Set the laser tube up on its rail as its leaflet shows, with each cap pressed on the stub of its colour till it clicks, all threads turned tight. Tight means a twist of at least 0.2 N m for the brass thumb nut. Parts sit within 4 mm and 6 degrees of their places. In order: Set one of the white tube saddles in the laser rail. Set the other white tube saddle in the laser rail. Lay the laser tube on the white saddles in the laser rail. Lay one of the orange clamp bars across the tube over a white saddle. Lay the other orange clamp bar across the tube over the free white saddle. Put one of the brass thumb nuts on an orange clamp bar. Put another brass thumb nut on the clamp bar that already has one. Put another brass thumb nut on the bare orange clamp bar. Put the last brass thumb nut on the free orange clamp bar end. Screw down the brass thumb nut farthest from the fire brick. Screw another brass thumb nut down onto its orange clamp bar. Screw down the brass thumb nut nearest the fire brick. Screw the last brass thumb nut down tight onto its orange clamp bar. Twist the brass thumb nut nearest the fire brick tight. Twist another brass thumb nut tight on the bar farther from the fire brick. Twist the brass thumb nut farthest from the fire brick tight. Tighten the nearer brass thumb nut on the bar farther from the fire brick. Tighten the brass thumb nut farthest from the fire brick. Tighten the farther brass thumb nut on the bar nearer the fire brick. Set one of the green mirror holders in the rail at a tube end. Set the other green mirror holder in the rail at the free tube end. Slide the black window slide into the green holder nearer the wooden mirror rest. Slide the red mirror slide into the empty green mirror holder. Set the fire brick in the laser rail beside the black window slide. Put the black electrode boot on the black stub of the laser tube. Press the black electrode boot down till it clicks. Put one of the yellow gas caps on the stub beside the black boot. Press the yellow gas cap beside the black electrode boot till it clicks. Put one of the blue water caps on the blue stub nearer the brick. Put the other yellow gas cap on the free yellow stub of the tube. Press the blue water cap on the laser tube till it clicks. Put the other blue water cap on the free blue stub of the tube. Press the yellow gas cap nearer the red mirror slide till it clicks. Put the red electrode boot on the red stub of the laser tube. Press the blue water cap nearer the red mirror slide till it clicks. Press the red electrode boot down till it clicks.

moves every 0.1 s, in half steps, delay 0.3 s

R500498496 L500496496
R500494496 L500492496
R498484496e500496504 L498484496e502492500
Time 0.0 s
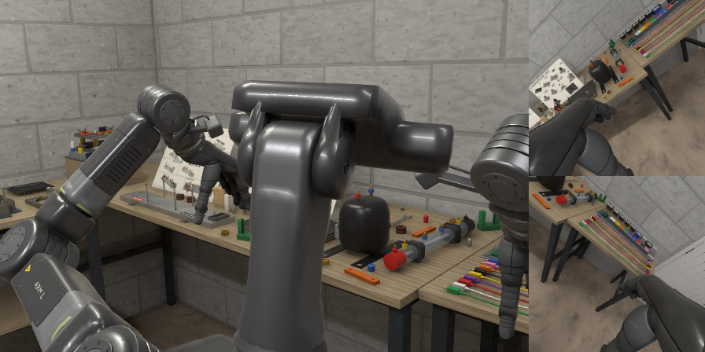C513 R573576390500600500569500573096t515488623i521606624m504606625r487607622l472604602e608542312 L478568476500600500431500427096t515512623i521394624m504394625r487393622l472396602e410572433

R498472496e498488504 L498470494e500482500
R496460494502500498500e496478502 L496460494502500498500e500470498
R498452494e494470502 L498450494e504464500
R498444496e492464499 L498442496e508456503
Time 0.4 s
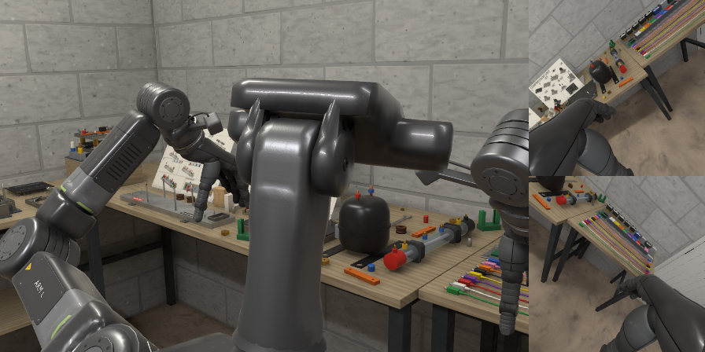C513 R573574390500600500569500573096t515488623i521606624m504606625r487607622l472604602e608542312 L478566476500600500431500427096t515512623i521394624m504394625r487393622l472396602e410572433

R500448498e490460499 L500448498e506454500
R502456498e492462497 L500454498e502456498
R502456498e492460495 L500454498e500456498
R500452498e492458495 L502452498e502454498
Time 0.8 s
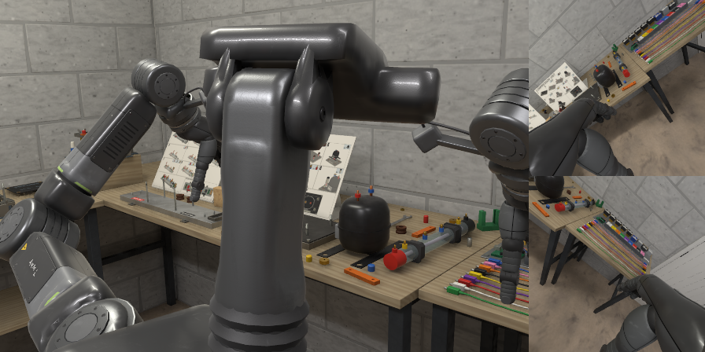C513 R573563389501600500569499573096t515488623i521606624m504606625r487607622l472604602e606534312 L477555476501600501431501427096t515512623i521394624m504394625r487393622l472396602e411562433

R500452496e492458497 L502452496e502454498
R500454496e492458497 L502452496e500454498
R502454498e492458497 L500452498e502454498
R502458498e494460498 L500456498e502458498
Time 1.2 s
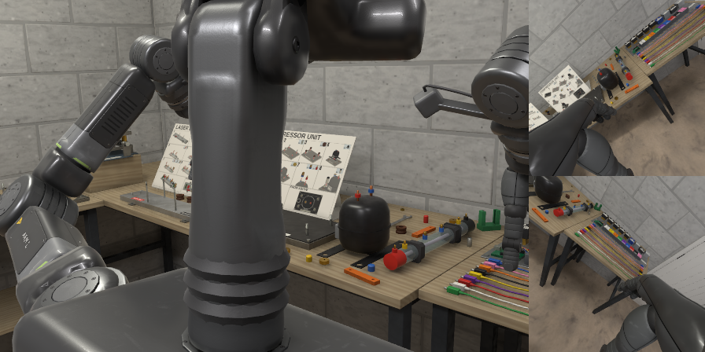C513 R573555389501600500569499573096t515488623i521606624m504606625r487607622l472604602e605528311 L477547476501600501431501427096t515512623i521394624m504394625r487393622l472396602e412555433

R502456498e494458498 L502456498e502458498
R500456498e494458498 L502456498e502456498
R502458498e494460500 L502458498e504460500
R502460498e496462500 L500458498500500502500e504462500
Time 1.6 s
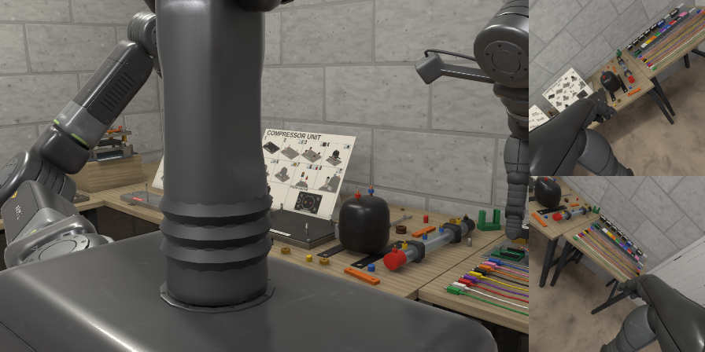C513 R573545389501600500569499573096t515488623i521606624m504606625r487607622l472604602e603517310 L477537476501600500431501427096t515512623i521394624m504394625r487393622l472396602e412544432

R502456498e496460502 L502456498e506460500
R500452498500500502500e496458502 L502452498e506458502
R500454498e496458502 L502452498e506460502
R502456498e498460502 L500454498e506464502
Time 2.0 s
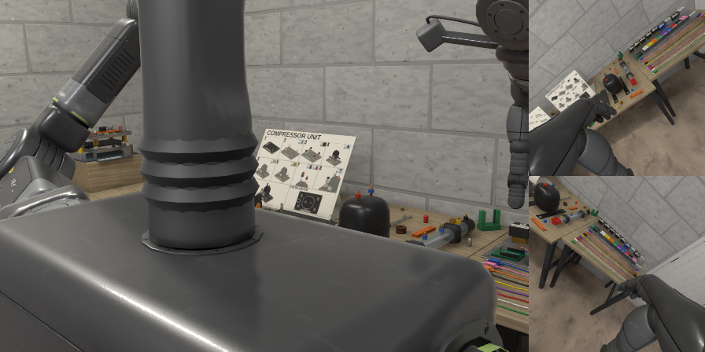C513 R573537389501600500569499573096t515488623i521606624m504606625r487607622l472604602e603509310 L477529476500600500431500428096t515512623i521394624m504394625r487393622l472396602e413536432

R502460498e500464504 L502460498e504466502
R502466498e502466504 L502466498e500468500
R500478498e502478504 L502476498
Le504494502
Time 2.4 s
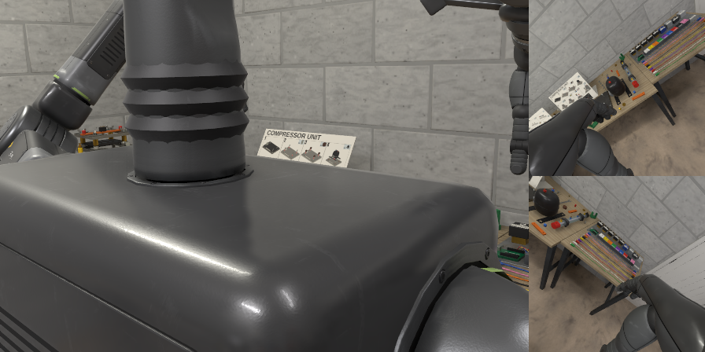C513 R573528390500600500569500573096t515488623i521606624m504606625r487607622l472604602e602501310 L478520476500600500431500428096t515512623i521394624m504394625r487393622l472396602e415528433

hold
hold
hold
hold
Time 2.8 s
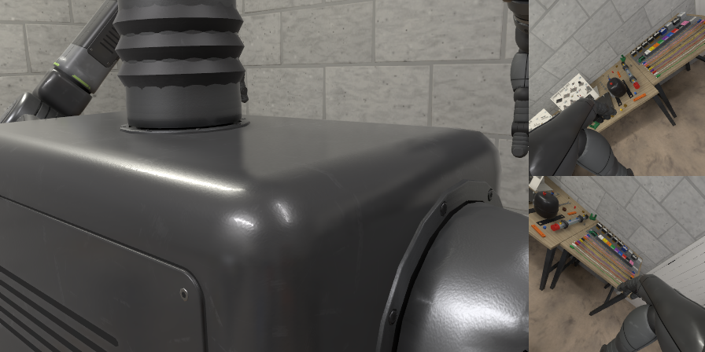C513 R573526390500600500569500573096t515488623i521606624m504606625r487607622l472604602e603499310 L478518477500600500431500428096t515512623i521394624m504394625r487393622l472396602e415526433

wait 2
R496500498500500504500
R490502499501500510500
R480508500505498518500e504506498
R472510502506498527500e506508494
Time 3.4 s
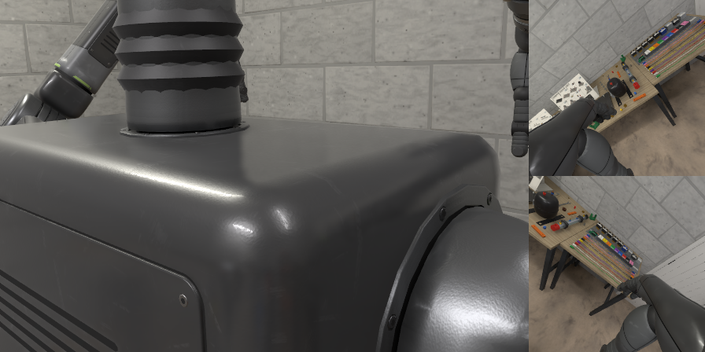C513 R573526390500600500569500573096t515488623i521606624m504606625r487607622l472604602e603499310 L478517476500600500431500428096t515512623i521394624m504394625r487393622l472396602e415526433

R462512503507500535500e507508492
R453512506509502543500e509516493
R443508506510504553500e511520491
R435502505509506563500e513524489
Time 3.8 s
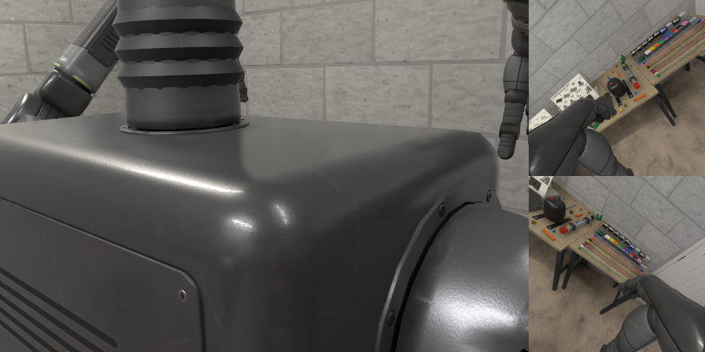C513 R569527391488599502568506573096t515488623i521606624m504606625r487607622l472604602e604500310 L478517476500600500431500428096t515512623i521394624m504394625r487393622l472396602e415525433

R429490504508508571500e513526489
R428478502506512579500e515530483
R428464500503516589500e516532481
R436448501500520596500e516534477
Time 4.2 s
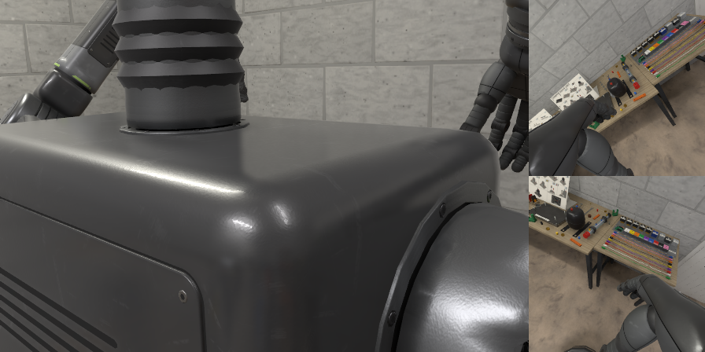C513 R557529393455589508564526572096t515488623i521606624m504606625r487607622l472604602e606504308 L478517476500600500431500428096t515512623i521394624m504394625r487393622l472396602e415525433

R448430502496524604500e516536475
R465414505491526612500e516540473
R487402507485530617500e514540475
R517394511480532625500e514544469
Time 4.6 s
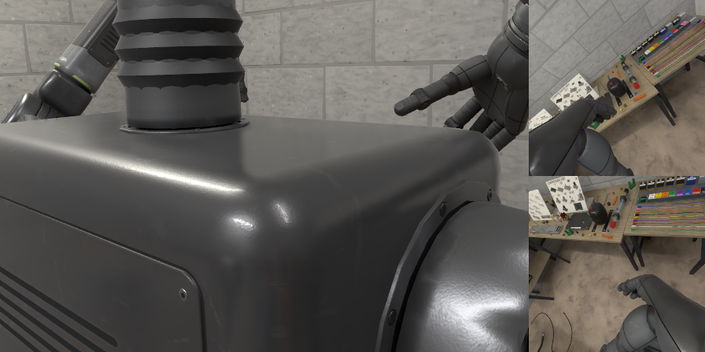C513 R539519395411541519542562566096t515488623i521606624m504606625r487607622l472604602e609512303 L478517476500600500431500428096t515512623i521394624m504394625r487393622l472396602e415526433

R549394514476532628500e513542467
R579402514472532632500e511540465
R603414512467530634500e509538465
R624432508465528636500e507536462
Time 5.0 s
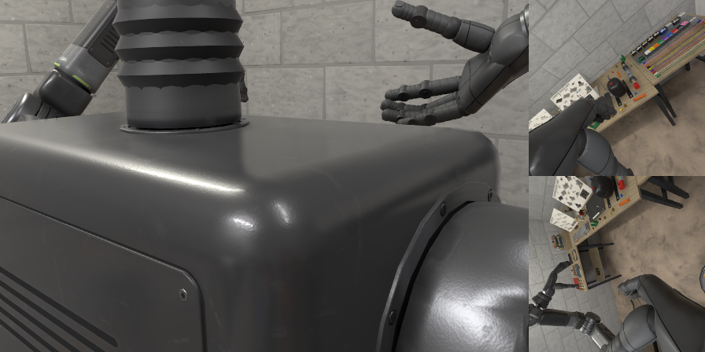C513 R537500397410476536500584555096t515488623i521606624m504606625r487607622l472604602e612518299 L478517476500600500431500428096t515512623i521394624m504394625r487393622l472396602e415526433

R636456503465526638500
R643480495465524640500
R643512489465522638500
R638542483465522634500
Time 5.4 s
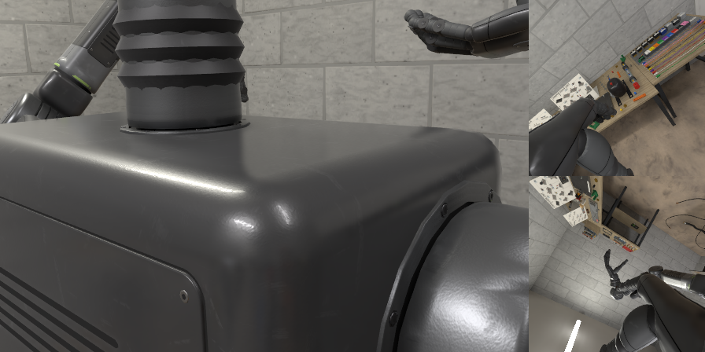C513 R558481402469428562437564544096t515488623i521606624m504606625r487607622l472604602e613525291 L478517476500600500431500428096t515512623i521394624m504394625r487393622l472396602e415526433

R624572476466524630500e499526460
R609594466464524628500e497524462
R588612459464526620500e497522458
R568624451465528614500
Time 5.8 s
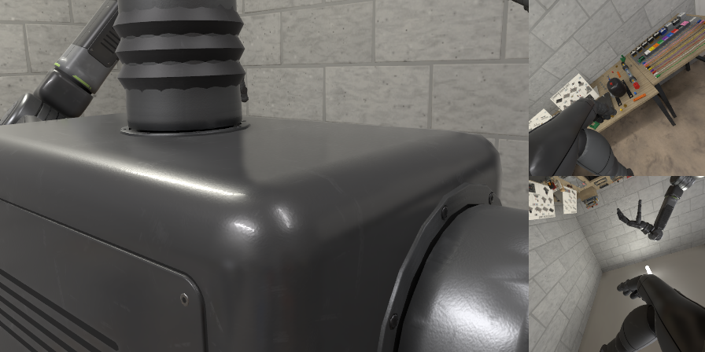C513 R593485401550462578414490550096t515488623i521606624m504606625r487607622l472604602e614531281 L478517476500600500431500428096t515512623i521394624m504394625r487393622l472396602e415526433

R547628443466530606500
R527624434466532600500
R510620429465532590500
R496610425464532579500e494508473
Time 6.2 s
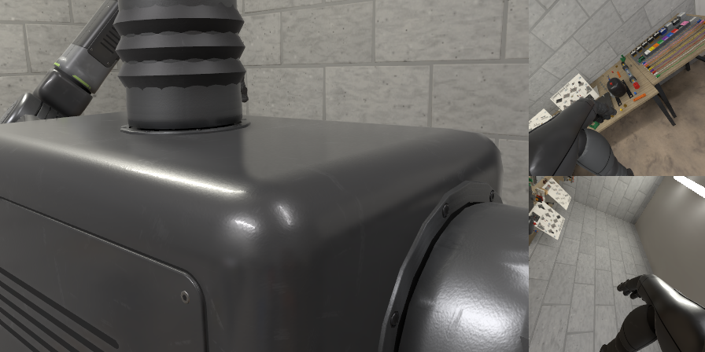C513 R611511393567532567453448571096t515488623i521606624m504606625r487607622l472604602e613535272 L478517476500600500431500428096t515512623i521394624m504394625r487393622l472396602e415526433

R486600423464532571500e494510477
R478588422467530564500e494510475
R474574426468528554500e494502477
R473562430470526546500e495504482 Le502502504
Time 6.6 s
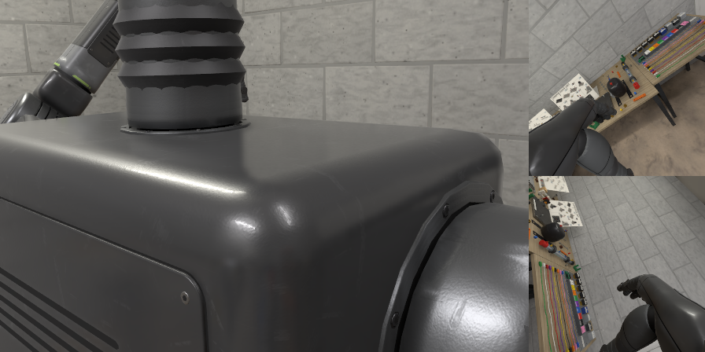C513 R612534380547576544498451587096t515488623i521606624m504606625r487607622l472604602e612536267 L478517476500600500431500428096t515512623i521394624m504394625r487393622l472396602e415526433

R475546438473522538500
R476540446476518530500
R480526454480514523500
R485520465485510517500
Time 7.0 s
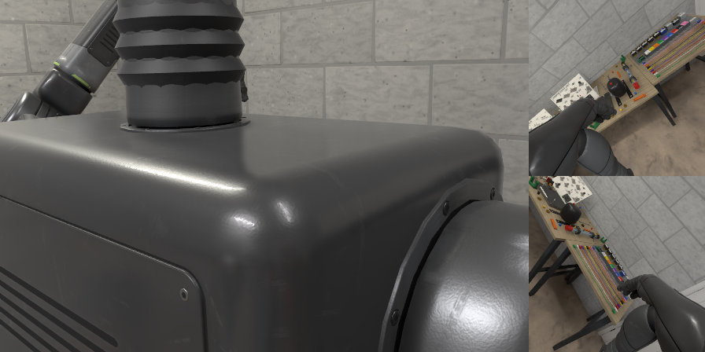C513 R606551364519597518531477592096t515488623i521606624m504606625r487607622l472604602e611538262 L478517476500600500431500428096t515512623i521394624m504394625r487393622l472396602e415525433

R490514475489508511500
R495506488
hold
hold
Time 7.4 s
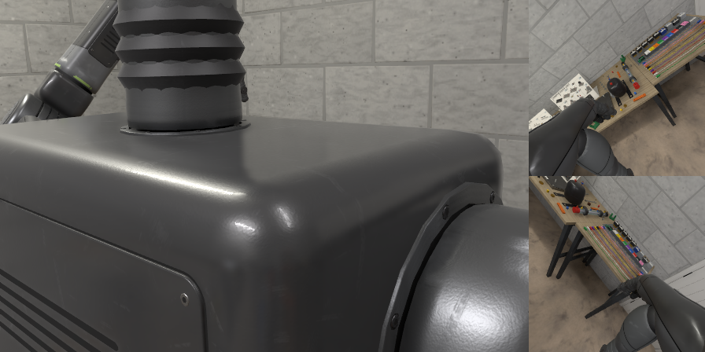C513 R601558354502600503543497590096t515488623i521606624m504606625r487607622l472604602e610538259 L478517476500600500431500428096t515512623i521394624m504394625r487393622l472396602e415526433

hold
R500498498
hold
R500496496
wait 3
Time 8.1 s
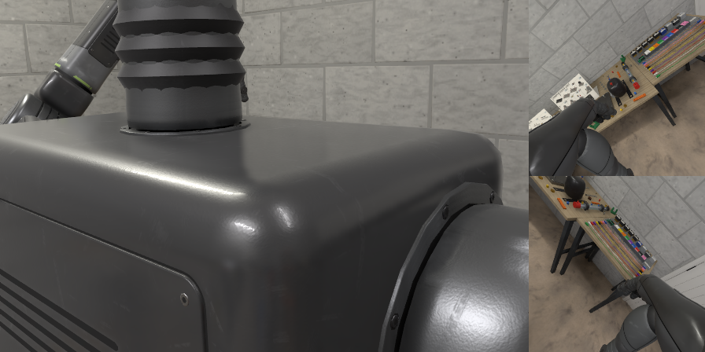C513 R600559352500600500545500589096t515488623i521606624m504606625r487607622l472604602e610538259 L478517476500600500431500428096t515512623i521394624m504394625r487393622l472396602e415526433

R503514508500514500500t500505501i500495501m500495500r500495500l500497502 L501510486500516500500t500495501i500505501m500505500r500505500l500503502
R504530520500530500500t500510501i500490501m500489500r500489500l500492504 L504520476500532500500t500490501i500510501m500511500r500511500l500508504
R506542527500540500500t500511501i500488501m500488500r500488500l500491504 L504528472500540500500t500489501i500512501m500512500r500512500l500509504
R506540529500540500500t500513500i500488500m500488500r500488500l501492504 L504528472500542500500t500496500i500505500m500499500r500506500l500505502
R506540527500540500500t500512500i500489500m500488500r500488500l501494503 L506528472500542500500t500483501i500508501m500503500r500505500l500504502
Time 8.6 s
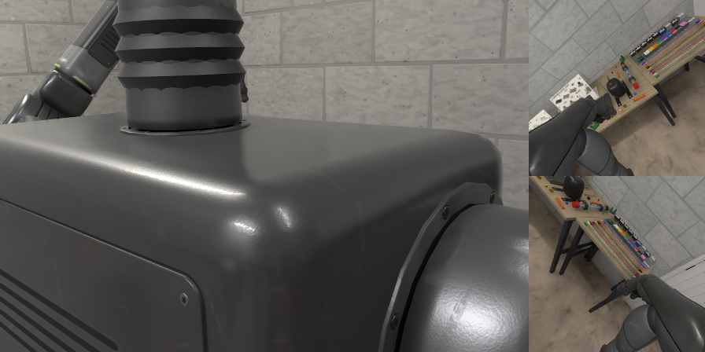C513 R600559353500600500547500588096t515489623i521604625m504605625r487605622l472604603e610538259 L478518475500600500429500430096t515511623i521396625m504395625r488395622l472396603e415526433

R506540527500540500500t500512500i500489500m500488500r500488500l500490502 L506526472498542500500t500498500i500501500r500502500
R508540527500540500500t500513500i500489500m500488500r500488500l500489502 L506526472498540500500t500498500i500502500r500503500
R508540525500538500500t500511500i500489500m500488500r500488500l500489500 L504526470500540500500t500502499i500498499m500501500r500502500
R508540525500538500500t500510500i500490500m500490500r500493500l500489500 L504526470500540500500t501475498i500511500m500506500
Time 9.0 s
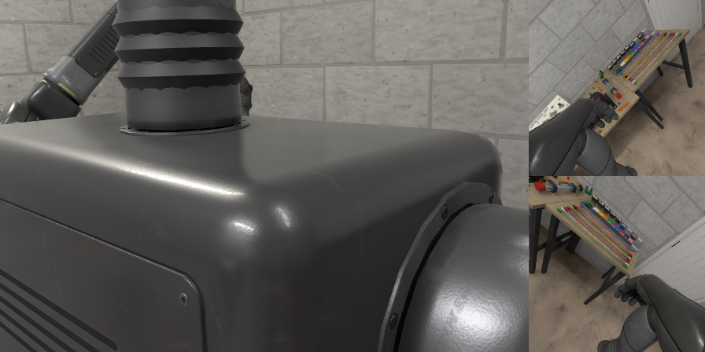C513 R601568358500600500570500572068t515505624i521588626m504589625r488589622l472593608e612542269 L479524470500600501412500453079t515498625i521407626m504402625r488406622l472405607e410529431

R506540525500538500500t500502500i500494500m500495500r500495500l500496500 L504526470500542500500t500501500i500501500m500502500
R506540527500540498500t500502500i500497500m500497500r500497500l500495500 L506528470500542500500m500502500
R506540527500540498500t500503499i500496499 L506528472500540500500
R506540525500540500500t501520495i500489497m500494498e492516554 L506526472498540500500
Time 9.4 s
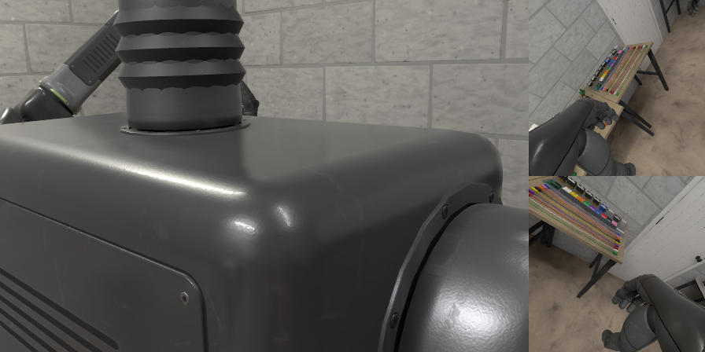C513 R603577365499600500588501547038t515520624i521573626m504573625r488574622l472576609e612549283 L480530464499600500401499483057t516484624i521414626m504409625r488409622l472407608e407531429

R508538525500538500500t500501500i500499500m500499500e494502550 L504526470498540500500
R508538525500538500500t500497501i500504501m500501500e494494550 L504528470500542500500
R508540525500538500500e492494550 L504526470500542500500
R508538525500540500500t500497501e490496551 L506526470500540500500
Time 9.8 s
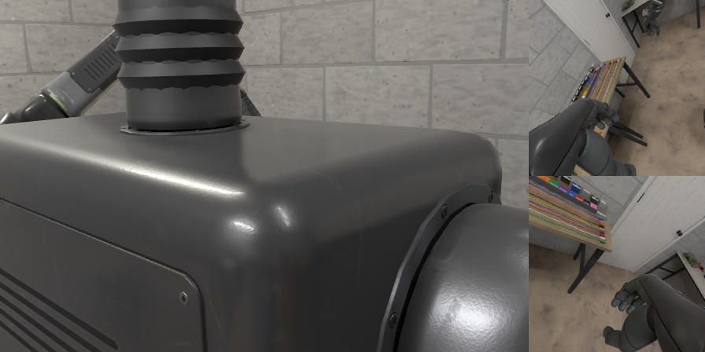C513 R604585370500600500598500521021t516531622i521564624m504568624r488572622l472573609e610552295 L481536459500600500401500512072t515497625i521410626m504410625r488409622l472407608e407532429

R508538525500540498500e488496551 L506526470500540500500
R506538525502538498500e486496551 L506528470500540500500
R506538525502538500500e484496551 L504526470500540500500
R506540525500538500500e482494553 L504526470500540500500
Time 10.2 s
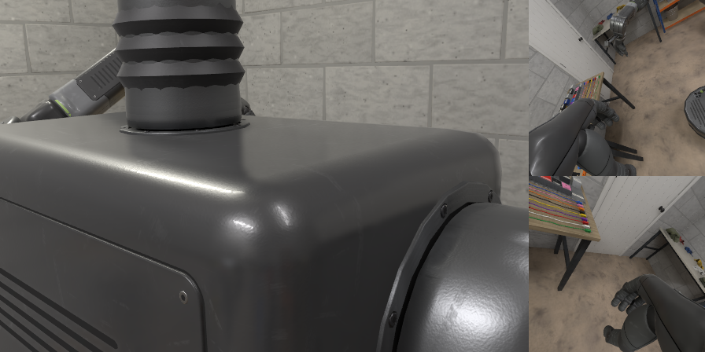C513 R606593375499600500600501497032t515524624i521570625m504571625r488572622l472573609e609552302 L482542454500600500407500537072t515497625i521410626m504410625r488409622l472407608e407533429

R508538525500540500500e478498554 L504526470500542500500
R506538525500540500500e476498554 L506526470498542500500
R506540525500538500500e474498552 L504528470500540500500
R506538525502538500500e472498554 L505528468500540500500
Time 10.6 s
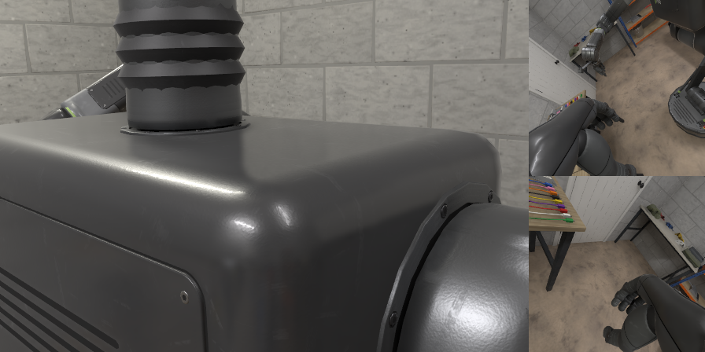C513 R607602382500600500594500467033t515523625i521571625m504571625r488572622l472573609e604551316 L483548448500600501423500564072t515497625i521410626m504410625r488409622l472407608e410536431

R506534523502536500500e470498552 L505526468500542500500
R503522512500524500500e477502534 L504526470500542502500
R502508504e489500515 L506526470500540500500
L506526470500540500500
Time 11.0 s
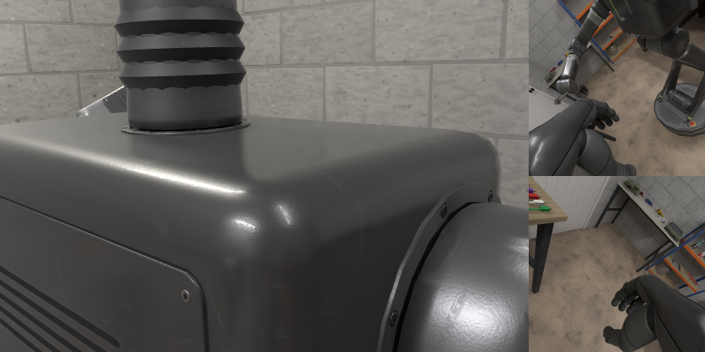C513 R608609387500600500584500445033t515523625i521571625m504571625r488572622l472573609e600550324 L484554444500600500442500581072t515497625i521410626m504410625r488409622l472407608e413538432

L505526468500540500500e517504507
L504528470500540500500e515498507
L504526472500540500500e515498507
L506526470500542500500e515496507
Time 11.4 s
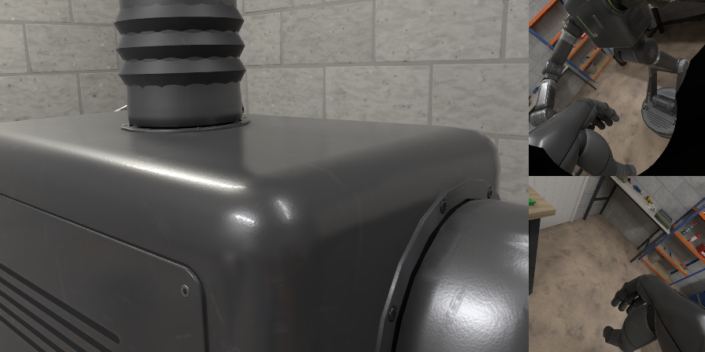C513 R609613389500600500577500437033t515523625i521571625m504571625r488572622l472573609e598550328 L485559438500600500468500595072t515497625i521410626m504410625r488409622l472407608e417541433

L504526470500542500500e515492507
L504526470500542500500e515492507
L504528470500540500500e517492507
L506526470500540500500e523486510
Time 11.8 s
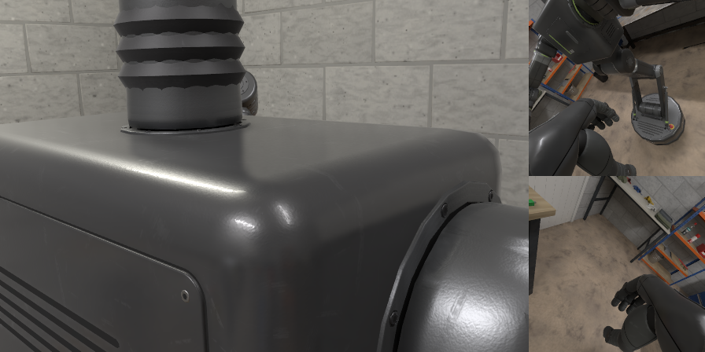C513 R609612389500600500577500437033t515523625i521571625m504571625r488572622l472573609e598550328 L486566432500600500500500600072t515497625i521410626m504410625r488409622l472407608e421540435

L506524472500538500500e521482510
L504516480500524500500
L501504490500510500500
hold
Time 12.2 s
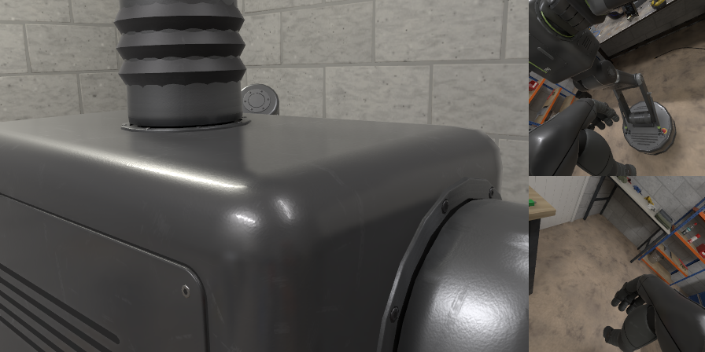C513 R609613389500600500578500437033t515523625i521571625m504571625r488572622l472573609e598551328 L487572427500600500528500596072t515497625i521410626m504410625r488409622l472407608e425538437

hold
hold
hold
hold
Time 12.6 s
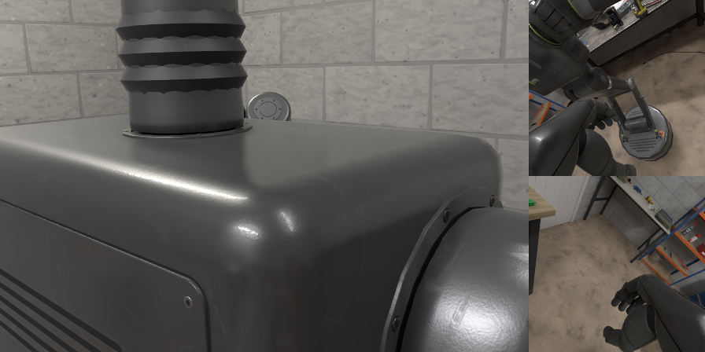C513 R609612388500600500577500437033t515523625i521571625m504571625r488572622l472573609e598551328 L487574425500600500536500593072t515497625i521410626m504410625r488409622l472407608e426537437

L500496494
hold
hold
hold
B500501500
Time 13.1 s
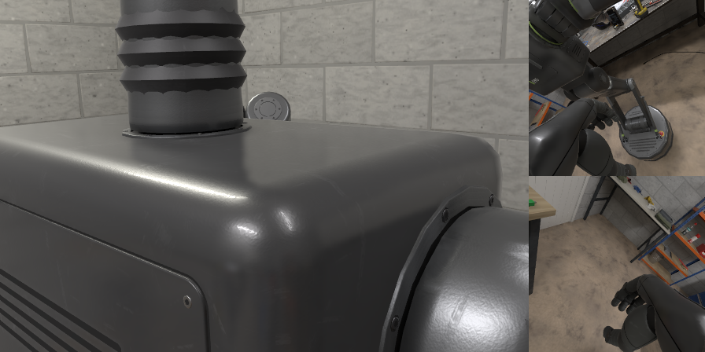C513 R609612389500600500577500437033t515523625i521571625m504571625r488572622l472573609e598551328 L487573425500600500535500594072t515497625i521410626m504410625r488409622l472407608e426537437

B501504498
B503509496
L498498500 B504515495
B506520494
B507524491
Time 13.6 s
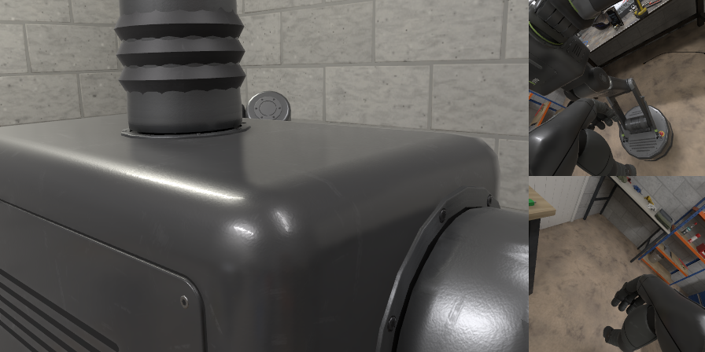C513 R609612389500600500577500436033t515523625i521571625m504571625r488572622l472573609e597551328 L487573426500600500536500593072t515497625i521410626m504410625r488409622l472407608e425537438

B508528489
B509532488
B511536487
B512540485
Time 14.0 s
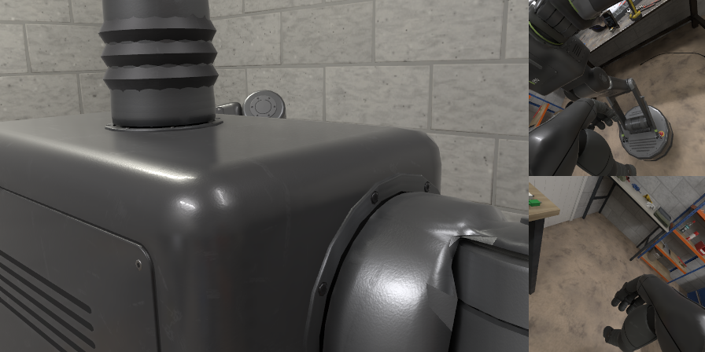C513 R605613395500600500576500435033t515523625i521571625m504571625r488572622l472573609e593551333 L485573434500600500538500593072t515497625i521410626m504410625r488409622l472407608e424537447

B513544484
B514547483
B515550482
B516553480
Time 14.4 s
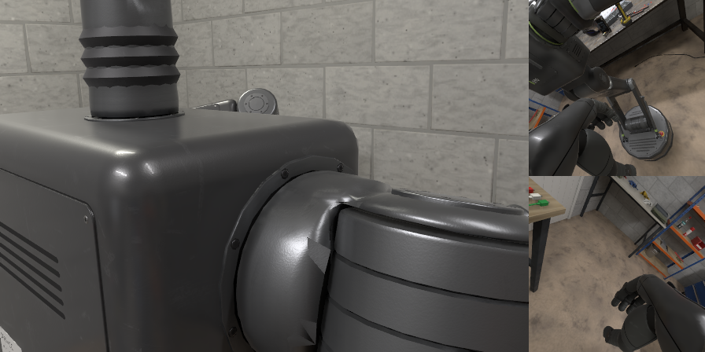C513 R600612404500600500573500432033t515523625i521571625m504571625r488572622l472573609e586551343 L481573449500600500542500591072t515497625i521410626m504410625r488409622l472407608e421537464

B517555479
B517557479
B518559479
B519561477
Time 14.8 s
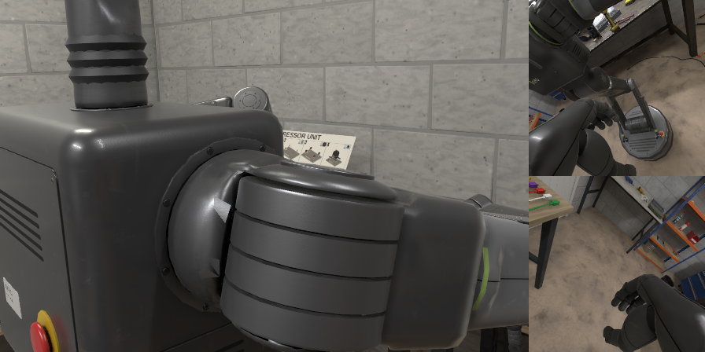C513 R593612419500600500569500427033t515523625i521571625m504571625r488572622l472573609e575551358 L477573470500600500547500588072t515497625i521410626m504410625r488409622l472407608e418537487

B519562477
B518562477
B519563477
B519562477
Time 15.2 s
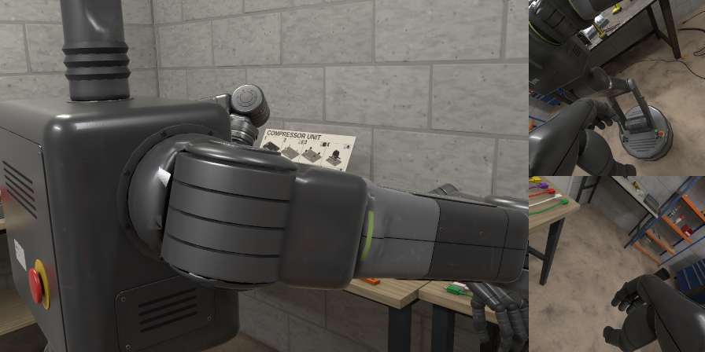C513 R585612438500600500563500422033t515523625i521571625m504571625r488572622l472573609e562551381 L474573499500600500554500584072t515497625i521410626m504410625r488409622l472407608e416537523

B519562477
B519561477
B518560478
B518558479
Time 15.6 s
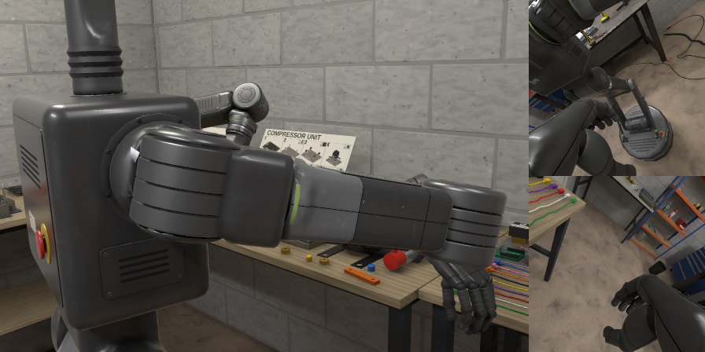C513 R579612456500600500557500418033t515523625i521571625m504571625r488572622l472573609e552551401 L472573525500600500559500580072t515497625i521410626m504410625r488409622l472407608e417537553

B517557479
B516554480
B515551481
B515548482
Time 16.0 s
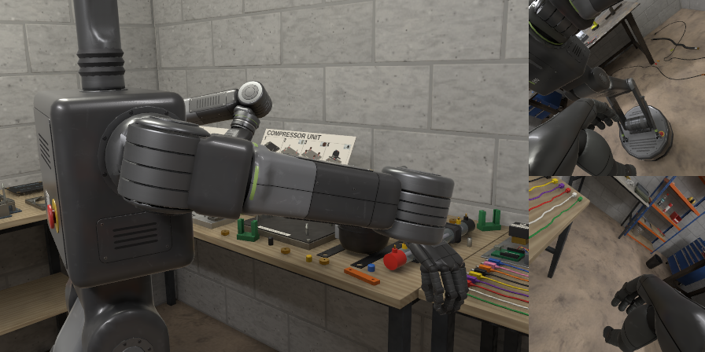C513 R575612474500600500552500414033t515523625i521571625m504571625r488572622l472573609e544551420 L473573549500600500565500576072t515497625i521410626m504410625r488409622l472407608e419537581

B514546483
B512542485
B511539486
B510534487
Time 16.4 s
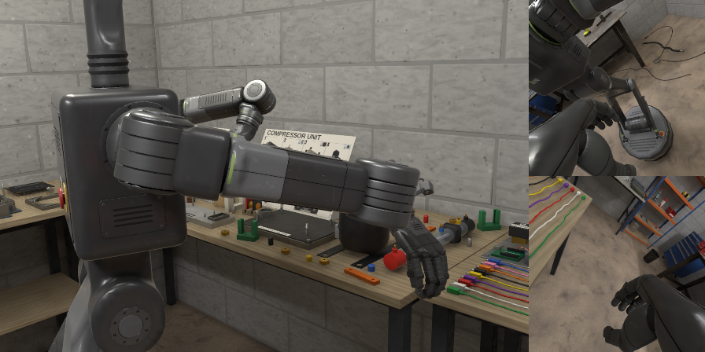C513 R573612486500600500547500412033t515523625i521571625m504571625r488572622l472573609e540551433 L474573567500600500568500573072t515497625i521410626m504410625r488409622l472407608e422537599

B509530488
B508526490
B507522492
B505517494
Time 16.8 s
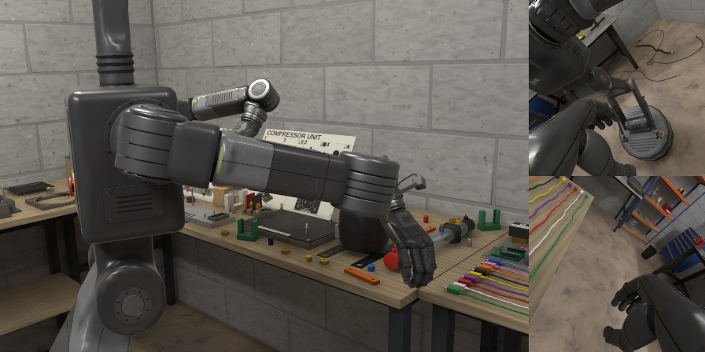C513 R571612499500600500543500410033t515523625i521571625m504571625r488572622l472573609e535551448 L477573584500600500572500570072t515497625i521410626m504410625r488409622l472407608e427537621

B503512496
B502507498
hold
B499503499
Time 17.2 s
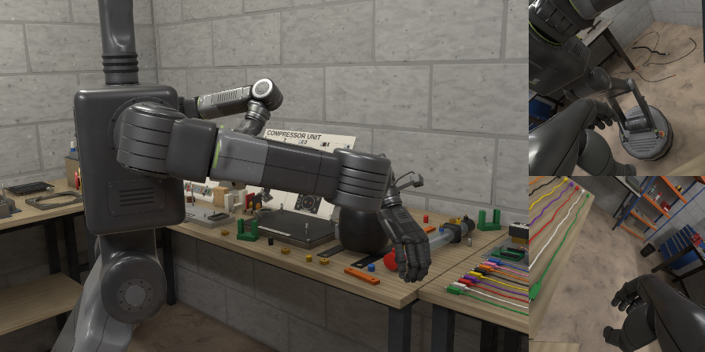C513 R571613504500600500541500409033t515523625i521571625m504571625r488572622l472573609e534551453 L478573591500600500573500568072t515497625i521410626m504410625r488409622l472407608e428537628

B498507497
B498512495
B497517494
B496522493
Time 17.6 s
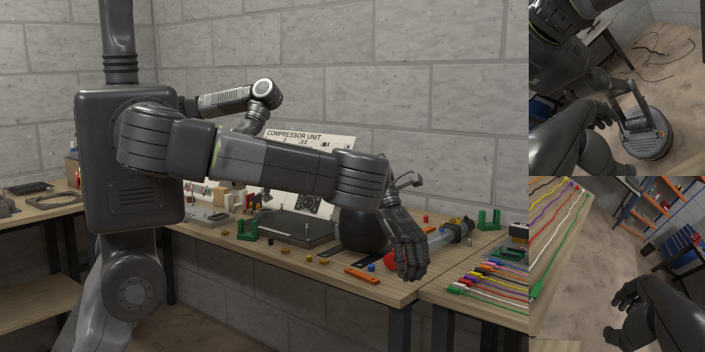C513 R570613504500600500541500409033t515523625i521571625m504571625r488572622l472573609e533551456 L478573592500600500574500568072t515497625i521410626m504410625r488409622l472407608e428537631

B496526491
B495530489
B494534488
B493538486
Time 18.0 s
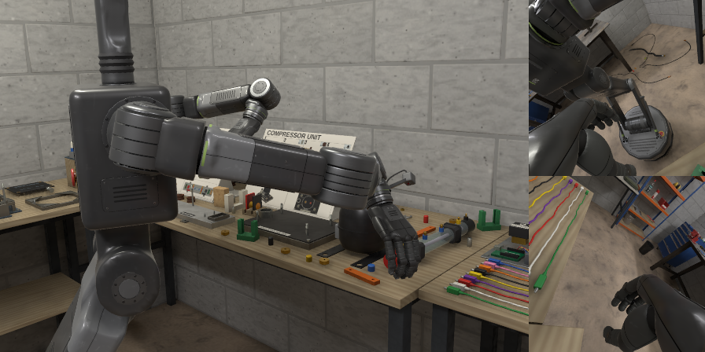C513 R566612510500600500539500408033t515523625i521571625m504571625r488572622l472573609e527551462 L475573600500600500575500566072t515497625i521410626m504410625r488409622l472407608e427537639

B493542485
B492545484
B492548483
B491552482
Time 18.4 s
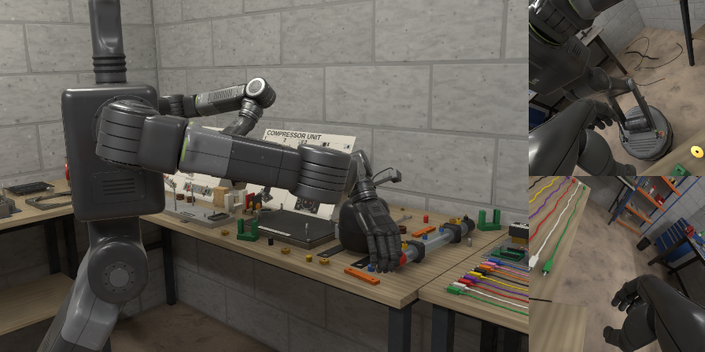C513 R558612519500600500535500406033t515523625i521571625m504571625r488572622l472573609e518551473 L471573612500600500578500563072t515497625i521410626m504410625r488409622l472407608e424537654

B491554481
B490556480
B490558479
B490560479
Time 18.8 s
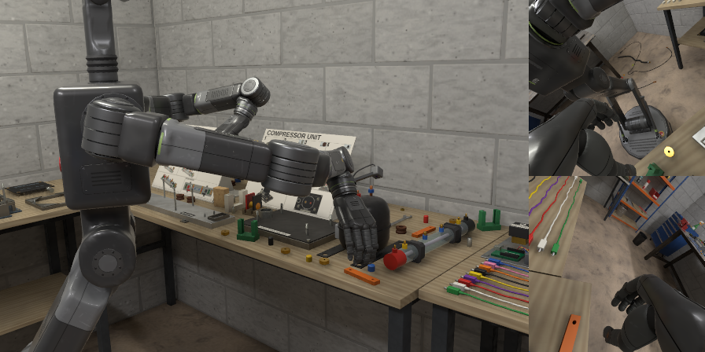C513 R549612531500600500530500405033t515523625i521571625m504571625r488572622l472573609e508551484 L467573628500600500581500559072t515497625i521410626m504410625r488409622l472407608e422537669

B490562478
B490563478
B490562478
B490562478
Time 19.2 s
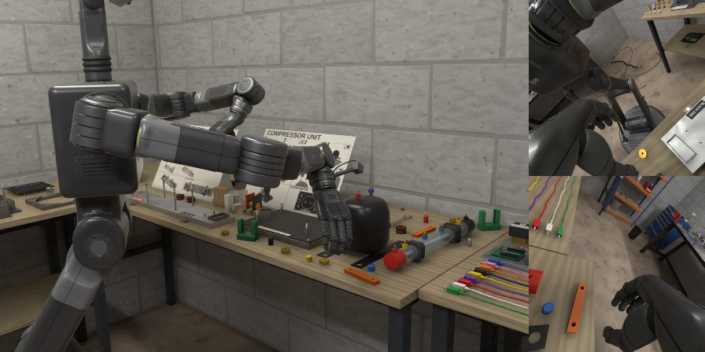C513 R537612548500600500523500403033t515523625i521571625m504571625r488572622l472573609e491551507 L462573651500600500585500553072t515497625i521410626m504410625r488409622l472407608e421537698

B489563477
B489562478
B490561478
B491559479
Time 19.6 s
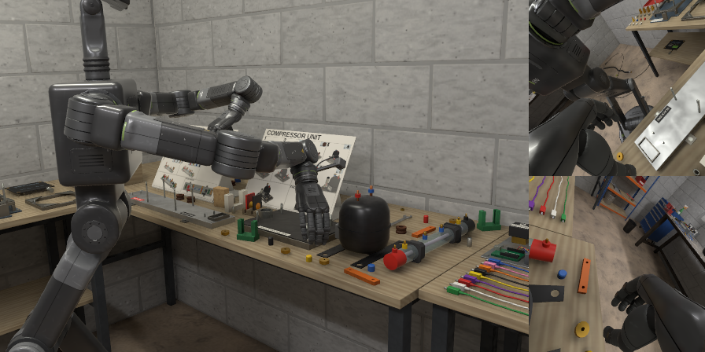C513 R527612566500600500517500401033t515523625i521571625m504571625r488572622l472573609e478551527 L459573674500600500588500547072t515497625i521410626m504410625r488409622l472407608e421537723

B490558480
B490556480
B491555480
B492551482
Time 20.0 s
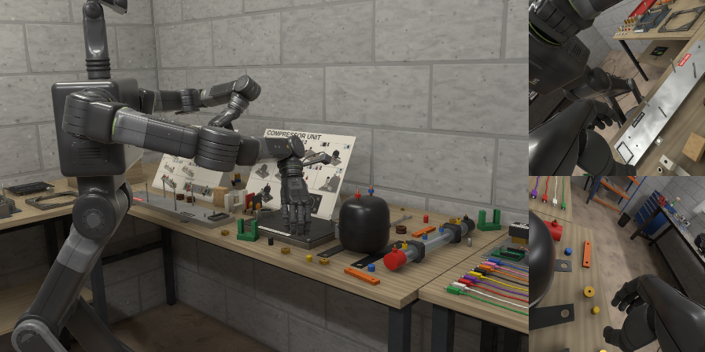C513 R519612581500600500511500401033t515523625i521571625m504571625r488572622l472573609e470551543 L458573693500600500591500542072t515497625i521410626m504410625r488409622l472407608e423537741

B492548483
B492546484
B492543485
B493538486
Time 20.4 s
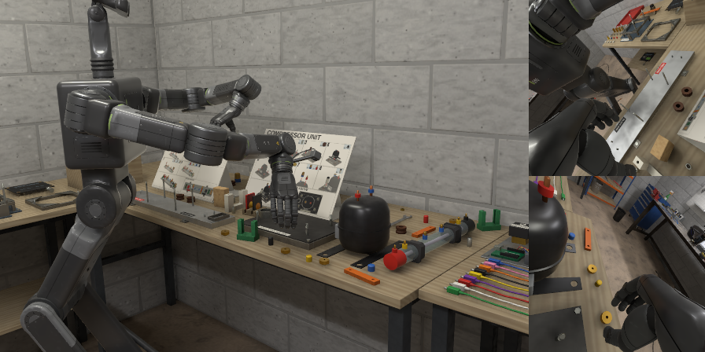C513 R512612597500600500505500400033t515523625i521571625m504571625r488572622l472573609e461551562 L458573712500600500593500537072t515497625i521410626m504410625r488409622l472407608e426537763

B494534488
B495530489
B496526491
B496521492
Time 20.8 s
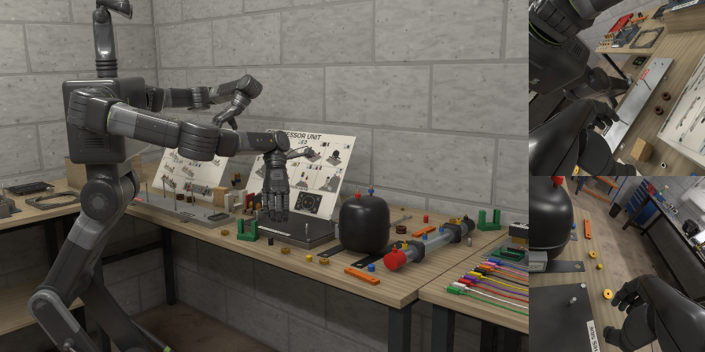C513 R507612611500600500500500400033t515523625i521571625m504571625r488572622l472573609e453551580 L458573728500600500595500532072t515497625i521410626m504410625r488409622l472407608e429537783

B497517494
B498512496
B498508498
hold
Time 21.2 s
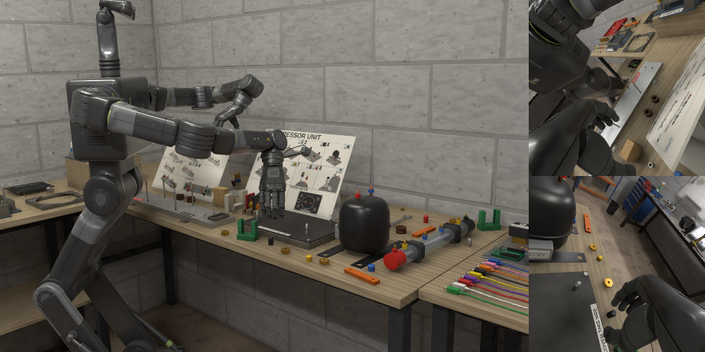C513 R505613617500600500498500400033t515523625i521571625m504571625r488572622l472573609e451551587 L459573735500600500595500530072t515497625i521410626m504410625r488409622l472407608e431537790

hold
hold
hold
hold
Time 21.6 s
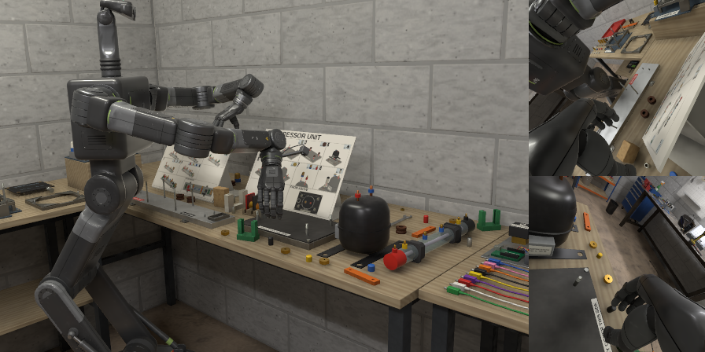C513 R504612619500600500497500400033t515523625i521571625m504571625r488572622l472573609e450551590 L459573738500600500596500529072t515497625i521410626m504410625r488409622l472407608e432537794

hold
L501464510
L507428519e500450504
Re500498500 L518420531e492414505
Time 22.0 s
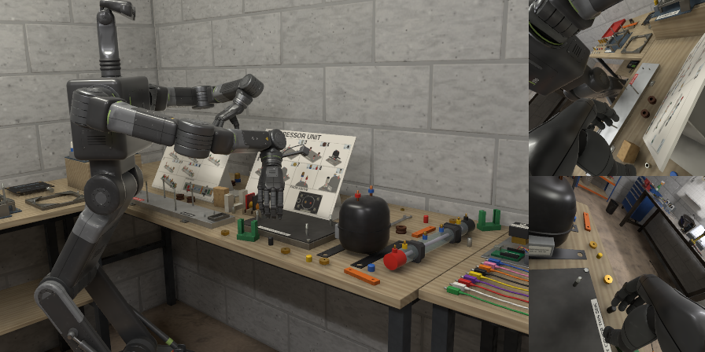C513 R505612619500600500497500400033t515523625i521571625m504571625r488572622l472573609e450551590 L459573738500600500596500529072t515497625i521410626m504410625r488409622l472407608e431537794

L524440550e481398507
L529458564500502500500e476404504
L536472581e478414498
L541484592e485422491
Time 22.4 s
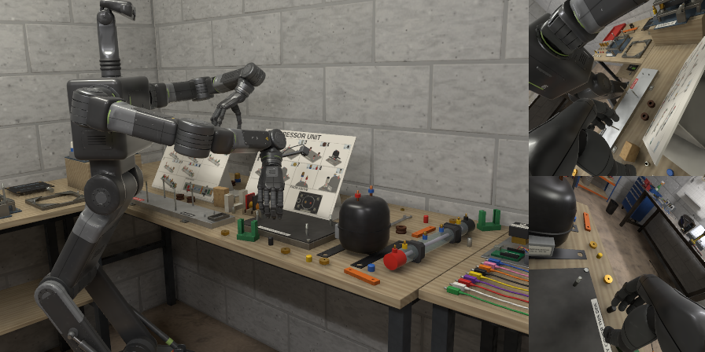C513 R505612619500600500497500400033t515523625i521571625m504571625r488572622l472573609e450551590 L462562743500600500596500529072t515497625i521410626m504410625r488409622l472407608e431528794

L544500598e493436485
L546510600e506454480
L545534596e517486483
L538560583e523522492
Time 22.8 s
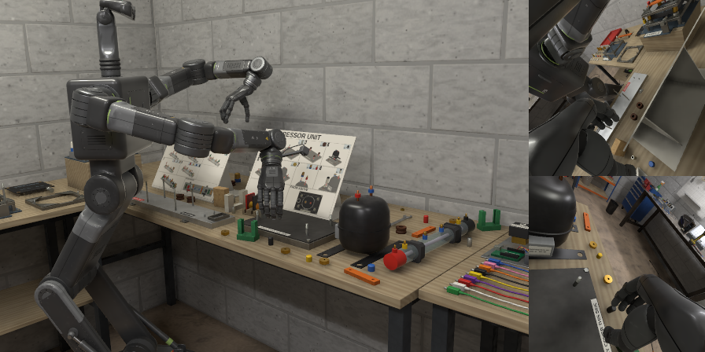C513 R505612619500600500497500400033t515523625i521571625m504571625r488572622l472573609e450550590 L470557760500600499596501528072t515497625i521410626m504410625r488409622l472407608e426511794

L526590558e524550500
L513608533e520558504
L503618512e516558503
L498618502502502498500e514554501
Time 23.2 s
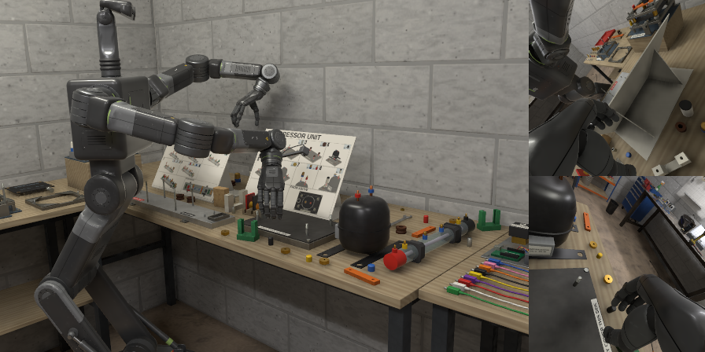C513 R505612619500600500497500400033t515523625i521571625m504571625r488572622l472573609e450550590 L479568779500600499596501529072t515497625i521410626m504410625r488409622l472407608e430510792

L496618496e520554496
L498616496e523558492
L498606498
L496592500
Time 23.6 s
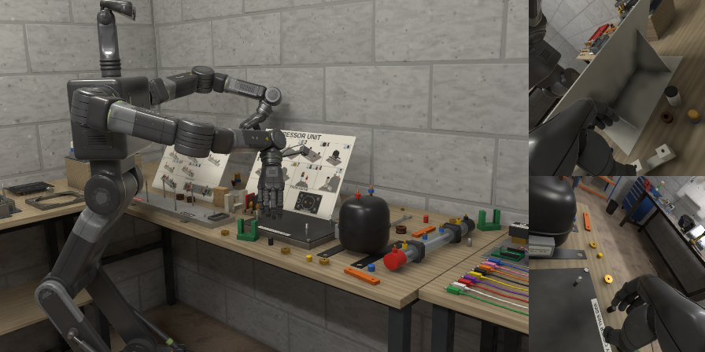C513 R505612619500600500497500400033t515523625i521571625m504571625r488572622l472573609e450550590 L480590781500600500596500528072t515497625i521410626m504410625r488409622l472407608e433519792

L496558498
L496524498
hold
hold
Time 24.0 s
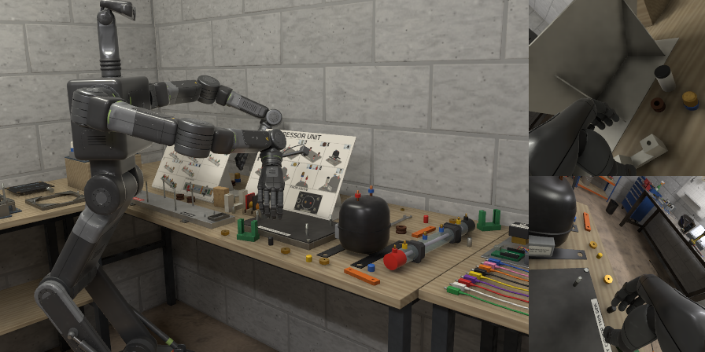C513 R505612619500600500497500400033t515523625i521571625m504571625r488572622l472573609e450551590 L480611781500600500596500528072t515497625i521410626m504410625r488409622l472407608e437529790

hold
L498520496
L498544494
L498558496
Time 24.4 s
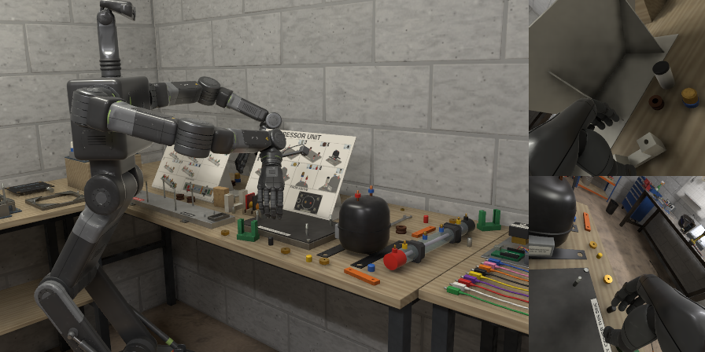C513 R504612619500600500497500400033t515523625i521571625m504571625r488572622l472573609e450550590 L480612781500600500596500528072t515497625i521410626m504410625r488409622l472407608e437530790

L498558498
L496550498
L496540498
L496526498
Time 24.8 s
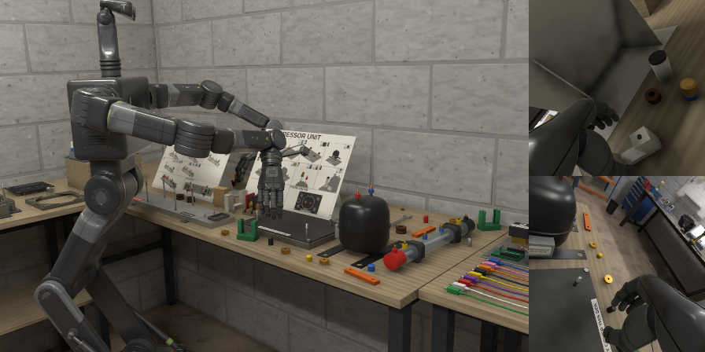C513 R505612619500600500497500400033t515523625i521571625m504571625r488572622l472573609e450551590 L480621780500600500596500528072t515497625i521410626m504410625r488409622l472407608e439534788

L498514498
L498504498
hold
hold
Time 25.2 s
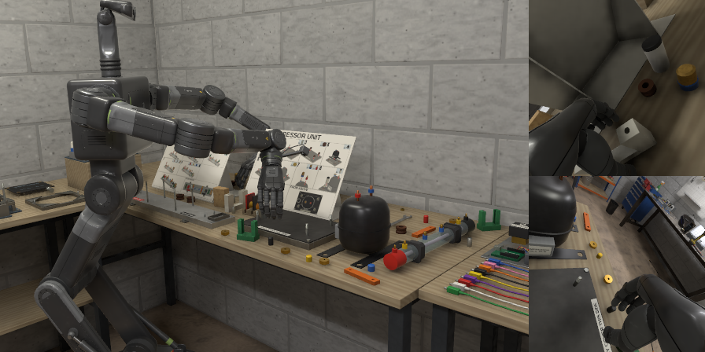C513 R505612619500600500497500400033t515523625i521571625m504571625r488572622l472573609e450551590 L480629780500600500596500528072t515497625i521410626m504410625r488409622l472407608e441539785

hold
Lt500496500i500504500m500505500r500505500l501505501
hold
Lm500505500r500505500l500505501
Lt500497500i500504500m500505500r500505500l500506500
Lt500497500i500504500m500505500r500505500
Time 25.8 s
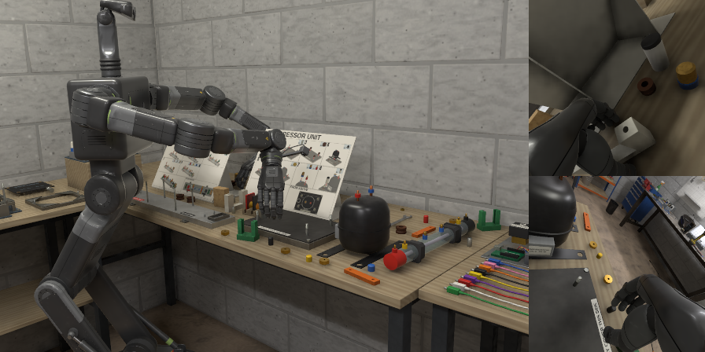C513 R505612619500600500497500400033t515523625i521571625m504571625r488572622l472573609e450551590 L480630780500600500596500528066t515494625i521413626m504413625r488413622l473412609e441540785

Lt500497500i500504500m500505500r500505500l500504500
Lt500497500i500505500m500505500r500505500l500505500
Lt500496500m500505500r500505500l500505500
Lt500496500i500505500m500505500r500505500l500505500
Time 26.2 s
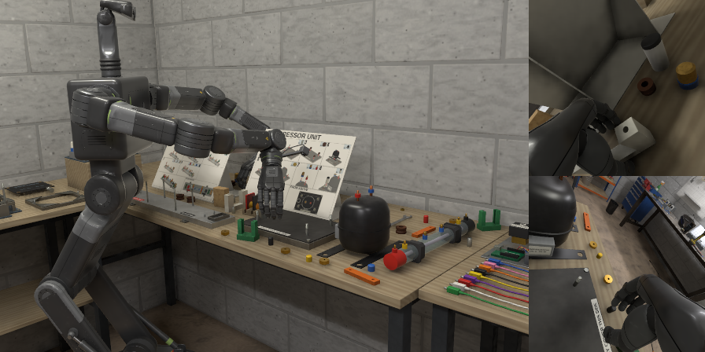C513 R505612619500600500497500400033t515523625i521571625m504571625r488572622l472573609e450551590 L480630780500600500596500528059t515491625i521417626m504418625r488418622l473418609e441540785

Lt500496500i500505500m500505500r500505500l500505500
Lt500495500i500506500m500505500r500505500l500505500
Lt500495500i500506500m500505500r500505500l500505500
Lt500495500i500506500m500505500r500505500l500505500
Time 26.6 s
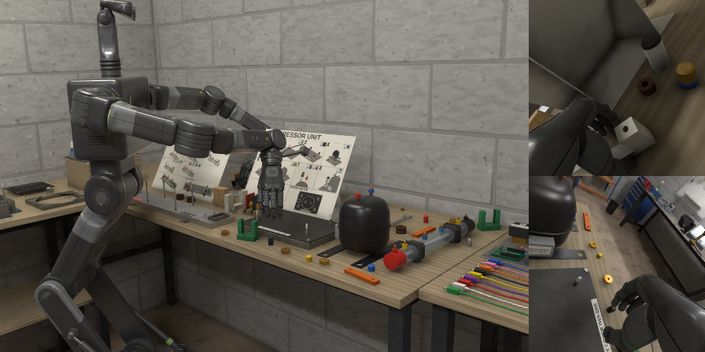C513 R505612619500600500497500400033t515523625i521571625m504571625r488572622l472573609e450551590 L480630780500600500596500528047t515487625i521424626m504426625r488425622l473424609e441540785

Lt500495500i500506500m500505500r500505500l500505500
Lt500494500i500506500m500505500r500505500l500505500
Lt500494500i500506500m500505500r500505500l500505500
Lt500494500i500507500m500505500r500505500l500505500
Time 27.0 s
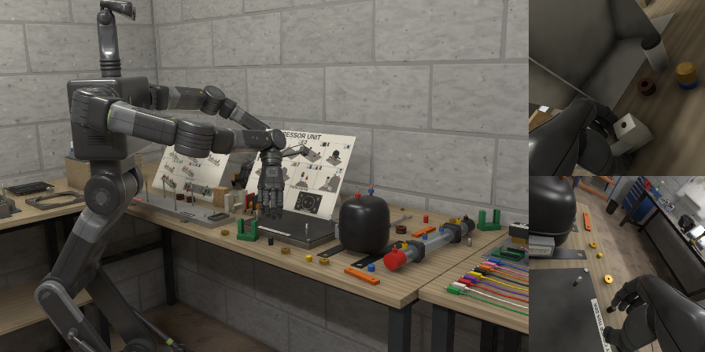C513 R505612619500600500497500400033t515523625i521571625m504571625r488572622l472573609e450551590 L480630780500600500596500528036t515482625i521430626m504431625r488431622l473430609e441540785

Lt500493500i500507500m500505500r500505500l500505500
Lt500493500i500507500m500505500r500505500l500505500
Lt500493500i500507500m500505500r500505500l500505500
Lt500498499i500502499m500506500r500505500l500505500
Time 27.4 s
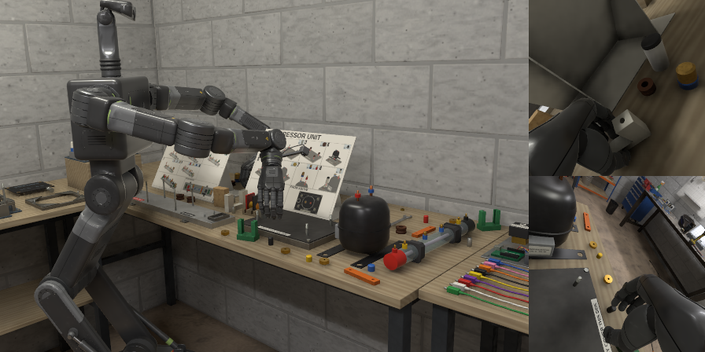C513 R505612619500600500497500400033t515523625i521571625m504571625r488572622l472573609e450551590 L480630780500600500596500528021t515475625i521439626m504438625r488438622l472437609e441540785

Lt500490498i500506498m500501499r500507500l500505500
Lt501482495i499508497m500502498r500502499
Lt502476493i499511496m500503498r500503499
hold
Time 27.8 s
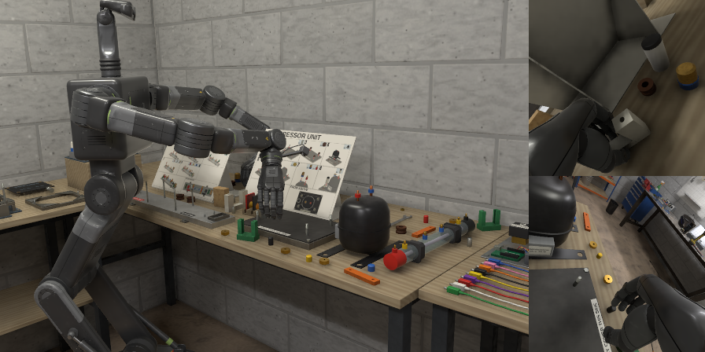C513 R505612619500600500497500400033t515523625i521571625m504571625r488572622l472573609e450551590 L480630780500600500596500528017t515474625i521442626m504442626r488443622l472444609e441540785

Lt501479493i500512495m500504498r500502499l501502500
Lt500479493r500503499
Ll501501500
hold
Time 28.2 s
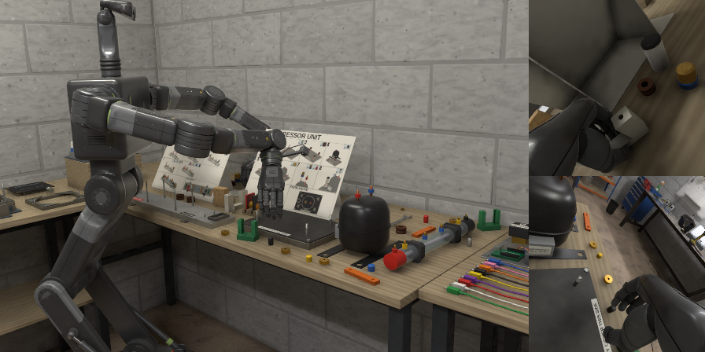C513 R505612619500600500497500400033t515523625i521571625m504571625r488572622l472573609e450551590 L480630780500600500596500528015t516471625i521441626m504442625r487444622l472445609e441540785

R498494498 L498494500
R500472502e506472500 L498480500
R502450504e512450503 L498460498
R502456504e510460505 L498424498
Re504484504 L498394498
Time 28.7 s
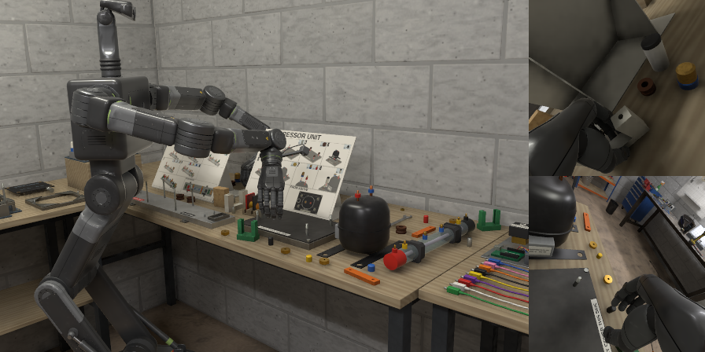C513 R505612619500600500497500400033t515523625i521571625m504571625r488572622l472573609e450550590 L480629780500600500596500528015t517471625i522441626m504442625r487444622l473446610e441540785

R496496498 L498378498
L498374496t498480493r501503499l499500499
L498376498
L498378498
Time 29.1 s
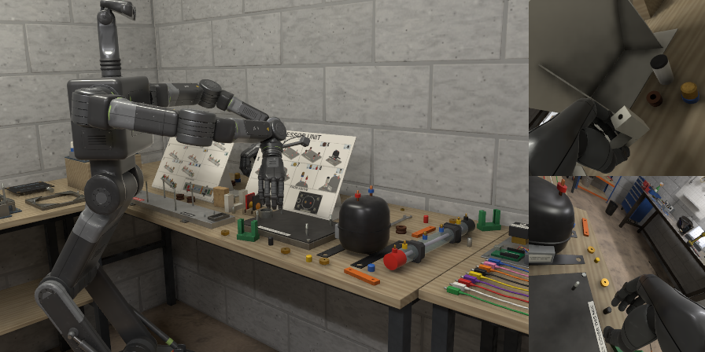C513 R505605620500600500497500400033t515523625i521571625m504571625r488572622l472573609e451543590 L480610780500600500596500528015t517471625i522441626m504442625r487444622l473446610e436530790

L498378498
L498378496e492452499
L499380486e497426488
L498382474500498500500e504406476
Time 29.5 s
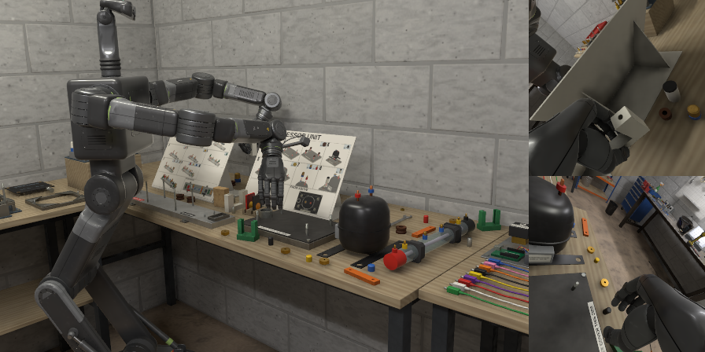C513 R505605619500600500497500400033t515523625i521571625m504571625r488572622l472573609e451544590 L480589780500600500596500527015t516471625i522441626m504442625r487444622l472445609e432525793

L496400454500490500500e500422478
L495422437500478500500m500503499l501501500e501452484
L496450425500468502500e500486494
L496470419500462500500e500504502
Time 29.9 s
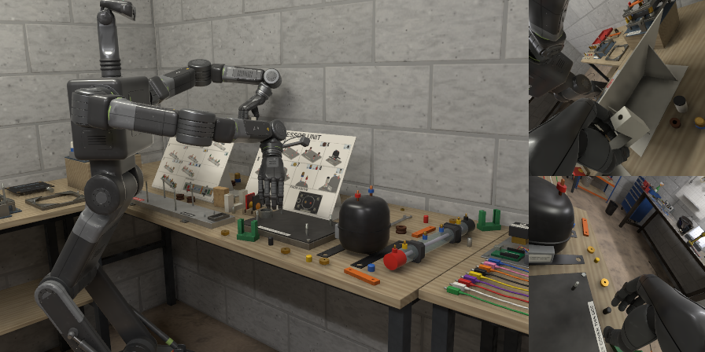C513 R505605619500600500497500400033t515523625i521571625m504571625r488572622l472573609e451544590 L480564776500600500595500530015t516472625i522441626m504442625r487444622l471445609e430508791

L496486417500458500500e500516506
L495492415500458500500
L495496413498458500500
L495496411498458500500e502512504
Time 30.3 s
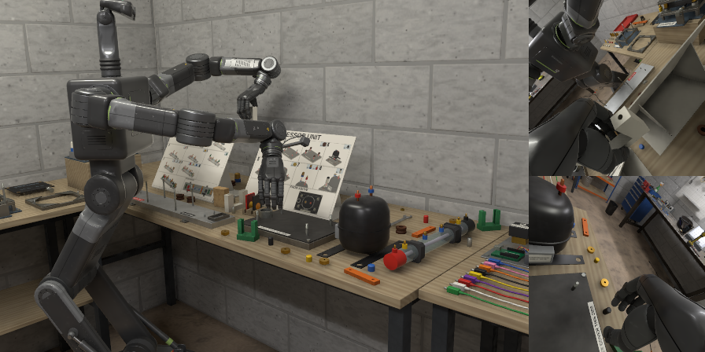C513 R505606620500600500497500400033t515523625i521571625m504571625r488572622l472573609e451544590 L479557760500600501585500553015t516471625i522441626m504442625r487444622l472445609e430507791

L495498411498458500500
L495498413500458500500
L497498413500458498500t497480494r501504498l501501500e502512502
L497498411498458498500e504508500
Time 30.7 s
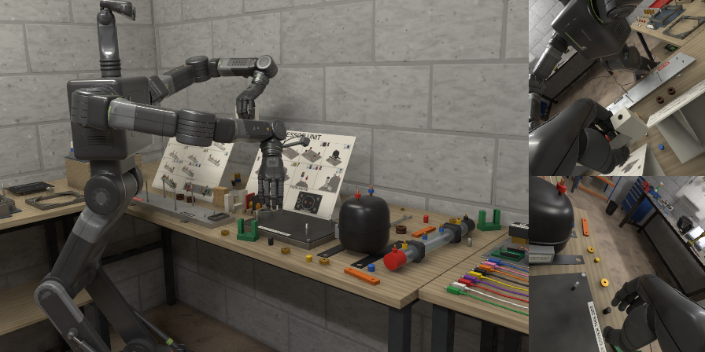C513 R505605619500600500497500400033t515523625i521571625m504571625r488572622l472573609e451544590 L479557743499600500567500575015t516471625i522441626m504442625r487444622l472445609e430508791

L495500411498458498500
L495500413498458498500
L495506415498458498500
L493516415498458498500e507484489
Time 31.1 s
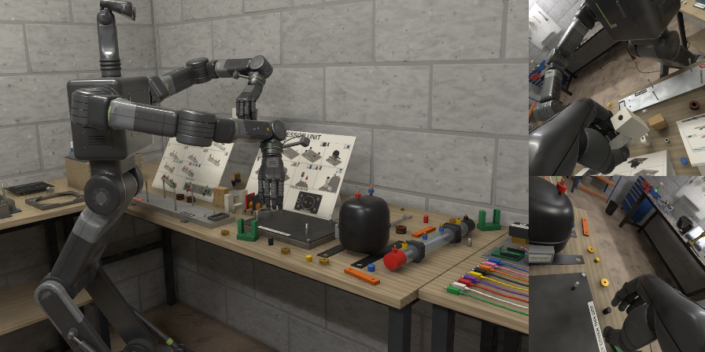C513 R505605620500600500497500400033t515523625i521571625m504571625r488572622l472573609e451543590 L478557726499600501543500590015t516472625i522442626m504442625r488444622l472445609e431509791

L490534417500464498500
L486552423500472500500
L483576434
L480596448498494498500e534520479
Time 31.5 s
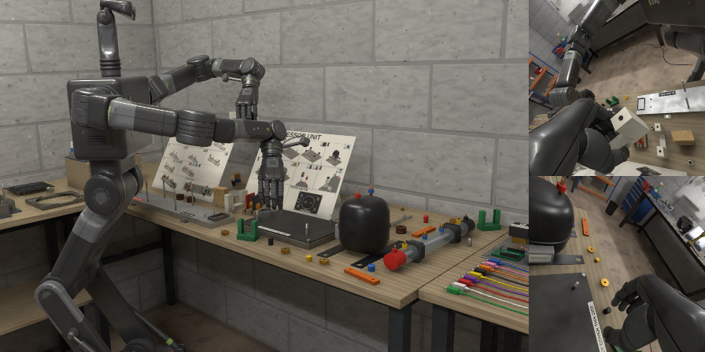C513 R505606619500600500497500400033t515523625i521571625m504571625r488572622l472573609e451544590 L477561709499600501516499599015t516472625i522442626m504442625r488444622l472445609e432506789

L479610462
L476610472e531548486
L478600478
L481580484
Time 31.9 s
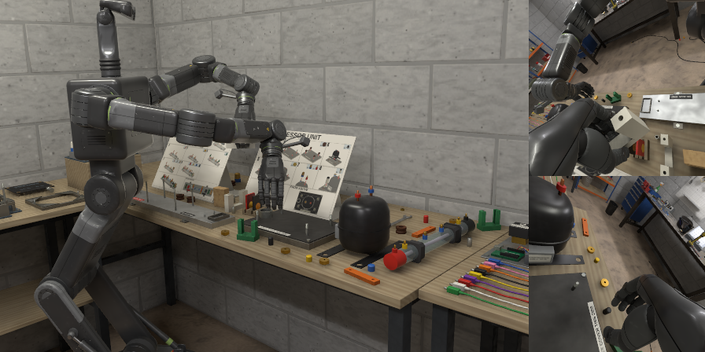C513 R505605619500600500497500400033t515523625i521571625m504571625r488572622l472573609e451544590 L474576699499600501509500600015t516472625i522442626m504442625r488444622l472445609e437508785

L489546489
hold
hold
hold
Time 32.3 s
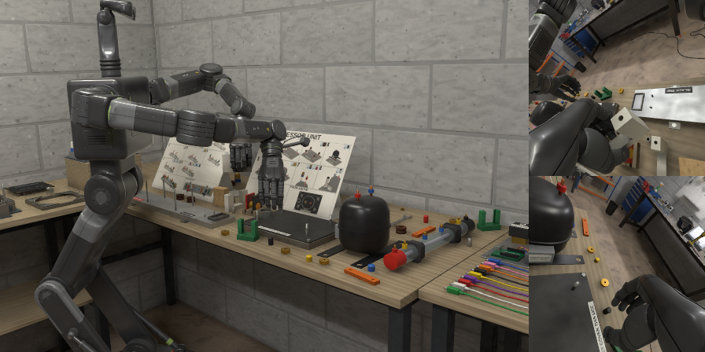C513 R505606620500600500497500400033t515523625i521571625m504571625r488572622l472573609e451544590 L471595696499600500509500600015t516472625i522442626m504442625r488444622l472445609e443516783

hold
L498498500 B499499502
B497498510
B494497520
B491495531
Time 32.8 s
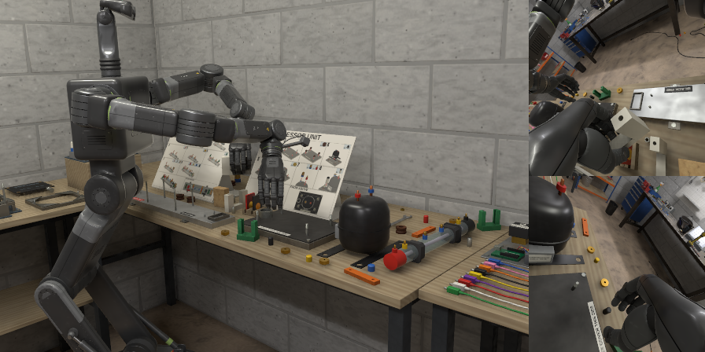C513 R505605619500600500497500400033t515523625i521571625m504571625r488572622l472573609e451544590 L470595695500600500509500600015t516472625i522442626m504442625r488444622l472445609e443517782

B488493541
B485491550
B483489557
B481488565
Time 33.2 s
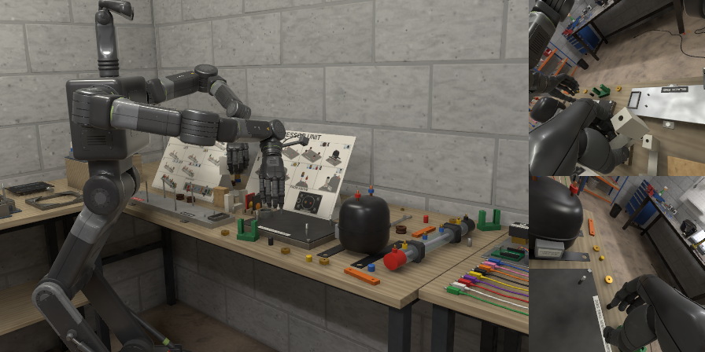C513 R505606628500600500505500400033t515523625i521571625m504571625r488572622l472573609e454544595 L465596701500600500502500600015t516472625i522442626m504442625r488444622l472445609e429517786

B480487571
B479486574
B478485577
B478485578
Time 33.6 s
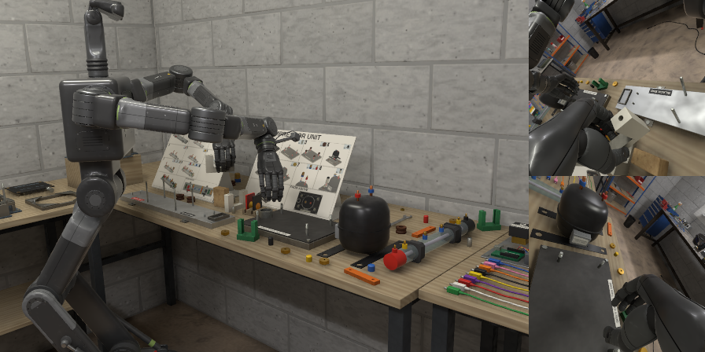C513 R503605647500600500523500403033t515523625i521571625m504571625r488572622l472573609e459544607 L450596712500600500484500599015t516472625i522442626m504442625r488444622l472445609e397517789

B478485579
B478486576
B479486572
B481487567
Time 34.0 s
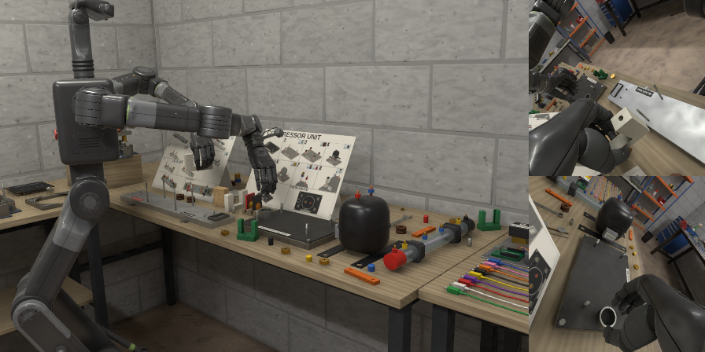C513 R496605669500600500542500409033t515523625i521571625m504571625r488572622l472573609e461544618 L431596721500600500464500593015t516472625i522442626m504442625r488444622l472445609e368517787

B483489561
B484490555
B486492546
B489494537
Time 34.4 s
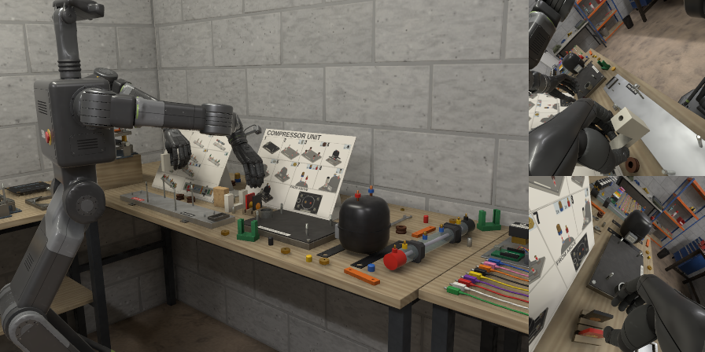C513 R484605690500600500561500421033t515523625i521571625m504571625r488572622l472573609e461544633 L409595726500600500444500583015t516472625i522442626m504442625r488444622l472445609e333517776

Li499511497m501502499l500501499 B492495527
B495497516
B499499506
hold
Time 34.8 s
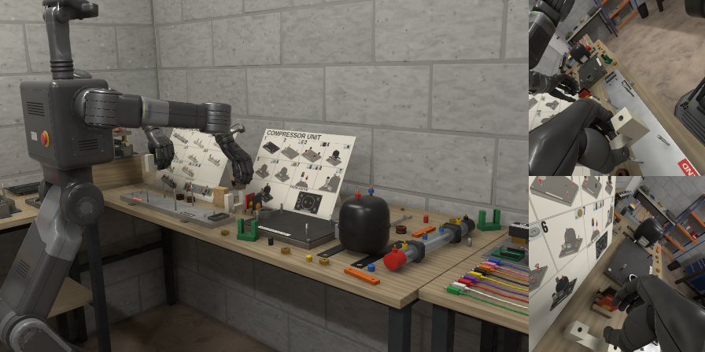C513 R474605702500600500572500431033t515523625i521571625m504571625r488572622l472573609e459544643 L394596727500600500432500574015t516472625i522442626m504442625r488444622l472445609e312517765

hold
hold
hold
hold
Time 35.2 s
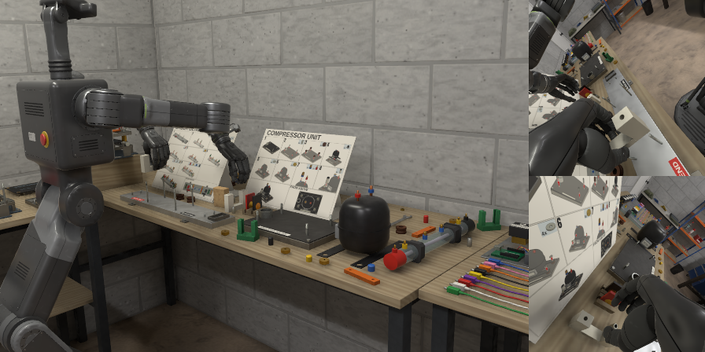C513 R472606704500600500574500433033t515523625i521571625m504571625r488572622l472573609e459544645 L392596727500600500430500571015t516472625i521442626m505442625r488444622l472446609e308517763

hold
hold
hold
hold
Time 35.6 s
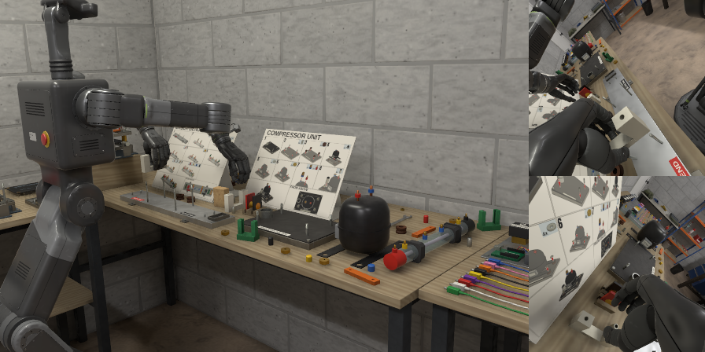C513 R472605704500600500574500433033t515523625i521571625m504571625r488572622l472573609e459544644 L392595727500600500430500572015t516472625i521442626m505442625r488444622l472446609e308517763

hold
R494522502e493500511
R490542505500498500500e489504517
R492534505
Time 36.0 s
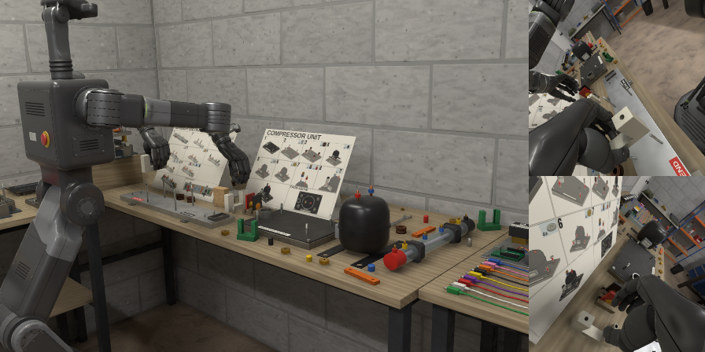C513 R472606704500600500574500433033t515523625i521571625m504571625r488572622l472573609e459544644 L392596727500600500430500572015t516472625i521442626m505442625r488444622l472446609e308517763

R496512502
hold
hold
hold
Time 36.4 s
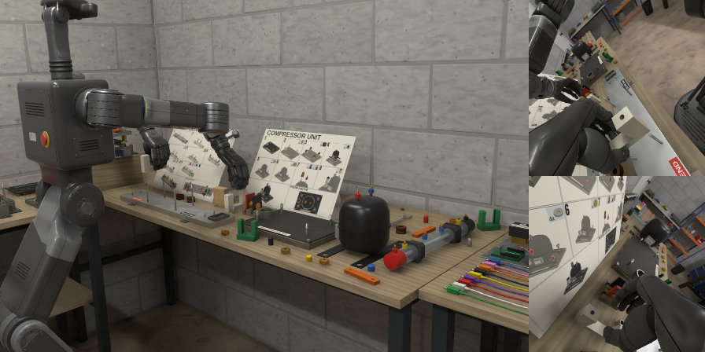C513 R470612706500600500575500434033t515523625i521571625m504571625r488572622l472573609e458544647 L392596727500600500430500572015t516472625i521442626m505442625r488444622l472446609e308517763

R500522496
R500546498
R500560498
R500560498
R500552498 Li499512495
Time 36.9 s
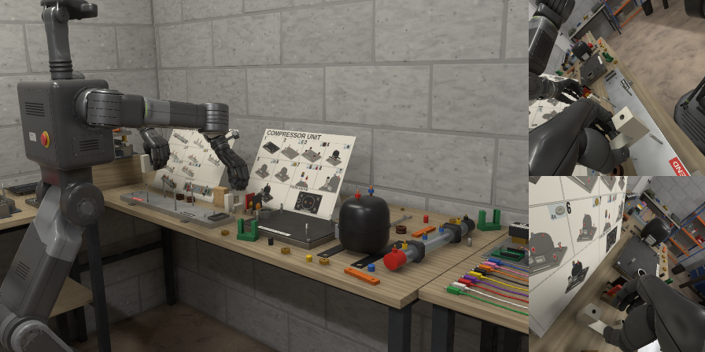C513 R471613706500600500575500434033t515523625i521571625m504571625r488572622l472573609e457545647 L392595727500600500430500572015t516472625i521442626m505442625r488444622l472446609e308517763

R500542498
R500528498
R498516498
R498506498
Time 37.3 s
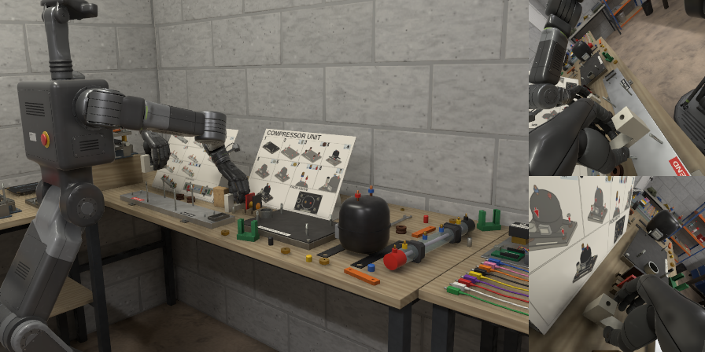C513 R471625706500600500575500434033t515523625i521571625m504571625r488572622l472573609e454552648 L392596727500600500430500572015t516472625i521442626m505442625r488444622l472446609e308517763

hold
R500498496t500499500
hold
hold
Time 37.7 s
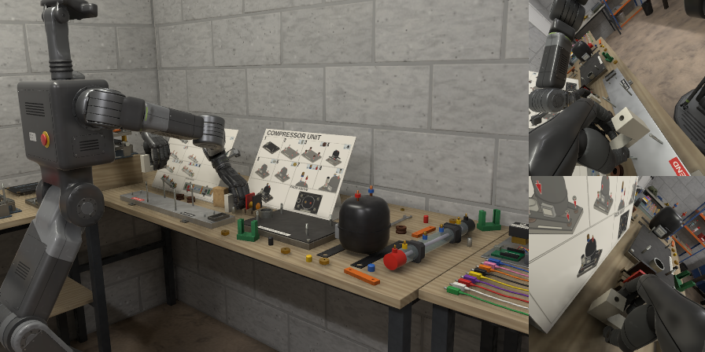C513 R471630706500600500575500434032t515523625i521571625m504571625r488572622l472573609e453555649 L392596727500600500430500572015t515472625i521442626m505442625r488444622l472446609e308517763

hold
R495498492e502496498
R489498485e507496492
R489498485e507496492
hold
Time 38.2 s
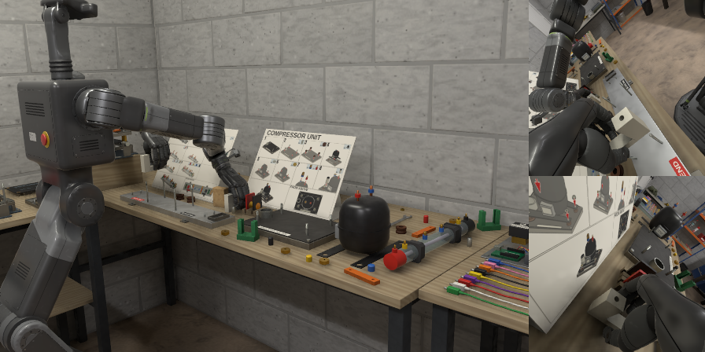C513 R471629706500600500575500434033t515523625i521571625m504571625r488572622l472573609e453555649 L392596727500600500430500572015t515472625i521442626m505442625r488444622l472446609e308517763

hold
hold
Rt500503500i500497500m500498500r500497500l500497500
Rt500506500i500495500m500496500r500495500l500495500
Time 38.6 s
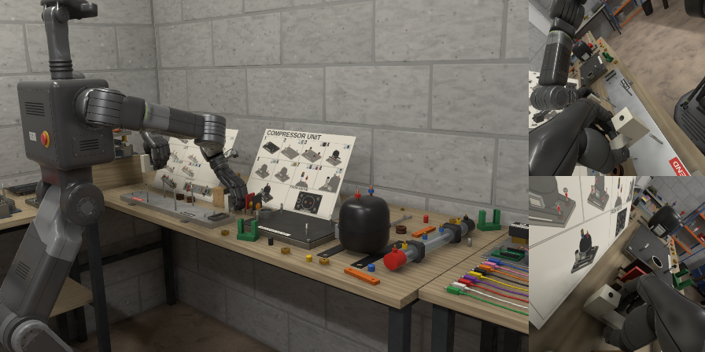C513 R469630704500600500575500434033t515523625i521571625m504571625r488572622l472573609e454554647 L392596727500600500430500572015t515472625i521442626m505442625r488444622l472446609e308517763

R500498498i500495500m500496500r500495500l500495500
Rt500505500i500495500m500496500r500495500l500495500
Rt500505500i500495500m500496500r500495500l500495500
Rt500505500i500495500m500496500r500495500l500495500
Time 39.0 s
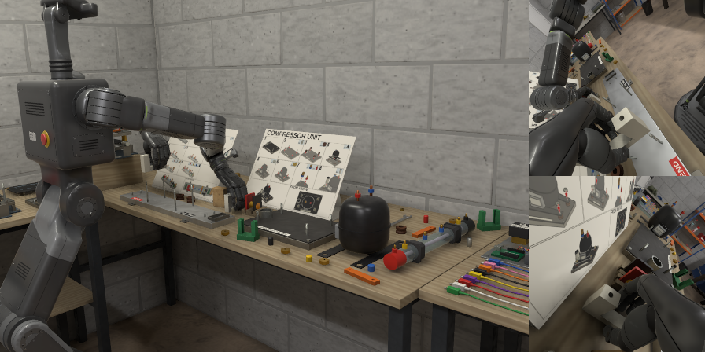C513 R469630704500600500575500434028t515525625i521568625m504569625r488569622l472570609e454554647 L392596727500600500430500572015t515472625i521442626m505442625r488444622l472446609e308517763

Rt500502500i500495500m500496500r500495500l500495500
Rt500500499i500500499m500496500r500497500l500495500
Rm500495500r500500499l500495500
Rm500498500l500494500
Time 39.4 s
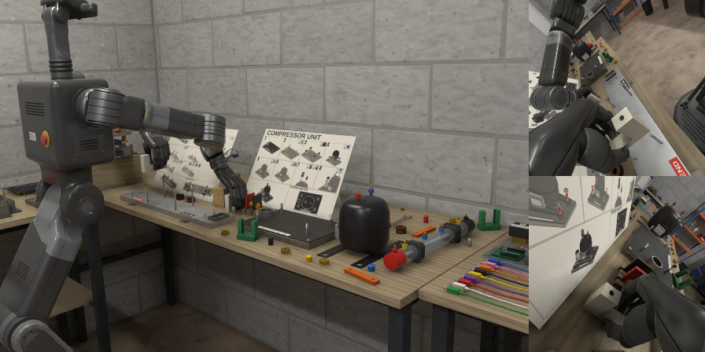C513 R469629704500600500575500434018t515530625i521562626m504563625r488562622l472563609e454554647 L392596727500600500430500572015t515472625i521442626m505442625r488444622l472446609e308517763

Rt500510498i500495499m500500499r500499500l500498500
Rt501517496i500491499m500499499r500499500l501500500
Rt501521494i499489497m500496498 Lt498479493i499511496m500501500r500504498l501500500
Ri499488497r500498499
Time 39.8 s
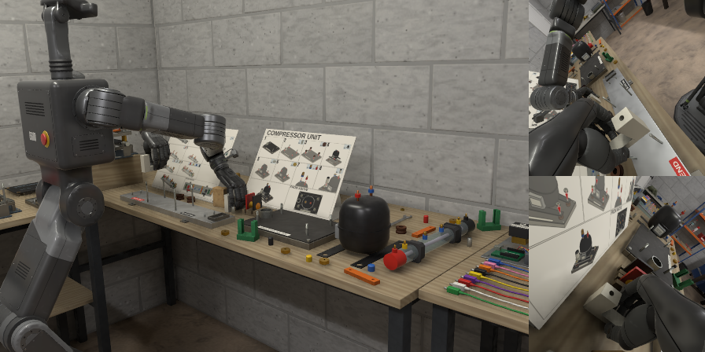C513 R469630704500600500575500434018t515528624i521562625m504560626r488561621l472558609e454554647 L392596727500600500430500572015t515472625i521442626m505442625r488444622l472446609e308517763

Ri499488496m500495498l500498499
hold
Rr500499500
hold
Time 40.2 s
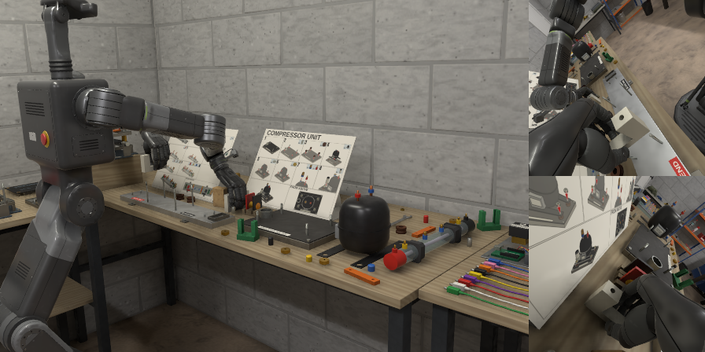C513 R469629704500600500575500434015t516531624i521562626m504561625r487560621l472558610e454554647 L392596727500600500430500572015t515472625i521442626m505442625r487444621l473445609e308517763

R500490498 L500512494502504500500
R500478496 L501536490504514498500
R500474496 L501542488504516498500
R500482496 L501524492
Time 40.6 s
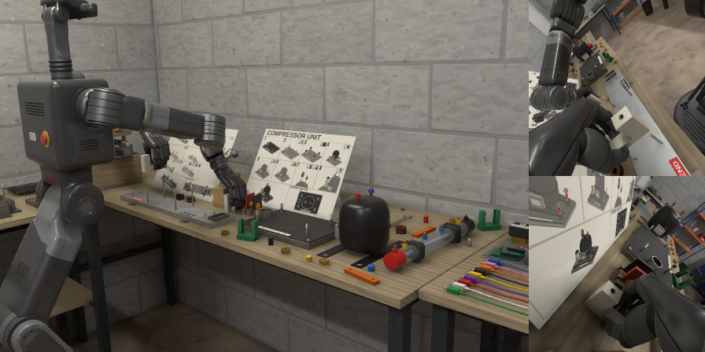C513 R469629704500600500575500434015t516531624i521562626m504561625r487560621l472557609e454554647 L392596727500600500430500572015t515471625i521441626m505442625r487444621l473445609e308518763

hold
hold
hold
Lm500502499l499500500
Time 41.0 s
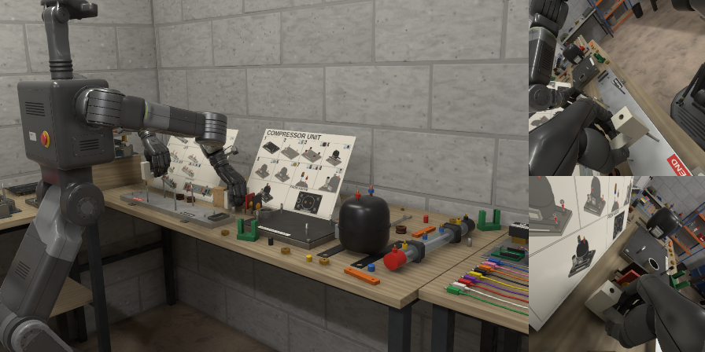C513 R469626704500600500575500434015t516531624i521562626m504561625r487560621l472557609e455552647 L392602726501600502436499577015t515471625i521441626m505442625r487444621l473445609e311521764

hold
L498498500498502502500
L498500500496502502500
L498504500496502502500
Rt500518494i500487496 L500508498
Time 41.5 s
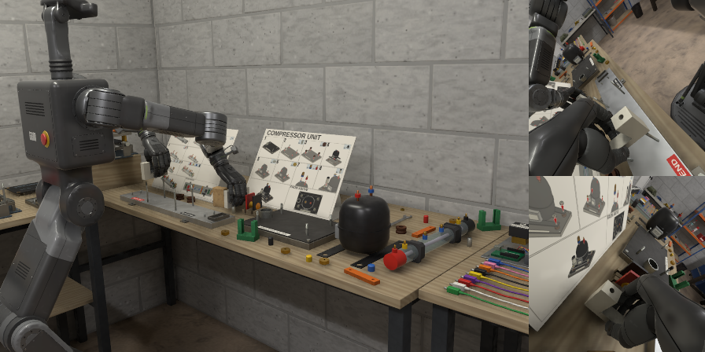C513 R469626704500600500575500434015t516531624i521562626m504561625r487560621l472557609e455552647 L392602726501600502436499577015t515471625i521441626m505442625r487444621l472445609e311521764

L500508496
L500508496
L498508498
L498508498
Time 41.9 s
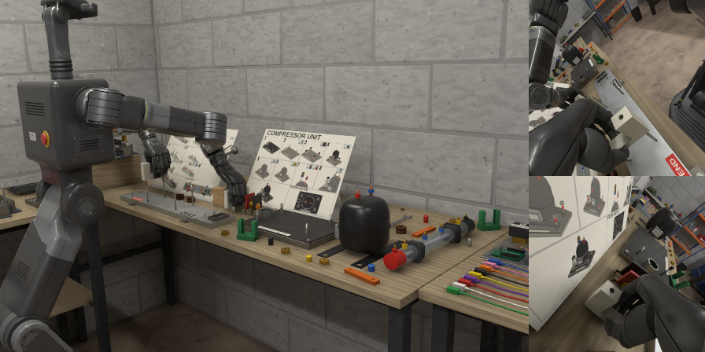C513 R469626704500600500575500434015t516531624i521561626m504561625r487560621l472557609e455552647 L392604726500600499437500578015t515471625i521441626m505442625r487444621l472445609e311523764

Rt499518494i499487495l499500500 L500508498
L500508498
hold
hold
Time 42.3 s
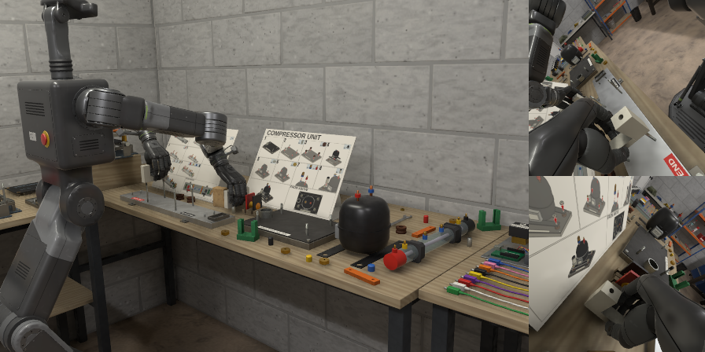C513 R469626704500600500575500434015t516531624i521561626m504561625r487560621l472557609e455552647 L392606726500600499437500578015t515471625i521441626m505442625r487444621l472445609e311524764

hold
L500518498l501501500e508506501
L500540498e516516501
L500552498e518524501
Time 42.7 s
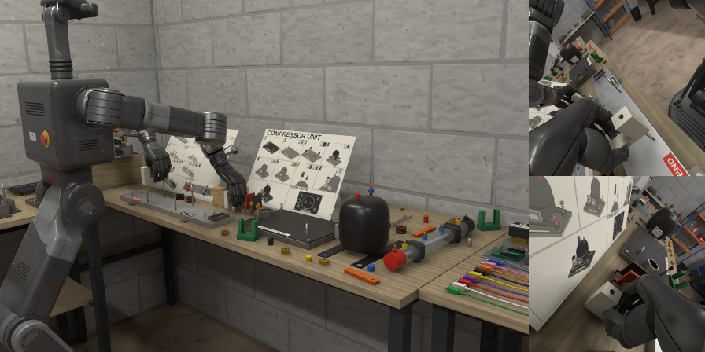C513 R469626704500600500575500434015t515531624i521561625m504561625r487560621l471558609e455552647 L392607726500600499437500578015t515471625i521441626m505442625r487444621l472445609e312525764

L500552498
L500552498
L500548498
L500534498
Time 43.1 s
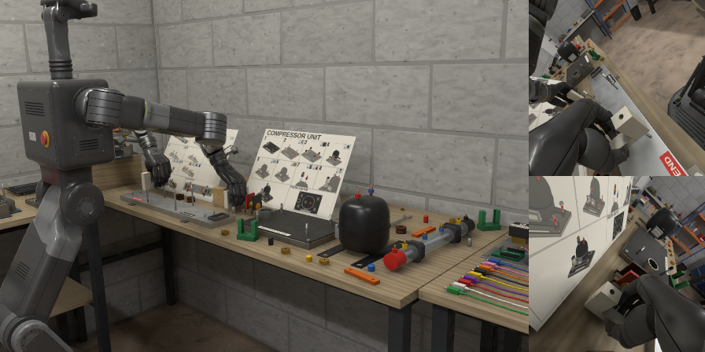C513 R469626704500600500575500434015t515531624i521561625m504561625r487560621l471558609e455552647 L392614726500600499437500578015t515471625i521441626m505442625r487444621l472445609e314527764

L500520498
hold
Rm501496498l501499500 L500500498
hold
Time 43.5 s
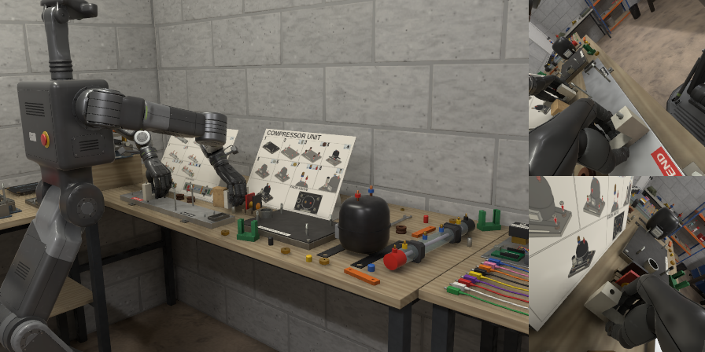C513 R469626704500600500575500434015t515531624i521561625m504561625r487560621l471558609e455552647 L392624726500600499437500578015t515471625i521441626m505442625r487444621l472445609e316534764

hold
R485458483 L500498498t499490497i500506498m500501499r501502499
R471420466e533456464 L500500498t501500500i500501500m500501500r500501500
R457396457502500498500e537436465 Lt500501500i500499500m500499500r500499500l500499500
R449400458e528418476 L498498496t499501500i500498500m500498500r500498500l500498500
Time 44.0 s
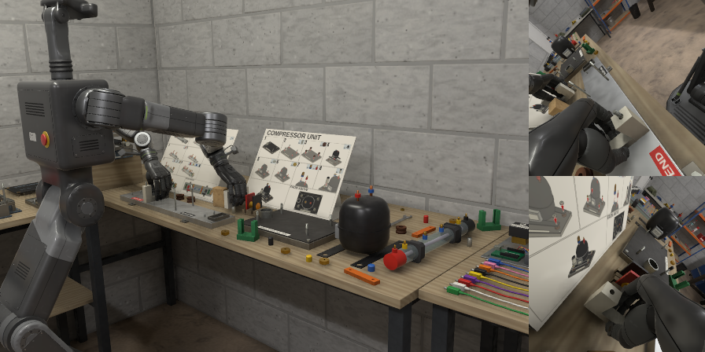C513 R469626704500600500575500434015t515531624i521561625m504561625r487560621l472558609e456552647 L392625726500600499437500578015t515471625i521441626m505441625r487444621l472445609e316534764

R446420468500492500500e517416489 L498498498t499501500i500497500m500497500r500497500l500497500
R452444478498482502500e506436498 L498494498t499502500i500497500m500497500r500497500l500496500
R465468487498470502500e504462494 L500466498t500507499i500490499m500491500r500488500l500490500
R481482492500464500500e507476487 L500434498t500505499i500490499m500491500r500488500l498486500
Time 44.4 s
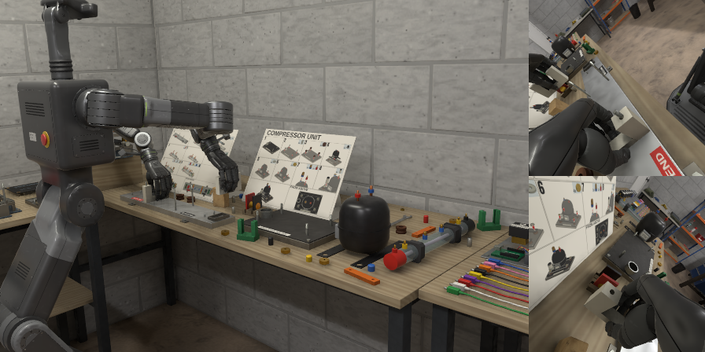C513 R460607696501600501575500434015t515531624i521561625m504561625r487560621l472558609e462536640 L392625726500600499437500578019t516474625i521439626m505440625r488442622l472444609e316534764

R488490495500460500500e507484487 L500414498t500501500i500493500l499488500
R488492495500458500500e507480487 L506410496i500498500l500493500
R486492495500458500500e507484485 L532420499500496500500l501497500
R486490495500458500500 L562436501500492500500
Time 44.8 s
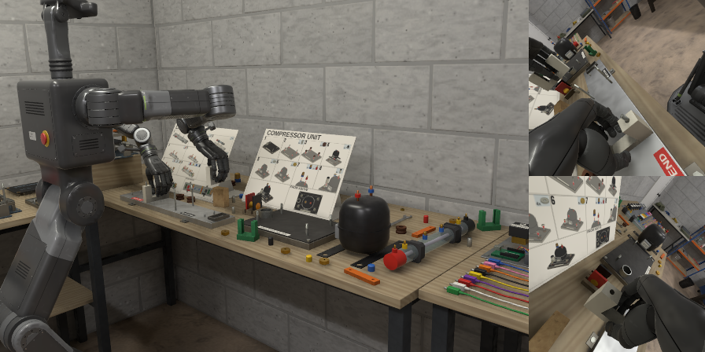C513 R454601694501600501587500452015t515531624i521561625m504561625r487560621l472558609e464530638 L392616726500600499437500578034t515479624i521430625m505431625r488430622l471431609e314528764

R488492497500458500500 L586468505500488500500e573484494
R490494497500460500500 L596500506498486500500e585498491
R488492497500460500500 L594530503498486500500e585518489
R486492495500458500500 L584548503500488498500
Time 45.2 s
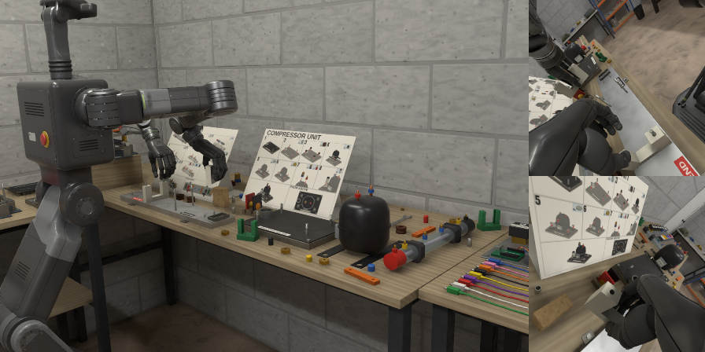C513 R451600694500600501597500476015t515531624i521561625m504561625r487560621l472558609e465528636 L398603727500600500435501576033t515478625i521429625m505430625r487429622l472427609e316523764

R484492497502458500500 L568556503500488498500
R484494497502458500500 L552550502500490498500
R486494499500458500500t501518495i499486495r500499500e506486476 L528530500
R486494499500458500500e506484474 L510512499
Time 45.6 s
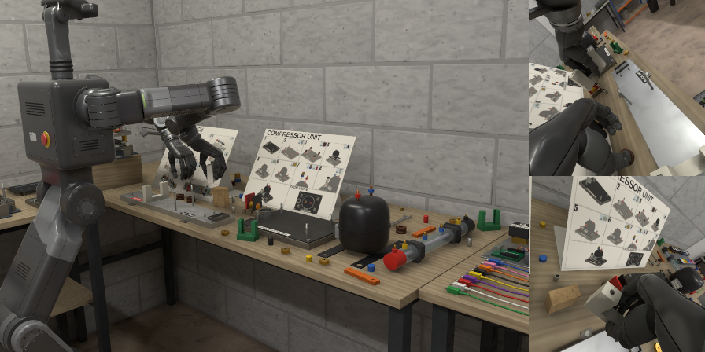C513 R450599693500600500600500504015t515531624i521561625m504561625r487560621l472558609e467525631 L416607728500600498428501570033t515477625i521429625m505430625r487429622l472427609e333525762

R484494499502458500500
R484494497502460500500
R486494499500460500500
R486496499500458500500
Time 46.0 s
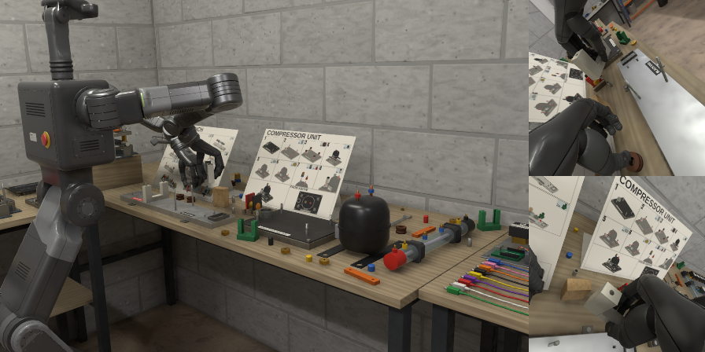C513 R446599693500600501593500537015t515530625i520560625m504560625r487559621l472557609e469523624 L424615728500600498425501566033t515477625i521429625m505430625r487429622l472427609e339531760

R486498499500458500500t501519494i500487495m500497499r500498499l499500500e504492472
R486498499500462500500e506488472
R490496499502476500500
hold
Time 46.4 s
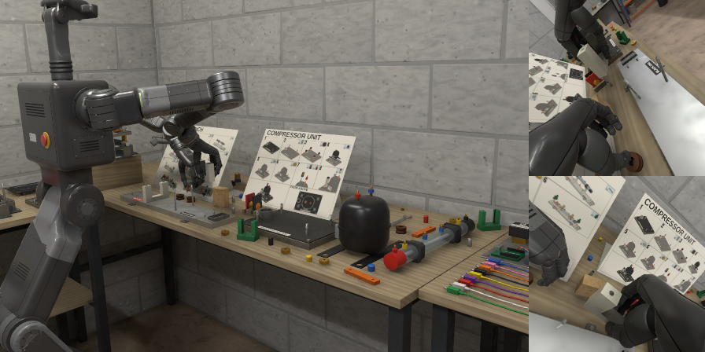C513 R444598693500600501578499562015t515530625i520560625m504560625r487559621l472557609e470522618 L424614728501600498425502567033t515477625i521429625m505430625r487429622l472427609e339531760

R498498498500498500500
hold
hold
R498498500
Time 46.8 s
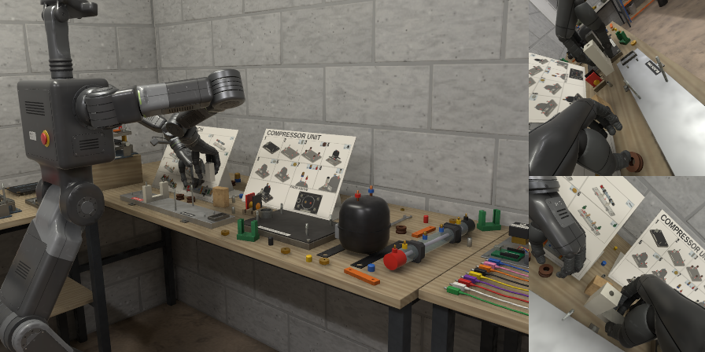C513 R442598693499600502569499573015t515530625i521560625m504560625r487559621l471558609e471521616 L424614728501600498425502567033t515477625i521429625m505430625r487429622l472427609e339531760

hold
Rr501499500l501500500 L496496502
hold
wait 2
R494496498500484500500
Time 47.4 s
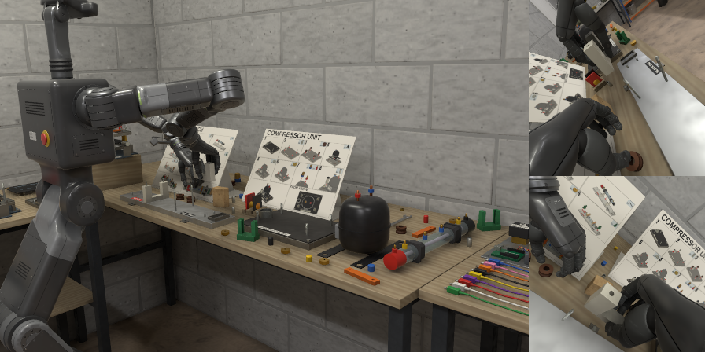C513 R442598693500600501568499573015t515530625i521560625m504560625r488559621l472558609e471521616 L423614729501600498425502567033t515477625i521429625m505430625r487429622l472427609e339531760

R488496499500468500500
R486496499500458500500
R484496499500458500500
R484496501502458500500e502490474
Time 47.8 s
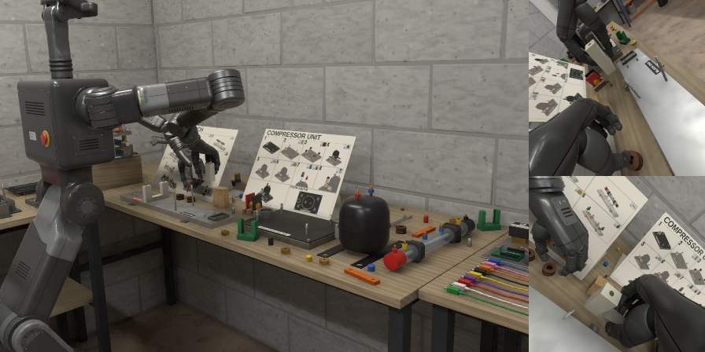C513 R442598694499600501563499577015t515530625i521560625m504560625r488559621l472558609e471521615 L423614729501600498425502567033t515477625i521429625m505430625r487429622l472427609e339531760

R484498501502458502500e500486480
R486498501500458502500
R486496501500458500500
R486498501500458500500
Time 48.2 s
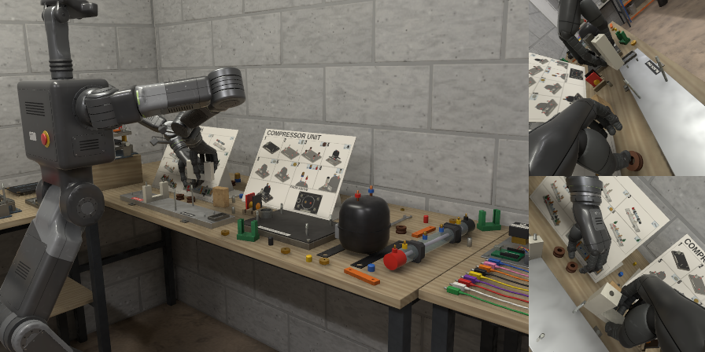C513 R439598694499600501538499592015t515530625i521560625m504560625r488559621l472558609e471519610 L423614729501600498425502567033t515477625i521429625m505430625r487429622l472427609e339531760

R486498499500460500500
R484498499502460500500e498488496
R484498499500458500500e500500496
R484498501500458500500e502508496
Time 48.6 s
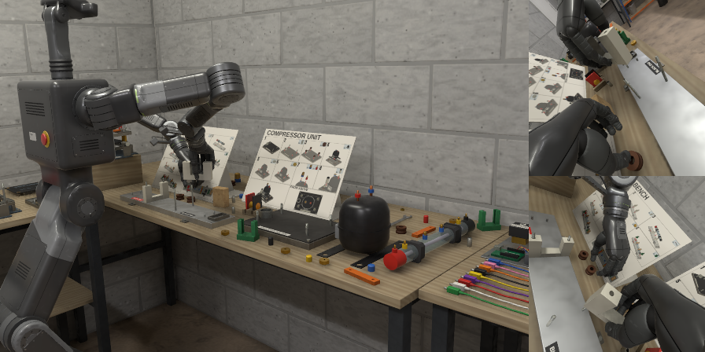C513 R436598694498600501510500600015t515530625i521560625m504560625r488559621l472558609e471516608 L423614729501600498425502567033t515477625i521429625m505430625r487429622l472427609e339531760

R486498501500458500500e502508498
R486500501500458500500t502519494m500498499e499502508
R486498501502458500500
R484498501502458500500
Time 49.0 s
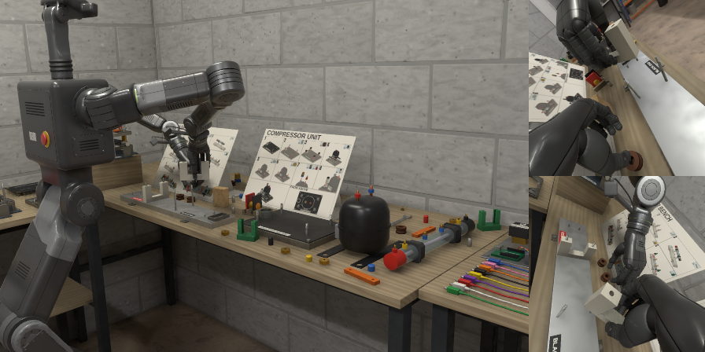C513 R433598694498600500481499598015t515530625i521560625m504560625r488559621l472558609e471516607 L423614729501600498425502567033t515477625i521429625m505430625r487429622l472427609e339531760

R484498499500458500500
R484500499500458500500
R484500499500456502500
R484500499500456502500
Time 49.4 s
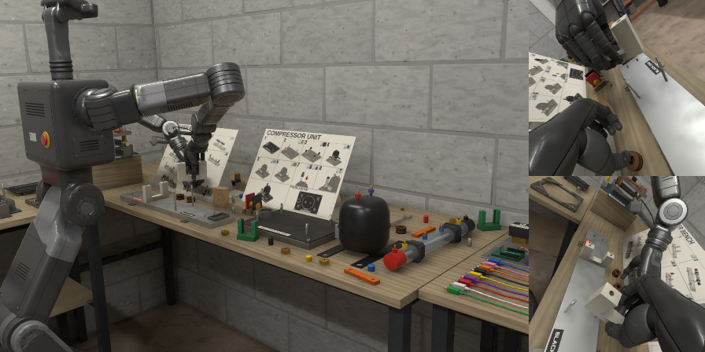C513 R431598695498600500451499587015t515530625i521560625m504561625r488559621l472558609e471518609 L423614729501600498425502567033t515477625i521429625m505430625r487429622l472427609e339531760

R482502501500460500500
R470512502500470500500
R462520503500482500500e495510534
R468516501500492500500e496500526
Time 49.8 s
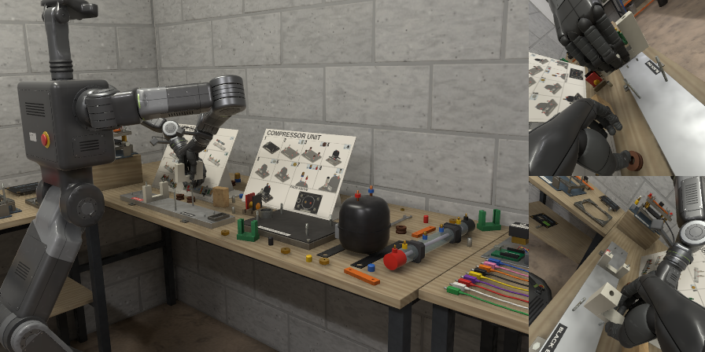C513 R428599695497600499430498571015t515530625i521560625m504561625r488559621l472558609e472524610 L423614729501600498425502567033t515477625i521429625m505430625r487429622l472427609e339531760

Re499502510
hold
hold
hold
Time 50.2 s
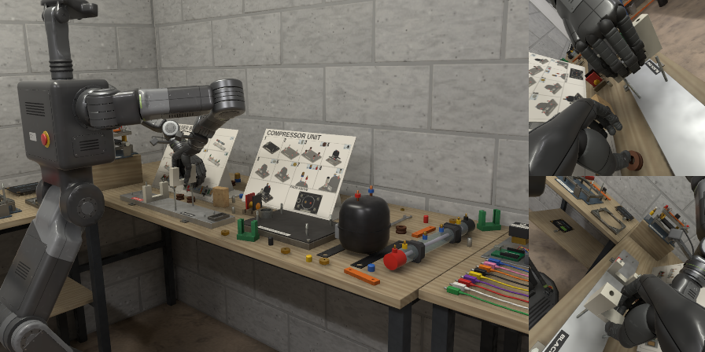C513 R422602695497600499422498563015t515530625i521560625m504561625r488559621l472558609e471527616 L423614729501600498425502567033t515477625i521429625m505430625r487429622l472427609e339531760

R498500498500502496500
R498500498501508492500
R498502498501508492500
R498504498
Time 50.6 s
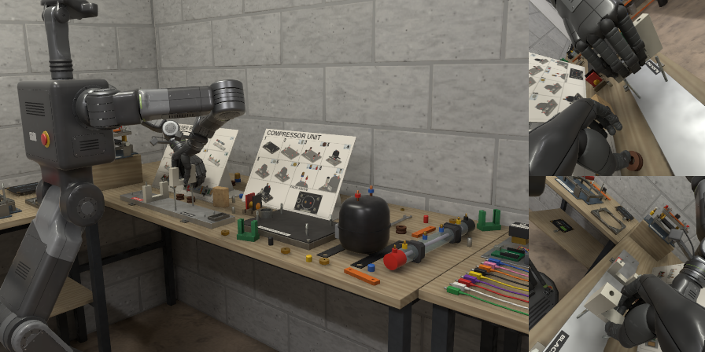C513 R423602695498600499422499563015t515530625i521560625m504561625r488559621l472558609e471527615 L423614729501600498425502567033t515477625i521429625m505430625r487429622l472427609e339531760

R498508500500502498500
R498508500
R498508498
R498508498
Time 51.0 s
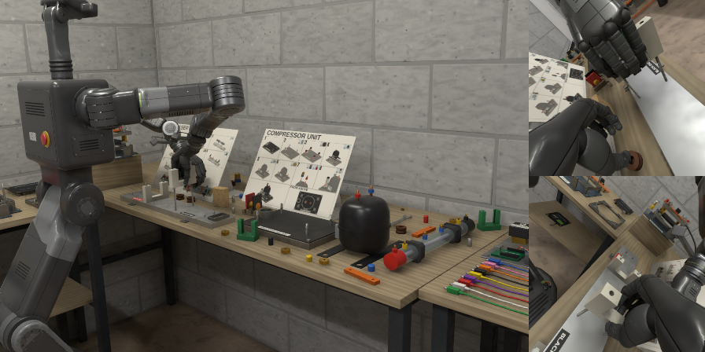C513 R422604695501600499425501566015t515530625i521560625m504561625r488559621l472558609e471525616 L423614729501600498425502567033t515477625i521429625m505430625r487429622l472427609e339531760

R498508498
R498508498
R498506498t503519494m500498500l501499500
hold
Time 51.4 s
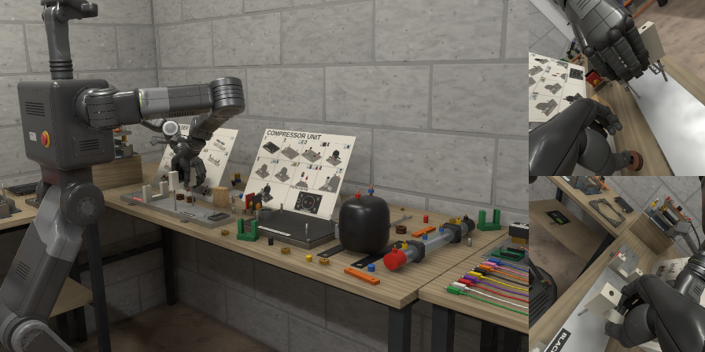C513 R423605695501600499425502566015t515530625i521560625m504561625r488559621l472558609e471526617 L423614729501600498425502567033t515477625i521429625m505430625r487429622l472427609e339531760

hold
hold
R498518500e499506508
R498538500e497518516
R498550498e497528516
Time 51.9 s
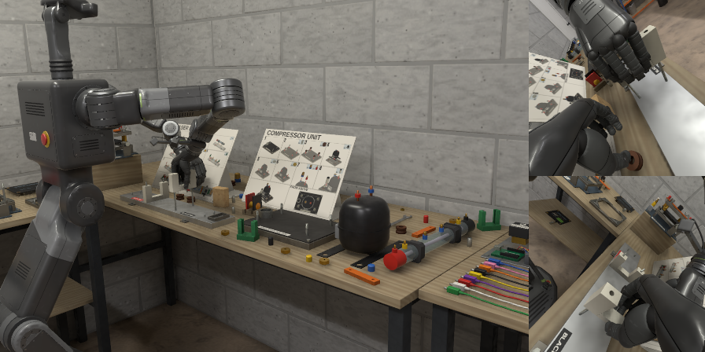C513 R422607695501600499425502566015t515530625i521560625m504561625r488559622l472558610e471527617 L423614729501600498425502567033t515477625i521429625m505430625r487429622l472427609e339531760

R500550498e497532512
R500552498e497530512
R498550498
R498536496
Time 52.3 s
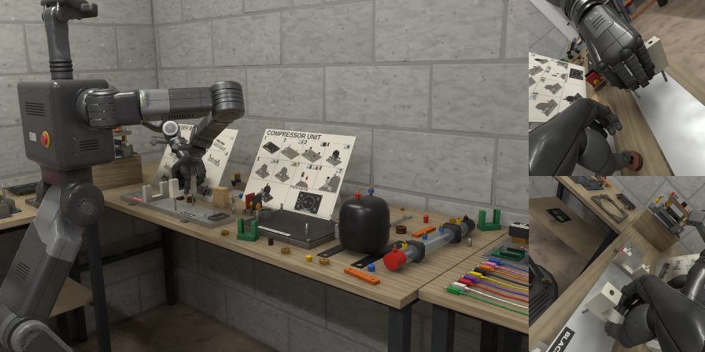C513 R422613695501600499425502566015t516530625i521561625m504561625r488559621l473558609e471530619 L423614729501600498425502567033t515477625i521429625m505430625r487429622l472427609e339531760

R500518498t502518494r499498499l499500500
hold
R498500498
hold
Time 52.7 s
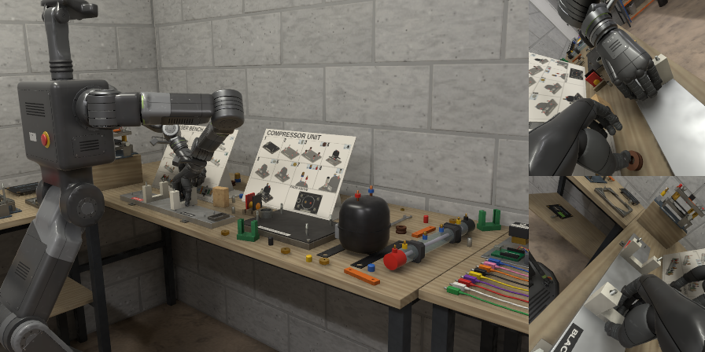C513 R422623695501600499425502566015t516531625i521561625m504561625r488559621l473558609e470536621 L423614729501600498425502567033t515477625i521429625m505430625r487429622l472427609e339531760

hold
R500500498t501509498i500493498m500499500r500499500 L498464498
Rt500501500i500499500m500499500r501500500 L498436498e492460501
Rt500499500i500501500m500501500r500501500l500501500 L500444498
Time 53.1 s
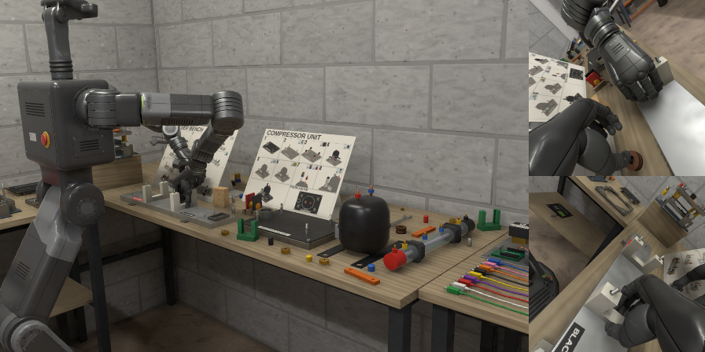C513 R422624695501600499425502566015t515531625i521561625m504561625r487559621l472558610e470536621 L423614729501600498425502567033t515477625i521429625m505430625r487429622l472427609e339531760

R498494498t500499500i500502500m500502500r500502500l500502500
R498466498t500498500i500502500m500503500r500503500l500503500
R500434498t500498500i500503500m500503500r500503500l500504500 L500498500
R500412498t500493500i500508500m500508500r500510500l500509500
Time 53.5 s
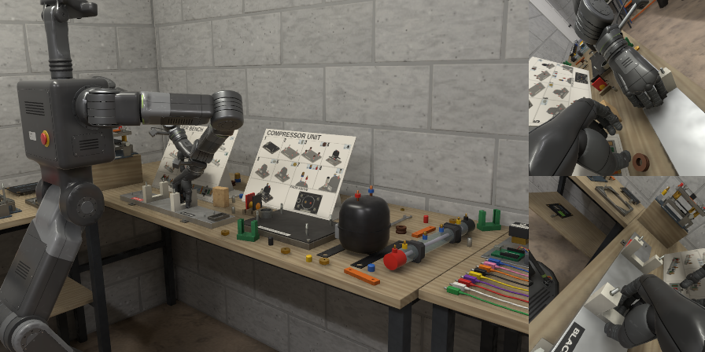C513 R422624695501600499425502566019t515528625i521563626m504562626r487561621l472559610e470536621 L423606729501600499425502567033t515477625i521429625m505430625r487429622l472427609e338525760

R504412496500498500500t500489500i500513500m500513500r500513500l500515500e504454480 Le498502500
R534422499500494500500t500486500i500515500m500515500r500514500l500519500
R568436497500490500500r500511500l500515499
R594450497500488502500t500495499l501508499
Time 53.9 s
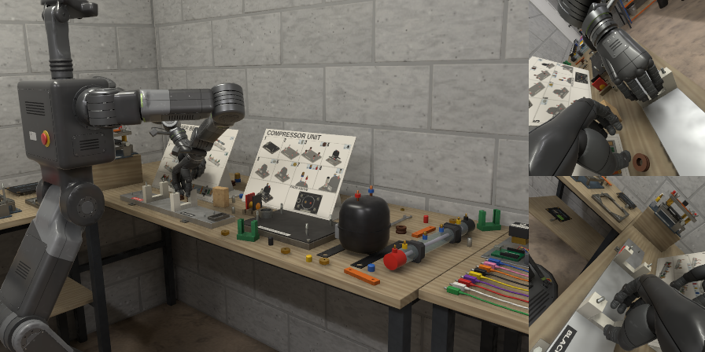C513 R423609695502600499425502566034t515522625i521571626m504571626r487570622l472569610e471528617 L424606729501600498425502567033t515477625i521429625m505430625r487429622l472427609e338526760

R603466494500486502500 L500498498
R607474494500486500500e503508484
R603478494500486500500e500506498
R593480497500488500500e500506506 Le502502500
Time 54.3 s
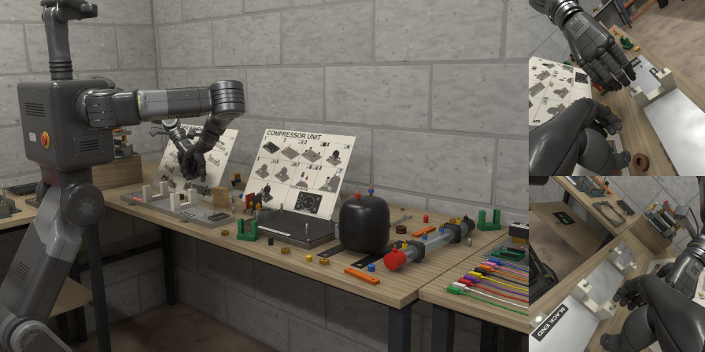C513 R437600695501600500421501561053t515513625i521581626m504581626r487581622l472584609e472528611 L423605729501600498425502567033t515477625i521429625m505430625r487429622l472427609e338526760

R576484498500490500500e499510512
R546492500e499502512
R516498497500498500500
hold
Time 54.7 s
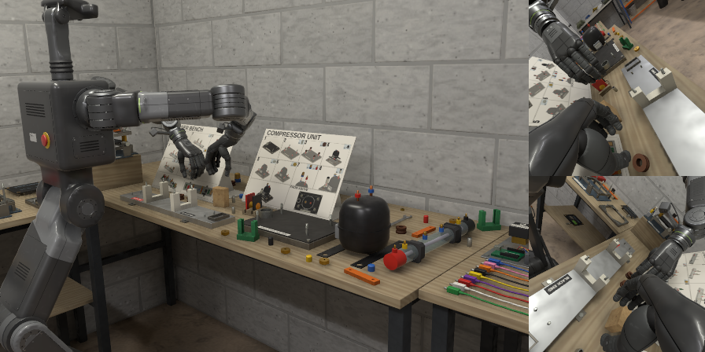C513 R459595694500600500415500553054t515513624i521581626m504581626r487581621l473584609e472530610 L424605729501600499425502567033t515477625i521429625m505430625r487429622l472427609e337526760

hold
hold
hold
hold
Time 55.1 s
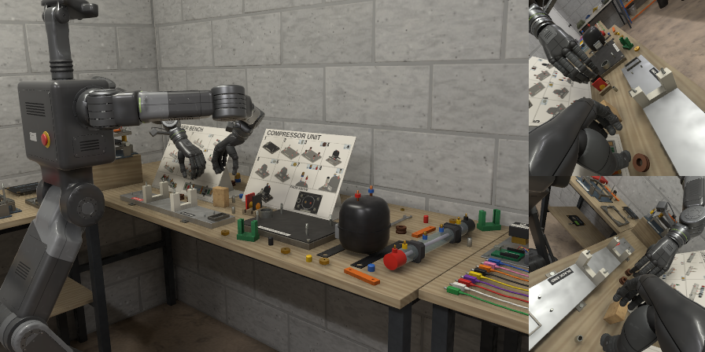C513 R461595694500600500415500552054t515513624i521581626m504581626r487581621l473584609e472530610 L423606729501600498425502567033t515477625i521429625m505430625r487429622l472427609e337526760

R498500502
hold
R496498502
hold
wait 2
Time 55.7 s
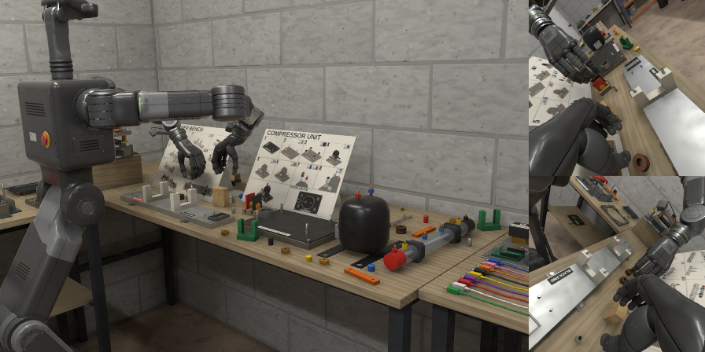C513 R461596694500600500415500552054t515513624i521581626m504581626r487581621l473584609e472530610 L423606729501600498425502567033t515477625i521429625m505430625r487429622l472427609e337526760

B501499500
R498498498 B503494498
B505488497
B508481495
B512475493
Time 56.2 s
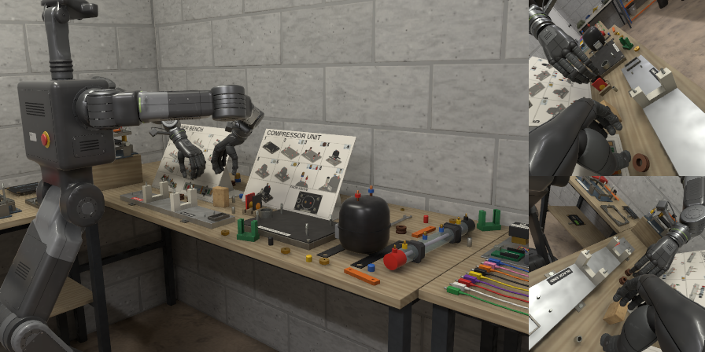C513 R461595694500600500415500552054t515513624i521581626m504581626r487581621l473584609e472530610 L424606729501600498425502567033t515477625i521429625m505430625r487429622l472427609e338526760

B515469491
B517464490
B518459489
B520454488
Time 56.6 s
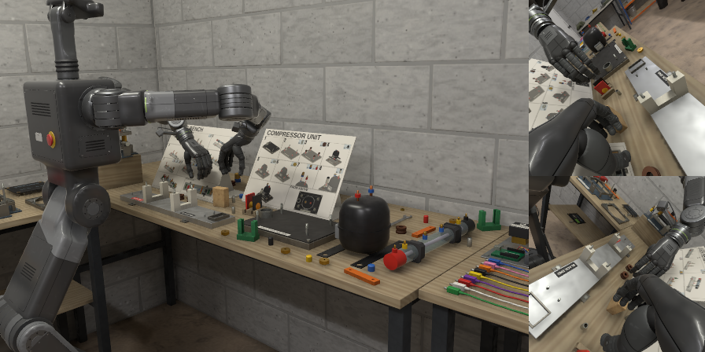C513 R469595689500600500415500553054t515513624i521581626m504581626r487581621l473584609e479530605 L432605725501600498426502568033t515477625i521429625m505430625r487429622l472427609e347526757

B523450487
B525447485
B526443484
B526440484
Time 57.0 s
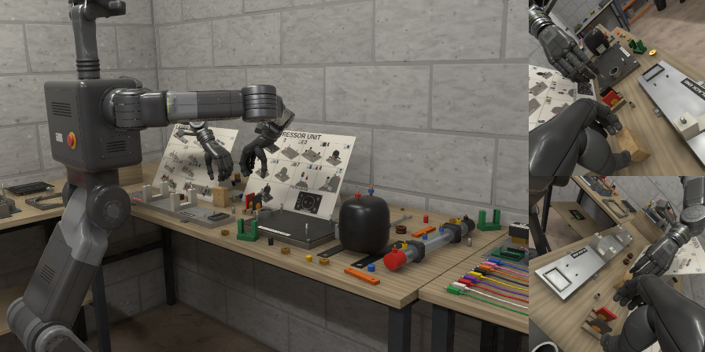C513 R489595678500600500417500556054t515513624i521581626m504581626r487581621l473584609e496530594 L453606714501600498429502570033t515477625i521429625m505430625r487429622l472427609e369526750

B528438483
B529437482
B529435482
B529435483
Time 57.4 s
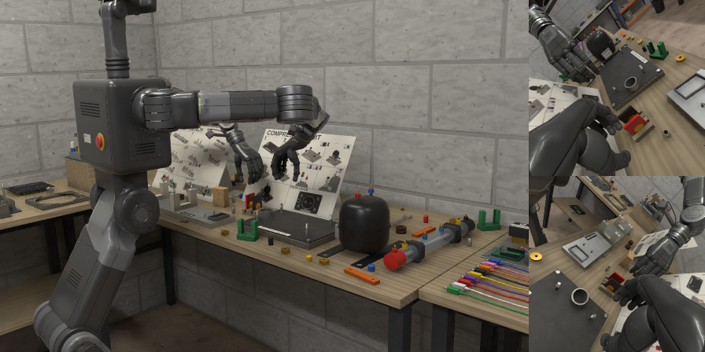C513 R520596659500600500420500561054t515513624i521581626m504581626r487581621l473584609e526530571 L486606697501600498433502574033t515477625i521429625m505430625r487429622l472427609e408526735

B528436483
B528437482
B528438483
B527441484
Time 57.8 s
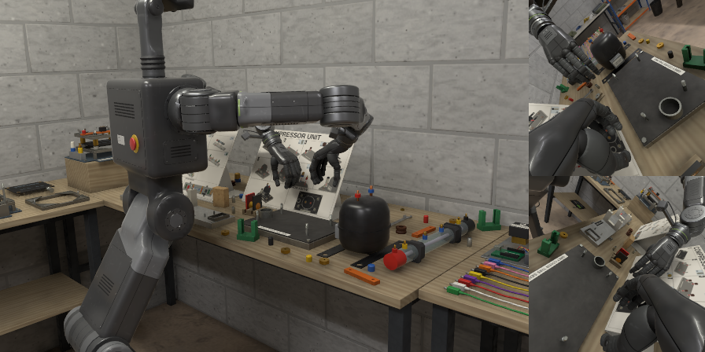C513 R550596637500600500424500565054t515513624i521581626m504581626r487581621l473584609e550530550 L518606677500600498437501577033t515477625i521429625m505430625r487429622l472427609e442526720

B526444485
B524447485
B522451487
B520455488
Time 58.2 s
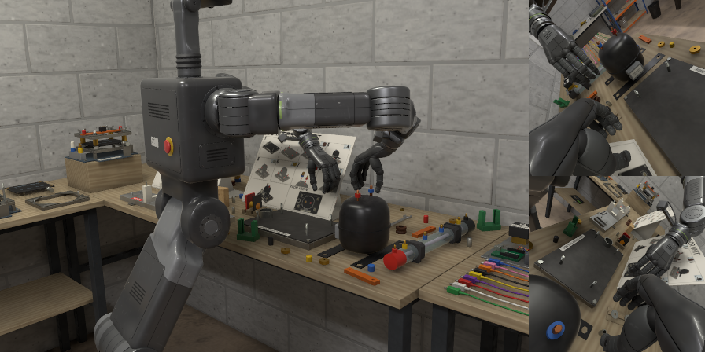C513 R574596618500600500427500568054t515513624i521581626m504581626r487581621l473584609e568530533 L544606659500600498440501580033t515477625i521429625m505430625r487429622l472427609e466526708

B518460489
B516465490
B514471492
B511476494
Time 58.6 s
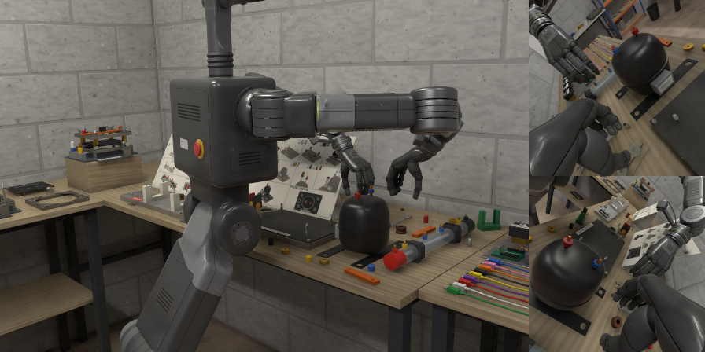C513 R598596597500600500430500572054t515513624i521581626m504581626r487581621l473584609e589530511 L570606640500600498444501583033t515477625i521429625m505430625r487429622l472427609e496526691

B508482495
B505489497
B502495499
hold
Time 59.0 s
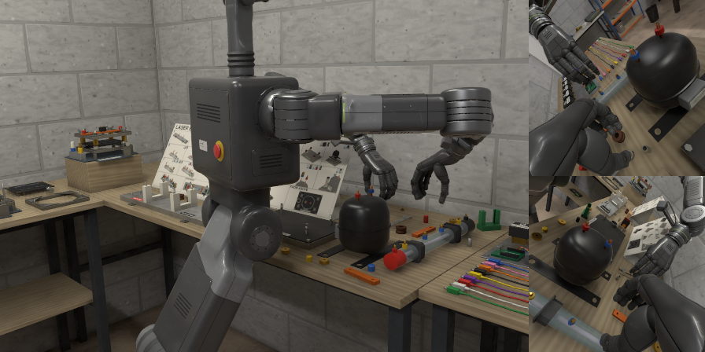C513 R609596586500600500432500573054t515513624i521581626m504581626r487581621l473584609e597530502 L582606630500600498446501584033t515477625i521429625m505430625r487429622l472427609e508526683

hold
hold
hold
hold
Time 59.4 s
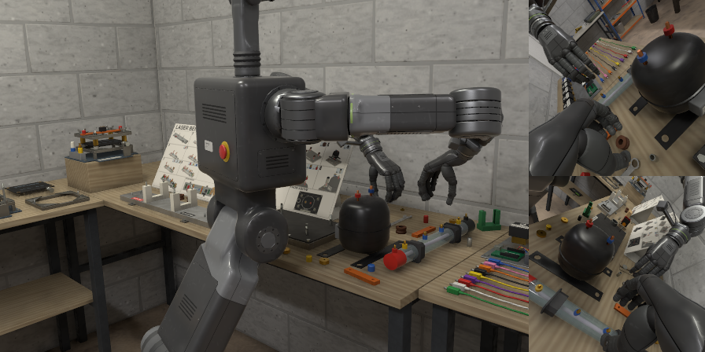C513 R610595585500600500432500573054t515513624i521581626m504581626r487581621l473584609e598530501 L584605628500600498446502584033t515477625i521429625m505430625r487429622l472427609e509526682

hold
hold
hold
hold
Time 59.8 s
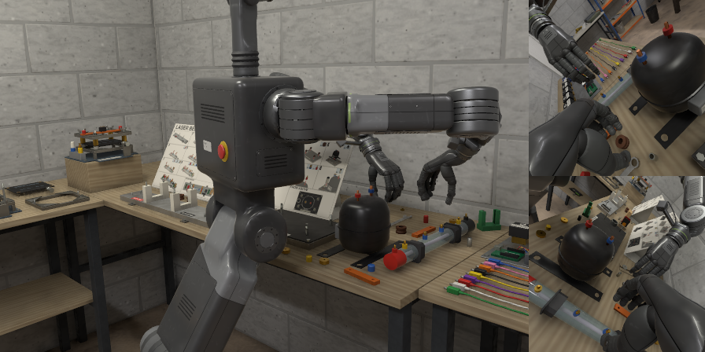C513 R611596585500600500432500573054t515513624i521581626m504581626r487581621l473584609e598530501 L584606628500600498446501584033t515477625i521429625m505430625r487429622l472427609e510526682

hold
R496532502
R496564502500502500500
R494578502
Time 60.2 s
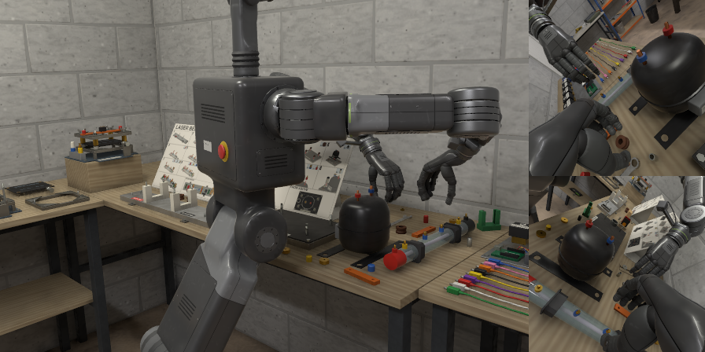C513 R611595585500600500432500573054t515513624i521581626m504581626r487581621l473584609e598530501 L584606628500600498446502584033t515477625i521429625m505430625r487429622l472427609e510526682

R496564504e501530516
R496540502
hold
hold
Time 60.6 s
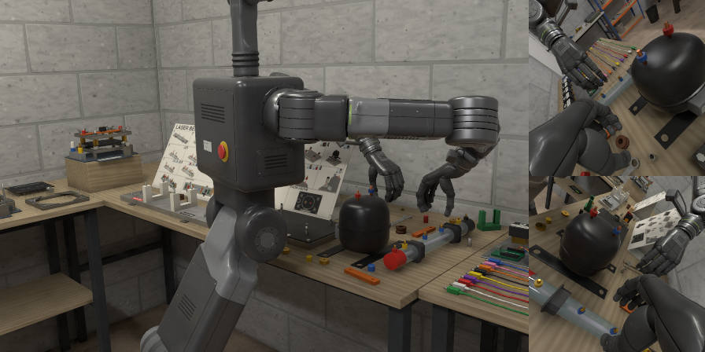C513 R610607585500600500433500574054t515513624i521581626m504581626r487581621l473584609e598537503 L584606628500600498446502584033t515477625i521429625m505430625r487429622l472427609e510526682

hold
hold
hold
R498516500
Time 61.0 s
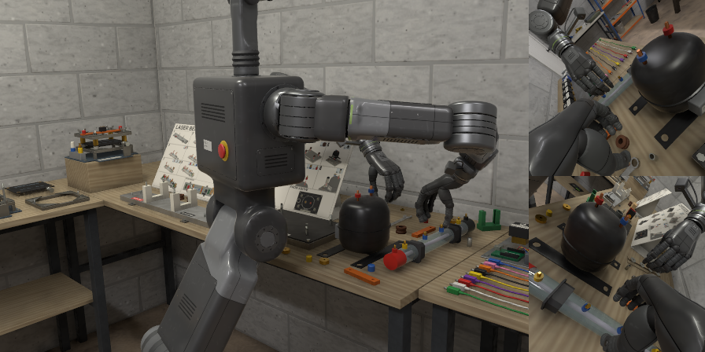C513 R610611585500600500433500574054t515513624i521581626m504581626r487581621l473584609e598538504 L584606628500600498446502584033t515477625i521429625m505430625r487429622l472427609e510526682

R496536500
R496548500
R498546500
R498540500
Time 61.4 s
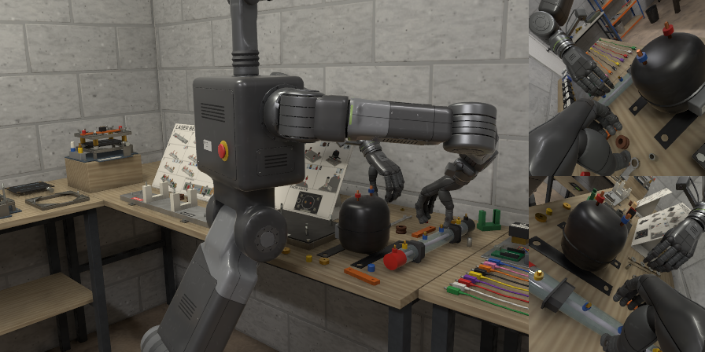C513 R610615585500600500433500574054t515513624i521581626m504581626r487581621l473584609e598540504 L584606628500600498446502584033t515477625i521429625m505430625r487429622l472427609e510526682

R496534500
R498522500
R498512500e501502508
hold
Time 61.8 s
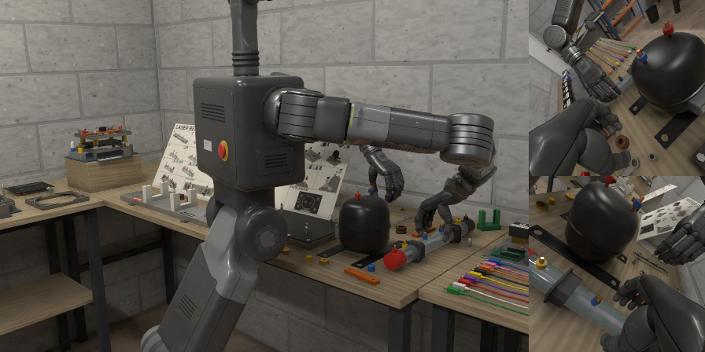C513 R610623585500600500433500574054t515513624i521581626m504581626r487581621l473584609e598545506 L584606628500600498446502584033t515477625i521429625m505430625r487429622l472427609e510526682

R498500500
hold
hold
hold
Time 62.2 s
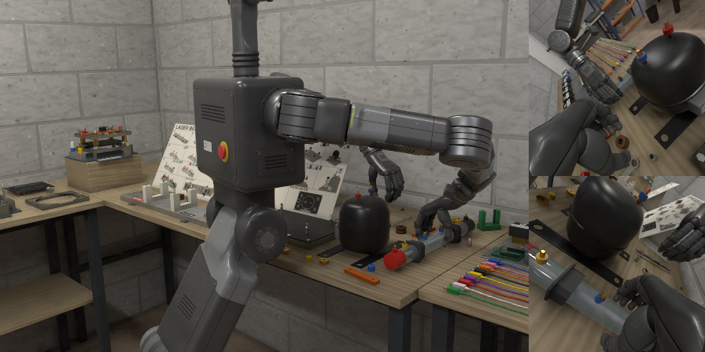C513 R610625586500600500433500574054t515513624i521581626m504581626r487581621l473584609e598545507 L584606628500600498446502584033t515477625i521429625m505430625r487429622l472427609e510526682

Lt500501500i500498501m499499500
Lt499508501i501490502m500494501r500505498l500501500
Lt499520502i502478502m500483502r501519486l503515496
Lt500529499i502472499m502472501r502530467l507532479
Lt501526497i502477497m502472499r502524454l507532461
Lr501510462l504516461
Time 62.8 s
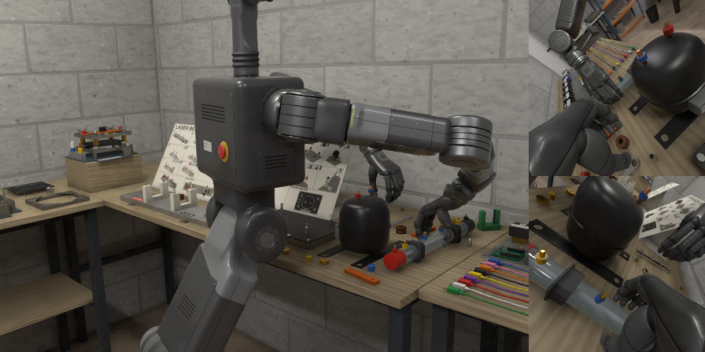C513 R610625586500600500433500574054t515513624i521581626m504581626r487581621l473584609e598545507 L584606628500600498446502584043t515482625i521422627m504426626r488432620l472428609e510526682

Lt500507498m501492498l500502476
Ll500499489
Lr500500498l500500495
Rt500506500i500495500m500494500r501495500l500494500 Lt500490501i500505500m500505500l500500497
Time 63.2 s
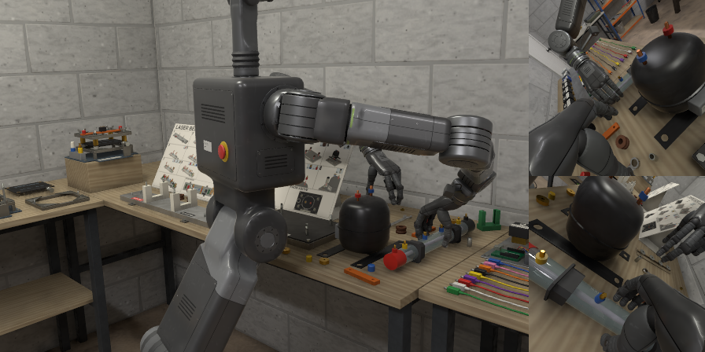C513 R610625586500600500433500574054t515513624i521581626m504581626r487581621l473584609e598545507 L584606628500600498446502584096t515511623i524397625m506395626r490460570l479462568e510526682

Lt500484501i500511500m500511500
Ri500495500m500494500r500495500l500494500 Lt500485501m500513500
Rt500504500i500494500m500494500r500495500l500494500 Lt500488500i500506498m500512500
Rt500504500i500494500m500494500r500495500l500494500 Lt500487500i500507499m500512500
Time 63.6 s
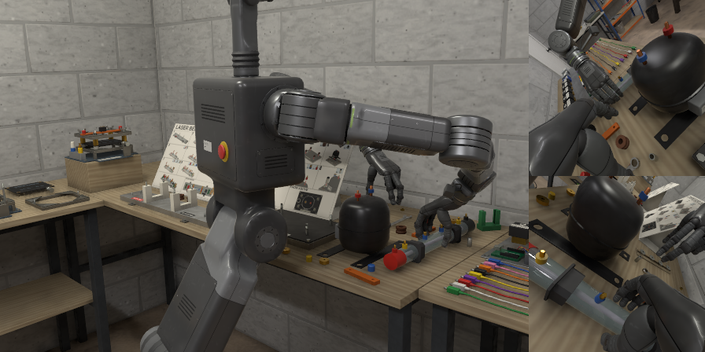C513 R610625585500600500433500574048t515515624i521579626m504578626r487579622l473580609e598545507 L584606628500600498446502584093t515506624i523401626m506397625r490460566l478461560e510526682

Ri500494499m500499499r500495500l500495500 Lt500486500i500512500m500512500
Rt500499500i500498500m500498499r500495500l500495500 Lt500487500i500513500m500512500
Rt500507499i500495499m500496499r500499500l500495500 Lt500490500i500512500m500512500
Rt501516497i500492499m500494499r500498500 Lt500501500m500508500
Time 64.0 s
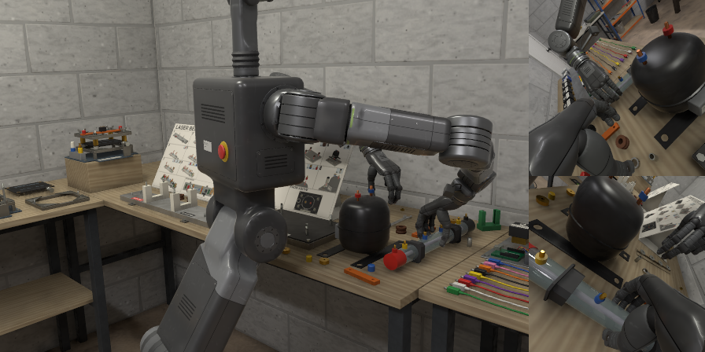C513 R610625586500600500433500574038t515520624i521572626m504572626r488572622l473572609e598545507 L584606628500600498446502584056t515486624i523415625m506416625r490460566l478461560e510526682

Rt502523494i500489497m500493498r500497499 Lt500497499i500502500m500502499r500500499l501500499
Rt502521495 Lt500501500i500501500m500501500
Rt501522495i500488497m500492498l500499500 Lt500497500i500504500m500503500
Rt501521495 Lt500498500i500502500m500502500
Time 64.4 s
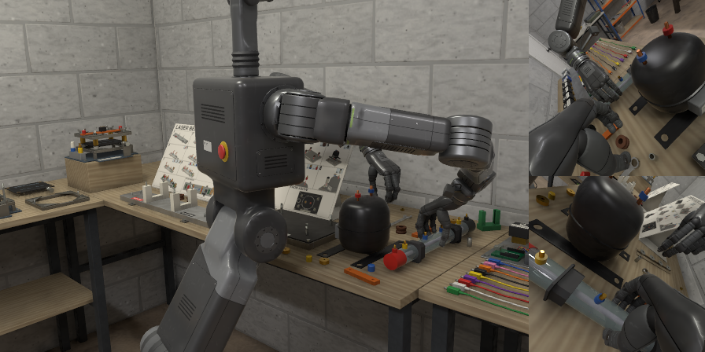C513 R610625586500600500433500574035t515521624i521571625m504571626r487571622l473568609e598545507 L584606628500600498446502584038t515479624i523426625m506426625r490460566l479461560e510526682

Lt501488498i500506499m500505499r500499498l500500498
Lt500499500i501500500m500500501r500500501l500500501
Lt500493499i500504500m500504500r500499500l500500499
R498496498 Lt499504501i500500501m500500501r500500501l500500501
R498494498
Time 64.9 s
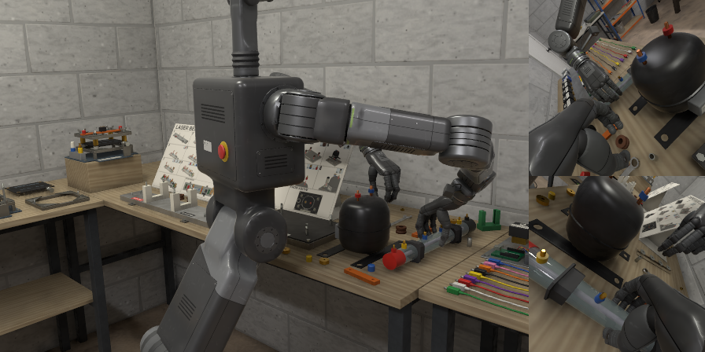C513 R610625586500600500433500574035t516522624i521571625m504571626r487571622l473567609e598545507 L584606628500600498446502584031t515475624i523429625m506429625r490460565l479461559e510526682

R498484498 L514506495500498500500i500499500r500500501
R498470498 L543520489500492500500m500499500
R497458482 L567532485498490498500
R496456450 L579538484498488498500
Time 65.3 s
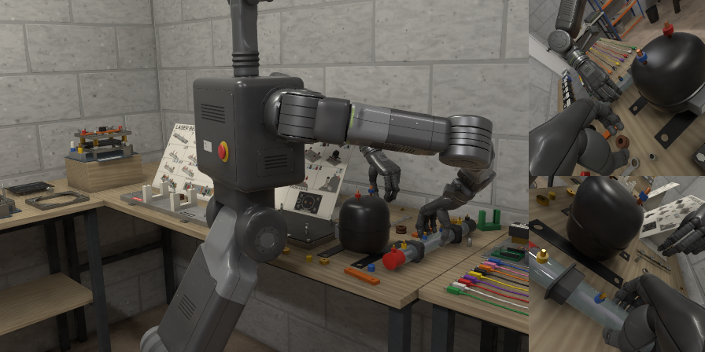C513 R610625585500600500433500574035t516521624i521571625m504571626r487571622l473567609e598545507 L584606628500600498446502584029t515475624i524431626m506431626r490460566l478461559e510526682

R494456423 L582540482500486498500e558544446
R493464411 L580538480500486498500e557542440
R493472415 L576534484500488496500e551544440
R492480425 L567530487500490496500e543544441
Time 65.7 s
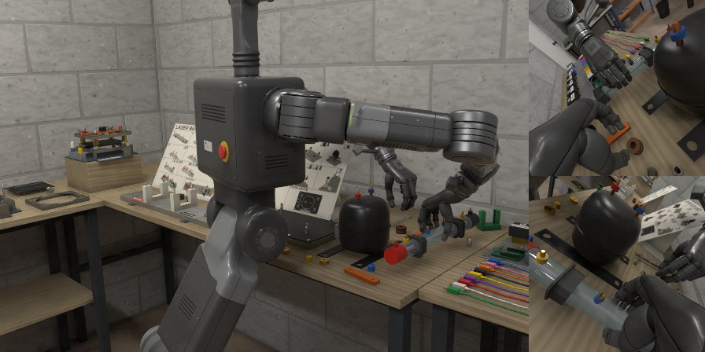C513 R609619579500600500433500574035t516521624i521571625m504571626r487571621l473567609e597542501 L598613626500600497440503580030t515476624i524431625m506430626r490460566l478461560e518533676

R494484447 L547522492500492498500e530534454
L520510498e512516477
R496492496 L502502502500498498500
hold
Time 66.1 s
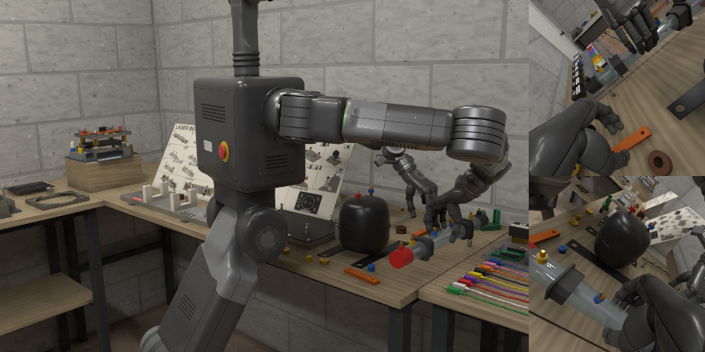C513 R609615562500600500433500574035t516521624i521571625m504571626r487570621l473567609e593538486 L613620622502600497434503575030t515476624i524431625m506430626r490460566l478461560e529541664

hold
L496514502
L496532502
L496540500
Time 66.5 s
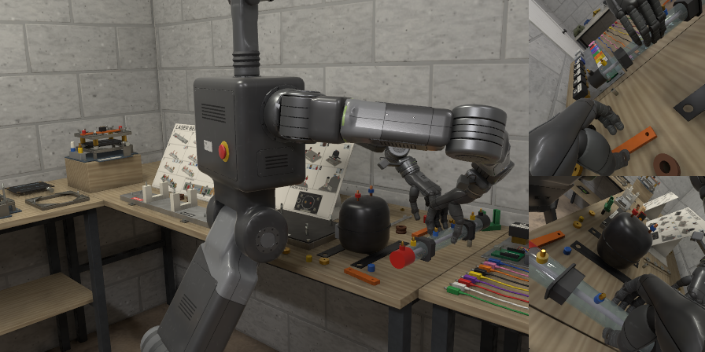C513 R608614561500600500433500574035t516521624i521571625m504571626r487570621l473567609e592538483 L615621622502600497433504574030t515476624i524431625m506430626r490460566l478461560e530543662

Rt499522494i499488497 L498534502
L496524502
R496494502 L496514502
hold
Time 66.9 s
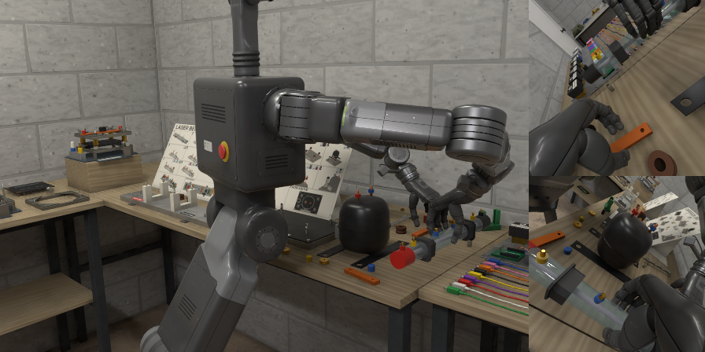C513 R609614561500600500433500574035t516521624i521571625m504571626r487570621l473567609e592538483 L615628622502600497433504574030t515476624i524431625m506430626r490460566l478461560e530549660

hold
hold
hold
Lt500495500i500504500m500506500
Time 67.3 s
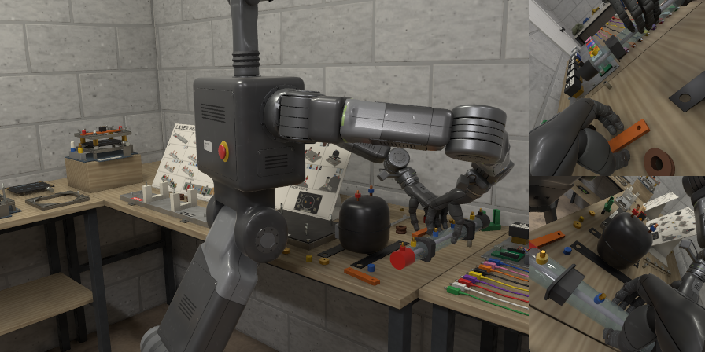C513 R608614561500600500433500574035t515521624i521571625m504571626r487570621l473567609e592538483 L615629623502600497433504574031t515476624i524431625m506430626r490460566l478461560e530550659

hold
Lt500495500i500505500m500506500
Lt500495500i500505500m500506500
Lt500495500i500505500m500506500
Lt500494500i500505500m500506500
Lt500499499i500505500m500501499
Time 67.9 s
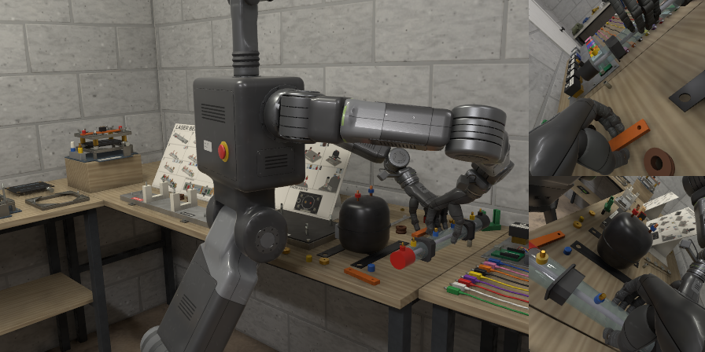C513 R608614561500600500433500574035t515521624i521571625m504571626r487570621l473567609e593538483 L615629623502600497433503574023t515473625i524435625m506436626r490460566l478461560e530550659

Lt500496499i500501500m500502499
Lt501488497i499503499m500506498r500500499l501500499
Lt502480494i498506497m499509496r500500497l501500497
Lt502475492i498510496m499511495
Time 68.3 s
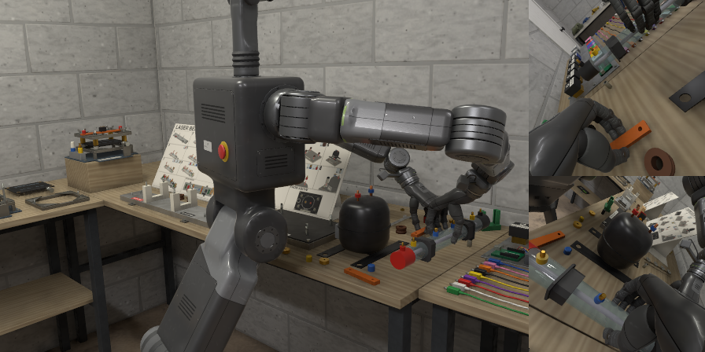C513 R608614561500600500433500574035t515521624i521571625m504571626r487570621l473567609e592538483 L615629623502600498433503574018t515473625i524440626m507440626r490460566l478461560e530550659

Lm499511495r500500497l501500497
R493478511500508500500 L496490500r500500497l501500497
R483448533500524500500 L496472500
R476424550500534500500e500460494 L485446513500502498500r500500497l500500498e488456529
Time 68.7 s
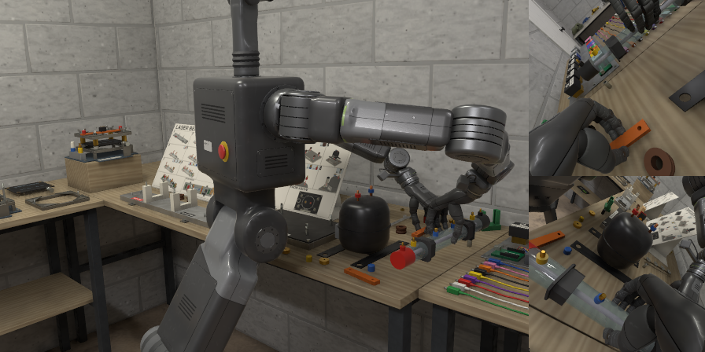C513 R608614561500600500433500574035t515521624i521571625m504571626r487570621l473567609e592538483 L615630623502600498433503574015t515470624i523440625m506441626r490460564l479461557e530550659

R472414556500538500500e500454498 L459424535500504498500e469440558
R472414556500538500500e502452502 L440414551498506498500r500499497l500499498e452432572
R471414558500538500500 L429418559498508500500
R472414556500540500500 L427420560500510500500
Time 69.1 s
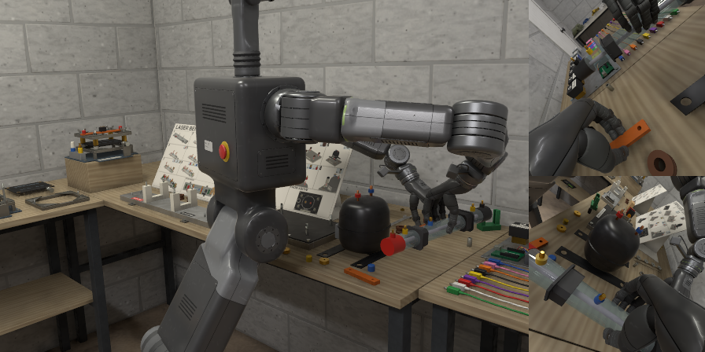C513 R606607566500600500443500582035t515521624i521571625m504571626r487571621l473567609e592534482 L614625623503600498434503575015t515470625i523440625m506441626r490460560l479461554e530546662

R474414556500540500500 L427424562500510502500r500499498l500499499
R474416556500540500500e502440524 L427424562500508502500
R472416556500540500500e501434534 L427424564500508502500
R472416556500538500500e497426536 L427426562500508500500r499498499l500499499
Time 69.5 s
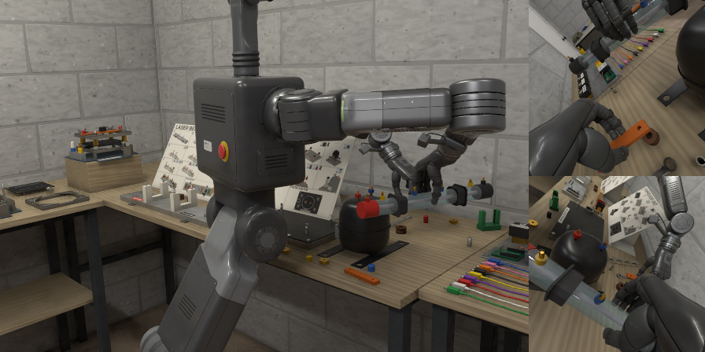C513 R601589579500600500470500595035t515521624i521571625m504571626r487571621l473567609e593522484 L600607636504600497438504578015t515470625i523440625m506441626r490459558l479460552e514531679

R472414556502538500500 L425426562500510500500e423470536
R474418552502538500500 L427426562498510502500e428470528
R476424546500534500500 L427424562498508502500
R481444535500526500500 L427426560500508502500
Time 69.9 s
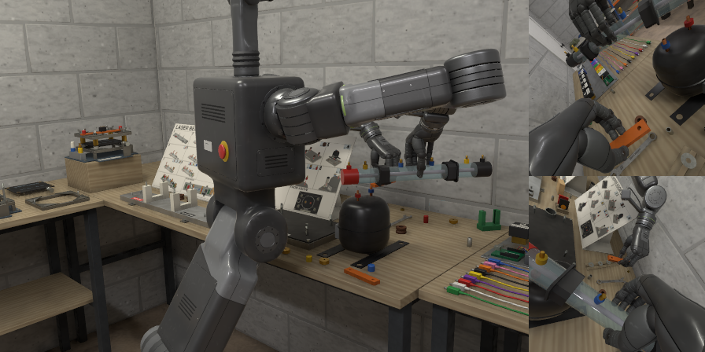C513 R596575589500600500493500600035t515521624i521571625m504571626r487571621l473567609e593511489 L587594647503600497442504581015t515470625i523440625m506441626r490458556l478459551e502525687

L429426561500508500500
L429426561500508500500e435480511
R500496496 L429424561500508502500
L433428555500508502500
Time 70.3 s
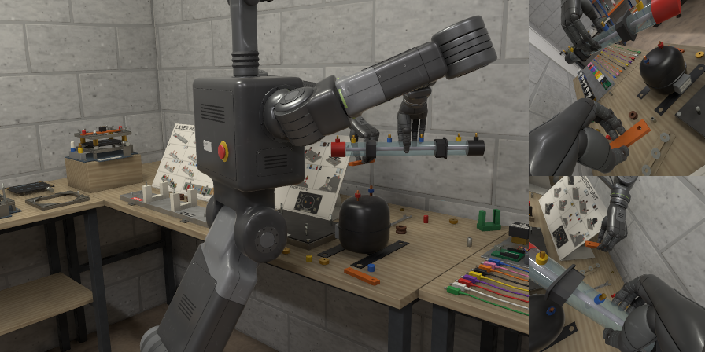C513 R592560599500600500517500599035t515521624i521571625m504571626r487571621l473567609e590498498 L571578661503600497447505585015t515470625i523440625m506441626r490457556l478458551e482520693

L442436550500508502500
L457456535
L479476516
L494492504
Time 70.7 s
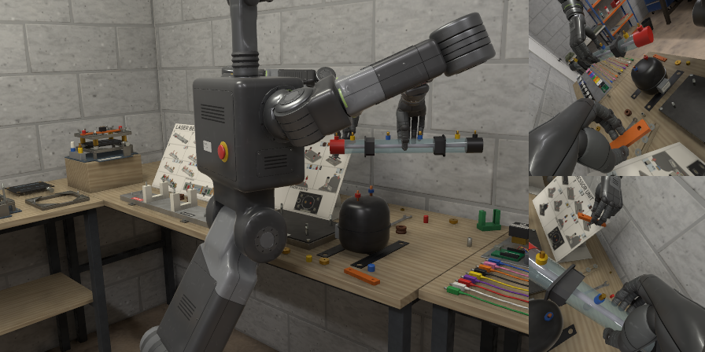C513 R592560599500600500518500598035t515521624i521571625m504571626r487571621l473567609e590498498 L557564673503600496452505587015t515470625i523440625m506441626r490457556l478458551e470517694

hold
L500498496
hold
Lt501477493
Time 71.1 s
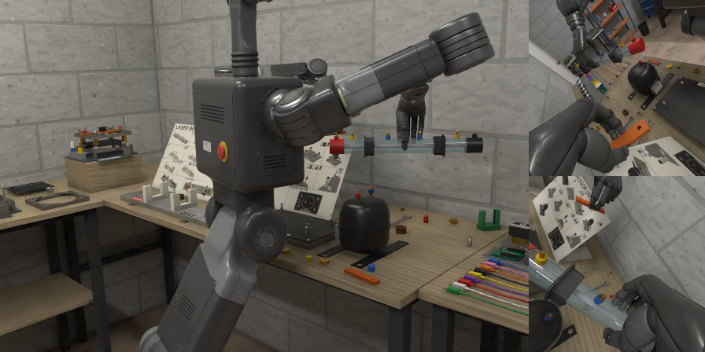C513 R592560599500600500517500598035t515521624i521571625m504571626r487571621l473567609e590498498 L553560677502600496453505588015t515470625i523440625m506441626r490457556l478458551e468517694

R496492496
R496492494 L498498496
hold
hold
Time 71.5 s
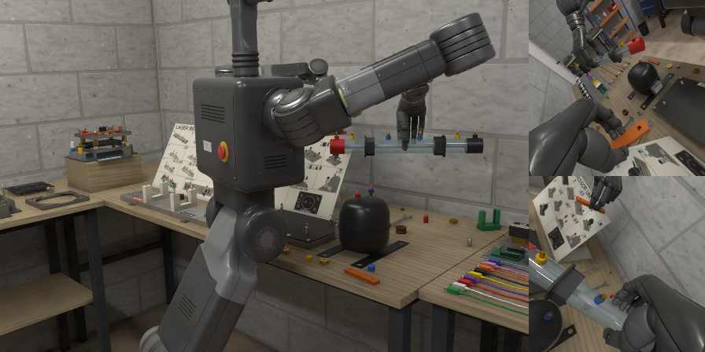C513 R592561599500600500517500598035t515521624i521571625m504571626r487571621l473567609e590498498 L554560677502600496453504588015t515470625i523440625m506441626r490457556l478458551e468517694

L498496496
hold
hold
B498503501
B494509503
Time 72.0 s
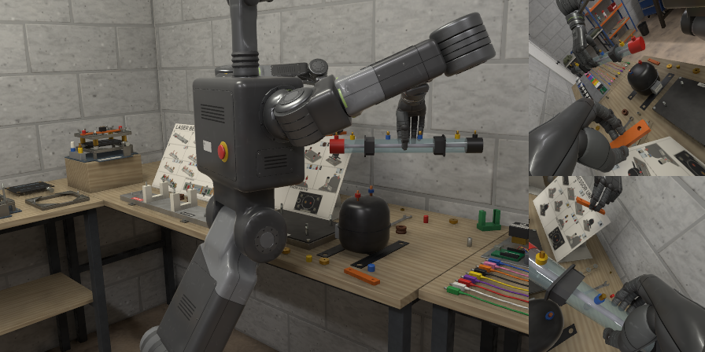C513 R591560599500600500517500598035t515521624i521571625m504571626r487571621l473567609e590498497 L554560676502600496453504588015t515470625i523440625m506441626r490457556l478458551e468517694

B490515505
L490498501500500498500 B486521507
L490498503 B482526509
B478532511
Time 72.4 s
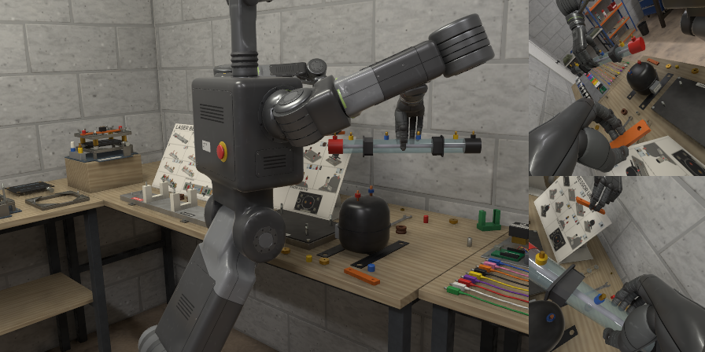C513 R590561600500600501517500599035t515521624i521571625m504571626r487571621l473567609e589498498 L551560677502600496452504588015t515470625i523440625m506441626r490457556l478458551e466517695

B475537513
B472541514
B469545516
B467548517
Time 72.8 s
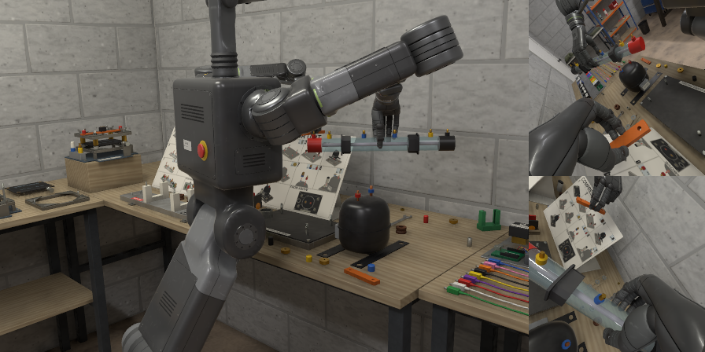C513 R574560610500600500514500599035t515521624i521571625m504571626r487571621l473567609e578498507 L534560686502600496450504586015t515470625i523440625m506441626r490457556l478458551e449517701

B465551518
B462554519
B461556519
B460558520
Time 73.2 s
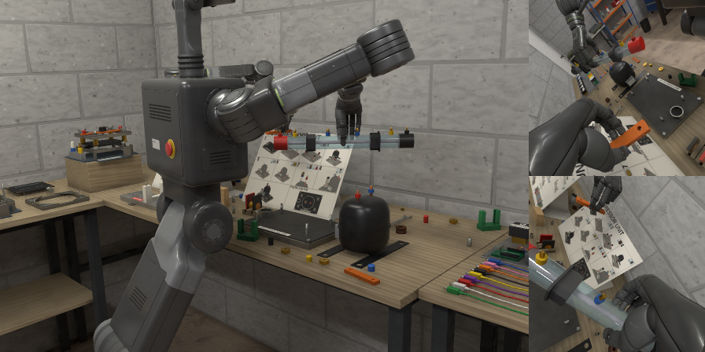C513 R546560628500600500508500600035t515521624i521571625m504571626r487571621l473567609e554498527 L501560702503600496445504583015t515470625i523440625m506441626r490457556l478458551e414517712

B460558520
B460557520
B460558520
B461557520
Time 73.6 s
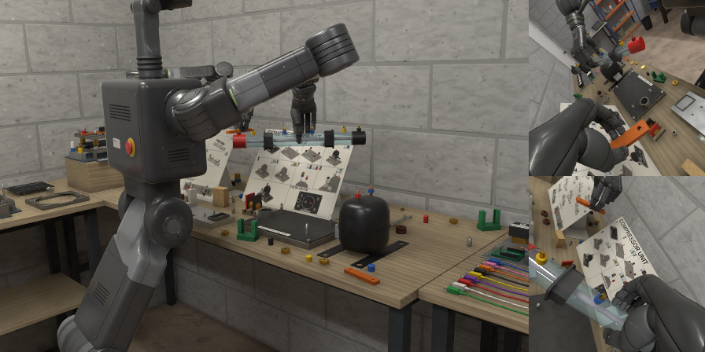C513 R518560643500600500503500600035t515521624i521571625m504571626r487571621l473567609e535498540 L469560714503600497441505580015t515470625i523440625m506441626r490457556l478458551e386517719

B462554519
B464552518
B466549517
B468546516
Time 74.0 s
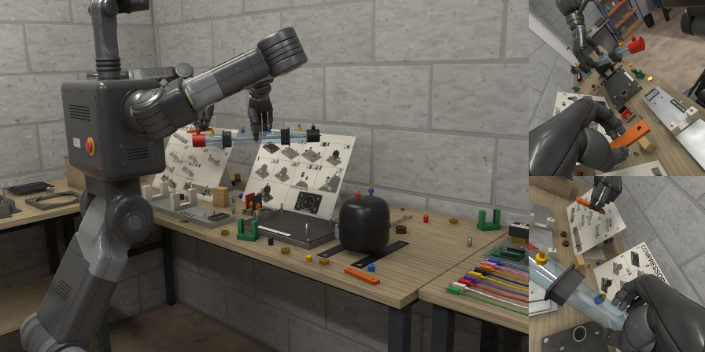C513 R486560659500600500497500600035t515521624i521571625m504571626r487571621l473567609e509498557 L432560727503600497436505577015t515470625i523440625m506441626r490457556l478458551e349517726

B471542515
B475538513
B478532511
B481527509
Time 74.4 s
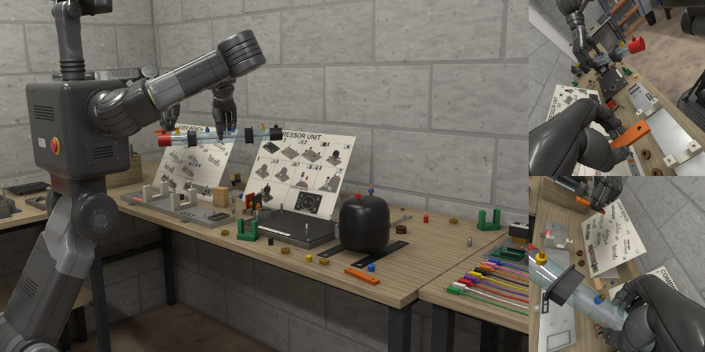C513 R455560671500600500491500600035t515521624i521571625m504571626r487571621l473567609e480498572 L398560736503600497432505573015t515470625i523440625m506441626r490457556l478458551e310517731

B485522508
B489516506
B493510504
hold
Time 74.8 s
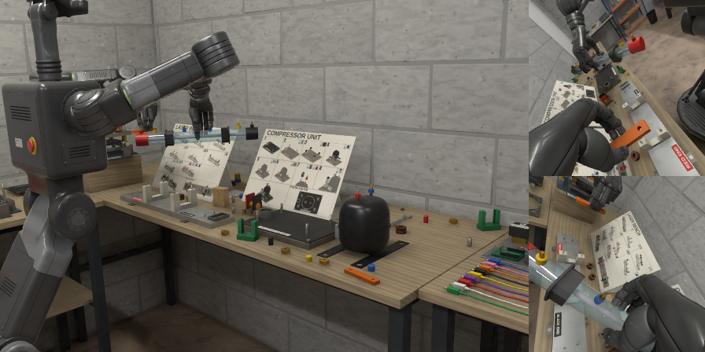C513 R438560677500600500488500599035t515521624i521571625m504571626r487571621l473567609e467498579 L379560740504600497429505571015t515470625i523440625m506441626r490457556l478458551e292517732

hold
Lt500477492
hold
hold
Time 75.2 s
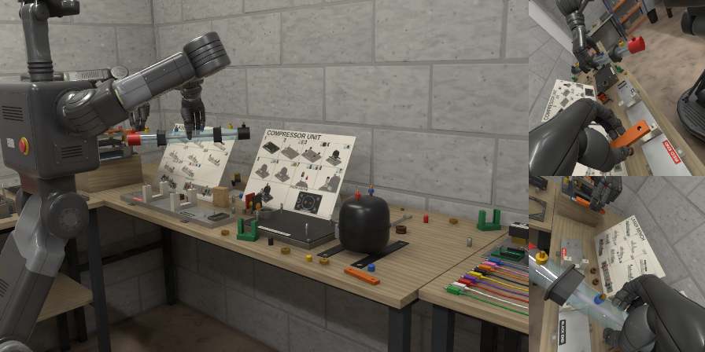C513 R434560678500600500487500599035t515521624i521571625m504571626r487571621l473567609e464498580 L375560741504600497429505570015t515470625i523440625m506441626r490457556l478458551e288517733

hold
hold
hold
hold
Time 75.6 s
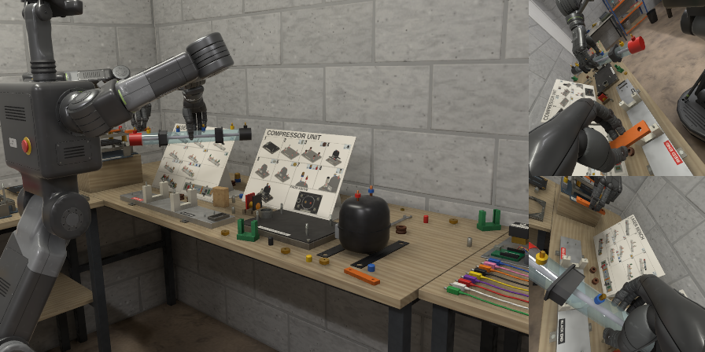C513 R435560678500600500487500599035t515521624i521571625m504571626r487571621l473567609e464498581 L375560741503600497429505570015t514470625i523440625m506440626r490457556l478458551e288517732

hold
hold
R483516515500514500500 Lt502478492m499512494
R467540534500528500500
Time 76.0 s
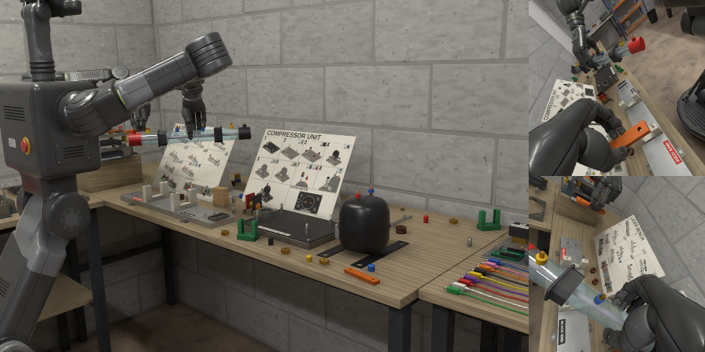C513 R435560678500600500487500599035t515521624i521571625m504571626r487571621l473567609e464498581 L375560741503600497429505570015t514470625i523440625m506440626r490457556l478458551e288517733

R456554545500536500500t502522494i499489498m501493498
R458554549500538500500
R458554547500538500500
R460554545500538500500
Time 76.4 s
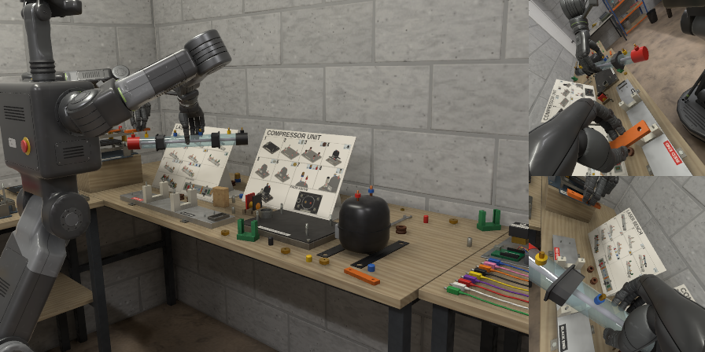C513 R430568683500600500503500600035t515521624i520571625m504571626r487571621l473567609e461495591 L375560741503600497429504570015t514470625i523440625m506441626r490457556l478458551e288517733

R460554543500538500500
R460552543502538500500e462530597
R458554543502538500500e463542593
R458554543500538500500e465560588
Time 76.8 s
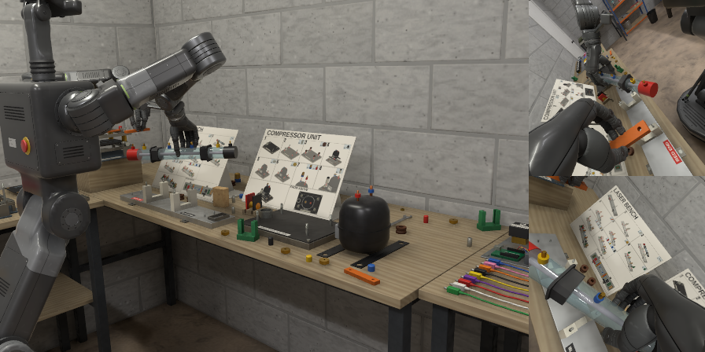C513 R422580693500600499528501596035t516522624i520571626m504571626r487571621l473567609e456498610 L375560741503600497429504570015t514470624i523440625m506441626r490457556l478458551e288517733

R460554543500538500500e461568583
R462552543500538500500e452560578
R463548541502534500500e444548572
R465542535502530500500e451552558
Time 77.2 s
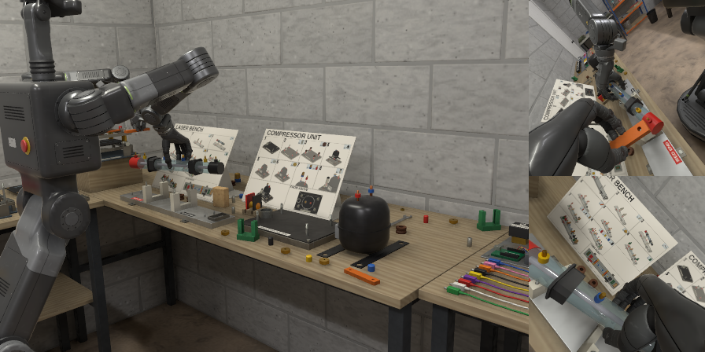C513 R414592703500600499552501585035t516522624i520571626m504571626r487571621l473567609e449509628 L375560741503600497429504570015t514470624i523440625m506441626r490457556l478458551e288517733

R478526520500520500500
Rt499522494i500487497r501497499
R502494498
hold
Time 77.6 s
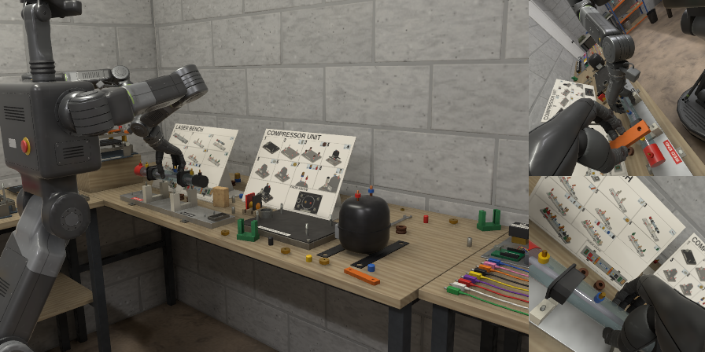C513 R407601711499600499569501573035t516522624i520571626m504571626r487570621l473567609e440519639 L375560741503600497429505570015t514470624i523440625m506441626r490457556l478458551e288517733

Lt503478493
hold
hold
R500494498
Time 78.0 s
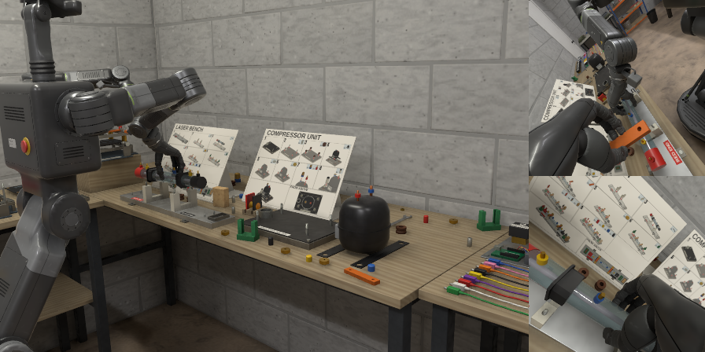C513 R407601711499600499569501572035t515522624i520571626m504571626r488571621l473567609e440520640 L376560741503600497429504570015t514470625i523440625m506441626r490457556l478458551e288517733

hold
hold
hold
R500496496504500502500
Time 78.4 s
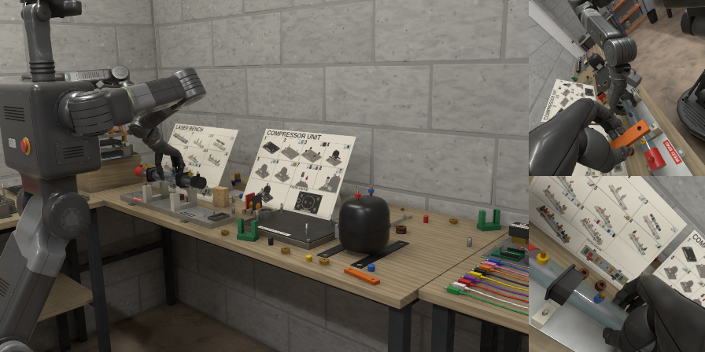C513 R407601711499600499569501572035t515522624i520571626m504571626r488571621l473567609e440520640 L375560741503600497429505570015t515470625i523440625m506441626r490457556l478458551e288517733

R498498496508500503500
R498500494508500503500
R498502494e508520497
R500504496502500500500e508524497
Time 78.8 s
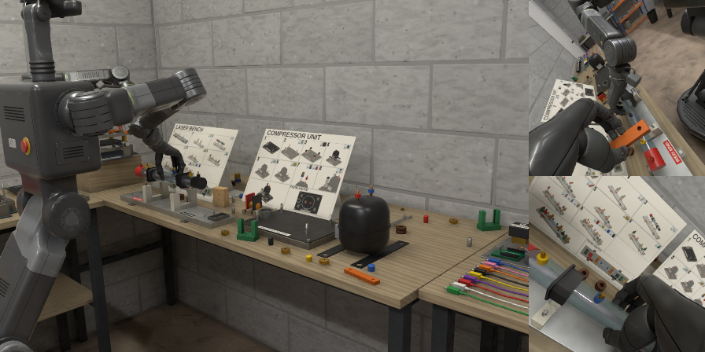C513 R407602711498600500569501572035t515522624i520571626m504571626r488571621l473567609e440520639 L375560741503600497429505570015t515470625i523440625m506441626r490457556l478458551e288517733

R500504498e506528498
R500504498
R500502496
R500504496
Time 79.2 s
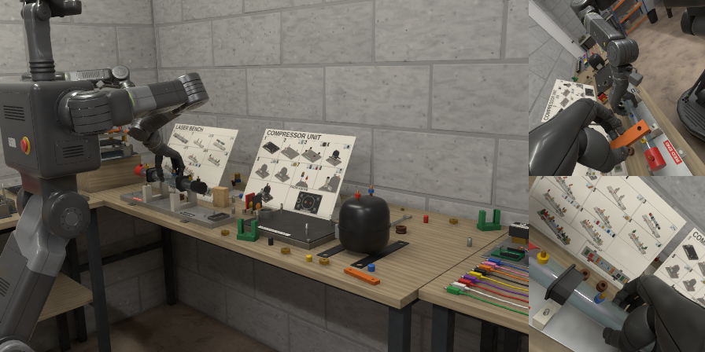C513 R407604711498600503569499572035t515522624i520571626m504571626r488571621l473567609e442524638 L375560741503600497429505570015t515470625i523440625m506441626r490457556l478458551e288517733

R500504496
R500502496
hold
hold
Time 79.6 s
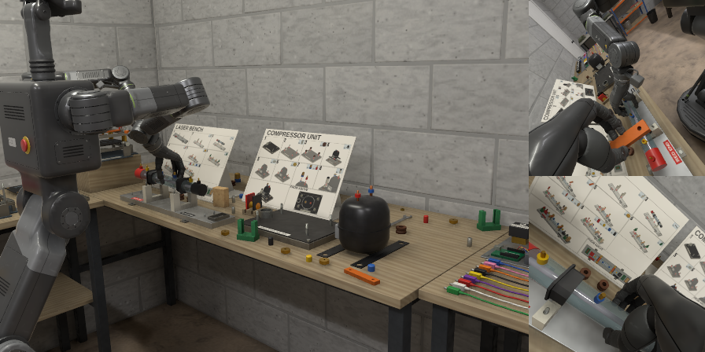C513 R407606711498600503569499572035t515522624i520571626m504571626r488571621l473567609e442526638 L375560741503600497429505570015t515470625i523440625m506441626r490457556l478458551e288517733

R498494498
hold
R500496496
R500512496
R500530496
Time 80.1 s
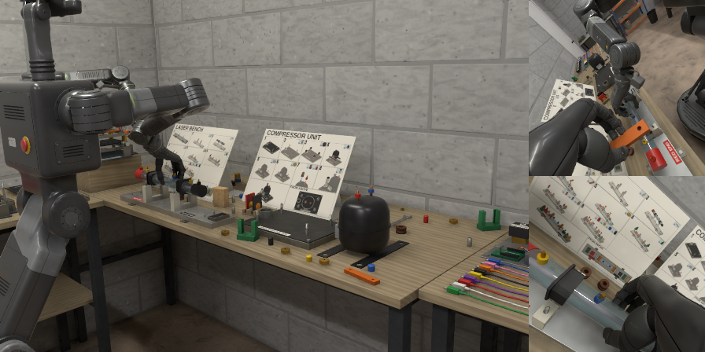C513 R407606711498600503569499572035t515522624i520571626m504571626r488571621l473567609e442527638 L375560741503600497429505570015t515470625i523440625m506441626r490457556l478458551e288517733

R500540498e498542502
R500538498e502552496
R500530496e500542498 Lt501477492m500511495
R500518496e498524500
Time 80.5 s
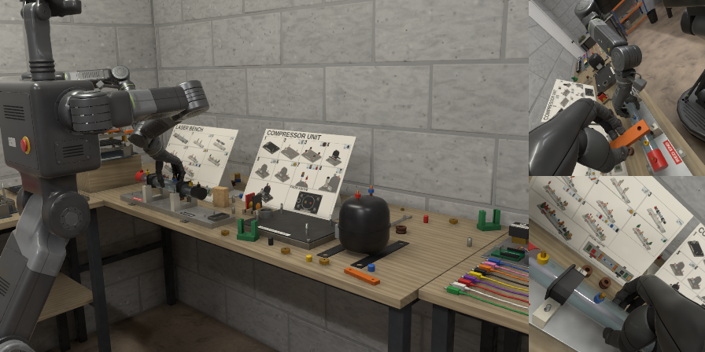C513 R407611711498600503569499572035t515522624i520571626m504571626r488571621l473567609e442532639 L375560741503600497429505570015t515470625i523440625m506441626r490457556l478458551e288516733

Re496506504
hold
hold
hold
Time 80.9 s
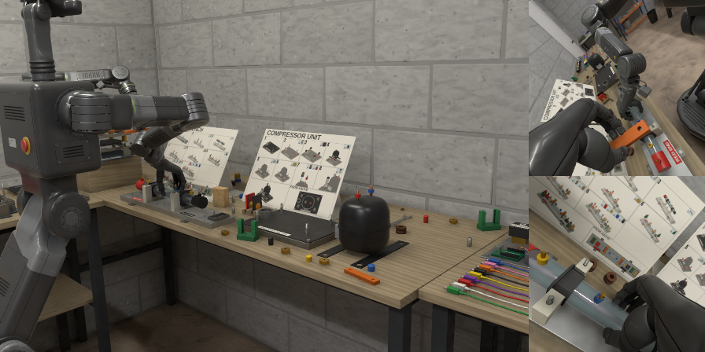C513 R407617711498600503569499572035t515522624i520571626m504571626r488570621l473567609e442537638 L375560741503600497429505570015t515470625i523440625m507441626r490457556l478458551e288517733

Rt499522494i501488497r500498500
R500502496t499511498i500494499m500496499r500499500 L507514491
Rt500499500i499500500m500499500r500499500 L520546479502502500500
Ri499501500m500501500r500501500l500501500 L528574470
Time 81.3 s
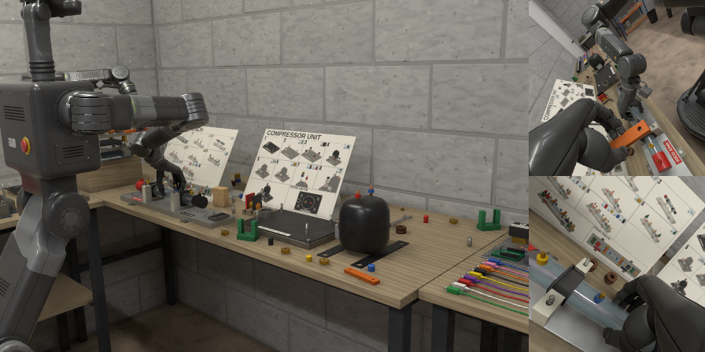C513 R407617711498600503569499572035t515522624i520571626m504571626r488571621l473567609e442537638 L375560741503600497429505570015t515470625i523440625m507441626r490457556l478458551e288517733

Rt500499500i500502500m500502500r500502500l500502500 L535584467502504500500
Rt500499500i500502500m500503500r500503500l500503500 L535586465e527518508
Rt500498500i500503500m500503500r500503500l500504500 L535586465
R500486498t500493500i500508500m500508500r500508500l500513500 L535586465502502500500
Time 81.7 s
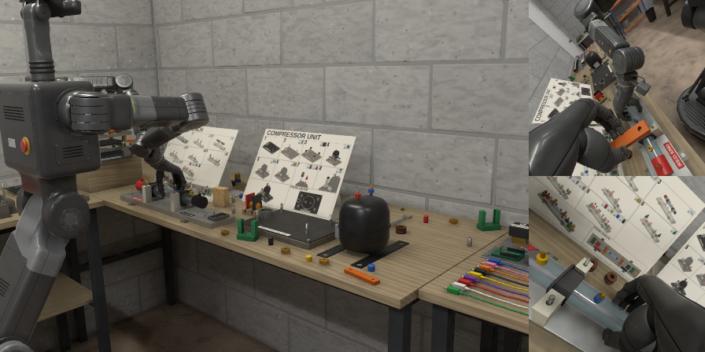C513 R407617711498600503569499572039t515519624i520573626m504573626r488572621l473568609e442538638 L380573736503600498430504571015t515470625i523440625m507441626r490457556l478458551e292521734

R500462498m500507499r500508500l500513500 L535586465502504500500
R500442498i501505499l500510500e506464496 L531580466
R500434496e506456496 L526568472502502500500
R513436485e517456485 L520548479
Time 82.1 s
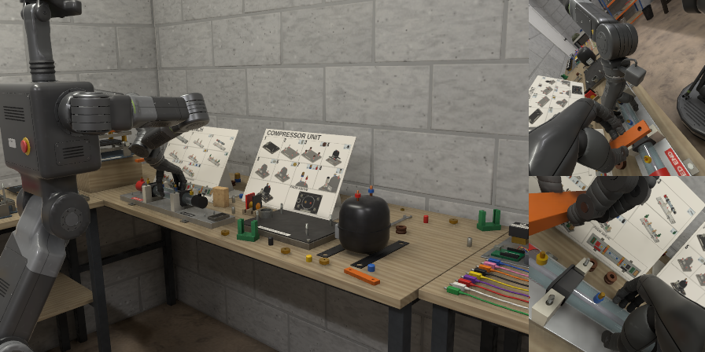C513 R407616711498600503569499572049t515515624i520579626m504579626r488578621l473577609e442538638 L387589731503600498431503573015t515470625i523440625m507441626r490457556l478458551e297524735

R537444463500498500500e539460461 Le512510501
R561458445500496500500e557466438 L502502494500500498500
R573476434500494498500e560476428
R576502430e554490428 L500500496
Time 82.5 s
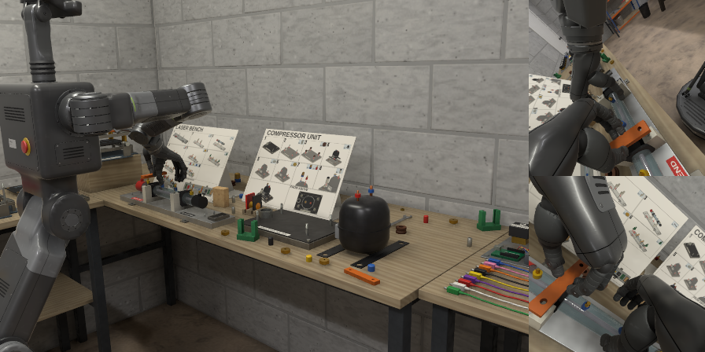C513 R409604709498600503569499572055t515512624i521582625m504582625r488582621l473584609e444530637 L391602726502600499432502574015t515470625i523440625m507441626r490457556l478458551e304530736

R573516434500496498500e552498424
R567524439500496498500e544506429
R556524446500496498500e533508440
R539522461
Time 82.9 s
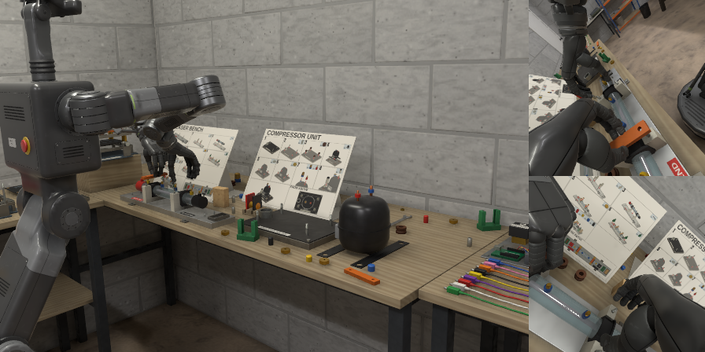C513 R423601697499600503567498574055t515512624i521582625m504582625r488582621l473584609e456524623 L392602726503600499432503574015t515470625i523440625m507441626r490457556l478458551e304530736

R520510479500498500500 Lt503478492
hold
hold
hold
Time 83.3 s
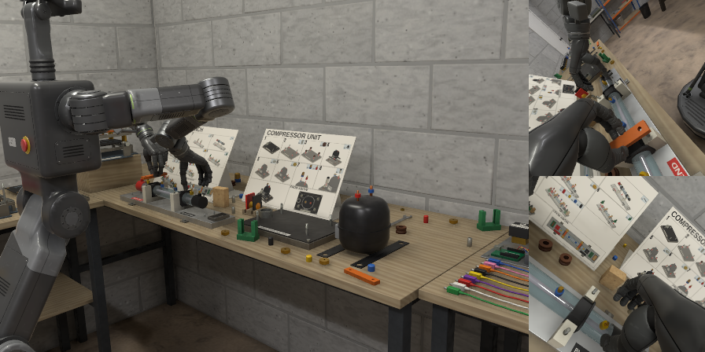C513 R434606687500600503565498576055t515512624i521582625m504582625r488582621l473584609e463526611 L392602726503600499432503574015t515470625i523440625m507441626r490457556l478458551e304530736

L500498498
L500500500
L498502500
L498506498
L500508498
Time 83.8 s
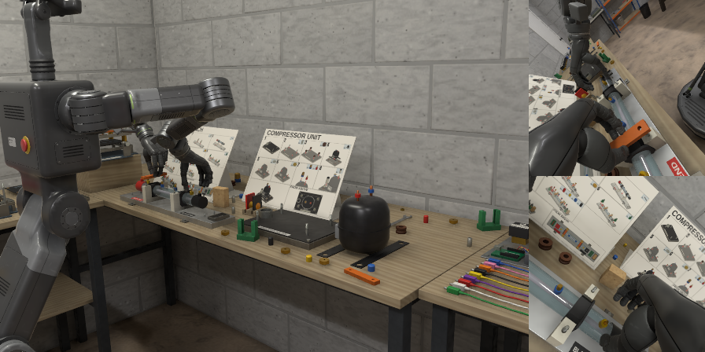C513 R434606687499600503565498576055t515512624i521582625m504582625r488582621l473584609e464526610 L392602726503600499432503574015t515470624i523440625m507441626r490457556l478458551e304530736

L500510498
L500510498
L500510498
L500510496
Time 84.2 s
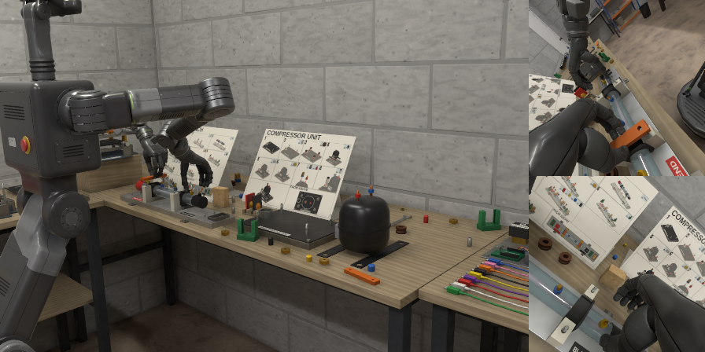C513 R434606687500600503565498576055t515512624i521582625m504582625r488582621l473584609e464526610 L392604727503600499432503574015t515470624i523440625m507441626r490457556l478458551e304531736

L498510496
L498510498
L500508498
L500506498
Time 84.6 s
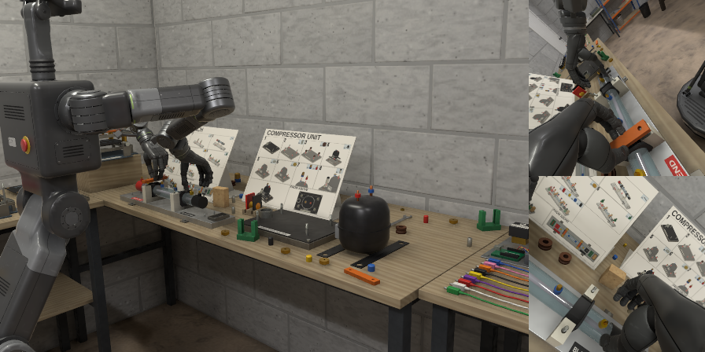C513 R434606687500600503565498576055t515512624i521582625m504582625r488582621l473584609e464526610 L392606727503600499432503574015t515470624i523440625m507441626r490457556l478458551e305532736

hold
hold
hold
R522482476 L498500496t500489497i500505498m499506497
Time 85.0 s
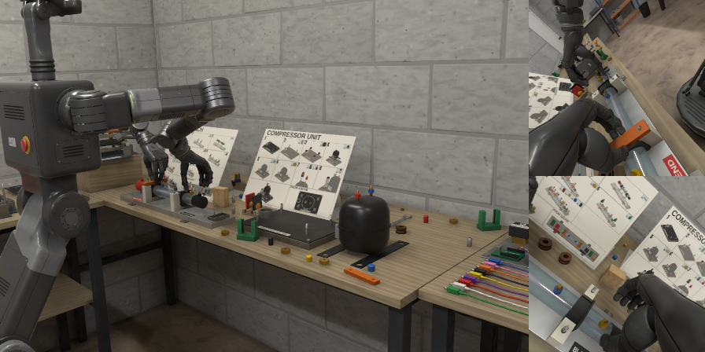C513 R434606687500600503565498576055t515512624i521582625m504582625r488582621l473584609e464526610 L392608727503600499432503574015t515470624i523440625m507441626r490457556l478458551e305533736

R544468453 Lt500499500i500501500m500501500
R559460440e525468418 Lt500501500i500499500m500499500
R559460438e521468415 L500494496t500502500i499499500m500499500e502494502
R553464444e514474421 L500480498t500502500i500498500m500498500e502486502
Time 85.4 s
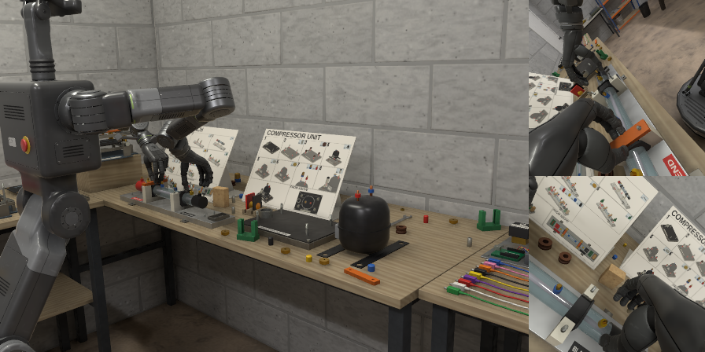C513 R437604685500600503565498576055t515512624i521582625m504582625r488582621l473584609e466524604 L392609727503600499432503574015t515470624i524439625m507440626r490457556l478458551e305533736

R544468455 L504462494t500502500i500497500m500498500
R524482472 L520458475500488500500t500507500i500492500m500490499r500502504l500501503
R509490489 L540458457500474500500i500491500m500490499r500501504
L551466444500468502500t500504500r500502507l501502506e532458499
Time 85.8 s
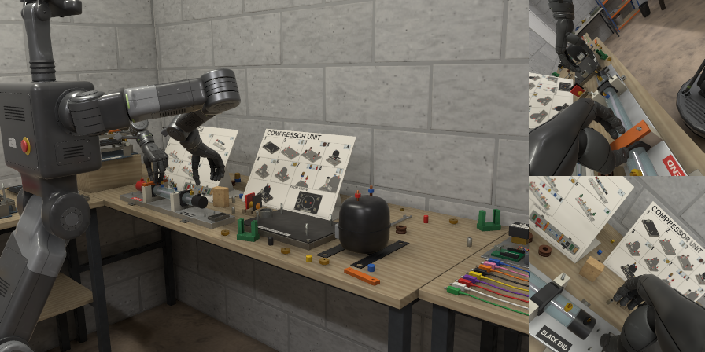C513 R447597675500600504565497576055t515512624i521582625m504582625r488582621l473584609e469520591 L392607726503600499432503574019t515473625i523438625m507438626r490457556l478458551e305532736

L557474438500466502500l500501503
L557478436500466500500r500500503l500500503
L555480436500466500500m499500500r500500502l500500502
L549482442500468500500r500500502e561450487
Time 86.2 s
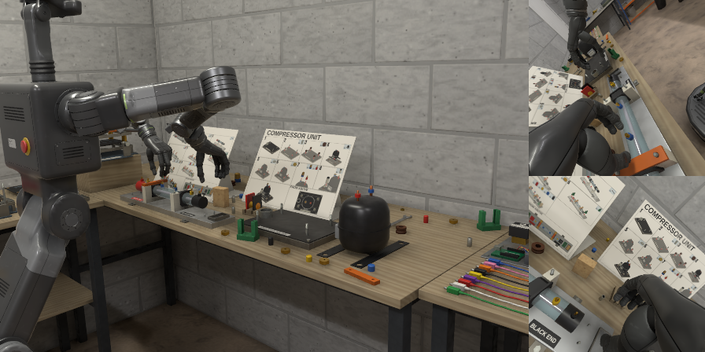C513 R450595672499600504565498576055t515512624i521582625m504582625r488582621l473584609e469519585 L400599718502600500421502561036t515479625i524428625m507428625r490459562l478460556e310523736

L544484449500472500500e555462486
L527490468r500500502l501500501
L509496487
L498496498498498500500
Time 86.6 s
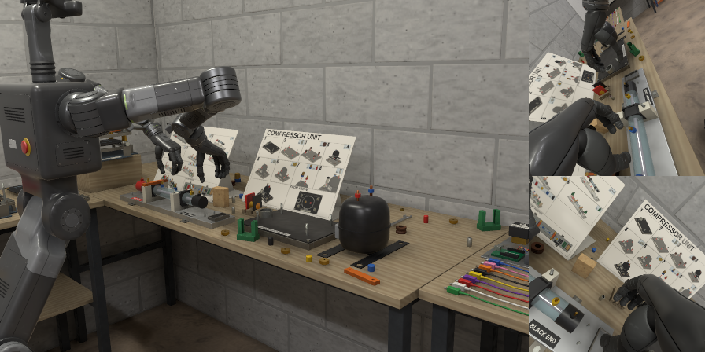C513 R450595671499600503565498576055t515512624i521582625m504582625r488582621l473584609e469518585 L409596708502600500410501544036t515479625i524428625m506428625r490459564l478460558e319515734

Ll500501501
hold
B500498499
B501493497
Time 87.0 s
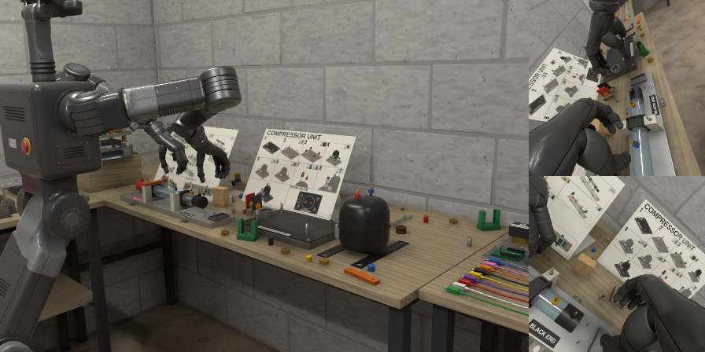C513 R450595671499600503565498576055t515512624i521582625m504582625r488582621l473584609e469518585 L413595704501600500407501537036t515479625i524428625m506428625r490459566l479460559e323513733

B502486495
B503478492
B504470489
L505498492502500500500 B505463486
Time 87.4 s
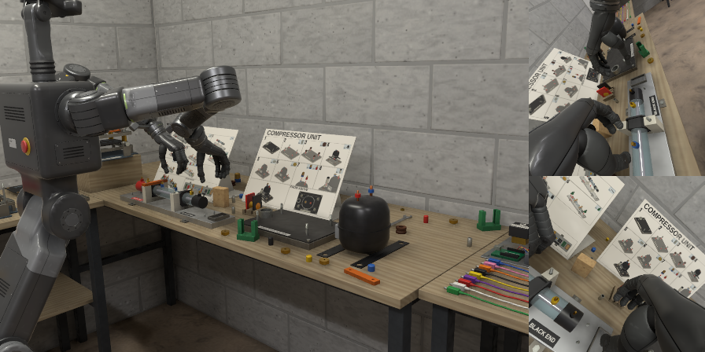C513 R451595670500600503565498576055t515512624i521582625m504582625r488582621l473584609e471518583 L414595703502600499407502538036t515479625i524428625m506428625r490459566l478461560e326513732

B506457483
B506453481
B506448480
B507444479
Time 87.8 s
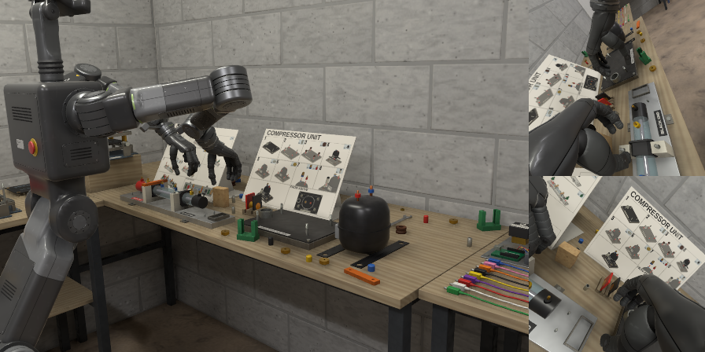C513 R465595657500600503568498573055t515512624i521582625m504582625r488582621l473584609e483518568 L429595691502600500409502541036t515479625i524428625m506428625r490459566l478461560e344513723

B508441477
B508438476
B507437475
B507436475
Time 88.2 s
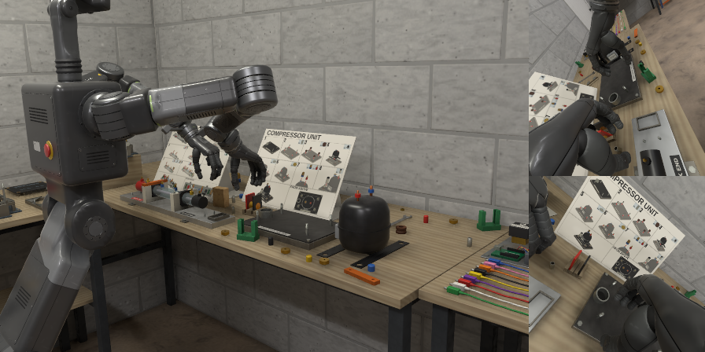C513 R486595635500600503572498569055t515512624i521582625m504582625r488582621l473584609e499518544 L453595671502600500412502547036t515479625i524428625m506428625r490459566l478461560e371513708

B508437476
B508439477
B507441477
B507444478
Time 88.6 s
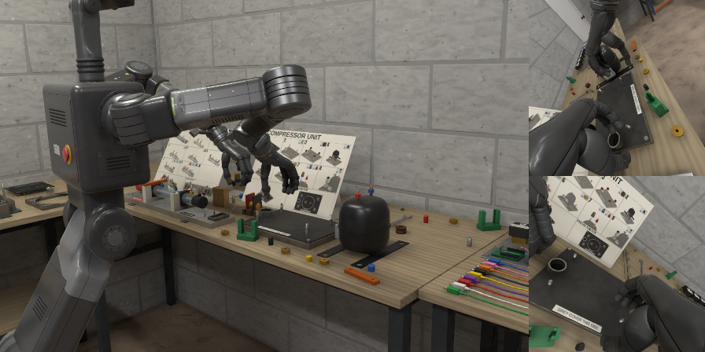C513 R510595607500600504577498563055t515512624i521582625m504582625r488582621l473584609e515518515 L479595645502600500416501554036t515479625i524428625m506428625r490459566l478461560e400513688

B506449480
B506454482
B505459484
B505465487
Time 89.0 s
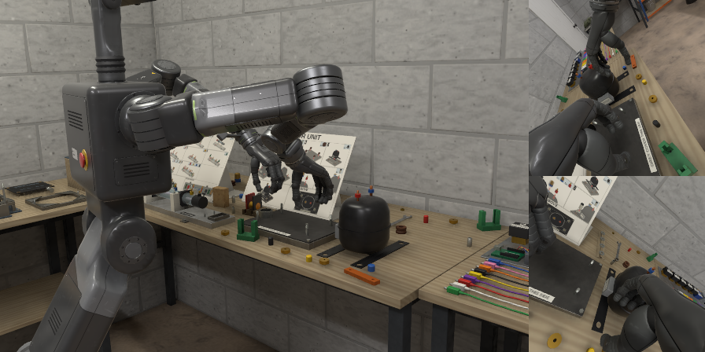C513 R527595582500600504581498558055t515512624i521582625m504582625r488582621l473584609e525518494 L499595623501600500419501559036t515479625i524428625m506428625r490459566l478461560e419513673

B504472489
B503479492
B502486495
hold
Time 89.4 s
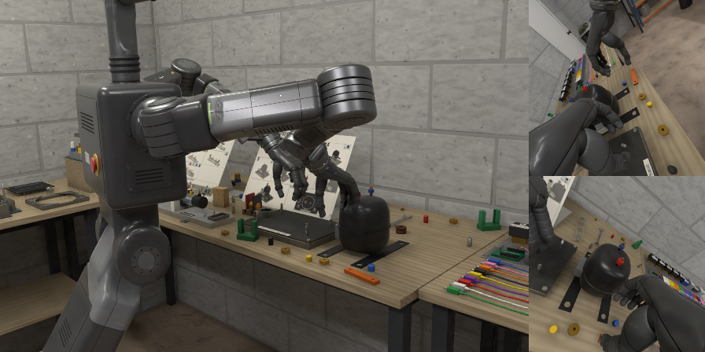C513 R541595560500600504584498554055t515512624i521582625m504582625r488582621l473584609e535518471 L515595602502600500422501563036t515479625i524428625m506428625r490459566l478461560e439513656

hold
hold
hold
hold
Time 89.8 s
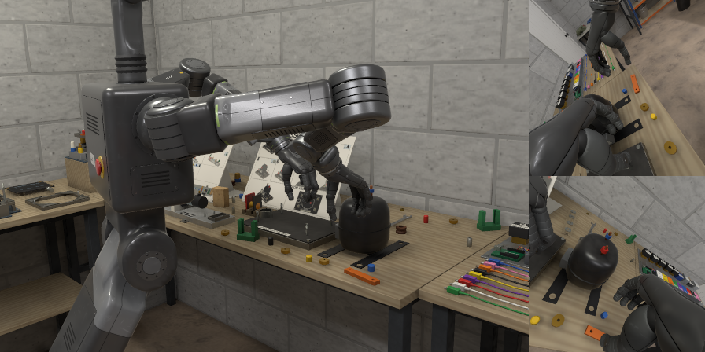C513 R545595555500600504585498553055t515512624i521582625m504582625r488582621l473584609e536518468 L519595597501600500423501564036t515479625i524428625m506428625r490459566l478461560e442513653

hold
hold
hold
hold
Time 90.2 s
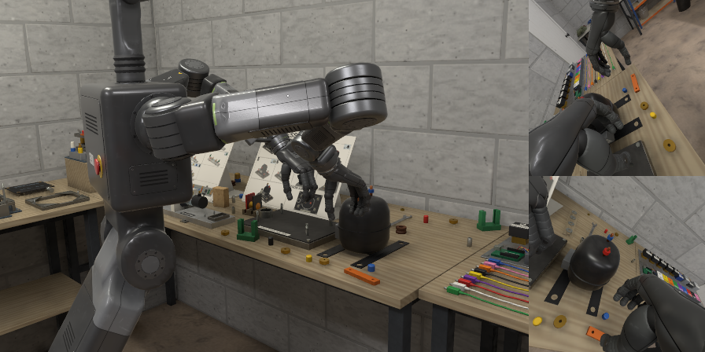C513 R544595555501600503585498553055t515512624i521582625m504582625r488582621l473584609e536518467 L518595597502600500423502564036t515479625i524428625m506428625r490459566l478461560e442513653

hold
Rt500498500i500502501m500501500
Rt500492501i501509502m500506501r500489497l500496500
Rt500483500i502516501m501514501r501469483l503475496
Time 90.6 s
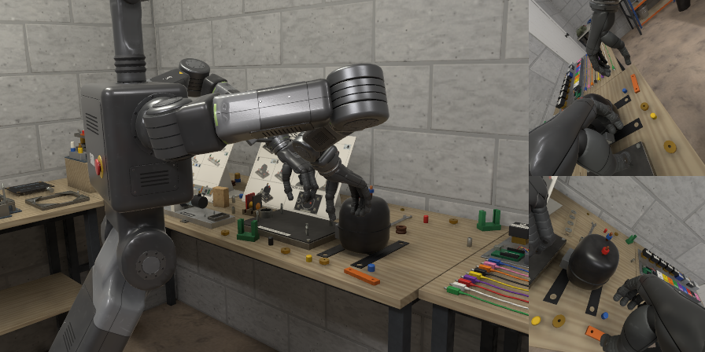C513 R544595555500600504585498553055t515512624i521582625m504582625r488582621l473584609e536518467 L519595597502600500423501564036t515479625i524428625m506428625r490459566l478461560e442513653

Rt500480499i502516499m502520500r502460459l506457476
Rt500484498i502514497m502518499r502473453l505463458
Ri501508498r501492468l502482460
Rr501500486l500499478
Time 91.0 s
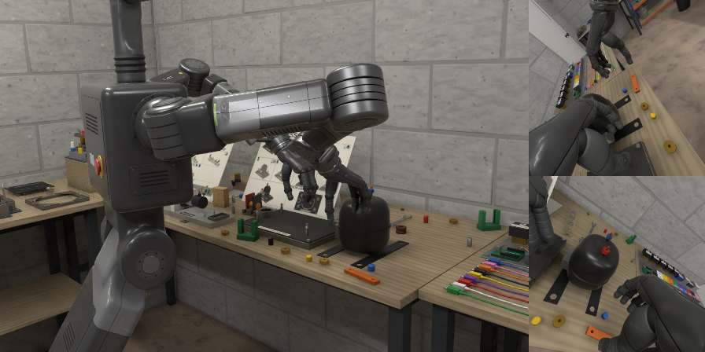C513 R544595555501600504585498553072t515504625i522592627m504588626r488567616l474575609e536518467 L519595597502600500423501564036t515479625i524428625m506428625r490459566l478461560e442513653

Rr500500495l500501493
R498500498t500501500i500496501m500498500r500500497l501501495
R507526487500498498500t500507501i500490501m500493500r500500498
R520560472500496498500t500512501i500487501m500488500
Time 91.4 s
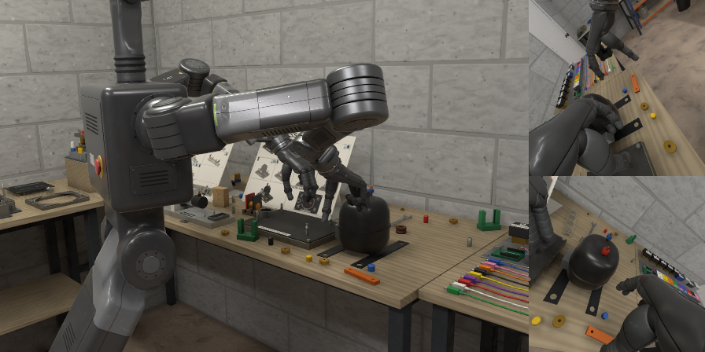C513 R544595555501600503585498553096t515488623i524606624m506606625r490540569l478538563e536518467 L519595597502600500423501564036t515479625i524428625m506428625r490459566l478461560e442513653

R529584458498494498500t500515501i500488500m500488500
R532590456498494498500t500513500i500489500m500488500e498548474
R527586458498494496500t500513500i500489500m500488500e498542480 Le500500500
R523572466t500514500i500489500m500488500e497536486
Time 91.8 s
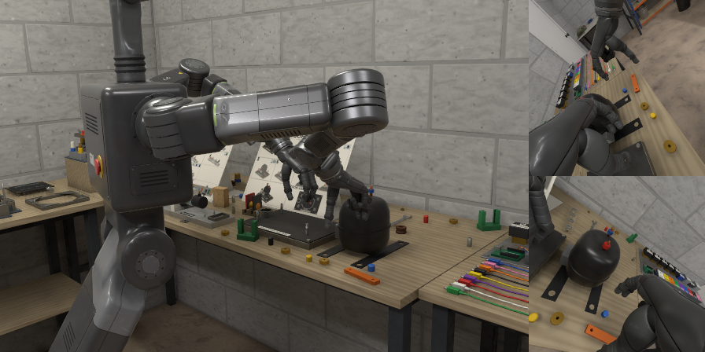C513 R547603552501600503584497554083t515497624i524593626m506597625r490540566l479539559e536525464 L519595597502600500423502564036t515479625i524428625m506428625r490459566l478461560e442513653

R512546477500498498500t500513500i500489500m500488500
Rt500510500i500489500m500488500
Rt500507500i500494500m500495500
R498496502t500502500i500496500m500495500
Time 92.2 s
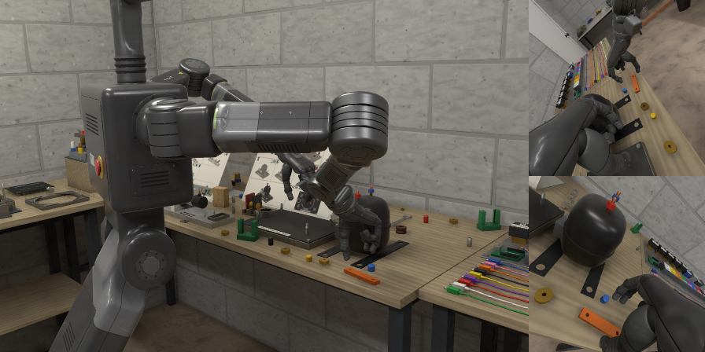C513 R553619544503600502582496557051t515514624i524579626m506581625r490540566l479539559e536532460 L519595597502600500423501564036t515479625i524428625m506428625r490459566l478461560e442513653

Rt500502500m500497500
Rt500503499i500496499m500497499
Rt500501500i500499500m500499500
hold
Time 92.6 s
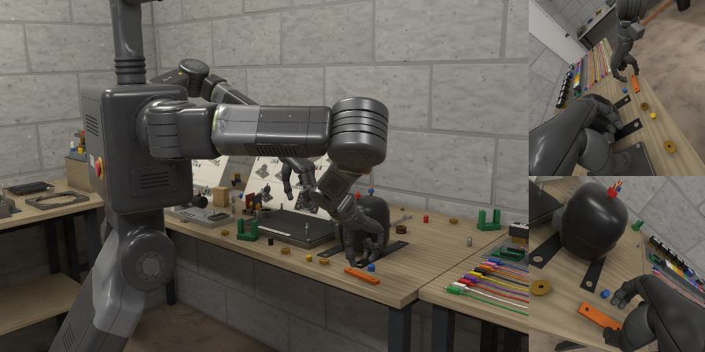C513 R553621544503600502582496558034t515522624i523571626m506572625r490540566l479539559e536532460 L519595597502600500423501564036t515479625i524428625m506428625r490459566l478461560e442513653

R498498502
hold
hold
hold
R498516498
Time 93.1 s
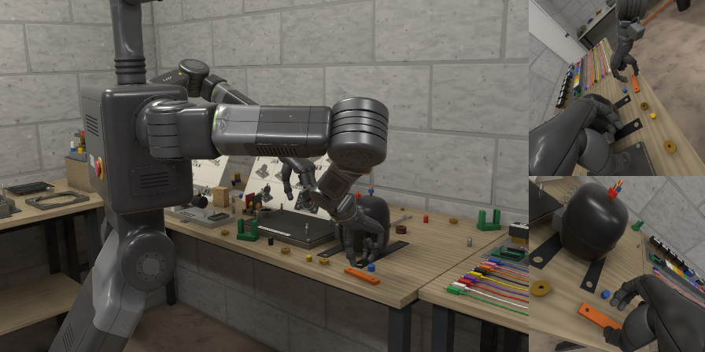C513 R553621544503600502582496558032t515523624i524569626m506570625r490540566l479539559e536532461 L519595597502600500423501564036t515479625i524428625m506428625r490459566l478461560e442513653

R500532498
R500540498
R500534500
R498524500
R498514500
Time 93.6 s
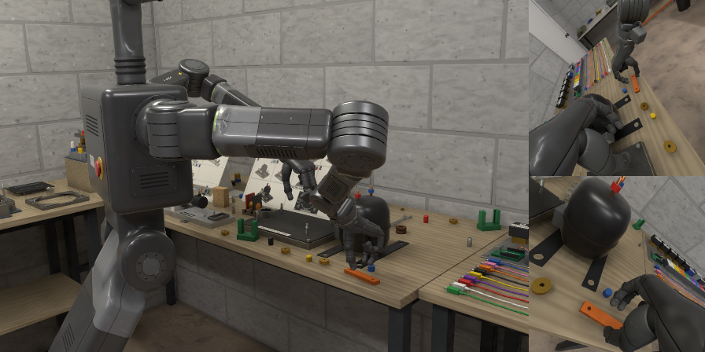C513 R553625544503600502582496558032t515523624i524569626m506570625r490540566l479539559e536536462 L519595597502600500423501564036t515479625i524428625m506428625r490459566l478461560e442513653

R498506500
hold
Rt500501500
hold
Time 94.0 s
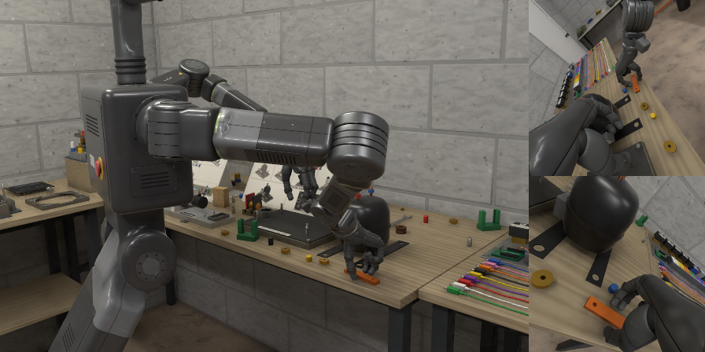C513 R553630544503600502582496558032t515523624i524569626m506570625r490540566l479539559e536539462 L519595597502600500423501564036t515479625i524428625m506428625r490459566l478461560e442513653

hold
Rt500505500i500494500m500495500
hold
Rt500505500i500494500m500495500
Rt500505500i500494500m500495500
Rt500505500i500494500m500495500
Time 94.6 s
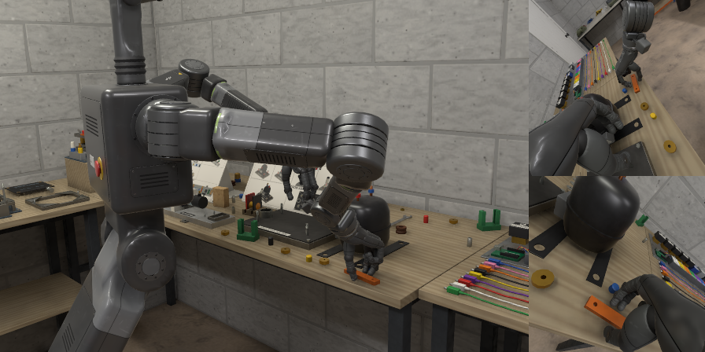C513 R553630544503600502582496558030t515524624i524568626m506569625r490540566l479539559e536539462 L519595597502600500423501564036t515479625i524428625m506428625r490459566l478461560e442513653

Rt500506500i500493500m500495500
Rt500502499i500498499m500495500
Rm500497500
Rt501511497i499494498m500497498r500500499
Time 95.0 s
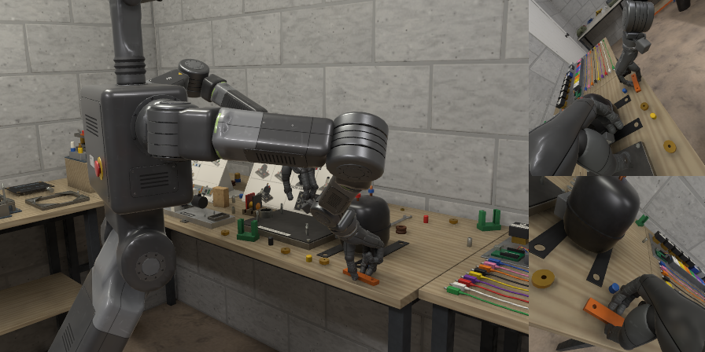C513 R553630544503600502582496558018t515528625i524560626m506562625r490540566l479539559e536539462 L519595597502600500423501564036t515479625i524428625m506428625r490459566l478461560e442513653

R498500498t502519495i498490497m500495497r500500497l500500498
Rt503525492i498488496m500492495l500500497
Rt503524493r500500497
R498490500i498488496m499491496r500500497l501501497 L505510484500494500500e519500491
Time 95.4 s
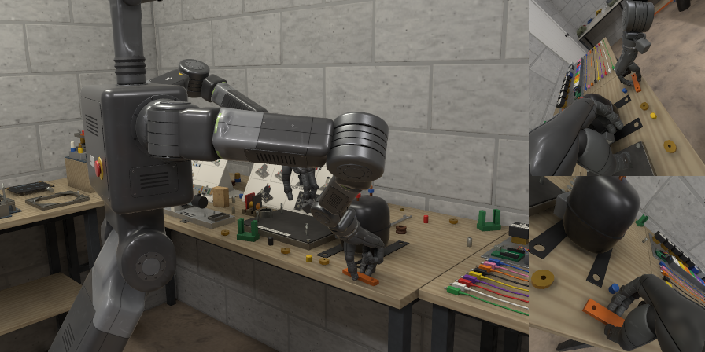C513 R553630544503600502582496558016t515528625i524558626m506560625r490540565l479539559e536539462 L519595597502600500423501564036t515479625i524428625m506428625r490459566l478461560e442513653

R498472500r500500497 L519534459500482502500e546516480
R500456500500492498500r500500497l501501498 L529554434500472502500e567542469
R500452498500478500500t503522493r500500497l500500498e492474469 L534564422500466500500e569568465
R498448498500468500500e489474461 L537564419500464500500
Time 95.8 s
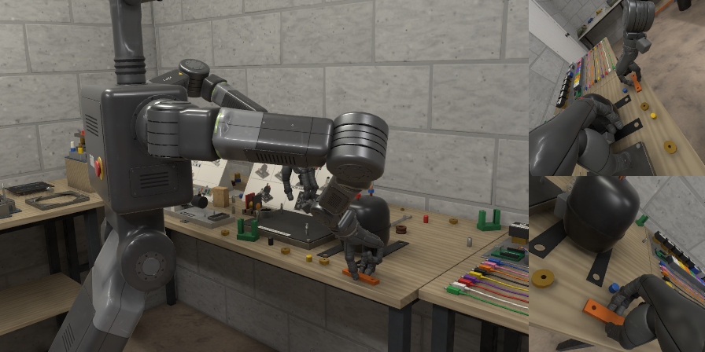C513 R553629544503600502582496558015t515530625i524558626m506560625r490540562l479539556e536538462 L519596596502600500422501563036t515479625i524428625m506428625r490459566l478461560e443513652

R498446498500462500500r500501498l500500498 L539564419500462500500
R498446500500460500500e490462473 L536560423500464500500
R498450500500462500500e490464475 L531556432500468498500
R496450502500462500500i497487495r499501499l500501499e491466483 L522542452500476498500
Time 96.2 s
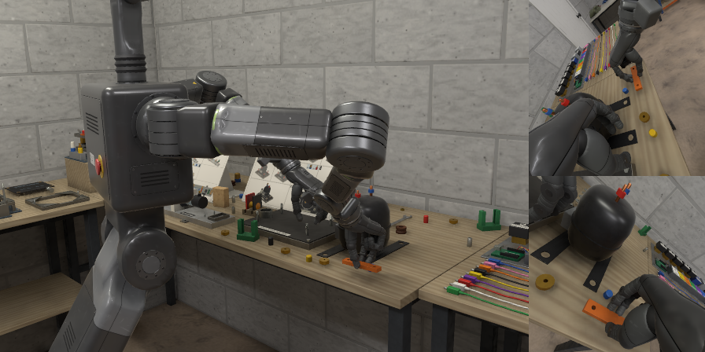C513 R553621544503600502574496567015t515530625i525559626m506560625r491540558l479540553e535533457 L526608582500600500411500545036t515479625i524428625m506428625r490459566l478461560e457524646

R498446502500462500500e491460485 L510520475
R498456502500468500500e493462491
R498474502500482500500r500501499l500501499e496480498
Re500496502
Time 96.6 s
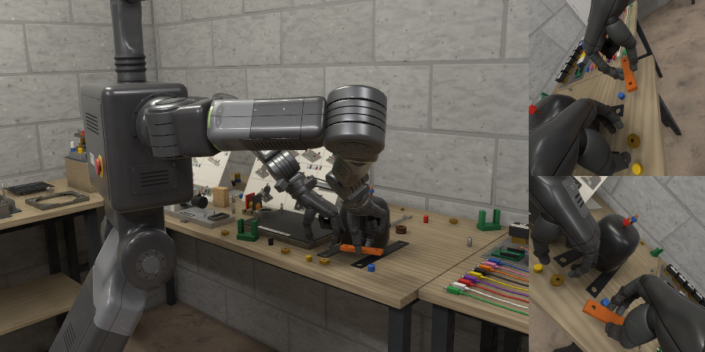C513 R553611543502600503553496584015t515530625i525559626m506560625r490541557l479540552e533526452 L533619568500600500403500525036t515479625i524428625m506428625r490459566l478461560e467540635

hold
R498500500500500500500
hold
hold
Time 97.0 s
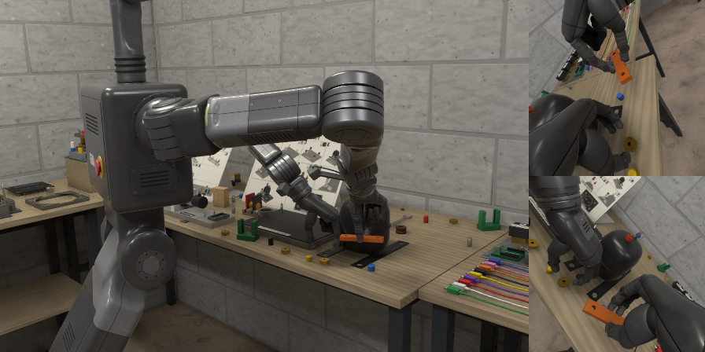C513 R553605544502600504540496591015t515530625i524558626m506560625r490542556l478542551e532521451 L533620568500600500403500523036t515479625i524428625m506428625r490459566l478461560e468541634

hold
L496498506
L498498506
L498498504
hold
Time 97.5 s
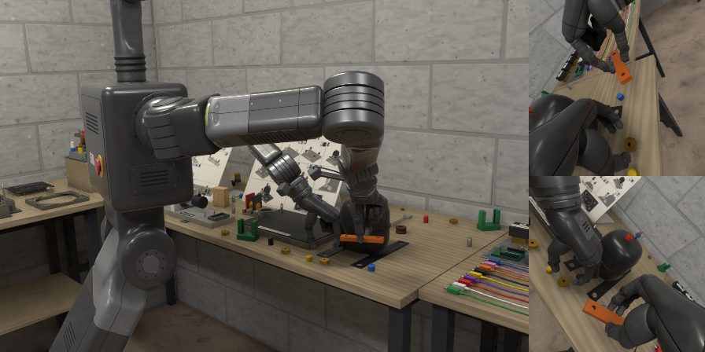C513 R553605544501600504540496591015t515530625i524558626m506560625r490542556l478542551e532521451 L533620567500600500403500523036t515479625i524428625m506428625r490459566l478461560e468541634

hold
L498516500
L498532498
L498540498
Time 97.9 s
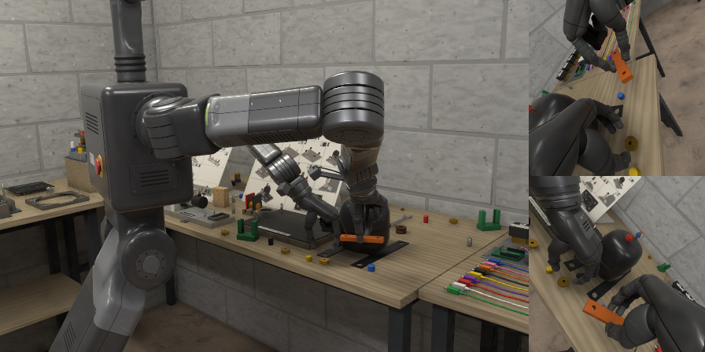C513 R553605544501600504540496591015t515530625i524558626m506560625r490542556l478542551e532521451 L533620568500600500403500523036t515479625i524428625m506428625r490459566l478461560e467541634

L498536500
L496526502
L496514502
hold
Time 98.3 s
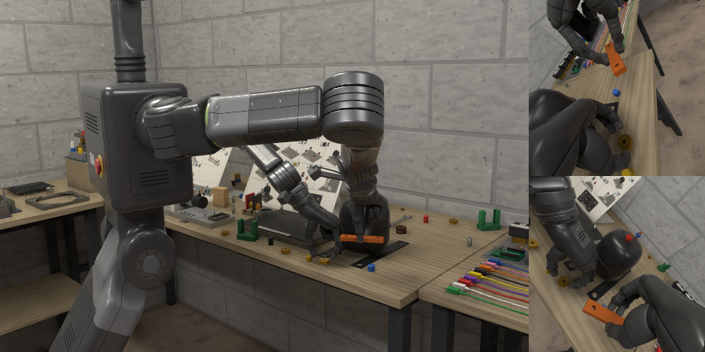C513 R553605544501600504540496591015t515530625i524558626m506560625r490542556l478542551e532521451 L533627568500600500403500523036t515479625i524428625m506428625r490459566l478461560e468545633

L498500500
hold
hold
hold
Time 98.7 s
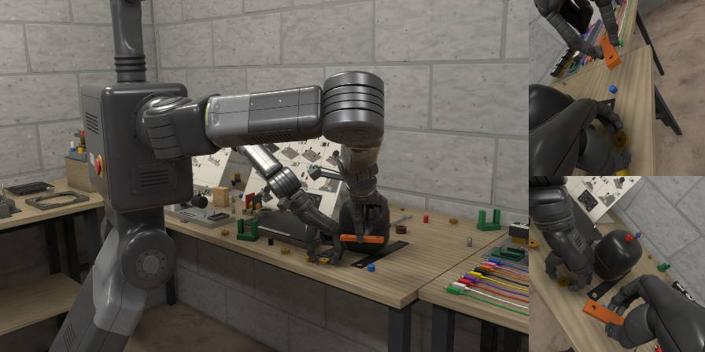C513 R553605544502600504540496591015t515530625i524558626m506560625r490542556l478542551e532521451 L533630568500600500403500523036t515479625i524428625m506428625r490459566l478461560e467548633

Lt500494500i500505500m500505500
hold
Lt500494500i500505500m500505500
Lt500495500i500505500m500505500
Lt500495500i500505500m500505500
Lt500495500i500506500m500505500
Lt500498500i500502500m500501500
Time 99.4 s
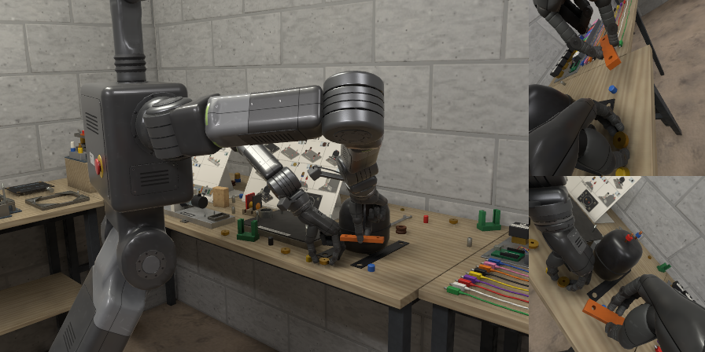C513 R553605544501600504540496591015t515530625i524558626m506560625r490542556l478542551e532521451 L533630568500600500403500523026t515473625i524433625m506433625r490459566l478461560e467548633

Lt501491497i499504498m500503498r500500499l501500499
Lt502483494i499507497m500506497r500500497l501500497
Lt502478492i498511496m500509496
R487482513 L496488502r500500497l501500497
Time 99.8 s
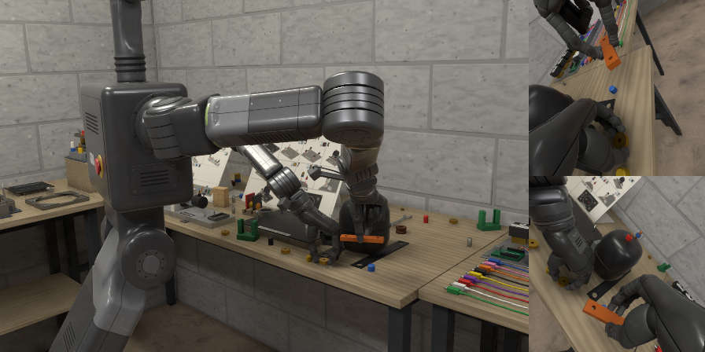C513 R553605544501600504540496591015t515530625i524558626m506560625r490542556l478542551e532521451 L533629568500600500403500523021t515472625i524436626m506436626r490459566l478461560e467548633

R471454538e505498512 L496472502t502481494r500500497l501499497e504476504
R459432563 L486454521500492500500
R452428576 L468442554500482500500r500500497l500500498
R451434586 L450440580500472500500l500500498
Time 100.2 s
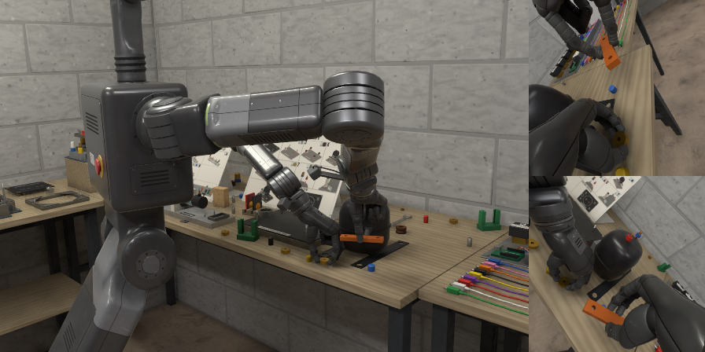C513 R552603545502600504540496591015t515530625i524558626m506560625r490542556l478542551e532521452 L533629568500600500403500523018t515469624i524436625m506437625r490460563l479461556e467546633

R452446595e518470582 L443448592500470500500r500499497l500500498e435466567
R458460599e515474593 L440454594500470500500e431466559
R464472603e512484601 L442456594500470502500r500499498l500499499e425468556
R466484606e508494607 L442458594500470502500e418472554
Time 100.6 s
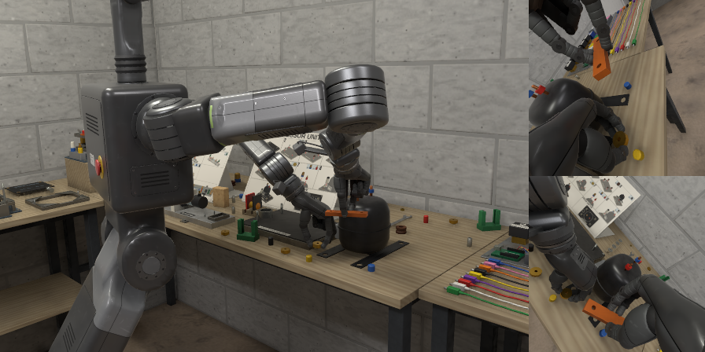C513 R543590561502600504540496591015t515530625i524558626m506560625r490542556l478542551e535516465 L526618579500600500400500510018t515469624i524436625m506437625r490460560l479460553e458540644

R467492608e501500612 L440458594500470502500r500499498l500499499e412470549
R473498610e495506612 L440458594500470500500e412472541
R481506609e489512610 L441456592502470500500
R500516604e486524599 L441456592502468502500
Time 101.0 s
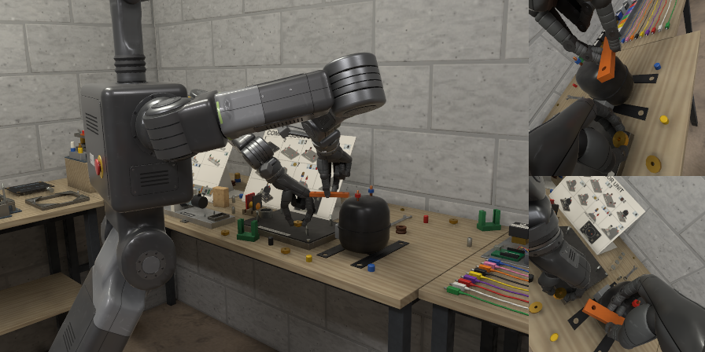C513 R536586582501600503540497591015t515530625i524558626m506560625r490542556l478542551e537514486 L515610598500600499401500489018t515469624i524436625m506437625r490459557l478459552e441534656

R527528594e483532589 L443458590500470502500
R548538572 L447462584500472500500
R560538549 L454464575502474500500
R550530524 L466472551502482502500
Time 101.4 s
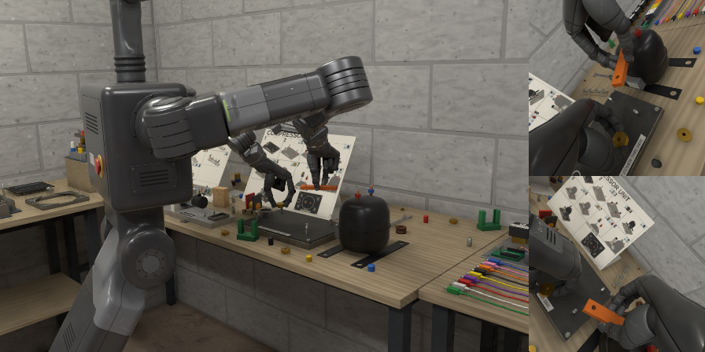C513 R534587602501600503540497591015t515530625i524558626m506560625r490542556l478542551e535516503 L504602615500600500405500470018t515469624i524436625m506437625r490458556l478459551e427529661

R530514506 L484484523
R510502497 L496494504500498500500
hold
hold
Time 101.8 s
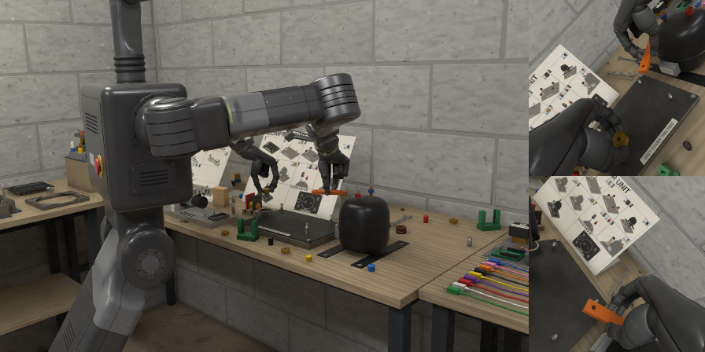C513 R543595614501600503540497591015t515530625i524558626m506560625r490542556l478542551e533524514 L495596631500600500411500454018t515469624i524436625m506437625r490458556l478459551e410527664

hold
hold
R498498496 L500498494
R500498494
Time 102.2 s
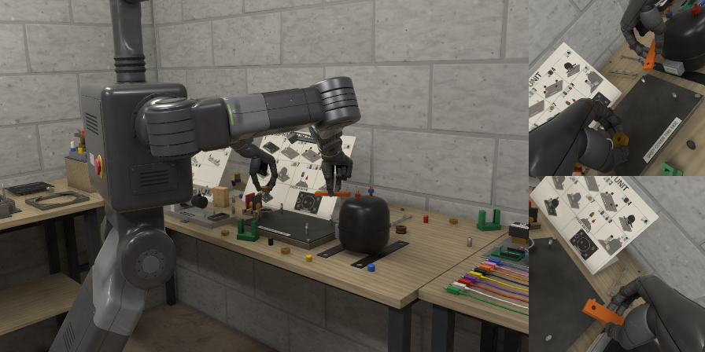C513 R545595614502600504540496591015t515530625i524558626m506560625r490542556l478542551e533525514 L495595631500600500412500453018t515469624i524436625m506437625r490458556l478459551e409527664

R500498494
hold
hold
hold
B500500502
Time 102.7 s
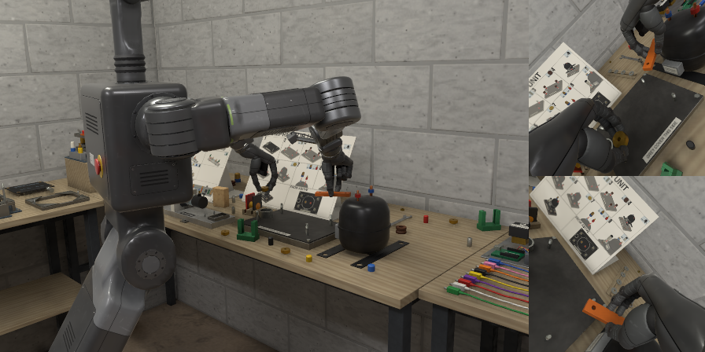C513 R545595613502600504540496591015t515530625i524558626m506560625r490542556l478542551e533525513 L495595631500600500412500453018t515469624i524436625m506437625r490458556l478459551e410527664

B502499508
B504499516
B506498524
B507497532
B509497541
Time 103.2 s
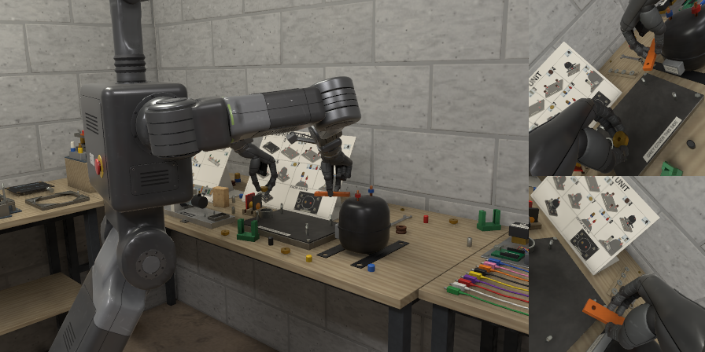C513 R544595615502600504539496592015t515530625i524558626m506560625r490542556l478542551e534525516 L494595632500600500412500452018t515469624i524436625m506437625r490458556l478459551e407527663

B511497548
B513496554
L500498498 B514495559
B515495565
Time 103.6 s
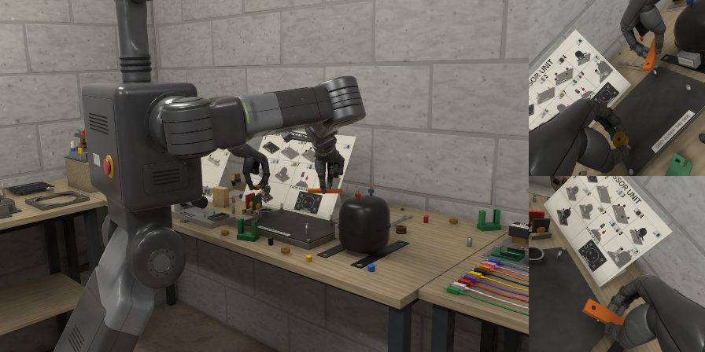C513 R539596626501600504531496595015t515530625i524558626m506560625r490542556l478542551e538525525 L488595638500600500417500444018t515469624i524436625m506437625r490458556l478459551e400527662

B516495571
B517495575
B517495577
B518495580
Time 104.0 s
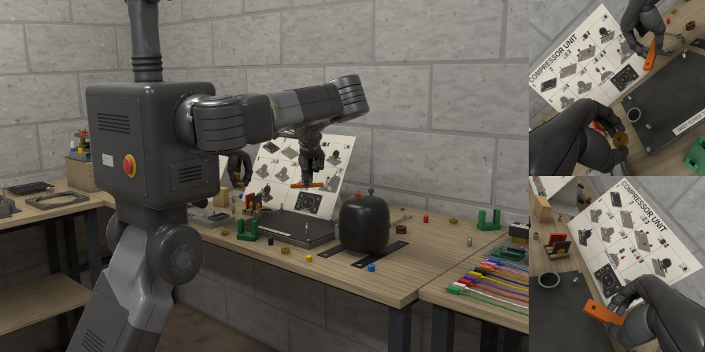C513 R526596645501600504513496599015t515530625i524558626m506560625r490542556l478542551e543525546 L474595648500600500428500430018t515469624i524436625m506437625r490458556l478459551e383527656

B519495580
Ri497486495m500491496r500501500 B519495581
B518495581
B518494579
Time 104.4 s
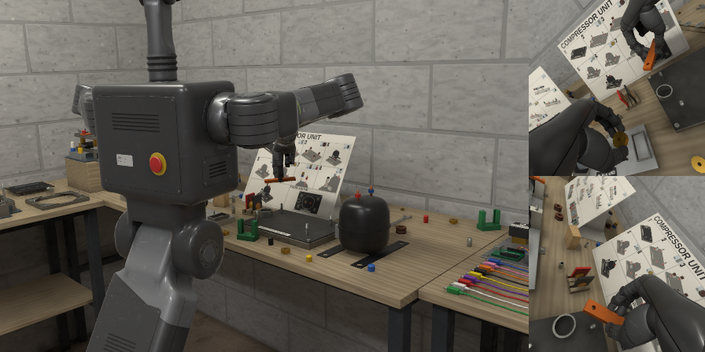C513 R501595670500600504486496599015t515530625i524558626m506560625r490542556l478542551e543525582 L450595658500600500449500414018t515469624i524436625m506437625r490458556l478459551e358527639

B518494577
B517495573
B516496570
B515496565
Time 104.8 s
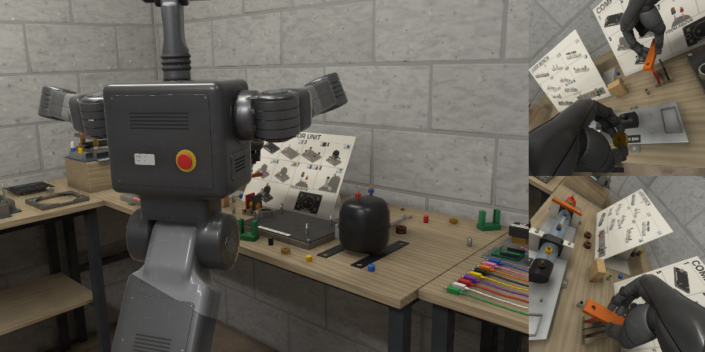C513 R473596685499600504462496593015t515530625i524558626m506560625r490543556l478542551e536525611 L426595662500600500472500404018t515469624i524436625m506437625r490458556l478459551e342527621

B513496560
B512496554
B511496547
B509497540
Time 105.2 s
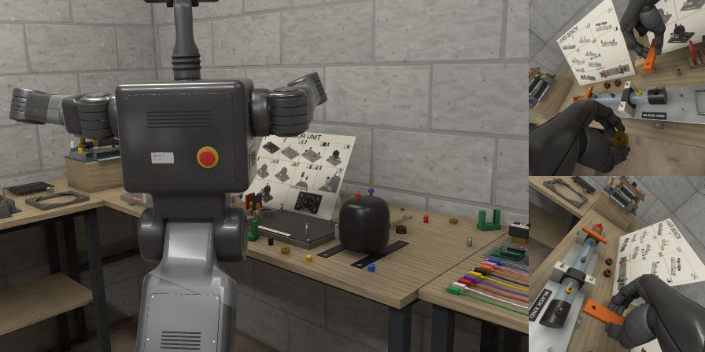C513 R450596693498600503446496584015t515530625i524558626m506560625r490543556l478542551e527525628 L408595660500600500491500400018t515469624i524436625m506437625r490458556l478459551e334527607

B507497532
B505498524
B504499516
B502500507
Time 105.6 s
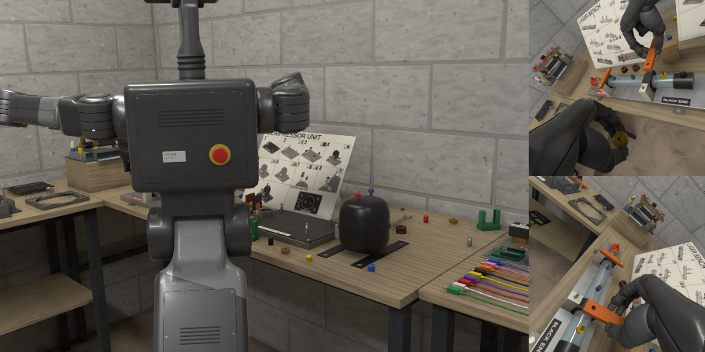C513 R429596695497600503433496574015t515530625i524558626m506560625r490543556l478542551e515525644 L393595656500600500507500400018t515469624i524436625m506437625r490458556l478459551e328527591

hold
hold
R496522498498506502500 Lt501482494i498512496r499499499l500499500
R492546499496512504500
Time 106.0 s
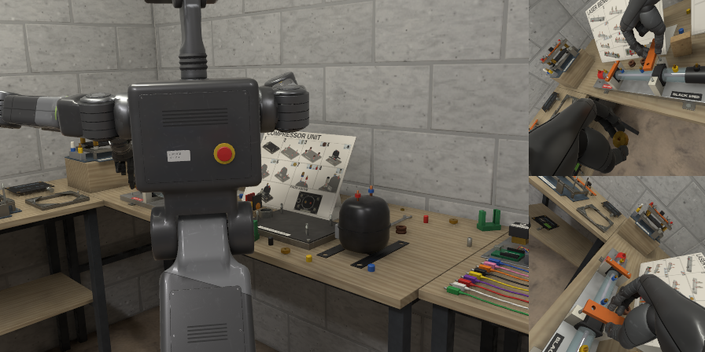C513 R424596695497600503430496571015t515530625i524558626m506560625r490543556l478542551e512525647 L389595655500600500511500401018t515469624i524436625m506437625r490458556l478459551e327527588

R492540499
hold
R502498500
hold
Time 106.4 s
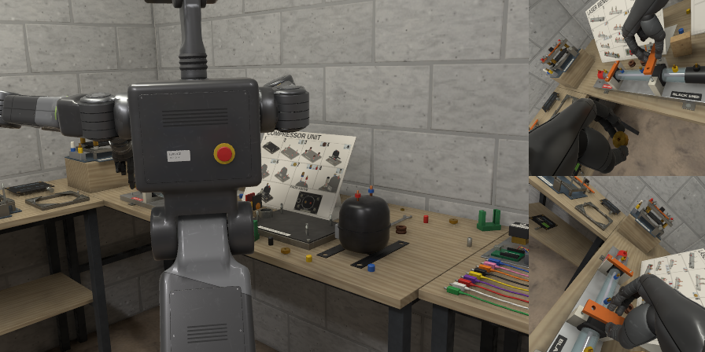C513 R423600695496600501433497574015t514530625i524558626m506560625r490543556l478542550e511528647 L390595655500600500511500401018t515469624i524436625m506437625r490457556l478458551e327527588

hold
hold
R502500498502502502500
R502504498
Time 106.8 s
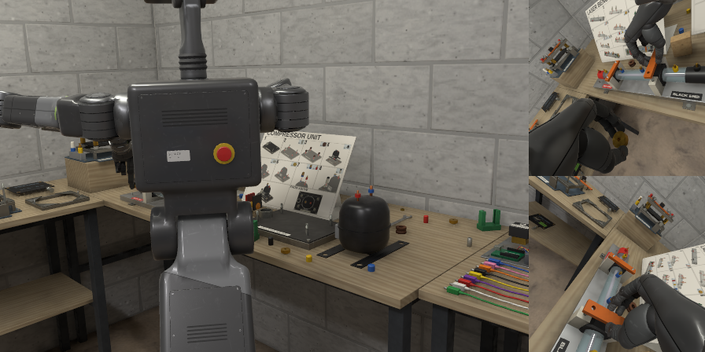C513 R422602695496600501434497575015t514530625i524558626m506560625r490543556l478542550e510529647 L389595655500600500511500401018t515469624i524436625m506437625r489457556l478458551e327527588

R502508496500502500500
R502510498
R502510498
R502510498t504522493
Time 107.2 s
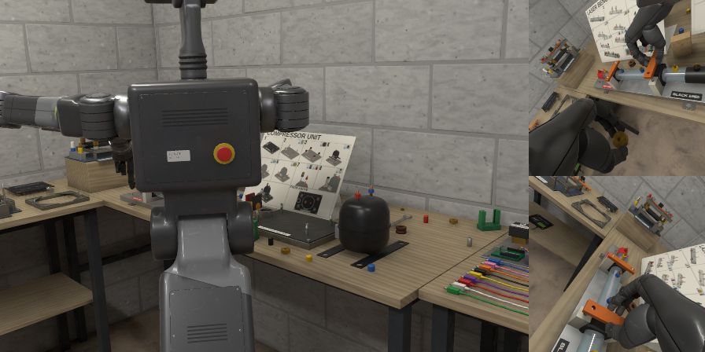C513 R422603695495600502435496575015t514530625i524558626m506560625r490543556l478542550e510530647 L389595655500600500511500401018t515469624i524436625m506437625r489457556l478458551e327527588

R502508496
R502508498
R502510498 Lt503482494m500509496
R502510498
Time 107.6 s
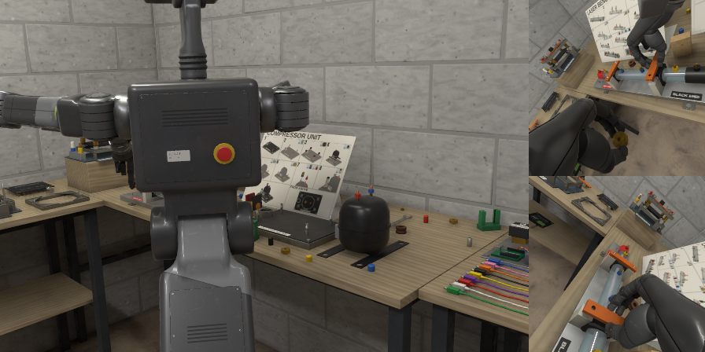C513 R422606695496600501435496576015t515530625i524558626m506560625r490543556l478542550e510532647 L389595655500600500511500401018t515469624i524436625m506437625r489457556l478458551e327527588

R502510498
R502506498
hold
R502498498
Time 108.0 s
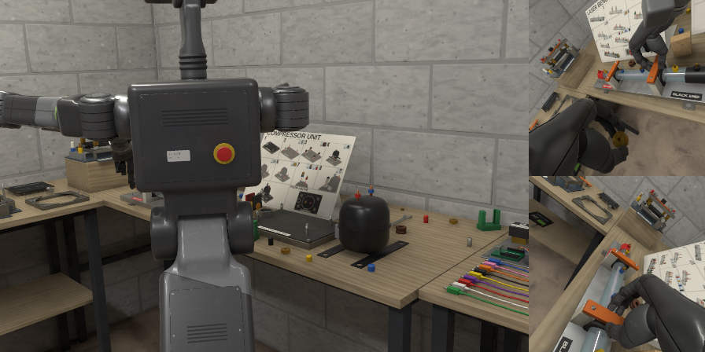C513 R422608695496600501435496576015t515530625i524558626m506560625r490543556l478542550e509533647 L389595655500600500511500401018t515469624i524436625m506437625r489457556l478458551e327527588

hold
hold
hold
hold
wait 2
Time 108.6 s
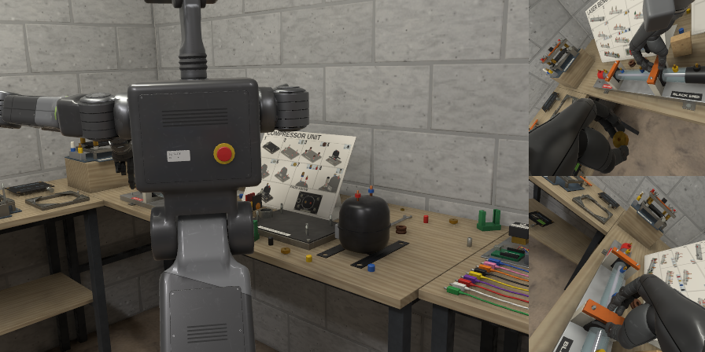C513 R422608695496600501435496576015t515530625i524558626m506560625r490543556l478542550e509534647 L390595655500600500511500401018t516469624i524436625m506437625r489457556l478458551e327527588

Re498500500 Le496522494
Le497538492
Le497548490
Le497544490
Le499544490
Le501540492
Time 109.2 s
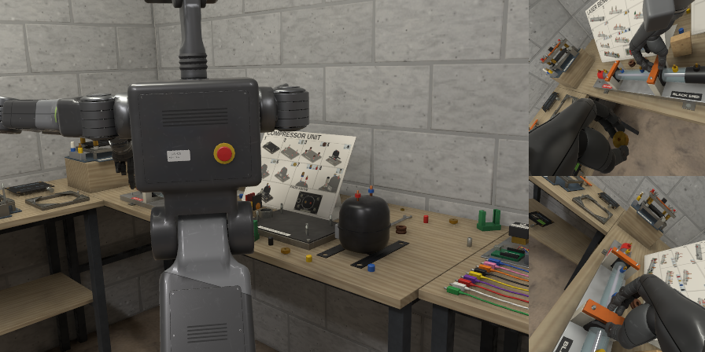C513 R422608695496600501435496576015t515530625i524558626m506560625r490543556l478542550e509533647 L390595655500600500511500401018t516469624i524436625m506437624r489457556l478458551e327531587

Le503542492
Le505544492
Le507546492
Le505544490
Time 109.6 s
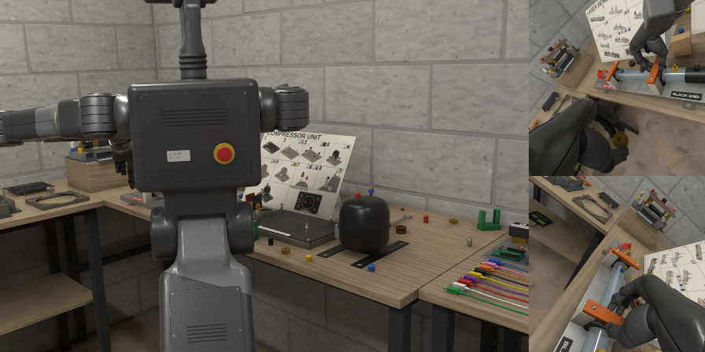C513 R422608695496600501435496576015t515530625i524558626m506560625r490543556l478542550e509533647 L390595655500600500511500401018t516469624i524436625m506437625r489457556l478458551e327542585

Le505534492
hold
hold
hold
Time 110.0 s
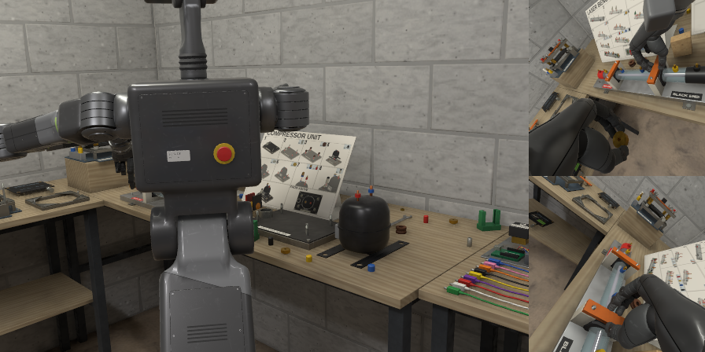C513 R422608695496600501435496576015t515530625i524558626m506560625r490543556l478542550e509533647 L389595655500600500511500401018t516469624i524436625m506437625r489457556l478458551e328549584

Rt502511497i498493497m500495498 Lt501482494
R502500498t500499500i500499500m500499500
Ri500501500m500501500
R502498496t500499500i500502500m500502500
Rt500498500i500502500m500502500 L502498498
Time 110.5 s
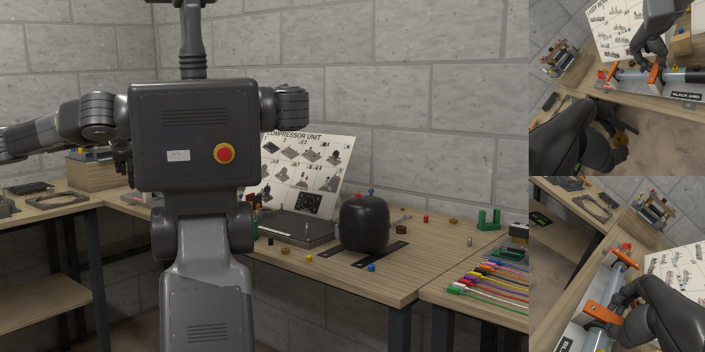C513 R422608695496600501435496576015t515529625i524559626m507560625r490543556l478542550e509533647 L390595655500600500511500401018t515469624i524436625m506437624r489457556l478458551e328551583

Rt500497500i500502500m500502500
R504482498t501491500i500510499m500508500r500498503l500499503
R510462497t501489500i499511499m500509500r500497504
R543450487t500494500r500498506l501498506
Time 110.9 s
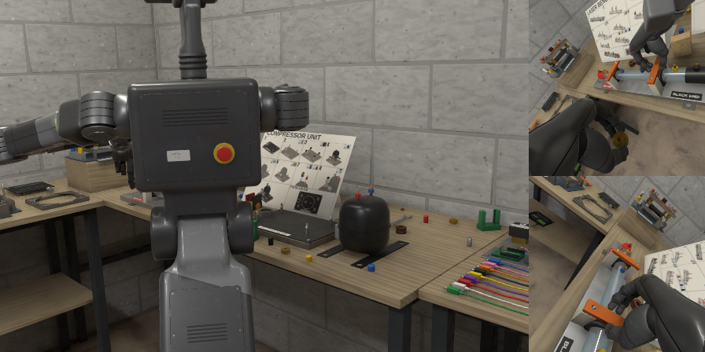C513 R422608695496600501435496576021t515527625i524562626m507563626r490543556l478542550e509533647 L390595655500600500511500401018t515469624i524436625m506437625r489457556l478458551e328551583

R580456476t500501500l500499503
R609472472e607468488
R615490469r500500502l500500502e606478482 L510498503
R615508467r500500502e608492474 L530504530500496502500
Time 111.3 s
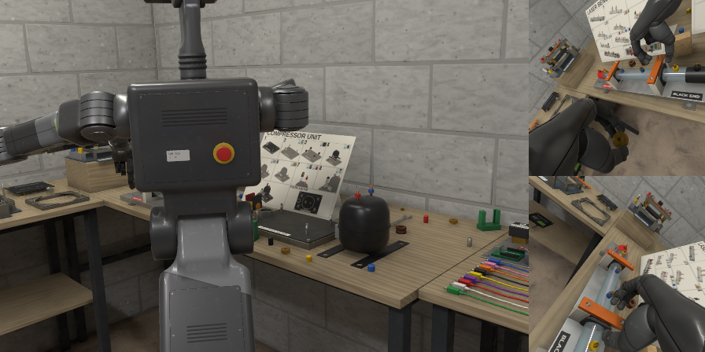C513 R430601693496600502435496576038t515519625i523573625m507572626r490540562l478540556e519528647 L389596655501600500511500401018t515469624i524436625m506437625r489457556l478458551e328551583

R609518468r500500502e601502470 L551510562500492502500
R600526474r500500502l501500502e587506469 L568516582500488500500
R586526479 L573516588500488500500
R549512486 L575514586502488500500
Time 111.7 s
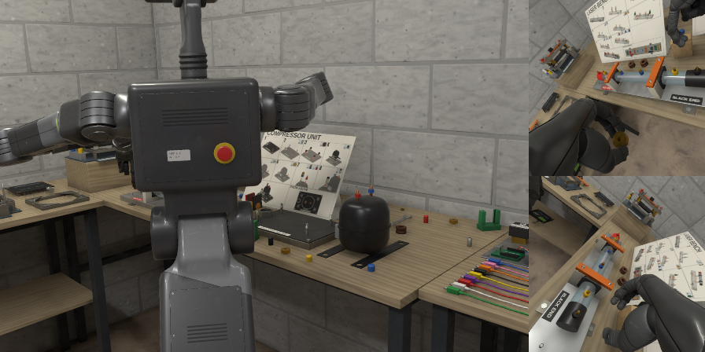C513 R450600688495600502435495576036t515521625i523573625m507572626r490540564l478540558e535525644 L393596659500600500512500401018t515469624i524436625m506437625r489457556l478458551e330552586

R521504492500500500500l500499501 L574514584502488502500
L564514575502490500500
L553512562502492500500
L531506537502494500500
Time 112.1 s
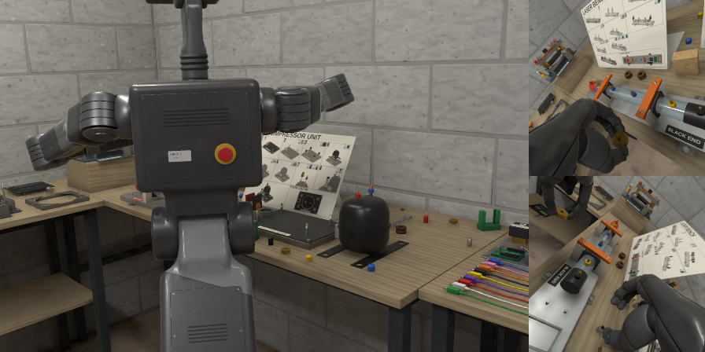C513 R464605684495600502435496576036t515521625i523573625m507572626r490540566l479539559e550527638 L409600679500600500522500402018t515469624i524436625m506437625r489457556l478458551e349560610

L513500513
hold
hold
hold
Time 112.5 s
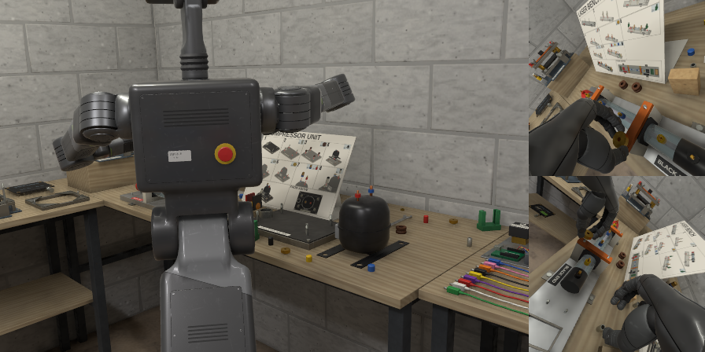C513 R464605685495600502435496576036t515521625i523573625m507572626r490540566l479539560e550527638 L417602688499600500526500403018t515469624i524436625m506437624r489457556l478458551e359562617

hold
R500498498
L498498500
R498498498
hold
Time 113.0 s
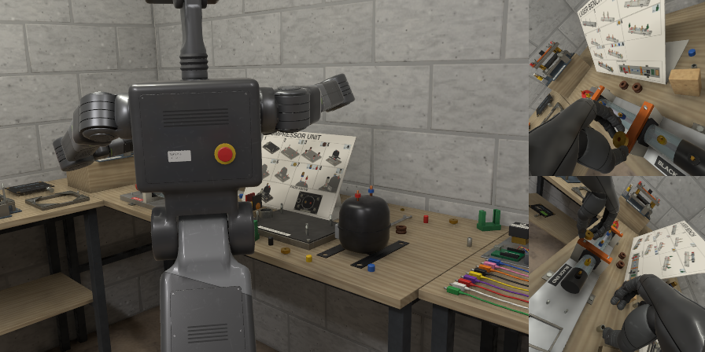C513 R464605684495600502435496576036t515521625i523573625m507572626r490540566l479539560e550527638 L417602688500600500526500403018t515469624i524436625m506437624r489457556l478458551e359562617

hold
hold
L500500496
L502502496
L502506496
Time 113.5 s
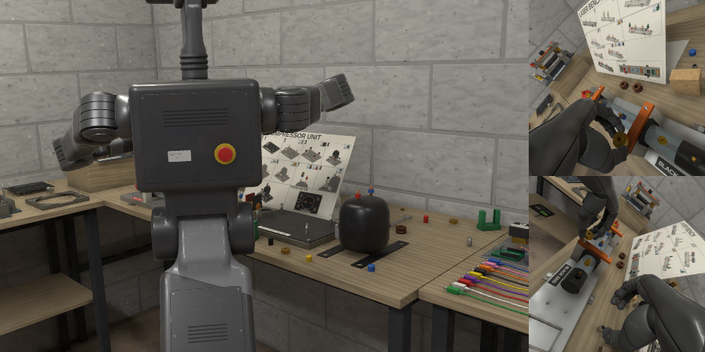C513 R464605684495600502435496576036t515521625i523573625m507572626r490540566l479539560e550527638 L416602688500600500526500403018t515469624i524436625m506437624r489457556l478458551e359562617

R500498498 L500508498
L500510498
L500510498500508500500
L500506498500546500500e469488484
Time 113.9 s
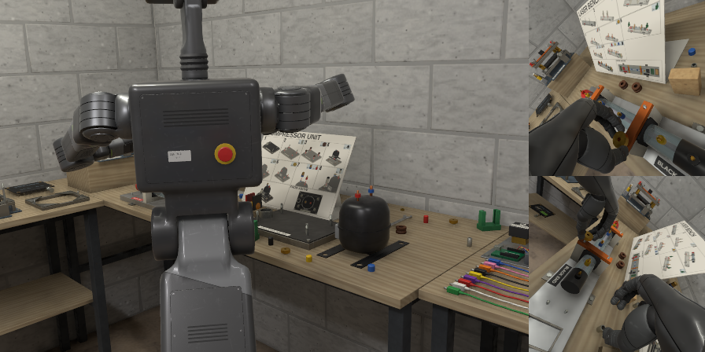C513 R464605684495600502435496576036t515521625i523573625m507572626r490540566l479539560e550527638 L417603688500600500526500403018t515469624i524436625m506437624r489457556l478458551e359562616

L500502496498586500500
L500498496500604500500
L500498496500604498500e461462483
L500498496500598498500
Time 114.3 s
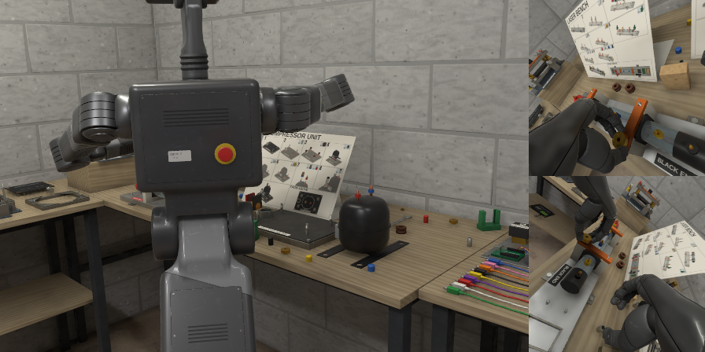C513 R464605685495600502435496576036t515521625i523573625m507572626r490540566l479539560e550527638 L416605688499600500506500400018t515469624i524437625m506437625r489457556l478458551e357562615

L500498496500592498500
L500498498500588498500
L500498498500590500500
L500498498500592500500
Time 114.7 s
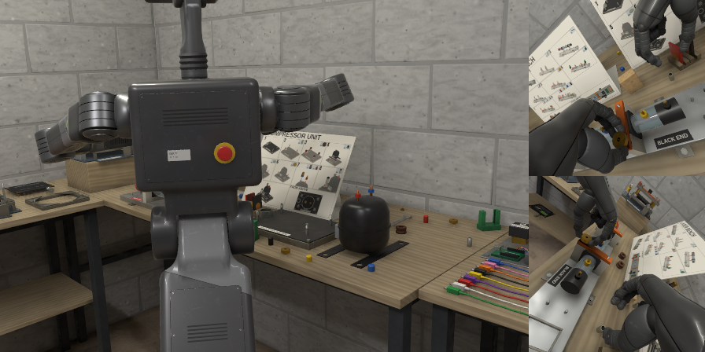C513 R464605685495600501435496576036t515521625i523573625m507572626r490540566l479539560e550527638 L416605688499600500434499425018t515469624i524437625m506437625r489457556l478458551e349555611

L500498498500598500500
L500498498500608500500
L500498496500596500500
L500498496500556498500
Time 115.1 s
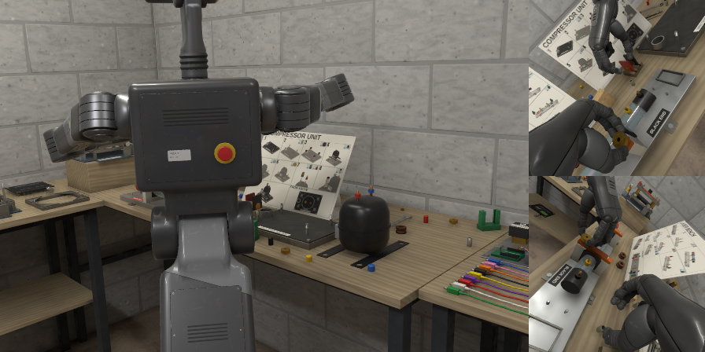C513 R464605684495600502435496576036t515521625i523573625m507572626r490540566l479539560e550527638 L416605688499600500402499478018t515469624i524437625m506437625r489457556l478458551e357555618

L500498496500520500500
hold
hold
L500492496
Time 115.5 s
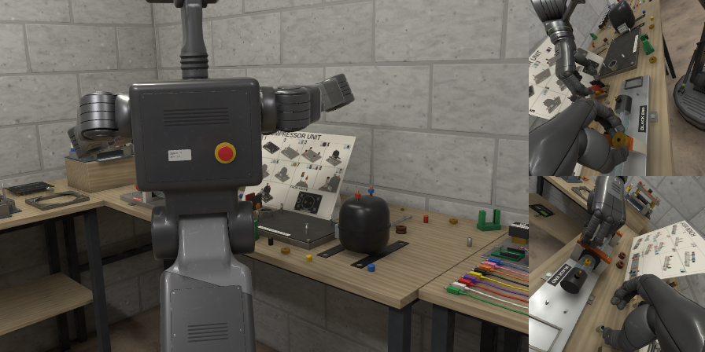C513 R464605685495600501435496576036t515521625i523573625m507572626r490540566l479539560e550527638 L416605688500600499402501521018t515470624i524437625m506437624r489457556l478458551e368554624

L500488496
hold
L500488496
hold
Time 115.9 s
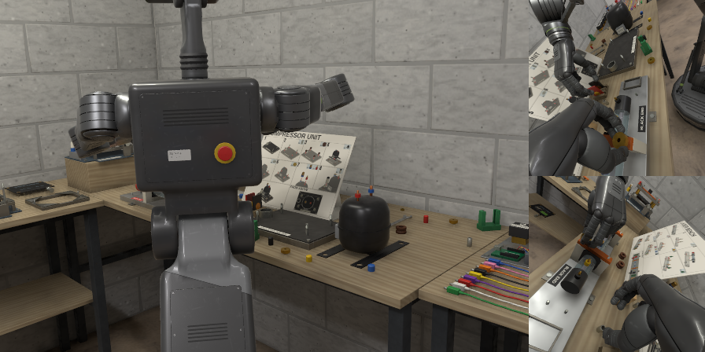C513 R464605685495600501435496576036t515521625i523573625m507572626r490540566l479539560e550527638 L416605688500600499403500522018t515470624i524438625m506437625r489457556l478458551e368554625

hold
R539476487 L500490498t501490498i499505499m500504499
R580454478 Lt501500500i500500501m500501500
R605442472i500499500 L500490496t500501500i500499500m500499500
R605442472e582462432 L500488496t500502500i500499499m500499499
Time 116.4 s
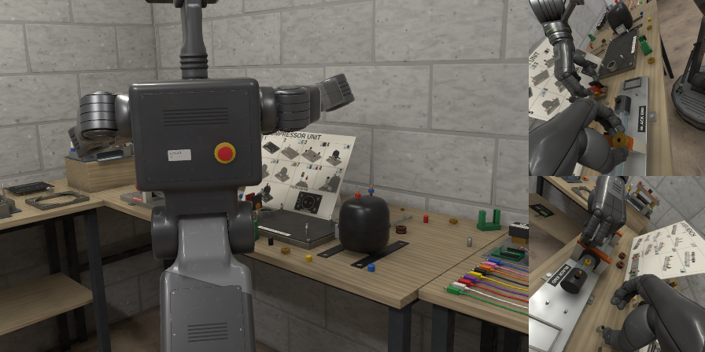C513 R464605684495600501435496576036t515521625i523573625m507572626r490540566l479539560e552526637 L416605688500600499403500522018t515470624i524437625m506437625r489457556l478458551e368554625

R602444474e574466428 L500480496t500501499i500498499m500498499
R600442476 L503470492t500502500i500497500m500498500
R598444476 L517468465498492500500t500506500i500494500m500493500r500501504l501502502e465492485
R598444476 L538472431498484500500i500494500l500501503e441500465
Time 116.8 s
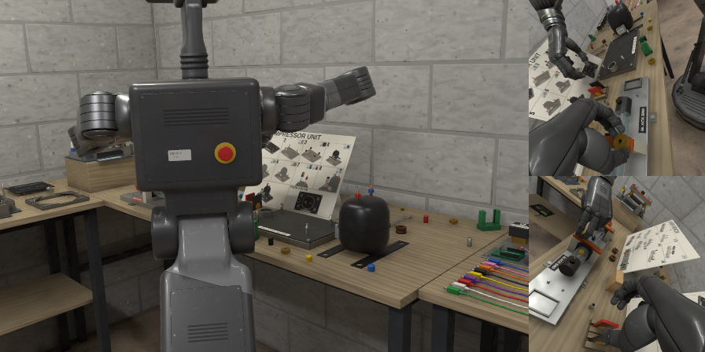C513 R484594680495600502435495576036t515521625i523572625m507572626r490540566l479539560e570519623 L416603688500600500402500522022t515473625i524436625m506435625r489457556l478458551e368553625

R602450474 L556488406500480500500m500496500r500502507l501502506e435512457
R605454472 L564502401500478500500l500500504e449518460
R607464472498510498500 L570518407500478498500r500499503l500500502
R606470474498524498500 L575526418500478498500r500500502l500500502
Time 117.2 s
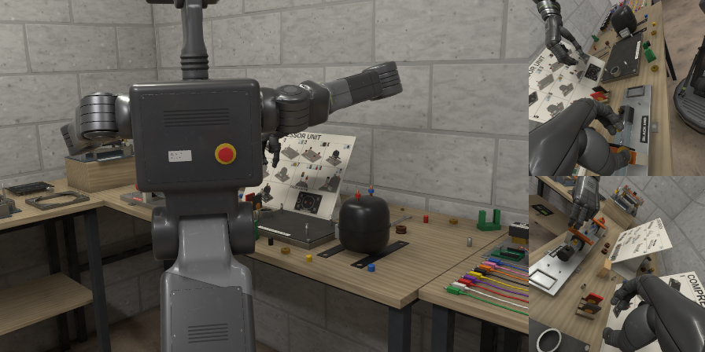C513 R505583675495600502435495576036t515521625i523572625m507572626r490540566l479539560e584519605 L422598679499600499401499515034t515478624i524429625m506429625r490458559l478460554e358553619

R606480476498534498500 L578534424500478498500m500499500
R606488474498540498500 L580538426500478498500r500501502
R604492474498540496500 L580540426500478498500l501500501
R604496474498542496500 L580542424500478500500
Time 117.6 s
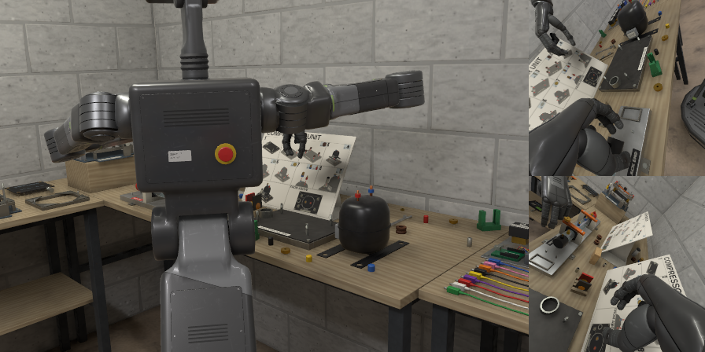C513 R524577671495600502441496580036t515521625i523572625m507572626r490540566l479539560e590524591 L434601663499600500400499502035t515478624i524428625m506428625r490459564l478460557e354556615

R604496474498542496500 L576544422500478500500
R604498474498542498500e501544438 L568546423500480498500l500501501
R606498474498542498500 L556544426500480498500
R604498476498540498500 L543538435500482498500
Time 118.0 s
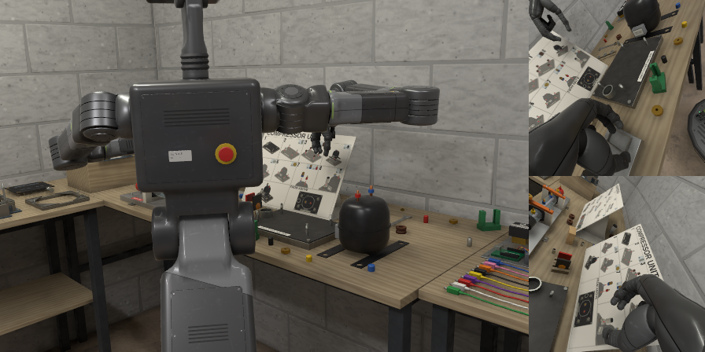C513 R548575665497600502469497595036t515521625i523572625m507572626r490540566l479539560e594535571 L453611647499600500401499485036t515479624i524428625m506427625r490460566l479460559e358564615

R604502474498540496500 L523524460
R604506474498540496500e493528463 L507510485500496500500
R604514476496538498500
R602524478498532500500
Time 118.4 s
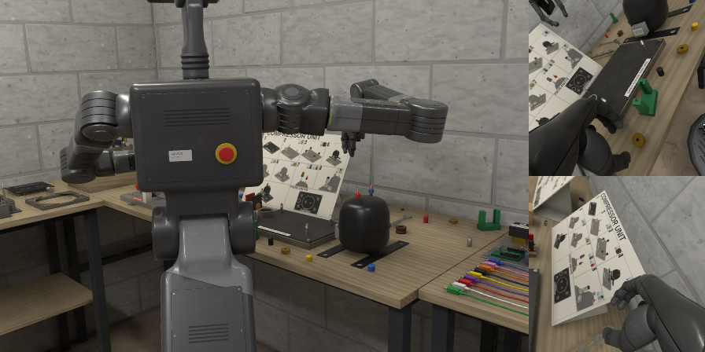C513 R567575661498600502494498600036t515521625i523572625m507572626r490540566l479539560e594541563 L463618634500600500404500473036t515479624i524428625m506427625r490460566l478461560e362572613

R600538478498520498500
R600550476500510498500e492520471 L498498500
R596560477e493520481
R592568479e495516488
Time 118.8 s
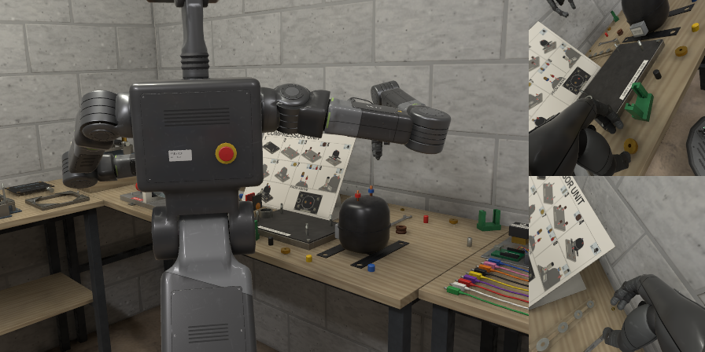C513 R589578656499600500519500598036t515521625i523572625m507572626r490540566l479539560e593546556 L464620632500600500404500472036t515479624i524428625m506427625r490460566l478461560e363574612

R590572479e496510494
R588572479e498510502
R588570479
R588572479
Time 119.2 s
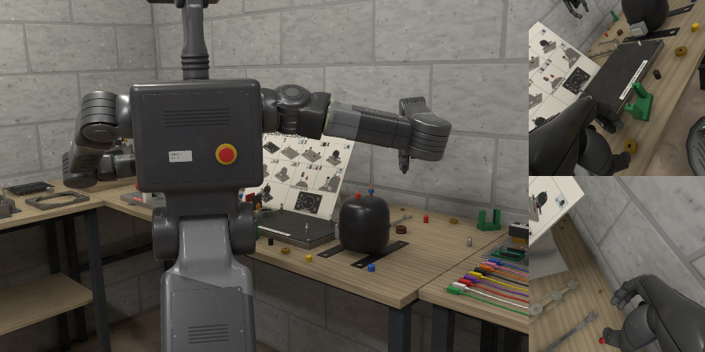C513 R611592651500600500523500597036t515521625i523572625m507572626r490540566l479539560e591549551 L464620632500600500404500472036t515479624i524428625m506427625r490460566l478461560e363574612

R588572481
R584570483e503510540
R568554483e501514538
R549538488e499516534
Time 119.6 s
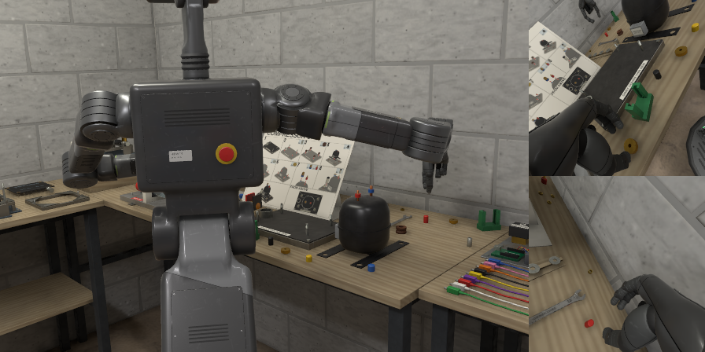C513 R629608646499600500523500597036t515521625i523572625m507572626r490540566l479539560e592550554 L464620632500600500404500472036t515479624i524428625m506427625r490460566l478461560e363574612

R539526491e492534531
R523516494e490538523
hold
R498500498
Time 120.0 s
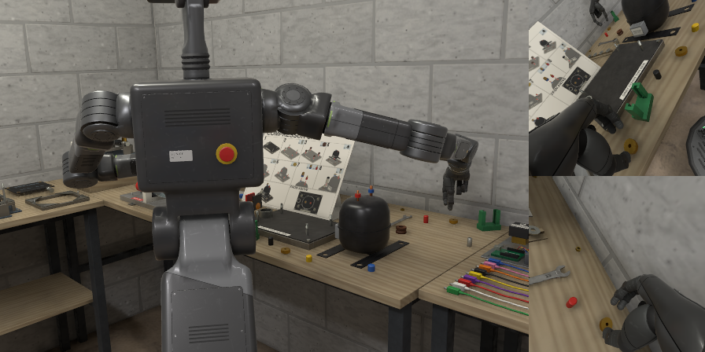C513 R643618643500600500523500597036t515521625i523572625m507572626r490540566l479539560e591554561 L464620632500600500404500472036t515479624i524428625m506427625r490460566l478461560e363574612

hold
hold
hold
hold
R494496502 L496500502
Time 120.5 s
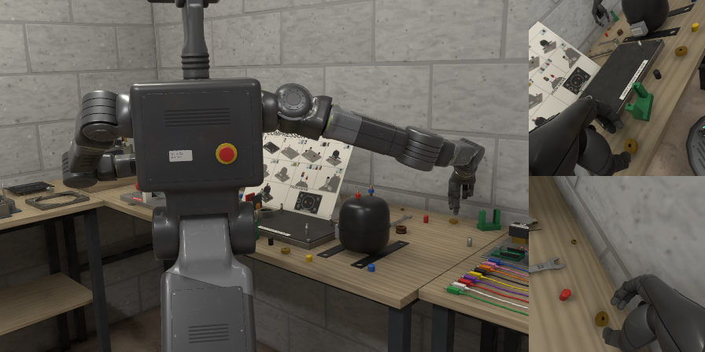C513 R645620643500600500523500597036t515521625i523572625m507572626r490540566l479539560e590557562 L464620632500600500404500472036t515479624i524428625m506427625r490460566l478461560e363574612

hold
hold
hold
R498514500e489532511
R498532502e480556521
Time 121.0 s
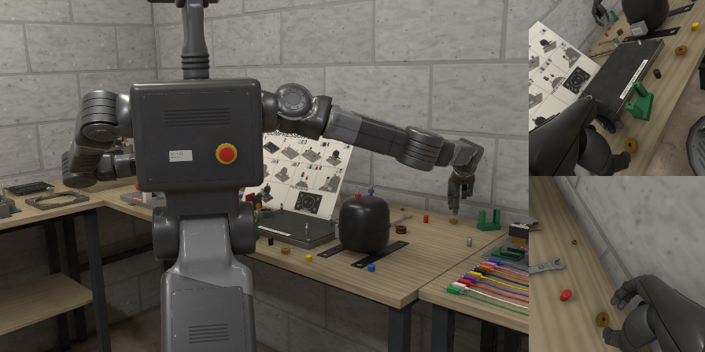C513 R644620643500600500523500597036t515521625i523572625m507572626r490540566l479539560e590557562 L464620632500600500404500472036t515479624i524428625m506427625r490460566l478461560e363574612

R496542502e476558522
R496536502e482542523
R496524500e487526517
R496514500e493516513
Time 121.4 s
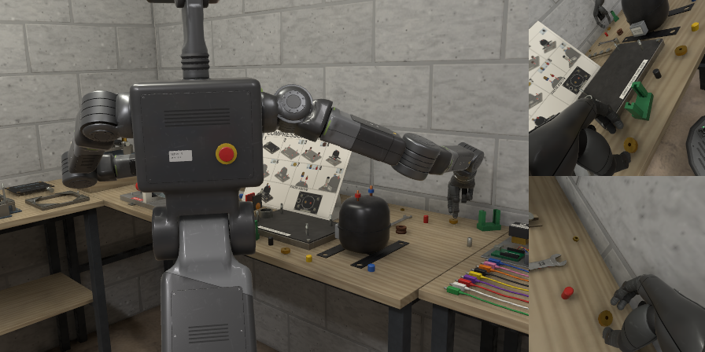C513 R644624643500600500523500597036t515521625i523572625m507572626r490540566l479539560e589562564 L464620632500600500404500472036t515479624i524428625m506427625r490460566l478461560e363574612

Re498506506 L498500500
hold
R498498500
hold
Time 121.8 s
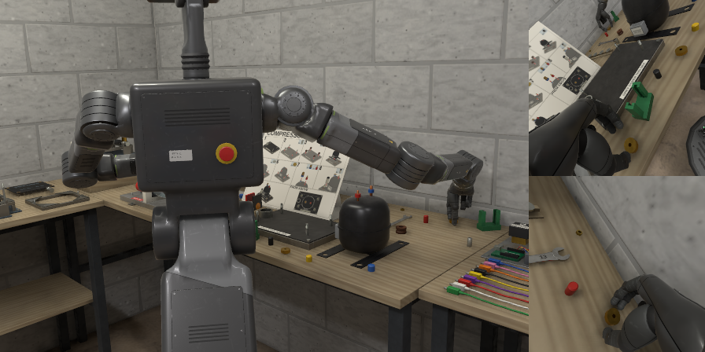C513 R644629643500600500523500597036t515521625i523572625m507572626r490540566l479539560e586569567 L464620632500600500404500472036t515479624i524428625m506427625r490460566l478461560e363573612

hold
Rt500506500i500495500m500494500
hold
Rt500506500i500495500m500494500
Rt500505500i500495500m500494500
Rt500505500i500495500m500494500
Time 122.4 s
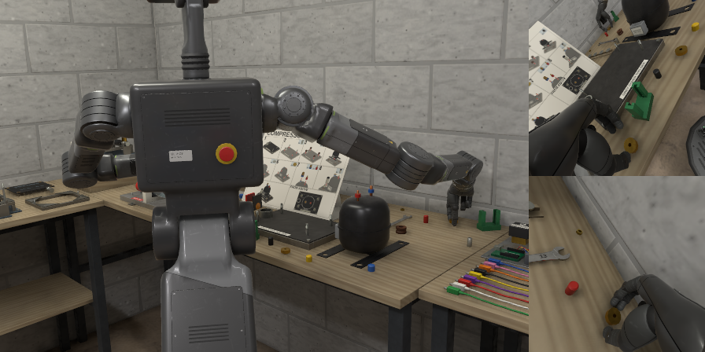C513 R644630643500600500523500597030t515524625i523569626m507569626r490540566l479539560e586569567 L464620632500600500404500472036t515479624i524428625m506427625r490460566l478461560e363574612

Rt499500500i500495500m500499500
Rm500500499
Rt500509498i500497499m499495498l500500499
Rt502516496i500496498m499492497r500500497l501500497
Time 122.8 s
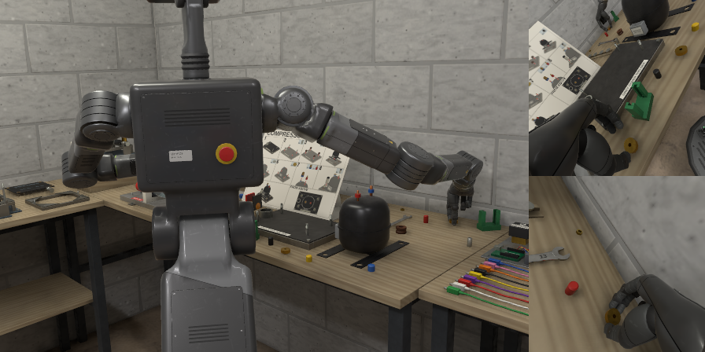C513 R644630643500600500523500597021t515527625i523563626m507564627r490540566l479539560e586569567 L464620632500600500404500472036t515479624i524428625m506427625r490460566l478461560e363574612

hold
R496490500i499496498m500492497r500500497l501501497
R496476500t500513496i499495498r500500497l501500497
R498472500l501500498
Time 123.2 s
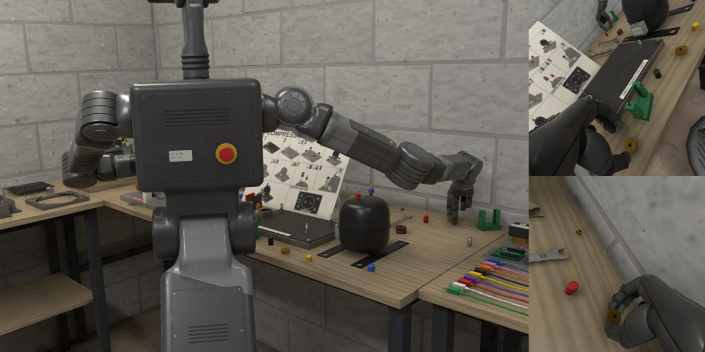C513 R644630643500600500523500597019t516529625i524562625m506563626r490540563l479539558e586569567 L464620632500600500404500472036t515479624i524428625m506427625r490460566l478461560e363574612

R498480500r500500497l500500498
Rt500514496r500500497l500500498
Rm500491497l500500498
Ri499494499r500501498l500501498
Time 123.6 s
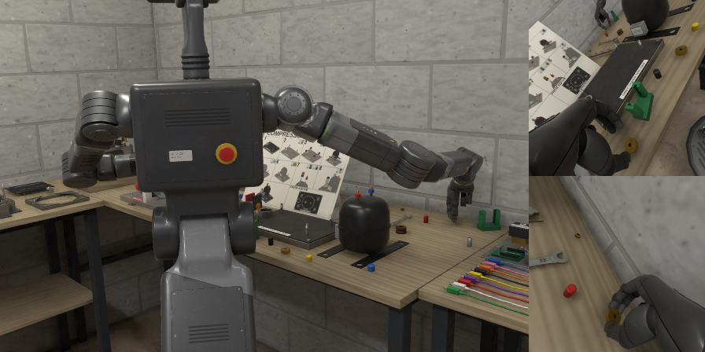C513 R644626643500600500524500597018t516529624i524562625m506563626r490540561l480539555e586568566 L464620632500600500404500472036t515479624i524428625m506427625r490460566l478461560e363574612

Rt500515496 L498502500
Rr499501499 L496518502
Rr499501499l500501499 L496534502
Rt501516495m499490496 L496540502
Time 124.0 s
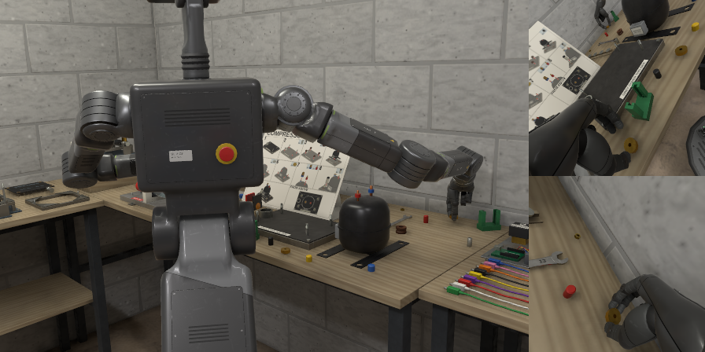C513 R644626643500600500523500597018t516530624i524562625m507563626r491541558l479540552e586567565 L464620632500600500404500472036t515479624i524428625m506427625r490460566l478461560e363574612

L498536502
Ri498493498r500501499l500501499 L498526502
Rt501516495 L498516500
Rt501517495r500501499
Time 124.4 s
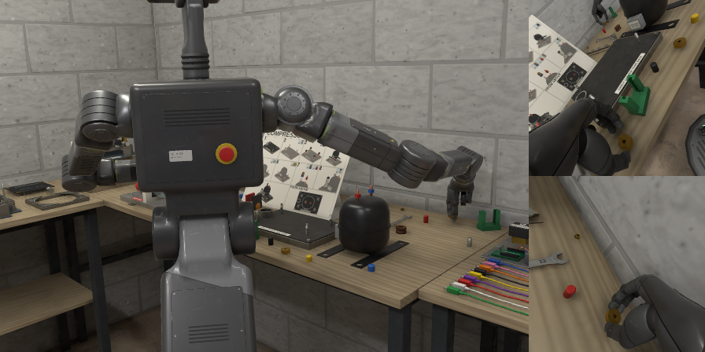C513 R644626643500600500523500597018t516530624i524562625m507563626r490542557l478541551e586567565 L464626632500600500404500472036t515479624i524428625m506427625r490460566l478461560e363576610

L498502500
hold
hold
hold
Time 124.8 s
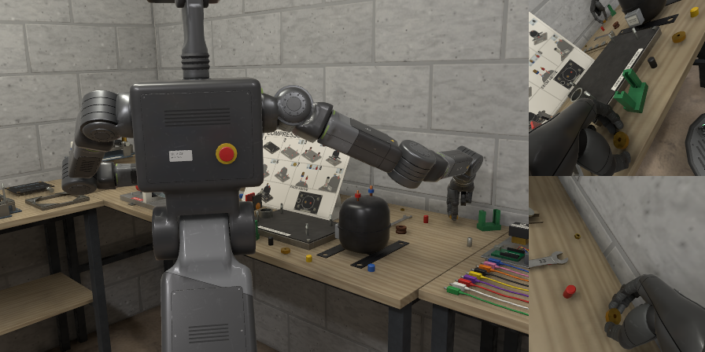C513 R644626643500600500523500597018t516530624i523562625m506563626r490543556l478542551e586567565 L464630633500600500404500472036t515479624i524428625m506427625r490460566l478461560e364578609

Lt500495500i500503500m500504500
hold
Lt500495500i500503500m500504500
Lt500496500i500503500m500504500
Lt500496500i500503500m500504500
Lt500496500i500503500m500504500
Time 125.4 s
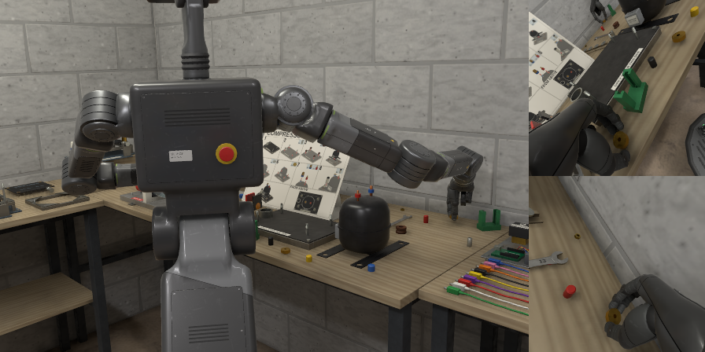C513 R644626643500600500523500597018t516530624i523562625m506563626r490543556l478542551e586567565 L464630633500600500404500472030t515475624i524431625m506430625r490460566l478461560e364578609

Lt500495500i500503500m500504500
Lt500501500i500503501m500499500
Li500501501
Lt501493498i499501499m500503499l501500499
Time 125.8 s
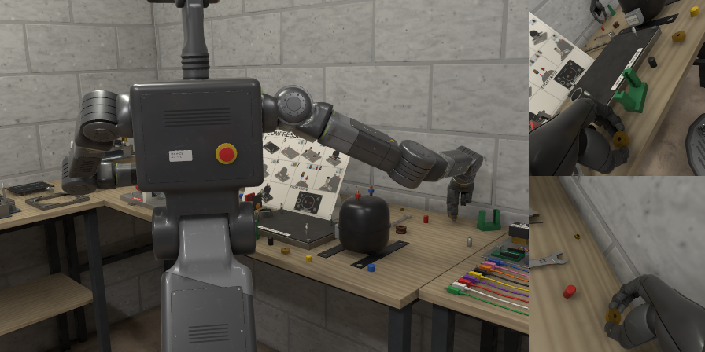C513 R644626643500600500523500597018t516530624i523562625m506563626r490543556l478542551e586567565 L464630633500600500404500472022t515472625i524434625m506435625r490460566l478461560e364577609

Lt501486496i499503498m500506498r500500497l501499497
Lt501489498m500505499
R476488502500496500500 L498490500t500490498i499505499m500506498r500500497l501499497
R435472507500488500500 L498472502r500500497l501499498e499484514
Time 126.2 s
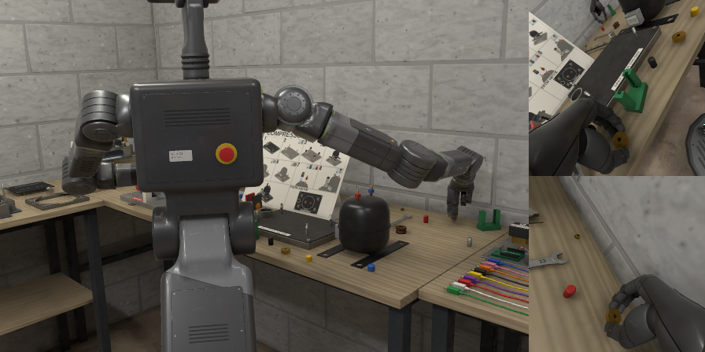C513 R644626643500600500523500597018t516530624i523562625m506563626r490543556l478542551e586567565 L464630633500600500404500472021t515471624i524435625m506435625r490460566l479461559e364578609

R403460512500482500500 L487456511500492500500t500490497l500500498
R391456513500478500500 L472446522500476500500r500500497l500500498
R388454515500478500500e493504465 L461442535500462500500l500500498
R388454517498478500500e494504475 L455444543500458500500r500499497l500499498
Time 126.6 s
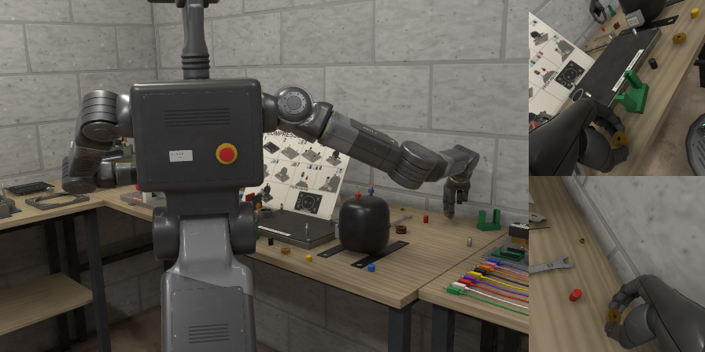C513 R637623644500600500518500598018t516530624i523562625m506563626r490543556l478542550e586568558 L464626633500600500404500471020t515470624i524435625m506435625r490460562l479460555e363575611

R388454517500478502500e495502482 L454448545500458500500
R388456517500478502500e499498488 L452452544500458500500r500499498l500499498
R390456517500480502500e500496494 L452452546500458500500
R390456515500480500500e504492500 L450454546500458500500
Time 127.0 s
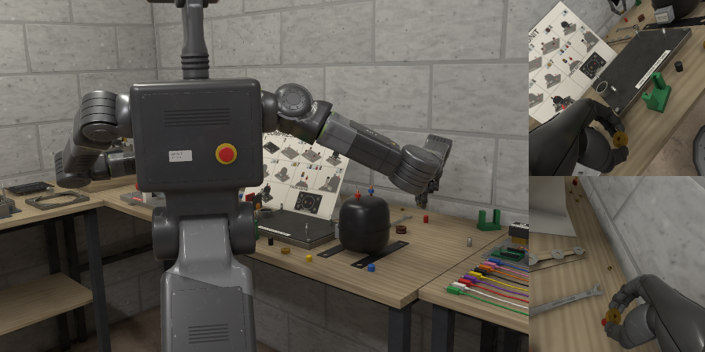C513 R617615647501600500505500600018t516530624i523562625m506563626r490543556l478542550e585568553 L457617639500600500412500452020t515470624i524435625m506435625r490460559l478460553e359573610

R388456515500478500500t500516495e508488507 L452454546500458500500r500499499
R388458517500478502500e509486515 L450452546500458500500
R388464519500478502500e517470519 L450452544500460502500
R388470519500480500500e528442524 L452454544500460502500
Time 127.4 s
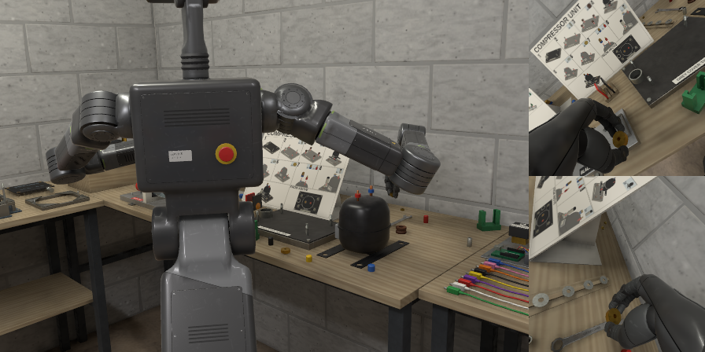C513 R592606651501600500489500599018t516530624i523562625m506563626r490543556l478542550e585567551 L446606649500600500433500426020t515470624i524435625m506435625r490459557l478459551e354568609

R384476519500478500500e538412531 L452454546500458500500
R382484521500478502500e536398547 L450452546500458500500
R382488523500478502500e527400568 L450452546500458500500
R382494523500480500500e518406580 L450454546500458502500
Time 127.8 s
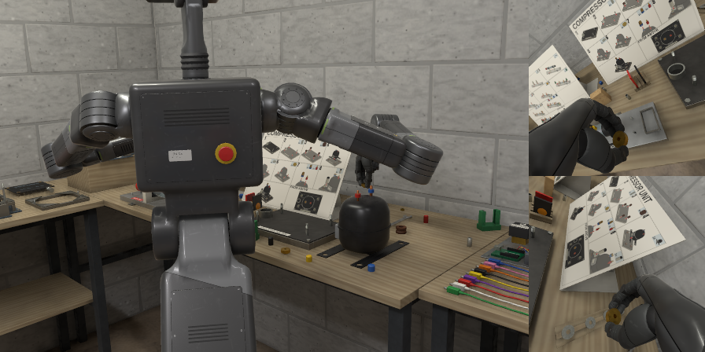C513 R570599654501600500474500597018t515530624i523562625m506563626r490543556l478542550e590556556 L437597658500600500457500410020t515470624i524435625m506435625r490458556l478459551e352564610

R384496523500480500500e507416591 L450454544500458502500
R382498523500478502500e494428600 L450452546502458500500
R382496523500478502500e484446603 L452452544502460500500e505488512
R382498521500478500500e476466604 L452454544500458500500e512472521
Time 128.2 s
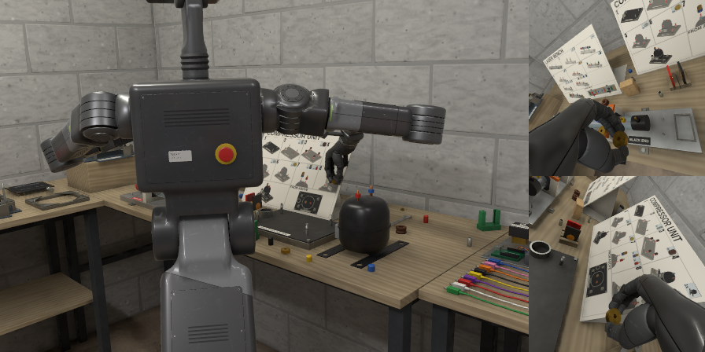C513 R550598658501600500462501592018t515530624i523562625m506563626r490543556l478542550e594541567 L428589666500600500482500402020t515470624i524435625m506435625r490458556l478459551e353561612

R380498521502478500500e468480604 L453452542500458502500e510468521
R380496523502478502500 L453452542500460502500e512468521
R384494525500480502500 L463464533500470500500
R386492527500480500500 L479480516500484500500t500490497i500503499m500507497r500499499
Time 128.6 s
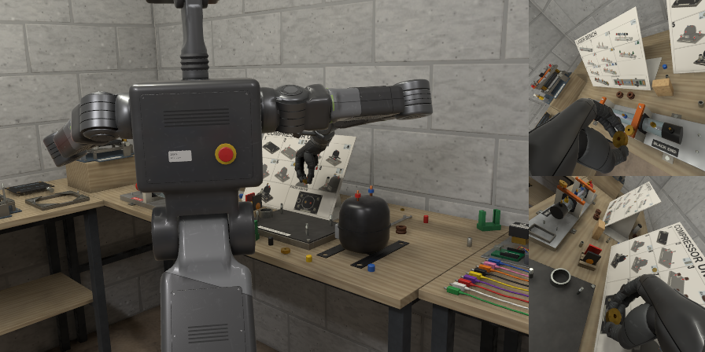C513 R523598663501600499447501585018t515530624i523562625m506563626r490543556l478542550e590528594 L418579677500600500515500401020t515470624i524435625m506435625r490458556l478459551e355554617

R385490529502480500500
R385488529502478500500
R395488528502480500500e423484582
R410488525500484500500
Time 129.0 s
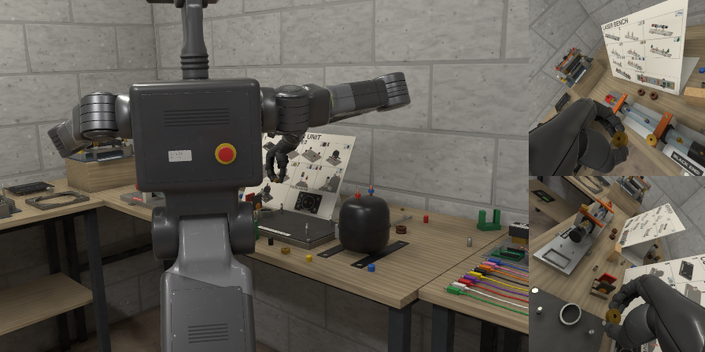C513 R500597669501600499435501576018t515530624i523562625m506563626r490543556l478542550e578525614 L412573683500600499532499405020t515470624i524435625m506435625r490457556l478459551e356551619

R438490517500488500500
R469494508
hold
hold
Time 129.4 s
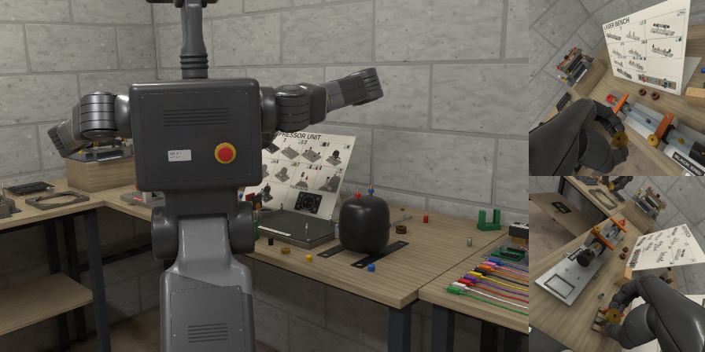C513 R480595675501600499426501567018t515530624i523562625m506563626r490543556l478542550e565522628 L412573683500600500532500405020t515470624i524435625m506435625r490457556l478459551e356551619

hold
hold
hold
hold
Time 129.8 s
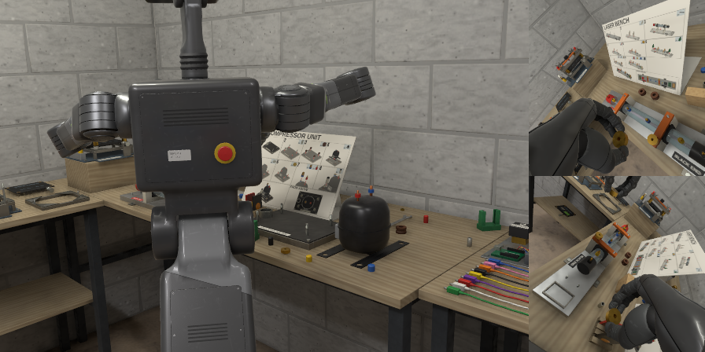C513 R478595675501600500425501566018t515530624i523562625m506563626r490543556l478542550e564522629 L412573682500600500532500405020t515470624i524435625m506435625r490457556l478459551e356551619

R502498498
hold
hold
hold
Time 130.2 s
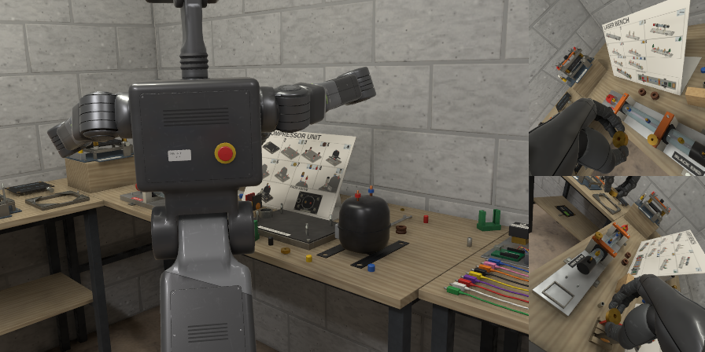C513 R478595676501600500425501566018t515530624i523562625m506563626r490543556l478542550e564522629 L412573682500600500532500405020t515470624i524435625m506435625r490457556l478459551e356551619

hold
B501504497
B503511492
R496498498 B506519487
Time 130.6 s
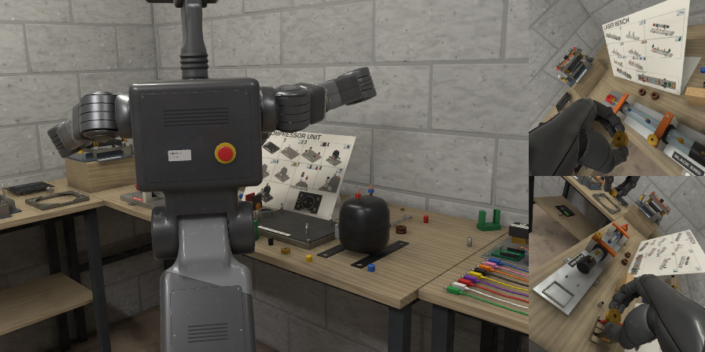C513 R478595676501600500425501566018t515530624i523562625m506563626r490543556l478542550e564522628 L412573682500600500532500405020t515470624i524435625m506435625r490457556l478459551e356551619

B509526482
B511533477
B513540472
B515546467
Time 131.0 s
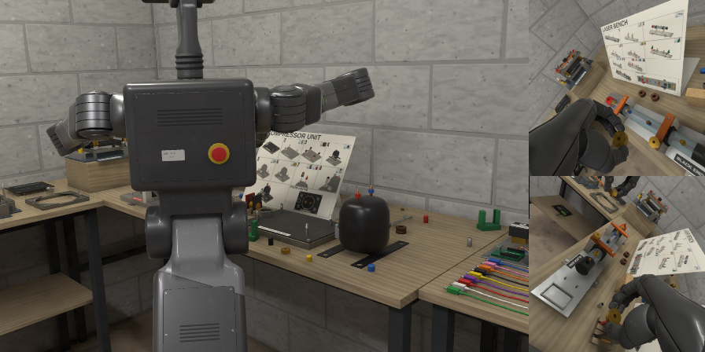C513 R477595676500600500427500568018t515530624i523562625m506563626r490543556l478542550e561522627 L410573685500600500529500404020t515470624i524435625m506435625r490457556l478459551e353551622

B517550464
B518554461
B519558459
B521561456
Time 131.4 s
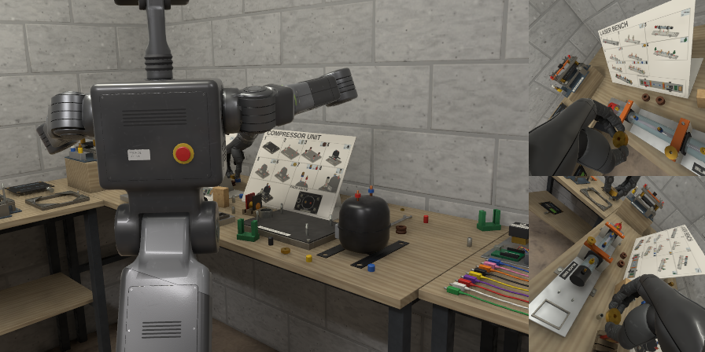C513 R467595679500600500434501575018t515530624i523562625m506563626r490543556l478542550e545522621 L402573695500600500519500402020t515470624i524435625m506435625r490457556l478459551e338551639

B522563454
B523564454
B522564455
B522563455
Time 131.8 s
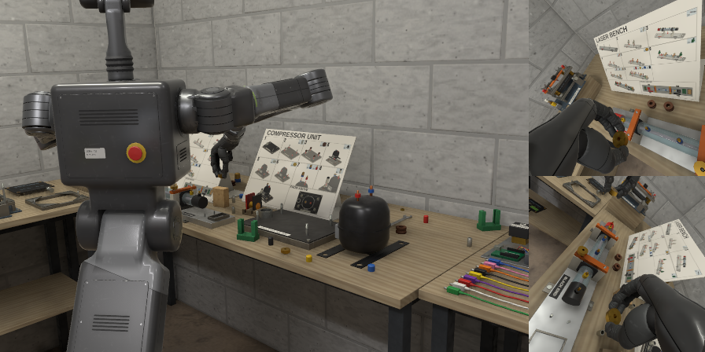C513 R456595683500600500445501583018t515530624i523562625m506563626r490543556l478542550e526522615 L393573708500600500505500400020t515470624i524435625m506435625r490457556l478459551e323551661

B521562456
B521560457
B519555460
B517551463
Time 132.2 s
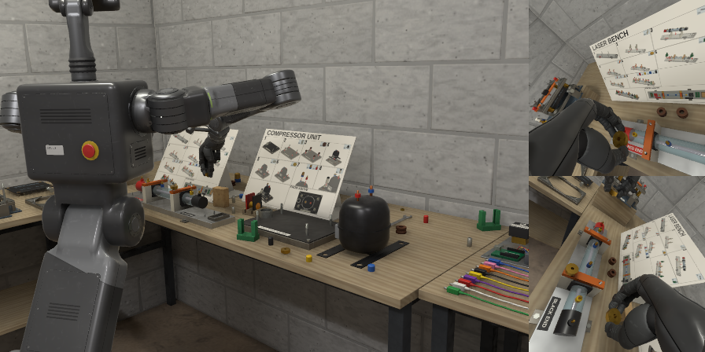C513 R444595690500600499457501590018t515530624i523562625m506563626r490543556l478542550e504522613 L386573723500600500491500400020t515470624i524435625m506435625r490457556l478459551e310551687

B515546467
B514542471
B512536475
B509528480
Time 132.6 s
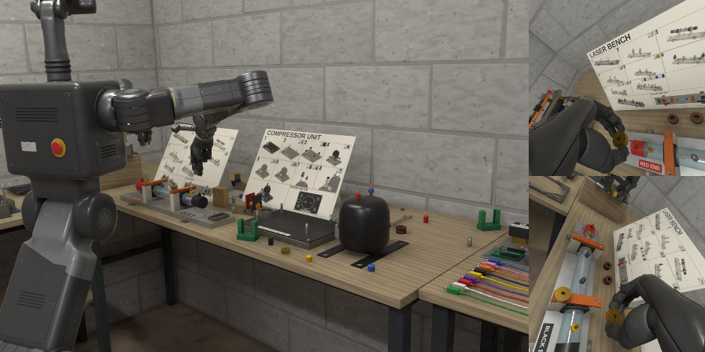C513 R436595696501600499466501594018t515530624i523562625m506563626r490543556l478542550e491522613 L382573735500600500481500402020t515470624i524435625m506435625r490457556l478459551e304551704

B506521485
B504514490
hold
hold
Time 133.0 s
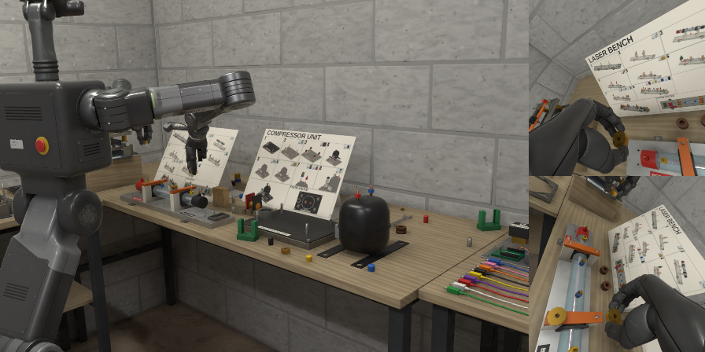C513 R431595701501600499473501596018t515530624i523562625m506563626r490543556l478542550e479522614 L380573744500600499474499403020t515470624i524435625m506435625r490457556l478459551e299551720

hold
hold
hold
hold
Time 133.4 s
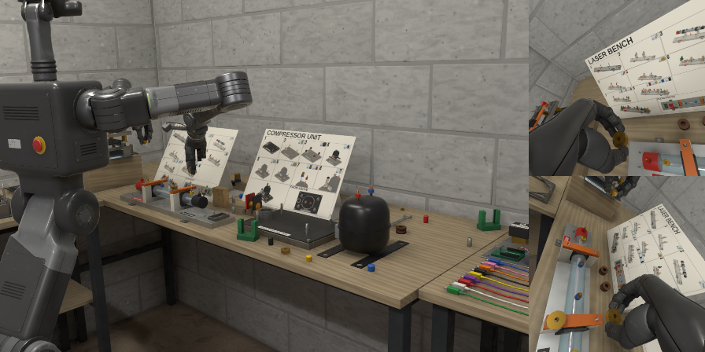C513 R431595701500600499474501597018t515530624i523562625m506563626r490543556l478542550e476522614 L380573744500600500473500404020t515470624i524435625m506435625r490457556l478459551e299551723

R486524501i499492497m500489495
R480548500
R484542499
hold
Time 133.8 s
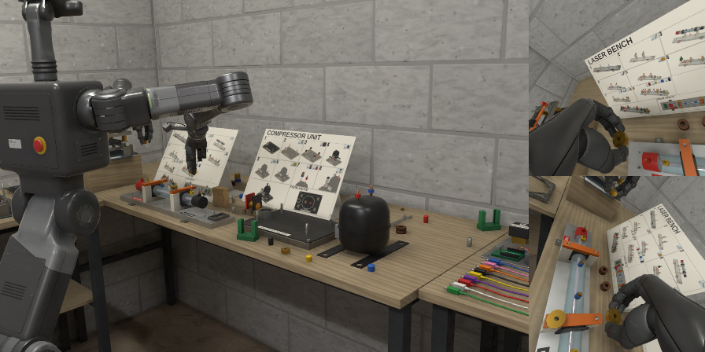C513 R431596702500600499474501597018t515530624i523562625m506563626r490543556l478542550e476522614 L380573745500600500473500404020t515470624i524435625m506435625r490457556l478459551e299551723

hold
R498496498502500500500
hold
hold
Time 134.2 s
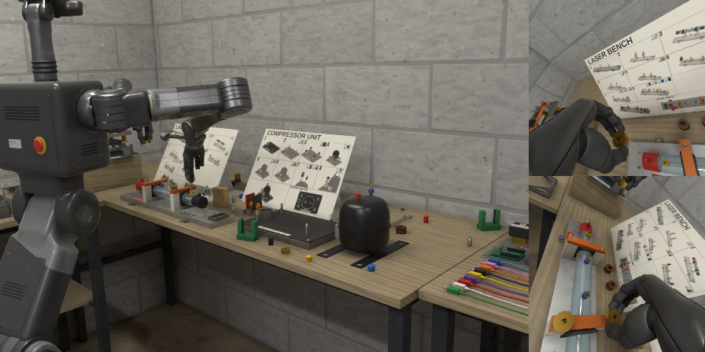C513 R429603702500600499474501597018t515529624i523561625m507563626r490543556l478542550e476526617 L380573745500600500473500404020t515470624i524435625m506435625r490457556l478459551e298551723

hold
R498500498
R498504498
R498508496
R498510498
R498512498
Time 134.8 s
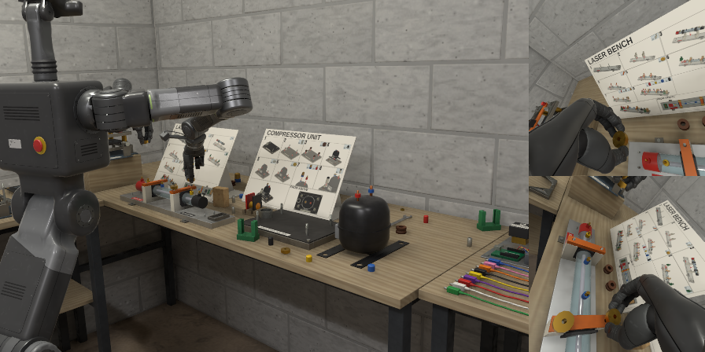C513 R429602702500600500475500597018t515529624i523561625m507563626r490543556l478542550e476526617 L380573745500600500473500404020t515470624i524435625m506435625r490457556l478459551e298551723

R498510498500506500500
R498506498498536500500e500540500
R498502498498570500500e498566504
R500500498500596500500
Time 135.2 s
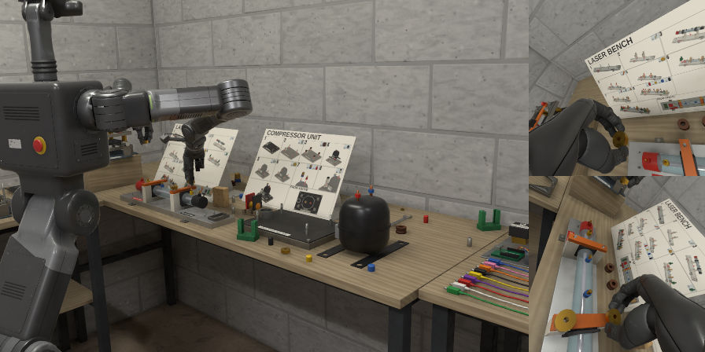C513 R429605701500600500475500597018t515529624i523561625m507563626r490543556l478542550e476528617 L380573745500600500473500404020t515470624i524435625m506435625r490457556l478459551e298551723

R500500498502610498500t503517496i499495499
R500500500502618498500
R500500500500620498500e451530590
R500500498500620500500e442514596
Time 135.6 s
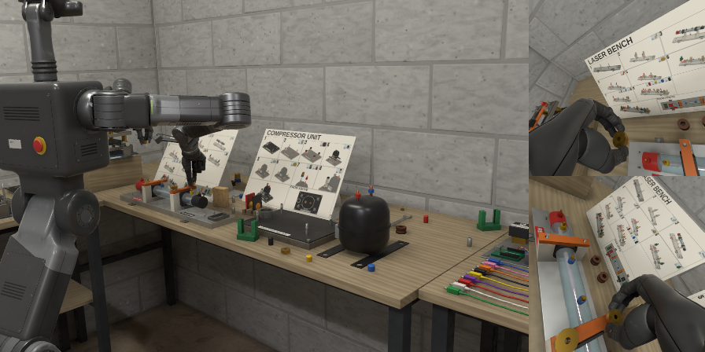C513 R429606702500600499523501597018t514530624i523561624m507564626r490543556l478542550e474540621 L380573744500600500473500404020t515470624i524435625m506435625r490457556l478459551e298552723

R500500498500620500500
R500500498498620498500e435502585
R500500496498618500500e435468583
R500500496498594498500e449454564
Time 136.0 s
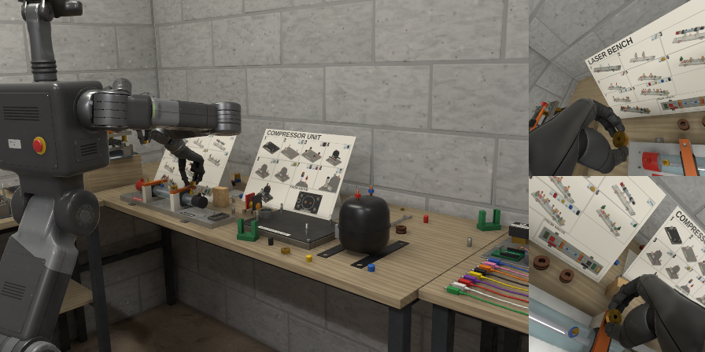C513 R429606702499600501587500549018t515529625i523561625m507563626r490543556l478542550e463545638 L380573745500600500473500404020t515470624i524435625m506435625r490457556l478459551e299551723

R498500496498552498500
hold
hold
hold
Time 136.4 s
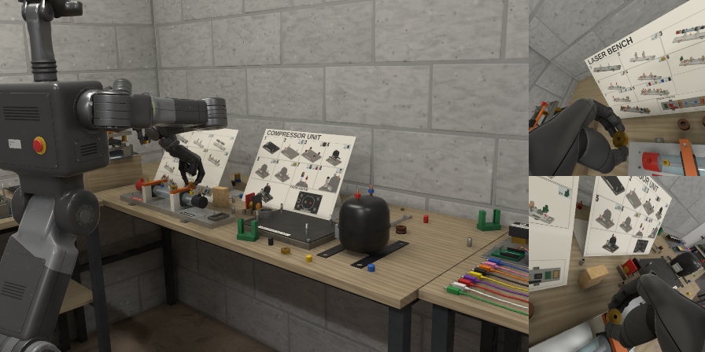C513 R430606702500600500599500485018t515530625i523561625m507563626r490543556l478542550e455540649 L380573745500600500473500404020t515470624i524435625m506435625r490457556l478459551e299552723

R498494498e498490504
R498490498e500482502
hold
hold
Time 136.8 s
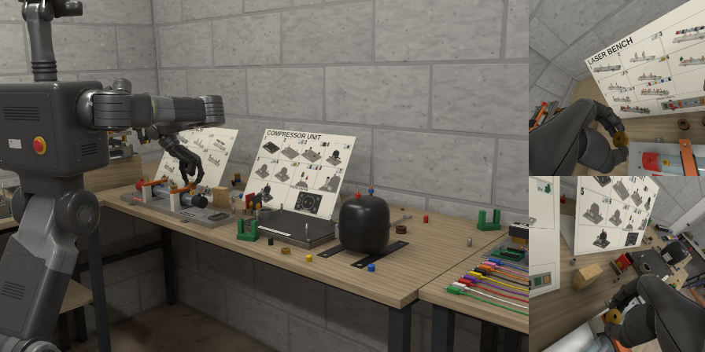C513 R430606702500600500597500477018t516530625i524561625m507563626r490543556l478542550e454539650 L380573745500600500473500404020t515470624i524435625m506435625r490457556l478459551e298551723

hold
Rt501512496i499495498m499491497e500492500
Rt500504499i500498499m500497499e498482504
Rt500499500i500501500m500501500
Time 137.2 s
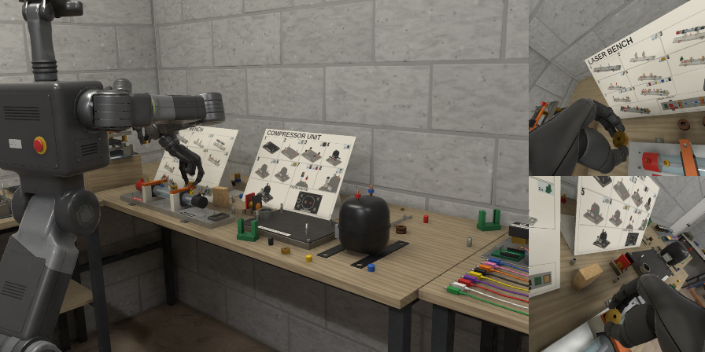C513 R429605702500600500598500478018t516530625i524562625m507564626r490543556l478542550e454537651 L380573745500600500473500404020t515470624i524435625m506435625r490457556l478459551e298551723

Rt500499500i500501500e496484506
Rt500498500i500502500m500502499
R500496498t500498500i500502500m500502499
R502484496t500495500i500505500m500505499r500499502l500499501e500478500
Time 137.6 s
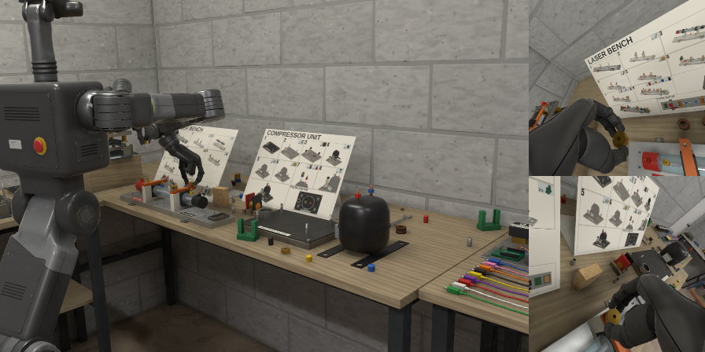C513 R429605702500600500597500478021t516528625i524563625m507566626r490543556l478542550e453534651 L380573745500600500473500404020t515470624i524435625m506435625r490457556l478459551e298552723

R507468491t499493500i500508500m499507500r500497503l501497503e504458496 L504502496
R525466460500490500500t499495499i500506500m499505500r500498506l500499504e533452466 L517526485
R548478424500480500500m499502500r500499504l500499503 L534556475
R564492401500476500500l501499505 L547572466
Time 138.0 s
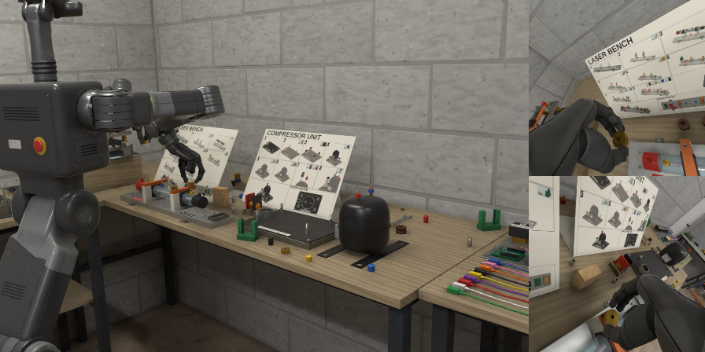C513 R430602702500600500597500478032t516524625i524569625m507571625r490541557l478540552e453529651 L380573745500600500473500404020t515470624i524435625m506435625r490457556l478459551e299551723

R568502397500476500500m500499500r500501504l501499504 L551578464
R566506397500476500500r500500504l501500504e567492389 L549578466
R564506401500474500500l500500502 L547576468
R564508401498474500500r500500502l500500501 L540568471502498498500
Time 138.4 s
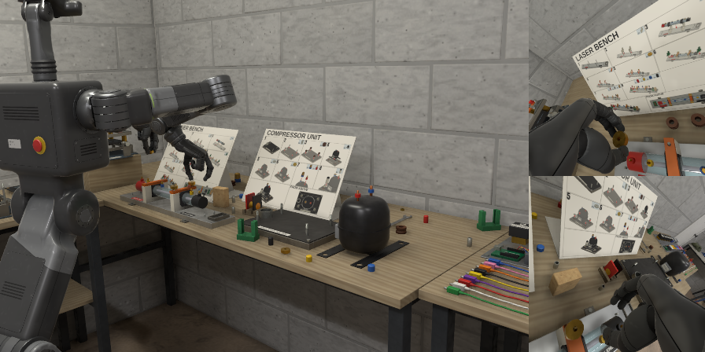C513 R441599685500600500600500493036t515521624i524572625m506573625r490540562l479539557e467525635 L388586739500600500473500404020t515470624i524435625m506435625r490457556l478459551e305559721

R564508401498476500500 L532556476
R562508399500476500500 L517532485
R560508400500474500500 L504510494
R562508401500474500500e495536313
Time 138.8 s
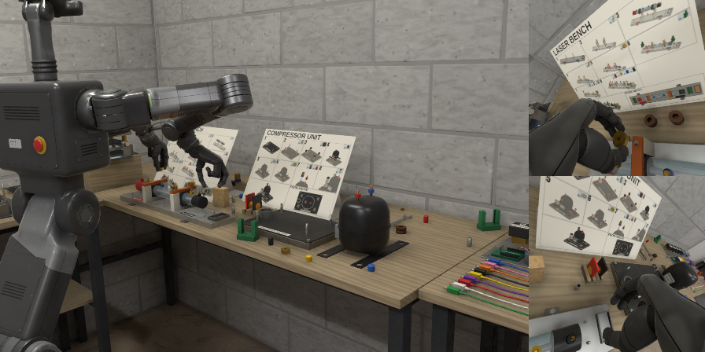C513 R455601665500600500599500510036t515521624i524572625m506572625r490540566l479539559e478524608 L397601734500600500474500404020t515470624i524435625m506435625r490457556l478459551e312566717

R564508401500476500500e471538307 Le500494504
R564512399500476498500
R564516403500476498500
R566520403498476500500 L498498500
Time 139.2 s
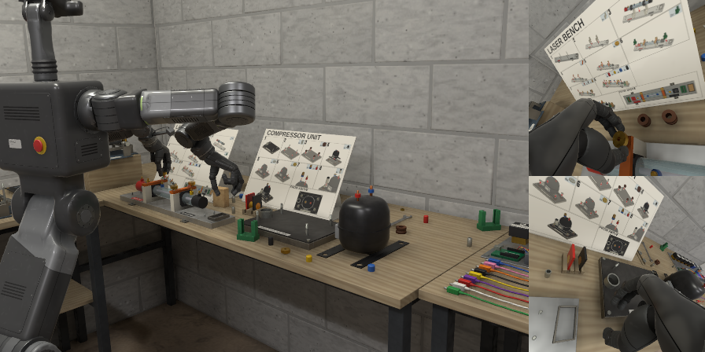C513 R468604645500600500596500528036t515521624i524572625m506572625r490540566l479539559e477530571 L398602733500600500474500404020t515470624i524435625m506435625r490457556l478459551e313567716

R566522405498476500500
R566526405500474500500
R566530407500474500500e416500415
R568530407500474500500e433488439
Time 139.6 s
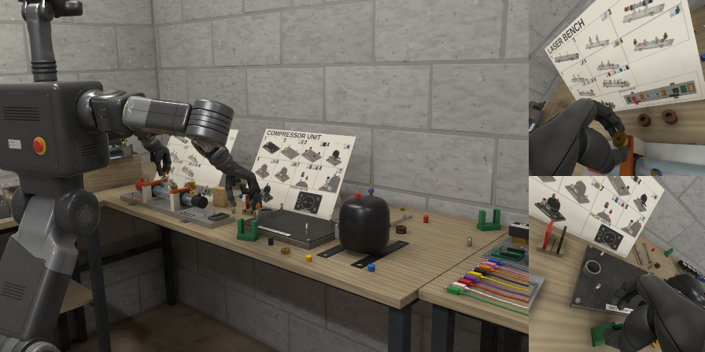C513 R481608625499600500590501544036t515521624i524572625m506572625r490540566l479539559e461537538 L398602733500600501474501404020t515470624i524435625m506435625r490457556l478459551e312566717

R567530411500474498500
R567530411500474498500
R563528415500476500500
R554522428500480500500
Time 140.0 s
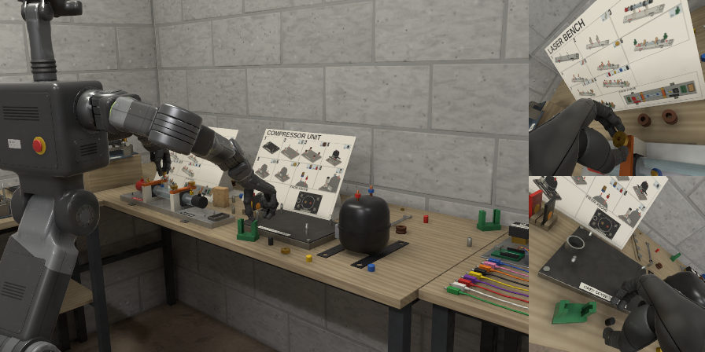C513 R495614606499600500580501560036t515521624i524572625m506572625r490540566l479539559e447535525 L398602733500600501474501404020t515470624i524435625m506435625r490457556l478459551e312566716

R542516447500484498500e519456518
R531510462500488498500e513476513
R516504479e509490509
hold
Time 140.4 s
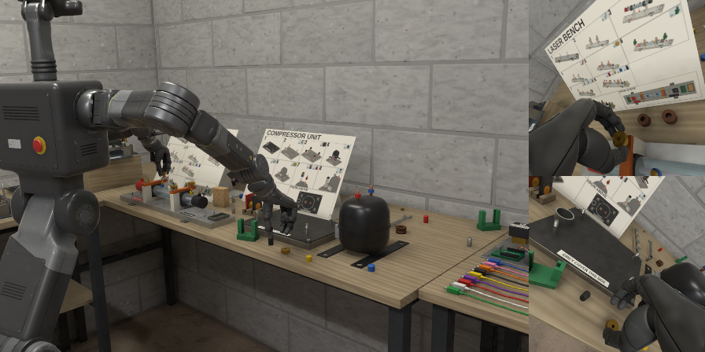C513 R506619591499600500571501570036t515521624i524572625m506572625r490540566l479539559e449524527 L398602733500600501474501404020t515470624i524435625m506435625r490457556l478459551e312566716

R498498502
hold
hold
hold
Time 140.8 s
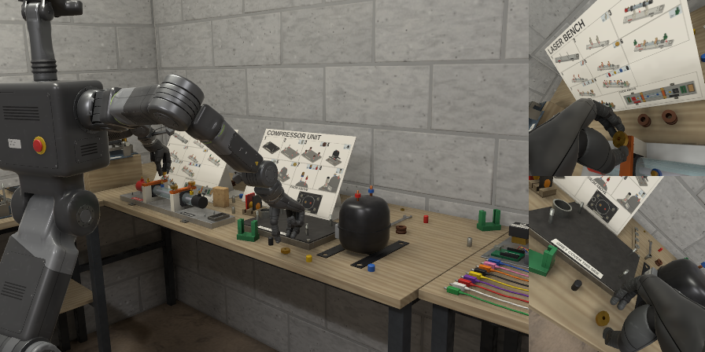C513 R508620588500600500569500572036t515521624i524572625m506572625r490540566l479539559e450522528 L398602733500600501474501404020t515470624i524435625m506435625r490457556l478459551e312566716

hold
R496496504
hold
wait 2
R498518502
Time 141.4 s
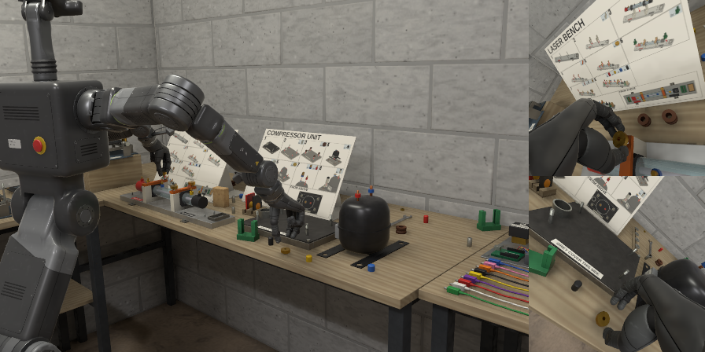C513 R508620589500600500569500572036t515521624i524572625m506572625r490540566l479539559e450522528 L398602733500600501474501403020t515470624i524435625m506435625r490457556l478459551e312566716

R500536504
R500542504
R500534502
R498524502
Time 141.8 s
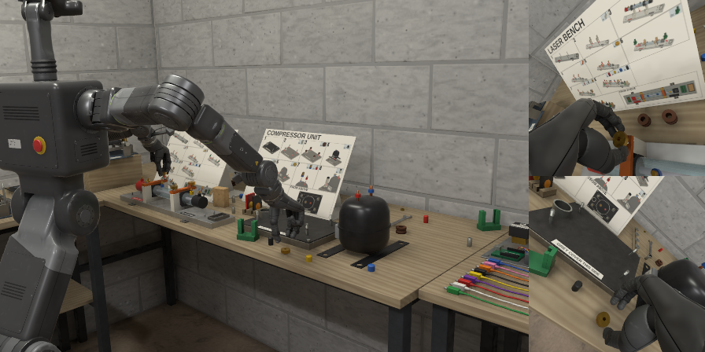C513 R508621589500600500569501572036t515521624i524572625m506572625r490540566l479539559e451523528 L398602733500600501474501404020t515470624i524435625m506435625r490457556l478459551e312566716

R498514502
hold
hold
hold
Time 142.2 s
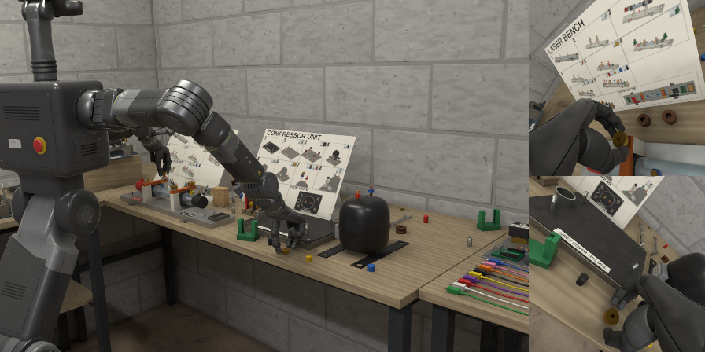C513 R509629589500600500569501572036t515521624i524572625m506572625r490540566l479539559e455526532 L398602733500600501474501404020t515470624i524435625m506435625r490457556l478459551e312566716

Rt500504500i500495500m500495500
hold
Rt500504500i500495500m500494500
Rt500503500i500495500m500494500
Rt500503500i500495500m500494500
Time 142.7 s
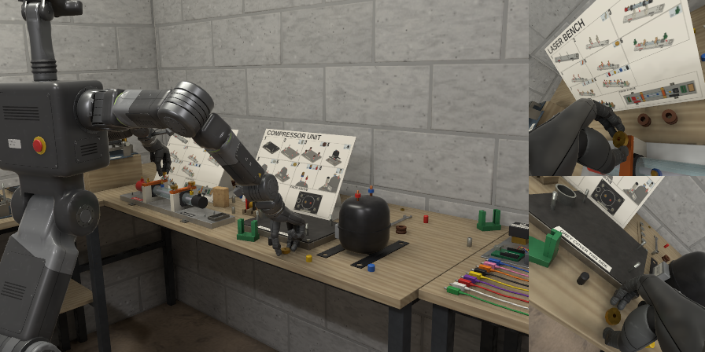C513 R509630589500600500569501572032t515523624i524569625m506570626r490540566l479539559e455526532 L398602733500600501474501404020t515470624i524435625m506435625r490457556l478459551e312566716

Rt500503500i500495500m500494500
Rt500499500i500495500m500499499
Ri500494500m500500499
Rt500504500i499498500m500497499
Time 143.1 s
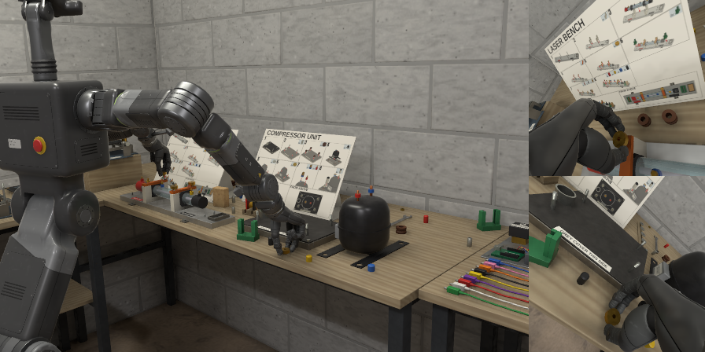C513 R509630589500600500569501572022t515526624i524563626m506563626r490540566l479539559e455526532 L398602733500600501474501404020t515470624i524435625m506435625r490457556l478459551e312566716

Rt501511498i499498499m500494499r500500498l500500499
R498500502t501512497i499498498m500494498r500500497l501500497
Rt501512497i499496498r500500497
R498492502i499495498m499494497r500500497l501501497 L498500502
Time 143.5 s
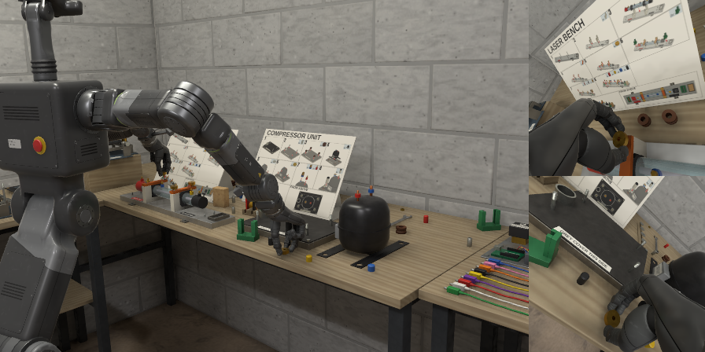C513 R509630589500600500569501572021t515525625i524560626m507561625r490540566l479539559e455526532 L398602733500600501474501404020t515470624i524435625m506435625r490457556l478459551e312566716

R498478502t500512498r500500497 L498500504498500500500
R498474502t500512497r500500497l500500498 L498500506
Rm500493498r500500497l500500498
R496492502t501513497l500500498
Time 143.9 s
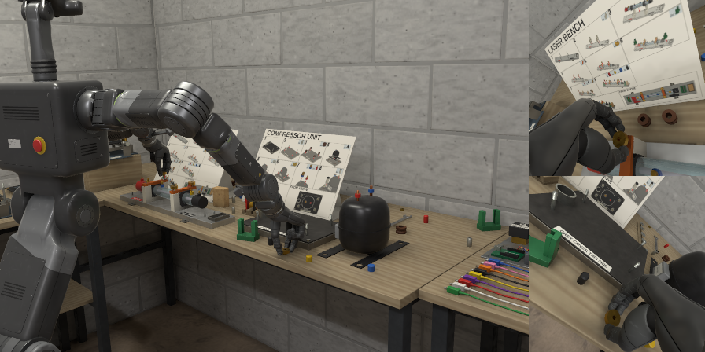C513 R509629589500600500569501572019t516527624i524561625m507561625r490540563l479539556e455526532 L398602733500600501474501404020t515470624i524435625m506435625r490457556l478459551e312566716

R498496502m500493497r500501497l500501498
Rl500501498
Rt500513496i499495498m499492496
Rt500514496i499494498r499501499l500501499 L498500500
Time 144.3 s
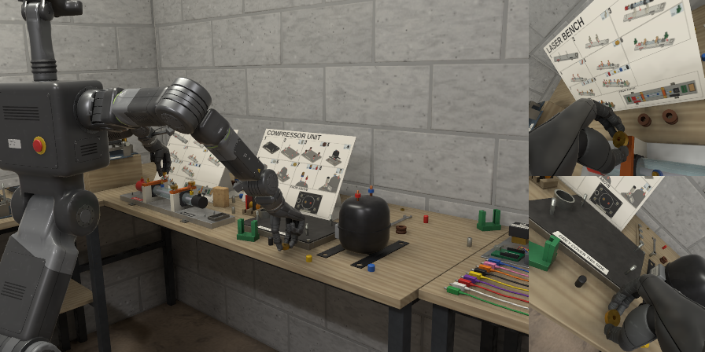C513 R509626589500600499569501572019t515527624i524560625m506561626r490540559l479540553e454524531 L398602733500600500474500404020t515470624i524435625m506435625r490457556l478459551e312566717

Rm500492497 L498502500
Rt500515496r500501499l500501499 L498506500
Rr500501499 L498510500
L498512500
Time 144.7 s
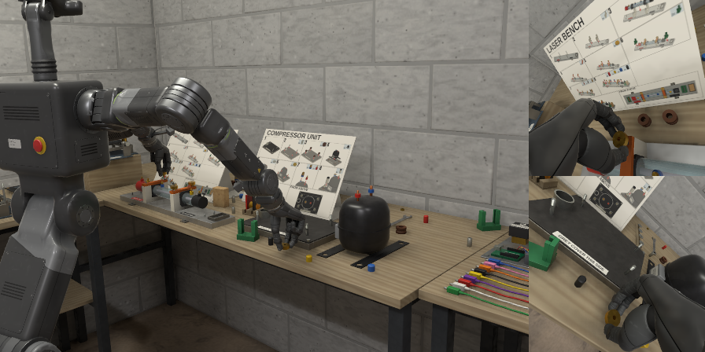C513 R509626589500600499569501572019t516527624i523560625m506561625r490541557l478541552e454524531 L398602733500600500474500403020t515470624i524435625m506435625r490457556l478459551e312566716

L498512500
Rm499491496r500501500 L498512502500508500500
L498508502500546500500
L498504502500588500500
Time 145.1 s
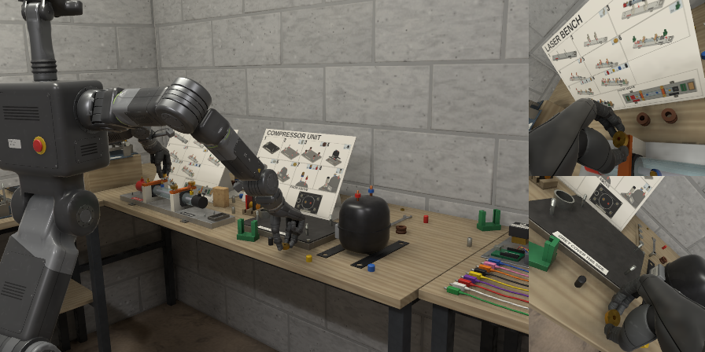C513 R509626589500600500569501572019t515527624i524560625m507561625r490542556l478542551e454524531 L398605733500600500474500403020t515470624i524435625m506435625r490457556l478459551e312567716

L496502502500610500500t500487497m499507498
L496502502498614500500t500485496i500504500m499509497e438462519
L498502502498606500500i499504499e458454519
L498502502500594498500i499505499
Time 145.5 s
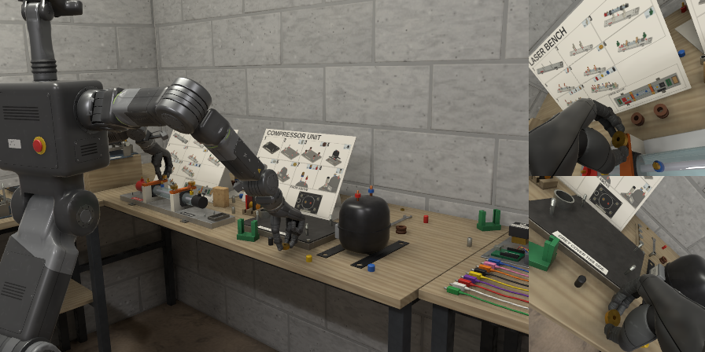C513 R509626589500600500569500572019t515527624i524560625m506561625r490543556l478542551e454524531 L398606733500600500439500421019t515470624i524436625m506436624r490457556l478459551e301565718

L498502502500588498500
L498502502498588498500
L498502502498590498500
L498502502498594498500
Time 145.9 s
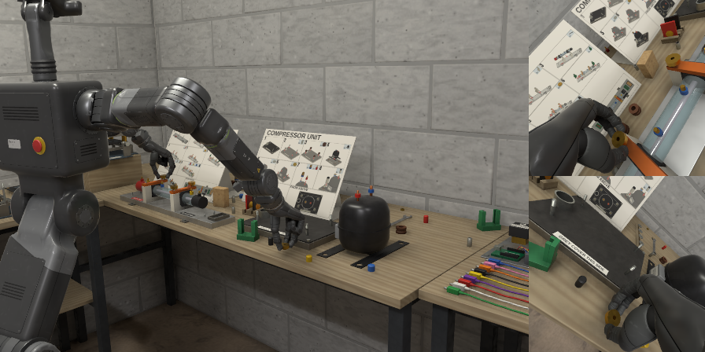C513 R509626589500600500569501572019t515527624i524560625m506561625r490543556l478542551e454524531 L398606733499600500402499479019t515469624i524436625m505436625r490457556l478459551e296558721

L500502502500600500500
L500502500500590500500
L500502500498556498500
Lt498485496
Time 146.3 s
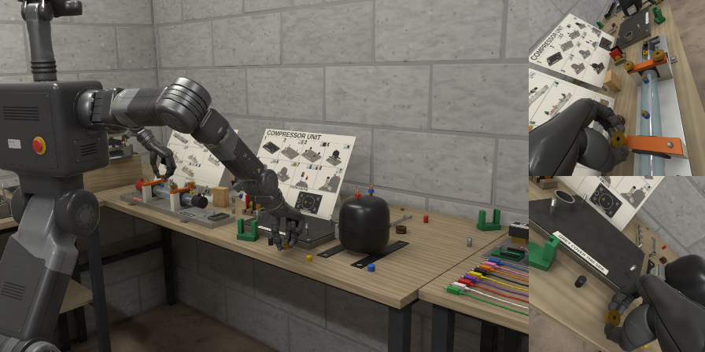C513 R509626589500600500569501572019t515527624i524560625m506561625r490543556l478542551e454524531 L397606733500600500405500532019t515469624i524436625m505436625r490457556l478459551e302557721

hold
L498502500500502500500
L498502500
hold
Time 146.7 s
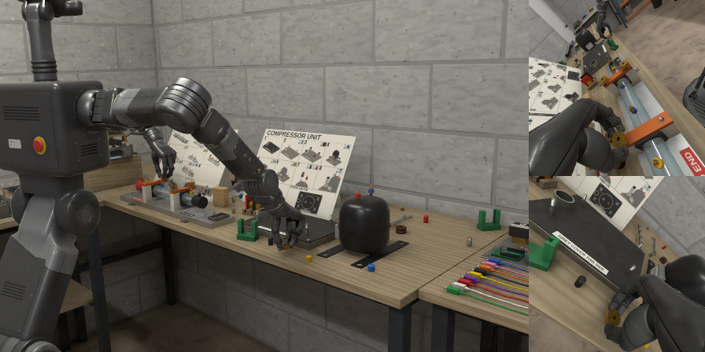C513 R509626589500600500569501572019t515527624i524560625m506561625r490543556l478542551e454524531 L398606734501600500426501568019t515470624i524436625m505436624r490457556l478459551e312557720

L498498500
L498492500
hold
L500494500500500500500t499488496i500501499m501507497
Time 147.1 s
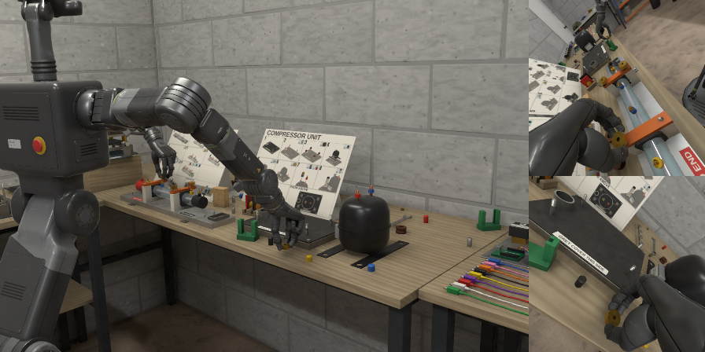C513 R509626589500600500569501572019t515527624i524560625m506561625r490543556l478542551e454524531 L398606733500600500427500568019t514470624i524436625m505436625r490457556l478459551e313557720

L500494500i500502499
Lt499486495m500508496
L498494500t500484495i499504499m499509496
R487490511500494500500t499516496i499495499m500490496 Lt500490498i499502500m500506498
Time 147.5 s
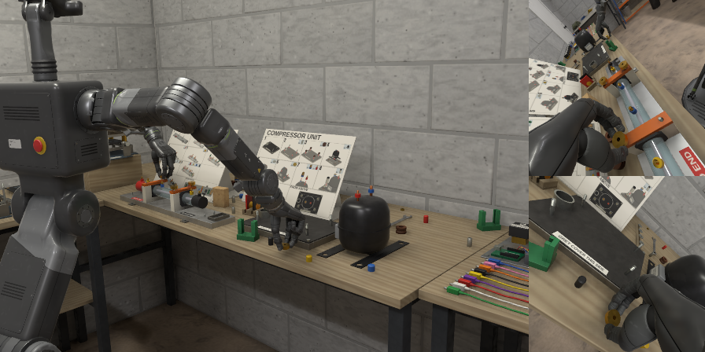C513 R509626589500600499569501572019t515527624i524560625m506561625r490543556l478542551e454524531 L398605734500600500427500568019t514470625i524436625m505436625r490457556l478459551e312557720

R465470539500482500500e492494493 L498496500t500499500i500501500m501501500
R441450568500470498500e487488489 Lt500501500i500499500m501499500
R431438581500464498500e489488491 L498496500t500501500i500498500m500498500
R427440583500462500500e494490496 L496490500t500501500i500497500m500498500
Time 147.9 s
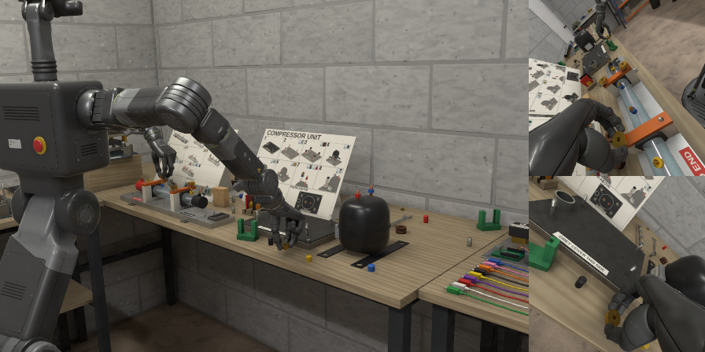C513 R508626590500600500568501573019t515527624i524560625m506561625r490543556l478542551e454524531 L398605734500600500427500568019t514470624i524436625m505436625r490457556l478459551e313556720

R429440583500462502500e500494500 L496476502t500502500i500497500m500497500
R429440583500462502500e506498504 L492456505t500507500i500494500m500494500r500502502l500501501
R429440583502462502500e513504513 L481434511m500495500r500501504l501503503
R429440583502460500500t501516495e519510518 L469416518r500503505l501502505
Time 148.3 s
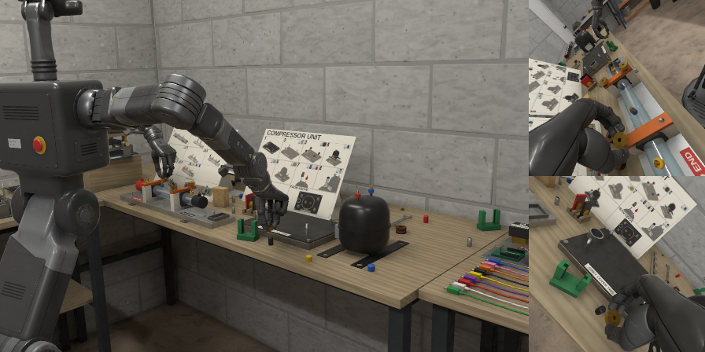C513 R494614606501600500547500588019t514527624i524560625m507561626r490543556l478542551e451522529 L398604733500600500427500568024t514472625i524433625m506433625r490457556l478459551e312555721

R427442583500462500500 L458412521r500501506
R425444584500462500500 L454412522e471452514
R425452586502462500500 L454416522t501500500r500499503l500500502
R423462586502462500500 L454416524r500500502
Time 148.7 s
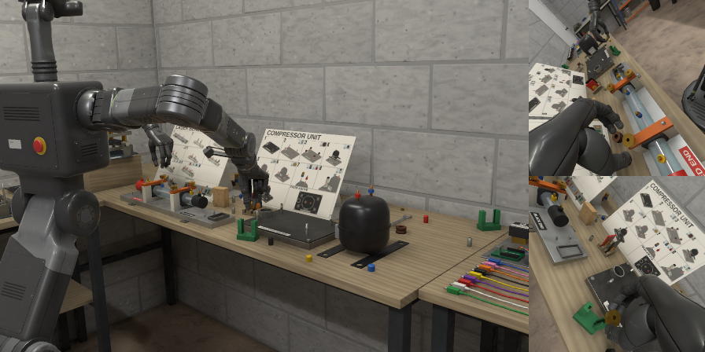C513 R482604621500600500525500597019t514527624i524560625m507561626r490543556l478542551e453522531 L395593735500600500427500568036t514479625i524428625m506428625r490459560l479461554e309551722

R421472586500464502500 L456418523r500500502l500500502
R419480588500462502500 L458420523
R417488588500462500500t502515496m499489495 L462430521l501500502
R415492588500462500500 L469446516
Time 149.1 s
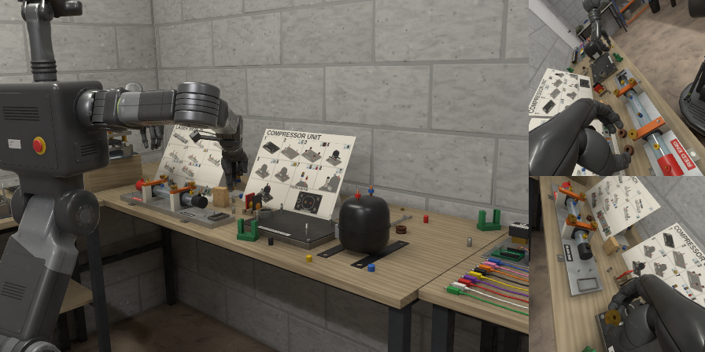C513 R465594640500600500495500600018t514527624i524560625m507561626r490543556l478542551e464527543 L385573740500600500427500568036t515479625i524428625m506428625r490460565l478461558e302540725

R413496587502464500500 L481470509r500500501l500500501
R415496588502464500500e539530619
R415498586500462500500e530526629
R415498586500462500500e520524634
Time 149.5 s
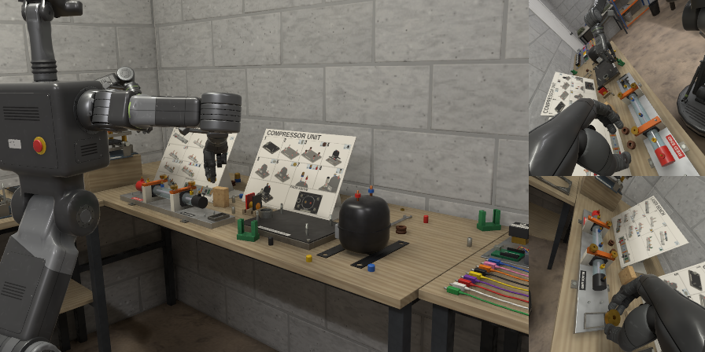C513 R451592655500600500472500596019t515527624i524560625m507561625r490543556l478542551e473532557 L379562744500600500427500568036t515479625i524428625m506428625r490460566l479461559e300536725

R413500585502462500500e507524635
R411500585502462500500e497522634
R411504583502462500500e485520635
R411508581502464500500
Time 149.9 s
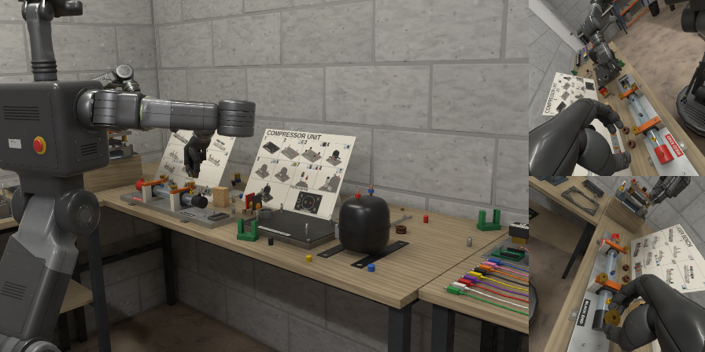C513 R432592675500600499446500584018t516527624i524560625m507561625r490543556l478542551e479539589 L378560745500600500427500568036t515479625i524428625m506428625r490460566l478461560e300535725

R411514581502464500500
R411518579500462500500
R412520577500462500500
R410522575502462500500
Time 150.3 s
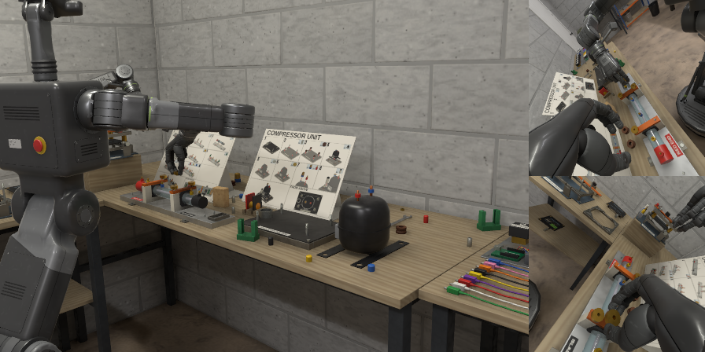C513 R415593693500600500426500567018t516527624i524560625m507561625r490543556l478542551e475543616 L378560745500600500427500568036t515479625i524428625m506428625r490460566l478461560e300535725

R412524573502464500500e423520608
R414522569502466500500e418516600
R427518560502470500500e421514582
R444514544502476502500e435514559
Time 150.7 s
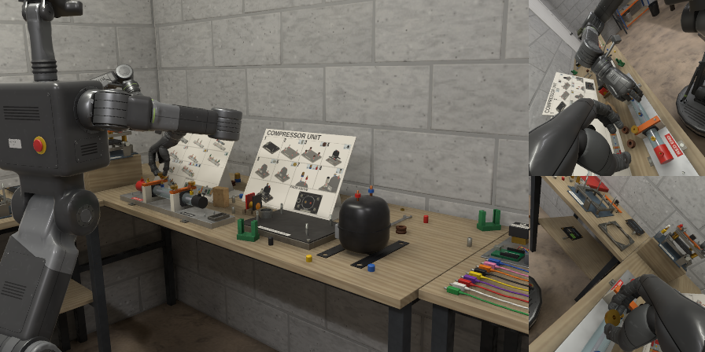C513 R397598709500600500411500545018t516527624i524560625m507561625r490543556l478542551e462549639 L378560745500600500427500568036t515479625i524428625m506428625r490460566l478461560e300535725

R472506522
Rt499515496i500496499
hold
R502498496
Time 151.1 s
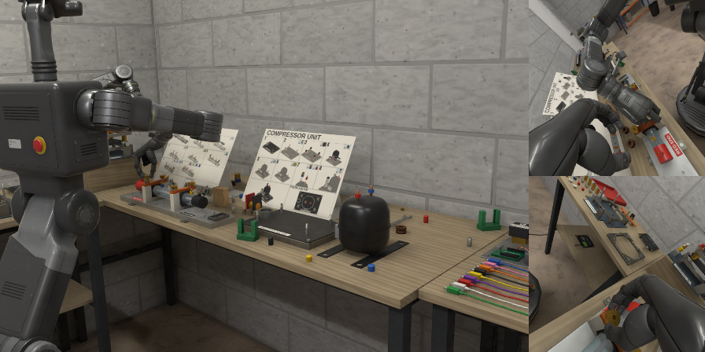C513 R383602720499600500404499527018t516527624i524560625m507561625r490543556l478542551e449551652 L377561745500600500427500568036t515479625i524428625m506428625r490460566l478461560e300535725

R500498498
hold
L500498496
R502498494 L500498494
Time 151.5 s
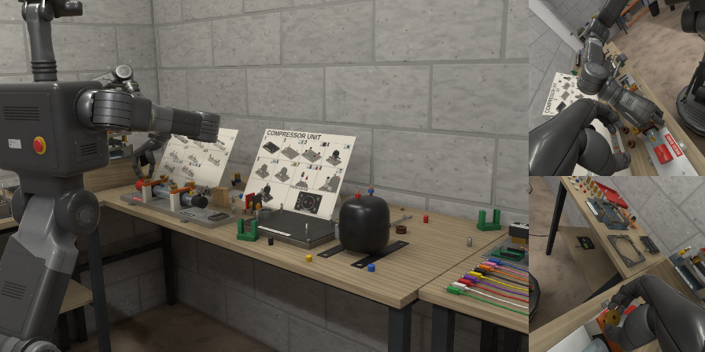C513 R383602720499600500404499527019t515527624i524560626m507561625r490543556l478542551e449551652 L378560745500600500427500568036t515479625i524428625m506428625r490460566l478461560e300535725

R504498494
L500496494
hold
hold
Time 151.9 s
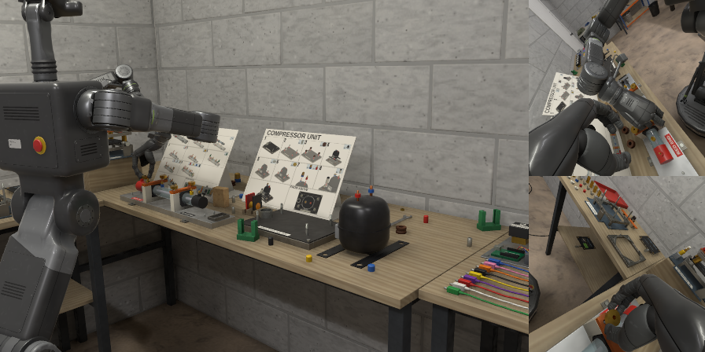C513 R383602720499600500404499527018t515527624i524560626m507561625r490543556l478542551e449551651 L378561744500600500427500568036t515479625i524428625m506428625r490460566l478461560e300535725

R500500498 L500498498
R500504498
R500508496
R502510496
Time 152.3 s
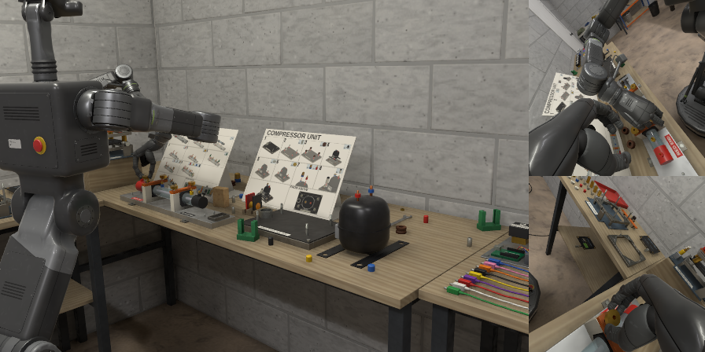C513 R384603720499600500404499527018t515527624i524560626m507561625r490543556l478542551e450551651 L378560744500600500427500568036t515479625i524428625m506428625r490460566l478461560e300535725

R502510496
R500508498500504498500
R500504498500532498500
R502500498498564500500
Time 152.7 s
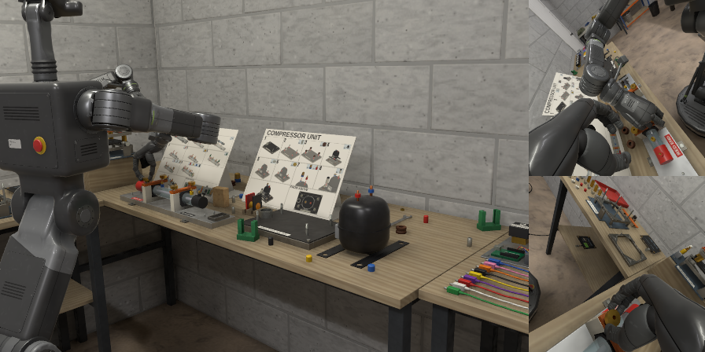C513 R384605720499600500404499527018t515527624i524560626m507561625r490543556l478542551e449552651 L378560744500600500427500568036t515479625i524428625m506428625r490460566l478461560e300535725

R502500498500582502500
R502500498500584500500t501515496m499488495e522492482
R502500498500584500500
R502502498498586500500
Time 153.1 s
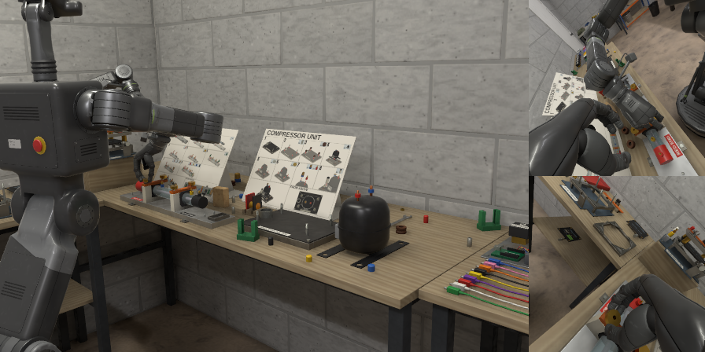C513 R384605720500600500419500559018t515527624i524560625m507561625r490543556l478542551e454550648 L377560744500600500427500568036t515479625i524428625m506428625r490460566l478461560e300535725

R502500498498592502500
R502500498500598500500
R502500498500608500500
R504500498500616500500e432532543
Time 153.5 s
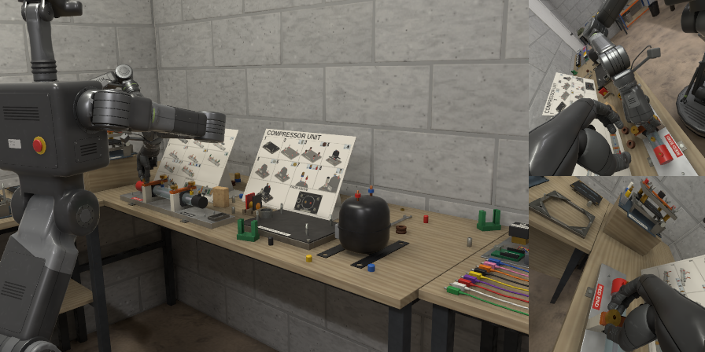C513 R384605720499600499458500591018t515528624i524560625m506561625r490543556l478542551e455551647 L378560744500600500427500568036t515479625i524428625m506428625r490460566l478461560e300535725

R504500498498620500500
R504500496498612500500
R502500496498574498500
hold
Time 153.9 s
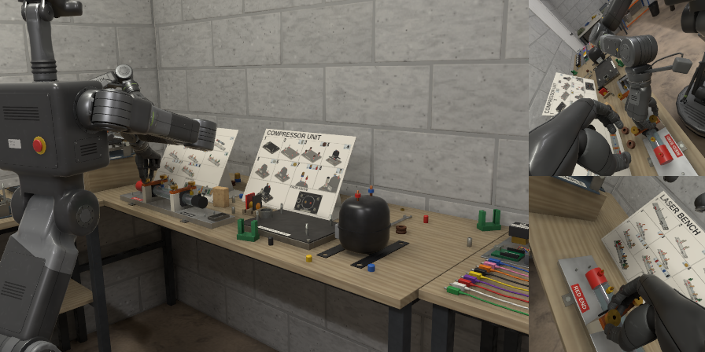C513 R384605721498600500531500595018t515527624i524560625m506561625r490543556l478542551e446557652 L378560744500600500427500568036t515479625i524428625m506428625r490460566l478461560e300535725

hold
hold
R502494496500500500500e500492504
R500490496e502490504
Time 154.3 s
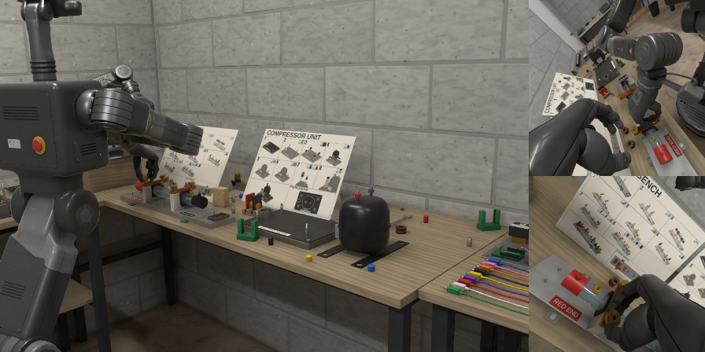C513 R385606721499600500568501574018t515527624i524560625m506560625r490543556l478542551e434561658 L377560744500600500427500568036t515479625i524428625m506428625r490460566l478461560e300535725

R500490496
hold
hold
Lt504498500i500496501m500499500
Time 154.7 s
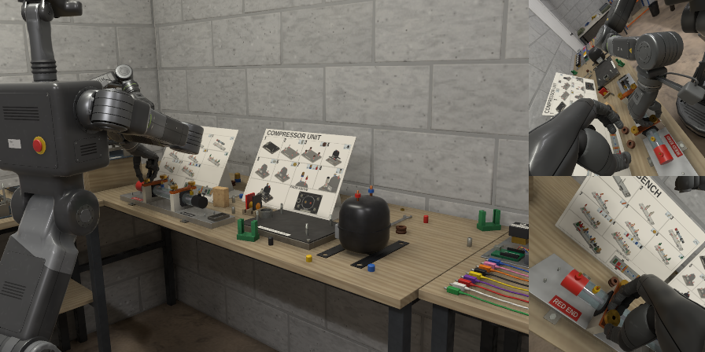C513 R385605721499600500568501574018t516527624i524560626m506561625r490543556l478542551e435560658 L378561744500600500427500568036t515479625i524428625m506428625r490460566l478461560e300535725

Lt528485498i501480500m500487503r500501504l500500501
Lt547464486i502451489m500460501r498491534l500500514
Lt546446469i502442477m499442492r494449553l492477540
Lt520439457i501455475m498441479r493405530l483434535
Lt494451462i500480485m498465482r495413500l479421509
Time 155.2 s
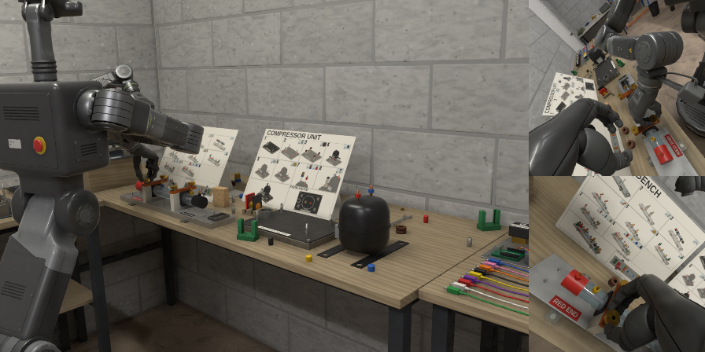C513 R385605721499600500568501574018t516527624i524560626m506561626r490543556l478542551e435560658 L378560744500600500427500568040t533471625i525414626m506419628r490461570l478461561e300535725

Lt487472477i500491491m499485488r498452482l485444486
Lt494491492i501497497m500498498
Lt496502505i501505506m500524514r500506504l499497497
Lt492511514i502517515m500579512r503553517l503518511
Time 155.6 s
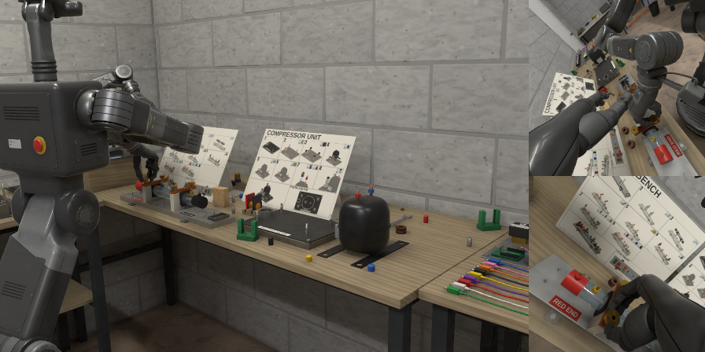C513 R385605721499600500568501574018t516527624i524560626m506561626r490543556l478542551e435560658 L378560744500600500427500568031t564403578i526361601m505354610r483368609l459390597e300535725

Lt483517518i502522517m501602472r506594490l514562511
Lt477518514i501523514m501572444r507585450l520578477
Lt482511506m501526446r503542440l516556456
Lt490504499i500509504m500502475l509518459
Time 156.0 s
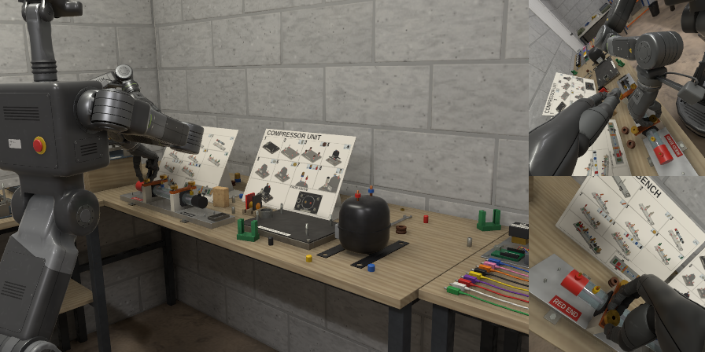C513 R385605721499600500568501574018t516527624i524560626m506561626r490543556l478542551e435560658 L378560744500600500427500568000t554405585i528370610m504411626r485398620l459394598e300535725

Lt497502499l503501484
Lt500504501m500500498l501500496
Rt500508498i499498499m500494497 Lr500500499l500500498
R502494498t499500500i500499500m500499500 Lt499502501l500499498
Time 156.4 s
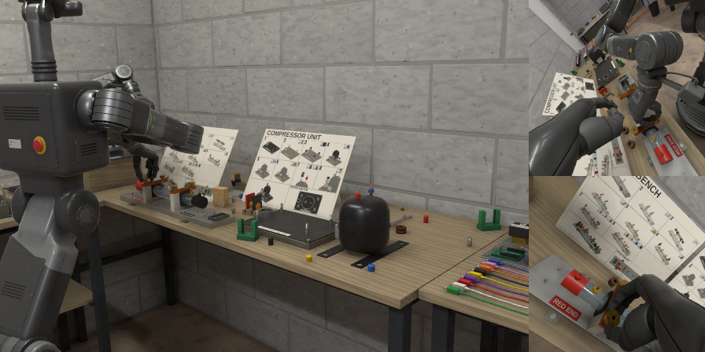C513 R385605721499600500568501574018t516527624i524560626m506561626r490543556l478542551e435560658 L378560744500600500427500568000t534418594i529388620m506460566r490463562l478463561e300535725

Rt500499500i500501500m500501500 Ll500500498
R502494496t500499500i500502500m500502500 Ll500500498
Rt500499500i500503500m500502500 Ll500500499
Rt500498500i500503500m500503500
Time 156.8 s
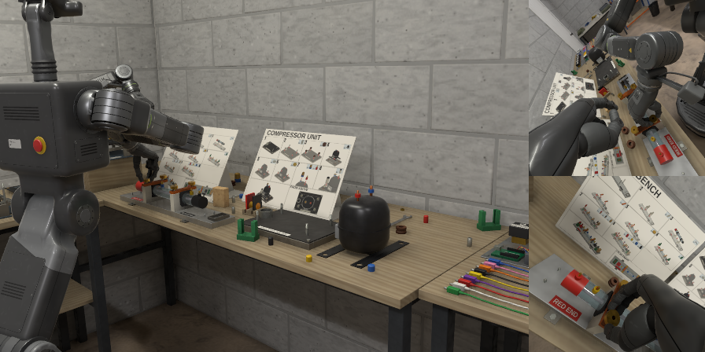C513 R385605721499600500568501574021t515525625i524560626m506562626r490543556l478542551e435560658 L378560744500600500427500568000t533422595i529390621m505460564r490463559l478463556e300535725

R500492498t500493500i500510500m500510500r500498503l500499503
R500474496t500494500r500497504
R511464487500490500500t500498500m500506500r500498507l501498506 L499516492502494502500
R526470474500476500500t500501500l500499503 L495548484504484504500e466520497
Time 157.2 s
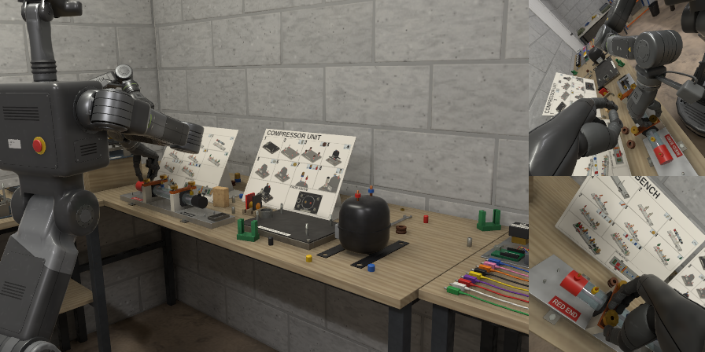C513 R385604721499600500568501574025t515524625i524563626m506564626r490543556l478542551e435560658 L378560744500600500427500568000t532422594i529390621m505460564r490463559l478463555e300535725

R541482463500466502500t500502500r500500504l500500503 L492576477506476506500
R547488460500462500500i499500500m500500499l500500502 L490588473506472506500
R547494460500460500500r500500502 L488592475506470506500
R547498460498460500500r500500502e573486438 L488592475506470506500
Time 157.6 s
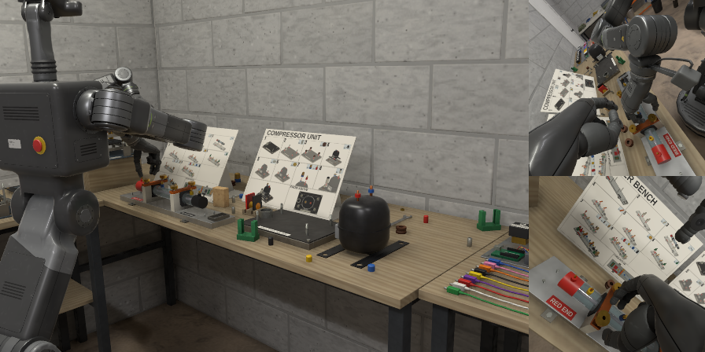C513 R387599719499600500562501578038t515520625i524572626m506573626r490540563l478540556e439557657 L377565743499600501424498564000t532422594i529390621m505460564r490463559l478463555e297537725

R545498459498460500500l501500501e571482433 L488590475506470506500
R545498459500460500500e566484429 L490590475506470506500
R545500457500460500500e560486424 L490584477504472506500
R547502458500462500500l500499501e554486422 L492574479504476506500
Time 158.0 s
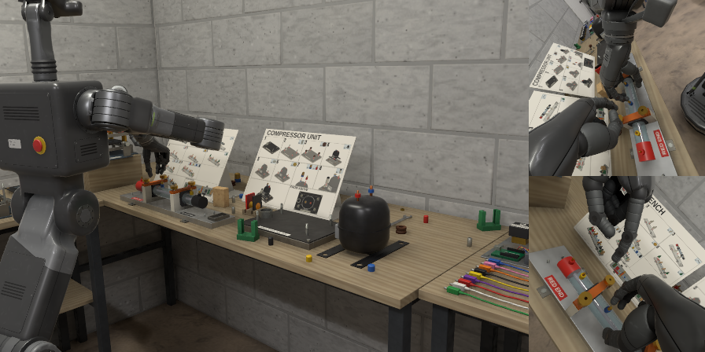C513 R396598711499600499538501592037t516521625i523572626m506573625r490540565l478540558e454555645 L375584739493600504412492547000t532422594i529390621m505460564r490463559l478463555e288546723

R547502458500462500500e550484420 L493552485502484504500
R545502459500462500500e544478423 L497524492502492502500
R545500459500460500500e538478423
R545498459500460500500
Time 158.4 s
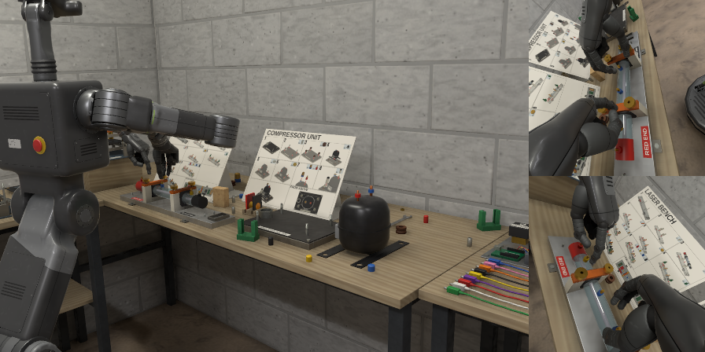C513 R406598703500600499512501599037t516521625i523572626m506573625r490540566l479540559e466552631 L372601735488599505405487529000t532422594i529390621m505460564r490463559l478463555e282552721

R547500460500460500500
R547500460500460500500
R547500460500460500500
R545500459500460500500
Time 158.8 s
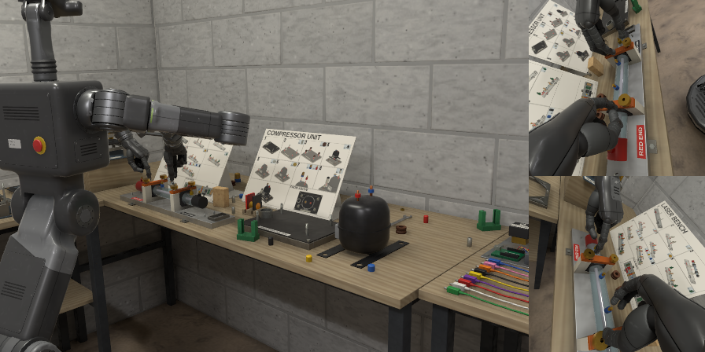C513 R416599694500600499481501598037t515521625i523572626m506573625r490540566l479539560e476547611 L372604734486599505404486526000t532422594i529390621m505460564r490463559l478463555e281553720

R545500459500460500500
R545500459500460500500
R545500459500460500500
R543500459500460500500
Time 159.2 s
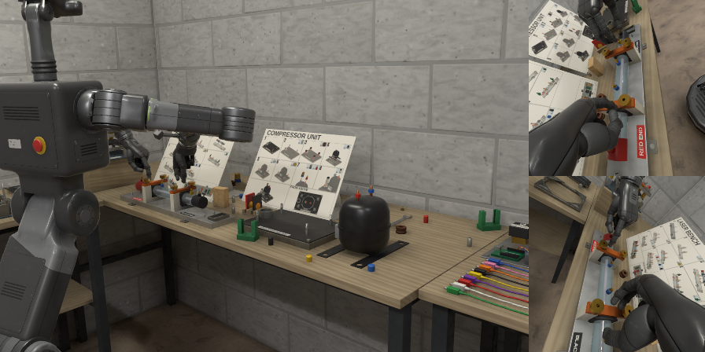C513 R424599687500600499458501591037t515521625i523572626m506573625r490540566l479539560e478544601 L372604734487599505404486526000t532422595i529390621m505460564r490463559l478463555e281553720

R535500469500468500500
R517498483
hold
hold
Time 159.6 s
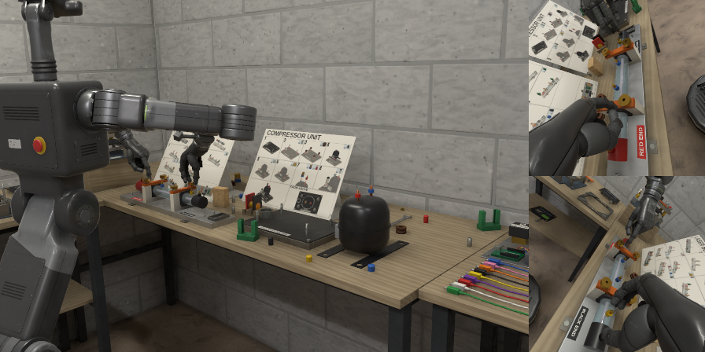C513 R435600678500600500433500574037t515521625i523572626m506573625r490540566l479539560e479541590 L372604734486599505404486526000t532422595i529390621m505460564r490463559l478463555e281553720

hold
hold
hold
R496498498
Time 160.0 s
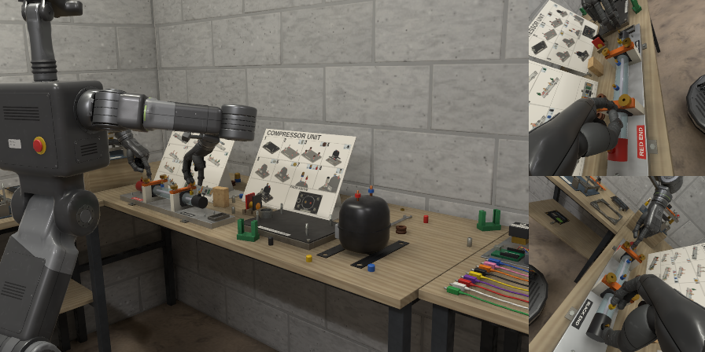C513 R436600677500600500430500571037t515521625i523572626m506573625r490540566l479539560e479541590 L372604734486599505404486526000t532422595i529390621m505460564r490463559l478463555e282553720

hold
hold
hold
L510500469
L517502441
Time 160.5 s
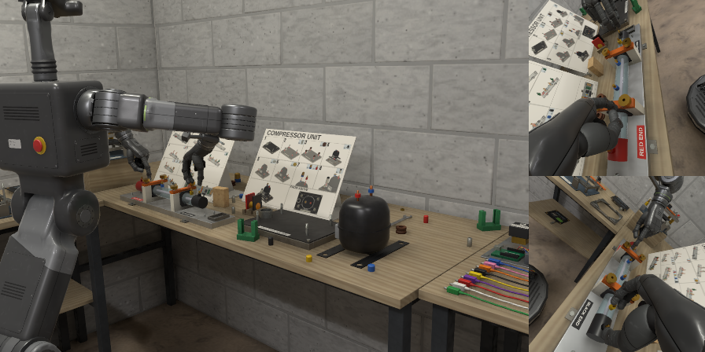C513 R436600677500600499430501571037t515521625i523572626m506573625r490540566l479539560e479541590 L372604734486599505404486526000t532422595i529390621m505460564r490463559l478463555e282553720

L493502435
L456498452
L440498497e449484490
L451498540i502504502e468488493
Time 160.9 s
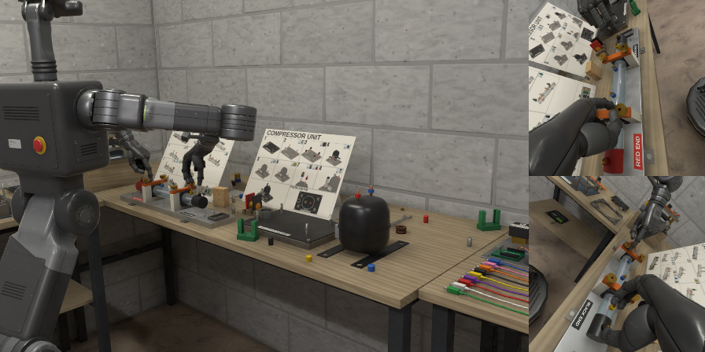C513 R436600677500600499430501571037t515521625i523572626m506573625r490540566l479539560e479541590 L374604727487599505404486525000t532422595i526388621m505460564r490463559l478463555e282553720

L495498558i500504502e512496505
L538500547i498503501e547502514
L558500505i498501500
L547500462i498497499
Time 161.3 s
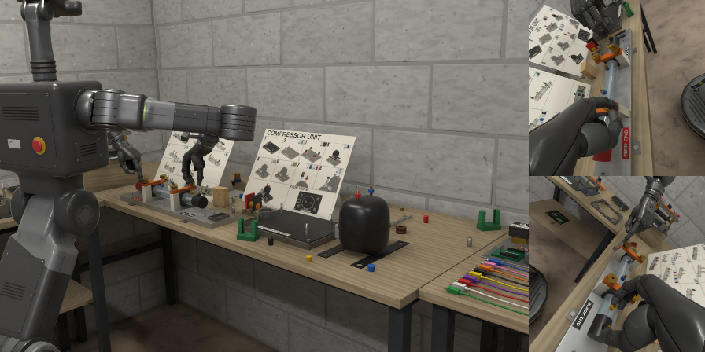C513 R435599677500600500430500571037t515521625i523572626m506573625r490540566l479539560e479541590 L365604727487599505405486526000t532422595i532390621m505460564r490463559l478463555e274552719

L503500440i500491498
L460498445i503490497
L439498485i507498499
L447496536i505504502
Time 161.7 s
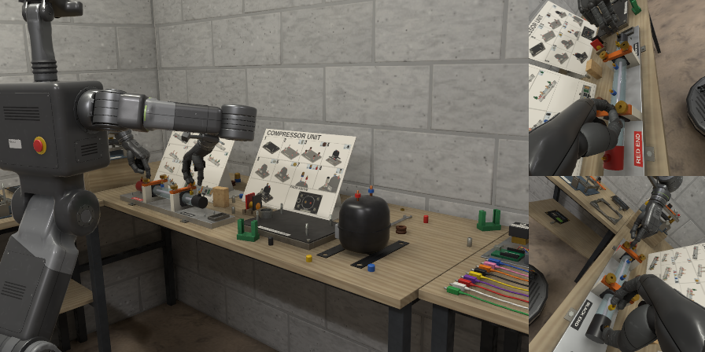C513 R436600678500600499430501571037t515521625i523572626m506573625r490540566l479539560e479542590 L374605727487599505404486525000t532422595i522391622m505460564r490463559l478463555e281553720

L491498559i501504502
L536502551i498504502
L559502511i494502501
L551502464i495498499
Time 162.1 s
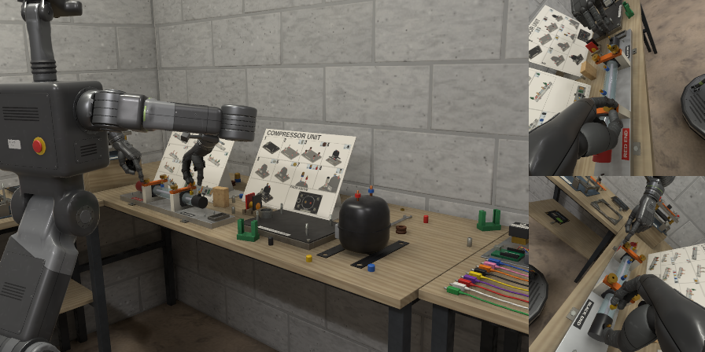C513 R435599676500600500430500571037t515521625i523572626m506573625r490540566l479539560e479542590 L366604728487599505405486527000t532422595i536388620m505460564r490463559l478463555e275552719

L509500441i498494498
L464498443i502492498
L441496479i508494498e451490488
L444496526i510503502e468486493
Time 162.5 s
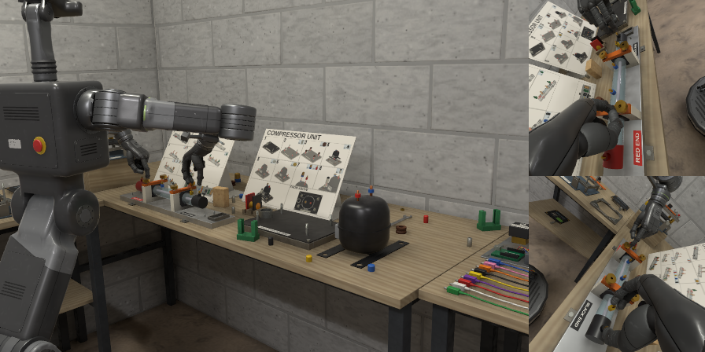C513 R436600678500600499430501571037t515521625i523572626m506573625r490540566l479539560e479542590 L374605728487599505404486524000t532422595i520395623m505460564r490463559l478463555e281553720

L487500557i504505502e512494505
L534504555i499506503e549502514
L557504517i493504503
L550504478i485502503
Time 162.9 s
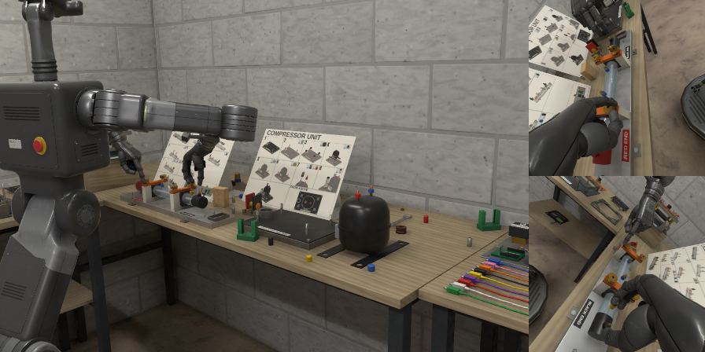C513 R436599676500600500430500571037t515521625i523572626m506573625r490540566l479539560e479541589 L366604726486599505405486526000t532422595i535383618m505460564r490463559l478463555e274552719

L513504463i482498501
L470500472i483498500
L445498508i491500500
L453496542i495501500
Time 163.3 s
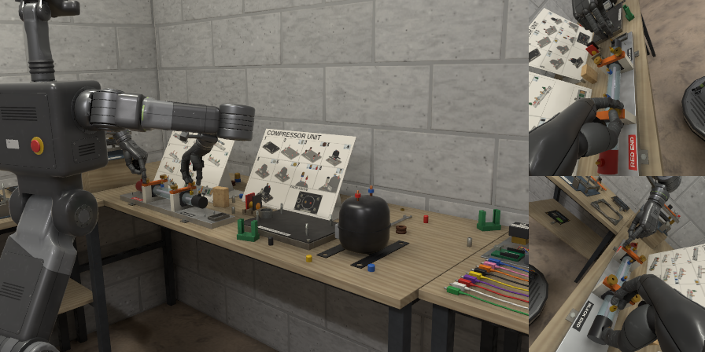C513 R435599677500600500430501571037t515521625i523572626m506573625r490540566l479539560e479541590 L373605725487599504405487529000t532422595i537392622m505460564r490463559l478463555e281553720

L493498558
L536498551i493502501
L556502504i500499500
L545500461i503498500
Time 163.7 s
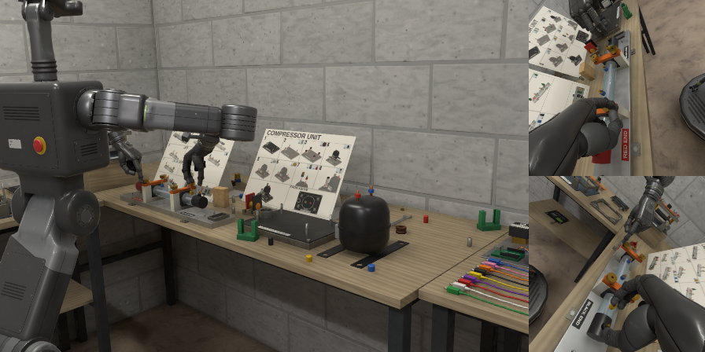C513 R436599677500600500430500571037t515521625i523572626m506573625r490540566l479539560e479541590 L366605727486599505405486527000t532422595i529392622m505460564r490463559l478463555e275552719

L498498444i504499500e490494499
L456496452i503499499
L436496497i503501500
L447498540i503505502
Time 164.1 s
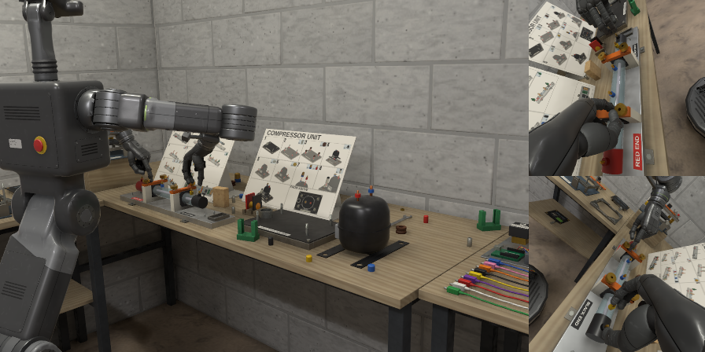C513 R436600678500600499430501571037t515521625i523572626m506573625r490540566l479539560e479541590 L374605726486599505405485526000t532422595i526388621m505460564r490463559l478463555e281553720

L493500560i501504502
L538500549i498504502
L558502505i498501500
L547500462i498498499
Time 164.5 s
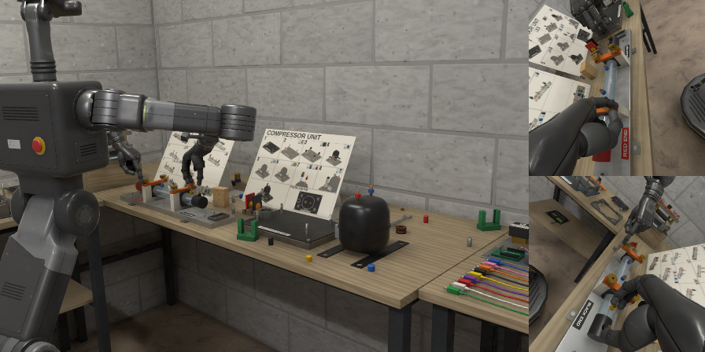C513 R435599677500600500430500571037t515521625i523572626m506573625r490540566l479539560e479541590 L365605727487599505405486526000t532422595i533388620m505460564r490463559l478463555e274552719

L503500440i499495499
L460500443i502490498
L444500476
L455498510i514490497
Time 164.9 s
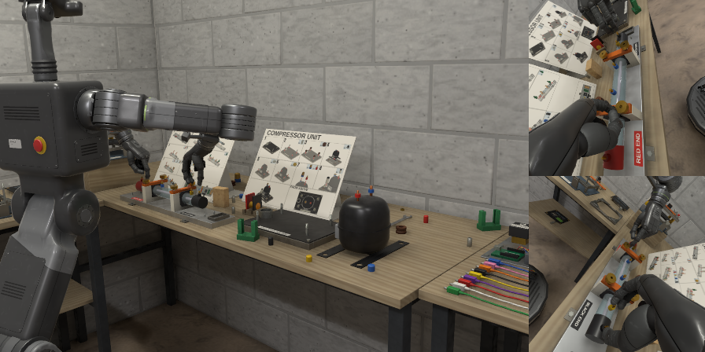C513 R436600678500600499430501571037t515521625i523572626m506573625r490540566l479539560e479541590 L374605729487599505404486525000t532422595i523406625m505460564r490463559l478463555e281553720

L501494538i513487495
R502500500 L540494553i505493497e557494519
L543496538i501498500e551494516
L525496516i499495499
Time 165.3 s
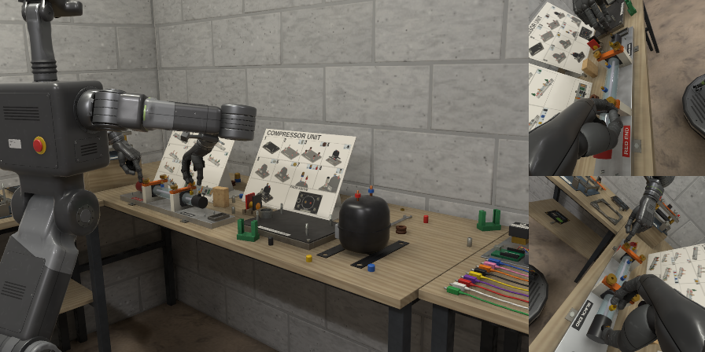C513 R435599677500600500430501571037t515521625i523572626m506573625r490540566l479539560e479541589 L365605728487599505404486525000t532422595i527392622m505460564r490463559l478463555e274552718

Li498501500
hold
Li499501500
hold
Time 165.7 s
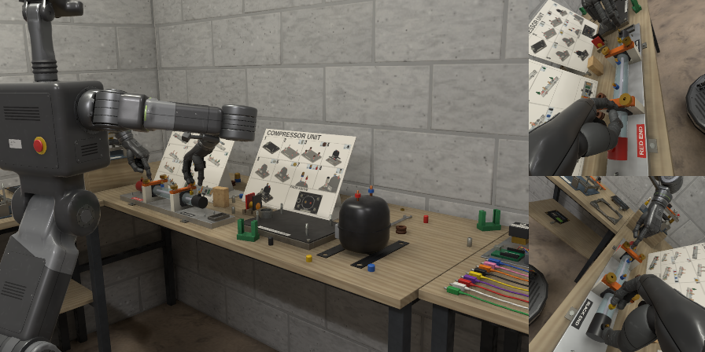C513 R436600678500600499430501571037t515521625i523572626m506573625r490540566l479539560e479542590 L372605734486599505405485526000t532422595i530389621m505460564r490463559l478463555e281552721

hold
L498500502
hold
hold
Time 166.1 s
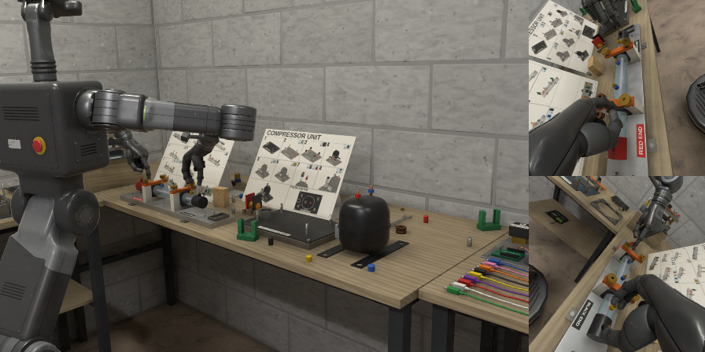C513 R436600677500600500430501571037t515521625i523572626m506573625r490540566l479539560e479542590 L372604734487599505404486526000t532422595i528390621m505460564r490463559l478463555e281551721

hold
hold
hold
L512502469
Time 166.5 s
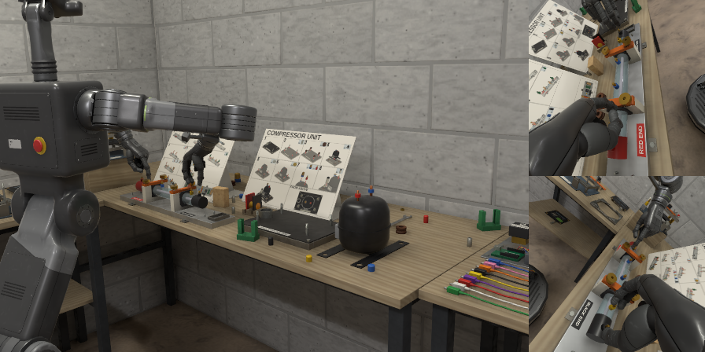C513 R436600677500600499430501571037t515521625i523572626m506573625r490540566l479539560e479542590 L371605734486599505404486526000t532422595i528390621m505460564r490463559l478463555e281552721

L521504439
L495502431
L458500451
L438498495
L449498538i502507503
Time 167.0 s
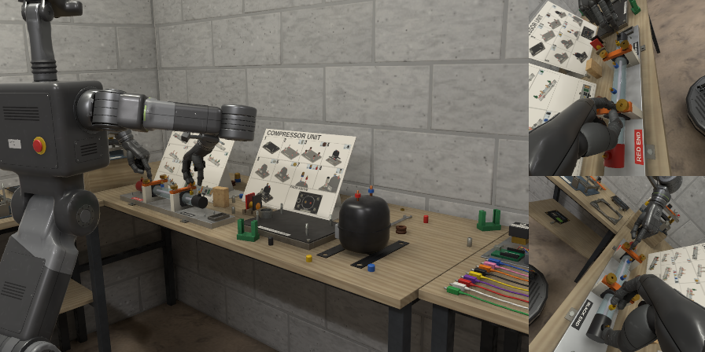C513 R436600677500600499430501571037t515521625i523572626m506573625r490540566l479539560e479542590 L374605729487599505404486526000t532422595i527390621m505460564r490463559l478463555e282552721

L491500558i499508504
L536500549i498505502
L556500506i498502501
L547500464i498499500
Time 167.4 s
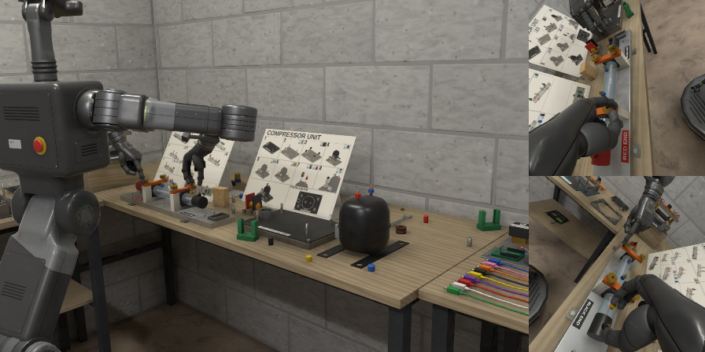C513 R436599677500600500430500571037t515521625i523572626m506573625r490540566l479539560e479542590 L366605726487599505405486526000t532422595i532388620m505460564r490463559l478463555e274552719

L503500440i499493498e492500497
L460500445i503490497e459492491
L444500477i509489497
L453498512i516494499
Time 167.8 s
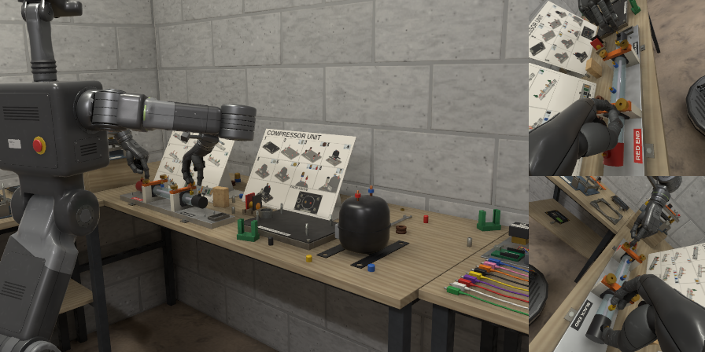C513 R436600678500600499430501571037t515521625i523572626m506573625r490540566l479539560e479541590 L374605729487599505404486525000t532422595i523402625m505460564r490463559l478463555e280553720

L495494532i519499500
L537494541i513497498
L543496534i502500499
Li500495498
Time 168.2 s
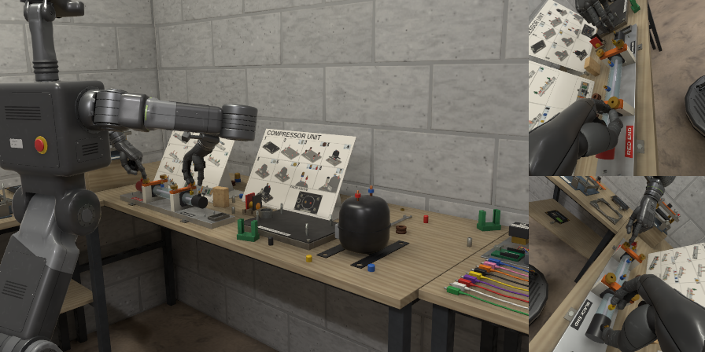C513 R436600677500600499430501571037t515521625i523572626m506573625r490540566l479539560e479541589 L365605729486599505404486523000t532422595i526389622m505460564r490463559l478463555e275551719

Li497499500
Li497501501
hold
L496496500
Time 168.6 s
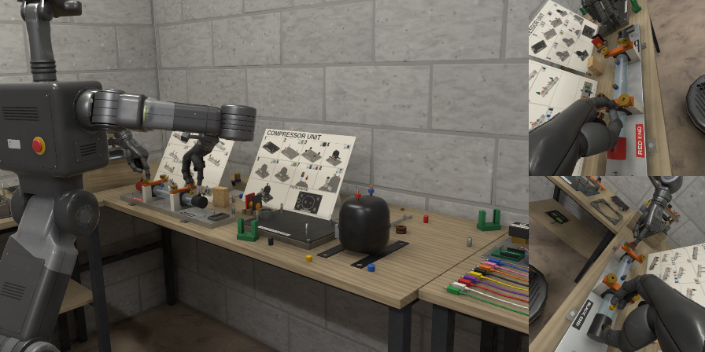C513 R436600677500600499430501571037t515521625i523572626m506573625r490540566l479539560e479542590 L372605734486599505404486526000t532422595i532389621m505460564r490463559l478463555e281552720

L498494500
L500480502
L504468506
L510480521
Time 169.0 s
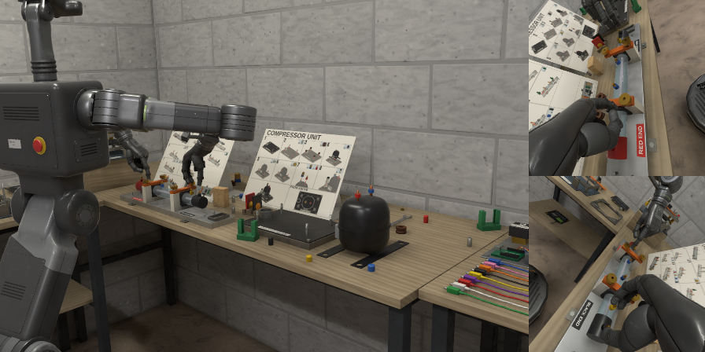C513 R436600677500600500430501571037t515521625i523572626m506573625r490540566l479539560e479542590 L371604734486599505404486526000t532422595i529390622m505460564r490463559l478463555e281552721

L519502534
L521518538
L518520531
L509514519500500500500
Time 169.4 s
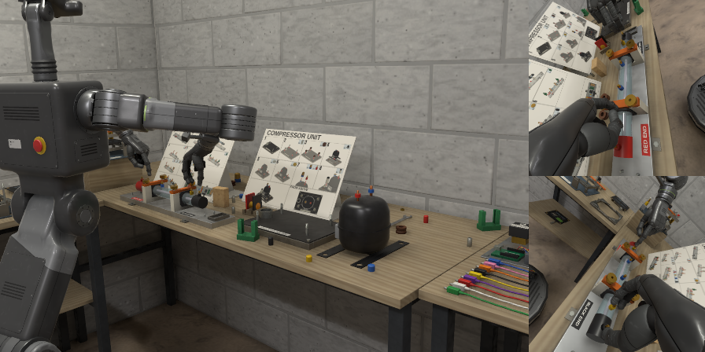C513 R436600677500600499430501571037t515521625i523572626m506573625r490540566l479539560e479542590 L373601736487599505404486526000t532422595i529390622m505460564r490463559l478463555e282550721

hold
hold
hold
hold
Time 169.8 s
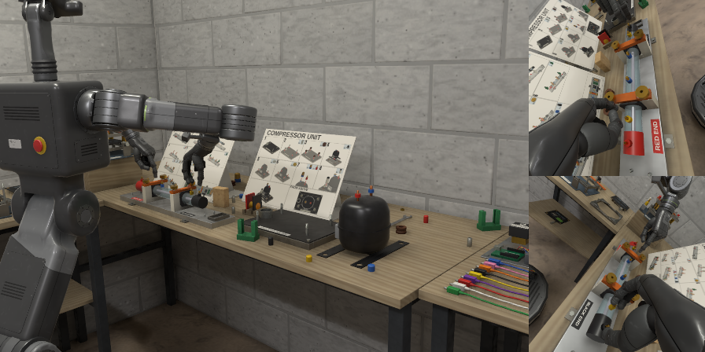C513 R436600677500600499430501571037t515521625i523572626m506573625r490540566l479539560e479542590 L376604743486599504405486526000t532422595i529390622m505460564r490463559l478463555e288552722

L531498512
L563498519e570494507
L569498491
L548498456
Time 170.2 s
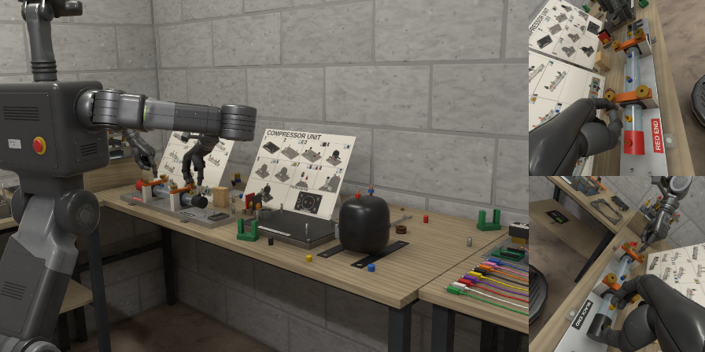C513 R436600677500600500430501571037t515521625i523572626m506573625r490540566l479539560e479541590 L376604743486599505405486526000t532422595i529390622m505460564r490463559l478463555e288552722

L499498440
L456498448i503497498
L436498495i503501500
L447498540i502504501
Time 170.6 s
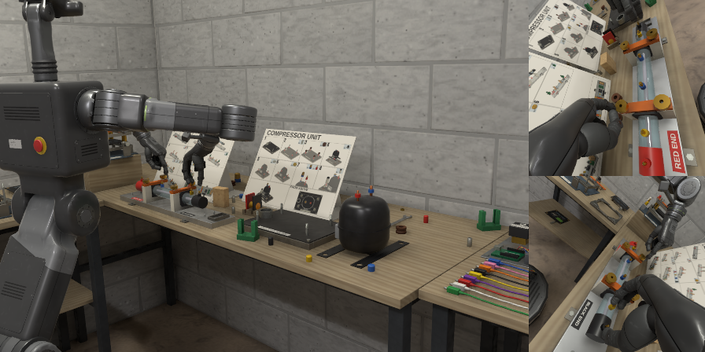C513 R436600678500600499430501571037t515521625i523572626m506573625r490540566l479539560e479542590 L388605743486599505404485525000t532422595i526393622m505460564r490463559l478463555e299552723

L493498558i500502501
L538500547i498502501
L556502502i495500501e552496504
L547500460e526496502
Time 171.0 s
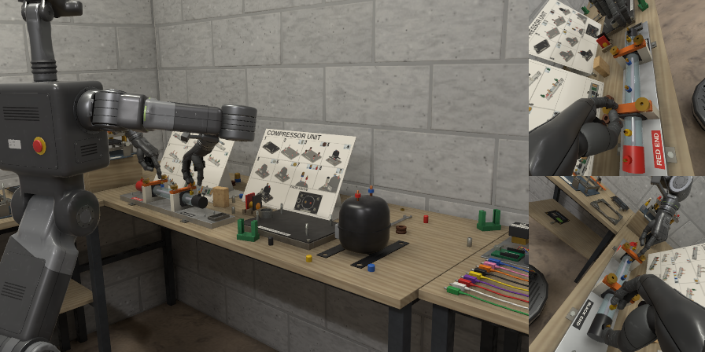C513 R436599677500600500430500571037t515521625i523572626m506573625r490540566l479539560e479542589 L380604739486599505405486526000t532422595i533388620m505460564r490463559l478463555e291552722

L503498438500500500500i499495499
L458496445i503492497
L435496489i502498499
L445498538i503502501
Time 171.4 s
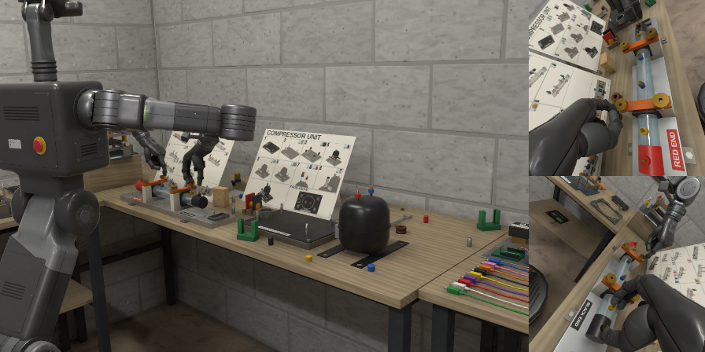C513 R436600678500600499430501571037t515521625i523572626m506573625r490540566l479539560e479542590 L388605742487599505404486525000t532422595i524393623m505460564r490463559l478463555e297552723

L493500560i501503501
L538502551
L558502507i493501501
L549502460i496496499
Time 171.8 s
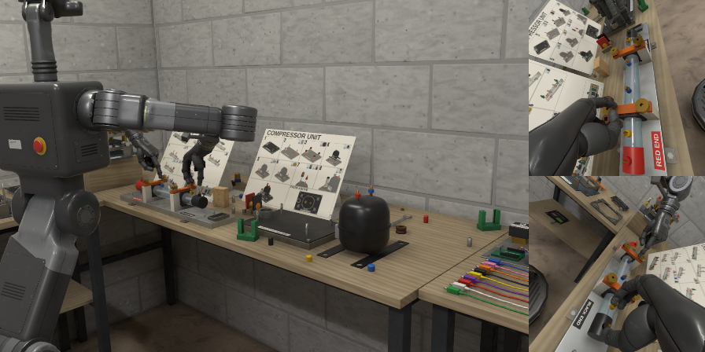C513 R436599676500600500430500571037t515521625i523572626m506573625r490540566l479539560e479542589 L380604739487599505405486527000t532422595i532385619m505460564r490463559l478463555e291552722

L505500438i499495499e480498498
L458496445i502495498e446496498
L435494491i502498499e444494498
L445498538i502502501
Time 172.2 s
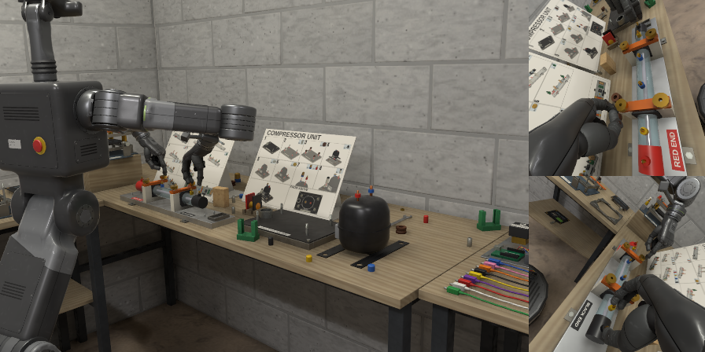C513 R436600678500600499430501571037t515521625i523572626m506573625r490540566l479539560e479542590 L387605743487599504404486526000t532422595i525396623m505460564r490463559l478463555e299552723

L491500559i501503501
L536502551i497504502
L558502509i492502501
L549504462i495496499
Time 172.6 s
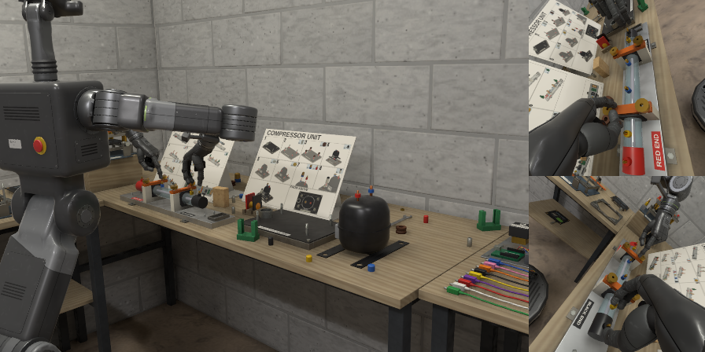C513 R435599676500600500430500571037t515521625i523572626m506573625r490540566l479539560e479541590 L379604740487599504405486527000t532422595i534386619m505460564r490463559l478463555e292552722

L507500440
L460496445i501494498
L437496489i505498499
L445496536i504503501
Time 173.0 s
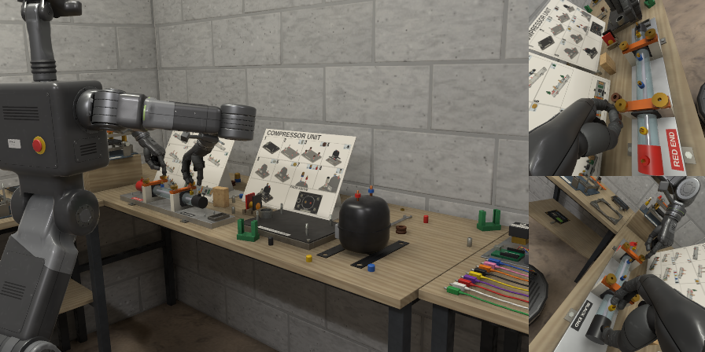C513 R436600678500600499430501571037t515521625i523572626m506573625r490540566l479539560e479541590 L388605742487599504404486526000t532422595i523394623m505460564r490463559l478463555e298552723

L489500559i502503501e518492503
L534502551i497503502e554492506
L557502511i494502501
L551506466i494497499
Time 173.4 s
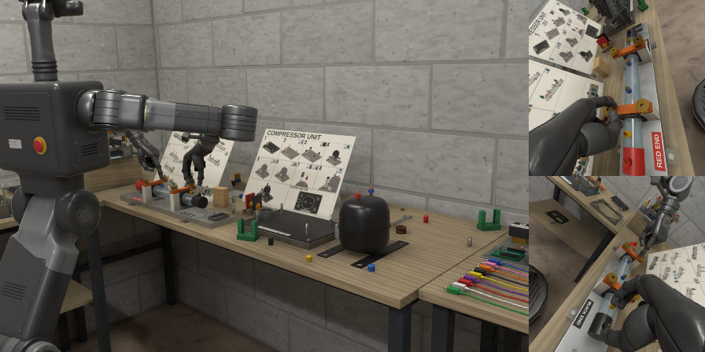C513 R436599676500600500430500571037t515521625i523572626m506573625r490540566l479539560e479541589 L380604739487599505405486527000t532422595i533385619m505460564r490463559l478463555e291552722

L509502441i497491497
L465500441i501490498
L442498475i506488498
L451498510i513491498
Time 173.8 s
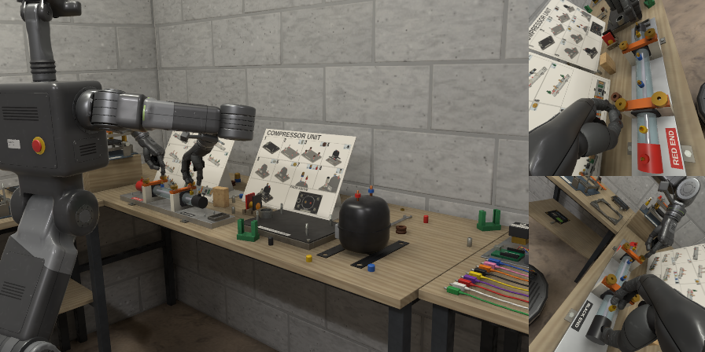C513 R435600678500600499430501571037t515521625i523572626m506573625r490540566l479539560e479542590 L386605744487599504404486526000t532422595i525403624m505460564r490463559l478463555e298552723

L494498528i517496499
L536500527i515497499
L555500494i510498499e558496505
L545500457i507497498
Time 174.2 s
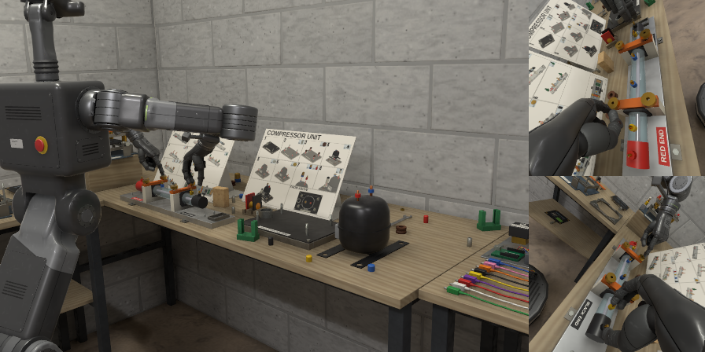C513 R436600677500600500430501571037t515521625i523572626m506573625r490540566l479539560e479541589 L379605743487599505404486523000t532422595i521387620m505460564r490463559l478463555e291552722

L503500438i507495497
L458498445i508495497
L432492497i501501500
L439490537i496503502
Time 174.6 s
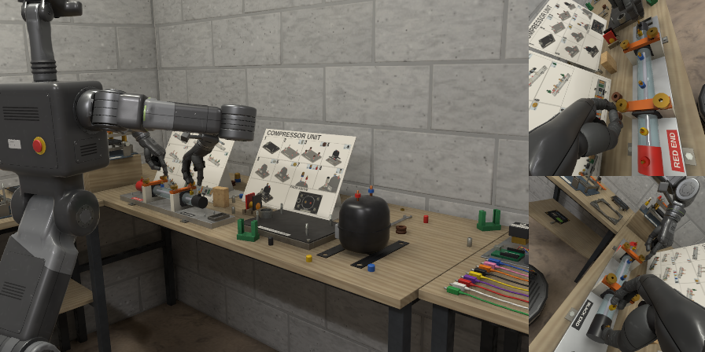C513 R436600678500600499430501571037t515521625i523572626m506573625r490540566l479539560e479542590 L388605741487599504404486525000t532422595i529388621m505460564r490463559l478463555e297552723

L465494541i495503502
L486498521
hold
hold
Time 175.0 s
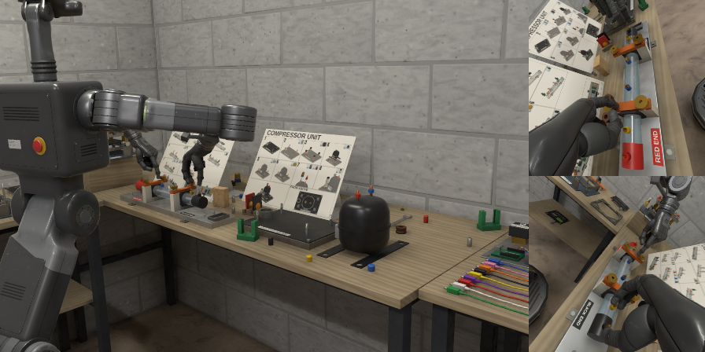C513 R435599677500600500430500571037t515521625i523572626m506573625r490540566l479539560e479542590 L377604741487599505404486526000t532422595i531388621m505460564r490463559l478463555e289551722

hold
hold
L500480498
L509464493
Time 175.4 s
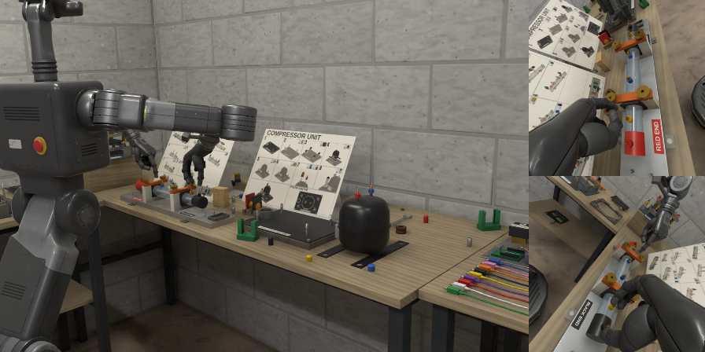C513 R436600677500600499430501571037t515521625i523572626m506573625r490540566l479539560e479542590 L377604743487599504405486526000t532422595i529390621m505460564r490463559l478463555e288551722

L535466465
L561486433e540492505
L579502416
L583510414
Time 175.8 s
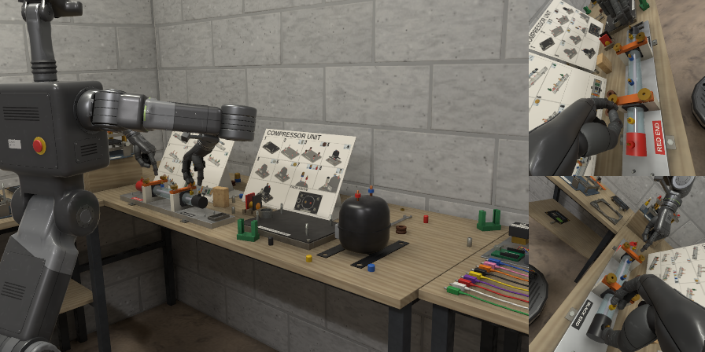C513 R436600677500600499430501571037t515521625i523572626m506573625r490540566l479539560e479542590 L377601742487599504404486526000t532422595i529390621m505460564r490463559l478463555e289550723

L583516412500500498500
L579518416
L572516423
L559512436e561504491
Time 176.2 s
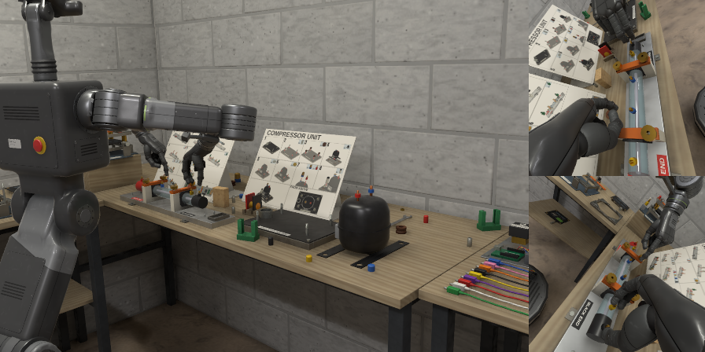C513 R436600677500600499430501571037t515521625i523572626m506573625r490540566l479539560e479541590 L392600728486599504405486526000t532422595i529390621m505460564r490463559l478463555e299550723

L535506461
L511500485
hold
hold
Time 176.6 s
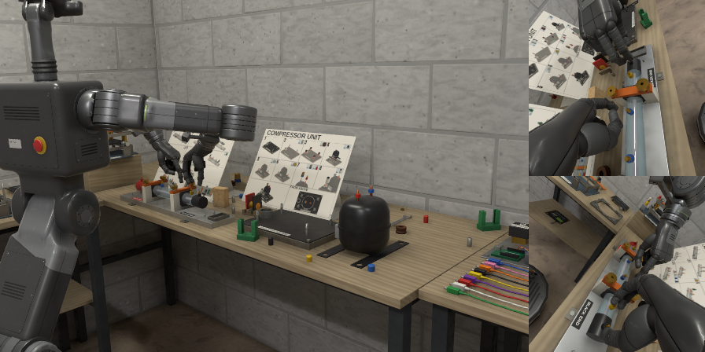C513 R436600677500600499430501571037t515521625i523572626m506573625r490540566l479539560e479541590 L408604711487599505405486526000t532422595i529390621m505460564r490463559l478463555e314552721

hold
L529500512
L557502521
L563500493
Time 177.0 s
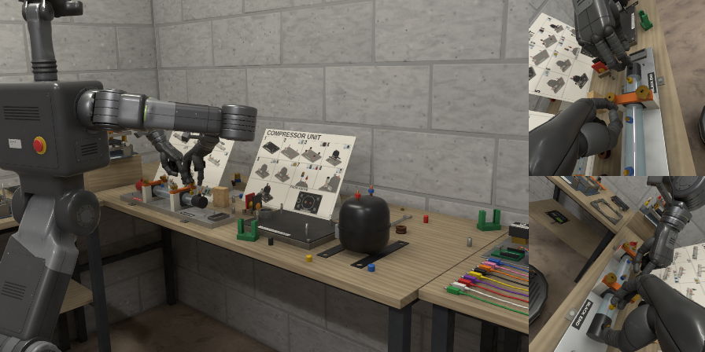C513 R436600677500600499430501571037t515521625i523572626m506573625r490540566l479539560e479541590 L408604711487599505404486526000t532422595i529390621m505460564r490463559l478463555e314552721

L543498457i500497499
L499498440
L456496448i503496498
L436496493i503500500
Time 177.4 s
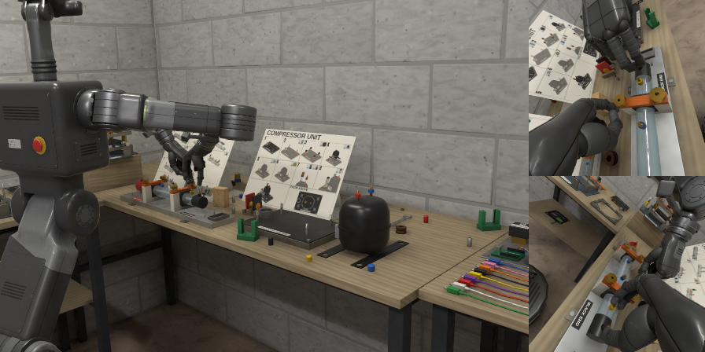C513 R436600677500600499430501571037t515521625i523572626m506573625r490540566l479539560e479541590 L418605712487599504404486526000t532422595i526395623m505460564r490463559l478463555e325553718

L447498540i503503501
L493500560i501503501
L536502549i498504501
L556502506i495501501e555490488
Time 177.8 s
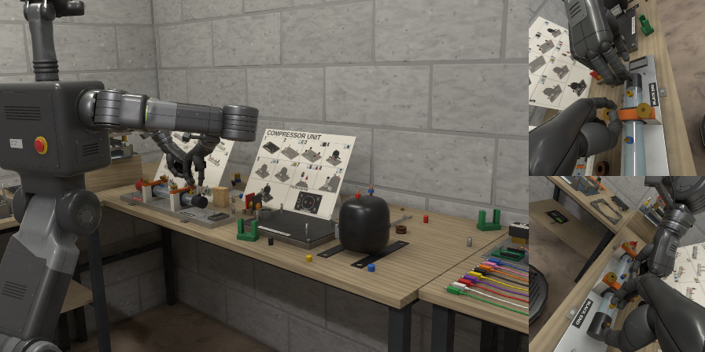C513 R436600677500600500430500571037t515521625i523572626m506573625r490540566l479539560e479541589 L414604705487599505404487526000t532422595i529387620m505460564r490463559l478463555e319553720

L547500460i498497499
L503498438i499495499
L458496445i502495498
L435496487i505498499
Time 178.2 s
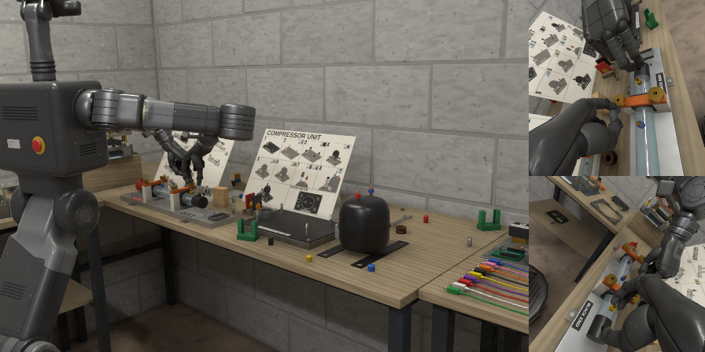C513 R436600678500600499430501571037t515521625i523572626m506573625r490540566l479539560e479542590 L417605712487599504404487526000t532422595i527398624m505460564r490463559l478463555e324552719

L443498538i503502501
L489500559i501501501
L536502551i498502501
L558502509i496501501
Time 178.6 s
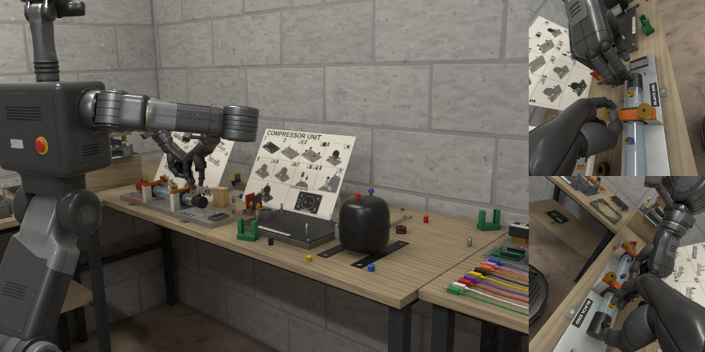C513 R436600676500600500430500571037t515521625i523572626m506573625r490540566l479539560e479542589 L412604706487599505404487526000t532422595i530386619m505460564r490463559l478463555e317553721

L549502460i498496499
L505500438i499495498e504494500
L458496443i502495498e465498511
L435494489i502499500e447498516
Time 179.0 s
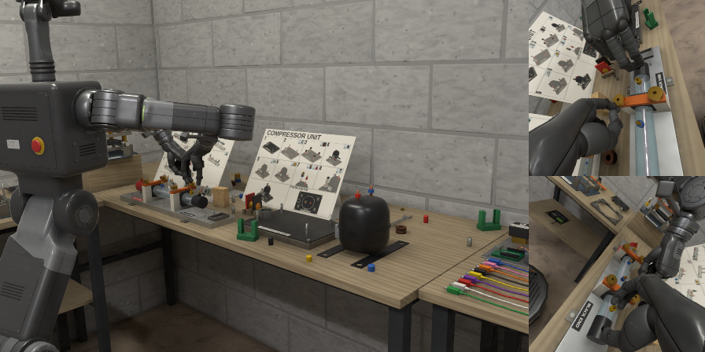C513 R435600677500600499430501571037t515521625i523572626m506573625r490540566l479539560e479542590 L416605713487599504404487526000t532422595i529397623m505460564r490463559l478463555e322553719

L443496538i502502501
L491500559i501503501
L538502551i498503501
L558504507i497501501
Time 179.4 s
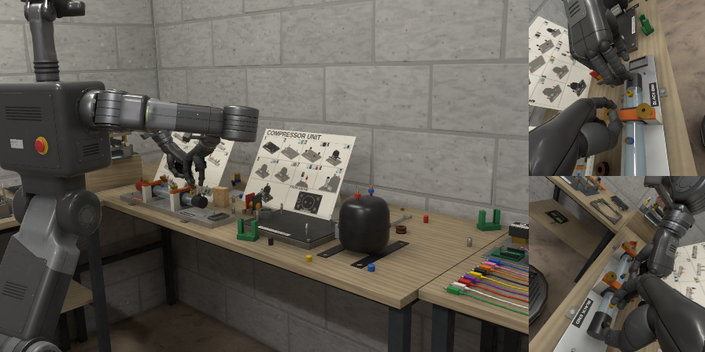C513 R436600676500600500430500571037t515521625i523572626m506573625r490540566l479539560e479542590 L412604706487599505404487526000t532422595i530385620m505460564r490463559l478463555e317552721

L547500460i498497499
L503500438i500495499
L456496444i502496498
L435496491i502500500
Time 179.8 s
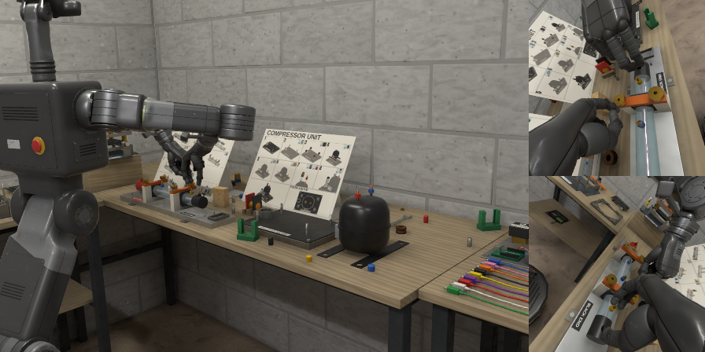C513 R436600678500600499430501571037t515521625i523572626m506573625r490540566l479539560e479542590 L418605712487599504404487526000t532422595i527395623m505460564r490463559l478463555e324552719

L445496540i502504501
L493500560i501503501e500492502
L538502549
L556502504i498500500
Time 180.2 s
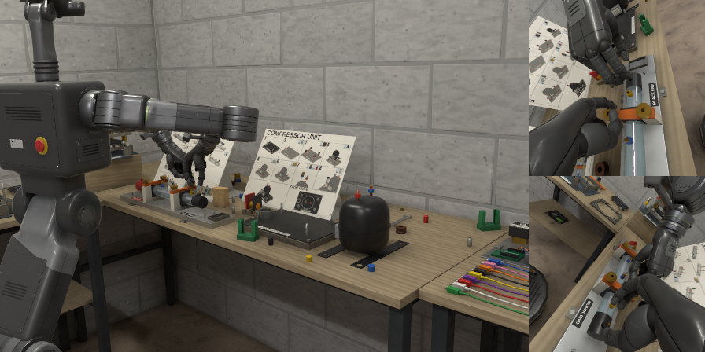C513 R436599677500600500430500571037t515521625i523572626m506573625r490540566l479539560e479542590 L412605706487599505404487526000t532422595i530387620m505460564r490463559l478463555e317553721

L545500459i498497499
L501500438i499495499
L458498443i502494498
L442496477i507493498
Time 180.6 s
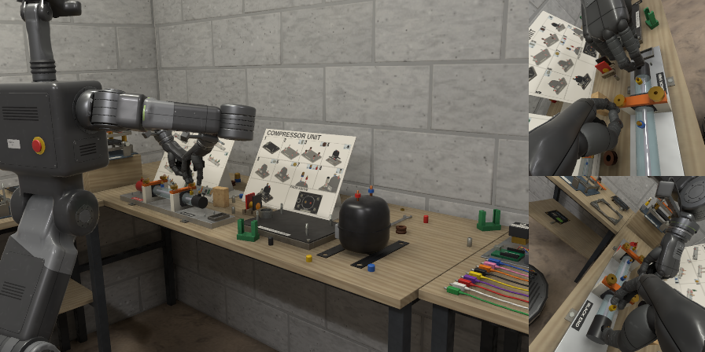C513 R435600678500600499430501571037t515521625i523572626m506573625r490540566l479539560e479542590 L416605713487599504404487526000t532422595i528397623m505460564r490463559l478463555e323552719

L451496514i513495499
L490496529i517501501
L530502526i515503501
L551504492i510504501e559496485
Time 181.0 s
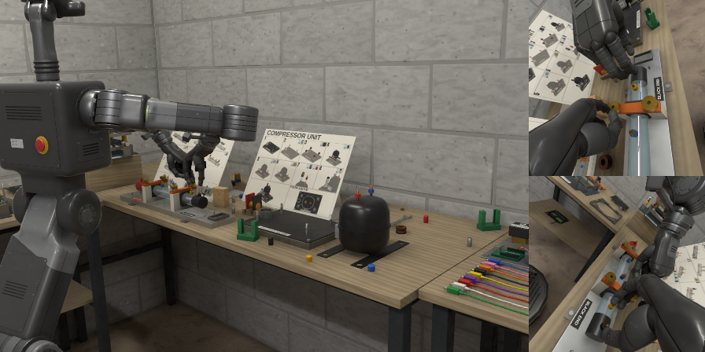C513 R436600678500600499430501571037t515521625i523572626m506573625r490540566l479539560e479541589 L413605709488599505403487522000t532422595i514385618m505460564r490463559l478463555e317552721

L543502457i508501500e545494488
L501500440i508499500
L456498442
L434494477i513497499
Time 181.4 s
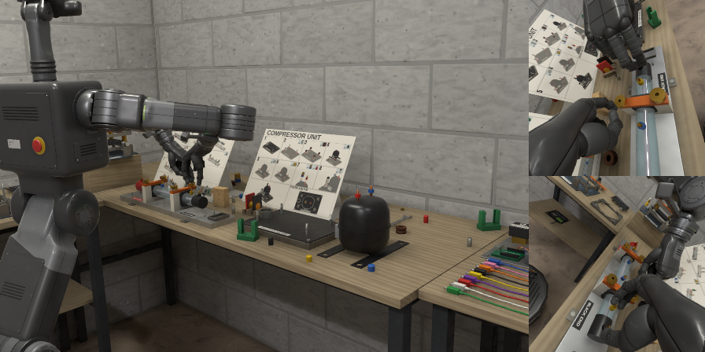C513 R435599677500600500430501571037t515521625i523572626m506573625r490540566l479539560e479541589 L417605713487599504404487525000t532422595i528391621m505460564r490463559l478463555e323552719

L433490509i518503501
L447494514i520511504
L475502516i506510504
Li497506502
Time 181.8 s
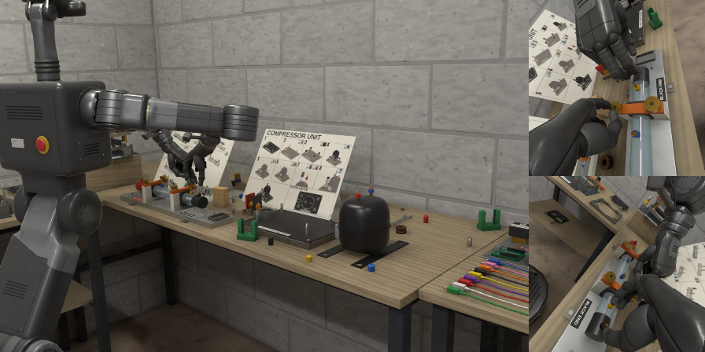C513 R437600678500600499430501571037t515521625i523572626m506573625r490540566l479539560e479541589 L415605709488599505403487521000t532422595i520377615m505460564r490463559l478463555e319552721

Li491502502
hold
L496498498i495499500
hold
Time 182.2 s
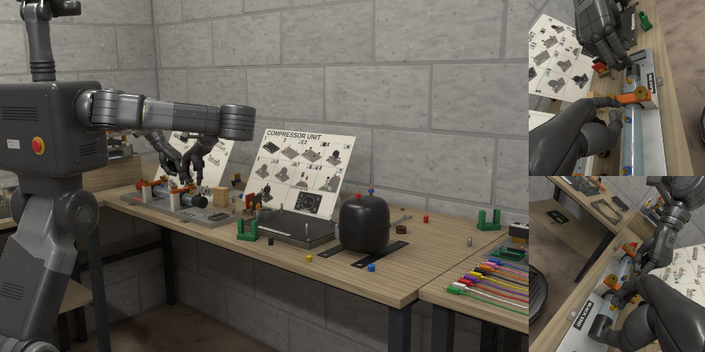C513 R435599677500600500430501571037t515521625i523572626m506573625r490540566l479539560e479541589 L408604710488599505404487526000t532422595i538390621m505460564r490463559l478463555e314552721

L492496495i499500500
hold
hold
hold
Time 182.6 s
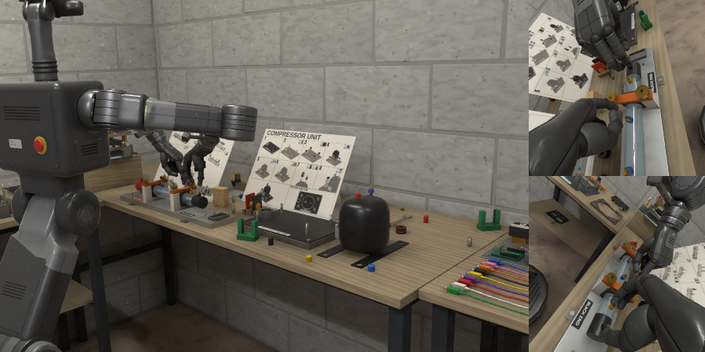C513 R436600677500600499430500571037t515521625i523572626m506573625r490540566l479539560e479541590 L408604711487599505404486526000t532422595i530390622m505460564r490463559l478463555e314552721

hold
hold
L527502512
L557506521
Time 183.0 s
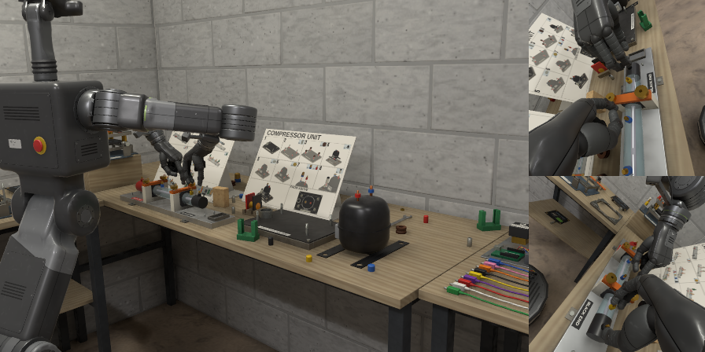C513 R436600677500600499430500571037t515521625i523572626m506573625r490540566l479539560e479541590 L408604710487599505404486526000t532422595i529390622m505460564r490463559l478463555e314552721

L565504493
L545500457i500498499
L499498440i501497499e504496500
L459500441i504491497
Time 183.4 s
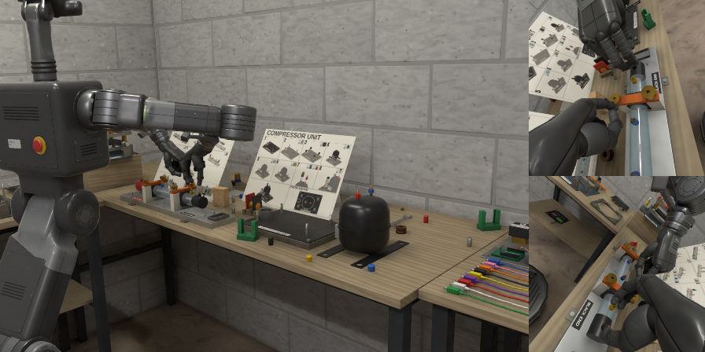C513 R436600677500600499430501571037t515521625i523572626m506573625r490540566l479539560e479541590 L413605713487599504404486526000t532422595i529393623m505460564r490463559l478463555e319552720

L444498474i509487496
L453496506i515493498
L492492523i519499500
L530496524i516501500
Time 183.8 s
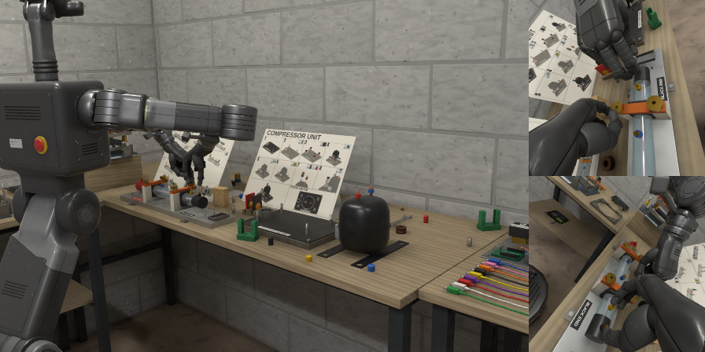C513 R436600678500600499430501571037t515521625i523572626m506573625r490540566l479539560e479541589 L414606709487599505403487522000t532422595i513390621m505460564r490463559l478463555e318552721

L551500492i512501500
L543502457i509498499
L503500438i509495498
L463500437i510491497e469500510
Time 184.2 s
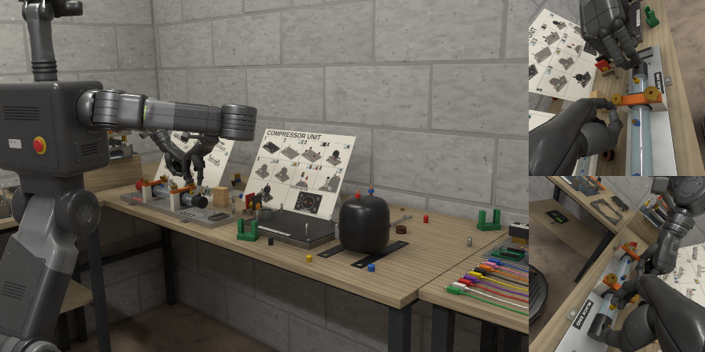C513 R435599677500600500430500571037t515521625i523572626m506573625r490540566l479539560e479541589 L413605713487599505404486524000t532422595i527391621m505460564r490463559l478463555e319552720

L442496467i514488496
L440490499i520491496
L457488507i523496497
Li516497497
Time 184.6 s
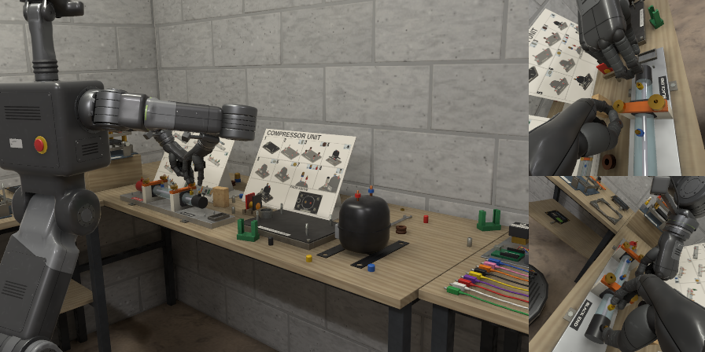C513 R436600678500600499430501571037t515521625i523572626m506573625r490540566l479539560e479542589 L414605710488599505403487521000t532422595i517391621m505460564r490463559l478463555e318551721

Li496502501
Li491504503
Li491504503
Li495502501
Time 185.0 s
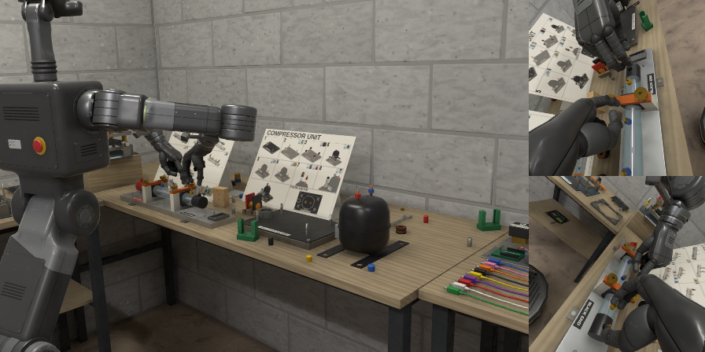C513 R436599676500600500430500571037t515521625i523572626m506573625r490540566l479539560e479542589 L408604709488599505404487525000t532422595i540385618m505460564r490463559l478463555e314551722

hold
L496496500
hold
hold
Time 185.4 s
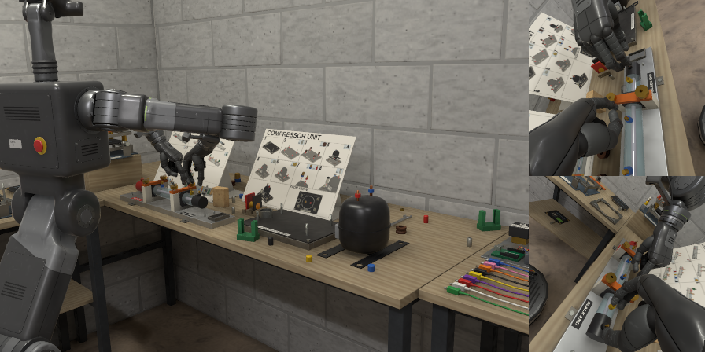C513 R436600677500600499430501571037t515521625i523572626m506573625r490540566l479539560e479542590 L408604711487599504404486526000t532422595i529390621m505460564r490463559l478463555e314551722

hold
hold
hold
R496480500 L494478498
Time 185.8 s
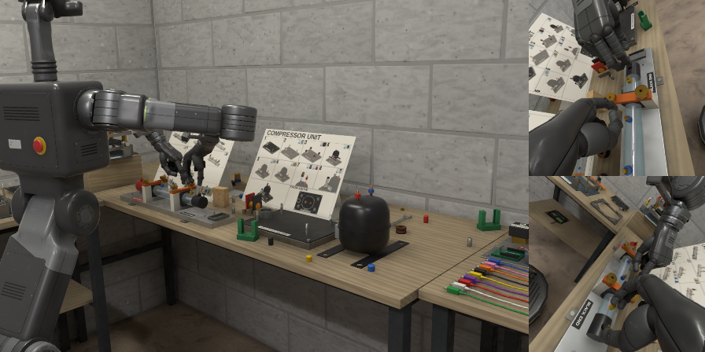C513 R436600677500600500430500571037t515521625i523572626m506573625r490540566l479539560e479542590 L408604711487599505404486526000t532422595i529390621m505460564r490463559l478463555e314551722

R496466500502498500500e502482498 L492464493
R496470500e502482498 L484476479
Re500494502 L475504462
L473522458
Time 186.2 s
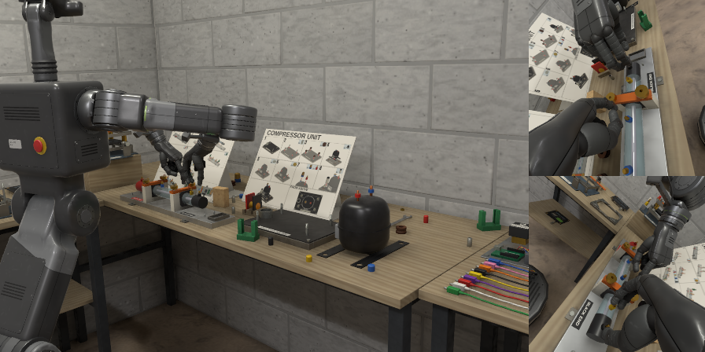C513 R436599677500600499430500571037t515521625i523572626m506573625r490540566l479539560e479541590 L408603711487599504404486526000t532422595i529390621m505460564r490463559l478463555e314551722

L479522464
L488514479
hold
hold
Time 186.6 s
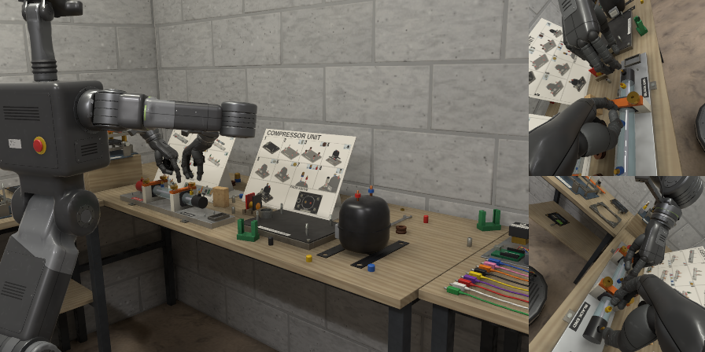C513 R436595677500600500429500570037t515521625i523572626m506573625r490540566l479539560e479539589 L404602705487599505404487526000t532422595i529390621m505460564r490463559l478463555e311550722

hold
hold
hold
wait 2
L515500467
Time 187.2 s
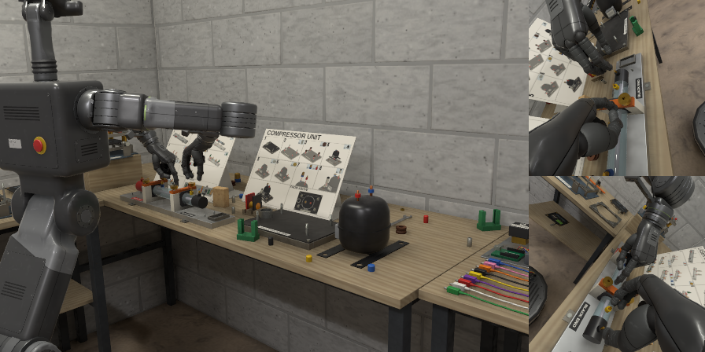C513 R436595677500600500429500570037t515521625i523572626m506573625r490540566l479539560e479539589 L403604702487599505404486526000t532422595i529390621m505460564r490463559l478463555e310552722

L523502438
L495502431
L456498450e476498504
L440496499i502503501
L453496542
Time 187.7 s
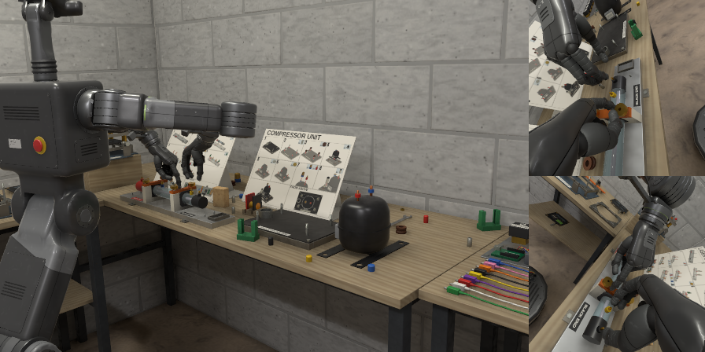C513 R436595677500600500429500570037t515521625i523572626m506573625r490540566l479539560e479539589 L406605693487599505404487526000t532422595i528388620m505460564r490463559l478463555e314553721

L497498558i500502501
L540500547i498502501
L556502502
L545500459i498496499
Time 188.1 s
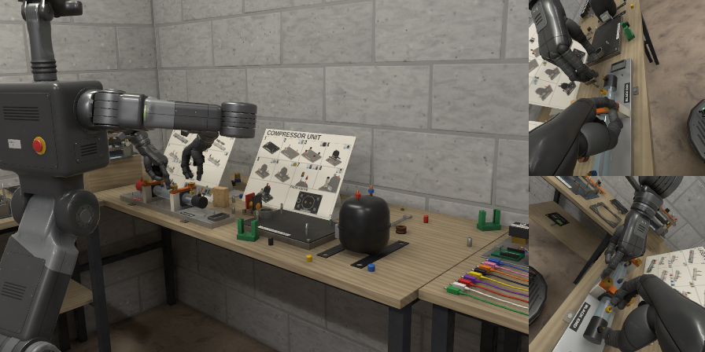C513 R435595677500600500429500570037t515521625i523572626m506573625r490540566l479539560e480539590 L397604696487599505405487527000t532422595i532390621m505460564r490463559l478463555e306552722

L503500438i499494499
L460498445
L439496489i503499500
L447498538i503505502e451488508
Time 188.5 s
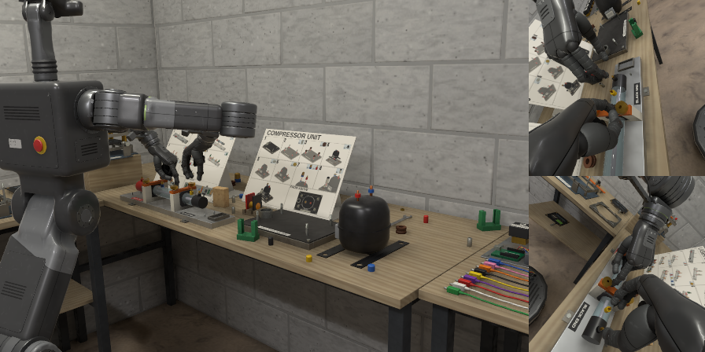C513 R436596678500600500429500570037t515521625i523572626m506573625r490540566l479539560e479539590 L406605695487599505404487525000t532422595i524389621m505460564r490463559l478463555e313552721

L491500559i501505502
L538500551i498505502
L560502507i498501500
L549500460i498498499
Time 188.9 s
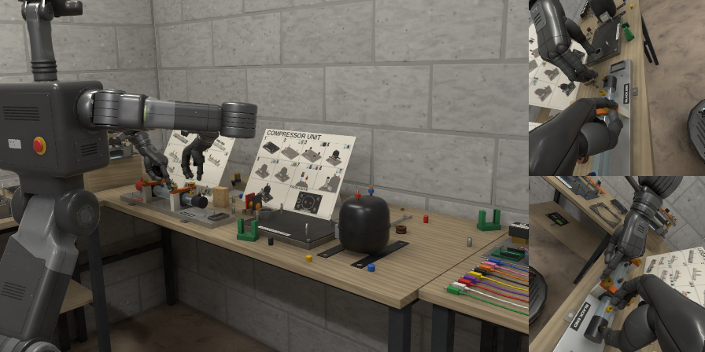C513 R435595677500600501429500571037t515521625i523572626m506573625r490540566l479539560e480539589 L397605695487599505405487527000t532422595i533388621m505460564r490463559l478463555e306552722

L505500438i500492497
L458498443i503491497
L437496487i505498499
L447496538i503503501
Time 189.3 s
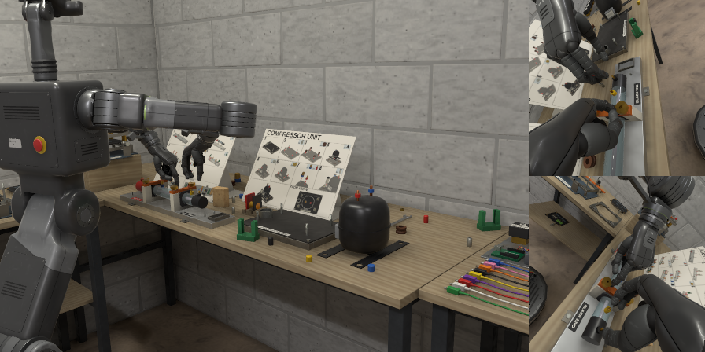C513 R436596678500600500429500570037t515521625i523572626m506573625r490540566l479539560e479539590 L406605695487599505404487525000t532422595i524390621m505460564r490463559l478463555e313552721

L495498560i501503501
L540502549
L559502509i496501501e559494495
L551504464i497497499
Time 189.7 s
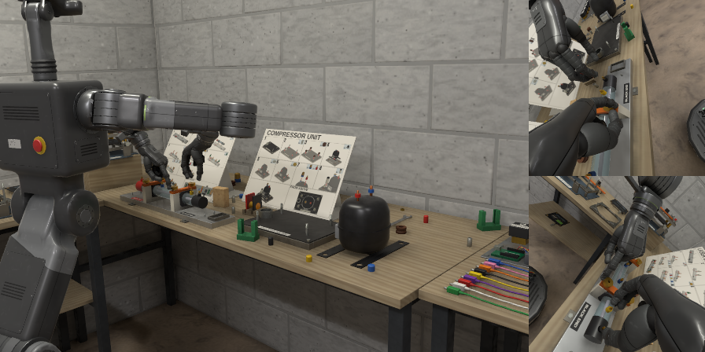C513 R435595677500600501429500570037t515521625i523572626m506573625r490540566l479539560e479539590 L397604696488599504405487527000t532422595i535390620m505460564r490463559l478463555e306552722

L507500440i498494499
L463498441i502493498
L439496481i506495498
L443498532i506502501
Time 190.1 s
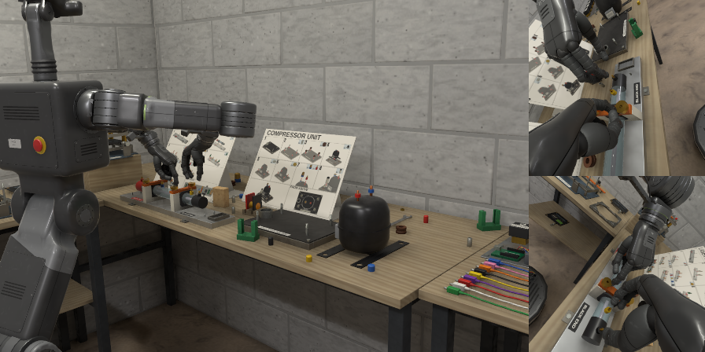C513 R436596678500600500429500570037t515521625i523572626m506573625r490540566l479539560e479539590 L406605696488599505404487525000t532422595i522392622m505460564r490463559l478463555e313552722

L489500559
L536502553i498503501
L559502513i492502502
L554504476i486498501
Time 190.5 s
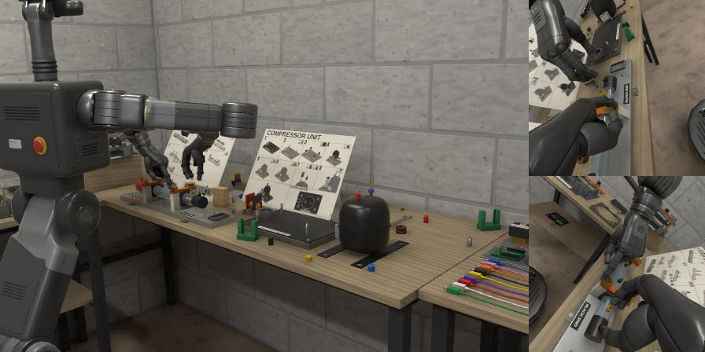C513 R435595676500600501429500571037t515521625i523572626m506573625r490540566l479539560e480539589 L397605695487599505405487527000t532422595i534384619m505460564r490463559l478463555e306552723

L515506461504492502500i483492499e522498498
L474502472i484493499e482494505
R500498502 L447500508i491497499e453492508
L453498542
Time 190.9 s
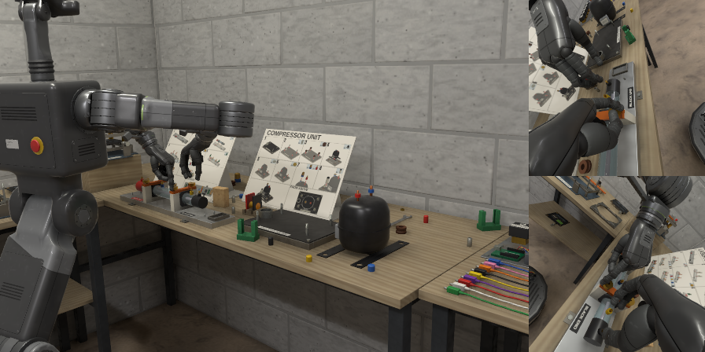C513 R435595677500600500429500570037t515521625i523572626m506573625r490540566l479539560e479539590 L404605693488599504405488530000t532422595i537394622m505460564r490463559l478463555e312552721

L491498558
L536498553
L559500515i491500500
L551502464i495496498
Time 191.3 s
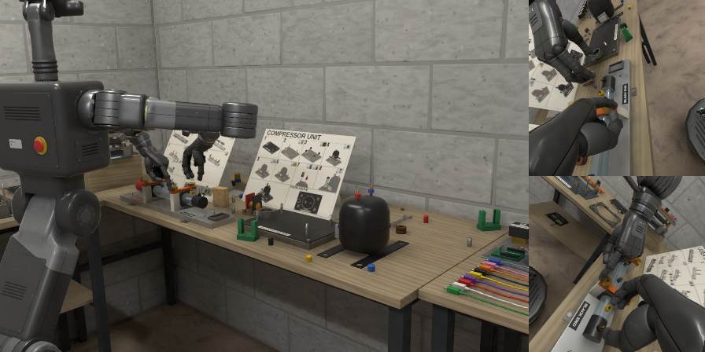C513 R436595677500600500429500571037t515521625i523572626m506573625r490540566l479539560e480539590 L397605695487599504405486529000t532422595i533386620m505460564r490463559l478463555e307551723

L504500444i501498499
L458496453i503499500
L438494497i504501501
L449496540i504504502
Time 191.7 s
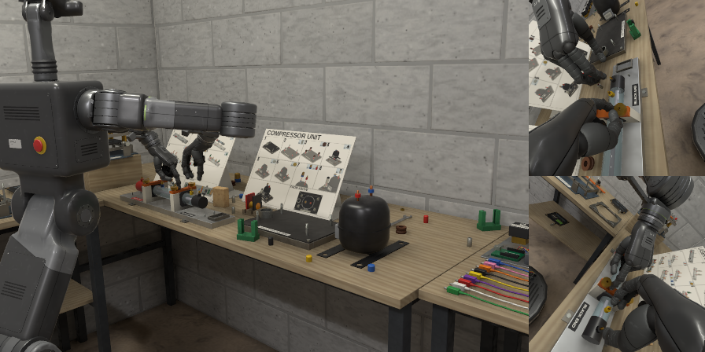C513 R436596678500600500429500570037t515521625i523572626m506573625r490540566l479539560e479539590 L406606695487599504405486527000t532422595i522390621m505460564r490463559l478463555e313551722

L495496566i501505502e490486505
L539496565i497505502
L547496544i496503501
Li498500500
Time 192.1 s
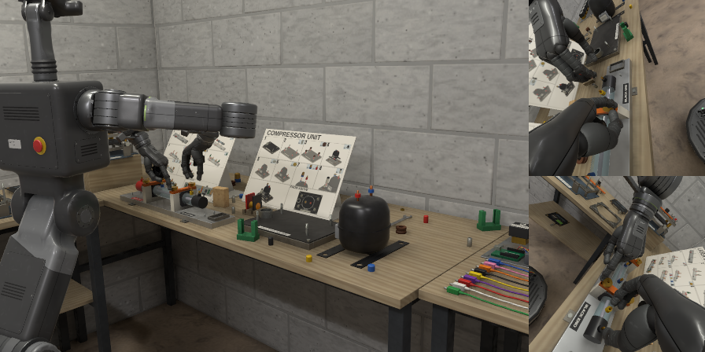C513 R435595677500600500429500570037t515521625i523572626m506573625r490540566l479539560e480540590 L397605696487599505405486528000t532422595i533390621m505460564r490463559l478463555e306551723

hold
Li500498500
hold
hold
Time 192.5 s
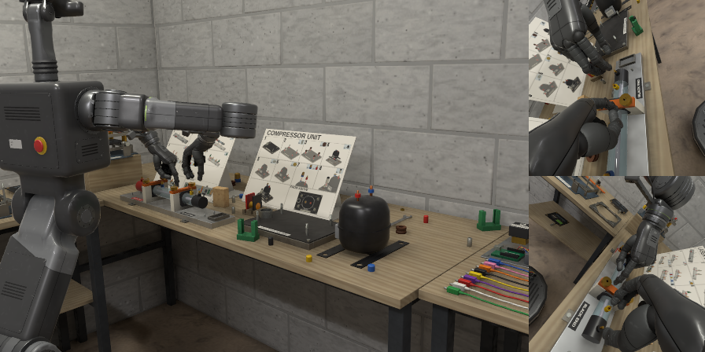C513 R436595678500600500429500570037t515521625i523572626m506573625r490540566l479539560e480540590 L404605702486599504405486526000t532422595i528392622m505460564r490463559l478463555e311550723

hold
L500500502
hold
hold
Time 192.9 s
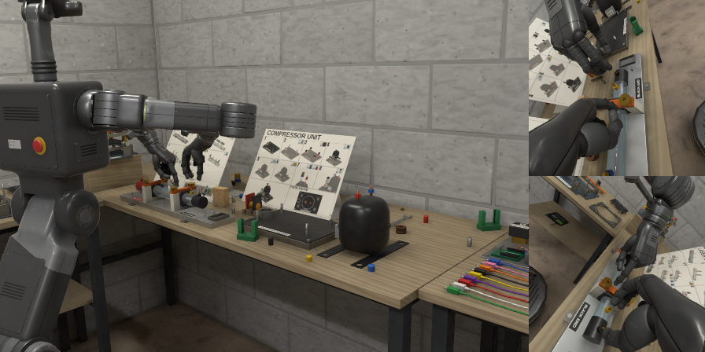C513 R436595677500600500429500570037t515521625i523572626m506573625r490540566l479539560e479540590 L403605702487599505405486526000t532422595i529390622m505460564r490463559l478463555e311550723

hold
L498480500
L494464498500498500500
L473460484500488496500
R492498501 L446474470498478494500
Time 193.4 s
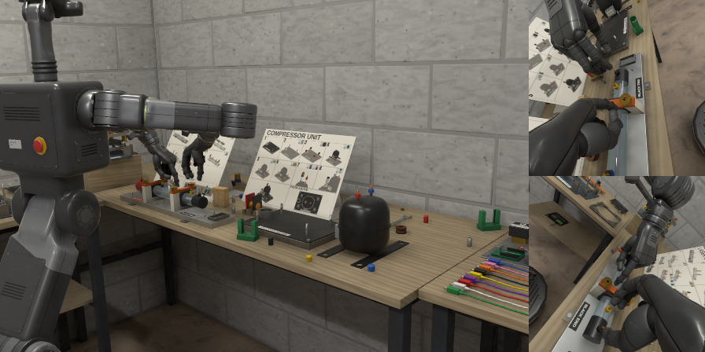C513 R436595677500600500429500570037t515521625i523572626m506573625r490540566l479539560e479540589 L403605702487599505405486526000t532422595i529390622m505460564r490463559l478463555e311550723

R461498517 L431498462497472490500
R427498536 L427522460497470490500
R408508547 L431540462499470490500
R412522547500502500500 L437548465499470490500
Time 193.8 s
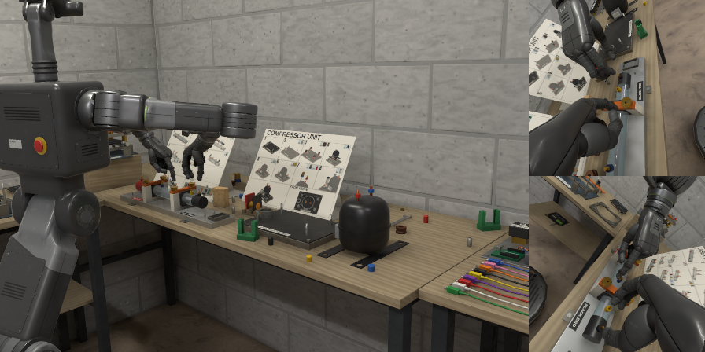C513 R435595678500600500429500571037t515521625i523572626m506573625r490540566l479539560e479540591 L397599699489599503402489517000t532422595i529390622m505460564r490463559l478463555e301549724

R437546531e487520559 L446546468499472490500
R467558515500502500500 L456540470499476492500
R488542503 L473524482500486496500
R496518498
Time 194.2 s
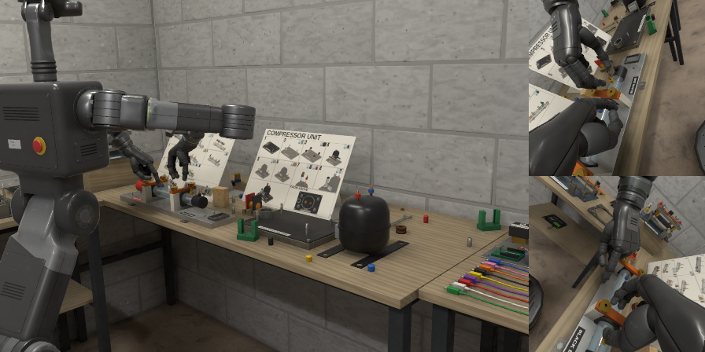C513 R420597686500600500429500571036t515521625i523572626m506573625r490540566l479539560e478543604 L386605692496600501400496498000t532422595i529390622m505460564r490463559l478463555e290555721

hold
hold
hold
hold
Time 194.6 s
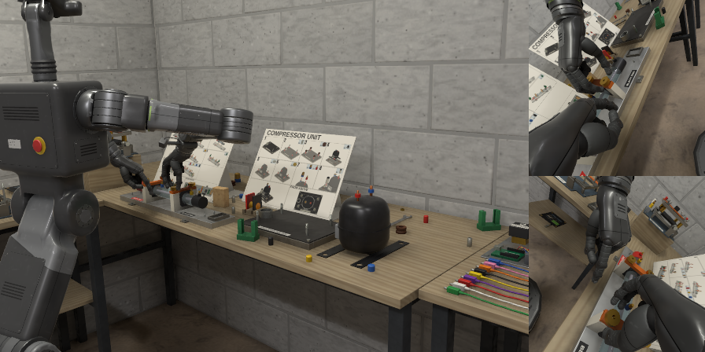C513 R416606688500600500430500571036t515521625i523572626m506573625r490540566l479539560e477546608 L380611688500600500401500487000t532422595i529390622m505460564r490463559l478463555e284561718

L498498498
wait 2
Rt500505500i500494500m500496500
hold
Rt499505500i500494500m500496500
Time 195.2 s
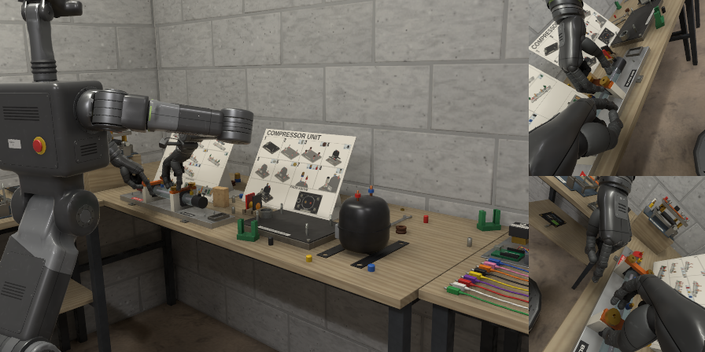C513 R416606688500600500430500571036t515521625i523572626m506573625r490540566l479539560e477546608 L380611689499600500401499487000t532422595i529390622m505460564r490463559l478463555e284561718

Rt499505500i500494500m500496500
Rt500505500i500494500m500496500
Rt500505500i500496500m500496501
Rt500500499i500499499m500495500
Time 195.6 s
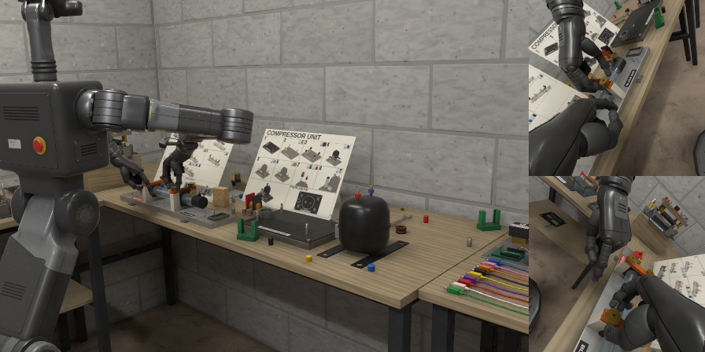C513 R416606688500600500430500571026t515526625i523566626m506568625r490540566l479539560e477546608 L380611688499600500401499487000t532422595i529390622m505460564r490463559l478463555e284561718

Rt501507498i499494498m500498499
Rt502520493i498488496m499492496r500500497l500501498
Rt503526491i498485496m499489495l501500497
R500496498500512500500r500500497l501501497
R500496500500534498500r500500497l501501497
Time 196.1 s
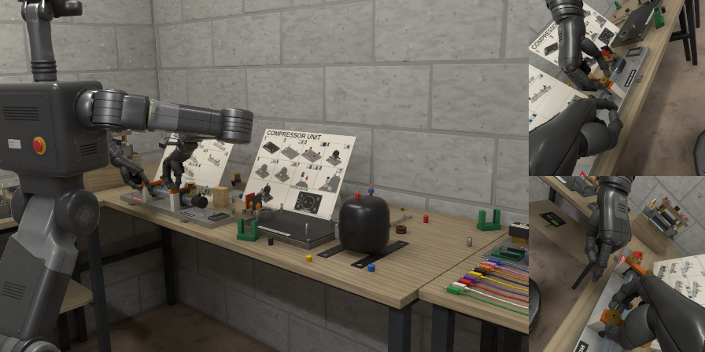C513 R416606688500600500430500571019t515530624i524562625m506565625r490540566l478539559e477546608 L380611689499600500401499487000t532422595i529390622m505460564r490463559l478463555e284561718

R498498500500550498500i497487495r500500497
R498498500500556500500r500500497l500500498
R500498500500558500500r500500497l500500498
R500498500500558500500 L500500498
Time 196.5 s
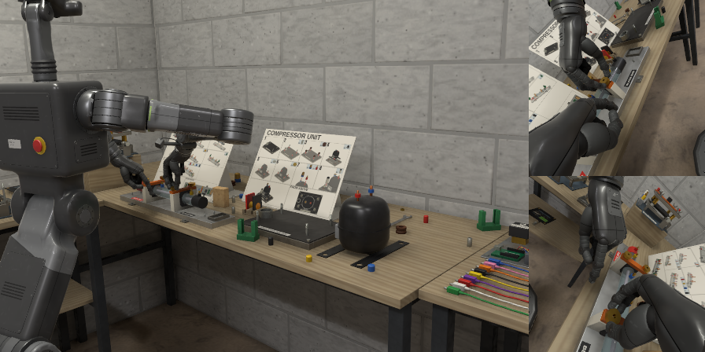C513 R416606688500600499441501581017t514531624i525561626m506564625r490540562l479540555e477546608 L380611688499600500401499487000t532422595i529390622m505460564r490463559l478463555e284561718

R500498500500558498500t507527490i497485495m500488495r500501497l500501498
R502496500502560498500t508530488i497484494m500486494l500501498
R502496500502560500500t509533486i497482493m500484493
R502496500500558500500r499501499l500501499e485522533
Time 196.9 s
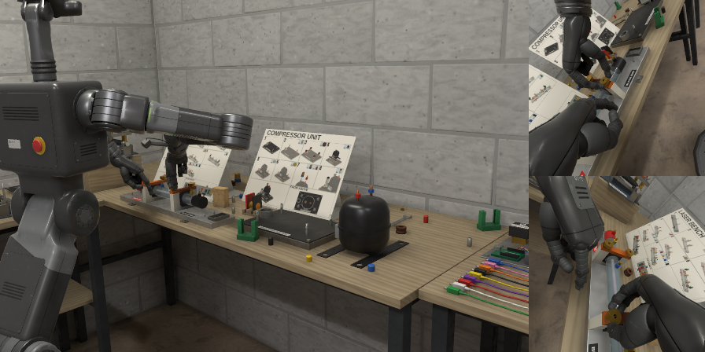C513 R415606688500600499476501597017t511531624i524561626m505564625r490540559l479540553e476550607 L380611688499600500401499487000t532422595i529390622m505460564r490463559l478463555e284561718

R502496502500550500500t511532486
R502496500500536498500r500501499
R502496500500526498500t513533485m499484492r500502499
R502496500500522500500
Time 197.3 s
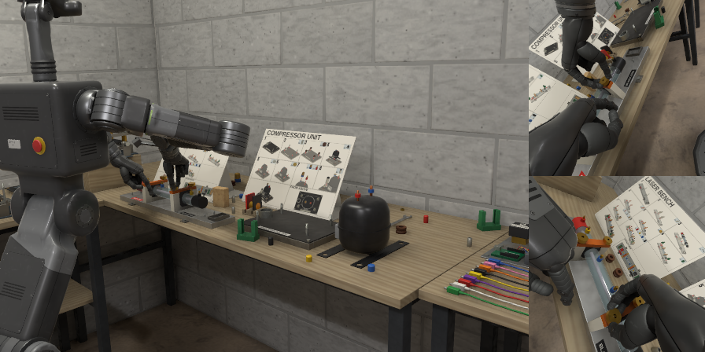C513 R415606688500600500519500598015t509532624i526559625m506564625r490542556l478542551e473556613 L380611688499600500401499487000t532422595i529390622m505460564r490463559l478463555e284561718

R502496500500520500500t514533485
R502496500500520500500
R502496500498520498500t515532485i494483492
R502496500498520498500
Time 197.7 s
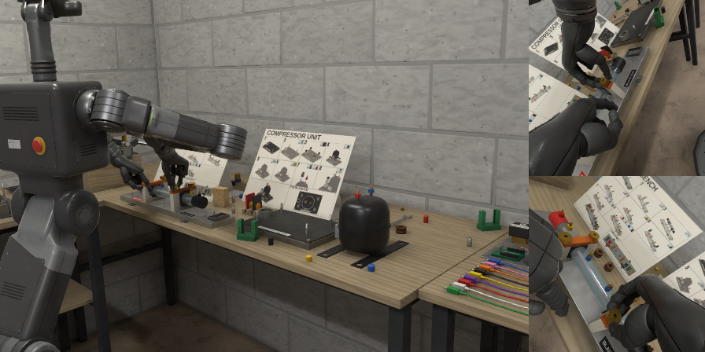C513 R415606688500600500533500594014t509532623i526559625m505564625r490543556l478542551e471558616 L380611688499600500401499487000t532422595i529390622m505460564r490463559l478463555e284561718

R504496500500520500500
R500498498500498500500t516533485
hold
Rt517534485m501485493
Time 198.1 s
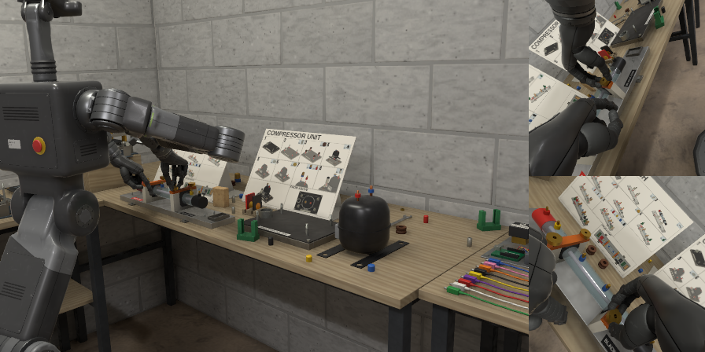C513 R415606688500600500546500589016t510532624i524560625m505564625r490543556l478542551e469561620 L380611688499600500401499487000t532422595i529390622m505460564r490463559l478463555e284561718

hold
hold
Rt512526490i497485495m501488495
R500500498t504509498i499495499m500496499
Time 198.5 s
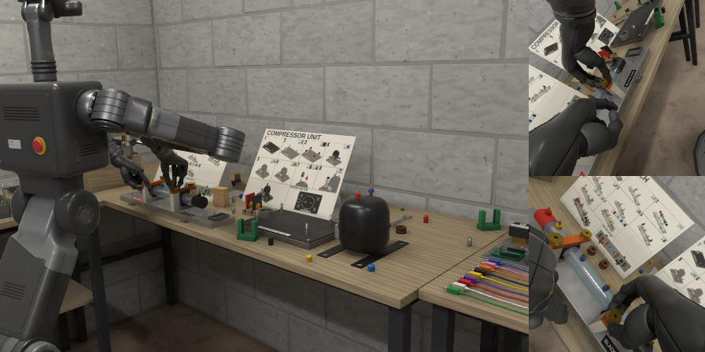C513 R415606688500600500542500591016t512531624i524561625m505564625r490543556l478542551e469560619 L380611688499600500401499487000t532422595i529390622m505460564r490463559l478463555e284561718

Rt499500500i500501500m499500500
R500498498t500499500m499501500
R500500498t500499500i499502500m500502500
R500496498500500500500t501498500i499502500m500502500
R500478498t501494500i499506500m501506500r500499501l500499501
R500458498500498500500t503491500i500509499m501508500r500499502l500500503
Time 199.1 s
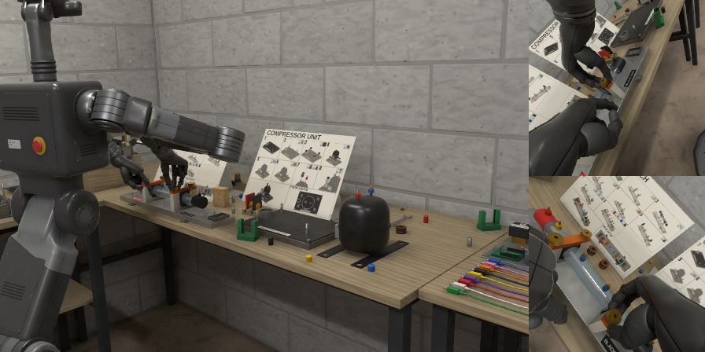C513 R415606688500600500542500591021t511529624i524563626m504566625r490543556l478542551e469560619 L380611688499600500401499487000t532422595i529390622m505460564r490463559l478463555e284561718

R504456504500488500500t503494500m501505500r500498506l500499504
R509468509500474500500i500503500m501501500r500499504l501497504
R511482509500464500500t501500500r500497504l501498505
R509490507502462500500r500498504
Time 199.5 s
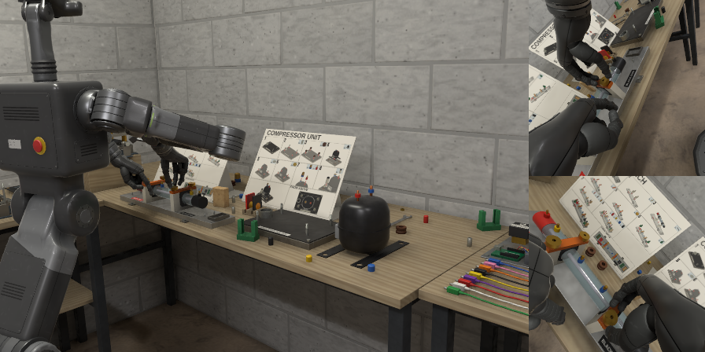C513 R416602688500600500542500591032t513523624i523569626m505571625r490542557l478541552e470559620 L380611688499600500401499487000t532422595i529390622m505460564r490463559l478463555e284561718

R508496507500460500500e516476471
R508498507500460500500l500500502
R508498507500460500500r500501501
R508500505500460502500r500501501
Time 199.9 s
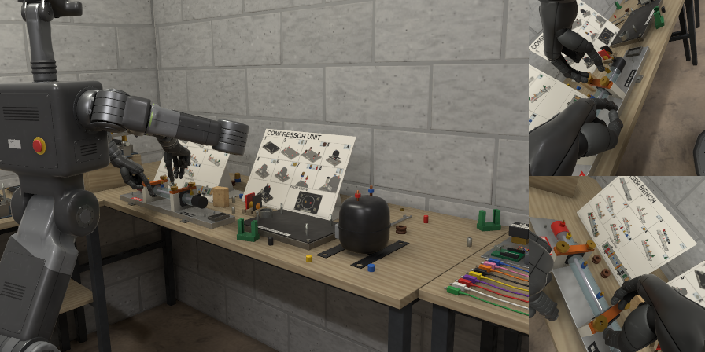C513 R417598690501600500522500598037t515521624i523572626m506572625r490539563l479539558e473554615 L380611688499600500401499487000t532422595i529390622m505460564r490463559l478463555e284561718

R508498507500460502500r500501501
R508498507500460500500
R508500507500460500500
R508502505500460500500
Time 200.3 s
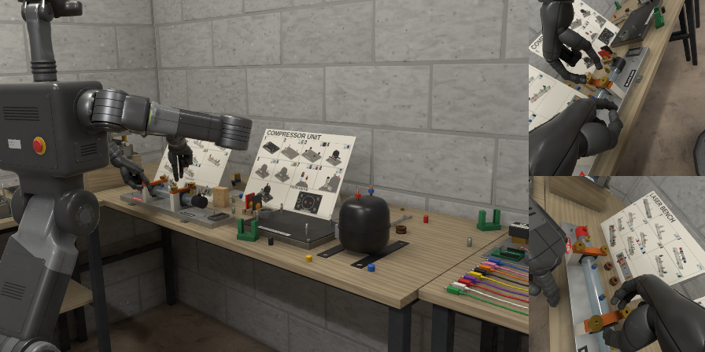C513 R419598692500600499490501599037t515521624i523572626m506572625r490540565l478539560e476550609 L380611688499600500401499487000t532422595i529390622m505460564r490463559l478463555e284561718

R508502507502460500500
R508502507502460500500
R508502507500460500500
R506502506500460500500
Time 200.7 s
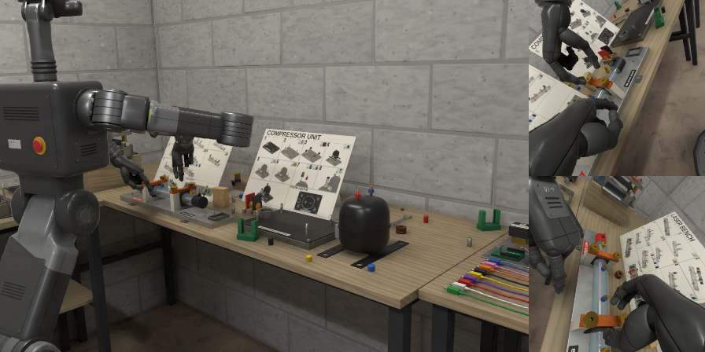C513 R421599693500600499463501593037t515521624i523572626m506572625r490540566l478539560e476548608 L380611688499600500401499487000t532422595i529390622m505460564r490463559l478463555e284561718

R509506509500462500500e497498516
R517512515500468500500e497500516
R530526526500480500500e492508521
R538536533
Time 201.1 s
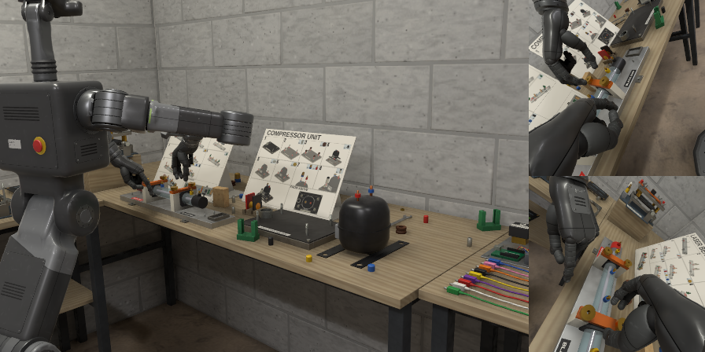C513 R423599695500600500442500581037t515521624i523572626m506572625r490540566l478539560e476547609 L380611688499600500401499487000t532422595i529390622m505460564r490463559l478463555e284561718

R528528524
hold
hold
R498496498
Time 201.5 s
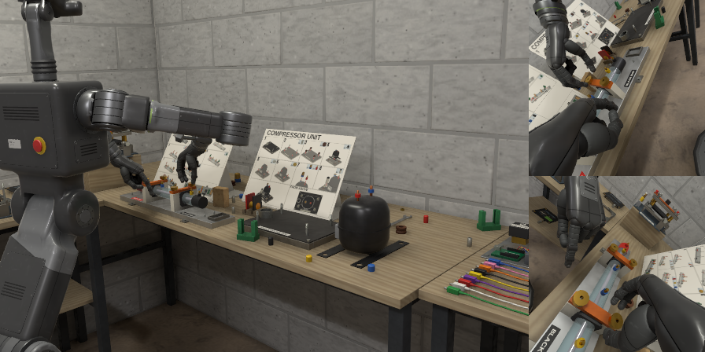C513 R428604700500600499430500571037t515521624i523572626m506572625r490540566l478539560e475548613 L380611688499600500401499487000t532422595i529390622m505460564r490463559l478463555e284561718

hold
Rt500505500i500494500m500496500
hold
Rt500505500i500494500m500495500
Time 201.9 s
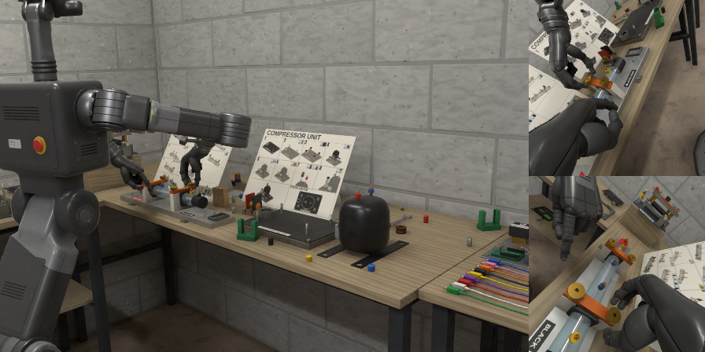C513 R430606701500600500430500571037t515521624i523572626m506572625r490540566l478539560e475549614 L380611688499600500401499487000t532422595i529390622m505460564r490463559l478463555e284561718

Rt500504500i500494500m500496500
Rt500504500i500499499m500496500
Rt500504500i500500499m500495500
Rt500504500m500495500
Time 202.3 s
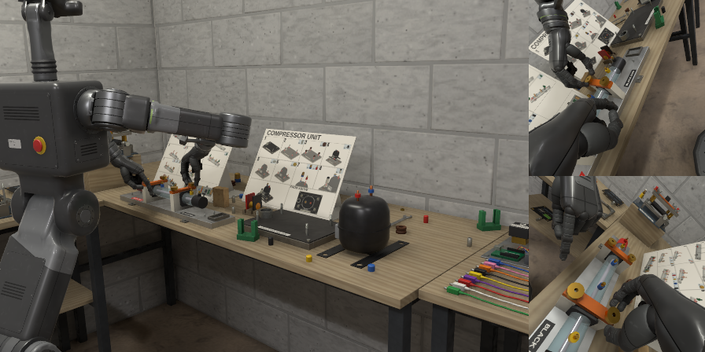C513 R430606701500600500430500571027t515526624i523567626m506568625r490540566l478539560e474549614 L380611688499600500401499487000t532422595i529390622m505460564r490463559l478463555e284561718

Rt500499500m501500500
Rt501512496i499493498m500494497r500500499l501500499
Rt503525491i498487496m499488494r500500497l501500497
Rt504533485i498482494m499483492
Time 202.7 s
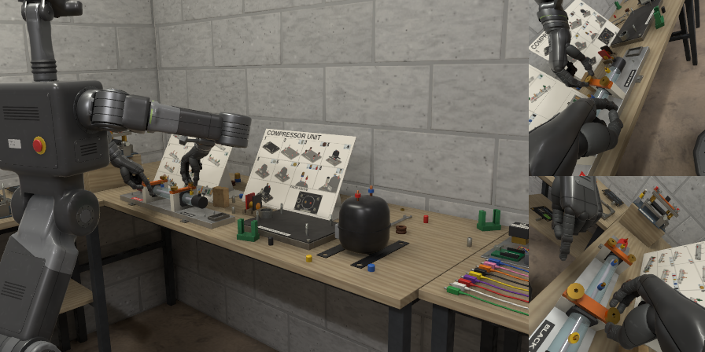C513 R430606701500600500430500571020t515530624i524566625m506565625r490540566l479539560e474549614 L380611688499600500401499487000t532422595i529390622m505460564r490463559l478463555e284561718

Rt503524491i498486496m500487495r500500497l501500497
R498496498500512500500t502521493i498488497m500489496r500500497l501500497
R498496498500532500500
R498498498500550498500t503521492r500500497l500500498
R498498498500556498500
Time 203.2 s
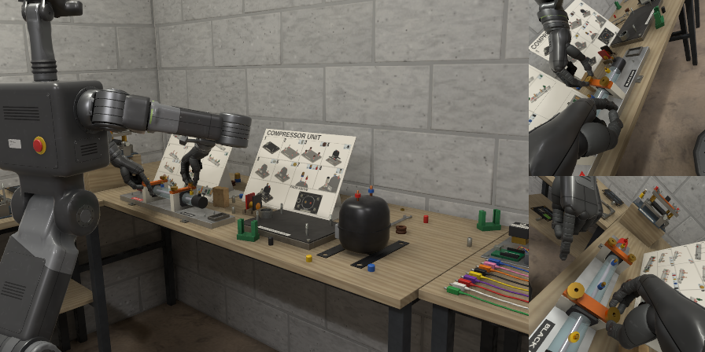C513 R430606701500600500432500573018t515532624i524565625m506564625r490540562l479539556e475549613 L380611688499600500401499487000t532422595i529390622m505460564r490463559l478463555e284561718

R498498498500558500500t506523491i498488496m500488494r500501497l500500498
R498498498500558500500t508526489i498487495m499486493l500501498
R498498498500558500500t510529487i498486495m499484492
R500498498500560500500t511530487i498485495m499483493r499501499l500501499
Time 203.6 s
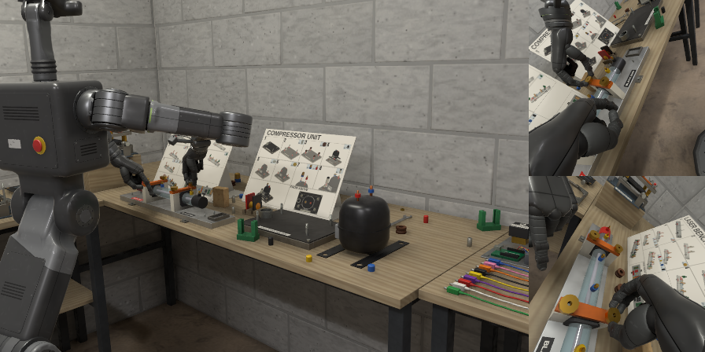C513 R430606701500600499457501590017t511532623i524564625m506564625r491540559l479539554e475549611 L380611688499600500401499487000t532422595i529390622m505460564r490463559l478463555e284561718

R500496498500552500500t513530487l500501499
R500496500502538498500r499501499
R500496500500526498500e497502512
R498496498500520500500t515531486m499483492r500502499l500501499
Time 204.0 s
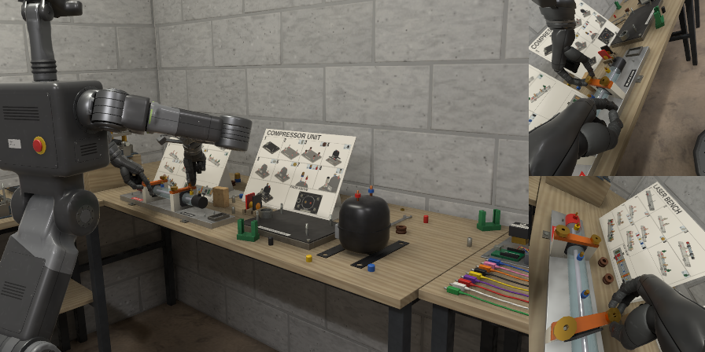C513 R429606701500600499495501600016t509533623i525563625m506565625r490541557l479541552e475551611 L380611688499600500401499487000t532422595i529390622m505460564r490463559l478463555e284561718

R496496498500520500500
R496496500500520500500t515530486i495484494m500486493
R496496500500520500500
R494496500500520500500
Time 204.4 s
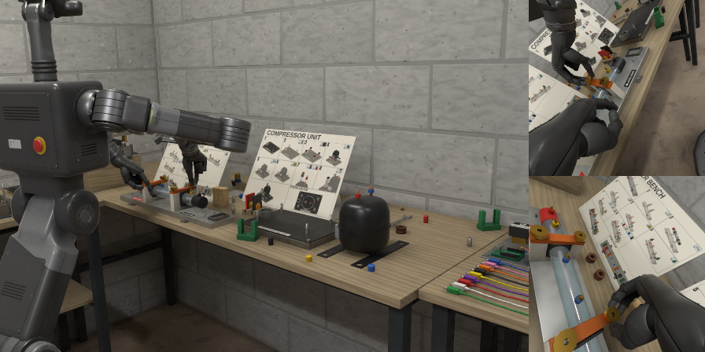C513 R430606701500600500515500599014t509534623i526564625m506562624r490543556l478542551e474553613 L380611688499600500401499487000t532422595i529390622m505460564r490463559l478463555e284561718

R494496500500520500500t517530486i496482493
R494496500500520500500
R488496499500518500500m499490496
R486496501500518500500
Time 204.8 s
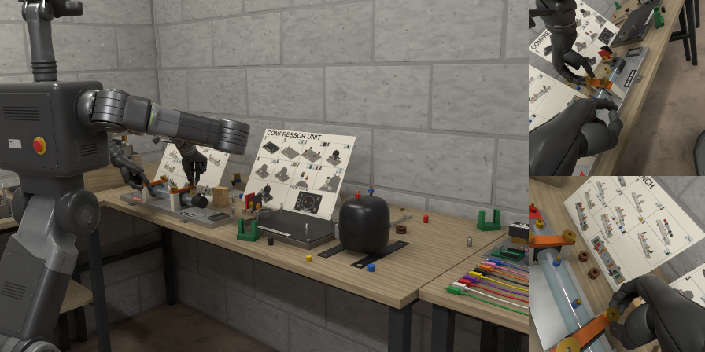C513 R430606701500600500527500596015t509534623i524565625m507561624r490543556l478542551e473554615 L380611688499600500401499487000t532422595i529390622m505460564r490463559l478463555e284561718

R486496501500526500500t515529486i498481493m499493497
R486496503500540500500t515529486i497479492m500499500e483510537
R486496505500552500500m500503501
R486496505500556502500
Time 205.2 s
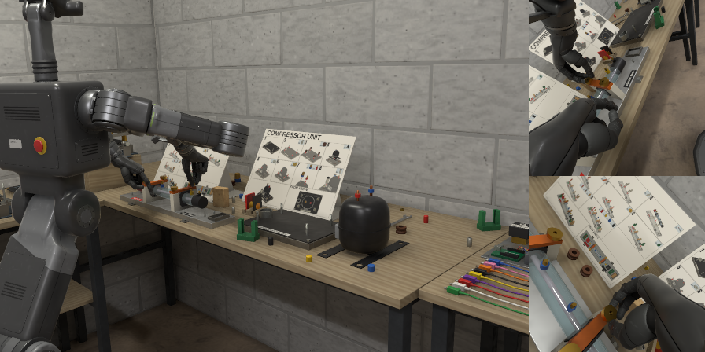C513 R431606700501600500543500590008t512535622i524566625m505552620r490543556l478542551e471556618 L380611688499600500401499487000t532422595i529390622m505460564r490463559l478463555e284561718

R486496505500550502500t509530487i498480494m500493497
R485496507500536500500
R483500507500522500500t509521490m500490496
R485500507500518502500t509522490i497480493m499489496
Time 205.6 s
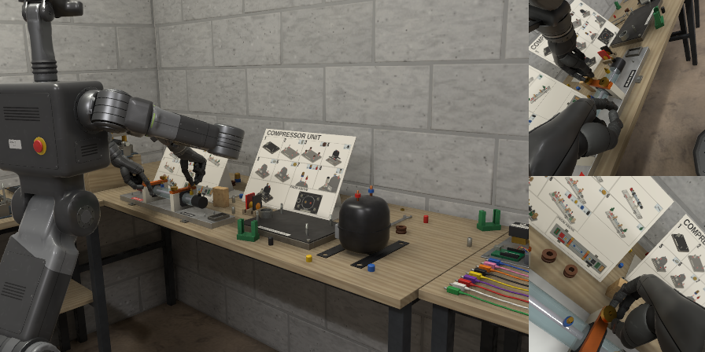C513 R431606700501600500569500572001t510543620i522563625m506554621r490543556l478542551e468558624 L380611688499600500401499487000t532422595i529390622m505460564r490463559l478463555e284561718

R484500505500516502500
R484502505500516502500i496480493m499489495
R484502505500524502500t511519490m500488493e482506525
R486502505500538502500i497479493m499487493e475504534
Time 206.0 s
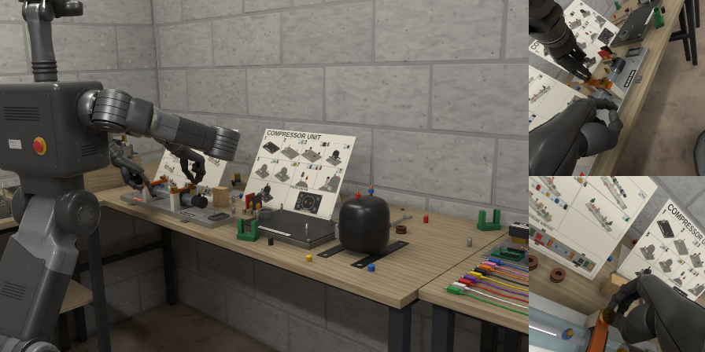C513 R431605700501600499582500557000t508549619i524562626m506554623r490543556l478542551e464561629 L380611688499600500401499487000t532422595i529390622m505460564r490463559l478463555e284561718

R484502505500548502500t511519490i497480492m498486492e472494544
R484500505500554500500t511518491m498485492e472482550
R484500503500554500500e476462552
R484500505500554502500i497482493e480444553
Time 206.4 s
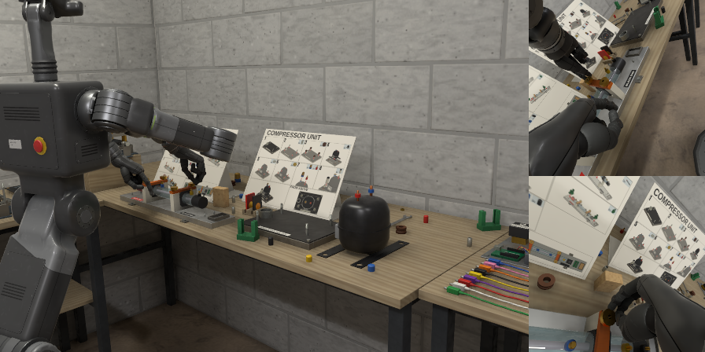C513 R431606701500600499594500534000t506551617i525559626m505555624r490543556l478542551e460561635 L380611688499600500401499487000t532422595i529390622m505460564r490463559l478463555e284561718

R484500505500556502500i497482493e478438552
R484500505500556502500e476444546
R484500503500556502500e473454542
R484500503500554502500e473466534
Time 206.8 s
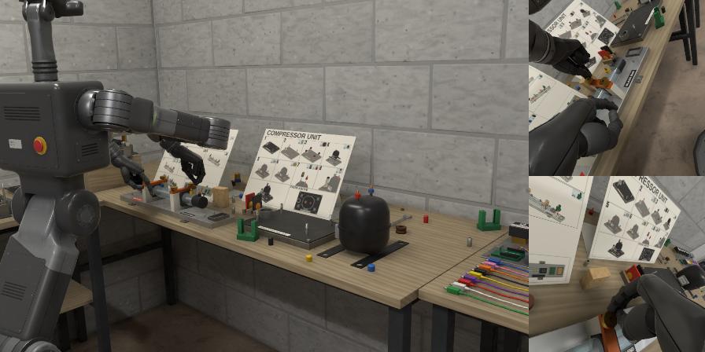C513 R431606701501600499600499500000t507554617i524556625m510558626r490543556l478542551e457555642 L380611688499600500401499487000t532422595i529390622m505460564r490463559l478463555e284561718

R484500503500556502500e471474532
R484500503500556504500t511514493m494479490e472478530
R484500501500544504500e478484522
R482500501500522504500e485492515
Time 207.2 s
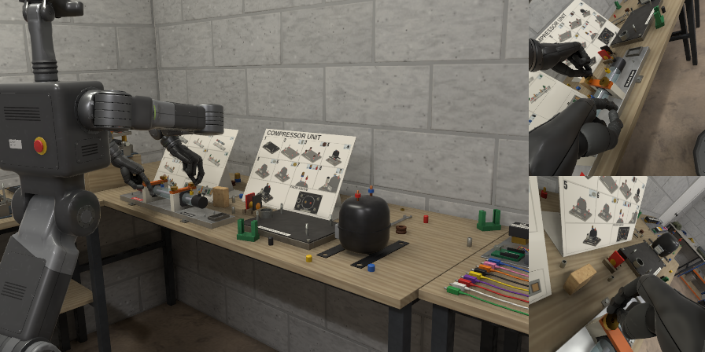C513 R431606701501600499590498456000t508556616i524553624m511560626r490543556l478542551e452544652 L380611688499600500401499487000t532422595i529390622m505460564r490463559l478463555e284561718

R482502499500506504500
hold
Rt508514492
R482502499
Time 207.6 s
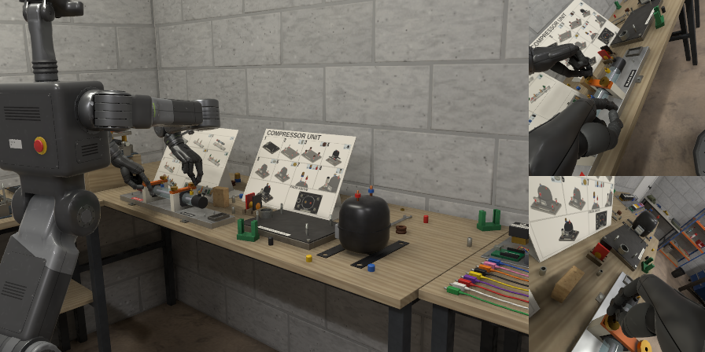C513 R431605702501600499579499439000t511557617i524551624m511561627r490543556l478542551e449541654 L380611688499600500401499487000t532422595i529390622m505460564r490463559l478463555e284561718

R482496499
R482488499e498484504
R484480499i497488495e498474506
R484474499m493476488e495470508
R486478497t507513493i497491496m494478489e498478504
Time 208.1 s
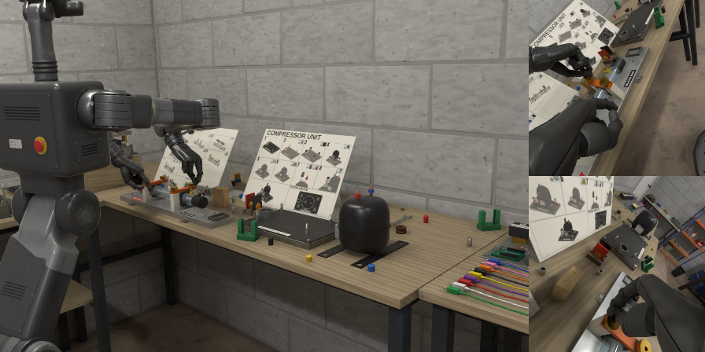C513 R431605702501600499579499439000t511557617i524551624m511561627r490543556l478542551e450540654 L380611688499600500401499487000t532422595i529390622m505460564r490463559l478463555e284561718

Rt507514492i498498499m494478489
Rt508515491m497477488
Rt510517491i499498499
R502496498t509512494i500499500m500480490r500501499l500500499
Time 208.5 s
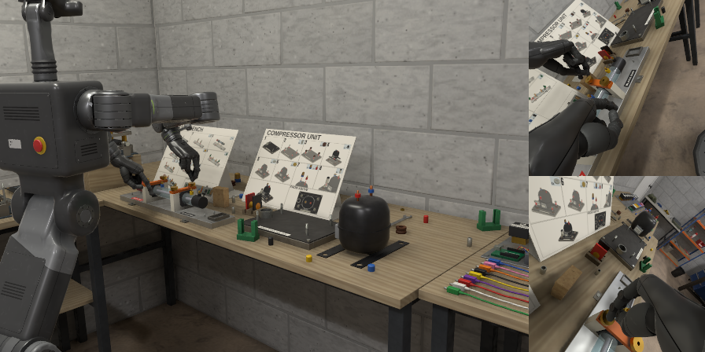C513 R428601702500600499580500440000t509556618i521541620m505559627r490543556l478542551e449536655 L380611688500600500401500487000t532422595i529390622m505460564r490463559l478463555e284561718

R500486496t508504498i501503502m499484493r500501498l500501498
R503478492500496500500t507497501i502507503m501488495e504476498
R511474483500480500500t507490504i502510504m504494497r500501498l500501499
R518476475500466500500r500499501l501499502
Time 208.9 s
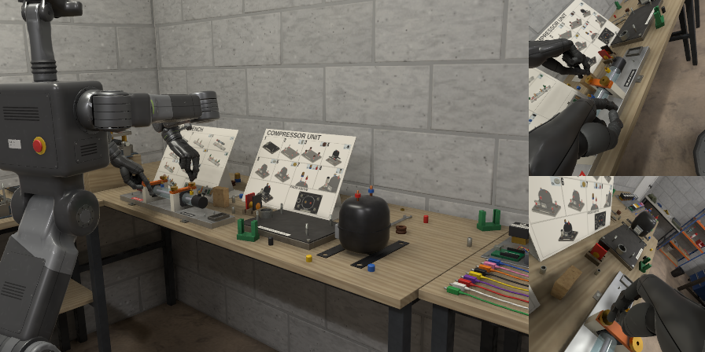C513 R429601702499600499580500439000t508555618i521542620m502558628r490544555l478542550e449535654 L380611689499600500401499487000t532422595i529390622m505460564r490463559l478463555e284561718

R524478470500460500500t505492503i502506502r500498504l501498504
R524482470500460500500m499495498r500498505l501498504
R524484470502460500500r500499504l501499503
R524486470500458500500i501505502l501499502
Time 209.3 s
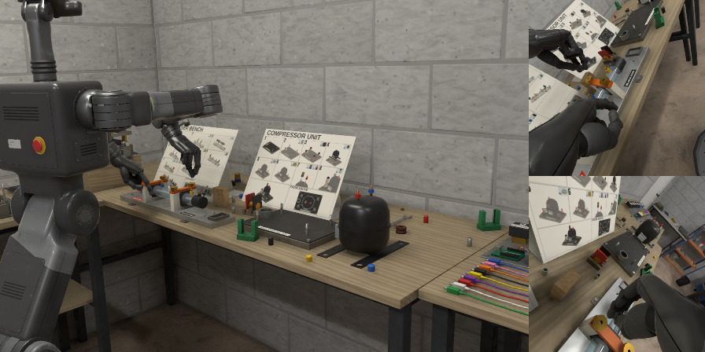C513 R431597699500600499586500450000t511551620i522547623m506557627r490544554l478543549e453531652 L380611688500600500401500487000t532422595i529390622m505460564r490463559l478463555e284561718

R527486468500458500500t503494502
R525488468500458500500t503494502i501504502r500500501e538476447
R525488468500460500500l500500501e536476445
R525488468500460500500e532480444
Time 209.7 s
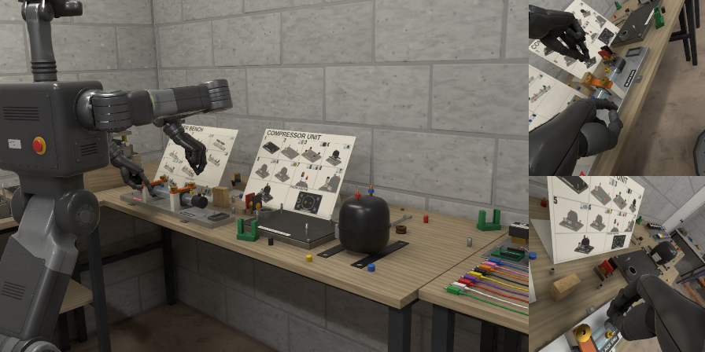C513 R437594693500600499598500480000t512549620i523550624m505556627r490542559l479540554e463526641 L380611688499600500401499487000t532422595i529390622m505460564r490463559l478463555e284561718

R525488468500460500500t501500500i500499499m500498499
R525488468500458500500t500494501i500497500m501498500r500498506l500499505
R525490468500458500500t500496501
R527488468500458500500t500497501
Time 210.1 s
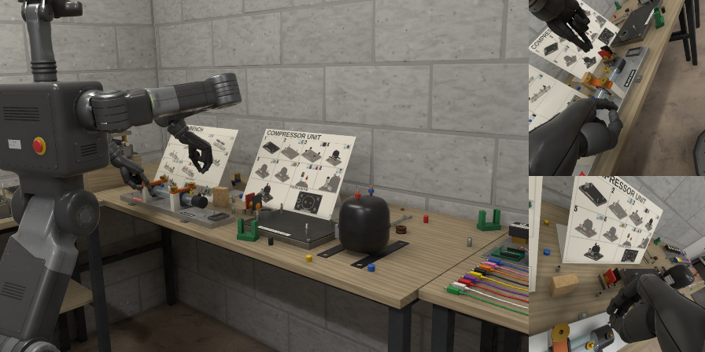C513 R442591687500600499600500509000t515543622i524553625m505553626r490542560l478540555e470522629 L380611688499600500401499487000t532422595i529390622m505460564r490463559l478463555e284561718

R525488468502460500500t500499501
R525488468502460500500
R524488470500460500500t500501501m500499499
R524488470500458500500
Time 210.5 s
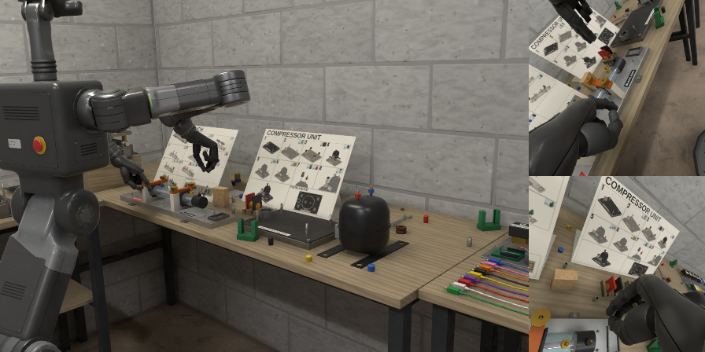C513 R447590681500600499593500537000t515539623i524551625m506551626r490540566l478539560e476521613 L380611688499600500401499487000t532422595i529390622m505460564r490463559l478463555e284561718

R525488468500458500500t500502501e507502406
R525488468500458500500t500503501
R525488468500458500500t501506498i499497499m500496498
R524488470500460500500t503519492i497490496m499490495r500501498l501500498
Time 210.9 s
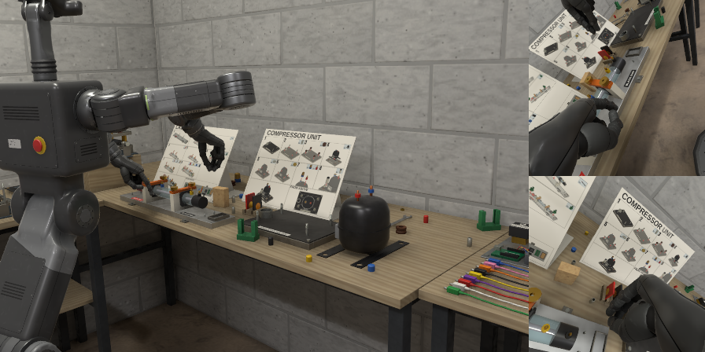C513 R452588675500600500578500562000t515540624i524551625m506551625r490540566l478539560e479521595 L380611688499600500401499487000t532422595i529390622m505460564r490463559l478463555e284561718

R524488470500460500500i497491496r500500497
R524490470500458500500t501509497i499496499m499495498r500500497l501501497
R524488470500458500500t500501500i499499500m499499500r500500497
R524488470500458500500t500501499i500499500r500500497l500500498
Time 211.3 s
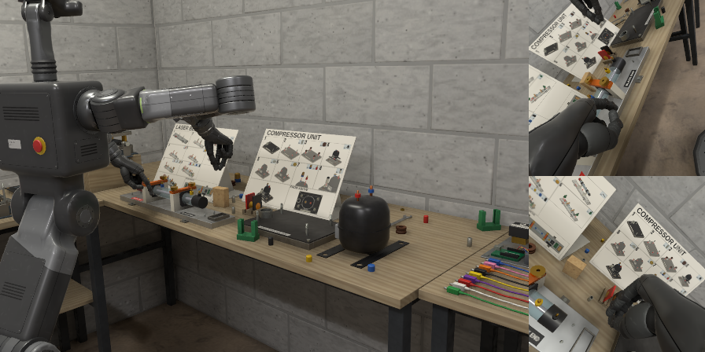C513 R457586669500600500560500580000t515542624i524549625m507550625r490540566l479539559e479524580 L380611688499600500401499487000t532422595i529390622m505460564r490463559l478463555e284561718

R522488470500458500500m500499499r500500497l500500498
R520490474500464500500m500499499r500501498
R511492485502478498500
Rt501504499i499498499m500498499
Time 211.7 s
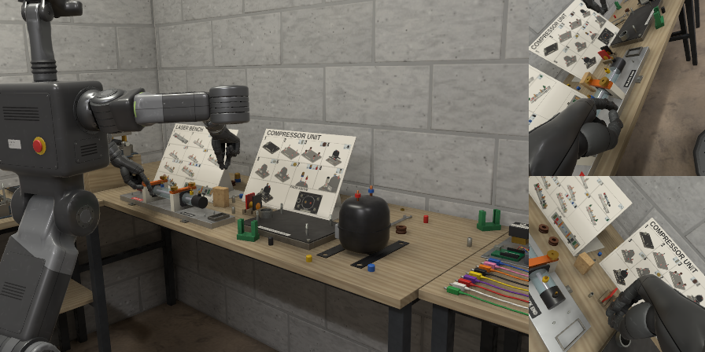C513 R463584662500600500532501595000t515541624i524550626m506550626r490540561l479540556e475529562 L380611688499600500401499487000t532422595i529390622m505460564r490463559l478463555e284561718

R498498500500498500500
hold
hold
Rr499500501
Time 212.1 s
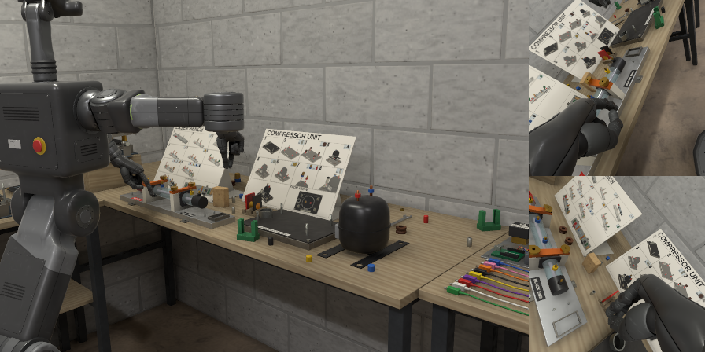C513 R465583660500600501519499598000t515541624i524549625m506550625r491541560l479540555e473531558 L380611688499600500401499487000t532422595i529390622m505460564r490463559l478463555e284561718

hold
R498500502
hold
hold
R496498502
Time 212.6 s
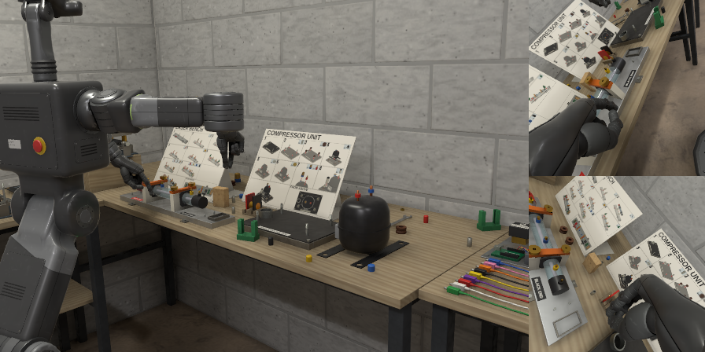C513 R465583659500600500519500598000t515541624i524550625m506550625r490541561l479540555e473531558 L380611688499600500401499487000t532422595i529390622m505460564r490463559l478463555e284561718

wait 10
Re500502500
Re500502500
Re500502500
Re500500500
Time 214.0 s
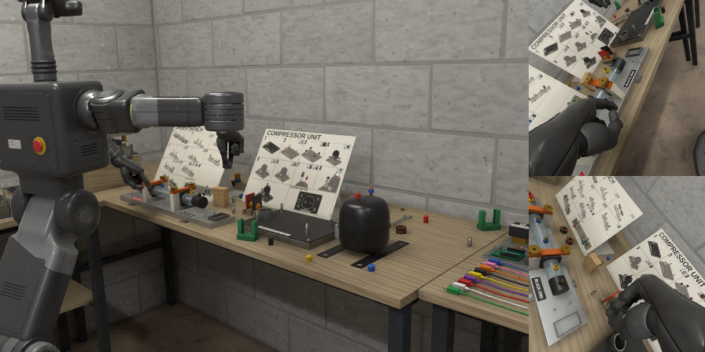C513 R465583660500600500519500598000t515541624i524550625m506550625r490541561l479540555e473531558 L380611688499600500401499487000t532422595i529390622m505460564r490463559l478463555e284561718

Re500500500
Re500500500
Re502500500
Re500500500
Re500500500
Re500500502
Re500500500
Re500500500
Re500500500
Re500500500
Re500500500
Re500500500
Re500500500
Re500500500
Re494602506
Re498560502
Re483672517 Le500500502
R498492498498500500500e474702526
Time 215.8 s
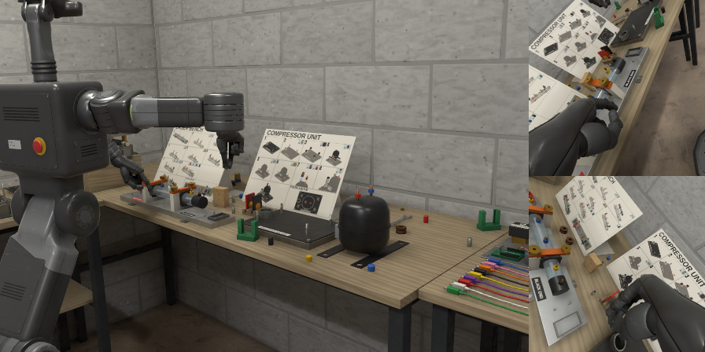C513 R465583660500600500519500598000t515541624i524550625m506550625r490541561l479540555e473531558 L380611688499600500401499487000t532422595i529390622m505460564r490463559l478463555e284561718

Re464712521
hold
hold
hold
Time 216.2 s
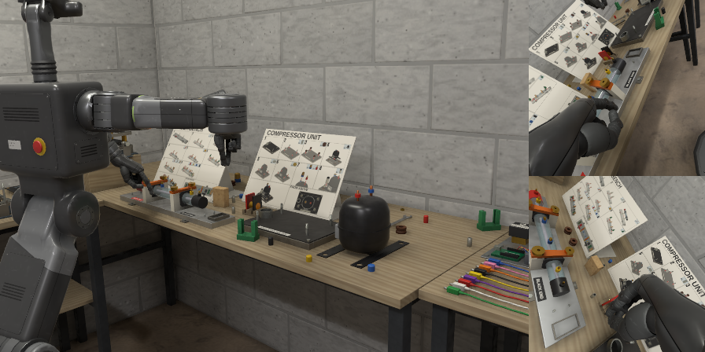C513 R463581663505600499512501599000t515541624i524550625m506550625r490541561l479540555e475532562 L380611688500600500401500487000t532422595i529390622m505460564r490463559l478463555e284561719

hold
hold
R549532440499522514500t500503499i500499499m500499499
R531540462499510514500t500497500i500505500m500505500r500500501l500500501
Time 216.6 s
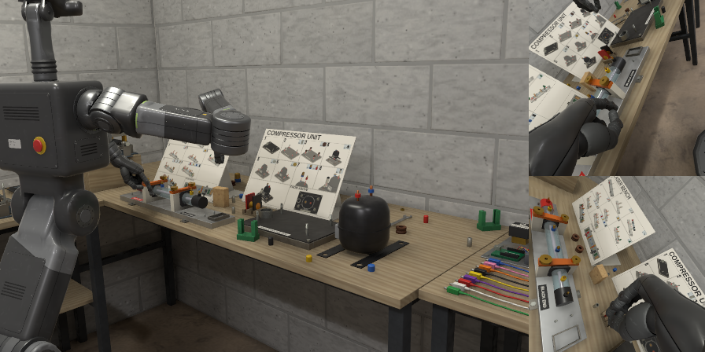C513 R459581667504600500508499600000t515541624i524550625m506550625r490541561l479540555e474550568 L380611688499600500401499487000t532422595i529390622m505460564r490463559l478463555e284561718

R489532511499486508500t500487501i501515501m501516501r500500502l501499502
R454518555500468502500t500481501i502519501m501521501l501498503
R440512574500462500500t500484500i500517500m500516500r500500502
R438510575500460500500t500491500r500500502l500500502
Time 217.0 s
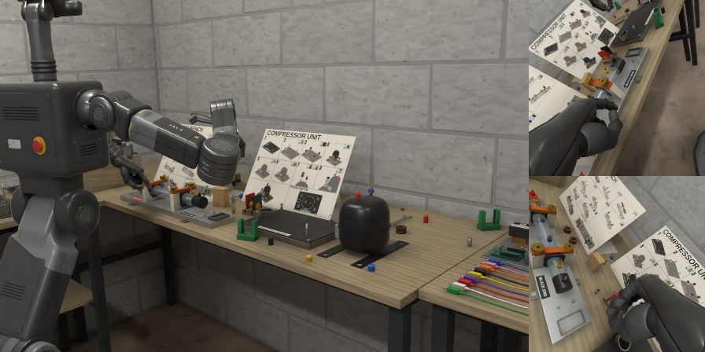C513 R465587659495600500516501599000t515540624i524552625m506553625r490541561l478540555e468561561 L380611688499600500401499487000t532422595i529390622m505460564r490463559l478463555e284561718

R438512571500460498500r500500502
R439512567500460498500r500500502
R439518567500460500500r500500502l500500501
R441524566502460500500
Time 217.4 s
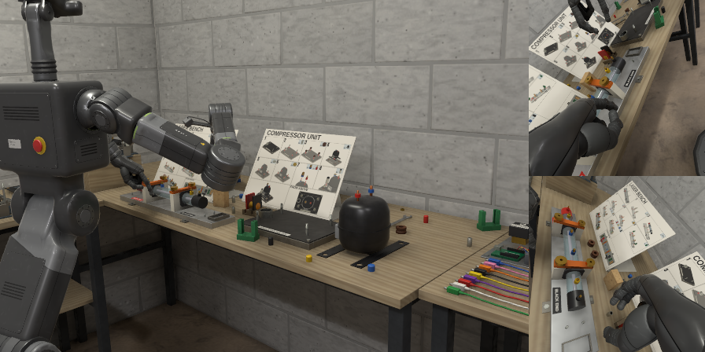C513 R454590673495600498489501599035t515522624i524572625m507572625r490540564l479538558e469568576 L380611688499600500401499487000t532422595i529390622m505460564r490463559l478463555e284561718

R445540560502460500500
R454552553500460500500
R467564536500462500500
R478566520502466500500
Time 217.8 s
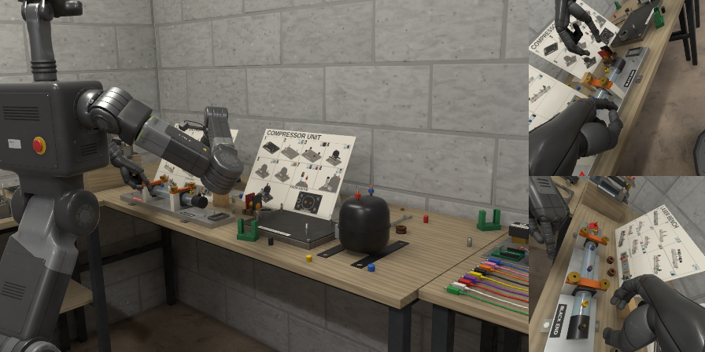C513 R441596688496600497459501591036t515521625i524572625m507572625r490540566l478539560e466577598 L380611688499600500401499487000t532422595i529390622m505460564r490463559l478463555e284561718

R489546507502480500500
R496520500500492500500
Ri500505501m500505502
Ri500505501m500505502
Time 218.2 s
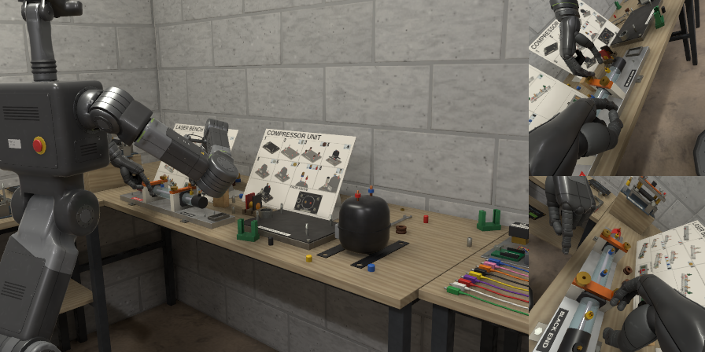C513 R436606694497600498440500580032t515521625i524568625m506569624r490540566l478539560e462580604 L380611688499600500401499487000t532422595i529390622m505460564r490463559l478463555e284561718

Ri500506501m500506503
R481518515i500507501m500507503
R457516543m500508503
R448516552i501511502m501511504
R457514543i502521504m501521507
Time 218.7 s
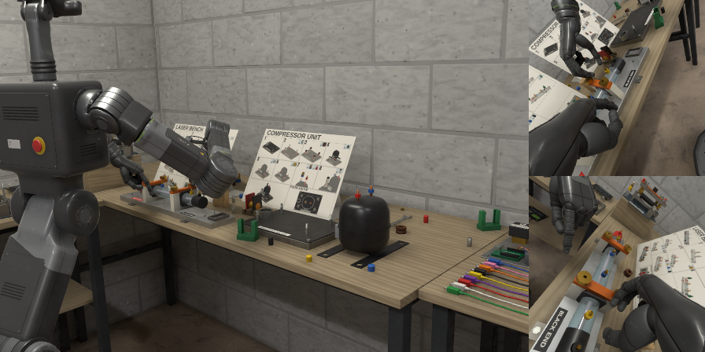C513 R436606694496600499439498579032t515521625i523568625m506568624r490540566l478539560e462581605 L380611688499600500401499487000t532422595i529390622m505460564r490463559l478463555e284561718

Ri503531507m502529510
Ri503539507m502536511
Ri504544507m503541511
R472514522i504549506m503546511
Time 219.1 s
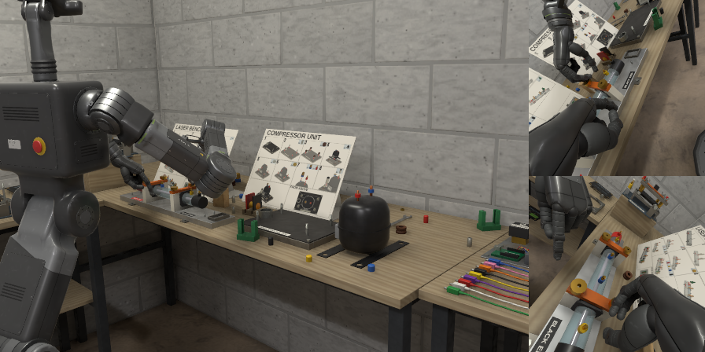C513 R433606698498600497439501580013t515522625i521549618m505551617r490540566l478539560e459581611 L381611687499600501401499488000t532422595i529390622m505460564r490463559l478463555e284560718

R497500510498500500500t500506500i505547507m503543512 B500500500
R495502510i505550507m504546512
Ri505545504m504543509
hold
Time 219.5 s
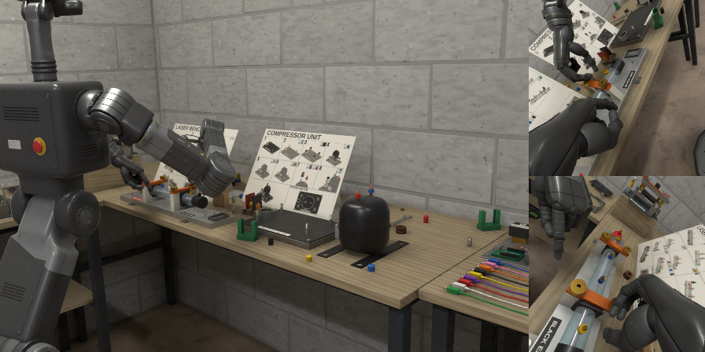C513 R433606698498600497440501580015t515522625i521550619m505553618r490540566l478539560e460581611 L380611687499600501401499487000t532422595i529390622m505460564r490463559l478463555e283560718

Rm502538506
Rt500505500i503519504m501519506
Rt500507500i501504503m500504504
Ri501501502m500501503
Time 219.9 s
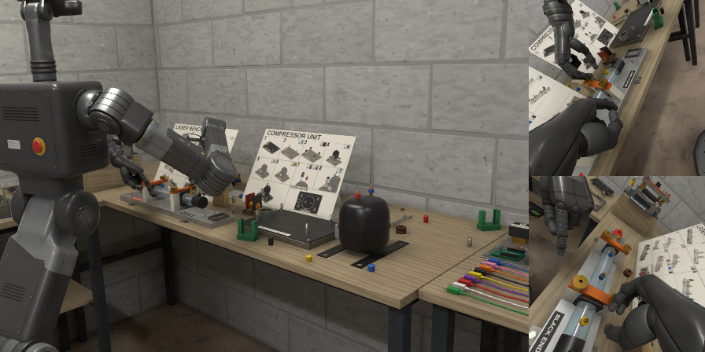C513 R435605696499600496439503580018t515527625i523559624m507562623r490540566l478539560e461580610 L380611687499600501401499488000t532422595i529390622m505460564r490463559l478463555e283560718

Rt500506499i501502502m500502503
Rt500505500i502504504m500504505
R496504506t500505500m501505506
Rt500506500i502505504m501505506
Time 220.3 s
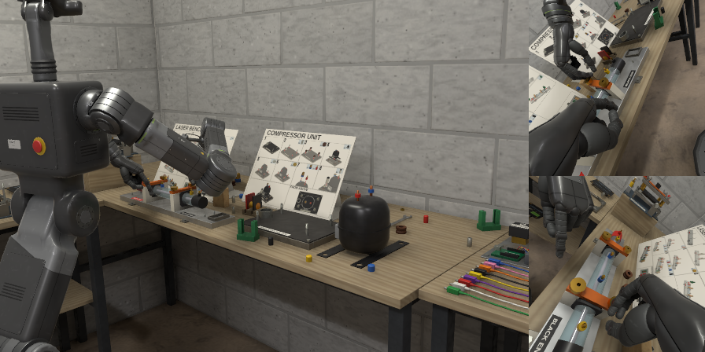C513 R433606698499600496439502579002t515533625i522549622m506552620r490540566l478539560e460580611 L380611688499600500401499487000t532422595i529390622m505460564r490463559l478463555e283560718

Rt500508499m501504505
R496506504500504500500t501506499i502506503m500507504
R496506502498524500500t501509498i501504502m500505503r500500498l501501499
R496506502498544500500m500504503r500500497l501501498
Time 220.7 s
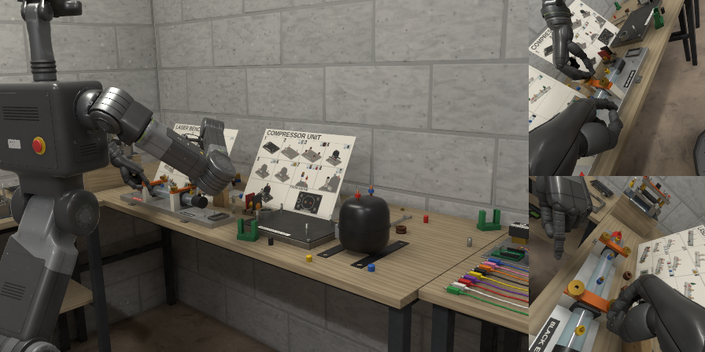C513 R433606699499600497439502579000t514536625i522545623m506548621r490540566l478539560e460580611 L380611688499600500401499487000t532422595i529390622m505460564r490463559l478463555e284561718

R496506502498556500500t501509497r500500497l501500497
R498504504498560500500r500500497l500500497
R498504504496560500500
R498504504496560500500i502506502r500501498l500501499
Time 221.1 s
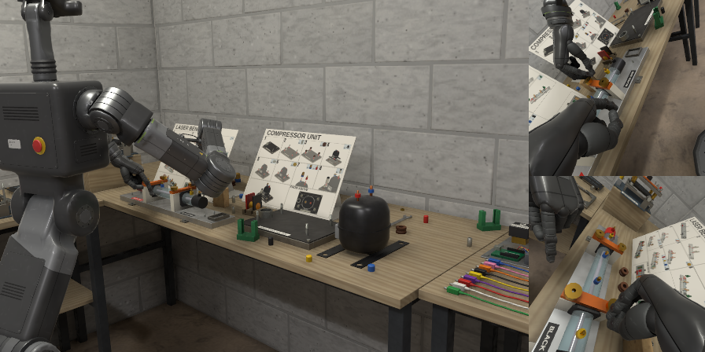C513 R433606699498600497455502589000t514537626i522544623m506548622r490540564l479539558e460582608 L380611688499600500401499488000t532422595i529390622m505460564r490463559l478463555e284561718

R498504504498560500500l500501499
R498502504498560500500t502508498
R498502506498560500500
R498502506498560500500
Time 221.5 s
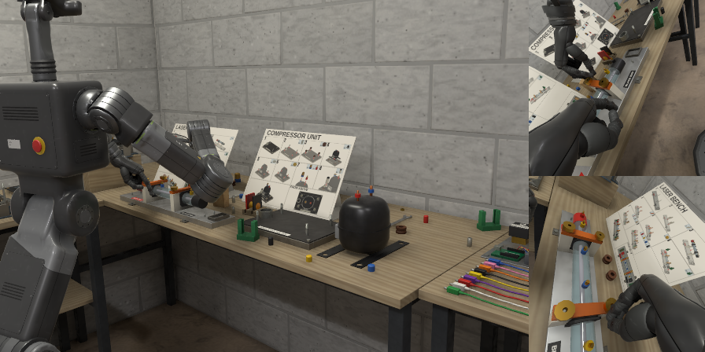C513 R433606698497600495493504600000t513536625i521542622m506551624r490541561l479540555e457586607 L380611688499600500401499488000t532422595i529390622m505460564r490463559l478463555e284561718

R497502508500560500500t502508498i503509504
R499502508500560498500
R499500510498560498500i504511504
R499500510498562500500t502508498
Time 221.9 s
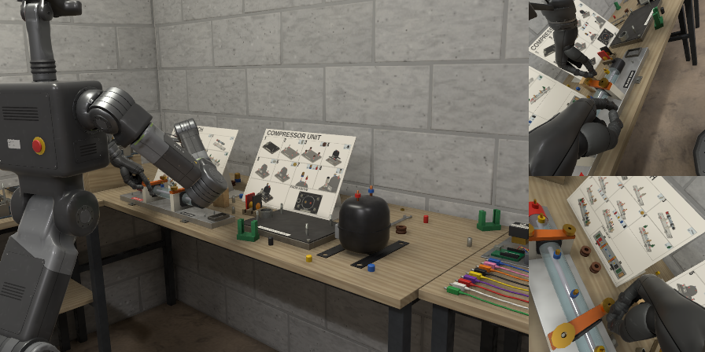C513 R432606698495600495528506596000t512536625i521541621m506551624r490541561l478540555e453589610 L380611687499600500401499488000t532422595i529390622m505460564r490463559l478463555e284561718

R499500512500562500500
R499500512500558500500
R499498514500546498500
R499498514500534498500t503507498i505514506
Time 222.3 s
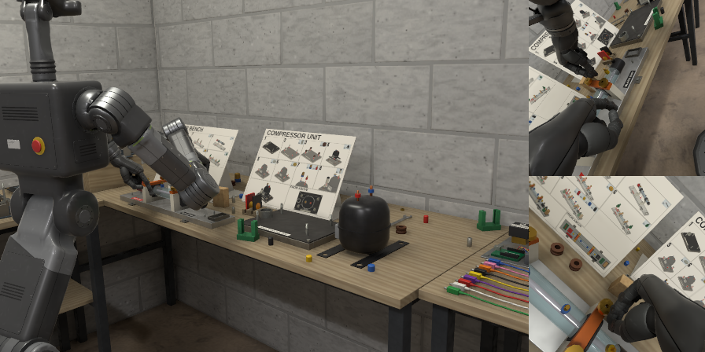C513 R432607697494600495567507574000t510536625i520539619m506551624r490541561l478540555e445593618 L380611687499600500401499488000t532422595i529390622m505460564r490463559l478463555e284561718

R501498516502526500500i506514506
R494494524504520500500i506515506e514476525
R490492527506518500500e580416532
R498496520504524500500t503506499e602388532
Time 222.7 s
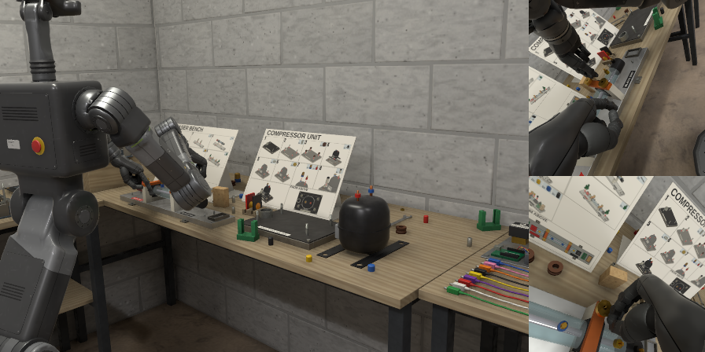C513 R432607697494600495584507553000t509536625i520538618m506551624r490541561l478540555e440594622 L380611687499600500401499488000t532422595i529390622m505460564r490463559l478463555e284561718

R507496517502528500500e564418527
R505494516502526500500t503505499i507516508e524454524
R503494518502524500500e516460523
R505494518504522500500i508517508e518452525
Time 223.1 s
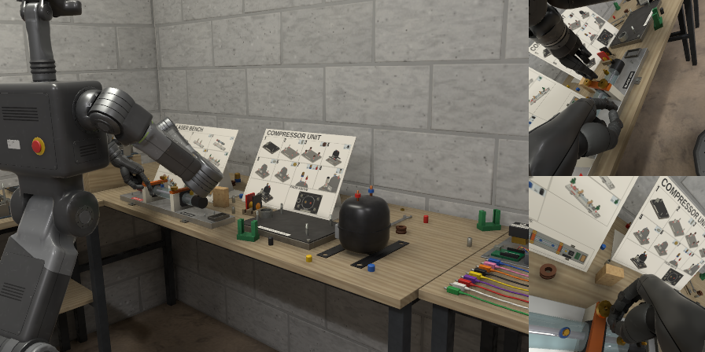C513 R431607697494600496589507544000t508536624i520537617m506551625r490541561l478540555e452582626 L381611687499600501401499488000t532422595i529390622m505460564r490463559l478463555e284561718

R505494518504524500500e516450527
R504494520504524500500t503504499e512454527
R504494520504524500500i508518508e508458527
R504494520504524500500e506460525
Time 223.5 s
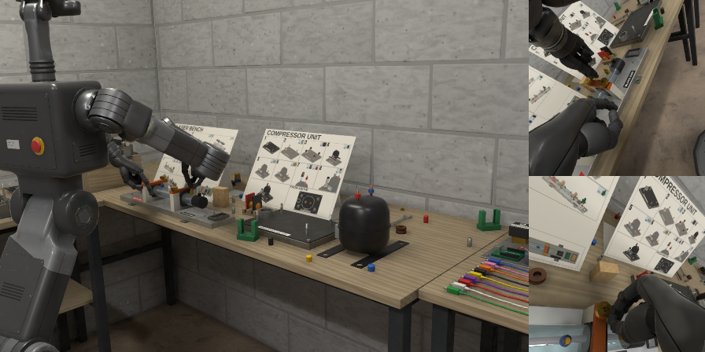C513 R431607697494600496595507531000t508537624i519536616m506551625r490541561l478540555e457573630 L380611687500600500401500488000t532422595i529390622m505460564r490463559l478463555e284561718

R506494523504524500500i509518509e502462524
R506494523504524500500i509518509e500466524
R506494523504524500500t503503500e498468524
R508492523504524498500e498470522
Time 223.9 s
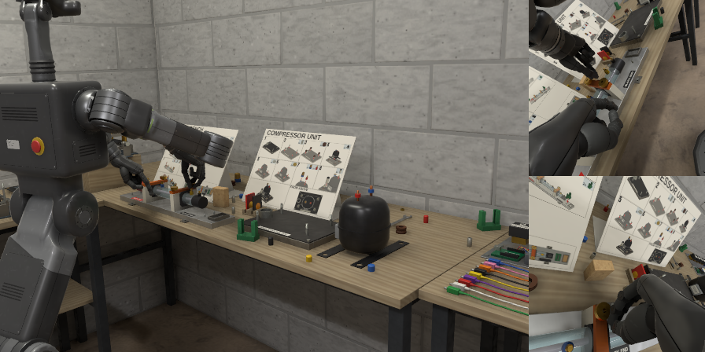C513 R431607696493600496598507516000t508537624i519536615m506551625r490541561l478540555e459563635 L380611687499600500401500488000t532422595i529390622m505460564r490463559l478463555e284560718

R508492525504524498500e496470522
R508492525504524498500t503504500e496472520
R508492525504524500500e494474520
R510492525504524500500e494476520
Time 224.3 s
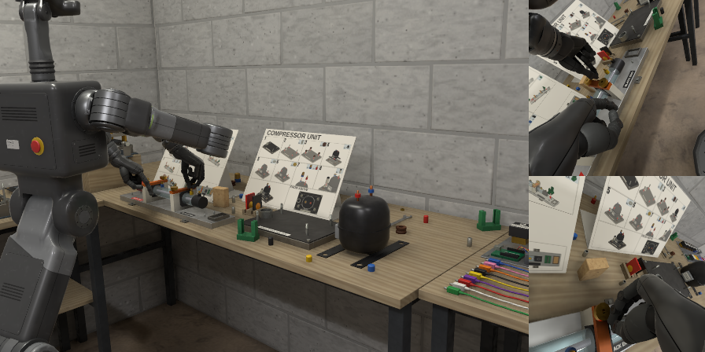C513 R431607696493600496600507503000t507537624i519536615m506551625r490541561l478540555e459558638 L380611687499600500401500488000t532422595i529390622m505460564r490463559l478463555e284561718

R510492525504524498500e495476518
R512492527504532498500e492472521
R512492527504546498500e488464527
R512492527504558498500e483460533
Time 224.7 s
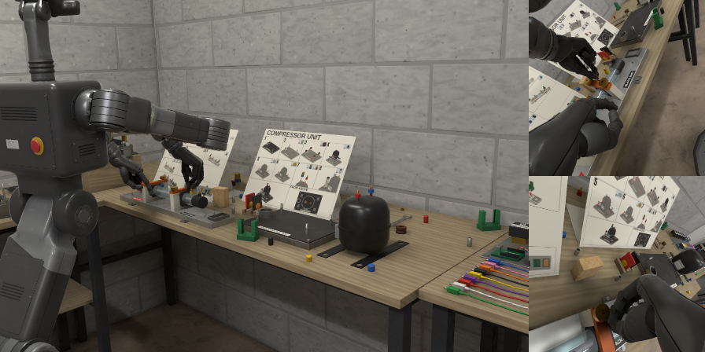C513 R431607696493600496599507490000t507537624i519536615m506551625r490541561l478540555e458554641 L380611687499600500401500488000t532422595i529390622m505460564r490463559l478463555e284561718

R504502506500488500500t503503500i510518509e505508492
hold
hold
hold
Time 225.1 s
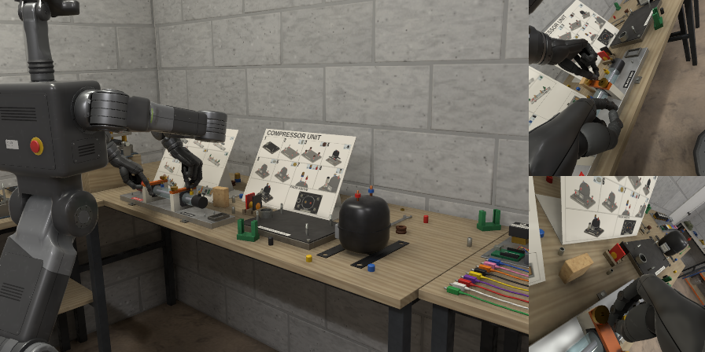C513 R430607695492600497594506467000t506539624i519536615m506552625r490541561l478540555e456549645 L380611687500600500401500488000t532422595i529390622m505460564r490463559l478463555e284560718

hold
R505494510e500488504
R507486509e504476504
R509478511e504470506
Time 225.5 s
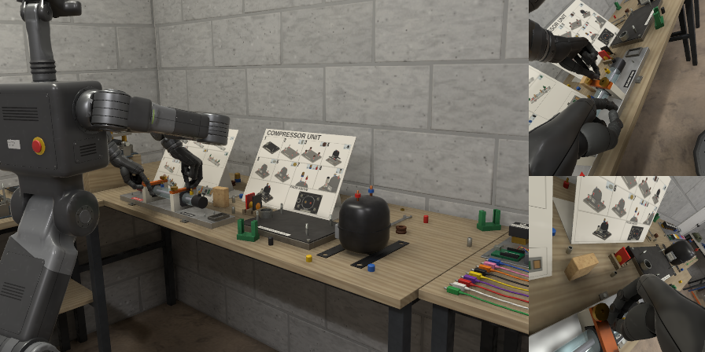C513 R430607695493600495598506482000t508539624i520539616m506552625r490541561l478540555e458552643 L380611688500600500401500488000t532422595i529390622m505460564r490463559l478463555e284561718

R509472511i507513506e504474504
R509468511e504474504
R504478502t502507498i501503502m500496498e504480502
R500486498t503520491i496492498m499491495
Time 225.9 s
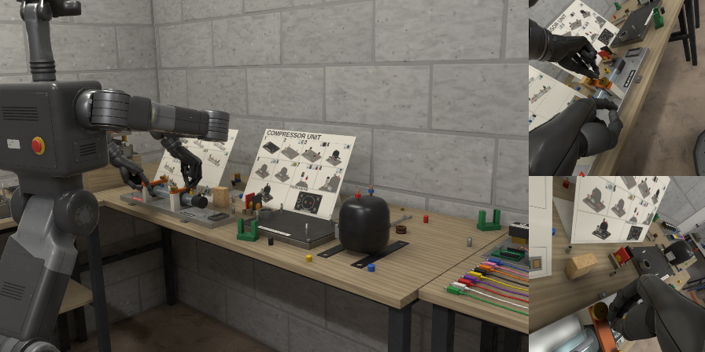C513 R430605695493600495598506482000t508539624i523543619m506552625r490541561l478540555e458547644 L380611688500600500401500488000t532422595i529390622m505460564r490463559l478463555e284561718

Rt505531483i494485494m499485491r500501498l500500499
Rt503522489i496490497m499488494r500501497l501501498
Rt501510496i499500501m500491496
Rt500499500i501506503m501495498r500501497l500501498
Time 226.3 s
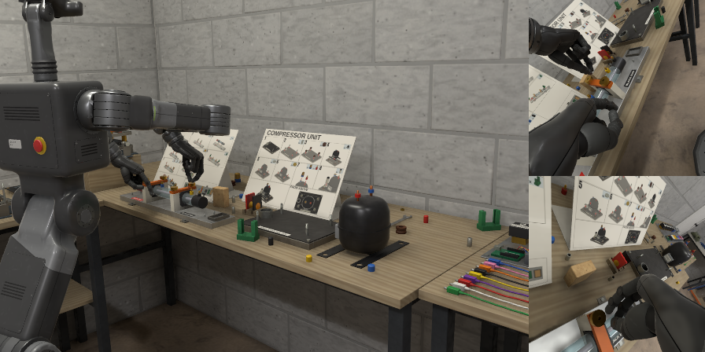C513 R431602697493600496598506481000t510542623i526550623m506552625r490541561l478540555e459545644 L380611689499600500401499488000t532422595i529390622m505460564r490463559l478463555e284561718

Rt499492503i501508503m502499499l500500498
Rt499493502i501506502
R500498496r500499501l500500501
Rt500504498i499498499m500496498r500499503l500499502
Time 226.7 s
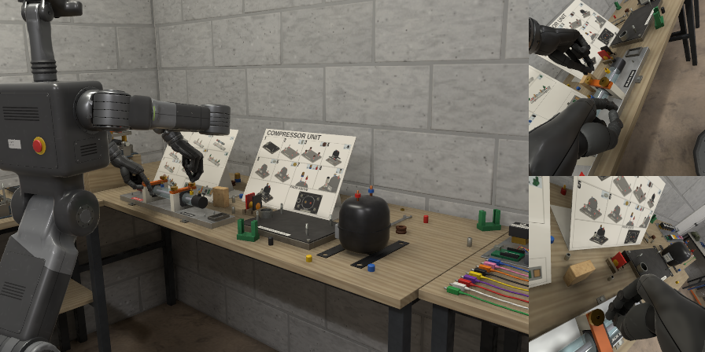C513 R431602697493600496598506481000t511546622i524545622m505554626r490542558l479541553e459545644 L380611688499600500401499488000t532422595i529390622m505460564r490463559l478463555e284561718

Rt503519491i497491496m499491495
Rt505529484i496486494m499485492r499500500
Rt503521490i497491497m500489494r500501497l501501498
Rt502510496i501496499m500493497
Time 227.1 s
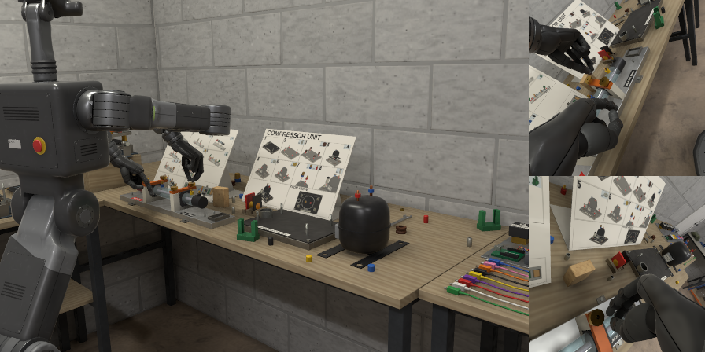C513 R431602697493600496598506481000t511542623i524549623m505552625r490542559l478541553e459545644 L380611688499600500401499488000t532422595i529390622m505460564r490463559l478463555e284561718

R502492500t504506497i504499500m498495497r500500499l500500499
R506486504502502500500t502491501i503512503m500506500r500500503l500500501e502482502
R506476506502498500500t501475503i504523503m500518501r500499504l501498506e504468502
R504468506502486500500t500471503i503527502m500521501r500498508l500499504e504452504
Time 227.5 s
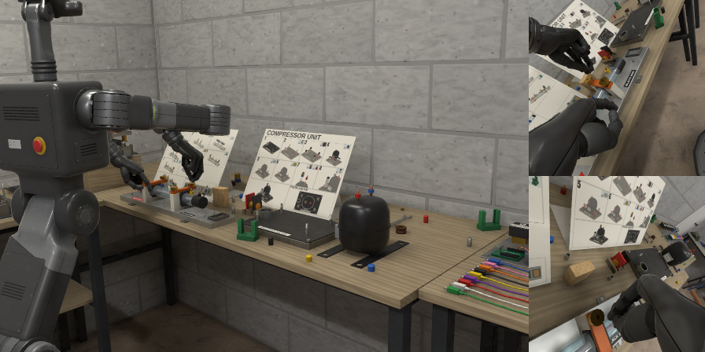C513 R431602697493600496598506481000t510546621i521544622m505553625r490543557l479541552e459545644 L380611688499600500401499488000t532422595i529390622m505460564r490463559l478463555e284561718

R500470504500472498500t500480502m501514501e506444500
R498480502500464498500t501492501i499508500r500499505l500500502e511438493
R498490500500460500500t502499500e513448487
R500494500502458500500t502502500m500500499r500500501e516466481
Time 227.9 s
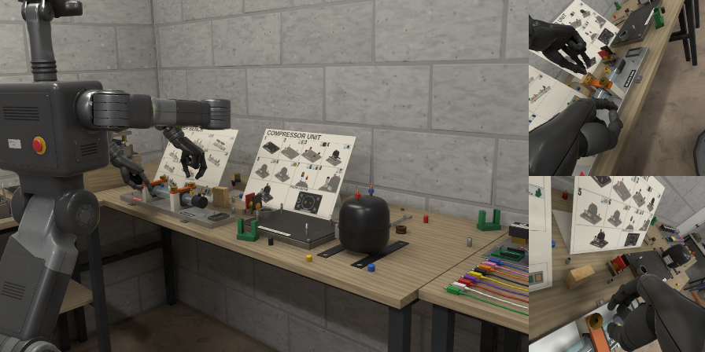C513 R432597698493600497599507487034t512521624i526569625m505572626r490540563l478540556e460536644 L380611688499600500401499488000t532422595i529390622m505460564r490463559l478463555e284561718

R500494500502458500500i499500500m500499499l500500502
R500492500502458498500t501502500
R498496498500458498500
R498494498500460500500i500499500
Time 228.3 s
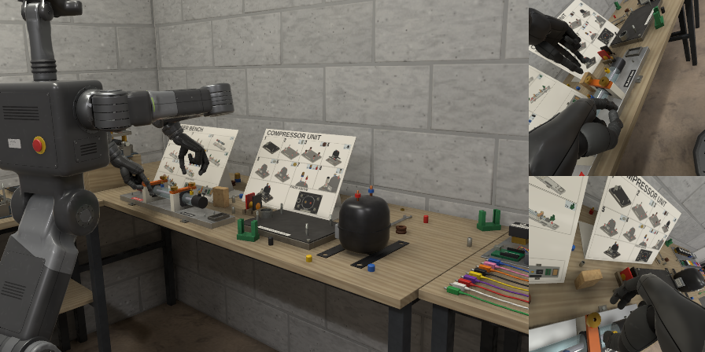C513 R432595699495600495599506515040t513518624i525573625m506574626r490540566l479540558e463529641 L380611688499600500401499488000t532422595i529390622m505460564r490463559l478463555e284560718

R498492500502460500500t501501500
R500492500502460500500
R498494500502458500500
R498494500502458500500t501501500m500499500
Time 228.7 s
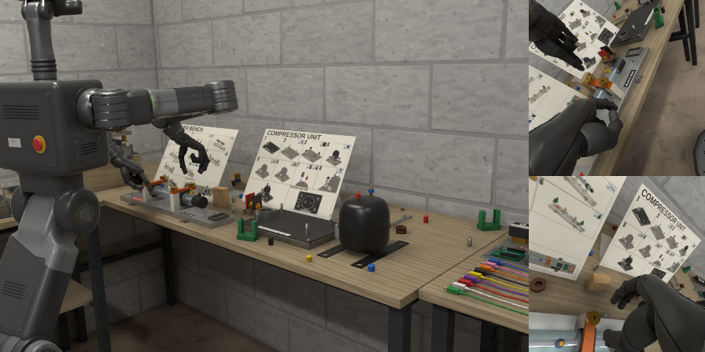C513 R432594699497600494591506542038t514520624i524573625m506573625r490540566l478540559e466527636 L380611688499600500401499488000t532422595i529390622m505460564r490463559l478463555e284560718

R498494500502460500500
R498494500502460500500t500501500
R498494498502460500500
R500494498502458500500
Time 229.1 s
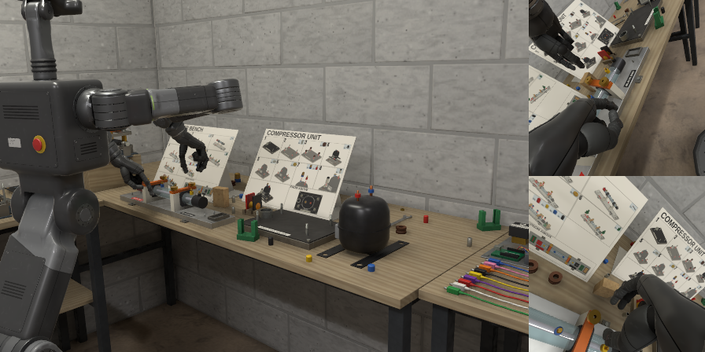C513 R432593699498600495574505567037t515520624i524572625m506573625r490540566l478540559e470527630 L380611688499600500401499488000t532422595i529390622m505460564r490463559l478463555e284560718

R500492500502458500500
R498492500502458500500
R498492500502460500500
R498494500500460500500
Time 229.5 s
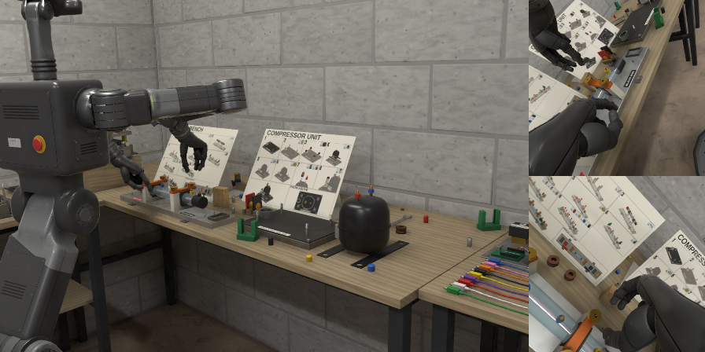C513 R432593699500600495556504583036t515521624i524572625m506572625r490540566l478540559e472526625 L380611688499600500401499488000t532422595i529390622m505460564r490463559l478463555e284560718

R498494500500460500500
R500494500502458500500
R498494500502458502500e508492475
R498494500502460502500
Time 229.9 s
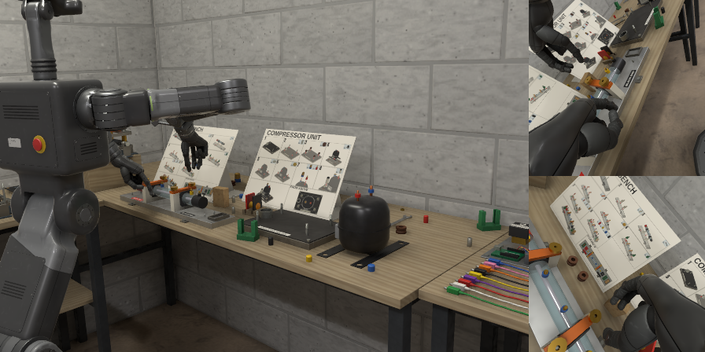C513 R431592700501600496530504595036t515521624i524572625m506572625r490540566l478540559e475526619 L380611688499600500401499488000t532422595i529390622m505460564r490463559l478463555e284560718

R498494500502460500500
R498494500500458500500
R498492500500458500500
R498492500502458502500
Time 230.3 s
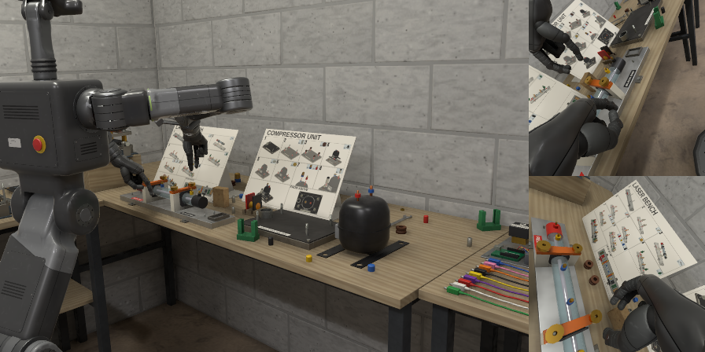C513 R431591700501600497498503600036t515521624i524572625m506572625r490540566l478540559e476525613 L380611688499600500401499488000t532422595i529390622m505460564r490463559l478463555e284560718

R498494500502460502500
R498496500500458500500
R498494500500458500500
R498494502500458500500
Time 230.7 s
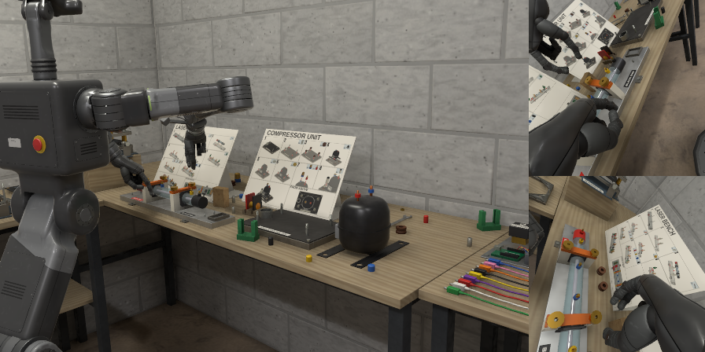C513 R431590700501600498469502595036t515521624i524572625m506572625r490540566l478540559e477525612 L380611688499600500401499488000t532422595i529390622m505460564r490463559l478463555e284560718

R498496502502458502500
R498500502502458502500
R498500502500458500500
R498502500500458500500
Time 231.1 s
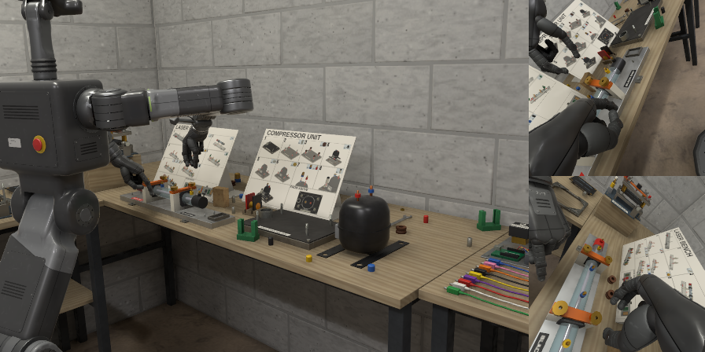C513 R431589701501600498447502585036t515521624i524572625m506572625r490540566l478540559e477526613 L380611688499600500401499488000t532422595i529390622m505460564r490463559l478463555e284560718

R498502500500458500500e492512525
R498502500500458502500
R498502500500458500500
R498502500500458500500
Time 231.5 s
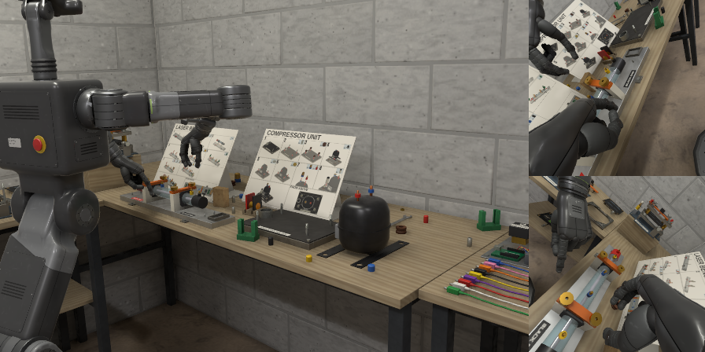C513 R431590701500600499422501563036t515521624i524572625m506572625r490540566l478540559e476531617 L380611688499600500401499488000t532422595i529390622m505460564r490463559l478463555e284560718

R498516502500464500500
R498538502500472502500
R498562502500482500500e488528521
R498576502
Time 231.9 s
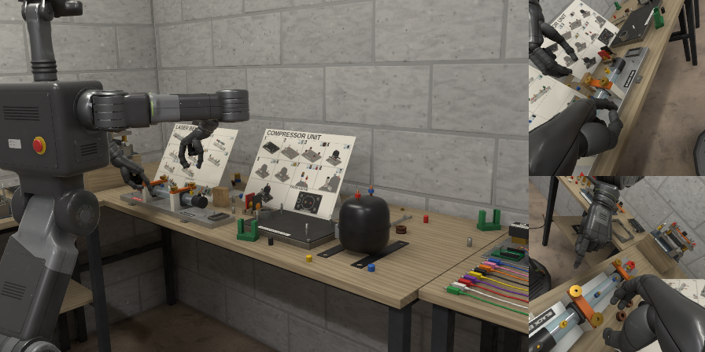C513 R431591702500600499408500538036t515521624i524572625m506572625r490540566l478540559e473534623 L380611688499600500401499488000t532422595i529390622m505460564r490463559l478463555e284561718

R498566500
R498536498
hold
hold
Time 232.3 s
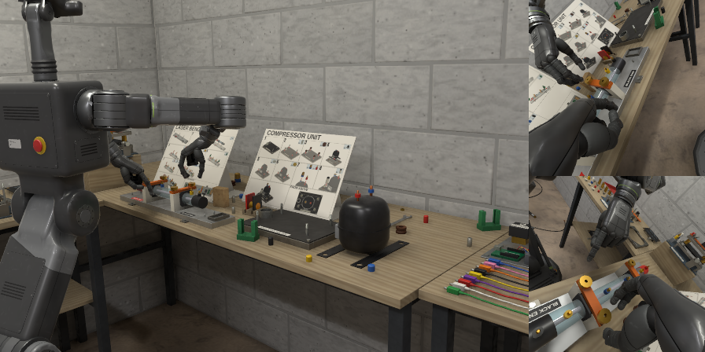C513 R431602703500600499404500528036t515521624i524572625m506572625r490540566l478540559e472539626 L380611688499600500401499488000t532422595i529390622m505460564r490463559l478463555e284561718

hold
hold
R494496496
R491494493
R492494493
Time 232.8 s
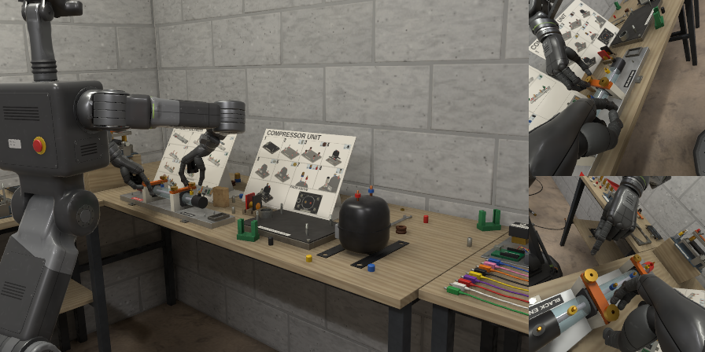C513 R431606702500600499404500528036t515521624i524572625m506572625r490540566l478540559e471541626 L380611688499600500401499488000t532422595i529390622m505460564r490463559l478463555e284561718

hold
hold
hold
Rt500504500i500495500m500495500
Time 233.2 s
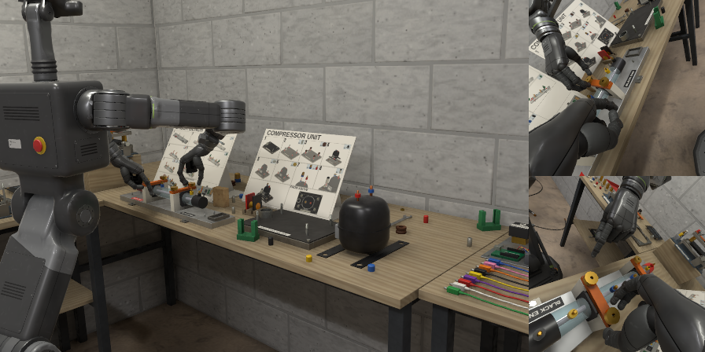C513 R430606702500600499404500528036t515521624i524572625m506572625r490540566l478540559e471541626 L380611688499600500401499488000t532422595i529390622m505460564r490463559l478463555e284561718

hold
Rt500504500i499495500m500495500
Rt500504500i499495500m500495500
Rt500504500i500495500m500495500
Rt500504500i500499500m500495500
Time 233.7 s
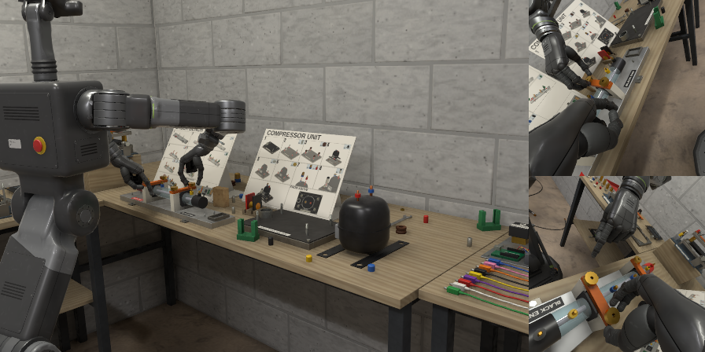C513 R430606702500600499404500528028t515525624i524567625m506567625r490540566l478540559e471541626 L380611688499600500401499488000t532422595i529390622m505460564r490463559l478463555e284561718

Rt500504500m500500499
Rt500500499i500498499m500499499
Rt501512497i499491498m500493497r500500498l501500499
Rt502524491i498484495m500486494r500500497l501500497
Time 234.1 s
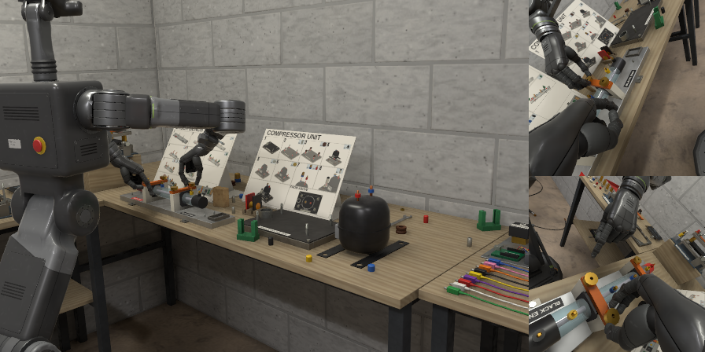C513 R430606702500600499404500528022t515528624i524566626m506564626r490540566l478540559e471541626 L380611688499600500401499488000t532422595i529390622m505460564r490463559l478463555e284561718

Rt503529489i497482494m499484493r500500497
Rt503527490i497484495r500500497l500500498
R500496498500512500500t502522492i498487495m500488495r500500497l500500498
R500496498500532500500r500500497l500500498
R500496498500550500500r500500497l501501498e517482467
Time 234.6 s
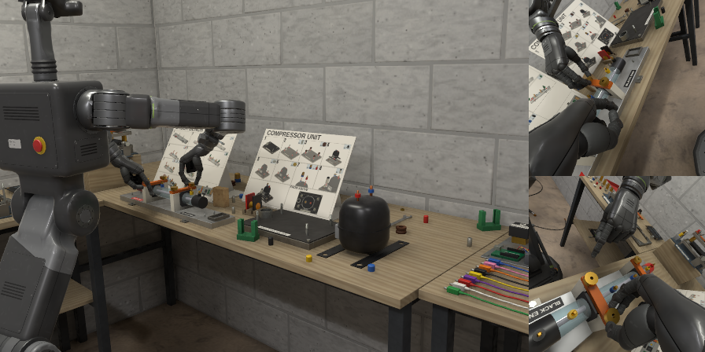C513 R430606702500600499404500528017t515531624i524563625m506562625r490540563l479540557e471541626 L380611688499600500401499488000t532422595i529390622m505460564r490463559l478463555e284561718

R500496496500558500500t504525490i497486495m499487494r500500497l501501498
R500498498500558498500t507528489i496485495m498485493l500501498
R500498498500558498500t509531487i496483494m498482492r500501498l500500498
R500498498500558498500t511530487l500501498
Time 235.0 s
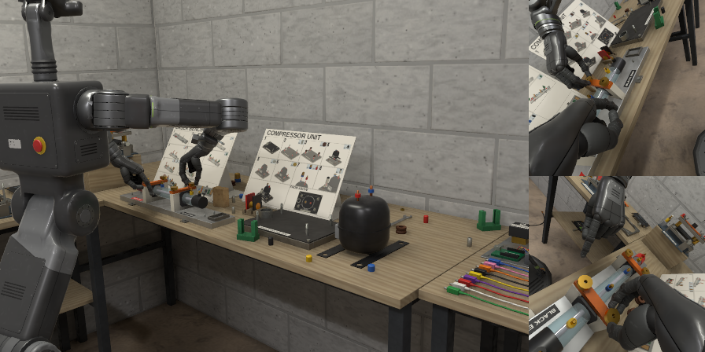C513 R430606702500600499413500550017t512531623i525563625m507563625r491540560l479540554e473540622 L380611688499600500401499488000t532422595i529390622m505460564r490463559l478463555e284561718

R500498498502560500500t513530487r499501499e505466488
R498498498502550500500t514529487r499501499l500501499
R496498496500536500500t515529488i496482493m501486493
R498502496498526500500t510523490i496483494r500501499
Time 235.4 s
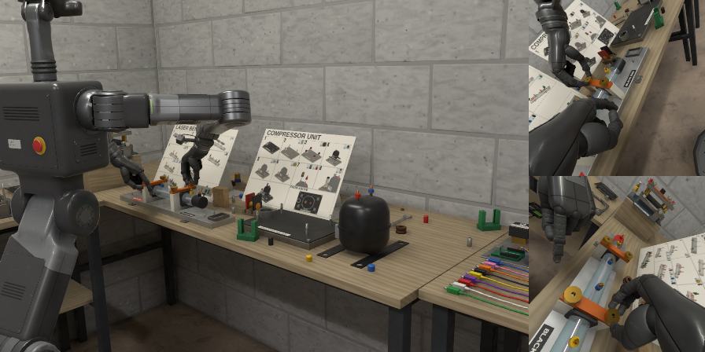C513 R430606702501600499439501580013t508533622i524563625m504560625r491541557l479541551e476535617 L380611688499600500401499488000t532422595i529390622m505460564r490463559l478463555e284561718

R496502496498522500500
R494504494498520500500e500496502
R497504492500520500500
R497504492498528500500
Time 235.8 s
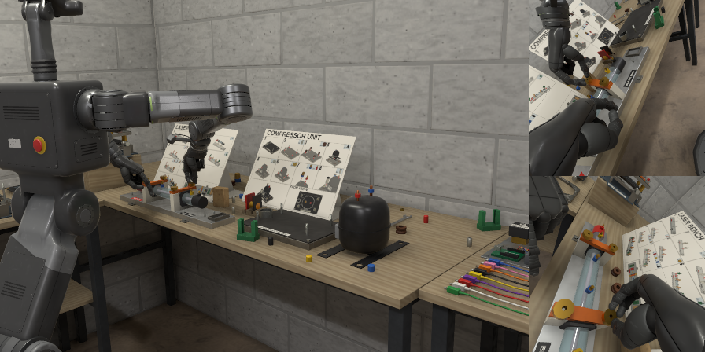C513 R430605702500600500460501592007t508538621i523562625m505558624r490542556l478542551e476531616 L380611688499600500401499488000t532422595i529390622m505460564r490463559l478463555e284561718

R497504492498542500500
R497504492498552500500t511521491i498487495m500489494r500501499
R497504492498558500500t512516494i499490496m500492496r500501500
R497504492498560500500t512510497i499493498m500494497r500501501l500500501
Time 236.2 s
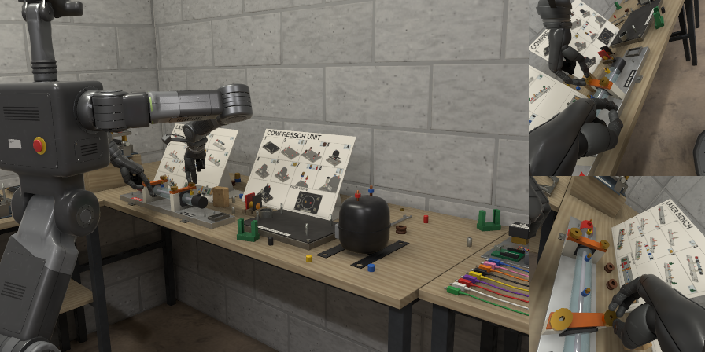C513 R430605702500600500481500598005t505539621i523559625m505558624r490542556l478542551e476531616 L380611688499600500401499488000t532422595i529390622m505460564r490463559l478463555e284561718

R495504492498560500500t512504499i499497499m500497498r500500502l500499502e488518531
R493504491498558500500e485512537
R491506493496558500500t512504499i499497499m500497498r500499502
R489506493496550500500
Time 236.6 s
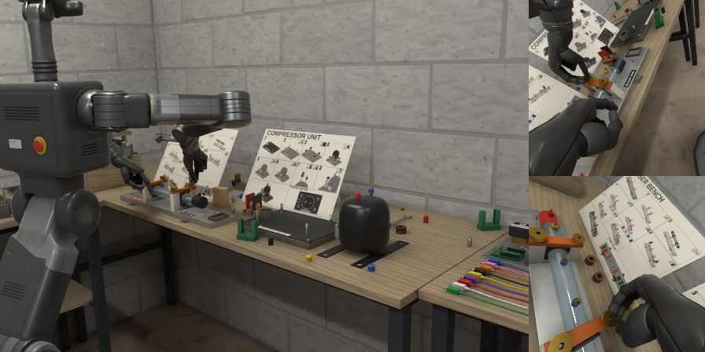C513 R430605702500600501515499599000t504542619i523557623m506556623r490543557l478542551e475535618 L380611688499600500401499488000t532422595i529390622m505460564r490463559l478463555e284561718

R490508495496536500500t505504499i500496499m500496498
R492508493496524500500t502504499m500495498
R492508493496520502500t502504499i499496499m500494498
Rt502505498r500500499
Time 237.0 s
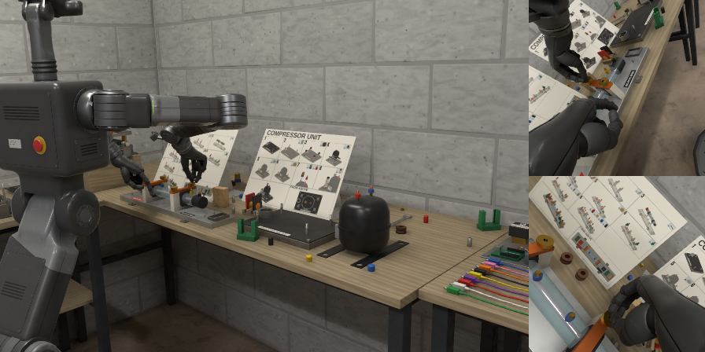C513 R430605702501600501551499586000t515546619i523555623m506557623r490542559l478541553e472538625 L380611688499600500401499488000t532422595i529390622m505460564r490463559l478463555e284561718

Rt502506497i499496498m500493497
Rt502506497i499495498
R498498498500500500500t502507497i499494498m500492496r499501499
Rt502507497i499494498l500500499
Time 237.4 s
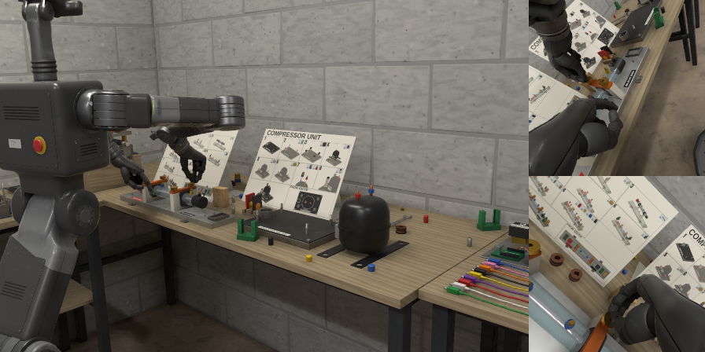C513 R430605702500600501559499581000t516548618i523555623m506557623r490542558l478541553e471539627 L380611688499600500401499488000t532422595i529390622m505460564r490463559l478463555e284561718

Rt502508496m499491496r500501499
Rt502508495
Rt502509495i499493497m499491496l501501499
Rt501503498i499496498m500494497r500501498l500501498
Rt500495502i499500500m501498499
R496496496t500487504i501504501m501502500r499501498l500501498
R496490496t499483505i501507502m501505501r499501498l500501499
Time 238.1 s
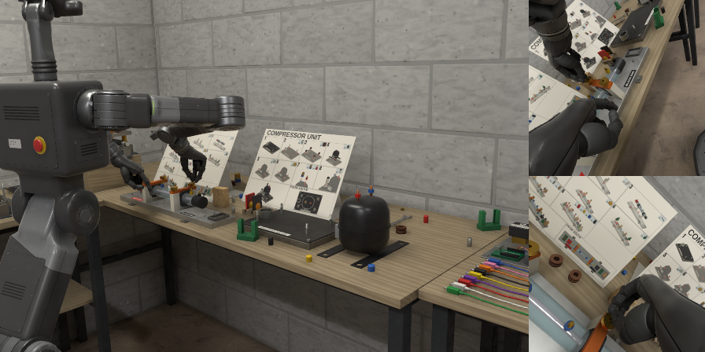C513 R430604703500600501559499581000t516549617i523555623m505556623r490543557l478541552e471539627 L380611688499600500401499488000t532422595i529390622m505460564r490463559l478463555e284561718

R496482498t500493502i501503501m500501500r500499501l501499502
R498478498t502515495i499491498m499491497r500498503l501498503
R500478498t504529487i497483494m499484493l501499502
R500478498t499496503i501500501m500500502r500498510l501498508
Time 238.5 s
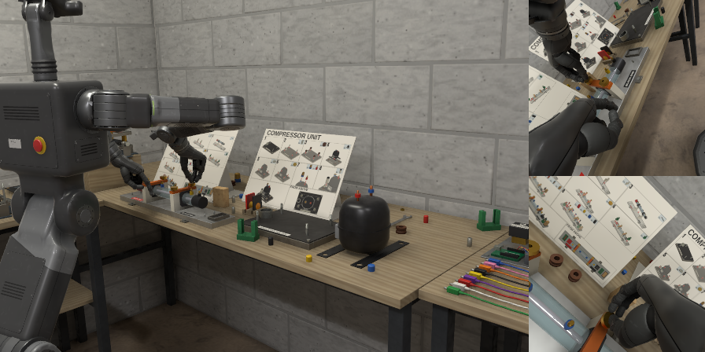C513 R430603702500600501559499581010t515535622i524560624m506559624r489544555l478543549e471538627 L380611688499600500401499488000t532422595i529390622m505460564r490463559l478463555e284561718

R500480498i501502502m500502504
R498486498t499491505i501501502m500501504
Rt500498502i500498501m500497501l500500502
Rt500502501i500496500
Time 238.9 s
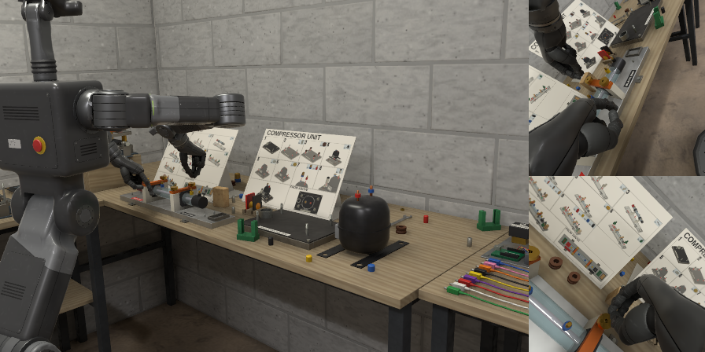C513 R430599702500600501559499581000t516543621i523555624m506553623r490541562l479540556e471536627 L380611688499600500401499488000t532422595i529390622m505460564r490463559l478463555e284561718

Rt500504501i500495500
Rt500503500i500498500m500501500
R498492498t500495500i500508500m500510500
R496482496t500488500i500515500m500515500
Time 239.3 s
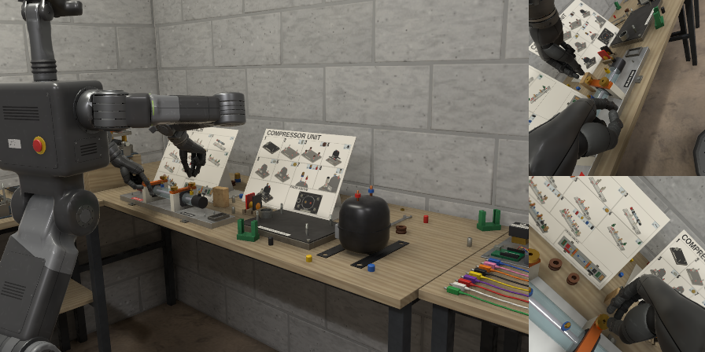C513 R430598702500600501559499581000t515538624i524554626m506551625r490541566l479539559e471536627 L380611688499600500401499488000t532422595i529390622m505460564r490463559l478463555e284561718

R496480496498490500500t500483500i500518500m500518500
R498484496498478500500t500487500i500513500
R498492498500466500500m500507500e512486475
R498498498502462500500
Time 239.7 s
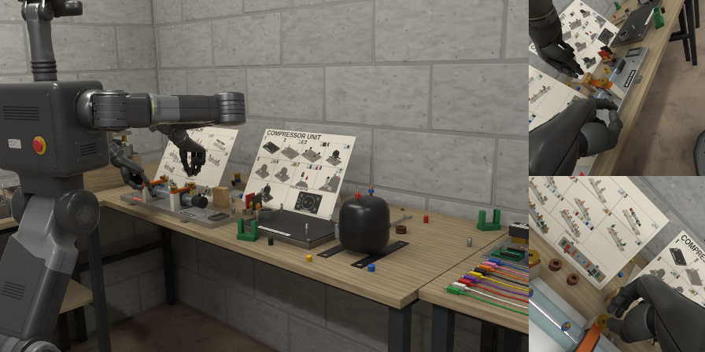C513 R430596702500600500558499581016t515532625i524562626m506563625r490541566l479539559e472535626 L380611688499600500401499488000t532422595i529390622m505460564r490463559l478463555e284561718

R498502498500460500500
R498502498500460500500
R500502498500460500500
R500502498500460500500
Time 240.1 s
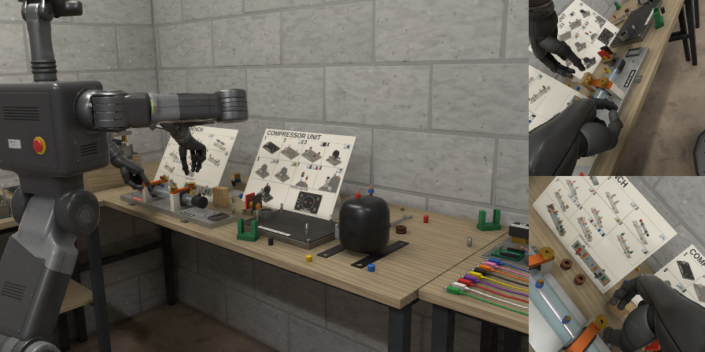C513 R430595702500600500542500591035t515522625i524572626m506572625r490541566l479539559e473533623 L380611688499600500401499488000t532422595i529390622m505460564r490463559l478463555e284561718

R498502498500460500500
R498502498500460500500e505488484
R498502498500460500500
R498502498500460500500
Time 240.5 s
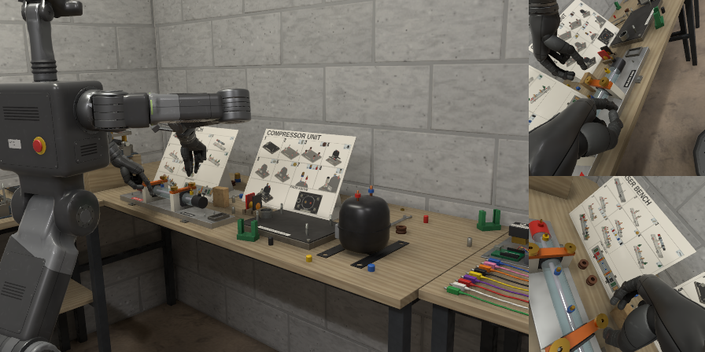C513 R429596702501600500511500599036t515522625i524572626m506573625r490541566l479539559e476533616 L380611688499600500401499488000t532422595i529390622m505460564r490463559l478463555e284561718

R498502498500460502500
R498504498500460500500
R500504498500460500500
R500502498500460500500
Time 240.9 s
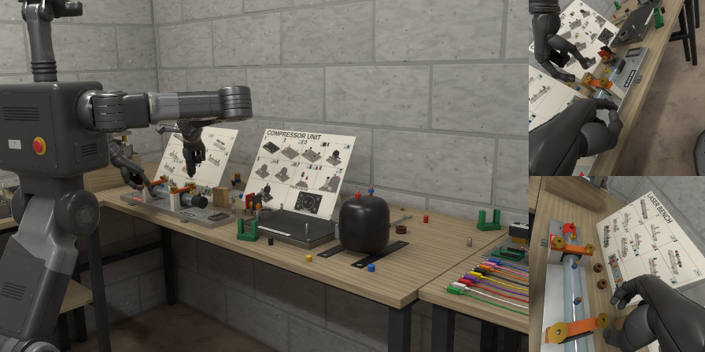C513 R429597702501600500483500599036t515522625i524572626m506573625r490541566l479539559e477531614 L380611688499600500401499488000t532422595i529390622m505460564r490463559l478463555e284561718

R498502498500460500500
R496502498500460500500
R496502498500460500500e497504510
R498502498500460500500
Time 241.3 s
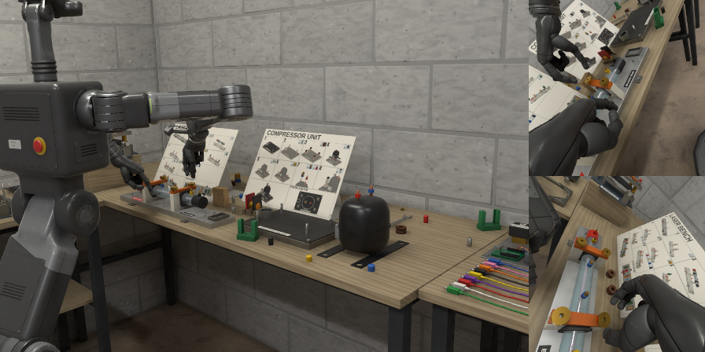C513 R430598702500600499457501590036t515522625i524572626m506573625r490541566l479539559e477531614 L380611688499600500401499488000t532422595i529390622m505460564r490463559l478463555e284561718

R498518498500468500500
R498542496500480500500
R498542496
R498524496
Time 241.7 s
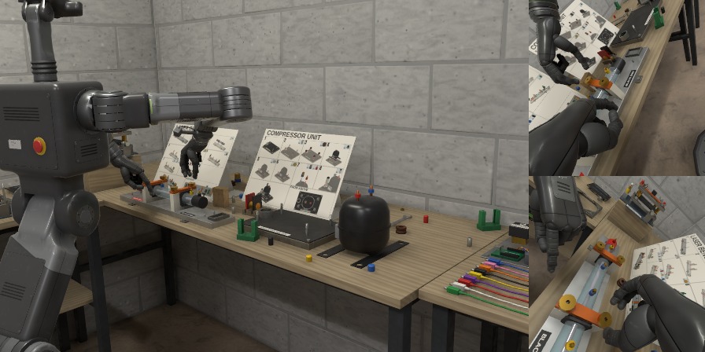C513 R429599702500600500437501577036t515522625i524572626m506573625r490541566l479539559e476532616 L380611688499600500401499488000t532422595i529390622m505460564r490463559l478463555e284561718

R498504498502498498500
hold
R498498498500500500500
Rt500505500i500495500m500497500
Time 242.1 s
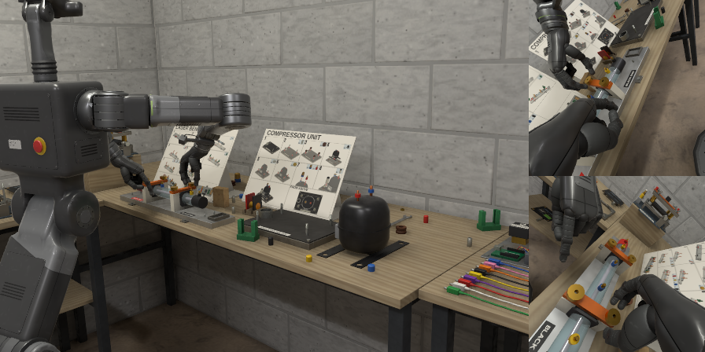C513 R429606701500600499430500571036t515522625i524572626m506573625r490541566l479539559e476537617 L380611688499600500401499488000t532422595i529390622m505460564r490463559l478463555e284561718

Rt500507500i500494500m500495500
Ri500494500
Rt500506500i500494500m500495500
Rt500505500i500494500m500495500
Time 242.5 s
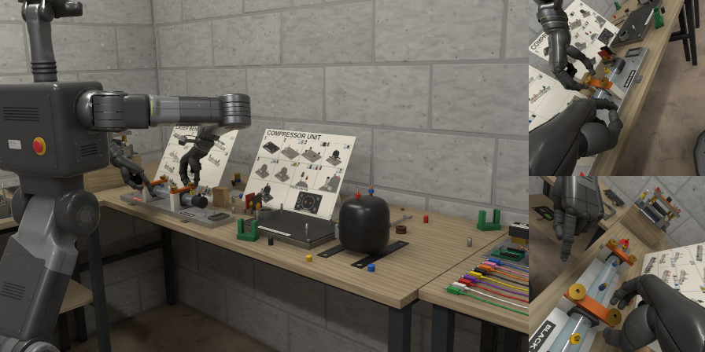C513 R429606701500600500430500571034t515523625i524571626m506572625r490541566l479539559e476537617 L380611688499600500401499488000t532422595i529390622m505460564r490463559l478463555e284561718

Rt500502500i500493500m500495500
Rt501508498i499495499m500497499
Rt502521493i498490496m500492496r500500497l500500498
R500498498t504533485i497485493m499486493l501500497
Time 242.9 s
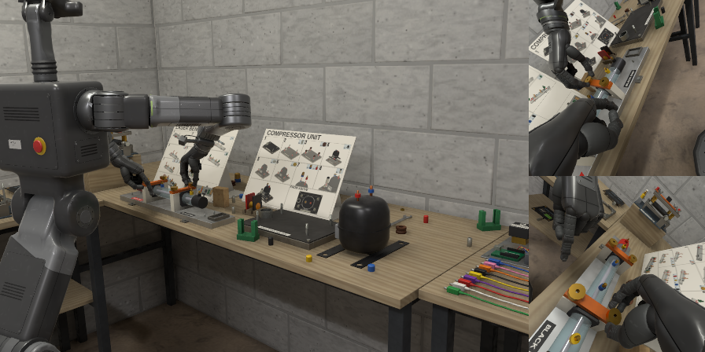C513 R429606701500600500430500571020t515529625i524563626m506566626r490541566l479539559e476537617 L380611688499600500401499488000t532422595i529390622m505460564r490463559l478463555e284561718

Rt504535484i497483493m499485493r500500497
R500496500500504500500i497482493m499484493r500500497l501501497
R498496502500524498500r500500497
R498496502500546498500r500500497l500500498
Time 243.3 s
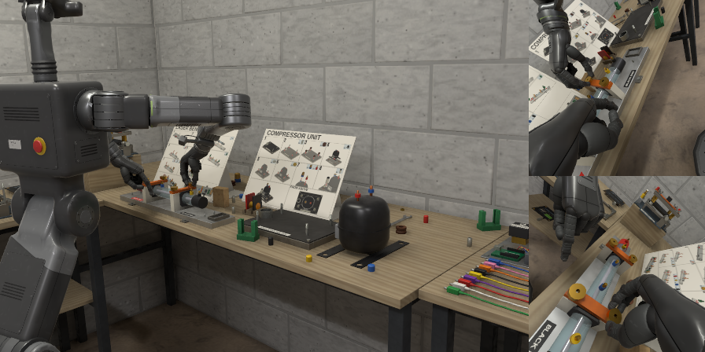C513 R429606701500600500430500571016t515532624i524562625m506565625r490541563l479539557e476537617 L380611688499600500401499488000t532422595i529390622m505460564r490463559l478463555e284561718

R498496500502556500500m500483493r500500497l500500498
R500496502502558500500
R502496502502558500500t509534485i496485494m499482492r500501497l500501498
R502496502500556500500e500504500
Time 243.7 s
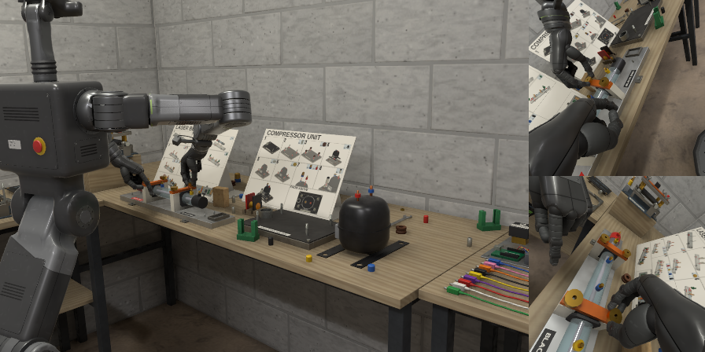C513 R429606701501600499449501586016t511532624i525559625m506566625r490540560l479540554e476534615 L380611688499600500401499488000t532422595i529390622m505460564r490463559l478463555e284561718

R504496502500544500500t513534485i497487495m498480491l500501498
R504496504502532498500t515533485r500501499
R504496504502524498500t517533485l500501499
R504494502500522498500
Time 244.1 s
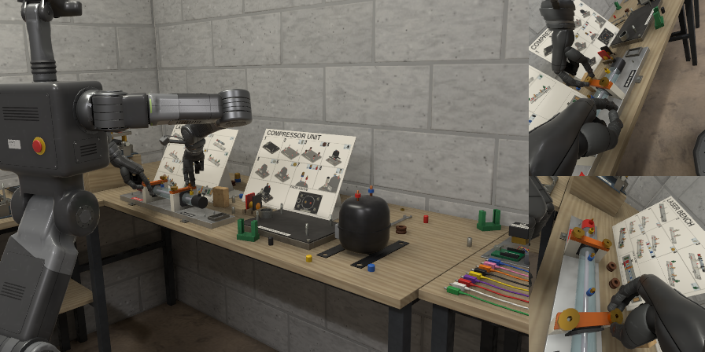C513 R428606701500600499482501598014t506533623i525558625m507566625r490541557l478541552e476534615 L380611688499600500401499488000t532422595i529390622m505460564r490463559l478463555e284560718

R504494502500522500500t519534485i495488495m498480491r500501499
R504494504500522500500
R500498500500500500500t520534484i495487494
hold
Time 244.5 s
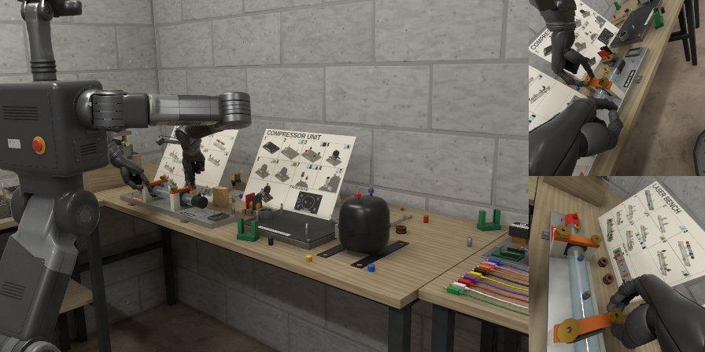C513 R428606701500600499494501600013t506533623i526557625m507566625r490542557l478542551e476536616 L380611688499600500401499488000t532422595i529390622m505460564r490463559l478463555e284561718

Rt521534484
hold
hold
R502500500t518532486i497487495m500482492
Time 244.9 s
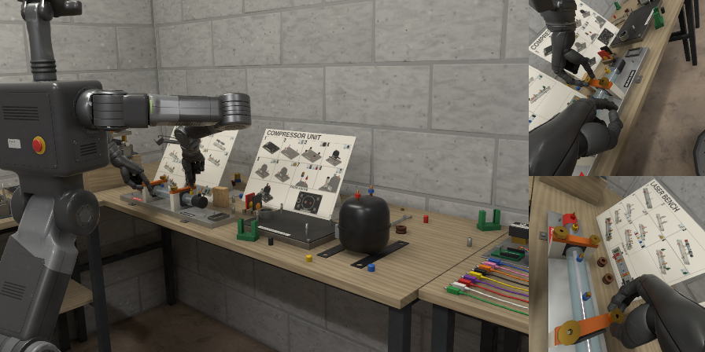C513 R428606701500600500495500600015t509532624i524558625m505566625r490543556l478542551e476536616 L380611688499600500401499488000t532422595i529390622m505460564r490463559l478463555e284560718

Rt509515496i498494498m500491497
Rt500499500i500501500m500500501
R502498500t500499500m500501500
Rt501499500i500502500m500501500
R502500498500498500500t501499500i500502500m500502499
R502500498500486500500t501497500i499504500m500504500
R502498496500472500500t505490500i500512500m500509500r500500503l500498504
R500498496500464500500t506491500i500514500m501506500r500499504l500499503
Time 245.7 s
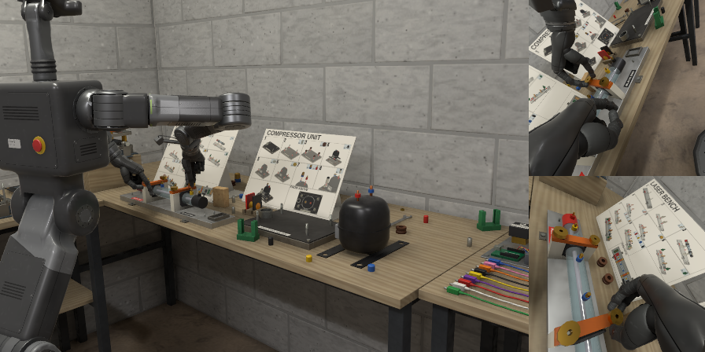C513 R428606701500600499495500600020t507530624i525560625m505568626r490543556l478542551e476536616 L380611688499600500401499488000t532422595i529390622m505460564r490463559l478463555e284561718

R500498496500462500500t505495501i499510500m501502500r500498507l501498506
R500498496500462500500t503499500i499502500m501498499r500499504l501500503
R500496498500462500500i499498500m501497499r499501503l500500503e500478504
R500498498500462500500m500498500r500500502l500500502
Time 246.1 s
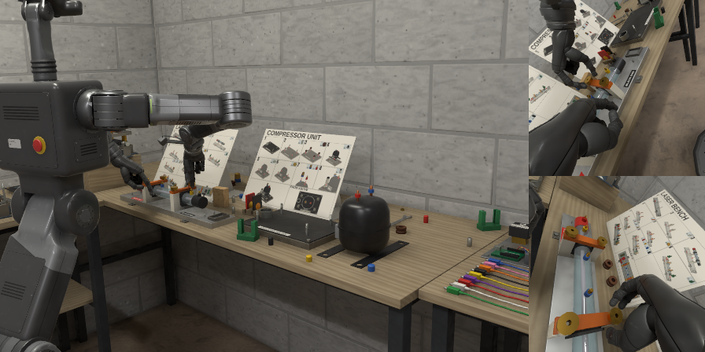C513 R429607701500600499476501597038t513521624i525573625m505576626r490542559l478540554e476534615 L380611688499600500401499488000t532422595i529390622m505460564r490463559l478463555e284561718

R500496498500462498500r500500502
R500498498500462500500
R498498498500462500500r500499501l500500501
R498498498500462500500r500499501
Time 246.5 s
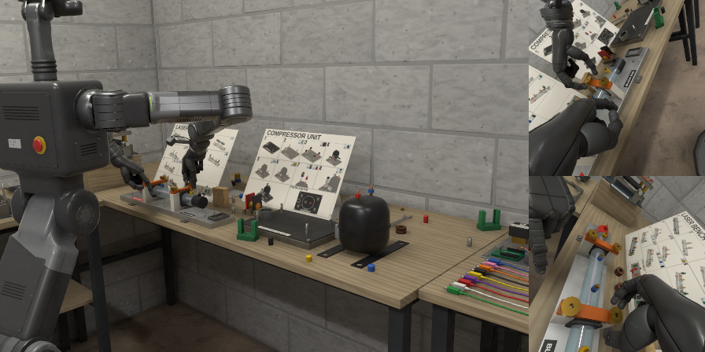C513 R429607700500600499451501587037t515521624i523573625m506573625r490541564l478540558e476532616 L380611688499600500401499488000t532422595i529390622m505460564r490463559l478463555e284561718

R498498498500460500500
R500498498500460500500r500500501l501499501
R500498498502464500500
R500498498502476500500
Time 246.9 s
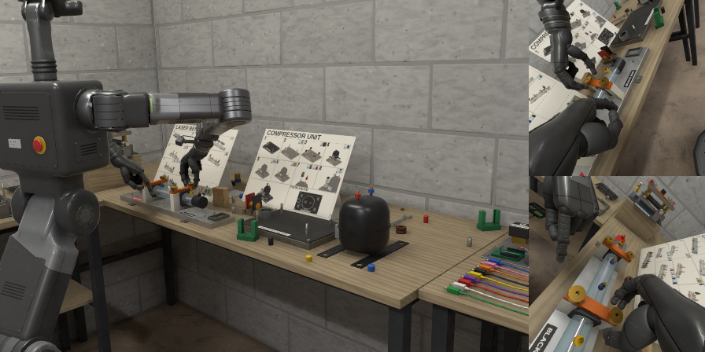C513 R429606700500600499431501572037t515521624i523572625m506573625r490540565l478540559e475535617 L380611688499600500401499488000t532422595i529390622m505460564r490463559l478463555e284561718

hold
hold
hold
R500494504
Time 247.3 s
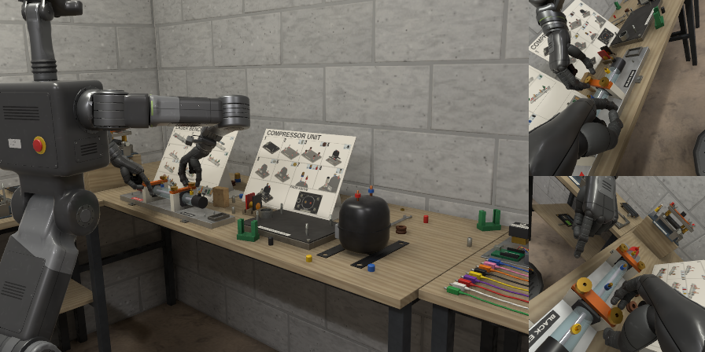C513 R430607700500600500417500556037t515521624i523572625m506573625r490540566l479539560e475538618 L380611688499600500401499488000t532422595i529390622m505460564r490463559l478463555e284561718

R500492506
R500492506
hold
hold
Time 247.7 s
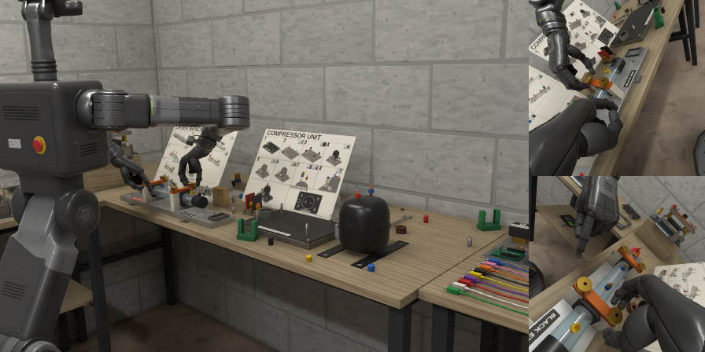C513 R430606701500600500417500556037t515521624i523572625m506573625r490540566l479539560e475538619 L380611688499600500401499488000t532422595i529390622m505460564r490463559l478463555e284561718

hold
Rt500504500i500496500m500495500
hold
Ri500496500m500495500
Rt500503500i500496500m500495500
Rt500503500i500496500m500495500
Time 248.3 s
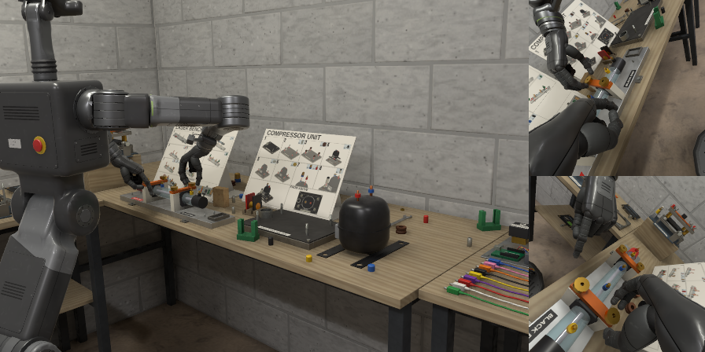C513 R430606701500600500417500556035t515522624i523572625m506571625r490540566l479539560e474538619 L380611688499600500401499488000t532422595i529390622m505460564r490463559l478463555e284561718

Rt500503500i500496500m500495500
Rt500503500i500498500m500499499
Rt500503500i500501500
Rt500504500
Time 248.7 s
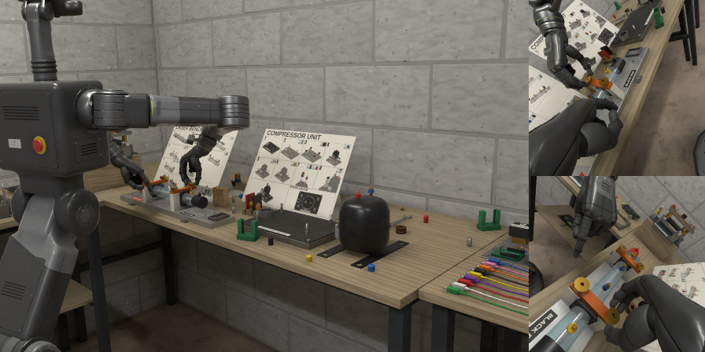C513 R430606701500600500417500556024t515527624i523566625m506565626r490540566l479539560e474538619 L380611688499600500401499488000t532422595i529390622m505460564r490463559l478463555e284561718

Rt501505499i500496499m500495499r500500499l500500499
Rt502515496i499490498m500490497r500500497l500500498
Rt502519494i499488497m500488496l501500497
R498498498500512500500t502522492i498488496m500487494r500500497e502490496
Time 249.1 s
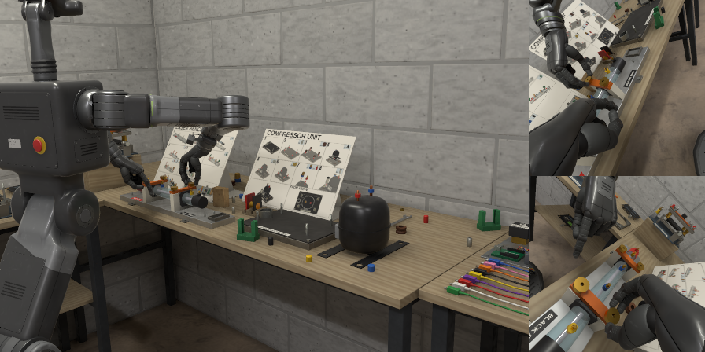C513 R430606701500600500417500556021t515530624i524566625m506565625r490540566l479539560e474538619 L380611688499600500401499488000t532422595i529390622m505460564r490463559l478463555e284561718

R498498498500534500500t503523491i498488496r500500497l501501497
R500498496500550498500t503522492i498489497m499488495r500500497
R500498496500558498500t505523491i498489496r500500497l500500498e505460490
R500498498500558500500t507526490i498487496m499484493r500500497l500500498
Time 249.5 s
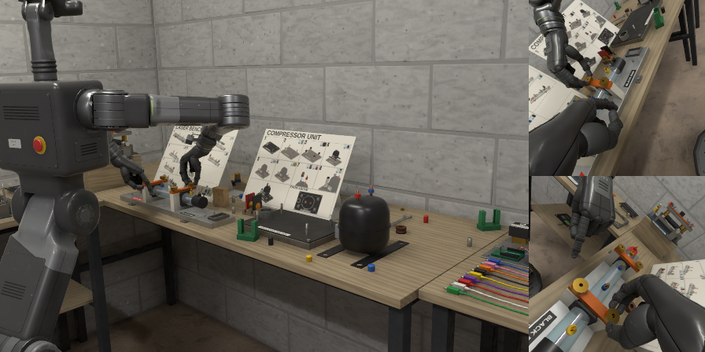C513 R430606702500600500420500560018t514531624i524564625m507563625r490540563l479539557e475537619 L380611688499600500401499488000t532422595i529390622m505460564r490463559l478463555e284561718

R500498500500558500500t510528488i497486495m499482491l500500498
R500500500500550500500t512530487m499480490r500501497l500501498
R502500500502538500500t514530487i497487495l500501498
R504500500500528500500
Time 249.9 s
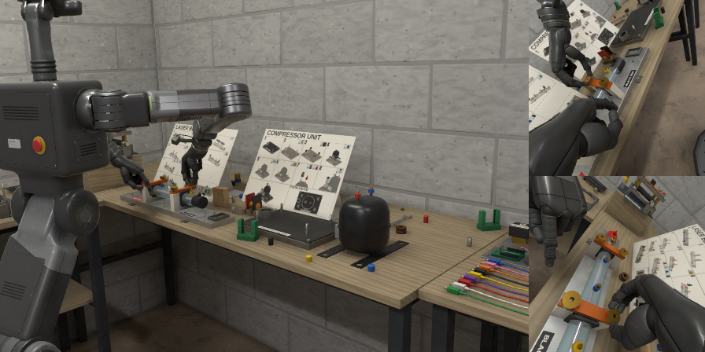C513 R429606701501600499448501586017t508532623i524562625m507565626r490540559l479539554e476530617 L380611688499600500401499488000t532422595i529390622m505460564r490463559l478463555e284561718

R504506496498522500500t507527488i498487495m498482493r499501499l500501499
R502506496498520500500
R504506496498520500500
R504506494498528500500r500502499l500501500
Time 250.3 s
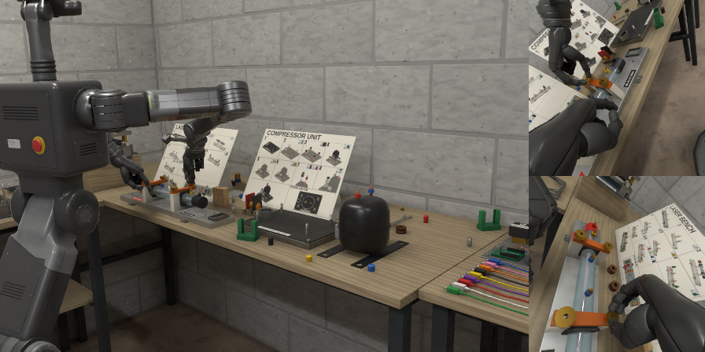C513 R429605702500600500470500596009t512536622i523558624m508562624r491541557l479541552e476529616 L380611688499600500401499488000t532422595i529390622m505460564r490463559l478463555e284561718

R504506494498542500500
R504506496498554500500e495520514
R504506496498560498500
R504506496498554498500
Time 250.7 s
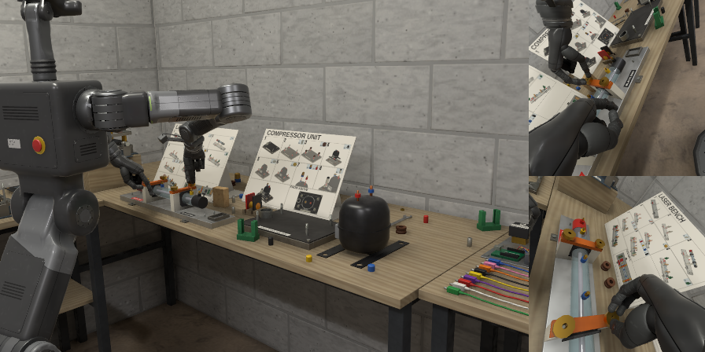C513 R429605702500600500490500600007t509537622i524557624m505561625r490543556l478542551e476532616 L380611688499600500401499488000t532422595i529390622m505460564r490463559l478463555e284561718

R506506494498540498500
R506506494498528500500
R505506492498524500500
R505506492496522500500
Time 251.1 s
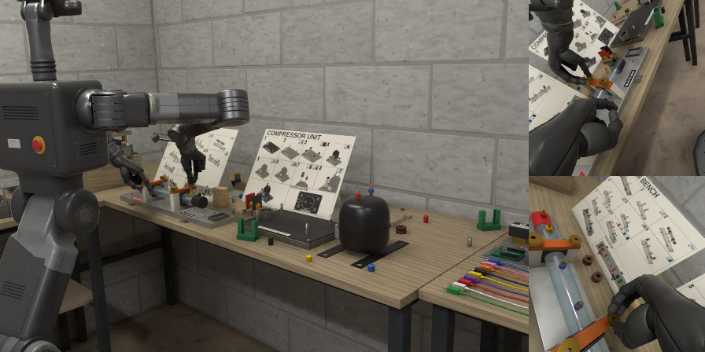C513 R429605702500600501523499597006t505537621i524555623m505561625r490543556l478542551e474535620 L380611688499600500401500488000t532422595i529390622m505460564r490463559l478463555e284560718

R505506492496522500500
R505506492496522500500e493500517
R503506492496522500500
R503506492496522500500t514526488i498491496
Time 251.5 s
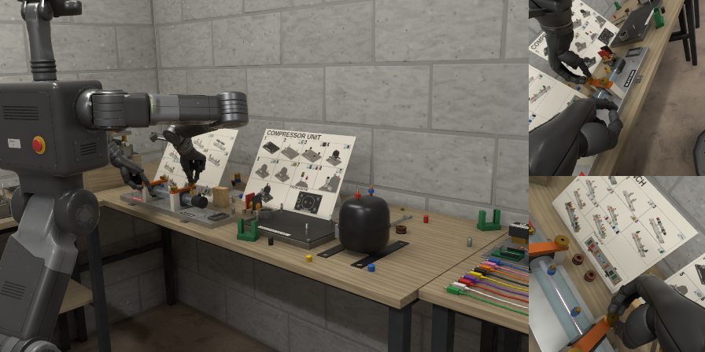C513 R429605702500600501537499593005t504537621i524555623m505561625r490543556l478542551e473536623 L380611688499600500401499488000t532422595i529390622m505460564r490463559l478463555e284560718

R503506490496522500500
R503506490498522500500
R503506490496522500500
R503506490496530502500
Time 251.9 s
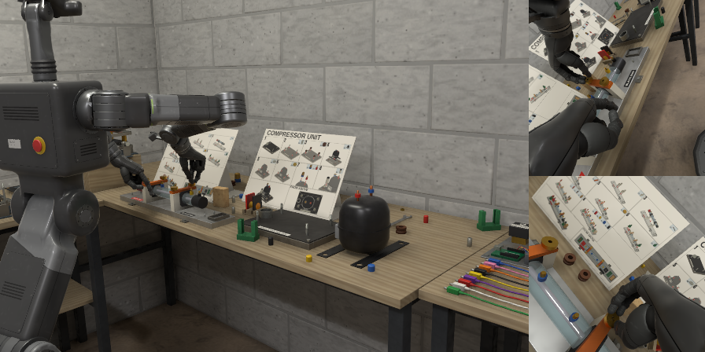C513 R429605702500600501549499587005t503538621i524554623m506561625r490543556l478542551e472536626 L380611688499600500401499488000t532422595i529390622m505460564r490463559l478463555e284561718

R503506490496544502500
R503506490496556500500
R501504490494560500500e470512548
R501504488494560502500t518526490i497491497m500480492e468512546
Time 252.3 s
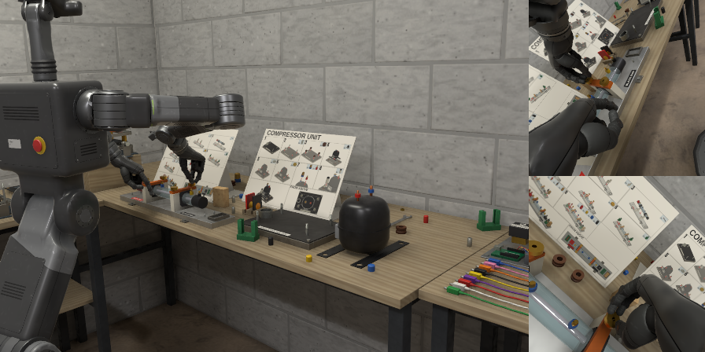C513 R429605703500600502565499576003t500540620i524553622m506561625r490543556l478542551e470538629 L380611688499600500401499488000t532422595i529390622m505460564r490463559l478463555e284561718

R501504488496560502500e469514542
R500498496500486500500e507498491
Rt520518493i497495498m496481492
Rt519514496i498497499m495484494r500499501
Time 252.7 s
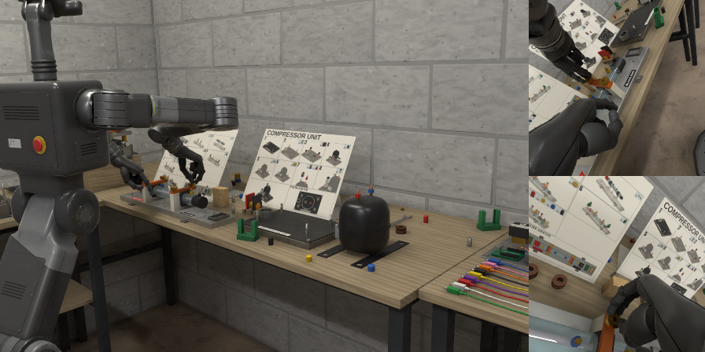C513 R429605703500600502587499550000t497544618i524551622m508562626r490543556l478542551e466540636 L380611688499600500401499488000t532422595i529390622m505460564r490463559l478463555e284560718

Rt518509498i498499499m496487495l501499501
Rt518504501i498501500m497489496r500499502l501499502
R498498494t518499503i499504501m499492498r500499503l501499502
R498492494t518498503m499494498r500499504l500499503
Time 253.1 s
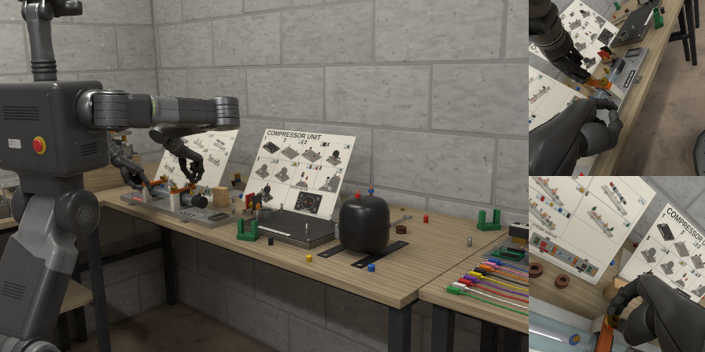C513 R429605703500600503580498560000t498543619i524551623m507560626r490543556l478542551e466540635 L380611688499600500401499488000t532422595i529390622m505460564r490463559l478463555e284561718

R498484494
R498476496t517500503i500501501m499492498r500499503l500499502
R492474499t507503500i500499500
R496478500t502503499i500498500m500497499r500500501
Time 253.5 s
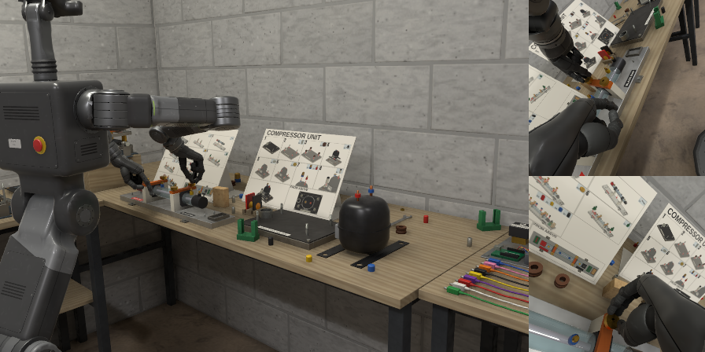C513 R430604702500600502581498559001t508540622i523555624m506558625r490541560l478540555e467539634 L381611688499600500401499488000t532422595i529390622m505460564r490463559l478463555e284561718

R498480498t500497502i501500501m500499501r500500504l501499504
R500488498t500498502i501499501m500498501
Rt500499502i500497501
Rt500503500i500496500
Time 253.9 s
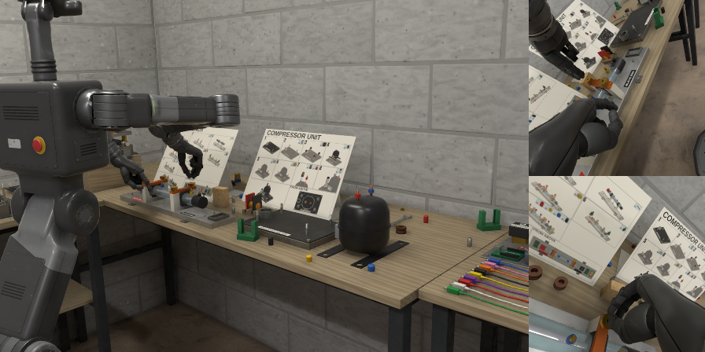C513 R429599703500600502581499559000t515541622i523554625m506552624r490541563l479539557e467537634 L380611688499600500401499488000t532422595i529390622m505460564r490463559l478463555e284561718

R500494498t500494500i500507500m500509500
R500484498t500488500i500514500m500514500
R500476498500494500500t500483500i500518500m500518500
R500476498500480500500t500486500i500514500m500514500
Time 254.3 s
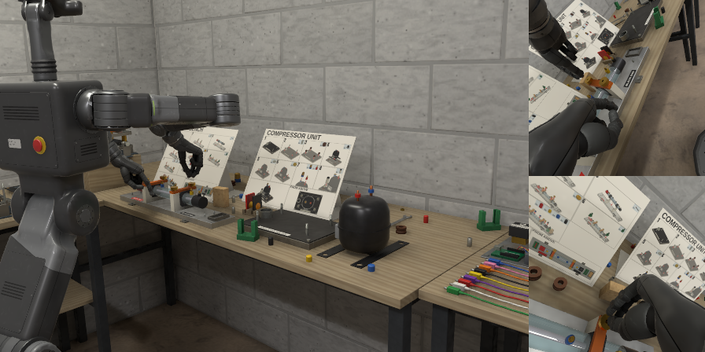C513 R429599703500600502581499559000t515539624i524552625m506553625r490541566l479539559e467537634 L380611688499600500401499488000t532422595i529390622m505460564r490463559l478463555e284561718

R500482498500468500500t500492500
R500488496500462500500
R500492496500460500500
R500494498500458500500e519490463
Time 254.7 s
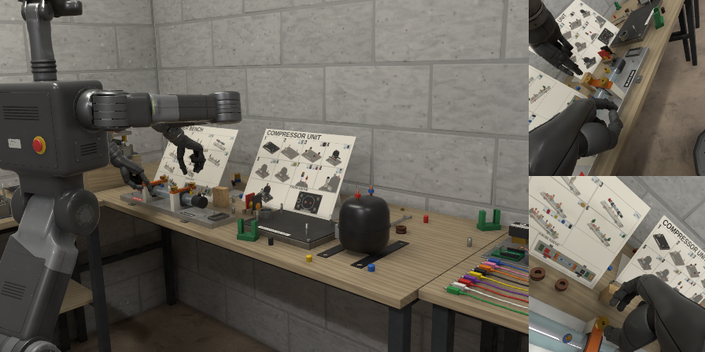C513 R429595703500600501573499568034t515522624i524571625m506572625r490541566l479539559e469535631 L380611688499600500401499488000t532422595i529390622m505460564r490463559l478463555e284561718

R500496498500458500500
R498498496500458500500
R498502496500460500500
R498502498500460500500
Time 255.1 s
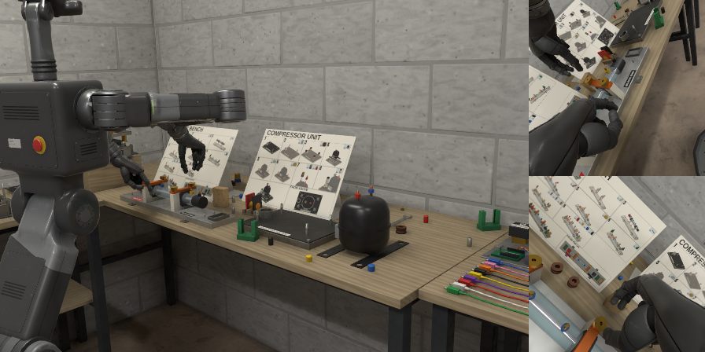C513 R430594702499600501551499586036t515521624i524572625m506573625r490541566l479539559e473533624 L380611688499600500401499488000t532422595i529390622m505460564r490463559l478463555e284560718

R500502498500458500500e510494473
R500502498500458500500
R500500498500458500500
R500500498500460500500
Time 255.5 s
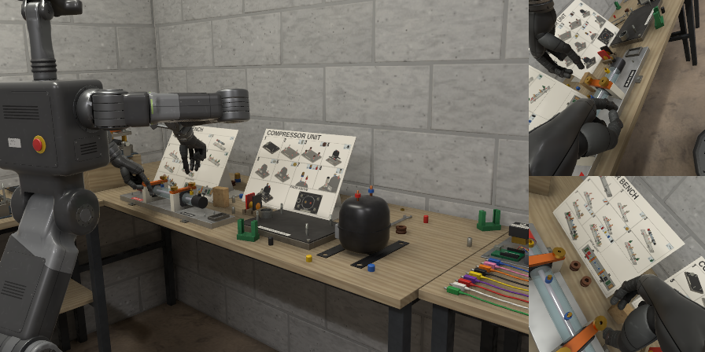C513 R429594702499600501528500596036t515521624i524572625m506573625r490541566l479539559e475533620 L380611688499600500401499488000t532422595i529390622m505460564r490463559l478463555e284560718

R498502498500458500500
R498502498500458500500e503488490
R498500498500458500500
R498500498500458500500
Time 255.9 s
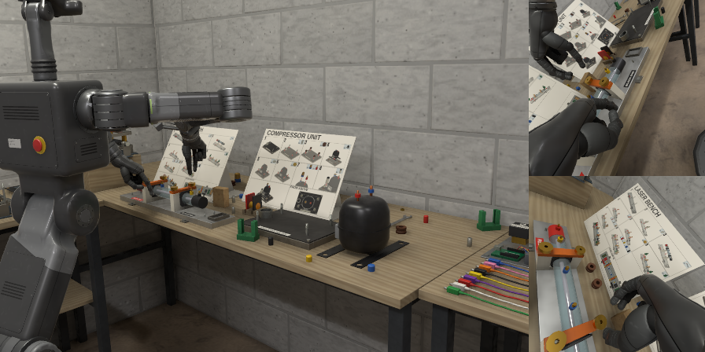C513 R430595702499600500499500600036t515521624i524572625m506573625r490541566l479539559e476532615 L380611688499600500401499488000t532422595i529390622m505460564r490463559l478463555e284560718

R498502498502458500500
R500502498502460500500
R500502498500460498500
R498502498500458498500
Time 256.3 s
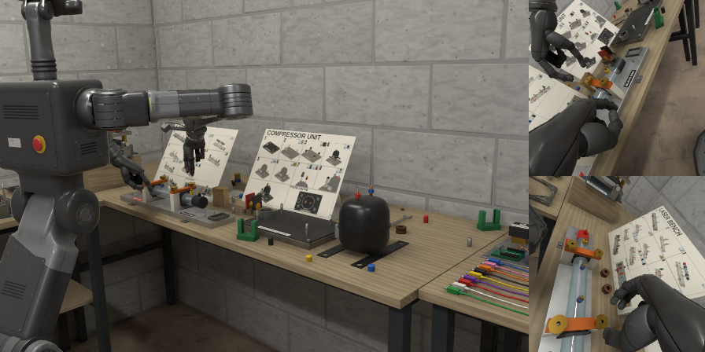C513 R429596702499600500470500595036t515521624i524572625m506573625r490541566l479539559e477530613 L380611688499600500401499488000t532422595i529390622m505460564r490463559l478463555e284560718

R496502498500458498500
R498504498500458500500
R498520498500466500500
R500550496500480500500e495528512
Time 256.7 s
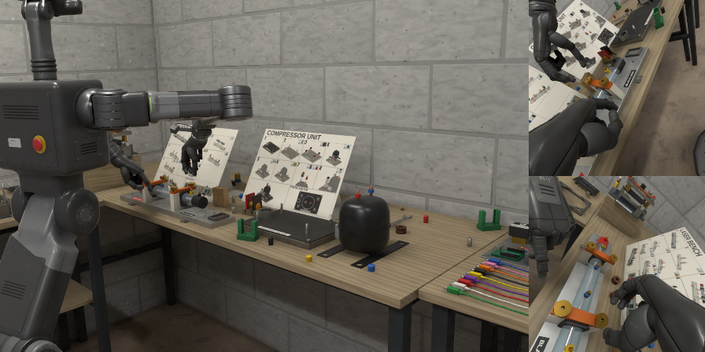C513 R430597702500600500442500581036t515521624i524572625m506573625r490541566l479539559e476531614 L380611688499600500401499488000t532422595i529390622m505460564r490463559l478463555e284560718

R500560494e495526510
R500538494
hold
R498500498
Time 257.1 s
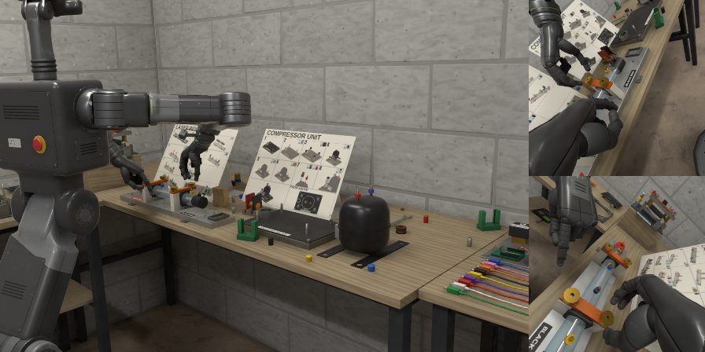C513 R430603701500600500429500571036t515521624i524572625m506573625r490541566l479539559e476535616 L380611688499600500401499488000t532422595i529390622m505460564r490463559l478463555e284560718

hold
hold
hold
R498496500
hold
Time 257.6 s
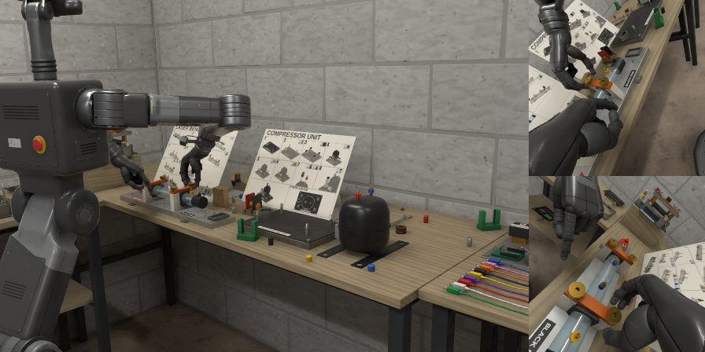C513 R430607701500600500429500571036t515521624i524572625m506573625r490541566l479539559e475537616 L380611688499600500401499488000t532422595i529390622m505460564r490463559l478463555e284560718

R498496500
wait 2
Rt500506500i500495500m500495500
hold
Rt500505500i500495500m500495500
Rt500504500i500494500m500495500
Rt500504500i500495500m500495500
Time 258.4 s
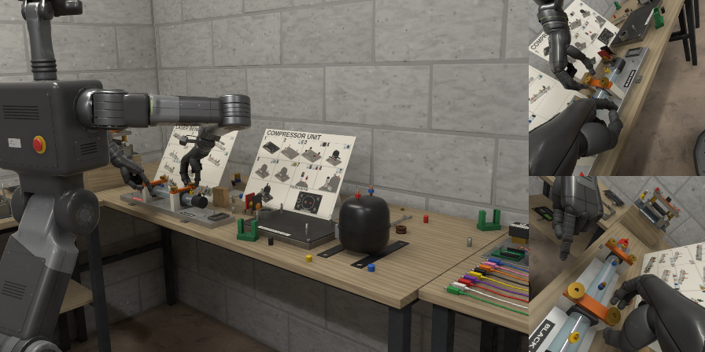C513 R430606701500600500429500571031t515524624i524570626m506570625r490541566l479539559e475537617 L380611688499600500401499488000t532422595i529390622m505460564r490463559l478463555e284560718

Rt500504500i500497500m500495500
Rt500504499i499496499m500498499
Rt502517495i498490497m500493497r500500498l500501498
Rt503529489i498484495m499487494r500500497l500500497
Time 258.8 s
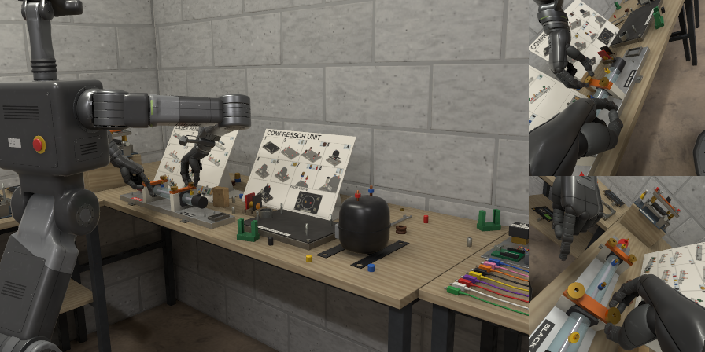C513 R430606701500600500429500571022t515528624i524565626m506565625r490541566l479539559e475537617 L380611688499600500401499488000t532422595i529390622m505460564r490463559l478463555e284560718

Rt503528488i498484494l501500497
R498498498500510500500t504526490r500500497l501501497
R498498498500532500500t504523492i497486496m500489496r500500497l501501497
R498498498500550498500i497486496
R498498498500556498500t506527490i497485495m500487495r500500497l500500498
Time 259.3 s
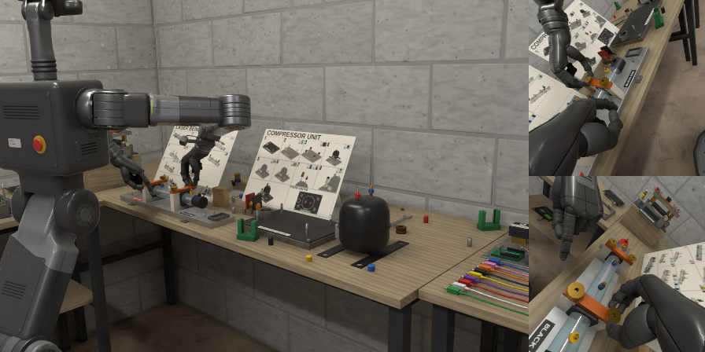C513 R430606701500600500429500571017t514531624i525564626m505563625r490541563l479539557e475537617 L380611688499600500401499488000t532422595i529390622m505460564r490463559l478463555e284560718

R498498498500558500500t507530488i497484494m500484493l500500498
R500498500500560500500t508533485i497484493m500482491r500501497
R502498500500560500500i497485494m499481491l500501498
R504498500500560500500r499501498e498518506
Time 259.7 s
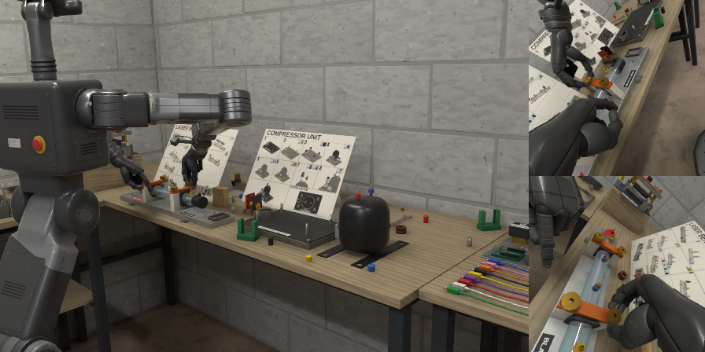C513 R429606701500600500456500590017t513531624i524561625m506564626r491541559l479540553e476534615 L380611688499600500401499488000t532422595i529390622m505460564r490463559l478463555e284560718

R504498500500554500500t511533485i497487495r499501499
R504496500500540498500
R504496500500528498500t515531486m499479490r500501499l500501500
R506496500500522500500
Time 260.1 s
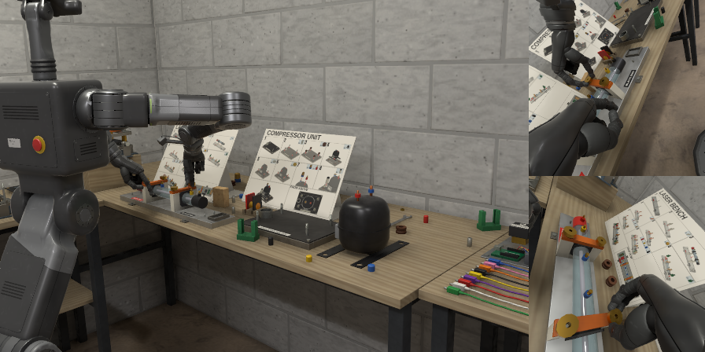C513 R429607701500600500494500600015t509533623i525559624m506565626r490542557l479541551e476537616 L380611688499600500401499488000t532422595i529390622m505460564r490463559l478463555e284560718

R500498498500498500500t518531486r500501499
hold
Rt519532486
hold
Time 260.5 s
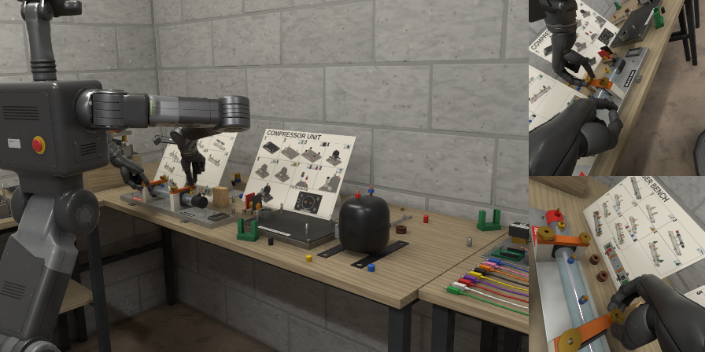C513 R428607701500600500510500599014t507533623i525558624m505565626r490542556l478542551e475539617 L380611688499600500401500488000t532422595i529390622m505460564r490463559l478463555e284560718

Rt519532485i496487494
Rt516528488i496489495m501482491
Rt507512497i498495498m500492497
R500500500t499500500i500500501m499500500
Rt499499500i500501500m499501500
Rt500499500i500502500m500501500
Rt501499500i500503500m500502500
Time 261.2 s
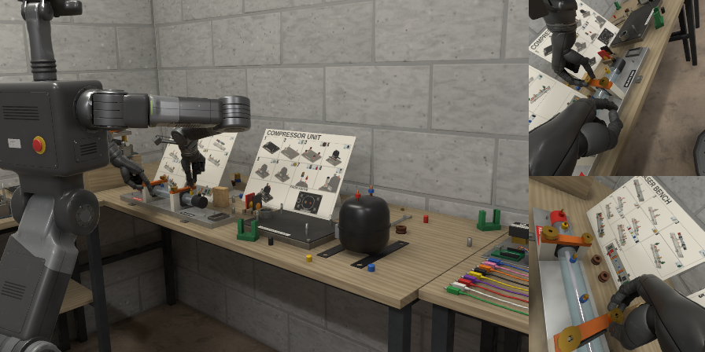C513 R428607701500600500505500600015t509532623i525559624m505566626r490543556l478542551e475538616 L380611688499600500401499488000t532422595i529390622m505460564r490463559l478463555e284560718

Rt502496500i500505500m500504500r500500501
R500498498500490500500t505490500i500512500m501508500r500499502l500499501
R500498496500474500500t506491501i499512500m501505500r500498506l501498505
R500496496500466500500t505495500i498507500m501501499r500499504l500499504
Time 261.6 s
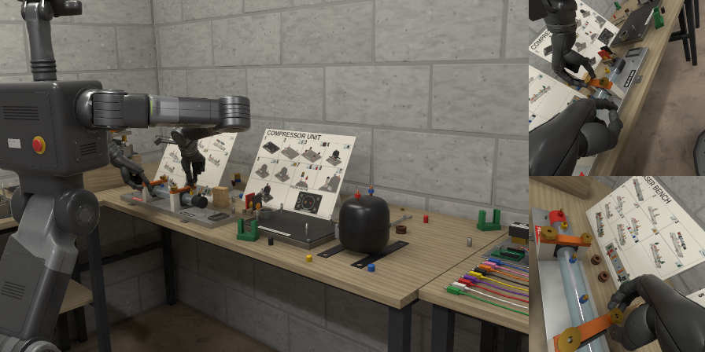C513 R428607701500600500506500600020t507530623i526561625m504568626r490543556l478542551e475539617 L380611688499600500401499488000t532422595i529390622m505460564r490463559l478463555e284560718

R498496496500462500500t503499500i498501500l501498504
R498496498500462500500t501500500r500498503l500499504e502476498
R500498498500462500500m501499500r500498504
R500498498500464500500
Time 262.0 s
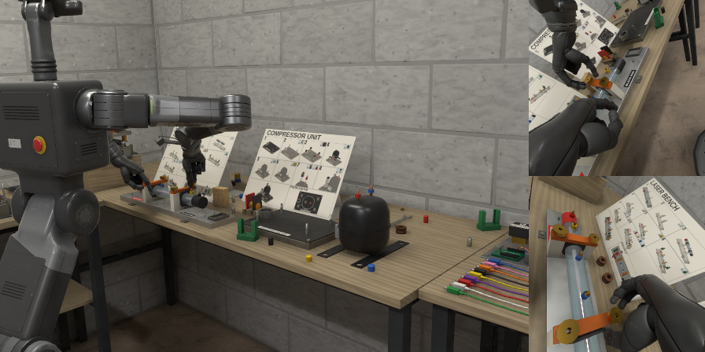C513 R429607701500600500489500599038t514521624i524574625m505573625r490541561l478540555e476536615 L380611688499600500401499488000t532422595i529390622m505460564r490463559l478463555e284560718

R500498496500464500500r500500502l501500501
R500498496500464500500r500501501
R500496498500462500500r500501501
R498498498500462500500
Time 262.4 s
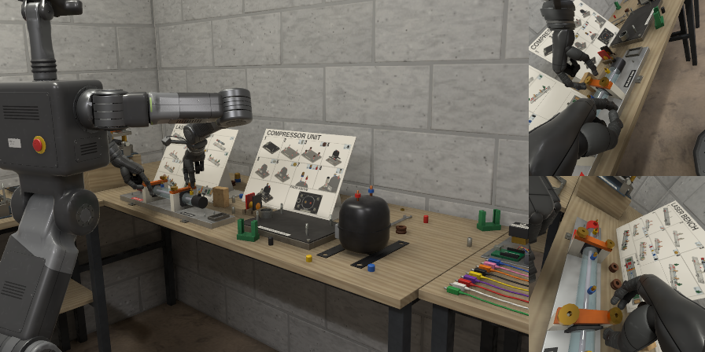C513 R429607700500600499464501593037t514521624i524573625m506572625r490539565l478539559e476533615 L380611688499600500401499488000t532422595i529390622m505460564r490463559l478463555e284560718

R498498498500462500500
R500498498500462500500
R500498498500462500500
R500498500502462500500
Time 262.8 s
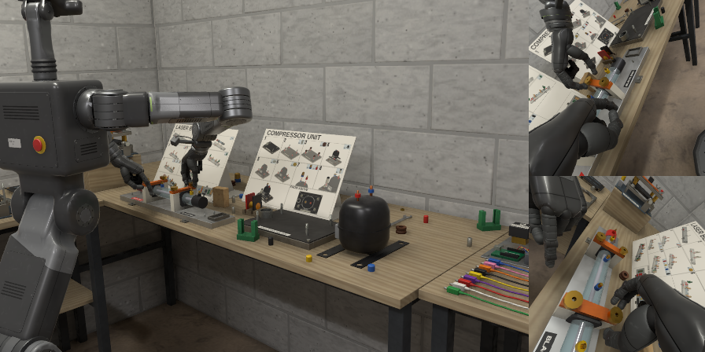C513 R429607700500600499444501583037t514521624i524573625m506572625r490540566l479539559e476533616 L380611688499600500401499488000t532422595i529390622m505460564r490463559l478463555e284560718

R498498498502464500500e495510514
R498498498500474500500
R498496498500488500500
R498496500
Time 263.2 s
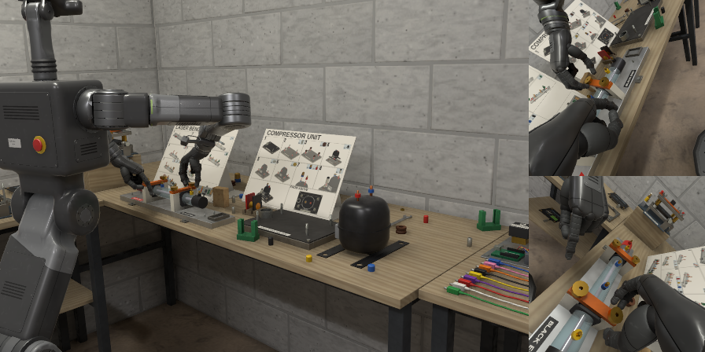C513 R430607700500600500424500565037t514521624i524573625m506572625r490540566l479539559e475537617 L380611688499600500401499488000t532422595i529390622m505460564r490463559l478463555e284560718

hold
hold
hold
hold
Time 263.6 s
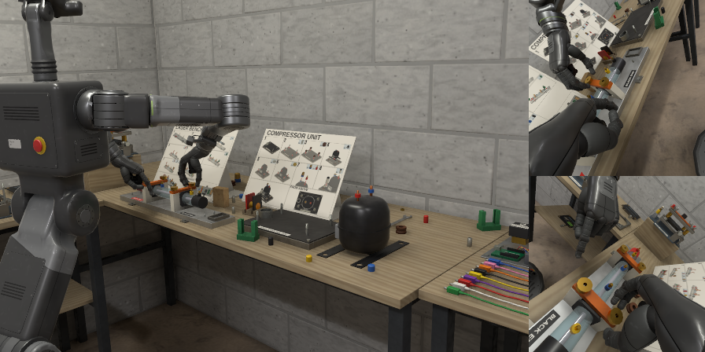C513 R430606700500600500417500556037t514521624i524573625m506572625r490540566l479539559e475537619 L380611688499600500401499488000t532422595i529390622m505460564r490463559l478463555e284561718

R500500498
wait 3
R498496502
R498496506
hold
hold
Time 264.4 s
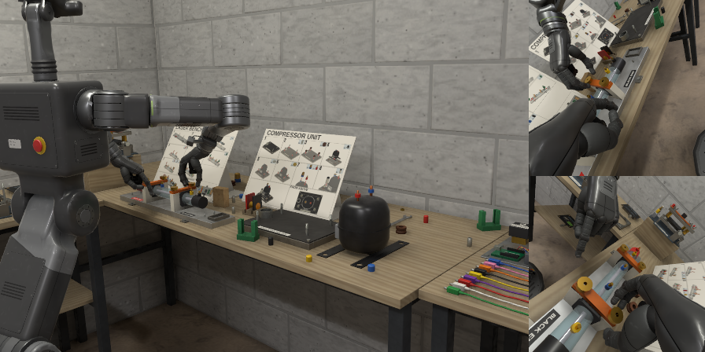C513 R430607700500600500417500556037t514521624i524573625m506572625r490540566l479539559e475537619 L380611688499600500401499488000t532422595i529390622m505460564r490463559l478463555e284561718

hold
Rt501502500i500499500m500498500
Rt501504500i500497500m500495500
Ri500497500
Rt500504500i500496500m500495500
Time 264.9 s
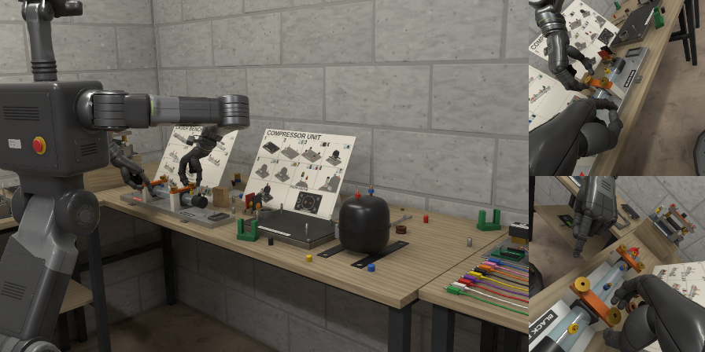C513 R430607701500600500417500556037t514521624i524573625m506572625r490540566l479539559e474538620 L380611688499600500401499488000t532422595i529390622m505460564r490463559l478463555e284561718

Ri500497500m500495500
Rt500503500i500497500m500495500
Rt500503500i500497500m500501500
Rt500503500i500497500m500501499
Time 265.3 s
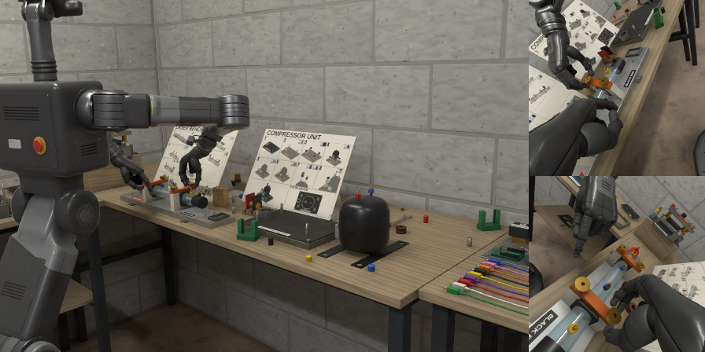C513 R430607701500600500417500556026t515526624i524568625m506566625r490540566l479539559e474538619 L380611688499600500401499488000t532422595i529390622m505460564r490463559l478463555e284561718

Rt500503500i500497500
Rt500504500i500501500
Rt500505499i500498500m500497500
Rt501517494i499491497m499491497r500500498l500501498
Rt503528489i498484495m499486494r500500497l500500497
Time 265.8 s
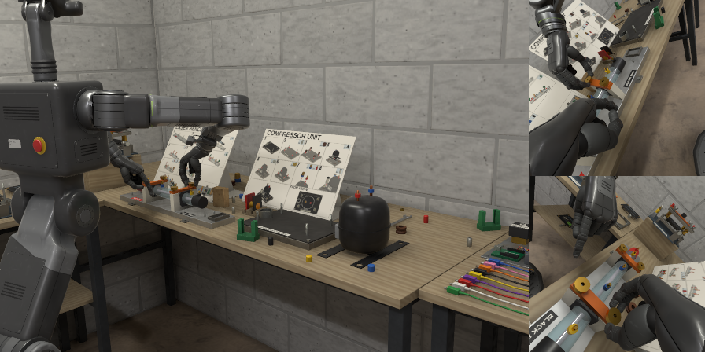C513 R430607701500600500417500556022t515529624i524566625m506567625r490540566l479539559e474537619 L380611688499600500401499488000t532422595i529390622m505460564r490463559l478463555e284561718

Rt502521492i498488496m499489495r500500497
R498496500500504500500t503521492i498488496m500489496r500500497l501500498
R498496500500522500500r500500497l501501498
R498496500500544498500r500500497l501501498
R498496498500556498500t504525491i498487496m500488496r500500497l500500498
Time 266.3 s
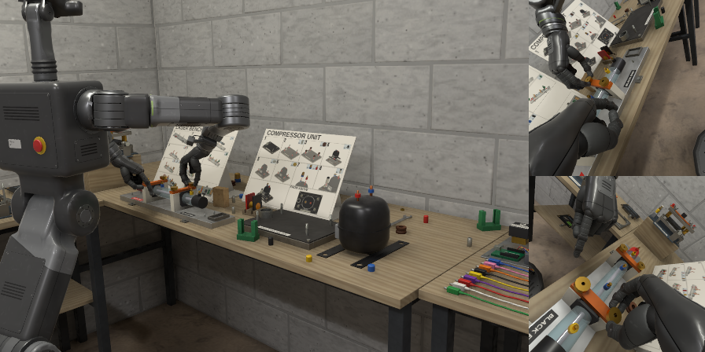C513 R430607701500600500417500556018t515531623i524564625m505564624r490540563l479539556e474537619 L380611688499600500401499488000t532422595i529390622m505460564r490463559l478463555e284561718

R498496498500558500500t506528488i497485495m499487494l500500498
R500496500500558500500t509531487i497484495m499484493r500501497l500500498
R500496500500556500500t511531487l500501498
R500496500500544500500t513531487e500486500
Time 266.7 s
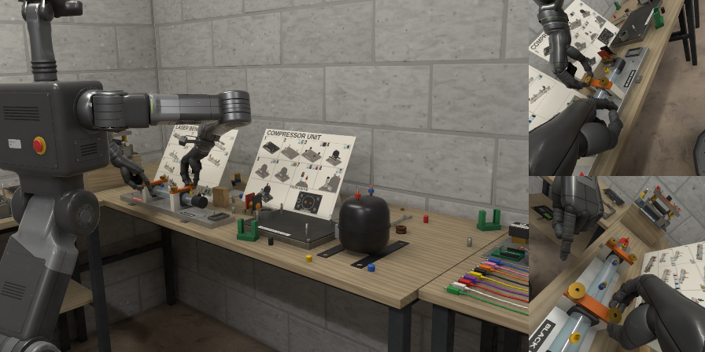C513 R430607701500600500437501578017t511532623i524563625m507565625r490540559l479540554e476533616 L380611688499600500401499488000t532422595i529390622m505460564r490463559l478463555e284561718

R500496500500532500500t515532486r499501499l500501499
R502496500500524500500
R502498498500492500500i497488495m499482491r499502499l500501499
hold
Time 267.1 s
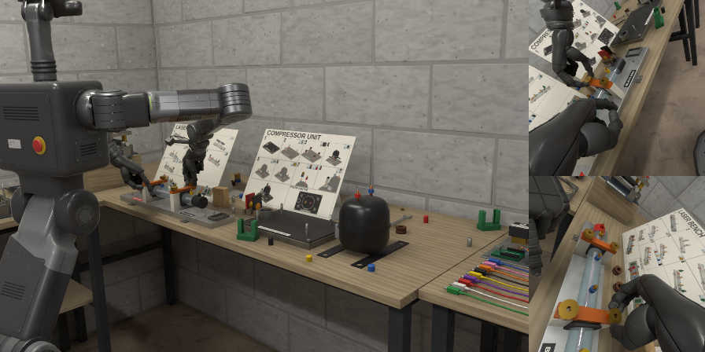C513 R429607701500600499466500594017t508531623i524561625m507565625r490541557l479541552e476530616 L380611688499600500401499488000t532422595i529390622m505460564r490463559l478463555e284561718

hold
hold
hold
Rt504516495i499494498m498490497
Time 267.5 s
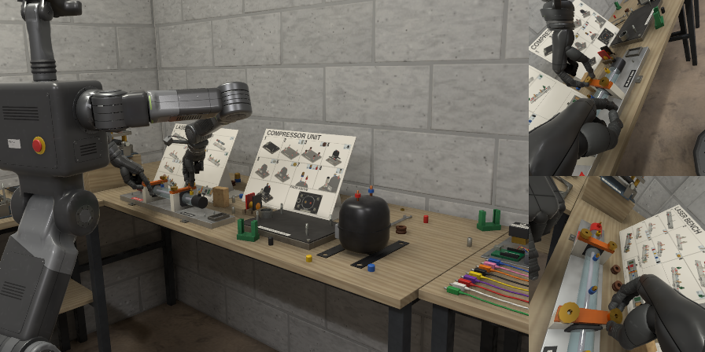C513 R429607701499600500464500593016t515532623i524561624m508565625r490543556l478542551e476529616 L380611688499600500401499488000t532422595i529390622m505460564r490463559l478463555e284561718

Rt500499500i500499500m500499500
Ri500501500m500501500
Rt500499500i500502500m501501500
Rt500499500i499502500m500502500
Rt500498500i499502500m500502500
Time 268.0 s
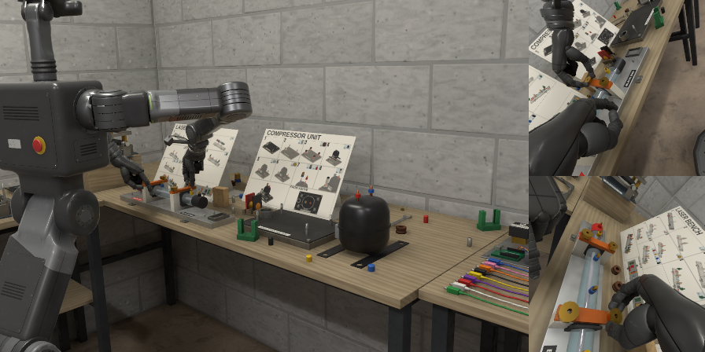C513 R429606701499600500464500593019t515530624i524562625m507567626r490543556l478542551e476529616 L380611688499600500401499488000t532422595i529390622m505460564r490463559l478463555e284561718

Rt500491500i500508500m500507499r500499504l500499503
Rt500492500i500509500m499505499
Rm499502500r500498507l501498506
Ri500502500l500499503
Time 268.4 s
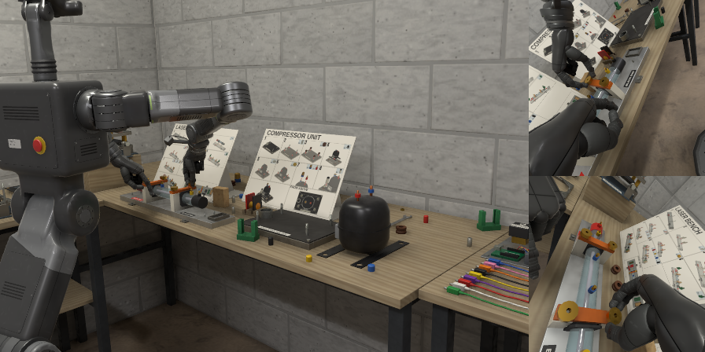C513 R429606701500600499464500593024t515528624i524565625m508569626r490543556l478542551e476529616 L380611688499600500401499488000t532422595i529390622m505460564r490463559l478463555e284561718

Rr500501503l501498503
Ri500499500r500500502l501499503
Rr500500502
hold
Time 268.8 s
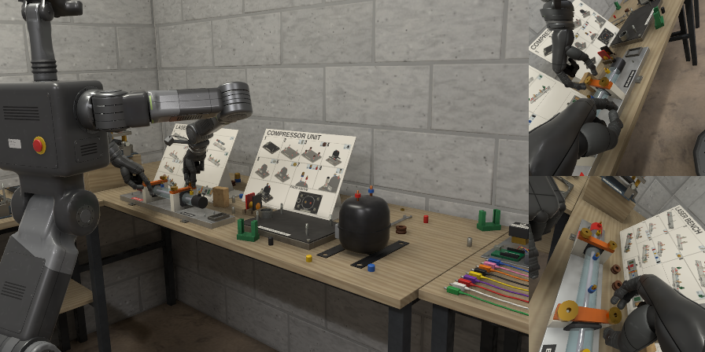C513 R429607701500600499464500593037t515521624i524573625m507573625r490541563l478539556e476529616 L380611688499600500401499488000t532422595i529390622m505460564r490463559l478463555e284561718

Rr500499501l500500501
hold
R498498500e503524492
Re503548486
Re504558480
Re501552482
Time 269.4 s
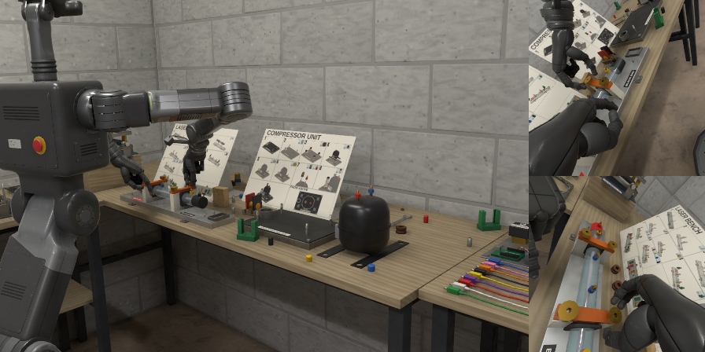C513 R429607701500600499464500593037t515521624i524572625m507573625r490540566l479539559e476529616 L380611688499600500401499488000t532422595i529390622m505460564r490463559l478463555e284561718

Re499550484
Re497550486
Re495548488
Re493550487
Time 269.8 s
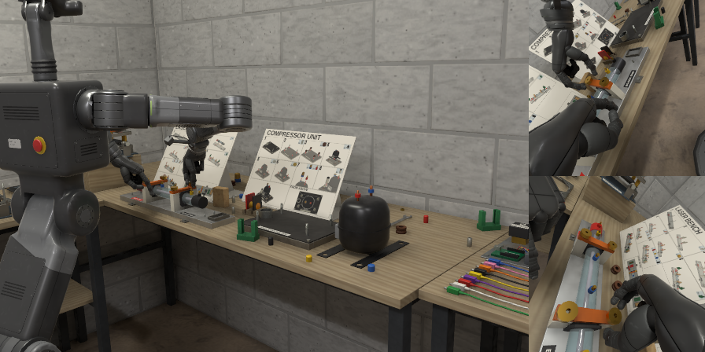C513 R429607701499600499464500593037t515521624i524572625m507573625r490540566l479539559e476539613 L380611688499600500401499488000t532422595i529390622m505460564r490463559l478463555e284561718

Re493542491
hold
hold
hold
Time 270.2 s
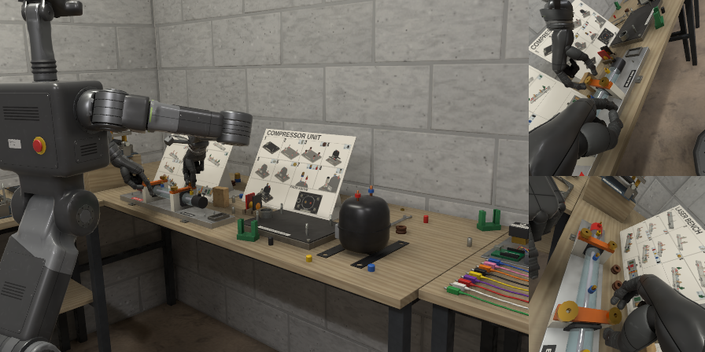C513 R429607701499600499464500593037t515521624i524572625m507573625r490540566l479539559e475551610 L380611688499600500401499488000t532422595i529390622m505460564r490463559l478463555e284561718

hold
R496476500
R494458504500498500500
R478452518500484500500
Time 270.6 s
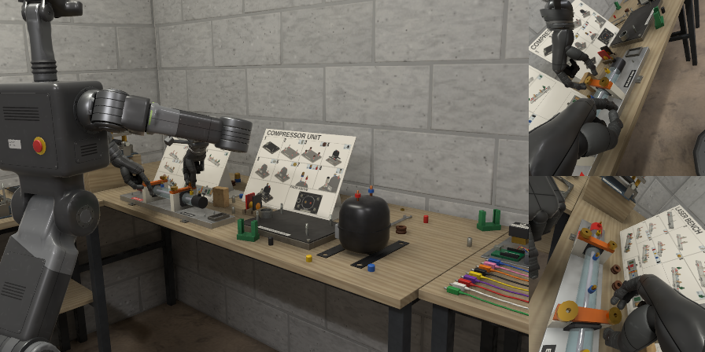C513 R429607701500600499464500593037t515521624i524572625m507573625r490540566l479539559e475552610 L380611688499600500401499488000t532422595i529390622m505460564r490463559l478463555e284561718

R461462535500470500500
R450470548500464498500
R448478554500462498500
R448482552500462500500
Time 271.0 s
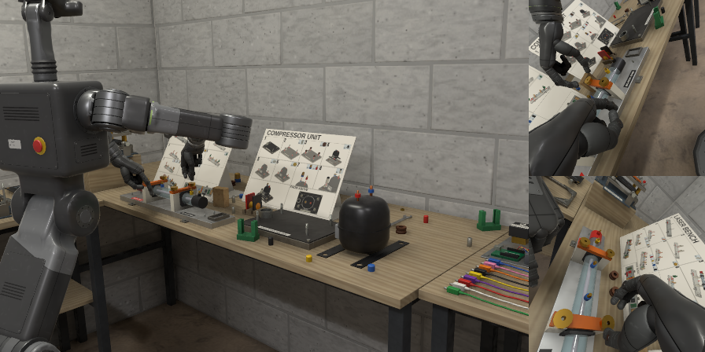C513 R427600703499600499458500591037t515521624i524572625m507573625r490540566l479539559e475550612 L380611688499600500401499488000t532422595i529390622m505460564r490463559l478463555e284561718

R448484552502462500500
R448486552502462500500
R448490552502462500500
R448496552500462500500
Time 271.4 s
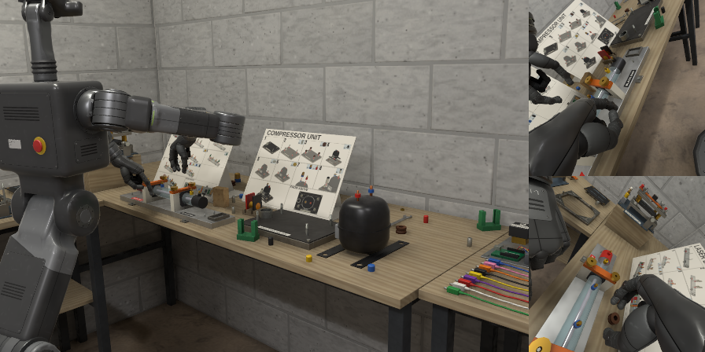C513 R417596714500600499436501576037t515521624i524572625m507573625r490540566l479539559e469549627 L380611688499600500401499488000t532422595i529390622m505460564r490463559l478463555e284561718

R448502550500462500500
R452518546502462500500
R459534541502462500500
R470552528502462500500
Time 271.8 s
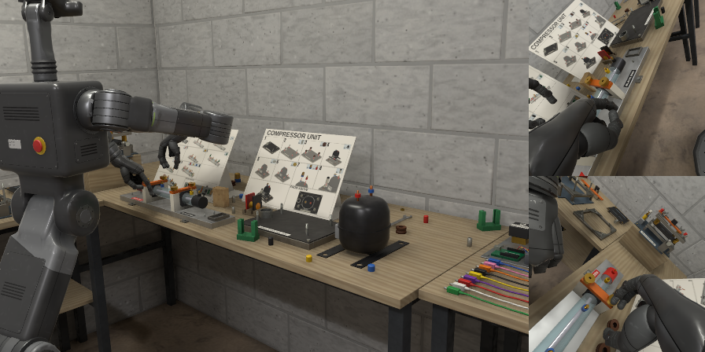C513 R406595725500600499418501557037t515521624i524572625m507573625r490540566l479539559e459550641 L380611688499600500401499488000t532422595i529390622m505460564r490463559l478463555e284561718

R483556517502466500500e445516536
R494540506502478500500
hold
R500500496
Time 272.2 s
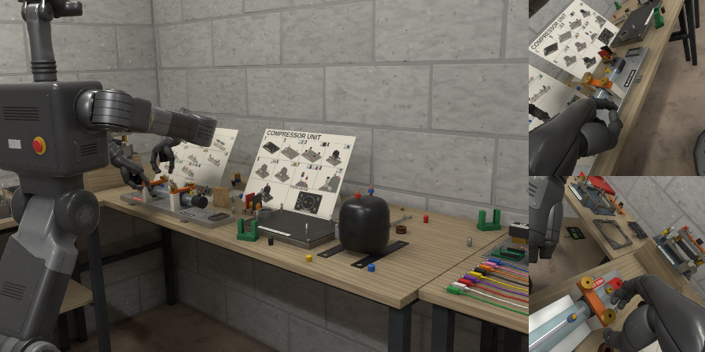C513 R398604733500600500405500530037t515521624i524572625m507573625r490540566l479539559e443554655 L380611688499600500401499488000t532422595i529390622m505460564r490463559l478463555e284561718

hold
hold
hold
hold
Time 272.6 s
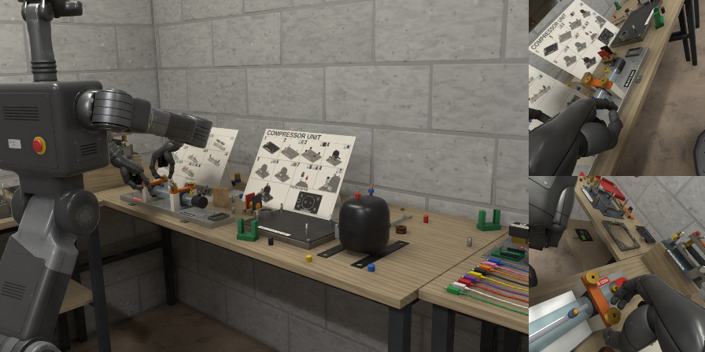C513 R398606734500600500404500526037t515521624i524572625m507573625r490540566l479539559e442554656 L380611688499600500401499488000t532422595i529390622m505460564r490463559l478463555e284561718

hold
R502496496
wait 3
Rt500502500i500498500m500497500
Rt500504500i500496500m500495500
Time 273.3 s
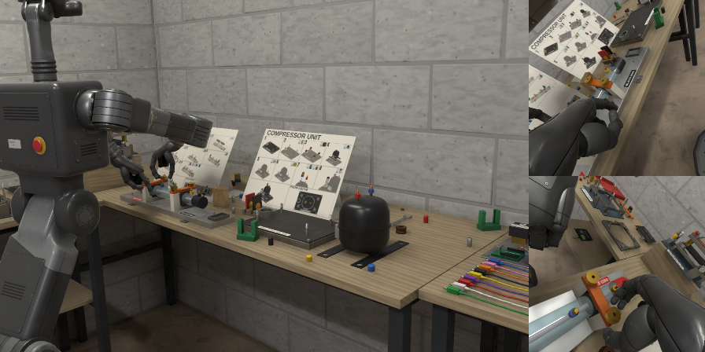C513 R398606734500600500404500527037t515521624i524572625m507573625r490540566l479539559e442554656 L380611688499600500401499488000t532422595i529390622m505460564r490463559l478463555e284561718

Ri500496500m500495500
Rt500503500i500496500m500495500
R500498498t500503500i500496500m500495500
Ri500496501m499500500
Rt500503500i500496500
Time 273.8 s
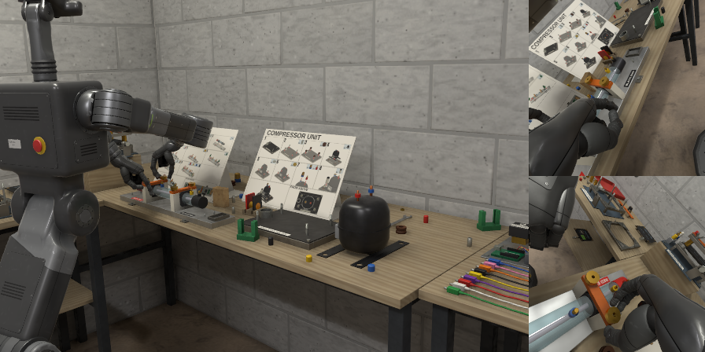C513 R398606734500600500404500527029t515524624i524568625m507568625r490540566l479539559e442554656 L380611688499600500401499488000t532422595i529390622m505460564r490463559l478463555e284561718

Rt500503501i500499500
Rt500503501
Rt500504501
Rt500506500
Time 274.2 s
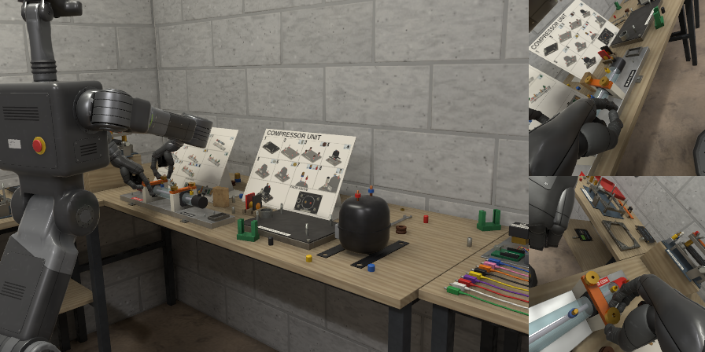C513 R398606734500600500404500527023t515528624i524565626m506567625r490540566l479539559e442554656 L380611688499600500401500488000t532422595i529390622m505460564r490463559l478463555e284561718

Rt500503499i499497499m500499499
Rt501512496i499492498m500494498r500500499l500501499
Rt502523491i498486496m500489496r500500497l501500497
R500498498500504500500t503530487i497482494m500485494l501501497
R498496498500522500500t502526489i497485495m500488495r500500497
R498496498500542500500t502523491i498486496m500490496r500500497l501501498
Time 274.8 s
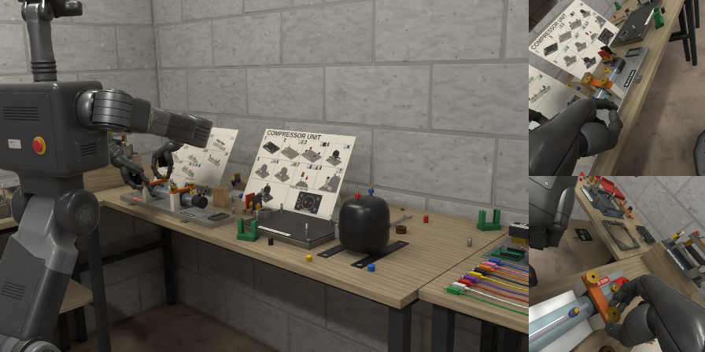C513 R398606734500600500404500527019t515532624i524565626m506566625r490540565l478539559e442554656 L380611688499600500401499488000t532422595i529390622m505460564r490463559l478463555e284561718

R500496498500554500500t503525490i498486495m500489496l500500498
R500496498500558500500t505528488i497485495m500488495r500500497l500500498
R500496498502558500500t507531486i496484494m499486494l500500498
R500496498502558500500t509533485i496483494m499485494r500501497l500501498e527484482
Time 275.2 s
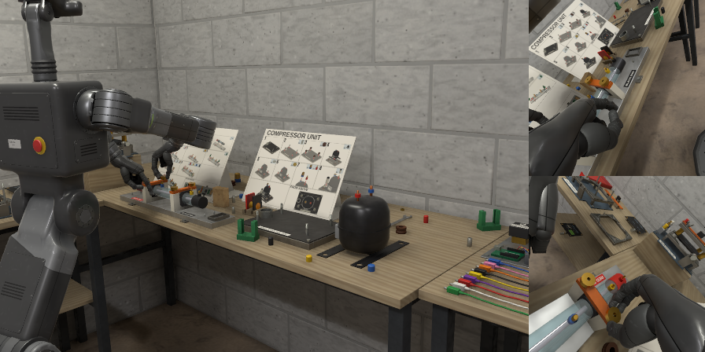C513 R398606733500600500413500549017t512533624i525564625m506565625r490540561l479540555e447555652 L380611688499600500401499488000t532422595i529390622m505460564r490463559l478463555e284561718

R500496500500560500500t510532485l500501498
R502496500500560500500r500501498l500501498
R502496500500558500500
R502496500500558500500t513532485r500501499l500501499
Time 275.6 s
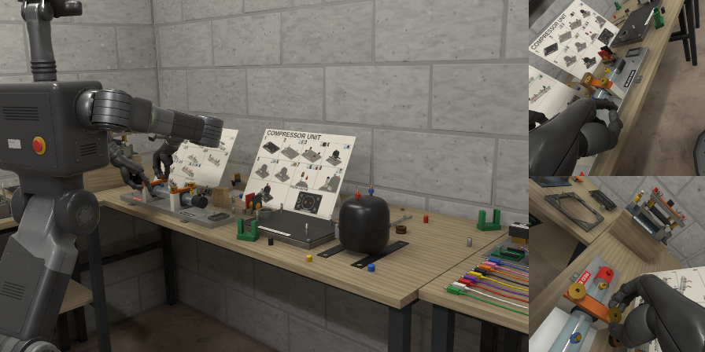C513 R398606733500600500434500575016t510533624i524563625m506565625r490540558l478541553e452554648 L380611688499600500401499488000t532422595i529390622m505460564r490463559l478463555e284561718

R502496500500560498500
R502496500500558498500
R504496500500546498500t515532485m499484493r500502499
R504496500500532500500
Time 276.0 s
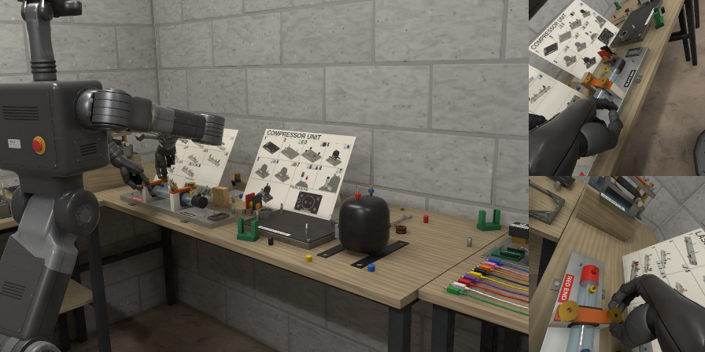C513 R397606733499600500473500596016t509533623i524562625m506566625r490542556l478542551e453553647 L380611688499600500401499488000t532422595i529390622m505460564r490463559l478463555e284561718

R504496500500524500500t516533485
R506496500500522498500
R502498498500496500500t517533484
hold
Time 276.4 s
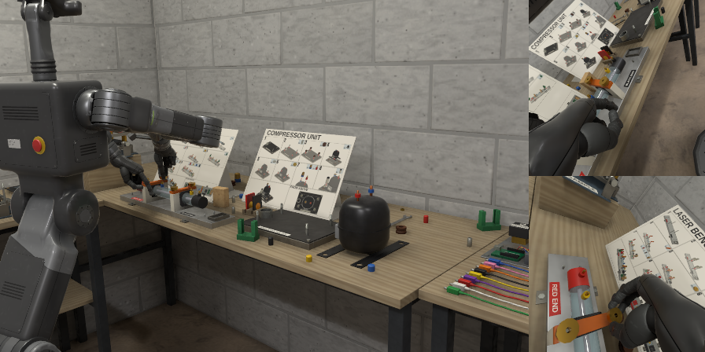C513 R397606733499600500495500600015t509533623i524562625m505565625r490543556l478542551e451554648 L380611688499600500401499488000t532422595i529390622m505460564r490463559l478463555e284561718

hold
hold
R500498498t517533484i496483493
Rt513524491i497488496m501489496 L490498499
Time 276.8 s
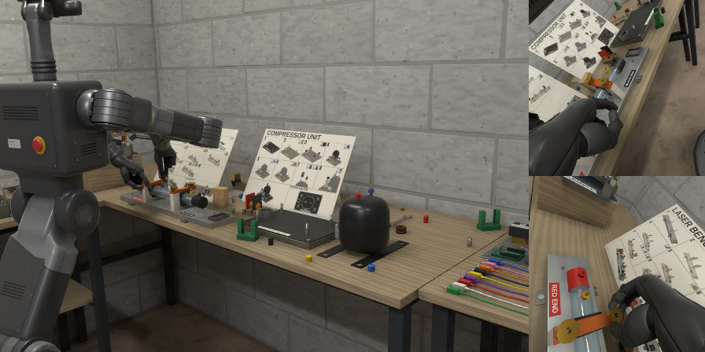C513 R397606733499600500494500600015t510533623i525562625m504565625r490543556l478542551e451555648 L380611688499600500401499488000t532422595i529390622m505460564r490463559l478463555e284561718

Rt504507498i499496499m500496499 L454498504
R500500498t499500500i500501500m500501500 L415498509
R500500498t499499500i500501500 L391498511
R500498498t500499500i500502500m500502500 L385498513
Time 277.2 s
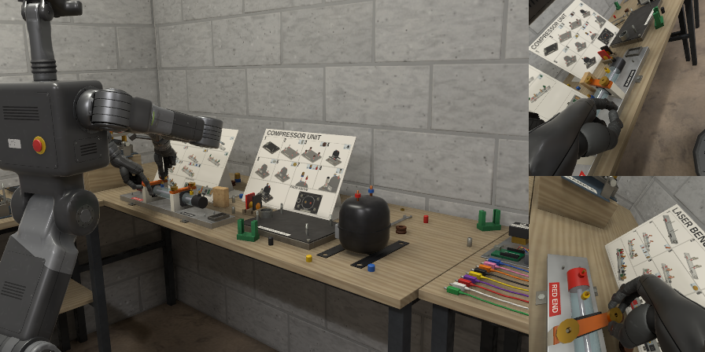C513 R397606733499600500494500600016t511533624i525562625m505566625r490543556l478542551e451555648 L379611688499600500401499488000t532422595i529390622m505460564r490463559l478463555e284560718

Rt501498500i500503500m500502500 L385498513
R502494498t502492500i499506500m500506500r500499502l500499501 L389498513
R502476496t504489500i499508500m501508500r500498504l500498504 L401498512
R500458494500498500500t504492500i499505500m501505500r500497505l501497504 L419498510
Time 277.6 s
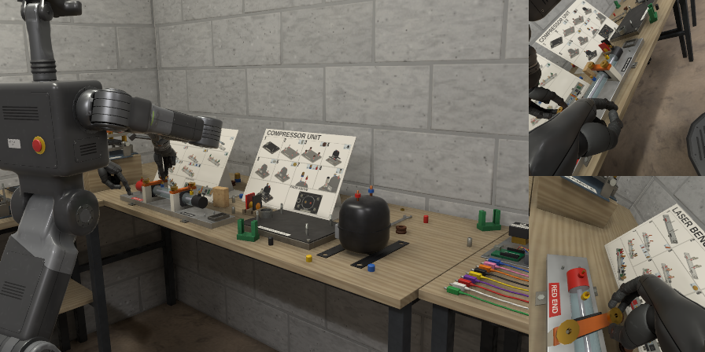C513 R397606733499600500495500600022t509530624i525565625m504568625r490543556l478542551e451555648 L354611692500600500401500488000t532422595i529390622m505460564r490463559l478463555e255552709

R495456492500486500500t503497500m501500500r500499506l501499505 L454498504
R491468487500474500500m501497500
R489482487500464500500r500501503l500500503
R489492487500462500500r500500502e510486495
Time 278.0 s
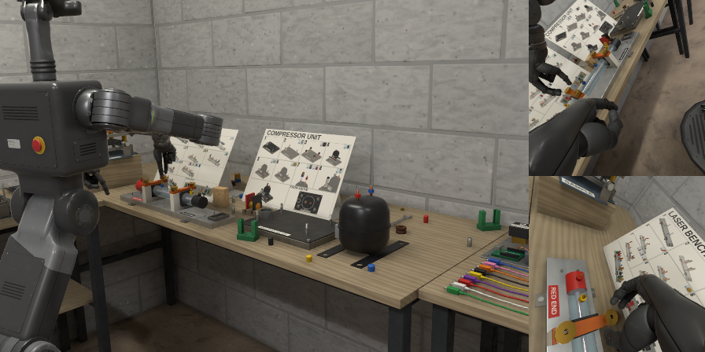C513 R397600732499600500492500600038t514520624i524572625m505575625r490540561l478539555e452552648 L338611694500600500401500487000t532422595i529390622m505460564r490463559l478463555e239542697

R489496487500460500500l500500502
R489498485500462500500r500499501 L500498498
R487498483500460500500r500499501
R487498485502460500500
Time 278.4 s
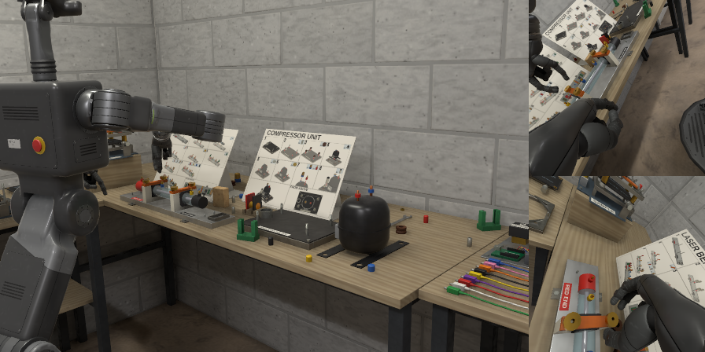C513 R394598730499600500470500595036t514521624i524572625m506572625r490541564l478539558e454550647 L338611694500600500401500488000t532422595i529390622m505460564r490463559l478463555e239542697

R487498485502460500500
R489498485500460500500
R489498485500462500500
R487498485500462500500
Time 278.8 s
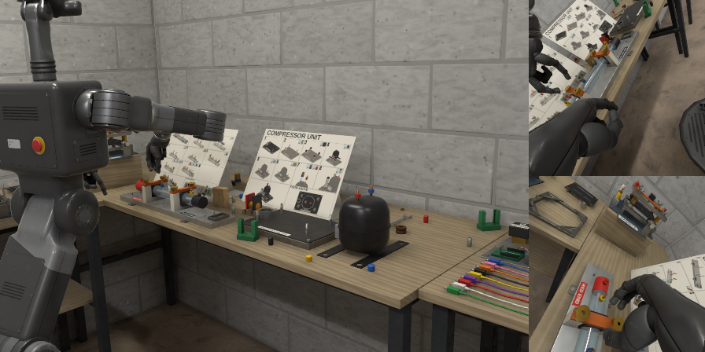C513 R391598727500600500442500582036t514521624i524572625m506572625r490540566l478539559e455550647 L338611694500600500401500488000t532422595i529390622m505460564r490463559l478463555e239542697

R487500485500460500500
R487500485500460500500
R489500485500460500500e487502511
R489502485500460500500e487500511
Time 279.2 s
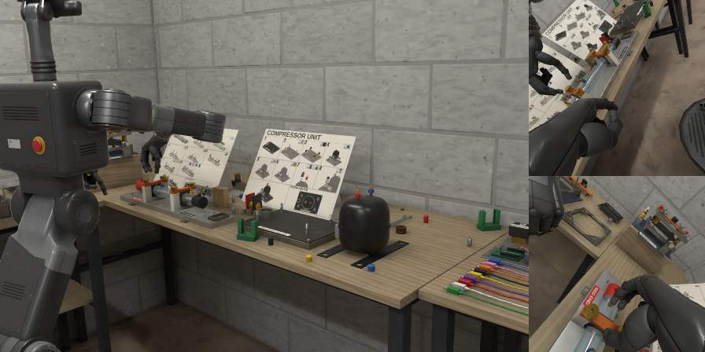C513 R389598725500600500422500563036t514521624i524572625m506572625r490540566l478539559e454551648 L338611694499600500401499488000t532422595i529390622m505460564r490463559l478463555e239542697

R491506487500460500500
R491512487500464500500
R489530485500474500500
R489542485502486500500
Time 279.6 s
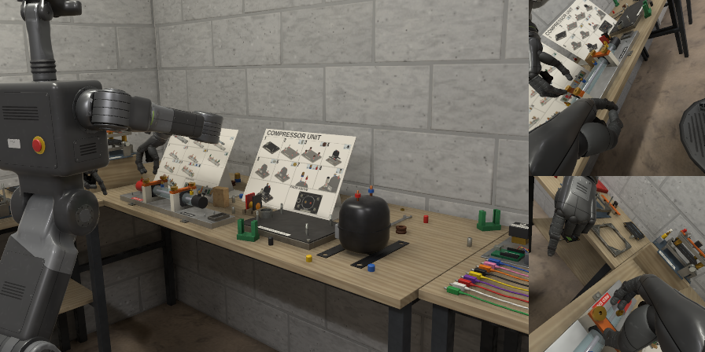C513 R387599722500600500408500539036t514521624i524572625m506572625r490540566l478539559e451552650 L338611694499600500401499488000t532422595i529390622m505460564r490463559l478463555e239542697

R495534490
hold
R500500498500500500500
hold
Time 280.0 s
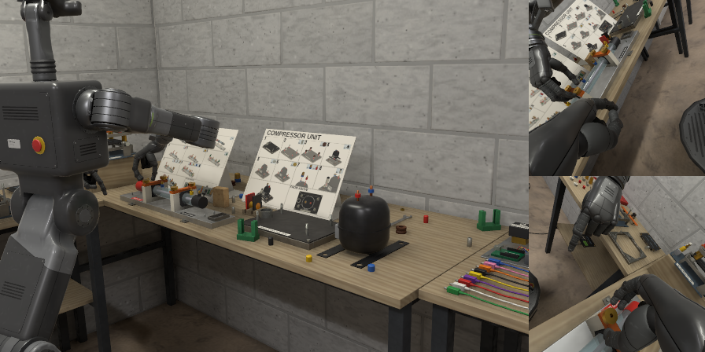C513 R384606720500600501404500528036t514521624i524572625m506572625r490540566l478539559e448556650 L338611694499600500401499488000t532422595i529390622m505460564r490463559l478463555e239542697

R500496498
hold
hold
R502496496
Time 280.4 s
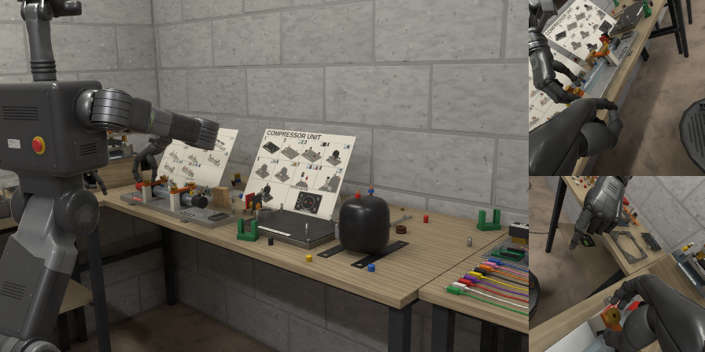C513 R384606720500600500404500527036t514521624i524572625m506572625r490540566l478539559e448556650 L338611694500600500401500488000t532422595i529390622m505460564r490463559l478463555e239542697

hold
hold
hold
hold
R502500498
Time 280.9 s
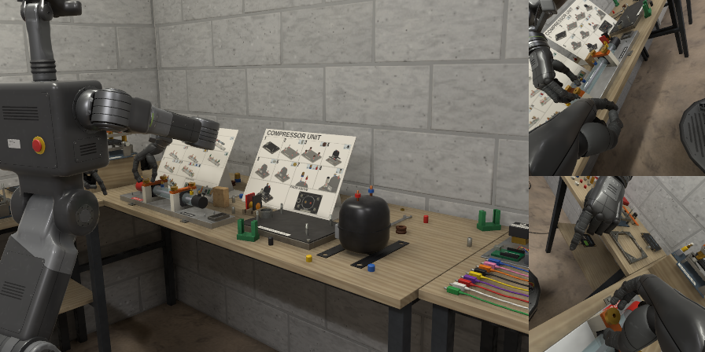C513 R385606720500600500404500527036t514521624i524572625m506572625r490540566l478539559e448556650 L338611694500600500401499488000t532422595i529390622m505460564r490463559l478463555e239542697

hold
L502498496
hold
hold
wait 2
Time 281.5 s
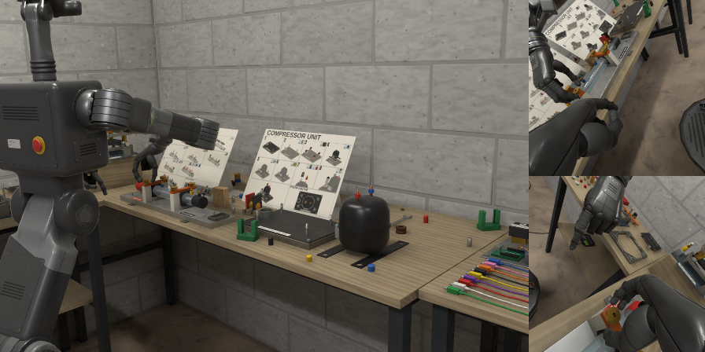C513 R385606720500600500404500528036t514521624i524572625m506572625r490540566l478539559e448556650 L338611694499600500401499488000t532422595i529390622m505460564r490463559l478463555e239542697

hold
R500500496
hold
R500500498
R500498498
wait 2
Rt501504500i500495500m500495500
hold
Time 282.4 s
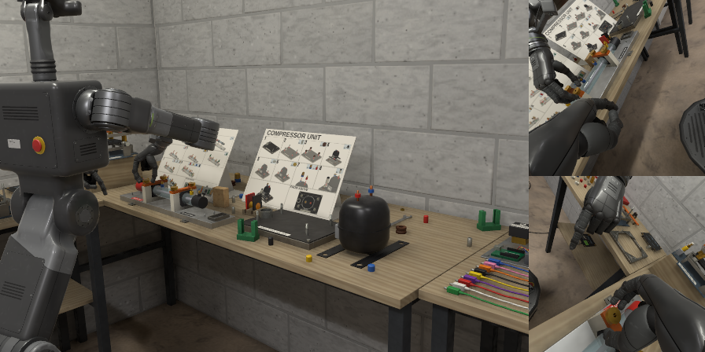C513 R384607720500600500404500528036t514521624i524572625m506572625r490540566l478539559e448556650 L338611694499600500401499488000t532422595i529390622m505460564r490463559l478463555e239542697

Rt501504500i500495500m500495500
Rt500503500i500494500m500495500
Rt500503500i500495500m500495500
Rt500503500i500494500m500495500
Rt500504501i500500499m500500499
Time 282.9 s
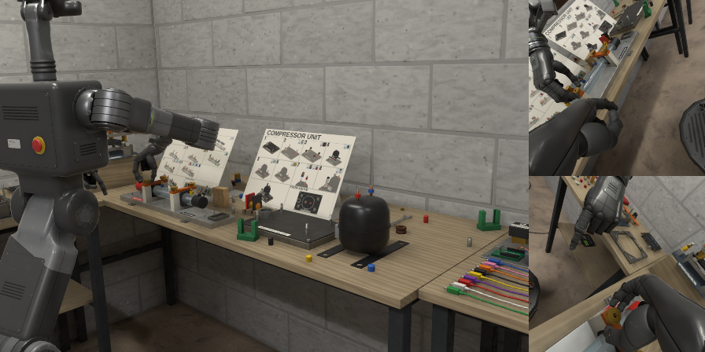C513 R384607720500600500404500528027t515525624i524566626m506567625r490540566l478539559e448556650 L338611694499600500401499488000t532422595i529390622m505460564r490463559l478463555e239542697

Rt500504500m500501499
Rt500506498i499494498m500495498
Rt502518494i498486497m500488496r500501498l501500498
Rt503529488i497480494m499482493r500500497
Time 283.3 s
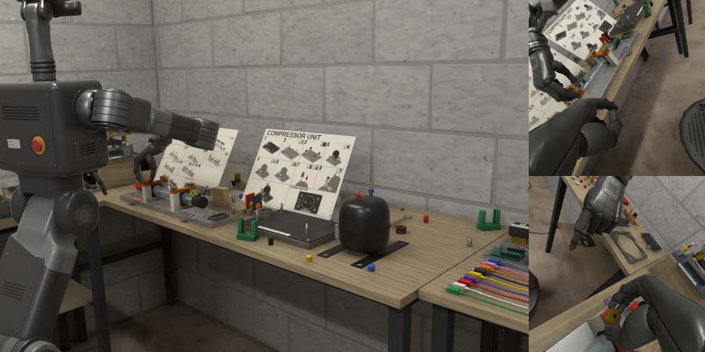C513 R384606720500600500404500527022t515527624i524564626m506564626r490540566l478539559e448556650 L338611694500600500401500488000t532422595i529390622m505460564r490463559l478463555e239542697

Rt504531487i496480493m499483493l501500497
R502498496500512500500t504532486i496480492m499483492r500500497
R502498496500532500500r500500497l500500498
R502498496500550500500t505532486l500500498
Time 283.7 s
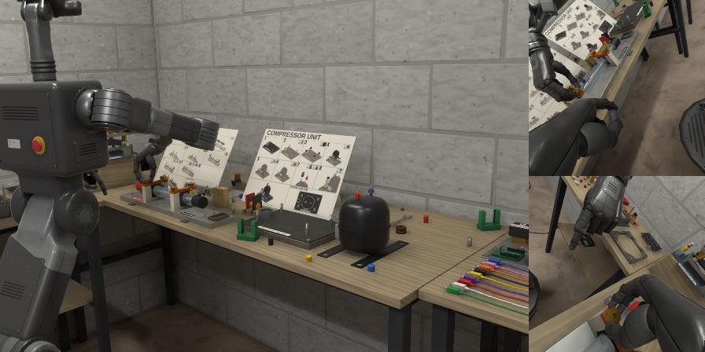C513 R384607720500600500404500527017t515530624i525562626m506561625r491540563l479539558e448556650 L338611694500600500401500488000t532422595i529390622m505460564r490463559l478463555e239542697

R502498496500556500500r499500497l500500498e525484482
R502498496500558500500
R502498496500558500500t506532486r500501497l500501498
R502498496500558500500
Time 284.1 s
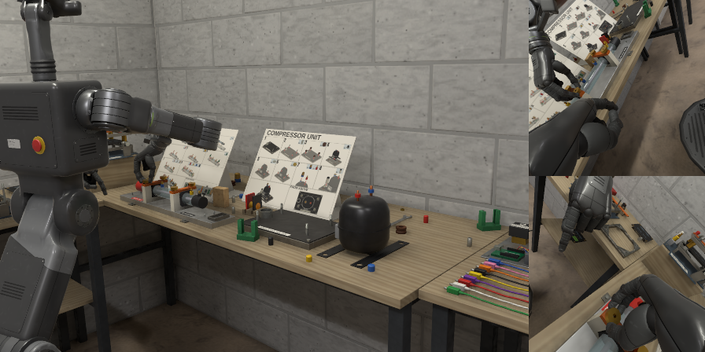C513 R384607720500600500411500545017t514530624i525562626m506562625r491540561l479540555e451556648 L338611694499600500401499488000t532422595i529390622m505460564r490463559l478463555e239542697

R502498496500560500500
R500498496500560500500r499501499l500501498
R500498496500558500500
R500498496500558500500
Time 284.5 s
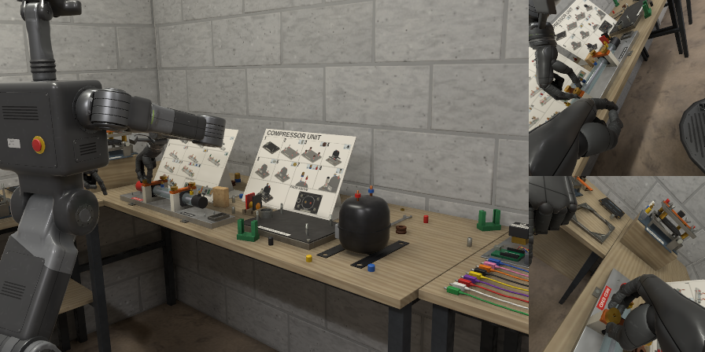C513 R384607720500600500435500576017t514530624i525562626m506562625r490541558l478540553e454554645 L338611694500600500401500488000t532422595i529390622m505460564r490463559l478463555e239542697

R500498496500560498500t507532486r500502499 L500498498
R500498496500560498500
R500496496500558500500e470514522
R500498496500558500500
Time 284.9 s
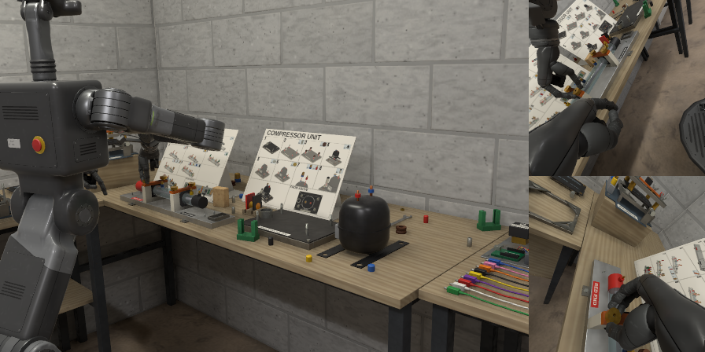C513 R384607720500600500474500597017t513530624i525562626m506562625r490542557l478541551e452558646 L338611694499600500401499488000t532422595i529390622m505460564r490463559l478463555e239542697

R500498496500560500500
R500498496500560500500
R500498496500558500500t510532486
R500496496500550500500e458506525
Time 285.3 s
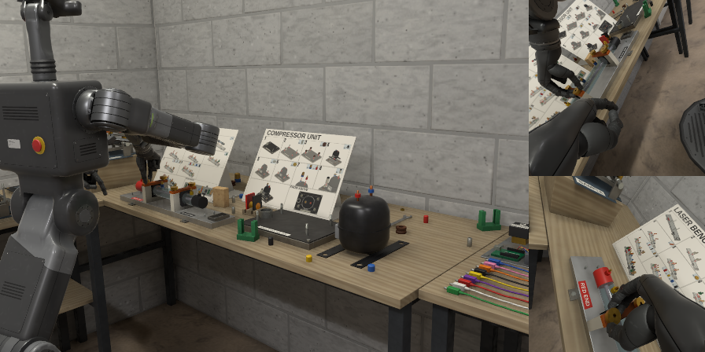C513 R384607720500600500514500599017t512530624i525561625m507562625r490543556l478541551e446561650 L338611694499600500401499488000t532422595i529390622m505460564r490463559l478463555e239542697

R502496496500536500500t513532486m499481492
R502496496498526500500
R500498496498522500500t516532486m498480491
R500498496500520500500
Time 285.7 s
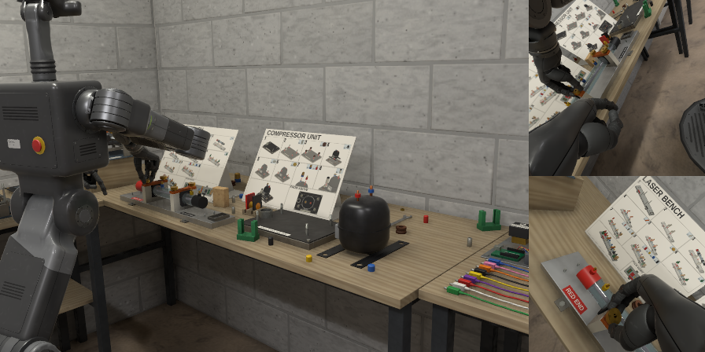C513 R384607720499600501546500589016t509531623i525561625m507563625r490543556l478541551e440564653 L338611694499600500401499488000t532422595i529390622m505460564r490463559l478463555e239542697

R500498496500520500500t517533485m496479490
R502498496498520500500
R502498494498520500500
R502498494500520500500t508533485i496484494m493478489
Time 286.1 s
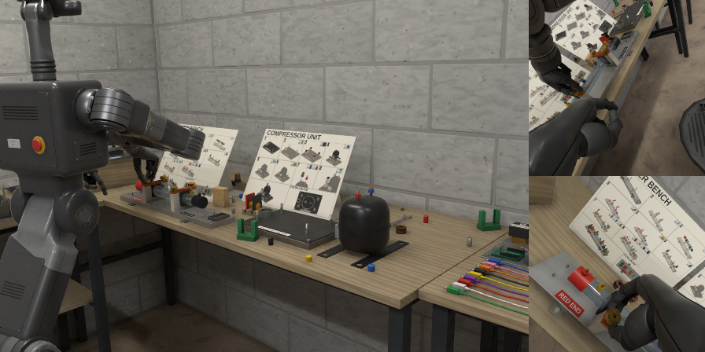C513 R384606720499600501560500580016t516530624i525559625m510564626r490543556l478541551e435565656 L338611694499600500401499488000t532422595i529390622m505460564r490463559l478463555e239542697

R502498494500520500500
R502498496500500500500
Ri495482492m506489495
hold
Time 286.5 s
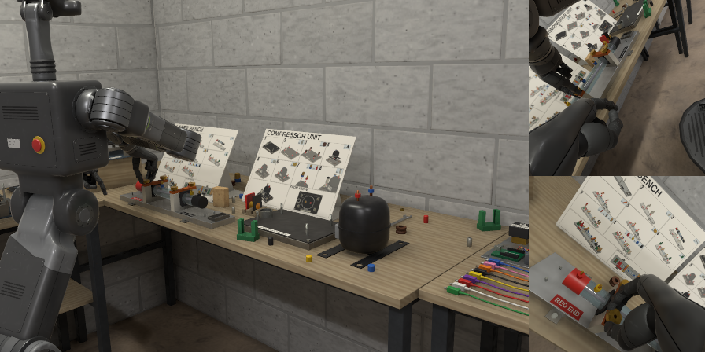C513 R384607720500600501570500571014t516531624i525559625m502561625r490543556l478541551e431566657 L338611694499600500401499488000t532422595i529390622m505460564r490463559l478463555e239542697

hold
Rt504531486i496480492m501485493
Rt503529488i496481493m500487494
Rt501514496i498492497m501494497
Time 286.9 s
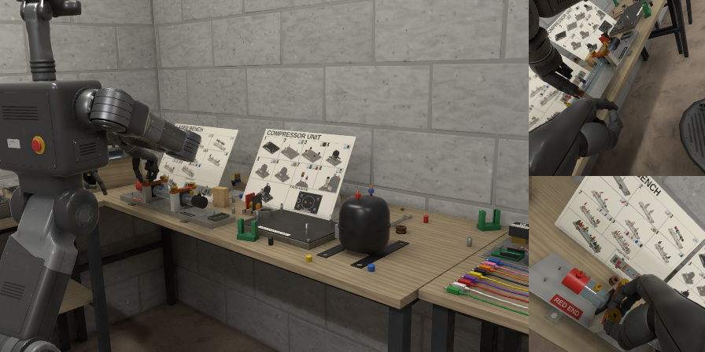C513 R384607720500600501569500573015t520531624i525561626m504560625r490543556l478541551e432566656 L338611694499600500401499488000t532422595i529390622m505460564r490463559l478463555e239542697

R498498500t501500500i499501500m501500500
Rt501499500i499502500m501501500
R498498500t501499500i499502500m500502500
Rt501499500i499502500m500502500
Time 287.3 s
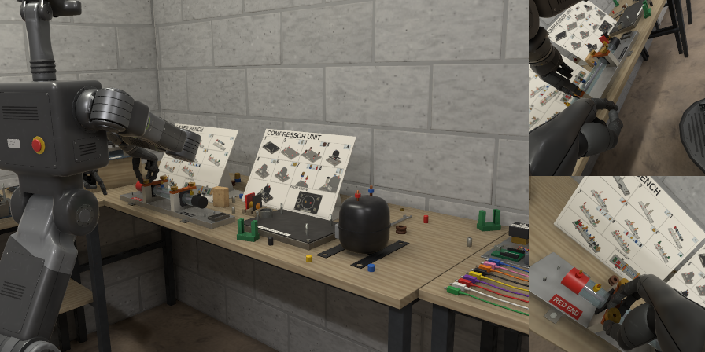C513 R384606720500600501569500572016t519530624i526561626m504560625r490543556l478541551e432565656 L338611694500600500401500488000t532422595i529390622m505460564r490463559l478463555e239542697

R498498500500498500500t501497500i500504500m500503500
R500498498500472500500t498491500i499510500m501509500r500498504l500500503
R502498498500434500500t497493500i499508499m501510499r500499503l500499503
R504498498500408500500t496496500i499504499m502508499r500498507l501498506e579474464
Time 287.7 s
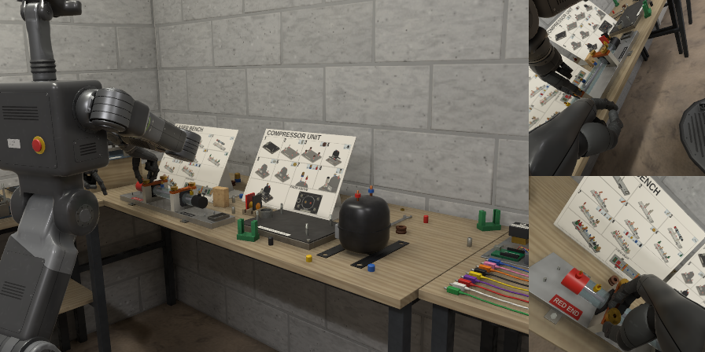C513 R384606720500600501569500572022t519528624i525565626m504564626r490543556l478541551e432565657 L338611694500600500401500488000t532422595i529390622m505460564r490463559l478463555e239542697

R504498496500400500500m501502500r500500504l500499503
R502496496502398500500m501499500r500500504l500500502
R500498498502398502500r500500502l500500502e557466466
R502498498500402502500m500499500r500500502
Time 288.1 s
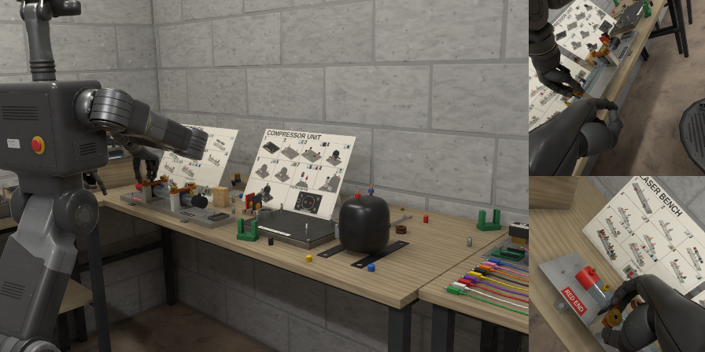C513 R384607720500600500538500593037t517521624i524573625m505574625r490541560l478540554e441563653 L338611694500600500401500487000t532422595i529390622m505460564r490463559l478463555e239542697

R502498500500408500500e531454490
R502498500502426502500r500499501l501500501
R502496500502460502500r500499501l501500501
hold
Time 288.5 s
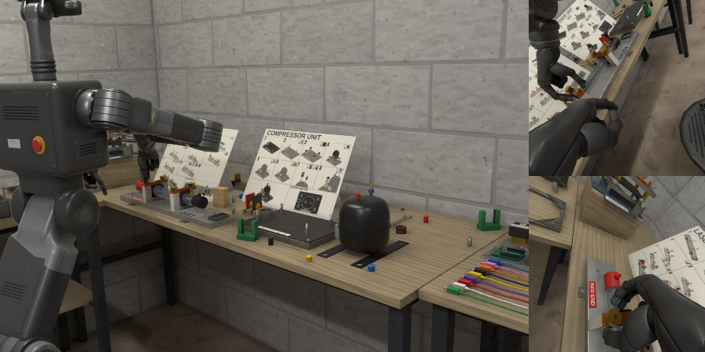C513 R384607720500600500462500593037t515521624i524572625m506573625r490541565l478540558e454554646 L338611694500600500401500488000t532422595i529390622m505460564r490463559l478463555e239542697

R502498498500498500500r500500501
R502498498
hold
Rt500502500i500499500m500498500
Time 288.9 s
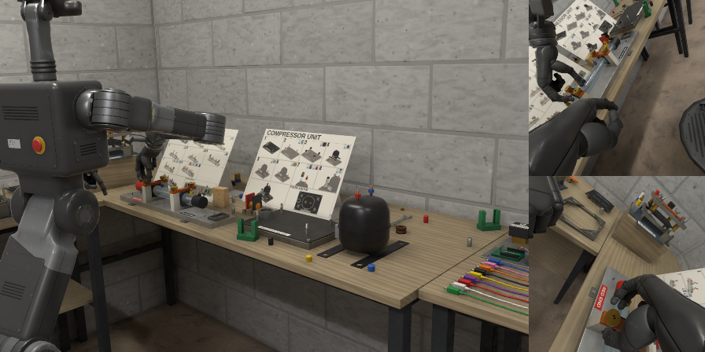C513 R384606720500600501440499580037t515521624i524572625m506573625r490540566l479540559e455552646 L338611694499600500401499488000t532422595i529390622m505460564r490463559l478463555e239542697

Rt500504500i500496500m500496500
Rt500504500m500496500
Rt499504500i500496500m500496500
Rt499503500i500496500m500496500
Rt500503500i500496500m500496500
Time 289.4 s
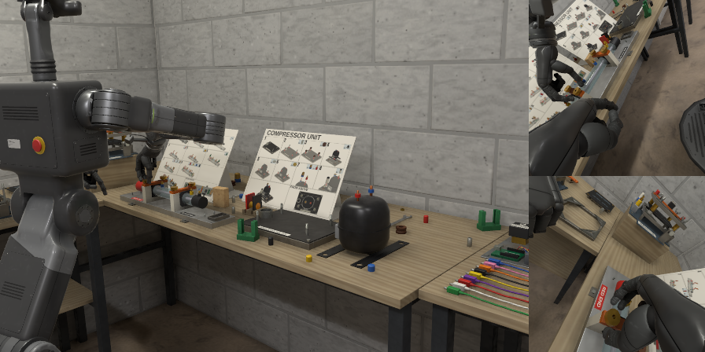C513 R384606720500600500440499580032t516523624i524570625m506570625r490540566l479540559e455552646 L338611694499600500401499488000t532422595i529390622m505460564r490463559l478463555e239542697

Rt500504500i500496500m500496500
Rt500499500i500496500m500496500
Ri500496500m500496500
Ri500501500m500495500
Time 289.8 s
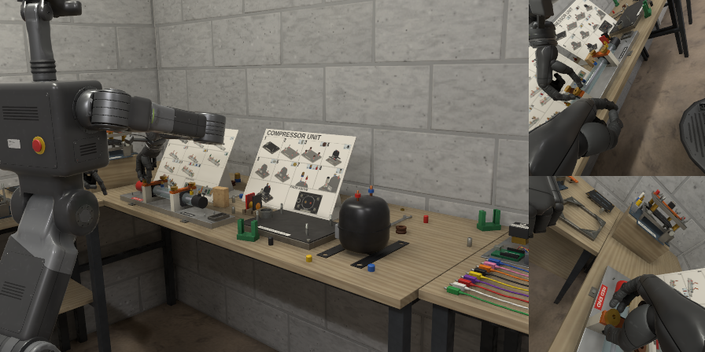C513 R384606720500600500440499580025t515526624i524566625m506566625r490540566l479540559e455552646 L338611694500600500401499488000t532422595i529390622m505460564r490463559l478463555e239542697

Rt501506499i499498499m500498499
Rt502519495i499492497m500493496r500500498l500500499
R502498496500502500500t502522494i499490497m500492496r500500497l500500497
R500498496500520500500t502522493i498490497m500491496r500500497
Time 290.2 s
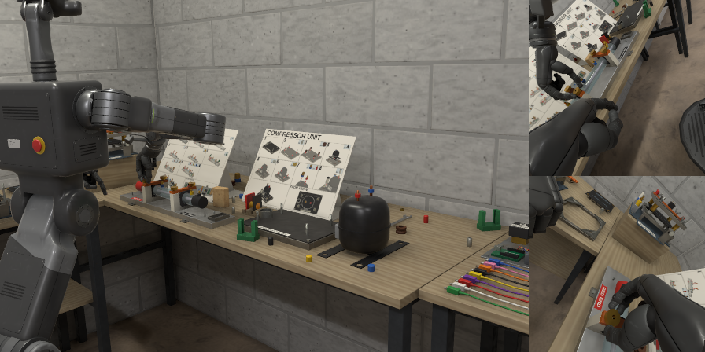C513 R384606721500600500440499580022t515525624i524563625m506561626r490540566l479540559e455552646 L338611694500600500401500488000t532422595i529390622m505460564r490463559l478463555e239542697

R500498498500542500500t502523492i498489496m499490495r500500497l501501498
R500498498500554500500i498488496r500500497l501501498e492508505
R500496498502558500500t505524492m499488495r500500497l501501498
R502496500502558500500t508527490i498487496m499486494r500500497l500500498
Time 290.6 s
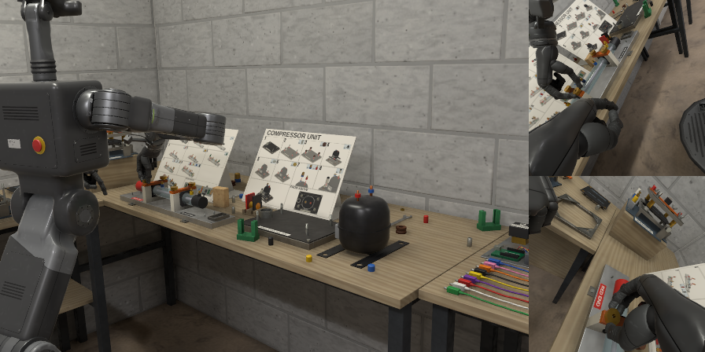C513 R384607720500600500451500587018t513529624i524562625m506561625r490540563l479540556e454553646 L338611694499600500401499488000t532422595i529390622m505460564r490463559l478463555e239542697

R502496500500558502500t511530488i497486495m499484492r500500497l500500498
R504496498500546502500t513532487m499483492l500500498
R500496498500530500500t514531487i496485494m501487493r500501498l500501498
R500496498500522500500
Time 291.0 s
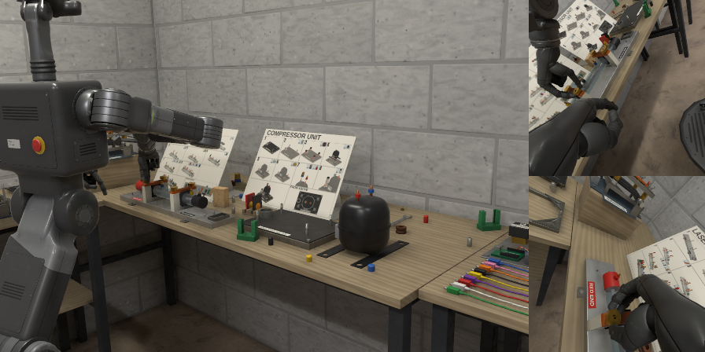C513 R384606720500600501488499599015t508530623i525560625m505559624r490540559l479541553e451556647 L338611694499600500401499488000t532422595i529390622m505460564r490463559l478463555e239542697

R500498498500500500500
Rt517531487i496483493m499488494r499501499
hold
hold
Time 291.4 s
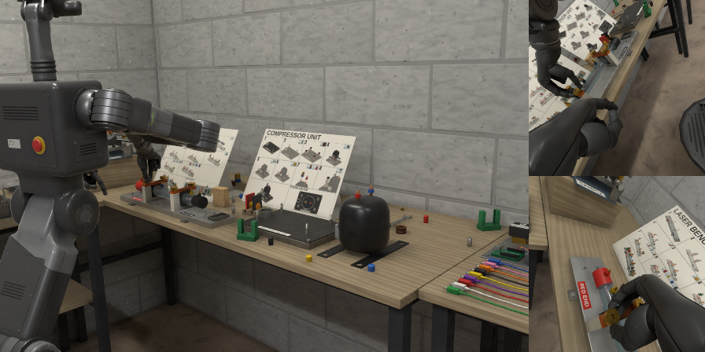C513 R385607721500600501503499600012t508532623i523562625m507557623r490541557l478542552e450558648 L338611694499600500401499488000t532422595i529390622m505460564r490463559l478463555e239542697

Ri498481492m499493496r500501499l500500499
Rt514528488i498482493m499493497
Rt507514496i499491497m500497499
R490498495t499500500i499500500m501502501r500499501l500500501
Rt500499500i499501500m501503501
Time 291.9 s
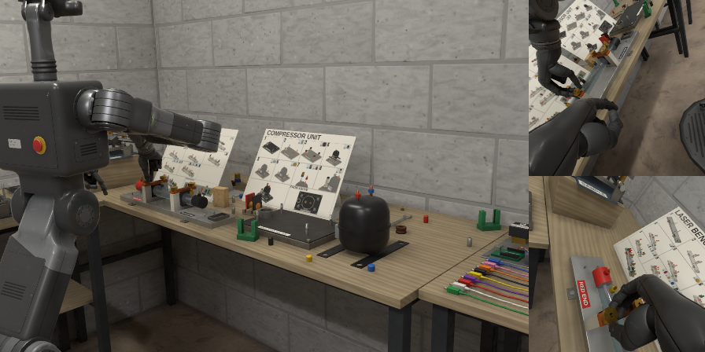C513 R386607721500600501500499600011t510533623i523562625m506555622r490542557l478542551e450558648 L338611694499600500401499488000t532422595i529390622m505460564r490463559l478463555e239542697

Rt500499500i499501500m501504501
Rt501498500i499502500m500504501
Rt501497500i499503500m500506501
R492500497500488500500t503491501i500509500m500514502r500500502l500500501
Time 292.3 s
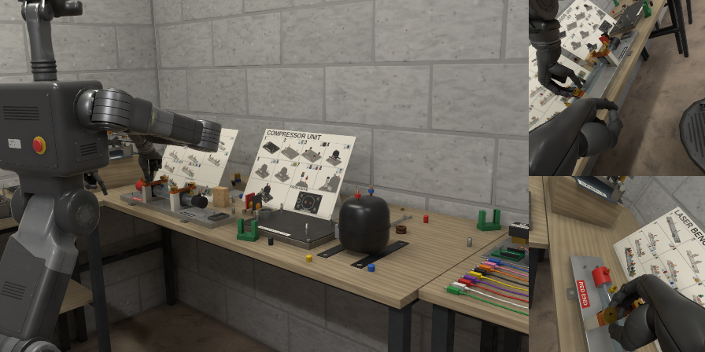C513 R386607720500600501501499600014t509530623i523564625m506555622r490541557l478542552e450558648 L338611694499600500401499488000t532422595i529390622m505460564r490463559l478463555e239542697

R496498498500474500500t506491501i501507500m501516502r500499506l501498505
R500498500500464500500t506493501i501504500m501514501l501499503
R504498500500460502500t503498500m500504500r500500503l501497504
R502498500500458502500t501501500m500499500r500500502l501498503
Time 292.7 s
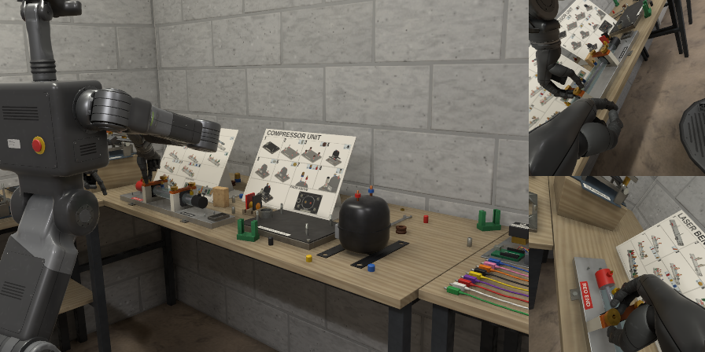C513 R384607721500600501495499600030t511524624i523570625m506566624r490541558l478541552e450558648 L338611694500600500401500487000t532422595i529390622m505460564r490463559l478463555e239542697

R500496500500458500500m500497500r500500502l500499504
R500498500500460500500r500500502l500500502e510480499
R500498500500460500500r500500502l500501501
R500498498500460500500
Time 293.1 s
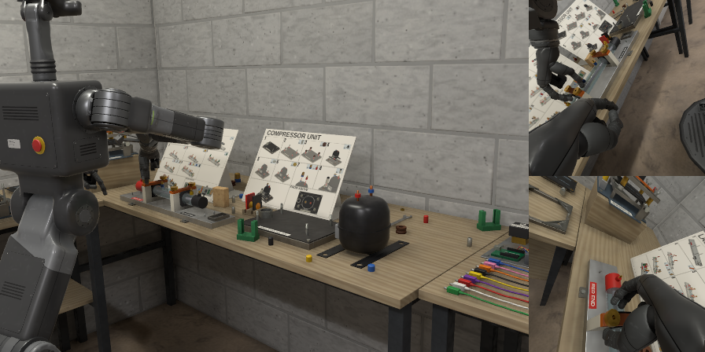C513 R384606721499600500465499594037t515521624i523572625m506573625r490540564l479538558e453555646 L338611694499600500401499488000t532422595i529390622m505460564r490463559l478463555e239542697

R498498498500460502500
R500498498500460502500
R500496500502460500500
R500496500502468500500
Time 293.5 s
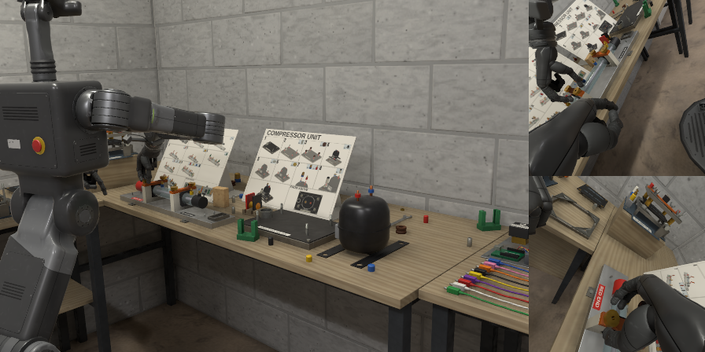C513 R384607721499600500440500580036t515521624i523572625m506572625r490540566l478539559e454552646 L338611694500600500401500488000t532422595i529390622m505460564r490463559l478463555e239542697

hold
hold
hold
hold
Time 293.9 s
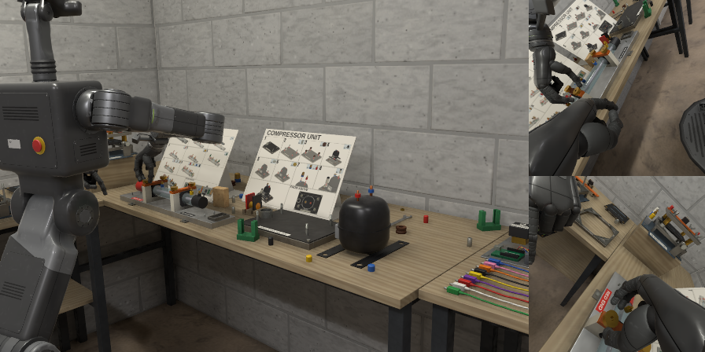C513 R384606721499600500425499566036t515521624i523572625m506572625r490540566l478539559e454551647 L338611694499600500401499488000t532422595i529390622m505460564r490463559l478463555e239542697

hold
hold
hold
R505498492
R507498487
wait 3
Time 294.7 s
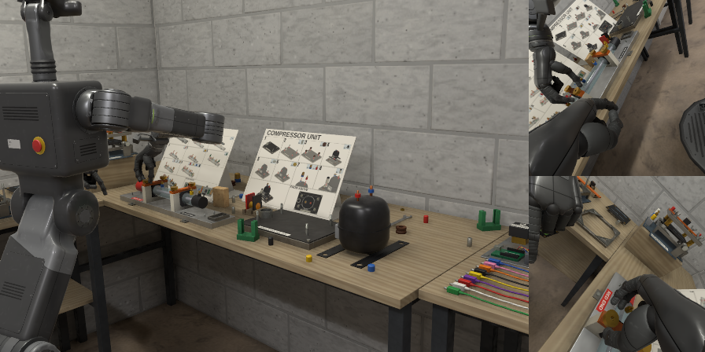C513 R384606721499600500425499566036t515521624i523572625m506572625r490540566l478539559e454552647 L338611694500600500401500488000t532422595i529390622m505460564r490463559l478463555e239542697

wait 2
Rt500502500i500497500m500498500
Rt500504500i500495500m500496500
Ri500495500
Rt500504500i500495500m500496500
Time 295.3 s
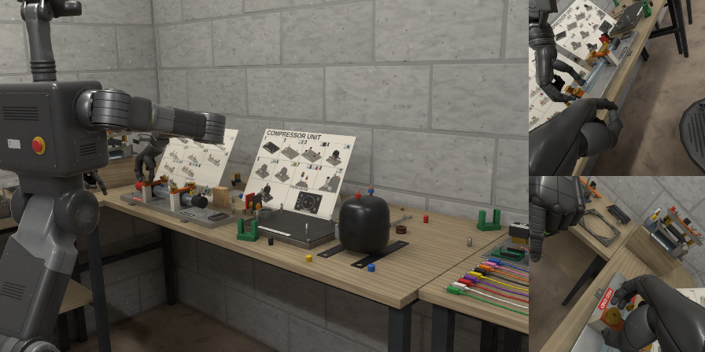C513 R385606720499600500425499566036t515521624i523572625m506572625r490540566l478539559e455552646 L338611694500600500401500488000t532422595i529390622m505460564r490463559l478463555e239542697

Rt500503500i500495500m500496500
Rt499503500i500495500m500496500
Rt499503500i500500499m500496500
Rt500504500i500501499m500501500
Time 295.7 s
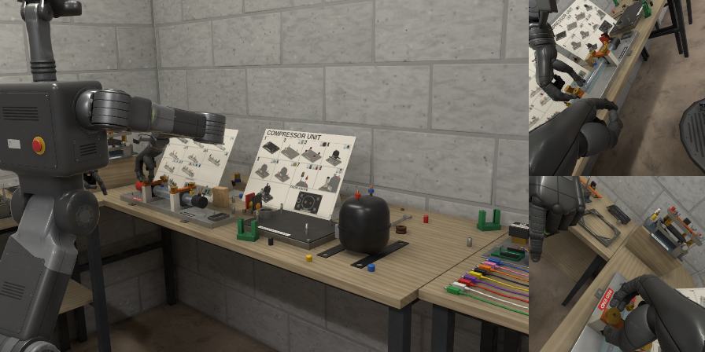C513 R385606720499600500425499566026t516526624i524566626m506567625r490540566l478539559e455552646 L338611694499600500401499488000t532422595i529390622m505460564r490463559l478463555e239542697

R502498496t500504500i500501500m500501500
Rt501505499i500496500m500497499
Rt501516495i499489497m499489496r500500498l500500498
Rt502522492i498486496m499486495r500500497l501500497
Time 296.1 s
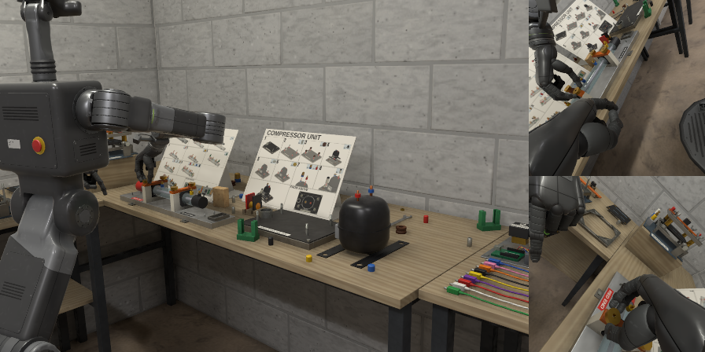C513 R384606720499600500425499566022t515528624i524566625m506565625r490540566l478539559e455552646 L338611694500600500401499488000t532422595i529390622m505460564r490463559l478463555e239542697

R500498498500504500500r500500497
R500496498500522500500t502522492i498487496r500500497l501501497
R502498498500542500500r500500497
R502498498500554500500r500500497l500500498e504492498
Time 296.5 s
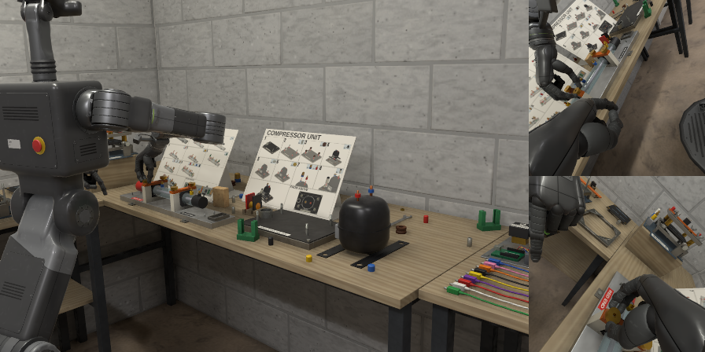C513 R385606720499600500425499566018t515531624i524563625m506563625r490540564l479539557e455552646 L338611694500600500401500488000t532422595i529390622m505460564r490463559l478463555e239542697

R502498498500558500500t505522492r500500497l500500498
R502498498498558500500t507525490i497487495m500486494l500500498
R502496500500560500500t510528488i496485494m500484493r500501497l500501498
R502496498500560500500t512531486i496483493m499483492
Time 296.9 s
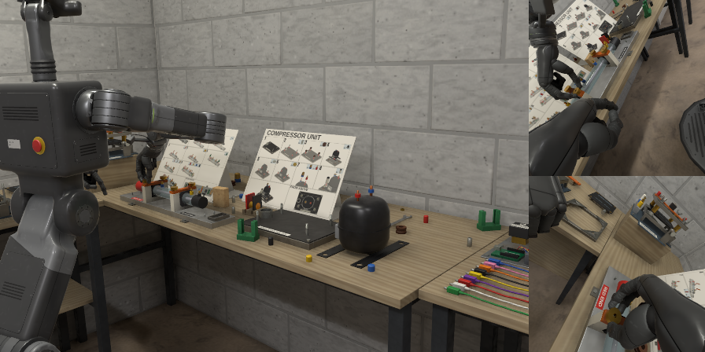C513 R384606720499600500443499582017t512532624i525562625m506564625r490540560l479540555e455551646 L338611694500600500401500488000t532422595i529390622m505460564r490463559l478463555e239542697

R500496498500558500500i496484494l500501499
R500496498500558500500t515530487i496484494r500501499l500501499
R498496498500556500500i496482493m500487495
R498496496498544500500e472506522
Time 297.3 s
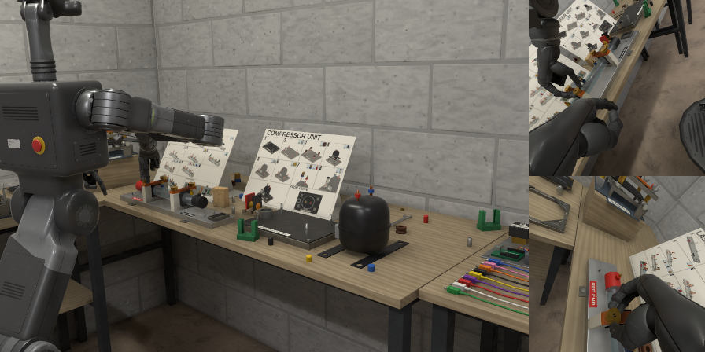C513 R385607720499600500484500599014t508533623i525562625m506563624r490541557l478541552e452555647 L338611694499600500401499488000t532422595i529390622m505460564r490463559l478463555e239542697

R498496496498530500500t518530487i495481493m501489495r499501499
R498496498500522500500
R498496498500520500500t520530486i494481492m500488494
R492496497500520502500m499491496r500501500
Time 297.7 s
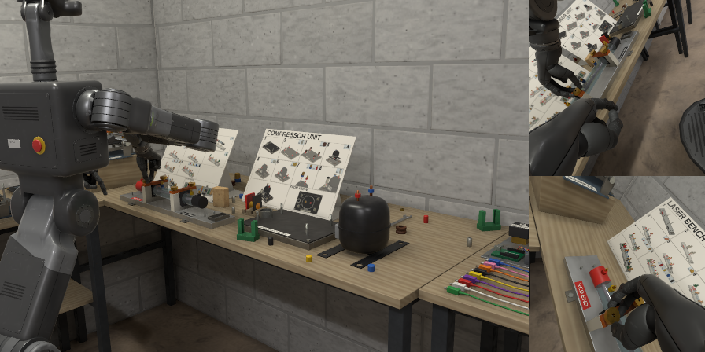C513 R385607720499600500517500599012t506534622i526562625m505560624r490542556l478542551e447557651 L338611694499600500401499488000t532422595i529390622m505460564r490463559l478463555e239542697

R488496497500522502500
R488496499498534500500i498478491m500502501
R488496499498544500500
R488496501500540502500t509529487i498479493m500494498
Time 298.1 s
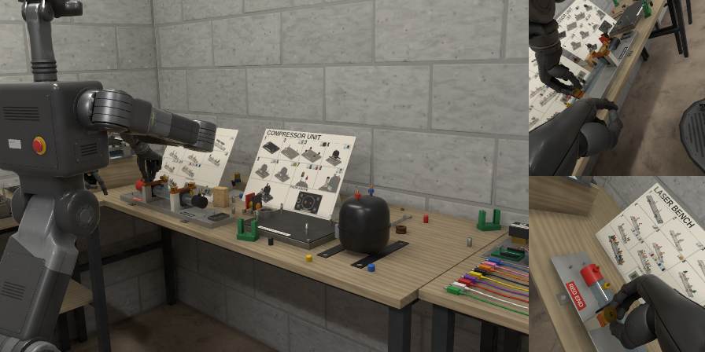C513 R386607720499600500532500595007t510535622i522564625m505551620r490543556l478542551e445559652 L338611694499600500401499488000t532422595i529390622m505460564r490463559l478463555e239542697

R486496501500528502500e471500518
R482494501500518502500
R484496501498516502500t511525489i498480493m500491496
R484498501498516502500t512524489
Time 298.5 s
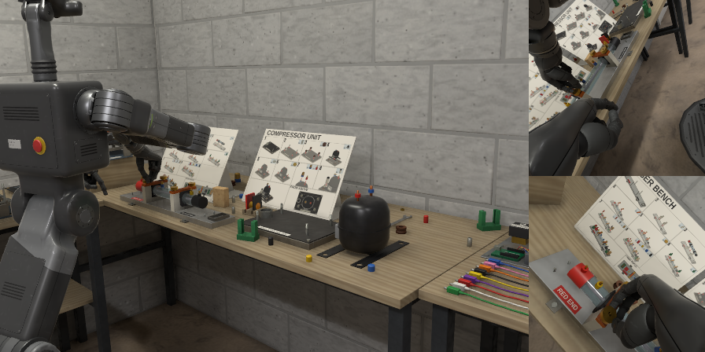C513 R387607719499600500554500584001t508541620i523562625m505552621r490543556l478542551e440561655 L338611694499600500401499488000t532422595i529390622m505460564r490463559l478463555e239542697

R484498501500520502500t512524489i497480492m500490495
R482498501500530502500t512525488i496480492m500489495
R482498501500540502500
R482498501500530502500m499488494
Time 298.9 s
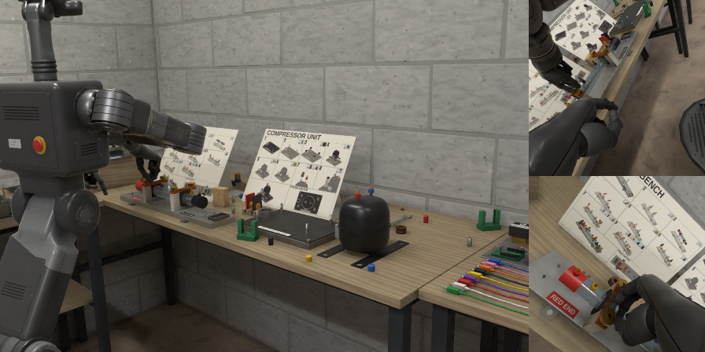C513 R387606720499600500565501576000t506543620i525560626m505553622r490543556l478542551e436561657 L338611694499600500401499488000t532422595i529390622m505460564r490463559l478463555e239542697

Rt511519491i494481492m497486492
Rm496485492
hold
Ri496480492
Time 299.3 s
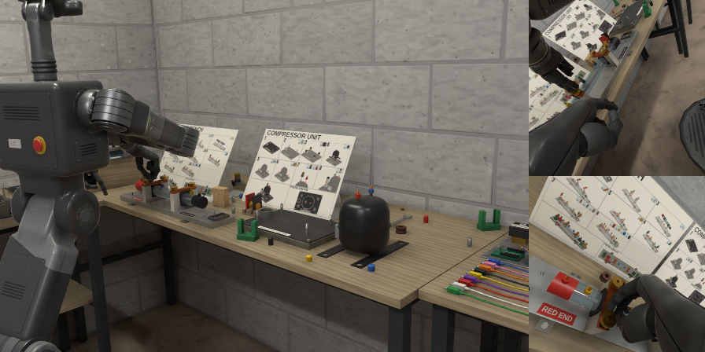C513 R386606720500600500581500558000t507551618i526557625m509555624r490543556l478542551e430563659 L338611694499600500401499488000t532422595i529390622m505460564r490463559l478463555e239542697

R484496497m496482491e498492506
R484488497t512518491e499482508
R484480497t512518491m496481490e501476510
R484472495t513519491i490484493e501474510
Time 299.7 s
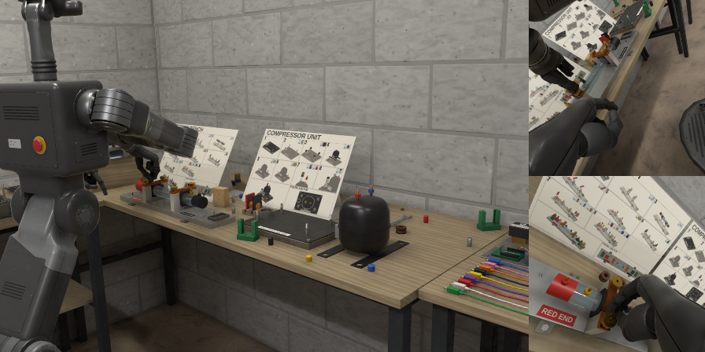C513 R386606720500600500582500557000t506552618i528556626m509557626r490543556l478542551e430562659 L338611694499600500401499488000t532422595i529390622m505460564r490463559l478463555e239542697

R491476491m496479489e501474510
R494476494t509516491e503474508
R500482496i499497499e502480506
Re500488504
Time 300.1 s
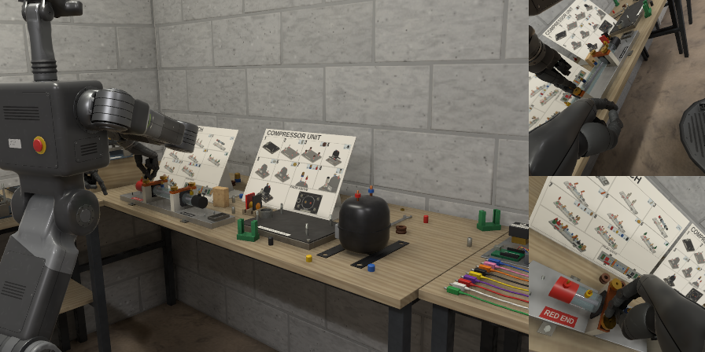C513 R385603720499600501582500558000t510555617i521541620m509559628r490543556l478542551e430557661 L338611694500600500401500487000t532422595i529390622m505460564r490463559l478463555e239542697

hold
Ri499496498
Rt509516491r500500499
R500494498t509512493i501498499m498481490l500501499
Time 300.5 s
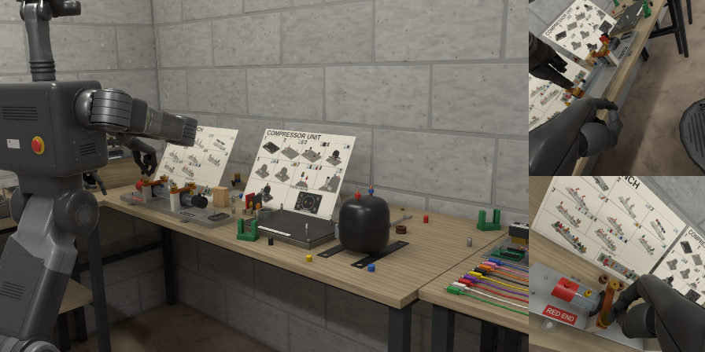C513 R384600720499600500581501558000t509554618i520541620m507558627r490543556l478542551e431555662 L338611694500600500401500487000t532422595i529390622m505460564r490463559l478463555e239542697

R502486498t508499499i503506501m499492494r500499502l500499501e500488504
R504478500500496500500t506479505i504522504m498507498r500498506l501499503e508472505
R510476505500486500500t505467506i505530505m497515499r500497507l501497508e520462502
R511480507500474500500t504469506i504525504m500515501r500499507l501499505e526466496
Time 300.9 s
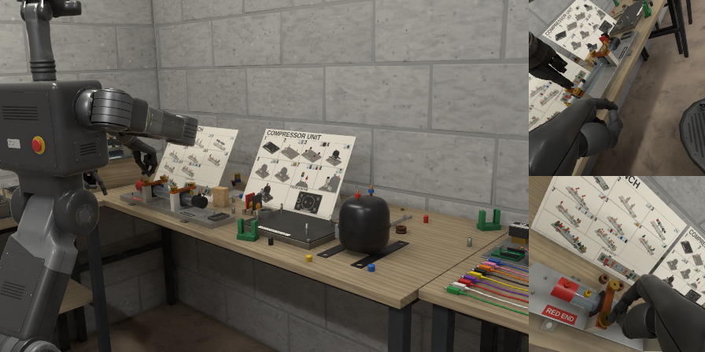C513 R384600720499600500581501558000t510554618i520541620m510558627r490543556l478542551e431554662 L338611694500600500401500488000t532422595i529390622m505460564r490463559l478463555e239542697

R511488507500464500500i501514501m500509501
R510492505500460500500t500494500i499505500r500500502l500500502
R508496503500460500500t500499500r500500502
R506496504502458500500m500500499
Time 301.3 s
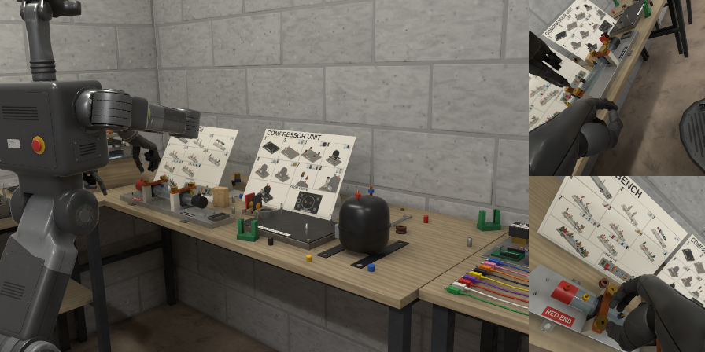C513 R385596721499600500576501565028t515526624i525568625m507571626r490540563l479539557e434548662 L338611694499600500401499488000t532422595i529390622m505460564r490463559l478463555e239542697

R506496504502458500500l500500501
R508496503500458500500t500501501i500500501m500499499
R508498503500460500500
R508498503500460500500
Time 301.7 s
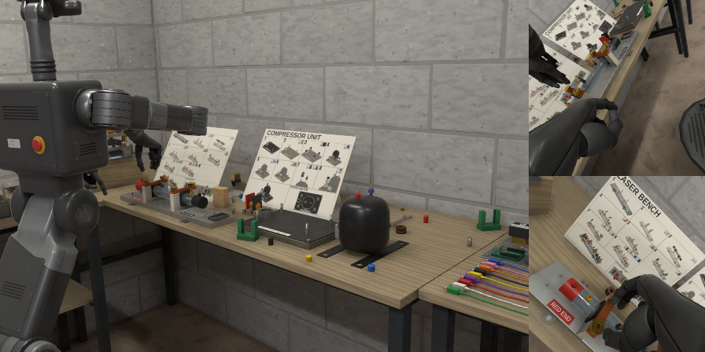C513 R387595722499600499554501584038t515520624i524573625m506573626r490540566l478539559e441547659 L338611694500600500401500488000t532422595i529390622m505460564r490463559l478463555e239542697

R506498502500460500500
R506496504500460502500
R506498504502460502500
R508498503502460500500
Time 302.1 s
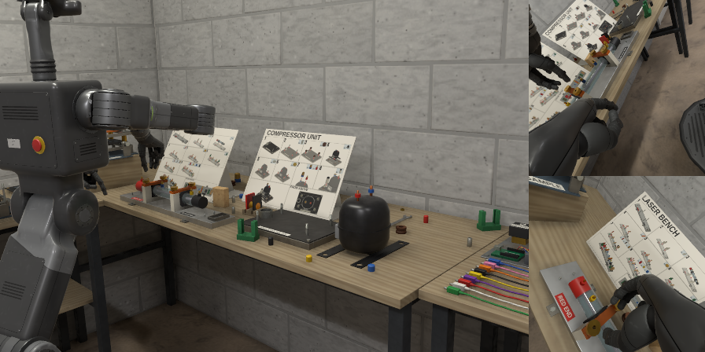C513 R388595724500600499525501597036t515521625i524573626m506572625r490540566l478539559e448545653 L338611694500600500401500488000t532422595i529390622m505460564r490463559l478463555e239542697

R508500503500458500500
R508498503500458500500
R508498503500460500500
R508500503500460500500
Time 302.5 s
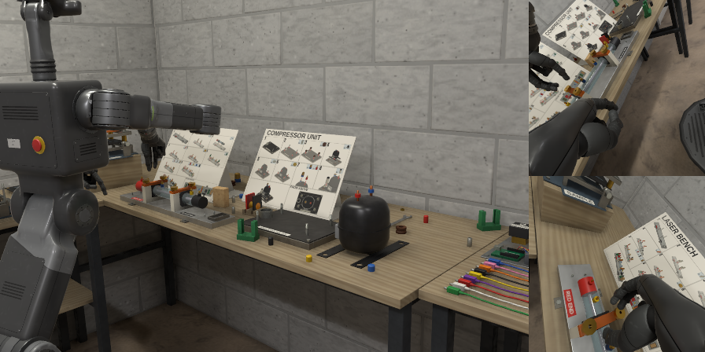C513 R389595725500600499500501600036t515521625i524573626m506572625r490540566l478539559e452545651 L338611694500600500401500488000t532422595i529390622m505460564r490463559l478463555e239542697

R506500504500458500500
R506500504502458502500
R506500502502458502500
R508500501500460500500
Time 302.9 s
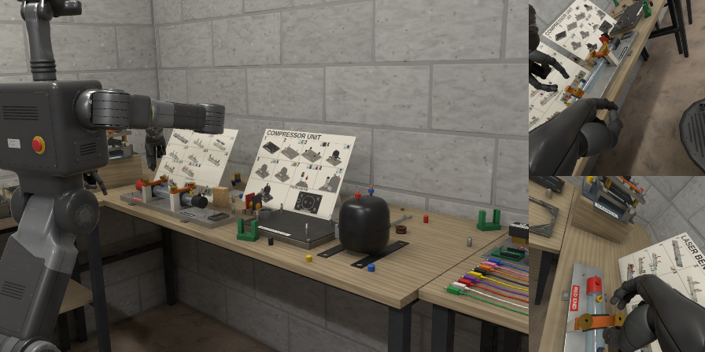C513 R390595726500600499468501595036t515521625i524573626m506572625r490540566l478539559e455544648 L338611694500600500401500488000t532422595i529390622m505460564r490463559l478463555e239542697

R508500503500460500500
R506502502502458500500
R506504502502458500500
R506502502500458500500
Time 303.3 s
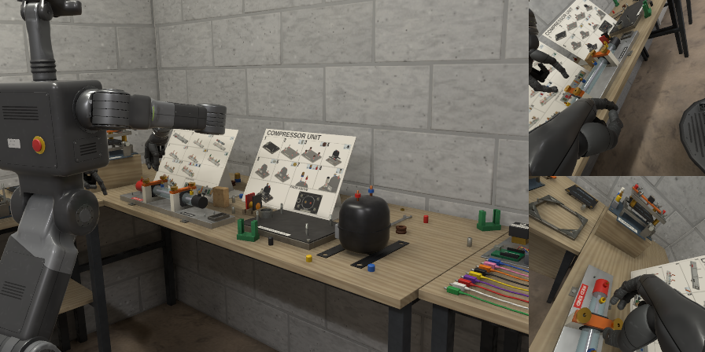C513 R391596727500600499445501584036t515521625i524573626m506572625r490540566l478539559e456545647 L338611694499600500401499488000t532422595i529390622m505460564r490463559l478463555e239542697

R506502502500458500500
R504502502500458500500
R504502500502460500500
R506502502502460500500
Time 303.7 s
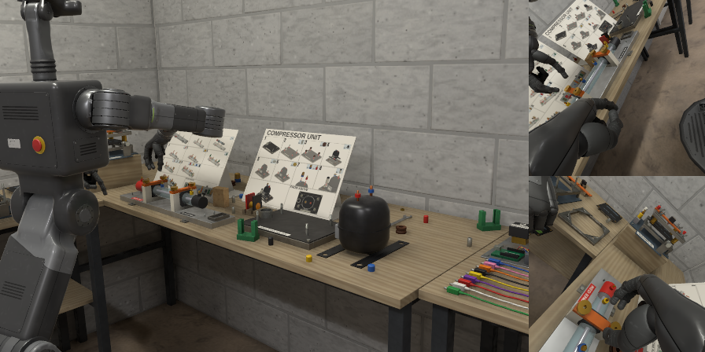C513 R392597728500600499424500565036t515521625i524573626m506572625r490540566l478539559e454547649 L338611694499600500401499488000t532422595i529390622m505460564r490463559l478463555e239542697

R510508505500462498500e472500522
R515518509500468500500e470502524
R525540520500480500500
R528552522
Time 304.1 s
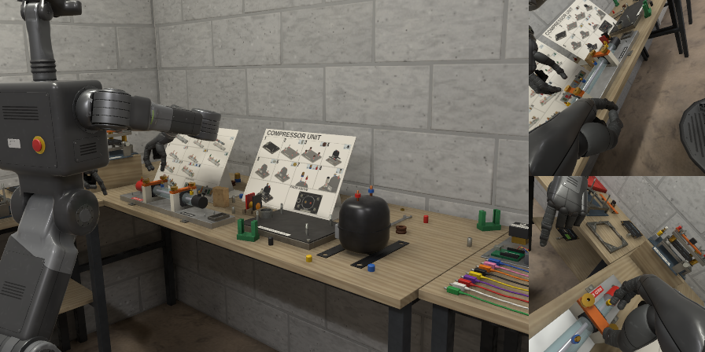C513 R393597729500600500409500541036t515521625i524573626m506572625r490540566l478539559e449549652 L338611694499600500401499488000t532422595i529390622m505460564r490463559l478463555e239542697

R519536514
hold
R500498498
hold
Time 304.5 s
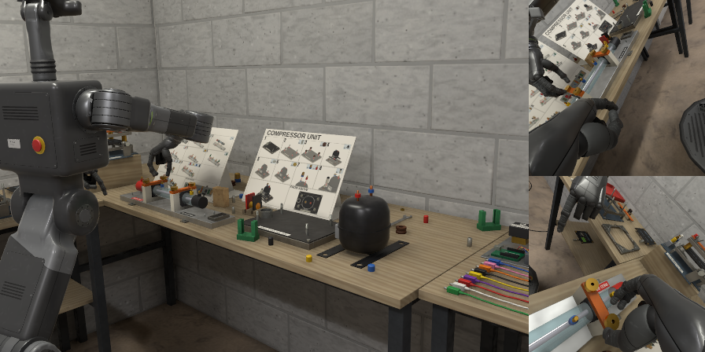C513 R397605733500600499404500526036t515521625i524573626m506572625r490540566l478539559e443552656 L338611694499600500401499488000t532422595i529390622m505460564r490463559l478463555e239542697

Rt500502500i500498500m500499500
Rt500506500i500494500m500495500
Ri500494500
Rt500506500i500494500m500495500
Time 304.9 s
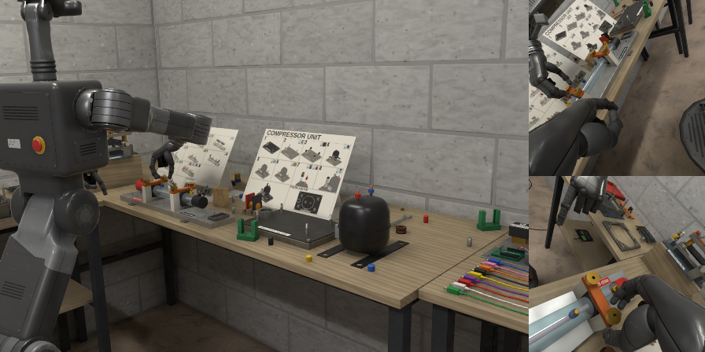C513 R398606733500600500404500526036t515521625i524573626m506572625r490540566l478539559e442552656 L338611694500600500401500488000t532422595i529390622m505460564r490463559l478463555e239542697

Rt500505500i500494500m500495500
Rt500505500i500494500m500495500
Rt500500499m500499500
Rt501511497i499494498m500495498r500500499l501500499
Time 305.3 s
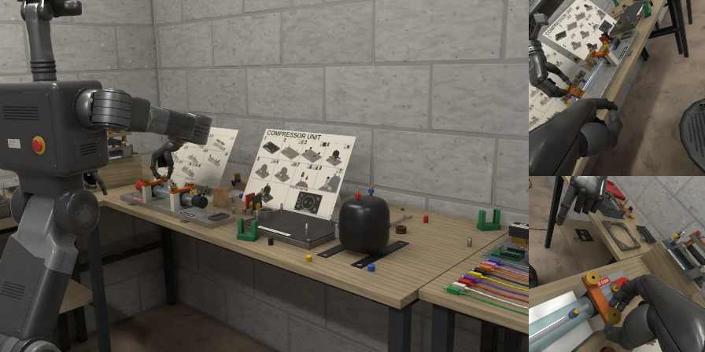C513 R398606733500600500404500527024t515527625i524566626m506567625r490540566l478539559e442552656 L338611694499600500401499488000t532422595i529390622m505460564r490463559l478463555e239542697

Rt502524491i498489495m499489495r500500497l501500498
Rt504535485i497483493m499484492l501500497
Rm499484493r500500497
R500496498502516500500m499483493r500500497l500500498
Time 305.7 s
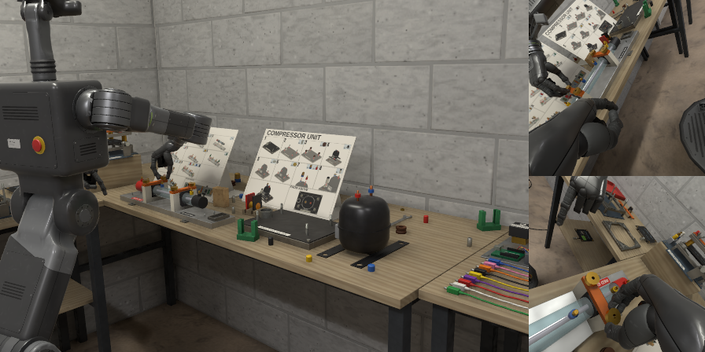C513 R398606733500600499404500527018t515530624i524562625m506565625r490540565l479539558e442552656 L338611694499600500401499488000t532422595i529390622m505460564r490463559l478463555e239542697

R500496498500538500500r500500497l500500498
R500496498500552500500r500500497l500501498
R500496498500556500500e538488473
R500496500502558500500i495484494r500501497l500501498
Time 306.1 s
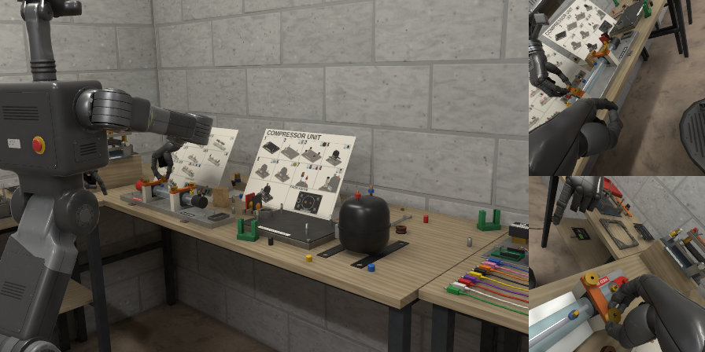C513 R398606733500600500407500538016t514532624i525562625m505563625r490540561l479539555e445553654 L338611694500600500401500488000t532422595i529390622m505460564r490463559l478463555e239542697

R500496500502558500500
R502496502502548500500t512532485m500484492r500501497l500501498
R504496504500534500500t515533486l500501498
R506496504500526500500t518533486m501482492r500501499
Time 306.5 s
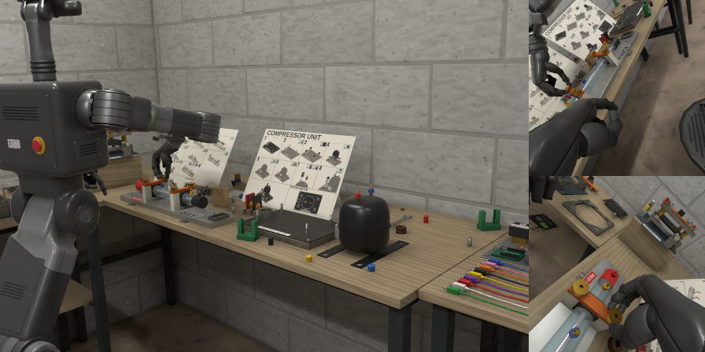C513 R397607733500600500428500570015t507532623i524559625m505564625r490541558l479541553e452550649 L338611694500600500401500488000t532422595i529390622m505460564r490463559l478463555e239542697

R502500500500496500500
Rt519533485r499501499
hold
Rt519534484m498482491r499501499
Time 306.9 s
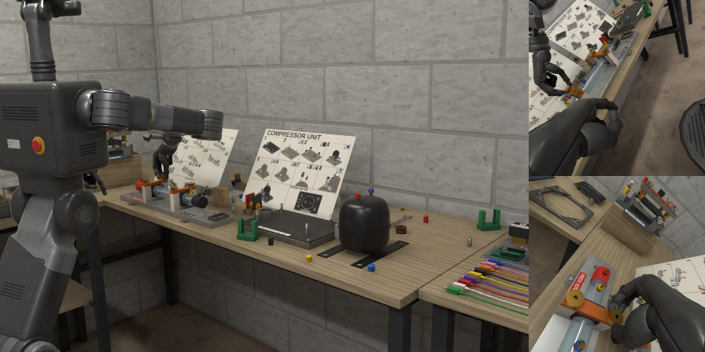C513 R397607733499600500441500580014t505532623i524558625m506565625r490542557l478542551e453549648 L338611694500600500401500488000t532422595i529390622m505460564r490463559l478463555e239542697

hold
Rt515525491i497490496m499487494
Rt505507499i499497499m501496499
Rt500499500i500501500m501501500r500499500
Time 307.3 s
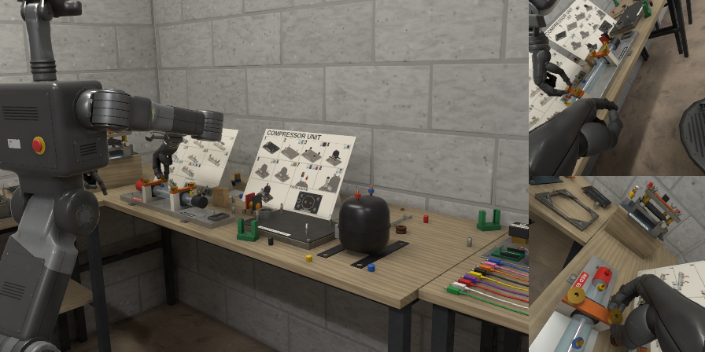C513 R397607733499600500436500576015t507532623i524559625m505564625r489543556l478542551e453550648 L338611694500600500401500488000t532422595i529390622m505460564r490463559l478463555e239542697

Rt500499500i500501500m501501500
Rt501499500i500503500m501502500
Rt501498500i500502500m501502500
R502496496t503494500i500506500m501506500r500500502l500499501
R500476496t507490500i500511500m500508500l500498504
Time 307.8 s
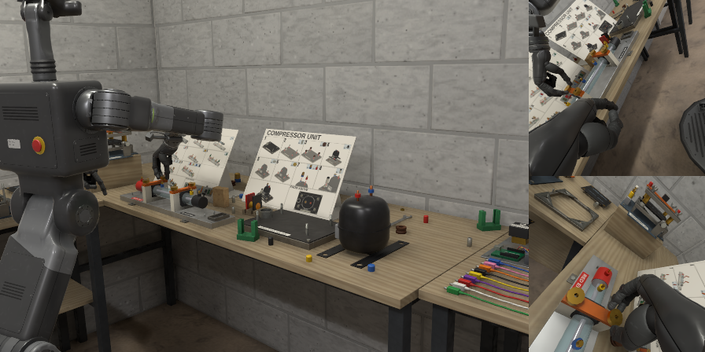C513 R397607733499600500436500577020t506529624i525562625m506566625r490542556l478542551e453550649 L338611694499600500401499488000t532422595i529390622m505460564r490463559l478463555e239542697

R498456494500496500500t506493500i499509500m499504500r500499506l500499503
R493458491502482500500t505497500i499505500r500499504l501499505
R489472485500468500500t503501501i499501500
R483486481500462500500r500500502l500500503
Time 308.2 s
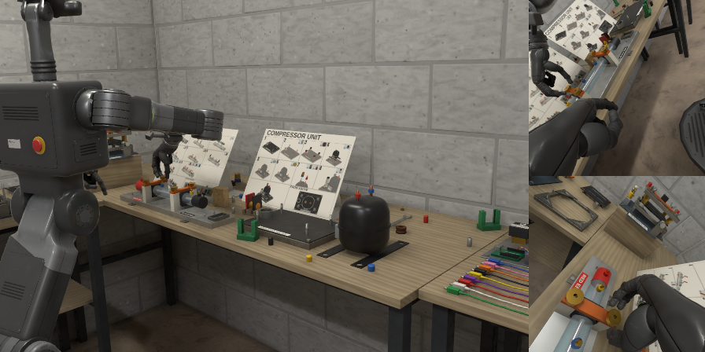C513 R397604733500600499436500577035t511522624i525570625m507573625r490542558l478540553e453549649 L338611694499600500401499488000t532422595i529390622m505460564r490463559l478463555e239542697

R482490478500460500500r500500502l500500502
R480494478500458500500r500500502
R482494478500460500500r500500502l501500501
R482498478500460500500r500500502l501500501
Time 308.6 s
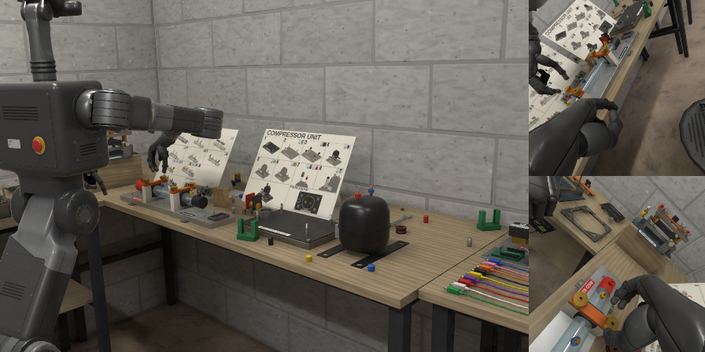C513 R394599730500600500419500558036t515521625i524573625m506573625r490541563l478540558e452548650 L338611694499600500401499488000t532422595i529390622m505460564r490463559l478463555e239542697

R480498476500460500500e483502515
R480502476500460500500r500500501e483498515
R482504478500460500500
R483508481500460500500
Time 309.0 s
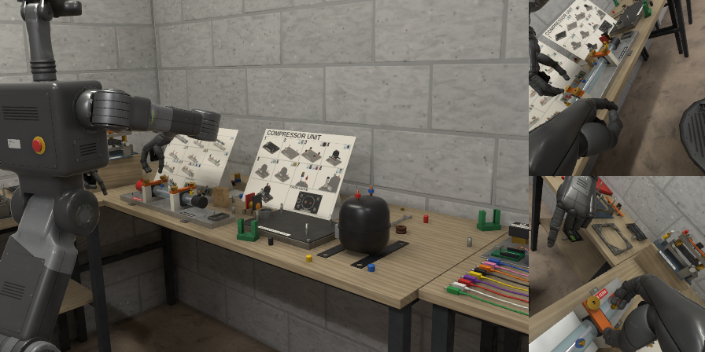C513 R390599726500600500406500533036t515522625i524573625m506573625r490541565l479540559e449550652 L338611694499600500401499488000t532422595i529390622m505460564r490463559l478463555e239542697

R485512483500460500500
R487518483500460500500
R491522487500460500500
R495524490500460500500
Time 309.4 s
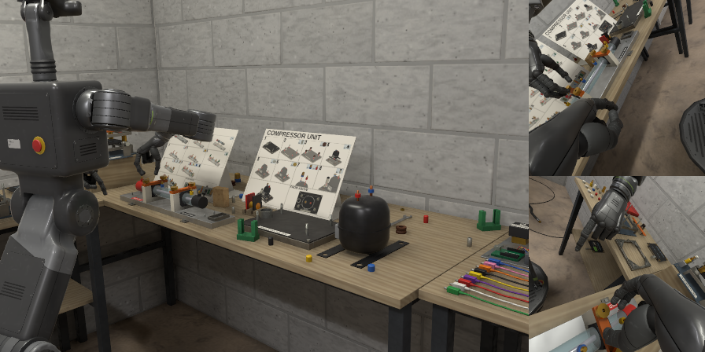C513 R387600722500600500400500509036t515522625i524573625m506573625r490541566l479540559e446550654 L338611694499600500401499488000t532422595i529390622m505460564r490463559l478463555e239542697

R494522494500464500500
R498514496500478500500
R500504496
hold
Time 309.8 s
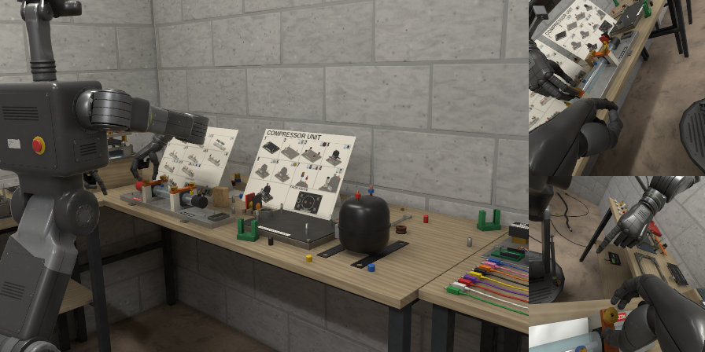C513 R385605720500600500402500481036t515522625i524573625m506573625r490541566l479540559e439552658 L338611694499600500401499488000t532422595i529390622m505460564r490463559l478463555e239542697

R502498496500500500500
hold
R500498498t500501500i500501500
Rt500506500i500496500m500495500
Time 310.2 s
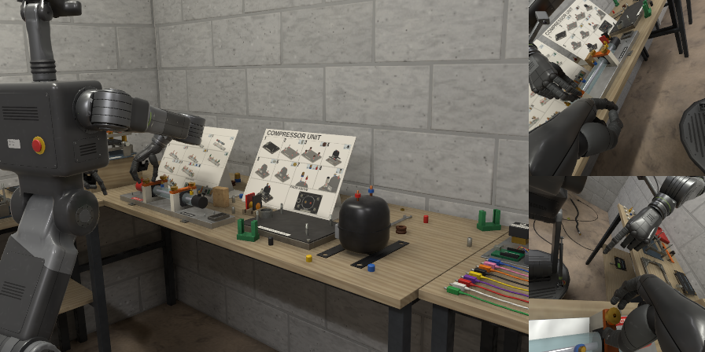C513 R385606720500600500403500475036t515522625i524573625m506573625r490541566l479540559e436553659 L338611694499600500401499488000t532422595i529390622m505460564r490463559l478463555e239542697

hold
Rt500505500m500495500
Rt500505500i500496500m500495500
Rt500505500i500496500m500495500
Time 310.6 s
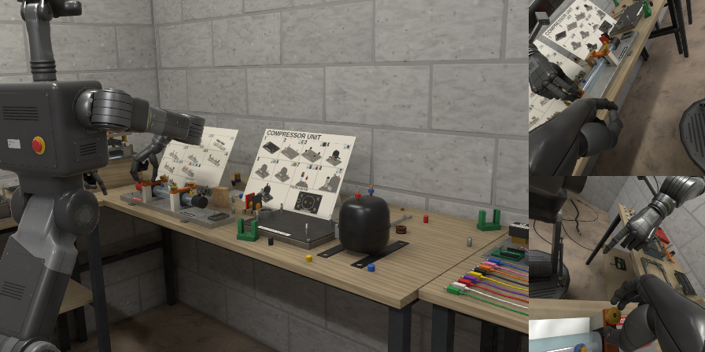C513 R385607720500600500403500475029t515526625i524570625m506569625r490541566l479540559e436553660 L338611694500600500401500488000t532422595i529390622m505460564r490463559l478463555e239542697

Rt500500499i500496500m500495500
Ri500496501m501500500
Ri500498500m500501499
Rt501516496i499496498m500493497r500500499l500500499
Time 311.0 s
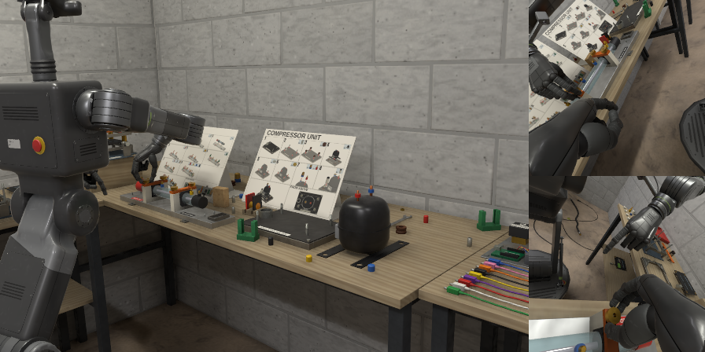C513 R385606720500600500403500475022t515529625i524566625m506565626r490541566l479540559e436553660 L338611694499600500401499488000t532422595i529390622m505460564r490463559l478463555e239542697

Rt503528491i498490496m499487495r500500497l500500497
hold
Rt502524492r500500497
R500496498500506500500t502523492i499489497m500487495r500500497l501501498
R500498498500518500500l501501498
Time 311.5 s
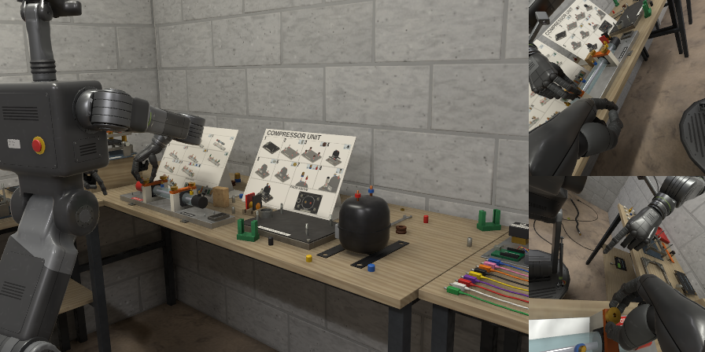C513 R385607720500600500403500475018t515531624i523564625m506564625r490541564l478540557e436553659 L338611694499600500401499488000t532422595i529390622m505460564r490463559l478463555e239542697

R500498498502526500500r500500497l501501498
R500498498502528500500m499487495l500500498
R500498498500528500500t503527490i498489496m498485494r500501497l500500498e525498482
R500498498500530500500t505530488i498488496m498483493l500500498
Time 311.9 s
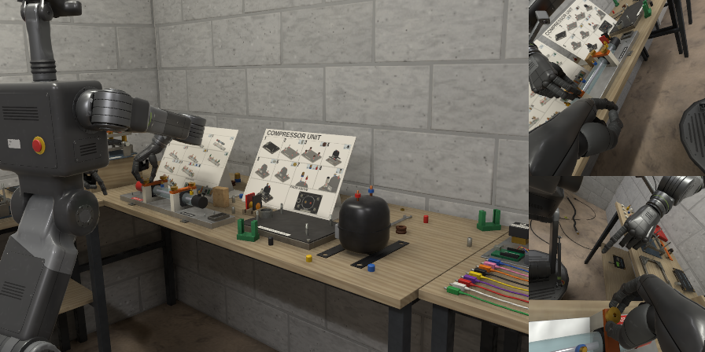C513 R385606720500600499402500480018t515531624i524564625m507564625r490540561l479540555e438553659 L338611694500600500401500488000t532422595i529390622m505460564r490463559l478463555e239542697

R500498500500530500500t507533486i497487495m499482492r500501498l500501498
R500498500500530500500m500481491r500501499
R500496500502524500500i497487495r500501499l500501499
R500496498502518500500r500501499
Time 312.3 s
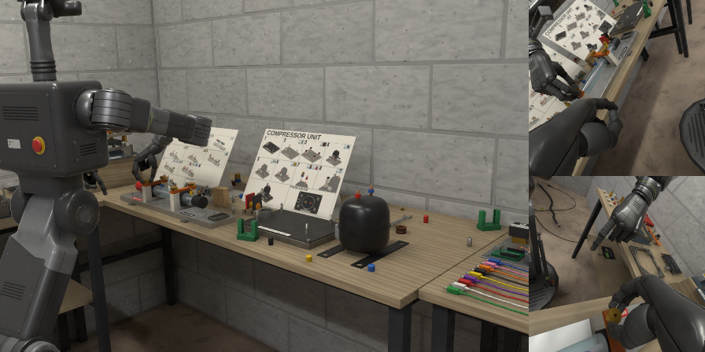C513 R385607720500600500400500502017t512532624i524562625m506565625r490541557l478541552e444554654 L338611694500600500401500488000t532422595i529390622m505460564r490463559l478463555e239542697

R500498500500512500500t510533485
R502498500500510502500
R502496500500510502500
R500496498502510500500t512533485m497481491
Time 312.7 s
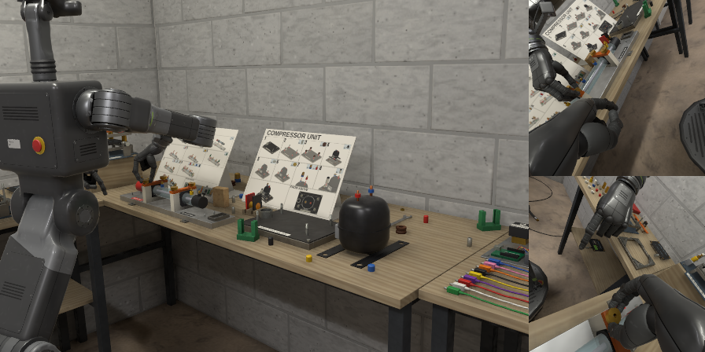C513 R384606720500600500401500516017t511531624i524562624m508565625r490542556l478542551e447554652 L338611694500600500401500488000t532422595i529390622m505460564r490463559l478463555e239542697

R500498500500510500500
R500498500500510500500
R500496500500510500500t514532486i497486495m500483492
R500496500502510500500
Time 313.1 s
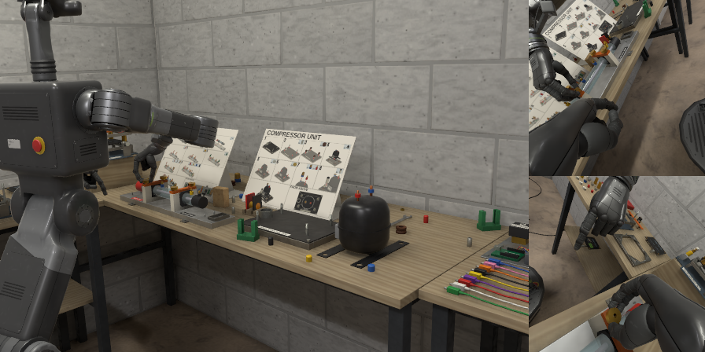C513 R385606720500600500403500522016t510532624i525562624m507564625r490542556l478542551e448554651 L338611694499600500401499488000t532422595i529390622m505460564r490463559l478463555e239542697

R500496500502512500500
R500498500500512500500e508488497
R500498500500512500500
R500498498500498500500t514532485e498504500
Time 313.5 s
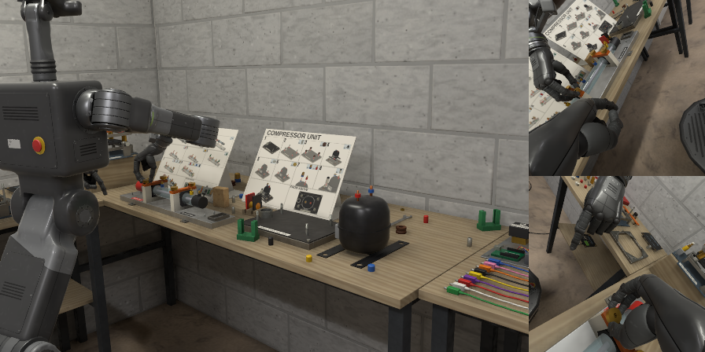C513 R385606720500600500404500528015t511532624i525562624m504563625r490542556l478542551e449554650 L338611694500600500401500488000t532422595i529390622m505460564r490463559l478463555e239542697

hold
hold
R500498498
Ri495486494
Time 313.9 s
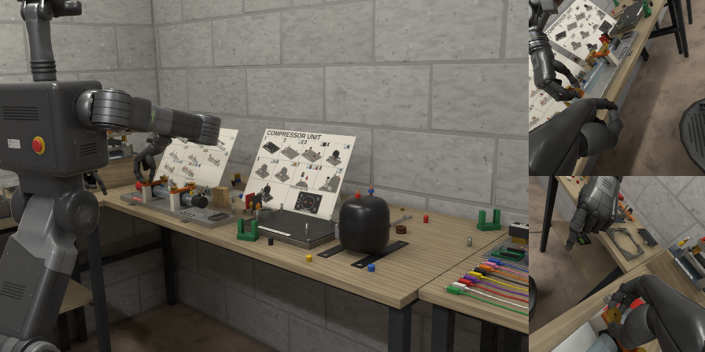C513 R385607720500600500405500531015t512532624i525562624m504563625r490542556l478542551e449554650 L338611694500600500401500488000t532422595i529390622m505460564r490463559l478463555e239542697

Rt511525490i497489496m501487494
Rt504509498i499496499m501495498
R500500498t500499500i501500500m500501500
Ri500501500
R502498498t501499500i500502500m499502500
Rt501499500i500503500m500502500
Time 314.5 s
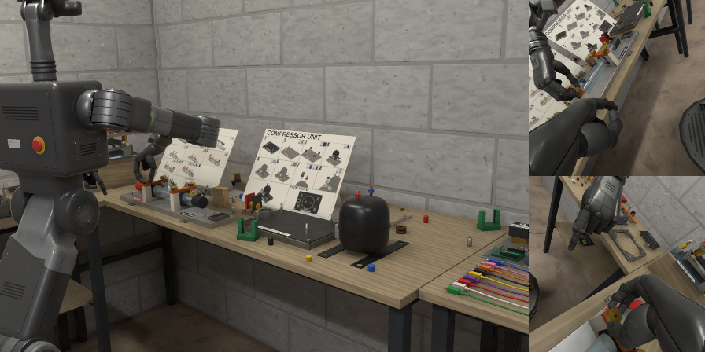C513 R385607720500600500405500530016t513531624i525562624m505564625r490542556l478542551e449554650 L338611694499600500401499488000t532422595i529390622m505460564r490463559l478463555e239542697

R502496498t501494500i500506500m500506500r500499501l500499501
R502478496t502490500i499510500m501507500r500497503l500500503
R509458491500498500500t502493500i498507500m501505500r500498506l500499504
R532456472502488500500t502497500i498502500m501502500l501497504
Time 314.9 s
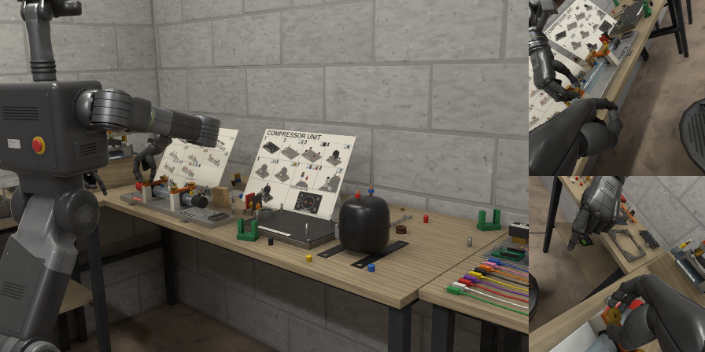C513 R385606720500600500405500531023t512528624i526565625m504566625r490542556l478542551e449554650 L338611694499600500401499488000t532422595i529390622m505460564r490463559l478463555e239542697

R556468450500474500500m501500500r500500503l501498504
R573482438500468500500m501500500r500500502l501499504
R577492434500466500500r500500502e544494453
R577500434500464500500r500500502e540496453
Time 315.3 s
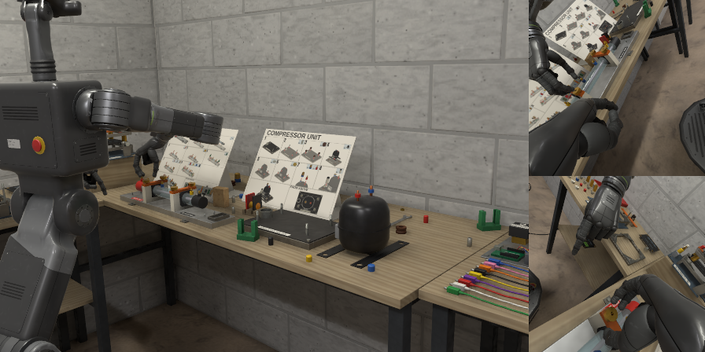C513 R390599715500600500403500523037t515521624i524572625m506572625r490540562l479539556e454551646 L338611694500600500401500488000t532422595i529390622m505460564r490463559l478463555e239542697

R576506432498464500500r500500502l500500501e536498453
R570514429498466500500r500500502e532506452
R562524429498466500500e528508452
R547530436500470500500e521510460
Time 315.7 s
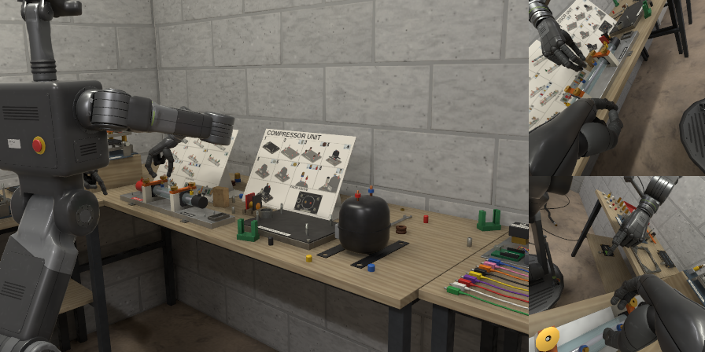C513 R406599702500600501400500499036t515521624i524572625m506572625r490540564l479539559e463551636 L338611694500600500401500488000t532422595i529390622m505460564r490463559l478463555e239542697

R532532446500474500500
R517524467
R507510489498494500500
R500500498
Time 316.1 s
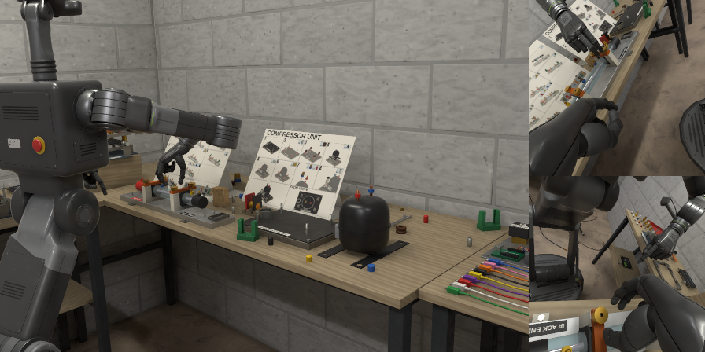C513 R416605690500600501402500478036t515521624i524572625m506572625r490540566l479539560e468553628 L338611694499600500401499488000t532422595i529390622m505460564r490463559l478463555e239542697

hold
hold
hold
Rt500502500m500498500
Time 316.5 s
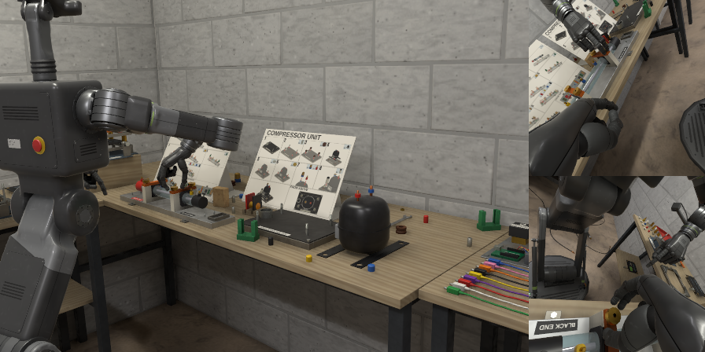C513 R416606688500600500403500475036t515521624i524572625m506572625r490540566l479539560e468553627 L338611694499600500401499488000t532422595i529390622m505460564r490463559l478463555e239542697

Rt500505500i500497500m500495500
hold
Rt500504500m500495500
Rt500504500i500497500m500495500
Ri500497501m500495500
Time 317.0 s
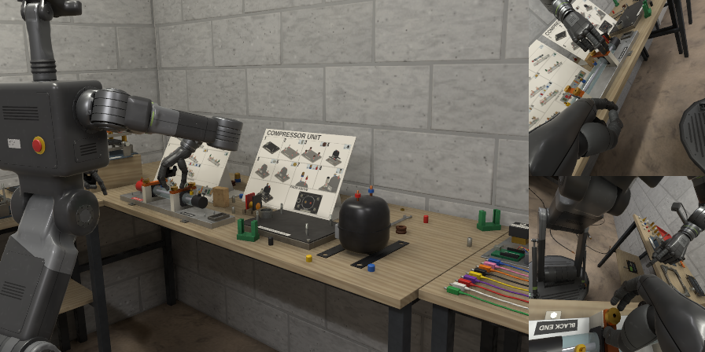C513 R416606688500600500403500475029t515525624i524570625m506568625r490540566l479539560e468553627 L338611694499600500401499488000t532422595i529390622m505460564r490463559l478463555e239542697

Rt500504500m500498500
Rt500499500i500496500m500501500
Ri500494500
hold
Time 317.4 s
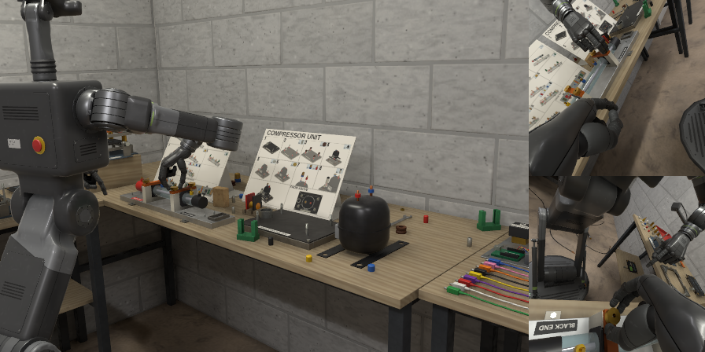C513 R416606688500600500403500475023t515528624i524567625m506564626r490540566l479539560e468553627 L338611694499600500401499488000t532422595i529390622m505460564r490463559l478463555e239542697

Rt501507499i500497499m500496499
Rt502518495i499493497m500491497r500501498l500500498
R502500498500502500500r500500497l501500497
R502498498500512500500t501518494i498491497m499491496
R500498498500522500500t502521493i498489496m499490495r500500497l501501497
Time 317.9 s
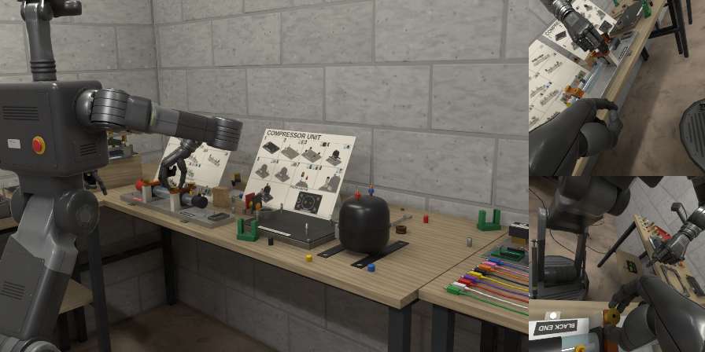C513 R416606688500600500403500475021t515528624i524564626m506564625r490540566l479539560e468553627 L338611694500600500401500488000t532422595i529390622m505460564r490463559l478463555e239542697

R500498498502528500500t502522492i498488496m499489495r500500497
R500498498502528500500t504524491i498488496m500488495r500500497l500500498
R500498500500528500500t505527489i498487495m500486494r500500497l500500498
R500498500500530500500t505530488i498486495m499484493l500500498
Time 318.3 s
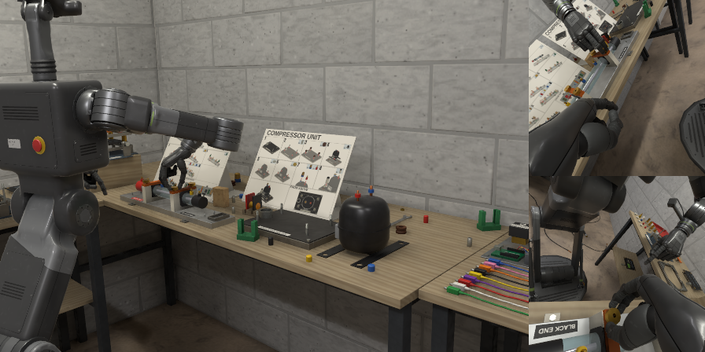C513 R416606688500600500401500485018t514530624i524563625m506564625r490540562l479540556e469554624 L338611694499600500401499488000t532422595i529390622m505460564r490463559l478463555e239542697

R500498500500530500500t505531487m499483492r500501497l500501498
R502498500502530500500i497487495l500501498
R502498502500528500500t507531486
R502498502500528500500m498482492r499501499l500501499e510492481
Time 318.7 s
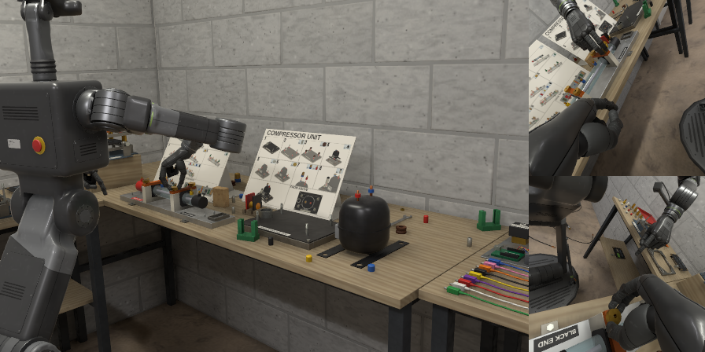C513 R416606688500600500400500505017t513531624i524561624m506564625r491540559l479540553e471554619 L338611694499600500401499488000t532422595i529390622m505460564r490463559l478463555e239542697

R502498504500522500500
R502498504502516500500t510531487r499502499
R502498504502512500500
R502498504500512500500
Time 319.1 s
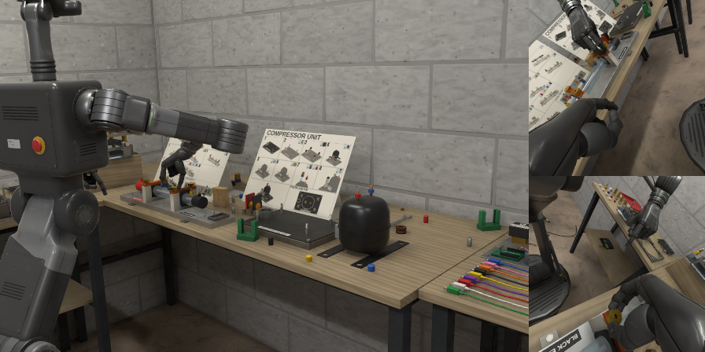C513 R416606687500600500403500523016t511531623i524560624m508565625r490541557l478541551e473553616 L338611694499600500401499488000t532422595i529390622m505460564r490463559l478463555e239542697

R502498506500512500500t512531486i498489496m497480491
R504498506500512500500
R500500500500498500500
hold
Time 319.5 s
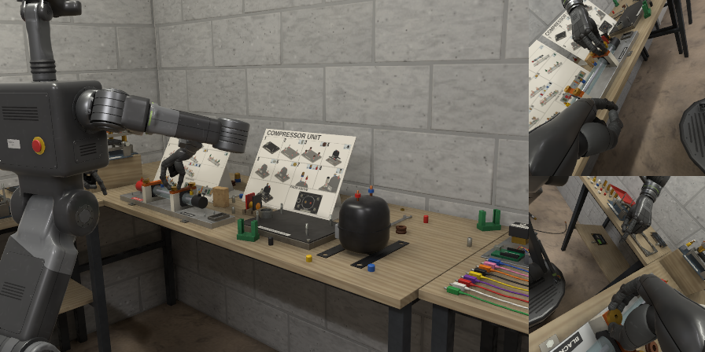C513 R416606687500600500405500531016t510531623i524559624m508565625r490543556l478542551e473553614 L338611693499600500401500488000t532422595i529390622m505460564r490463559l478463555e239542697

hold
Rt512531486i496488495m501483491
hold
Rt507519494i498493498m501489496
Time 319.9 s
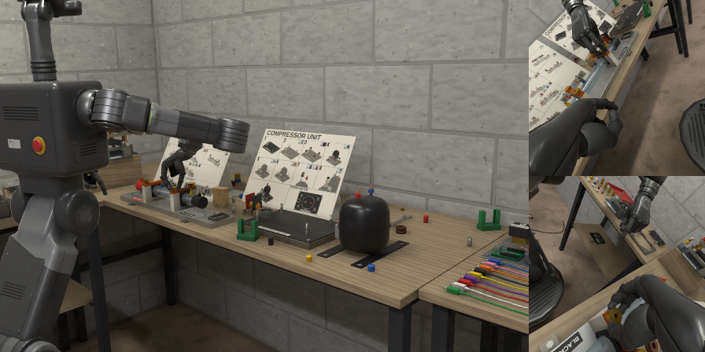C513 R416606688500600500405500531015t512532623i525560624m504563625r490543556l478542551e473553614 L338611694499600500401499488000t532422595i529390622m505460564r490463559l478463555e239542697

R500500500t500504499i500499500m500498500
Rt499500500i501501500m500501500
Rt500499500i500502500m500501500
R500500500500488500500t500499500i500502500m500502500
R500498500500462500500t500498500i500502500m500502500
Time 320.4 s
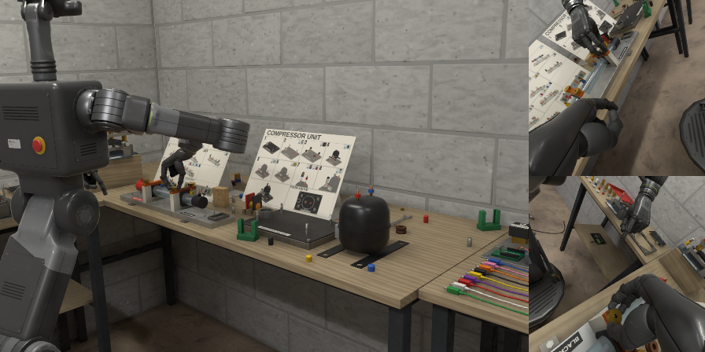C513 R416606687500600500405500531018t512530624i525561625m504565625r490543556l478542551e473553614 L338611694499600500401499488000t532422595i529390622m505460564r490463559l478463555e239542697

R502498500500438500500t501492500i500508500m500508500r500499502l500499501
R502498500500426500500t502492500i499508500m502508500r500499504l501497503
R502498500500424500500t503495500m502504500r501497505l501498505
R500498500500424500500i499503501m502500500r500499506l500499503e469492566
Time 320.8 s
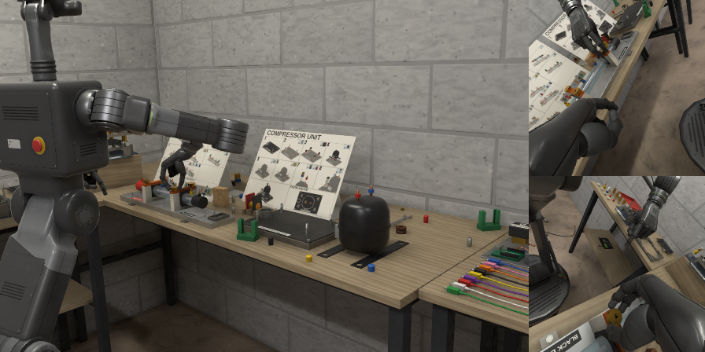C513 R416606687500600500401500514023t512528624i525564625m504567625r490543556l478542551e472554616 L338611694499600500401499488000t532422595i529390622m505460564r490463559l478463555e239542697

R500498500500434500500l500500502
R502498500500462500500r500501503l500500502
R502498498500486500500t500500501r500500502
Rr500500502l501500502
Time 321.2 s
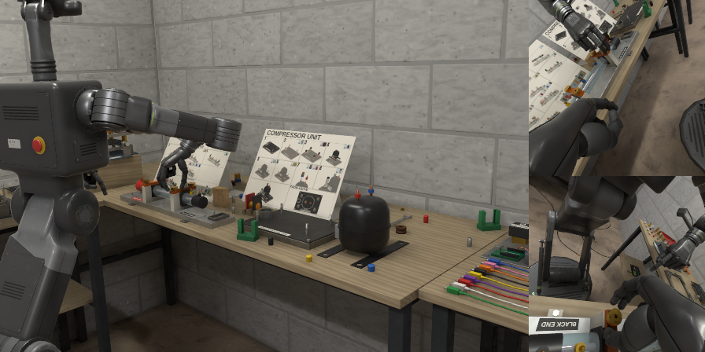C513 R416606688500600500407500463036t515521624i524572625m506573625r490540562l478539556e467554628 L338611694499600500401499488000t532422595i529390622m505460564r490463559l478463555e239542697

hold
Rt500502500i500497500m500498500l500500502
Rt500506500i500494500m500495500
Ri500494500l500500501
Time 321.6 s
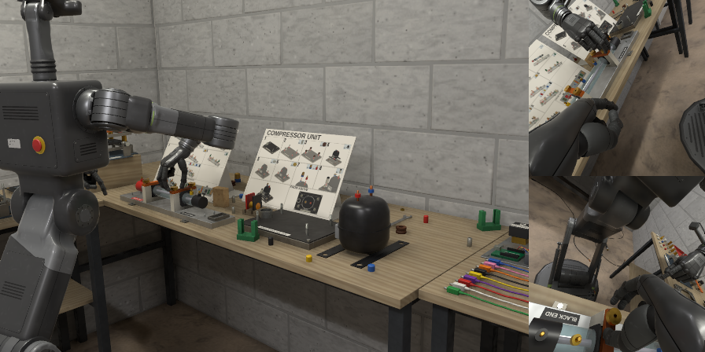C513 R416606688500600500412499453036t515521625i524572626m506572625r490541565l479539558e465553633 L338611694499600500401499488000t532422595i529390622m505460564r490463559l478463555e239542697

Rt500505500i500494500m500495500
Rt500505500i500494500m500495500
Rt500505500i500494500m500495500
Rt500505500i500499500m501500500
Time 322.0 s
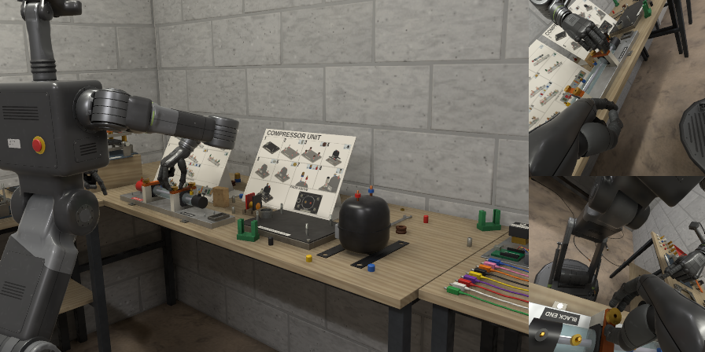C513 R416606688500600500412500453025t515527625i524566626m506567625r490541566l478539559e465553633 L338611694499600500401499488000t532422595i529390622m505460564r490463559l478463555e239542697

Rt501510497i499494498m500495498l500500499
Rt503523491i497487495m500489495r500500497l501501498
Rt504534485i496481493m499482492l501501497
Rr500500497
R500498498500510500500t505532486i497482493r500500497l500500498
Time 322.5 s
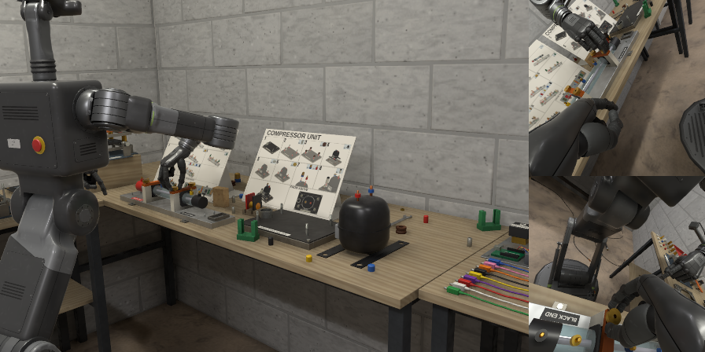C513 R416606688500600500412500453020t515530625i524563626m506566626r490541566l478539559e465553633 L338611694500600500401500488000t532422595i529390622m505460564r490463559l478463555e239542697

R500498498500520500500r500500497l500500498
R500498498500528500500r500500497l500500498
R500498498500528500500
R498498498500528500500r500501497l500501498
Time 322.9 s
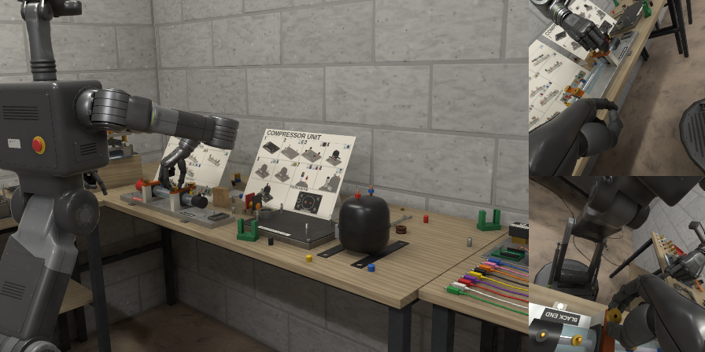C513 R416606688500600500411500454017t514531624i524562626m506564625r490541562l479540556e465553632 L338611694499600500401499488000t532422595i529390622m505460564r490463559l478463555e239542697

R498498500500528500500
R498498500502524500500t510532485m499483492r500501498l500501498
R498498500502518500500
R498498502500512500500t513532485i496485494r499501498l500501498
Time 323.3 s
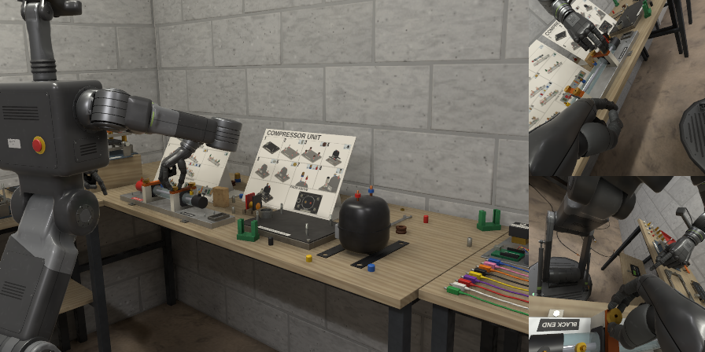C513 R417606688500600499403500474016t510531624i524560625m506565625r490541558l478540553e468554627 L338611694499600500401499488000t532422595i529390622m505460564r490463559l478463555e239542697

R500498502500510500500
R498498502500510500500
R500498500500498500500t515533486r500501500
hold
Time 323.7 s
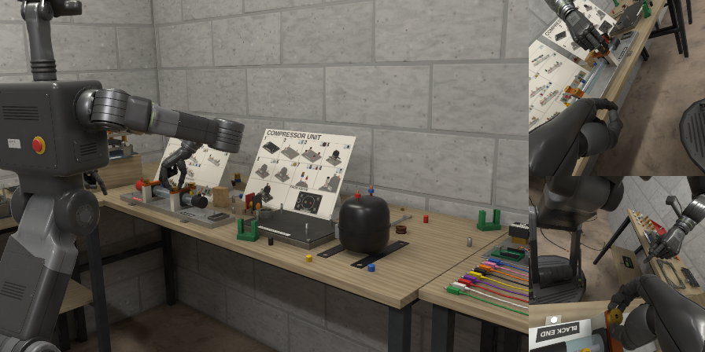C513 R417606687500600499401500484016t508532623i524560625m506565625r490542557l478541551e469554625 L338611694499600500401499488000t532422595i529390622m505460564r490463559l478463555e239542697

Rt516533485
hold
hold
R500500500t510521493i498491497m500489496
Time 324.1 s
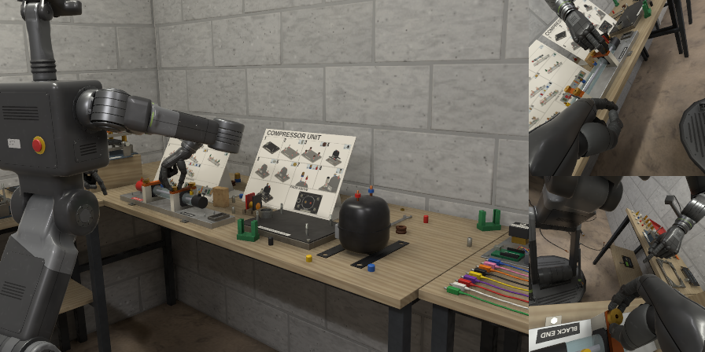C513 R416606687500600499401499484016t509531623i524560625m506565625r490543556l478542551e469555625 L338611694499600500401499488000t532422595i529390622m505460564r490463559l478463555e239542697

Rt501504499i500498499m500498499
Rt499499500i500501500m500501500
Rt499499500i500501500m500501500
Rt500499500i499502500m500501500
R500496500t500498500i499502500m500502500
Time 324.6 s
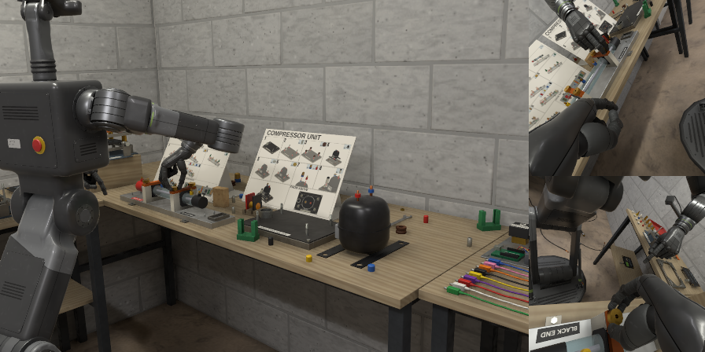C513 R416606687500600499401500484020t509529624i525561625m506566625r490543556l478542551e469555625 L338611694499600500401499488000t532422595i529390622m505460564r490463559l478463555e239542697

R502478498t502493500i499508500m500507500r500499502l500499502
R506460496500502500500t504492500i500511500m500507500r500497504l500499503 L508496499
R523460488500516500500t504495500i500508500m500504500r500498506l501498506 L541486493
R542474481500530500500t503498501i500502500m501500500r500499504l501499503 L579474488
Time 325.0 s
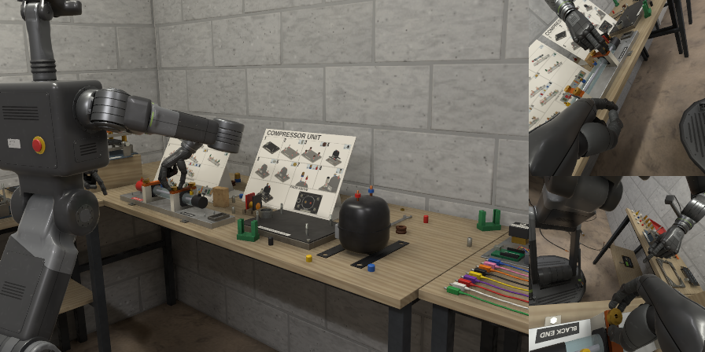C513 R416606688500600499401500485024t509527624i524564625m506568625r490543556l478542551e469555625 L338611694499600500401499488000t532422595i529390622m505460564r490463559l478463555e239542697

R556488476500540500500 L604466484
R558496476500542500500t502500500r500500502l500500502 L612464483
R558498476500542500500t501501500 L612466483
R554500476500540500500r500500502e519484431 L610468483e630524556
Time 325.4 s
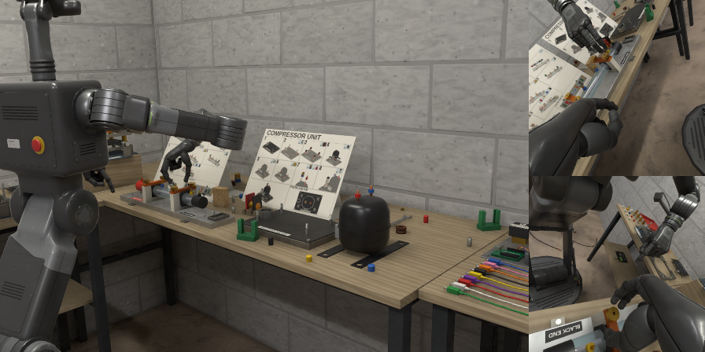C513 R422600685500600499400500498037t513521624i524573625m506573625r490540562l478540556e472552620 L348608693500600500401500488000t532422595i529390622m505460564r490463559l478463555e246546703

R554500474500540500500r500500502l500500502 L610474485e633516545
R554500476502542500500r500500502 L612480485e632516532
R552502476502542500500r500500502l501500501 L612490483e629520518
R552502476500542500500 L612498483e624514510
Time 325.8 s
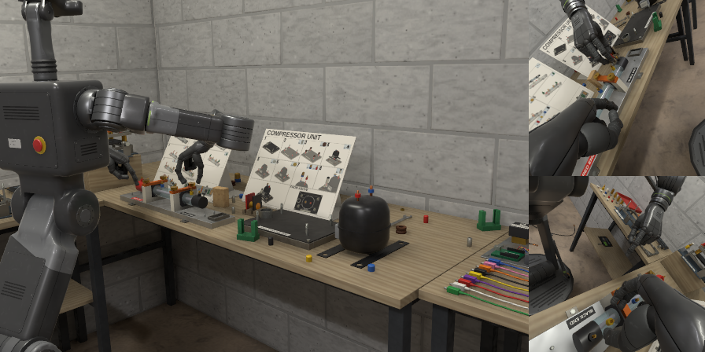C513 R433600681500600499404500527036t515521624i524572625m507573625r490540564l478540558e476550606 L371602690499600500401499488000t532422595i529390622m505460564r490463559l478463555e270554716

R552502476500540500500l501499501 L610504483
R554500476500540498500 L610510485
R552502476500540498500 L608516484
R552502476500542500500 L606518484
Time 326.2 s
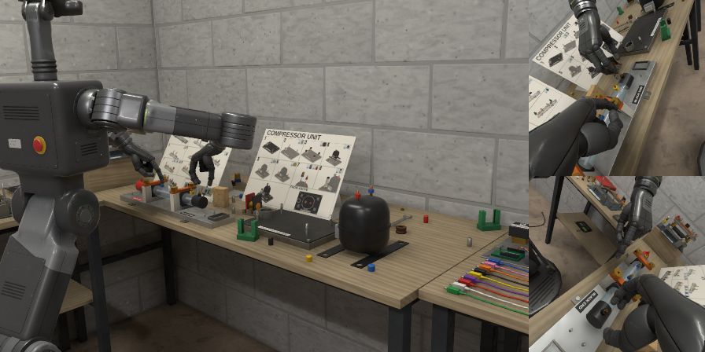C513 R445600676499600500416499554036t515521625i524572625m507573625r490540566l479540559e478547592 L394601687499600500401499488000t532422595i529390622m505460564r490463559l478463555e297557721

R550500476500542500500 L593516485
R552500478500540500500 L577512488
R550500478500540500500 L544506495
R548500480500538498500 L514502499500498496500
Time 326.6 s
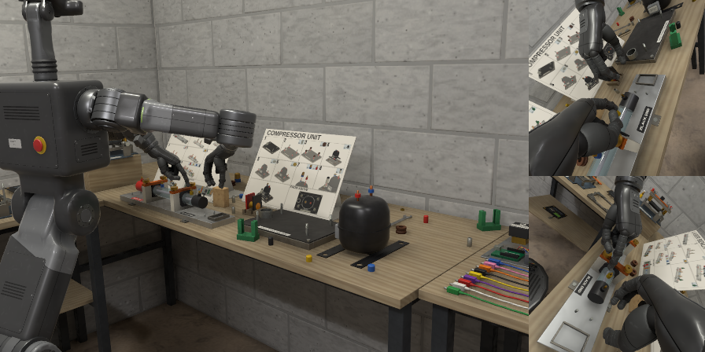C513 R457601671499600500438500578036t515521625i524572625m507573625r490540566l479539560e478543578 L418604683499600500401499488000t532422595i529390622m505460564r490463559l478463555e323560716

R529498486500526498500
L496498500500500498500
hold
hold
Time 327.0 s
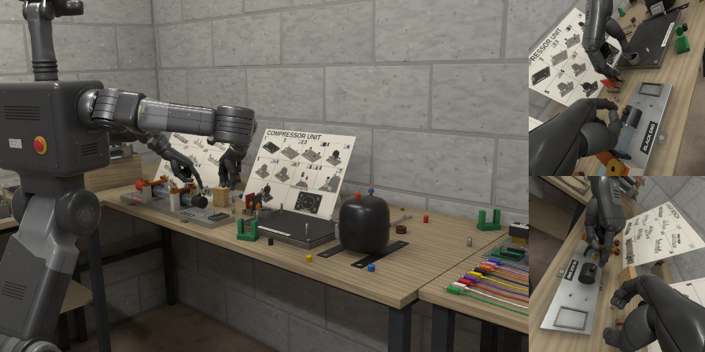C513 R466602667499600500457500590036t515521625i524572625m507573625r490540566l479539560e477540572 L424605682500600500401500487000t532422595i529390622m505460564r490463559l478463555e329561714

L498498500
R498498498
hold
L494496502
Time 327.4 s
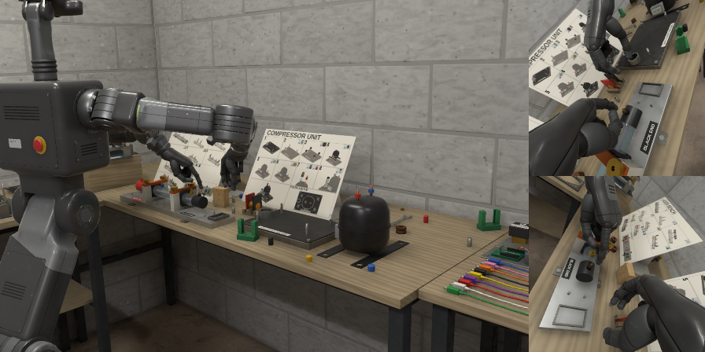C513 R467602667500600500459500591036t515521625i524572625m507573625r490540566l479539560e477540570 L424605683500600500401500487000t532422595i529390622m505460564r490463559l478463555e328561714

hold
hold
hold
R521498492500516500500
R541500483500532500500
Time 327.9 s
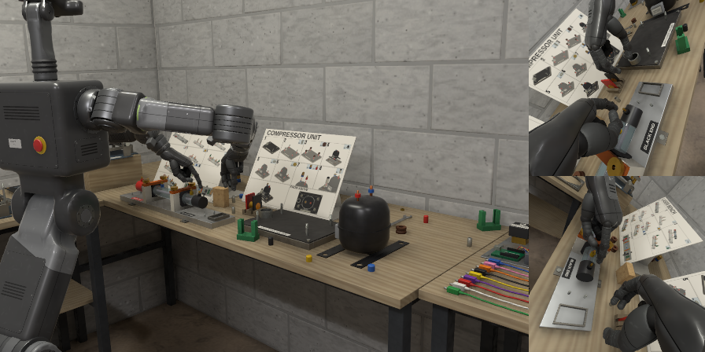C513 R467602667500600500459500591036t515521625i524572625m507573625r490540566l479539560e477540570 L424605683500600500401500487000t532422595i529390622m505460564r490463559l478463555e328561714

R552502476500540500500
R552502476500542500500
R552500476500542498500
R552500478500542498500
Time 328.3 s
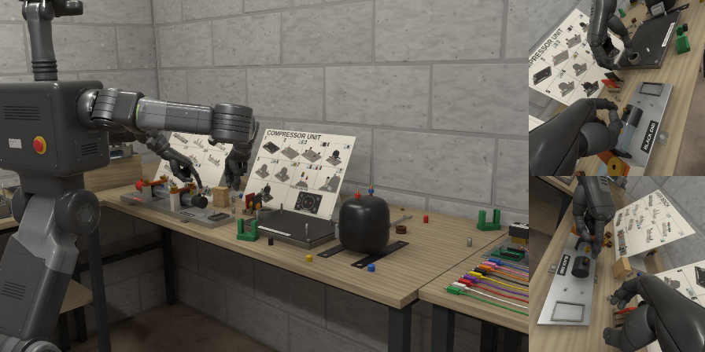C513 R473602665499600500472500596036t515521625i524572625m507573625r490540566l479539560e476538566 L424605683500600500401500487000t532422595i529390622m505460564r490463559l478463555e328561714

R552500478500540498500
R552502478500540500500
R552502478500542500500
R552502476500542500500
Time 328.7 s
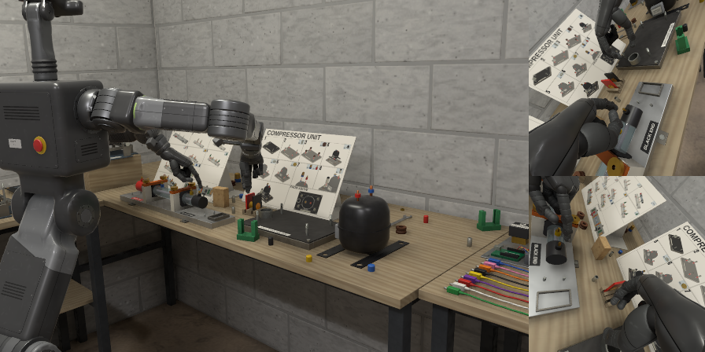C513 R482603661500600500497500600036t515521625i524572625m507573625r490540566l479539560e475536562 L424605683500600500401500487000t532422595i529390622m505460564r490463559l478463555e328561714

R552502476500542498500
R552504476500542498500
R552504478500542498500
R552504480500540500500
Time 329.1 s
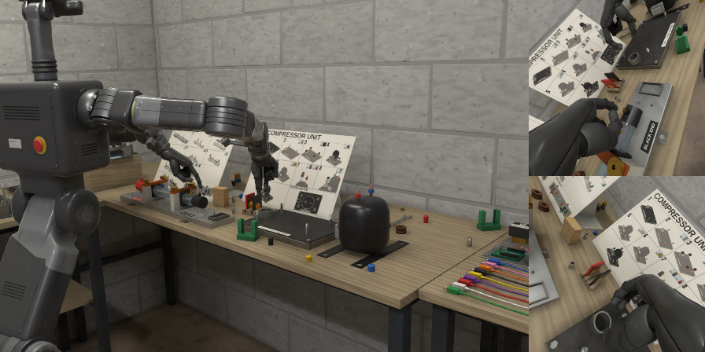C513 R495604656499600500529500596036t515521625i524572625m507573625r490540566l479539560e473534559 L424605683500600500401500487000t532422595i529390622m505460564r490463559l478463555e328561714

R552504480500540500500
R552506478498542500500
R552506478500542500500
R552506478500542498500
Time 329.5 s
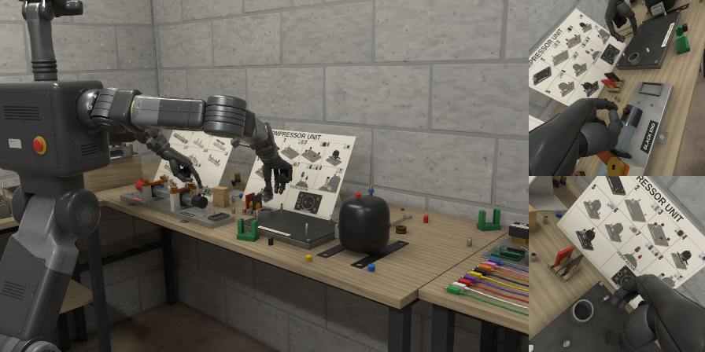C513 R506605651500600500555500583036t515521625i524572625m507573625r490540566l479539560e473534558 L424605683500600500401500487000t532422595i529390622m505460564r490463559l478463555e328561714

R552506476500540498500
R550506478500540498500
R550506478500542500500
R550506478498542500500
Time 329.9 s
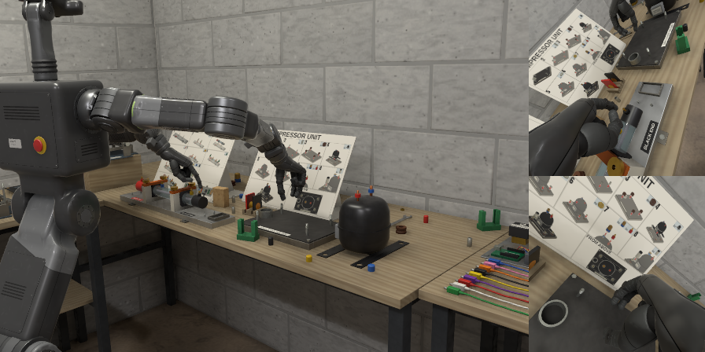C513 R517607647500600500577500564036t515521625i524572625m507573625r490540566l479539560e474535560 L424605683500600500401500487000t532422595i529390622m505460564r490463559l478463555e328561714

R552508478498542500500
R552508478500540500500e508508525
R552506478500540498500
R548504480498538498500
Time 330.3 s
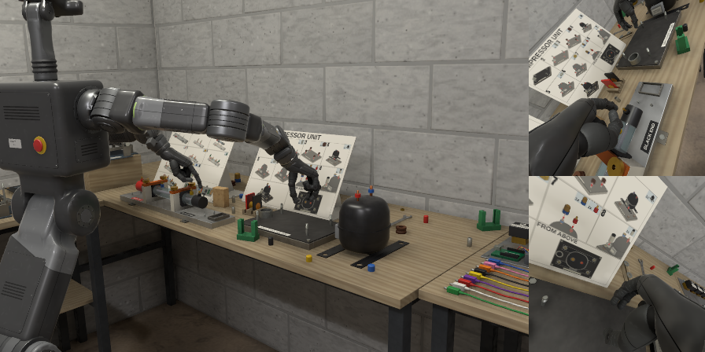C513 R526609643500600500591500542036t515521625i524572625m507573625r490540566l479539560e475537562 L424605683500600500401500487000t532422595i529390622m505460564r490463559l478463555e328561714

R529504486498526500500
hold
hold
hold
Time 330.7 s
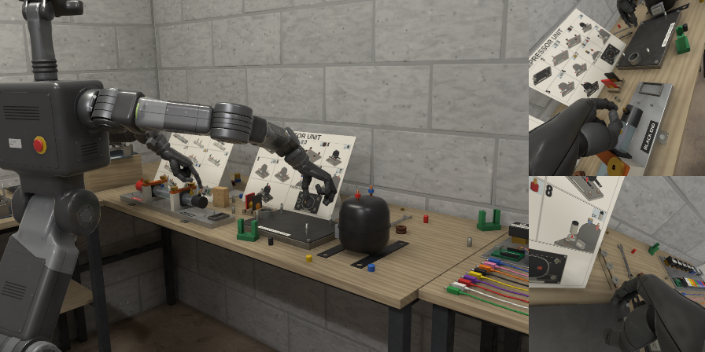C513 R537611639499600500599501516036t515521625i524572625m507573625r490540566l479539560e476539568 L424605683500600500401500487000t532422595i529390622m505460564r490463559l478463555e328561714

hold
hold
R494496502
hold
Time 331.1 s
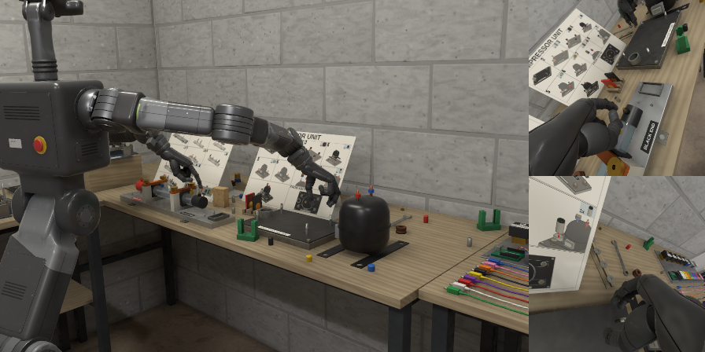C513 R539611638499600499599501511036t515521625i524572625m507573625r490540566l479539560e477540569 L424605683500600500401500487000t532422595i529390622m505460564r490463559l478463555e328561714

hold
hold
hold
B501496500
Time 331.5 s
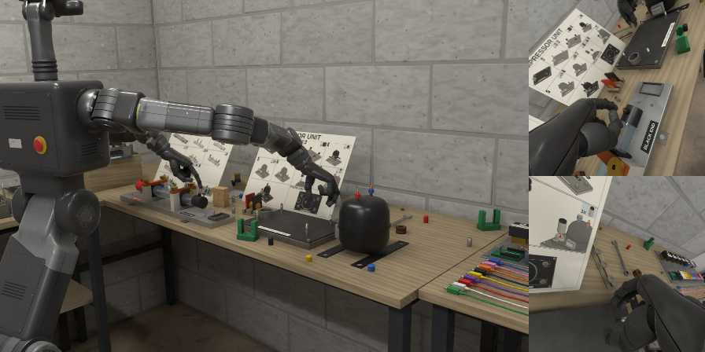C513 R538611638499600499599501511036t515521625i524572625m507573625r490540566l479539560e477540569 L424605683500600500401500487000t532422595i529390622m505460564r490463559l478463555e328561714

B503490500
B504484500
B505478500
B507472500
B509467500
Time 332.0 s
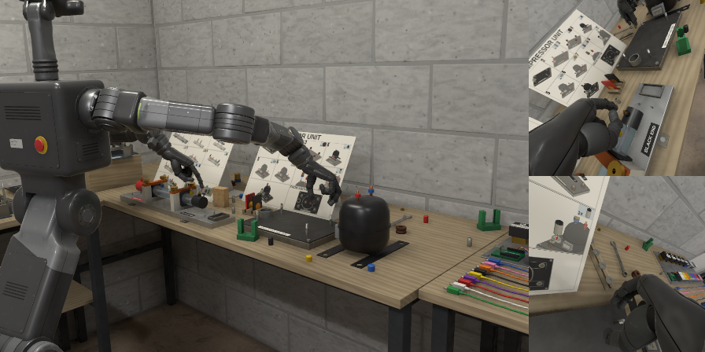C513 R541610638500600499599500511036t515521625i524572625m507573625r490540566l479539560e479540569 L426605682500600500401500487000t532422595i529390622m505460564r490463559l478463555e330561714

B510462500
B511458500
B512454501
B513451501
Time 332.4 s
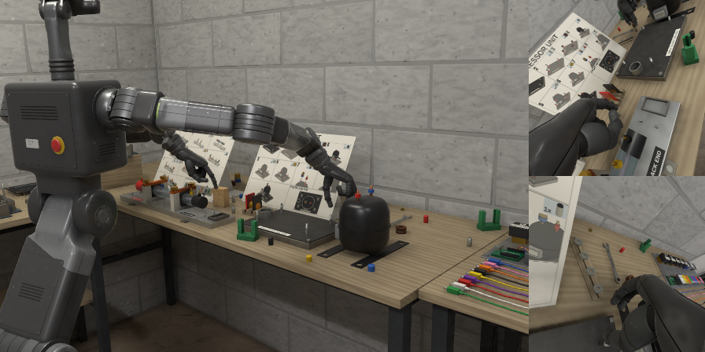C513 R554611634499600499599501511036t515521625i524572625m507573625r490540566l479539560e490540566 L440605679500600500401500487000t532422595i529390622m505460564r490463559l478463555e342561711

B514448500
L496498500 B514445500
B514444500
B515443500
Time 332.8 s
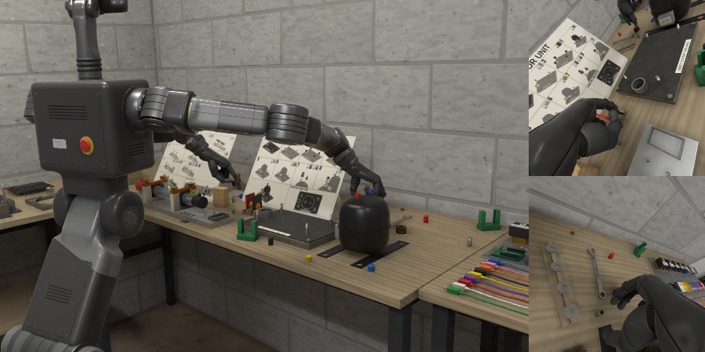C513 R578611629499600499599501511036t515521625i524572625m507573625r490540566l479539560e516540560 L463605673500600500401500487000t532422595i529390622m505460564r490463559l478463555e368561704

B515443500
B515443500
B514445500
B514447500
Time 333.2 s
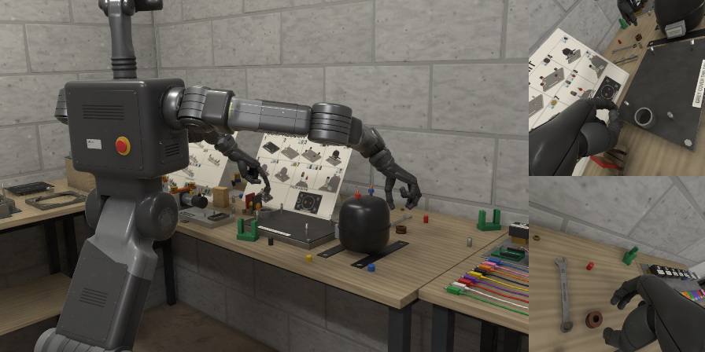C513 R600611624499600499599501511036t515521625i524572625m507573625r490540566l479539560e535540555 L486605668500600500401500487000t532422595i529390622m505460564r490463559l478463555e386561700

B514449501
B513452501
B511455500
B510459500
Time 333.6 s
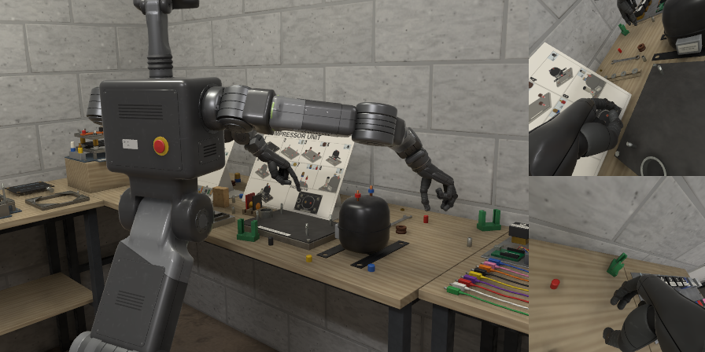C513 R627611617499600499599501511036t515521625i524572625m507573625r490540566l479539560e565540548 L513605661500600500401500487000t532422595i529390622m505460564r490463559l478463555e416561693

B509464500
B508469500
R494494502500500498500 B507474500
B506480500
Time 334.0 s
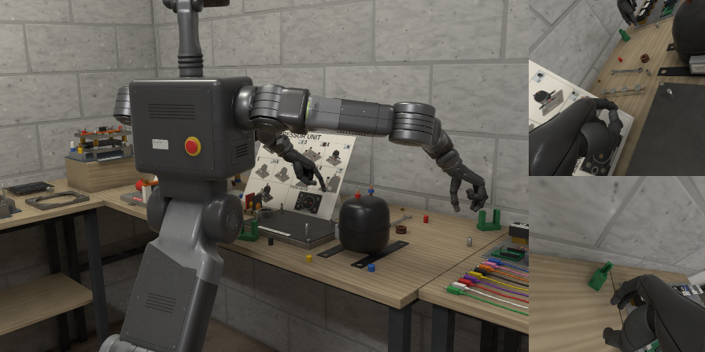C513 R646611613499600499599501511036t515521625i524572625m507573625r490540566l479539560e584540543 L531605657500600500401500487000t532422595i529390622m505460564r490463559l478463555e434561688

B504486500
B502492500
hold
hold
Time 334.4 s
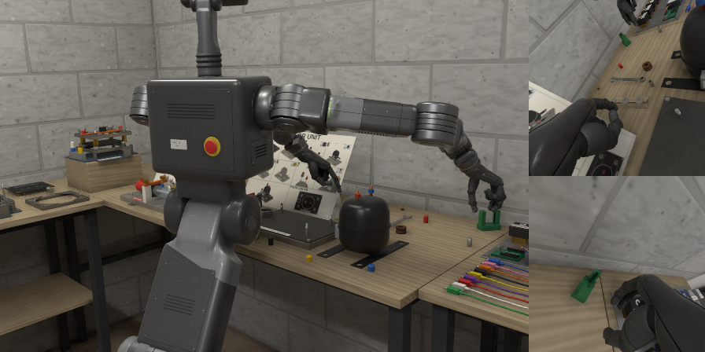C513 R655611611500600499599500511036t515521625i524572625m507573625r490540566l479539560e593540541 L541605655500600500401500487000t532422595i529390622m505460564r490463559l478463555e444561686

hold
hold
hold
hold
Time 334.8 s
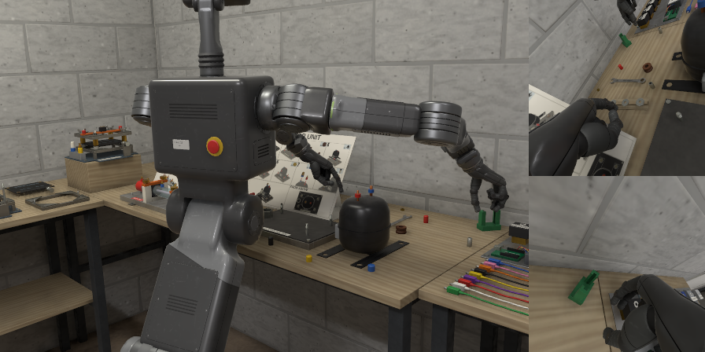C513 R655611611500600499599500511036t515521625i524572625m507573625r490540566l479539560e594540541 L540605655500600500401500487000t532422595i529390622m505460564r490463559l478463555e444561686

hold
hold
hold
hold
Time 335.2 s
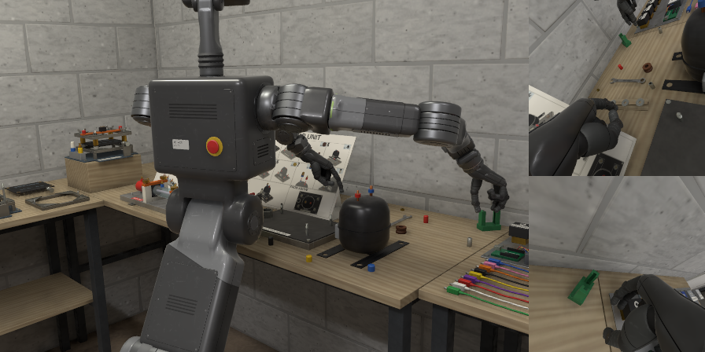C513 R656611611500600499599500511036t515521625i524572625m507573625r490540566l479539560e594540541 L541605655500600500401500487000t532422595i529390622m505460564r490463559l478463555e445561686

hold
Rt500499500i500501500
Rt500494501i499508502m499492496
Rt500483502i496520502m498479482
Rt500473500i495527499m499472462
Rt501474497i494524496m501482462
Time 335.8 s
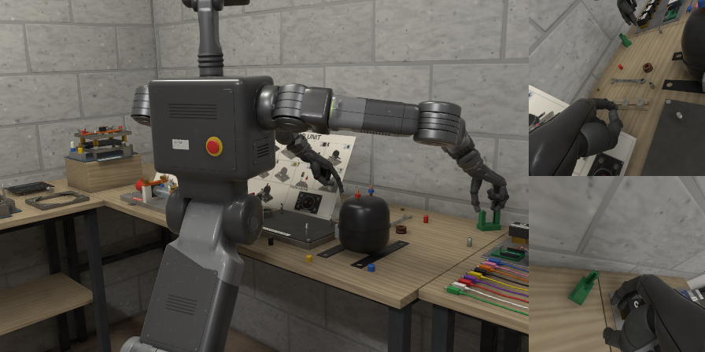C513 R656611611500600499599500511036t515521625i524572625m507573625r490540566l479539560e594540541 L541605655500600500401500487000t532422595i529390622m505460564r490463559l478463555e445561686

Ri495514496m501494471
Rt500492498i497505498
Rm500500493
Rt500499500
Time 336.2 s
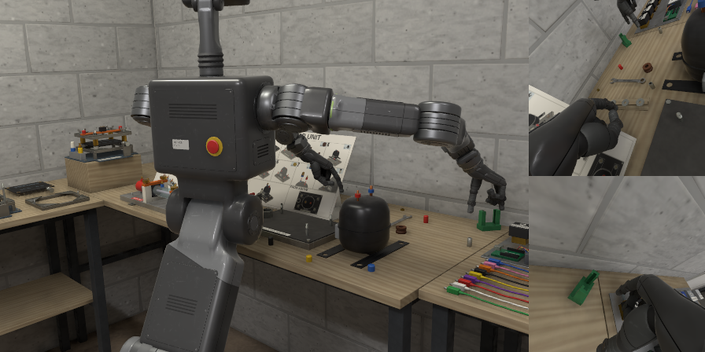C513 R655611611500600499599500511066t515493624i517603625m506544584r490540566l479539560e594540541 L541605655500600500401500487000t532422595i529390622m505460564r490463559l478463555e445561686

hold
hold
hold
R498496502i500498501
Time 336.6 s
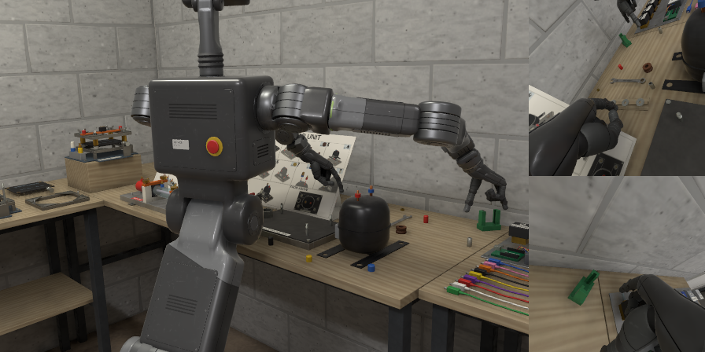C513 R655611611500600499599500511072t515488623i515605624m506544574r490540566l479539560e594540541 L541605655500600500401500487000t532422595i529390622m505460564r490463559l478463555e445561686

R507496517t500506502i500489502
R517498535500498500500t500511501
R524498546t500511501
R526498548500498500500t500509500i500496500
R523496542502498498500t500504500i500496500
R519496538502498498500t500503500
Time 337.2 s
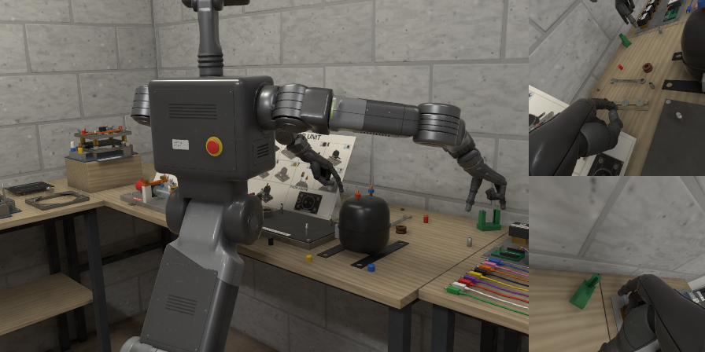C513 R658611615500600499599500512058t515496625i516595626m506544574r490540566l479539560e595543547 L541605655500600500401500487000t532422595i529390622m505460564r490463559l478463555e445561686

R519496536t500515500i500485500m500500498r500500498l500501498
R517496533500498500500t500505500i500496500m500499500r500500499l500500499
R510496523t500497500i500504500r500500501
Rm500500501r500500501l500500501
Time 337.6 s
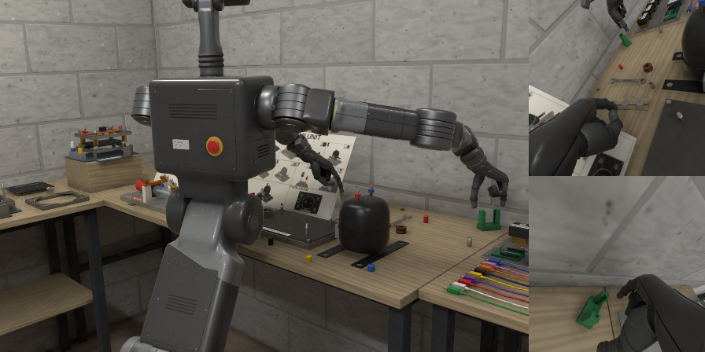C513 R663611623500600500599500513050t515502625i516591626m506544574r490540566l479539560e596545554 L541605655500600500401500487000t532422595i529390622m505460564r490463559l478463555e445561686

hold
hold
hold
R496516498
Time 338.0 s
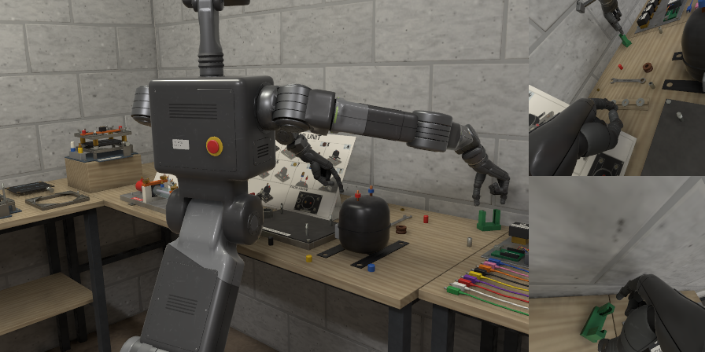C513 R665611628499600500599501514048t515504625i515590626m506543574r490540566l479539559e596546561 L541605655500600500401500487000t532422595i529390622m505460564r490463559l478463555e445561686

R498534498
R498540498
R498534498
R496524500
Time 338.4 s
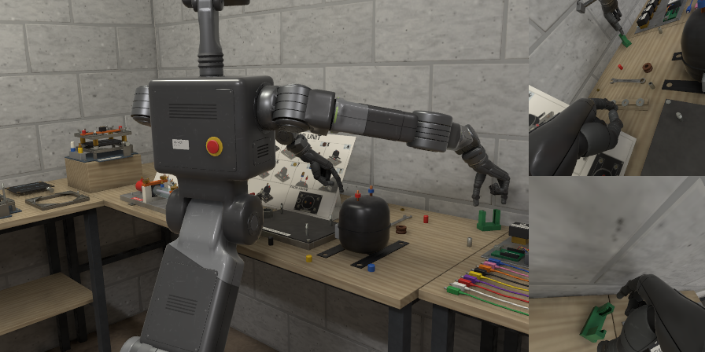C513 R665613628500600500599500514050t515503625i515591626m506544574r490540566l479539560e595548561 L541605655500600500401500487000t532422595i529390622m505460564r490463559l478463555e445561686

R496514500
hold
hold
hold
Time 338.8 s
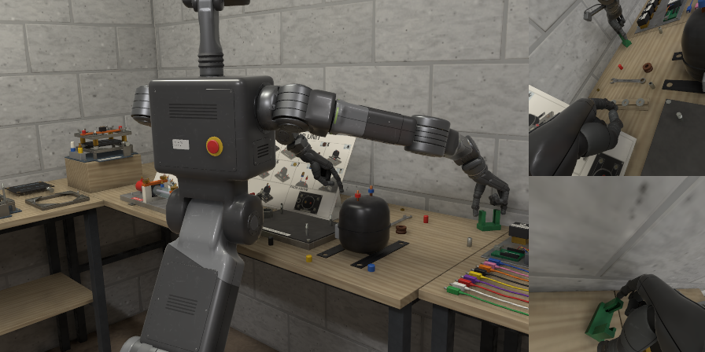C513 R665620628500600500599500514050t515503625i515591626m506544574r490540566l479539560e595550563 L541605655500600500401500487000t532422595i529390622m505460564r490463559l478463555e445561686

Rt500503500i500497500
hold
Rt500503500
Rt500503500i500497500
Rt500503500
Rt500503500i500497500
Rt500503500i500497500
Rt500503500
Ri500497500
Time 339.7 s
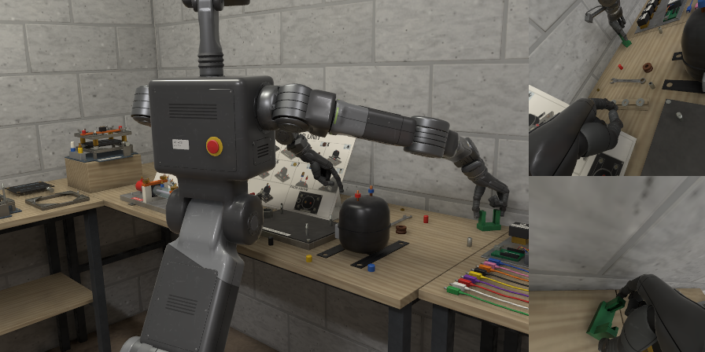C513 R666621628500600500599500514040t515509625i516584626m506544574r490540566l479539560e595550563 L541605655500600500401500487000t532422595i529390622m505460564r490463559l478463555e445561686

Rt500503500i500497500
Ri500501500
Ri500497500
Rt500509499i500490499m500500498r500500497l500500498
Rt501515498i501483498m500500497l501500497
R496488498t501516498i501484498m500500497r500500497
R496472498t501519498i502482498m500500497r500500497l501501497
R498440498m500500497r500500497
R496408500m500500497r500500497l500500498e507462483
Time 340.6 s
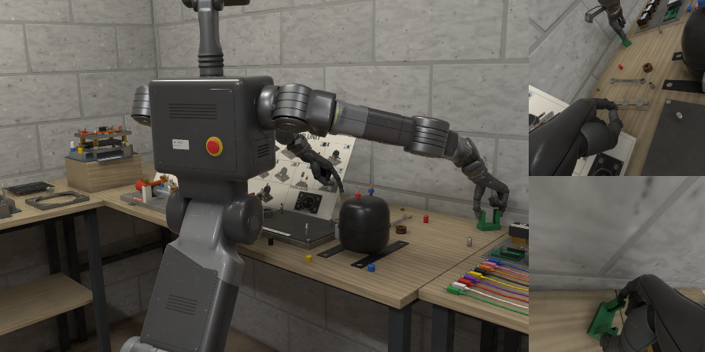C513 R665621628500600500599500514036t515512624i515582626m506544572r490540564l479539557e595550563 L541605655500600500401500487000t532422595i529390622m505460564r490463559l478463555e445561686

R496390500m500500497r500500497l500500498
R496394500
R496424500m501500497r500501497l500501498
R498460500
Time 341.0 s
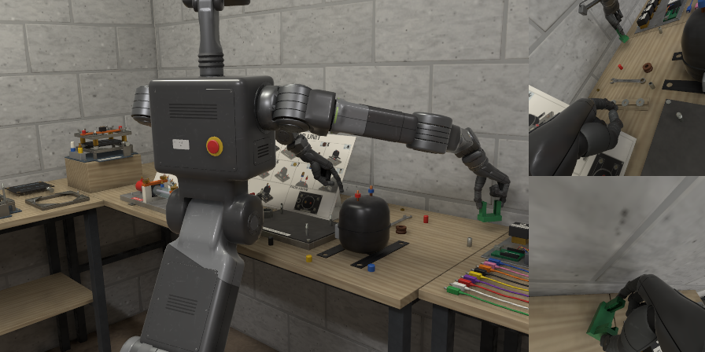C513 R666611627500600500599500514036t515512625i516582626m506544568r490540561l479540555e596546560 L541605655500600500401500487000t532422595i529390622m505460564r490463559l478463555e445561686

Rm500500497l500501498
hold
Rm500501498r500501499l500501499
hold
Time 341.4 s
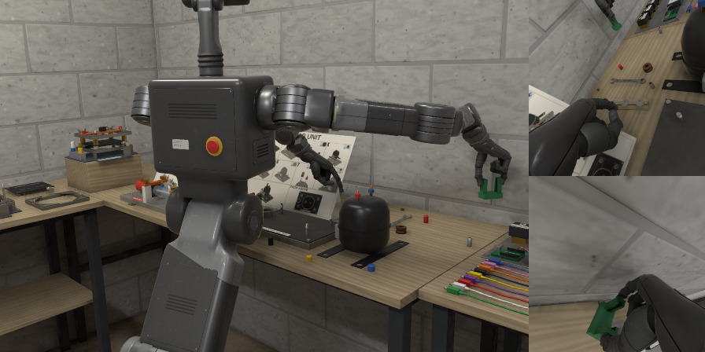C513 R665595627500600500599500514036t515512625i516582626m507544565r490541557l478541552e596541558 L541605655500600500401500487000t532422595i529390622m505460564r490463559l478463555e445561686

B497505494
Rr499502499 B492513485
B487523474
B483533464
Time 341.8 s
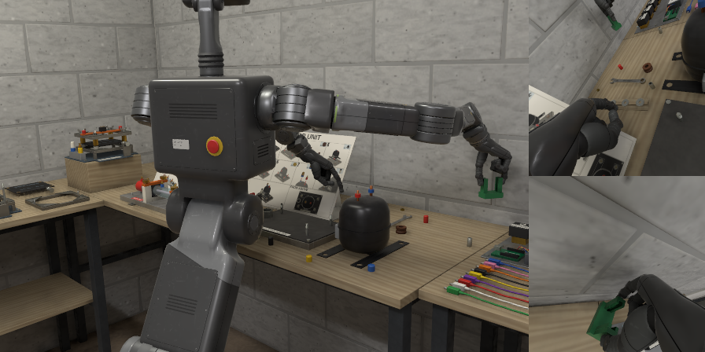C513 R666595627500600500599500514036t515512625i516582626m507545562r490542556l478542551e596541558 L541605655500600500401500487000t532422595i529390622m505460564r490463559l478463555e445561686

B478541454
B475547447
R496498500 B473552441
B471556437
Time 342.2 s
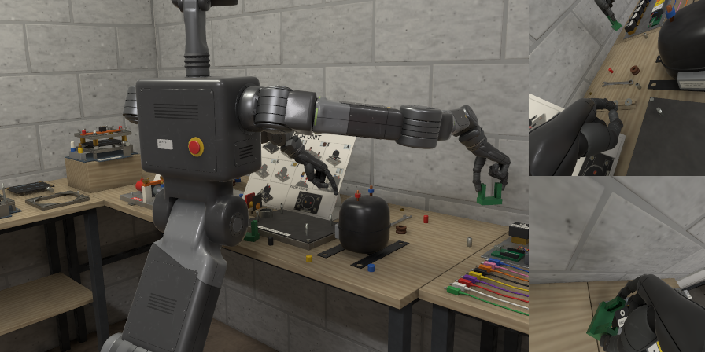C513 R653595605500600500600500503036t515512625i516582626m507545562r490543556l478542551e576541543 L532605646500600500400500498000t532422595i529390622m505460564r490463559l478463555e439561688

B470558435
B470559434
B471558436
B473554440
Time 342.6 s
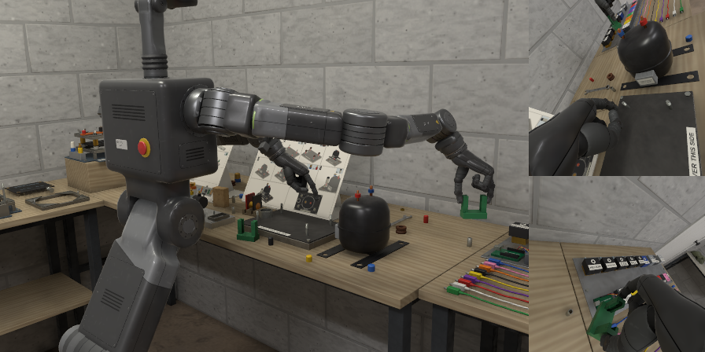C513 R630595575500600500599500487036t515512625i516582626m507545562r490543556l478542551e550541529 L517605635500600500401500514000t532422595i529390622m505460564r490463559l478463555e434561691

B475550444
B477544450
Rt502518497i500482497 B480536458
B485528468
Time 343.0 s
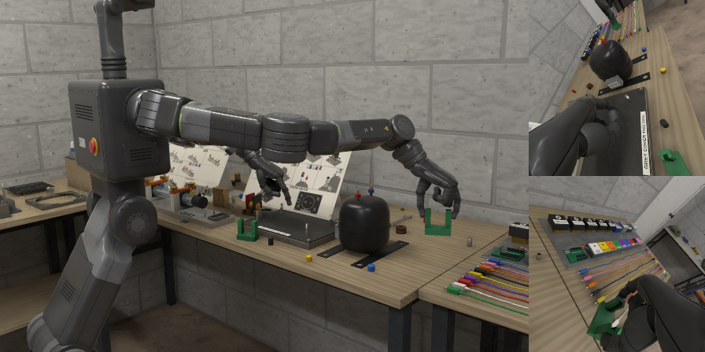C513 R596595545500600500595500468036t515512625i516582626m507545562r490543556l478542551e508541515 L497605626500600500406500533000t532422595i529390622m505460564r490463559l478463555e427561696

B490519479
B495509490
hold
hold
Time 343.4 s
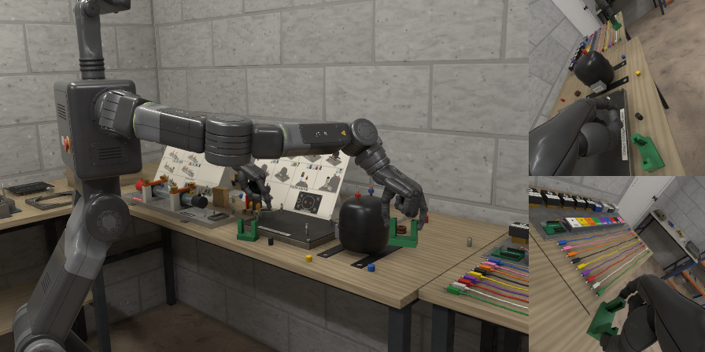C513 R573595530500600500590500457036t516512624i514581625m507545562r490543556l478542551e480541511 L485605622500600500410500544000t532422595i529390622m505460564r490463559l478463555e423561701

hold
hold
hold
hold
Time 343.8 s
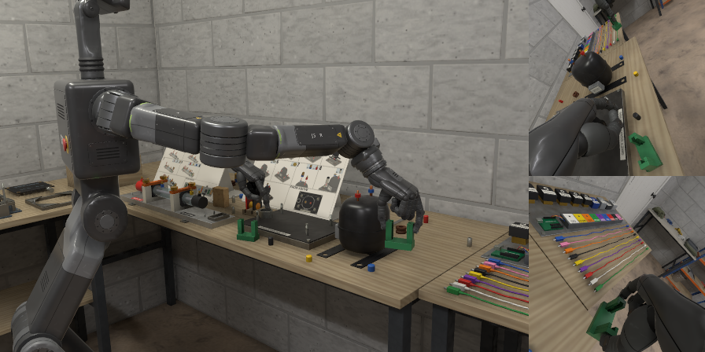C513 R572596529499600500590501456036t516512624i514581625m507545562r490543556l478542551e476541511 L485605621500600500411500545000t532422595i529390622m505460564r490463559l478463555e422561701

hold
hold
Rt500518498
hold
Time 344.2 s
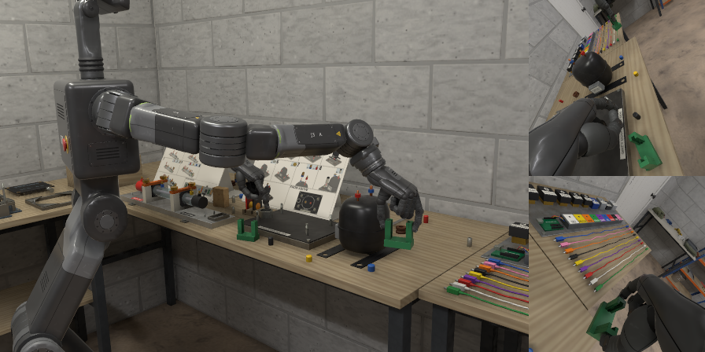C513 R572595529500600500590500456036t516512624i514581625m507545562r490543556l478542551e476541510 L484605622500600500411500545000t532422595i529390622m505460564r490463559l478463555e422561702

hold
Lt500502503i499501500
Lt499518517i496501501m500500502
Lt493548531i491502502m500499505r500500501l500500501
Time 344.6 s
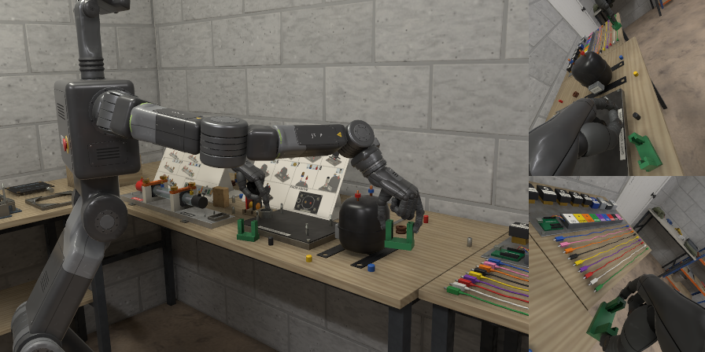C513 R572596529500600500590500456036t516512624i514581625m507545562r490543556l478542551e476541510 L484605622500600500411500545000t532422595i529390622m505460564r490463559l478463555e422561702

Rt500519498i503482498 Lt488574526i490504502m501499506r500498505l501499503
Lt485569511i491504501m501498507r500499505
Lt488546498l501500502
Lt494521496m500498504r500500502l500500501
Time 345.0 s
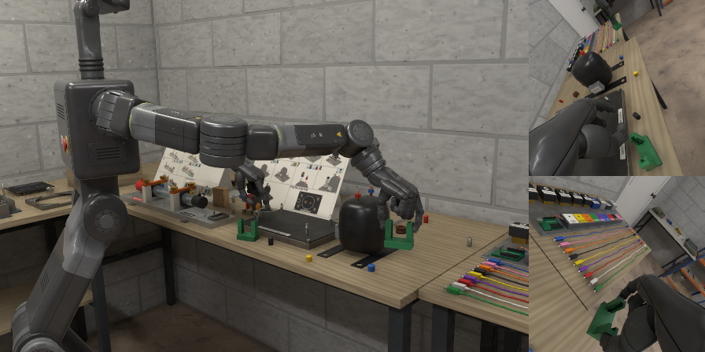C513 R572595529500600500590500456036t515512624i515581625m507545562r490543556l478542551e476541510 L484605622500600500411500545026t526466625i520392623m506459569r490462560l478462556e422561702

Lr500499501l500500501
Lr500499501
Lr500499501l501499501
hold
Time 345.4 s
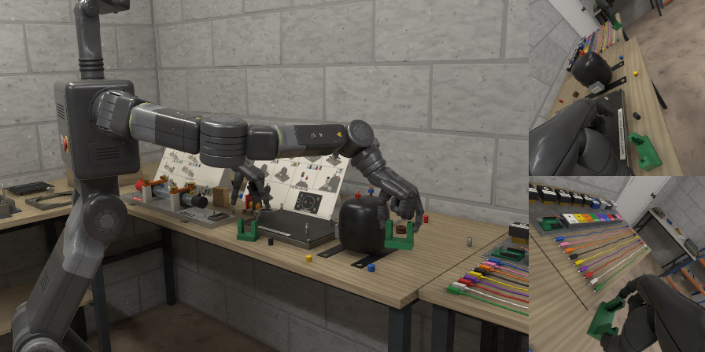C513 R572595529500600500590500456036t515512624i516581625m507545562r490543556l478542551e476541510 L484605622500600500411500545072t515512623i515394624m506457574r490461565l479462558e422561702

Lr500499501l500499501
L494502502t500493502i500509502
L486522501t500488502i500511502
L478538500500502500500t500486501i500509501
L482530501i500506500
Lt500499501i500501500
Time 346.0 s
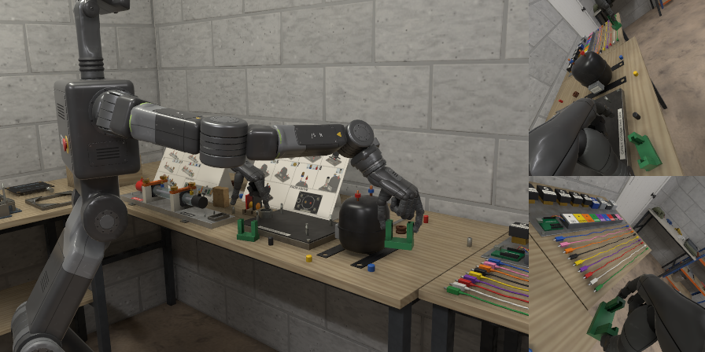C513 R572596529500600500590500456036t515512624i516581625m507545562r490543556l478542551e476541510 L484606622500600500411500545066t515509624i515400625m506457574r490460566l479461560e422561702

L496500500t500503500i500505501m500500499r500500499l500500499
Lt500508498i500502500m500499500r499500500l501500500
Lt500502499m500499500
Lt500496499m500500501r500500501
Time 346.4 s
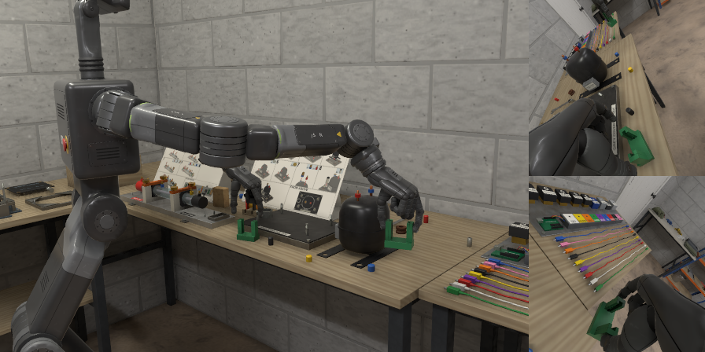C513 R572595529500600500590500456036t515512624i516581625m507545562r490543556l478542551e476541510 L482611622500600500411500546053t515500626i515408626m506457574r490460566l479461559e420564702

Lt499498500i500504500m500501500r501500500
Lt500502499i499500500
L498502502t500498499i500499500
Rt502519498 L498518502r499500500
L498534502t500498500i501502500
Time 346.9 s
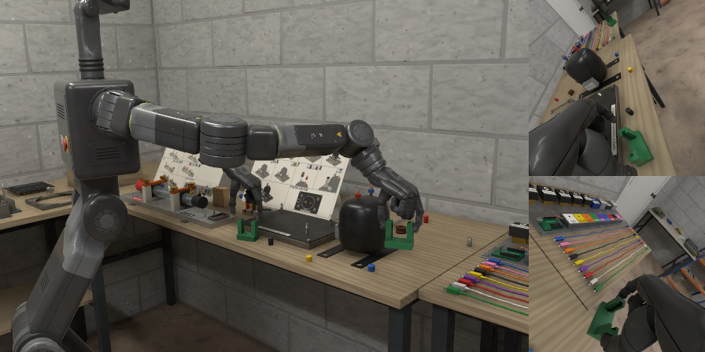C513 R572595529500600500590500456036t515512624i516581625m507545562r490543556l478542551e476541510 L482611621500600500411500546052t515501625i515411625m506457574r491460566l479461560e420564702

L498538500t500499500i500499500
L498534500i500499500
L496524500
L496514502
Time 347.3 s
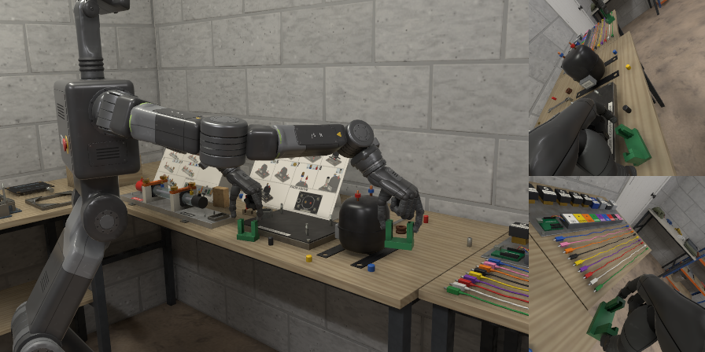C513 R572596529500600500590500456036t515512625i516581625m507545562r490543556l478542551e476541510 L482616622500600500411500546050t515499624i515411625m506457574r490460566l479461560e419566702

hold
hold
hold
Lt500496500i500503500
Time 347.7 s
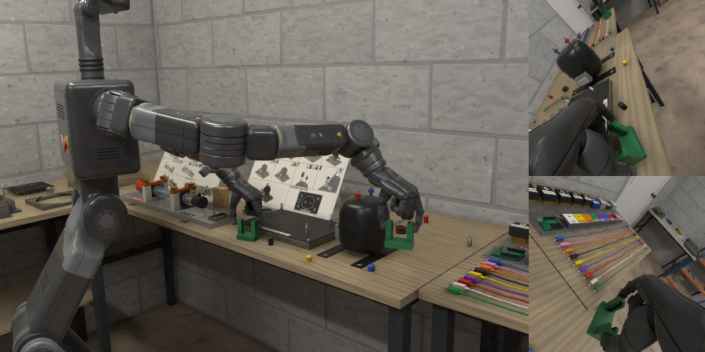C513 R572595529500600500590500456036t515512625i516581625m507545562r490543556l478542551e476541510 L482621622500600500411500546050t515498624i515409625m506457574r490460566l479461560e418569701

Lt500494500i500505500
Lt500494500i500505500
Lt500495500i500505500
Lt500495500i500505500
Lt500495500i500505500
Li500501500
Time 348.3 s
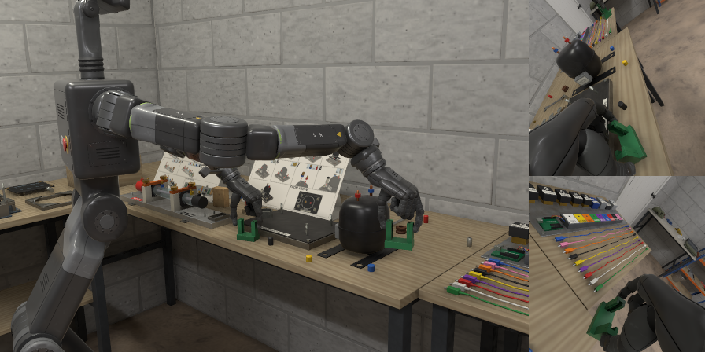C513 R572595529500600500590500456036t515512625i516581625m507545562r490543556l478542551e476541510 L482621622500600500411500546042t515492624i515414625m506457574r490460566l479461560e418569701

Lt500496500i500505500
Rt503518498i501482498 Lt500489499i501512499m500500497r500500497l500500498
Lt501483498i502518498l500500497
R489496507500498500500 L498494502i501517498m500500497r500500497
R465498537500490500500 L498478502t501482498i501519498m500500497r500500497l501500497
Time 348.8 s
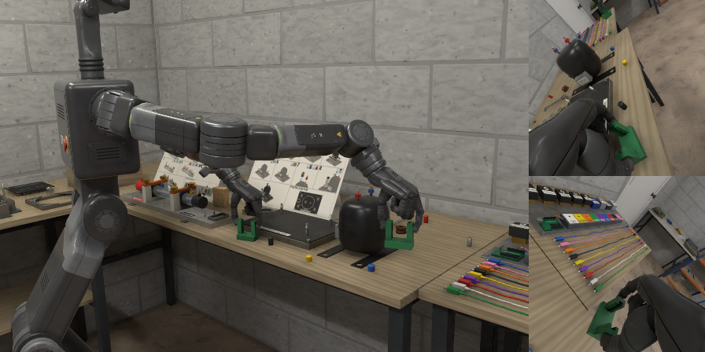C513 R572595529500600500590500456036t515512625i516581625m507545562r490543556l478542551e476541510 L482620622500600500411500546037t515489624i515417625m506457574r490460566l479461560e418569701

R437502567500484500500 L493462511500498500500m500500497r500500497
R421504588500480500500t500519497 L478450544500488500500m500500497r500500497l501499498e487476537
R417502590500478500500 L468448580500476500500m500500497r500499497l500500498e465476561
R417502592500476500500 L460454603500470500500e448478572
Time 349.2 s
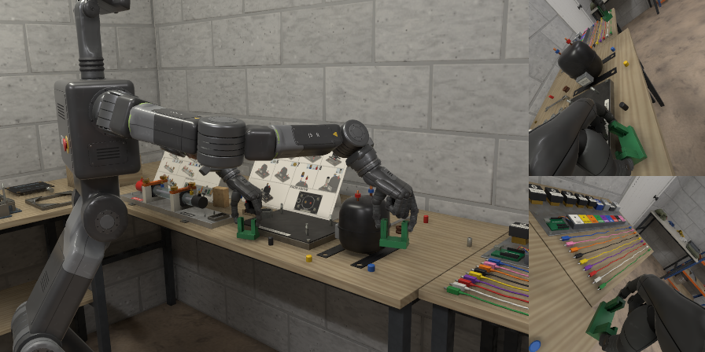C513 R566596536500600500592500461036t517512625i516581626m507545562r490543556l478542551e473541507 L481617622500600500411500545036t515488624i515419626m506457569r490460561l479461555e418568702

R417504592500476500500 L457462607500470500500t501481498m500500497r500499498l500500498e440482570
R417506590500478502500 L457466607500470500500e435480567
R419506588500478502500 L459468607500470500500e431478563
R419504588502478500500 L459468607500468500500m500499498r500499498l500499499e427476558
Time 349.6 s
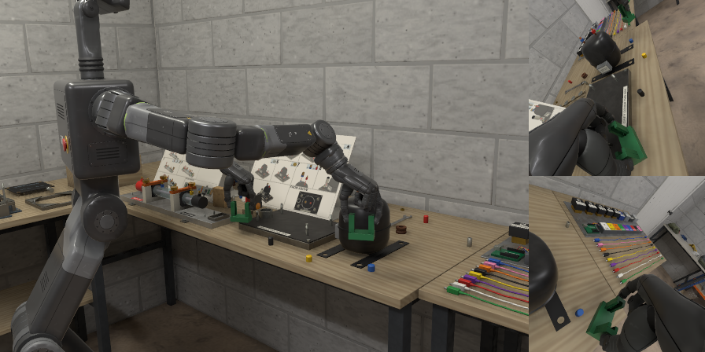C513 R550597554500600500597500476036t516512624i516582626m507545562r490543556l478542551e470540503 L474608640500600500404500528036t515488624i515419626m506457566r490459558l479461553e408564715

R419506590502478500500 L455468607500468500500e424474554
R419504590500478500500 L453470609500470500500
R419504590500476502500 L453476609502470502500m500499499r499498499l500499499
R419504590500476502500 L451482609502470502500
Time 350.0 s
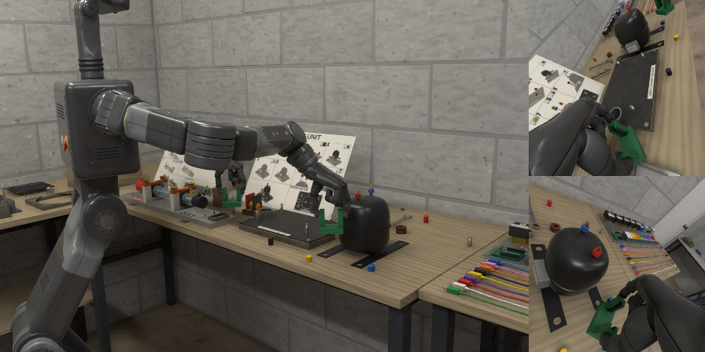C513 R536599569500600500599500489036t516512624i516582626m507545562r490543556l478542551e470541504 L467603659501600499400501510036t515488624i515419626m506456564r490459557l478460552e397560725

R419506590500478500500e527518538 L449486608500470500500
R417506590500478500500 L447490608500470500500
R419504590500478500500 L445492606500470500500
R419504588500478500500 L445496606500468500500
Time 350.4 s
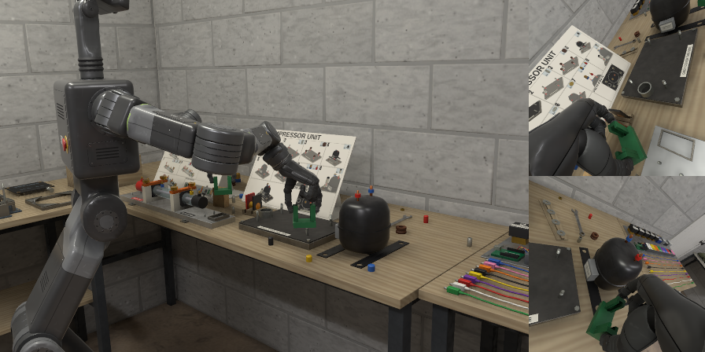C513 R520600587500600500600500505036t516512624i516582626m507545562r490543556l478542551e473545508 L458599681500600500401500488036t515488624i515419626m506455562r490457556l478458551e380555734

R421506588500478500500 L445498606500470500500e407458509
R421506588502478502500e530528575 L444504604502470500500
R421506588502478502500e528528582 L442506602502470500500
R419506588500476500500t500518497e525528590 L438516599500468502500
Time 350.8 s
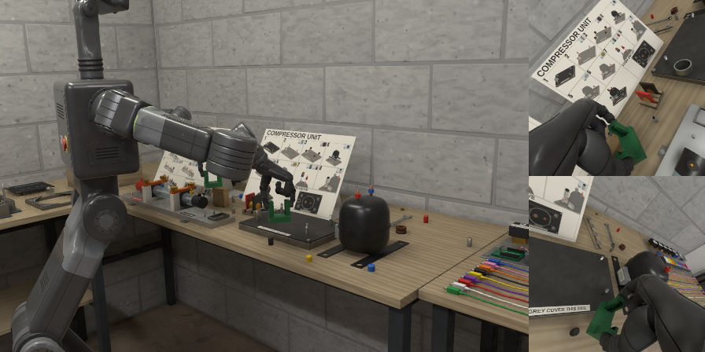C513 R503602605500600500598500520036t516512624i516582626m507545562r490543556l478542551e479550519 L447598703501600500406500467036t515488624i515419626m506455562r489457556l478458551e360549739

R421506588500476500500e519530596 L436522595500468502500
R421508588500478500500e514530599 L433532589502470500500
R421508588502478500500e506530603 L433538583502472500500
R423510588502478500500e500526604 L440540570500474500500
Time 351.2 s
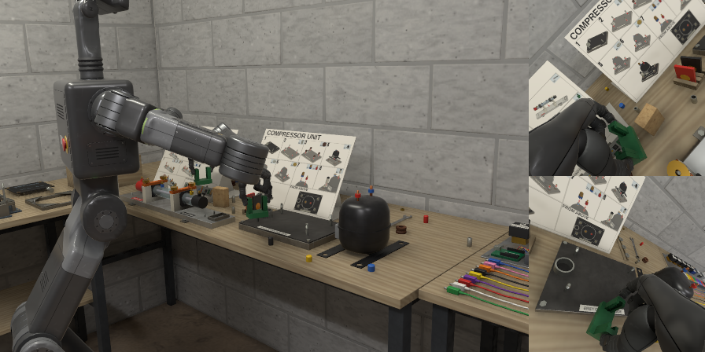C513 R485603625500600500593500538036t516512624i516582626m507545562r490543556l478542551e486558540 L434601726500600500416500445036t515488624i515419626m506455562r489457556l478458551e339540738

R423510588500478500500e494524606 L452534552500478500500
R425512588500478500500e488522605 L472520526502488500500
R425512586500478502500e482520601 L489506507
R425514586502478502500e476516598
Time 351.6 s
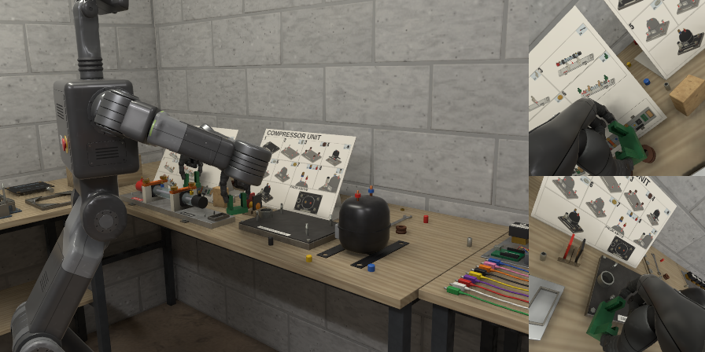C513 R471605642500600500587500550036t515512624i516582626m507545562r490543556l478542551e487562556 L423608739500600500426500433036t515488624i515419626m506455562r489457556l478458551e331536735

R429512585502478500500e471512594 L502494496500500500500
R436510575502480500500e469508582
R449506558502484500500
R472502530
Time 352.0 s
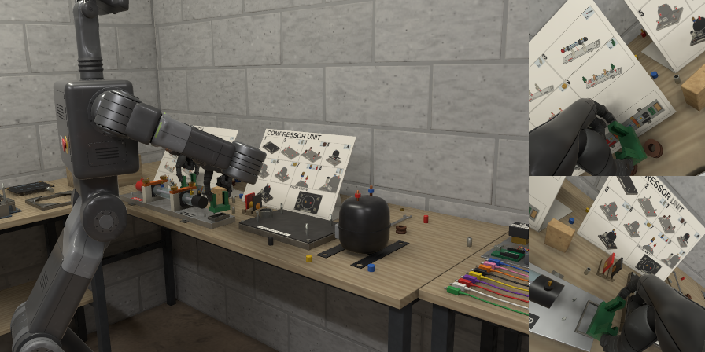C513 R454609662499600500577501564036t515512624i516582626m507545562r490543556l478542551e482566581 L421610742500600500429500430036t515488624i515419626m506455562r489457556l478458551e329535735

R489500509
hold
hold
hold
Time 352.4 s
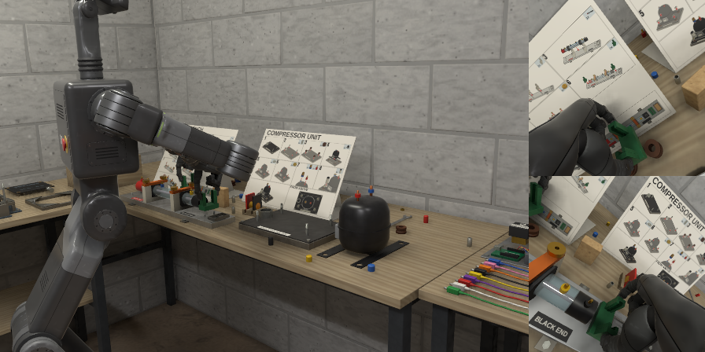C513 R448610670500600500572500569036t515512624i516582626m507545562r490543556l478542551e478567589 L421610742500600500429500430036t515488624i515419626m506455562r489457556l478458551e329535735

hold
hold
R502498494 L502498496
hold
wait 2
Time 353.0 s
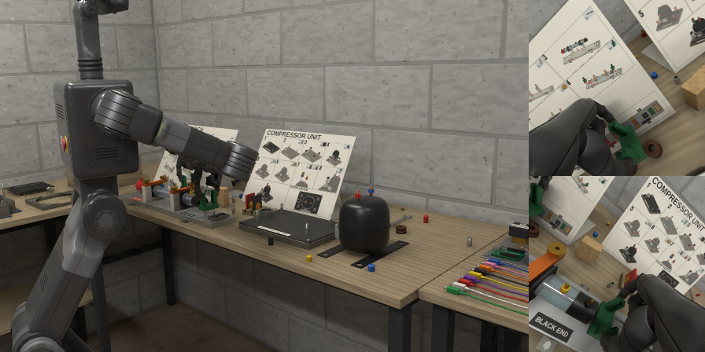C513 R447610670499600500572500569036t515512624i516582626m507545562r490543556l478542551e478567589 L421610742500600500429500430036t515488624i515419626m506455562r489457556l478458551e329535735

hold
R500500498
R500502496500498498500
R500504496500496498500
R500506496
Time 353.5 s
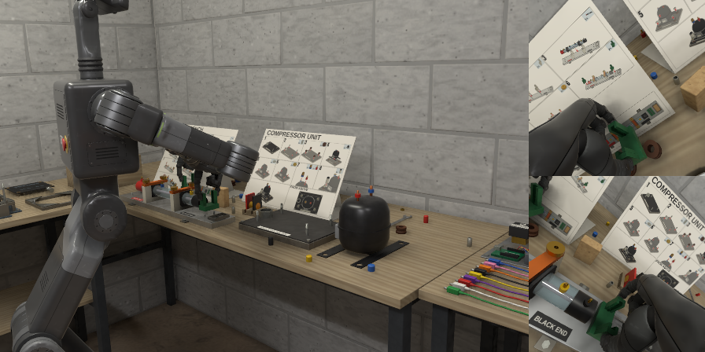C513 R448610670499600500572500569036t515512624i516582626m507545562r490543556l478542551e478567589 L421610741500600500429500430036t515488624i515419626m506455562r489457556l478458551e329535735

R500508498
R500510498
R500510498
R500510498
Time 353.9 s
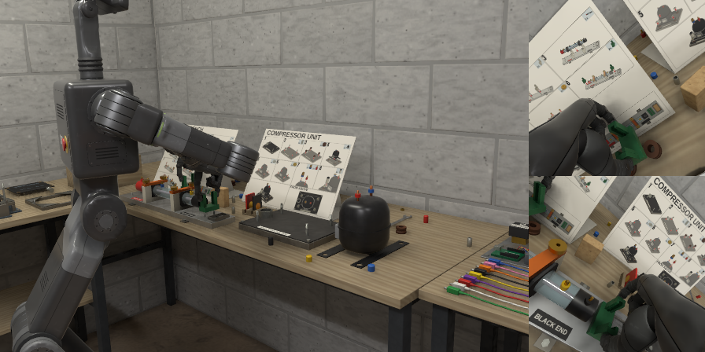C513 R448611669500600500571500570036t515512624i516582626m507545562r490543556l478542551e479568588 L421610741500600500429500430036t515488624i515419626m506455562r489457556l478458551e329535735

R500510498
R500508498
R500508496
R500510496
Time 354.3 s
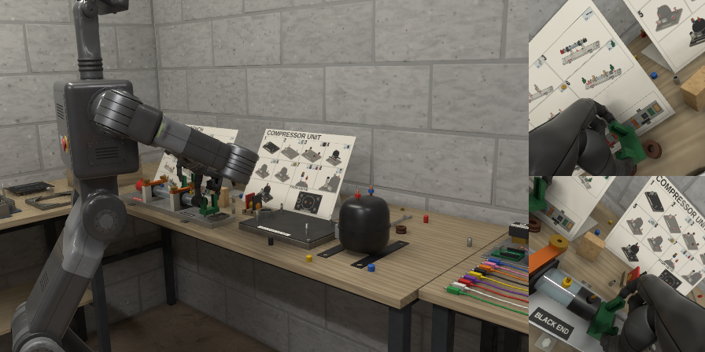C513 R448614670500600500571500570036t515512624i516582626m507545562r490543556l478542551e478569588 L421610741500600500429500430036t515488624i515419626m506455562r489457556l478458551e329535735

hold
R500502498
L500498498
hold
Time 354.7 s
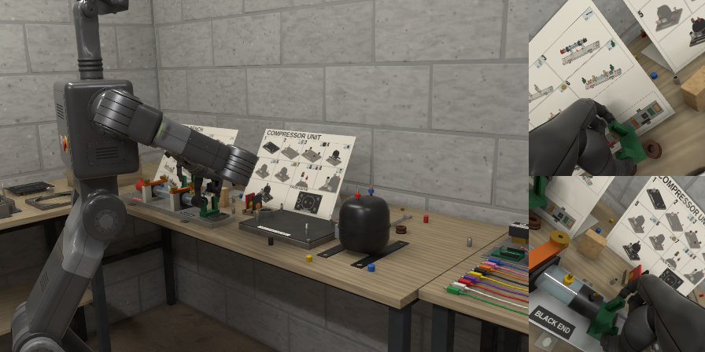C513 R448616669500600501571499570036t515512624i516582626m507545562r490543556l478542551e478570587 L421610741500600500429500430036t515488624i515419626m506455562r489457556l478458551e329535735

hold
R500502498t501513499i501487499 L469476514
R500504498t500504500i500496500 L440452527
R500502498t500499500i500501500 L421436538
R500496498t500499500i500502500 L419436538
R500470498t500499500i500502500 L417436540
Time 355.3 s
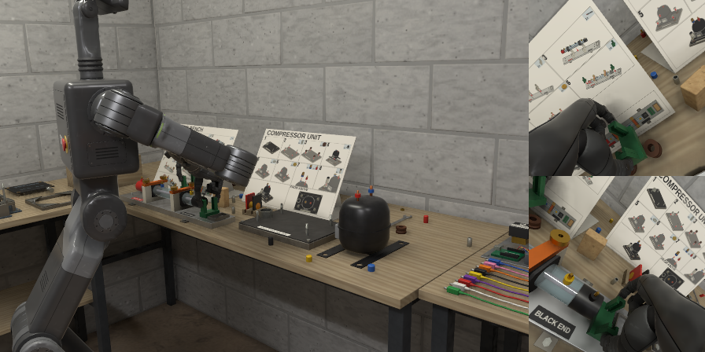C513 R448616669500600501571500570037t515512624i516582626m507545562r490543556l478542551e478570587 L417607743500600500429500430036t515488624i515419626m506455562r489457556l478458551e323531732

R510442501t500498500i500502500e511468513 L419438540
R541440515500496500500t500493500i500505500m500499502r500499502l500499501 L420442544498500500500
R578454530498492500500t500493500i500506500m500499506r500498504l500498504 L418448550
R603476540498488500500m500500507r501497505l501497504 L420470554
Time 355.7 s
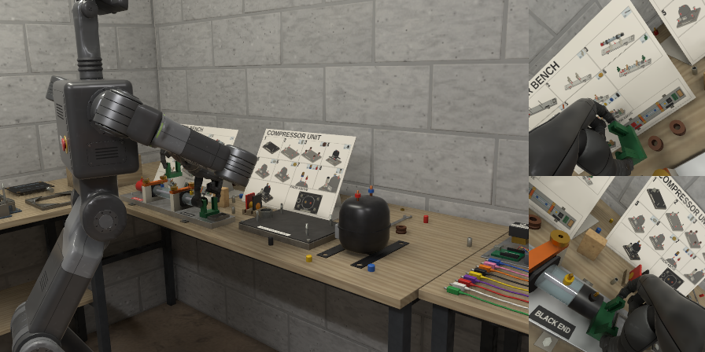C513 R448613669500600500571500570040t515510624i515584626m507545562r490543556l478542551e479568588 L401595751500600500429500430036t515488624i515419626m506455562r489457556l478458551e308517722

R609490543500488500500m500500506r500499506l501499505e519468489 L422494550e475472464
R611502543500488500500m500500506e512474495 L426532522
R607506543502490500500r500501503l500500503e508480503 L435562487500498500500
R595508538502490500500r500500502 L445578458
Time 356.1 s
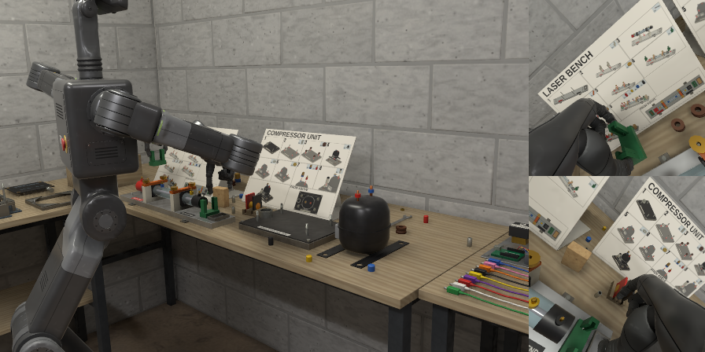C513 R460605675500600499568500574049t515503624i515590626m507544568r490541559l478540554e482562586 L386587760501600499429500430036t515488624i515419626m506455562r489457556l478458551e302509714

R580508530502492500500r500500502l500500502 L452580446
R547504518 L462570449
R518502505m500500501r500499501l501500501 L469556457
Rr500499501 L482532473
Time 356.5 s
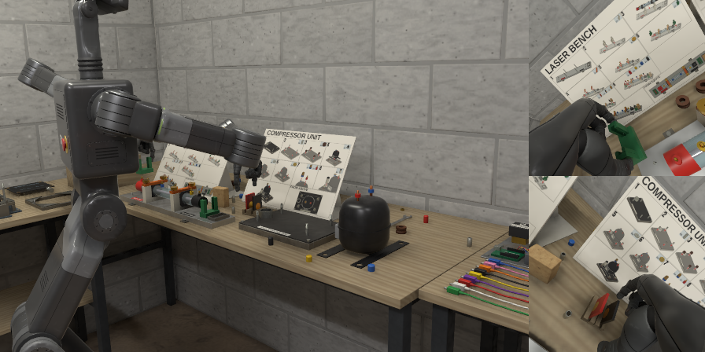C513 R484606684500600499561501579049t515503624i515590626m507544573r490541564l478539558e484557587 L371600759501600499429500429036t515488624i515419626m506455562r489457556l478458551e297509708

R500500498500500498500
hold
R502498498
hold
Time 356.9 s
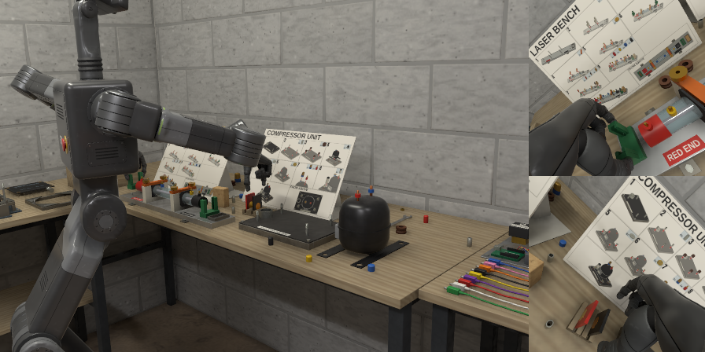C513 R487607686500600500560500580049t515503624i515591626m507544574r490540566l479539560e484557587 L366610752501600499429500429036t515488624i515419626m506455562r489457556l478458551e294514705

L502498498
hold
L502500498
L504502498t502482498
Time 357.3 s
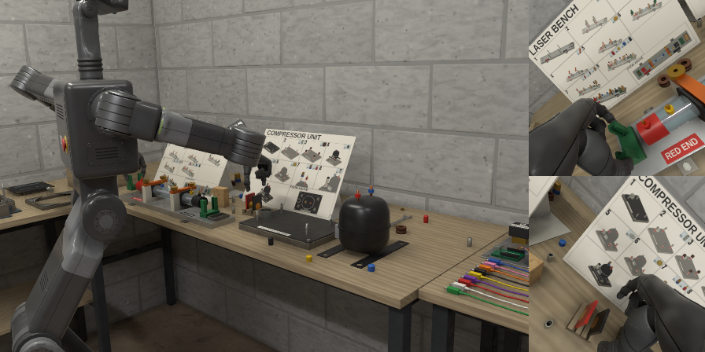C513 R488607686501600499560500580049t515503624i515591626m507544574r490540566l479539560e484557587 L366610752500600499429500429036t515488624i515419626m506455562r489457556l478458551e294514705

L504504498
L502506498
L500508498
L500510498
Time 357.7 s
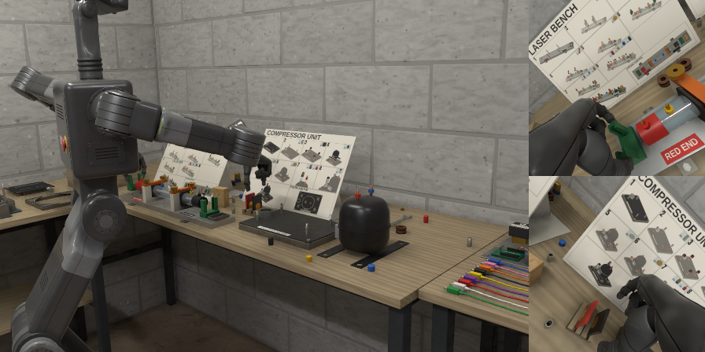C513 R488607686501600500560500580049t515503624i515591626m507544574r490540566l479539560e484557587 L366611752500600499429500429036t516488624i515419626m506455562r489457556l478458551e294515706

L502508500
L502508500
L500508498
L500508498
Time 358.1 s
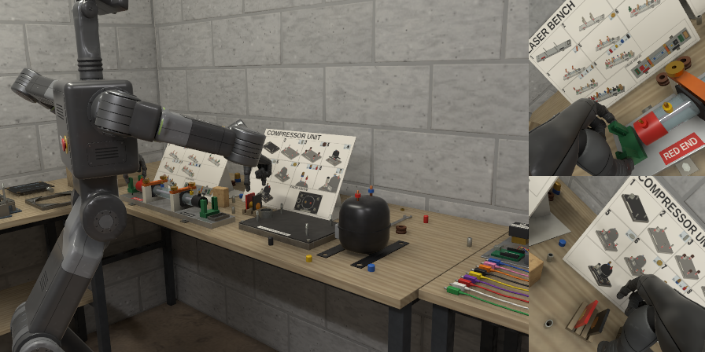C513 R488607686501600500560500580049t515503624i515591626m507544574r490540566l479539560e484557587 L366613752501600499429500429036t516488624i515419626m506455562r489457556l478458551e294516706

L502508498
L502508498
hold
hold
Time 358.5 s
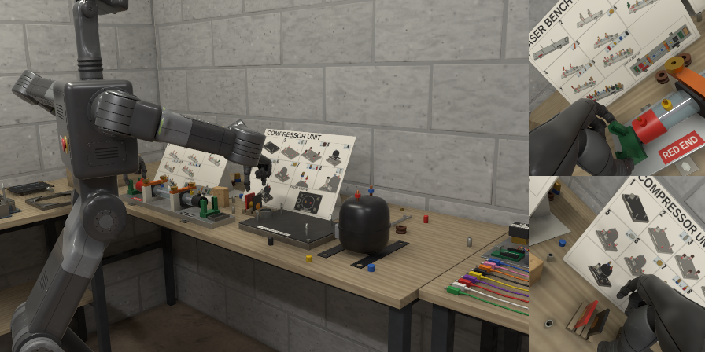C513 R488607686501600500560500580049t515503624i515591626m507544574r490540566l479539560e484557587 L366615752501600499429500429036t516488624i515419626m506455562r489457556l478458551e294518707

hold
R502500500t500506500i500496500 Lt500491499i501509499
R502500500502502502500 L500502498t500501500i500501500
Rt500506500i500496500 L500500498i500499500
Rt500504500i500496500 L502494498t500502500i500499500
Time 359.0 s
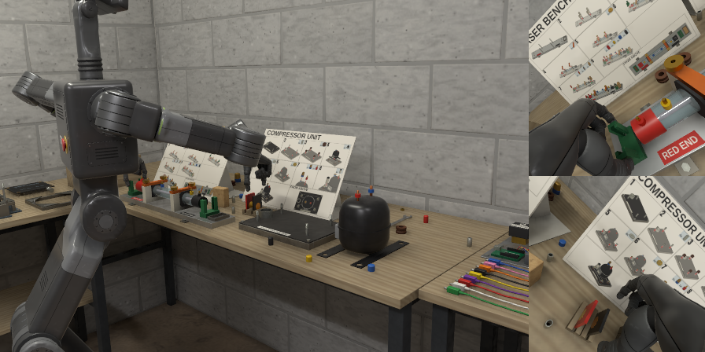C513 R488607686501600500560500580049t515503624i515590626m507544574r490540566l479539560e484557587 L366616752501600499429500429036t516488624i515419626m506455562r489457556l478458551e294519707

Ri500498500 L502472498t500502500i500498500
Rt500508500i500492500m500500498r500500498l500500499 L502450500t500502500i500498500
Rt500501500i500499500m499500500r500501500l500499500 L500458498t500507500i500493500m500501504r500502504l500501503
Rt500507500i500493500m500500499r500500499l500500499 L500480498500502500500m500502507
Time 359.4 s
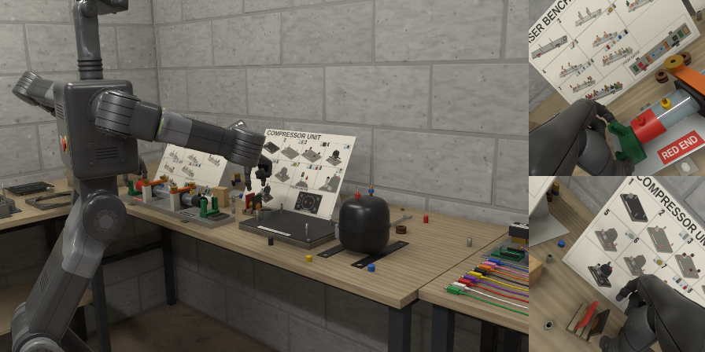C513 R488607686500600500561500579039t515510624i515585626m507544574r490540566l479539560e484557587 L366615752501600499429500429040t516491624i515417625m506455562r489457556l478458551e294519707

Rt500497500i500502500m500500501r500500501l500500501 L502496498m500502508r500502507l501502506
Lm500500506r500500504l501500504
Lt499500500m500499505r500500504
Ll500500502
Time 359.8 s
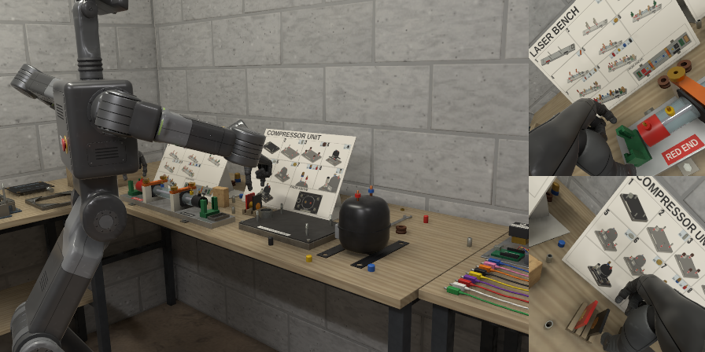C513 R488607686500600500561500579031t515515624i515579626m506544574r490540565l479539559e484557587 L366609752501600499429500430049t516497624i515410626m506457569r490459560l478460554e295513706

Lm500500502r500500502
Lr500500502
Ll501500501
Lr500501501
hold
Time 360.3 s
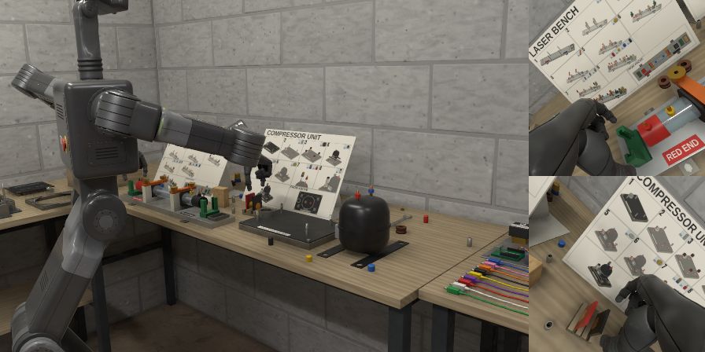C513 R488607686500600500561500579037t515511624i515582626m506544574r490540566l478539560e484557587 L366609752501600499429500430050t515497624i515410626m506456574r490459565l478460559e295513706

Ll500501501
hold
R500502498
R500518498
R500534498
R500540498
R502534498
R502526498
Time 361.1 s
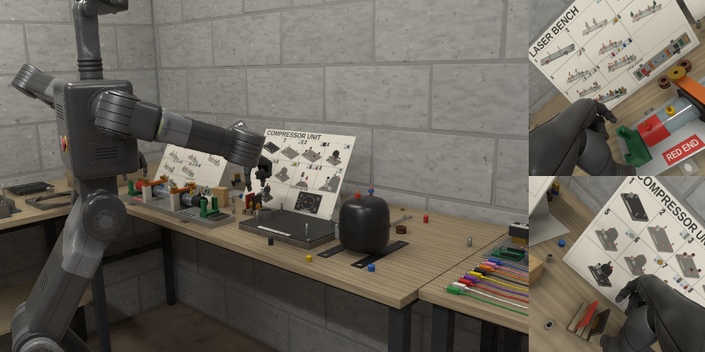C513 R488608686500600500561500579037t515511624i515582626m506544574r490540566l478539560e483558587 L366609752501600499429500430050t515497624i515410626m506456574r490460566l478461560e295513706

R500514498
R500506498
hold
hold
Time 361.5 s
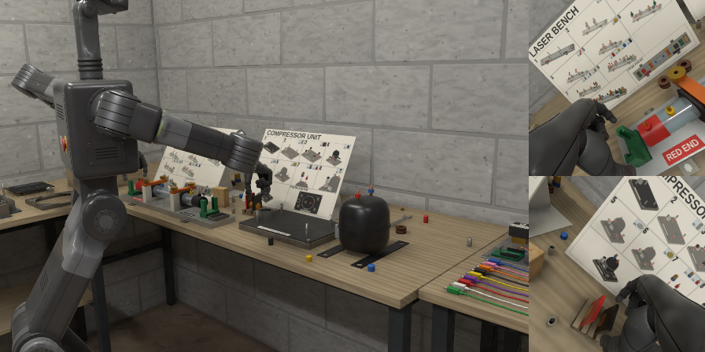C513 R488616686500600500561500579037t515511624i515582626m506544574r490540566l478539560e482562587 L366609752501600499429500430050t515497624i515410626m506456574r490460566l478461560e295513706

hold
Rt500506500i500496500 Lt500495500i500504500
hold
Ri500495500 Lt500495500i500504500
Rt500504500i500495500 Lt500496500i500504500
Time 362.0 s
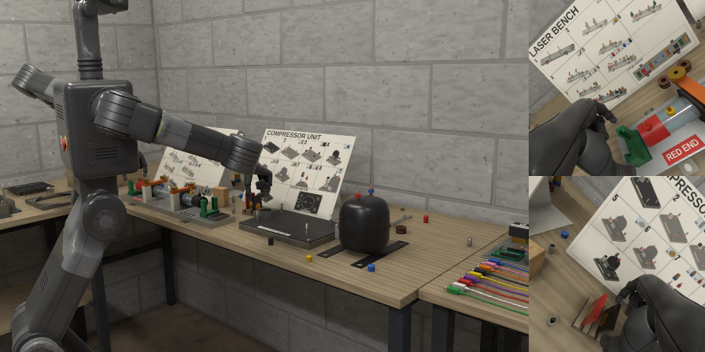C513 R488616686500600500561500579035t515512624i515582626m506544574r490540566l478539560e482562587 L366609752501600499429500430048t515496624i515410626m506456574r490460566l478461560e295513706

Rt500503500i500495500 Lt500498500i500502500
Rt500503500i500495500 Lt501493500i501507500m500500498r500500498l501499498
Rt500502500 Lt501500500i500501500m499500500r501500500l501500500
Rt500508499i500492499m500500498r500500498l501500498 Lt500494500i500506500m500500499r500500499l500500499
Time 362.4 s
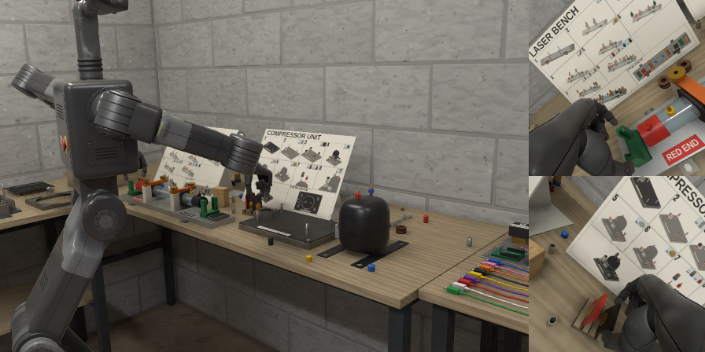C513 R488616686500600500561500579027t515518624i515576626m506544574r490540566l478539560e482562587 L366609752501600499429500430040t515491624i515415626m506456574r490460566l478461560e295513706

Rt501513498i501487497m500500497r500500497l501500497 Lt500501500i500498500m500500501r500500501l500500501
Rt501514497i502486497m500500497r500500497
R500484498t501516497i502485497m500500497r500500497l501500497 L519488487500498500500i500497500
R500456500m500500497r500500497e510472505 L553472470e494526502
R489430493m500500497r500500497l500500498 L584456454500498500500
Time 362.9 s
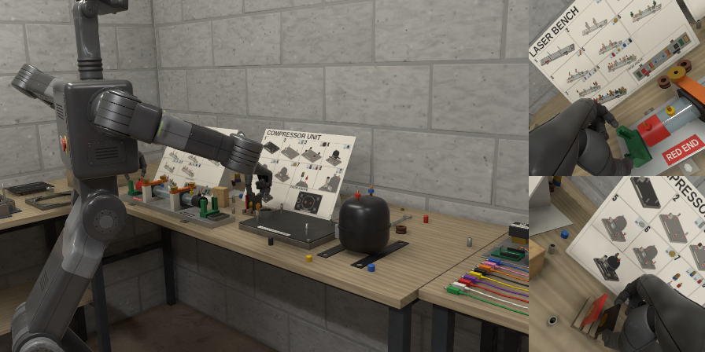C513 R488616686500600500561500579025t515519624i515574625m506544572r490540564l479539558e482562587 L366609752501600499429500430035t515487624i515419626m506456574r490460566l479461559e295513706

R468418477500504500500m500500497r500500497l500500498 L594450449500496500500
R449420466 L594452447
R437422461500506500500m500500497r500501497l500501498 L596456447500496500500
R429432458498506500500 L598460448
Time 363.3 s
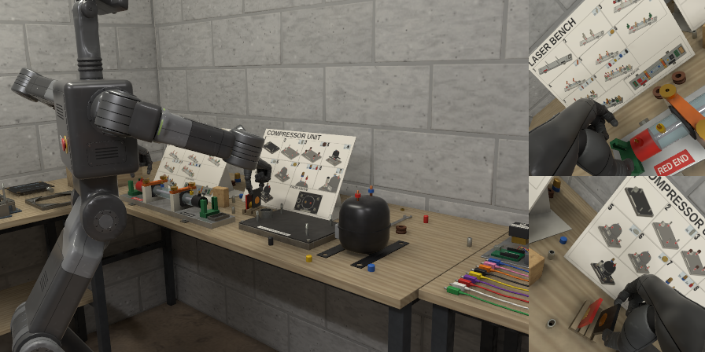C513 R486607685500600500561500579025t515519624i516574625m506544568r490540560l479539555e484557586 L378603746501600499430500429037t515489624i515417626m506456574r490460566l479461560e295518708

R421440458498506502500m500500497l500501498e506476504 L601466446500498500500
R415458457498506502500e501484510 L601474446500496500500
R407480459500506500500m500501498r499501499l500501499e495498518 L601482444
R401500460500506500500e488510527 L603486444502496500500
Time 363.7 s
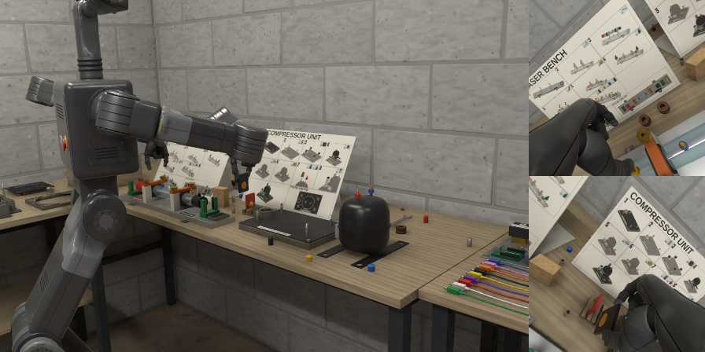C513 R473593677500600500564500577025t515519624i516574625m506544565r490541557l479540553e486552584 L397595736501600499431500427037t515489624i515417626m506456574r490460566l479461560e306525721

R401512460498506502500 L605492442
R403518462498506502500r500502499 L603496444500498500500
R401522462e470526546 L605500442500498500500
R408520465500504500500e476502550 L603504442500496500500e647526518
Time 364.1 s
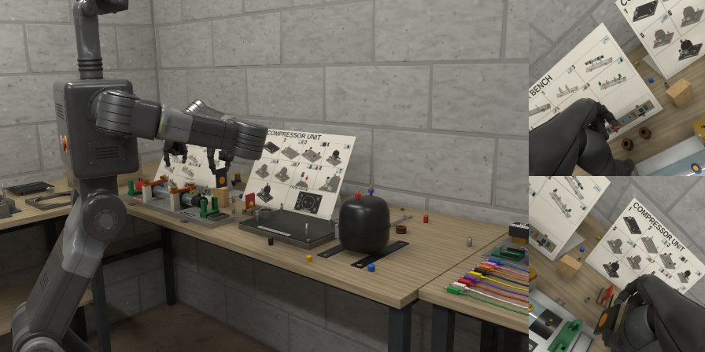C513 R454589669500600501568499574025t515519624i516574625m506545563r490542556l478541551e484554588 L417592725501600500433500425037t515489624i515417626m506456574r490460566l479461560e330533735

R420518470500504500500e482476553 L601508442e644522505
R444512477500504500500e487470543 L601512442500496500500e639522493
R473506488e492482523 L599520444e630526480
L601526444500498500500e623528472
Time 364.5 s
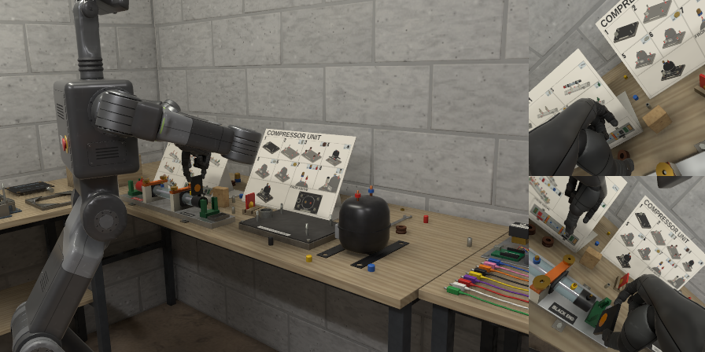C513 R437594663500600500570500572025t515519624i516574625m506545563r490543556l478541551e481556595 L436592716500600500435500424037t515489624i515417626m506456574r490460566l479461560e353538740

L599532444502498500500e615528463
L597536443502496500500
L593538445
L584536450500498498500
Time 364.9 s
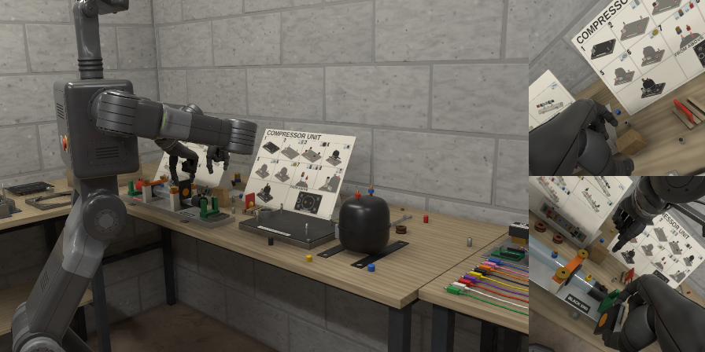C513 R430595661500600500571500570025t515519624i516574625m506545563r490543556l478541551e479552600 L456596705500600499436499423037t515489624i515417626m506456574r490460566l479461560e380543737

L574530458500498498500
L553520470500498498500
L525508484
hold
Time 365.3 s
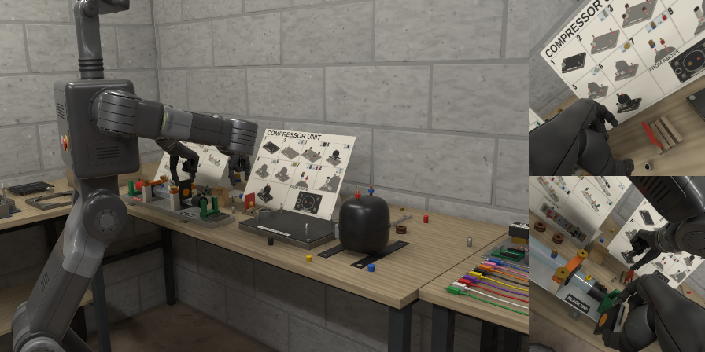C513 R430595661500600500571500570025t515519624i516574625m506545563r490543556l478541551e479552600 L475604694499600500438500422037t515489624i515417626m506456574r490460566l479461560e401549727

hold
hold
hold
hold
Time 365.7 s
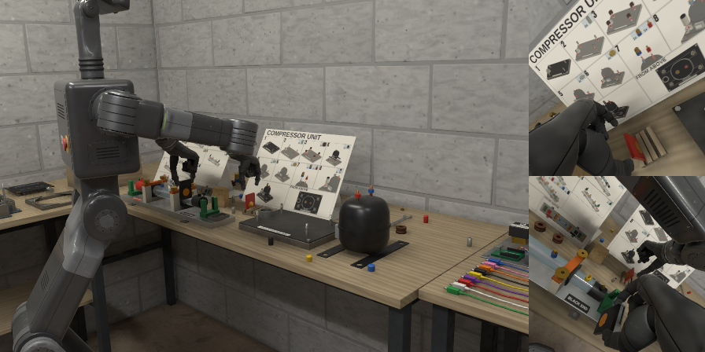C513 R430595661500600500571500570025t515519624i516574625m506545563r490543556l478541551e479552600 L482607690500600500439500421037t515489624i515417626m506456574r490460566l479461560e407551722

L500516496e502502498
L498534496e502508496
L498542498e500516494
L498534498
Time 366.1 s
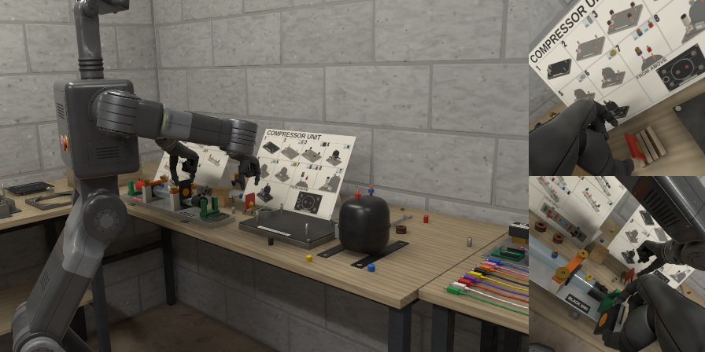C513 R430595661500600500571500571025t515519624i516574625m506545563r490543556l478541551e479552600 L482607691500600500439500421037t515489624i515417626m506456574r490460566l479461560e407551722

L498524498
L498514498
L500504498
L500500498
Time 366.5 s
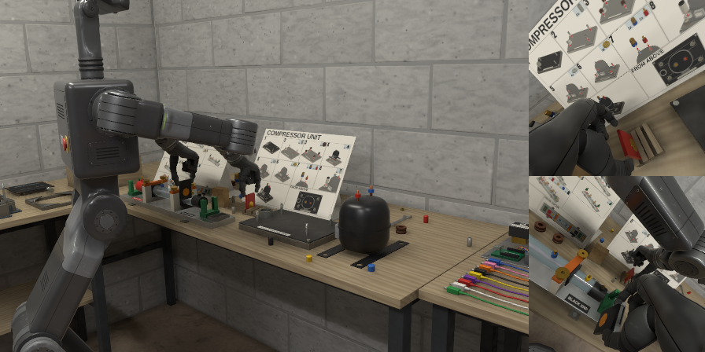C513 R430595661500600500571500570025t515519624i516574625m506545563r490543556l478541551e479552600 L482615690500600500439500421037t515489624i515417626m506456574r490460566l479461560e407554721

hold
hold
hold
Rt502516497i501485497l500501500
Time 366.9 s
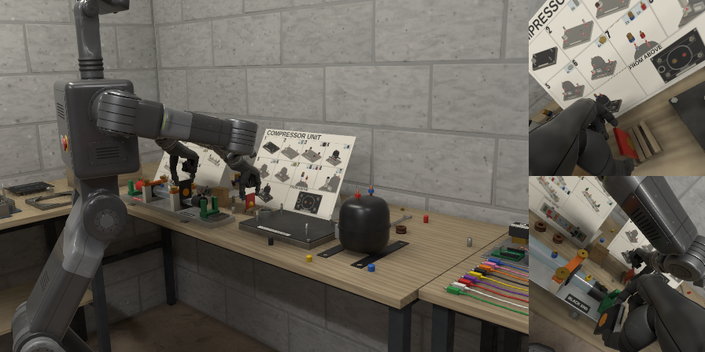C513 R430595661500600500571500570025t515519624i516574625m506545563r490543556l478541551e479552600 L482616691500600500439500421037t515489624i515417626m506456574r490460566l479461560e407555721

hold
L498496496
hold
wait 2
Lt500495500i500505500
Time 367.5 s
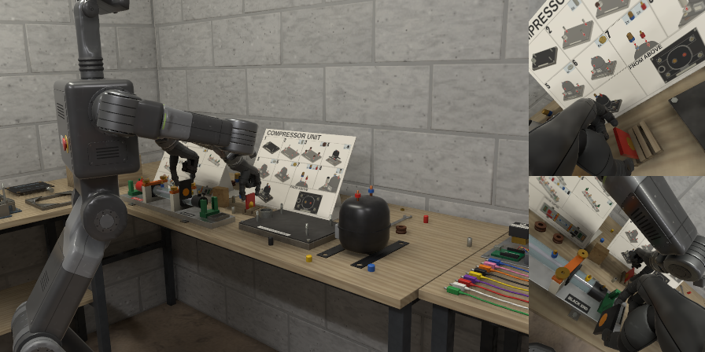C513 R430595661500600500571500570025t516519624i515574625m506545563r490543556l478542551e479552600 L482616690500600500439500421037t515489624i515417626m506456574r490460566l479461560e407555721

hold
Lt500495500i500505500
Lt500496500i500505500
Lt500496500i500505500
Lt500496500i500506500
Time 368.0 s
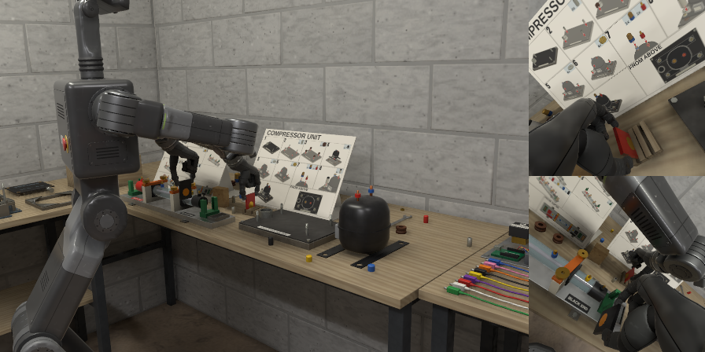C513 R430595661500600500571500570025t516519624i515574625m506545563r490543556l478542551e479552600 L482616690500600500439500421031t515485624i515422626m506456574r490460566l479461560e407555721

Lt499499500i500503500
Lt500493499i501508499m500500499r500500499l500500499
Lt500488498i501513497m500500497r500500497l501500497
Lt501486497i502515497
L498482498t501484497i501516497m500500497r500500497l501500497
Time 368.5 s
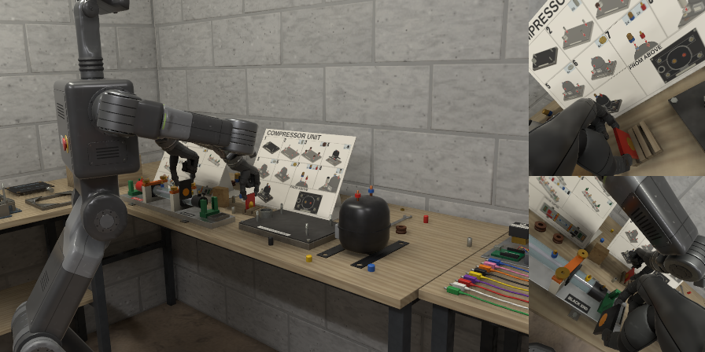C513 R430595661500600500571500570025t516519624i515574625m506545563r490543556l478542551e479552600 L482616690500600500439500421027t515483625i515425626m506456574r490460566l479461560e407555721

L498454498m500500497r500500497
L479432506m500500497l500500498
L448426524500502500500i502515497m500500497r500500497l500500498
L421432540e427460556
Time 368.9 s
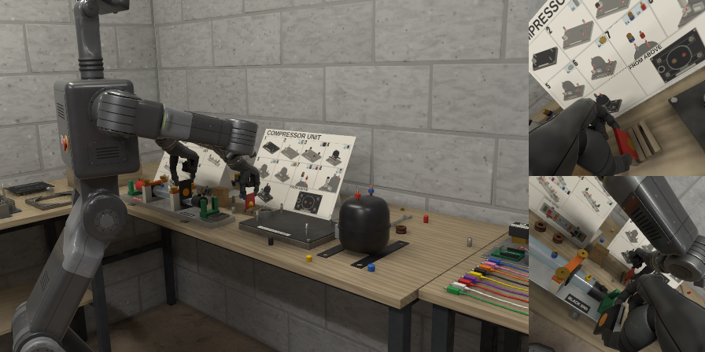C513 R430595661500600500571500570025t516519624i515574625m506545563r490543556l478542551e479552600 L482616690500600500439500421025t515481624i515427625m506456571r490460563l479461557e407554721

Rt500516497 L404440549500504500500m500500497r500499497l500499498e411460557
L398452552e397464554
L396466552500504502500m500500497r500499498l500499498
R519494508 L395480554
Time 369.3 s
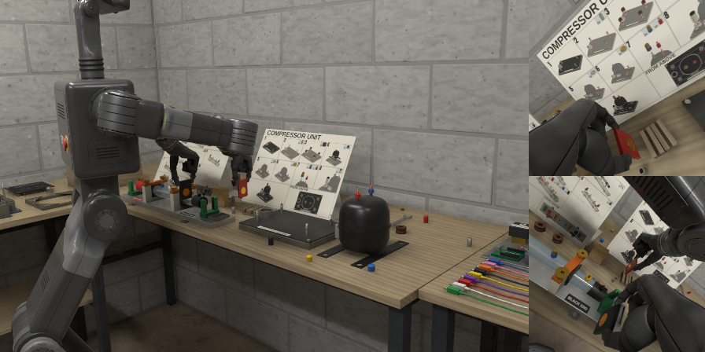C513 R430595661500600500571500571025t516519624i515574625m506545563r490543556l478542551e479552600 L471601696501600500438500422025t515481624i515427626m506456567r490460559l479461554e394546731

R556486526 L394496552500504502500
R583488541500502502500 L394512552m500499499r500499499l500499499
R585500541e521484468 L396524552
R564508529 L404530549500502500500
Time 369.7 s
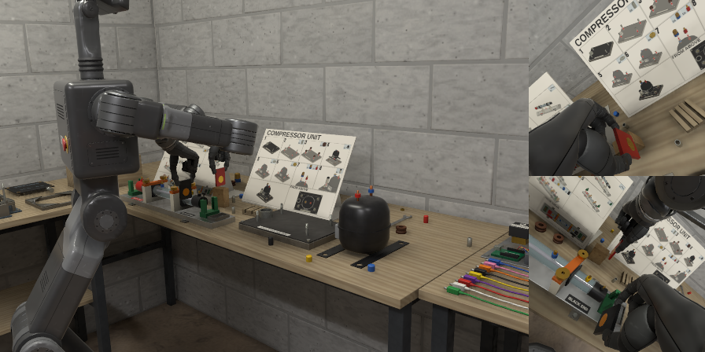C513 R432595662500600500571500571025t515519624i515574625m506545563r490543556l478542551e481551598 L450595707500600500436500423025t515481624i515427626m506456564r490459557l478459552e369542739

R533504515 L414528543500504500500r499498499
R508500503 L438518529
L467508513
hold
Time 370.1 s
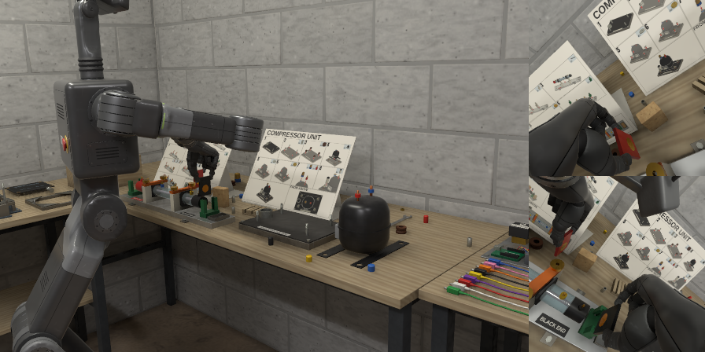C513 R447595670499600499571502570025t515519624i515574625m506545563r490543556l478542551e484549593 L430600718500600500435500424025t515481624i515427626m506455563r490458556l478458551e343538739

hold
hold
hold
hold
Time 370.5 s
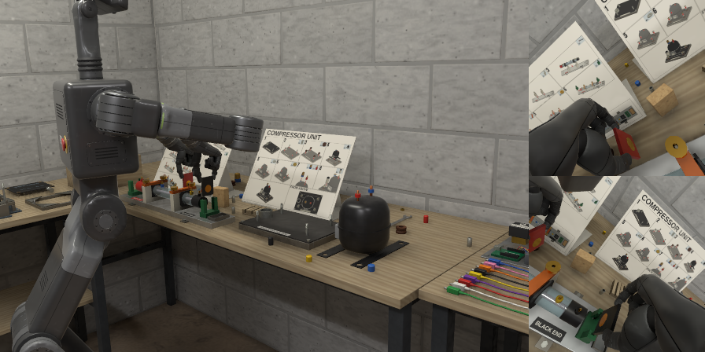C513 R447595670499600500571501570025t515519624i515574625m506545563r490543556l478542551e484549593 L423602721500600500434500425025t515481624i515427626m506455563r490457556l478458551e338537738

hold
R496498498
hold
hold
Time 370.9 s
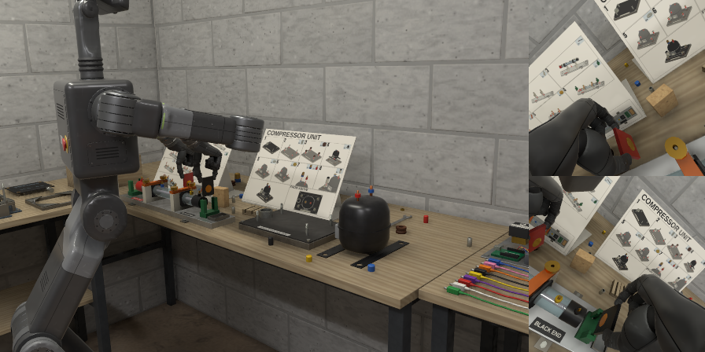C513 R448595670499600500571501570025t515519624i515574625m506545563r490543556l478542551e484549593 L424602721500600500434500425025t515481624i515427626m506455563r490457556l478458551e338537738

hold
R500498498500500498500
R502500498500498496500
R502502496500496496500
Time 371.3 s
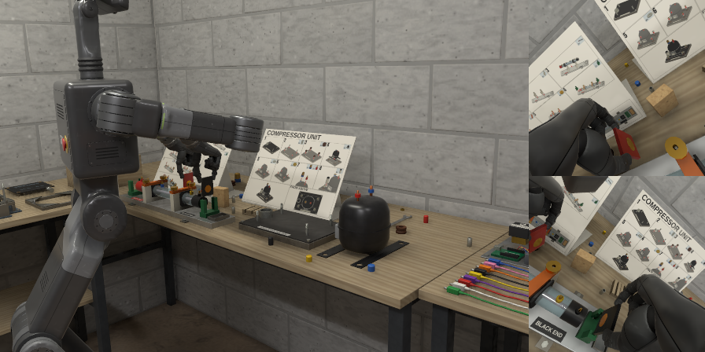C513 R447595670499600500571501570025t515519624i515574625m506545563r490543556l478542551e483549593 L424602721500600500434500425025t515481624i515427626m506455563r490457556l478458551e338537738

R502506496
R500508496
R500510498
R500508498
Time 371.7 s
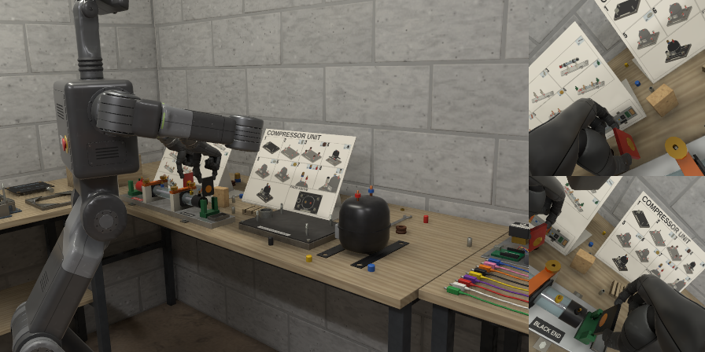C513 R448596670501600500570500571025t515519624i515574625m506545563r490543556l478542551e484549593 L424602721500600500434500425025t515481624i515427626m506455563r490457556l478458551e338537738

R500508498
R500508498
R500510496
hold
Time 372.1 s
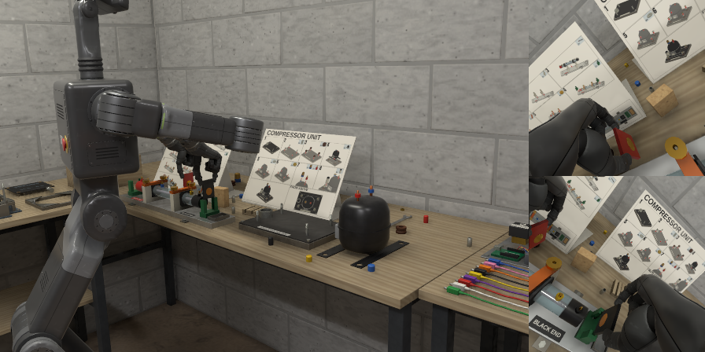C513 R448598670501600500570500571025t515519624i515574625m506545563r490543556l478542551e483551593 L424602721500600500434500425025t515481624i515427626m506455563r490457556l478458551e338537738

R500502498
hold
hold
hold
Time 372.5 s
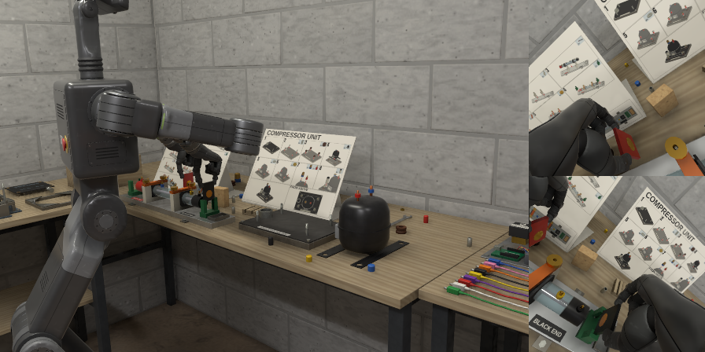C513 R448600670501600500570500571025t515519624i515574625m506545563r490543556l478542551e483552593 L424602721500600500434500425025t515481624i515427626m506455563r490457556l478458551e338537738

hold
hold
R500498496
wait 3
R500526498
R500552498
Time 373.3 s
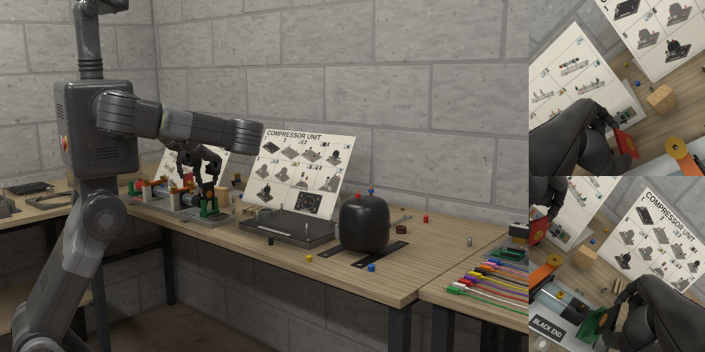C513 R448600670501600500570500571025t515519624i515574625m506545563r490543556l478542551e483552593 L424602721500600500434500425025t515481624i515427626m506455563r490457556l478458551e338537738

R500550496e492522499
R500526496
hold
R500502498
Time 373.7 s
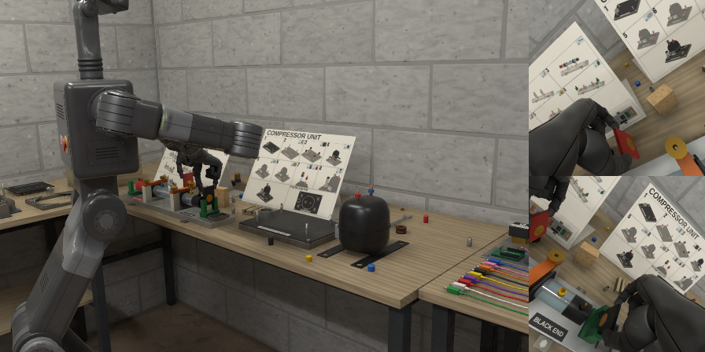C513 R448605670501600499570500571025t515519624i515574625m506545563r490543556l478542551e483555592 L424602721500600500434500425025t515481624i515427626m506455563r490457556l478458551e338537738

hold
hold
hold
Rt500508499i501492499 L475470512
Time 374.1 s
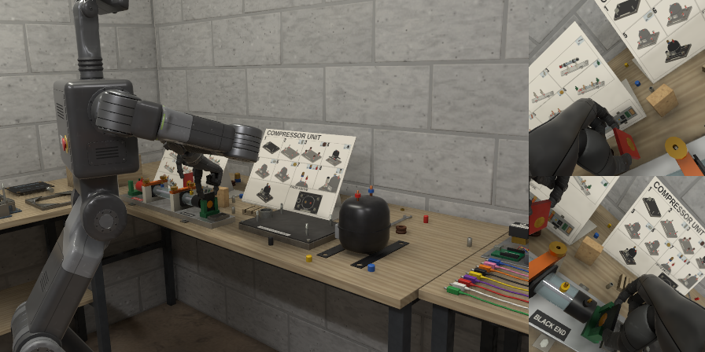C513 R448609670501600500570499571025t515519624i515574625m506545563r490543556l478542551e482556592 L424602721500600500434500425025t515481624i515427626m506455563r490457556l478458551e338537738

R500500498t500499500i500499500 L448442526500502500500
Ri500501500 L429428535
R498494496t500499500i500502500 L421432536500504500500
R500474494t500499500i500502500 L416442542e383470431
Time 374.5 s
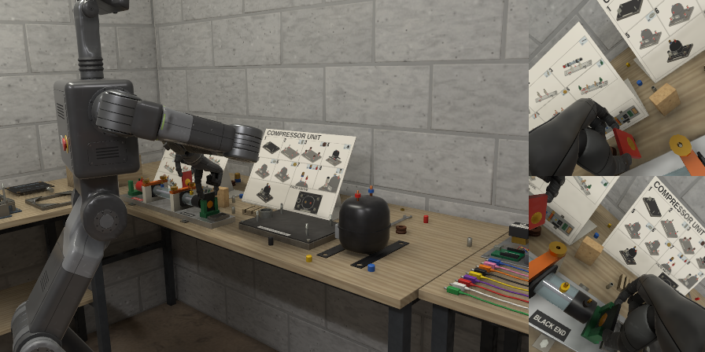C513 R448609670501600500570500571027t515518624i515574626m506545563r490543556l478542551e482556592 L419597724500600500434500425025t515481624i515427626m506455563r490457556l478458551e330534735

R509456489500498500500t500497500i500502500 L414454545e384472419
R531464464500486500500t500493500i500507500m500499504r500498504l501498502 L410470547500502500500e399474412
R553486436500470500500t500495500m500499506r500499503l500499503 L406488549500504500500
R567504419500462500500m500500506r500498507l501498505 L408504547
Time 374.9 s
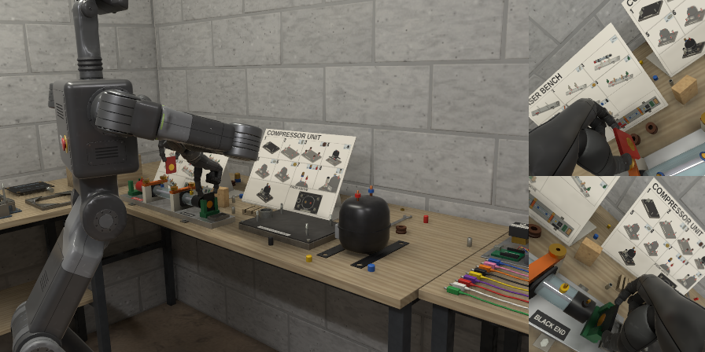C513 R448605669501600500570499571030t515516624i515577626m506545563r490543556l478542551e483554591 L403586732500600500432500426025t515481624i515427626m506455563r490457556l478458551e308527722

R567518417500460500500i500501500m500500506r500500504l500499503e529478366 L408520547
R565522419500460502500m500500505r500500504e517474367 L410530547502502500500
R564522421500460502500m500499504r500500502l500500502e506470368 L412538549
R566520423500462500500r500500502e496472375 L422538542500502500500
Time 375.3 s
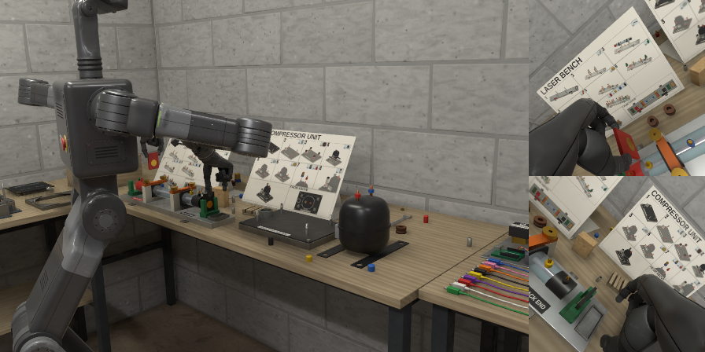C513 R460605655502600500552499586037t515511624i515583626m506544570r490541562l478540556e491549568 L384586742501600499431500428025t515481624i515427626m506455563r490457556l478458551e292521705

R564522423500462500500e489466389 L439534533
R566524421500460502500m500500501r500499501l501500502e484460400 L466520519500502502500
R566524421500460502500r500499501e482456418
R564522425500462502500r500499501e485452441
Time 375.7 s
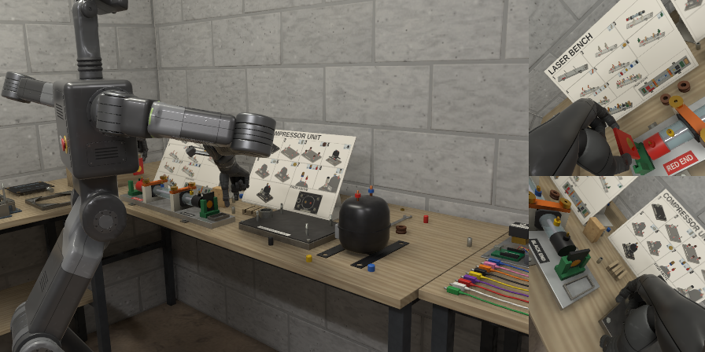C513 R471609641501600500530500595037t515511624i515583626m506543574r490541564l478540558e491545548 L369593750501600499430500429025t515481624i515427626m506455563r490457556l478458551e288517697

R560520430500464500500l500499501e487454457 L502498498
R555518436500468500500e487470463
R553518438500468500500e483506463
R553520436500468500500e477532456
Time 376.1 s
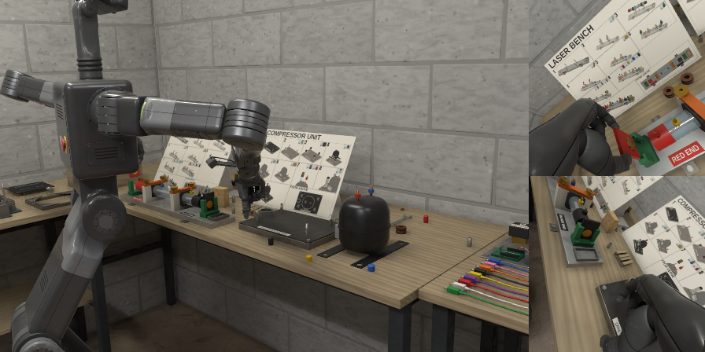C513 R483613626500600500504500600037t515511624i515583626m506543574r490540566l479540559e488536531 L366595752500600500430500429025t515481624i515427626m506455563r490457556l478458551e288516696

R551520436500468502500e479536462 L504498498
R545516443500472502500
R527508466502480500500
R511502489
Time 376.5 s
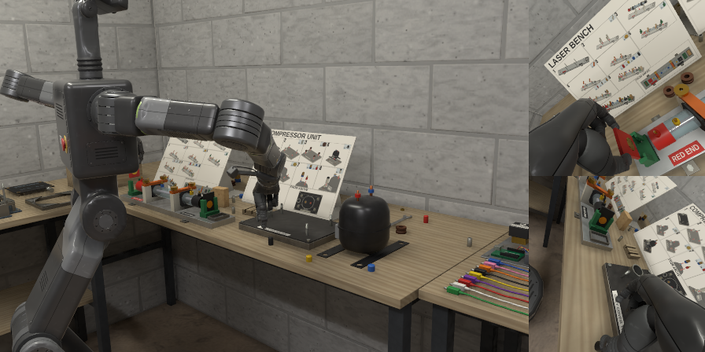C513 R494617613500600500483500598037t515511624i515583626m506543574r490540566l478539560e484535523 L366595752500600499430500429025t515481624i515427626m506455563r490457556l478458551e288516696

R502500500500498500500
hold
hold
hold
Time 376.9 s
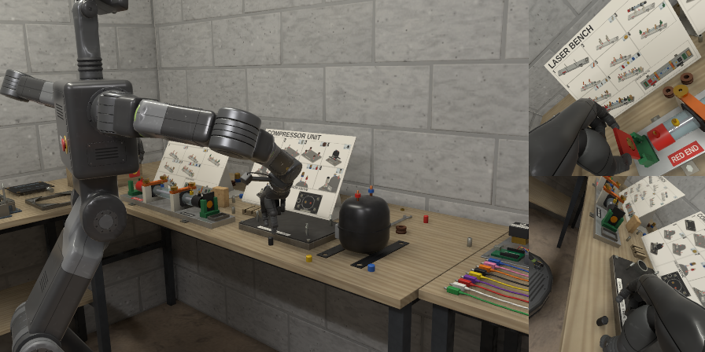C513 R499619607500600501472499596037t515511624i515583626m506543574r490540566l478539560e482539520 L366595752500600500430500429025t515481624i515427626m506455563r490457556l478458551e288516696

hold
R504502500 L506498500
hold
R504502500
hold
R502500500
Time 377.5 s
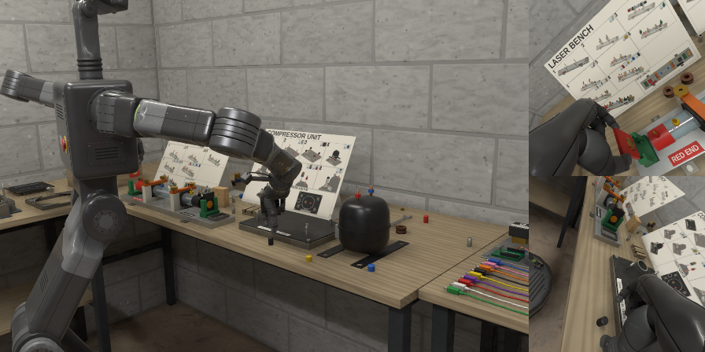C513 R499619608500600501472499596037t515511624i515583626m506543574r490540566l478539560e482539520 L366595752500600499430500429025t515481624i515427626m506455563r490457556l478458551e288516697

hold
L502500498
L504502498
L504504500
L502506500
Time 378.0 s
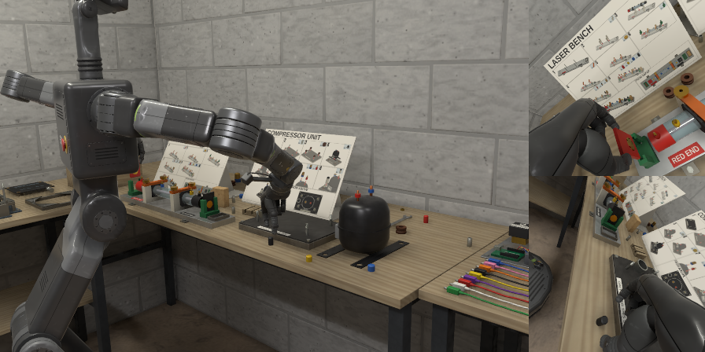C513 R499619608500600501472499596037t515511624i515583626m506543574r490540566l478539560e482539520 L367595752500600500430500429025t515481624i515427626m506455563r490457556l478458551e288516697

L502508500
L502510498
L502510500
L502508500
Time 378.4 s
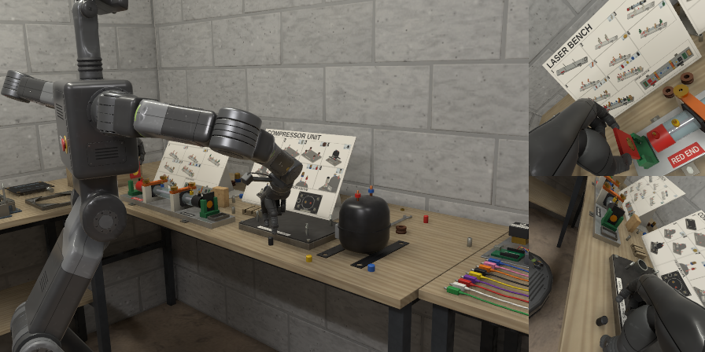C513 R499619608500600501472499596037t515511624i515583626m506543574r490540566l478539560e482539520 L367597752500600500430500429025t515481624i515427626m506455563r490457556l478458551e288517697

L502508500
L502498500
L502496500
hold
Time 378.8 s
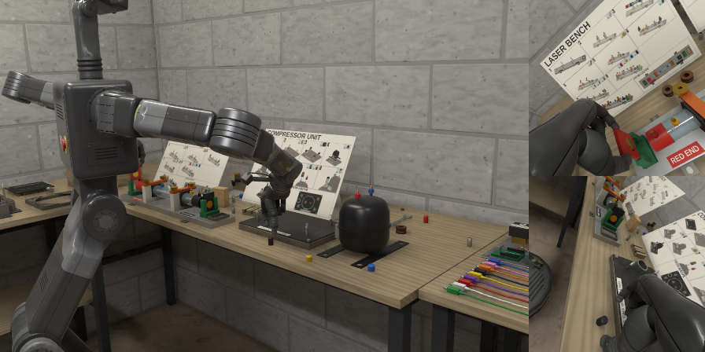C513 R499619608500600501472499596037t515511624i515583626m506543574r490540566l478539560e482539520 L367598752500600500430500429025t515482624i515427625m506455563r490457556l478458551e289518698

hold
hold
hold
L500488498
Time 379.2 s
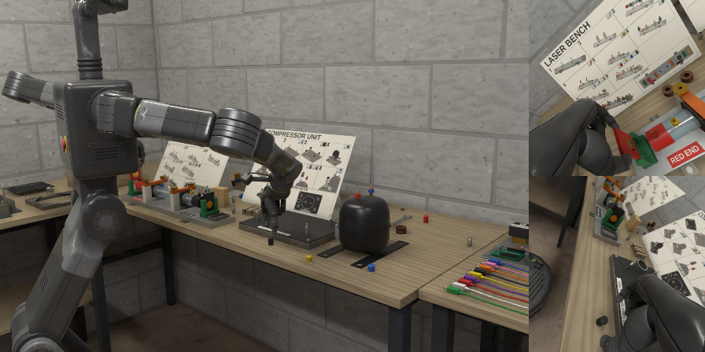C513 R499619608500600501472499596037t515511624i515583626m506543574r490540566l478539560e482539520 L367598752500600500430500429025t515482624i515427625m506455563r490457556l478458551e289517698

L500482498
hold
L502494498
L502496500
hold
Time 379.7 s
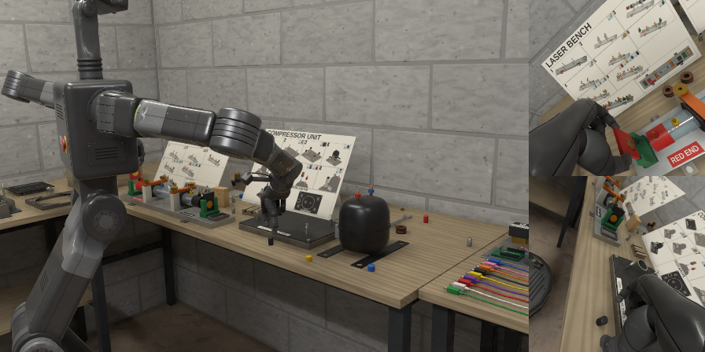C513 R499619608500600501472499596037t515511624i515583626m506543574r490540566l478539560e482539520 L367596752500600500430500429025t515482624i515427625m506455563r490457556l478458551e288516697

L502498500
hold
hold
L502500500500500498500
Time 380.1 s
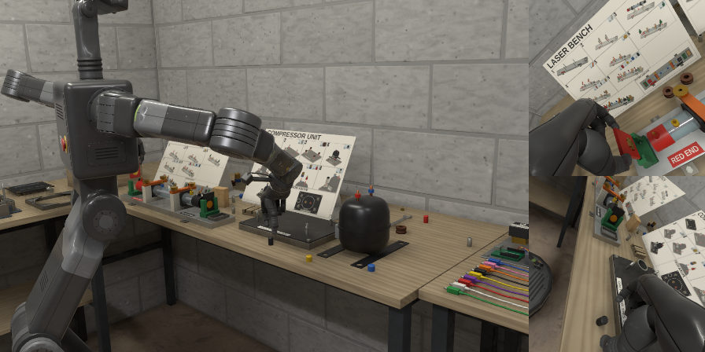C513 R499619608500600501472499596037t515511624i515583626m506543574r490540566l478539560e482539520 L367596752500600499430500429025t515482624i515427625m506455563r490457556l478458551e288516697

L502502502500498498500
L502506502
L502508500
L502510498
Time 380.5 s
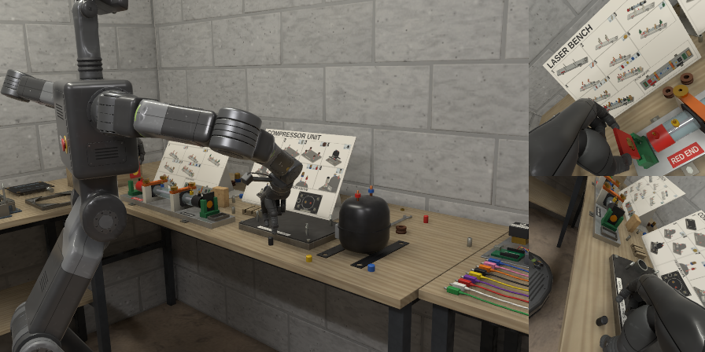C513 R499619608500600501472499596037t515511624i515583626m506543574r490540566l478539560e482539520 L367596752501600500430500429025t515482624i515427625m506455563r490457556l478458551e288516697

L502510500t500485497
L502510500
L502510500
hold
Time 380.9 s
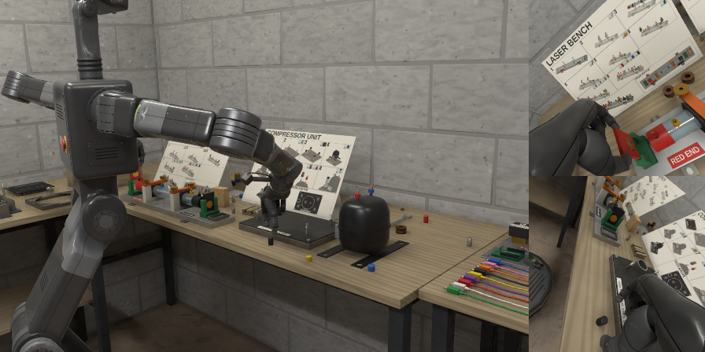C513 R499619608500600501472499596037t515511624i515583626m506543574r490540566l478539560e482539520 L367598752501600500430501428025t515482624i515427625m506455563r490457556l478458551e288517698

hold
hold
L502528498
L502554498
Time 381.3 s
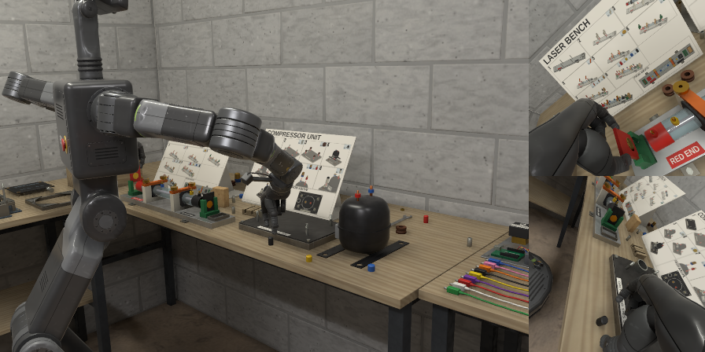C513 R499619608500600501472499596037t515511624i515583626m506543574r490540566l478539560e482539520 L367600752501600500430501428026t514482624i515427625m506455563r490457556l478458551e289518698

L502548500
L502526500
hold
hold
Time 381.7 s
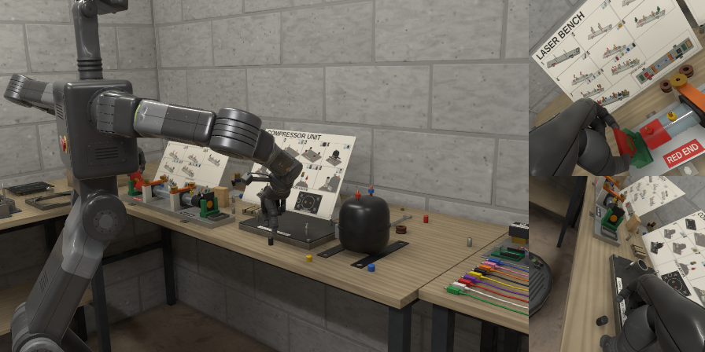C513 R499619608500600501472499596037t515511624i515583626m506543574r490540566l478539560e482539520 L367607752501600499430500428026t514482624i515427625m506455563r490457556l478458551e289520700

L502498498
hold
hold
L502500500t501492499i501508499
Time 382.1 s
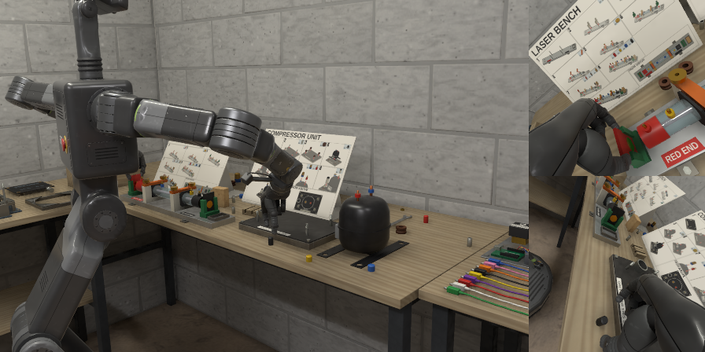C513 R499619608500600501472499596037t515511624i515583626m506543574r490540566l478539560e482539520 L367609752501600500430501428025t514482624i515427625m506455563r490457556l478458551e290522701

Lt500501500i500501500
Li500499500
L502494500t500501500i500498500
L502476498t500502500i500498500e497492492
L508456497500502500500t500503500i500498500e497482490
L533454485500516500500t500508500i500492500m500501504r500502504l500501503e504480502
L560464475500530500500t500511500i500488500m500502507e516482523
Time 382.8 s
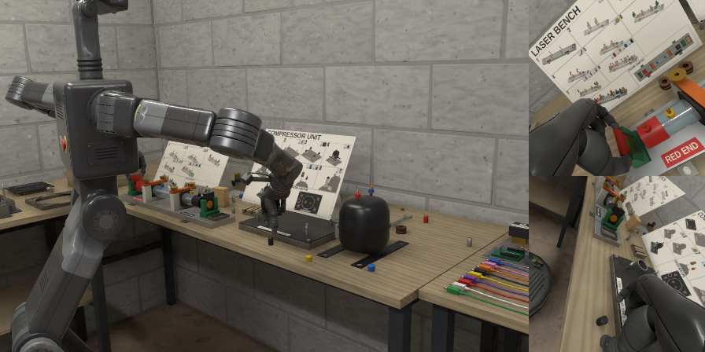C513 R499619608500600501472499596037t515511624i515583626m506543574r490540566l478539560e482539520 L367608752501600500430500428029t514484624i515425626m506455563r490457556l478458551e290522701

L579478468500538500500t501508500m500502507r500502507l501502506
L583486468500538500500m500500506
L583492466500538500500m500499504r500500504l500500503
L583494464500538500500m500499503r500500502l500500502
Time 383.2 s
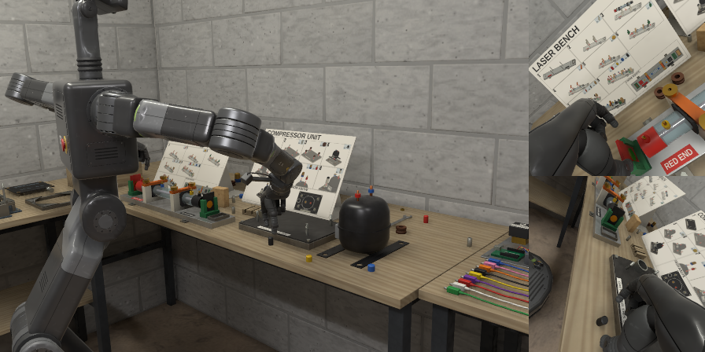C513 R499619608500600501472499596037t515511624i515583626m506543574r490540566l478539560e482539520 L373601749501600500423501436039t514491624i514417626m506457567r490459559l478459553e291519702

L583494464500538500500r500500502
L581496466500538500500m500500501
L583498466500540500500r500500501l501500501
L581500466500538500500
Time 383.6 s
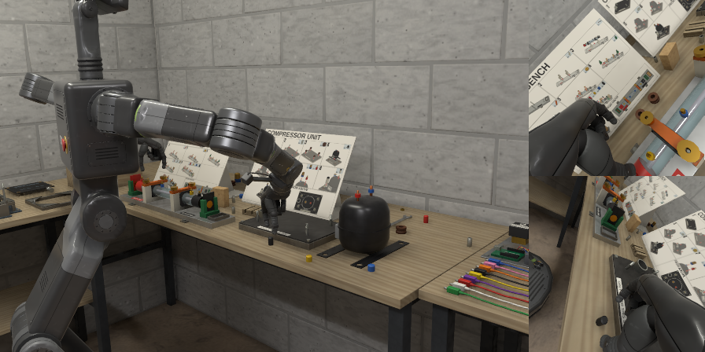C513 R499619608500600501472499596037t515511624i515583626m506543574r490540566l478539560e482539520 L389599743501600499409501459046t515495624i514412626m506457573r490459564l478460558e298520712

L581504466500538500500
L581506464500538500500
L581510464500540498500
L581512464500540498500
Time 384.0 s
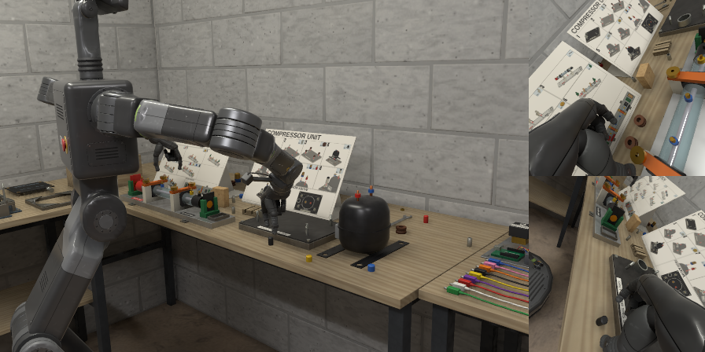C513 R499619608500600501472499596037t515511624i515583626m506543574r490540566l478539560e482539520 L405599736500600499401500485046t515495624i514412626m506457574r490459566l479461559e309524723

L581514466500538500500
L579516466500538500500
L579518466500538500500
L579518466500538498500e592528523
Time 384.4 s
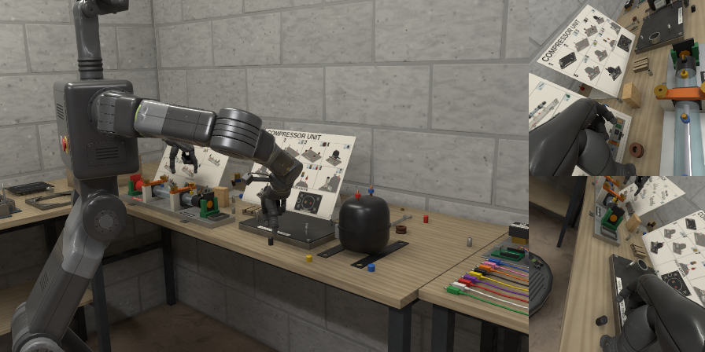C513 R499619608500600501472499596037t515511624i515583626m506543574r490540566l478539560e482539520 L424602728500600499401501515046t515495624i514412626m506457574r490459566l479461559e327533734

L577518466502538498500
L577518466502538498500
L571518467500536500500
L564516471500532500500
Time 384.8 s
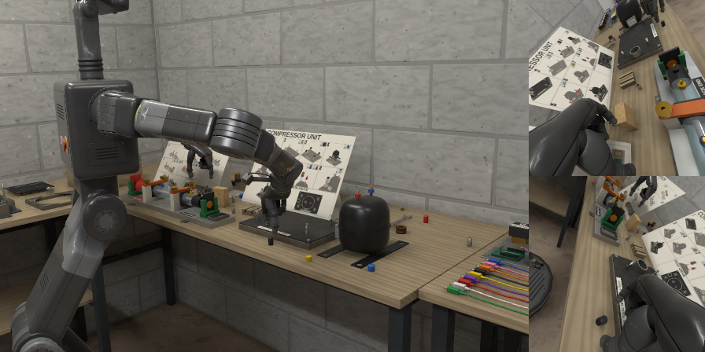C513 R499620608500600501472499596037t515511624i515583626m506543574r490540566l478539560e482539520 L438605722500600499407500538046t515495624i514412626m506457574r490459566l479461559e341538738

L540508481500520500500
L515502491
hold
hold
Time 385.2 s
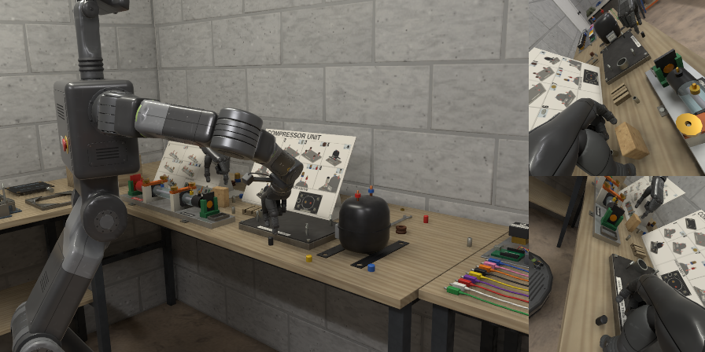C513 R499620608500600501472499596037t515511624i515583626m506543574r490540566l478539560e482539520 L454609715500600499421500562046t515495624i514412626m506457574r490459566l479461559e362545739

hold
hold
hold
L496498500
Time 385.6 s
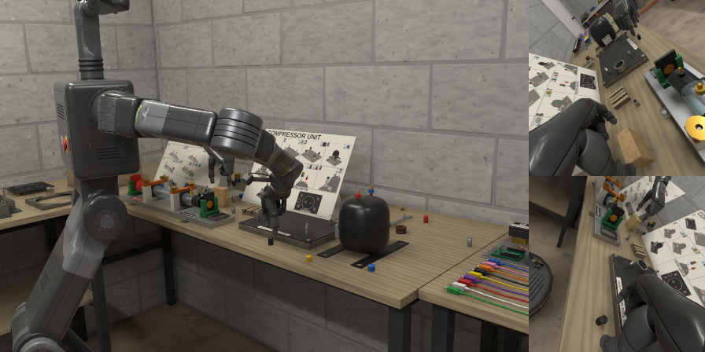C513 R499619608500600501472499596037t515511624i515583626m506543574r490540566l478539560e482539520 L454609715500600499422500563046t515495624i514412626m506457574r490459566l479461559e362545739

hold
hold
hold
L498498500
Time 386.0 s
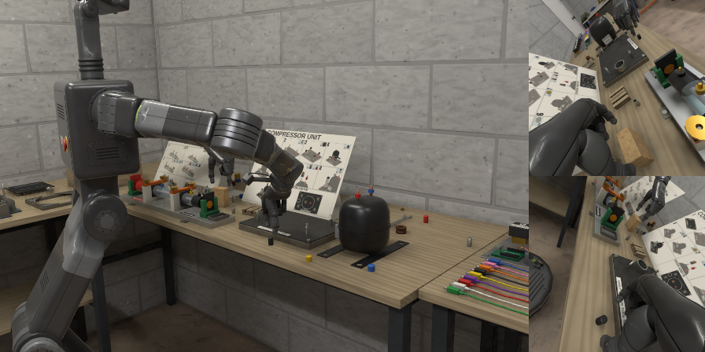C513 R499620608500600501472499596037t515511624i515583626m506543574r490540566l478539560e482539520 L454610715500600499422500563046t515495624i514412626m506457574r490459566l479461559e362545739

hold
L498508500
L496524500502498500500
L494536500502496500500
L496536500
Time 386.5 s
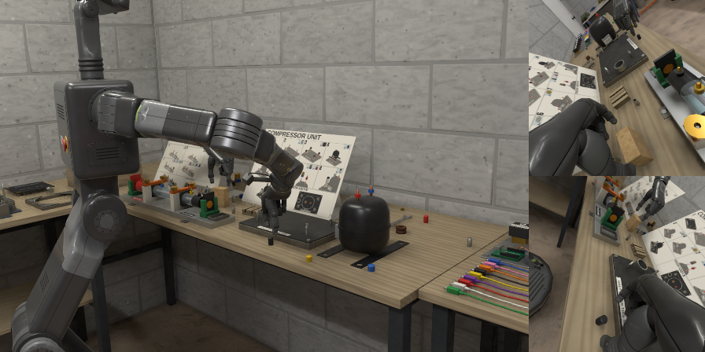C513 R499620608500600501472499596037t515511624i515583626m506543574r490540566l478539560e482539520 L454610715500600499422500563046t515495624i514412626m506457574r490459566l479461559e362545739

L498530500
L498518498
L498510498
hold
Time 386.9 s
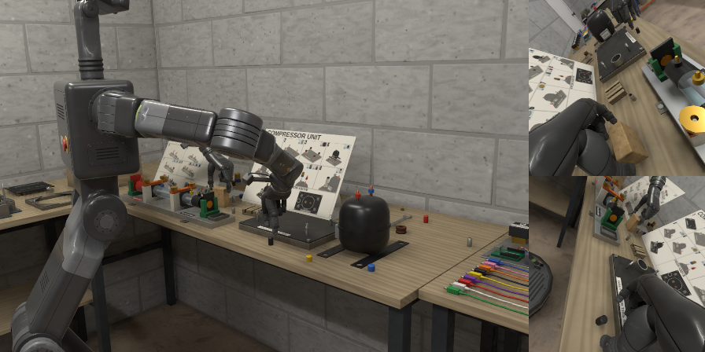C513 R499620608500600501472499596037t515511624i515583626m506543574r490540566l478539560e482539520 L454617716500600500421500561046t515495624i514412626m506457574r490459566l479461559e362547739

hold
hold
hold
hold
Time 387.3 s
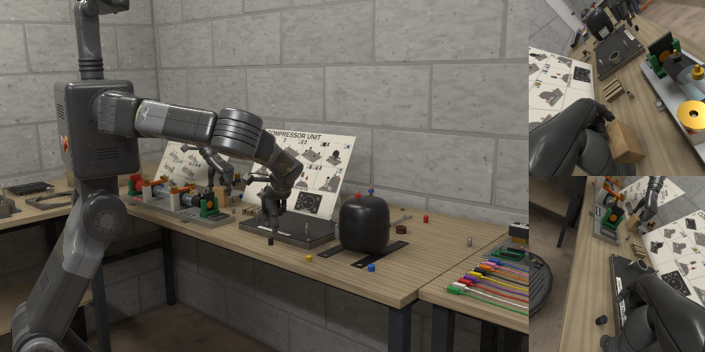C513 R499620608500600501472499596037t515511624i515583626m506543574r490540566l478539560e482539520 L454619715500600500421500561046t515495624i514412626m506457574r490459566l479461559e363548739

L498496498
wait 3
Rt500505500i500495500 Lt500495500i501503500
Rt500511500i500489500
Rt500511500i500488500 Li500503500
Rt500510500i500494500 Lt500496500i500504500
Rt500503500i500495500 Lt500496500
Rt500503500 Lt500496500i500504500
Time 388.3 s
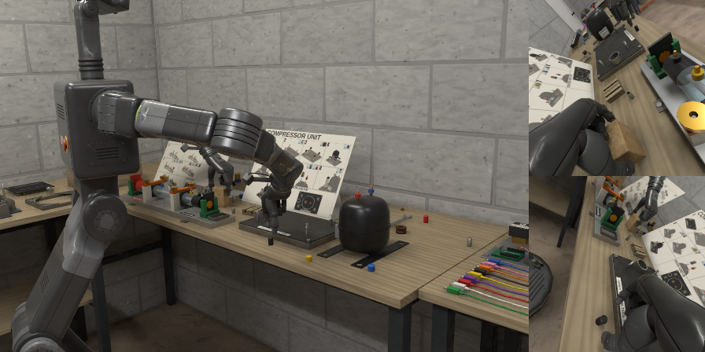C513 R499620608500600501472499596026t515518624i515575626m506543574r490540566l478539560e482539520 L454619715500600500421500561041t515491624i515415626m506457574r490459566l479461559e363548739

Rt500502499i500494499 Lt500497500i500504500
Rt501512497i502486496m500500498r500500498l501501498 Lt500497500i500499500
Rt500502499i500497499m499500500r500500501l501500500 Lt500495500i500505500
Rt499498501i499504501r500500501 Lt501484498i502517498m500500497r500500498l500500498
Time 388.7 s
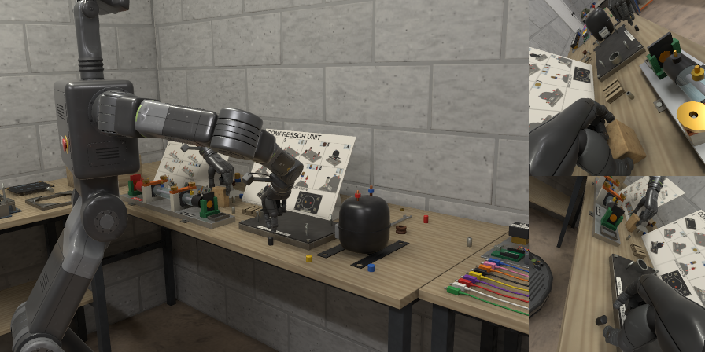C513 R499620608500600501472499596017t515524624i515569626m506543574r490540566l478539560e482539520 L454619715500600500421500561035t515487624i515418626m506457574r490459566l479461559e363548739

Rm500500501l500500501 Lt502474495i503527495r500500497
Rt500497501 Lt502473494i503528494m500500497l501500497
L498496498t502470493i503530493m500500497r500500497
Ri500501500 L498494498m500500497r500500497l501499498
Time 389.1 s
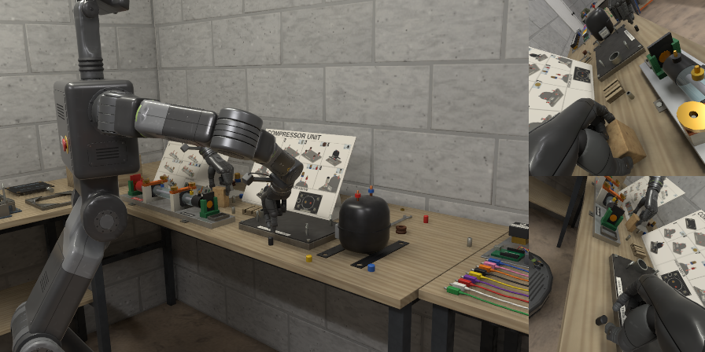C513 R499620608500600501472499596012t515527624i515565625m506543574r490540566l479539560e482539520 L454619715500600500421500561032t515485624i515420626m506457572r490459565l479461558e363548739

R496498498 L498486498m500500497l500500498
R494496496 L498476498m500500497r500500497l500500498
R494496496498500500500 L498474498
L498482498t503471493m500500497r500499497l500499498
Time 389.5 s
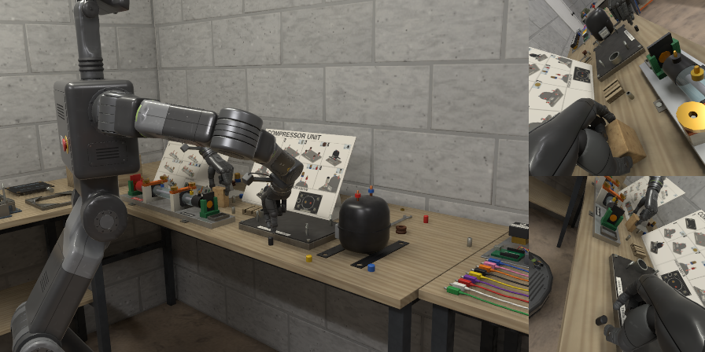C513 R499620608500600501472499596015t515526624i515567625m506543574r490540566l479539560e482539520 L453619715500600500421500561031t515485624i517420626m506457568r490459561l479460555e362548739

hold
hold
Lm500499498r500499498l500499498
hold
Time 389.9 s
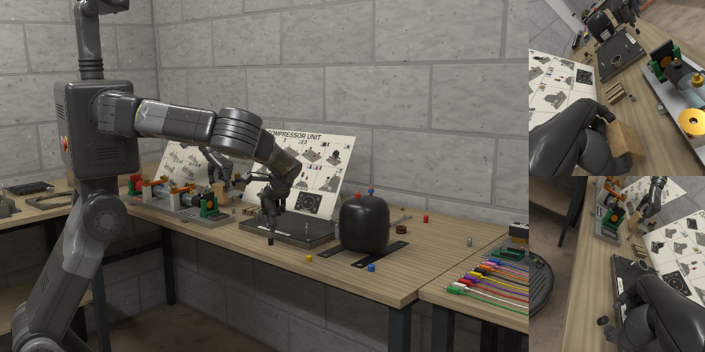C513 R499619607500600500472500596015t515525624i515568625m506543574r490540566l479539560e482539520 L453615715500600500421500561031t515485624i517420626m506456564r490459558l479459552e362547739

hold
R496496498
R494496498
hold
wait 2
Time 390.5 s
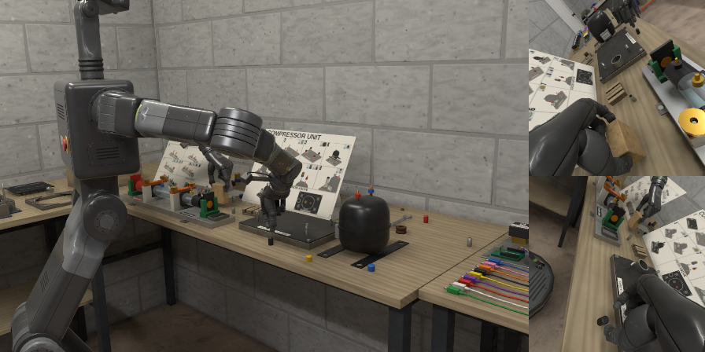C513 R498619607500600500472500596015t515525624i515568625m506543574r490540566l479539560e482539520 L453615715500600500421500561032t515485624i517420626m506455563r490458556l478458551e362547739

R500516500
R502534500
R500542500 Lt504471493i501530493r499499500
R500536500
R500524498
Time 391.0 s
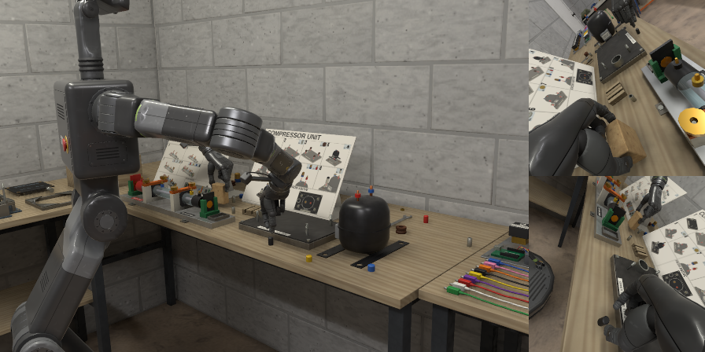C513 R498620607500600500472500596015t515525624i515568625m506543574r490540566l479539560e482539520 L453615715500600500421500561032t515485624i517420626m506455563r490458556l478458551e362547739

R498514498
hold
R498502498
Lt500471493
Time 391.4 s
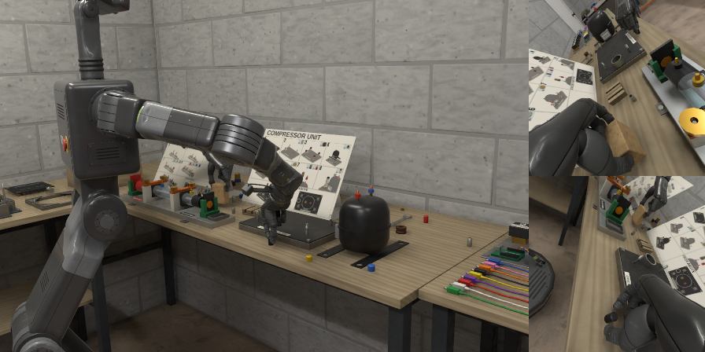C513 R499628607499600500472500596015t515525624i515568625m506543574r490540566l479539560e483543522 L454615715500600500421500561032t518485625i513420625m506455563r489457556l478458551e362547739

hold
R498498500
Rt500505500i500495500
hold
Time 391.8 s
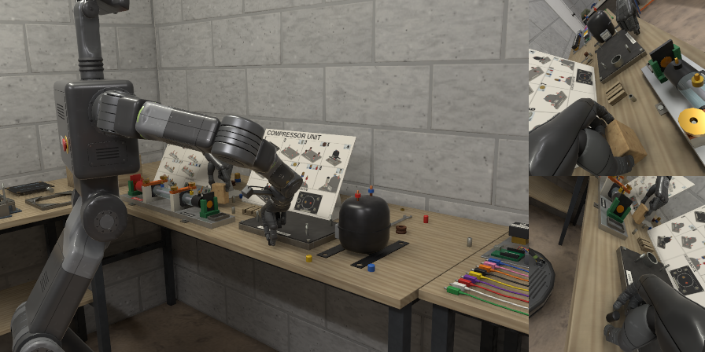C513 R499629607500600500472500596015t515525624i515568625m506543574r490540566l479539560e483544522 L453615715500600500421500561032t518485625i513420625m506455563r489457556l478458551e362547739

Rt500505500i500495500 Lt499471493i505530493
Rt500504500i501495500
Rt500504500i501495500
Rt500504500i501495500
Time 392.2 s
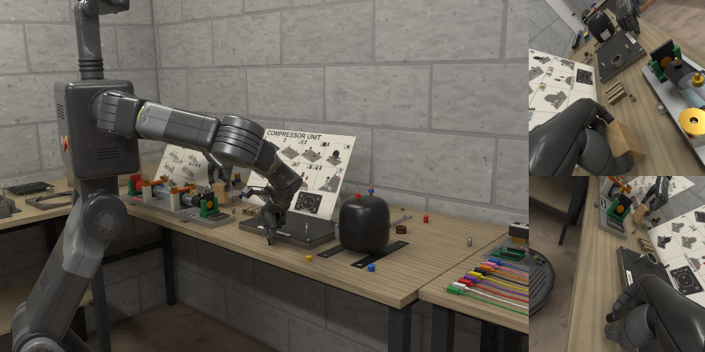C513 R499629607500600500472500596010t515529624i515564625m506543574r490540566l479539560e483544522 L453615715500600500421500561032t517485625i513420625m506455563r489457556l478458551e362547739

Rt500501500i500498500
Rt501511497i501489496m500500498r500500498l500500498
Rt502521492i503479491m500500497r500500497l500500497
Rt503528488i505474487m500500497r500500497
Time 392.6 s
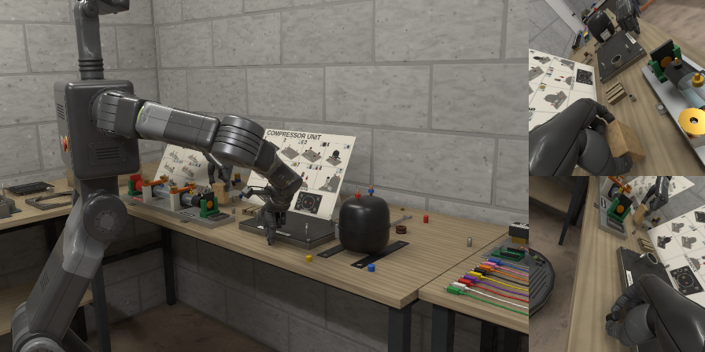C513 R499629608500600500472500596004t515532625i516559626m506543574r490540566l479539560e483544522 L453615715500600500421500561032t515485624i515420626m506455563r489457556l478458551e362547739

R498490498t503527488m500500497r500500497l501501497 L492480499500492500500
R498478498t503527488i505474487m500500497r500500497 L482454499500476500500
R498474498m500500497r500500497l501501498 L477432492500464498500e453458506
R496482498m500500497r500500497l500500498 L480426478500460498500
L491436463500460500500
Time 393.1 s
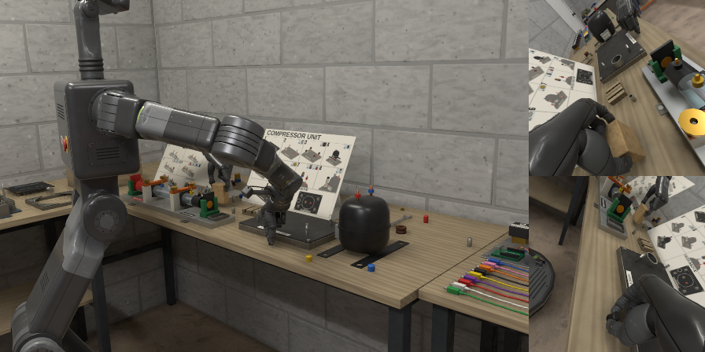C513 R499628607500600500472500596001t515535624i516558625m506544570r490540562l479540556e483543522 L453613715499600500419500558032t515485624i515420626m506455563r489457556l478458551e359545739

Rm500500497r500501497l500500498 L506450446500458502500
L519466435500458502500
Rm500500497l500501498 L528478430500458500500
L532488430500458500500
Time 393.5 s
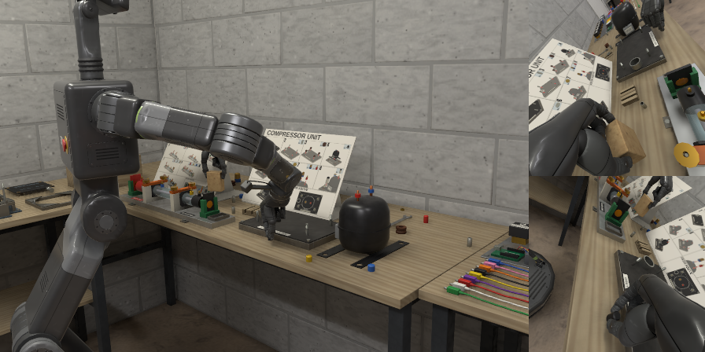C513 R498625607500600500472500596001t514535624i517558625m506544567r490540559l479540554e482542521 L450600710500600500406500534032t515485624i515420626m506455563r489457556l478458551e354539740

Rt505527489m500501498r499501499 L534494430500458500500
L534496428500458500500
L534496428498458498500
Rr500502499l500501499 L532498428498458498500
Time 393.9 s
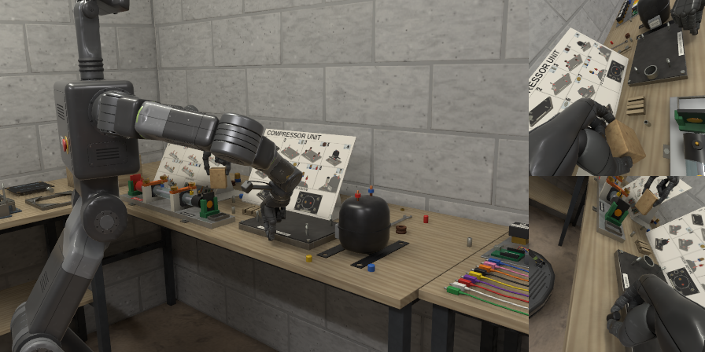C513 R498625607500600500472500596001t514535624i517558625m507544564r490541557l478541552e482542521 L454597699499600501400499509032t515485624i515420626m506455563r489457556l478458551e362541740

L528500428500458500500e605524462
L520506427500458500500e604524454
L510512429500458500500
R498498500 L494524429500458500500
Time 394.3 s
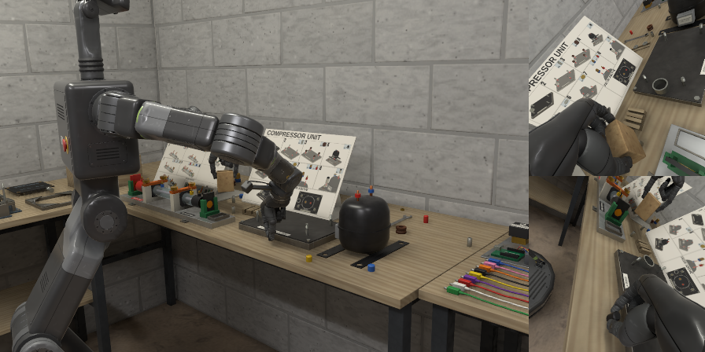C513 R499625607500600500472500596002t514535624i517558625m507545563r490542556l478541551e482542521 L462597685500600500402500480032t515485624i515420626m506455563r489457556l478458551e381547736

L479530436500458500500
L464536447500458500500
L453540460500460500500
Rt506527488 L458532475500470500500
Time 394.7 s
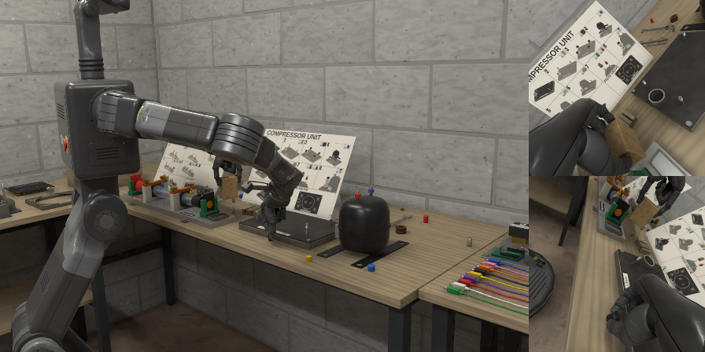C513 R499625607500600500472500596002t514535624i517558625m507545563r490543556l478542551e482542521 L464601668500600500414500450032t515485624i515420626m506455563r489457556l478458551e403555723

L475516488500484500500
hold
hold
hold
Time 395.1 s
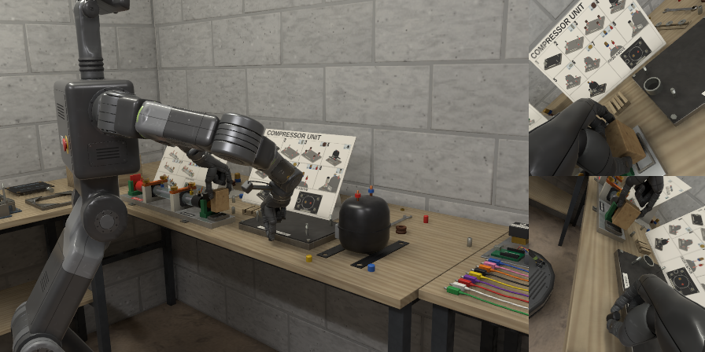C513 R499625607500600500472500596002t515535624i517558625m507545563r490543556l478542551e482542521 L456608661500600500428500431032t515485624i515420626m506455563r489457556l478458551e407564716

hold
hold
Lt503471493
R496498502 L496498504
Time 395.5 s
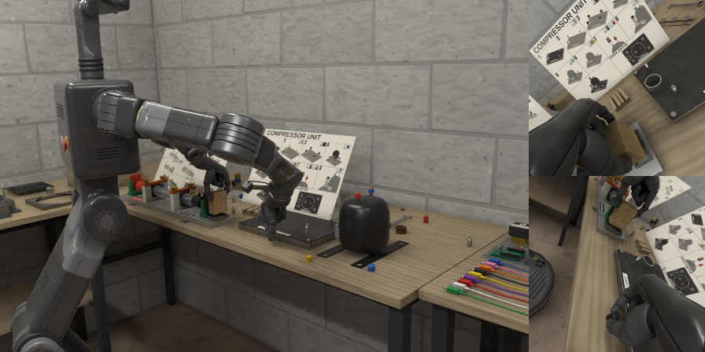C513 R499625607500600500472500596002t515535624i517558625m507545563r490543556l478542551e482542521 L456608661500600500429500430032t515485624i515420626m506455563r489457556l478458551e407564716

hold
L498498502
R498496502
hold
hold
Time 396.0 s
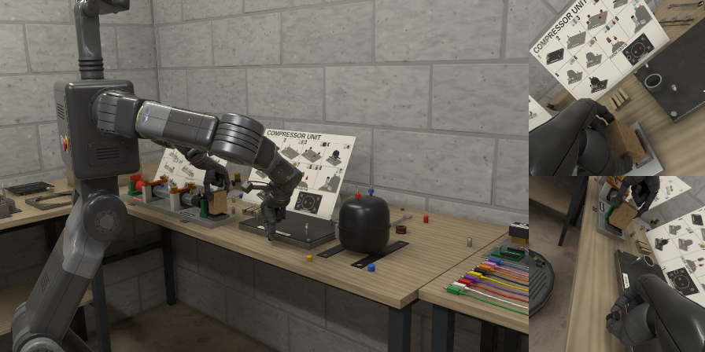C513 R498625607500600500472500596002t515535624i517558625m507545563r490543556l478542551e482542521 L456608661500600500429500430032t515485624i515420626m506455563r489457556l478458551e407564716

L498498498502500502500
L500500498504502502500
L500504498
L498506500502502500500e504496500
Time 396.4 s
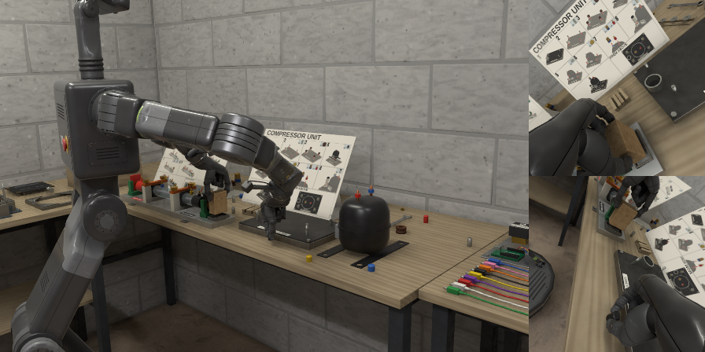C513 R499625607500600500472500596002t515535624i517558625m507545563r490543556l478542551e483542521 L456609661499600500429500430032t515485624i515420626m506455563r489457556l478458551e407564716

L496506500
L498506502
L498506500
L496508502
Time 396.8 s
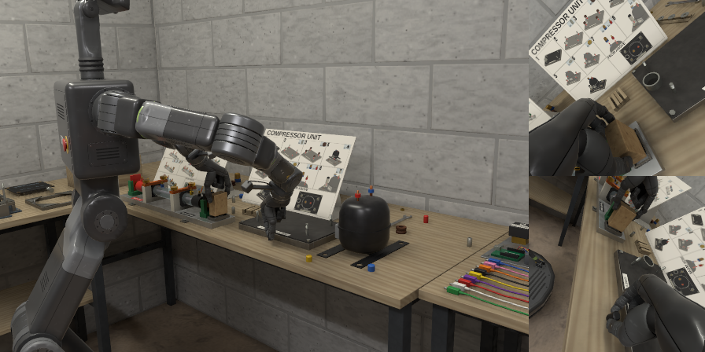C513 R499625607500600500472500596002t515535624i517558625m507545563r490543556l478542551e483542521 L456610661499600502428500431032t515485624i515420626m506455563r489457556l478458551e408564715

Rt506527489i504474488 L496508500
L498496500
L498496500
hold
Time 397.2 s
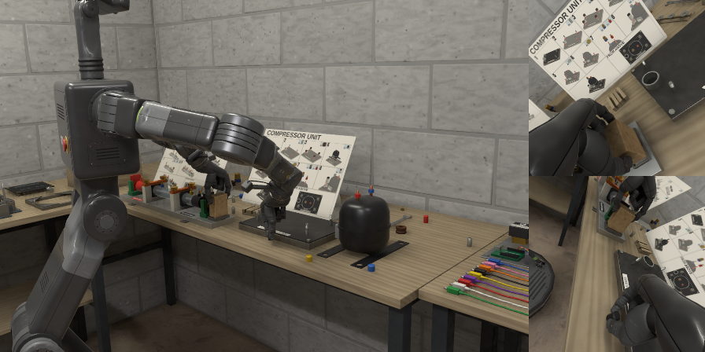C513 R498625607500600500472500596002t515535624i517558625m507545563r490543556l478542551e483542521 L457611661499600502428501431032t515484624i515420626m506455563r489457556l478458551e408564715

hold
hold
hold
hold
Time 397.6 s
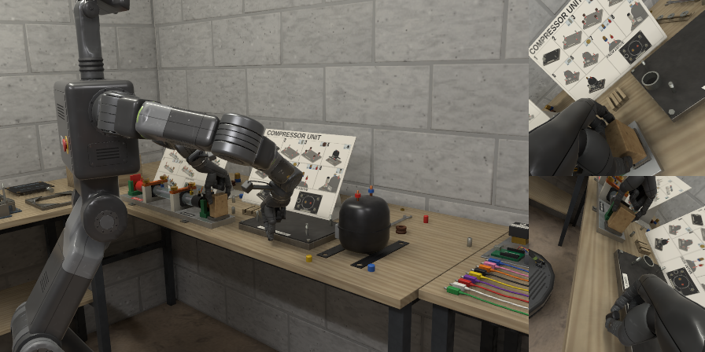C513 R499625607500600500472500596001t517535624i517558625m507545563r490543556l478542551e483542521 L457611661499600502428500431032t515484624i515420626m506455563r489457556l478458551e408564715

L496498502
L498498504498500500500
L496500504
L494498504
L492498499
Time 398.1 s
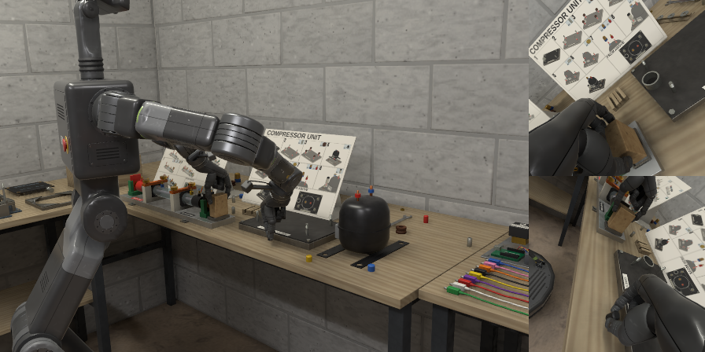C513 R499625607500600500472500596001t517535624i517558625m507545563r490543556l478542551e483542521 L457611661499600502428500431032t515484624i515420626m506455563r489457556l478458551e408564715

hold
L494498496
Rt503526489i505473487 L496498496
L498498496
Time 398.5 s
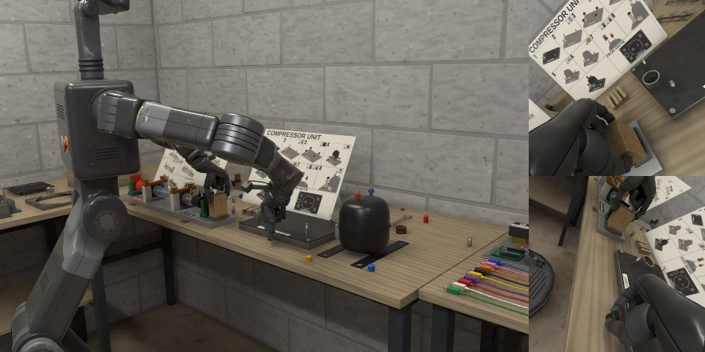C513 R499625607500600500472500596001t517535624i517558625m507545563r490543556l478542551e483542521 L456611661499600501428500431032t516485624i515420626m506455563r489457556l478458551e407565716

L500498496
L502498500
L502496502
L500496506
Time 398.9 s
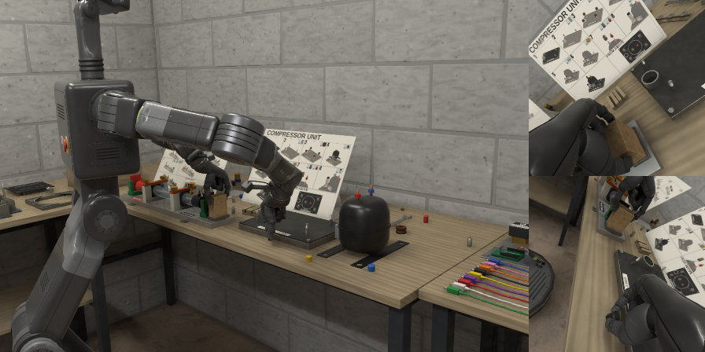C513 R499625607500600500472500596002t517535624i516558625m507545563r490543556l478542551e483542521 L456611660499600501428500431032t516484624i515420626m506455563r489457556l478458551e408565715

L498496506
Rt502526489 L496498504
L494498500
hold
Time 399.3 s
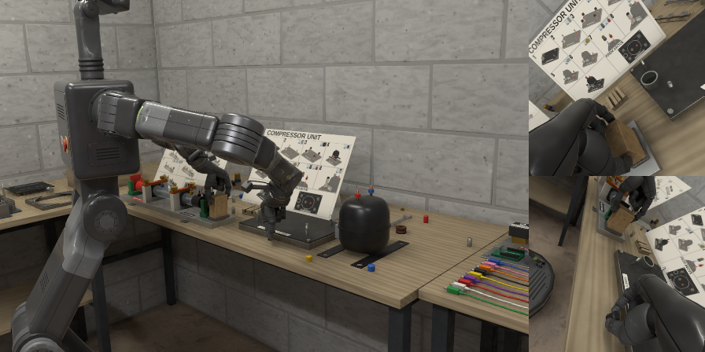C513 R499625607500600500472500596002t517535624i516558625m507545563r490543556l478542551e483542521 L457612661498600501428500431032t516485624i515420626m506455563r489457556l478458551e408565716

hold
L498496500
hold
hold
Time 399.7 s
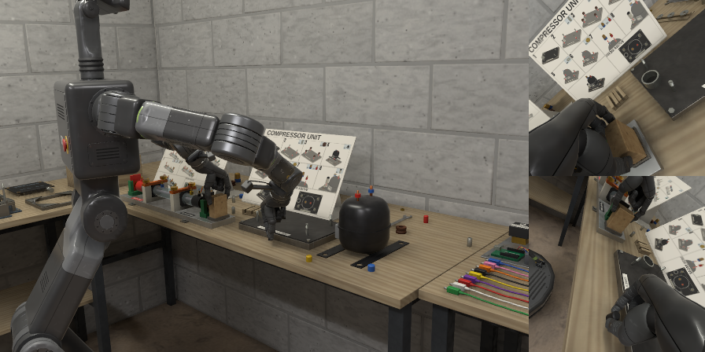C513 R499625607500600500472500596001t517535624i516558625m507545563r490543556l478542551e483542521 L456612661499600501428500431032t516485624i515420626m506455563r489457556l478458551e407565716

L498498502
Rt501526489i505472487 L498500502
L496504502
L496506500
L498506500
L498506500
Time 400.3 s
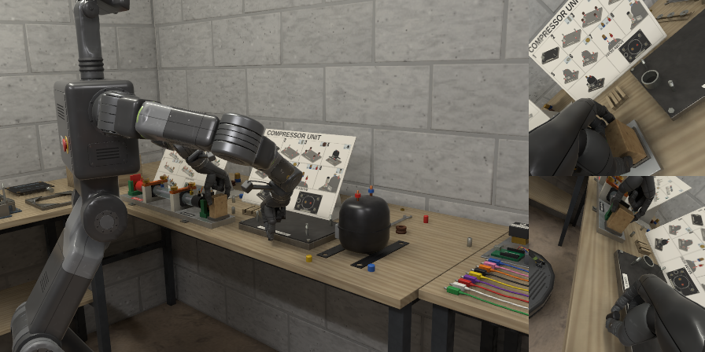C513 R499625607500600500472500596001t516535624i517558626m507545563r490543556l478542551e483542521 L456612661499600501428500431032t516485624i515420626m506455563r489457556l478458551e407565716

L498504500
Rt506525489i504472486
hold
L498496500
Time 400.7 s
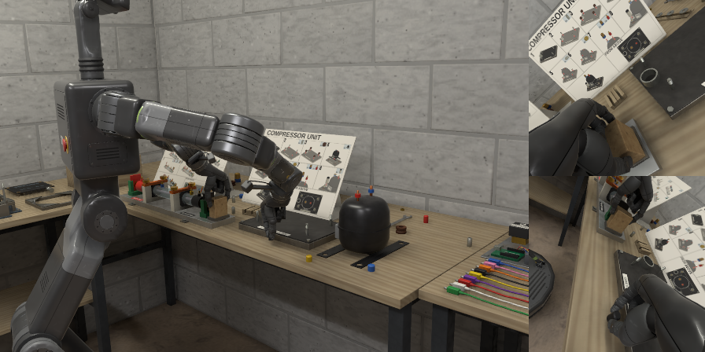C513 R499625607500600500472500596001t513536624i517558626m507545563r490543556l478542551e483542521 L456614661499600501428500431032t515484624i515420626m506455563r489457556l478458551e407566715

Rt508526489
hold
hold
L496498502
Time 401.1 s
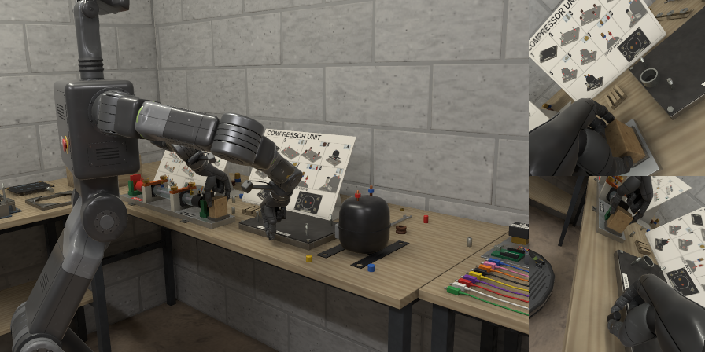C513 R499625607500600500472500596001t513535624i516558626m507545563r490543556l478542551e483542521 L456614661498600501428500431032t515485624i515420626m506455563r489457556l478458551e407566715

hold
Lt501475495i503526495
L498500500t500489499i501511499
Lt500501500i500499500
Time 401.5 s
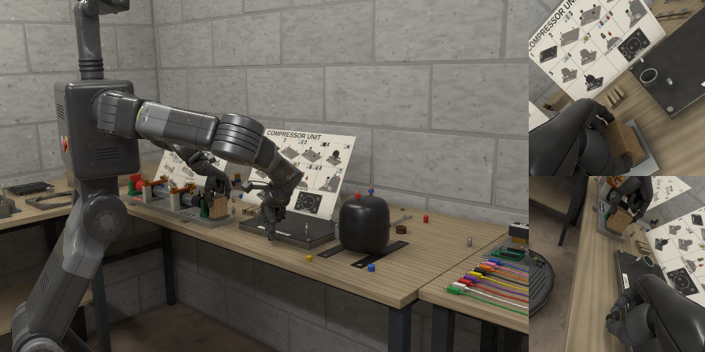C513 R499625607500600500472500596002t516535624i516558625m507545563r490543556l478542551e483542521 L456614661499600501428500431032t515485624i515420626m506455563r489457556l478458551e407566715

hold
Lt501501500i500499500
Lt501502500i500499500
L496498502t501505500i500496500m500500501
L496472502t500510500i500491500m500501505r500502503l500501501
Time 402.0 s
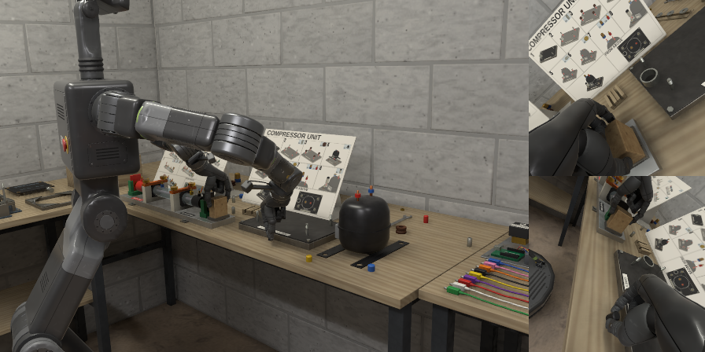C513 R499625607500600500472500596002t517535624i516558625m507545563r490543556l478542551e483542521 L456614661499600501428500431035t515487625i515418626m506455563r489457556l478458551e407566715

Rt503526489i505473487 L496438506t500507500i500494500m500500506r500502506l501502505e513464509
L488432523500508498500i500499500m500500506r500501504l500501504e499438532
L478452544500516498500m500500506r500500502l501501506e468438554
L474474550500526500500t500499500m500501505r500500502
R496494504 L478484544500534500500l501501504
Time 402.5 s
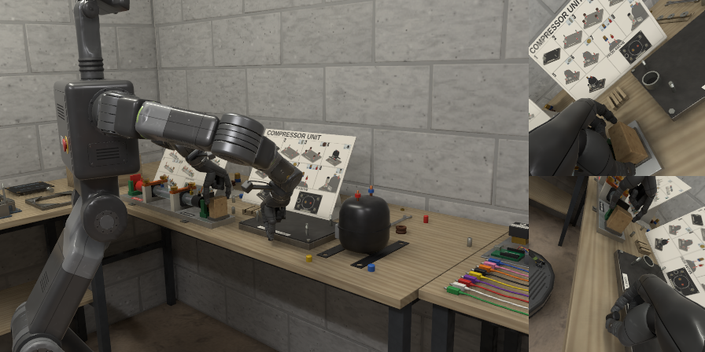C513 R499625607500600500472500596002t516535624i516558625m507545563r490543556l478542551e483542521 L456606661499600501427500431047t515495625i515410626m506456568r490459560l478460554e408560718

R480472521 L481490537500540500500r500500502l500500502
R463444541 L483492535500542500500r500500502e418482546
R449422560 L483494535498542500500r500500502e412482541
R443418566 L481494537498540500500r500500502e413476537
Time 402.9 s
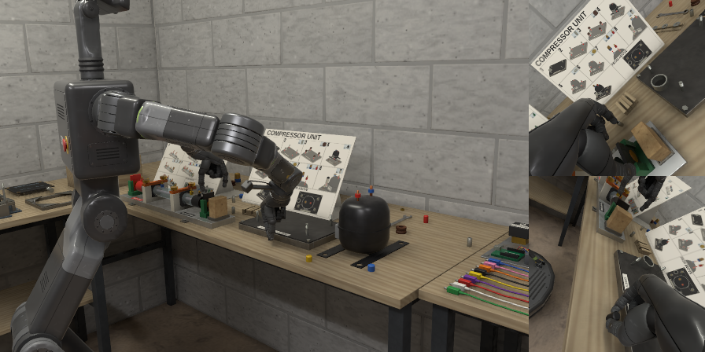C513 R498624608500600500472500596002t516535624i516558625m507545563r490543556l478542551e483542521 L452602670500600501415500447046t515495625i515412626m506457573r490459563l479461559e395552729

R438422569500502500500 L481492537498540498500e417466530
R436430571 L481494535500540498500e418468526
R434440577 L483494535500540500500
R431452581 L483496535500540500500
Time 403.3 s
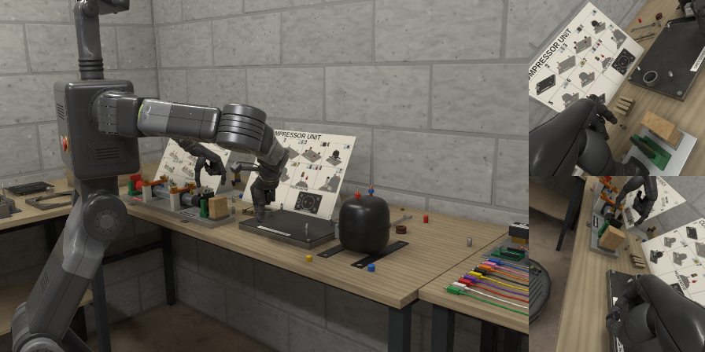C513 R490612618500600500472500596002t516535624i516558625m507545563r490543556l478542551e485536525 L449601676499600501405500470045t515495625i515412626m506457574r490459565l478461560e382549735

R427468585 L485496535498540500500
R425482586500502500500 L483496535498540500500
R423492588e514484607 L483496535498540500500
R423498588 L483498533500542500500
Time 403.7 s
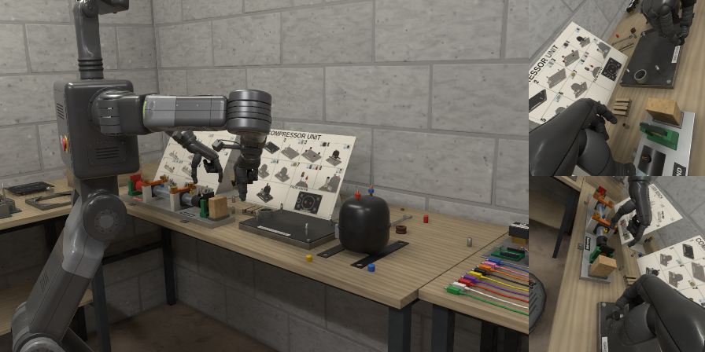C513 R475599635500600500473500596002t516535624i516558625m507545563r490543556l478542551e491529541 L446600684500600501400500501045t515495625i515412626m506457574r490459566l478461560e363541740

R423502586502502500500 L485498533500542500500
R425506586 L485500533500540500500
R425508586e487518609 L483500533500540498500
R425510584t502526489i505473486e479518609 L483502533500540498500
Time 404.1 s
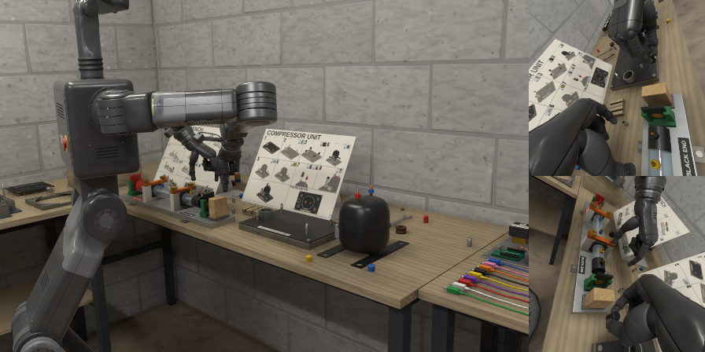C513 R460598654500600499473501596002t516535624i516558625m507545563r490543556l478542551e493528563 L443600691500600500404500529045t515495625i515412626m506457574r490459566l478461560e354537740

R432510575e474516598 L479504542500536500500
R443506566 L476508552500530500500
R465504539502502500500 L466520570500518500500
R483502515 L461532585
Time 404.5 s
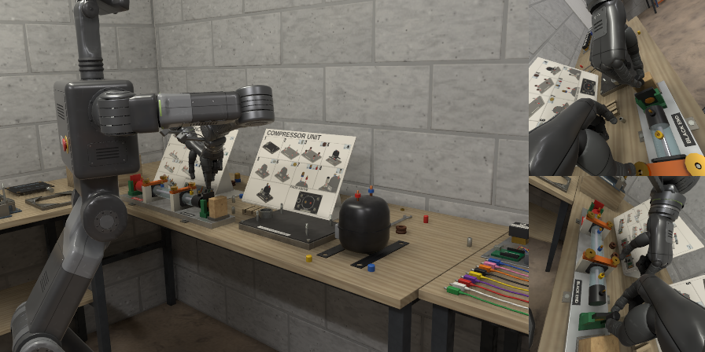C513 R447600669500600499474501596002t516535624i516558625m507545563r490543556l478542551e491530580 L440601698500600500414500551045t515495625i515412626m506457574r490459566l478461560e349536740

L457540593
R500496496 L456546595
L456550595
Rt506526489i504473487 L457552593
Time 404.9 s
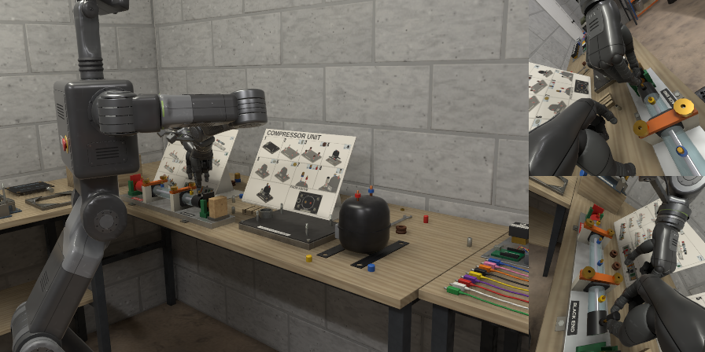C513 R438601679500600500475500597001t514535624i517557625m507545563r490543556l478542551e487533591 L434604712500600499422501563045t515495625i515412626m506457574r490459566l478461560e343536739

L461546583
L466538572
L478522544
L491508517
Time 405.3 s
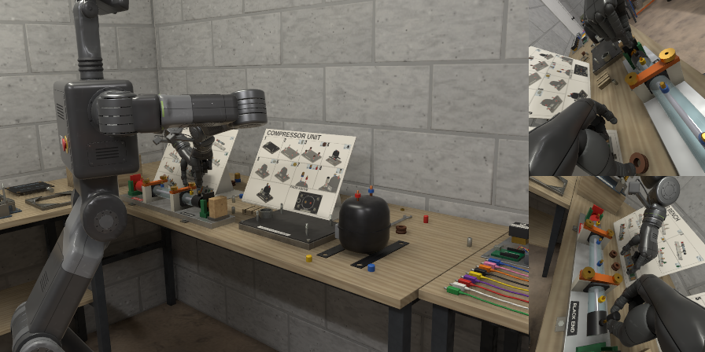C513 R438601679500600500475500597001t514535624i517557625m507545563r490543556l478542551e487533591 L424616734500600499422501562045t515495625i515412626m506457574r490459566l478461560e338538737

hold
hold
hold
hold
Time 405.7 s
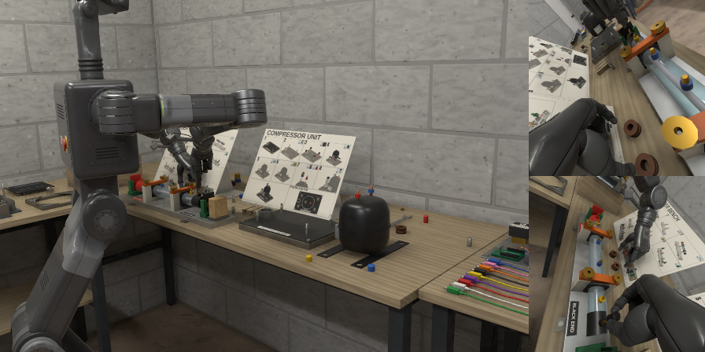C513 R438601679500600500475500597002t514535624i517558625m507545563r490543556l478542551e487533591 L421620742501600499422501563045t515495625i515412626m506457574r490459566l478461560e338539737

hold
R500500496t507527489 L502496494
R502500494
hold
hold
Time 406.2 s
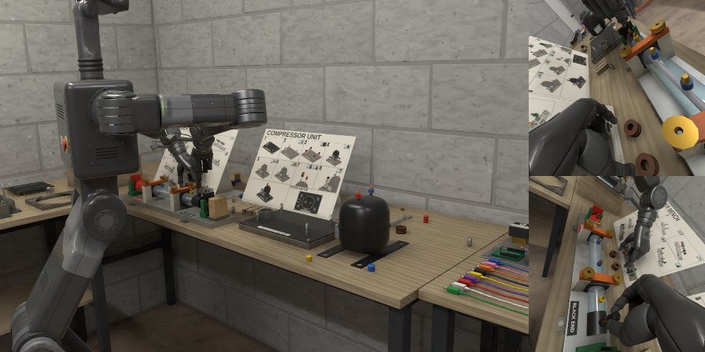C513 R438601679500600500475500597002t514535624i517558625m507545563r490543556l478542551e487533591 L421620742500600499422501563045t515495625i515412626m506457574r490459566l478461560e338539738

hold
hold
R498498498t503527489
R498500496
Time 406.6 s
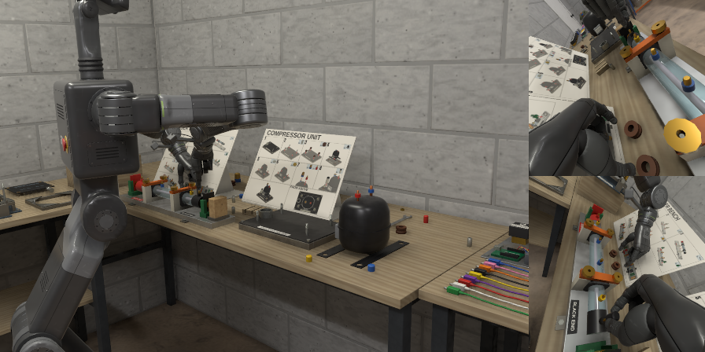C513 R439601678500600500475500597002t517534624i516558625m507545563r490543556l478542551e487533591 L421620741500600499422501563045t515495625i515412626m506457574r490459566l478461560e338539738

R498504496
R498508496
R498510498
R498510498
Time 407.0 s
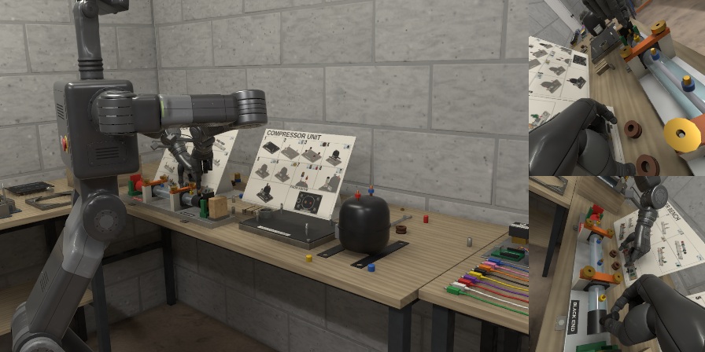C513 R439602678500600500475500597002t517534624i516557625m507545563r490543556l478542551e487533591 L421620742500600499422501563045t515495625i515412626m506457574r490459566l478461560e338539738

R500510498t502527489
R500510498
R498510496
R498508496
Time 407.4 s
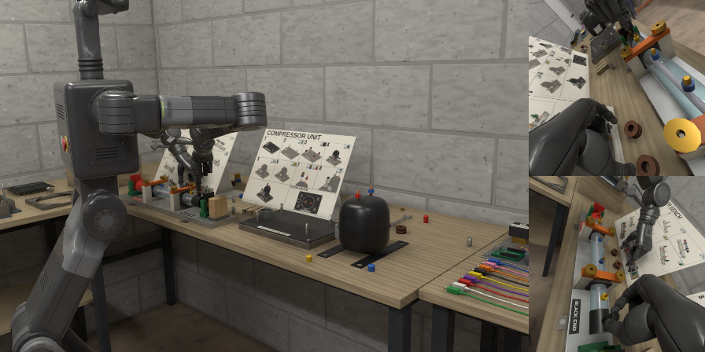C513 R439604678500600500475500597002t517534624i516558625m507545563r490543556l478542551e487535591 L421620741500600499422501563045t515495625i515412626m506457574r490459566l478461560e338539738

R500506496
hold
R498498498
hold
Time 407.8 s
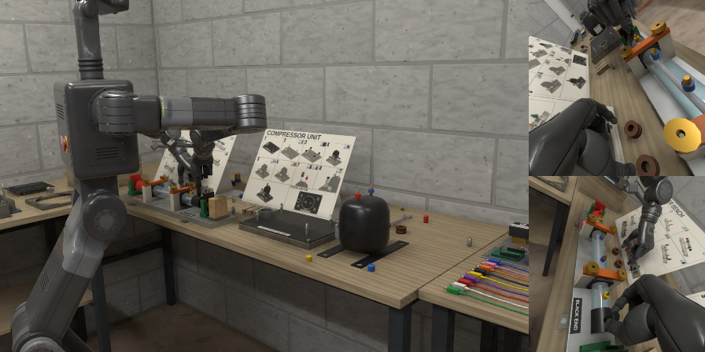C513 R439606678500600500475500597002t517534624i516557625m507545563r490543556l478542551e487536591 L421620741500600499422501563045t515495625i515412626m506457574r490459566l478461560e338539738

hold
R500498496
hold
hold
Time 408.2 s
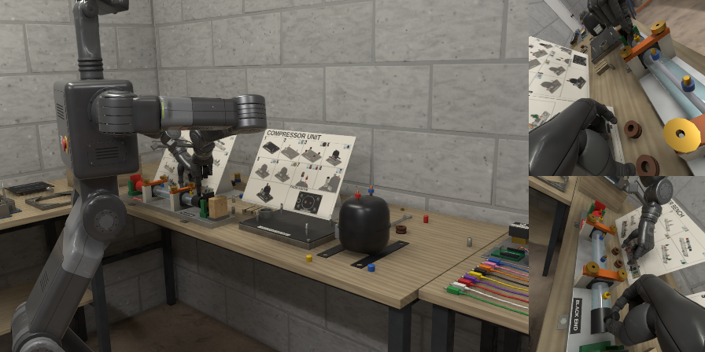C513 R439606678500600500475500597002t516534624i516557625m507545563r490543556l478542551e487536591 L421620742500600499422501563045t515495625i515412626m506457574r490459566l478461560e338539738

Rt501518494i503482493
Rt500504499i500496499
Rt500499500i500501500
Rt501499500i500501500
Rt501498500i500501500
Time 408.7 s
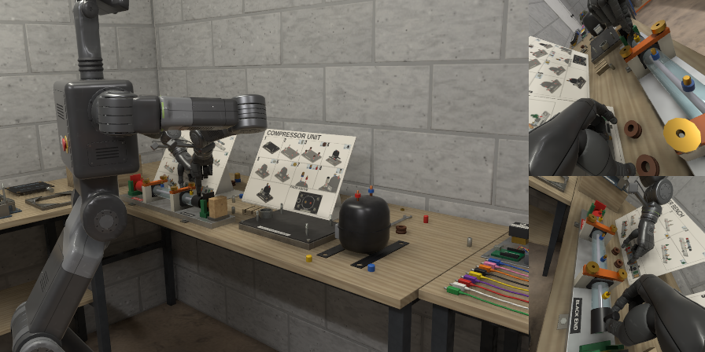C513 R439606678500600500475500597002t516534624i516558625m507545563r490543556l478542551e487536591 L421620742500600499422501563045t515495625i515412626m506457574r490459566l478461560e338539738

Rt500498500i499502500
Rt500494499i499506499m500500502r500499502l500499501
Rt499494499i499508499m500497504r500496504l501497503
Rt499496500i500506500m500499507r500499505l500499504
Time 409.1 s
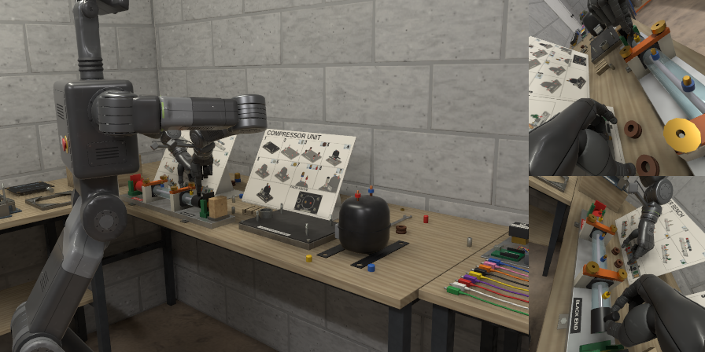C513 R439606678500600500475500597006t517532625i516560626m507545563r490543556l478542551e487536591 L421620741500600499422501563045t515495625i515412626m506457574r490459566l478461560e338539738

Rm500500504r500499503l500499503
R500492498m500500503r500501504l501499506
R500474500m500500502
R502460500i499499500m500500502r500501503
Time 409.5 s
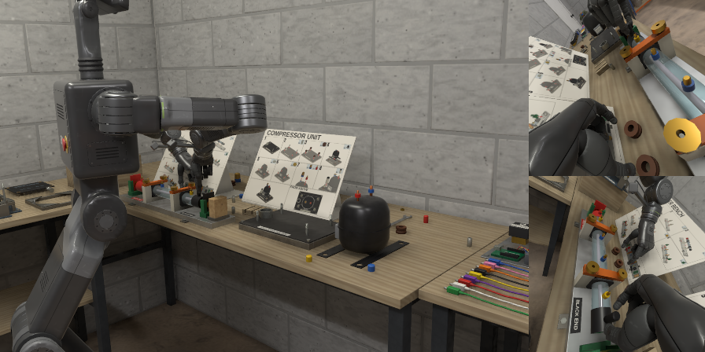C513 R439606678500600500475500597015t516526624i515568625m507543568r490541560l478540554e487536591 L421620741500600499422501563045t515495625i515412626m506457574r490459566l478461560e338539738

R500470498m500500502r500500502
R500488498m500500502
Rm500500502r500499501
Rm500500502r500499501
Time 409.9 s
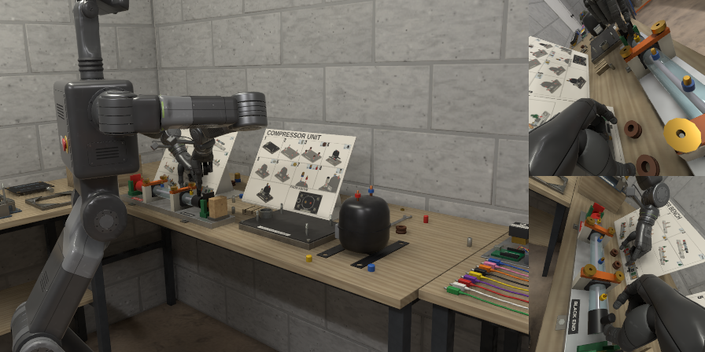C513 R439601679500600500474500597015t516526624i515568626m507543571r490542564l479539559e487533590 L421620742500600499422501563045t515495625i515412626m506457574r490459566l478461560e338539738

Rt499501500i500498500m499501502r500499501
Rt499505500i500494500
hold
Rt500505500i501494500
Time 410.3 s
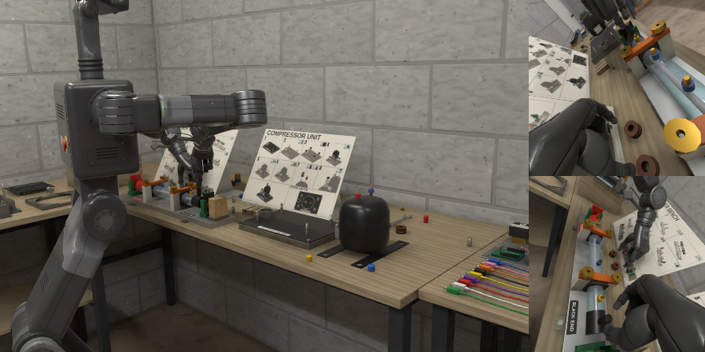C513 R439601679500600500475500597015t516526624i515568626m507543573r490541565l479539559e487533590 L421620741500600499422501563045t515495625i515412626m506457574r490459566l478461560e338539738

Rt500504500i501494500
Rt500504500i501494500
Rt500505500i500494500
Rt500505500i500494500
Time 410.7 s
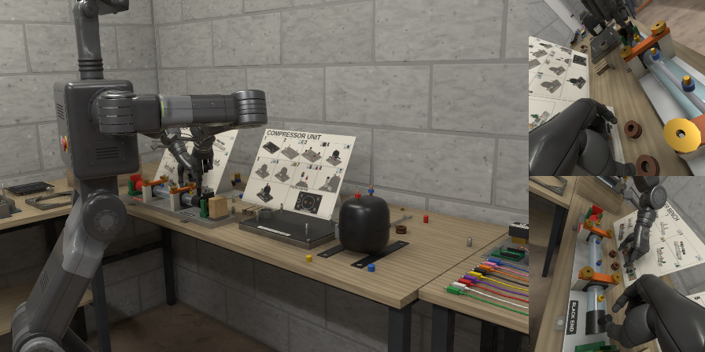C513 R439601679500600500475500597005t515532624i516560626m506544574r490540566l479539559e487533590 L421620741500600499422501563045t515495625i515412626m506457574r490459566l478461560e338539738

Rt500505500i501494499
Rt500505500
Rt500505500
R498504496t500502499
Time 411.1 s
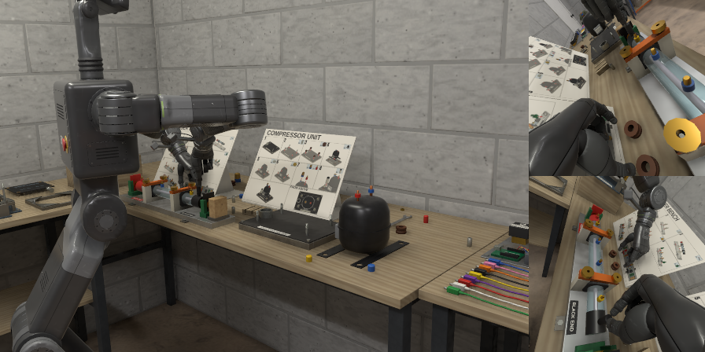C513 R439601679500600500475500597000t515538625i516553626m506544574r490540566l479539559e487533590 L421620741500600499422501563045t515495625i515412626m506457574r490459566l478461560e338539738

R498512496t501505498i501494498m500500498r500500499l500500499
R500518498m501500497r500500497l500500498
R500520498t501507498i501492498m501500497
R500524496t501511496i502488496m500500497r500500497l501500497
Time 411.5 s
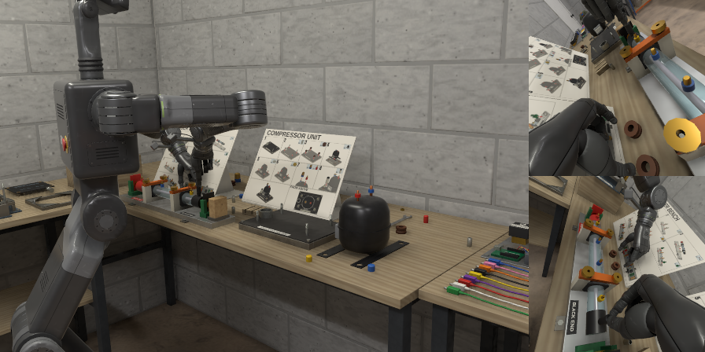C513 R439602679500600500474500597000t515540624i517552625m506544574r490540566l479539559e487534590 L421620741500600499422501563045t515495625i515412626m506457574r490459566l478461560e338539738

R500530496t501512496m500500497r500500497
R500532496m500500497r500500497l501501497
Rm500500497r500500497
Rm500500497r500500497l500500498
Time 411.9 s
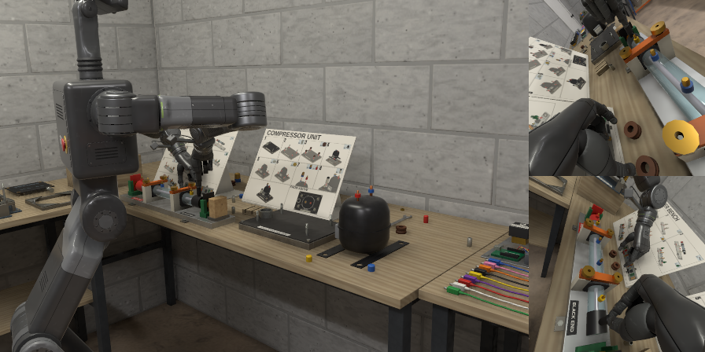C513 R439602679500600501475499597000t515540624i518550625m506544570r490540562l479539556e487535591 L421620741501600499422501563045t515495625i515412626m506457574r490459566l478461560e338539738

Rm500500497r500501497l500500498
Rm500500497l500501498
R500526496498500500500t502511497i501491497
R500512496t501503499i499499499m500500502r500499502l500500502
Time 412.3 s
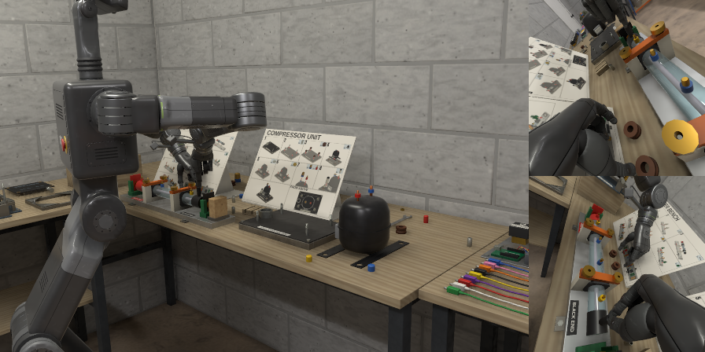C513 R439602679500600501475499597000t514540624i518549625m506544566r491540558l479539553e487535591 L421620741501600499422501563045t515495625i515412626m506457574r490459566l478461560e338539738

R500498496500500500500t501492500i498512500m500500506r500499506l501499506
R502484496t501486500i498518500m500500506l500499505
R511476483t501485501i498519500m500500506
R536478453t500491500i499511500m500500505r500500502l500500502e518474451
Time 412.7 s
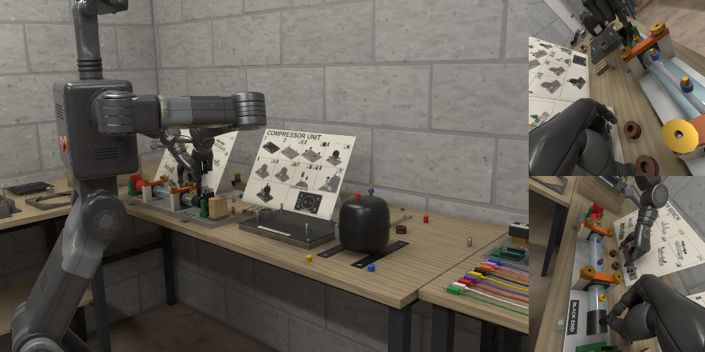C513 R439602679500600500475500597000t514539624i517551625m506544567r491540560l479540555e487534591 L421620742500600499422501563045t515495625i515412626m506457574r490459566l478461560e338539738

R558490422t500497500m500500502r500500502
R570502407500498500500m500500502l500500502
R572512405m500500501r499500502
R571516409e510494402
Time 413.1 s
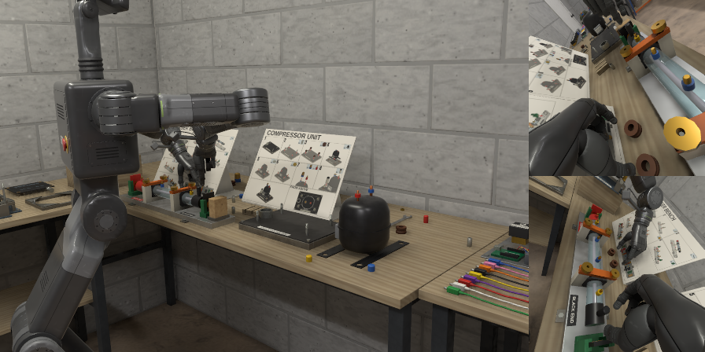C513 R443599674500600501475499597016t515525624i515568625m506544573r491540564l479539558e489532586 L421620742500600499422501563045t515495625i515412626m506457574r490459566l478461560e338539738

R571520411
R571520411
R569522409
R570518407498498500500
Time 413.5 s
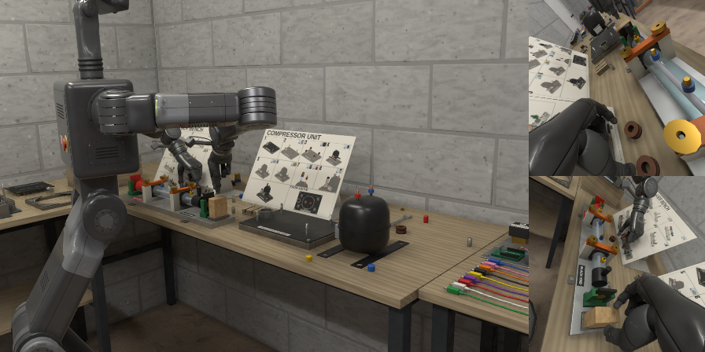C513 R460602653500600501474499597016t515525624i515569625m507544574r490540566l478539560e493530559 L421620741501600499422501563045t515495625i515412626m506457574r490459566l478461560e339538738

R572518407
R571518409
R571520409
R571520409
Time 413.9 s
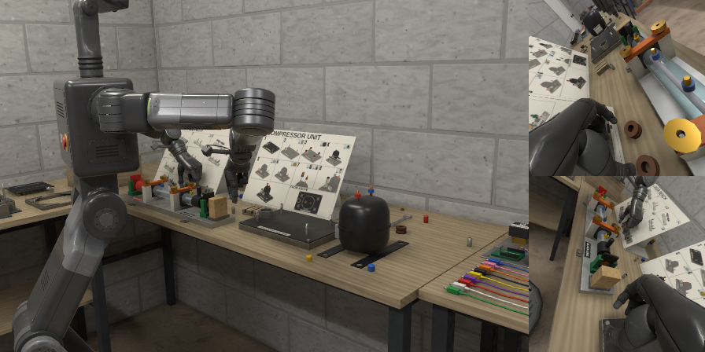C513 R474606635500600500473500596016t515525624i515569625m507544574r490540566l478539560e490531539 L421620741500600499422501563045t515495625i515412626m506457574r490459566l478461560e339538738

R571518409e469512431
R571518409500498498500e471510441
R571518409e472510450
R571518411500498500500
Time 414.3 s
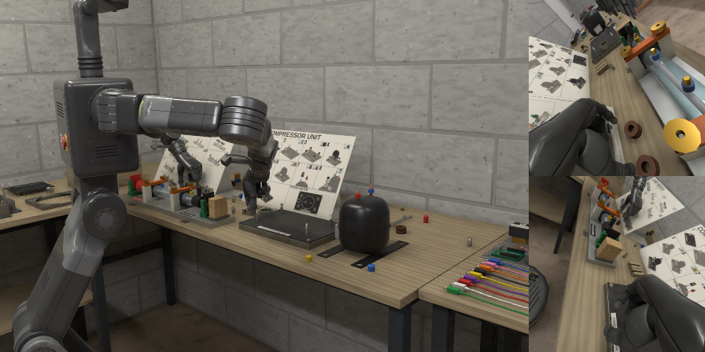C513 R489610617500600500473500596016t515525624i515569625m507544574r490540566l478539560e484534523 L421620741500600499422501563045t515495625i515412626m506457574r490459566l478461560e339538738

R573520409
R573520409498498500500
R573520409
R571520411e491506489
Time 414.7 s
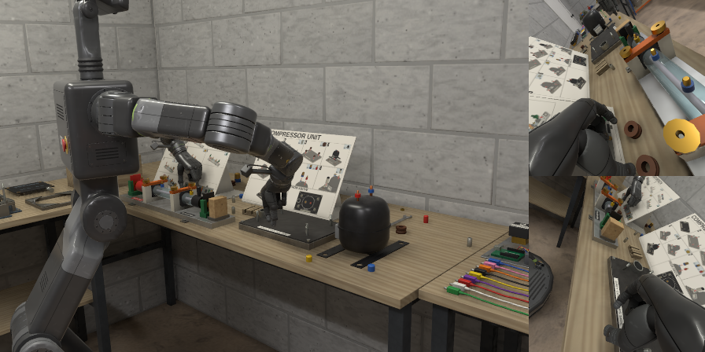C513 R503614599500600501472499596016t515525624i515569625m507544574r490540566l478539560e479537514 L421620741501600499422501563045t515495625i515412626m506457574r490459566l478461560e338539738

R567518413e496506496
R560514424e502506502
R545512441
R525506468
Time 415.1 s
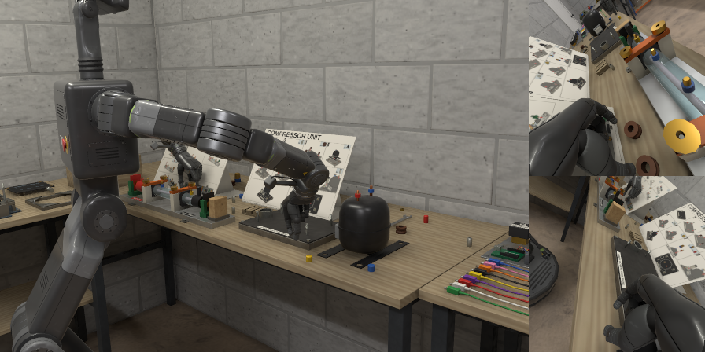C513 R518618581500600500472500596016t515525624i515569625m507544574r490540566l478539560e477538511 L421620741500600499422501563045t515495625i515412626m506457574r490459566l478461560e338539738

hold
hold
hold
hold
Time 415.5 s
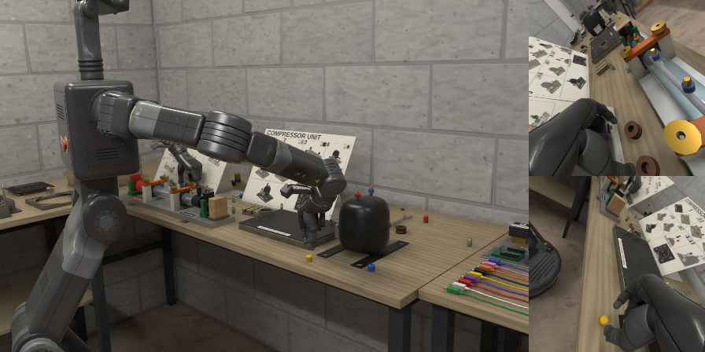C513 R524620573500600500472500596016t515525624i515569625m507544574r490540566l478539560e477540512 L421620741500600499422501563045t515495625i515412626m506457574r490459566l478461560e338539738

hold
R500500502
hold
hold
hold
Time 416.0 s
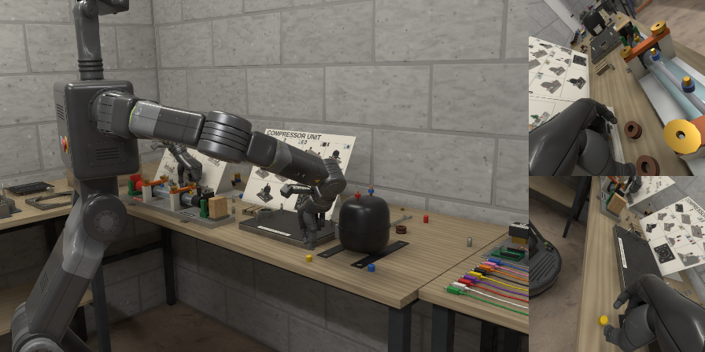C513 R524620574501600500472500596016t515525624i515569625m507544574r490540566l478539560e477540512 L421620741500600499422501563045t515495625i515412626m506457574r490459566l478461560e338539738

R500516498
R500534496500498500500
R498540498
R500534498
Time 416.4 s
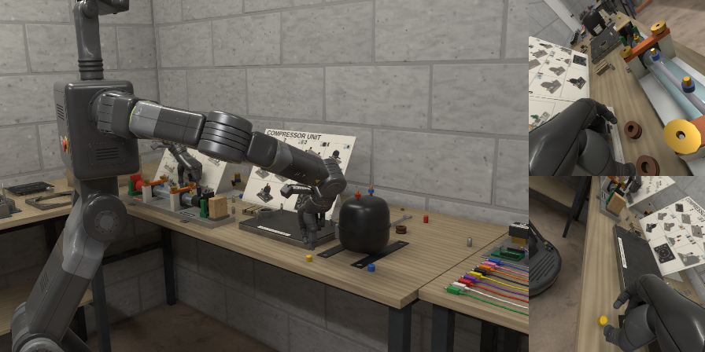C513 R524621574501600500472500596016t515525624i515569625m507544574r490540566l478539560e477540512 L421620741500600499422501563045t515495625i515412626m506457574r490459566l478461560e338539738

R500524500
R498516498
hold
hold
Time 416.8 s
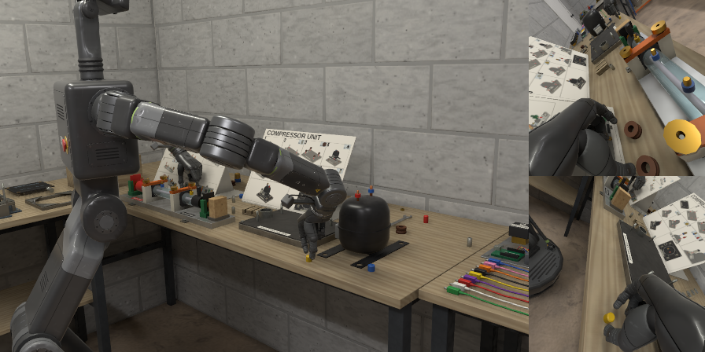C513 R524627574500600500471500596016t515525624i515569625m507544574r490540566l478539560e478543514 L421620741500600499422501563045t515495625i515412626m506457574r490459566l478461560e338539738

R500498500
hold
hold
Rt500505500i500496500
hold
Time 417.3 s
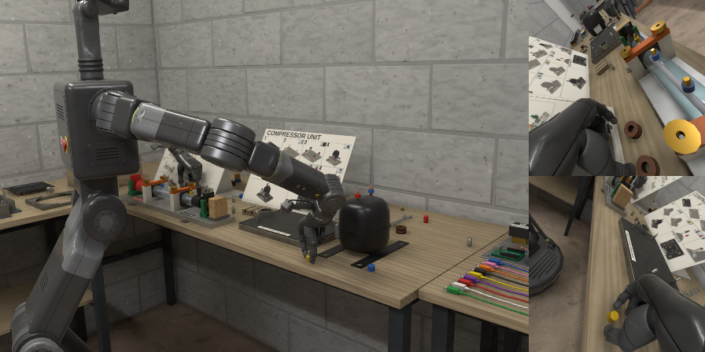C513 R524630574501600500471500596016t515525624i515569625m507544574r490540566l478539560e478544515 L421620741500600499422501563045t515495625i515412626m506457574r490459566l478461560e338539738

Ri500495500
Rt500504500i500495500
Ri500495500
Rt500504500i501495500
Rt500504500i501495500
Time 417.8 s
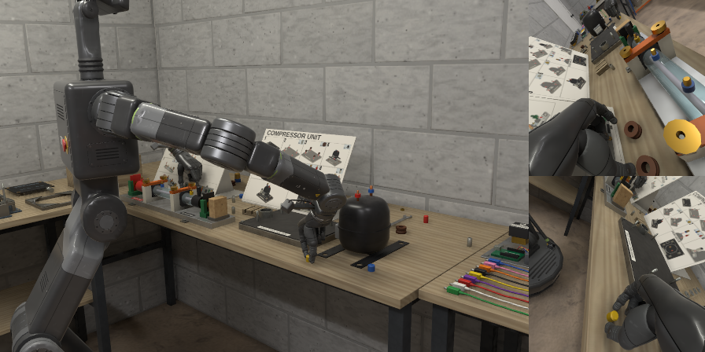C513 R524630574501600500471501596009t515530624i515564625m507544574r490540566l478539560e478544515 L421620741500600499422501563045t515495625i515412626m506457574r490459566l478461560e338539738

Rt500501499i500498499
Rt500505498i500494498m500500498r500501499l501500499
Rt501510497i501490497m500500497r500500497l501500497
R498490498t501511497i502490497m500500497
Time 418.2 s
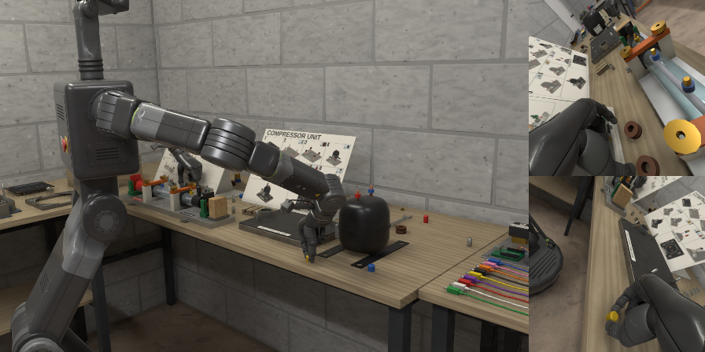C513 R524630574501600500471501596005t515532625i516560626m507544574r490540566l478539560e478544515 L421620741500600499422501563045t515495625i515412626m506457574r490459566l478461560e338539738

R498472500t501512497i502490497m500500497r500500497l501500497
R482458519m500500497r500500497
R458452549m500500497l500500498e493472485
R436456575i501489496m500500497r500500497l500500498e499472492
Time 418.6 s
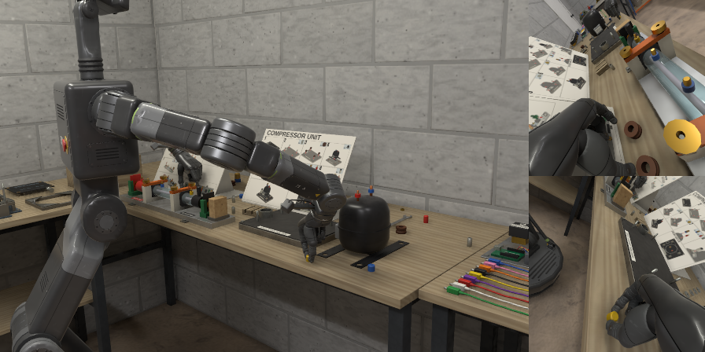C513 R524629574500600500471501596003t515533624i516559625m507544572r490540564l479539557e478544514 L421620741500600499422501563045t515495625i515412626m506457574r490459566l478461560e338539738

R427460587e504476500
R423470590m500500497r500501497l500501498
R425472592
R425474592t502511497m500500497r500501498l500501498
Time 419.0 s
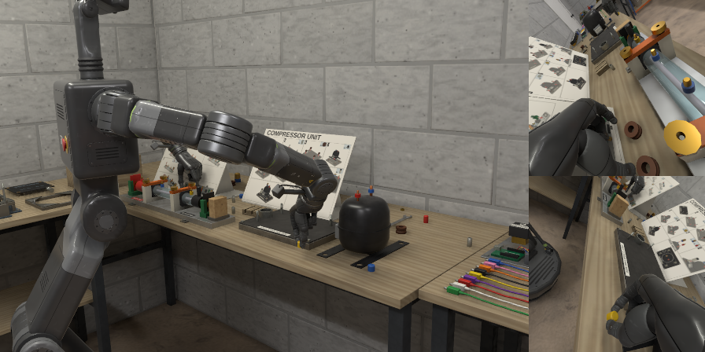C513 R515620584501600500471501596003t515533624i516559625m507544568r490540560l479539554e477538512 L421620741500600499422501563045t515495625i515412626m506457574r490459566l478461560e338539738

R425474590e522484532
R425472588502502500500e527482544
R425472588i502490497m500501498r500501499l500501499e530478553
R425474590
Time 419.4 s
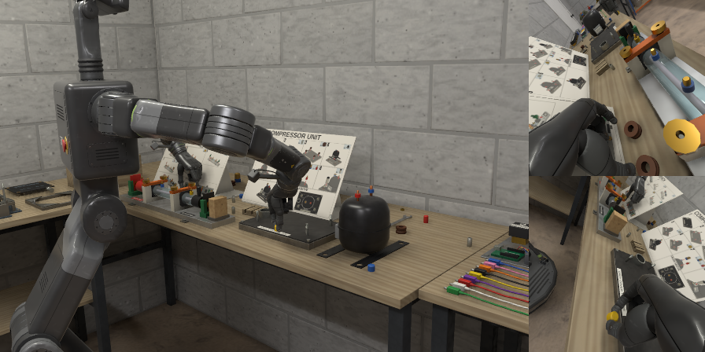C513 R502615600501600499471501596003t515533624i516559625m507544565r490541558l478541553e480537515 L421620741500600499422501563045t515495625i515412626m506457574r490459566l478461560e338539738

R425474590
R425472588500502502500r500502499
R425474588e529476589
R425474588e527474596
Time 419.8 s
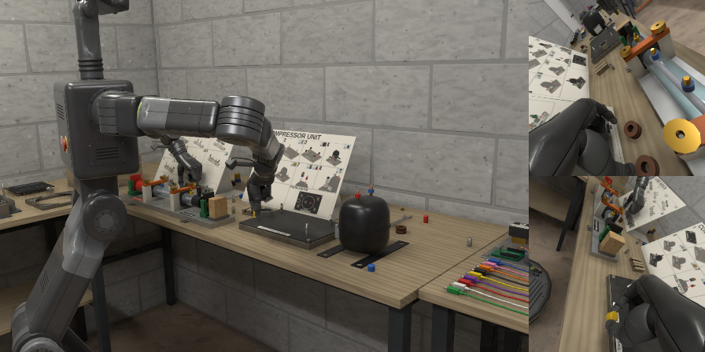C513 R485609621501600500471500596004t516533624i516559625m507545563r490541556l478542551e487532529 L421620741500600499422501563045t515495625i515412626m506457574r490459566l478461560e338539738

R425474588502502500500
R425472588
R425472588
R425472588
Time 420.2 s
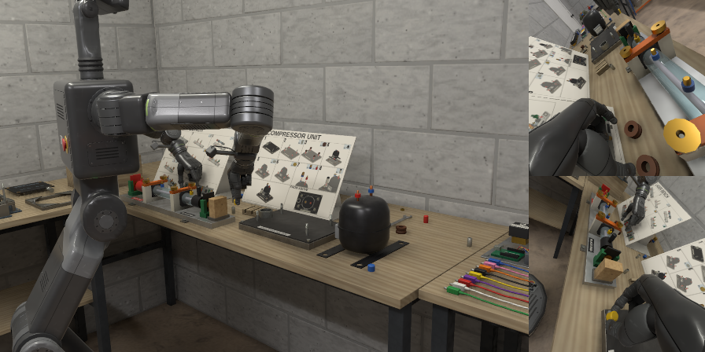C513 R472605637500600499472501596004t516534624i516559626m507545562r490543556l478542551e491528543 L421620741500600499422501563045t515495625i515412626m506457574r490459566l478461560e338539738

R425474588e493494608
R425474586e485492609
R425474588502502500500e477496611
R425478588e469502610
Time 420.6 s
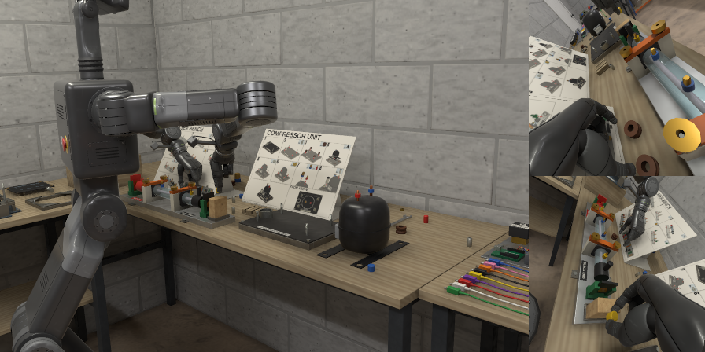C513 R456600656500600500473500596004t516534624i516559626m507545562r490543556l478542551e493527564 L421620741500600499422501563045t515495625i515412626m506457574r490459566l478461560e338539738

R425490588e461508611
R436514573
R454538551
R474542526500502500500
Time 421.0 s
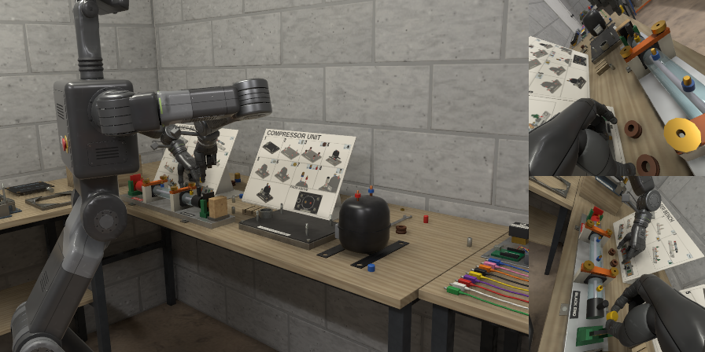C513 R441595674500600500473500596004t516534624i516559626m507545562r490543556l478542551e489526586 L421620742500600499422501563045t515495625i515412626m506457574r490459566l478461560e338539738

R489524507
R498504500
R500498496502500500500
hold
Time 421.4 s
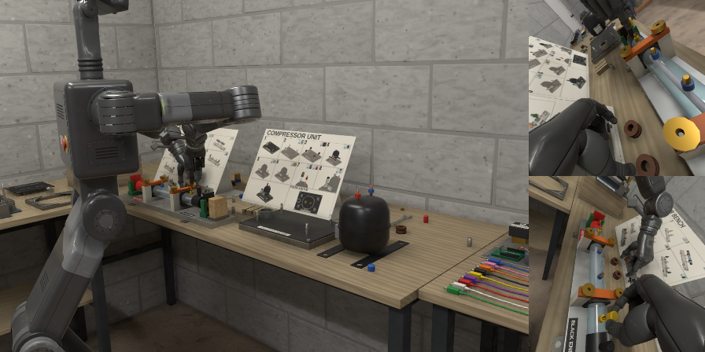C513 R431602686500600499474501597004t516534624i516559626m507545562r490543556l478542551e482532601 L421620742500600499422501563045t515495625i515412626m506457574r490459566l478461560e338539738

hold
hold
hold
R500498496
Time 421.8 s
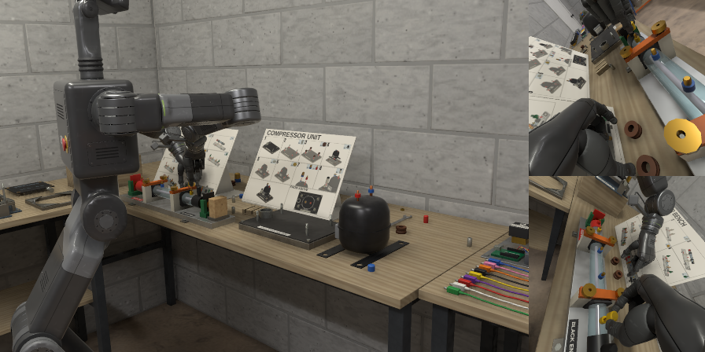C513 R431602686500600500474500597004t516534624i516559626m507545562r490543556l478542551e482533600 L421620742500600499422501563045t515495625i515412626m506457574r490459566l478461560e338539738

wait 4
R500500496
R500504496
R500508498
R498508498
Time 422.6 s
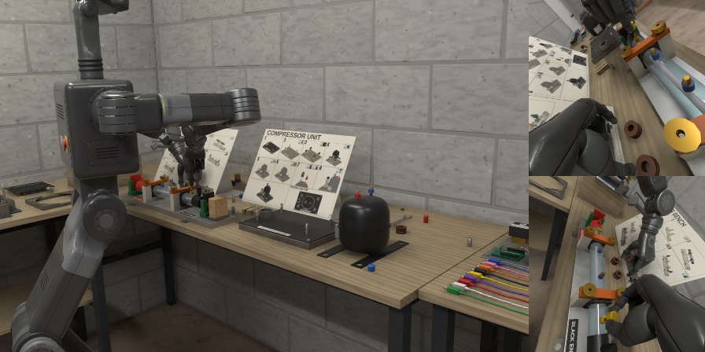C513 R431602686500600500474500597004t516534624i516559626m507545562r490543556l478542551e482533600 L421620741500600499422501563045t515495625i515412626m506457574r490459566l478461560e338539738

R498508498
R498510496
R500512496
R500510498
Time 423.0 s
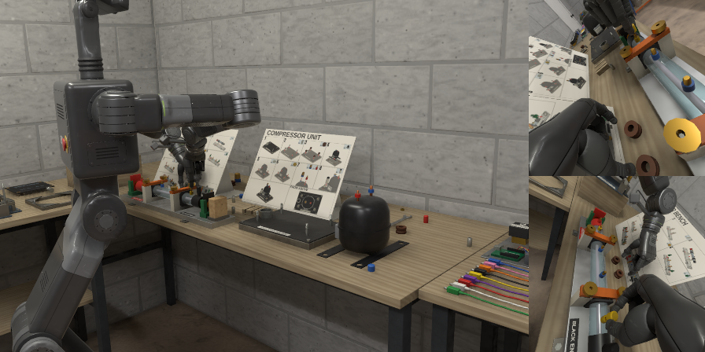C513 R431604686500600500474500597004t516534624i516559626m507545562r490543556l478542551e482534600 L421620741500600499422501563045t515495625i515412626m506457574r490459566l478461560e338539738

R500510498
hold
R500502496
hold
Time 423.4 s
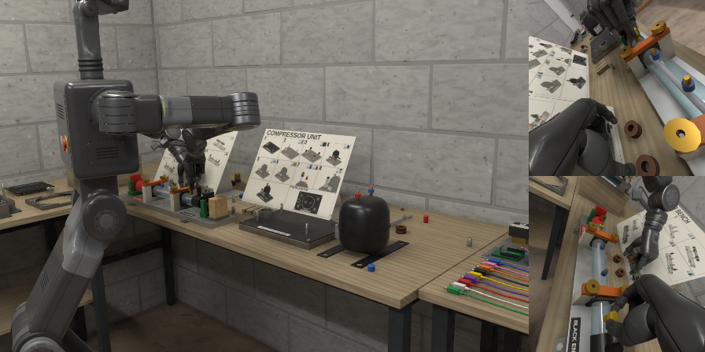C513 R431607686500600500474500597004t516534624i516559626m507545562r490543556l478542551e482536601 L421620742500600499422501563045t515495625i515412626m506457574r490459566l478461560e338539738

hold
Rt501505498i500494498
Rt500499500i500499500
Ri500501500
Rt500498500i500501500
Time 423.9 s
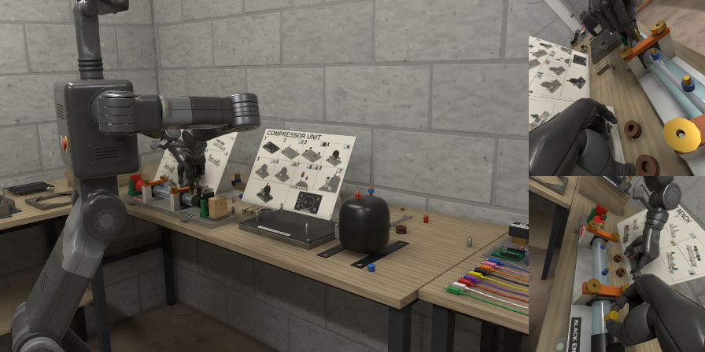C513 R431607686500600500474500597003t516534624i516559626m507545562r490543556l478542551e482536600 L421620742500600499422501563045t515495625i515412626m506457574r490459566l478461560e338539738

Rt500498500i500502500
Rt500497500i500502500
R498498498t500494500i500507499m500499504r500498504l501498502
Ri499505499l501497503
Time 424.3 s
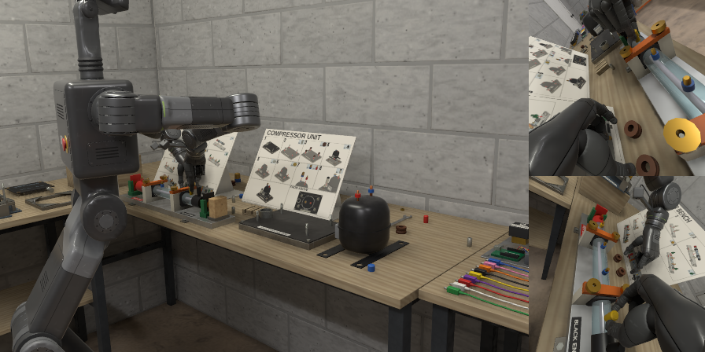C513 R431607686500600500474500597006t516532624i516562626m507545562r490543556l478542551e482536600 L421620741500600499422501563045t515495625i515412626m506457574r490459566l478461560e338539738

Rt499497500m500498508r500498507l501498505
Rm499499507
R500488498m500499504l500500503
R500470500m500500502r500500502
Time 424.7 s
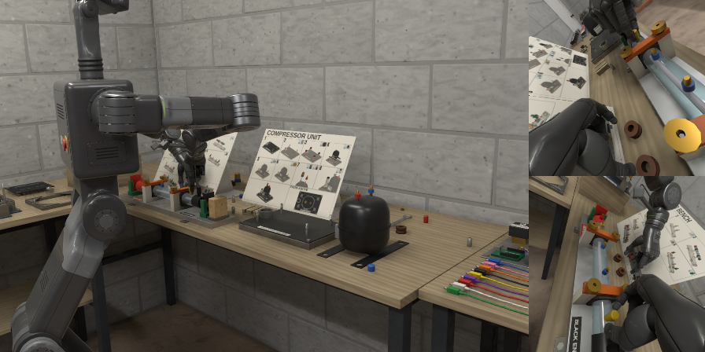C513 R431607686500600500474500597014t516527624i516567625m507544565r490541559l479540553e482536600 L421620741500600499422501563045t515495625i515412626m506457574r490459566l478461560e338539738

R500466500m500500502r500500502l500500502e498474506
hold
Rm500501502r500500502l500500502
hold
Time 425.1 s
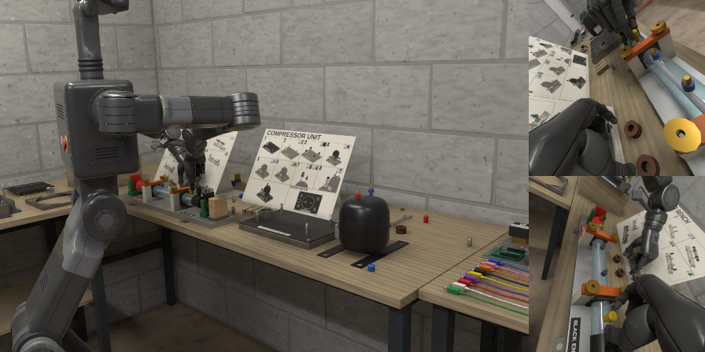C513 R431604686500600500474500597014t515526624i515568625m507543572r490540564l479539557e482533600 L421620742500600499422501563045t515495625i515412626m506457574r490459566l478461560e338538738

hold
Rt500502500i500498500
R498496496t500504500i500496500
Rt500504500
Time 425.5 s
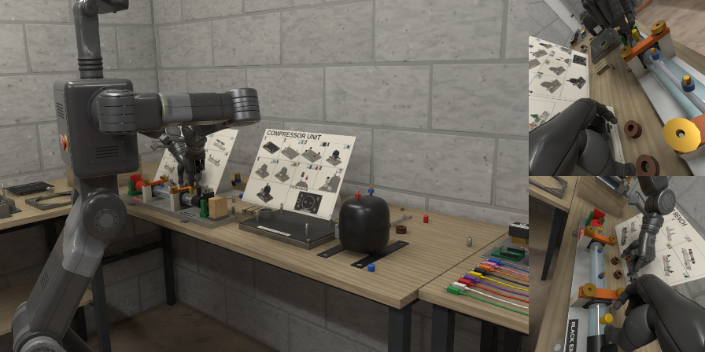C513 R431603686500600500474500597014t515526624i515568625m507543574r490540566l478539559e482533601 L421620741500600499422501563045t515495625i515412626m506457574r490459566l478461560e339538738

Rt500504500i500496500
R500498498t500504500i500496500
Ri500496500
Rt500504500i501496500
Rt500504500i501496500
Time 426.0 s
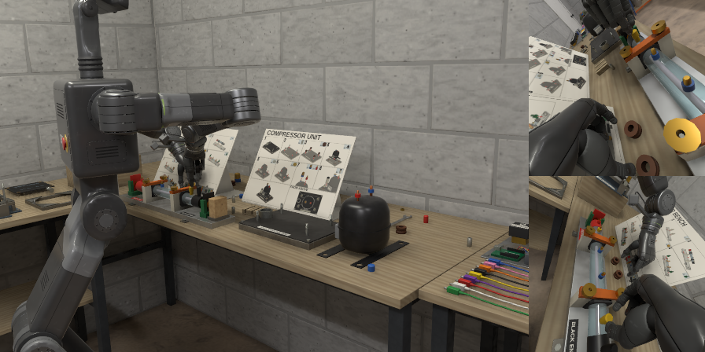C513 R431603686500600500474500597007t515532624i515563625m507543574r490540566l478539559e482533601 L421620741500600499422501563045t515495625i515412626m506457574r490459566l478461560e339538738

Rt500504500i501496500
Rt500504500i500496500
Rt500504500i500496500
Rt500504500i500496500
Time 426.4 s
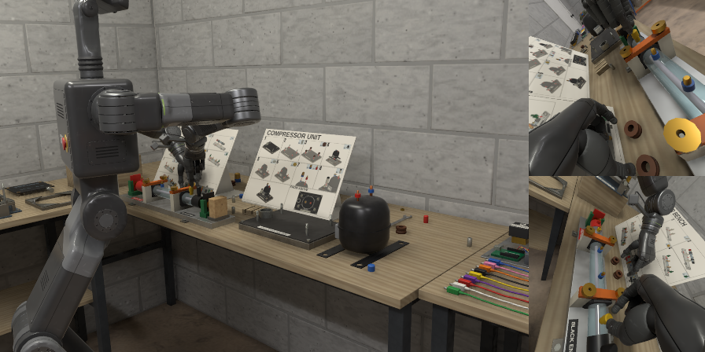C513 R431603686500600500474500597000t515536624i516558625m507543574r490540566l478539559e482533601 L421620742500600499422501563045t515495625i515412626m506457574r490459566l478461560e339538738

Rt500504500i501496500
Rt500501500i500498500
Rt500505498i501494498m500500499r500500499l501500499
R498506498t501510496i502489496m500500497r500500497l501500497
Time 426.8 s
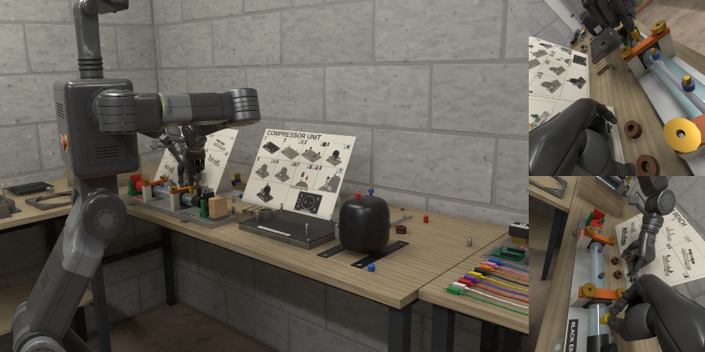C513 R431603686500600500474500597000t515540624i516554626m507543574r490540566l478539559e482533601 L421620742500600499422501563045t515495625i515412626m506457574r490459566l478461560e339538738

R498516498t500508497i501492497
R500518498t500504499i500496499m500500497r500500497l501500497
R500520496t501506498i501495498m500500497r499500497l500501498
R500526496t501507498i501494498m500500497
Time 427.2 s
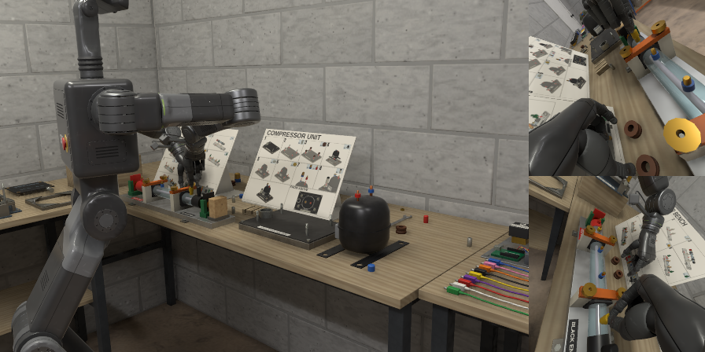C513 R431604686500600500474500597000t515541624i517552625m507543572r491540564l479539557e482534601 L421620741500600499422501563045t515495625i515412626m506457574r490459566l478461560e339538738

R502530496m500500497r500501498l500501499
R502530496
hold
hold
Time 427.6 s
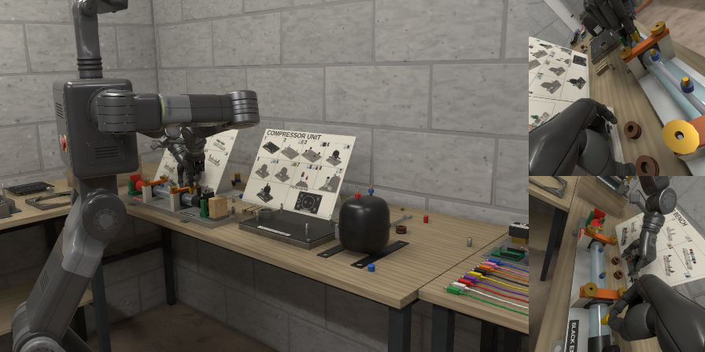C513 R431604686500600501474499597000t515540624i517551625m507544568r490541561l479540555e482534601 L421620741501600499422501563045t515495625i515412626m506457574r490459566l478461560e339538738

R500514496t501506498i501496498m500500501
R500498496500500500500t501498500i500505500m500500503r500500502l500500502
R500484496t500488500i498514500m500500506r499501503l500500503
R508472497t500485501i498516501m499500506r499500504l500500503
R541466493502506500500m500499503r500500502e512472481
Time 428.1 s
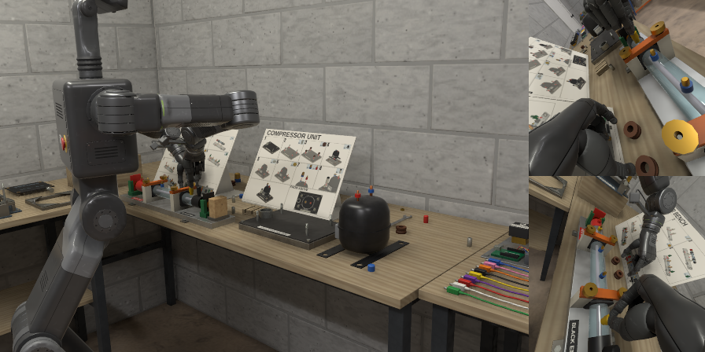C513 R431604686500600500474500597000t515541624i517552625m507544568r490541560l479540555e482534601 L421620741500600499422501563045t515495625i515412626m506457574r490459566l478461560e339538738

R575470488502514500500t500494500m500500502r500500502l500500502e519472465
R593482463500518500500i500502500r500499501
R591494437500518500500l500499501
R583502416500518500500r500499501
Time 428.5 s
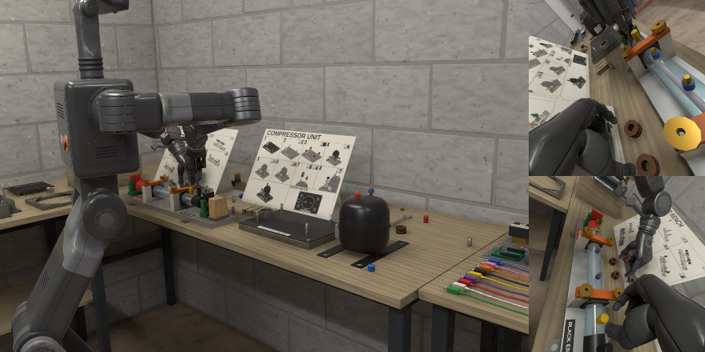C513 R434600686500600501475499597012t515528625i515567626m506543574r490541564l478540558e483531599 L421620742500600499422501563045t515495625i515412626m506457574r490459566l478461560e338538738

R575502408500518500500e528494400
R572502405500516500500e520492401
R570502407500516500500l501500500e514492399
R570502407498518500500
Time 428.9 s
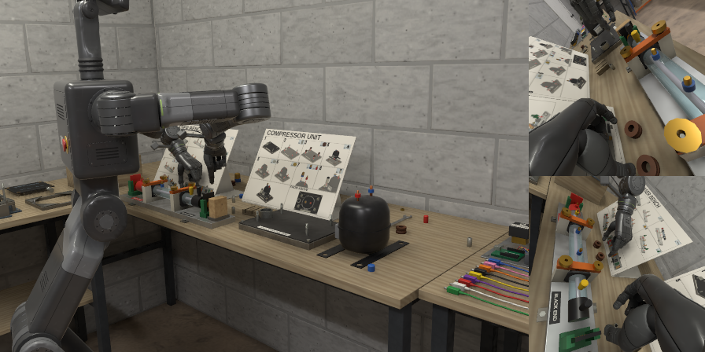C513 R454599674500600502489499599015t515526624i515568626m507543575r490540566l478539559e491529578 L421620741500600499422501563045t515495625i515412626m506457574r490459566l478461560e338539738

R572502405498518500500
R572502405498518500500
R572502405500516500500e486492399
R572502405500516500500e480492398
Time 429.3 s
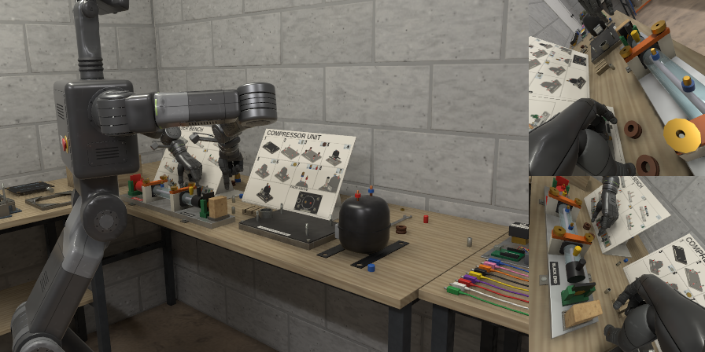C513 R467599657500600501500499600016t515525624i515568626m507543575r490540566l479539559e493528562 L421620741500600499422501563045t515495625i515412626m506457574r490459566l478461560e338539738

R572502405500518500500e475490408
R572502405498518500500e471494411
R574500406498518500500
R574506406498516500500
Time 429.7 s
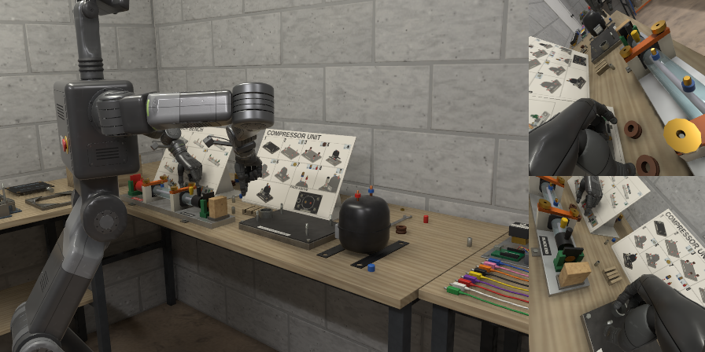C513 R481600639500600501512499599016t515525624i515568626m507543575r490540566l479539559e491527540 L421620741500600499422501563045t515495625i515412626m506457574r490459566l478461560e338539738

R572504407500516500500
R572502405500518500500
R572502405500518500500
R572502405500518500500
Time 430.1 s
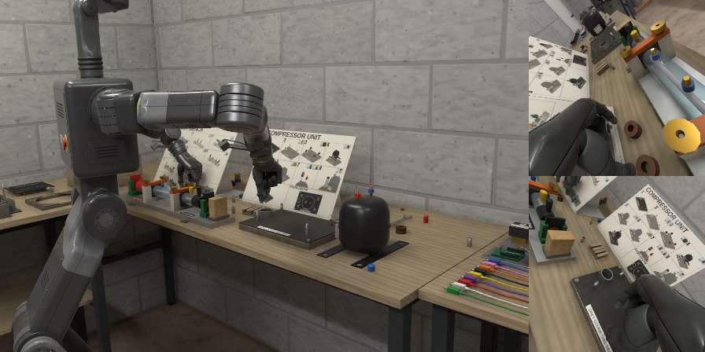C513 R498601618500600500525499597016t515525624i515568626m507543575r490540566l479539559e482527519 L421620741500600499422501563045t515495625i515412626m506457574r490459566l478461560e339538738

R572502407500518500500
R572502407498518500500
R572502407498516500500
R572504407500516500500
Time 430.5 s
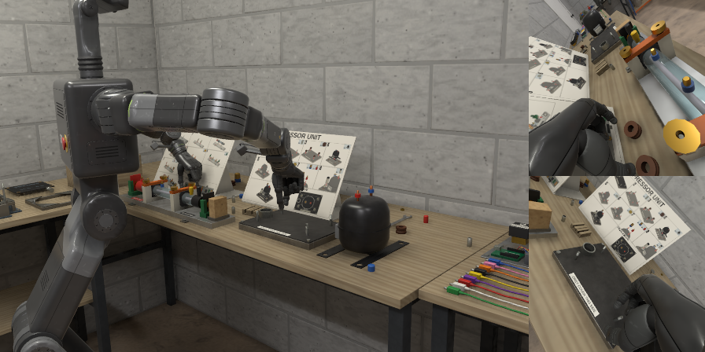C513 R511601601500600501536499593016t515525624i515568626m507543575r490540566l479539559e476528509 L421620741500600499422501563045t515495625i515412626m506457574r490459566l478461560e339538738

R574504407500518500500e483500483 Le500500502
R575506410498518500500
R577512414498518500500
R580524422500518500500
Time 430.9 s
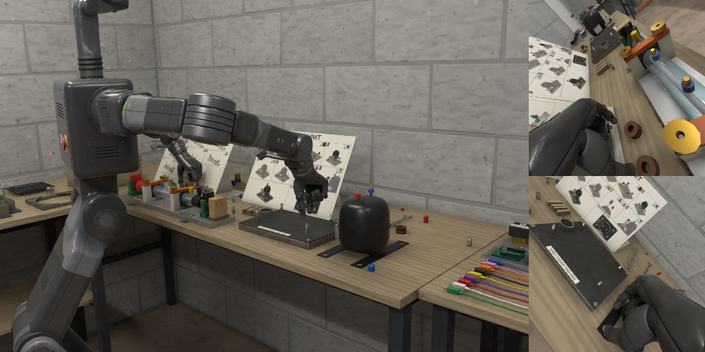C513 R525602583500600501547499588016t515525624i515568626m507543575r490540566l479539559e470530503 L421620741500600499422501563045t515495625i515412626m506457574r490459566l478461560e339538738

R584538430500518500500
R585550442500516498500
R582558454498516498500
R573558470498516498500
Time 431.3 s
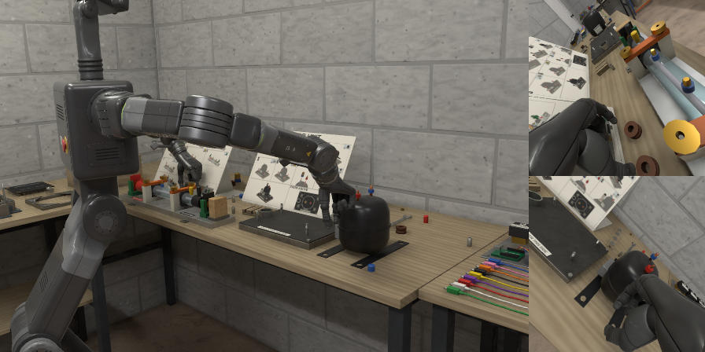C513 R543606564500600501559500581016t515525624i515568626m507543575r490540566l479539559e471532504 L421620741500600499422501563045t515495625i515412626m506457574r490459566l478461560e339538738

R558550480500512500500
R533530491500508500500
hold
hold
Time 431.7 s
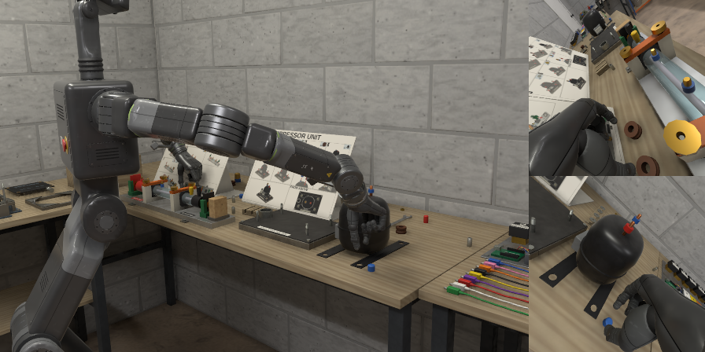C513 R559617555500600500567500574016t515525624i515568626m507543575r490540566l479539559e478539514 L421620741500600499422501563045t515495625i515412626m506457574r490459566l478461560e339538738

hold
hold
hold
hold
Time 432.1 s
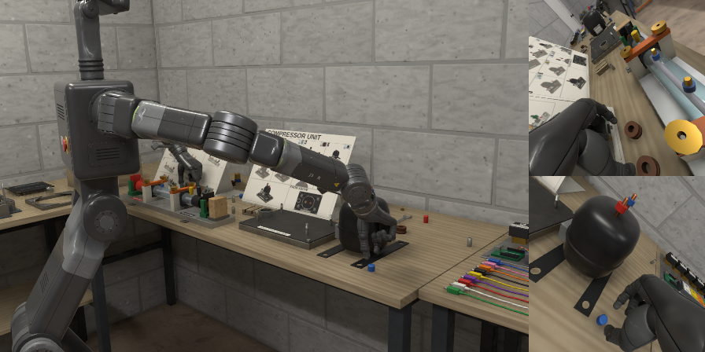C513 R561620555500600500569500572016t515525624i515568626m507543575r490540566l479539559e479540515 L421620741500600499422501563045t515495625i515412626m506457574r490459566l478461560e339538738

hold
R500498502
hold
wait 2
R496516500e504504506
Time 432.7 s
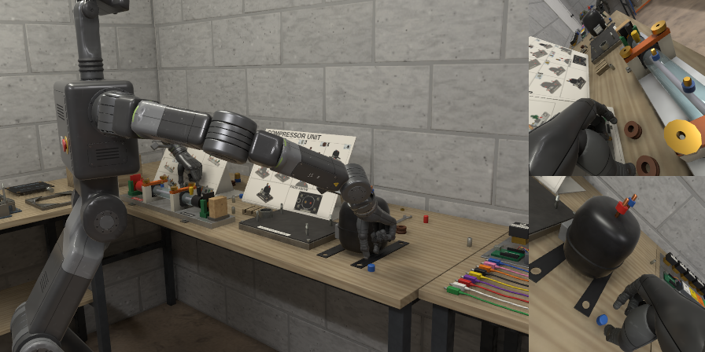C513 R562620555500600500569500572016t515525624i515568626m507543575r490540566l479539559e479540515 L421620741500600499422501563045t515495625i515412626m506457574r490459566l478461560e339538738

R496534500e505514512 Le498504500
R498542500e503520514
R498538500e503524512
R498526498e503516510
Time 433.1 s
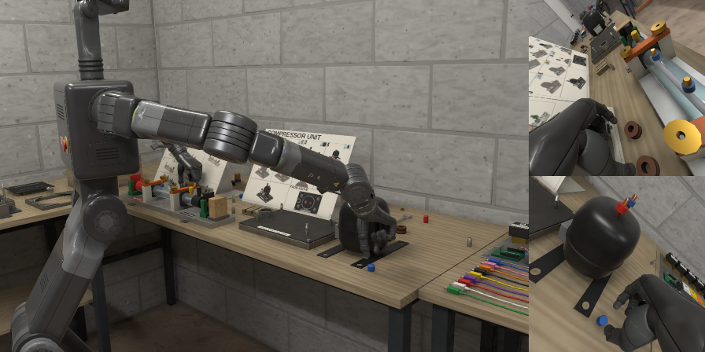C513 R561622555500600500569500572016t515525624i515568626m507543575r490540566l479539559e480541517 L421620741500600499422501563045t515495625i515412626m506457574r490459566l478461560e339538738

R500514498
R500504500
hold
R498498500
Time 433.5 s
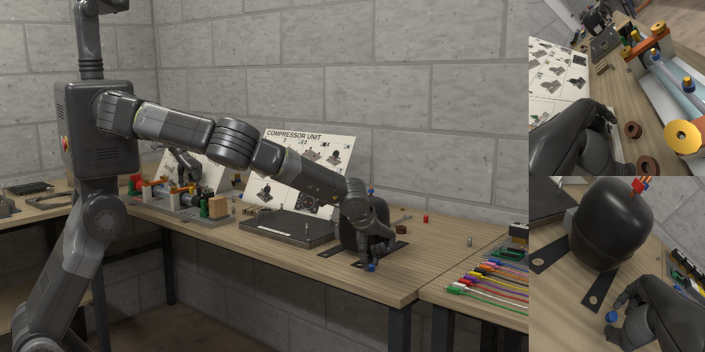C513 R561629555500600500569500573016t515525624i515568626m507543575r490540566l479539559e480545518 L421620741500600499422501563045t515495625i515412626m506457574r490459566l478461560e338539738

hold
hold
Rt500505500i500494500 Lt500496500i500504500
Lt500490500i500510500
Rt500505500i500494500 Lt500489500i500510500
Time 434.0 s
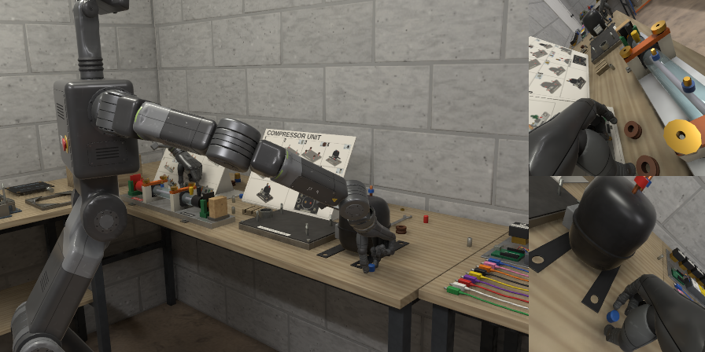C513 R561630555500600500569500572016t515525624i515568626m507543575r490540566l479539559e481545519 L421620741500600499422501563045t515495625i515412626m506457574r490459566l478461560e338538738

Rt500504500i501493500 Lt500490500i500511500
Rt500504500i501494500 Lt499491500i500511500
Rt500501500i500497499 Lt499491500i500506500
Rt501505498i501494497m500500498r500500499 Lt500501500
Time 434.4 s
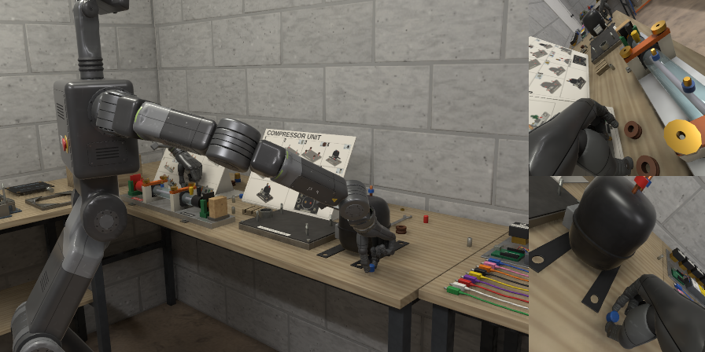C513 R561630555500600500569500572007t515531624i515562626m507543575r490540566l479539559e481545519 L421620741500600499422501563029t516484625i515423626m506457574r490459566l478461560e338538738

Rt501510497i501490496m500500497r500500497l500500497 Lt501496499i501508499m500500499r500500499l501500499
Rt502513496i502489496m500500497 Lt500498500i500503500m500500501r500500501l501500500
Rt501512497m500500497r500500497l501500497 Lt500496499i500503499
R498488500m500500497r500500497l501501498 L511488485t500498500i500498500
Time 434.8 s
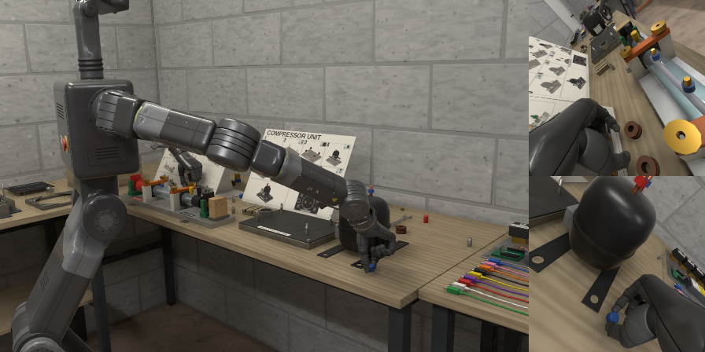C513 R561630555500600500569500572006t515531624i516559625m507544573r490540565l479539559e481545519 L421620741500600499422501563020t515478625i515431626m506457573r490459565l478461559e338538738

R498472500m500500497l501501498 L533470460t500499500i500499500
R478456498m500500497r500500497l500500498 L551452440
R442446497498506500500i501490497m500500497l500500498 L558444430
R411450505498510500500m500500497r500501497l500500498 L558444428
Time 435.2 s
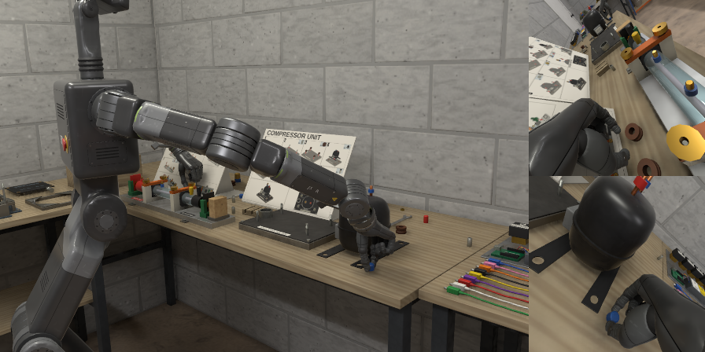C513 R561629555500600500569500572005t515532624i516559625m507544570r490540561l479540555e481545519 L423619739500600499422501563015t515475624i516433625m506457574r490459566l479461560e339538738

R394464522500512500500 L560444426
R395480540502512500500m500500497r500501498l500501498 L560446430
R403490555502512502500 L555450434
R409494563502512502500 L553452438
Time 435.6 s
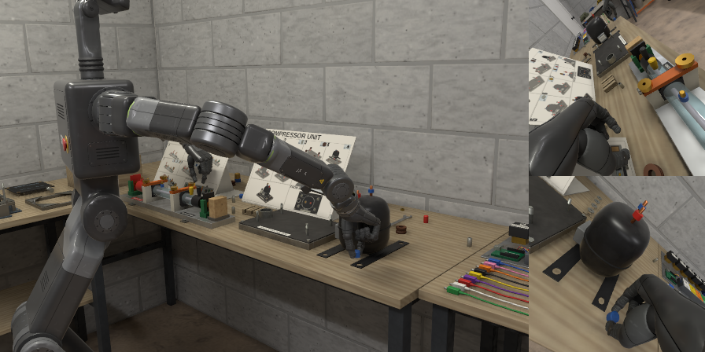C513 R549619555500600499572501569005t515532624i516560625m507544566r490541558l479540553e474535508 L435609726500600500422500563015t515475624i516432625m506457574r490459566l479461560e343538739

R408496569500512502500m500501498r500501499l500501499e481510484 L551456444
R408498571500512500500e491518491 L540464457e540490503
R410498571500514500500 L520480475
R414496573500514498500r499501499 L505490492
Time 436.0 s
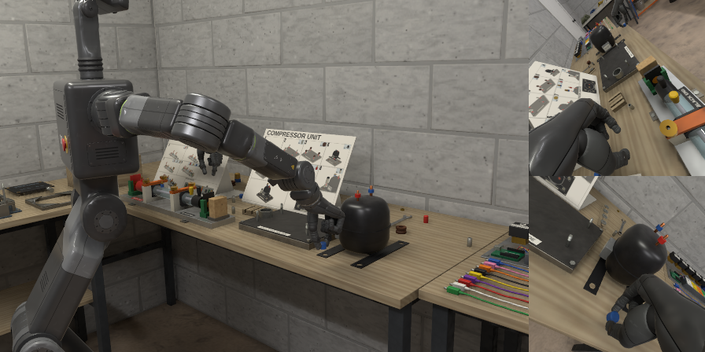C513 R528617568500600500578500563005t515532624i516560625m507544563r490541557l478541551e466531499 L447598711500600500422500563015t515475624i516432625m506457574r490459566l479461560e354538740

R415498580500512498500
R423500586502512500500
R442502596502512502500
R464504597500512502500e567516586
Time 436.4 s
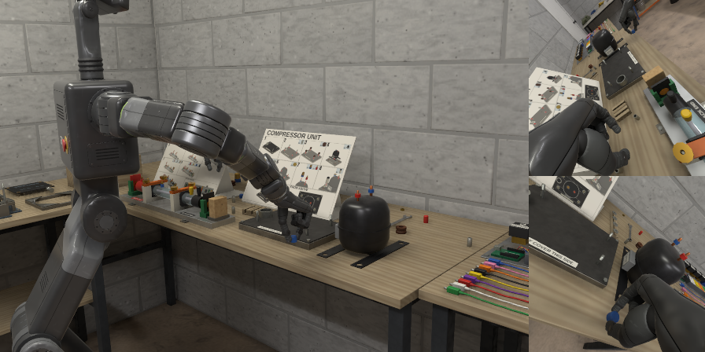C513 R510617582501600499583500555005t515532624i516560625m507545562r490542556l478542551e468534501 L450595708500600500422500563015t515475624i516432625m506457574r490459566l479461560e357536740

R491506592500510500500e563512591
R504504571500508500500
R507502539
R501500510500502500500
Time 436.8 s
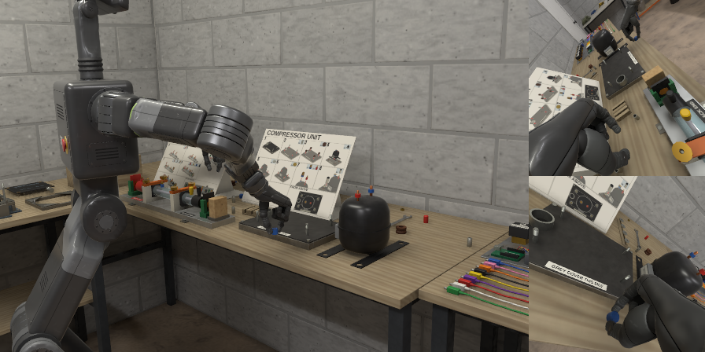C513 R502618601500600500587500549005t515532624i516560625m507545562r490543556l478542551e480538517 L450595708500600500422501563015t515475624i516432625m506457574r490459566l479461560e357536740

hold
hold
hold
hold
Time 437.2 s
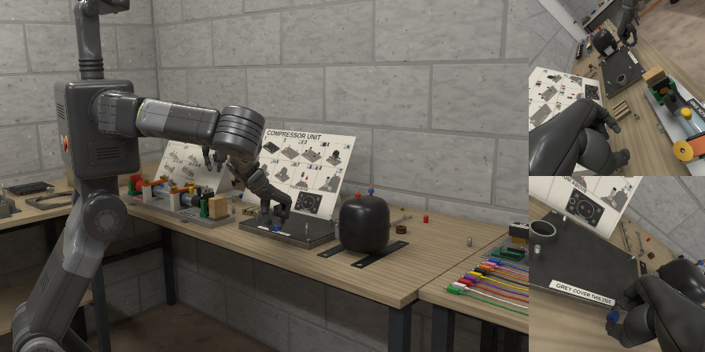C513 R503619607500600500588500547005t515532624i516560625m507545562r490543556l478542551e483539522 L450595708500600499422501563015t515475624i516432625m506457574r490459566l479461560e357536740

hold
L500500502
hold
L498498500
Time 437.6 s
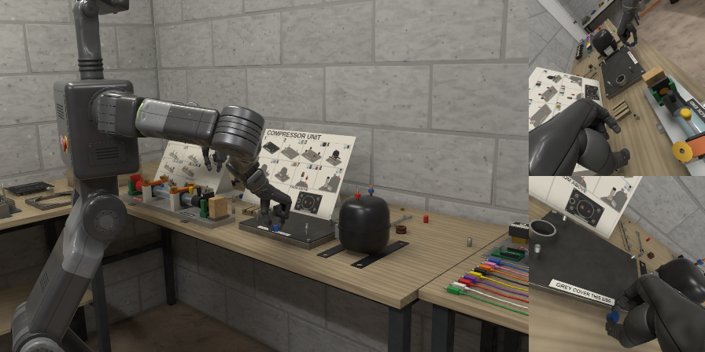C513 R503619606500600500588500547005t515532624i516560625m507545562r490543556l478542551e483539522 L450595708500600499422501563015t515475624i516432625m506457574r490459566l479461560e357536740

hold
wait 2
B501504495
B502512484
B504522469
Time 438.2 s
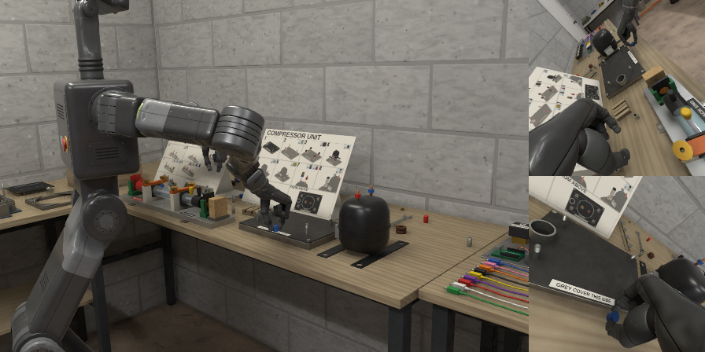C513 R503619606500600500588500547005t515532624i516560625m507545562r490543556l478542551e483539522 L450595709500600499422501563015t515475624i516432625m506457574r490459566l479461560e357536740

B506531457
B508539447
B510545438
B511549432
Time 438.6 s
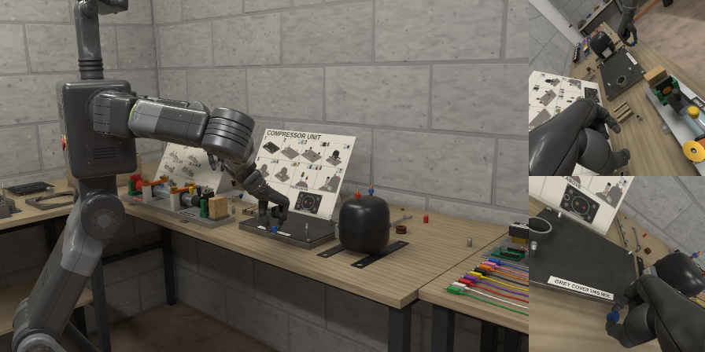C513 R501619604500600500591500541005t515532624i516560625m507545562r490543556l478542551e478539522 L454595709500600500426500568015t515475624i516432625m506457574r490459566l479461560e362536746

B512551428
B512552426
B512552427
B511549431
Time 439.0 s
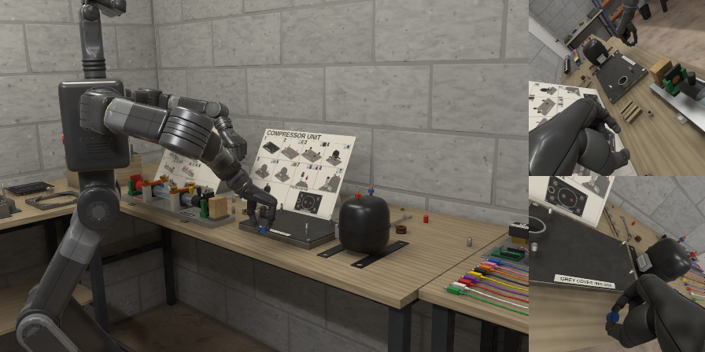C513 R493619603500600500597500522005t515532624i516560625m507545562r490543556l478542551e456539525 L468595715500600499441501581015t515475624i516432625m506457574r490459566l479461560e383536767

R500498500 B510544438
B508538447
B506530458
B504521470
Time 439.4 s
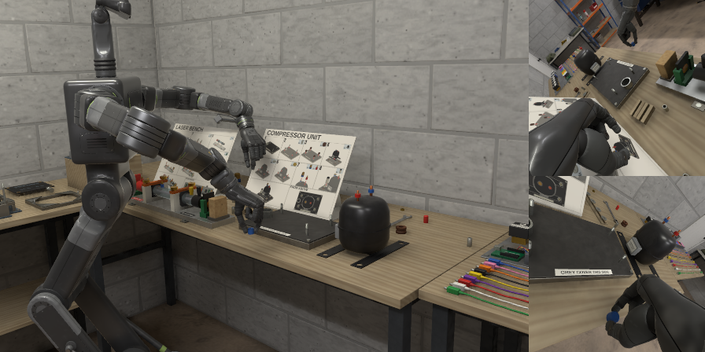C513 R484619601500600500600500501005t515532624i516560625m507545562r490543556l478542551e430539534 L484595717500600499460501592015t515475624i516432625m506457574r490459566l479461560e413536785

B502512484
hold
hold
hold
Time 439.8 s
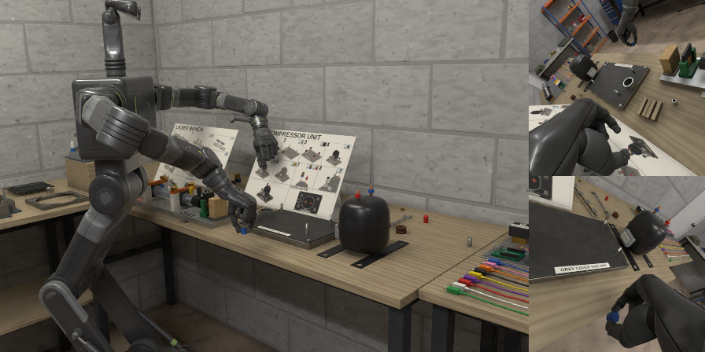C513 R480619602500600500599500489005t515532624i516560625m507545562r490543556l478542551e415539542 L494596716500600499471501596015t515475624i516432625m506457574r490459566l479461560e435536794

hold
hold
hold
hold
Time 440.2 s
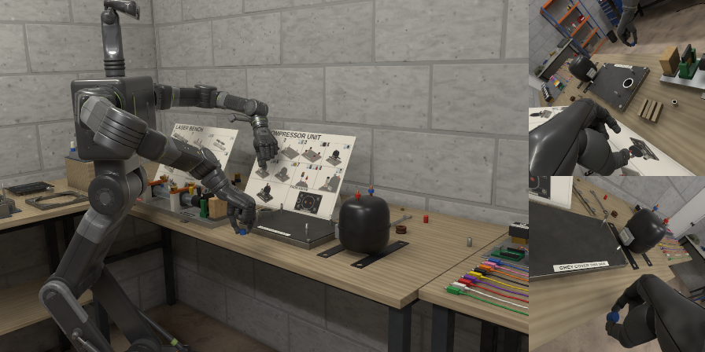C513 R479619601500600500599500489005t515532624i516560625m507545562r490543556l478542551e416539542 L493595715500600500471500596015t515475624i516432625m506457574r490459566l479461560e435536794

hold
hold
R485486539500496500500 L489454511
R472472580500494500500 L480412525
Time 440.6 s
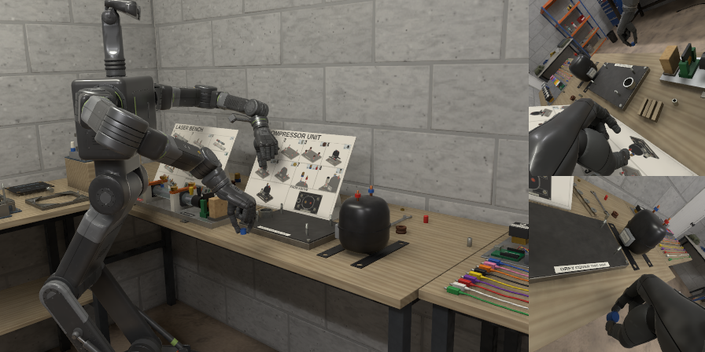C513 R480619601500600500599500489005t515532624i516560625m507545562r490543556l478542551e416539542 L493595716500600499471501596015t515475624i516432625m506457574r490459566l479461560e435536794

R464464605500492500500e557504535 L475388534
R461462607500492500500e565502543 L475390540
R461462607500492500500e572500554 L476396554
R462464605500492500500e575502564 L478410571
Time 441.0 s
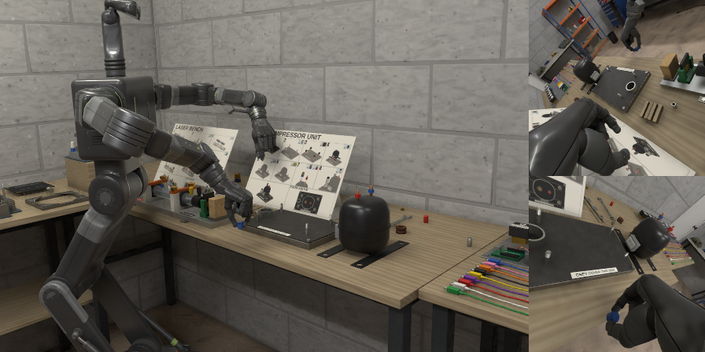C513 R476616611500600500600500492005t515532624i516560625m507545562r490543556l478542551e419539544 L491585719500600500471501596015t515475624i516432625m506457574r490459566l479461560e432534796

R461464607500490500500e576504574 L481430591
R462464605500490500500e574506584 L484452603
R467468594502492500500e562504579 L489476613
R472474578502494500500 L493494616
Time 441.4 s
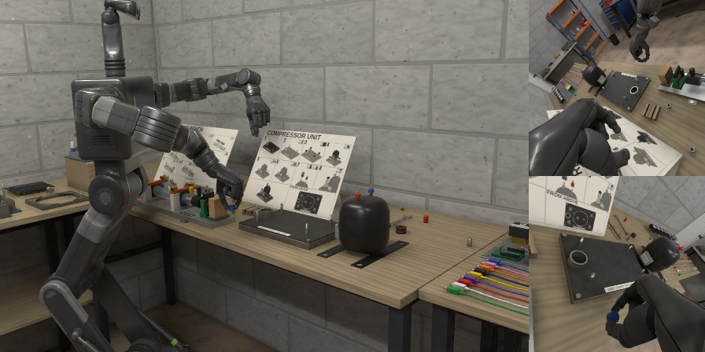C513 R468607636500600500600500498005t515532624i516560625m507545562r490543556l478542551e437540559 L486564734500600499471501596015t515475624i516432625m506457574r490459566l479461560e420529802

R482482545 L497514614
R493492515500498500500 L500536602502502500500
L508566579
L516592551
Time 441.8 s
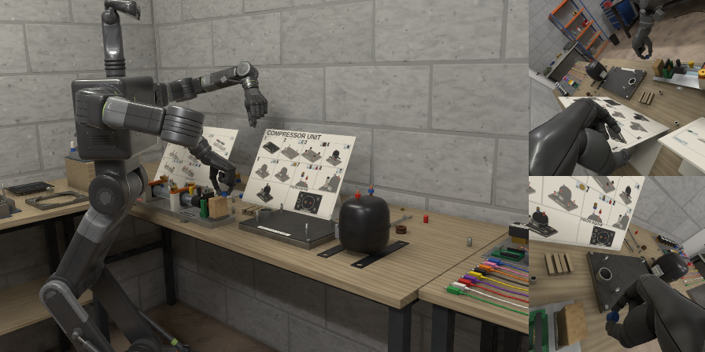C513 R462602652500600500600500503005t515532624i516560625m507545562r490543556l478542551e447541573 L485562757500600499471501596015t515475624i516432625m506457574r490459566l479461560e410529805

L522608524
L524614504
L523616494
L523616492
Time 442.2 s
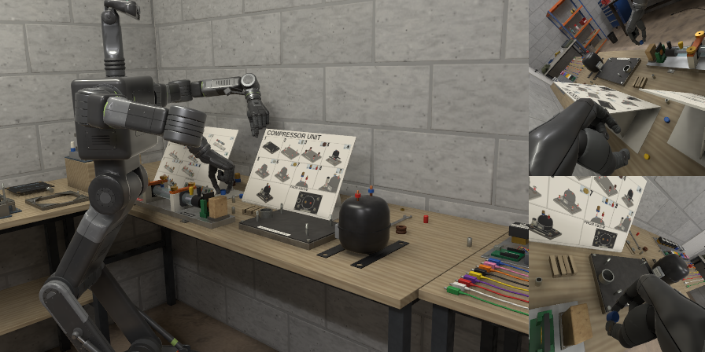C513 R462602652500600500600500503005t515532624i516560625m507545562r490543556l478542551e447541573 L488579769500600499472501596015t515475624i516432625m506457574r490459566l479461560e409531805

L523612492e543518487
L523610494
L521598494502500498500
L515584493
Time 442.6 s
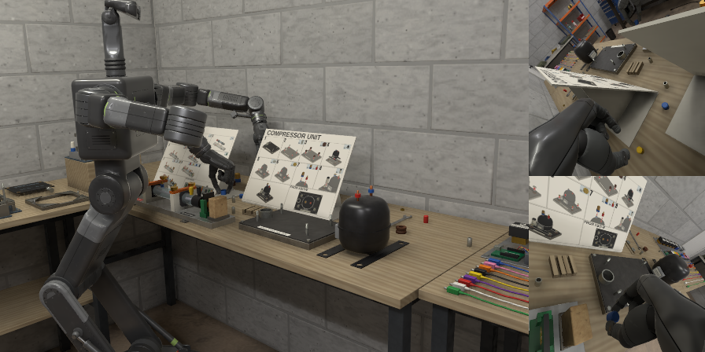C513 R462602652500600500600500503005t515532624i516560625m507545562r490543556l478542551e447541573 L492600769500600499472501596015t515475624i516432625m506457574r490459566l479461560e414534804

L508548495
hold
hold
Rt502512496
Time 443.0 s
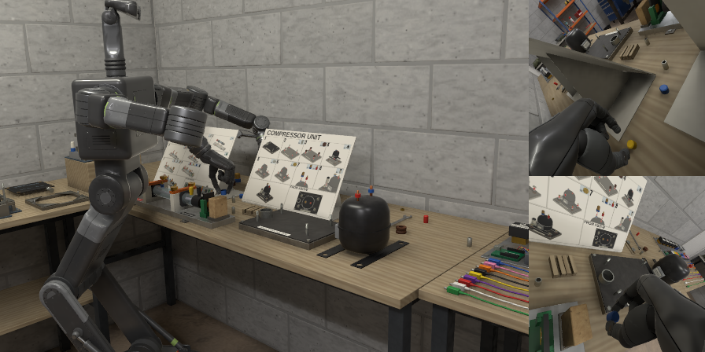C513 R462602652500600500600500503005t515532624i516560625m507545562r490543556l478542551e447541573 L496620768500600500472500596015t515475624i516432625m506457574r490459566l479461560e424540800

hold
hold
hold
L498496498
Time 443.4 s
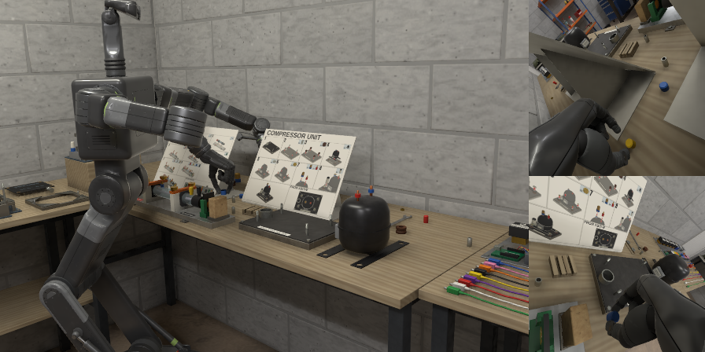C513 R462602652500600500600500503005t516533624i516560625m507545562r490543556l478542551e447541573 L496620767500600500472500596015t515475624i516432625m506457574r490459566l479461560e424540800

L496496496
R496500498t500510497
L498496498
hold
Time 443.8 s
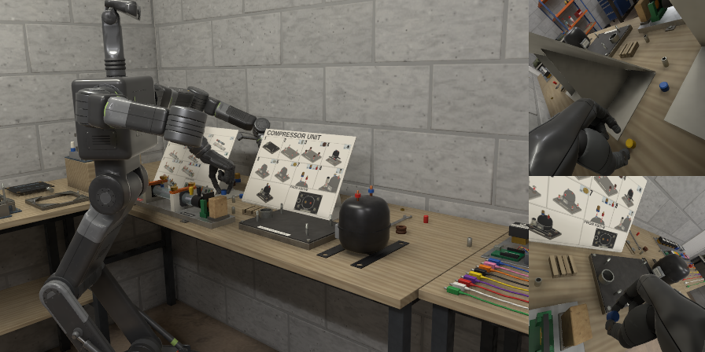C513 R462602652500600500600500503005t516533624i516560626m507545562r490543556l478542551e447541573 L496620767500600500472500596015t515475624i516432625m506457574r490459566l479461560e423540800

hold
L500516498
L500534500
L500542500
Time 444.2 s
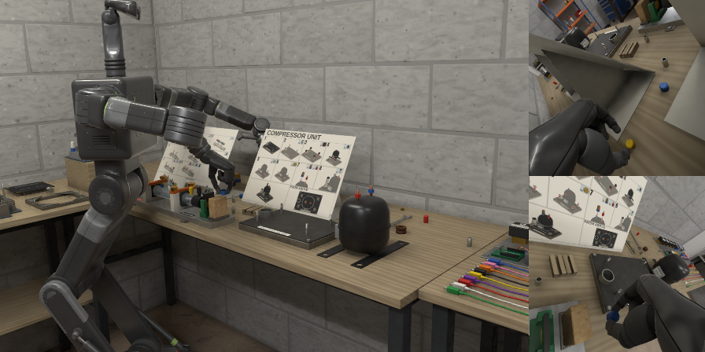C513 R462602652500600500600500503005t516533624i516560626m507545562r490543556l478542551e447541573 L496620767500600500472500596015t515475624i516432625m506457574r490459566l479461560e423540800

L500536498
L500524498
L498512498
L498504498
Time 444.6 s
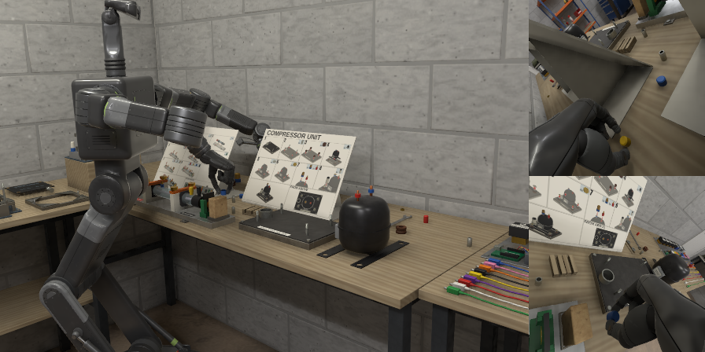C513 R462602652500600500600500503005t516533624i516560626m507545562r490543556l478542551e447541573 L497627767500600500472500596015t515475624i516432625m506457574r490459566l479461560e426543798

hold
hold
hold
Lt500495500i500505500
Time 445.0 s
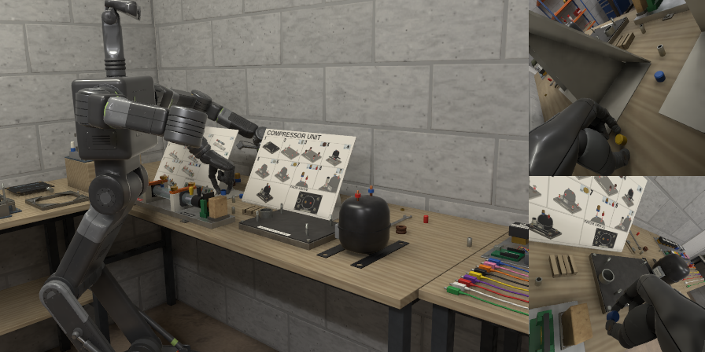C513 R462602652500600500600500503005t516533624i516560626m507545562r490543556l478542551e447541573 L497630767500600500472500596015t515475624i516432625m506457574r490459566l479461560e426544798

hold
Li500505500
Lt500496500i500505500
Lt500496500i500505500
Li500506500
Lt499500500i500502500
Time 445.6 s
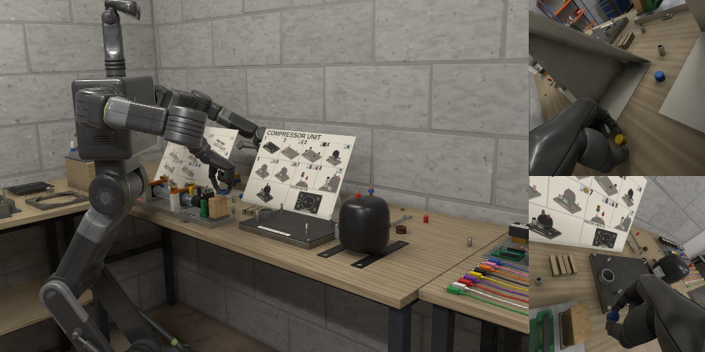C513 R462602652500600500600500503005t516533624i516560626m507545562r490543556l478542551e447541573 L497630767500600500472500596008t515470624i516437626m506457574r490459566l479461560e426544798

Lt500495499i501506498m500500499r500500499l500500499
Lt501490497i502509496m500500497r500500497l500500497
Lt502488496i502511496
R498478498 L498488498i501509497m500500497r500500497l501500497
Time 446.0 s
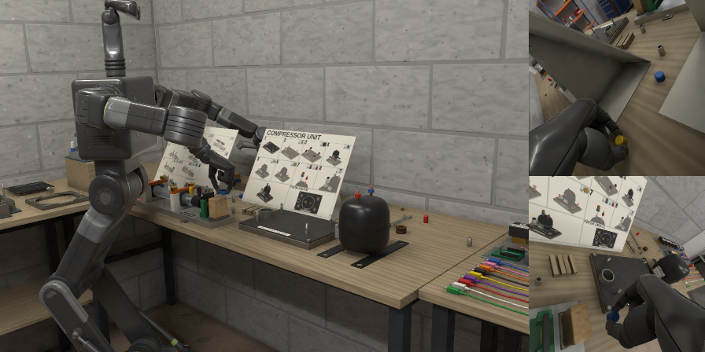C513 R462602652500600500600500503005t516533624i516560626m507545562r490543556l478542551e447541573 L497630767500600500472500596005t515469625i515440626m506457574r490459566l479461560e426544798

R498442498 L498472498t501488497i501511497m500500497r500500497
R500416498e504444498 L496442502500498500500t501489497m500500497l501499498
R498414498 L491408507500496500500m500500497r500500497l500500498
R498436498 L487384513500496500500
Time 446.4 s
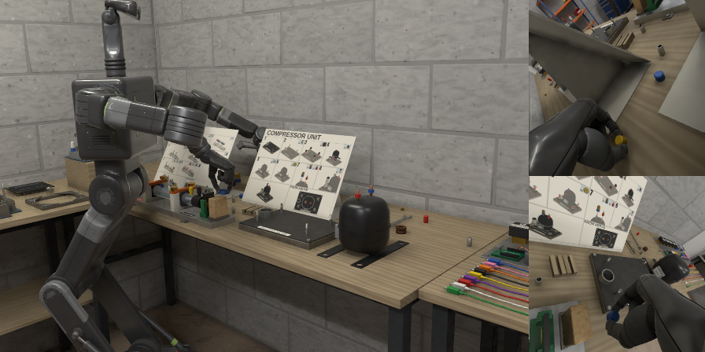C513 R462600652500600500600500503005t516533624i516560626m507545562r490543556l478542551e447539572 L497629767500600500472500596003t516467624i516441625m506457571r490460563l479461556e426543798

R496468498 L485378515500496500500m500500497r500499497l500500498
L485378515500494500500
L485380515500494502500m500500497r500499498l500499498
L487380515500494502500
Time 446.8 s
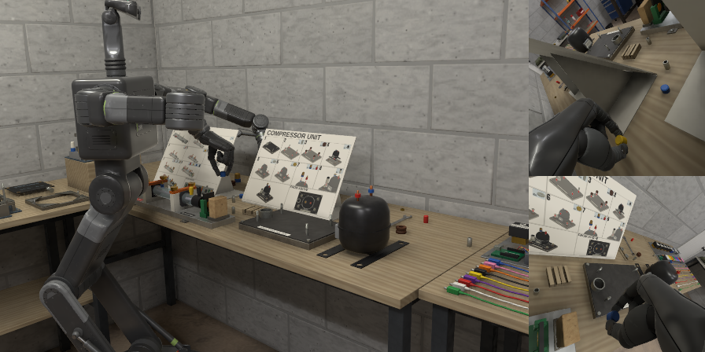C513 R462585652500600500600500503005t516533624i516560626m507545562r490543556l478542551e448530572 L495610769500600500470500595003t516467624i516441626m507457568r490460560l479461554e418536802

L487380515500494500500m500499498r500499498l500499499
L486382505500494500500
L485382487
Rt499510497 L486400453500496502500
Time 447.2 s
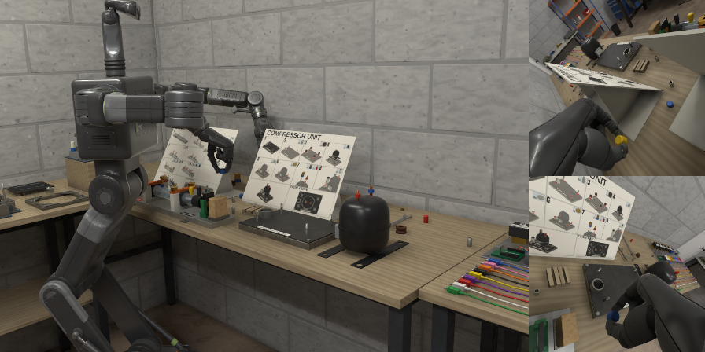C513 R462585651500600500600500503005t516533624i516560626m507545562r490543556l478542551e448530572 L493586773500600500465500594003t516467624i516441626m507456565r490459557l478460552e411532805

L488426419500494502500
L492456393500494500500
Re504500502 L495478381500494500500e525492494
L498492377498494500500e533492489
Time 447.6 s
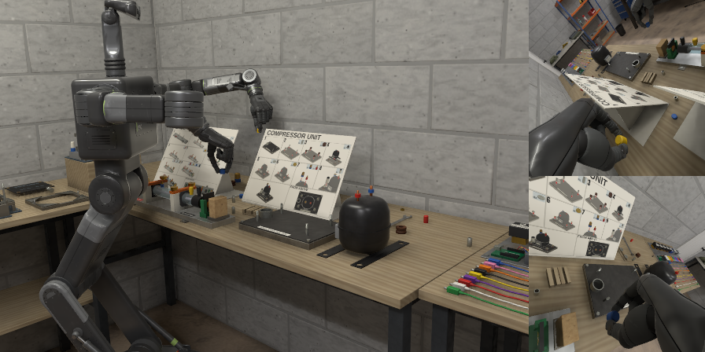C513 R462585652500600500600500503005t515533624i516560626m507545562r490543556l478542551e448530572 L490565768500600500462500593003t516467624i516441626m507455564r490458556l478459551e410530805

L498496377498494500500e543492485
L498500377e550494482
L498498377500494500500e558490474
L496498377500494500500
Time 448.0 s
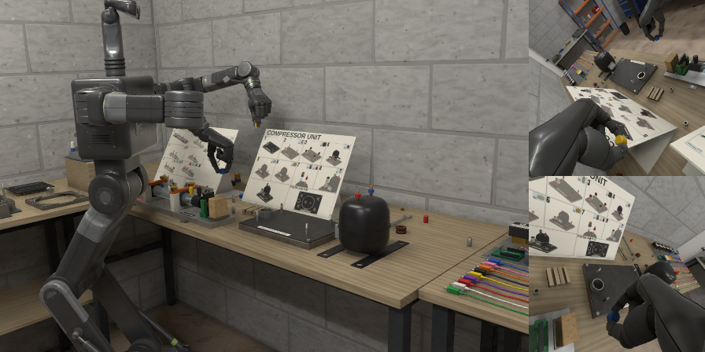C513 R462585651500600500600500503005t514533624i516560626m507545562r490543556l478542551e448530572 L489561745500600500458500591003t516467624i516441626m507455564r490458556l478459551e417529803

L495498379498494500500
L495496379498494500500
R498498500 L496498377498494500500
L500500378500494500500e581484440
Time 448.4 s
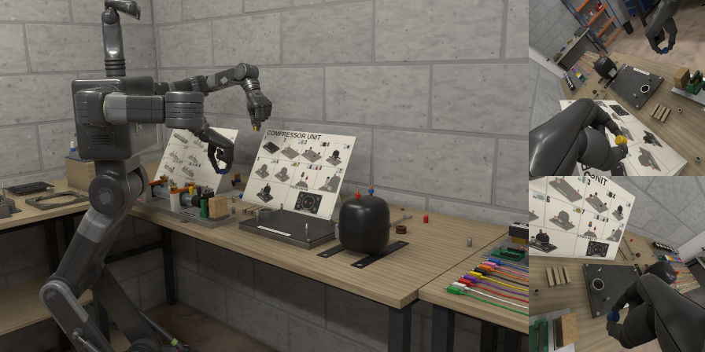C513 R462585651500600500600500503005t514533624i516560626m507545562r490543556l478542551e448531572 L489562721500600501455499589003t516467624i516441626m507455564r490458556l478459551e430527797

L505504380500494500500e580480432
L517516385500494498500
Rt502510497 L532532394498494498500
L545544417498494500500
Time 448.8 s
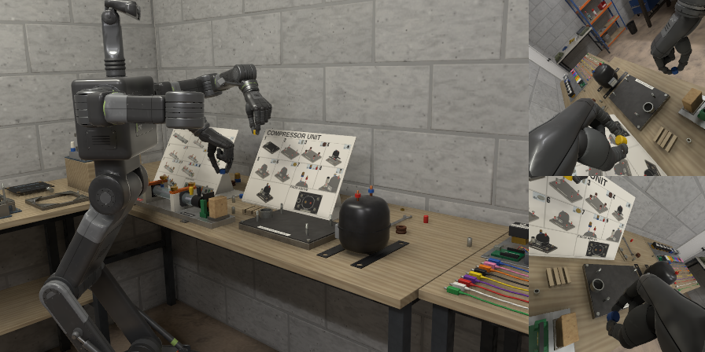C513 R462585652500600500600500503005t514533624i516560626m507545562r490543556l478542551e448530572 L489562697499600500451499587003t516467624i516441626m507455564r490458556l478459551e446524785

L552548446
L542540473
L523520492500498498500
hold
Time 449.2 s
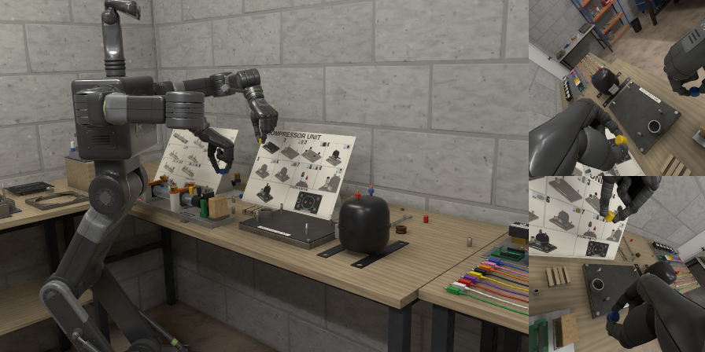C513 R462585651500600500600500503005t515533624i516560626m507545562r490543556l478542551e448530572 L496569677499600500448500586003t516467624i516441626m507455564r490458556l478459551e458526771

hold
hold
hold
hold
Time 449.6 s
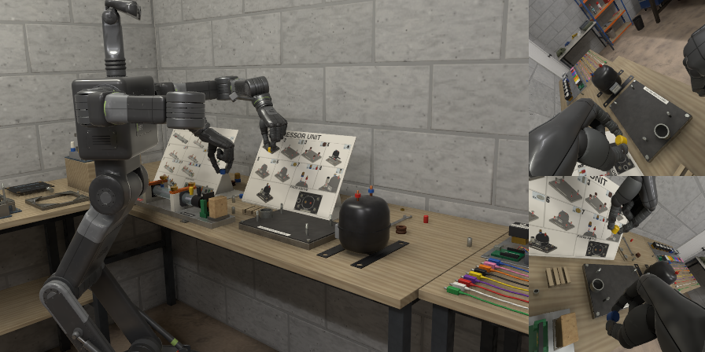C513 R462585652500600500600500503005t515533624i516560625m507545562r490543556l478542551e448530572 L501573675499600500447500585003t516467624i516441626m507455564r490458556l478459551e460527769

hold
hold
hold
L498498500 B500500501
B500499505
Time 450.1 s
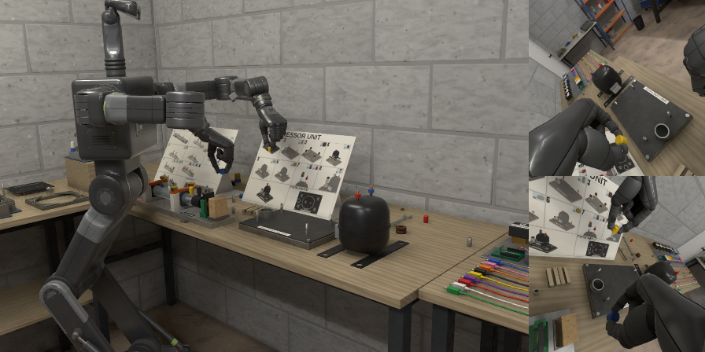C513 R462585652500600500600500503005t515533624i516560625m507545562r490543556l478542551e448530572 L501573675500600500447500585003t516467624i516441626m507455564r490458556l478459551e460527769

B499497512
B499495518
L496498498 B499493524
B499492529
B499491535
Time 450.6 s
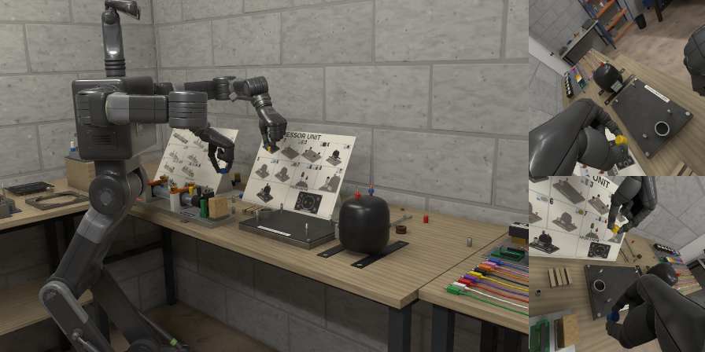C513 R463585653500600500600500506005t515533624i516560625m507545562r490543556l478542551e451530573 L500573678500600500445500583003t516467624i516441626m507455564r490458556l478459551e456527770

B499490540
B498488545
B498487551
B498486555
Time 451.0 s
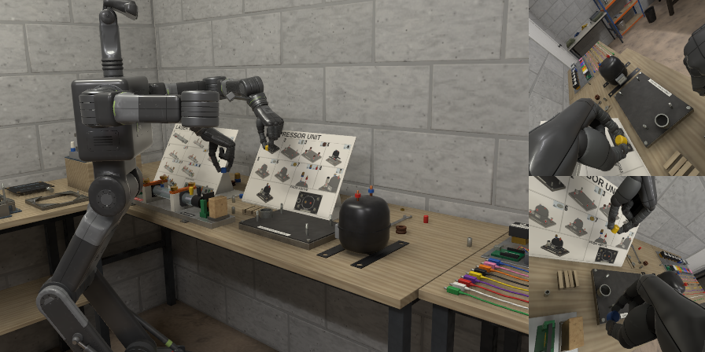C513 R463585658500600500599500517005t515533624i516560625m507545562r490543556l478542551e459530577 L498573687500600500436500577003t516467624i516441626m507455564r490458556l478459551e444527774

B498484560
B498483564
B498483567
B498482571
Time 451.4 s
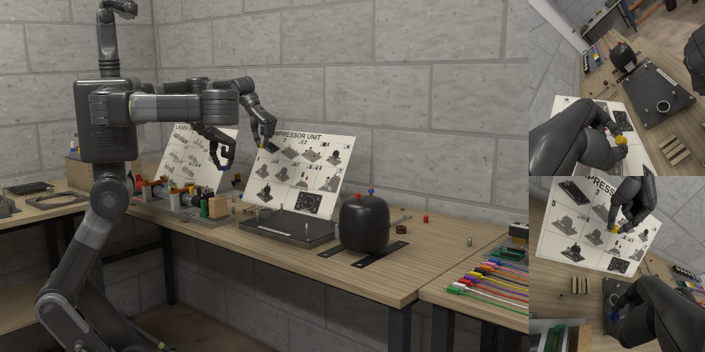C513 R463585664500600500595500531005t515533624i516560625m507545562r490543556l478542551e469530583 L493573698500600500426500567003t516467624i516441626m507455564r490458556l478459551e430527776

B497480574
B497480577
B498479579
B498479581
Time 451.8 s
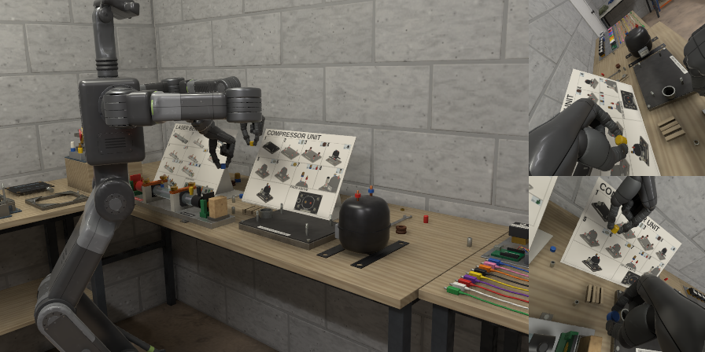C513 R460585675500600500585500553005t515533624i516560625m507545562r490543556l478542551e487530599 L482573715500600500412500547003t516467624i516441626m507455564r490458556l478459551e399527775

B498479582
B498479583
B498478583
B497478584
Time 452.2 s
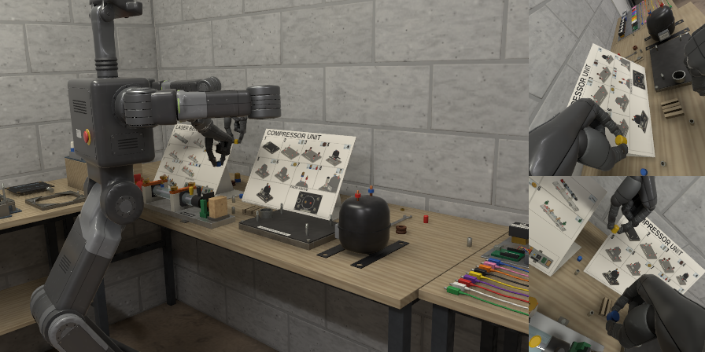C513 R455585684500600500572500570005t515533624i516560625m507545562r490543556l478542551e497530613 L468573727500600500404500527003t516467624i516441626m507455564r490458556l478459551e378527770

B497478584
B498478584
B498478582
B497479580
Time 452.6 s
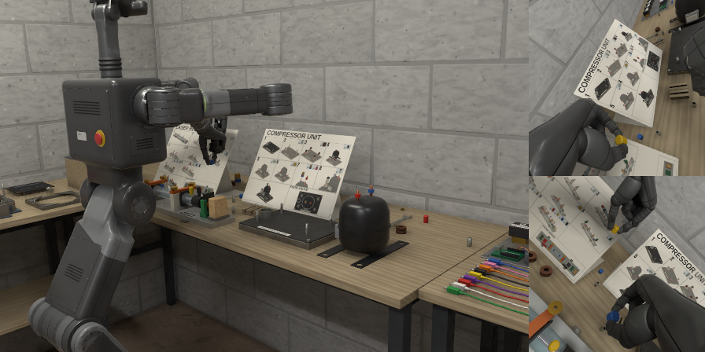C513 R448585693500600500552500586005t515533624i516560625m507545562r490543556l478542551e506530635 L449573738500600500400500502003t516467624i516441626m507455564r490458556l478459551e351527756

B497480578
B498480576
B498481573
B498482570
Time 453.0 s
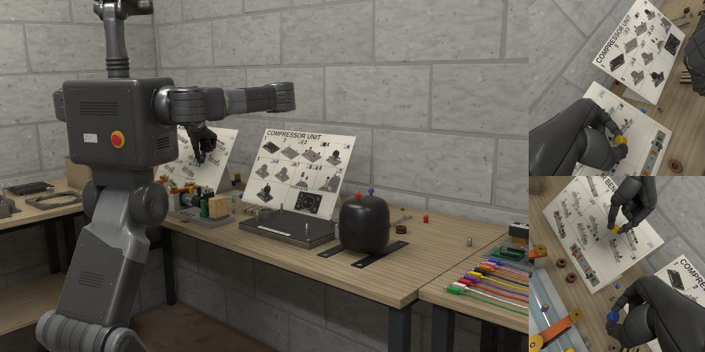C513 R439585699500600500528500596005t515533624i516560625m507545562r490543556l478542551e509530658 L428573743500600500403500477003t516467624i516441626m507455564r490458556l478459551e329527736

B498483566
B498484561
B498485558
B498486554
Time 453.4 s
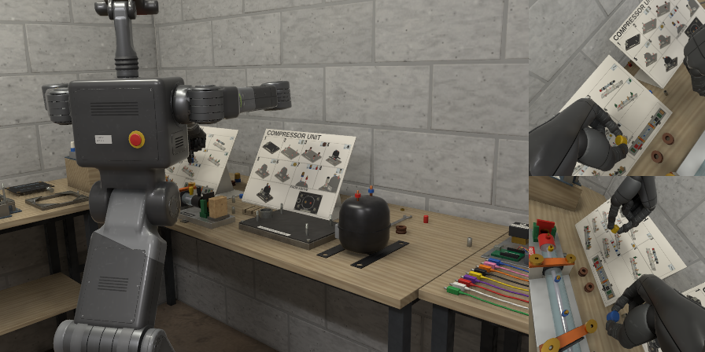C513 R428585703500600500504500600005t515533624i516560625m507545562r490543556l478542551e506530683 L407573743500600500411500454003t516467624i516441626m507455564r490458556l478459551e311527709

B498487549
B498488543
B499490538
B499492533
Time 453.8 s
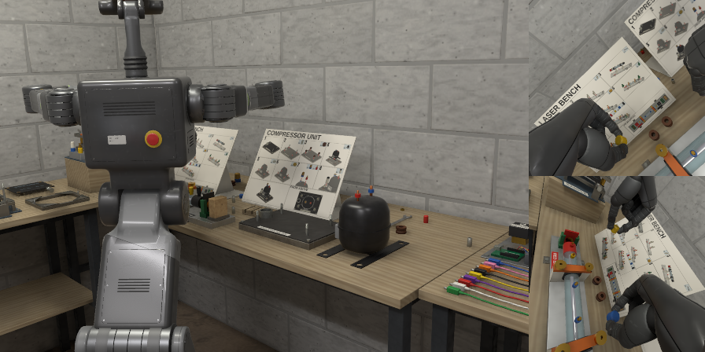C513 R420585704500600500487500599005t515533624i516560625m507545562r490543556l478542551e501530698 L393573740500600500421500439003t516467624i516441626m507455564r490458556l478459551e304527690

B499493527
B499494522
B499496516
B499498509
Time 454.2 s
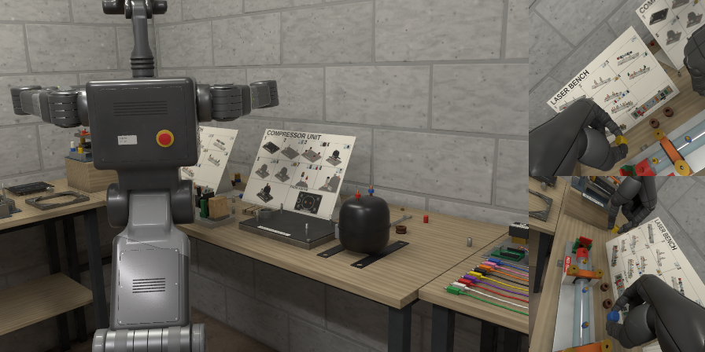C513 R416585705500600500478500598005t515533624i516560625m507545562r490543556l478542551e497530705 L386573738500600500427500432003t516467624i516441626m507455564r490458556l478459551e301527681

hold
Lt500490497i502512496m500500499r500499499l500499499
hold
hold
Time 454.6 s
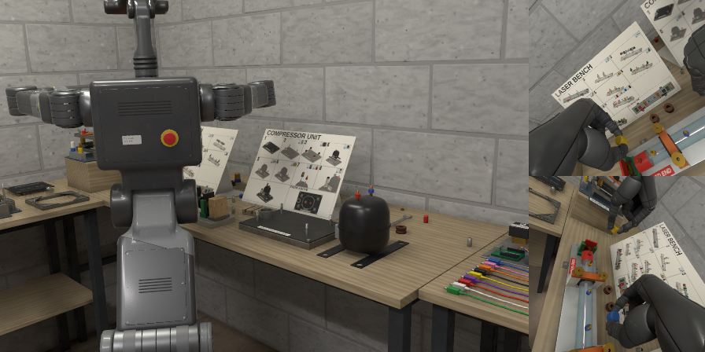C513 R414585704500600500474500597005t515533624i516560625m507545562r490543556l478542551e495530709 L382573736500600500429500429003t516467624i516441626m507455564r490458556l478459551e300527675

hold
hold
R502536494
R501572492
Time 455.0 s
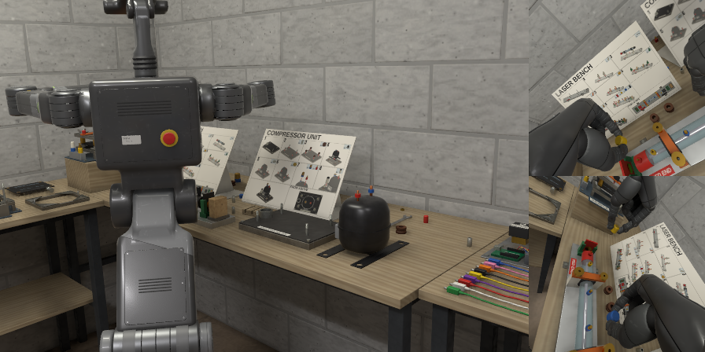C513 R414585704500600500474500597005t515533624i516560625m507545562r490543556l478542551e495530708 L382573736500600500429500429003t515467624i516441626m507455563r490457555l478458550e300527675

R501586492
R500572494e494544498
R502544494
hold
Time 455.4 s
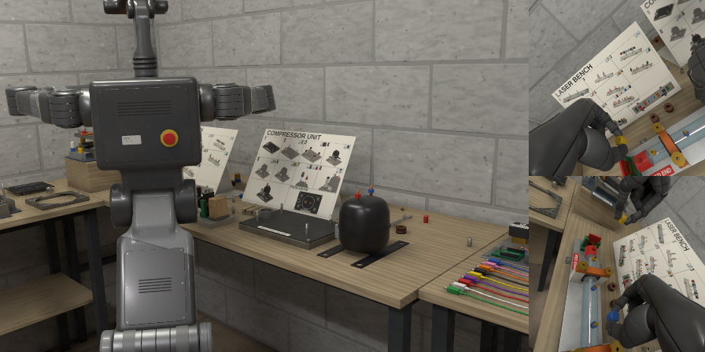C513 R414594704500600500474500597005t515533624i516560625m507545562r490543556l478542551e494535708 L382573736500600500429500429003t515467624i516441626m507455563r490457555l478458550e300527675

hold
hold
hold
R500500498
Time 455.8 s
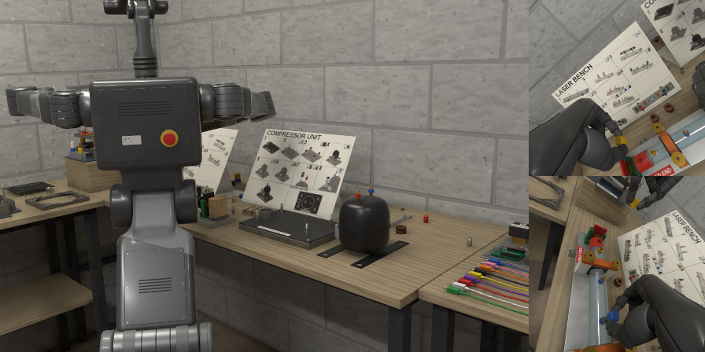C513 R414602703500600500474500597005t515533624i516560625m507545562r490543556l478542551e494541708 L382573736500600500429500429003t515467624i516441626m507455563r490457555l478458550e300527675

R500502498
R500504498
R500506498
R500508498
R500508498
R502508500
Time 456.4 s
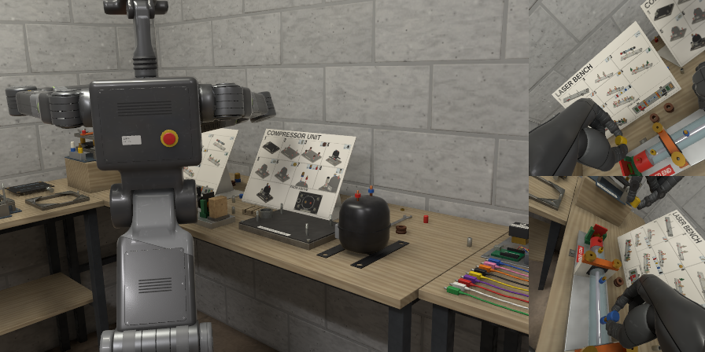C513 R414603703500600500474500597005t515533624i516560625m507545562r490543556l478542551e493542708 L382573736500600500429500429003t515467624i516441626m507455563r490457555l478458550e300527675

R502508500
R502508498
R500508498
R500508498
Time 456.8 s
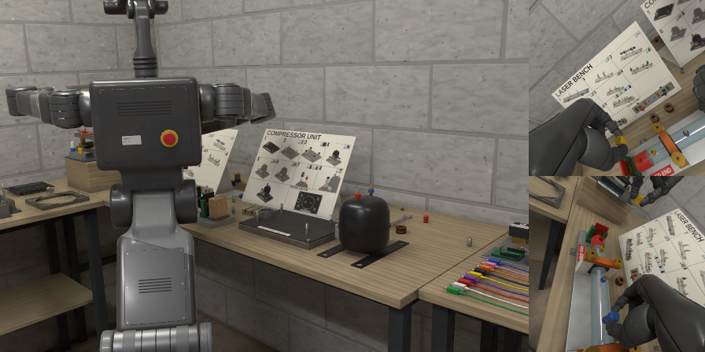C513 R414605703500600500474500597005t515533624i516560625m507545562r490543556l478542551e494544708 L382573736500600500429500429003t515467624i516441626m507455563r490457555l478458550e300527675

R500508498
R502506498
hold
R502498498
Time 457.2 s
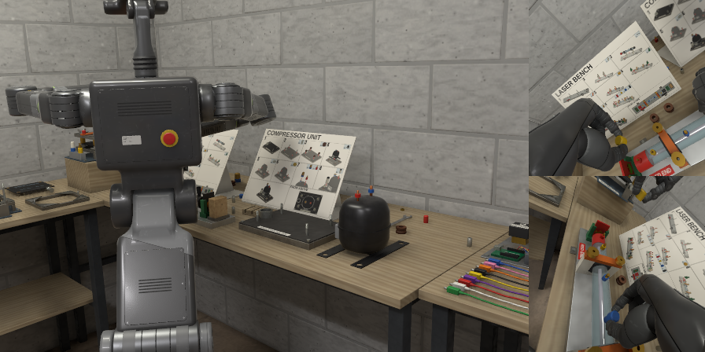C513 R414607703500600500474500597005t515533624i516560625m507545562r490543556l478542551e493545708 L382573736500600500429500429003t515467624i516441626m507455563r490457555l478458550e300527675

hold
hold
hold
hold
Lt502489497
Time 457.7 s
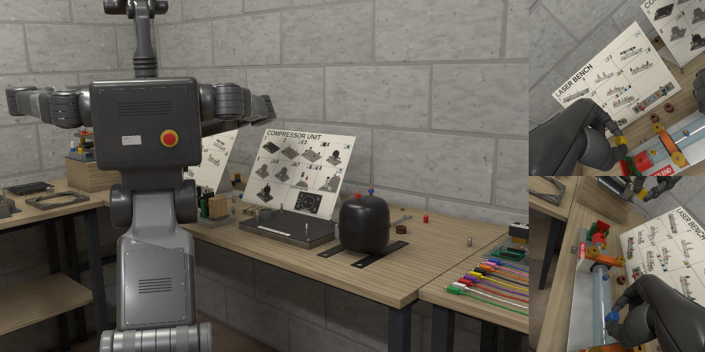C513 R414607703500600500474500597005t515533624i516560625m507545562r490543556l478542551e493545707 L382573736500600500429500429003t515467624i516441626m507455563r490457555l478458550e300527675

Rt500507498i501493498
Rt500502500i500498500
Rt500499500i500501500
Rt500499500i500501500
Rt500498500i500502500
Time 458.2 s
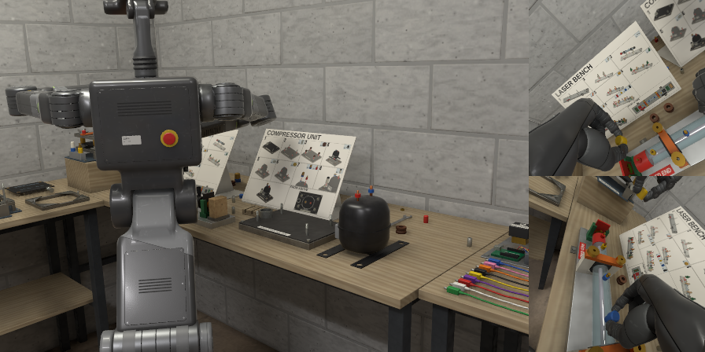C513 R414607703500600500474500597005t515532624i516560626m507545562r490543556l478542551e493545707 L382573736500600500429500429004t516467624i516441626m507455563r490457555l478458550e300527675

Rt500498500i499502500
Rt500495500i499506500m500500502r500499502l500499501
Rt500496500m500499507r500498506l501498505
Rm500499505r500499505l500499504
Rm499499507l501498504
R500492498m499500505r500500502l501499504
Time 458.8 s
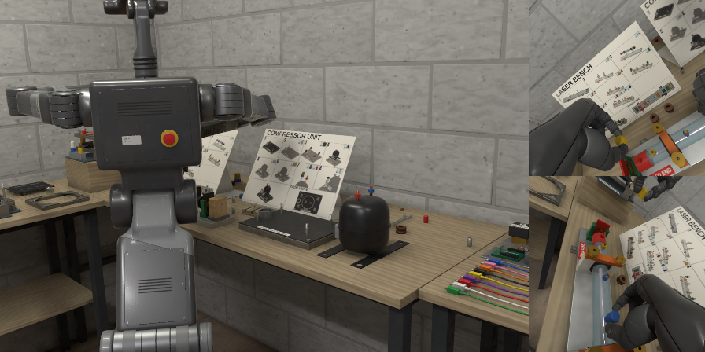C513 R414608703500600500474500597013t515528624i515566626m507545563r490542557l478541551e493545707 L382573736500600500429500429004t516467624i516441626m507455563r490457555l478458550e300527675

R502476498m500500505r500500502l501499504
R504466498r500500502
R504474500m500500502r500500502
Rr500500502l500500501
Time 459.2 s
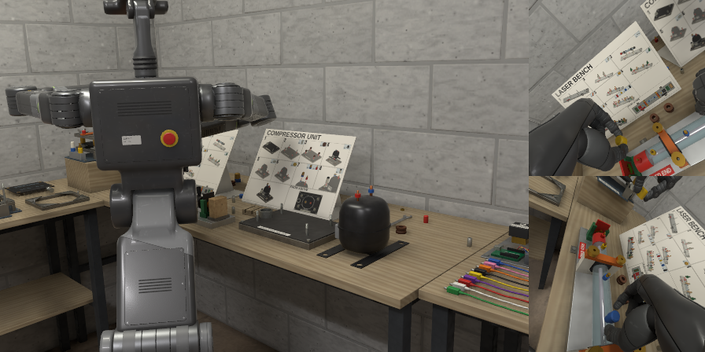C513 R414607703500600500474500597015t515526624i515568626m506543571r490541561l479539556e493545707 L382573736500600500429500429004t516467624i516441626m507455563r490457555l478458550e300527675

R500498498r500500502
hold
Rr500499501
hold
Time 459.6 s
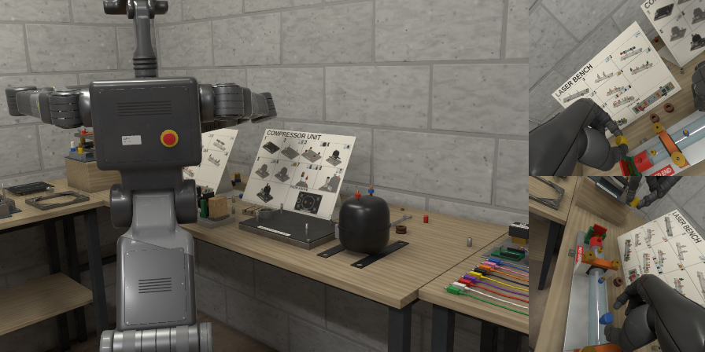C513 R415603703500600500474500597015t515526624i515568626m506543574r490541565l478539559e494542708 L382573736500600500429500429004t516467624i516441626m507455563r490457555l478458550e300527675

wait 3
R500498498t500503500i501494499
Rt500504500i501493499
hold
Rt500503500i500496500
Rt500503500i500497500
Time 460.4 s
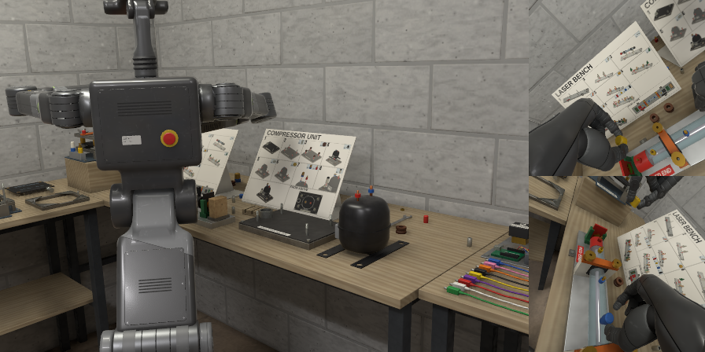C513 R414603703500600500474500597010t515528624i515564625m506543574r490540566l478539560e494543708 L382573736500600500429500429004t516467624i516441626m507455563r490457555l478458550e300527675

Rt500503500i500496500
Rt500504500i500496500
Rt500504500i500496500
Rt500504500i501496500
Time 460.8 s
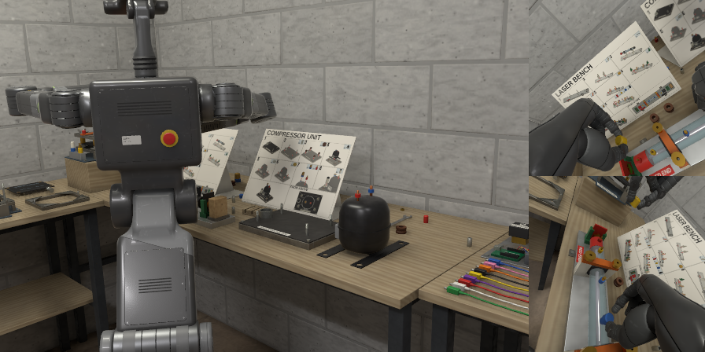C513 R414603703500600500474500597005t515531624i516560625m506543574r490540566l478539560e494543708 L382573736500600500429500429004t516467624i516441626m507455563r490457555l478458550e300527675

Rt500504500i501496500
Rt500504500i501496500
Rt500504500i500496500
R502500498t500504500
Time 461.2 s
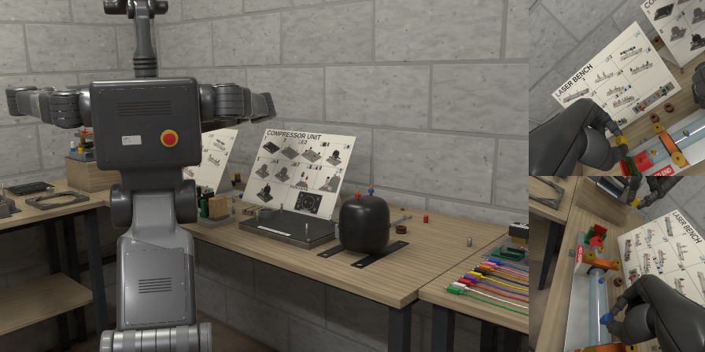C513 R414603703500600500474500597000t515536624i516555625m506543574r490540566l478539560e494543708 L382573736500600500429500429004t516467624i516441626m507455563r490457555l478458550e300527675

R502508498t500504500
R502516498t500502499i501496499
R500518498t501507497i502491497m500500498r500500499l501500499
R502524498t501509497i502490496m500500497r500500497l501500497 Lt500489497
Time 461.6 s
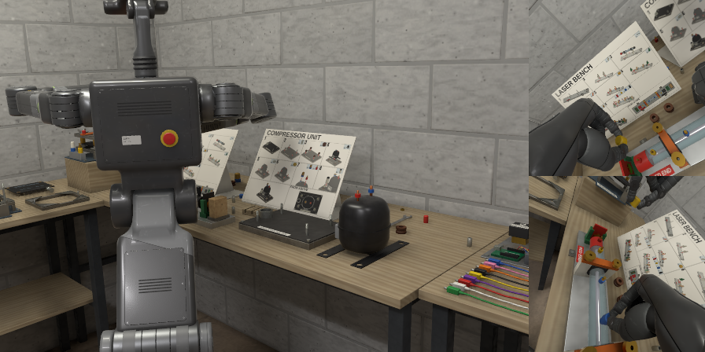C513 R414603703500600500474500597000t515540625i516552626m506543574r490540566l478539560e494543708 L382573736500600500429500429004t516467624i516441626m507455563r490457555l478458550e300527675

R502528496t501508498i501491497m500500497
R502530496m500500497r500500497l500500497
R502532496m500500497r500501497l500501498
hold
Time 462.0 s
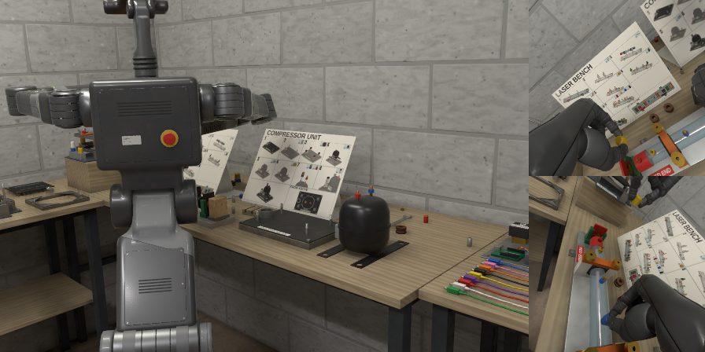C513 R414604703499600501474499597000t515539624i517551626m506543571r490540563l479539557e494544707 L382573736500600500429500429004t515467624i516442626m507455563r490457555l478458550e301527675

hold
R502516496498500498500i501492497m500500499r500501499l500501499
R500500496500500500500t501501499i500499499m500500501r500500501l500500501e496496502
R500486498t501490500i499510500m500500504r500499503e494488502
R498470502t501486500i498520501m500500506r500498504l500500503e498476504
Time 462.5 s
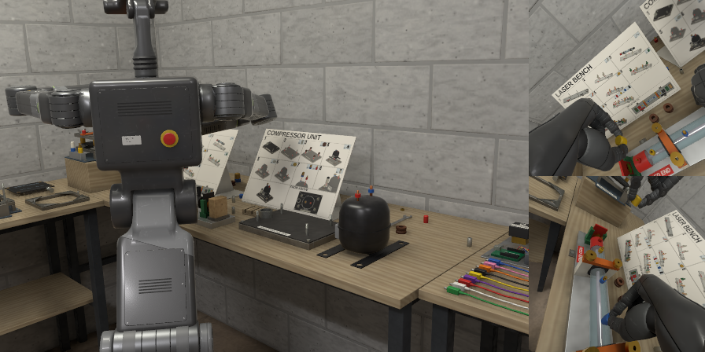C513 R414604703499600501474498597000t514540624i517551626m506543568r490541561l479540555e494544707 L382573736500600500429500429004t515467624i516442626m507455563r490457555l478458550e301527675

R486444523502500498500i498516500
R476424548502500496500t500493500r500500502l500500502
R499424568500500496500
R535440571500500496500r500501501
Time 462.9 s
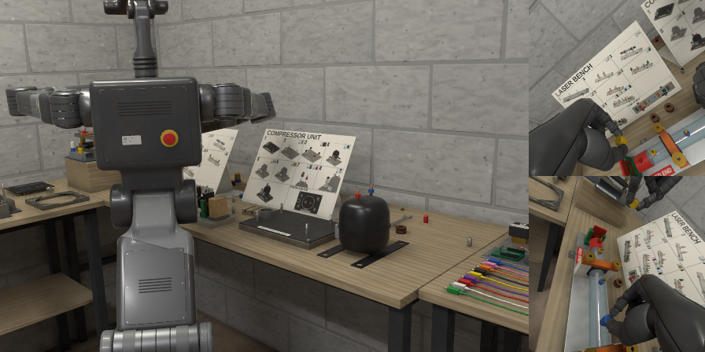C513 R414602704499600501474499597004t515532624i516559626m506543572r490540563l478540557e494542708 L382573737500600500429500429004t515467624i516442626m507455563r490457555l478458550e300527675

R578464558500500496500l501499501
R605482540500498496500e606476450
R618492527502498496500
R619496521502500496500
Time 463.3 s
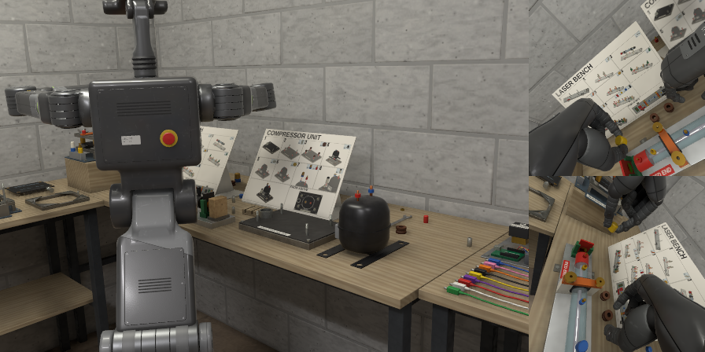C513 R414588716502600502474499597015t515526624i515568626m506544574r490540565l478540558e497532708 L382573736500600500429500429004t515467624i516442626m507455563r490457555l478458550e300527675

R617498521500500496500
R615500523500500494500e595494413
R615500523
R614502525502498494500
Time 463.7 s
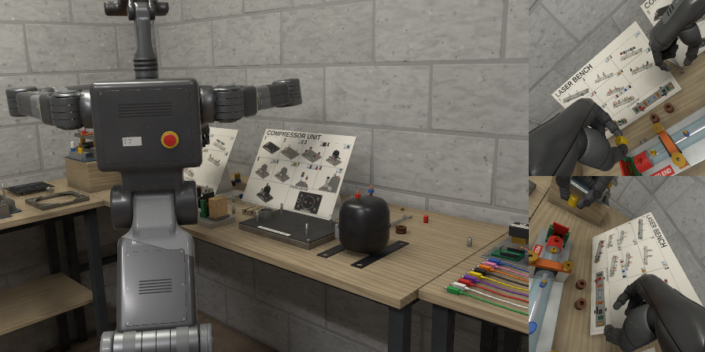C513 R439586723505600503473499596015t515525624i515568626m506544574r490540566l479539559e525530691 L382573736500600500429500429004t515467624i516442626m507455563r490457555l478458550e300528675

R610518527
R600534530500500494500
R573562536500500494500
R539588539
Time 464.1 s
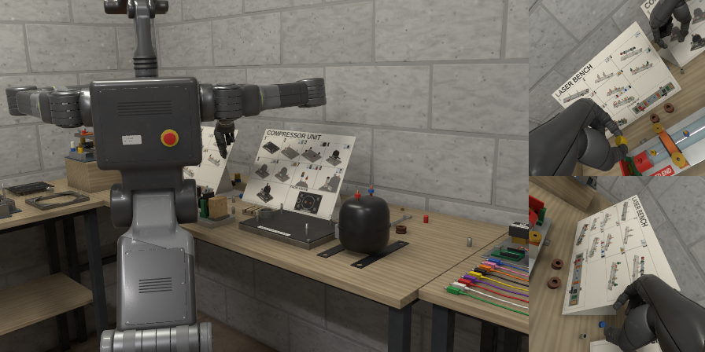C513 R460587728508600503473499596015t515525624i515568626m506544574r490540566l479539559e537529677 L382573736500600500429500429004t515467624i516442626m507455563r490457555l478458550e300527675

R505604539502498496500e479528534
R483606535502500494500e466528555
R474596528
R476578522502500496500 Lt502489497
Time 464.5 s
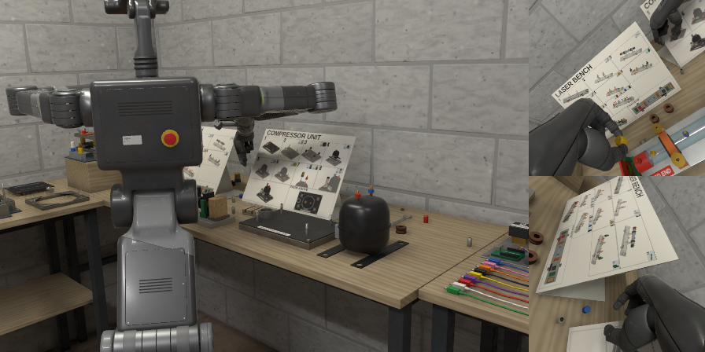C513 R475598735511599503472500596015t515525624i515568626m506544574r490540566l479539559e542533669 L383573736500600500429500429004t515467624i516442626m507455563r490457555l478458550e300527675

R485544511
R494514502
R498498498
hold
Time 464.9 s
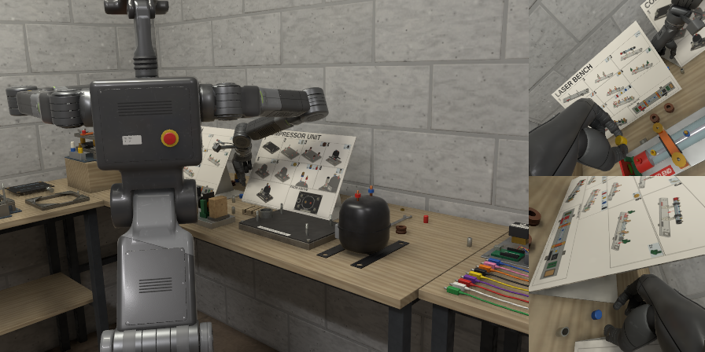C513 R472618742514599504472500596015t515525624i515568626m506544574r490540566l479539559e535539679 L382573737500600500429500429004t515467624i516442626m507455563r490457555l478458550e301527675

hold
hold
hold
R498496500
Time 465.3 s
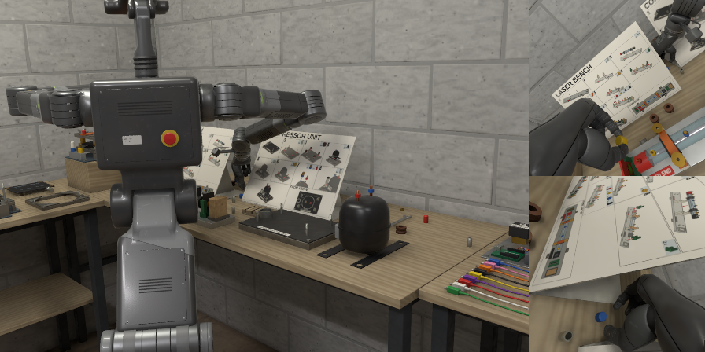C513 R471620742514599504472500596015t515525624i515568626m506544574r490540566l479539559e534541680 L382573736500600500429500429004t516467624i516442626m507455563r490457555l478458550e300527675

hold
hold
R498498498
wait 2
R498516498
R498534498
R498540498
R500534500
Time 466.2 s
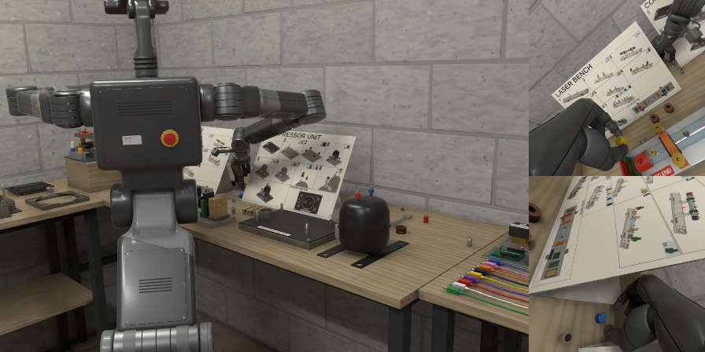C513 R471620743514599505472500596015t515525624i515568626m506544574r490540566l479539559e534541680 L382573736500600500429500429004t516467624i516442626m507455563r490457555l478458550e300527675

R500524498
R500514498
hold
hold
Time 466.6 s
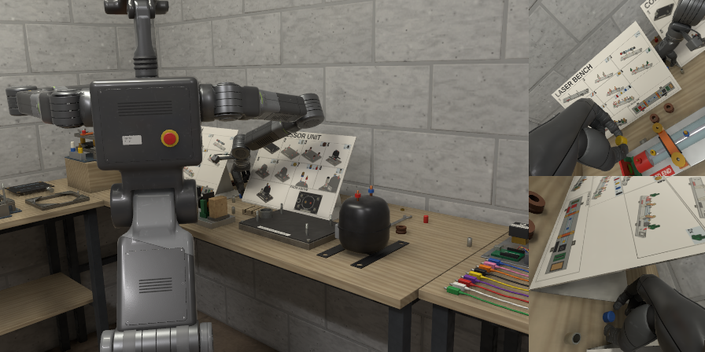C513 R471628743515599504472500596015t515525624i515568626m506544574r490540566l479539559e532545681 L382573736500600500429500429004t516467624i516442626m507455563r490457555l478458550e300527675

hold
Rt500504501i501493500
R498498498
Rt500505500i501493500
Rt500506500i501493500
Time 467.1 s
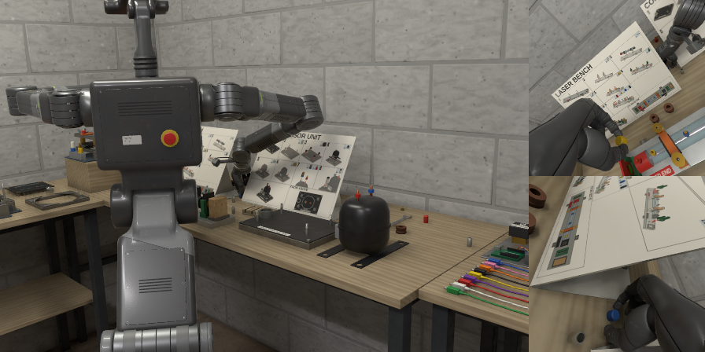C513 R471630743514599504472500596015t515525624i515568626m506544574r490540566l479539559e532545681 L382573736500600500429500429004t516467624i516442626m507455563r490457555l478458550e300527675

Rt500506500i501493500
Rt500503499i500495498
Rt501507497i501492496m500500498r500500499l500500499
Rt501512496i502489495m500500497r500500497l500500497
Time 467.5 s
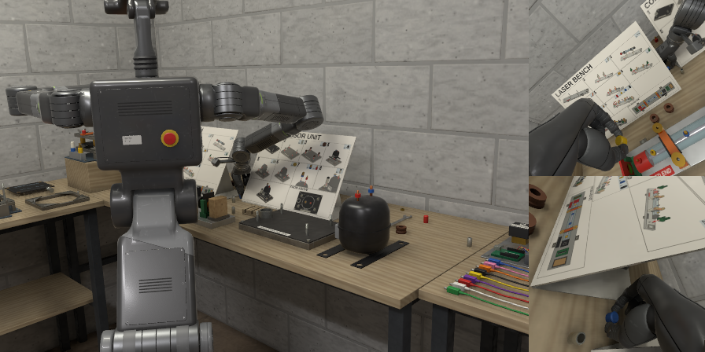C513 R471630743514599505472500596007t515530625i516560626m506543574r490540566l479539559e532545681 L382573736500600500429500429004t516467624i516442626m507455563r490457555l478458550e300527675

R500488498t501512497i502491497m500500497 L500520496
R498472498t500507498i500495498m500500497r500500497l501500497 L500558494
R499444488t500506499i500496499m500500497r500500497 L501592492
R498418472i500495499m500500497l500501498e524462478 L499606492
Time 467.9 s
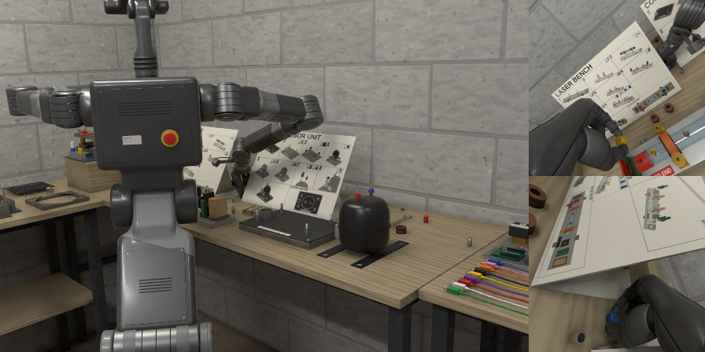C513 R471630743514599504472500596006t515530624i516558625m506544573r490540564l479539558e532545681 L382573736500600500429500429004t516467624i516442626m507455563r490457555l478458550e300527675

R501398456t500505499m500500497r500501498e531450468 L499602492
R500394446498500500500t500506498i501493498l500501499e533456460 L501590492502502500500
R501396442t500507498i501492498m500500498r500501499l500501499e529464458 L500564494
R501398442t501508497i502491497m500500498r500501498l500501498 L500530496
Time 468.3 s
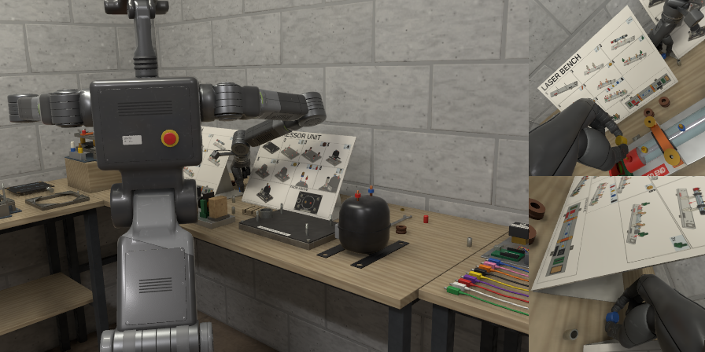C513 R471620740514599505472499596006t515531625i516560626m506544569r490540561l479539555e535541679 L383588736500600500429500429004t516467624i516442626m507455563r490457555l478458550e300535675

R494396445t501510497i502491497m500500497
R484398449t501511497i502490496r500501498l500501498
R460406467t501512497i501489496m500501498r499501498
R433422491e465466559
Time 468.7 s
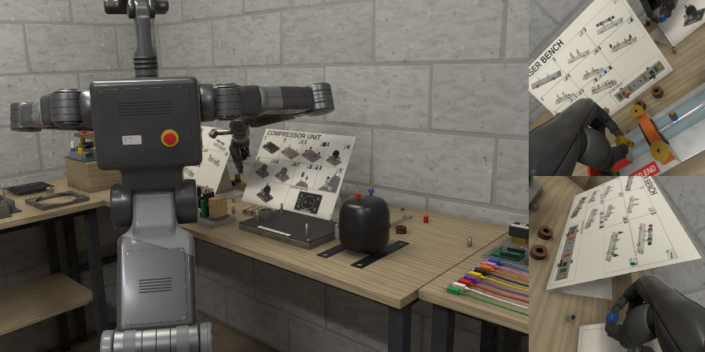C513 R471599730514599504472500596006t515531624i516559626m507544566r490541559l478541553e541533670 L383602735500600500429500430004t516467624i516442626m507455563r490457555l478458550e301541674

R409448515m500501499r500501499
R399474534500502500500t501510497i501491497r500501499
R398504542500502500500t501507498i501494498
R403532540t501505499i501496499m500499501r500500501l501499501
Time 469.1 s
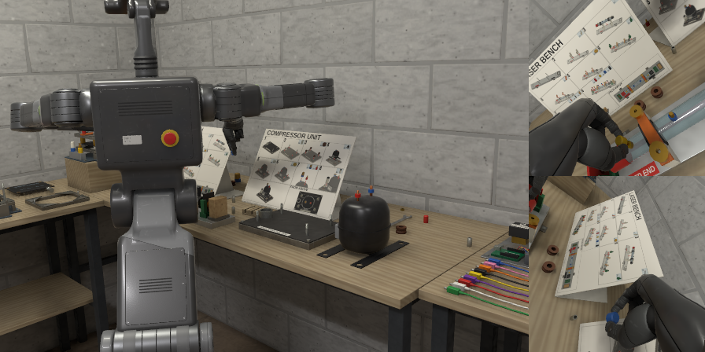C513 R462580724514599504472500596006t515531624i516558625m507545563r490542557l478542551e536526678 L383602735500600500429500430004t516467624i516442626m507455563r490457555l478458550e301542675

R420560528t501506499i501495499m500499502r500499502
R443584512t500507498i501493498e442538546
R466602499t500508498i501491497e458546529 L500498496
R483610491t500509498i501490497m500500499r500501499
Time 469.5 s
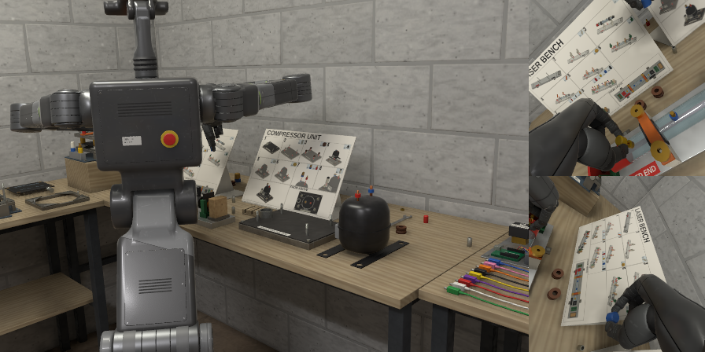C513 R442583732515599504472501596006t516531624i516559626m507545564r490543557l478541552e519528696 L383602735500600500429500430004t516467624i516442626m507455563r490457555l478458550e301542675

R491606485t501510497i502489496r500501498l500501499
R495592486t501512497i502488496m500501498
R497562490t501510497i502490497
R500530494500502500500t501506498i501494498 Lt500489497
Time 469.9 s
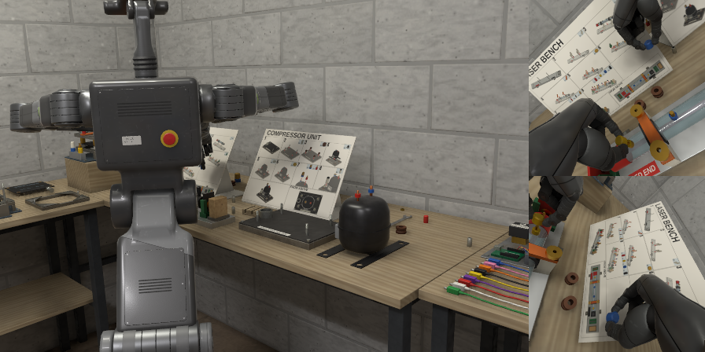C513 R436603732515599504473501596006t515531624i516559626m507544564r490542558l479541552e512538700 L383602735500600500429500430004t516467624i516442626m507455563r490457555l478458550e301542674

R500506496t500505499i500495499m500499502r500500501l500499501
Rr500499502l500499502
Rm500499503
Ri501494498
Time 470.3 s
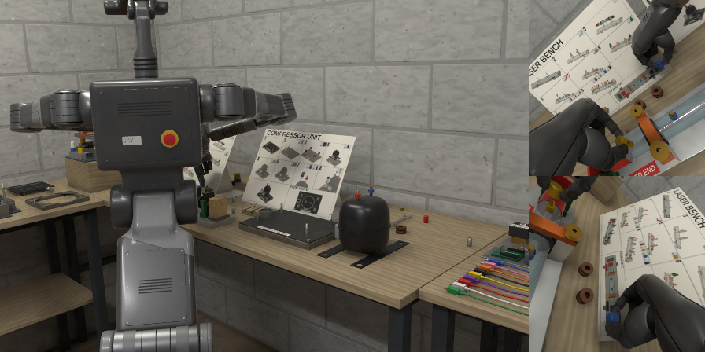C513 R435614730515599504473500596006t515531624i516559626m507545563r490543556l478542551e511544700 L383602735500600500429500430004t515467624i516442626m507455563r490457555l478458550e301542674

hold
hold
R502498498
hold
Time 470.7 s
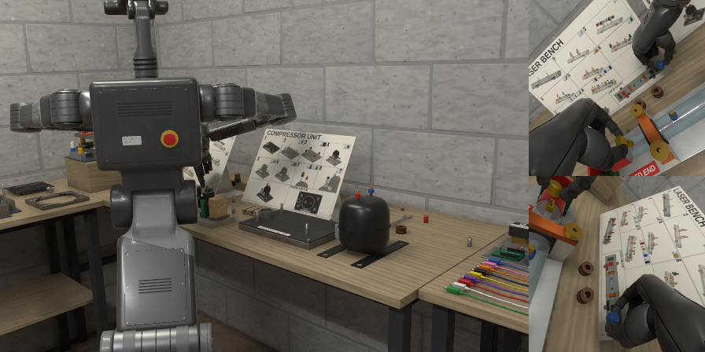C513 R435614730515599504473501596006t515531624i516559626m507544566r490542558l478541553e511544700 L383602735500600500429500430004t515467624i516442626m507455563r490457555l478458550e301542674

hold
hold
L502500498
L504500500
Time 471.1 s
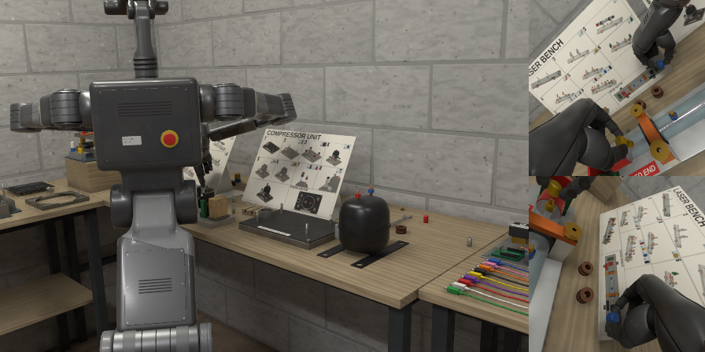C513 R435614730515599504473500596006t515530624i516559626m507544566r490542558l478541553e511544700 L383602735500600500429500430004t515467624i516442626m507455563r490457555l478458550e301542674

L504504500
L502506498
L500510498
L500510498
L500510498
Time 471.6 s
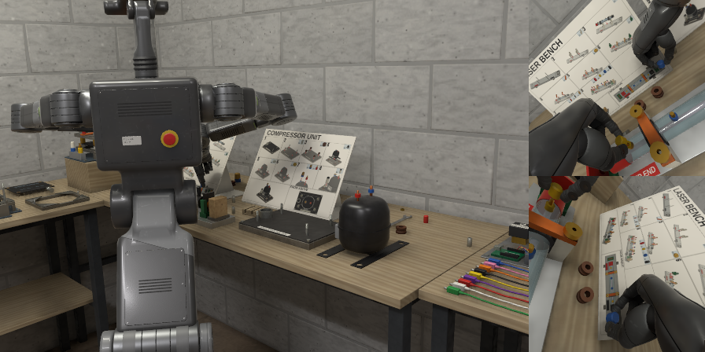C513 R435614730515599503473501596006t515530624i516559626m507544566r490542558l478541553e511544700 L383603735500600500429500430004t515467624i516442626m507455563r490457555l478458550e302542675

L500508498
L500510498
L500510498
L500508498
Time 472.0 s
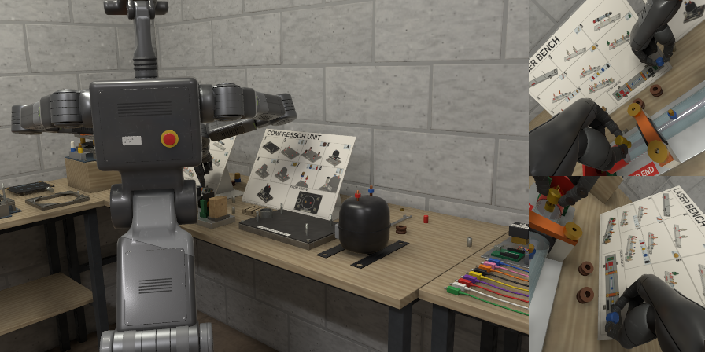C513 R435614730515599503473501596006t515530624i516559626m507544566r490542558l478541553e511544700 L383606735500600500429500430004t515467624i516442626m507455563r490457555l478458550e302543675

hold
L500498498
hold
Lt502489496i502511496
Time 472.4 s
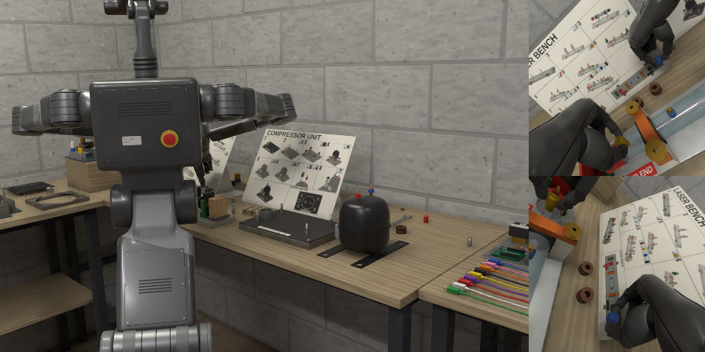C513 R435614730515599504473500596006t515530624i516559626m507544566r490542558l478541553e511544700 L383607735500600500429500430004t515467624i516442626m507455563r490457555l478458550e302544675

hold
hold
hold
Lt501491498i501508497
Lt500497499i500503499
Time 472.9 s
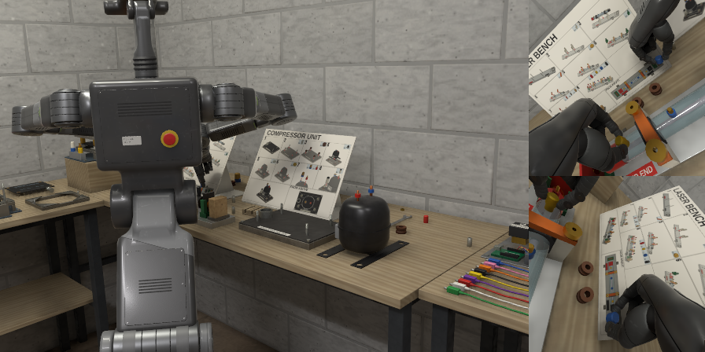C513 R435614730515599503473501596006t515530624i516559626m507544566r490542558l478541553e511544700 L383607735500600500429500430004t515467624i516442625m507455563r490457555l478458550e302544675

Lt500501500i500499500
Lt500501500i500499500
Lt500502500i500498500
Lt500502500i500498500
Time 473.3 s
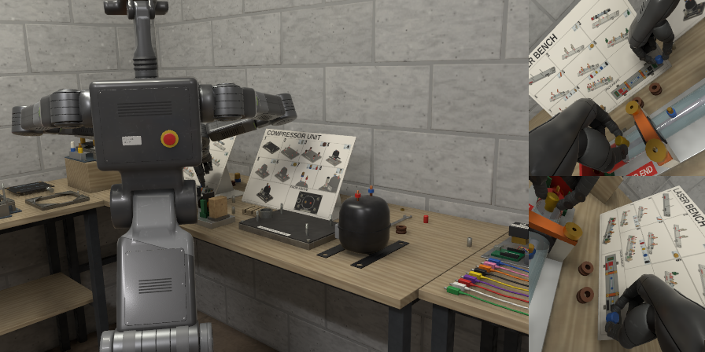C513 R435614730515599504473501596006t515530624i516559626m507544566r490542558l478541553e511544700 L383607735500600500429500430004t515468624i516442625m507455563r490457555l478458550e302544675

Lt500505500i499494500m500500501r500500501l500500501
Li499493500m500500504r500502504l500502504
Lm500501504r500503505l501503504
Lm500501507r500502506l501501503
L500496498m500500504l501500502
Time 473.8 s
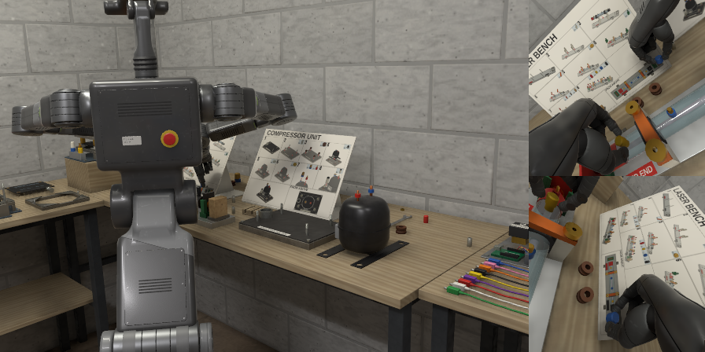C513 R435614730515599503473501596006t515530624i516559626m507544566r490542558l478541553e511544700 L383607735500600500429500430012t515472624i515436625m507455564r490457556l478458551e302544675

L500482498m499499504l500500502
L500466500m499500502r500500502
L500470500m500500502r500500502l500500502
L500484498m500500502r500500502
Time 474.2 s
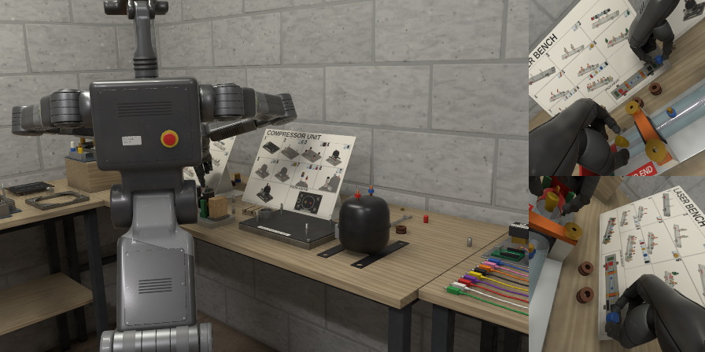C513 R435614730515599503473501596006t515530624i516559626m507544566r490542558l478541553e511544700 L383606735500600500429500430015t515474624i515432625m507456570r490460563l479460556e302544675

Lm500500502r500500502l500500502
Lm500500502
hold
Lt500496500i500506500l501500501
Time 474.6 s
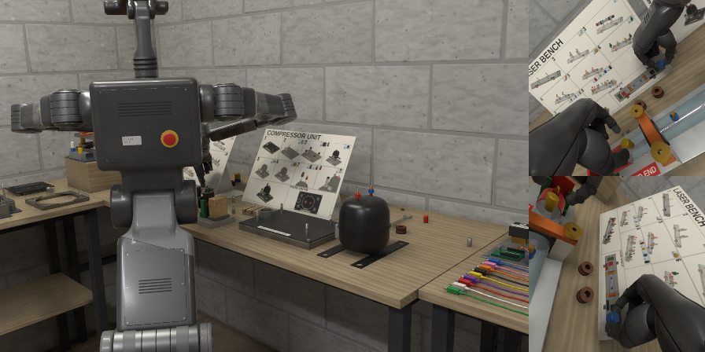C513 R435614730515599503473501596006t515530624i516559626m507544566r490542558l478541553e511544700 L383602735500600500429500430015t515474624i515432626m506457573r490460566l478460558e301542675

hold
Lt500496500i500506500
Lt500496500i501506500
Li501506500
Lt500497500i501506500
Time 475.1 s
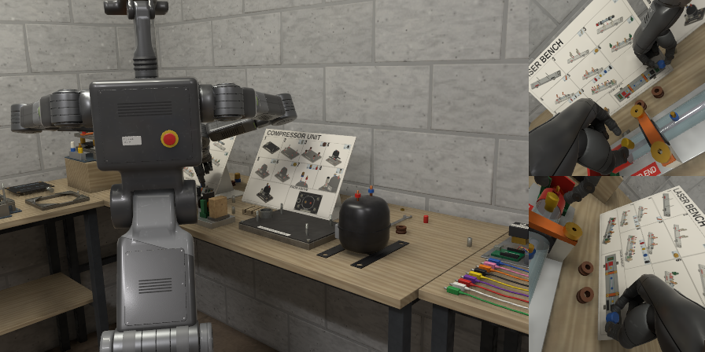C513 R435614730515599504473501596006t515530624i516559626m507544566r490542558l478541553e511544700 L383602735500600500429500430009t515471624i515438626m506456574r490460566l479461559e301542675

Lt500496500i501506500
Lt500496500i501506499
Lt500496500i500505499
Lt500496500
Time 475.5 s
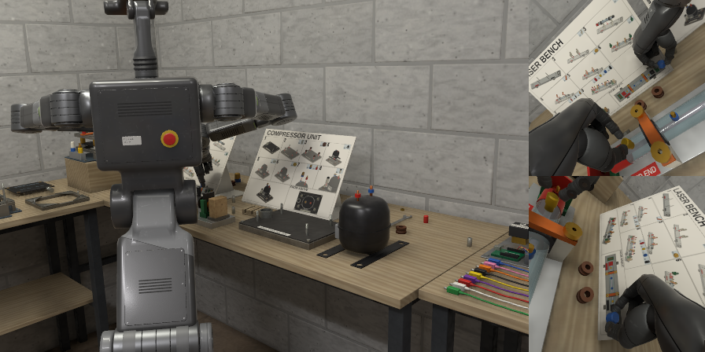C513 R435614730515599504473501596006t515530624i516559626m507544566r490542558l478541553e511544700 L383603735500600500429500430002t515467624i516444626m506456574r490460566l479461559e301542675

L500502498t500496500i500501500
L500512498t500496500
L500518498t500495500
L500518498t500498500
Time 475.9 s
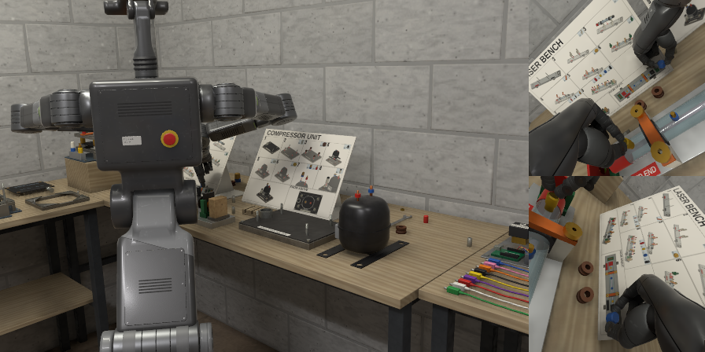C513 R435614730515599504473501596006t515530624i516559626m507544566r490542558l478541553e511544700 L383603735500600500429500430000t515462624i517449625m506456574r490460566l479461559e301542675

L498524496t501493498i501506498m500500499r500500499l500500499
L498528498t501489496i502511496m500500497r500500497l500500497
L498530496t501487495i502512495
L498530496t501492497i501507497m500500497r500500497l500500498
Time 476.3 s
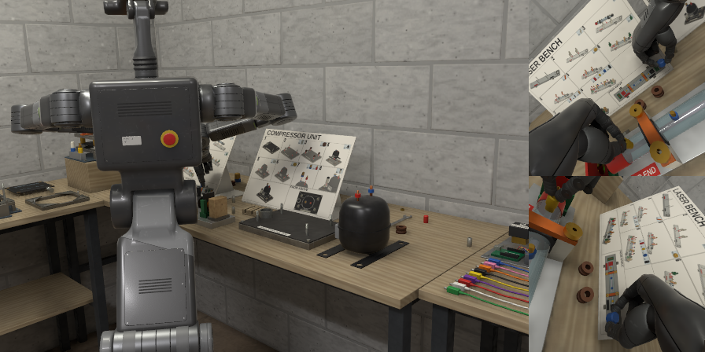C513 R435614730515599504473500596006t515530624i516559626m507544566r490542558l478541553e511544700 L383604736500600501429501430000t515461625i517449625m506456574r490460566l479460559e302543675

L498530496i501507498m500500497r500500497l500500498
Lm500500497l500499498
hold
L498528496m500500498r500499499
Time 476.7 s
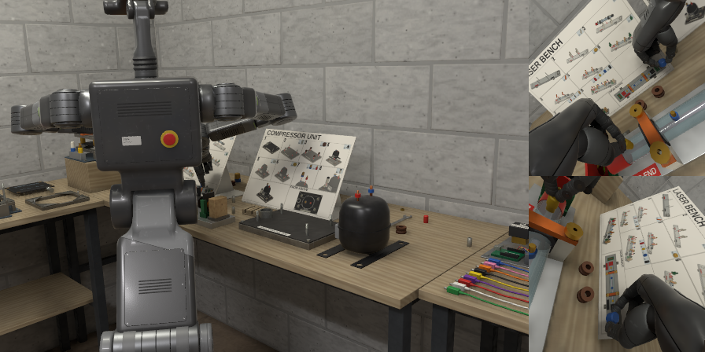C513 R435614730515599504473500596006t515530624i516559626m507544566r490542558l478541553e511544700 L383604736501600502429502430000t515461624i517450625m506456570r490460562l479460556e302544675

L498516496498500500500
L500500496500500500500
L500486498
R496494498 L494476496t501491497i501507497r499499499
R473474488 L463472481t501490497i501508497m500500499l500500499
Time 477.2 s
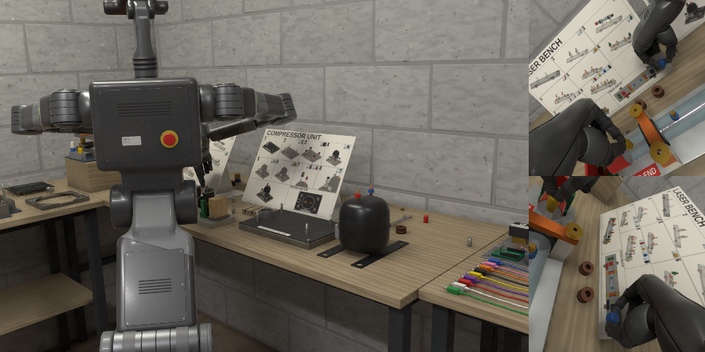C513 R435614730515599504473500596006t515530624i516559626m507544566r490542558l478541553e511544700 L383604736501600502429502430000t514461624i517451625m506456567r490459560l479459554e301544675

R442450477 L429476464t502489497i502510497m500499498r500499498l500500498e444478441
R416440471 L403488456t502488496i502511496m500499498r500499498l500499498e438480425
R404446466 L397498454m500499498r500499498l500499498
R398462468500502500500e397490538 L399506454t501491498i500505498m500500499
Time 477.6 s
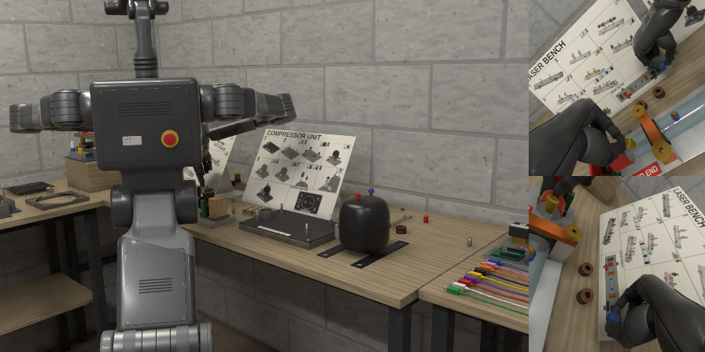C513 R432611729514599503474501596006t515530624i516559626m507544566r490542558l478541553e507543702 L379600734500600502429501430000t514460624i517450625m506456566r490459559l478459554e296541669

R398476466 L403508456m500501501r500500501l501501501
R408492469 L415508461t501492498i500504499m500501503r500501502l501501502
R420502472 L428504466t501497499i500498500m500501505r500501504l501501504
R453506482 L458502479m500500505r500501505l500501504
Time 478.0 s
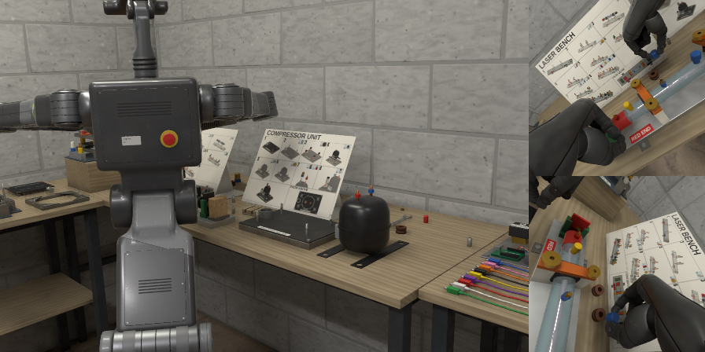C513 R413602723514599503474500597006t515530624i516559626m507544566r490542558l478541553e487541710 L359600725501600502429502430000t514461625i517451625m506455564r490458557l478458552e285539652

R483502493 Lt501493498i501504499r500501503
L502498498m500500501r500500501l500500501
Lm500500499r500500499l501500499
Lm500500498r500500498
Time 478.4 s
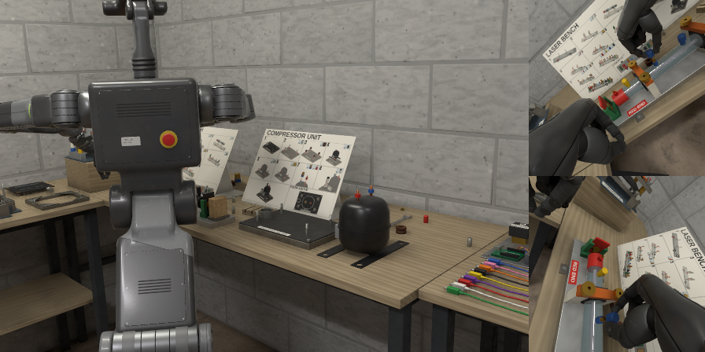C513 R399602719515599503474501597006t515530624i516559626m507544566r490542558l478541553e475544711 L346602719501600502429502430000t514460624i517448625m506456570r490459562l479460556e281538642

Lt501495498
Ll500500499
Li501504498
hold
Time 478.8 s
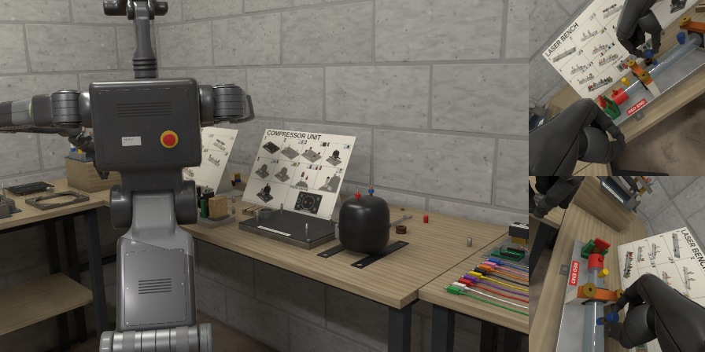C513 R399602719514599503474501597006t515530624i516559626m507544566r490542558l478541553e475544711 L346602719501600502429502430000t514459624i517448626m506456569r490459561l479460556e281538642

R504498498
Lt501497499i500499500m500500501r500500501l500500501
L502498496m500500502r500500502l500500502
Lm500500503r500500503
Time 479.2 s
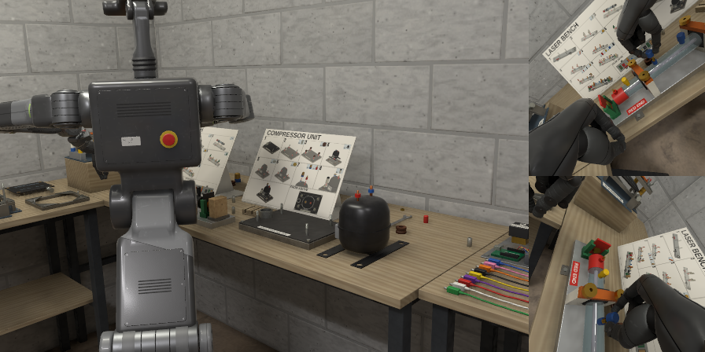C513 R399602719514599503474500597006t515530624i516559626m507544566r490542558l478541553e475544711 L346602719501600502429502430000t514460624i518450625m506456569r490459561l479460555e281538642

Lt500496499l501500502
hold
Lm500500501
Lt501497499i500498500
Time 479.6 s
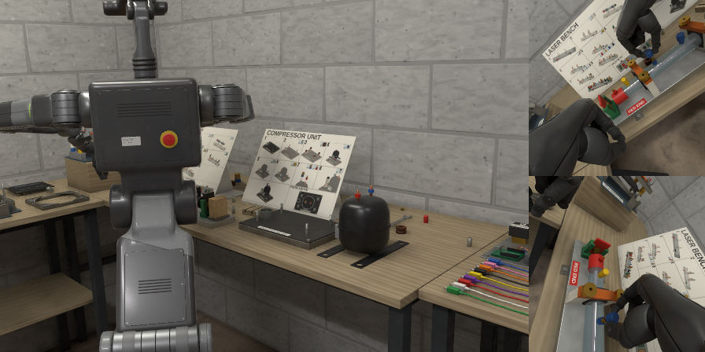C513 R399602719514599503474500597006t515530624i516559626m507544566r490542558l478541553e475544711 L346602719501600502429502430000t514462625i518451625m506456572r490459564l479460558e281538642

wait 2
Rt501506499i500495499m500500501r500500501l501500501 Lt500496499
Li500499500
hold
Li500498500
R502500496
hold
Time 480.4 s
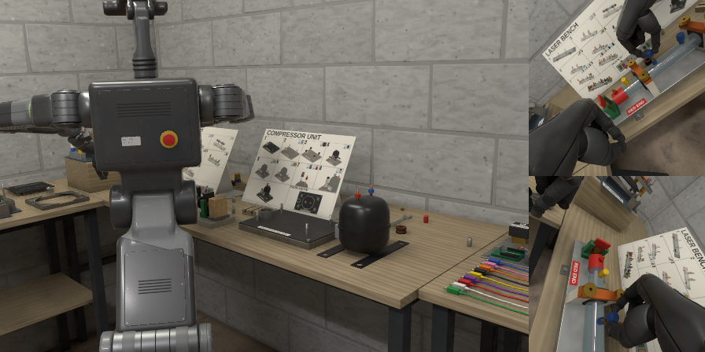C513 R399602719514599503474500597006t515531625i515559626m507544567r490542559l479541554e475544711 L346602719501600502429502430000t514462625i518451625m506456572r490459564l479460558e281538642

R502504494
R502508496
R502510496
R502510498
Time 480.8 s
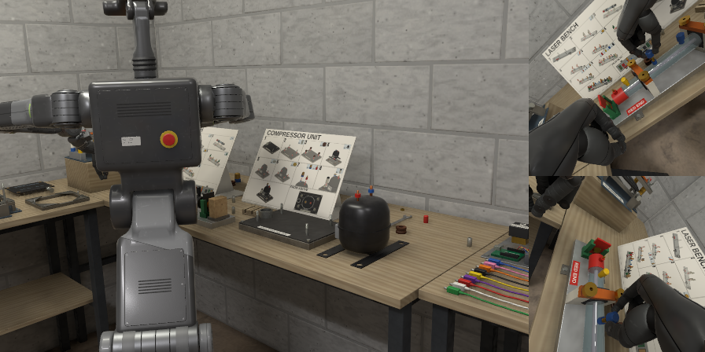C513 R399603719514599503474500597006t516531625i515560626m507544567r490542559l479541554e475544711 L346602719501600502429502430000t514462625i518450625m506456572r490459564l479460558e281538642

R502510498
R502510498
R502508498 Lt501497498
R502508498
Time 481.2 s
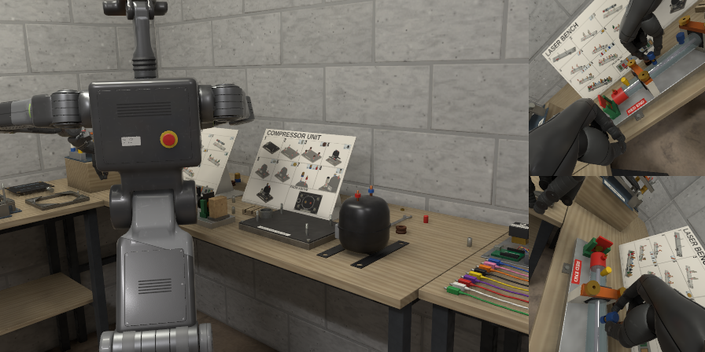C513 R399605718514599503474501597006t516531625i515560626m507544567r490542559l479541554e475545711 L346602719501600502429502430000t514462625i518450625m506456572r490459564l479460558e281538642

R502506498
Lt500495498i500500499m500500499r500500499l500500499
Rt500506498i501494498 Lm500500497r500500498l500500498
R502498498t500508498i501492497m500500499r500500499l500500499 Lt500495499r500500497
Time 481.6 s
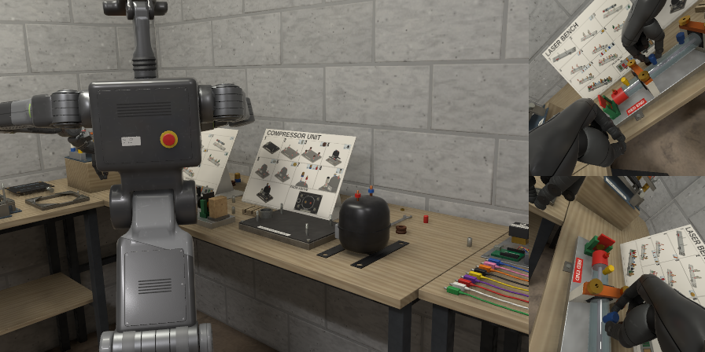C513 R399607718514599503474500597006t516531625i516559626m507544567r490542559l479541554e475547711 L346602719501600502429502430000t514462624i518450625m506456572r490459564l479460558e281538642

Ri501491497m500501498r500500498 Lm500500498
Rr499501498l500500498 Lm500500499l500500499
Rt501508498m500500498 Li500499500m500500499
hold
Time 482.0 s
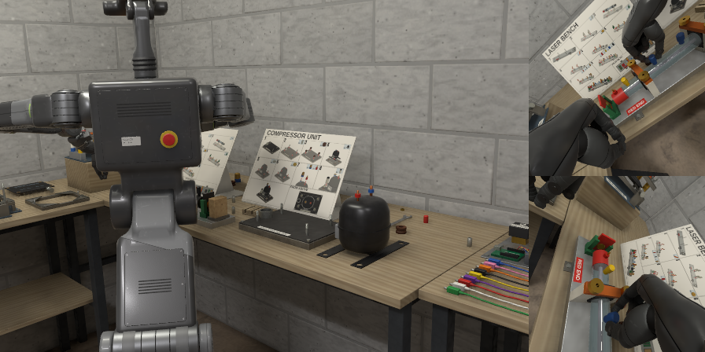C513 R399607718514599503474500597005t515531624i516559626m507544567r490542559l479541554e475547711 L346602719501600502429502430000t514462624i518451625m506456570r490459562l479460556e281538642

hold
Rt501507498i501494498r500500499
Rt501505498i501495498r501500500
Rm500500501r500500501l500500501
Rt500502500i500497500r500500501 Lt500496498i500498500
Rt500500501i500500501m500500499r499500500l500500499
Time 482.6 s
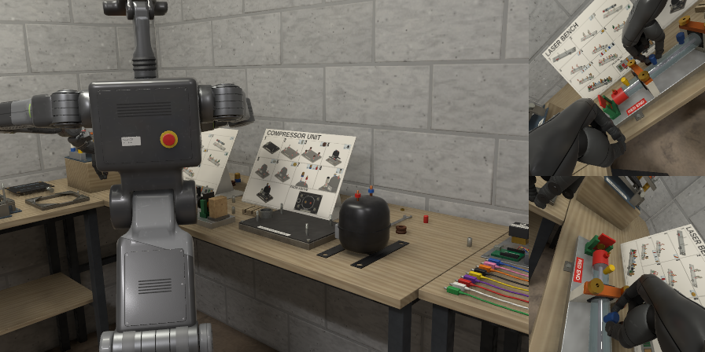C513 R399607718514599503474500597006t515531624i516559626m507544564r490543557l478541552e475547711 L346602719501600502429502430000t514462624i518451625m506456568r490459561l479460555e281538642

Rt500499500i500501500m500500499l500500499
Rt500499500i500501499r500500499
Rt500498499i500502499
Rt500497500i499503500
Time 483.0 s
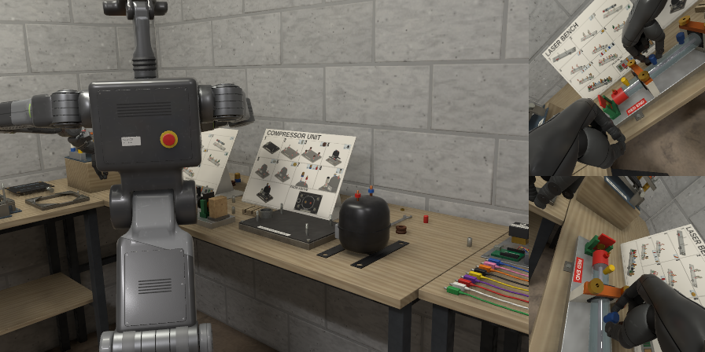C513 R399607718514599503474500597007t515530625i516560626m507544564r490542558l478541552e475547711 L346602719501600502429502430000t514462623i518451625m506456568r490459561l479460555e281538642

Rt500495500i499507500m500499504r500500502l501499503
Rt500497500m500500504
Rt500499500m499500503r500498506l501498504
Rm499500502l501499505
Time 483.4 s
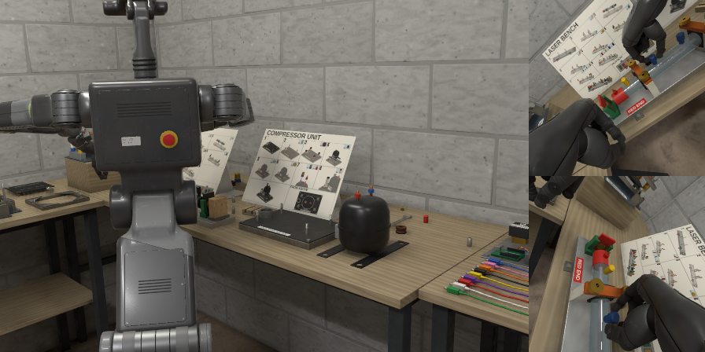C513 R399607718514599503474500597013t515527624i515564626m507544565r490542558l478541552e475547711 L346602719501600502429502430000t514462623i518451625m506456568r490459561l479460555e281538642

R504480500m500500502r500500503
R506454500m500500502r500500502
R506450498m500500502r500500502l500500501
R504470498m500500502l500500501
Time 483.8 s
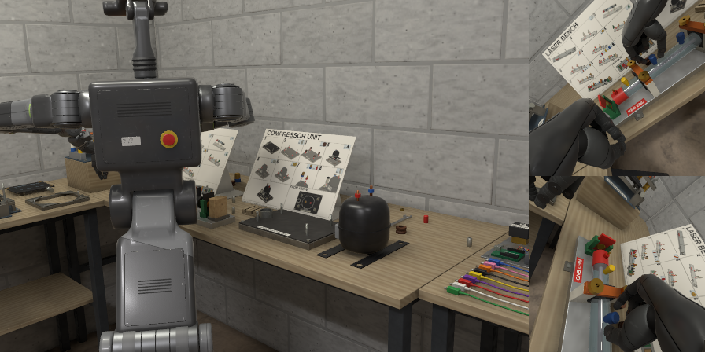C513 R399606718514599503474501597016t515525624i515568625m506544569r490541564l479539558e475546711 L346602719501600502429502430000t514462623i518451625m506456568r490459561l479460555e281538642

Rm500500502
Rm500500502
Rm500500502
Rm500500502
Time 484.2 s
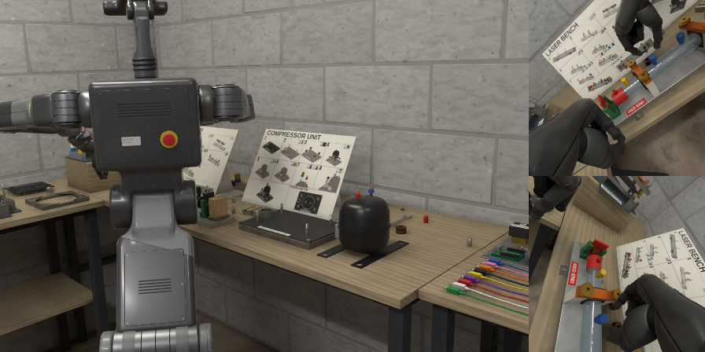C513 R399600718514599503474500597016t515525624i515568625m507543571r490541565l479539559e476543711 L346602719501600502429502430000t514462623i518451625m506456568r490459561l479460555e281538642

Rm500500502
R504498496 Li501498500
hold
R504500498 Li500498500
Li500498500
Li500498500
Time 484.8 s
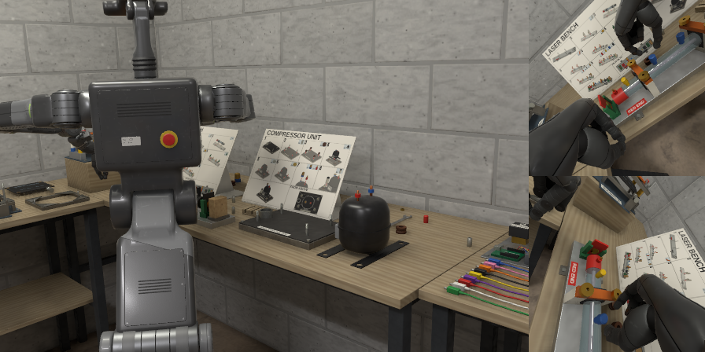C513 R400600718514599503474500597015t515525624i515568625m507543574r490541565l479539559e476543711 L346602719501600502429502430000t514462623i519451625m506456568r490459561l479460555e281538642

Li500498500
R502494498 L512496499i500498500
R504486498 L548490498i500498500
R510470497502502500500 L589486497i500498500
R533440495500506500500 L611484497i500498500
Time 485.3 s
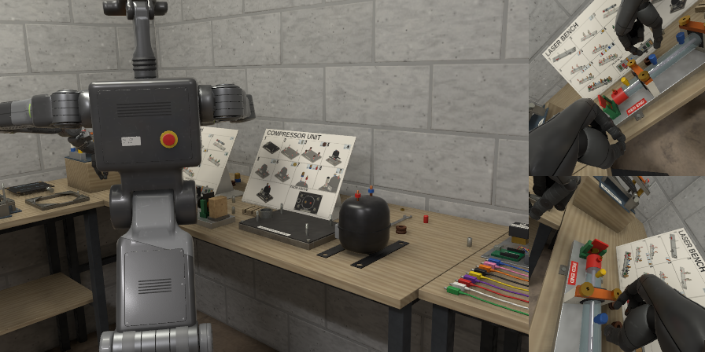C513 R400600718514599503474501597015t515525624i515568625m507543574r490541565l479539559e476543711 L346602719501600502429502430000t514462623i519451625m506456568r490459561l479460555e281538643

R555416494500510502500e544450499 L617488497498500502500i500498500
R569404491500512502500 L617492495i500498500
R573404490500512502500e561428491 L617494495i500498500e554514582
R573406488500512500500e564412483 L615500495i500498500e560512581
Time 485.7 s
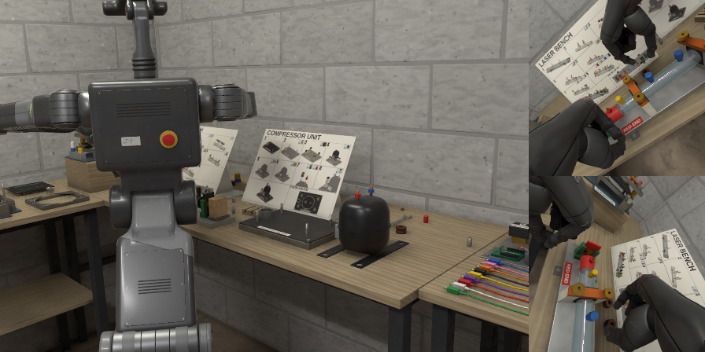C513 R405590718514599503478500597015t515525624i515568625m507543574r490541565l479539559e481537711 L366599719500600501429501430000t514462623i519451625m506456568r490459561l479460555e287540655

R575408488500512500500e568400473 L613502497i500498500
R575408488498512500500e571408463 L601506496i500498500
R575408490498512502500e574416454 L583504496i500498500
R575408488500512502500e576432448 L548504496i500498500
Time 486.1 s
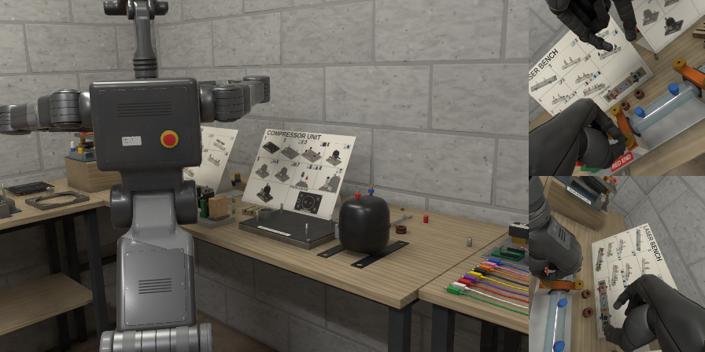C513 R418573716513599503485499599015t515525624i515568625m507543574r490541565l479539559e491526709 L386599719500600501429500430000t514462623i519451625m506456568r490459561l479460555e295542668

R577410488500512502500e575452446 L518498497500500500500i500498500
R581416484500512500500e574478448 Li500498500
R586424483498512500500e574496448 Li500498500
R596440477498512500500e579504438 Li500498500
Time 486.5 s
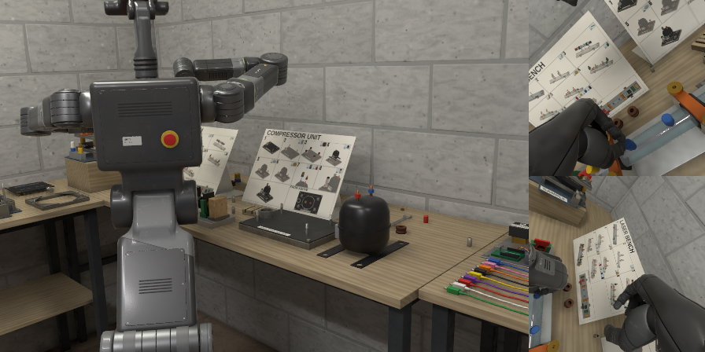C513 R435553714511599501494499600015t515525624i515568625m507543574r490541565l479539559e510507698 L400601718500600500429500430000t514462623i519451625m506456568r490459561l479460555e307546679

R604452474500512500500 Li500498500
R609468468500512500500 Li500498500
R609480464500512502500 Li500498500
R611490463500512502500 Li500498500
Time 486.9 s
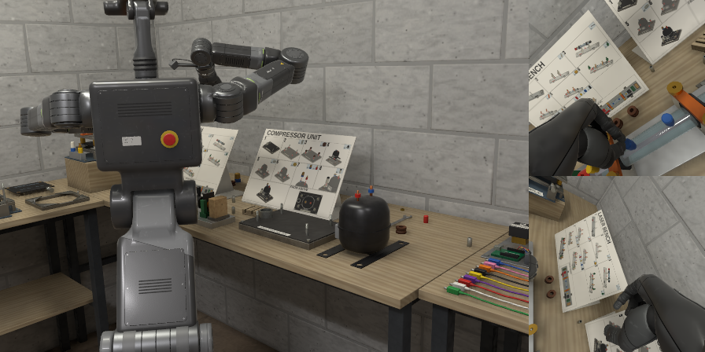C513 R451541711511599500502500600015t515525624i515568625m507543574r490541565l479539559e522507689 L400600718500600500429500430000t514462623i519451625m506456568r490459561l479460555e307545679

R611496463500512500500 Li500498500
R609498464500512500500 Li500498500
R609498464500512500500 Li500498500
R609498464500512500500 Li500498500
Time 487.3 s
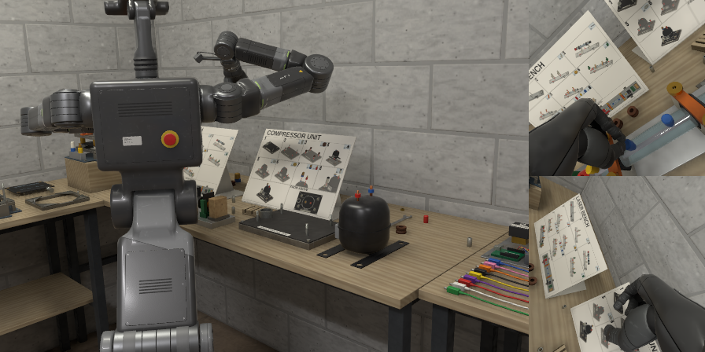C513 R477538703509600499511500599015t515525624i515568625m507543574r490541565l479539559e543516665 L400600718500600500429500430000t514462623i519451625m506456568r490459561l479460555e307545679

R609498462500512500500 Li500498500
R609498462500512500500 Li500498500
R599498466500510500500e503558406 Li500498500
R562498479500508500500 Li500498500
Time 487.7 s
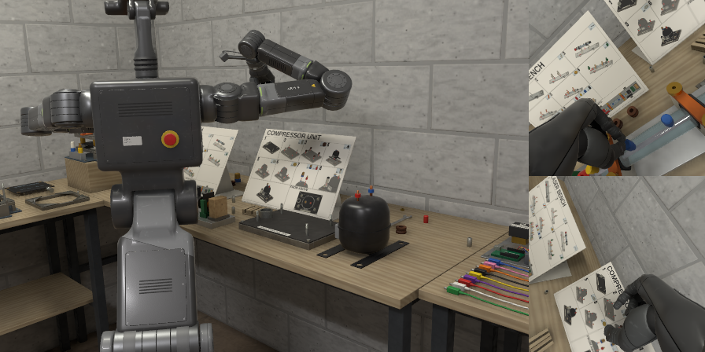C513 R499538696508600499519500598015t515525624i515568625m507543574r490541565l479539559e551528641 L400600718500600500429500430000t514462623i519451625m506456568r490459561l479460555e307545679

Li500498500
R500498502 Li500498500
Li500498500
Li500498500
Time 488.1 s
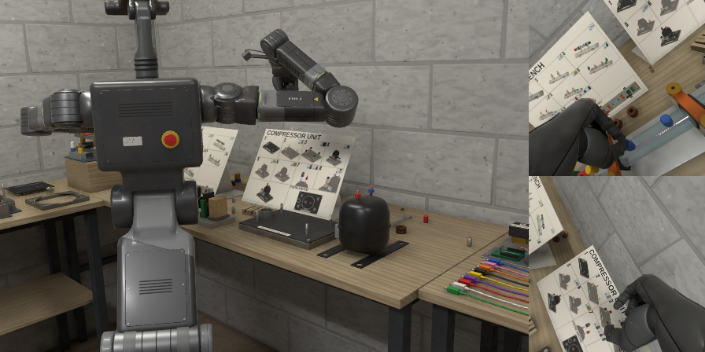C513 R513538691507600499524500597015t515525624i515568625m507543574r490541565l479539559e552536628 L400600718500600500429500430000t514462623i519451625m506456568r490459561l479460555e307545679

Li500498500
Li500498500
R494498502 L498500502i500498500
Li500498500
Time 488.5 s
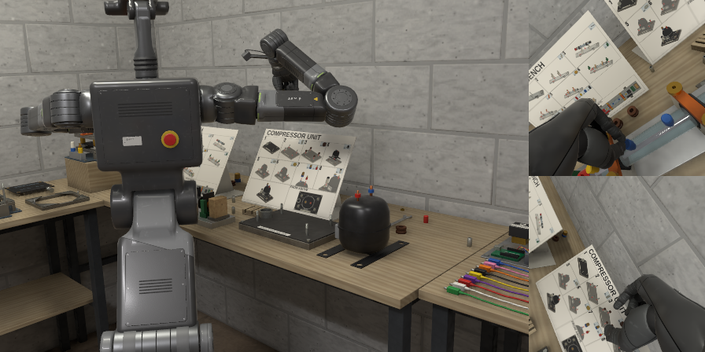C513 R513538692508600498524500597015t515525624i515568625m507543574r490541565l479539559e552536628 L400600718500600500429500430000t514462623i519451625m506456568r490459561l479460555e307545679

Li500498500
Li500498500
Li500498500
Li500498500
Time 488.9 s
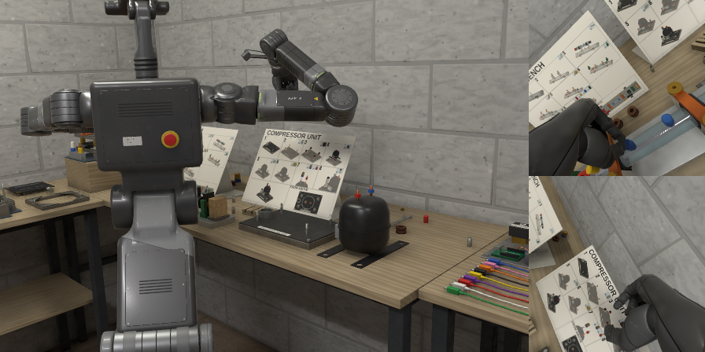C513 R513538692508600498524500597015t515525624i515568625m507543574r490541565l479539559e552536629 L400600718500600500429500430000t514462623i519451625m506456568r490459561l479460555e307546679

R525500492500502500500 Li500498500
R566502477500506502500e493528431 Li500498500
R599508466500510502500e484524394 Li500498500
R609514460502512502500e475518380 Li500498500
R605526460502512500500e469518389 Li500498500
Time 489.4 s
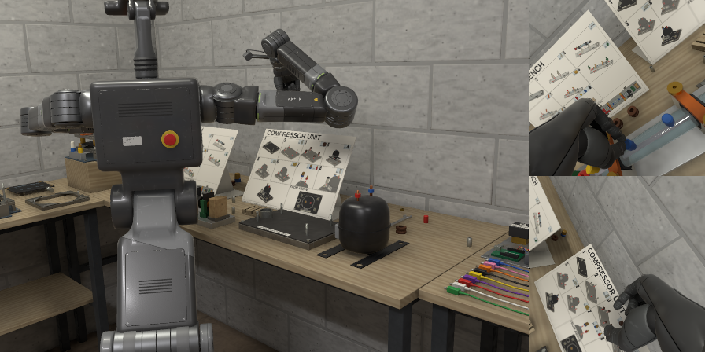C513 R518538691507600498526500597015t515525624i515568625m507543574r490541565l479539559e551538623 L400601719500600500429500430000t514462623i519451625m506456568r490459561l479460555e307546679

R599538462502512500500e465528407 Li500498500
R593552465500512500500e464536421 Li500498500
R587562467500512500500e463538435 Li500498500
R583570466500512500500 Li500498500
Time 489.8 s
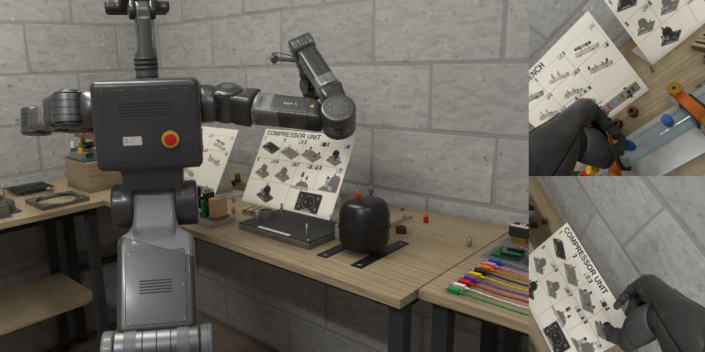C513 R540544683505600498534500594015t515525624i515568625m507543574r490541565l479539559e546543601 L400600718500600500429500430000t514462623i519451625m506456568r490459561l479460555e307546679

R581574466502512500500 Li500498500
R579574466502512500500 Li500498500
R579574468500512500500e469532465 Li500498500
R579572468500512500500e474528476 Li500498500
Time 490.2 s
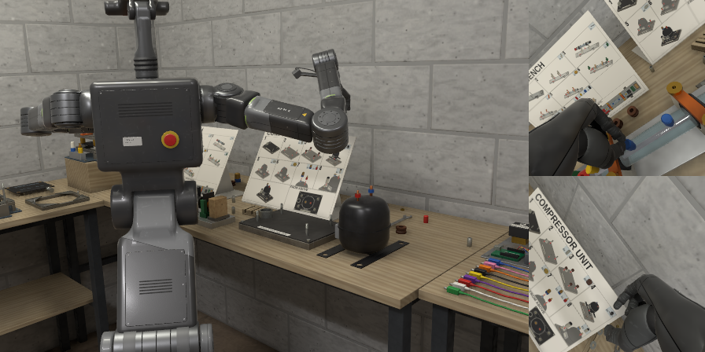C513 R558558676504600498541500591015t515525624i515568625m507543574r490541565l479539559e538550589 L400600718500600500429500430000t514462623i519451625m506456568r490459561l479460555e307546679

R579572468500512500500e477528482 Li500498500
R579574468502512500500e481526488 Li500498500
R579574468502512500500e486526497 Li500498500
R581574466500512500500e492522501 Li500498500
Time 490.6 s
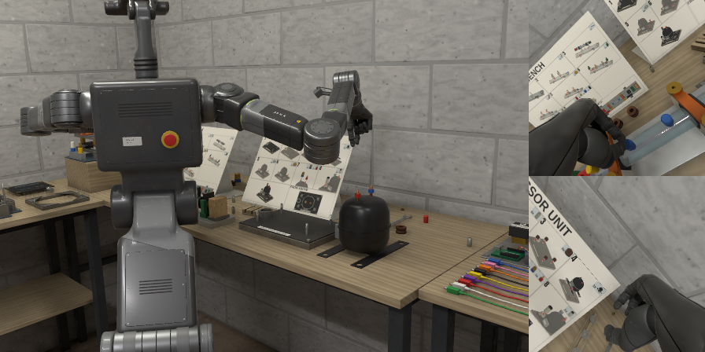C513 R574573669503600498549500587015t515525624i515568625m507543574r490541565l479539559e533556583 L400600718500600500429500430000t514462623i519451625m506456568r490459561l479460555e307545679

R579572468500512500500e497520508 Li500498500
R581574468502514500500e501520514 Li500498500
R579572468502514500500e505518518 Li500498500
R579574468500512500500e508518525 Li500498500
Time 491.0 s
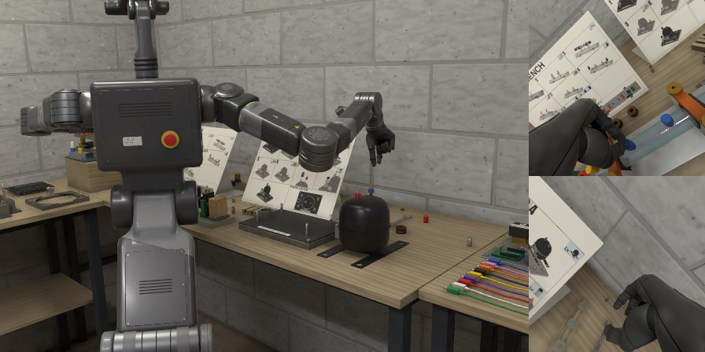C513 R589587663502600499555500584015t515525624i515568625m507543574r490541565l479539559e531559583 L400600718500600500429500430000t514462623i519451625m506456568r490459561l479460555e307546679

R579572468500512500500e513518533 Li500498500
R579570468500512500500 Li500498500
R579570470502512498500 Li500498500
R570562475502510498500 Li500498500
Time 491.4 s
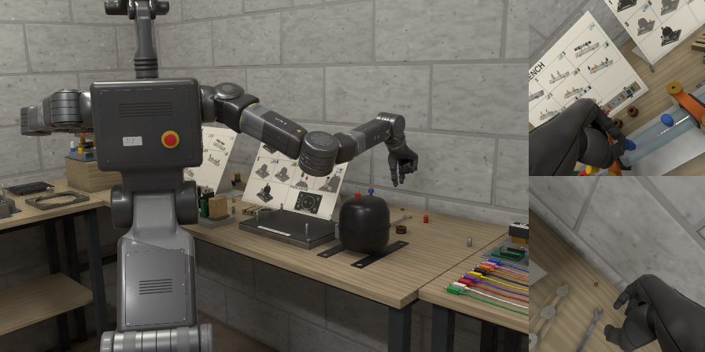C513 R607604655500600499563500578015t515525624i515568625m507543574r490541565l479539559e532564588 L400600718500600500429500430000t514462623i519451625m506456568r490459561l479460555e307545679

R558550478500508500500 Li500498500
R537530487500506500500 Li500498500
R516512495 Li500498500
Li500498500
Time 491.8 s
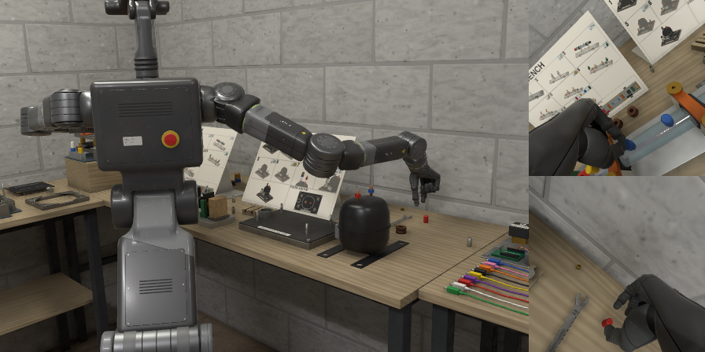C513 R620617649500600500568500574015t515525624i515568625m507543574r490541565l479539559e535566595 L400600718500600500429500430000t514462623i519451625m506456568r490459561l479460555e307545679

Li500498500
Li500498500
Li500498500
Li500498500
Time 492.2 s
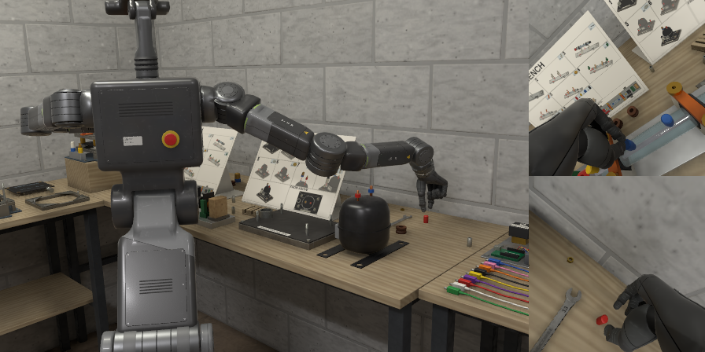C513 R624620648500600500569500572015t515525624i515568625m507543574r490541565l479539559e538566600 L400600718500600500429500430000t514462623i519451625m506456568r490459561l479460555e307545679

R498496504 Li500498500
Li500498500
R498496504 Li500498500
Li500498500
Li500498500
Li500498500
R498500502 Li500498500
R496516502 Li500498500
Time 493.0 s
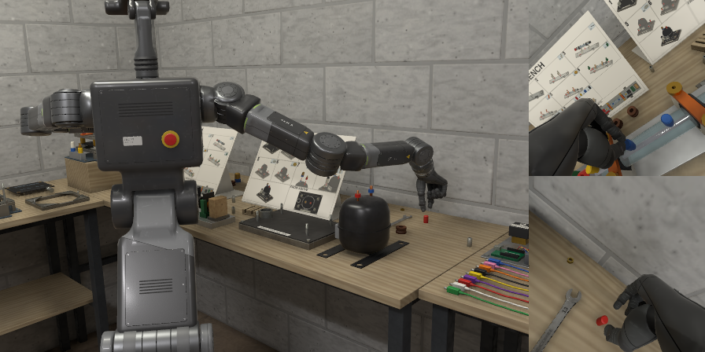C513 R624620648500600500569500572015t515525624i515568625m507543574r490541565l479539559e538566600 L400600718500600500429500430000t514462623i519451625m506456568r490459561l479460555e307545679

R496532502 Li500498500
R496538502 Li500498500
R496534502 Li500498500
R498522502 Li500498500
R498512502 Li500498500
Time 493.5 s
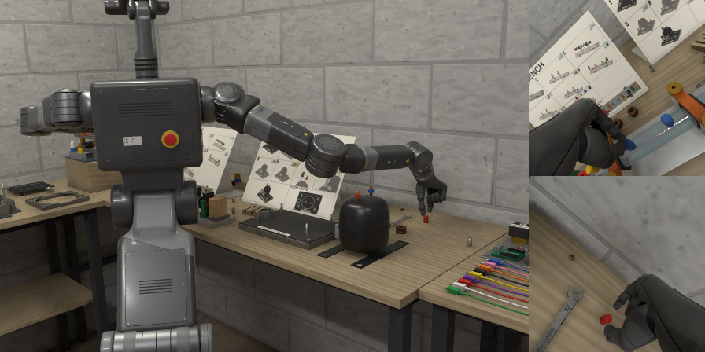C513 R624624648500600500569500572015t515525624i515568625m507543574r490541565l479539559e537567601 L400600718500600500429500430000t514462623i519451625m506456568r490459561l479460555e307545679

Li500498500
Li500498500
Li500498500
Li500498500
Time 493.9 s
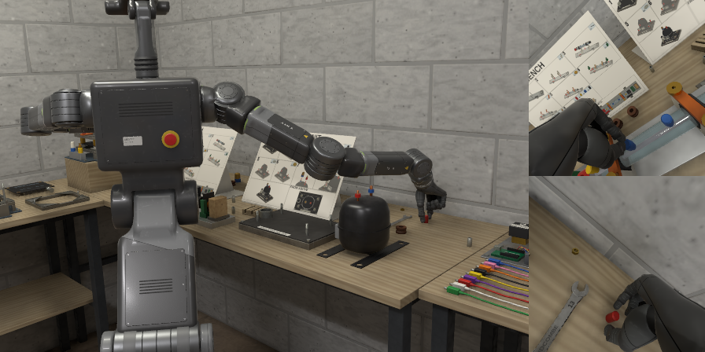C513 R624629648500600500569500572015t515525624i515568625m507543574r490541565l479539559e537569603 L400600718500600500429500430000t514462623i519451625m506456568r490459561l479460555e307545679

Ri500499500 Li500498500
Rt500505500i500494500 Li500498500
Li500498500
Rt500505500i501494500 Li500498500
Rt500504500i501494500 Li500498500
Rt500504500i501494500 Li500498500
Rt500504500i500494500 Li500498500
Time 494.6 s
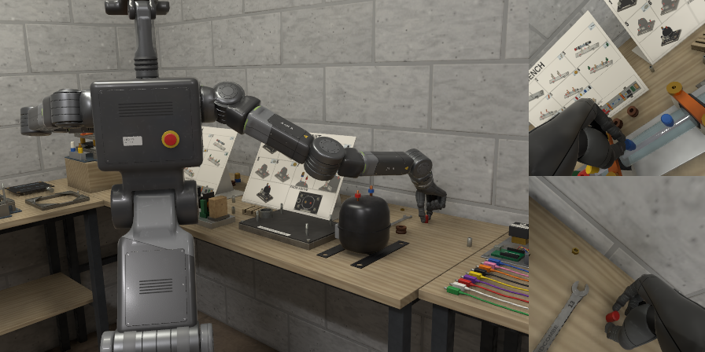C513 R624629648500600500569500572009t515530624i515563626m507543574r490541565l479539559e537569603 L400600718500600500429500430000t514462623i519451625m506456568r490459561l479460555e307545679

Rt500502499i500497499 Li500498500
Rt501507498i501493497m500500498r500500499l500500499 Li500498500
Rt501511496i502489495m500500497r500500497l501500497 Li500498500
Rt501512496m500500497 Li500498500
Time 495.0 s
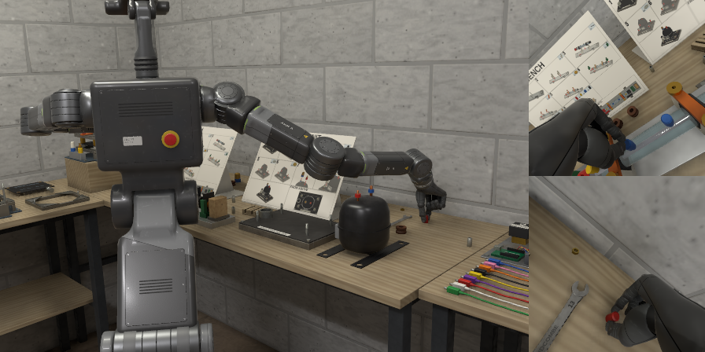C513 R624629648500600500569500572004t515532625i516559626m507543574r490541565l479539559e537569603 L400600718500600500429500430000t514462623i519451625m506456568r490459561l479460555e307545679

R498488502m500500497r500500497l501501497 L496502502i500498500
R498476502m500500497r500500497l501501497 L496508504498498498500i500498500
R498474502i502489497m500500497 L494508504i500498500
Rm500500497r500500497l500500498 Li500498500
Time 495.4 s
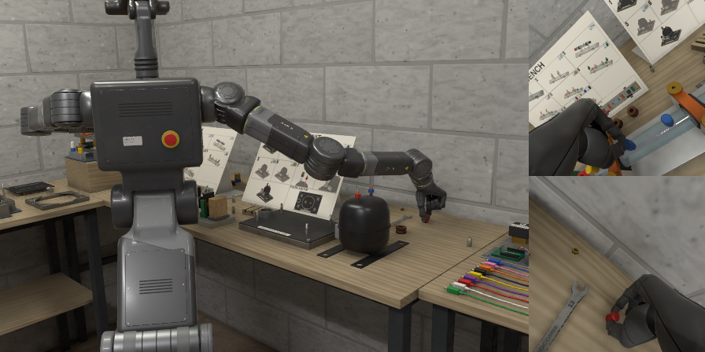C513 R624629648500600500569500572003t515533624i516558625m507544571r490541563l479539557e537569603 L400600718500600500429500430000t514462623i519451625m506456568r490459561l479460555e307545679

R498492502 L498500502i500498500
Rm500500497r500501497l500500498 Li500498500
Li500498500
Rt502511497m500500497l500501499 Li500498500
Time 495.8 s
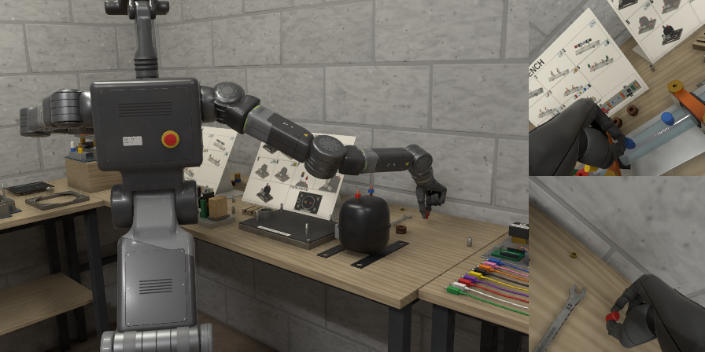C513 R624625648500600500569500572003t515533624i516558626m507544567r490541559l479540554e537568602 L400602718500600500429500429000t514462623i519451625m506456568r490459561l479460555e306546678

Li500498500
Rm500501498r500501499l500501499 L496500504i500498500
R496498500 Li500498500
Li500498500
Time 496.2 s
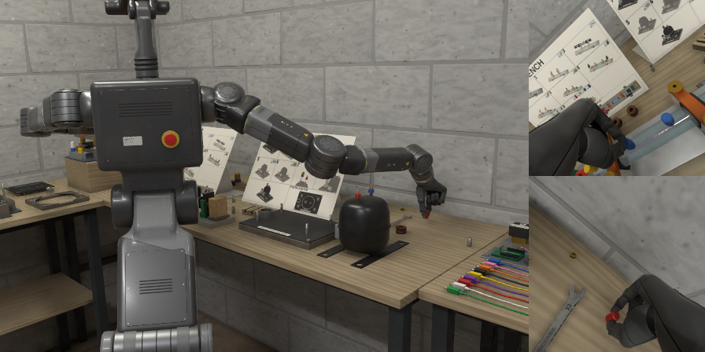C513 R624625648500600500569500572003t515533624i516558626m507544564r490542557l479540552e537568602 L400602718500600500429500429000t514462623i519451625m506456568r490459561l479460555e306546678

Li500498500
Li500498500
Li500498500
L498502502i500498500
L498506500i500498500
L498510500i500498500
L498514500i500498500
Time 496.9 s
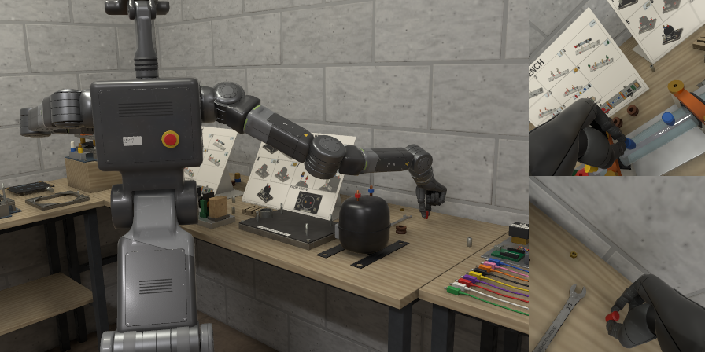C513 R624625648500600500569500572003t515533624i516558626m507545563r490542556l478541551e537568601 L400602719500600500429500429000t514462623i519451625m506456568r490459561l479460555e306546678

L498518502i500498500
L498518502i500501499
L496524502t501492498i500505497
L496530502m500500499r500499499l500499499
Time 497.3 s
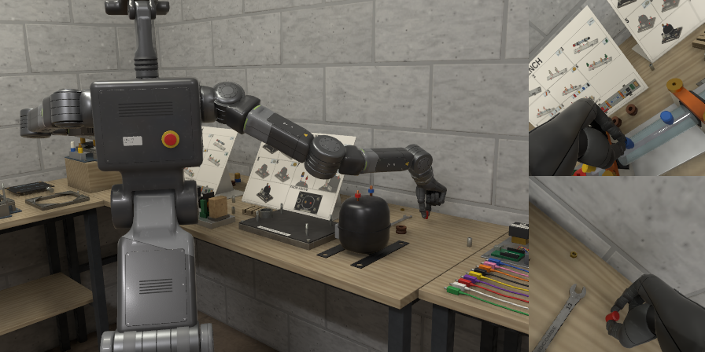C513 R624625648500600500569500572003t515533624i516558626m507545563r490542556l478541551e537568601 L400603718500600500429500429000t514462623i519451625m506456568r490459561l479460555e306547678

Rt503511497r499501499l500501500 L494534500498500502500t502490498
L494532500t502489498i500505498
Lt503487497i501507497m500500499r499500499
Lt503486497i501508497m500500498r499499498l500500499
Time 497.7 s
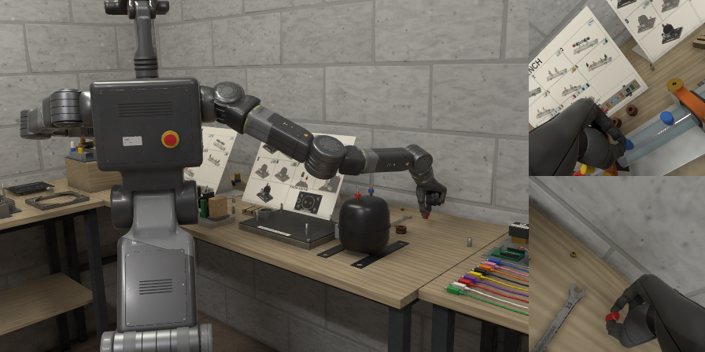C513 R624625648500600500569500572003t515533624i516558626m507545563r490542556l478541551e537568601 L400604719501600501429501429000t513463624i519452624m506456568r490459561l478460555e307548678

Lt503485496i501510496m500499498l500499498
Lt502484495m500499498r500499498
R479478512 L496524500i500511495m500499498r500499498l501499498
R446448526 L498508500500500500500t502484495m500500498
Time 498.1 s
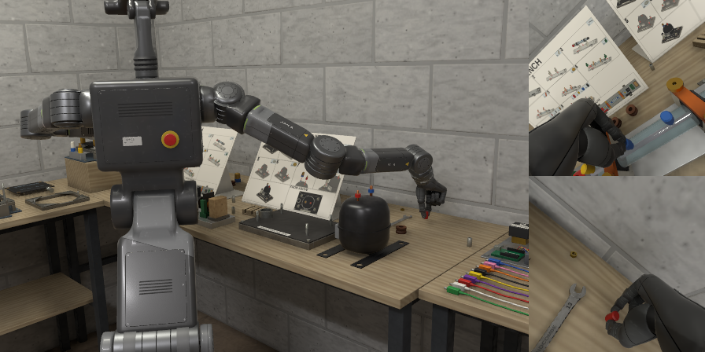C513 R624625648500600500569500572003t516533624i516558626m507545563r490543556l478542551e537568602 L400604719501600501429501429000t513462624i519452625m506456566r490458559l478459554e307548678

R423424534 L496494500
R413416535e473490442 L494482500
R413416537e478488454 L471474488t502486496i498509496r500500499l500500499
R415418535e483486465 L436476469i498508497l500501500
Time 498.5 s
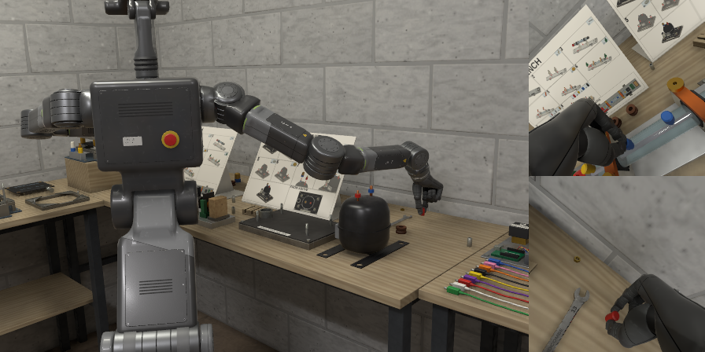C513 R618619651500600500569500572003t516533624i516558626m507545563r490543556l478542551e534567593 L400604719500600501429501429000t513462625i521453625m506455564r490457557l479458552e307548678

R415416535e490482473 L407486455t504487496i499510496
R413416537e494482479 L396498448t504492498i501506498
R415416539e501482488 L396506448t504498500i500499500m500501504r500501503l501501503
R417418540e506480494 L398510450m500501506r500502506l501501505
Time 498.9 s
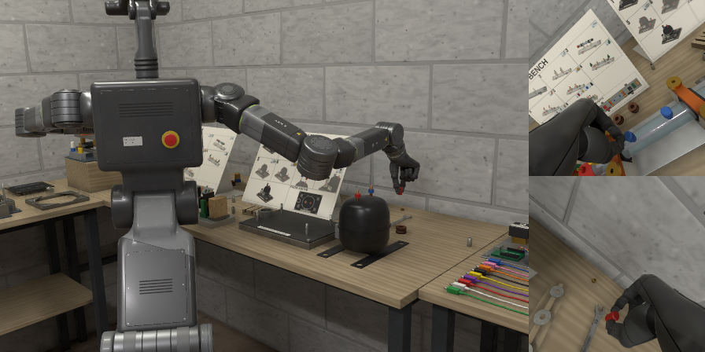C513 R601603658501600500569499572003t516533624i516558626m507545563r490543556l478542551e530564585 L392600715500600501429501429000t511459624i517451625m506455563r490457556l478459551e297544670

R417420540e510480499 L407510457t504498500m500501507r500502507l501501505
R417420540e515478507 L417508461m500500506r500501505l500501504
R417420540e521478514 L442504473t503497499i500498500r500500503l500501503
R417418540e526476520 L471502488m500500503r500500502
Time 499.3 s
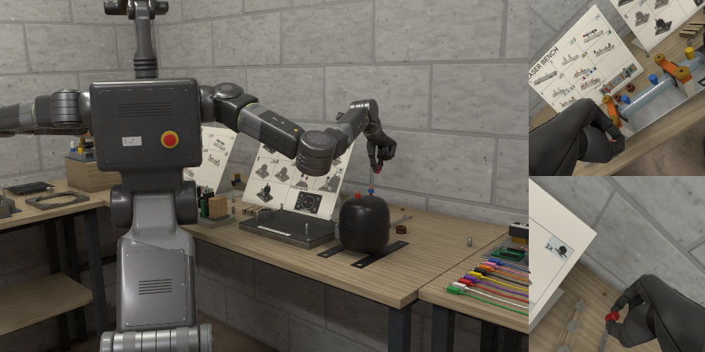C513 R586588665501600500569499572003t516533624i516558626m507545563r490543556l478542551e530562583 L374600705501600501429502429000t512460625i517451625m506456567r490459559l479460554e286542654

R417420540e532472531
R417420540e537468541 Lr500500501l500500501
R417420540e540466549
R417420538e543458560 Li499497501
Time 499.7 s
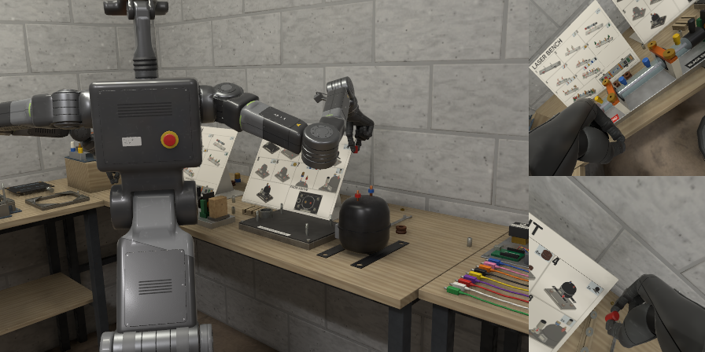C513 R567570673501600501569499572003t516533624i516558626m507545563r490543556l478542551e535555587 L362602699501600501429501430000t512461625i518451625m506457574r490460565l478461559e280539639

R415418537500500500500e542432557
R413422539e540418557 Li500499500
R408430541500498500500e533410563 Lt502493498i501504498m500500498r500500499l501500499
R402442544498494502500e528418574 Lt502494498m500500497r500500497l501499497e500500500
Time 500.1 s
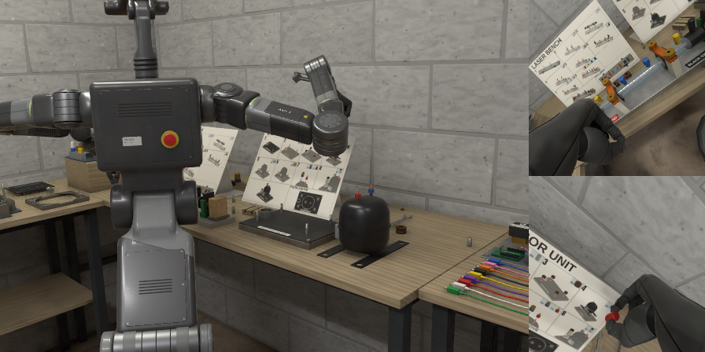C513 R552556679500600500569499572003t516533624i516558626m507545563r490543556l478542551e542550595 L362602699501600501429501429000t512461625i517450625m506457574r490459566l478461559e280539639

R396454546500486502500e523440588 Lm500500497
R390470547500476502500 Lm500500497r500500497l500500498
R390480545500468500500 Li501504499r500499498l500500498
R388490545500466500500 Lm500500498
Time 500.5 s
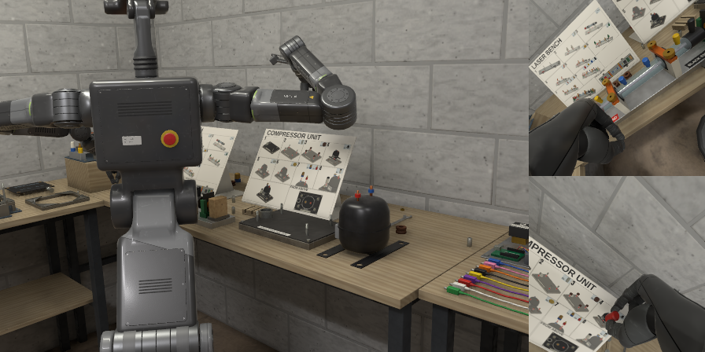C513 R534542687501600500568499573003t516533624i516558626m507545563r490543556l478542551e549533608 L362601699501600501429501429000t513459624i517449625m506457572r490459564l479461558e280538639

R388496545500466500500 Ll500499499
R386498545500466502500 Lt502496499r500500499
R413498533498474502500
R455498516
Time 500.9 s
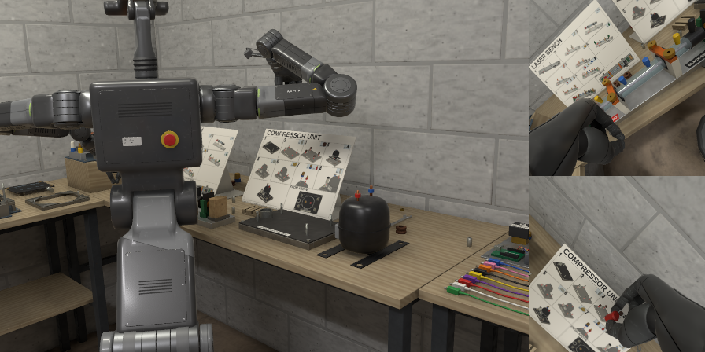C513 R512538696501600500553499585003t516533624i516558626m507545563r490543556l478542551e552528631 L362602699501600501429501429000t513458624i518448626m506457569r490459561l479460555e280539639

R490498505500496500500
Li500503499
hold
hold
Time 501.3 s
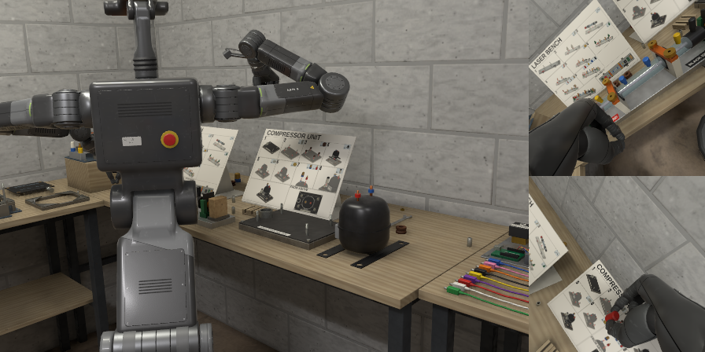C513 R495538702501600500537500593003t516533624i516558626m507545563r490543556l478542551e549528652 L362602700501600501429501429000t513459624i518448625m507457569r490459561l478460555e280539639

hold
R498500502 Lt502497499
R500502502
hold
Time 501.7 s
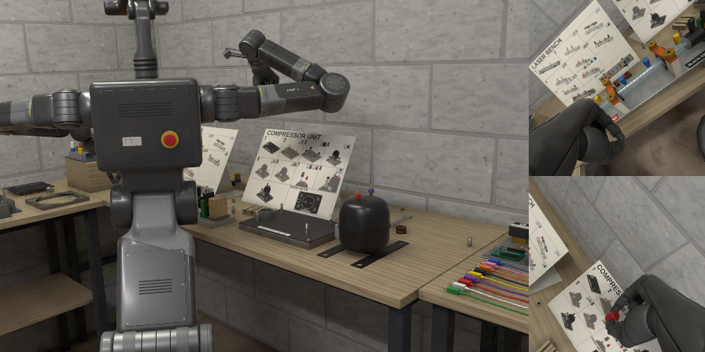C513 R496537702501600500537500593003t516533624i516558626m507545563r490543556l478542551e549528652 L362602699501600501429501429000t513459624i518448626m507457569r490459561l478460555e280539639

hold
hold
R492498503500498500500 Lt501497498
R454498518500488500500
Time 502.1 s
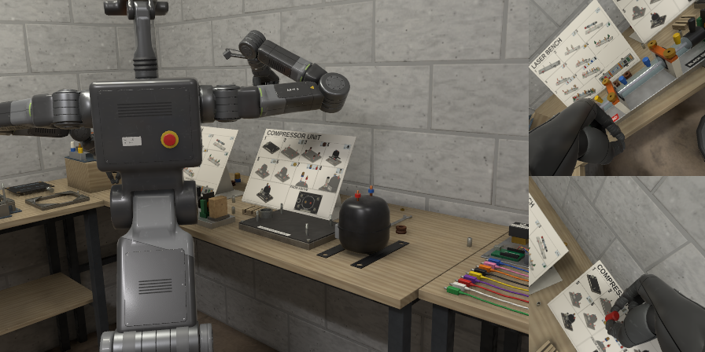C513 R496538702501600500537500593003t516533624i516558626m507545563r490543556l478542551e549528651 L362602699501600501429501429000t513459624i518448626m507457569r490459561l478460555e280539639

R413498533500474500500e465486592
R388500545500466500500e456476603
R384498547500466500500e455462589
R384498543500466500500e447460584
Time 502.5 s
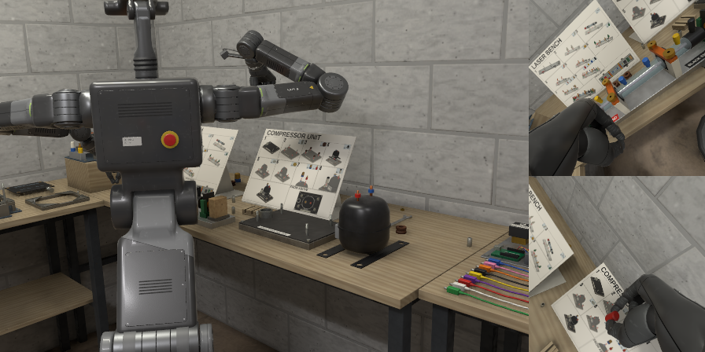C513 R490538704500600500532500595003t516533624i516558626m507545563r490543556l478542551e548528655 L362602699501600501429501429000t513459623i518449625m507457569r490459561l478460555e280539639

R386498541500466500500e444458576
R388500541500466500500e442468572 Li501502499
R388500541502466502500
R388506541502466502500
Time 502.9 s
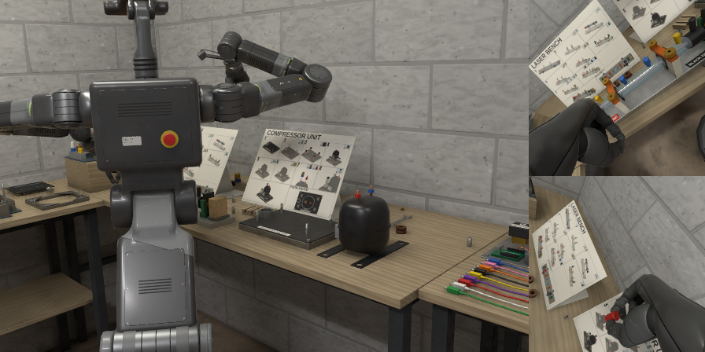C513 R467538713501600500508500600003t516533624i516558626m507545563r490543556l478542551e538521675 L362602700501600501429501429000t513459623i518449625m507457569r490459561l478460555e280539639

R388516541500468502500
R393532540500474502500t501510497i501488495
R397544536500482502500
R405560531e426516548
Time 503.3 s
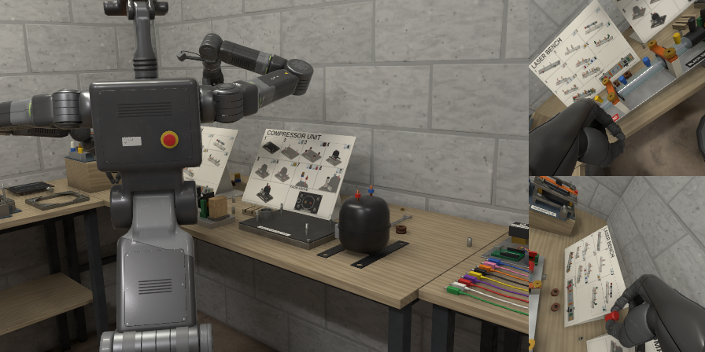C513 R445539722501600500485500599003t516533624i516558626m507545563r490543556l478542551e525516689 L362602700501600501429501429000t513459623i519449625m507457569r490459561l478460555e280539639

R412570527
R418578526
R420586524502500502500
R422588524
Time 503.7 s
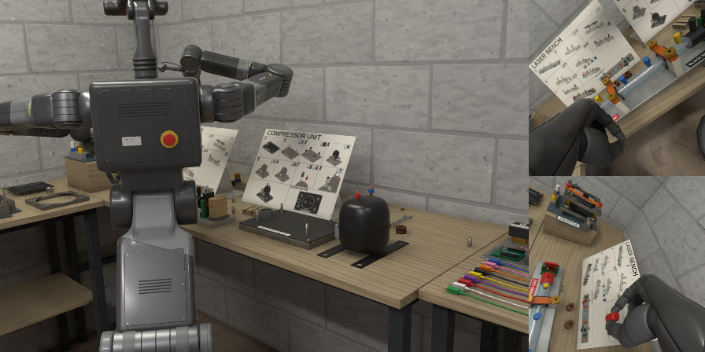C513 R424549729501600499475501597004t516533624i516557625m507545563r490543556l478542551e509519701 L361602700501600501429501429000t513459623i519449625m507457569r490459561l478460555e280539639

R424586522e430560525
R424586522e424558520
R424586522e427552514
R424586522e423544510
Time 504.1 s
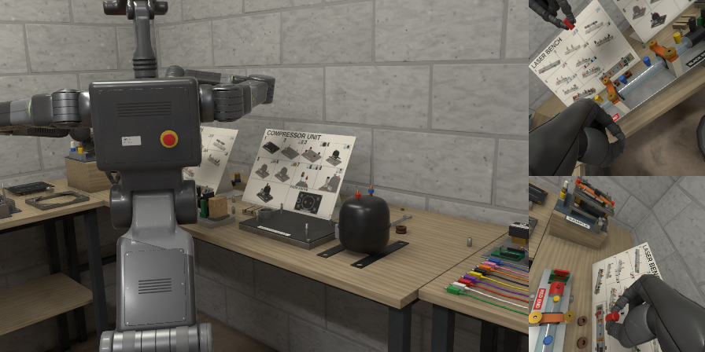C513 R405568735501600500474501597004t516533624i516557625m507545563r490543556l478542551e491529710 L361602700501600501429501429000t513459623i519449625m507457569r490459561l478460555e280539639

R424584522
R426584522
R430578523
R440570519
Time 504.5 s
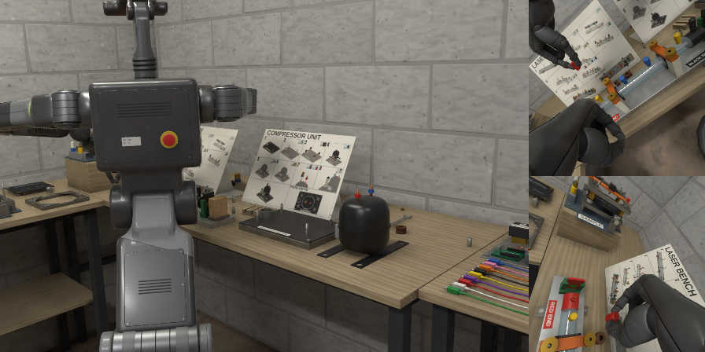C513 R389586739501600500474501597004t516533624i516557625m507545563r490543556l478542551e475539712 L361602700501600501429501429000t513459623i519449625m507457569r490459561l478460555e280539639

R453556514
R473532508
Lt502496499i500503499
hold
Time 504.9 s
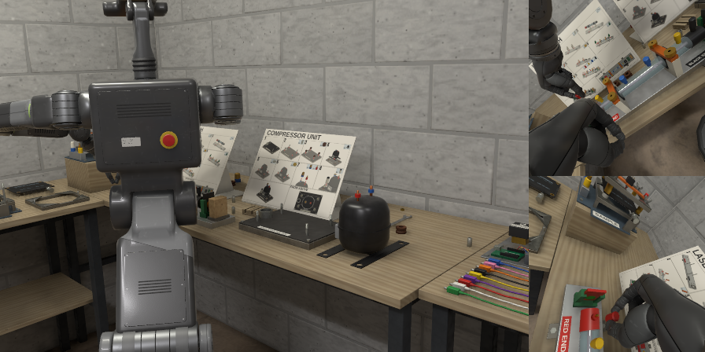C513 R377599743501600500474501597004t516533624i516557625m507545563r490543556l478542551e464545711 L361602700501600501429501429000t513459623i519449625m507457569r490459561l478460555e280539639

hold
hold
hold
R504496496
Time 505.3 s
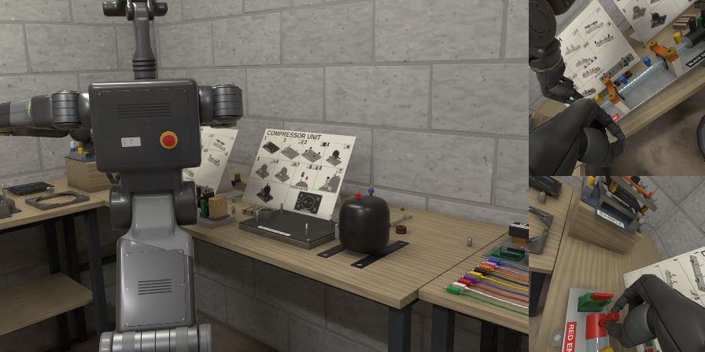C513 R375602744500600500475500597004t516533624i516557625m507545563r490543556l478542551e460548710 L361602700501600501429501429000t513459623i519449625m507457569r490459561l478460555e280539639

R504496494
hold
hold
Lt501497499
hold
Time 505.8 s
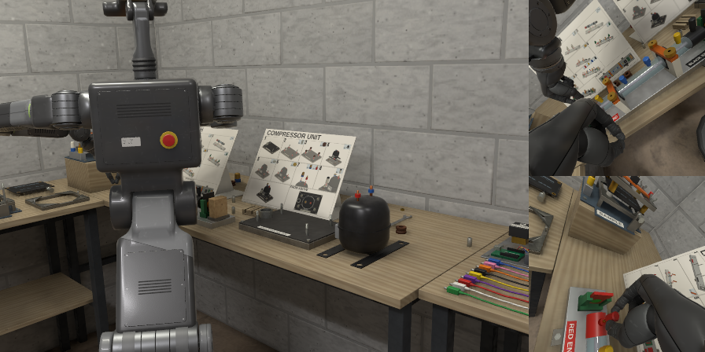C513 R375601744500600500475500597004t516533624i516557625m507545563r490543556l478542551e461548710 L361602700501600501429501429000t513459623i519449625m507457569r490459561l478460555e280539639

Li500502499
R502500496
R502504496
R502508496
R502508498
R502508498
R502508498
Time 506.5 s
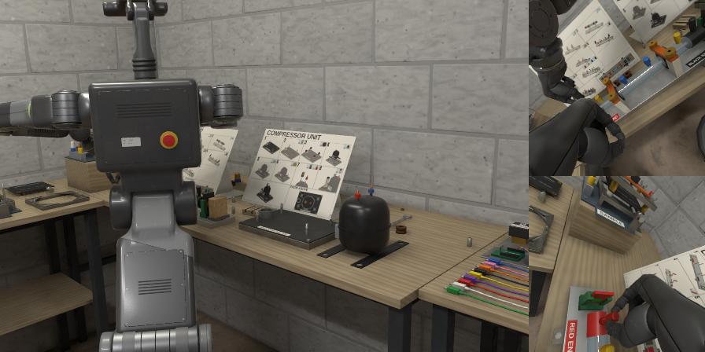C513 R375602743500600500475500597004t516533624i516557625m507545563r490543556l478542551e461548710 L361602700501600501429501429000t513459623i519448625m507457569r490459561l478460555e280539639

R502510498
R502510498
R502510498e496496500
R502508498e496496500
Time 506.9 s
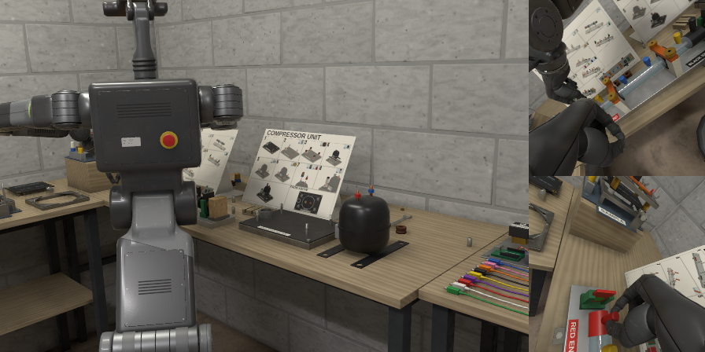C513 R375605743500600500475500597004t516533624i516557625m507545563r490543556l478542551e461550710 L361602700501600501429501429000t513459623i519448625m507457569r490459561l478460555e280539639

Re494498500
hold
R502498498
hold
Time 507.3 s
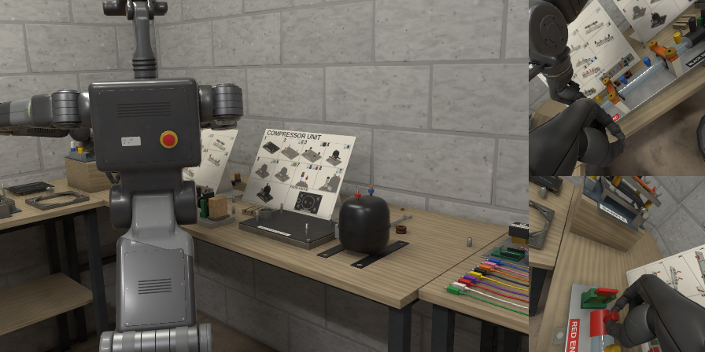C513 R375606743500600500475500597004t515533624i516557625m507545563r490543556l478542551e460549710 L361602700501600501429501429000t513459623i519448625m507457569r490459561l478460555e280539639

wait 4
Rt500507498i501493498
Rt500502500i500498500
Rt500499500i500501500
Rt500499500i500501500
Rt501498500i500502500
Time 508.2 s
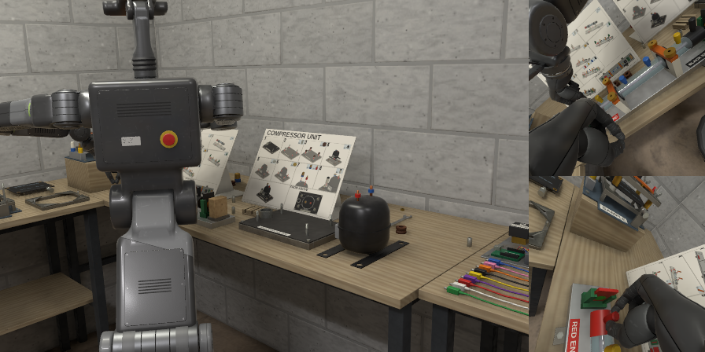C513 R375606743500600500475500597004t515532624i516558625m507545563r490543556l478542551e460549710 L361602700501600501429501429000t513459623i519448625m507457569r490459561l478460555e280539639

Rt501498500i500502500
Rt500494500i499507500m500500502r500499502l500499501
Rt499496500i499507500m500497504r501497503l501498505
Rm500499507r500499505l500499503
Rm500500504r500499503l501498504
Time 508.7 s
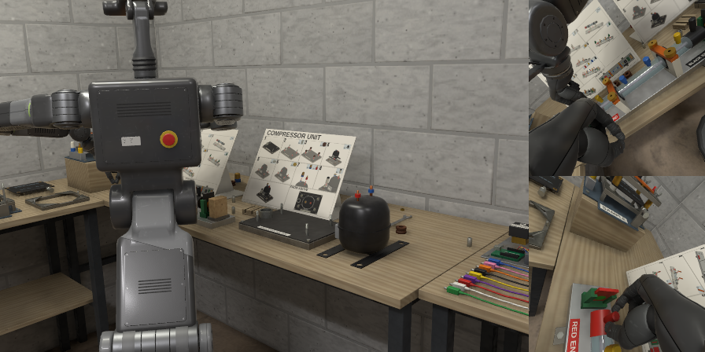C513 R375606743500600500475500597010t516528624i516562625m507545563r490543556l478542551e460550710 L361602700501600501429501429000t513459623i519448625m507457569r490459561l478460555e280539639

R502490498i500501500m500500502r500501504l501498503
R502472498m499500502r500501504l501499503
R504458498r500501503
R504468498m500500502r500500502l500500502
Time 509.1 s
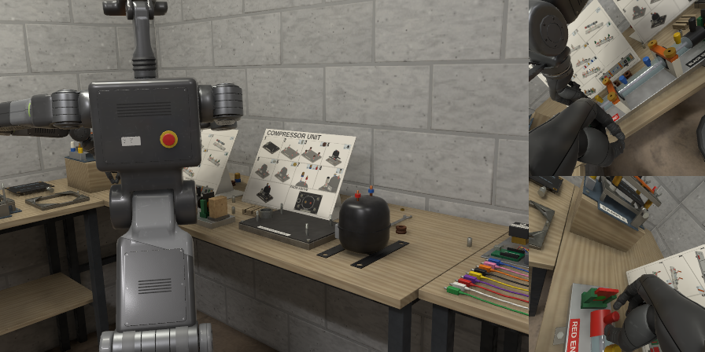C513 R375606743500600500475500597015t515526624i515567625m507543569r490541561l478539556e460549710 L361602700501600501429501429000t513459623i519448625m507457569r490459561l478460555e280539639

Rm500500502
Rm500500502r500499501l500500501
Rm500500502r500499501
Rt500501500i500498500m500501502r500499501
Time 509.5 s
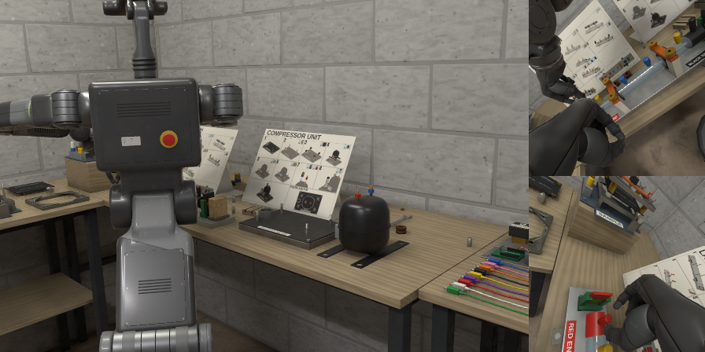C513 R375601743500600500475500597015t515526624i515568626m506543571r490542564l479539559e461547710 L361602700501600501429501429000t513459623i519448625m507457569r490459561l478460555e280539639

Rt500505500i500495500m500501502
Ri500495500
Rt500505500i500494500
Rt500504500i500494500
Rt500504500i501494500
Rt500504500i501494500
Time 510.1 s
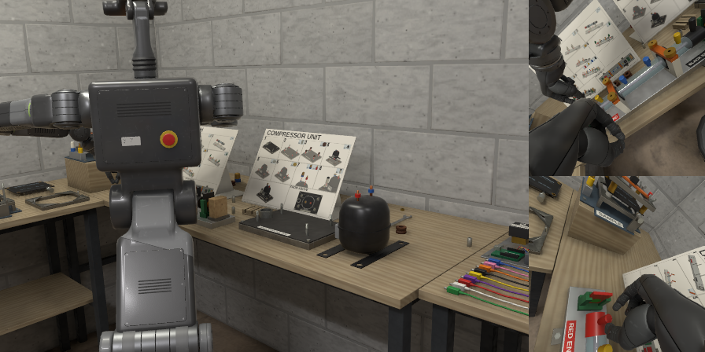C513 R375601743500600500475500597009t515530624i515563626m506544574r490540566l478539559e461547710 L361602700501600501429501429000t513459623i519448625m507457569r490459561l478460555e280539639

Rt500504500i501494500
Rt500504500i501494500
Rt500504500
Rt500505500i500497499
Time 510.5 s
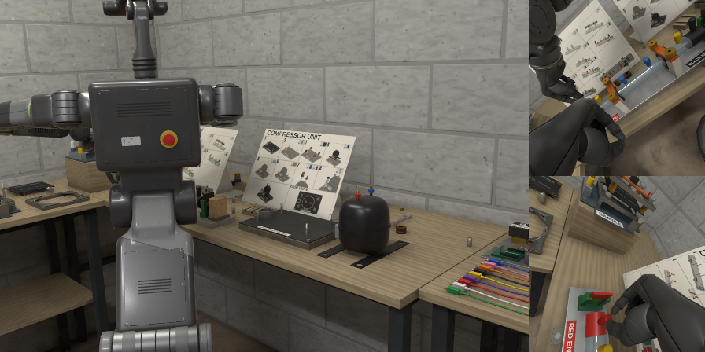C513 R375601743500600500475500597000t515535624i516556626m506544574r490540566l478539559e461547710 L361602700501600501429501429000t513459623i519448625m507457569r490459561l478460555e280539639

R502504498t500505500
R502512498t500501499i500498499
R502518498t500504498i501494498m500500499r500500499l501501499
R502518498t501507497i502491497m500500497r500500498l501501498
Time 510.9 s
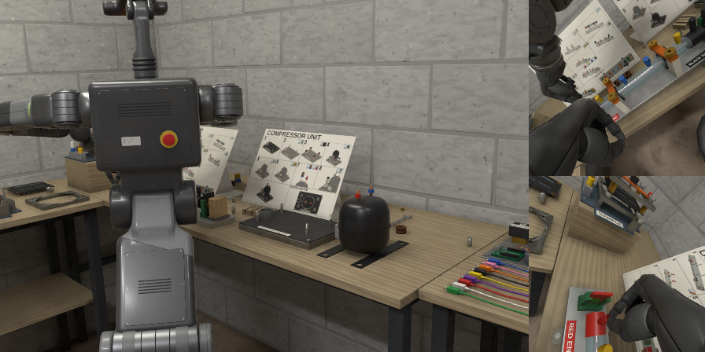C513 R375601743500600500475500597000t515539625i517552626m506544574r490540566l478539559e461547710 L361602700501600501429501429000t513459623i519448625m507457569r490459561l478460555e280539639

R502524496t501511497i502488496r500500497l501500497
R504528496t501512496i502488495m500500497r500500497l500500497
R504530498m500500497r500500497
Ri502488495m500500497r500500497l501501498
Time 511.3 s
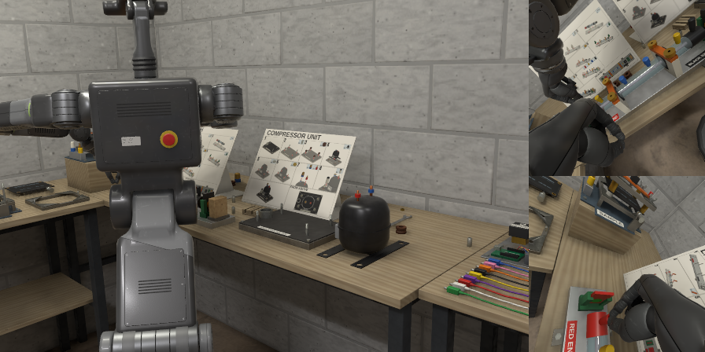C513 R375602743500600501475499597000t515540624i517551625m506544572r490541564l479539558e461548710 L362602699501600501429501429000t513459623i519448625m507457569r490459561l478460555e280539639

Rm500500497r500500497l501501498
hold
Rm500500497r500501497l500500498
R504524498t502510497i502489496r500500498 L494492500t501498500i500502500
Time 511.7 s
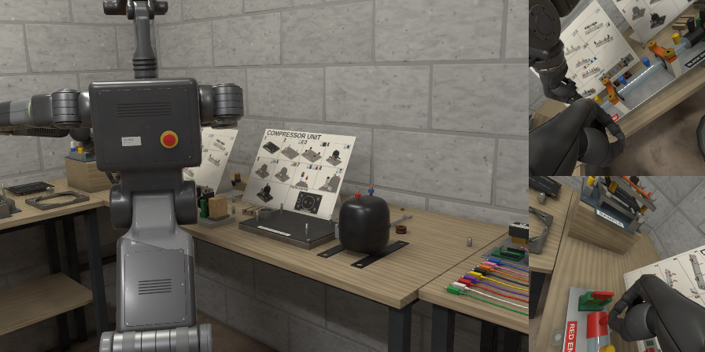C513 R375602743499600501475499597000t514540624i517551625m506544569r490540561l479540555e461548710 L362602699501600501429501429000t513459623i519448625m507457569r490459561l478460555e280539639

R502512498t501498500i500502500m500500501r500500501l500500501 L477472486t501509501i499491502m500500501r500500502l501500501
R502496496500500500500t501479501i499522501m500500506r500499504l500499504 L458452473t501525502i499474503m500500504l500500502
R504484496t501470500i498533500m500499508r499502506l499501505e502484504 L447440462t501532500i498467500m500500505l500500503
R513464493t501470500i499532499m500500503r500500506l500499505e516478505 L445434458i498476498r500500502
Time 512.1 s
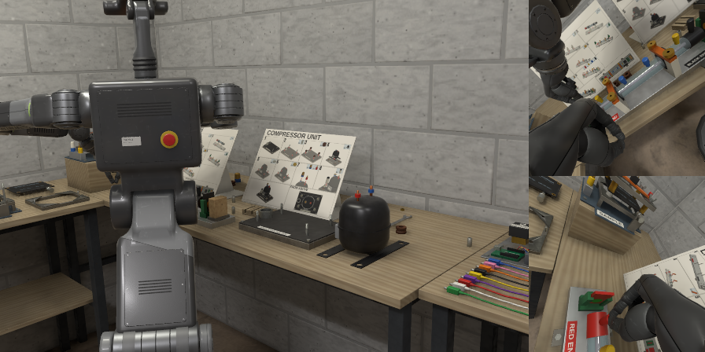C513 R375602743500600501475499597000t514540624i517551625m506544566r490541558l479540553e461548710 L361601699501600501429501429000t513459623i518448626m507457569r490459561l478460555e280539639

R541438483t500485499i499516499m500500502r500501503e539466509 L447434456t500512499i498489498
R569424469t500495500i500504500m500500502r500500502 L451438458i499497499r500500502
R587424465r500499501 L457446462m500500501l500501501
R589430465t500501500r500499501 L466456471i500501500r500501502
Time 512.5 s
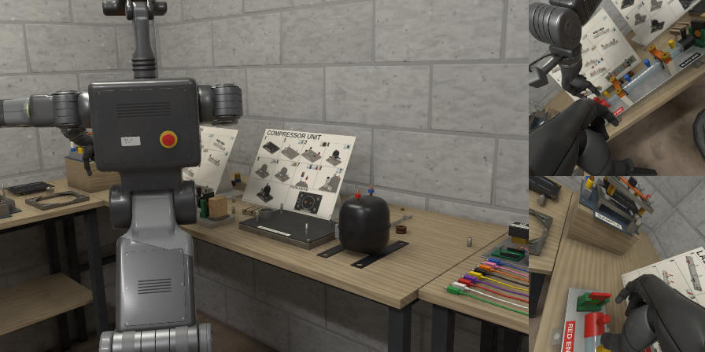C513 R377596742500600501475499597040t515509624i515585625m506543572r490541565l478539559e464544711 L348587690501600501429502429040t515491624i516415626m506457574r490459564l478460558e277532617

R583440468 L481476484t501499500
R564452473 L492492495l501500501
R537474485
R514488495
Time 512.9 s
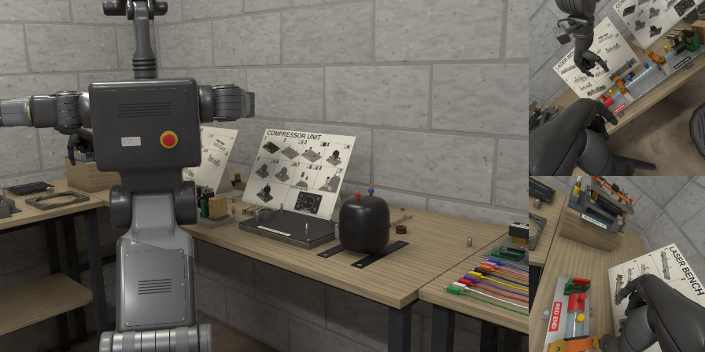C513 R392584736499600502475498597040t515509624i515584626m506543574r490540566l479539559e477540712 L341579685501600501429501430042t515492624i516415626m506457574r490459565l478461559e278531606

hold
hold
hold
hold
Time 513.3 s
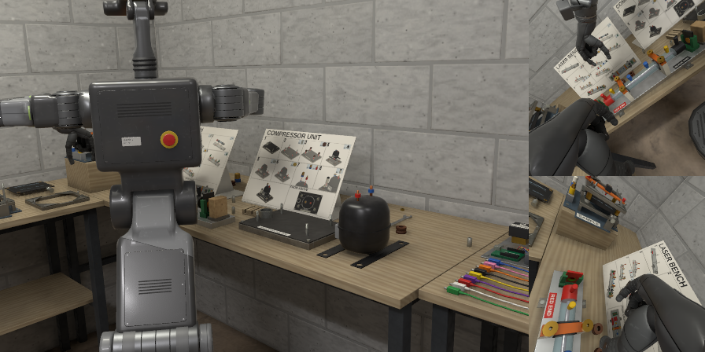C513 R399579733499600501475499597039t515510624i515584626m506543574r490540566l479539559e485537711 L340579685501600501429501429041t515492624i516415626m506457575r490460566l479461560e278531605

hold
L506498498
L508496499
L506496498
hold
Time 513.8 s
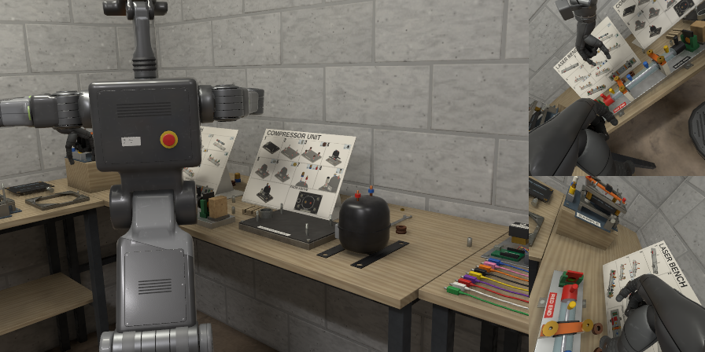C513 R399579733500600501475499597039t515510624i515584626m506543574r490540566l479539559e485537711 L341579685501600501429501429041t515492624i516415626m506457575r490460566l479461560e278531605

hold
hold
hold
hold
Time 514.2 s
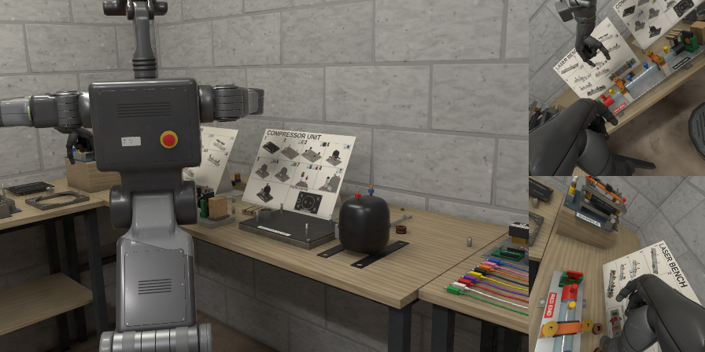C513 R399579733500600501475499597039t515510624i515584626m506543574r490540566l479539559e485537711 L341579684501600501429501430041t515492624i516415626m506457575r490460566l479461560e278531605

hold
hold
hold
hold
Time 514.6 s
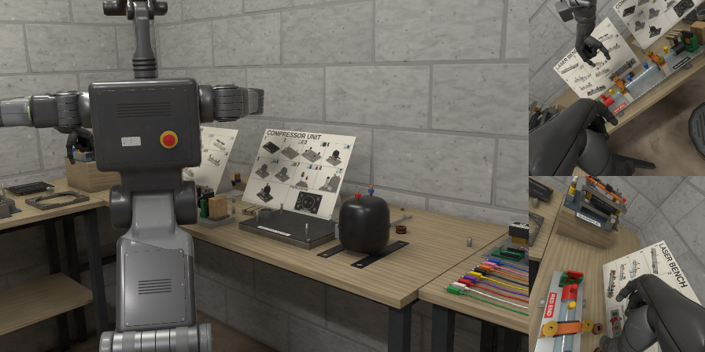C513 R399579733500600501475499597039t515510624i515584626m506543574r490540566l479539559e485537711 L341579684501600501429501429041t515492624i516415626m506457575r490460566l479461560e278531605

hold
hold
hold
hold
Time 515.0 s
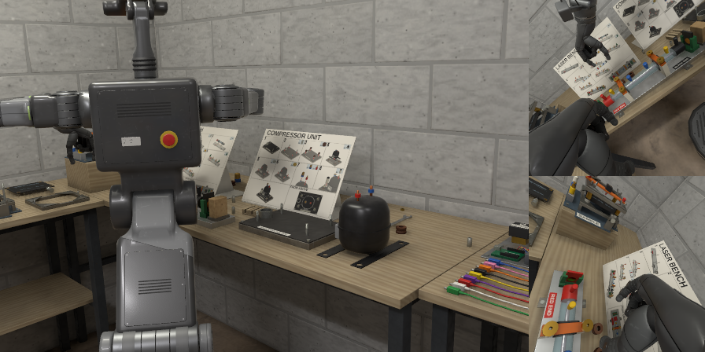C513 R399579733500600501475499597039t515510624i515584626m506543574r490540566l479539559e485537711 L341579684501600501429501429041t515492624i516415626m506457575r490460566l479461560e278531605

done
